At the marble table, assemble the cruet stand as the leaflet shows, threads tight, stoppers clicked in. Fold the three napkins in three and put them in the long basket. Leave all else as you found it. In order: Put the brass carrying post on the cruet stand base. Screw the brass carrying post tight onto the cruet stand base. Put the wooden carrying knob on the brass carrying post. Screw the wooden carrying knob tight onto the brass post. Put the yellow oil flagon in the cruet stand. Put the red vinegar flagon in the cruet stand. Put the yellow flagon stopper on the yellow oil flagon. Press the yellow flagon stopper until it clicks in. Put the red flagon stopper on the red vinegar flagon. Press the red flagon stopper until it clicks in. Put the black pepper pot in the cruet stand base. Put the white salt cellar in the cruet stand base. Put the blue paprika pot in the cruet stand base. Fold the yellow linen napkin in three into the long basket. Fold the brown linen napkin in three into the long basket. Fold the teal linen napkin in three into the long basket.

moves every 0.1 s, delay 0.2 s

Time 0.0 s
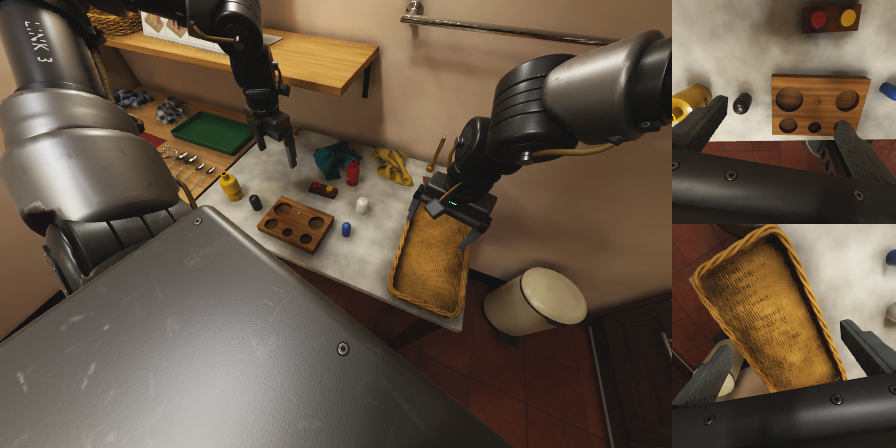C555 R555606318500600500421500562110e577497270 L460603377500600500579500439110e411508349 E538555

hold
B500500502
B500500508
B500500516
B500500525
L498500500 B500500534
B500500542
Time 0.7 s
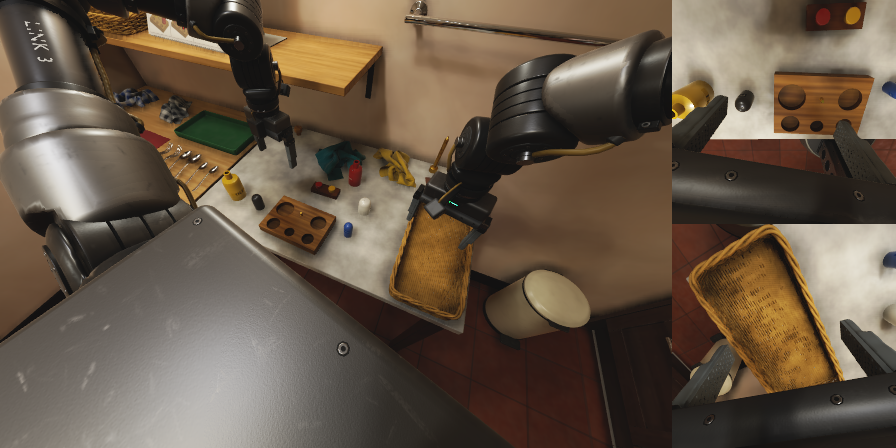C555 R555606318500600500421500562110e576497270 L460603377500600500579500439110e410508350 E538555

R499500500 B500500549
R499500500 B500500556
L499500499 B500500562
R499499500 B500500567
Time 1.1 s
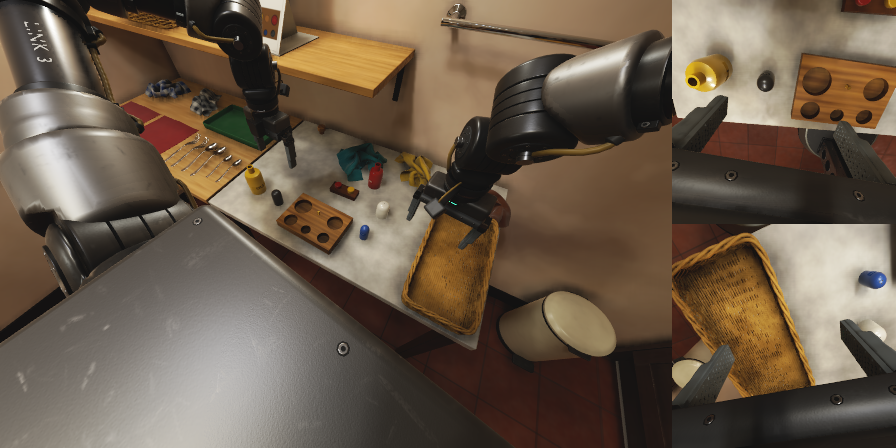C555 R555606318500600500421500562110e577497270 L459603377500600500579500439110e410508349 E538555

B500500572
B500500578
R499500500 B500500580
B500500584
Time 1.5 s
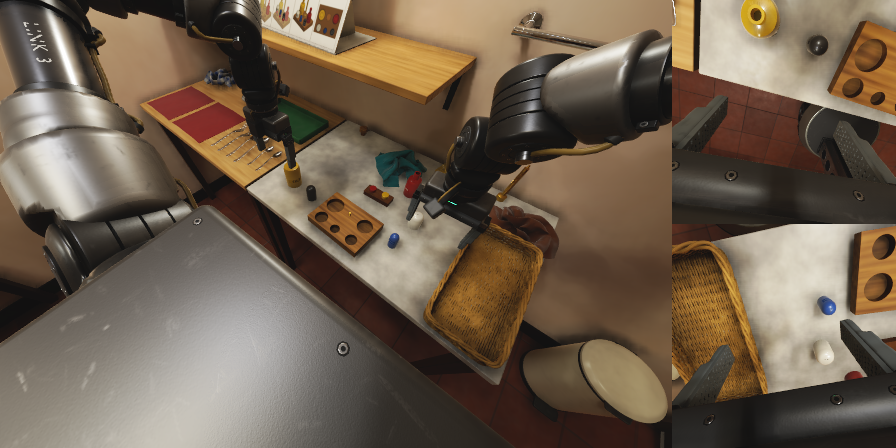C555 R555606318500600500421500562110e576497270 L459603377500600500579500439110e410509349 E538555

B500500587
L499499499 B500500587
B500500587
B500500589
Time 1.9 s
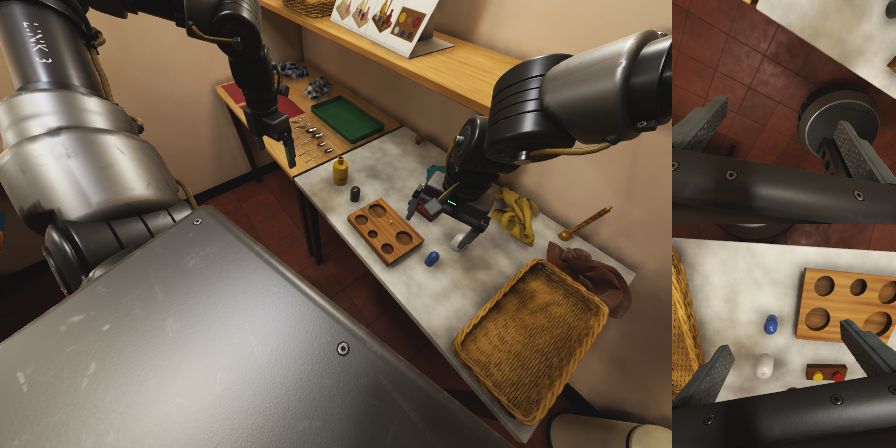C555 R555606318500600500421500562110e576497270 L459603377500600500579500439110e410509349 E538555

B500500588
B500500586
L500500500 B500500582
B500500579
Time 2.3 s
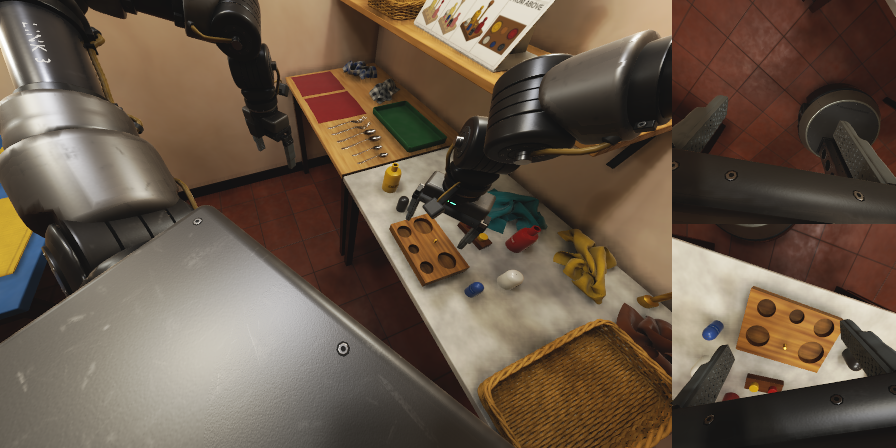C555 R555606318500600500421500562110e576497270 L459603377500600500579500439110e410509349 E538555

B500500576
B500500570
B500500565
B500500559
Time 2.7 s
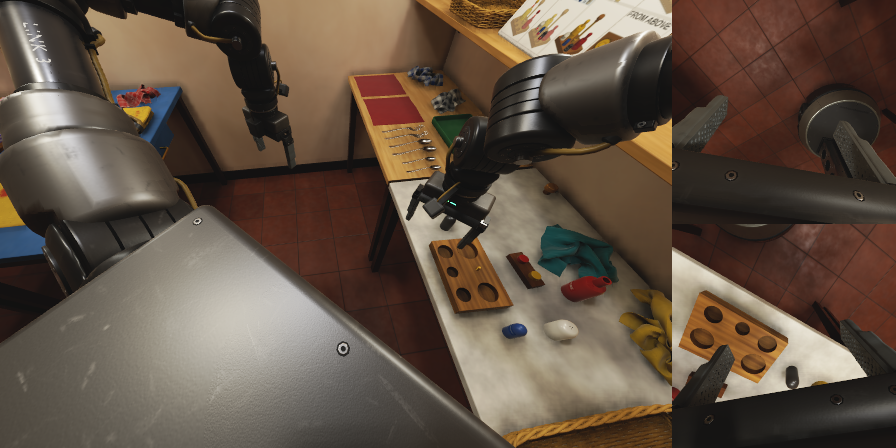C555 R555606318500600500421500562110e576497270 L459603377500600500579500439110e410509349 E538555

R501500499 B500500552
L502499500 B500500544
B500500537
B500500528
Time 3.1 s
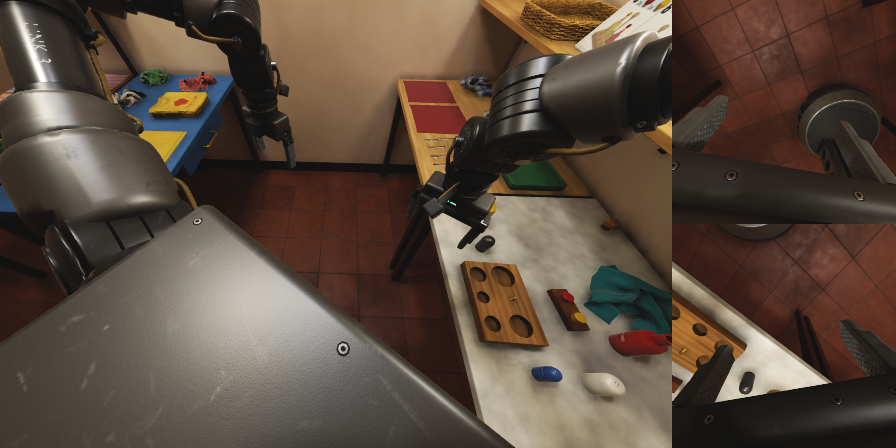C555 R555606318500600500421500562110e577497270 L459603377500600500579500439110e410509349 E538555

B500500520
R501499499 L501500500 B500500512
R502500499 L502500500 B502500505
B510500500
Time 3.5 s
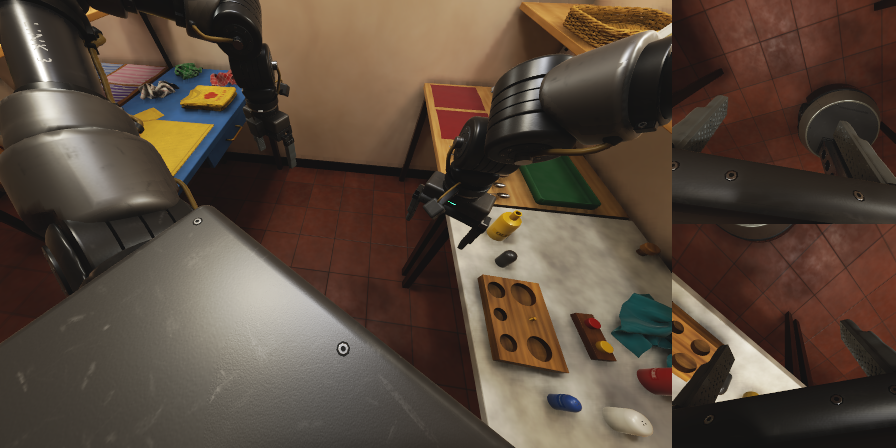C555 R555606318500600500421500562110e577497270 L460603377500600500579500439110e410508349 E538555

B524500499
R502501502 B539500500
B551500500
B559500500
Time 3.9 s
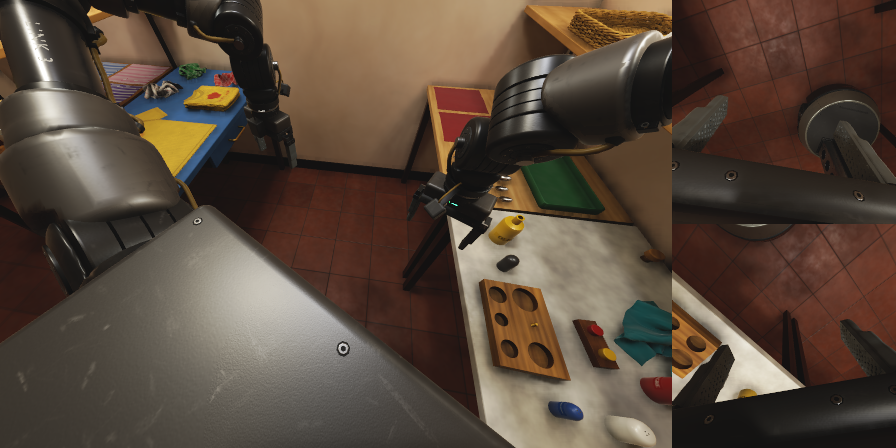C555 R555606318501600500421500562110e578497271 L460603377500600500579500439110e412509351 E538555

B564500501
B565500501
B563500501
B555500501
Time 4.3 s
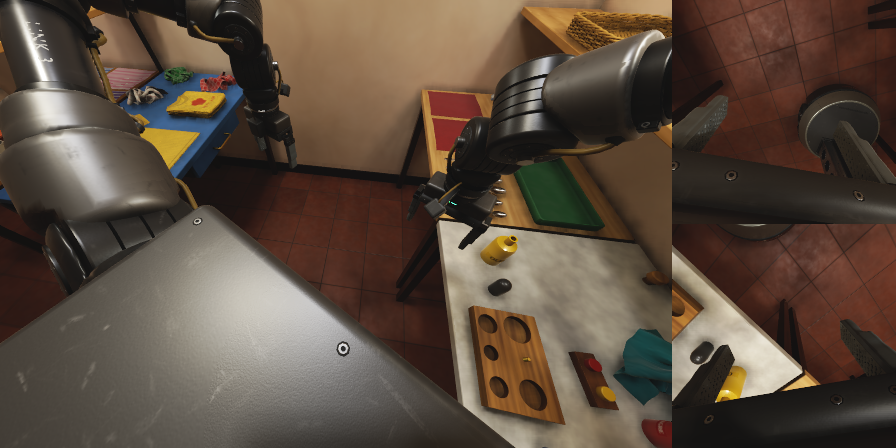C555 R555606318500600500421500562110e577497270 L460603377500600500579500439110e410508349 E538555

B546500501
B534500500
B518500500
B506500497
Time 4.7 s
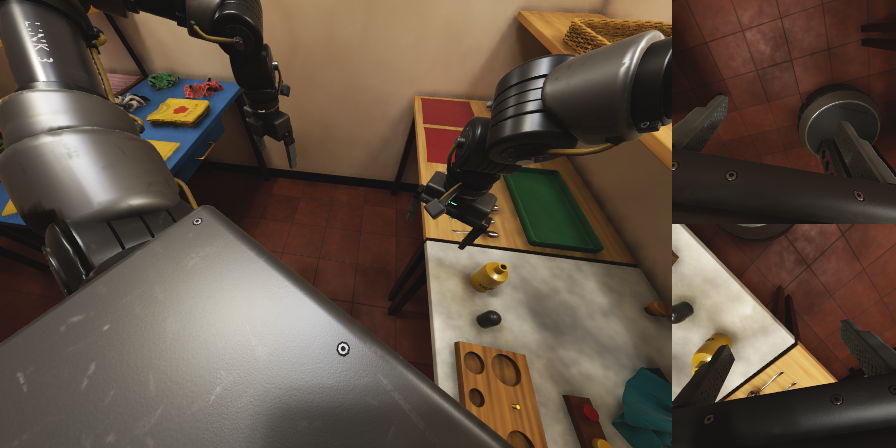C555 R555606317500600500421500562110e576497269 L460604377500600500579500439110e410508349 E538555

B500500488
B499500474
L502500500 B499500459
R504501500 B500500446
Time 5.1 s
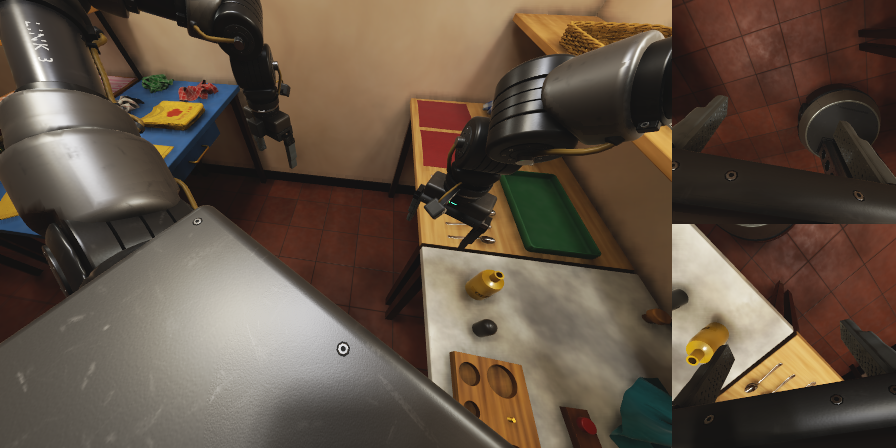C555 R555606318500600500421500562110e577497270 L460603377500600500579500439110e411508350 E538555

L504500500 B500500436
B500500429
B500500424
B500500421
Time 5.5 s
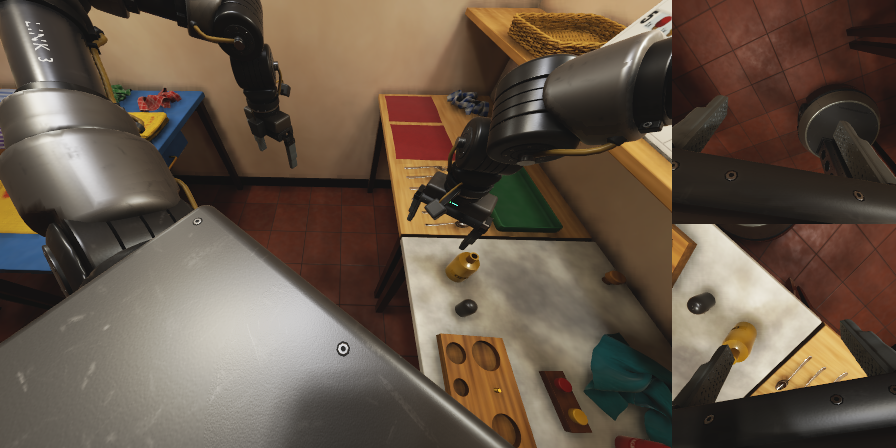C555 R555606317500600500421500562110e577497269 L460604377500600500579500439110e411508349 E538555

B500500421
B500500422
B500500430
B500500437
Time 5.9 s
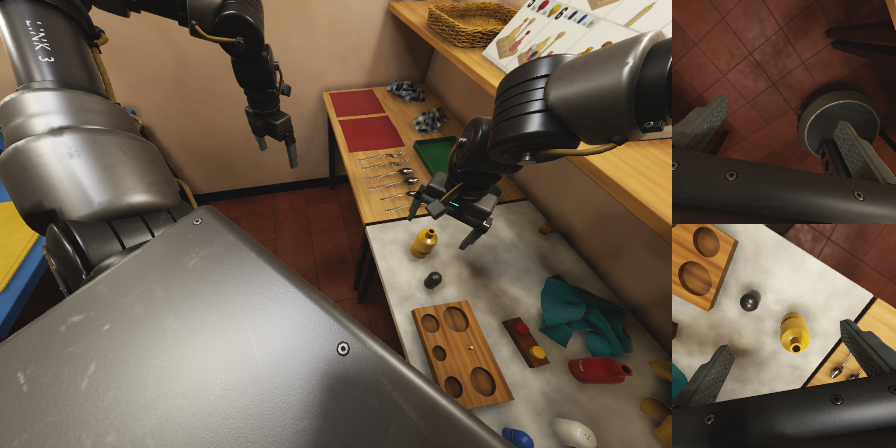C555 R555606317500600500421500562110e577497270 L460603377500600500579500439110e411508349 E538555

B500500446
B500500457
L499500500 B500500471
R499500500 B500500486
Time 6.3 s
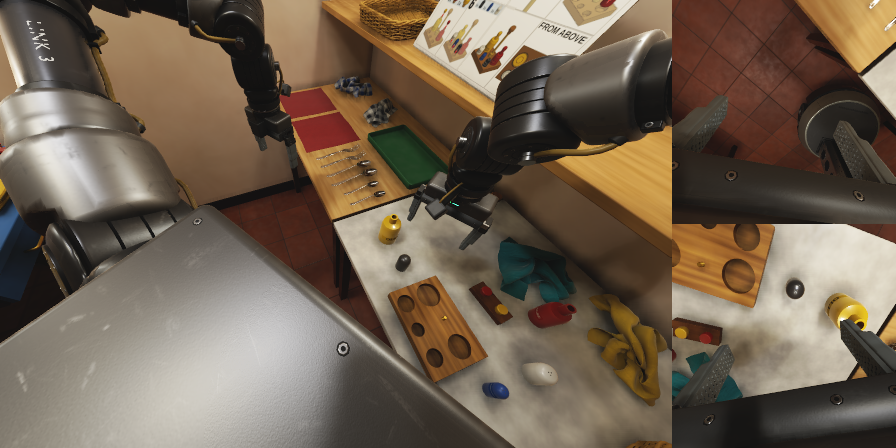C555 R555606317500600500421500562110e577497270 L460603377500600500579500439110e411508350 E538555

R498500501 L497500500
hold
hold
hold
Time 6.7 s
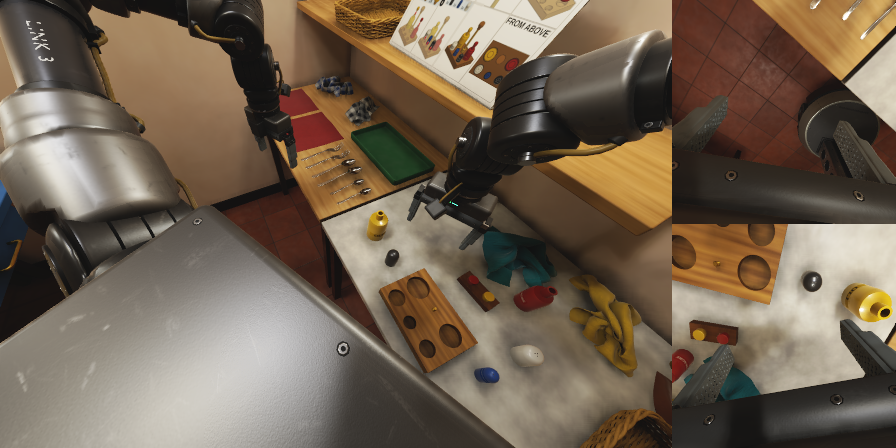C555 R555606318500600500421500562110e577497270 L460603377500600500579500439110e411508350 E538555

L501499499
hold
hold
hold
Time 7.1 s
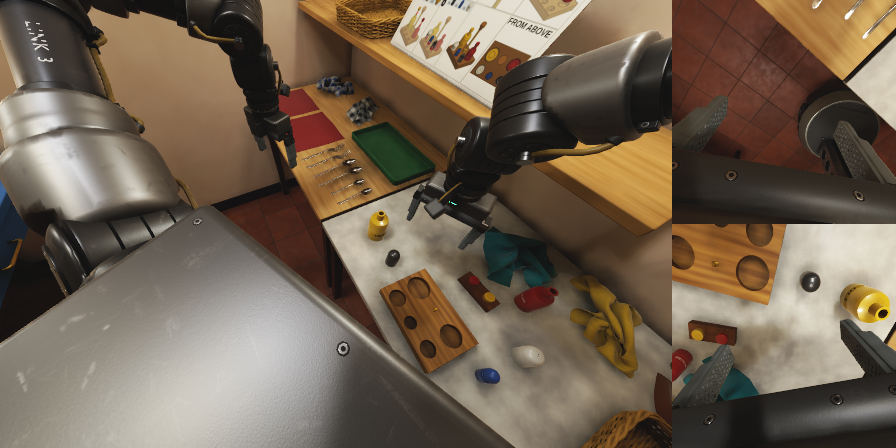C555 R555606318500600500421500562110e577497270 L460603377500600500579500439110e410508349 E538555

hold
hold
E496499
E479497
E449492
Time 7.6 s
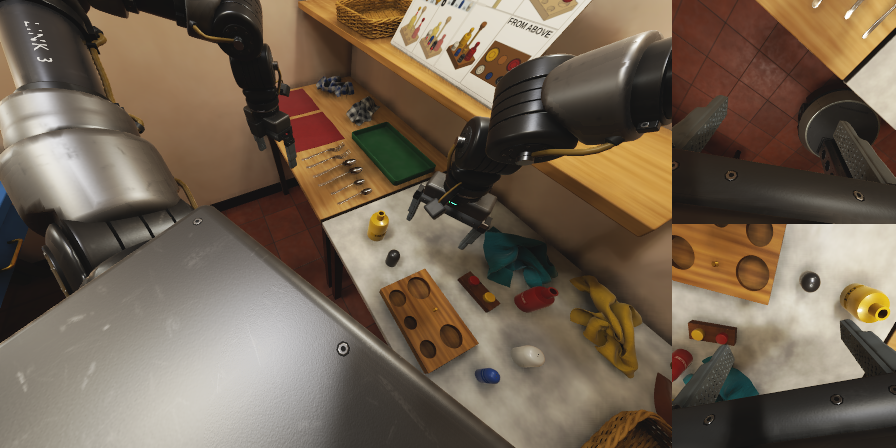C555 R555606318500600500421500562110e577497270 L460603377500600500579500439110e410508349 E538555

E413486
E382481
E361478
E354477
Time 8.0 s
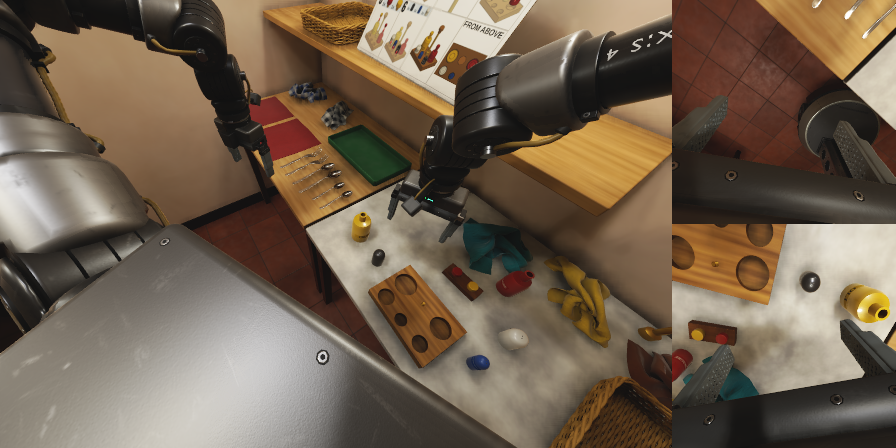C554 R541607325500600500412500548110e570497281 L437604368500600500588500452110e393509333 E529554

E363478
E386481
E421487
hold
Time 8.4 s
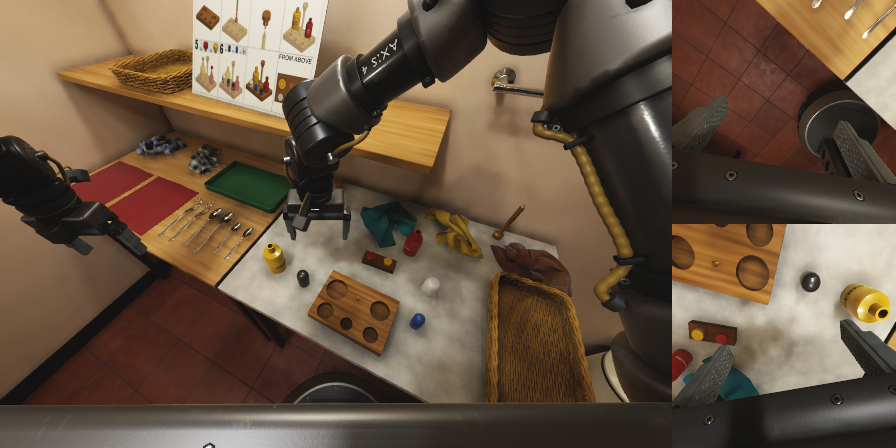C548 R483608331500600500400500493110e531499310 L373605311500600500600500508110e355511257 E496548

hold
hold
hold
hold
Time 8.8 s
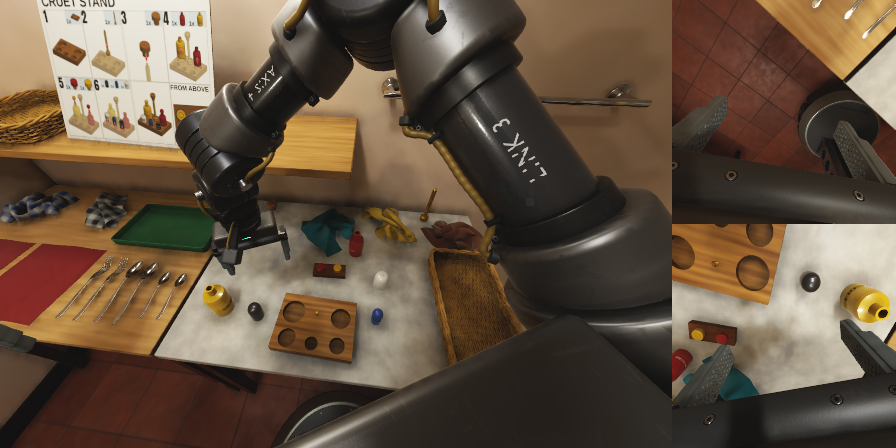C546 R457609322500600500406500466110e509500315 L356606274500600500594500534110e353511217 E480546

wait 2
R504500500500505500500e505503507
R509501500500510500500e510506514
R514502500500516500500
R516502500500519500500
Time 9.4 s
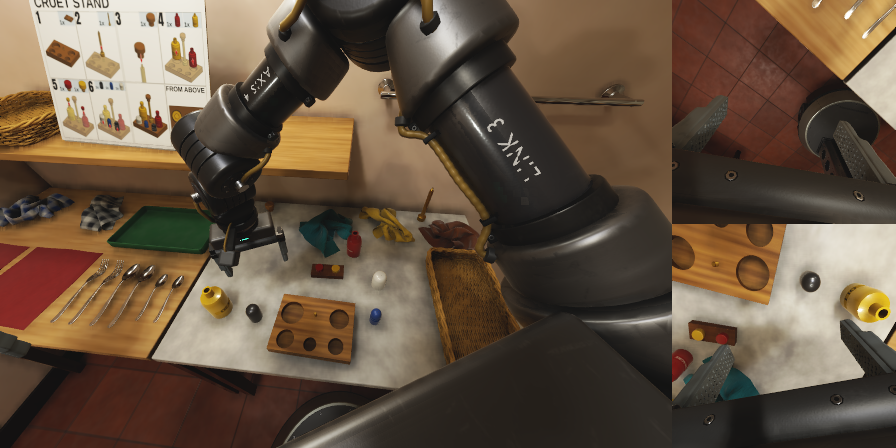C546 R457609322500600500405500467110e509500316 L356606273500600500594500535110e353511216 E480546

R518502500500521500500
R518502499500521500500
R518503500500521500500
R518502501500522500500
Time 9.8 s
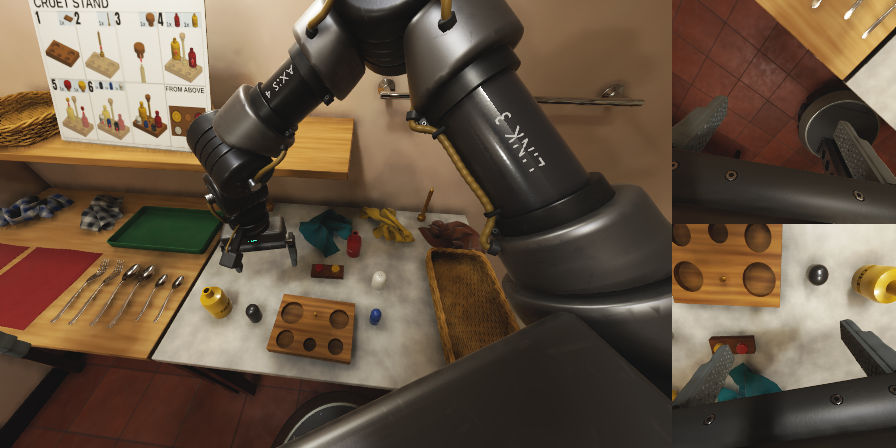C546 R462610322500600500400500491110e514502321 L356606273500600500594500535110e353511216 E480546

R518502500500522500500
R518502500500522500500
R517502500500521500500
R518502500500521500500
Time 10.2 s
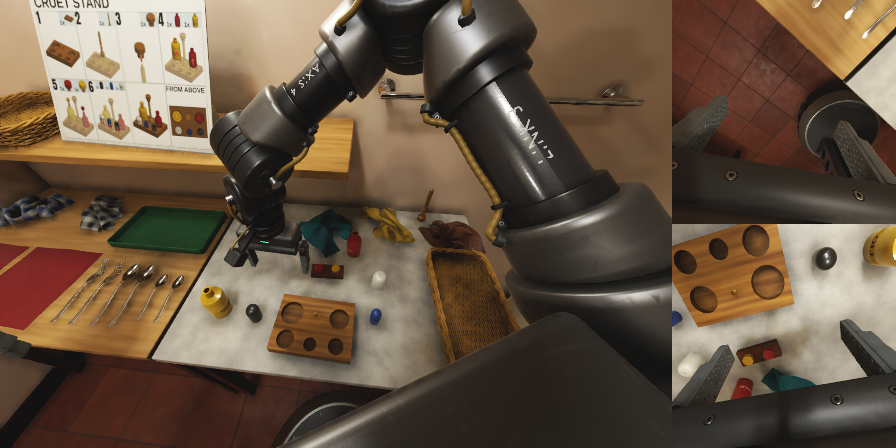C546 R469611322500600500402500520110e520502325 L356606273500600500594500535110e353511216 E480546

R518502500500521500500
R518503500500521500500
R518502500499521500500
R518502500499521500500e513499505
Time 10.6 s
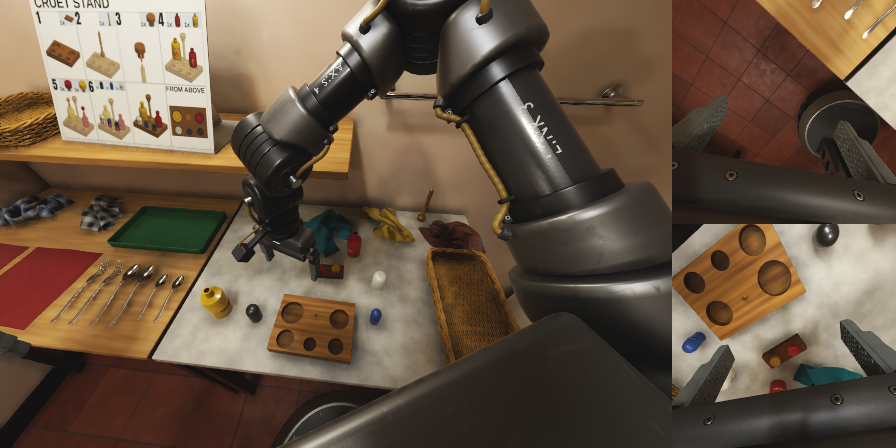C546 R476612322500600500411500546110e526503329 L356606273500600500594500535110e353511216 E480546

R518502501500522500500e513499504
R518502500500522499500
R518502499500522499500
R517502500500521500500
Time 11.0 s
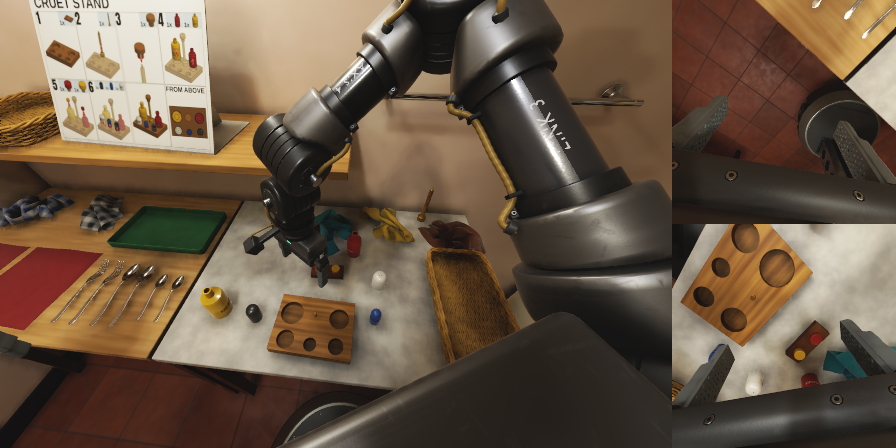C546 R483613322500600500428500569110e531503331 L356606273500600500594500535110e353511216 E480546

R518503501500521500500
R518502501500521500500
R518502501500522500500
R518502500500521500500
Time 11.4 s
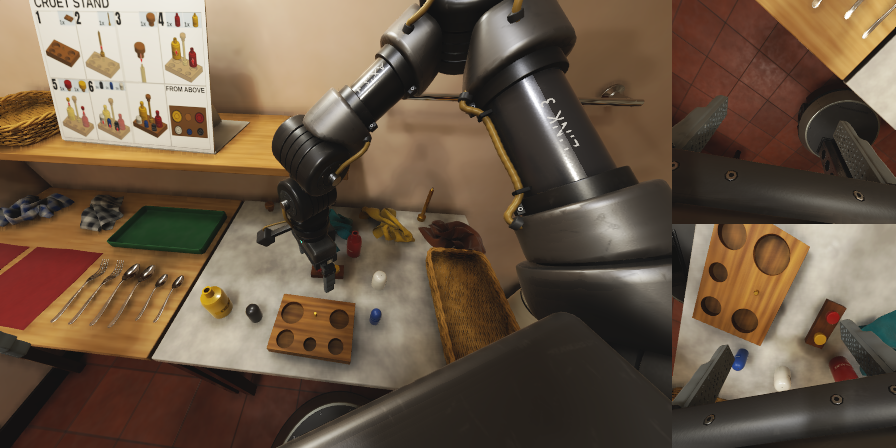C546 R490614322500600500451500587110e536503333 L356606273500600500594500535110e353511216 E480546

R518502501500521500500e514499503
R518502502500521500500
R517501503500522500500
R518502503500521500500
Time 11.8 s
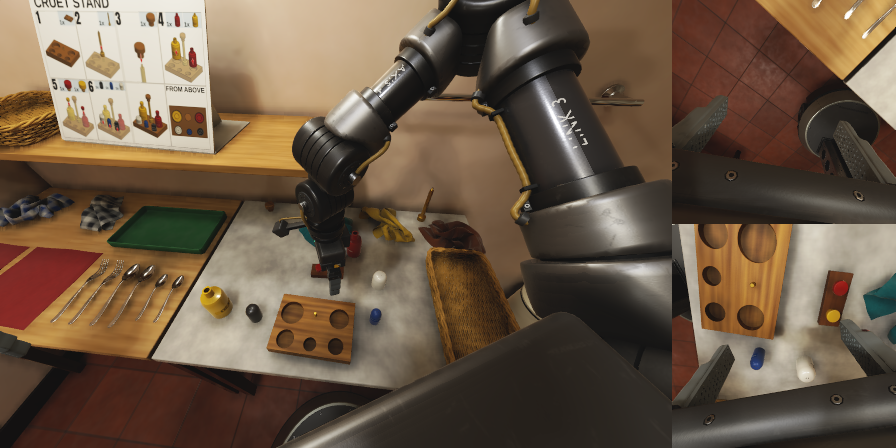C546 R496614323500600500477500597110e542504335 L356606273500600500594500535110e353511216 E480546

R518501504500521500500
R518501503500521499500e521510509
R518501503500522499500
R518502503500522500500
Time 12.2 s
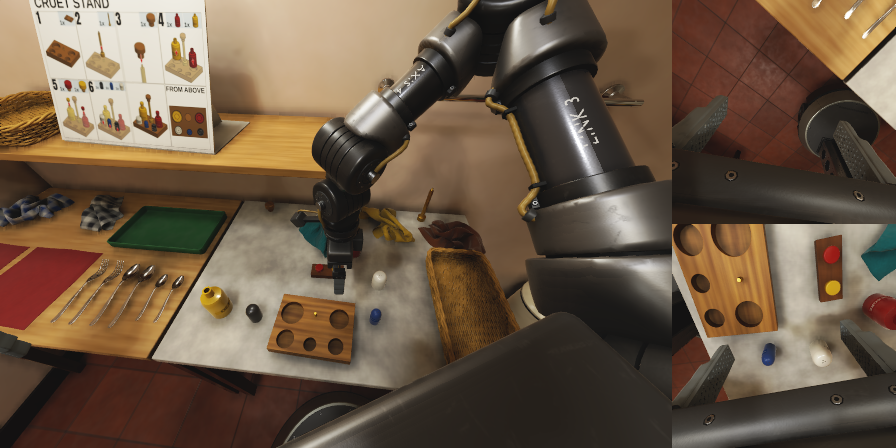C546 R503615324500600500506500600110e549505337 L356606273500600500594500535110e353511216 E480546

R518502504500521500500
R517502503500521500500
R517501503500521500500
R518501503500521500500e522510505
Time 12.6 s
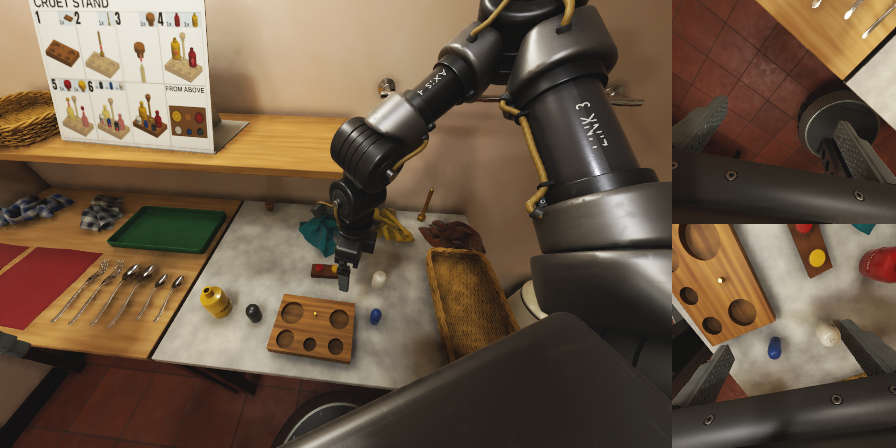C546 R510616325500600500534500594110e557508339 L356606273500600500594500535110e353511216 E480546

R518501504500521500500e523511505
R518502504500521500500
R518502504500522500500
R518502503500522500500
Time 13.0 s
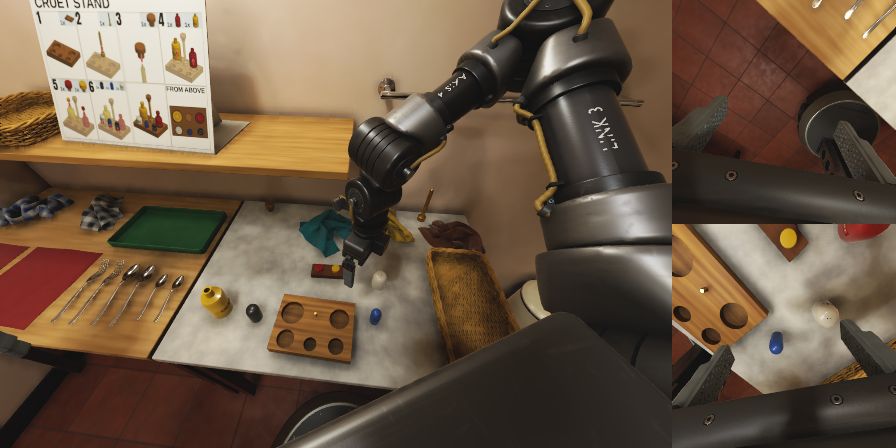C546 R517616326500600500559500581110e565511341 L356606273500600500594500535110e353512216 E480546

R517501503500521499500
R518501503500521499500e520507500
R518502504500521500500e523512501
R518502504500521500500e525512501
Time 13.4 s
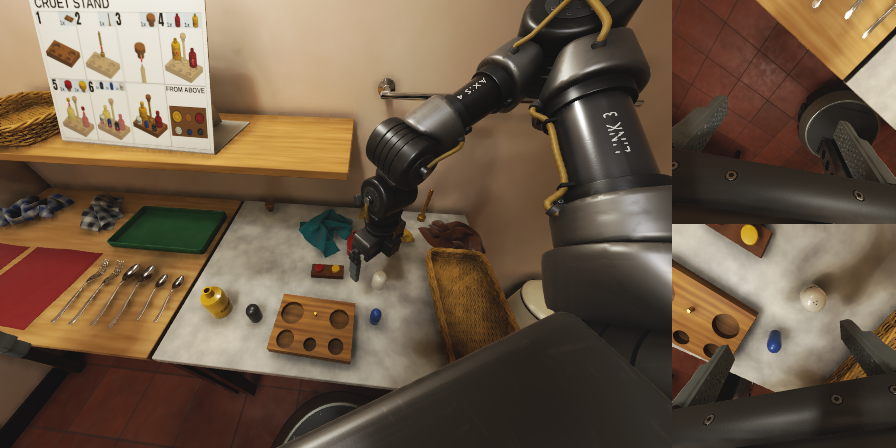C546 R523617328500600500580500560110e573512341 L356606273500600500594500535110e353511216 E480546

R518502504500521500500e521507498
R517501504500521500500
R517501504500522500500
R516501504500520500500
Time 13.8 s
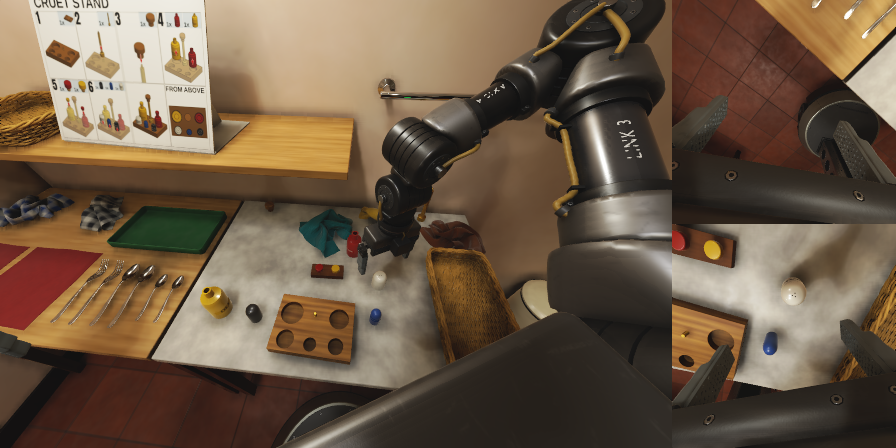C546 R530617329500600500594500535110e581516341 L356606273500600500594500535110e353511216 E480546

R511502503500514500500e513507499
Re506506501
hold
hold
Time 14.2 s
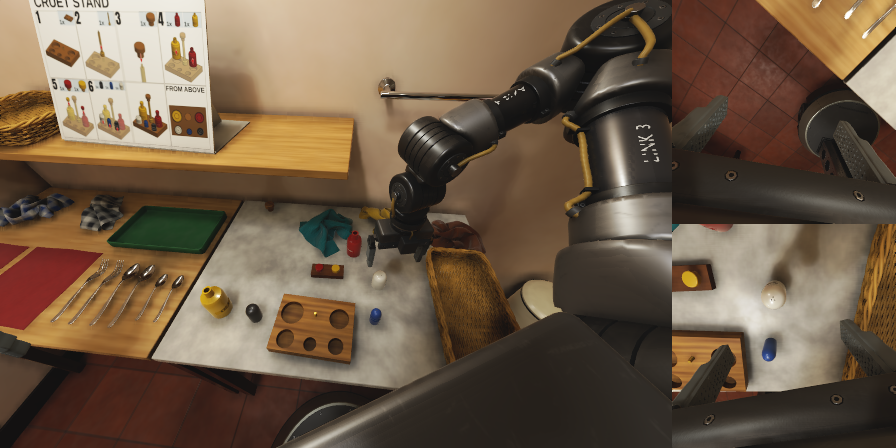C546 R536618331500600500599500510110e589517339 L356606273500600500594500535110e353511216 E480546

hold
hold
R507500502500507500500
R512501505500515499500
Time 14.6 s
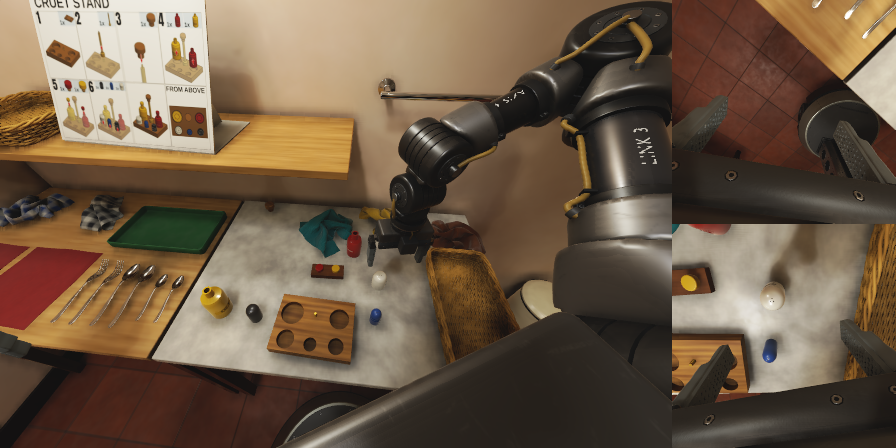C546 R536618331500600500600500509110e589519340 L356607273500600500594500535110e353511216 E480546

R516501508500521500500e521512496
R516502509500522500500e522515497
R516502509500522500500
R515503510500522500500
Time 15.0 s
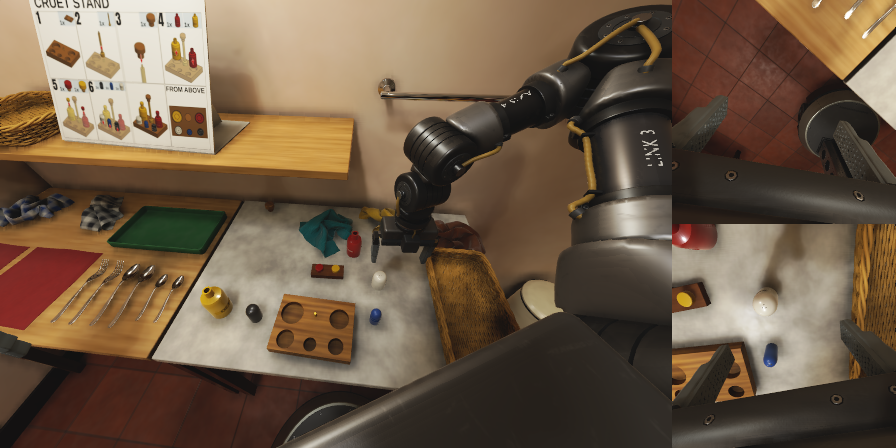C546 R540618332500600500600500494110e593520339 L356606273500600500594500535110e353511216 E480546

R514502510500521500500
R514502509500521500500
R515502510500521499500
R515502510500521500500
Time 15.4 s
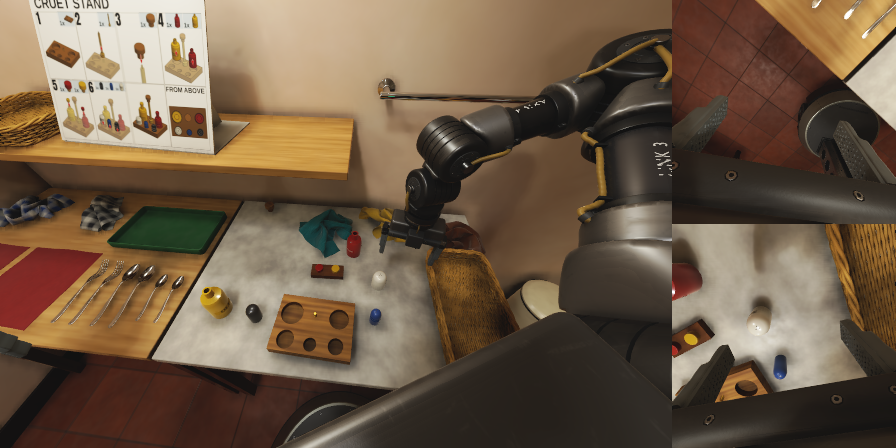C546 R545620336500600500594500465110e601524337 L356607273500600500594500535110e353512216 E480546

R515502510500521500500
R515502510500522500500
R514502509500522499500
R514502509500521500500e511502493
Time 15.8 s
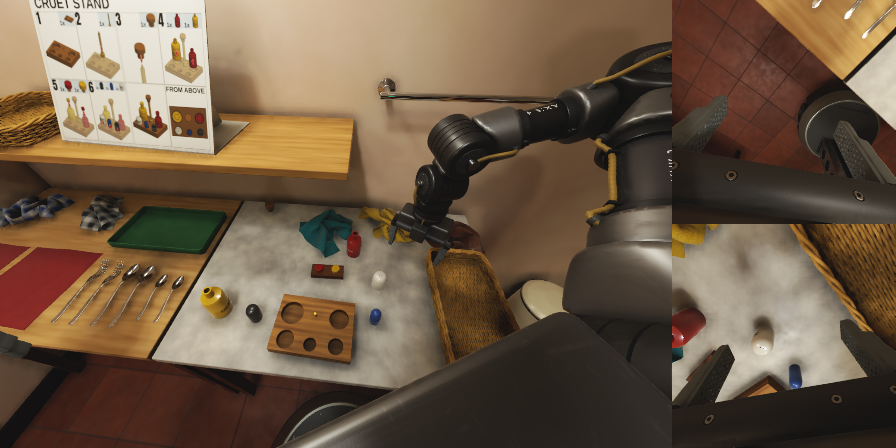C546 R551620340500600500580500440110e607527334 L356607273500600500594500535110e353512216 E480546

R514502509500521500500
R515502510500521500500
R515502510500521500500
R515502510500521500500
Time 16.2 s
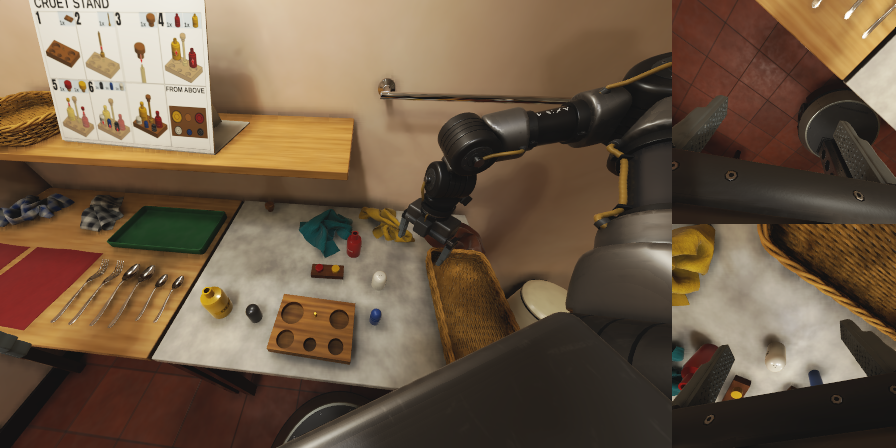C546 R557621343500600499560500420110e612528332 L356607273500600500594500535110e353511216 E480546

R515502510500522499500
R514502509500522499500
R514502509501521500500
R514502510501521500500
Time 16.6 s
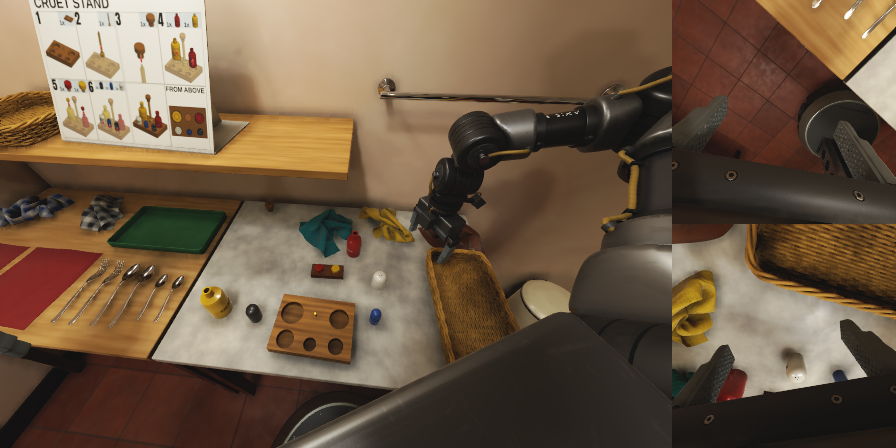C546 R562622347500600499534499406110e616531329 L356606273500600500594500535110e353511216 E480546

R514502510500521500500e506502495
R512502511500521500497
R511503511500522500500
R510503512500522500494
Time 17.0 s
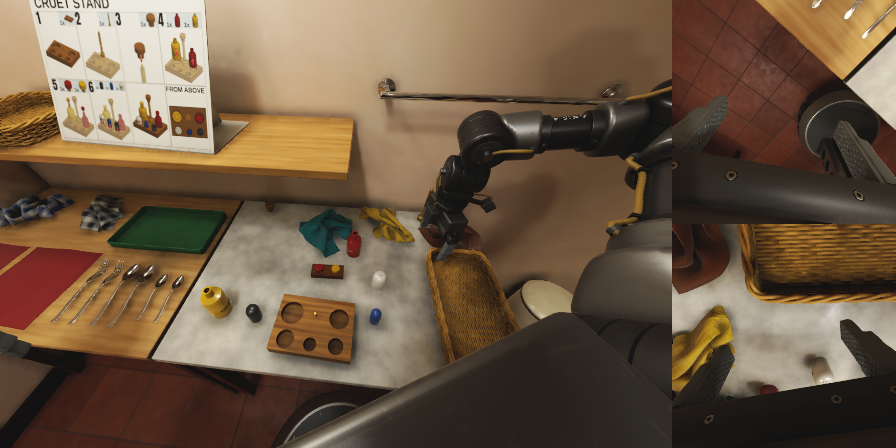C546 R568623351500600500507500400110e619533327 L356606273500600500594500535110e353511216 E480546

R509504512500522500500
R507503513500521500495
R506504513500521500500
R505504514500521499496
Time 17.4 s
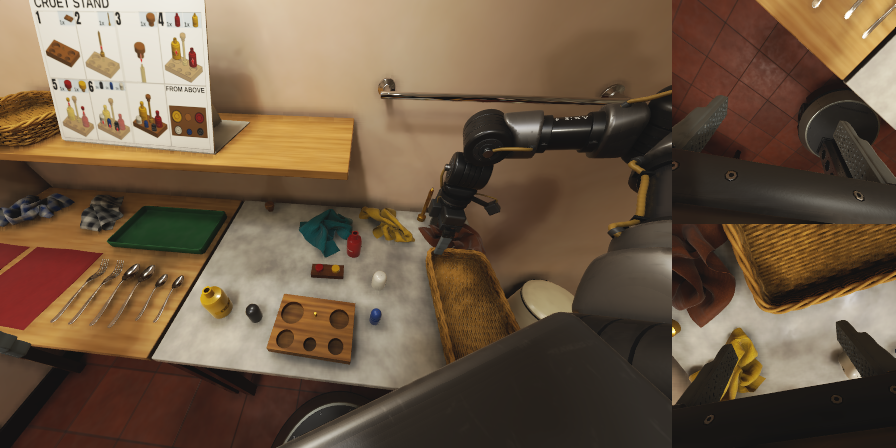C546 R572624356499600500478500403102e621534326 L356606273500600500594500535110e353511216 E480546

R504504514500521499500e496500504
R504504514500521500495e495499504
R505504513500521500500
R505504514501521500496
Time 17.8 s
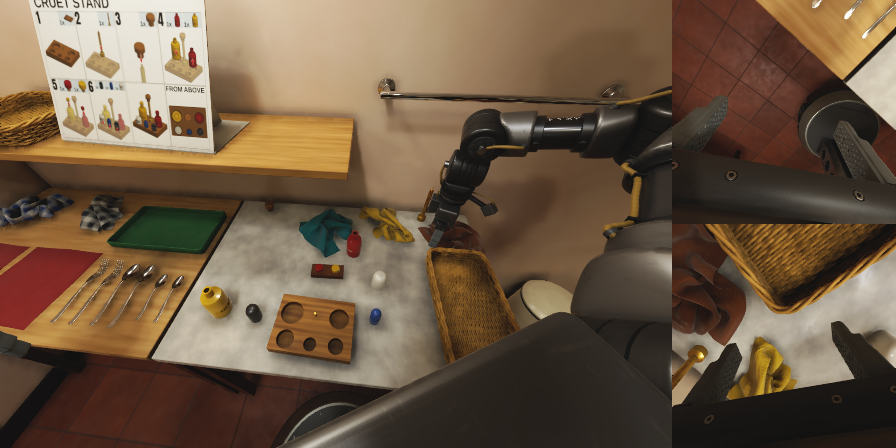C546 R574625361500600499451500413093e620535328 L356606273500600500594500535110e353511216 E480546

R505504514501522500500
R505504514500522500495
R505504513500521500500
R505504514500521500495
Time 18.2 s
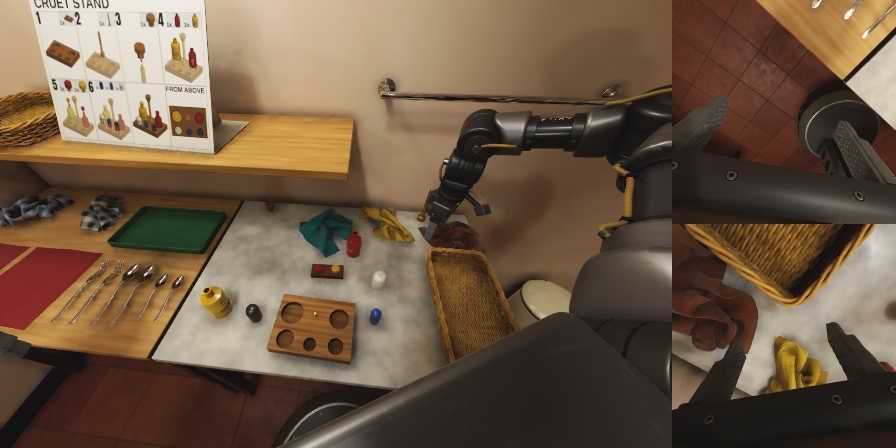C546 R576627366500600500428500430084e618536329 L356606273500600500594500535110e353511216 E480546

R504504514500521500500
R505504514500521500496
R505504513500521500500
R505504513501521500495e495501504
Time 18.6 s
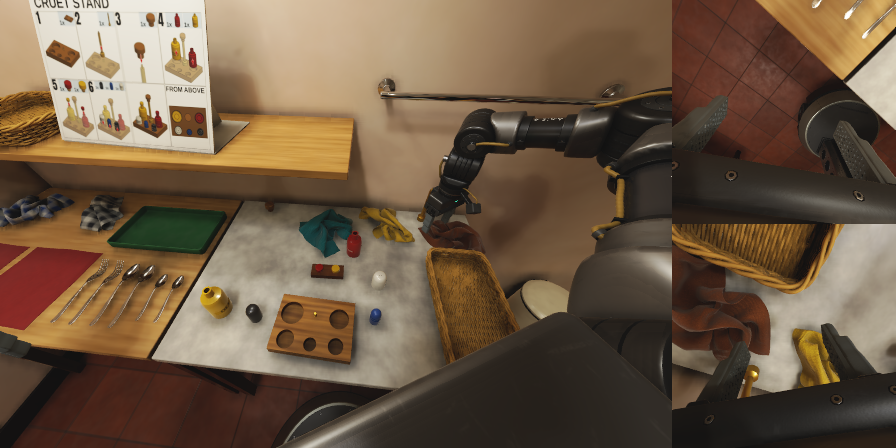C546 R577629372500600500411500453074e617537331 L356606273500600500594500535110e353511216 E480546

R505504514501522500500
R505503514500521500496
R504504513500520500500
R504504511500518500500
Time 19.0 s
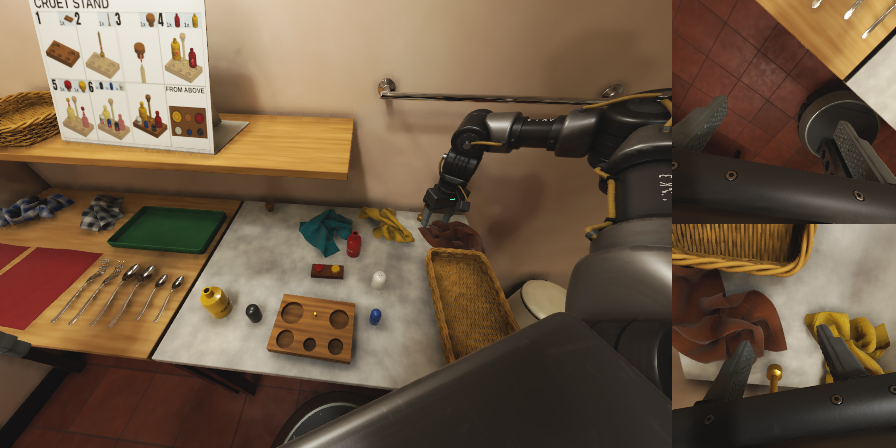C546 R579630377500600500402500480065e615538332 L356606273500600500594500535110e353512216 E480546

R503503509500515500500
R502501507500511500500
R501501504
hold
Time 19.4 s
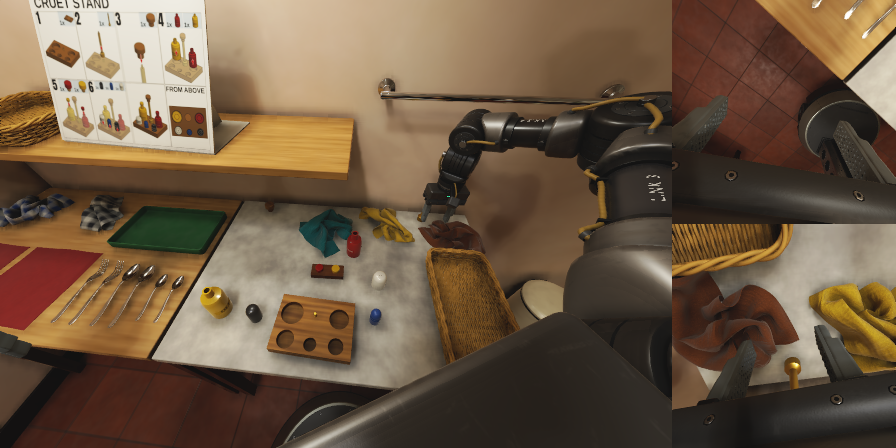C546 R581632381499600500400500505061e613540334 L356607273500600500594500535110e353512216 E480546

hold
hold
R501502502500501500495
R501504505500501500488
R501507508
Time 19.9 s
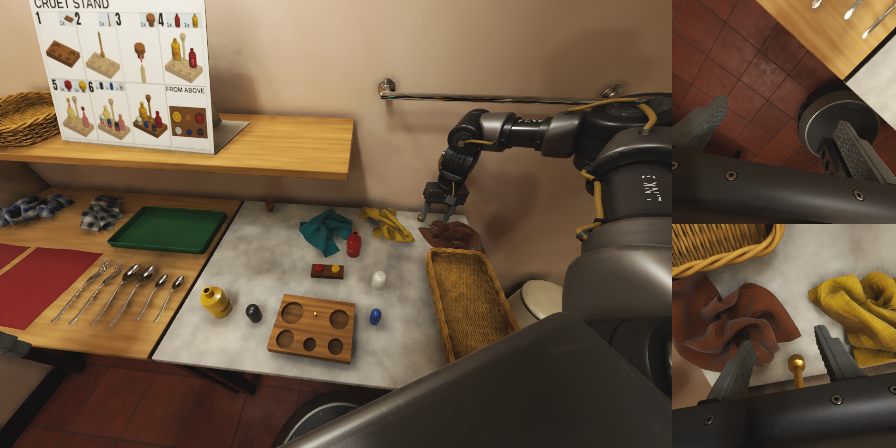C546 R581632382500600500400500510061e612541335 L356607273500600500594500535110e353512216 E480546

R501508510501500500494
R501509510
R501508511500500499497
R501507512
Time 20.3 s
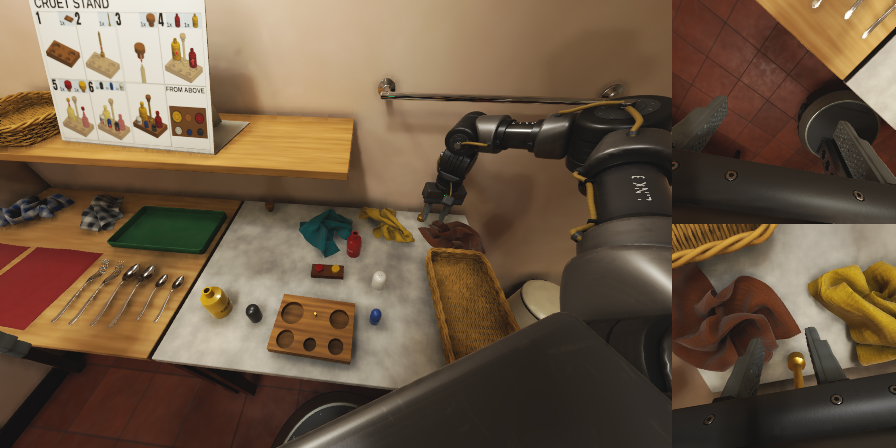C546 R582635385500600500401500511043e611542336 L356607273500600500594500535110e353512216 E480546

R501505513500500500500
R501503513
R502502513
R502501513
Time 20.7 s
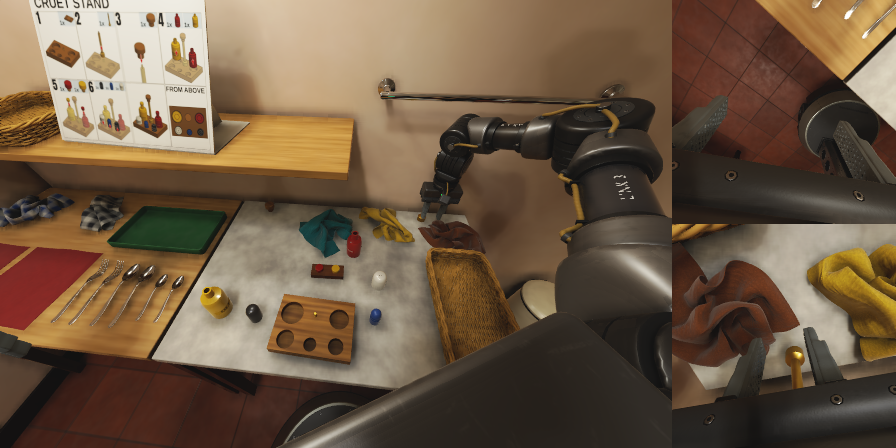C546 R582637390500600500401500511040e607544339 L356607273500600500594500535110e353512216 E480546

R501500514
R501500514
R502500514
R502500514
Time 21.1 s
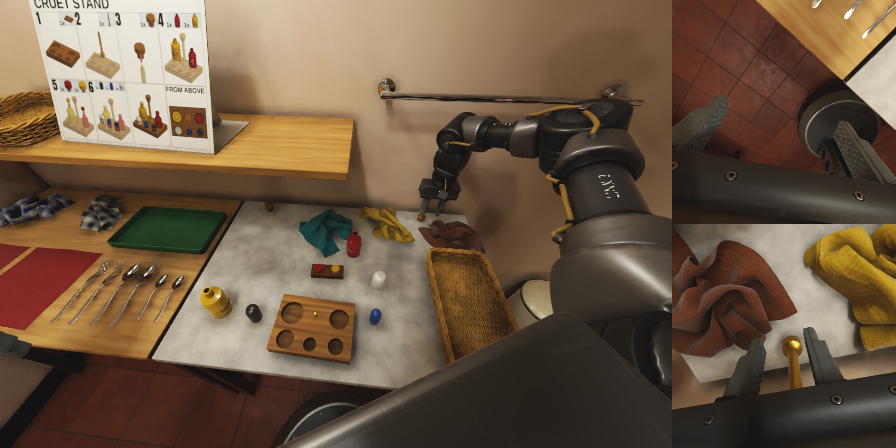C546 R583638395500600500401500511040e602545341 L356607273500600500594500535110e353512216 E480546

R502500514
R501500514
R502501514e485509507
R501501513e486511507
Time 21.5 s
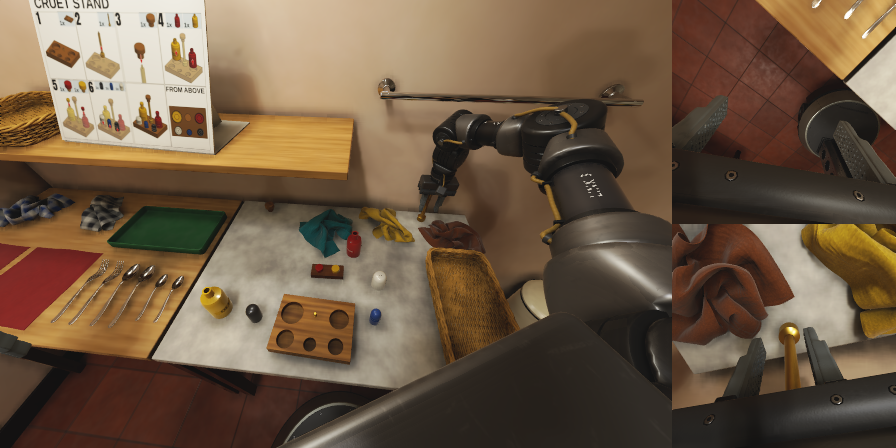C546 R583638401500600500401500511040e597546344 L356606273500600500594500535110e353512216 E480546

R501501511e486508506
R501500509
R501499507
hold
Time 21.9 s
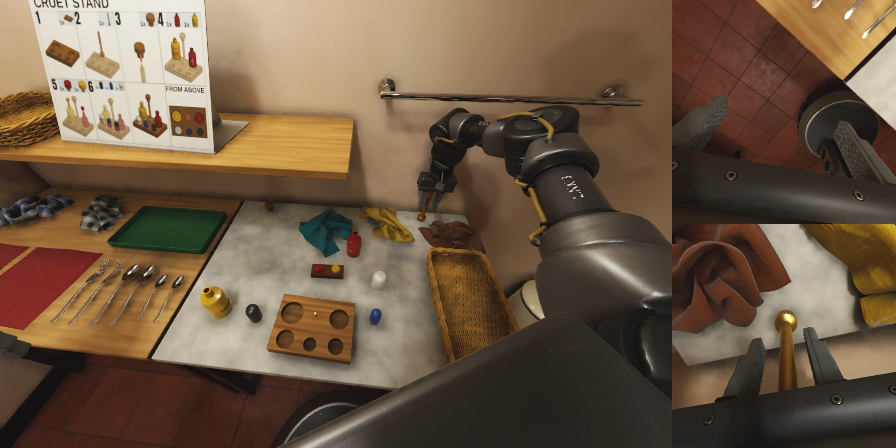C546 R584638405500600500401500511040e591549346 L356606273500600500594500535110e353511216 E480546

R500500502
hold
hold
hold
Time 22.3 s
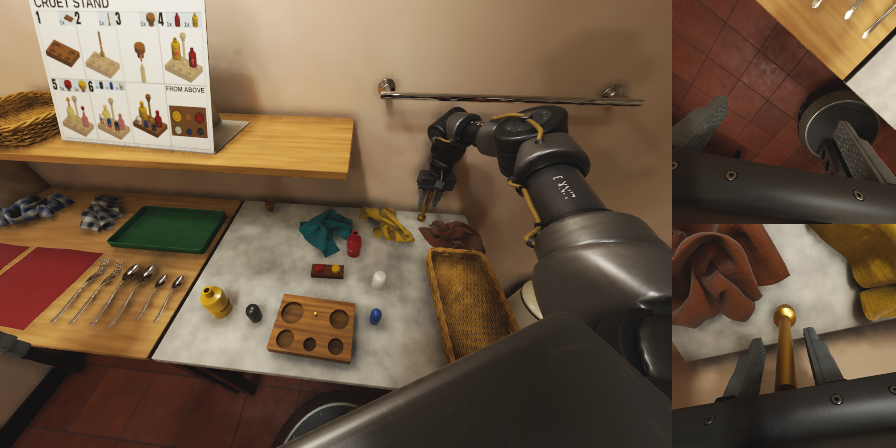C546 R584638407500600500401500511040e588550347 L356606273500600500594500535110e353511216 E480546

R499500498500500500490
R499500498500500500460
R499500498
hold
hold
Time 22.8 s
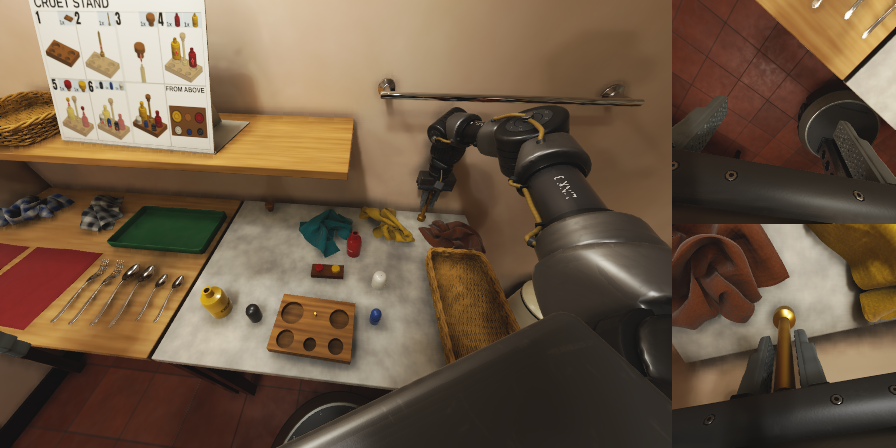C546 R584638407500600500401500511015e589550347 L356606273500600500594500535110e353511216 E480546

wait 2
R500498499
R500496498
R498495492
R496495484
R494494474500498500500
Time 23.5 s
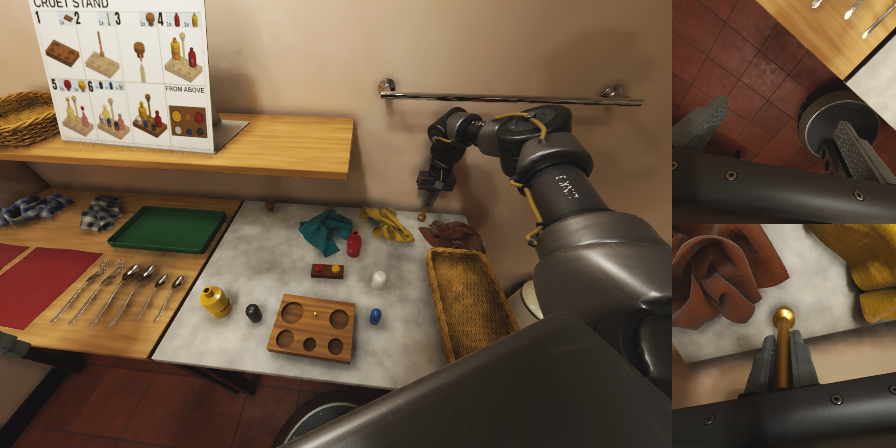C546 R583637406500600500401500511014e589549347 L356606273500600500594500535110e353511216 E480546

R493492468500495500500
R492488465499489500500
R491485466499483500500
R490484468499480500500
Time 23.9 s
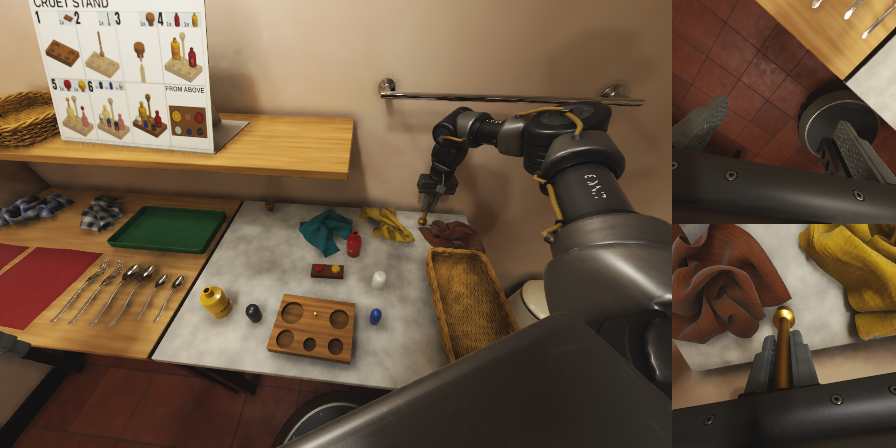C546 R581636398500600501400500508014e600546342 L356606273500600500594500535110e353511216 E480546

R490484471500479501500
R490486474500480501500e513488490
R490487478500479500500
R489489480499479500500
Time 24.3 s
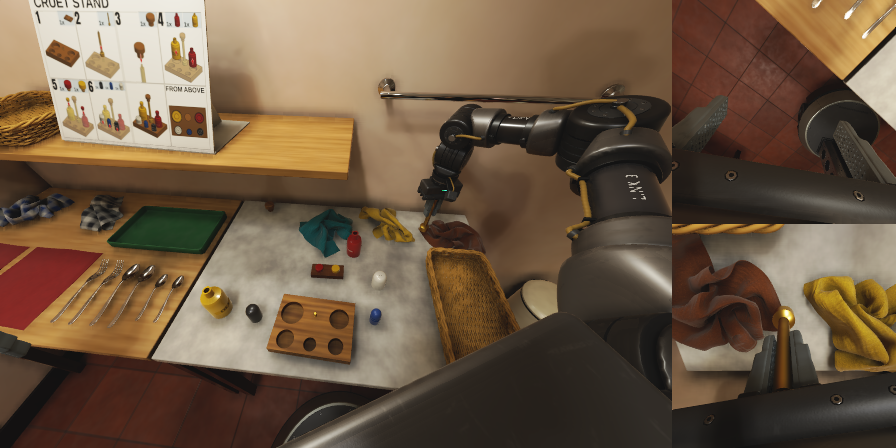C546 R578630386500600500401500484014e609542337 L356606273500600500594500535110e353511216 E480546

R489489481499480500500
R488489480500480500500
R489488480500480500500
R489488480500479500500
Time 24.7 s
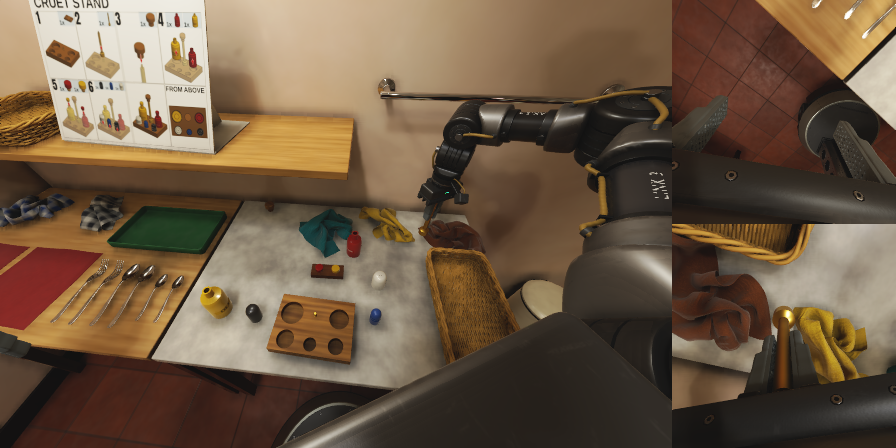C546 R574626378500600500409500458014e612538334 L356606273500600500594500535110e353511216 E480546

R489488481500479500500
R489489481500480500500
R488489481499480500500e501490497
R487490481499480500500e497486498
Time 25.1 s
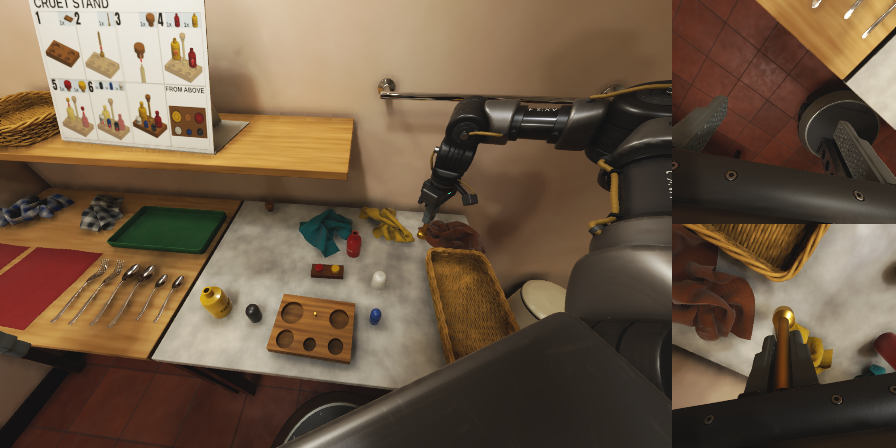C546 R569622370500600501424500435014e614536332 L356606273500600500594500535110e353511216 E480546

R485493481500480500500e494484499
R484496480500480500500e493489501
R482497480500480500500e494492502
R482498480499479500500e492494504
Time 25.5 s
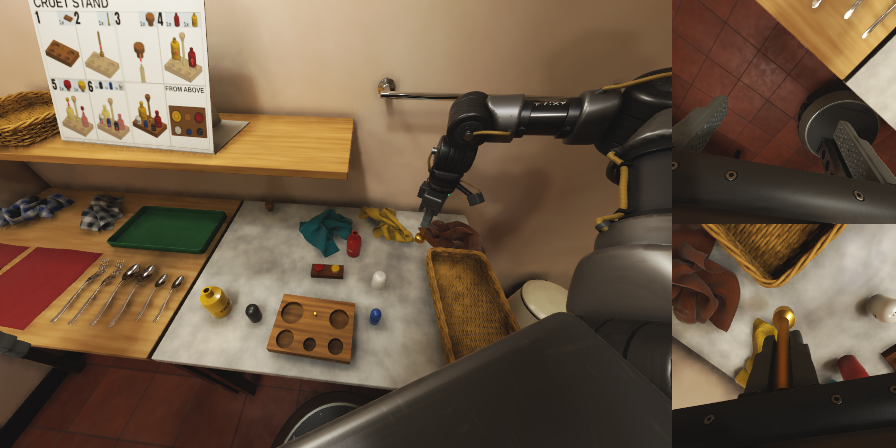C546 R565618363500600500444500417014e613531332 L356606273500600500594500535110e353511216 E480546

R482499481500479500500e492495504
R482499481500480500500e490495505
R483499481500481500500e490497505
R488499488499487500500e493497504
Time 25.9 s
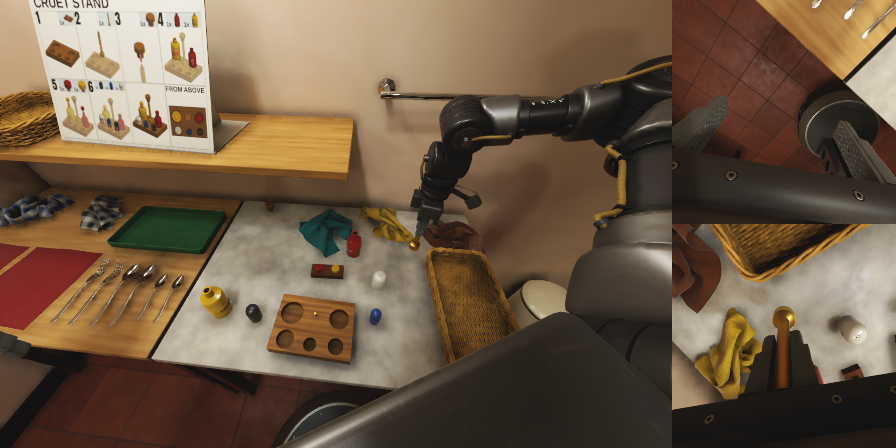C546 R558618355500600500469500405014e610529333 L356606273500600500594500535110e353511216 E480546

R495499494e497498501
R499499499500499501500e500499499
hold
hold
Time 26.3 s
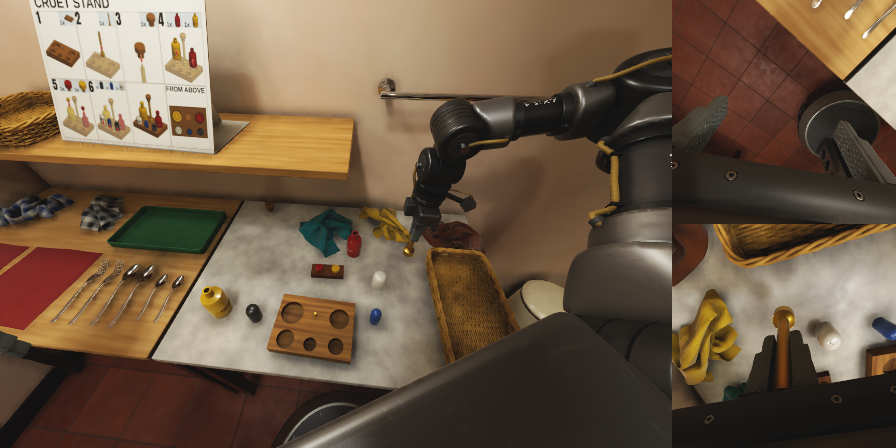C546 R553618350500600500487500401014e608528334 L356606273500600500594500535110e353511216 E480546

R494499493500493500500
R487499486500485500500
R482498481500480500500
R481498480500480500500
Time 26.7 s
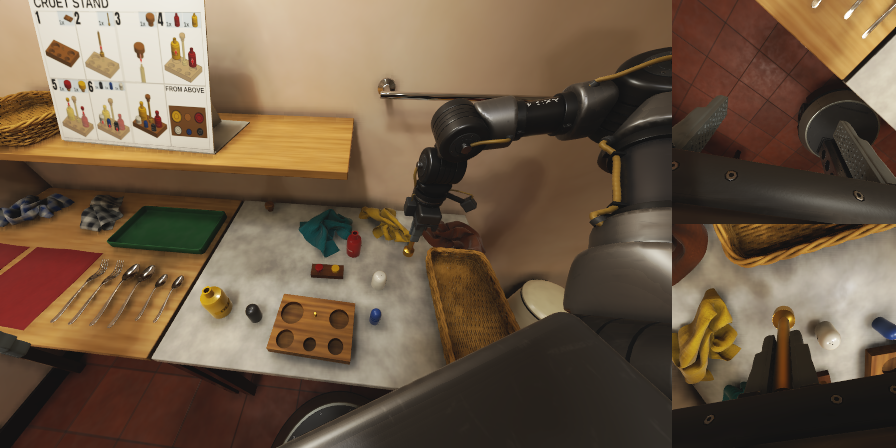C546 R553617350500600500489500401014e608527334 L356606273500600500594500535110e353511216 E480546

R481498480500480500500
R482499481500479500500
R482499481500480500500
R482499481499480500500e479492507
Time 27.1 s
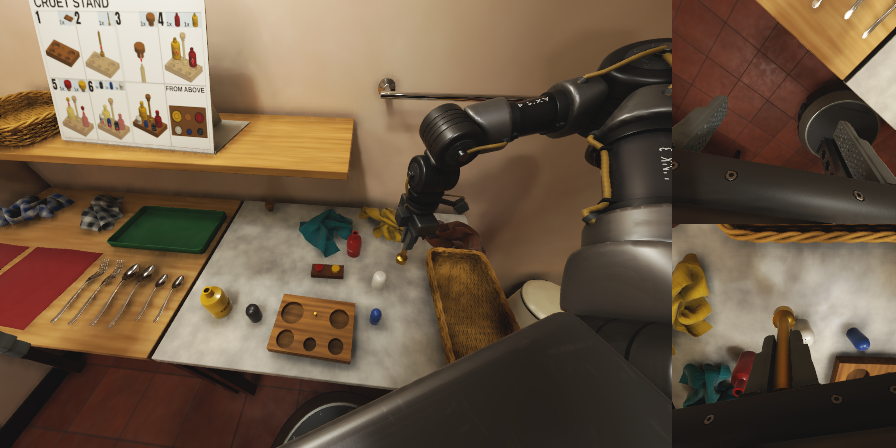C546 R546617342500600500516500401014e602526337 L356606273500600500594500535110e353511216 E480546

R482498480500480500500e477490506
R481498481500479500500
R480499482500480500500
R477500485499480500500
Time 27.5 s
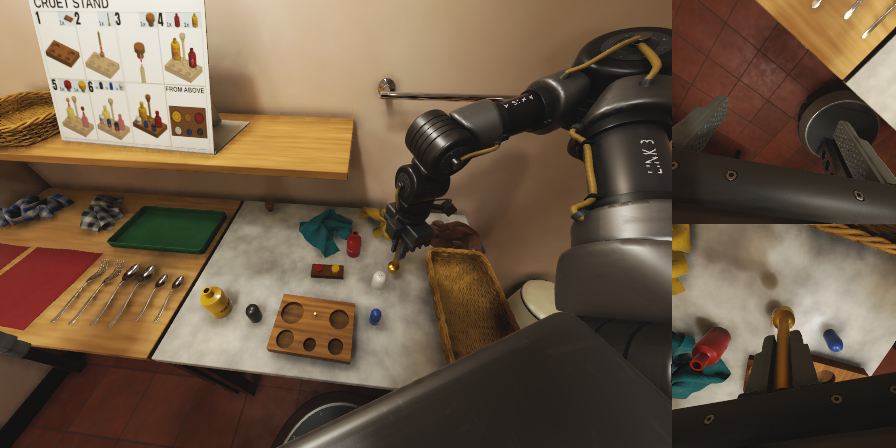C546 R538617335500600500542500409014e594523340 L356606273500600500594500535110e353511216 E480546

R475501487500480500500
R473501488500479500500
R473501488500479500500
R473501489500480501500
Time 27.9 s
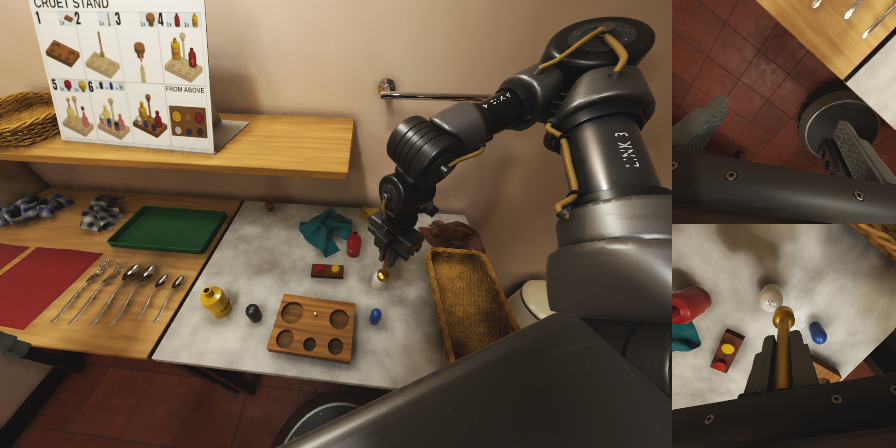C546 R530617329500600500565500424014e583522343 L356606273500600500594500535110e353511216 E480546

R473501489500480501500
R473501489500480500500e466497503
R473501489500480500500e464496501
R472501489500480500500e465497500
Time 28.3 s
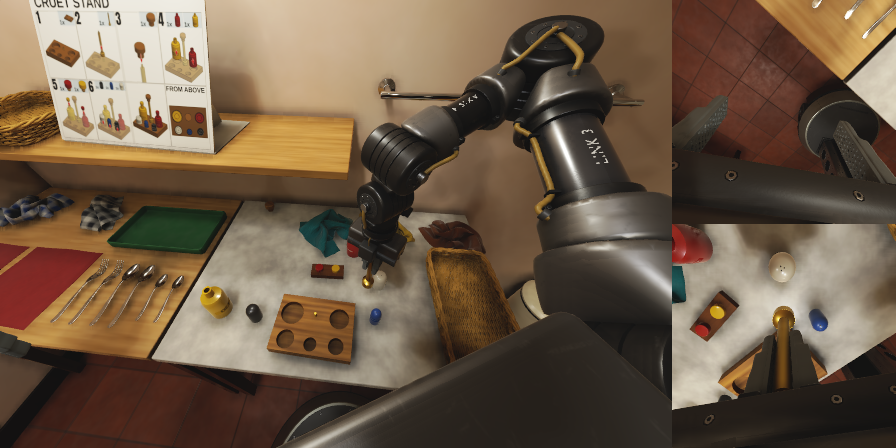C546 R520618325500600500583500444014e571522345 L356606273500600500594500535110e353511216 E480546

R473501489500479500500e468500500
R473501489500479500500e468501499
R473501489500480501500e468502497
R473502488500480501500e468501496
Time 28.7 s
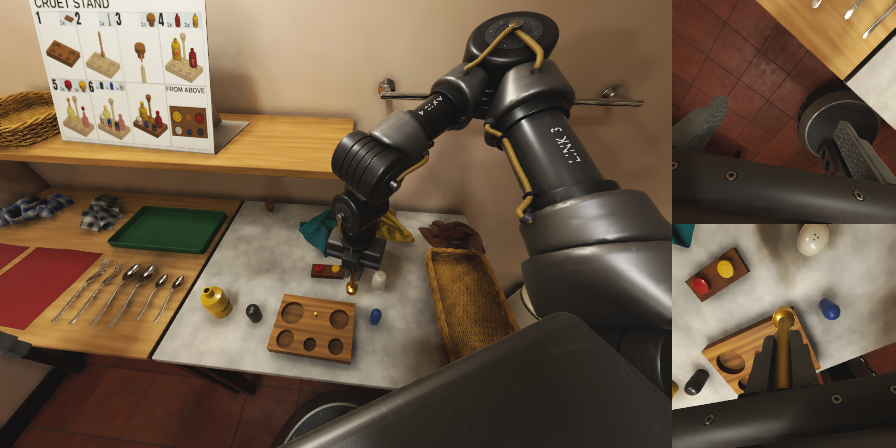C546 R509619320500600500595500469014e557521346 L356607273500600500594500535110e353511216 E480546

R472504487500480500500
R473506486500480500500
R474508485500481500500
R477508486500483501500
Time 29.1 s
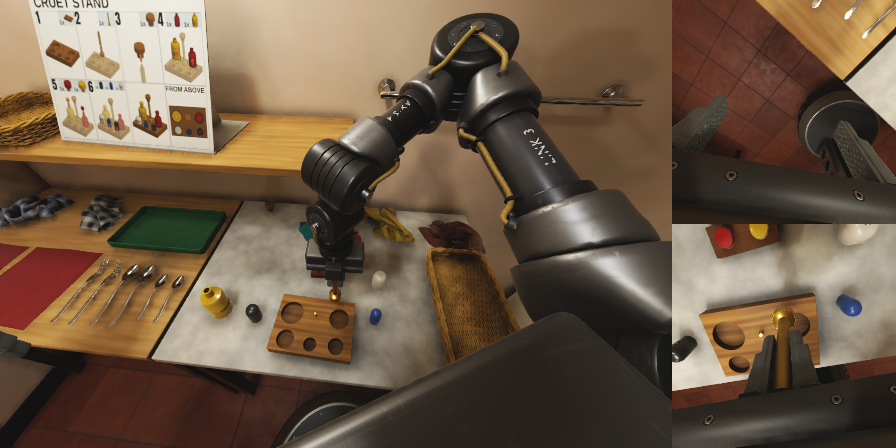C546 R499620316500600500600500496014e544521345 L356606273500600500594500535110e353511216 E480546

R481507488500486501500
R486505491500490500500
R492503495500494500500
R497501498
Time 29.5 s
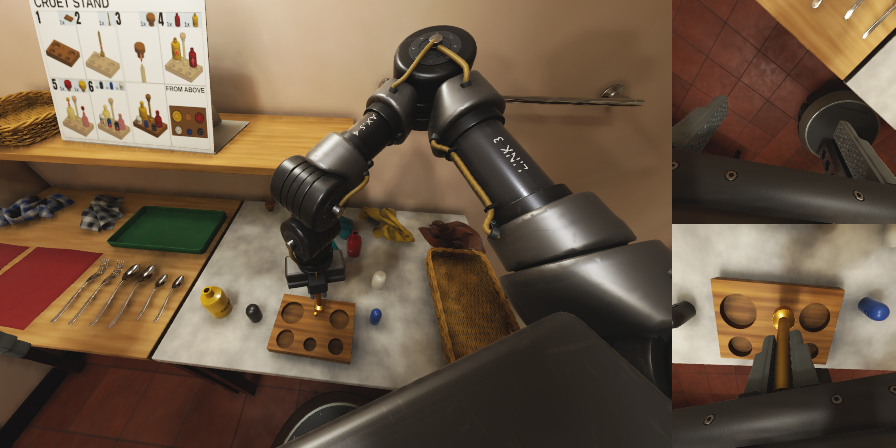C546 R489623311500600500598500519014e533524343 L356606273500600500594500535110e353511216 E480546

hold
hold
hold
hold
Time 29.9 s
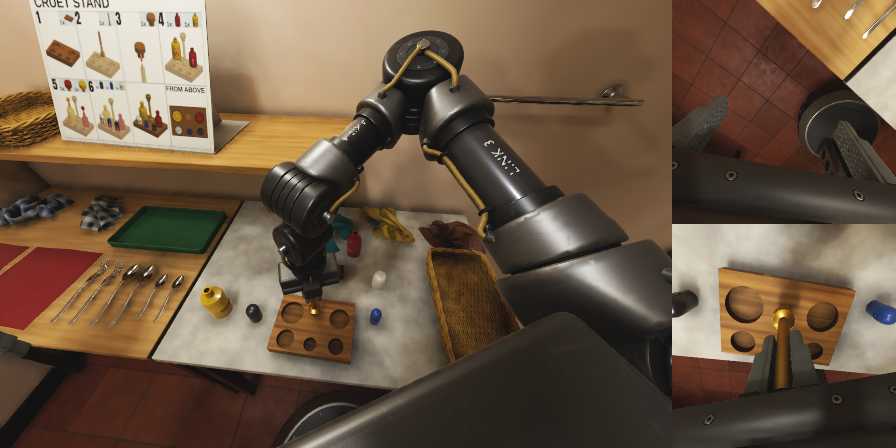C546 R487624309500600500597500524014e530525342 L356606273500600500594500535110e353511216 E480546

hold
L500499499
L499499498501499500500
L498499496501499499500
L497499494502498499500
L496499493502498498500e498503485
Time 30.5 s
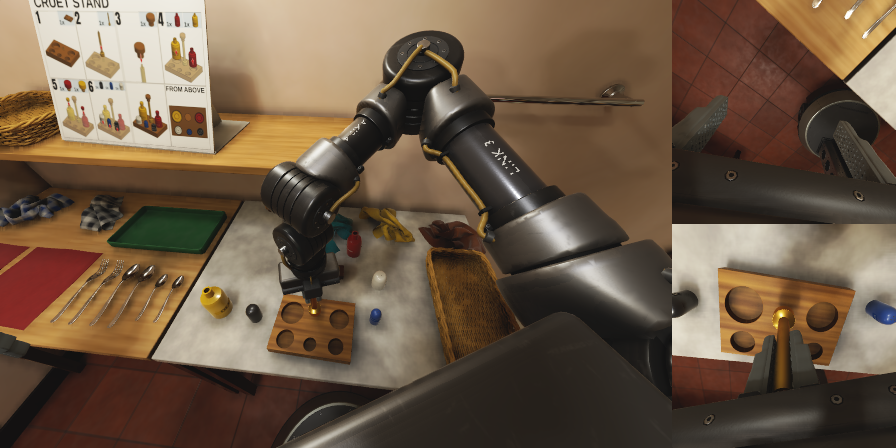C546 R487624309500600500597500524014e530525342 L356606272500600500594500535110e353512216 E480546

L496499492503497498500e499503482
L496499491504497497500e499505480
L497500489504497497500e497509476
L497501489505497496500e497511475
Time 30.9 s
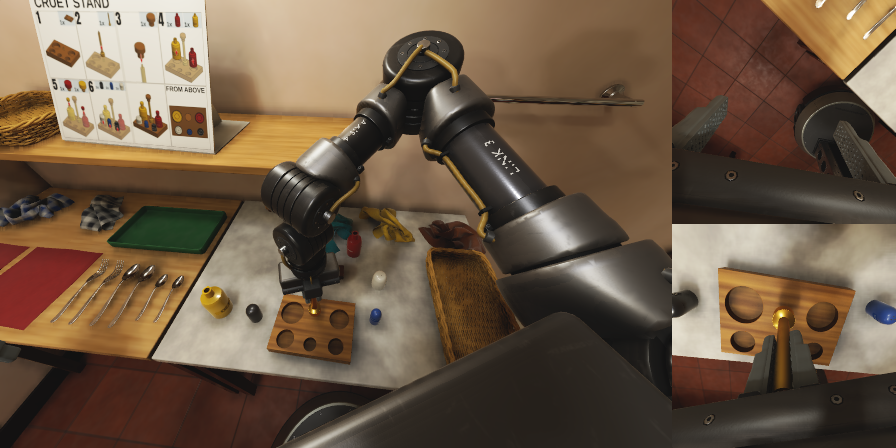C546 R487624310500600500597500524014e530525342 L354606270502600503593497537110e352513210 E480546

L498503489505497495500e497514474
L500505491506497495500e497517474
L503506492506497494500e496521474
L506507494507498493500e496524474
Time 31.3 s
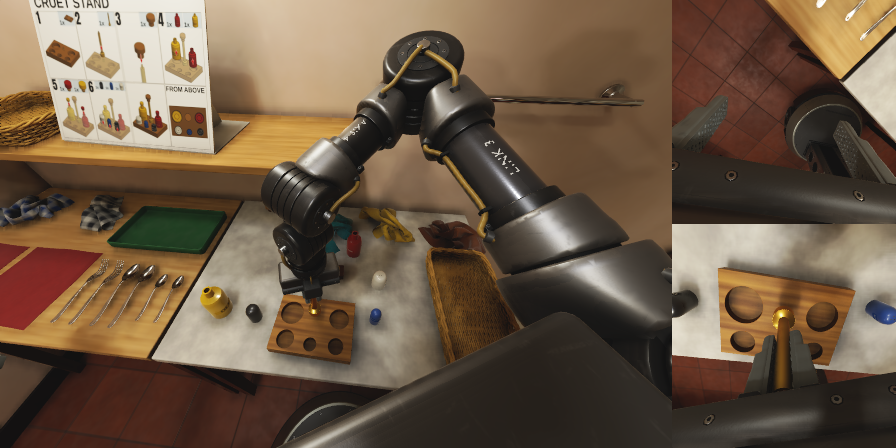C546 R487624310500600500597500524014e530525342 L353606266507599510591489541110e351517201 E480546

L509509497507499492500e495529476
L513511500508500492500e496531478
L516512504509501491500e496534482
L520511509509503490500e495537486
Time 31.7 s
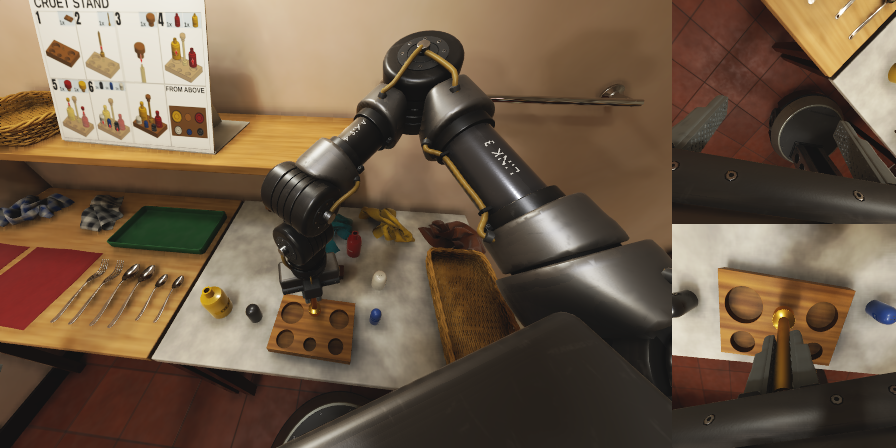C546 R487624310500600500597500524014e530525342 L355609264516597519588478542110e350526191 E480546

L524511514510504490500e495539491
L528510518510506490500e495539497
L532509523510507490500e494540503
L536507526510509490500
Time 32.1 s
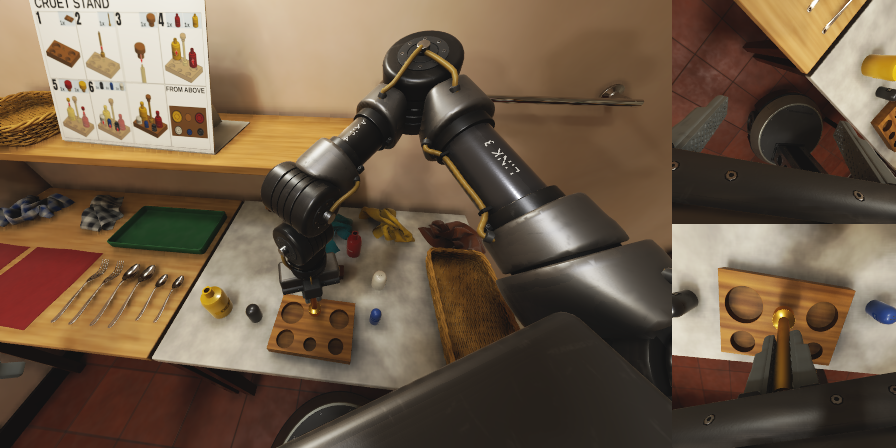C546 R487624310500600500597500524014e530525342 L362614267528591529585462536110e348540185 E480546

R500499500 L539505529510510490500e494542516
L543502531510511491500e494538523
L547500534509512492500e495530530
L549499533508513493500e495526537
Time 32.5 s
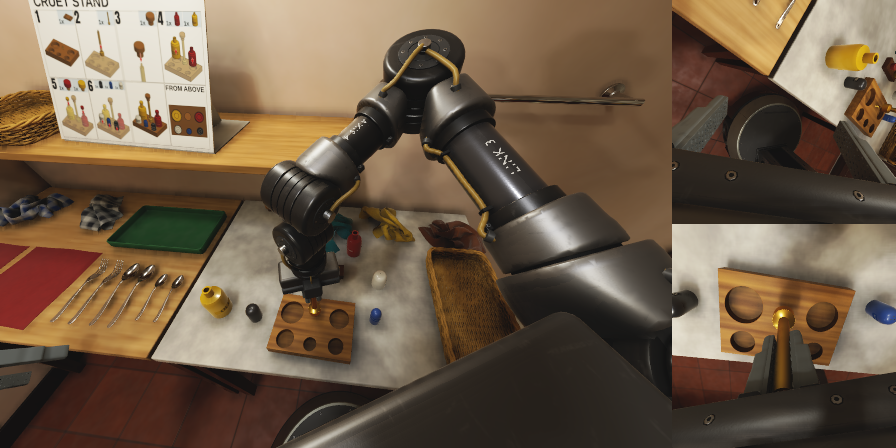C546 R487624310500600500597500524014e530525342 L375617276544582537582447520110e346556188 E480546

L549496532506513494500e496521542
L550494529505514496500e498518545
L551492527505515498500e499510548
L551491524505515499500e500502551
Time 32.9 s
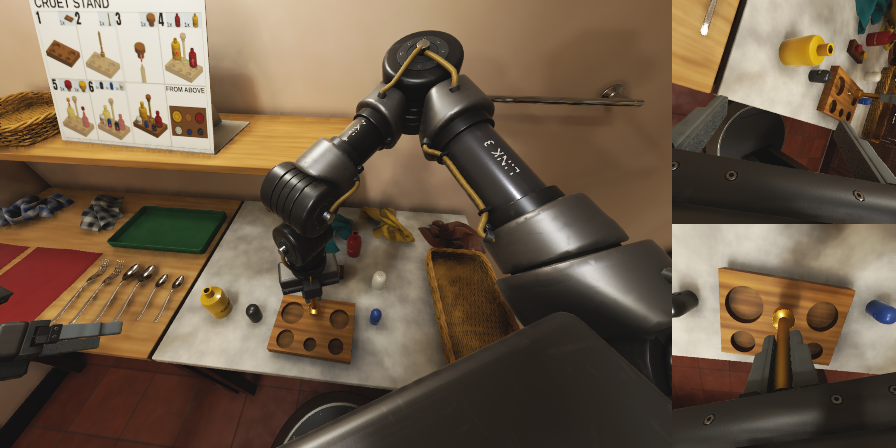C546 R487624309500600500597500524014e530525342 L394617288558573537578438501110e344567201 E480546

L549491521504515501500e501493552
L544490517503515503500e503486551
L540490513503516505500e505480551
L536490510502515507500e508477549
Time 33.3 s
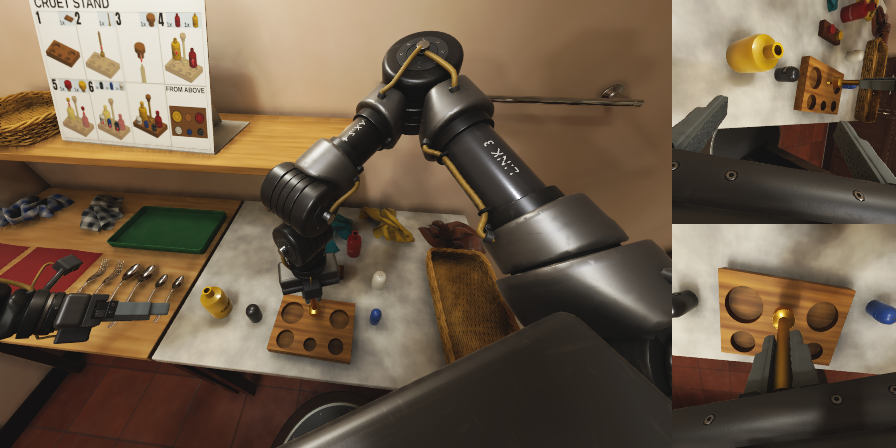C546 R487624309500600500597500524014e530525342 L413613298565570529576437482110e344569221 E480546

L532492507502514509500e510472546
L526492505502513510500e511466541
L520494503502512511500e513461536
L515495502501511513500e515460535
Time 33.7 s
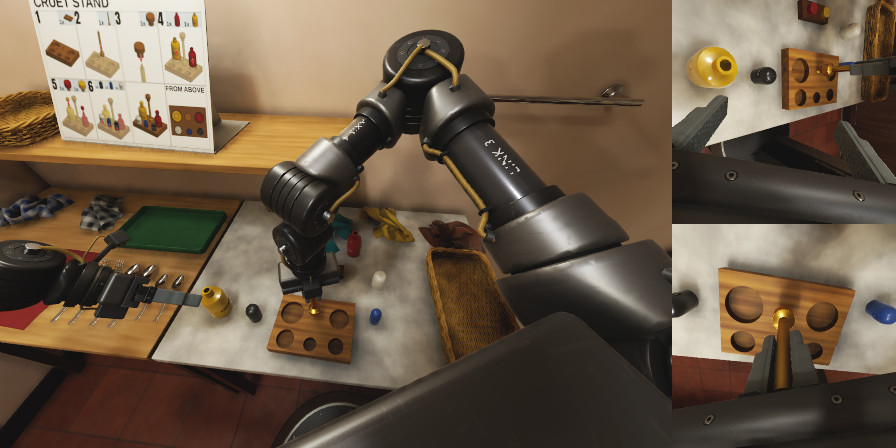C546 R487624309500600500597500524014e530525342 L427610303564575518575445464110e347560240 E480546

L510495502501510513500e516457530
L505496501501508513500e518459525
L500496501502507514500e518458520
L496496500502506514500e518460516
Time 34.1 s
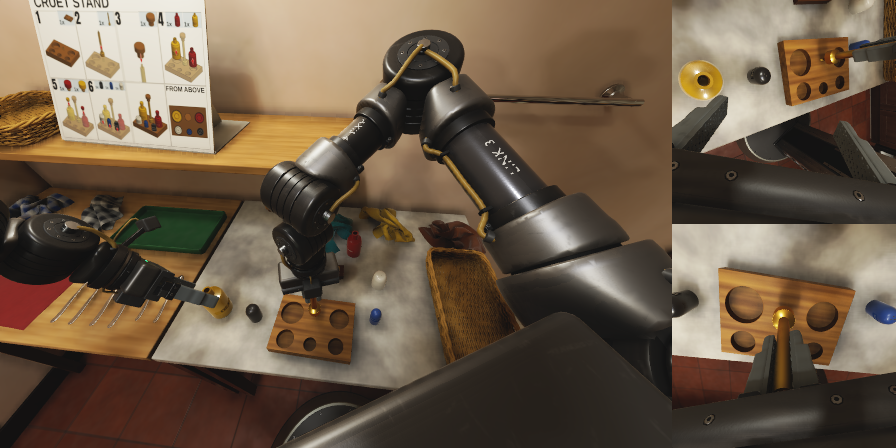C546 R487624309500600500597500524014e530525342 L434608304553584510577458452110e352545253 E480546

L493496500501505513500e519462513
L491495500501504512500e518464509
L490495500501503512500e518466507
L489495501501502511500e517469505
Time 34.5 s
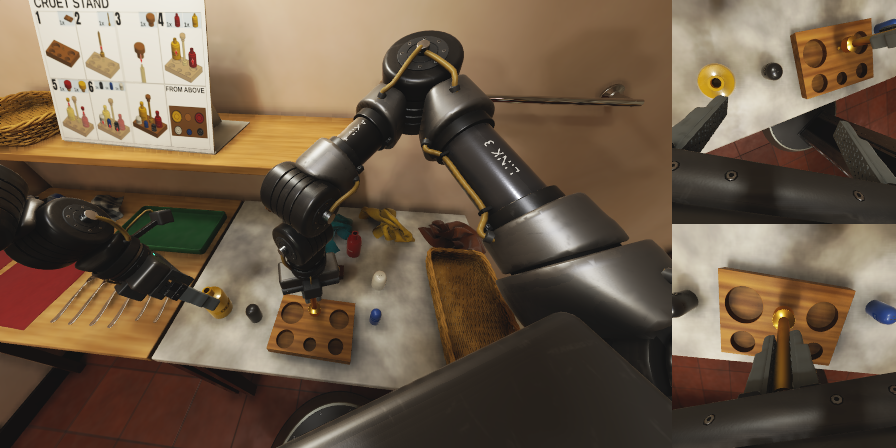C546 R487624309500600500597500524014e530525342 L433607304538592508579473445110e359530260 E480546

L489495501501502510500e516472504
L490495501501501509500e514476502
L491495500501501508500e512480501
L492497500501500506500e510484500
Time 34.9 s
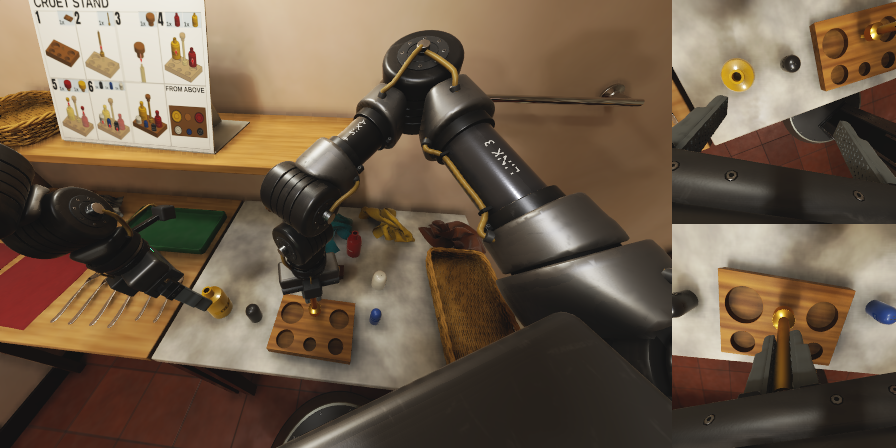C546 R487624309500600500597500524014e530525342 L428605304524597508580485442110e365517262 E480546

L493497500501500505500
L496498500
hold
L499499500
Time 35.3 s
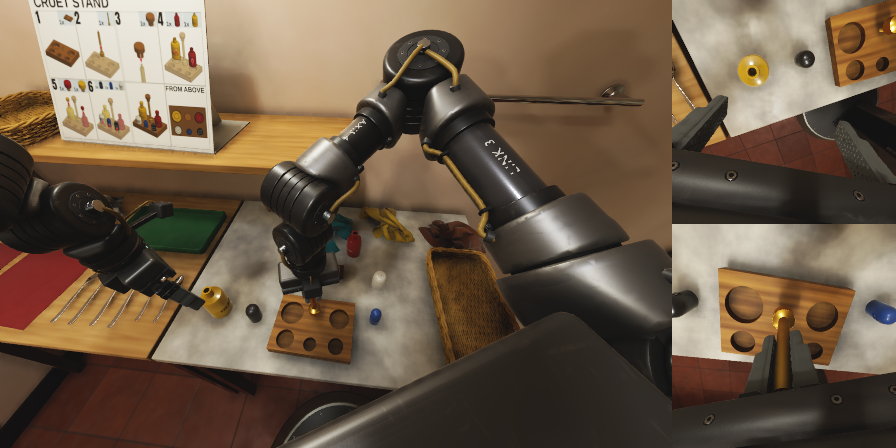C546 R487624309500600500597500524014e530525342 L425603305516598510580493441110e369511262 E480546

hold
hold
hold
L507504500501502499489
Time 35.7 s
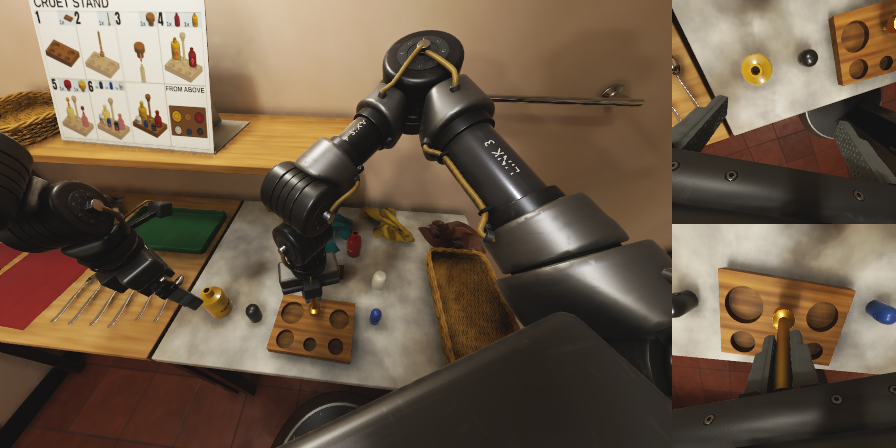C546 R487624309500600500597500524014e530525342 L425603304515598510580494441110e370510262 E480546

L514510499503504497471
L522516498506506495500
L526519498507507494460
L529520498508508494469e500518514
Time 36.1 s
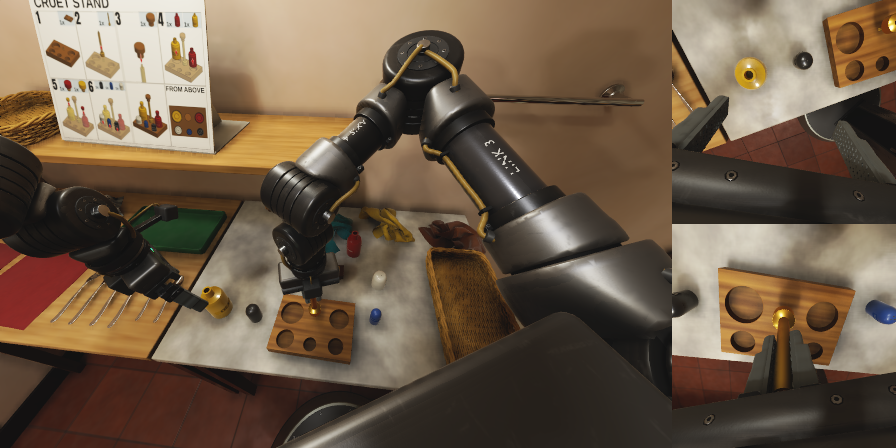C546 R487624309500600500597500524014e530525342 L428605304517598512578493438101e370512263 E480546

L530521499508508494465e501521516
L530521499508508493500e501523515
L530521498508508493475e500527515
L529521498508508493500
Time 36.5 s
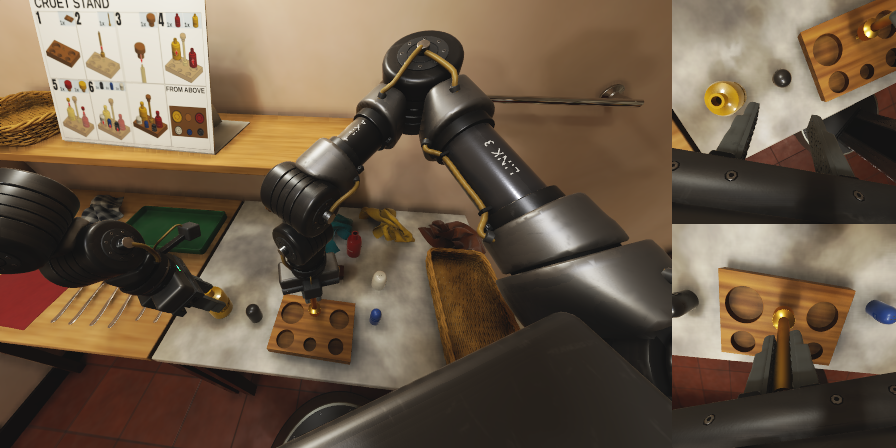C546 R487624309500600500597500524014e530525342 L439613304526595519571495430044e369519268 E480546

L528521498508507493486
L527522499507506493500
L525523500507505494494
L524525501507504494500
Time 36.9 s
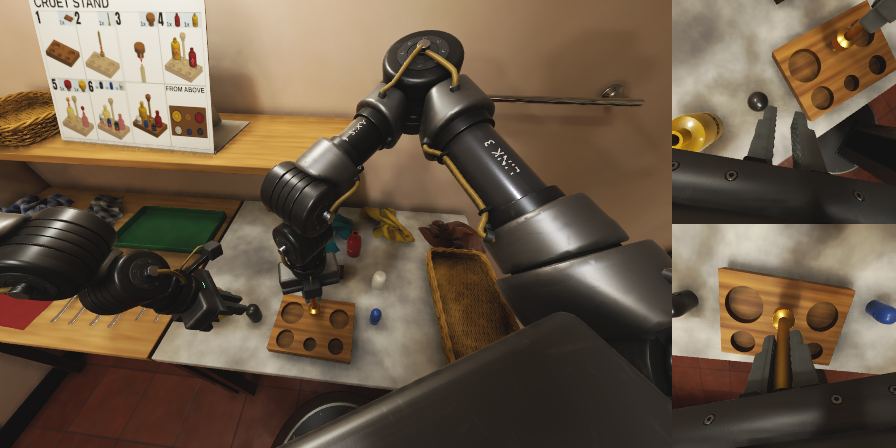C546 R487624309500600500597500524014e530525342 L450622303537589526563496423017e370530274 E480546

L523526502507503494496
L523527502507503493500
L522526502507503493495
L518525502506503494500e498546496
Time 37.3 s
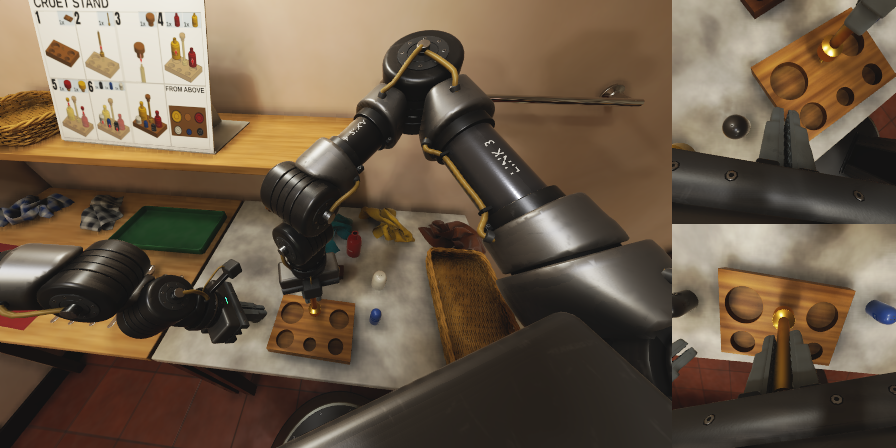C546 R487624309500600500597500524014e530525342 L459631304545583531559498419003e370546279 E480546

L514524501505502496500e499539496
L509521501503501497500e498530495
L506516500
L502509501
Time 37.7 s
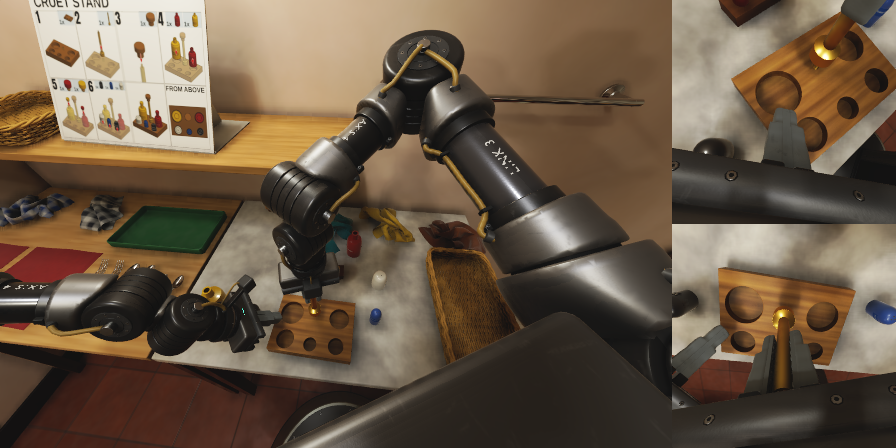C546 R487624309500600500597500524014e530525342 L466641304552578535556500417000e369563278 E480546

hold
hold
hold
L500502499
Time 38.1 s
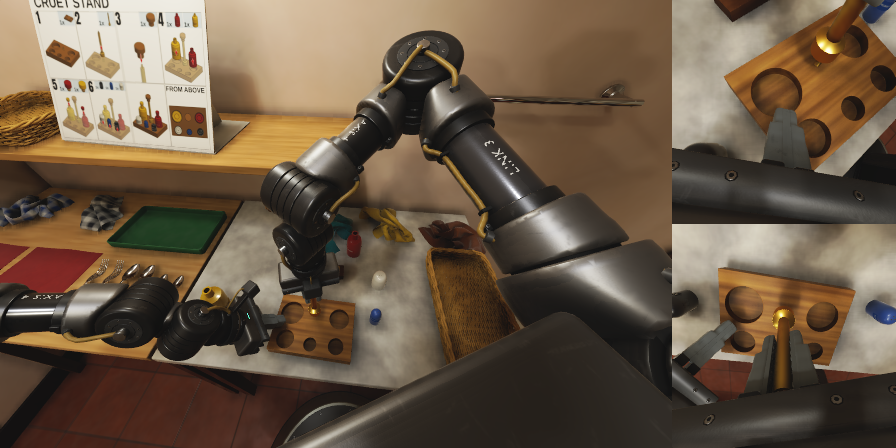C546 R487624309500600500597500524014e530525342 L467644305553577536556500417000e369569277 E480546

L500507499
L500510500
L500511500
L500510500
hold
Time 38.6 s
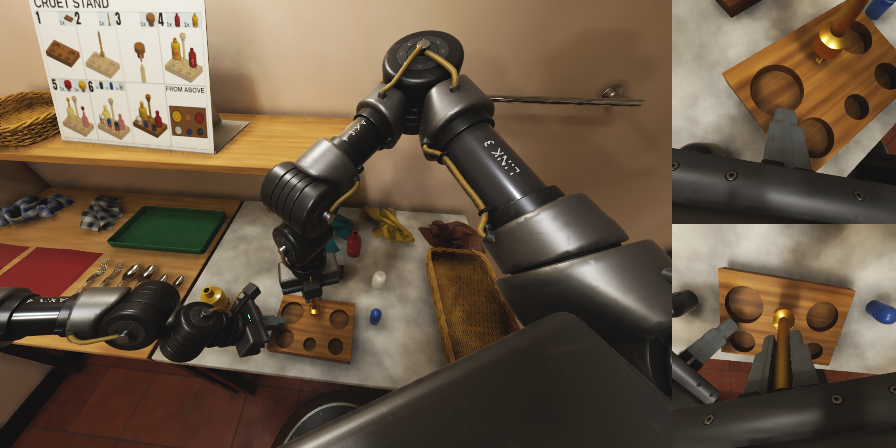C546 R487624310500600500597500524014e530525342 L467646305553577536556500417000e369571277 E480546

L500508500
hold
L500507500
hold
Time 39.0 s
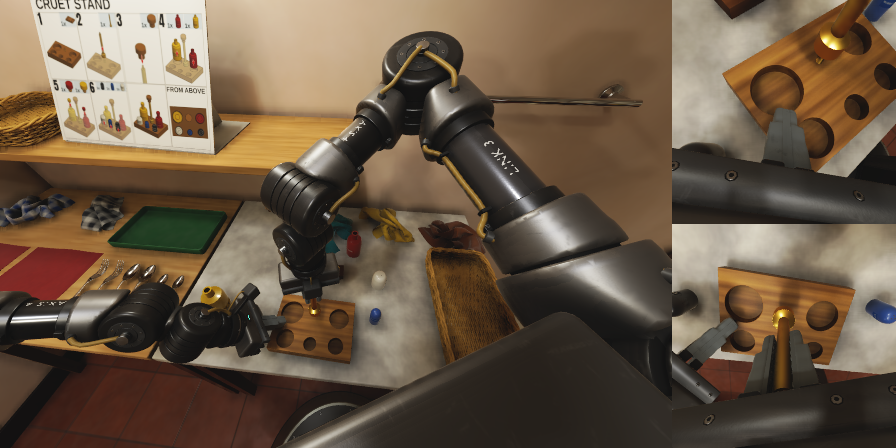C546 R487624310500600500597500524014e530526343 L467646305554576536556500417000e368572276 E480546

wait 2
R500501500 L500506500
R500503500
R500505500
R500505501
R500504501
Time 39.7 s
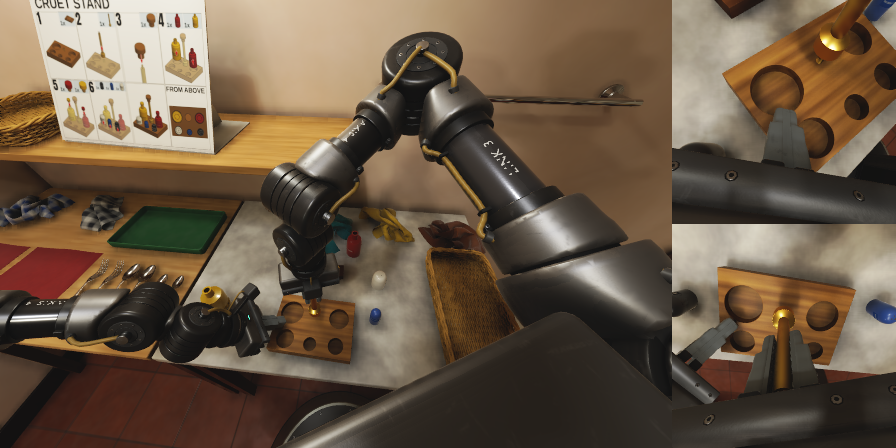C546 R487624309500600500597500524014e529526343 L467646305554576536556500417000e369572276 E480546

R500504501
R500504500
R500504500
R500503501
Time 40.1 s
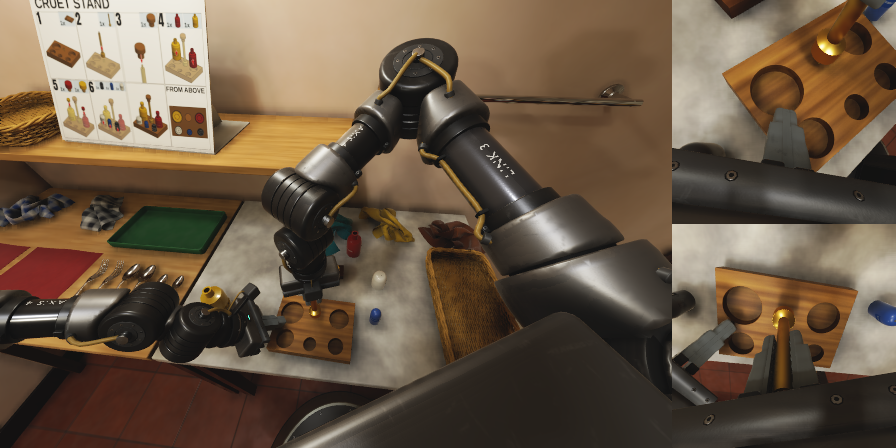C546 R487626309500600500597500524014e529528343 L467646305554576536556500417000e369572276 E480546

R500503501
R500503501
R500504500
R500504501
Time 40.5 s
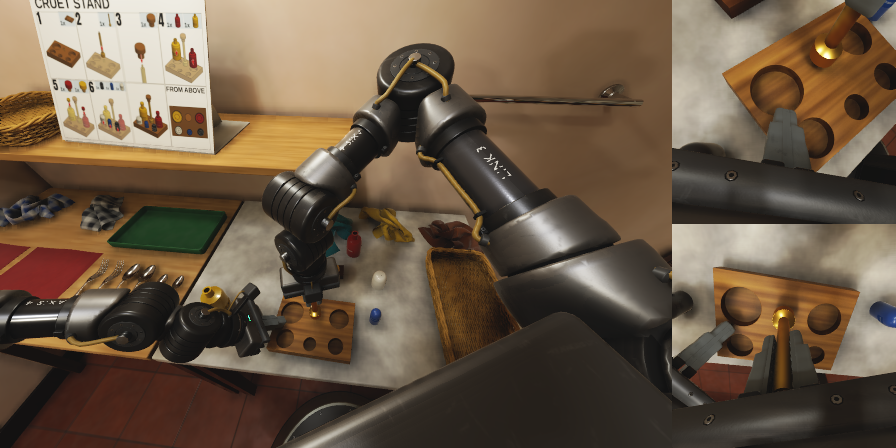C546 R487628309500600500597500524014e529529343 L467646305554576536556500417000e369572276 E480546

R500504501
R500499501
hold
hold
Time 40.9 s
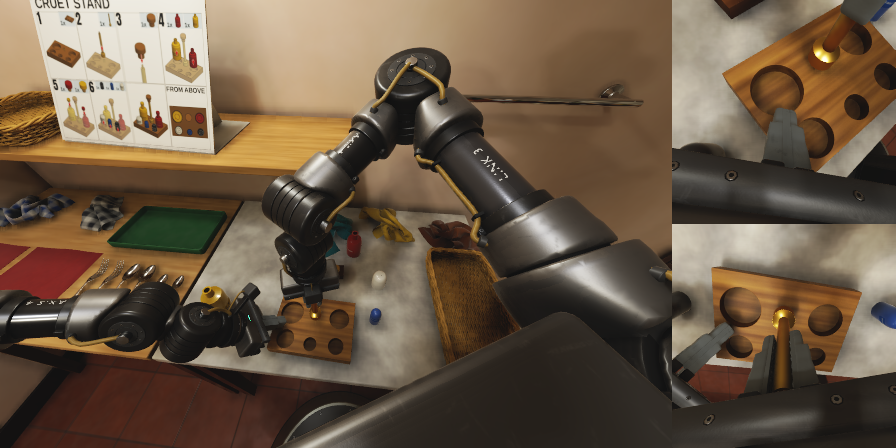C546 R487629309500600500597500524014e528530344 L467646305554576536556500417000e369572276 E480546

hold
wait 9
R500499501500504500500
R500499501500510500500
R500499501500515500500
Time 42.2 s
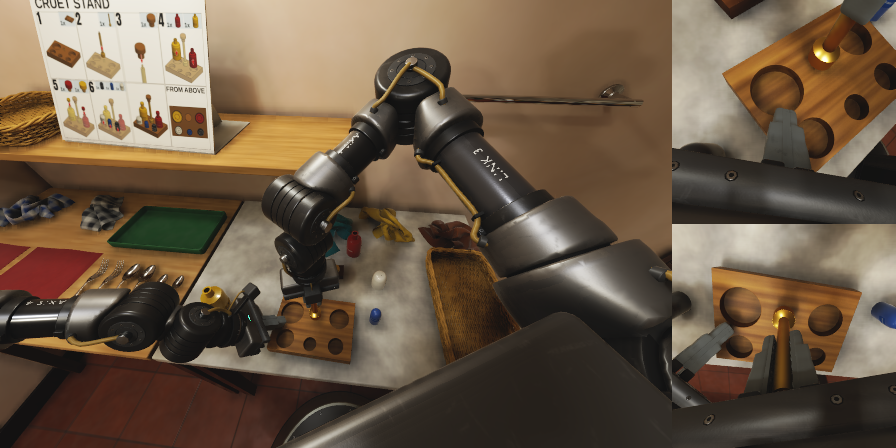C546 R487629309500600500597500524014e528530343 L467646305554576536556500417000e369572276 E480546

R500499501500517500500
R500499501500517500500
R500499501500517500500
R501500501500518500500
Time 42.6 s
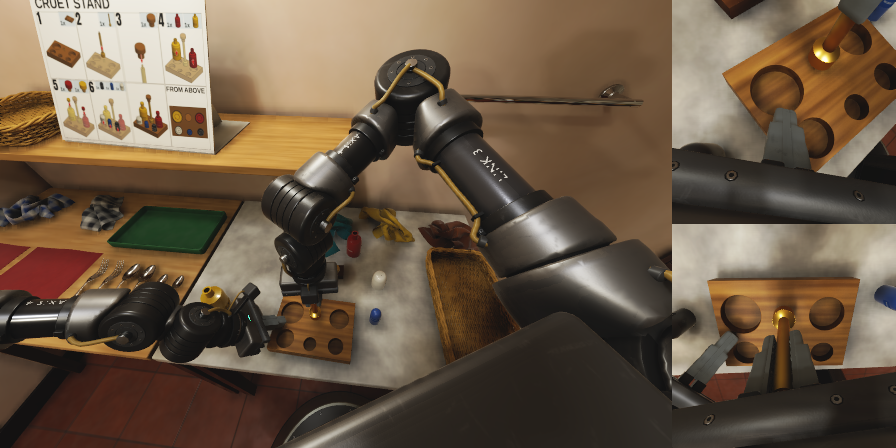C546 R487629309500600500600500505014e528530344 L467646305554576536556500417000e369572276 E480546

R501500501500518500500
R501499501500518500500
R501499501500517500500
R501500501500517500500
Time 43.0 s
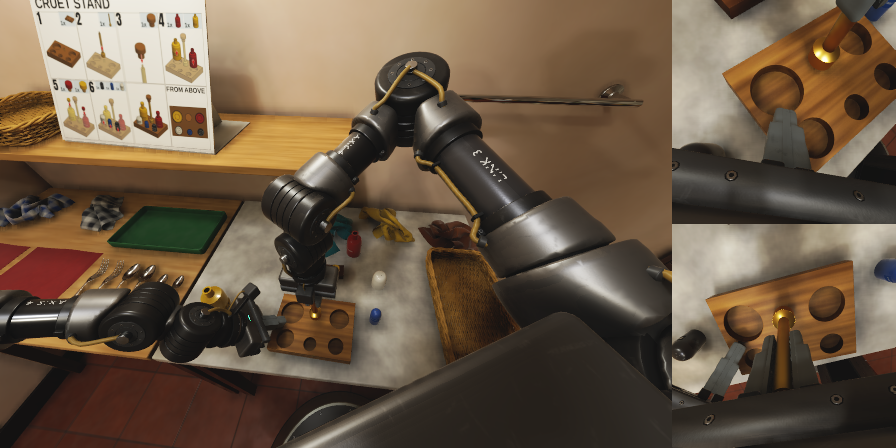C546 R487629309500600500598500481014e528531344 L467646305554576536556500417000e369572276 E480546

R501499501500517500500
R501499501500517500500
R501499501500518500500
R500499501500518500500
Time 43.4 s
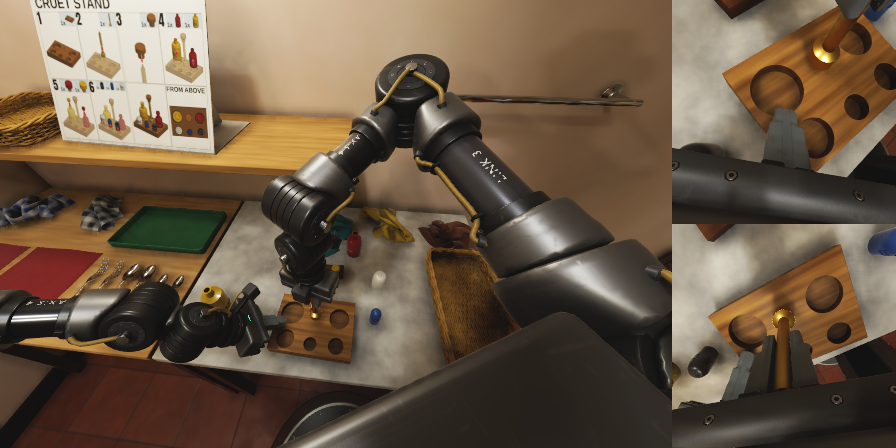C546 R487629309500600500591500460014e529532344 L467646305554576536556500417000e369572276 E480546

R500499501500518500500
R500499501500517500500
R500499501500517500500
R500499501500514500500
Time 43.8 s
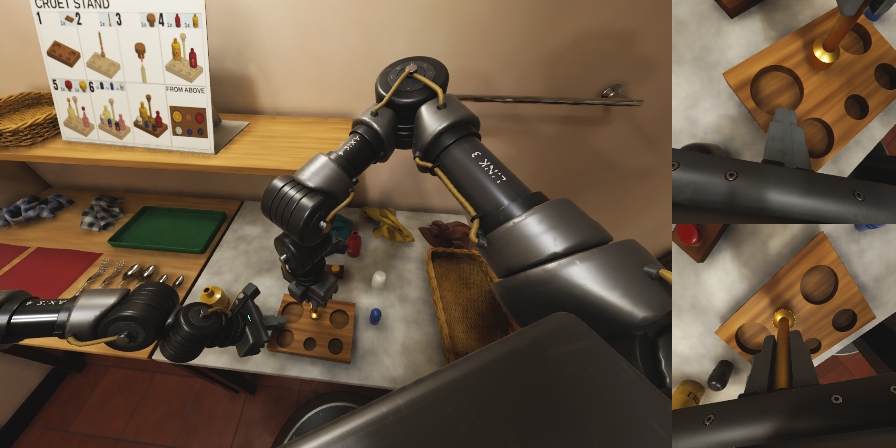C546 R487629309500600500579500439014e529532344 L467646305554576536556500417000e369572276 E480546

hold
hold
hold
R500499501500509500500
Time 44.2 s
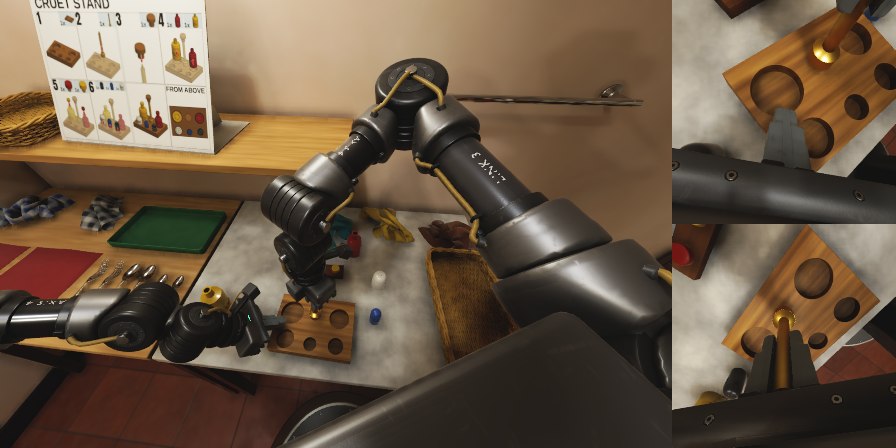C546 R487629309500600500569500428014e529533344 L467646305554576536556500417000e369572276 E480546

R500499501500524500500
R500499501500537500500
R500499501500542500500
R500499501500544500500
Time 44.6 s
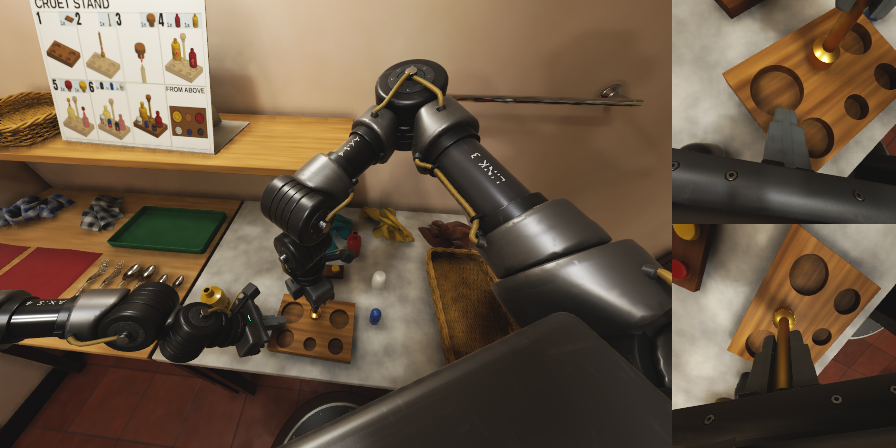C546 R487629309500600500554500416014e529533345 L467646305554576536556500417000e369572276 E480546

R500499501500544500500
R500499501500536500500
R500499501500520500500
hold
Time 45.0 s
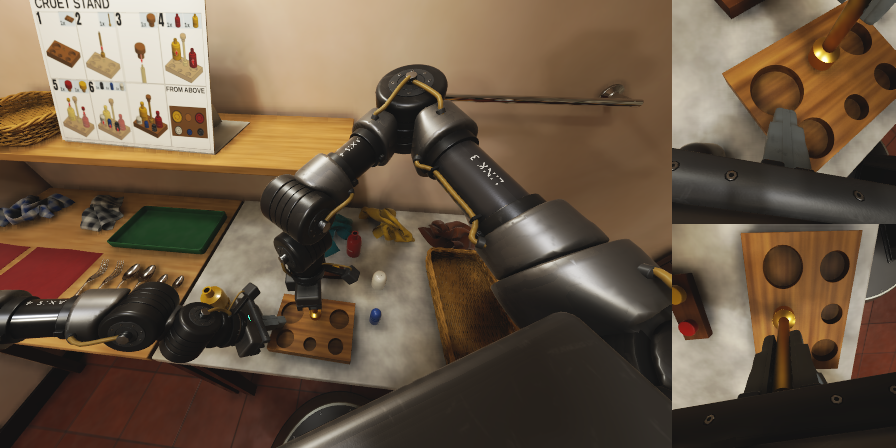C546 R487629310500600500500500400014e529535345 L467646305554576536556500417000e369572276 E480546

hold
hold
R500500501500500500510
R500500501500500500509
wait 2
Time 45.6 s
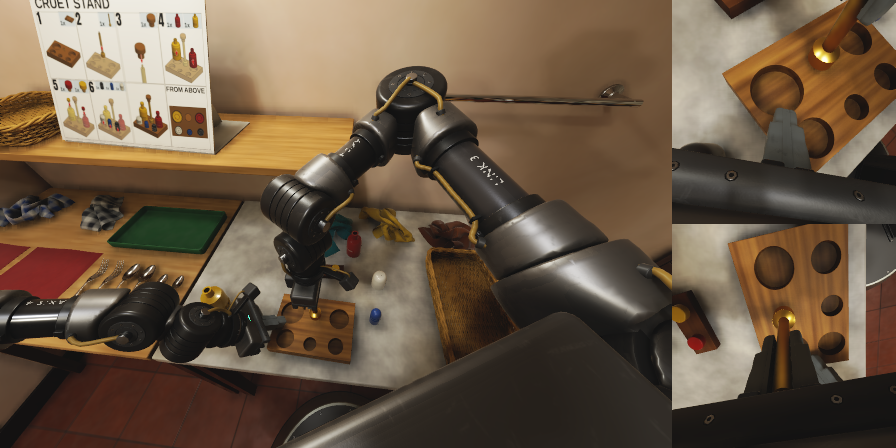C546 R487629310500600500489500401014e529535345 L467646305554576536556500417000e369572276 E480546

hold
hold
hold
R500501500500487500500
R500501500500463500500
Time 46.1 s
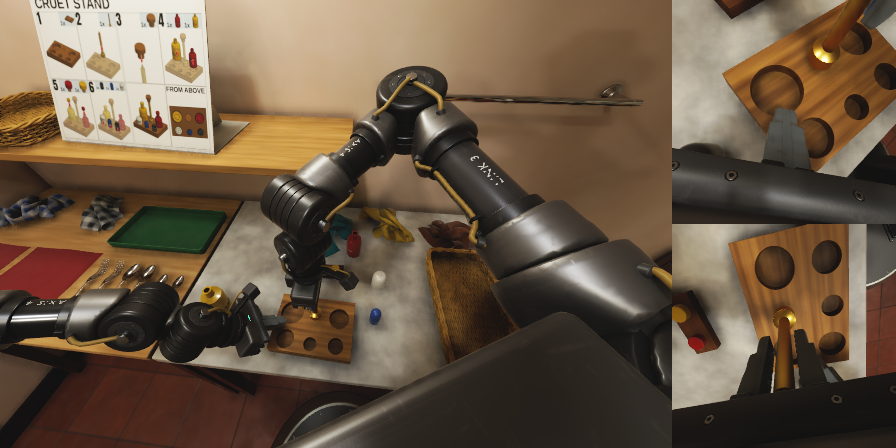C546 R487629310500600500489500401023e529535345 L467646305554576536556500417000e369572276 E480546

R500500500500442500500
R500500501500434500500
R501500501500432500500
R501500501500432500500
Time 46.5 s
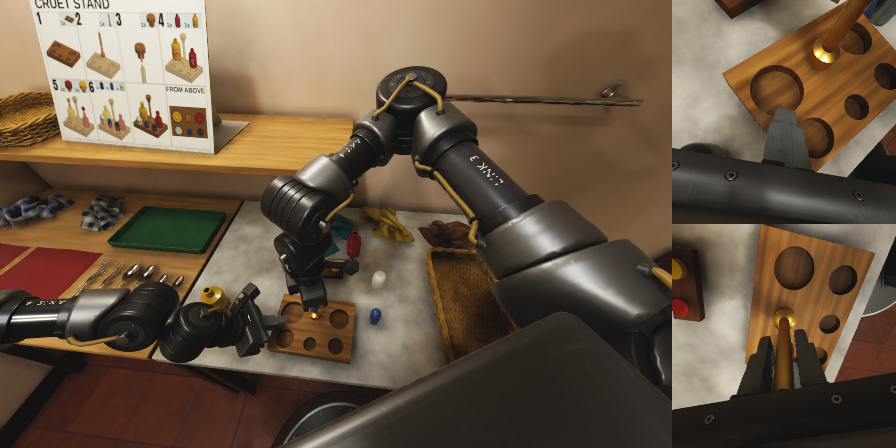C546 R487629310500600500539500408023e529535345 L467646305554576536556500417000e369572276 E480546

R500500501500432500500
R499500501500432500500
R500501500500432500500
R500501500500432500500
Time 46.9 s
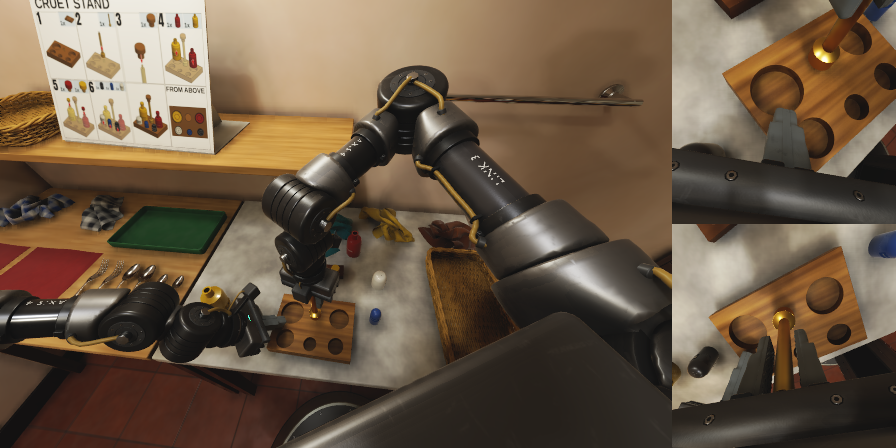C546 R487629310500600500596500473023e530535345 L467646305554576536556500417000e369572276 E480546

R500500500500432500500
R500500501500432500500
R500500501500432500500
R500500501500432500500
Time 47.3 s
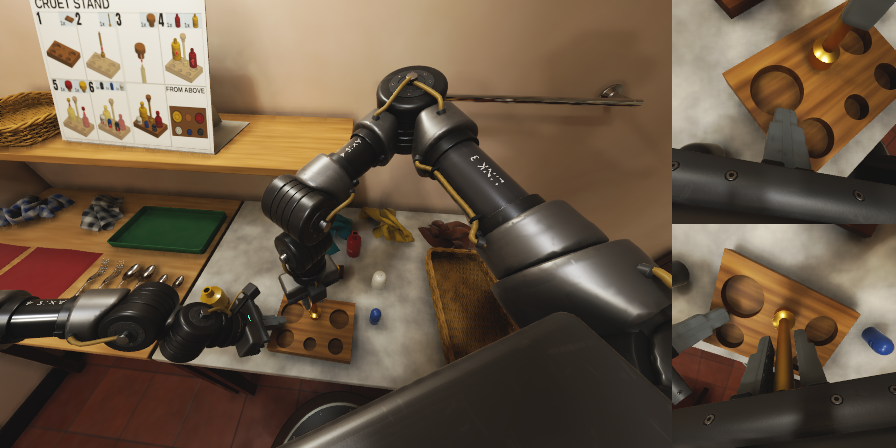C546 R487629310500600500581500559023e529535345 L467646305554576536556500417000e369572276 E480546

R500500501500446501500
R500500501500470501500
R500501501500490500500
hold
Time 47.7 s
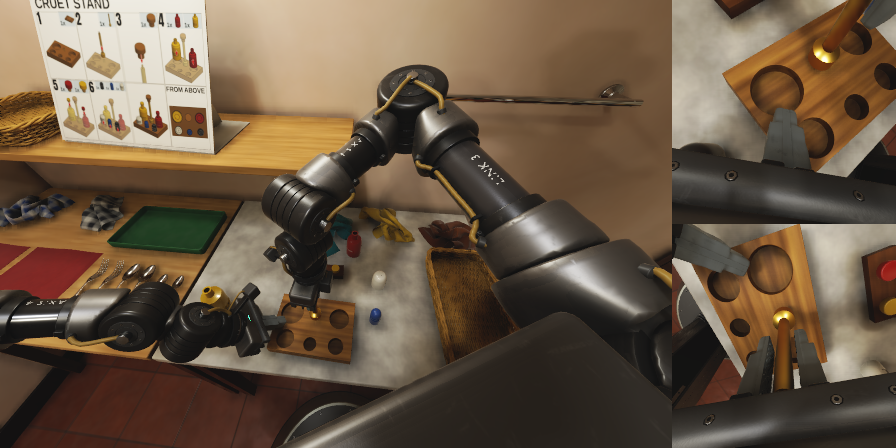C546 R487629310500600500515500599023e530535345 L467646305554576536556500417000e369572276 E480546

R499500500
hold
hold
hold
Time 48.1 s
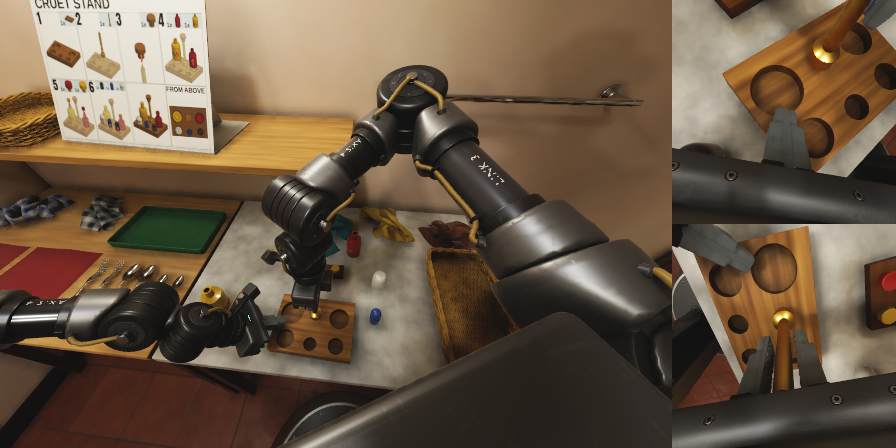C546 R487629310500600500511500599023e529535345 L467646305554576536556500417000e369572276 E480546

R500501501500500500492
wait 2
R500500500500500500493
hold
R500500501500500500494
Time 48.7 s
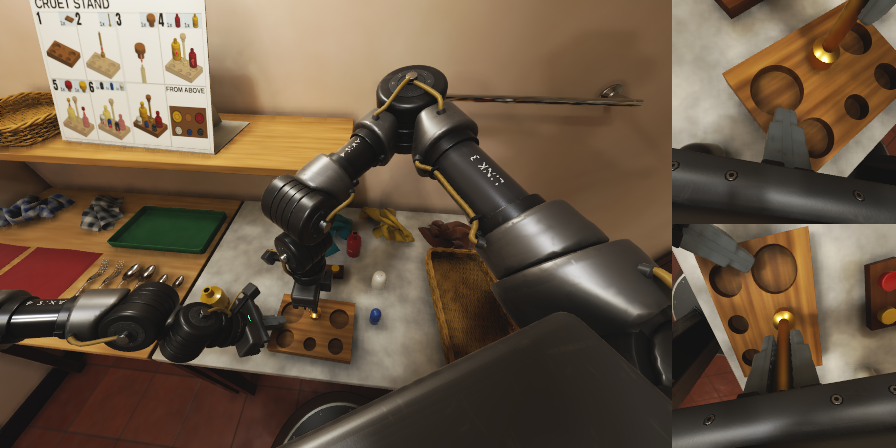C546 R487629310500600500511500599015e529535345 L467646305554576536556500417000e369572276 E480546

hold
hold
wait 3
R500500501500509500500
R500500501500525500500
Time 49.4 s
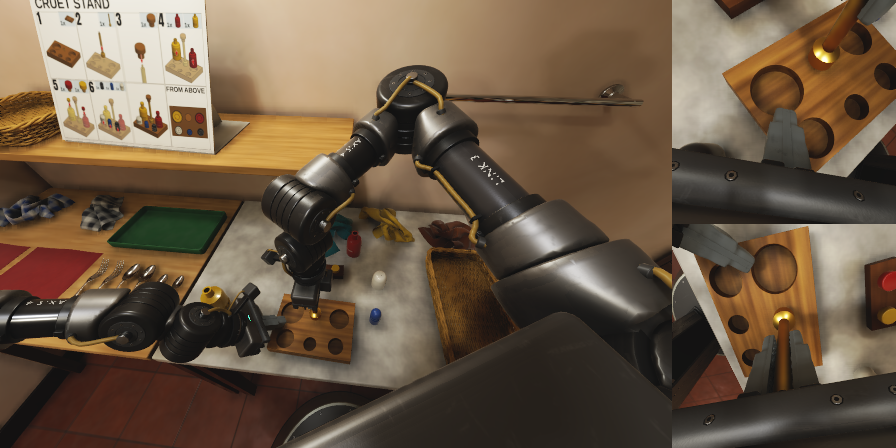C546 R487629310500600500511500599014e529535345 L467646305554576536556500417000e369572276 E480546

R500500501500538500500
R500500501500544500500
R500500501500545500500
R500500501500545500500
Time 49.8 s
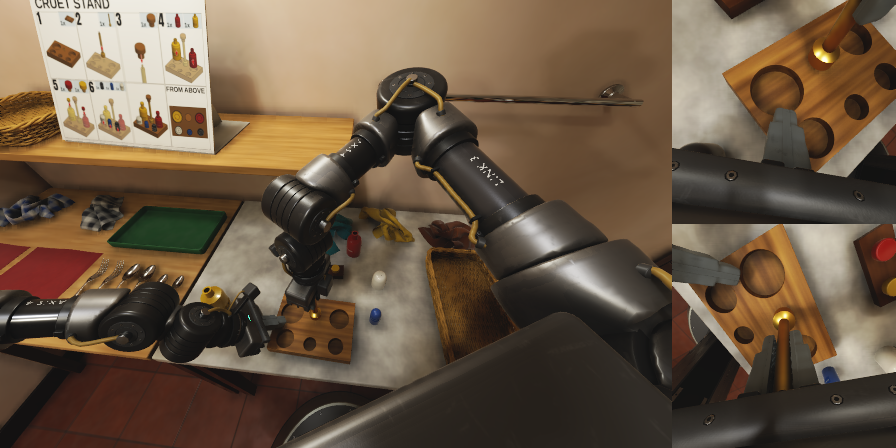C546 R487629310500600500544500590014e530536345 L467646305554576536556500417000e369572276 E480546

R500500500500546500500
R500500500500545500500
R500500500500545500500
R500500500500545500500
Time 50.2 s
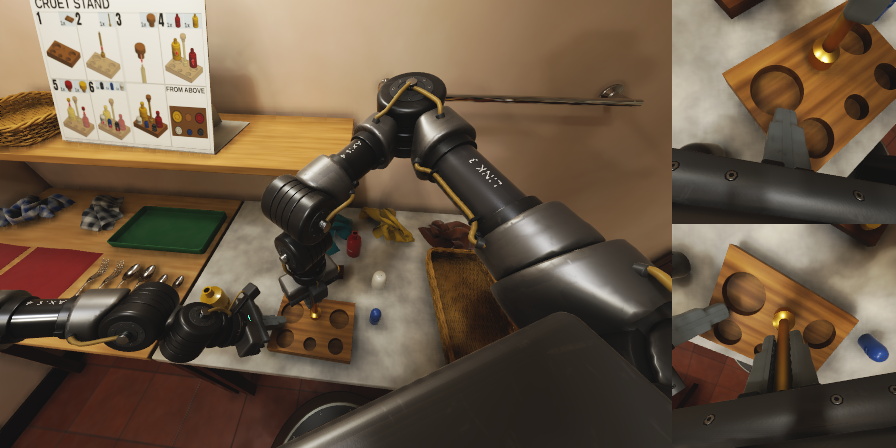C546 R487629310500600500587500549014e530537346 L467646305554576536556500417000e369572276 E480546

R500500500500545500500
R500500500500546500500
R500500501500545500500
R500500501500545500500
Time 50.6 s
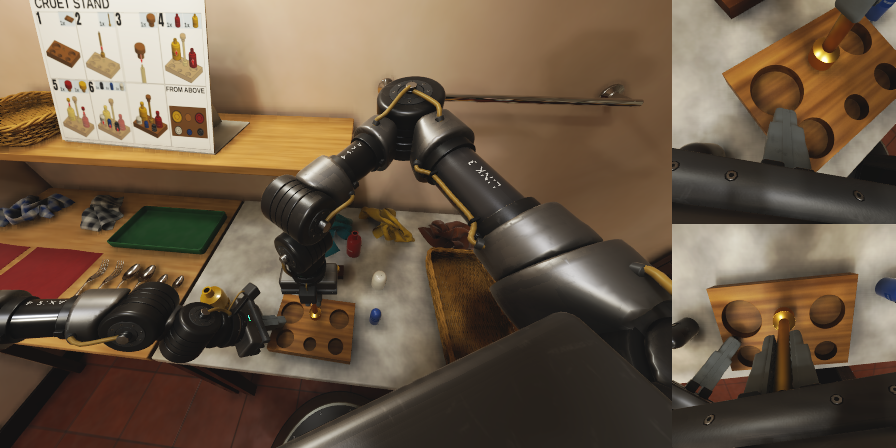C546 R487629310500600500600500492014e530538346 L467646305554576536556500417000e369572276 E480546

R500500501500545500500
R500500501500545500500
R500500501500545500500
R500500501500545500500
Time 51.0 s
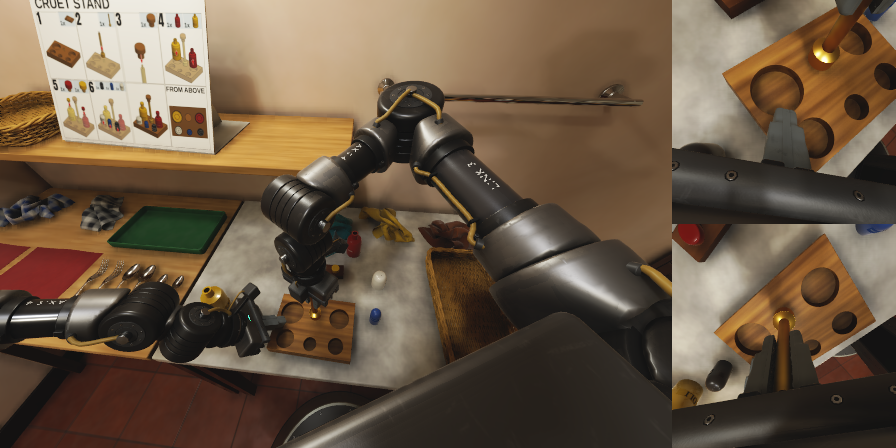C546 R487629310500600500578500437014e530540346 L467646305554576536556500417000e369572276 E480546

R500500500500545500500
R500500500500546500500
R500500500500545500500
R500500501500536500500
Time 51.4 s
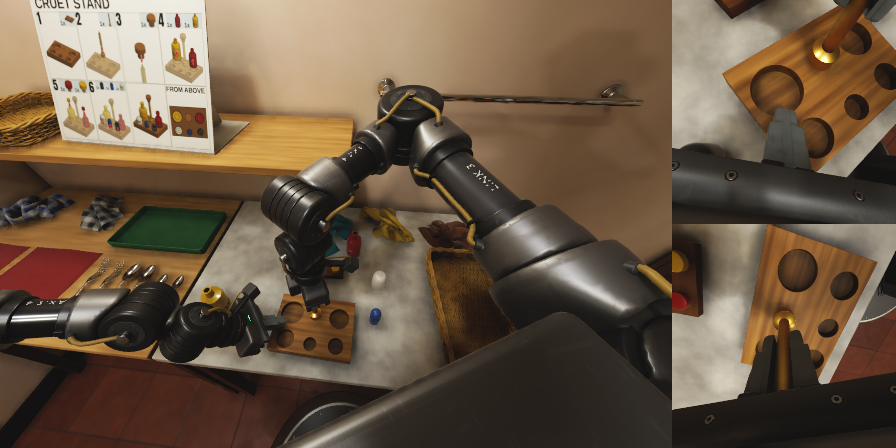C546 R487629310500600500529500404014e530541347 L467646305554576536556500417000e369572276 E480546

R500500501500520500500
hold
hold
hold
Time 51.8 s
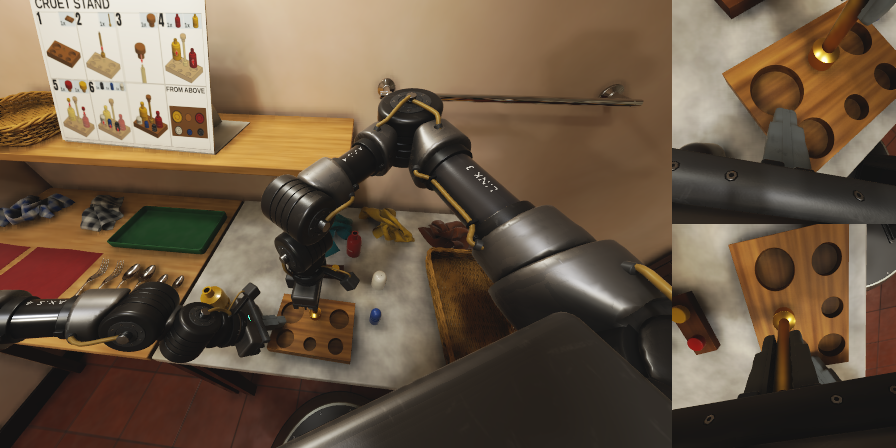C546 R487629310500600500489500401014e531543347 L467646305554576536556500417000e369572276 E480546

R500500501500500500510
R500500501500500500509
hold
hold
hold
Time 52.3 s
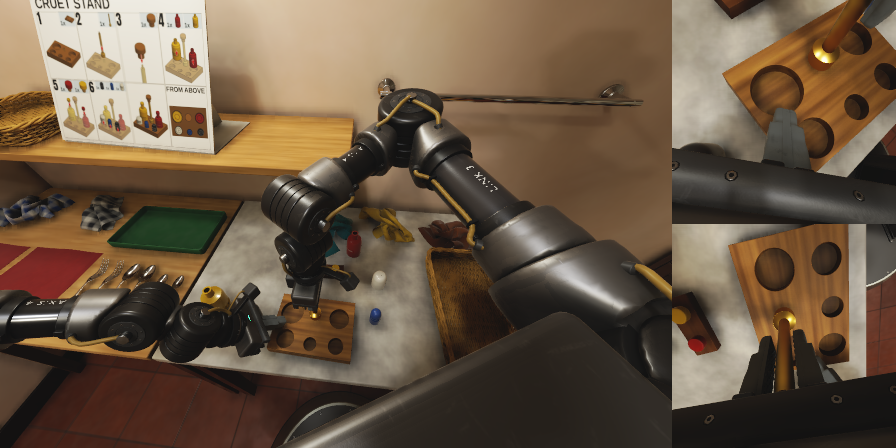C546 R487629310500600500489500401024e531542347 L467646305554576536556500417000e369572276 E480546

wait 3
R500501500500487500500
R500501500500463500500
R499500500500442500500
R499500501500433500500
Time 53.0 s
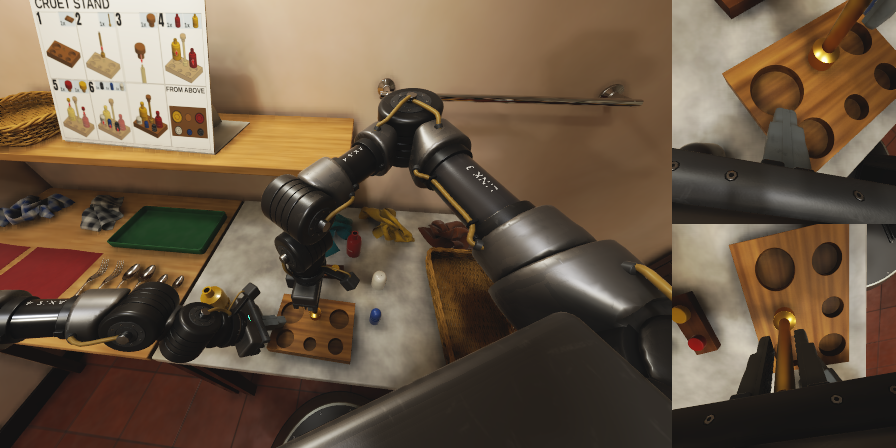C546 R487629310500600500493500400023e531542347 L467646305554576536556500417000e369572276 E480546

R499500501500432500500
R500501501500432500500
R500500501500432500500
R500500501500432500500
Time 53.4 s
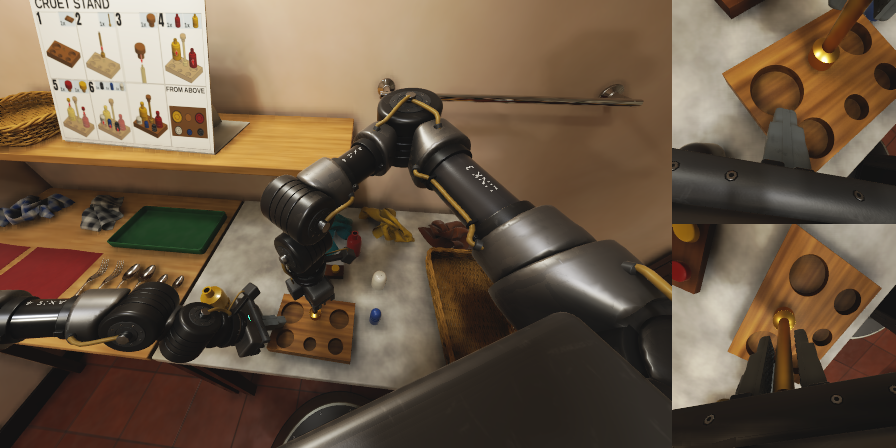C546 R487629310500600500567500426023e530542347 L467646305554576536556500417000e369572276 E480546

R500500501500432500500
R500501500500433500500
R500500500500433500500
R500500501500432500500
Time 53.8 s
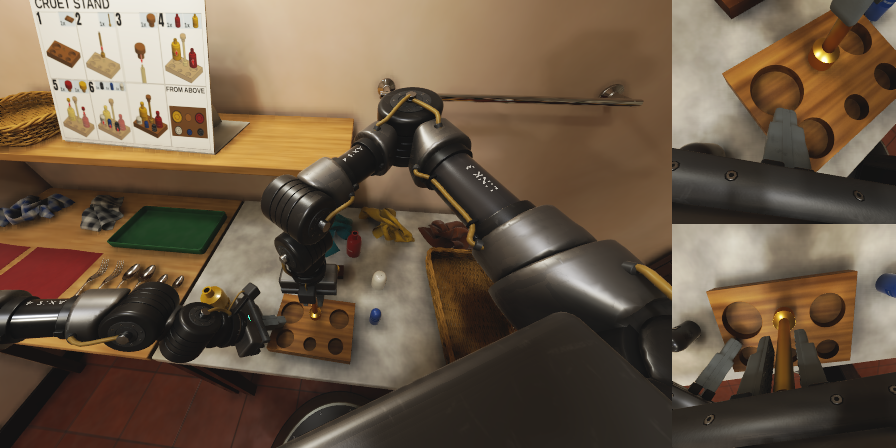C546 R487629310500600500600500507023e530542347 L467646305554576536556500417000e369572276 E480546

R500500501500431500500
R500501501500432500500
R500501500500446500500
R500500501500469500500
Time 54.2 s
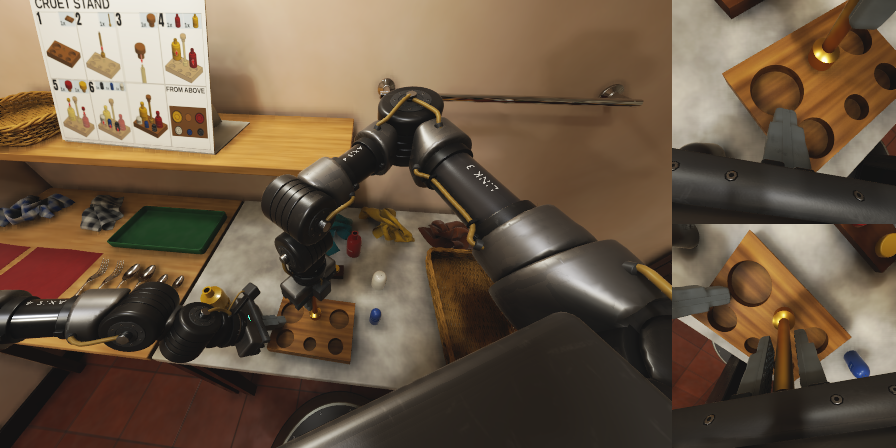C546 R487629310500600500557500582023e531542347 L467646305554576536556500417000e369572276 E480546

hold
hold
hold
hold
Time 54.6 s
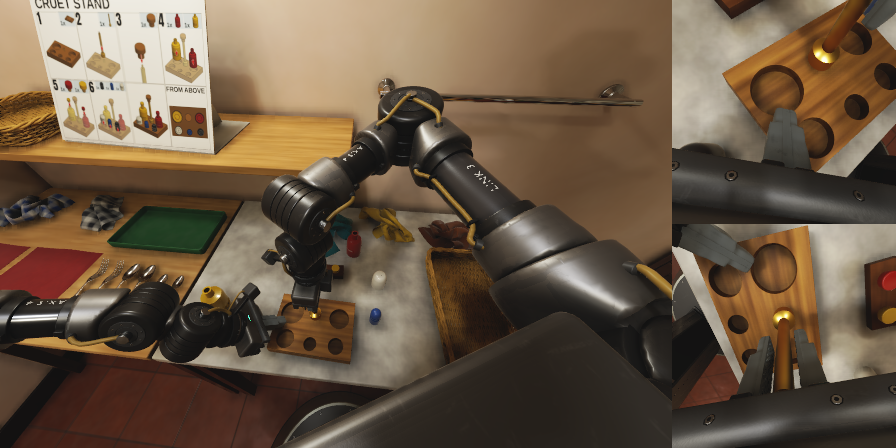C546 R487629310500600500511500599023e531542347 L467646305554576536556500417000e369572276 E480546

R499501500500500500492
hold
hold
R500500501500500500492
R500500501500500500494
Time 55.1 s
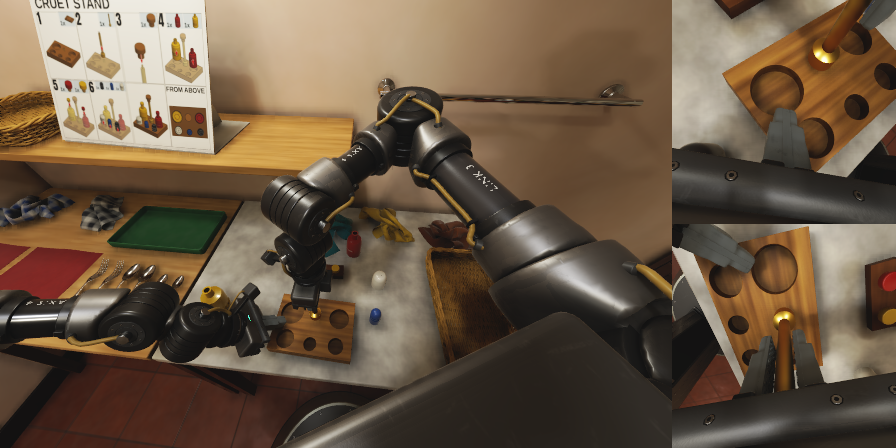C546 R487629310500600500511500599015e530542347 L467646305554576536556500417000e369572276 E480546

hold
R500500501500500500494
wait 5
R500500501500509500500
R500500501500525500500
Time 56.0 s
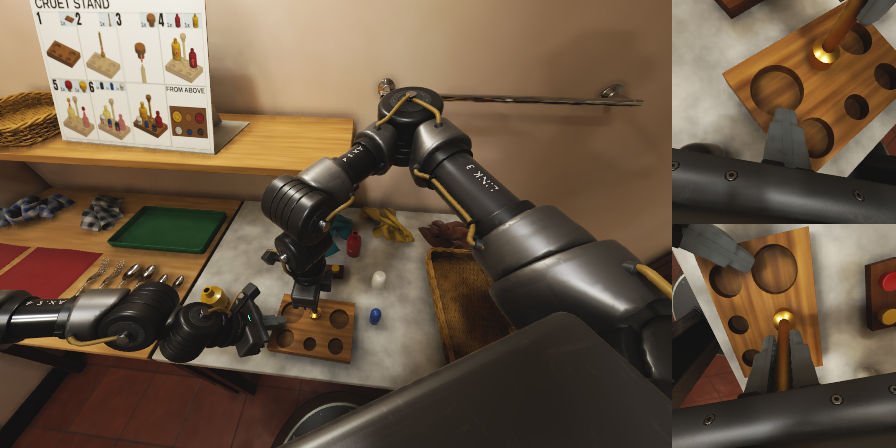C546 R487629310500600500511500599014e530542347 L467646305554576536556500417000e369572276 E480546

R500500501500539500500
R500500501500545500500
R500500501500545500500
R500500501500545500500
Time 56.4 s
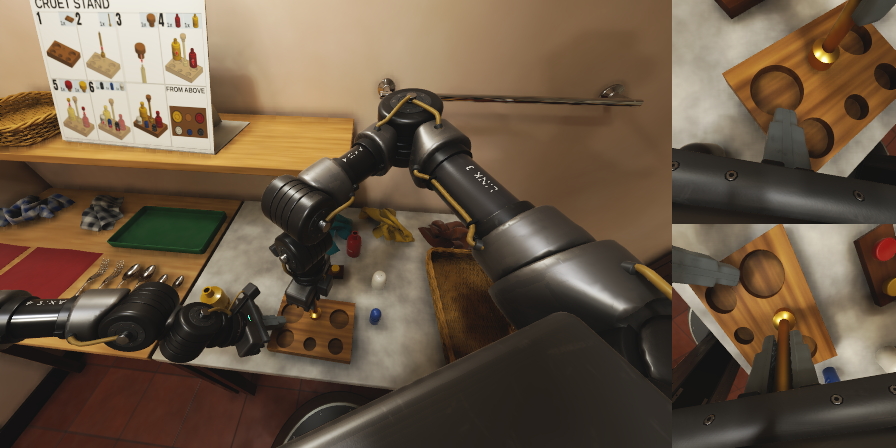C546 R487629310500600500544500590014e531543347 L467646305554576536556500417000e369572276 E480546

R500500500500545500500
R500500500500545500500
R500500500500545500500
R500500500500545500500
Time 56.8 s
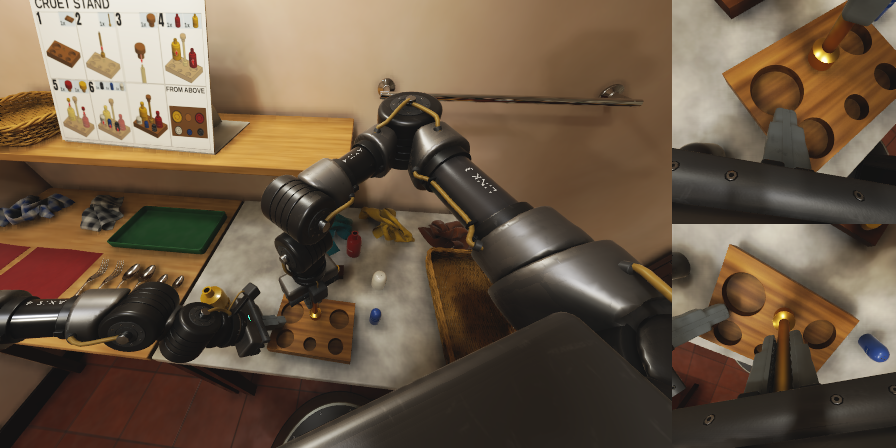C546 R487629310500600500587500549014e531544347 L467646305554576536556500417000e369572276 E480546

R500500500500545500500
R500500500500545500500
R500500500500545500500
R500500501500545500500
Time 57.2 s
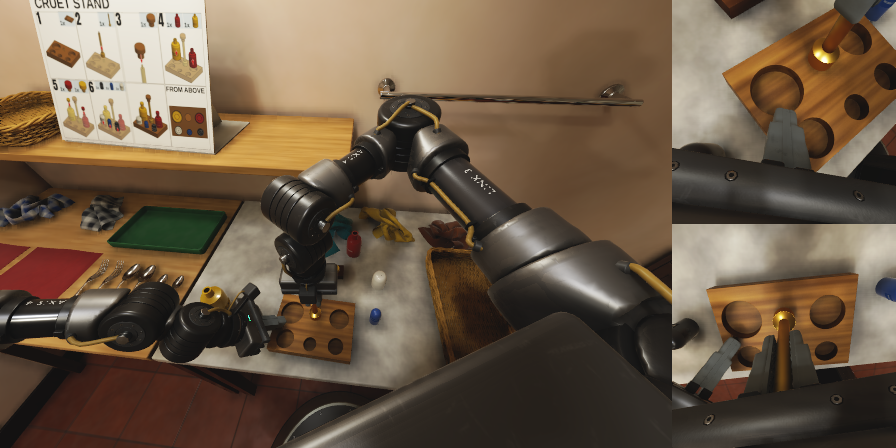C546 R487629310500600501600500492014e531545347 L467646305554576536556500417000e369572276 E480546

R500500501500545500500
R500500501500545500500
R500500501500545500500
R500500501500545500500
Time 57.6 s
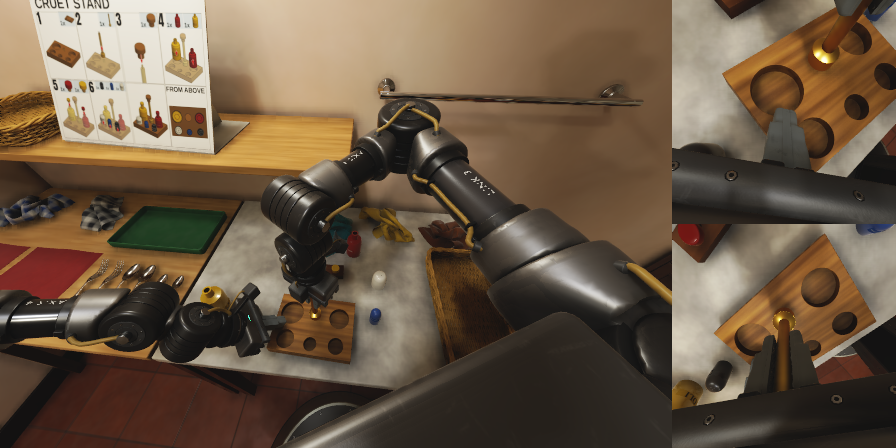C546 R487629310500600500578500437014e531546348 L467646305554576536556500417000e369572276 E480546

R500500501500545500500
R500500501500545500500
R500500501500545500500
R500500501500536500500
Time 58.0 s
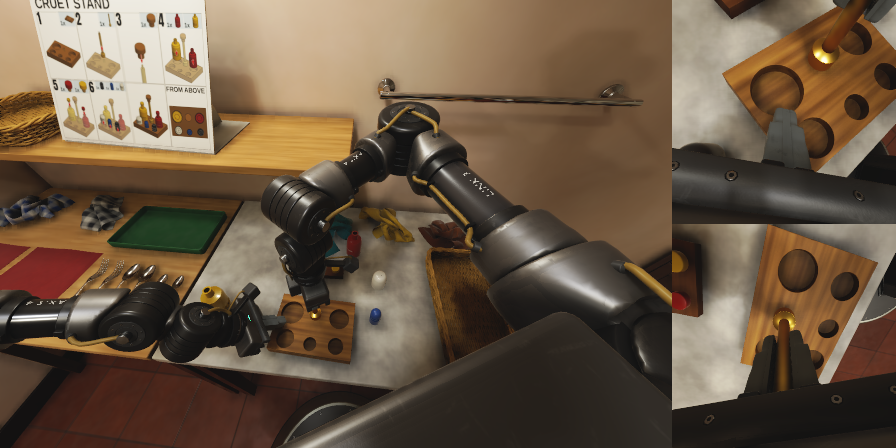C546 R487629310500600500529500404014e531547348 L467646305554576536556500417000e369572276 E480546

R500500501500520500500
R500500501500507500500
hold
hold
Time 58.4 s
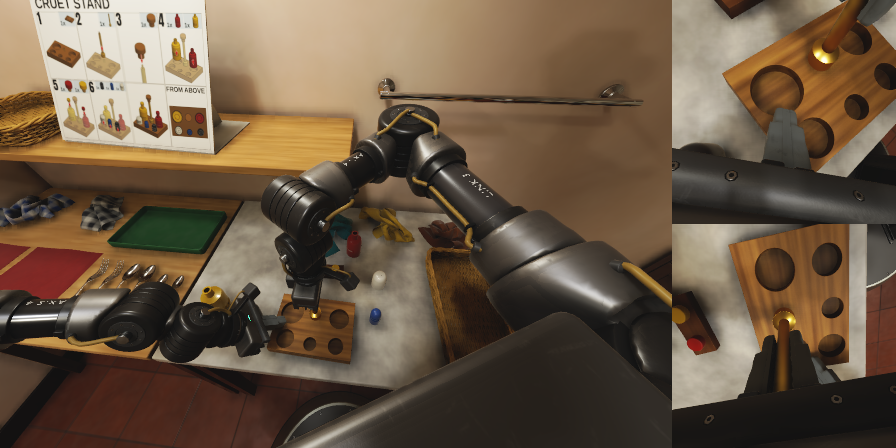C546 R487629310500600500489500401014e531548348 L467646305554576536556500417000e369572276 E480546

R500500501500500500510
R500500501500500500509
hold
hold
hold
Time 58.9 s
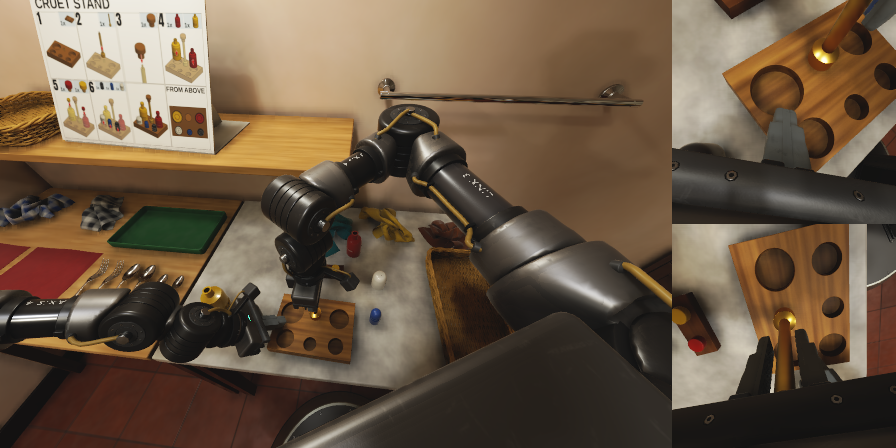C546 R487629310500600500489500401024e531548348 L467646305554576536556500417000e369572276 E480546

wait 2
R500501500500487500500
R499501500500463500500
R499500500500442500500
R499500501500433500500
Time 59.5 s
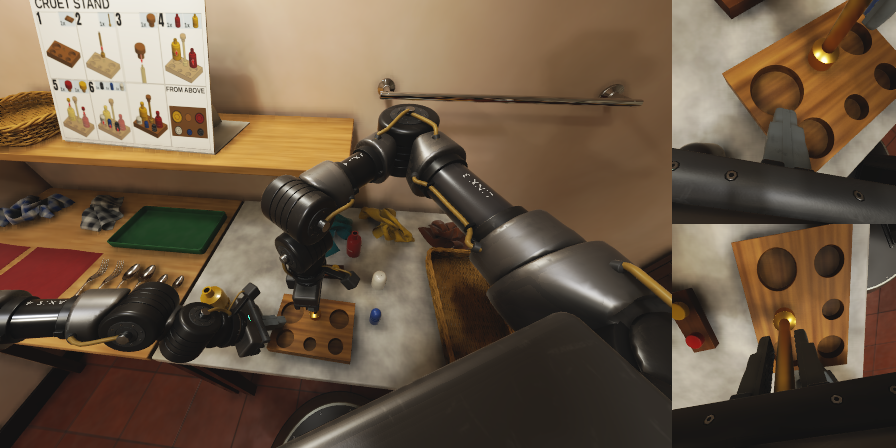C546 R487630310500600500499500400023e531548348 L467646305554576536556500417000e369572276 E480546

R500500501500432500500
R500501501500432500500
R500500500500432500500
R500500500500432500500
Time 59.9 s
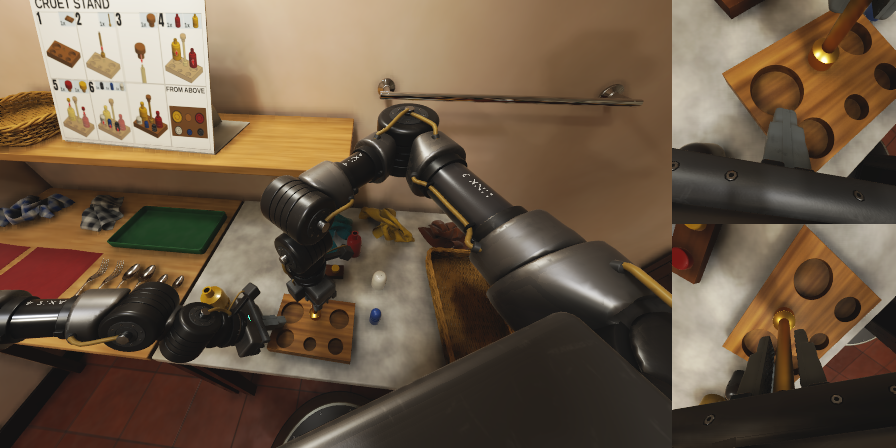C546 R487629310500600500575500434023e531548348 L467646305554576536556500417000e369572276 E480546

R500500501500432500500
R499500501500433500500
R499500501500432500500
R499500500500433500500
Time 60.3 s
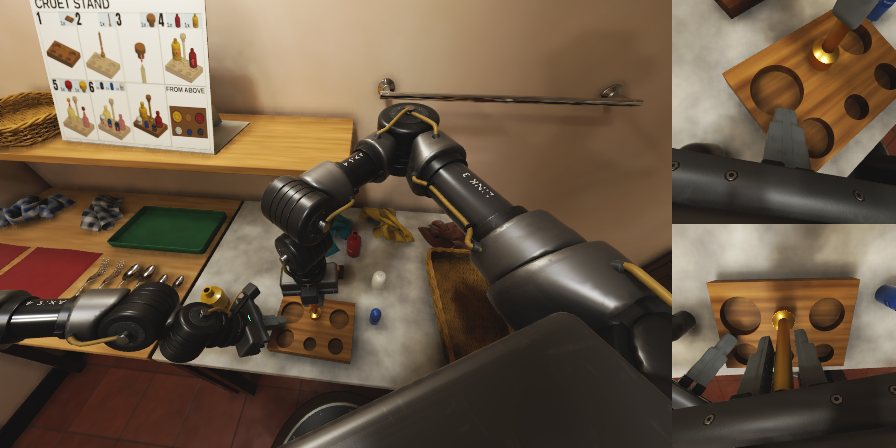C546 R487629310500600500598500518023e531548348 L467646305554576536556500417000e369572276 E480546

R500501500500432500500
R500501501500431500500
R500500501500445500500
R500500501500469500500
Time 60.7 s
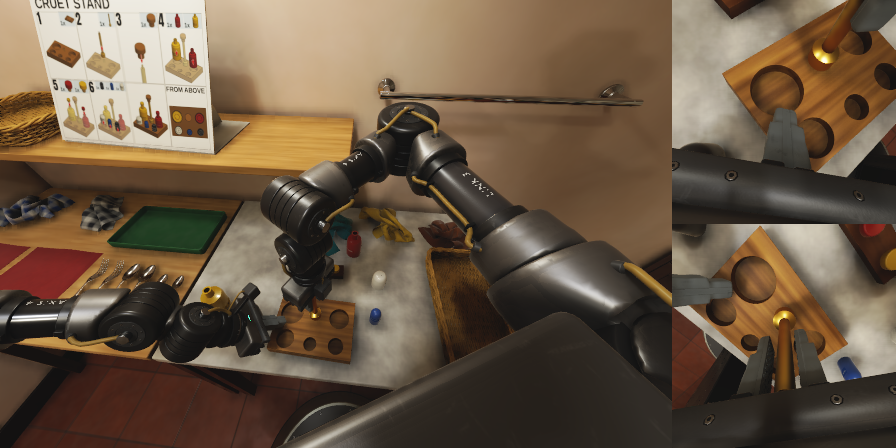C546 R487629310500600500548500588023e531547348 L467646305554576536556500417000e369572276 E480546

hold
hold
hold
hold
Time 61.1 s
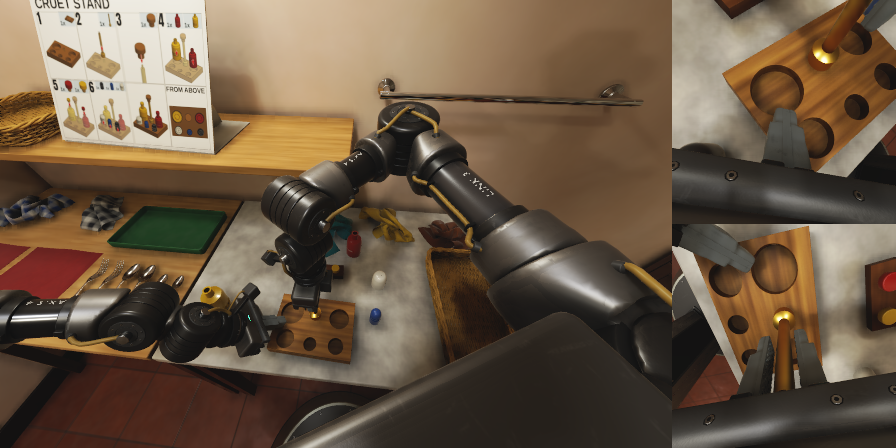C546 R487629310500600500511500599023e531547348 L467646305554576536556500417000e369572276 E480546

R500500501500500500492
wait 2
R500500501499501500492
R500501501499501500494
R500501501500500500500
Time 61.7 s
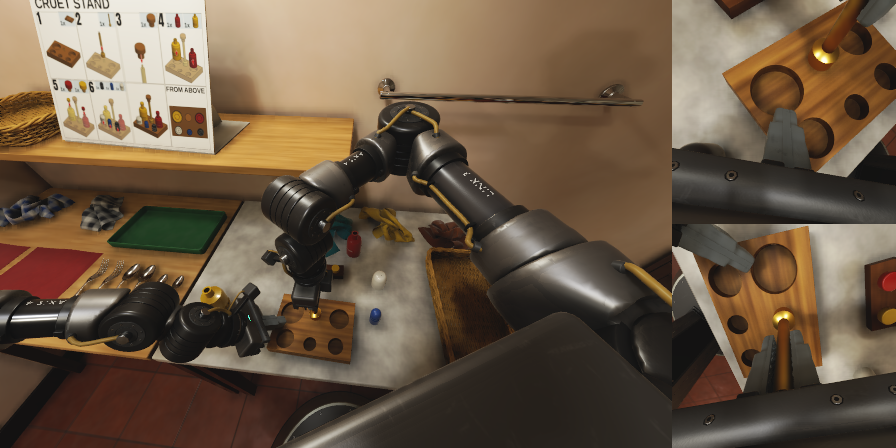C546 R487629310500600500511500599014e531547348 L467646305554576536556500417000e369572276 E480546

R500501501500500500494
L500507500
R500500501500500500500
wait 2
R500500501500508500500
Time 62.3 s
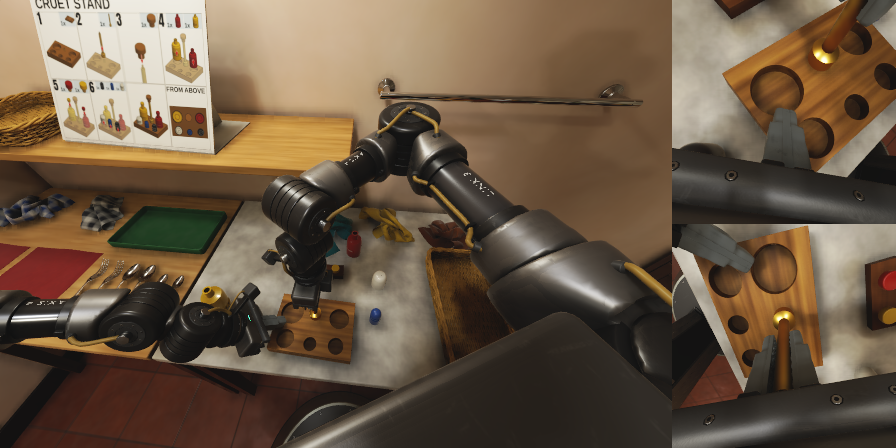C546 R487629310500600500511500599014e531547348 L467646305554576536556500417000e369572276 E480546

R500500501500522500500 L500506500
R500500501500534500500
R500500501500539500500
R500500501500540500500
R500500501500540500500
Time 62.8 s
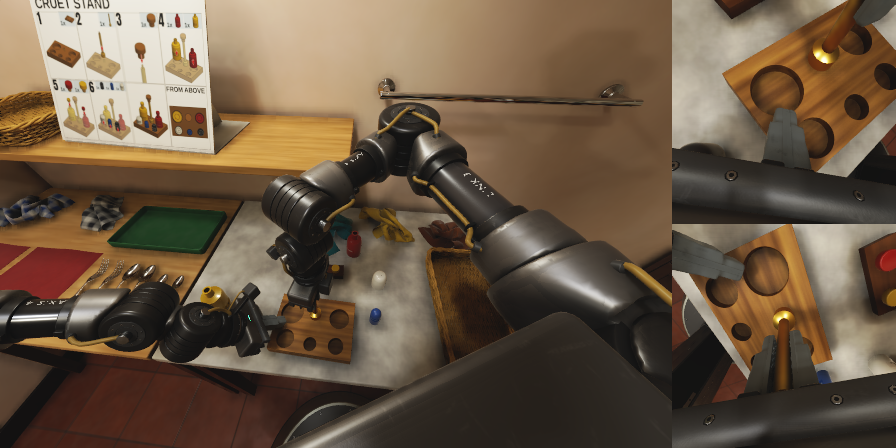C546 R487629310500600500535500594014e531548348 L467646305554576536556500417000e369572276 E480546

R500500501500532500500
R500500501500518500500
hold
hold
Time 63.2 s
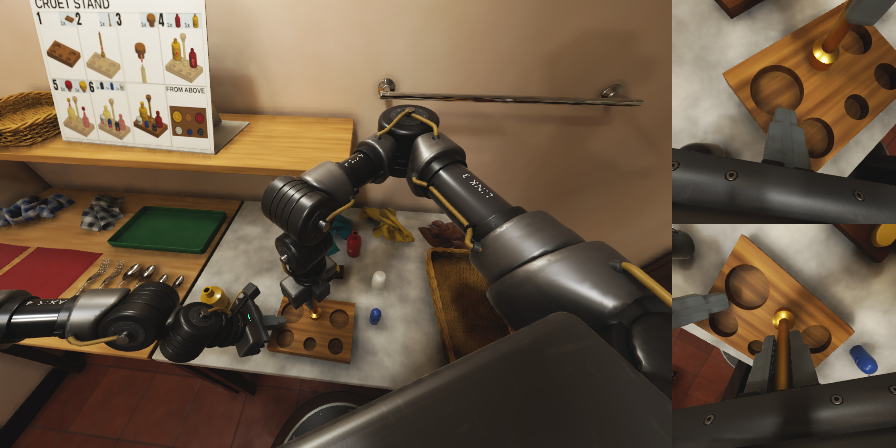C546 R487629310500600500576500565014e531549348 L467646305554576536556500417000e369572276 E480546

hold
R500500501500500500510
R500500501500500500509
hold
hold
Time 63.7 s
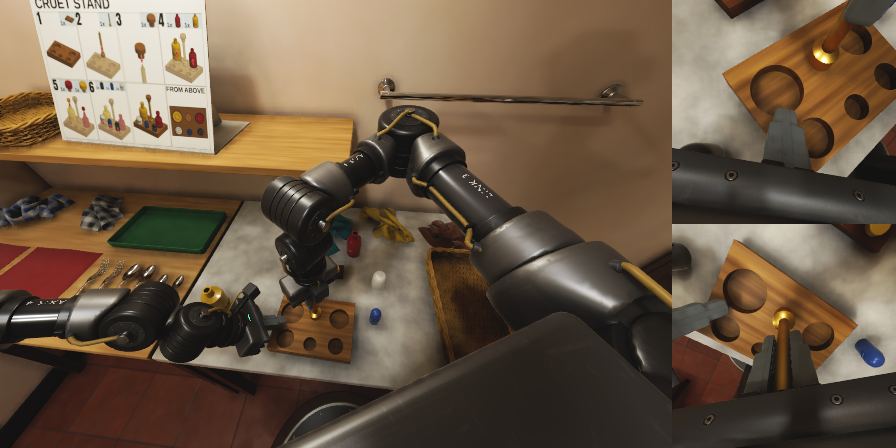C546 R487629310500600500579500561014e531549348 L467646305554576536556500417000e369572276 E480546

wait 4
R500501500500500500492
hold
hold
hold
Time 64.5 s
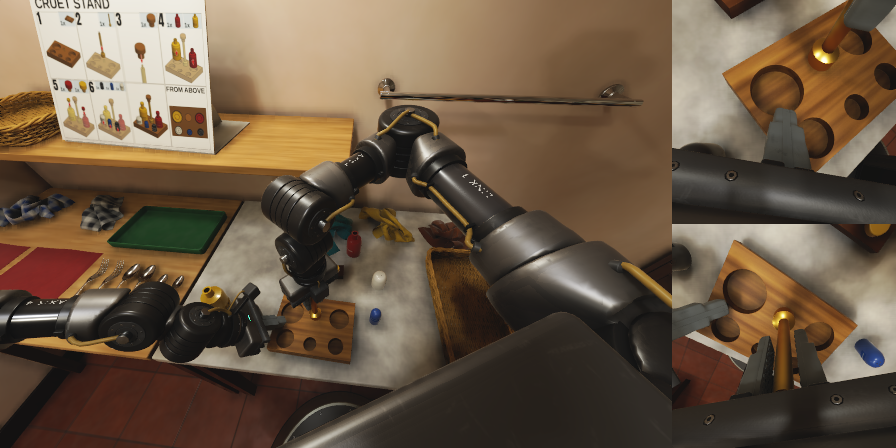C546 R487629310500600501579500561023e531549348 L467646305554576536556500417000e369572276 E480546

R500500501500500500494
hold
R500500501500500500494
hold
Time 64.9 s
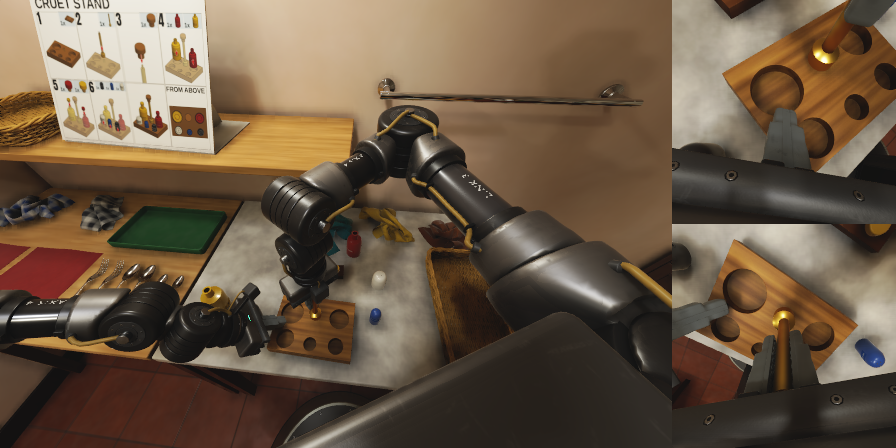C546 R487630310500600501579500561014e531549348 L467646305554576536556500417000e369572276 E480546

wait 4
R500500501500503500500
R500500501500509500500
R500500501500515500500
R500500501500517500500
R500500501500518500500
R500500501500518500500
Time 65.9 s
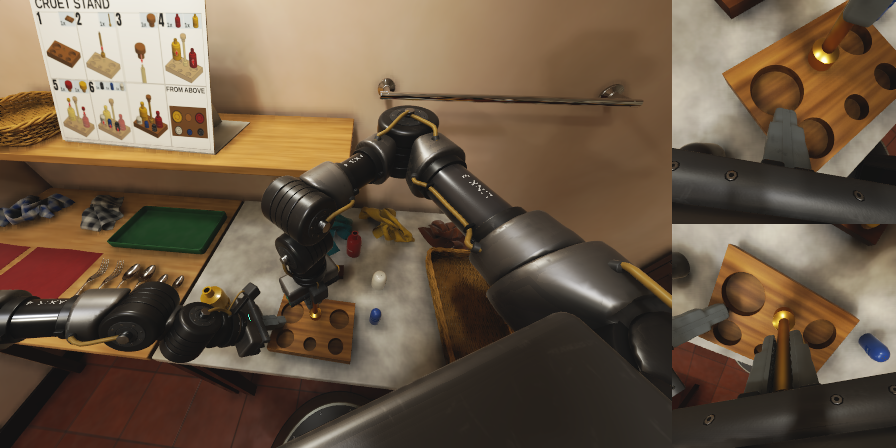C546 R487630310500600501585500553014e531549348 L467646305554576536556500417000e369572276 E480546

R499500501500518500500
R499500501500517500500
R500500501500517500500
R500500501500518500500
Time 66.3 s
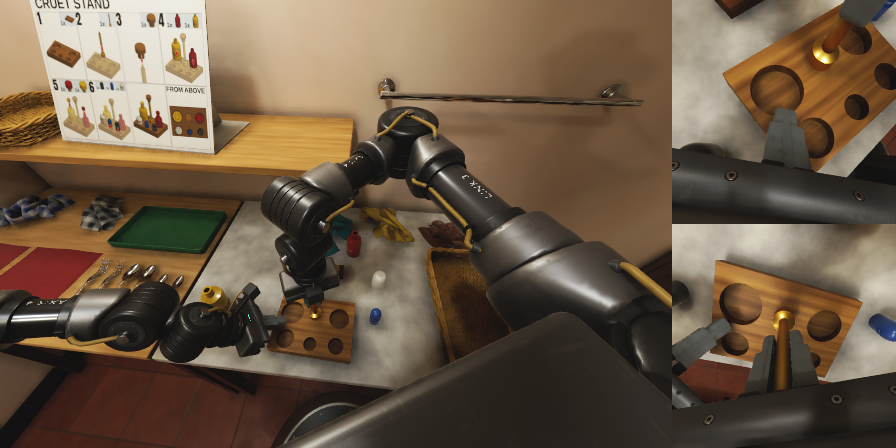C546 R487630310500600501595500532014e531549348 L467646305554576536556500417000e369572276 E480546

R500500501500518500500
R500500501500517500500
R500500500500517500500
R500500500500517500500
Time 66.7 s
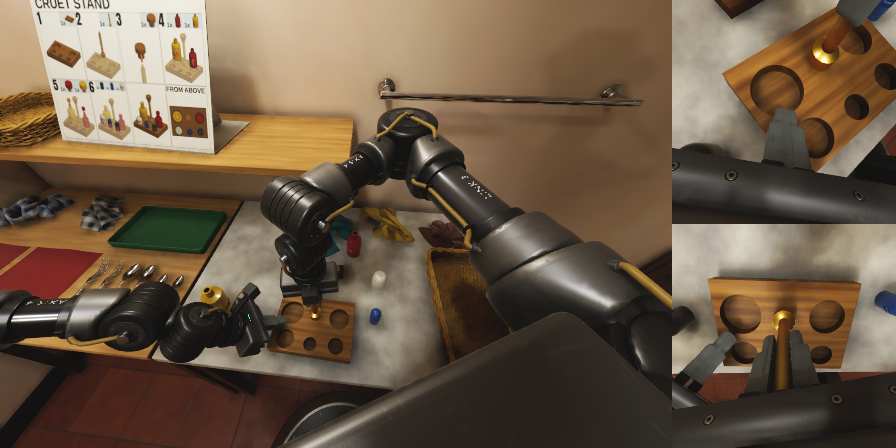C546 R487630310500600501600500508014e531550348 L467646305554576536556500417000e369572276 E480546

R499500500500517500500
R499500500500517500500
R500500500500518500500
R500500500500517501500
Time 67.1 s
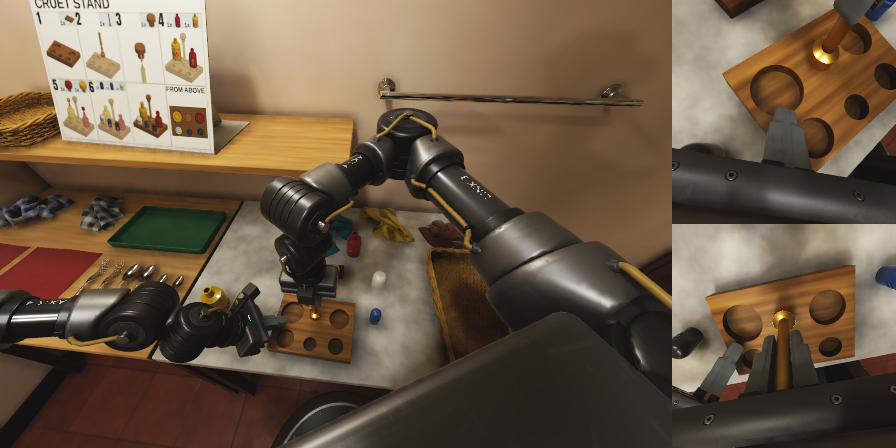C546 R487630310500600501599500486014e531550348 L467646305554576536556500417000e369572276 E480546

R500500500500514501500
hold
hold
hold
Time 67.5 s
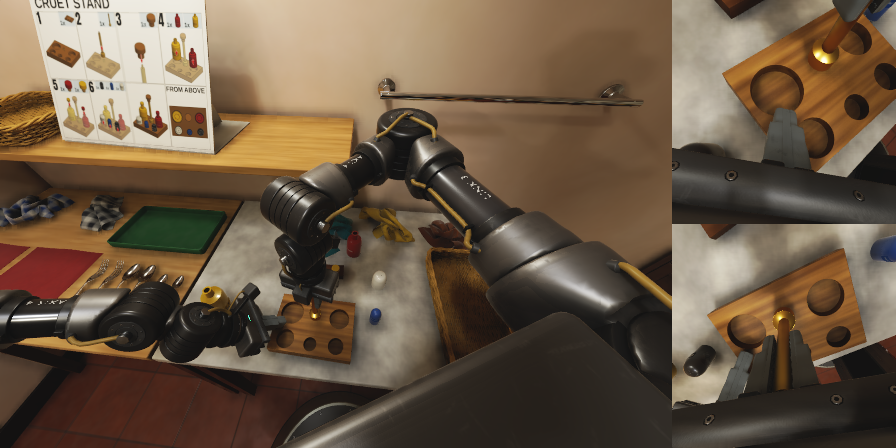C546 R487630309500600501593500464014e531550348 L467646305554576536556500417000e369572276 E480546

R499500500500508500500
R499500500500522500500
R499500501500534501500
R499500501500539501500
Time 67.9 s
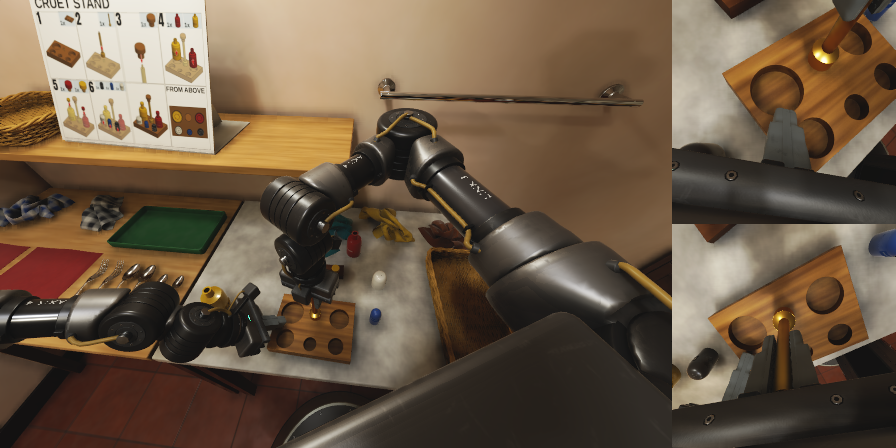C546 R487630309500600501592500460014e531550348 L467646305554576536556500417000e369572276 E480546

R499500501500540501500
R499500501500541501500
R500500501500540501500
R500500501500540501500
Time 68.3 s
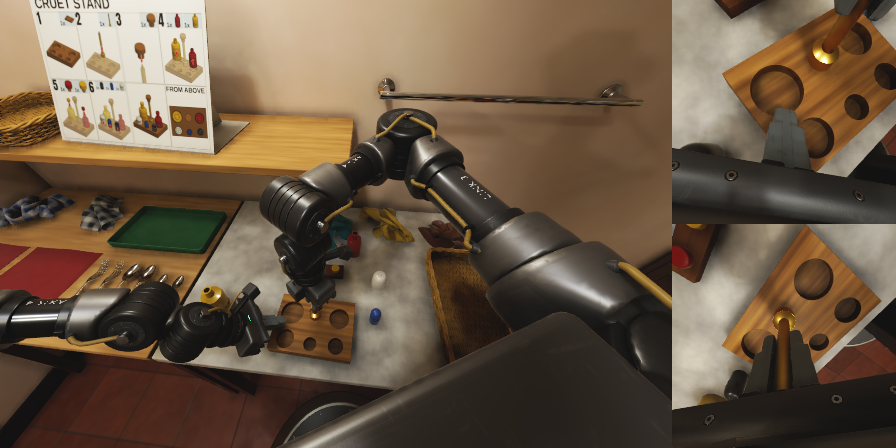C546 R487630310500600501563500422014e531550348 L467646305554576536556500417000e369572276 E480546

R500500501500540501500
R500500501500540501500
R500500501500538501500
R500500501500526501500
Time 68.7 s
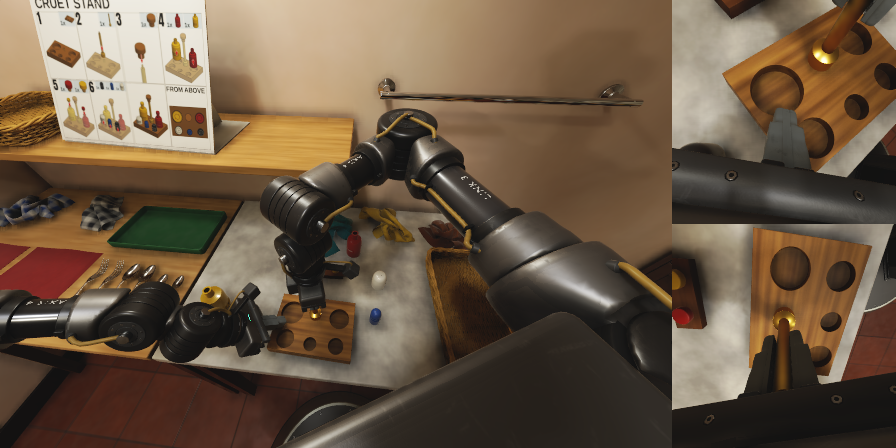C546 R487630310501600500515500401014e531550348 L467646305554576536556500417000e369572276 E480546

hold
hold
hold
R500500501500500500510
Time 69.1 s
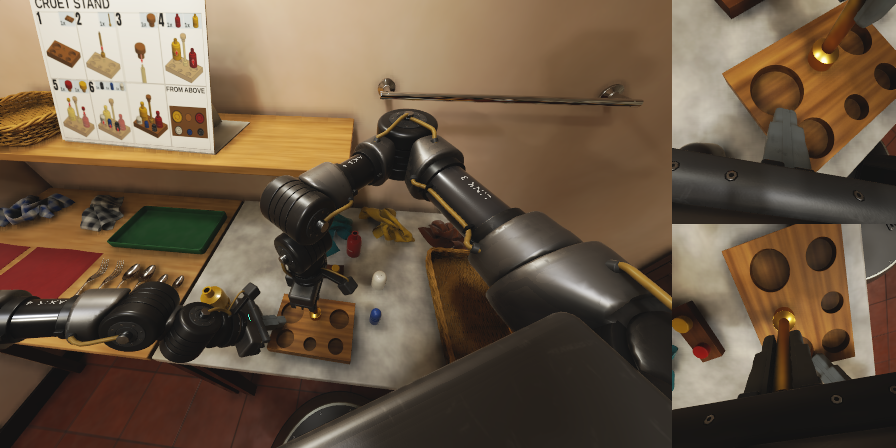C546 R487630310501600500479500402014e531550348 L467646305554576536556500417000e369572276 E480546

R500500501500500500509
hold
hold
hold
hold
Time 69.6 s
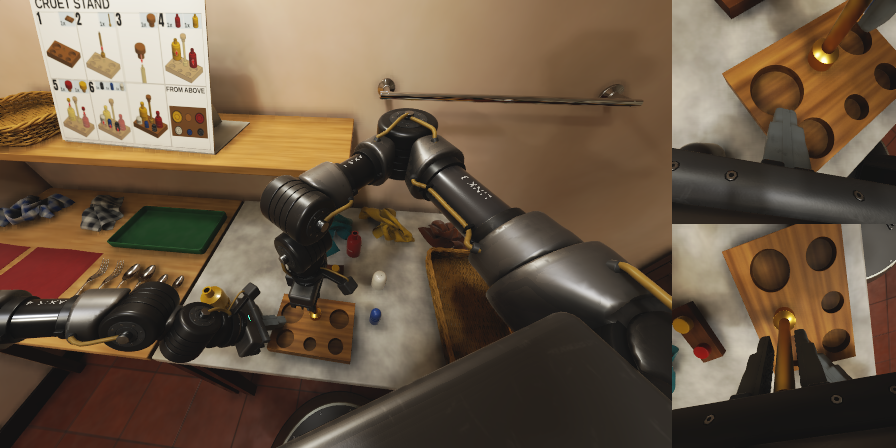C546 R487630310500600500479500402023e531550348 L467646305554576536556500417000e369572276 E480546

hold
R500501500500487500500
R500501500500463500500
R500500500500442500500
R500500501500434500500
R500500501500432499500
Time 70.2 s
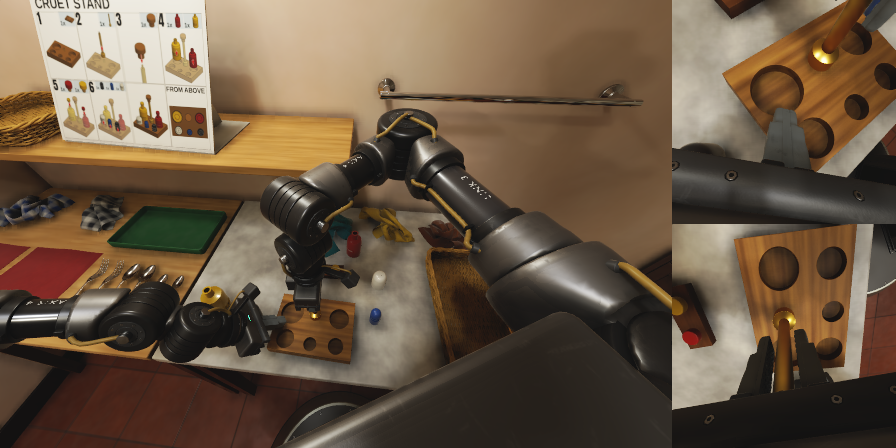C546 R487630310500600500508500400023e531550348 L467646305554576536556500417000e369572276 E480546

R500501501500432499500
R500500501500432500500
R500500501500433500500
R500500501500432500500
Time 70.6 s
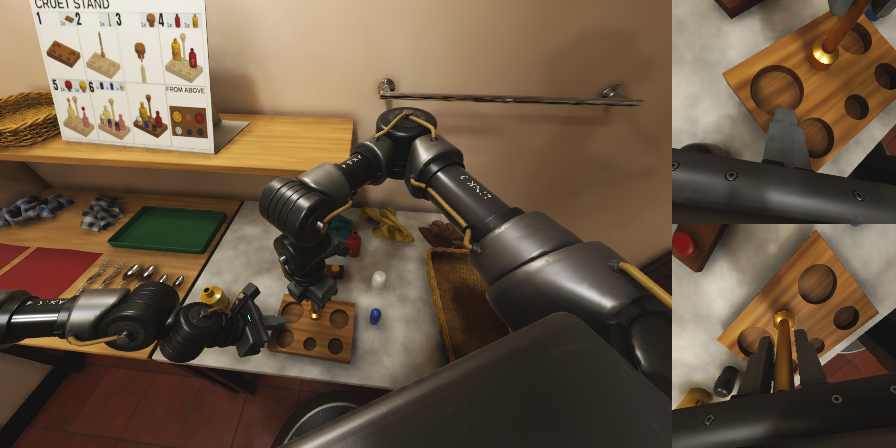C546 R487630310501600501583500444023e530549348 L467646305554576536556500417000e369572276 E480546

R499501500500431500500
R500501500500431500500
R500500500500432500500
R500500501500432500500
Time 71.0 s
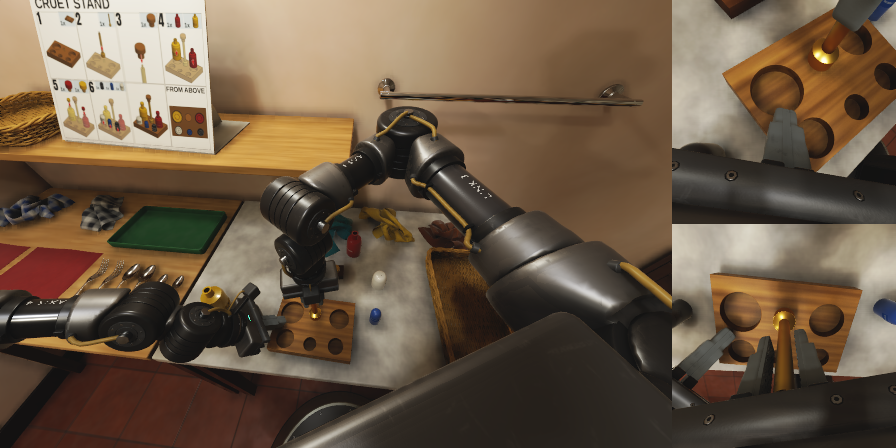C546 R487630310500600501595500530023e531549348 L467646305554576536556500417000e369572276 E480546

R500500501500432500500
R500501501500445500500
R500500501500469500500
R500500501
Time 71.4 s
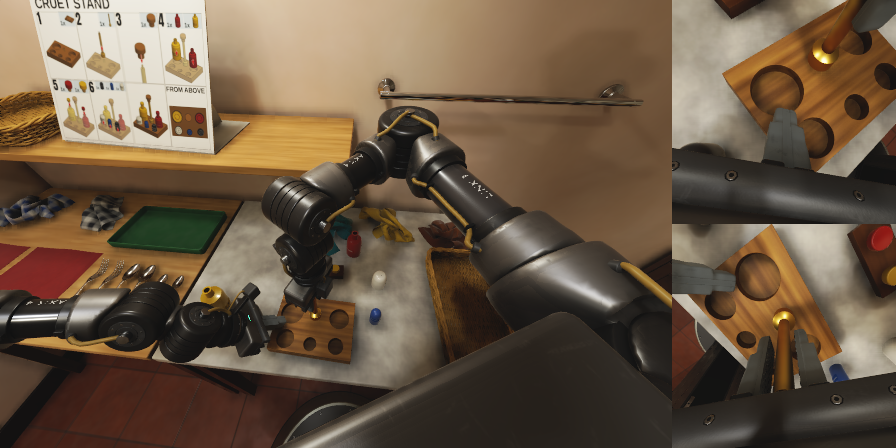C546 R487630310499600501537500593023e531549348 L467646305554576536556500417000e369572276 E480546

hold
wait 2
R500501500500500500492
hold
hold
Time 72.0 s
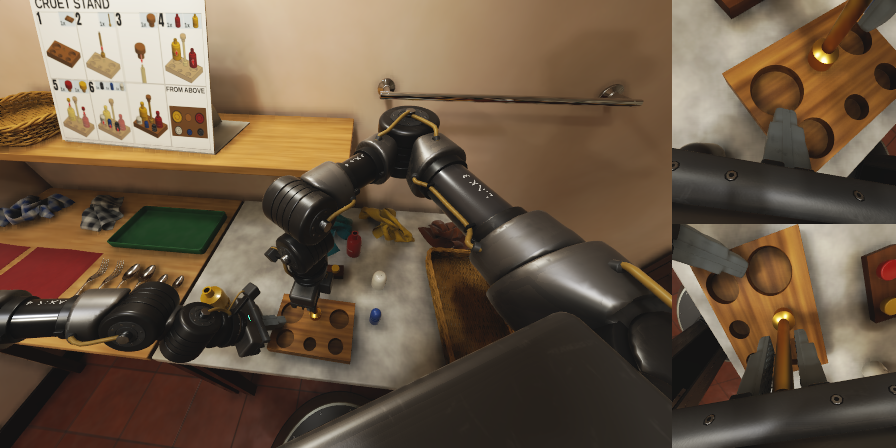C546 R487630310499600501521500598023e531549348 L467646305554576536556500417000e369572276 E480546

R500500501
R500500501500500500494
hold
R500500501501500500494
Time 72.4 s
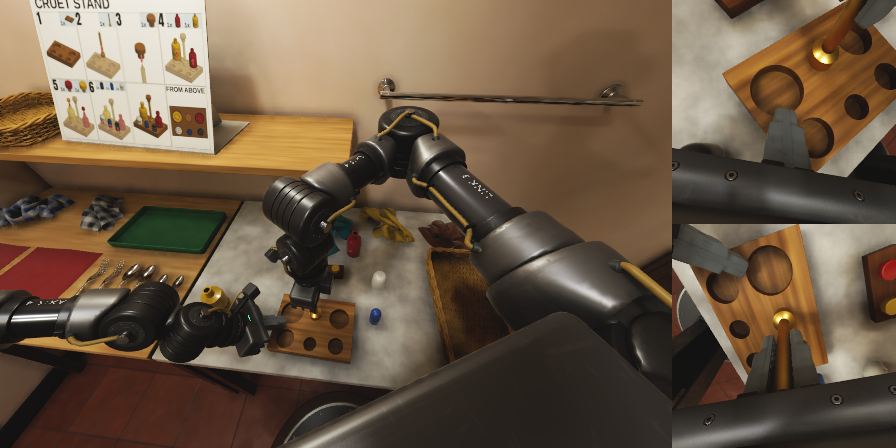C546 R487630310499600501521500598014e531549348 L467646305554576536556500417000e369572276 E480546

hold
R500500501500500500500
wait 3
R500500501500509500500
R500500501500525500500
R500500501500538500500
R500500501500544500500
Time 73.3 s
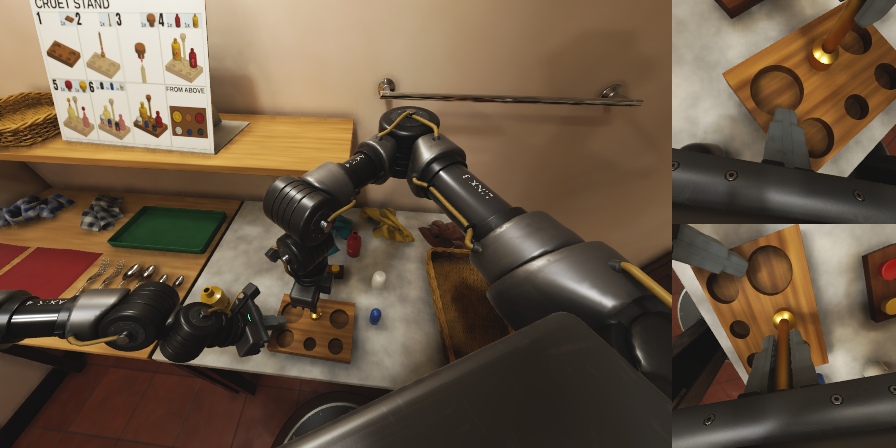C546 R487630310499600500524500597014e532549348 L467646305554576536556500417000e369572276 E480546

R500500501500545500500
R500500501500545500500
R500500500500545500500
R499500500500545500500
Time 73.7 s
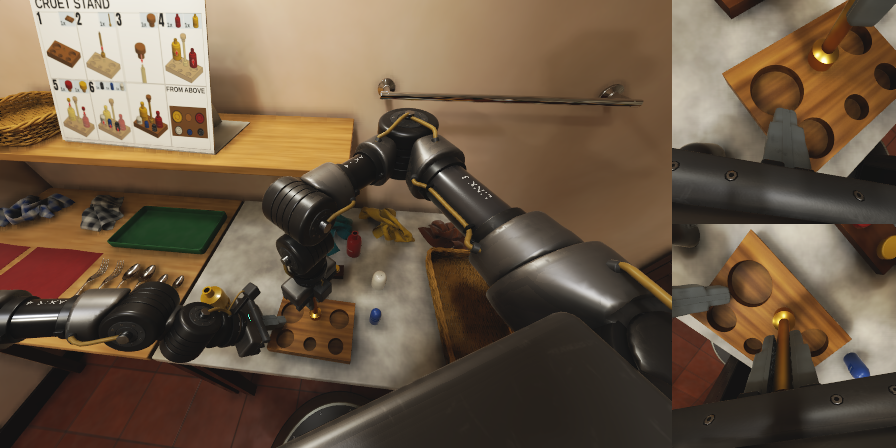C546 R487630310499600501571500571014e531550348 L467646305554576536556500417000e369572276 E480546

R499500501500546500500
R499500501500545501500
R500500501500545501500
R500500501500545501500
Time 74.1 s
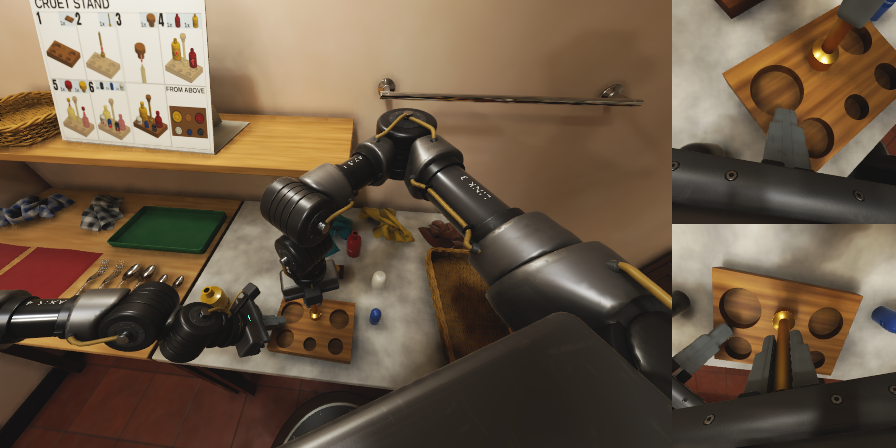C546 R487630310500600501598500519014e530550348 L467646305554576536556500417000e369572276 E480546

R500500501500545501500
R499500501500545501500
R499500501500545501500
R499500501500545501500
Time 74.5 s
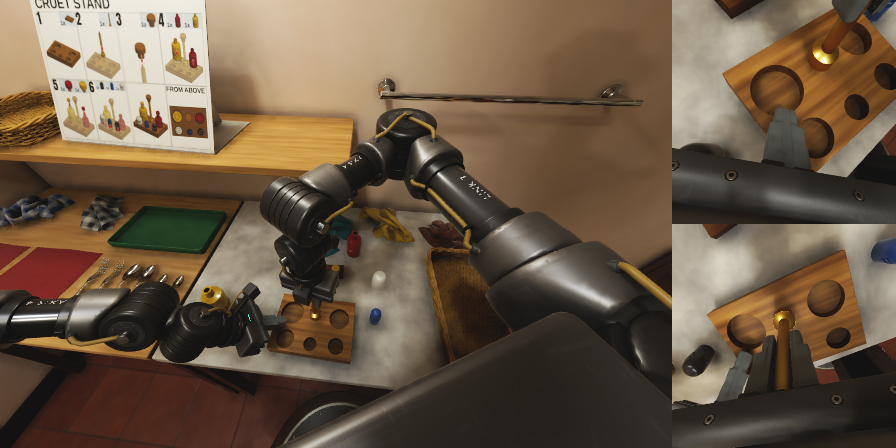C546 R487630310500600501592500460014e530550348 L467646305554576536556500417000e369572276 E480546

R500500501500545501500
R500500501500545501500
R500500501500546501500
R500500501500546501500
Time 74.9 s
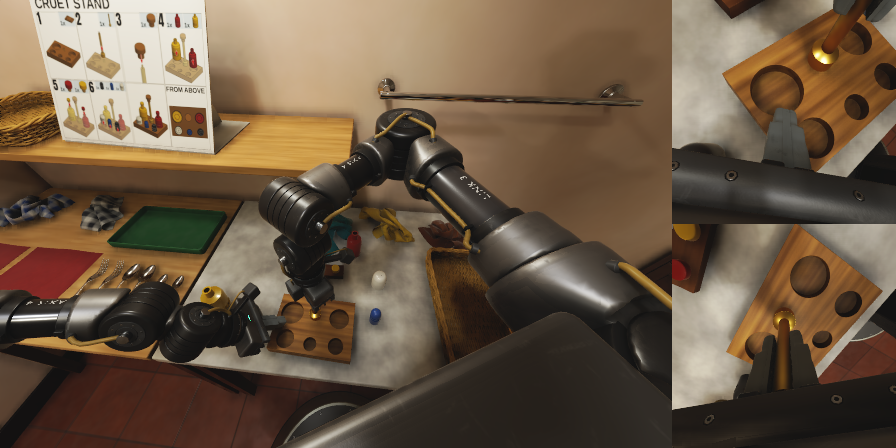C546 R487630310501600501554500416014e530550348 L467646305554576536556500417000e369572276 E480546

R500500501500545501500
R500500501501536501500
R500500501501520501500
hold
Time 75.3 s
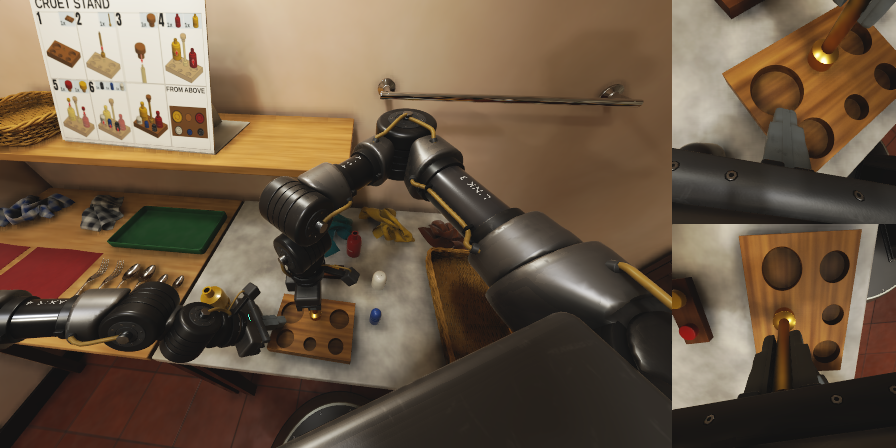C546 R487630310501600500497500400014e531550348 L467646305554576536556500417000e369572276 E480546

hold
hold
R500500501500500500510
R500500501500500500509
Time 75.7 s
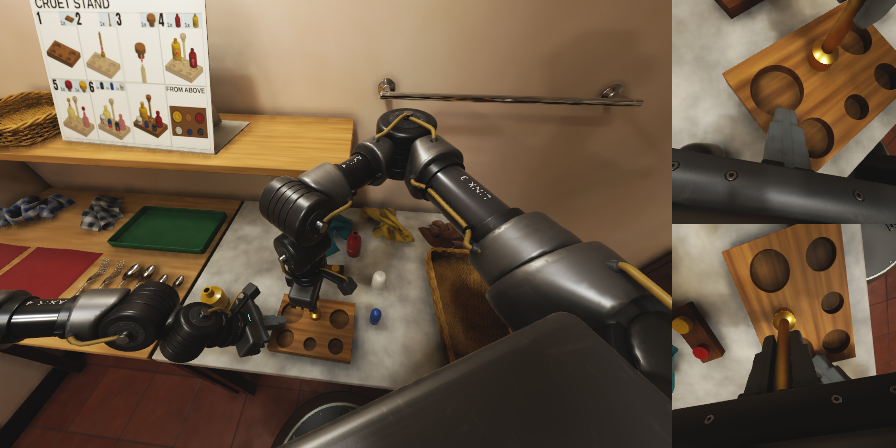C546 R487630310501600500479500402014e531550348 L467646305554576536556500417000e369572276 E480546

hold
hold
hold
hold
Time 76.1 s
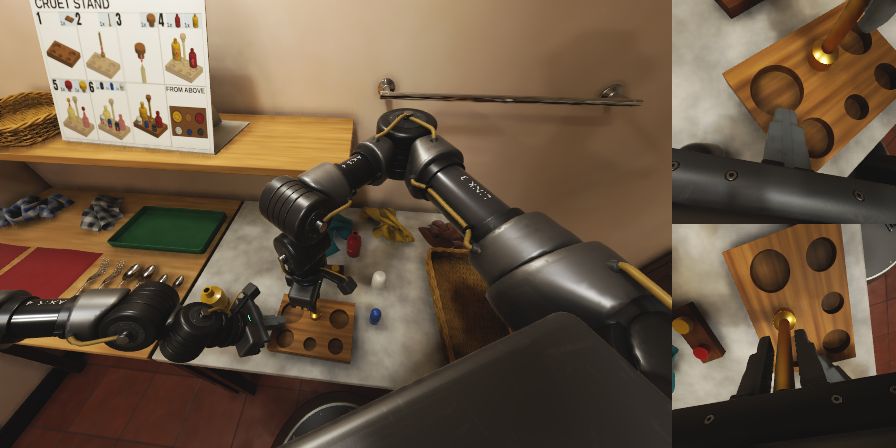C546 R487630310501600500479500402023e531550348 L467646305554576536556500417000e369572276 E480546

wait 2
R500501500500487500500
R500501500500463500500
R500500501500442500500
R500500501500433500500
R500500501500432499500
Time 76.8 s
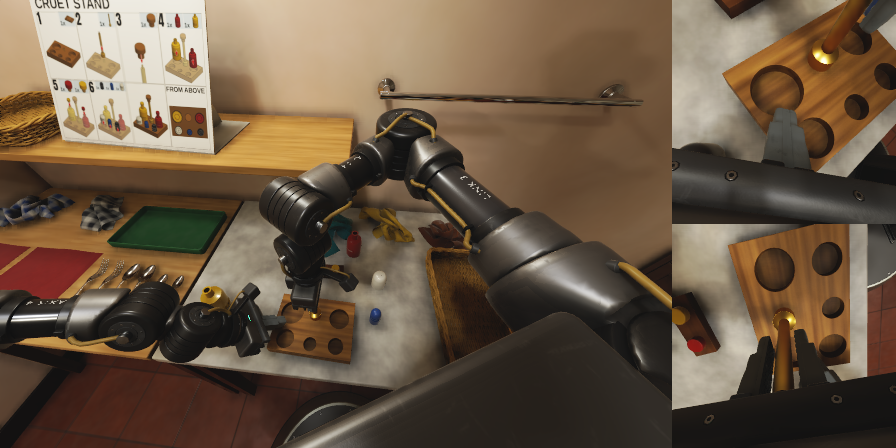C546 R487630310501600500498500400023e530550348 L467646305554576536556500417000e369572276 E480546

R500501501500432499500
R500500501500432500500
R500500501500433500500
R500500501500433500500
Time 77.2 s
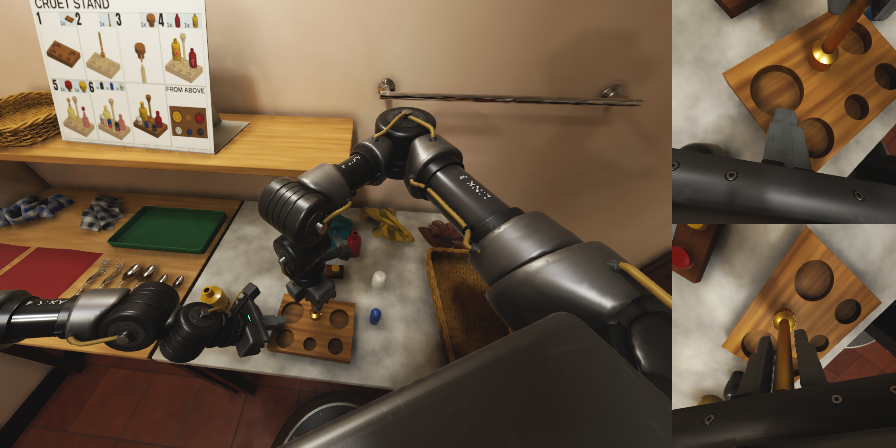C546 R487630310501600501577500436023e530549347 L467646305554576536556500417000e369572276 E480546

R500501500500432500500
R500501500500432500500
R500500500500433500500
R499500501501432500500
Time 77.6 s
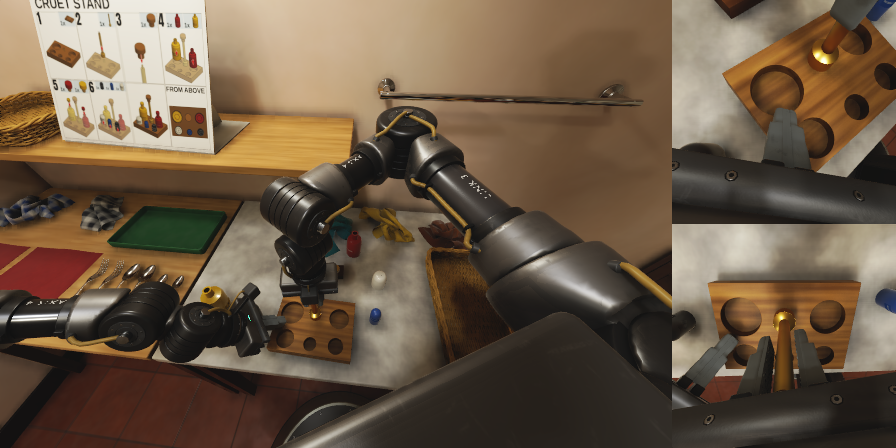C546 R487630310500600502598500519023e531549348 L467646305554576536556500417000e369572276 E480546

R499500501500432500500
R500501501500446500500
R500500501500470500500
hold
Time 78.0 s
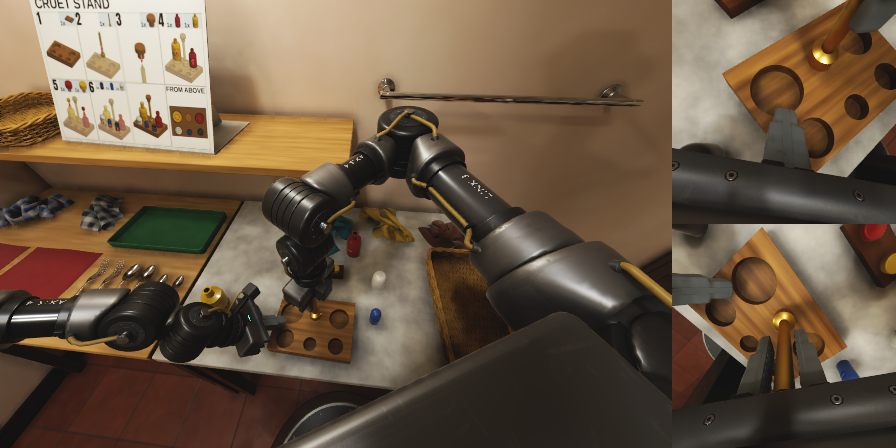C546 R487630310499600501546499589023e531549348 L467646305554576536556500417000e369572276 E480546

hold
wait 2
R500501501500500500492
hold
hold
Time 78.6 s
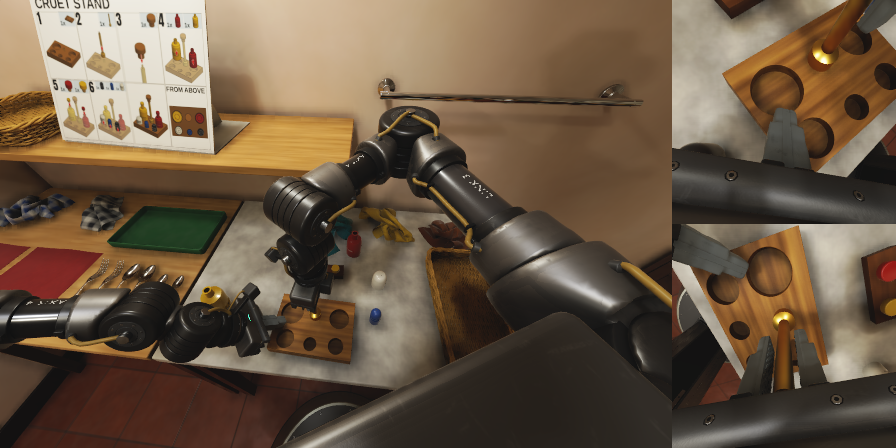C546 R487630310498600501521499598023e531549348 L467646305554576536556500417000e369572276 E480546

R500500500500500500493
hold
R500500501500500500494
hold
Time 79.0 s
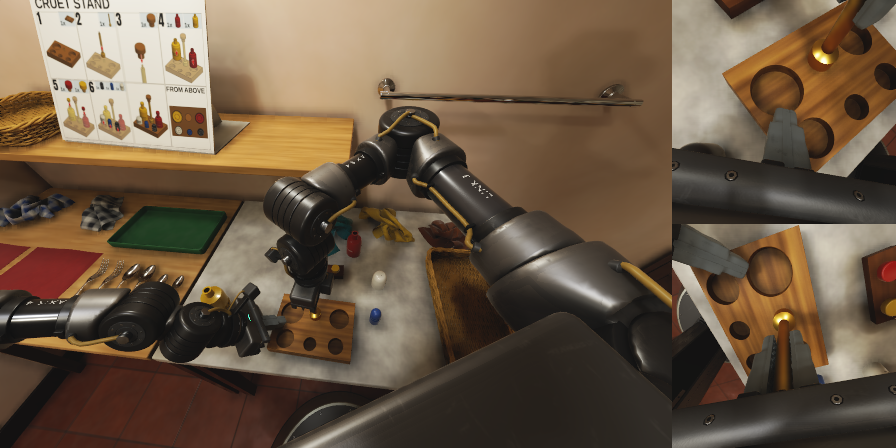C546 R487630310498600501521500598014e532549348 L467646305554576536556500417000e369572276 E480546

hold
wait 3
R500500501500509500500
R500500501500525500500
R500500501500538500500
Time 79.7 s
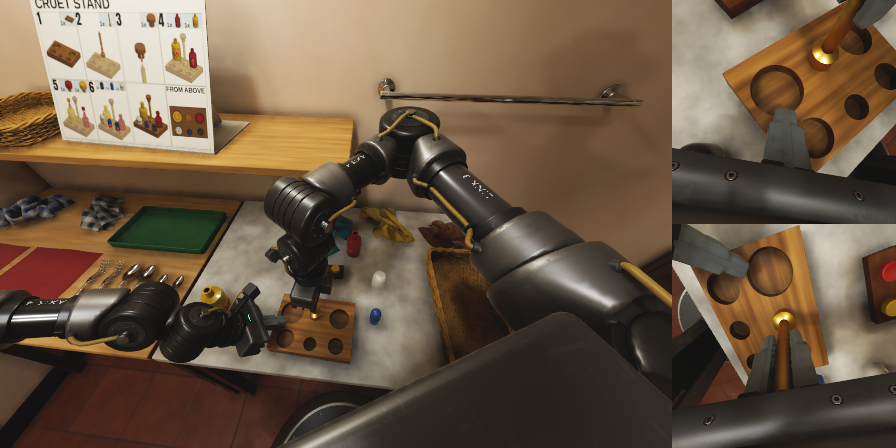C546 R487630310498600501521500598014e532549348 L467646305554576536556500417000e369572276 E480546

R500500501500544500500
R500500501500545500500
R500500501500545500500
R500500501500545500500
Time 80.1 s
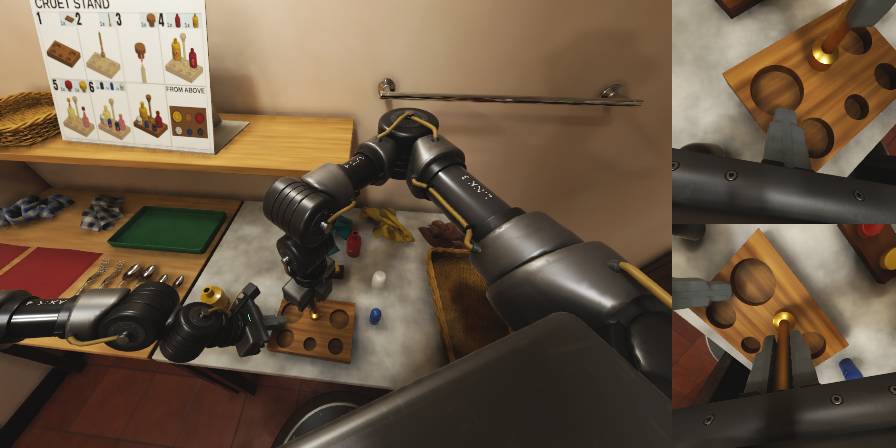C546 R487630310499600501565500576014e531550348 L467646305554576536556500417000e369572276 E480546

R500500501500545500500
R500500501500545500500
R500500501500545501500
R500500501500545501500
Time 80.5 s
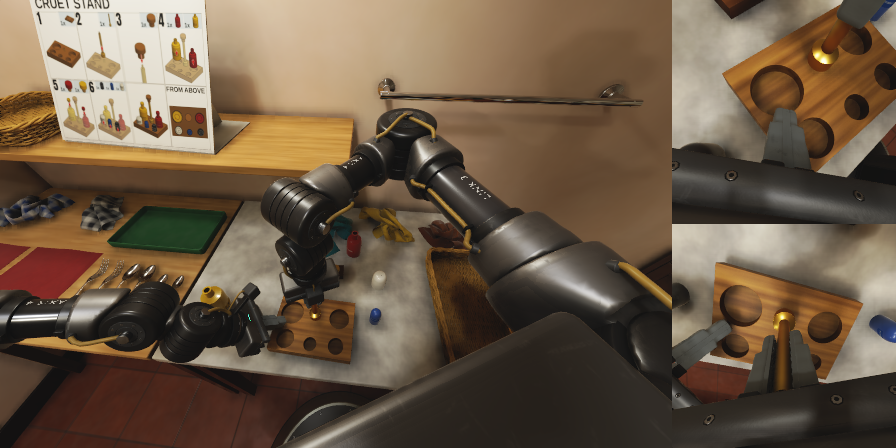C546 R487630310500600502596500527014e531550348 L467646305554576536556500417000e369572276 E480546

R500500501500545501500
R500500500500545501500
R500500500500545501500
R500500500500545501500
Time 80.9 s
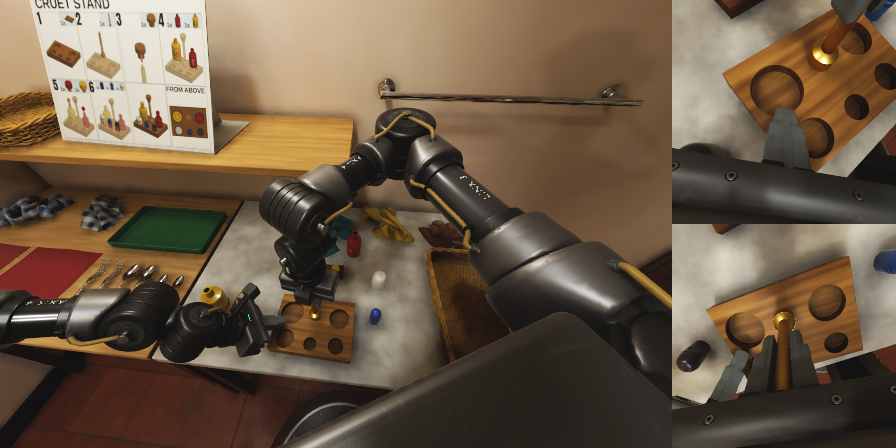C546 R487630310501600502595500467014e530550348 L467646305554576536556500417000e369572276 E480546

R500500500500546501500
R500500500500546501500
R500500501500545501500
R500500501500545501500
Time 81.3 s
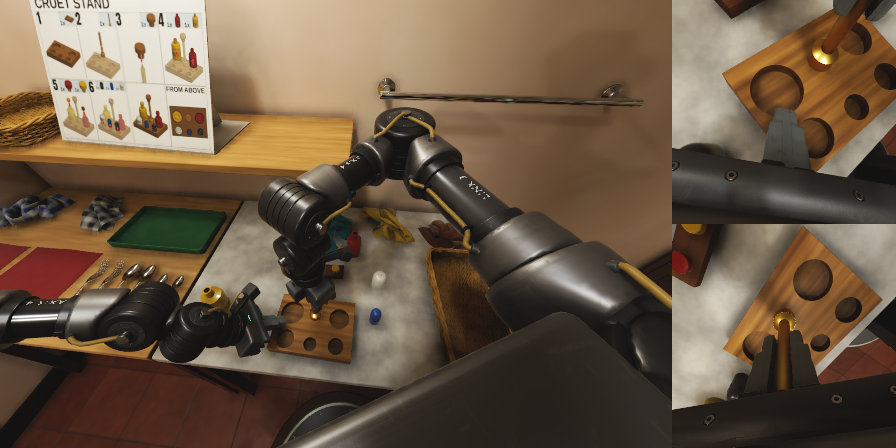C546 R487630310501600501560500420014e530549347 L467646305554576536556500417000e369572276 E480546

R500500501500545501500
R500500501500545501500
R500500501501536501500
R500500501501520501500
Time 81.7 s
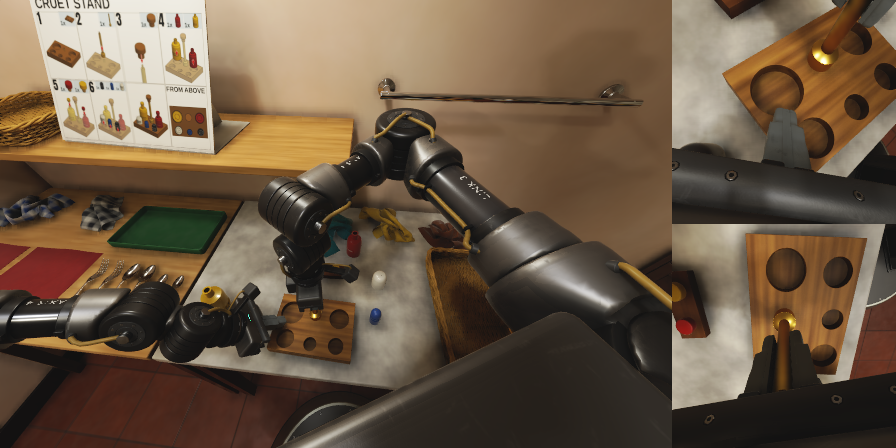C546 R487630310502600500504500400014e530550348 L467646305554576536556500417000e369572276 E480546

R500500501501507501500
hold
hold
R500500501500500500510
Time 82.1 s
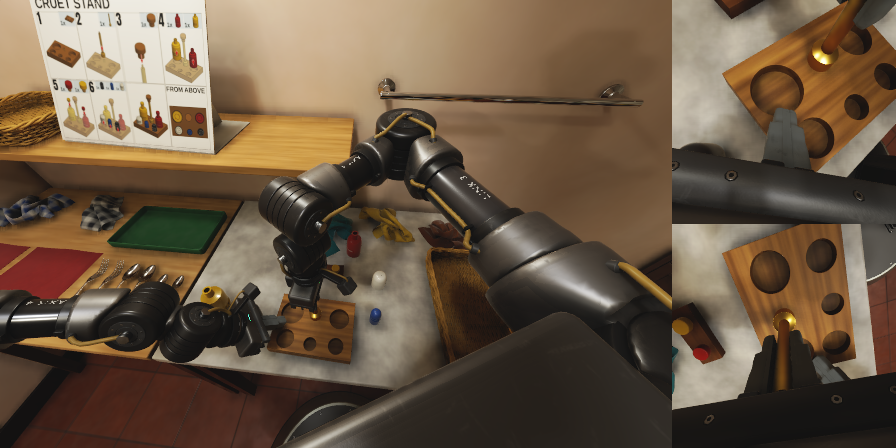C546 R487630310502600500479500402014e530550348 L467646305554576536556500417000e369572276 E480546

R500500501500500500509
hold
hold
hold
hold
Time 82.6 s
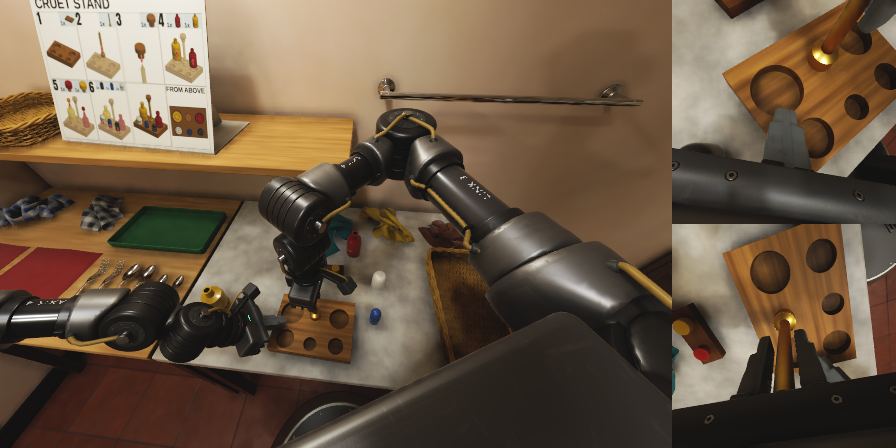C546 R487630310502600500479500402023e530550348 L467646305554576536556500417000e369572276 E480546

R500501500500500501500e501495500
Re501491500
R499500501501500502500e501488500
R499500501e500491499
Re501495500
hold
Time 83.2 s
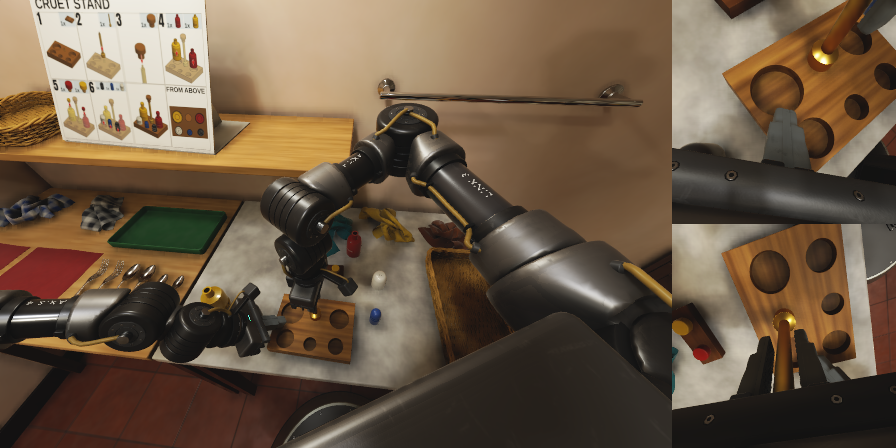C546 R487630310500600500479500402023e531547348 L467647305554576536556500417000e369572276 E480546

L500507500
hold
L500506500
hold
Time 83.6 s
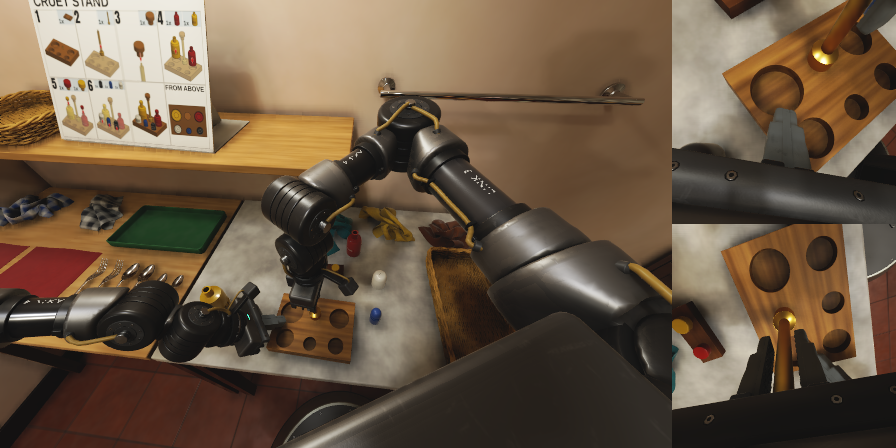C546 R487629310500600501479501402023e531545347 L467646305554576536556500417000e369571277 E480546

R500501502
L500507499
hold
hold
R500500500500496500500
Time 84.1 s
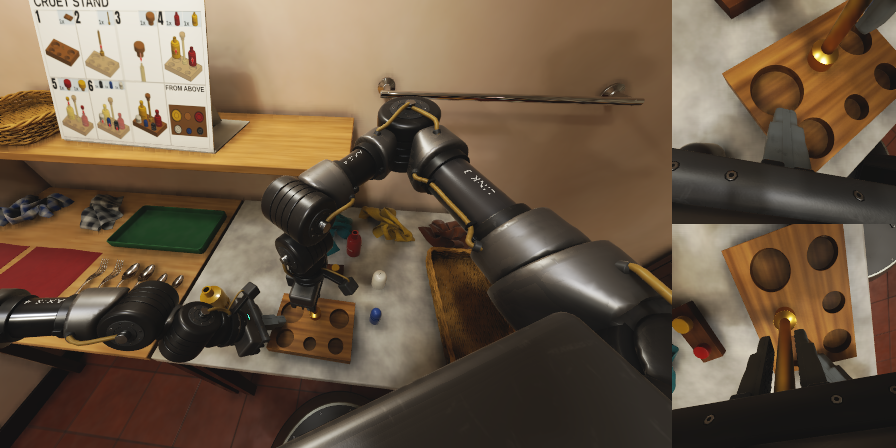C546 R487630310500600501479501402023e531545347 L467646305554576536556500417000e369571277 E480546

R499500500500475500500
R499500500500452500500
R500500501500437499500
R501500501500433499500
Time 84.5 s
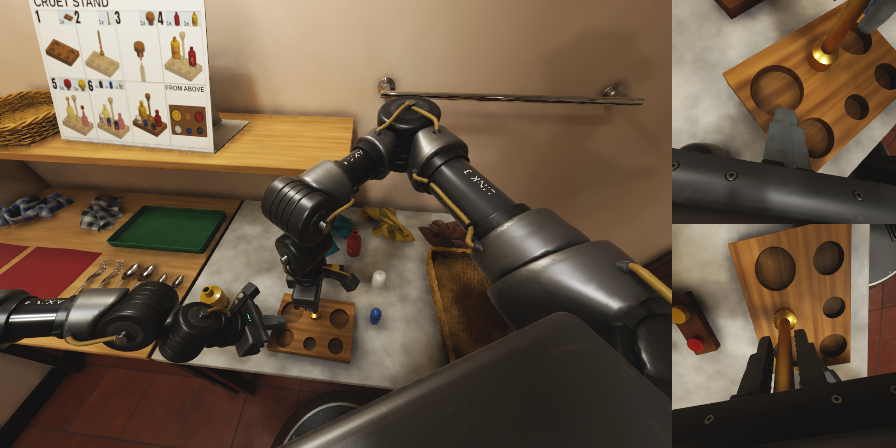C546 R487630310500600501498501400023e531545347 L467646305554576537556500417000e369572276 E480546

R500500500500431499500
R500500500500432500500
R500500500500432500500
R500501501500433500500
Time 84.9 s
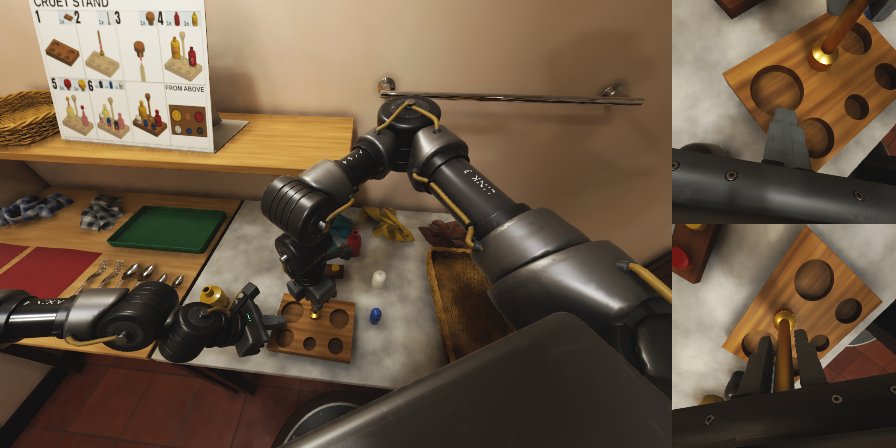C546 R487629310500600501576500435023e531545347 L467646305554576537556500417000e369572276 E480546

R499501501500432500500
R499501501500431500500
R500500500500432500500
R500500500500432500500
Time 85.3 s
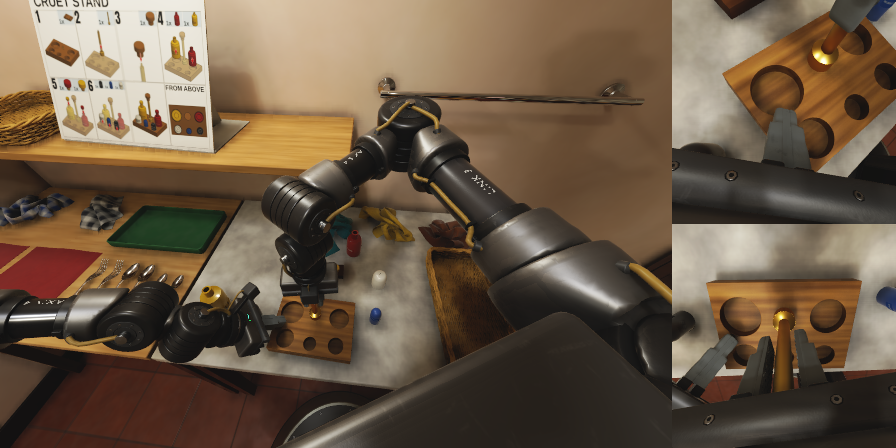C546 R487630310500600501598500519023e531545347 L467646305554576537556500417000e369572276 E480546

R500500500500432500500
R500500501500436500500
R500500501500457500500
hold
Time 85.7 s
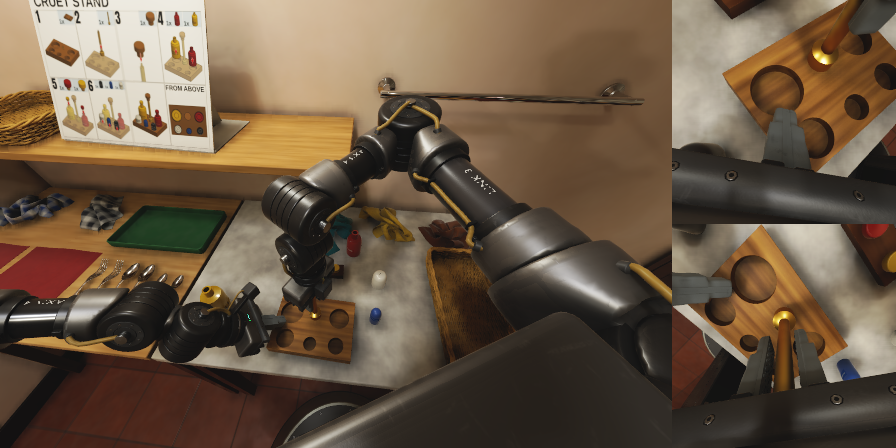C546 R487630310500600500546500589023e531545347 L467646305554576537556500417000e369572276 E480546

R500500500500496500500
hold
hold
R499501501
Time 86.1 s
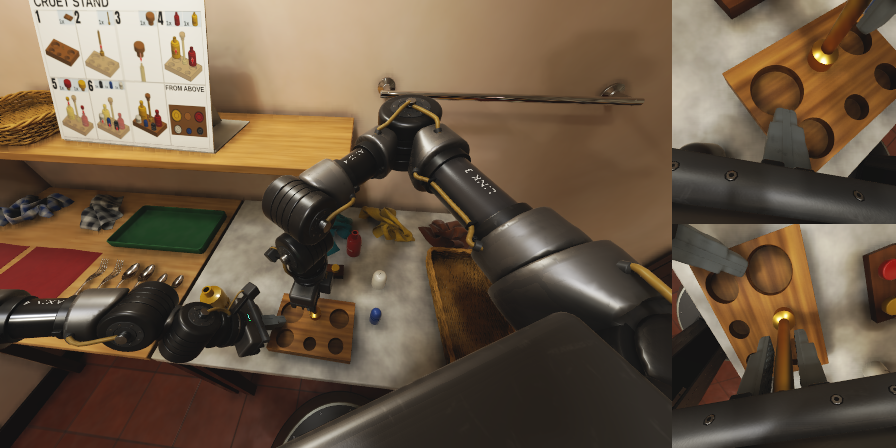C546 R487629310500600500521500598023e531545347 L467646305554576537556500417000e369572276 E480546

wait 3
R500500500500500500492
hold
hold
R500500501500500500494
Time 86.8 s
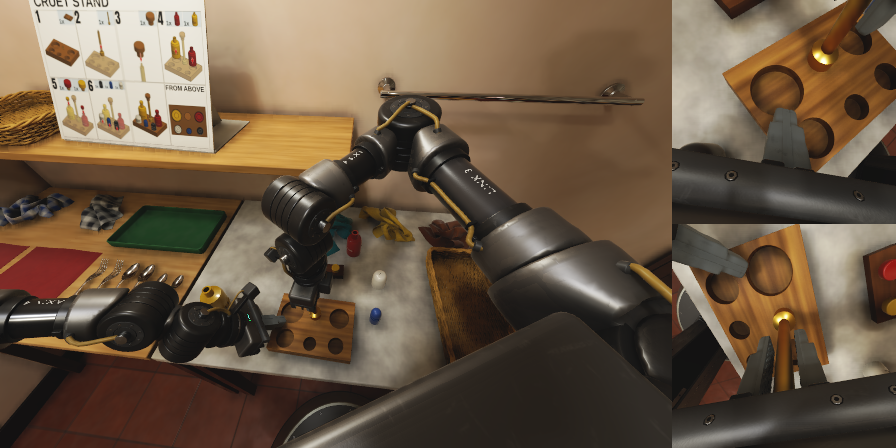C546 R487630310500600500521500598023e531545347 L467646305554576537556500417000e369572276 E480546

hold
hold
hold
R500500500500500500494
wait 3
R500500500500509500500
R500500501500525500500
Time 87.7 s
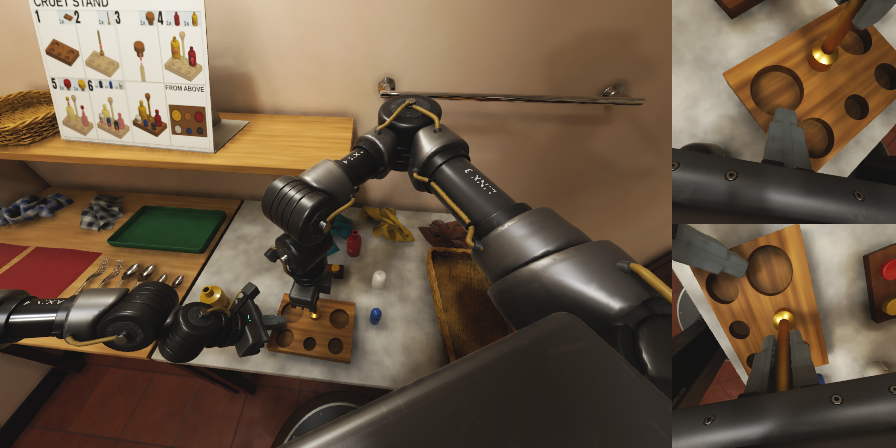C546 R487630310500600500521500598014e531545347 L467646305554576536556500417000e369571276 E480546

R500500501500538500500
R500500501500544500500
R500500501500545500500
R500500501500545500500
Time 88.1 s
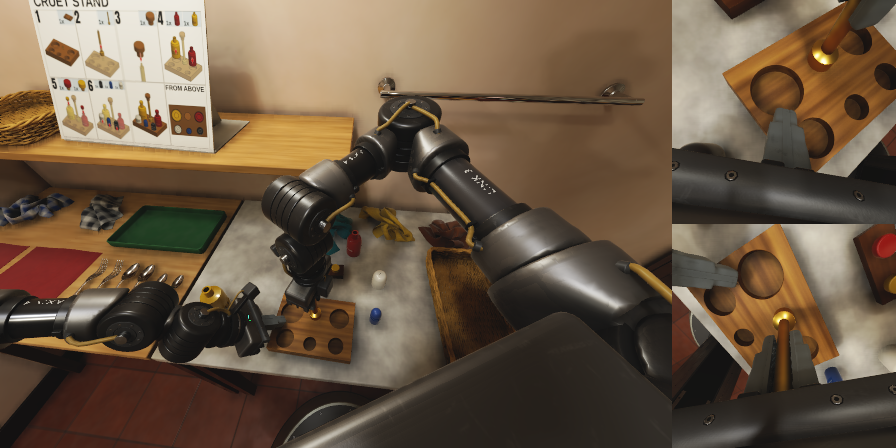C546 R487630310500600500547500588014e531545347 L467646305554576537556500417000e369572276 E480546

R500500501500545500500
R500500501500545500500
R500500501500546500500
R500500500500545500500
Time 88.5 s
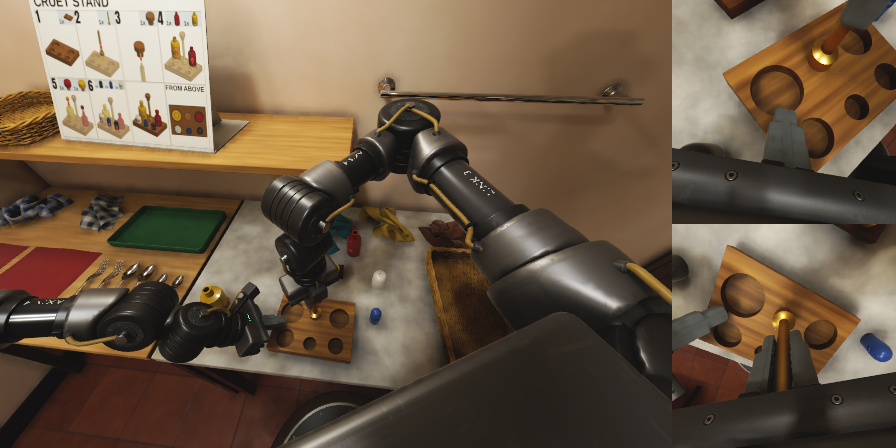C546 R487630310500600501588500548014e531546348 L467646305554576537556500417000e369572276 E480546

R500500500500545500500
R500500500500545500500
R500500500500545501500
R500500500500545501500
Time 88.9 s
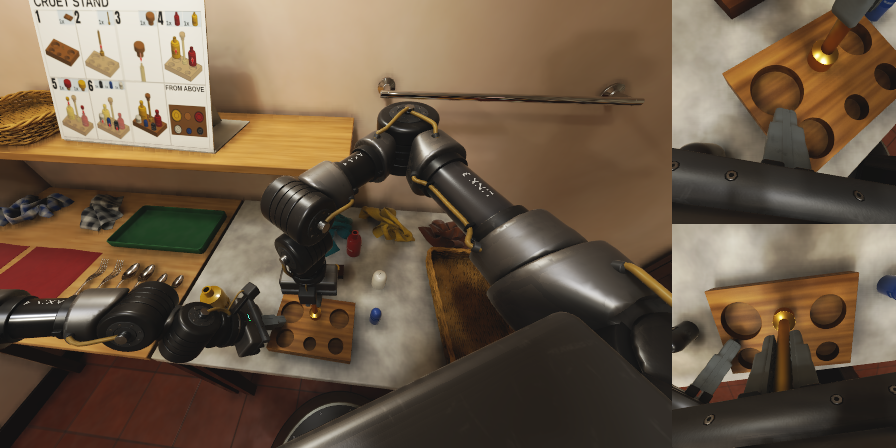C546 R487630310500600501599500489014e531547347 L467646305554576536556500417000e369572276 E480546

R500500501500545501500
R500500501500545501500
R499500501500545501500
R499500501500545501500
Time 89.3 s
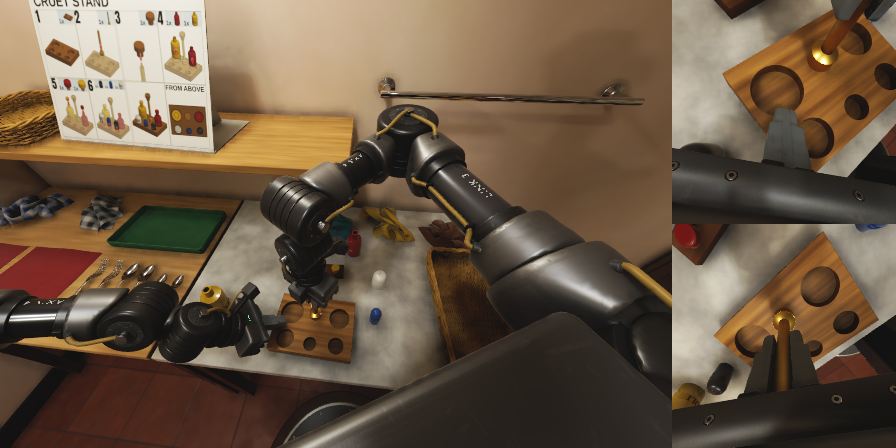C546 R487630310500600501576500435014e531548348 L467646305554576536556500417000e369572276 E480546

R499500501500546501500
R500500501500545501500
R500500501500545501500
R500500501500536501500
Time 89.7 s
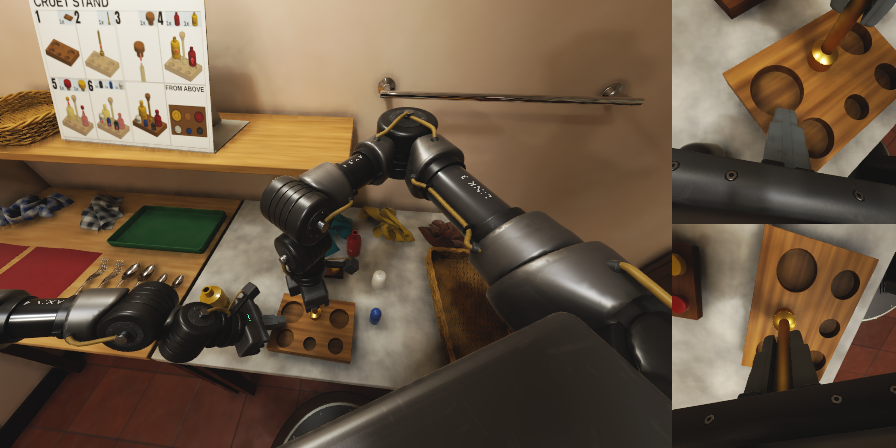C546 R487630310500600500526500404014e531550348 L467646305554576537556500417000e369572276 E480546

R499500501500521501500
hold
hold
hold
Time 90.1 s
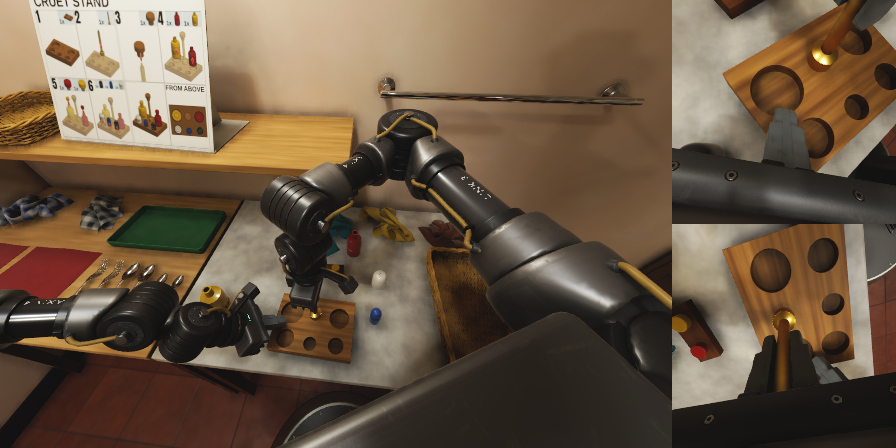C546 R487630310500600500480500402014e531550348 L467646305554576537556500417000e369572276 E480546

R500500501500500500510
R500500501500500500509
hold
hold
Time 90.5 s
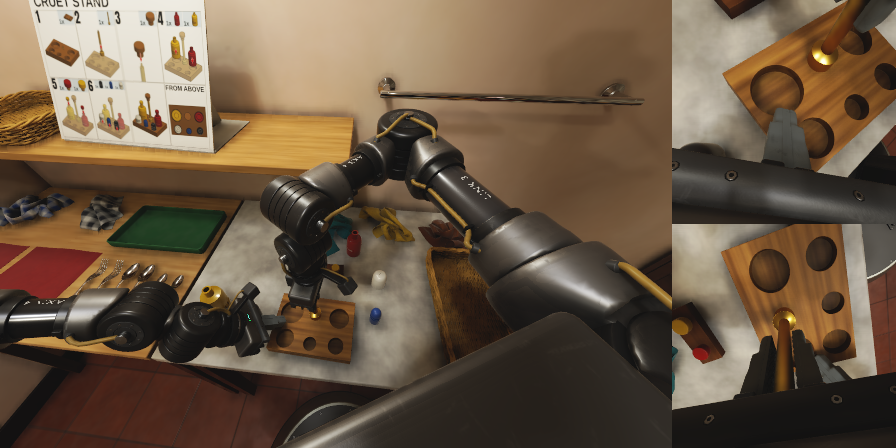C546 R487630310501600500479500402024e531550348 L467646305554576537556500417000e369572276 E480546

hold
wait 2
R500501500500487500500
R500501500500463500500
R500500500500442500500
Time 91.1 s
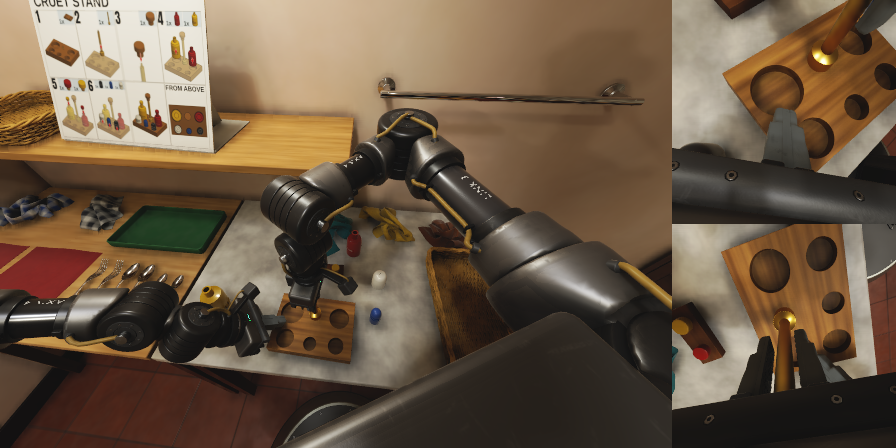C546 R487630310500600500479500402023e531550348 L467646305554576537556500417000e369572276 E480546

R500500501500434500500
R499500501500432499500
R500501501500432499500
R500500500500432500500
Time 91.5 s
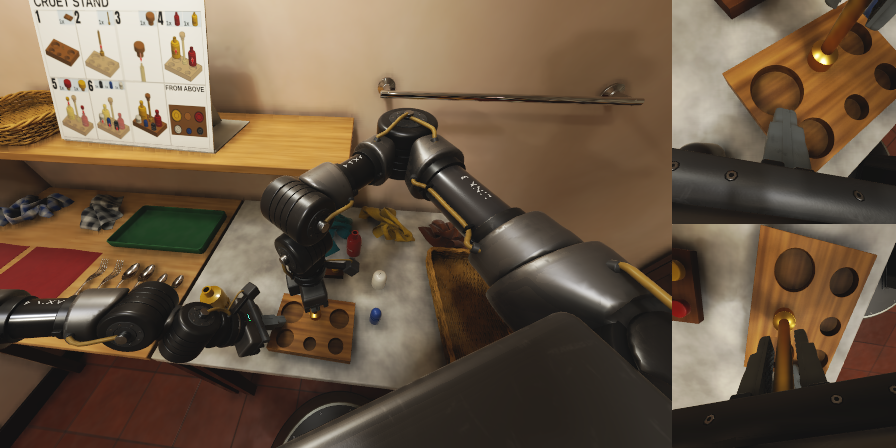C546 R487630310500600500540500408023e531550348 L467646305554576537556500417000e369572276 E480546

R500500500500432500500
R499500501500433500500
R499500501500433500500
R500500501500432500500
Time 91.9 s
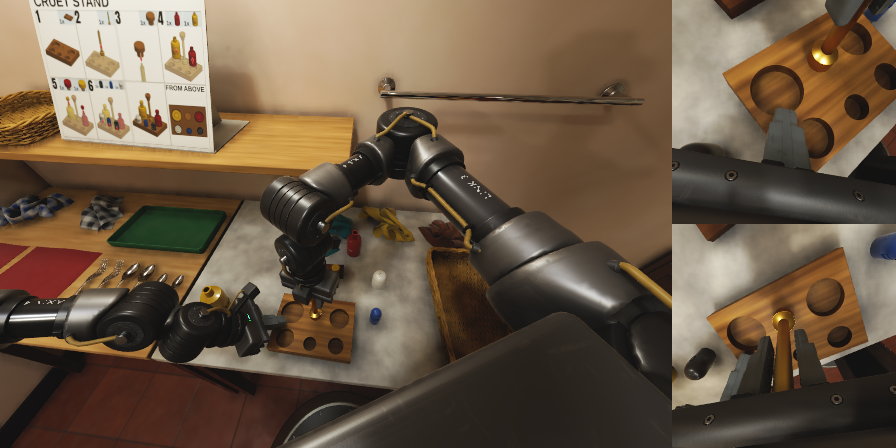C546 R487630310500600501597500475023e531549348 L467646305554576537556500417000e369572276 E480546

R501500500500432500500
R500501501500432500500
R500501501500432500500
R500501501500445500500
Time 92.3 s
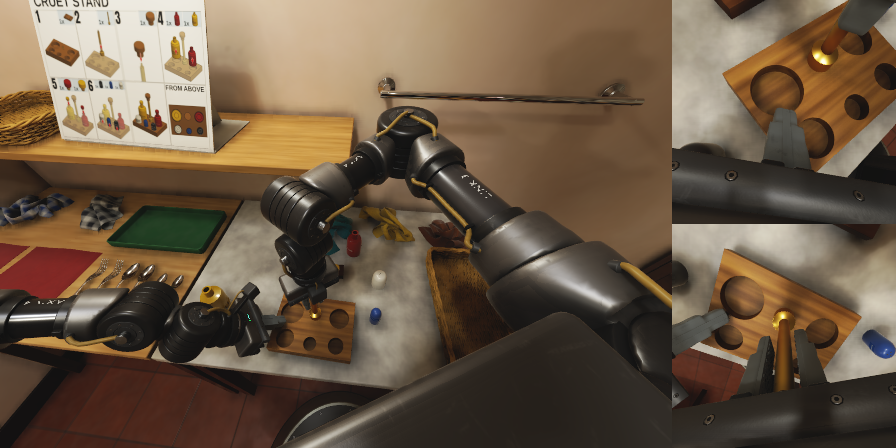C546 R487630310500600501580500560023e531549348 L467646305554576537556500417000e369572276 E480546

R500500500500469500500
R500500500500490500500
hold
hold
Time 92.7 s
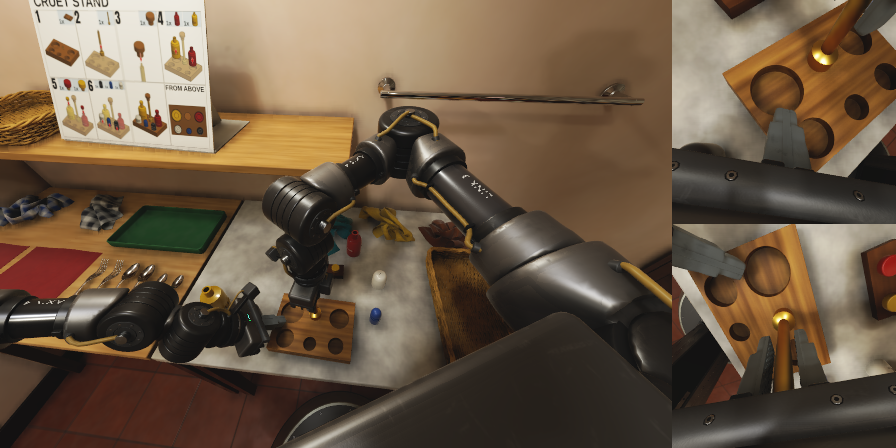C546 R487630310499600501522499597023e531549348 L467646305554576537556500417000e369572276 E480546

hold
R500500501500500500492
hold
R500500501500500500492
R500501501500500500494
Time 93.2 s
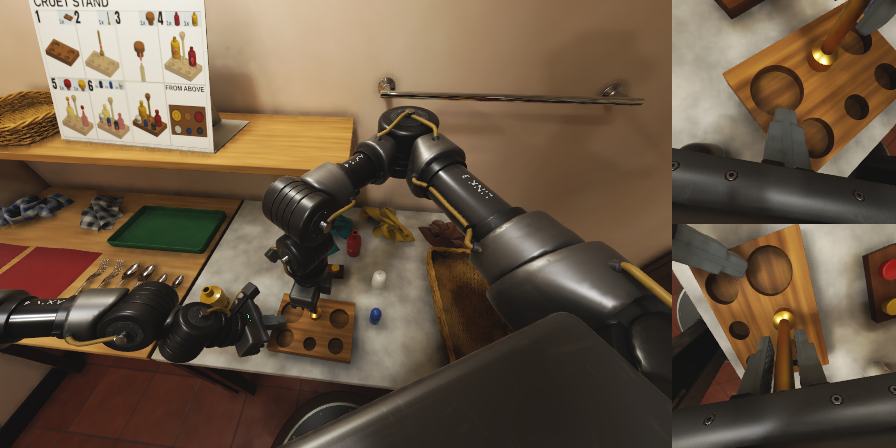C546 R487630310499600501521499598018e531549348 L467646305554576537556500417000e369572276 E480546

hold
R500501501500500500494
hold
hold
hold
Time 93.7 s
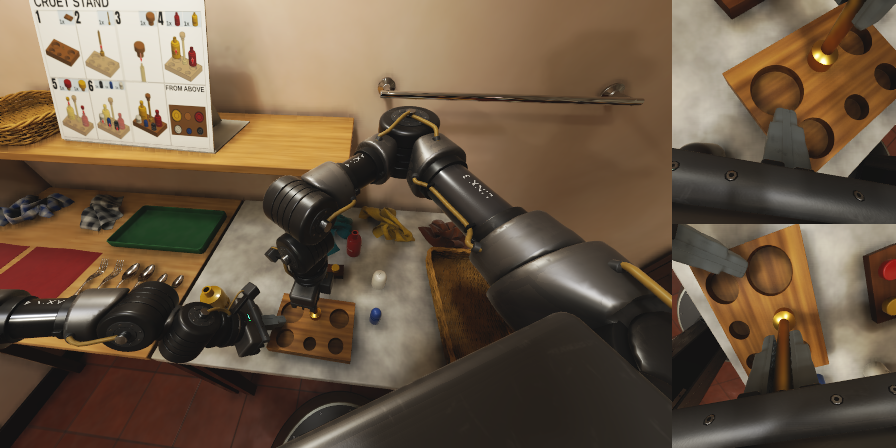C546 R487630310499600500521500598014e532549348 L467646305554576537556500417000e369572276 E480546

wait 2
R499500501500509500500
R499500501500525500500
R499500501500539500500
R500500501500545500500
R500500500500545500500
R500500500500545500500
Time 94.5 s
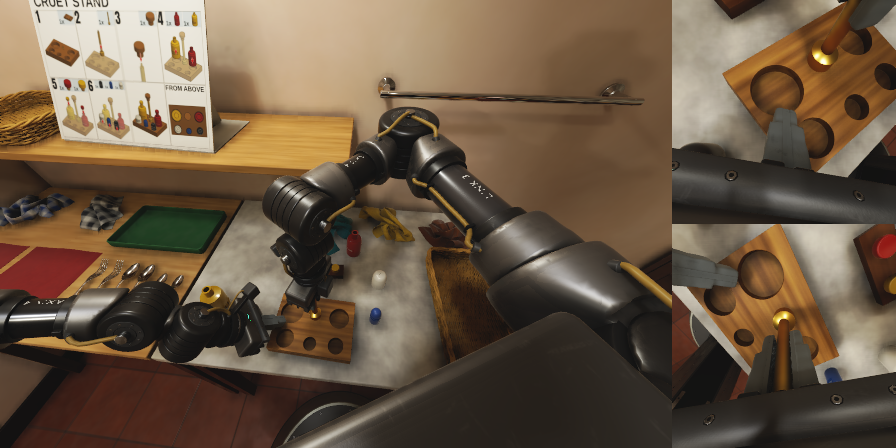C546 R487630310499600501546500589014e531549348 L467646305554576537556500417000e369572276 E480546

R500500500500545500500
R500500500500545500500
R500500501500545500500
R499500501500545500500
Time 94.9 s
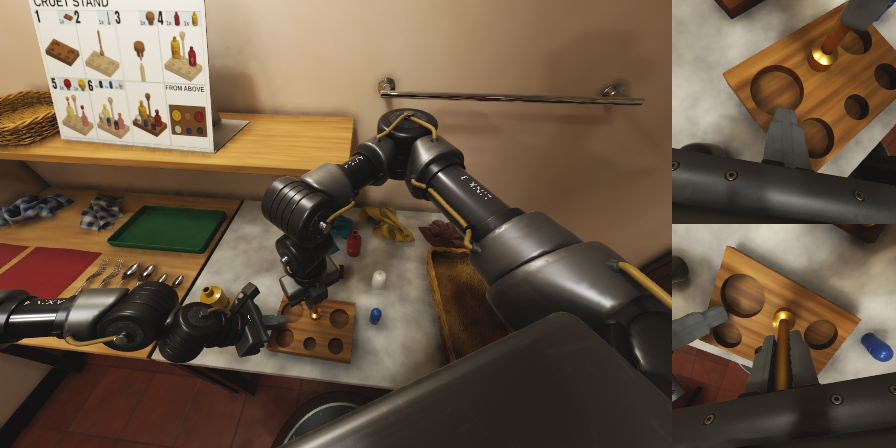C546 R487630310500600501588500547014e531550348 L467646305554576537556500417000e369572276 E480546

R499500501500545500500
R499500501500545501500
R500500500500546501500
R500500500500546501500
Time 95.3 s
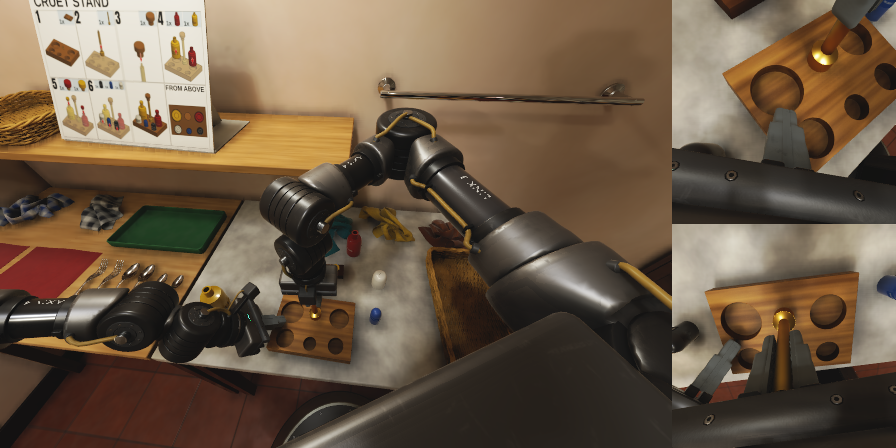C546 R487630310500600501599500489014e530550348 L467646305554576537556500417000e369572276 E480546

R500500500500545501500
R500500501500544501500
R500500501500545501500
R500500501500546501500
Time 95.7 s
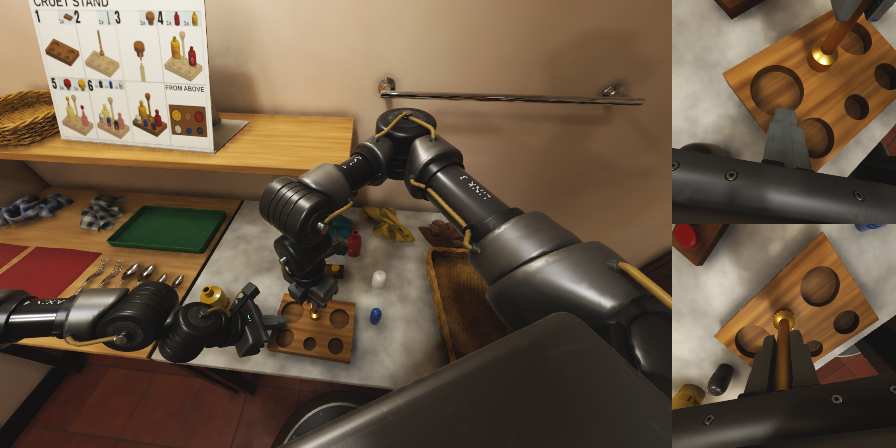C546 R487630309501600501576500435014e530550347 L467646305554576536556500417000e369572276 E480546

R499500501500546501500
R499500501500545501500
R500500501500545501500
R500500501500536501500
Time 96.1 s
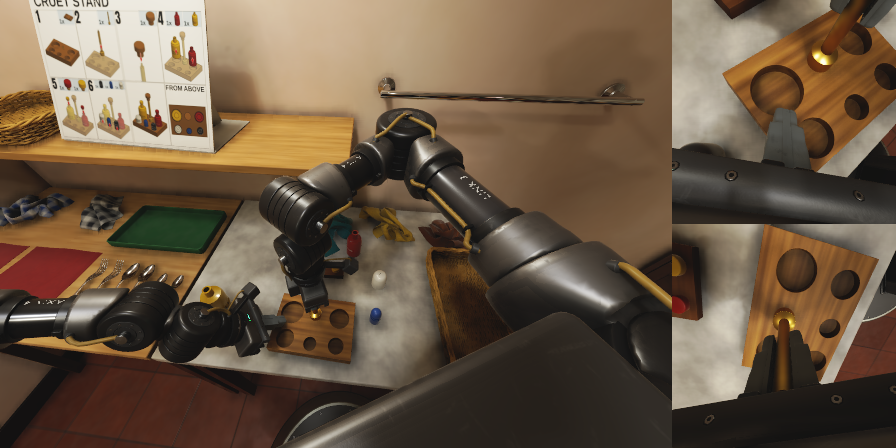C546 R487630310501600501526500403014e530550348 L467646305554576537556500417000e369572276 E480546

R500500501500520501500
hold
hold
hold
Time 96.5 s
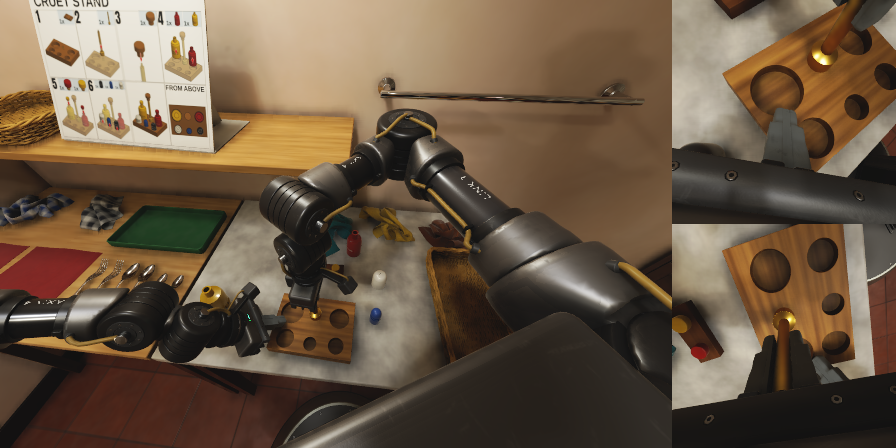C546 R487630310501600500479500402014e531550348 L467646305554576537556500417000e369572276 E480546

R500500501500500500510
R500500501500500500509
hold
hold
hold
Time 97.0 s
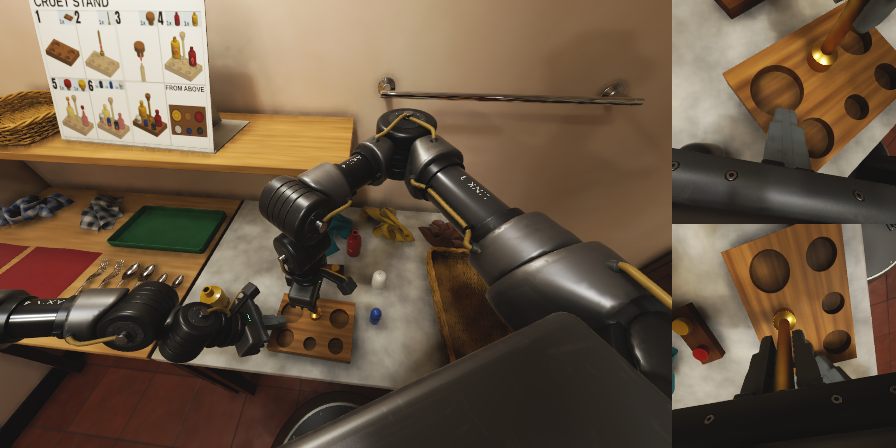C546 R487630310501600500478500402024e531550348 L467646305554576537556500417000e369572276 E480546

hold
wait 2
R500501500500487500500
R500501500500463500500
R500500500500442500500
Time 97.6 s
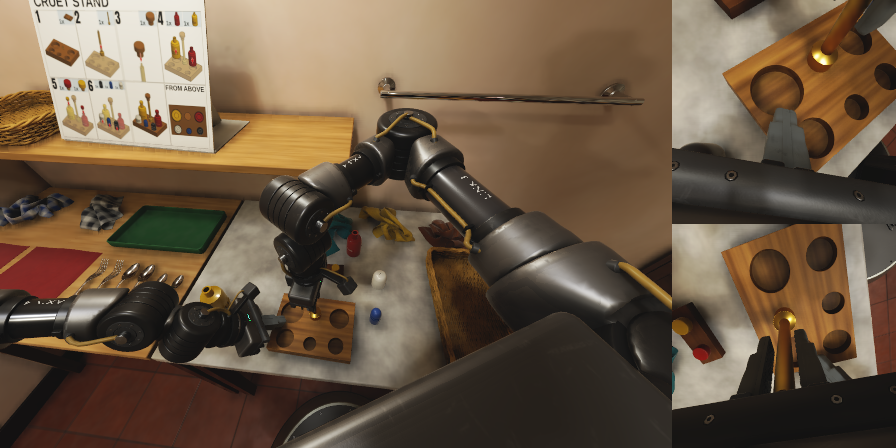C546 R487630310501600500479500402023e531550348 L467646305554576537556500417000e369572276 E480546

R500500501500434500500
R500500501500433499500
R500501501500432499500
R499500501500432500500
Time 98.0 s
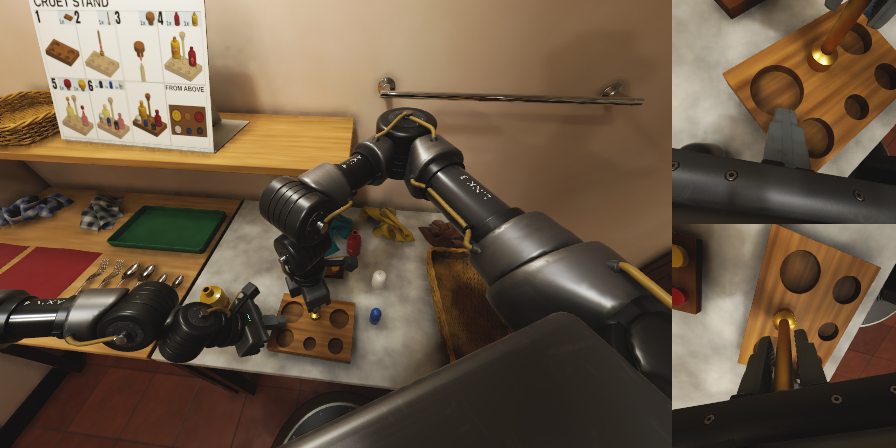C546 R487630310501600501550500413023e530550348 L467646305554576537556500417000e369572276 E480546

R500500501500432500500
R500500501500432500500
R500500500500431500500
R500500500500432500500
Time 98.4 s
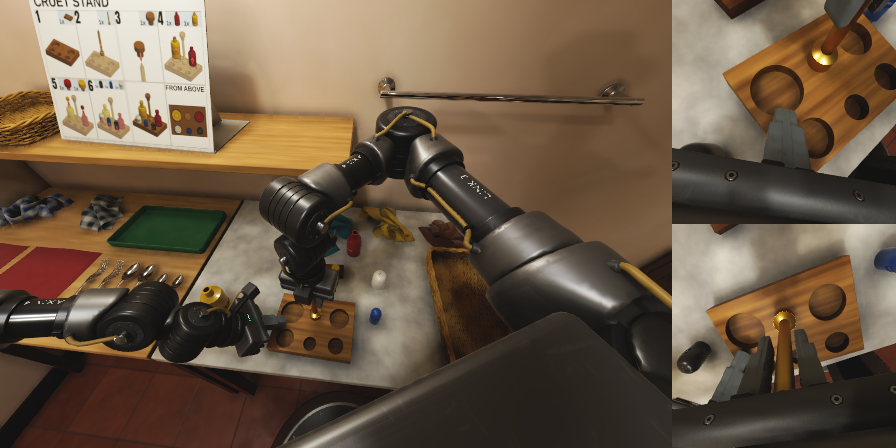C546 R487630310500600502599500485023e530549348 L467646305554576537556500417000e369572276 E480546

R500500501500432500500
R500501501500433500500
R500501501500433500500
R500501500500446500500
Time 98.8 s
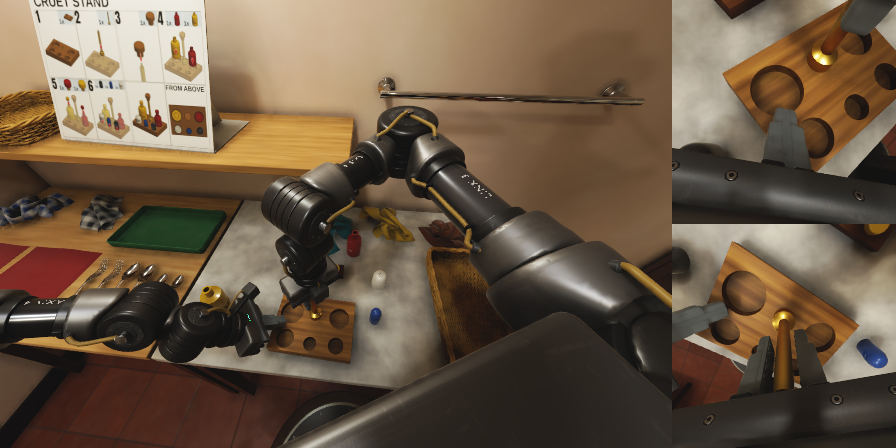C546 R487630310499600501573500568023e531549348 L467646305554576537556500417000e369572276 E480546

R499500500500469500500
hold
R500500501
hold
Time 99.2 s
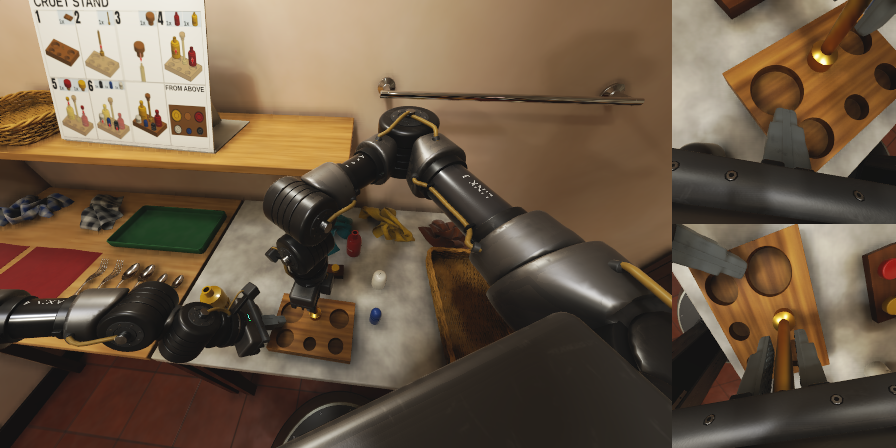C546 R487630310499600501521499598023e531549348 L467646305554576537556500417000e369572276 E480546

hold
hold
R500500500500500500492
hold
hold
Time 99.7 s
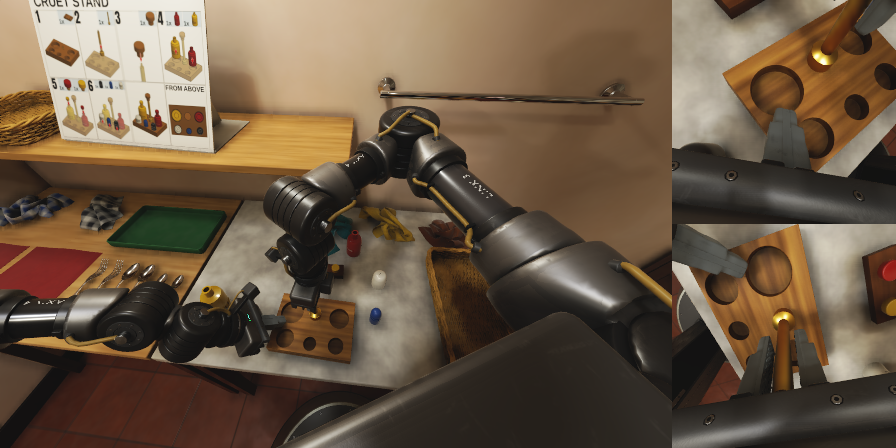C546 R487630310499600501521500598023e532549348 L467646305554576537556500417000e369572276 E480546

R500501501500500500494
hold
R500501501501501500494
hold
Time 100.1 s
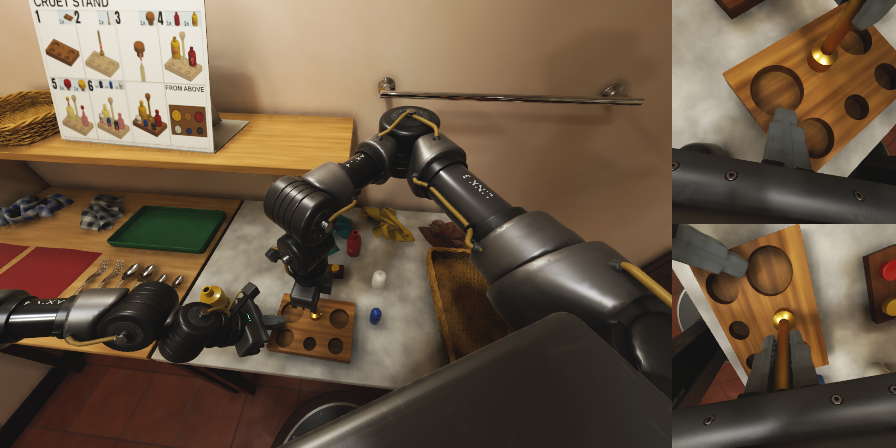C546 R487630310498600501521500598014e532549348 L467646305554576537556500417000e369572276 E480546

R500500501500500500500
hold
hold
hold
R499500501500509500500
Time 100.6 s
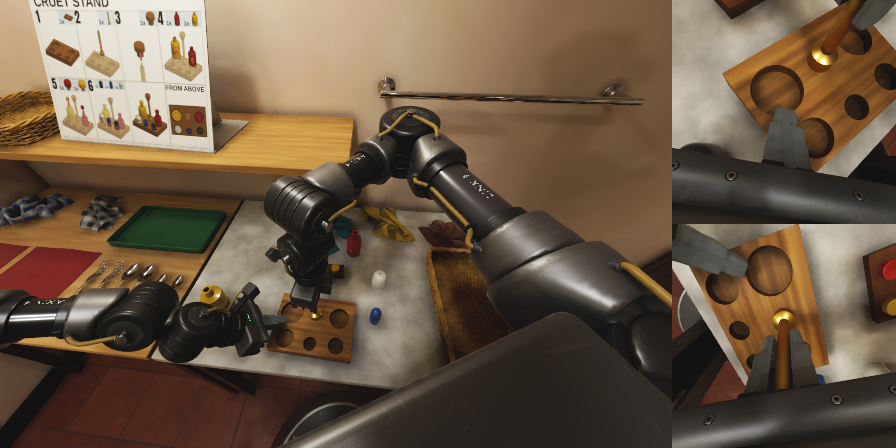C546 R487630310498600501521500598014e532549348 L467646305554576537556500417000e369572276 E480546

R499501501500525500500
R499501501500539500500
R500501500500544500500
R500500500500545500500
R500500500500545500500
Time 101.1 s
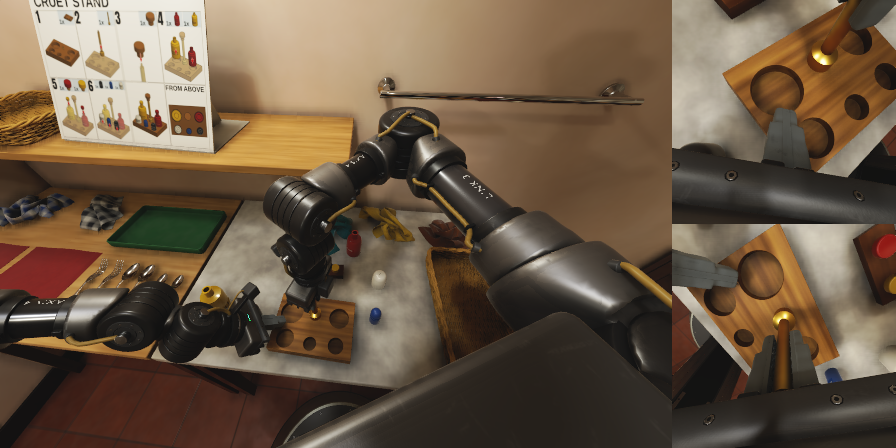C546 R487630310499600501547500588014e531549348 L467646305554576537556500417000e369572276 E480546

R500500500500545500500
R500500500500546500500
R499500501500546500500
R499500501500545501500
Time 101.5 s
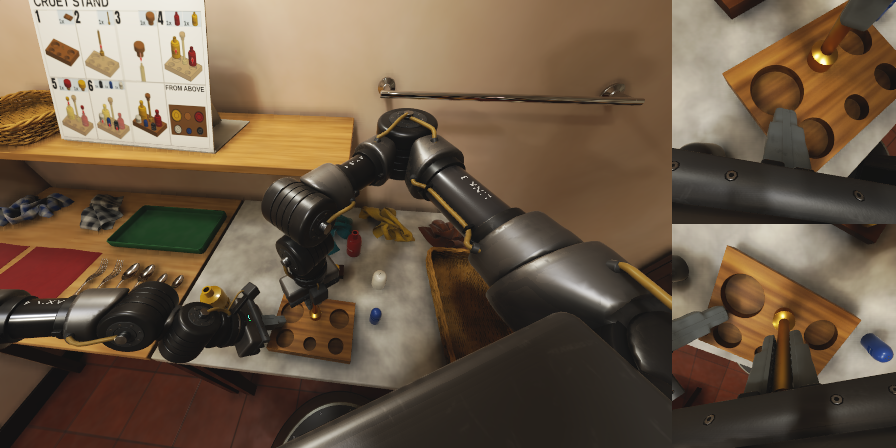C546 R487630309499600502588500547014e531550348 L467646305554576537556500417000e369572276 E480546

R500501501500544501500
R500501500500534500500
R500501500499524501500
R500500500499517501500
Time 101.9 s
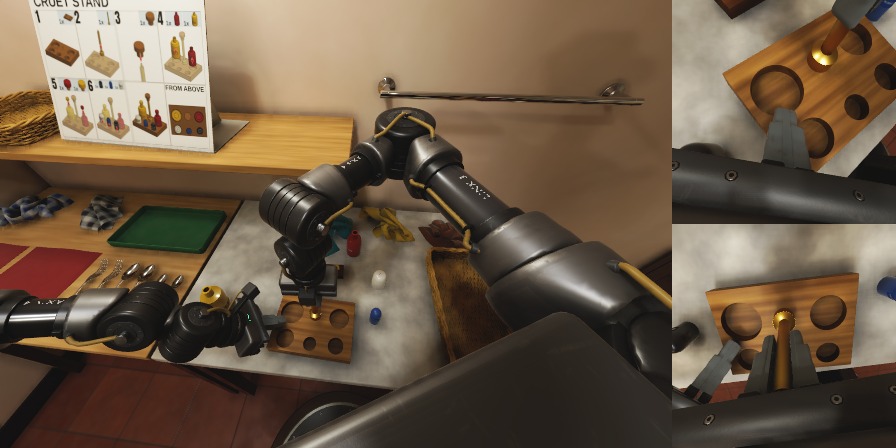C546 R487630310500600503600500490014e530549347 L467646305554576537556500417000e369572276 E480546

R500500501499516501500
R500500501500495500500
hold
hold
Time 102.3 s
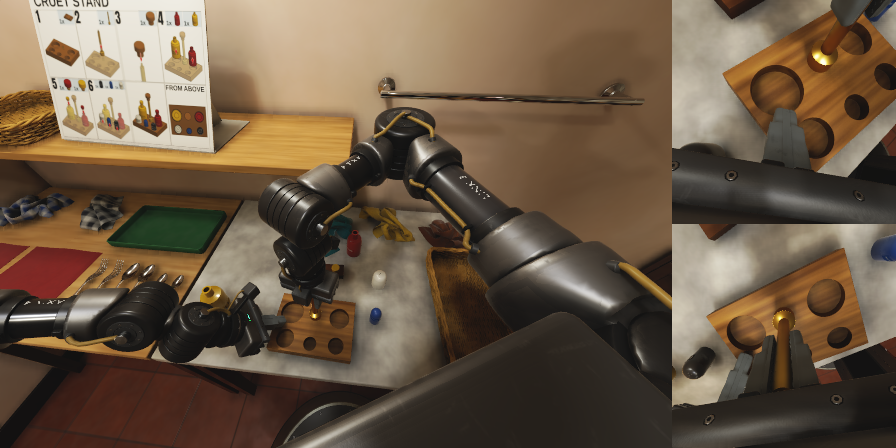C546 R487630309501600502593500463014e530549347 L467646305554576537556500417000e369572276 E480546

hold
hold
R500500501500500500510
R500500501500500500509
hold
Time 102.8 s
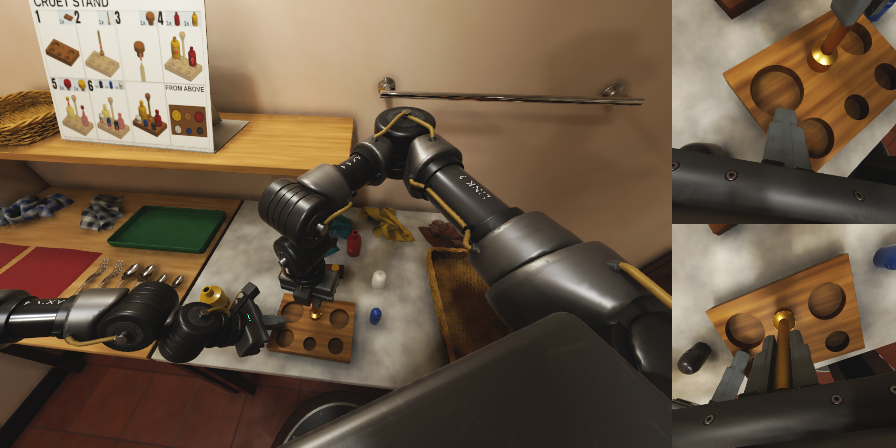C546 R487630309501600502596500472014e530549347 L467646305554576537556500417000e369572276 E480546

hold
hold
hold
R500501500500487500500
R500501500500465500500
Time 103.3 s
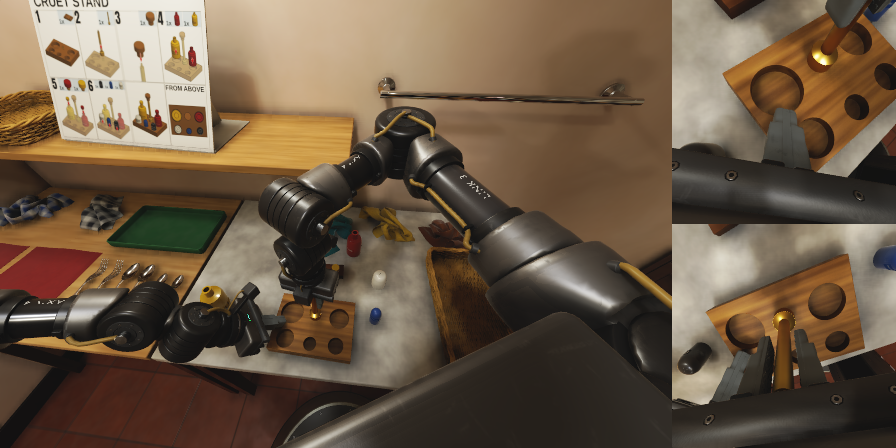C546 R487630310501600502596500472023e530549347 L467646305554576537556500417000e369572276 E480546

R499500501500447500500
R499500501500439500500
R499500501500437500500
R500501500500449499500
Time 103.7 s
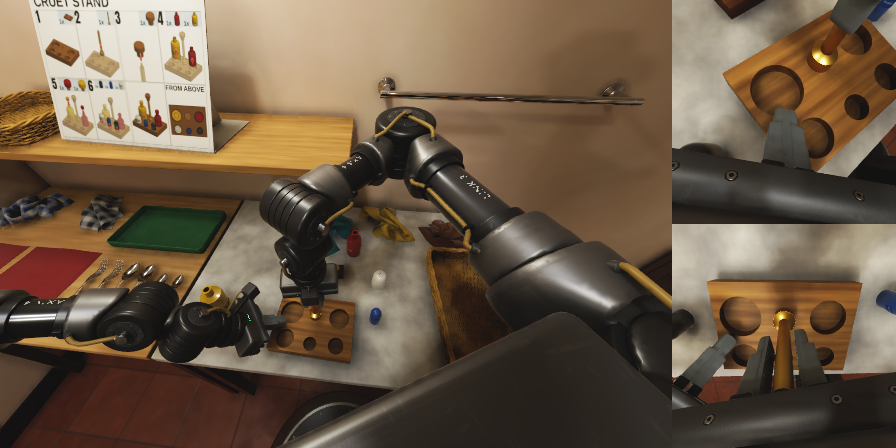C546 R487630310500600502598500520023e530549347 L467646305554576537556500417000e369572276 E480546

R500500501500471500500
hold
hold
hold
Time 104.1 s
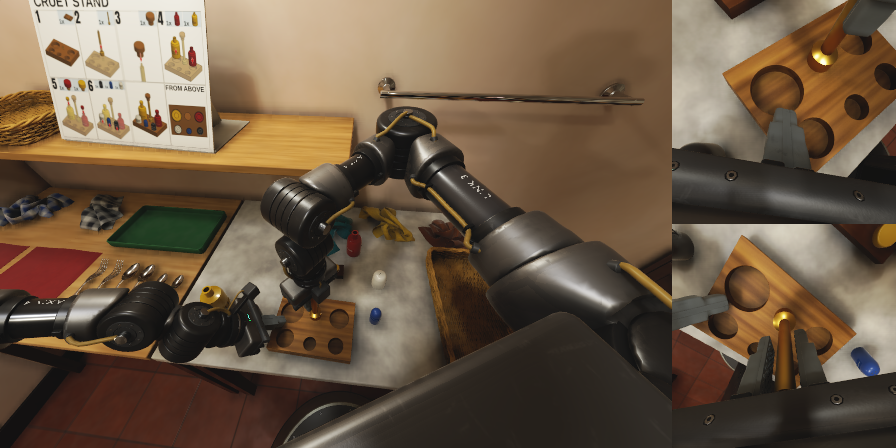C546 R487630310499600502572500569023e530549348 L467646305554576537556500417000e369572276 E480546

hold
R499501501500500500492
hold
R500501500500500500492
R500500500500500500494
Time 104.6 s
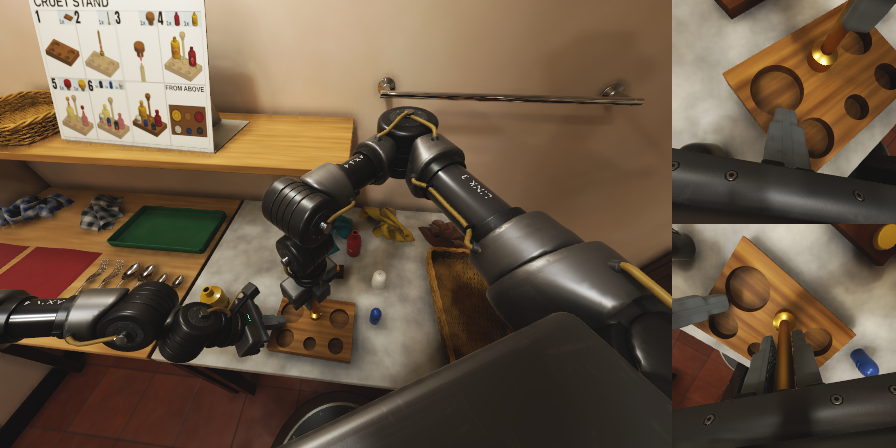C546 R487630310499600502572500569015e531549348 L467646305554576537556500417000e369572276 E480546

hold
hold
R500500500500500500494
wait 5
R500500501
hold
hold
R500500501500501499500
R500500501500505499500
R500500501500509500500
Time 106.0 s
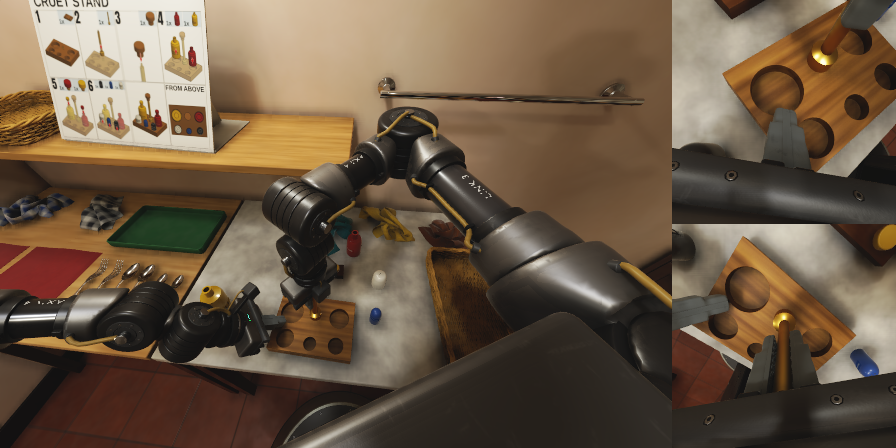C546 R487630310498600502572500569014e531549348 L467646305554576537556500417000e369572276 E480546

R500500501500512500500
R500500501500513500500
R500500501500513500500
R500500501500512500500
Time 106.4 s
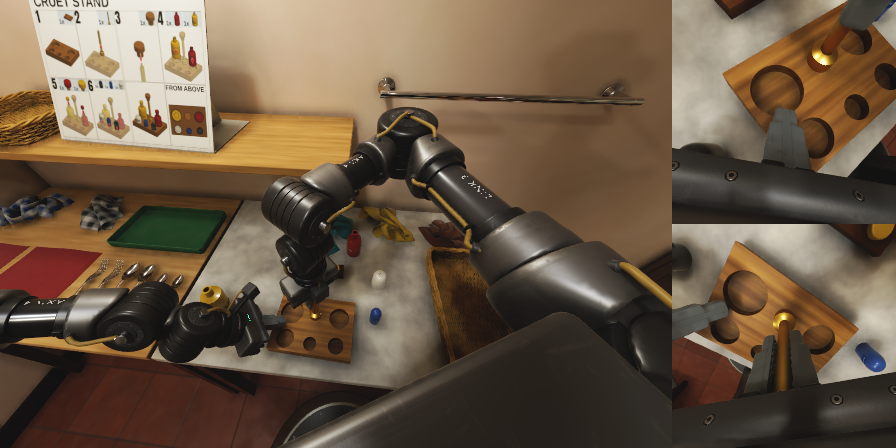C546 R487630310499600502579500561014e531549348 L467646305554576537556500417000e369572276 E480546

R500500501500509500500
R500500500500507500500
R500500500500505500500
R500500500500504500500
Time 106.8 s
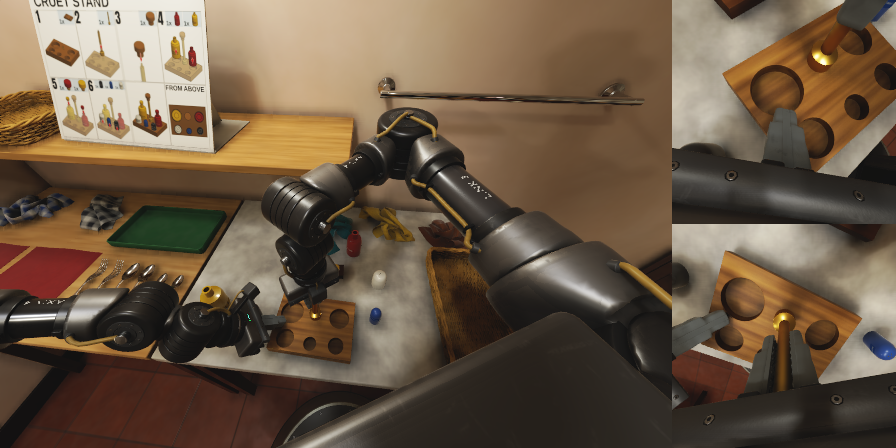C546 R487630310499600502587500549014e531550348 L467646305554576537556500417000e369572276 E480546

R500500500500506500500
R500500500500509500500
R500500501500511500500
R500500501500512500500
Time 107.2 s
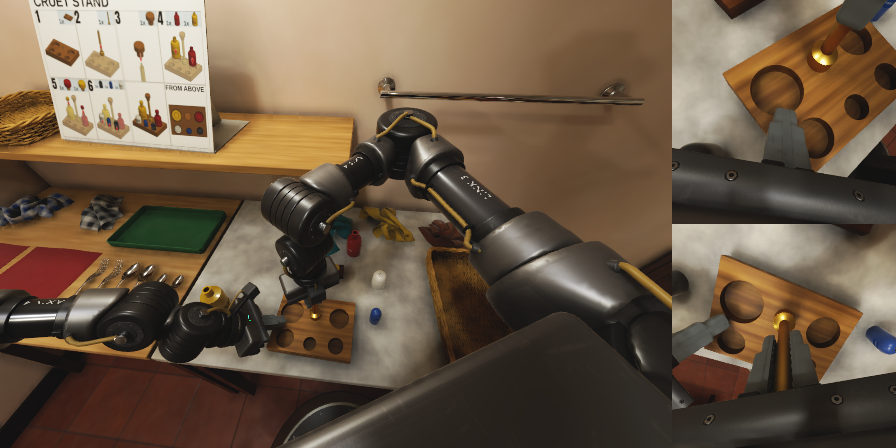C546 R487630310499600502590500543014e531550348 L467646305554576537556500417000e369572276 E480546

R500500501500498500500
hold
R500500500
hold
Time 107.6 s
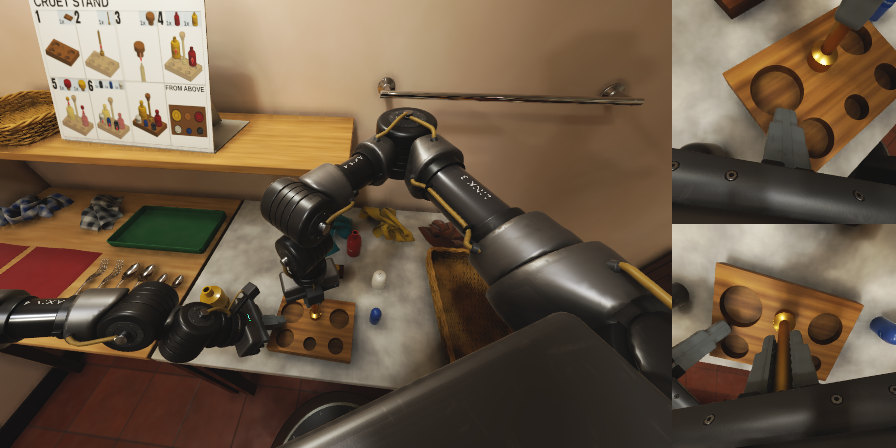C546 R487630310499600502593500538014e531550348 L467646305554576537556500417000e369572276 E480546

hold
R500500500500500500510
R500500500500500500509
hold
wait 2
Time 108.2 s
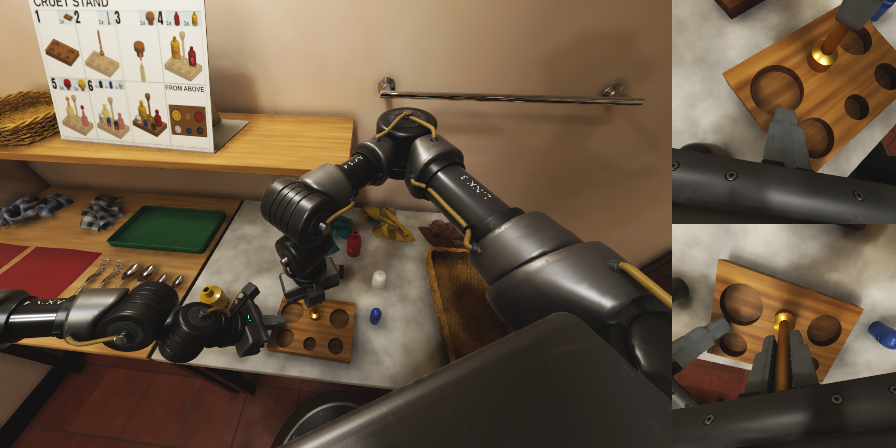C546 R487630310499600502592500539017e531550348 L467646305554576536556500417000e369572276 E480546

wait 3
R500500501499500500500e501496499
Re501491499
R500500501498500499500e501487499
L500506500
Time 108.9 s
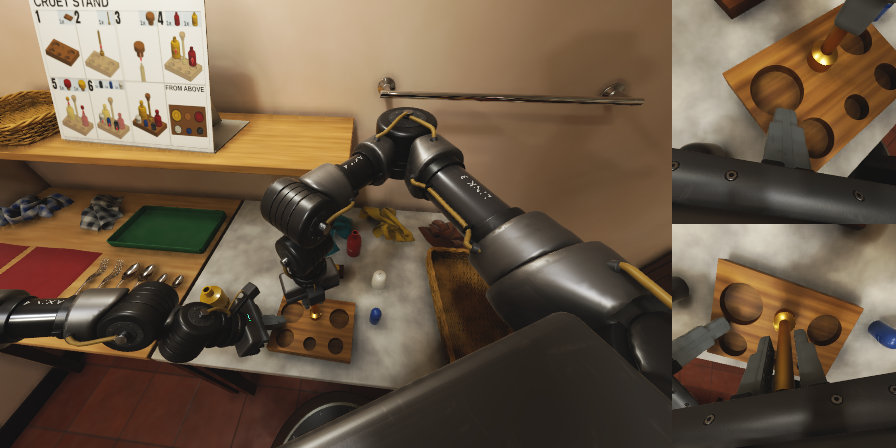C546 R487629310499600502592500539023e531549348 L467646305554576537556500417000e369571276 E480546

R500501500
L500507500
hold
hold
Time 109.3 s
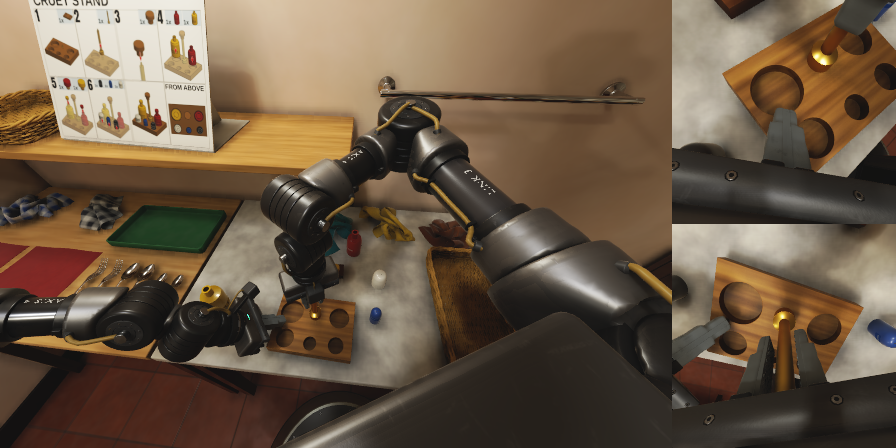C546 R487629310500600500592500539023e531545347 L467645305554576536556500417000e369571277 E480546

R500500501500489500500
R500500501500468500500
R500500501500462500500
R500500500500475500500
hold
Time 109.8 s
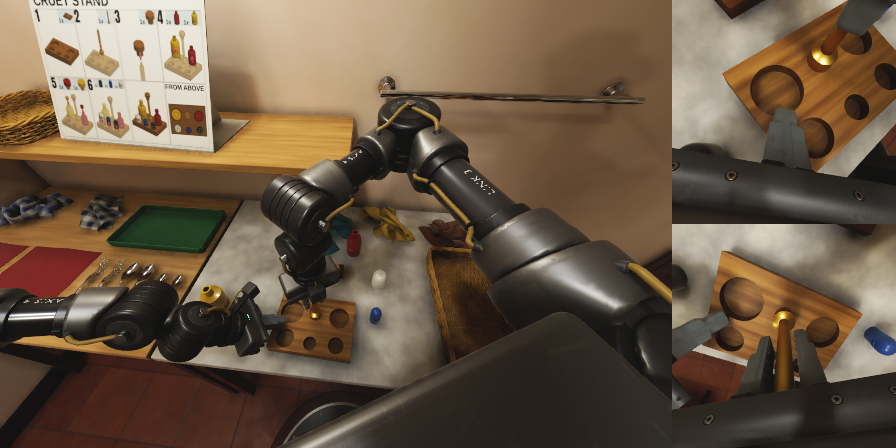C546 R487629310500600500584500554023e531545347 L467645305554576536556500417000e369571277 E480546

hold
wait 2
R500501501500500500477
hold
hold
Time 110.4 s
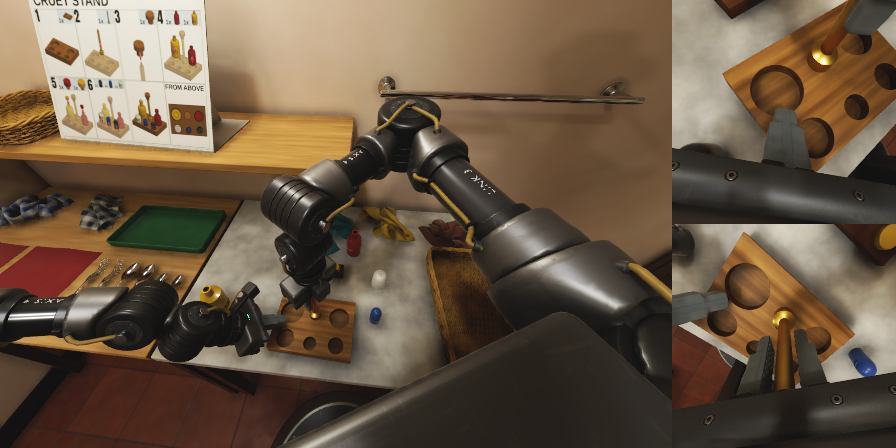C546 R487629310500600501571500571023e531545347 L467645305554576536556500417000e369571277 E480546

hold
hold
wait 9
R500500501500503500500
R500500501500507500500
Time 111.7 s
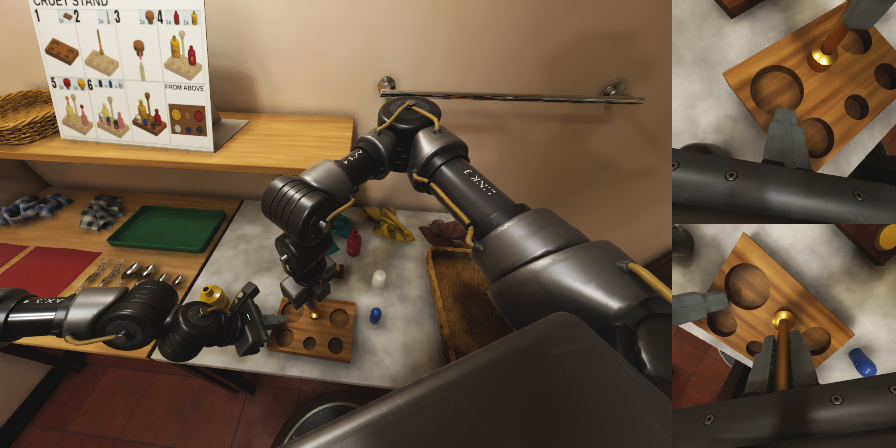C546 R487629310500600501571500571014e531545347 L467645305554576536556500417000e369571277 E480546

R500500501500511500500
R500500501500512500500
R500500501500513500500
R500500501500513500500
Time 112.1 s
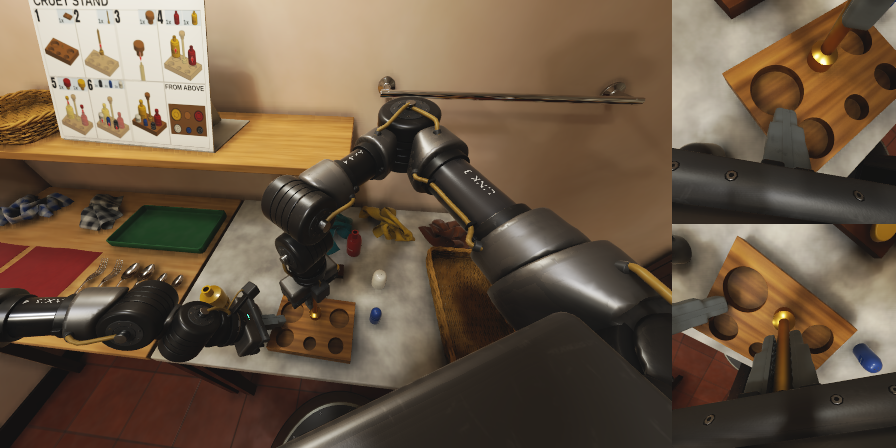C546 R487629310500600501577500564014e531546347 L467645305554576536556500417000e369571277 E480546

R500500501500511500500
R500500501500508500500
R500500501500506500500
R500500501500505500500
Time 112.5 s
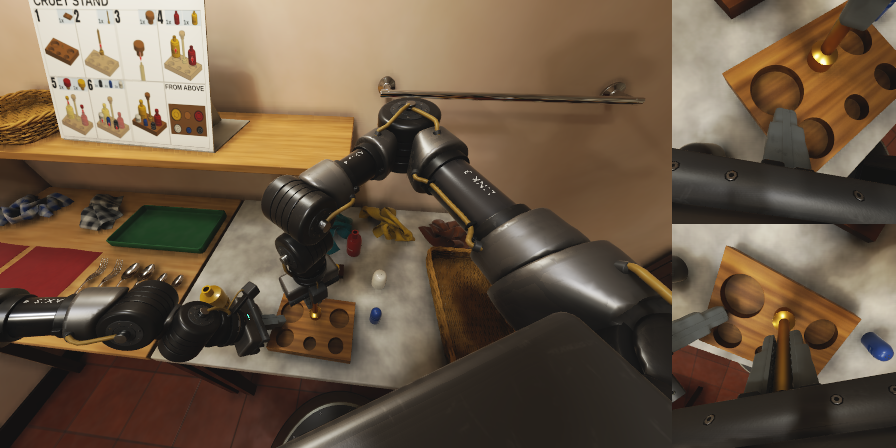C546 R487629310500600501586500552014e531546348 L467645305554576536556500417000e369571277 E480546

R500500501500499500500
hold
hold
hold
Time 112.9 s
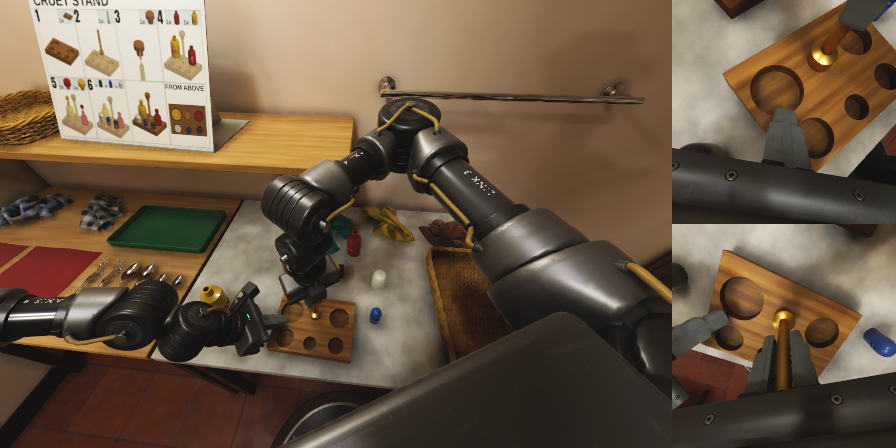C546 R487629310500600501587500549014e531546348 L467645305554576536556500417000e369571277 E480546

hold
R500500501500500500510
R500500501500500500509
hold
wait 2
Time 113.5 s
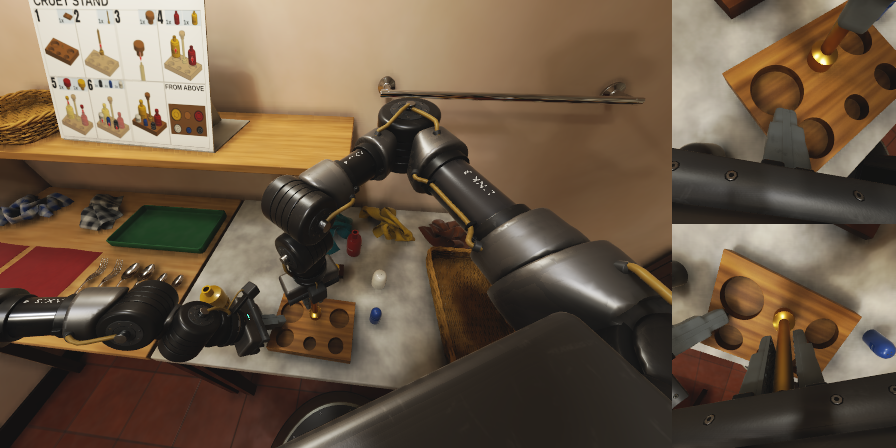C546 R487629310500600501587500550024e531546348 L467645305554576536556500417000e369571277 E480546

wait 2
R500495500500500500507e500491499 L498499500499500501510
R500489500500500500517e500484498 L496490500499500501512
R500482501e501472496 L493479501500499501500
R500479500e503465495 L490471503500497501518
R500477500e503461492 L483472507501492500500
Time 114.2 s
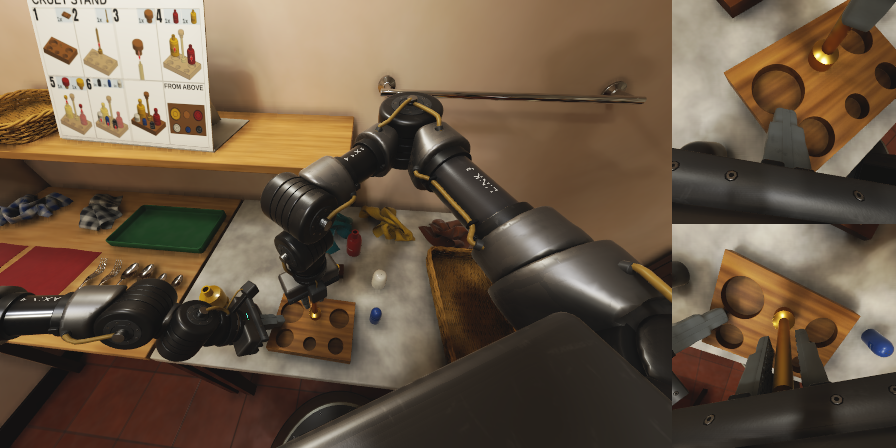C546 R487627309500600501587500550032e531543347 L466644305553577536556500417000e369569276 E480546

R500476499e504461491 L476476512501486499507
R500476500e506460490 L470480514502482498500
R500476499e506463489 L469481514502482498506
R500477500e507471491 L469482514503482498500
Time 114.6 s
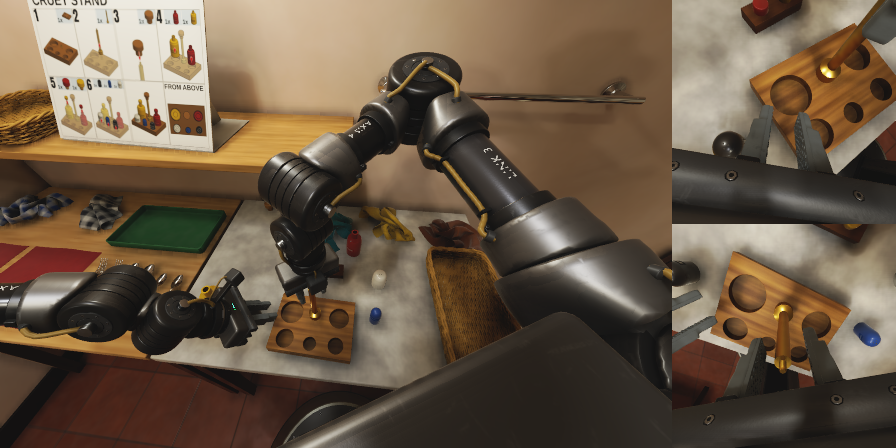C546 R487619310500600501587500550040e532529344 L460634307549576542564501423025e365559274 E480546

R501477500499500500497e509477493 L470482515503482498507
R505479502e513483496 L469483515502482498500
R510483504 L468483516502482498507
R516490506500500500497 L468487517502481499500
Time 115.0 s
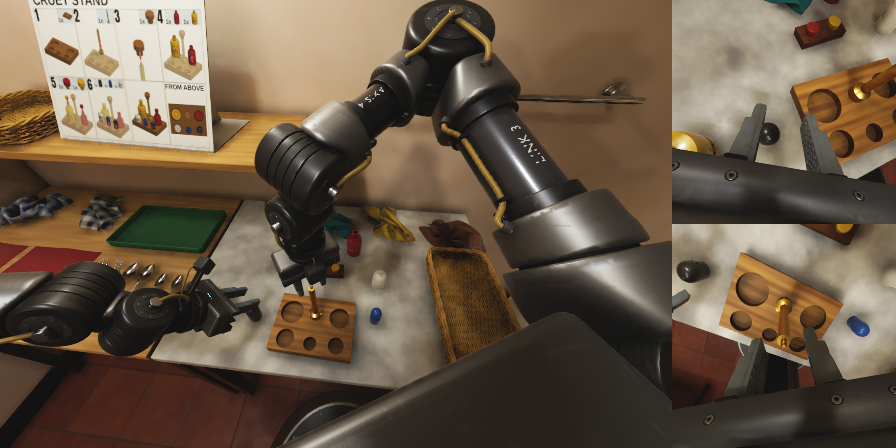C546 R487610310500600501587500550040e535517341 L448627313540573555580501440038e360553268 E480546

R521495508500500500494 L468492518503481499508
R523498508 L468497520503481500500
R523499509500501499496 L467499521503481500507
R522499508 L467499521504481500500
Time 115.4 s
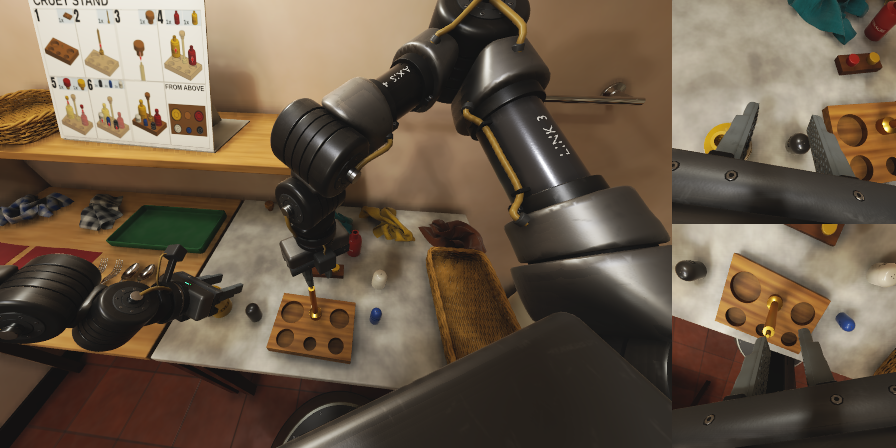C546 R492605312499600500587500550031e542513341 L436622319527571565592500462053e358547264 E480546

R522499508499501499497 L467500520504481499507e503493505
R521499508 L469500518503482499500e505492507
R519500507 L473499516503484500503e508489509
R516500506 L478499513502487500500e507492509
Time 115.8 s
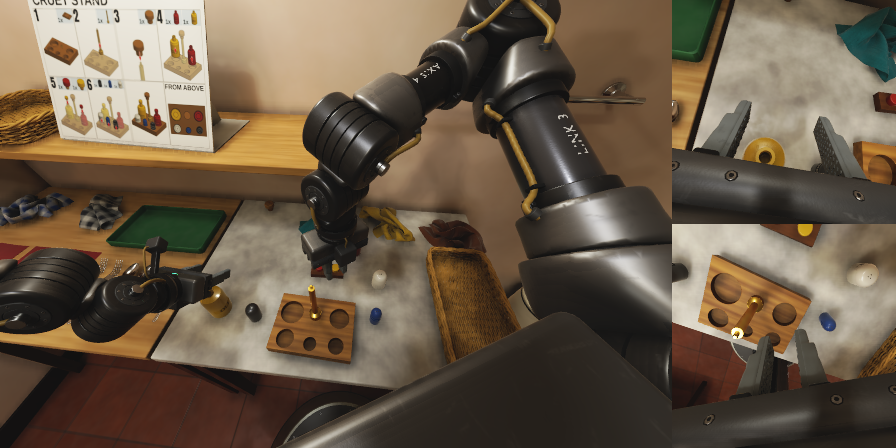C546 R501604315500600500587500549024e552514342 L423621327510568573599500486067e358546264 E480546

R512499504 L482499510502490500500
R506499502 L489500506501494500500
L495500502
R500500500
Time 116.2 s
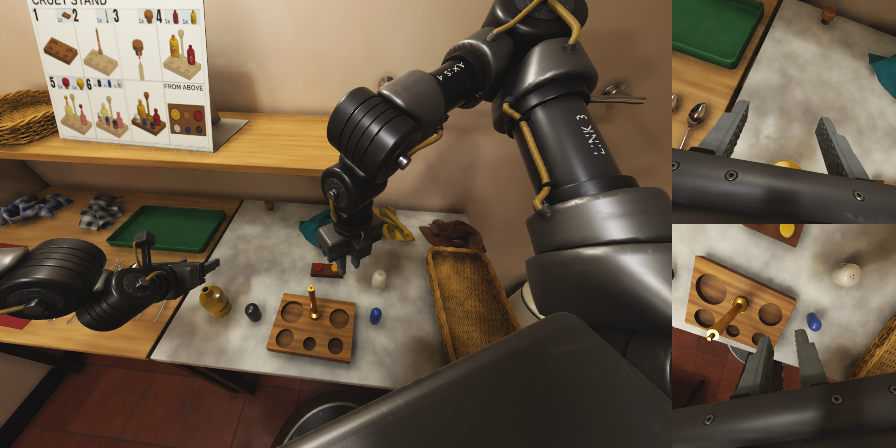C546 R507604317500600499587500549024e559514343 L414621332497565576600500504070e360543266 E480546

hold
hold
hold
hold
R500500499
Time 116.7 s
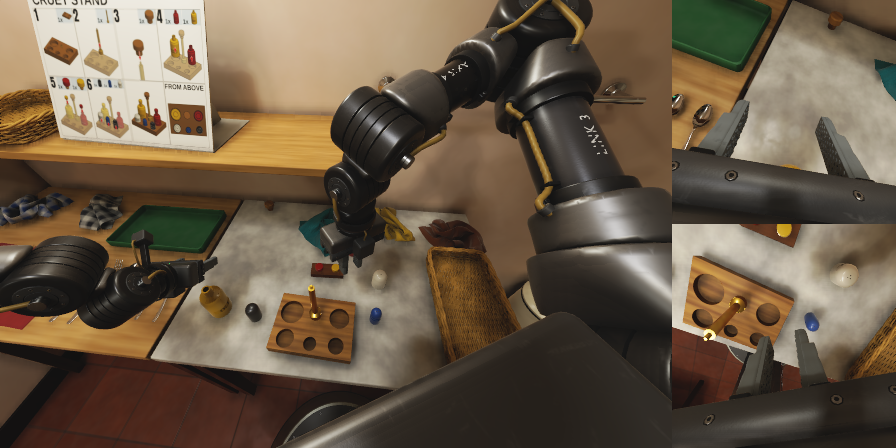C546 R508604317500600499587500549024e560514343 L413621333495565576600500507070e361542267 E480546

hold
hold
R500499500
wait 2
B500500496
B500500483
B500500465
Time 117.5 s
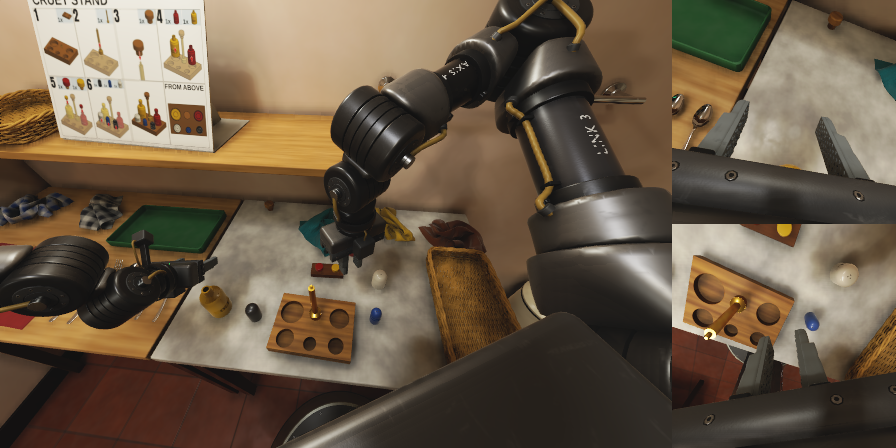C546 R508604317500600499587500549024e560514343 L413621333495565576600500507070e361542267 E480546

R502500500 L502500501 B500500448
R503501500500501501500 L503499502 B500500437
B500500431
R501500500 B500500433
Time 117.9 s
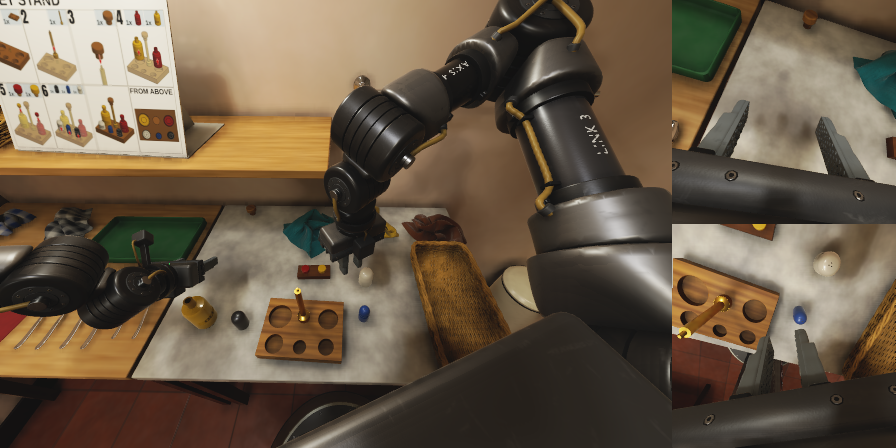C546 R508604317501600499587500549024e557514344 L413621333495565576600500506070e360542264 E480546

L500500499 B500500441
B500500453
B500500471
L499500499
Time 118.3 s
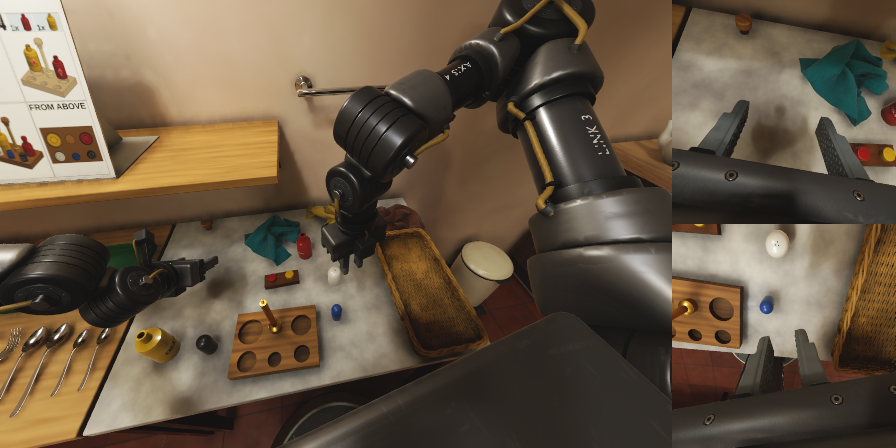C546 R508604317500600499588501548024e558514344 L413621333495565576600500507070e360542265 E480546

R498500499 L498500498
hold
hold
hold
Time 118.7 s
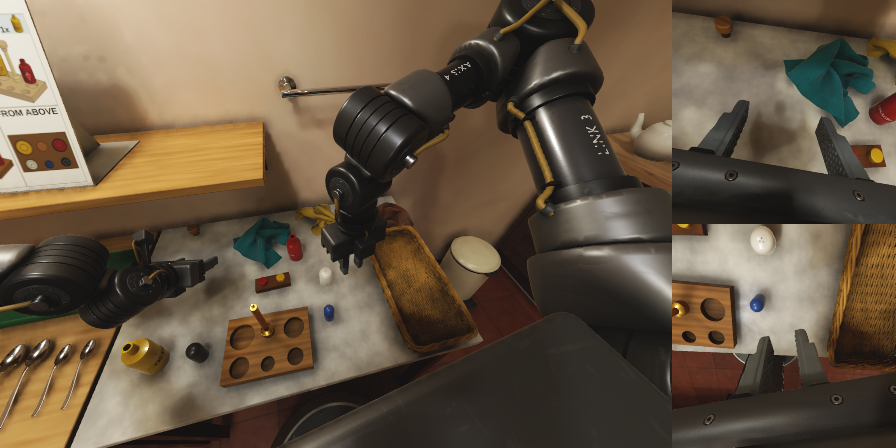C546 R508604317500600499588500548024e561514343 L413621333495565576600500507070e361542268 E480546

hold
L494504506500498500500
L486509512500496500500
L478515520500494500500
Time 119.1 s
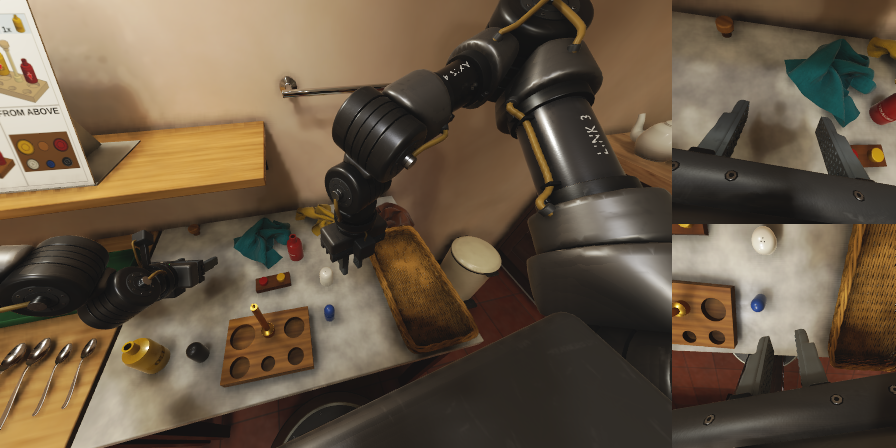C546 R508604317500600499588500548024e560514343 L413621333495565576600500507070e361542267 E480546

L474518524500493500500
L472519526501492500500e498517500
L472519526501492500500e500516502
L472520526501492500500e502515505
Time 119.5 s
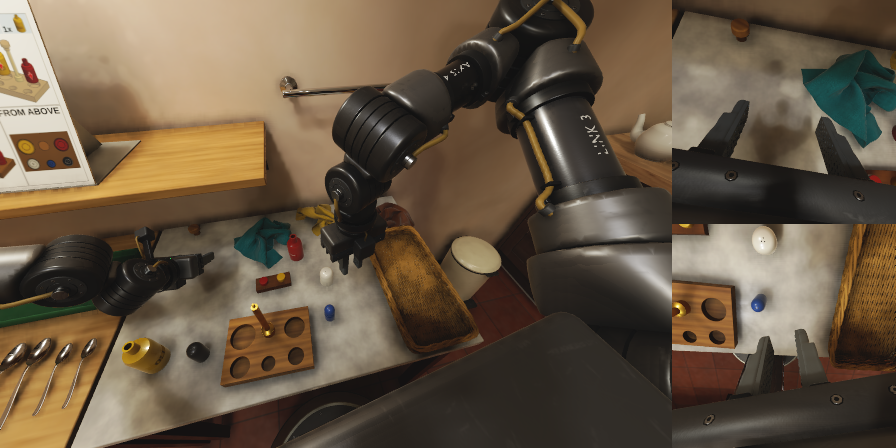C546 R508604317500600500588500548024e560514343 L405627341489565575599500515070e360547266 E480546

L472519527500493500500e503514507
L472519527500493500500e504514508
L472518528500493500500e506513510
L475516530e507511511
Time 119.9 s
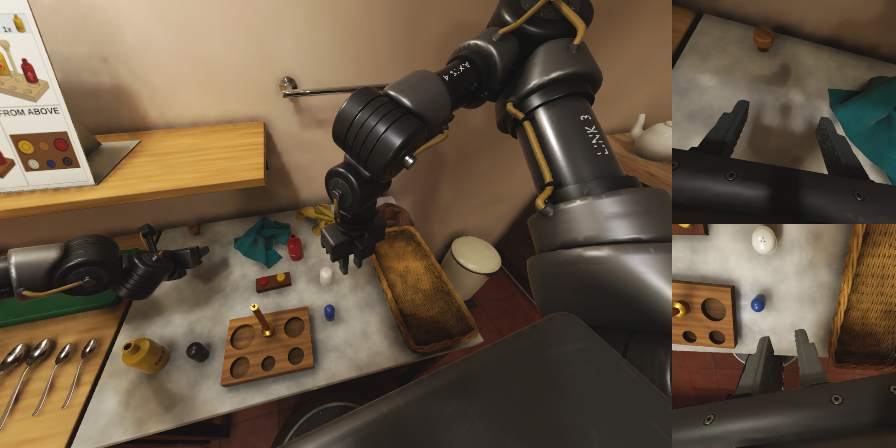C546 R508604317500600500588500548024e560514343 L394634351481565574597500525070e360553268 E480546

L477515531e509510511
L480513531e508509511
L482511528e511511511
L486509523e509508510
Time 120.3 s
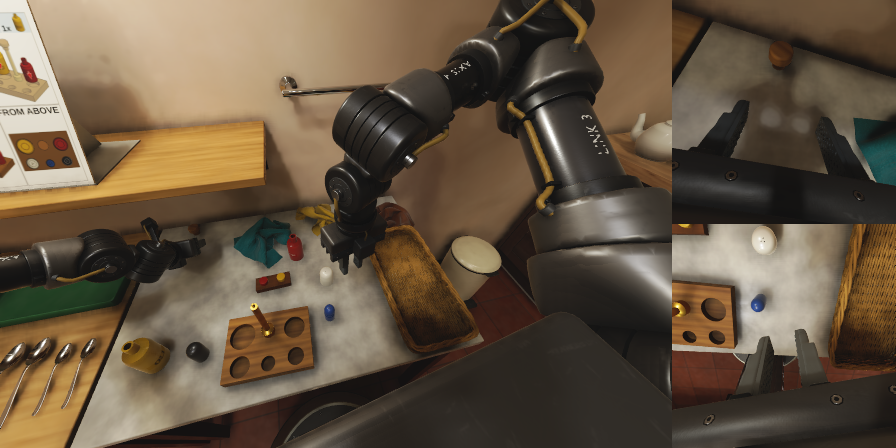C546 R508604317500600500588500548024e560514343 L384640363477565573596500530070e363558272 E480546

L489506517
L494504510
hold
L500500500
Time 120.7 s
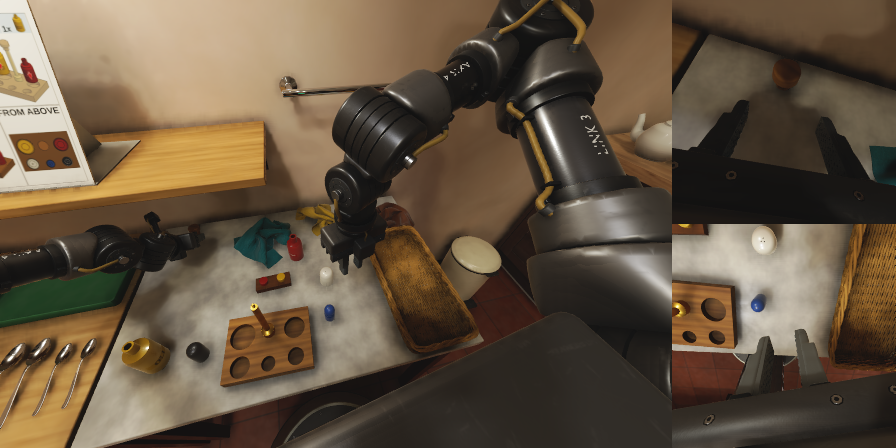C546 R508604317500600500588500548024e560514343 L379644371477565573596500530070e367561276 E480546

hold
hold
L499501504
L497501509501500500496
L495502515
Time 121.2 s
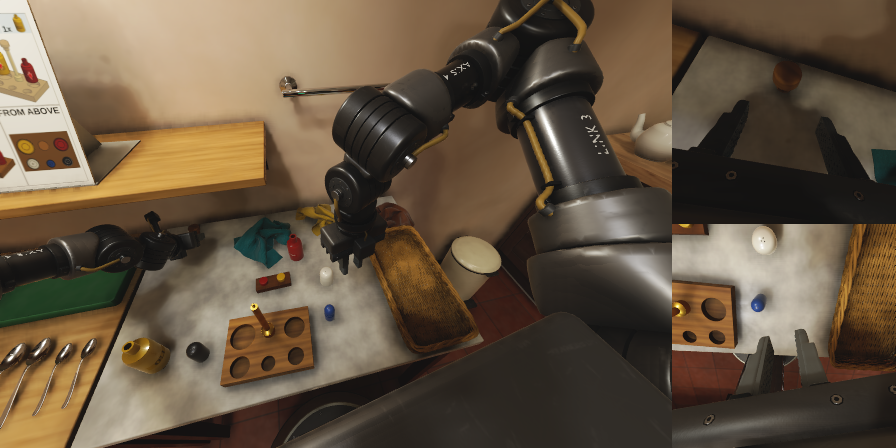C546 R508604317500600500588500548024e560514343 L379644372477565573596500529070e367562276 E480546

L494502518500499500493
L494503520
L494503520500500500497
L494504519e513505511
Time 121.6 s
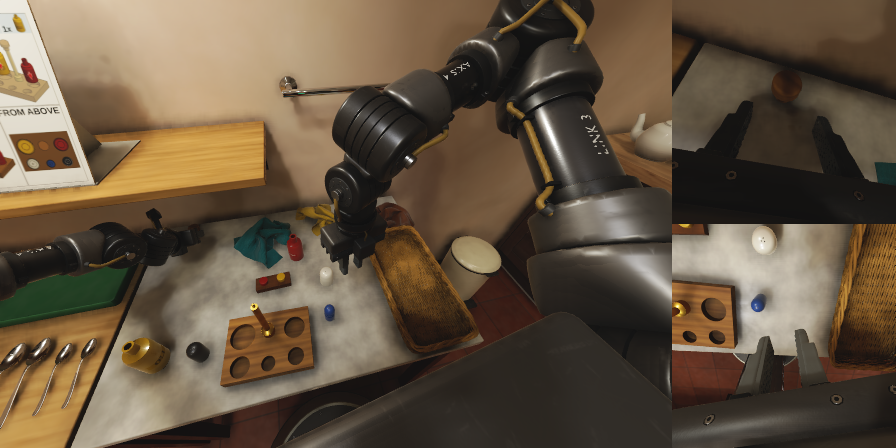C546 R508604317500600500588500548024e560514343 L377645377477564573595500530063e370563278 E480546

L493504518501500500497e514505512
L495507517e515508512
L495509514
L497509511
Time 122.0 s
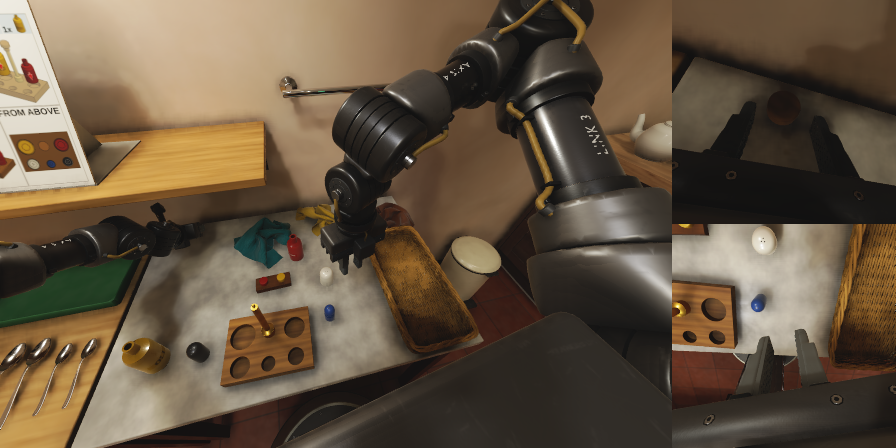C546 R508604317500600500588500548024e560514343 L375647384477564573595500530057e375566283 E480546

L497506508
hold
L500501501500500500497
L501499500500500500497
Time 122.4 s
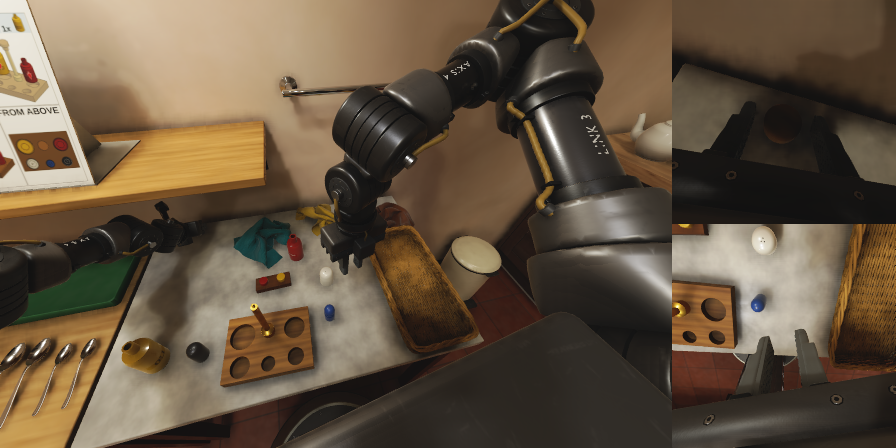C546 R508604317500600500588500548024e560514343 L373650389477564573595500530057e379570286 E480546

hold
L500500500500500500460
L500500500500500500460
L500500499500500500460
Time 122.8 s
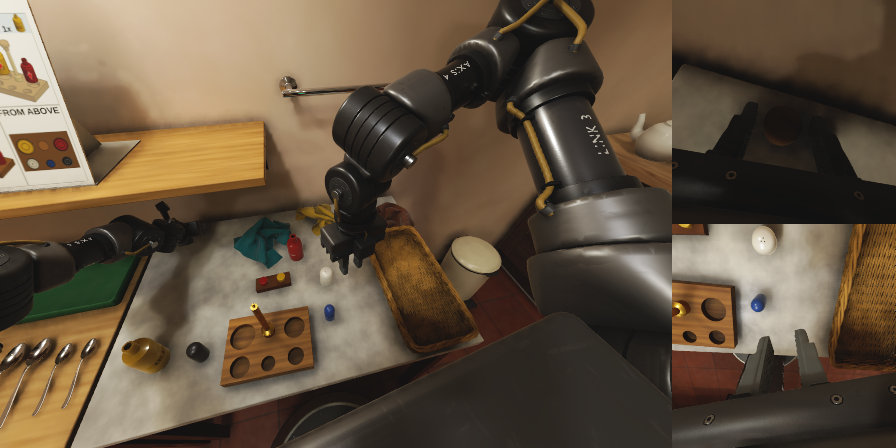C546 R508604317500600500588500548024e560514343 L373650389477564573595500530054e379570286 E480546

hold
hold
L500500500
hold
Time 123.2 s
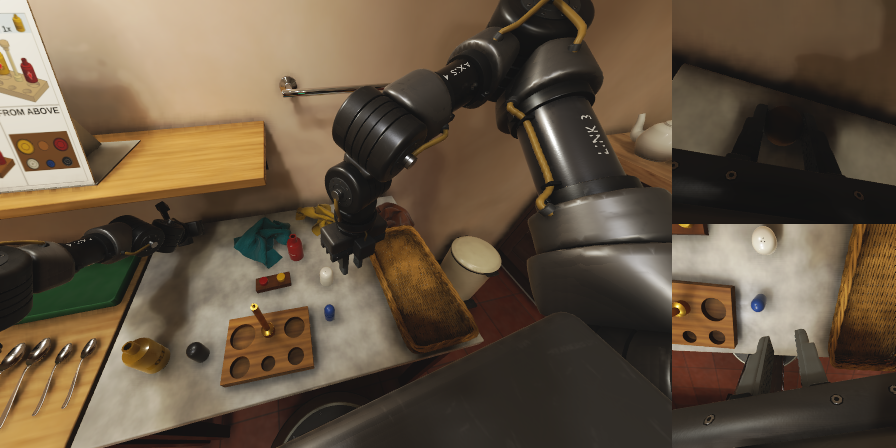C546 R508604317500600499588500548024e560514343 L373650389477564573595500530034e379570286 E480546

hold
R497502499500498501497 L502492496
R494505498501495503495 L505484490
R491509496501492504500 L509481479
R489511495502490505497 L514486469e477481482
R488512495502490505500 L517491462e478484481
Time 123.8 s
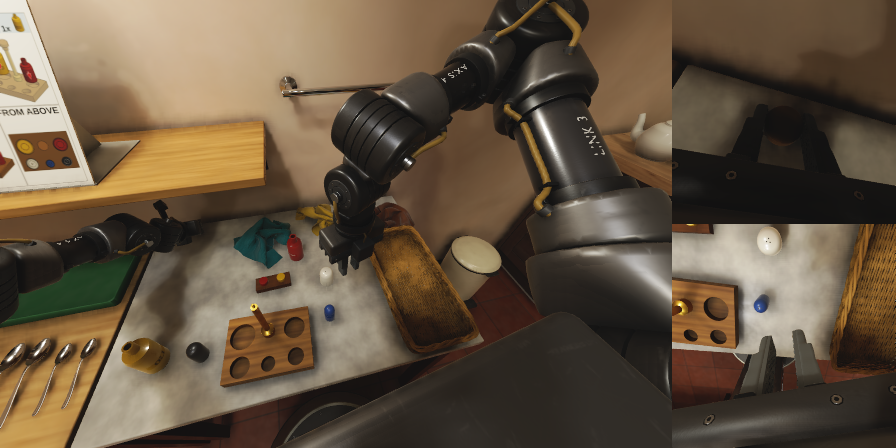C546 R507605317498600500586502552019e560515343 L374646387477564573595500530034e377568285 E480546

R487511495502490506497 L518492462e479485481
R488512495502490506500 L518493461e482488482
R487512495502489506500 L519491462500502500500
R488511495502489505500 L522487466500507500500
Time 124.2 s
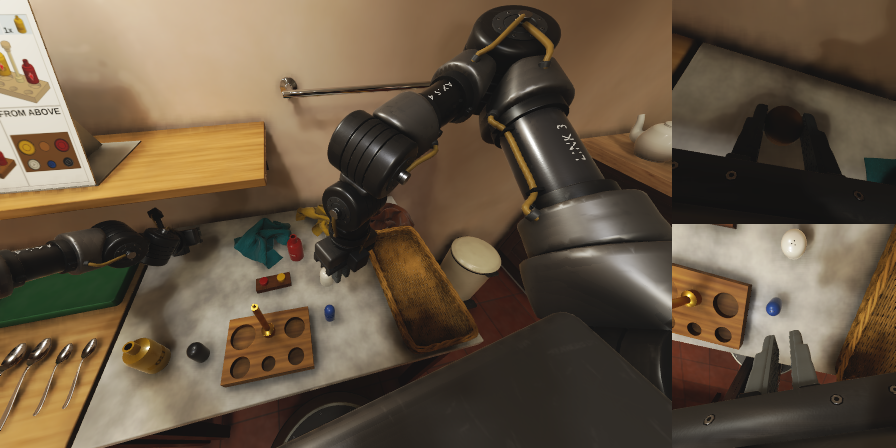C546 R502610315491600502578506563013e557519345 L381643373477564573595500530034e369562278 E480546

R487511495501489505496 L525483469500513500500
R488511494501490505500 L528481471500516500500e483483479
R488511495502490506500 L529480472500517500500e483487477
R488511495502490506500 L529480472500517500500e484490475
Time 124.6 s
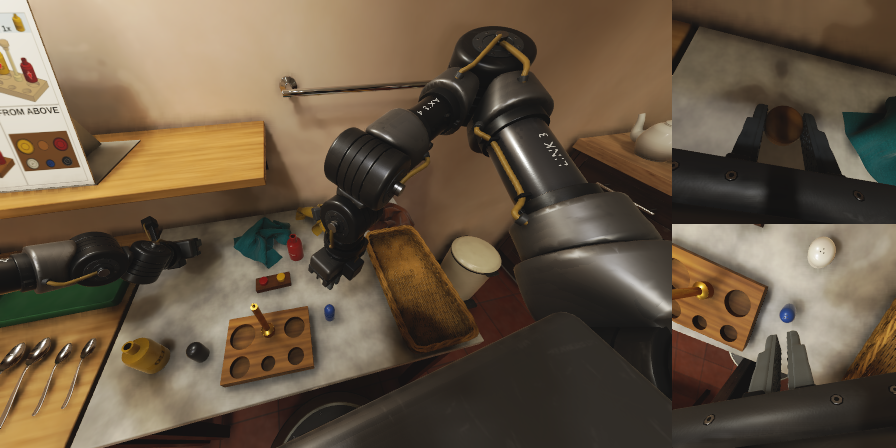C546 R497614313484599502567510574008e554524347 L389637360485564576598500520034e362557270 E480546

R488511495502489506500 L528480471499517500500
R487512494502489505500 L528479471500518500500
R487512494502490505492 L529480471500518500500
R487511495502490506500 L529479472500518500500
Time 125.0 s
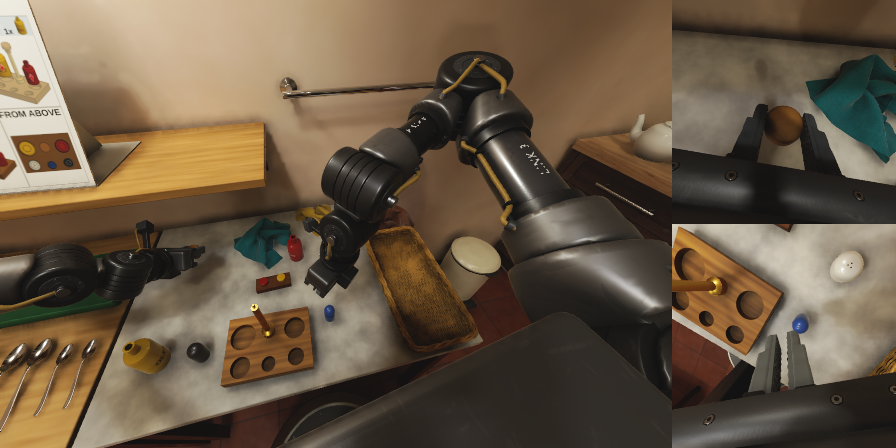C546 R492619311476597501555513582008e551531349 L400630349502564577600500498034e356553261 E480546

R488511495501490506500 L529480473500518500500e493488484
R489511494502489506500 L530479476500519500500
R490511493502490506500 L530481477499520500500
R491511492503490506500 L530480478499520499500
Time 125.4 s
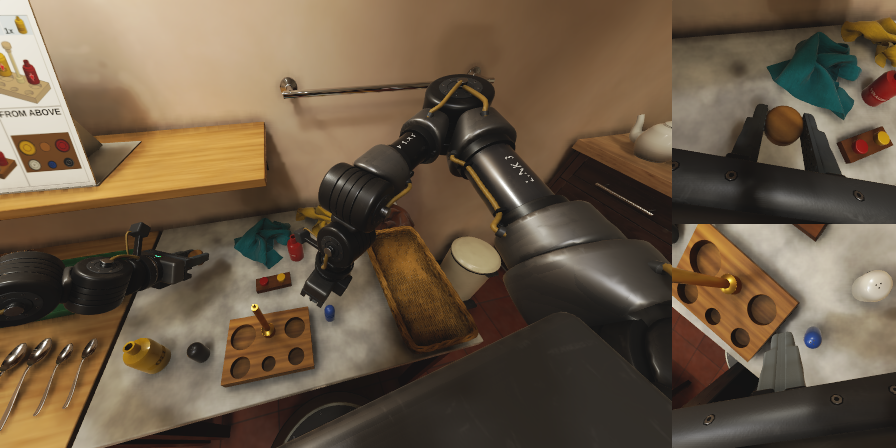C546 R487624309469595500543514589000e550538350 L411622338520564574597500474034e352549253 E480546

R493511491504491506500 L529481477500520499500
R495510490505491506500 L530480477500520500500
R495510489504491506500 L529480476500520500500e500486494
R496510489504491506500 L529480477500520500500
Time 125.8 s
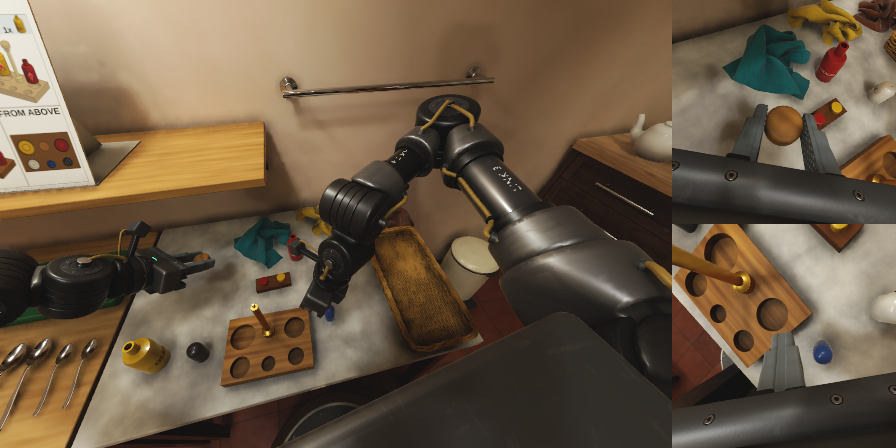C546 R484628306462592499529513595000e549546351 L423614329539564566586500449034e350545248 E480546

R496511489504491507500 L530480476500520500500
R496510488505491507500 L530480476500520500500
R495510489505491506500 L530480476500520500500
R495510488505491506500 L531484475499520500500
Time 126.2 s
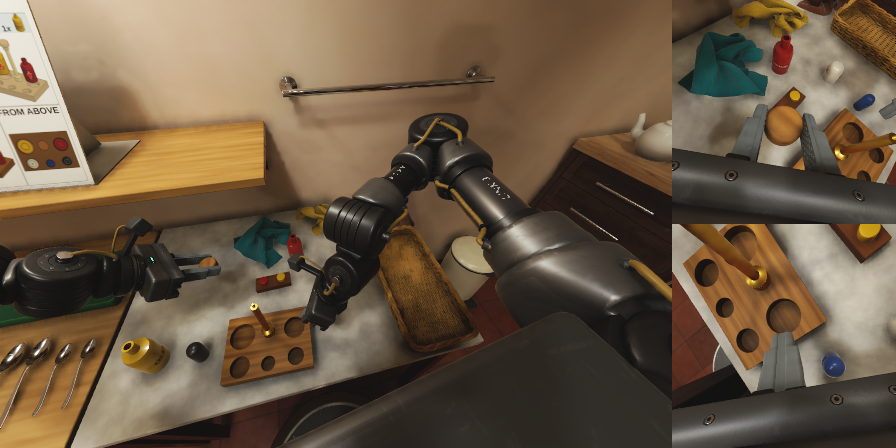C546 R482631302454589499517509598000e548553351 L434606320555564554570500429034e350539246 E480546

R495511489504491506500 L533487475500518500500e507488511
R496511489504491507500 L536493474500517500500e509490516
R496511491504491506500 L537496475500516500500e511493520
R497514492503493505500 L536498476499514500500e510495521
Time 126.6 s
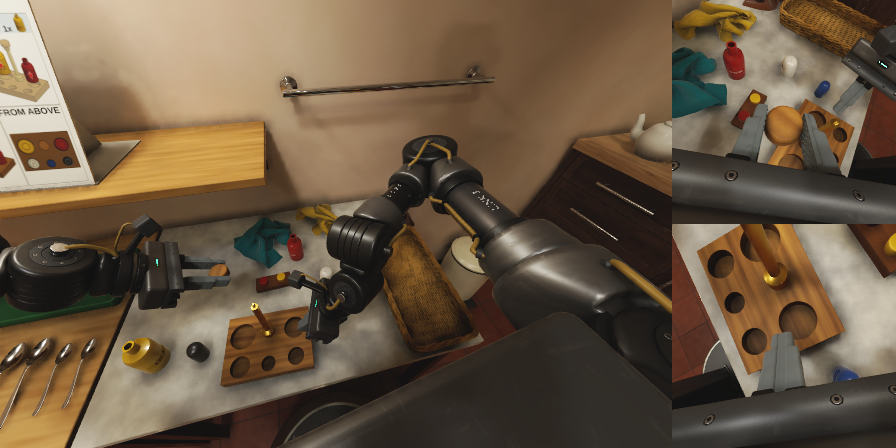C546 R480635297447585499504504600000e548563351 L446601311566564539550500414034e352535248 E480546

R498515495502496503500 L531500479500512499500e511497520
R500515497 L522505484500509499500e510502517
R500512499 L514509490500506500500e506506513
R500508500 L506508496
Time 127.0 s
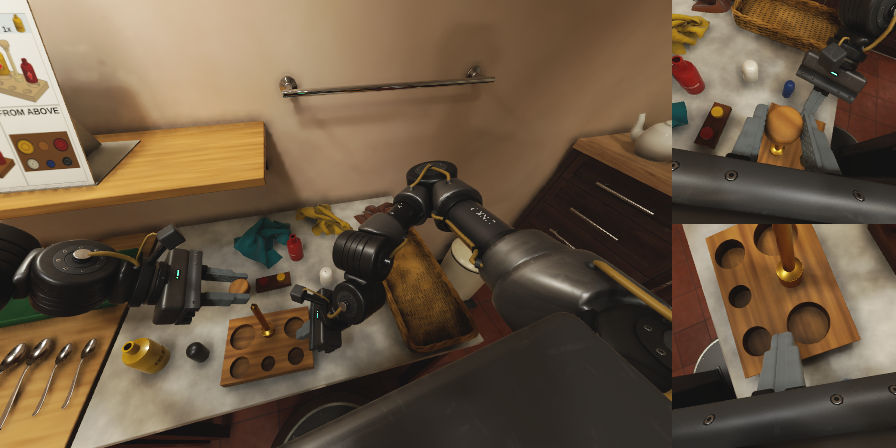C546 R479641294443582497496500600000e552576349 L459600302572564526534500406034e356532256 E480546

L502504498500501500500
L500500500
hold
hold
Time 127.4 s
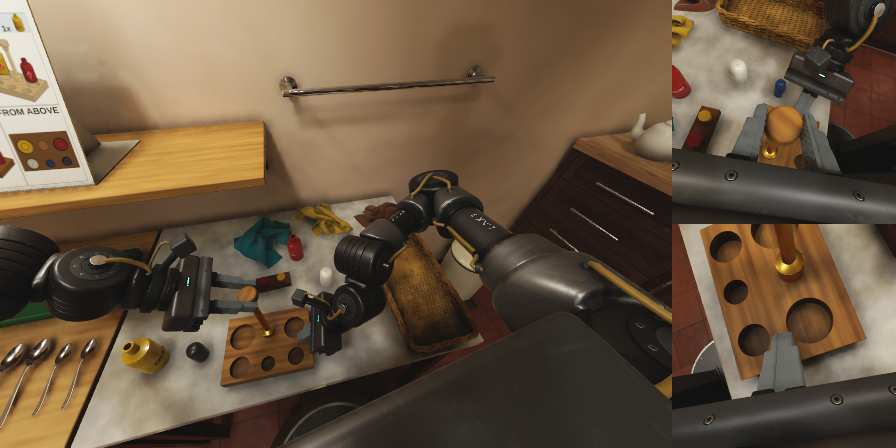C546 R479643294443582497496500600000e555581348 L461602300573564523530500405034e358534259 E480546

R500502500
R500507500
R500510500
R500511500
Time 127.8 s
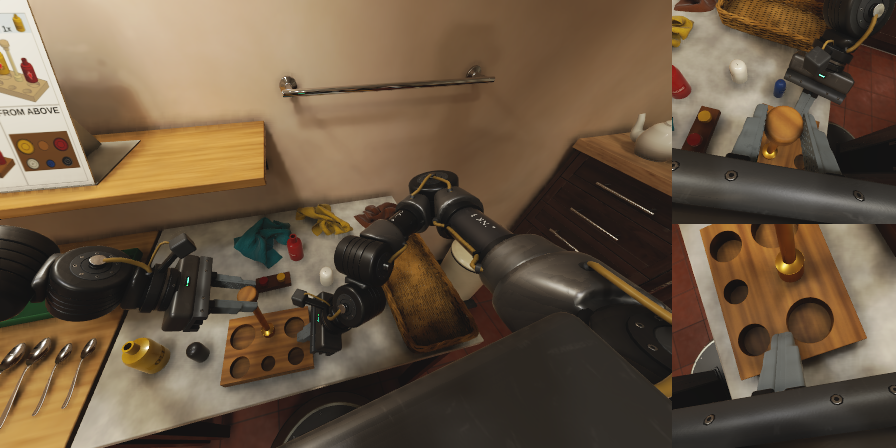C546 R479644294443582497496500600000e555581348 L461602300573564523530500405034e357534259 E480546

R500511500
R500510500
R500508500
R500507500
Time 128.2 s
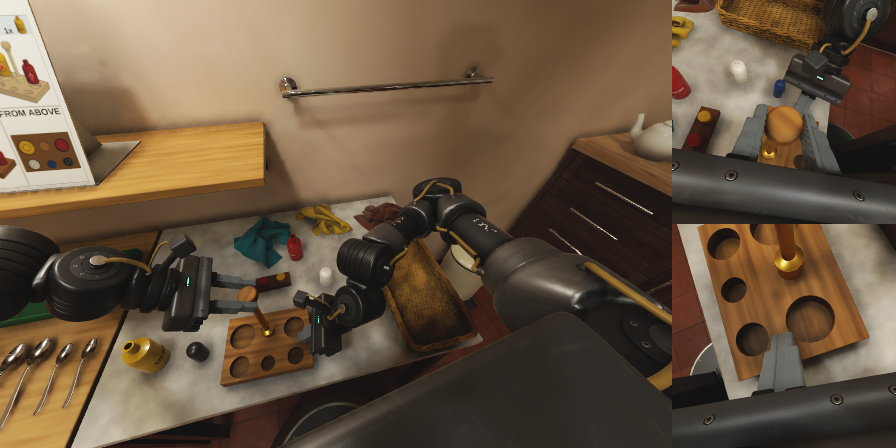C546 R479645295441581498496500600000e558585348 L461602300573564523530500405034e357534260 E480546

hold
hold
R500506500
L500501500
L500503500
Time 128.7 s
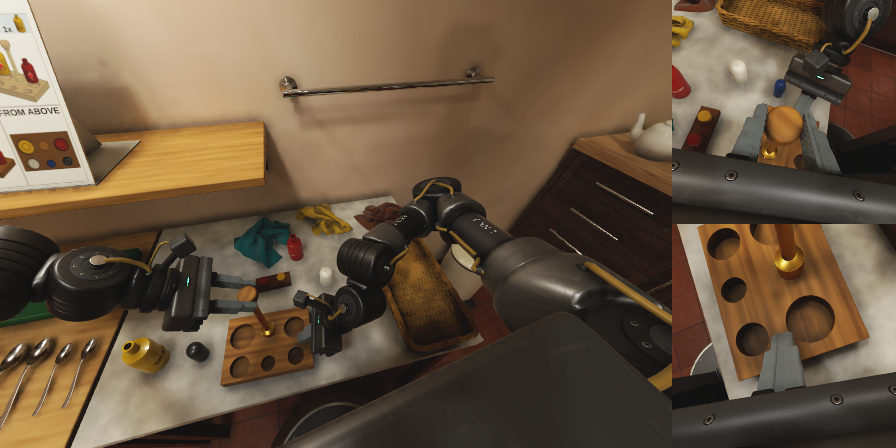C546 R479645295442581498496500600000e558585347 L461602300573564523530500405034e357534260 E480546

L500504500
L500504500
L500504501
L500504501
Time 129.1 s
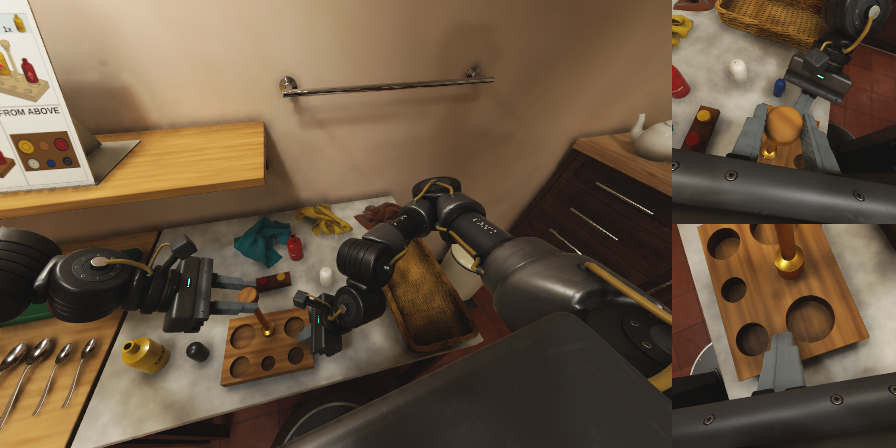C546 R479645295442581498496500600000e557585347 L461603300573564523530500405034e357535260 E480546

L499504501
L499504500
L499504500
L500504500
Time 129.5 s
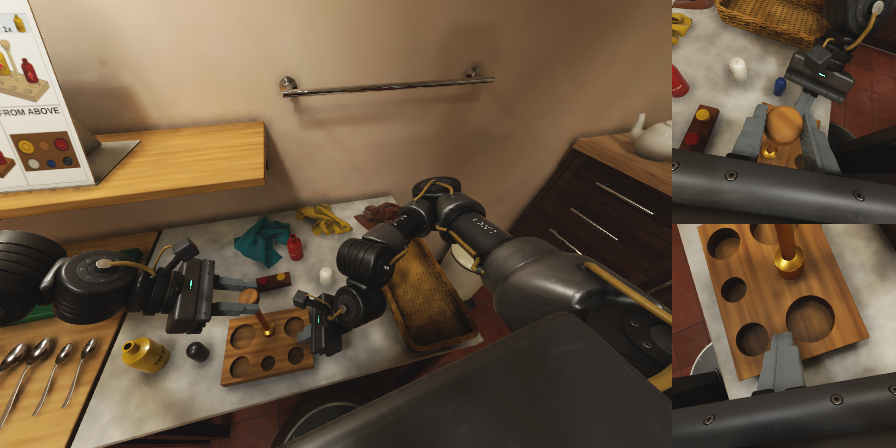C546 R479645295442581498496500600000e557585347 L461605300573564523530500405034e357536260 E480546

L500504501
L500504501
L500500501
hold
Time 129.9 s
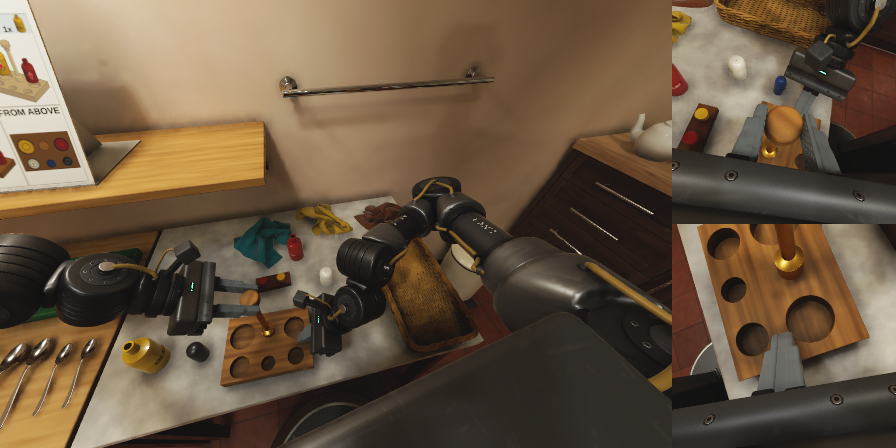C546 R479645295442581498496500600000e557585347 L461606300573564523530500405034e357537261 E480546

hold
hold
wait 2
L500500501500500500516
hold
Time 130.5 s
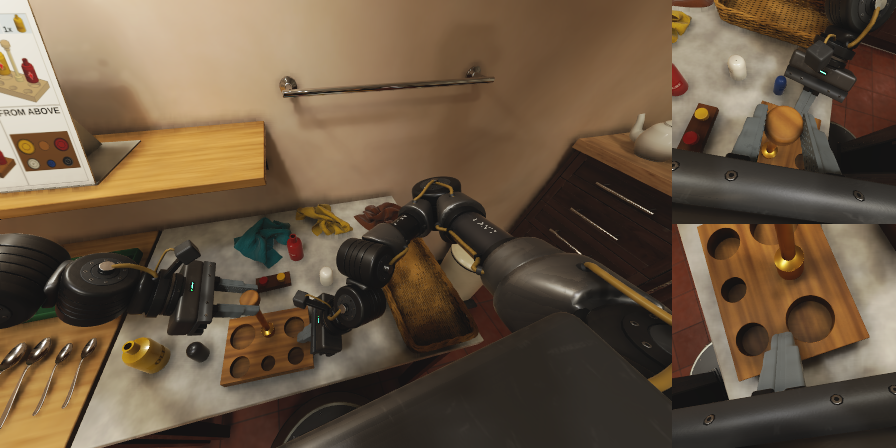C546 R479645295442581498496500600000e557585348 L461606300573564523530500405034e357537261 E480546

hold
hold
L499501500499500502500
L499501500498500505500
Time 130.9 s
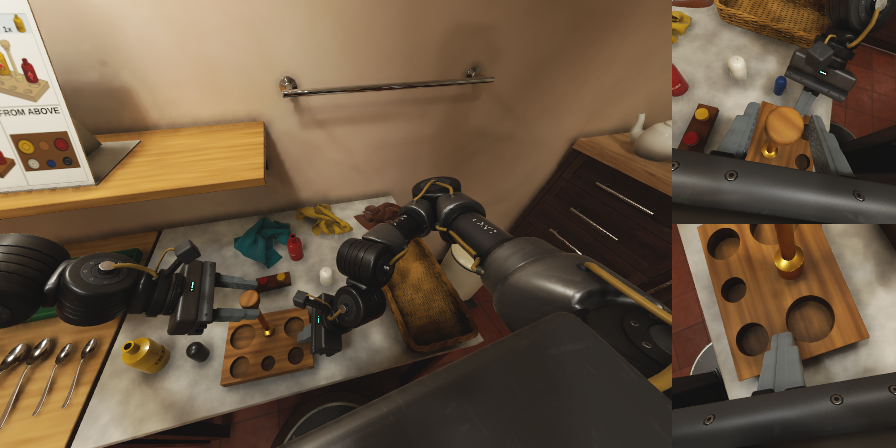C546 R479645295442581498496500600000e557585347 L461606300573564523530500405050e357537261 E480546

L499502500497500510500
L499502501496501514500
L499502501495501517500
L499502501494500518500
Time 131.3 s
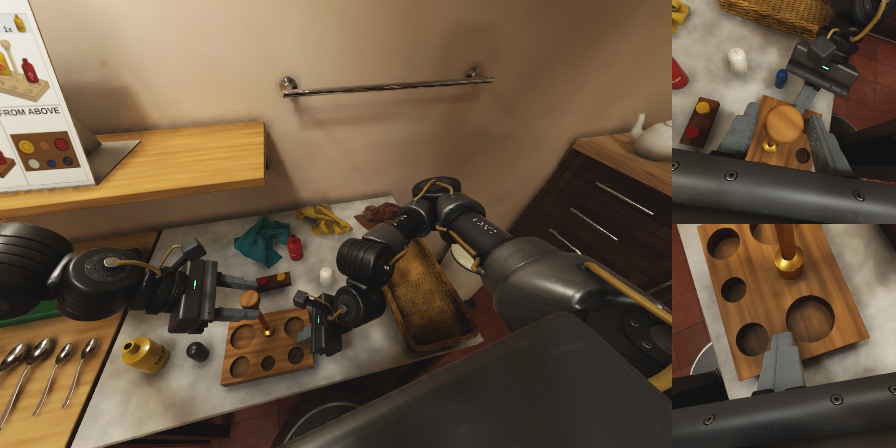C546 R479645295442581498496500600000e557585348 L461606300568571521530500405050e360534263 E480546

L498502500494500519500
L498501500494500519500e544459522
L498501500494500519500
L498501500494499518500
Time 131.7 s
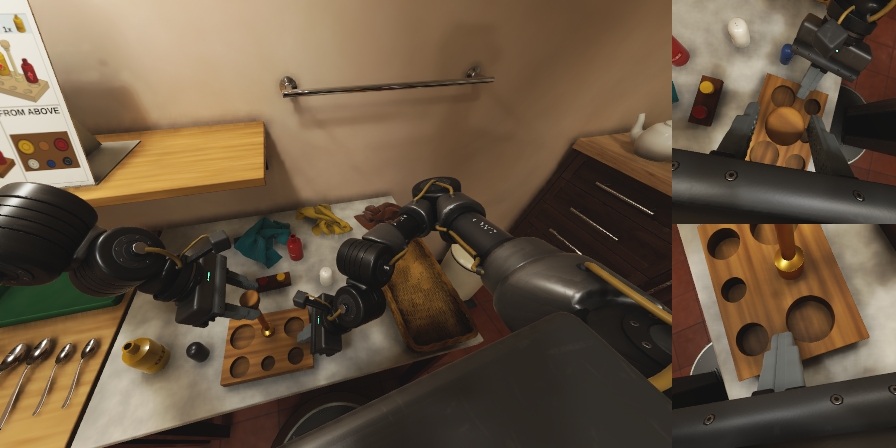C546 R479645295442581498496500600000e557585347 L460607300549586515530500404050e372520272 E480546

L497501500494500518500
R500507500 L497501500494500518500
L498501500494500518500
L499501499495500517500e549479511
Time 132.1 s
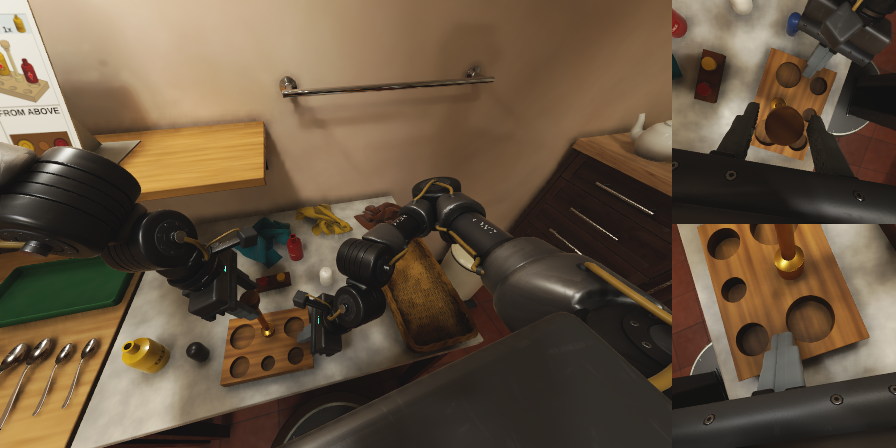C546 R479645295442581498496500600000e557585347 L460607300527596508530500405050e389507279 E480546

L498500500496500515500
L498500500496500512500
R500506500 L498500500497500508500
L499500500498500504500
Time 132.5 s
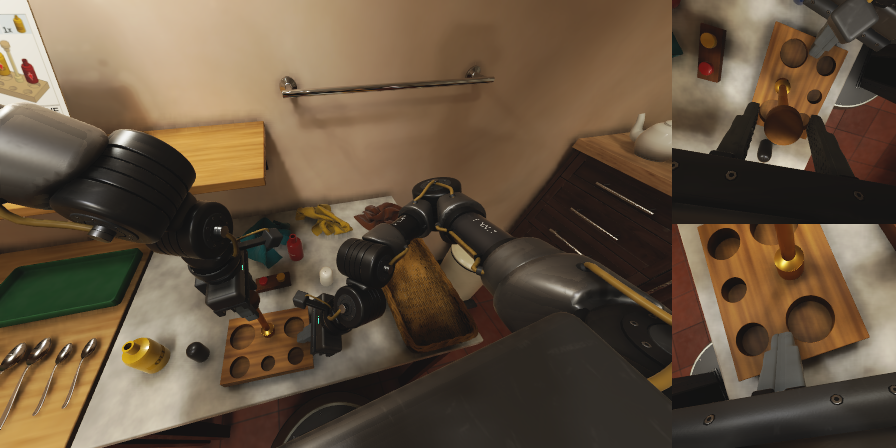C546 R479645295442581498496500600000e557585347 L459607299505600502530500405050e407499283 E480546

hold
hold
L500501501500500500494
hold
hold
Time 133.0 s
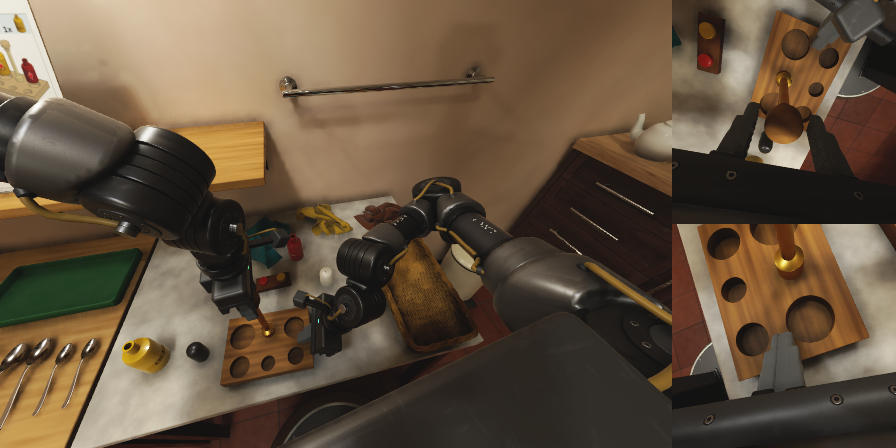C546 R479645295442581498496500600000e557585347 L459607299500600500530500405050e413498284 E480546

L499500500500500500494
hold
L500500500500500500494
hold
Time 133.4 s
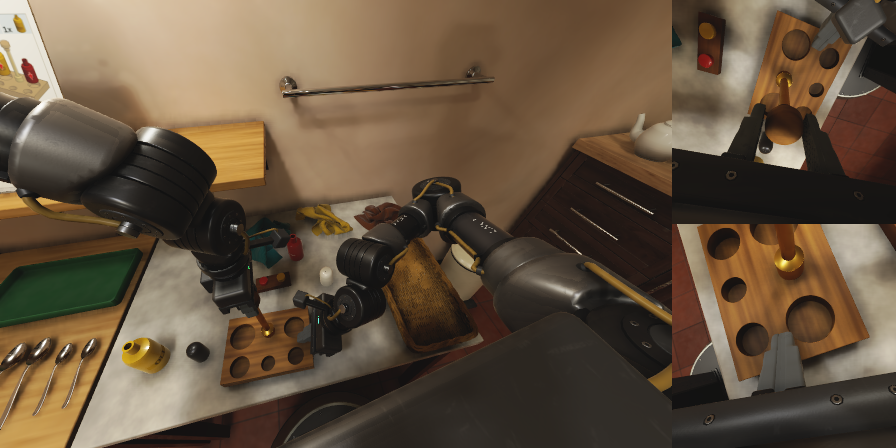C546 R479645295442581498496500600000e557585347 L459607299500600500530500405038e413498285 E480546

L500500501500500500494
hold
L500500501500500500494
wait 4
L500500501500503500500
L500500501500509500500
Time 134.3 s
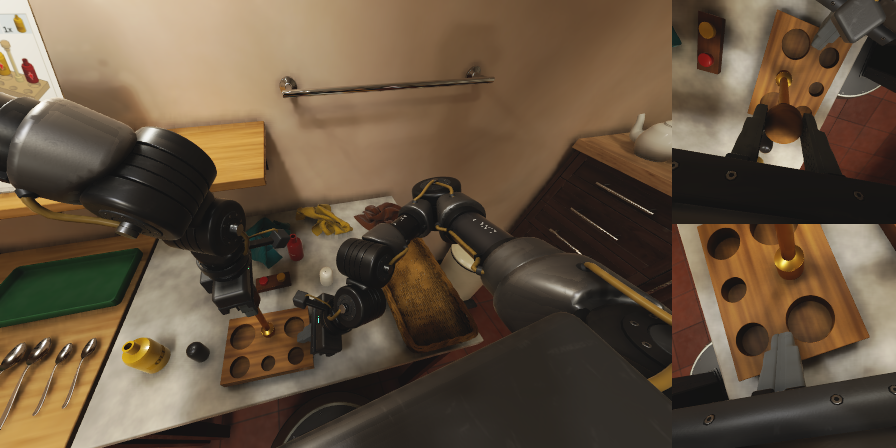C546 R479645295442581498496500600000e557585347 L459607299500600500530500405034e413498285 E480546

L500500501500514500500
L500500500500517500500
L500500500500517500500
L500500501500518500500
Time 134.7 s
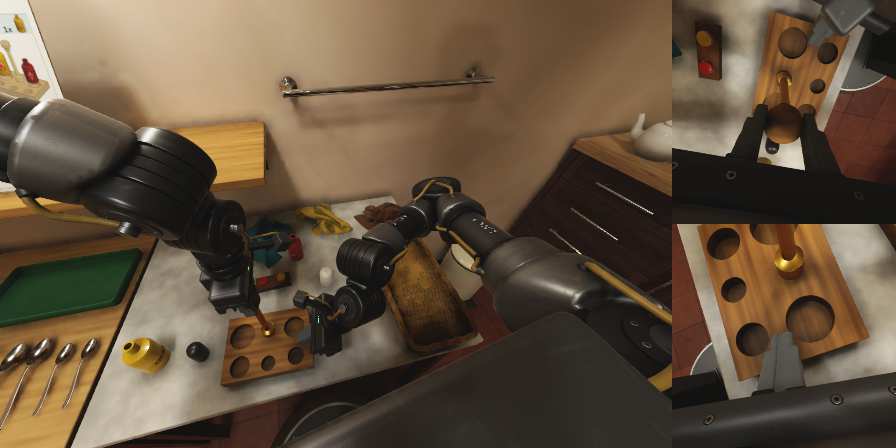C546 R479645295442581498496500600000e557585348 L459607299500600500518500402034e413498285 E480546

L500500501500517500500
L500500501500517500500
L500500501500517500500
L500500501500518500500
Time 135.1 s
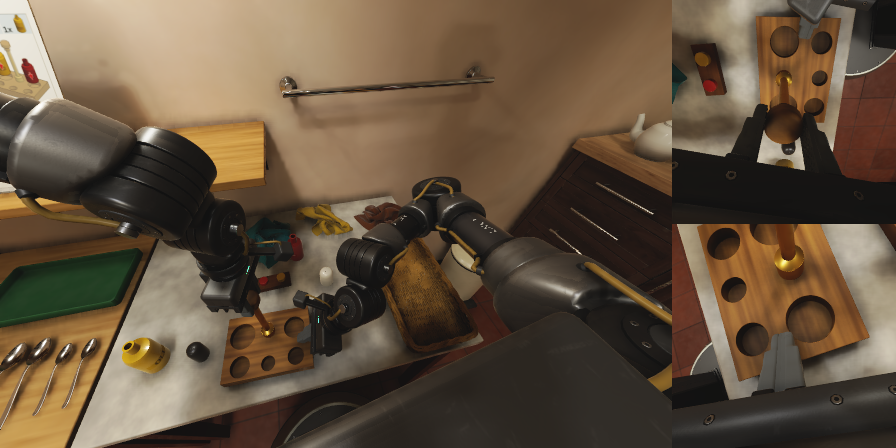C546 R479645295442581498496500600000e557585348 L459607299500600500495500400034e413498285 E480546

L500500501500518499500
L500500501500518499500
L500500501500517500500
L500500501500517500500
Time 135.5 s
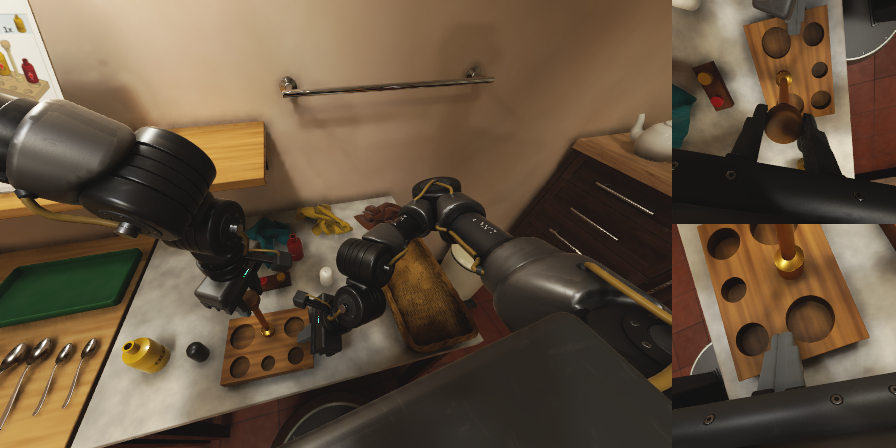C546 R479645295442581498496500600000e557585348 L459607299500600500472500404034e413498285 E480546

L499500501500517500500
L499500501500518500500
L500500500500517500500
L500500501500517500500
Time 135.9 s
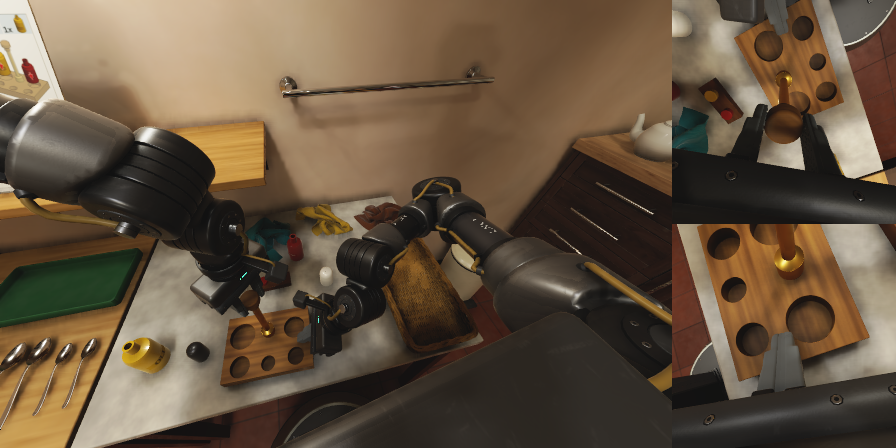C546 R479645295442581498496500600000e557585348 L459607299500600500450500413034e412498285 E480546

R500507500 L499500501500515500500
hold
hold
R500506500
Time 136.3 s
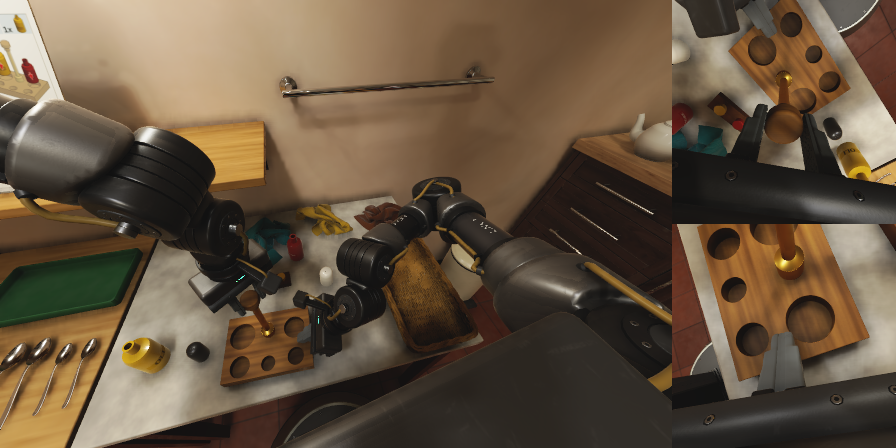C546 R479645295442581498496500600000e557585348 L459607299500600500433500426034e412498285 E480546

L500500501500500500500
hold
L500500501500501500500
L499500501500513500500
L499500501500529500500
L499500501500540500500
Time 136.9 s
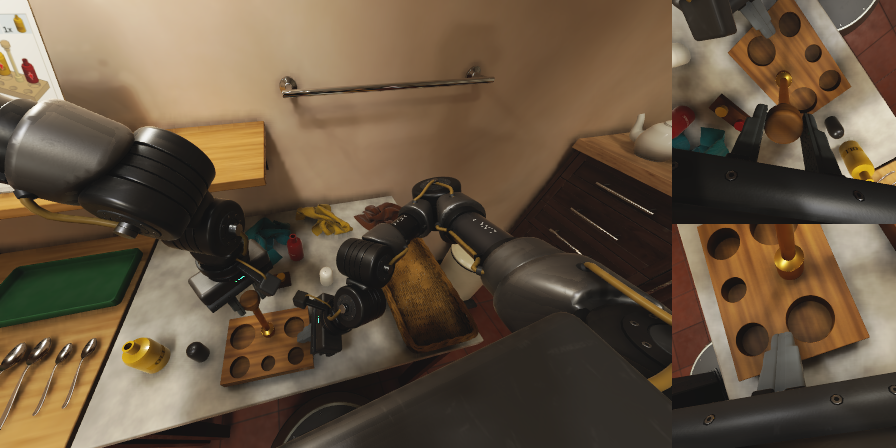C546 R479645295442581498496500600000e557585347 L459607299500600500432500427034e412498285 E480546

L499500500500543500500
L499500500501543500500
L499500500500543500500
L499500501500543500500
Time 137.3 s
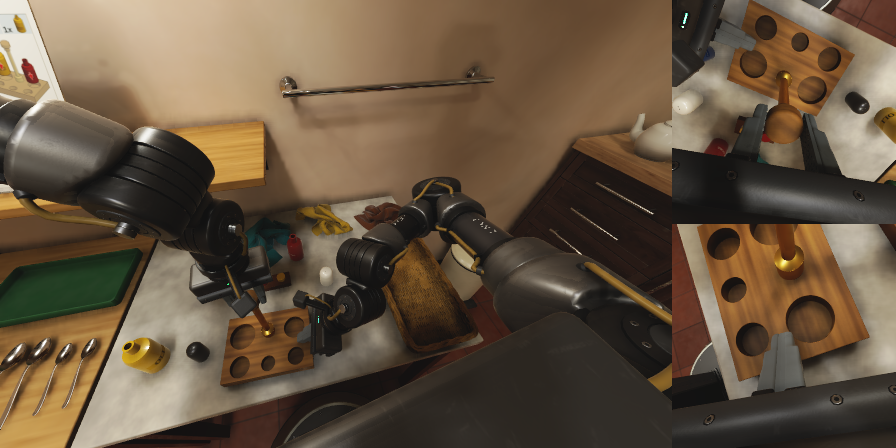C546 R479645295442581498496500600000e557585347 L459607299500600500405500470034e412499285 E480546

L499500501500543500500
L500500501500543500500
L500500501500544500500
L500500501500544500500
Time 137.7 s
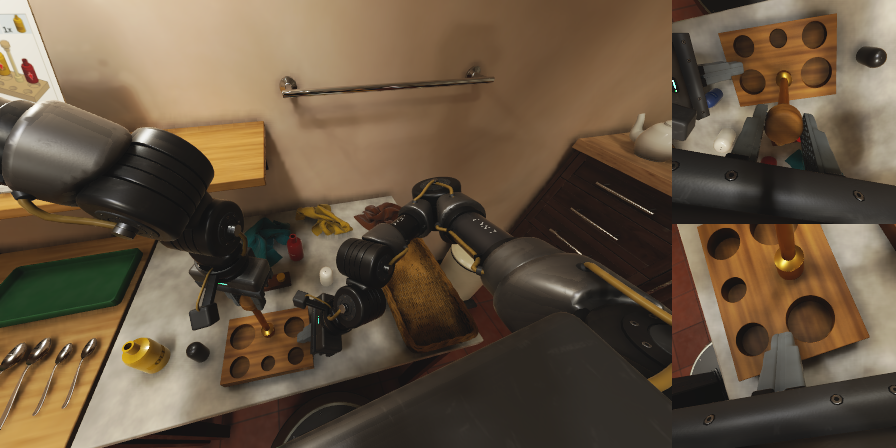C546 R479645295442581498496500600000e557585347 L459607299500600500403500526034e411499285 E480546

L500500501500543500500
L500500501500543500500
L500500501500544500500
L500500501500544500500
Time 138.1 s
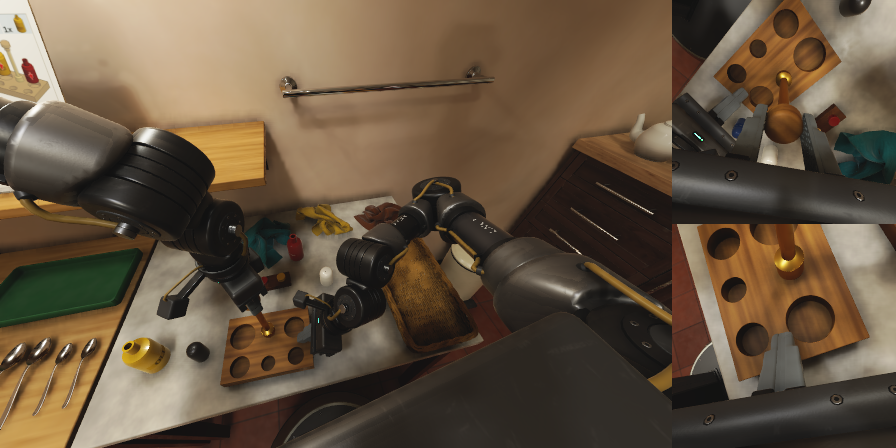C546 R479645295442581498496500600000e557585347 L459607299500600500433500574034e411500285 E480546

L500500501500544500500
L500500501500543500500
L500500501500543500500
L500500501500543500500
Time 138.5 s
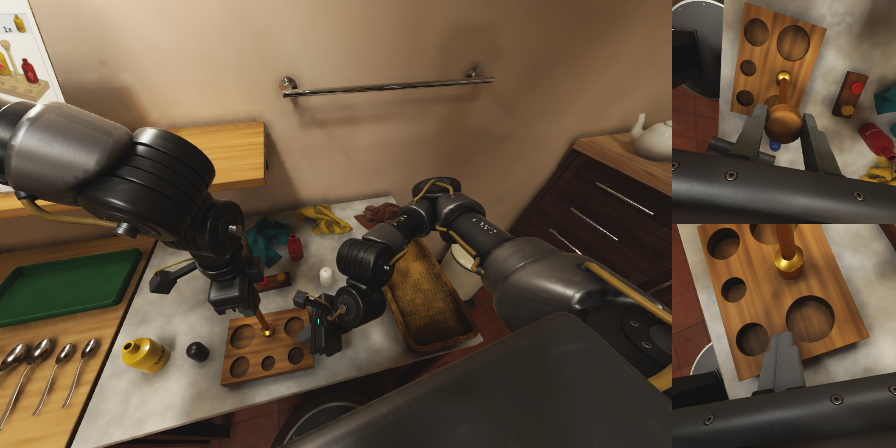C546 R479645295442581498496500600000e557585347 L459607299500600500485500599034e411500286 E480546

L500500501500544500500
L500500500500543500500
L500500500500543500500
L500500500500543500500
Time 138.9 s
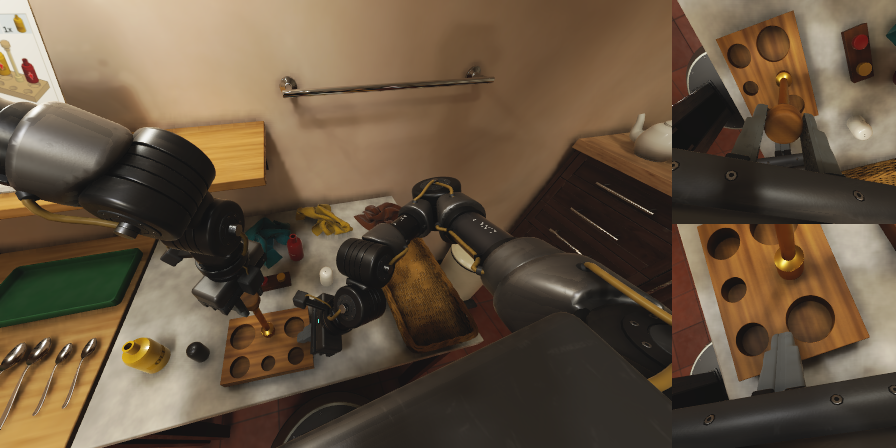C546 R479645295442581498496500600000e557585347 L459607299500600500541500591034e411500286 E480546

L500500501500543500500
L500500500500543500500
L500500500500538500500
L500500500500523500500
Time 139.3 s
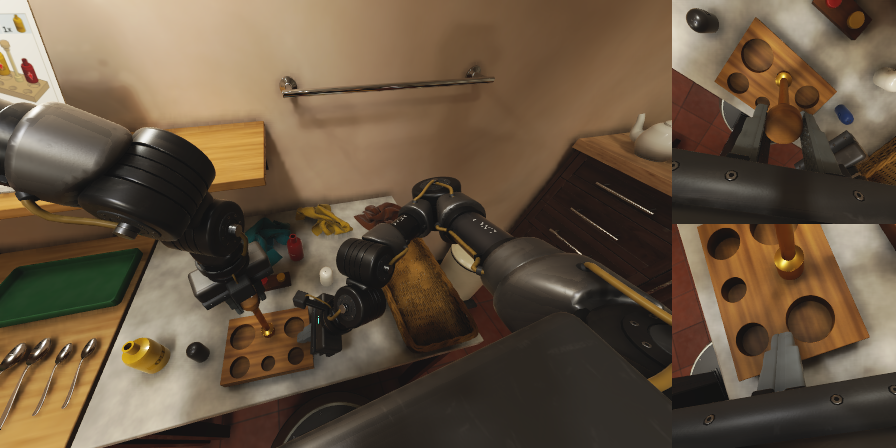C546 R479645295442581498496500600000e557585347 L459607299500600500584500555034e410501286 E480546

hold
hold
hold
L500500500500500500519
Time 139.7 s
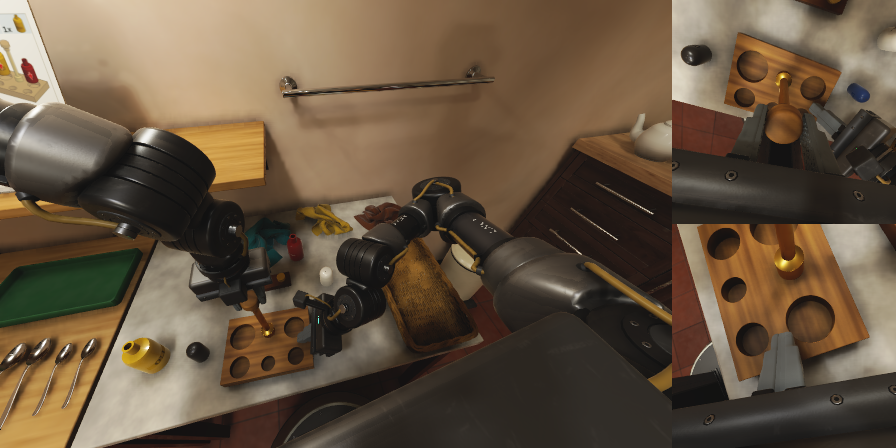C546 R479645295442581498496500600000e557585347 L459608299500600500596500530034e410501286 E480546

hold
hold
hold
hold
hold
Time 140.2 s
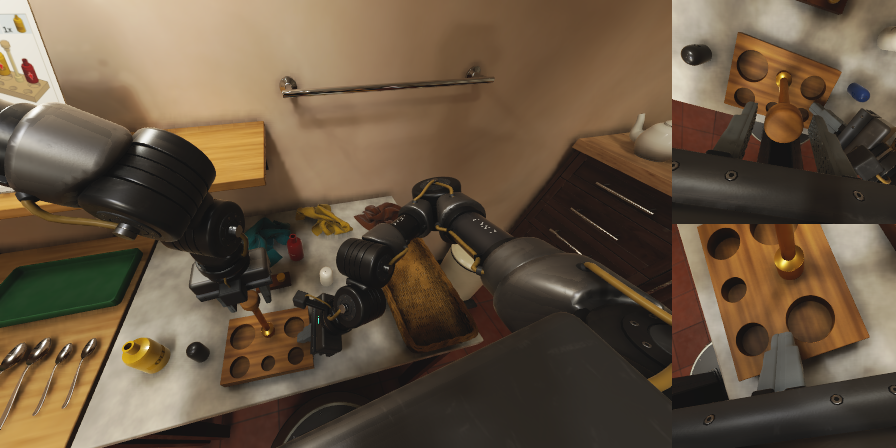C546 R479645295442581498496500600000e557585347 L459607299500600500596500530053e410501286 E480546

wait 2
L499500501500498500500
L499500501500480500500
L500500501500456500500
L500501500500438500500
L500501500500433500500
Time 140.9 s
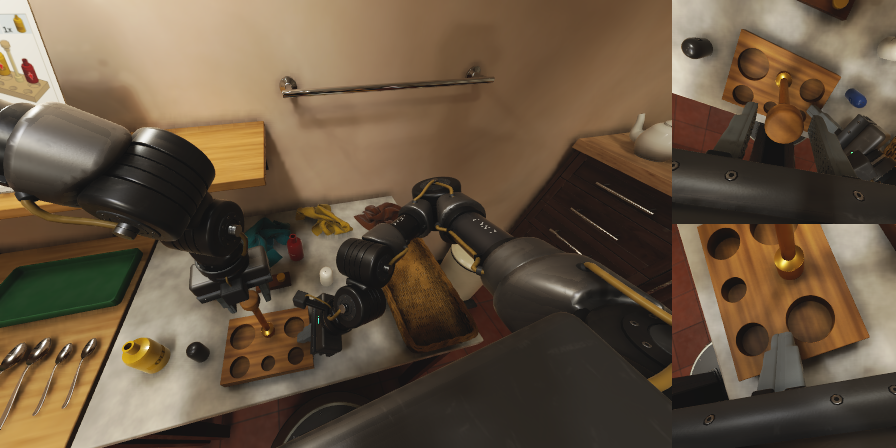C546 R479645295442581498496500600000e557585347 L459607299500600500590500544053e410501286 E480546

L500500500500432500500
L500500501500432500500
L500500500500432499500
L500501500500433500500
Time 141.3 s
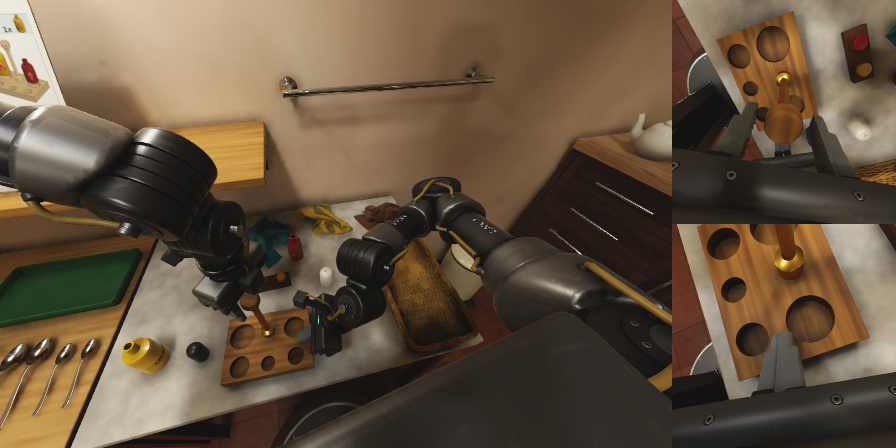C546 R479645295442581498496500600000e557585347 L459607299499600500523500597053e409503287 E480546

L500500500500433500500
L501500500500432500500
L500500500500432500500
L499501500500431500500
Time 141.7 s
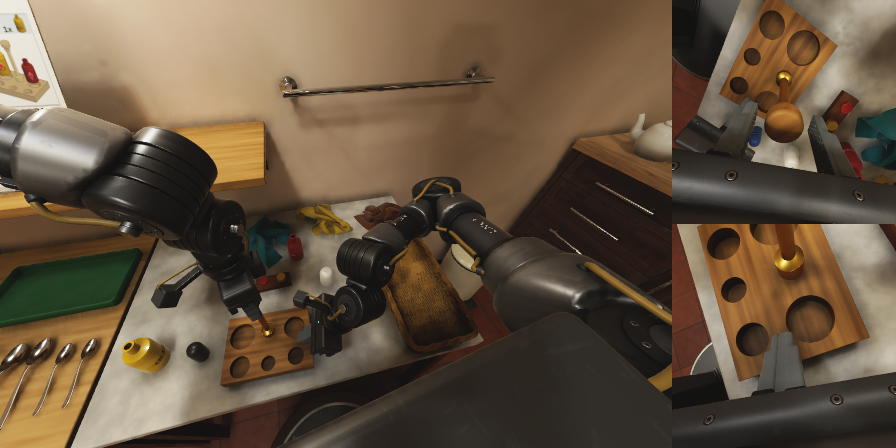C546 R479645295442581498496500600000e557585347 L459607299500600500439500580053e408505288 E480546

L499500501500432500500
L500500501500434500500
L500500500500452500500
L500501500500476500500
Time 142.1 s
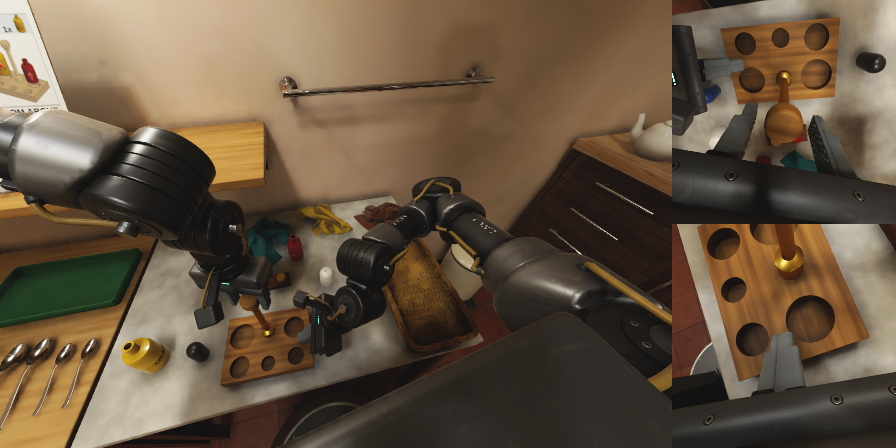C546 R479645295442581498496500600000e557585347 L459607299500600500400500502053e406507289 E480546

hold
hold
L499500501
hold
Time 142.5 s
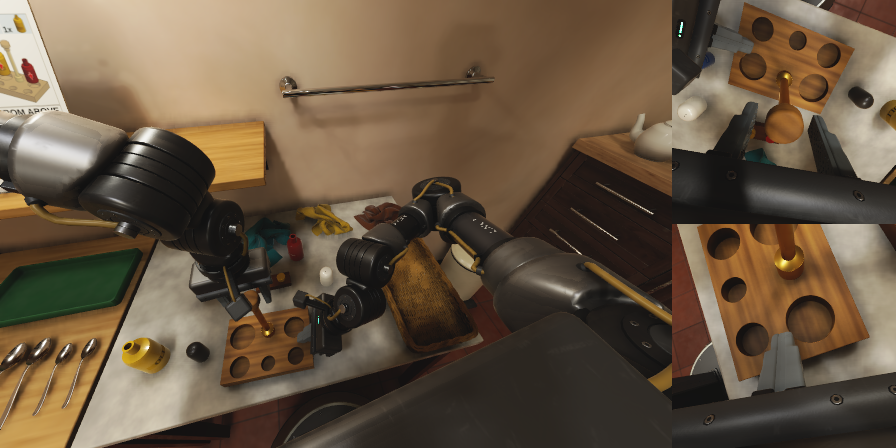C546 R479645295442581498496500600000e557585347 L459608299500600500404500470053e405508289 E480546

hold
hold
L500500500500500500494
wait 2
L500500501500500500494
hold
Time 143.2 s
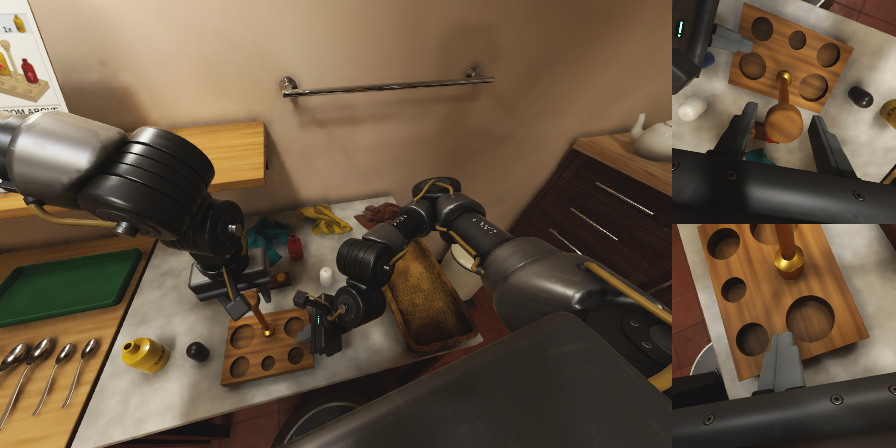C546 R479645295442581498496500600000e557585347 L459607299500600500404500470049e405508289 E480546

L500501501500500500494
hold
L499501500499500500494
L499500500
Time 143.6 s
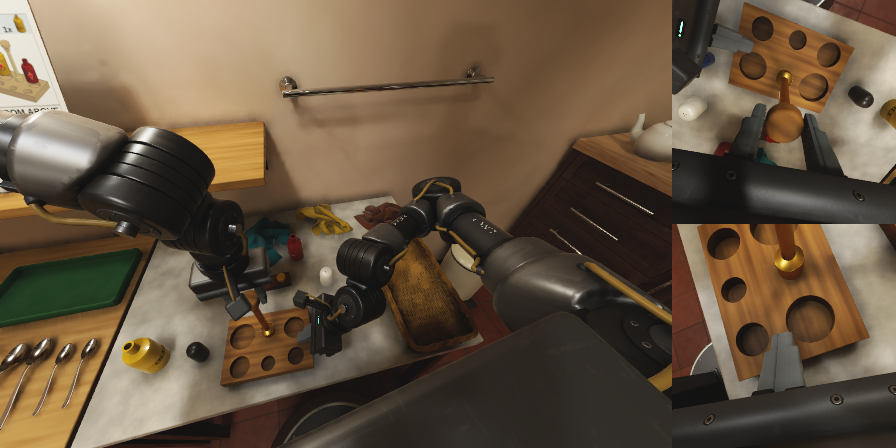C546 R479645295442581498496500600000e557585347 L459607299500600500404500471037e405508289 E480546

hold
L500500500500500500500
L500500500500500500494
hold
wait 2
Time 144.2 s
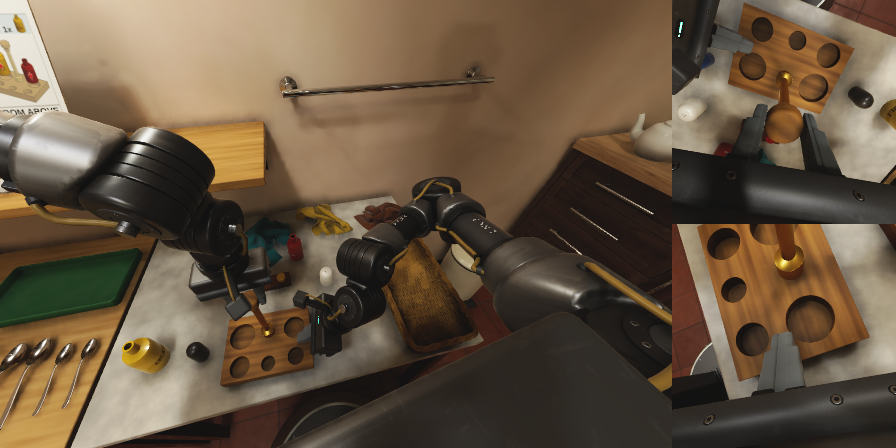C546 R479645295442581498496500600000e557585347 L459608299500600499404500470034e405509289 E480546

L500500501500506500500
L500500501500521500500
L500500500500536500500
L500500500500544500500
L500500500500546500500
L500500500500546500500
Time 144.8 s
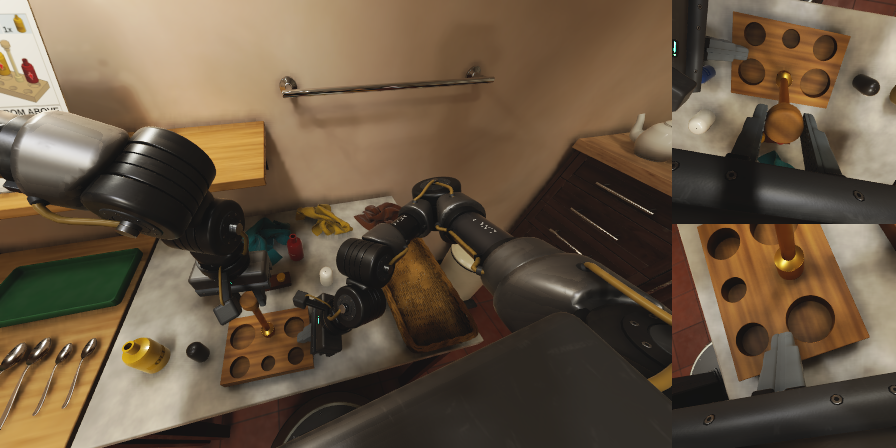C546 R479645295442581498496500600000e557585347 L459608299500600499400500494034e405509289 E480546

L500500500500545500500
L500500501500544500500
L500500501500544500500
L500500500500545500500
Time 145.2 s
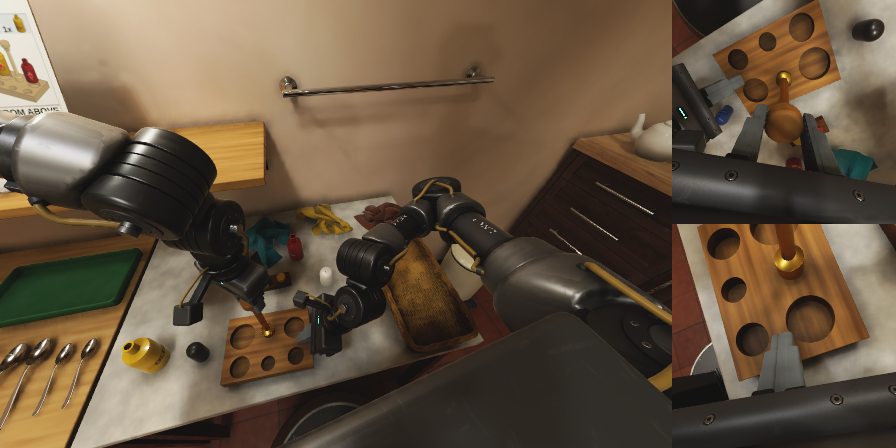C546 R479645295442581498496500600000e557585347 L459608299500600499414500552034e405509289 E480546

L500500500500545500500
L500500500500545500500
L500500501500546500500
L499500501500545500500
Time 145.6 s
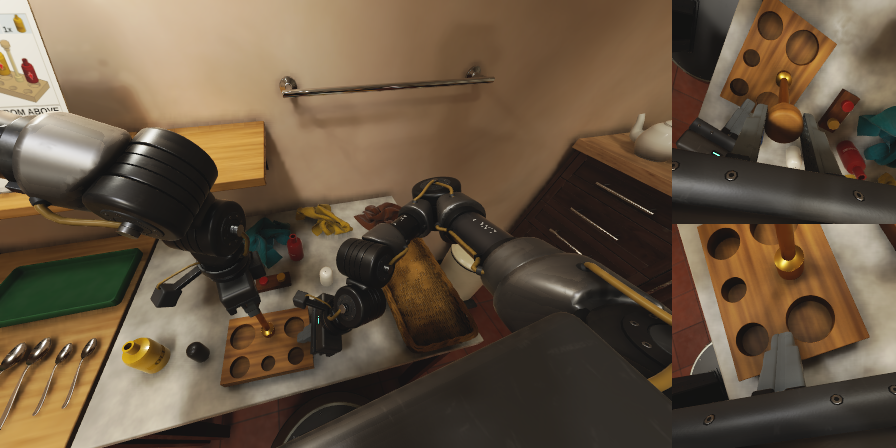C546 R479645295442581498496500600000e557585347 L459608299499600500458500591034e406509290 E480546

L499500501500545500500
L500500500500544500500
L500500500500545500500
L500500500500546500500
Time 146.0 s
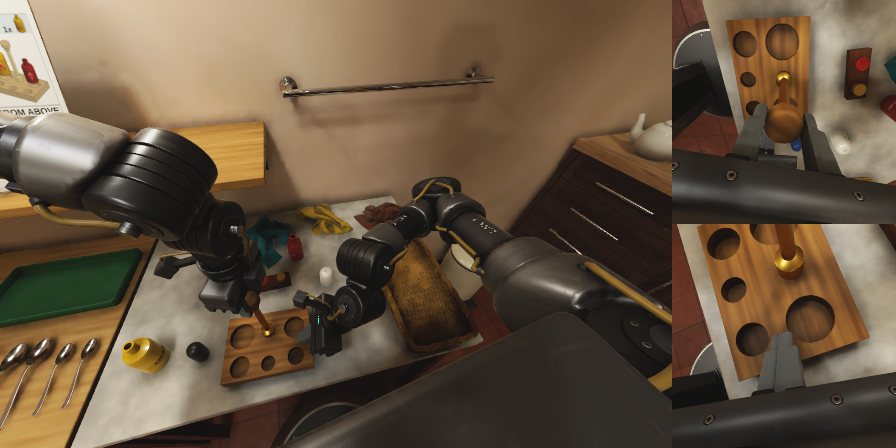C546 R479645295442581498496500600000e557585347 L459608299499600500516500599034e405509290 E480546

L500500501500545500500
L500500501500545500500
L500500501500545500500
L499500500500539500500
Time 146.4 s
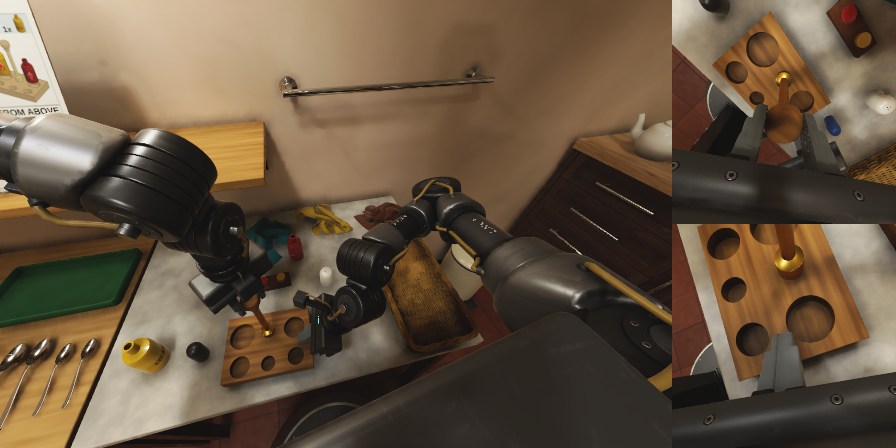C546 R479645295442581498496500600000e557585347 L459608299499600500569500572034e405510290 E480546

L499500500500523500500
hold
hold
L500500500500500500519
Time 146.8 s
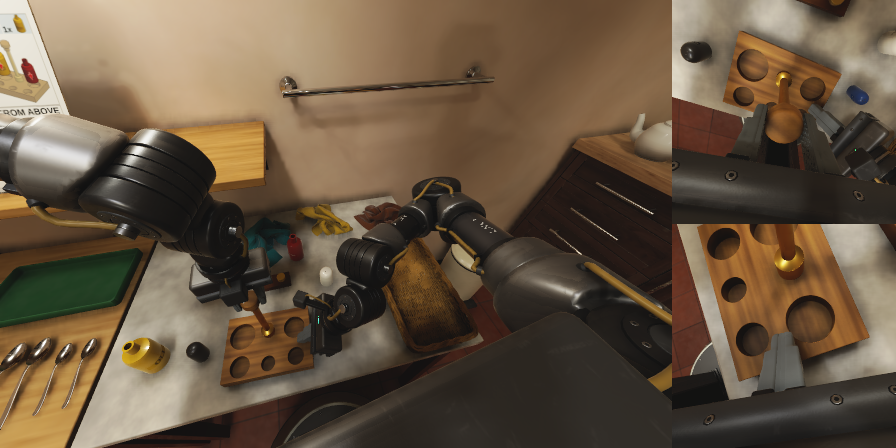C546 R479645295442581498496500600000e557585347 L459608299500600501595500531034e405510290 E480546

hold
hold
hold
hold
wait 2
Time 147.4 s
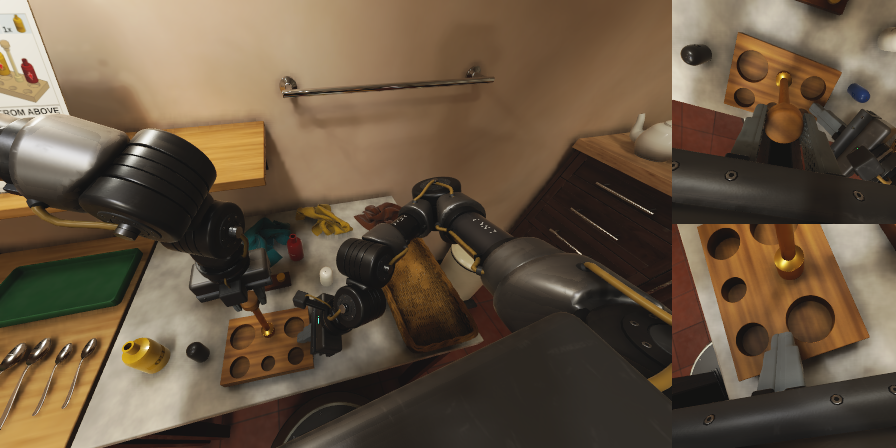C546 R479645295442581498496500600000e557585347 L459608299500600501595500530042e405510290 E480546

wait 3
L499500501500498500500
L499500501500480500500
L499500501500456500500
L500501501500439500500
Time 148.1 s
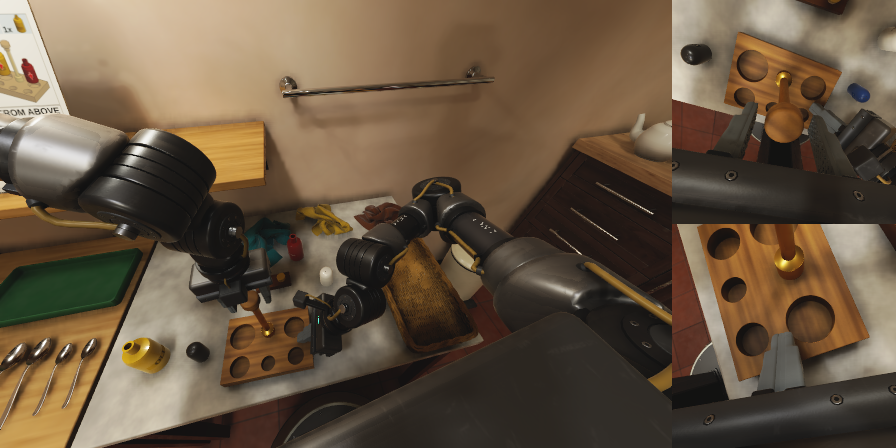C546 R479645295442581498496500600000e557585347 L459608299500600501595500530053e405510290 E480546

L500501500500433500500
L500501500500432500500
L500500500500432500500
L500500501500432500500
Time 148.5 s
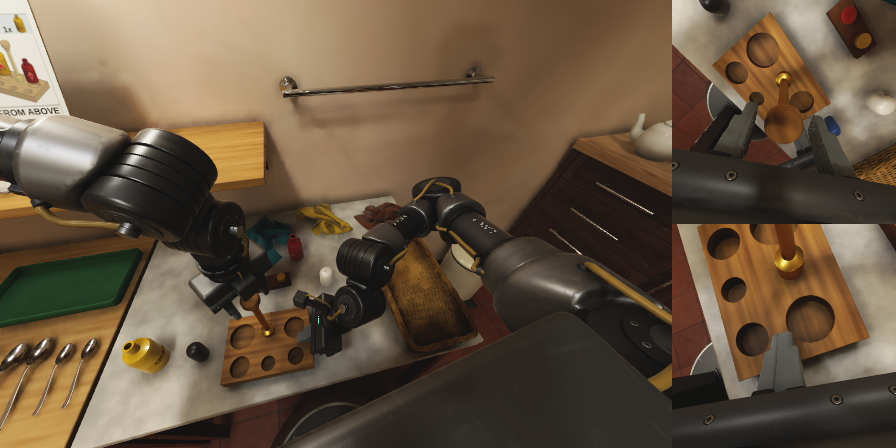C546 R479645295442581498496500600000e557585347 L459608299499600500554500584053e405511291 E480546

L500500501500432500500
L500500500500433500500
L500500500500432500500
L500500500500432500500
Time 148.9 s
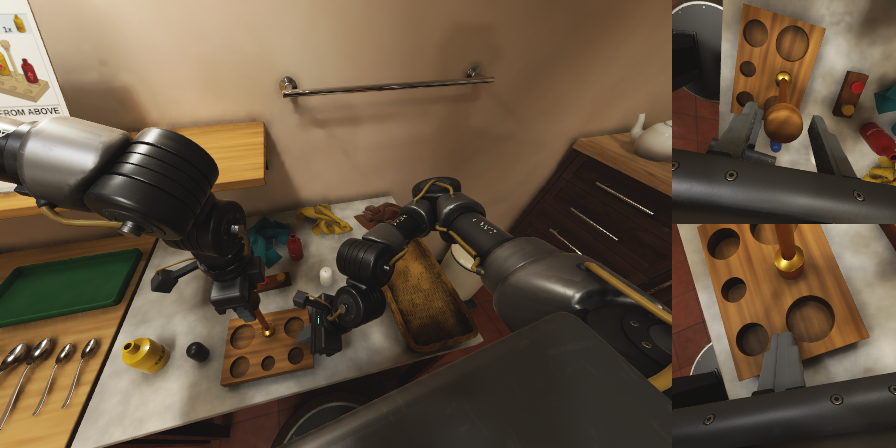C546 R479645295442581498496500600000e557585347 L459608299499600500468500595053e404513291 E480546

L500500500500432500500
L500501500500433500500
L500501500500434500500
L500500501500452500500
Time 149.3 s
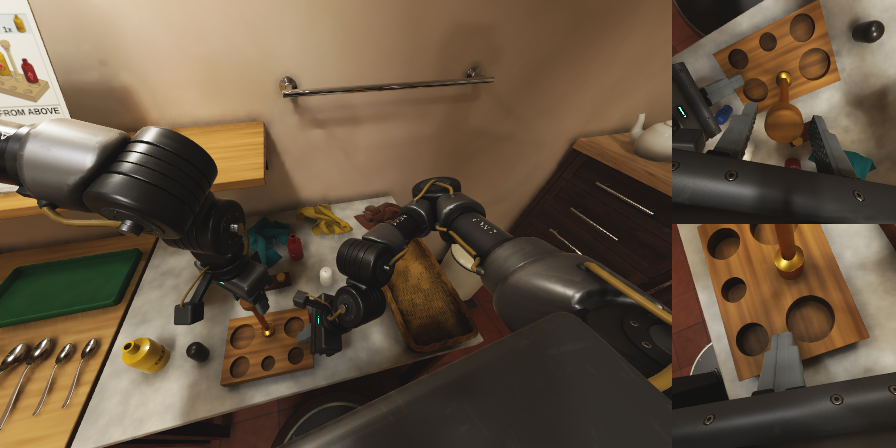C546 R479645295442581498496500600000e557585347 L459608299500600499406500534053e403515292 E480546

L500500501500476500500
L499500501500494500500
hold
hold
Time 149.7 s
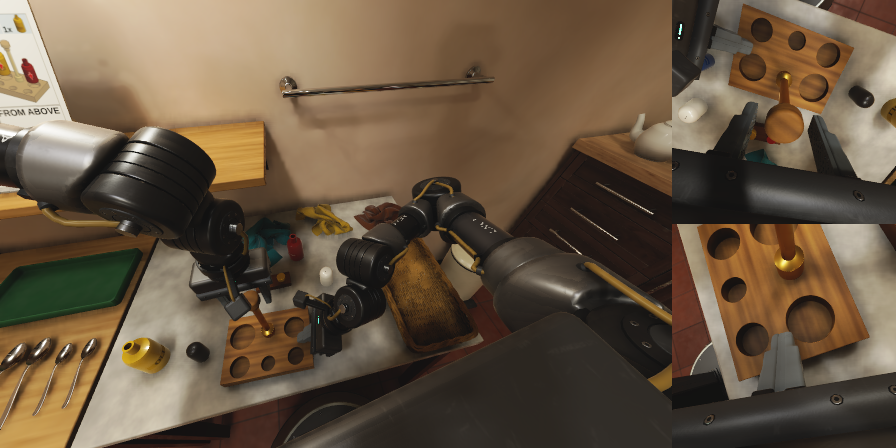C546 R479645295442581498496500600000e557585347 L459608299500600499404500470053e402517292 E480546

L500500500
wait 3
L500501501500500500494
hold
L500500500500500500494
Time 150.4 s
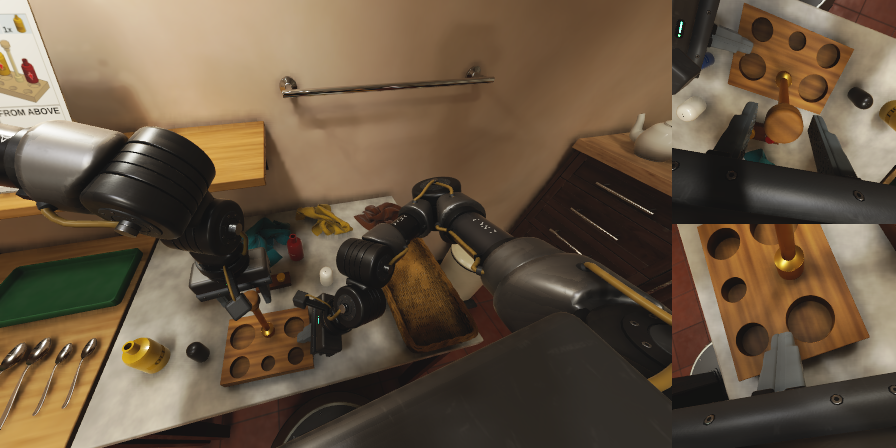C546 R479645295442581498496500600000e557585347 L459608299500600499405500470053e402517292 E480546

L499500500500500500494
L499500500500500500494
L499500501500500500494
L500500501500500500494
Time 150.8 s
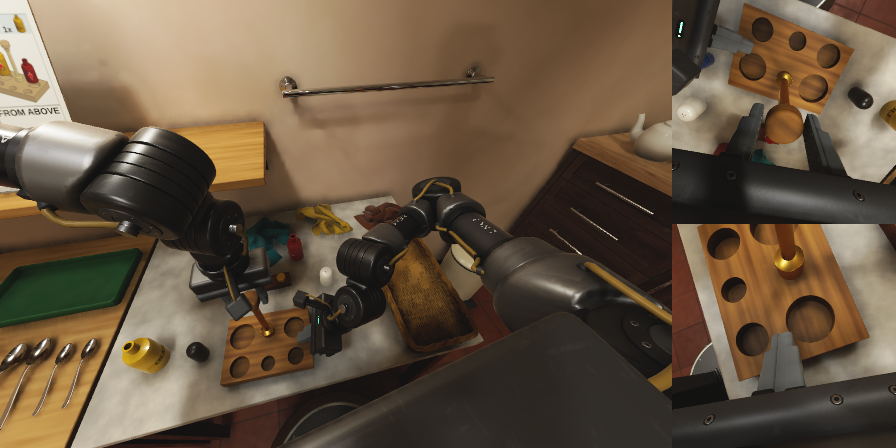C546 R479645295442581498496500600000e557585347 L459608299500600499405500470041e402517292 E480546

L500500501500500500494
hold
L500500501500500500494
hold
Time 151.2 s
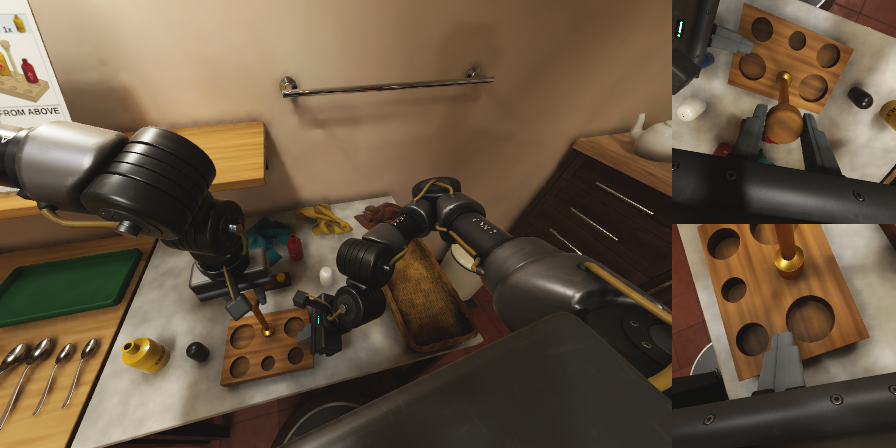C546 R479645295442581498496500600000e557585347 L459608299500600499405500470034e402517292 E480546

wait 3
L500500500500506500500
L499500500500522500500
L499500500500536500500
L499500501500544500500
L500500501500545500500
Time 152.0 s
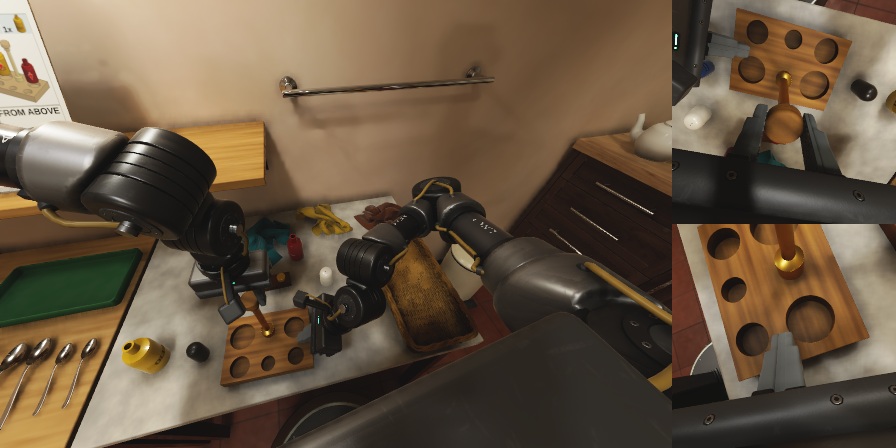C546 R479645295442581498496500600000e557585347 L459608299500600499401500487034e402517292 E480546

L500500501500545500500
L500500501500545500500
L499500501500546500500
L500500501500545500500
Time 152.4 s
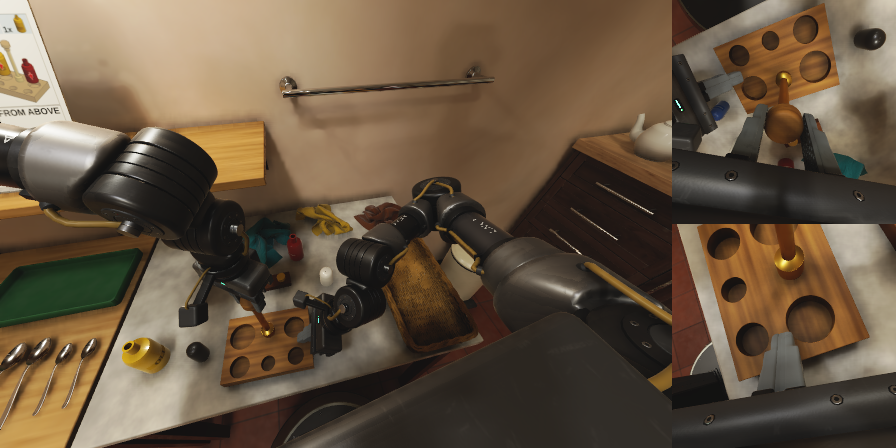C546 R479645295442581498496500600000e557585347 L459608299499600499410500544034e402517293 E480546

L500500501500545500500
L500500501500545500500
L499500501500545500500
L500500501500545500500
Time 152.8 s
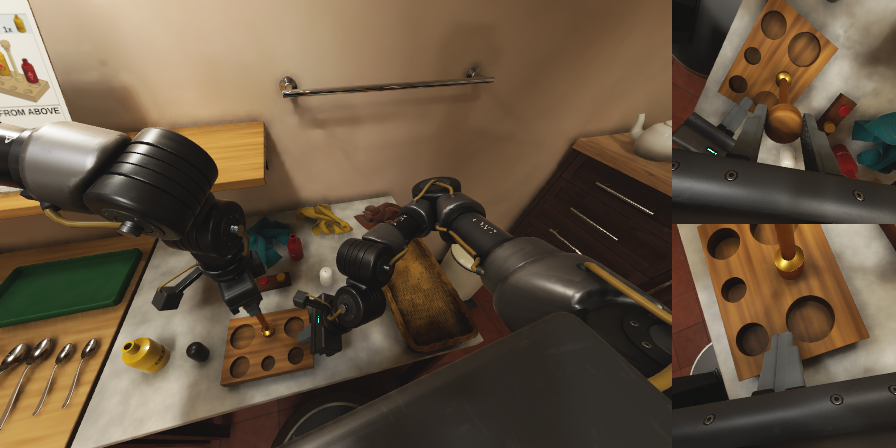C546 R479645295442581498496500600000e557585347 L459608299499600500451500587034e402517293 E480546

L500500501500545500500
L500500501500545500500
L500500501500546500500
L500500501500545500500
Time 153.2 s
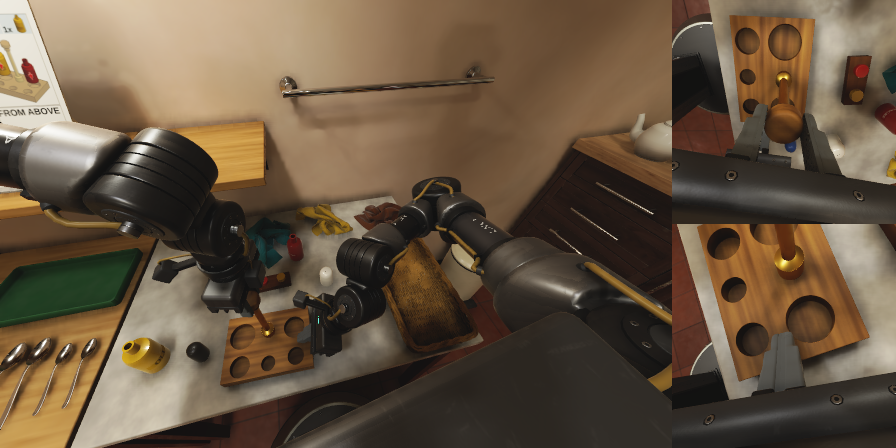C546 R479645295442581498496500600000e557585347 L459608299499600500509500600034e402517293 E480546

L500500500500545500500
L500500500500545500500
L500500501500545500500
L500500501500545500500
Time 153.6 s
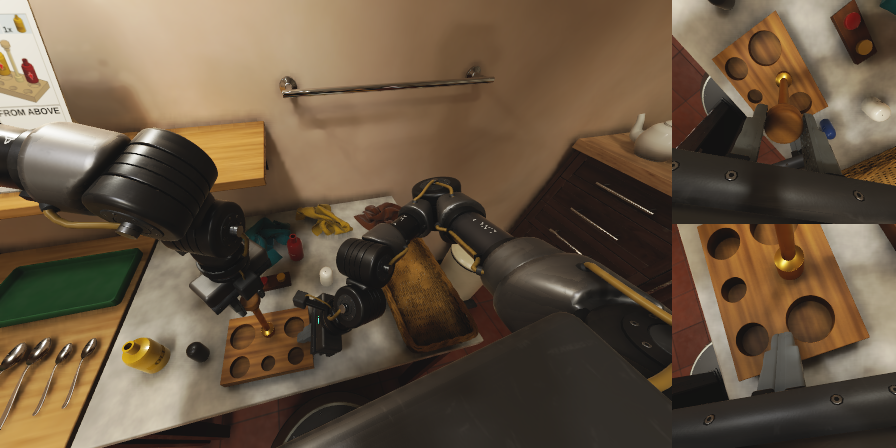C546 R479645295442581498496500600000e557585347 L459608299499600500563500578034e402517293 E480546

L500500501500538500500
L500500500500523500500
L500500500500509500500
hold
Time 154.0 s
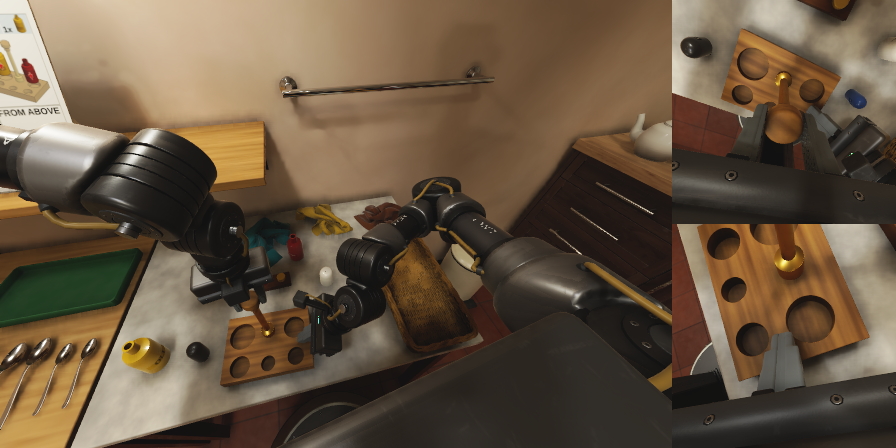C546 R479645295442581498496500600000e557585347 L459608299500600501594500533034e402518293 E480546

hold
L500500500500500500519
hold
hold
hold
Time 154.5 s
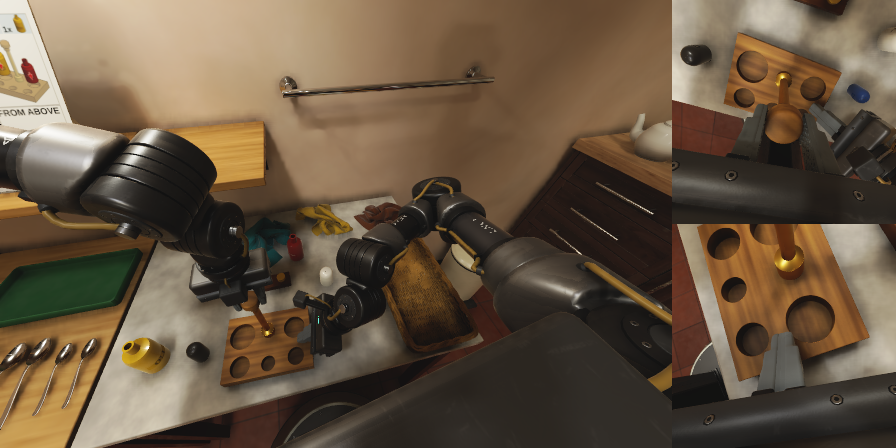C546 R479645295442581498496500600000e557585347 L459608299500600501595500530034e402518293 E480546

hold
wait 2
L499500501500498500500
L499500501500480500500
L500500501500456500500
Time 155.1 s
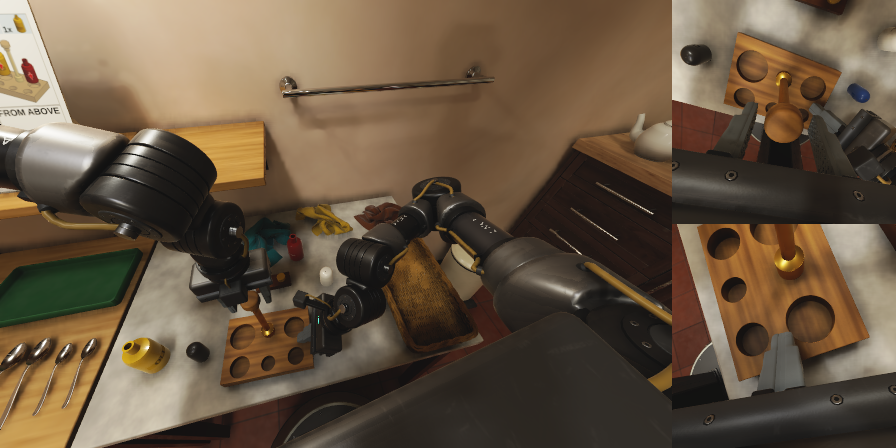C546 R479645295442581498496500600000e557585347 L459608299500600501595500530053e402518293 E480546

L500501500500439500500
L500501500500432500500
L500500500500432500500
L500500501500432500500
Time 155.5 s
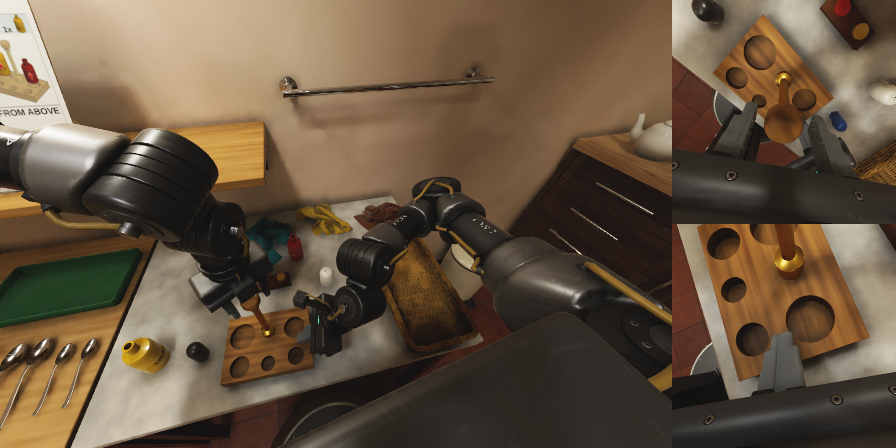C546 R479645295442581498496500600000e557585347 L459608299499600500563500577053e402518293 E480546

L500500501500432500500
L500501501500432500500
L499500500500432500500
L499500500500433500500
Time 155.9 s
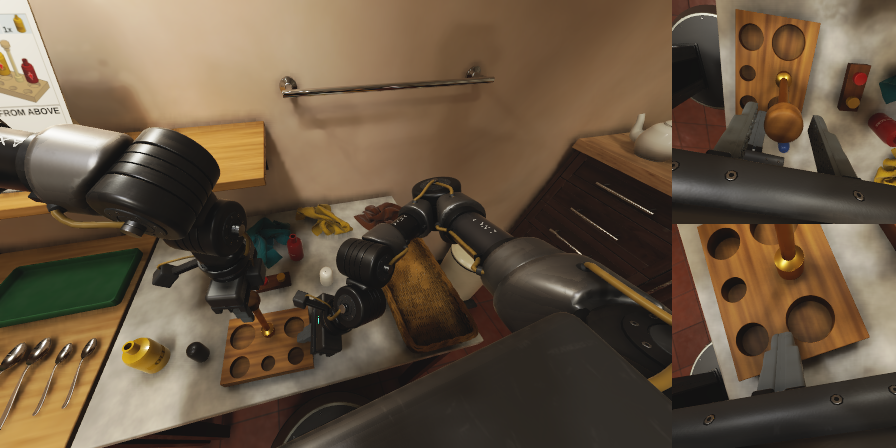C546 R479645295442581498496500600000e557585347 L459608299499600499479500598053e402520294 E480546

L500500500500432500500
L501500500500432500500
L500500500500432500500
L500500500500433500500
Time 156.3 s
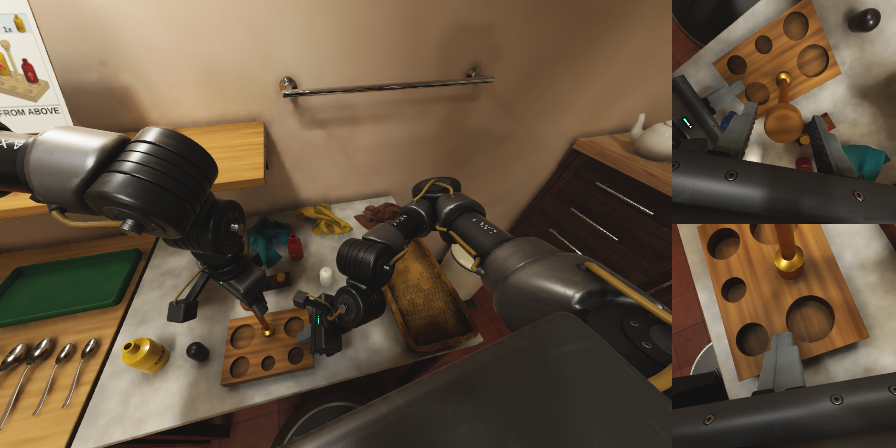C546 R479645295442581498496500600000e557585347 L459608299500600499411500545053e401522294 E480546

L500501501500452500500
L500501501500476500500
L499500501500494500500
L499500500
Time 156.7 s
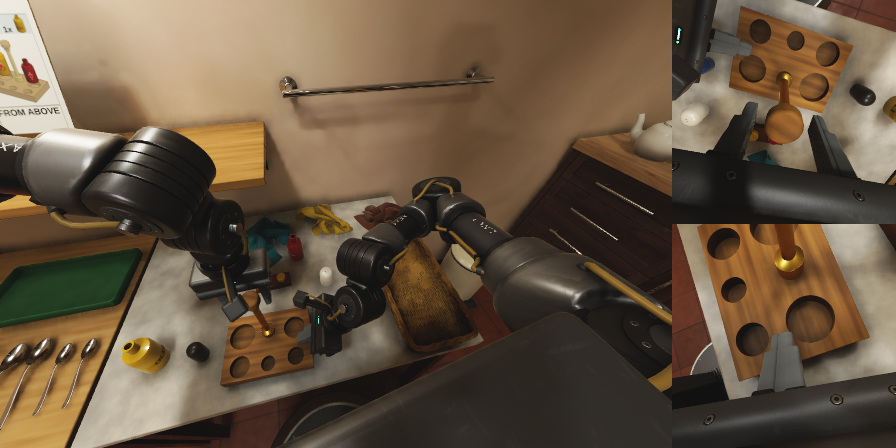C546 R479645295442581498496500600000e557585347 L459608299500600499404500472053e400524294 E480546

hold
hold
L500500501500500500494
hold
hold
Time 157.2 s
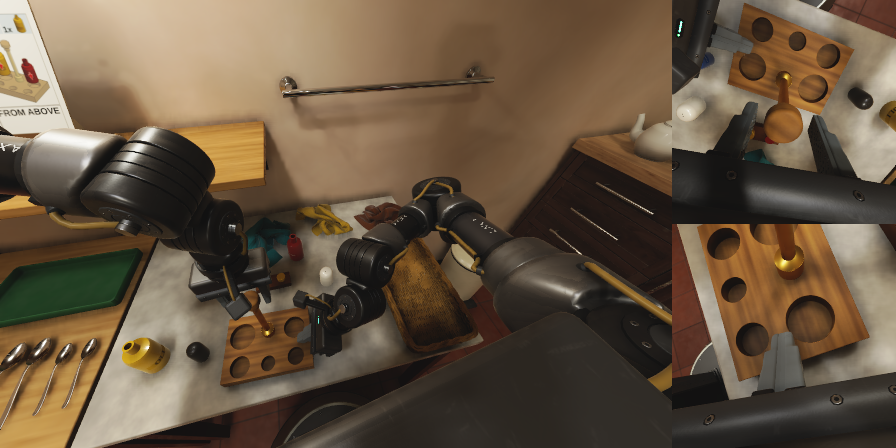C546 R479645295442581498496500600000e557585347 L459608299500600499405500470053e400524294 E480546

L500500500500501500494
hold
L500501500500500500494
hold
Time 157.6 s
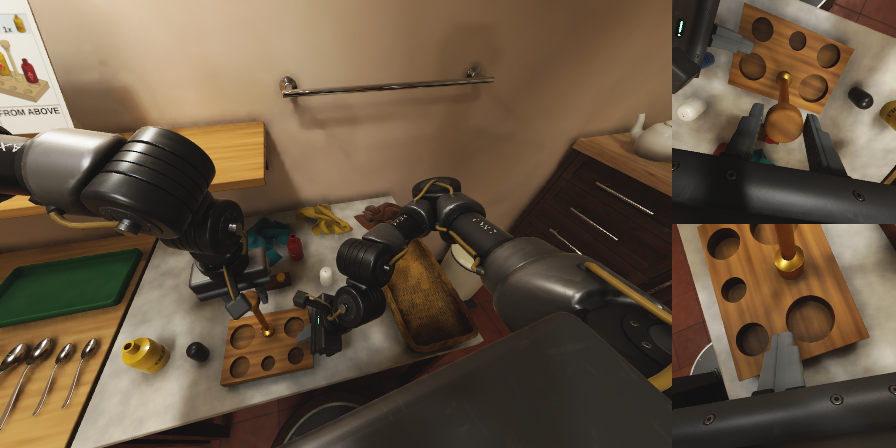C546 R479645295442581498496500600000e557585347 L459608299500600499405500470041e400524294 E480546

L500501501500500500494
hold
L500500501500500500494
hold
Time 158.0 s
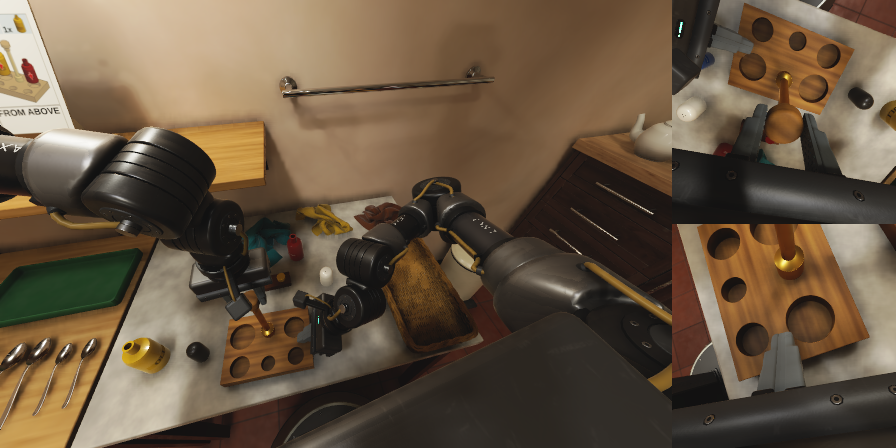C546 R479645295442581498496500600000e557585347 L459608299500600499405500470035e400524294 E480546

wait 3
L500500501500506500500
L499500501500521500500
L499500501500536500500
L499500501500544500500
L499500500500545500500
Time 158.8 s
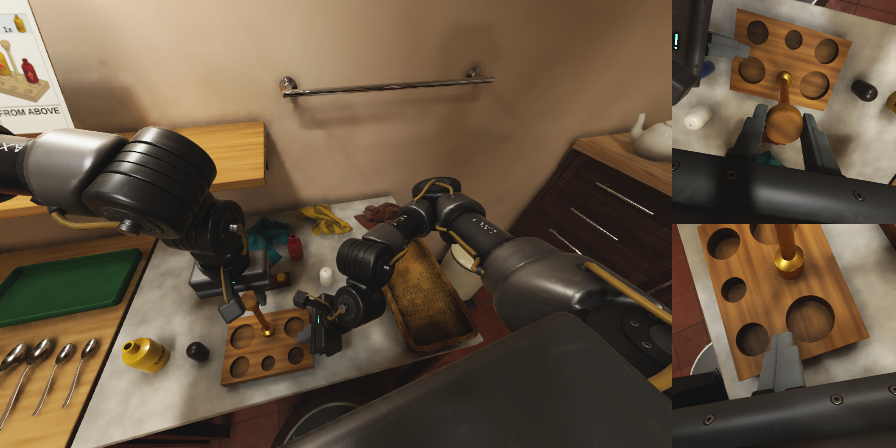C546 R479645295442581498496500600000e557585348 L459608299500600499401500487035e400524295 E480546

L500500500500545500500
L500500500500545500500
L500500501500545500500
L499500501500545500500
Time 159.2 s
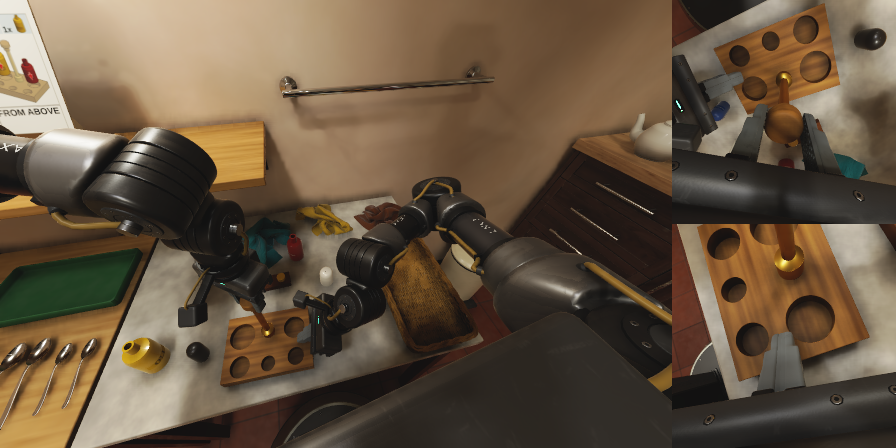C546 R479645295442581498496500600000e557585347 L459608299500600499410500544035e400524294 E480546

L499500501500545500500
L500500501500545500500
L500500501500545500500
L500500501500545500500
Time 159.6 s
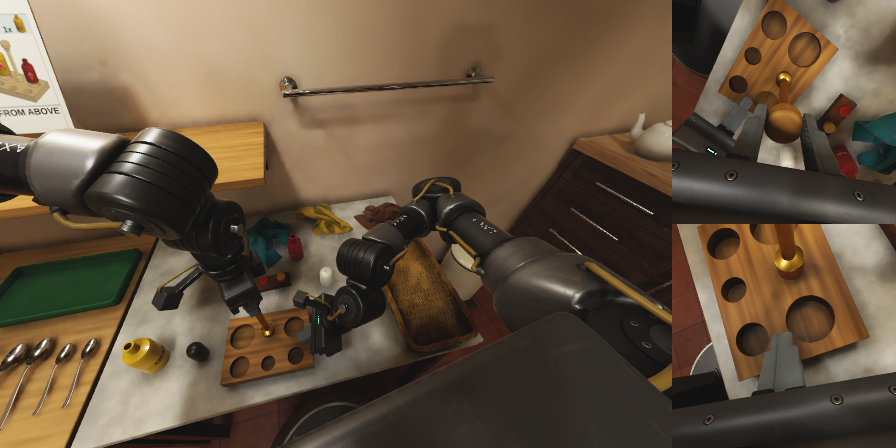C546 R479645295442581498496500600000e557585347 L459608299499600499451500587035e401524295 E480546

L500500501500546500500
L500500501500545500500
L500500501500545500500
L500500501500545500500
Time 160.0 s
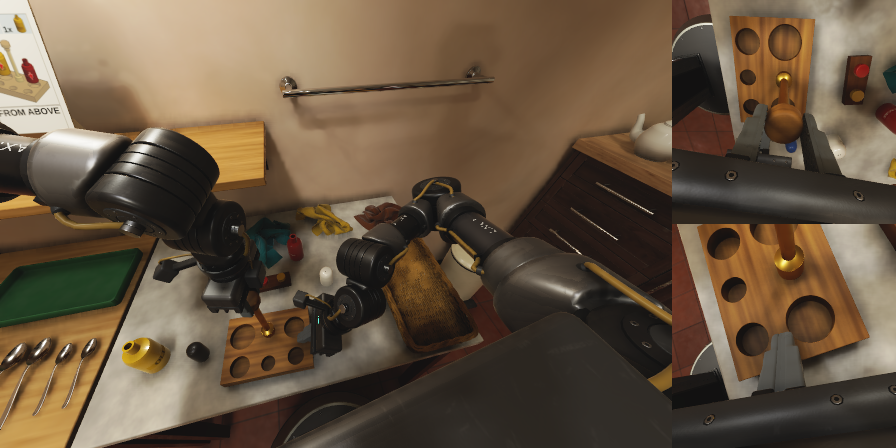C546 R479645295442581498496500600000e557585347 L459608299499600500509500600035e401524295 E480546

L500500501500545500500
L500500501500545500500
L500500500500545500500
L500500500500545500500
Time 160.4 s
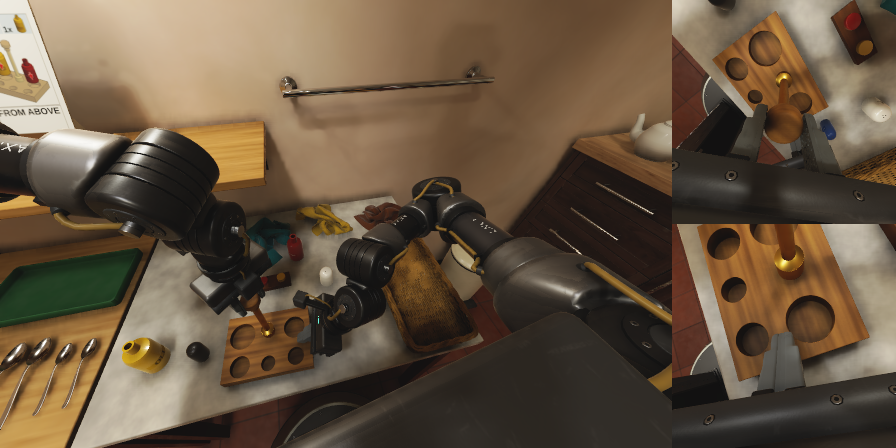C546 R479645295442581498496500600000e557585347 L459608299499600500563501577035e401524295 E480546

L500500501500539500500
L500500501500523500500
L500500500500509500500
hold
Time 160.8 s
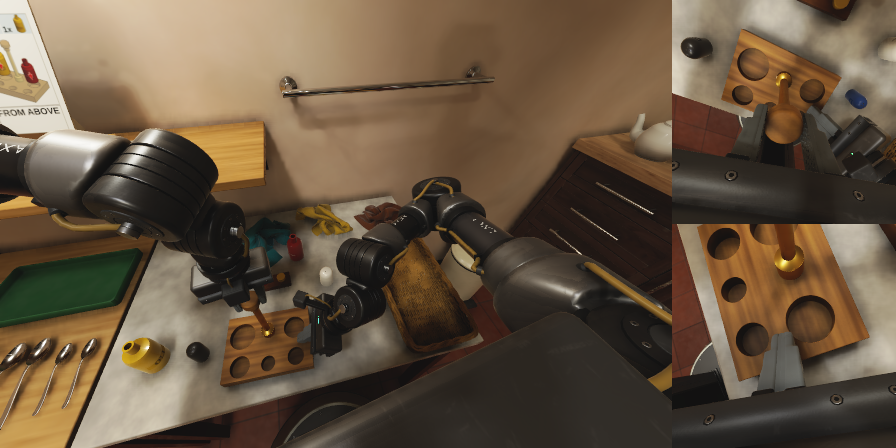C546 R479645295442581498496500600000e557585347 L459608299499600501594501533035e401524295 E480546

hold
L500500501500500500518
hold
hold
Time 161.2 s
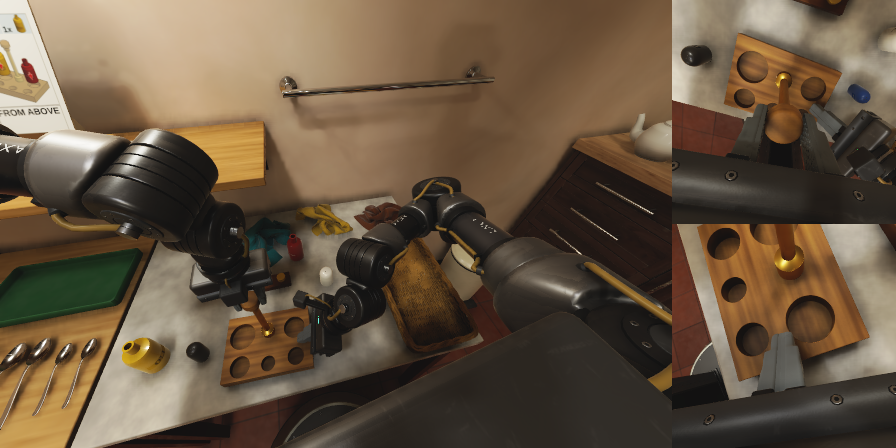C546 R479645295442581498496500600000e557585347 L459608299499600501596500530035e401524295 E480546

hold
hold
hold
L499500500500490500500
L499500500500468500500
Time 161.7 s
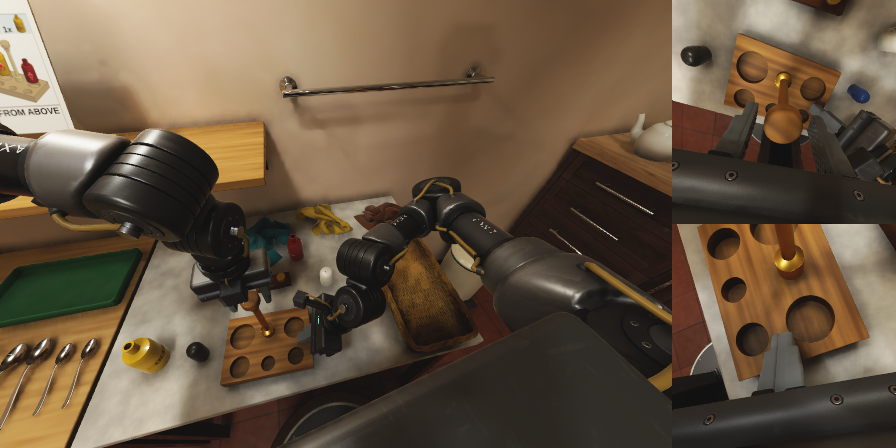C546 R479645295442581498496500600000e557585347 L459608299499600501596500530053e401524295 E480546

L500501500500446500500
L500501500500435500500
L500500500500432500500
L500500500500432499500
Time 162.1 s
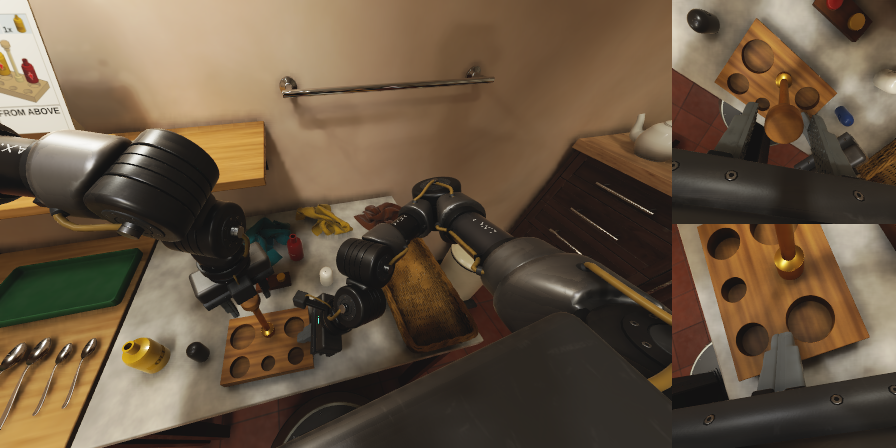C546 R479645295442581498496500600000e557585347 L459608299499600501572501570053e401524295 E480546

L500500500500432499500
L500501500500432500500
L500500501499432500500
L500500501500432500500
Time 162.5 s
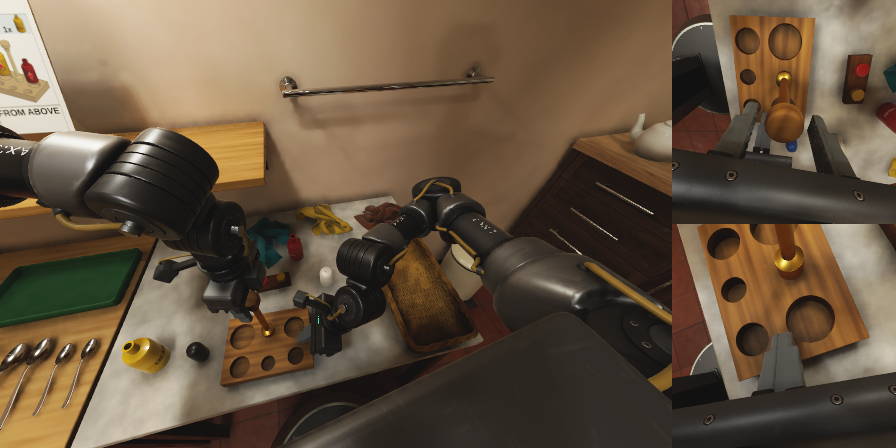C546 R479645295442581498496500600000e557585347 L459608299499600500490500600053e401526295 E480546

L499500501500432500500
L499501500500432500500
L500501500500432500500
L501500500500432500500
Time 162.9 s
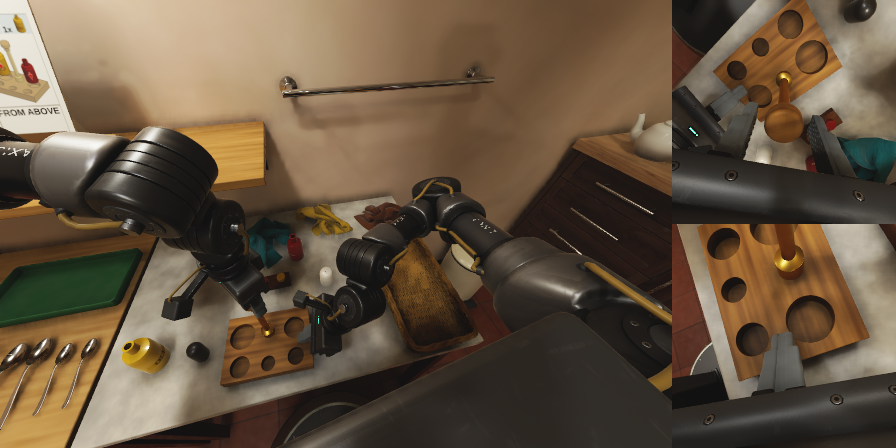C546 R479645295442581498496500600000e557585347 L459608299500600499416500554053e400527296 E480546

L501500501500441500500
L500500501500464500500
hold
hold
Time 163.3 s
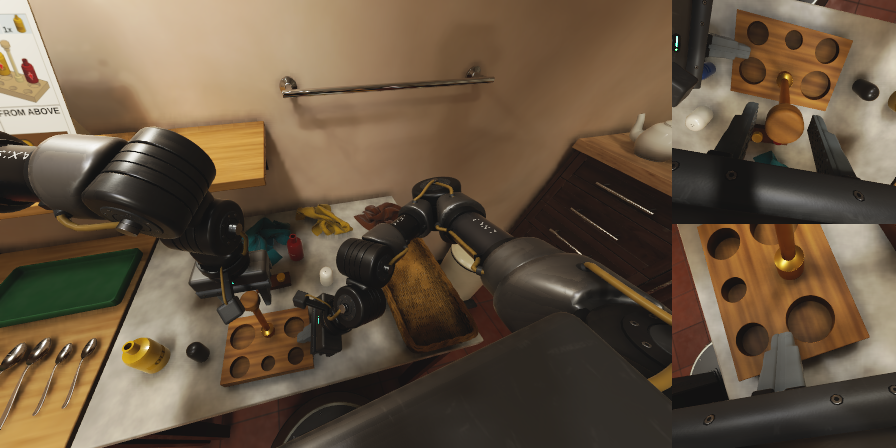C546 R479645295442581498496500600000e557585347 L459608299501600499403501475053e399529296 E480546

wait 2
L500500500500500500494
hold
L500500500500500500494
L499500501500500500494
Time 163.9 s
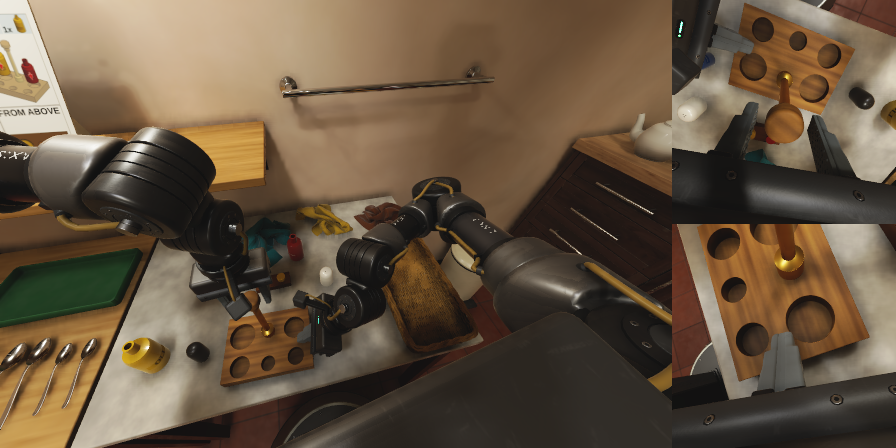C546 R479645295442581498496500600000e557585347 L459608299501600499405500470049e399529296 E480546

L499500501500500500494
L499500501500500500494
L500501500499500500494
hold
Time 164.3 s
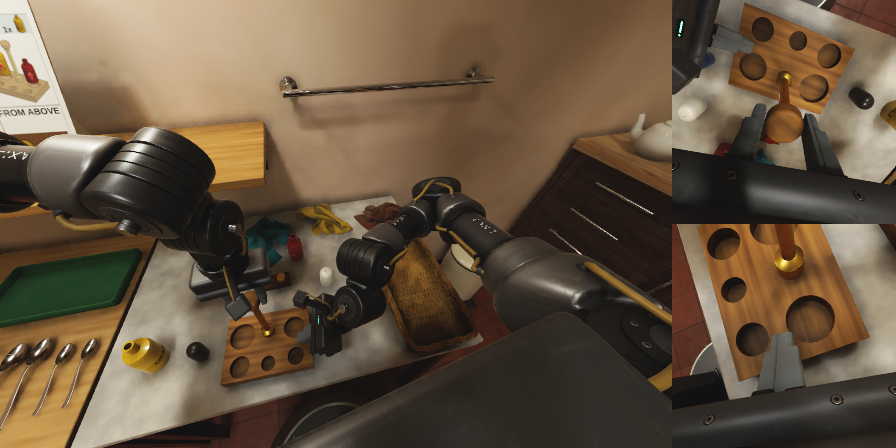C546 R479645295442581498496500600000e557585347 L459608299501600499405500470037e399529296 E480546

L500501500500500500494
hold
L500500501
hold
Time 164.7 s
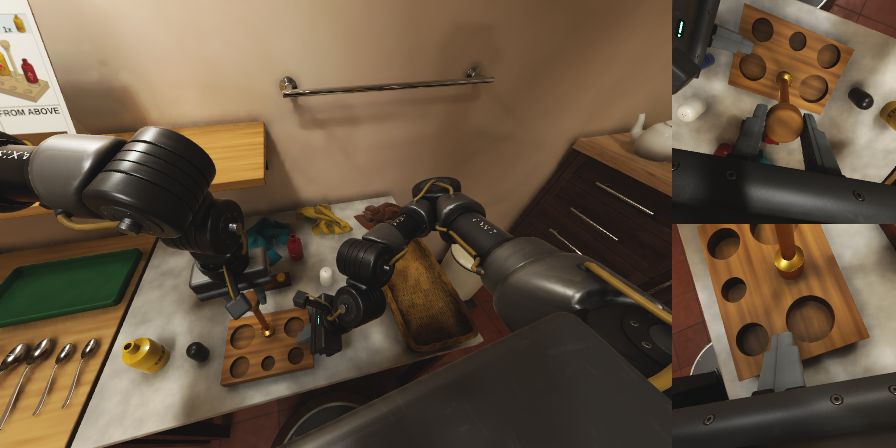C546 R479645295442581498496500600000e557585347 L459608299501600499405500470035e399529296 E480546

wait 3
L500500500500506500500
L500500500500522500500
L500500501500536500500
L500500501500544500500
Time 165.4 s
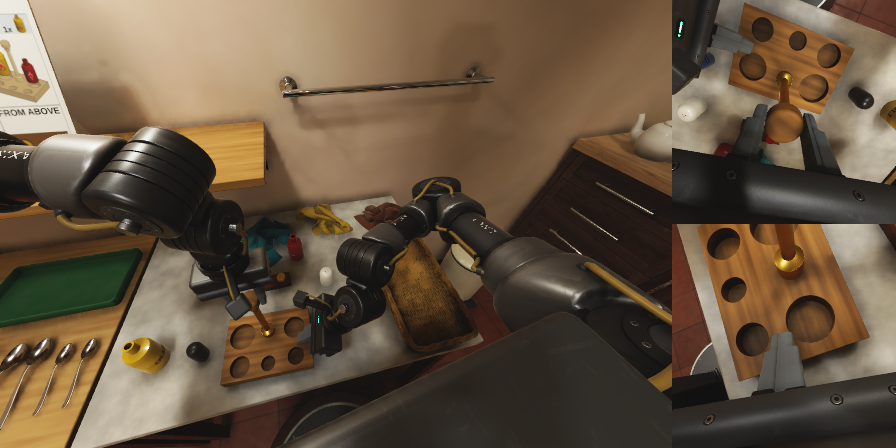C546 R479645295442581498496500600000e557585347 L459608299501600499404500472035e399529296 E480546

L500500500500545500500
L500500500500545500500
L500500501500545500500
L500500501500545500500
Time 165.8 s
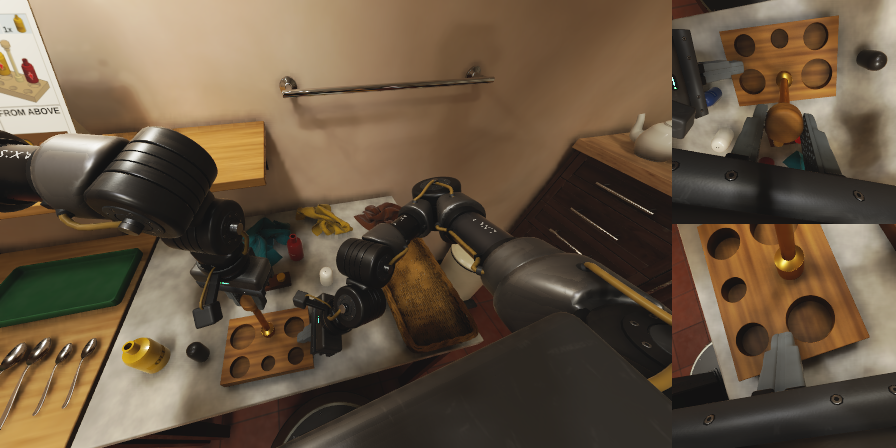C546 R479645295442581498496500600000e557585347 L459608299500600499403500523035e400529296 E480546

L500500500500545500500
L500500500500545500500
L500500501500546500500
L500500501500545500500
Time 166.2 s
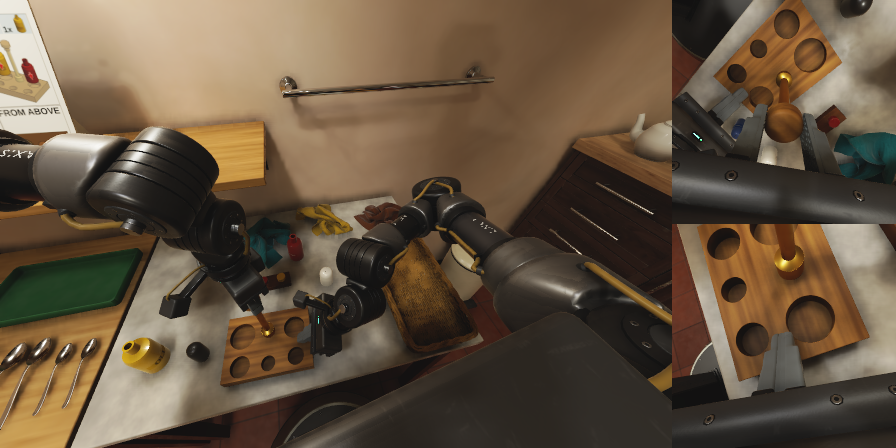C546 R479645295442581498496500600000e557585347 L459608299499600499433500574035e400529296 E480546

L500500500500545500500
L500500500500545500500
L500500501500545500500
L500500501500546500500
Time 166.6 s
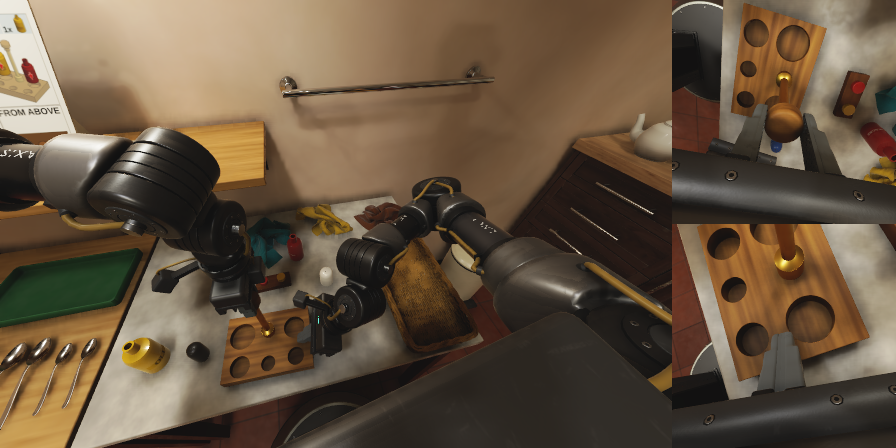C546 R479645295442581498496500600000e557585347 L459608299499600499486500599035e400529296 E480546

L500500500500545500500
L500500500500545500500
L500500501500545500500
L500500501500545500500
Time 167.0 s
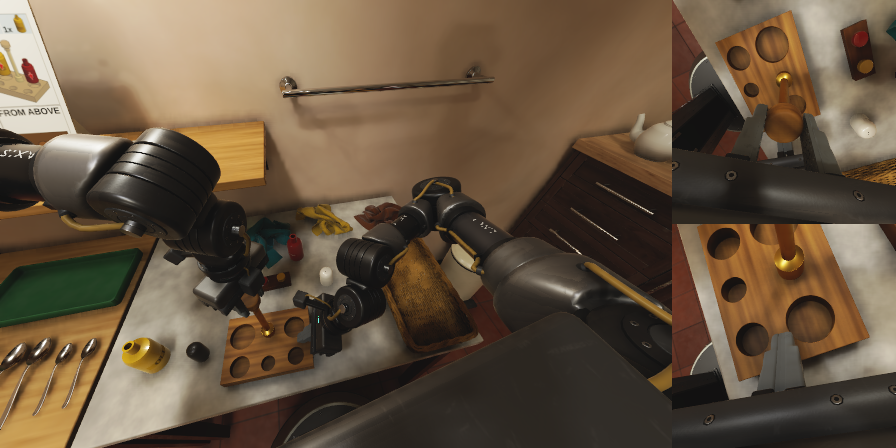C546 R479645295442581498496500600000e557585347 L459608299499600500545501589035e401529296 E480546

L500500500500545500500
L500500500500539500500
L500500501500524500500
hold
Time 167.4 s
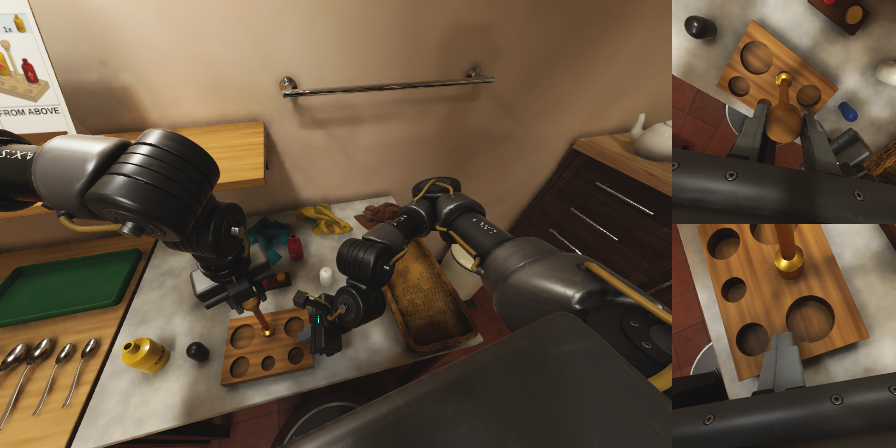C546 R479645295442581498496500600000e557585347 L459608299499600501587501549035e401529296 E480546

hold
hold
L500500501500500500518
hold
hold
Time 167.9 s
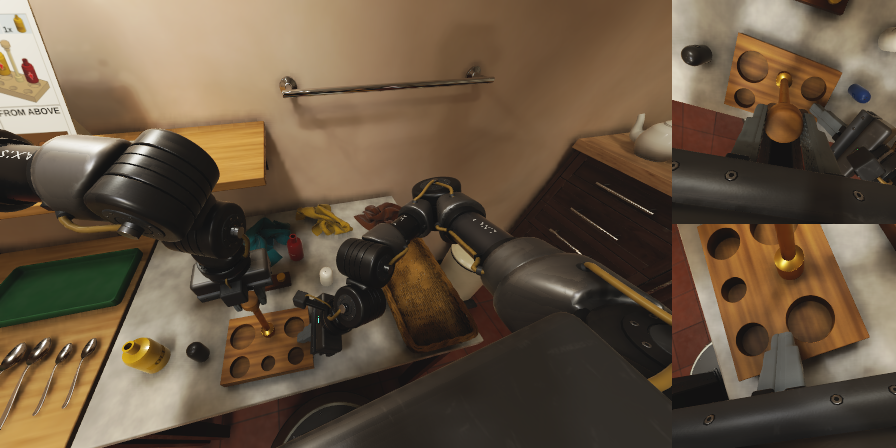C546 R479645295442581498496500600000e557585347 L459608299499600501595501530035e400529296 E480546

hold
hold
hold
hold
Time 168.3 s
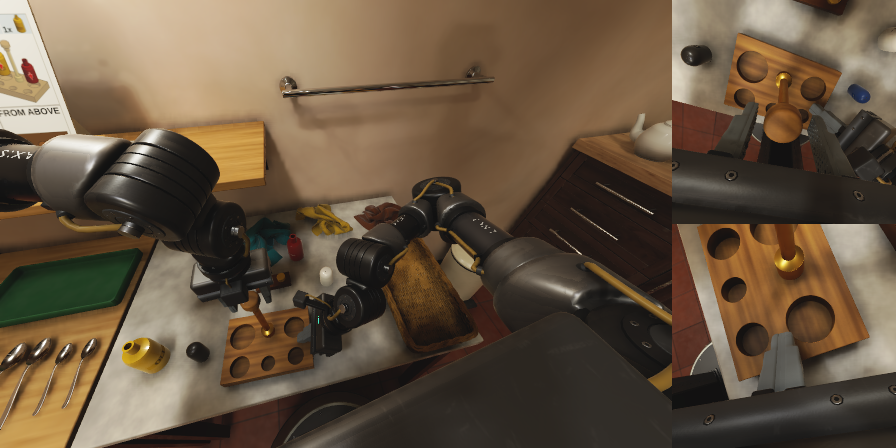C546 R479645295442581498496500600000e557585347 L459608299499600501596501530053e400529296 E480546

L499501500500491500500
L499500500500468500500
L499500500500446500500
L500500500500435500500
L500501500500432500500
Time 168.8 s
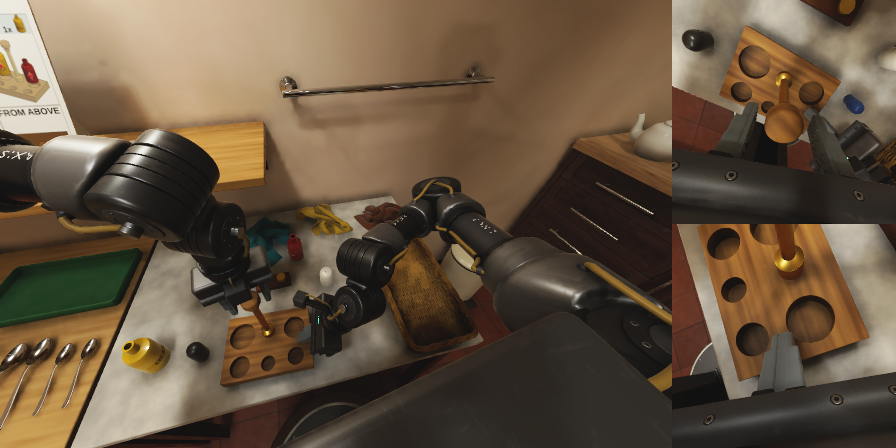C546 R479645295442581498496500600000e557585347 L459608299499600501585501553053e400529296 E480546

L500501500500433500500
L500500500500432500500
L500500500500433499500
L499500501500432499500
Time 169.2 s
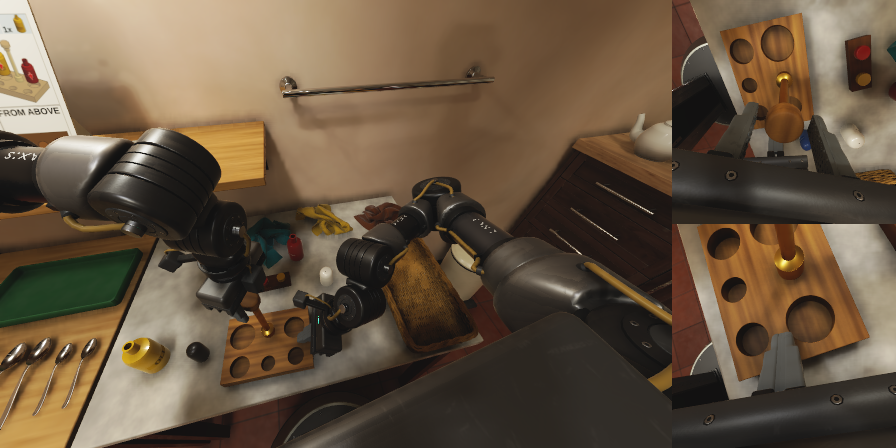C546 R479645295442581498496500600000e557585347 L459608299498600500512501599053e401530297 E480546

L499501501500433500500
L500500500499432500500
L501500500500433500500
L500500501500432500500
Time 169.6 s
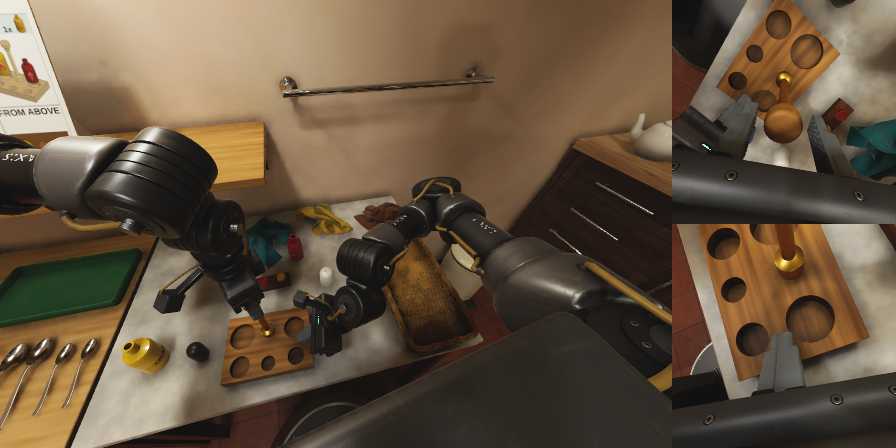C546 R479645295442581498496500600000e557585347 L459608299500600499430501572053e400531297 E480546

L500500501500432500500
L500500501500442500500
L500500501500464500500
hold
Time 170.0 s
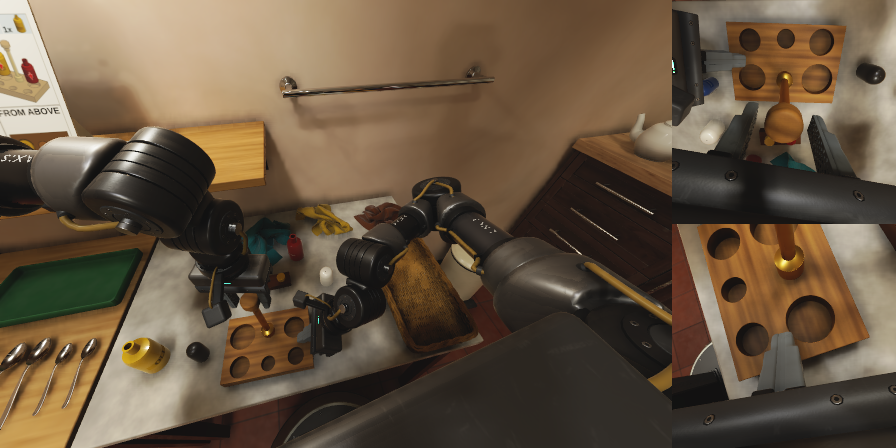C546 R479645295442581498496500600000e557585347 L459608299501600499400501490053e399532296 E480546

hold
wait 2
L500501500500500500494
hold
hold
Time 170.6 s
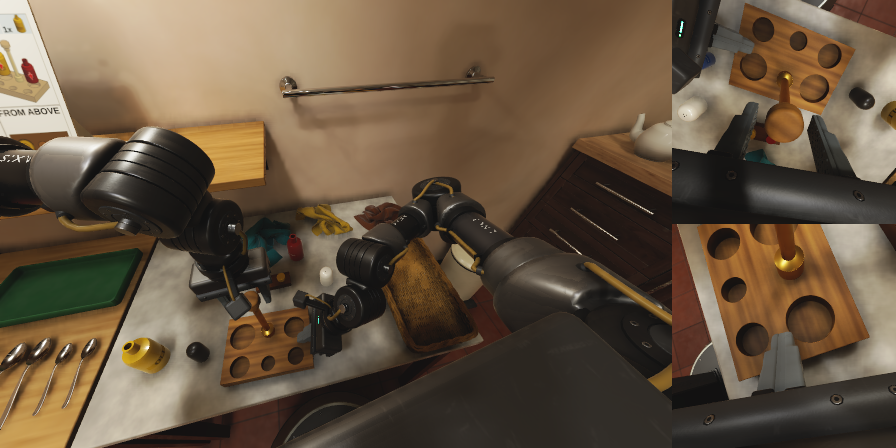C546 R479645295442581498496500600000e557585347 L459608299501600499405501470053e399532296 E480546

L499500500
L499500500500501500494
hold
L500500501500500500494
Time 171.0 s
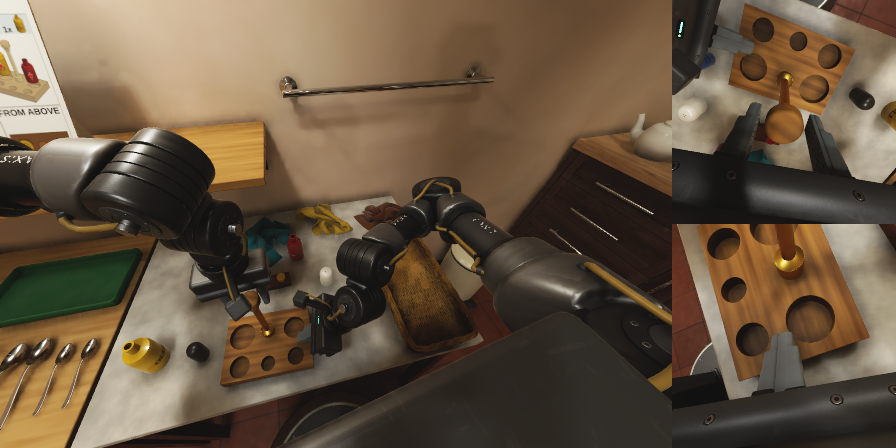C546 R479645295442581498496500600000e557585347 L459608299501600499405501470041e399532296 E480546

hold
L500500501500500500494
hold
L500500500500500500494
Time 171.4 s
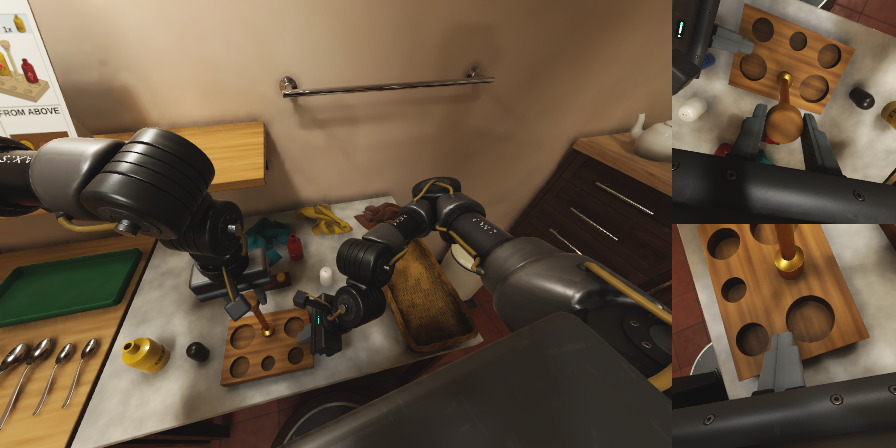C546 R479645295442581498496500600000e557585347 L459608299501600499404501470035e399532296 E480546

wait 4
L500500501500506500500
L500500501500521500500
L499500500500536500500
L499500500500544500500
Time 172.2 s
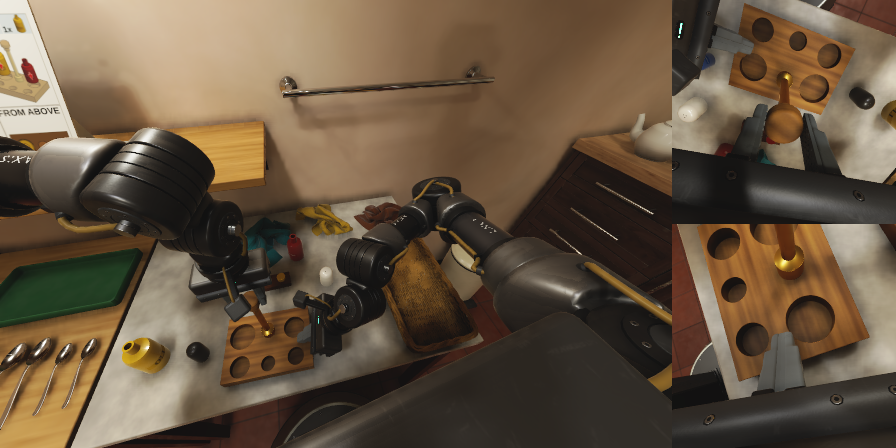C546 R479645295442581498496500600000e557585347 L459608299501600499404501472034e399532296 E480546

L499500501500545500500
L500500501500545500500
L500500501500545500500
L500500501500545500500
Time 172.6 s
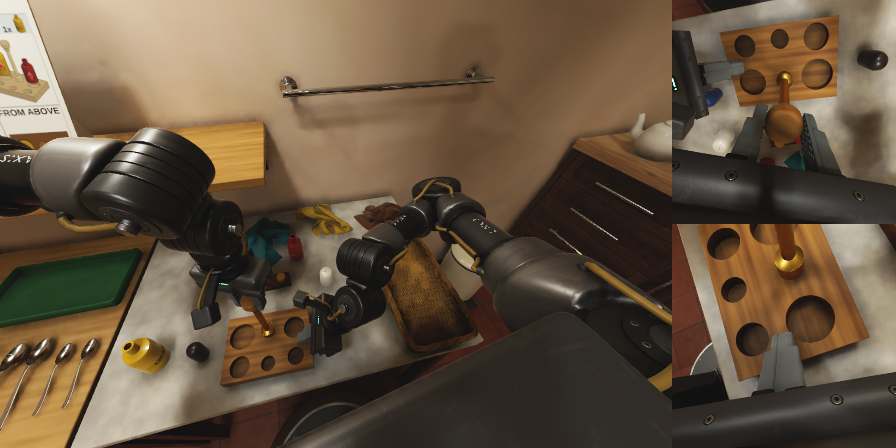C546 R479645295442581498496500600000e557585347 L459608299501600499403501524034e399531296 E480546

L499500501500545500500
L500500501500545500500
L500500501500545500500
L500500501500545500500
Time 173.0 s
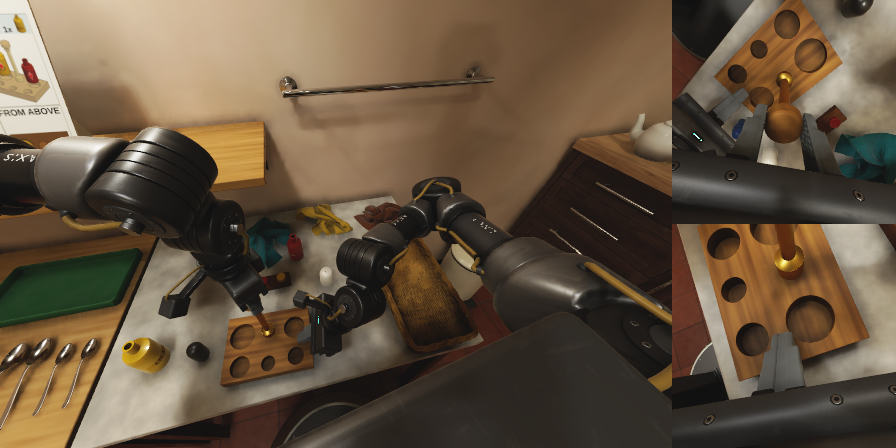C546 R479645295442581498496500600000e557585347 L459608299500600499433501574034e399531297 E480546

L500500501500545500500
L500500501500546500500
L499500501500546500500
L499500501500545500500
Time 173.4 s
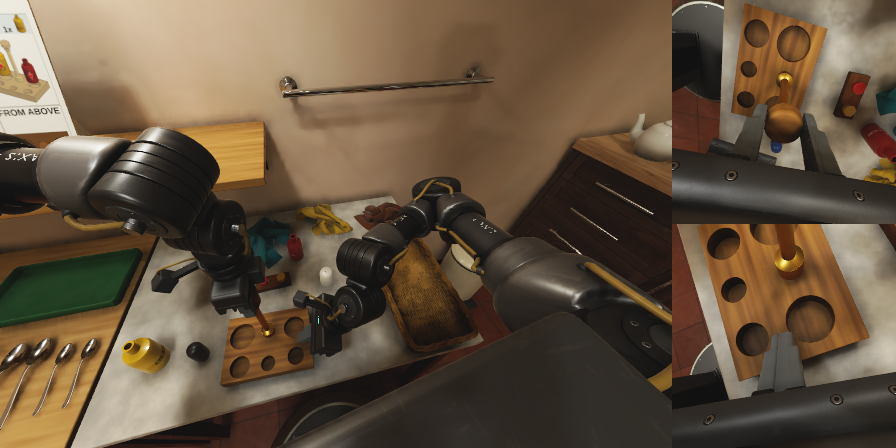C546 R479645295442581498496500600000e557585347 L459608299499600499486501599034e400531297 E480546

L500500501500545500500
L500500501500545500500
L500500501500545500500
L500500501500545500500
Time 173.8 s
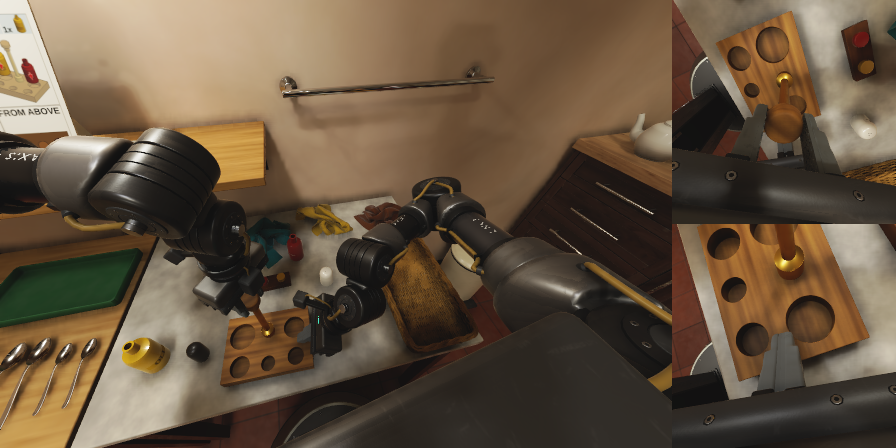C546 R479645295442581498496500600000e557585347 L459608299499600499545501589034e400530297 E480546

L500500500500545500500
L500500500500539500500
L500500500500523500500
L500500501500509500500
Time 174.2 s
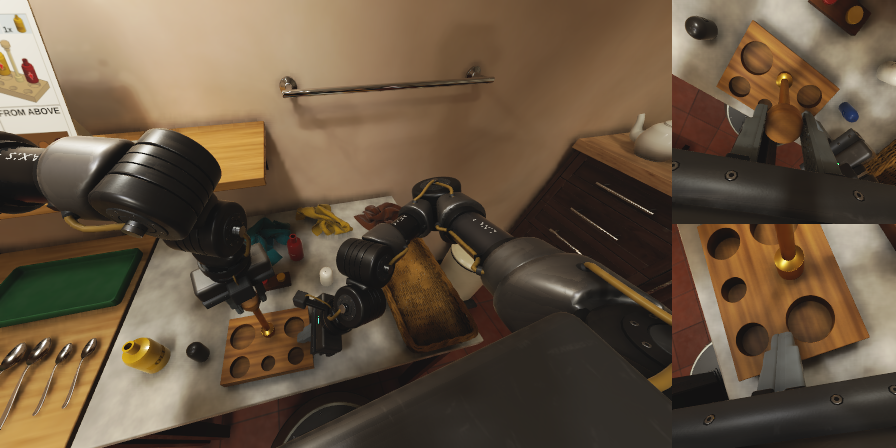C546 R479645295442581498496500600000e557585347 L459608299499600500587501549034e401530297 E480546

hold
hold
L500500501500500500519
hold
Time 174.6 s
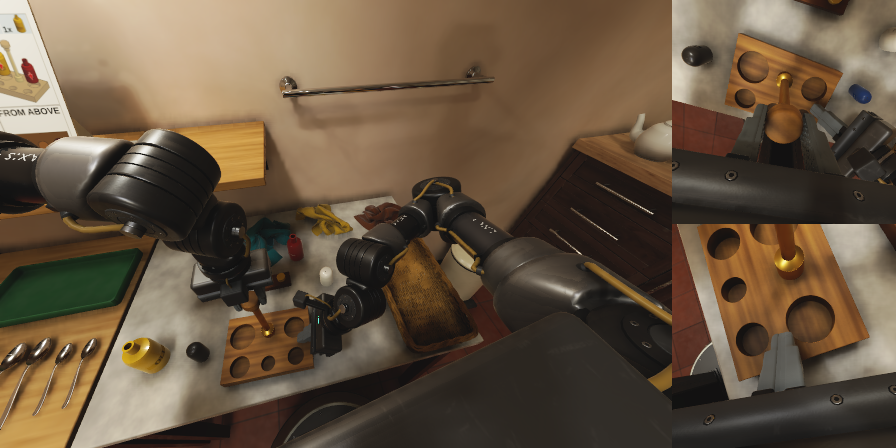C546 R479645295442581498496500600000e557585347 L459608299499600501596501529034e401530297 E480546

hold
hold
hold
hold
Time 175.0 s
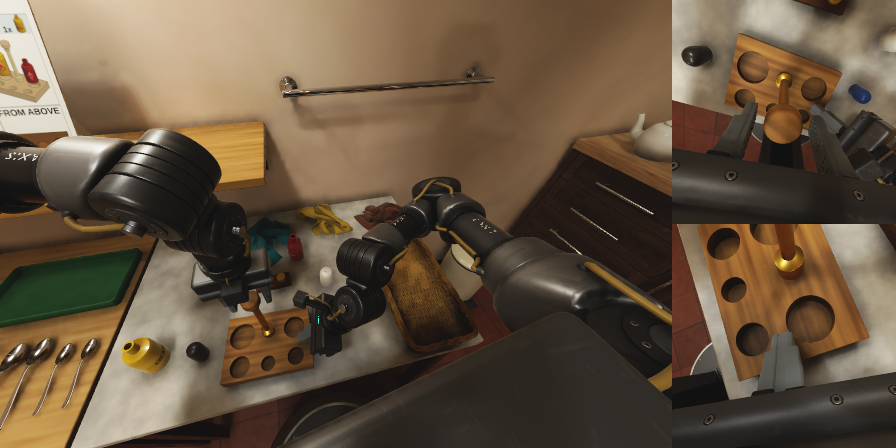C546 R479645295442581498496500600000e557585347 L459608299499600501596501529053e401530297 E480546

L499500500500491500500
L499500500500468500500
L500501499500446500500
L500501500500434500500
L500501500500432500500
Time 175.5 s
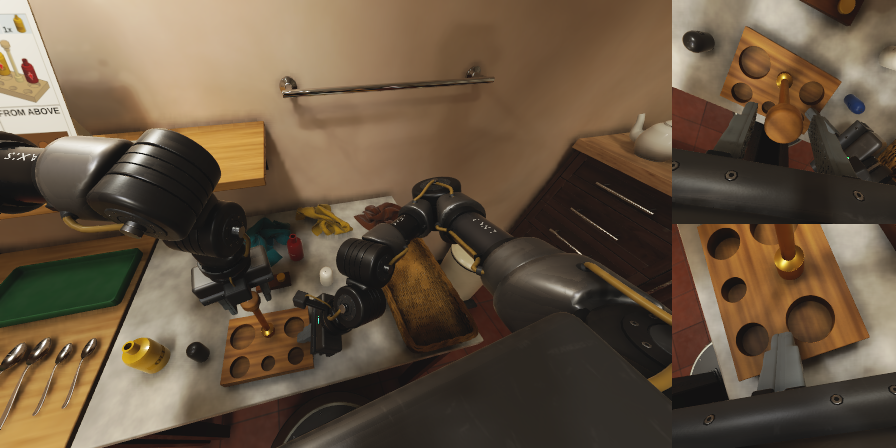C546 R479645295442581498496500600000e557585347 L459608299498600500585501552054e401530297 E480546

L500500500500432500500
L500500500500432500500
L500500500500432499500
L499500501500432499500
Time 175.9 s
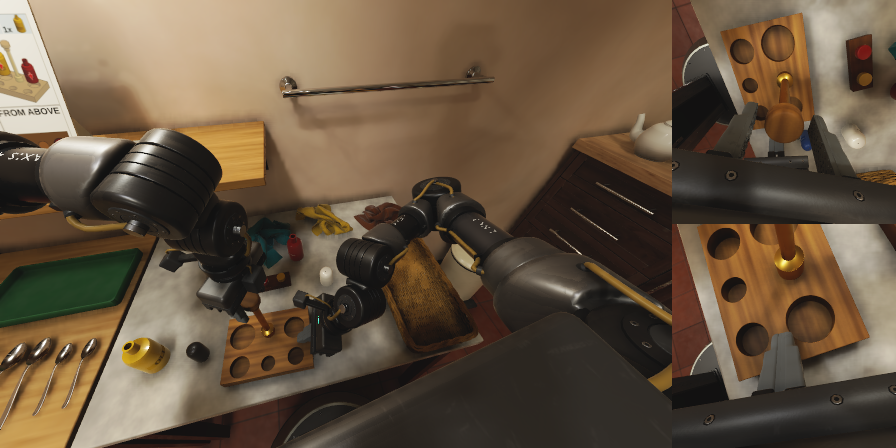C546 R479645295442581498496500600000e557585347 L459608299498600499513501599054e401530297 E480546

L499500501500432500500
L500500501500433500500
L501500500500432500500
L501500500500432500500
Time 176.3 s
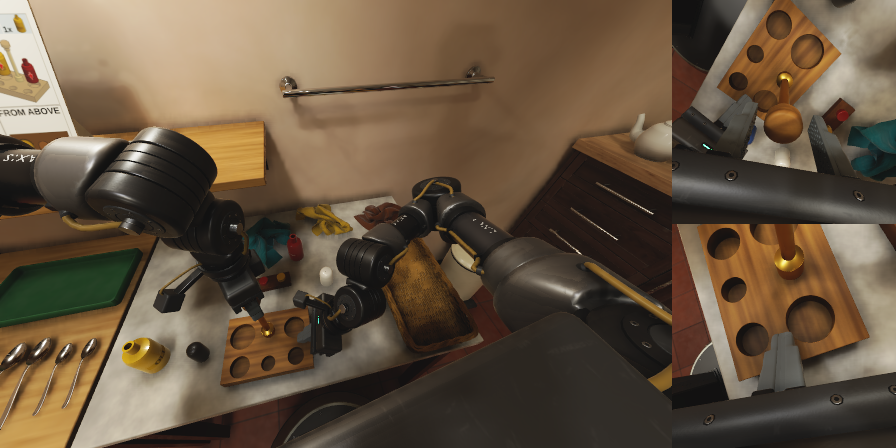C546 R479645295442581498496500600000e557585347 L459608299500600498431501572054e399531297 E480546

L500500501500433500500
L500500501500441500500
L499500501500465500500
L499501500499486500500
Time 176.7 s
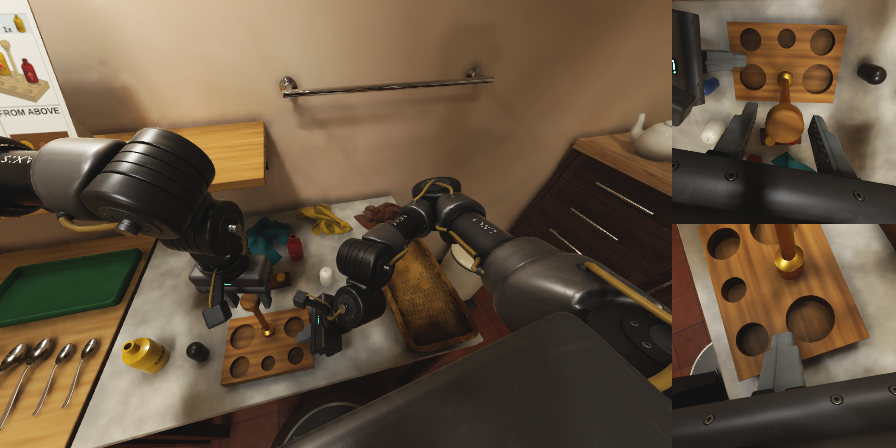C546 R479645295442581498496500600000e557585347 L459608299501600499400501491054e399532296 E480546

hold
hold
L500500501
hold
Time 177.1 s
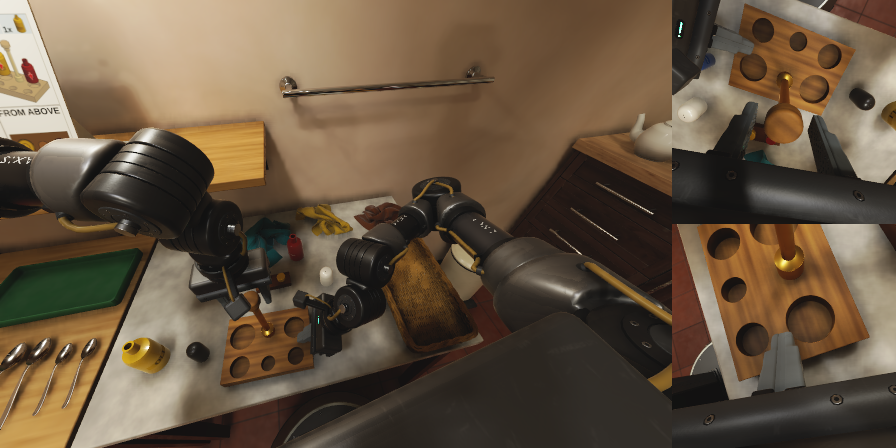C546 R479645295442581498496500600000e557585347 L459608299501600499404501471053e398532296 E480546

hold
L500500500500500500494
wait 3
L500500501500500500494
hold
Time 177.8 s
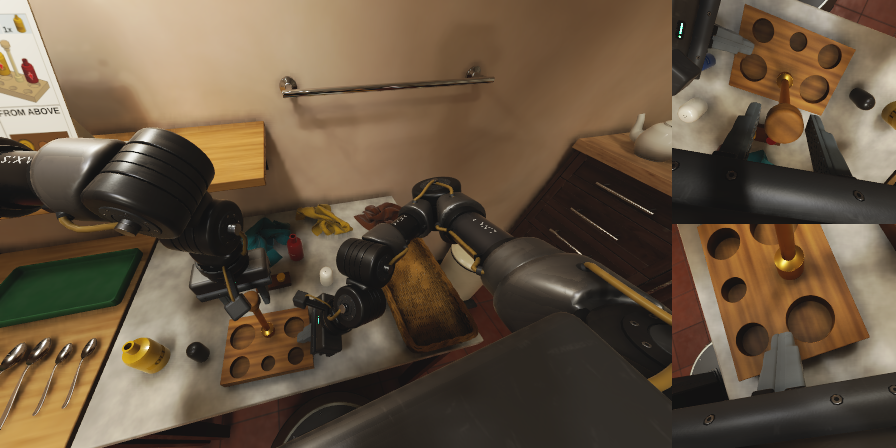C546 R479645295442581498496500600000e557585347 L459608299501600499404501471047e399532296 E480546

L500500501500500500494
hold
L500500501500500500494
hold
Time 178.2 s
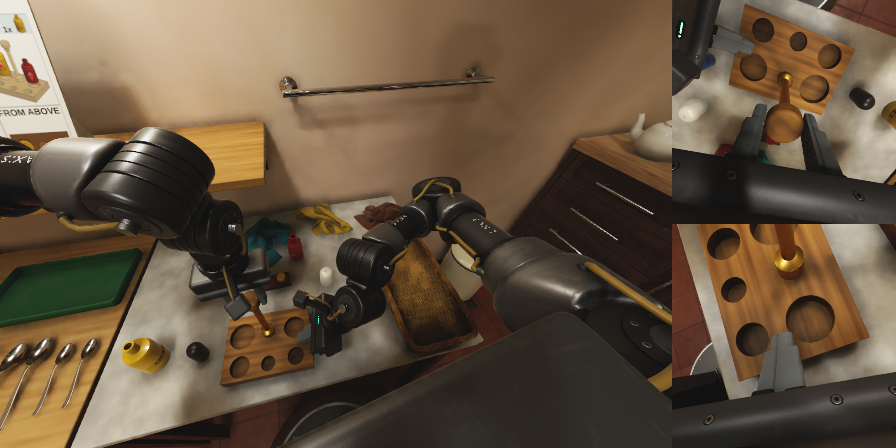C546 R479645295442581498496500600000e557585347 L459608299501600499404501471036e399532296 E480546

hold
hold
L500501500500500500494
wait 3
L500500501500506500500
L500500501500521500500
L500501501500536500500
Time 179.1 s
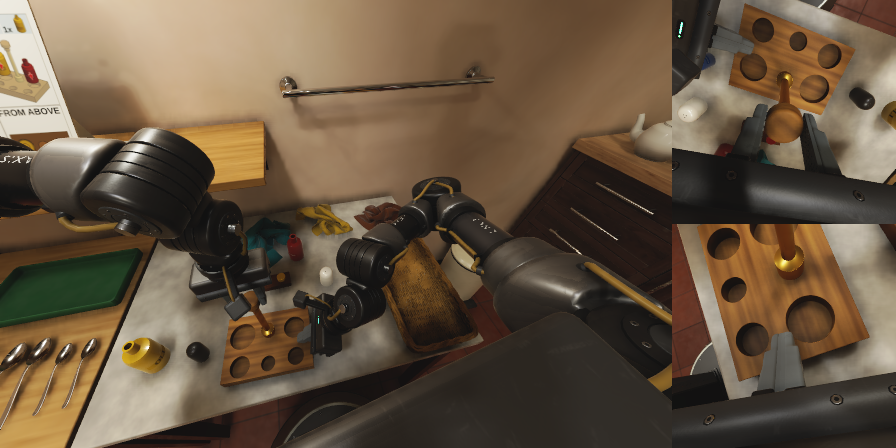C546 R479645295442581498496500600000e557585347 L459608299501600499404501471034e399532296 E480546

L500500500500544500500
L500500500500545500500
L500500501500545499500
L500500501500545499500
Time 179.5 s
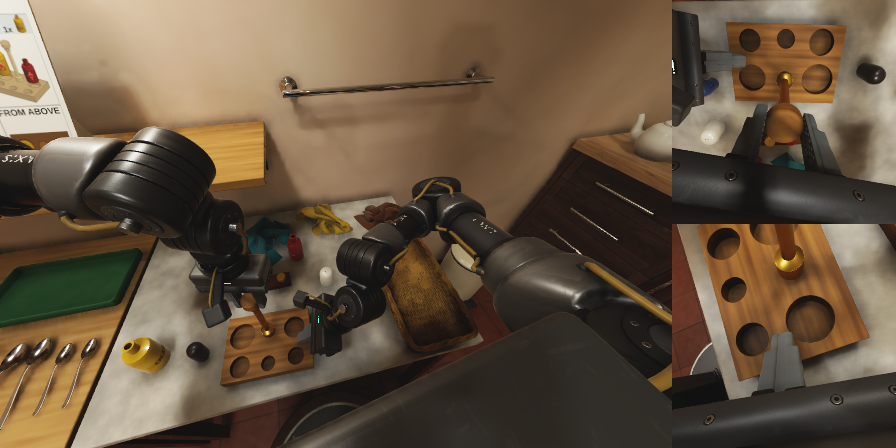C546 R479645295442581498496500600000e557585347 L459608299501600499400501509034e399532297 E480546

L500500500500545500500
L500500500500545500500
L500500501500545500500
L500500501500545500500
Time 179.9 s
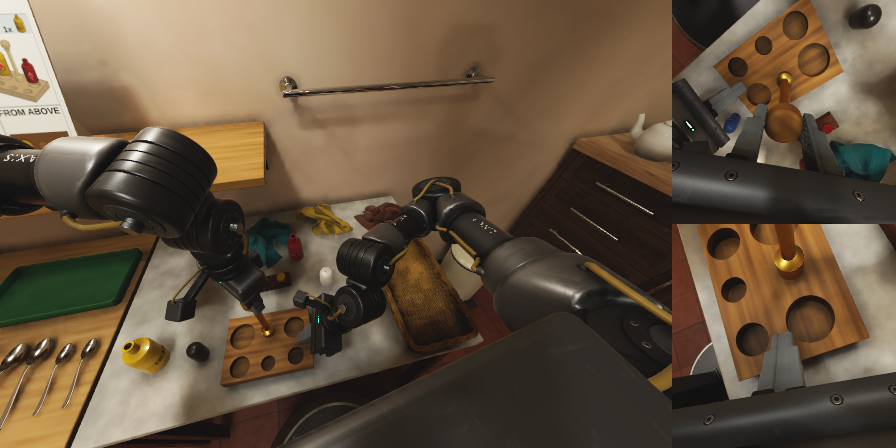C546 R479645295442581498496500600000e557585347 L459608299500600498423501564034e399531297 E480546

L500500501500546500500
L500500501500545500500
L500500501500545500500
L500500501500545500500
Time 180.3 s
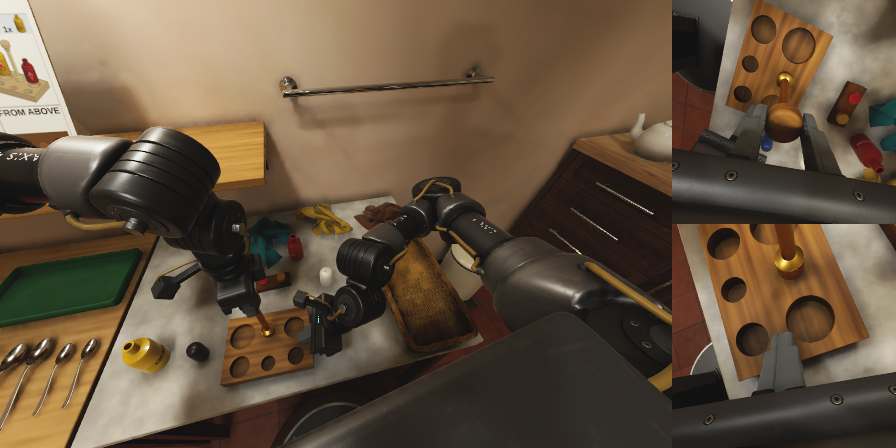C546 R479645295442581498496500600000e557585347 L459608299499600498472501596034e400531297 E480546

L500500500500546500500
L500500500500545500500
L500500501500545500500
L500500501500545500500
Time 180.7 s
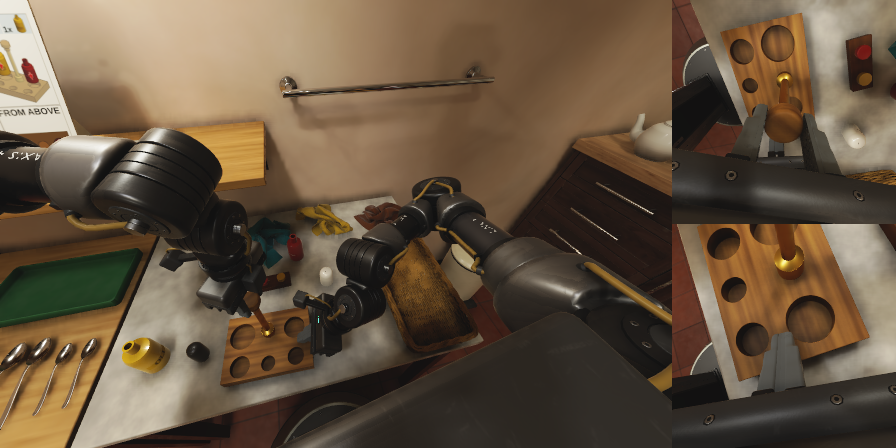C546 R479645295442581498496500600000e557585347 L459608299498600499531501595034e401530297 E480546

L500500501500545500500
L500500500500546500500
L500500500500539500500
L500500501500524500500
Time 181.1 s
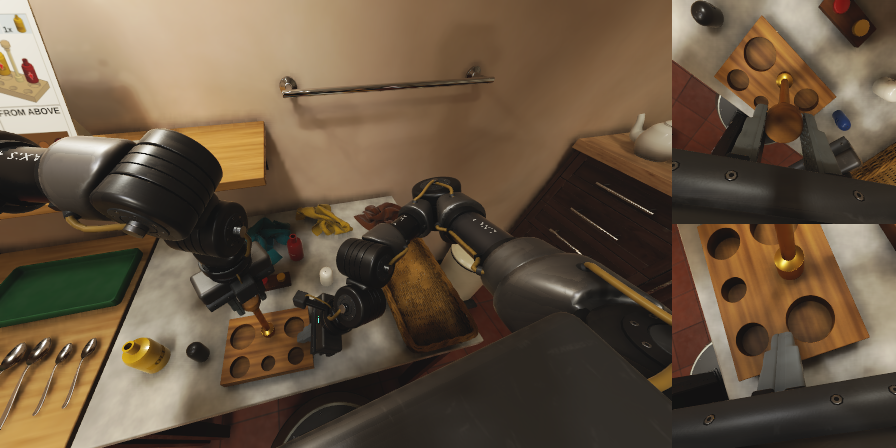C546 R479645295442581498496500600000e557585348 L459608299498600500579501561034e401530297 E480546

hold
hold
hold
L500500501500500500519
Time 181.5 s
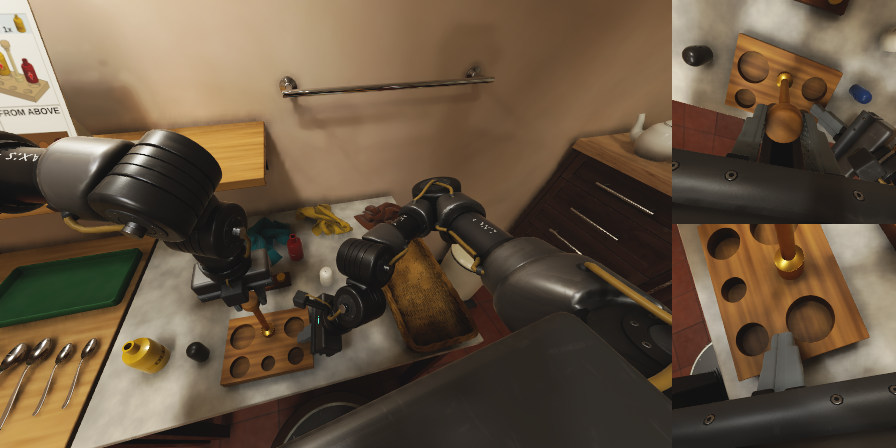C546 R479645295442581498496500600000e557585347 L459608299498600501596502529034e401530297 E480546

hold
hold
hold
hold
hold
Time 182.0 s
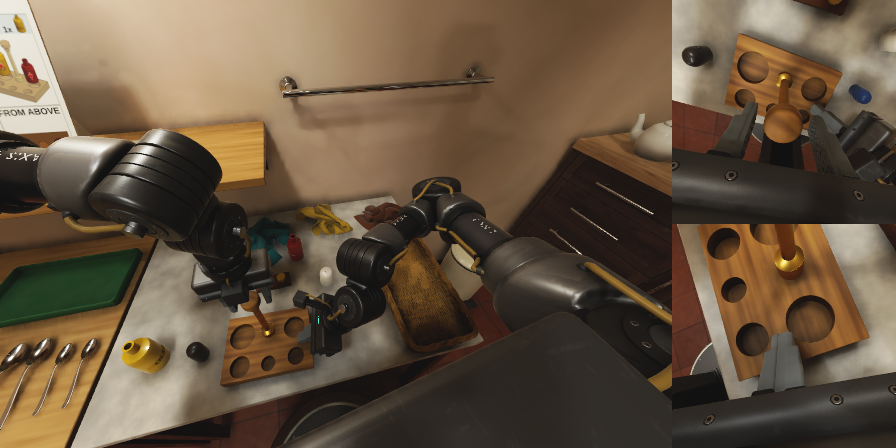C546 R479645295442581498496500600000e557585347 L459608299498600501596502529053e401530297 E480546

hold
L500501500500500499500e498496498
L500501500499500499500e497493497
L500500500499500498500e497490495
Le498494497
hold
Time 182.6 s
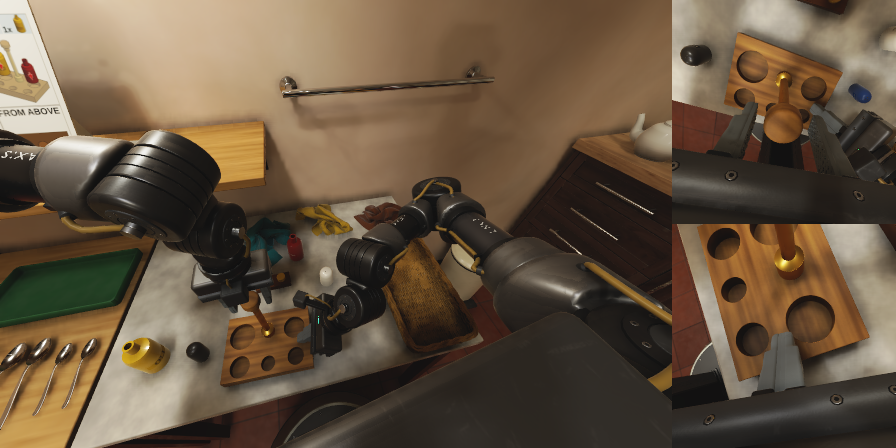C546 R479645295442581498496500600000e557585347 L459608299499600500596501529053e401529296 E480546

hold
R500507500
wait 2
R500506500 L499500501500487500500
L499500501500463500500
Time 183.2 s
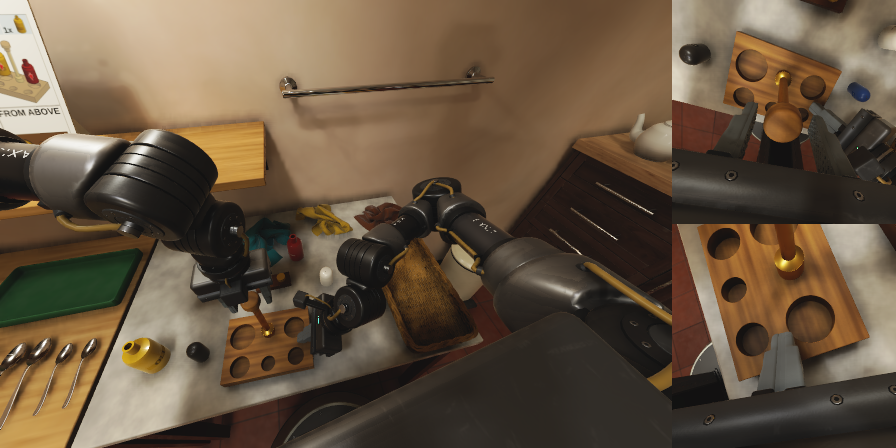C546 R479645295442581498496500600000e558585347 L459608299500600500596500529053e400527296 E480546

L500500500500442500500
L500501500500433500500
L500501500500432500500
L499501501500432500500
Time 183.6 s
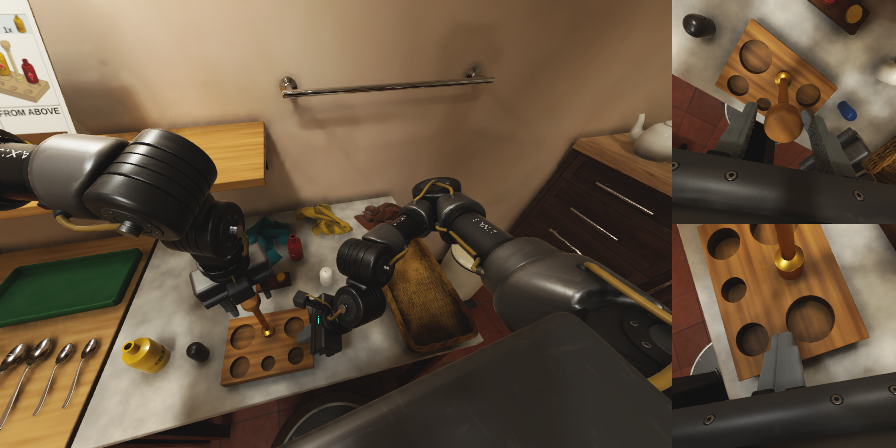C546 R479645295442581498496500600000e557585347 L459608299500600500576500565053e400528296 E480546

L499500500500432500500
L500500500500433500500
L500500500500432500500
L500500501500432500500
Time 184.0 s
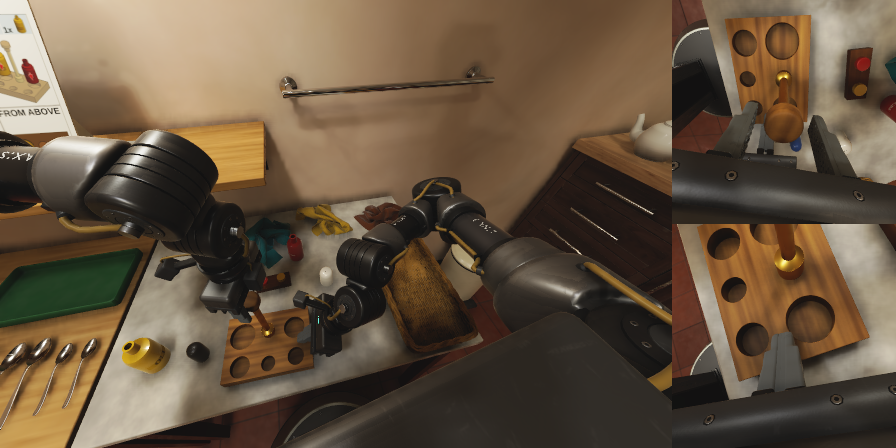C546 R479645295442581498496500600000e557585347 L459608299500600500497500600053e400529296 E480546

L499500501500432500500
L499500501500433500500
L499500500500432500500
L500501500500432500500
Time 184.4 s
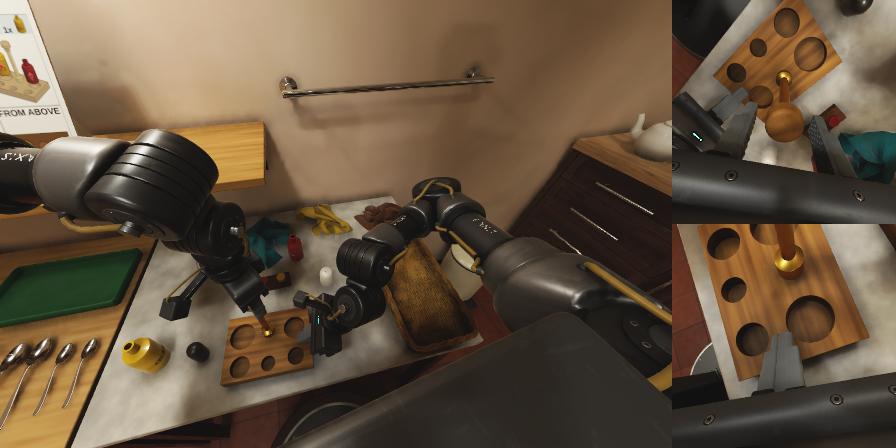C546 R479645295442581498496500600000e557585347 L459608299500600500420500560053e400530296 E480546

L500501500500446500500
L500500501500469500500
hold
L500500501
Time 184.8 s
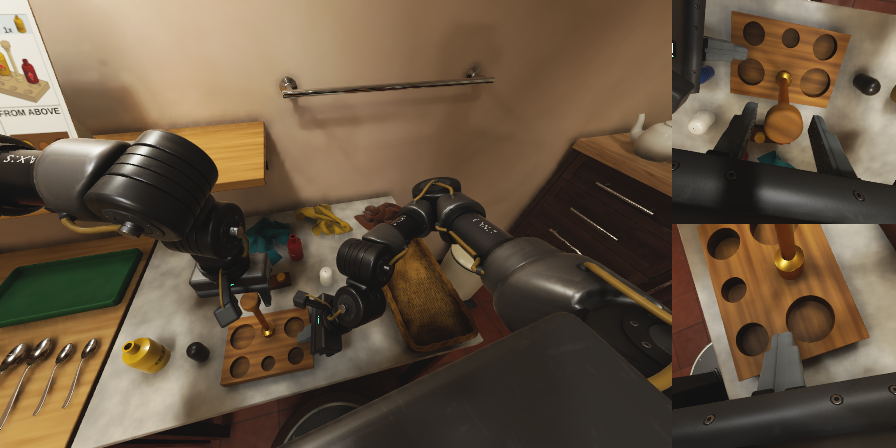C546 R479645295442581498496500600000e557585347 L459608299500600500402500480053e400531297 E480546

hold
hold
L500500500500500500494
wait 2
L500500501500500499494
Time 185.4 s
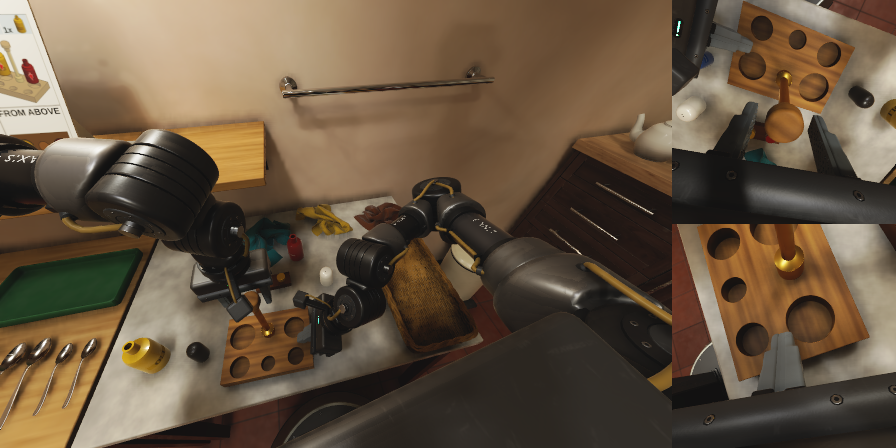C546 R479645295442581498496500600000e557585347 L459608299500600500404500470053e400531297 E480546

hold
L500501501500500500494
hold
L500500500500500500494
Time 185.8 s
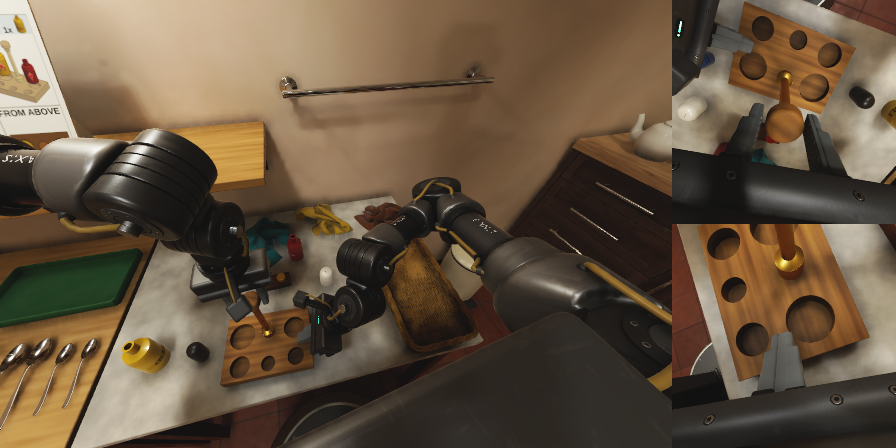C546 R479645295442581498496500600000e557585347 L459608299500600500405500470042e399531297 E480546

hold
hold
hold
L500500501500500500494
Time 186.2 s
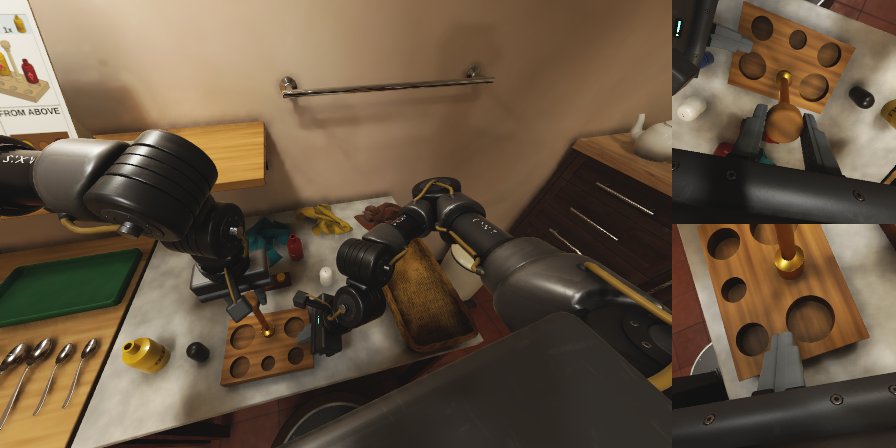C546 R479645295442581498496500600000e557585347 L459608299500600500404500470035e400531297 E480546

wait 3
L500500501500509500500
L500500500500525500500
L500500500500539500500
L500500500500544500500
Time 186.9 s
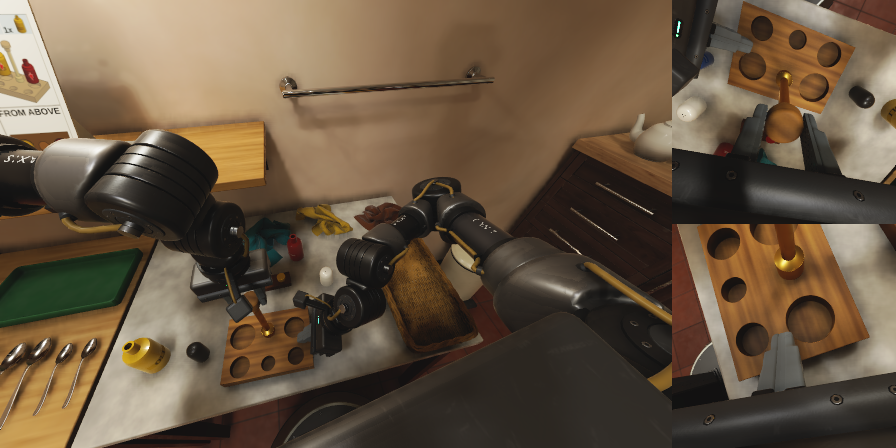C546 R479645295442581498496500600000e557585347 L459608299500600500404500473034e400531297 E480546

L500500501500545500500
L500500501500545500500
L500500501500546500500
L500500500500545500500
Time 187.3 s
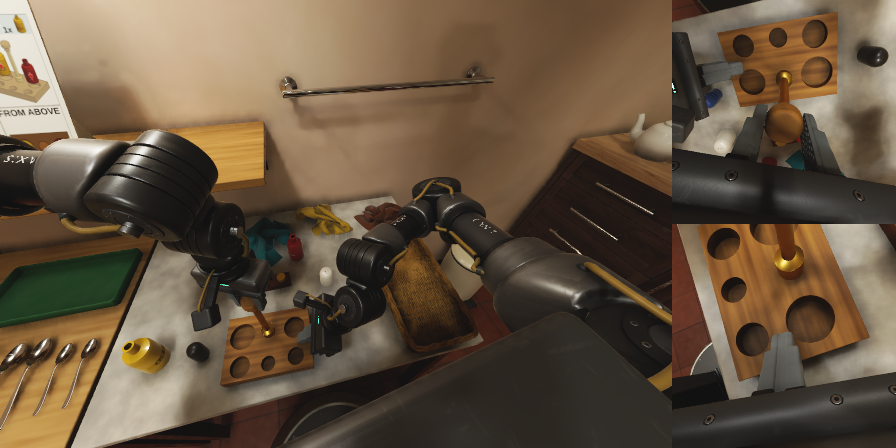C546 R479645295442581498496500600000e557585347 L459608299500600500404500526034e400531297 E480546

L500500500500545500500
L500500501500545500500
L500500501500545500500
L500500500500545500500
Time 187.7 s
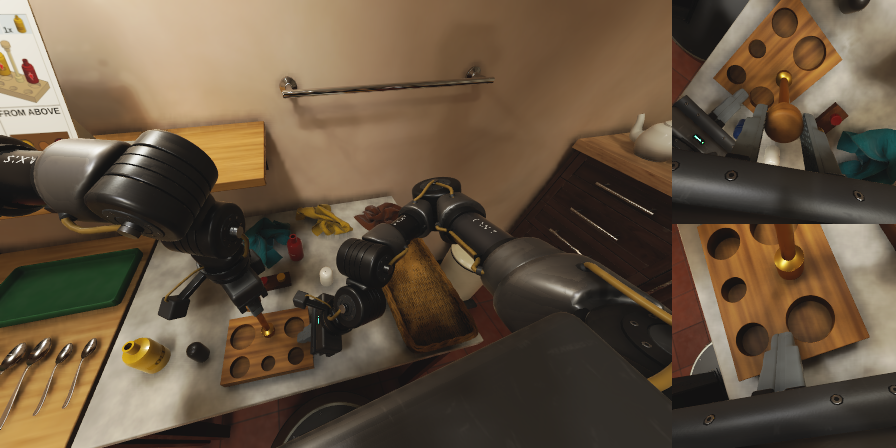C546 R479645295442581498496500600000e557585347 L459608299500600500435500576034e400531297 E480546

L500500500500485500500
hold
hold
hold
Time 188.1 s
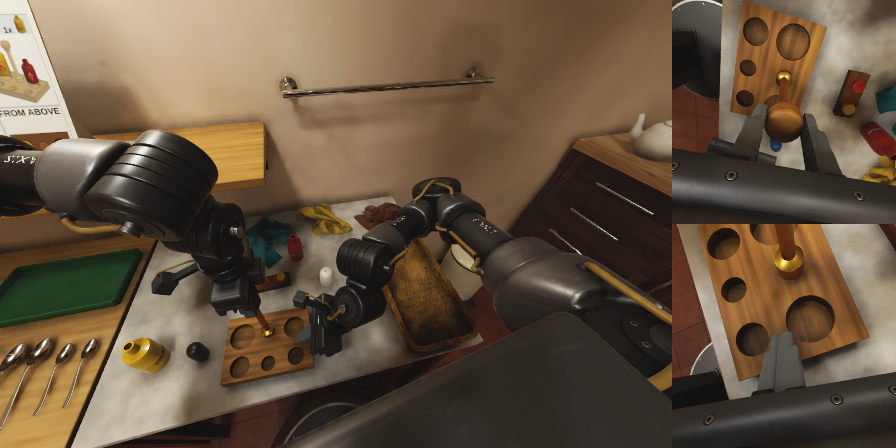C546 R479645295442581498496500600000e557585347 L459608299500600500471500596035e400531297 E480546

hold
L500500500500500500518
hold
hold
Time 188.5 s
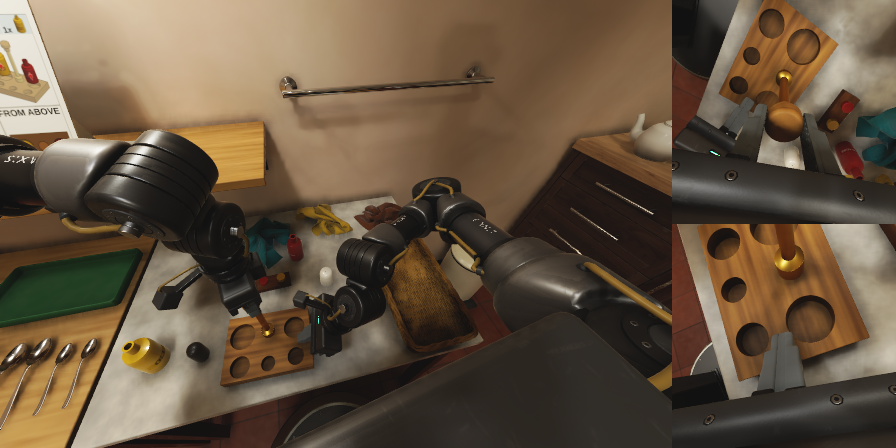C546 R479645295442581498496500600000e557585347 L459608299500600500449500586035e400531297 E480546

hold
hold
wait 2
L499500501500488500500
L499500501500465500500
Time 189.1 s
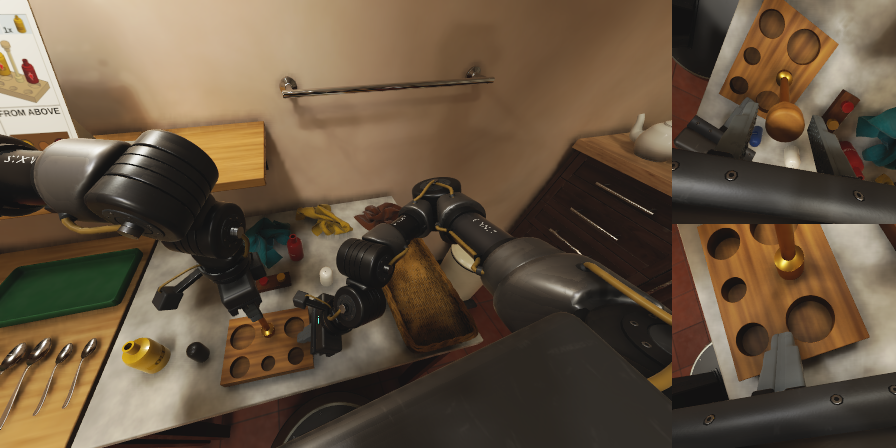C546 R479645295442581498496500600000e557585347 L459608299500600500449500586053e400531297 E480546

L499500501500446500500
L500501500500438500500
L500501500500437500500
L500500500500449500500
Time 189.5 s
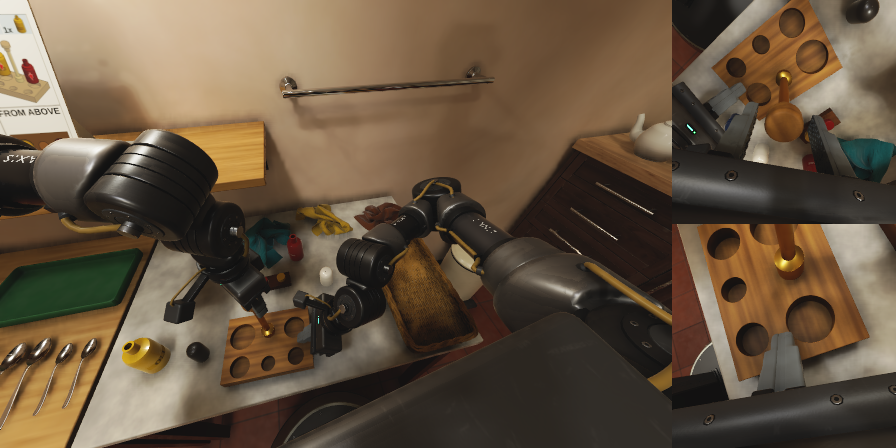C546 R479645295442581498496500600000e557585347 L459608299500600500415500553053e400531297 E480546

L499500501500472500500
hold
L499501501500499500500
L500500500
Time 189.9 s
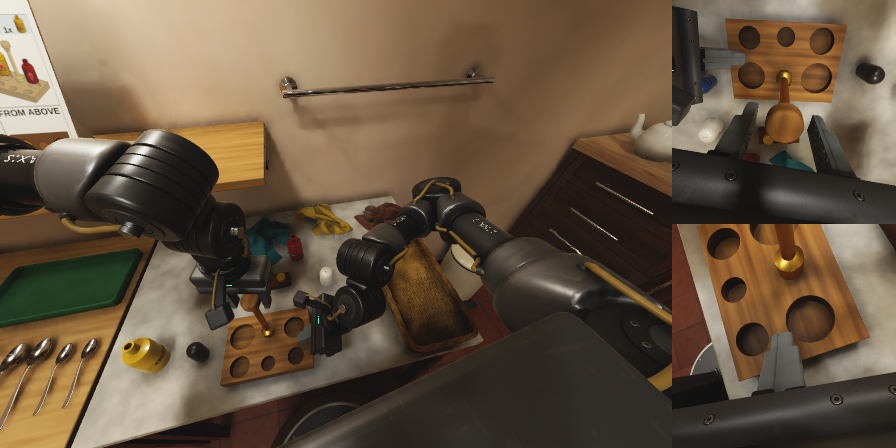C546 R479645295442581498496500600000e557585347 L459608299500600500400500499053e400531297 E480546

L500500500
hold
hold
L500500501500500500494
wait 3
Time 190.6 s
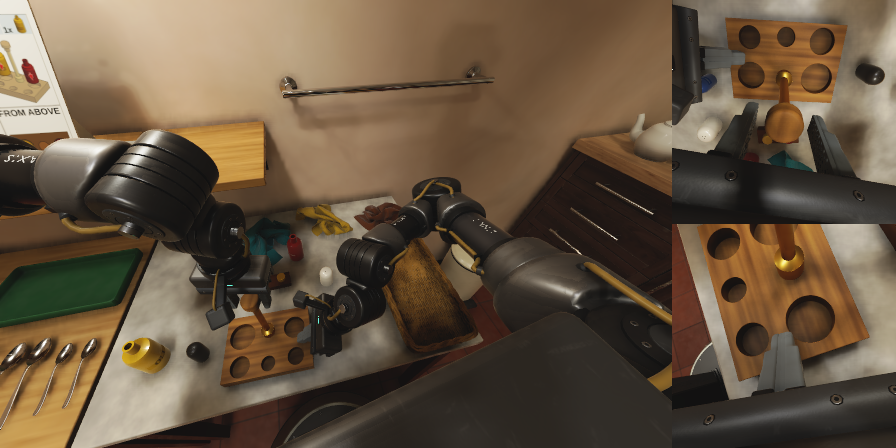C546 R479645295442581498496500600000e557585347 L459608299500600500400500499053e400531297 E480546

L499501500499500500494
hold
L500500500500500500494
L500500501
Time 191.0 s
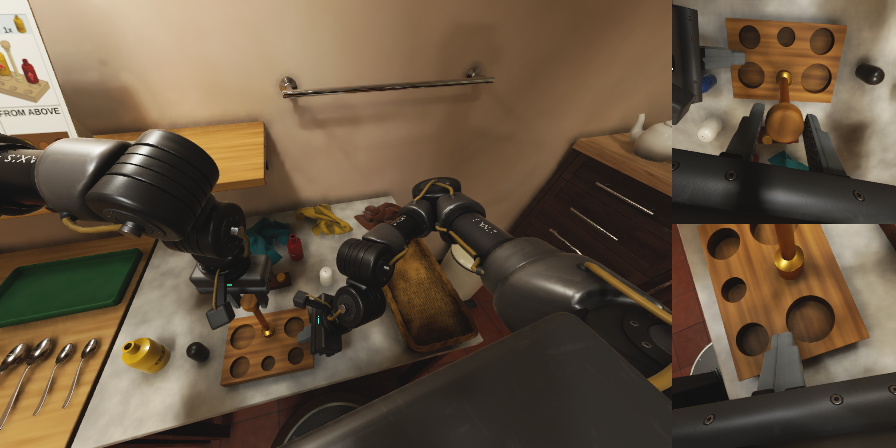C546 R479645295442581498496500600000e557585347 L459608299499600500400499499041e400531297 E480546

L500500501500500500494
hold
L500500500500500500494
hold
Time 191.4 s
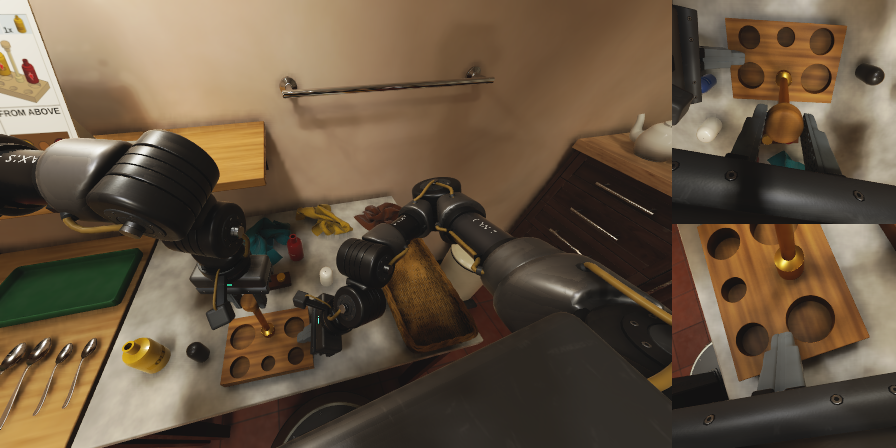C546 R479645295442581498496500600000e557585347 L459608299499600500400499499035e400531297 E480546

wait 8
L500500501500502500500
L500500501500507500500
L500500501500511500500
L500500500500513500500
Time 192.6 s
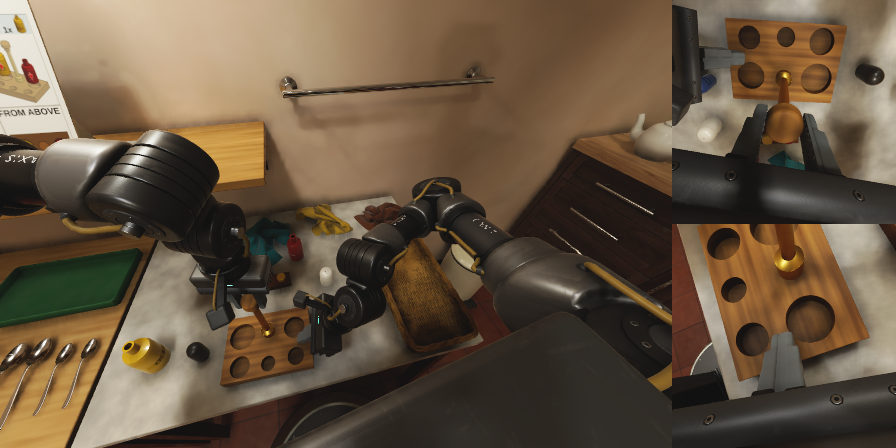C546 R479645295442581498496500600000e557585347 L459608299499600500400499499035e400531297 E480546

L500500500500512499500
L500500500500510499500
L500500501500507500500
L500500501500505500500
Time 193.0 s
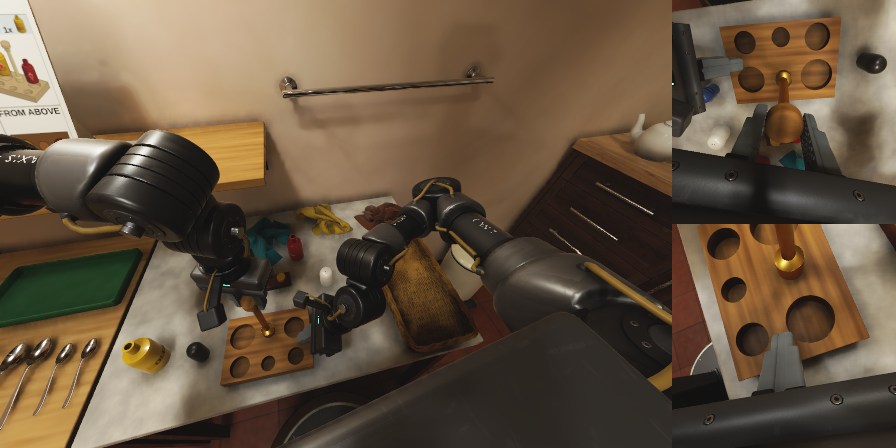C546 R479645295442581498496500600000e557585347 L459608299500600500401500514035e400531297 E480546

L500500501500505500500
L500500500500499500500
hold
hold
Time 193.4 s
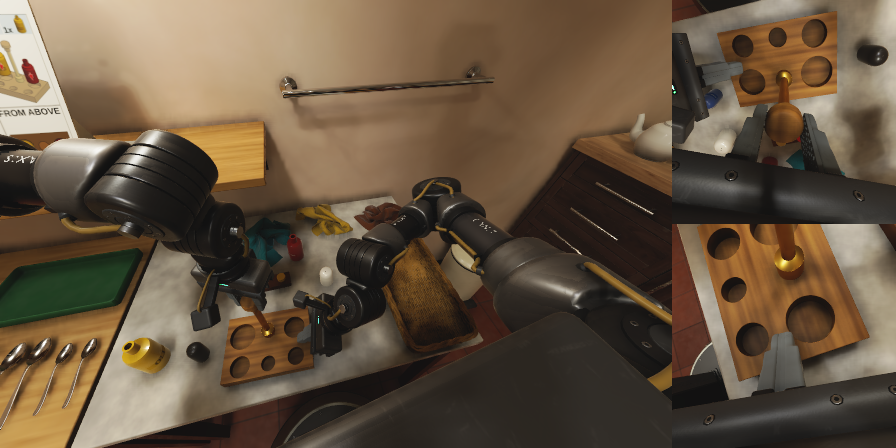C546 R479645295442581498496500600000e557585347 L459608299500600500402500521035e400531297 E480546

hold
hold
L500500500500500500519
hold
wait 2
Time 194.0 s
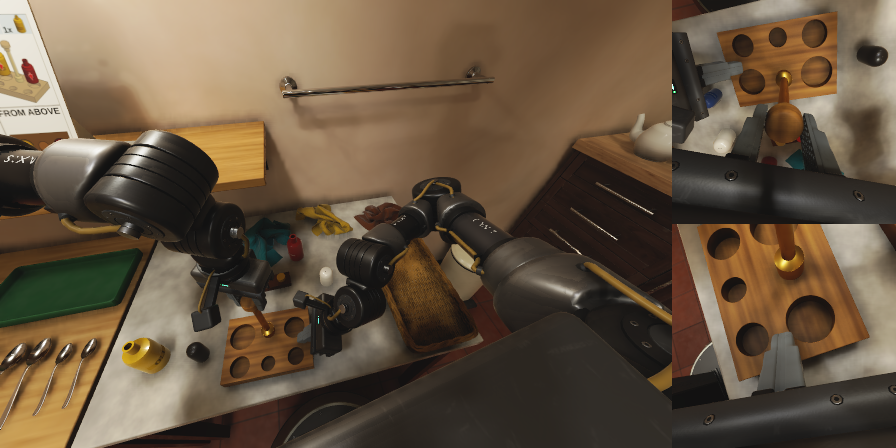C546 R479645295442581498496500600000e557585347 L459608299500600500402500519034e400531297 E480546

hold
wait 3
L499500501500496500500
L499500501500477500500
L500500501500456500500
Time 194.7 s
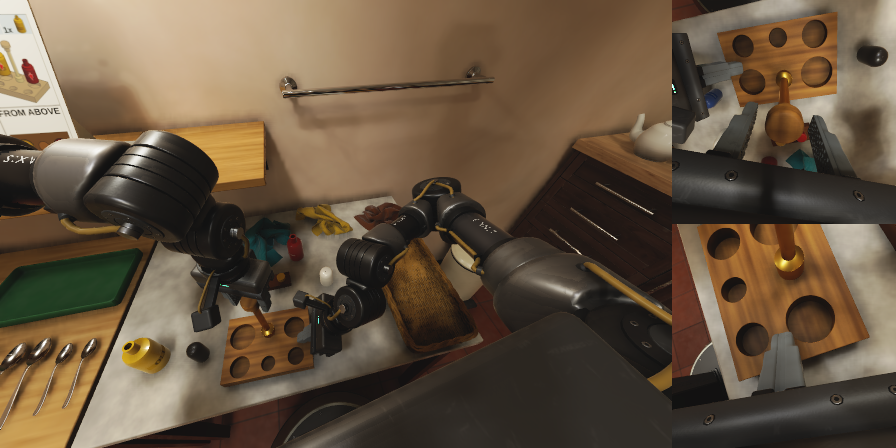C546 R479645295442581498496500600000e557585347 L459608299500600501402500519053e400531297 E480546

L500501501500443500500
L500501501500440500500
L499500500500439500500
L499500500500442500500
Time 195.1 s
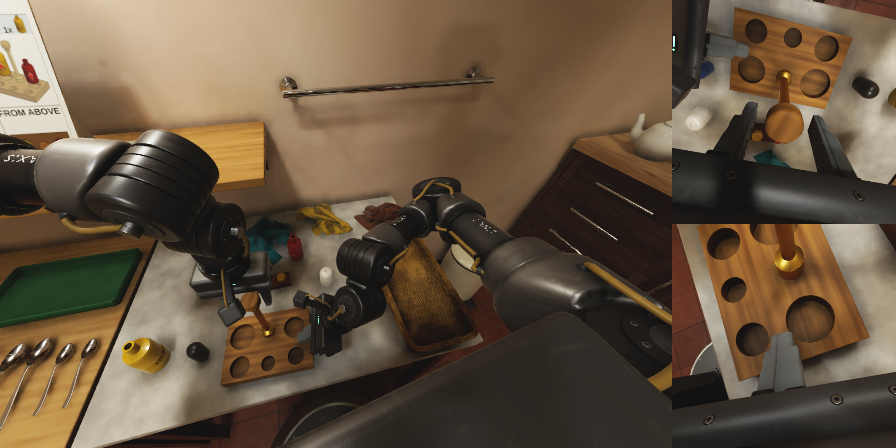C546 R479645295442581498496500600000e557585347 L459608299499600500404500473053e400531297 E480546

L500500500500461500500
hold
L500500501499497500500
hold
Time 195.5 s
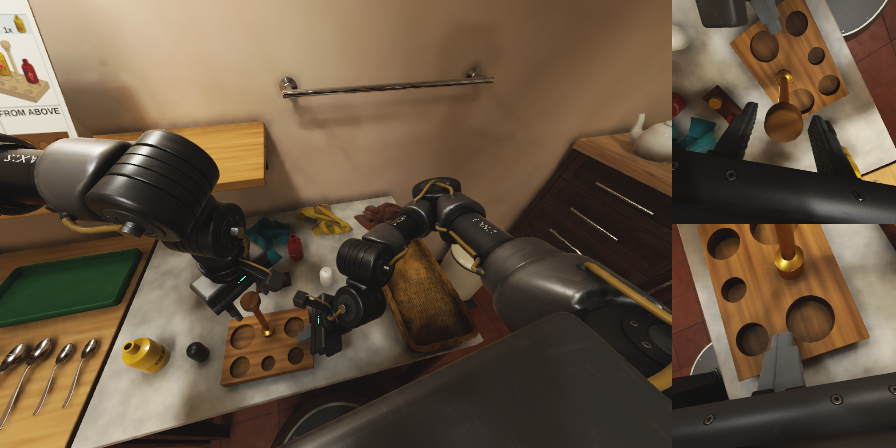C546 R479645295442581498496500600000e557585347 L459608299499600500446500416053e400531297 E480546

hold
hold
L500501500500500500460
L500501500500500500460
L500500500500500500460
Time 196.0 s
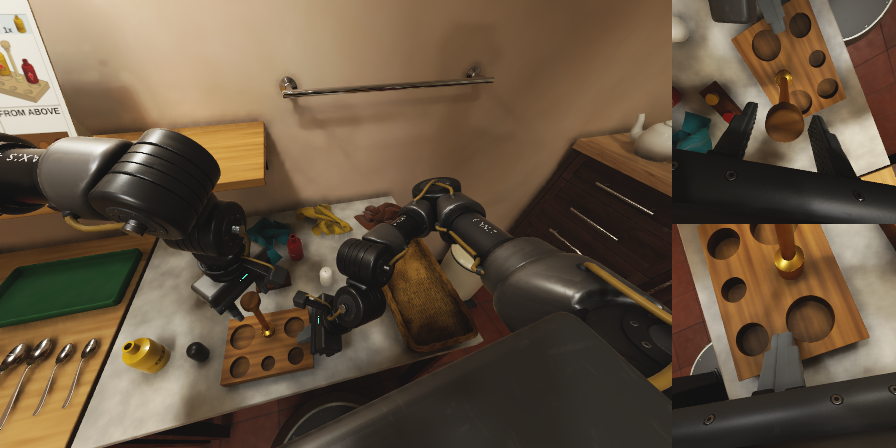C546 R479645295442581498496500600000e557585347 L459608299499600499448499415053e400531297 E480546

L499500501500500500460
hold
hold
hold
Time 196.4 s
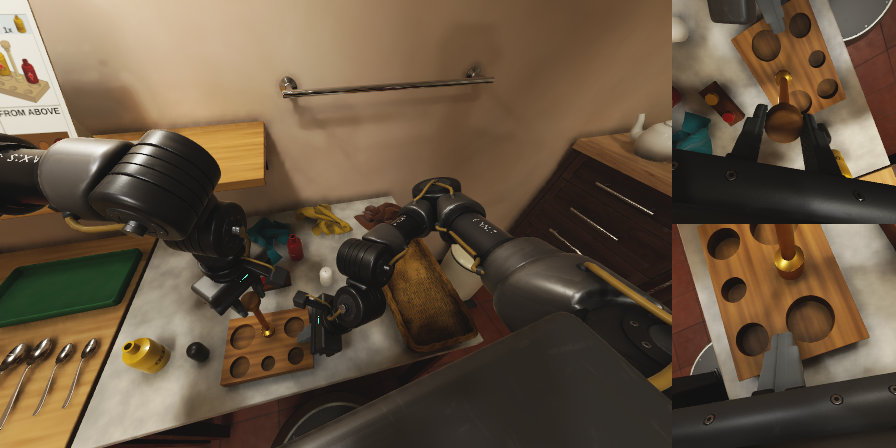C546 R479645295442581498496500600000e557585347 L459608299499600499448499414034e400531297 E480546

hold
hold
L500500500
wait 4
L500500501500502500500
L500500501500507500500
L500500501500511500500
L500500500500513500500
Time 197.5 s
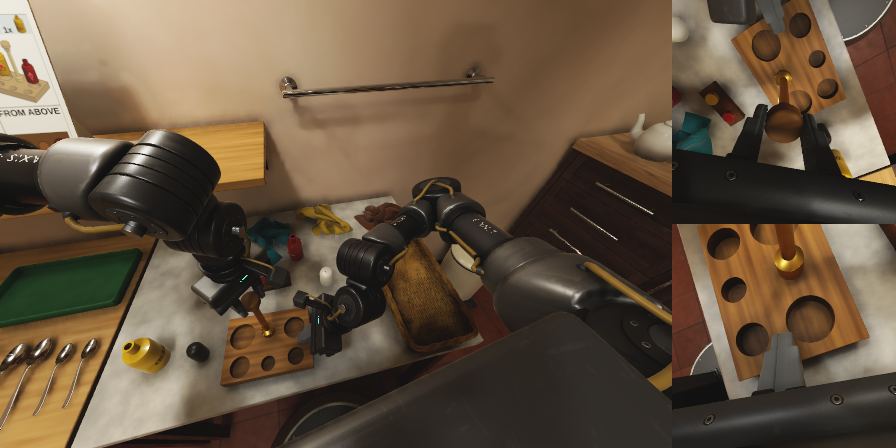C546 R479645295442581498496500600000e557585347 L459608299499600500448499415034e400531297 E480546

L500500500500513500500
L500500500500510499500
L500500501500507499500
L500500501500505500500
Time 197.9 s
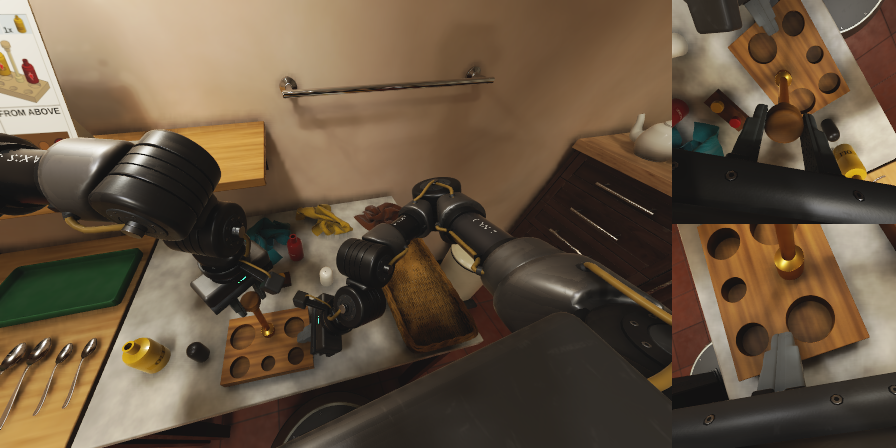C546 R479645295442581498496500600000e557585347 L459608299499600500436499423034e400531297 E480546

L500500501500505500500
L500500500500499500500
hold
hold
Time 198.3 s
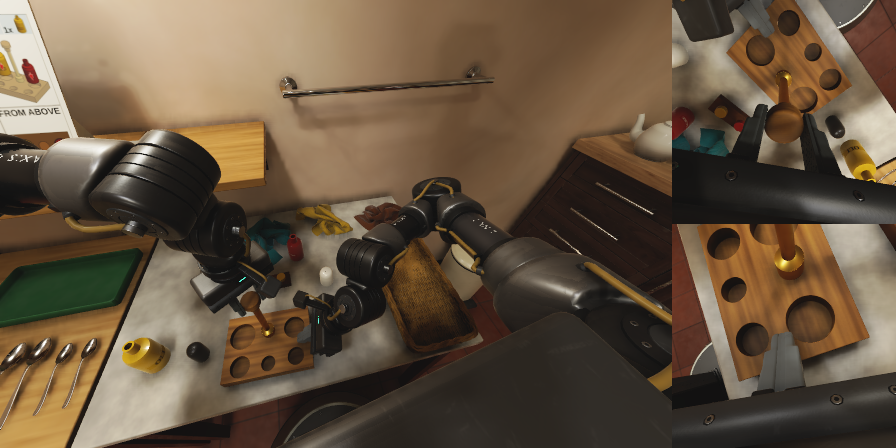C546 R479645295442581498496500600000e557585347 L459608299499600500431499428034e400531297 E480546

hold
hold
L500500501500498500519
hold
hold
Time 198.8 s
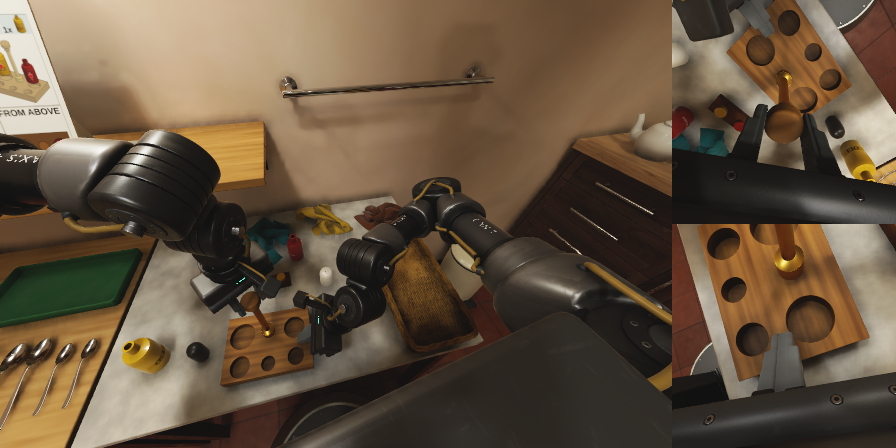C546 R479645295442581498496500600000e557585347 L459608299499600500432499427034e400531297 E480546

hold
hold
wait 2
R502499501500500499510 L498491500500500500503e498486495
R503491502 L496482499500500499508e495471488
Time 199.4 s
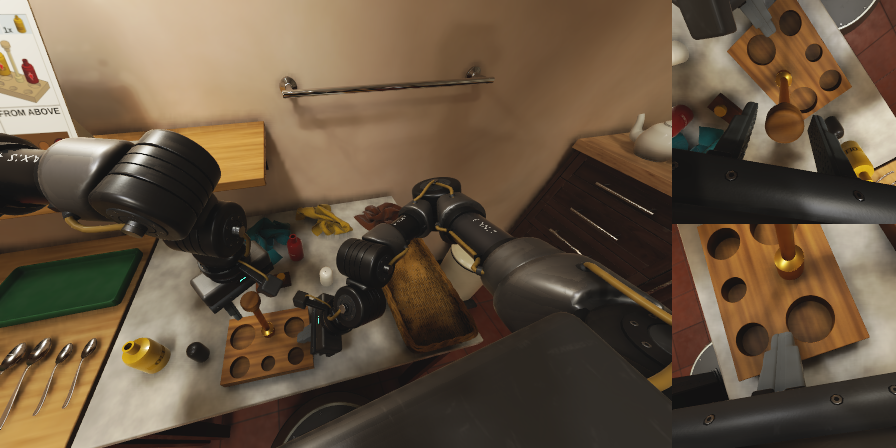C546 R479645295442581498496500600000e557585347 L459608299499600500433499426053e400531297 E480546

R505480504 L489475497500497499500e486460479
R506472505500500500517e492452511 L482477494500493497500e478461472
R506473512500501500500e503451510 L472486491501488496500e466469466
R505478520500502500508 L465496490501484494505e457484464
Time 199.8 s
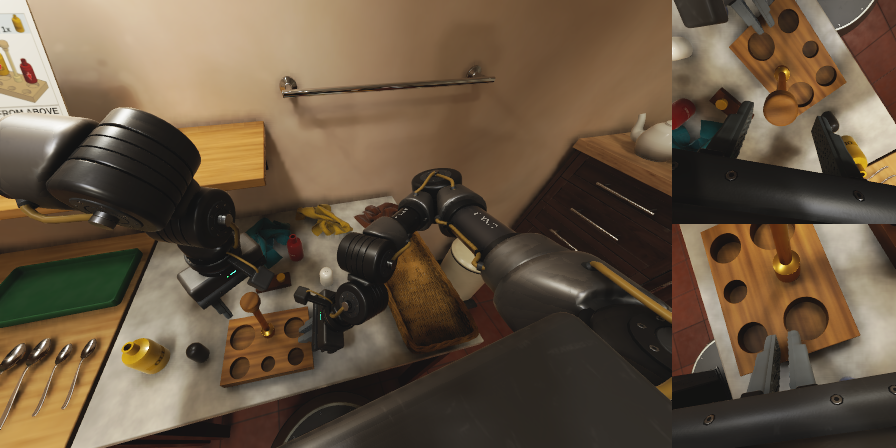C546 R481641295442582497496500600016e556580348 L456602298500600500435500424061e398522292 E480546

R504486528500504500500 L461502489501482494500
R503489532500505501507 L461502490501481493500
R502492534500505501500 L461502489502481494500
R502492533500504501508 L461502489502482494505
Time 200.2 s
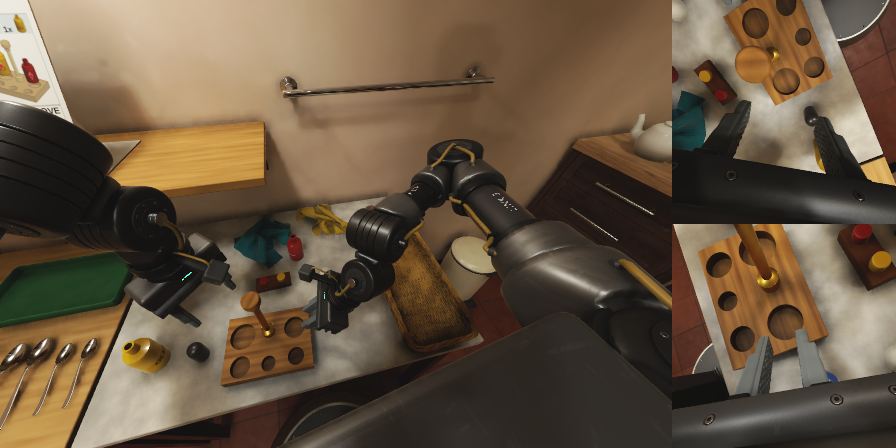C546 R483633303442582500499500600031e561565351 L443600295507600502452505412066e383515279 E480546

R502492532500504501500 L462504489501483493500
R502492533500505502508 L463506490500483492500
R502492533500505502500 L465510490500483491500
R502492533500505501507 L467512491500484490505
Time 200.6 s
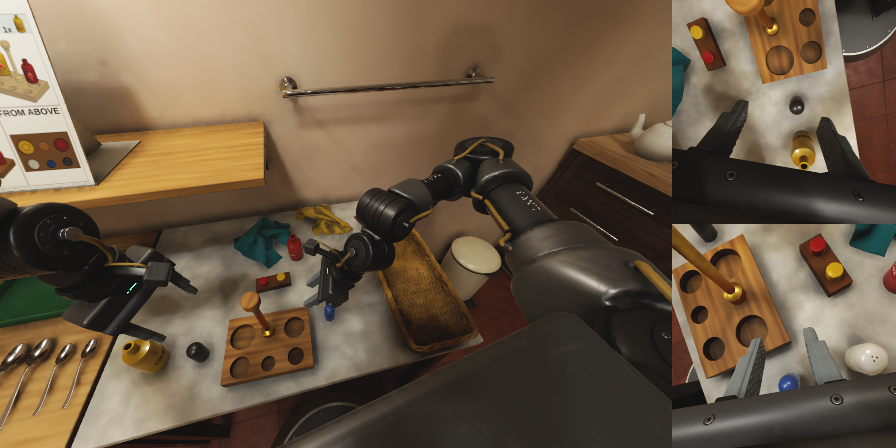C546 R483630316441581503505500600046e573564351 L428601291516598507475511404071e365521263 E480546

R501493533500505501500e516492497 L468514492499484489500e470530448
R500494533501505501505 L468514493499484488503e475528446
R497498533501505501500 L468515493499485489500
R494502534501506501505 L468515492500485489500
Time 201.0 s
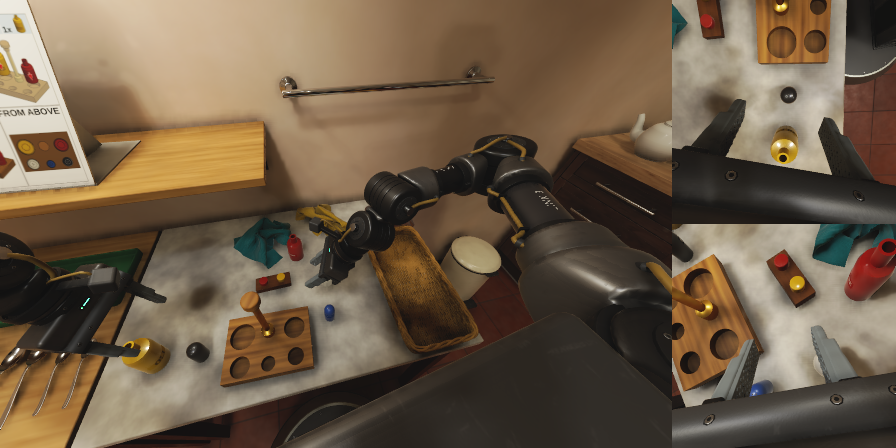C546 R484627329440580507512501599060e581562349 L416606287527596511498512401079e351532244 E480546

R491505533500506501500 L468515492500485489500
R491505533500506502505 L468514493500484488505
R491505532500506502500 L468514493499484488500
R491506532500507501504 L470516493499485489500
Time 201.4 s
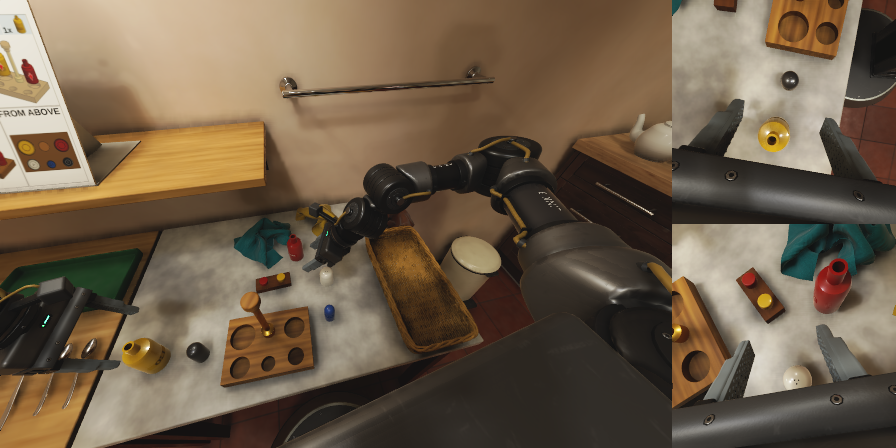C546 R481628342440579512519500598070e583562349 L403611284539590517520510403084e344543223 E480546

R490505532501506501500 L476522496500488490500
R490506531501506501500 L482530500500491491500
R488511524501504501500 L488534503500493492500
R487515516500503501500 L493532504500495493500
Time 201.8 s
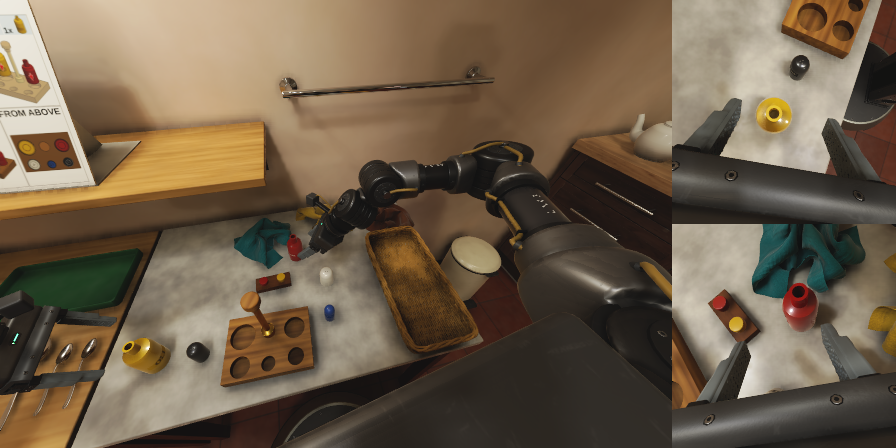C546 R478630355439578517527500596074e581565349 L393619282548584525539505408084e343551207 E480546

R487516509 L496527503500496494500
R490512505 L497521502500497496500
R494507501 L498512501
hold
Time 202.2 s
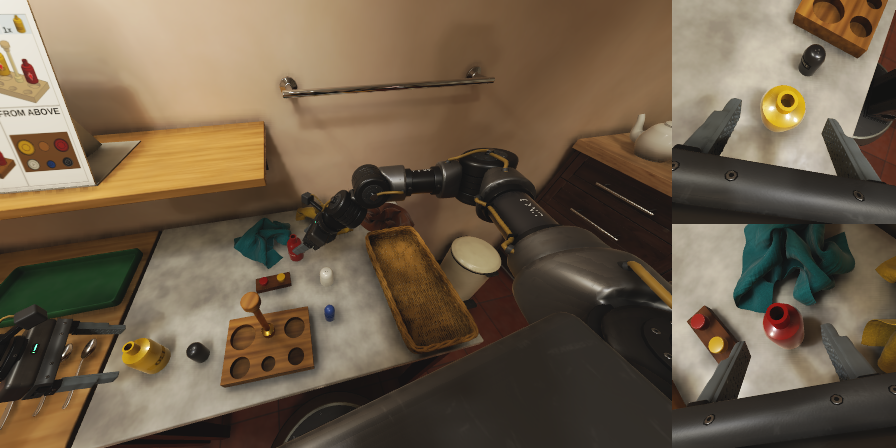C546 R473635360439577519530501595074e577569349 L390630283554579527545500411084e343556205 E480546

L500500501501500500500
R501500500
hold
hold
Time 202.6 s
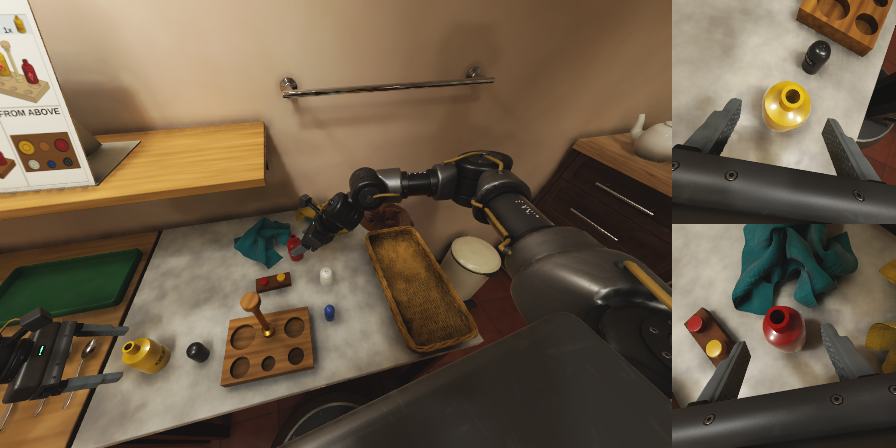C546 R472636361439577519530500595074e575570349 L389632284555579528546500411084e343557205 E480546

R497503501 L503503501
R494507502500500500497e493502501 L506507502500500500497
R491511503e490504501 L509513503
R489513504 L510516505
R488514504 L511517505500500500497e499502514
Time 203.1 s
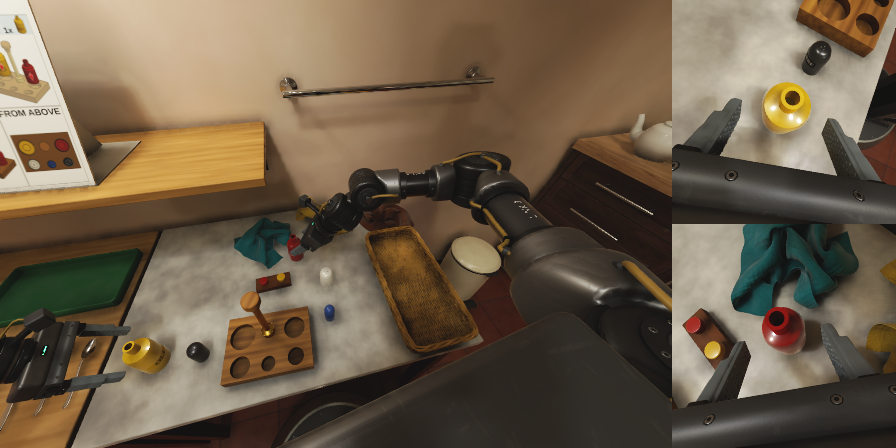C546 R471637361439577519530500595071e574570350 L390634284555579528546500411084e343557206 E480546

R488515504501500500496 L512517505500499500495
R489513504 L511515505
R490512503 L510514504
R492510503500500501500 L507512503
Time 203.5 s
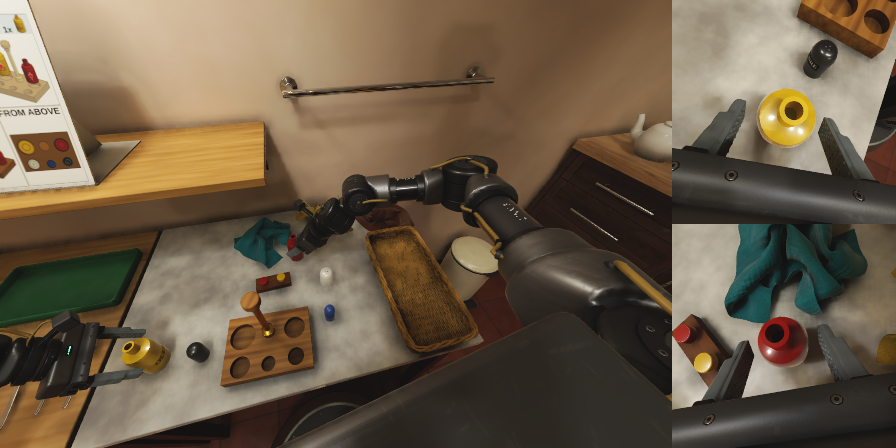C546 R467642363439577519530500595067e570573350 L395640286555579529546500411076e343558211 E480546

R494508502 L506509502
R496504501 L504505501
hold
L500500500
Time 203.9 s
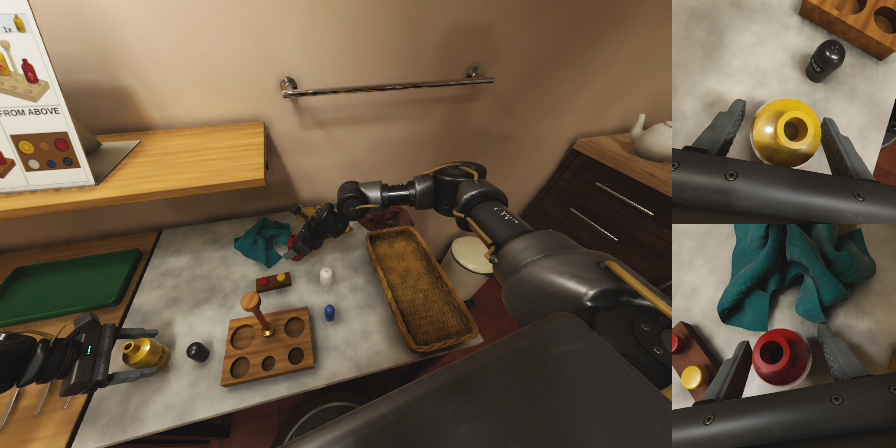C546 R463647364439577519530500595067e567577349 L398645287555579529546500411076e343561214 E480546

hold
R501500500500500500460 L500500500499500500460
R501500500500500500460 L500500500499500500460
R501500500500500500460 L500499500500500500460
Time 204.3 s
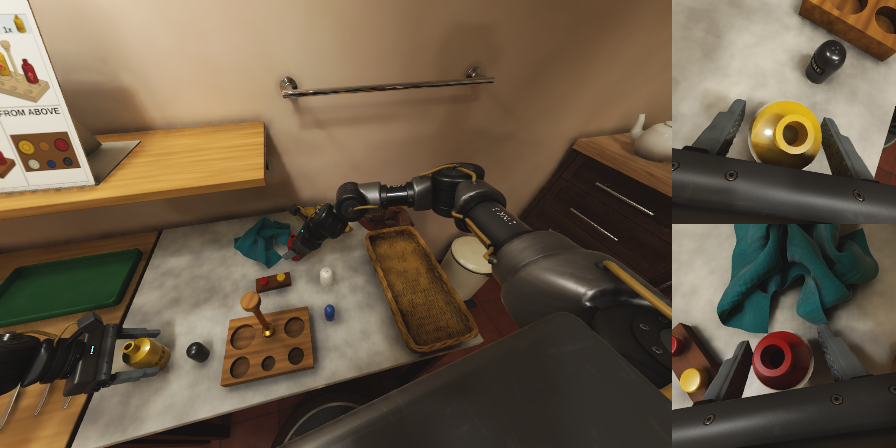C546 R463647364439577519530500595067e566577349 L398645288555579529546500411076e343561215 E480546

R500500500500500500468 L500499500500500500470
hold
hold
hold
hold
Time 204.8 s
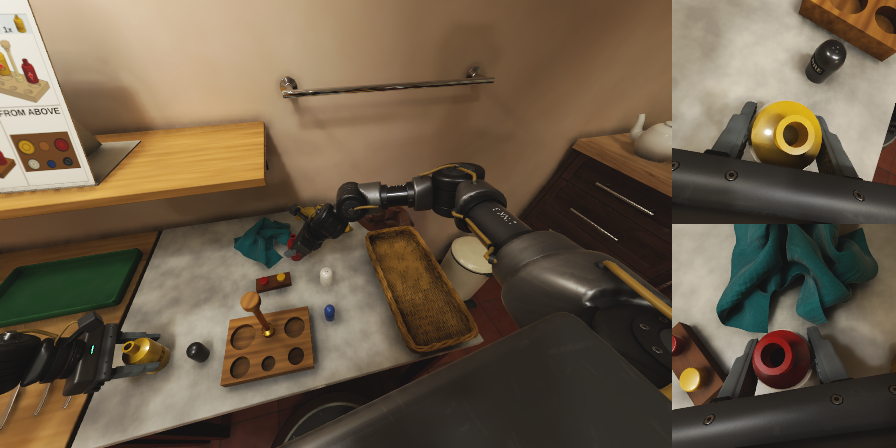C546 R463647364439577519530500595047e566577349 L398645287555579528546499411055e343561215 E480546

R500492500 L500492500
R500484499 L500485500
R501475494 L503476500
R503472487 L506471500
R505473480 L511469502
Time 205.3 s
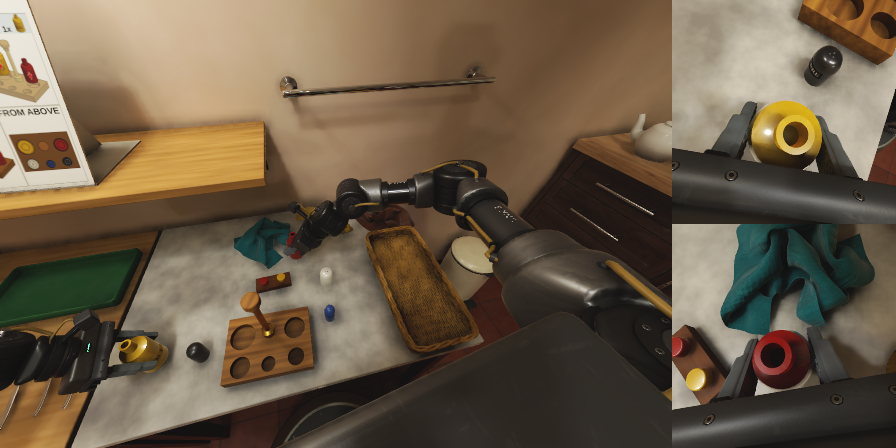C546 R463644363439577519530500595047e566575349 L398642287555579528546499411055e343560214 E480546

R505477476 L515471503
R504486471 L520477505
R503493469 L524483505
R503499466 L528490507
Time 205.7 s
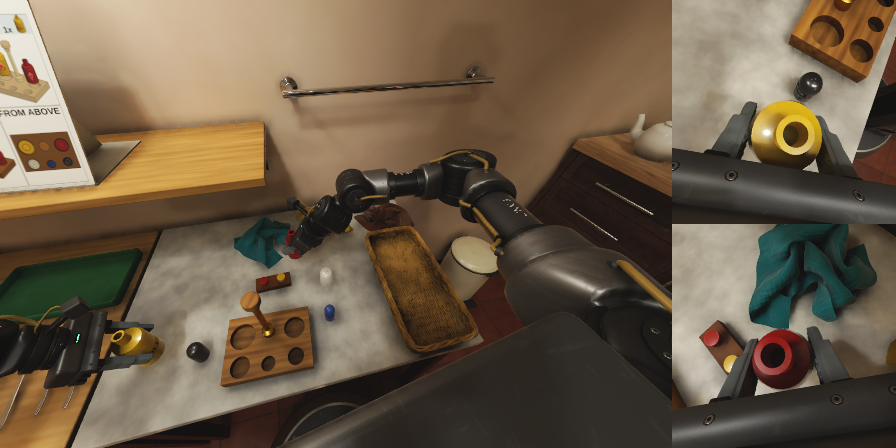C546 R465634356439577520530500595047e568570350 L402631288555579528547499411055e342557213 E480546

R503500466e494498501 L531496506e501497523
R503500465 L532499506e503498525
R503500466 L532499506e503499527
R503500465 L531499507e504501528
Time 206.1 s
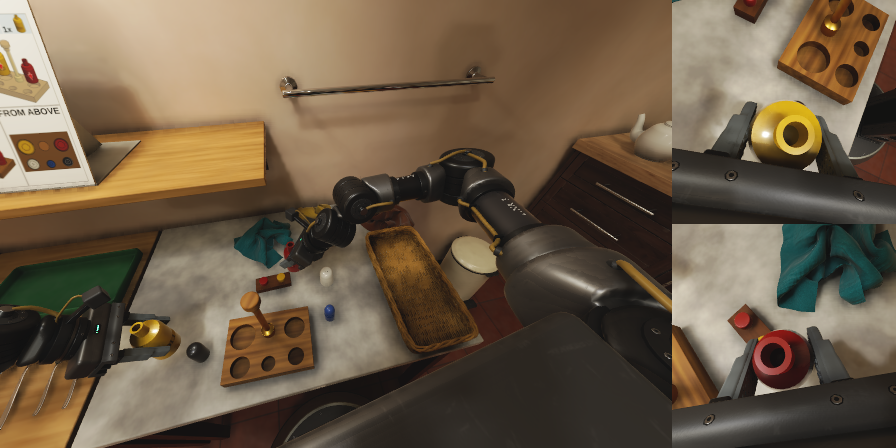C546 R466633343439576520530500595047e567569351 L413628291555579528546499411055e343555220 E480546

R503500466 L531499507e505501529
R503501465 L531499507e506501531
R503501466 L531499506e507502531
R503499466 L531500506e509502533
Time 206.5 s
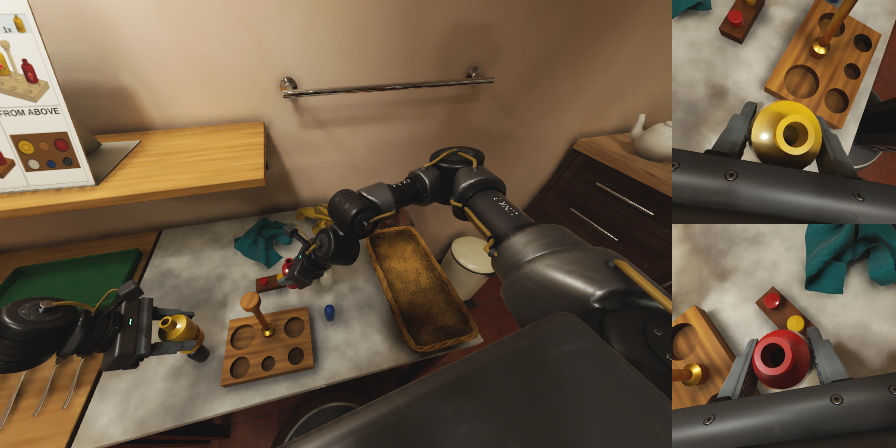C546 R467633330439577520530500595047e562569351 L425628293555579528547499411055e344555231 E480546

R503500465 L531503506e511505534
R503500466 L530507506e512506534
R503501466 L529510506
R504503469 L526512505
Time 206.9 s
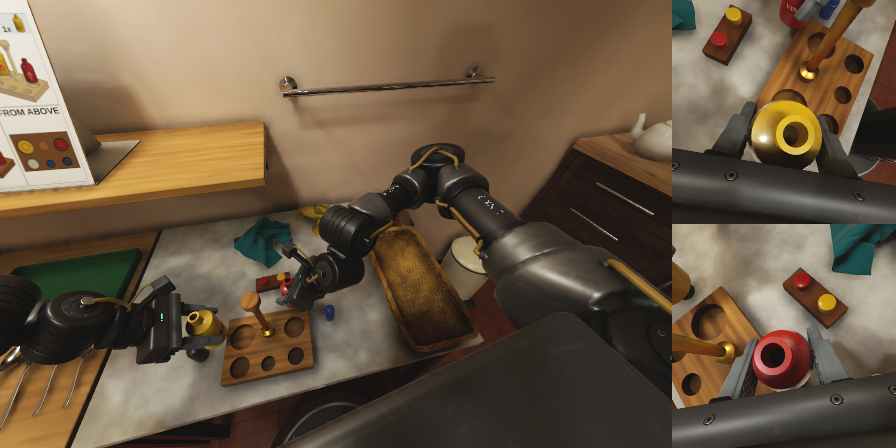C546 R468633317438576520530500595047e553567351 L437628296555579528546499411055e348556243 E480546

R504506472 L522512505
R503509481 L515513503
R502510488 L508512502
R502508494 L503508500
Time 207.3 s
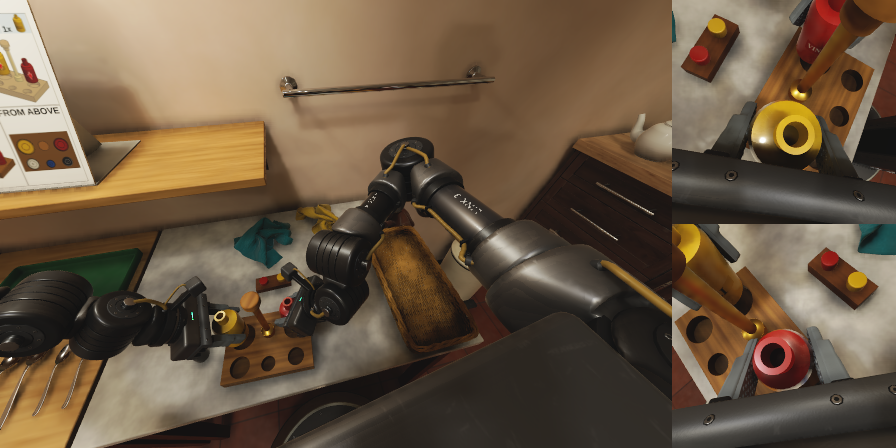C546 R469635305439576519530500595047e537564349 L447633298555579528546499411055e353561255 E480546

hold
hold
R500499500
hold
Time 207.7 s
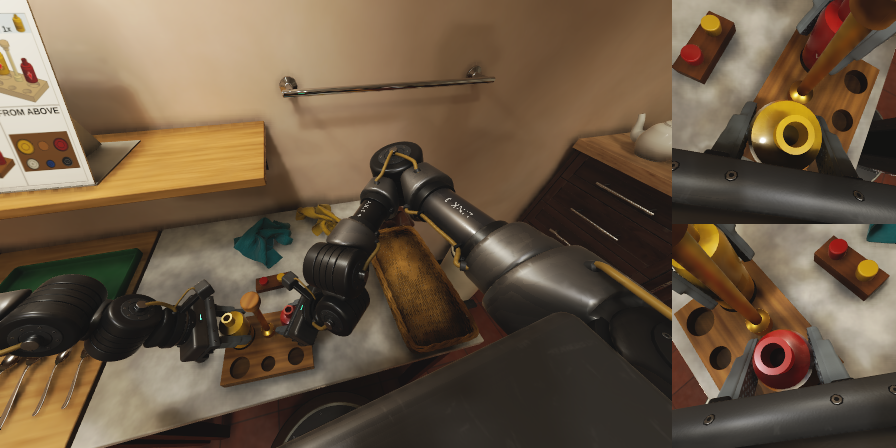C546 R470638303439577519530500595047e532566347 L448636298555579528546499411055e354564257 E480546

hold
R500501500 L500500500
R500503500 L500502500
R501504500 L500504500
R501504500 L500505500
R500504500 L500504500
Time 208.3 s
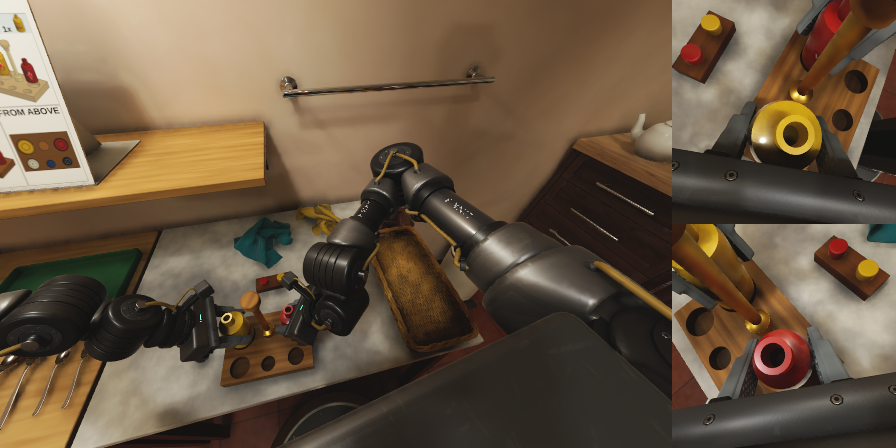C546 R470638303439577519530500595047e533566347 L448636298555579528546499411055e354564257 E480546

R500505500 L500504500
R500505500 L500504500
R500505500 L500505499
R500504500 L500505499
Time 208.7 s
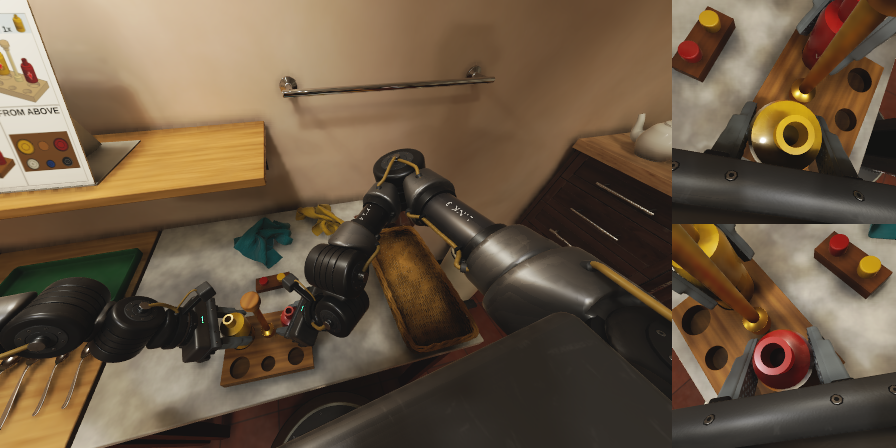C546 R470640303439577519530500595047e535570347 L448638298555579528546499411055e354566257 E480546

R501505499 L500505499
R501505499 L500504500
R500505500 L501504500
R500505500 L500504500
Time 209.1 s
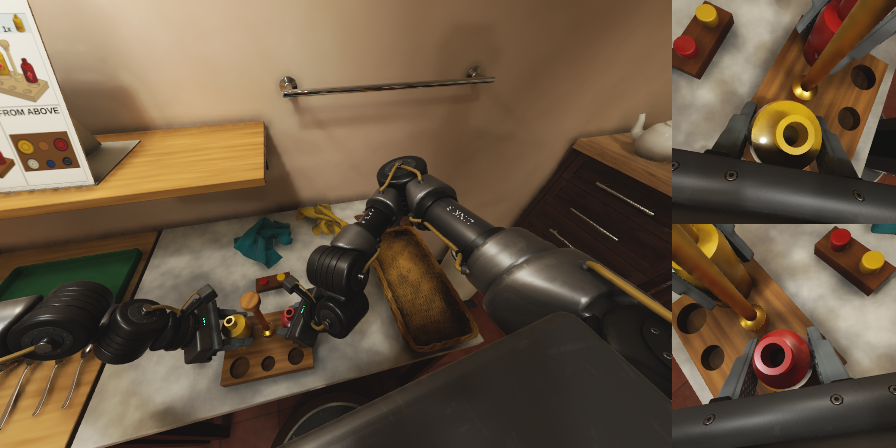C546 R470642303439577519530500595047e537573347 L448640298555579528546499411055e354567257 E480546

R500505500 L500505500
R500500500 L500499500
hold
hold
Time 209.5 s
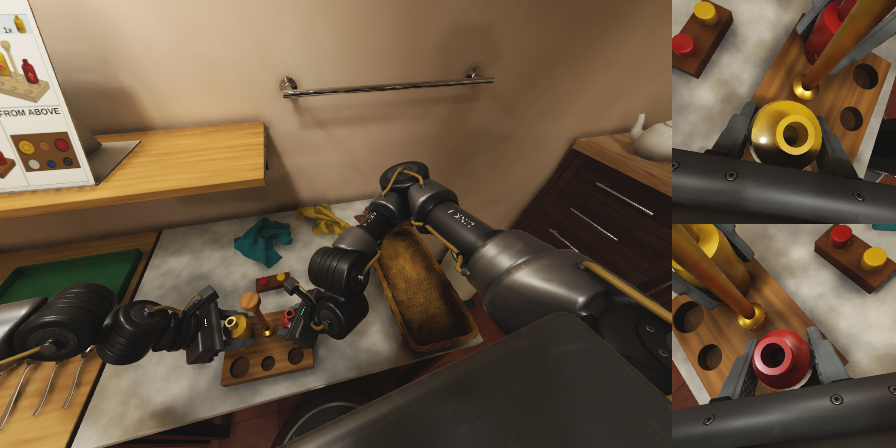C546 R469643304439577520530500595047e539576348 L448642299555579528546500411055e354569257 E480546

hold
hold
L500499500
R500500500500500500517 L500500500500500500517
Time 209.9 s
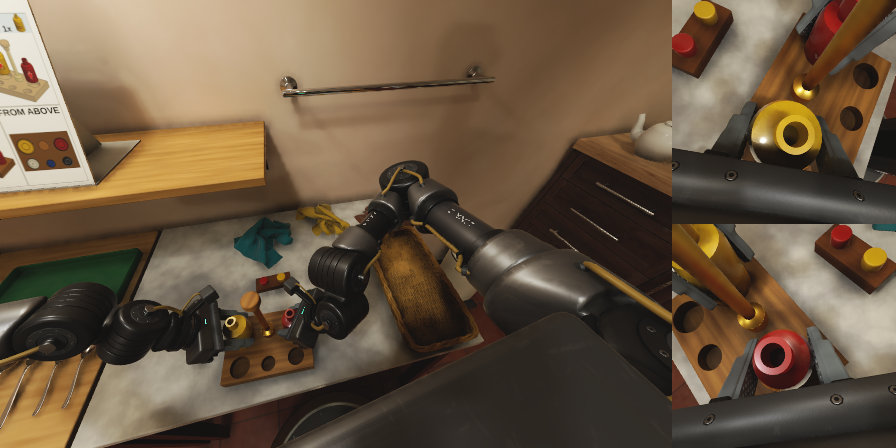C546 R470643303439577520530500595047e538576347 L448641298555579528546499411055e355568257 E480546

hold
L500501500
hold
hold
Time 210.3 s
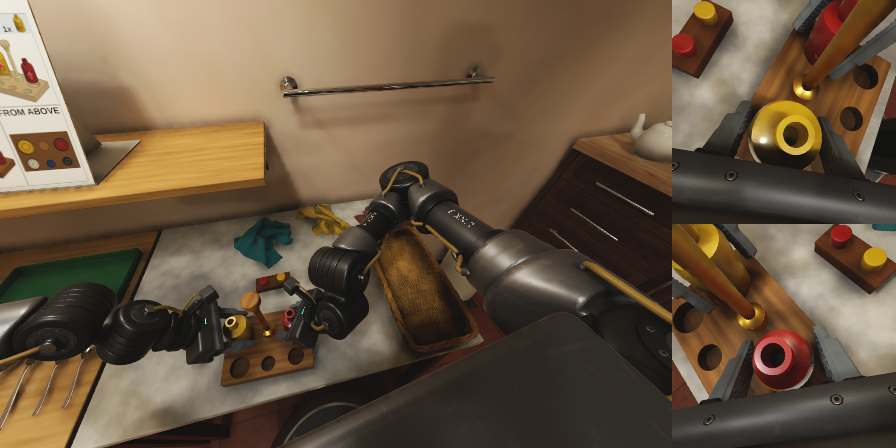C546 R470643303439576520530500595064e538576347 L448641298555579528546499411072e355568257 E480546

hold
hold
hold
R505494498 L496493497
R509488497 L491485495
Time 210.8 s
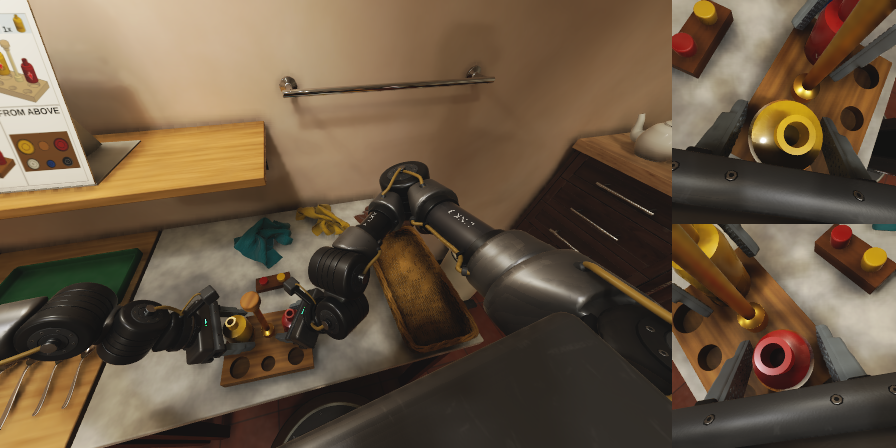C546 R469643303439576520530500595064e538576347 L448642298555579528546499411072e354569257 E480546

R512481495 L486477493
R514480494e465443496 L484473491501500500497
R512484496e465430492 L482471495500500501500
Re477446492 L482472499499499501500
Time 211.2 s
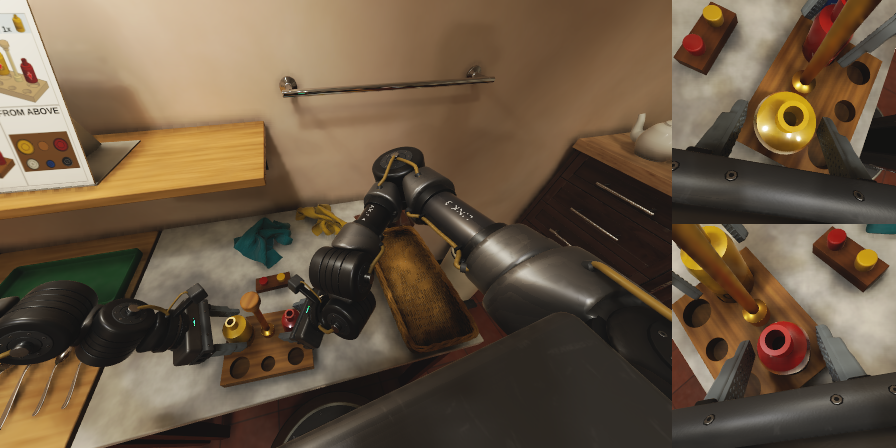C546 R473638302438576519530500595064e534568347 L444636297555579528546500411072e352565253 E480546

R502497501500500499500 L488481502499499501500
hold
hold
R500500500
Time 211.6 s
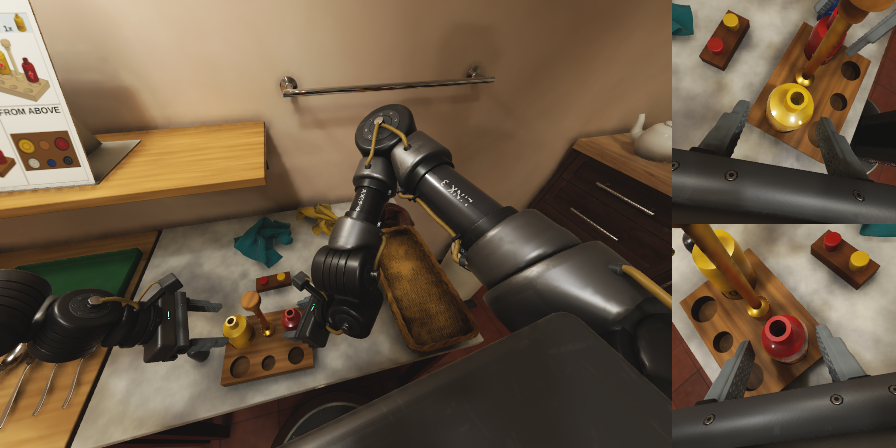C546 R475635302439577520530500595064e524549345 L439626296554579529547500412069e349556247 E480546

hold
hold
hold
R500496502499500496500 L497495506499499501497
R500492503497500491500 L493490512499498502500
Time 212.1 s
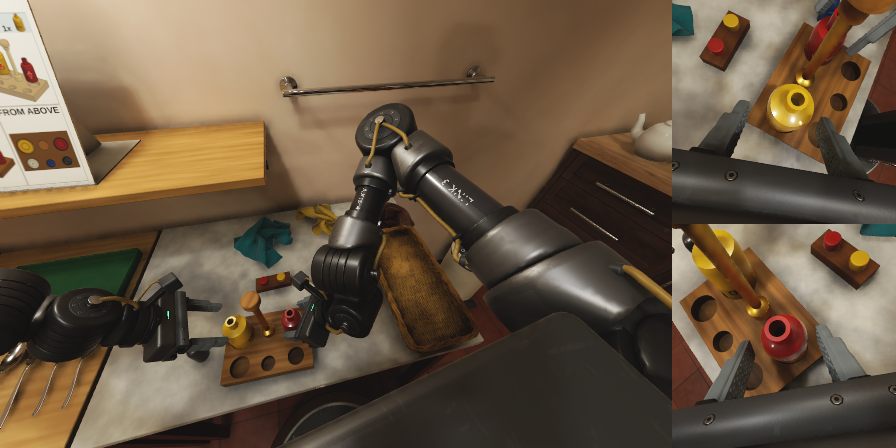C546 R475635302439577519530500595064e524548345 L439627296553580529547500412069e349556247 E480546

R499486504496500486500 L489485518498496504495
R500483505494500483500 L489484522497495505490
R503478507494500481500 L493487528496492506500
R507477510494500482497 L499494531496491506496e519480533
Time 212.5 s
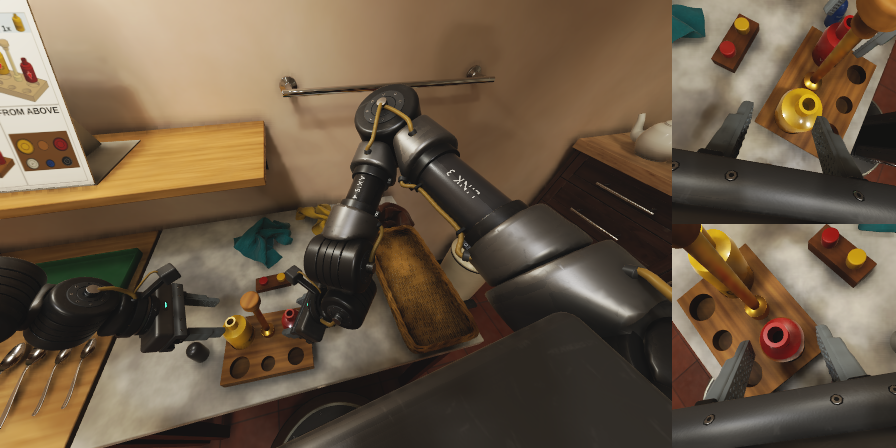C546 R475632303447583517530500595064e523539343 L437624300551581529550500413062e350553249 E480546

R513481516496500486497 L506501532495489507500
R517488523497499491500 L509505531495489507495
R520496529 L511506532495489507500
R521500531499499499496 L511506532495489507497
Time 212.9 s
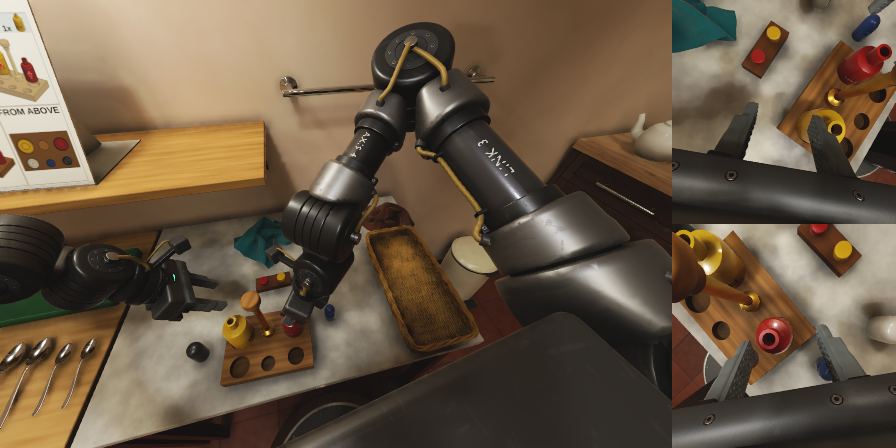C546 R477624306467594511530500595061e528523341 L435621311541586529559499419053e356545260 E480546

R520502531500499500500e543506512 L512507530495489506500
R520502530500498500500e543505509 L514509527496490505500
R519502530 L518512523497493504500
R520504531500499500494 L522515520497495503500
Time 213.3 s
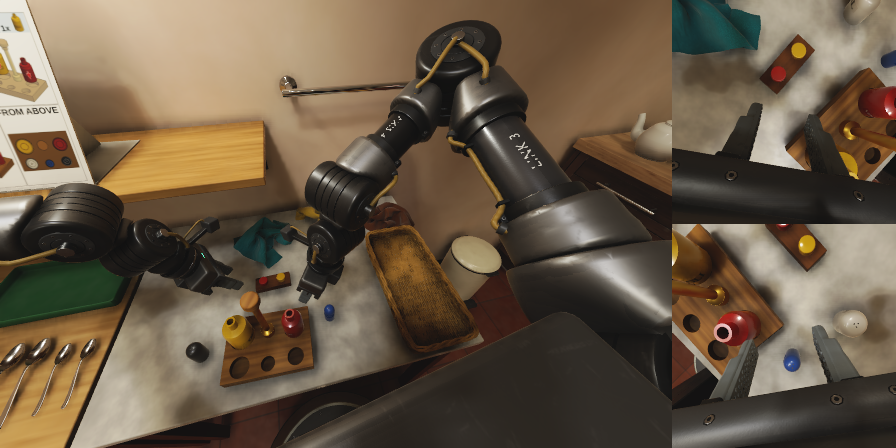C546 R485623317470595509529500596057e544523345 L439623323529592528570499429045e367542275 E480546

R519505532500498500500 L524516518497496503500
R518508532500498500496 L524517517498496502497
R517509532500498500500 L524517516498496502500
R516509530500498500497 L522519514498496502500e529510520
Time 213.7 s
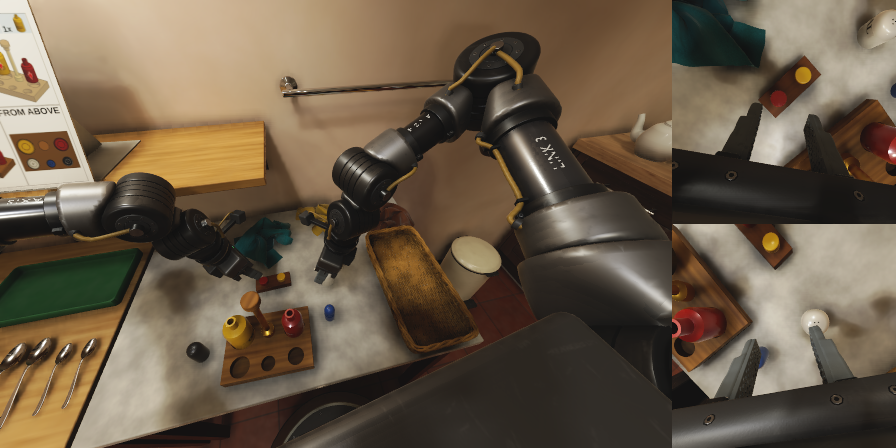C546 R492625330470595508526500596051e560527348 L447629331522594526576500435045e380544287 E480546

R515508528501498500500 L520520510e525510516
R514508526501498500500 L516521506
R512507521 L513519502
R508504516500499500500 L509514501
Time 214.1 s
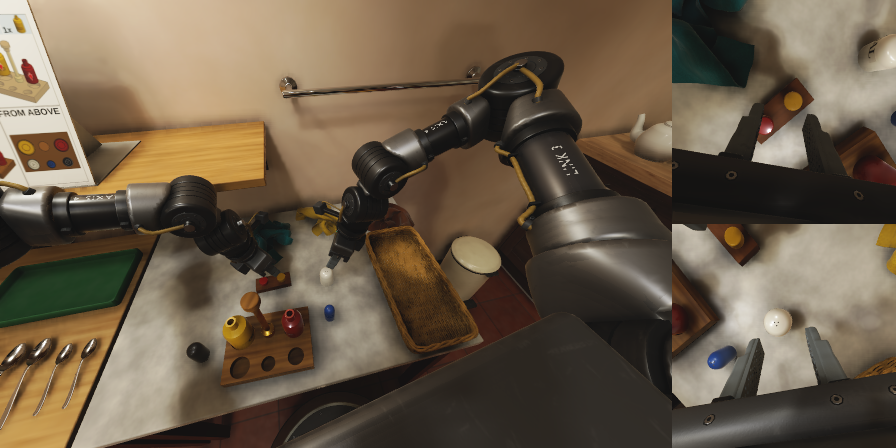C546 R499628341470595507524500597044e572532348 L456636337519595524579500439042e391548295 E480546

R505502509 L505508500
R502501504500500500497
R500500500500500500500
hold
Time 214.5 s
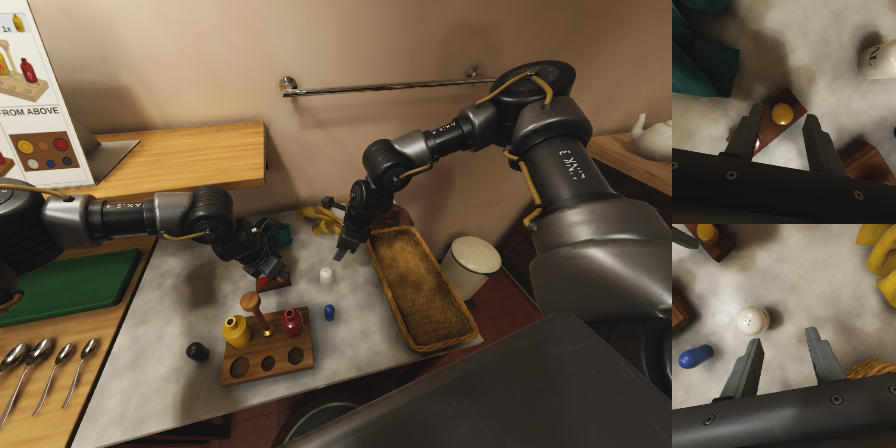C546 R502630348470595507522500598044e577534348 L460642338519595524579500439042e395552298 E480546

hold
hold
L500500500
hold
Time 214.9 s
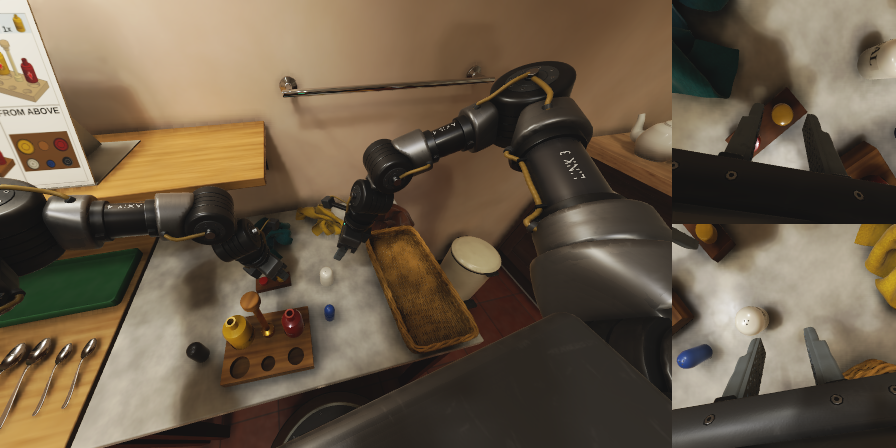C546 R502630348470595507522500598041e577534348 L460642338519595524579500439042e395552298 E480546

hold
L500503500
L500506500500500500497
L500510500
L500511500
L500512499
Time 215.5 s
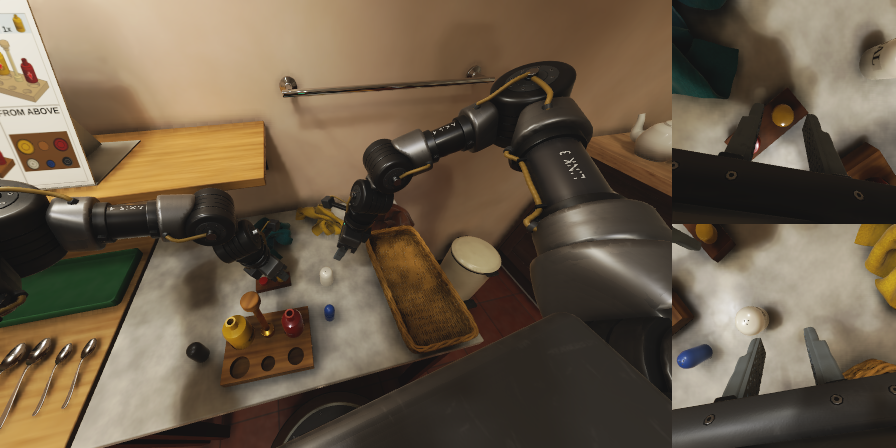C546 R502630348470595507522500598041e577534348 L460643338519595524579500439042e395553298 E480546

L500510500
L499509500
L499506500
L500504499
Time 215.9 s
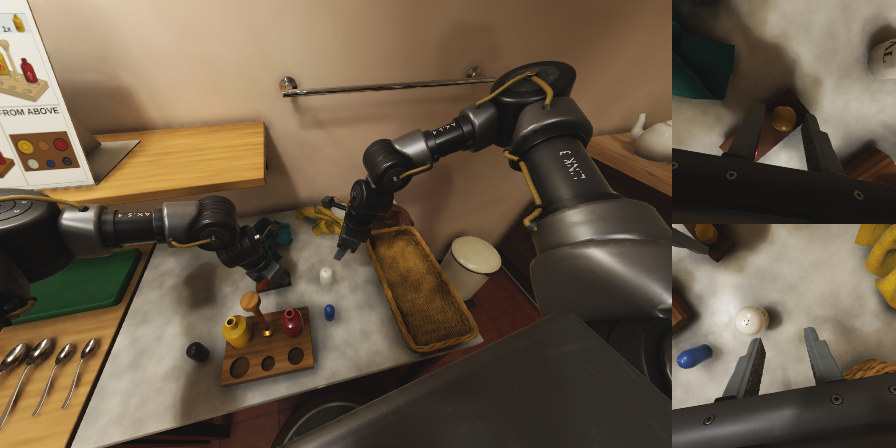C546 R502630348470595507522500598041e577534348 L460647338519595524579500439039e396557298 E480546

L500501500
hold
L500500500500500500461
hold
hold
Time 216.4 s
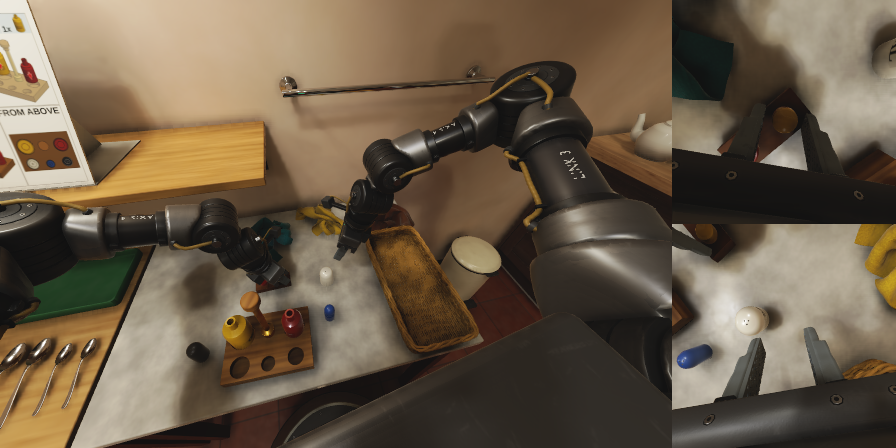C546 R502630348470595507522500598041e577534348 L460649338519595524579500439039e396558298 E480546

hold
hold
hold
hold
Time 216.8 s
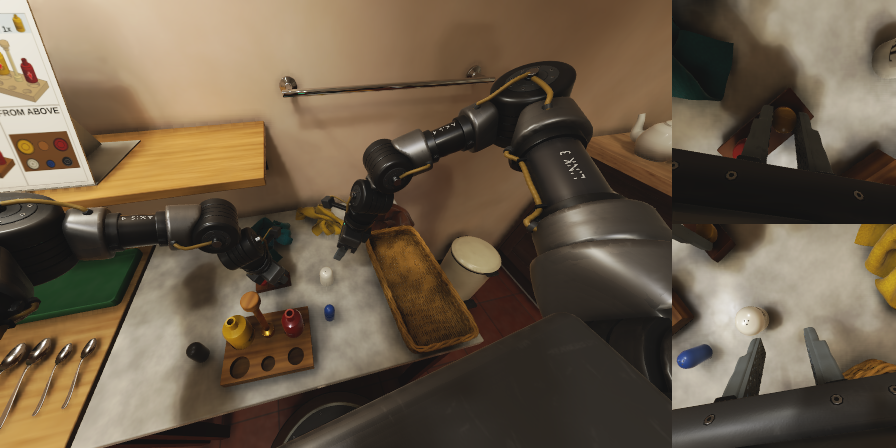C546 R502630348470595507522500598041e577534348 L460649338519595524579500439023e396558298 E480546

hold
L500496500
L500493500
L500488500
L500487500
L500486500
L500488500e499488499
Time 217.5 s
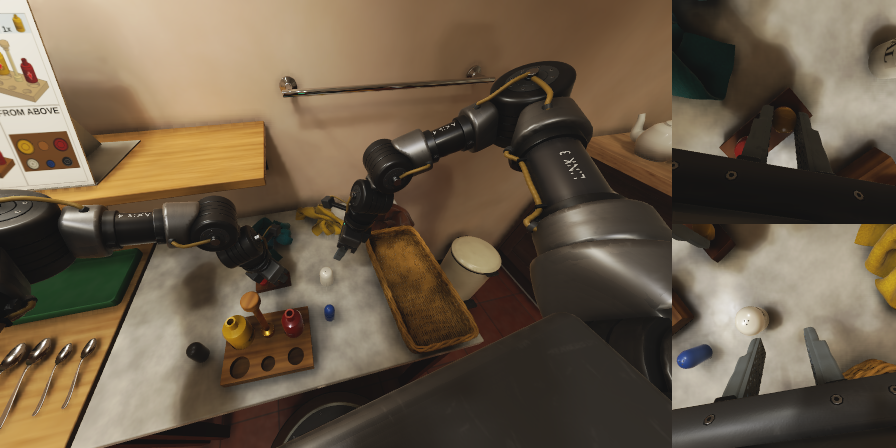C546 R502630348470595507522500598041e577534348 L460647338519595524579500439023e395556298 E480546

L500490500
L500493500
L500495500
hold
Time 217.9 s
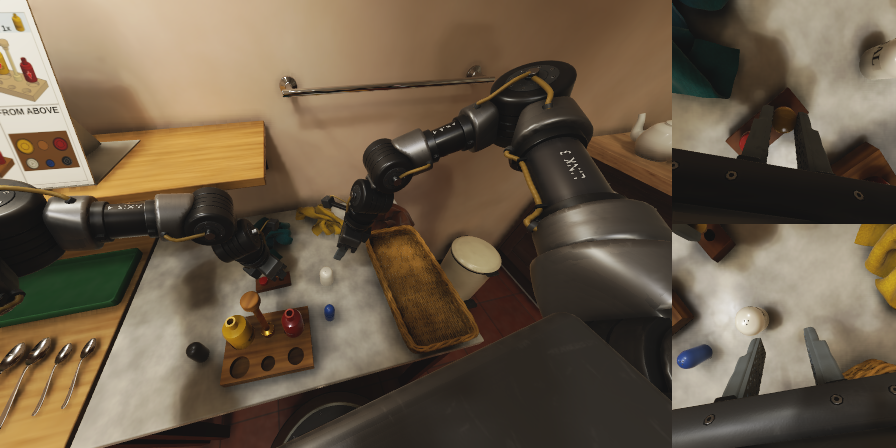C546 R502630348470595507522500598041e577534348 L460642338519595524579500439023e395552298 E480546

hold
hold
L495493498
L490486496
L484477493
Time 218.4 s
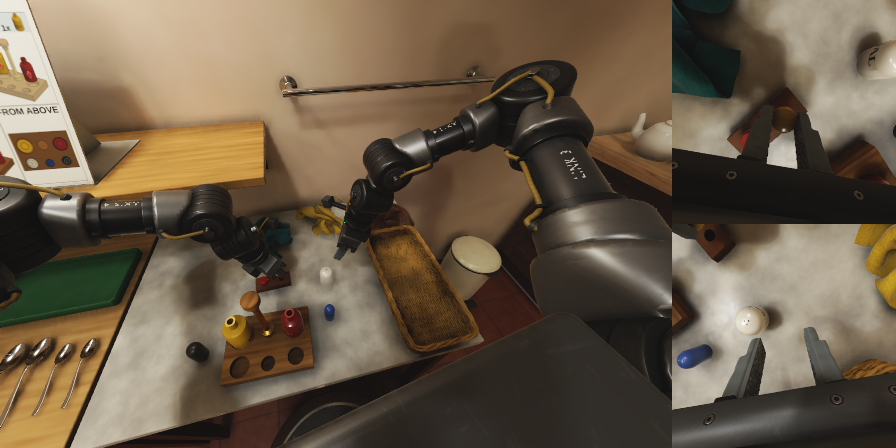C546 R502630348470595507522500598041e577534348 L460641338519595524579500439023e395551297 E480546

L480474491
L477474487500504499500
L475477483500508500500
L475480480500510500500e472484478
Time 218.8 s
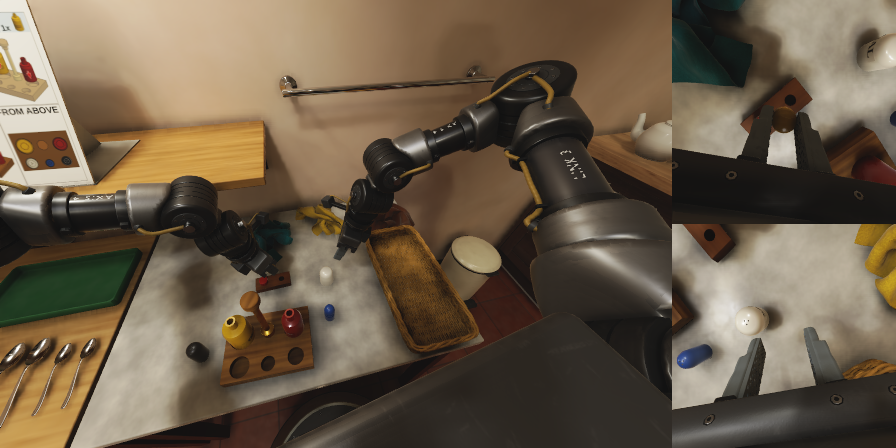C546 R502630348470595507522500598041e577534348 L454633336519595525579500439023e389546294 E480546

L475480480500510500500e474483477
L475481479499510500500e473484475
L475482479499511500500e475485474
L478482476500512500500e477488474
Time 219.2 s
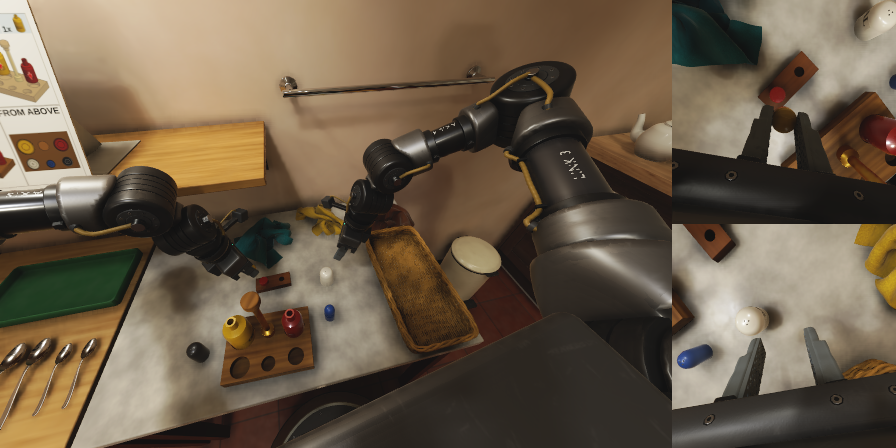C546 R502630348470595507522500598041e577534348 L445625329522595523572500430023e379540286 E480546

L483484473500513500500e479489475
L493488468500514500500
L502492465499516500500
L509495463499516500500
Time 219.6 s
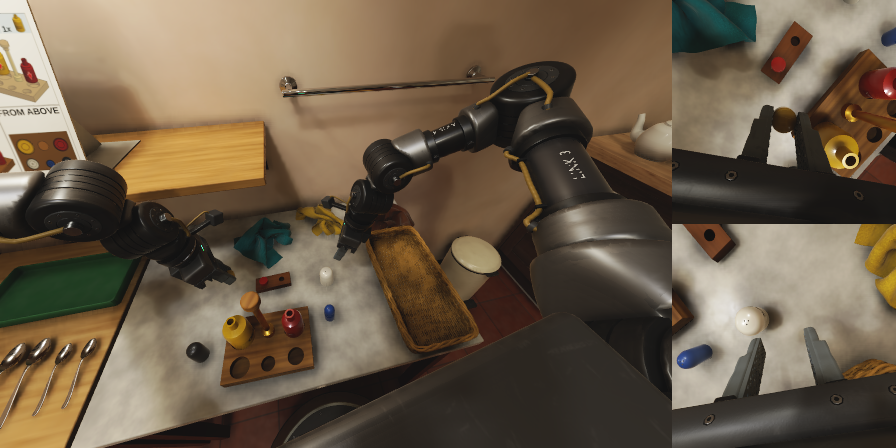C546 R502630348470595507522500598041e578534348 L436618320525595519560500420023e369535276 E480546

L511496464500515500500
L514498467500511500500
L515501472
L515505480
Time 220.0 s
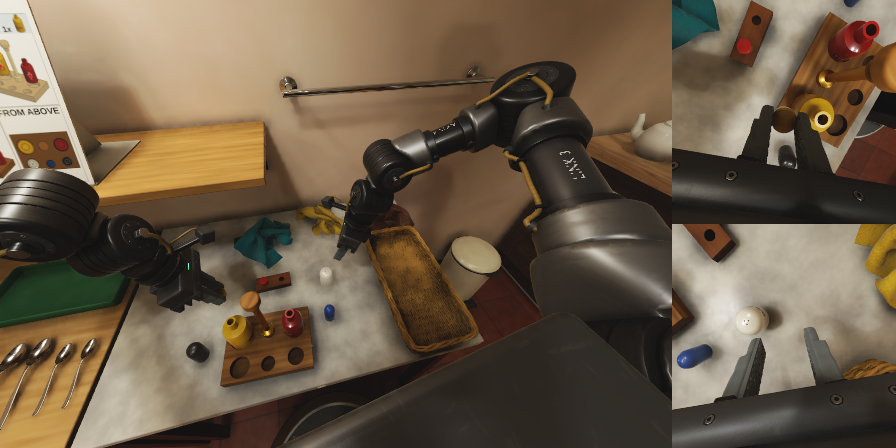C546 R502630348470595507522500598041e577534348 L438616306528595513543500410023e366533271 E480546

L512507487
L507505493
hold
hold
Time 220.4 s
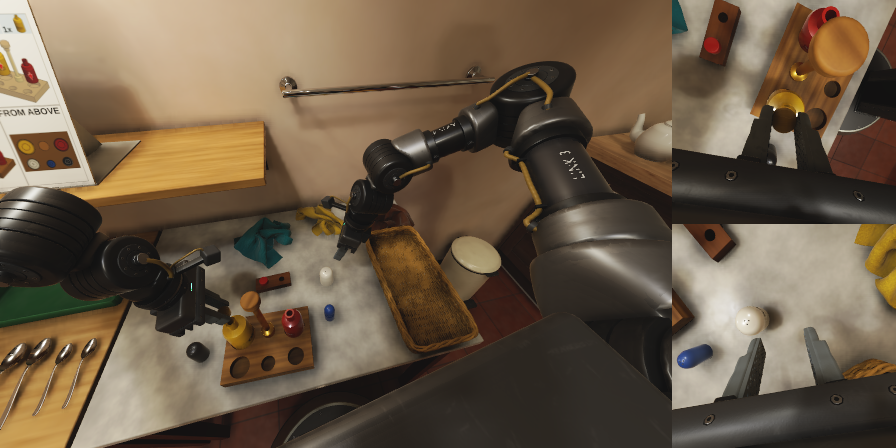C546 R502630348470595507522500598041e577534348 L444617297529595512538500408023e367534273 E480546

hold
hold
L500501501
L500503501e501498501
L500504500e503501502
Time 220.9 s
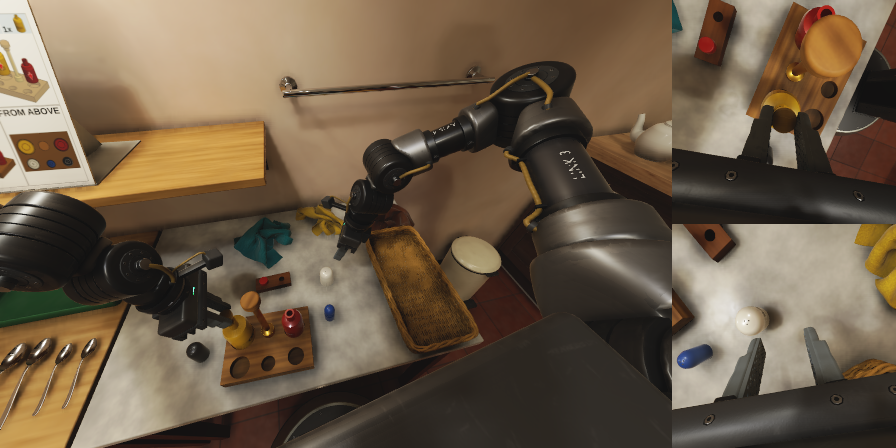C546 R502630348470595507522500598041e577534348 L444618297529595512538500408023e368534274 E480546

L500505500e500501501
L500505500e500504501
L500504500
L500504499
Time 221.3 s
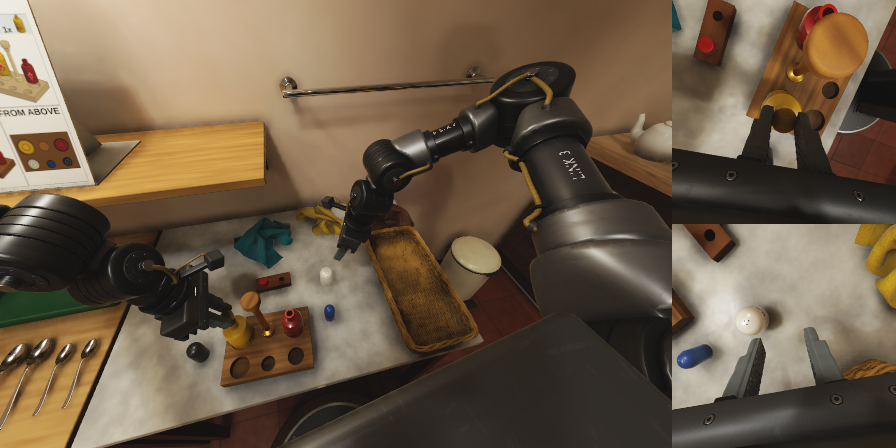C546 R502630348470595507522500598041e577534348 L444619297529595512538500408023e368535274 E480546

L500504499
L500505499
L500507499
L500508499
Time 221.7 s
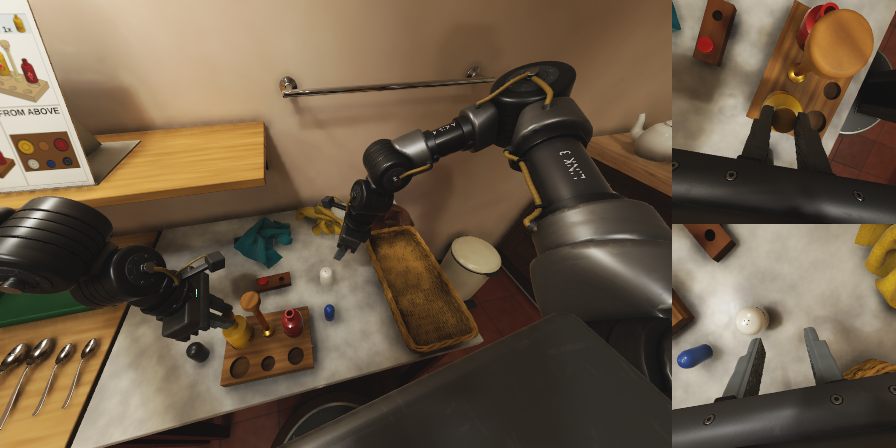C546 R502630348470595507522500598041e577534348 L444620297529595512538500408023e368535274 E480546

L500510499
L500511499
L500512500
L500512500
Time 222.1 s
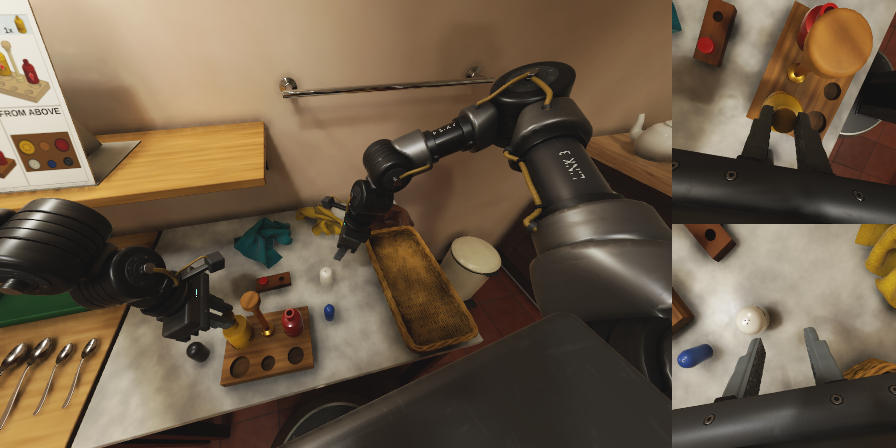C546 R502630348469595507522500598041e577534349 L444620297529595513538501408024e367536274 E480546

L500512500
L500511500
L500511500
L501509501
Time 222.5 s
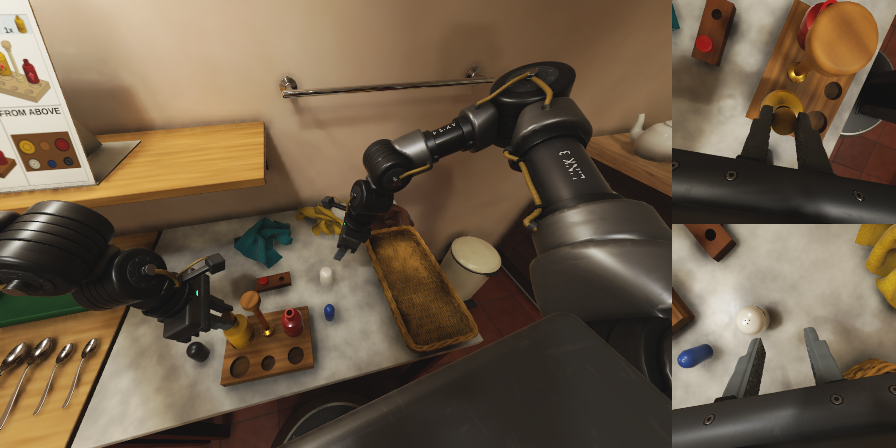C546 R502630348470595507522500598041e577534348 L444622297529595513538501408024e367537275 E480546

L501507500
L501508500
L501509501
hold
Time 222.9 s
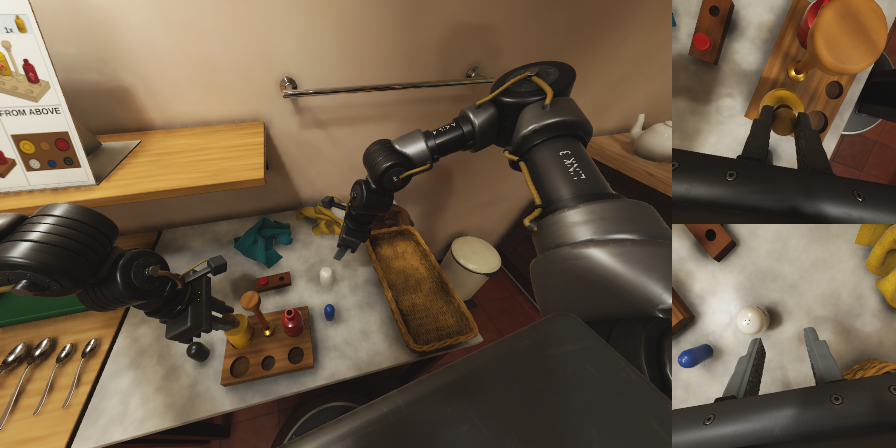C546 R502630348470595507522500598041e577534349 L444623297529595512538500408023e368538275 E480546

L501509501
hold
hold
L500507501499500500513
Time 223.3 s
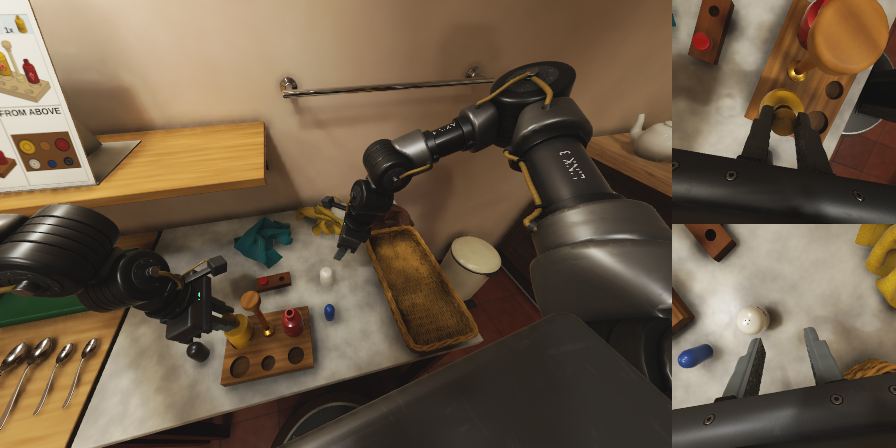C546 R502630348470595507522500598041e577534349 L444623297529595512538500408023e367538275 E480546

L500505501
L501503501
L501497501
L500495499
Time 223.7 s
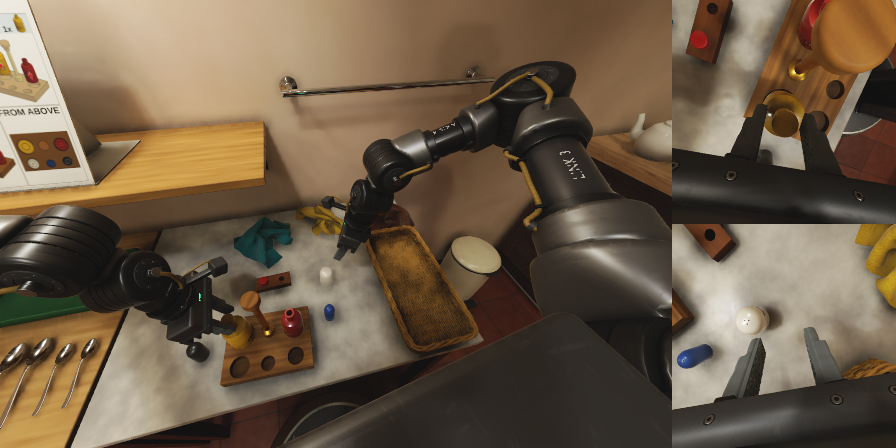C546 R502630348470595507522500598041e577534348 L444624297529595511538499408036e368539275 E480546

L500497499
hold
hold
hold
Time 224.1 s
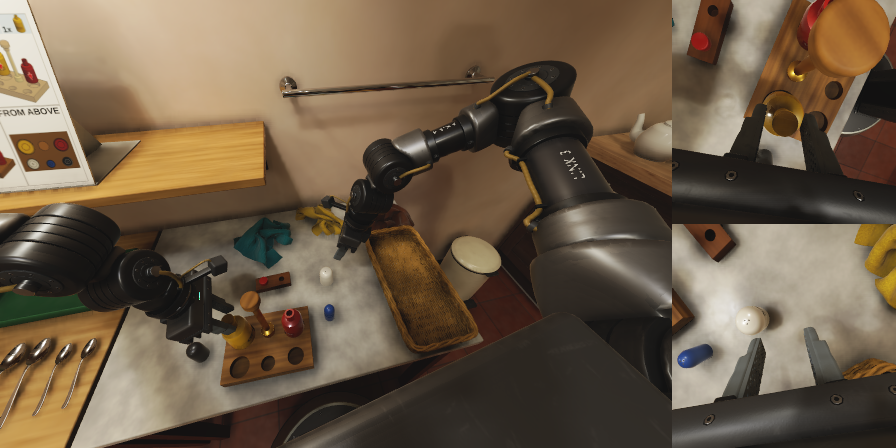C546 R502630348470595507522500598041e577534348 L444623297529595511538499408036e368538275 E480546

L500497499500500503500
L499494499499500505500
L499490499497500508500
L499488499496500509500
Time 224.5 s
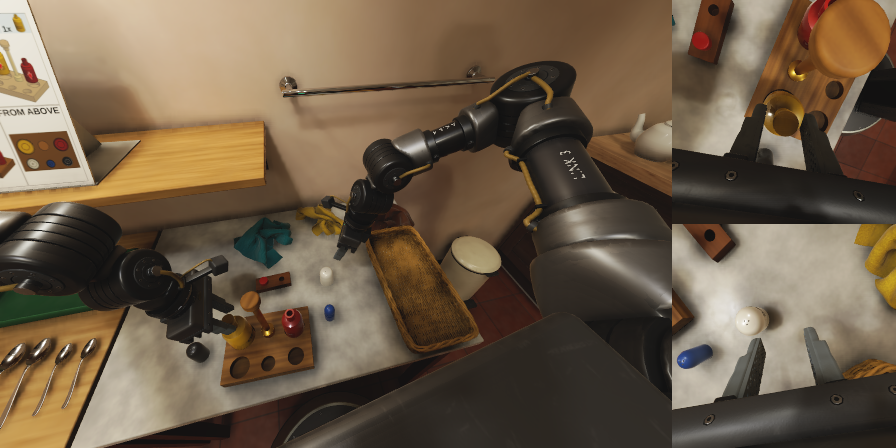C546 R502630348470595507522500598041e578534348 L444623297527596511538500408036e369538275 E480546

L499489499496500511500
L500491500495500512500
L501494500495500512500
L501496501496500511500
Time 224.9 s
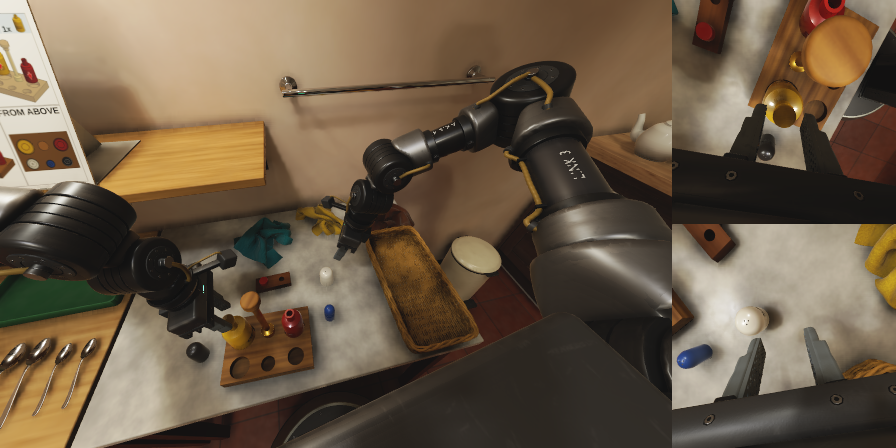C546 R502630348470595507522500598041e577534348 L444618296515599507538500408036e376529280 E480546

L501498500497500508500
L500498500497500506500
hold
hold
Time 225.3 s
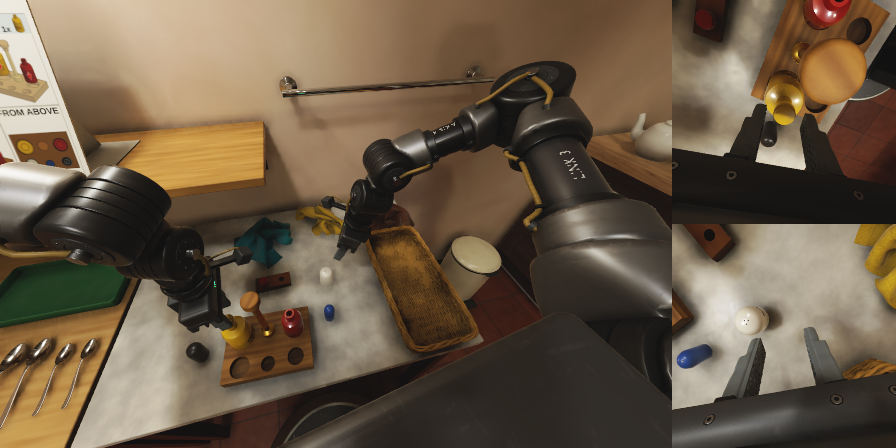C546 R502630348470595507522500598041e577534348 L444617297502600501538500408036e387523286 E480546

hold
L501500500500500500464
hold
hold
hold
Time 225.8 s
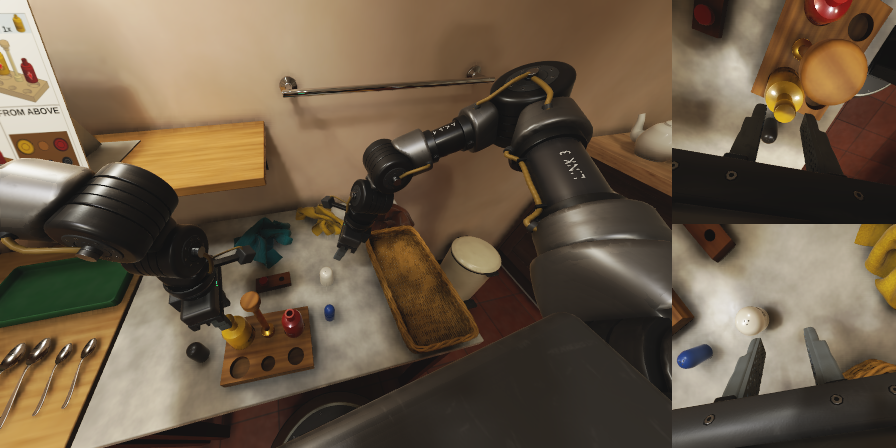C546 R502630348470595507522500598041e577534348 L444617297500600500538500408035e389522288 E480546

hold
hold
hold
hold
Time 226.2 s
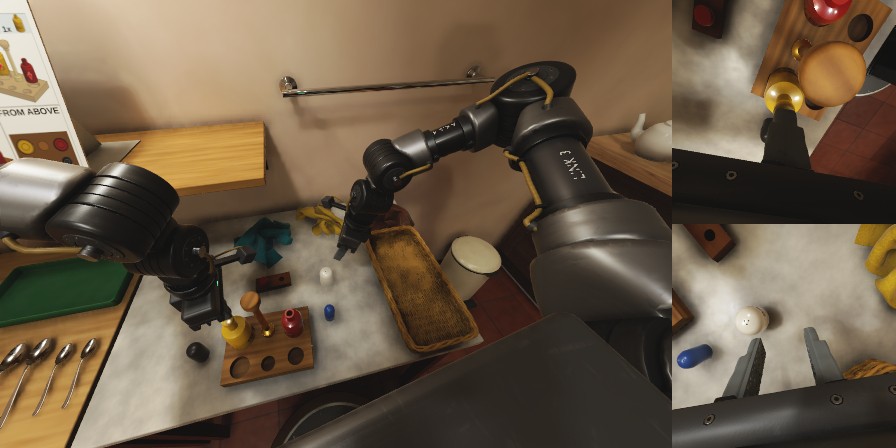C546 R502630348470595507522500598041e577534348 L444617297500600500538500408000e389522288 E480546

L500501500
L500504500
L500506500
L500507500
L500506500
L500505500
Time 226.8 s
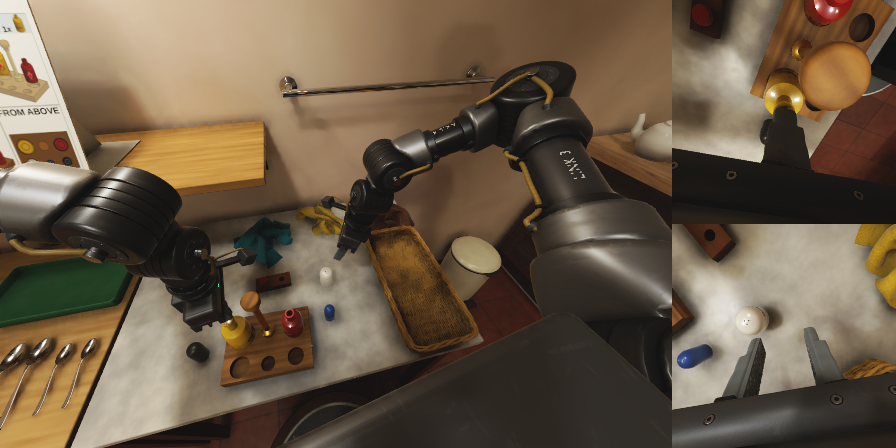C546 R502630348470595507522500598041e577534348 L444618297500600500538500408000e389523288 E480546

L500504500
L500503500
L500502500
L500503500
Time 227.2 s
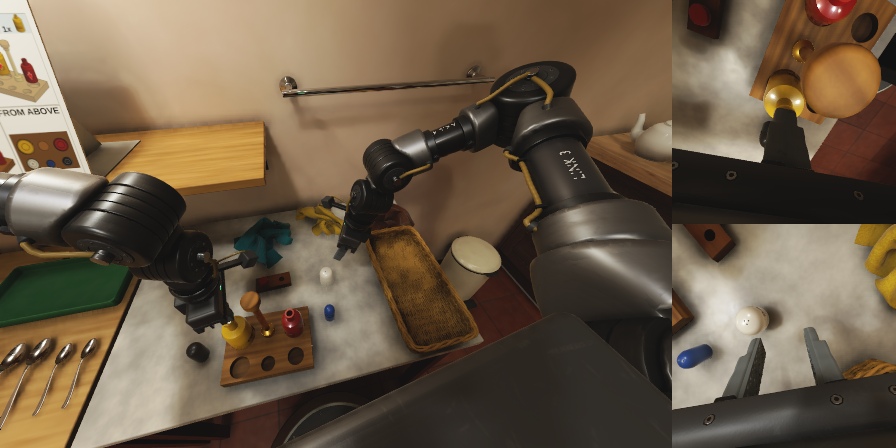C546 R502630348470595507522500598041e577534348 L444620297500600500538500408000e389525289 E480546

L500504500
L499505499
L499506499
L499507500
hold
L499509500
hold
L499510499
L499511499
L499512499
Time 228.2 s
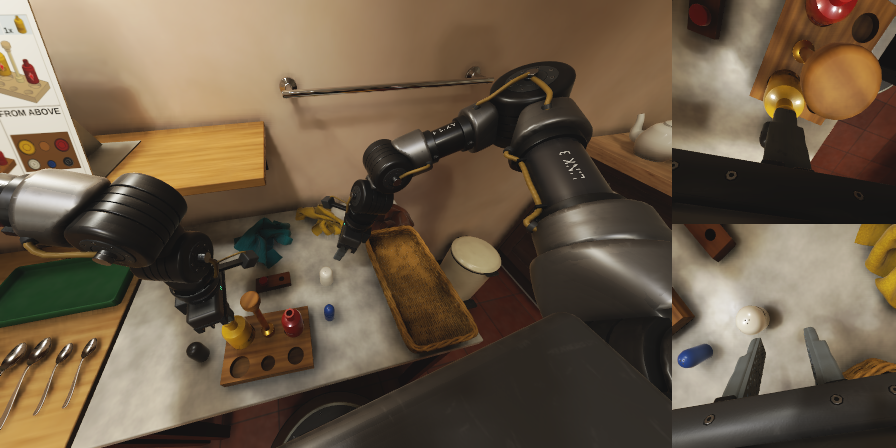C546 R502630348469595507522500598041e577534348 L444620297500600500538500408000e389526290 E480546

L500513499
Le503507504
L500514500
L499501501
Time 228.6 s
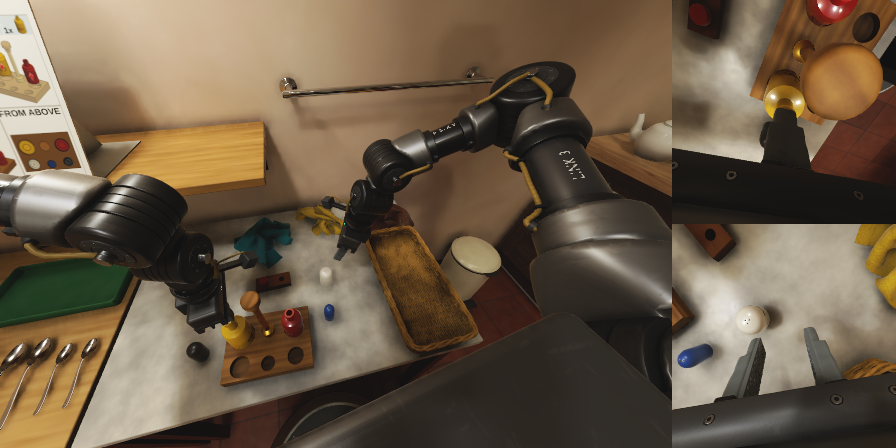C546 R502630348469595507522500598041e577534349 L444621297500600501538501408000e389526290 E480546

L499501500
hold
hold
hold
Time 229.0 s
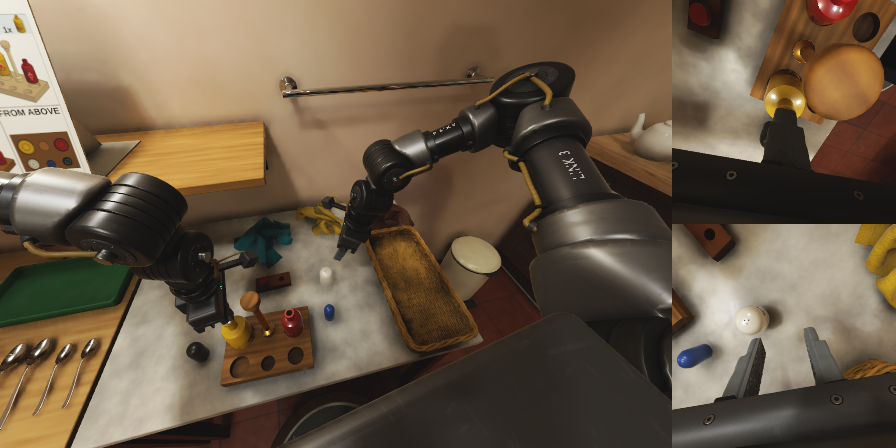C546 R502631348470595507522500598041e577534348 L444620297500600500538500408000e390525289 E480546

hold
L500501500500500500500
L500500499
L500499498
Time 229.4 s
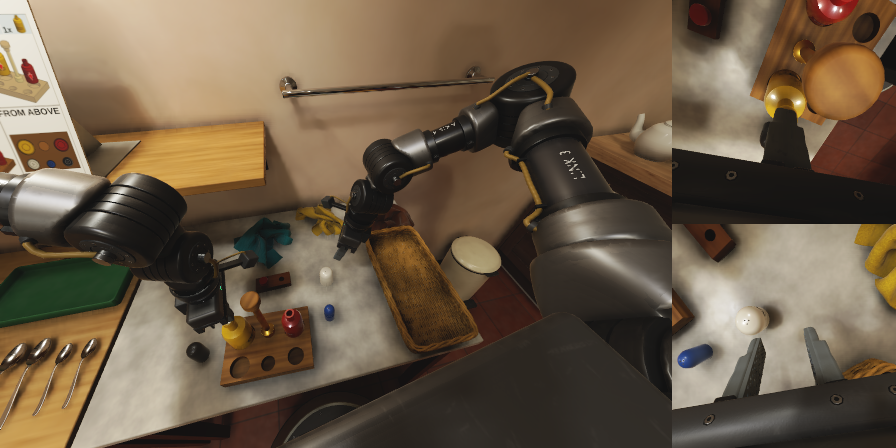C546 R502630348470595507522500598041e577534348 L444621297500600500538500408000e390525289 E480546

L500497499500500500536
hold
hold
hold
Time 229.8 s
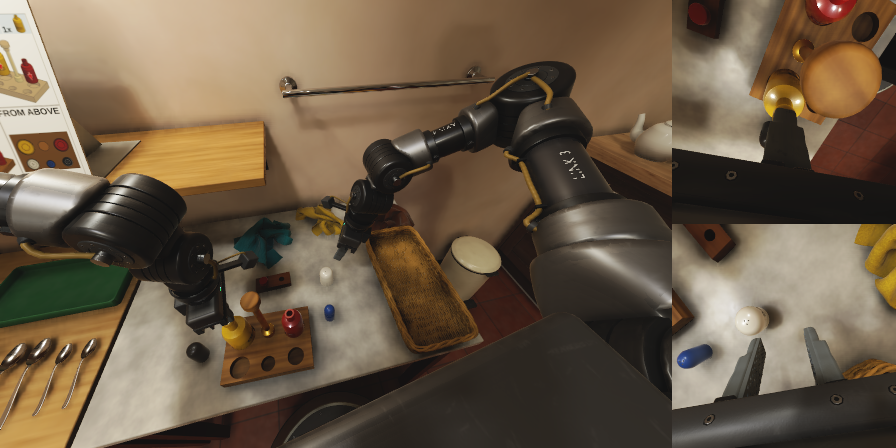C546 R502630348470595507522500598041e577534348 L444620296500600500538500408001e390525289 E480546

hold
hold
L500501499
L500505499
L500508500
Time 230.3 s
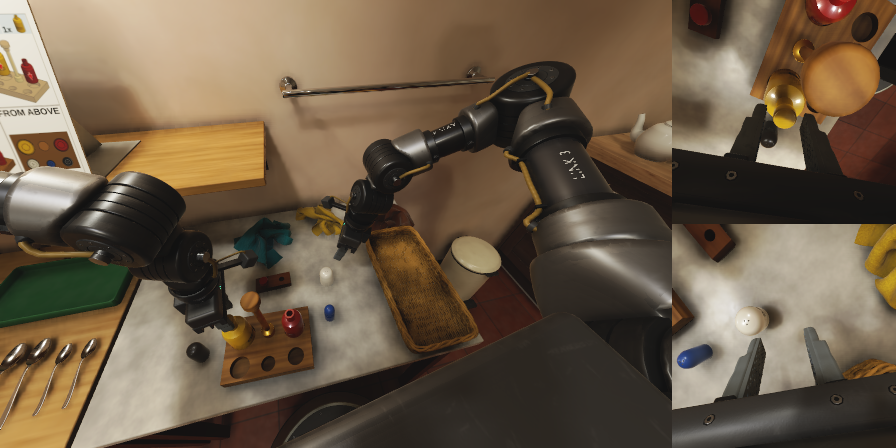C546 R502630348470595507522500598041e577534348 L444620297500600500538500408036e390524289 E480546

L500510500
L500509500
hold
hold
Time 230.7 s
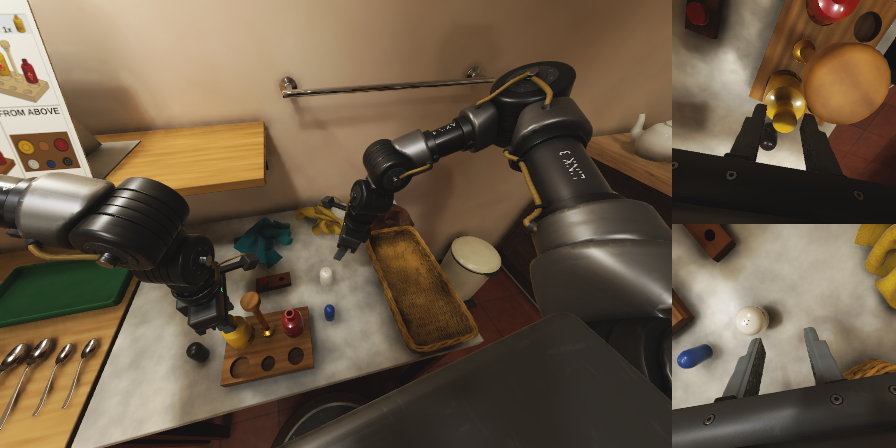C546 R502630348470595507522500598041e577534348 L444622297500600500538500408036e390526290 E480546

hold
L500500500500500500464
hold
hold
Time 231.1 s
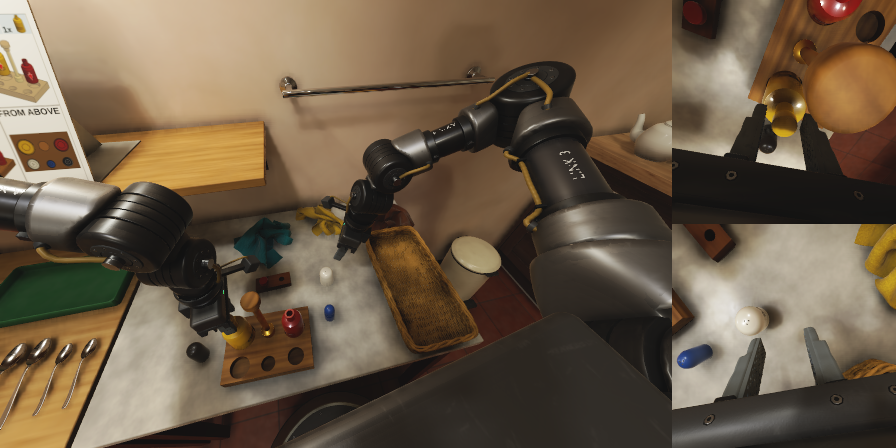C546 R502630348470595507522500598041e577534348 L444624297500600500538500408036e390528290 E480546

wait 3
L500499500
L500497500
L500496500
L500495499
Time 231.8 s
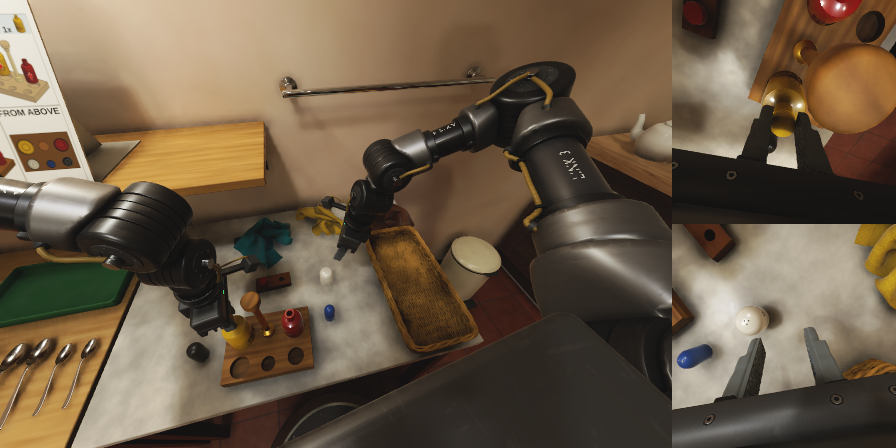C546 R502630348470595507522500598041e577534348 L444624297500600500538500408023e390528290 E480546

hold
hold
hold
L500499500
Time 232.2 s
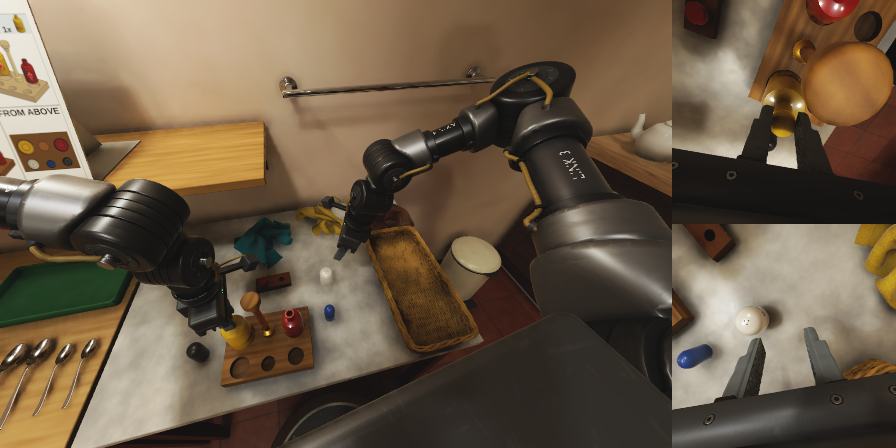C546 R502630348470595507522500598041e577534348 L444622296500600500538500408023e390527290 E480546

hold
hold
L500500500
L500502500
L500503500
L500504500500500500517
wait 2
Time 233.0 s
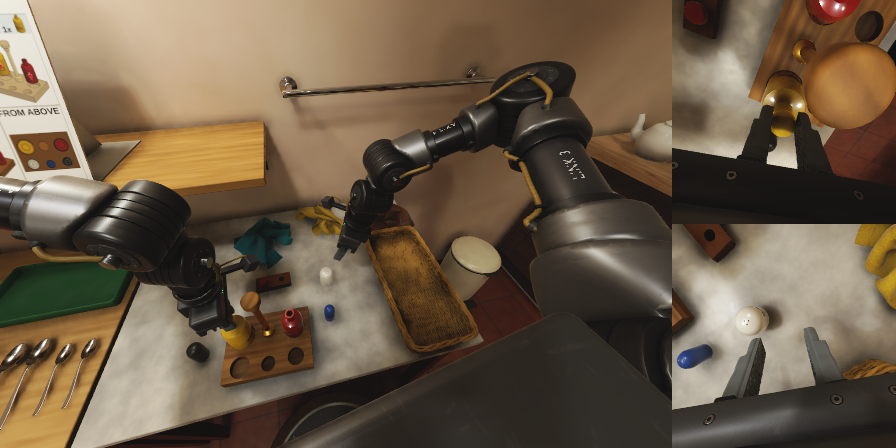C546 R502630348470595507522500598041e577534348 L444623297500600500538500408023e390527290 E480546

hold
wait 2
R492500498 L500495499
R484500495 L500489499
R474500492500500499500 L498483499
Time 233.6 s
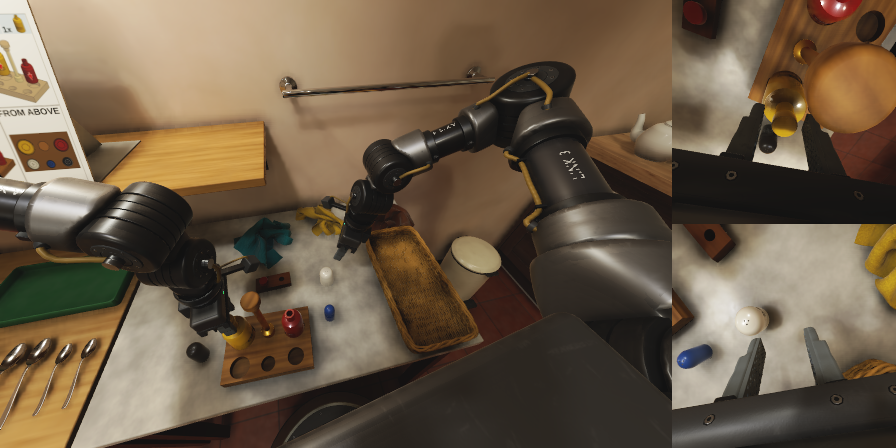C546 R502631348470595507522500598041e577534348 L444624297500600500538500408040e390528290 E480546

R469500491500500498500 L495481499500500500503
R466500491 L490485498501499498500
R465500490500500499500 L485490498502497496506
R465500490499500499500 L481496497502496494500
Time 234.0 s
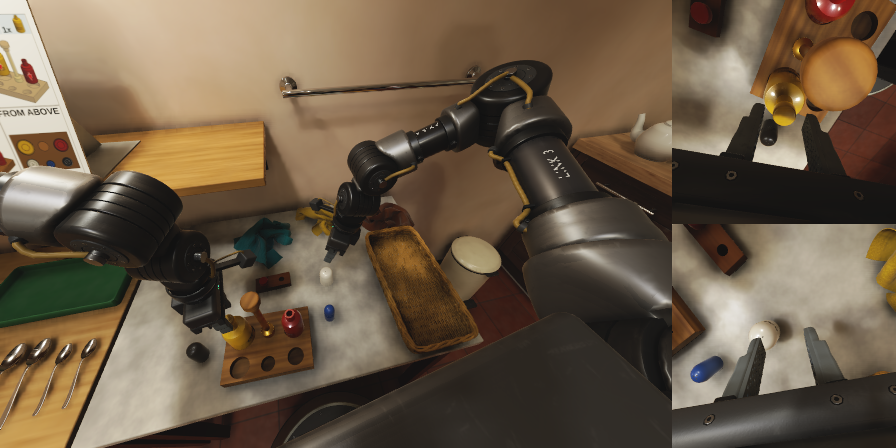C546 R494631346471595507522500598041e568534349 L443618296500600500538500408040e389524288 E480546

R465500490e460497497 L479499497503496494503
R465500491500500499500 L478501496503496494500
R466501491 L479501496503496494500
R466502491500500499500 L480503497502496495500
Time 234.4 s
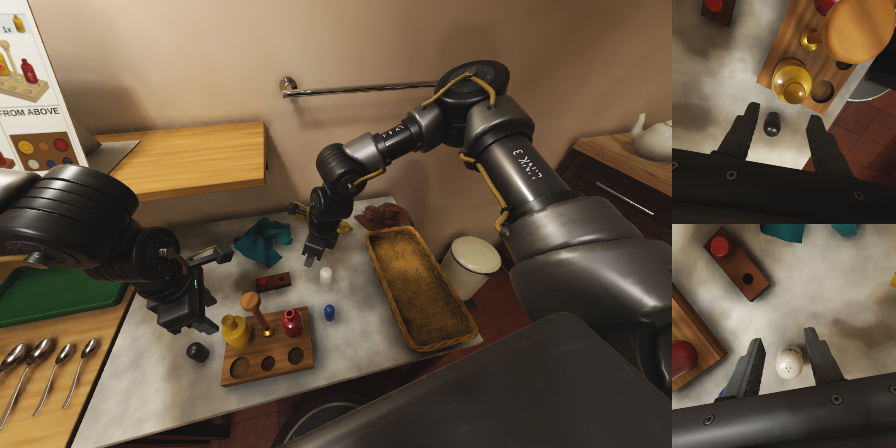C546 R481631342472596506522501598041e553534349 L437616295506600503542500409049e378524280 E480546

R466504491 L481506497502497495500
R466505492 L481509497502497496500
R465507492 L481510496502497496500
R465507491 L481511496502497496500
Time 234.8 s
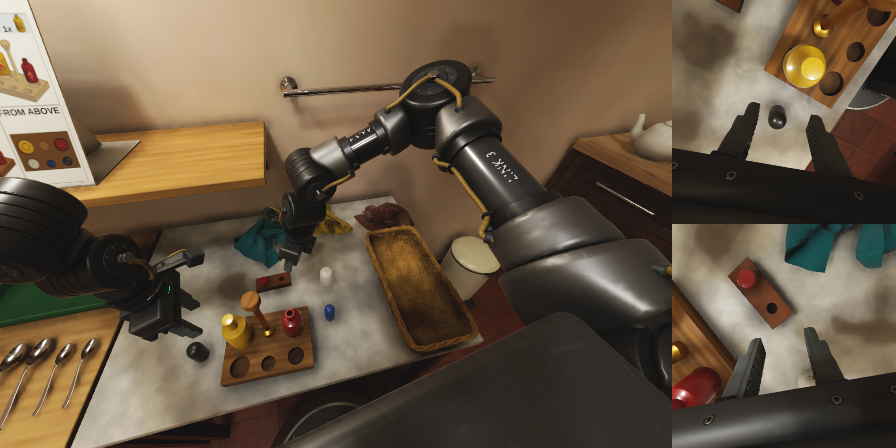C546 R468631339474596506522500598041e538534347 L429617294513599507547500412049e366528269 E480546

R467509492 L482511496503497496500
R474514494 L484510497503497497500
R481519496 L486509497502497497500
R488519498 L488507498501497497500
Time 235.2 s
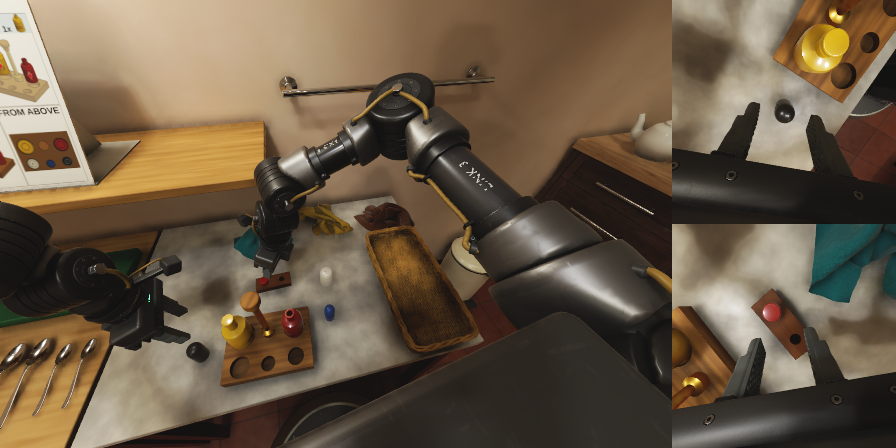C546 R454634336474596506522500598041e526538344 L422621293518598511550500413049e357535260 E480546

R492516499 L491505498501498498500
R495509499 L495502499
hold
L500500500
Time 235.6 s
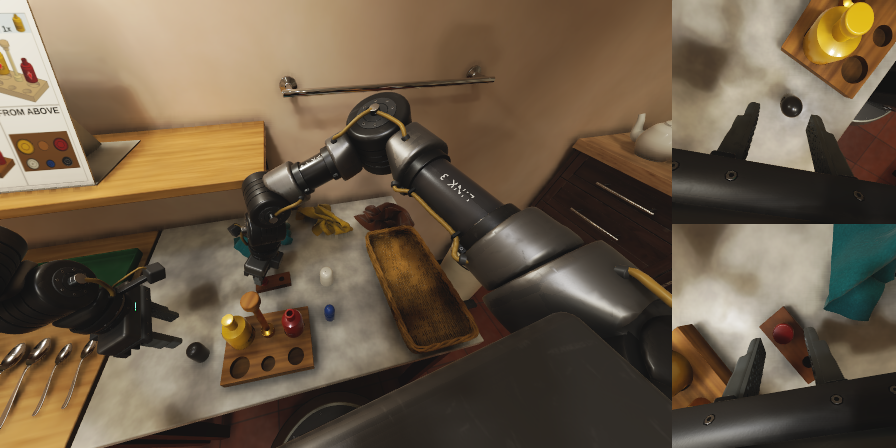C546 R448641335474596506522500598041e519544342 L417624292522597513553500415049e352540252 E480546

hold
hold
R500502500
R500505500500500500497
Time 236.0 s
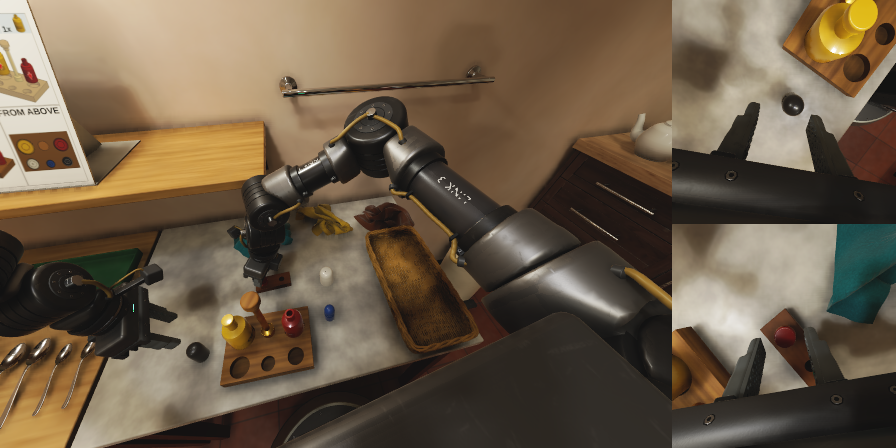C546 R448642334473596506522500598041e519545342 L416624292522597514553500415049e352540251 E480546

R501509500
R501511501
R501512500
R500511500
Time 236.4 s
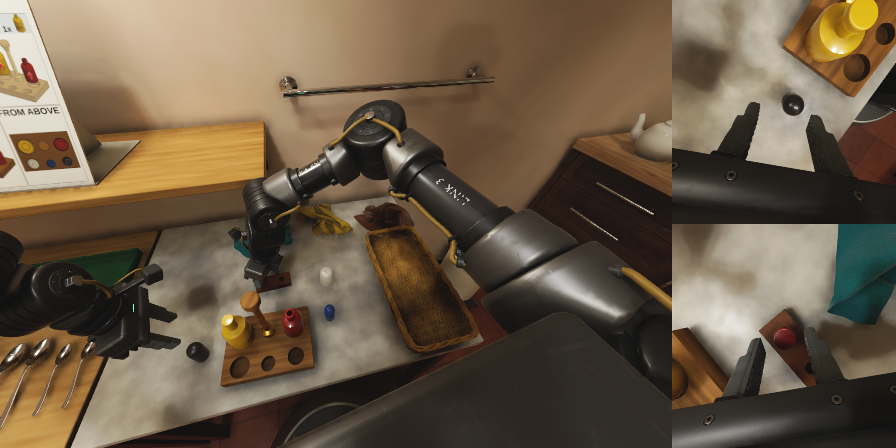C546 R448644335473596506522500598041e519546342 L416624292522597514553500415049e352540251 E480546

R500508500
R500506500500500501500
hold
hold
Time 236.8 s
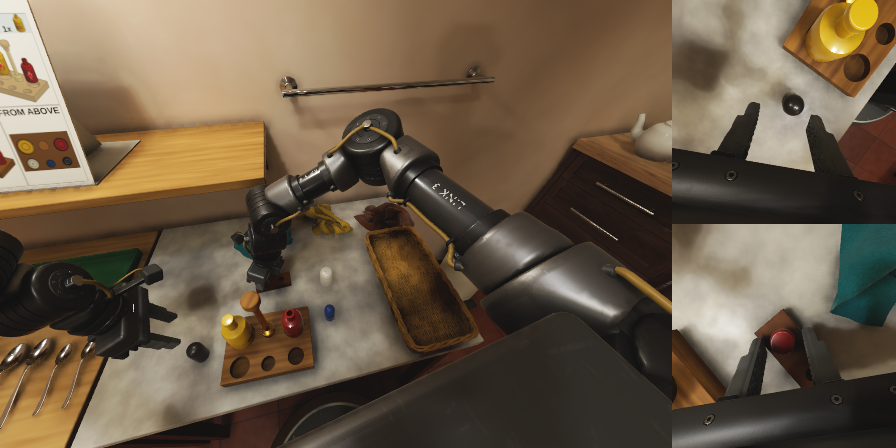C546 R448648335473596506522500598038e518549342 L416624292522597514553500415049e352540251 E480546

R500500500
R500500500500500500462
hold
hold
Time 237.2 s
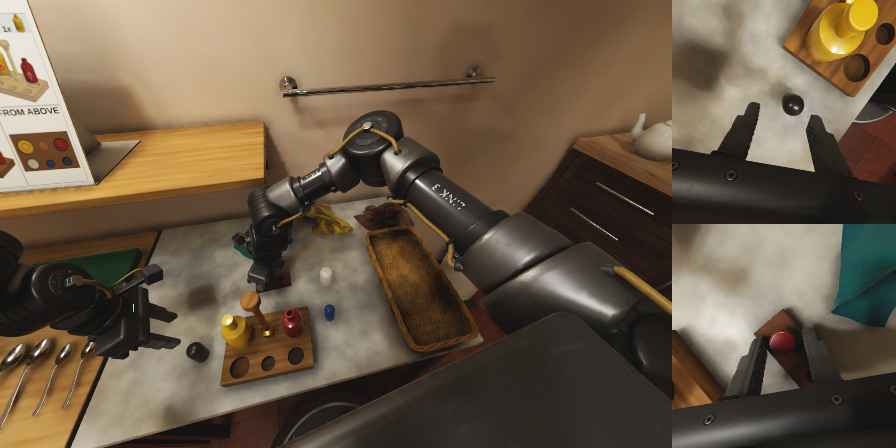C546 R448649335473596506522500598032e518550343 L416624292522597514553500415049e352540251 E480546

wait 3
R500493500e499492499
R500485500e500486499
R502477500e502479499
R505474499e507479501
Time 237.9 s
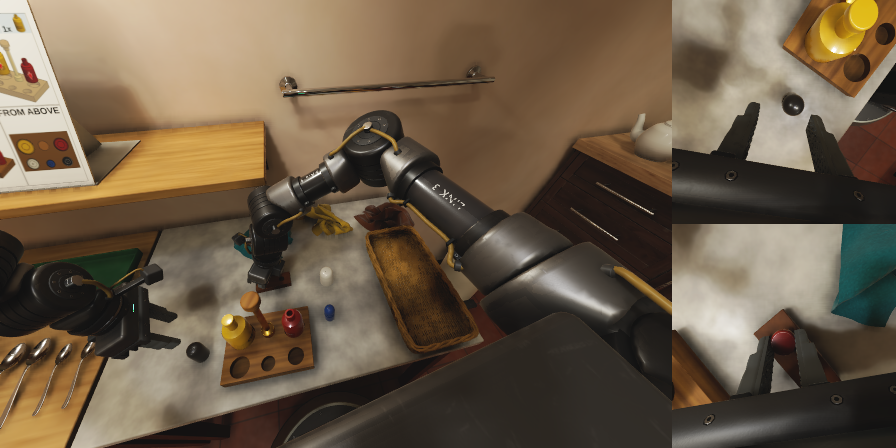C546 R448648335473596506522500598023e518550342 L416624292522597514553500415049e352540251 E480546

R511474499
R518477498
R523479497
R524480497
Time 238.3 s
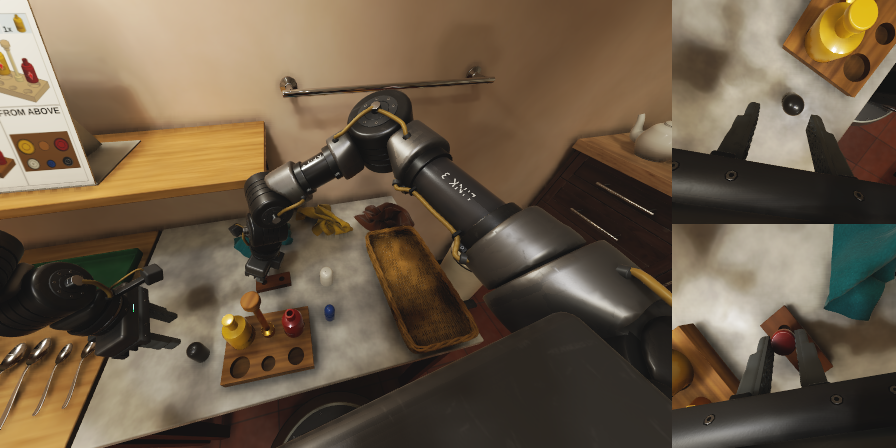C546 R450639335473596506522500598023e521542343 L416624292522597514553500415049e352540251 E480546

R523480497
R523481495 L500500500
R521482490
R518484484
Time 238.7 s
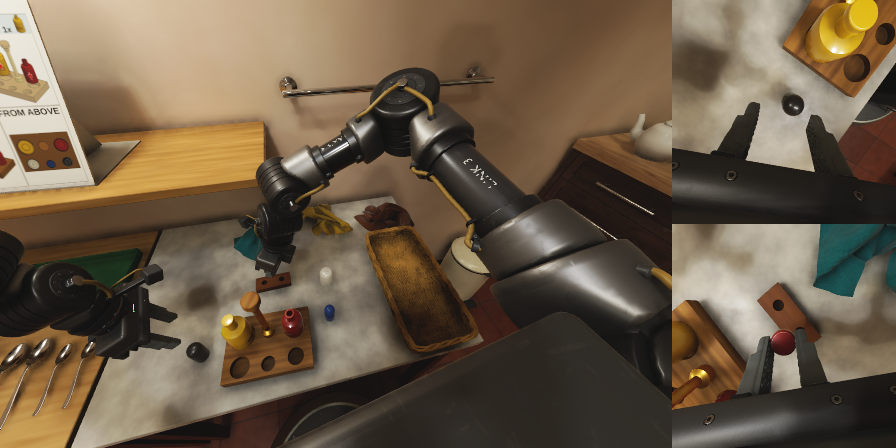C546 R458631333472596506522500598023e529535345 L416624292522597514553500415049e352540251 E480546

R516485479
R515486478
R515486478
R514486477
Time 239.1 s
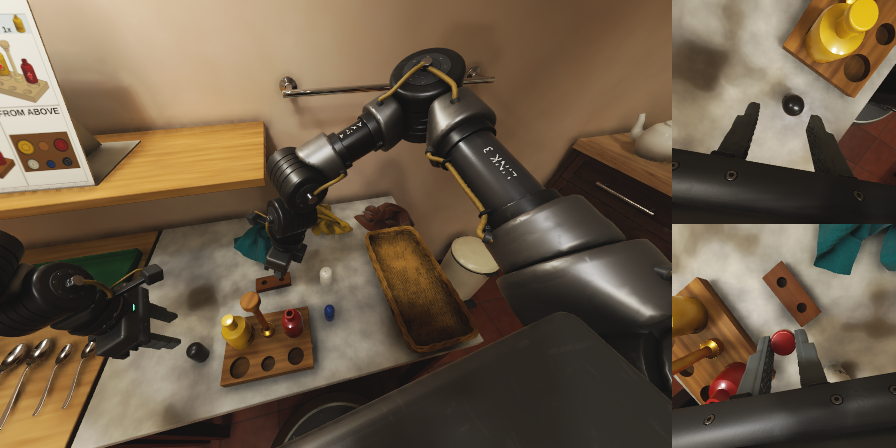C546 R466625328472596506522500598023e535530345 L416624292522597514553500415049e352540251 E480546

R513489475
R510492473e493486493
R507496471
R505498471
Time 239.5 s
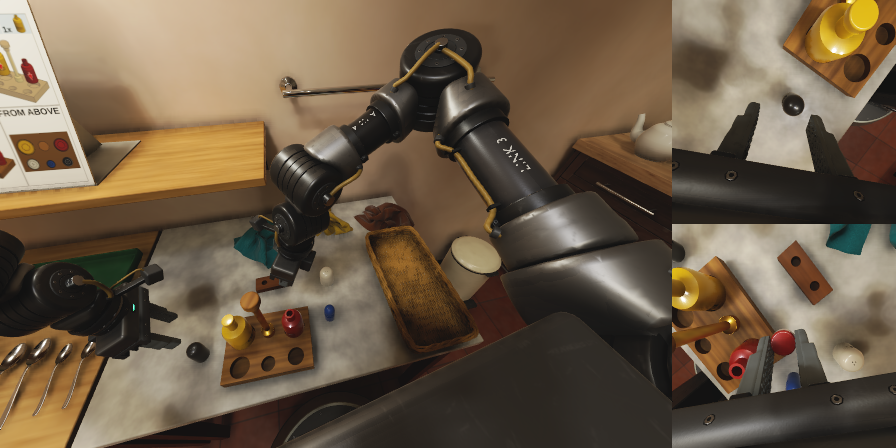C546 R471620319472596506522500598023e536524344 L416624292522597514553500415049e352540251 E480546

R505500472
R504500475
R503502480
R502504486
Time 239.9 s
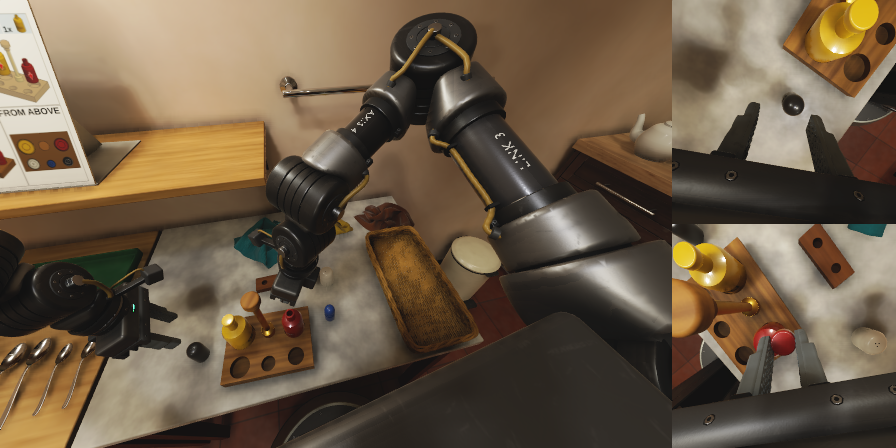C546 R474619308473596506522500598023e531521341 L416624292522597514553500415049e352540251 E480546

R501504492
hold
hold
hold
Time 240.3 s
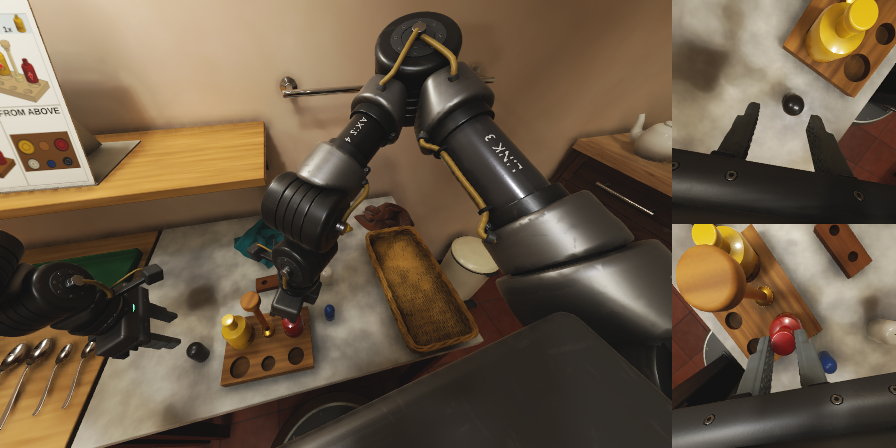C546 R474620302473596506522500598023e526521339 L416624292522597514553500415049e352540251 E480546

R500501500
R500503500
R500505500
R500505500
R500505500
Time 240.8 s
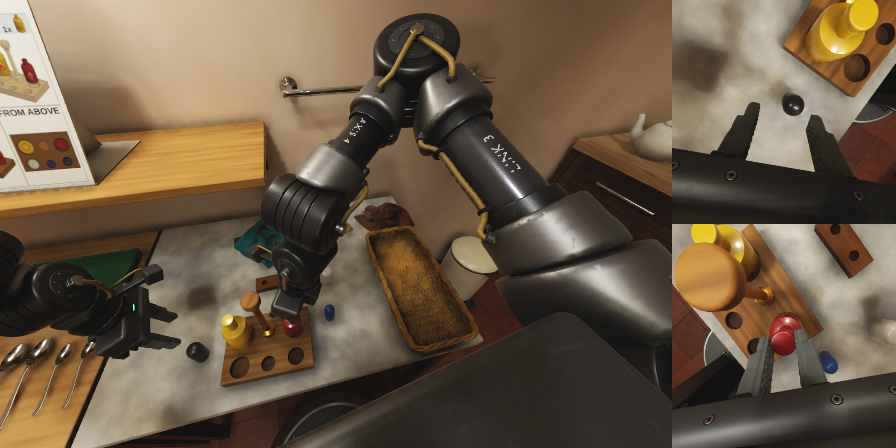C546 R474620302473596506522500598023e526521339 L416624292522597514553500415049e352540251 E480546

R500504500
R501504500
R501503500
R501503500
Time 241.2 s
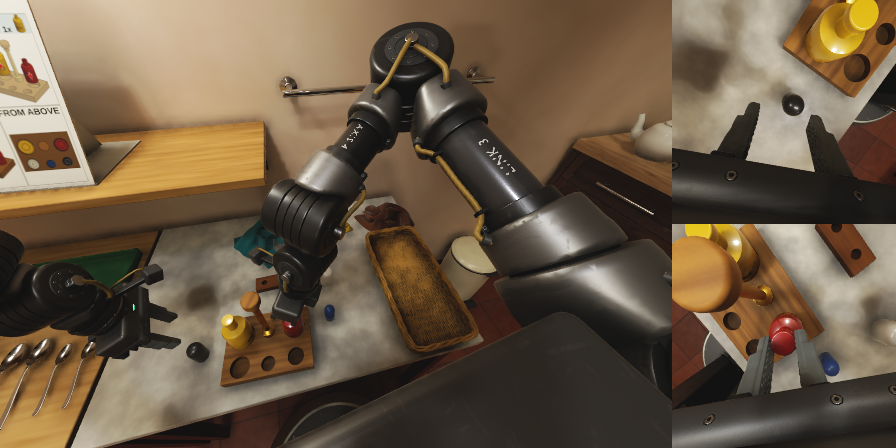C546 R474622302473596506522500598023e525523340 L416624292522597514553500415049e352540251 E480546

R500503500
R500503500
R500503500
R500503500
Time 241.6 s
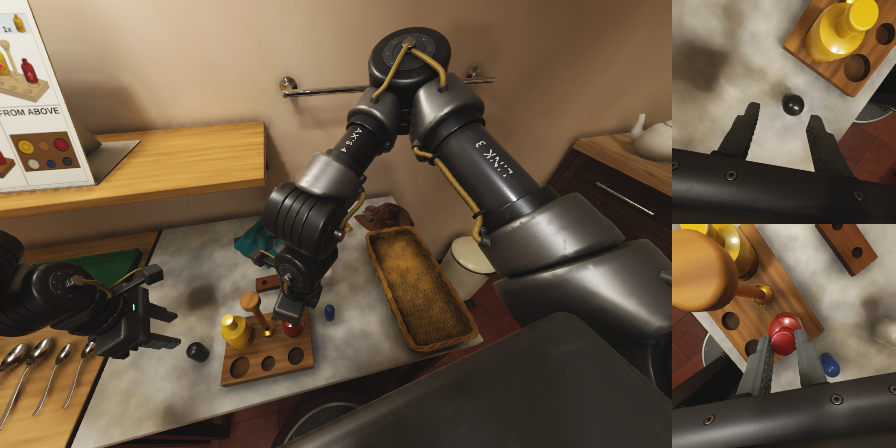C546 R474623302473596506522500598023e525525340 L416624292522597514553500415049e352540251 E480546

R500503500
R500502500
R500502500
R500502500
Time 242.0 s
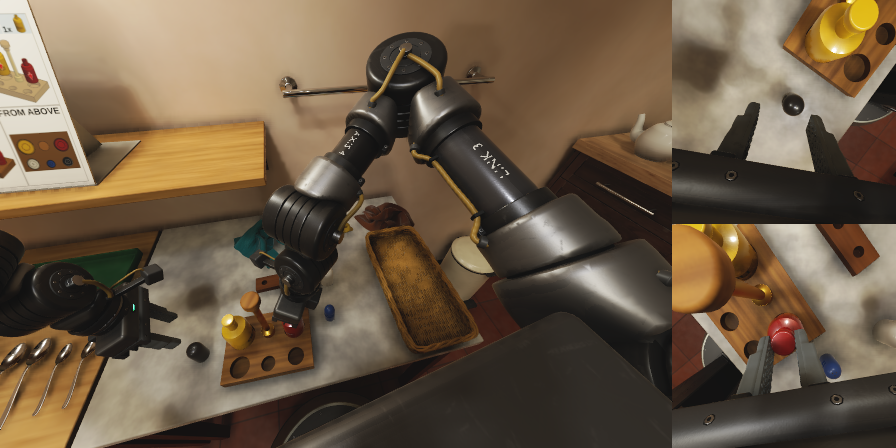C546 R474625302473596506522500598023e524526340 L416624292522597514553500415049e352540251 E480546

hold
R500500500
hold
hold
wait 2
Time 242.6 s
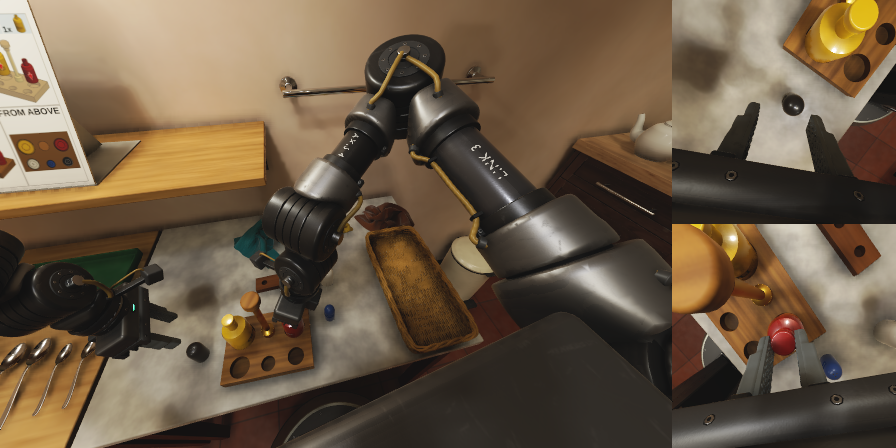C546 R474625302473596506522500598023e524526340 L416624292522597514553500415049e352540251 E480546

hold
R501500500500500500513
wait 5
R499496500500500497500
R499492500499500494500
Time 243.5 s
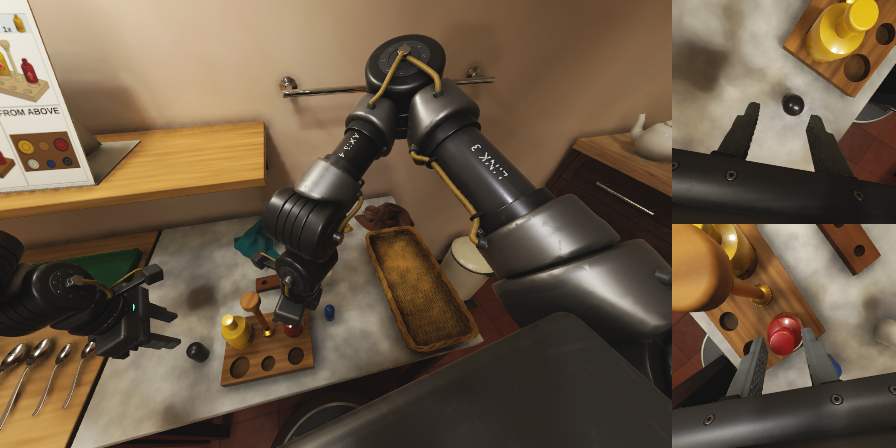C546 R474625302473596506522500598036e524526340 L416624292522597514553500415049e352540251 E480546

R499488500498500490500
R500487500498500488500
R500488500498500487500
R500492499497500487500
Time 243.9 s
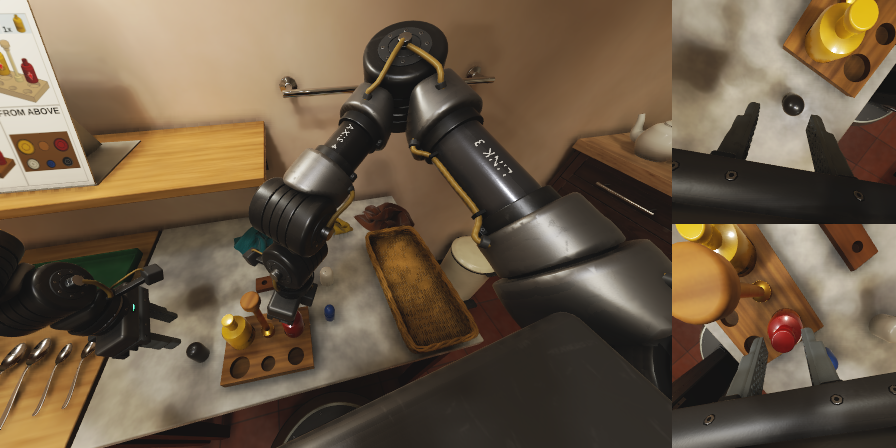C546 R474622302482598504522500598036e523523339 L416624292522597514553500415049e352540251 E480546

R500496500497500489500
R500497500498500492500
R501498500499500495500
hold
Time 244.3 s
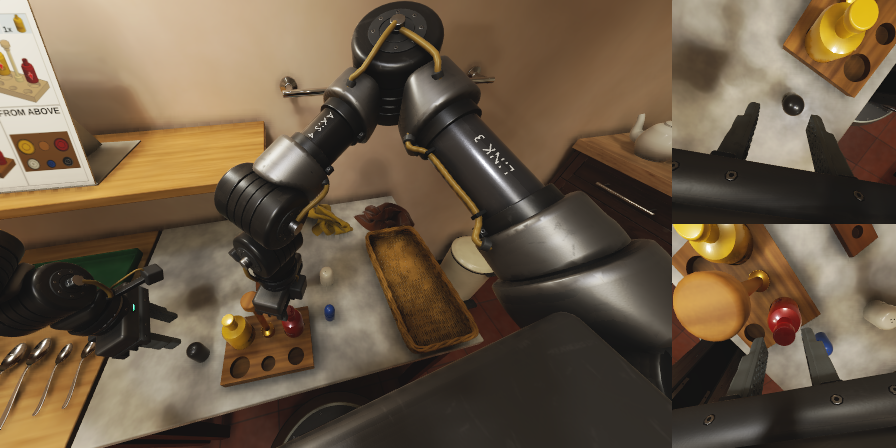C546 R474619302497600501522500598036e518519335 L416624292522597514553500415049e352540251 E480546

hold
R500500500500500500464
hold
hold
hold
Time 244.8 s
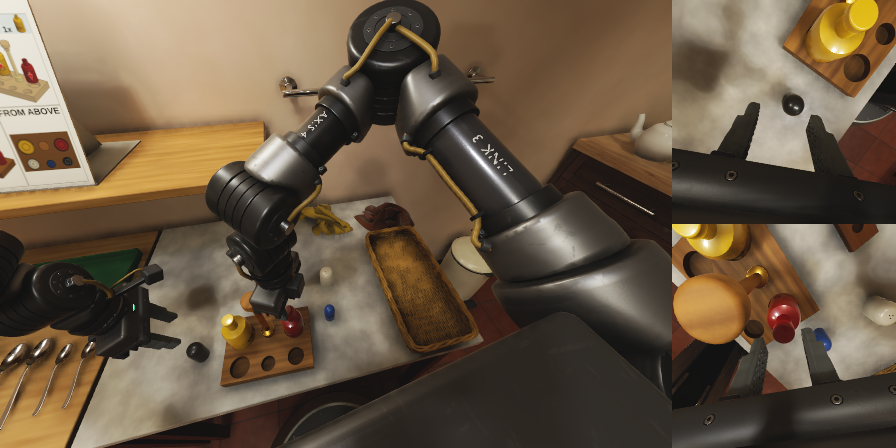C546 R474619302500600500522500598036e517518334 L416624292522597514553500415049e352540251 E480546

R500500500
hold
hold
hold
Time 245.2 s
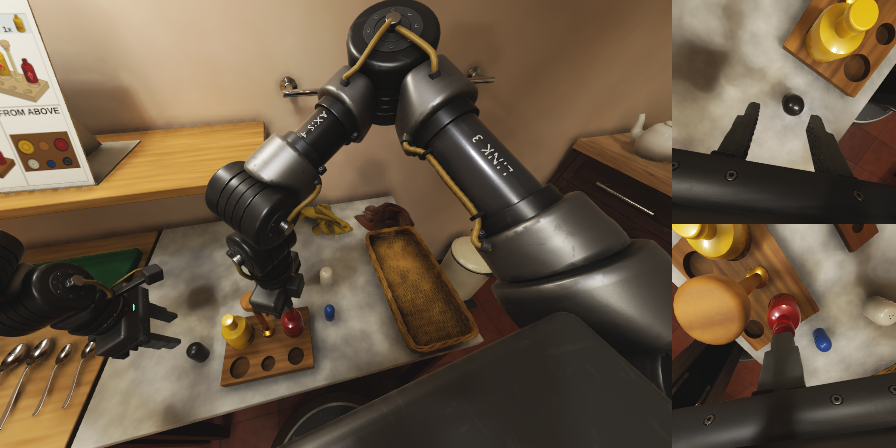C546 R474619302500600500522500598000e517518334 L416624292522597514553500415049e352540251 E480546

R500501500
R500504500
R500506500
R500507500
R500506500
R501505500
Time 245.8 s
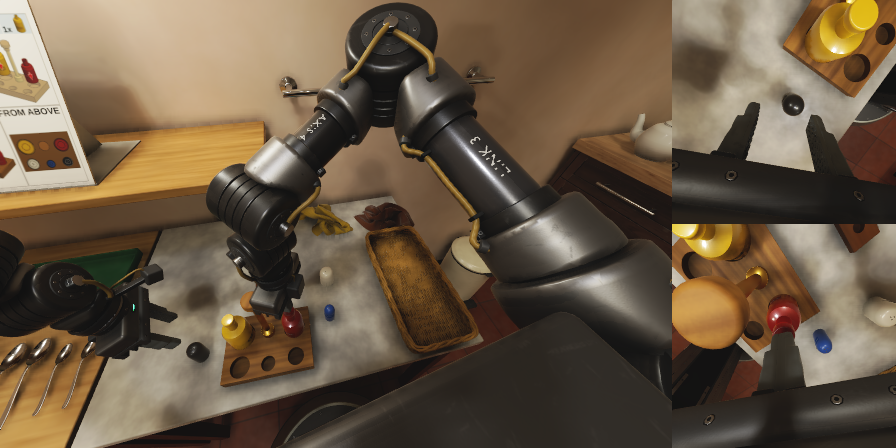C546 R474620302500600500522500598000e516519334 L416624292522597514553500415049e352540251 E480546

R501504500
R500503500
R500502500
R500502500
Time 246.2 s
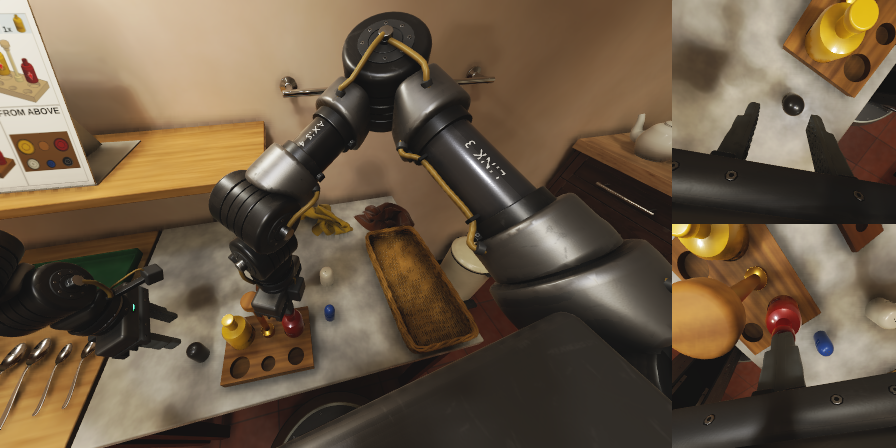C546 R474622302500600500522500598000e516521334 L416624292522597514553500415049e352540251 E480546

R501503500
hold
R500504500
R500505500
R501506500
R501507500
R501508500
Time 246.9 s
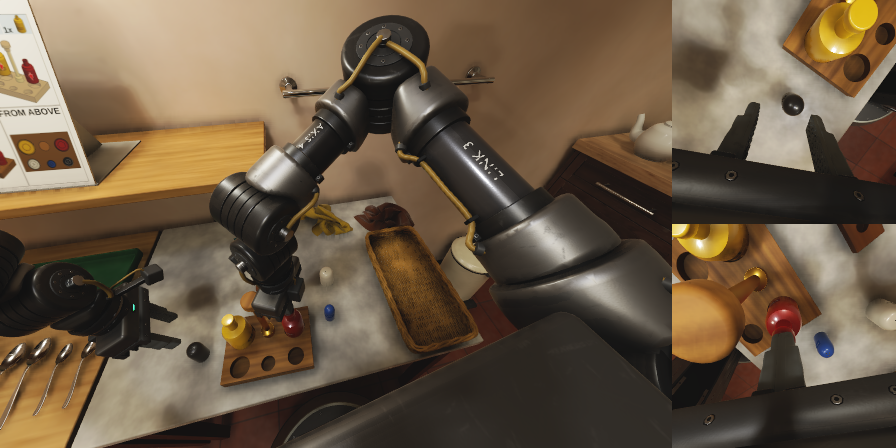C546 R474623302500600500522500598000e515522335 L416624292522597514553500415049e352540251 E480546

R501509500
R501510500
R500511500
R501511500
R501512500
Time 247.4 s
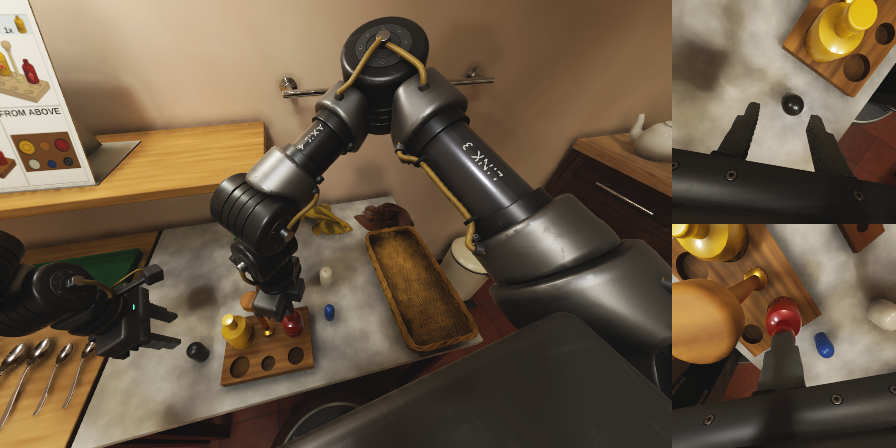C546 R474623303500600500522500598000e515522335 L416624292522597514553500415049e352540252 E480546

R501513500
R501514500
R501515500
R500501501500500500500
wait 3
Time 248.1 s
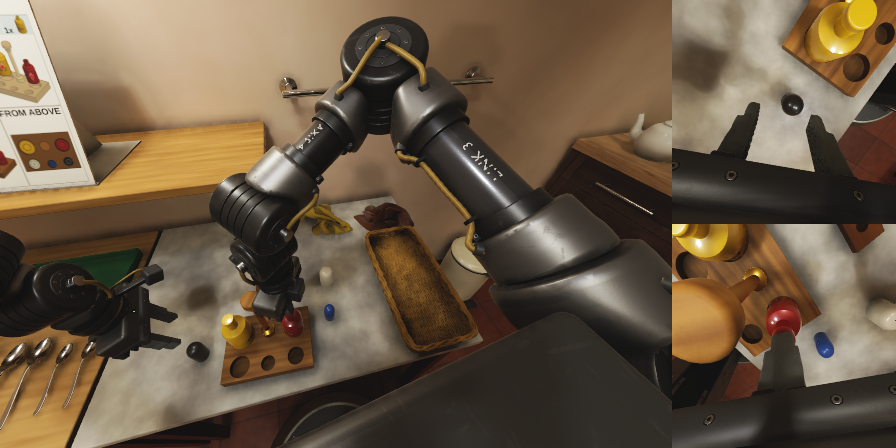C546 R474623303500600501522499598000e515522335 L416624292522597514553500415049e352540252 E480546

hold
hold
R501499499
R501497499500500500536 L500501500
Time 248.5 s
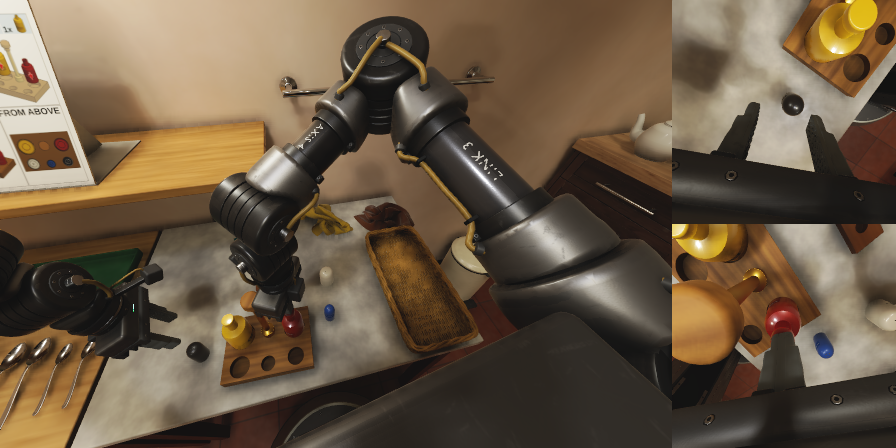C546 R474623303500600501522499598000e515522335 L416624292522597514553500415049e352540251 E480546

hold
hold
hold
hold
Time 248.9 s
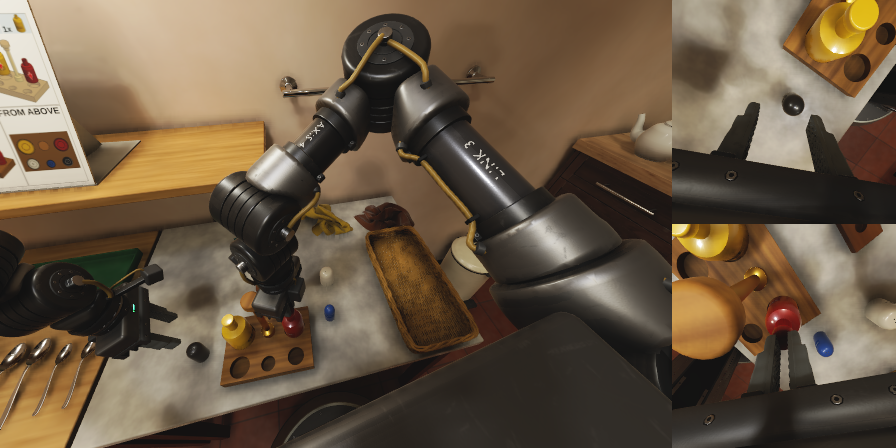C546 R474622302500600501522499598017e516521334 L416624292522597514553500415049e352540251 E480546

hold
hold
R500504500
R500507500
R500510500
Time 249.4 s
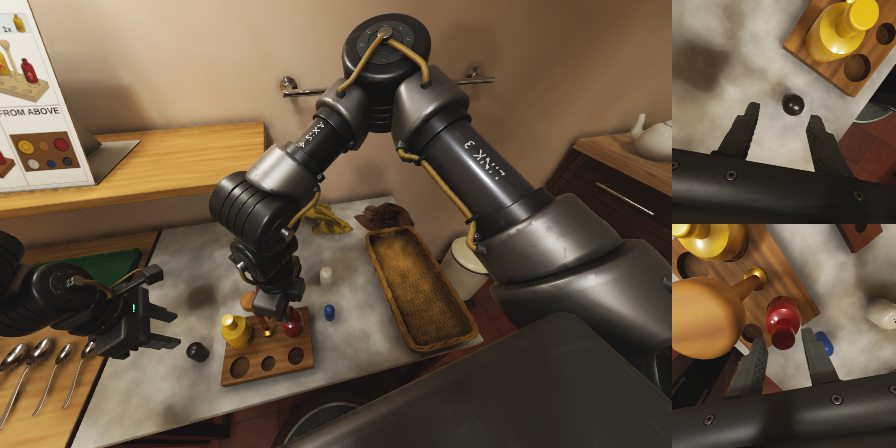C546 R474622302500600501522499598036e516521334 L416624292522597514553500415049e352540251 E480546

R500508500
hold
R501502500
hold
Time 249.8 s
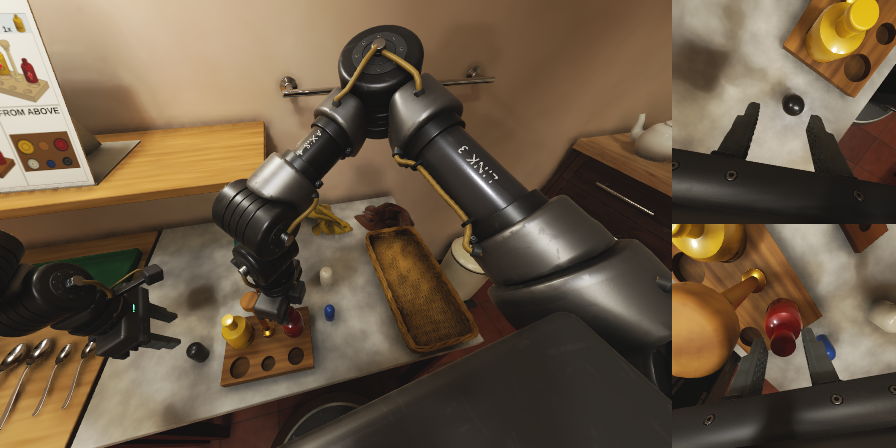C546 R474625302500600501522499598036e515524335 L416624292522597514553500415049e352540251 E480546

R500501500500500500464
R500500500
hold
hold
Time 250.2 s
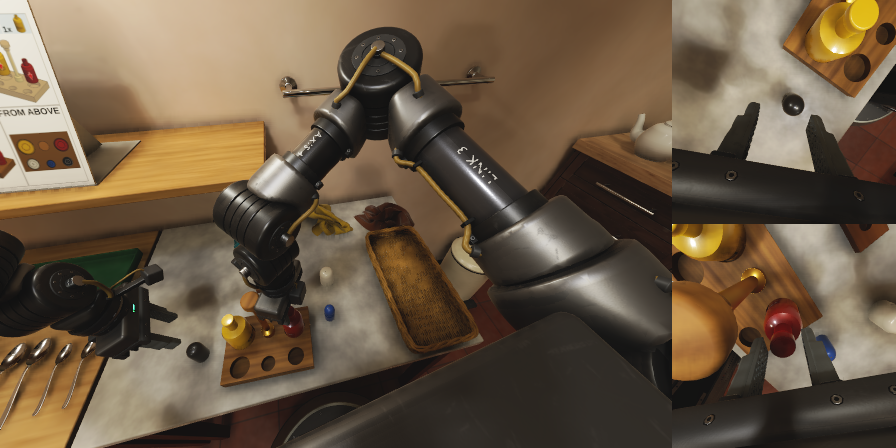C546 R474626302500600501522499598036e515524335 L416624292522597514553500415049e352540251 E480546

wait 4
R500498500
R500497500
R500496500
R500496500
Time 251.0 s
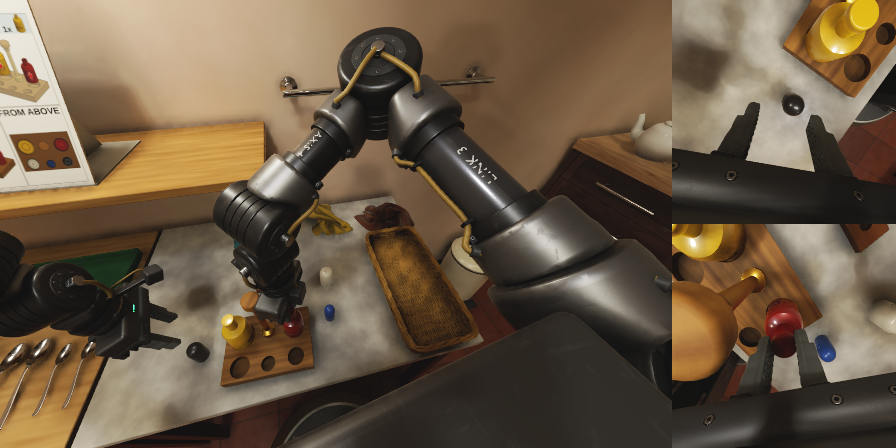C546 R474626302500600501522499598023e515524335 L416624292522597514553500415049e352540251 E480546

hold
R500498500
hold
hold
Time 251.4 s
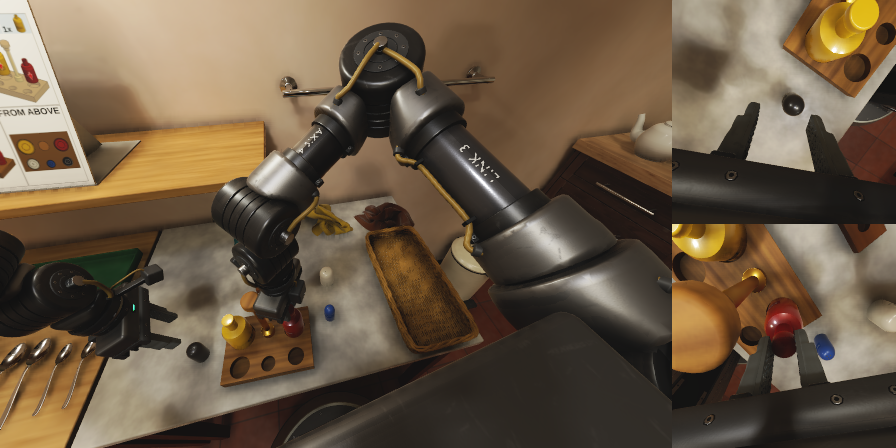C546 R474624302500600501522499598023e515523335 L416624292522597514553500415049e352540251 E480546

hold
R500501499
R500502499
R501503500
R501503500500500500517
hold
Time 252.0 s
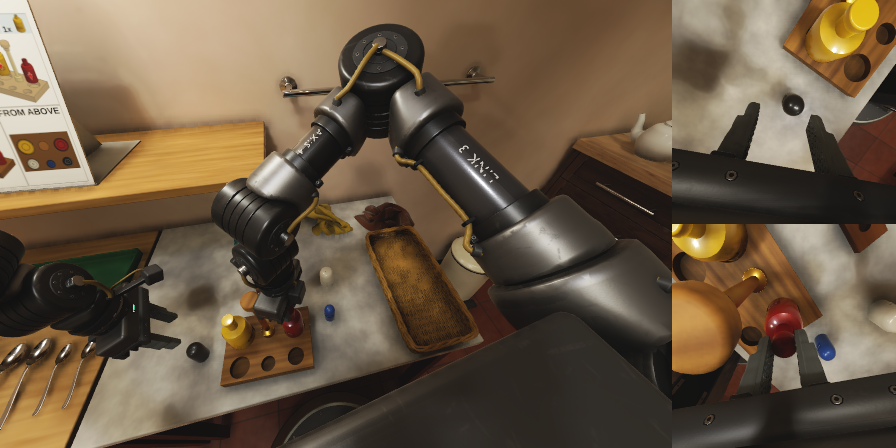C546 R474625302500600501522499598023e515523335 L416624292522597514553500415049e352540251 E480546

R500501500
hold
hold
hold
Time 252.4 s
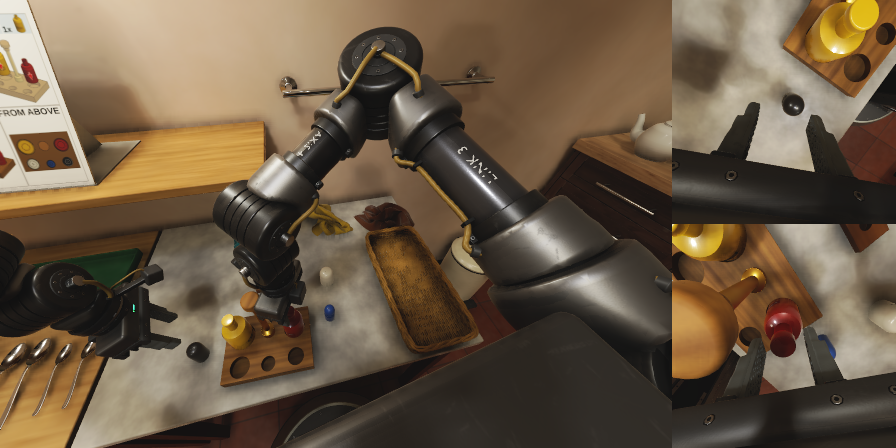C546 R474626302500600501522499598040e515524335 L416624292522597514553500415049e352540251 E480546

R501492499
R501483500
R503477506501502502500
R505478513502505504505
R509486523503508508500
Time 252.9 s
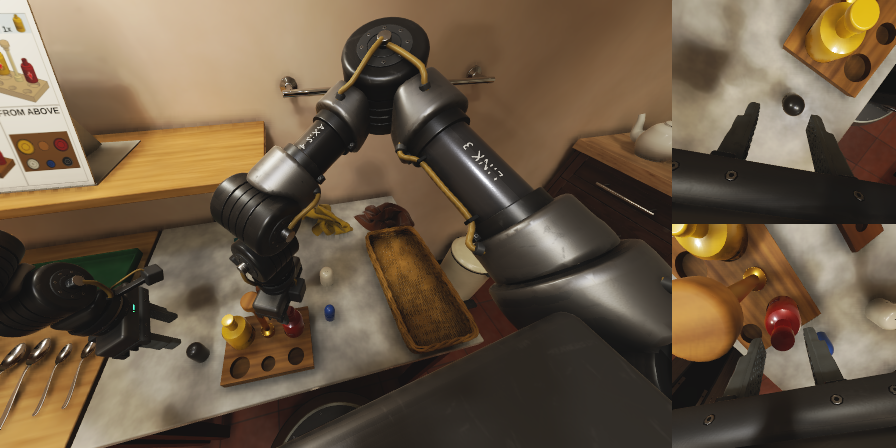C546 R474622302500600501522499598040e516522335 L416624292522597514553500415049e352540251 E480546

R511496530504511510509
R513502535505512512500
R514504535506512512504e537505515
R516507533506512512500e536508514
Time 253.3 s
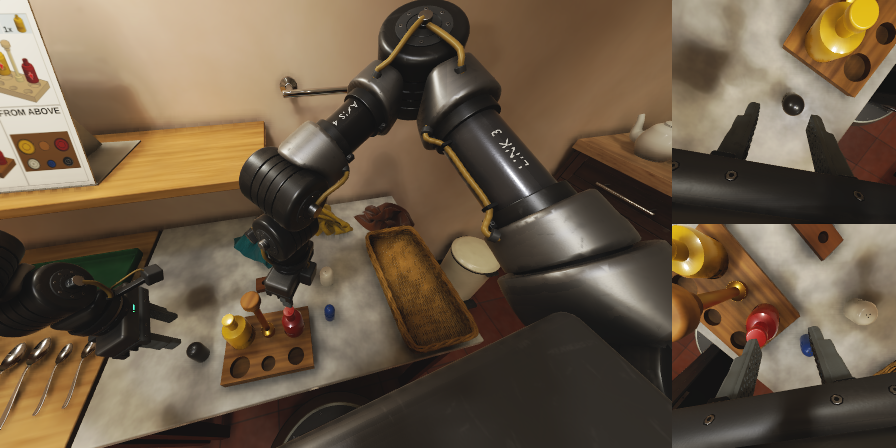C546 R478617312490599506533498594049e526518338 L416624292522597514553500415049e352540251 E480546

R517511530507512512503
R518515528507512512500
R519516527507511511504
R520517526507511511500
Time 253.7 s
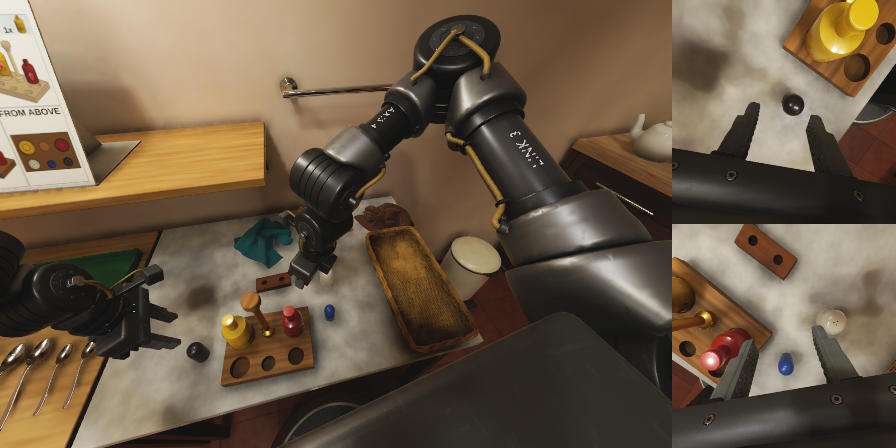C546 R484621324476596517548497588056e540522344 L416625292522597514553500415049e352540251 E480546

R520517525507511511500
R517518521507510511500
R514519516506509511500
R510519509505507509500
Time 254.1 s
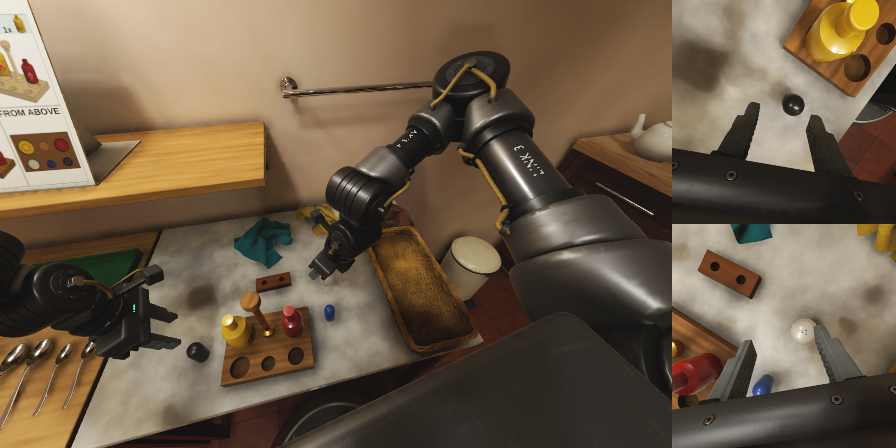C546 R491627334465589529561498579060e553532349 L416625292522597514553500415049e352540251 E480546

R507516505504505507500
R503509501
hold
hold
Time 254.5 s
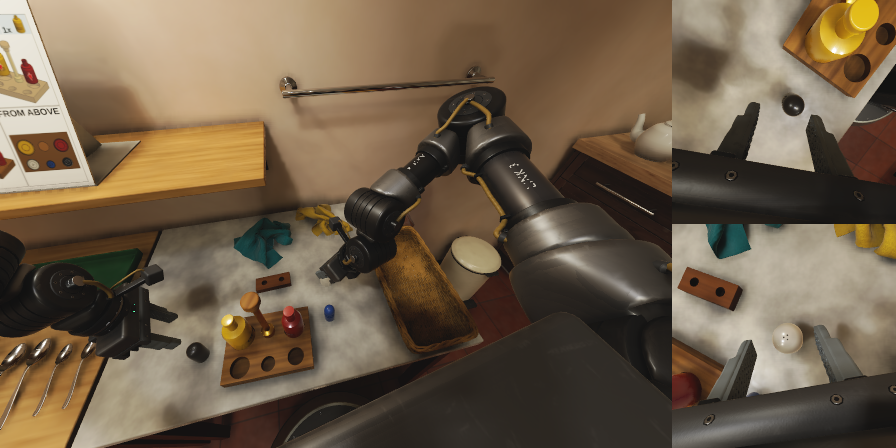C546 R495634337458583538568500574060e560544351 L416625292522597514553500415049e352540251 E480546

hold
R499500501 L500500501 B499500500
R499500503 L499500503 B498500500
R498500504 L499500505 B496500500
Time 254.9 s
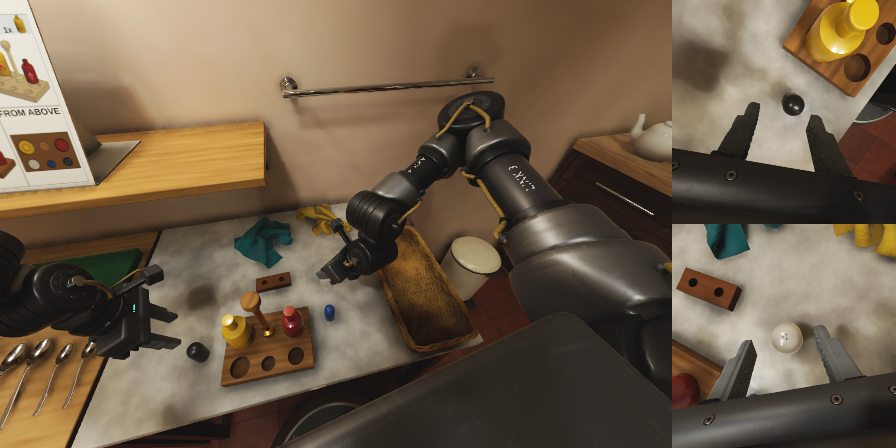C546 R495634337458582538568500574060e561545352 L416625292522597514553500415049e352540251 E480546

R498500506 L498499506 B494500500
R497500508 L497499507 B492500500
R497499510 L496499509 B490500500
R496499511e507501500 L496500511 B489500500
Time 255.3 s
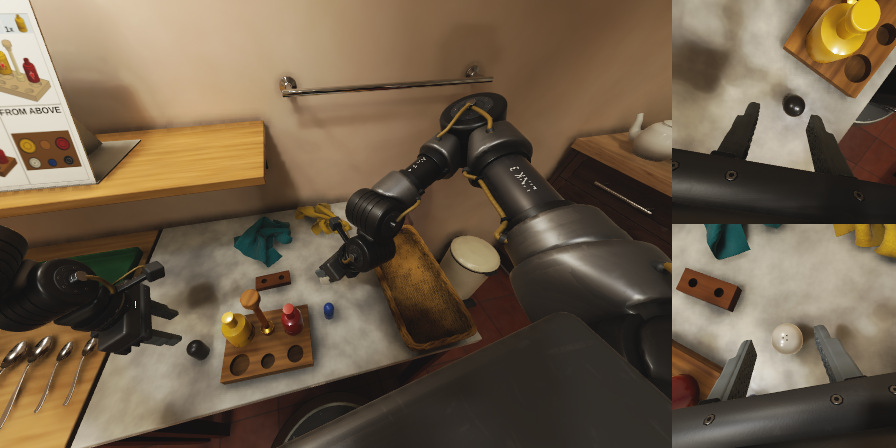C546 R494634339458582538568500574060e562546352 L416625294522597514553500415049e352540252 E480546

R496500512e508500499 L496500512 B487500500
R495500513 L496500514 B486500500
R495500515 L495500515 B485500500
R494499516 L494499516 B485500500
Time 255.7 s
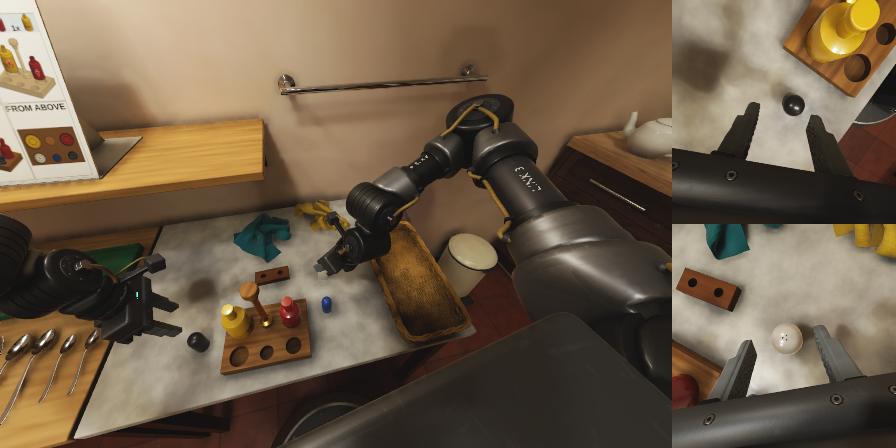C546 R493634343458582538568500574060e565546352 L414624298522597514553500415049e352540253 E480546

R494500516 L494500516 B484500500
R494500517 L494500517 B483500500
R494500517 L494500517 B482500500
R494499518 L493499517 B482500500
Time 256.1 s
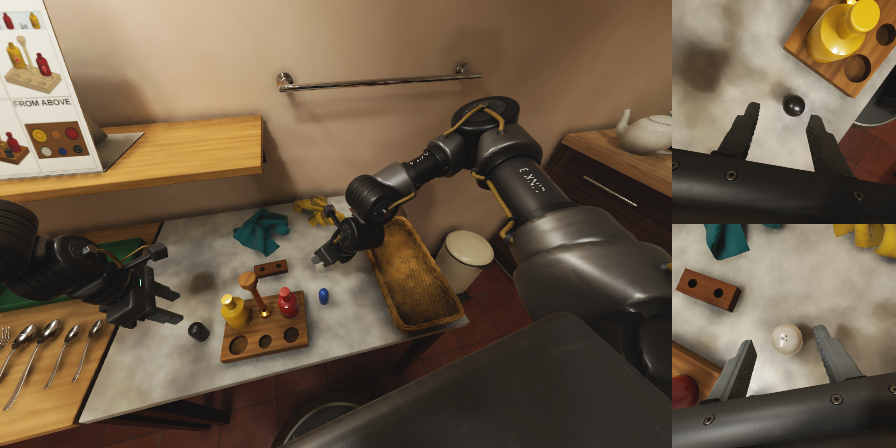C546 R490634350458582538568500574060e567547352 L412624304522597514553500415049e353541255 E480546

R494499517 L493500517 B483500500
R494500518 L493500517 B483500500
R494500517 L494500517e505497508 B483500500
R494500516 L495500516e505496508 B484500500
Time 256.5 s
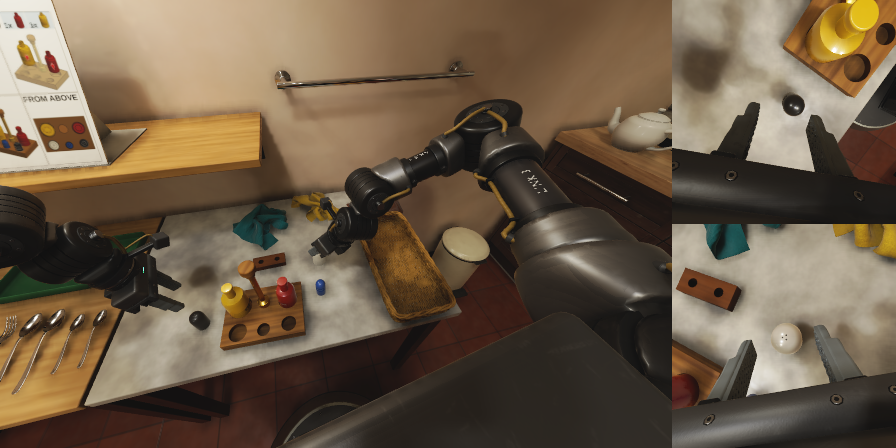C546 R488634357458582538568500574060e569548352 L409624311522597514553500415049e354541258 E480546

R495499515 L495500516 B485500500
R495500514 L495500515 B486500500
R495500513 L495500514 B487500500
R495500511 L495500511 B489500500
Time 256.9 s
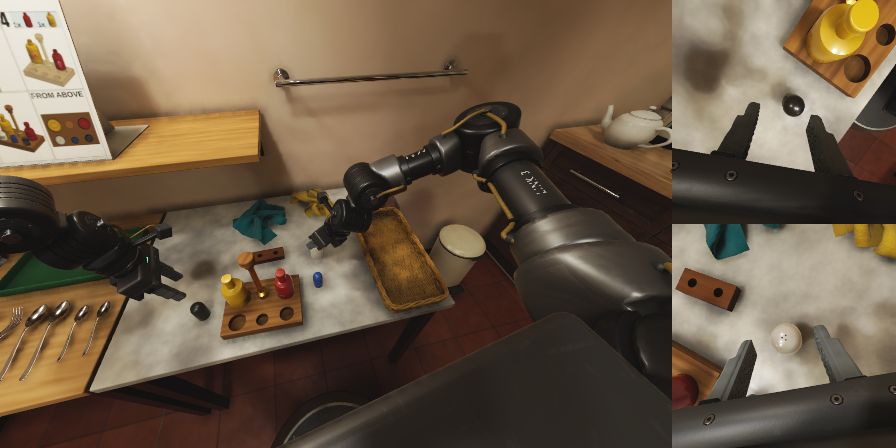C546 R486634363458582538568500574060e569549352 L407625317522597514553500415049e356540261 E480546

R496500510e497498500 L496500510 B490500500
R497500509 L497500508 B491500500
R498500507 L498500507 B493500500
R498499505 L498499505 B495500500
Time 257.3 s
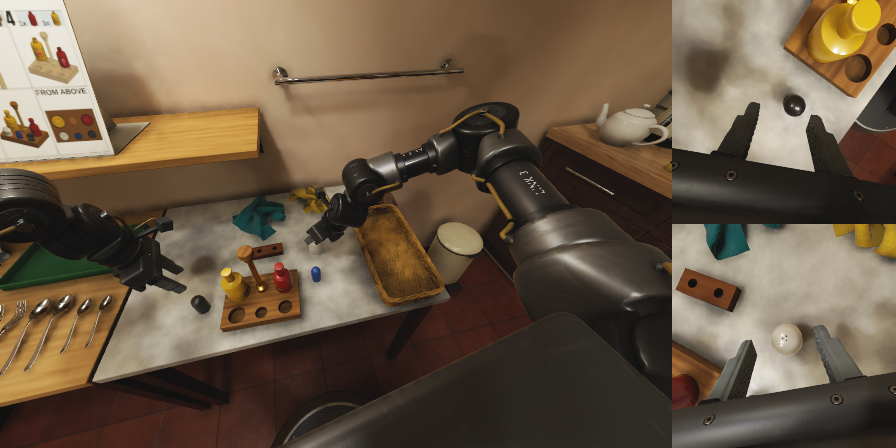C546 R484634367458582538568500574060e568549352 L405624322522597514553500415049e358540263 E480546

R499500503 L499500504
R499500502
hold
hold
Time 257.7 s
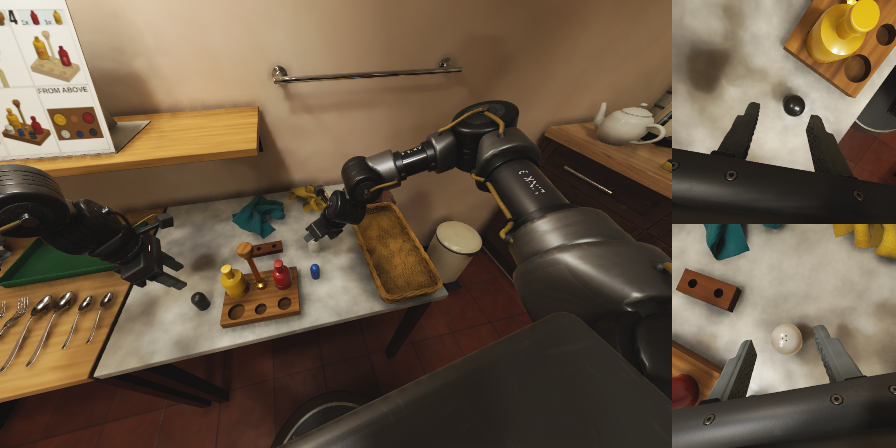C546 R483634369458582538568500574060e568549352 L405624323522597514553500415049e359540264 E480546

hold
L500500499502504501500
L500501499504509502500
L500501499505514503500
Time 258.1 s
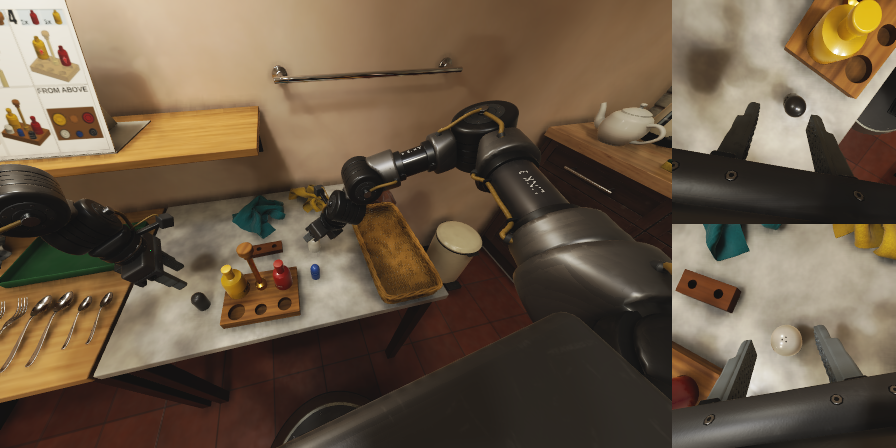C546 R483634369458582538568500574060e568549351 L405624323522597514553500415049e359540264 E480546

L500501498506517504503
L500502498507519504500
L500502498508519504500
L500502498508519504500
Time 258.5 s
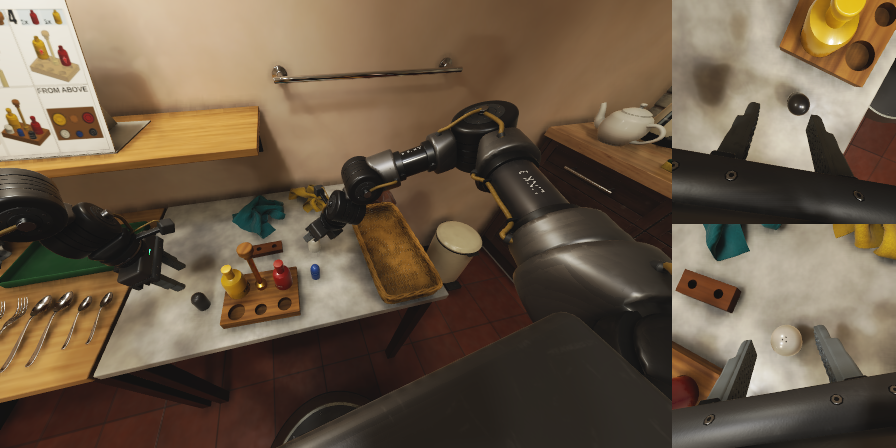C546 R483634369458582538568500574060e568549351 L405625323520596517536509407052e358540263 E480546

L499502497508518504500
L499502498507518504500
L500501498507519504500
L500501498507519504500e497498494
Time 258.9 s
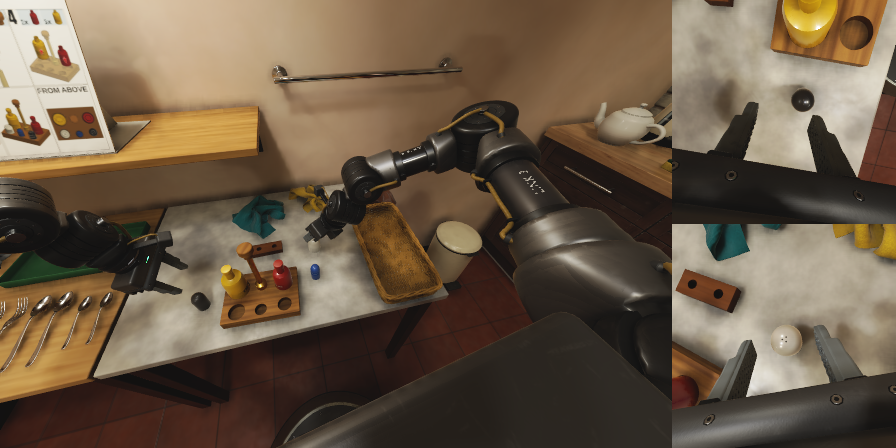C546 R483634369458582538568500574060e568549351 L405626322520595522511520403052e356541260 E480546

L500502498508519504500
L501501498508518504500
L501501498508519504503
L500501498507519504500
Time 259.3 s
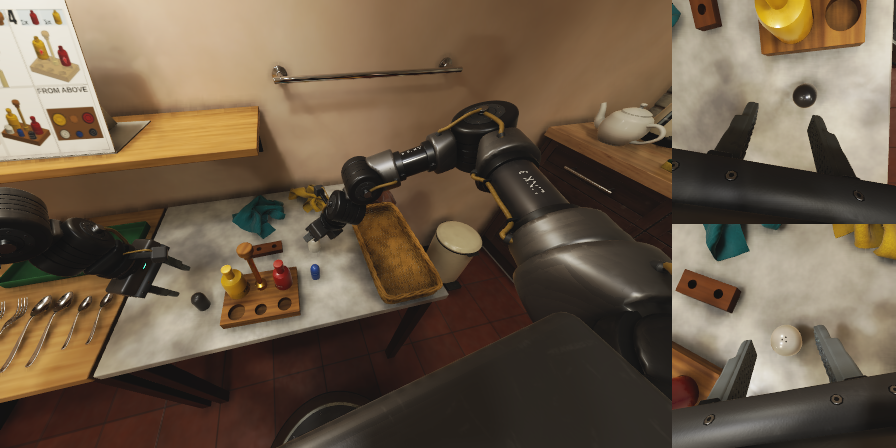C546 R483634369458582538568500574060e568549351 L405626321521594526485529405052e355541258 E480546

L500502498507519504500
L500502498507518504500
L501502498508518504500
L501502498508518506500
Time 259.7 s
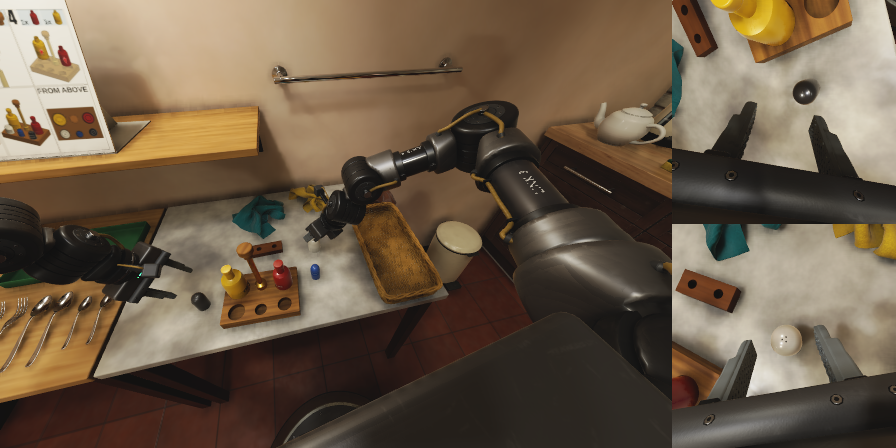C546 R483634369458582538568500574060e568549351 L405627321523593529461537416055e353542255 E480546

L501503498508518507500
L501503498507517509500e500499500
L501504498507516509500
L502504498507516510500
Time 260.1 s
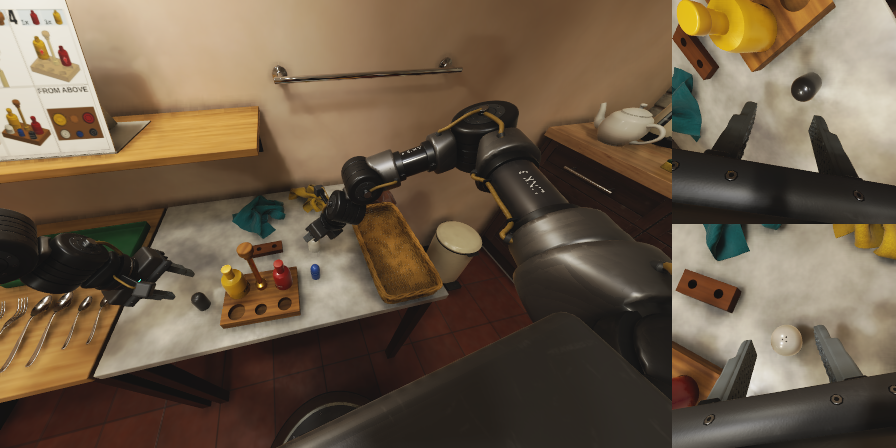C546 R483634369458582538568500574060e568549351 L405628320523591533439540432055e352544252 E480546

L502505498508516510500
L502505498508516511500
L501505498508516511500e500500500
L501504498507516511500
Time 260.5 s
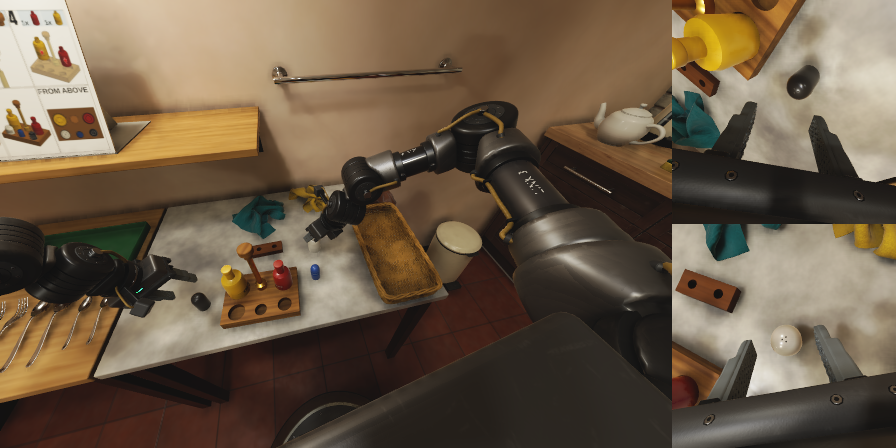C546 R483634369458582538568500574060e568549351 L406630319519591538421537451055e352544253 E480546

L502504499507516510500
L502504499507516510500
L502505498508516510500
L501504498508516510500
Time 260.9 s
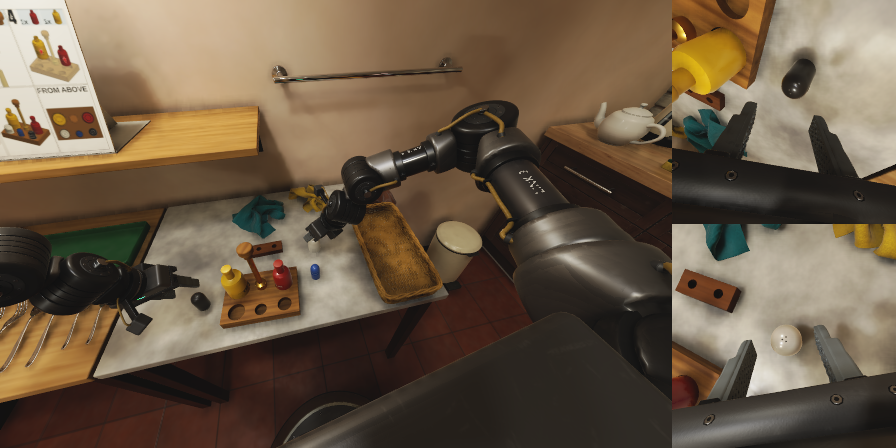C546 R483634369458582538568500574060e568549351 L406631319515589543408528473055e352544253 E480546

L502504498507516510500
L502504498507516510500
L502505498508516510500
L502505498507515510500
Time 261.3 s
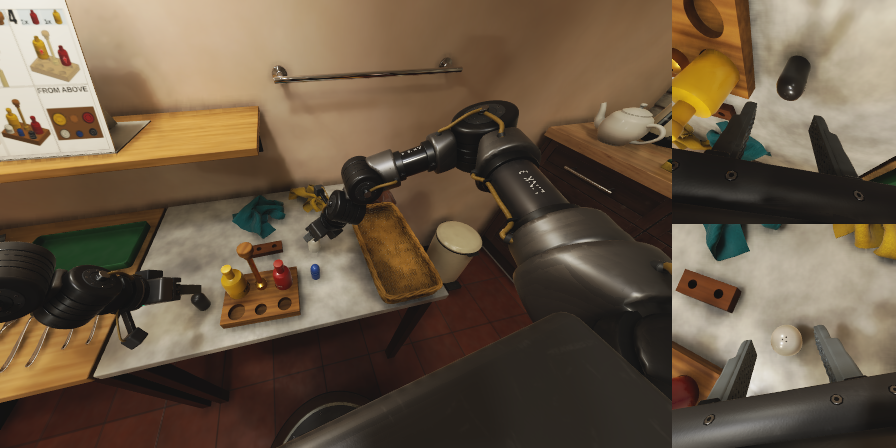C546 R483634369458582538568500574060e568549352 L407633318513586549402517496055e351547252 E480546

L502503499506513509500
L502502499505511507500
L501502499504508505500
L501501499503505503500
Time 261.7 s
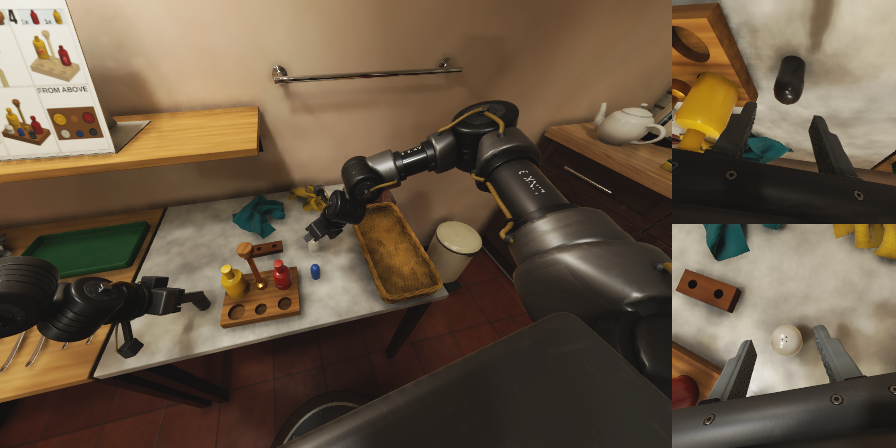C546 R483634369458582538568500574060e568549352 L408635318512583554401504516055e350550250 E480546

Le500498500
hold
hold
hold
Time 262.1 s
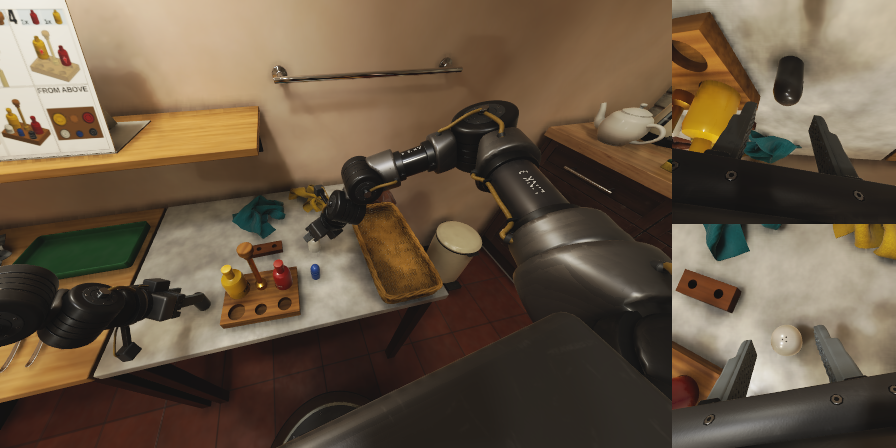C546 R483634369458582538568500574060e568549352 L408635317512582556402500522055e350552249 E480546

R499504501 L500503502
R497509502 L500508504
R496514503 L501513506
R496517504 L502515507499500499497
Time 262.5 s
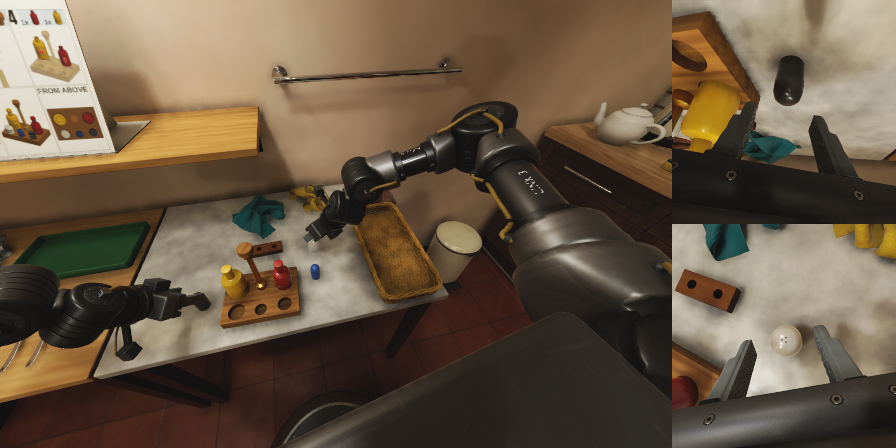C546 R483635369458582538568500574060e568549352 L408636318512582556402500522055e350551249 E480546

R496518503501500501500 L501516507
R497519502501500501497 L501517505
R498518501 L501517503
R499516501 L500515501
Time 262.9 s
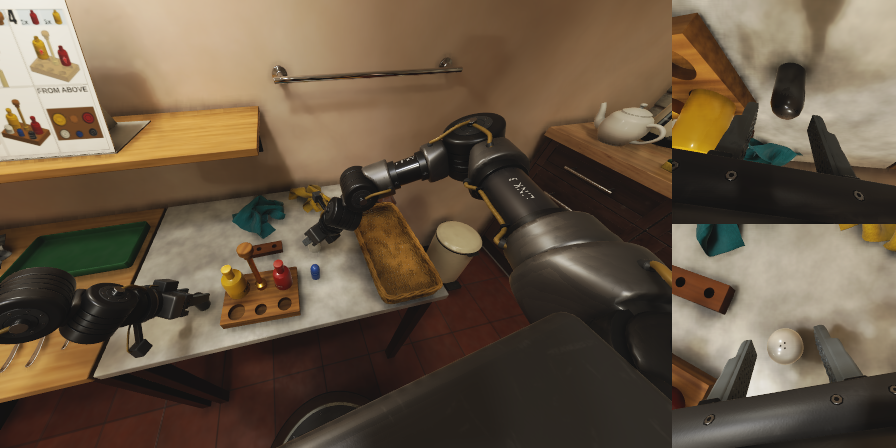C546 R481641370458582539568500574060e566554352 L408642320513582555402501522052e351555251 E480546

R499513501 L500512501
R500510500 L500509500
R500505500 L500505500501500500497
L500502500
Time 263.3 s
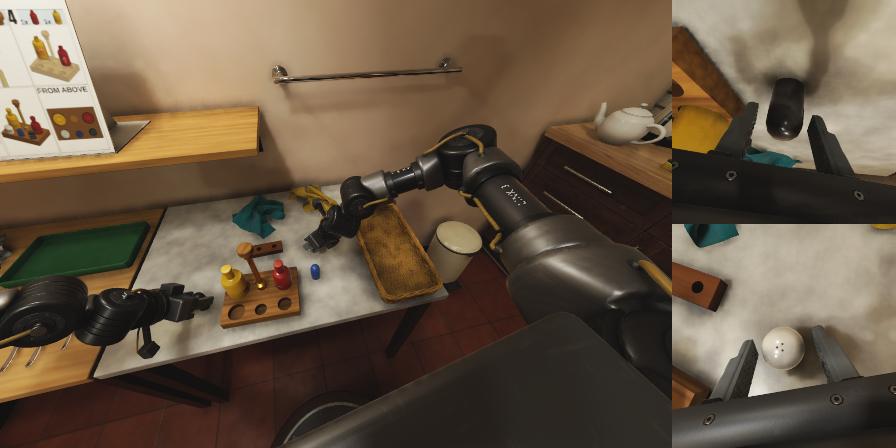C546 R481647371458582539568500574057e566559352 L409647321513582555402501522052e351560252 E480546

hold
hold
R500500500500500500460 L500500500500500500466
R500500500500500500460
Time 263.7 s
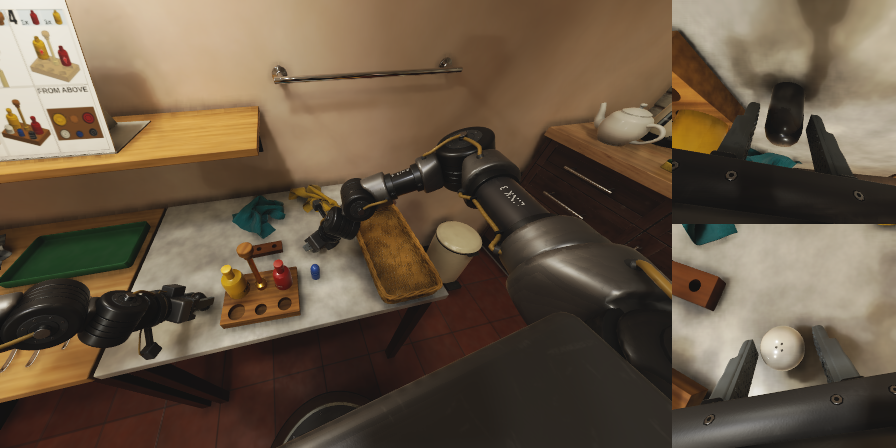C546 R481648371458582539568500574057e565560352 L408648321513582556402501522049e351561252 E480546

R500500500500500500460
hold
R500500500500500500473
hold
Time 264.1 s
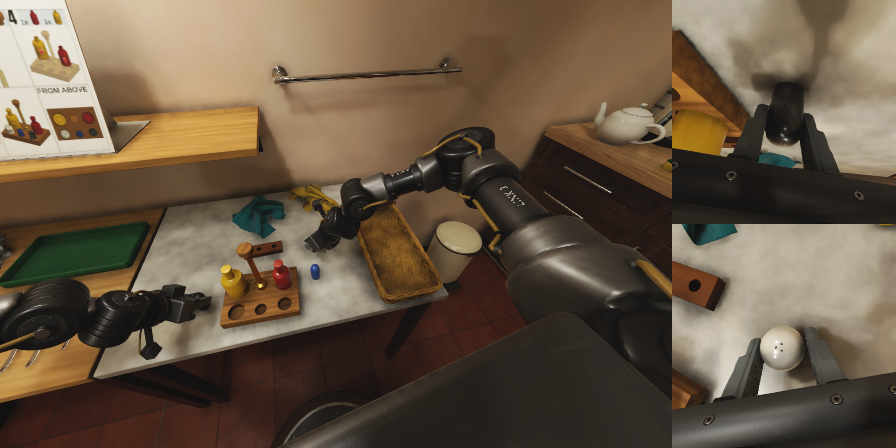C546 R481648371457582539568500574039e565560352 L408648321513582556402501522033e351561252 E480546

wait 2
R500497500 L501492498
R500493500 L502485496
R500489500 L507478492
R501486499 L513479486
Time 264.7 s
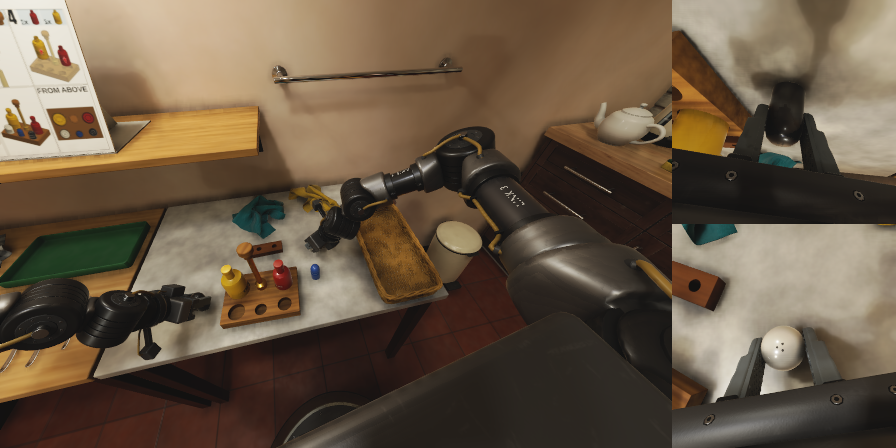C546 R481648371458582539568500574039e566560352 L409647321513582556402501522033e351561252 E480546

R501485499 L519482482e503484509
R502486498 L523486480e506486514
R504488497 L525489480
R507489496 L527490482
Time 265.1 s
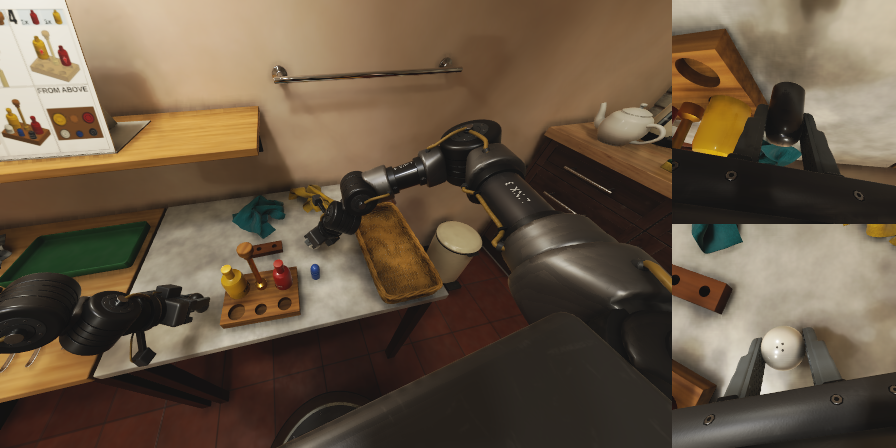C546 R481642371458582539568500574039e566557352 L414639315513582556402501522033e351556252 E480546

R509491494 L529494488
R510492494 L533496495
R511493494e508491500 L534499500
R511494494 L534500502
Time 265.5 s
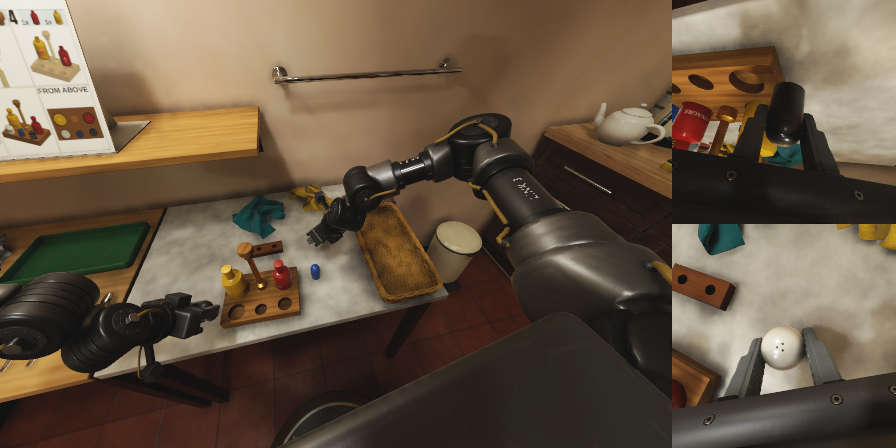C546 R484639369458582539568500574039e569554352 L424636310513582556402501522033e356552261 E480546

R511494493 L534500502
R511494492 L534500502
R511493493 L534500503e559480547
R510493493 L534500505e560480540
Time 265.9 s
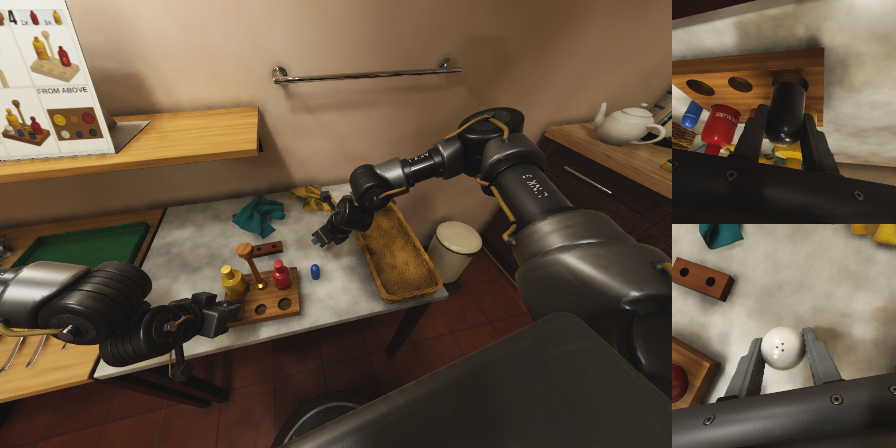C546 R488637366457582539568500574039e572551351 L437636310513582556402501522033e370548279 E480546

R510493493 L533500508e557484533
R511493493 L532500510499500500500
R510493493 L531500511
R510494493 L530500512
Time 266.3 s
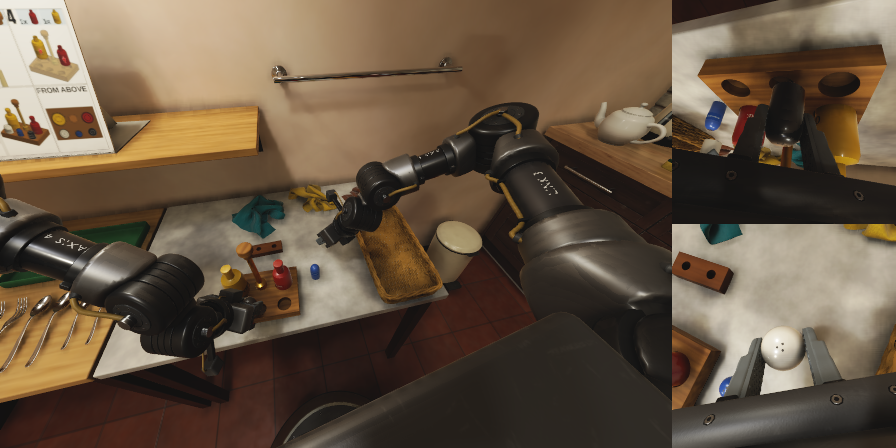C546 R492634364457582539568500574039e576549350 L450636312513582556402500522033e392541295 E480546

R510494493 L529501511
R509495494 L526503510
R507495496 L520506507
R505496497 L514508504
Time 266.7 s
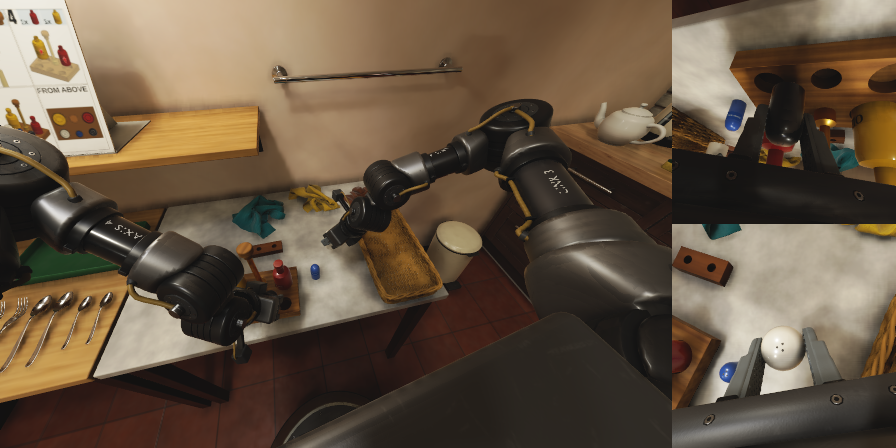C546 R496631361457582539568500574039e580547349 L461636317513582555402501522033e408539301 E480546

L507506502
hold
hold
L500499499
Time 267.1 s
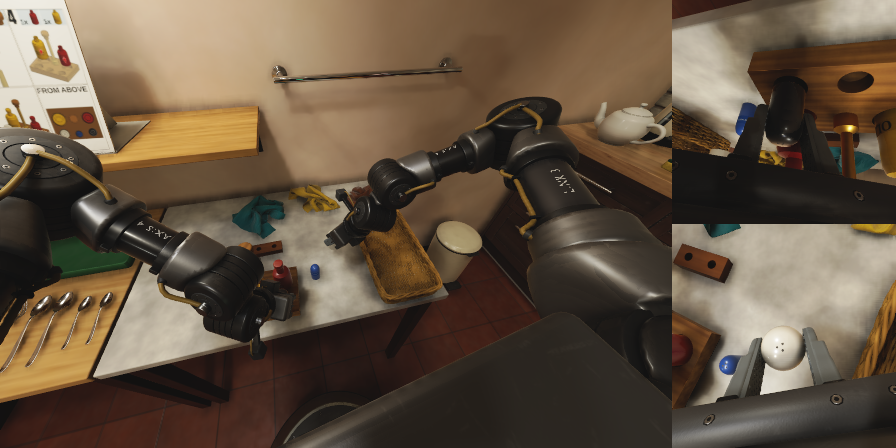C546 R497630360458582539568500574039e582546349 L466639319513582555402500522033e414541304 E480546

hold
hold
L500501500
L500503500
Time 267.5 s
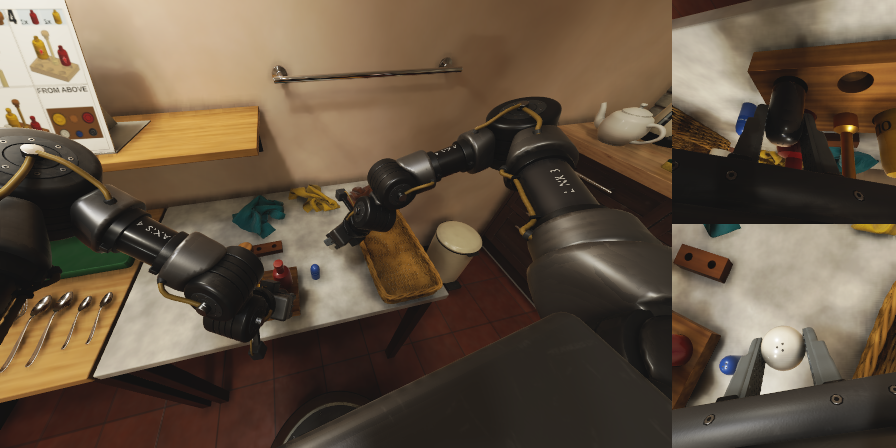C546 R497630360458582539568500574039e582546349 L466639319513582555402501522033e414541304 E480546

L500505500
L500505500
L500505500
L499504500
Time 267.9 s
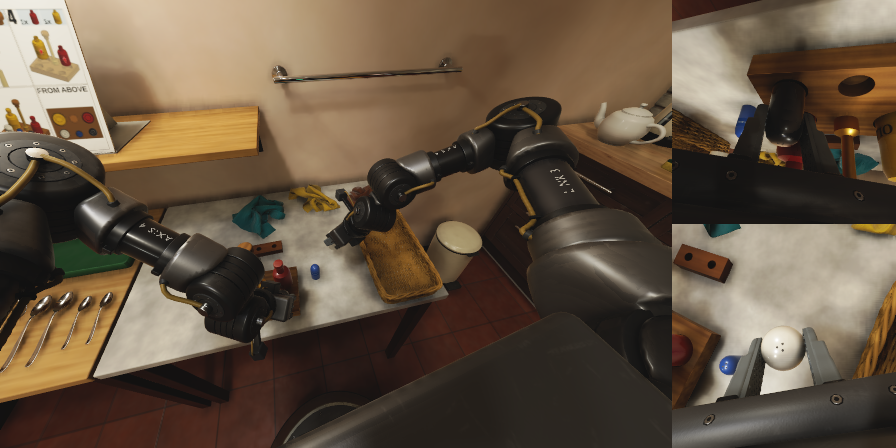C546 R497630360458582539568500574039e582546349 L466640319513582555402501522033e414542304 E480546

L500505500
L500505500
L500505500
L500504500
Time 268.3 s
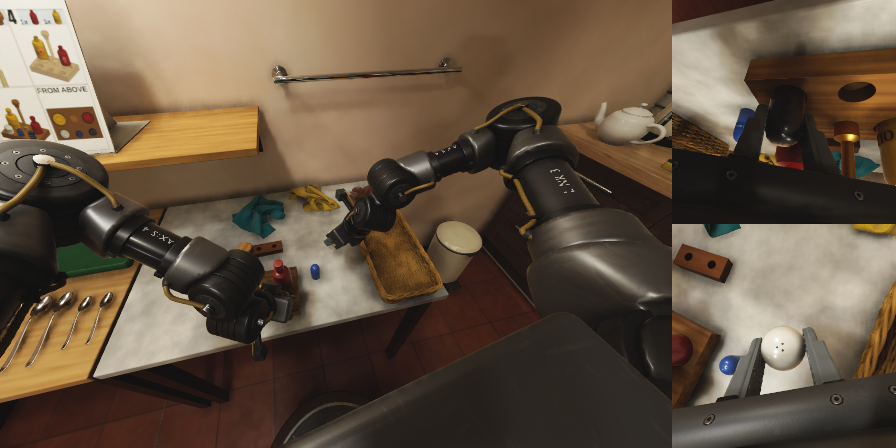C546 R497630360458582539568500574039e582546349 L466642319513582555402501522033e414544304 E480546

L500505500e502502501
L500505499e503503502
L500505499
L500505499
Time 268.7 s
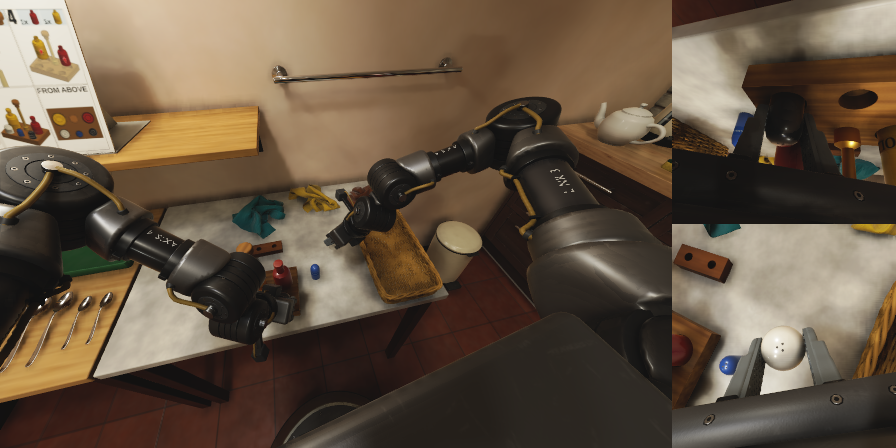C546 R497630360458582539568500574039e582546349 L466644319513582555402500522033e414546304 E480546

L500500500
hold
hold
hold
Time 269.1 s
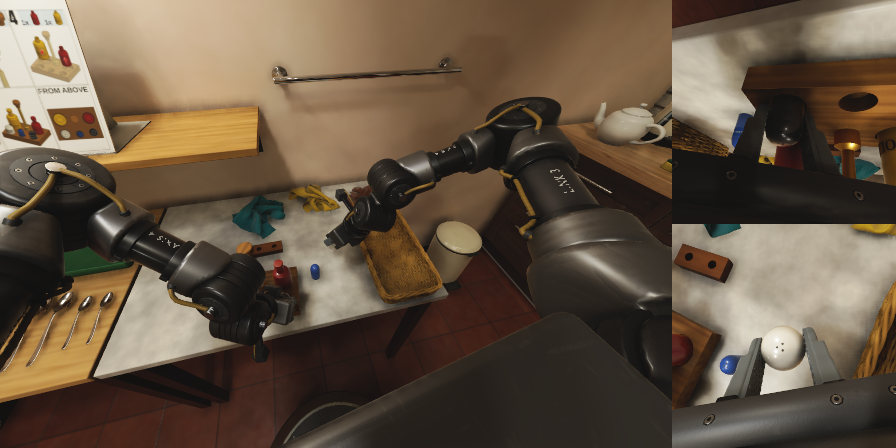C546 R497630360458582539568500574039e582546349 L466644319513582556402500522033e414547304 E480546

hold
hold
L500500499500500500513
hold
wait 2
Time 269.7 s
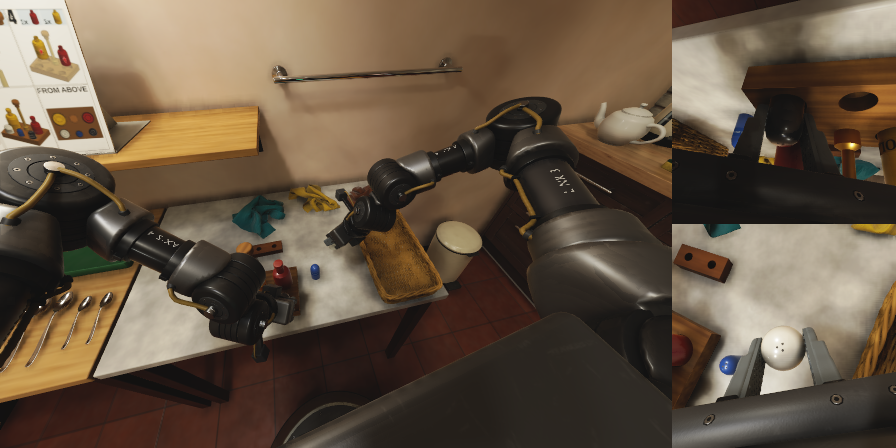C546 R497630360458582539568500574039e582546349 L466644319513582556402501522033e414547304 E480546

hold
hold
L499490497
L498480494
L496469489501500500500
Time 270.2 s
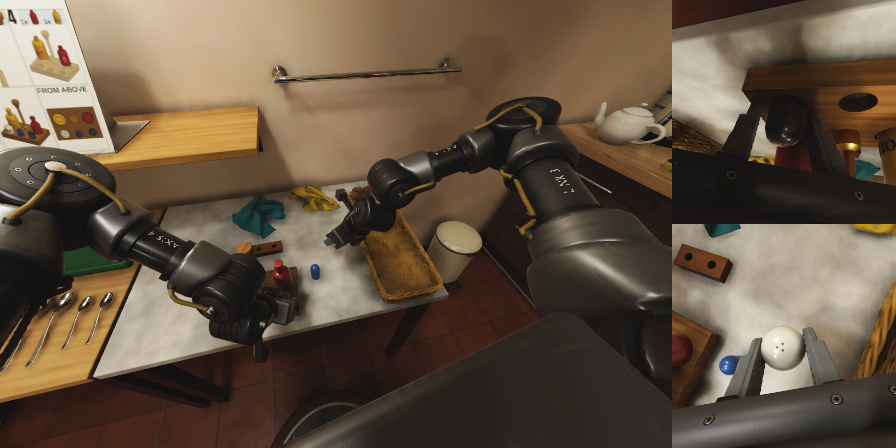C546 R497630360458582539568500574039e582546349 L466644319513582555402501522046e414547304 E480546

L491466487
L479471487
L467480488
L459487489
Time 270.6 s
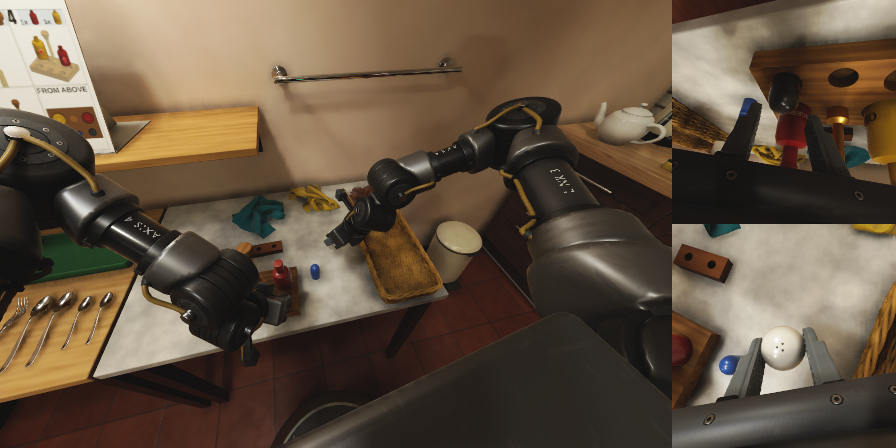C546 R497630360457582539568500574039e581546349 L464633315513582556402500522046e416536303 E480546

L457489490e439496474
L457491492498501501500
L458492494496502501500
L457494495495503501500
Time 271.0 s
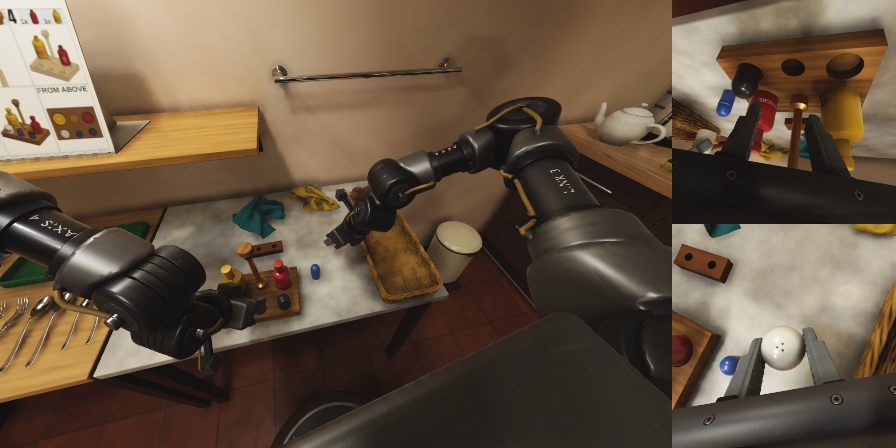C546 R497630360458582539568500574039e582546349 L449627310513582556402501522046e399531296 E480546

L455496496494503502500
L455496497494503502500
L457496498493503502500
L457495498494504502500e465499450
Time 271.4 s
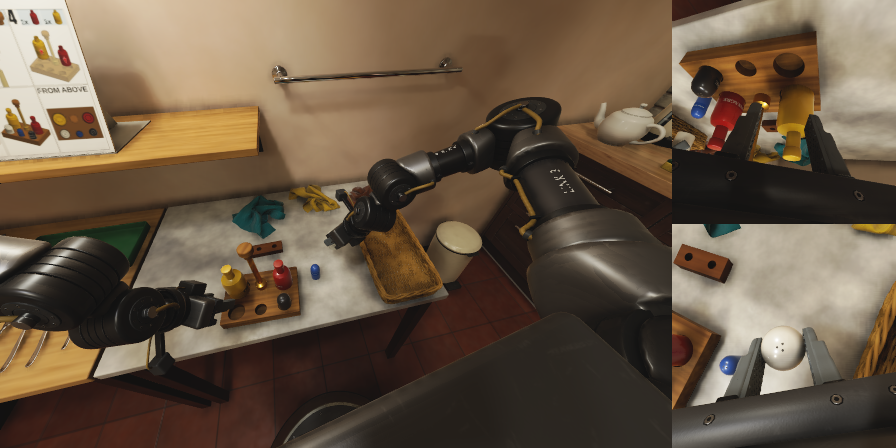C546 R497630360458582539568500574039e582546349 L432625309513586550403500525046e371534277 E480546

L456496497493504502500
L456496498493504502500
L456496499492504503500
L456496501493504503500
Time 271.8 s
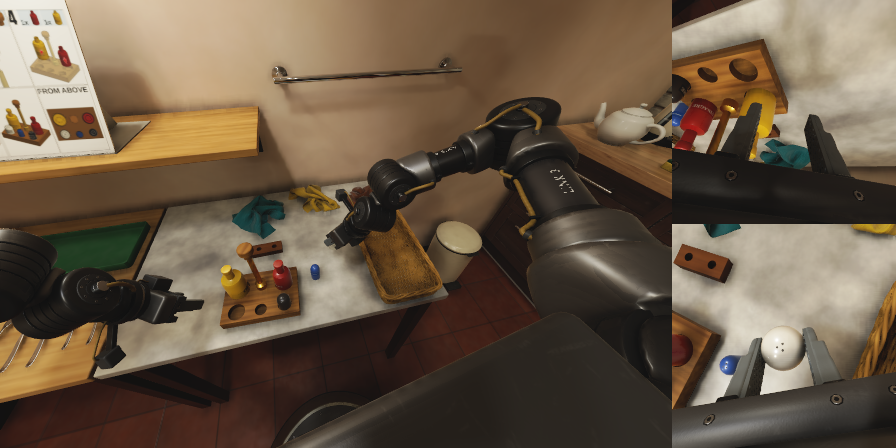C546 R497631360457582539568500574039e582546349 L415624308513590541405500530046e356535258 E480546

L456496501492504503500
L458497501493503503500
L463497501493503503500
L470498501495503503500e500494495
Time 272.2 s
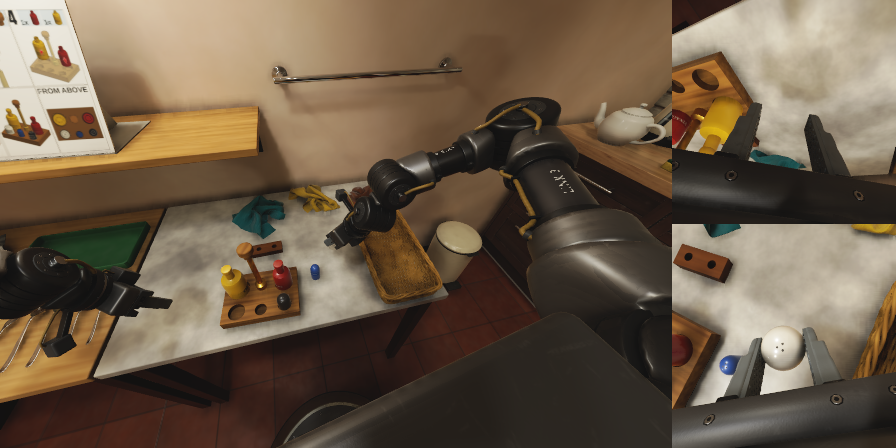C546 R497631360458582539568500574039e582546349 L399622308512594531406500535046e351535246 E480546

L477498501496502502500
L487498500
hold
hold
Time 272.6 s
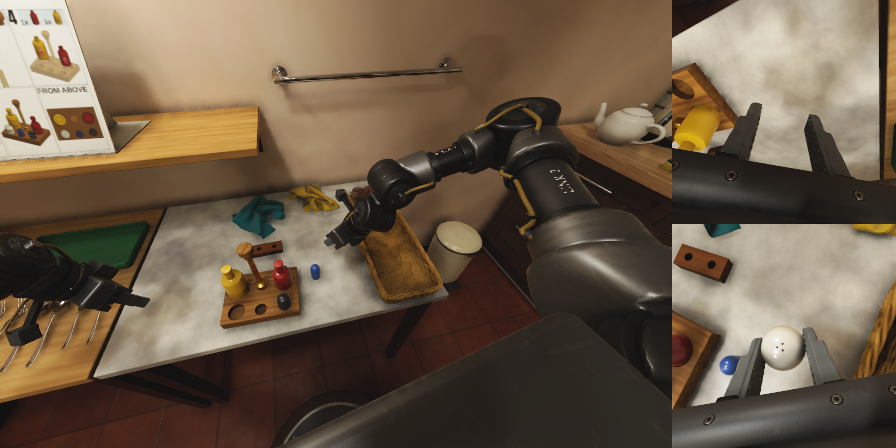C546 R497631360458582539568500574039e582546349 L388622308510596525408500538046e350533243 E480546

hold
R500498492
R499497482
R498496472
R497495466
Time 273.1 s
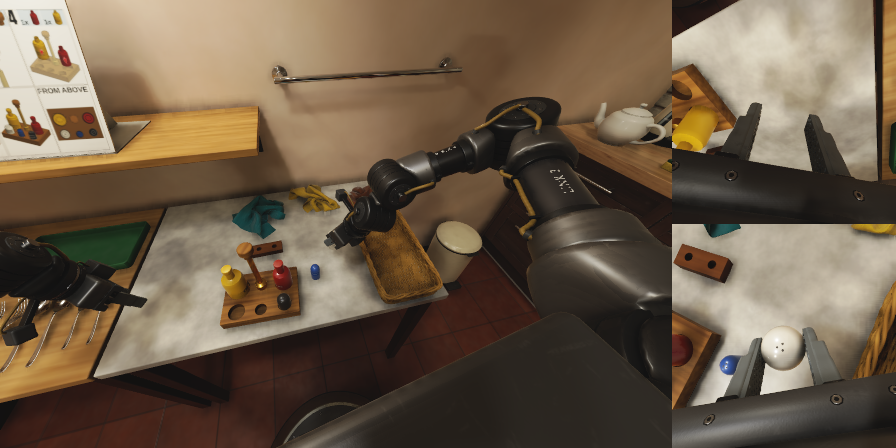C546 R497630359458582539568500574039e581546349 L387621308510596525408500538046e350533242 E480546

R497495463 L500500500
R497494462
R497495462e454479501
R494495463
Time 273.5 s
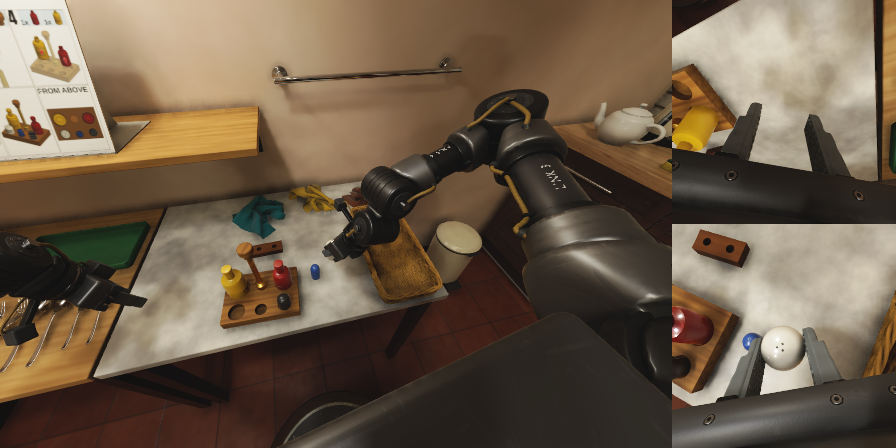C546 R496629348457582539568500574039e574543350 L387621308510596525408500538046e350533242 E480546

R488496466
R481497469
R477499471
R474499472
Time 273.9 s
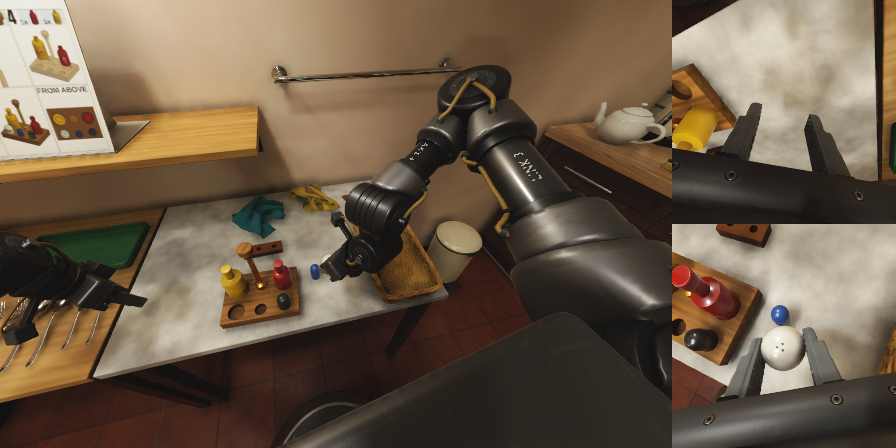C546 R494627333457581539567500574039e553535350 L387621308510596525408500538046e350533242 E480546

R474499472
R474498473
R472499476e446487467
R468500481
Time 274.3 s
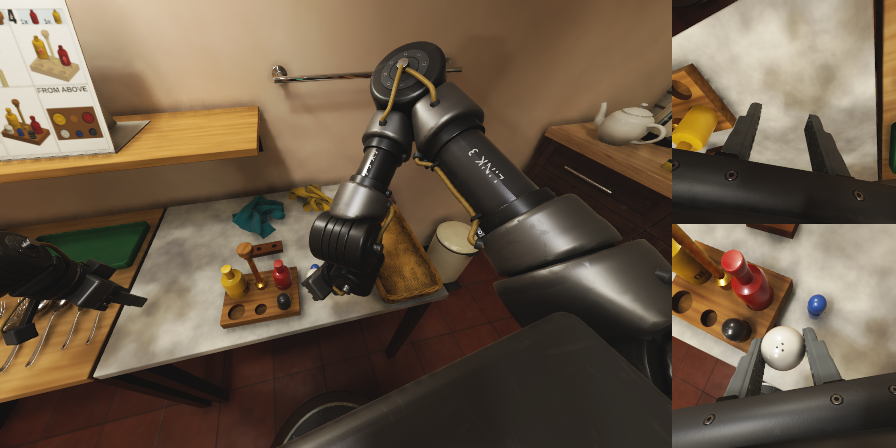C546 R485626323458582539568500574039e524528341 L387621308510596525408500538046e350533242 E480546

R466501485
R465501488
R465502490
R464502491
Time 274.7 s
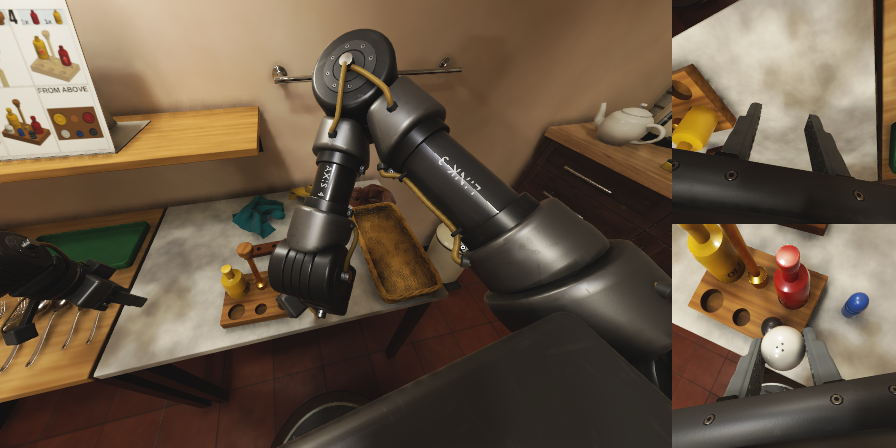C546 R473626315458582539568500573039e507525330 L387621308510596525408500538046e350533243 E480546

R463502490
R463502491
R464505495e489518497
R465508500e493524502
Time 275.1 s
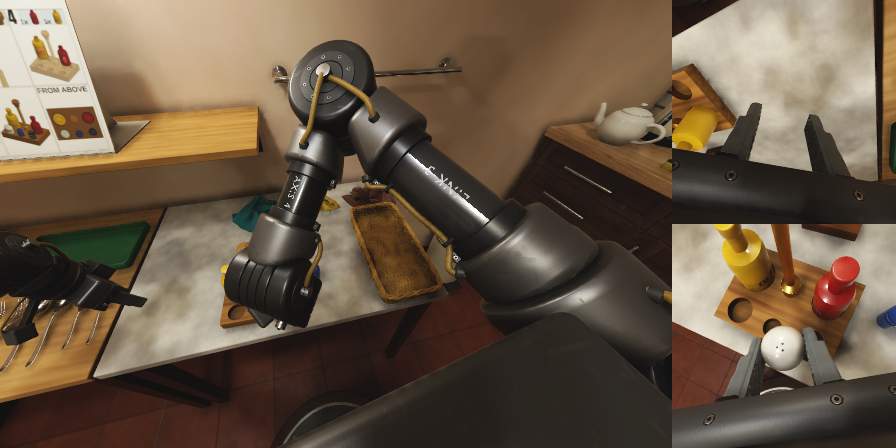C546 R459627311458582539568500573039e500527326 L387621308510596525408500538046e350533242 E480546

R466511503 L500500500499500500500
R466513505
R470515504e494526501
R475517504e497531504
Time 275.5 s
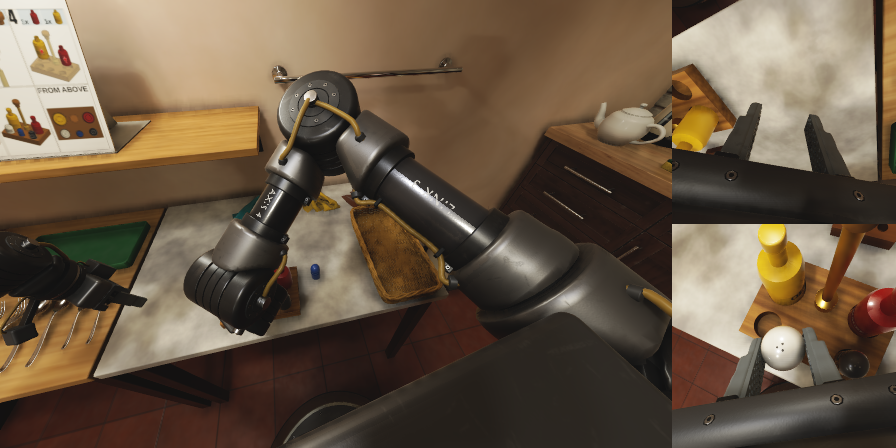C546 R445630310458582539568500573039e496534325 L387621308510596524408500538046e350533242 E480546

R484517504e499531505 L501500500
R491515504e501526505
R497509502e502516504
R499503500
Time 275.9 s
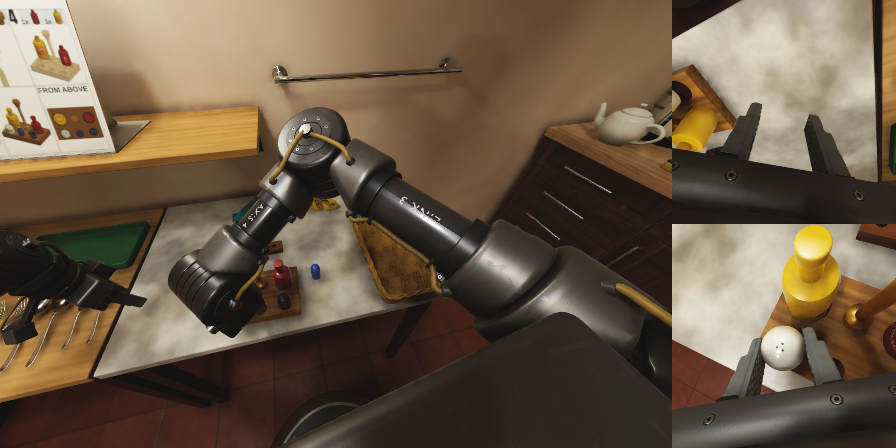C546 R435636312458582539568500574039e495545326 L387621308510597524408500538046e350533243 E480546

hold
R500500499
hold
R501501500
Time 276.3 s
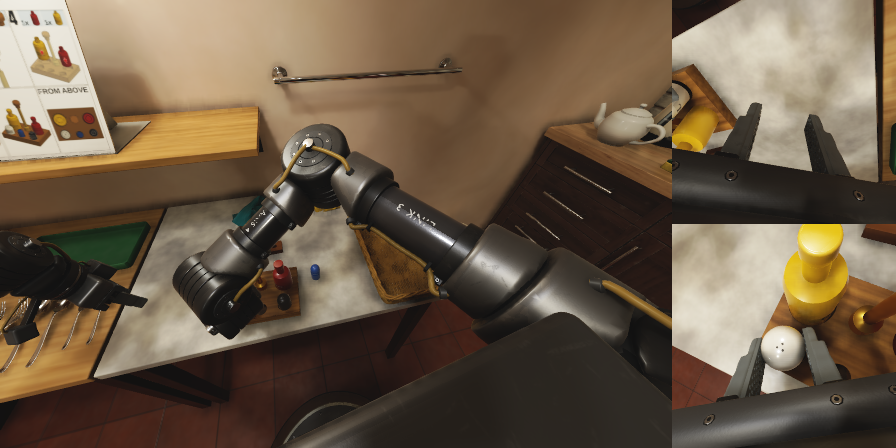C546 R434639312458582539568500574039e495549326 L387622308510597524408500538046e350533243 E480546

R500503500
R500504500
R500505500
R500505500
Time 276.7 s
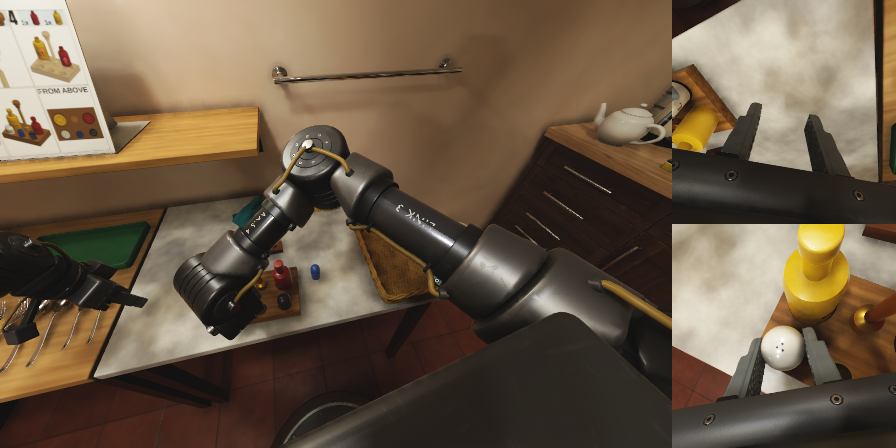C546 R434640312458582539568500574039e495550326 L387622308510597524408500538046e350533243 E480546

R500505500
R500504500
R501504500e501509503
R501505500e504514504
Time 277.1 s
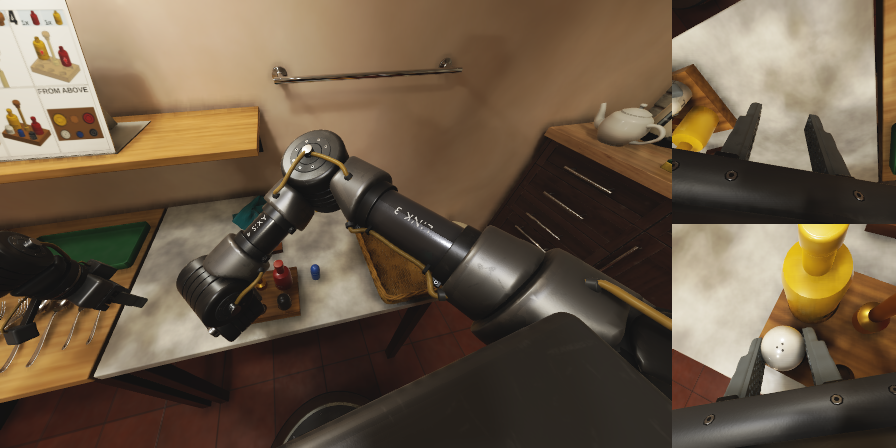C546 R434642312458582539568500574039e495551326 L387622308510597524408500538046e350533243 E480546

R501505500e504515505
R500504500e503512503
R500505500e501507501
R500505500
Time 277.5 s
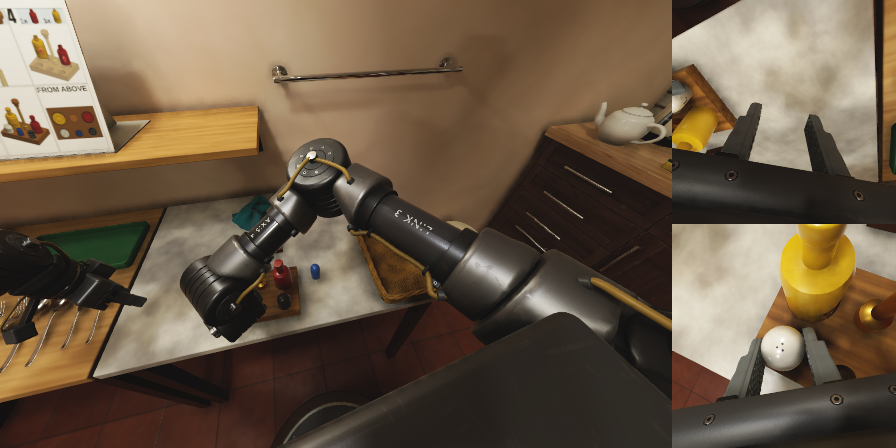C546 R434643312458582539568500574039e496555327 L387621308510597524408500538046e350533243 E480546

R500505500
R500500500
hold
hold
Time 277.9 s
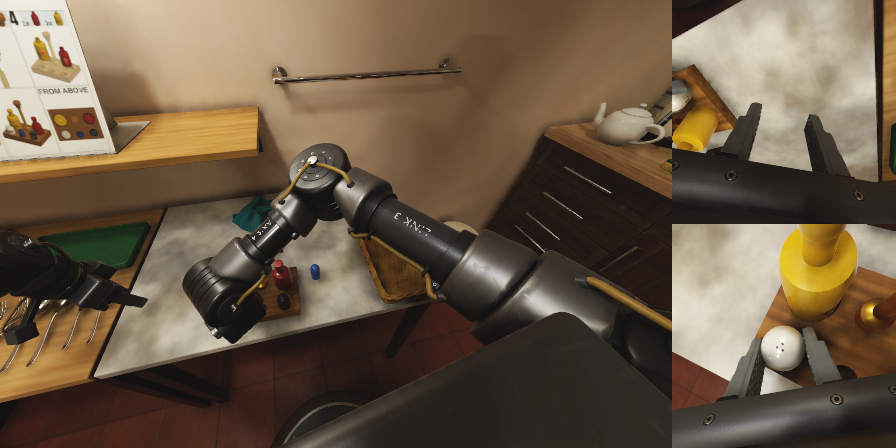C546 R434645313457581539568500574039e496557328 L387622308510597524408500538046e350533243 E480546

hold
hold
hold
R500500500500500500513
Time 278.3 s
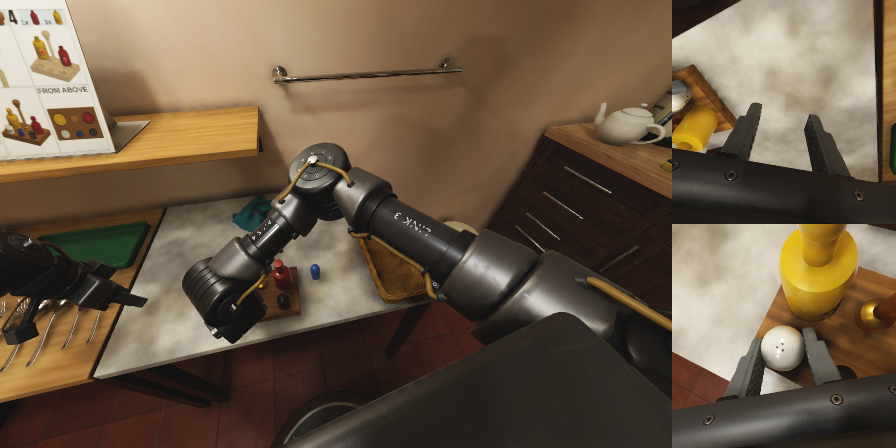C546 R434644313457582539568500574039e496557328 L387622308510597524408500538046e350533243 E480546

hold
hold
hold
hold
hold
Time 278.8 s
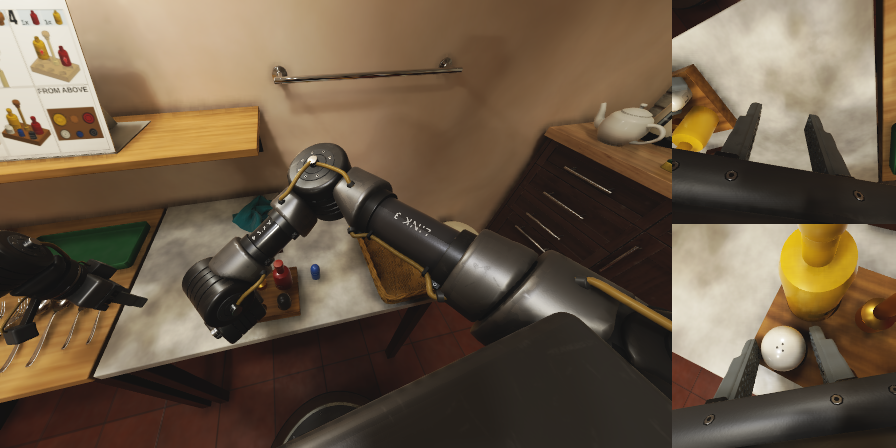C546 R434644313457582539568500574052e496557328 L387622308510597524408500538046e350533243 E480546

R502491498
R505481496
R508470494
R512466494e502465499
R520470497e505459500
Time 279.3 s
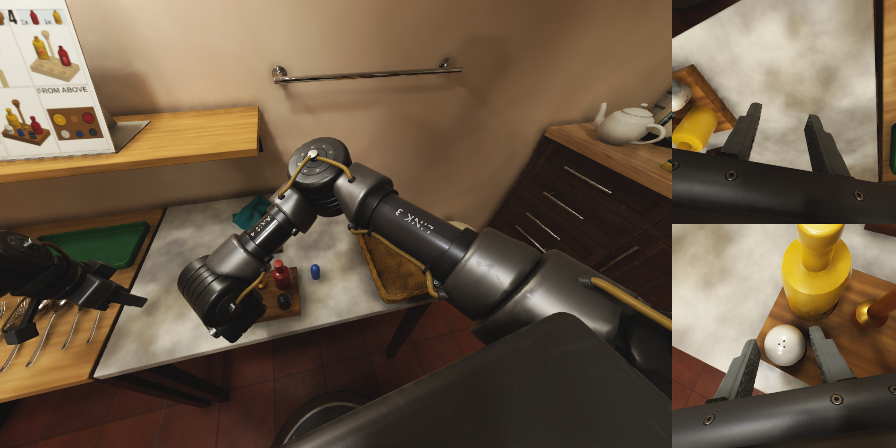C546 R435640312457582539568500574052e496555328 L387622308510597524408500538046e350533243 E480546

R530478501e510465504
R537484504e513466505
R539488506499501500500e514469504
R539493510499505499500
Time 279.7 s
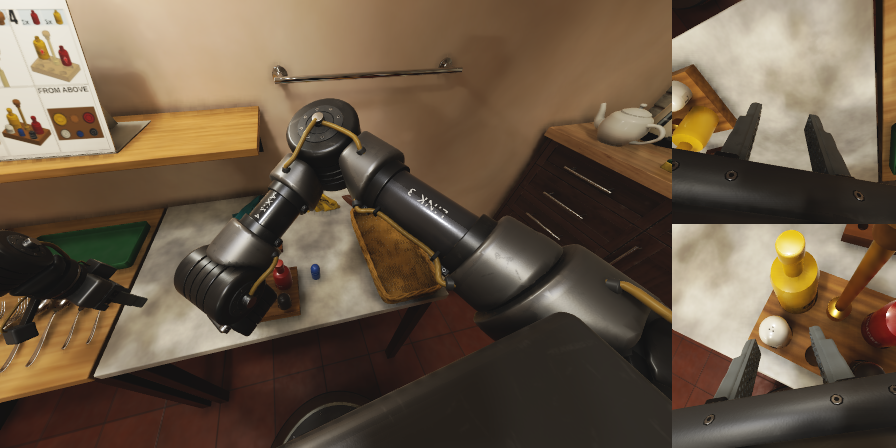C546 R444629311457581539568500574052e498542328 L387622308510597524408500538046e350533243 E480546

R539497514499510499500e509480501
R539499517499513499500e507483500
R539500519499515499497e507485500
R539500519499515498500e506482498
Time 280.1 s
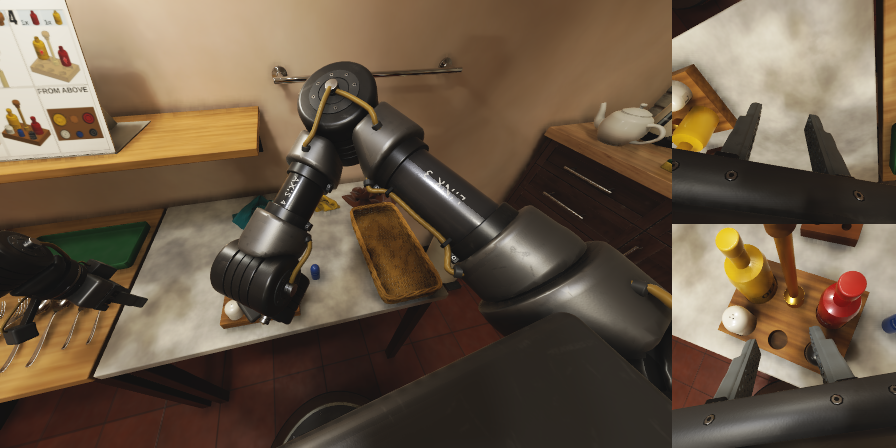C546 R458627315461582541573501568052e503532329 L387622308510597524408500538046e350533243 E480546

R539500519499515498500e506481497
R539500519499514499500e509485501
R538502520499514499500
R530507524499510499500
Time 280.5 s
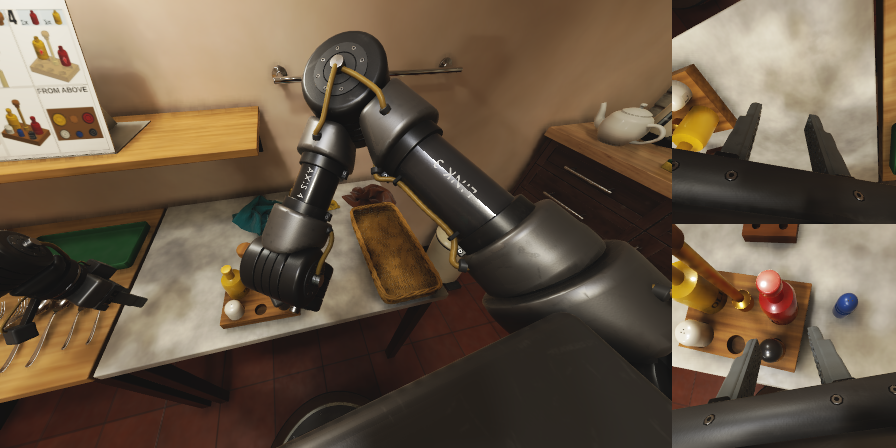C546 R473627322471583547585501552049e505525329 L387622308510597524408500538046e350533243 E480546

R520512529499506499500
R512516531
R507516529500501500500
R505514523
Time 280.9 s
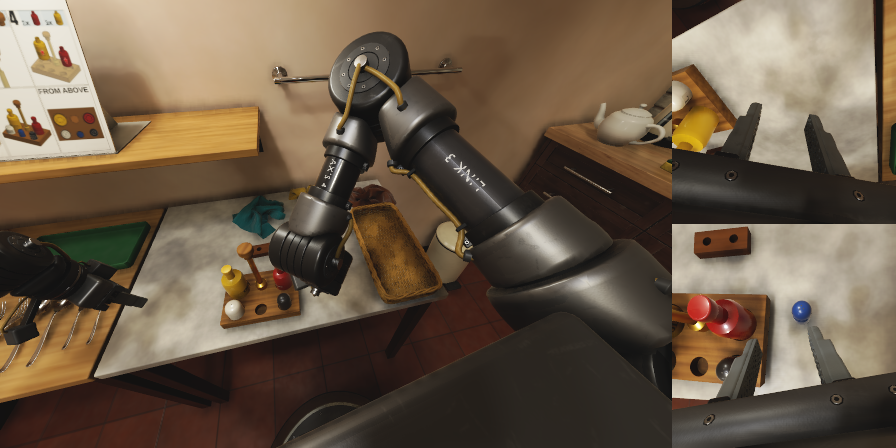C546 R484630332477584549591500542049e513526335 L387622308510597524408500538046e350533243 E480546

R503510518
R501506510
R500502504
R500500500
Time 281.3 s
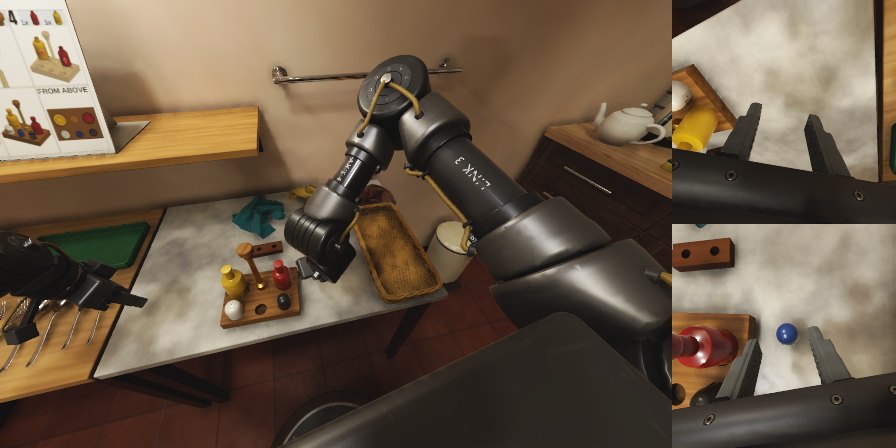C546 R486635340477584549591500541049e524532342 L387622308510597524408500538046e350533243 E480546

hold
hold
R499503501
R498507503
R497512505
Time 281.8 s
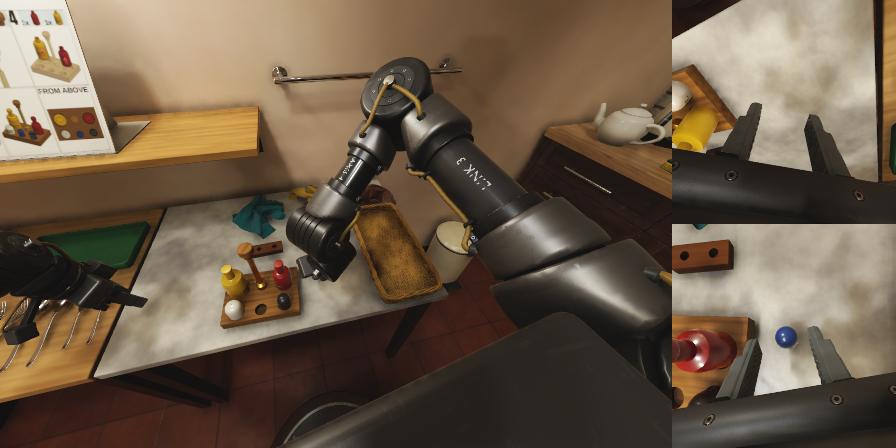C546 R486635341477584549591500541049e525533343 L387622308510597524408500538046e350533243 E480546

R497515507501500500497
R498517506e503520505
R499517504e507526507
R499516502e507524506
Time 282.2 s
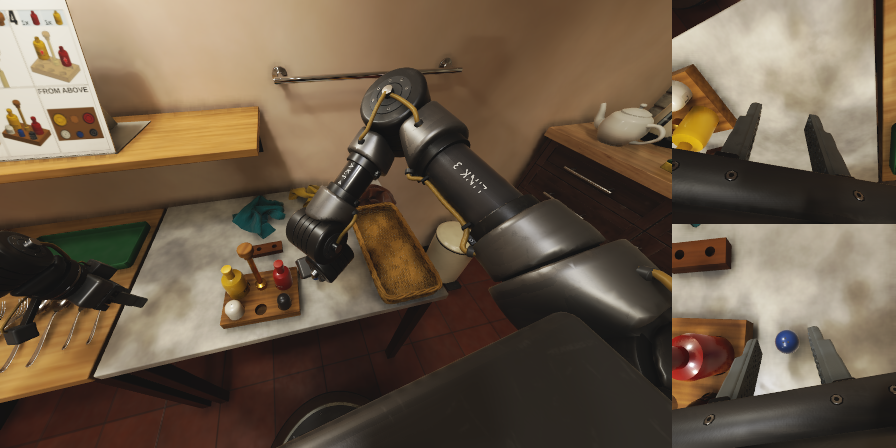C546 R485639342477584549591500542049e526537344 L387622308510597524408500538046e350533243 E480546

R500515502
R499512501
R500508500
R500504500
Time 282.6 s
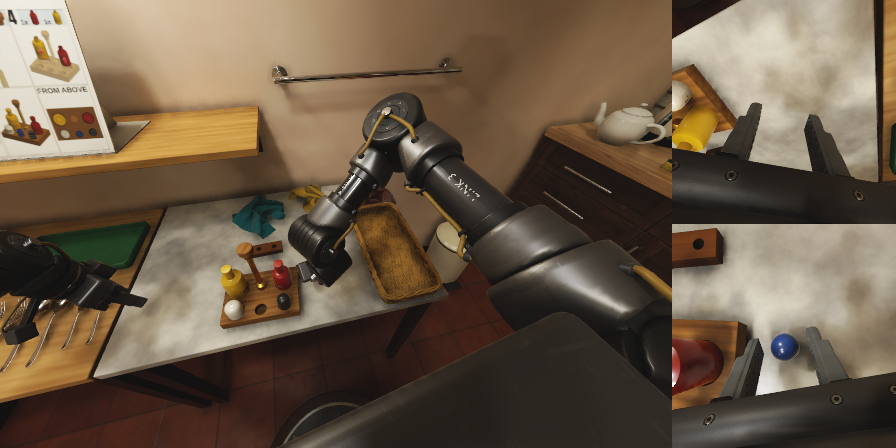C546 R484645344477584550591500542046e527545346 L387621308510597524408500538046e350533243 E480546

R500502500
hold
hold
R500500500500500500466
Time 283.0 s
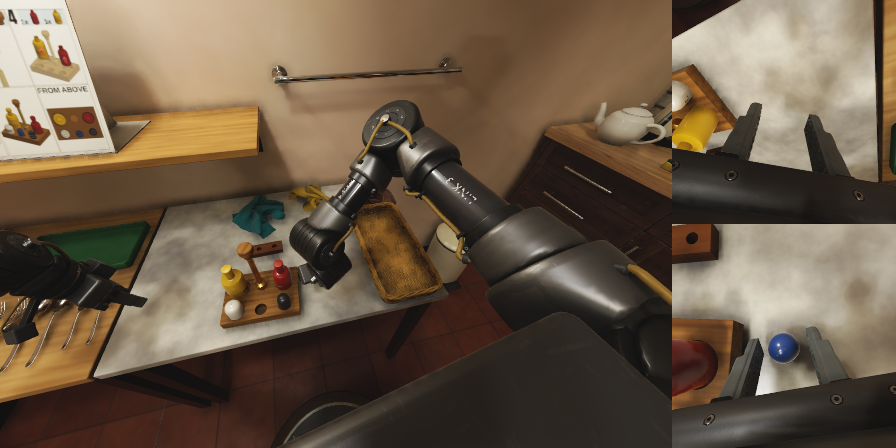C546 R484648344477584550591500542046e528548346 L387621308510597524408500538046e350533243 E480546

hold
hold
hold
hold
hold
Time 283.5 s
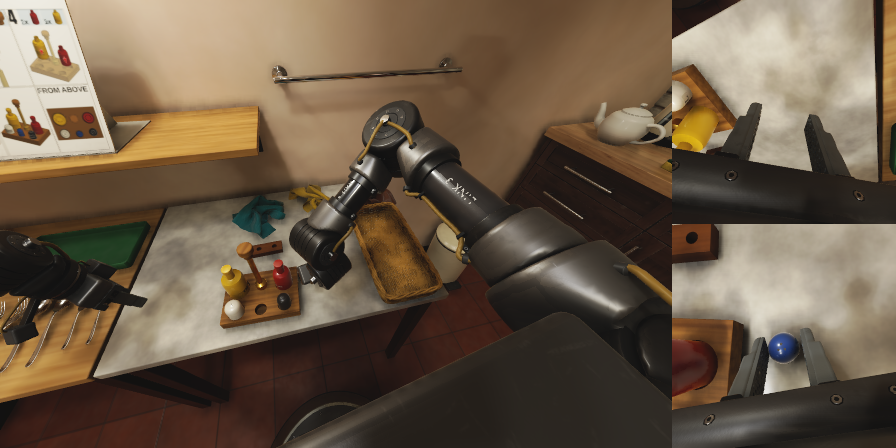C546 R484648344477584550591500542028e528548346 L387621308510597524408500538046e350533243 E480546

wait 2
R500492500
R501484499
R502475496
R504471491
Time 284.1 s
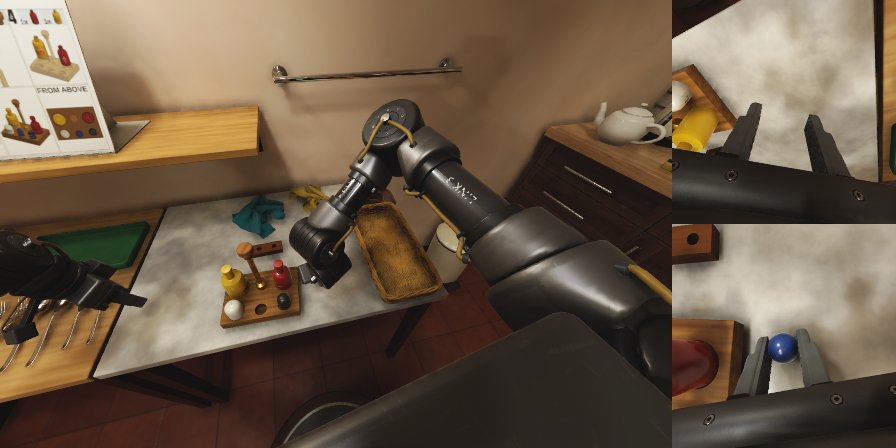C546 R484646344477584550591500542027e528547346 L387621308510597524408500538046e350533243 E480546

R506471485
R507474481
R505478477500499500500e479473485
R500481475500498499500e471470479
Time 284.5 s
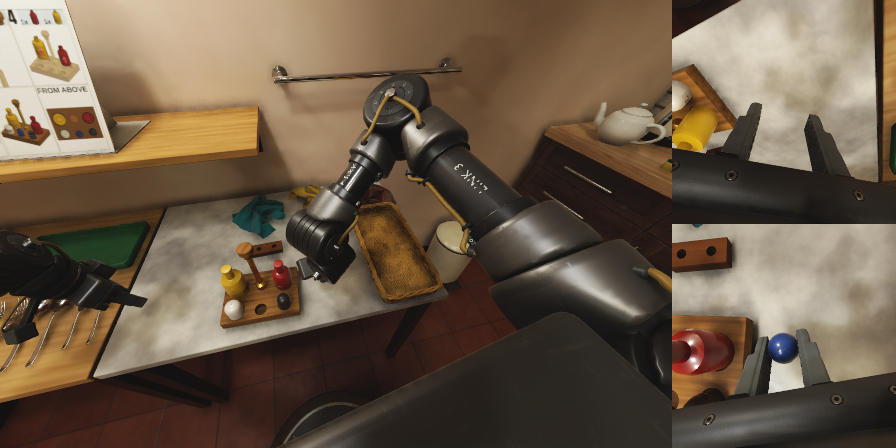C546 R486636340477584550591500542027e527538344 L387621308510597524408500538046e350533243 E480546

R494485472500497499500e463471472
R488489470500496500500e463478472
R485492470500495500500e466486474
R483492471500494500500e470490476
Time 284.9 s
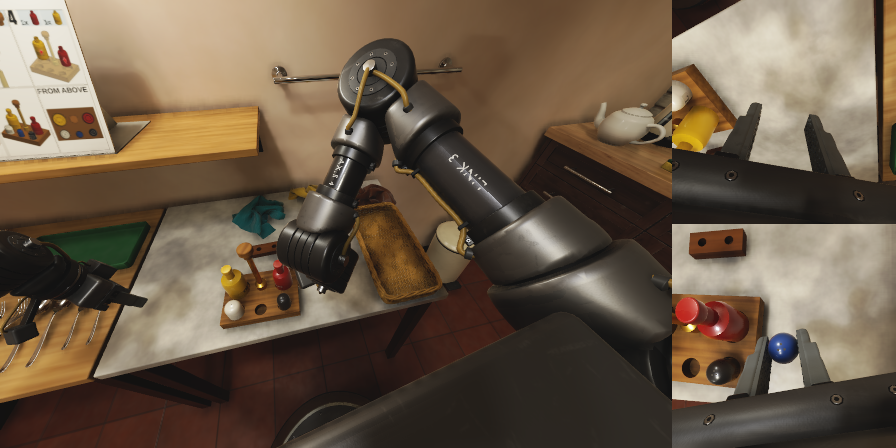C546 R485629330476584549590500544027e516527337 L387622308510597524408500538046e350533243 E480546

R479494476e475493479
R474496482500497500500e481496483
R469498488e485499487
R467499491e488500491
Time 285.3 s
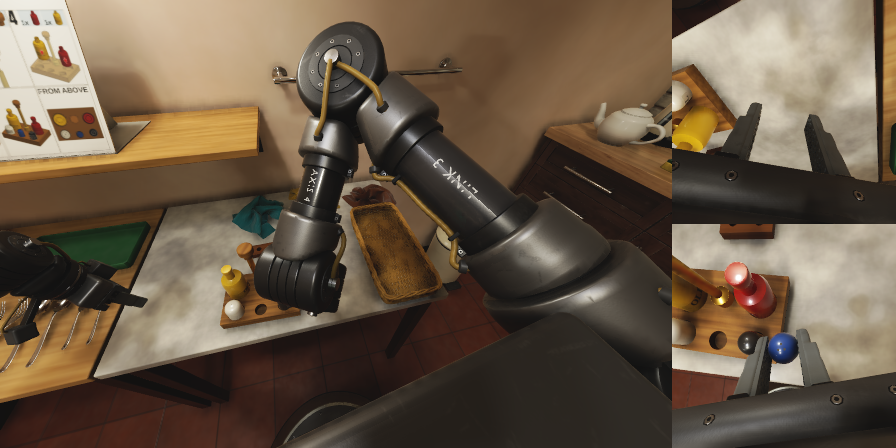C546 R478626320473584548587500550027e504523327 L387622308510597524408500538046e350533243 E480546

R467500493e488503491
R467500493e488504491
R467500494e488504490
R467502494e487506490
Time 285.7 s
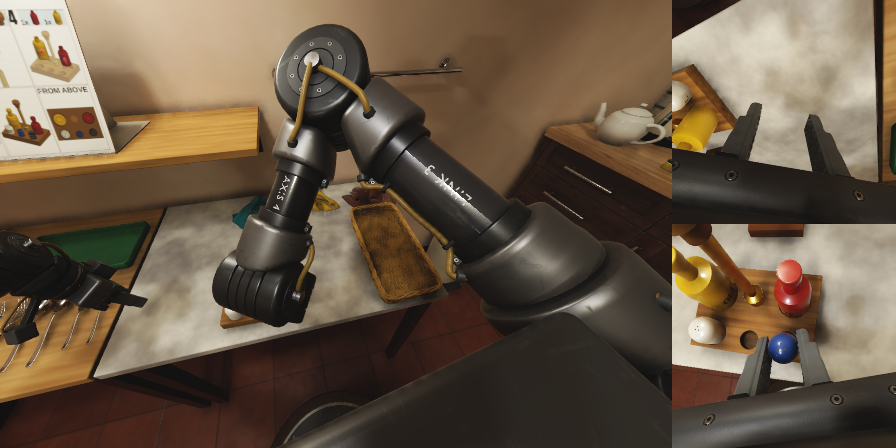C546 R465626316473584547586500551027e499523322 L387622308510597524408500538046e350533243 E480546

R470509495e488518496
R474516497
R484522499
R492524500
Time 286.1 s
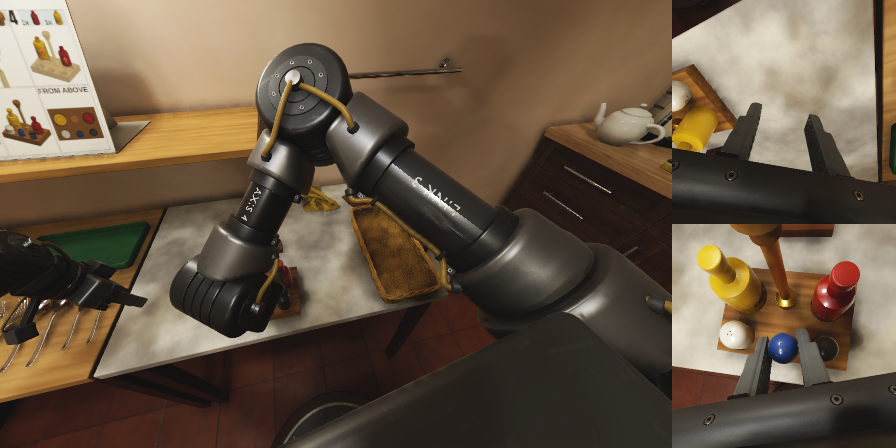C546 R453628315473584547586499551027e494526319 L387622308510597524408500538046e350533243 E480546

R498522500
R500517500
R501510500
hold
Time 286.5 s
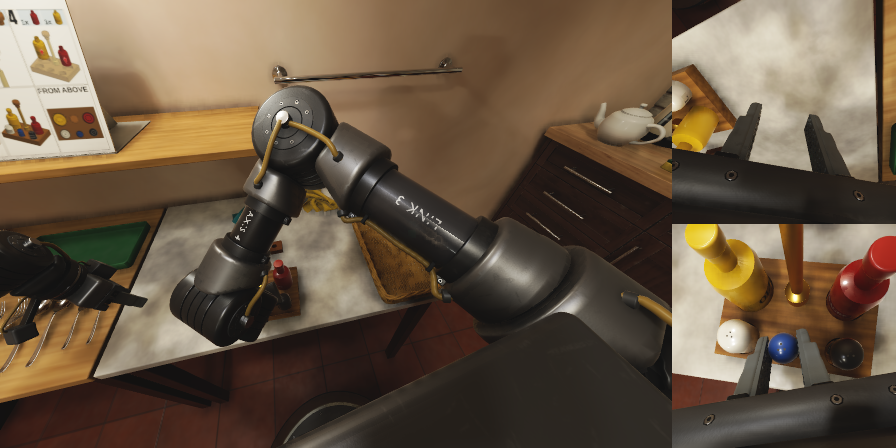C546 R450637314473584547586500551027e490535319 L387622308510597524408500538046e350533243 E480546

hold
hold
R500501500
R500503500
R501504500
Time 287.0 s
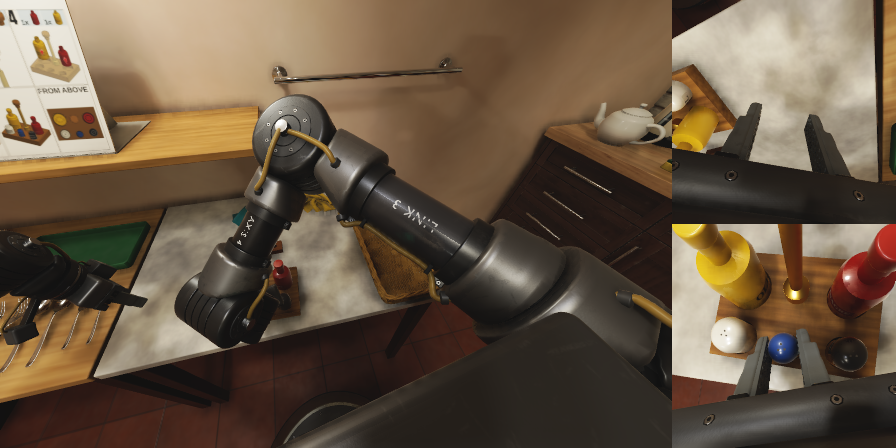C546 R450639314472584547586500551027e490538319 L387622308510597524408500538046e350533243 E480546

R501505500e501507503
R500505500e501508503
R500505500e501508503
R500505500
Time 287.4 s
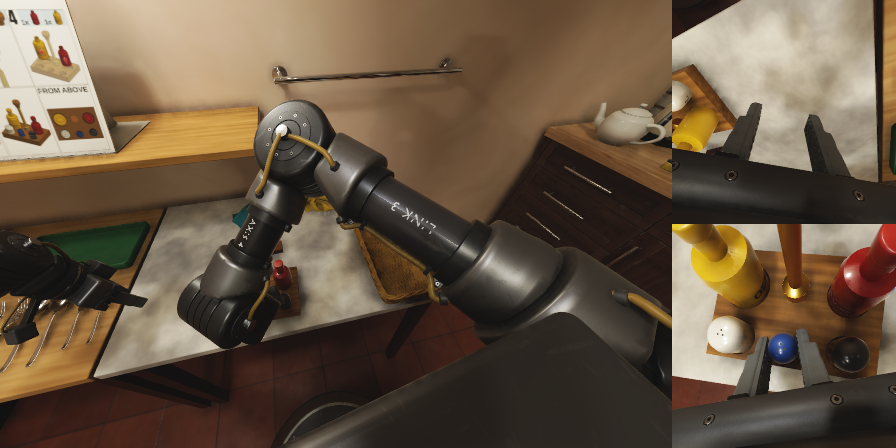C546 R450640314472584547586500551027e490539320 L387622308510597524408500538046e350533243 E480546

R500505500
R500504500
R500504500
R501505500
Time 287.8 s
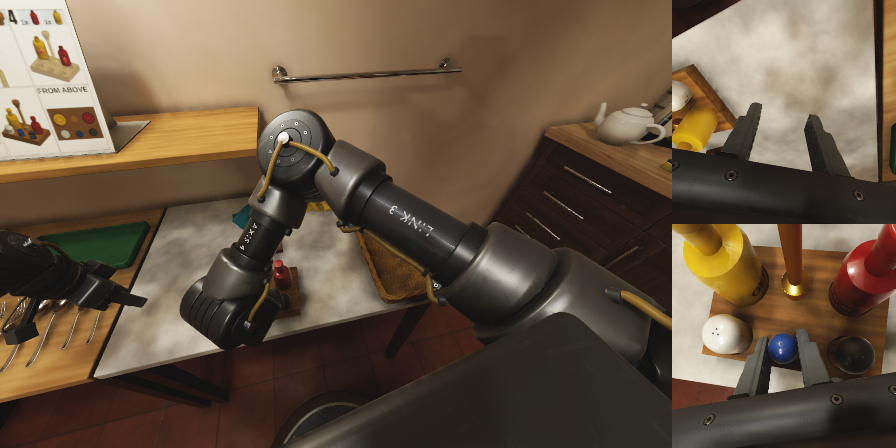C546 R450642314473584547586500551027e490542320 L387622308510597524408500538046e350533243 E480546

R501505500
R501505500
R500505500e501507502
R500500500e500500500
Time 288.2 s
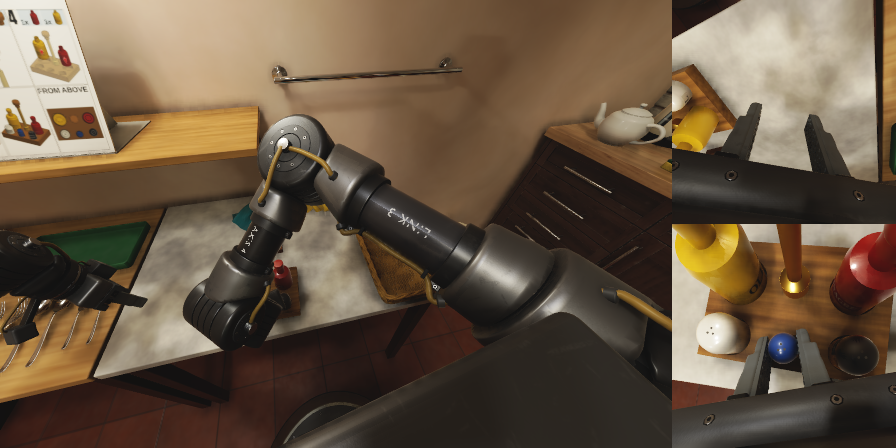C546 R450644315472584547586500551027e490544320 L387622308510597524408500538046e350533243 E480546

Re500499500
hold
hold
hold
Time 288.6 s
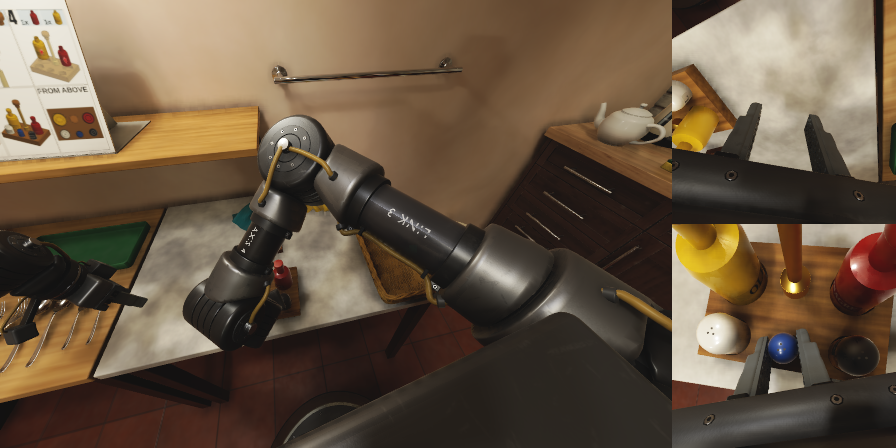C546 R450644314472584547586500551027e490544320 L387622308510597524408500538046e350533243 E480546

hold
R500500500500500500510
hold
hold
hold
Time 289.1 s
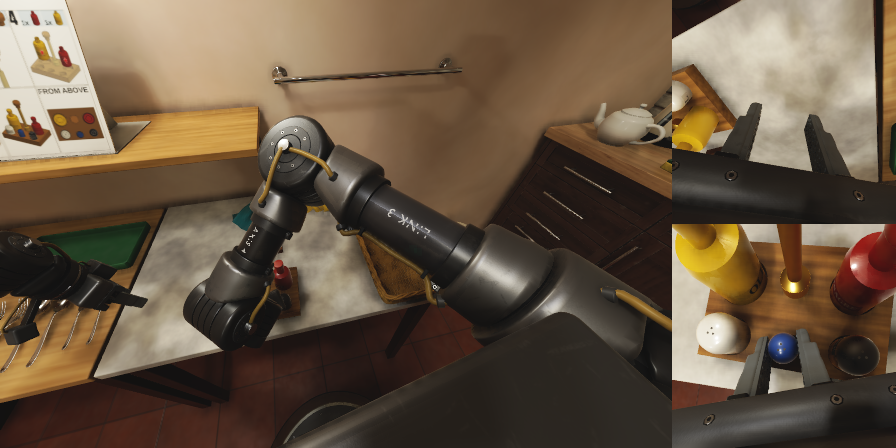C546 R450644315472584547586500551027e490544320 L387622308510597524408500538046e350533243 E480546

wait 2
R501491499 L502498497499497500500
R503482497 L504495494498494500503
R504471496 L506492491498491500500
R505467495 L507491490497490500500
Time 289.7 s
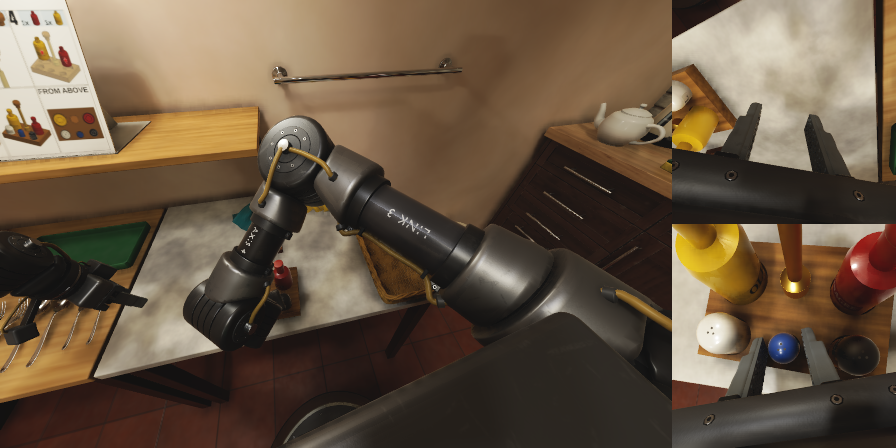C546 R450644314472584547586500551037e490544320 L387622308510597524407500537046e350533243 E480546

R508464497500499499500 L508490489497488500500
R512467498499498498503e512465500 L508490488496488500500
R522477502498495496500e519470507 L508490488496488500500
R531488504498491494505 L508490488496488499503
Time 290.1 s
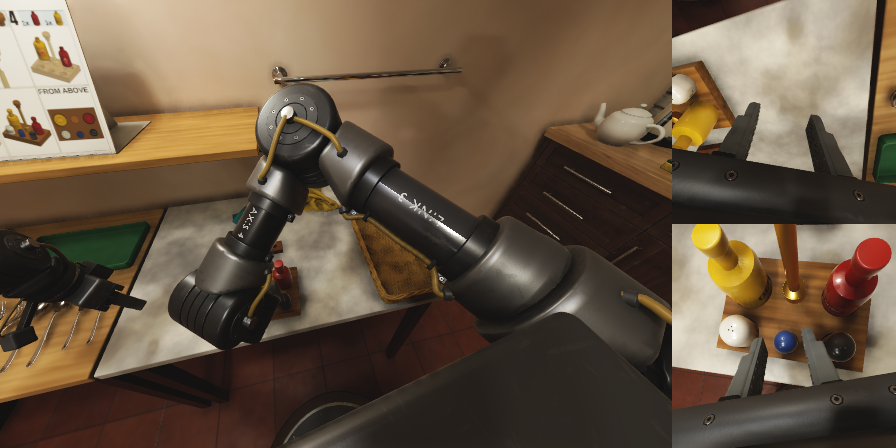C546 R452632313472584547586500551037e492534320 L390619304507597521403502525049e351530243 E480546

R537495507498489493500 L508490488497488499500
R538496508497489492503 L508490489497488500500
R538497507497489492500 L508491488496488500500
R537497507497488492500 L508490489496488500500
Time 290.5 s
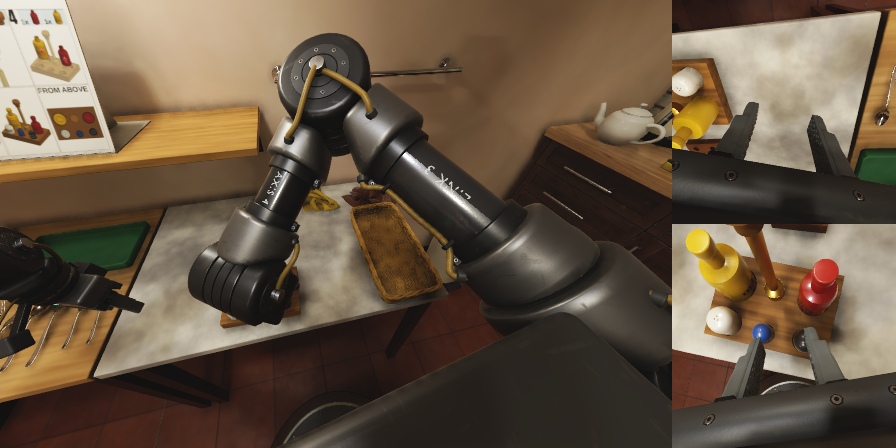C546 R462625314474586543580495559042e500524325 L392614300505598518400503508052e352527243 E480546

R533497509497487492500 L508490489496488500500
R528497511495485491500 L508490488496489500503
R523498514494484491500 L508490488497489499500e506487500
R520499515493483491503 L508490488497488499505e505487499
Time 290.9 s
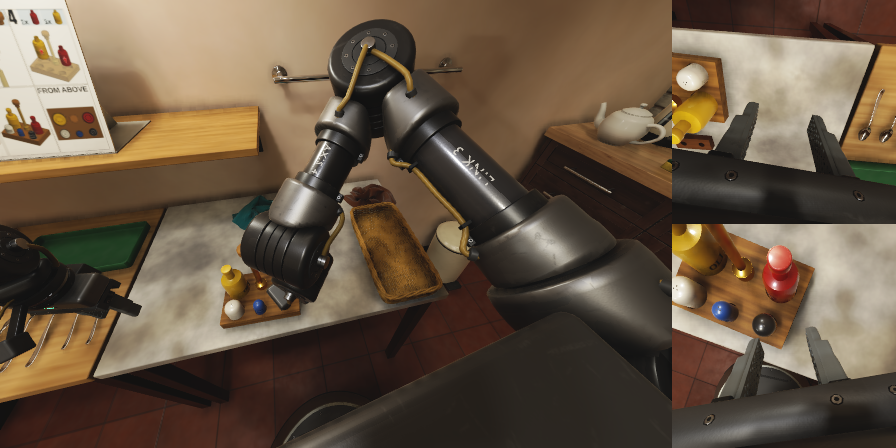C546 R476624317477591535569490572045e514522334 L395611295502599514400503492052e354523245 E480546

R519499515493483491500 L508491488496488500500
R518498515493483491500e542501513 L508491487496488500500
R519498515493483491500e537499509 L508490488496488500500
R519498515493483492500 L508490488497488499500
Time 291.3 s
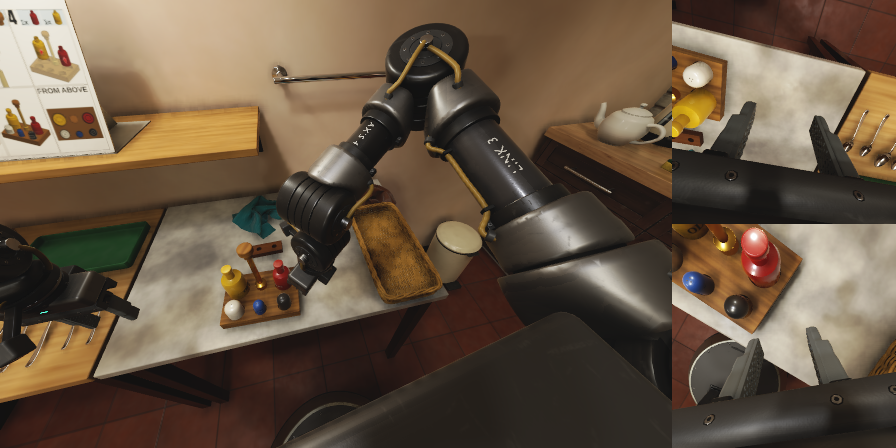C546 R485623322482596523550489586048e533524343 L398607291501600509403503476057e356518245 E480546

R520498515493482491500 L508490488496488499500
R519498516494483491500 L508490488496488500503
R518499515494484492503 L508491489496489500500
R516499513494486493500 L507492490497490500500
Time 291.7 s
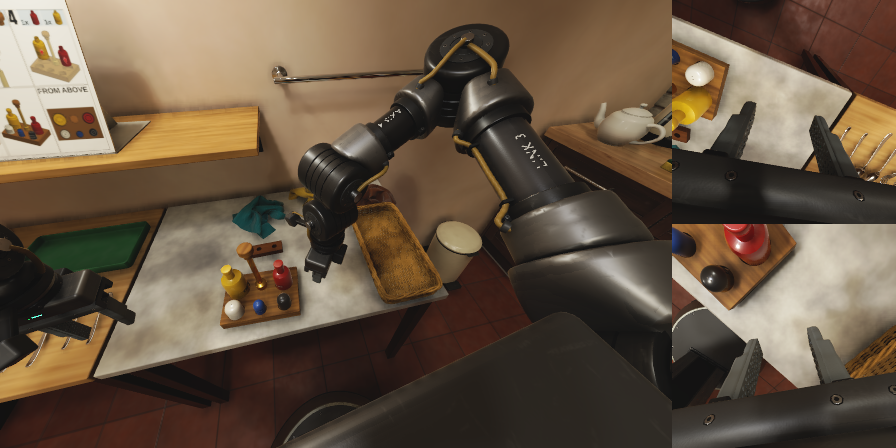C546 R492622328489599510529493596048e547524346 L401603286500600505408502461057e358515245 E480546

R514499510495488494500 L505493492498492500500
R510498508497491495500 L504495493498494500500
R506499504499495497500 L502497496
hold
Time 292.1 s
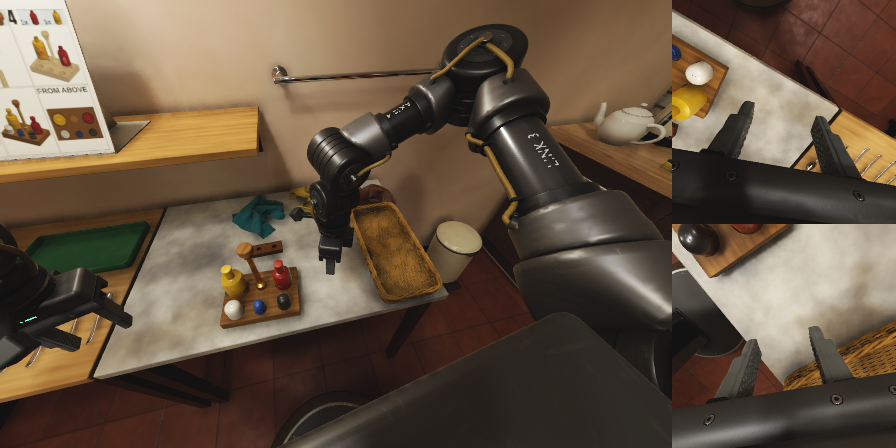C546 R498622333498600501509499600051e552524346 L404600282500600501414500449060e359511245 E480546

hold
R500500500500500500500
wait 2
R500498500 L500498500
R500492500e500490499 L500492500e500491499
R500483500e500481499 L500483500e500483499
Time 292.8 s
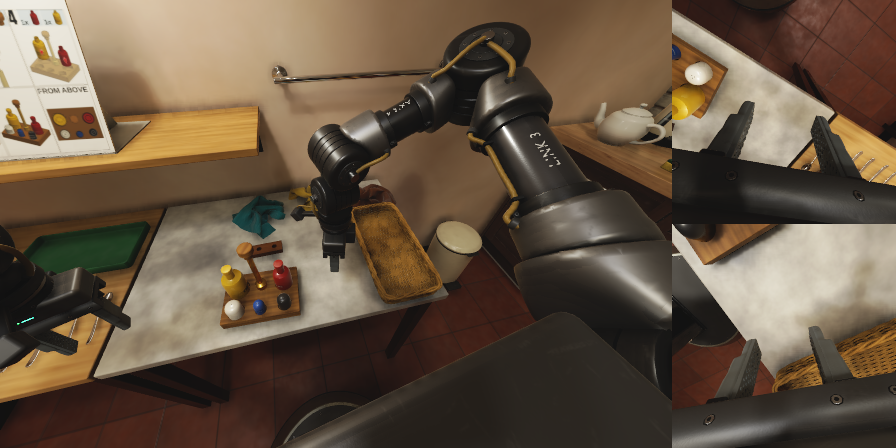C546 R500622334500600500505500600051e553524346 L405599281500600500415500447060e360511244 E480546

R500474500e501474499 L501475500e500475498
R500473500e501475499 L501473499e500475498
R500474500e501476499 L500474500e500476498
R500478500e500479500 L500478500e499479499
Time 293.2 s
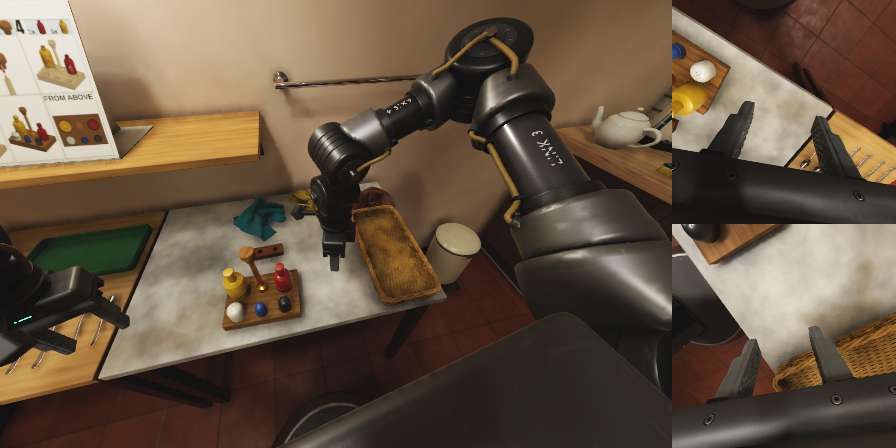C546 R500621334500600500505500600051e553522346 L405598281500600500415500447060e360510244 E480546

R500480500e500480500 L500480500e499480500
R500480500e500480500 L500480500e499479500
R501482500e500480501 L500482500e499480501
R501487500e499485502 L500488500e499484503
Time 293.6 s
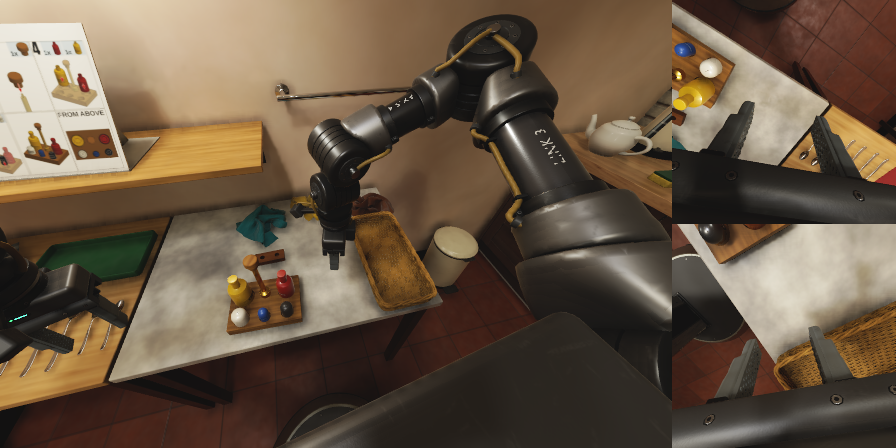C546 R500620334500600500505500600051e553522346 L405597281500600500415500447060e360509243 E480546

hold
L500499500
hold
hold
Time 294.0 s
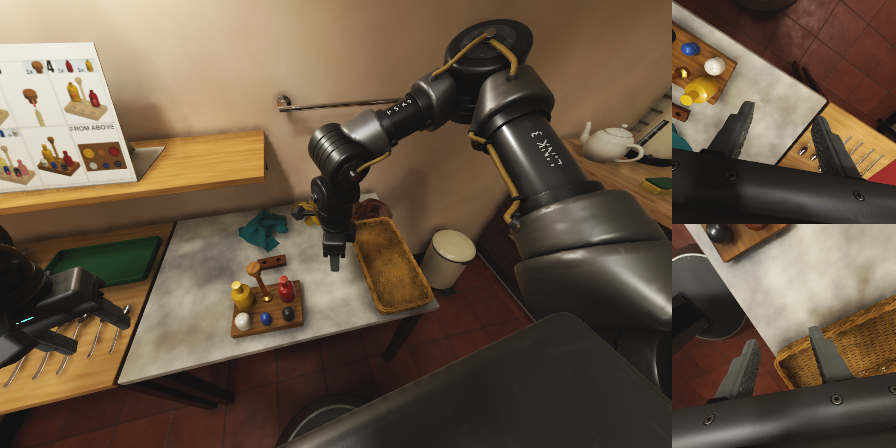C546 R500622335500600500505500600051e552523346 L405599281500600500415500447060e360511245 E480546

R500499499
hold
B500500494
B500500484
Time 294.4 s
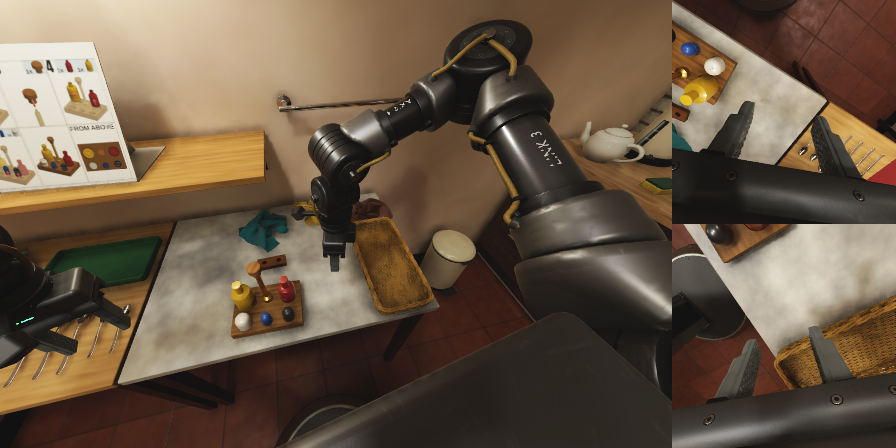C546 R500622335500600500505500600051e553523346 L405599281500600500415500447060e360510244 E480546

B500500471
R502500501 L502500501 B500500460
B500500450
L502499501 B500500441
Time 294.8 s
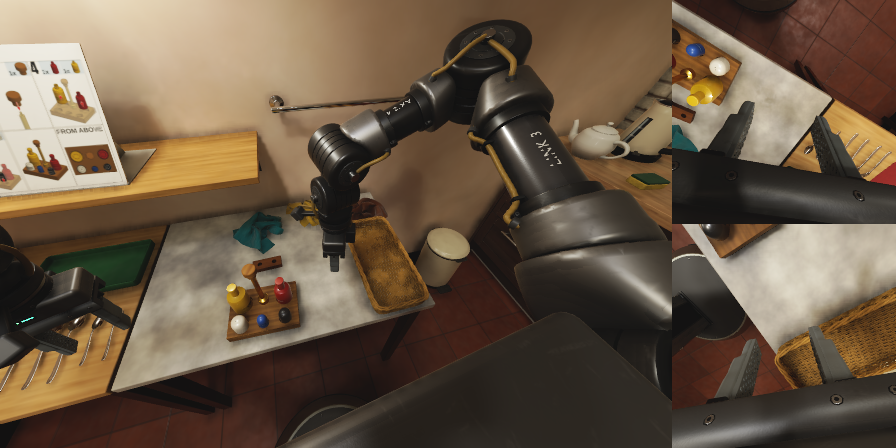C546 R500622334500600500505500600051e553523346 L405599281500600500415500447060e360510245 E480546

R501500500 B500500432
B500500426
L501500500 B500500420
B500500418
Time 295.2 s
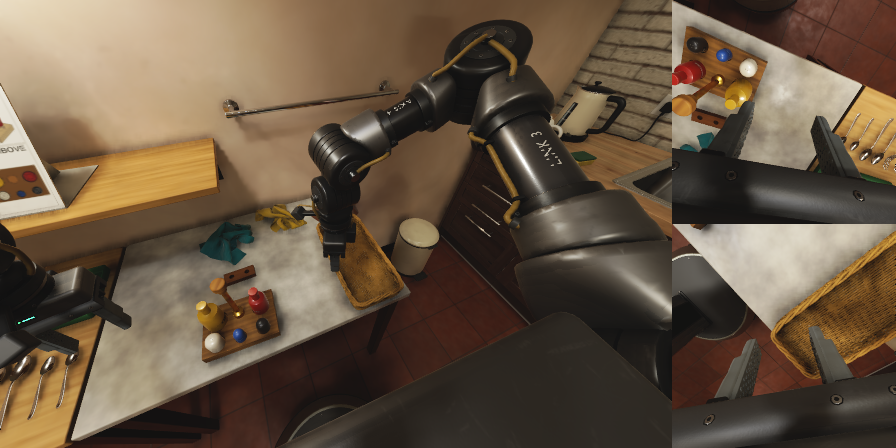C546 R500622335500600500505500600051e553523346 L405599281500600500415500447060e360510245 E480546

B500500418
R501499499 B500500418
B500500419
R500499499 B500500422
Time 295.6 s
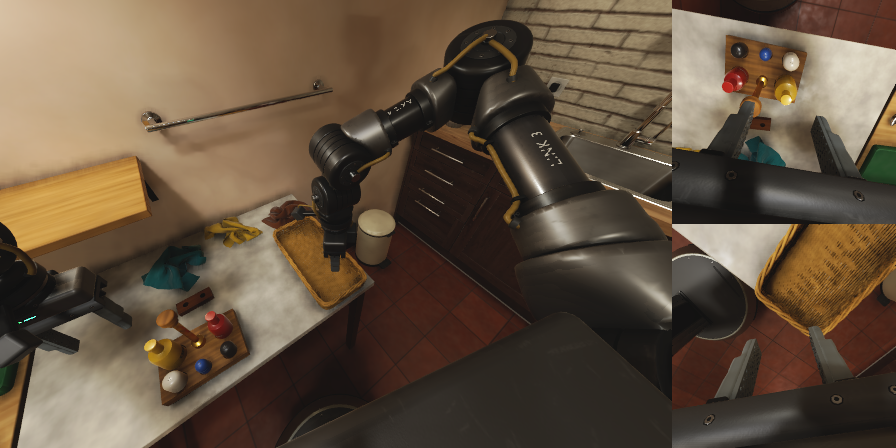C546 R500622334500600500505500600051e553523346 L405599282500600500415500447060e360510245 E480546

B500500428
B500500437
B500500446
B500500455
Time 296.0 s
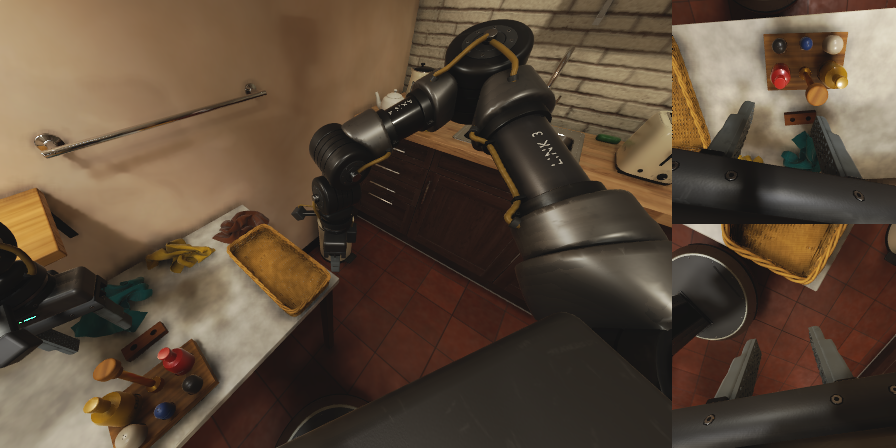C546 R500622334500600500505500600051e553523346 L405599282500600500415500447060e360510245 E480546

L499500499 B500500465
R499500500 L499500499 B500500477
B500500489
R498500500 B507500498
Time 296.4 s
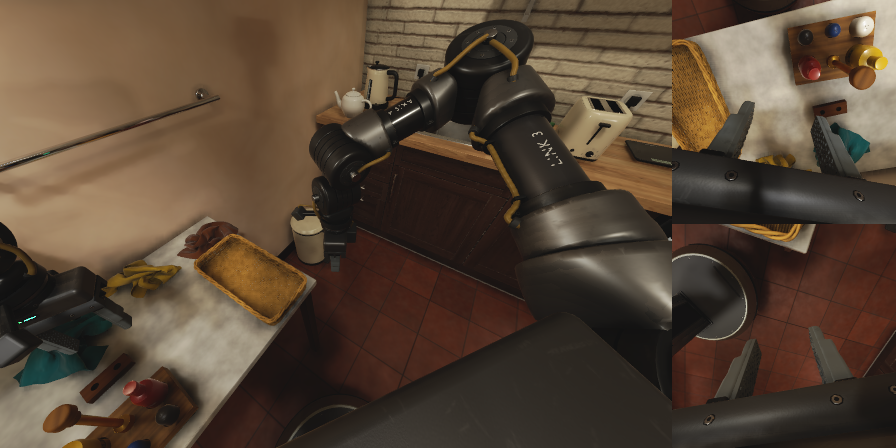C546 R500622334500600500505500600051e553523346 L405599282500600500415500447060e360510245 E480546

L498500498 B520500501
R498500501 B536500501
L498502505 B548500501
B557500501
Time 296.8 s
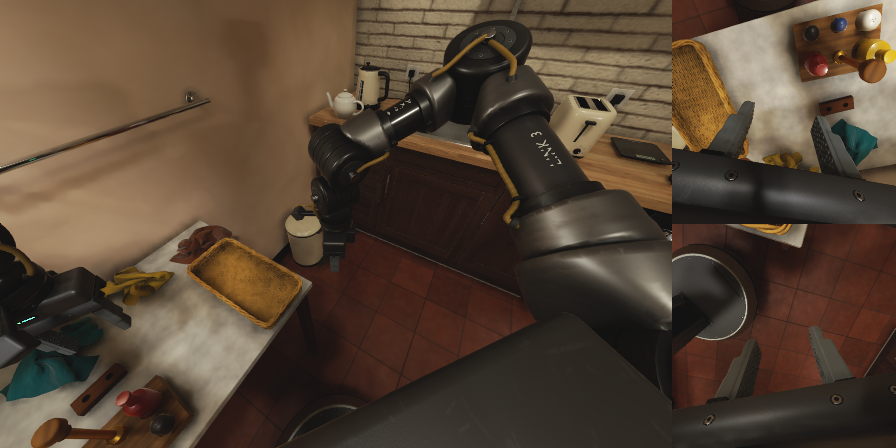C545 R500621335500600501505499600051e552523348 L405599282499600500415500447060e359510246 E480546

B558500500
B552500500
B541500500
B525500501
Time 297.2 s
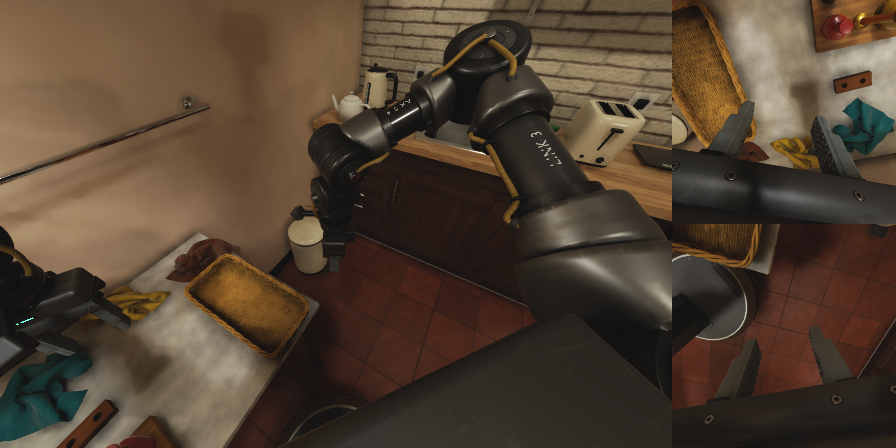C546 R500622334500600500505500600051e553523345 L405599281500600500415500447060e360510243 E480546

B510500502
B501500507
B499500516
B499500527
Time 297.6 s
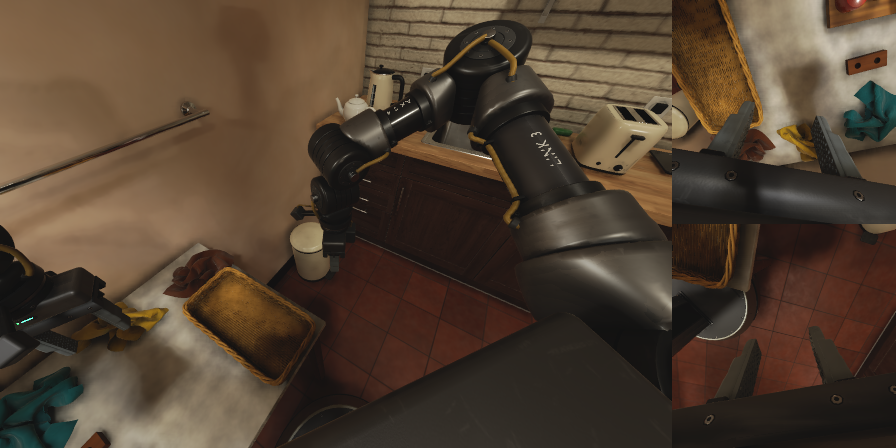C546 R500622334500600499505501600051e553523345 L405599281500600499415499447060e360510243 E480546

R498501501 L498501501 B500500537
B500500547
B500500555
R499499498 L500499498 B500500563
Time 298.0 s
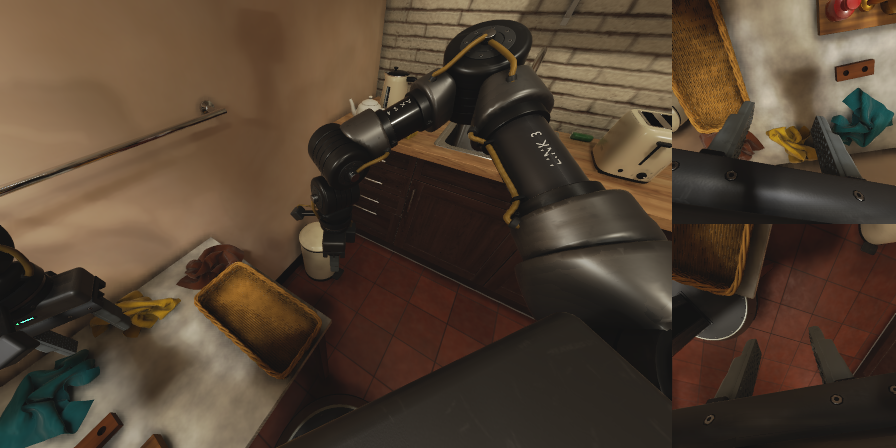C546 R500622335500600500505500600051e552523346 L405599281500600500415499447060e360510244 E480546

B500500569
L499500499500499500500 B500500574
B500500580
B500500583
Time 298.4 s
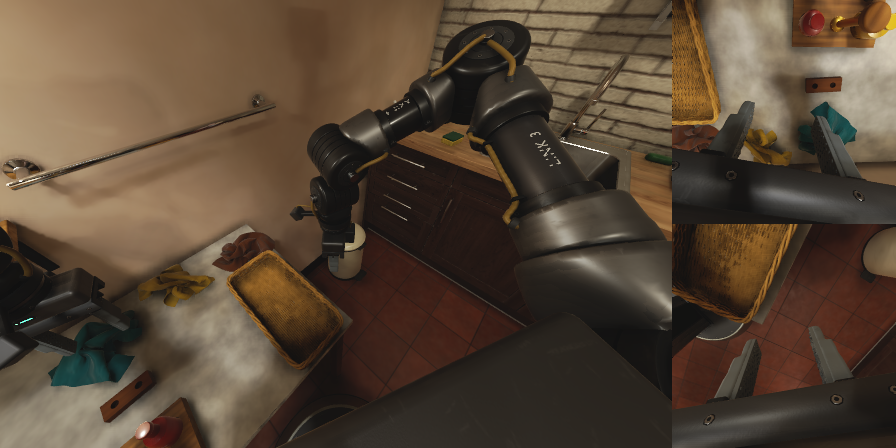C546 R499622334500600500505500600051e552523346 L405599281500600500415500447060e360510244 E480546

R500499500500499500500 B500500585
R500499499 B500500586
B500500586
B500500584
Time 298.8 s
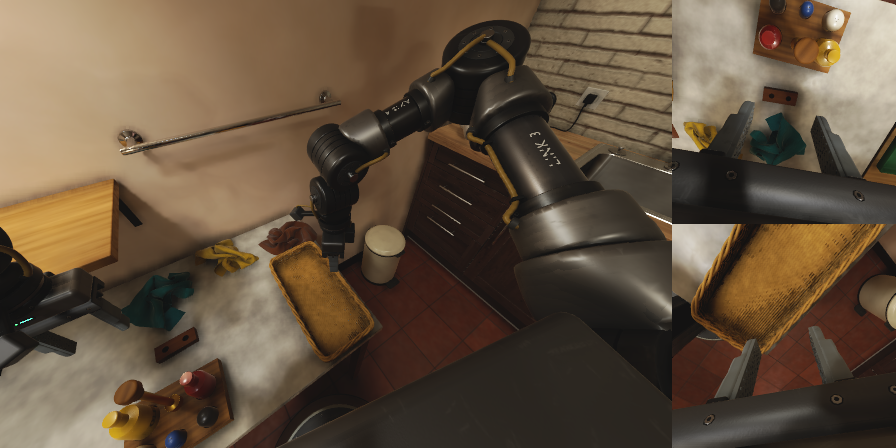C546 R499622334500600500504500600051e552523346 L404599281500600500416500446060e360510244 E480546

B500500581
B500500577
B500500573
B500500566
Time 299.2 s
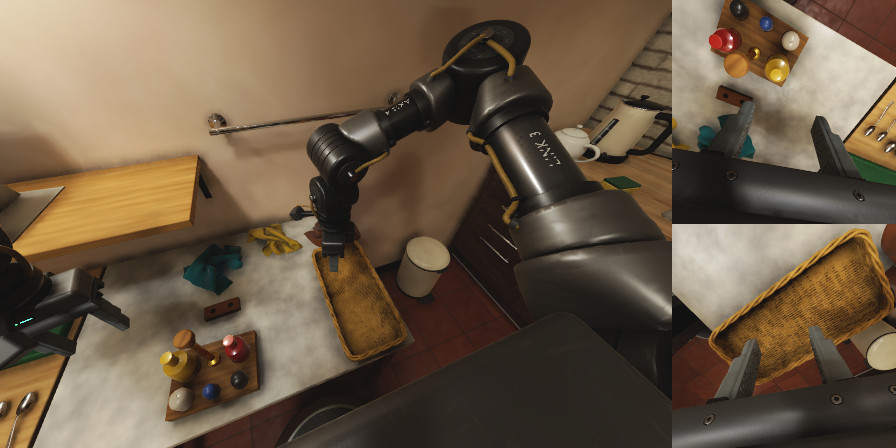C546 R499622334500600500504500600051e552523346 L404599281500600500416500446060e360510244 E480546

B500500558
R501500500 B500500549
B500500542
B500500532
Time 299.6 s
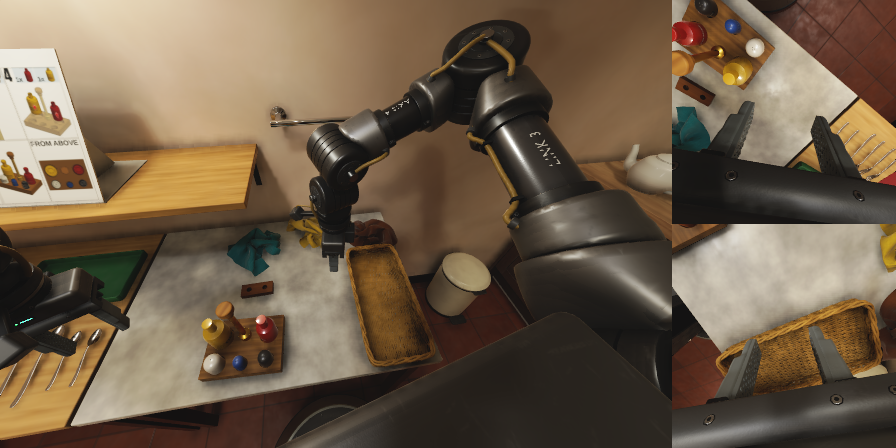C546 R499621334500600500504500600051e552523346 L405599281500600500416500446060e360510244 E480546

R501500500500501500500 L501500501 B500500522
B500500511
R502500501 L502499501500501500500
L502499501
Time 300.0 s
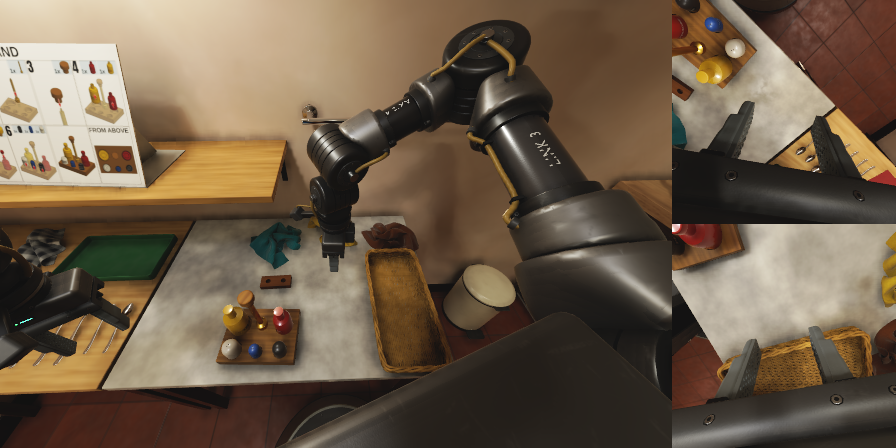C546 R500621334500600500504500600051e552523346 L405599281500600500416500446060e360510244 E480546

hold
hold
hold
R499505508500499500500
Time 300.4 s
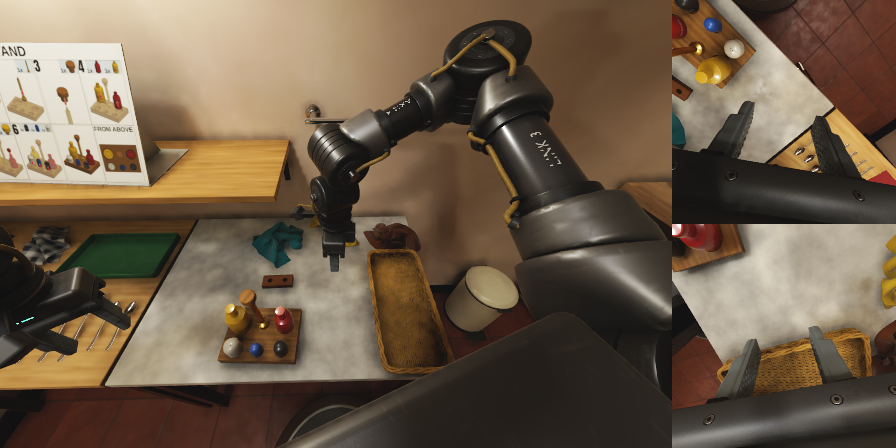C546 R500622334500600500505500600051e552523346 L405599281500600500415500447060e360510244 E480546

R498512517500498500500
R497519527500497500500
R496523532500496500500
R495525535500495500500
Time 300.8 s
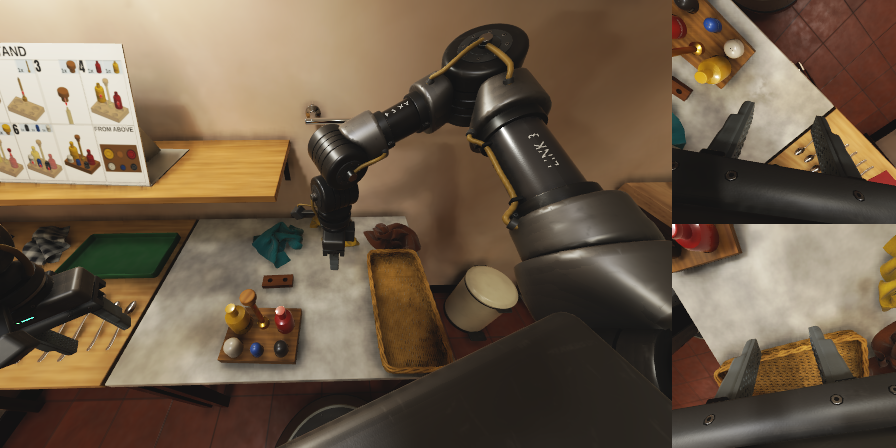C546 R499623337500600500503500600051e553525347 L405599281500600500415500447060e360510245 E480546

R495525535500495500500
R496525535501495500500
R496525535501495501500
R495525535501495501500
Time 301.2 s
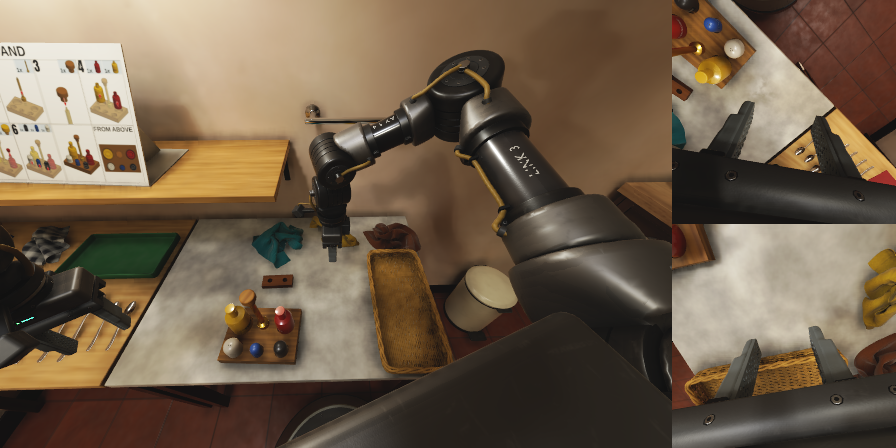C546 R498632350501600499498501600051e551532349 L405599281500600500415500447060e360510244 E480546

R495524536500495501500
R494523537501496500500
R493522537501496500500
R492521536501496500500e480524499
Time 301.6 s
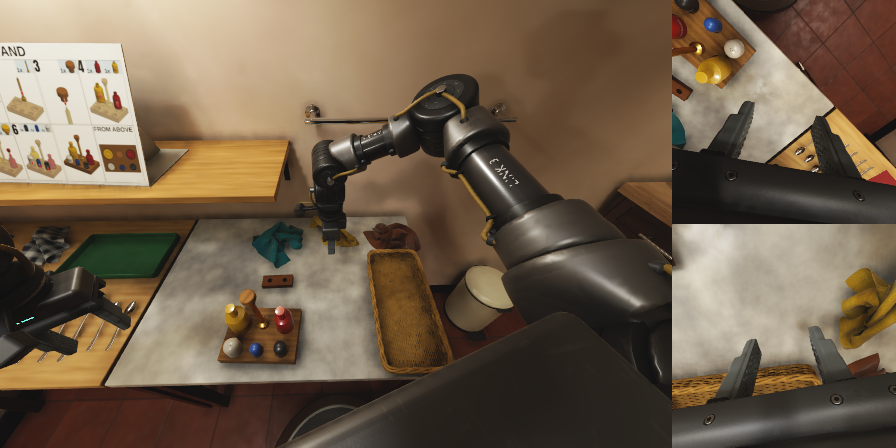C546 R496642364500600499491501600051e547540350 L405599281500600500415500447060e360510244 E480546

R492520536500496500500e479528499
R493519535500496500500e477530497
R494517532501497500500e476527494 Le500500500
R495513526501497500500e477522493
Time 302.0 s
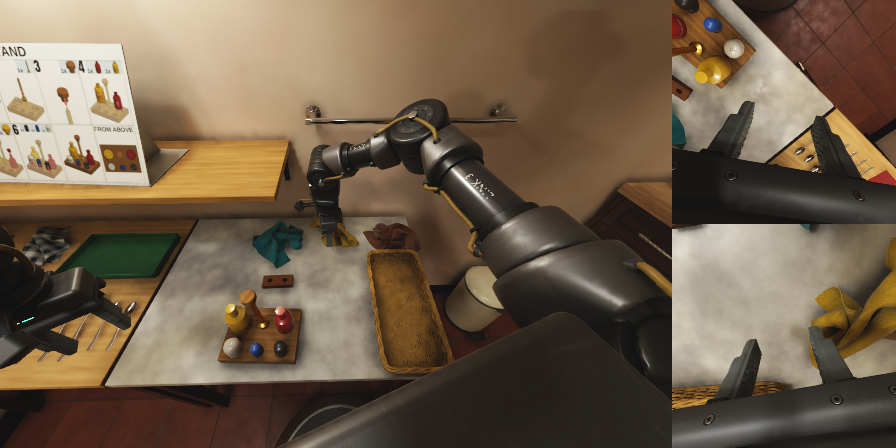C546 R493650378500600500485501599051e539550350 L405599281500600500415500447060e360510244 E480546

R496509519e480519493
R498507510
hold
hold
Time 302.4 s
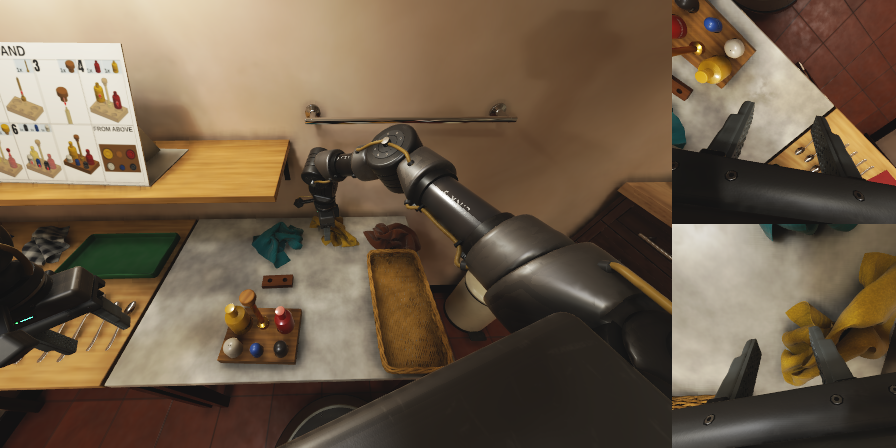C546 R491656388500600500482501598051e530559347 L405599281500600500415500447060e360510244 E480546

hold
R500506502500504500491
R499513504500509500478
R498521506500515500500
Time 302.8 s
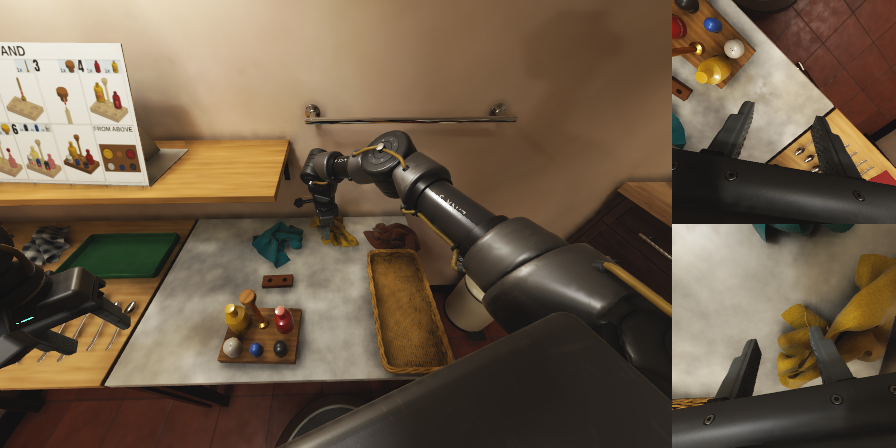C546 R491656389500600500482500598051e528560347 L405599281500600500415500447060e360510244 E480546

R496525507500518501479
R497526506501515501500
R498525503501509500500
R500521502
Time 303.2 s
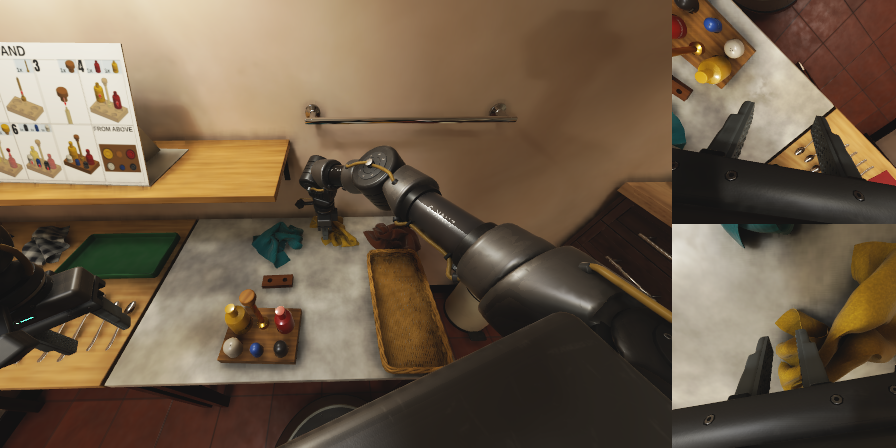C546 R490663391500600500498500600025e523568344 L405599281500600500415500447060e360510244 E480546

R500516501
R500509501
hold
hold
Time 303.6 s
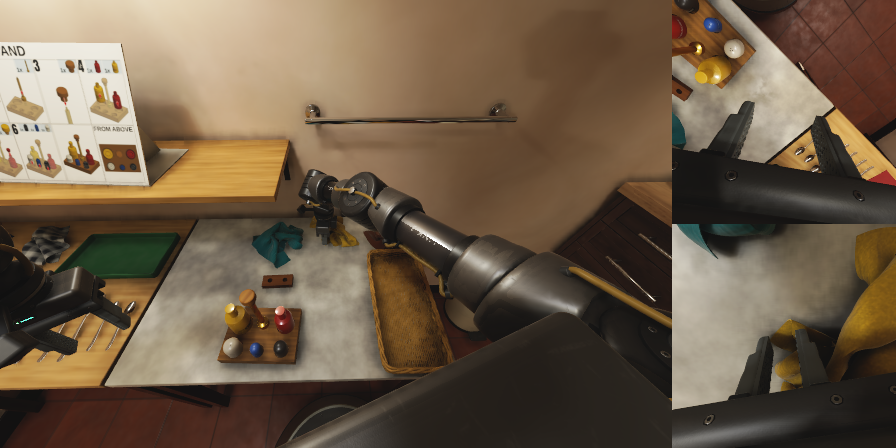C546 R490671392500600500506500600025e517578339 L405599281500600500415500447060e360510244 E480546

hold
R500500500
R500502500
R500503500
R500504500
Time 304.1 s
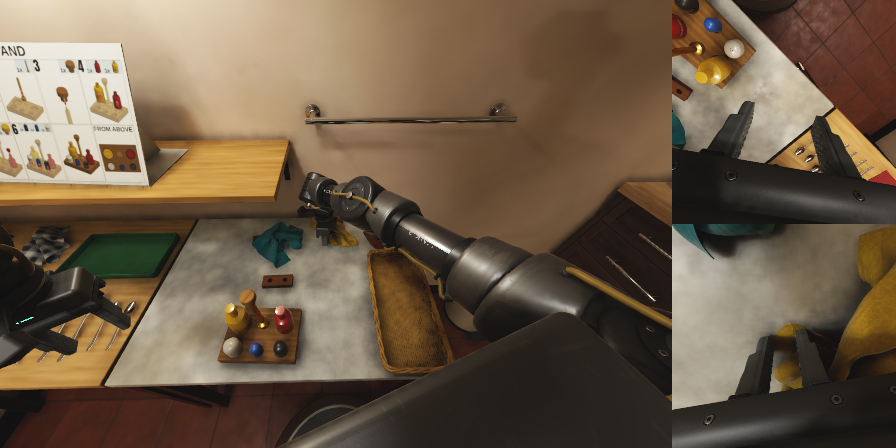C546 R490673392500600500506500600025e517579338 L405599281500600500415500447060e360510244 E480546

R500503500
R500504499
R500504499
hold
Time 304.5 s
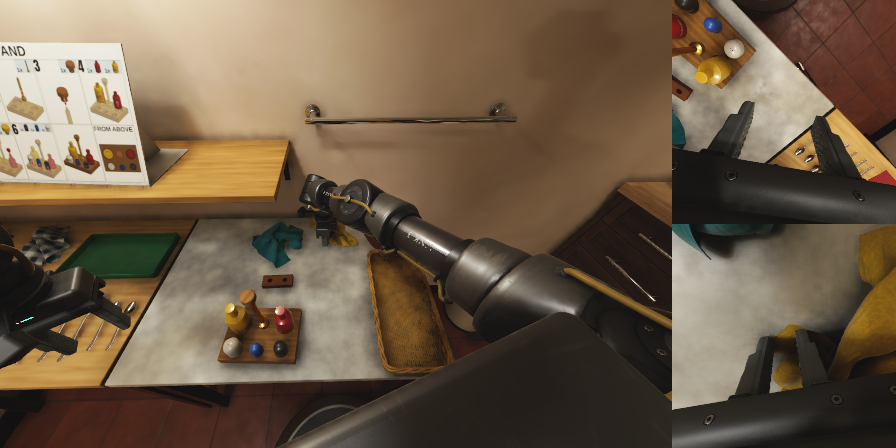C546 R490673393500600501506499600025e516580338 L405599281500600500415500447060e360510244 E480546

R500503499499500500496
hold
R500504499499500500496
R500504498499500500497
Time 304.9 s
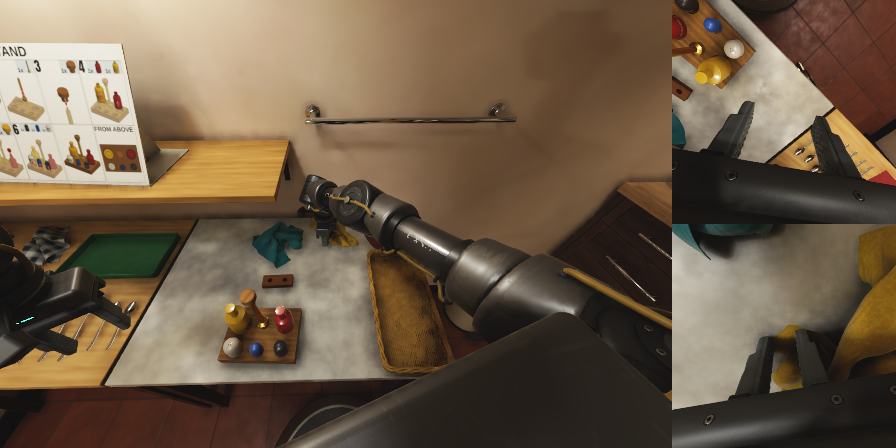C546 R490674393500600501506499600025e516581338 L405599281500600500415500447060e360510245 E480546

hold
hold
R501503498500500501497
hold
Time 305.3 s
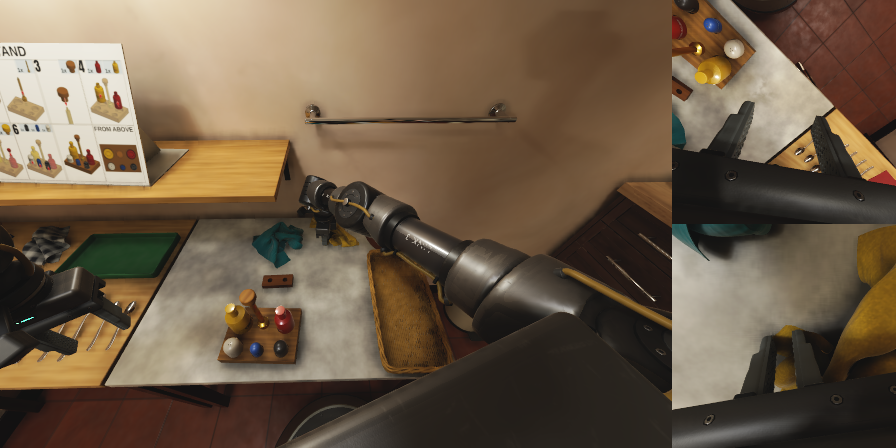C546 R490673393500600501507499600018e516581337 L405599281500600500415500447060e360510245 E480546

R501504498499500500497
hold
R500504498499500500497
R500503498
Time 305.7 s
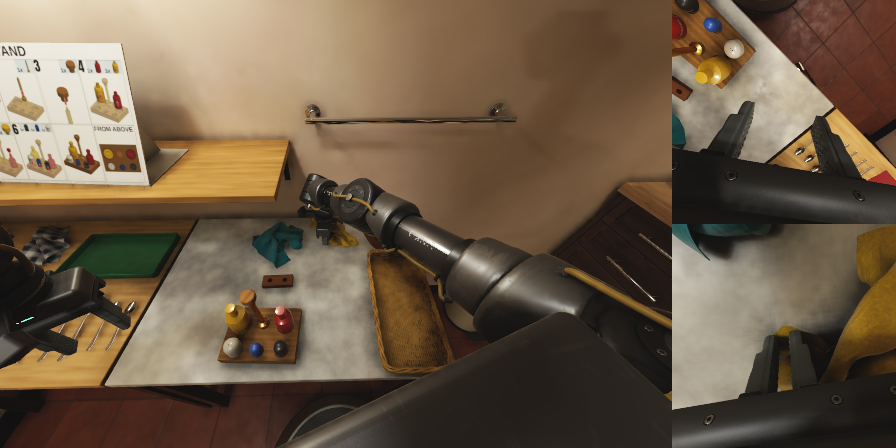C546 R490673393500600501507499600013e516580338 L405599281500600500415500447060e360510244 E480546

hold
R500504498
R500504498499500500497
hold
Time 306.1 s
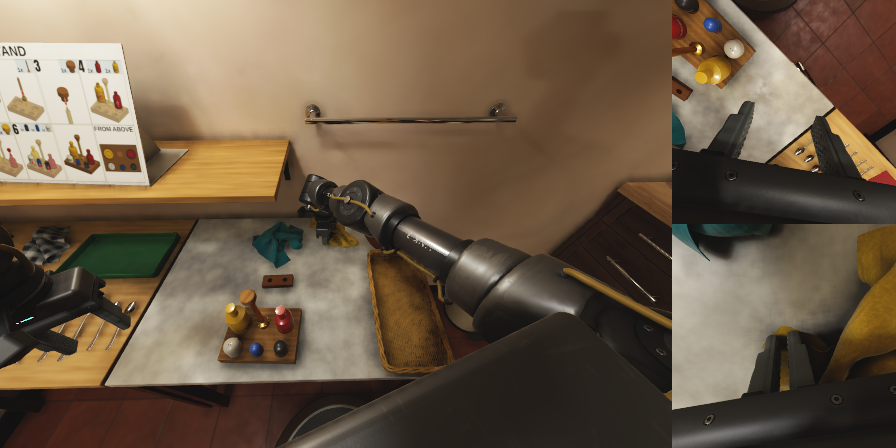C546 R490673393500600501507499600009e516581338 L405599281500600500415500447060e360510244 E480546

R500503498499500500504
hold
R501504498499500500495
hold
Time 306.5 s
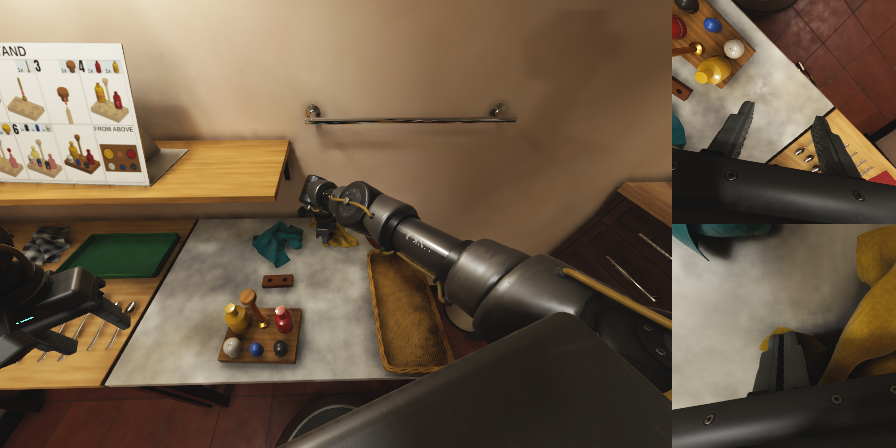C546 R490673393500600501507499600003e516581337 L405599281500600500415500447060e360510245 E480546

hold
R500504498
hold
hold
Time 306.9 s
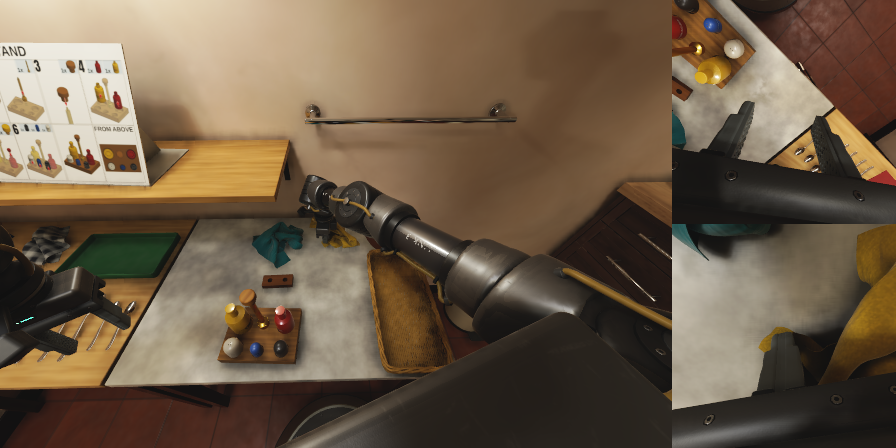C546 R490673393500600501507499600000e516581337 L405599281500600500415500447060e360510245 E480546

R500503498
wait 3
R500500498
R500496498500500500540
R501490497
R501484496500500500540
R501481495500500501540
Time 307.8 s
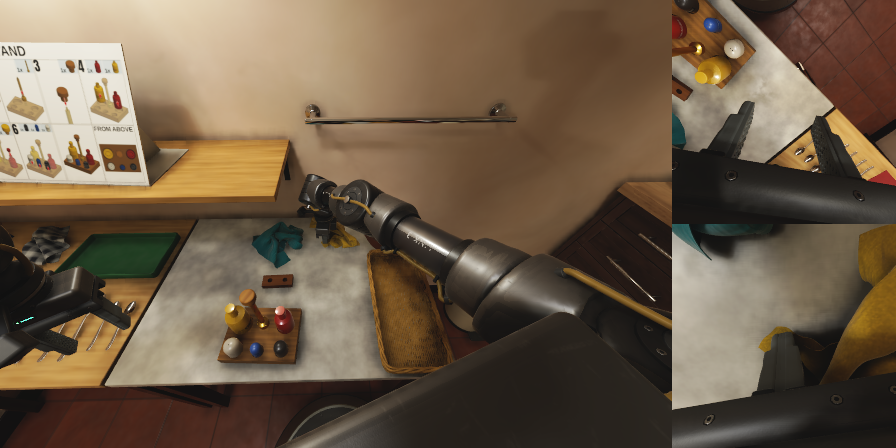C546 R490673392500600500507499600000e516580338 L405599281500600500415500447060e360510244 E480546

R500482494499500501528
R500488497
hold
hold
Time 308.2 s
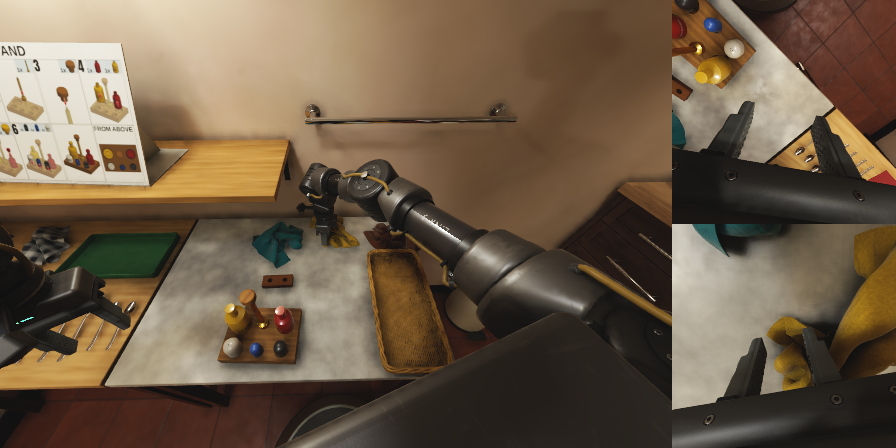C546 R490667391499600501507499600045e523572343 L405599281500600500415500447060e360510244 E480546

hold
hold
R500502496500500499496
R500504492500500499491
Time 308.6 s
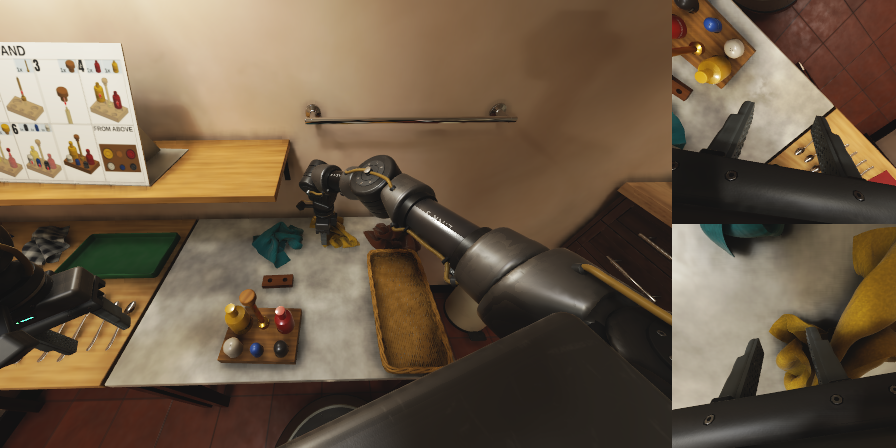C546 R490666390499600500507500600045e524571343 L405599281500600500415500447060e360510244 E480546

R499507487
R500508486500500500492
R500510487
R501511491
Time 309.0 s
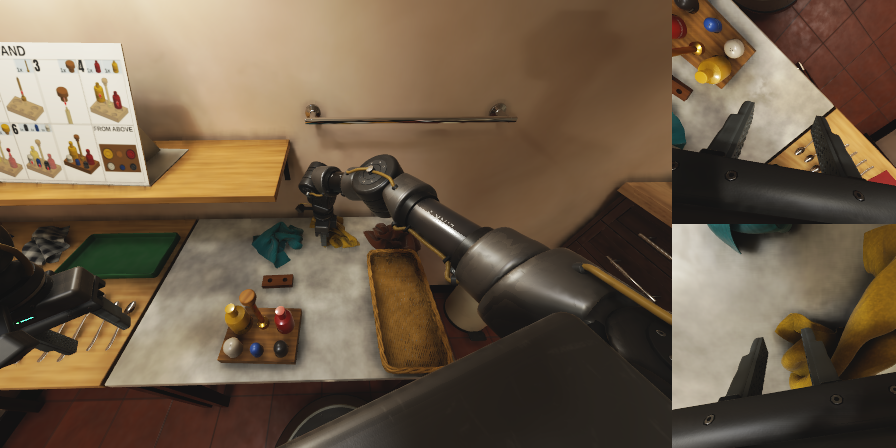C546 R490667388500600500507500600036e525571344 L405599281500600500415500447060e360510244 E480546

R500511494
R500509498
R500506499
hold
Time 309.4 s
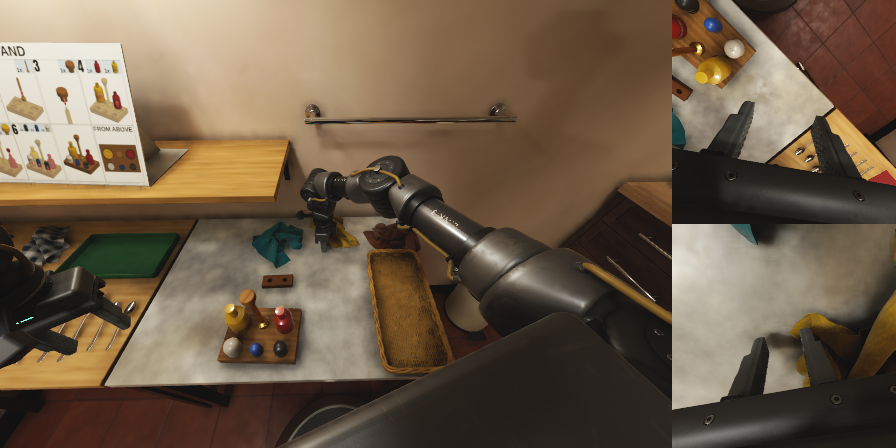C546 R490671384500600500507500600034e528572345 L405599281500600500415500447060e360510244 E480546

hold
hold
hold
R500500500
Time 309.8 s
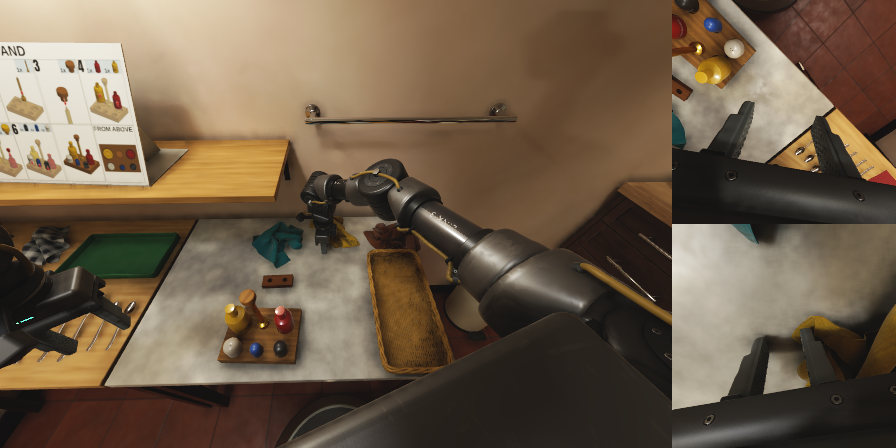C546 R490673384500600500507500600034e528574344 L405599281500600500415500447060e360510244 E480546

R500501500
R500502500
R500502500
R500502500
R500502500
R500502496
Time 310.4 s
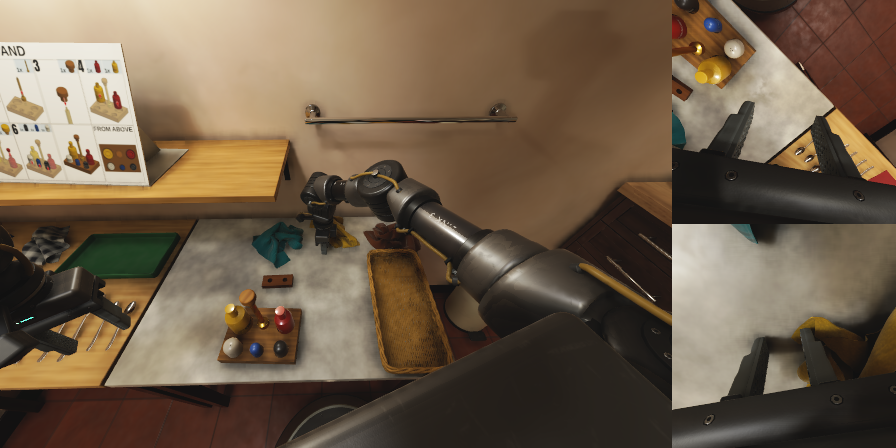C546 R490673384500600500507500600034e527574344 L405599281500600500415500447060e360510244 E480546

R500502492
R499502490
R499502489
R500501489
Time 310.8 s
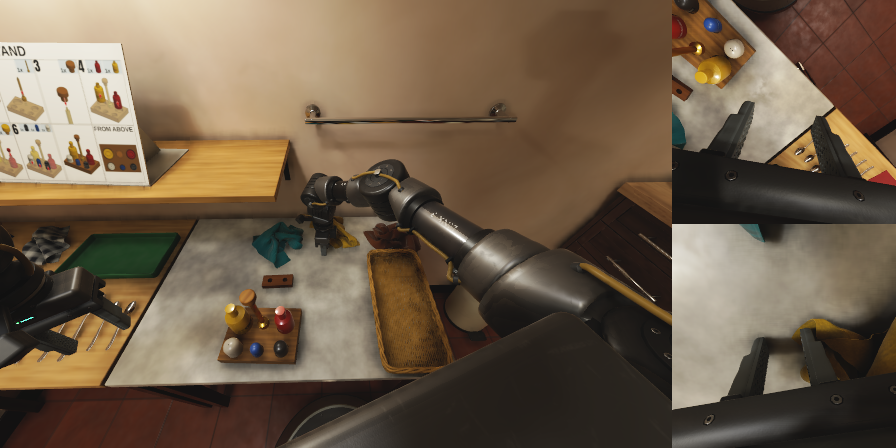C546 R489674382500600500507500600034e528574345 L405599281500600500415500447060e360510244 E480546

R500502488
R500502489
R500502489
R500502489
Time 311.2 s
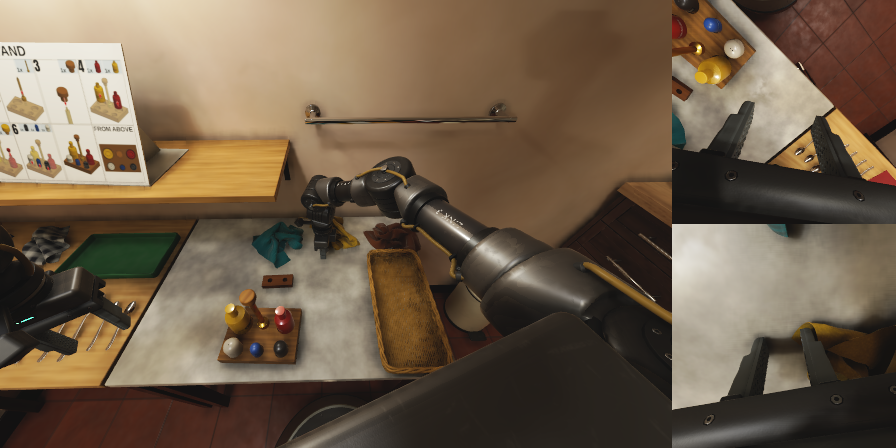C546 R489674378500600501507499600034e531573346 L405599281500600500415500447060e360510244 E480546

R499502488
R499502488
R500502488
R500502488
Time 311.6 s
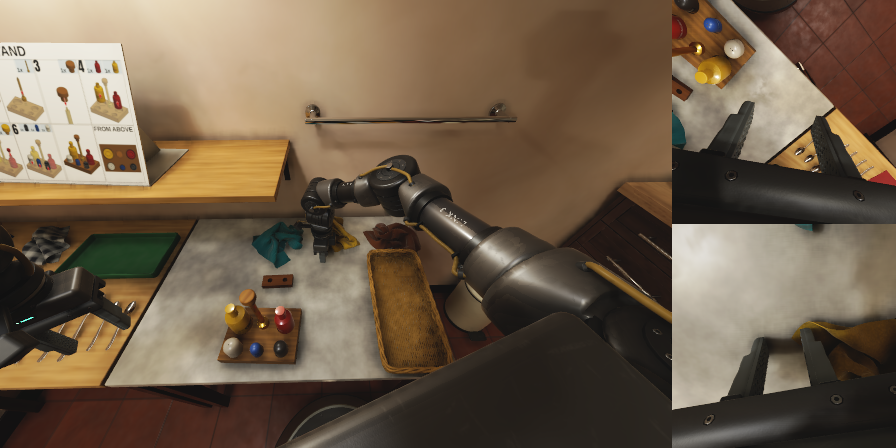C546 R489674374500600501507499600034e533573347 L405599281500600500415500447060e360510244 E480546

R500502489
R499502489
R499502489
R500502492
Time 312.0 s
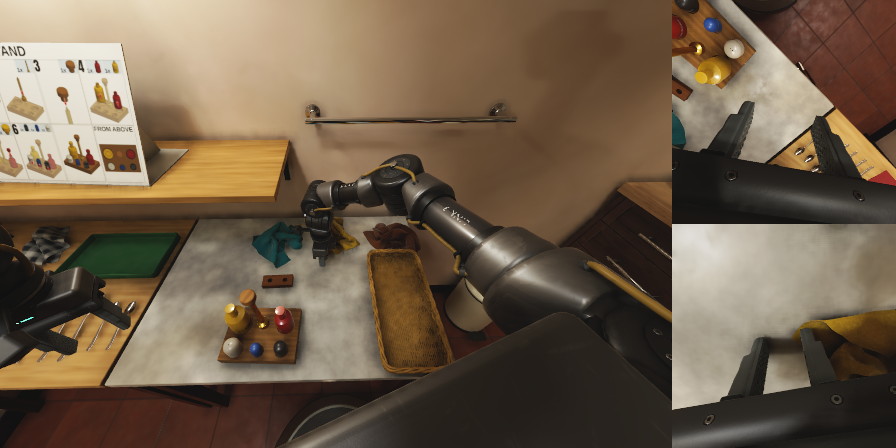C546 R488674370500600501507499600034e535572347 L405599281500600500415500447060e360510244 E480546

hold
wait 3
R500498499
R500494500
R500489507
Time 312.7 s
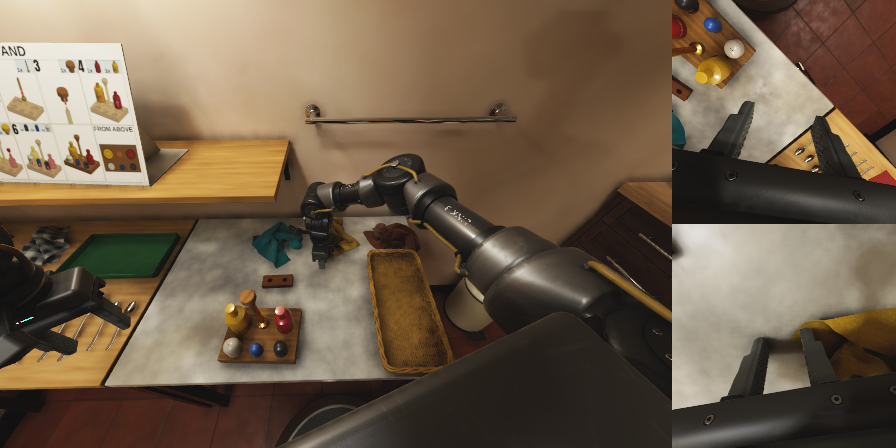C546 R488674368500600501507499600034e536572348 L405599281500600500415500447060e360510244 E480546

R501487515
R500489519
R500493518
R499497512
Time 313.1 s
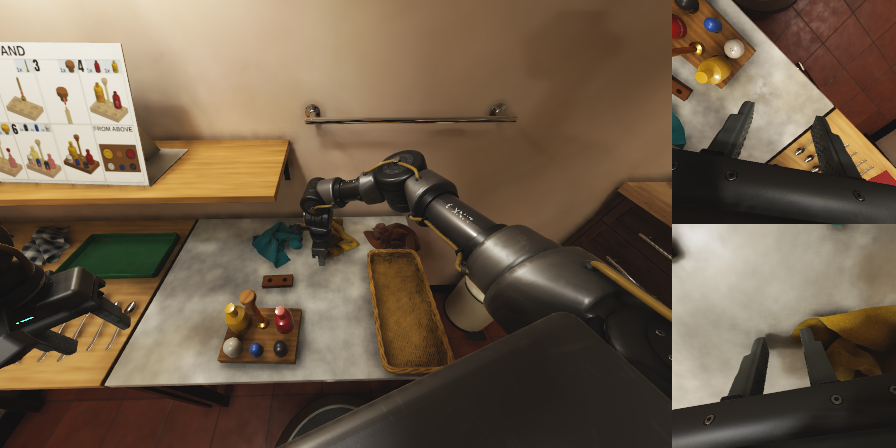C546 R488670370500600500507500600034e536570348 L405599281500600500415500447060e360510244 E480546

hold
hold
hold
R502502500500501500497
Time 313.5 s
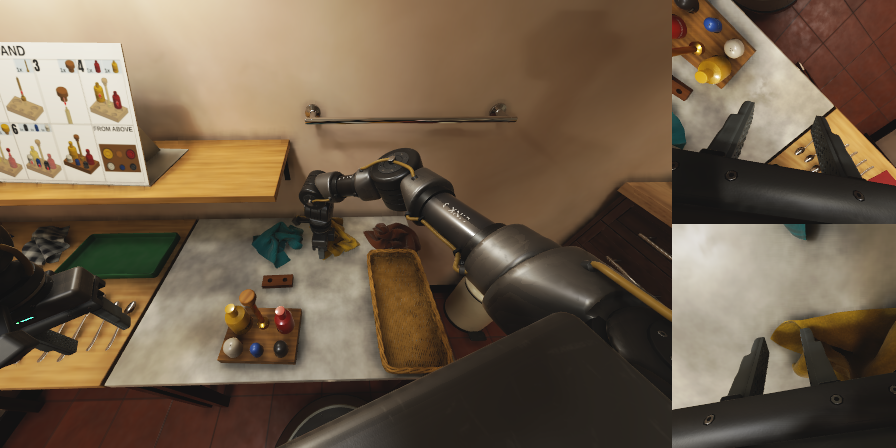C546 R488669375500600500507500600034e534569347 L405599281500600500415500447060e360510244 E480546

R503505501500503500493
R505508501500505500500
R505509501501506500492
R505508501501505500500
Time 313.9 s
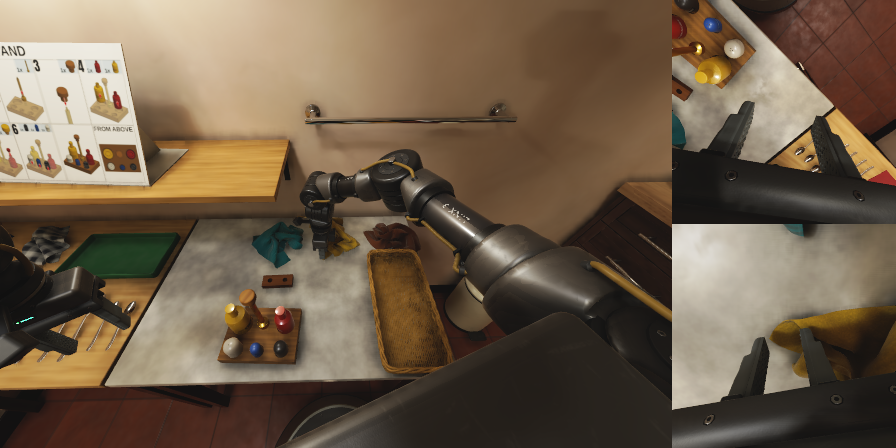C546 R489670376500600500509500600027e534570347 L405599281500600500415500447060e360510244 E480546

R503505501500503501500
R502502500500502501500
R501501500500501500500
hold
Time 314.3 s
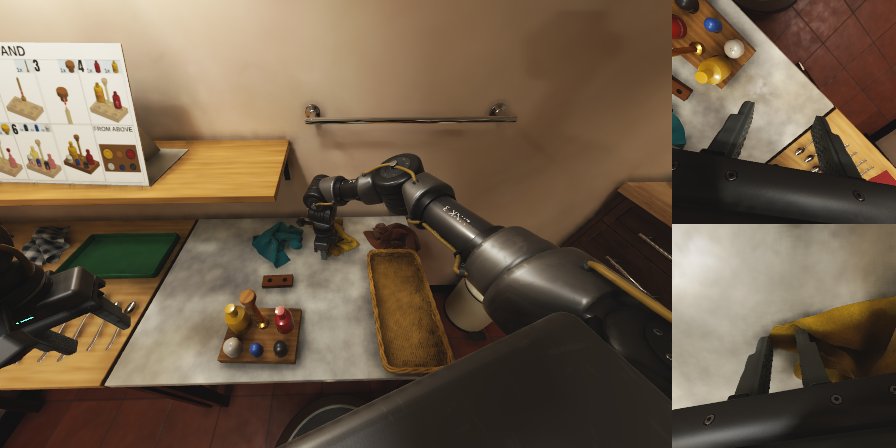C546 R490672376500600500515500599025e535572347 L405599281500600500415500447060e360510244 E480546

hold
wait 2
R500502499
R500503499
R500504500
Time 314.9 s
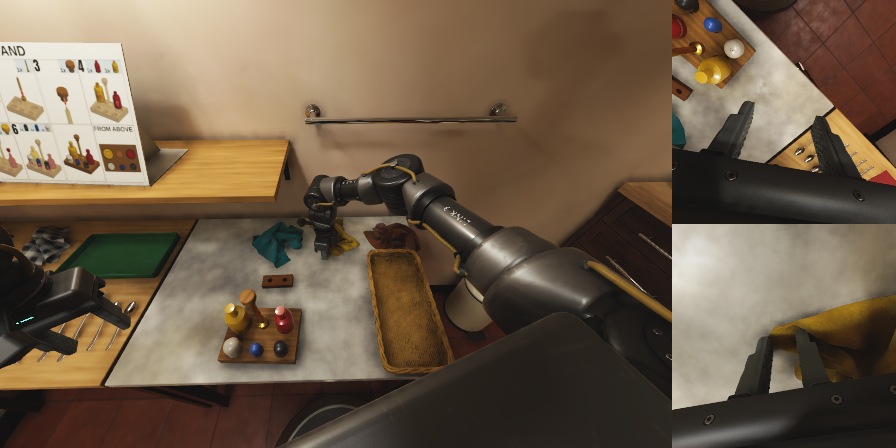C546 R491673376500600501516499599025e535572347 L405599281500600500415500447060e360510244 E480546

R500504500
R500504500
R500505500
R500504500500500500497
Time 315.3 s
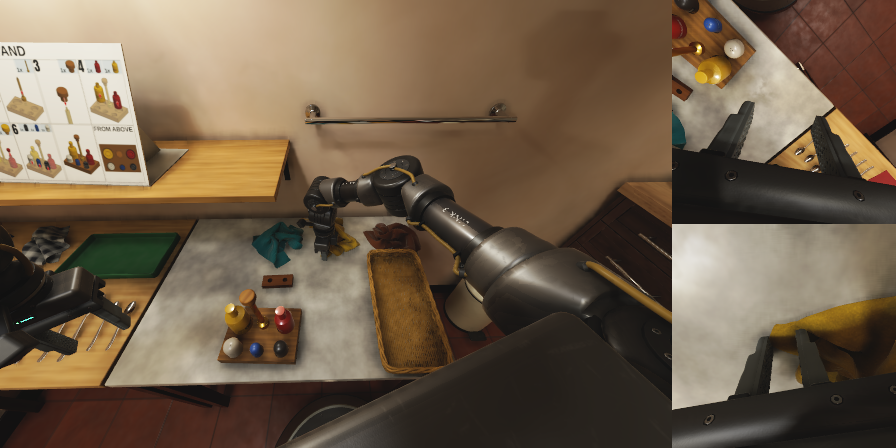C546 R490674376500600501516499599025e535573347 L405599281500600500415500447060e360510244 E480546

R500504500499500500495
hold
hold
hold
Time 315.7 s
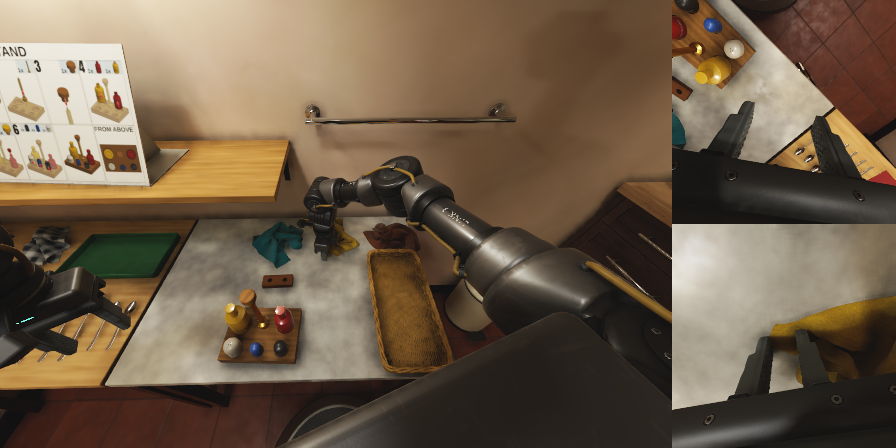C546 R490674376500600501516499599023e535573347 L405599281500600500415500447060e360510245 E480546

R500503499
hold
hold
R500504499
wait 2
R500503499500500500497
R500503499500500500490
R500504499499500500497
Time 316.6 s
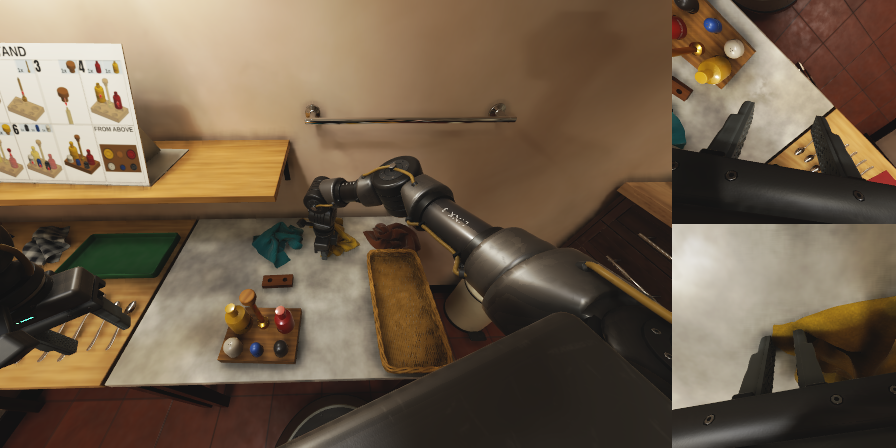C546 R490674376500600501516499599020e535573347 L405599281500600500415500447060e360510245 E480546

hold
R501504499499499500504
R501503500
R501503500500500500493
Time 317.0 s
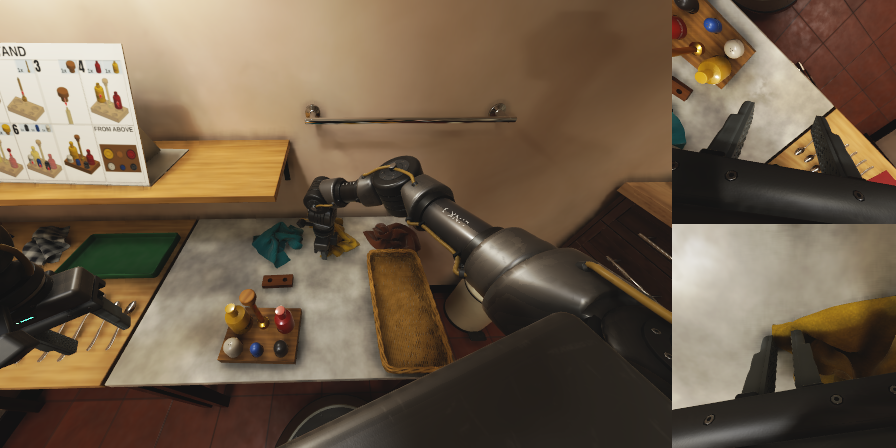C546 R490674376500600501516499599017e535573347 L405599281500600500415500447060e360510245 E480546

R501504499
R501504499499500500497
hold
R500503499499500499497
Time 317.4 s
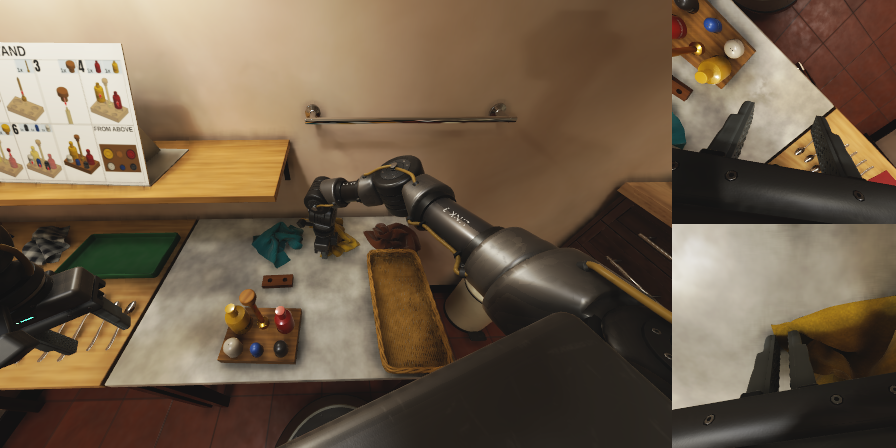C546 R490674376500600501516499599006e535573347 L405599281500600500415500447060e360510245 E480546

R500504499
hold
hold
hold
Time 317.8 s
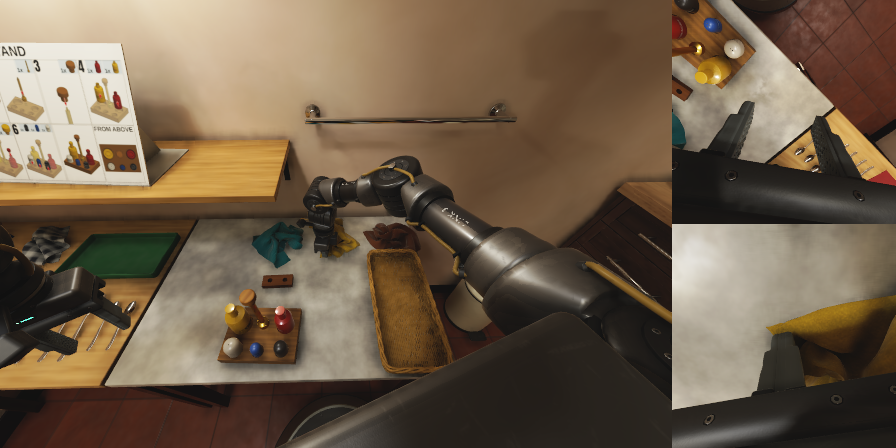C546 R490674376500600501516499599000e535573347 L405599281500600500415500447060e360510245 E480546

R501503499
R501504499
hold
hold
hold
hold
hold
R500503499
hold
hold
R501504499
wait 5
R501503499
hold
R500504499
hold
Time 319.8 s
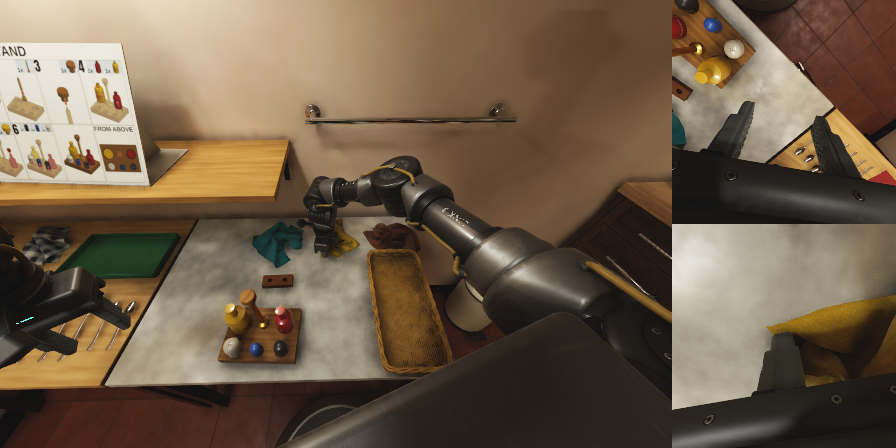C546 R490674376500600501516499599000e535573347 L405599281500600500415500447060e360510245 E480546

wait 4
R501503499
hold
hold
R501504499
hold
hold
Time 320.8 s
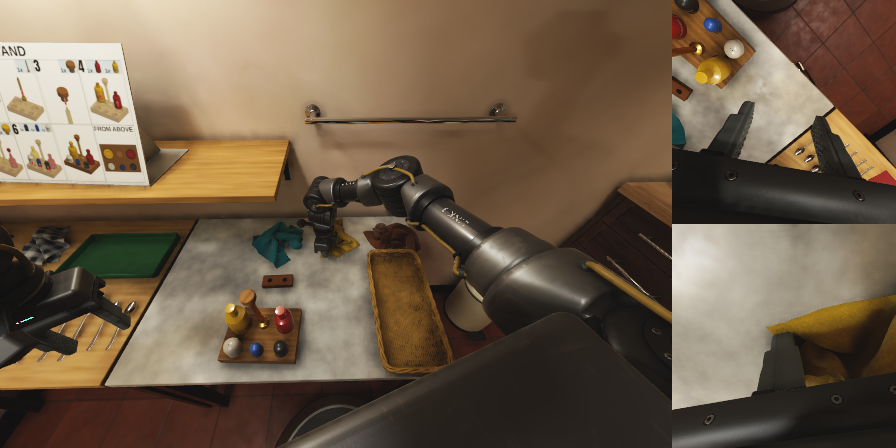C546 R490674376500600501516499599000e535573347 L405599281500600500415500447060e360510245 E480546

hold
hold
hold
hold
R500503499
hold
R500504499
hold
hold
hold
hold
hold
R501503499
hold
hold
R501504499
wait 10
R500503499
R500500499
R501495499
R501490500
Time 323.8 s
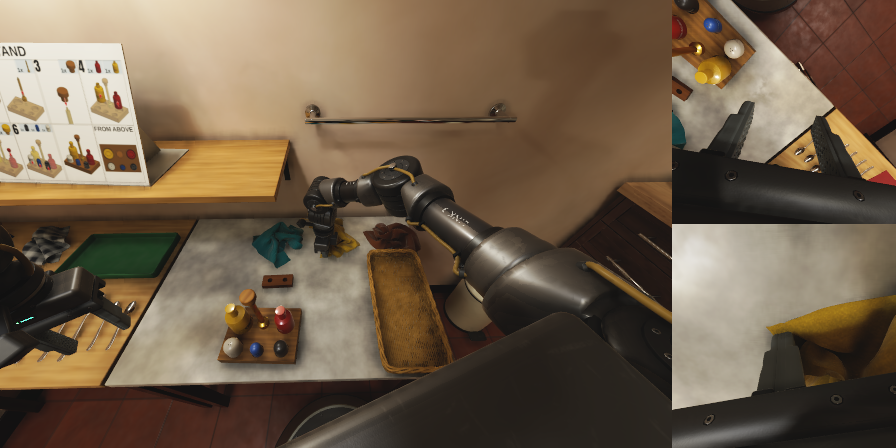C546 R490674376500600501516499599000e535573347 L405599281500600500415500447060e360510245 E480546

R500486500
R500484500
R500484500
R501490500
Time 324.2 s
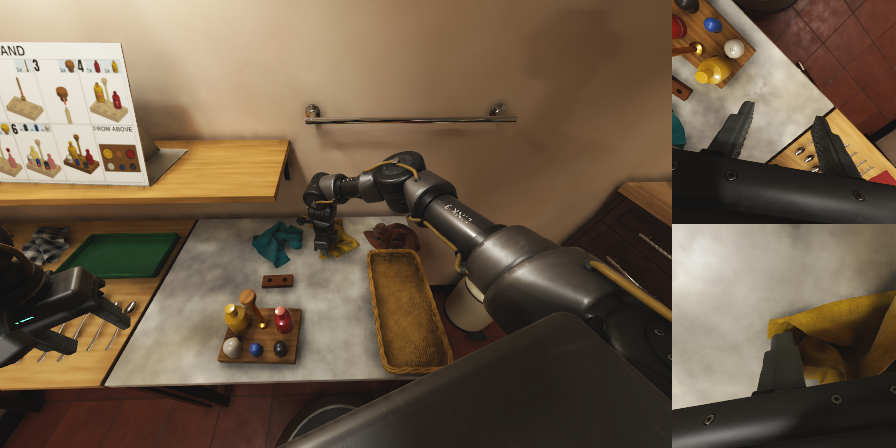C546 R490670376500600500516500599000e536571348 L405599281500600500415500447060e360510244 E480546

hold
hold
hold
R498500502500496500540
R497500503501492501540
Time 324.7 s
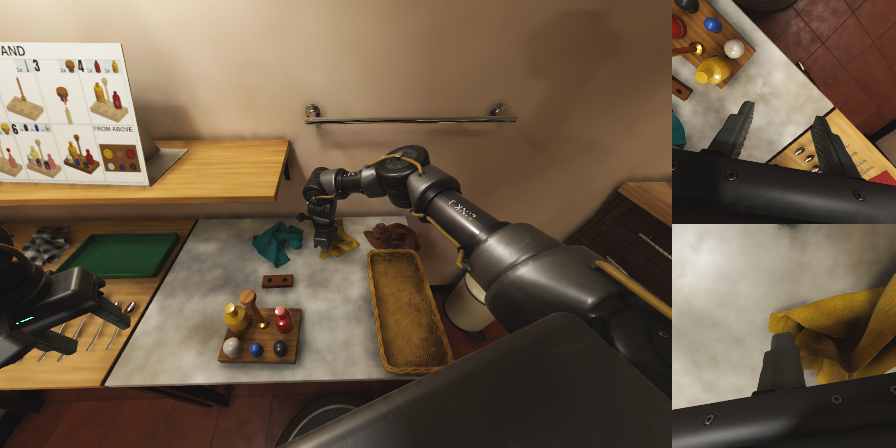C546 R491667376500600500516500599000e537568348 L405599281500600500415500447060e360510244 E480546

R496500505501488501540
R497502506501487500534
R496505507501490500500
R497509506
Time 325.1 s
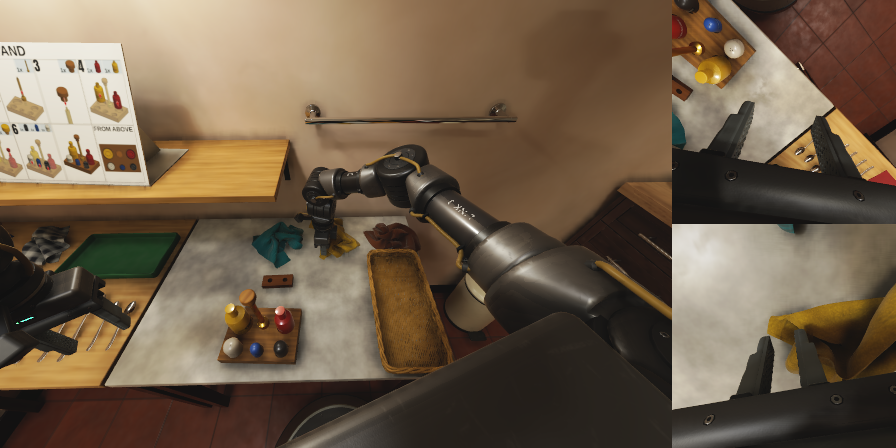C546 R490667377500600501507499600030e536568348 L405599281500600500415500447060e360510244 E480546

R499511504
R500511502
R500509500
R500507499
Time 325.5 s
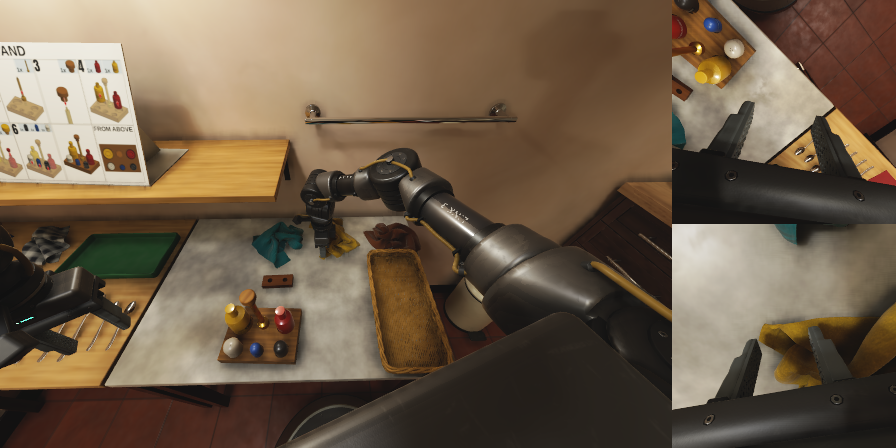C546 R489669379500600502498498600050e533569347 L405599281500600500415500447060e360510244 E480546

hold
hold
R500500501
hold
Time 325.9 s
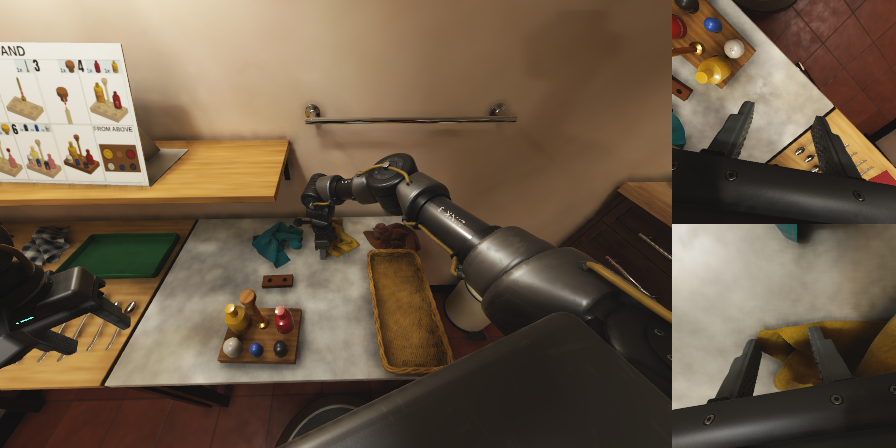C546 R489672379500600502498498600050e532572346 L405599281500600500415500447060e360510244 E480546

R500500500
hold
R500501500
R500502500
R500503500
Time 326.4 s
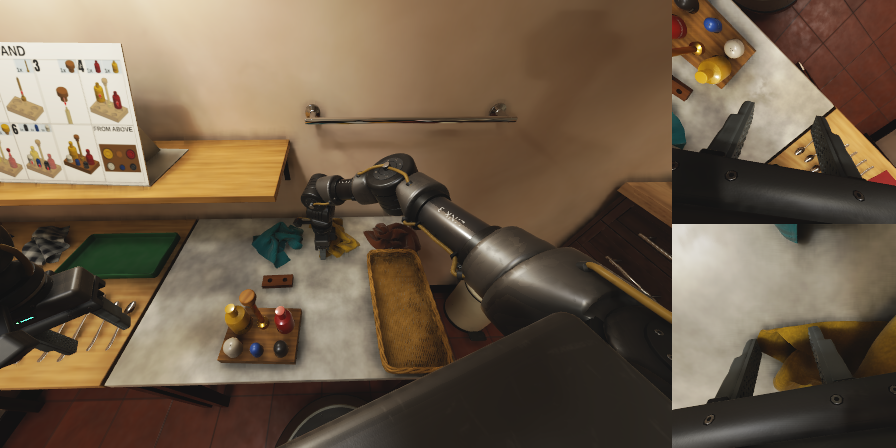C546 R489672379499600502498498600050e532572346 L405599281500600500415500447060e360510244 E480546

R500504500
R500504500
R500504500
R500504500500500500491
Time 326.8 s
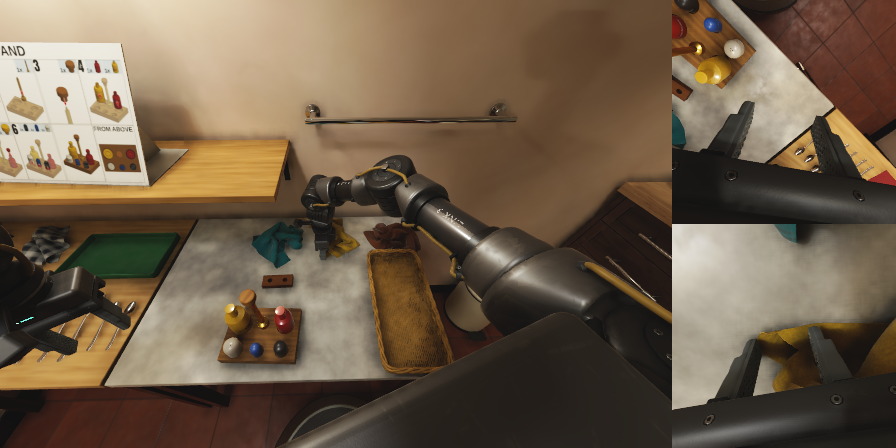C546 R488673379500600502498498600050e531572346 L405599281500600500415500447060e360510244 E480546

hold
hold
R501504500
hold
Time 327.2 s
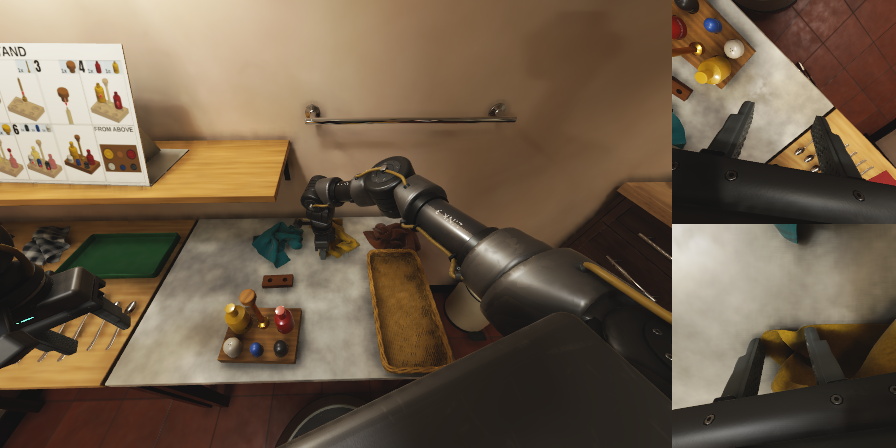C546 R488674380500600502498498600041e531573346 L405599281500600500415500447060e360510245 E480546

hold
R501504500500500500490
hold
hold
hold
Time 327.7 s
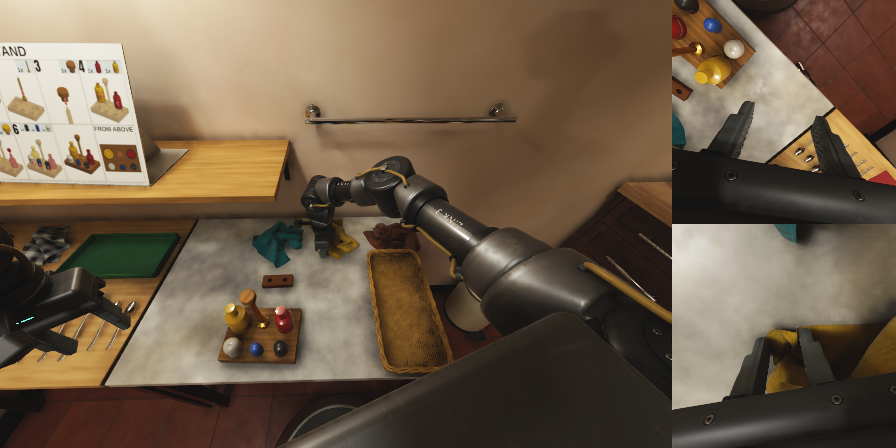C546 R488674380500600502498498600031e531573346 L405599281500600500415500447060e360510245 E480546

R501503499500500500492
hold
R500504499499500500497
hold
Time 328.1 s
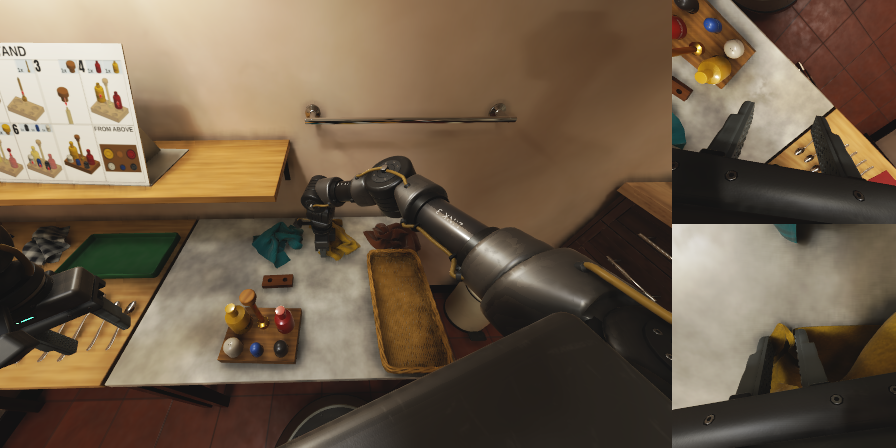C546 R488674380500600502498498600024e531573346 L405599281500600500415500447060e360510245 E480546

R500504499499500500493
hold
hold
hold
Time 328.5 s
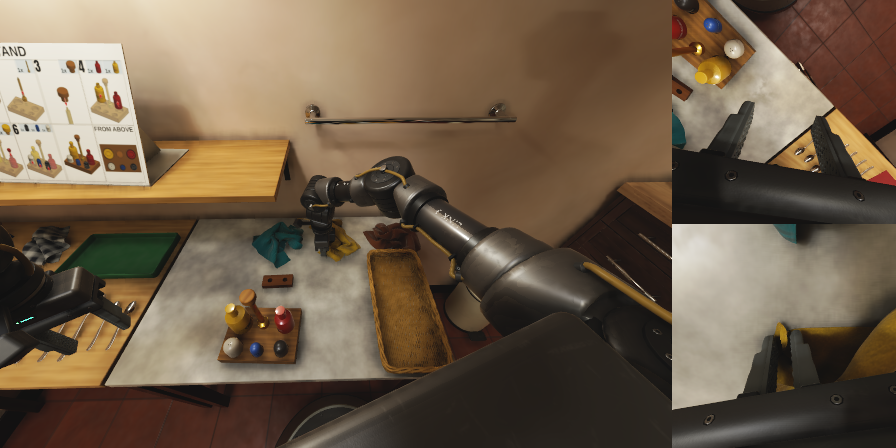C546 R488674380500600502498498600015e531573346 L405599281500600500415500447060e360510245 E480546

R501503499500500500493
R501504499500500500493
hold
hold
hold
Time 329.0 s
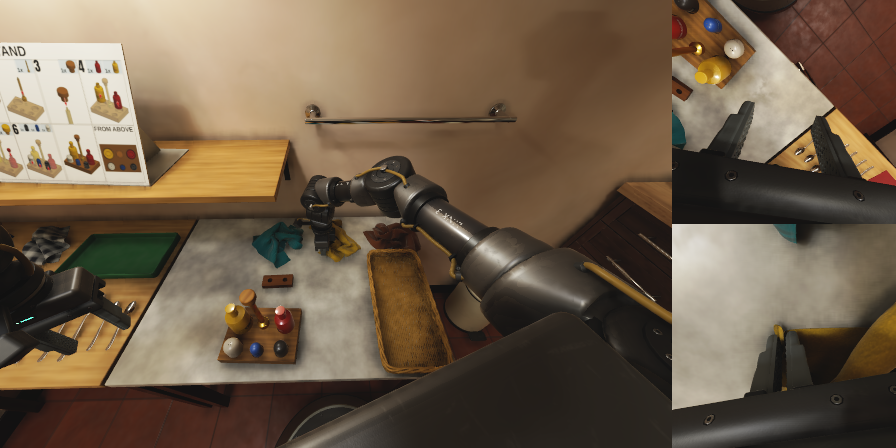C546 R488674380500600502498498600007e531573346 L405599281500600500415500447060e360510245 E480546

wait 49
R501503499
R501502499
hold
hold
hold
hold
hold
R500496499
R500489499
R500482498500500500495
R501478496
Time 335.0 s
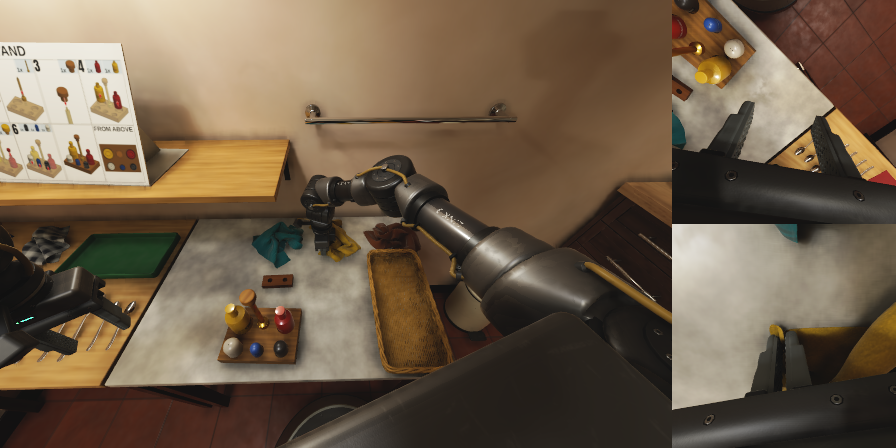C546 R488673379500600502498498600005e531572346 L405599281500600500415500447060e360510244 E480546

R501476493
R500476493
R500484495
hold
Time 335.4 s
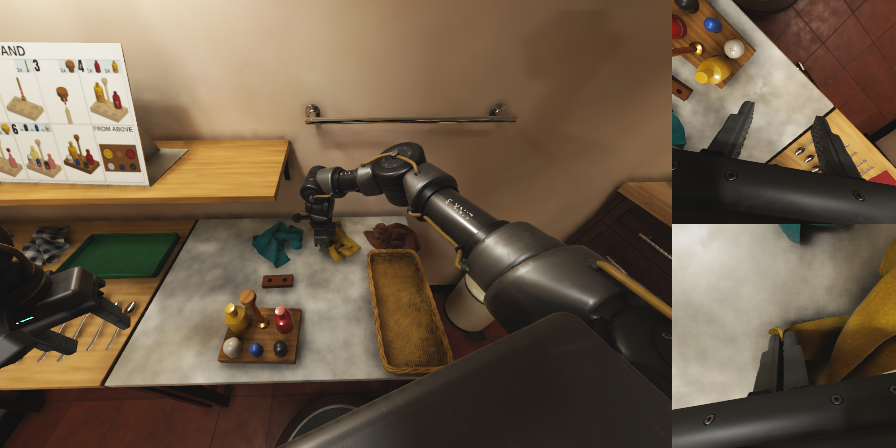C546 R489664378500600502498498600003e535566348 L405599281500600500415500447060e360510244 E480546

hold
R500500500
hold
hold
R503492497
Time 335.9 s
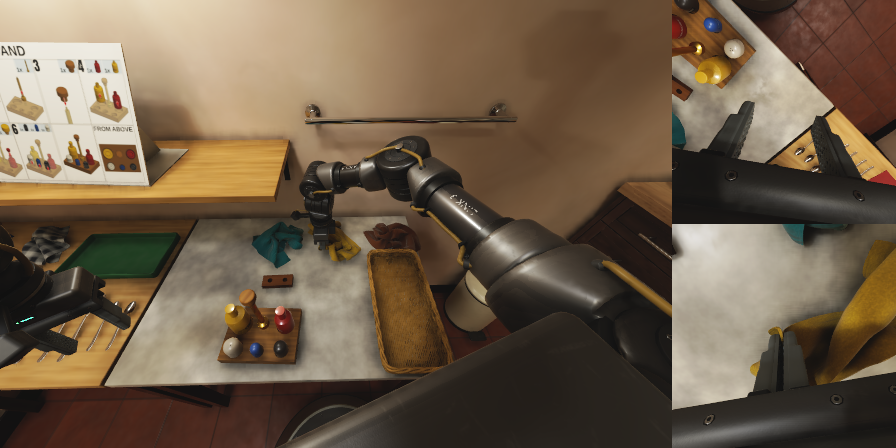C546 R489661377500600502498498600003e536564349 L405599281500600500415500447060e360510244 E480546

R506484494499500500500
R509474491499499500500
R511469489
R512466488499499500500
R512466487499499500500
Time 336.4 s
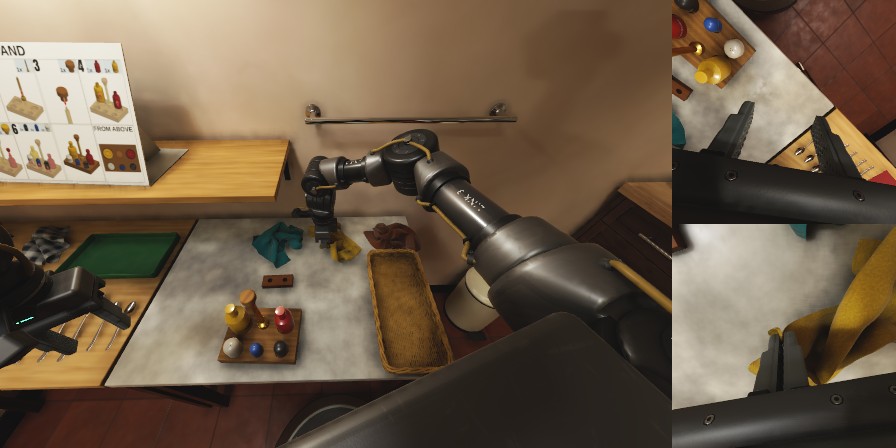C546 R490656375500600502498498600003e540560350 L405599281500600500415500447060e360510244 E480546

R512466487
R512466487499499500500e516470500
R512466487498498500500e513466498
R511466487
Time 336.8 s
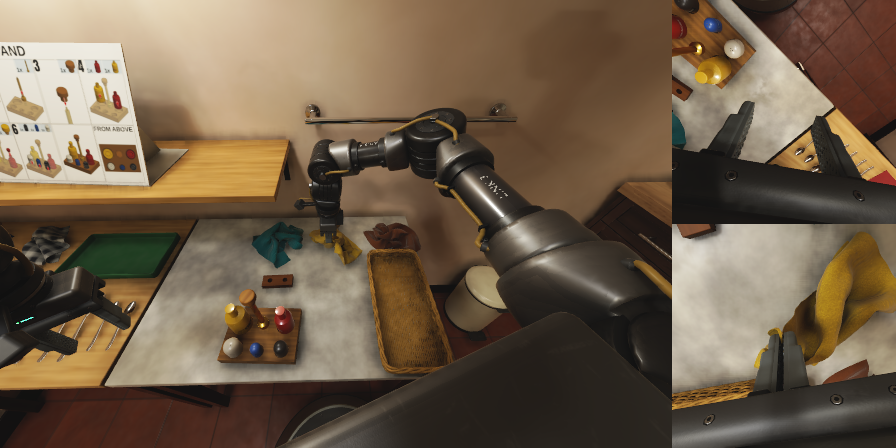C546 R495643370500600501496499600003e548551351 L405599281500600500415500447060e360510244 E480546

R510465486499497500500
R509465486500497500500e512468495
R509465486500497499500e510465493
R508465486499497499500e510469493
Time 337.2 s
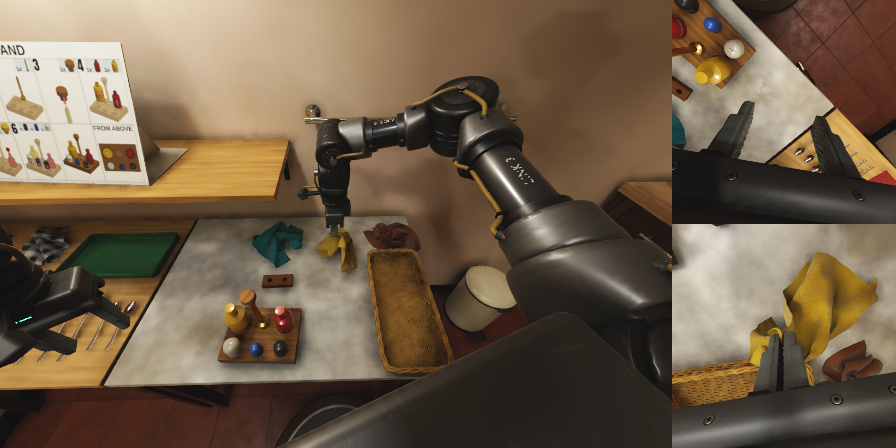C546 R499630365499600500494500600003e555538351 L405599281500600500415500447060e360510244 E480546

R508466485499497500500e511472492
R508465486499497500500e511467489
R509466486500497500500e510467488
R508465486500496500500e511471488
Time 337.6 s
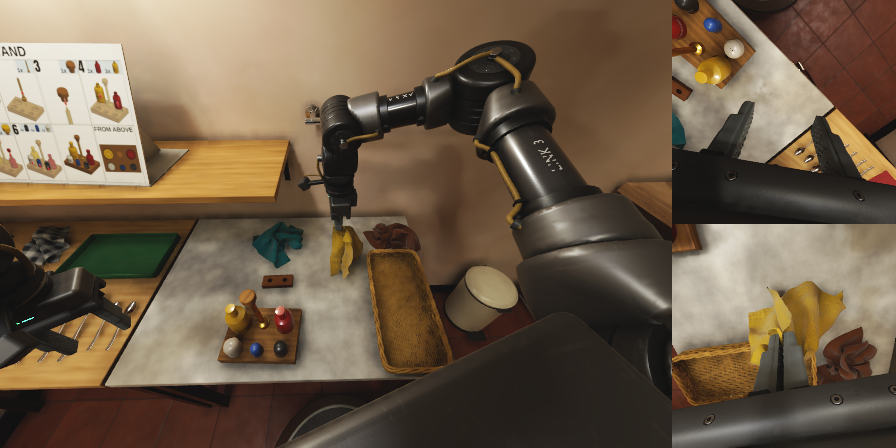C546 R502617360500600500490500599003e559527348 L405599281500600500415500447060e360510245 E480546

R508465486500496500500
R508465486
R506465487500497500500e508470484
R504464488500496499500e505466481
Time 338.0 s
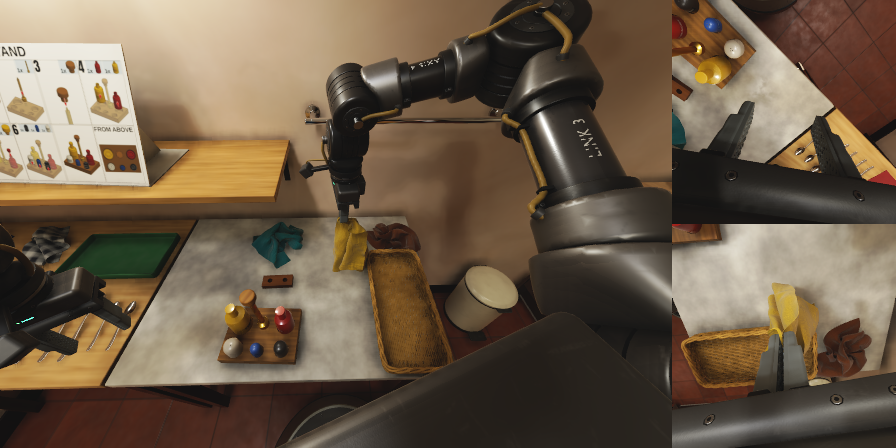C546 R506603354500600500485500599003e564515343 L405599281500600500415500447060e360510244 E480546

R500463489500495499500e501469481
R496464490499496500500e498476484
R492464493499496500500e495475483
R491464495499496500500e491471479
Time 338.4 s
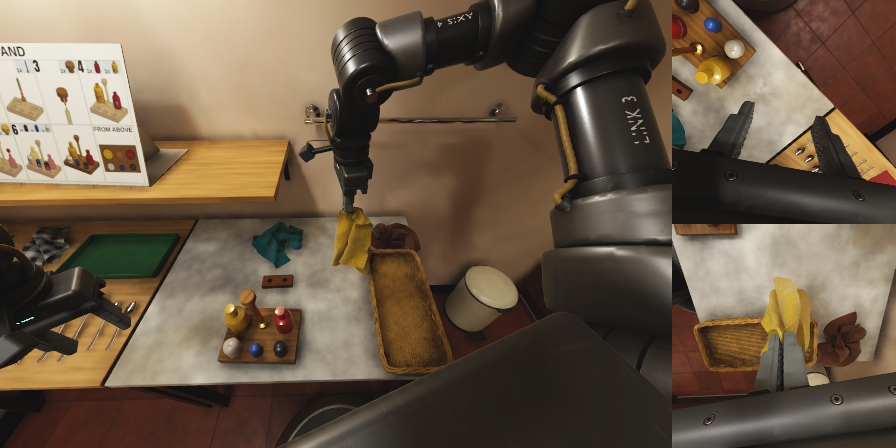C546 R507590349500600500480500598003e566504337 L405599281500600500415500447060e360510244 E480546

R490464495500495500500e490471478
R489463494500495500500
R489463494500495500500
R490464495500495500500
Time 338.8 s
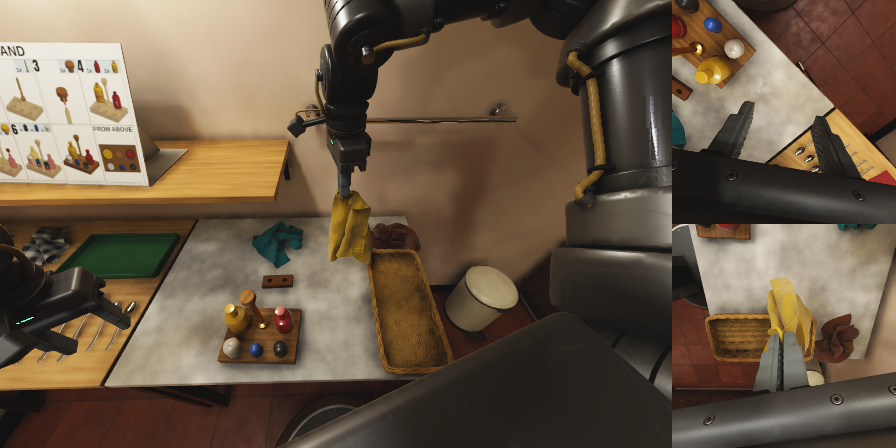C546 R504576347500600499475501597003e564493329 L405599281500600500415500447060e360510244 E480546

R491466496500496500500e489479478
R492471496500497500500e488478476
R493475496500497500500
R495481496
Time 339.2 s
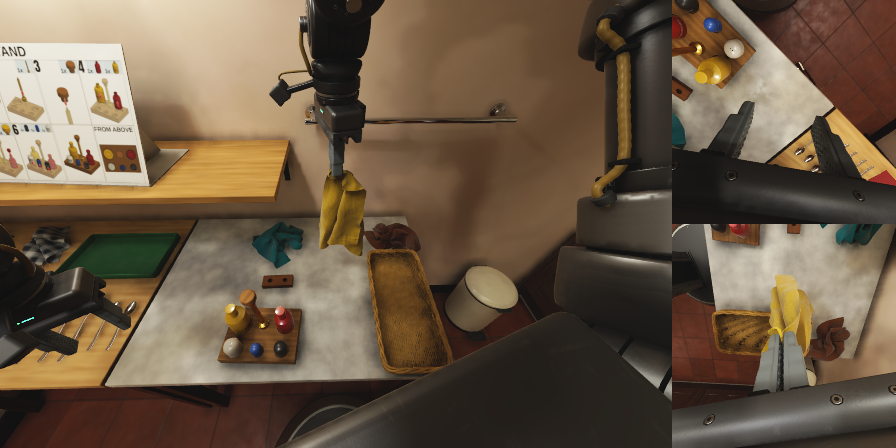C546 R500562345500600499469501595003e560486322 L405599281500600500415500447060e360510244 E480546

R497489498500498500500
hold
hold
hold
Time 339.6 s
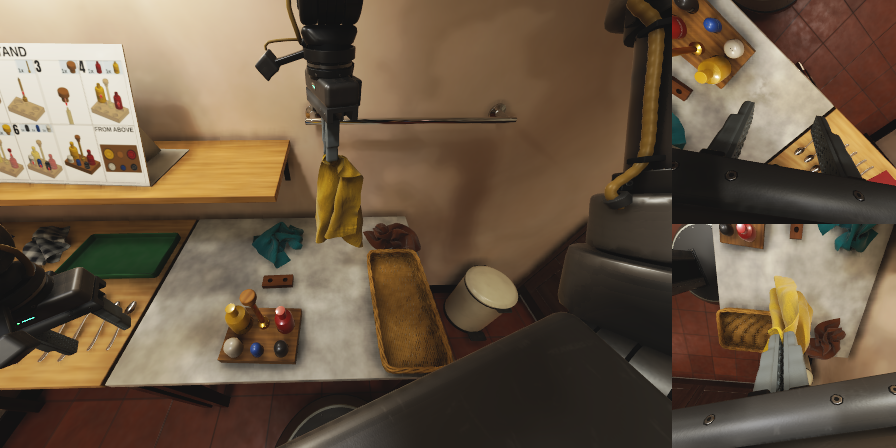C546 R498554344500600499466500594003e557480316 L405599281500600500415500447060e360510245 E480546

hold
hold
hold
hold
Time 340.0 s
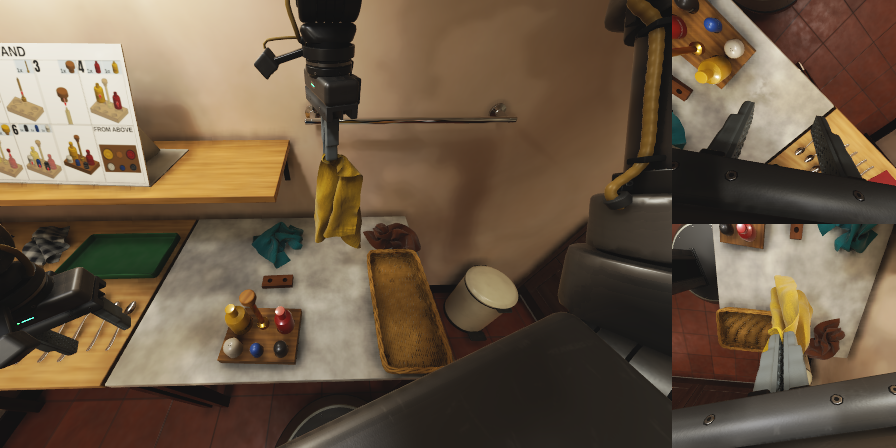C546 R498554344500600499466501594003e556480316 L405599281500600500415500447060e360510244 E480546

hold
hold
hold
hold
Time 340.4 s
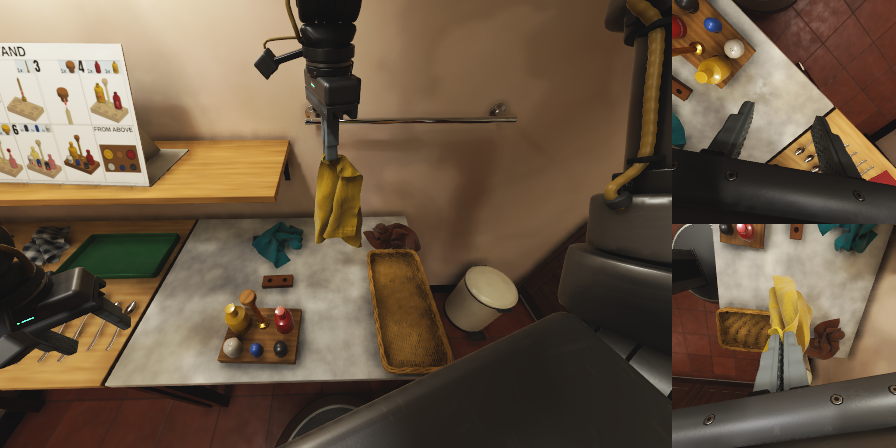C546 R498554344500600499466501594003e556480316 L405599281500600500415500447060e360510244 E480546

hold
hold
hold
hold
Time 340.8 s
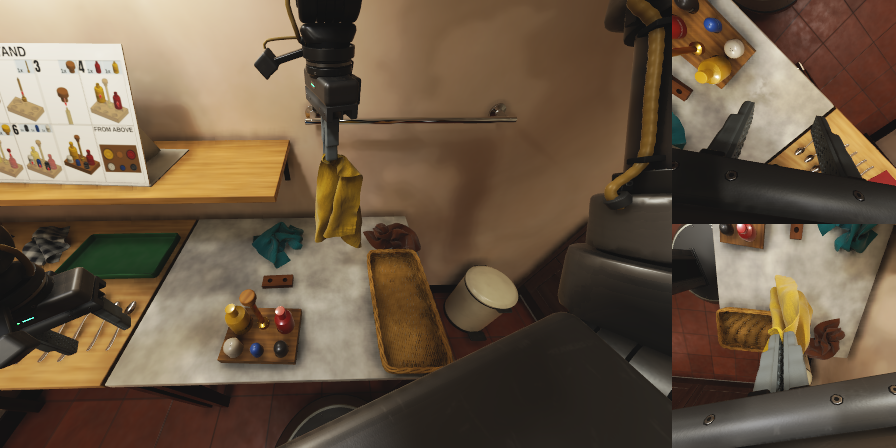C546 R498554344500600499466501594003e557480316 L405599281500600500415500447060e360510244 E480546

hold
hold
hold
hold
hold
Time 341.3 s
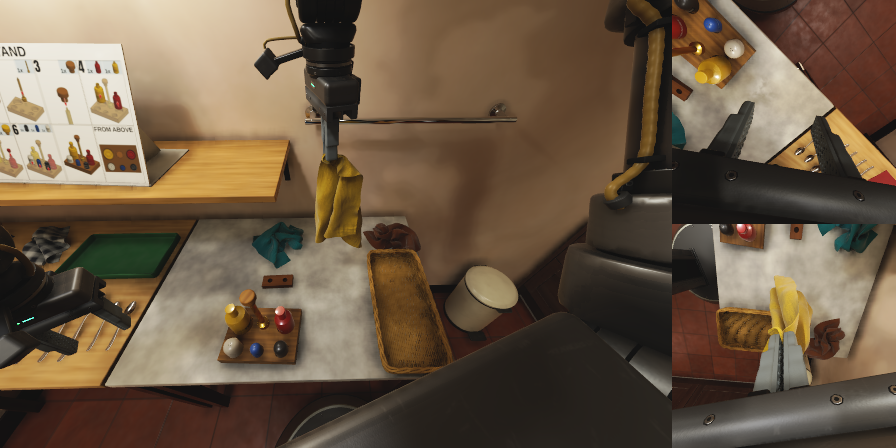C546 R498554344500600499466501594003e557480316 L405599281500600500415500447060e360510244 E480546

R502499500500505500500 L505499502500498498500
R503499500500510500500 L511497505500495496500
R505498499500515500500 L517496508500493493500
R506498499500518500500 L520495509500492491497
R507497499500520500500 L522495510500491490500
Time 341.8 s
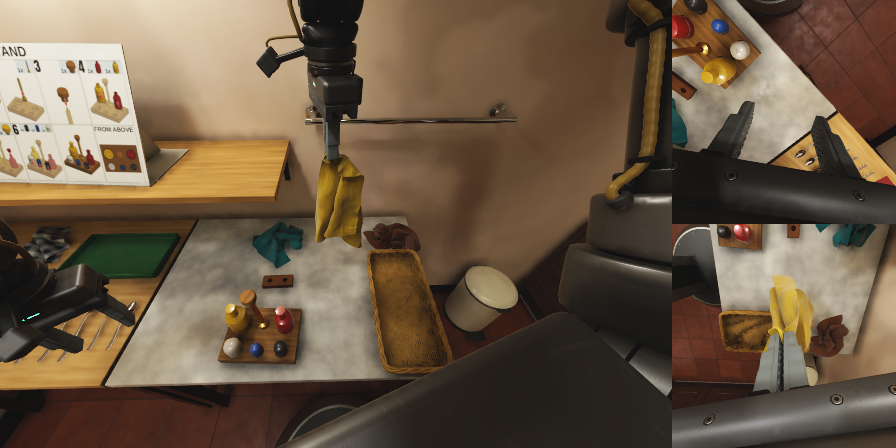C546 R498554344500600499474501596003e557481316 L407599283503600500418502443060e360511245 E480546

R506498499500520499500e505498497 L522495510500490490500
R506498499500520499500e504497496 L522495510500490490500
R506497499500520499500e505498497 L522495510500490490500
R506497499500521500500e506498497 L522495511500490490500
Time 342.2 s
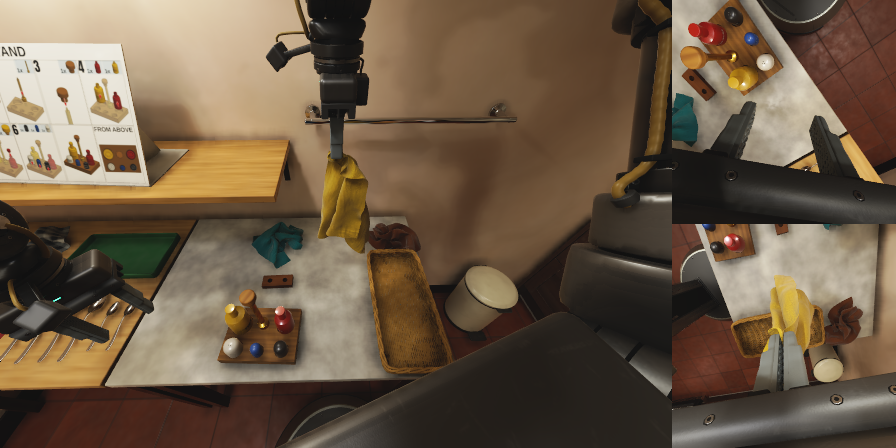C546 R501553343500600499499501600003e559481316 L415597286515599501426512434057e359512246 E480546

R507497499500521500500e506496494 L522495511500490490500
R507498499500521500500e506496494 L522494511500490490500
R507497499500520500500 L522494510500490490497
R506497499500520500500 L522494511500490490500
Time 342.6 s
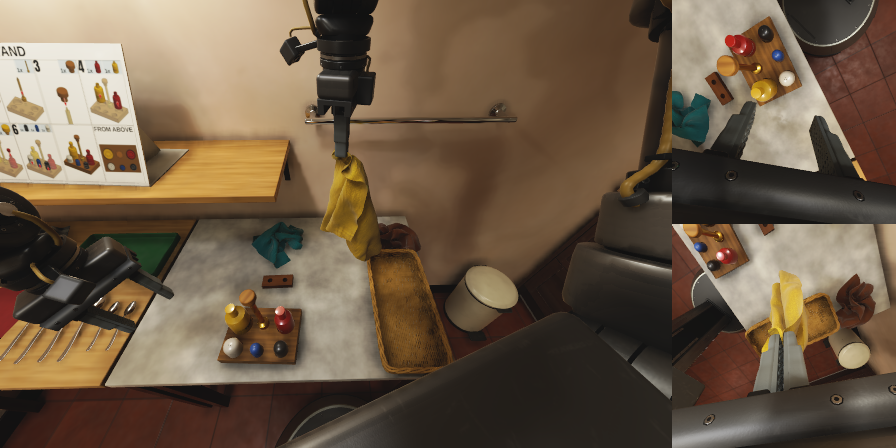C546 R503552343500600500526500596003e561480315 L424595290528596504438521425057e359514247 E480546

R506497500500520500500 L521495511500491490500
R506498500500521500500e505499498 L522495512500490490500
R507498499500521500500e505496494 L522494511500490490500
R507498498500520499500e505496494 L521494511500490491500
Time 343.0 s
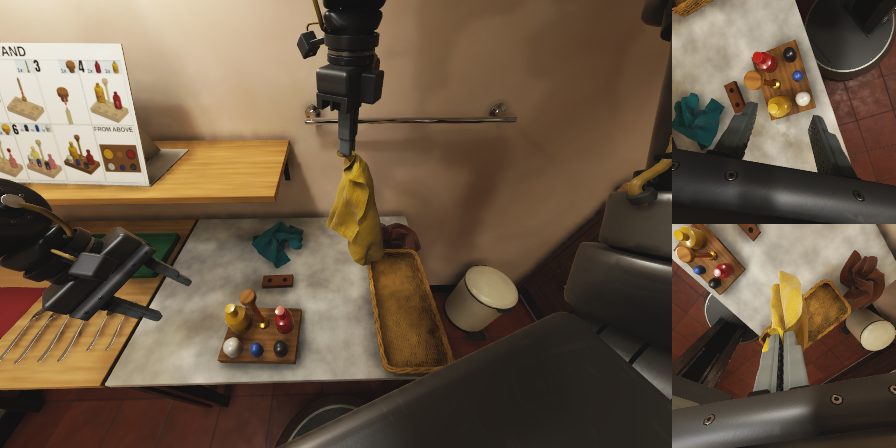C546 R506551343500600500551500586003e564479314 L432593295539592508451528417054e358517248 E480546

R507497498500520500500e505498498 L521494510500491490500
R506497499500520500500 L522494511500491490497
R506498500500521500500 L522494512500490490500e500506505
R506498500500520499500 L521494512500490491500e501505506
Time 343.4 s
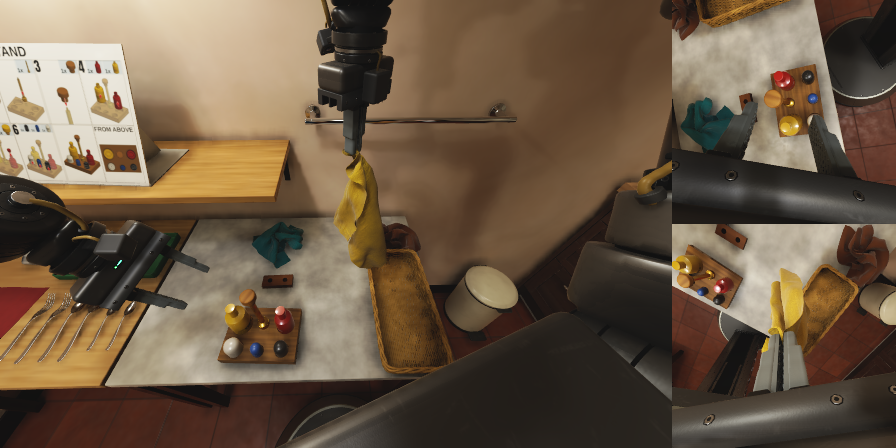C546 R508550343500600500573500569003e565478313 L440590299549586513466533412054e358520251 E480546

R507498499500521499500e504499497 L521495511500490490500e501506506
R506497498500520500500e506497497 L521496511500491489500
R506498498500520500500e506498498 L521497512499492489500
R506498499500520500500e506498496 L522498513499493489500
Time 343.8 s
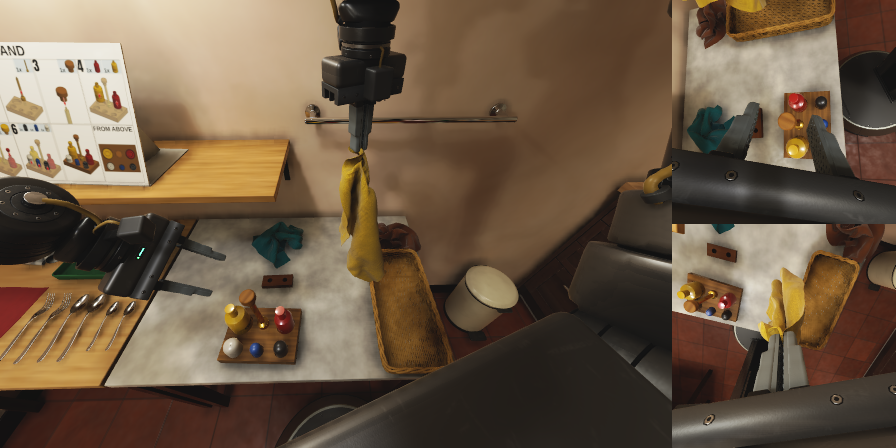C546 R511549342501600500589500546002e567478313 L448588303557579520483536408051e358522253 E480546

R506498500500521500500e505497493 L523500513498494488497
R506498500500521500500e505497494 L523502513497494488500
R506497499500521500500 L522502513497494488496
R506498499500520500500 L522502514497495488500
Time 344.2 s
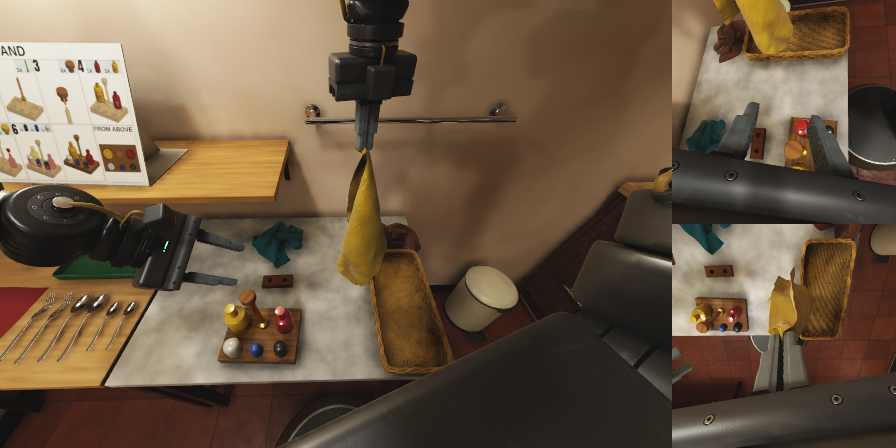C546 R513549342500600500598500521002e569477311 L457588308567571524496535406050e358527257 E480546

R506498499500520500500 L522502514497495487500
R506499500500520500500 L522502514497495487500
R506498499500521500500 L522502513497494487500
R506498499500521500500e504498496 L522502513497494488497
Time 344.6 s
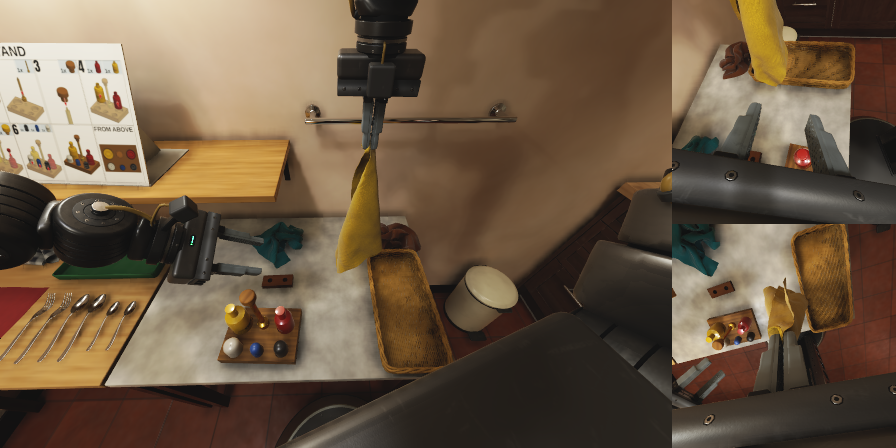C546 R515548342500600500600500494002e572478311 L466589314576560526509530405047e360535263 E480546

R506498499500520500500e503495492 L522501513497494488500
R506498499500520500500e503496493 L522501514498495488500
R506498498500520500500e505499497 L522502513498495487500
R507498499500520500500 L521502514497494487500
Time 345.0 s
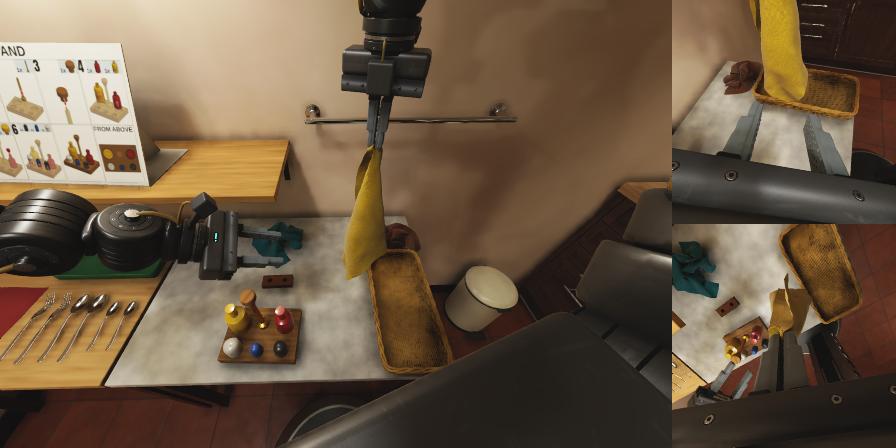C546 R517547342500600500594500467003e574477310 L474589319582548530520524405044e362544269 E480546

R507498499500520500500 L521502514497494487500
R506498499499520500500 L522501514497495488500
R506498499499521500500e503499497 L521502514497495488497e512526513
R506498499500521500500e503498496 L521501514497495488500e513526512
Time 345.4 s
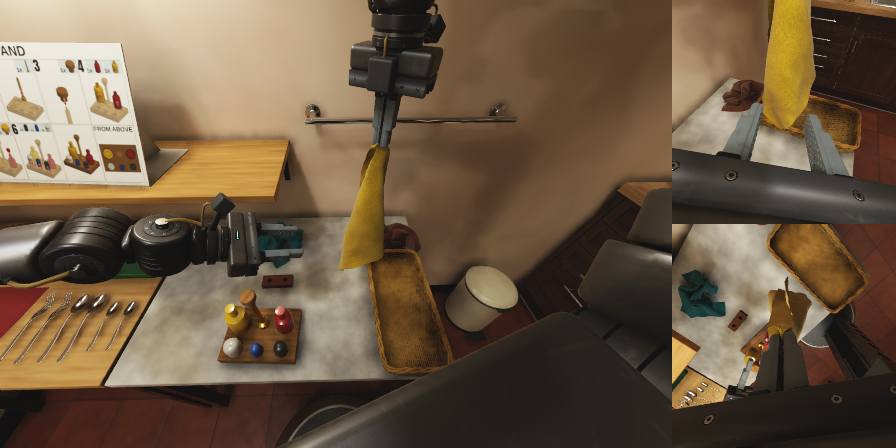C546 R520546341500600500582500443003e576477309 L482590324587535534531516406044e365554274 E480546

R506498499500520500500e504498497 L520502513497494488500e514528511
R505498499500519500500 L519501512498495488500e513529509
R505498499500517500500 L518502511498495489500
R504499500500514500500 L514501510498496491500
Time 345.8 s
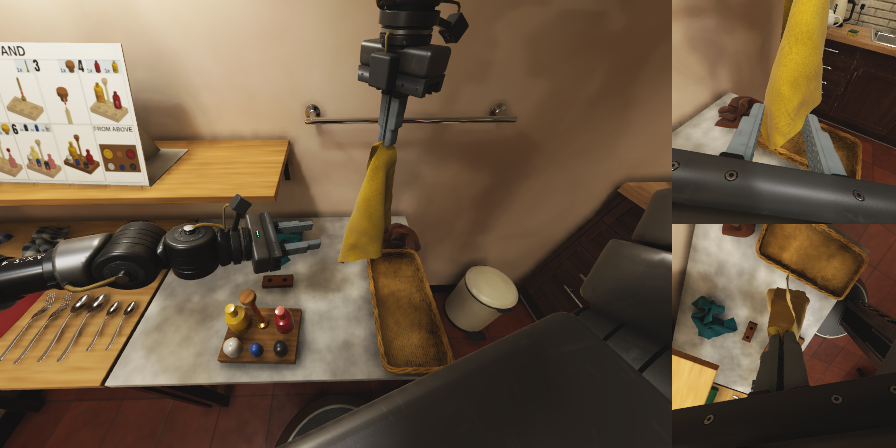C546 R522546341500600500564500423003e578477308 L490591330589523539539507408041e370564279 E480546

R503499500500510500500e502498496 L511501507498497494500
R502499499500506500500 L506500504499498497500
R501499499
hold
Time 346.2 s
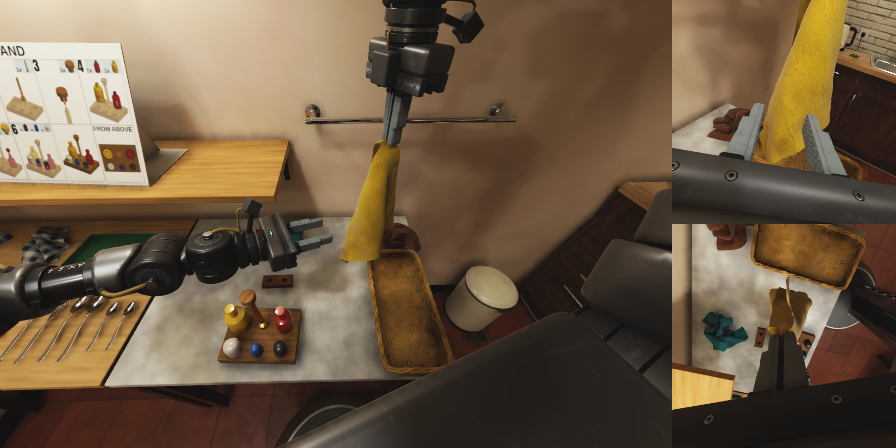C546 R523545341499600500549500413003e579477308 L496592333589515543543500410041e374573281 E480546

hold
hold
hold
hold
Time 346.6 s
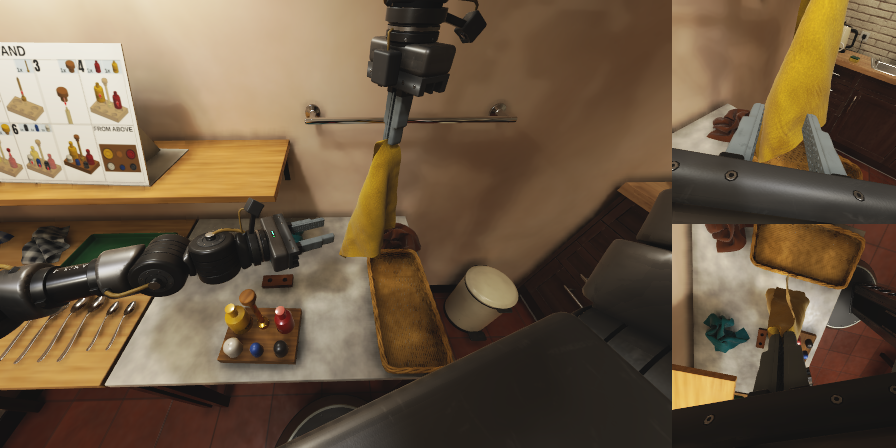C546 R524545341500600500548500412003e579477307 L496591333589515543544500410041e375574282 E480546

hold
hold
hold
hold
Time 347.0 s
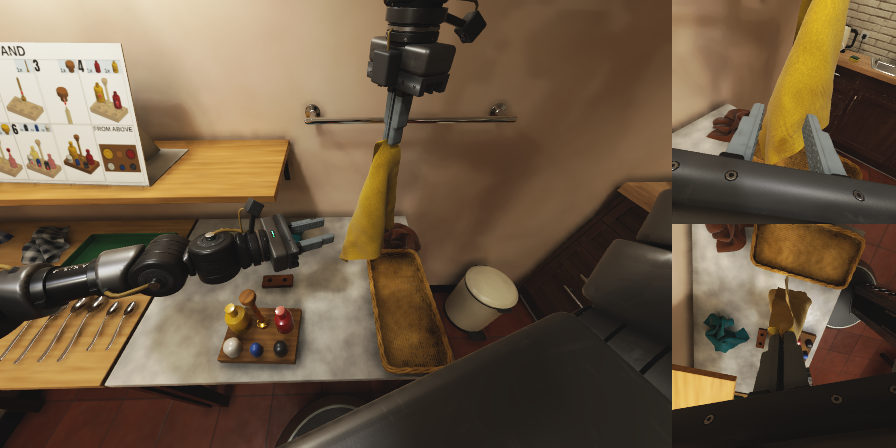C546 R524545341500600500548500412003e579477307 L496591333589515543544500410041e375574282 E480546

hold
hold
hold
hold
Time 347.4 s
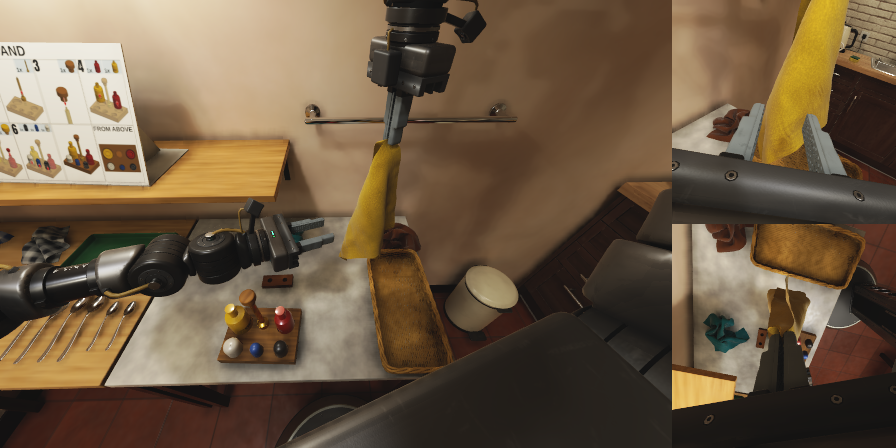C546 R524545341500600500548500412003e579477307 L496591333589515543544500410041e375574282 E480546

hold
R500500500500494500500
R500500500500486500500 L500500500500500499500
R500500500500478500500 L501500499
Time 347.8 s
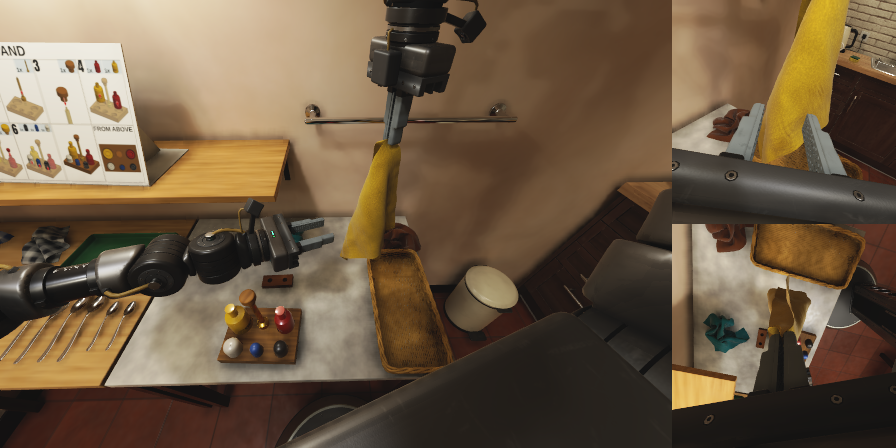C546 R524545341500600500549500413003e579477307 L496591333589515543544500410041e375574282 E480546

R500500500500474500500 L501501499
R500500500500471500500 L502501499501501500500
R500500500500470500500
R500499500501471500500e497495493 L502501499
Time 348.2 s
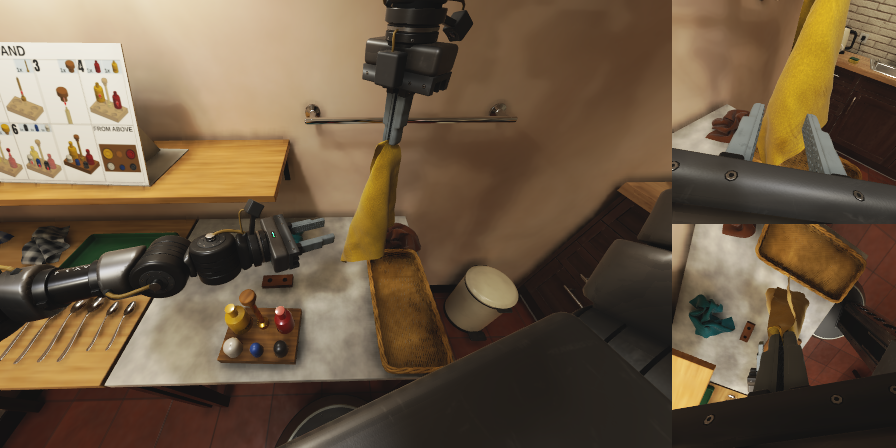C546 R524545341500600500572500430003e579476307 L496592333589514543544500410041e375574282 E480546

R500499499501471500500
R500500499500470500500 L501501498500500499500
R500500499500470500500 L501500499
R500500501500470500500e499500502 L501501499
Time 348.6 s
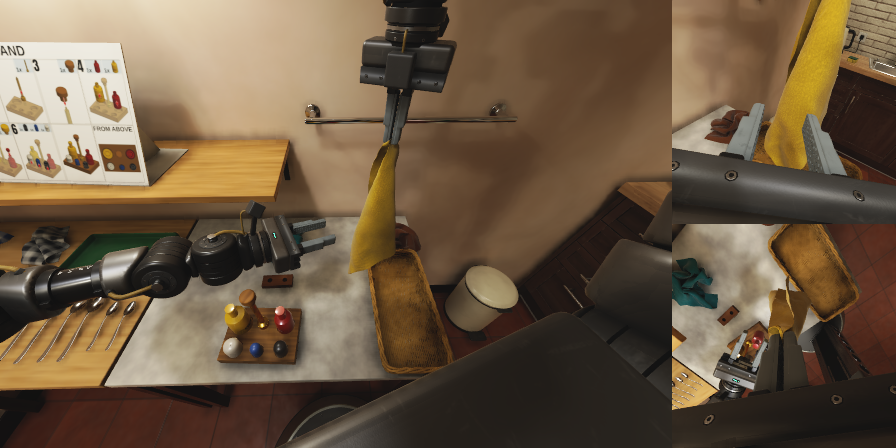C546 R524545341500600500593500463002e578475305 L497592333589514543543500410041e376575282 E480546

R500500501500471500500 L501500500500500500497
R500500500500471500500 L502501499
R500500499500470500500 L502501499500501500500
R500499499501470500500
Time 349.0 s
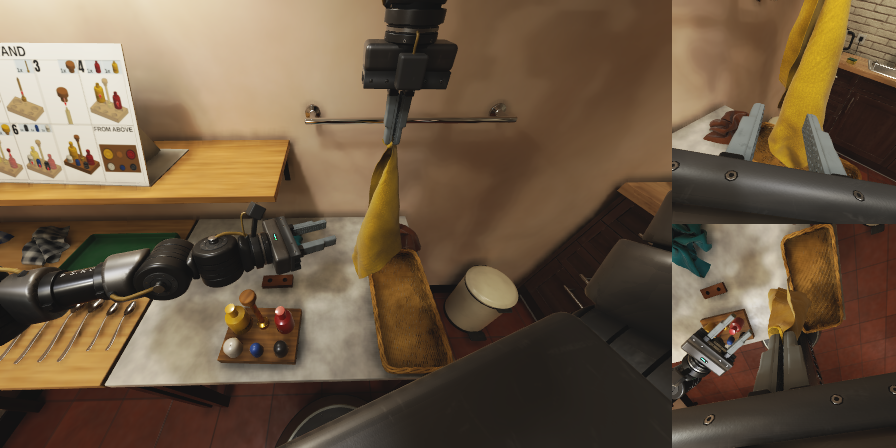C546 R524546341500600500600500502002e578475305 L497592332590513543543500410040e376576282 E480546

R500500500500470500500e500501502 L501501499
R500500500500470500500e501504505 L501501499
R500500501500470500500 L502501499500500499500
R500500501500470500500
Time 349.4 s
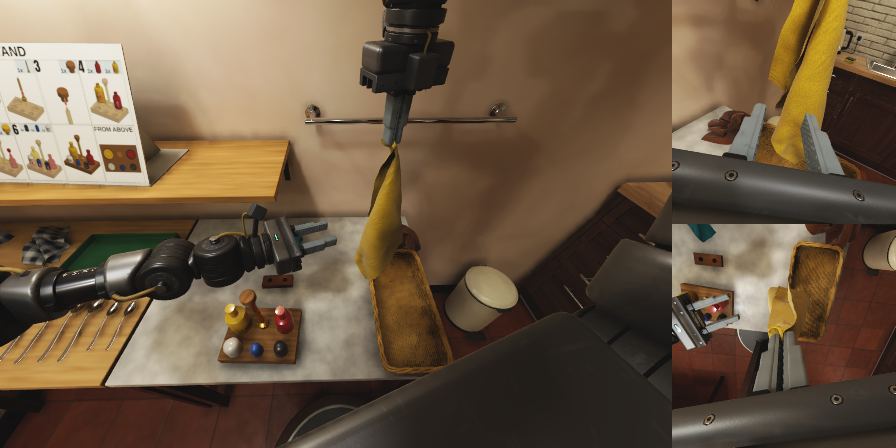C546 R524545341500600500591500541002e578474304 L498593332590513542542500409038e376576282 E480546

R500499500500470500500 L502500499
R499499498500471500500
R500500499500470500500e502502504 L501501499501501500500
R500500500500470500500 L501501499
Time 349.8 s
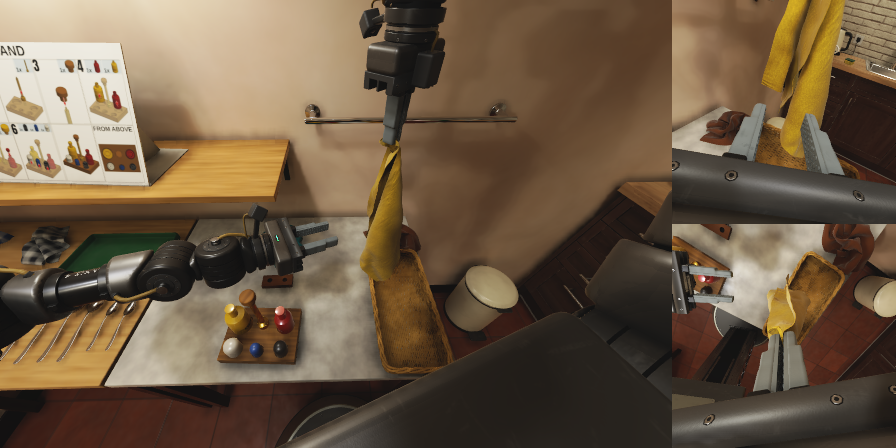C546 R523545341500600500568500573002e578475304 L498593332590512542542500409038e376577282 E480546

R500501501500470500500 L502502499
R500500500500471500500
R500500499500471500500 L501500499500500499500
R500499499500470500500e502502502 L501500499
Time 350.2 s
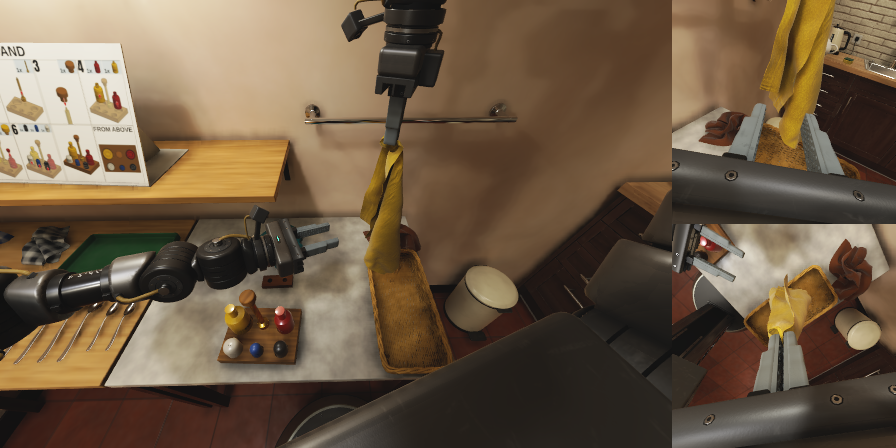C546 R523546341500600500535500594002e578475304 L499594331590512541541500409038e377578282 E480546

R500500500500470500500
R500500501500470500500 L501501500
R500500501500471500500 L501501499
R500499499500470500500 L501501498500501500500
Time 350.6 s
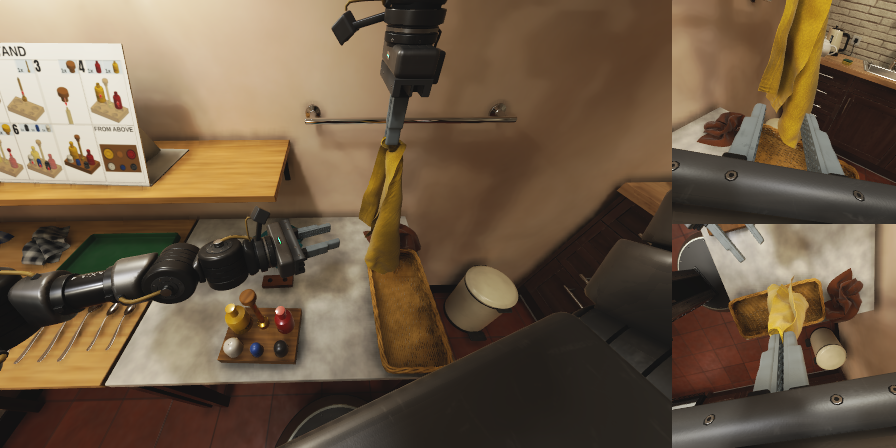C546 R523546341500600500496500600002e578475305 L499594331590511541541500409038e377579282 E480546

R500499498500470500500 L501500498
R500500499500470500500e502502503 L502500499
R500500500500471500500
R500500501500473500500 L502501500500500499500
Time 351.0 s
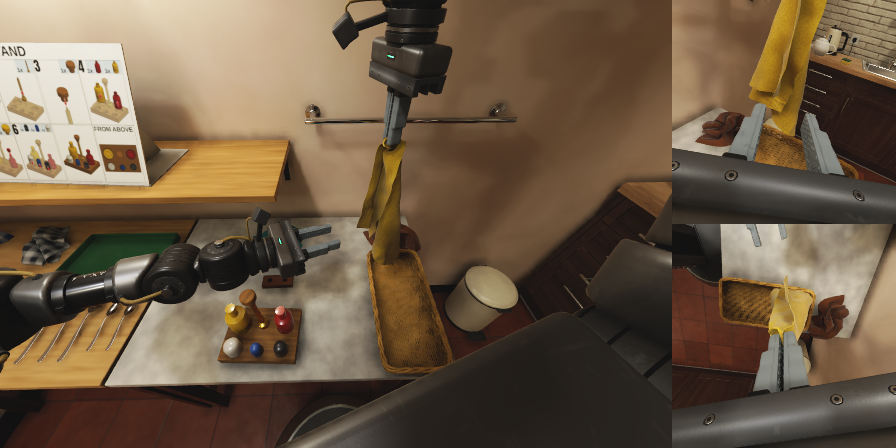C546 R523545341500600500457500590002e578474304 L500594331591511540541500409038e377579282 E480546

R500500501500475500500
R500500499500479500500 L500501499
R500499499500485500500 L500500499
R500499499500491500500
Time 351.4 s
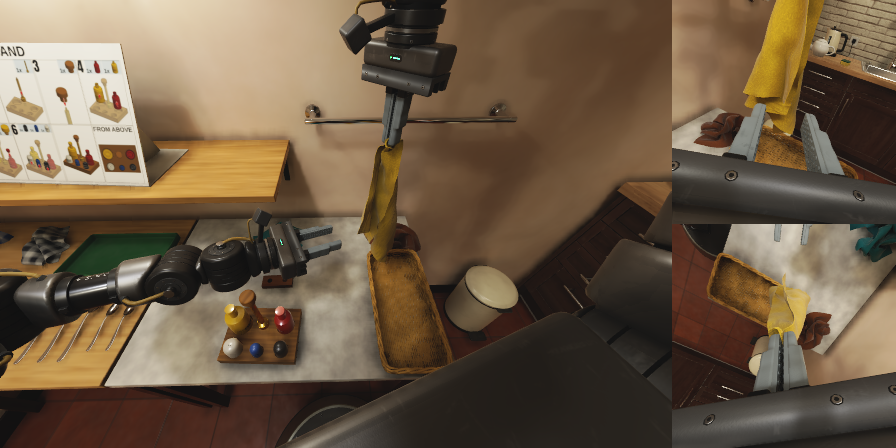C546 R523546341500600500428500570002e578475304 L500594331591510540541500409038e378580282 E480546

R500500500
hold
L500500499
hold
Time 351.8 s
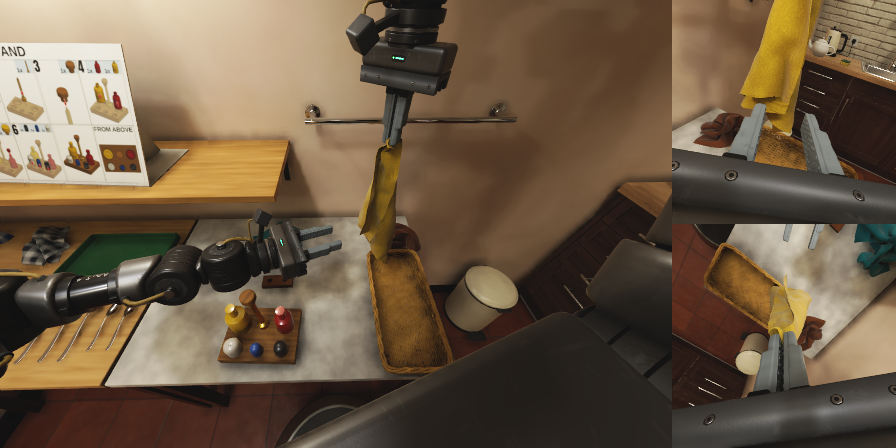C546 R523546341500600500421500562002e578474303 L500594331591510540541500409038e378580282 E480546

hold
hold
hold
hold
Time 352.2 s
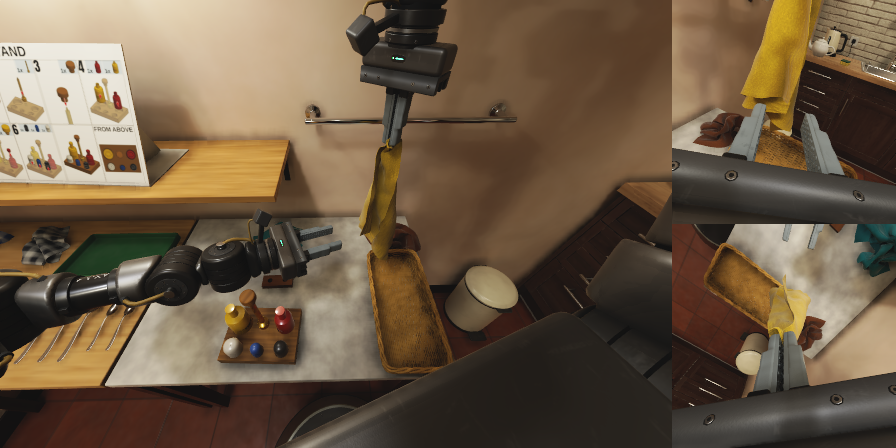C546 R523546341500600500421500562002e578474304 L500594331591510540541500409038e378580282 E480546

hold
hold
hold
hold
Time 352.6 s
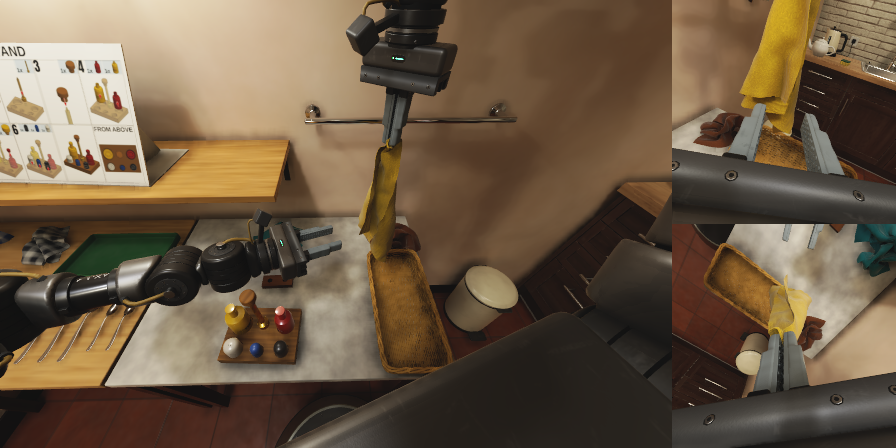C546 R523546341500600500421500562002e578474304 L500594331591510540541500409038e378580282 E480546

hold
hold
hold
L500500500
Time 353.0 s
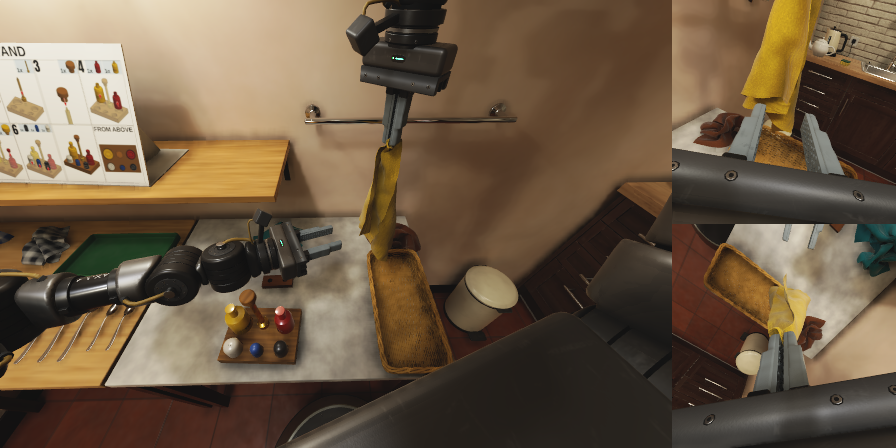C546 R523546341500600500421500562002e578474304 L500594331591510540541500409038e378580282 E480546

hold
hold
hold
hold
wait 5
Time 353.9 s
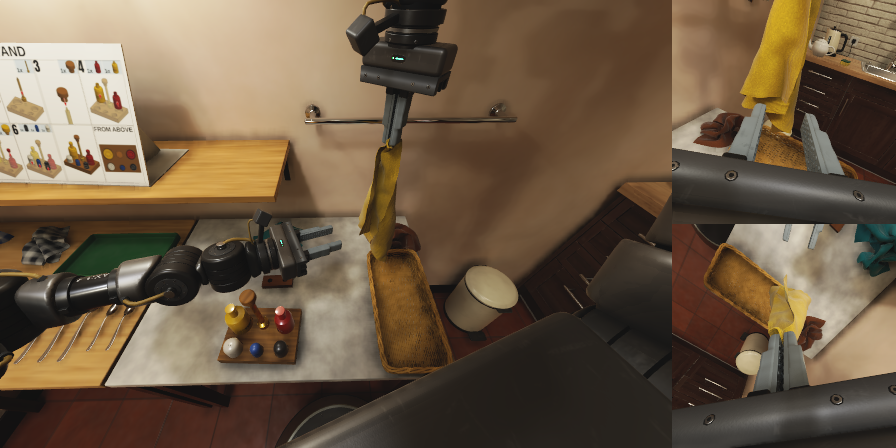C546 R523546341500600500421500562002e578474304 L500595331591510540541500409038e378580282 E480546

L501500500501500500496
L506500502
L512501503501499499492
L518501506
L523502507501498498500e520507513
L524501509501498498500e523507514
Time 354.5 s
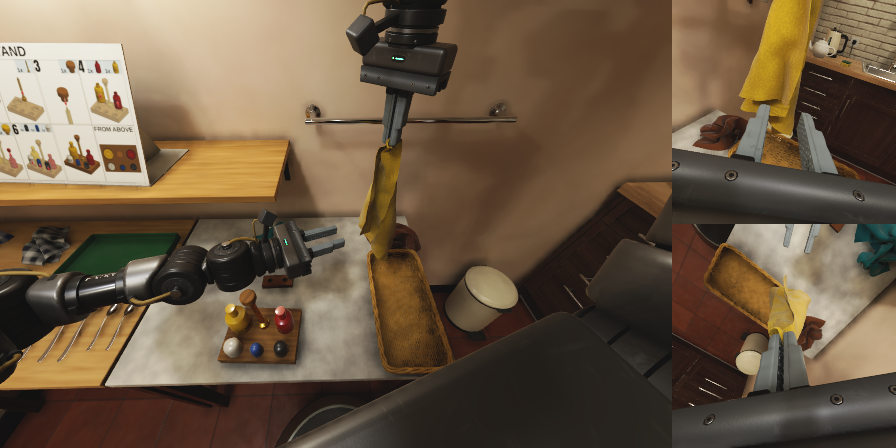C546 R523546341500600500421500562002e578474304 L503595331591509541541500409030e380581283 E480546

L525502509501498499497
L522501509
L520501508
L515501507
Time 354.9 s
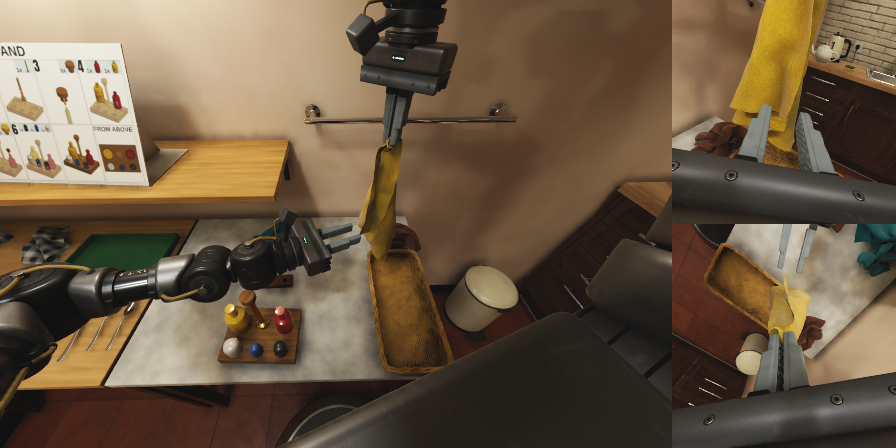C546 R523545341500600500421500562002e578474303 L512595335590507543543501410027e388584288 E480546

L512500506
L507500503
L503500501
hold
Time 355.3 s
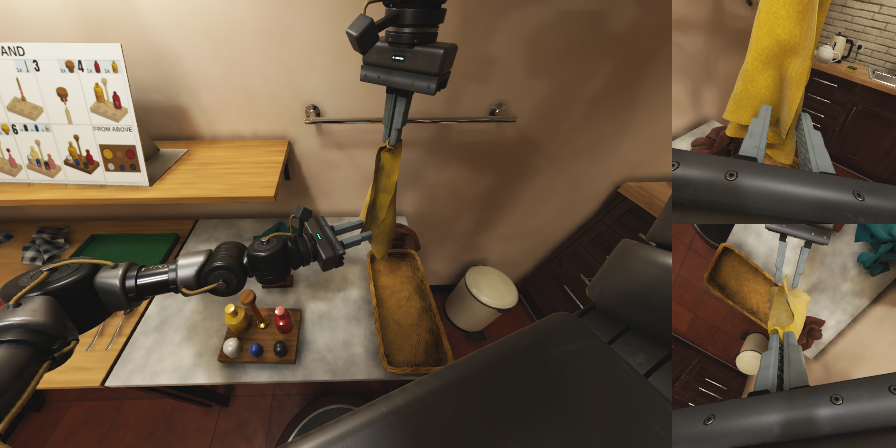C546 R523545341500600500421500562002e578474303 L518596338590507543543501410027e394585291 E480546

hold
hold
L500500500500500500473
hold
hold
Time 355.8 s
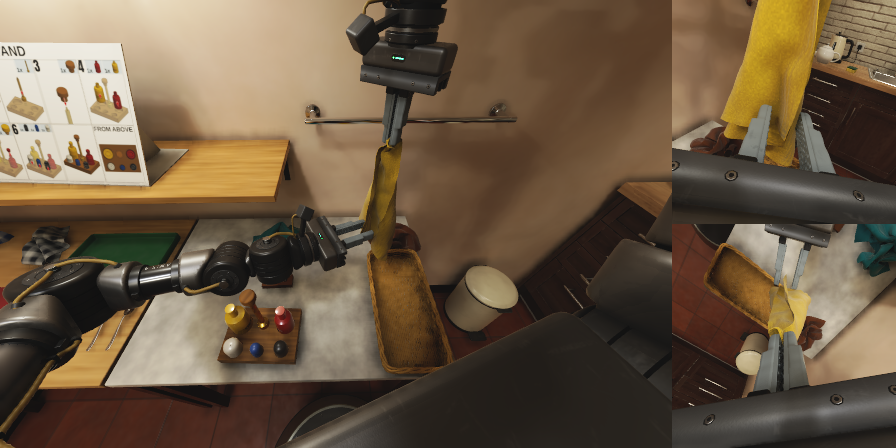C546 R523545341500600500421500562002e578474303 L519596338590507543543501410027e395585292 E480546

hold
hold
hold
hold
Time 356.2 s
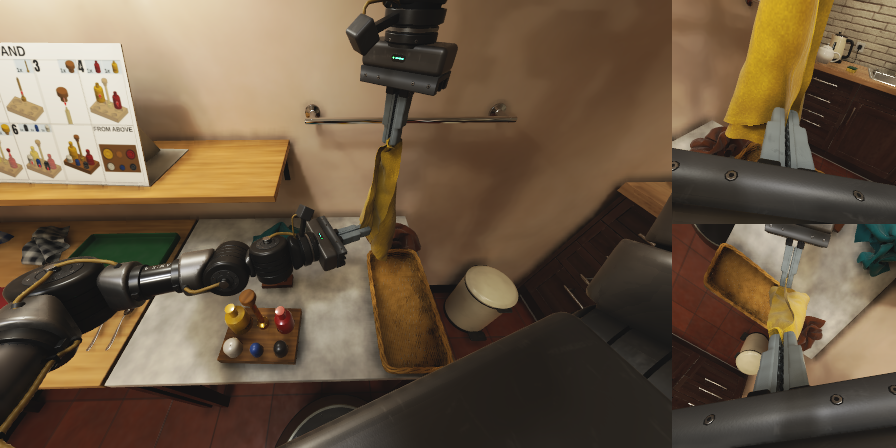C546 R523545341500600500421500562002e578474303 L519596338590507543543501410002e395585292 E480546

hold
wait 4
R501501499500501500500 L496498499499501503500
R502503499500503500500 L493497499497502507500
R503506498500505500500 L488494499496504512500
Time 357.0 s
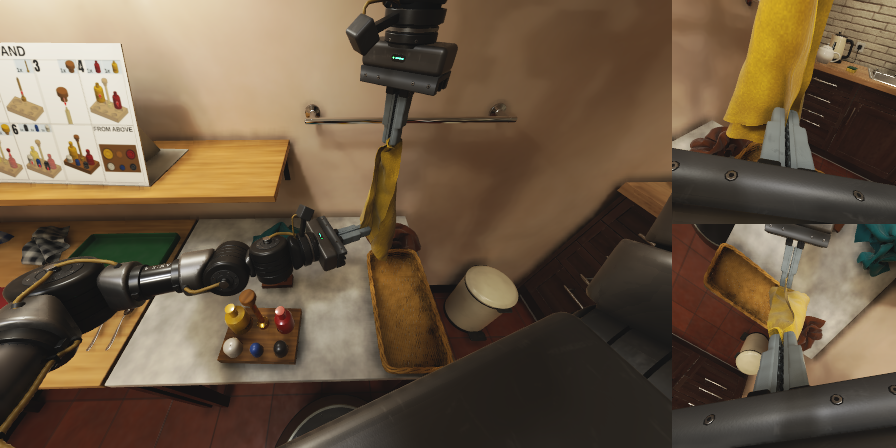C546 R523545341500600500421500562002e578474303 L519596338590507543543501410002e395585292 E480546

R504507497500506500500 L487494498495506515500
R505508496500506500500 L484493499494506517500e492441507
R505507496500506500500 L484493498494506517500e495441505
R504507496500506500500 L483493498494506518500
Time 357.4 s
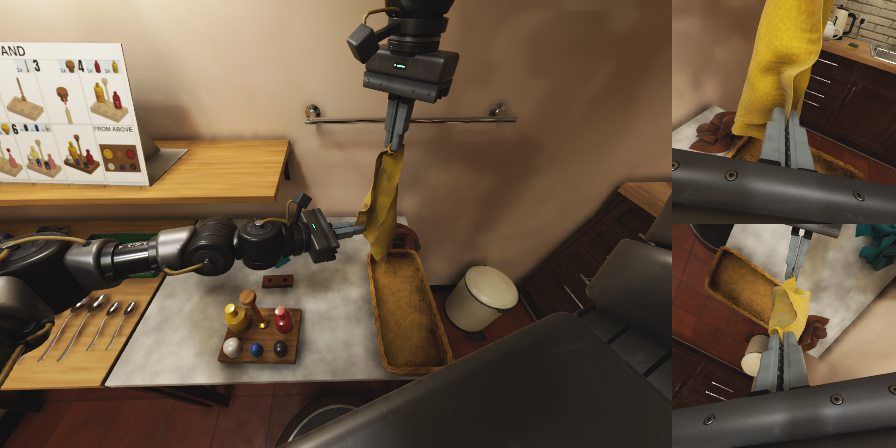C546 R525548340500600500426500567002e580475304 L514594337590523537538502407002e392573294 E480546

R504507497500506500500 L483493498494506518500
R504508497500506500500 L483493498494506517500
R505508497500506500500 L482492498494506517500
R505508496500506500500 L482493498494506517500
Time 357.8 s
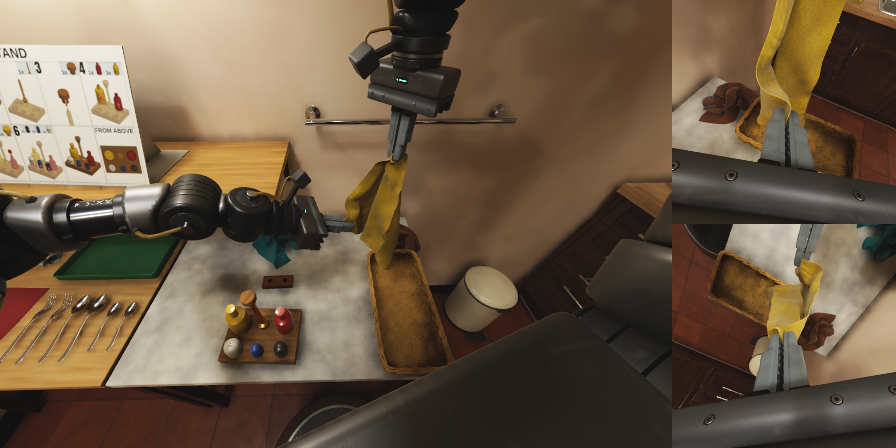C546 R526551339500600500431500573002e583477306 L507592337584546528530503405002e391553295 E480546

R505507496500506500500 L482492498494505517500
R504507496500507500500 L483492498495506517500
R504507497500507500500 L484491498495506517500
R504508497500506500500 L486489499497506517500e523459496
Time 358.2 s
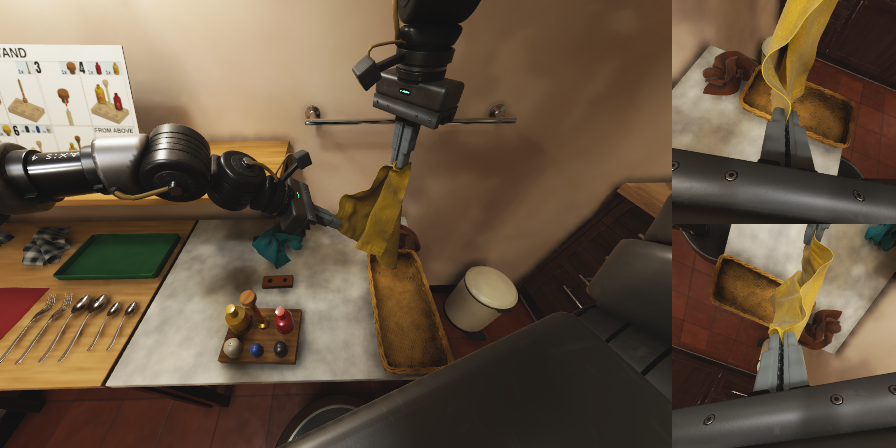C546 R528554337500600500437500578002e586479307 L500589336574565518523501403002e393536295 E480546

R505508497500506500500 L488488500498506518500e527458495
R505507496500506500500e507508505 L489487500499506518500e530460494
R505506496500507500500e508509508 L490486500499506518500e533462494
R504508496500506500500e508510509 L489487500499506518500
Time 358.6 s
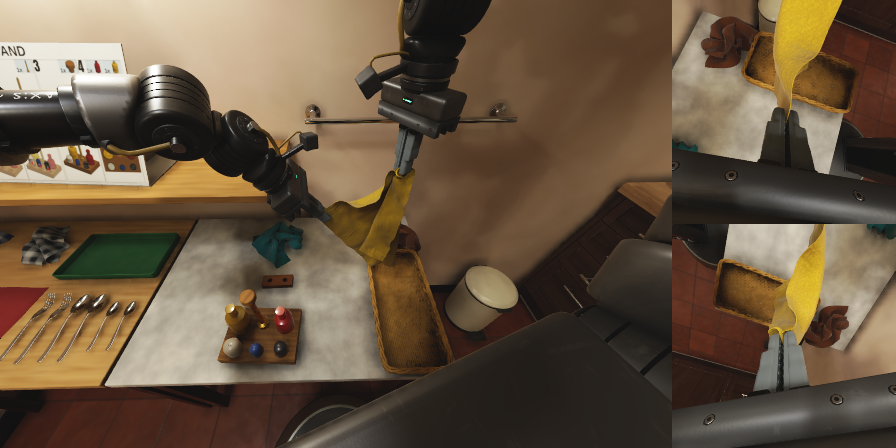C546 R530557336500600500444500583002e588480308 L495584336558581510514501401002e401520293 E480546

R504508497500506500500e507509508 L489486500499506518500
R504508497500506500500 L489486500499506518500
R504507496500507500500 L489485500499505517500
R504507496500507500500 L489485500499505518500
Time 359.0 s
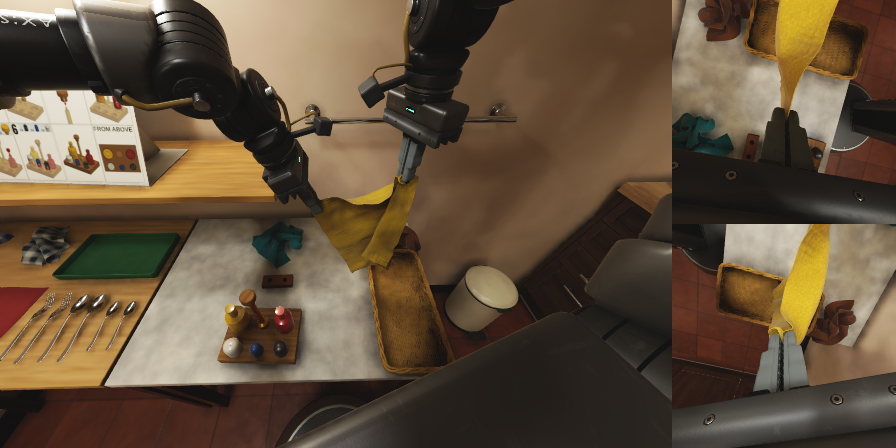C546 R531560335500600500451500587002e591483311 L491579336538592505506502400002e414506290 E480546

R504507496500506500500 L489485500499506518500
R504507497500505500500 L490486500499506517500
R504506497500505500500 L491488501499505514500
R503505498500505500500 L492489501499504512500
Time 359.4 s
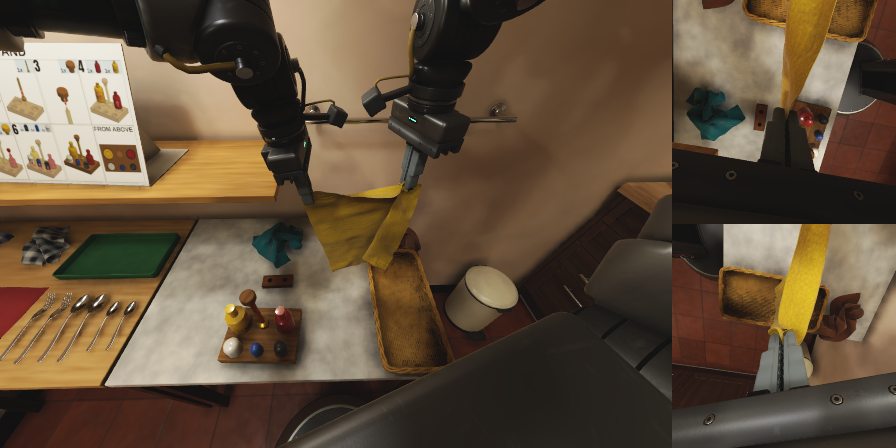C546 R533563334500600500459500591002e593485312 L487573336516599501498502400002e430496286 E480546

R502504498 L493492500500503509500
R501502499500502500500 L495495500500502506500
hold
hold
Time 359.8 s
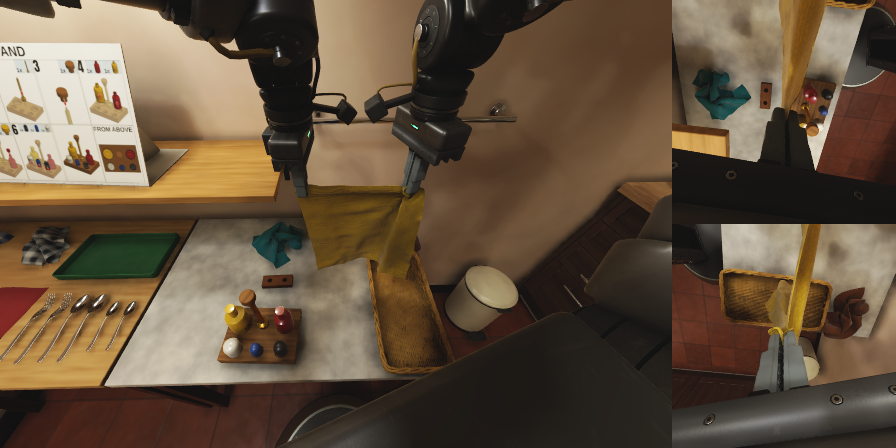C546 R534565333500600500464500593003e594487313 L484569336501600500493500400002e443491282 E480546

R500500500
hold
hold
hold
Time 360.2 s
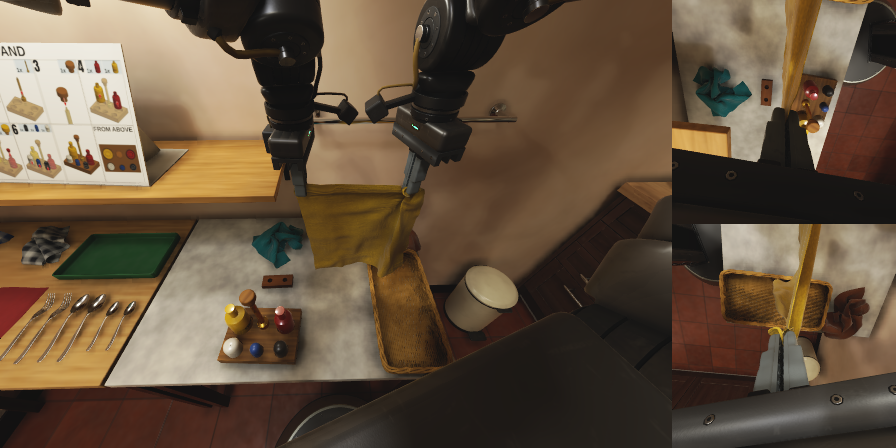C546 R534565333500600500464500593003e595487313 L484569336500600500493500400002e445491282 E480546

hold
hold
hold
hold
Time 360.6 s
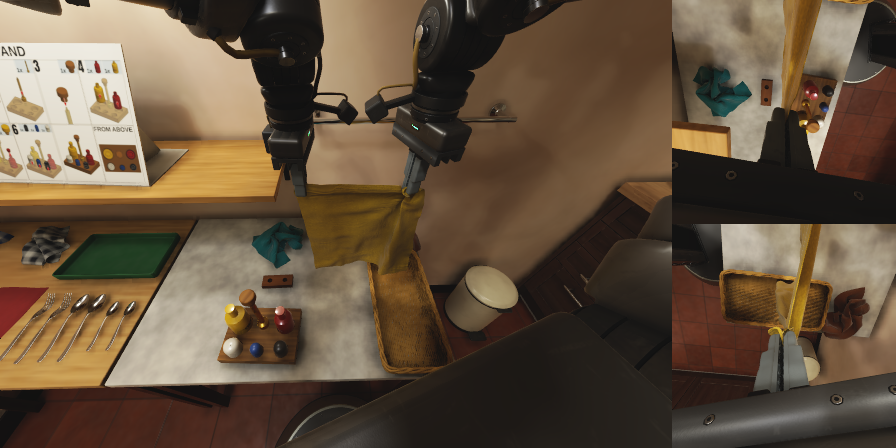C546 R534565333500600500464500593003e595487313 L484569336500600500493500400002e445491282 E480546

hold
hold
hold
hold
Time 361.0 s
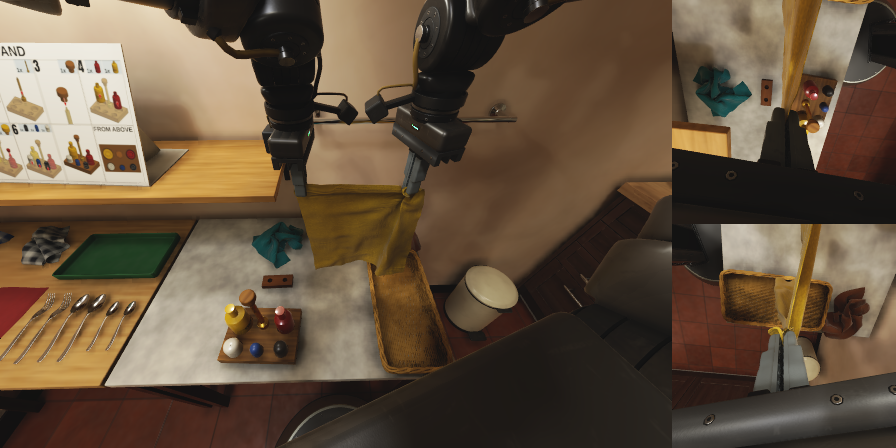C546 R534565333500600500464500593003e595487313 L484569336500600500493500400002e445491282 E480546

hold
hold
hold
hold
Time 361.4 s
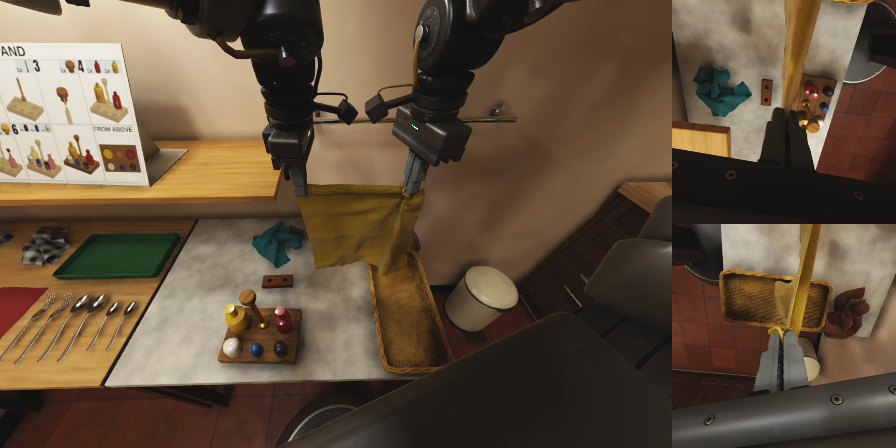C546 R534565333500600500464500593003e595487313 L484569336500600500493500400002e445491282 E480546

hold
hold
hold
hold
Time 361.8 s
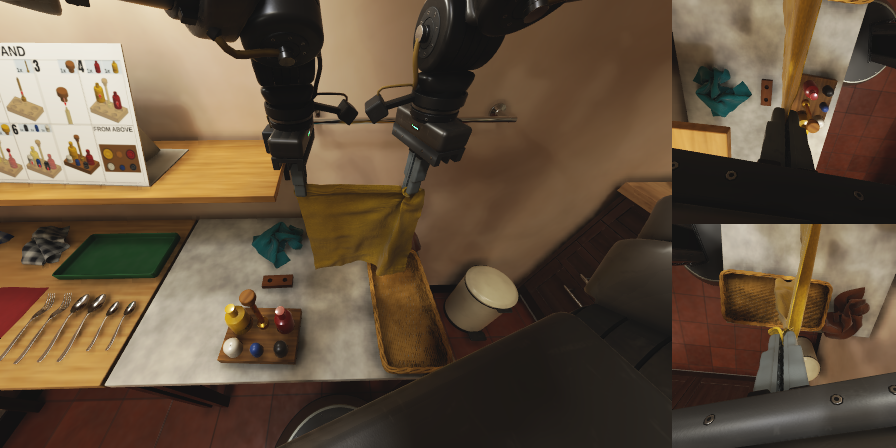C546 R534565333500600500464500593003e595487313 L484569336500600500493500400002e445491282 E480546

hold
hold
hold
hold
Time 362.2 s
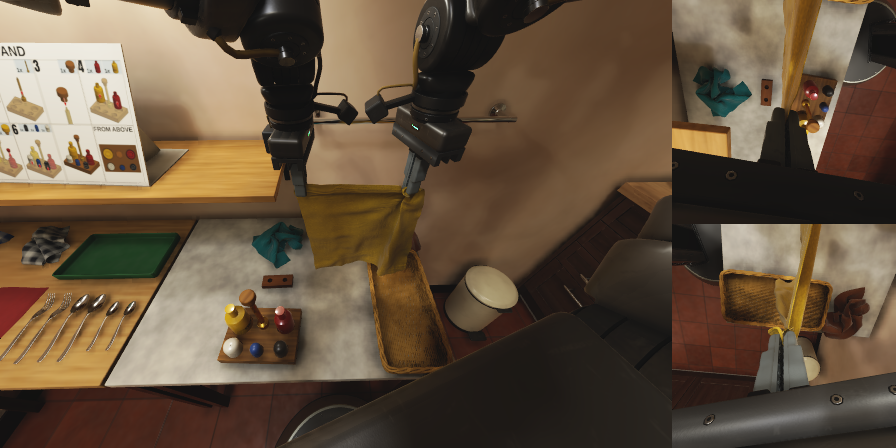C546 R534565333500600500464500593003e595487313 L484569336500600500493500400002e445491282 E480546

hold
R499505500500501504500
R497511500499502508500
R496518500499504513500
R495522501499504516500
R494524500499505518500
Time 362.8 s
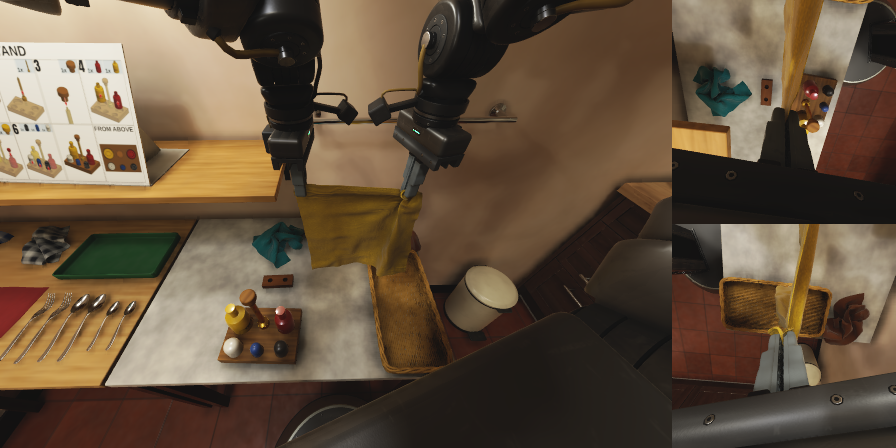C546 R533567333493600500466498594003e598489314 L484569336500600500493500400002e446491282 E480546

R493524500499505518500
R492522500499505518500
R492522500499504519500
R491521500499505519500e532541498
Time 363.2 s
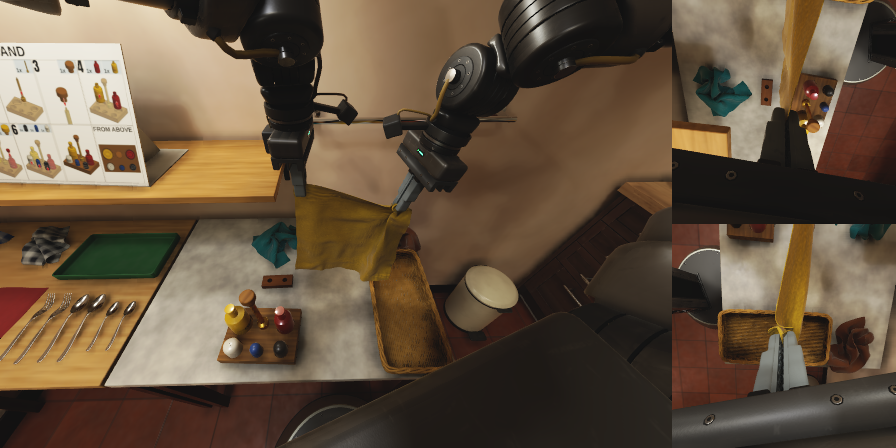C546 R531576333471596500473492596002e611503317 L483569336500600500493500400002e445490282 E480546

R491520500498505519500e530539495
R489519500498504518500e525540497
R488518501497504518500e524540496
R487518501497504518500
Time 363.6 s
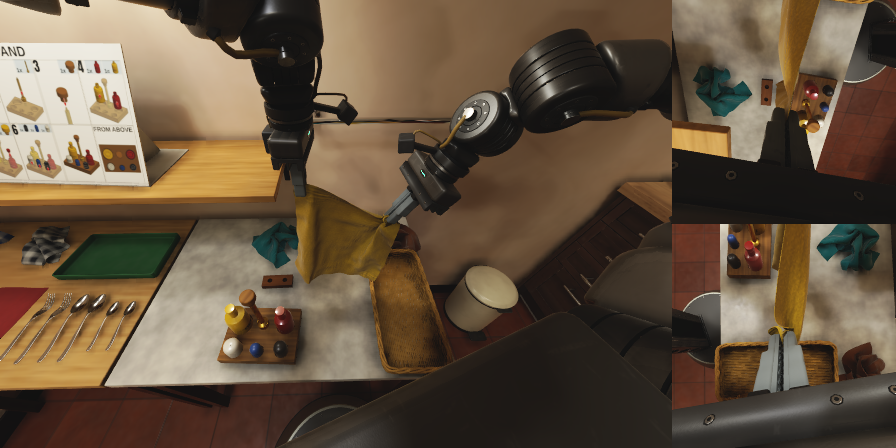C546 R527584333448586500482488598002e623518317 L483569336500600500493500400002e445490282 E480546

R487517501497504518500
R487517500497504518500
R488516500497504518500e515540493
R487516501497503518500e513536494
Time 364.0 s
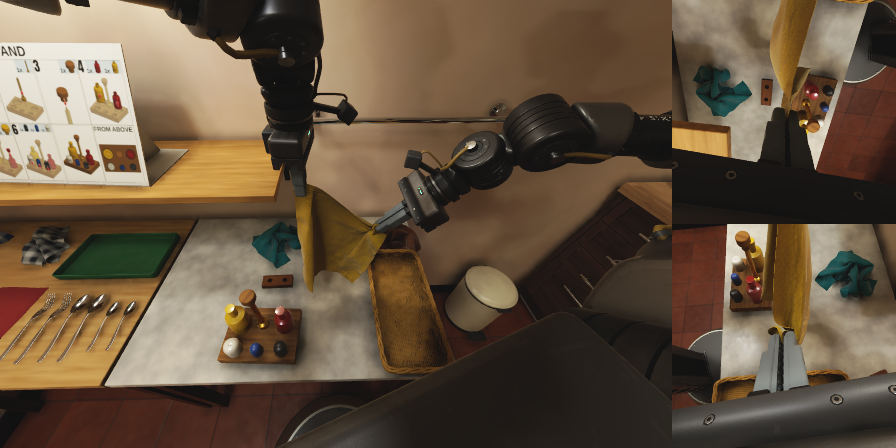C546 R522591333430571500489489599002e631533316 L483569336500600500493500400002e445490282 E480546

R486515501497503519500
R485514502496503519500
R484512501496502519500
R484512501496502518500
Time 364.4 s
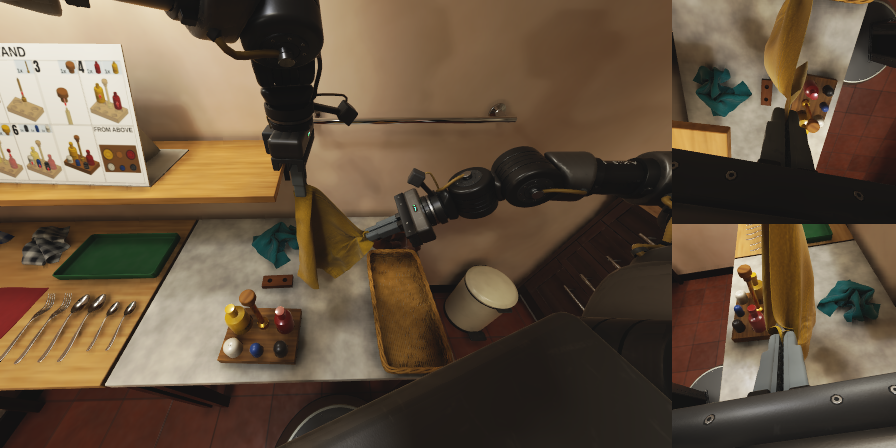C546 R517597334415552501496491600002e635546314 L483569336500600500493500400002e445491282 E480546

R484512501496502518500
R485511501496502517500
R487510501497501516500e489525511
R489508501498501513500e493524508
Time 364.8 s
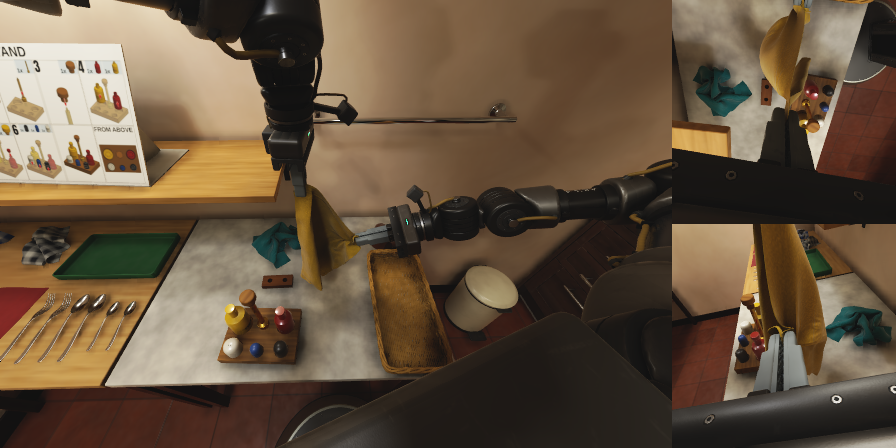C546 R511602334405531501500497600002e634554316 L483569336500600500493500400002e445491282 E480546

R492506500498501510533
hold
hold
R499500500
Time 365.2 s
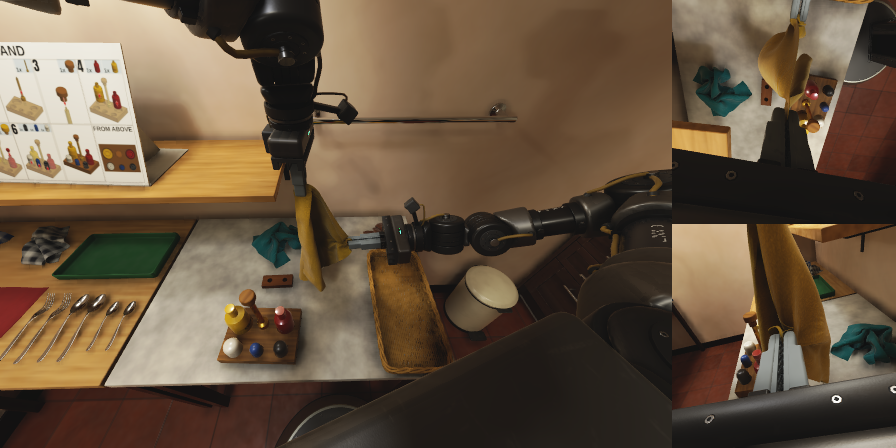C546 R507605335401515502502500600007e630563320 L483569336500600500493500400002e445490282 E480546

hold
hold
hold
hold
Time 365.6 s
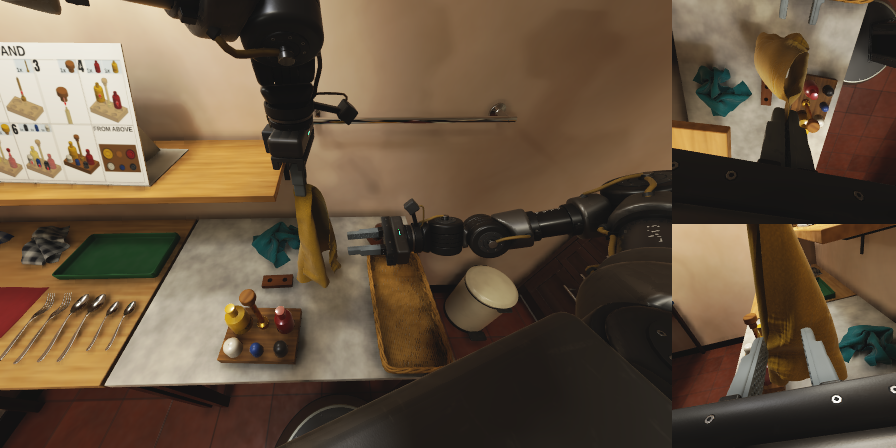C546 R507605335401515502502500600035e630563320 L483569336500600500493500400002e445490282 E480546

hold
hold
hold
hold
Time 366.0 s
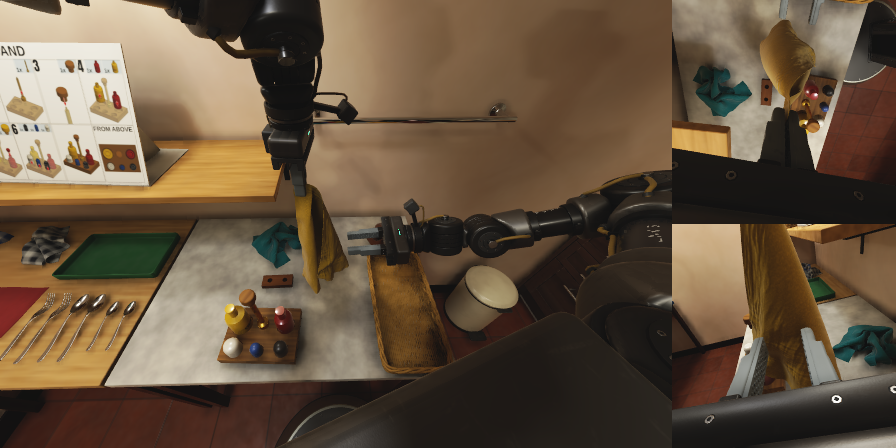C546 R507605335401515502502500600035e630563320 L483569336500600500493500400002e445490282 E480546

hold
hold
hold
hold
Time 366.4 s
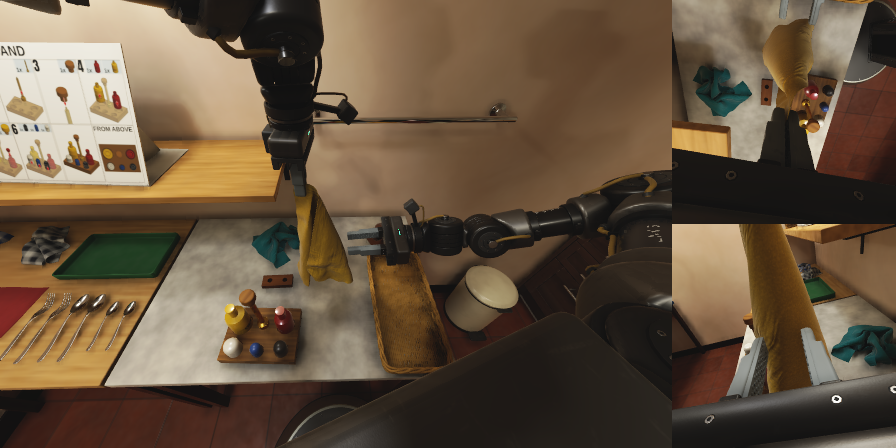C546 R507605335401515502502500600035e630563320 L483569336500600500493500400002e445490282 E480546

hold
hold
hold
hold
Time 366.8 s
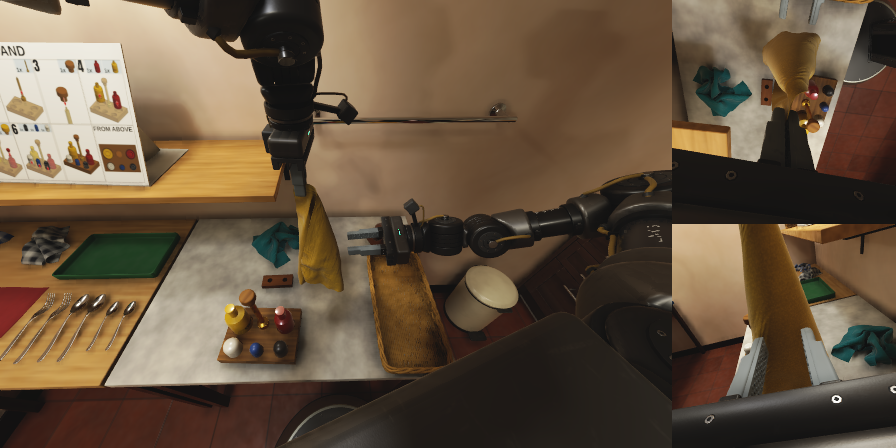C546 R507605335401515502502500600035e630563320 L483569336500600500493500400002e445490282 E480546

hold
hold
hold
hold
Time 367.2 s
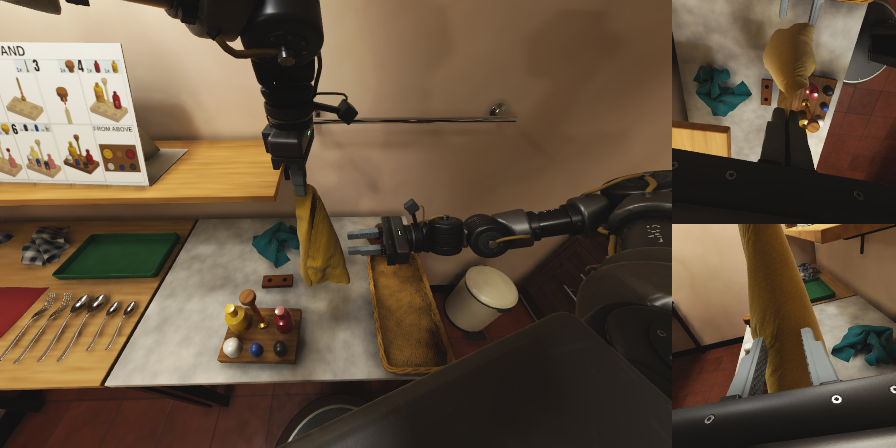C546 R507605335401515502502500600035e630563320 L483569336500600500493500400002e445490282 E480546

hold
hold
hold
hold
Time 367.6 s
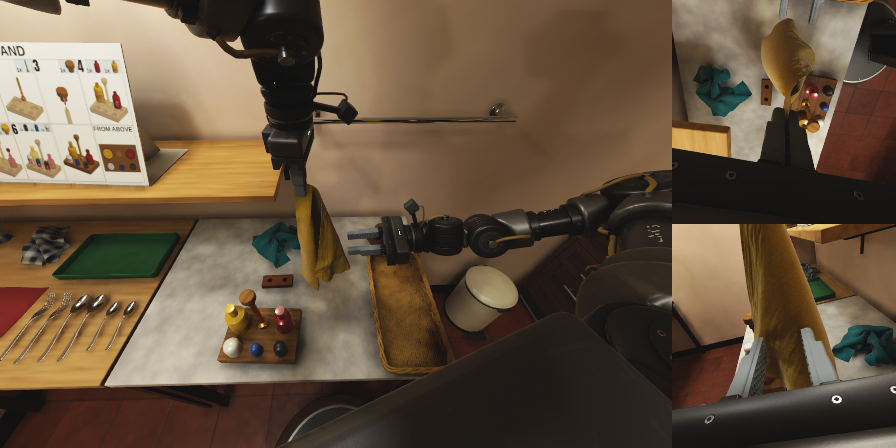C546 R507605335401515502502500600035e630563320 L483569336500600500493500400002e445490282 E480546

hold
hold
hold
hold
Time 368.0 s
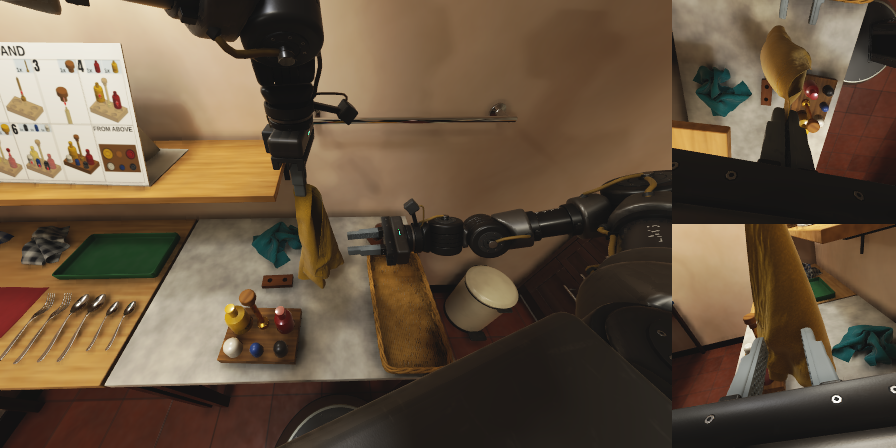C546 R507605335401515502502500600035e630563320 L483569336500600500493500400002e445490282 E480546

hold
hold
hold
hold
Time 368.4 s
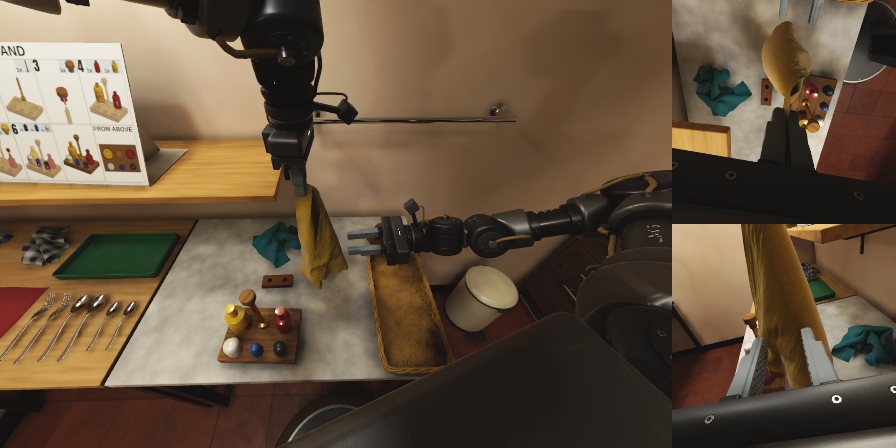C546 R507605335401515502502500600035e630563320 L483569336500600500493500400002e445490282 E480546

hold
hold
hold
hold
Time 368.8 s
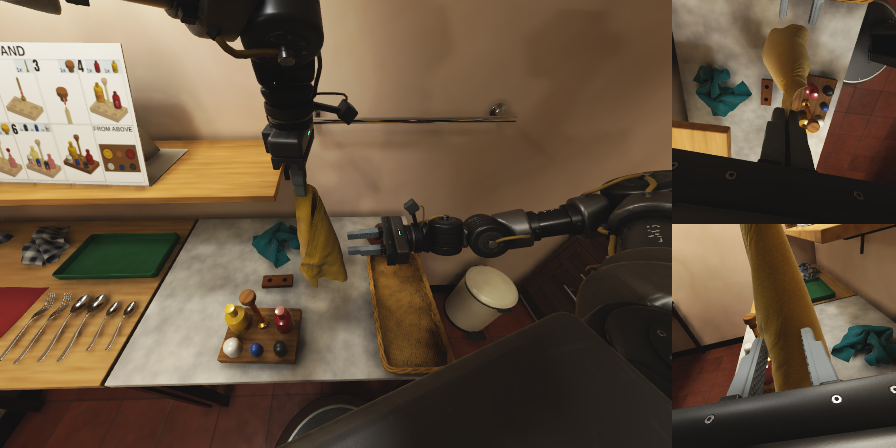C546 R507605335401515502502500600035e630563320 L483569336500600500493500400002e445490282 E480546

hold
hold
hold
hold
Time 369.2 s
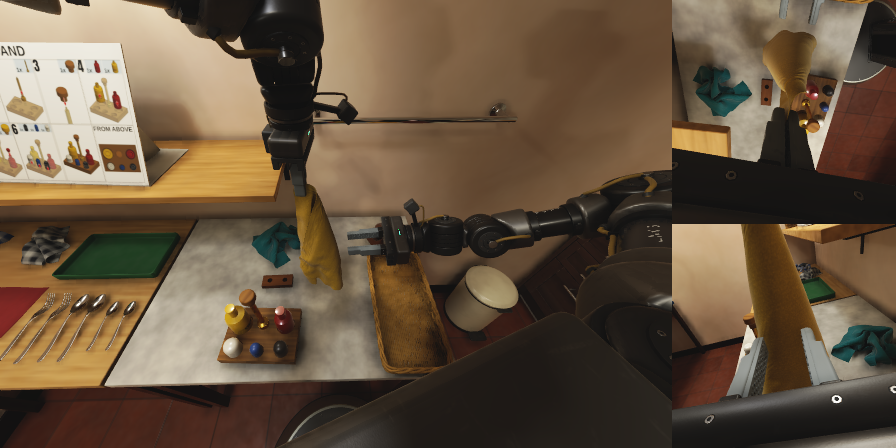C546 R507605335401515502502500600035e630563320 L483569336500600500493500400002e445490282 E480546

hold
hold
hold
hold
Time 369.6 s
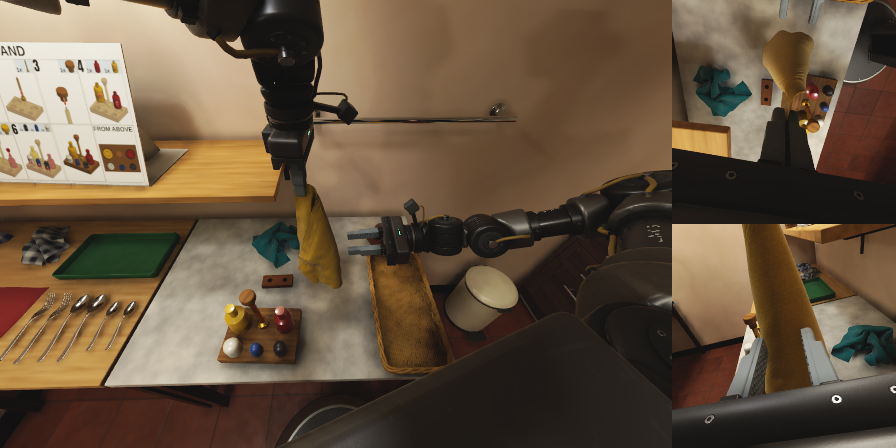C546 R507605335401515502502500600035e630563320 L483569336500600500493500400002e445490282 E480546

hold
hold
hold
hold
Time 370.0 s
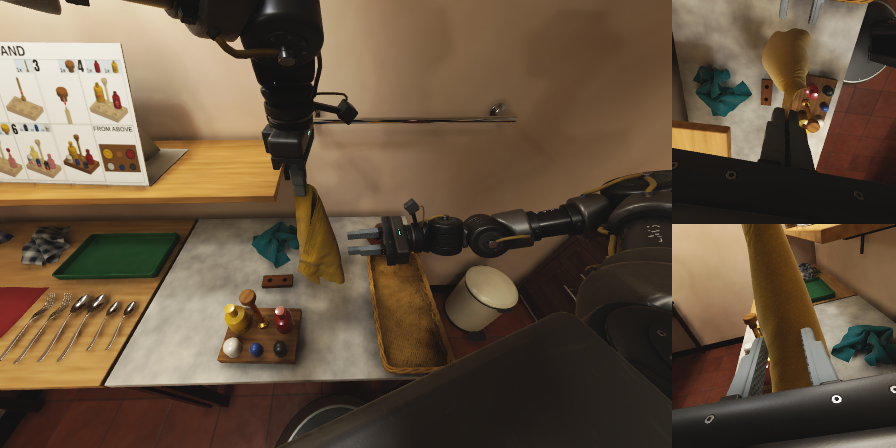C546 R507605335401515502502500600035e630563320 L483569336500600500493500400002e445490282 E480546

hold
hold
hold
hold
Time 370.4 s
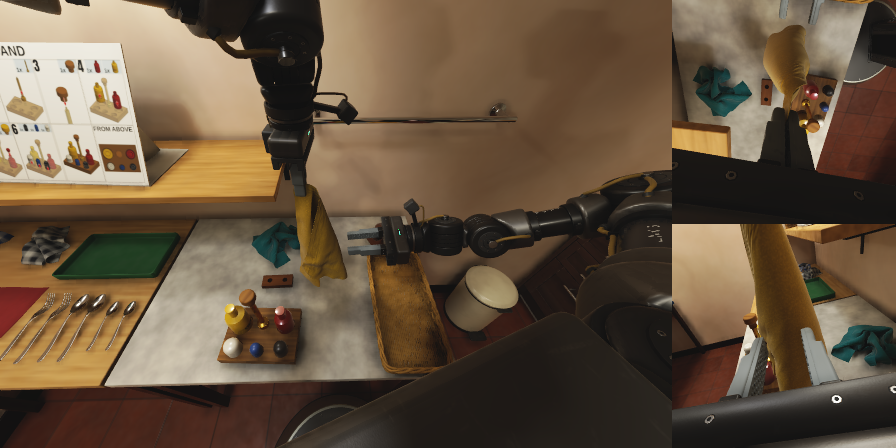C546 R507605335401515502502500600035e630563320 L483569336500600500493500400002e445490282 E480546

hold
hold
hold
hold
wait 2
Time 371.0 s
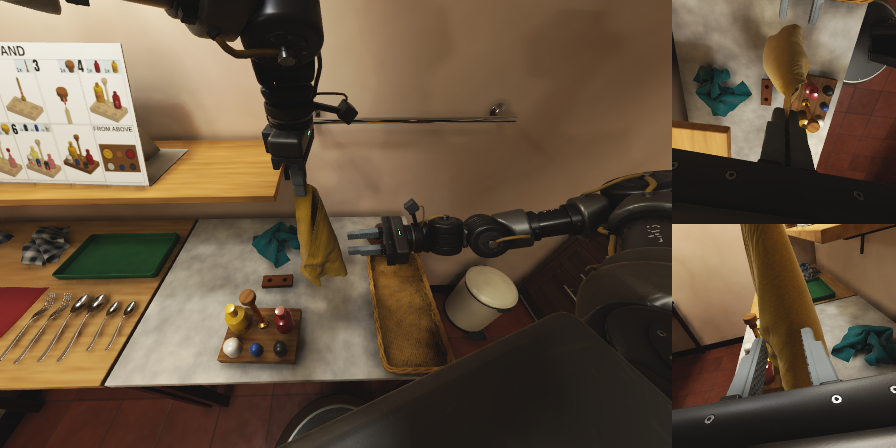C546 R507605335401515502502500600035e630563320 L483569336500600500493500400002e445490282 E480546

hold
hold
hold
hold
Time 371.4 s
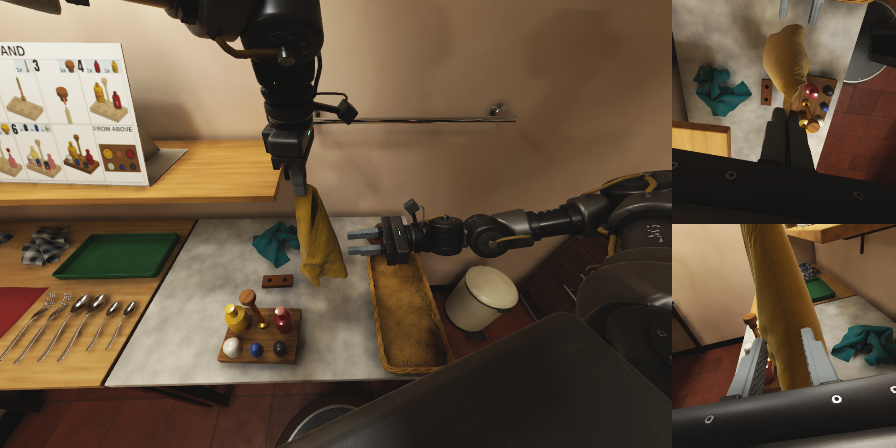C546 R507605335401515502502500600035e630563320 L483569336500600500493500400002e445490282 E480546

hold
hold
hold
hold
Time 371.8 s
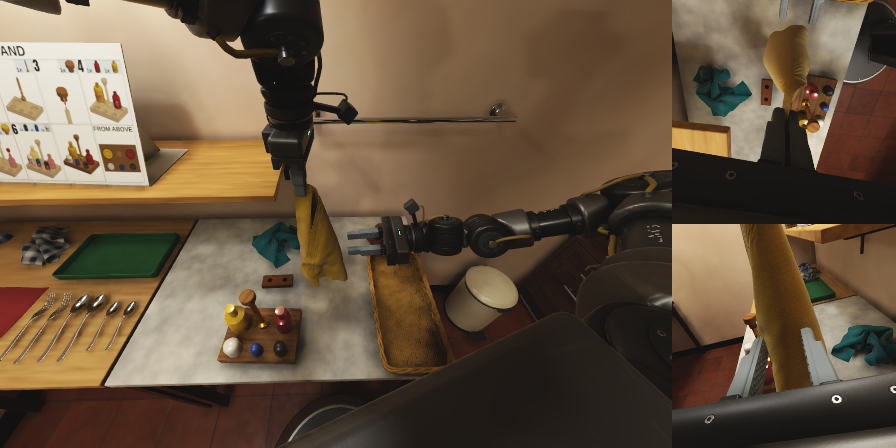C546 R507605335401515502502500600035e630563320 L483569336500600500493500400002e445490282 E480546

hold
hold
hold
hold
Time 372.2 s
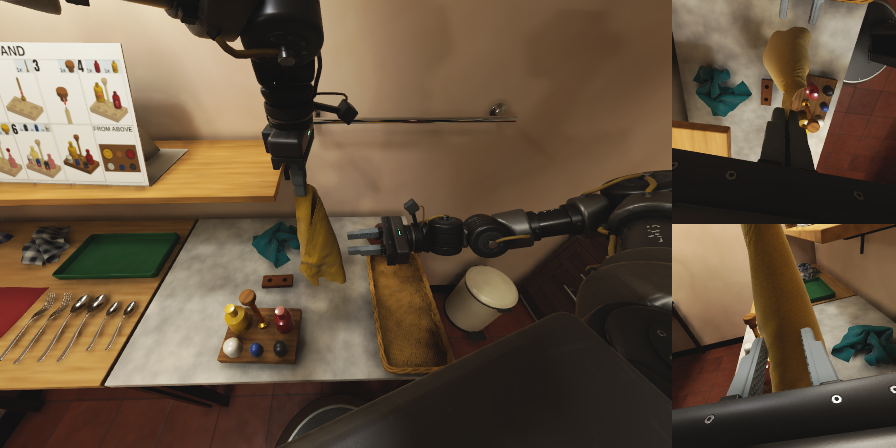C546 R507605335401515502502500600035e630563320 L483569336500600500493500400002e445490282 E480546

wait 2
R499500501500499501500 L499499500500504500500
R498502502500498501500 L498498500500509500500
R498503504500497501500 L497496500500515500500
R497504505500496501500 L496495499500518500500
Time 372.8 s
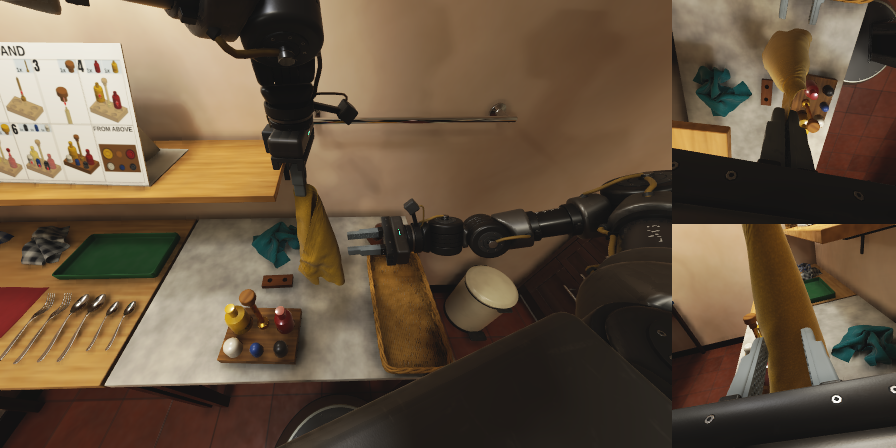C546 R507605335401514501501500600035e630563320 L483569336500600500492500400002e445490282 E480546

R497504506500496501500 L496494499500520500500
R497504506500496501500 L496494499500521500500
R497504506500496501500 L496494500500521500500
R497504506500496501500 L497495500500520499500
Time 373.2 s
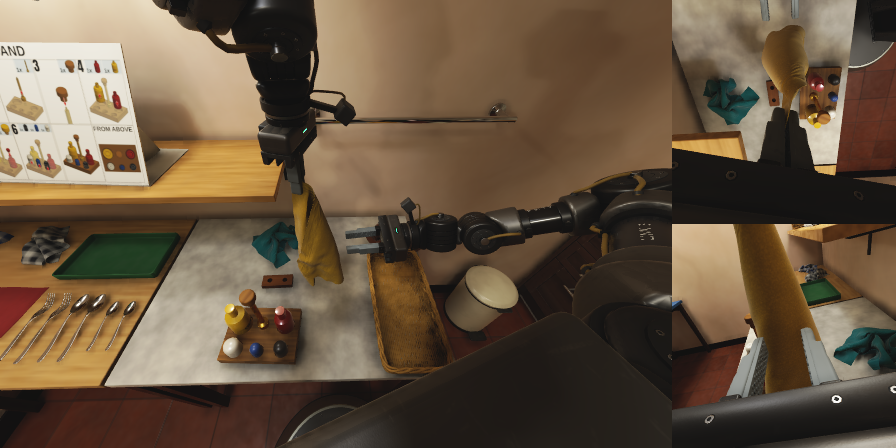C546 R506606337401513497497500600035e627564323 L482567336500600500470500405002e445488280 E480546

R496504505500496501500 L496495500500520500500
R496504506500496500500 L496495500500520500500
R496504506500495500500 L496494499500520500500
R496504505500495501500 L496495499500520500500
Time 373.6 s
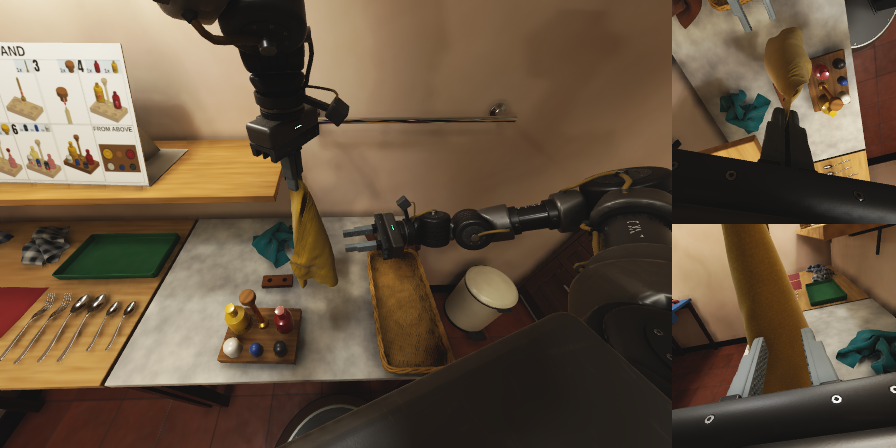C546 R505608339401511491491500600035e625565325 L481565336500600500446500416002e445486278 E480546

R496504505500496501500 L496494500500520500500
R496504505500496501500 L496495500500520500500
R495503505500496501500 L496494500500520500500
R493504506500496501500 L496495500500521500500
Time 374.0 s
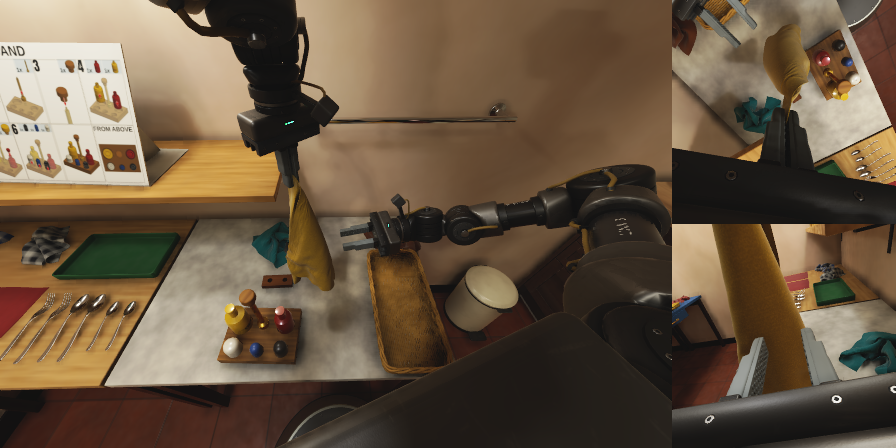C546 R504610341402511485485500599035e622566328 L479563336500600500425500434002e446484275 E480546

R492504506500497501500 L496494500500520500500
R492504505500497501500 L496495499500520500500
R493504505500497500500 L496495499500520500500
R492504505500496500500 L496495500500520500500
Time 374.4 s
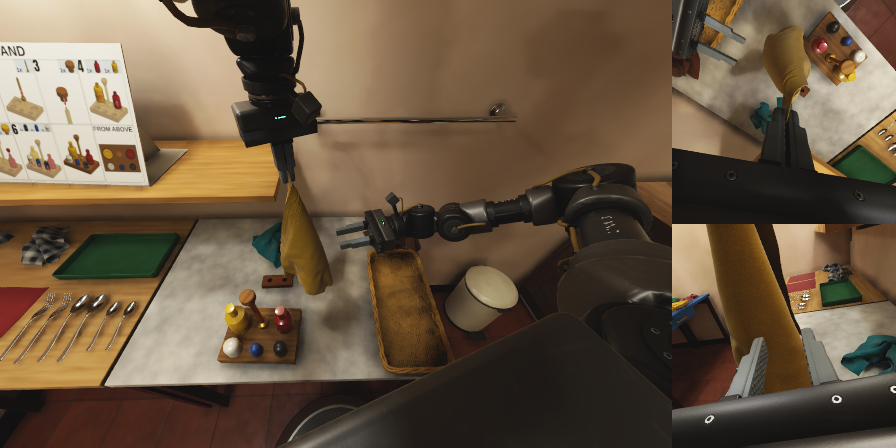C546 R501611343402509480480500598035e617567331 L478561336500600500410500456002e446483273 E480546

R492503505500497500500 L496494500500520500500
R491503505500497501500 L496494500500520500500e497498499
R492503505500497501500 L496494500500521500500
R491504504500496501500 L496495500500520500500
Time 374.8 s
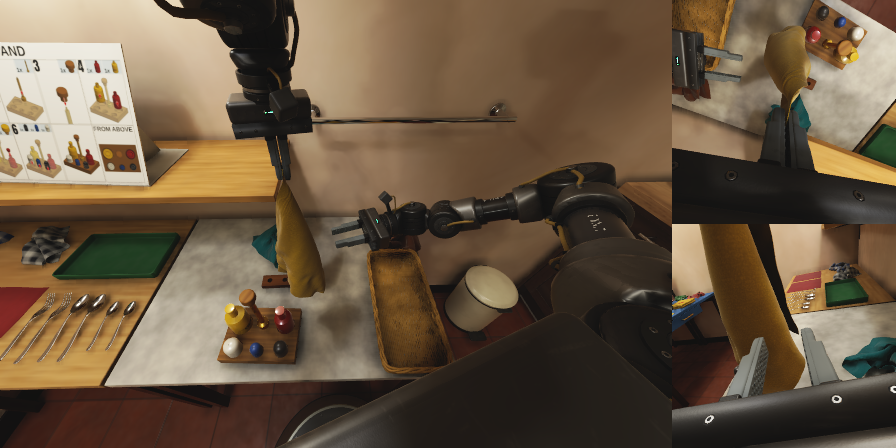C546 R498613345403509475475500597035e613568334 L476559336500600500402500482002e447481271 E480546

R491504505500497500500 L496495500500520500500e499499498
R491503504500497500500 L497495499500520500500
R492503504500497500500 L496494499500520500500
R492503504500496501500 L495494499500520500500e498498498
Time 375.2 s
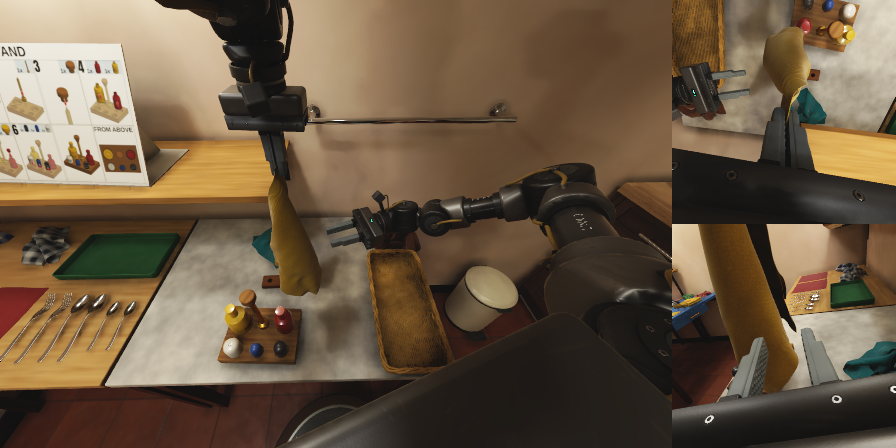C546 R495614347405508471471500596035e608570337 L475557336500600500400500509002e446481271 E480546

R492503504500497501500 L496495500500519500500
R493503504500497501500 L497496500500517500500
R494503504500498500500 L497497500500513500500
R496502502500498500500 L498497499500510500500e498500500
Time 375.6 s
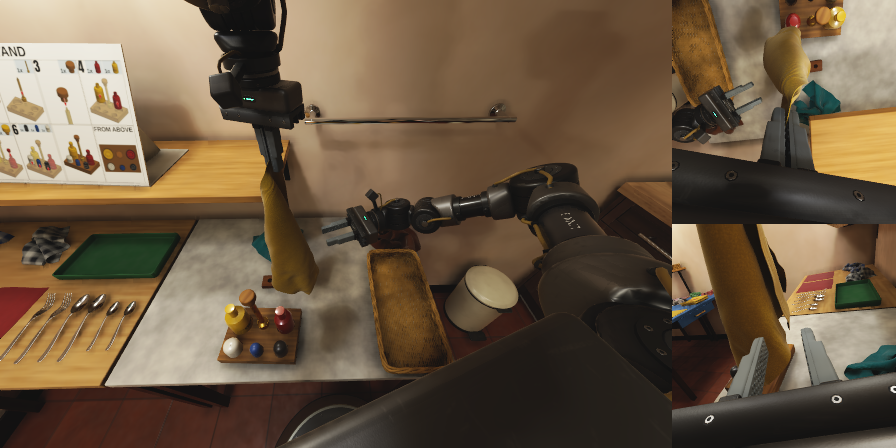C546 R492615349406507467467500594035e604572339 L473555336500600500406500535002e445480270 E480546

L499498499500506500500
R499500500
hold
L500499500
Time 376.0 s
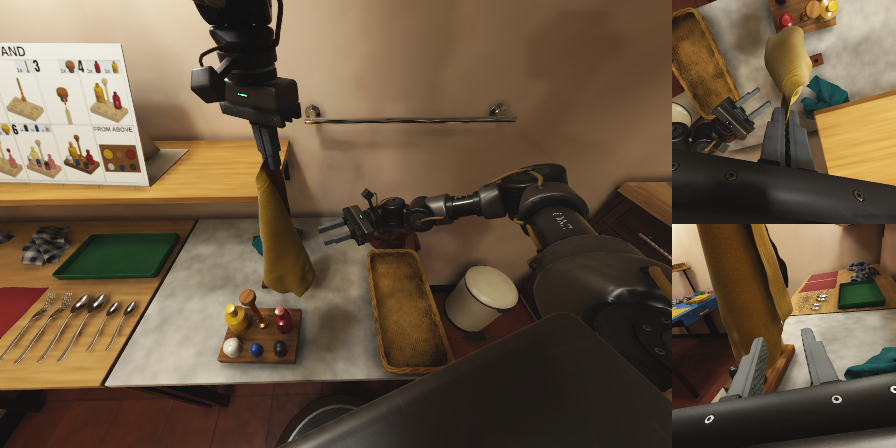C546 R490616350407507464464499593035e601573341 L473554336500600500412500548002e445480270 E480546

hold
hold
hold
hold
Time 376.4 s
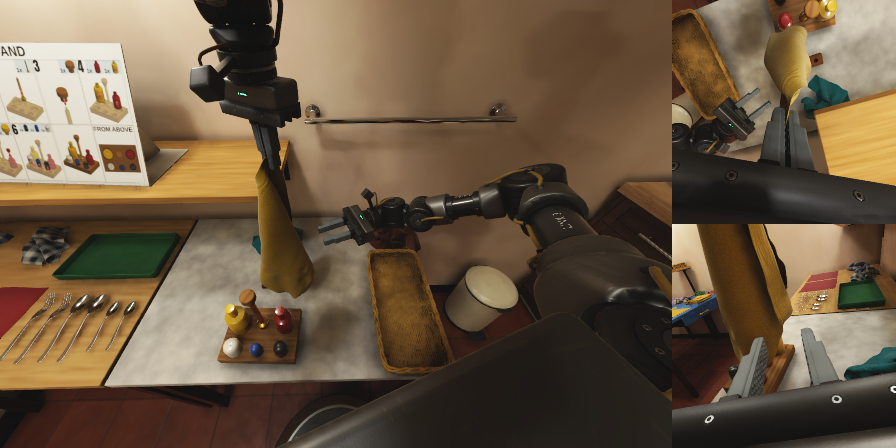C546 R490616350407507465464500593035e601573340 L473554336500600500412500548002e445480270 E480546

hold
hold
hold
hold
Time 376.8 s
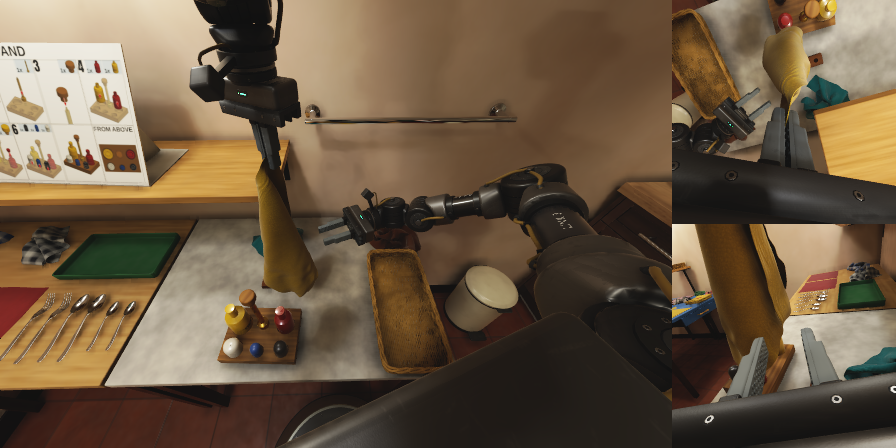C546 R490616350407507465464500593035e601573340 L473554336500600500412500548002e445480270 E480546

hold
hold
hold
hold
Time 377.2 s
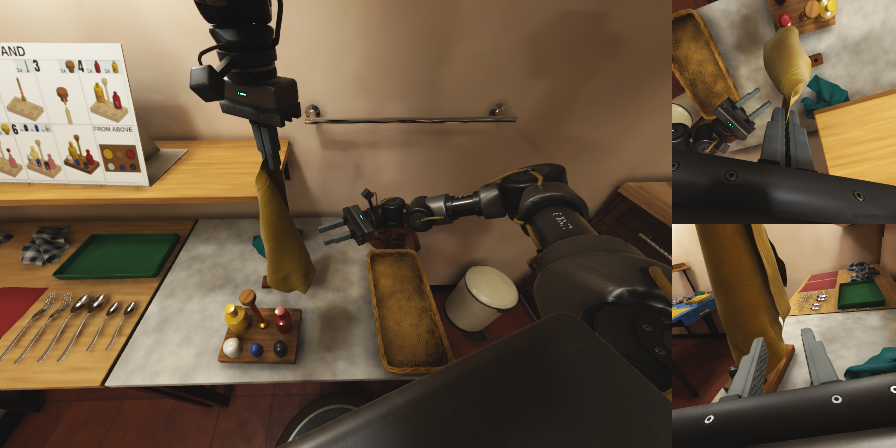C546 R490616350407507465464500593035e601573340 L473554336500600500412500548002e445480270 E480546

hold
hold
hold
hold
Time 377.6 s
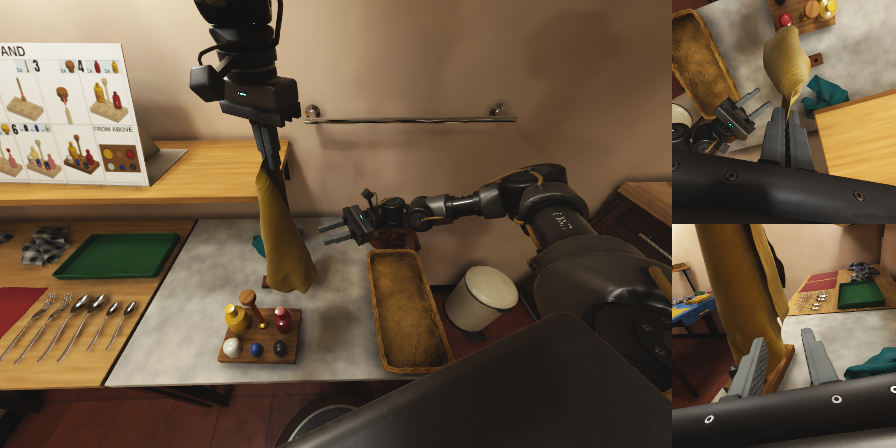C546 R490616350407507465464500593035e601573340 L473554336500600500412500548002e445480270 E480546

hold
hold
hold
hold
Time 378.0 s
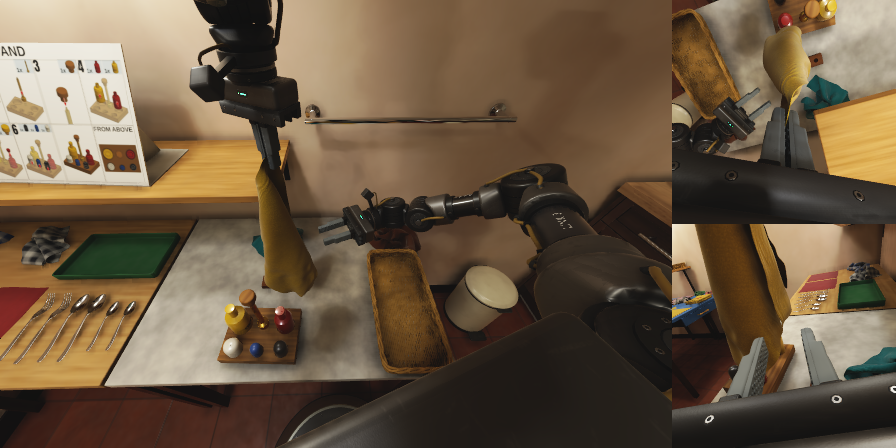C546 R490616350407507465464500593035e601573340 L473554336500600500412500548002e445480270 E480546

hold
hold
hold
R495500498500503500500
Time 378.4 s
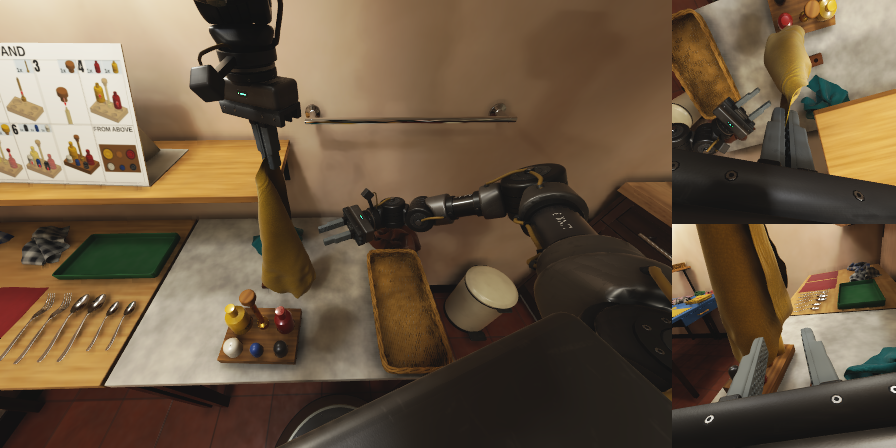C546 R490616350407507465464500593035e601573340 L473554336500600500412500548002e445480270 E480546

R490501495500507500495
R485501492499512500500
R483501491499514500492
R481502491500514500500
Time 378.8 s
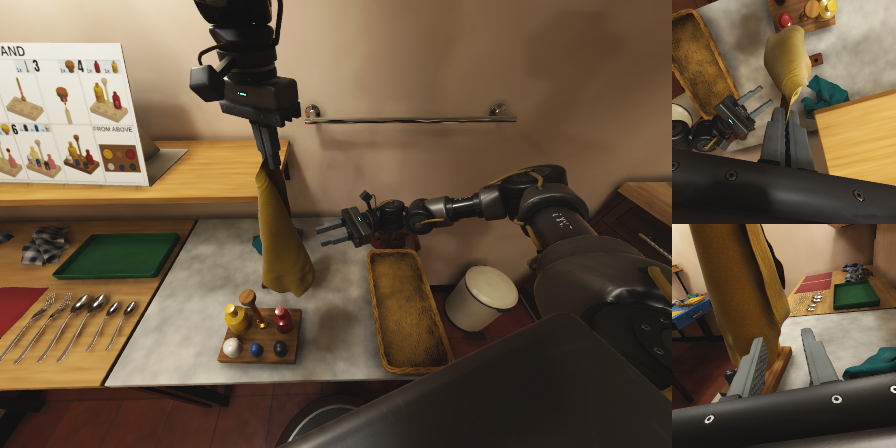C546 R488617349405507470470500595031e601573340 L473554336500600500412500548002e445480270 E480546

R480502492500512500500
R478502493500508500500
R478501494e484503507
R479501496e482502508
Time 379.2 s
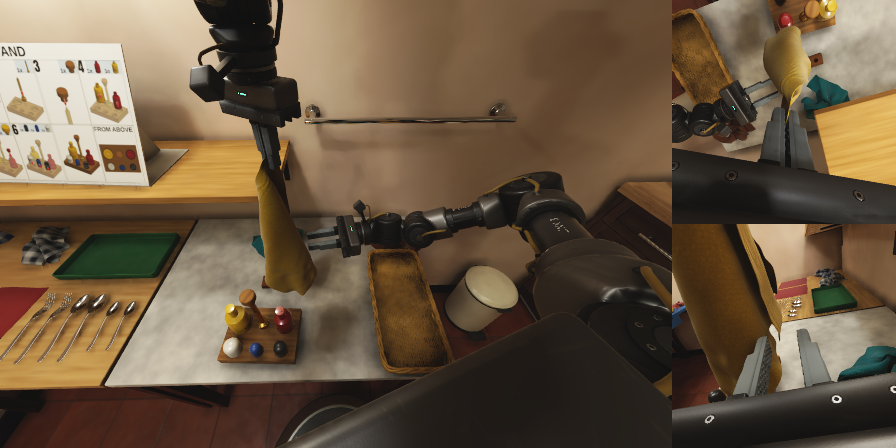C546 R480617346401506487487500599027e602577339 L473554336500600500412500548002e445480270 E480546

R481501497500500500497
R485502497
R489501498
R494500498
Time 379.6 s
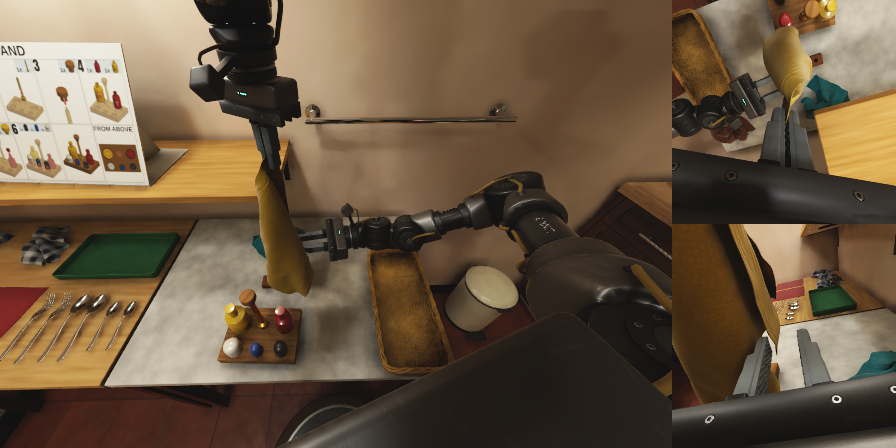C546 R473618344401507488488500599027e596578342 L473554336500600500412500548002e446480270 E480546

hold
hold
hold
hold
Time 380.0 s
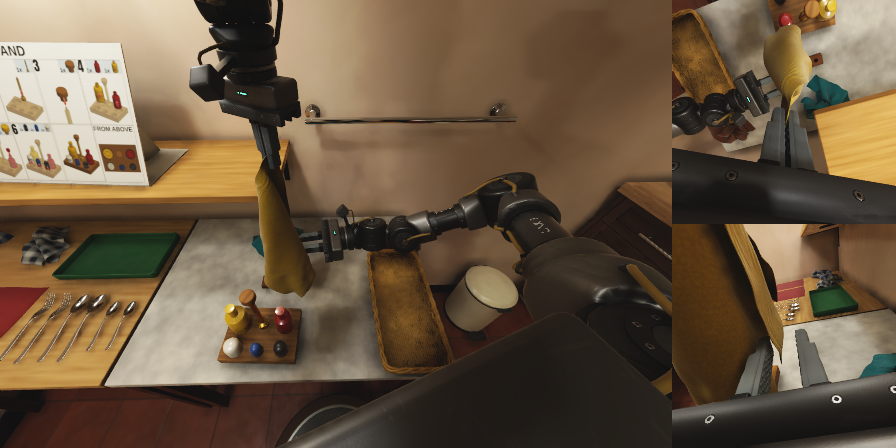C546 R471618344401506488488500599024e593579342 L473554336500600500412500548002e446480270 E480546

hold
hold
hold
hold
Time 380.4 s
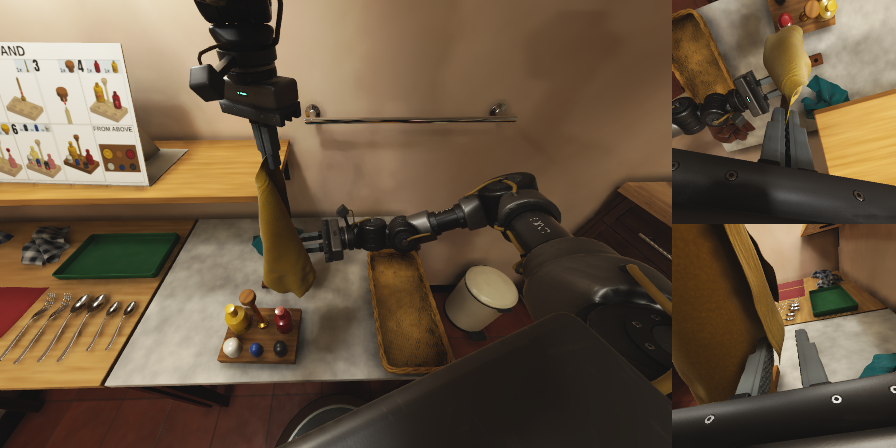C546 R471618344401506488488500599024e593579342 L473554336500600500412500548002e445480270 E480546

R500500500500500500475
hold
hold
hold
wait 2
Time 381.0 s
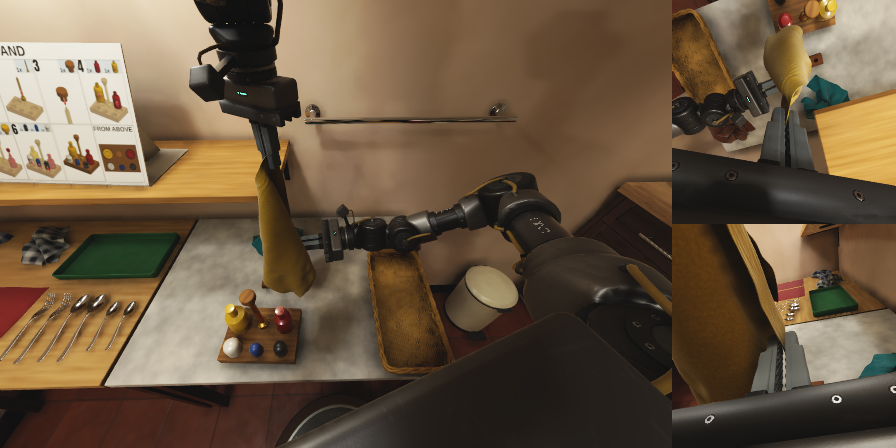C546 R471618344401506488488500599002e593579342 L473554336500600500412500548002e445480270 E480546

hold
hold
hold
hold
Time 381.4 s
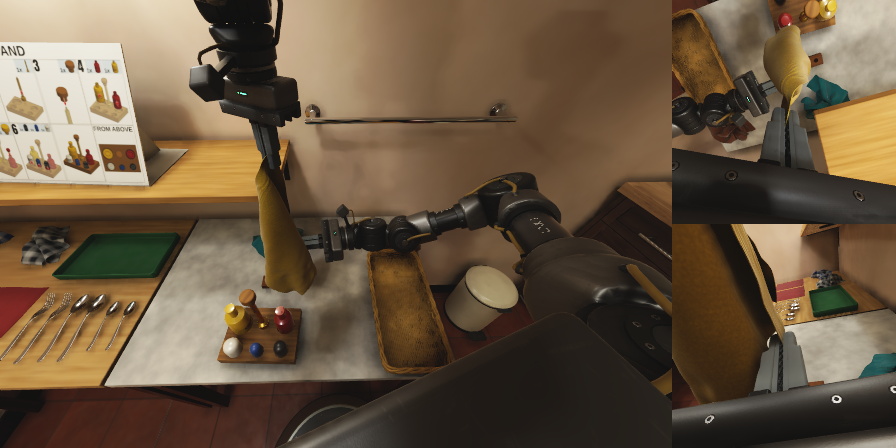C546 R471618344401506488488500599002e593579342 L473554336500600500412500548002e445480270 E480546

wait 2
B500500498
B500500491
L500500500 B500500481
B500500470
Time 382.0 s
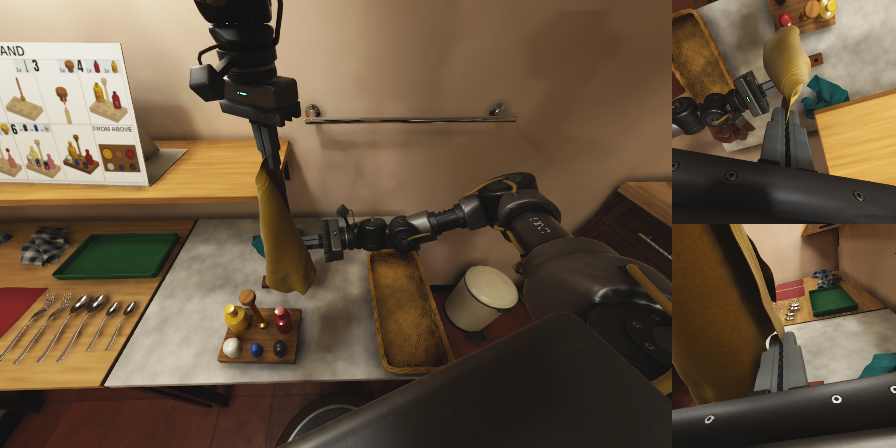C546 R471618344401506488488500599002e593579343 L473554336500600500412500548002e445480270 E480546

L502500500500501500500 B500500459
L502500500 B500500449
R502499500 L502500500 B500500442
B500500435
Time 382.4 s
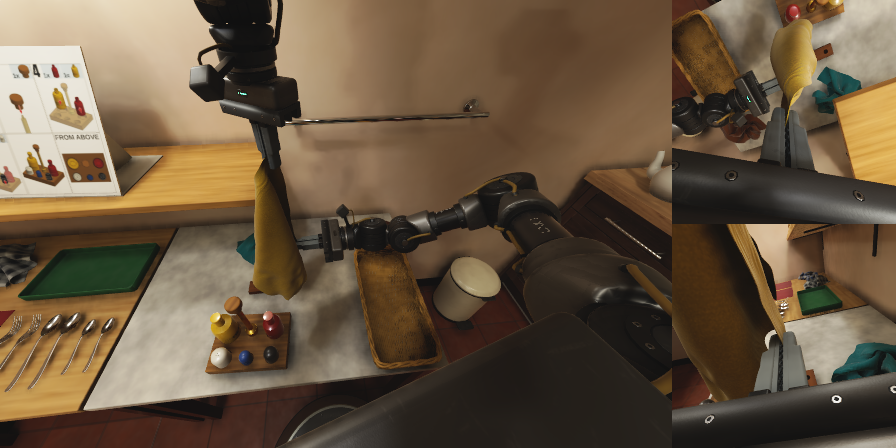C546 R471618344401507488488500599002e591579344 L473554336500600500413500549002e445480269 E480546

B500500429
R500500500 B500500422
R501500500 B500500419
B500500415
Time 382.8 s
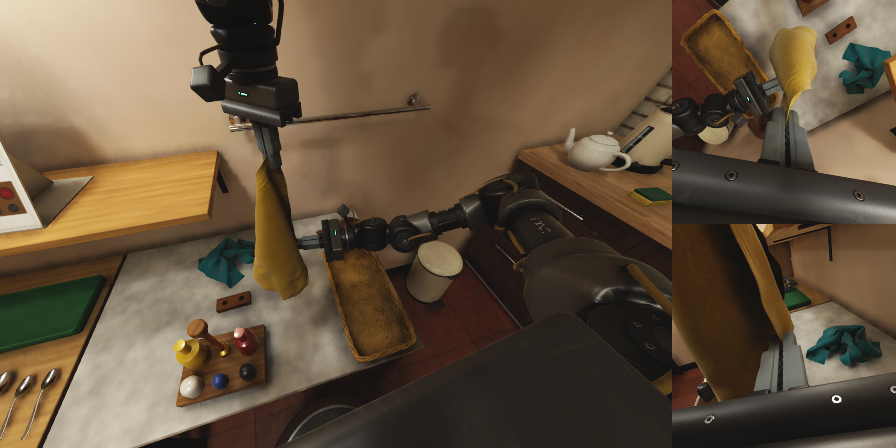C546 R471618344401507488488500599002e590579345 L473554336500600500413500549002e444480268 E480546

L501499499 B500500414
B500500414
B500500416
B500500418
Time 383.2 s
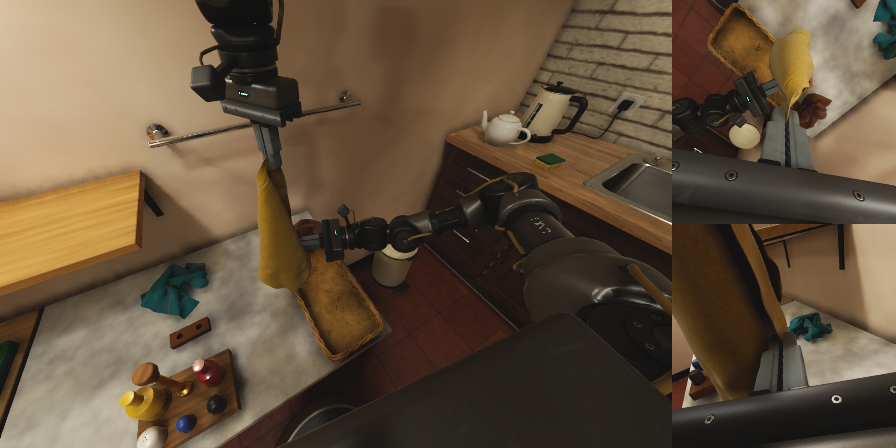C546 R471618344401506488488500599002e590579345 L473554336500600500413500549002e444480268 E480546

B500500423
B500500429
B500500436
B500500442
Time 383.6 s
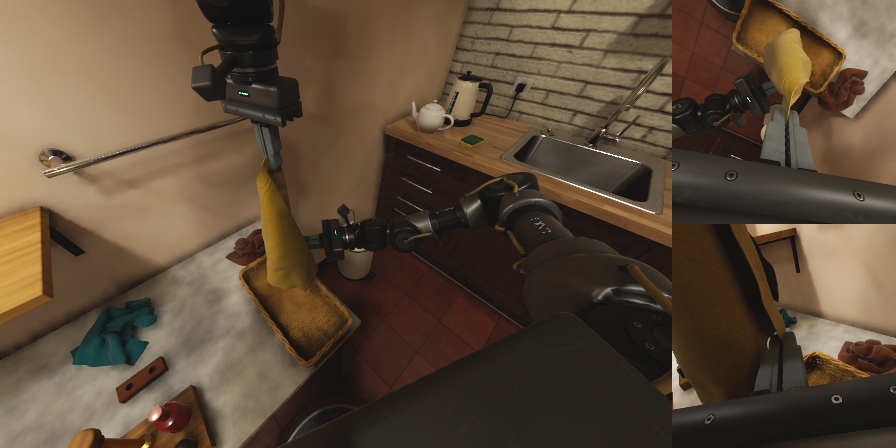C546 R471618344401506488488500599002e590579344 L473554336500600500413500549002e444480268 E480546

L499500500 B500500452
L498500500 B500500460
R498500500 B500500471
B500500481
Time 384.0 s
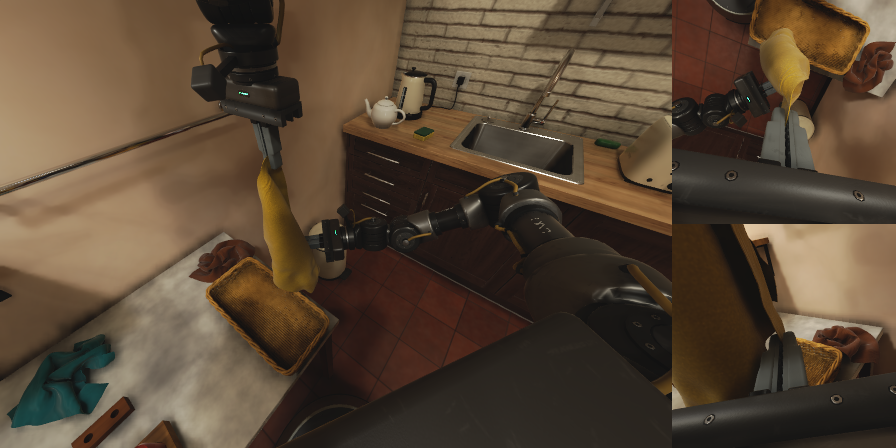C546 R471618344401506488488500599002e591579343 L473554336500600500413500549002e445480269 E480546

R498500499 L498500499 B500500492
R498500499
hold
hold
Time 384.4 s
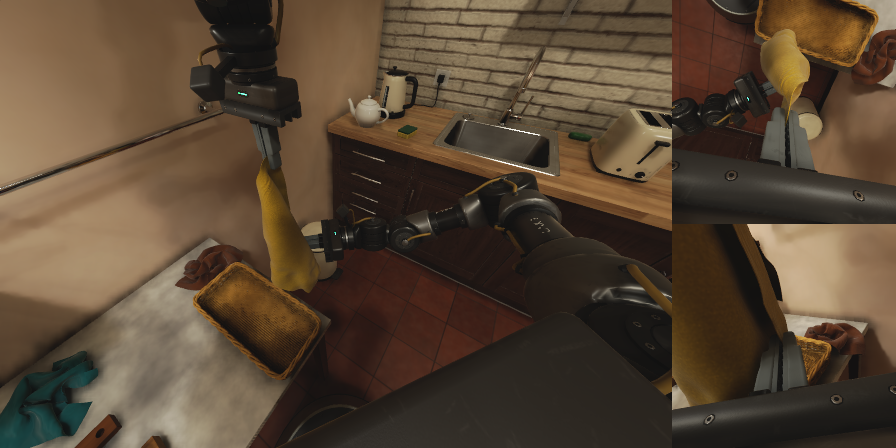C546 R471618344401506488488500599002e593579342 L473554336500600500413500549002e445480270 E480546

hold
hold
hold
hold
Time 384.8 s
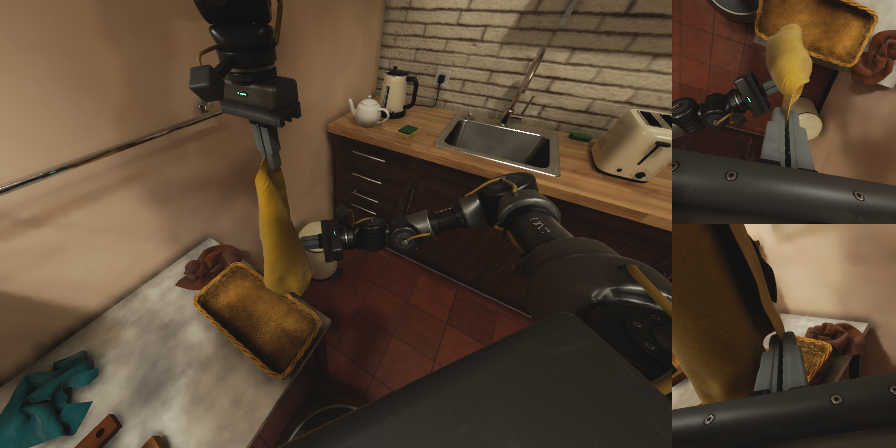C546 R470618344401506488488500599002e593579342 L473554336500600500413500549002e445480270 E480546

hold
hold
hold
hold
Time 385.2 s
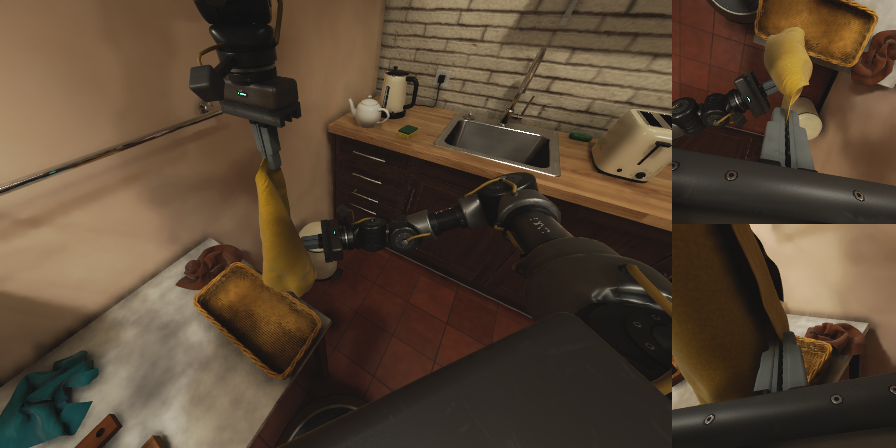C546 R470618344401506488488500599002e593579342 L473554336500600500413500549002e445480270 E480546

hold
hold
hold
hold
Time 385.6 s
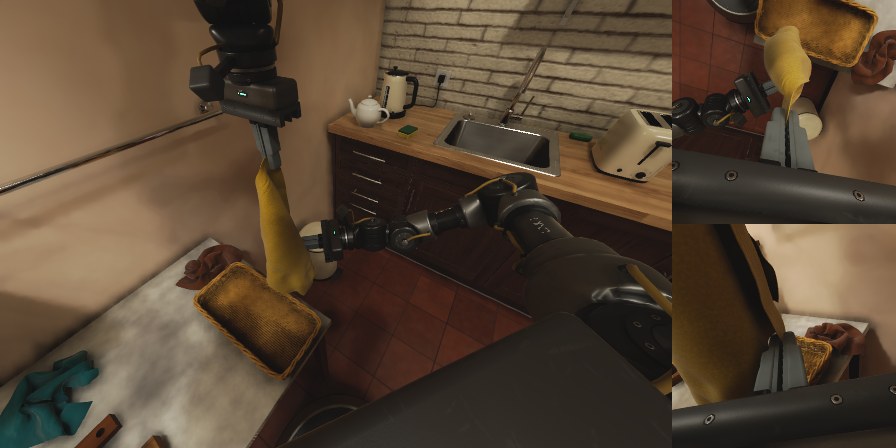C546 R470618344401506488488500599002e593579342 L473554336500600500413500549002e445480270 E480546

hold
hold
R499498496499501496500 L495502500
R498495491498503492500 L489505500
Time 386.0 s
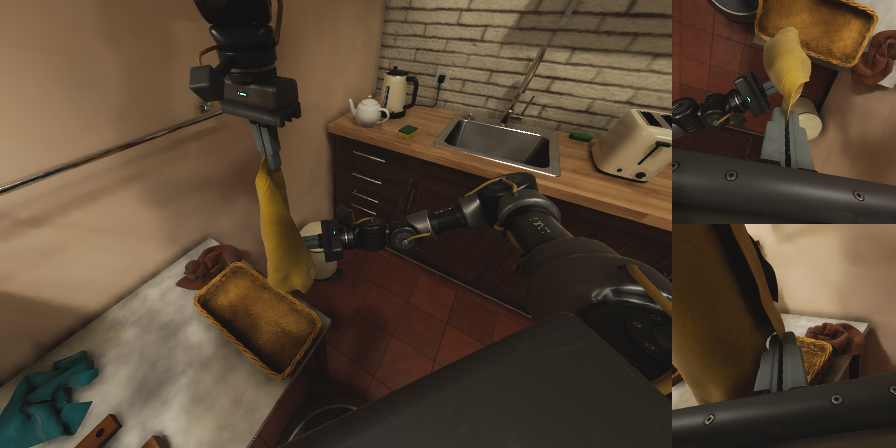C546 R470618344401506488488500599002e593579342 L473554336500600500413500549002e445480270 E480546

R497491487497505487500 L482508500500501500500e484502504
R497490484496506484500 L478510500
R497489482496506483500 L476511500500501500500
R497490482496506482500 L475511500500501500500
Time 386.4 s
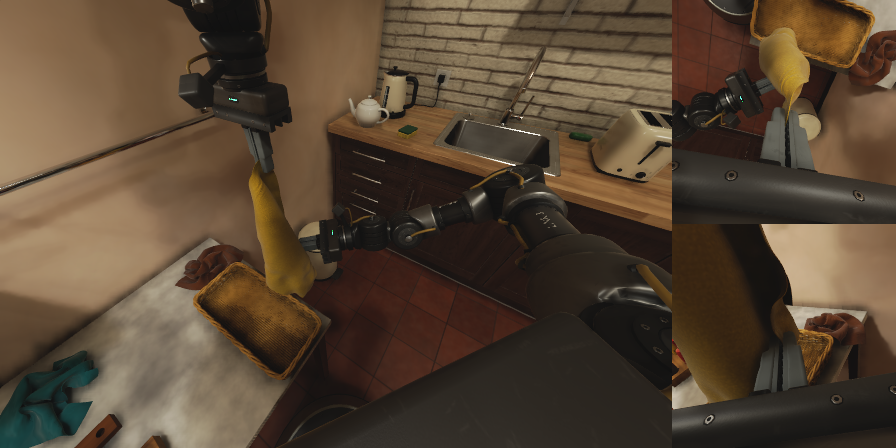C546 R470616340402518492493504600002e594575343 L468556336500600500413500549002e442480270 E480546

R498490482496506482500 L476510501
R498490482496507482500 L476511501500501500500e480505505
R499490481496507482500 L476511501500501500500e480506505
R498490481496506482500 L477511500e481505504
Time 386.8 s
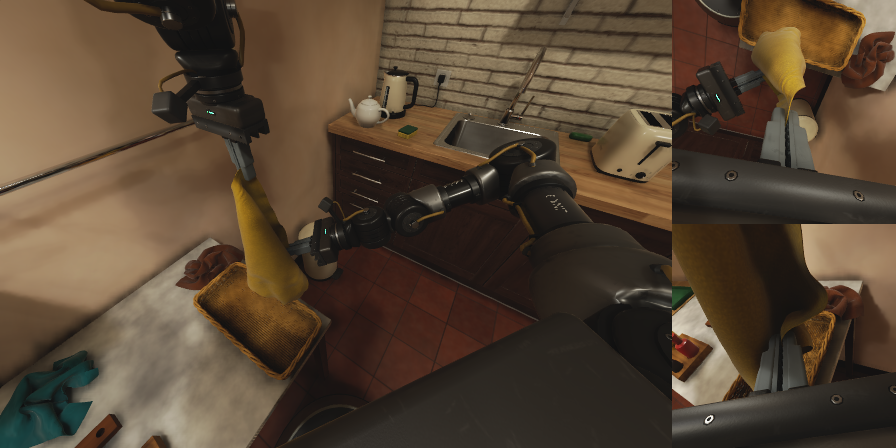C546 R469612334408540499503510599002e591563346 L459560337500600500414500550002e435480271 E480546

R498489482496506482500 L476511500500501501500e482504503
R499488481496506482500 L476511500e480506505
R499487481495507482500 L476511500500501500500e480507504
R499487482495507482500 L477511500500501500500e480507503
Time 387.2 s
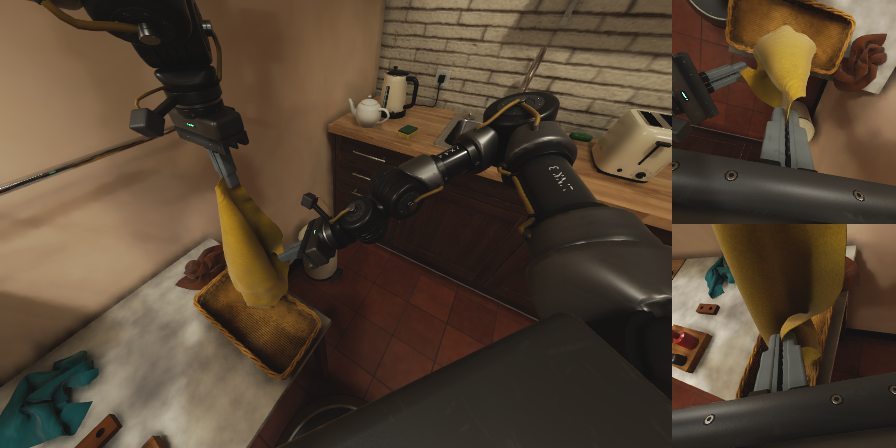C546 R469608326420560503514514598002e580545349 L450565337500600500414500551002e428483273 E480546

R498486483496507482500 L477511500e480508503
R498484483496507482500 L477510501500501500500e481508503
R497483483496507483500 L477510501500502500500e480509503
R497482483495507482500 L476510501e479510503
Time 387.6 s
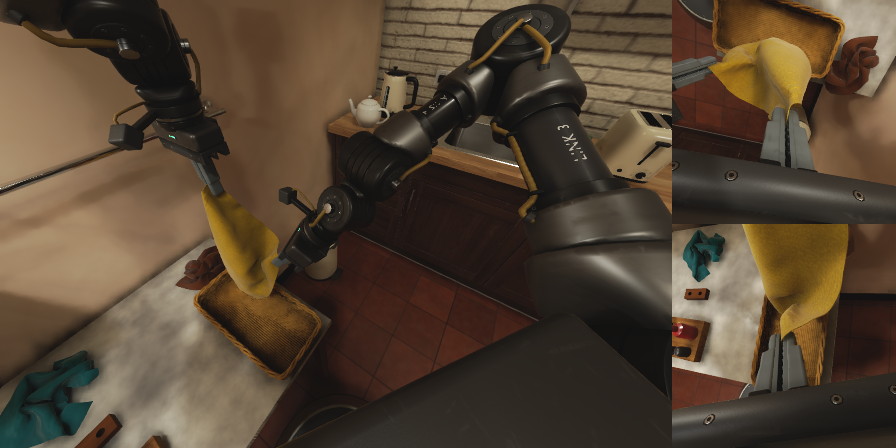C546 R468603320436577506526514596002e561519345 L441569337500600500415500552002e420485275 E480546

R497482483496507482500 L477511501e478512504
R498482483496507482500 L477511501e479512504
R498481483496507483500 L476511501500501501500e480511503
R498480483495507483500 L477511500e481511502
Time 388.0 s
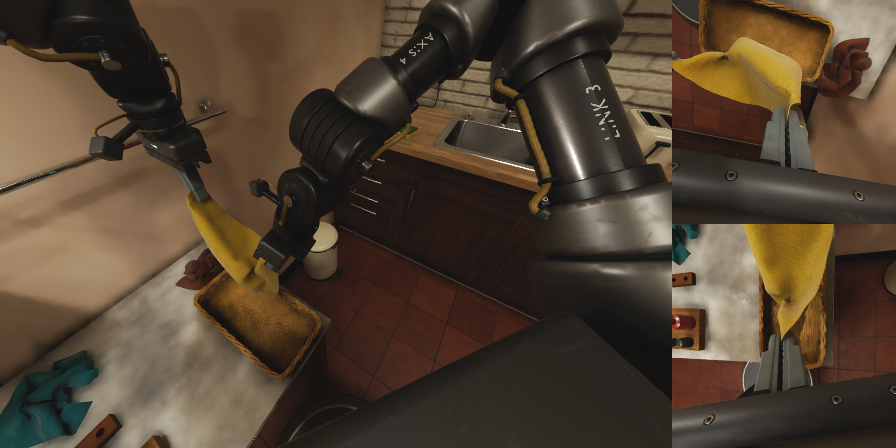C546 R467596313456590507538512592002e545500333 L432573337500600500416500554002e412489276 E480546

R498481483495507483500 L477511500500501500500e481512501
R498480482496506483500 L478511501500501500500e483511500
R498482483496506484500 L478510501
R498483485497505485500 L480509501500501500500
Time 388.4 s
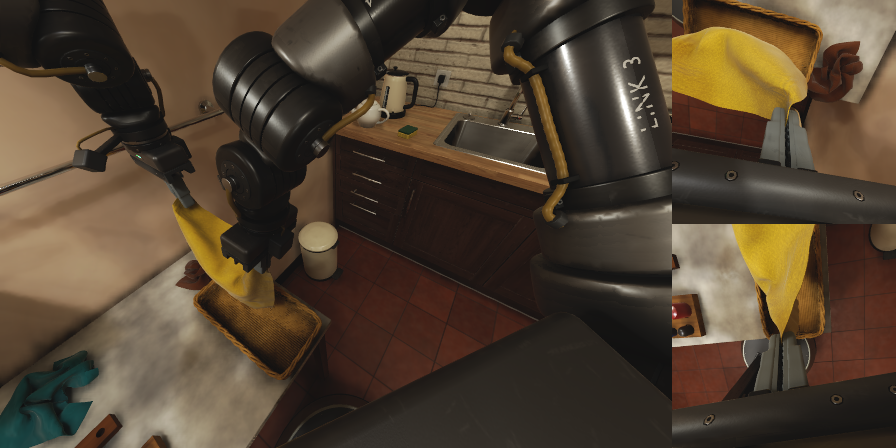C546 R466588307478598504549507587002e535489321 L423578338500600500416500555002e404494277 E480546

R499486488497505488500 L484507500e486509501
R499490491498503491500 L489505500500501500500e488509501
R500494495498502495500 L494503500
R500498498
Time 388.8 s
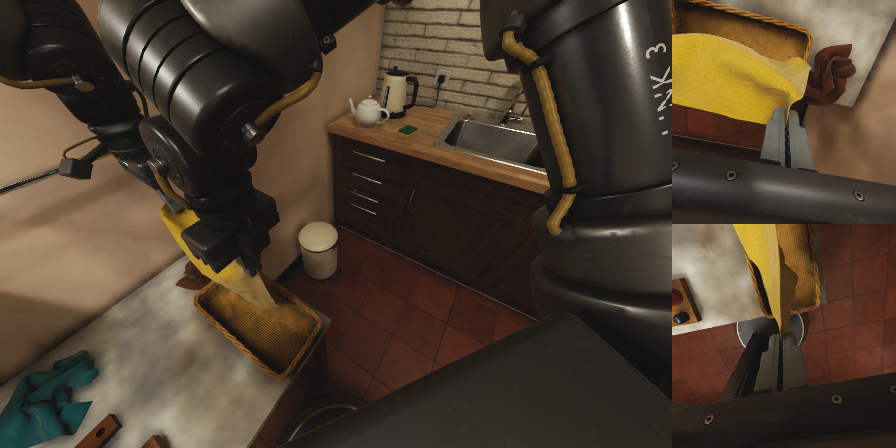C546 R466582302497600501555501583002e527485312 L416581338500600500417500556002e399497278 E480546

hold
hold
hold
hold
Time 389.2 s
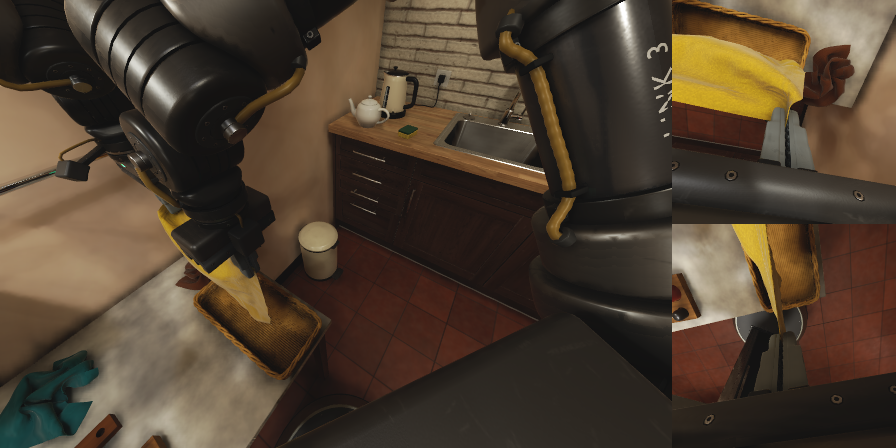C546 R466581301500600500556501583002e525484310 L415581338500600500417500556002e398498278 E480546

hold
hold
hold
hold
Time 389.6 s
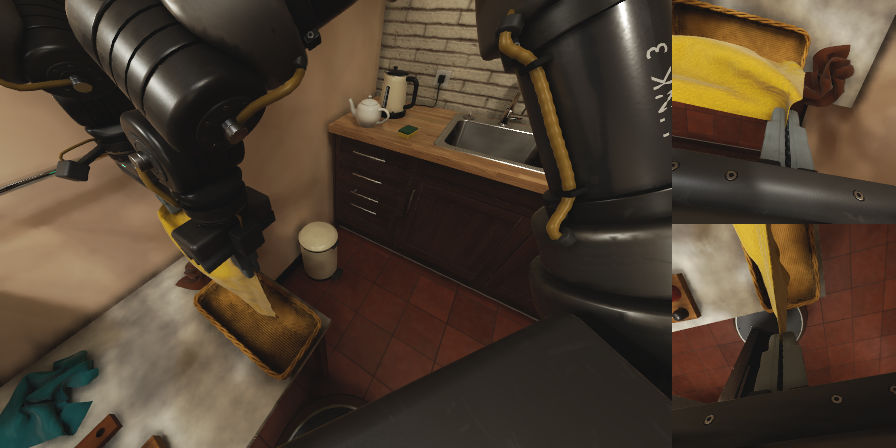C546 R466581301500600500556501583002e525485311 L415581338500600500417500556002e398498278 E480546

hold
hold
hold
hold
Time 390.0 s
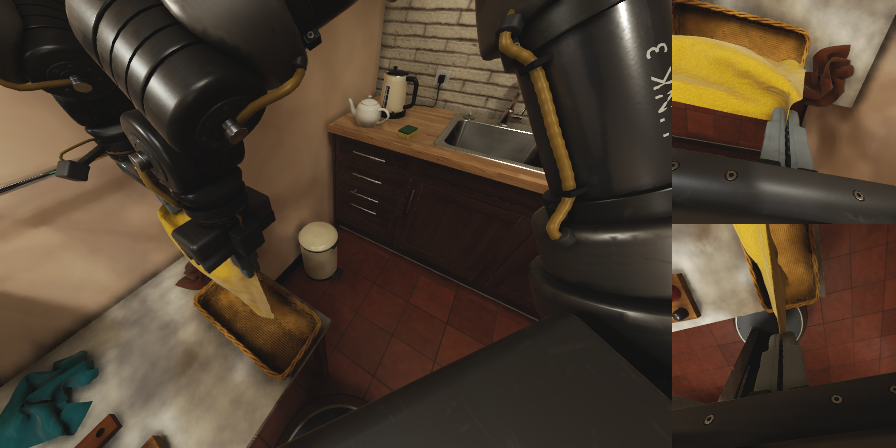C546 R466581301500600500556501583002e525485311 L415581338500600500417500556002e398498278 E480546

hold
hold
hold
hold
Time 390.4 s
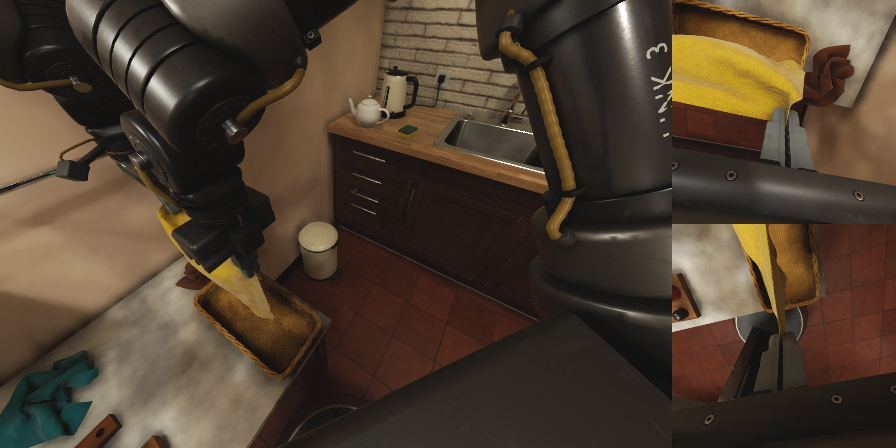C546 R466581301500600500556501583002e525485311 L415581338500600500417500556002e398498278 E480546

hold
hold
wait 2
R497502494498500501500 L497504496
R493503488495500504500e501505507 L494508492
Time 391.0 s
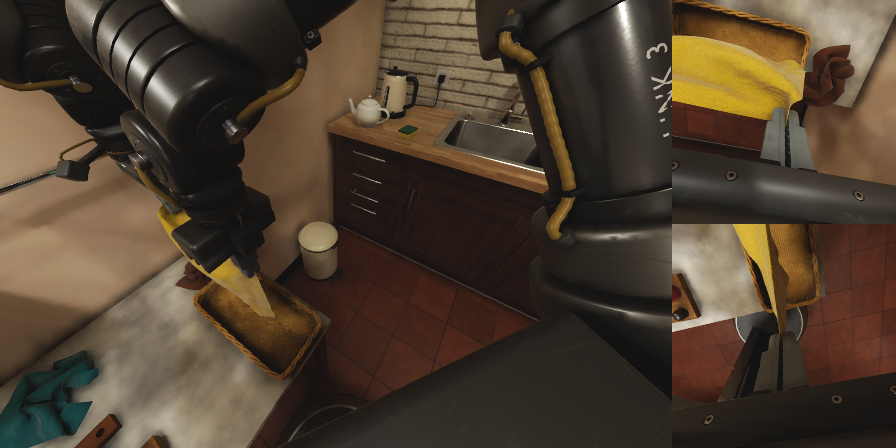C546 R466581301500600500556501583002e525485311 L415581338500600500417500556002e398498278 E480546

R488505482491500506500e502509513 L491513488
R485506478488500508500 L489516485
R484507475487500508500 L489518484
R484507475488500508500 L488517484
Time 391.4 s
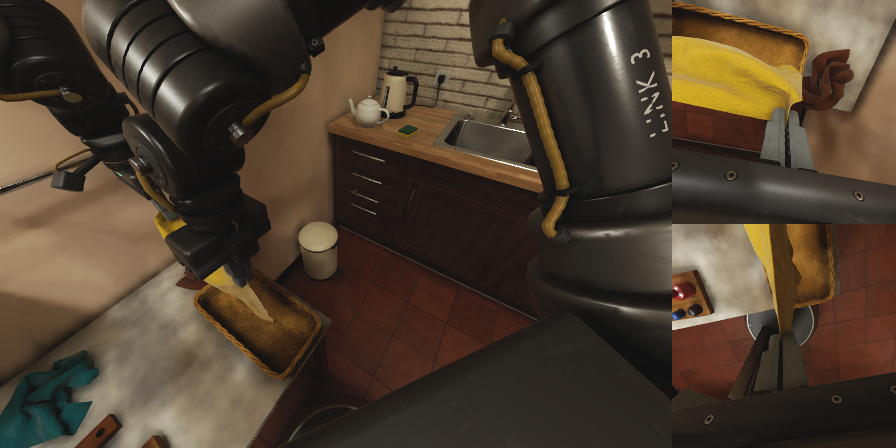C546 R462583296494600492556510583002e525486313 L413585335500600500417500556002e394499276 E480546

R485507476491500506500 L488516483501500501500
R485509477493500504500 L487515481
R486510478 L487514480
R486512479 L486513481e479511489
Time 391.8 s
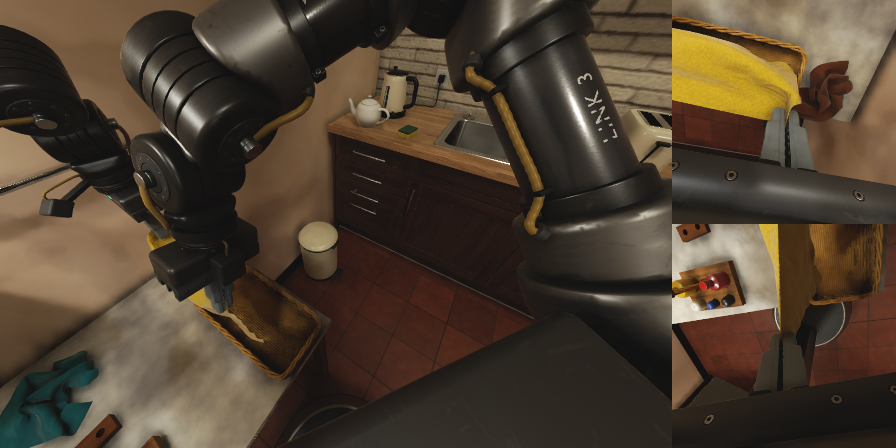C546 R456586287485596478554526580002e525493320 L408592328500600500417500556002e386502272 E480546

R489516483500500501500 L488516483e478516491
R492520487 L490519486e481518495
R496524493 L494522492e487516500
R500525498 L498524498e493515505
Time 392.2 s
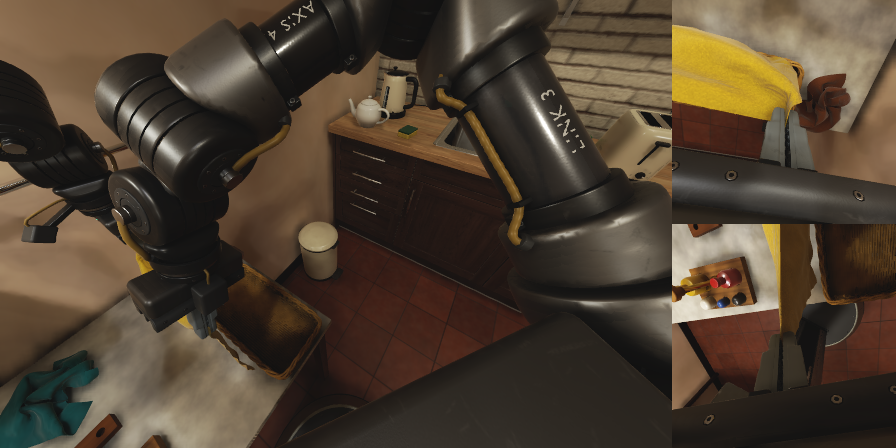C546 R451591280484596476554529579002e518497320 L404597321500600501417499556002e378506269 E480546

R505523504 L502524505e500514511
R509520511 L506522510
R512514517 L511515516
R515511520 L513510519
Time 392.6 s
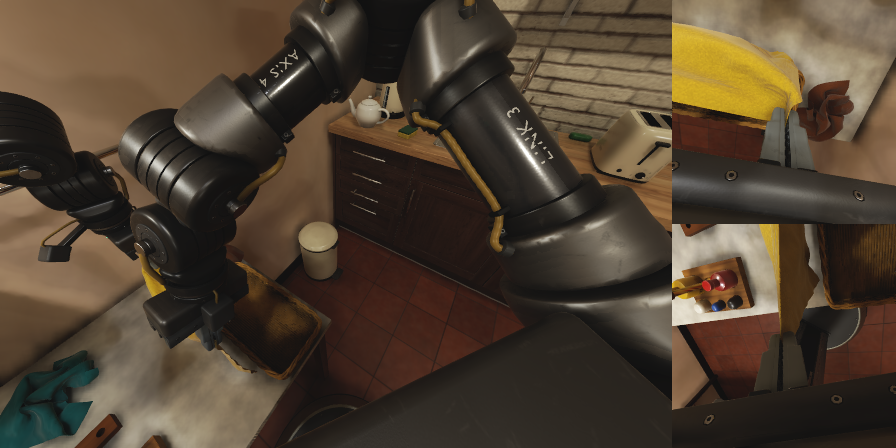C546 R451600279484596476554529579002e513503321 L403606321500600500417500556002e375512270 E480546

R516508522 L515508522
R516508522 L515507522
R516507522e516501510 L515507522
R516507522 L514507522
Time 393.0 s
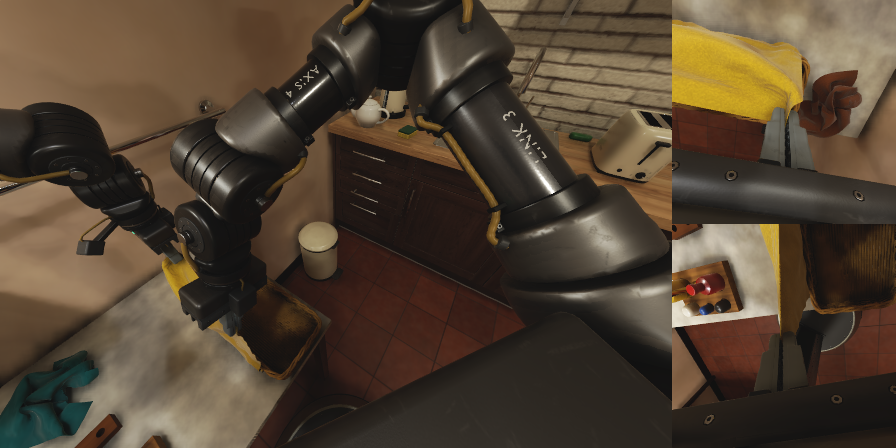C546 R456604287483596476554529579002e517506326 L408611328500600500417500556002e380516277 E480546

R516507522 L514508521
R515508522 L515508522
R515508521 L515508522
R515509521 L514508521
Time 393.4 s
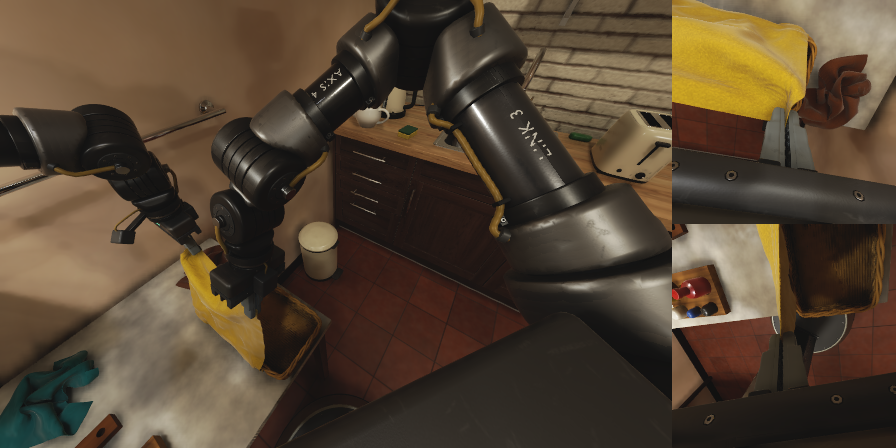C546 R462607295483596476553529579002e524507331 L414614336500600500417500556002e387519284 E480546

R515510520 L513510520
R514513519 L512513519
R513514518 L512515519
R513516519 L512515519
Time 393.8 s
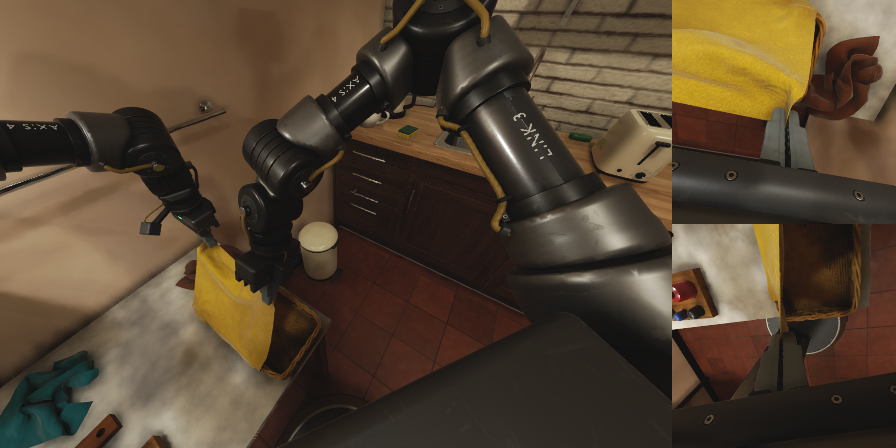C546 R467611303483596476553529579002e530510335 L419617344500600500417500556002e394522291 E480546

R513515519 L512515519
R513516519e510508507 L512515518
R513516518 L512516518
R512517517 L512517518
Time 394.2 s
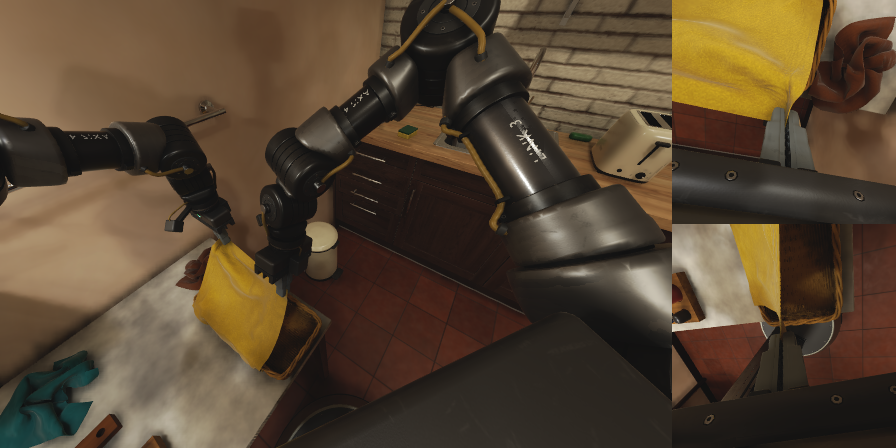C546 R472617310483596476553529579002e534514339 L424623351500600500417500556002e402528296 E480546

R512518516 L511518517
R511518516 L510519516
R510518515 L509518515
R509516513e508516508 L509516513e518522508
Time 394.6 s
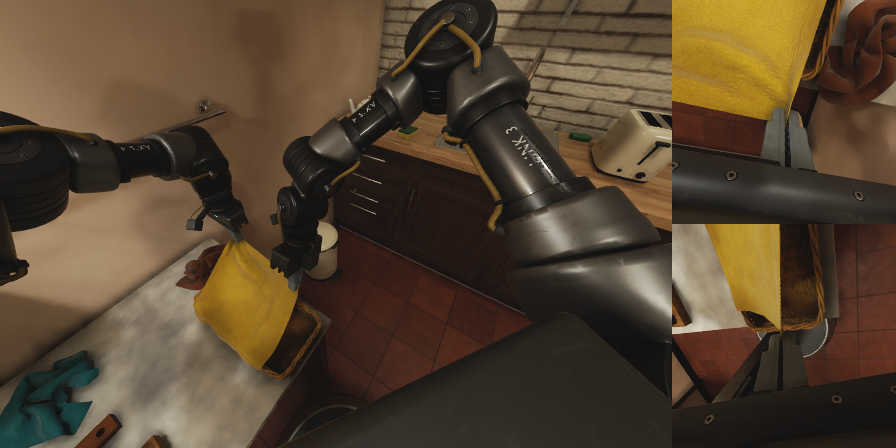C546 R476623317483596476554529579002e538518342 L428630358500600500417500556002e411535301 E480546

R508513511e509516508 L507513511
R506510508e508515507 L505510508
R504505504e505509504 L503505505
R502502501
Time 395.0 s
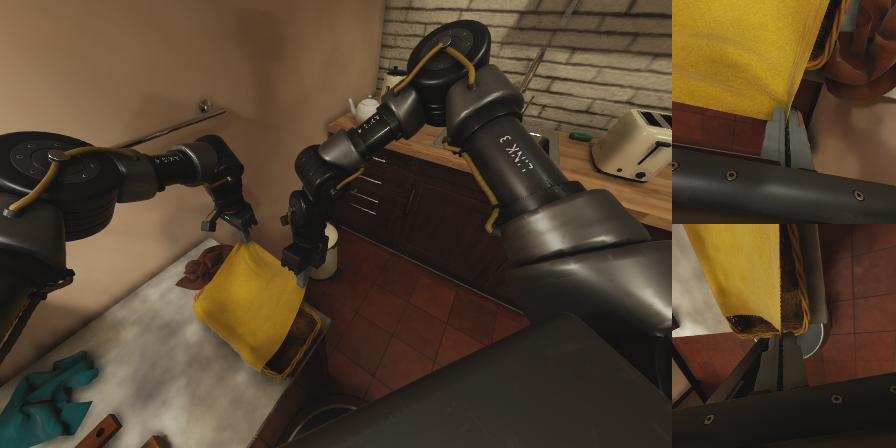C546 R479629321483596476554529579002e541524345 L432636362500600500417500556002e418543304 E480546

hold
hold
L499500500
L499500500500500500500
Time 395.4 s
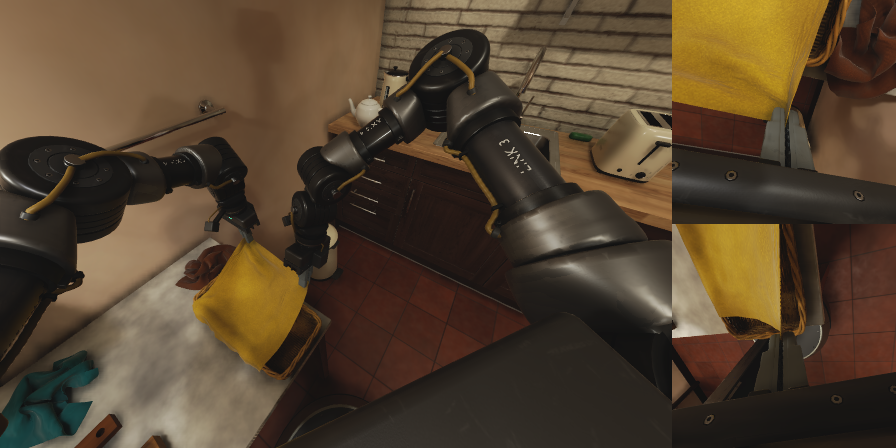C546 R480630322483596476554529579002e542526346 L432636363499600500417499556002e420544305 E480546

hold
L500500500
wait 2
R502501502 L501502503
R503503504 L503504505
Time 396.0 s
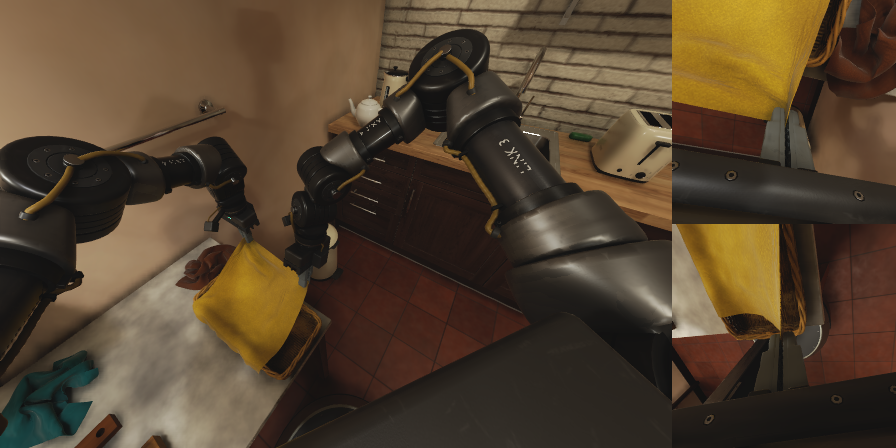C546 R480630322484596476554529579002e542526346 L432636363500600500417500556002e419544305 E480546

R506505507 L505506508
R507507509 L506507509e516516504
R508507510 L507507510500500500500
R507507510e508510504 L507507509
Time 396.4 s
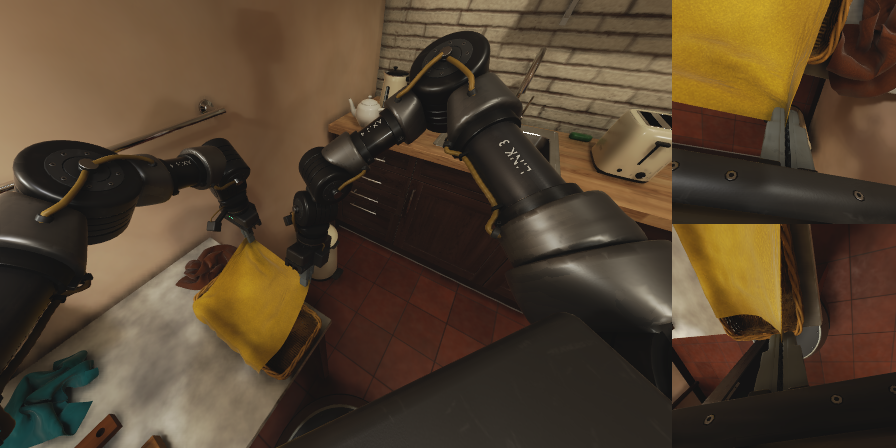C546 R481631323484596476553529579002e543526346 L433638365500600500417500556002e422546306 E480546

R506506509500500499500e509512505 L506506509
R506506508e508512505 L506506508
R505504507 L505505508
R504503505 L504504506
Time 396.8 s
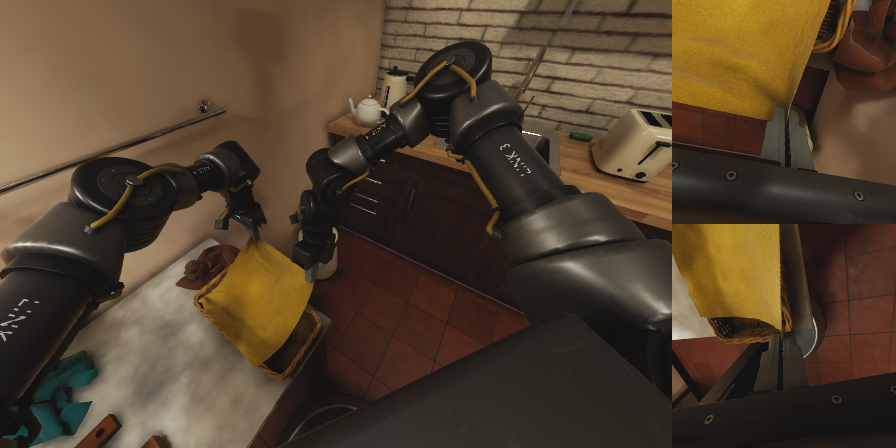C546 R484633327484596476554529579002e546530348 L436640368500600500417500556002e430552307 E480546

hold
hold
hold
hold
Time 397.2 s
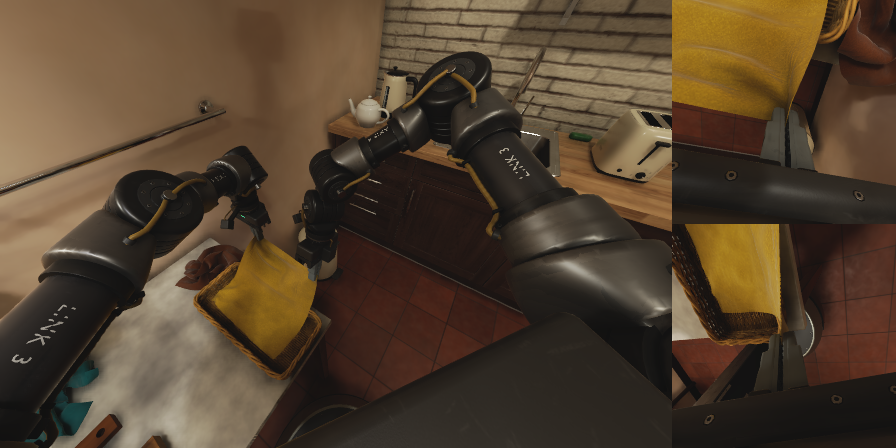C546 R485635330484596476554529579002e548532348 L437642370500600500417500556002e436557307 E480546

R500500500
hold
R500500499 L499500499
R497498495 L496499496500499500500
R494496490 L493496491
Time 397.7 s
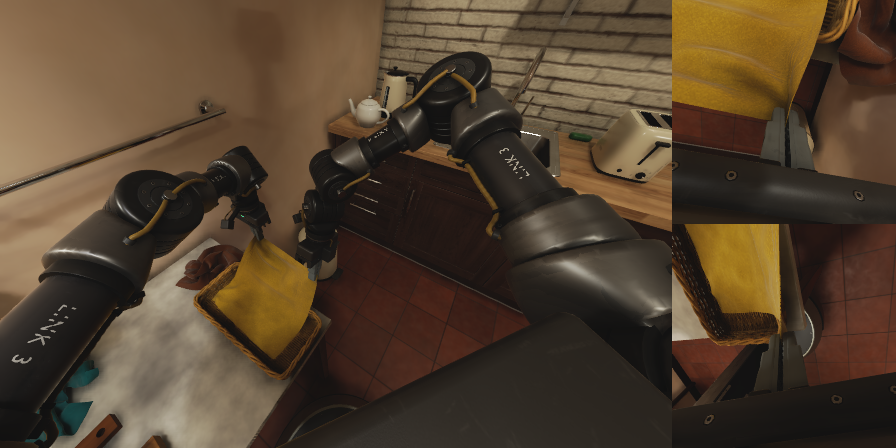C546 R485635330484596476554528579002e548532348 L437642371500600500417500556002e436557307 E480546

R489494485 L490493486
R487492482499500501500 L488490483
R486492480 L487491481
R486493480 L486492480
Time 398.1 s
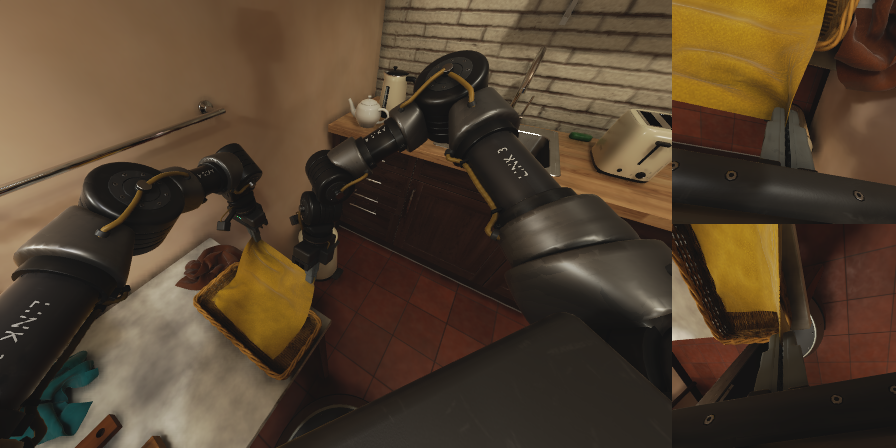C546 R483634327484596476554529579002e545532348 L435641368500600500417500555002e429553307 E480546

R487495480 L486495480
R486496480 L486496480
R486497479 L486498479
R486498478 L486498479
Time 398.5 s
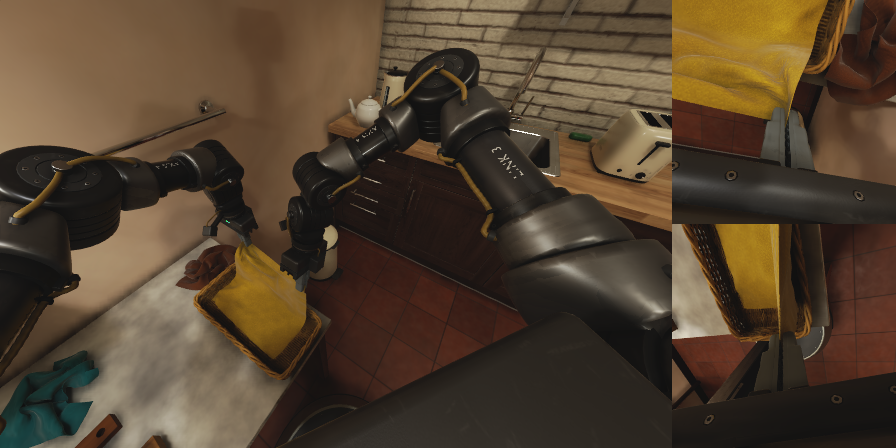C546 R478632319484596476553529579002e541531347 L430638360500600500417500555002e414546304 E480546

R486499478 L486499479
R486501479 L486501479
R487505480 L486506480
R487509481e479506494 L487510481
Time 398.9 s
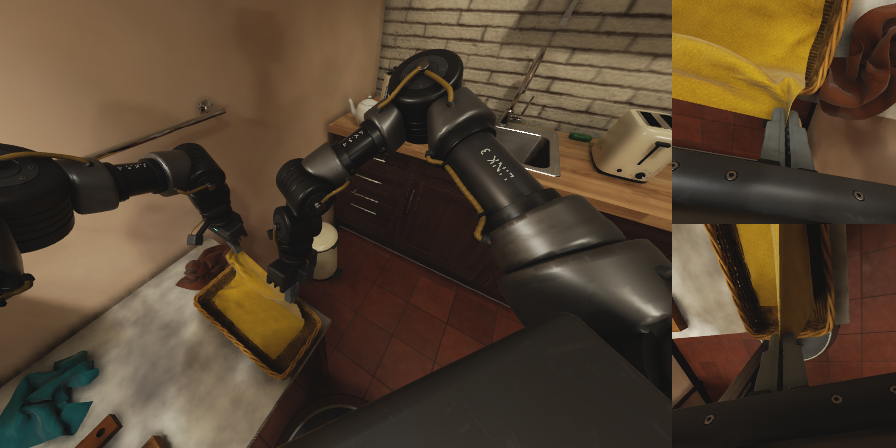C546 R472631311484596476553529579002e534531345 L425637353500600500417500555002e403543300 E480546

R488512482 L488513482
R488512482 L488513482
R489512482 L488513482
R489513482 L488513483
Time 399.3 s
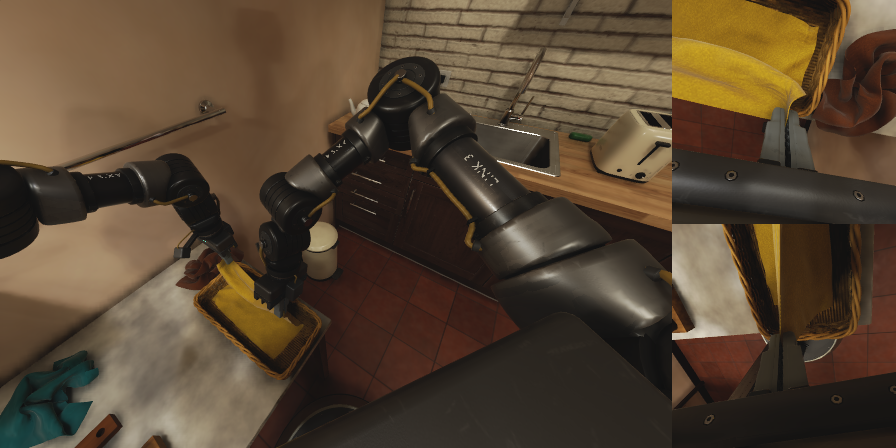C546 R467634304484596475554530579002e526533343 L420640345500600500417500555002e394544296 E480546

R489515483 L489514484
R489516484 L489515485
R490517484 L489516485
R491516485 L490517485
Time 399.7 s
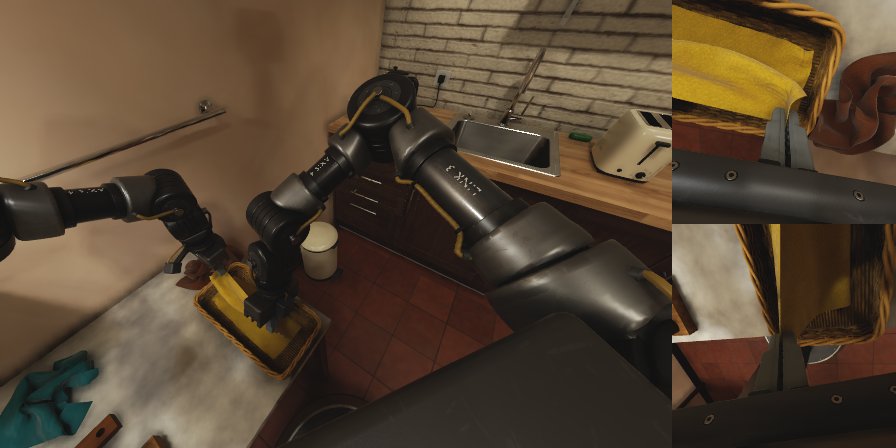C546 R463639297484596475553530579002e519538341 L416645339500600500417500555002e388546293 E480546

R492516485 L491516486
R492514488 L492514488
R494512490 L493511491
R495508492 L495509493
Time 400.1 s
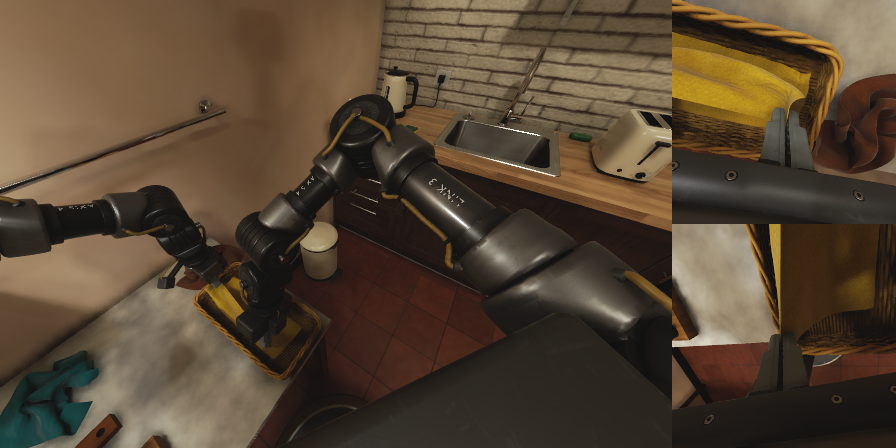C546 R459645291484596475554530579002e512544339 L412652333500600500417500555002e383550290 E480546

R498505495 L497505496
L499502498
hold
hold
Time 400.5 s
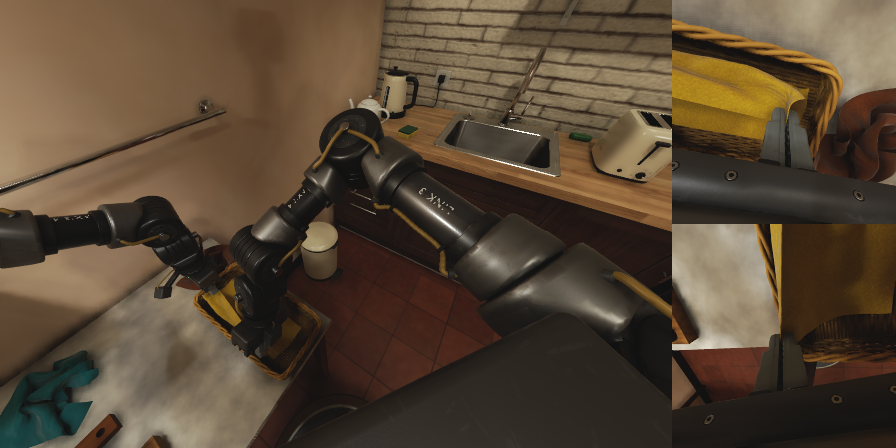C546 R457649288484596475553530579002e509548337 L410656330500600500417500556002e380552288 E480546

hold
hold
R501503503 L500502502
R503506506 L502505504501501500500
R506510509 L503508506
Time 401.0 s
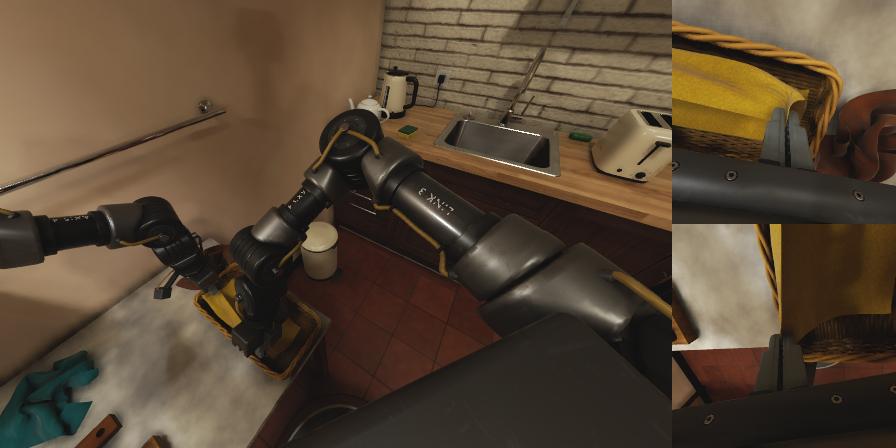C546 R457649288483596475553530579002e509548337 L410656330500600500417500555002e380552288 E480546

R508511512499500501500 L505510507
R509511513498500502500 L505509509
R509510514496500502500e518506511 L506508510
R509509514496500502500e519507511 L506507510
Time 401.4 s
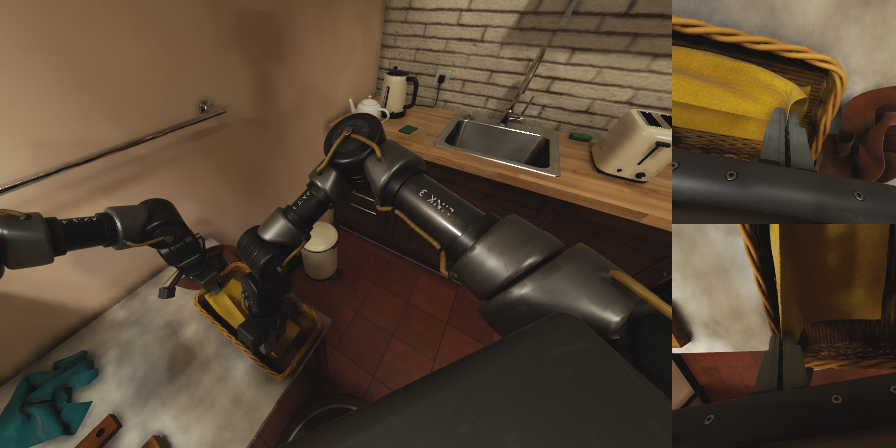C546 R458652291483595475553530579002e511550339 L411658332500600500417500556002e382555289 E480546

R509508514496500503500e521508511 L506507510
R509509513496500503500 L506507510
R509509513496500503500 L506506511
R509512512496500502500 L507507510
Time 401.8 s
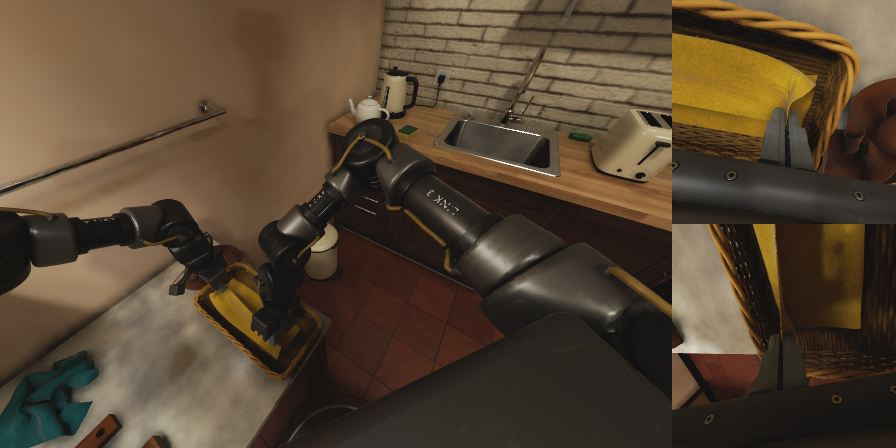C546 R462656297480594471552535578002e519554343 L413661335500600500417500556002e386557292 E480546

R508513512497500502500 L506507510
R507514511497500502500 L506507510
R506514511497500502500 L505507510
R507514509497500502500 L505507510
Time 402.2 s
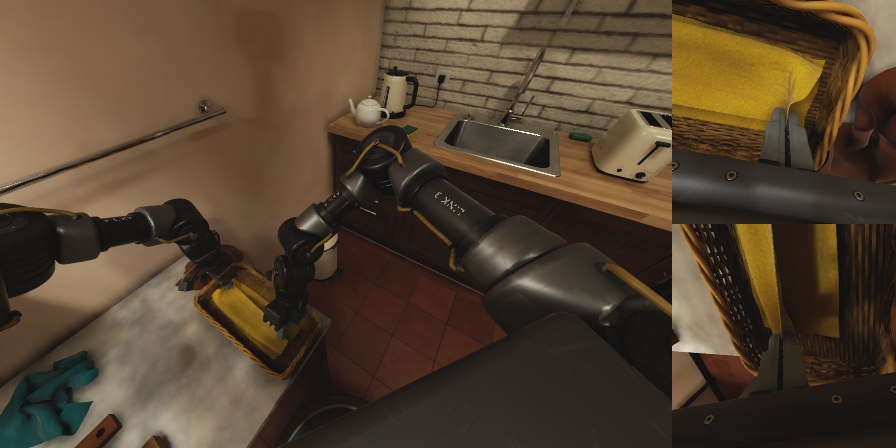C546 R465660302478591466551541576002e526558346 L415664339500600500417500556002e390560295 E480546

R506512509497500502500 L505506509
R505510507498500502500 L504505507
R503507506 L503503505
R502504503499500501500 L501502503
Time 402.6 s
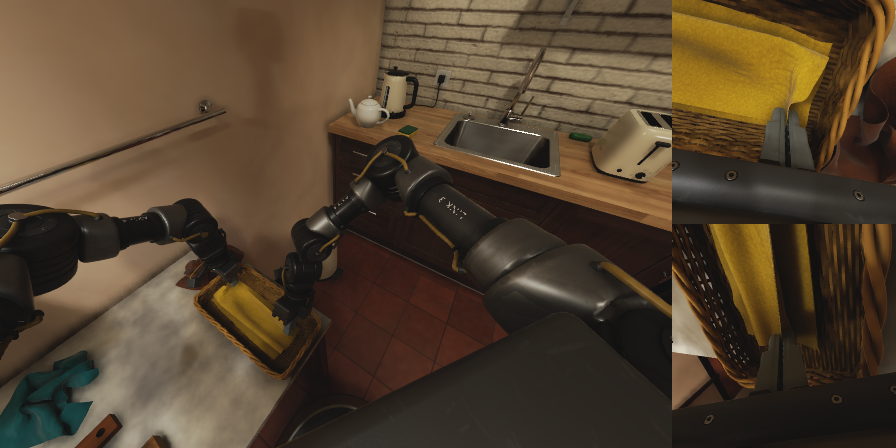C546 R467666305475589462550545574002e531563347 L417667343500600500417500556002e395563297 E480546

hold
hold
hold
R500500499500500500516 L501500500500500500516
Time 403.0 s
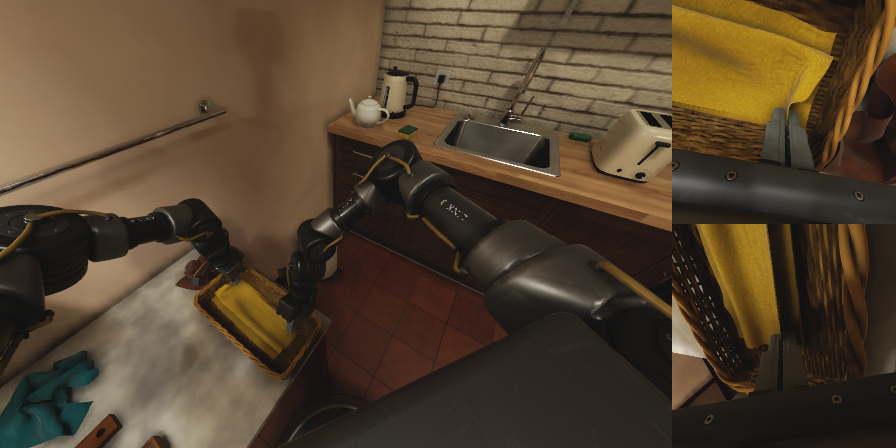C546 R468668307474588461549547573002e533565348 L418668345500600501417500556002e397564298 E480546

hold
hold
R500499500
L500499499
hold
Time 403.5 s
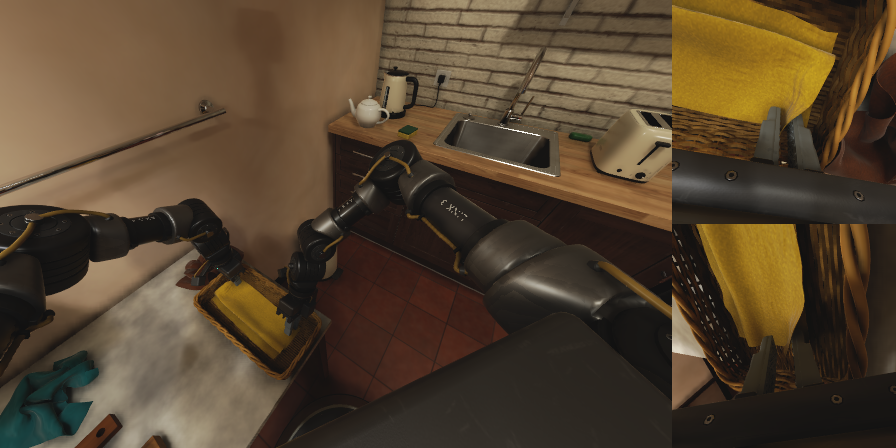C546 R468668307474588461549547573018e533565348 L418668345500600501417500556017e397564298 E480546

hold
L500500500
hold
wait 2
R503499505 L497497502
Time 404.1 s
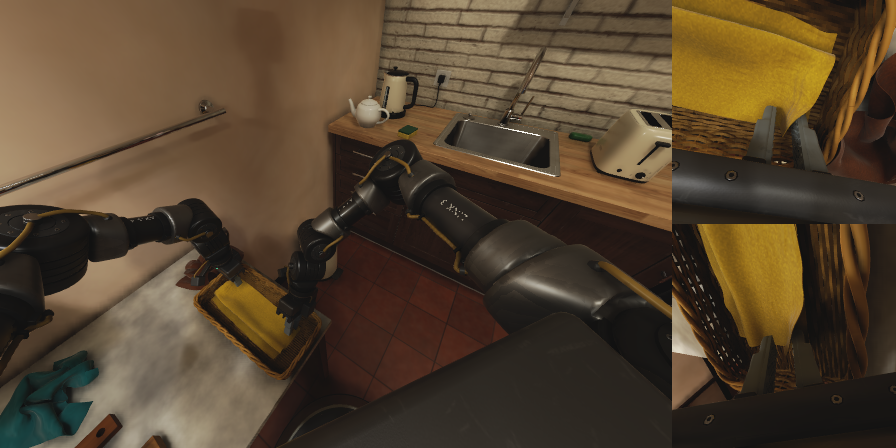C546 R468667307474588461549547573018e533565348 L418668345500600501417500556018e397564298 E480546

R506497509e510500503 L494492504
R508492513e515499504 L493485505
R508486512e518495505 L495480504
R507480510e514486504 L497477502
R506478507500500500503 L498477500500500500503
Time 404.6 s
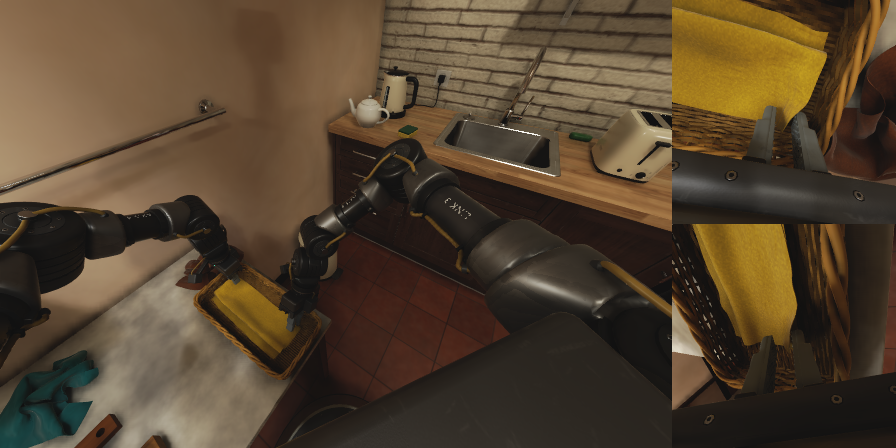C546 R470666310474588461549547573018e536565348 L417665346500600500417500556018e396562298 E480546

R504475507 L500475499
R505478507500500499505 L502477498499500500506
R505476508 L503476498
R506477508500500500503 L503476498500500500503
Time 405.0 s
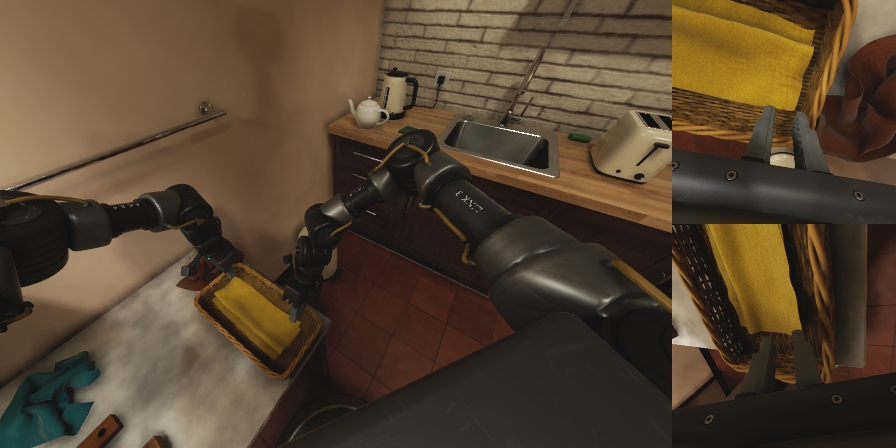C546 R473659313474588461549547573018e541560350 L416657346500600501417500556021e394556297 E480546

R506477508 L503477498
R506478508500500500503 L503477498
R505478508 L503478498
R505481507 L503481498499500500503
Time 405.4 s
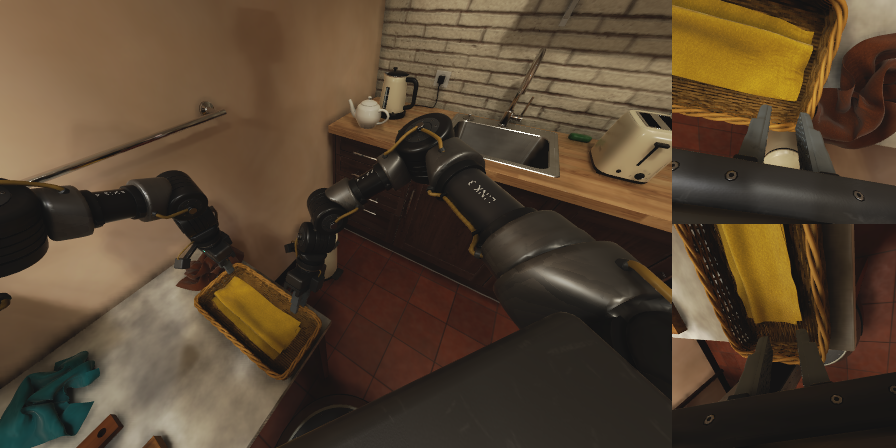C546 R475650316474588461549547573026e545553351 L417648345500600501417500556027e393550296 E480546

R503484505 L502484498
R503489504 L502488499
R502493502
L500497500
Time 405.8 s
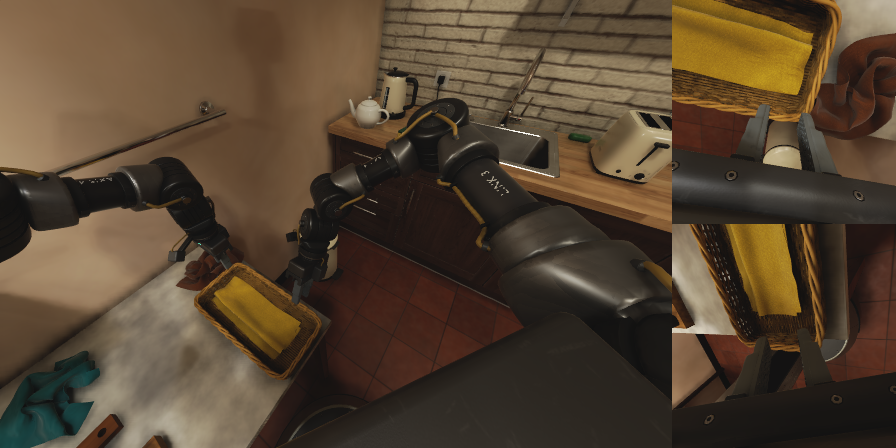C546 R476643319474588461549547573029e548548351 L418640345500600500417500556030e392545295 E480546

hold
hold
R508501506500504502503 L502496497500496499500
R518501512500509504500 L505491495500491498500
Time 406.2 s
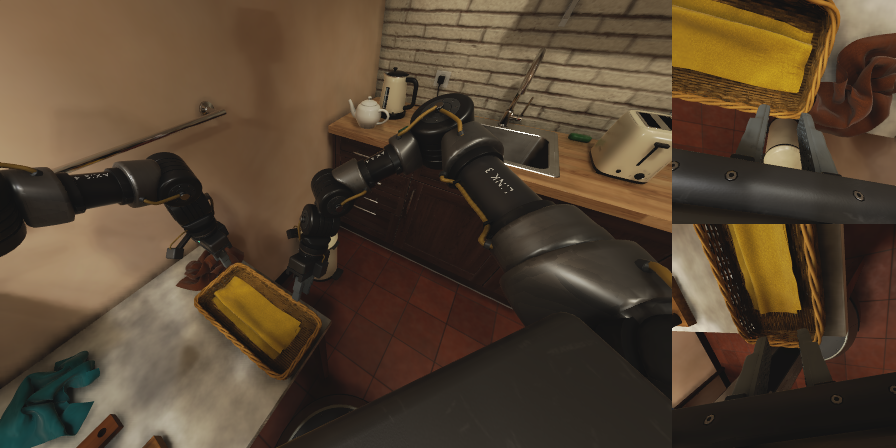C546 R477641320474588461549547573029e549546351 L418639345500600500417500556030e392543295 E480546

R530501519500514506500 L508486492500487497500
R537501522500517507500 L511483491500484496503
R541502526500518508500 L510481489500483496500
R540501526501519508503e571510489 L510481489500482496500
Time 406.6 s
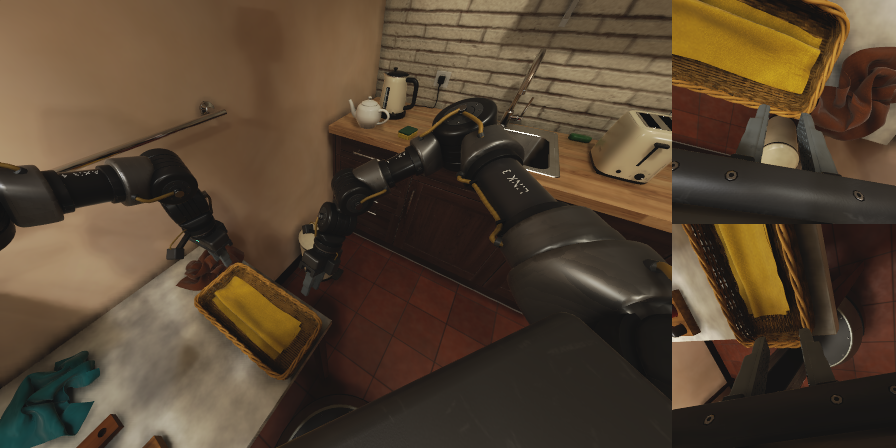C546 R484641324465587465556550567032e560548352 L420635343503600500411503546030e390542294 E480546

R539501526501519508500e567509484 L509481489500482496500
R540501526501519508500e565508480 L510481489500482495500
R540502527500518508500 L510481489500482495500
R541501527500518508500 L511481490500482495500
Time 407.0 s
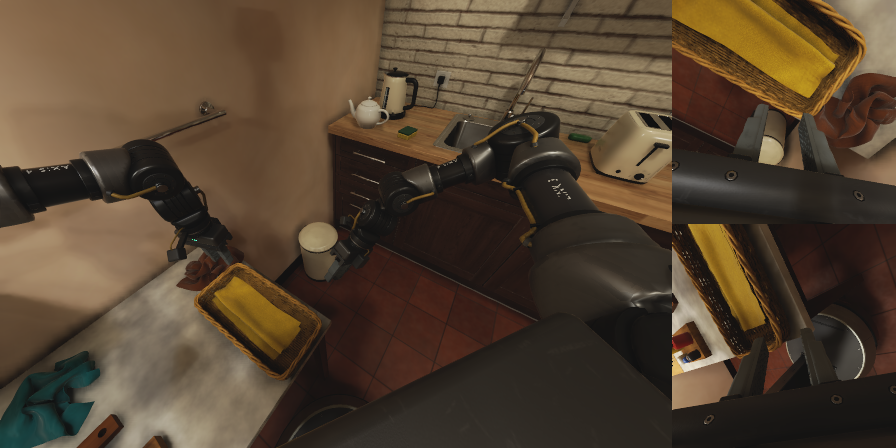C546 R500642334448582477565556552035e587552348 L424628339508600502403507523033e385540291 E480546

R540501526500518508500 L510482490500482496500
R541501527501519508504 L509482490500483496500
R541501527501519508500 L509481490500483495500e492489490
R542501527500519507505e541507467 L510481489500482495503e492486489
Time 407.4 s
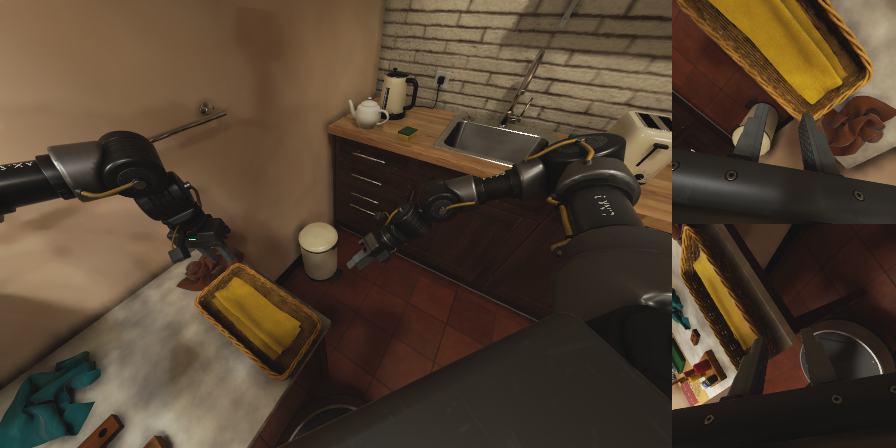C546 R515643345436576491569563536035e609557338 L428621335513599505401513500033e380539287 E480546

R541500527500518508500e535505468 L510482488499482495500e492486489
R541501526501518508500 L511483487498483495500
R540506523501519508500 L510484486497484493500
R539509520501519507500 L511485484497484492500
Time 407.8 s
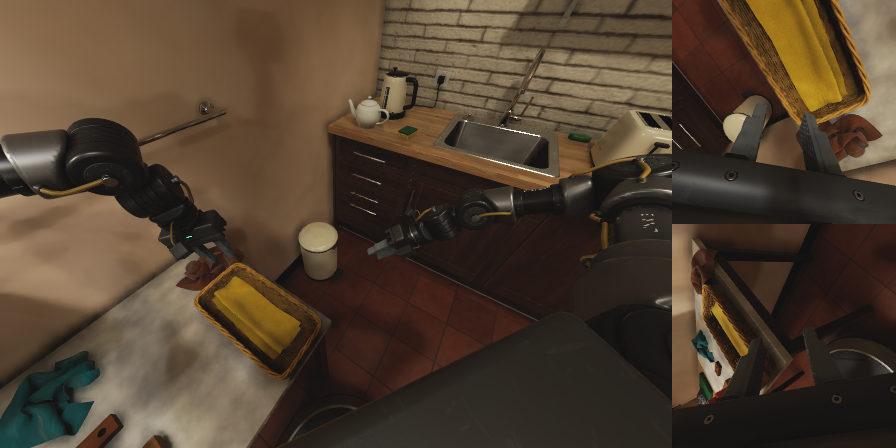C546 R531642355428569508569570519040e625559325 L432614331518598508405519477036e377533283 E480546

R538512515500519508503 L511485483496485491500
R537515512500518508500 L510486482496485491500
R538517510500518508500 L510486482495485491500
R538518510501519508500 L511486482495484491500
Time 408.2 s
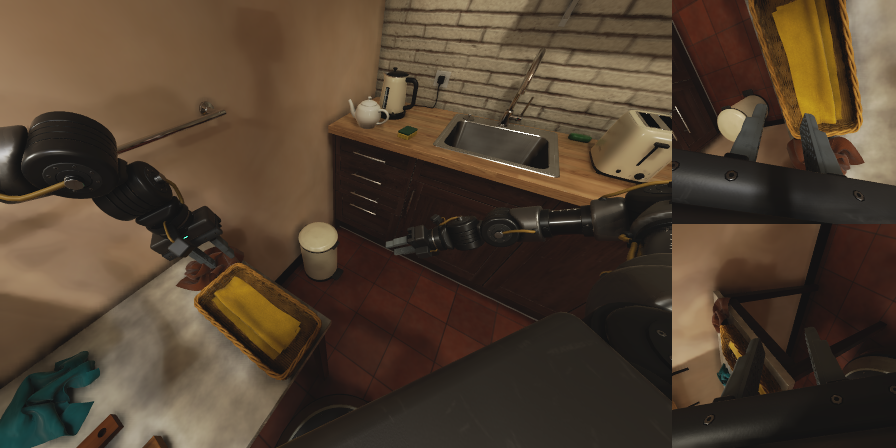C546 R546646362426561527564577502043e635563314 L436608324526596509414527457036e373533279 E480546

R538517510501519508500 L511486483495485491500
R538517510501519508503 L511486483496485491500
R539517510501519507500 L511485482496485491500
R538517510501519507500 L511485482496484491503
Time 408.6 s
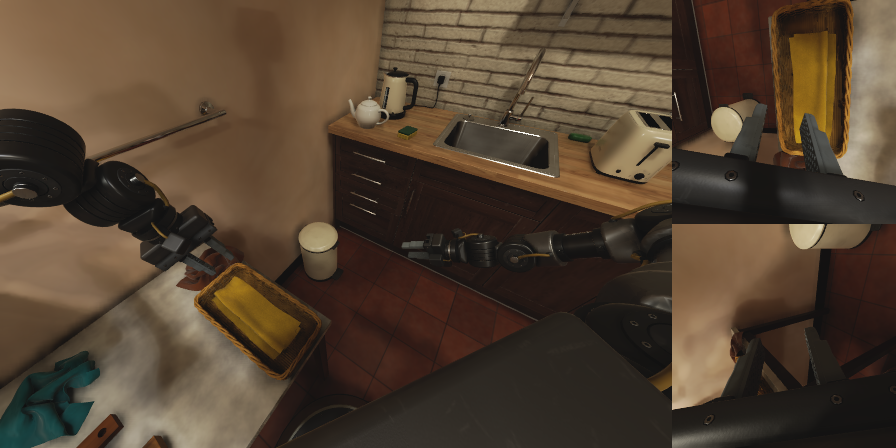C546 R561653366428553545554583488046e639566307 L440602318535593510429533438036e368534274 E480546

R538517510501518508500 L511486482495485491500
R539518510501519508503 L511486483495485491500
R540518510500519508500 L511485483495485491500
R539517510500519508500 L511485483496484491500e490499485
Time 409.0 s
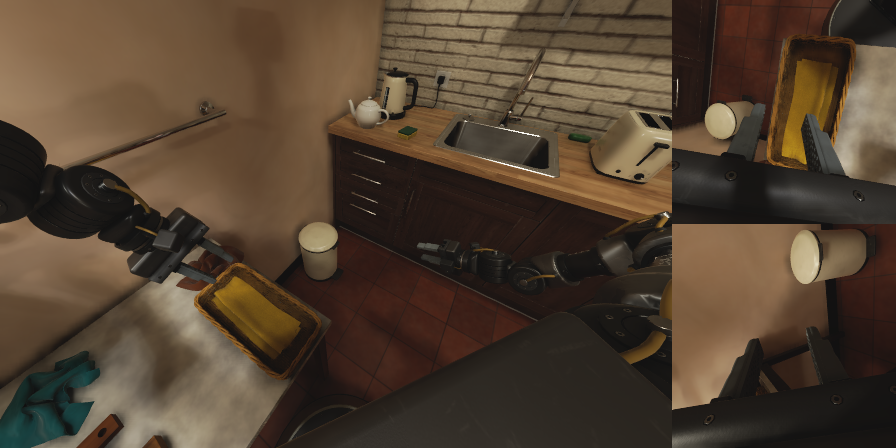C546 R576660370437546562541588477049e639571306 L444597311544589513447537424039e363535269 E480546

R536515509501517507500 L510486484496486491500e491498485
R533515507501516506500 L508488486497487492500
R527512507501513505500 L507490489497490494500
R520509505500510504500 L505493492498492495500
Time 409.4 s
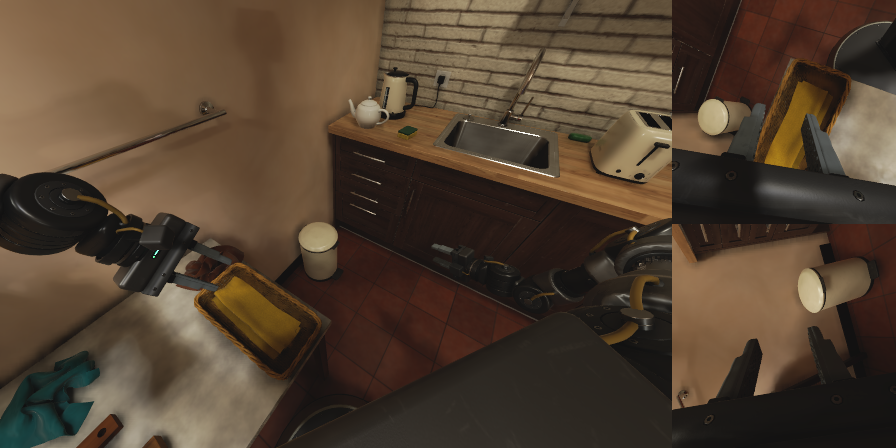C546 R590666374449540576526592469049e637578306 L448591305551584518468537413039e359535263 E480546

R511505503500506503500 L503496495
R505502501500503501500 L501498498
hold
hold
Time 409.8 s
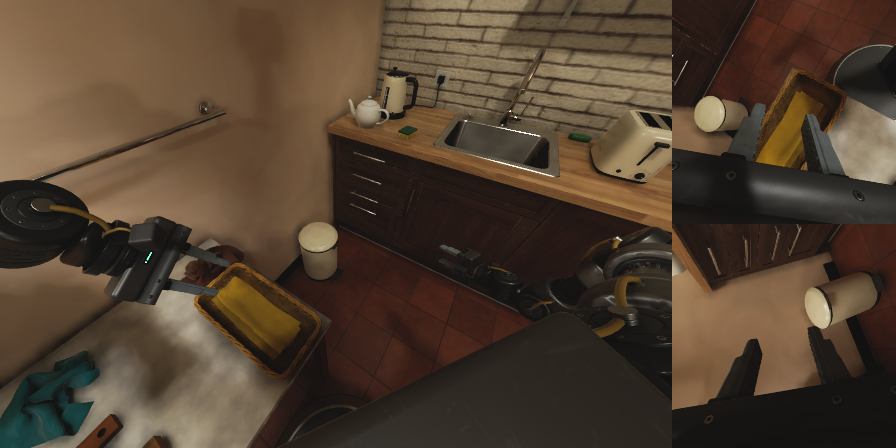C546 R597669375456537582517593467049e636583306 L450589302553582521478537410039e357535260 E480546

hold
R500500500 B500500502
B500500509
B500500519
B500500531
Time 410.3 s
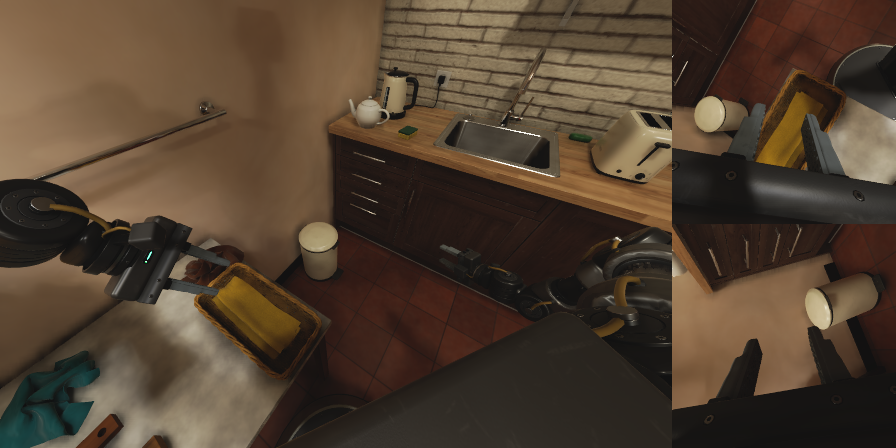C546 R597669375456537582517593467049e636584305 L450589302553582520478537410039e358534260 E480546

R498500501 L498500499 B500500541
B500500550
L499500499500499500500 B500500559
R499499500 B500500566
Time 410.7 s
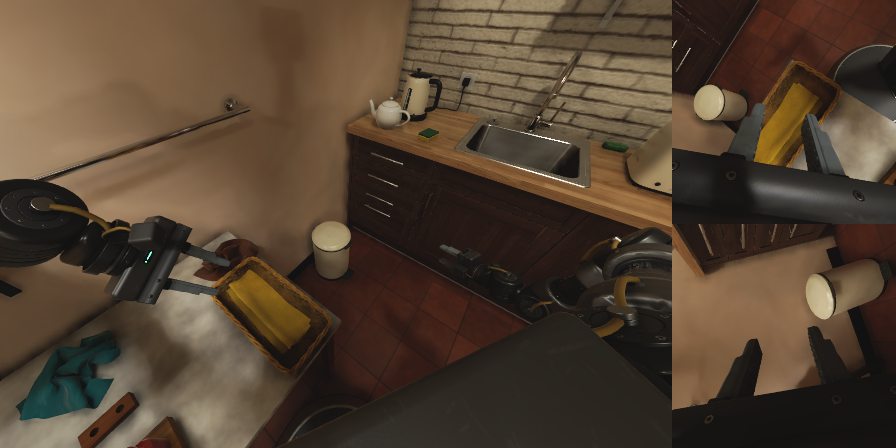C546 R597669375456537582517593467049e637584303 L450589302553582520478537410039e358534262 E480546

B500500572
R499499500 B500500578
L499500499 B500500582
B500500584
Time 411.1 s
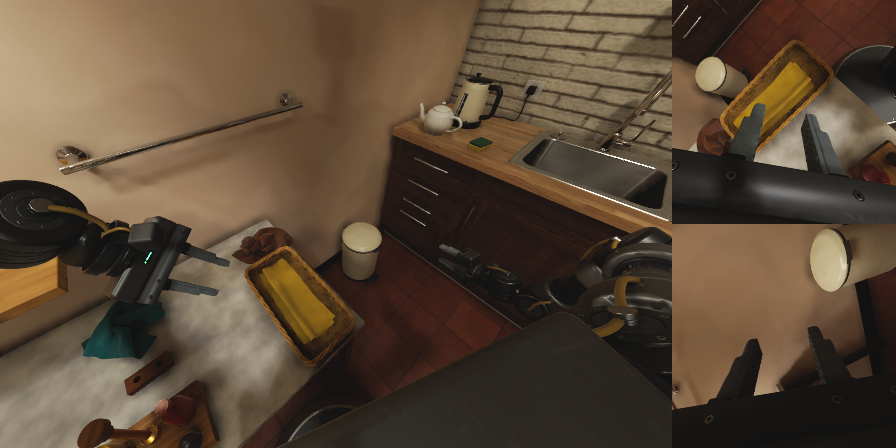C546 R597669376456537582517593467049e638584302 L450589302553582521479537409039e359534264 E480546

R499500500 B500500585
B500500585
L500500500 B500500583
B500500581
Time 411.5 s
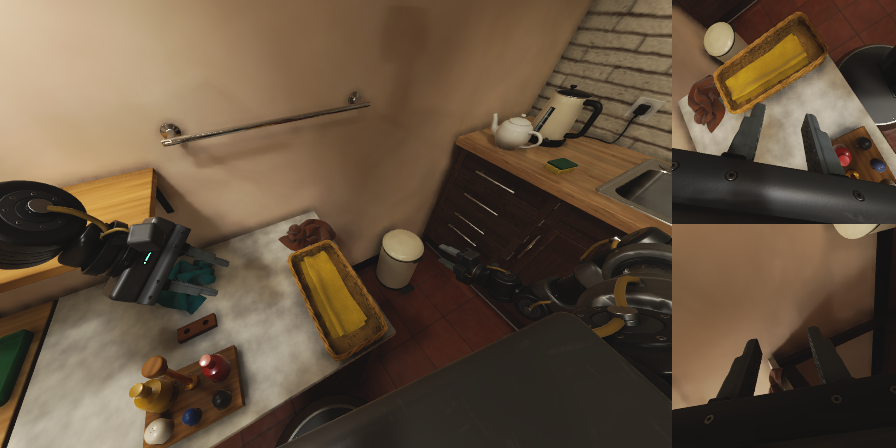C546 R597669376456538582517593467049e638584302 L450589302553582521479537409039e359534264 E480546

B500500577
B500500570
R501500499 B500500564
B500500556
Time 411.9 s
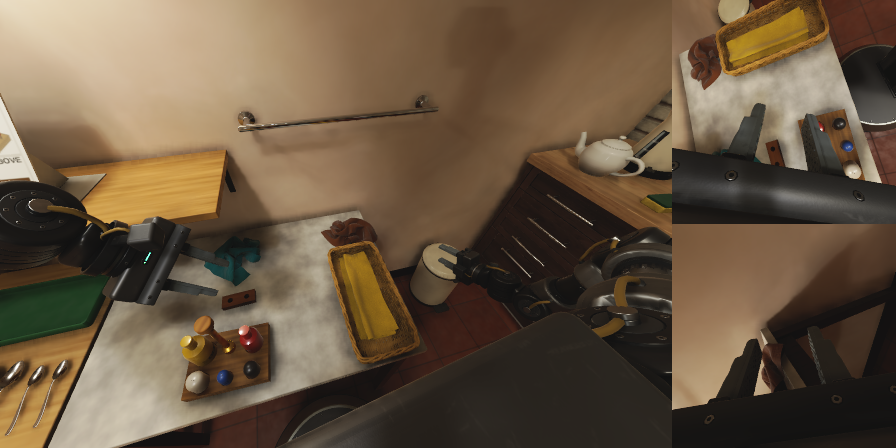C546 R597669376456538582517593467049e638584302 L450589302553582521479537409039e359534263 E480546

B500500548
R501499499 L501500500 B500500538
B500500528
R502500499 B500500517
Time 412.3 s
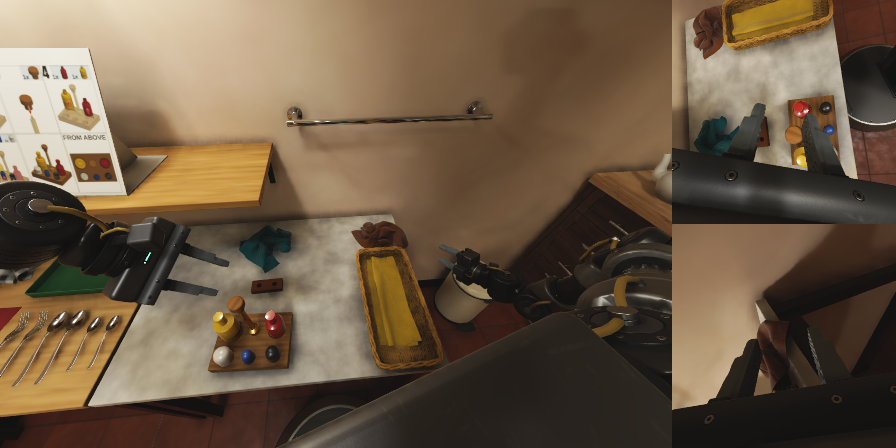C546 R597669376456538582517593467049e637584304 L450589302553582521479537409039e358535262 E480546

L501499501
R502500499
R501500500
hold
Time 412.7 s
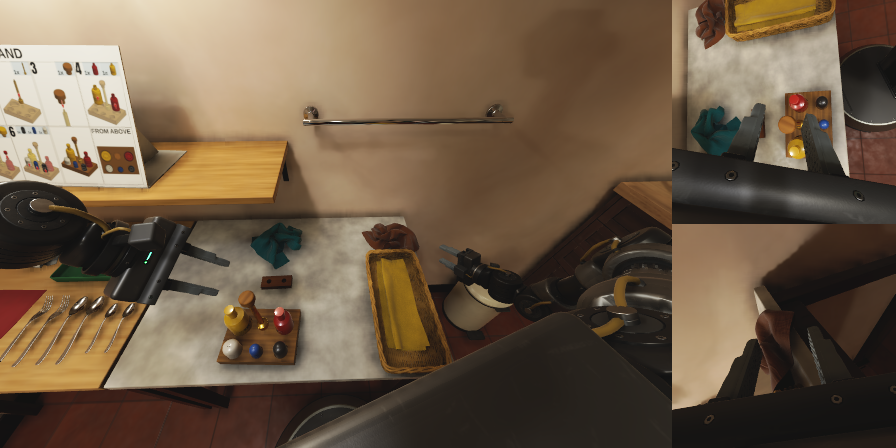C546 R597669375456538582517593467049e636584306 L450589302553582521479537409039e358534260 E480546

L500500499
hold
hold
hold
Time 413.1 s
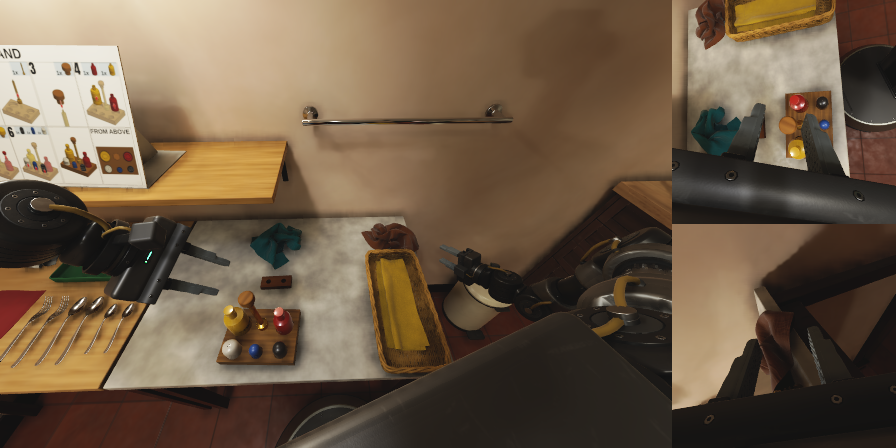C546 R598669375456537582517593467049e636584306 L450589302553582521479537409039e358534260 E480546

R500503500 L500503500
R500509500e500510500 L500510500e500510500
R500518500e500519500 L500519500e500519500
R500526500e500526500 L500526500e500526500
R500527500e499527500 L500526500e500526500
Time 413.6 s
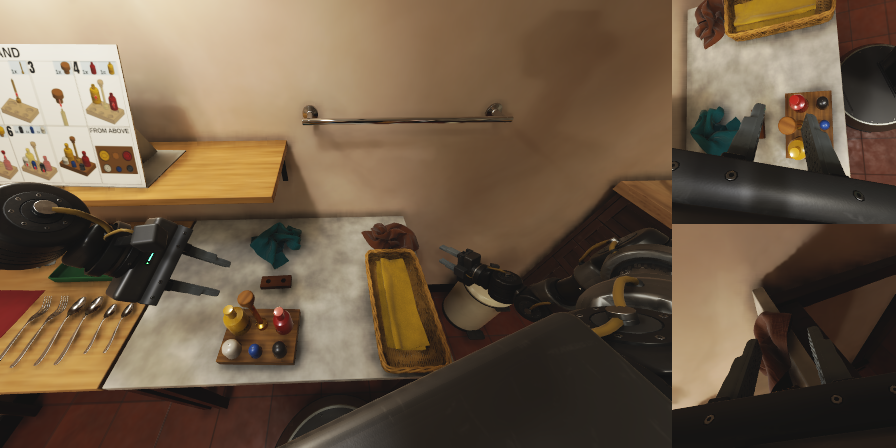C546 R598670376456537582517593467049e635583306 L450589302553582521479537409039e358534260 E480546

R500525500e499525500 L500525500e500525500
R500518499e502519499 L500518499e500520499
R500509500 L499509500
hold
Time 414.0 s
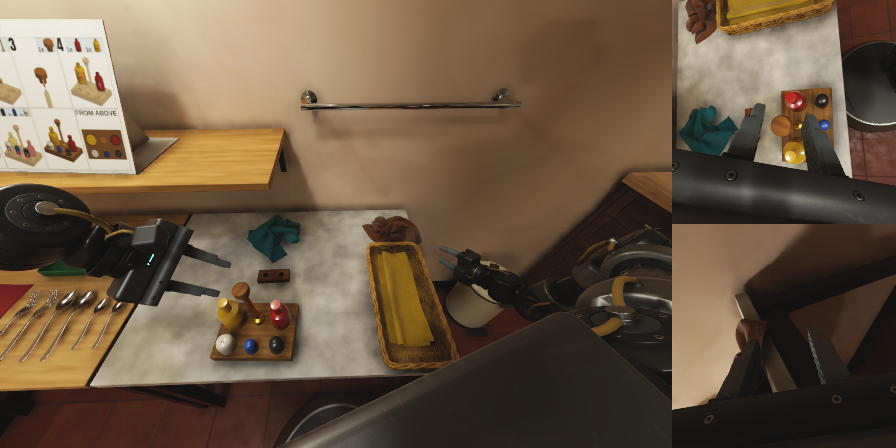C546 R597670375456537582517593467049e635584306 L450590302553582521479537409039e358534260 E480546

hold
L500501499
hold
hold
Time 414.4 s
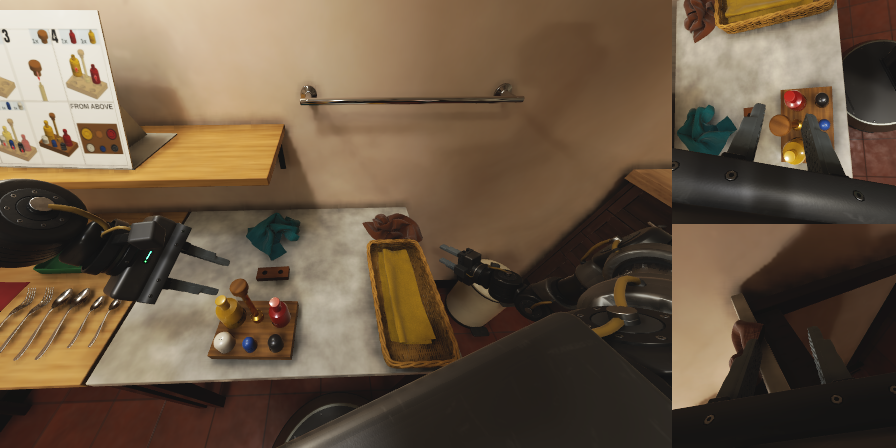C546 R598669376456537582517593467049e636584306 L450588302553582521479537409039e358534260 E480546

R497499503500500504500
R495498506500500509496
R491497510500500515500
R490497512500500517497
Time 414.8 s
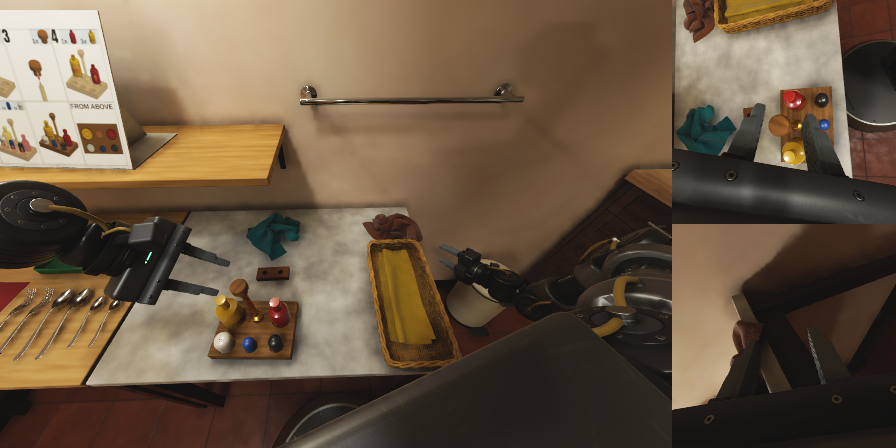C546 R597669376455536582514593467049e636584306 L450589302553582521479537409039e358535260 E480546

R489496514500501519500
R490496514500501519497
R490495514500501520500
R489495514500500520497
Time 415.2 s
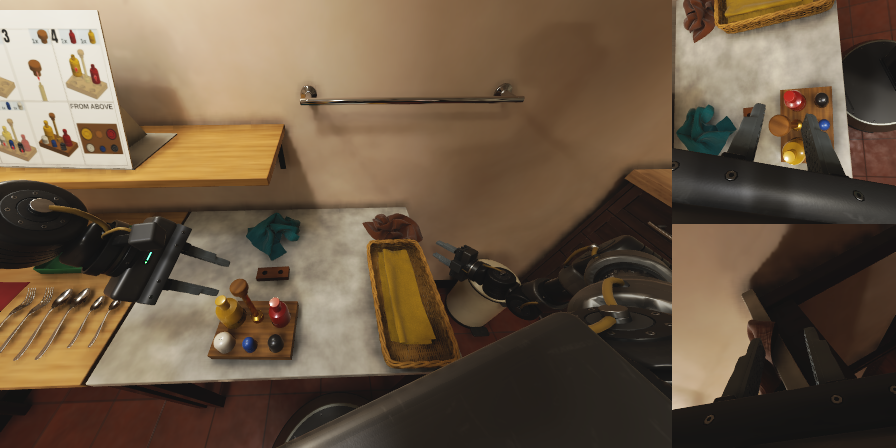C546 R593667381449525582493594467039e632590307 L450589302553582521479537409039e357535260 E480546

R488496515500500519500
R488497516500500517500
R488498519500501511500
R487500520 L500500500
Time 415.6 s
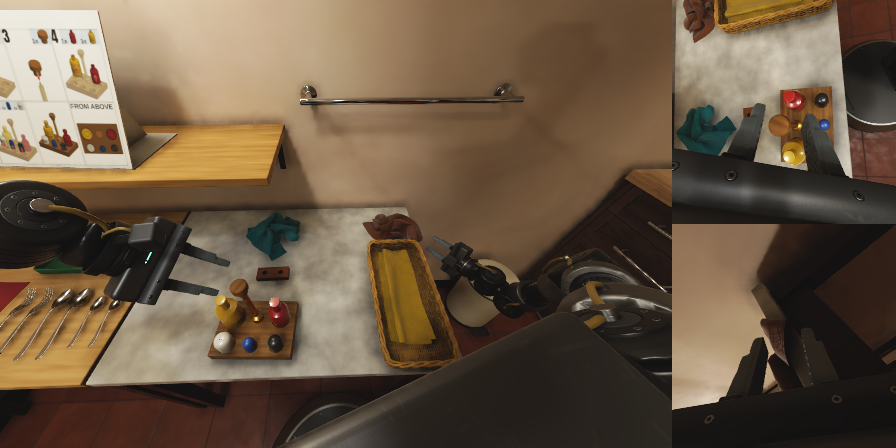C546 R589666387444511582469589466036e626600307 L450589302553582521479537409039e357535260 E480546

R486501520
R487501518
R490501515500500500500
R493501511
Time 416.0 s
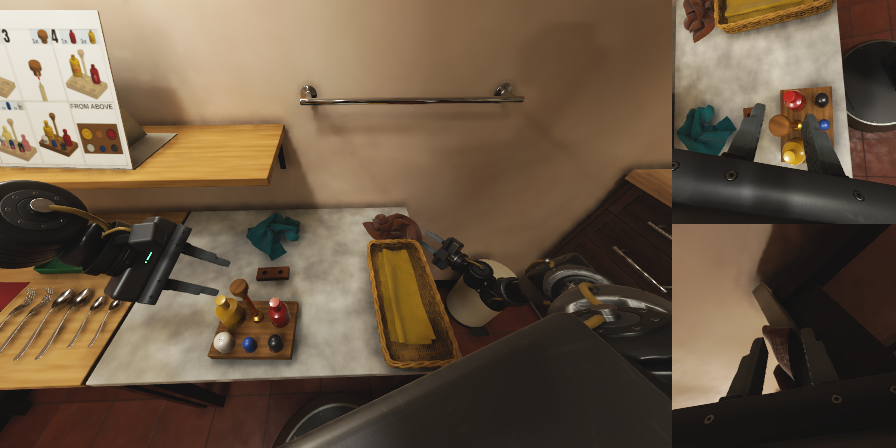C546 R584666394444507582462586467036e620606309 L450589302553582521479537409039e358535260 E480546

R495501506
hold
hold
hold
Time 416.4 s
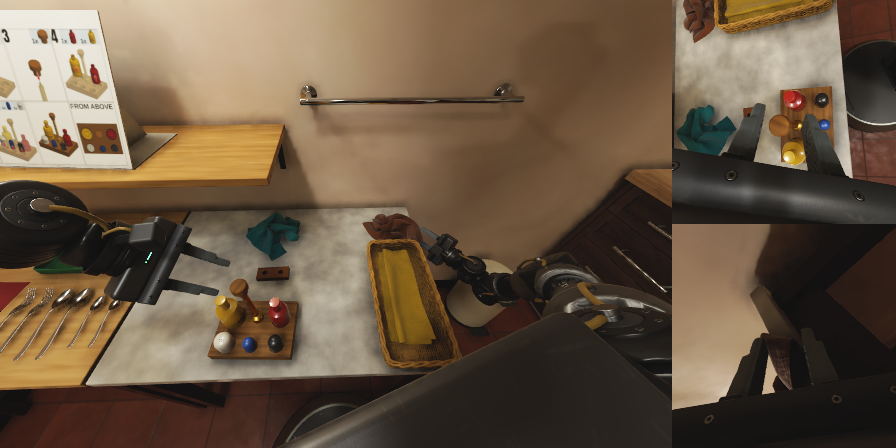C546 R581666398444507582462586467036e617608311 L450589302553582521479537409039e358535260 E480546

hold
R500499500500500500464
hold
hold
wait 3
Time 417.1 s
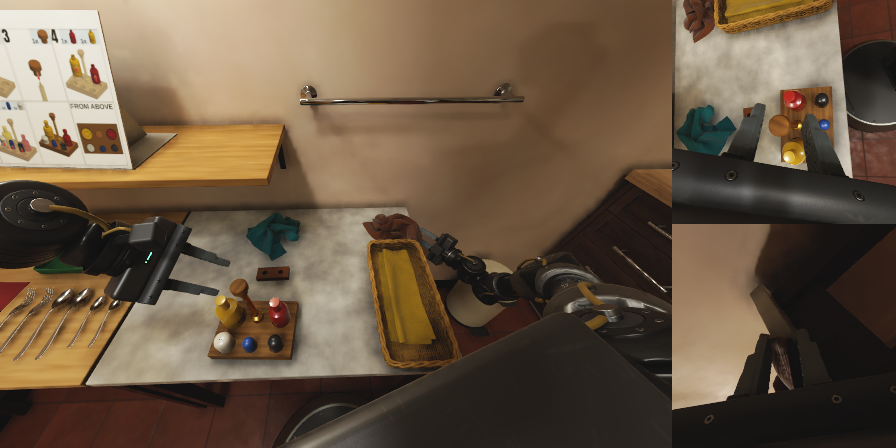C546 R581666398444507582462586467019e617608311 L450589302553582521479537409039e358535260 E480546

hold
hold
R500500500
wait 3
R500498500 L500498500
R500491500e500493499 L500491500e500491500
R500482500e500484499 L500482500e500481500
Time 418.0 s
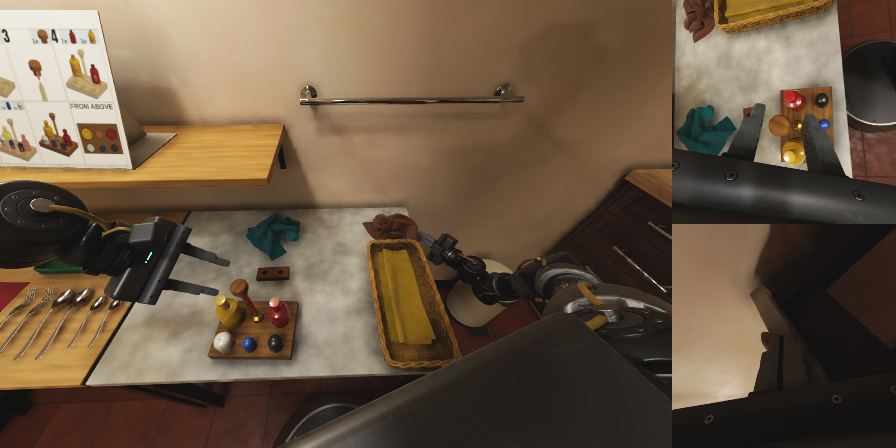C546 R581666398444507582462586467002e617608311 L450589302553582521479537409039e358535260 E480546

R501474500e500475499 L500474500e500474500
R500473499e501473500 L500473499e500473500
R500474500e500475500 L500474500e500474500
R500480500e497481499 L500480500e500479500
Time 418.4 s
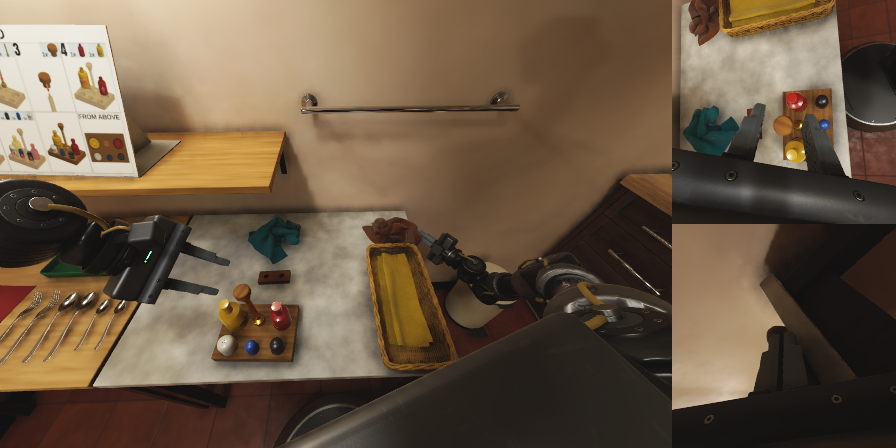C546 R581666398444507582462586467002e617609311 L450588302553582521479537409039e358535260 E480546

R500490500 L500490500
hold
hold
hold
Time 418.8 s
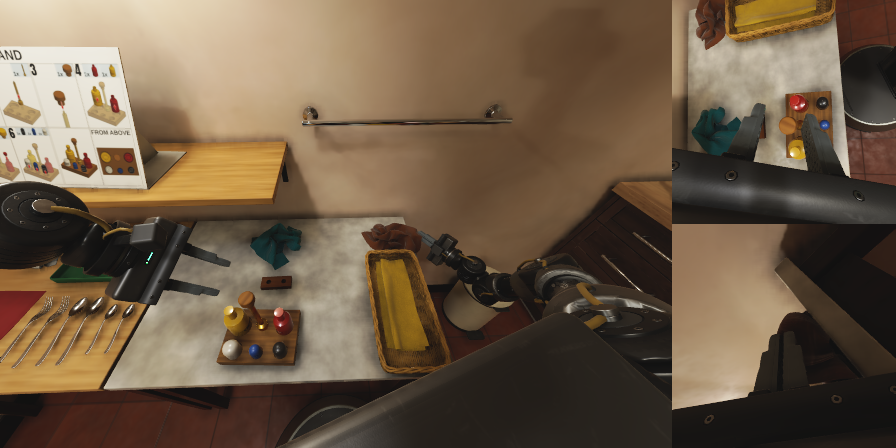C546 R581667398444507582463586467002e617608311 L450589302553582521479537409039e358535260 E480546

hold
hold
R499494500500499496500
R498488500499498491500
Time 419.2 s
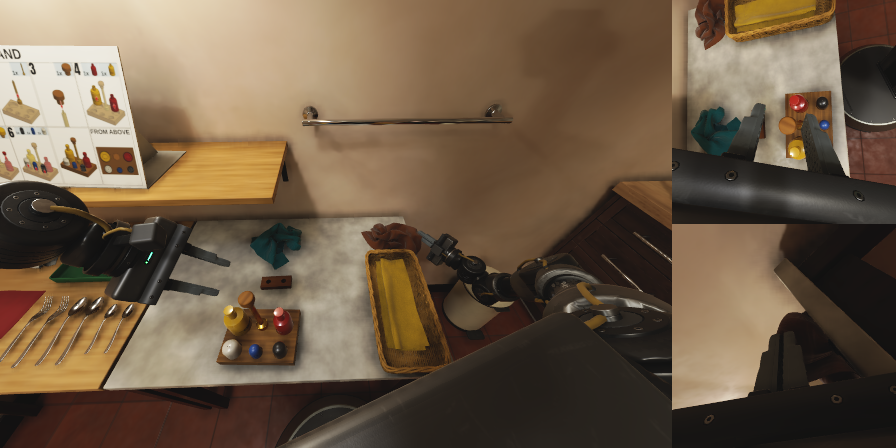C546 R581666398444507582462586467002e617608310 L450589302553582521479537409039e358535260 E480546

R497480499498496485500
R496477498498495481500
R497475497498495479500
R497475497497495479500
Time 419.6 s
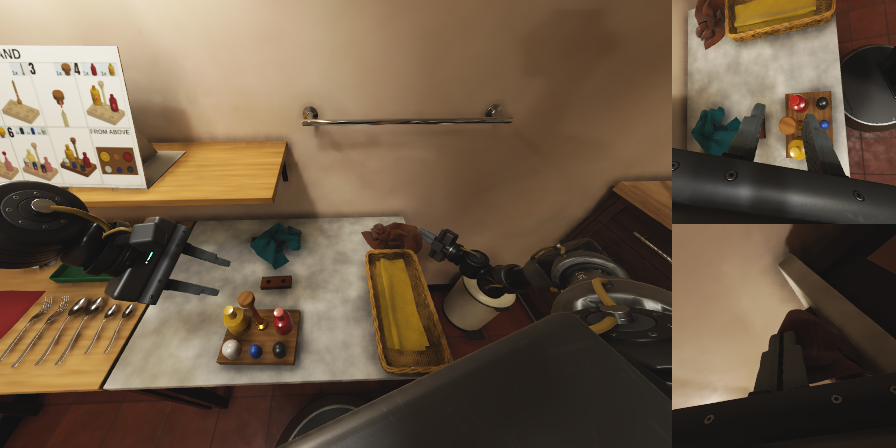C546 R580662398443516581475590464002e622599313 L450589302553582521479537409039e358535260 E480546

R497475497497495479500
R497475498497494479500
R497475498497494479500
R496473498497494479500
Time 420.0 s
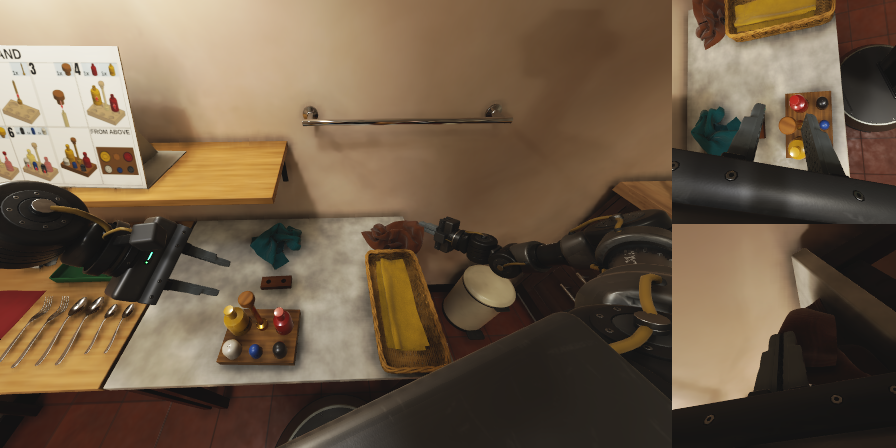C546 R579652397445534576503592461002e632579313 L450589302553582521479537409039e358535260 E480546

R493471497497493480500
R491469496496491481500
R488468495495489482500
R487467495495488483500
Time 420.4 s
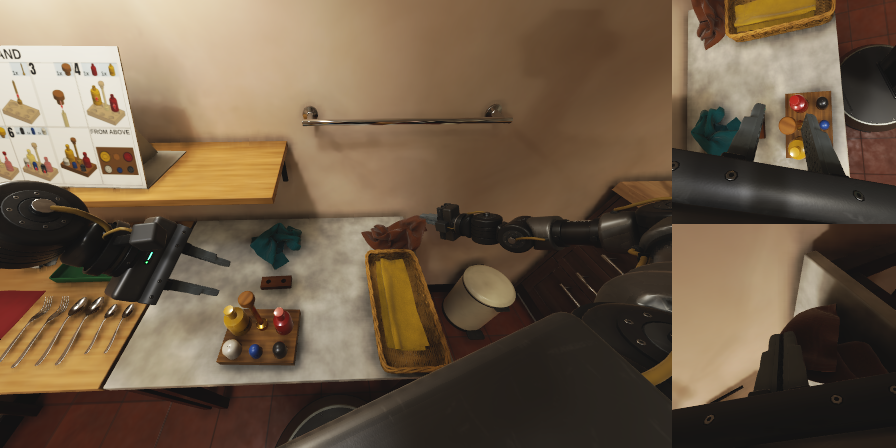C546 R577642396450551570531586459002e639566308 L450589302553582521479537409039e358535260 E480546

R486466494495487483500
R486467494495487483500
R487467494495488482500
R486466495495488482500e488482519 Le500501500
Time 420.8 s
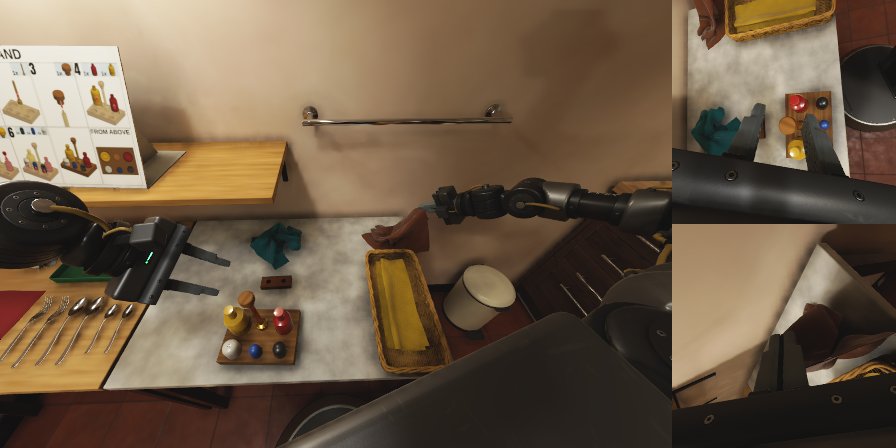C546 R573629394453566560555574462002e640559306 L450589302553582521479537409039e358535260 E480546

R487466495495488482500e484480523
R487466495495488483500e480476525
R487466495495488482500e476475528
R487465495495488482500
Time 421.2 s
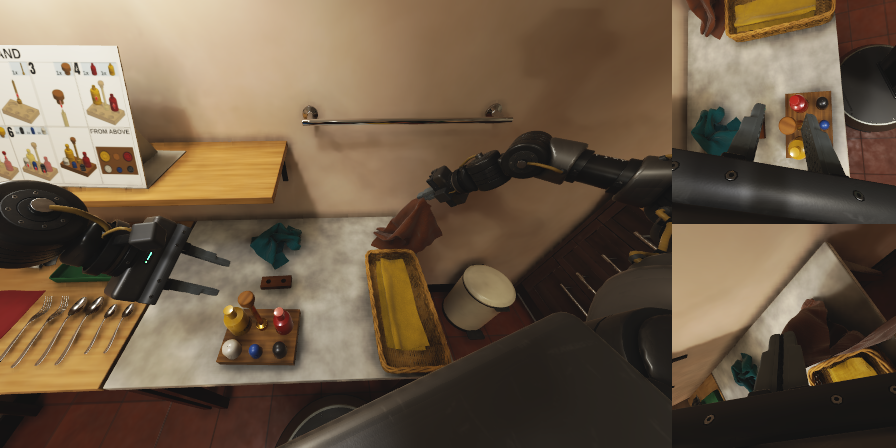C546 R568616392462578549576557469002e637553312 L450589302553582521479537409039e358535260 E480546

R488465495495488483500
R488467494496487484500
R489468493498485487500e478469515
R490470492500482489500e485467506
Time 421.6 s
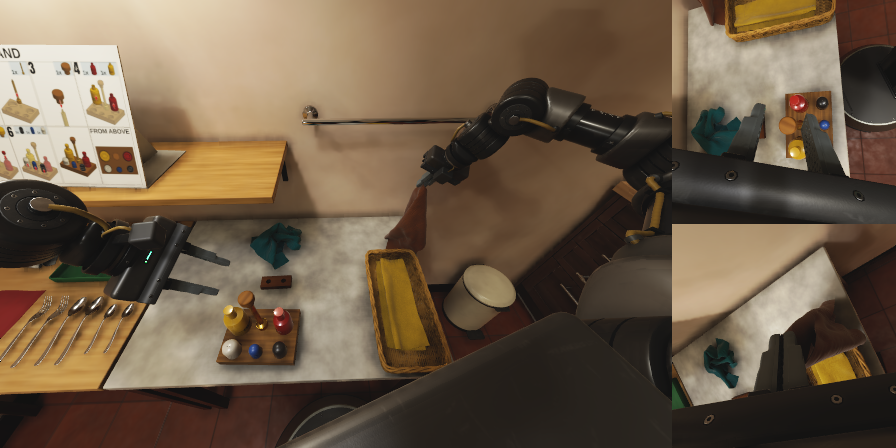C546 R564602390473588539591536480002e628543321 L450588302553582521479537409039e358534260 E480546

R492472491501481491500e490466499
R493474491502481492500e491470497
R495482495501488495500e494480498
R498492498e497491499
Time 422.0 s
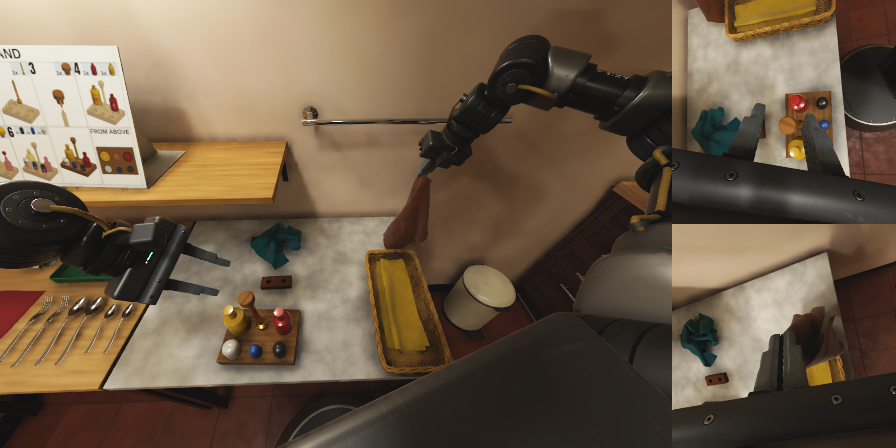C546 R560591387478592534597522502002e622532325 L450589302553582521479537409039e358535260 E480546

R500499500500499500500
hold
hold
R500500500
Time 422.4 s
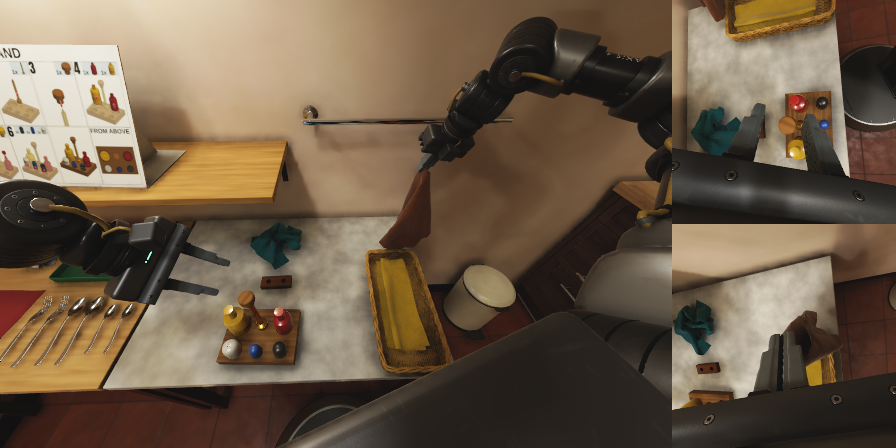C546 R559587386478592533598519510002e620526324 L450588302553582521479537409039e358534260 E480546

hold
hold
hold
R498490496501493497500
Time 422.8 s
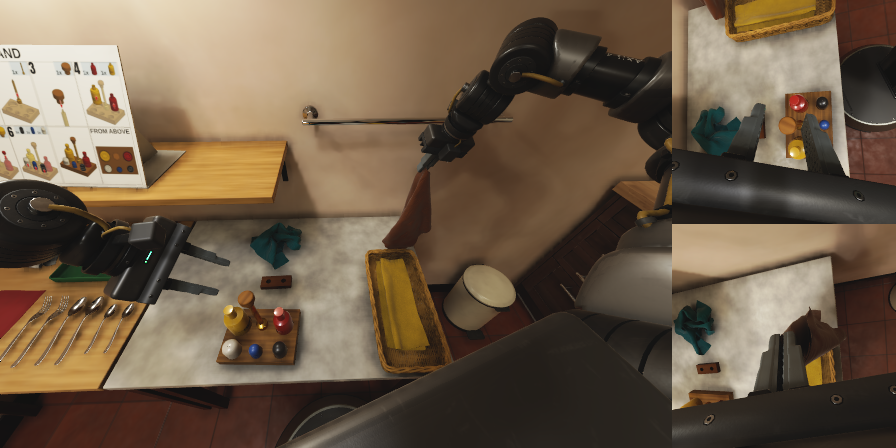C546 R559587386478592533598520510002e621526324 L450588302553582521479537409039e358534260 E480546

R495479493501485494500e493479497
R492471491502480492500e490472496
R492471491502480492500e489473496
R493472491502480492500e489473494
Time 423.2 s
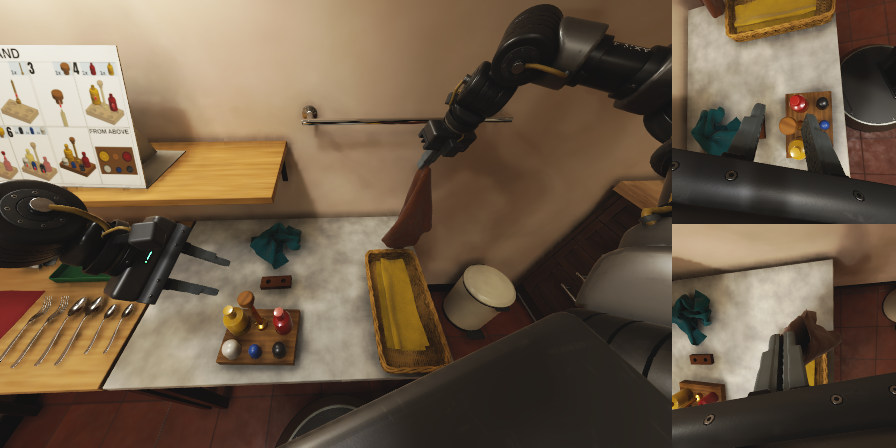C546 R558583384479593531596515522002e619524323 L450588302553582521479537409039e357535260 E480546

R494472491502480492500e488473493
R494472492502481492500e488475494
R494472491502481492500e488477494
R493472491502480492500e487473491
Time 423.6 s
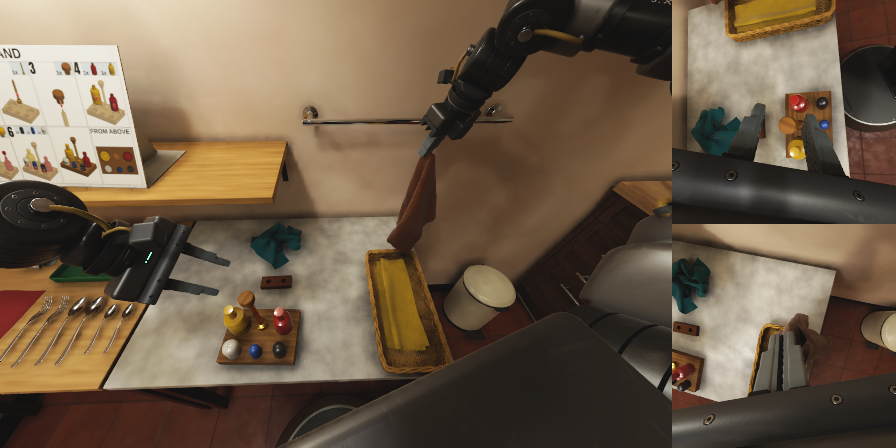C546 R555572381481594528588504547002e615513321 L450589302553582521479537409039e358534260 E480546

R493474490502480492500e487473489
R491477487501480493500e488477490
R491482484501480494500e491483493
R489486481500480494500
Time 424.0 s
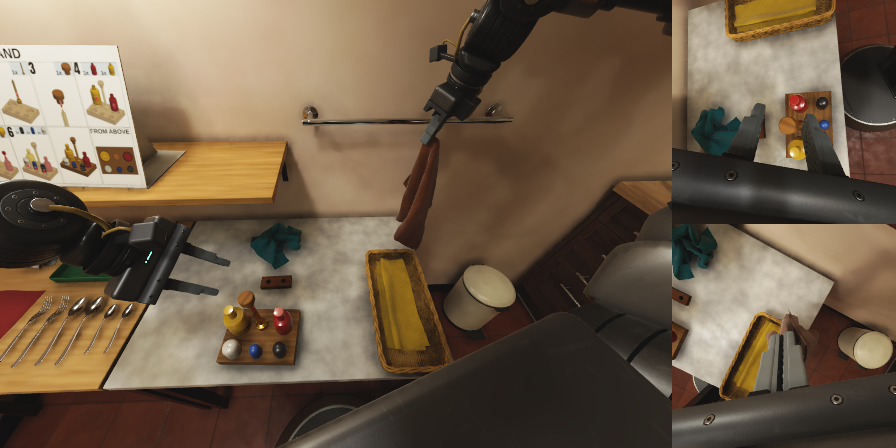C546 R553562377483595526573494569002e610503318 L450589302553582521479537409039e358535260 E480546

R489489479500479494500
R488490478500479494500
R487490478500479495500
R487490477500479495500
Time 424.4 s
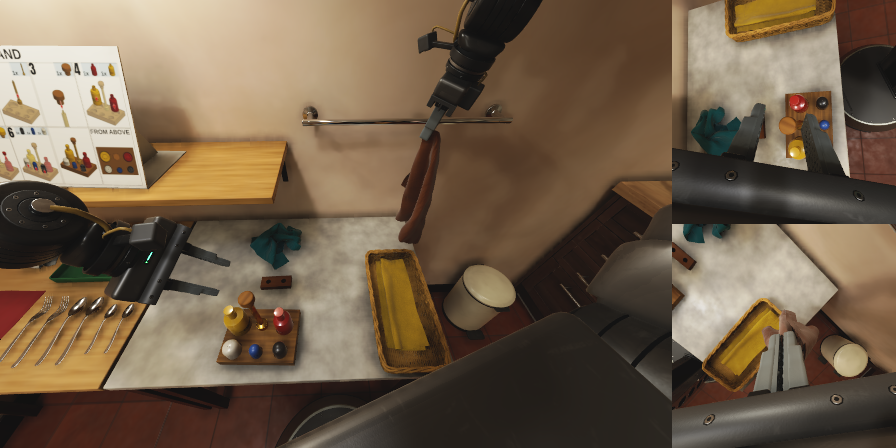C546 R549557370484596522551488585002e607498316 L450589302553582521479537409039e358535260 E480546

R488490477499480495500
R489491478500480494500
R488490478500479494500
R488490478500479494500
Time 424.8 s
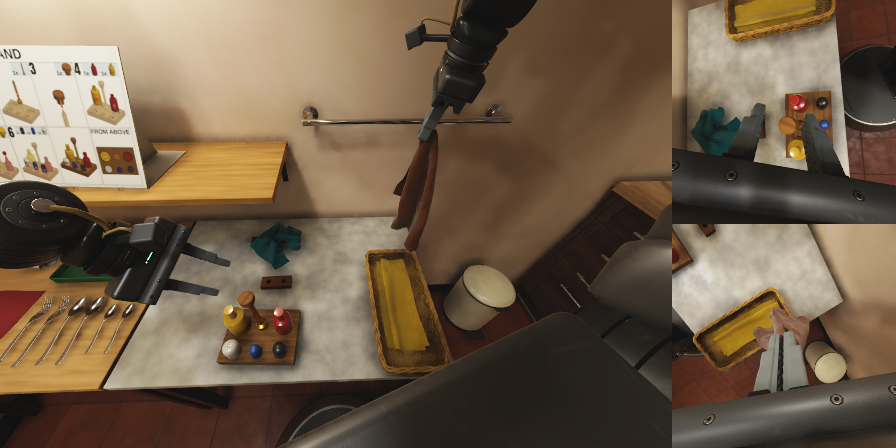C546 R544553362486597518525486596002e605494314 L450589302553582521479537409039e358535260 E480546

R487490477499479495500e489486490
R488491477499480495500
R488490478500480495500
R489491479500481495500
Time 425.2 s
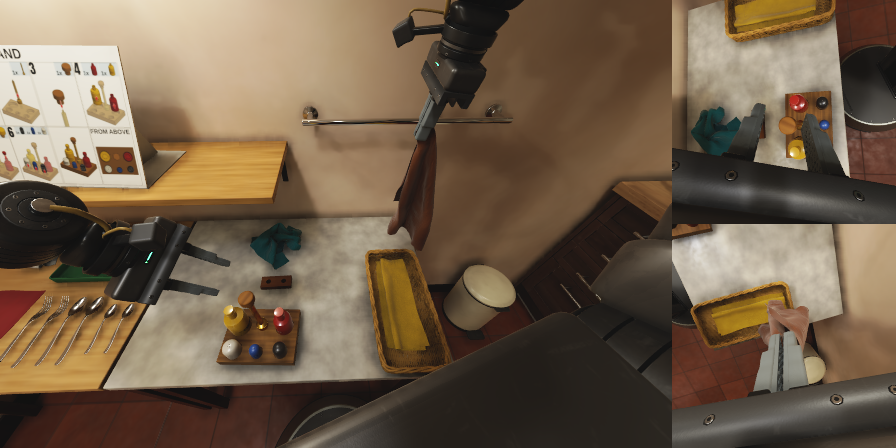C546 R539549353489598514496485599002e601489311 L450589302553582521479537409039e358534260 E480546

R490492482500482495500e489486489
R493494485499486496500e490486487
R495495489500489497500e492487488
R497497493500494499500e496493493
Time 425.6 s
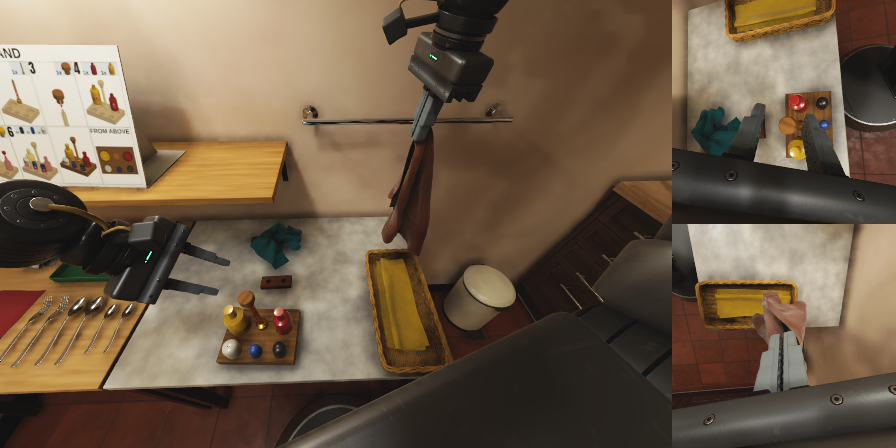C546 R535546345492599512471486595002e597484307 L450588302553582521479537409039e358534260 E480546

hold
R500500500
hold
hold
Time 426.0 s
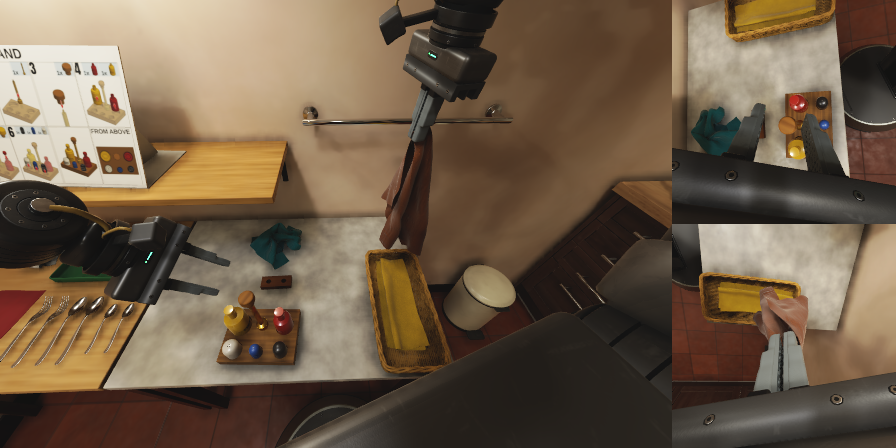C546 R534545343493599511464487592002e595480304 L450589302553582521479537409039e358535260 E480546

hold
hold
hold
hold
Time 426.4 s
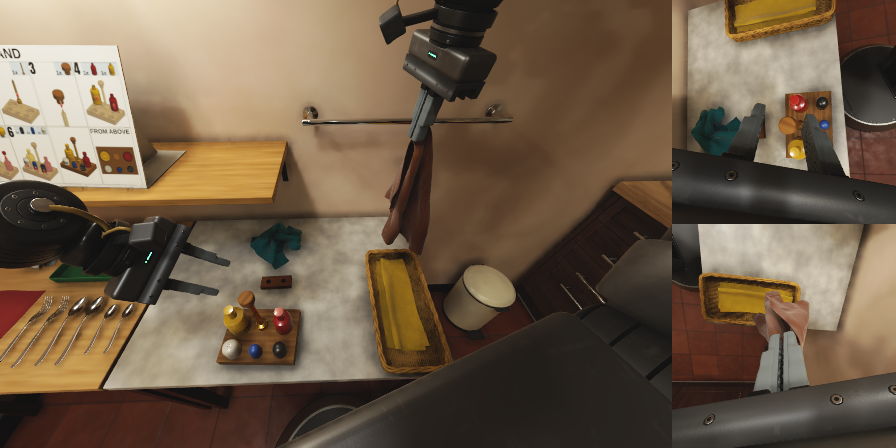C546 R534545343493599511464487592002e595480304 L450589302553582521479537409039e358535260 E480546

hold
hold
hold
hold
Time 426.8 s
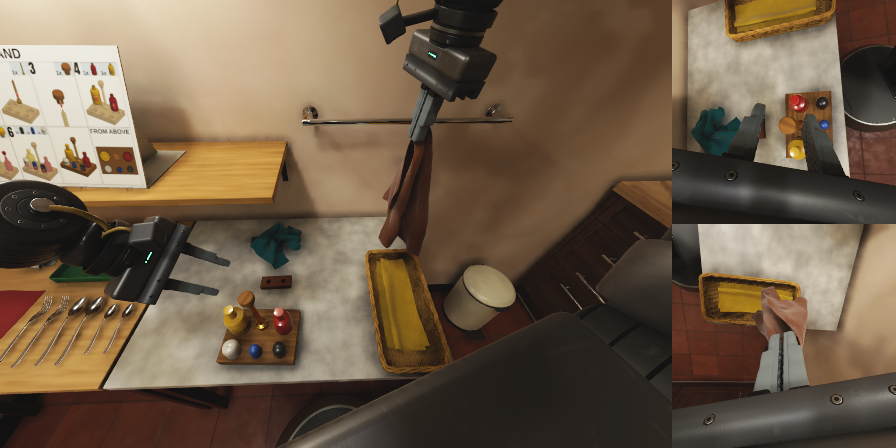C546 R534545343493599511464487592002e595480304 L450589302553582521479537409039e358535260 E480546

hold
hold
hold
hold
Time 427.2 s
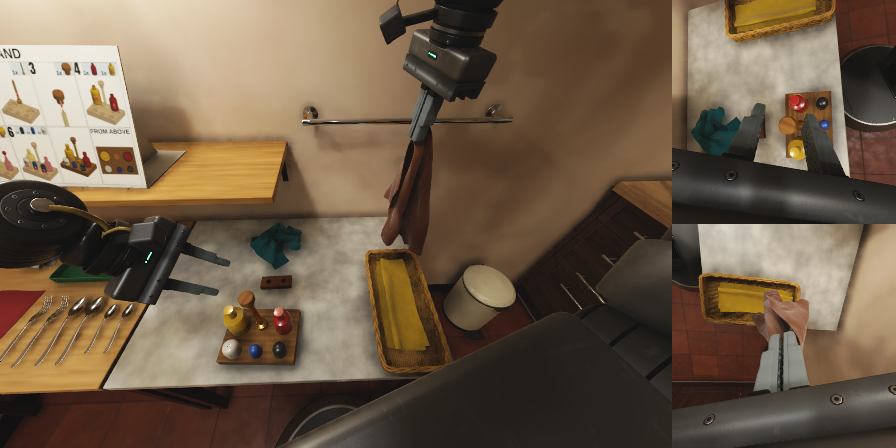C546 R534545343493599511464487592002e595480304 L450589302553582521479537409039e358535260 E480546

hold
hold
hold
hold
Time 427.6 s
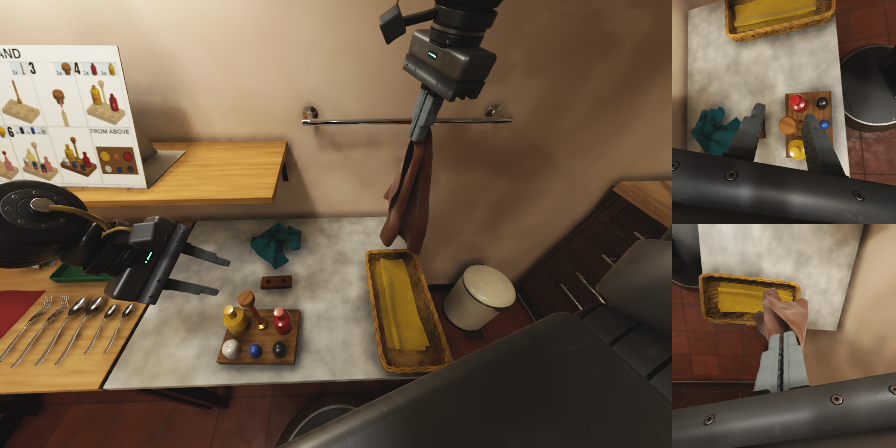C546 R534545343493599511464487592002e595480304 L450589302553582521479537409039e358535260 E480546

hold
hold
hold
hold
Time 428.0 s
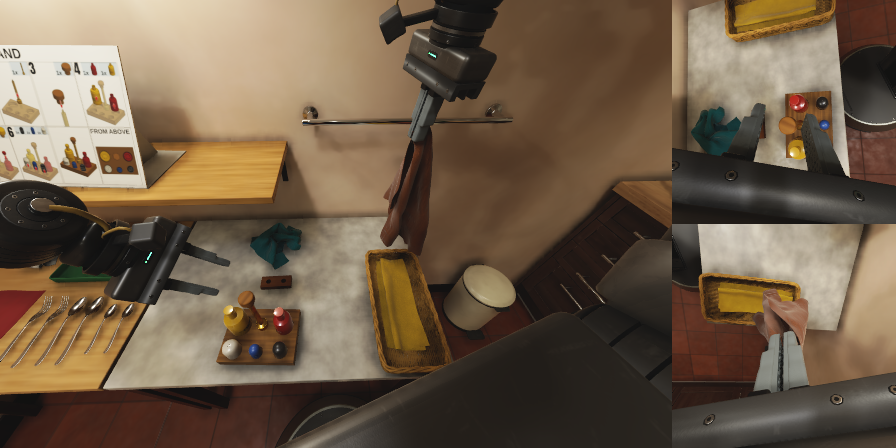C546 R534545343493599511464487592002e595480304 L450589302553582521479537409039e358535260 E480546

R500499498500497500500 L508501503499500497500
R500499497500493500500 L517503506497499493500
R499499496500490500500 L527506510495499489500
R499500495500488500500 L532507513494498487500
R499500494500487500500 L535507515494498486500
R500499493500487500500 L536507515494498485500
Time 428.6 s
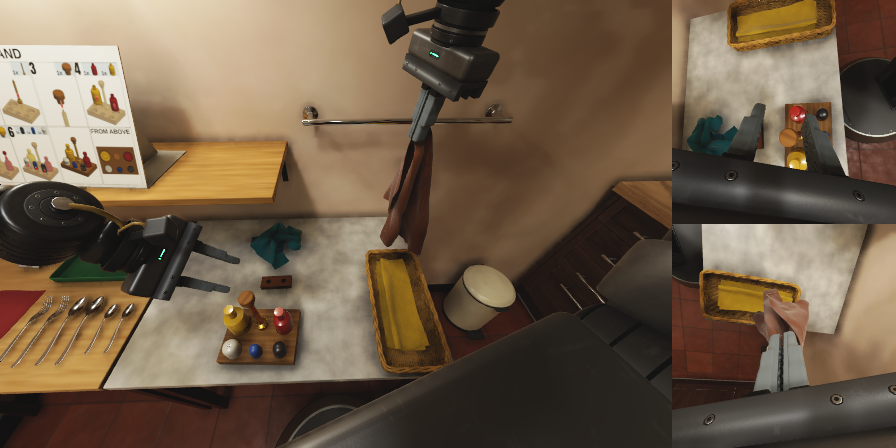C546 R534544342492599511457487590002e596480304 L456590304559578519482535408039e359538264 E480546

R500499493500487500500 L535507514494498485500e510529518
R499499494500487500500 L535507513494498485497e511529517
R499499494500486500500 L535506514494498485500
R499499494500487500500 L534507514494498485500
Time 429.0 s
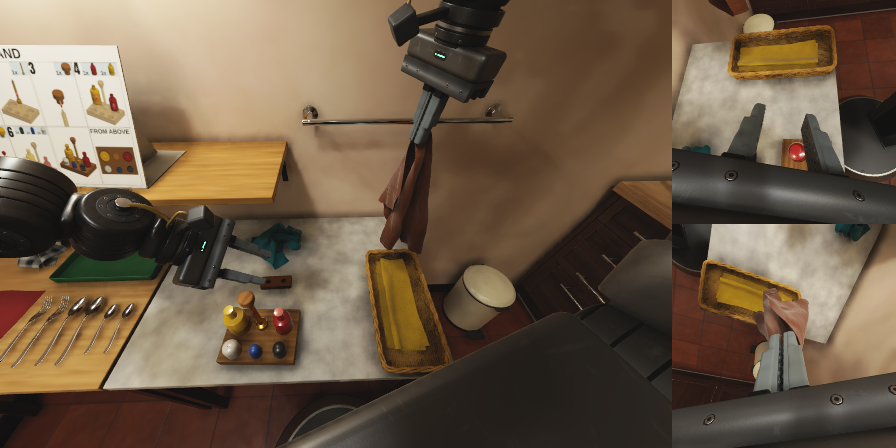C546 R534544340490599510443486581002e597481303 L469593309573567514491530405039e363549271 E480546

R499499494500487500500 L534506515494499485500
R499500493500487500500 L534508514494499485500
R499499493500486500500 L534509514494499485500
R500499493500486500500 L534511514494499485500
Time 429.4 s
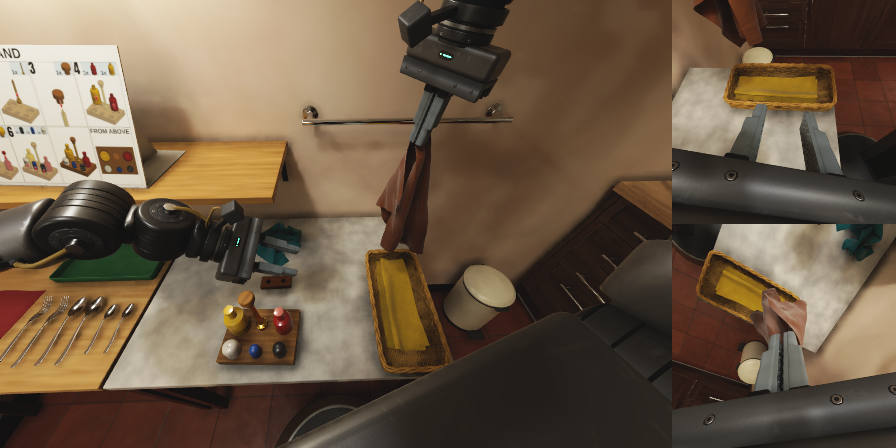C546 R533544338489599508430486570002e598481302 L482595315584553510498523403036e369561278 E480546

R499499494500487500500 L534511514494500485500
R499499494500487500500 L534511514494501484500e525537509
R499499494500487500500 L534512513493501484500
R499499493500487500500 L532512513493501485500
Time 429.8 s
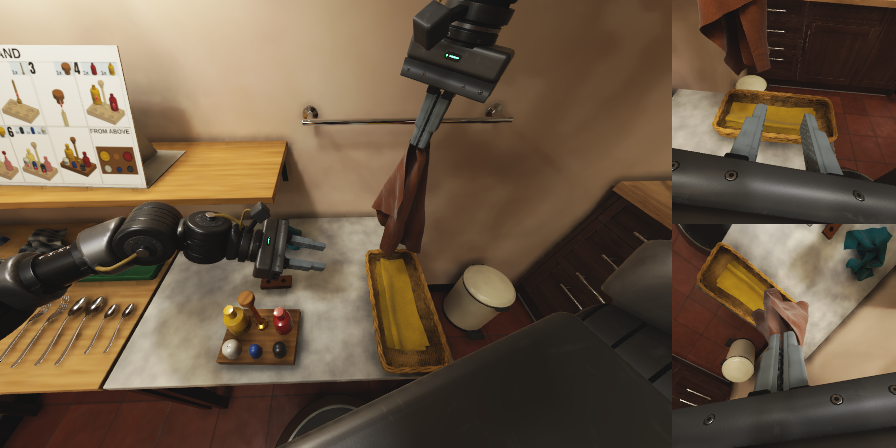C546 R533544335487599506418486556002e599481302 L495599320593537507502514401036e377576283 E480546

R500500493500488500500e502499496 L530511512494500487500
R500499494500489500500e501499495 L527509512495500488500
R500499496500491500500 L522508509496500490500
R499499497500493500500 L517506507497500492500
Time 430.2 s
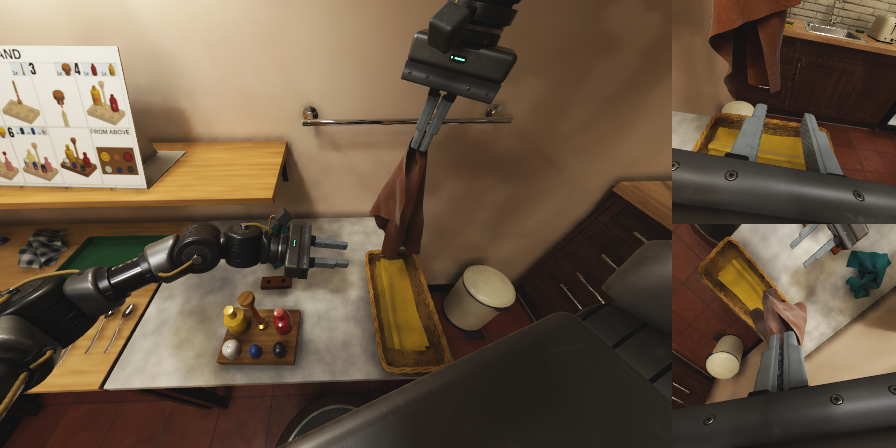C546 R533544333487599504410486541002e600481301 L508604325598518503502505400036e388590285 E480546

R499500498500496500500 L509503504
R499500499500498500500
hold
hold
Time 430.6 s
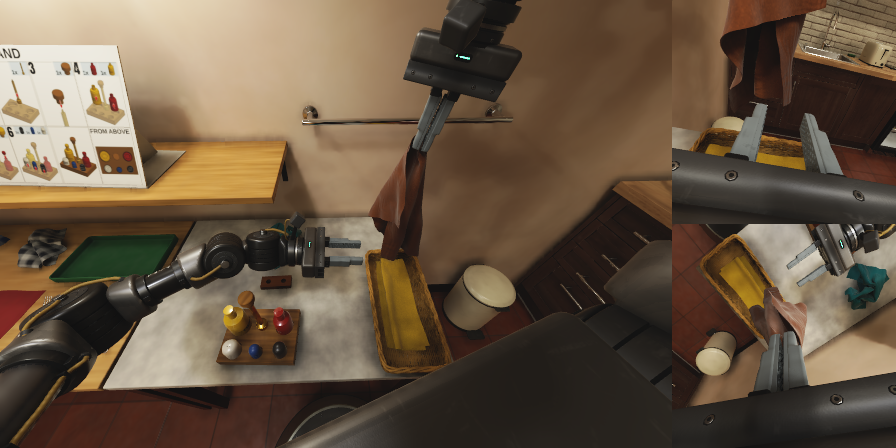C546 R533543332486599502406486532002e600481300 L515606328600507502502500400036e395598286 E480546

L500500500
hold
hold
hold
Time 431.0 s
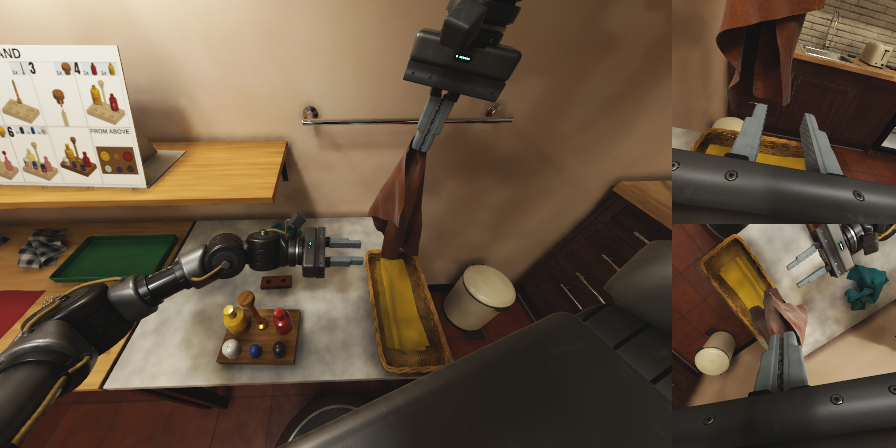C546 R533543332486599502406486532002e600481300 L515606329600507503503500400036e395598286 E480546

hold
hold
hold
hold
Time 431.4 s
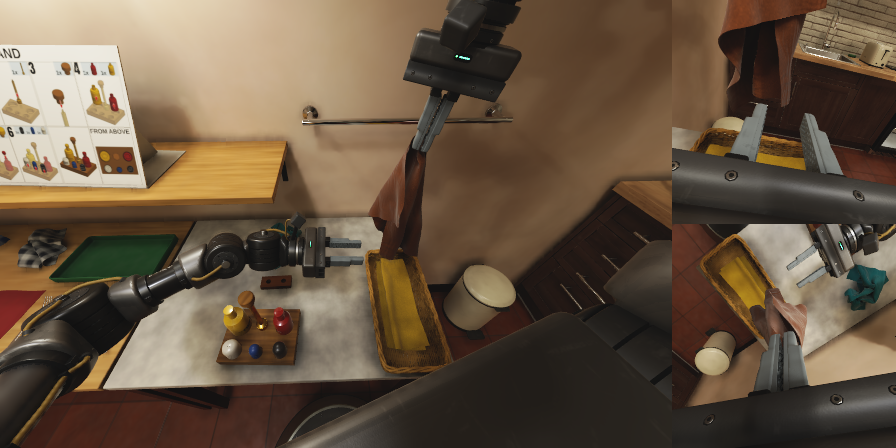C546 R533543332486599502406486532002e600481300 L515606329600507503503500400036e395598286 E480546

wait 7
L505500500500501499497
L510501500500503499495
L517501500499505500500
R501500500 L520502500499505500500
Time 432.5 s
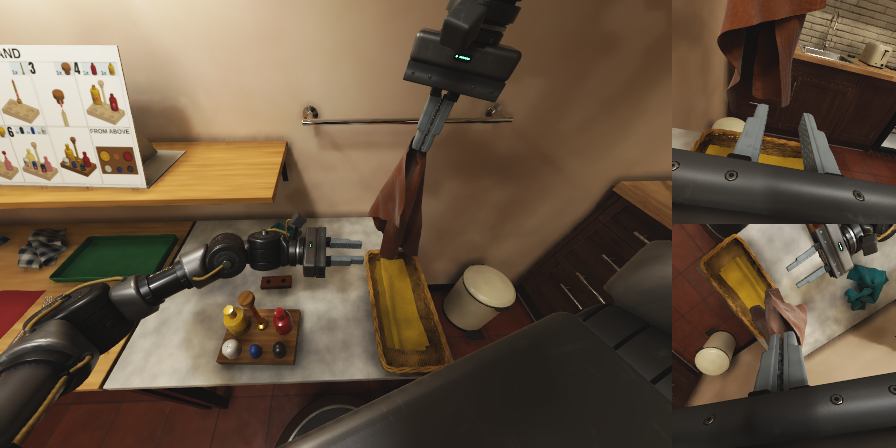C546 R533543332486599502406486532002e600481300 L516606329600507502502500400031e396598287 E480546

L522502500500504500500
L522502500
L520501500
L518501499500500500497
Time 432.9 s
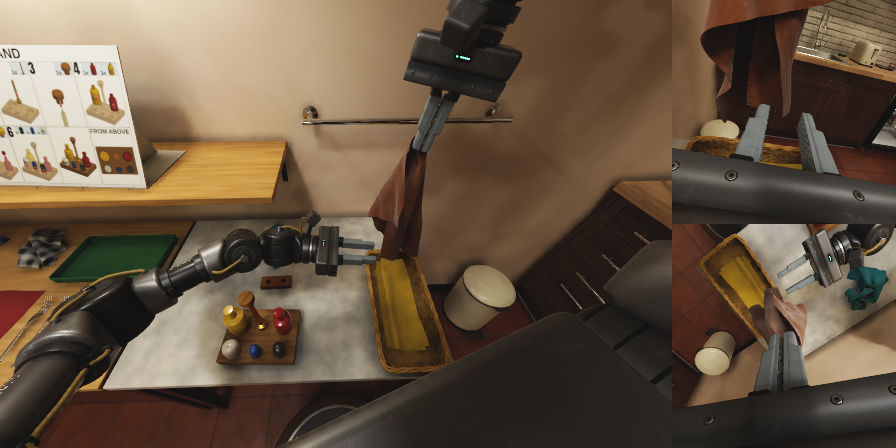C546 R533543332486599502406486532002e600481300 L524607329600506496496500400031e403597290 E480546

L514501500
L511500500
L507500500
L503500499
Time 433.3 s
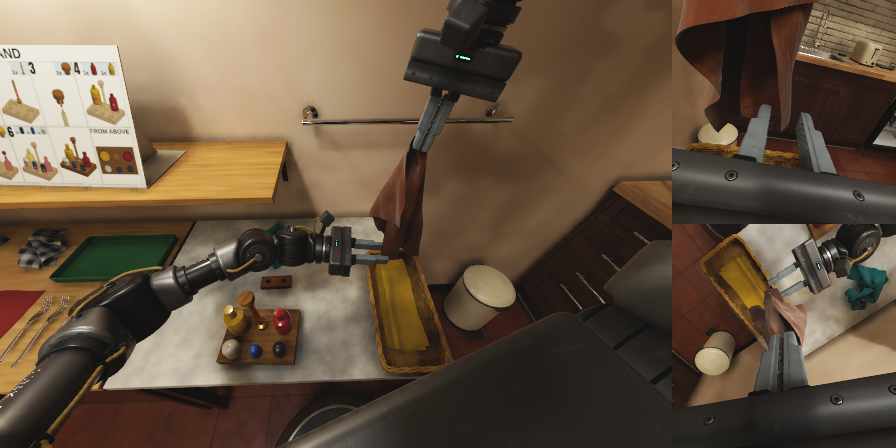C546 R533543332486599502406486532002e600481300 L530607329600507496496500400028e409598292 E480546

hold
hold
hold
hold
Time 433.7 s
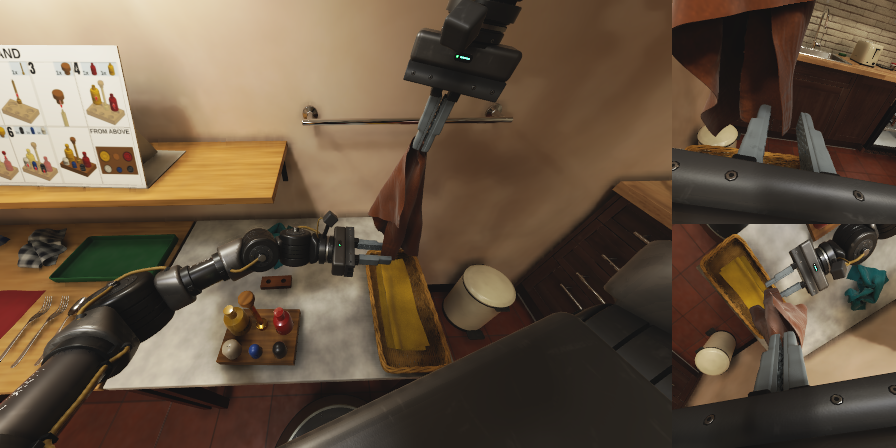C546 R533543332486599502406486532002e600481300 L531607329600507496496500400028e411598293 E480546

hold
hold
hold
L500500500500500500472
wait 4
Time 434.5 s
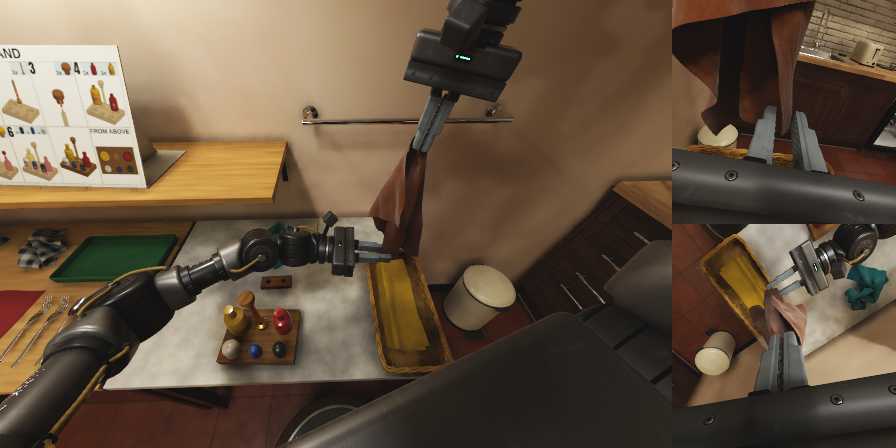C546 R533543332486599502406486532002e600481300 L531607329600507496496500400010e410598293 E480546

hold
hold
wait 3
R500501499500505500500 L497498500500501502500
R500503499499510500500 L493497501501501505500
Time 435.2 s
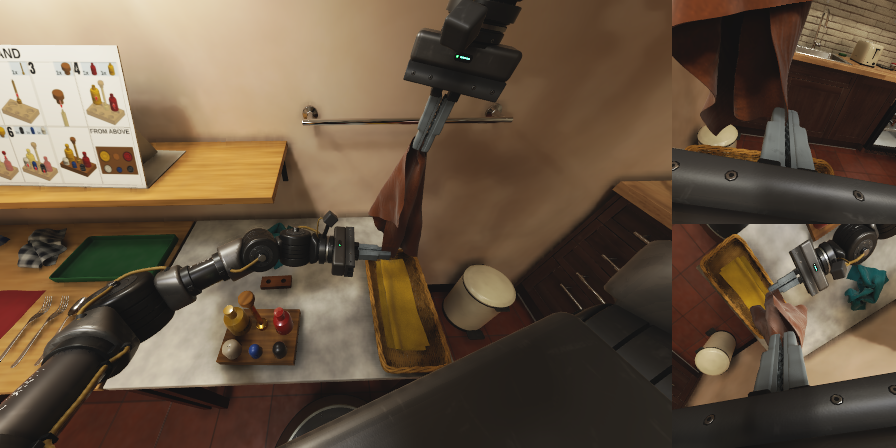C546 R533543332486599502406486532002e600481300 L531607329600507496496500400002e410598293 E480546

R500505498498515500500 L489495502502501508500
R500507498498518500500 L487495502502501509500
R501507498498520500500 L486494502501502509500e489472508
R501507498498521500500 L486494502501502510500
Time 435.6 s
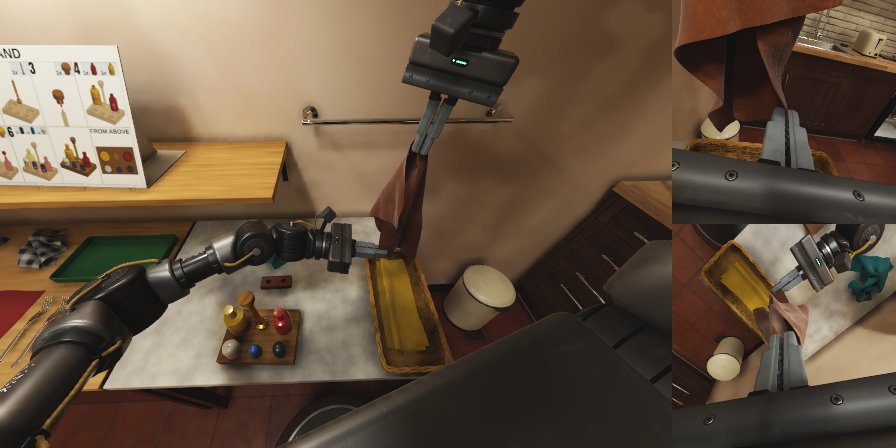C546 R533545331487599502412487545002e601481301 L529606329599514495495501400002e409594294 E480546

R501507498497521500500 L486494502502502510500
R501508497497521499500 L486494502502502510500
R501507498498521499500e499500501 L486494502502502510500
R500507498498521499500 L485493502502502510500
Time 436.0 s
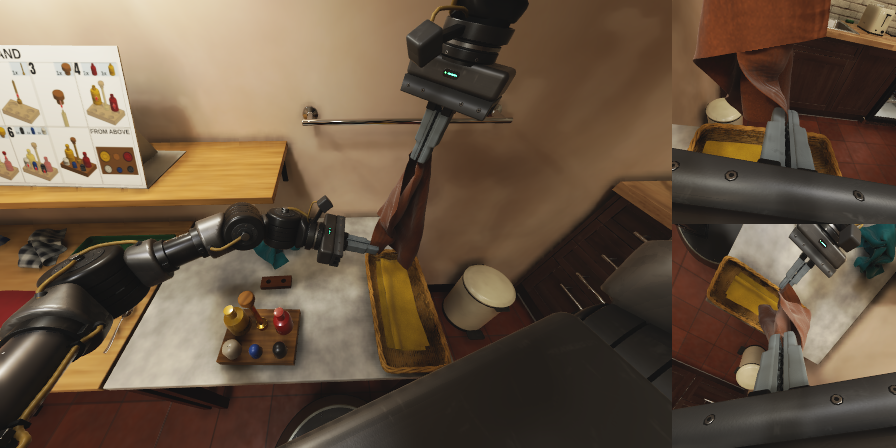C546 R533548330488599503427489568002e601483303 L523604330596526493492502400002e405584297 E480546

R500507497498521500500 L485494501502502510500
R501507497498521500500 L485494502502502510500
R501507498498521500500 L486494502501502510500
R501507498497521500500 L486494503502502510500
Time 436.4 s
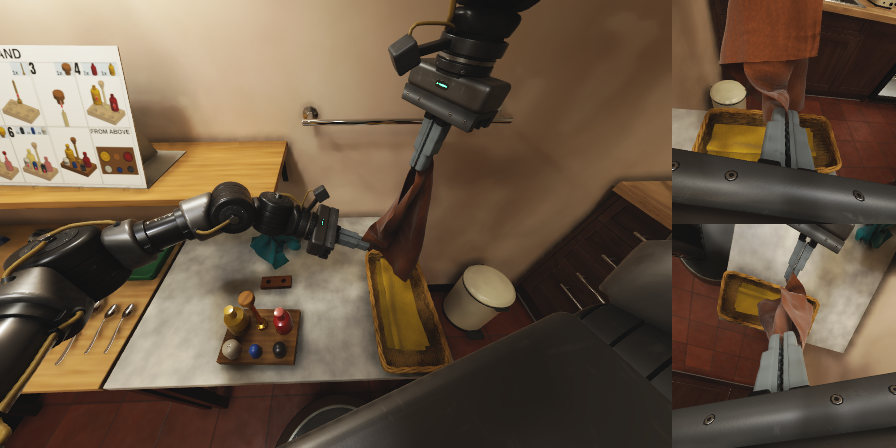C546 R533551329489599503449492586002e601484304 L518602331592539492490504401002e402574299 E480546

R500507498497520500500 L486494503502502510500
R500507498498520500500e499501501 L486493502502502510500
R501507497498521499500 L486493502501502510500
R501507497498521499500 L485493502502502510500
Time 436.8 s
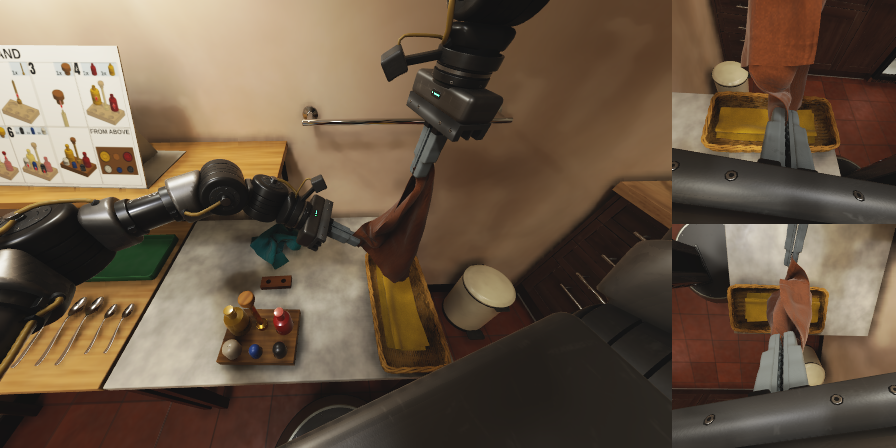C546 R534553329490600503474495596002e602485306 L512600332586551491487504401002e401564300 E480546

R501507497498521500500 L485494502502502510500
R501507498498521500500 L485494502502502510500
R501507498497521500500 L485494503502502510500
R501507498497521499500 L486493503502502510500
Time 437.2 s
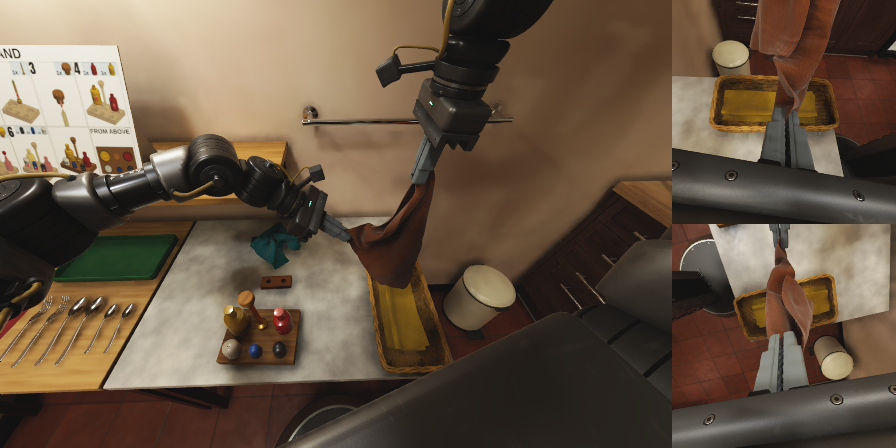C546 R534556328492600503502497600002e601485306 L506597333578562490484505401002e401553300 E480546

R500508497498521499500e499500502 L486492502502502510500
R500508497498521499500 L486491502502502510500
R500507497499521500500 L487491502502502509500
R501507497499521500500 L488491503502502509500
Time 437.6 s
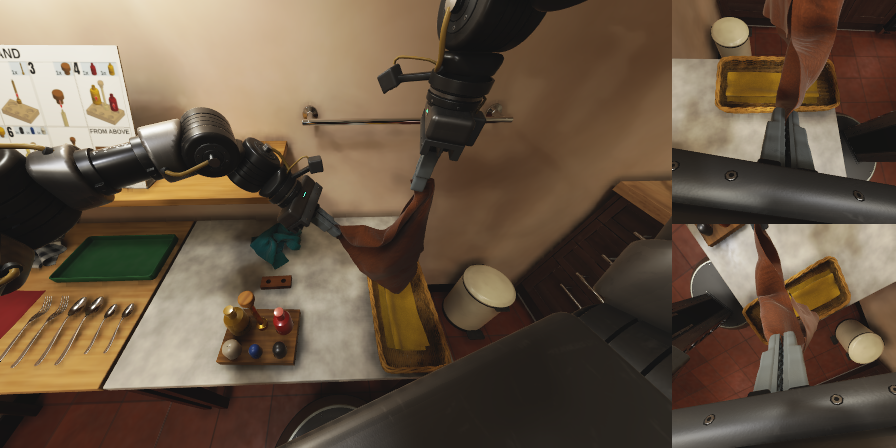C546 R534559327493600502530500595002e601486308 L501594334569572490481505402002e403543300 E480546

R501507498499521500500 L490491503502502510500
R501507498499521499500 L490490503502503510500
R501507498499521499500 L490490502502503510500
R501507497499521499500e498499500 L490490503502502510500
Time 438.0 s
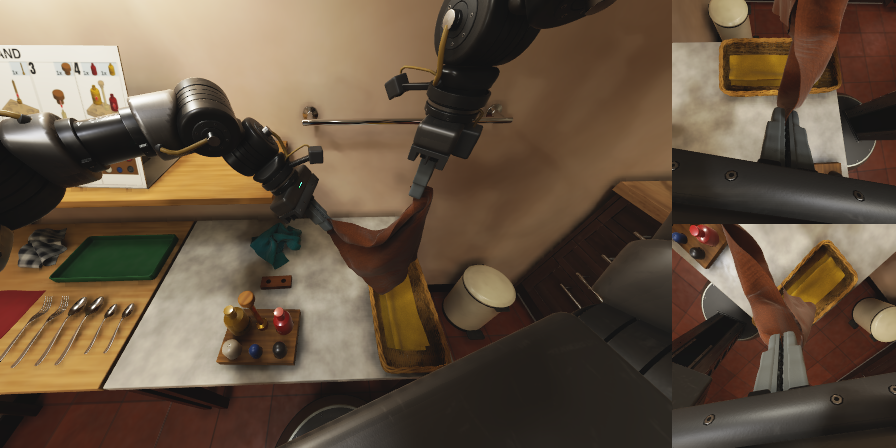C546 R534562326494600502555502583002e601487309 L496591335559580490477505403002e406534300 E480546

R500507498499521500500 L490489503503502510500
R500507498499521500500 L490489503503502510500
R501507498499521500500 L490489502502503510500
R501507498499521499500 L490489503502502509500
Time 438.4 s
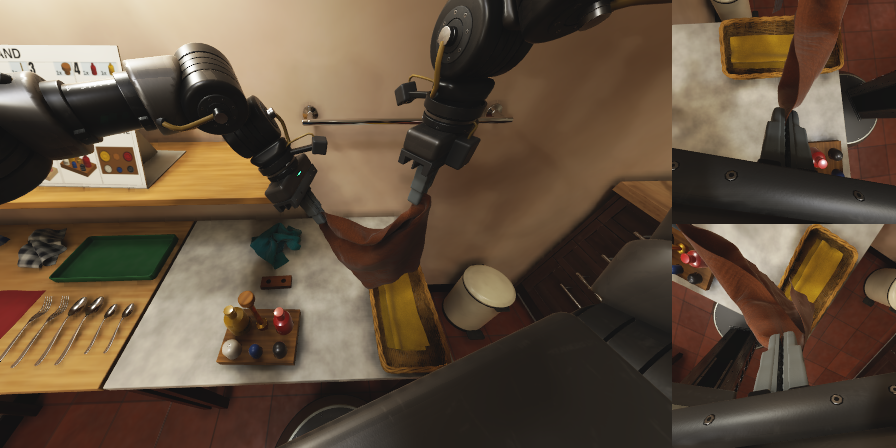C546 R535565325495600502576502565002e601487310 L493587336548587491474505404002e412524299 E480546

R501507498499521499500 L490490503502502510500
R500507497499521499500 L490489503503502510500
R500507497500521499500e499505507 L489489503502503510500
R501507497500521499500e499507509 L490488503502502509500
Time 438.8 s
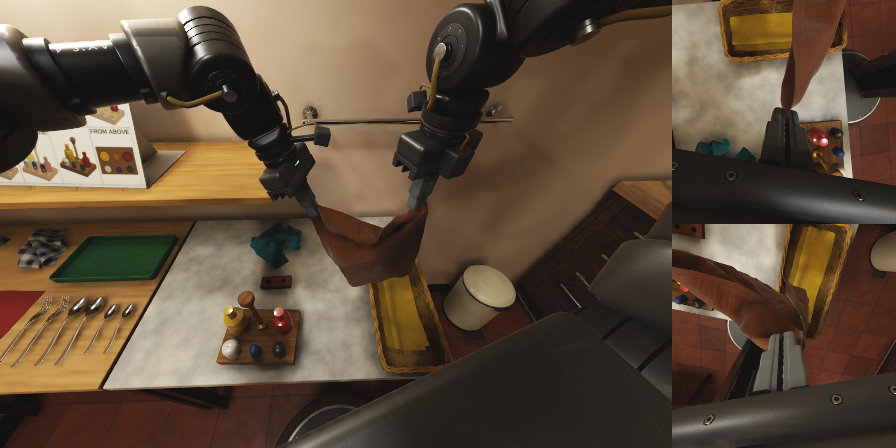C546 R535568325497600502591502541002e600488311 L489583337536593492471504405002e418516297 E480546

R501507498499521500500e499506508 L490489503502502509500
R501507498499521500500 L490489503503502510500
R500507498499521499500 L490489503503503510500
R501507497499521499500 L490489502502502510500
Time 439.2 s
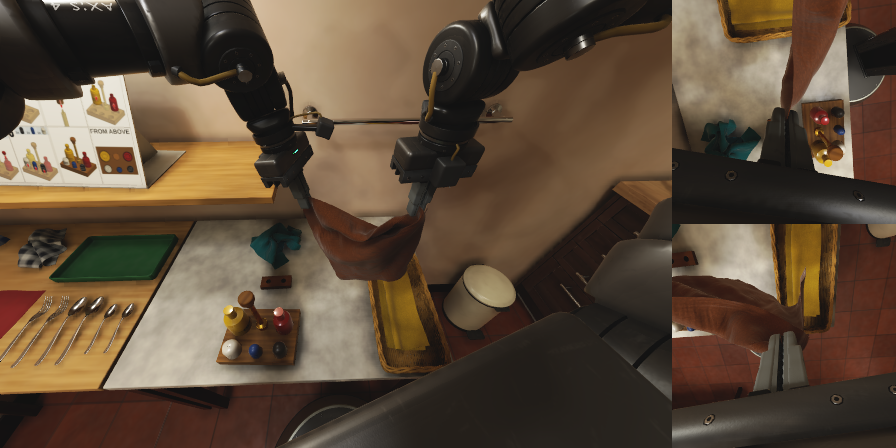C546 R535570324498600502599502514002e599490314 L485578339525597494467503406002e425508294 E480546

R500507497499521499500 L490488503502502510500
R501507497499520500500 L489489503502502510500
R501507498499519500500 L490489503502502509500
R501506498499517500500 L492490502502502508500
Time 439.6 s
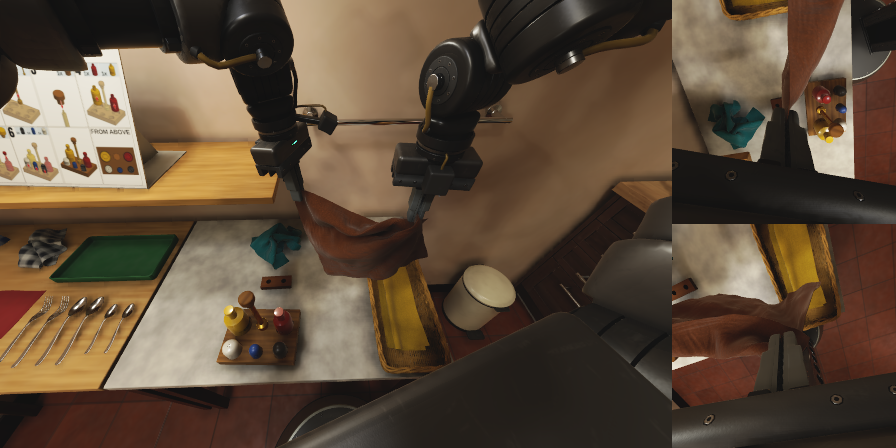C546 R536573323500600501599501486002e599491316 L481574340512599497464501407002e433502291 E480546

R500505498500514499500 L493492502502502506500e516488490
R499503498500511499500 L495494502502501505500e514490491
R499502499 L496496501501500503500
hold
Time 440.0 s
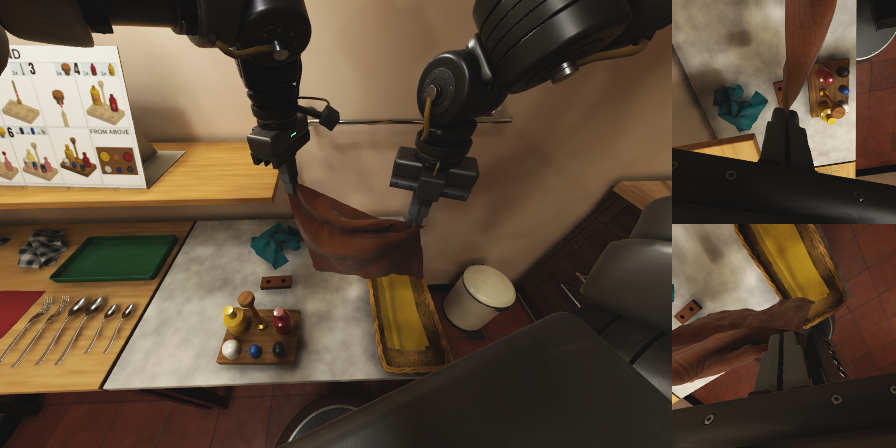C546 R536576322500600500594500465002e598492317 L478570341502600499462500408002e440497288 E480546

hold
hold
R500499500500501500500
hold
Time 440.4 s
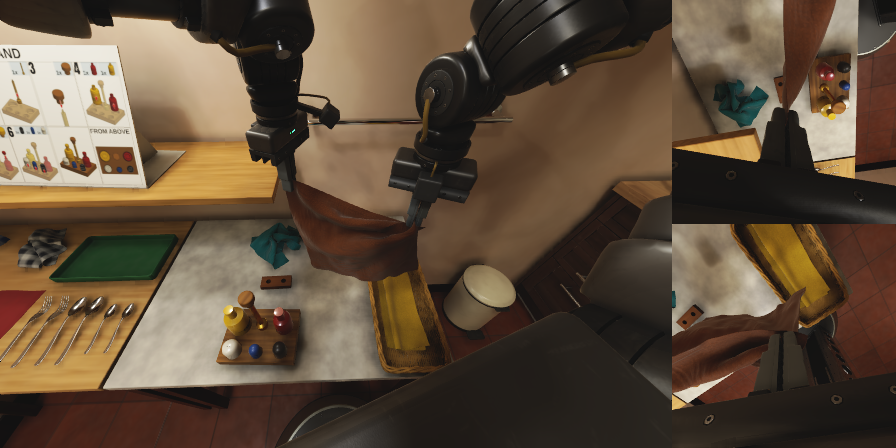C546 R536576322500600500593500462002e598492317 L477570341500600500462500407002e442495286 E480546

hold
hold
hold
hold
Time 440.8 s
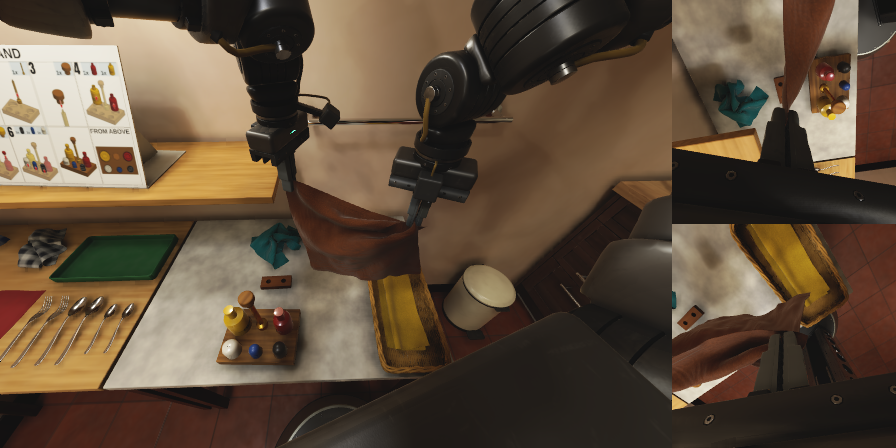C546 R536576322500600500592500461002e598492317 L477570341500600500462500408002e442495286 E480546

hold
hold
hold
R499501500500499501500
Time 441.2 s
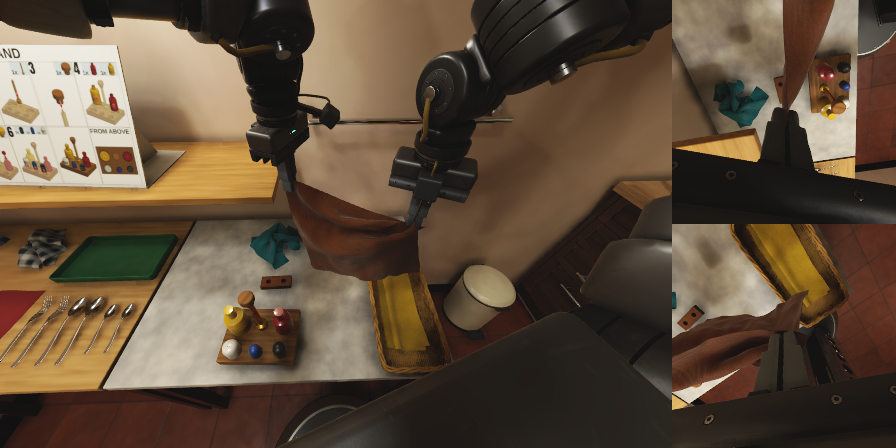C546 R536576322500600500592500461002e598492317 L477570341500600500462500408002e442495286 E480546

R497503502499497503500 L499498499500499500500
R494506505499495507500e510509503 L499497499500497500500
R492508508499493510500 L498495498500495500500
R490510510499491513500 L498494498500494500500
R488511510499489515500 L497493497500493500500
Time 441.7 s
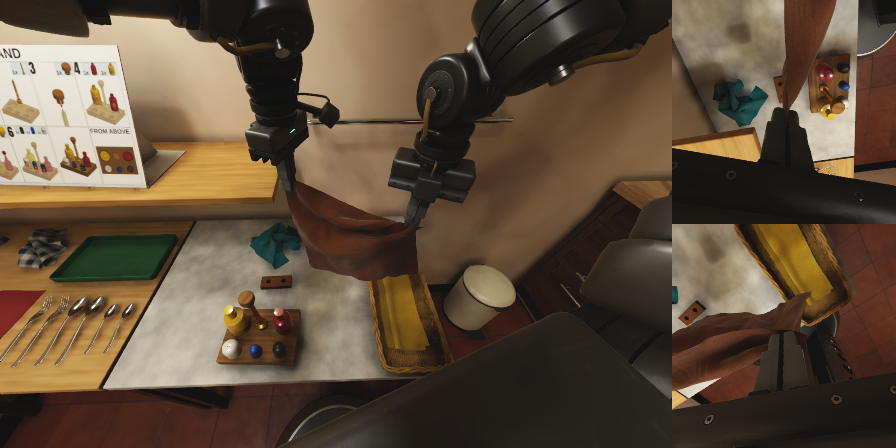C546 R535577323497600499593503464002e599494318 L477569341500600500463500407002e442495286 E480546

R487512510499489515500 L497492497500493500500e500494494
R488511510499489515500 L497492497500493500500e500493493
R488511510499489515500 L497492497500493500500e501492493
R488510509499489515500 L497493497500493500500
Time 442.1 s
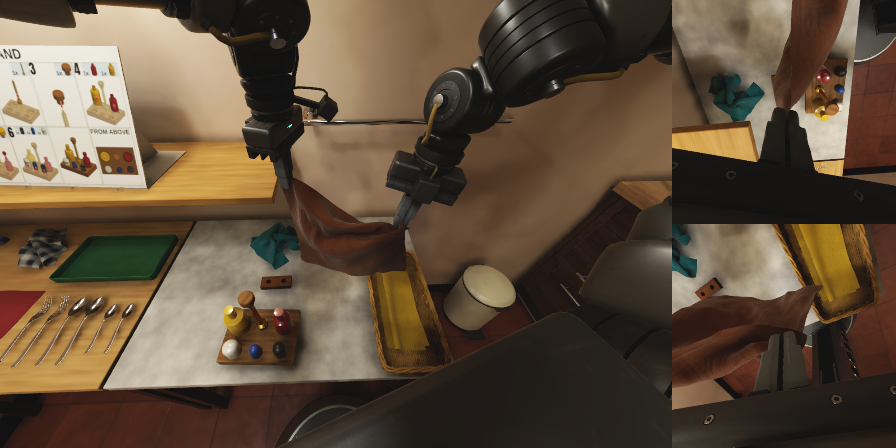C546 R530581327479598496595520477002e607503321 L476567340500600500472500404002e441494285 E480546

R487511509499489515500 L497493498500493500500
R486511508499490515500 L497493498500494500500
R484511507500491515500 L497493498500493500500
R482511505501492516500 L497493497500493500500
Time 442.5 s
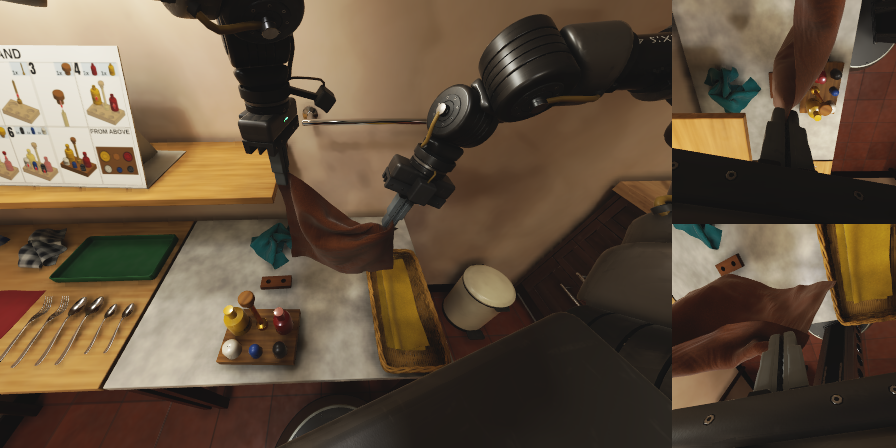C546 R526585330461592490592538490002e614514323 L475564339500600500481500402002e441492283 E480546

R481511503502492517500 L497493497500493500500
R480510502503493517500 L497492497500493500500e500493494
R480510502503493517500 L498493497499493500500e502493493
R480510502503493517500 L498493497499493500500e500494493
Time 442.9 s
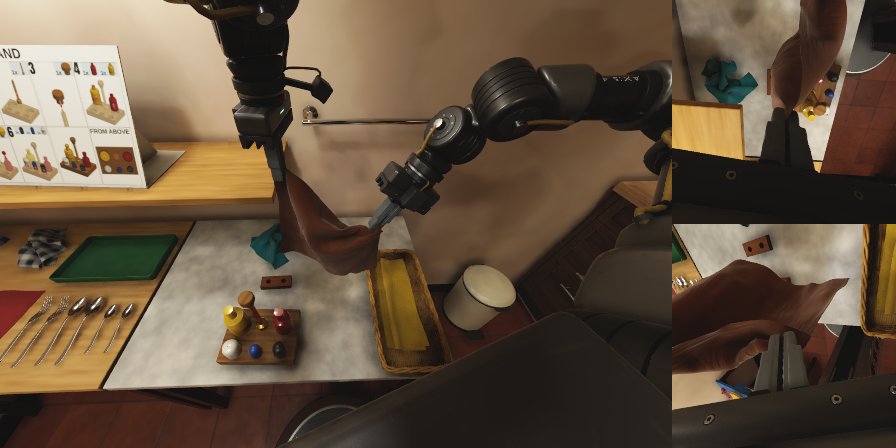C546 R519590333445582485583556501002e618525325 L474561338500600500490500401002e440490282 E480546

R481511502502493517500 L497493497500493500500
R481510502502494517500 L497493498500493500500
R481510501502493517500 L497493497500493500500
R482509501503494516500 L497493498500494500500
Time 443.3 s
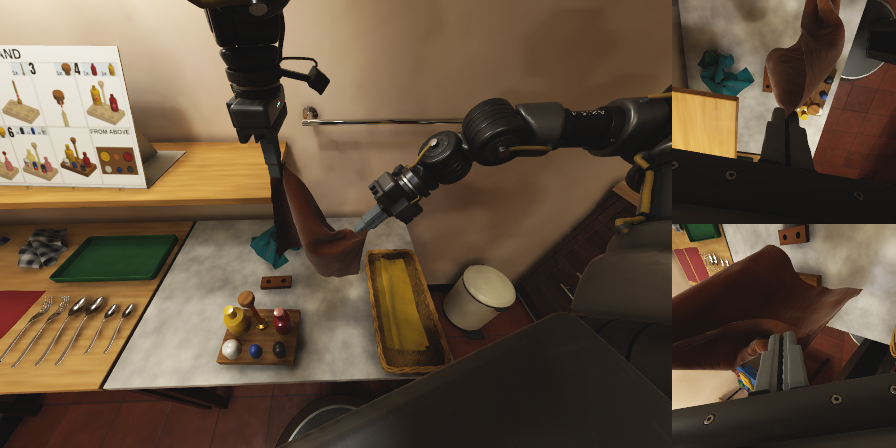C546 R511594333430569482568572511002e620534327 L473559337500600500499500400002e441488280 E480546

R484509501503494514500 L497493498500494500500
R487507501502495512500 L498495498500495500500e500495494
R490505500501496509534 L498496498500496500500e500494494
Le500496495
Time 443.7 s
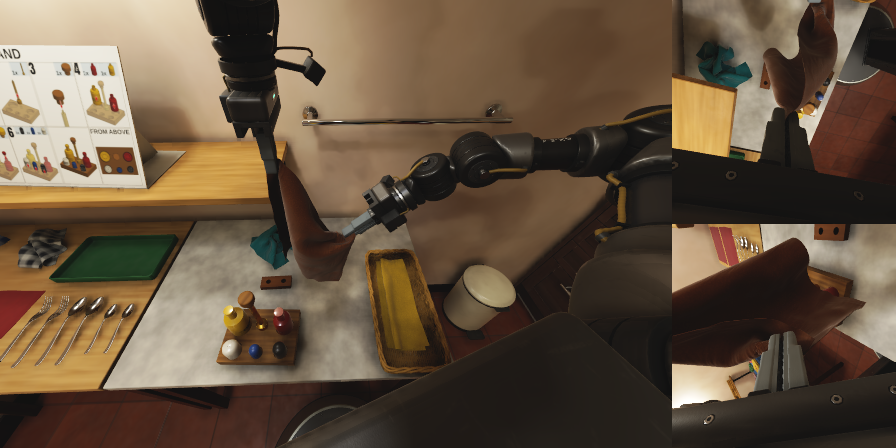C546 R505598334419554477550584519002e620543329 L472556336500600500507500400002e440487279 E480546

R498501499
hold
hold
hold
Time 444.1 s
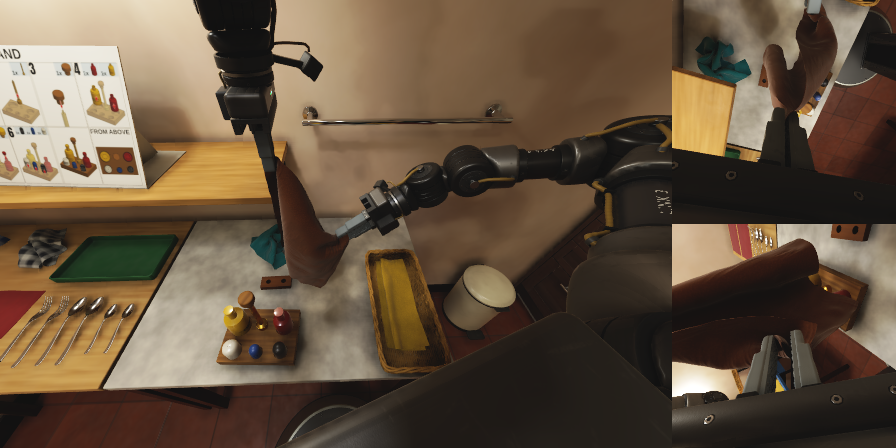C546 R502599334416547475543588521023e619546331 L472555336500600500511500401002e441486277 E480546

hold
hold
hold
hold
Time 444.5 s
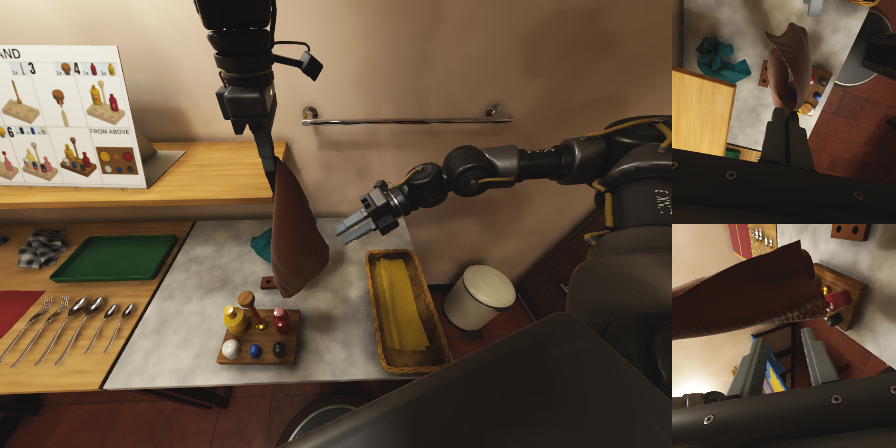C546 R502599334416547475543588521036e619546331 L472555336500600500511500401002e441486277 E480546

hold
hold
hold
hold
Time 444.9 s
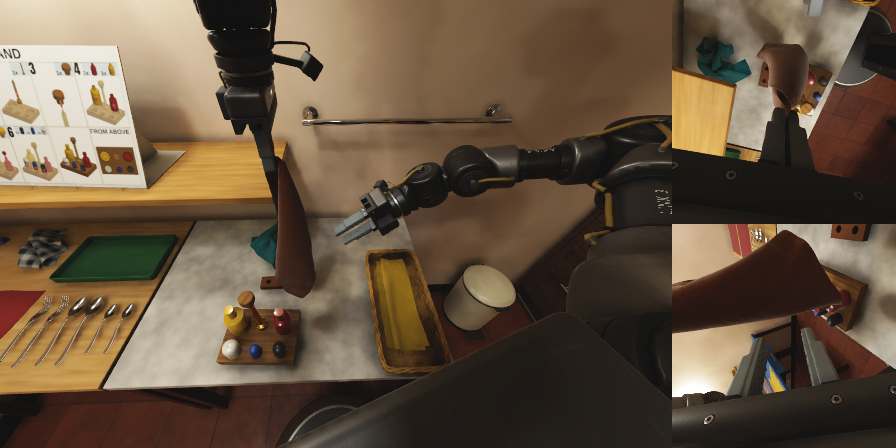C546 R502599334416547475543588521036e619546331 L472555336500600500511500401002e441486277 E480546

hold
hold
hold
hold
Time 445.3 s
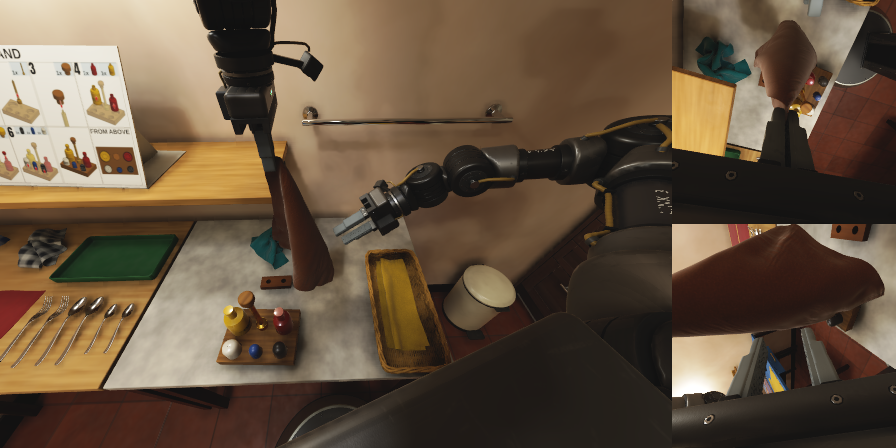C546 R502599334416547475543588521036e619546331 L472555336500600500511500401002e441486277 E480546

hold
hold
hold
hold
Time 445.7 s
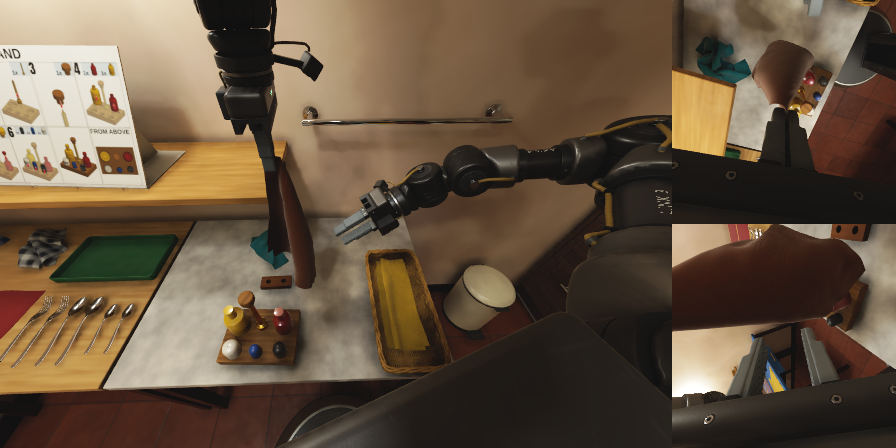C546 R502599334416547475543588521036e619546331 L472555336500600500511500401002e441486277 E480546

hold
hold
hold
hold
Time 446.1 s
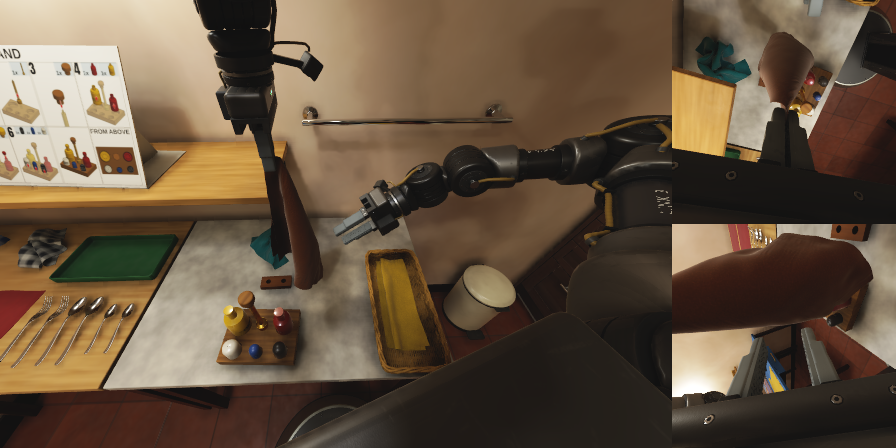C546 R502599334416547475543588521036e619546331 L472555336500600500511500401002e441486277 E480546

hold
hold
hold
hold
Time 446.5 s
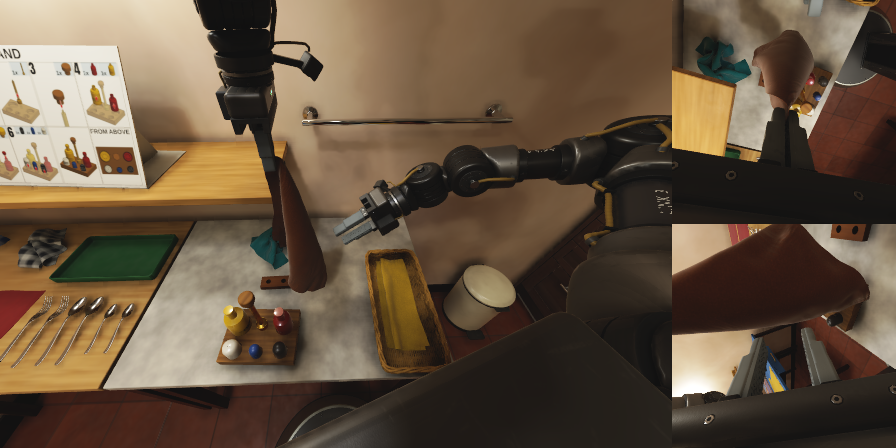C546 R502599334416547475543588521036e619546331 L472555336500600500511500401002e441486277 E480546

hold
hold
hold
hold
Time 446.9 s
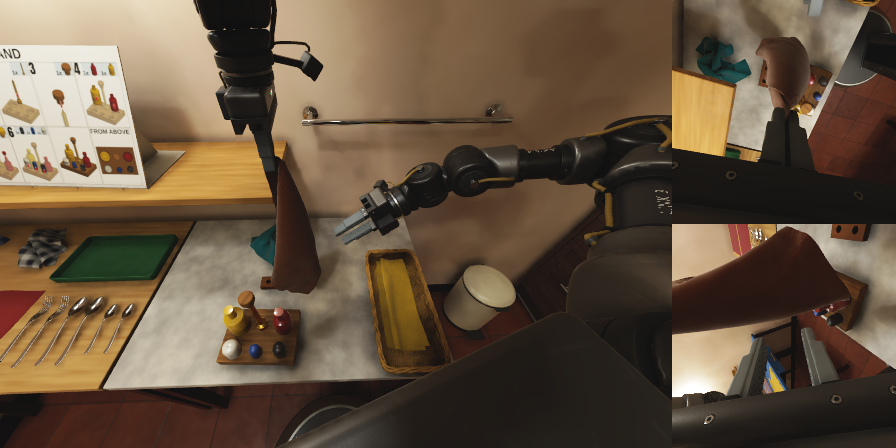C546 R502599334416547475543588521036e619546331 L472555336500600500511500401002e441486277 E480546

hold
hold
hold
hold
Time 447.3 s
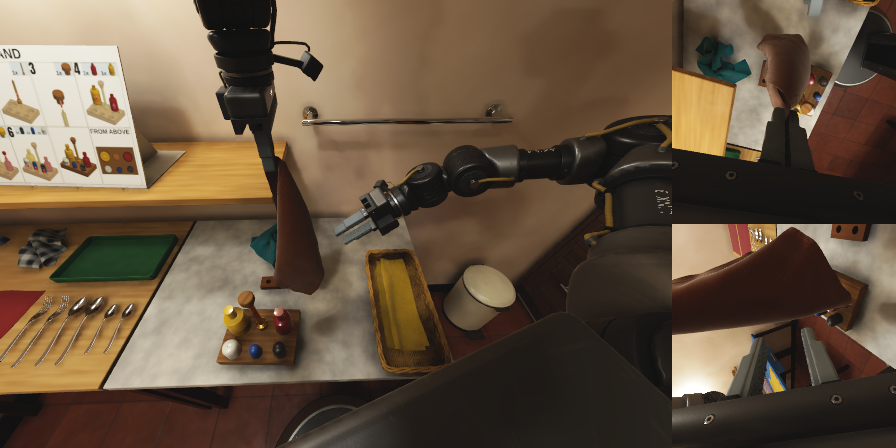C546 R502599334416547475543588521036e619546331 L472555336500600500511500401002e441486277 E480546

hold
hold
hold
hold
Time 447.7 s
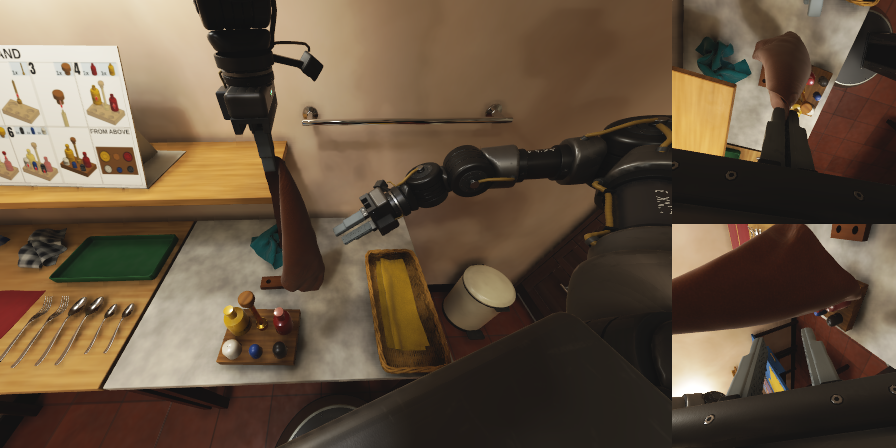C546 R502599334416547475543588521036e619546331 L472555336500600500511500401002e441486277 E480546

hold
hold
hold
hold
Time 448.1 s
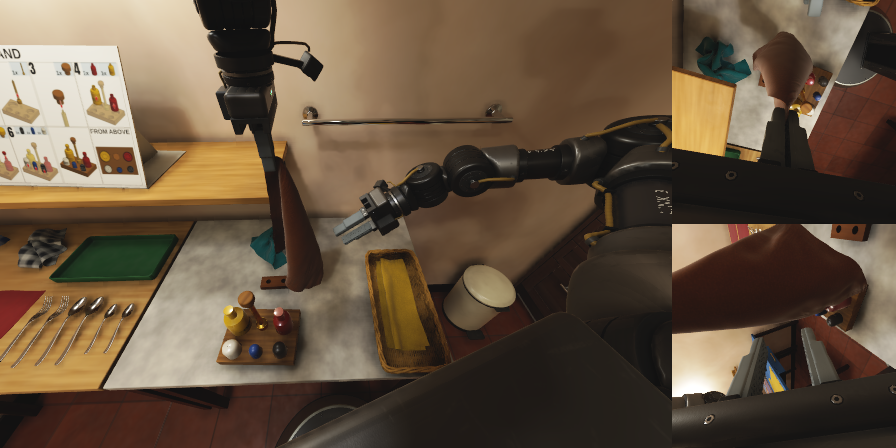C546 R502599334416547475543588521036e619546331 L472555336500600500511500401002e441486277 E480546

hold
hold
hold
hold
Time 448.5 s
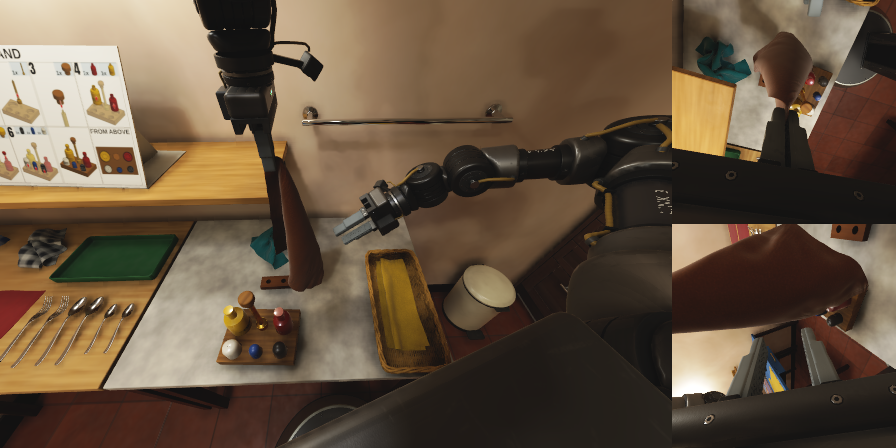C546 R502599334416547475543588521036e619546331 L472555336500600500511500401002e441486277 E480546

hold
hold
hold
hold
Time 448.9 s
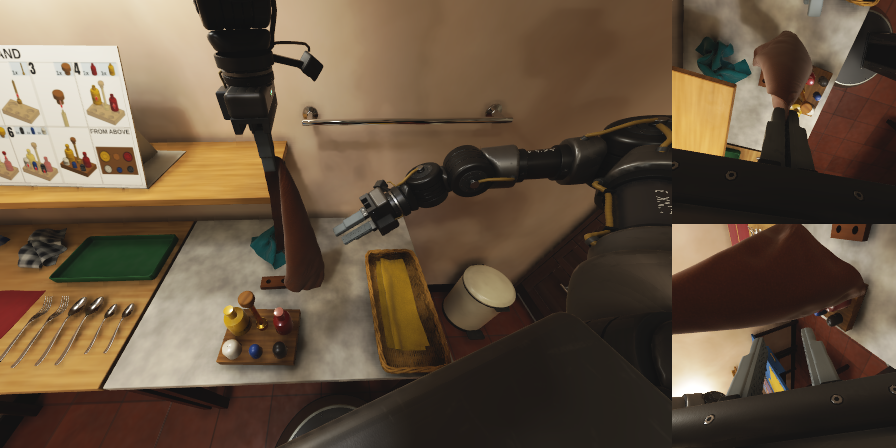C546 R502599334416547475543588521036e619546331 L472555336500600500511500401002e441486277 E480546

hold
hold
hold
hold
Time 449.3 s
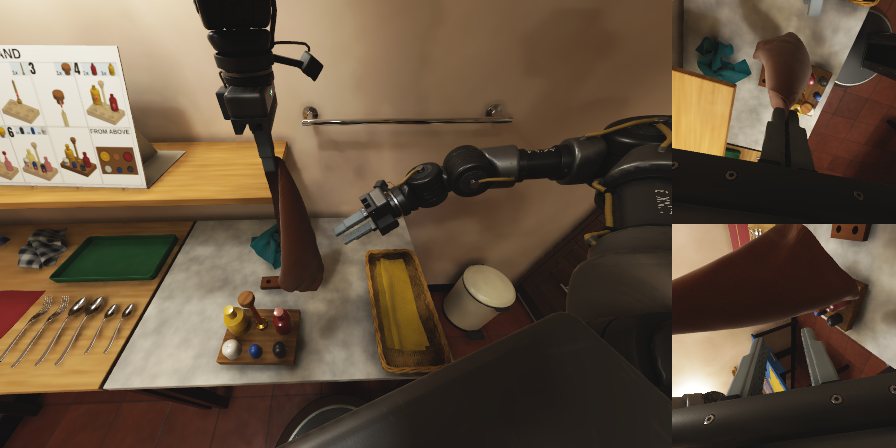C546 R502599334416547475543588521036e619546331 L472555336500600500511500401002e441486277 E480546

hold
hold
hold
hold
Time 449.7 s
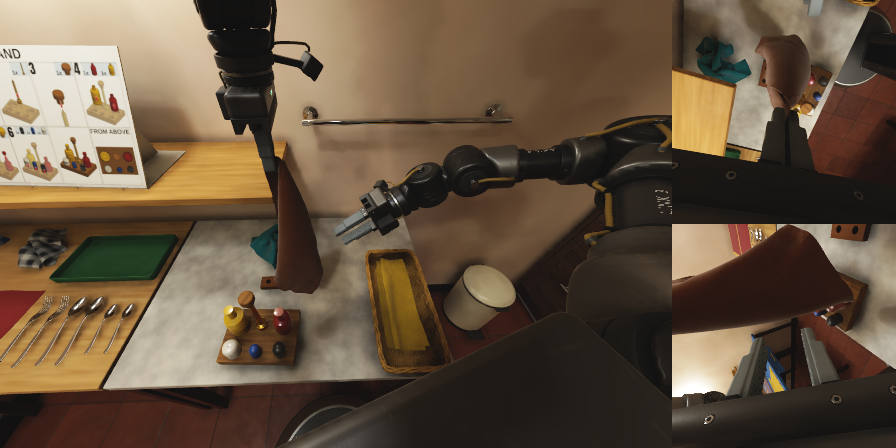C546 R502599334416547475543588521036e619546331 L472555336500600500511500401002e441486277 E480546

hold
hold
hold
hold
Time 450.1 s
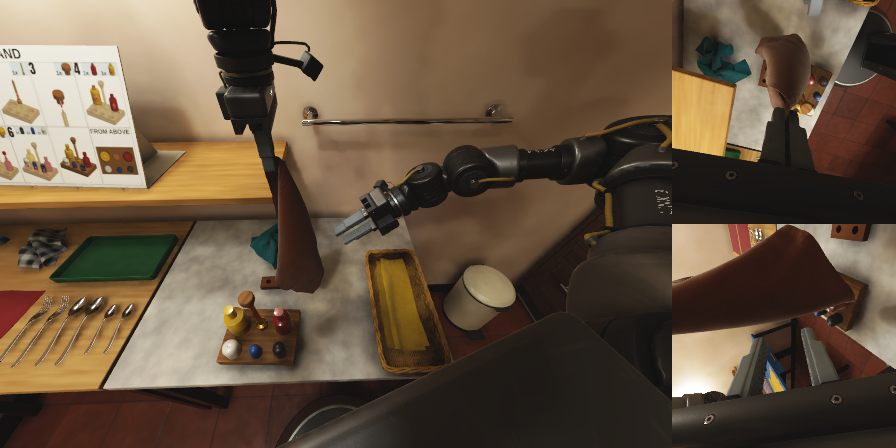C546 R502599334416547475543588521036e619546331 L472555336500600500511500401002e441486277 E480546

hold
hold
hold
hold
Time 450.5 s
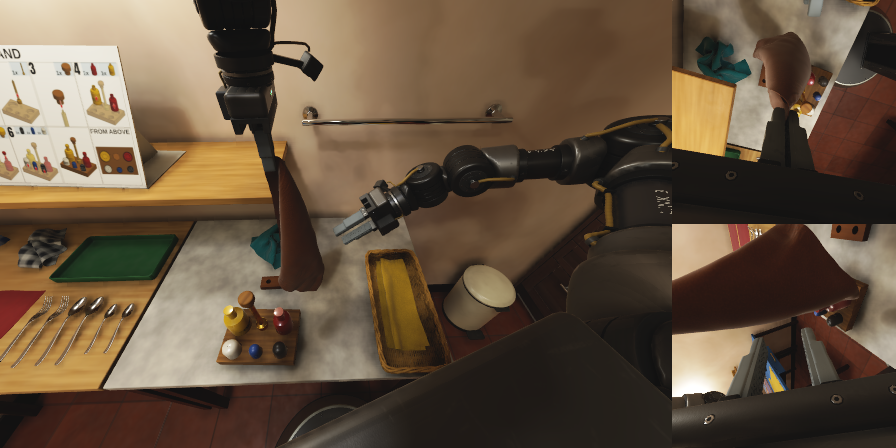C546 R502599334416547475543588521036e619546331 L472555336500600500511500401002e441486277 E480546

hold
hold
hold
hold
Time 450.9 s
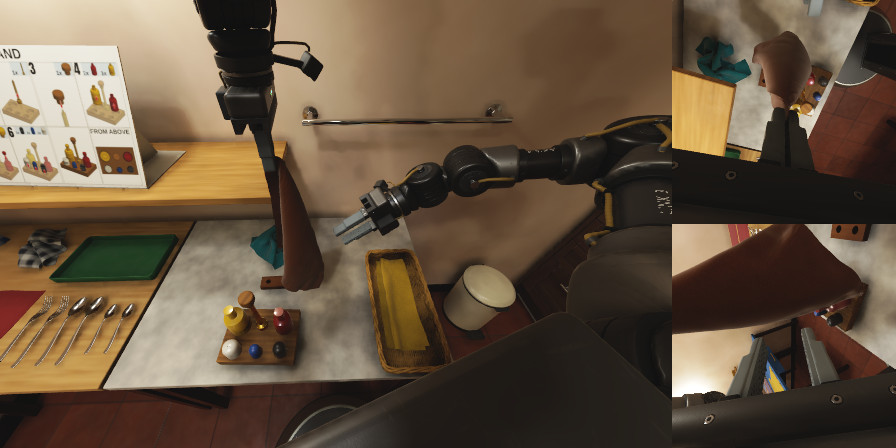C546 R502599334416547475543588521036e619546331 L472555336500600500511500401002e441486277 E480546

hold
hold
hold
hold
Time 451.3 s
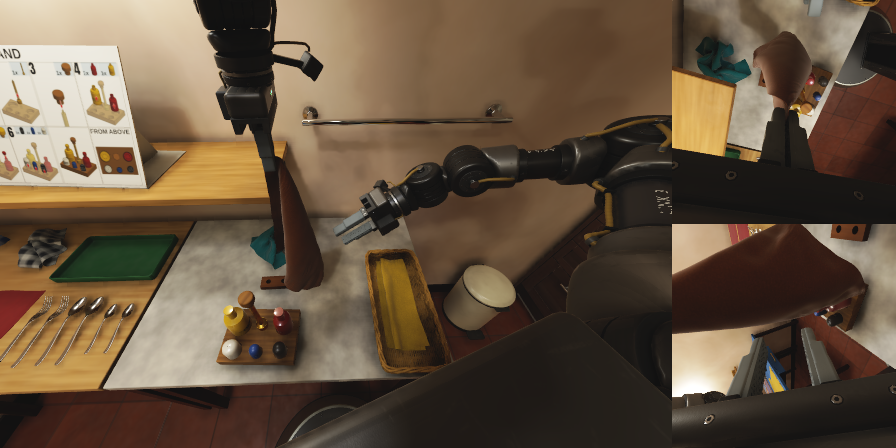C546 R502599334416547475543588521036e619546331 L472555336500600500511500401002e441486277 E480546

R500500501502499502500e499497500 L500500500500505500500
R500501501504498503500 L500499500500510500500
R500503502507497505500 L500499500500515500500
R500504502508497505500 L500499500500518500500
R501504502509497506500 L500499500500520500500
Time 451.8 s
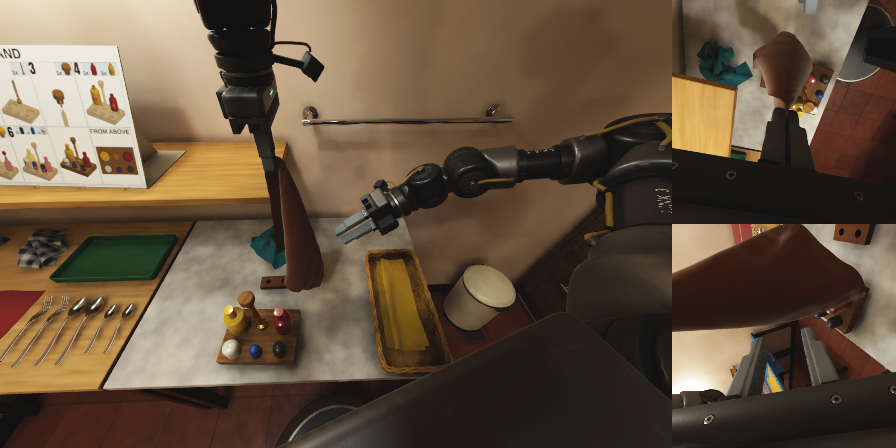C546 R502599334415546475540588525036e619546331 L472555336500600500502500400002e441485277 E480546

R501504502509496506500 L499499500500522500500
R501504502509496506500 L499499500500522499500
R501504502509496506500 L499499500500521499500
R501503502509497506500 L499499500500520500500
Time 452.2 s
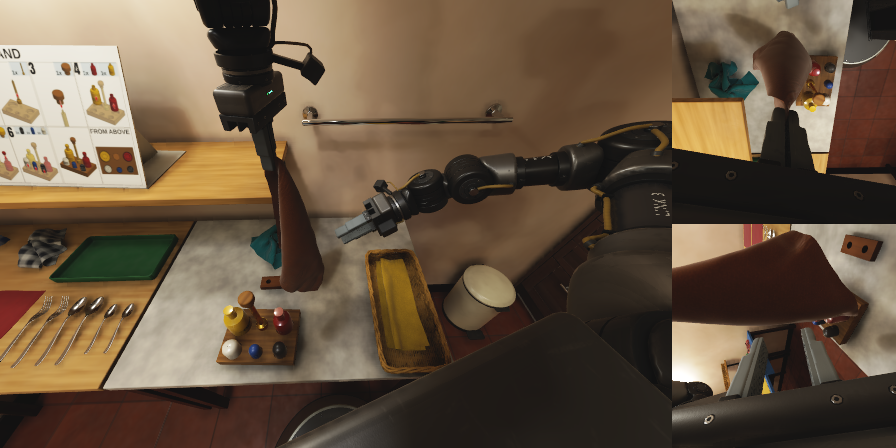C546 R502601335413542476532587537036e620548330 L472555336500600500476500403002e442484276 E480546

R501504502509497506500 L500499500501521500500
R501504502509497506500 L500499500500521500500
R501504502509496506500 L500499500500521500500
R501504502509496506500 L499499500500521500500
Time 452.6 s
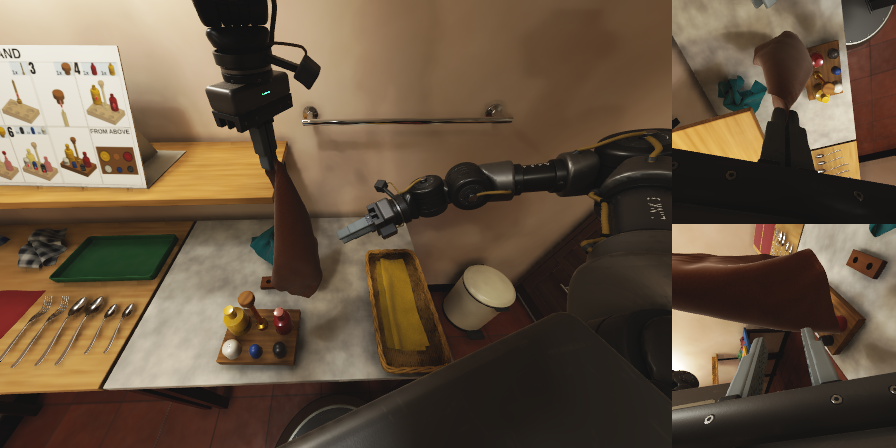C546 R503602336410538477523584548036e621551329 L472554336500600500450500414002e442483274 E480546

R501504502509496505500 L499499500500521500500
R501504501509496506500 L500499500500521500500
R500504501509496506500 L500499500500521500500
R501504502509497506500 L500499500500521500500
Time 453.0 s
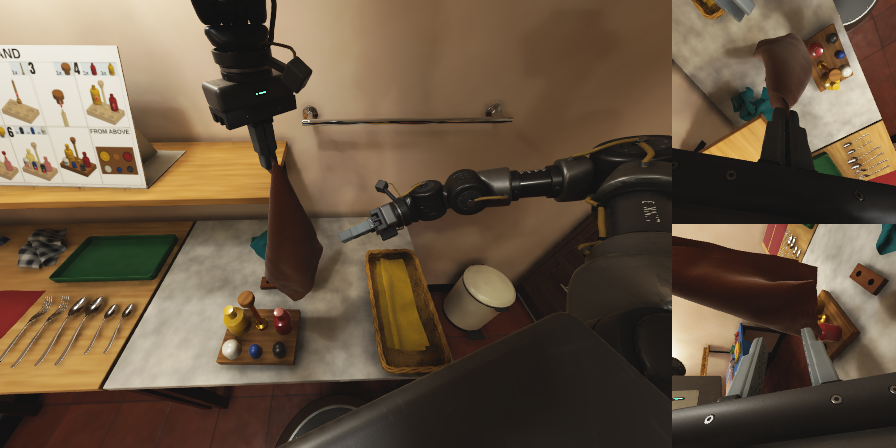C546 R503604337409534476514579559036e621553329 L471554336500600500428500431002e443482273 E480546

R501504502508497506500 L500499500500521500500
R501504502508497506500 L499499500500521500500
R500504501509496506500 L499499500500521500500
R500504501509496505500 L499499500500521500500
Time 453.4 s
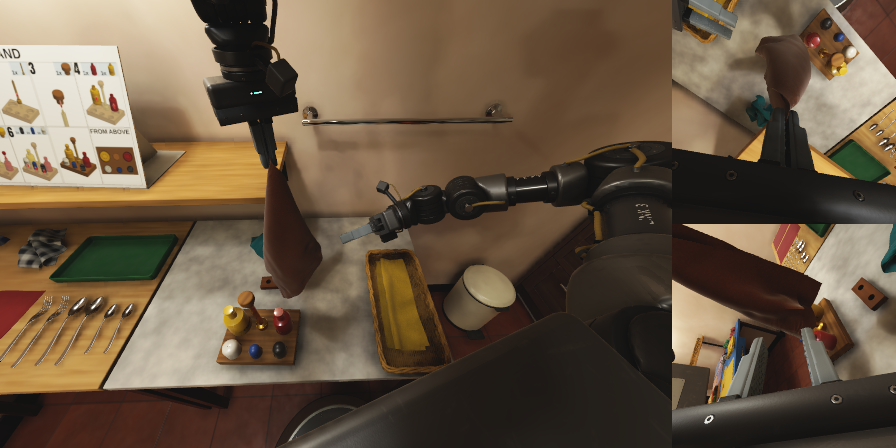C546 R504605338407529476505573568036e621556329 L471554337500600499411500454002e444481271 E480546

R499503501509496506500 L500499500500521500500
R498504502509497506500 L500499500500521499500
R498504502509497506500e495503504 L500499501500521499500
R497504502509496506500 L499499501500521500500
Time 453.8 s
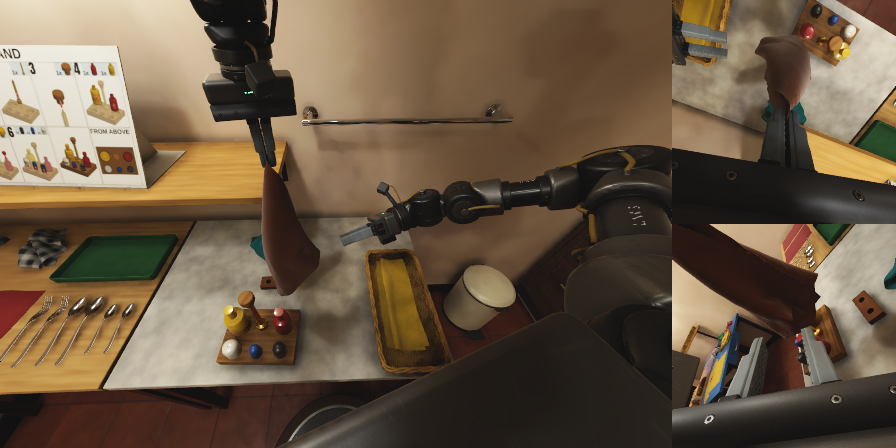C546 R503607338407525474496564577036e621558330 L471554337500600499402500480002e445480270 E480546

R497504501509496506500 L499499500500521500500e500501501
R496504501509496506500 L499499500500521500500
R497504501509497505500 L500499500500521500500
R496504502509497506500 L500499500500521500500e500500501
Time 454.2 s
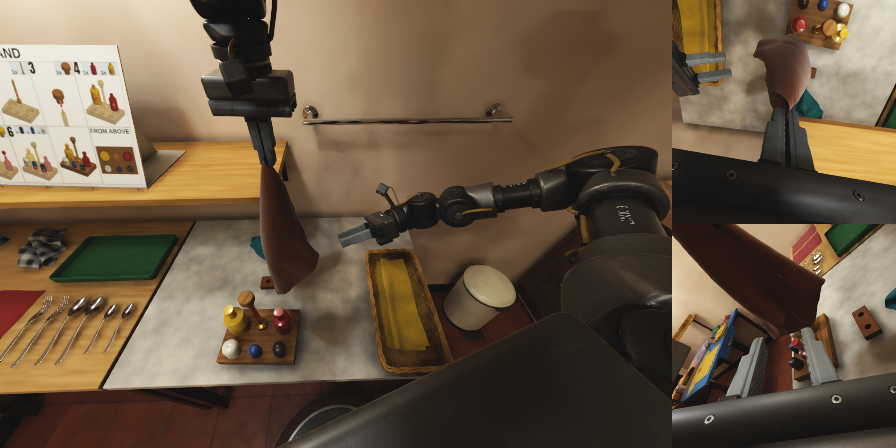C546 R502608339406521472487554583036e618559331 L471553337500600499400500508002e446479269 E480546

R496504501509497506500 L500499500500521500500
R496504501509496506500 L499499500500521500500
R496504502509496506500 L499499500500521500500e500500499
R496504502509496506500 L499499500500521500500
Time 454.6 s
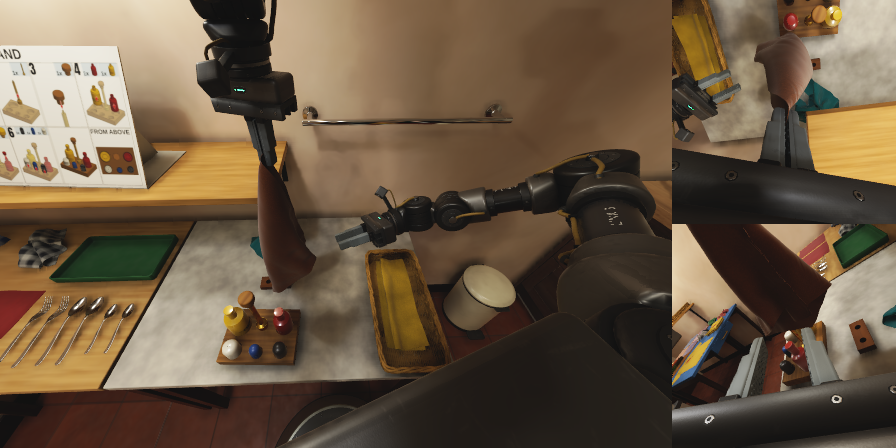C546 R501610340406517470480542589036e616562333 L471553337500600499406500535002e445480270 E480546

R496504501509497506500 L500499500500521500500
R496503501509497505500 L499499500500521500500e500500500
R497504501508496505500 L500499500500521500500
R497504501508496506500 L500499500500520500500
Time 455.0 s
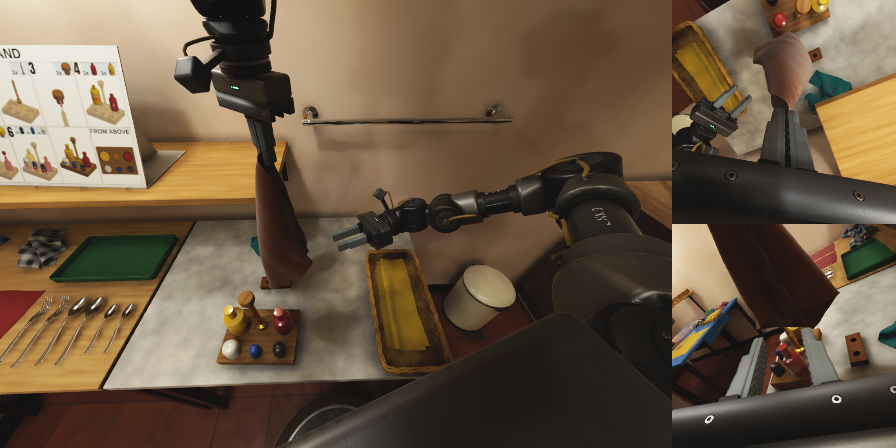C546 R500612340406513468472529592036e613564335 L471553337500600499420500560002e446479269 E480546

R496504501509496506500 L499499501500520500500e500500500
R496504501509497506500 L499499500500521500500
R496504501509497506500 L500499500500521500500
R497504501508497505500 L499499500500519500500e500501501
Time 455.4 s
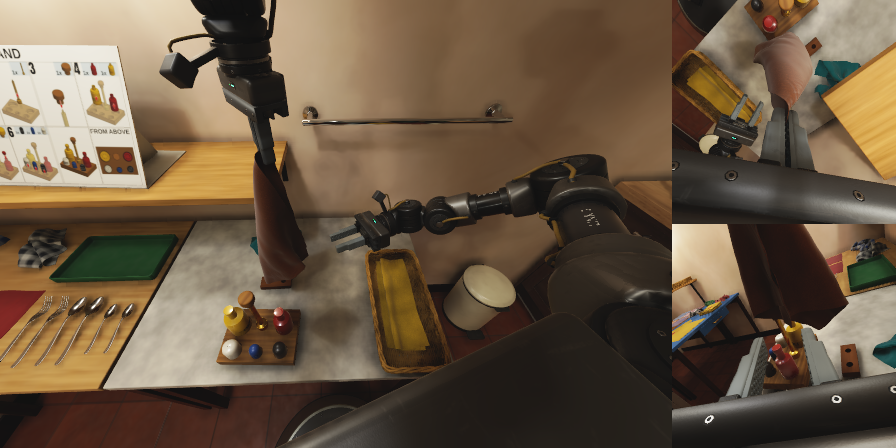C546 R498613341407510464466516593036e610566336 L471552337500600500439500580002e446479269 E480546

R497503501507497505500 L500499500500517500500
R498503501506497504500 L500499500500515500500
R498502500505498503500 L499499500500511500500
R499501500 L500500499500506500500
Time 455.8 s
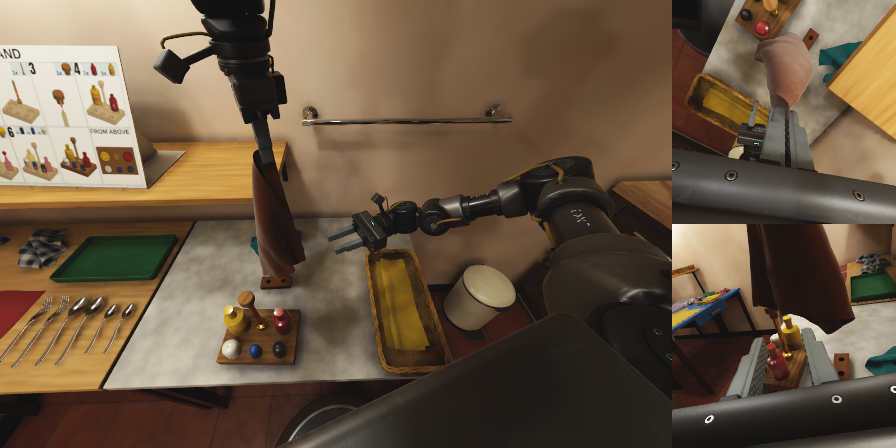C546 R497615341408508461461504592036e607568338 L471552338500600500461500592002e446480270 E480546

L500500499
hold
hold
hold
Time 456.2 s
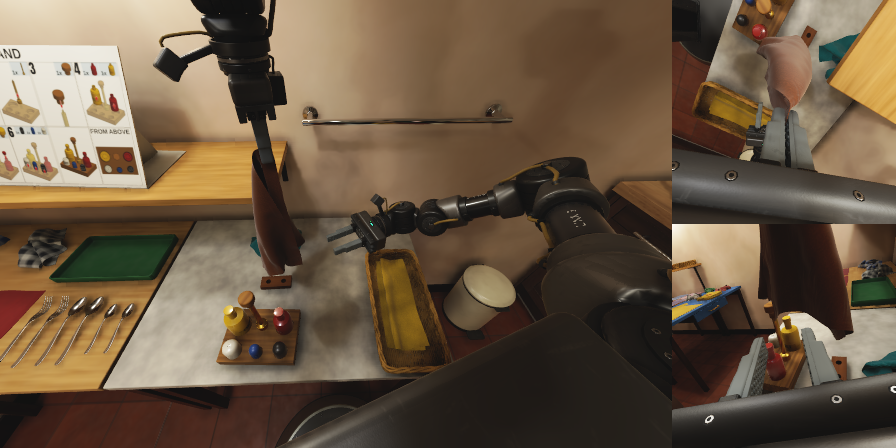C546 R497615341409507460460500592036e606569339 L471552337499600500468500595002e446479269 E480546

hold
hold
hold
hold
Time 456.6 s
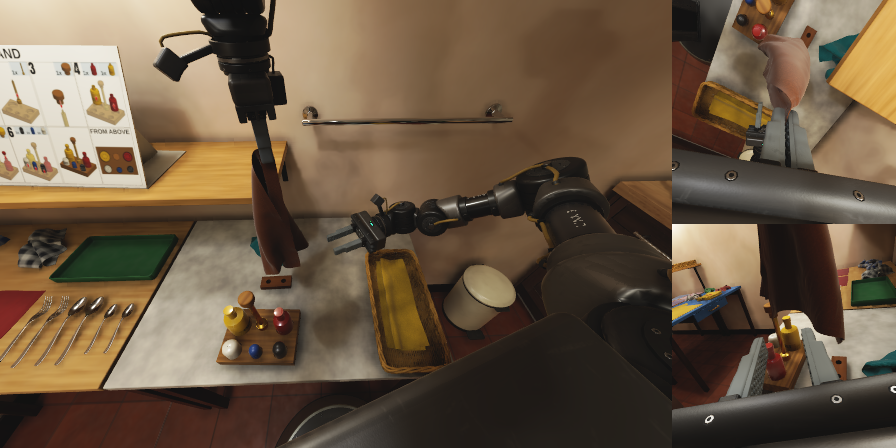C546 R497615341408507460460500592036e606569338 L471552337499600500468500595002e446479269 E480546

hold
hold
hold
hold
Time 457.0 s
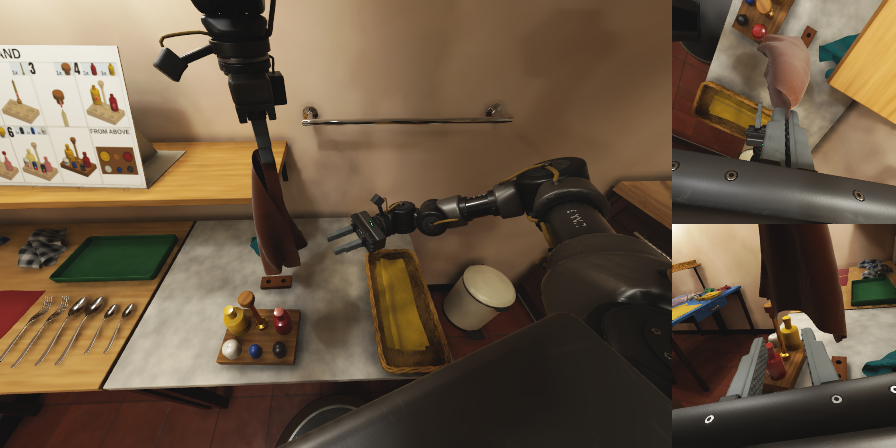C546 R497615341408507460460500592036e606569338 L471552337499600500468500595002e446479269 E480546

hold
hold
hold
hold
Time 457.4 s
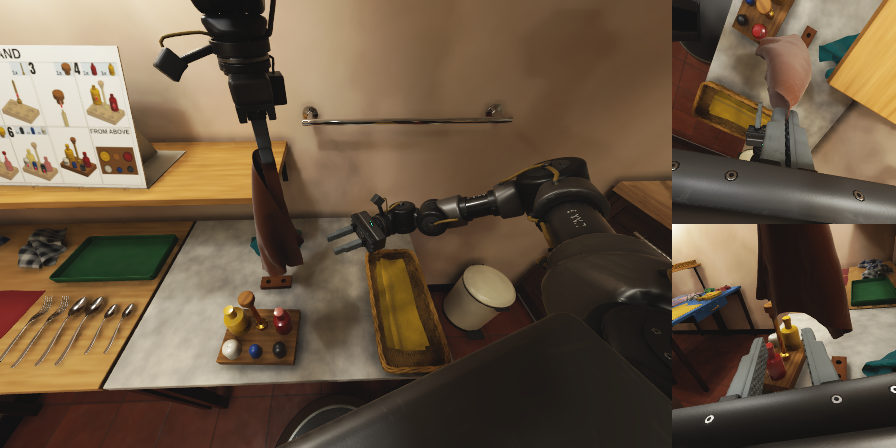C546 R497615341408507460460500592036e606569338 L471552337499600500468500595002e446479269 E480546

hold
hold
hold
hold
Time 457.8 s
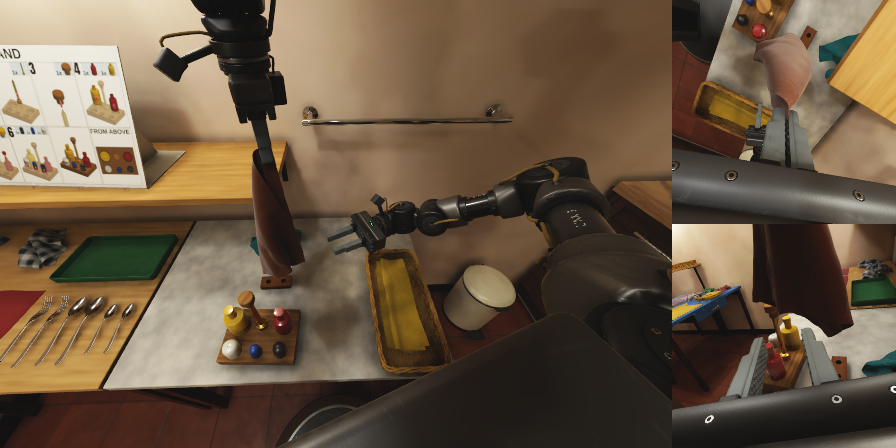C546 R497615341408507460460500592036e606569338 L471552337499600500468500595002e446479269 E480546

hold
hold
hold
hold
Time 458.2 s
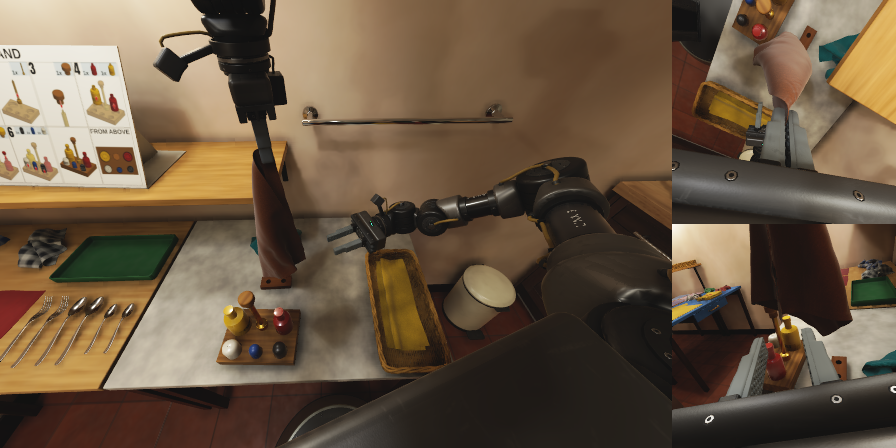C546 R497615341408507460460500592036e606569338 L471552337499600500468500595002e446479269 E480546

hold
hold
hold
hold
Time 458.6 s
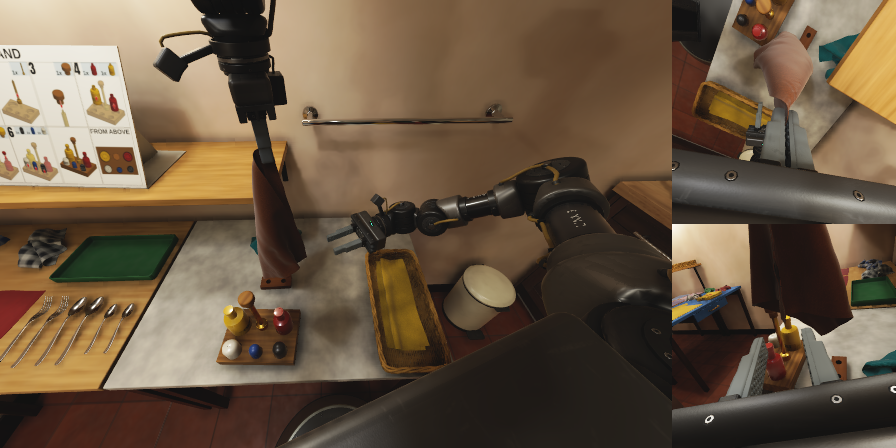C546 R497615341408507460460500592036e606569338 L471552337499600500468500595002e446479269 E480546

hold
R495500498
R490501496500499500496
R484502494
R480502493500499500494
R478502492
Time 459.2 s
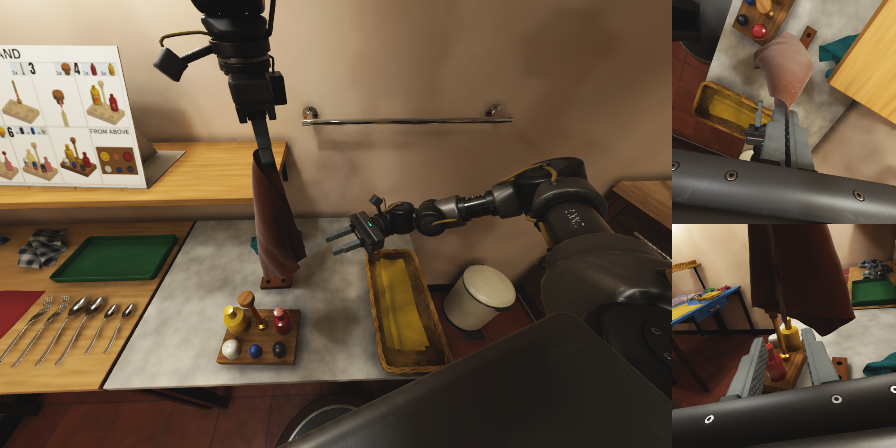C546 R495615341409507460460500592036e605569339 L471552337499600500468500595002e446479269 E480546

R479502492500499500500
R479502491e483504507
R479502491e483503507
R481502491e484503506
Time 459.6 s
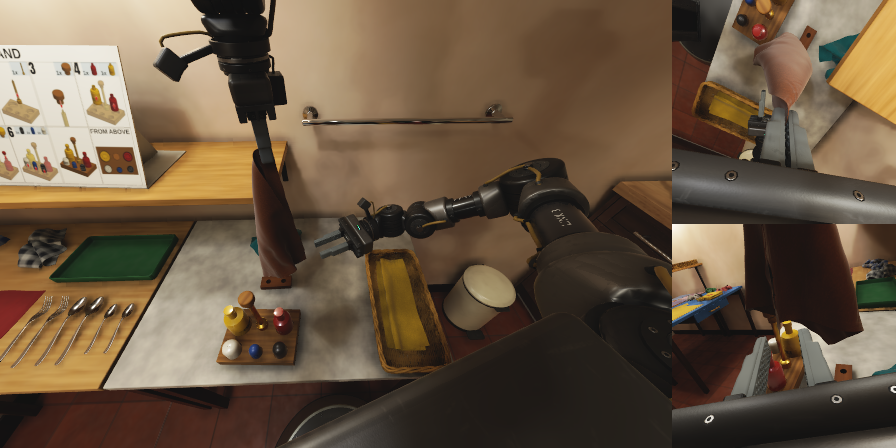C546 R487616338409507459459500591030e600571342 L471552337499600500468500595002e446479269 E480546

R483501492
R486501494
R489500495
R494500497
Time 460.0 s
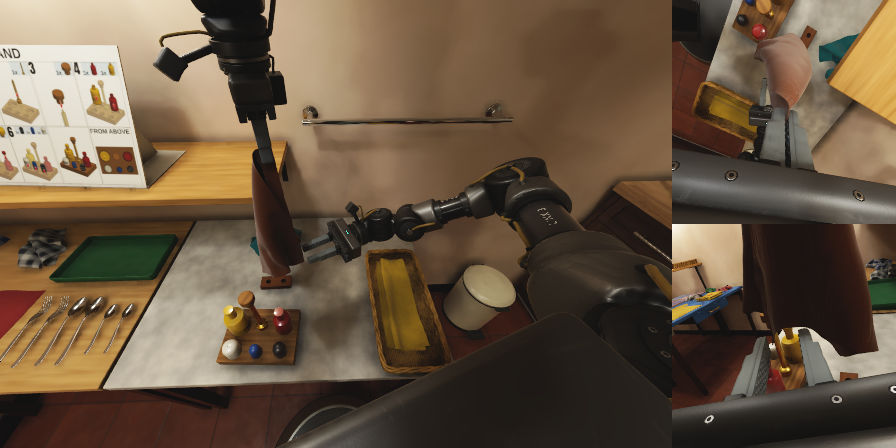C546 R480617335409507458458500591030e594572344 L471552337499600500468500595002e446479269 E480546

hold
hold
hold
hold
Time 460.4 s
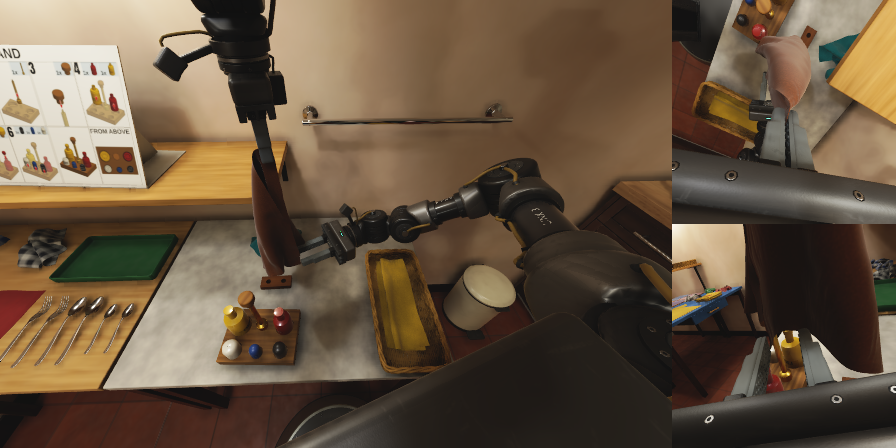C546 R477617333409507458458500591030e591573345 L471552337499600500468500595002e446479269 E480546

hold
hold
hold
hold
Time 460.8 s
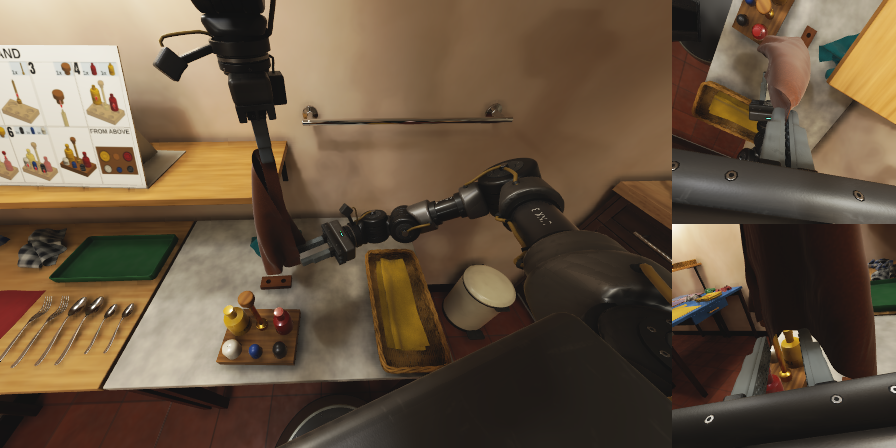C546 R477617334409507458458500591030e591573345 L471552337499600500468500595002e446479269 E480546

hold
hold
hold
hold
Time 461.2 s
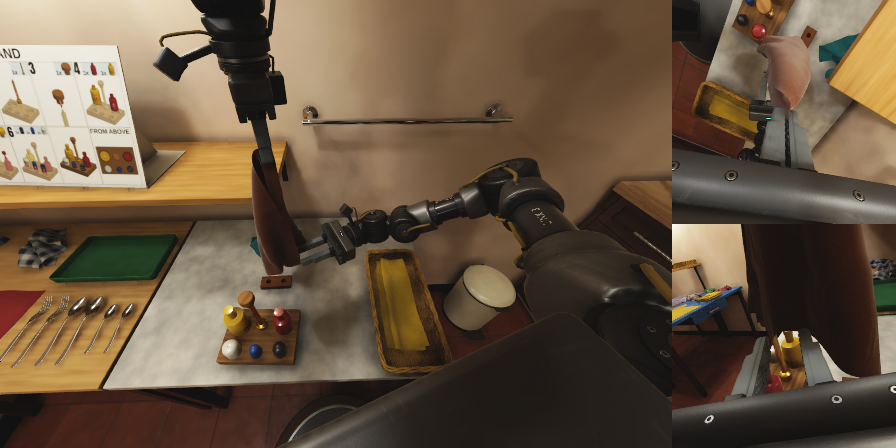C546 R477617334409507458458500591030e591573345 L471552337499600500468500595002e446479269 E480546

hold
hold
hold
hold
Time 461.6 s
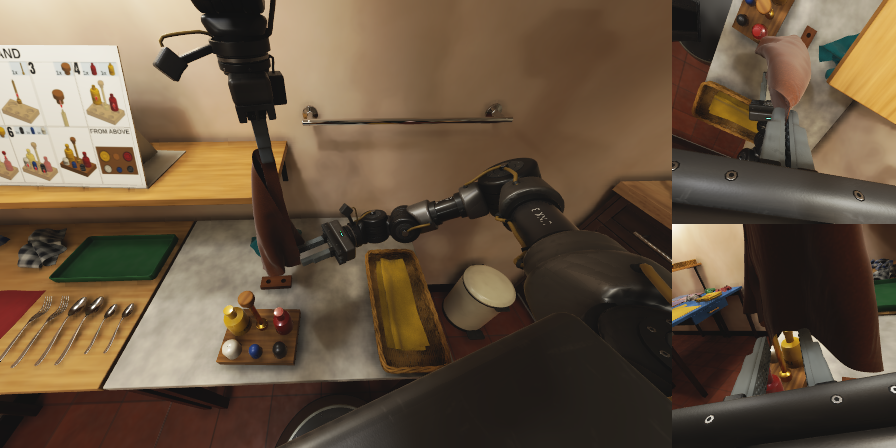C546 R477617334409507458458500591030e591573345 L471552337499600500468500595002e446479269 E480546

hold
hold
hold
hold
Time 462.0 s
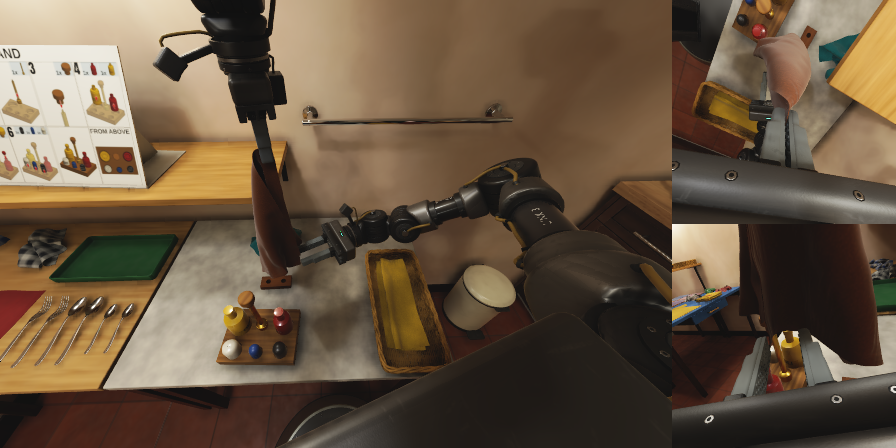C546 R477617334409507458458500591030e591573345 L471552337499600500468500595002e446479269 E480546

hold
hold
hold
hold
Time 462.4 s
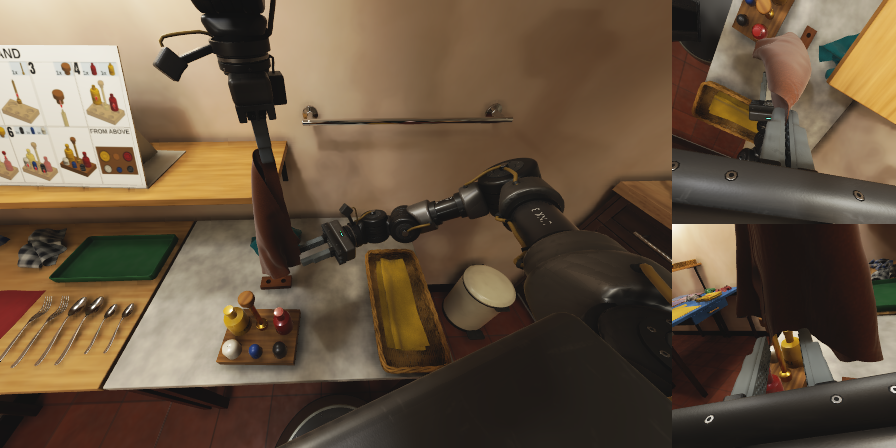C546 R477617334409507458458500591030e591573345 L471552337499600500468500595002e446479269 E480546

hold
R501500498
R502500495500501500503
R503499493
R503499492500501501504
R503498493500501501500
R502499494
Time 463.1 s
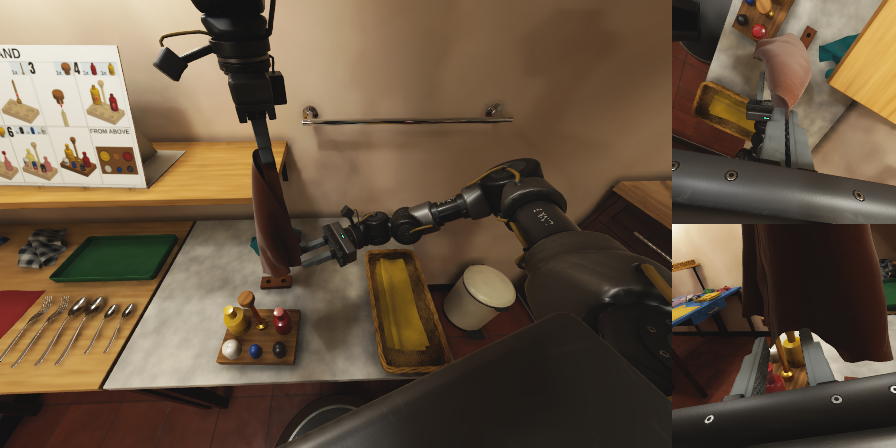C546 R478617332409507459459500591034e593573344 L471552337499600500468500595002e446479269 E480546

hold
hold
hold
hold
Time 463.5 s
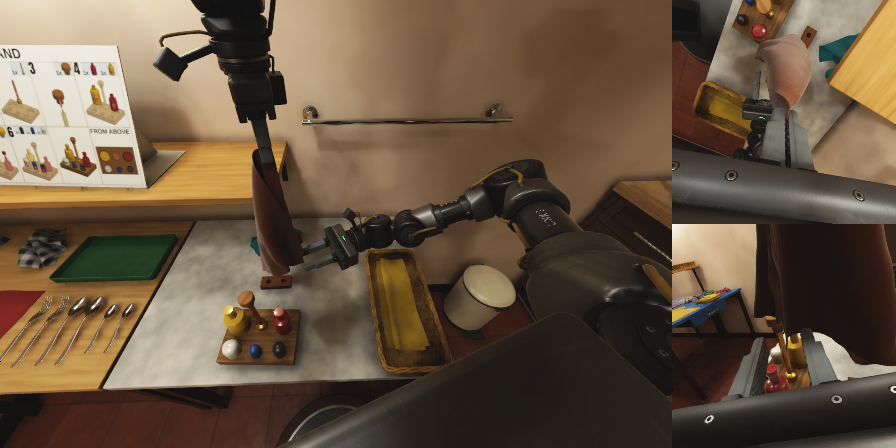C546 R479617330409506460460500592034e594573344 L471552337499600500468500595002e446479269 E480546

hold
hold
hold
hold
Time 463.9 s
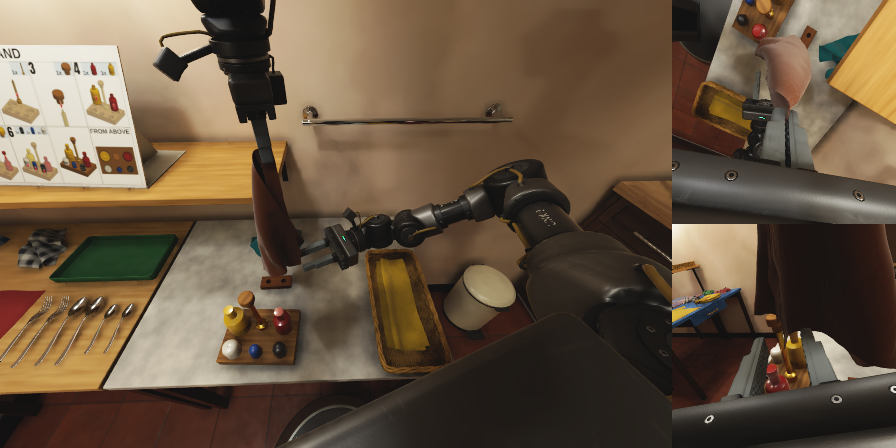C546 R478617330409506460460500592034e594573344 L471552337499600500468500595002e446479269 E480546

hold
hold
hold
hold
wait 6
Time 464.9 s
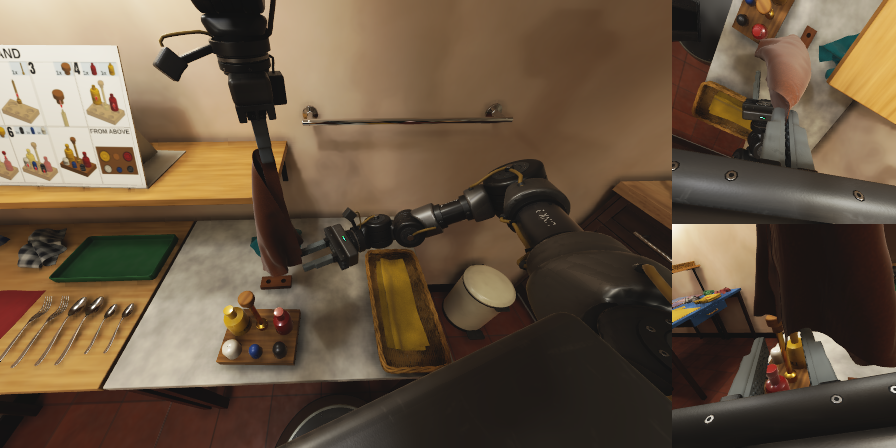C546 R478617330409506460460500592034e594573344 L471552337499600500468500595002e446479269 E480546

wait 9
R498500499
R497501499
R494501499500501499500
R493501499
R494500499
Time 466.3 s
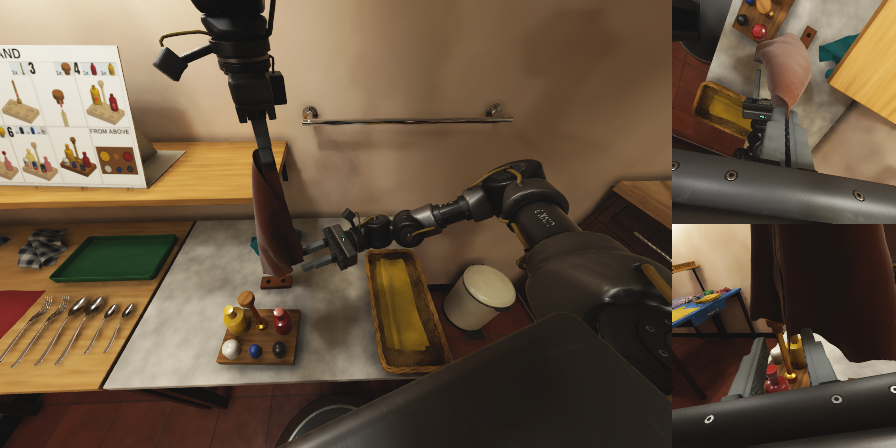C546 R478617330409506460460500592034e593573344 L471552337499600500468500595002e446479269 E480546

R496501499
hold
hold
hold
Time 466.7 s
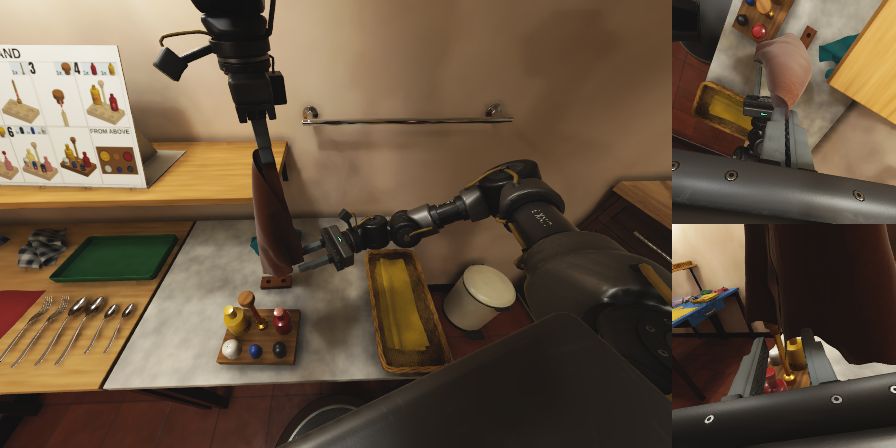C546 R476617329408507461461500592034e592573344 L471552337499600500468500595002e446479269 E480546

R500499499500500500466
hold
hold
hold
hold
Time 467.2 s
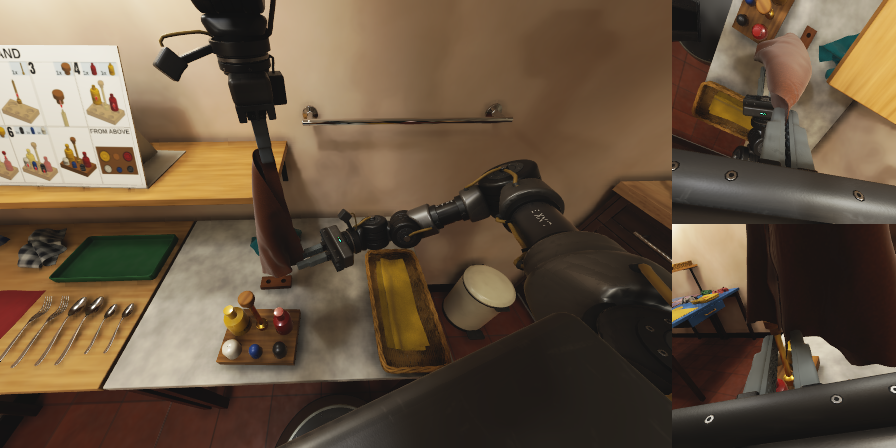C546 R476617329408507461461500592008e592574344 L471552337499600500468500595002e446479269 E480546

hold
hold
hold
hold
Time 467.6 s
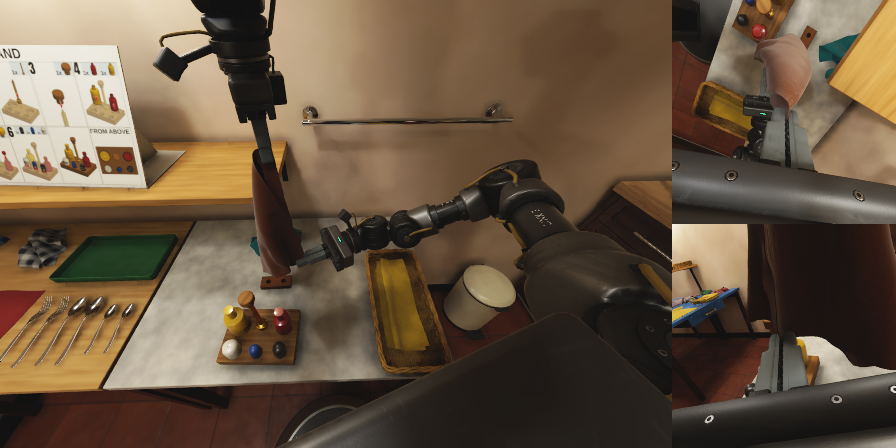C546 R476617329408507461461500592002e592574344 L471552337499600500468500595002e446479269 E480546

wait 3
B500500498
B500500491
R500500500 B500500481
L501500500500501500500 B500500469
B500500459
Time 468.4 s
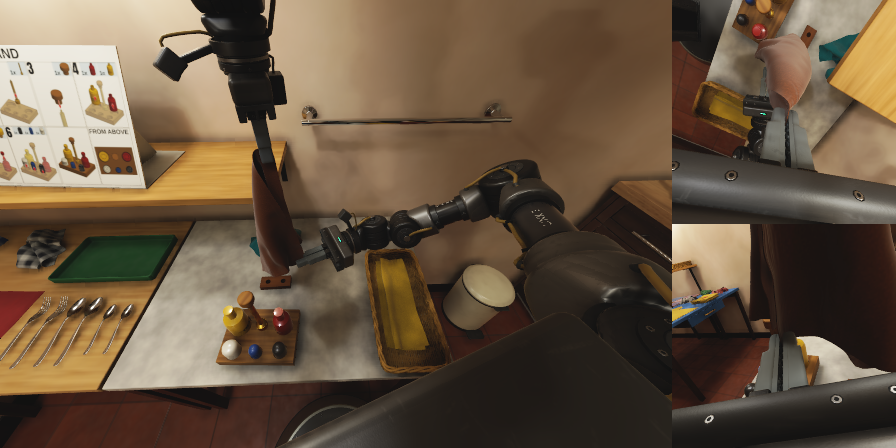C546 R476617329408507461461500592002e592574344 L471552337500600500468500595002e447479269 E480546

R502500500 L502500500 B500500449
L502499500 B500500441
R501500500 B500500434
B500500428
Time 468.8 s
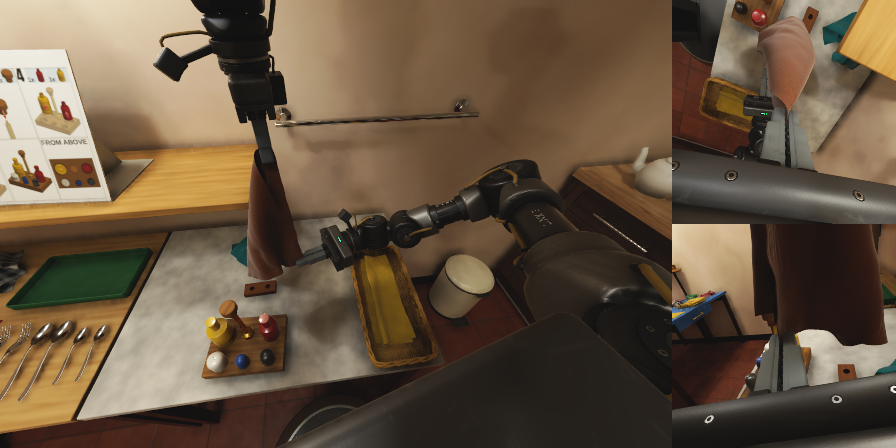C546 R476617329408507461461500592002e592574344 L471552338500600500469500595002e446479269 E480546

R501500500 B500500422
L501500500 B500500419
B500500415
B500500414
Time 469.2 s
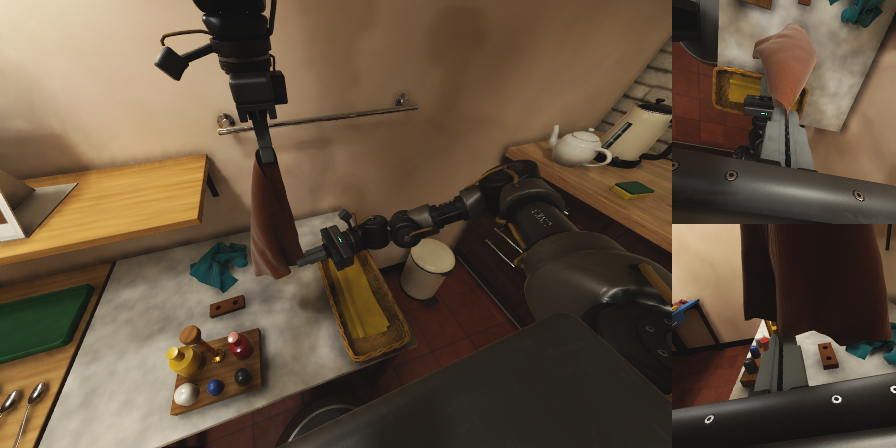C546 R476617329408507461461500592002e592574344 L471552338500600500469500595002e447479269 E480546

B500500415
B500500416
B500500419
B500500424
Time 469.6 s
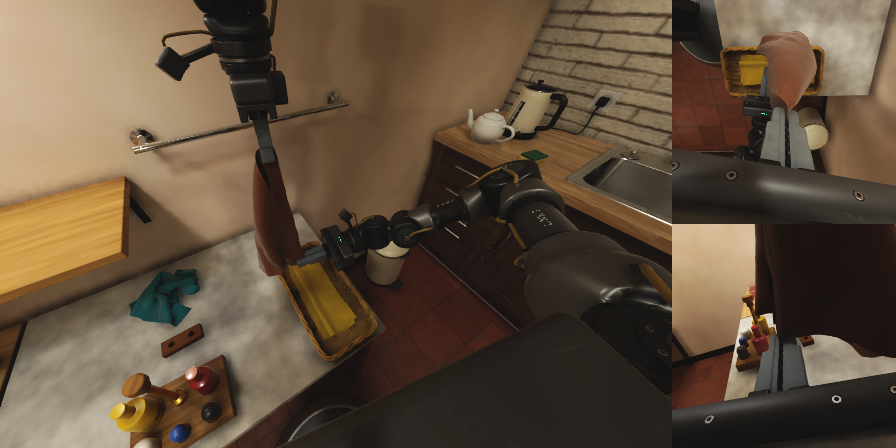C546 R476617329408507461461500592002e592574344 L471552338499600500469500595002e447479269 E480546

B500500429
B500500434
B500500442
B500500453
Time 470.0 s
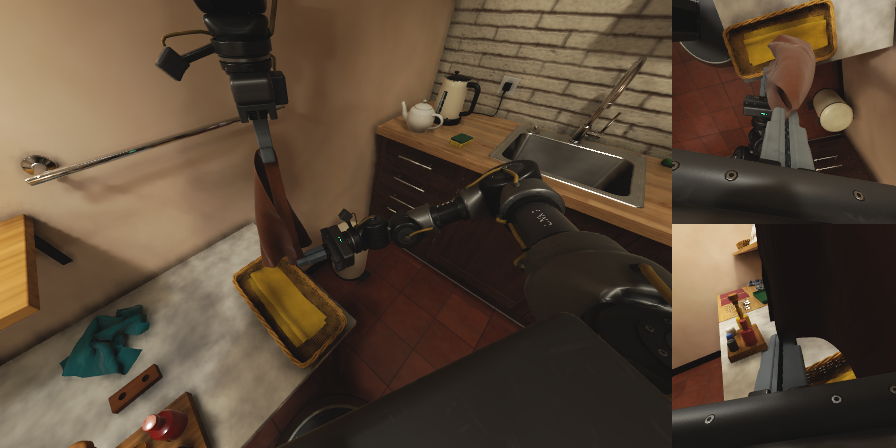C546 R476617329408507461461500592002e592574344 L471552338499600500469500595002e447479269 E480546

L498500499 B500500462
R498500499 B500500471
B500500482
B500500492
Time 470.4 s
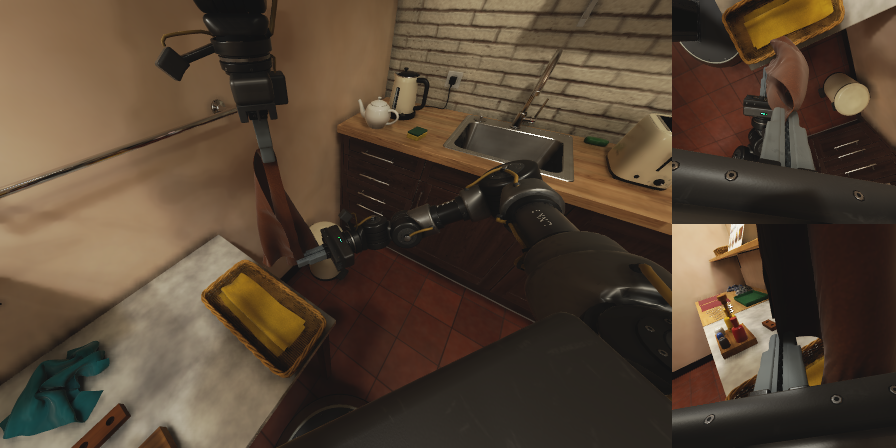C546 R476617329408507461461500592002e592574344 L471552338499600500469500595002e446479269 E480546

R498499500 L498500499
hold
hold
L500499500
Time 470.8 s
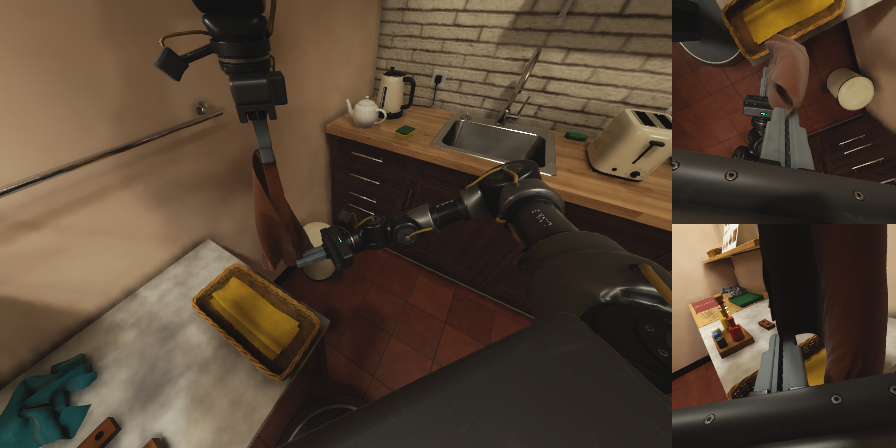C546 R476617329408507461461500592002e592574344 L471552338499600500469500595002e446479269 E480546

hold
hold
hold
hold
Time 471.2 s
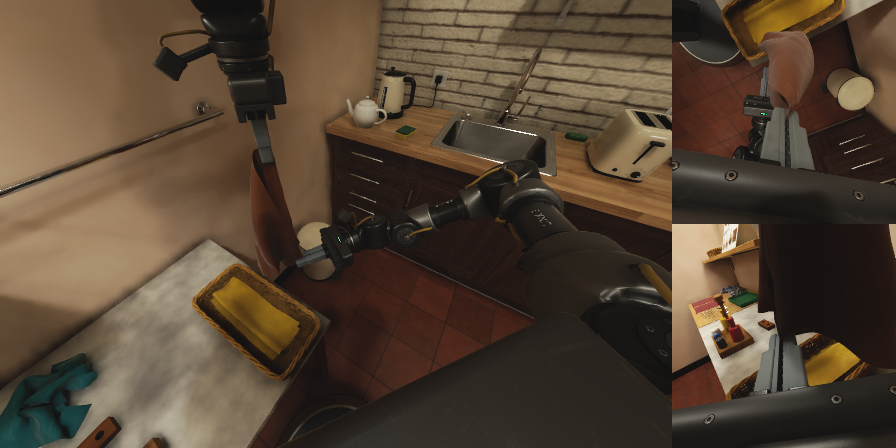C546 R476617329408507461461500592002e592574344 L471552338500600500469500595002e446479269 E480546

hold
hold
hold
hold
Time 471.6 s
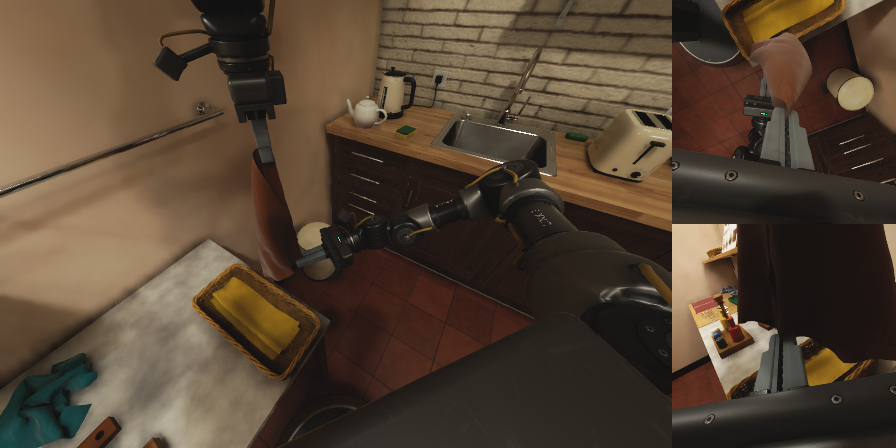C546 R476617329408507461461500592002e592574344 L471552338500600500469500595002e446479269 E480546

hold
hold
hold
hold
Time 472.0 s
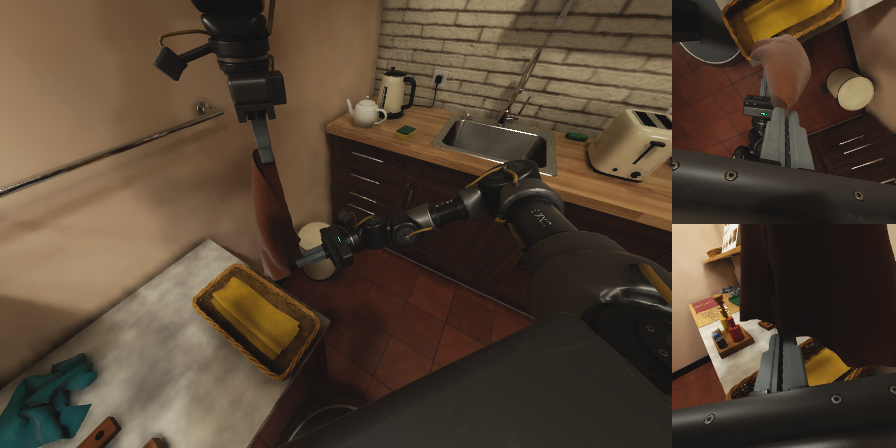C546 R476617329408507461461500592002e592574344 L471552338500600500469500595002e446479269 E480546

hold
hold
hold
R498497496499501496500 L494503499500498500500
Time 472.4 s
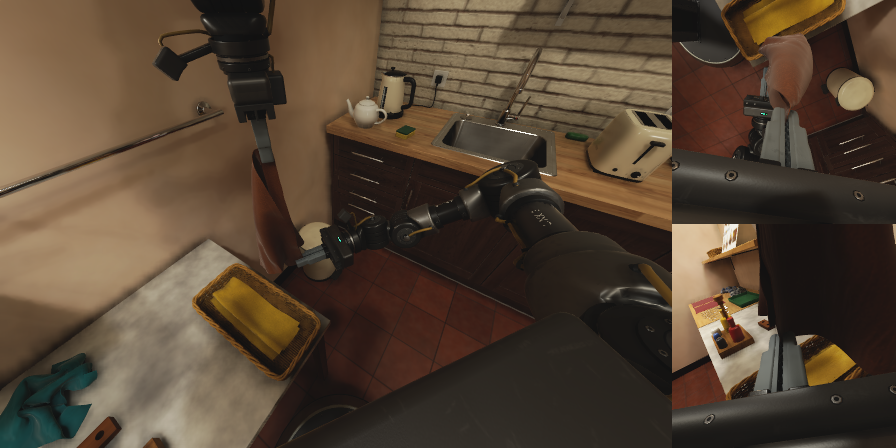C546 R476617329408507461461500592002e592574344 L471552338500600500469500595002e446479269 E480546

R496495491498503492500 L488507498500496500500e487501503
R493491486497505487500 L480511496500494500500e480501504
R492490483496506484500 L476513495500494500500e475502504
R491488482496507483500 L474514495500493500500e473503504
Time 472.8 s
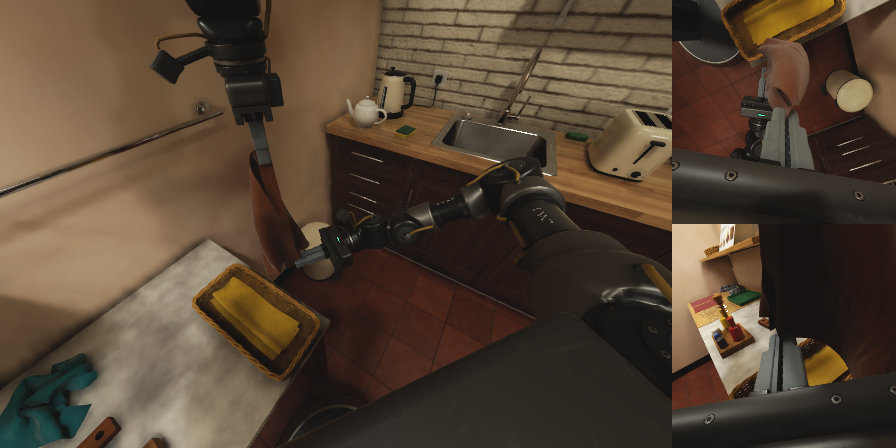C546 R475616328408511462462503593002e592571345 L469553337499600500467500594002e444479269 E480546

R492489482496507482500 L474514495500492500500
R493488482496506482500 L474514496500492500500
R493488482495506483500 L474514496500492500500
R493488481495506483500 L474515495500492500500
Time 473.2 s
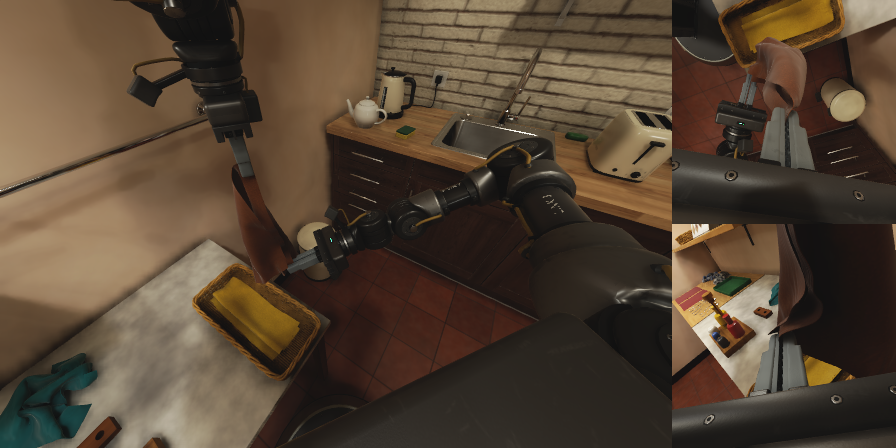C546 R472612322409529469473515595002e591562347 L460558336500600500458500591002e434480271 E480546

R493489481496507482500 L474514495500492500500
R493488481496507482500 L474515495500492501500
R493488481496506483500e462450501 L474514496500492500500e475507502
R493487481495506483500e458446497 L474514496500492500500e472509503
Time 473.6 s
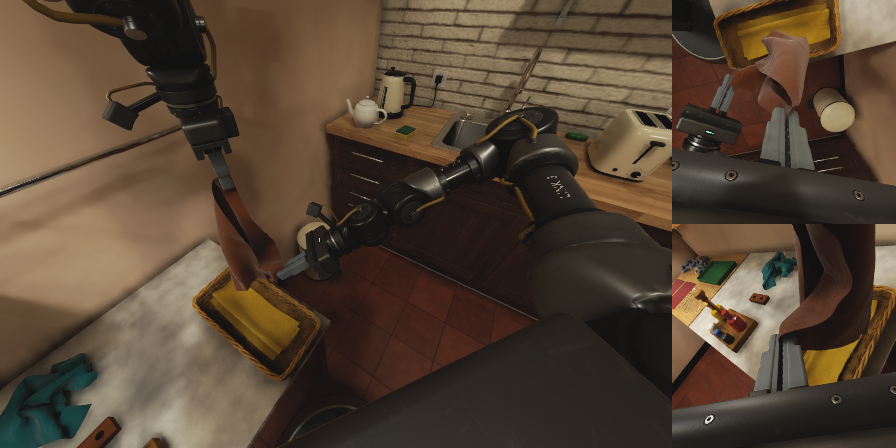C546 R469608314416547474485526595002e583548349 L450564334500600500449500586002e425481271 E480546

R493486482496507482500e456444492 L475514496500493500500e473509502
R492485482495507482500e455444486 L474515495500493501500e476508501
R492484483496507482500 L474515495500492500500e475510500
R491483483495507483500 L475514495500492500500e473512501
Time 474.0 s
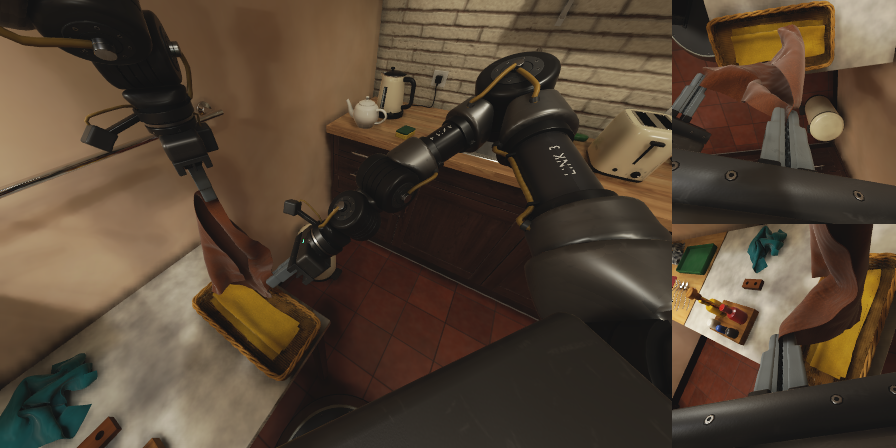C546 R467603307426564478500533594002e568529348 L440570332500600500440500580002e415484272 E480546

R491483483496507483500 L475514495500492500500e474512500
R490482483495507483500 L475514496500492501500e477511499
R491482483495506482500 L474515496500492500500e476512499
R492482483495507482500 L475515496500492500500e474515499
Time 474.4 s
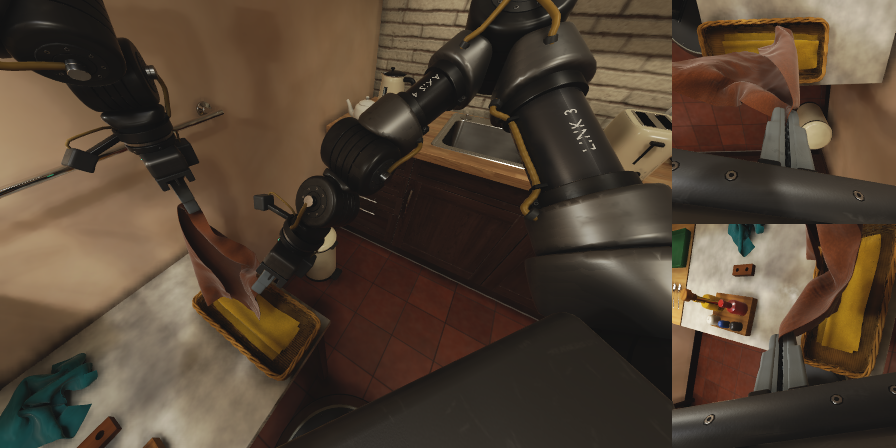C546 R464597301441578480517536592002e552509340 L430575331500600500432500574002e405489273 E480546

R492482483496507482500 L475514496500492500500e475514498
R491482483496507483500 L475514496500492500500
R491481483496506483500 L475514495500493500500e478513497
R492482484496506484500 L476513495500493501500e477516498
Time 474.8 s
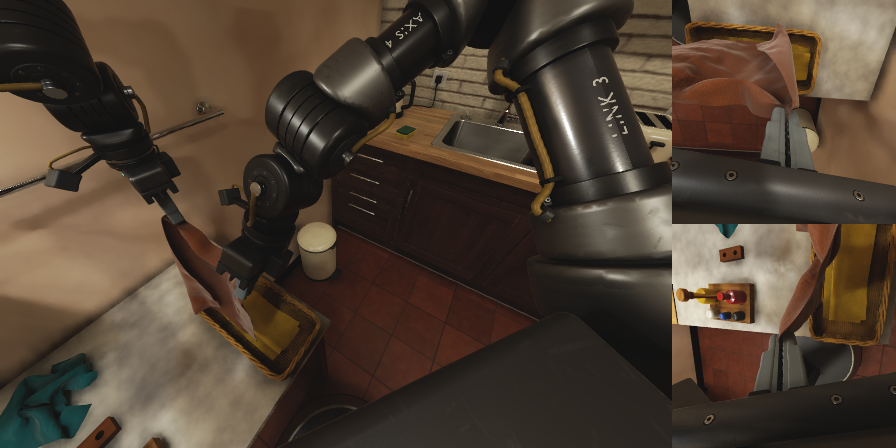C546 R460590295459589479534536587002e540495328 L420581329500600500425500566002e396494272 E480546

R494484485496505485500 L479512496500494501500e480514498
R495487488497505488500 L483510498500494500500e486510497
R496490491497503491500 L487508498500496500500
R498494495 L493504499
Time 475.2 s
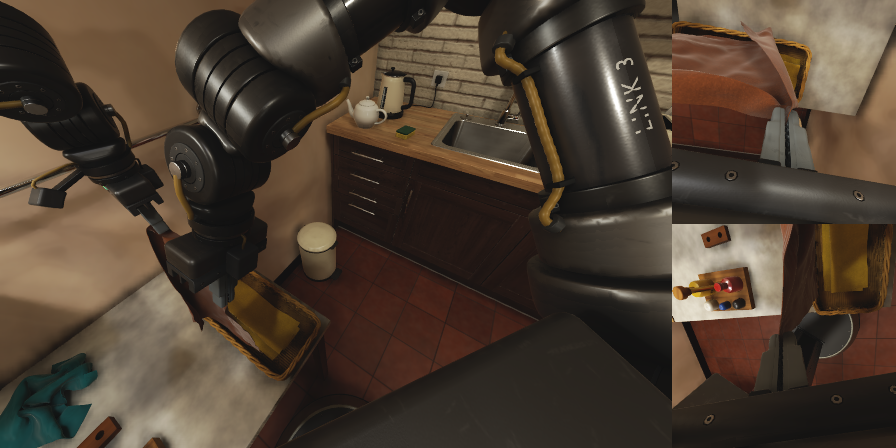C546 R457583289477595477548531582002e531489319 L411586327500600500419500559002e388499271 E480546

R500497498499501498500
hold
L501500500
hold
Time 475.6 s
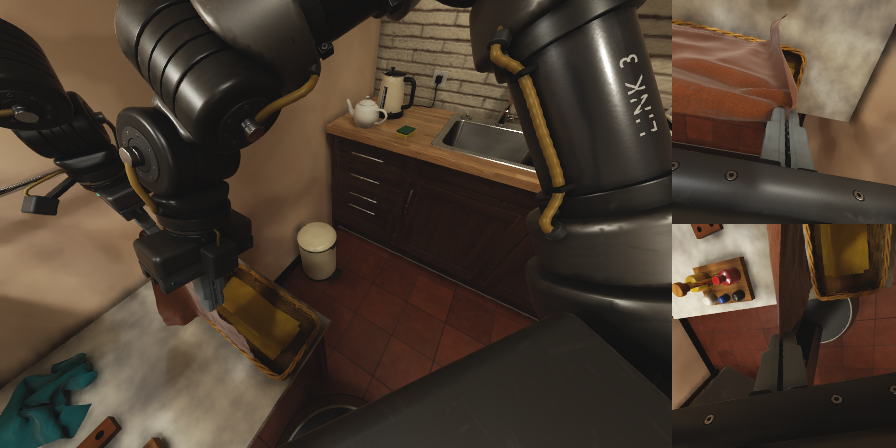C546 R456580286484596475553529580002e527488316 L407588327500600500417500556002e386500271 E480546

hold
hold
hold
hold
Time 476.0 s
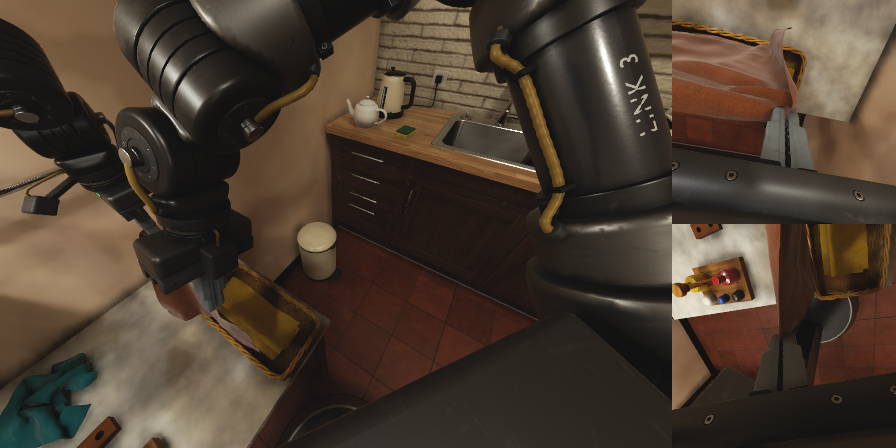C546 R456580286484596475553529580002e527488316 L407588327500600500417500556002e386500271 E480546

hold
hold
hold
hold
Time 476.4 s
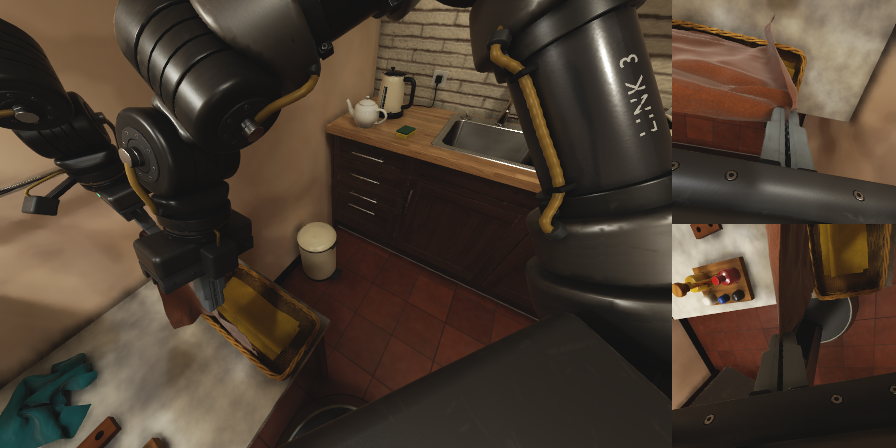C546 R456580286484596475553529580002e527488316 L407588327500600500417500556002e385500270 E480546

R500500500
hold
hold
hold
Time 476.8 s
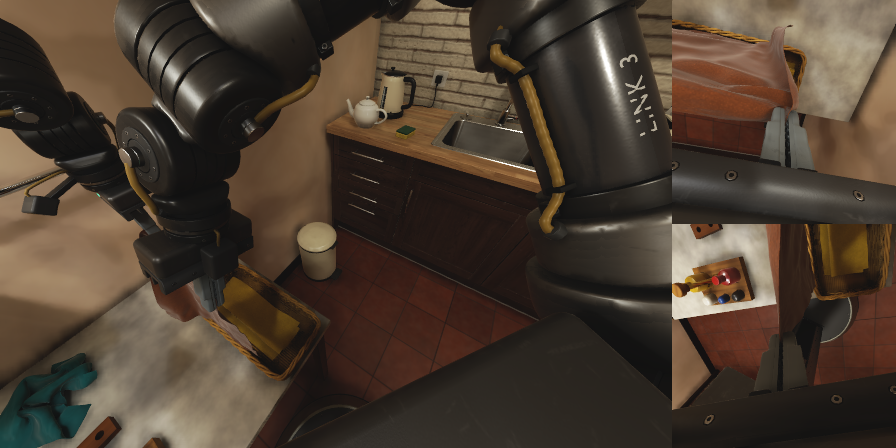C546 R456580286484596475553529580002e527488316 L407588327500600500417500556002e386500271 E480546

hold
hold
hold
hold
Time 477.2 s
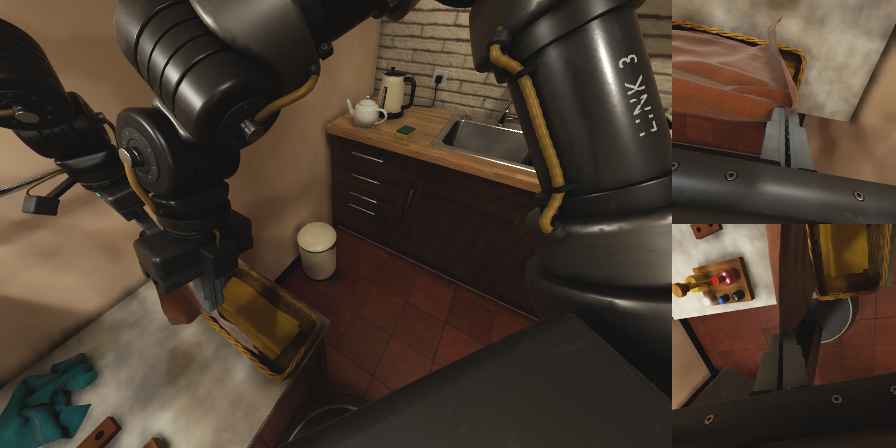C546 R456580286484596475553529580002e527488316 L407588327500600500417500556002e386500271 E480546

hold
hold
hold
hold
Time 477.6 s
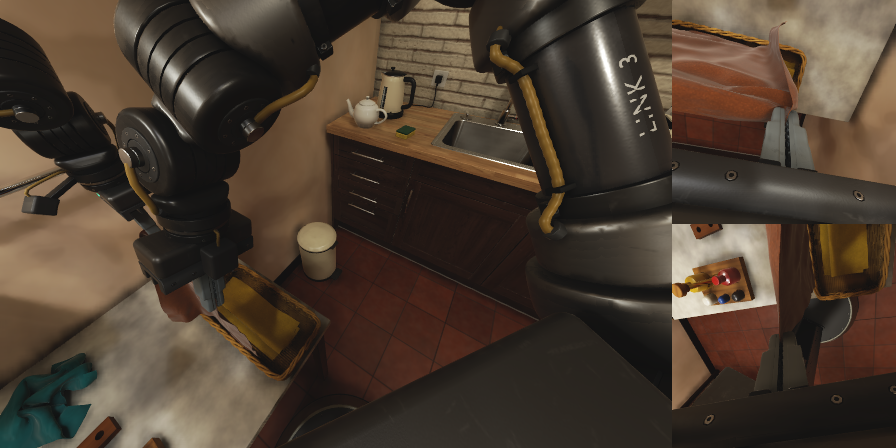C546 R456580286484596475553529580002e527488316 L407588327500600500417500556002e386500271 E480546

hold
hold
hold
hold
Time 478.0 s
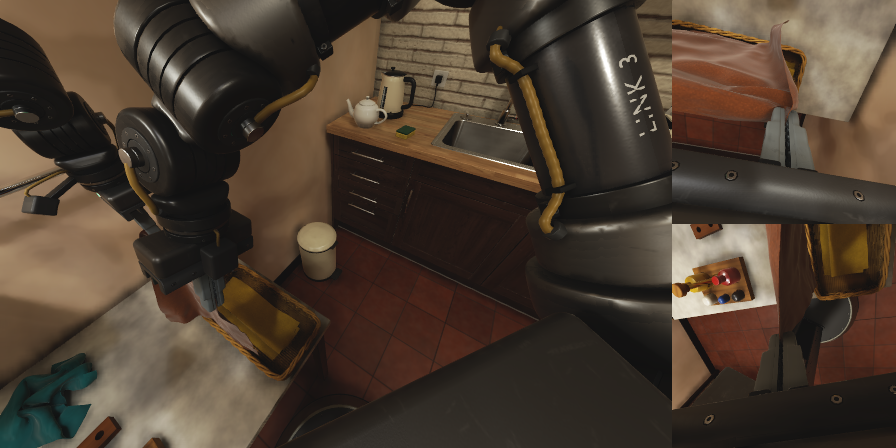C546 R456580286484596475553529580002e527488316 L407588327500600500417500556002e386500271 E480546

hold
hold
hold
hold
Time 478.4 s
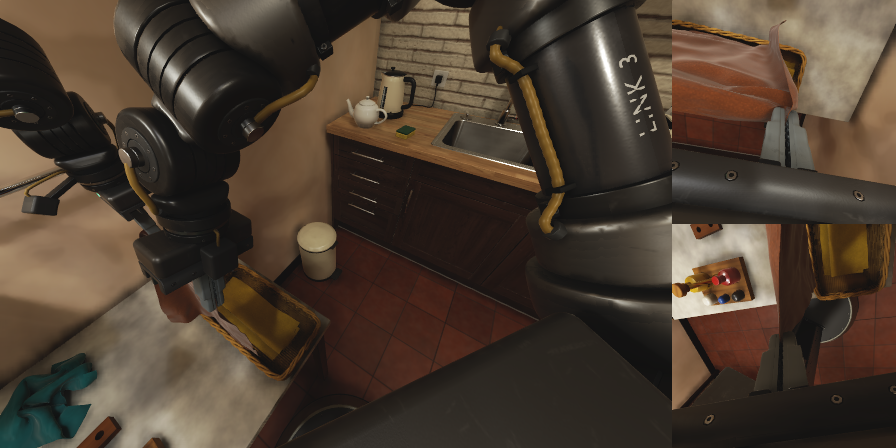C546 R456580286484596475553529580002e527488316 L407588327500600500417500556002e386500271 E480546

L499497500500499500500
L499495501
L498492502
L498491502
L497490502
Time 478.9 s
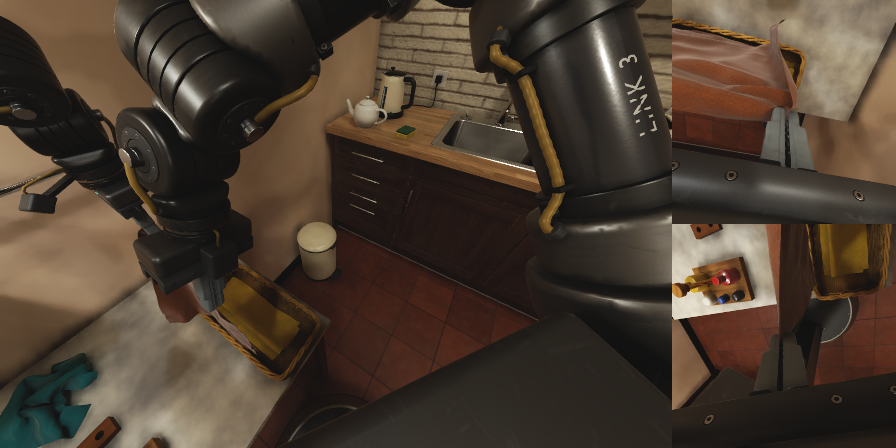C546 R456580286484596475553529580002e527488316 L407587327500600500417500555002e386500270 E480546

L497491501501500500500
L498493501
L498495501
hold
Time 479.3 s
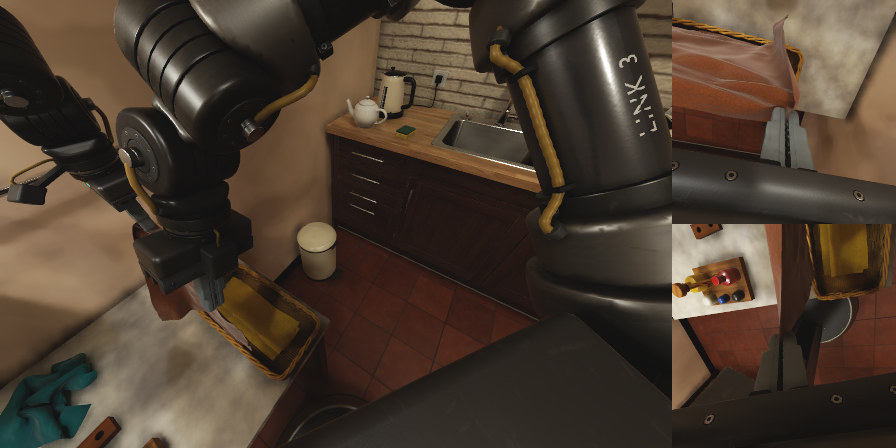C546 R456580286484596475553529580002e527488316 L406583328500600500417500555002e386499269 E480546

L500499500
hold
hold
hold
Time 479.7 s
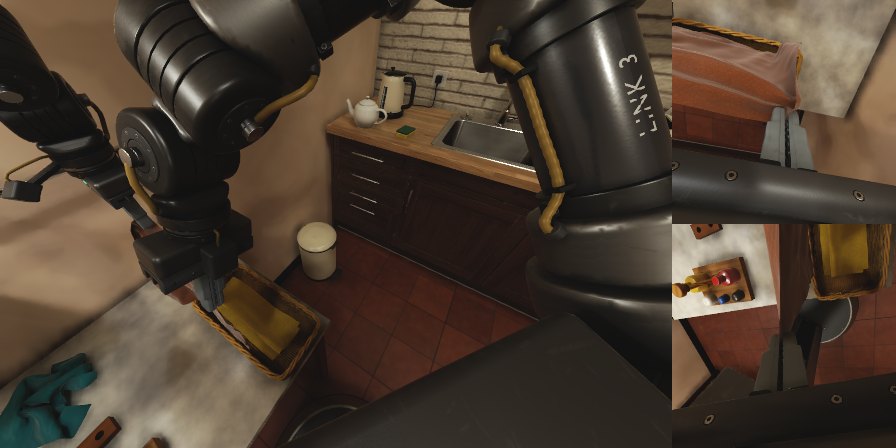C546 R456580286484596475553529580002e527488316 L406583328500600500417500555002e387498269 E480546

hold
hold
hold
hold
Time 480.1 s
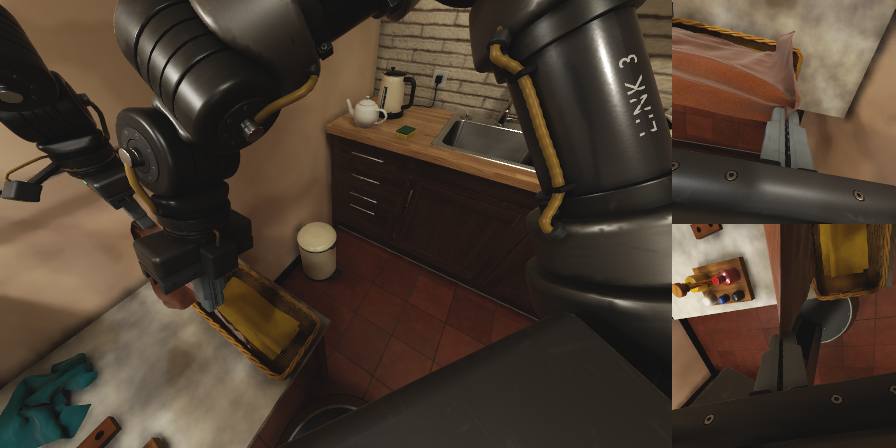C546 R456580286484596475553529580002e527488316 L406582328500600500417500555002e387498269 E480546

hold
hold
hold
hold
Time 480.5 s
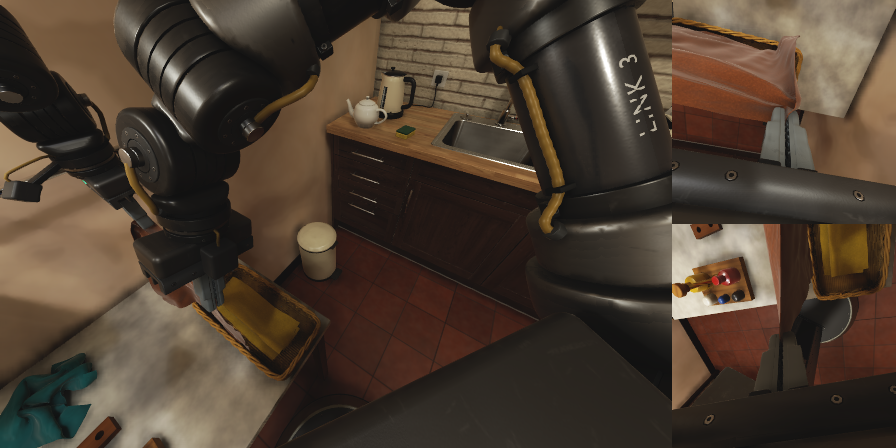C546 R456580286484596475553529580002e527488316 L406583328500600500417500555002e387498269 E480546

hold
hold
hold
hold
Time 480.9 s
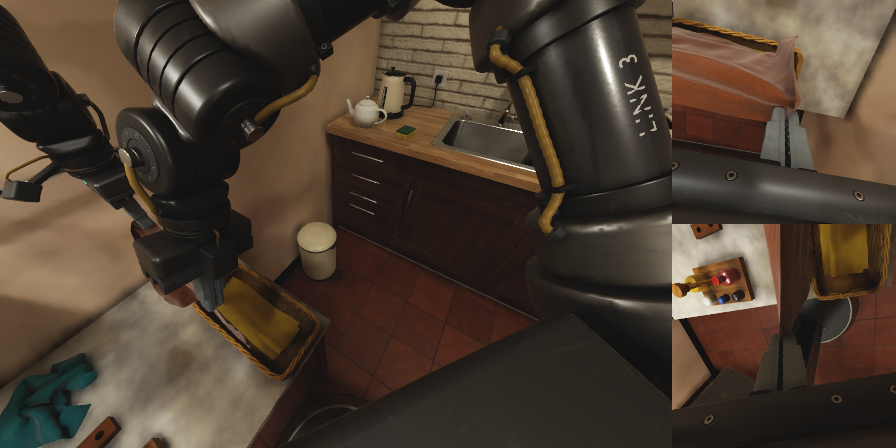C546 R456580286484596475553529580002e527488316 L406583328500600500417500555002e387498269 E480546

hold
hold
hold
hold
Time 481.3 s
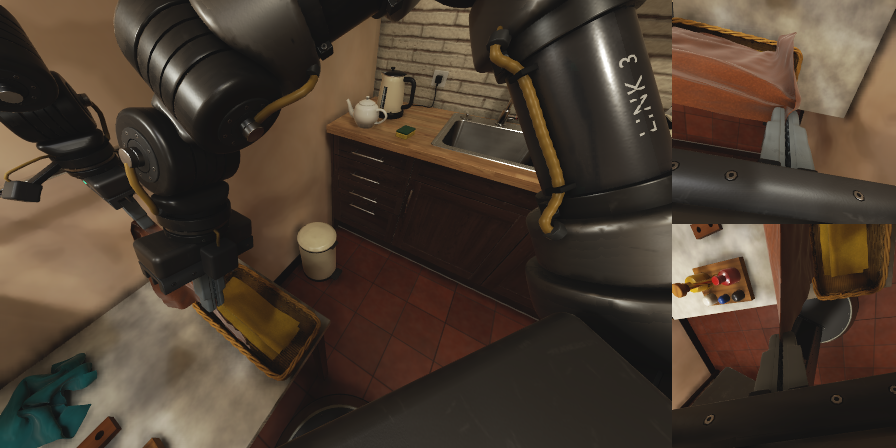C546 R456580286484596475553529580002e527488316 L406583328500600500417500555002e387498269 E480546

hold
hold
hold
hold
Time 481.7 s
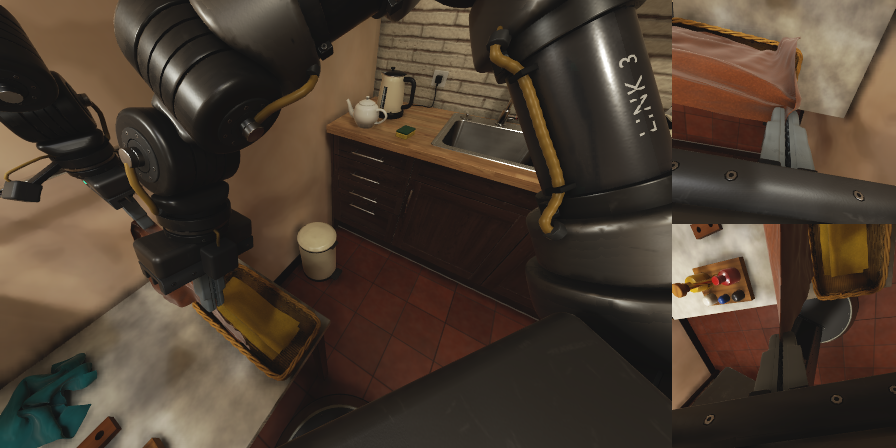C546 R456580286484596475553529580002e527488316 L406583328500600500417500555002e387498269 E480546

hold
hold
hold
R498504496 L498504497
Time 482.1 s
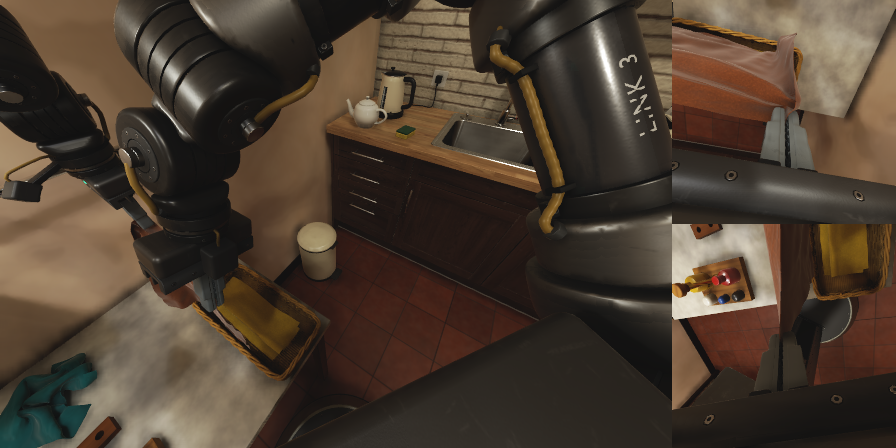C546 R456580286484596475553529580002e527488316 L406583328500600500417500555002e387498269 E480546

R496508493 L496509494
R493514488 L493515490
R491516486500500501500 L490518487
R490518484 L489520486
R491519485 L490520486
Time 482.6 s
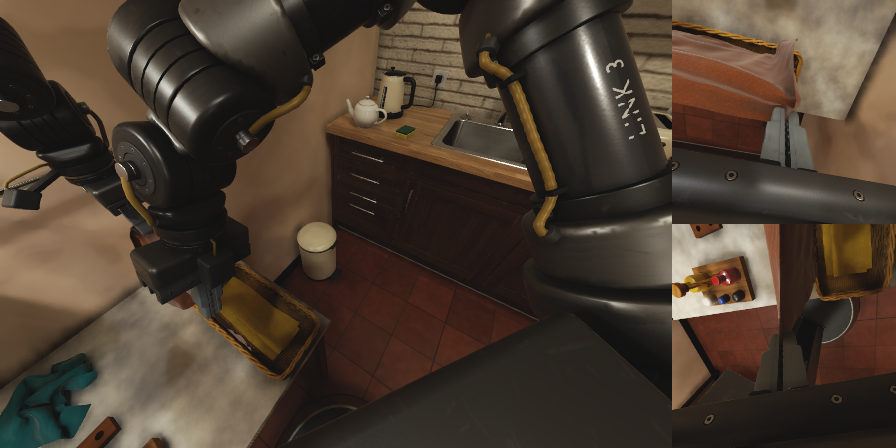C546 R455583284484596475553529580002e524489316 L405585326500600500417500555002e384499268 E480546

R494520489 L493521489
R497523493 L494523491e484519501
R499525497 L496524494e486521504
R499524499 L497525497
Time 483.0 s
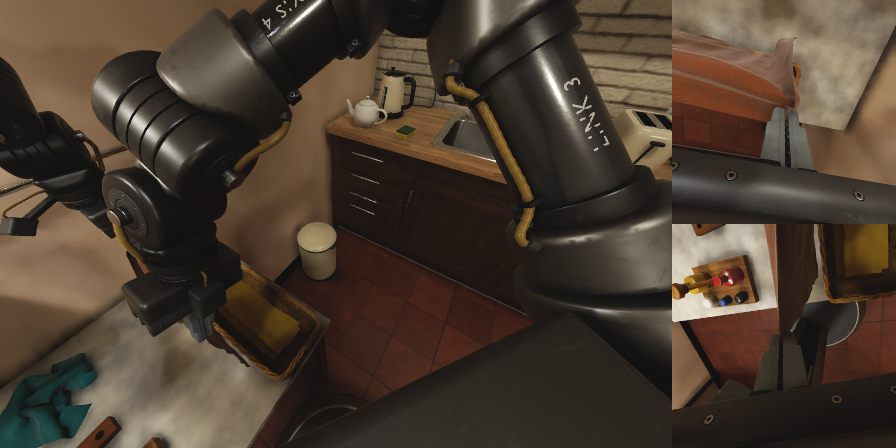C546 R451590279484596476553529580002e517493316 L401593321500600500417500555002e378504266 E480546

R503522504 L500525501
R507518509 L503523505
R512513516e507505509 L508517511
R514509519 L512512517
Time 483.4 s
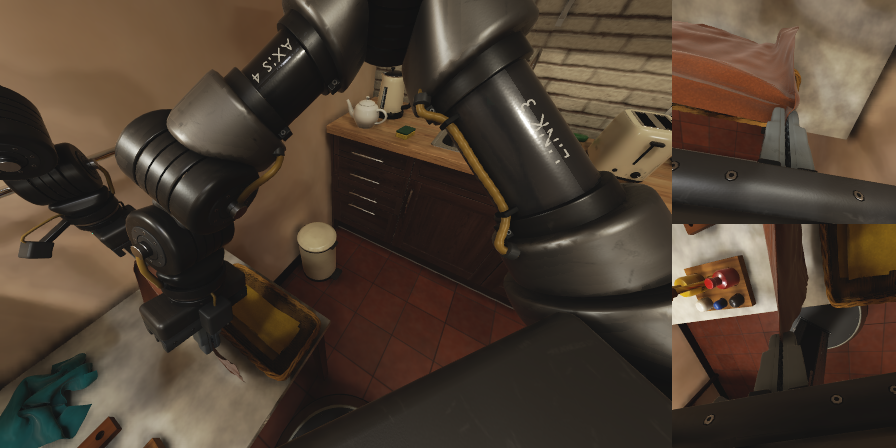C546 R451600278484596475553530580002e513499317 L400603319500600500417500555002e374511267 E480546

R514507521 L515508521
R514507520 L515507521
R514507520 L514507521
R514507520 L514507521
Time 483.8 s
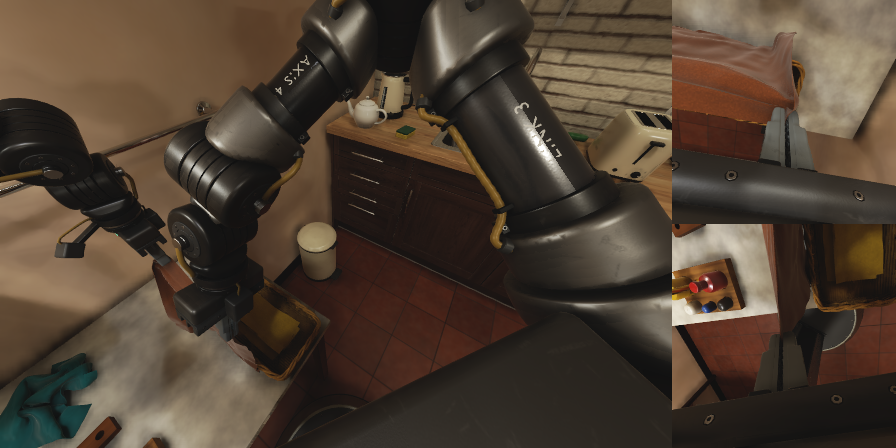C546 R455604285483595475553530580002e516501322 L404609325500600500417500555002e377515274 E480546

R514507520 L514507521
R514507520 L514507521
R514507520 L514507521
R513507520 L514507521
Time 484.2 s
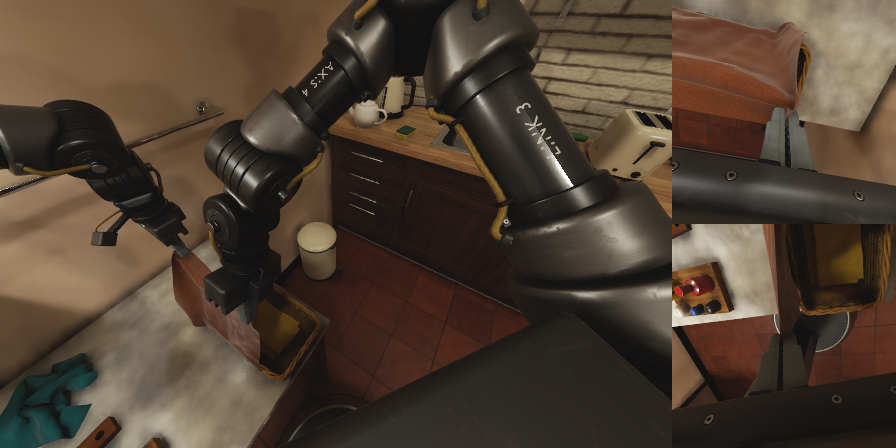C546 R461607292483595475553530580002e522503327 L409611333500600500417500555002e384518281 E480546

R513509520 L513509520
R513511519e510505507 L512510519
R512513518e508506507 L512512519
R512513517 L512514518
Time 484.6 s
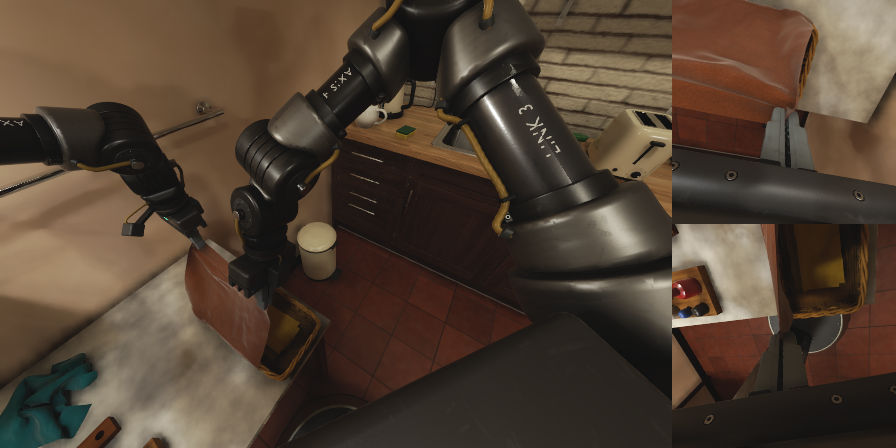C546 R466610300483595475553530580002e527505331 L414614341500600500417500555002e391521288 E480546

R511514517 L512515518
R512515518 L512515518
R511515517e511515513 L512514518
R512515517e514519515 L512515517
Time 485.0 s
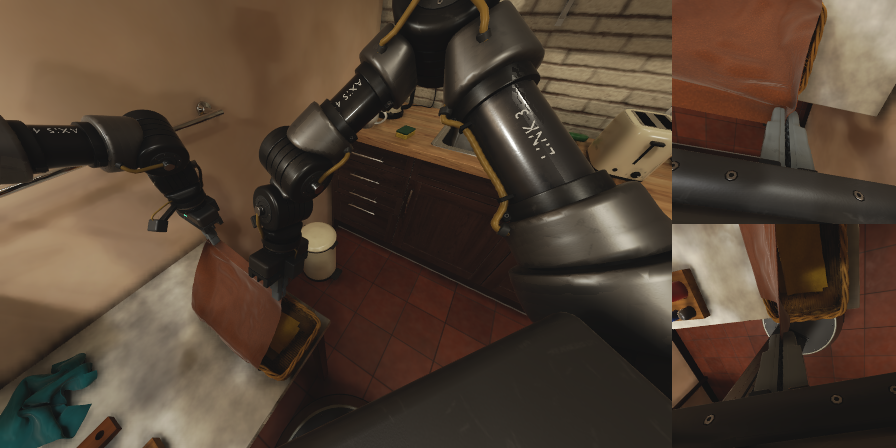C546 R470615307483595475553530580002e531508334 L419620348500600500417500555002e398526294 E480546

R511515516e513519514 L511516517
R511516516e511516511 L511517517
R511516516e511518511 L511516517
R511516515e514522513 L511517516
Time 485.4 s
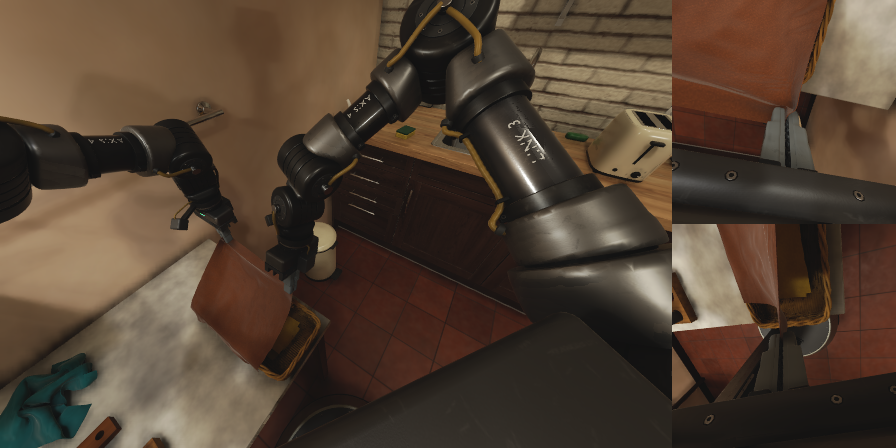C546 R475621314483595475553530580002e535514339 L423625355500600500417500555002e406532299 E480546

R511516515e514521512 L511517516e524524511
R511516516e513521511 L511516517
R511515517e514521510 L511516517
R511514517e515518509 L511514518
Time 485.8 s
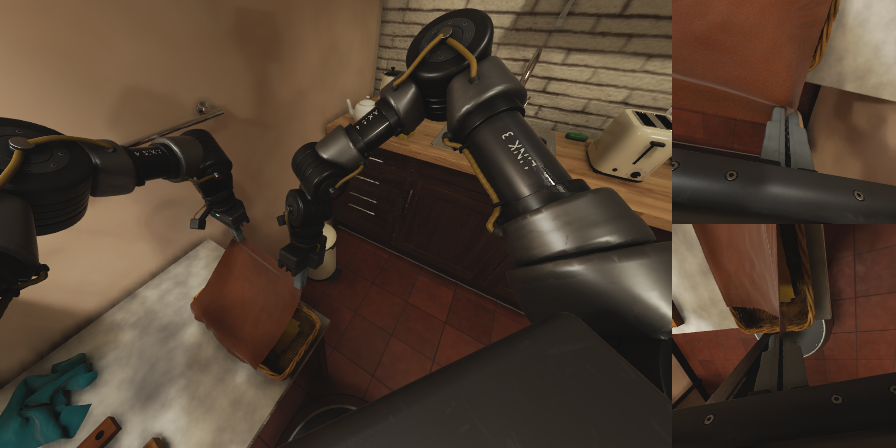C546 R479627320483595475553530580002e540522344 L428632361500600500417500555002e414539303 E480546

R511513516e512514506 L511513517
R511511515e511512505 L510511515
R509508512501500500500e511513505 L508510512
R506506509e511513505 L506507509
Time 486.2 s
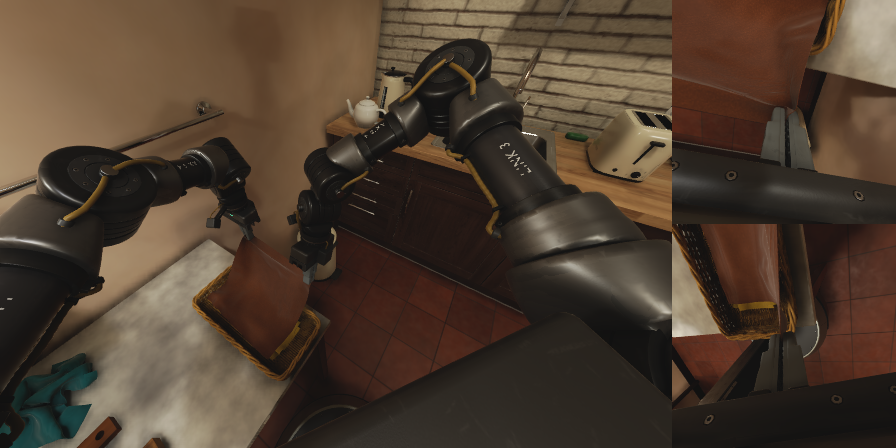C546 R483633326483595475553530580002e545529347 L432638368500600500417500555002e426549307 E480546

L504503506
R501502502
R500500500
hold
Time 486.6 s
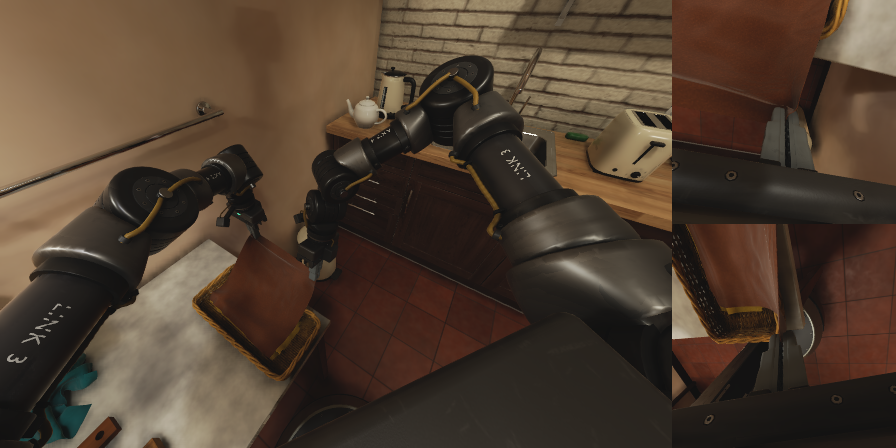C546 R485636330483596476553529580002e549533349 L435641372500600500417500555002e435556307 E480546

hold
L500500500
R499498498 L498500498
R496496494 L495498494
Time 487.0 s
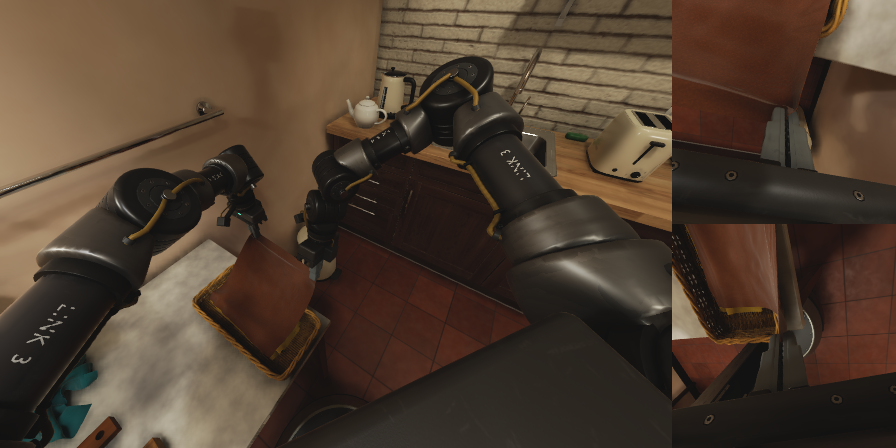C546 R486636330483596476553529580002e549534349 L435641372500600500417500555002e435556307 E480546

R492494489 L492494489
R488492484 L489492485499500500500
R487491481499500499500 L488491483
R486490481 L487492481e467487494
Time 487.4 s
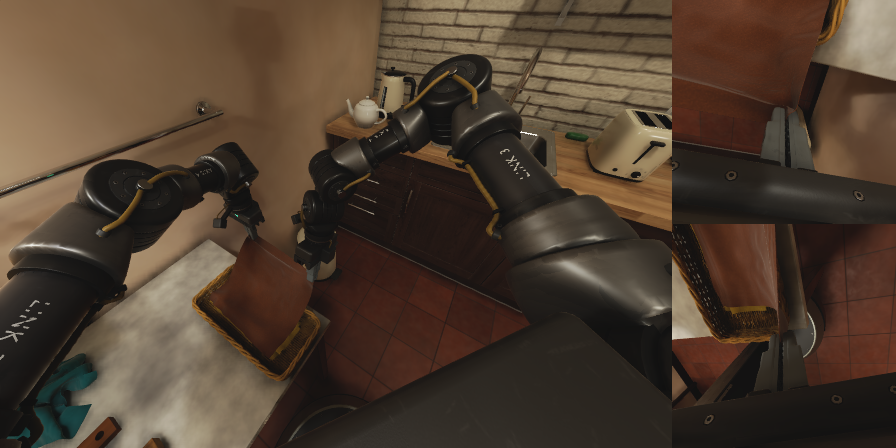C546 R484634328483596476553529580002e548533349 L433640369500600501417500555002e430553307 E480546

R487491482 L487492481
R486492481 L487495481
R487495480 L488496481
R487496480 L488497481
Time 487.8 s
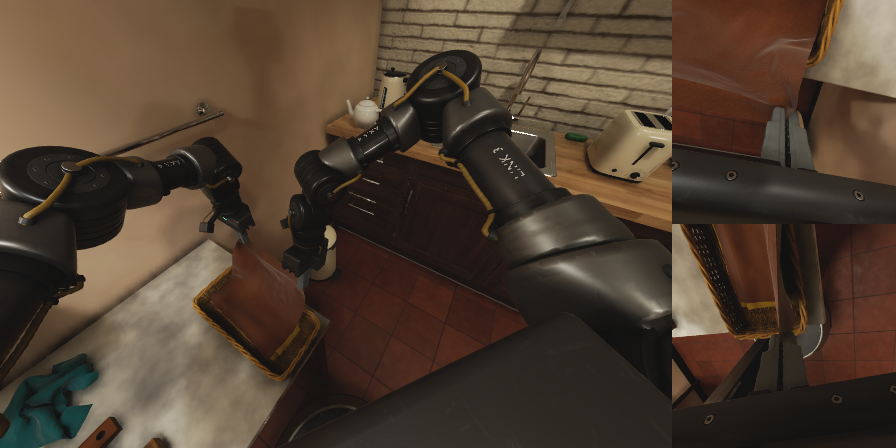C546 R478631321484596475553529580002e543531347 L428637362500600500417500555002e417547305 E480546

R487496480 L488497481
R487497480 L487498481
R487498479 L487500481
R487501480 L487503481
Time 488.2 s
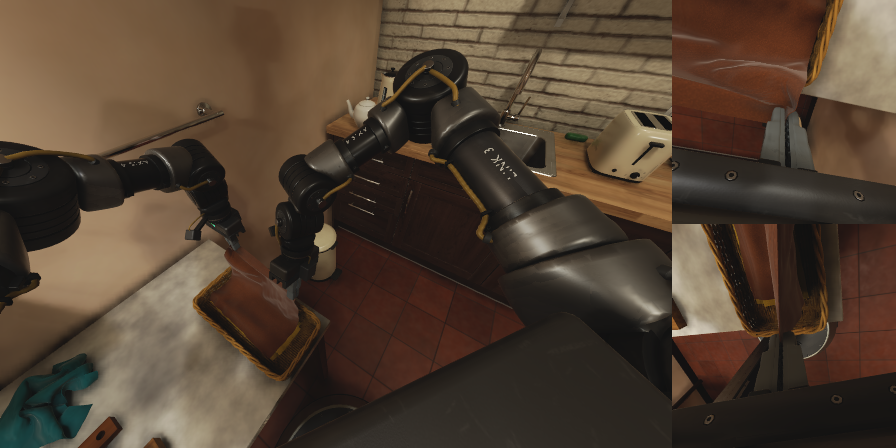C546 R473630313484596475553529580002e537531346 L423636355500600500417500555002e406543301 E480546

R487505480e480502493 L488507482
R488508481 L489510483
R489511482 L489511483
R489511483 L489511484
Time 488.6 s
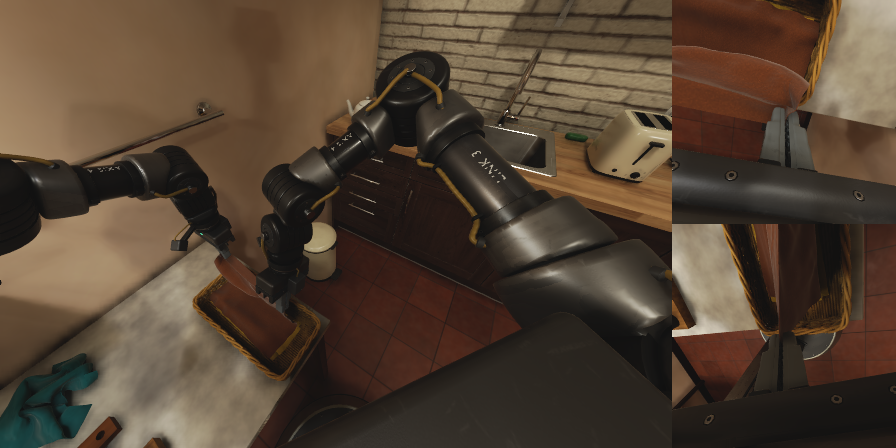C546 R468630305484596475553529580002e530531344 L419637348500600500417500555002e397542297 E480546

R489513482 L489512484
R488512482 L489513484
R489514483 L489514484
R490515484 L490514485
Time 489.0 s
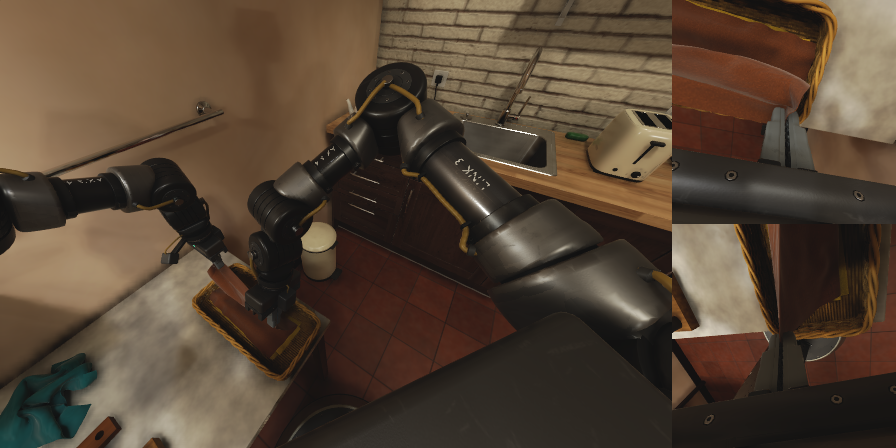C546 R464634299484596475553529580002e522534342 L415641342500600500417500555002e390544294 E480546

R491516485 L491515486
R491516485 L491515486
R491515486 L491516487
R492515487 L491514488
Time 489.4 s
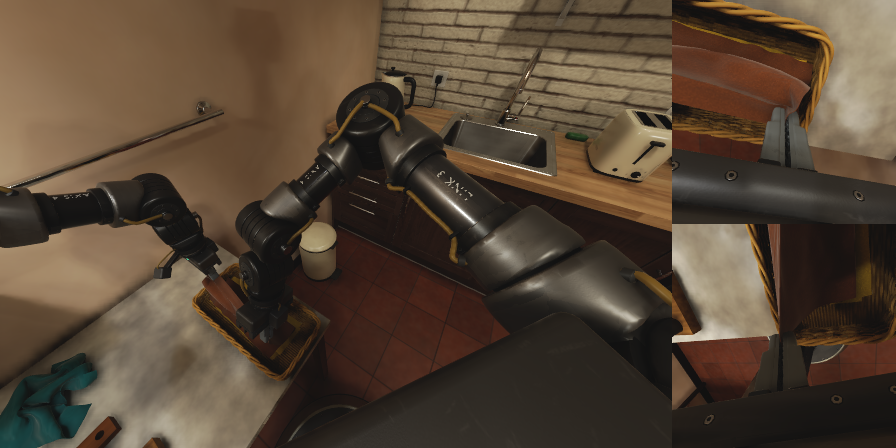C546 R460640293484596475553529580002e515540340 L411647336500600500417500555002e384547291 E480546

R493513489 L493512490
R495510491 L495509492
R497506494 L497506494
L498503497
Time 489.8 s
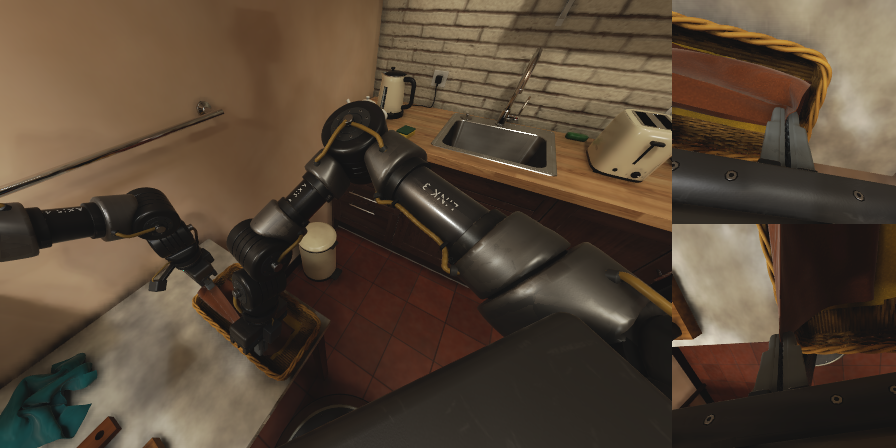C546 R457646288484596475553529580002e510545337 L408652332500600499417500555002e380550288 E480546

hold
hold
hold
hold
R501503502 L501502502
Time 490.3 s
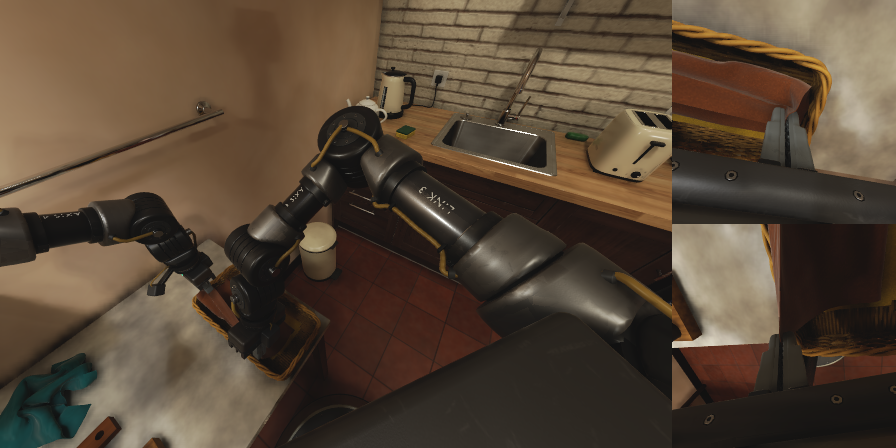C546 R456647287484596475553529580002e508547337 L407653330500600499417500555002e379551287 E480546

R503506505 L502504504
R505510509 L503507507
R506510512499501501500 L504508508501500501500
R508511514498501502500 L505509508
R509510514497500503500 L506508509
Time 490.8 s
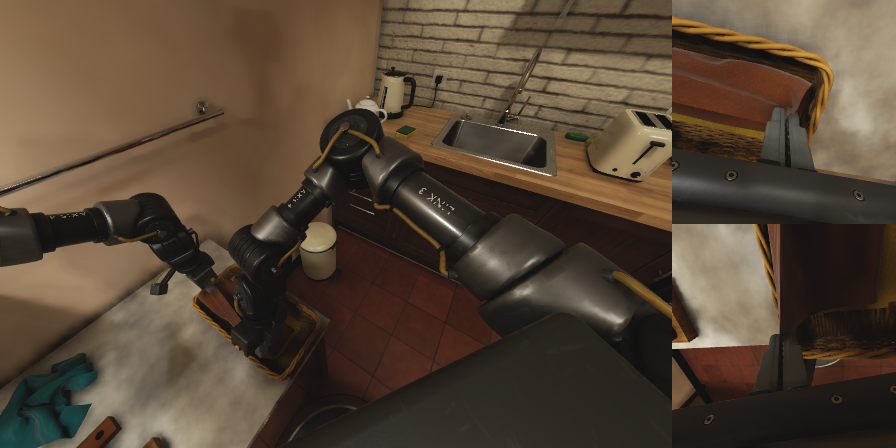C546 R457649289484596475553529580002e510548338 L408655332500600499417500555002e380552289 E480546

R509509513496500503500 L506507509
R508509513496500503500e519508510 L506507510
R508510513496500502500 L506507509
R507510512496500502500 L506507509
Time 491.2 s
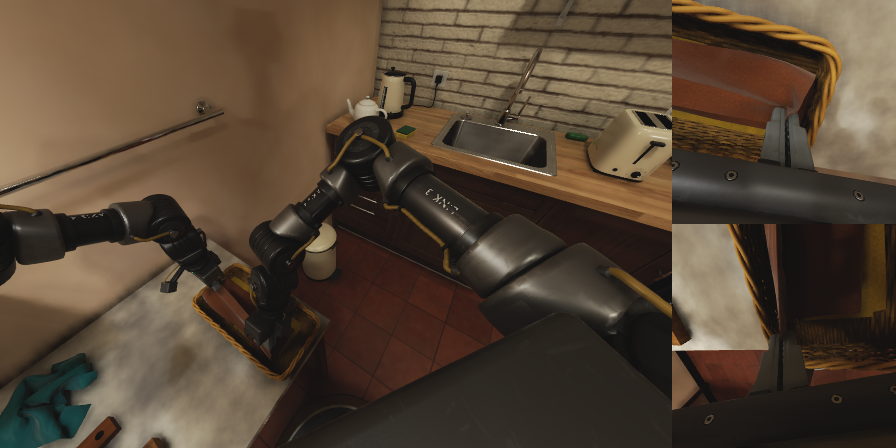C546 R460653294481594472552534578002e516552342 L410658335499600500417499555002e384555291 E480546

R507511511496500502500 L505507509
R507513511497500503500 L506507509
R507514511497500503500 L506507509
R506514510497500502500 L506507509
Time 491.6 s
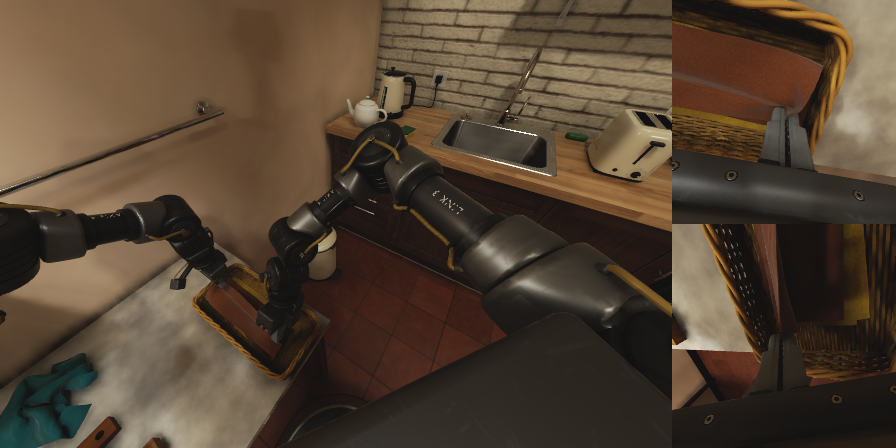C546 R463657299478592467551540576002e523556345 L412661339499600500417499556002e388557294 E480546

R505513509497500502500 L505507509
R505512508 L504506508
R504509507498501501500 L504505506
R503507505498500501500 L503504504
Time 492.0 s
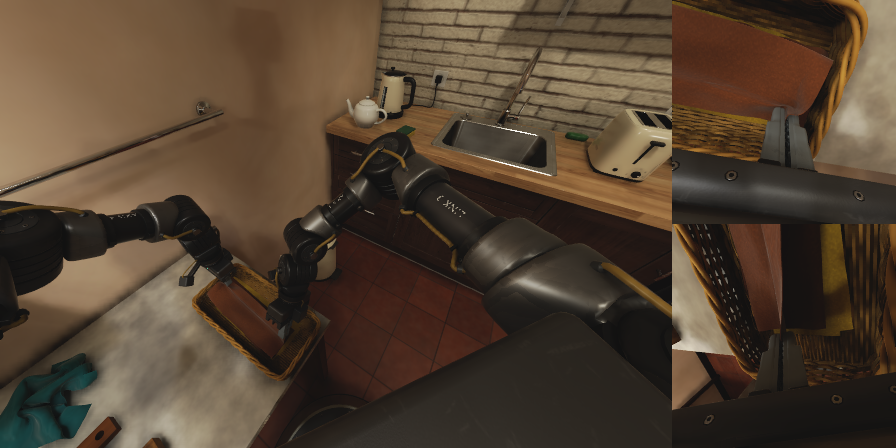C546 R465662302476590463550544575002e528562346 L414664342499600500417499555002e392560296 E480546

L502502502
hold
R500500500
hold
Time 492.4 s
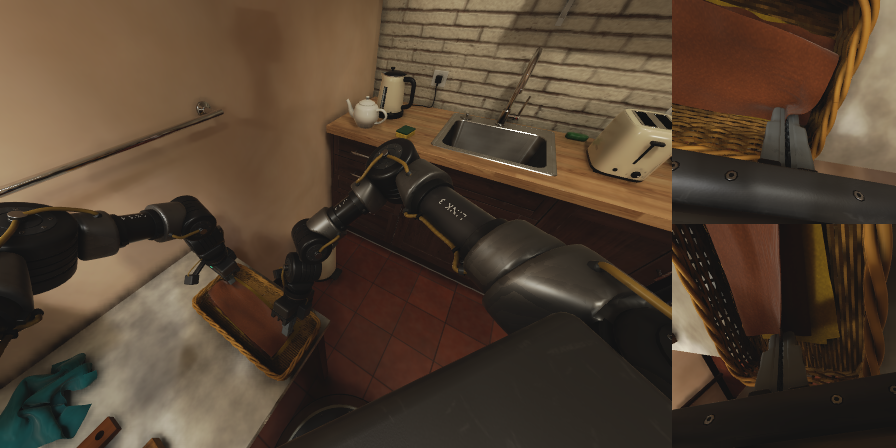C546 R466665305474588461549547574002e531564347 L415665344499600500417499555002e395562297 E480546

hold
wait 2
R500500500500500500516 L500500500500500499516
hold
hold
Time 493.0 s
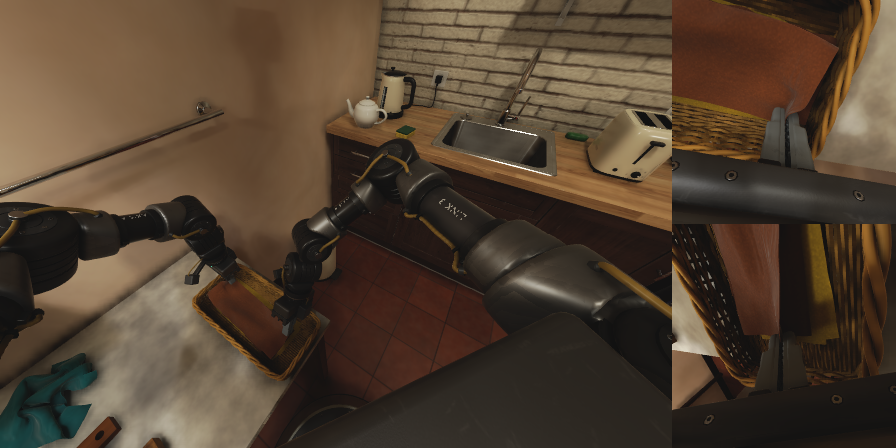C546 R466665305474588461549547574002e531564347 L415665344499600500417499555002e395562297 E480546

hold
hold
hold
hold
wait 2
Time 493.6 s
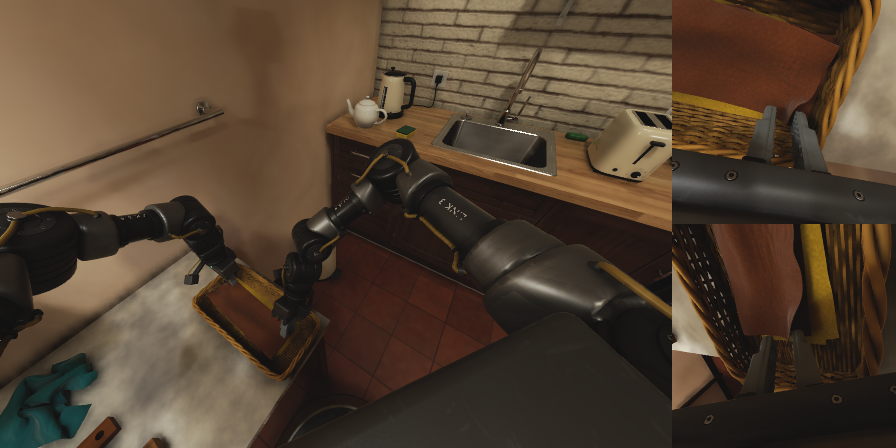C546 R466665305474588461549547574018e531564347 L415665344500600500417500555018e394562297 E480546

hold
R503498504 L498495501
R506496508 L497490502
R508490512 L497483503
R508485512 L498480501
R507480510 L499477500
R506478507 L500477499
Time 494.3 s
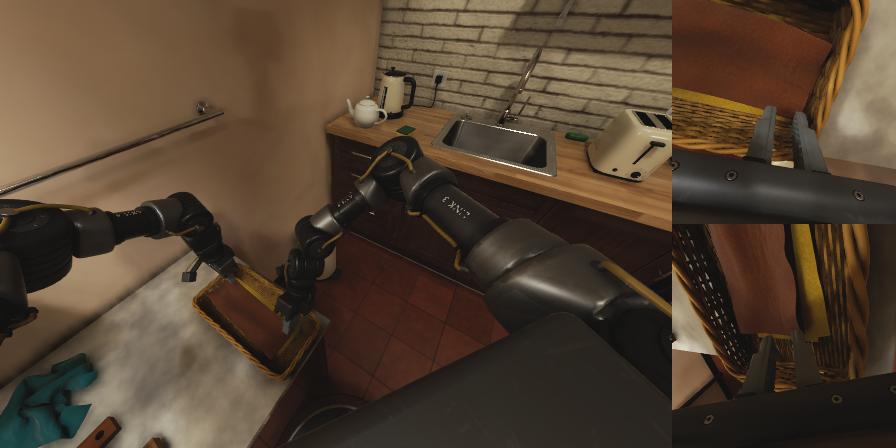C546 R468664307474588461549547574018e534563348 L414662345500600500417500556018e394560297 E480546

R504476506 L501476500
R504476507e508478503 L501476499
R505477508e508477502 L501477499
R506477508 L501477499
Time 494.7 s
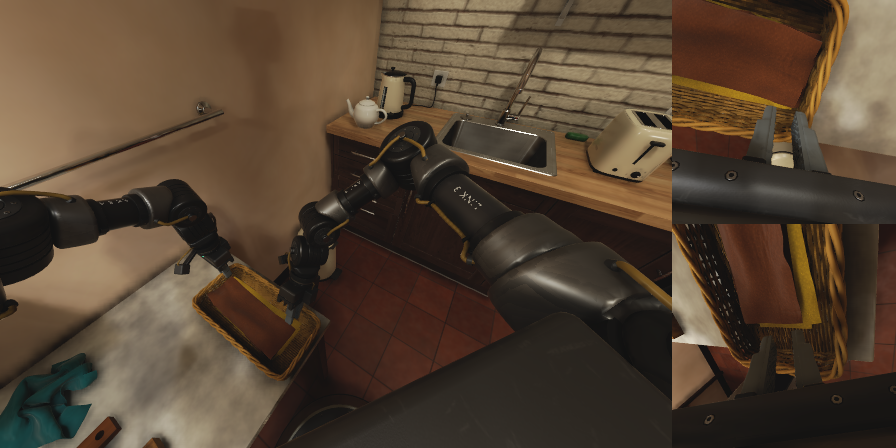C546 R471656311474588461549547574018e538556349 L414653345500600500417500555018e392553296 E480546

R506478508 L501477499e501482499
R505477508 L502477499
R505479508 L502479499
R505481506 L501482499
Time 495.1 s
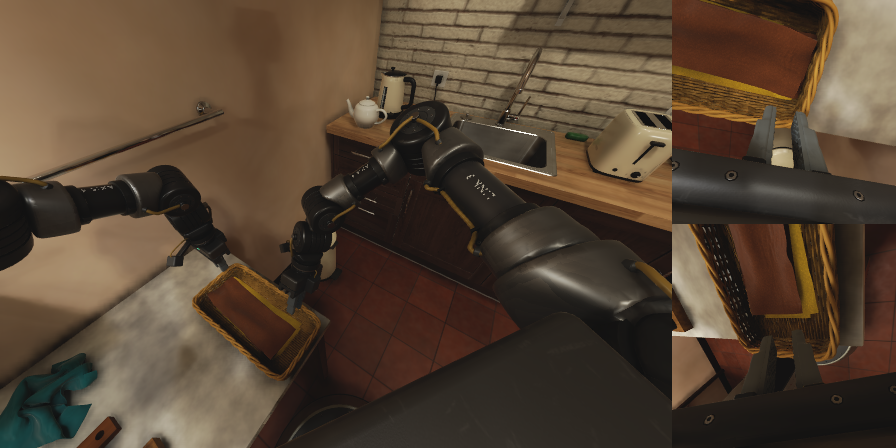C546 R473647314474588461549547574018e541548350 L415644345500600500417500555018e391547295 E480546

R503484506 L501484499
R502488504 L501488499
R502493502 L501493500
L500497500
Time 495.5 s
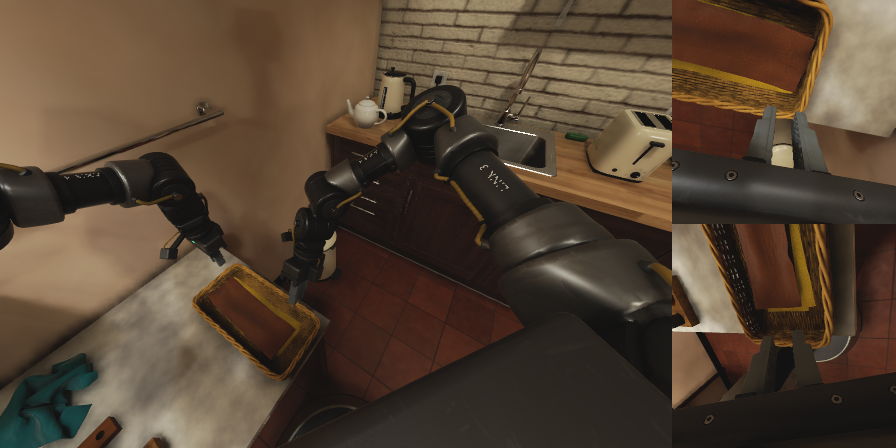C546 R474640317474588461549547574018e545543350 L415637344500600500417500555018e390542294 E480546

hold
hold
hold
R501499503502501500500 L503496497500495499500
R503498506503501501504 L506491494500490498503
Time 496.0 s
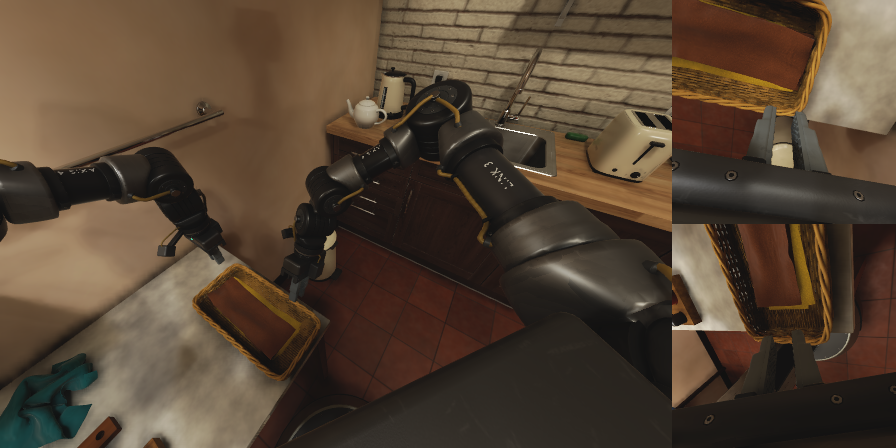C546 R475638317474588461549547574018e546541350 L415635344500600500417500555018e390541294 E480546

R506496509505501502500 L510486490500485497500
R508496510506501502506 L512483489500482496505
R508495511508501502500 L513482488500481495500
R508495511508502501500 L513481488500480494500
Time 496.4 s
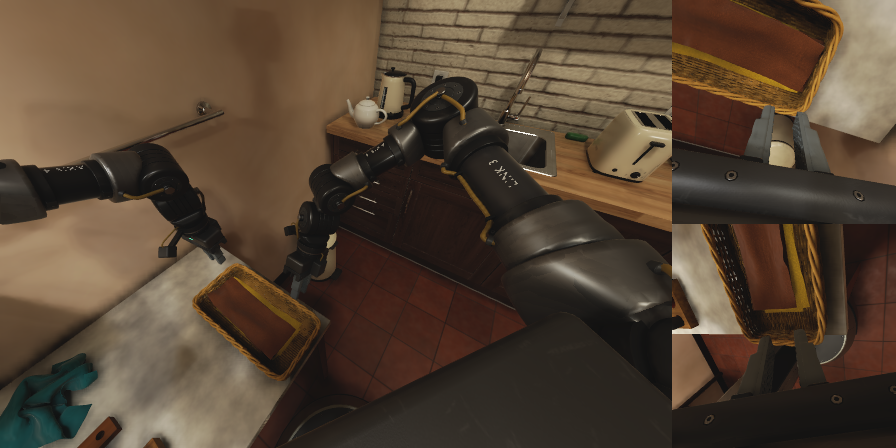C546 R476637319472590465549544575024e547540350 L418632342503600501410502543023e388540292 E480546

R507495511507502501500 L513481488500480494500
R507495512507502502505 L513481488499480495504
R508495512507501502500 L513481488499480495500
R508495512508501502500 L514481488500480495500
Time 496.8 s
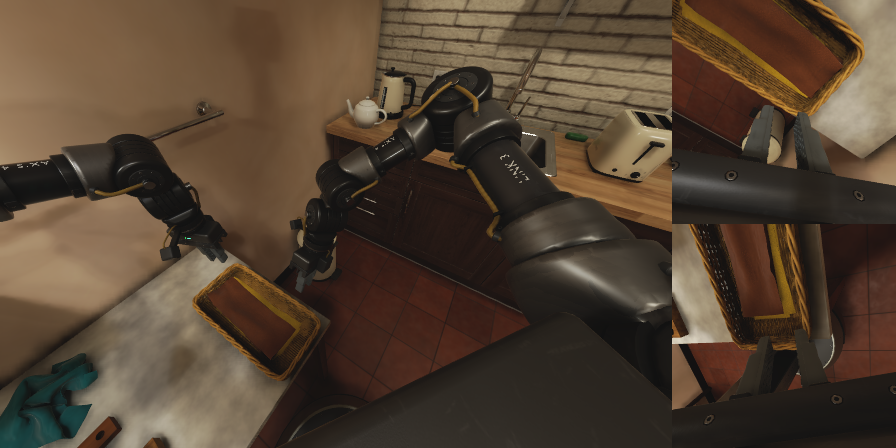C546 R479635324470592475550537578029e551537350 L423625337510599503402509518027e383538288 E480546

R508495512508501502500 L514481488500480495500
R508495512508501502504 L513482488500480495503
R508495512507502501500e508490498 L512482487499480494500
R508495511507502501503 L513482486499480494500
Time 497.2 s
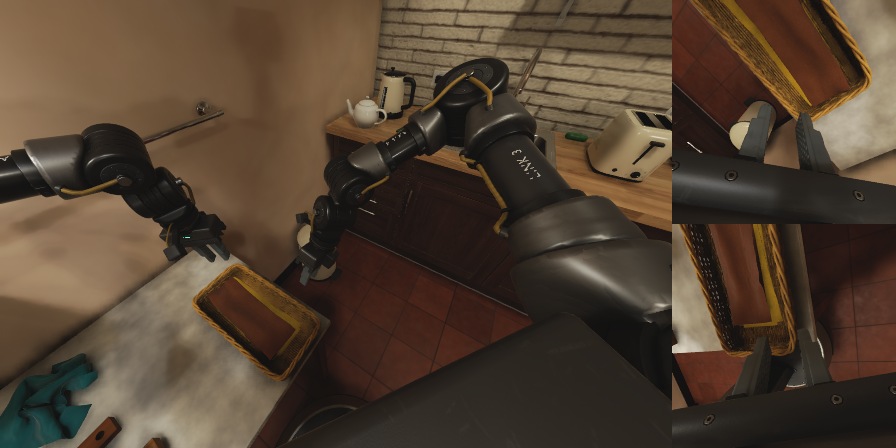C546 R482633329467593485550531581033e555534350 L428617333515599506402515492030e379536285 E480546

R508494512507502502500 L514482484497481492500
R508494511507501502500 L514483482496482491500e487497487
R508495512507501502500 L514484481495482490500
R508495512508501501504e511500500 L514484480495482490500
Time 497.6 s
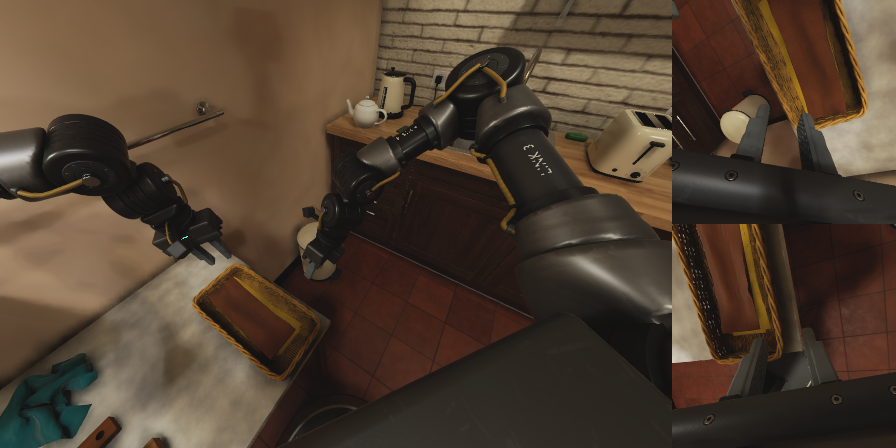C546 R485631333465593495552524582036e559531349 L433611327522597508409523466030e375535281 E480546

R508495512508502502500e513501500 L515483480495482489500
R507495512508502502503 L514483480495483489500
R507495511507501502500 L514484481495483490500
R508494512507501501500 L514484481495483490500
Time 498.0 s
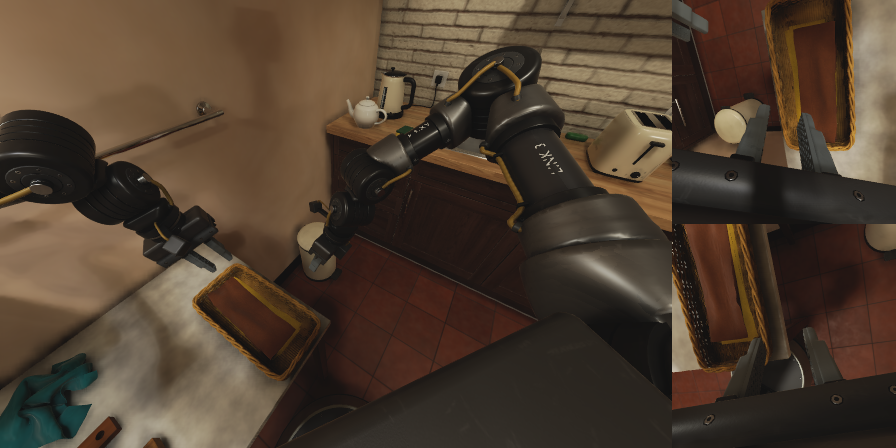C546 R488629338463593505553517583043e563530349 L439604320533594509424532444030e369535275 E480546

R508494512507502502500 L514484481495482490500
R508494512507502502504 L514483481495483489500
R508494512508502502500 L514483481495483489500
R508494511508501501500e510501499 L514483481495483490500
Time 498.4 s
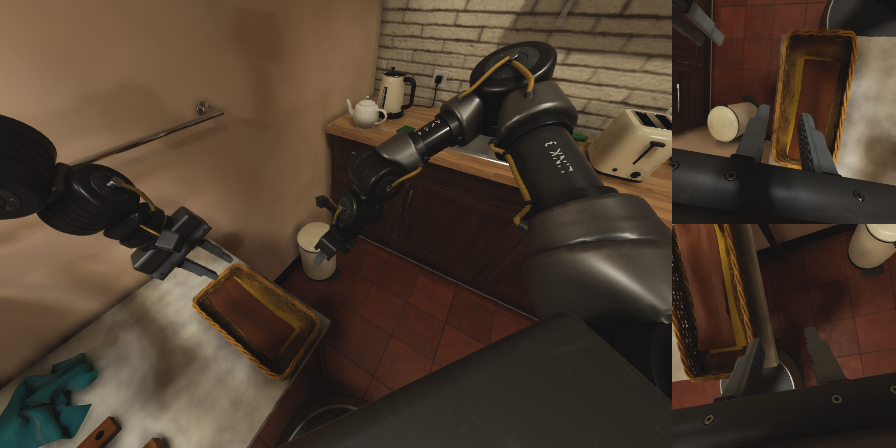C546 R491627342461591514554510584047e567529348 L444598312542590512443537426030e364536270 E480546

R507495510507501501500 L513484482495484491500
R507496510506501501503 L511486484495485491500
R506496509505501502500 L509489488496488492500
R504497506504501501500 L507492491497491494500
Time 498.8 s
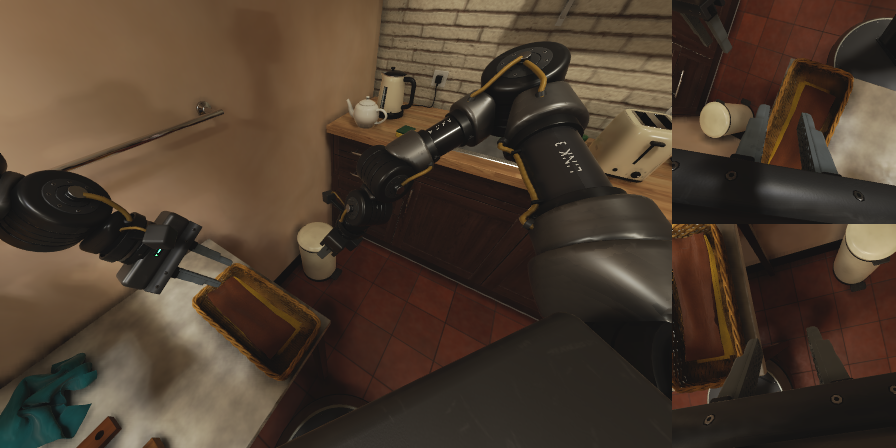C546 R494625347459588524555503583050e571529348 L449591305550585517466538414030e360537265 E480546

R502498503 L504495494
L502498497499498499500
L500499500
hold
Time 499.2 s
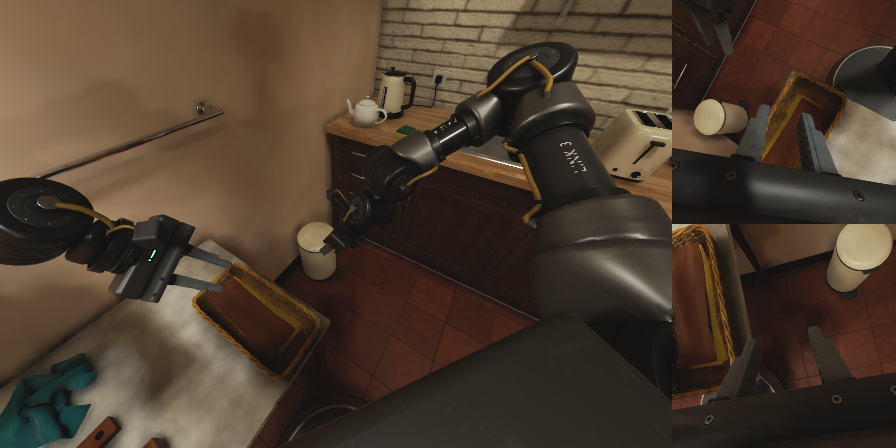C546 R496624349459587528556500583050e573529347 L451588302554582520478537410030e358537262 E480546

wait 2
R500500500
B500500505
B500500514
B500500525
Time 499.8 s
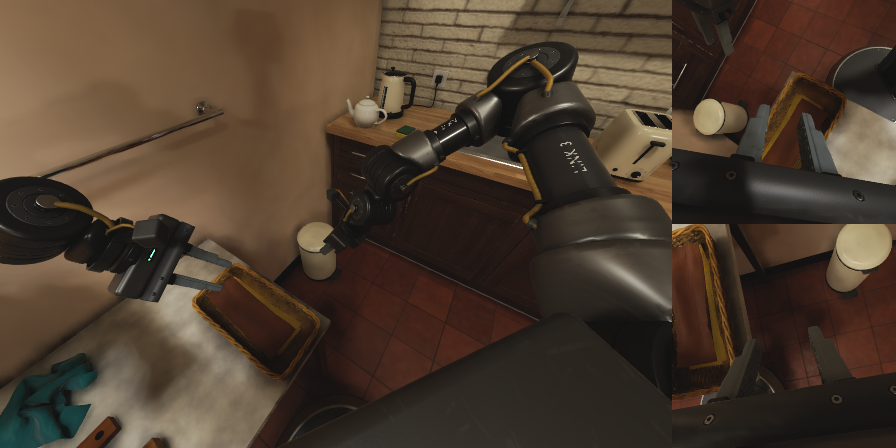C546 R496624349459587528556500583050e574529347 L451588302554582520478536409030e358537262 E480546

L499500499 B500500535
R498499500 B500500545
L498500499 B500500553
R499500500 L499500499 B500500562
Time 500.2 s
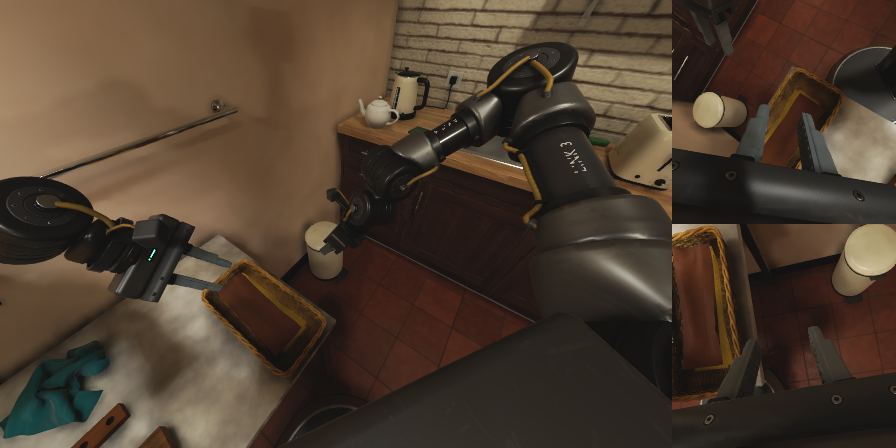C546 R495624349459587528556500583050e573529347 L451588302554582520478536409030e358537262 E480546

R499500499 B500500568
B500500574
B500500579
L499500499 B500500583
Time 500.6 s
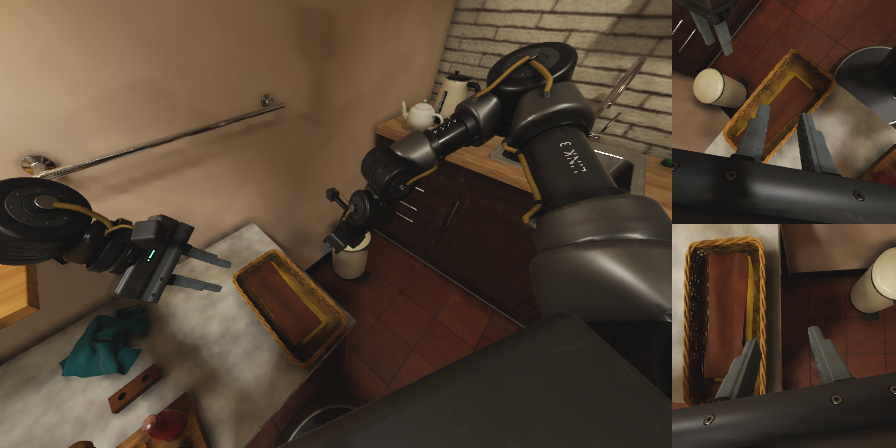C546 R495624349459587528556500583050e573529347 L451588302554582520478536409030e358537261 E480546

B500500585
B500500587
B500500585
R500500500 B500500585
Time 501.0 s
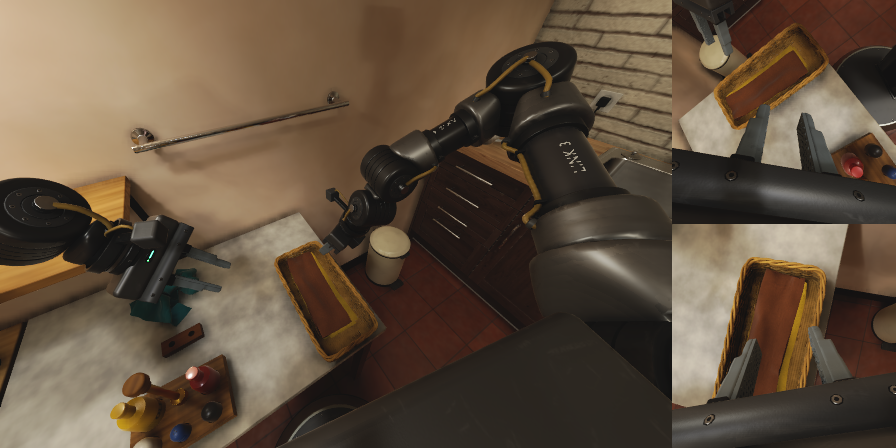C546 R495624349459587528556500583050e573529347 L451588302554582520478536409030e358537261 E480546

B500500581
B500500577
B500500572
B500500564
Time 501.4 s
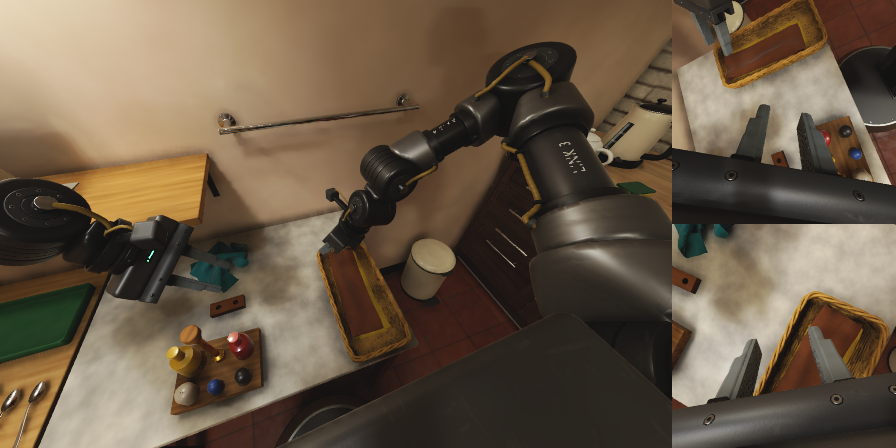C546 R495624349459587528556500583050e573529347 L451589302554582520478536409030e358537261 E480546

B500500557
B500500549
B500500540
R501500500 L501500500 B500500530
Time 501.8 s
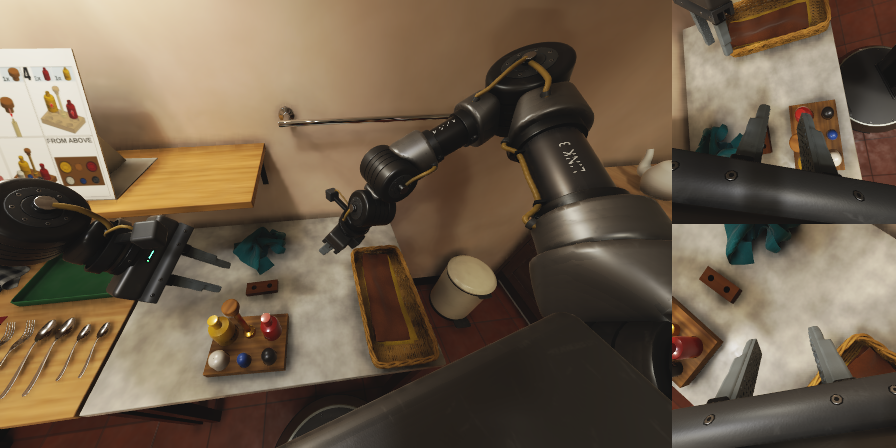C546 R495624349459587528556500583050e573529347 L451588302554582520478536409030e358537261 E480546

R502500500 L502500501 B500500520
hold
R502500500
hold
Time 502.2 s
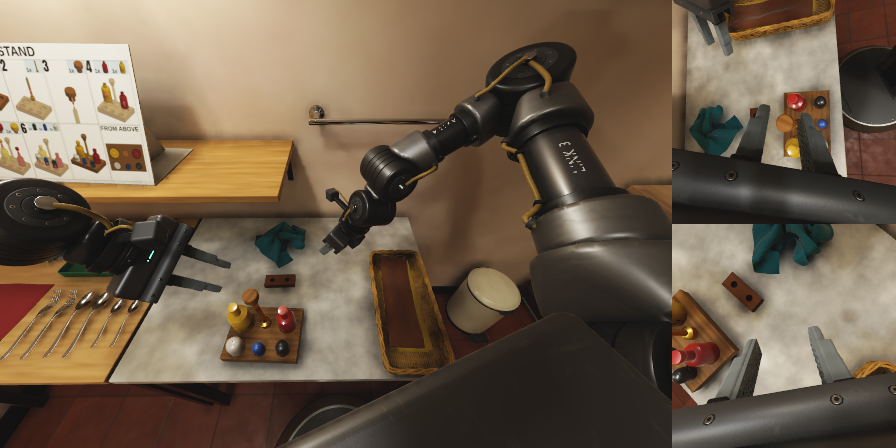C546 R495624349459587528556500583050e573529348 L451589302554582520478536409030e358537262 E480546

hold
R500499500
hold
hold
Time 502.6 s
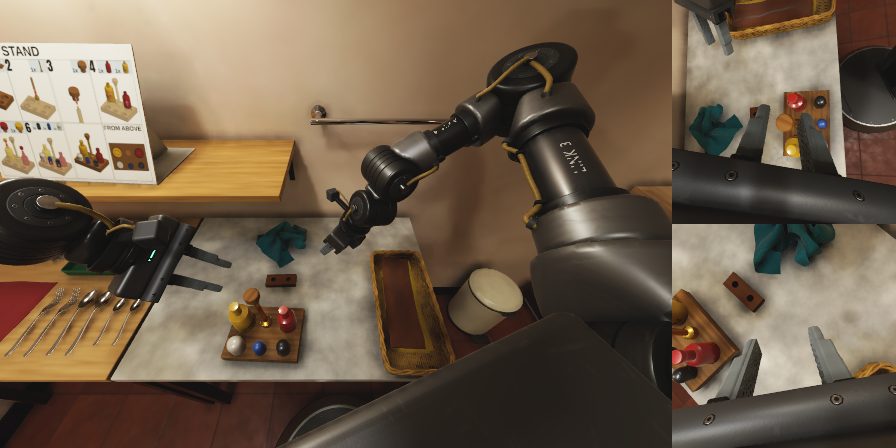C546 R495624349459587528556500583050e573529347 L451589302554582520478536409030e358537262 E480546

hold
R493507503500501500500
R485515507501502501500
R476525512501502501500
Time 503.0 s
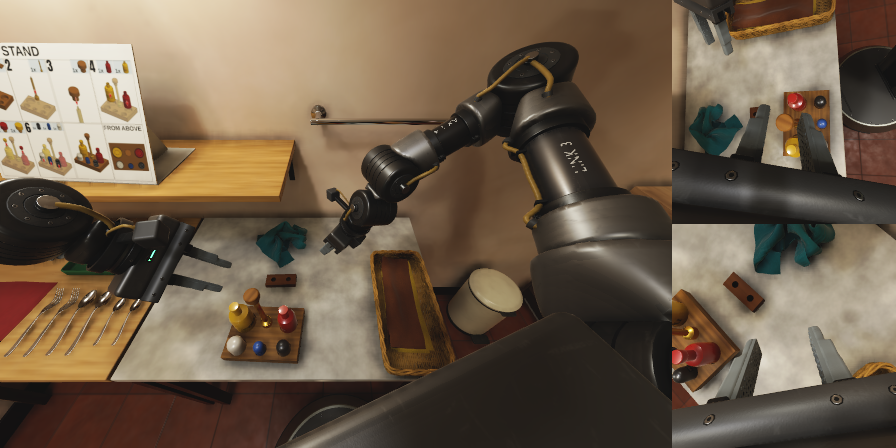C546 R496624349459587528556500583050e574529347 L451589302554582520478536409030e358537262 E480546

R471530514501503502500
R468532516501503502500
R469533515502503502500
R468533516502503502500e469528503
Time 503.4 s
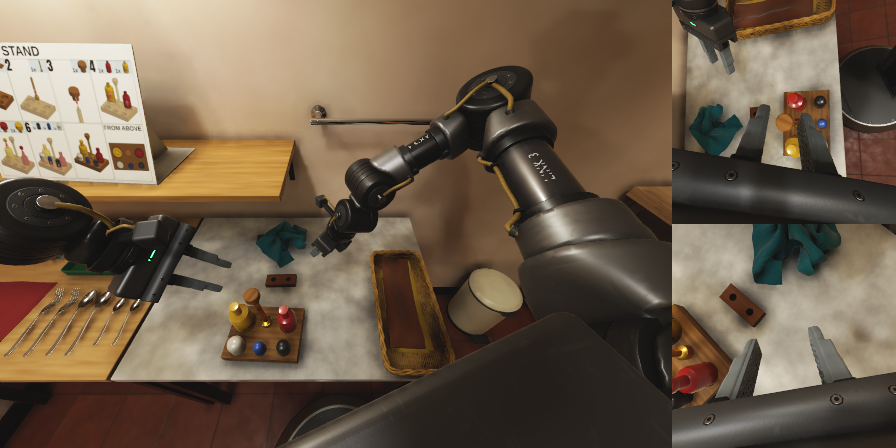C546 R486633353458586530559500581050e566536350 L451589302554582520478536409030e358537262 E480546

R469532515502504502500
R468532516502504502500
R468532515502503502500
R467531516501502502500
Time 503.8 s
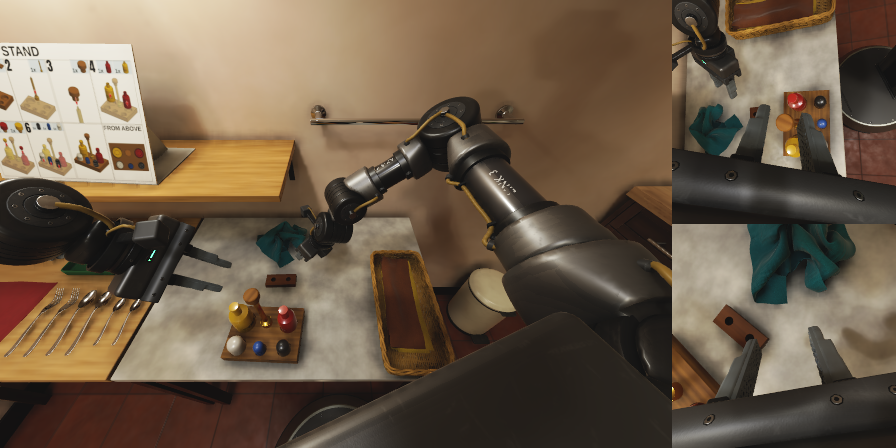C546 R474646360458584534563500578050e553548352 L451589302554582520478536409030e358537262 E480546

R467529516
R469527515
R472524514
R477520511
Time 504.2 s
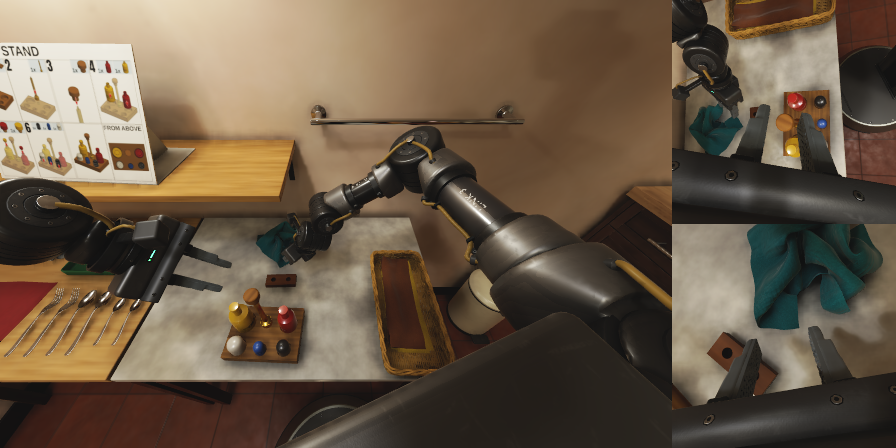C546 R461658366457583536565500576050e542560350 L451589302554582520478536409030e358537262 E480546

R482515509
R490508505
hold
R500500500
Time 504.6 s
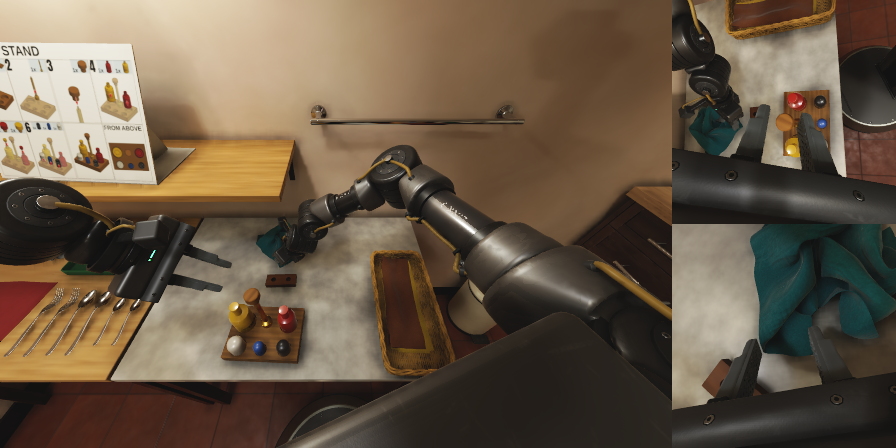C546 R453665370457583536564500576050e533568347 L451589302554582520478536409030e358537262 E480546

hold
hold
R496501501500500500505
R491503502500501500513
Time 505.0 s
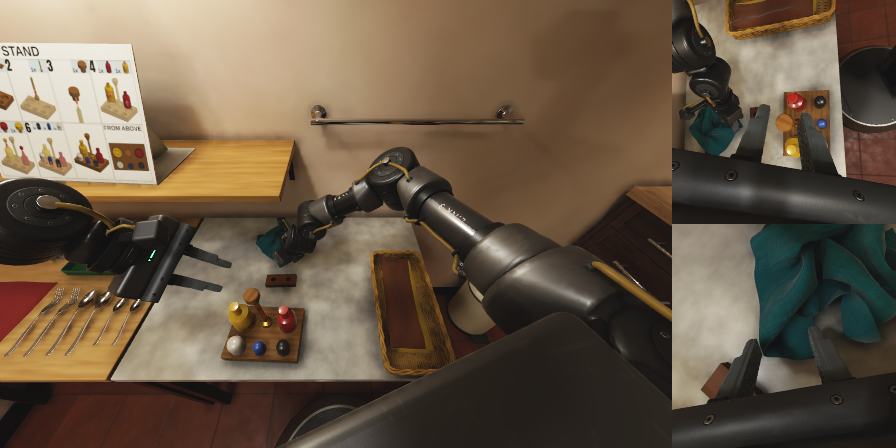C546 R453665370457583536564500576050e532569347 L451589302554582520478536409030e358537262 E480546

R486505503
R484506504501500499508
R486509504
R491512503
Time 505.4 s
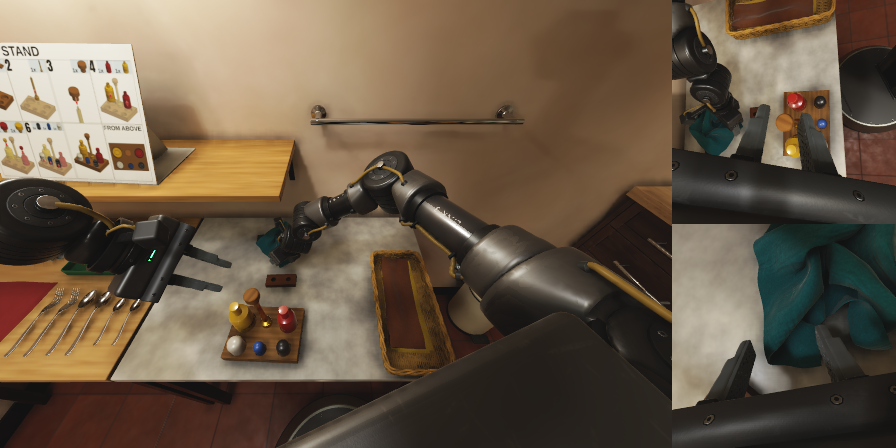C546 R449667371457583536565500576064e530570346 L451589302554582520478536409030e358537262 E480546

R496512503
R498509502
R499505501
hold
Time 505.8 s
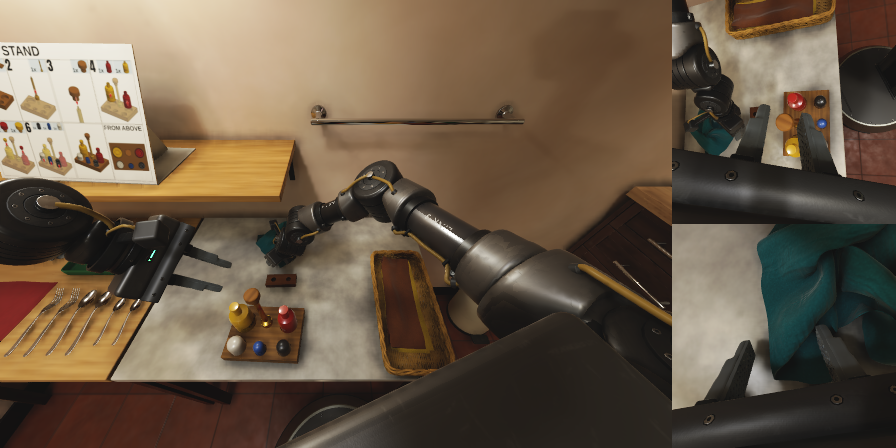C546 R446671373458583536565499576064e525574343 L451589302554582520478536409030e358537262 E480546

R500500500
R500500500
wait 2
R500501500
R500503500
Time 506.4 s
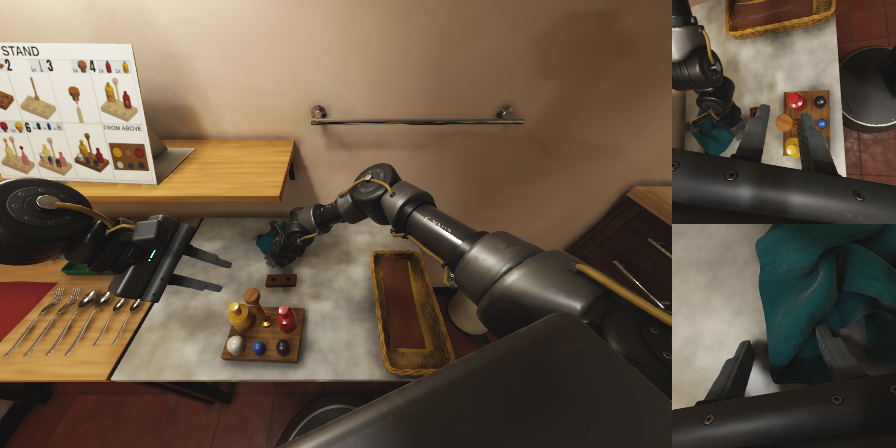C546 R445672373458583537565499576064e524575343 L451589302554582520478536409030e358537262 E480546

R500504500
R500503500500501500491
hold
hold
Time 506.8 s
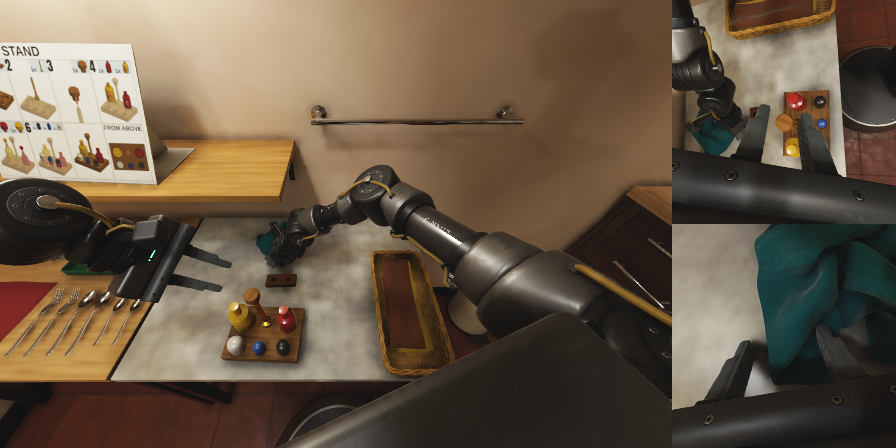C546 R445673373458583537565499576064e524576343 L451589302554582520478536409030e358537262 E480546

hold
R501502499499500500491
hold
hold
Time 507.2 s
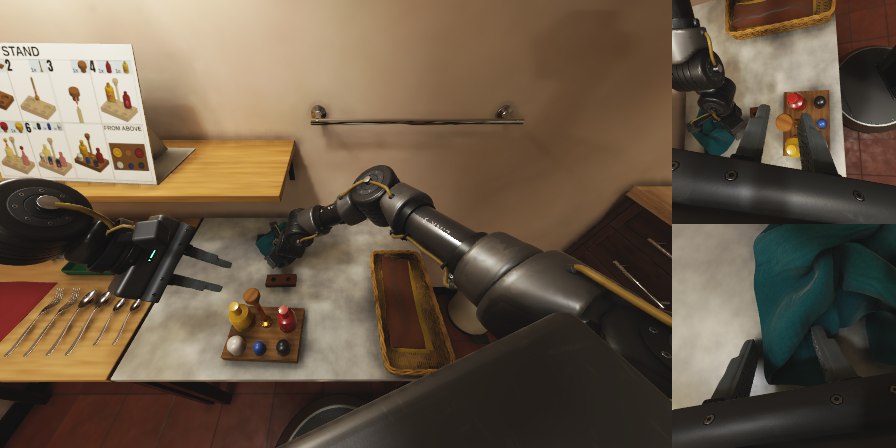C546 R445673373458583537565499576049e524576343 L451589302554582520478536409030e358537262 E480546

R500503500
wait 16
R501504499
hold
hold
R500503500
hold
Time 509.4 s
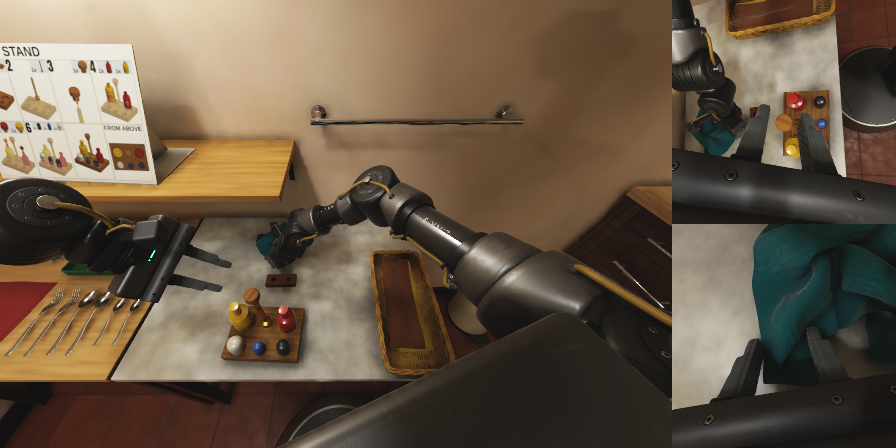C546 R445673373458583537565499576046e524576343 L451588302554582520478536409030e358537262 E480546

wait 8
R501504499
hold
hold
R500503500
hold
hold
hold
hold
hold
R501504499
hold
R501503499
hold
hold
R500504500
hold
hold
R501503499499499500490
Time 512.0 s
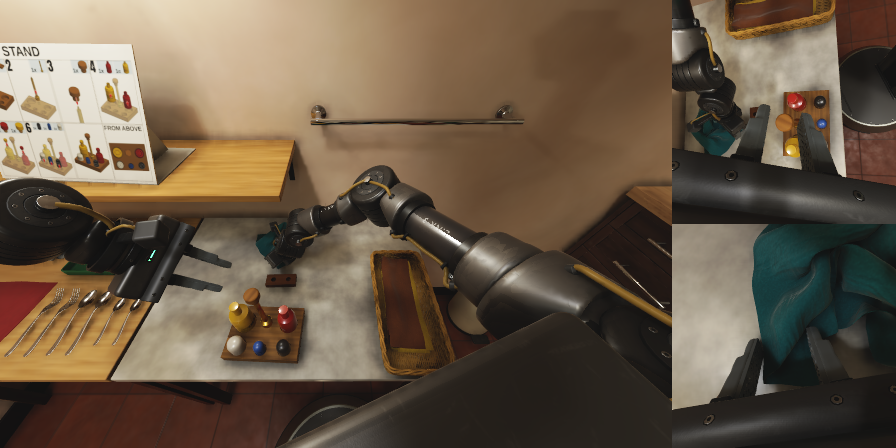C546 R445673373458583537565499576046e524576343 L451588302554582520478536409030e358537262 E480546

hold
hold
R500504499
R500504499499500500492
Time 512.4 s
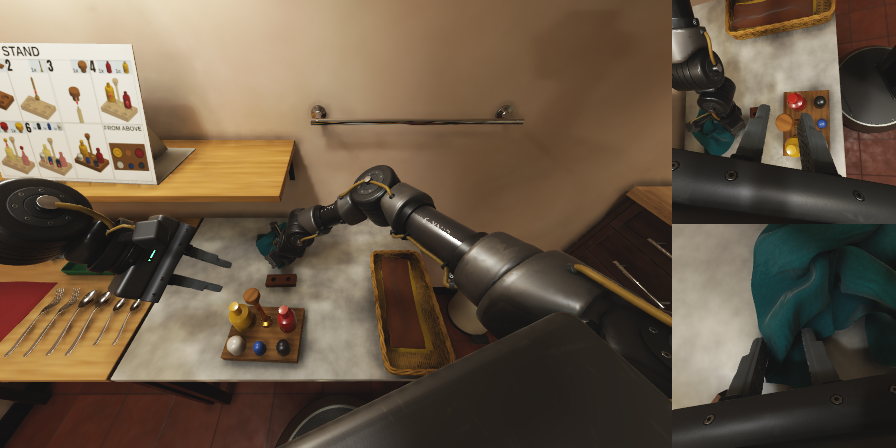C546 R445673373458583537565499576036e524576343 L451589302554582520478536409030e358537262 E480546

R500503499
R500503499499500500497
hold
R500504499500500500493
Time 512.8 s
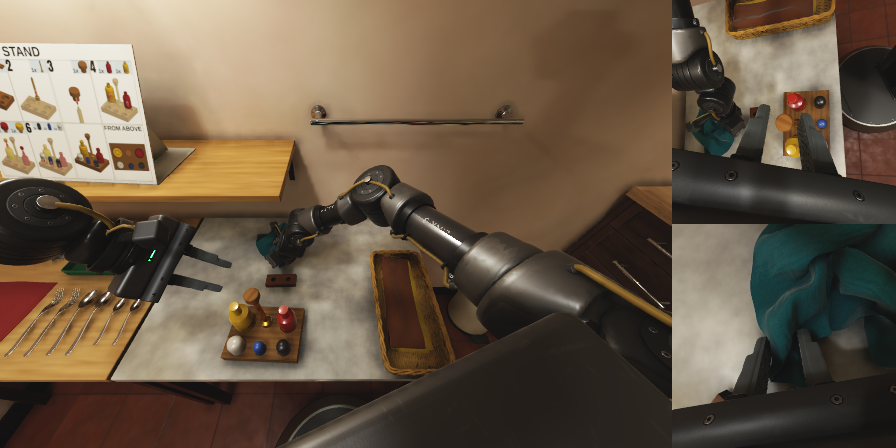C546 R445673373458583537565499576026e524576343 L451588302554582520478536409030e358537262 E480546

hold
R500503499499500500500
hold
R500503499499500500490
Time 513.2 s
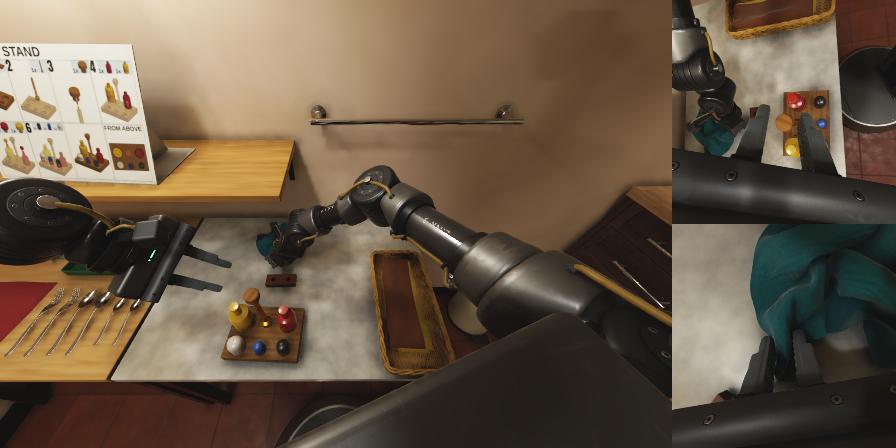C546 R445673373458583538565499576019e524576343 L451588302554582520478536409030e358537262 E480546

R500504499499500500490
R500504499499500500495
R500503499499500500495
hold
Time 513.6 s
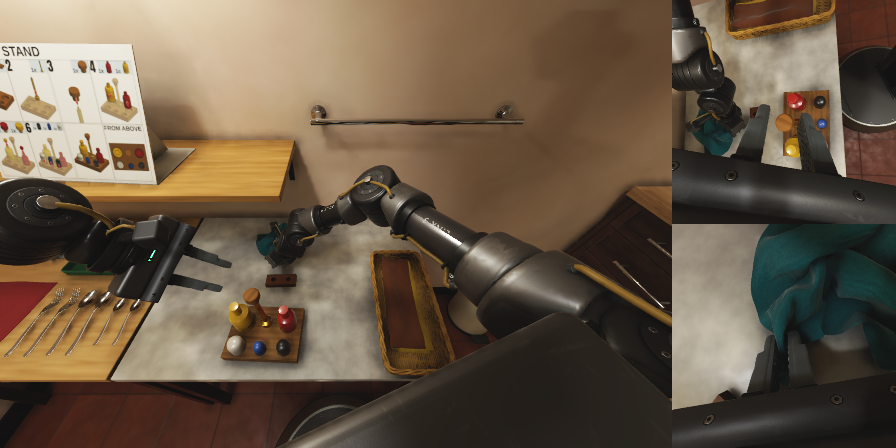C546 R445673373458583537565499576005e524576343 L451588302554582520478536409030e358537262 E480546

hold
R501504499
hold
R501503499
hold
hold
hold
R501504499
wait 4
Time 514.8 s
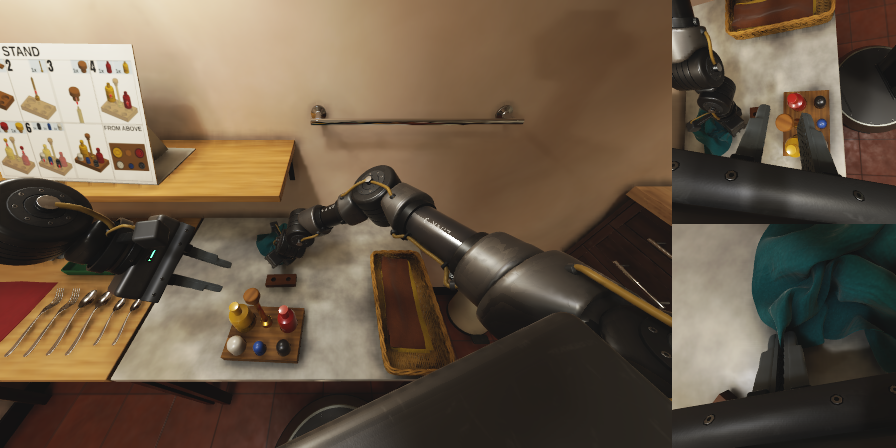C546 R445673373457583537565500576003e524576343 L451588302554582520478536409030e358537262 E480546

hold
R500503499
hold
hold
R501504500
hold
R501503499
hold
hold
R501504500
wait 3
R500503499
hold
hold
R501504500
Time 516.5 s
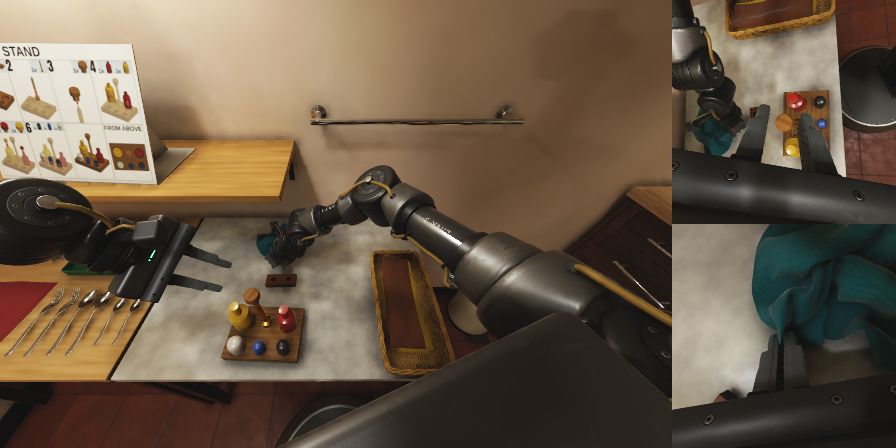C546 R445673373457583537565500576003e524576343 L451588302554582520478536409030e358537262 E480546

hold
hold
R501503500
hold
hold
R501504499
hold
hold
R500503500
hold
hold
R501504499
hold
hold
R501503500
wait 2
R500504500
hold
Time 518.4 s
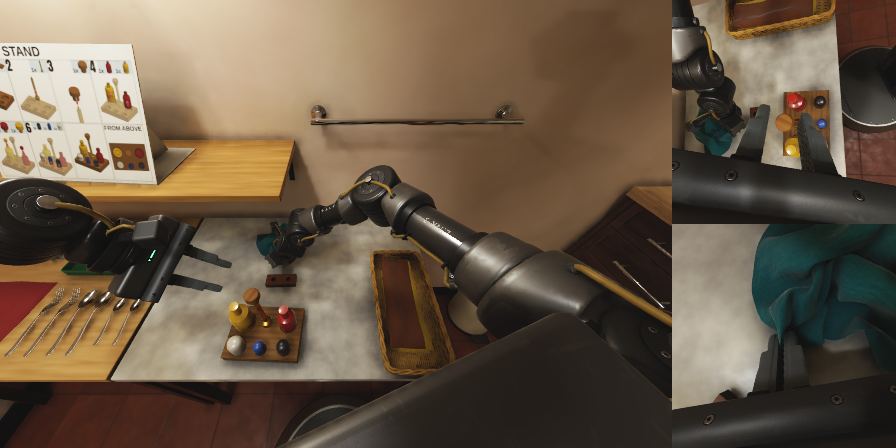C546 R445673373457583537565500576003e524576343 L451588302554582520478536409030e358537262 E480546

R501504499
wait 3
R507497497
R514489494499499499500
R523480493499499499500
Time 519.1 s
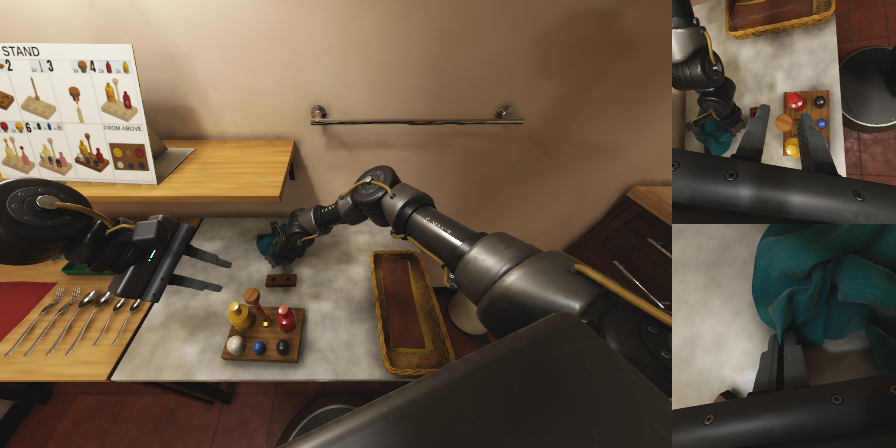C546 R445673373457583537565500576003e524576343 L451588302554582520478536409030e358537262 E480546

R530475492498499498500
R535475493497500497500
R538477494496500496500
R538479496497500496500
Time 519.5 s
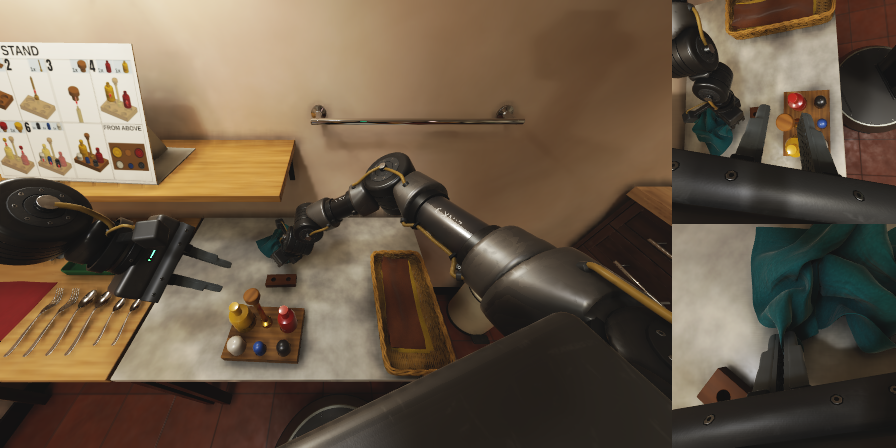C546 R453667370458584535564500577003e532570347 L451588302554582520478536409030e358537262 E480546

R539478496497500496500
R538477496496500496500e528471506
R536475496495500495500e525471504
R535473495495500494500e524470502
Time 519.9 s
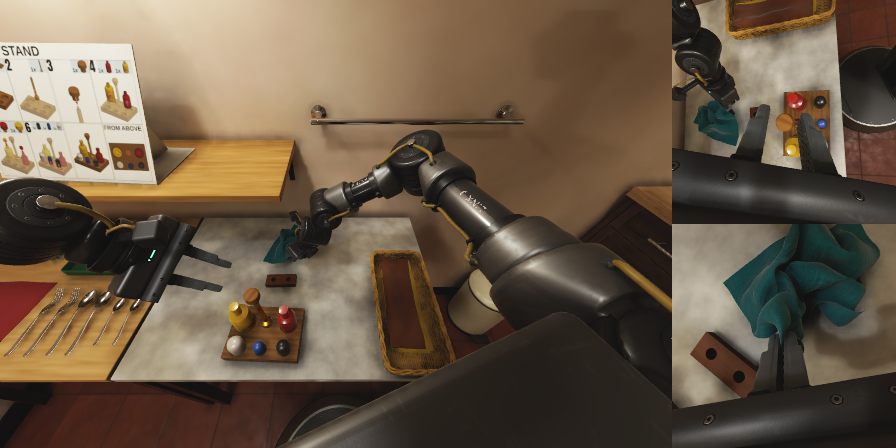C546 R467658368462587532564500576003e544560351 L451589302554582520478536409030e358537262 E480546

R533471495495500494500e522471501
R533470495495500494500e521468499
R532470495494500494500
R532470494494500493500
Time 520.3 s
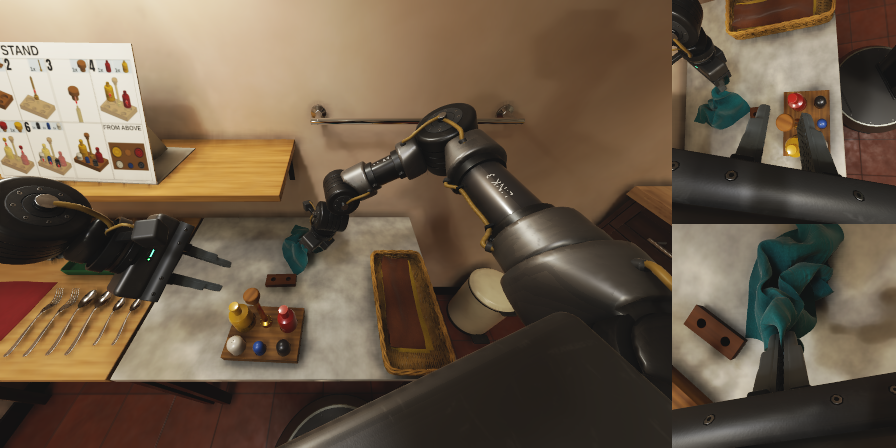C546 R481648366468591527564500576003e554549352 L451589302554582520478536409030e358537262 E480546

R529468493495500494500
R526466490496500494500
R524465488496500495500
R522463487496500495500
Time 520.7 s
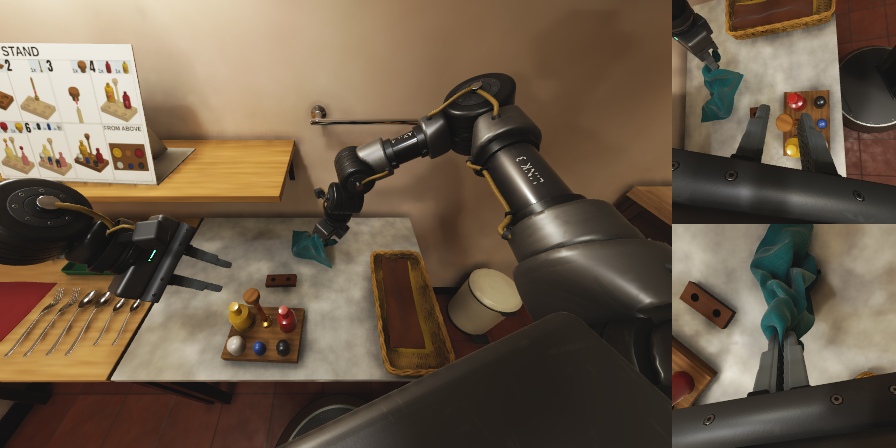C546 R493636364476595520564500576003e562538350 L451589302554582520478536409030e358537262 E480546

R521463487496500496500
R520462487496500496500e515469488
R520463486496500495500e514469487
R520464486496500495500e513470486
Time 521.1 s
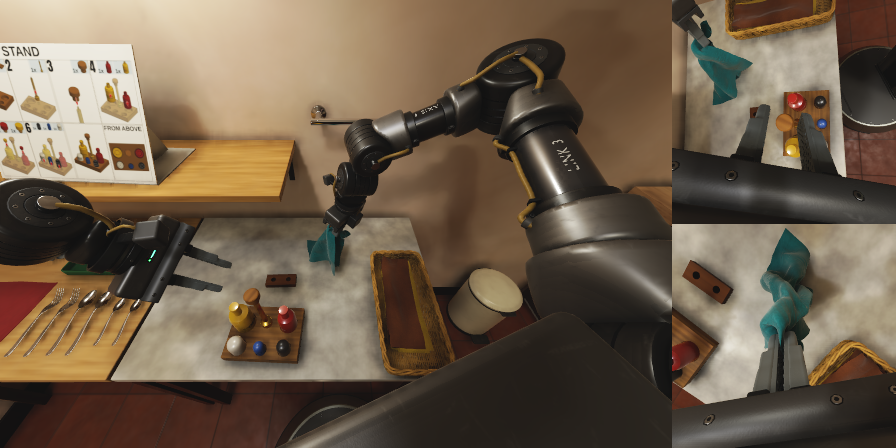C546 R502622359481597516565500576003e569527347 L451589302554582520478536409030e358537262 E480546

R520463486496500495500
R521463486496500495500
R520463486496500496500
R520463486496500496500
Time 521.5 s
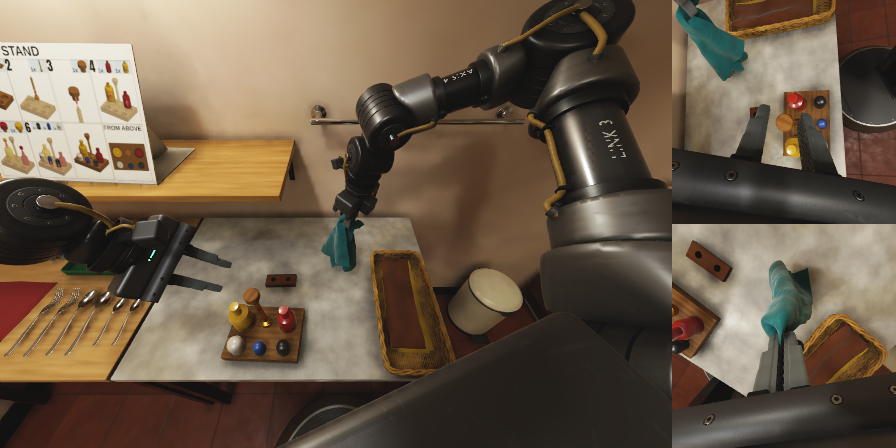C546 R510608354487599511564500576003e575515342 L451588302554582520478536409030e358537262 E480546

R520462487496500496500
R519462487497500496500e513475480
R517461487497500496500
R514460487
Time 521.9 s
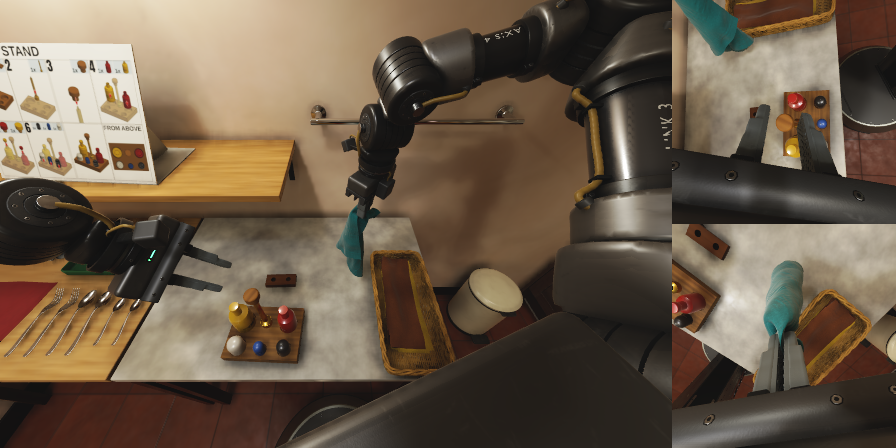C546 R517594349492599506565500576003e581506336 L451589302554582520478536409030e358537262 E480546

R512459488498500498500
R511459489498499498500
R512459489498500498500e505473474
R511459488498500498500e503469469
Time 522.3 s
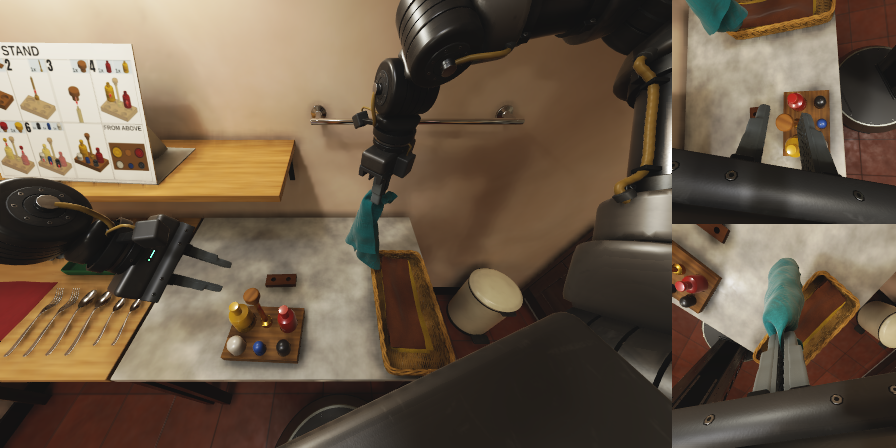C546 R523579344496600504565500576003e586497328 L451588302554582520478536409030e358537262 E480546

R511459488498500498500e503472469
R510462489e502479475
R509466491499500498500
R508473493499500498500
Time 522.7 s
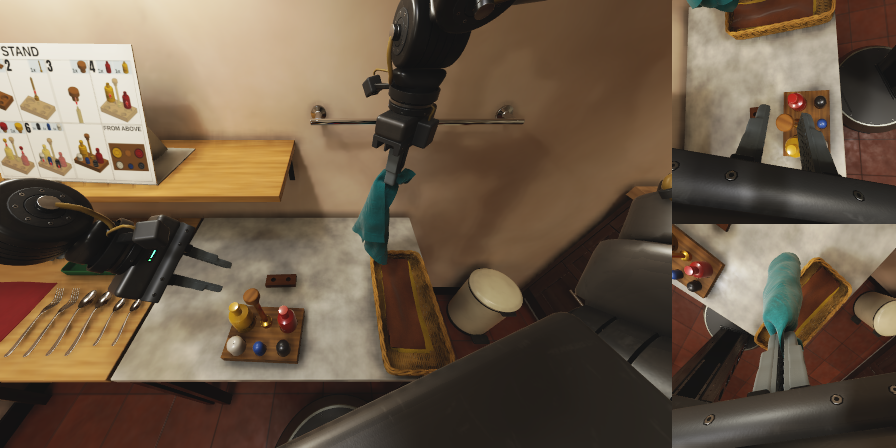C546 R528563340498600501564501576003e589487317 L451589302554582520478536409030e358537262 E480546

R506480494e498487483
R503489497
hold
R500499500
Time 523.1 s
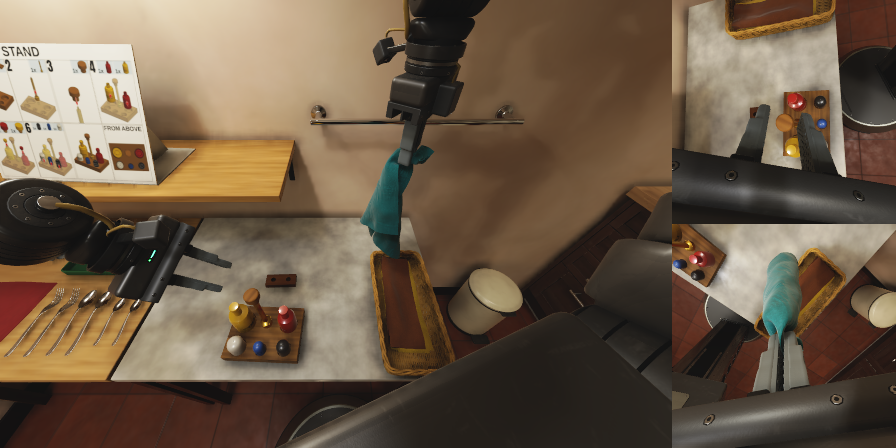C546 R531552337500600500564500577003e589482310 L451589302554582520478536409030e358537262 E480546

hold
hold
hold
hold
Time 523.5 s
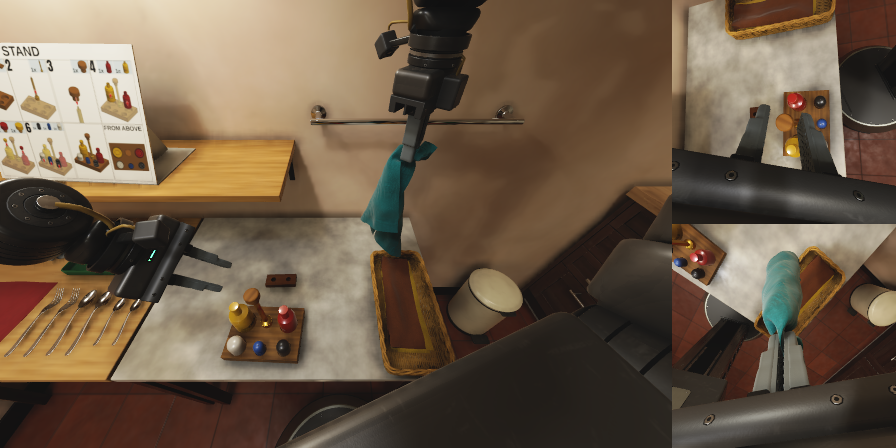C546 R531551336500600500564500577003e589480308 L451589302554582520478536409030e358537262 E480546

hold
hold
hold
hold
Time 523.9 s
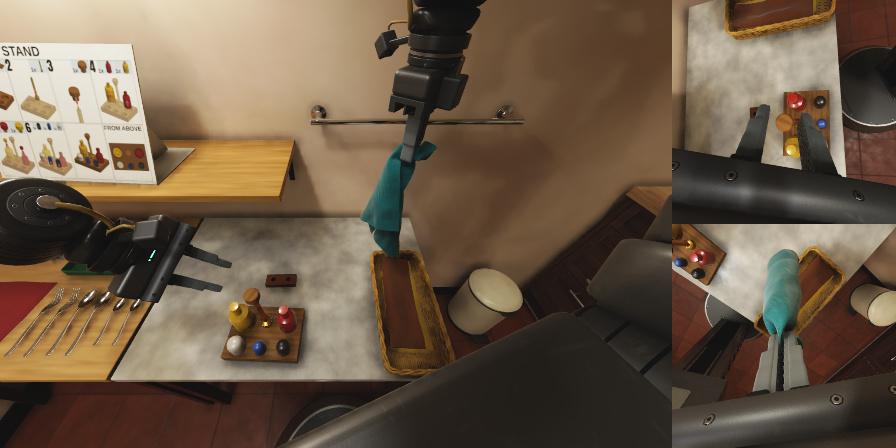C546 R531551336500600500564500577003e589480308 L451589302554582520478536409030e358537262 E480546

hold
hold
hold
hold
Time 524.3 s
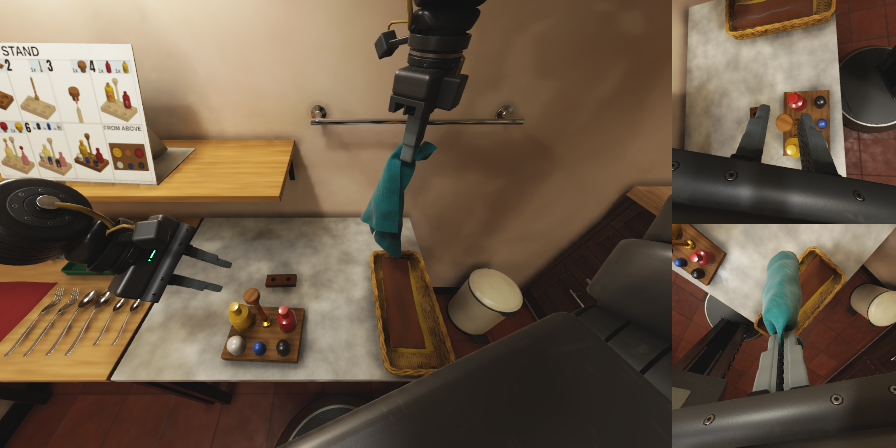C546 R531551336500600500564500577003e589480308 L451589302554582520478536409030e358537262 E480546

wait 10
R501500500500505500500 L503500502499500498500
R501500499500510500500 L507501504499499496500
R501501499500515500500 L511501506498498494500
R500502499500518500500 L514501507498498493500
R501502499500520500500 L515501508498498493500
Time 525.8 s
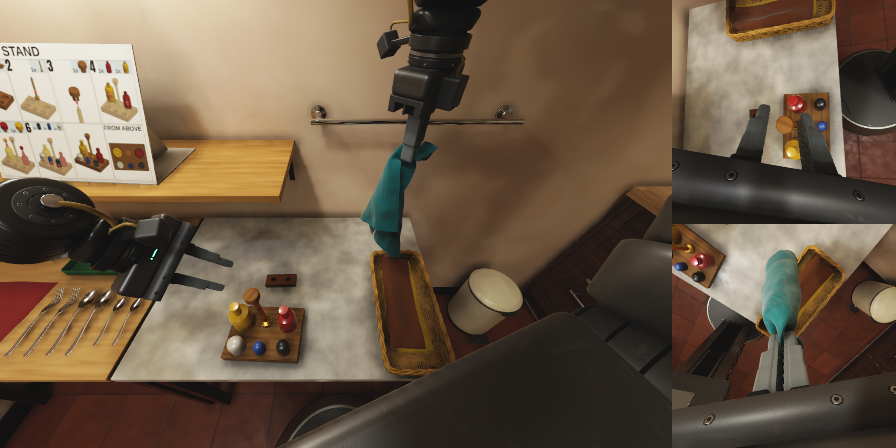C546 R531551336500600500569500573003e589481308 L452589303556581519479536409030e358538262 E480546

R501501499500521500500 L515501509498498493500
R501501499500521500500 L514501508497498492500
R501501499500521500500e500500500 L514501508497498492500
R500501499500520500500 L514502508497498492500
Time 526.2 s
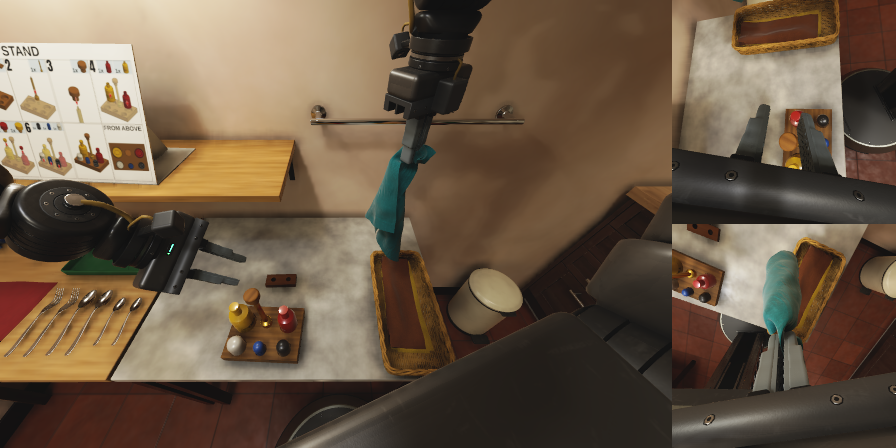C546 R531551336500600500585500553003e590482309 L458589306562576519485535408030e359542265 E480546

R500501498500521500500e500497495 L515501509498498492500
R501502498500521500500e499495494 L515501508498498492500
R501501499500521500500 L515501508498498492500
R501501499500521500500 L515501508498498492500
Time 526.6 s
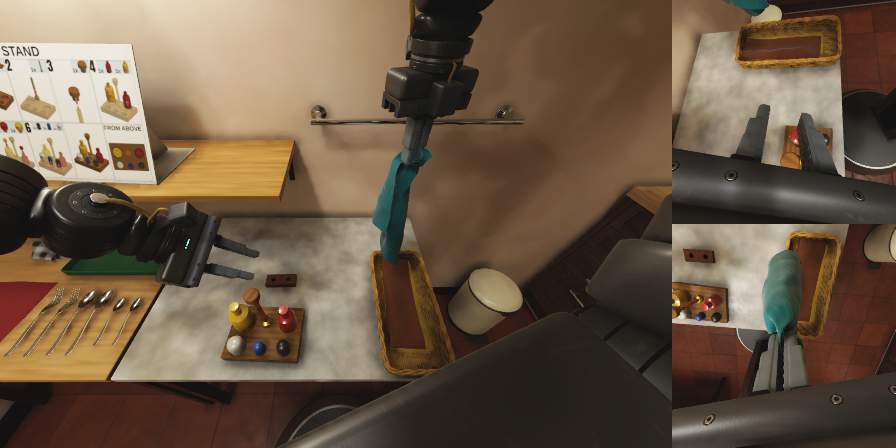C546 R531552336500600500596500528003e590482309 L463590309569570517491533406030e360548268 E480546

R501501499500520500500 L514501508498498493500
R501501499500520500500 L514501509498498493500
R501501499500520500500 L514501509497498492500
R500501499500521500500e500501500 L515501508497498492500
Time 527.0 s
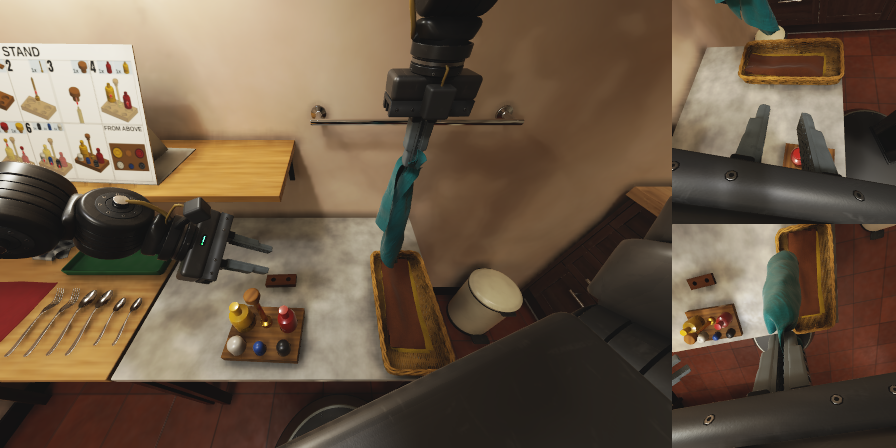C546 R532552335500600500600500500003e591481309 L469590312576563517497530405030e362554270 E480546

R500502499499521500500 L515500507497498492500
R500501499500520500500 L514500508498497492500
R501501499500520500500 L514501508498497492500
R501501499500521500500 L516501508498498492500
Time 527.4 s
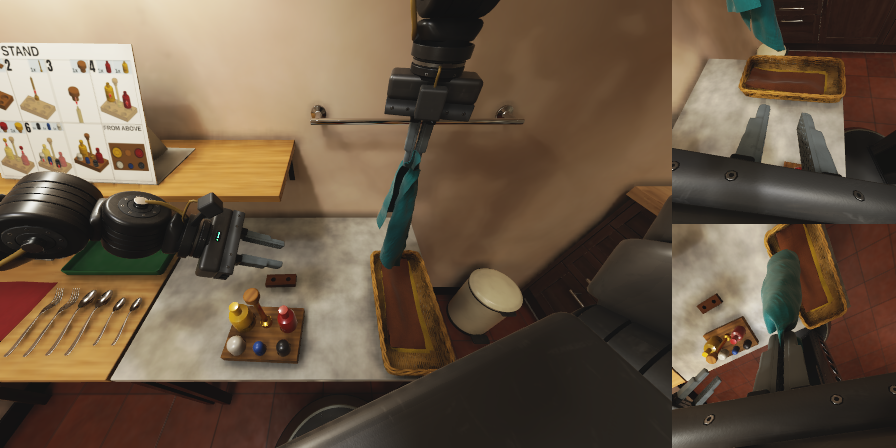C546 R532553335500600500596500472003e591482309 L475590316581556517502527404030e364559273 E480546

R501502498500521500500 L517501509498498493500e509513508
R501501499500521500500 L518501509498498493500e510512509
R501501499500520500500 L519501508497498493500
R501501499500521500500e500500499 L519501508497498492500
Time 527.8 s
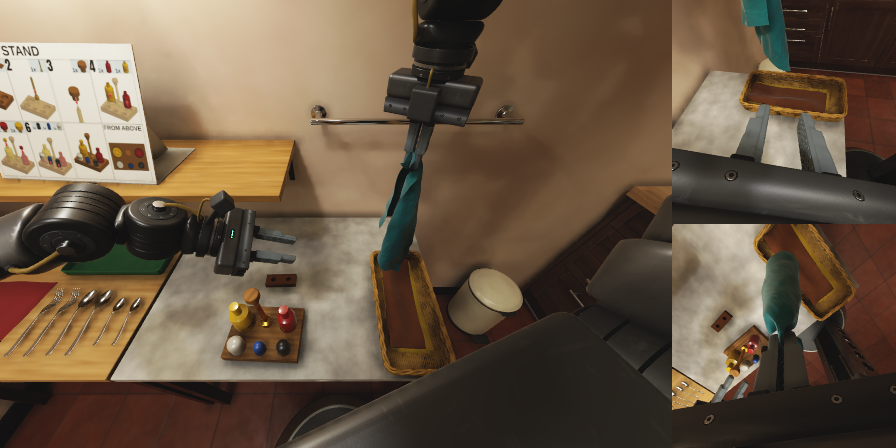C546 R532553335500600500585500447003e592483310 L480591319586548518508524403030e367566275 E480546

R500501499500521500500 L519500509498498492500
R500501499500521500500 L518501508498498492500
R500501498500521500500 L518501508498498493500
R501501499500520500500 L518500508498498493500
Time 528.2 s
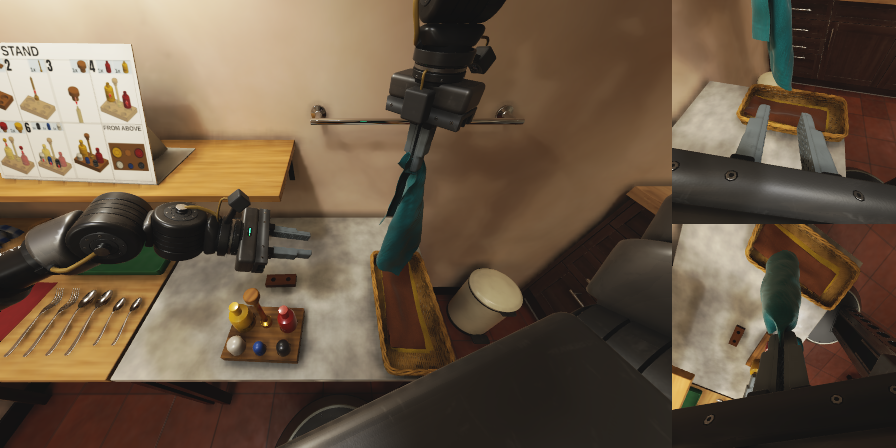C546 R533554334500600500567500426003e592483310 L488591322590540519512519403030e371571278 E480546

R501502499500520500500 L519500509498498493500
R501502499500521500500e500497496 L519500508498498492500
R501501499500521500500e500494491 L518501508497498492500
R501500498500521500500 L518501508497498492500
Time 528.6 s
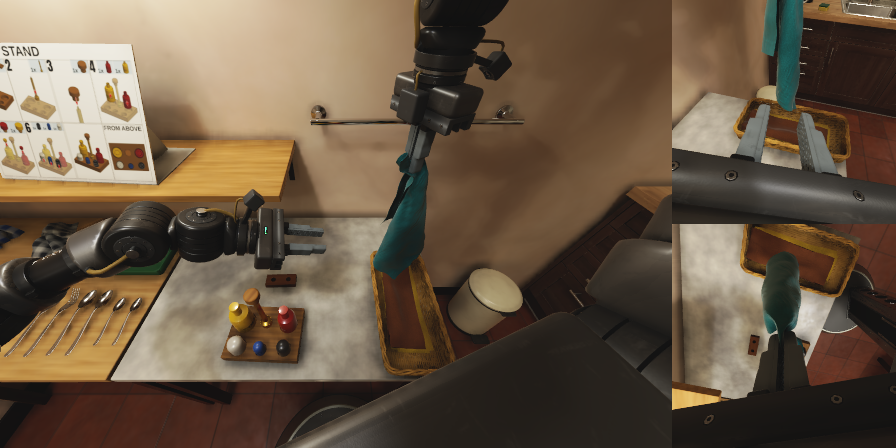C546 R533554334500600500545500410003e593484311 L495591325593531520516515402030e376578281 E480546

R500501498500520500500 L518500508498498493500
R500501499500521500500 L518500508498498493500
R501502500499521500500e501500500 L518500509498498493500
R501502499499521500500 L518501509497498492500
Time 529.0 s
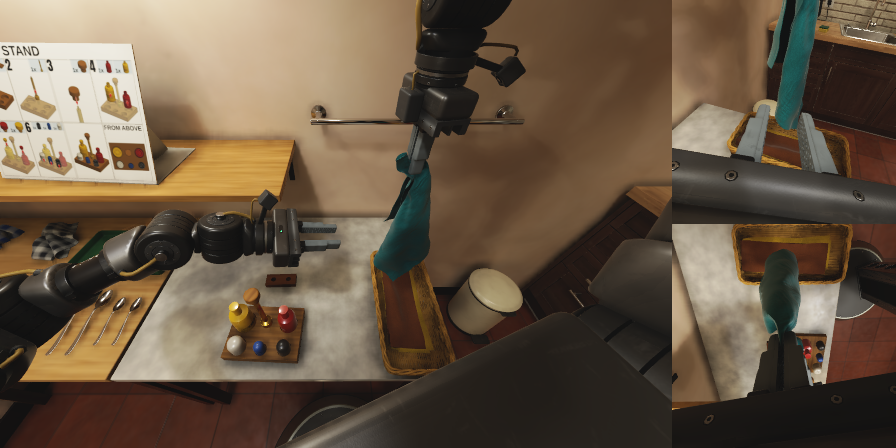C546 R533555333500600500518500402003e593483309 L502592329595523521520509402030e382585284 E480546

R501501498500520500500 L518500508498498492500
R500501498500519500500 L516501507498498493500
R501501499500517500500 L515500507498498494500
R501501500500514500500 L512501506498498495500e511509502
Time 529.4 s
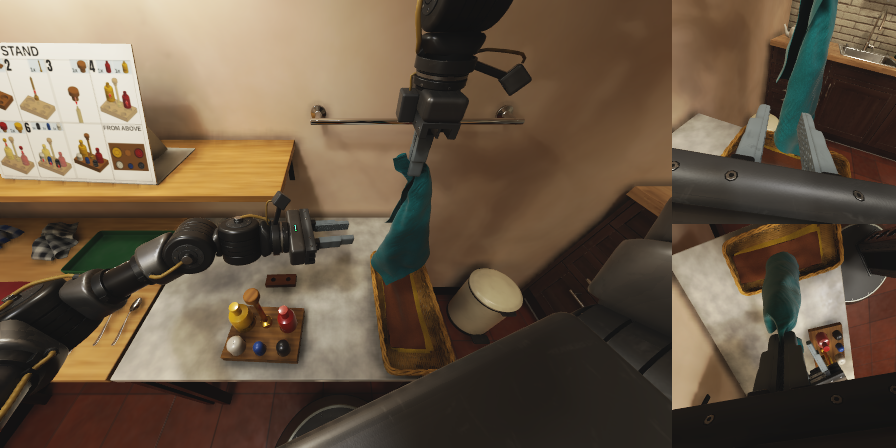C546 R533556333500600500490500401003e593483309 L509592332596514523523504403030e388592285 E480546

R500500500500510500500 L509500504499498496500
R500500499500506500500 L505501502
L502500500500500499500
hold
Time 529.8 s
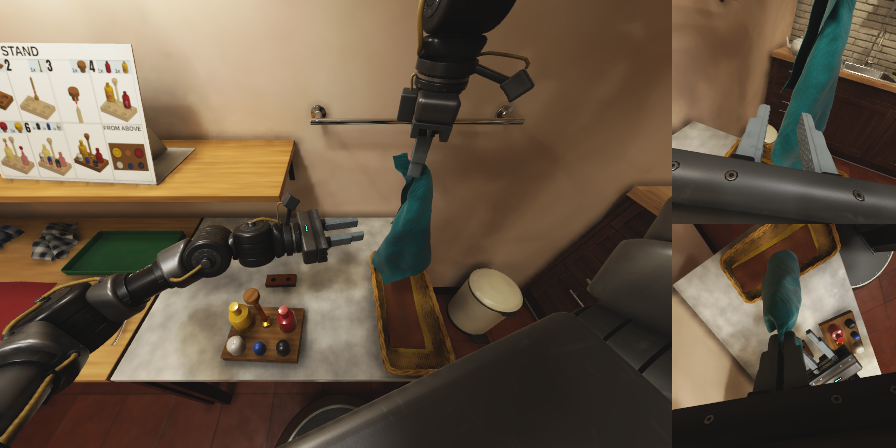C546 R534556333500600500471500404003e594484310 L514592334596508525525500403030e392596285 E480546

hold
hold
hold
hold
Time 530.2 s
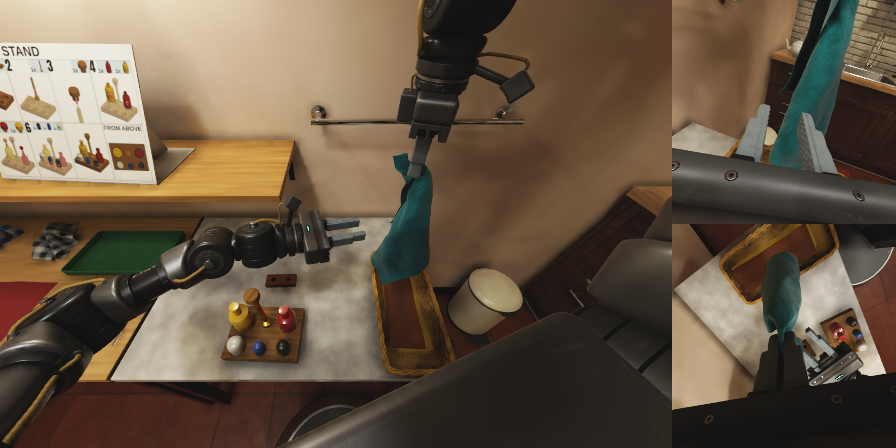C546 R534556333500600500469500405003e594484310 L514592335596507525525500403030e393596286 E480546

hold
hold
hold
hold
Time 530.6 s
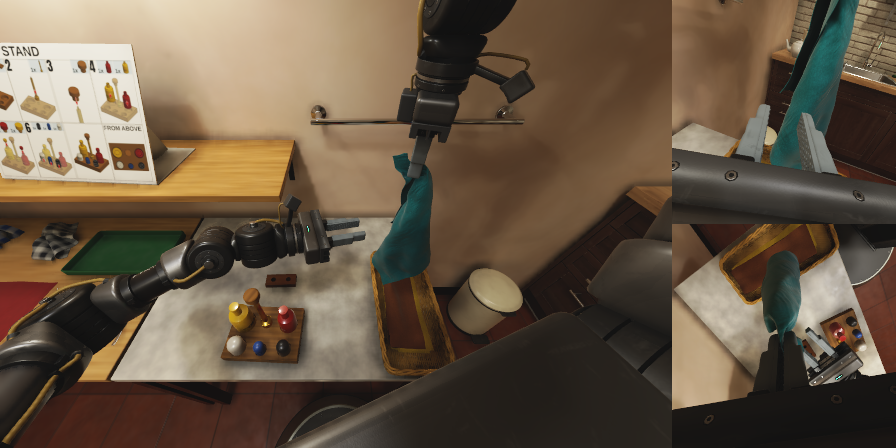C546 R534556333500600500469500405003e594484310 L514592335596507525525500403030e393596286 E480546

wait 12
L504499502500502500500
L509499505500504500500
L514499508500506500500
L517500510500508500497
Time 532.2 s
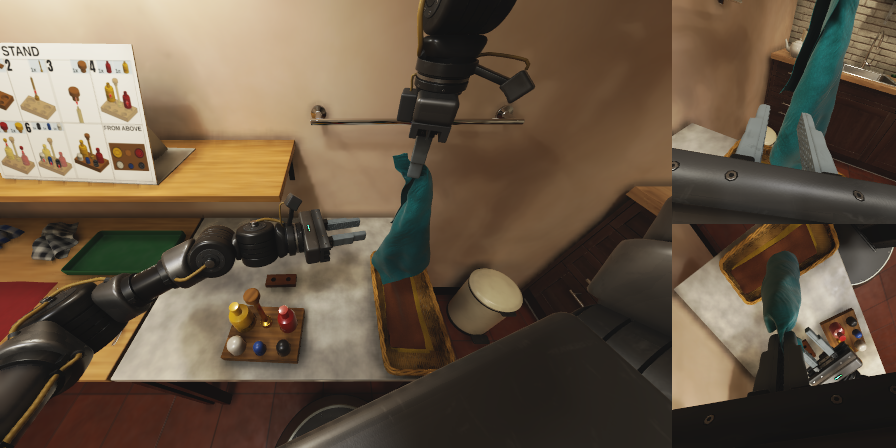C546 R534556333500600500469500405003e594484310 L515592335597507524524500403030e394596286 E480546

L519499511500509500500
L519499511500509501500
L519499509500507501500
L520500507500506500500
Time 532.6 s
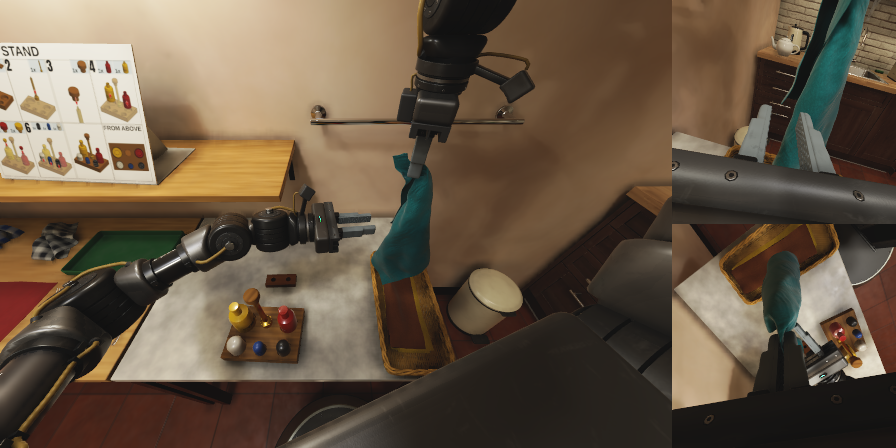C546 R534556333500600500469500405003e594484310 L522592339599507514514500401027e400593291 E480546

L521501504
L522501502
L521501501
L519501500
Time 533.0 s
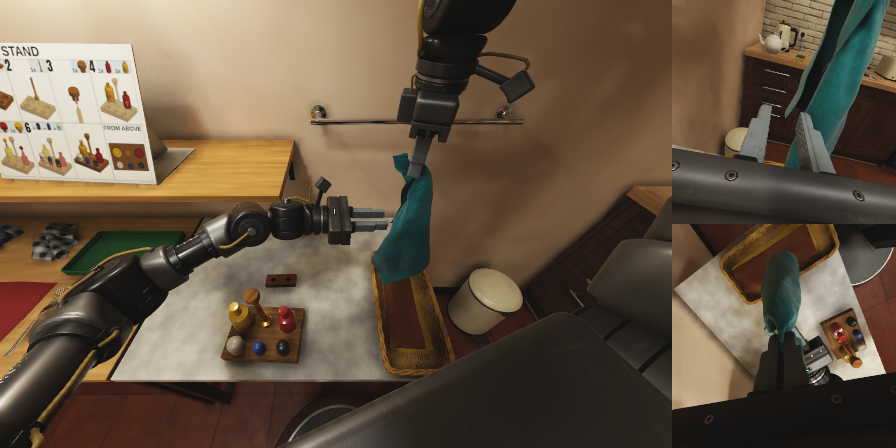C546 R534556333500600500469500405003e594484310 L529592341600507506506500400027e409590296 E480546

L514501500
L511501500
L506500501
hold
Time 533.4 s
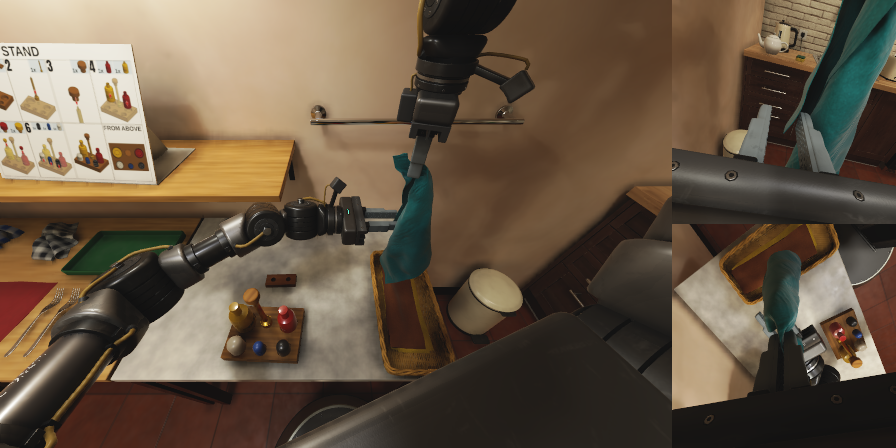C546 R534556333500600500469500405003e594484310 L536592341600507507507500400027e416591298 E480546

hold
hold
hold
hold
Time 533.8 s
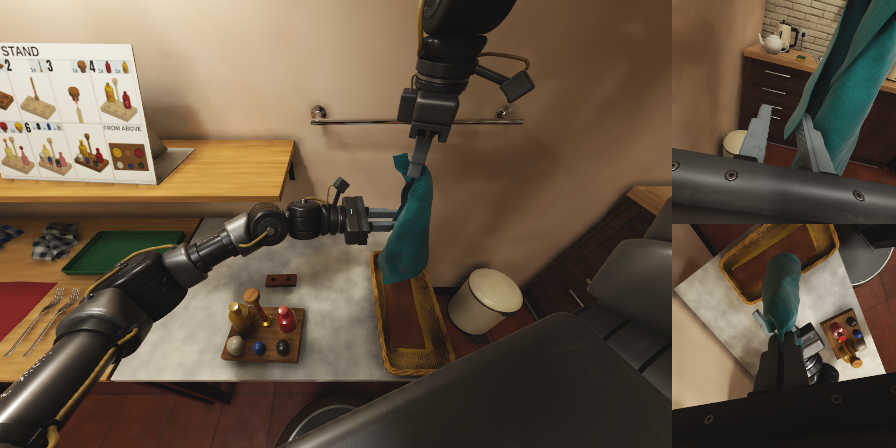C546 R534556333500600500469500405003e594484310 L537592342600507507507500400027e417591298 E480546

hold
hold
hold
hold
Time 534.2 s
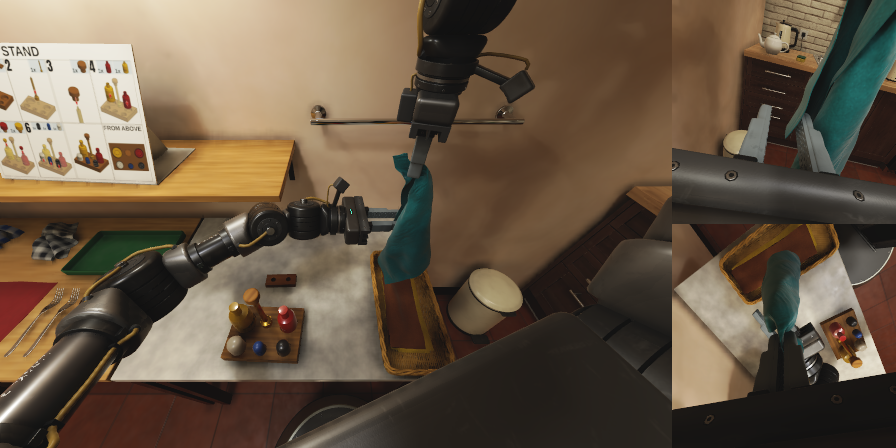C546 R534556333500600500469500405003e594484310 L537592342600507507507500400027e417591298 E480546

hold
L501500499500500500493
L503499500500500500473
hold
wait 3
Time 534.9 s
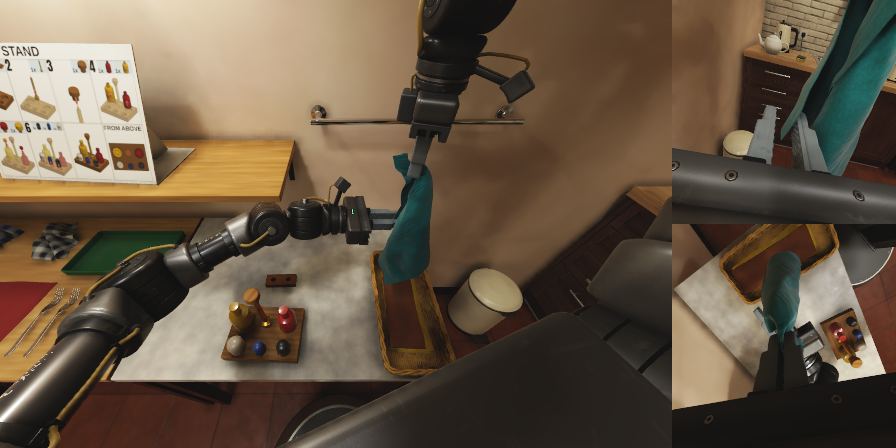C546 R534556333500600500469500405003e594484310 L538592342600507507507500400010e418591298 E480546

hold
hold
hold
hold
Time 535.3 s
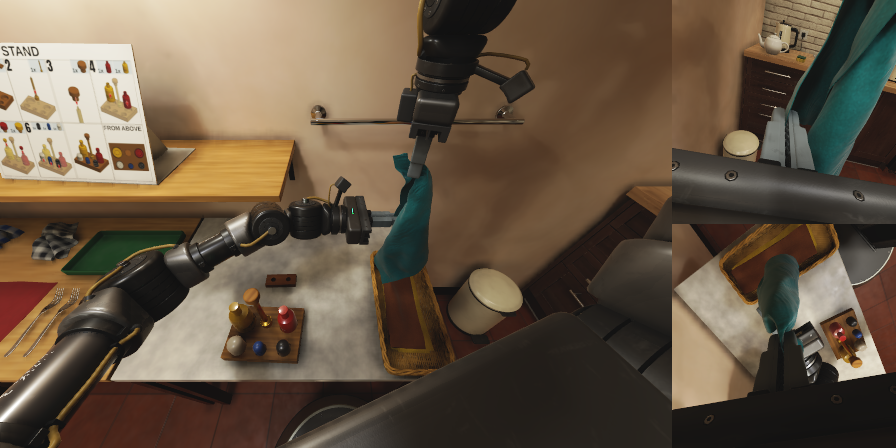C546 R534556333500600500469500405003e594484310 L538592342600507507507500400002e418591298 E480546

hold
hold
hold
hold
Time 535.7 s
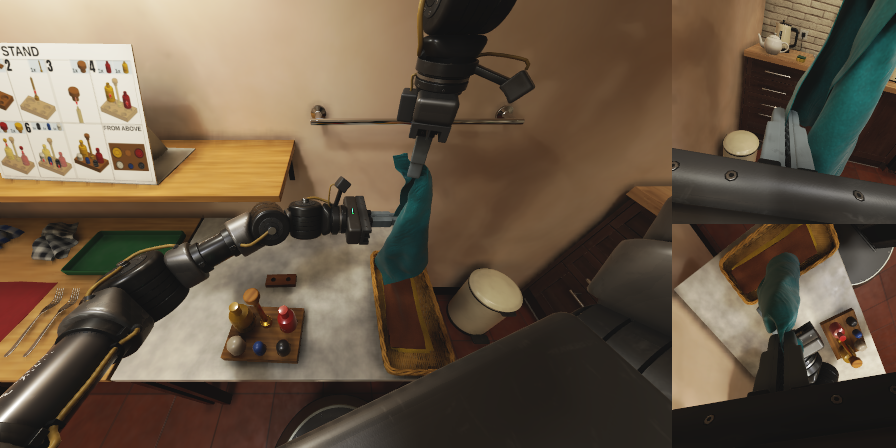C546 R534556333500600500469500405003e594484310 L538592342600507507507500400002e418591298 E480546

hold
hold
hold
hold
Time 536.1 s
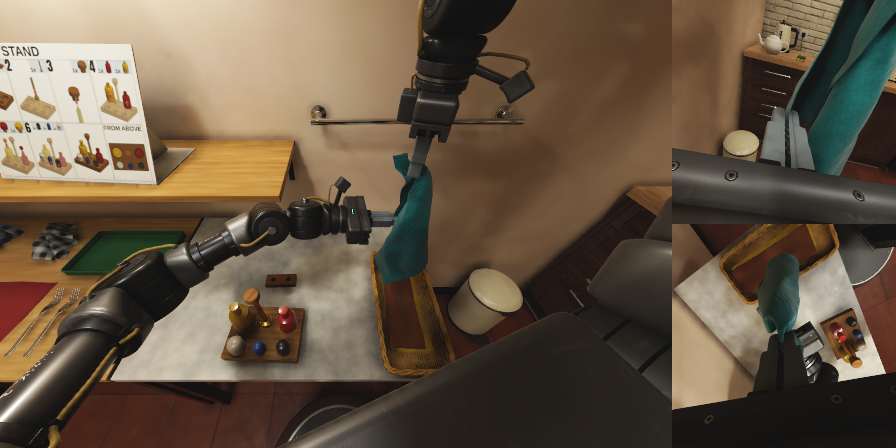C546 R534556333500600500469500405003e594484310 L538592342600507507507500400002e418591298 E480546

hold
R505497498500498503500 L494495499499500504500
R511495497499495506500 L488490499499500508500
R516493495498493510500 L481483499499500513500e481460509
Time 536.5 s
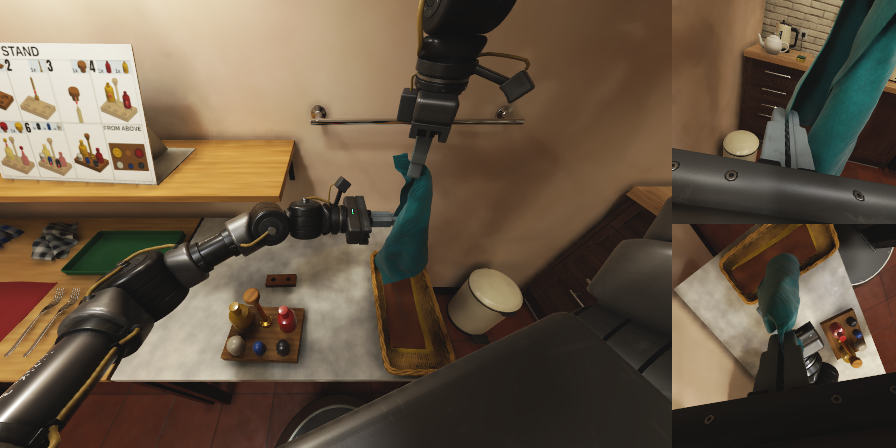C546 R534556333500600500469500405003e594484310 L538592342600507507507500400002e418591298 E480546

R517493495498491512500 L479480498499500516500
R513494498498491513500 L476479498499499518500
R507497502498491513500 L475479498499499519500
R500500505498491514500 L473481498498500519500
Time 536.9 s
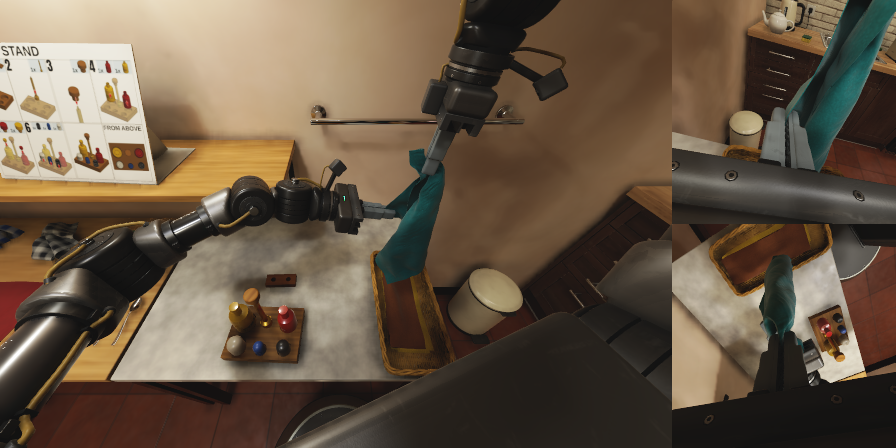C546 R539553331486599497479494402003e605489308 L531586341597524507507500400002e412578301 E480546

R496502506499491514500 L473482498498501519500
R494503505499492514500 L473483498498501519500
R492504504499493515500e520530508 L474483498499500520500
R488506502499493516500e519533509 L473483498498500520500
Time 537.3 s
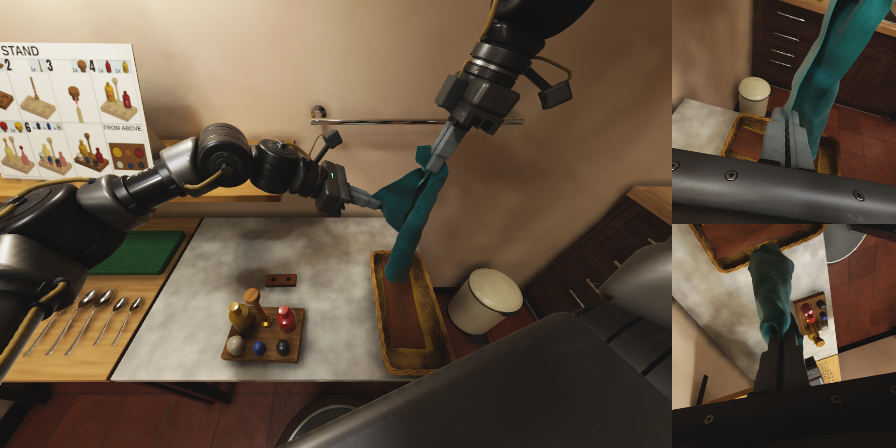C546 R539553333469595493492490401003e616498308 L521579341588547507508500400002e407558303 E480546

R485508501500494516500 L473484497498500520500
R483510501500494515500 L472484497498500519500
R481510500500494516500 L472484497499500520500
R480510500500494516500 L471484497499500520500
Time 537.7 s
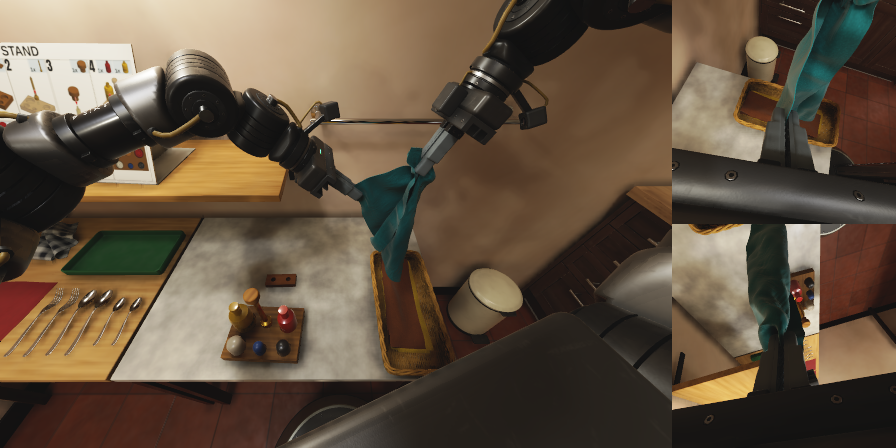C546 R535556334451587488503488401003e623510311 L510572340573569506508499400002e408537301 E480546

R479510500499495516500 L472484497498500520500
R477511500500495515500 L472485497498500519500
R473512500501496514500 L471485497498501519500e525455484
R470512500501497513500 L471487497498501519500e528455481
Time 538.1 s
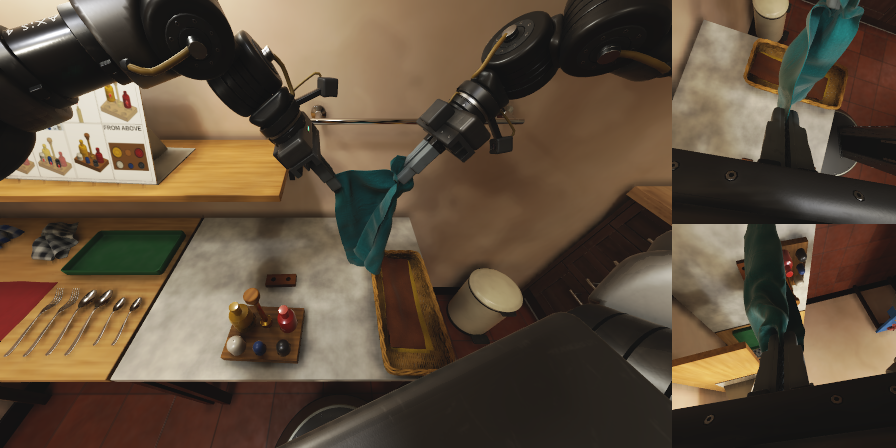C546 R527560334436575483513489401003e628520313 L499566339553585504509499400002e413519297 E480546

R469511500501497513500 L470486497498500520500e532454477
R469511499501497514500 L471487497499500520500e536458477
R471511500501497513500 L472487497499500520500e539463476
R473511500501497512500 L474488497499500518500e539469477
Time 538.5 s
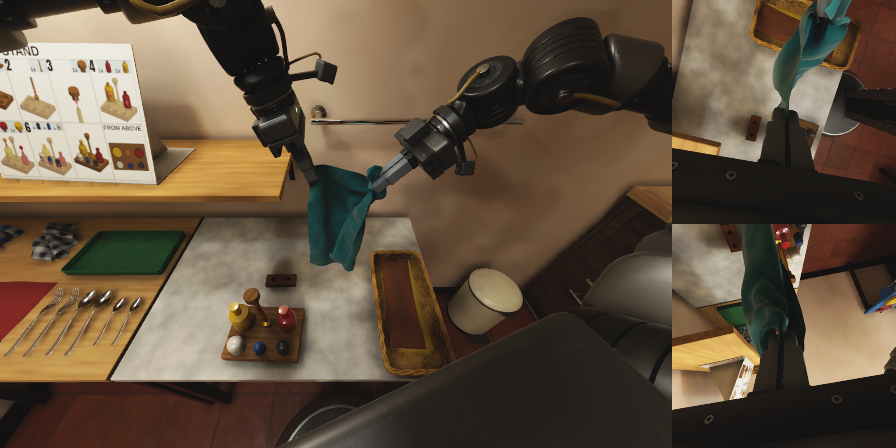C546 R516565334425563481519494402003e627527317 L488561338530595502508499400002e424502290 E480546

R475510500501497511500 L475489498499500516500e539474479
R479508500501498509500 L479490499499500513500e533482482
R484506499501498507500 L484493499499500510500e527488487
L491496499499500506500e516494493
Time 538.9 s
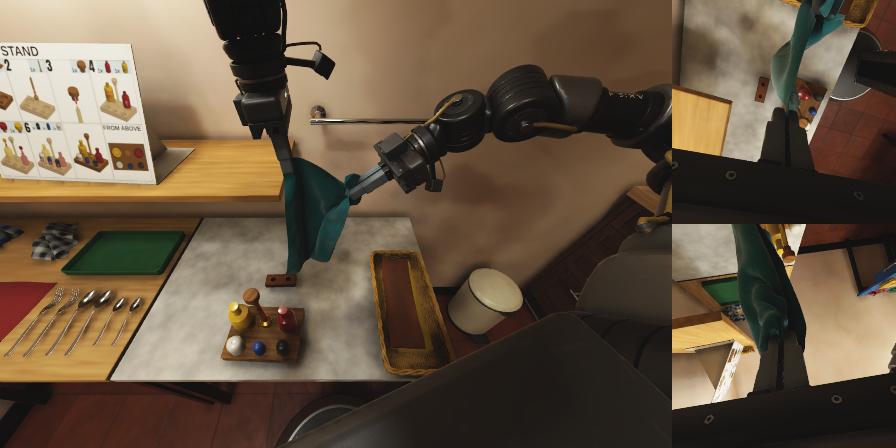C546 R505569334417551479524498403003e624531322 L478556337507600500508499400002e437489281 E480546

L496498499500500503500
R499500500
hold
R499500500
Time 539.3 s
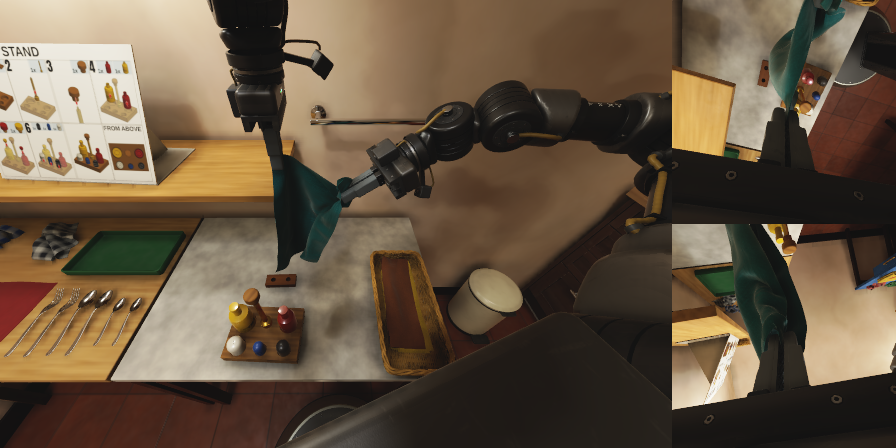C546 R503570334415547478525500403003e622533325 L475555337500600499508499400002e445486278 E480546

hold
hold
hold
hold
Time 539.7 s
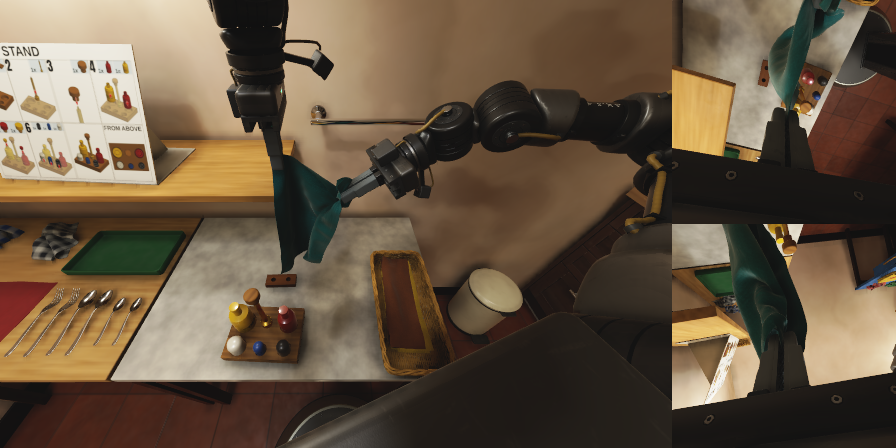C546 R502570334415547478525500403003e622533325 L475555337500600500508500400002e445486278 E480546

hold
R500500500500500500533
hold
hold
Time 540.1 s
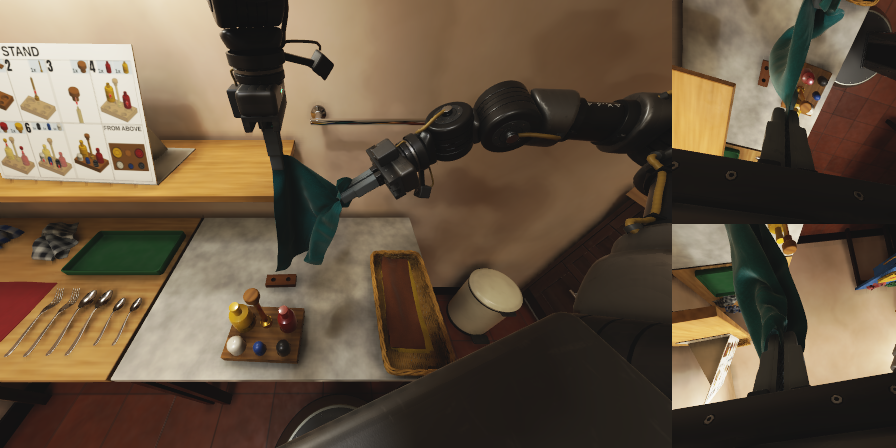C546 R502570334415547478525500403003e622533325 L475555337500600500508500400002e445486278 E480546

hold
hold
hold
hold
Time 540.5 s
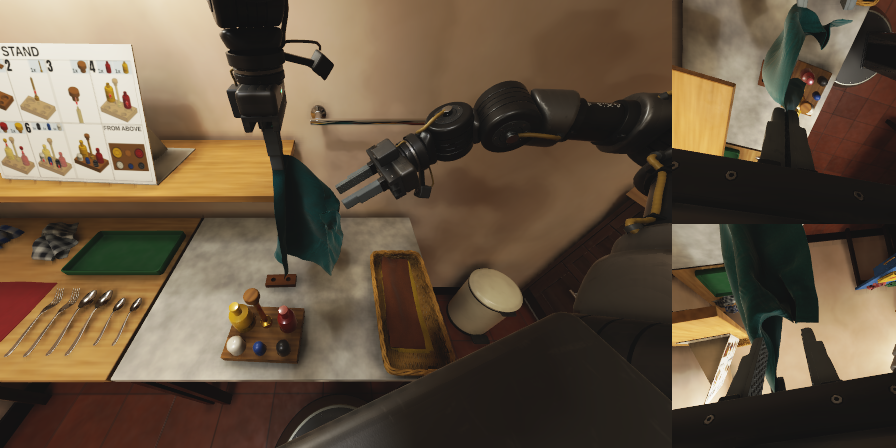C546 R503570334415547478525500403036e622533325 L475555337500600500508500400002e444486278 E480546

hold
hold
hold
hold
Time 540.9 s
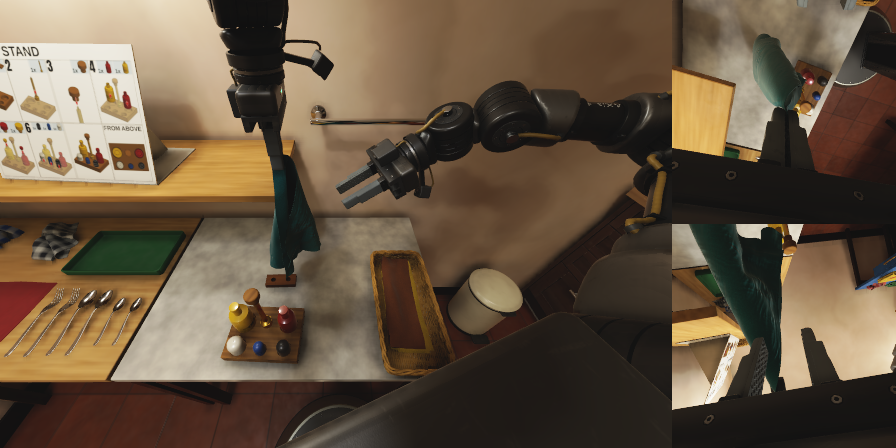C546 R503570334415547478525500403036e622533325 L475555337500600500508500400002e445486278 E480546

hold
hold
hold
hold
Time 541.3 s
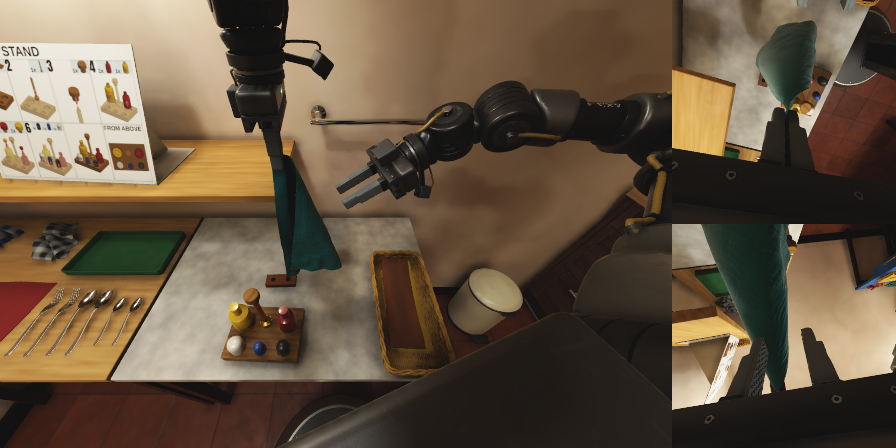C546 R503570334415547478525500403036e622533325 L475555337500600500508500400002e445486278 E480546

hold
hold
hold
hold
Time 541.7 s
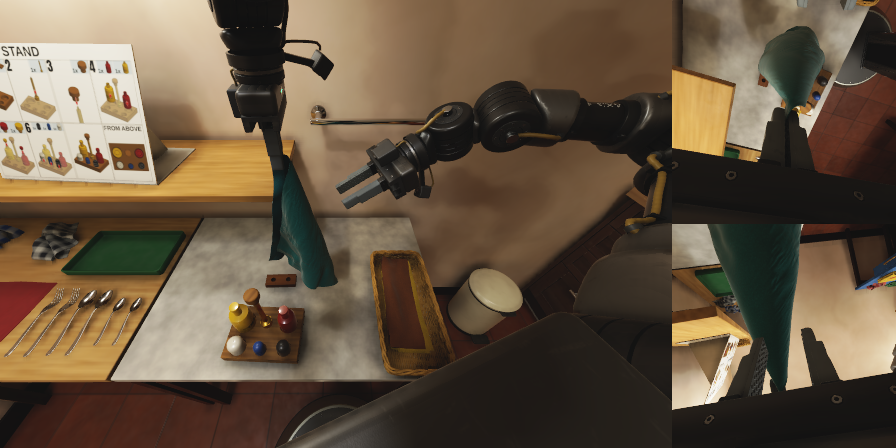C546 R503570334415547478525500403036e622533325 L475555337500600500508500400002e445486278 E480546

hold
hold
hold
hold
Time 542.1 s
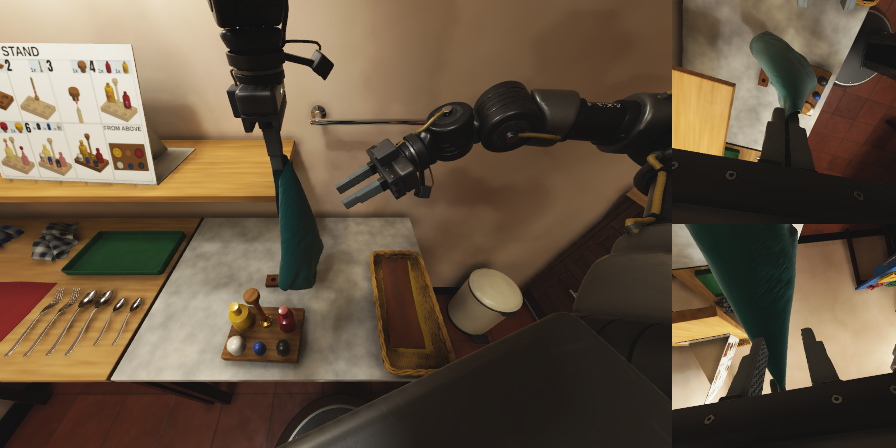C546 R503570334415547478525500403036e622533325 L475555337500600500508500400002e445486278 E480546

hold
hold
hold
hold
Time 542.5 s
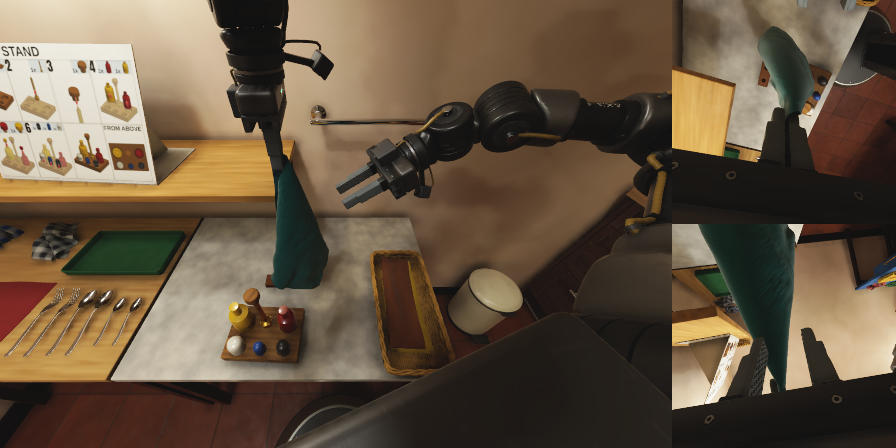C546 R503570334415547478525500403036e622533325 L475555337500600500508500400002e445486278 E480546

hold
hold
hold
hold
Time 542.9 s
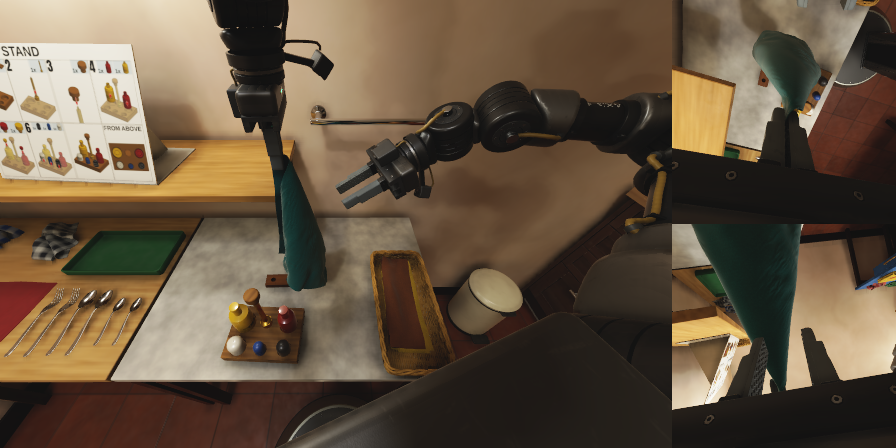C546 R503570334415547478525500403036e622533325 L475555337500600500508500400002e445486278 E480546

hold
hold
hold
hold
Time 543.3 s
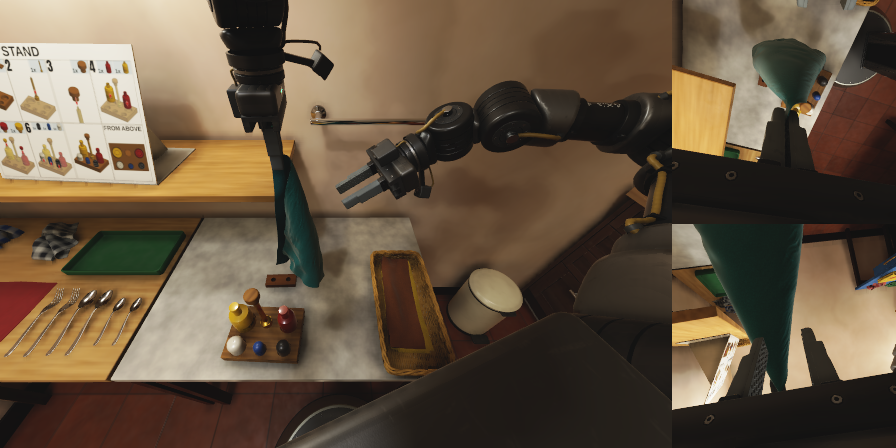C546 R503570334415547478525500403036e622533325 L475555337500600500508500400002e445486278 E480546

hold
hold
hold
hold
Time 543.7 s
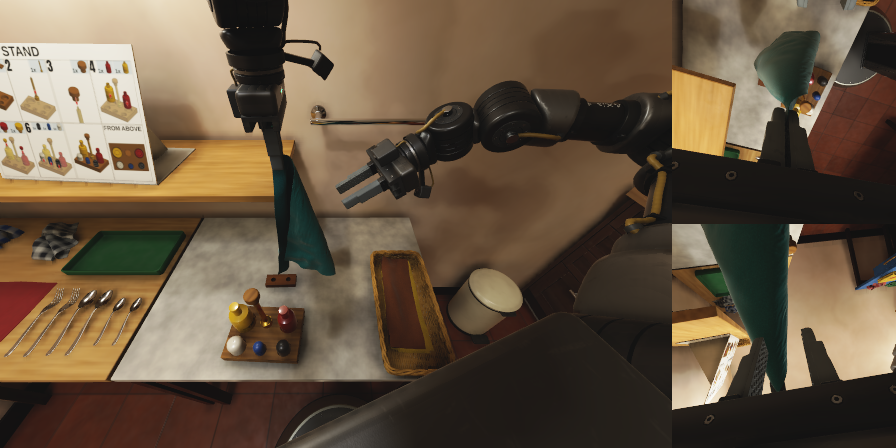C546 R503570334415547478525500403036e622533325 L475555337500600500508500400002e445486278 E480546

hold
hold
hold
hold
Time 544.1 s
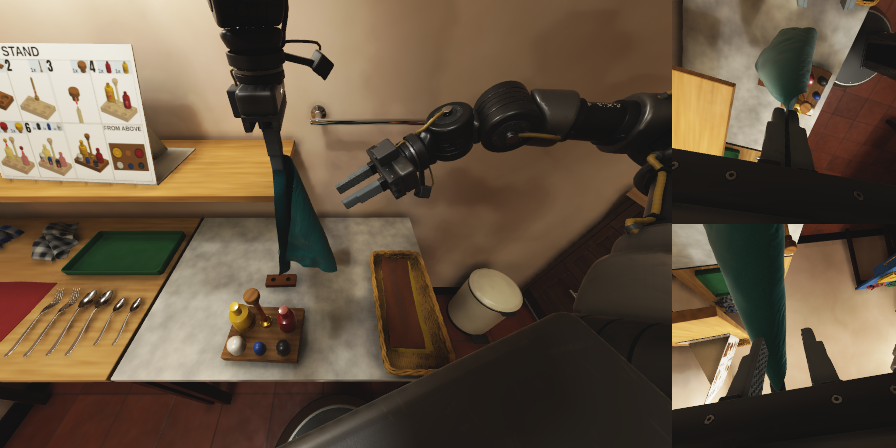C546 R503570334415547478525500403036e622533325 L475555337500600500508500400002e445486278 E480546

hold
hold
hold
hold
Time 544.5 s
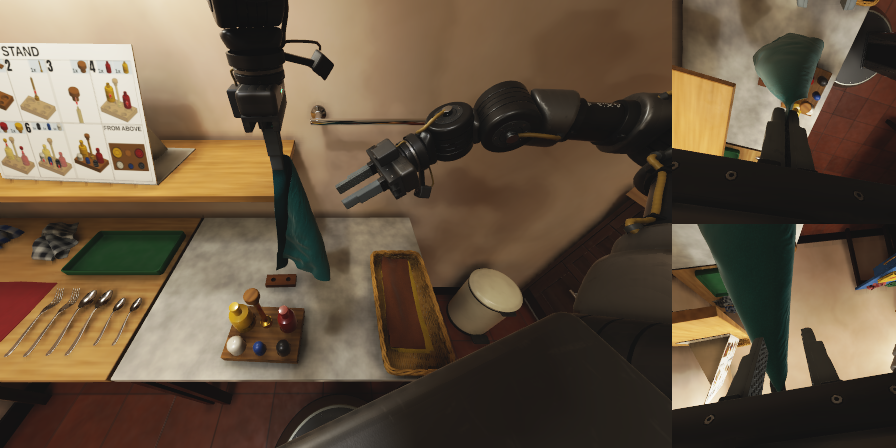C546 R503570334415547478525500403036e622533325 L475555337500600500508500400002e445486278 E480546

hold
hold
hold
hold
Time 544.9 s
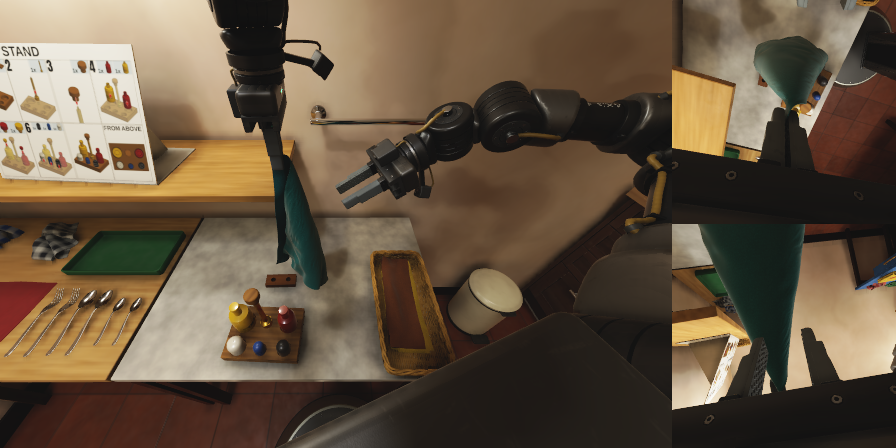C546 R503570334415547478525500403036e622533325 L475555337500600500508500400002e445486278 E480546

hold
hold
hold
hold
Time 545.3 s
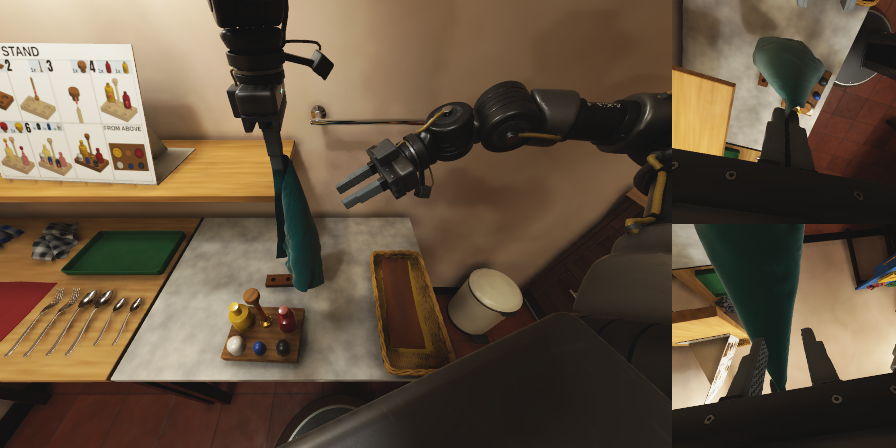C546 R503570334415547478525500403036e622533325 L475555337500600500508500400002e445486278 E480546

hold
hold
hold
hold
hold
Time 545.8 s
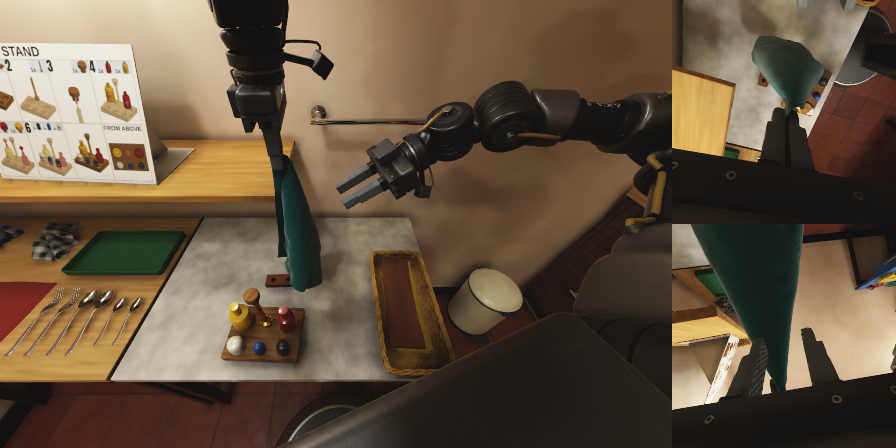C546 R503570334415547478525500403036e622533325 L475555337500600500508500400002e445486278 E480546

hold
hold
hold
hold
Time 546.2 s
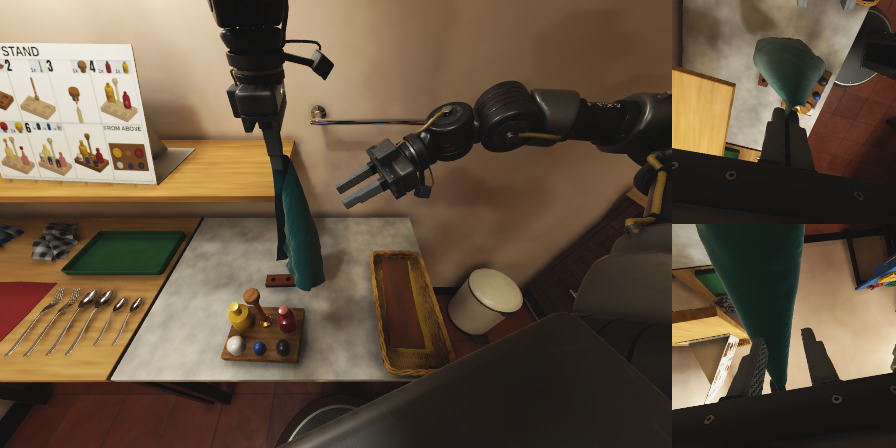C546 R503570334415547478525500403036e622533325 L475555337500600500508500400002e445486278 E480546

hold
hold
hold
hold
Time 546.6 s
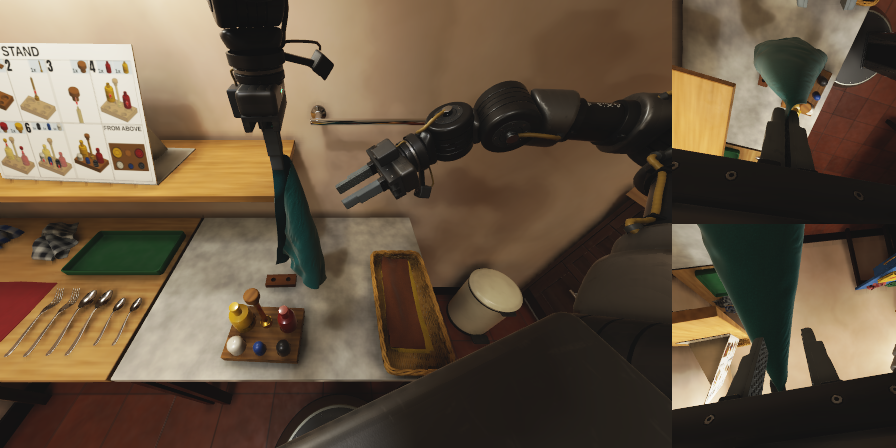C546 R503570334415547478525500403036e622533325 L475555337500600500508500400002e445486278 E480546

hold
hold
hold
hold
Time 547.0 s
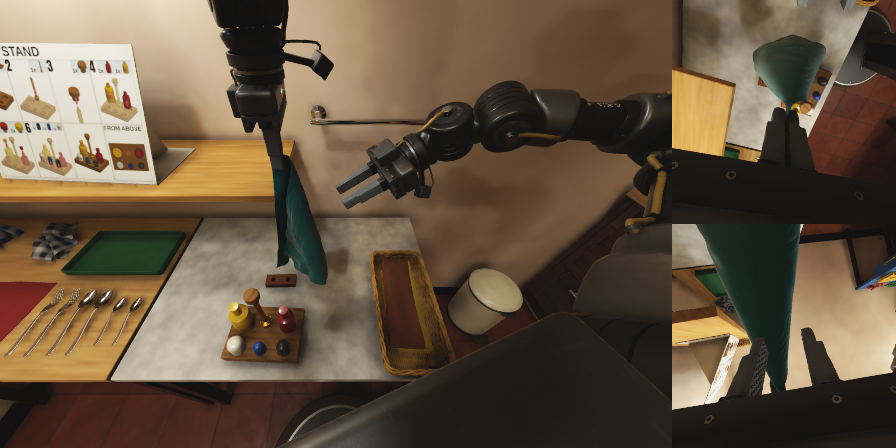C546 R503570334415547478525500403036e622533325 L475555337500600500508500400002e445486278 E480546

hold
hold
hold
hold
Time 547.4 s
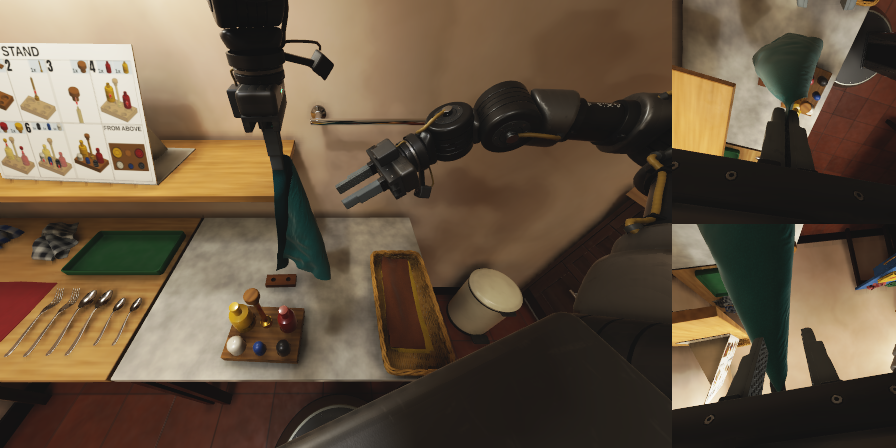C546 R503570334415547478525500403036e622533325 L475555337500600500508500400002e445486278 E480546

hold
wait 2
R501502500504498502500 L500500500500504500500
R502505502508496504500 L500500500500510500500
R503508503513493506500 L500499500500516500500
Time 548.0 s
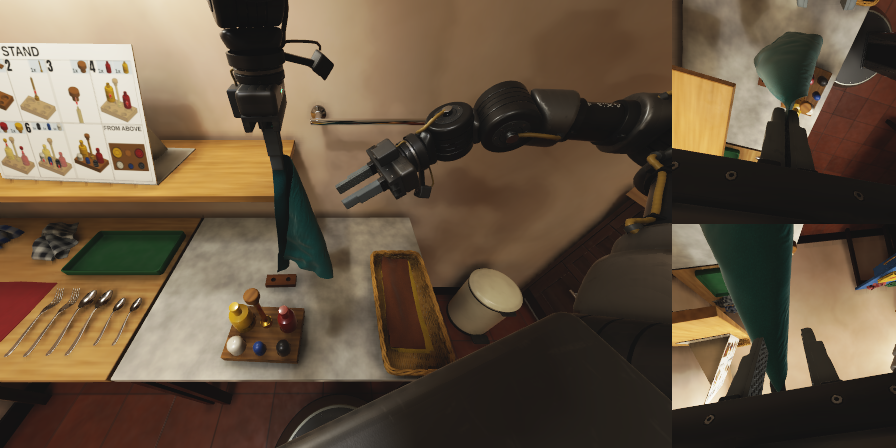C546 R503570334415547478525500403036e622533325 L475555337500600500508500400002e445486278 E480546

R503509505515492507500 L500499500500519500500
R504509505517491507500 L500499500500520500500
R504509505517491507500 L499499500500520500500
R504509504517491507500e504504498 L499499500500521500500
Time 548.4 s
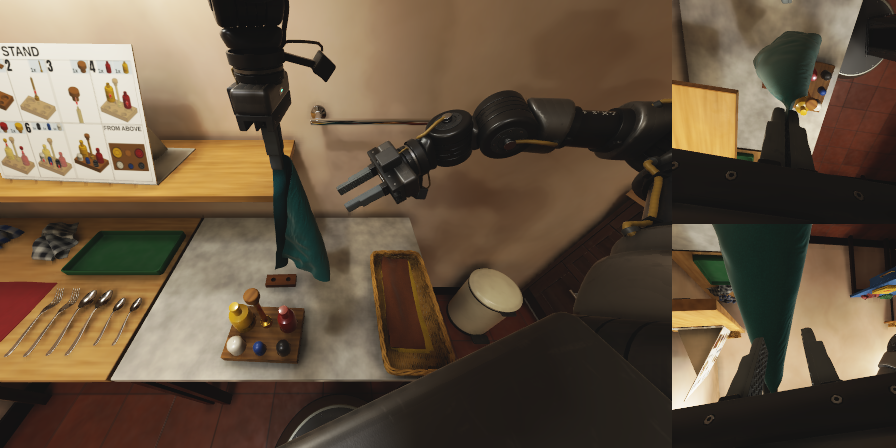C546 R503572335413544478532516407036e624536324 L475555337500600500491500400002e445485277 E480546

R504510504517491508500 L499499500500521500500
R504510504518491508500 L500499500500521500500
R504510504518491508500 L500499500500520500500
R504510505517491507500 L500499500500520499500
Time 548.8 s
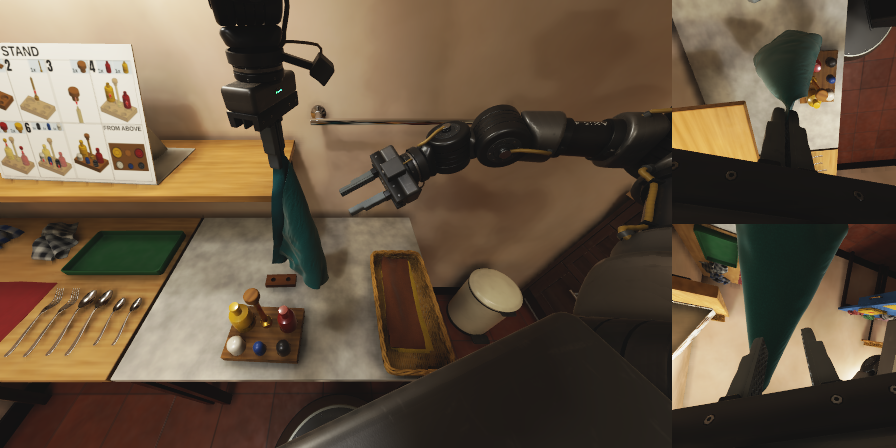C546 R505576337412541477540540418036e625538324 L475554337500600500464499407002e446484275 E480546

R505510505517491507500 L500499500500521499500
R504510504517491507500 L499499500500521500500
R504510504517491508500 L499499500500521500500
R504509504517491508500 L500499500500521500500
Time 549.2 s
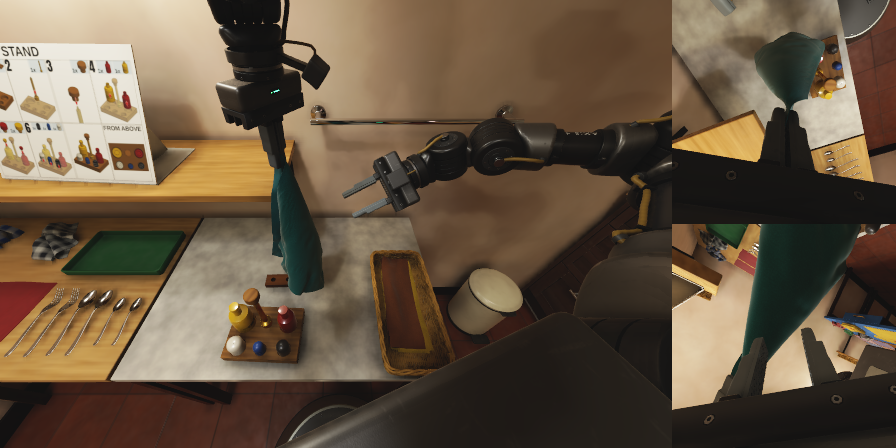C546 R507580339411538475544561435036e625542324 L475554337500600500440500420002e446483274 E480546

R504510504517492508500 L500499500500521500500
R502510505518492508500e499502502 L500500500500521500500
R501511505518493508500 L499499500500520500500
R499510505518493508500 L499499500500520500500
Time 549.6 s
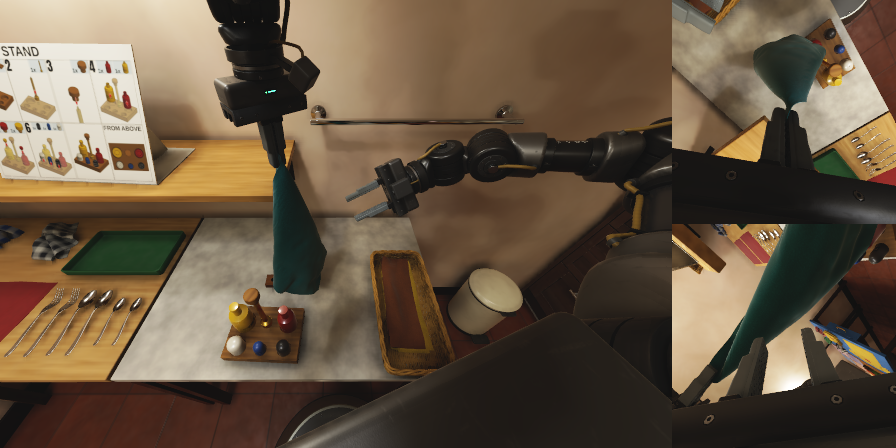C546 R508584341410534473543579456036e626544324 L475554337500600499420499440002e447482272 E480546

R499510504518494508500 L499499500500521500500
R499510505518494509500 L500499500500521500500
R500510505518494509500 L500499500500521500500
R499510505518494508500 L500499500500520499500
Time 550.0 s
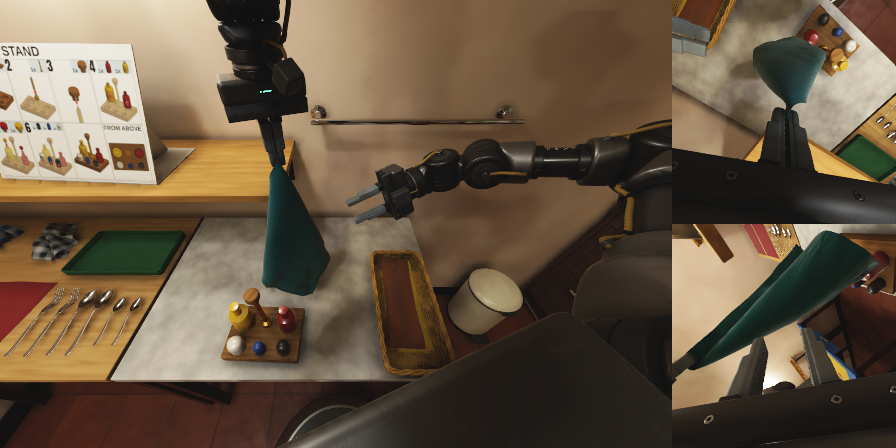C546 R509588343409531472537591480036e625546325 L475554337499600499407499464002e448481271 E480546

R499510504518494508500 L499499500500521499500
R499510504518494508500 L499499500500521500500
R499511505518494509500 L499499500500521500500
R499510504518493509500 L500499500500520500500e500500500
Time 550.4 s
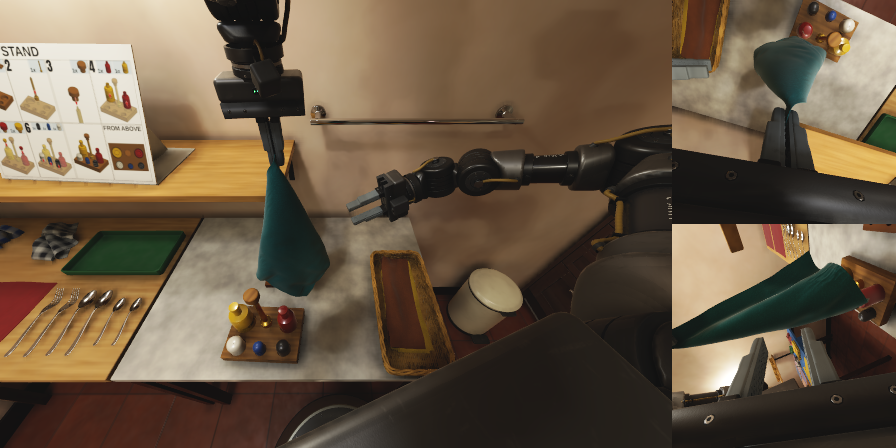C546 R508592344408528472527596506036e623549327 L475553337500600499400500491002e448480270 E480546

R500511504518493508500 L500499500500520500500
R499510505518494508500 L500499501500520500500
R499510505518494508500 L499499500500521500500e499501501
R498510504517494509500 L499499500500521500500
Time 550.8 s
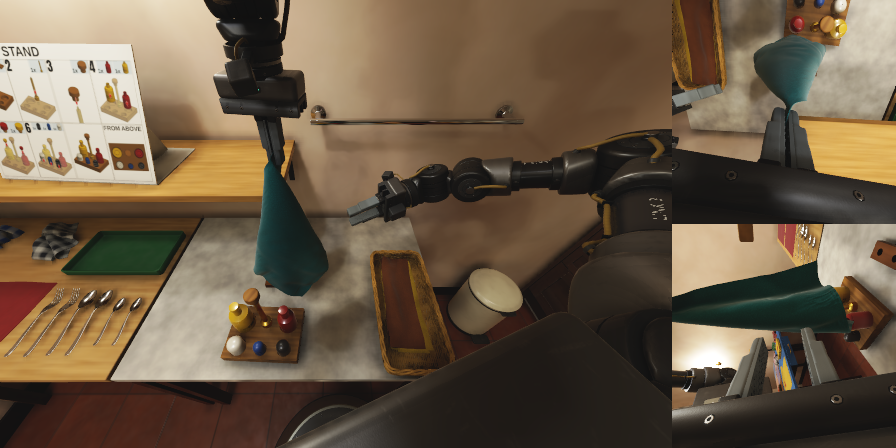C546 R508596346408524470514594531036e621551329 L475553337500600500402500519002e448480270 E480546

R498510504517495509500 L499499500500521500500
R496510504518495509500 L499499500500521500500
R495509505518496509500 L500499500500520500500e499500500
R494510505518496509500 L500499500500520500500
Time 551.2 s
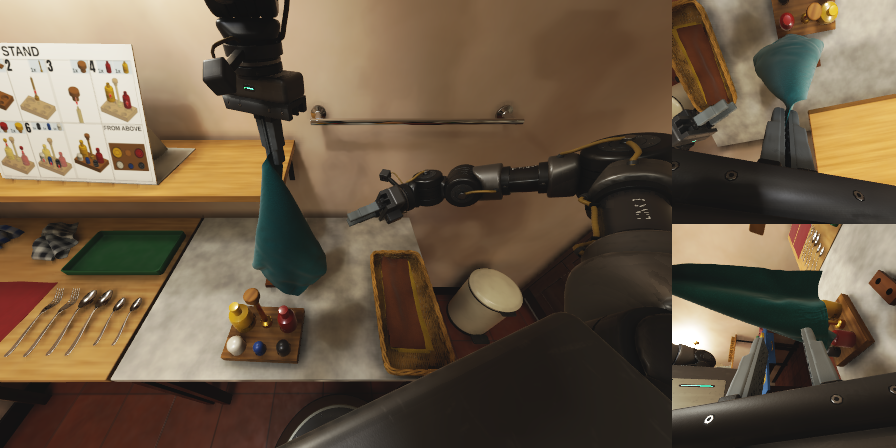C546 R508600348408521468500585553036e619554331 L474553338500600500411500545002e449480270 E480546

R494510505518497510500 L500499500500520500500
R494510505518497510500 L499500500500521500500e499500500
R495510505518497510500 L500500500500521500500
R494510504518497509500 L500499500500521500500
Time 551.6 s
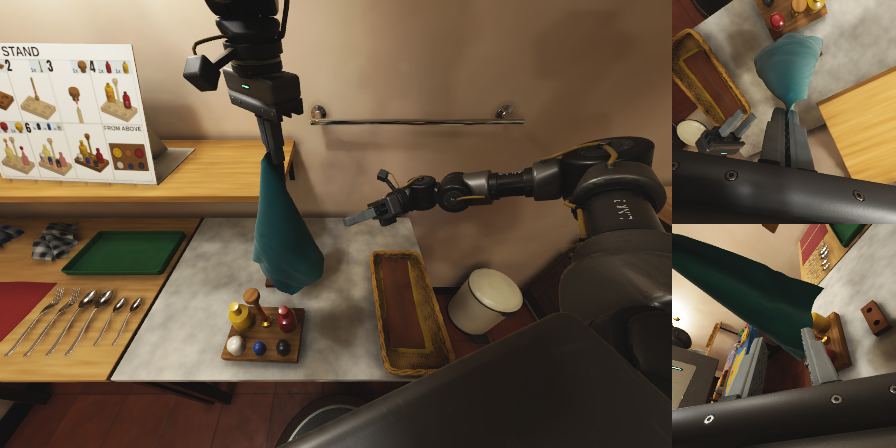C546 R506604350407517467487569572036e615557334 L474552338499600500426500568002e449480269 E480546

R494510504518496509500 L499499500500520500500e500500500
R494510504519496509500 L499499500500521500500
R494510504519496510500 L499499500500521500500
R494510505518497510500 L500499500500521500500e500501500
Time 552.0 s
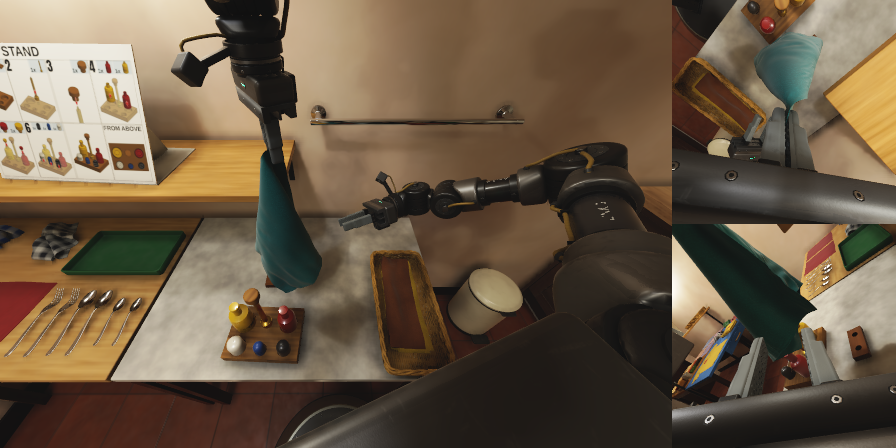C546 R503608352407513467476547585036e612560336 L474552338499600500448500585002e449480269 E480546

R495510504518497510500 L500499500500520500500
R495509504517497509500 L500499500500519500500
R495508503515497508500 L499499500500517500500
R496507503512498506500 L500499500500514500500e498500501
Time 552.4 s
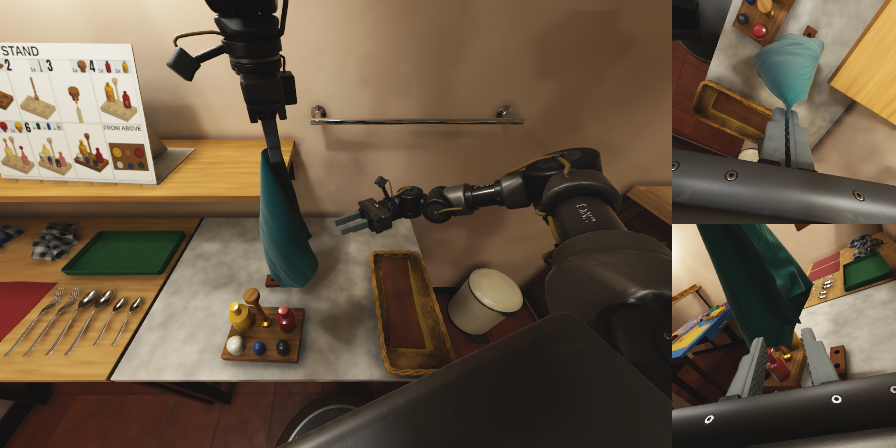C546 R501611354407509465468522592036e607564339 L474552338500600500473500596002e449480269 E480546

R497505502509498504500 L499499500500511500500
R498503501505499503500
hold
hold
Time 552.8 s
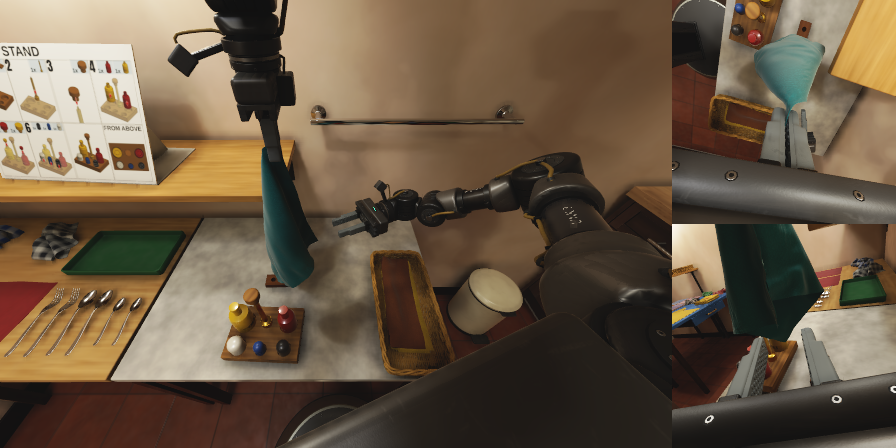C546 R500614355407508463463502593036e604567340 L474552338500600500493500600002e449480269 E480546

hold
hold
hold
hold
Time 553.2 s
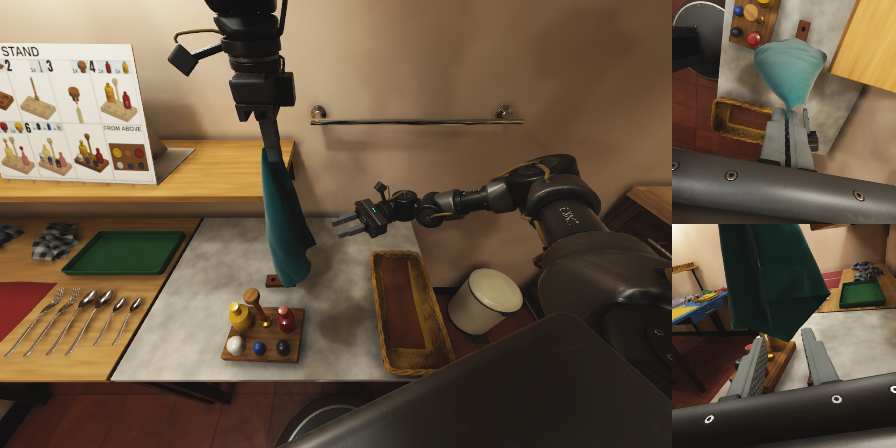C546 R500615355407507463463500593036e603568340 L474552338500600500495500600002e449480269 E480546

hold
hold
hold
hold
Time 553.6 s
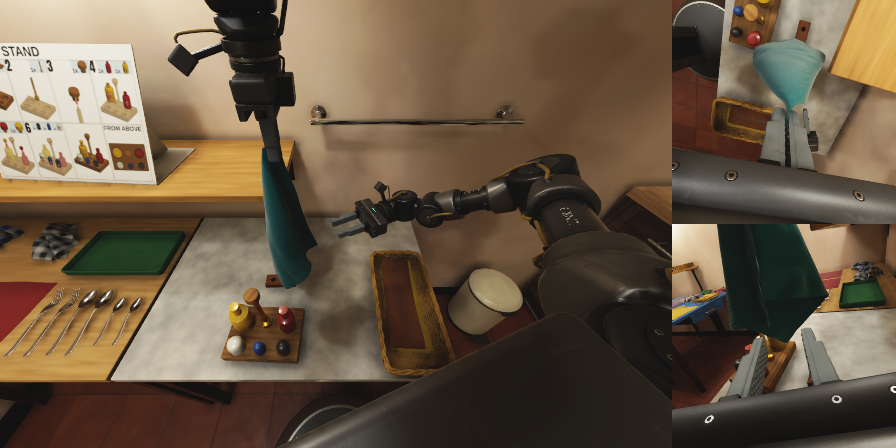C546 R500615355407507463463500593036e603568340 L474552338500600500495500600002e449480269 E480546

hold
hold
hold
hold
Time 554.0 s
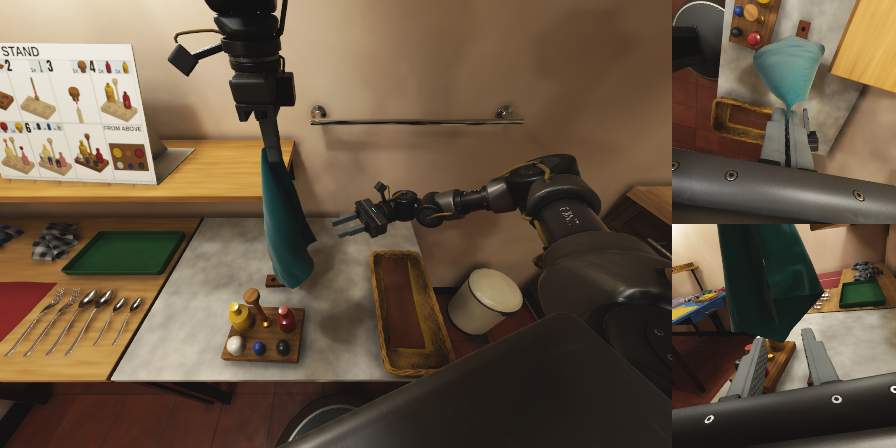C546 R500615355407507463463500593036e603568340 L474552338500600500495500600002e449480269 E480546

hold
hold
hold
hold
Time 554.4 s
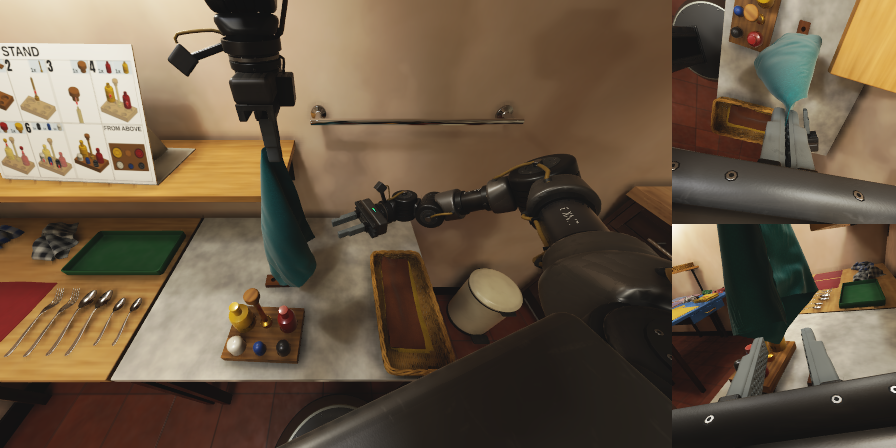C546 R500615355407507463463500593036e603568340 L474552338500600500495500600002e449480269 E480546

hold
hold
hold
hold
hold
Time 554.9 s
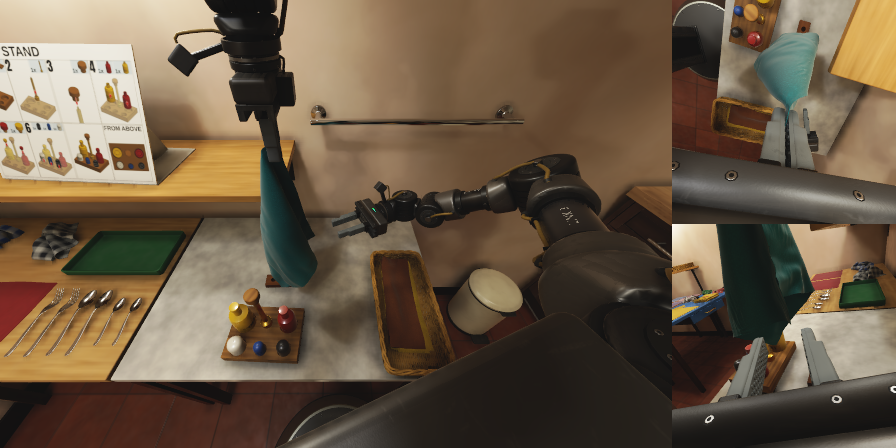C546 R500615355407507463463500593036e603568340 L474552338500600500495500600002e449480269 E480546

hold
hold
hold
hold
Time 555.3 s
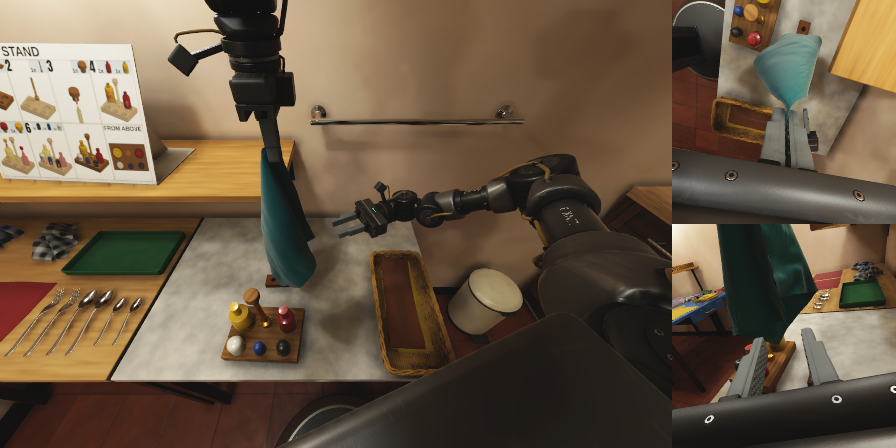C546 R500615355407507463463500593036e603568340 L474552338500600500495500600002e449480269 E480546

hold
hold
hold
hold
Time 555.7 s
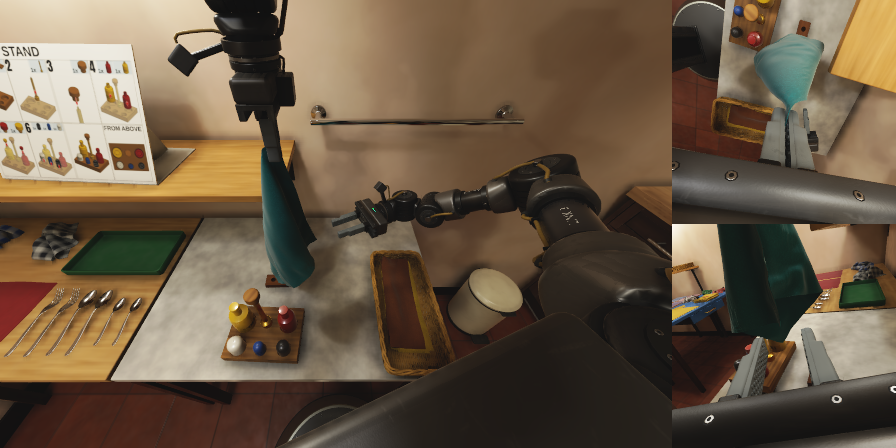C546 R500615355407507463463500593036e603568340 L474552338500600500495500600002e449480269 E480546

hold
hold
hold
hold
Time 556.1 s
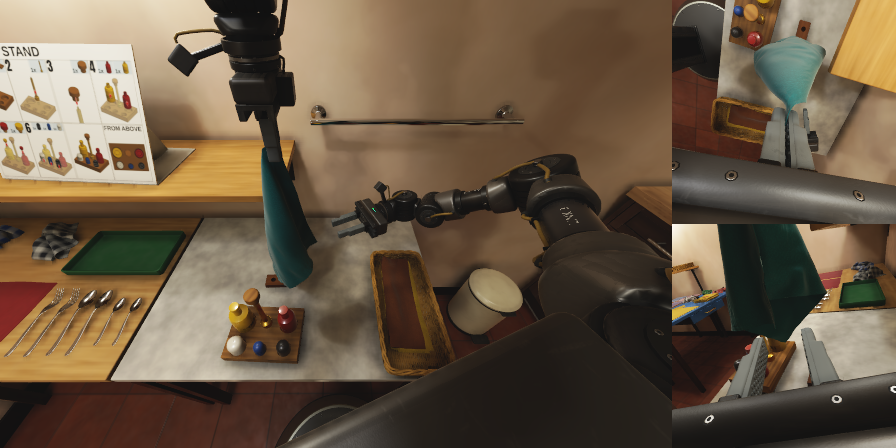C546 R500615355407507463463500593036e603568340 L474552338500600500495500600002e449480269 E480546

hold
R497500496
R493501492
R488501488
R486501486501500499497e497501501
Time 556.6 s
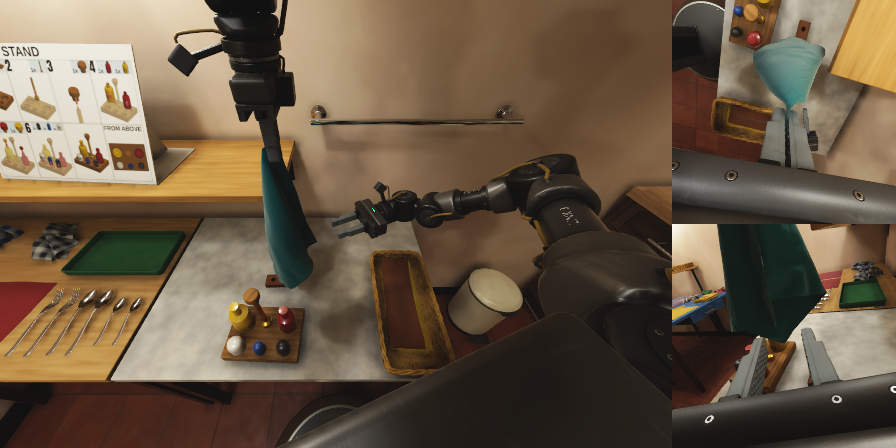C546 R499615354407507463463500593036e603568340 L474552338500600500495500600002e449480269 E480546

R484501486501500499497e498502501
R483501486e494504502
R481501488e489502505
R481501490
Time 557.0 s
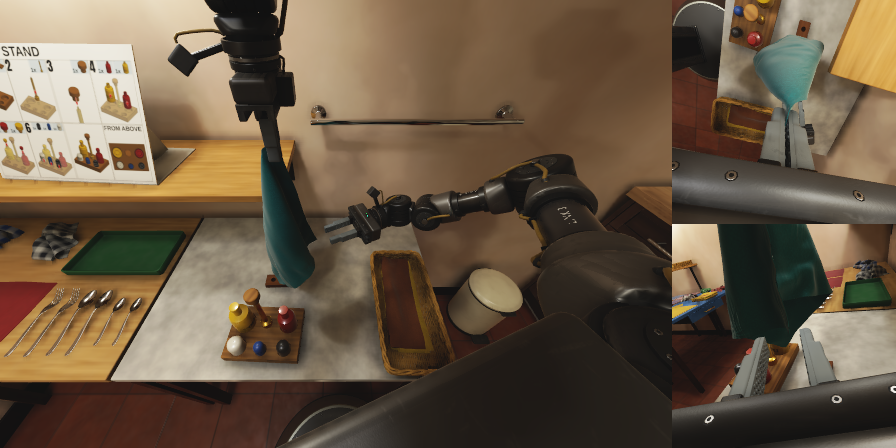C546 R494615349407508463463500593033e602568341 L474552338500600500495500600002e449480269 E480546

R481501492
R483501493
R487501494
R490501495
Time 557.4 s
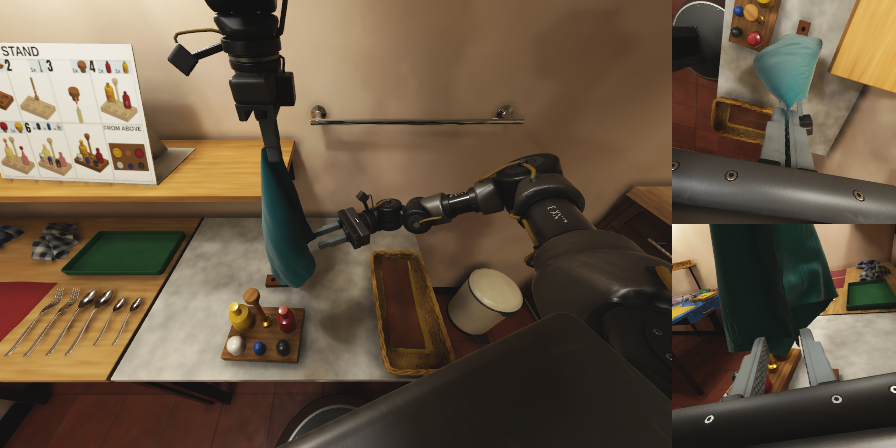C546 R486616345407508463463500593033e598569343 L474552338500600500495500600002e449480269 E480546

R494501497
hold
hold
hold
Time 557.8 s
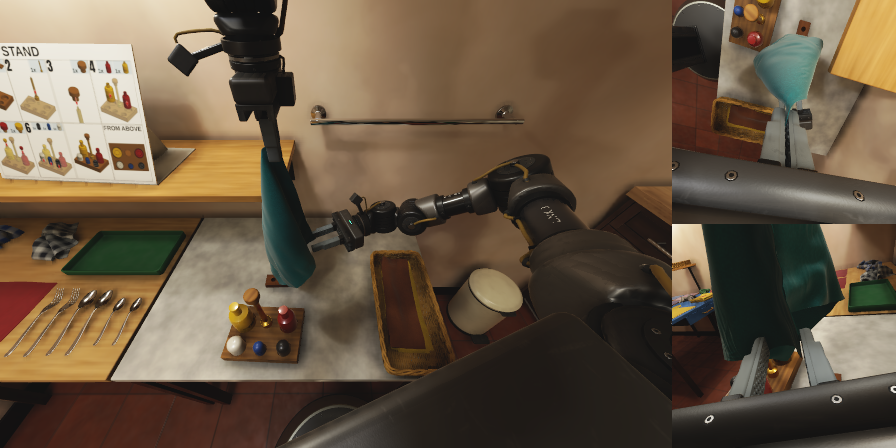C546 R483616344407508463463500593033e595570344 L474552338500600500495500600002e449480269 E480546

hold
hold
hold
hold
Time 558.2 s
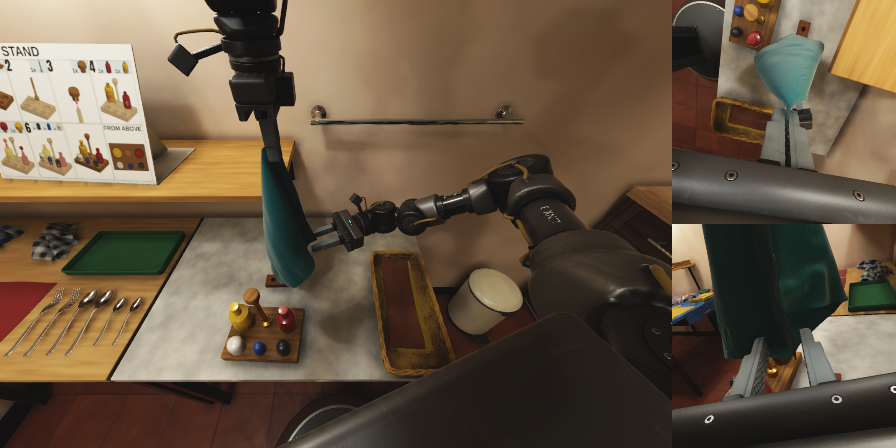C546 R483616344407508463463500593033e595570344 L474552338500600500495500600002e449480269 E480546

hold
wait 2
R499499503500500500493
R498498505500500500467
hold
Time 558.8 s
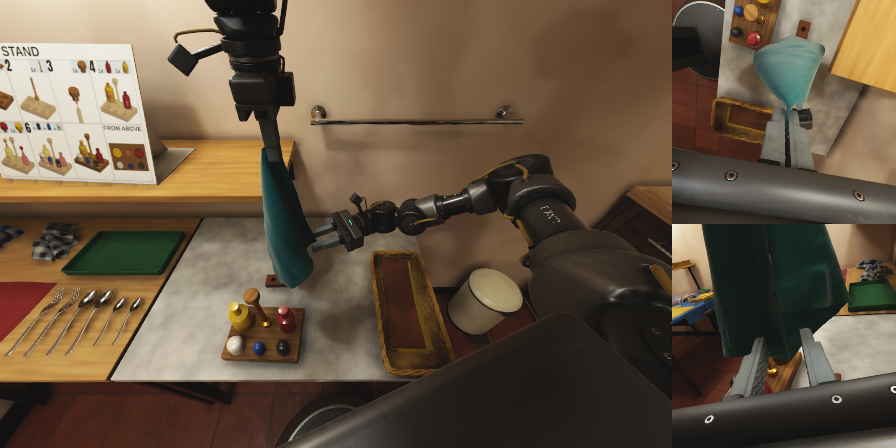C546 R483616344407508463463500593033e595570344 L474552338500600500495500600002e449480269 E480546

hold
R500499500
hold
hold
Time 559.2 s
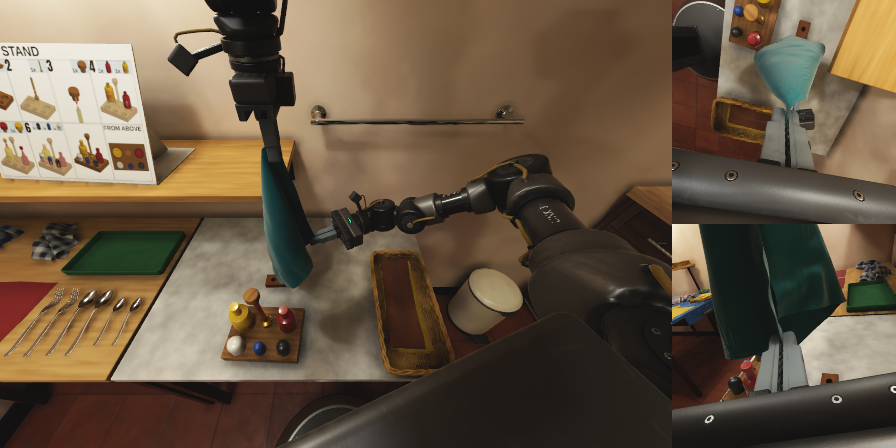C546 R482616345407508463463500593002e594570344 L474552338500600500495500600002e449480269 E480546

hold
hold
hold
hold
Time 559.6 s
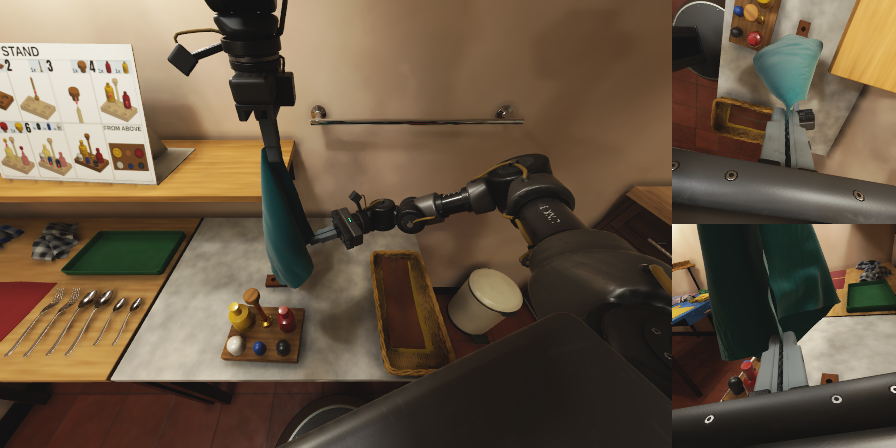C546 R482615346407508463463500593002e595570344 L474552338500600500495500600002e449480269 E480546

hold
B500500498
B500500491
B500500481
L502500500500501500500 B500500470
R502500500 B500500460
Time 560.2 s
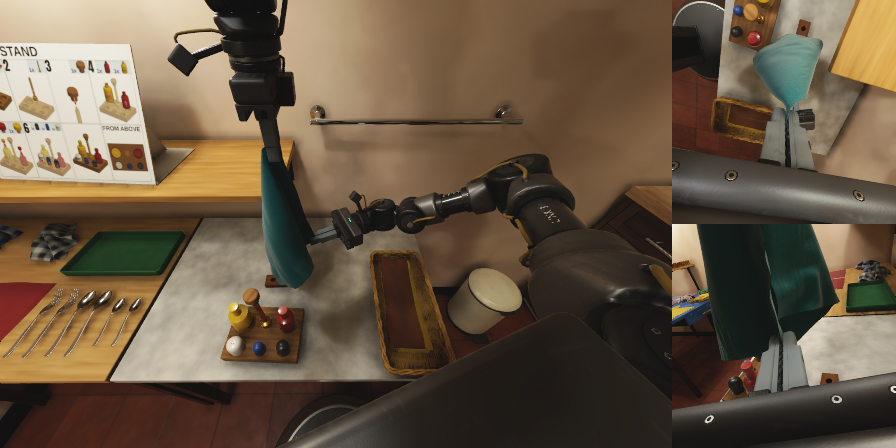C546 R483615345407508463463500593002e595570344 L474552338500600500495500600002e449480269 E480546

B500500450
R502500500 B500500442
B500500436
B500500429
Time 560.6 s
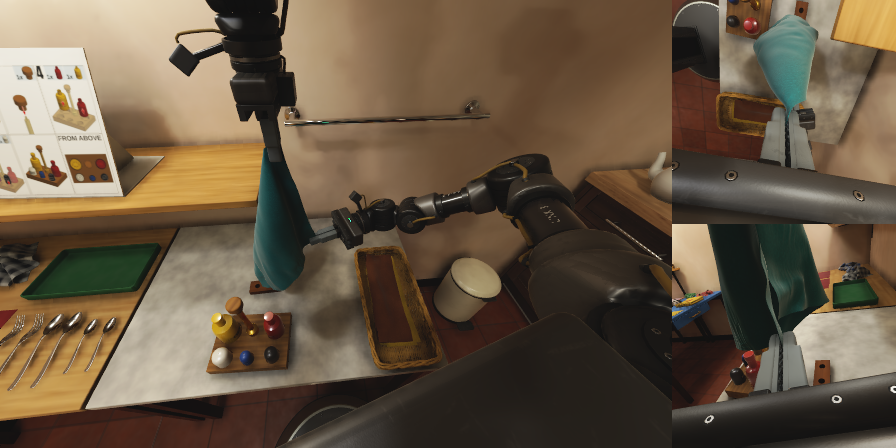C546 R483615346407508463463500593002e595570344 L474552338500600500495500600002e449480269 E480546

L501499499 B500500424
B500500419
B500500416
B500500413
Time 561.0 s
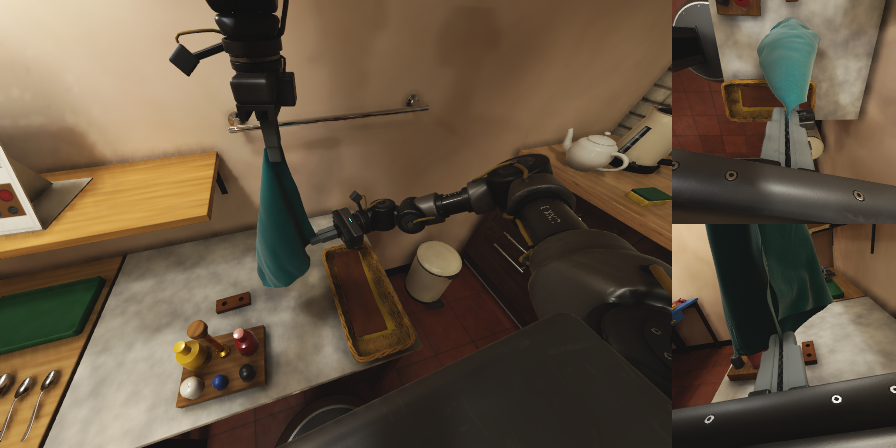C546 R483616346407508463463500593002e595570344 L474552338500600500495500600002e449480269 E480546

R501499499 L501500500 B500500413
B500500414
L500500499 B500500417
B500500422
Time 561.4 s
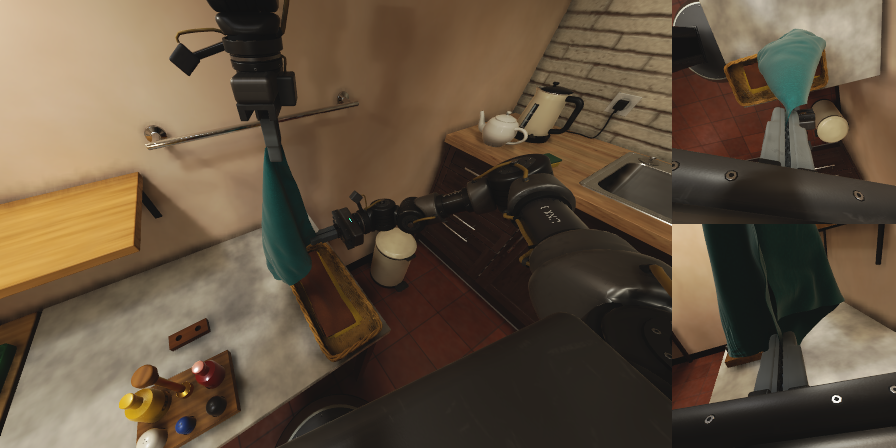C546 R483615345407508463463500593002e595570344 L475552338500600500495500600002e449480269 E480546

R499500500 B500500426
B500500431
B500500439
L499500500 B500500446
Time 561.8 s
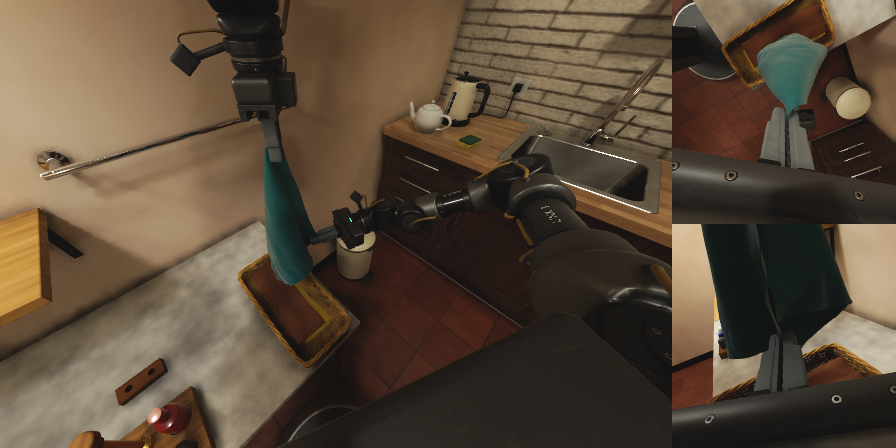C546 R483615345407508463463500593002e595570344 L475552338500600500495500600002e449480269 E480546

R499500499 B500500455
R498500499 B500500465
L498500499 B500500475
B500500485
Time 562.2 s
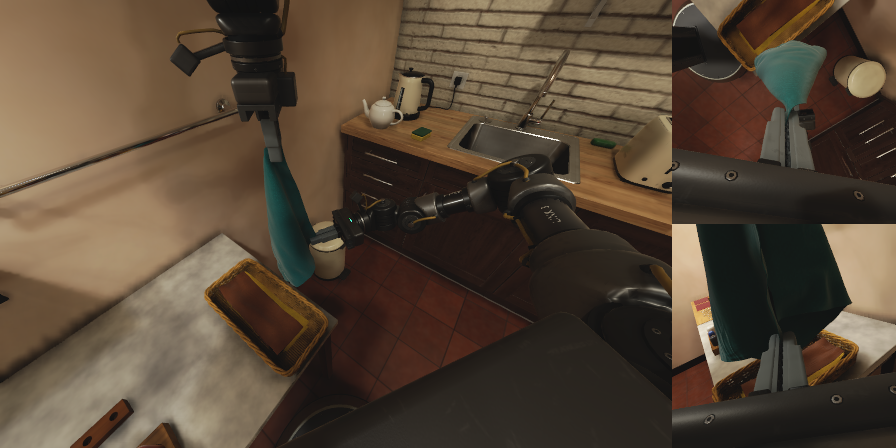C546 R483615346407508463463500593002e595570344 L475552338499600500495500600002e449480269 E480546

R498500500 L497500499
hold
hold
L500499500
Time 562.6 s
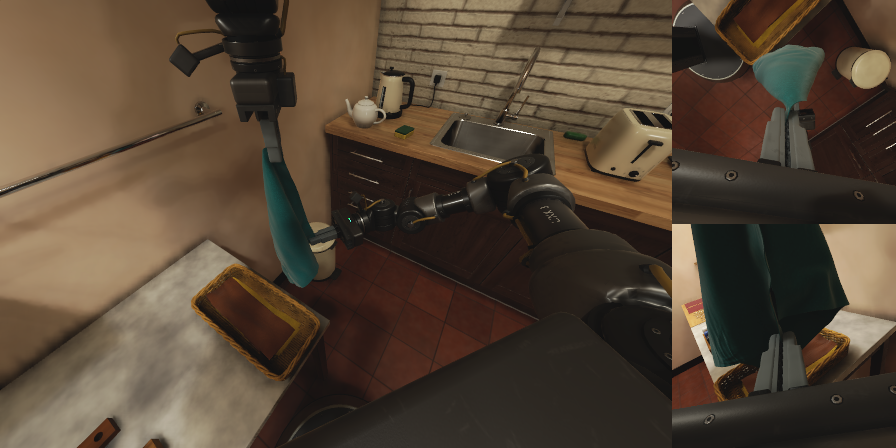C546 R483615345407508463463500593002e594570344 L474552338500600500495500600002e449480269 E480546

hold
hold
hold
hold
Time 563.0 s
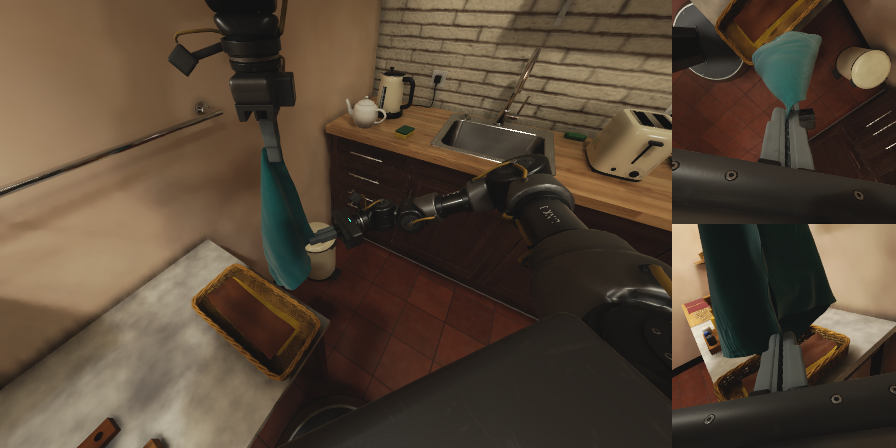C546 R482616346407508463463500593002e594570344 L474552338500600500495500600002e449480269 E480546

hold
hold
hold
hold
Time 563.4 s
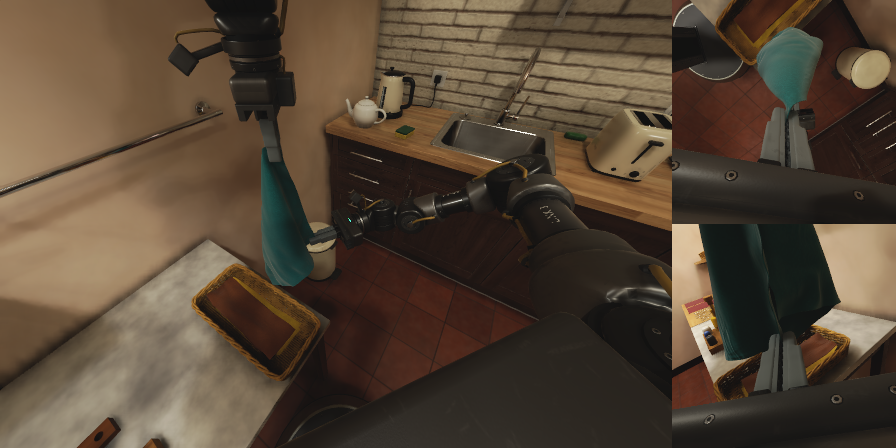C546 R482616345407508463463500593002e595570344 L474552338500600500495500600002e449480269 E480546

hold
hold
hold
hold
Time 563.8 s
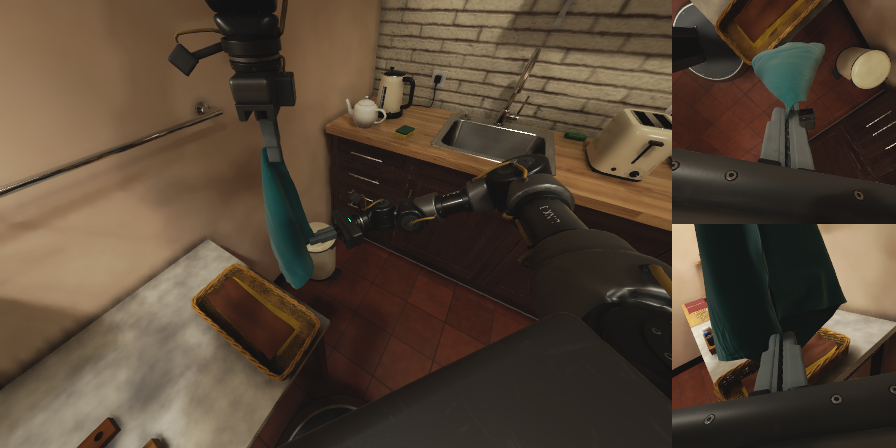C546 R482616345407508463463500593002e594570344 L474552338500600500495500600002e449480269 E480546

hold
hold
hold
hold
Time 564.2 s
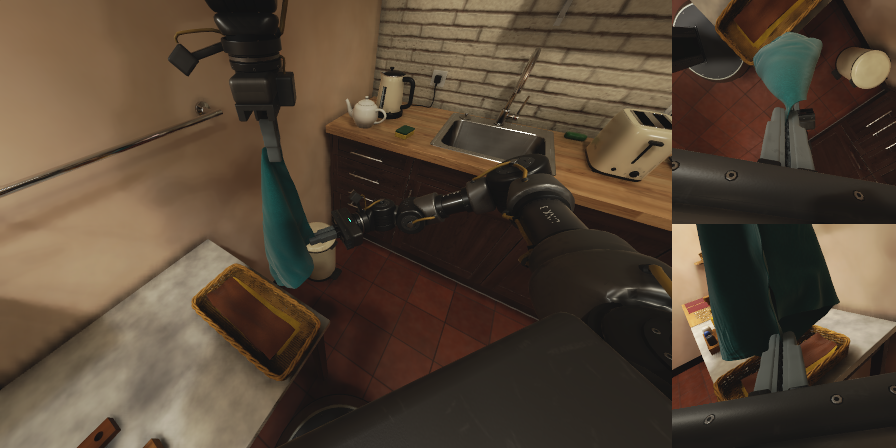C546 R482616345407508463463500593002e594570344 L474552338500600500495500600002e449480269 E480546

R499499499 L499500499
R497497494499501496500 L494503499500498500500
R495495488498503492500 L487506498500495500500e487500503
R492491482497505487500 L480509496500492500500e480500504
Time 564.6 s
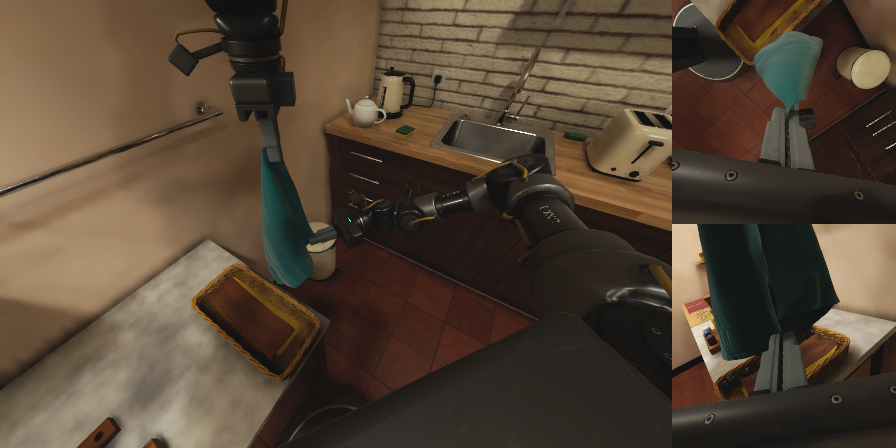C546 R482615345407508463463500593002e594570344 L474552338500600500495500600002e449480269 E480546

R490490478496506485500 L475511494500490500500e475501504
R489488475495506483500 L472513494500489500500e473502503
R490489474495506482500 L472513494500489500500e472502503
R491488474496506482500 L473513495500489500500e474502501
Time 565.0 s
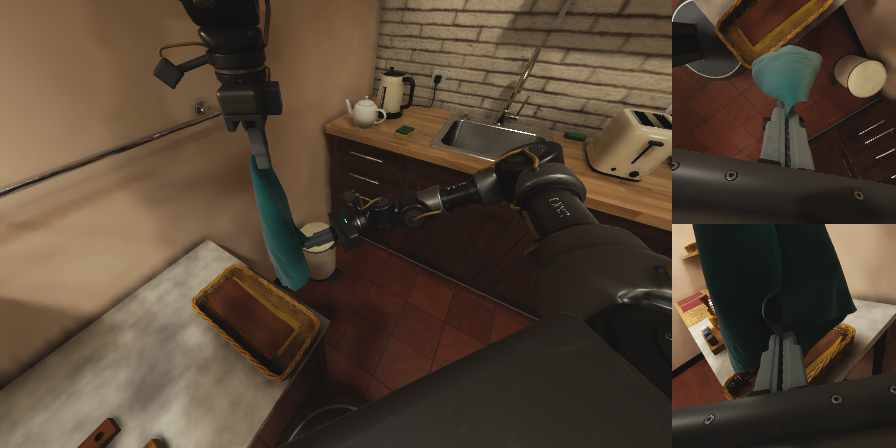C546 R480613340407519468469508595002e596562344 L468555337500600500486500599002e442480270 E480546

R491488474496506482500 L473513495500489500500
R491488474495506483500 L472513494500489500500
R491488475495506483500 L473512494500489500500
R491488474495507483500 L472513494500489500500
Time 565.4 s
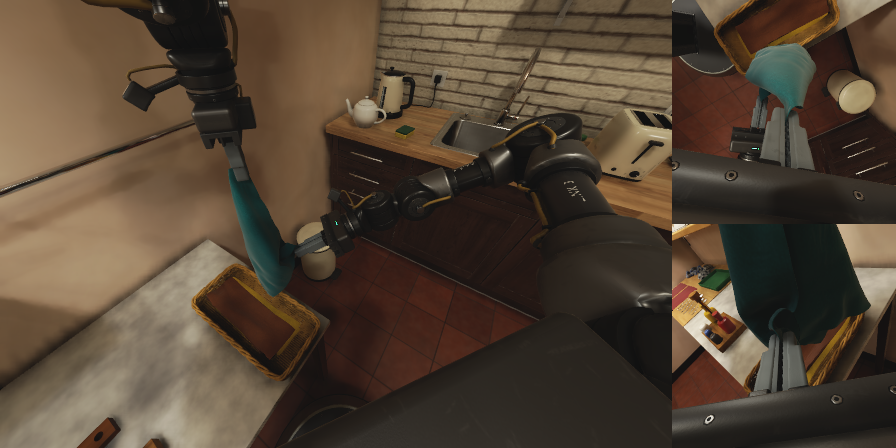C546 R476608330412539474480520596002e593550346 L457560335500600500472500596002e431480271 E480546

R491488474496507483500 L473513495500489500500
R491487474496506483500e460452499 L473513495500489500500
R491487475496506482500 L473513495500489500500e475507501
R490486476495506482500 L473513494500489500500e472509502
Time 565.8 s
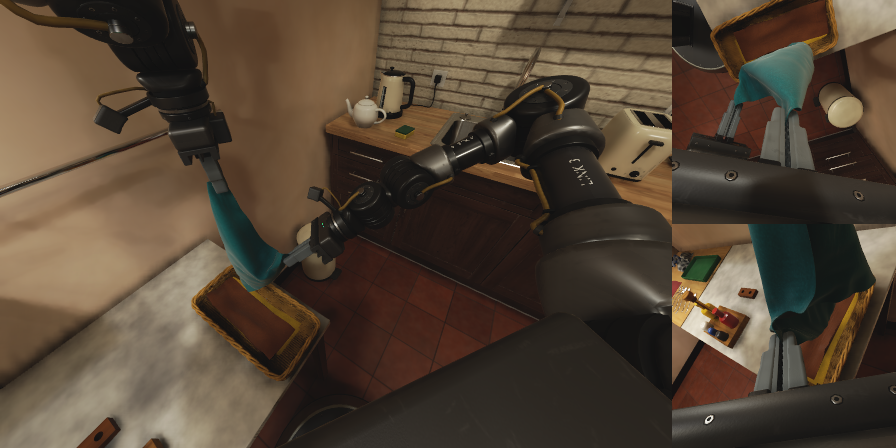C546 R473604320420556478494529595002e584537347 L447565333500600500458500591002e422481271 E480546

R489485476495507482500 L473513494500489500500e473510501
R489483476495507483500 L473512495500489500500e476508499
R489482475495507483500 L473513495500489500500e475511500
R489482476495506483500 L473512495500489500500e473513500
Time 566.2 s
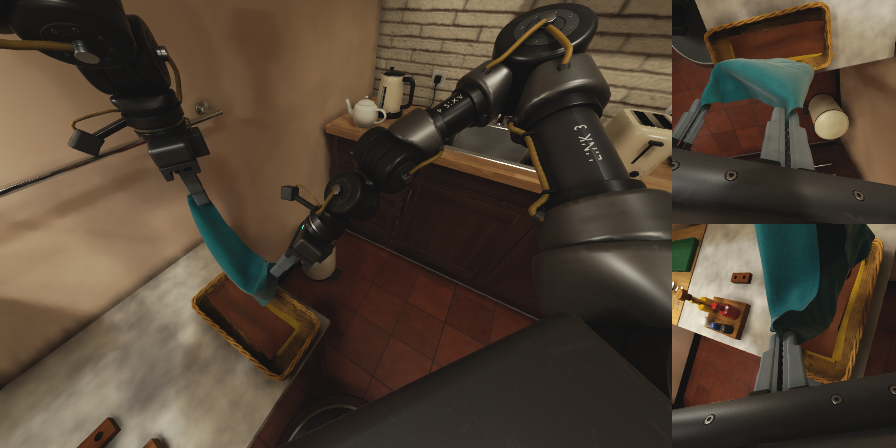C546 R469599311433572480509534593002e566517344 L437570331500600500445500584002e412485271 E480546

R489482476495506482500 L473513495500489501500e474513499
R489482476496506482500 L473513495500489501500e477511498
R489481476496507483500 L473513494500489500500e476512498
R489481476495507483500 L473513494500489500500e473515498
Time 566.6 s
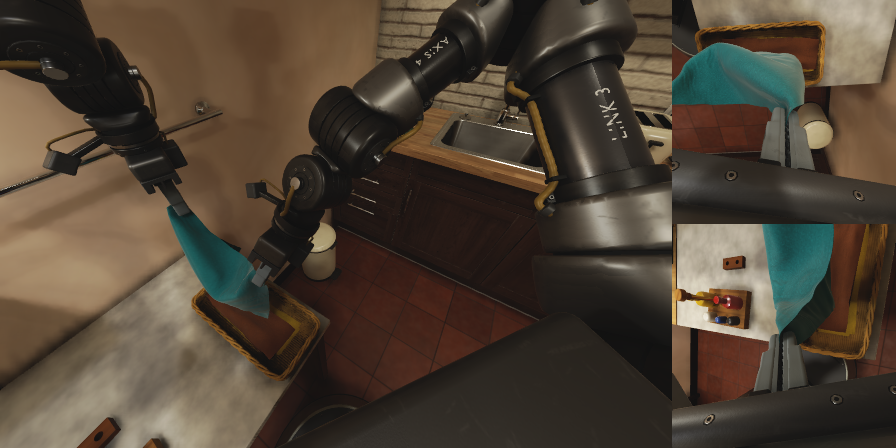C546 R465592302450584480525536590002e550500334 L426575329500600500434500575002e402489271 E480546

R489482476495507483500 L473512495500489500500
R490483477495506484500 L475512496500490500500
R491484479496505486500 L478511496500491500500
R493487483497504489500 L483509496500492500500
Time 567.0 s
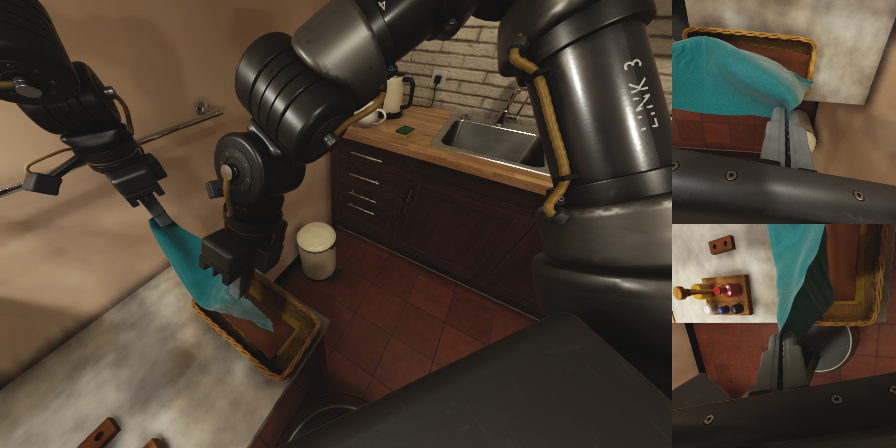C546 R461585292468592479542534584002e537490322 L416580327500600500424500564002e392494270 E480546

R495490487498503491500 L487506497500494501500
R498494493498502495500 L492503498
hold
L500500501500500500500
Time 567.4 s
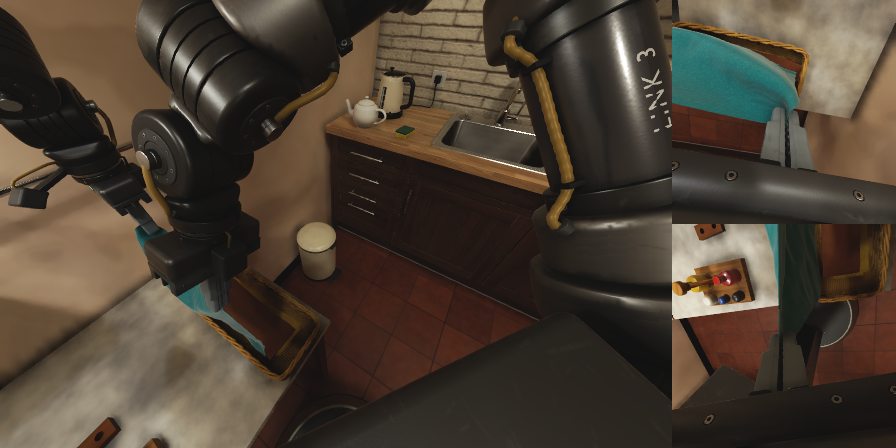C546 R458580285482596476552529580002e529486315 L409584326500600500417500556002e387497268 E480546

hold
hold
hold
hold
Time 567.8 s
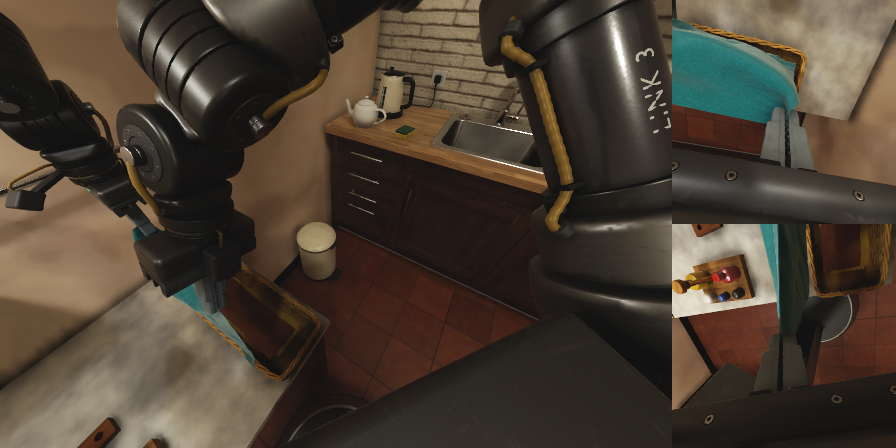C546 R457579285484596475553530580002e529486315 L408584325500600500417500555002e386497268 E480546

hold
hold
hold
hold
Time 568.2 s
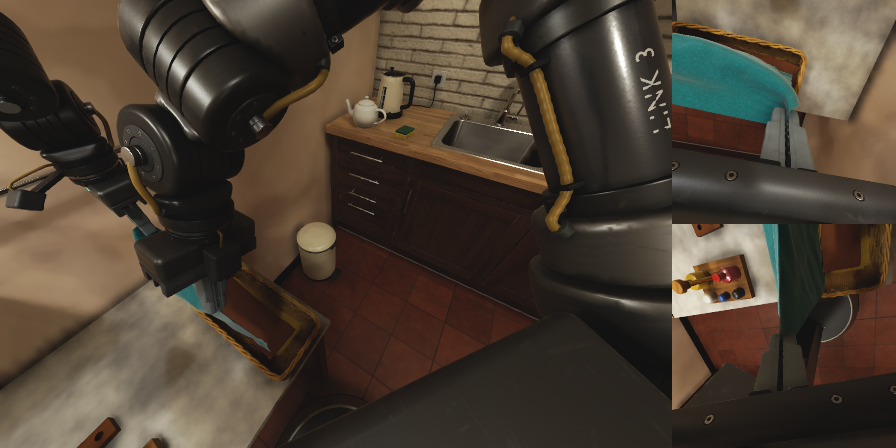C546 R458579285484596475553529580002e529486315 L408584326500600500417500555002e386497268 E480546

hold
hold
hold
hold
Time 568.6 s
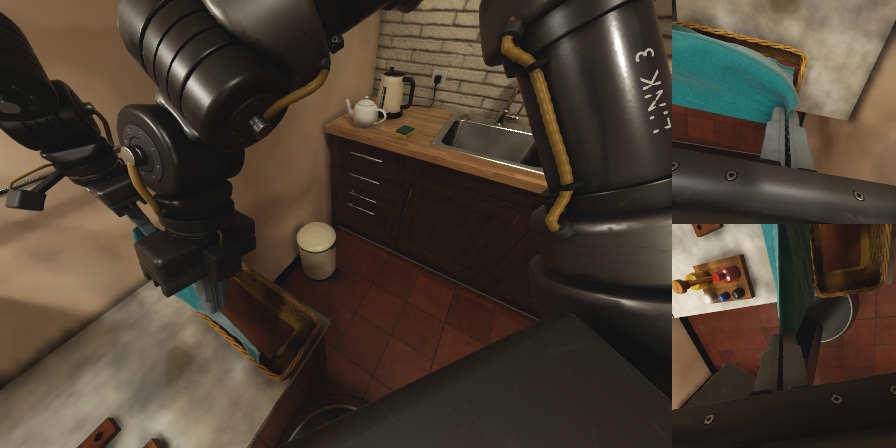C546 R458579285484596475553530580002e529486315 L408584326500600500417500555002e386497268 E480546

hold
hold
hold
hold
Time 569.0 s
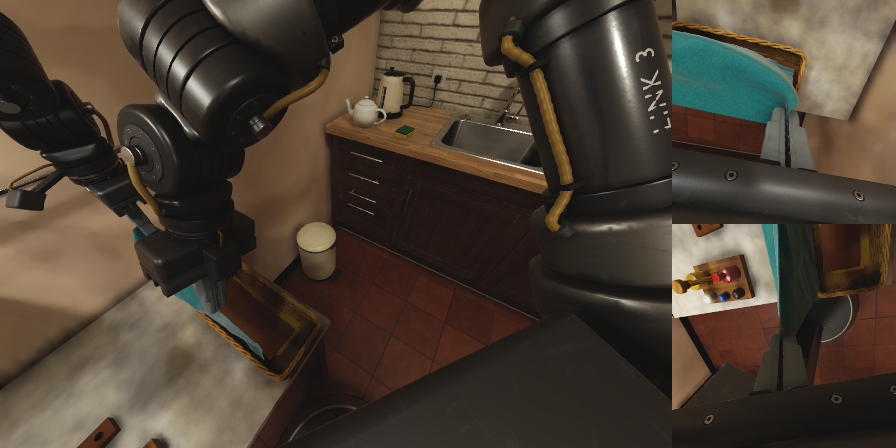C546 R458579285484596475553530580002e529486315 L408584326500600500417500555002e386497268 E480546

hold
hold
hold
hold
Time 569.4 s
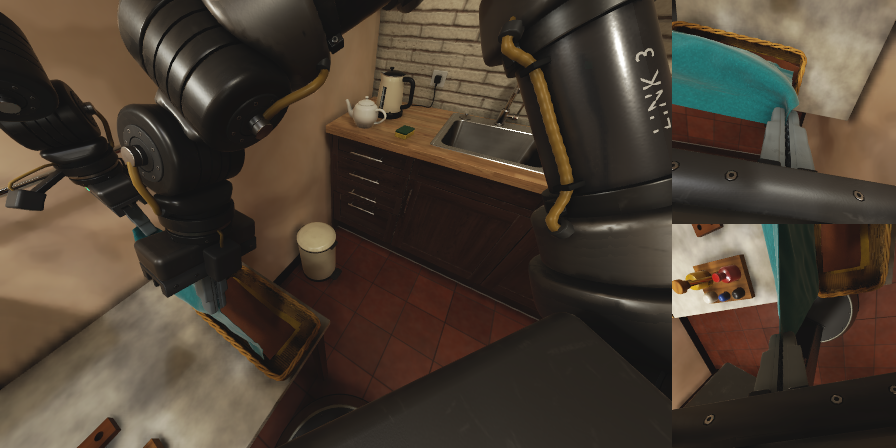C546 R458579285484596475553530580002e529486315 L408584326500600500417500555002e386497268 E480546

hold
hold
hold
R497503496 L498504496
R494507492 L495508492e488508496
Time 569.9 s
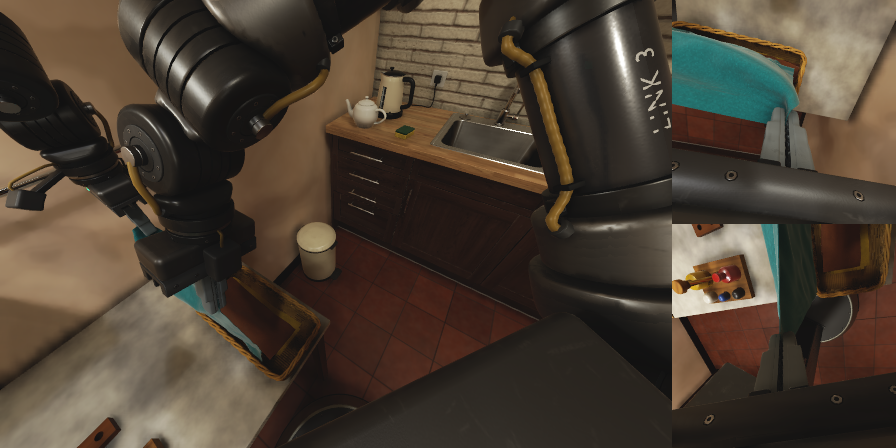C546 R458579285484596475553530580002e529486315 L408584326500600500417500555002e386497268 E480546

R491512487 L490512488e480514495
R489515485 L487515486
R489517484 L487517485
R490518486 L489518485
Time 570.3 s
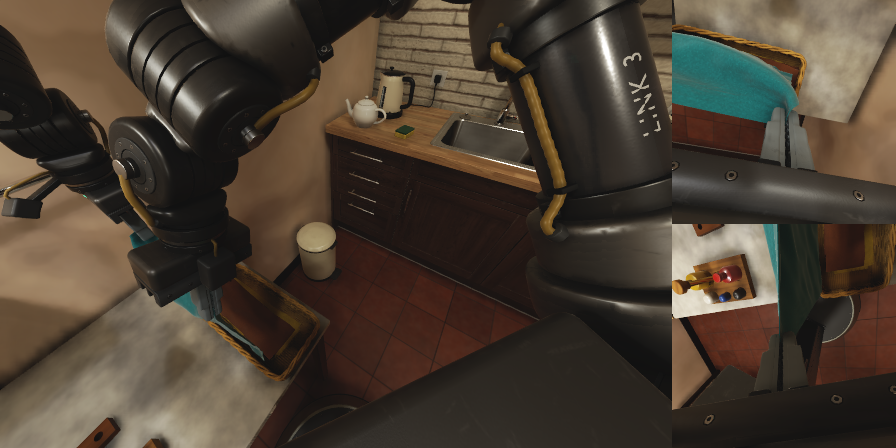C546 R455581282484596475553529580002e525487315 L406587323500600500417500555002e382500267 E480546

R493520488 L492520487
R495522492 L493522490
R497524496e485511499 L495524494
R499525500e488511501 L497525497
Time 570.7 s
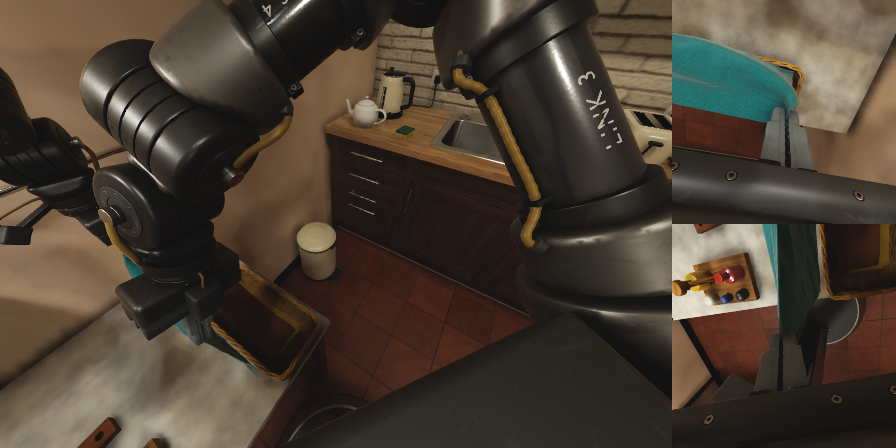C546 R452589277484596475553529580002e518491314 L402594317500600500417500555002e376504264 E480546

R504523505e493511505 L502524503
R509519510e499511511 L506521508e500517514
R512514516 L510516515e503518518
R514510520 L512512519e507515519
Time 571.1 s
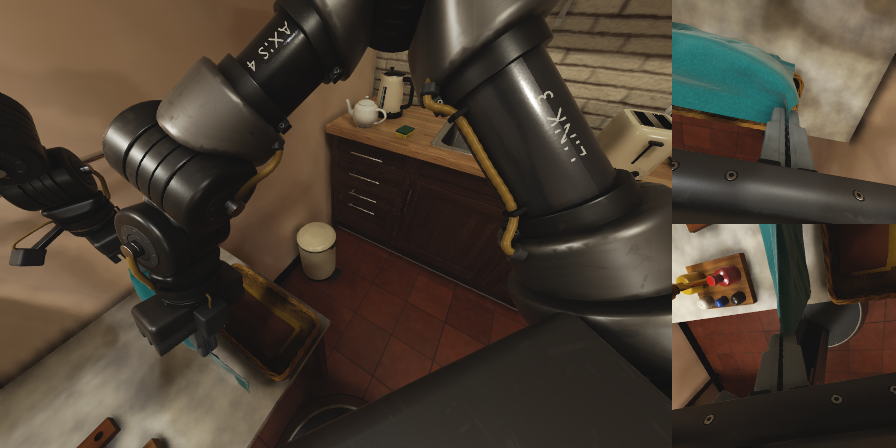C546 R451598277484596475553529580002e513496315 L401603316500600500417500555002e373510266 E480546

R514507521 L514508521
R515506520 L514507521
R514506520 L515506521
R514506521 L514507521
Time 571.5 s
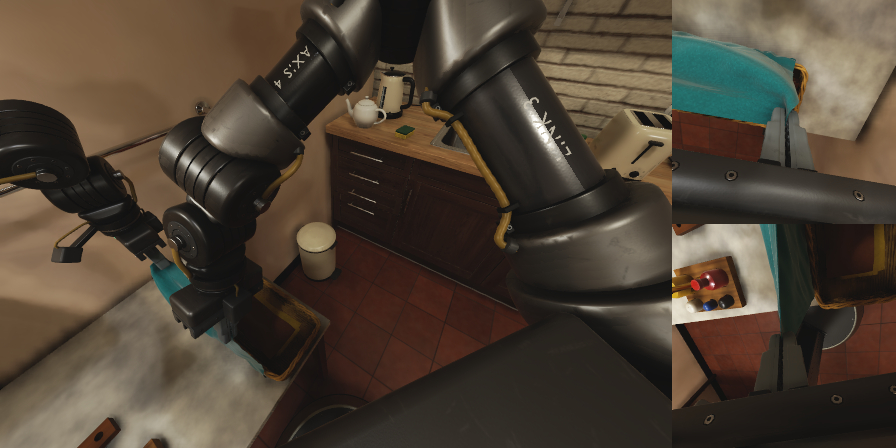C546 R456602283484595475553530580002e516498320 L404609322500600500417500555002e376515273 E480546

R514507521 L514507521
R514507521 L514507521
R514508520 L514507521
R513508520 L514507521
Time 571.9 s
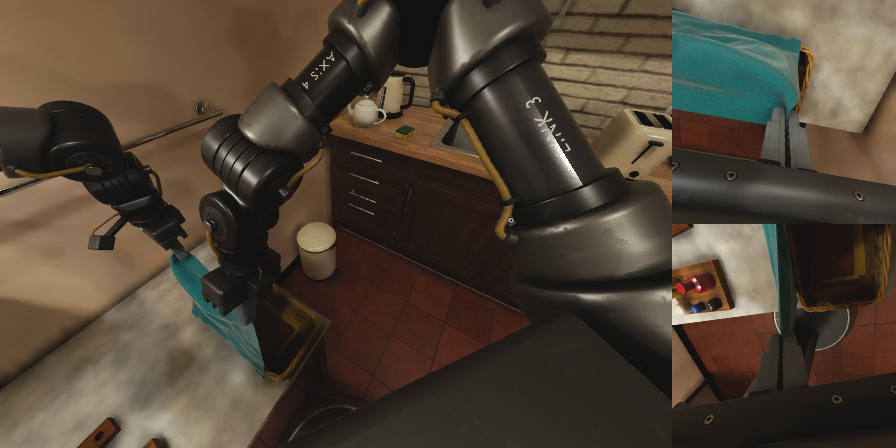C546 R461605291484596475553530580002e522500325 L410611330500600500417500555002e382518280 E480546

R513509519 L513509520
R513510519 L513510519
R513512518e510505508 L512513519
R512514518 L512514519
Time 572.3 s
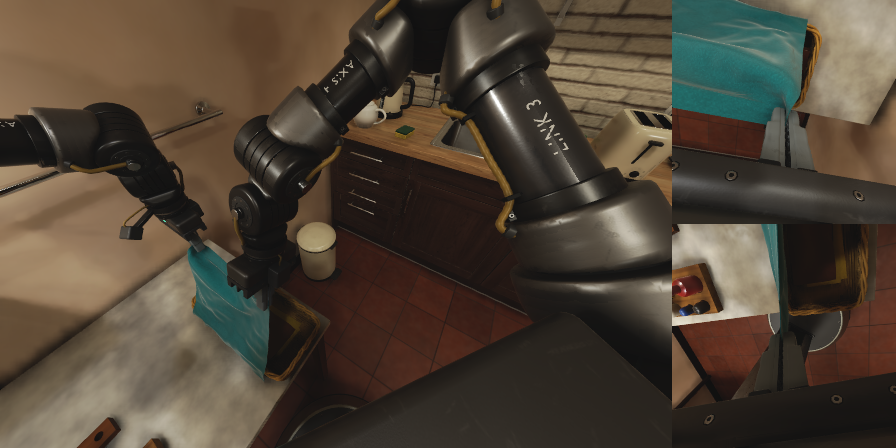C546 R466608299484596475553530580002e527503329 L415614338500600500417500555002e389521287 E480546

R512514517 L512514518
R512514517 L512514517
R512515517e511515513 L512515518
R511515517501500500500e513520516 L511516518
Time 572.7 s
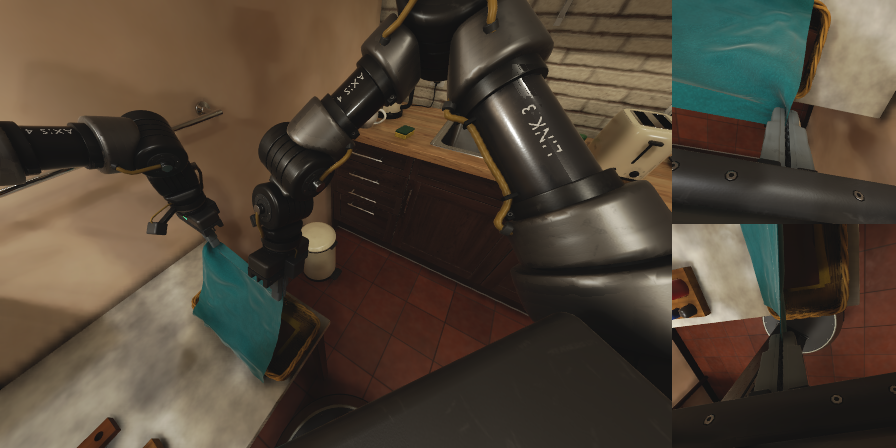C546 R471613306484595475553530580002e531505333 L420619346500600500417500555002e396526293 E480546

R511516517e513520515 L511516517
R511516517e513520514 L511516517
R511517517e513522514 L511516517
R511516516e513521513 L511516516
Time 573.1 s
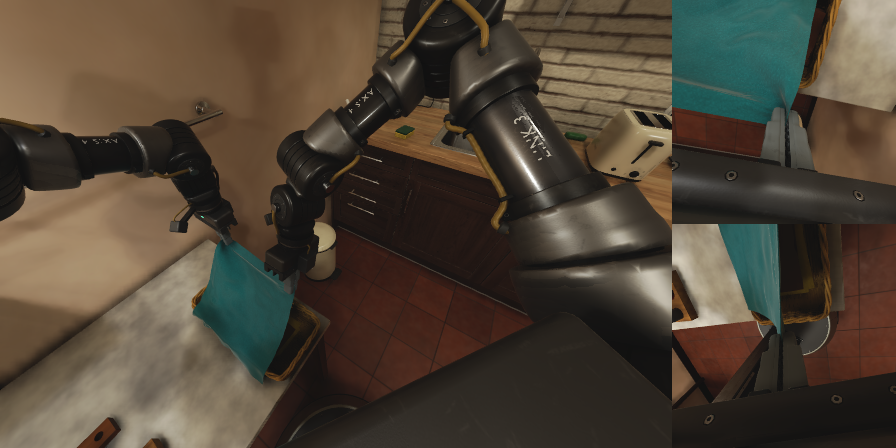C546 R475619312484596476552529580002e535512338 L424625352500600500417500555002e404532298 E480546

R511516516e514521512 L511517516
R511515516e515522512 L511516517
R512515516 L511515518
R512514518 L511514518e528524509
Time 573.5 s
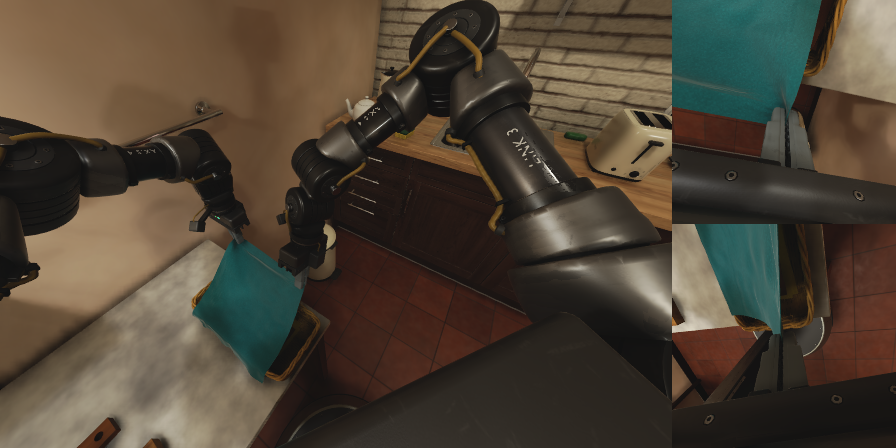C546 R479625319484596476553529580002e541520343 L429631359500600500417500555002e412538303 E480546

R511513517e513515507 L511514516
R510511515e514518507 L510512515
R508509512e512515506 L508509513
R507507509 L507507510
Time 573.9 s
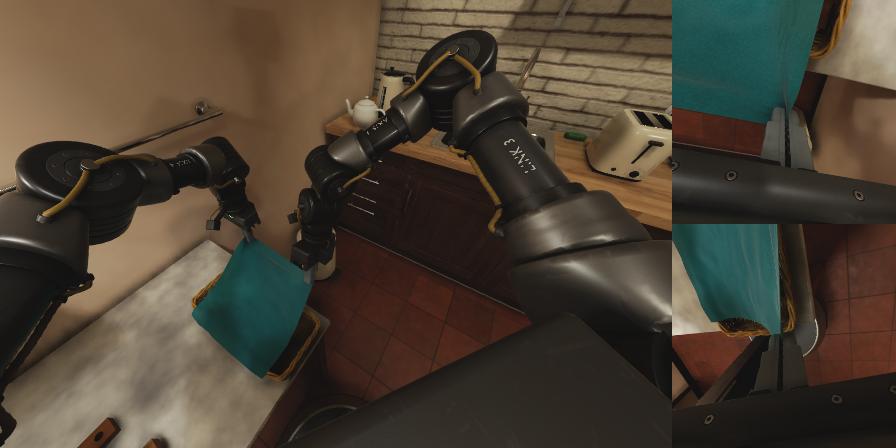C546 R484631326484596476552529580002e546527347 L433637365500600500417500555002e423547306 E480546

hold
R501501501 L501502502
R500500500 L499500500
hold
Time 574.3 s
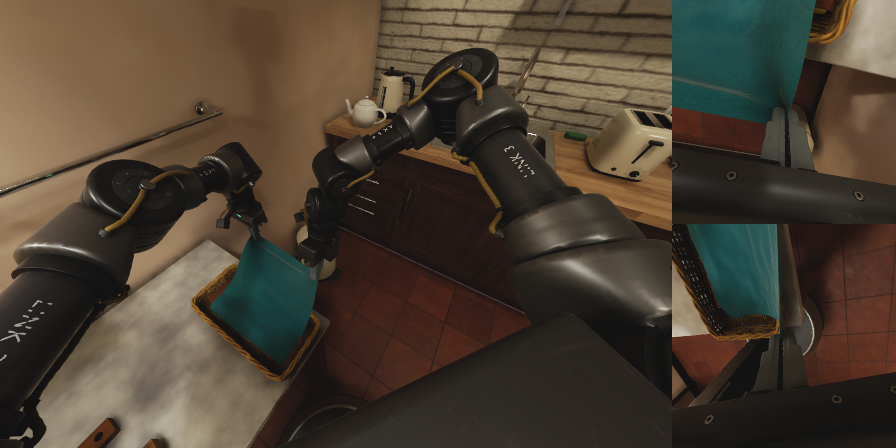C546 R486634329484596476552529580002e549531348 L436640369500600500417500555002e432553307 E480546

hold
hold
hold
hold
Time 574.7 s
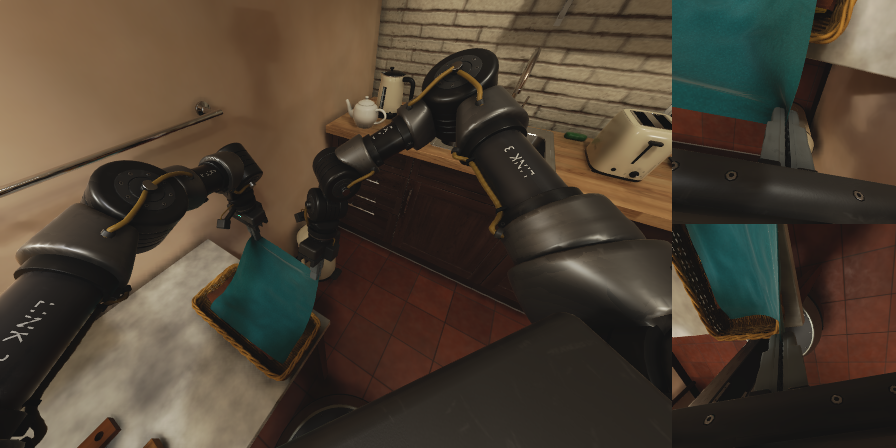C546 R486634330484596476552529580002e550531348 L436640369500600500417500555002e432553307 E480546

R497497495 L496498495500499500500
R495494490 L494495490
R492491484 L491492485
R490490480 L489490481
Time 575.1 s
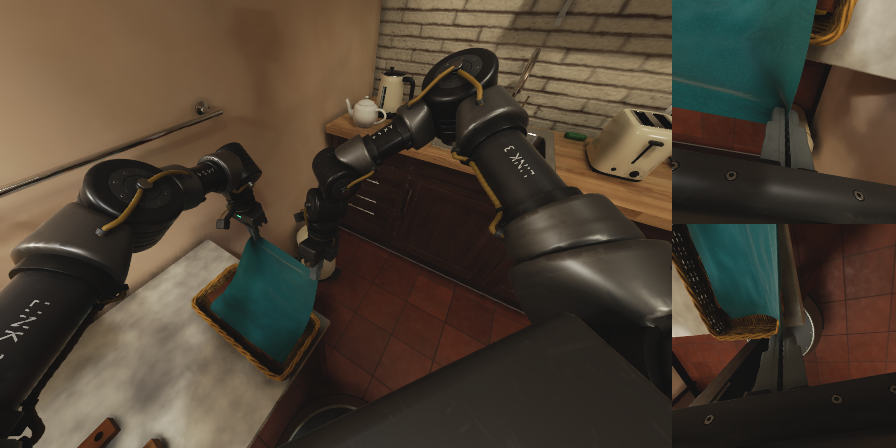C546 R486633328484596476552529580002e549531348 L435640368500600500416500555002e431552307 E480546

R489490478 L487489479
R489490479499500499500 L487490478
R489492479 L488492478
R488493479 L487494478
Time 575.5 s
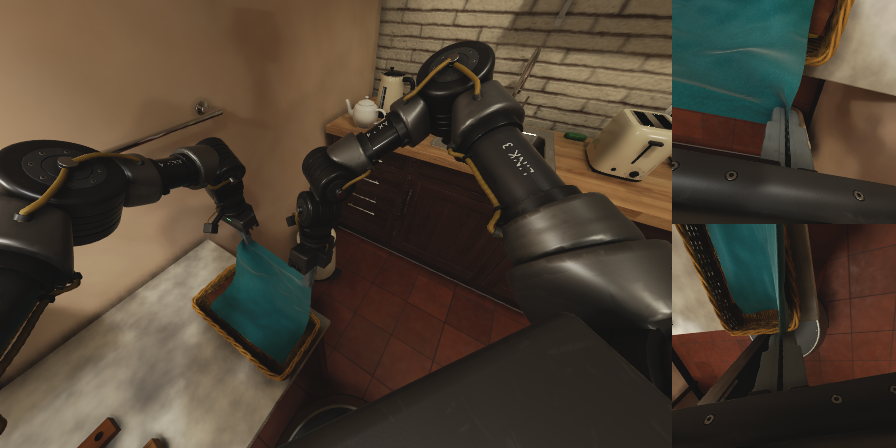C546 R482630321484596476553529580002e546529347 L431636361500600500416500555002e418545305 E480546

R487495478 L486495478
R486496478 L485496478
R486499478 L485498478
R486501478e479500494 L485500478
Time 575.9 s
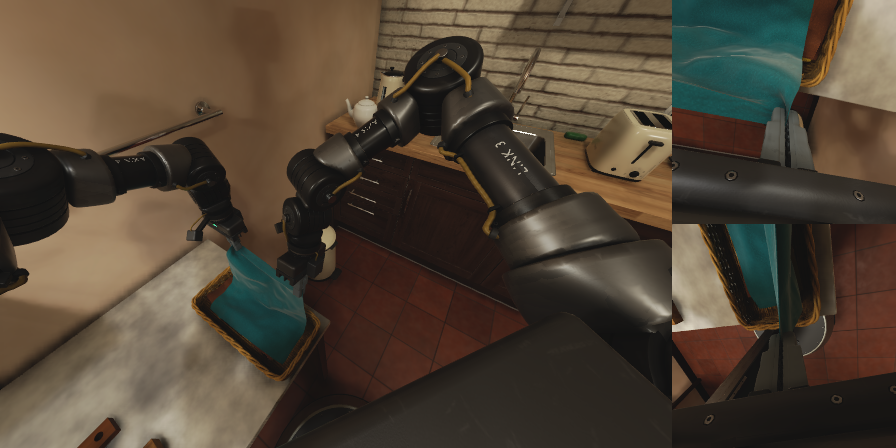C546 R477627313485596475553529580002e540527346 L426634353500600500416500555002e406540301 E480546

R487504479e479501494 L486504479
R487507480 L486507480
R488510481 L487510480
R488512481 L487512481
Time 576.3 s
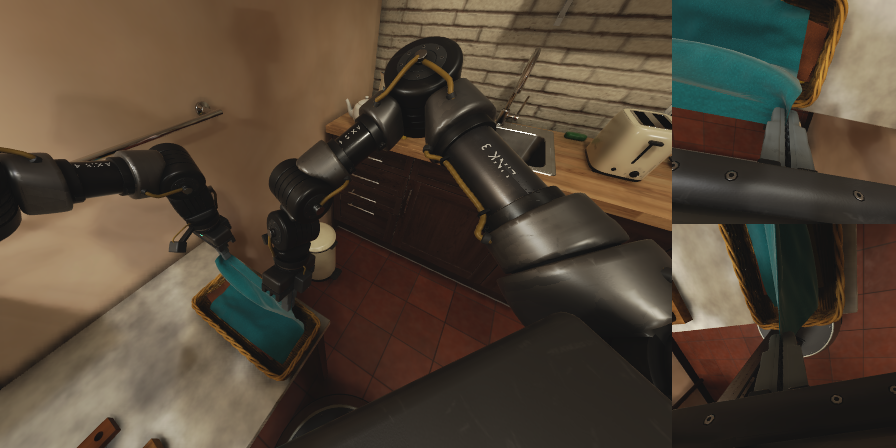C546 R472628305485596475553529580002e532527344 L421634345500600500416500555002e395538296 E480546

R488513482 L488514481
R488514481 L488515482
R489515482 L488515482
R490516483 L488516483
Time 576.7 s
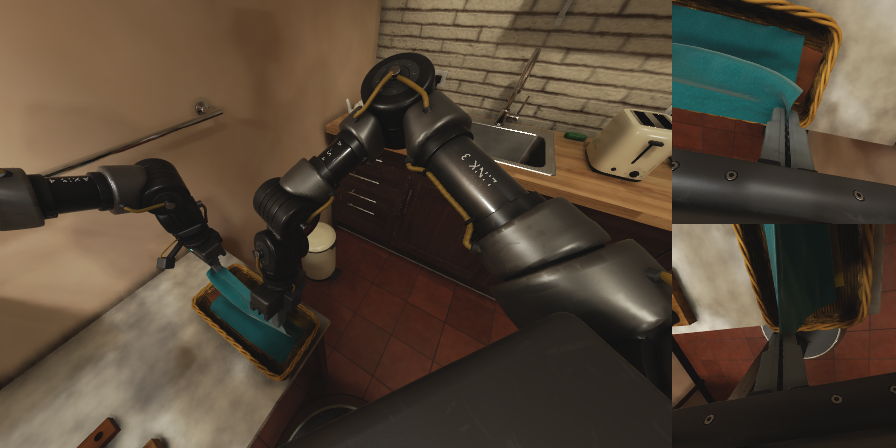C546 R467633298485596475553529580002e524531342 L416639337500600500416500555002e388540292 E480546

R490516485 L489517483
R490517485 L490517485
R491516486 L491516486
R492515486 L491515487
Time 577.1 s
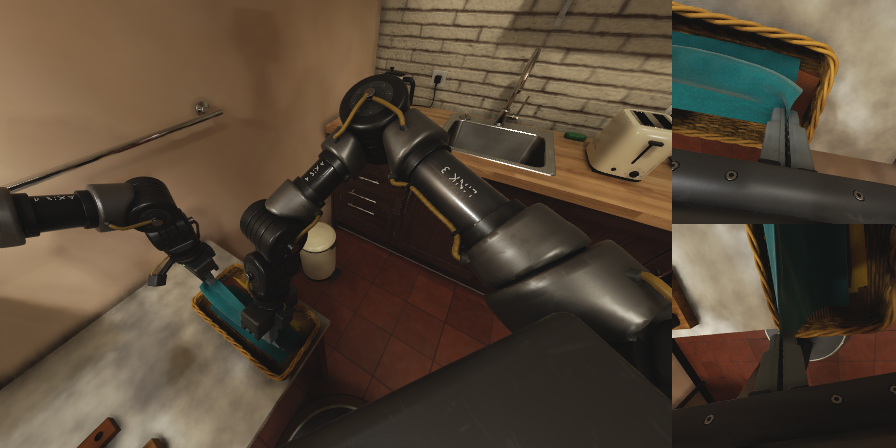C546 R463639292485596475553529580002e517537340 L411645331500600500416500555002e382543289 E480546

R494511489 L492512489
R495508492 L495509492
R498505496 L497505495
R499502498
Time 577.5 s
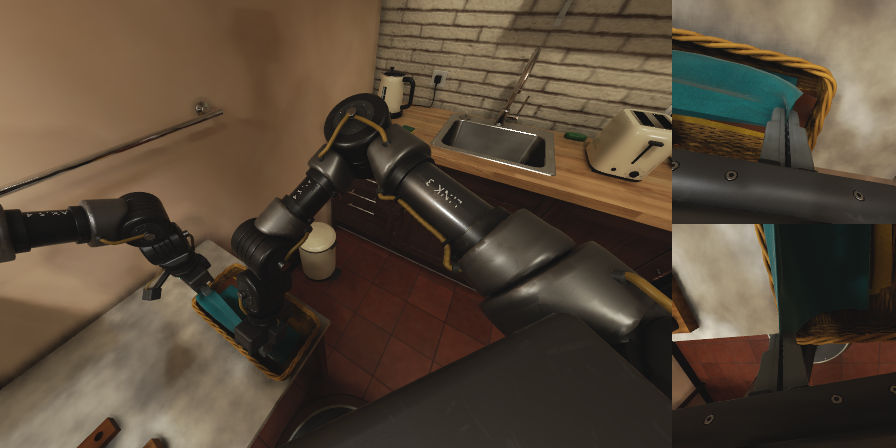C546 R460644287485596475553529580002e511543338 L408651326500600500416500555002e378547286 E480546

hold
hold
R501504501500500501500 L502502502
R503508503499500502500 L503505504
R506511507498500503500 L505508507
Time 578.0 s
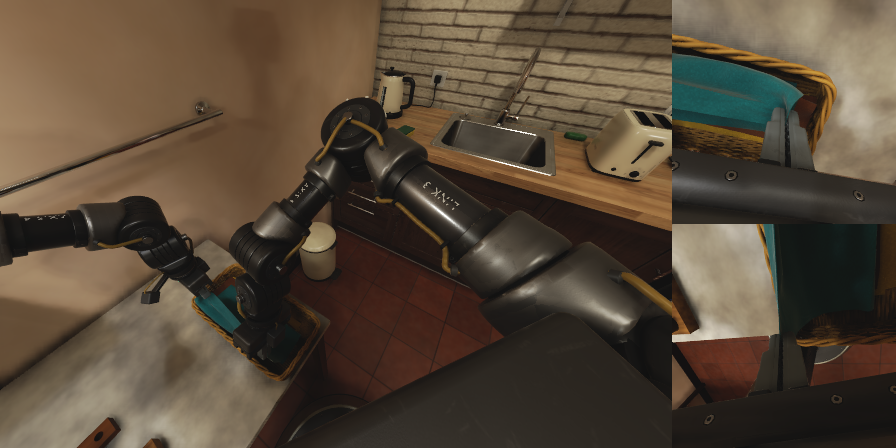C546 R459645286484596475553529580002e510544337 L408652325500600500416500555002e377548285 E480546

R508511511496500503500 L506509510
R509511514495501503500e521510512 L507509511
R509510514496501503500e522510512 L507508510
R509510513496500503500e521509511 L507508510
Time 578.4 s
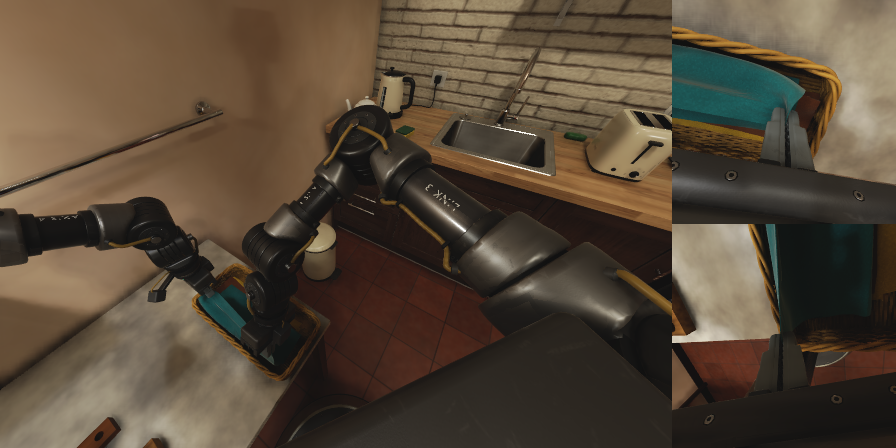C546 R461649289481594473552533579002e514548340 L409654328500600500416500555002e379550287 E480546

R509510512496500502500e521513510 L507507511
R509512513496500502500 L507507511
R508514512497500502500 L507508511
R507514511497500502500 L507507512
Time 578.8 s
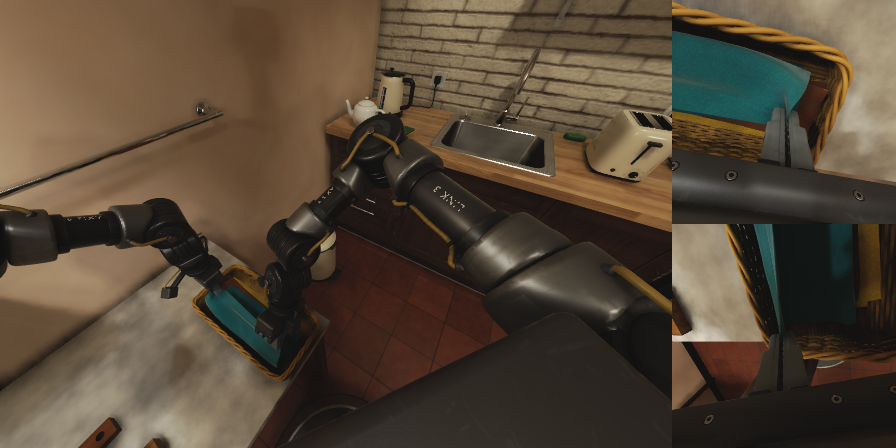C546 R464653294478592468551539577002e522553344 L412658332500600500416500555002e383553291 E480546

R507514510497500502500 L507508511
R507514509497500502500 L505508510
R506512509498500502500 L505507509
R505510507498500501500 L504506507
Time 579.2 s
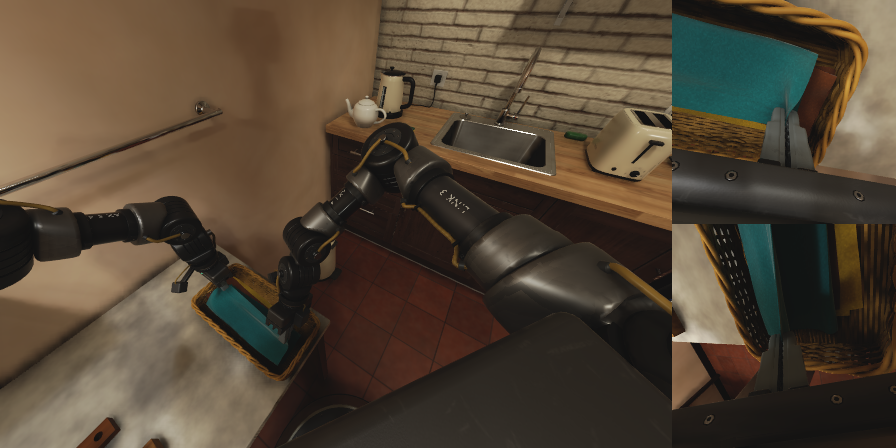C546 R467658298476590464549544575002e529558347 L415660336500600500416500555002e388555294 E480546

R504508505498500501500 L503504506
hold
R501502501
L500500500
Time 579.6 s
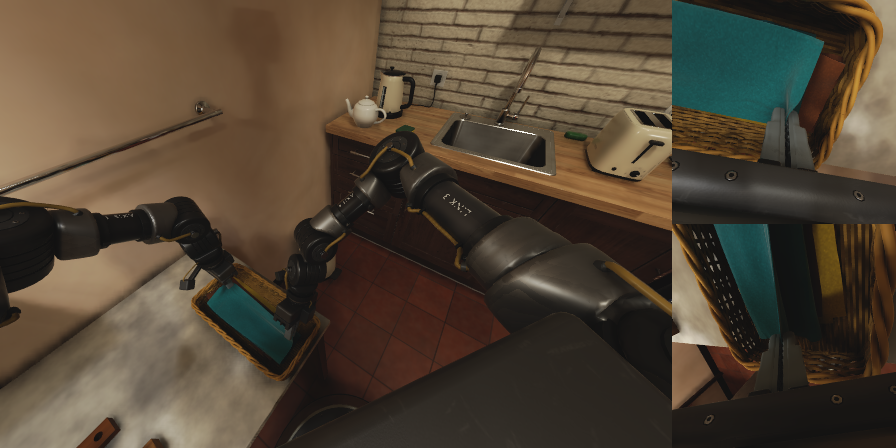C546 R469662301474588461549547574002e533562348 L416662339500600500416500555002e391558295 E480546

hold
hold
R500500499500500500516 L500500500500500500516
hold
hold
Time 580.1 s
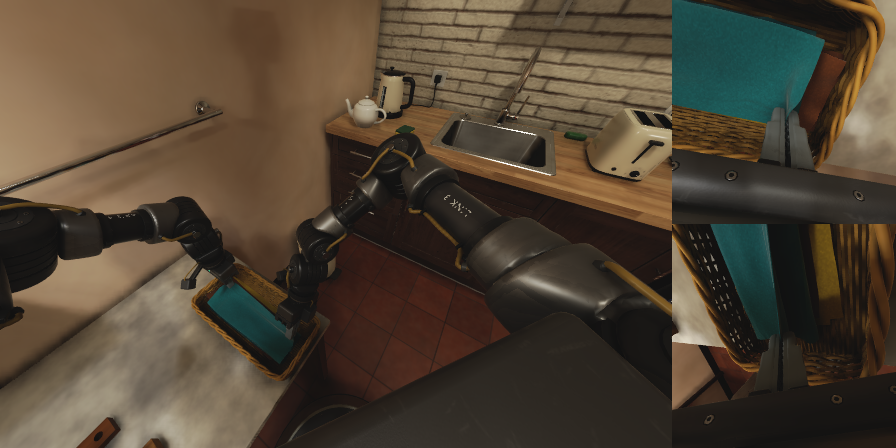C546 R470662302474588461548547574002e533562348 L416663339500600500416500555002e391558296 E480546

hold
hold
hold
hold
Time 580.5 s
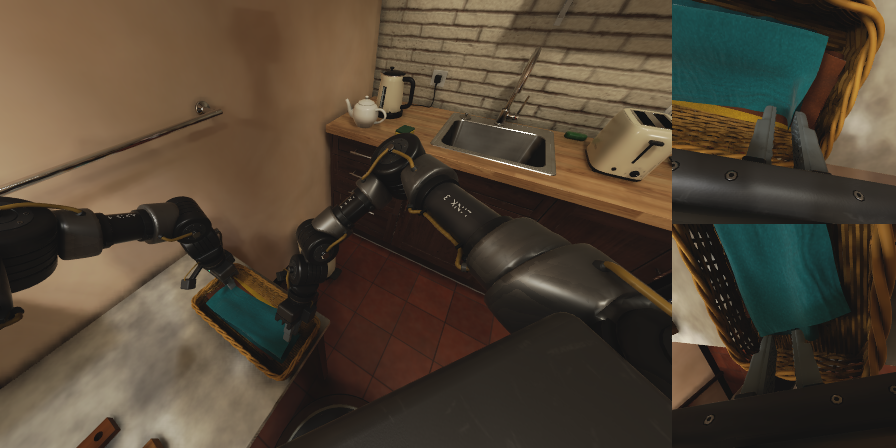C546 R470662301474588461548547574018e533562348 L416663340500600500416500555018e391558296 E480546

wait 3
R503498505 L497495502
R506496510 L495490503
R509490514 L495482503
R509484513 L498478501
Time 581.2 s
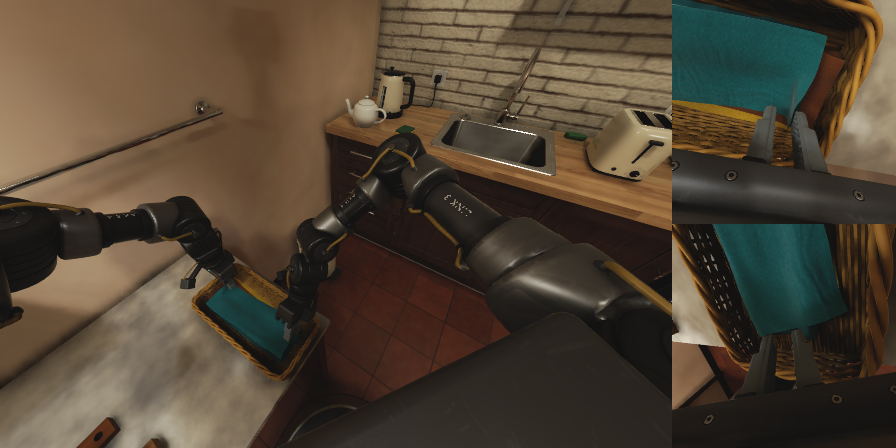C546 R470662302474588461548547574018e534562348 L416662340500600500416500555018e391558296 E480546

R507478511 L500475500
R506475508 L500474499
R505474507e507474501 L501474499
R505474507e509477501 L501475499
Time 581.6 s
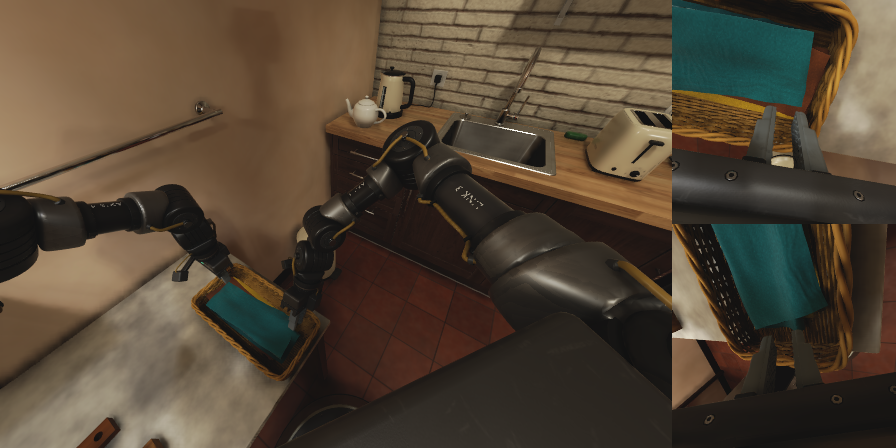C546 R473656307474588461548547574018e538557350 L415653340500600500416500555018e390552295 E480546

R505475507e510478501 L502475499
R505475507e510481500 L502474499
R505475508e511479500 L503475499
R505475508e510479499 L502475499
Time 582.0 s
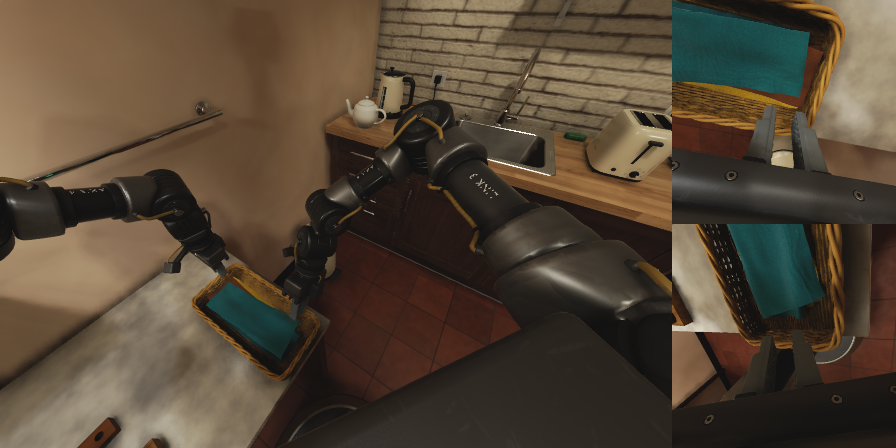C546 R475646310474588461548547574018e542549350 L415644340500600500416500555018e389546293 E480546

R505477507 L501477498
R504479506 L501479498
R504483505 L501483499
R502487504 L502487500
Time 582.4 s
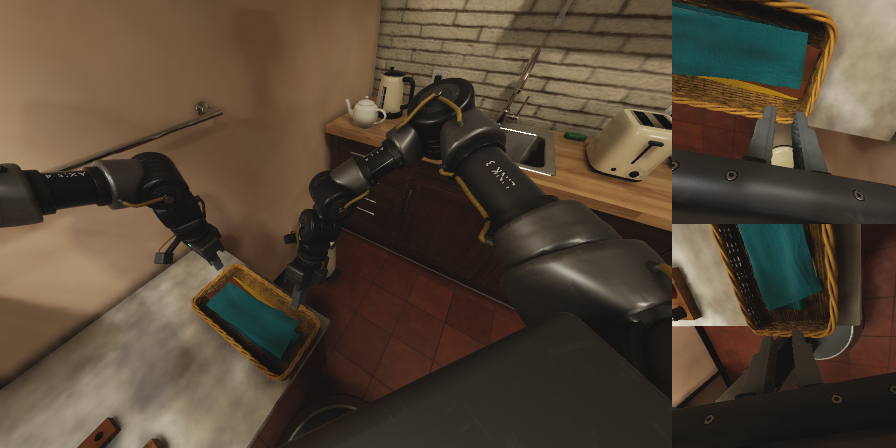C546 R477637313474588461548547574018e546541350 L416635339500600500416500555018e388539292 E480546

R502493502 L501493500
hold
hold
hold
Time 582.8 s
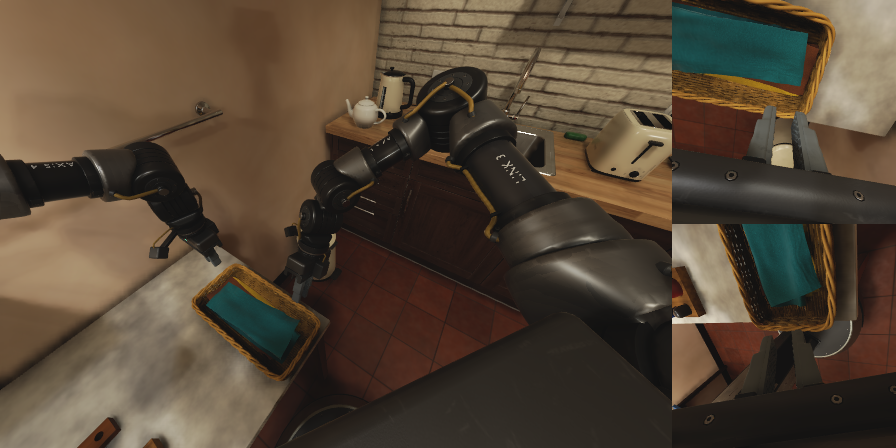C546 R478633314474588461548547574018e549537350 L416631339500600500416500555018e388536291 E480546

R496506497503500498497
R493512494506500496500
R488520491509500494500
R486523490511500493494 L499500499
R485525488512500492500
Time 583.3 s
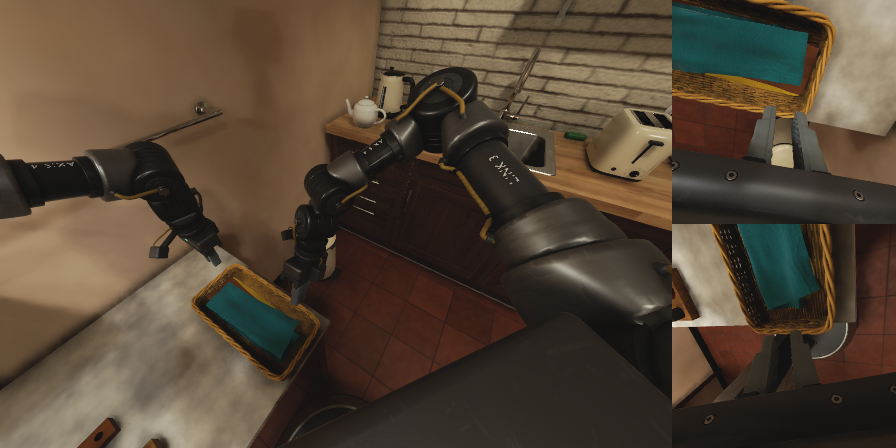C546 R476636313477591465550542576015e545537349 L416631339500600500416500555018e388536291 E480546

R485525488512500492500
R485526488512501492500
R485525488512501492492e447507477
R486526489512500492500e450513476
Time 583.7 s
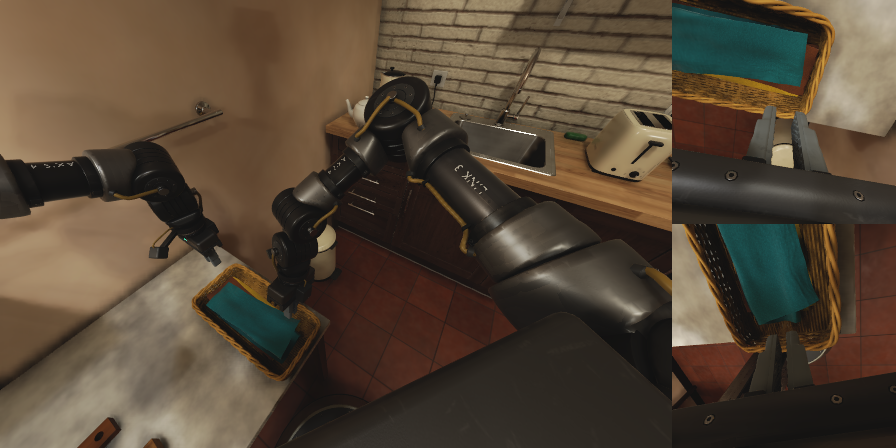C546 R471645309486597479553525581008e527539345 L416631339500600500416500555018e388536291 E480546

R487526489510500493500e459524479
R488525490508500495500e471531485
R489523492507500496500e478532488
R492519494505500497500e484528490
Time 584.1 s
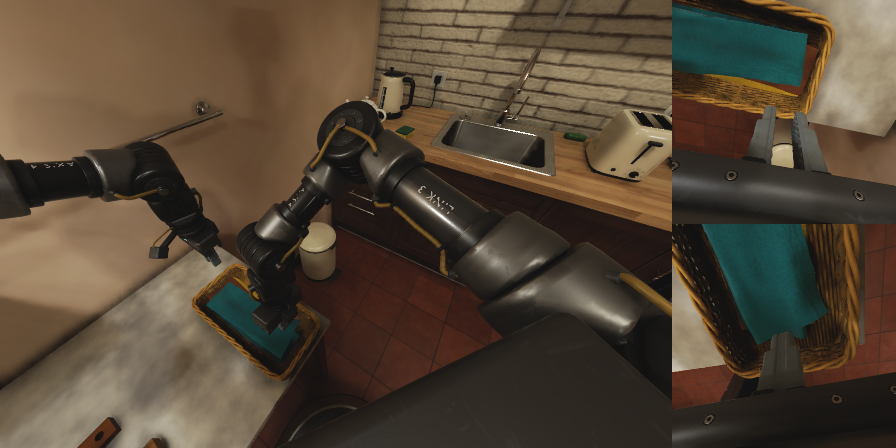C546 R465655304496600493555508583000e509545337 L417631339500600500416500555018e388536291 E480546

R494514495504500498500e488522492
R496507497
hold
R500500500
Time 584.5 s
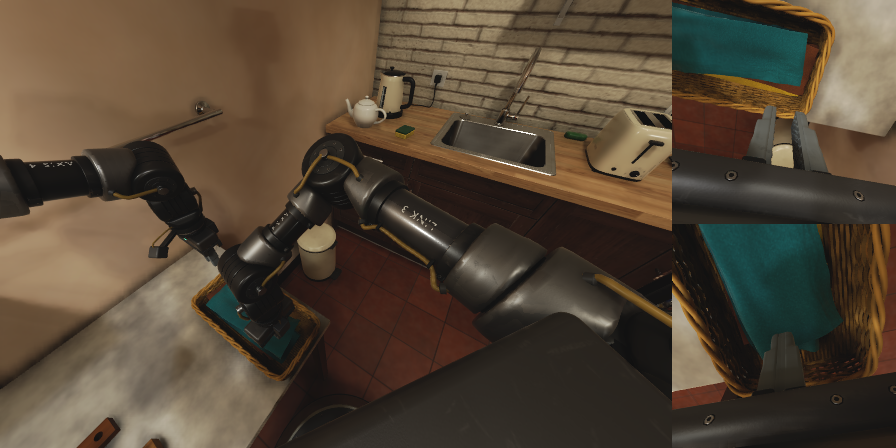C546 R462662302500600500555500583000e502555332 L416630339500600500416500555018e388535291 E480546

hold
L500500500
hold
hold
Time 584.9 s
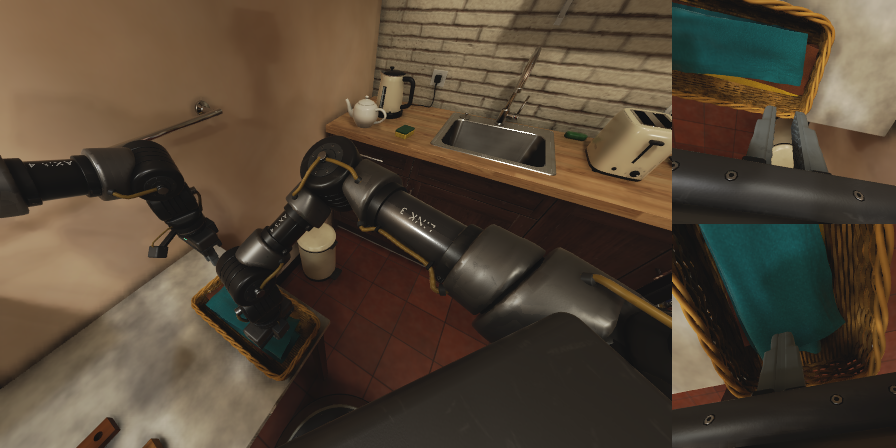C546 R462662302500600500555500583000e501556332 L416630339500600500416500555018e388535291 E480546

R500501500
R500504500
R500506500e502510501
R500507500e502513501
R500506500e502512501
R501507500e501512500
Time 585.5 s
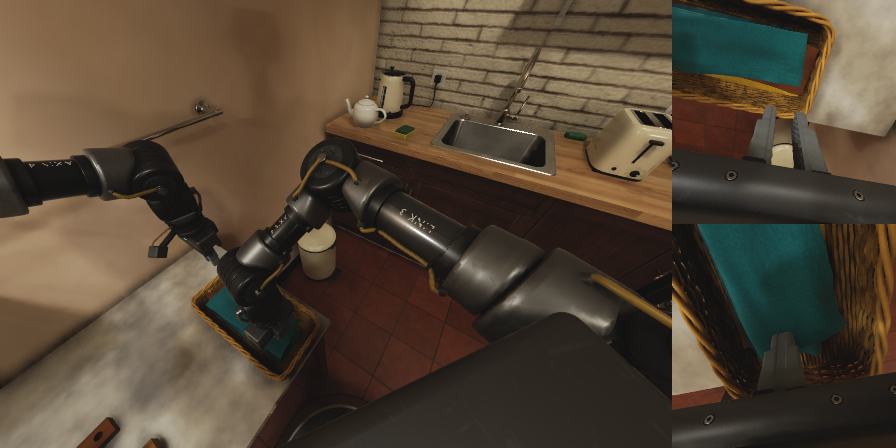C546 R462663302500600500555500583000e501558332 L416630339500600500416500555018e388535291 E480546

R500506500e503514501
R501505500e503513501
R500504500e503511501
R500503500e503510501
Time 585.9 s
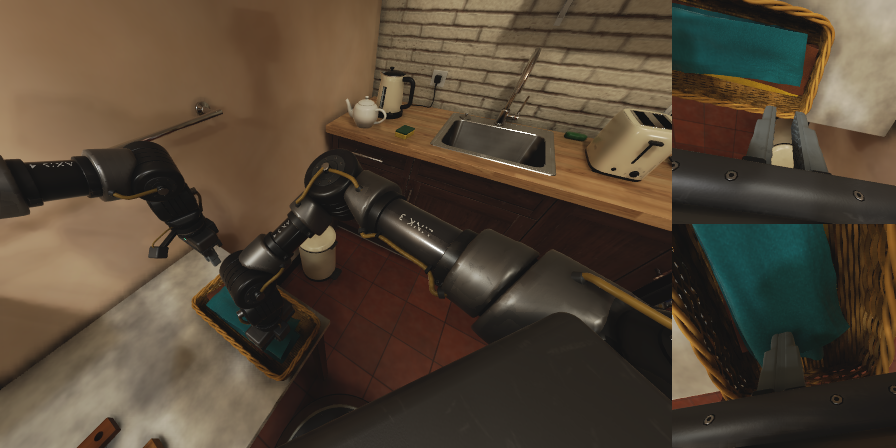C546 R462666302500600500555500583000e502563332 L416630339500600500416500555018e388536291 E480546

R500503500e503508501
R500503500e501505500
Re499502499
hold
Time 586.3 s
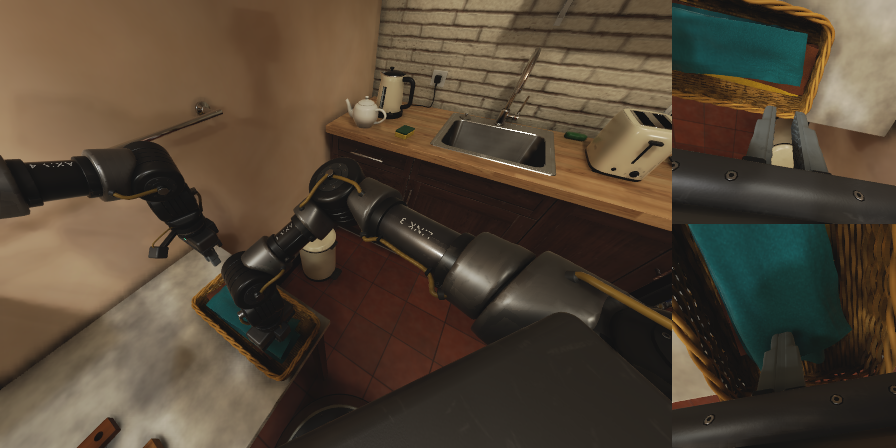C546 R462667302500600500555500583000e504567333 L416630339500600500416500555018e388536291 E480546

hold
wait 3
R500501500
hold
hold
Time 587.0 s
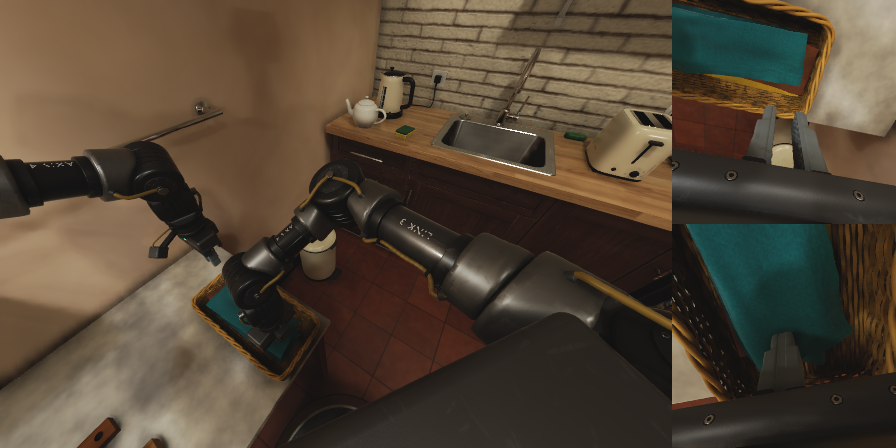C546 R462668302500600500555500583000e504567333 L416630339500600500416500555018e388536291 E480546

hold
hold
hold
R501501500
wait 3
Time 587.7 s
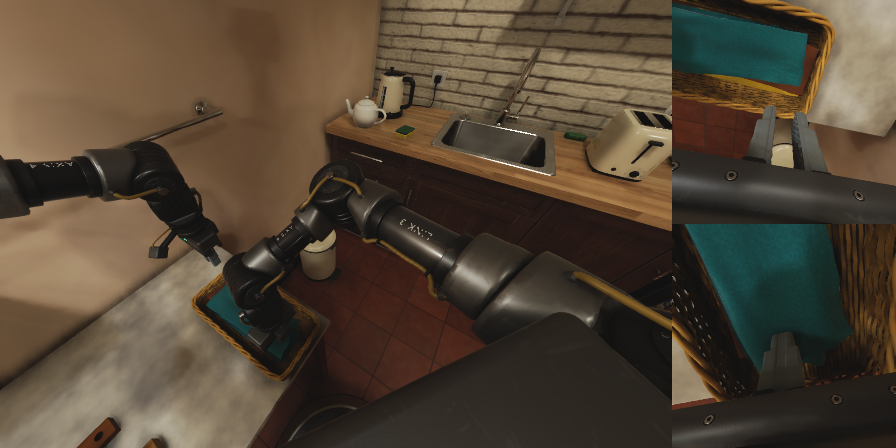C546 R462668302500600500555500583000e504567333 L416630339500600500416500555018e388536291 E480546

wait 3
R500501500
hold
R500501499
hold
hold
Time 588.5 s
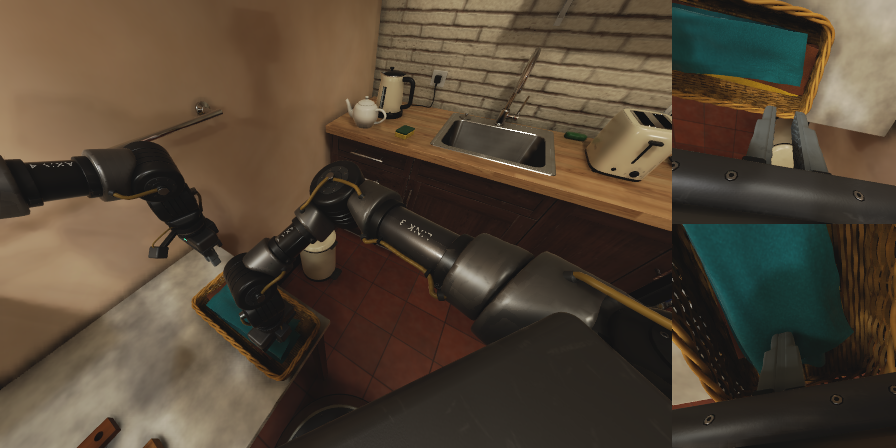C546 R462669302500600500555500583000e504568333 L416630339500600500416500555018e388536291 E480546

R500500500
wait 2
R500501500
R500502500
R500502499
R499501497
R498500496
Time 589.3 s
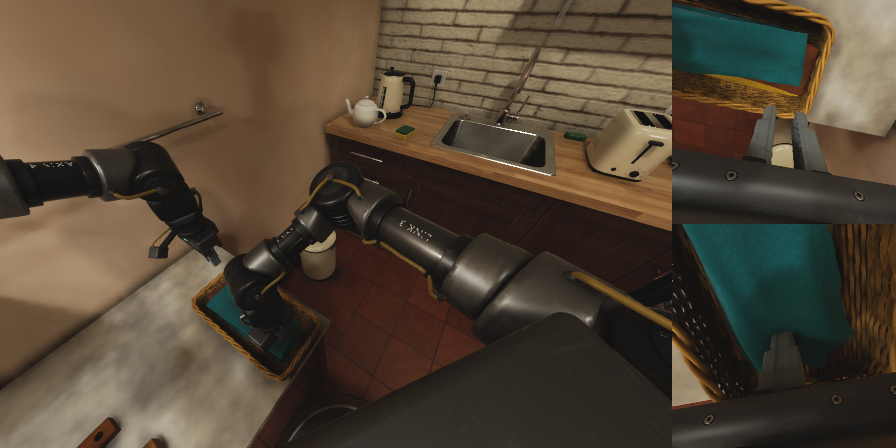C546 R462669302500600500555500583000e504568333 L416630339500600500416500555018e388536291 E480546

R498499496
R499499496
R499500496
R499500496
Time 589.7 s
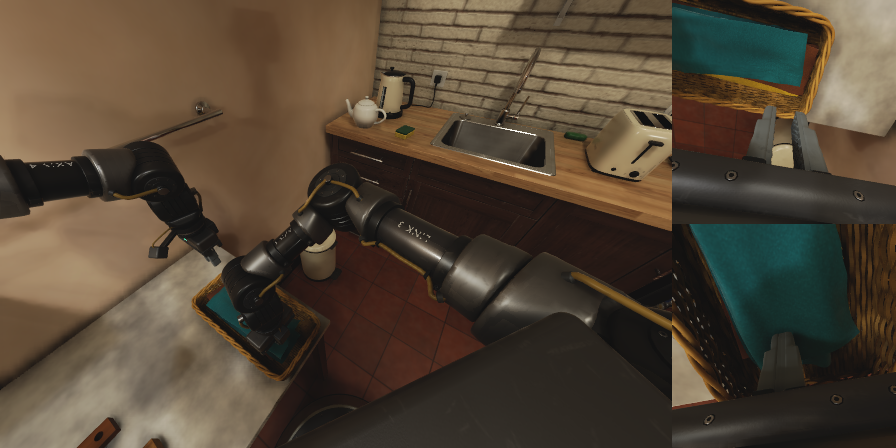C546 R461669301500600500555500583000e503569332 L416630339500600500416500555018e388536291 E480546

R499500496
hold
hold
R500500500
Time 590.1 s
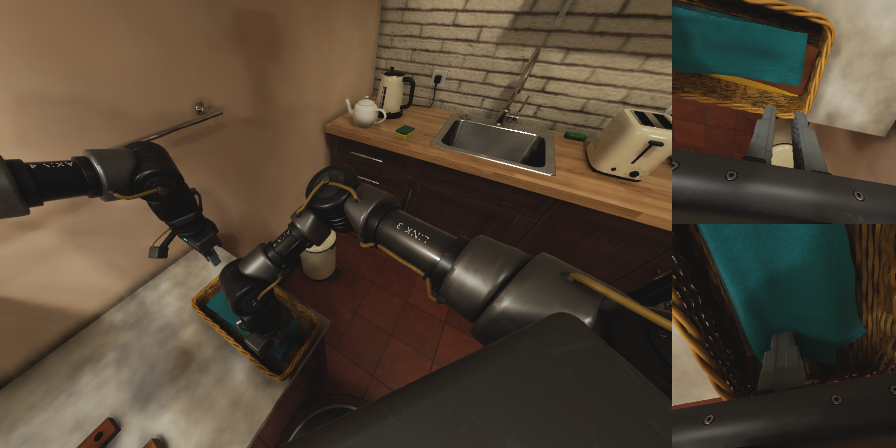C546 R461669299500600500555500583000e502569331 L416630339500600500416500555018e388536291 E480546

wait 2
R500501500
hold
R500501500
hold
R500501498
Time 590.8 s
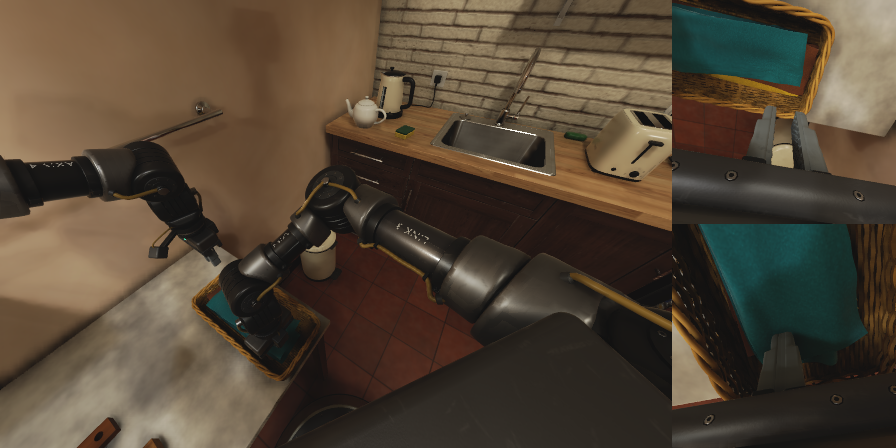C546 R461670299500600500555500583000e502569331 L416630339500600500416500555018e388536291 E480546

R499500497
R499500496
R498500496
R498500495
R498500496
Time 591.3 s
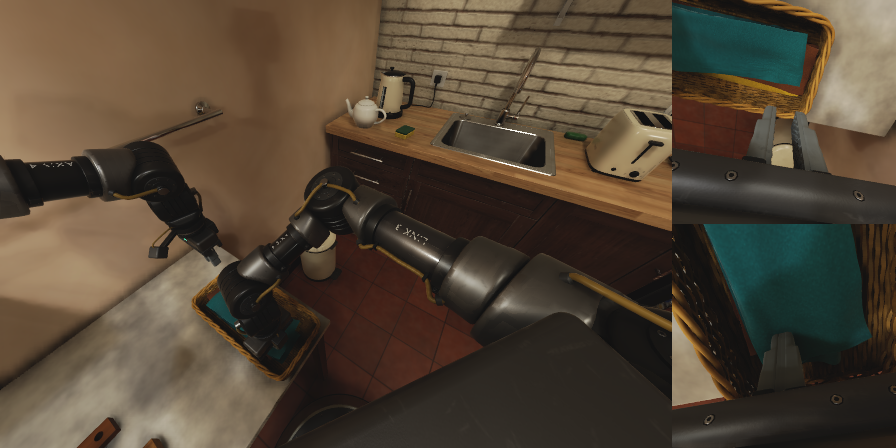C546 R460670298500600500555500583000e501569331 L416630339500600500416500555018e388536291 E480546

R499500497
hold
hold
hold
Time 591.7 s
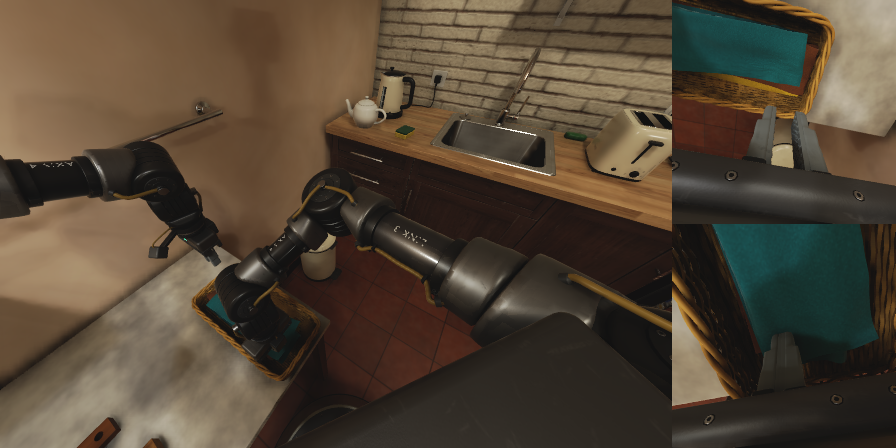C546 R460670297500600500555500583000e500570330 L416630339500600500416500555018e388536291 E480546

R500500498
R499500497
R498500495
R497500495
R497500495
R498500495
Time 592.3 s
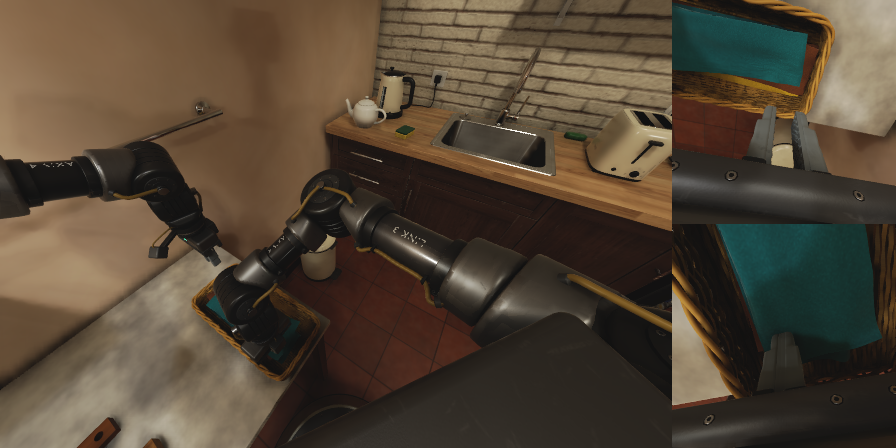C546 R459670296500600500555500583000e500570329 L416630339500600500416500555018e388536291 E480546

R498500495
R498500495e498506497
Re499506498
hold
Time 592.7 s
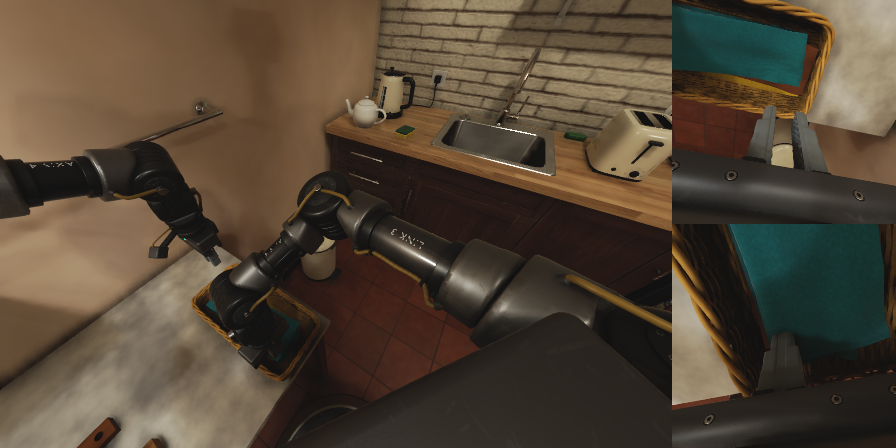C546 R458670294500600500555500583000e498570328 L416630339500600500416500555018e388536291 E480546

hold
hold
R500496500
R500491500
R501486503
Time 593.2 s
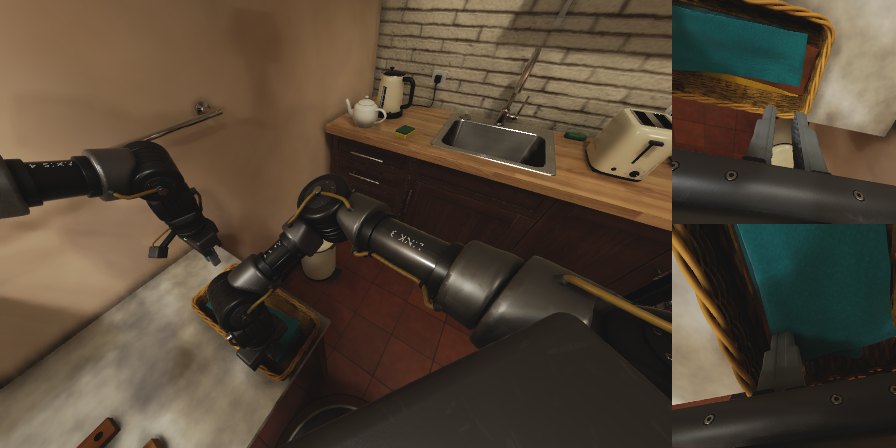C546 R458670293500600500555500583000e498572328 L416630339500600500416500555018e388536291 E480546

R502485506
R505489511
R507493514
R508497517
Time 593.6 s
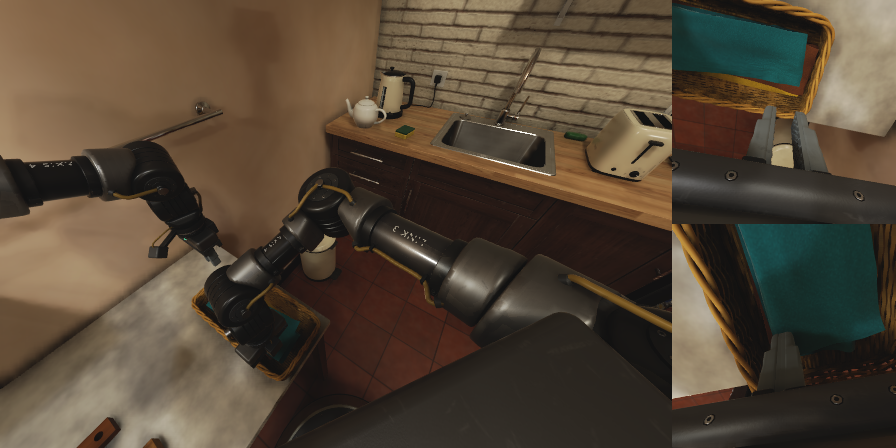C546 R458666294500600500555500583000e499568329 L416630339500600500416500555018e388536291 E480546

R507499517
R507503517
R506506515
R505510511
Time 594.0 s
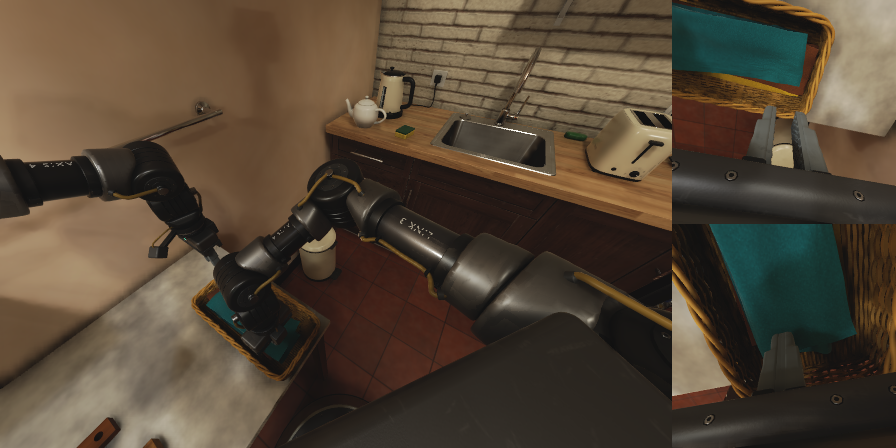C546 R461664300500600500555500583000e503566333 L416630339500600500416500555018e388536291 E480546

R503512506
R501512502
R500510501
hold
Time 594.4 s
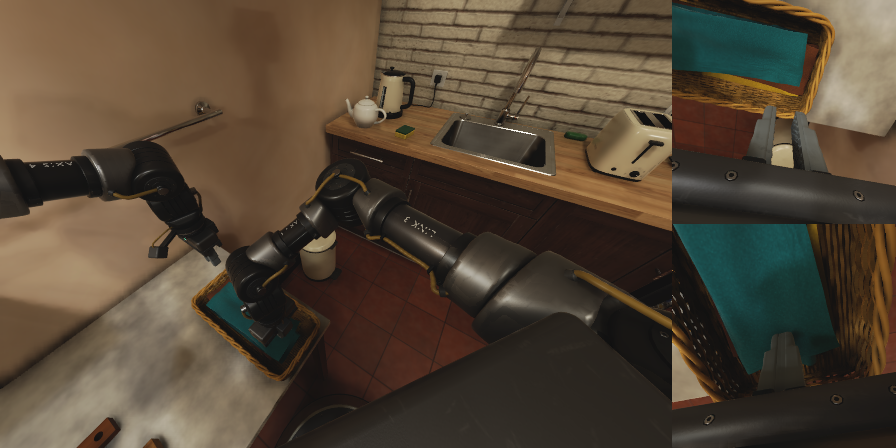C546 R463667304500600500555500583000e506568335 L416630339500600500416500555018e388536291 E480546

hold
hold
hold
hold
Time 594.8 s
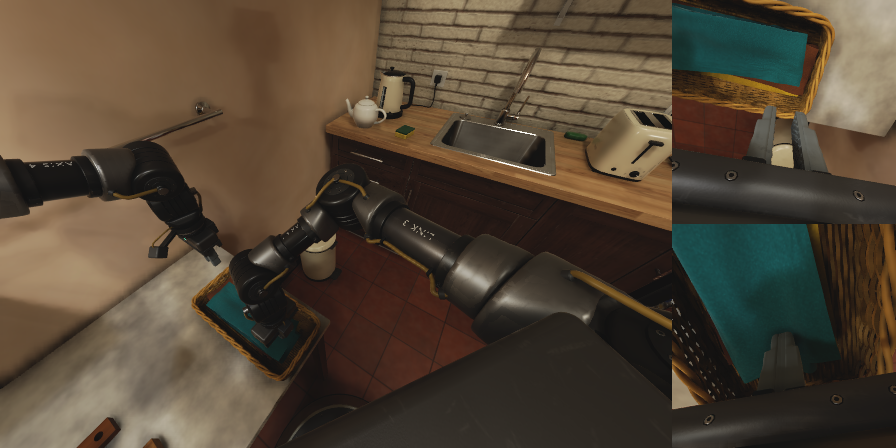C546 R463670305500600500555500583000e506570334 L416630339500600500416500555018e388536291 E480546

hold
hold
R500501499
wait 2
R500501500
hold
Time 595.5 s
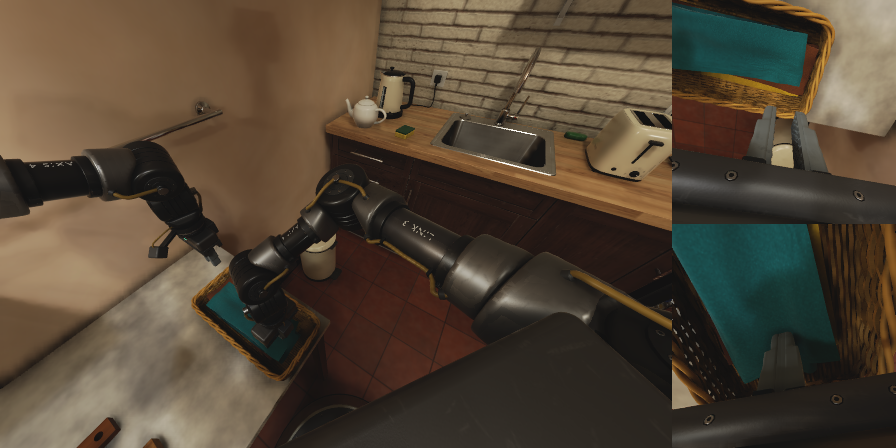C546 R463670305500600500555500583000e506570334 L416630339500600500416500555018e388536291 E480546

hold
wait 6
R500500499
R499500497
R499500496
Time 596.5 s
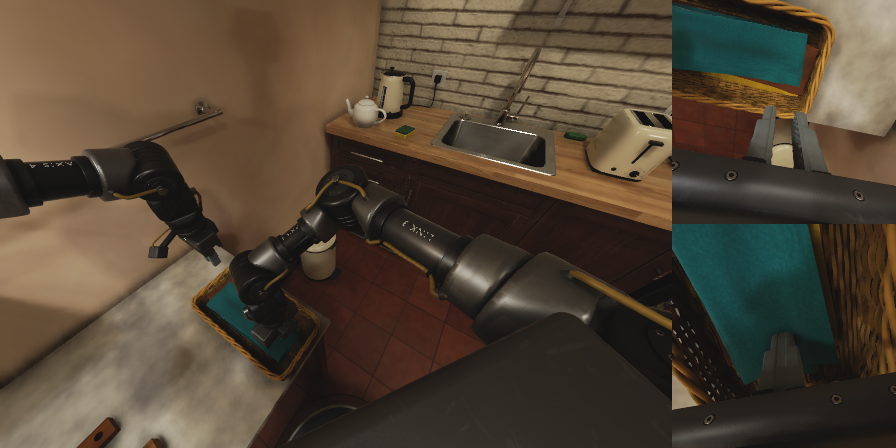C546 R463670305500600500555500583000e506571334 L416630339500600500416500555018e388536291 E480546

R499500496
R499500496
R498500496
R498500496
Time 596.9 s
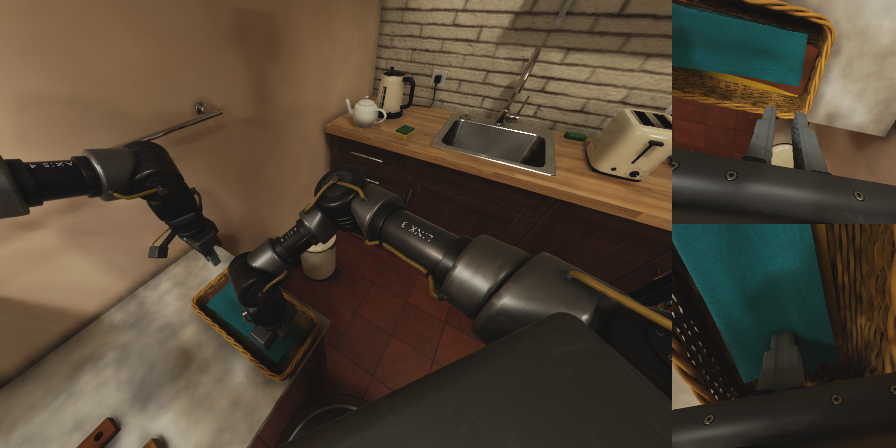C546 R462670303500600500555500583000e506571334 L416630339500600500416500555018e388536291 E480546

R498500497
R499500498
hold
hold
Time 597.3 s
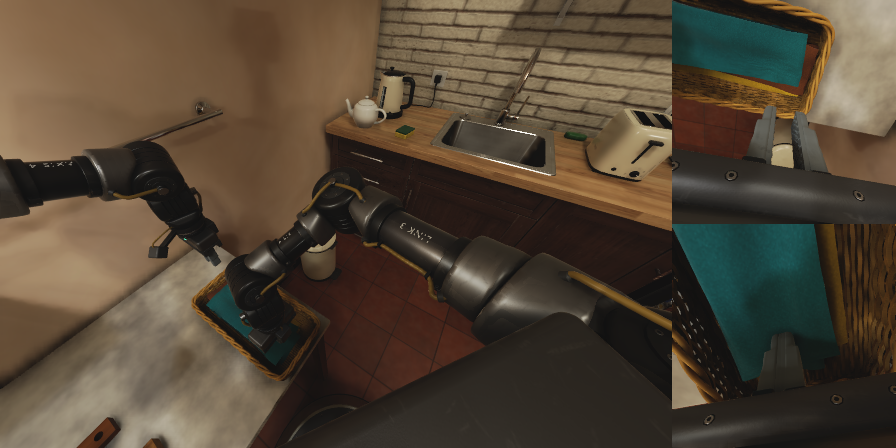C546 R462670302500600500555500583000e505571333 L416630339500600500416500555018e388536291 E480546

R500492500 L501498500500500500507
R501483500500500500510 L501497499500500500519
R502472501499500500509 L502495498
R504468501498500501521 L503494498500500500512
R505465503496500502500 L504493498
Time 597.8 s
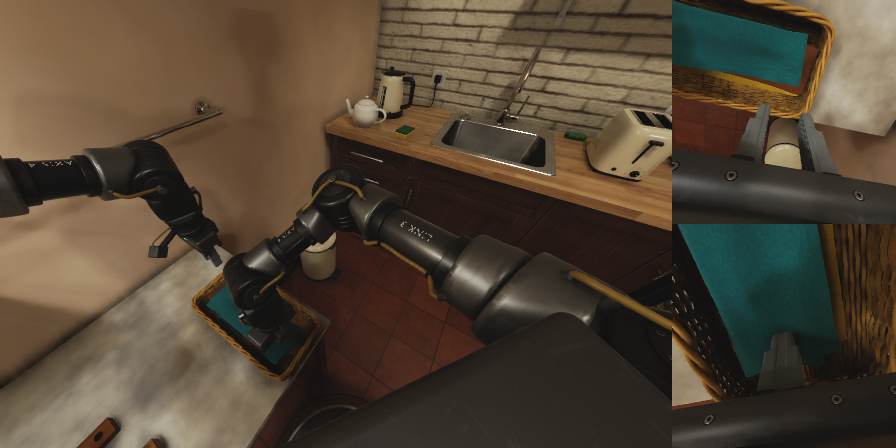C546 R462668302500600500555500583000e505569333 L417630339500600500416500555037e388535291 E480546

R508466505494500503530 L504493498500500500511
R512468509493500504500 L503493498
R515471512493500504522 L503493498500500500512
R518474513493499504500 L503493498
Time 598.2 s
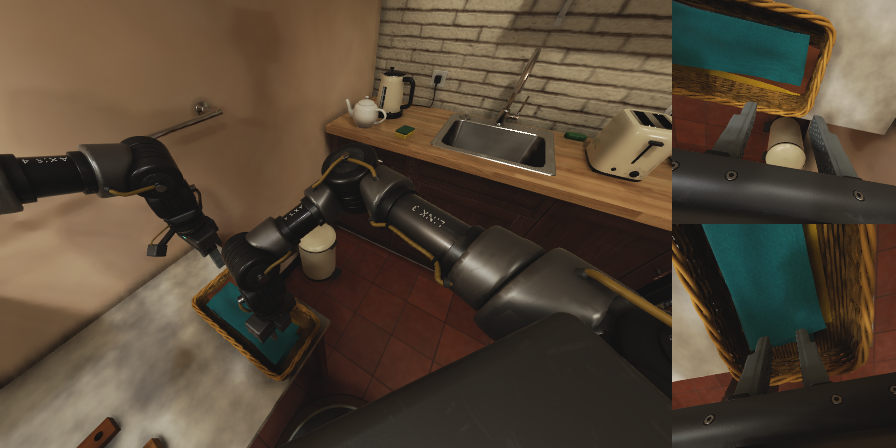C546 R463655303497600496555505583033e510561338 L418627339500600500416500555060e388534291 E480546

R518474514493500504520 L503493498500500500511
R519475514493500505500 L503493498
R519474515494500505520 L503493498500500500512
R519475515494500504500 L503494498
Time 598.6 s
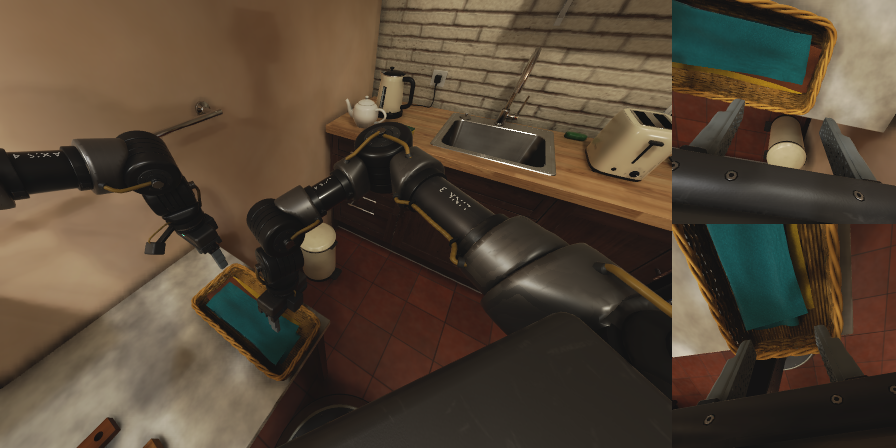C546 R470644308492599486554516582068e525555345 L419625338500600500416500555084e388532290 E480546

R518474514493500504517 L503494498500500500509
R517476513493500504500e538485506 L502494498
R516479512494500503508e533487504 L502494499500500500505
R513483510496500503500 L502495499
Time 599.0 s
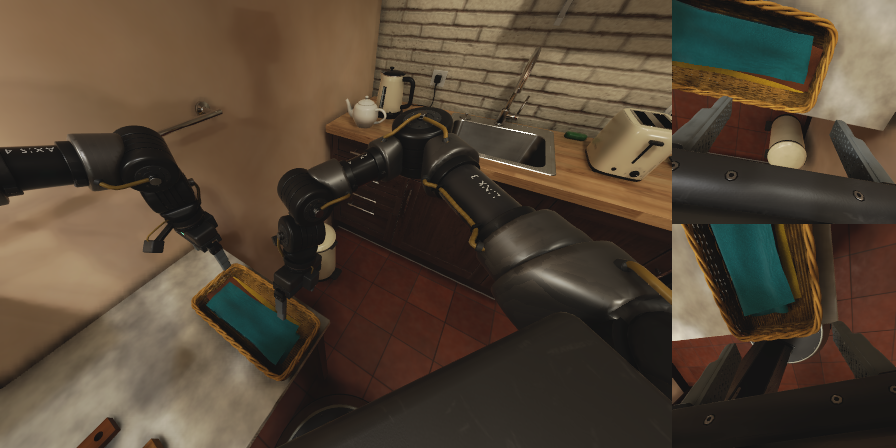C546 R477634313486597478553526580102e541550350 L420622337500600500416500555105e388530290 E480546

R510487507497500502500 L502496499
R505492504
R501497502499500500500
hold
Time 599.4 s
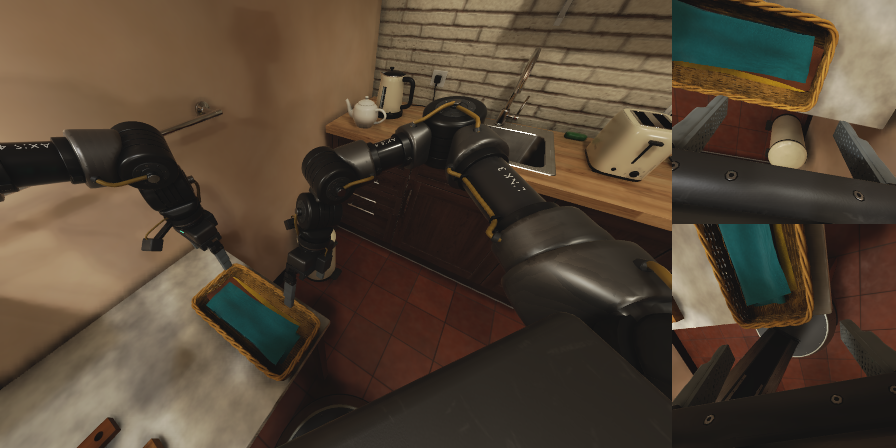C546 R482628317481594472552533579110e553546351 L420621337500600500416500555110e388529289 E480546

R500500500
hold
hold
hold
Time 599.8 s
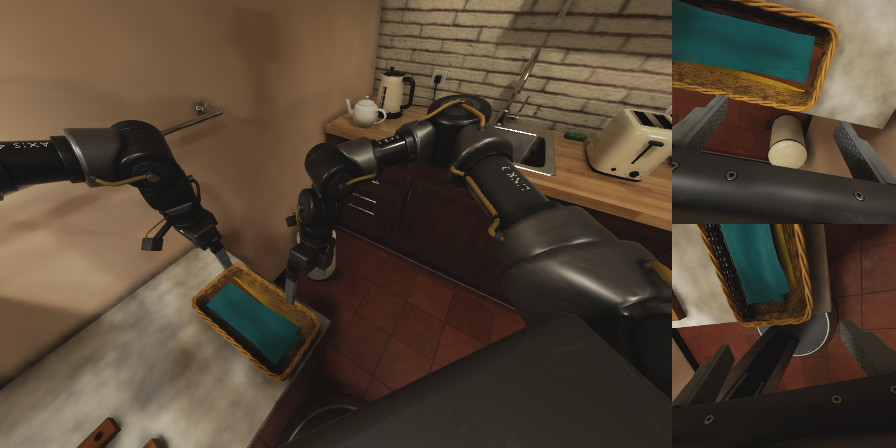C546 R482627318481594472552534578110e554546351 L421620337500600500416500555110e388529289 E480546

hold
hold
hold
hold
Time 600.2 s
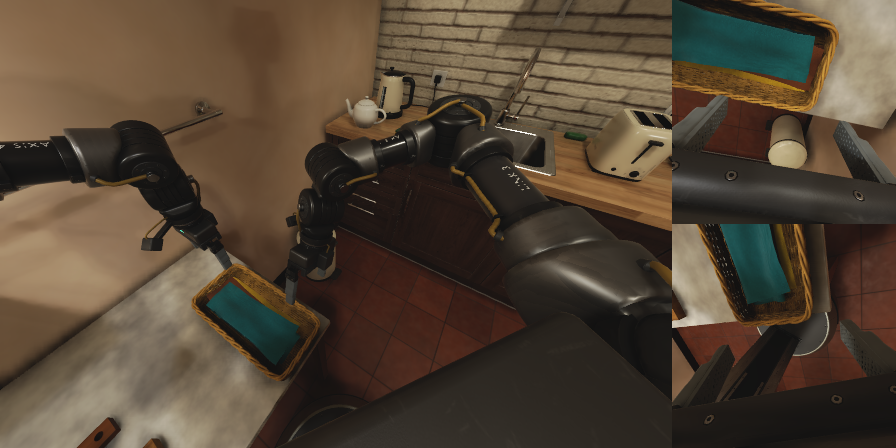C546 R483627318481594472552534578110e554546351 L421620337500600500416500555110e388529289 E480546

hold
hold
hold
hold
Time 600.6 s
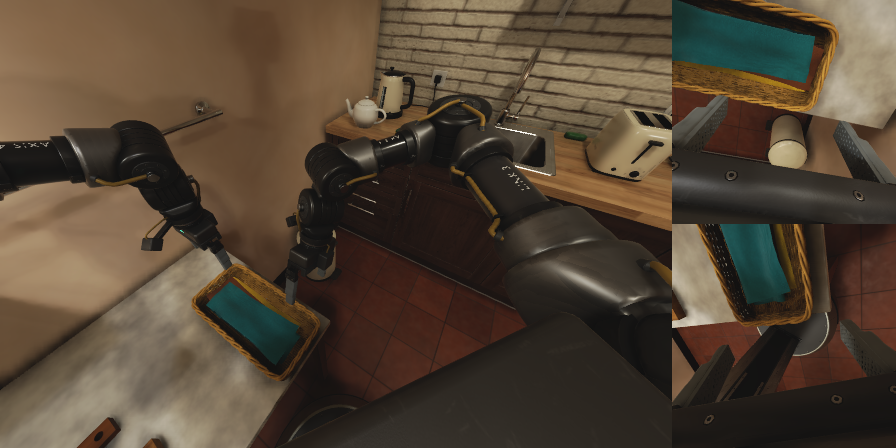C546 R483627318481594472552534578110e554546351 L421620337500600500416500555110e388529289 E480546

done
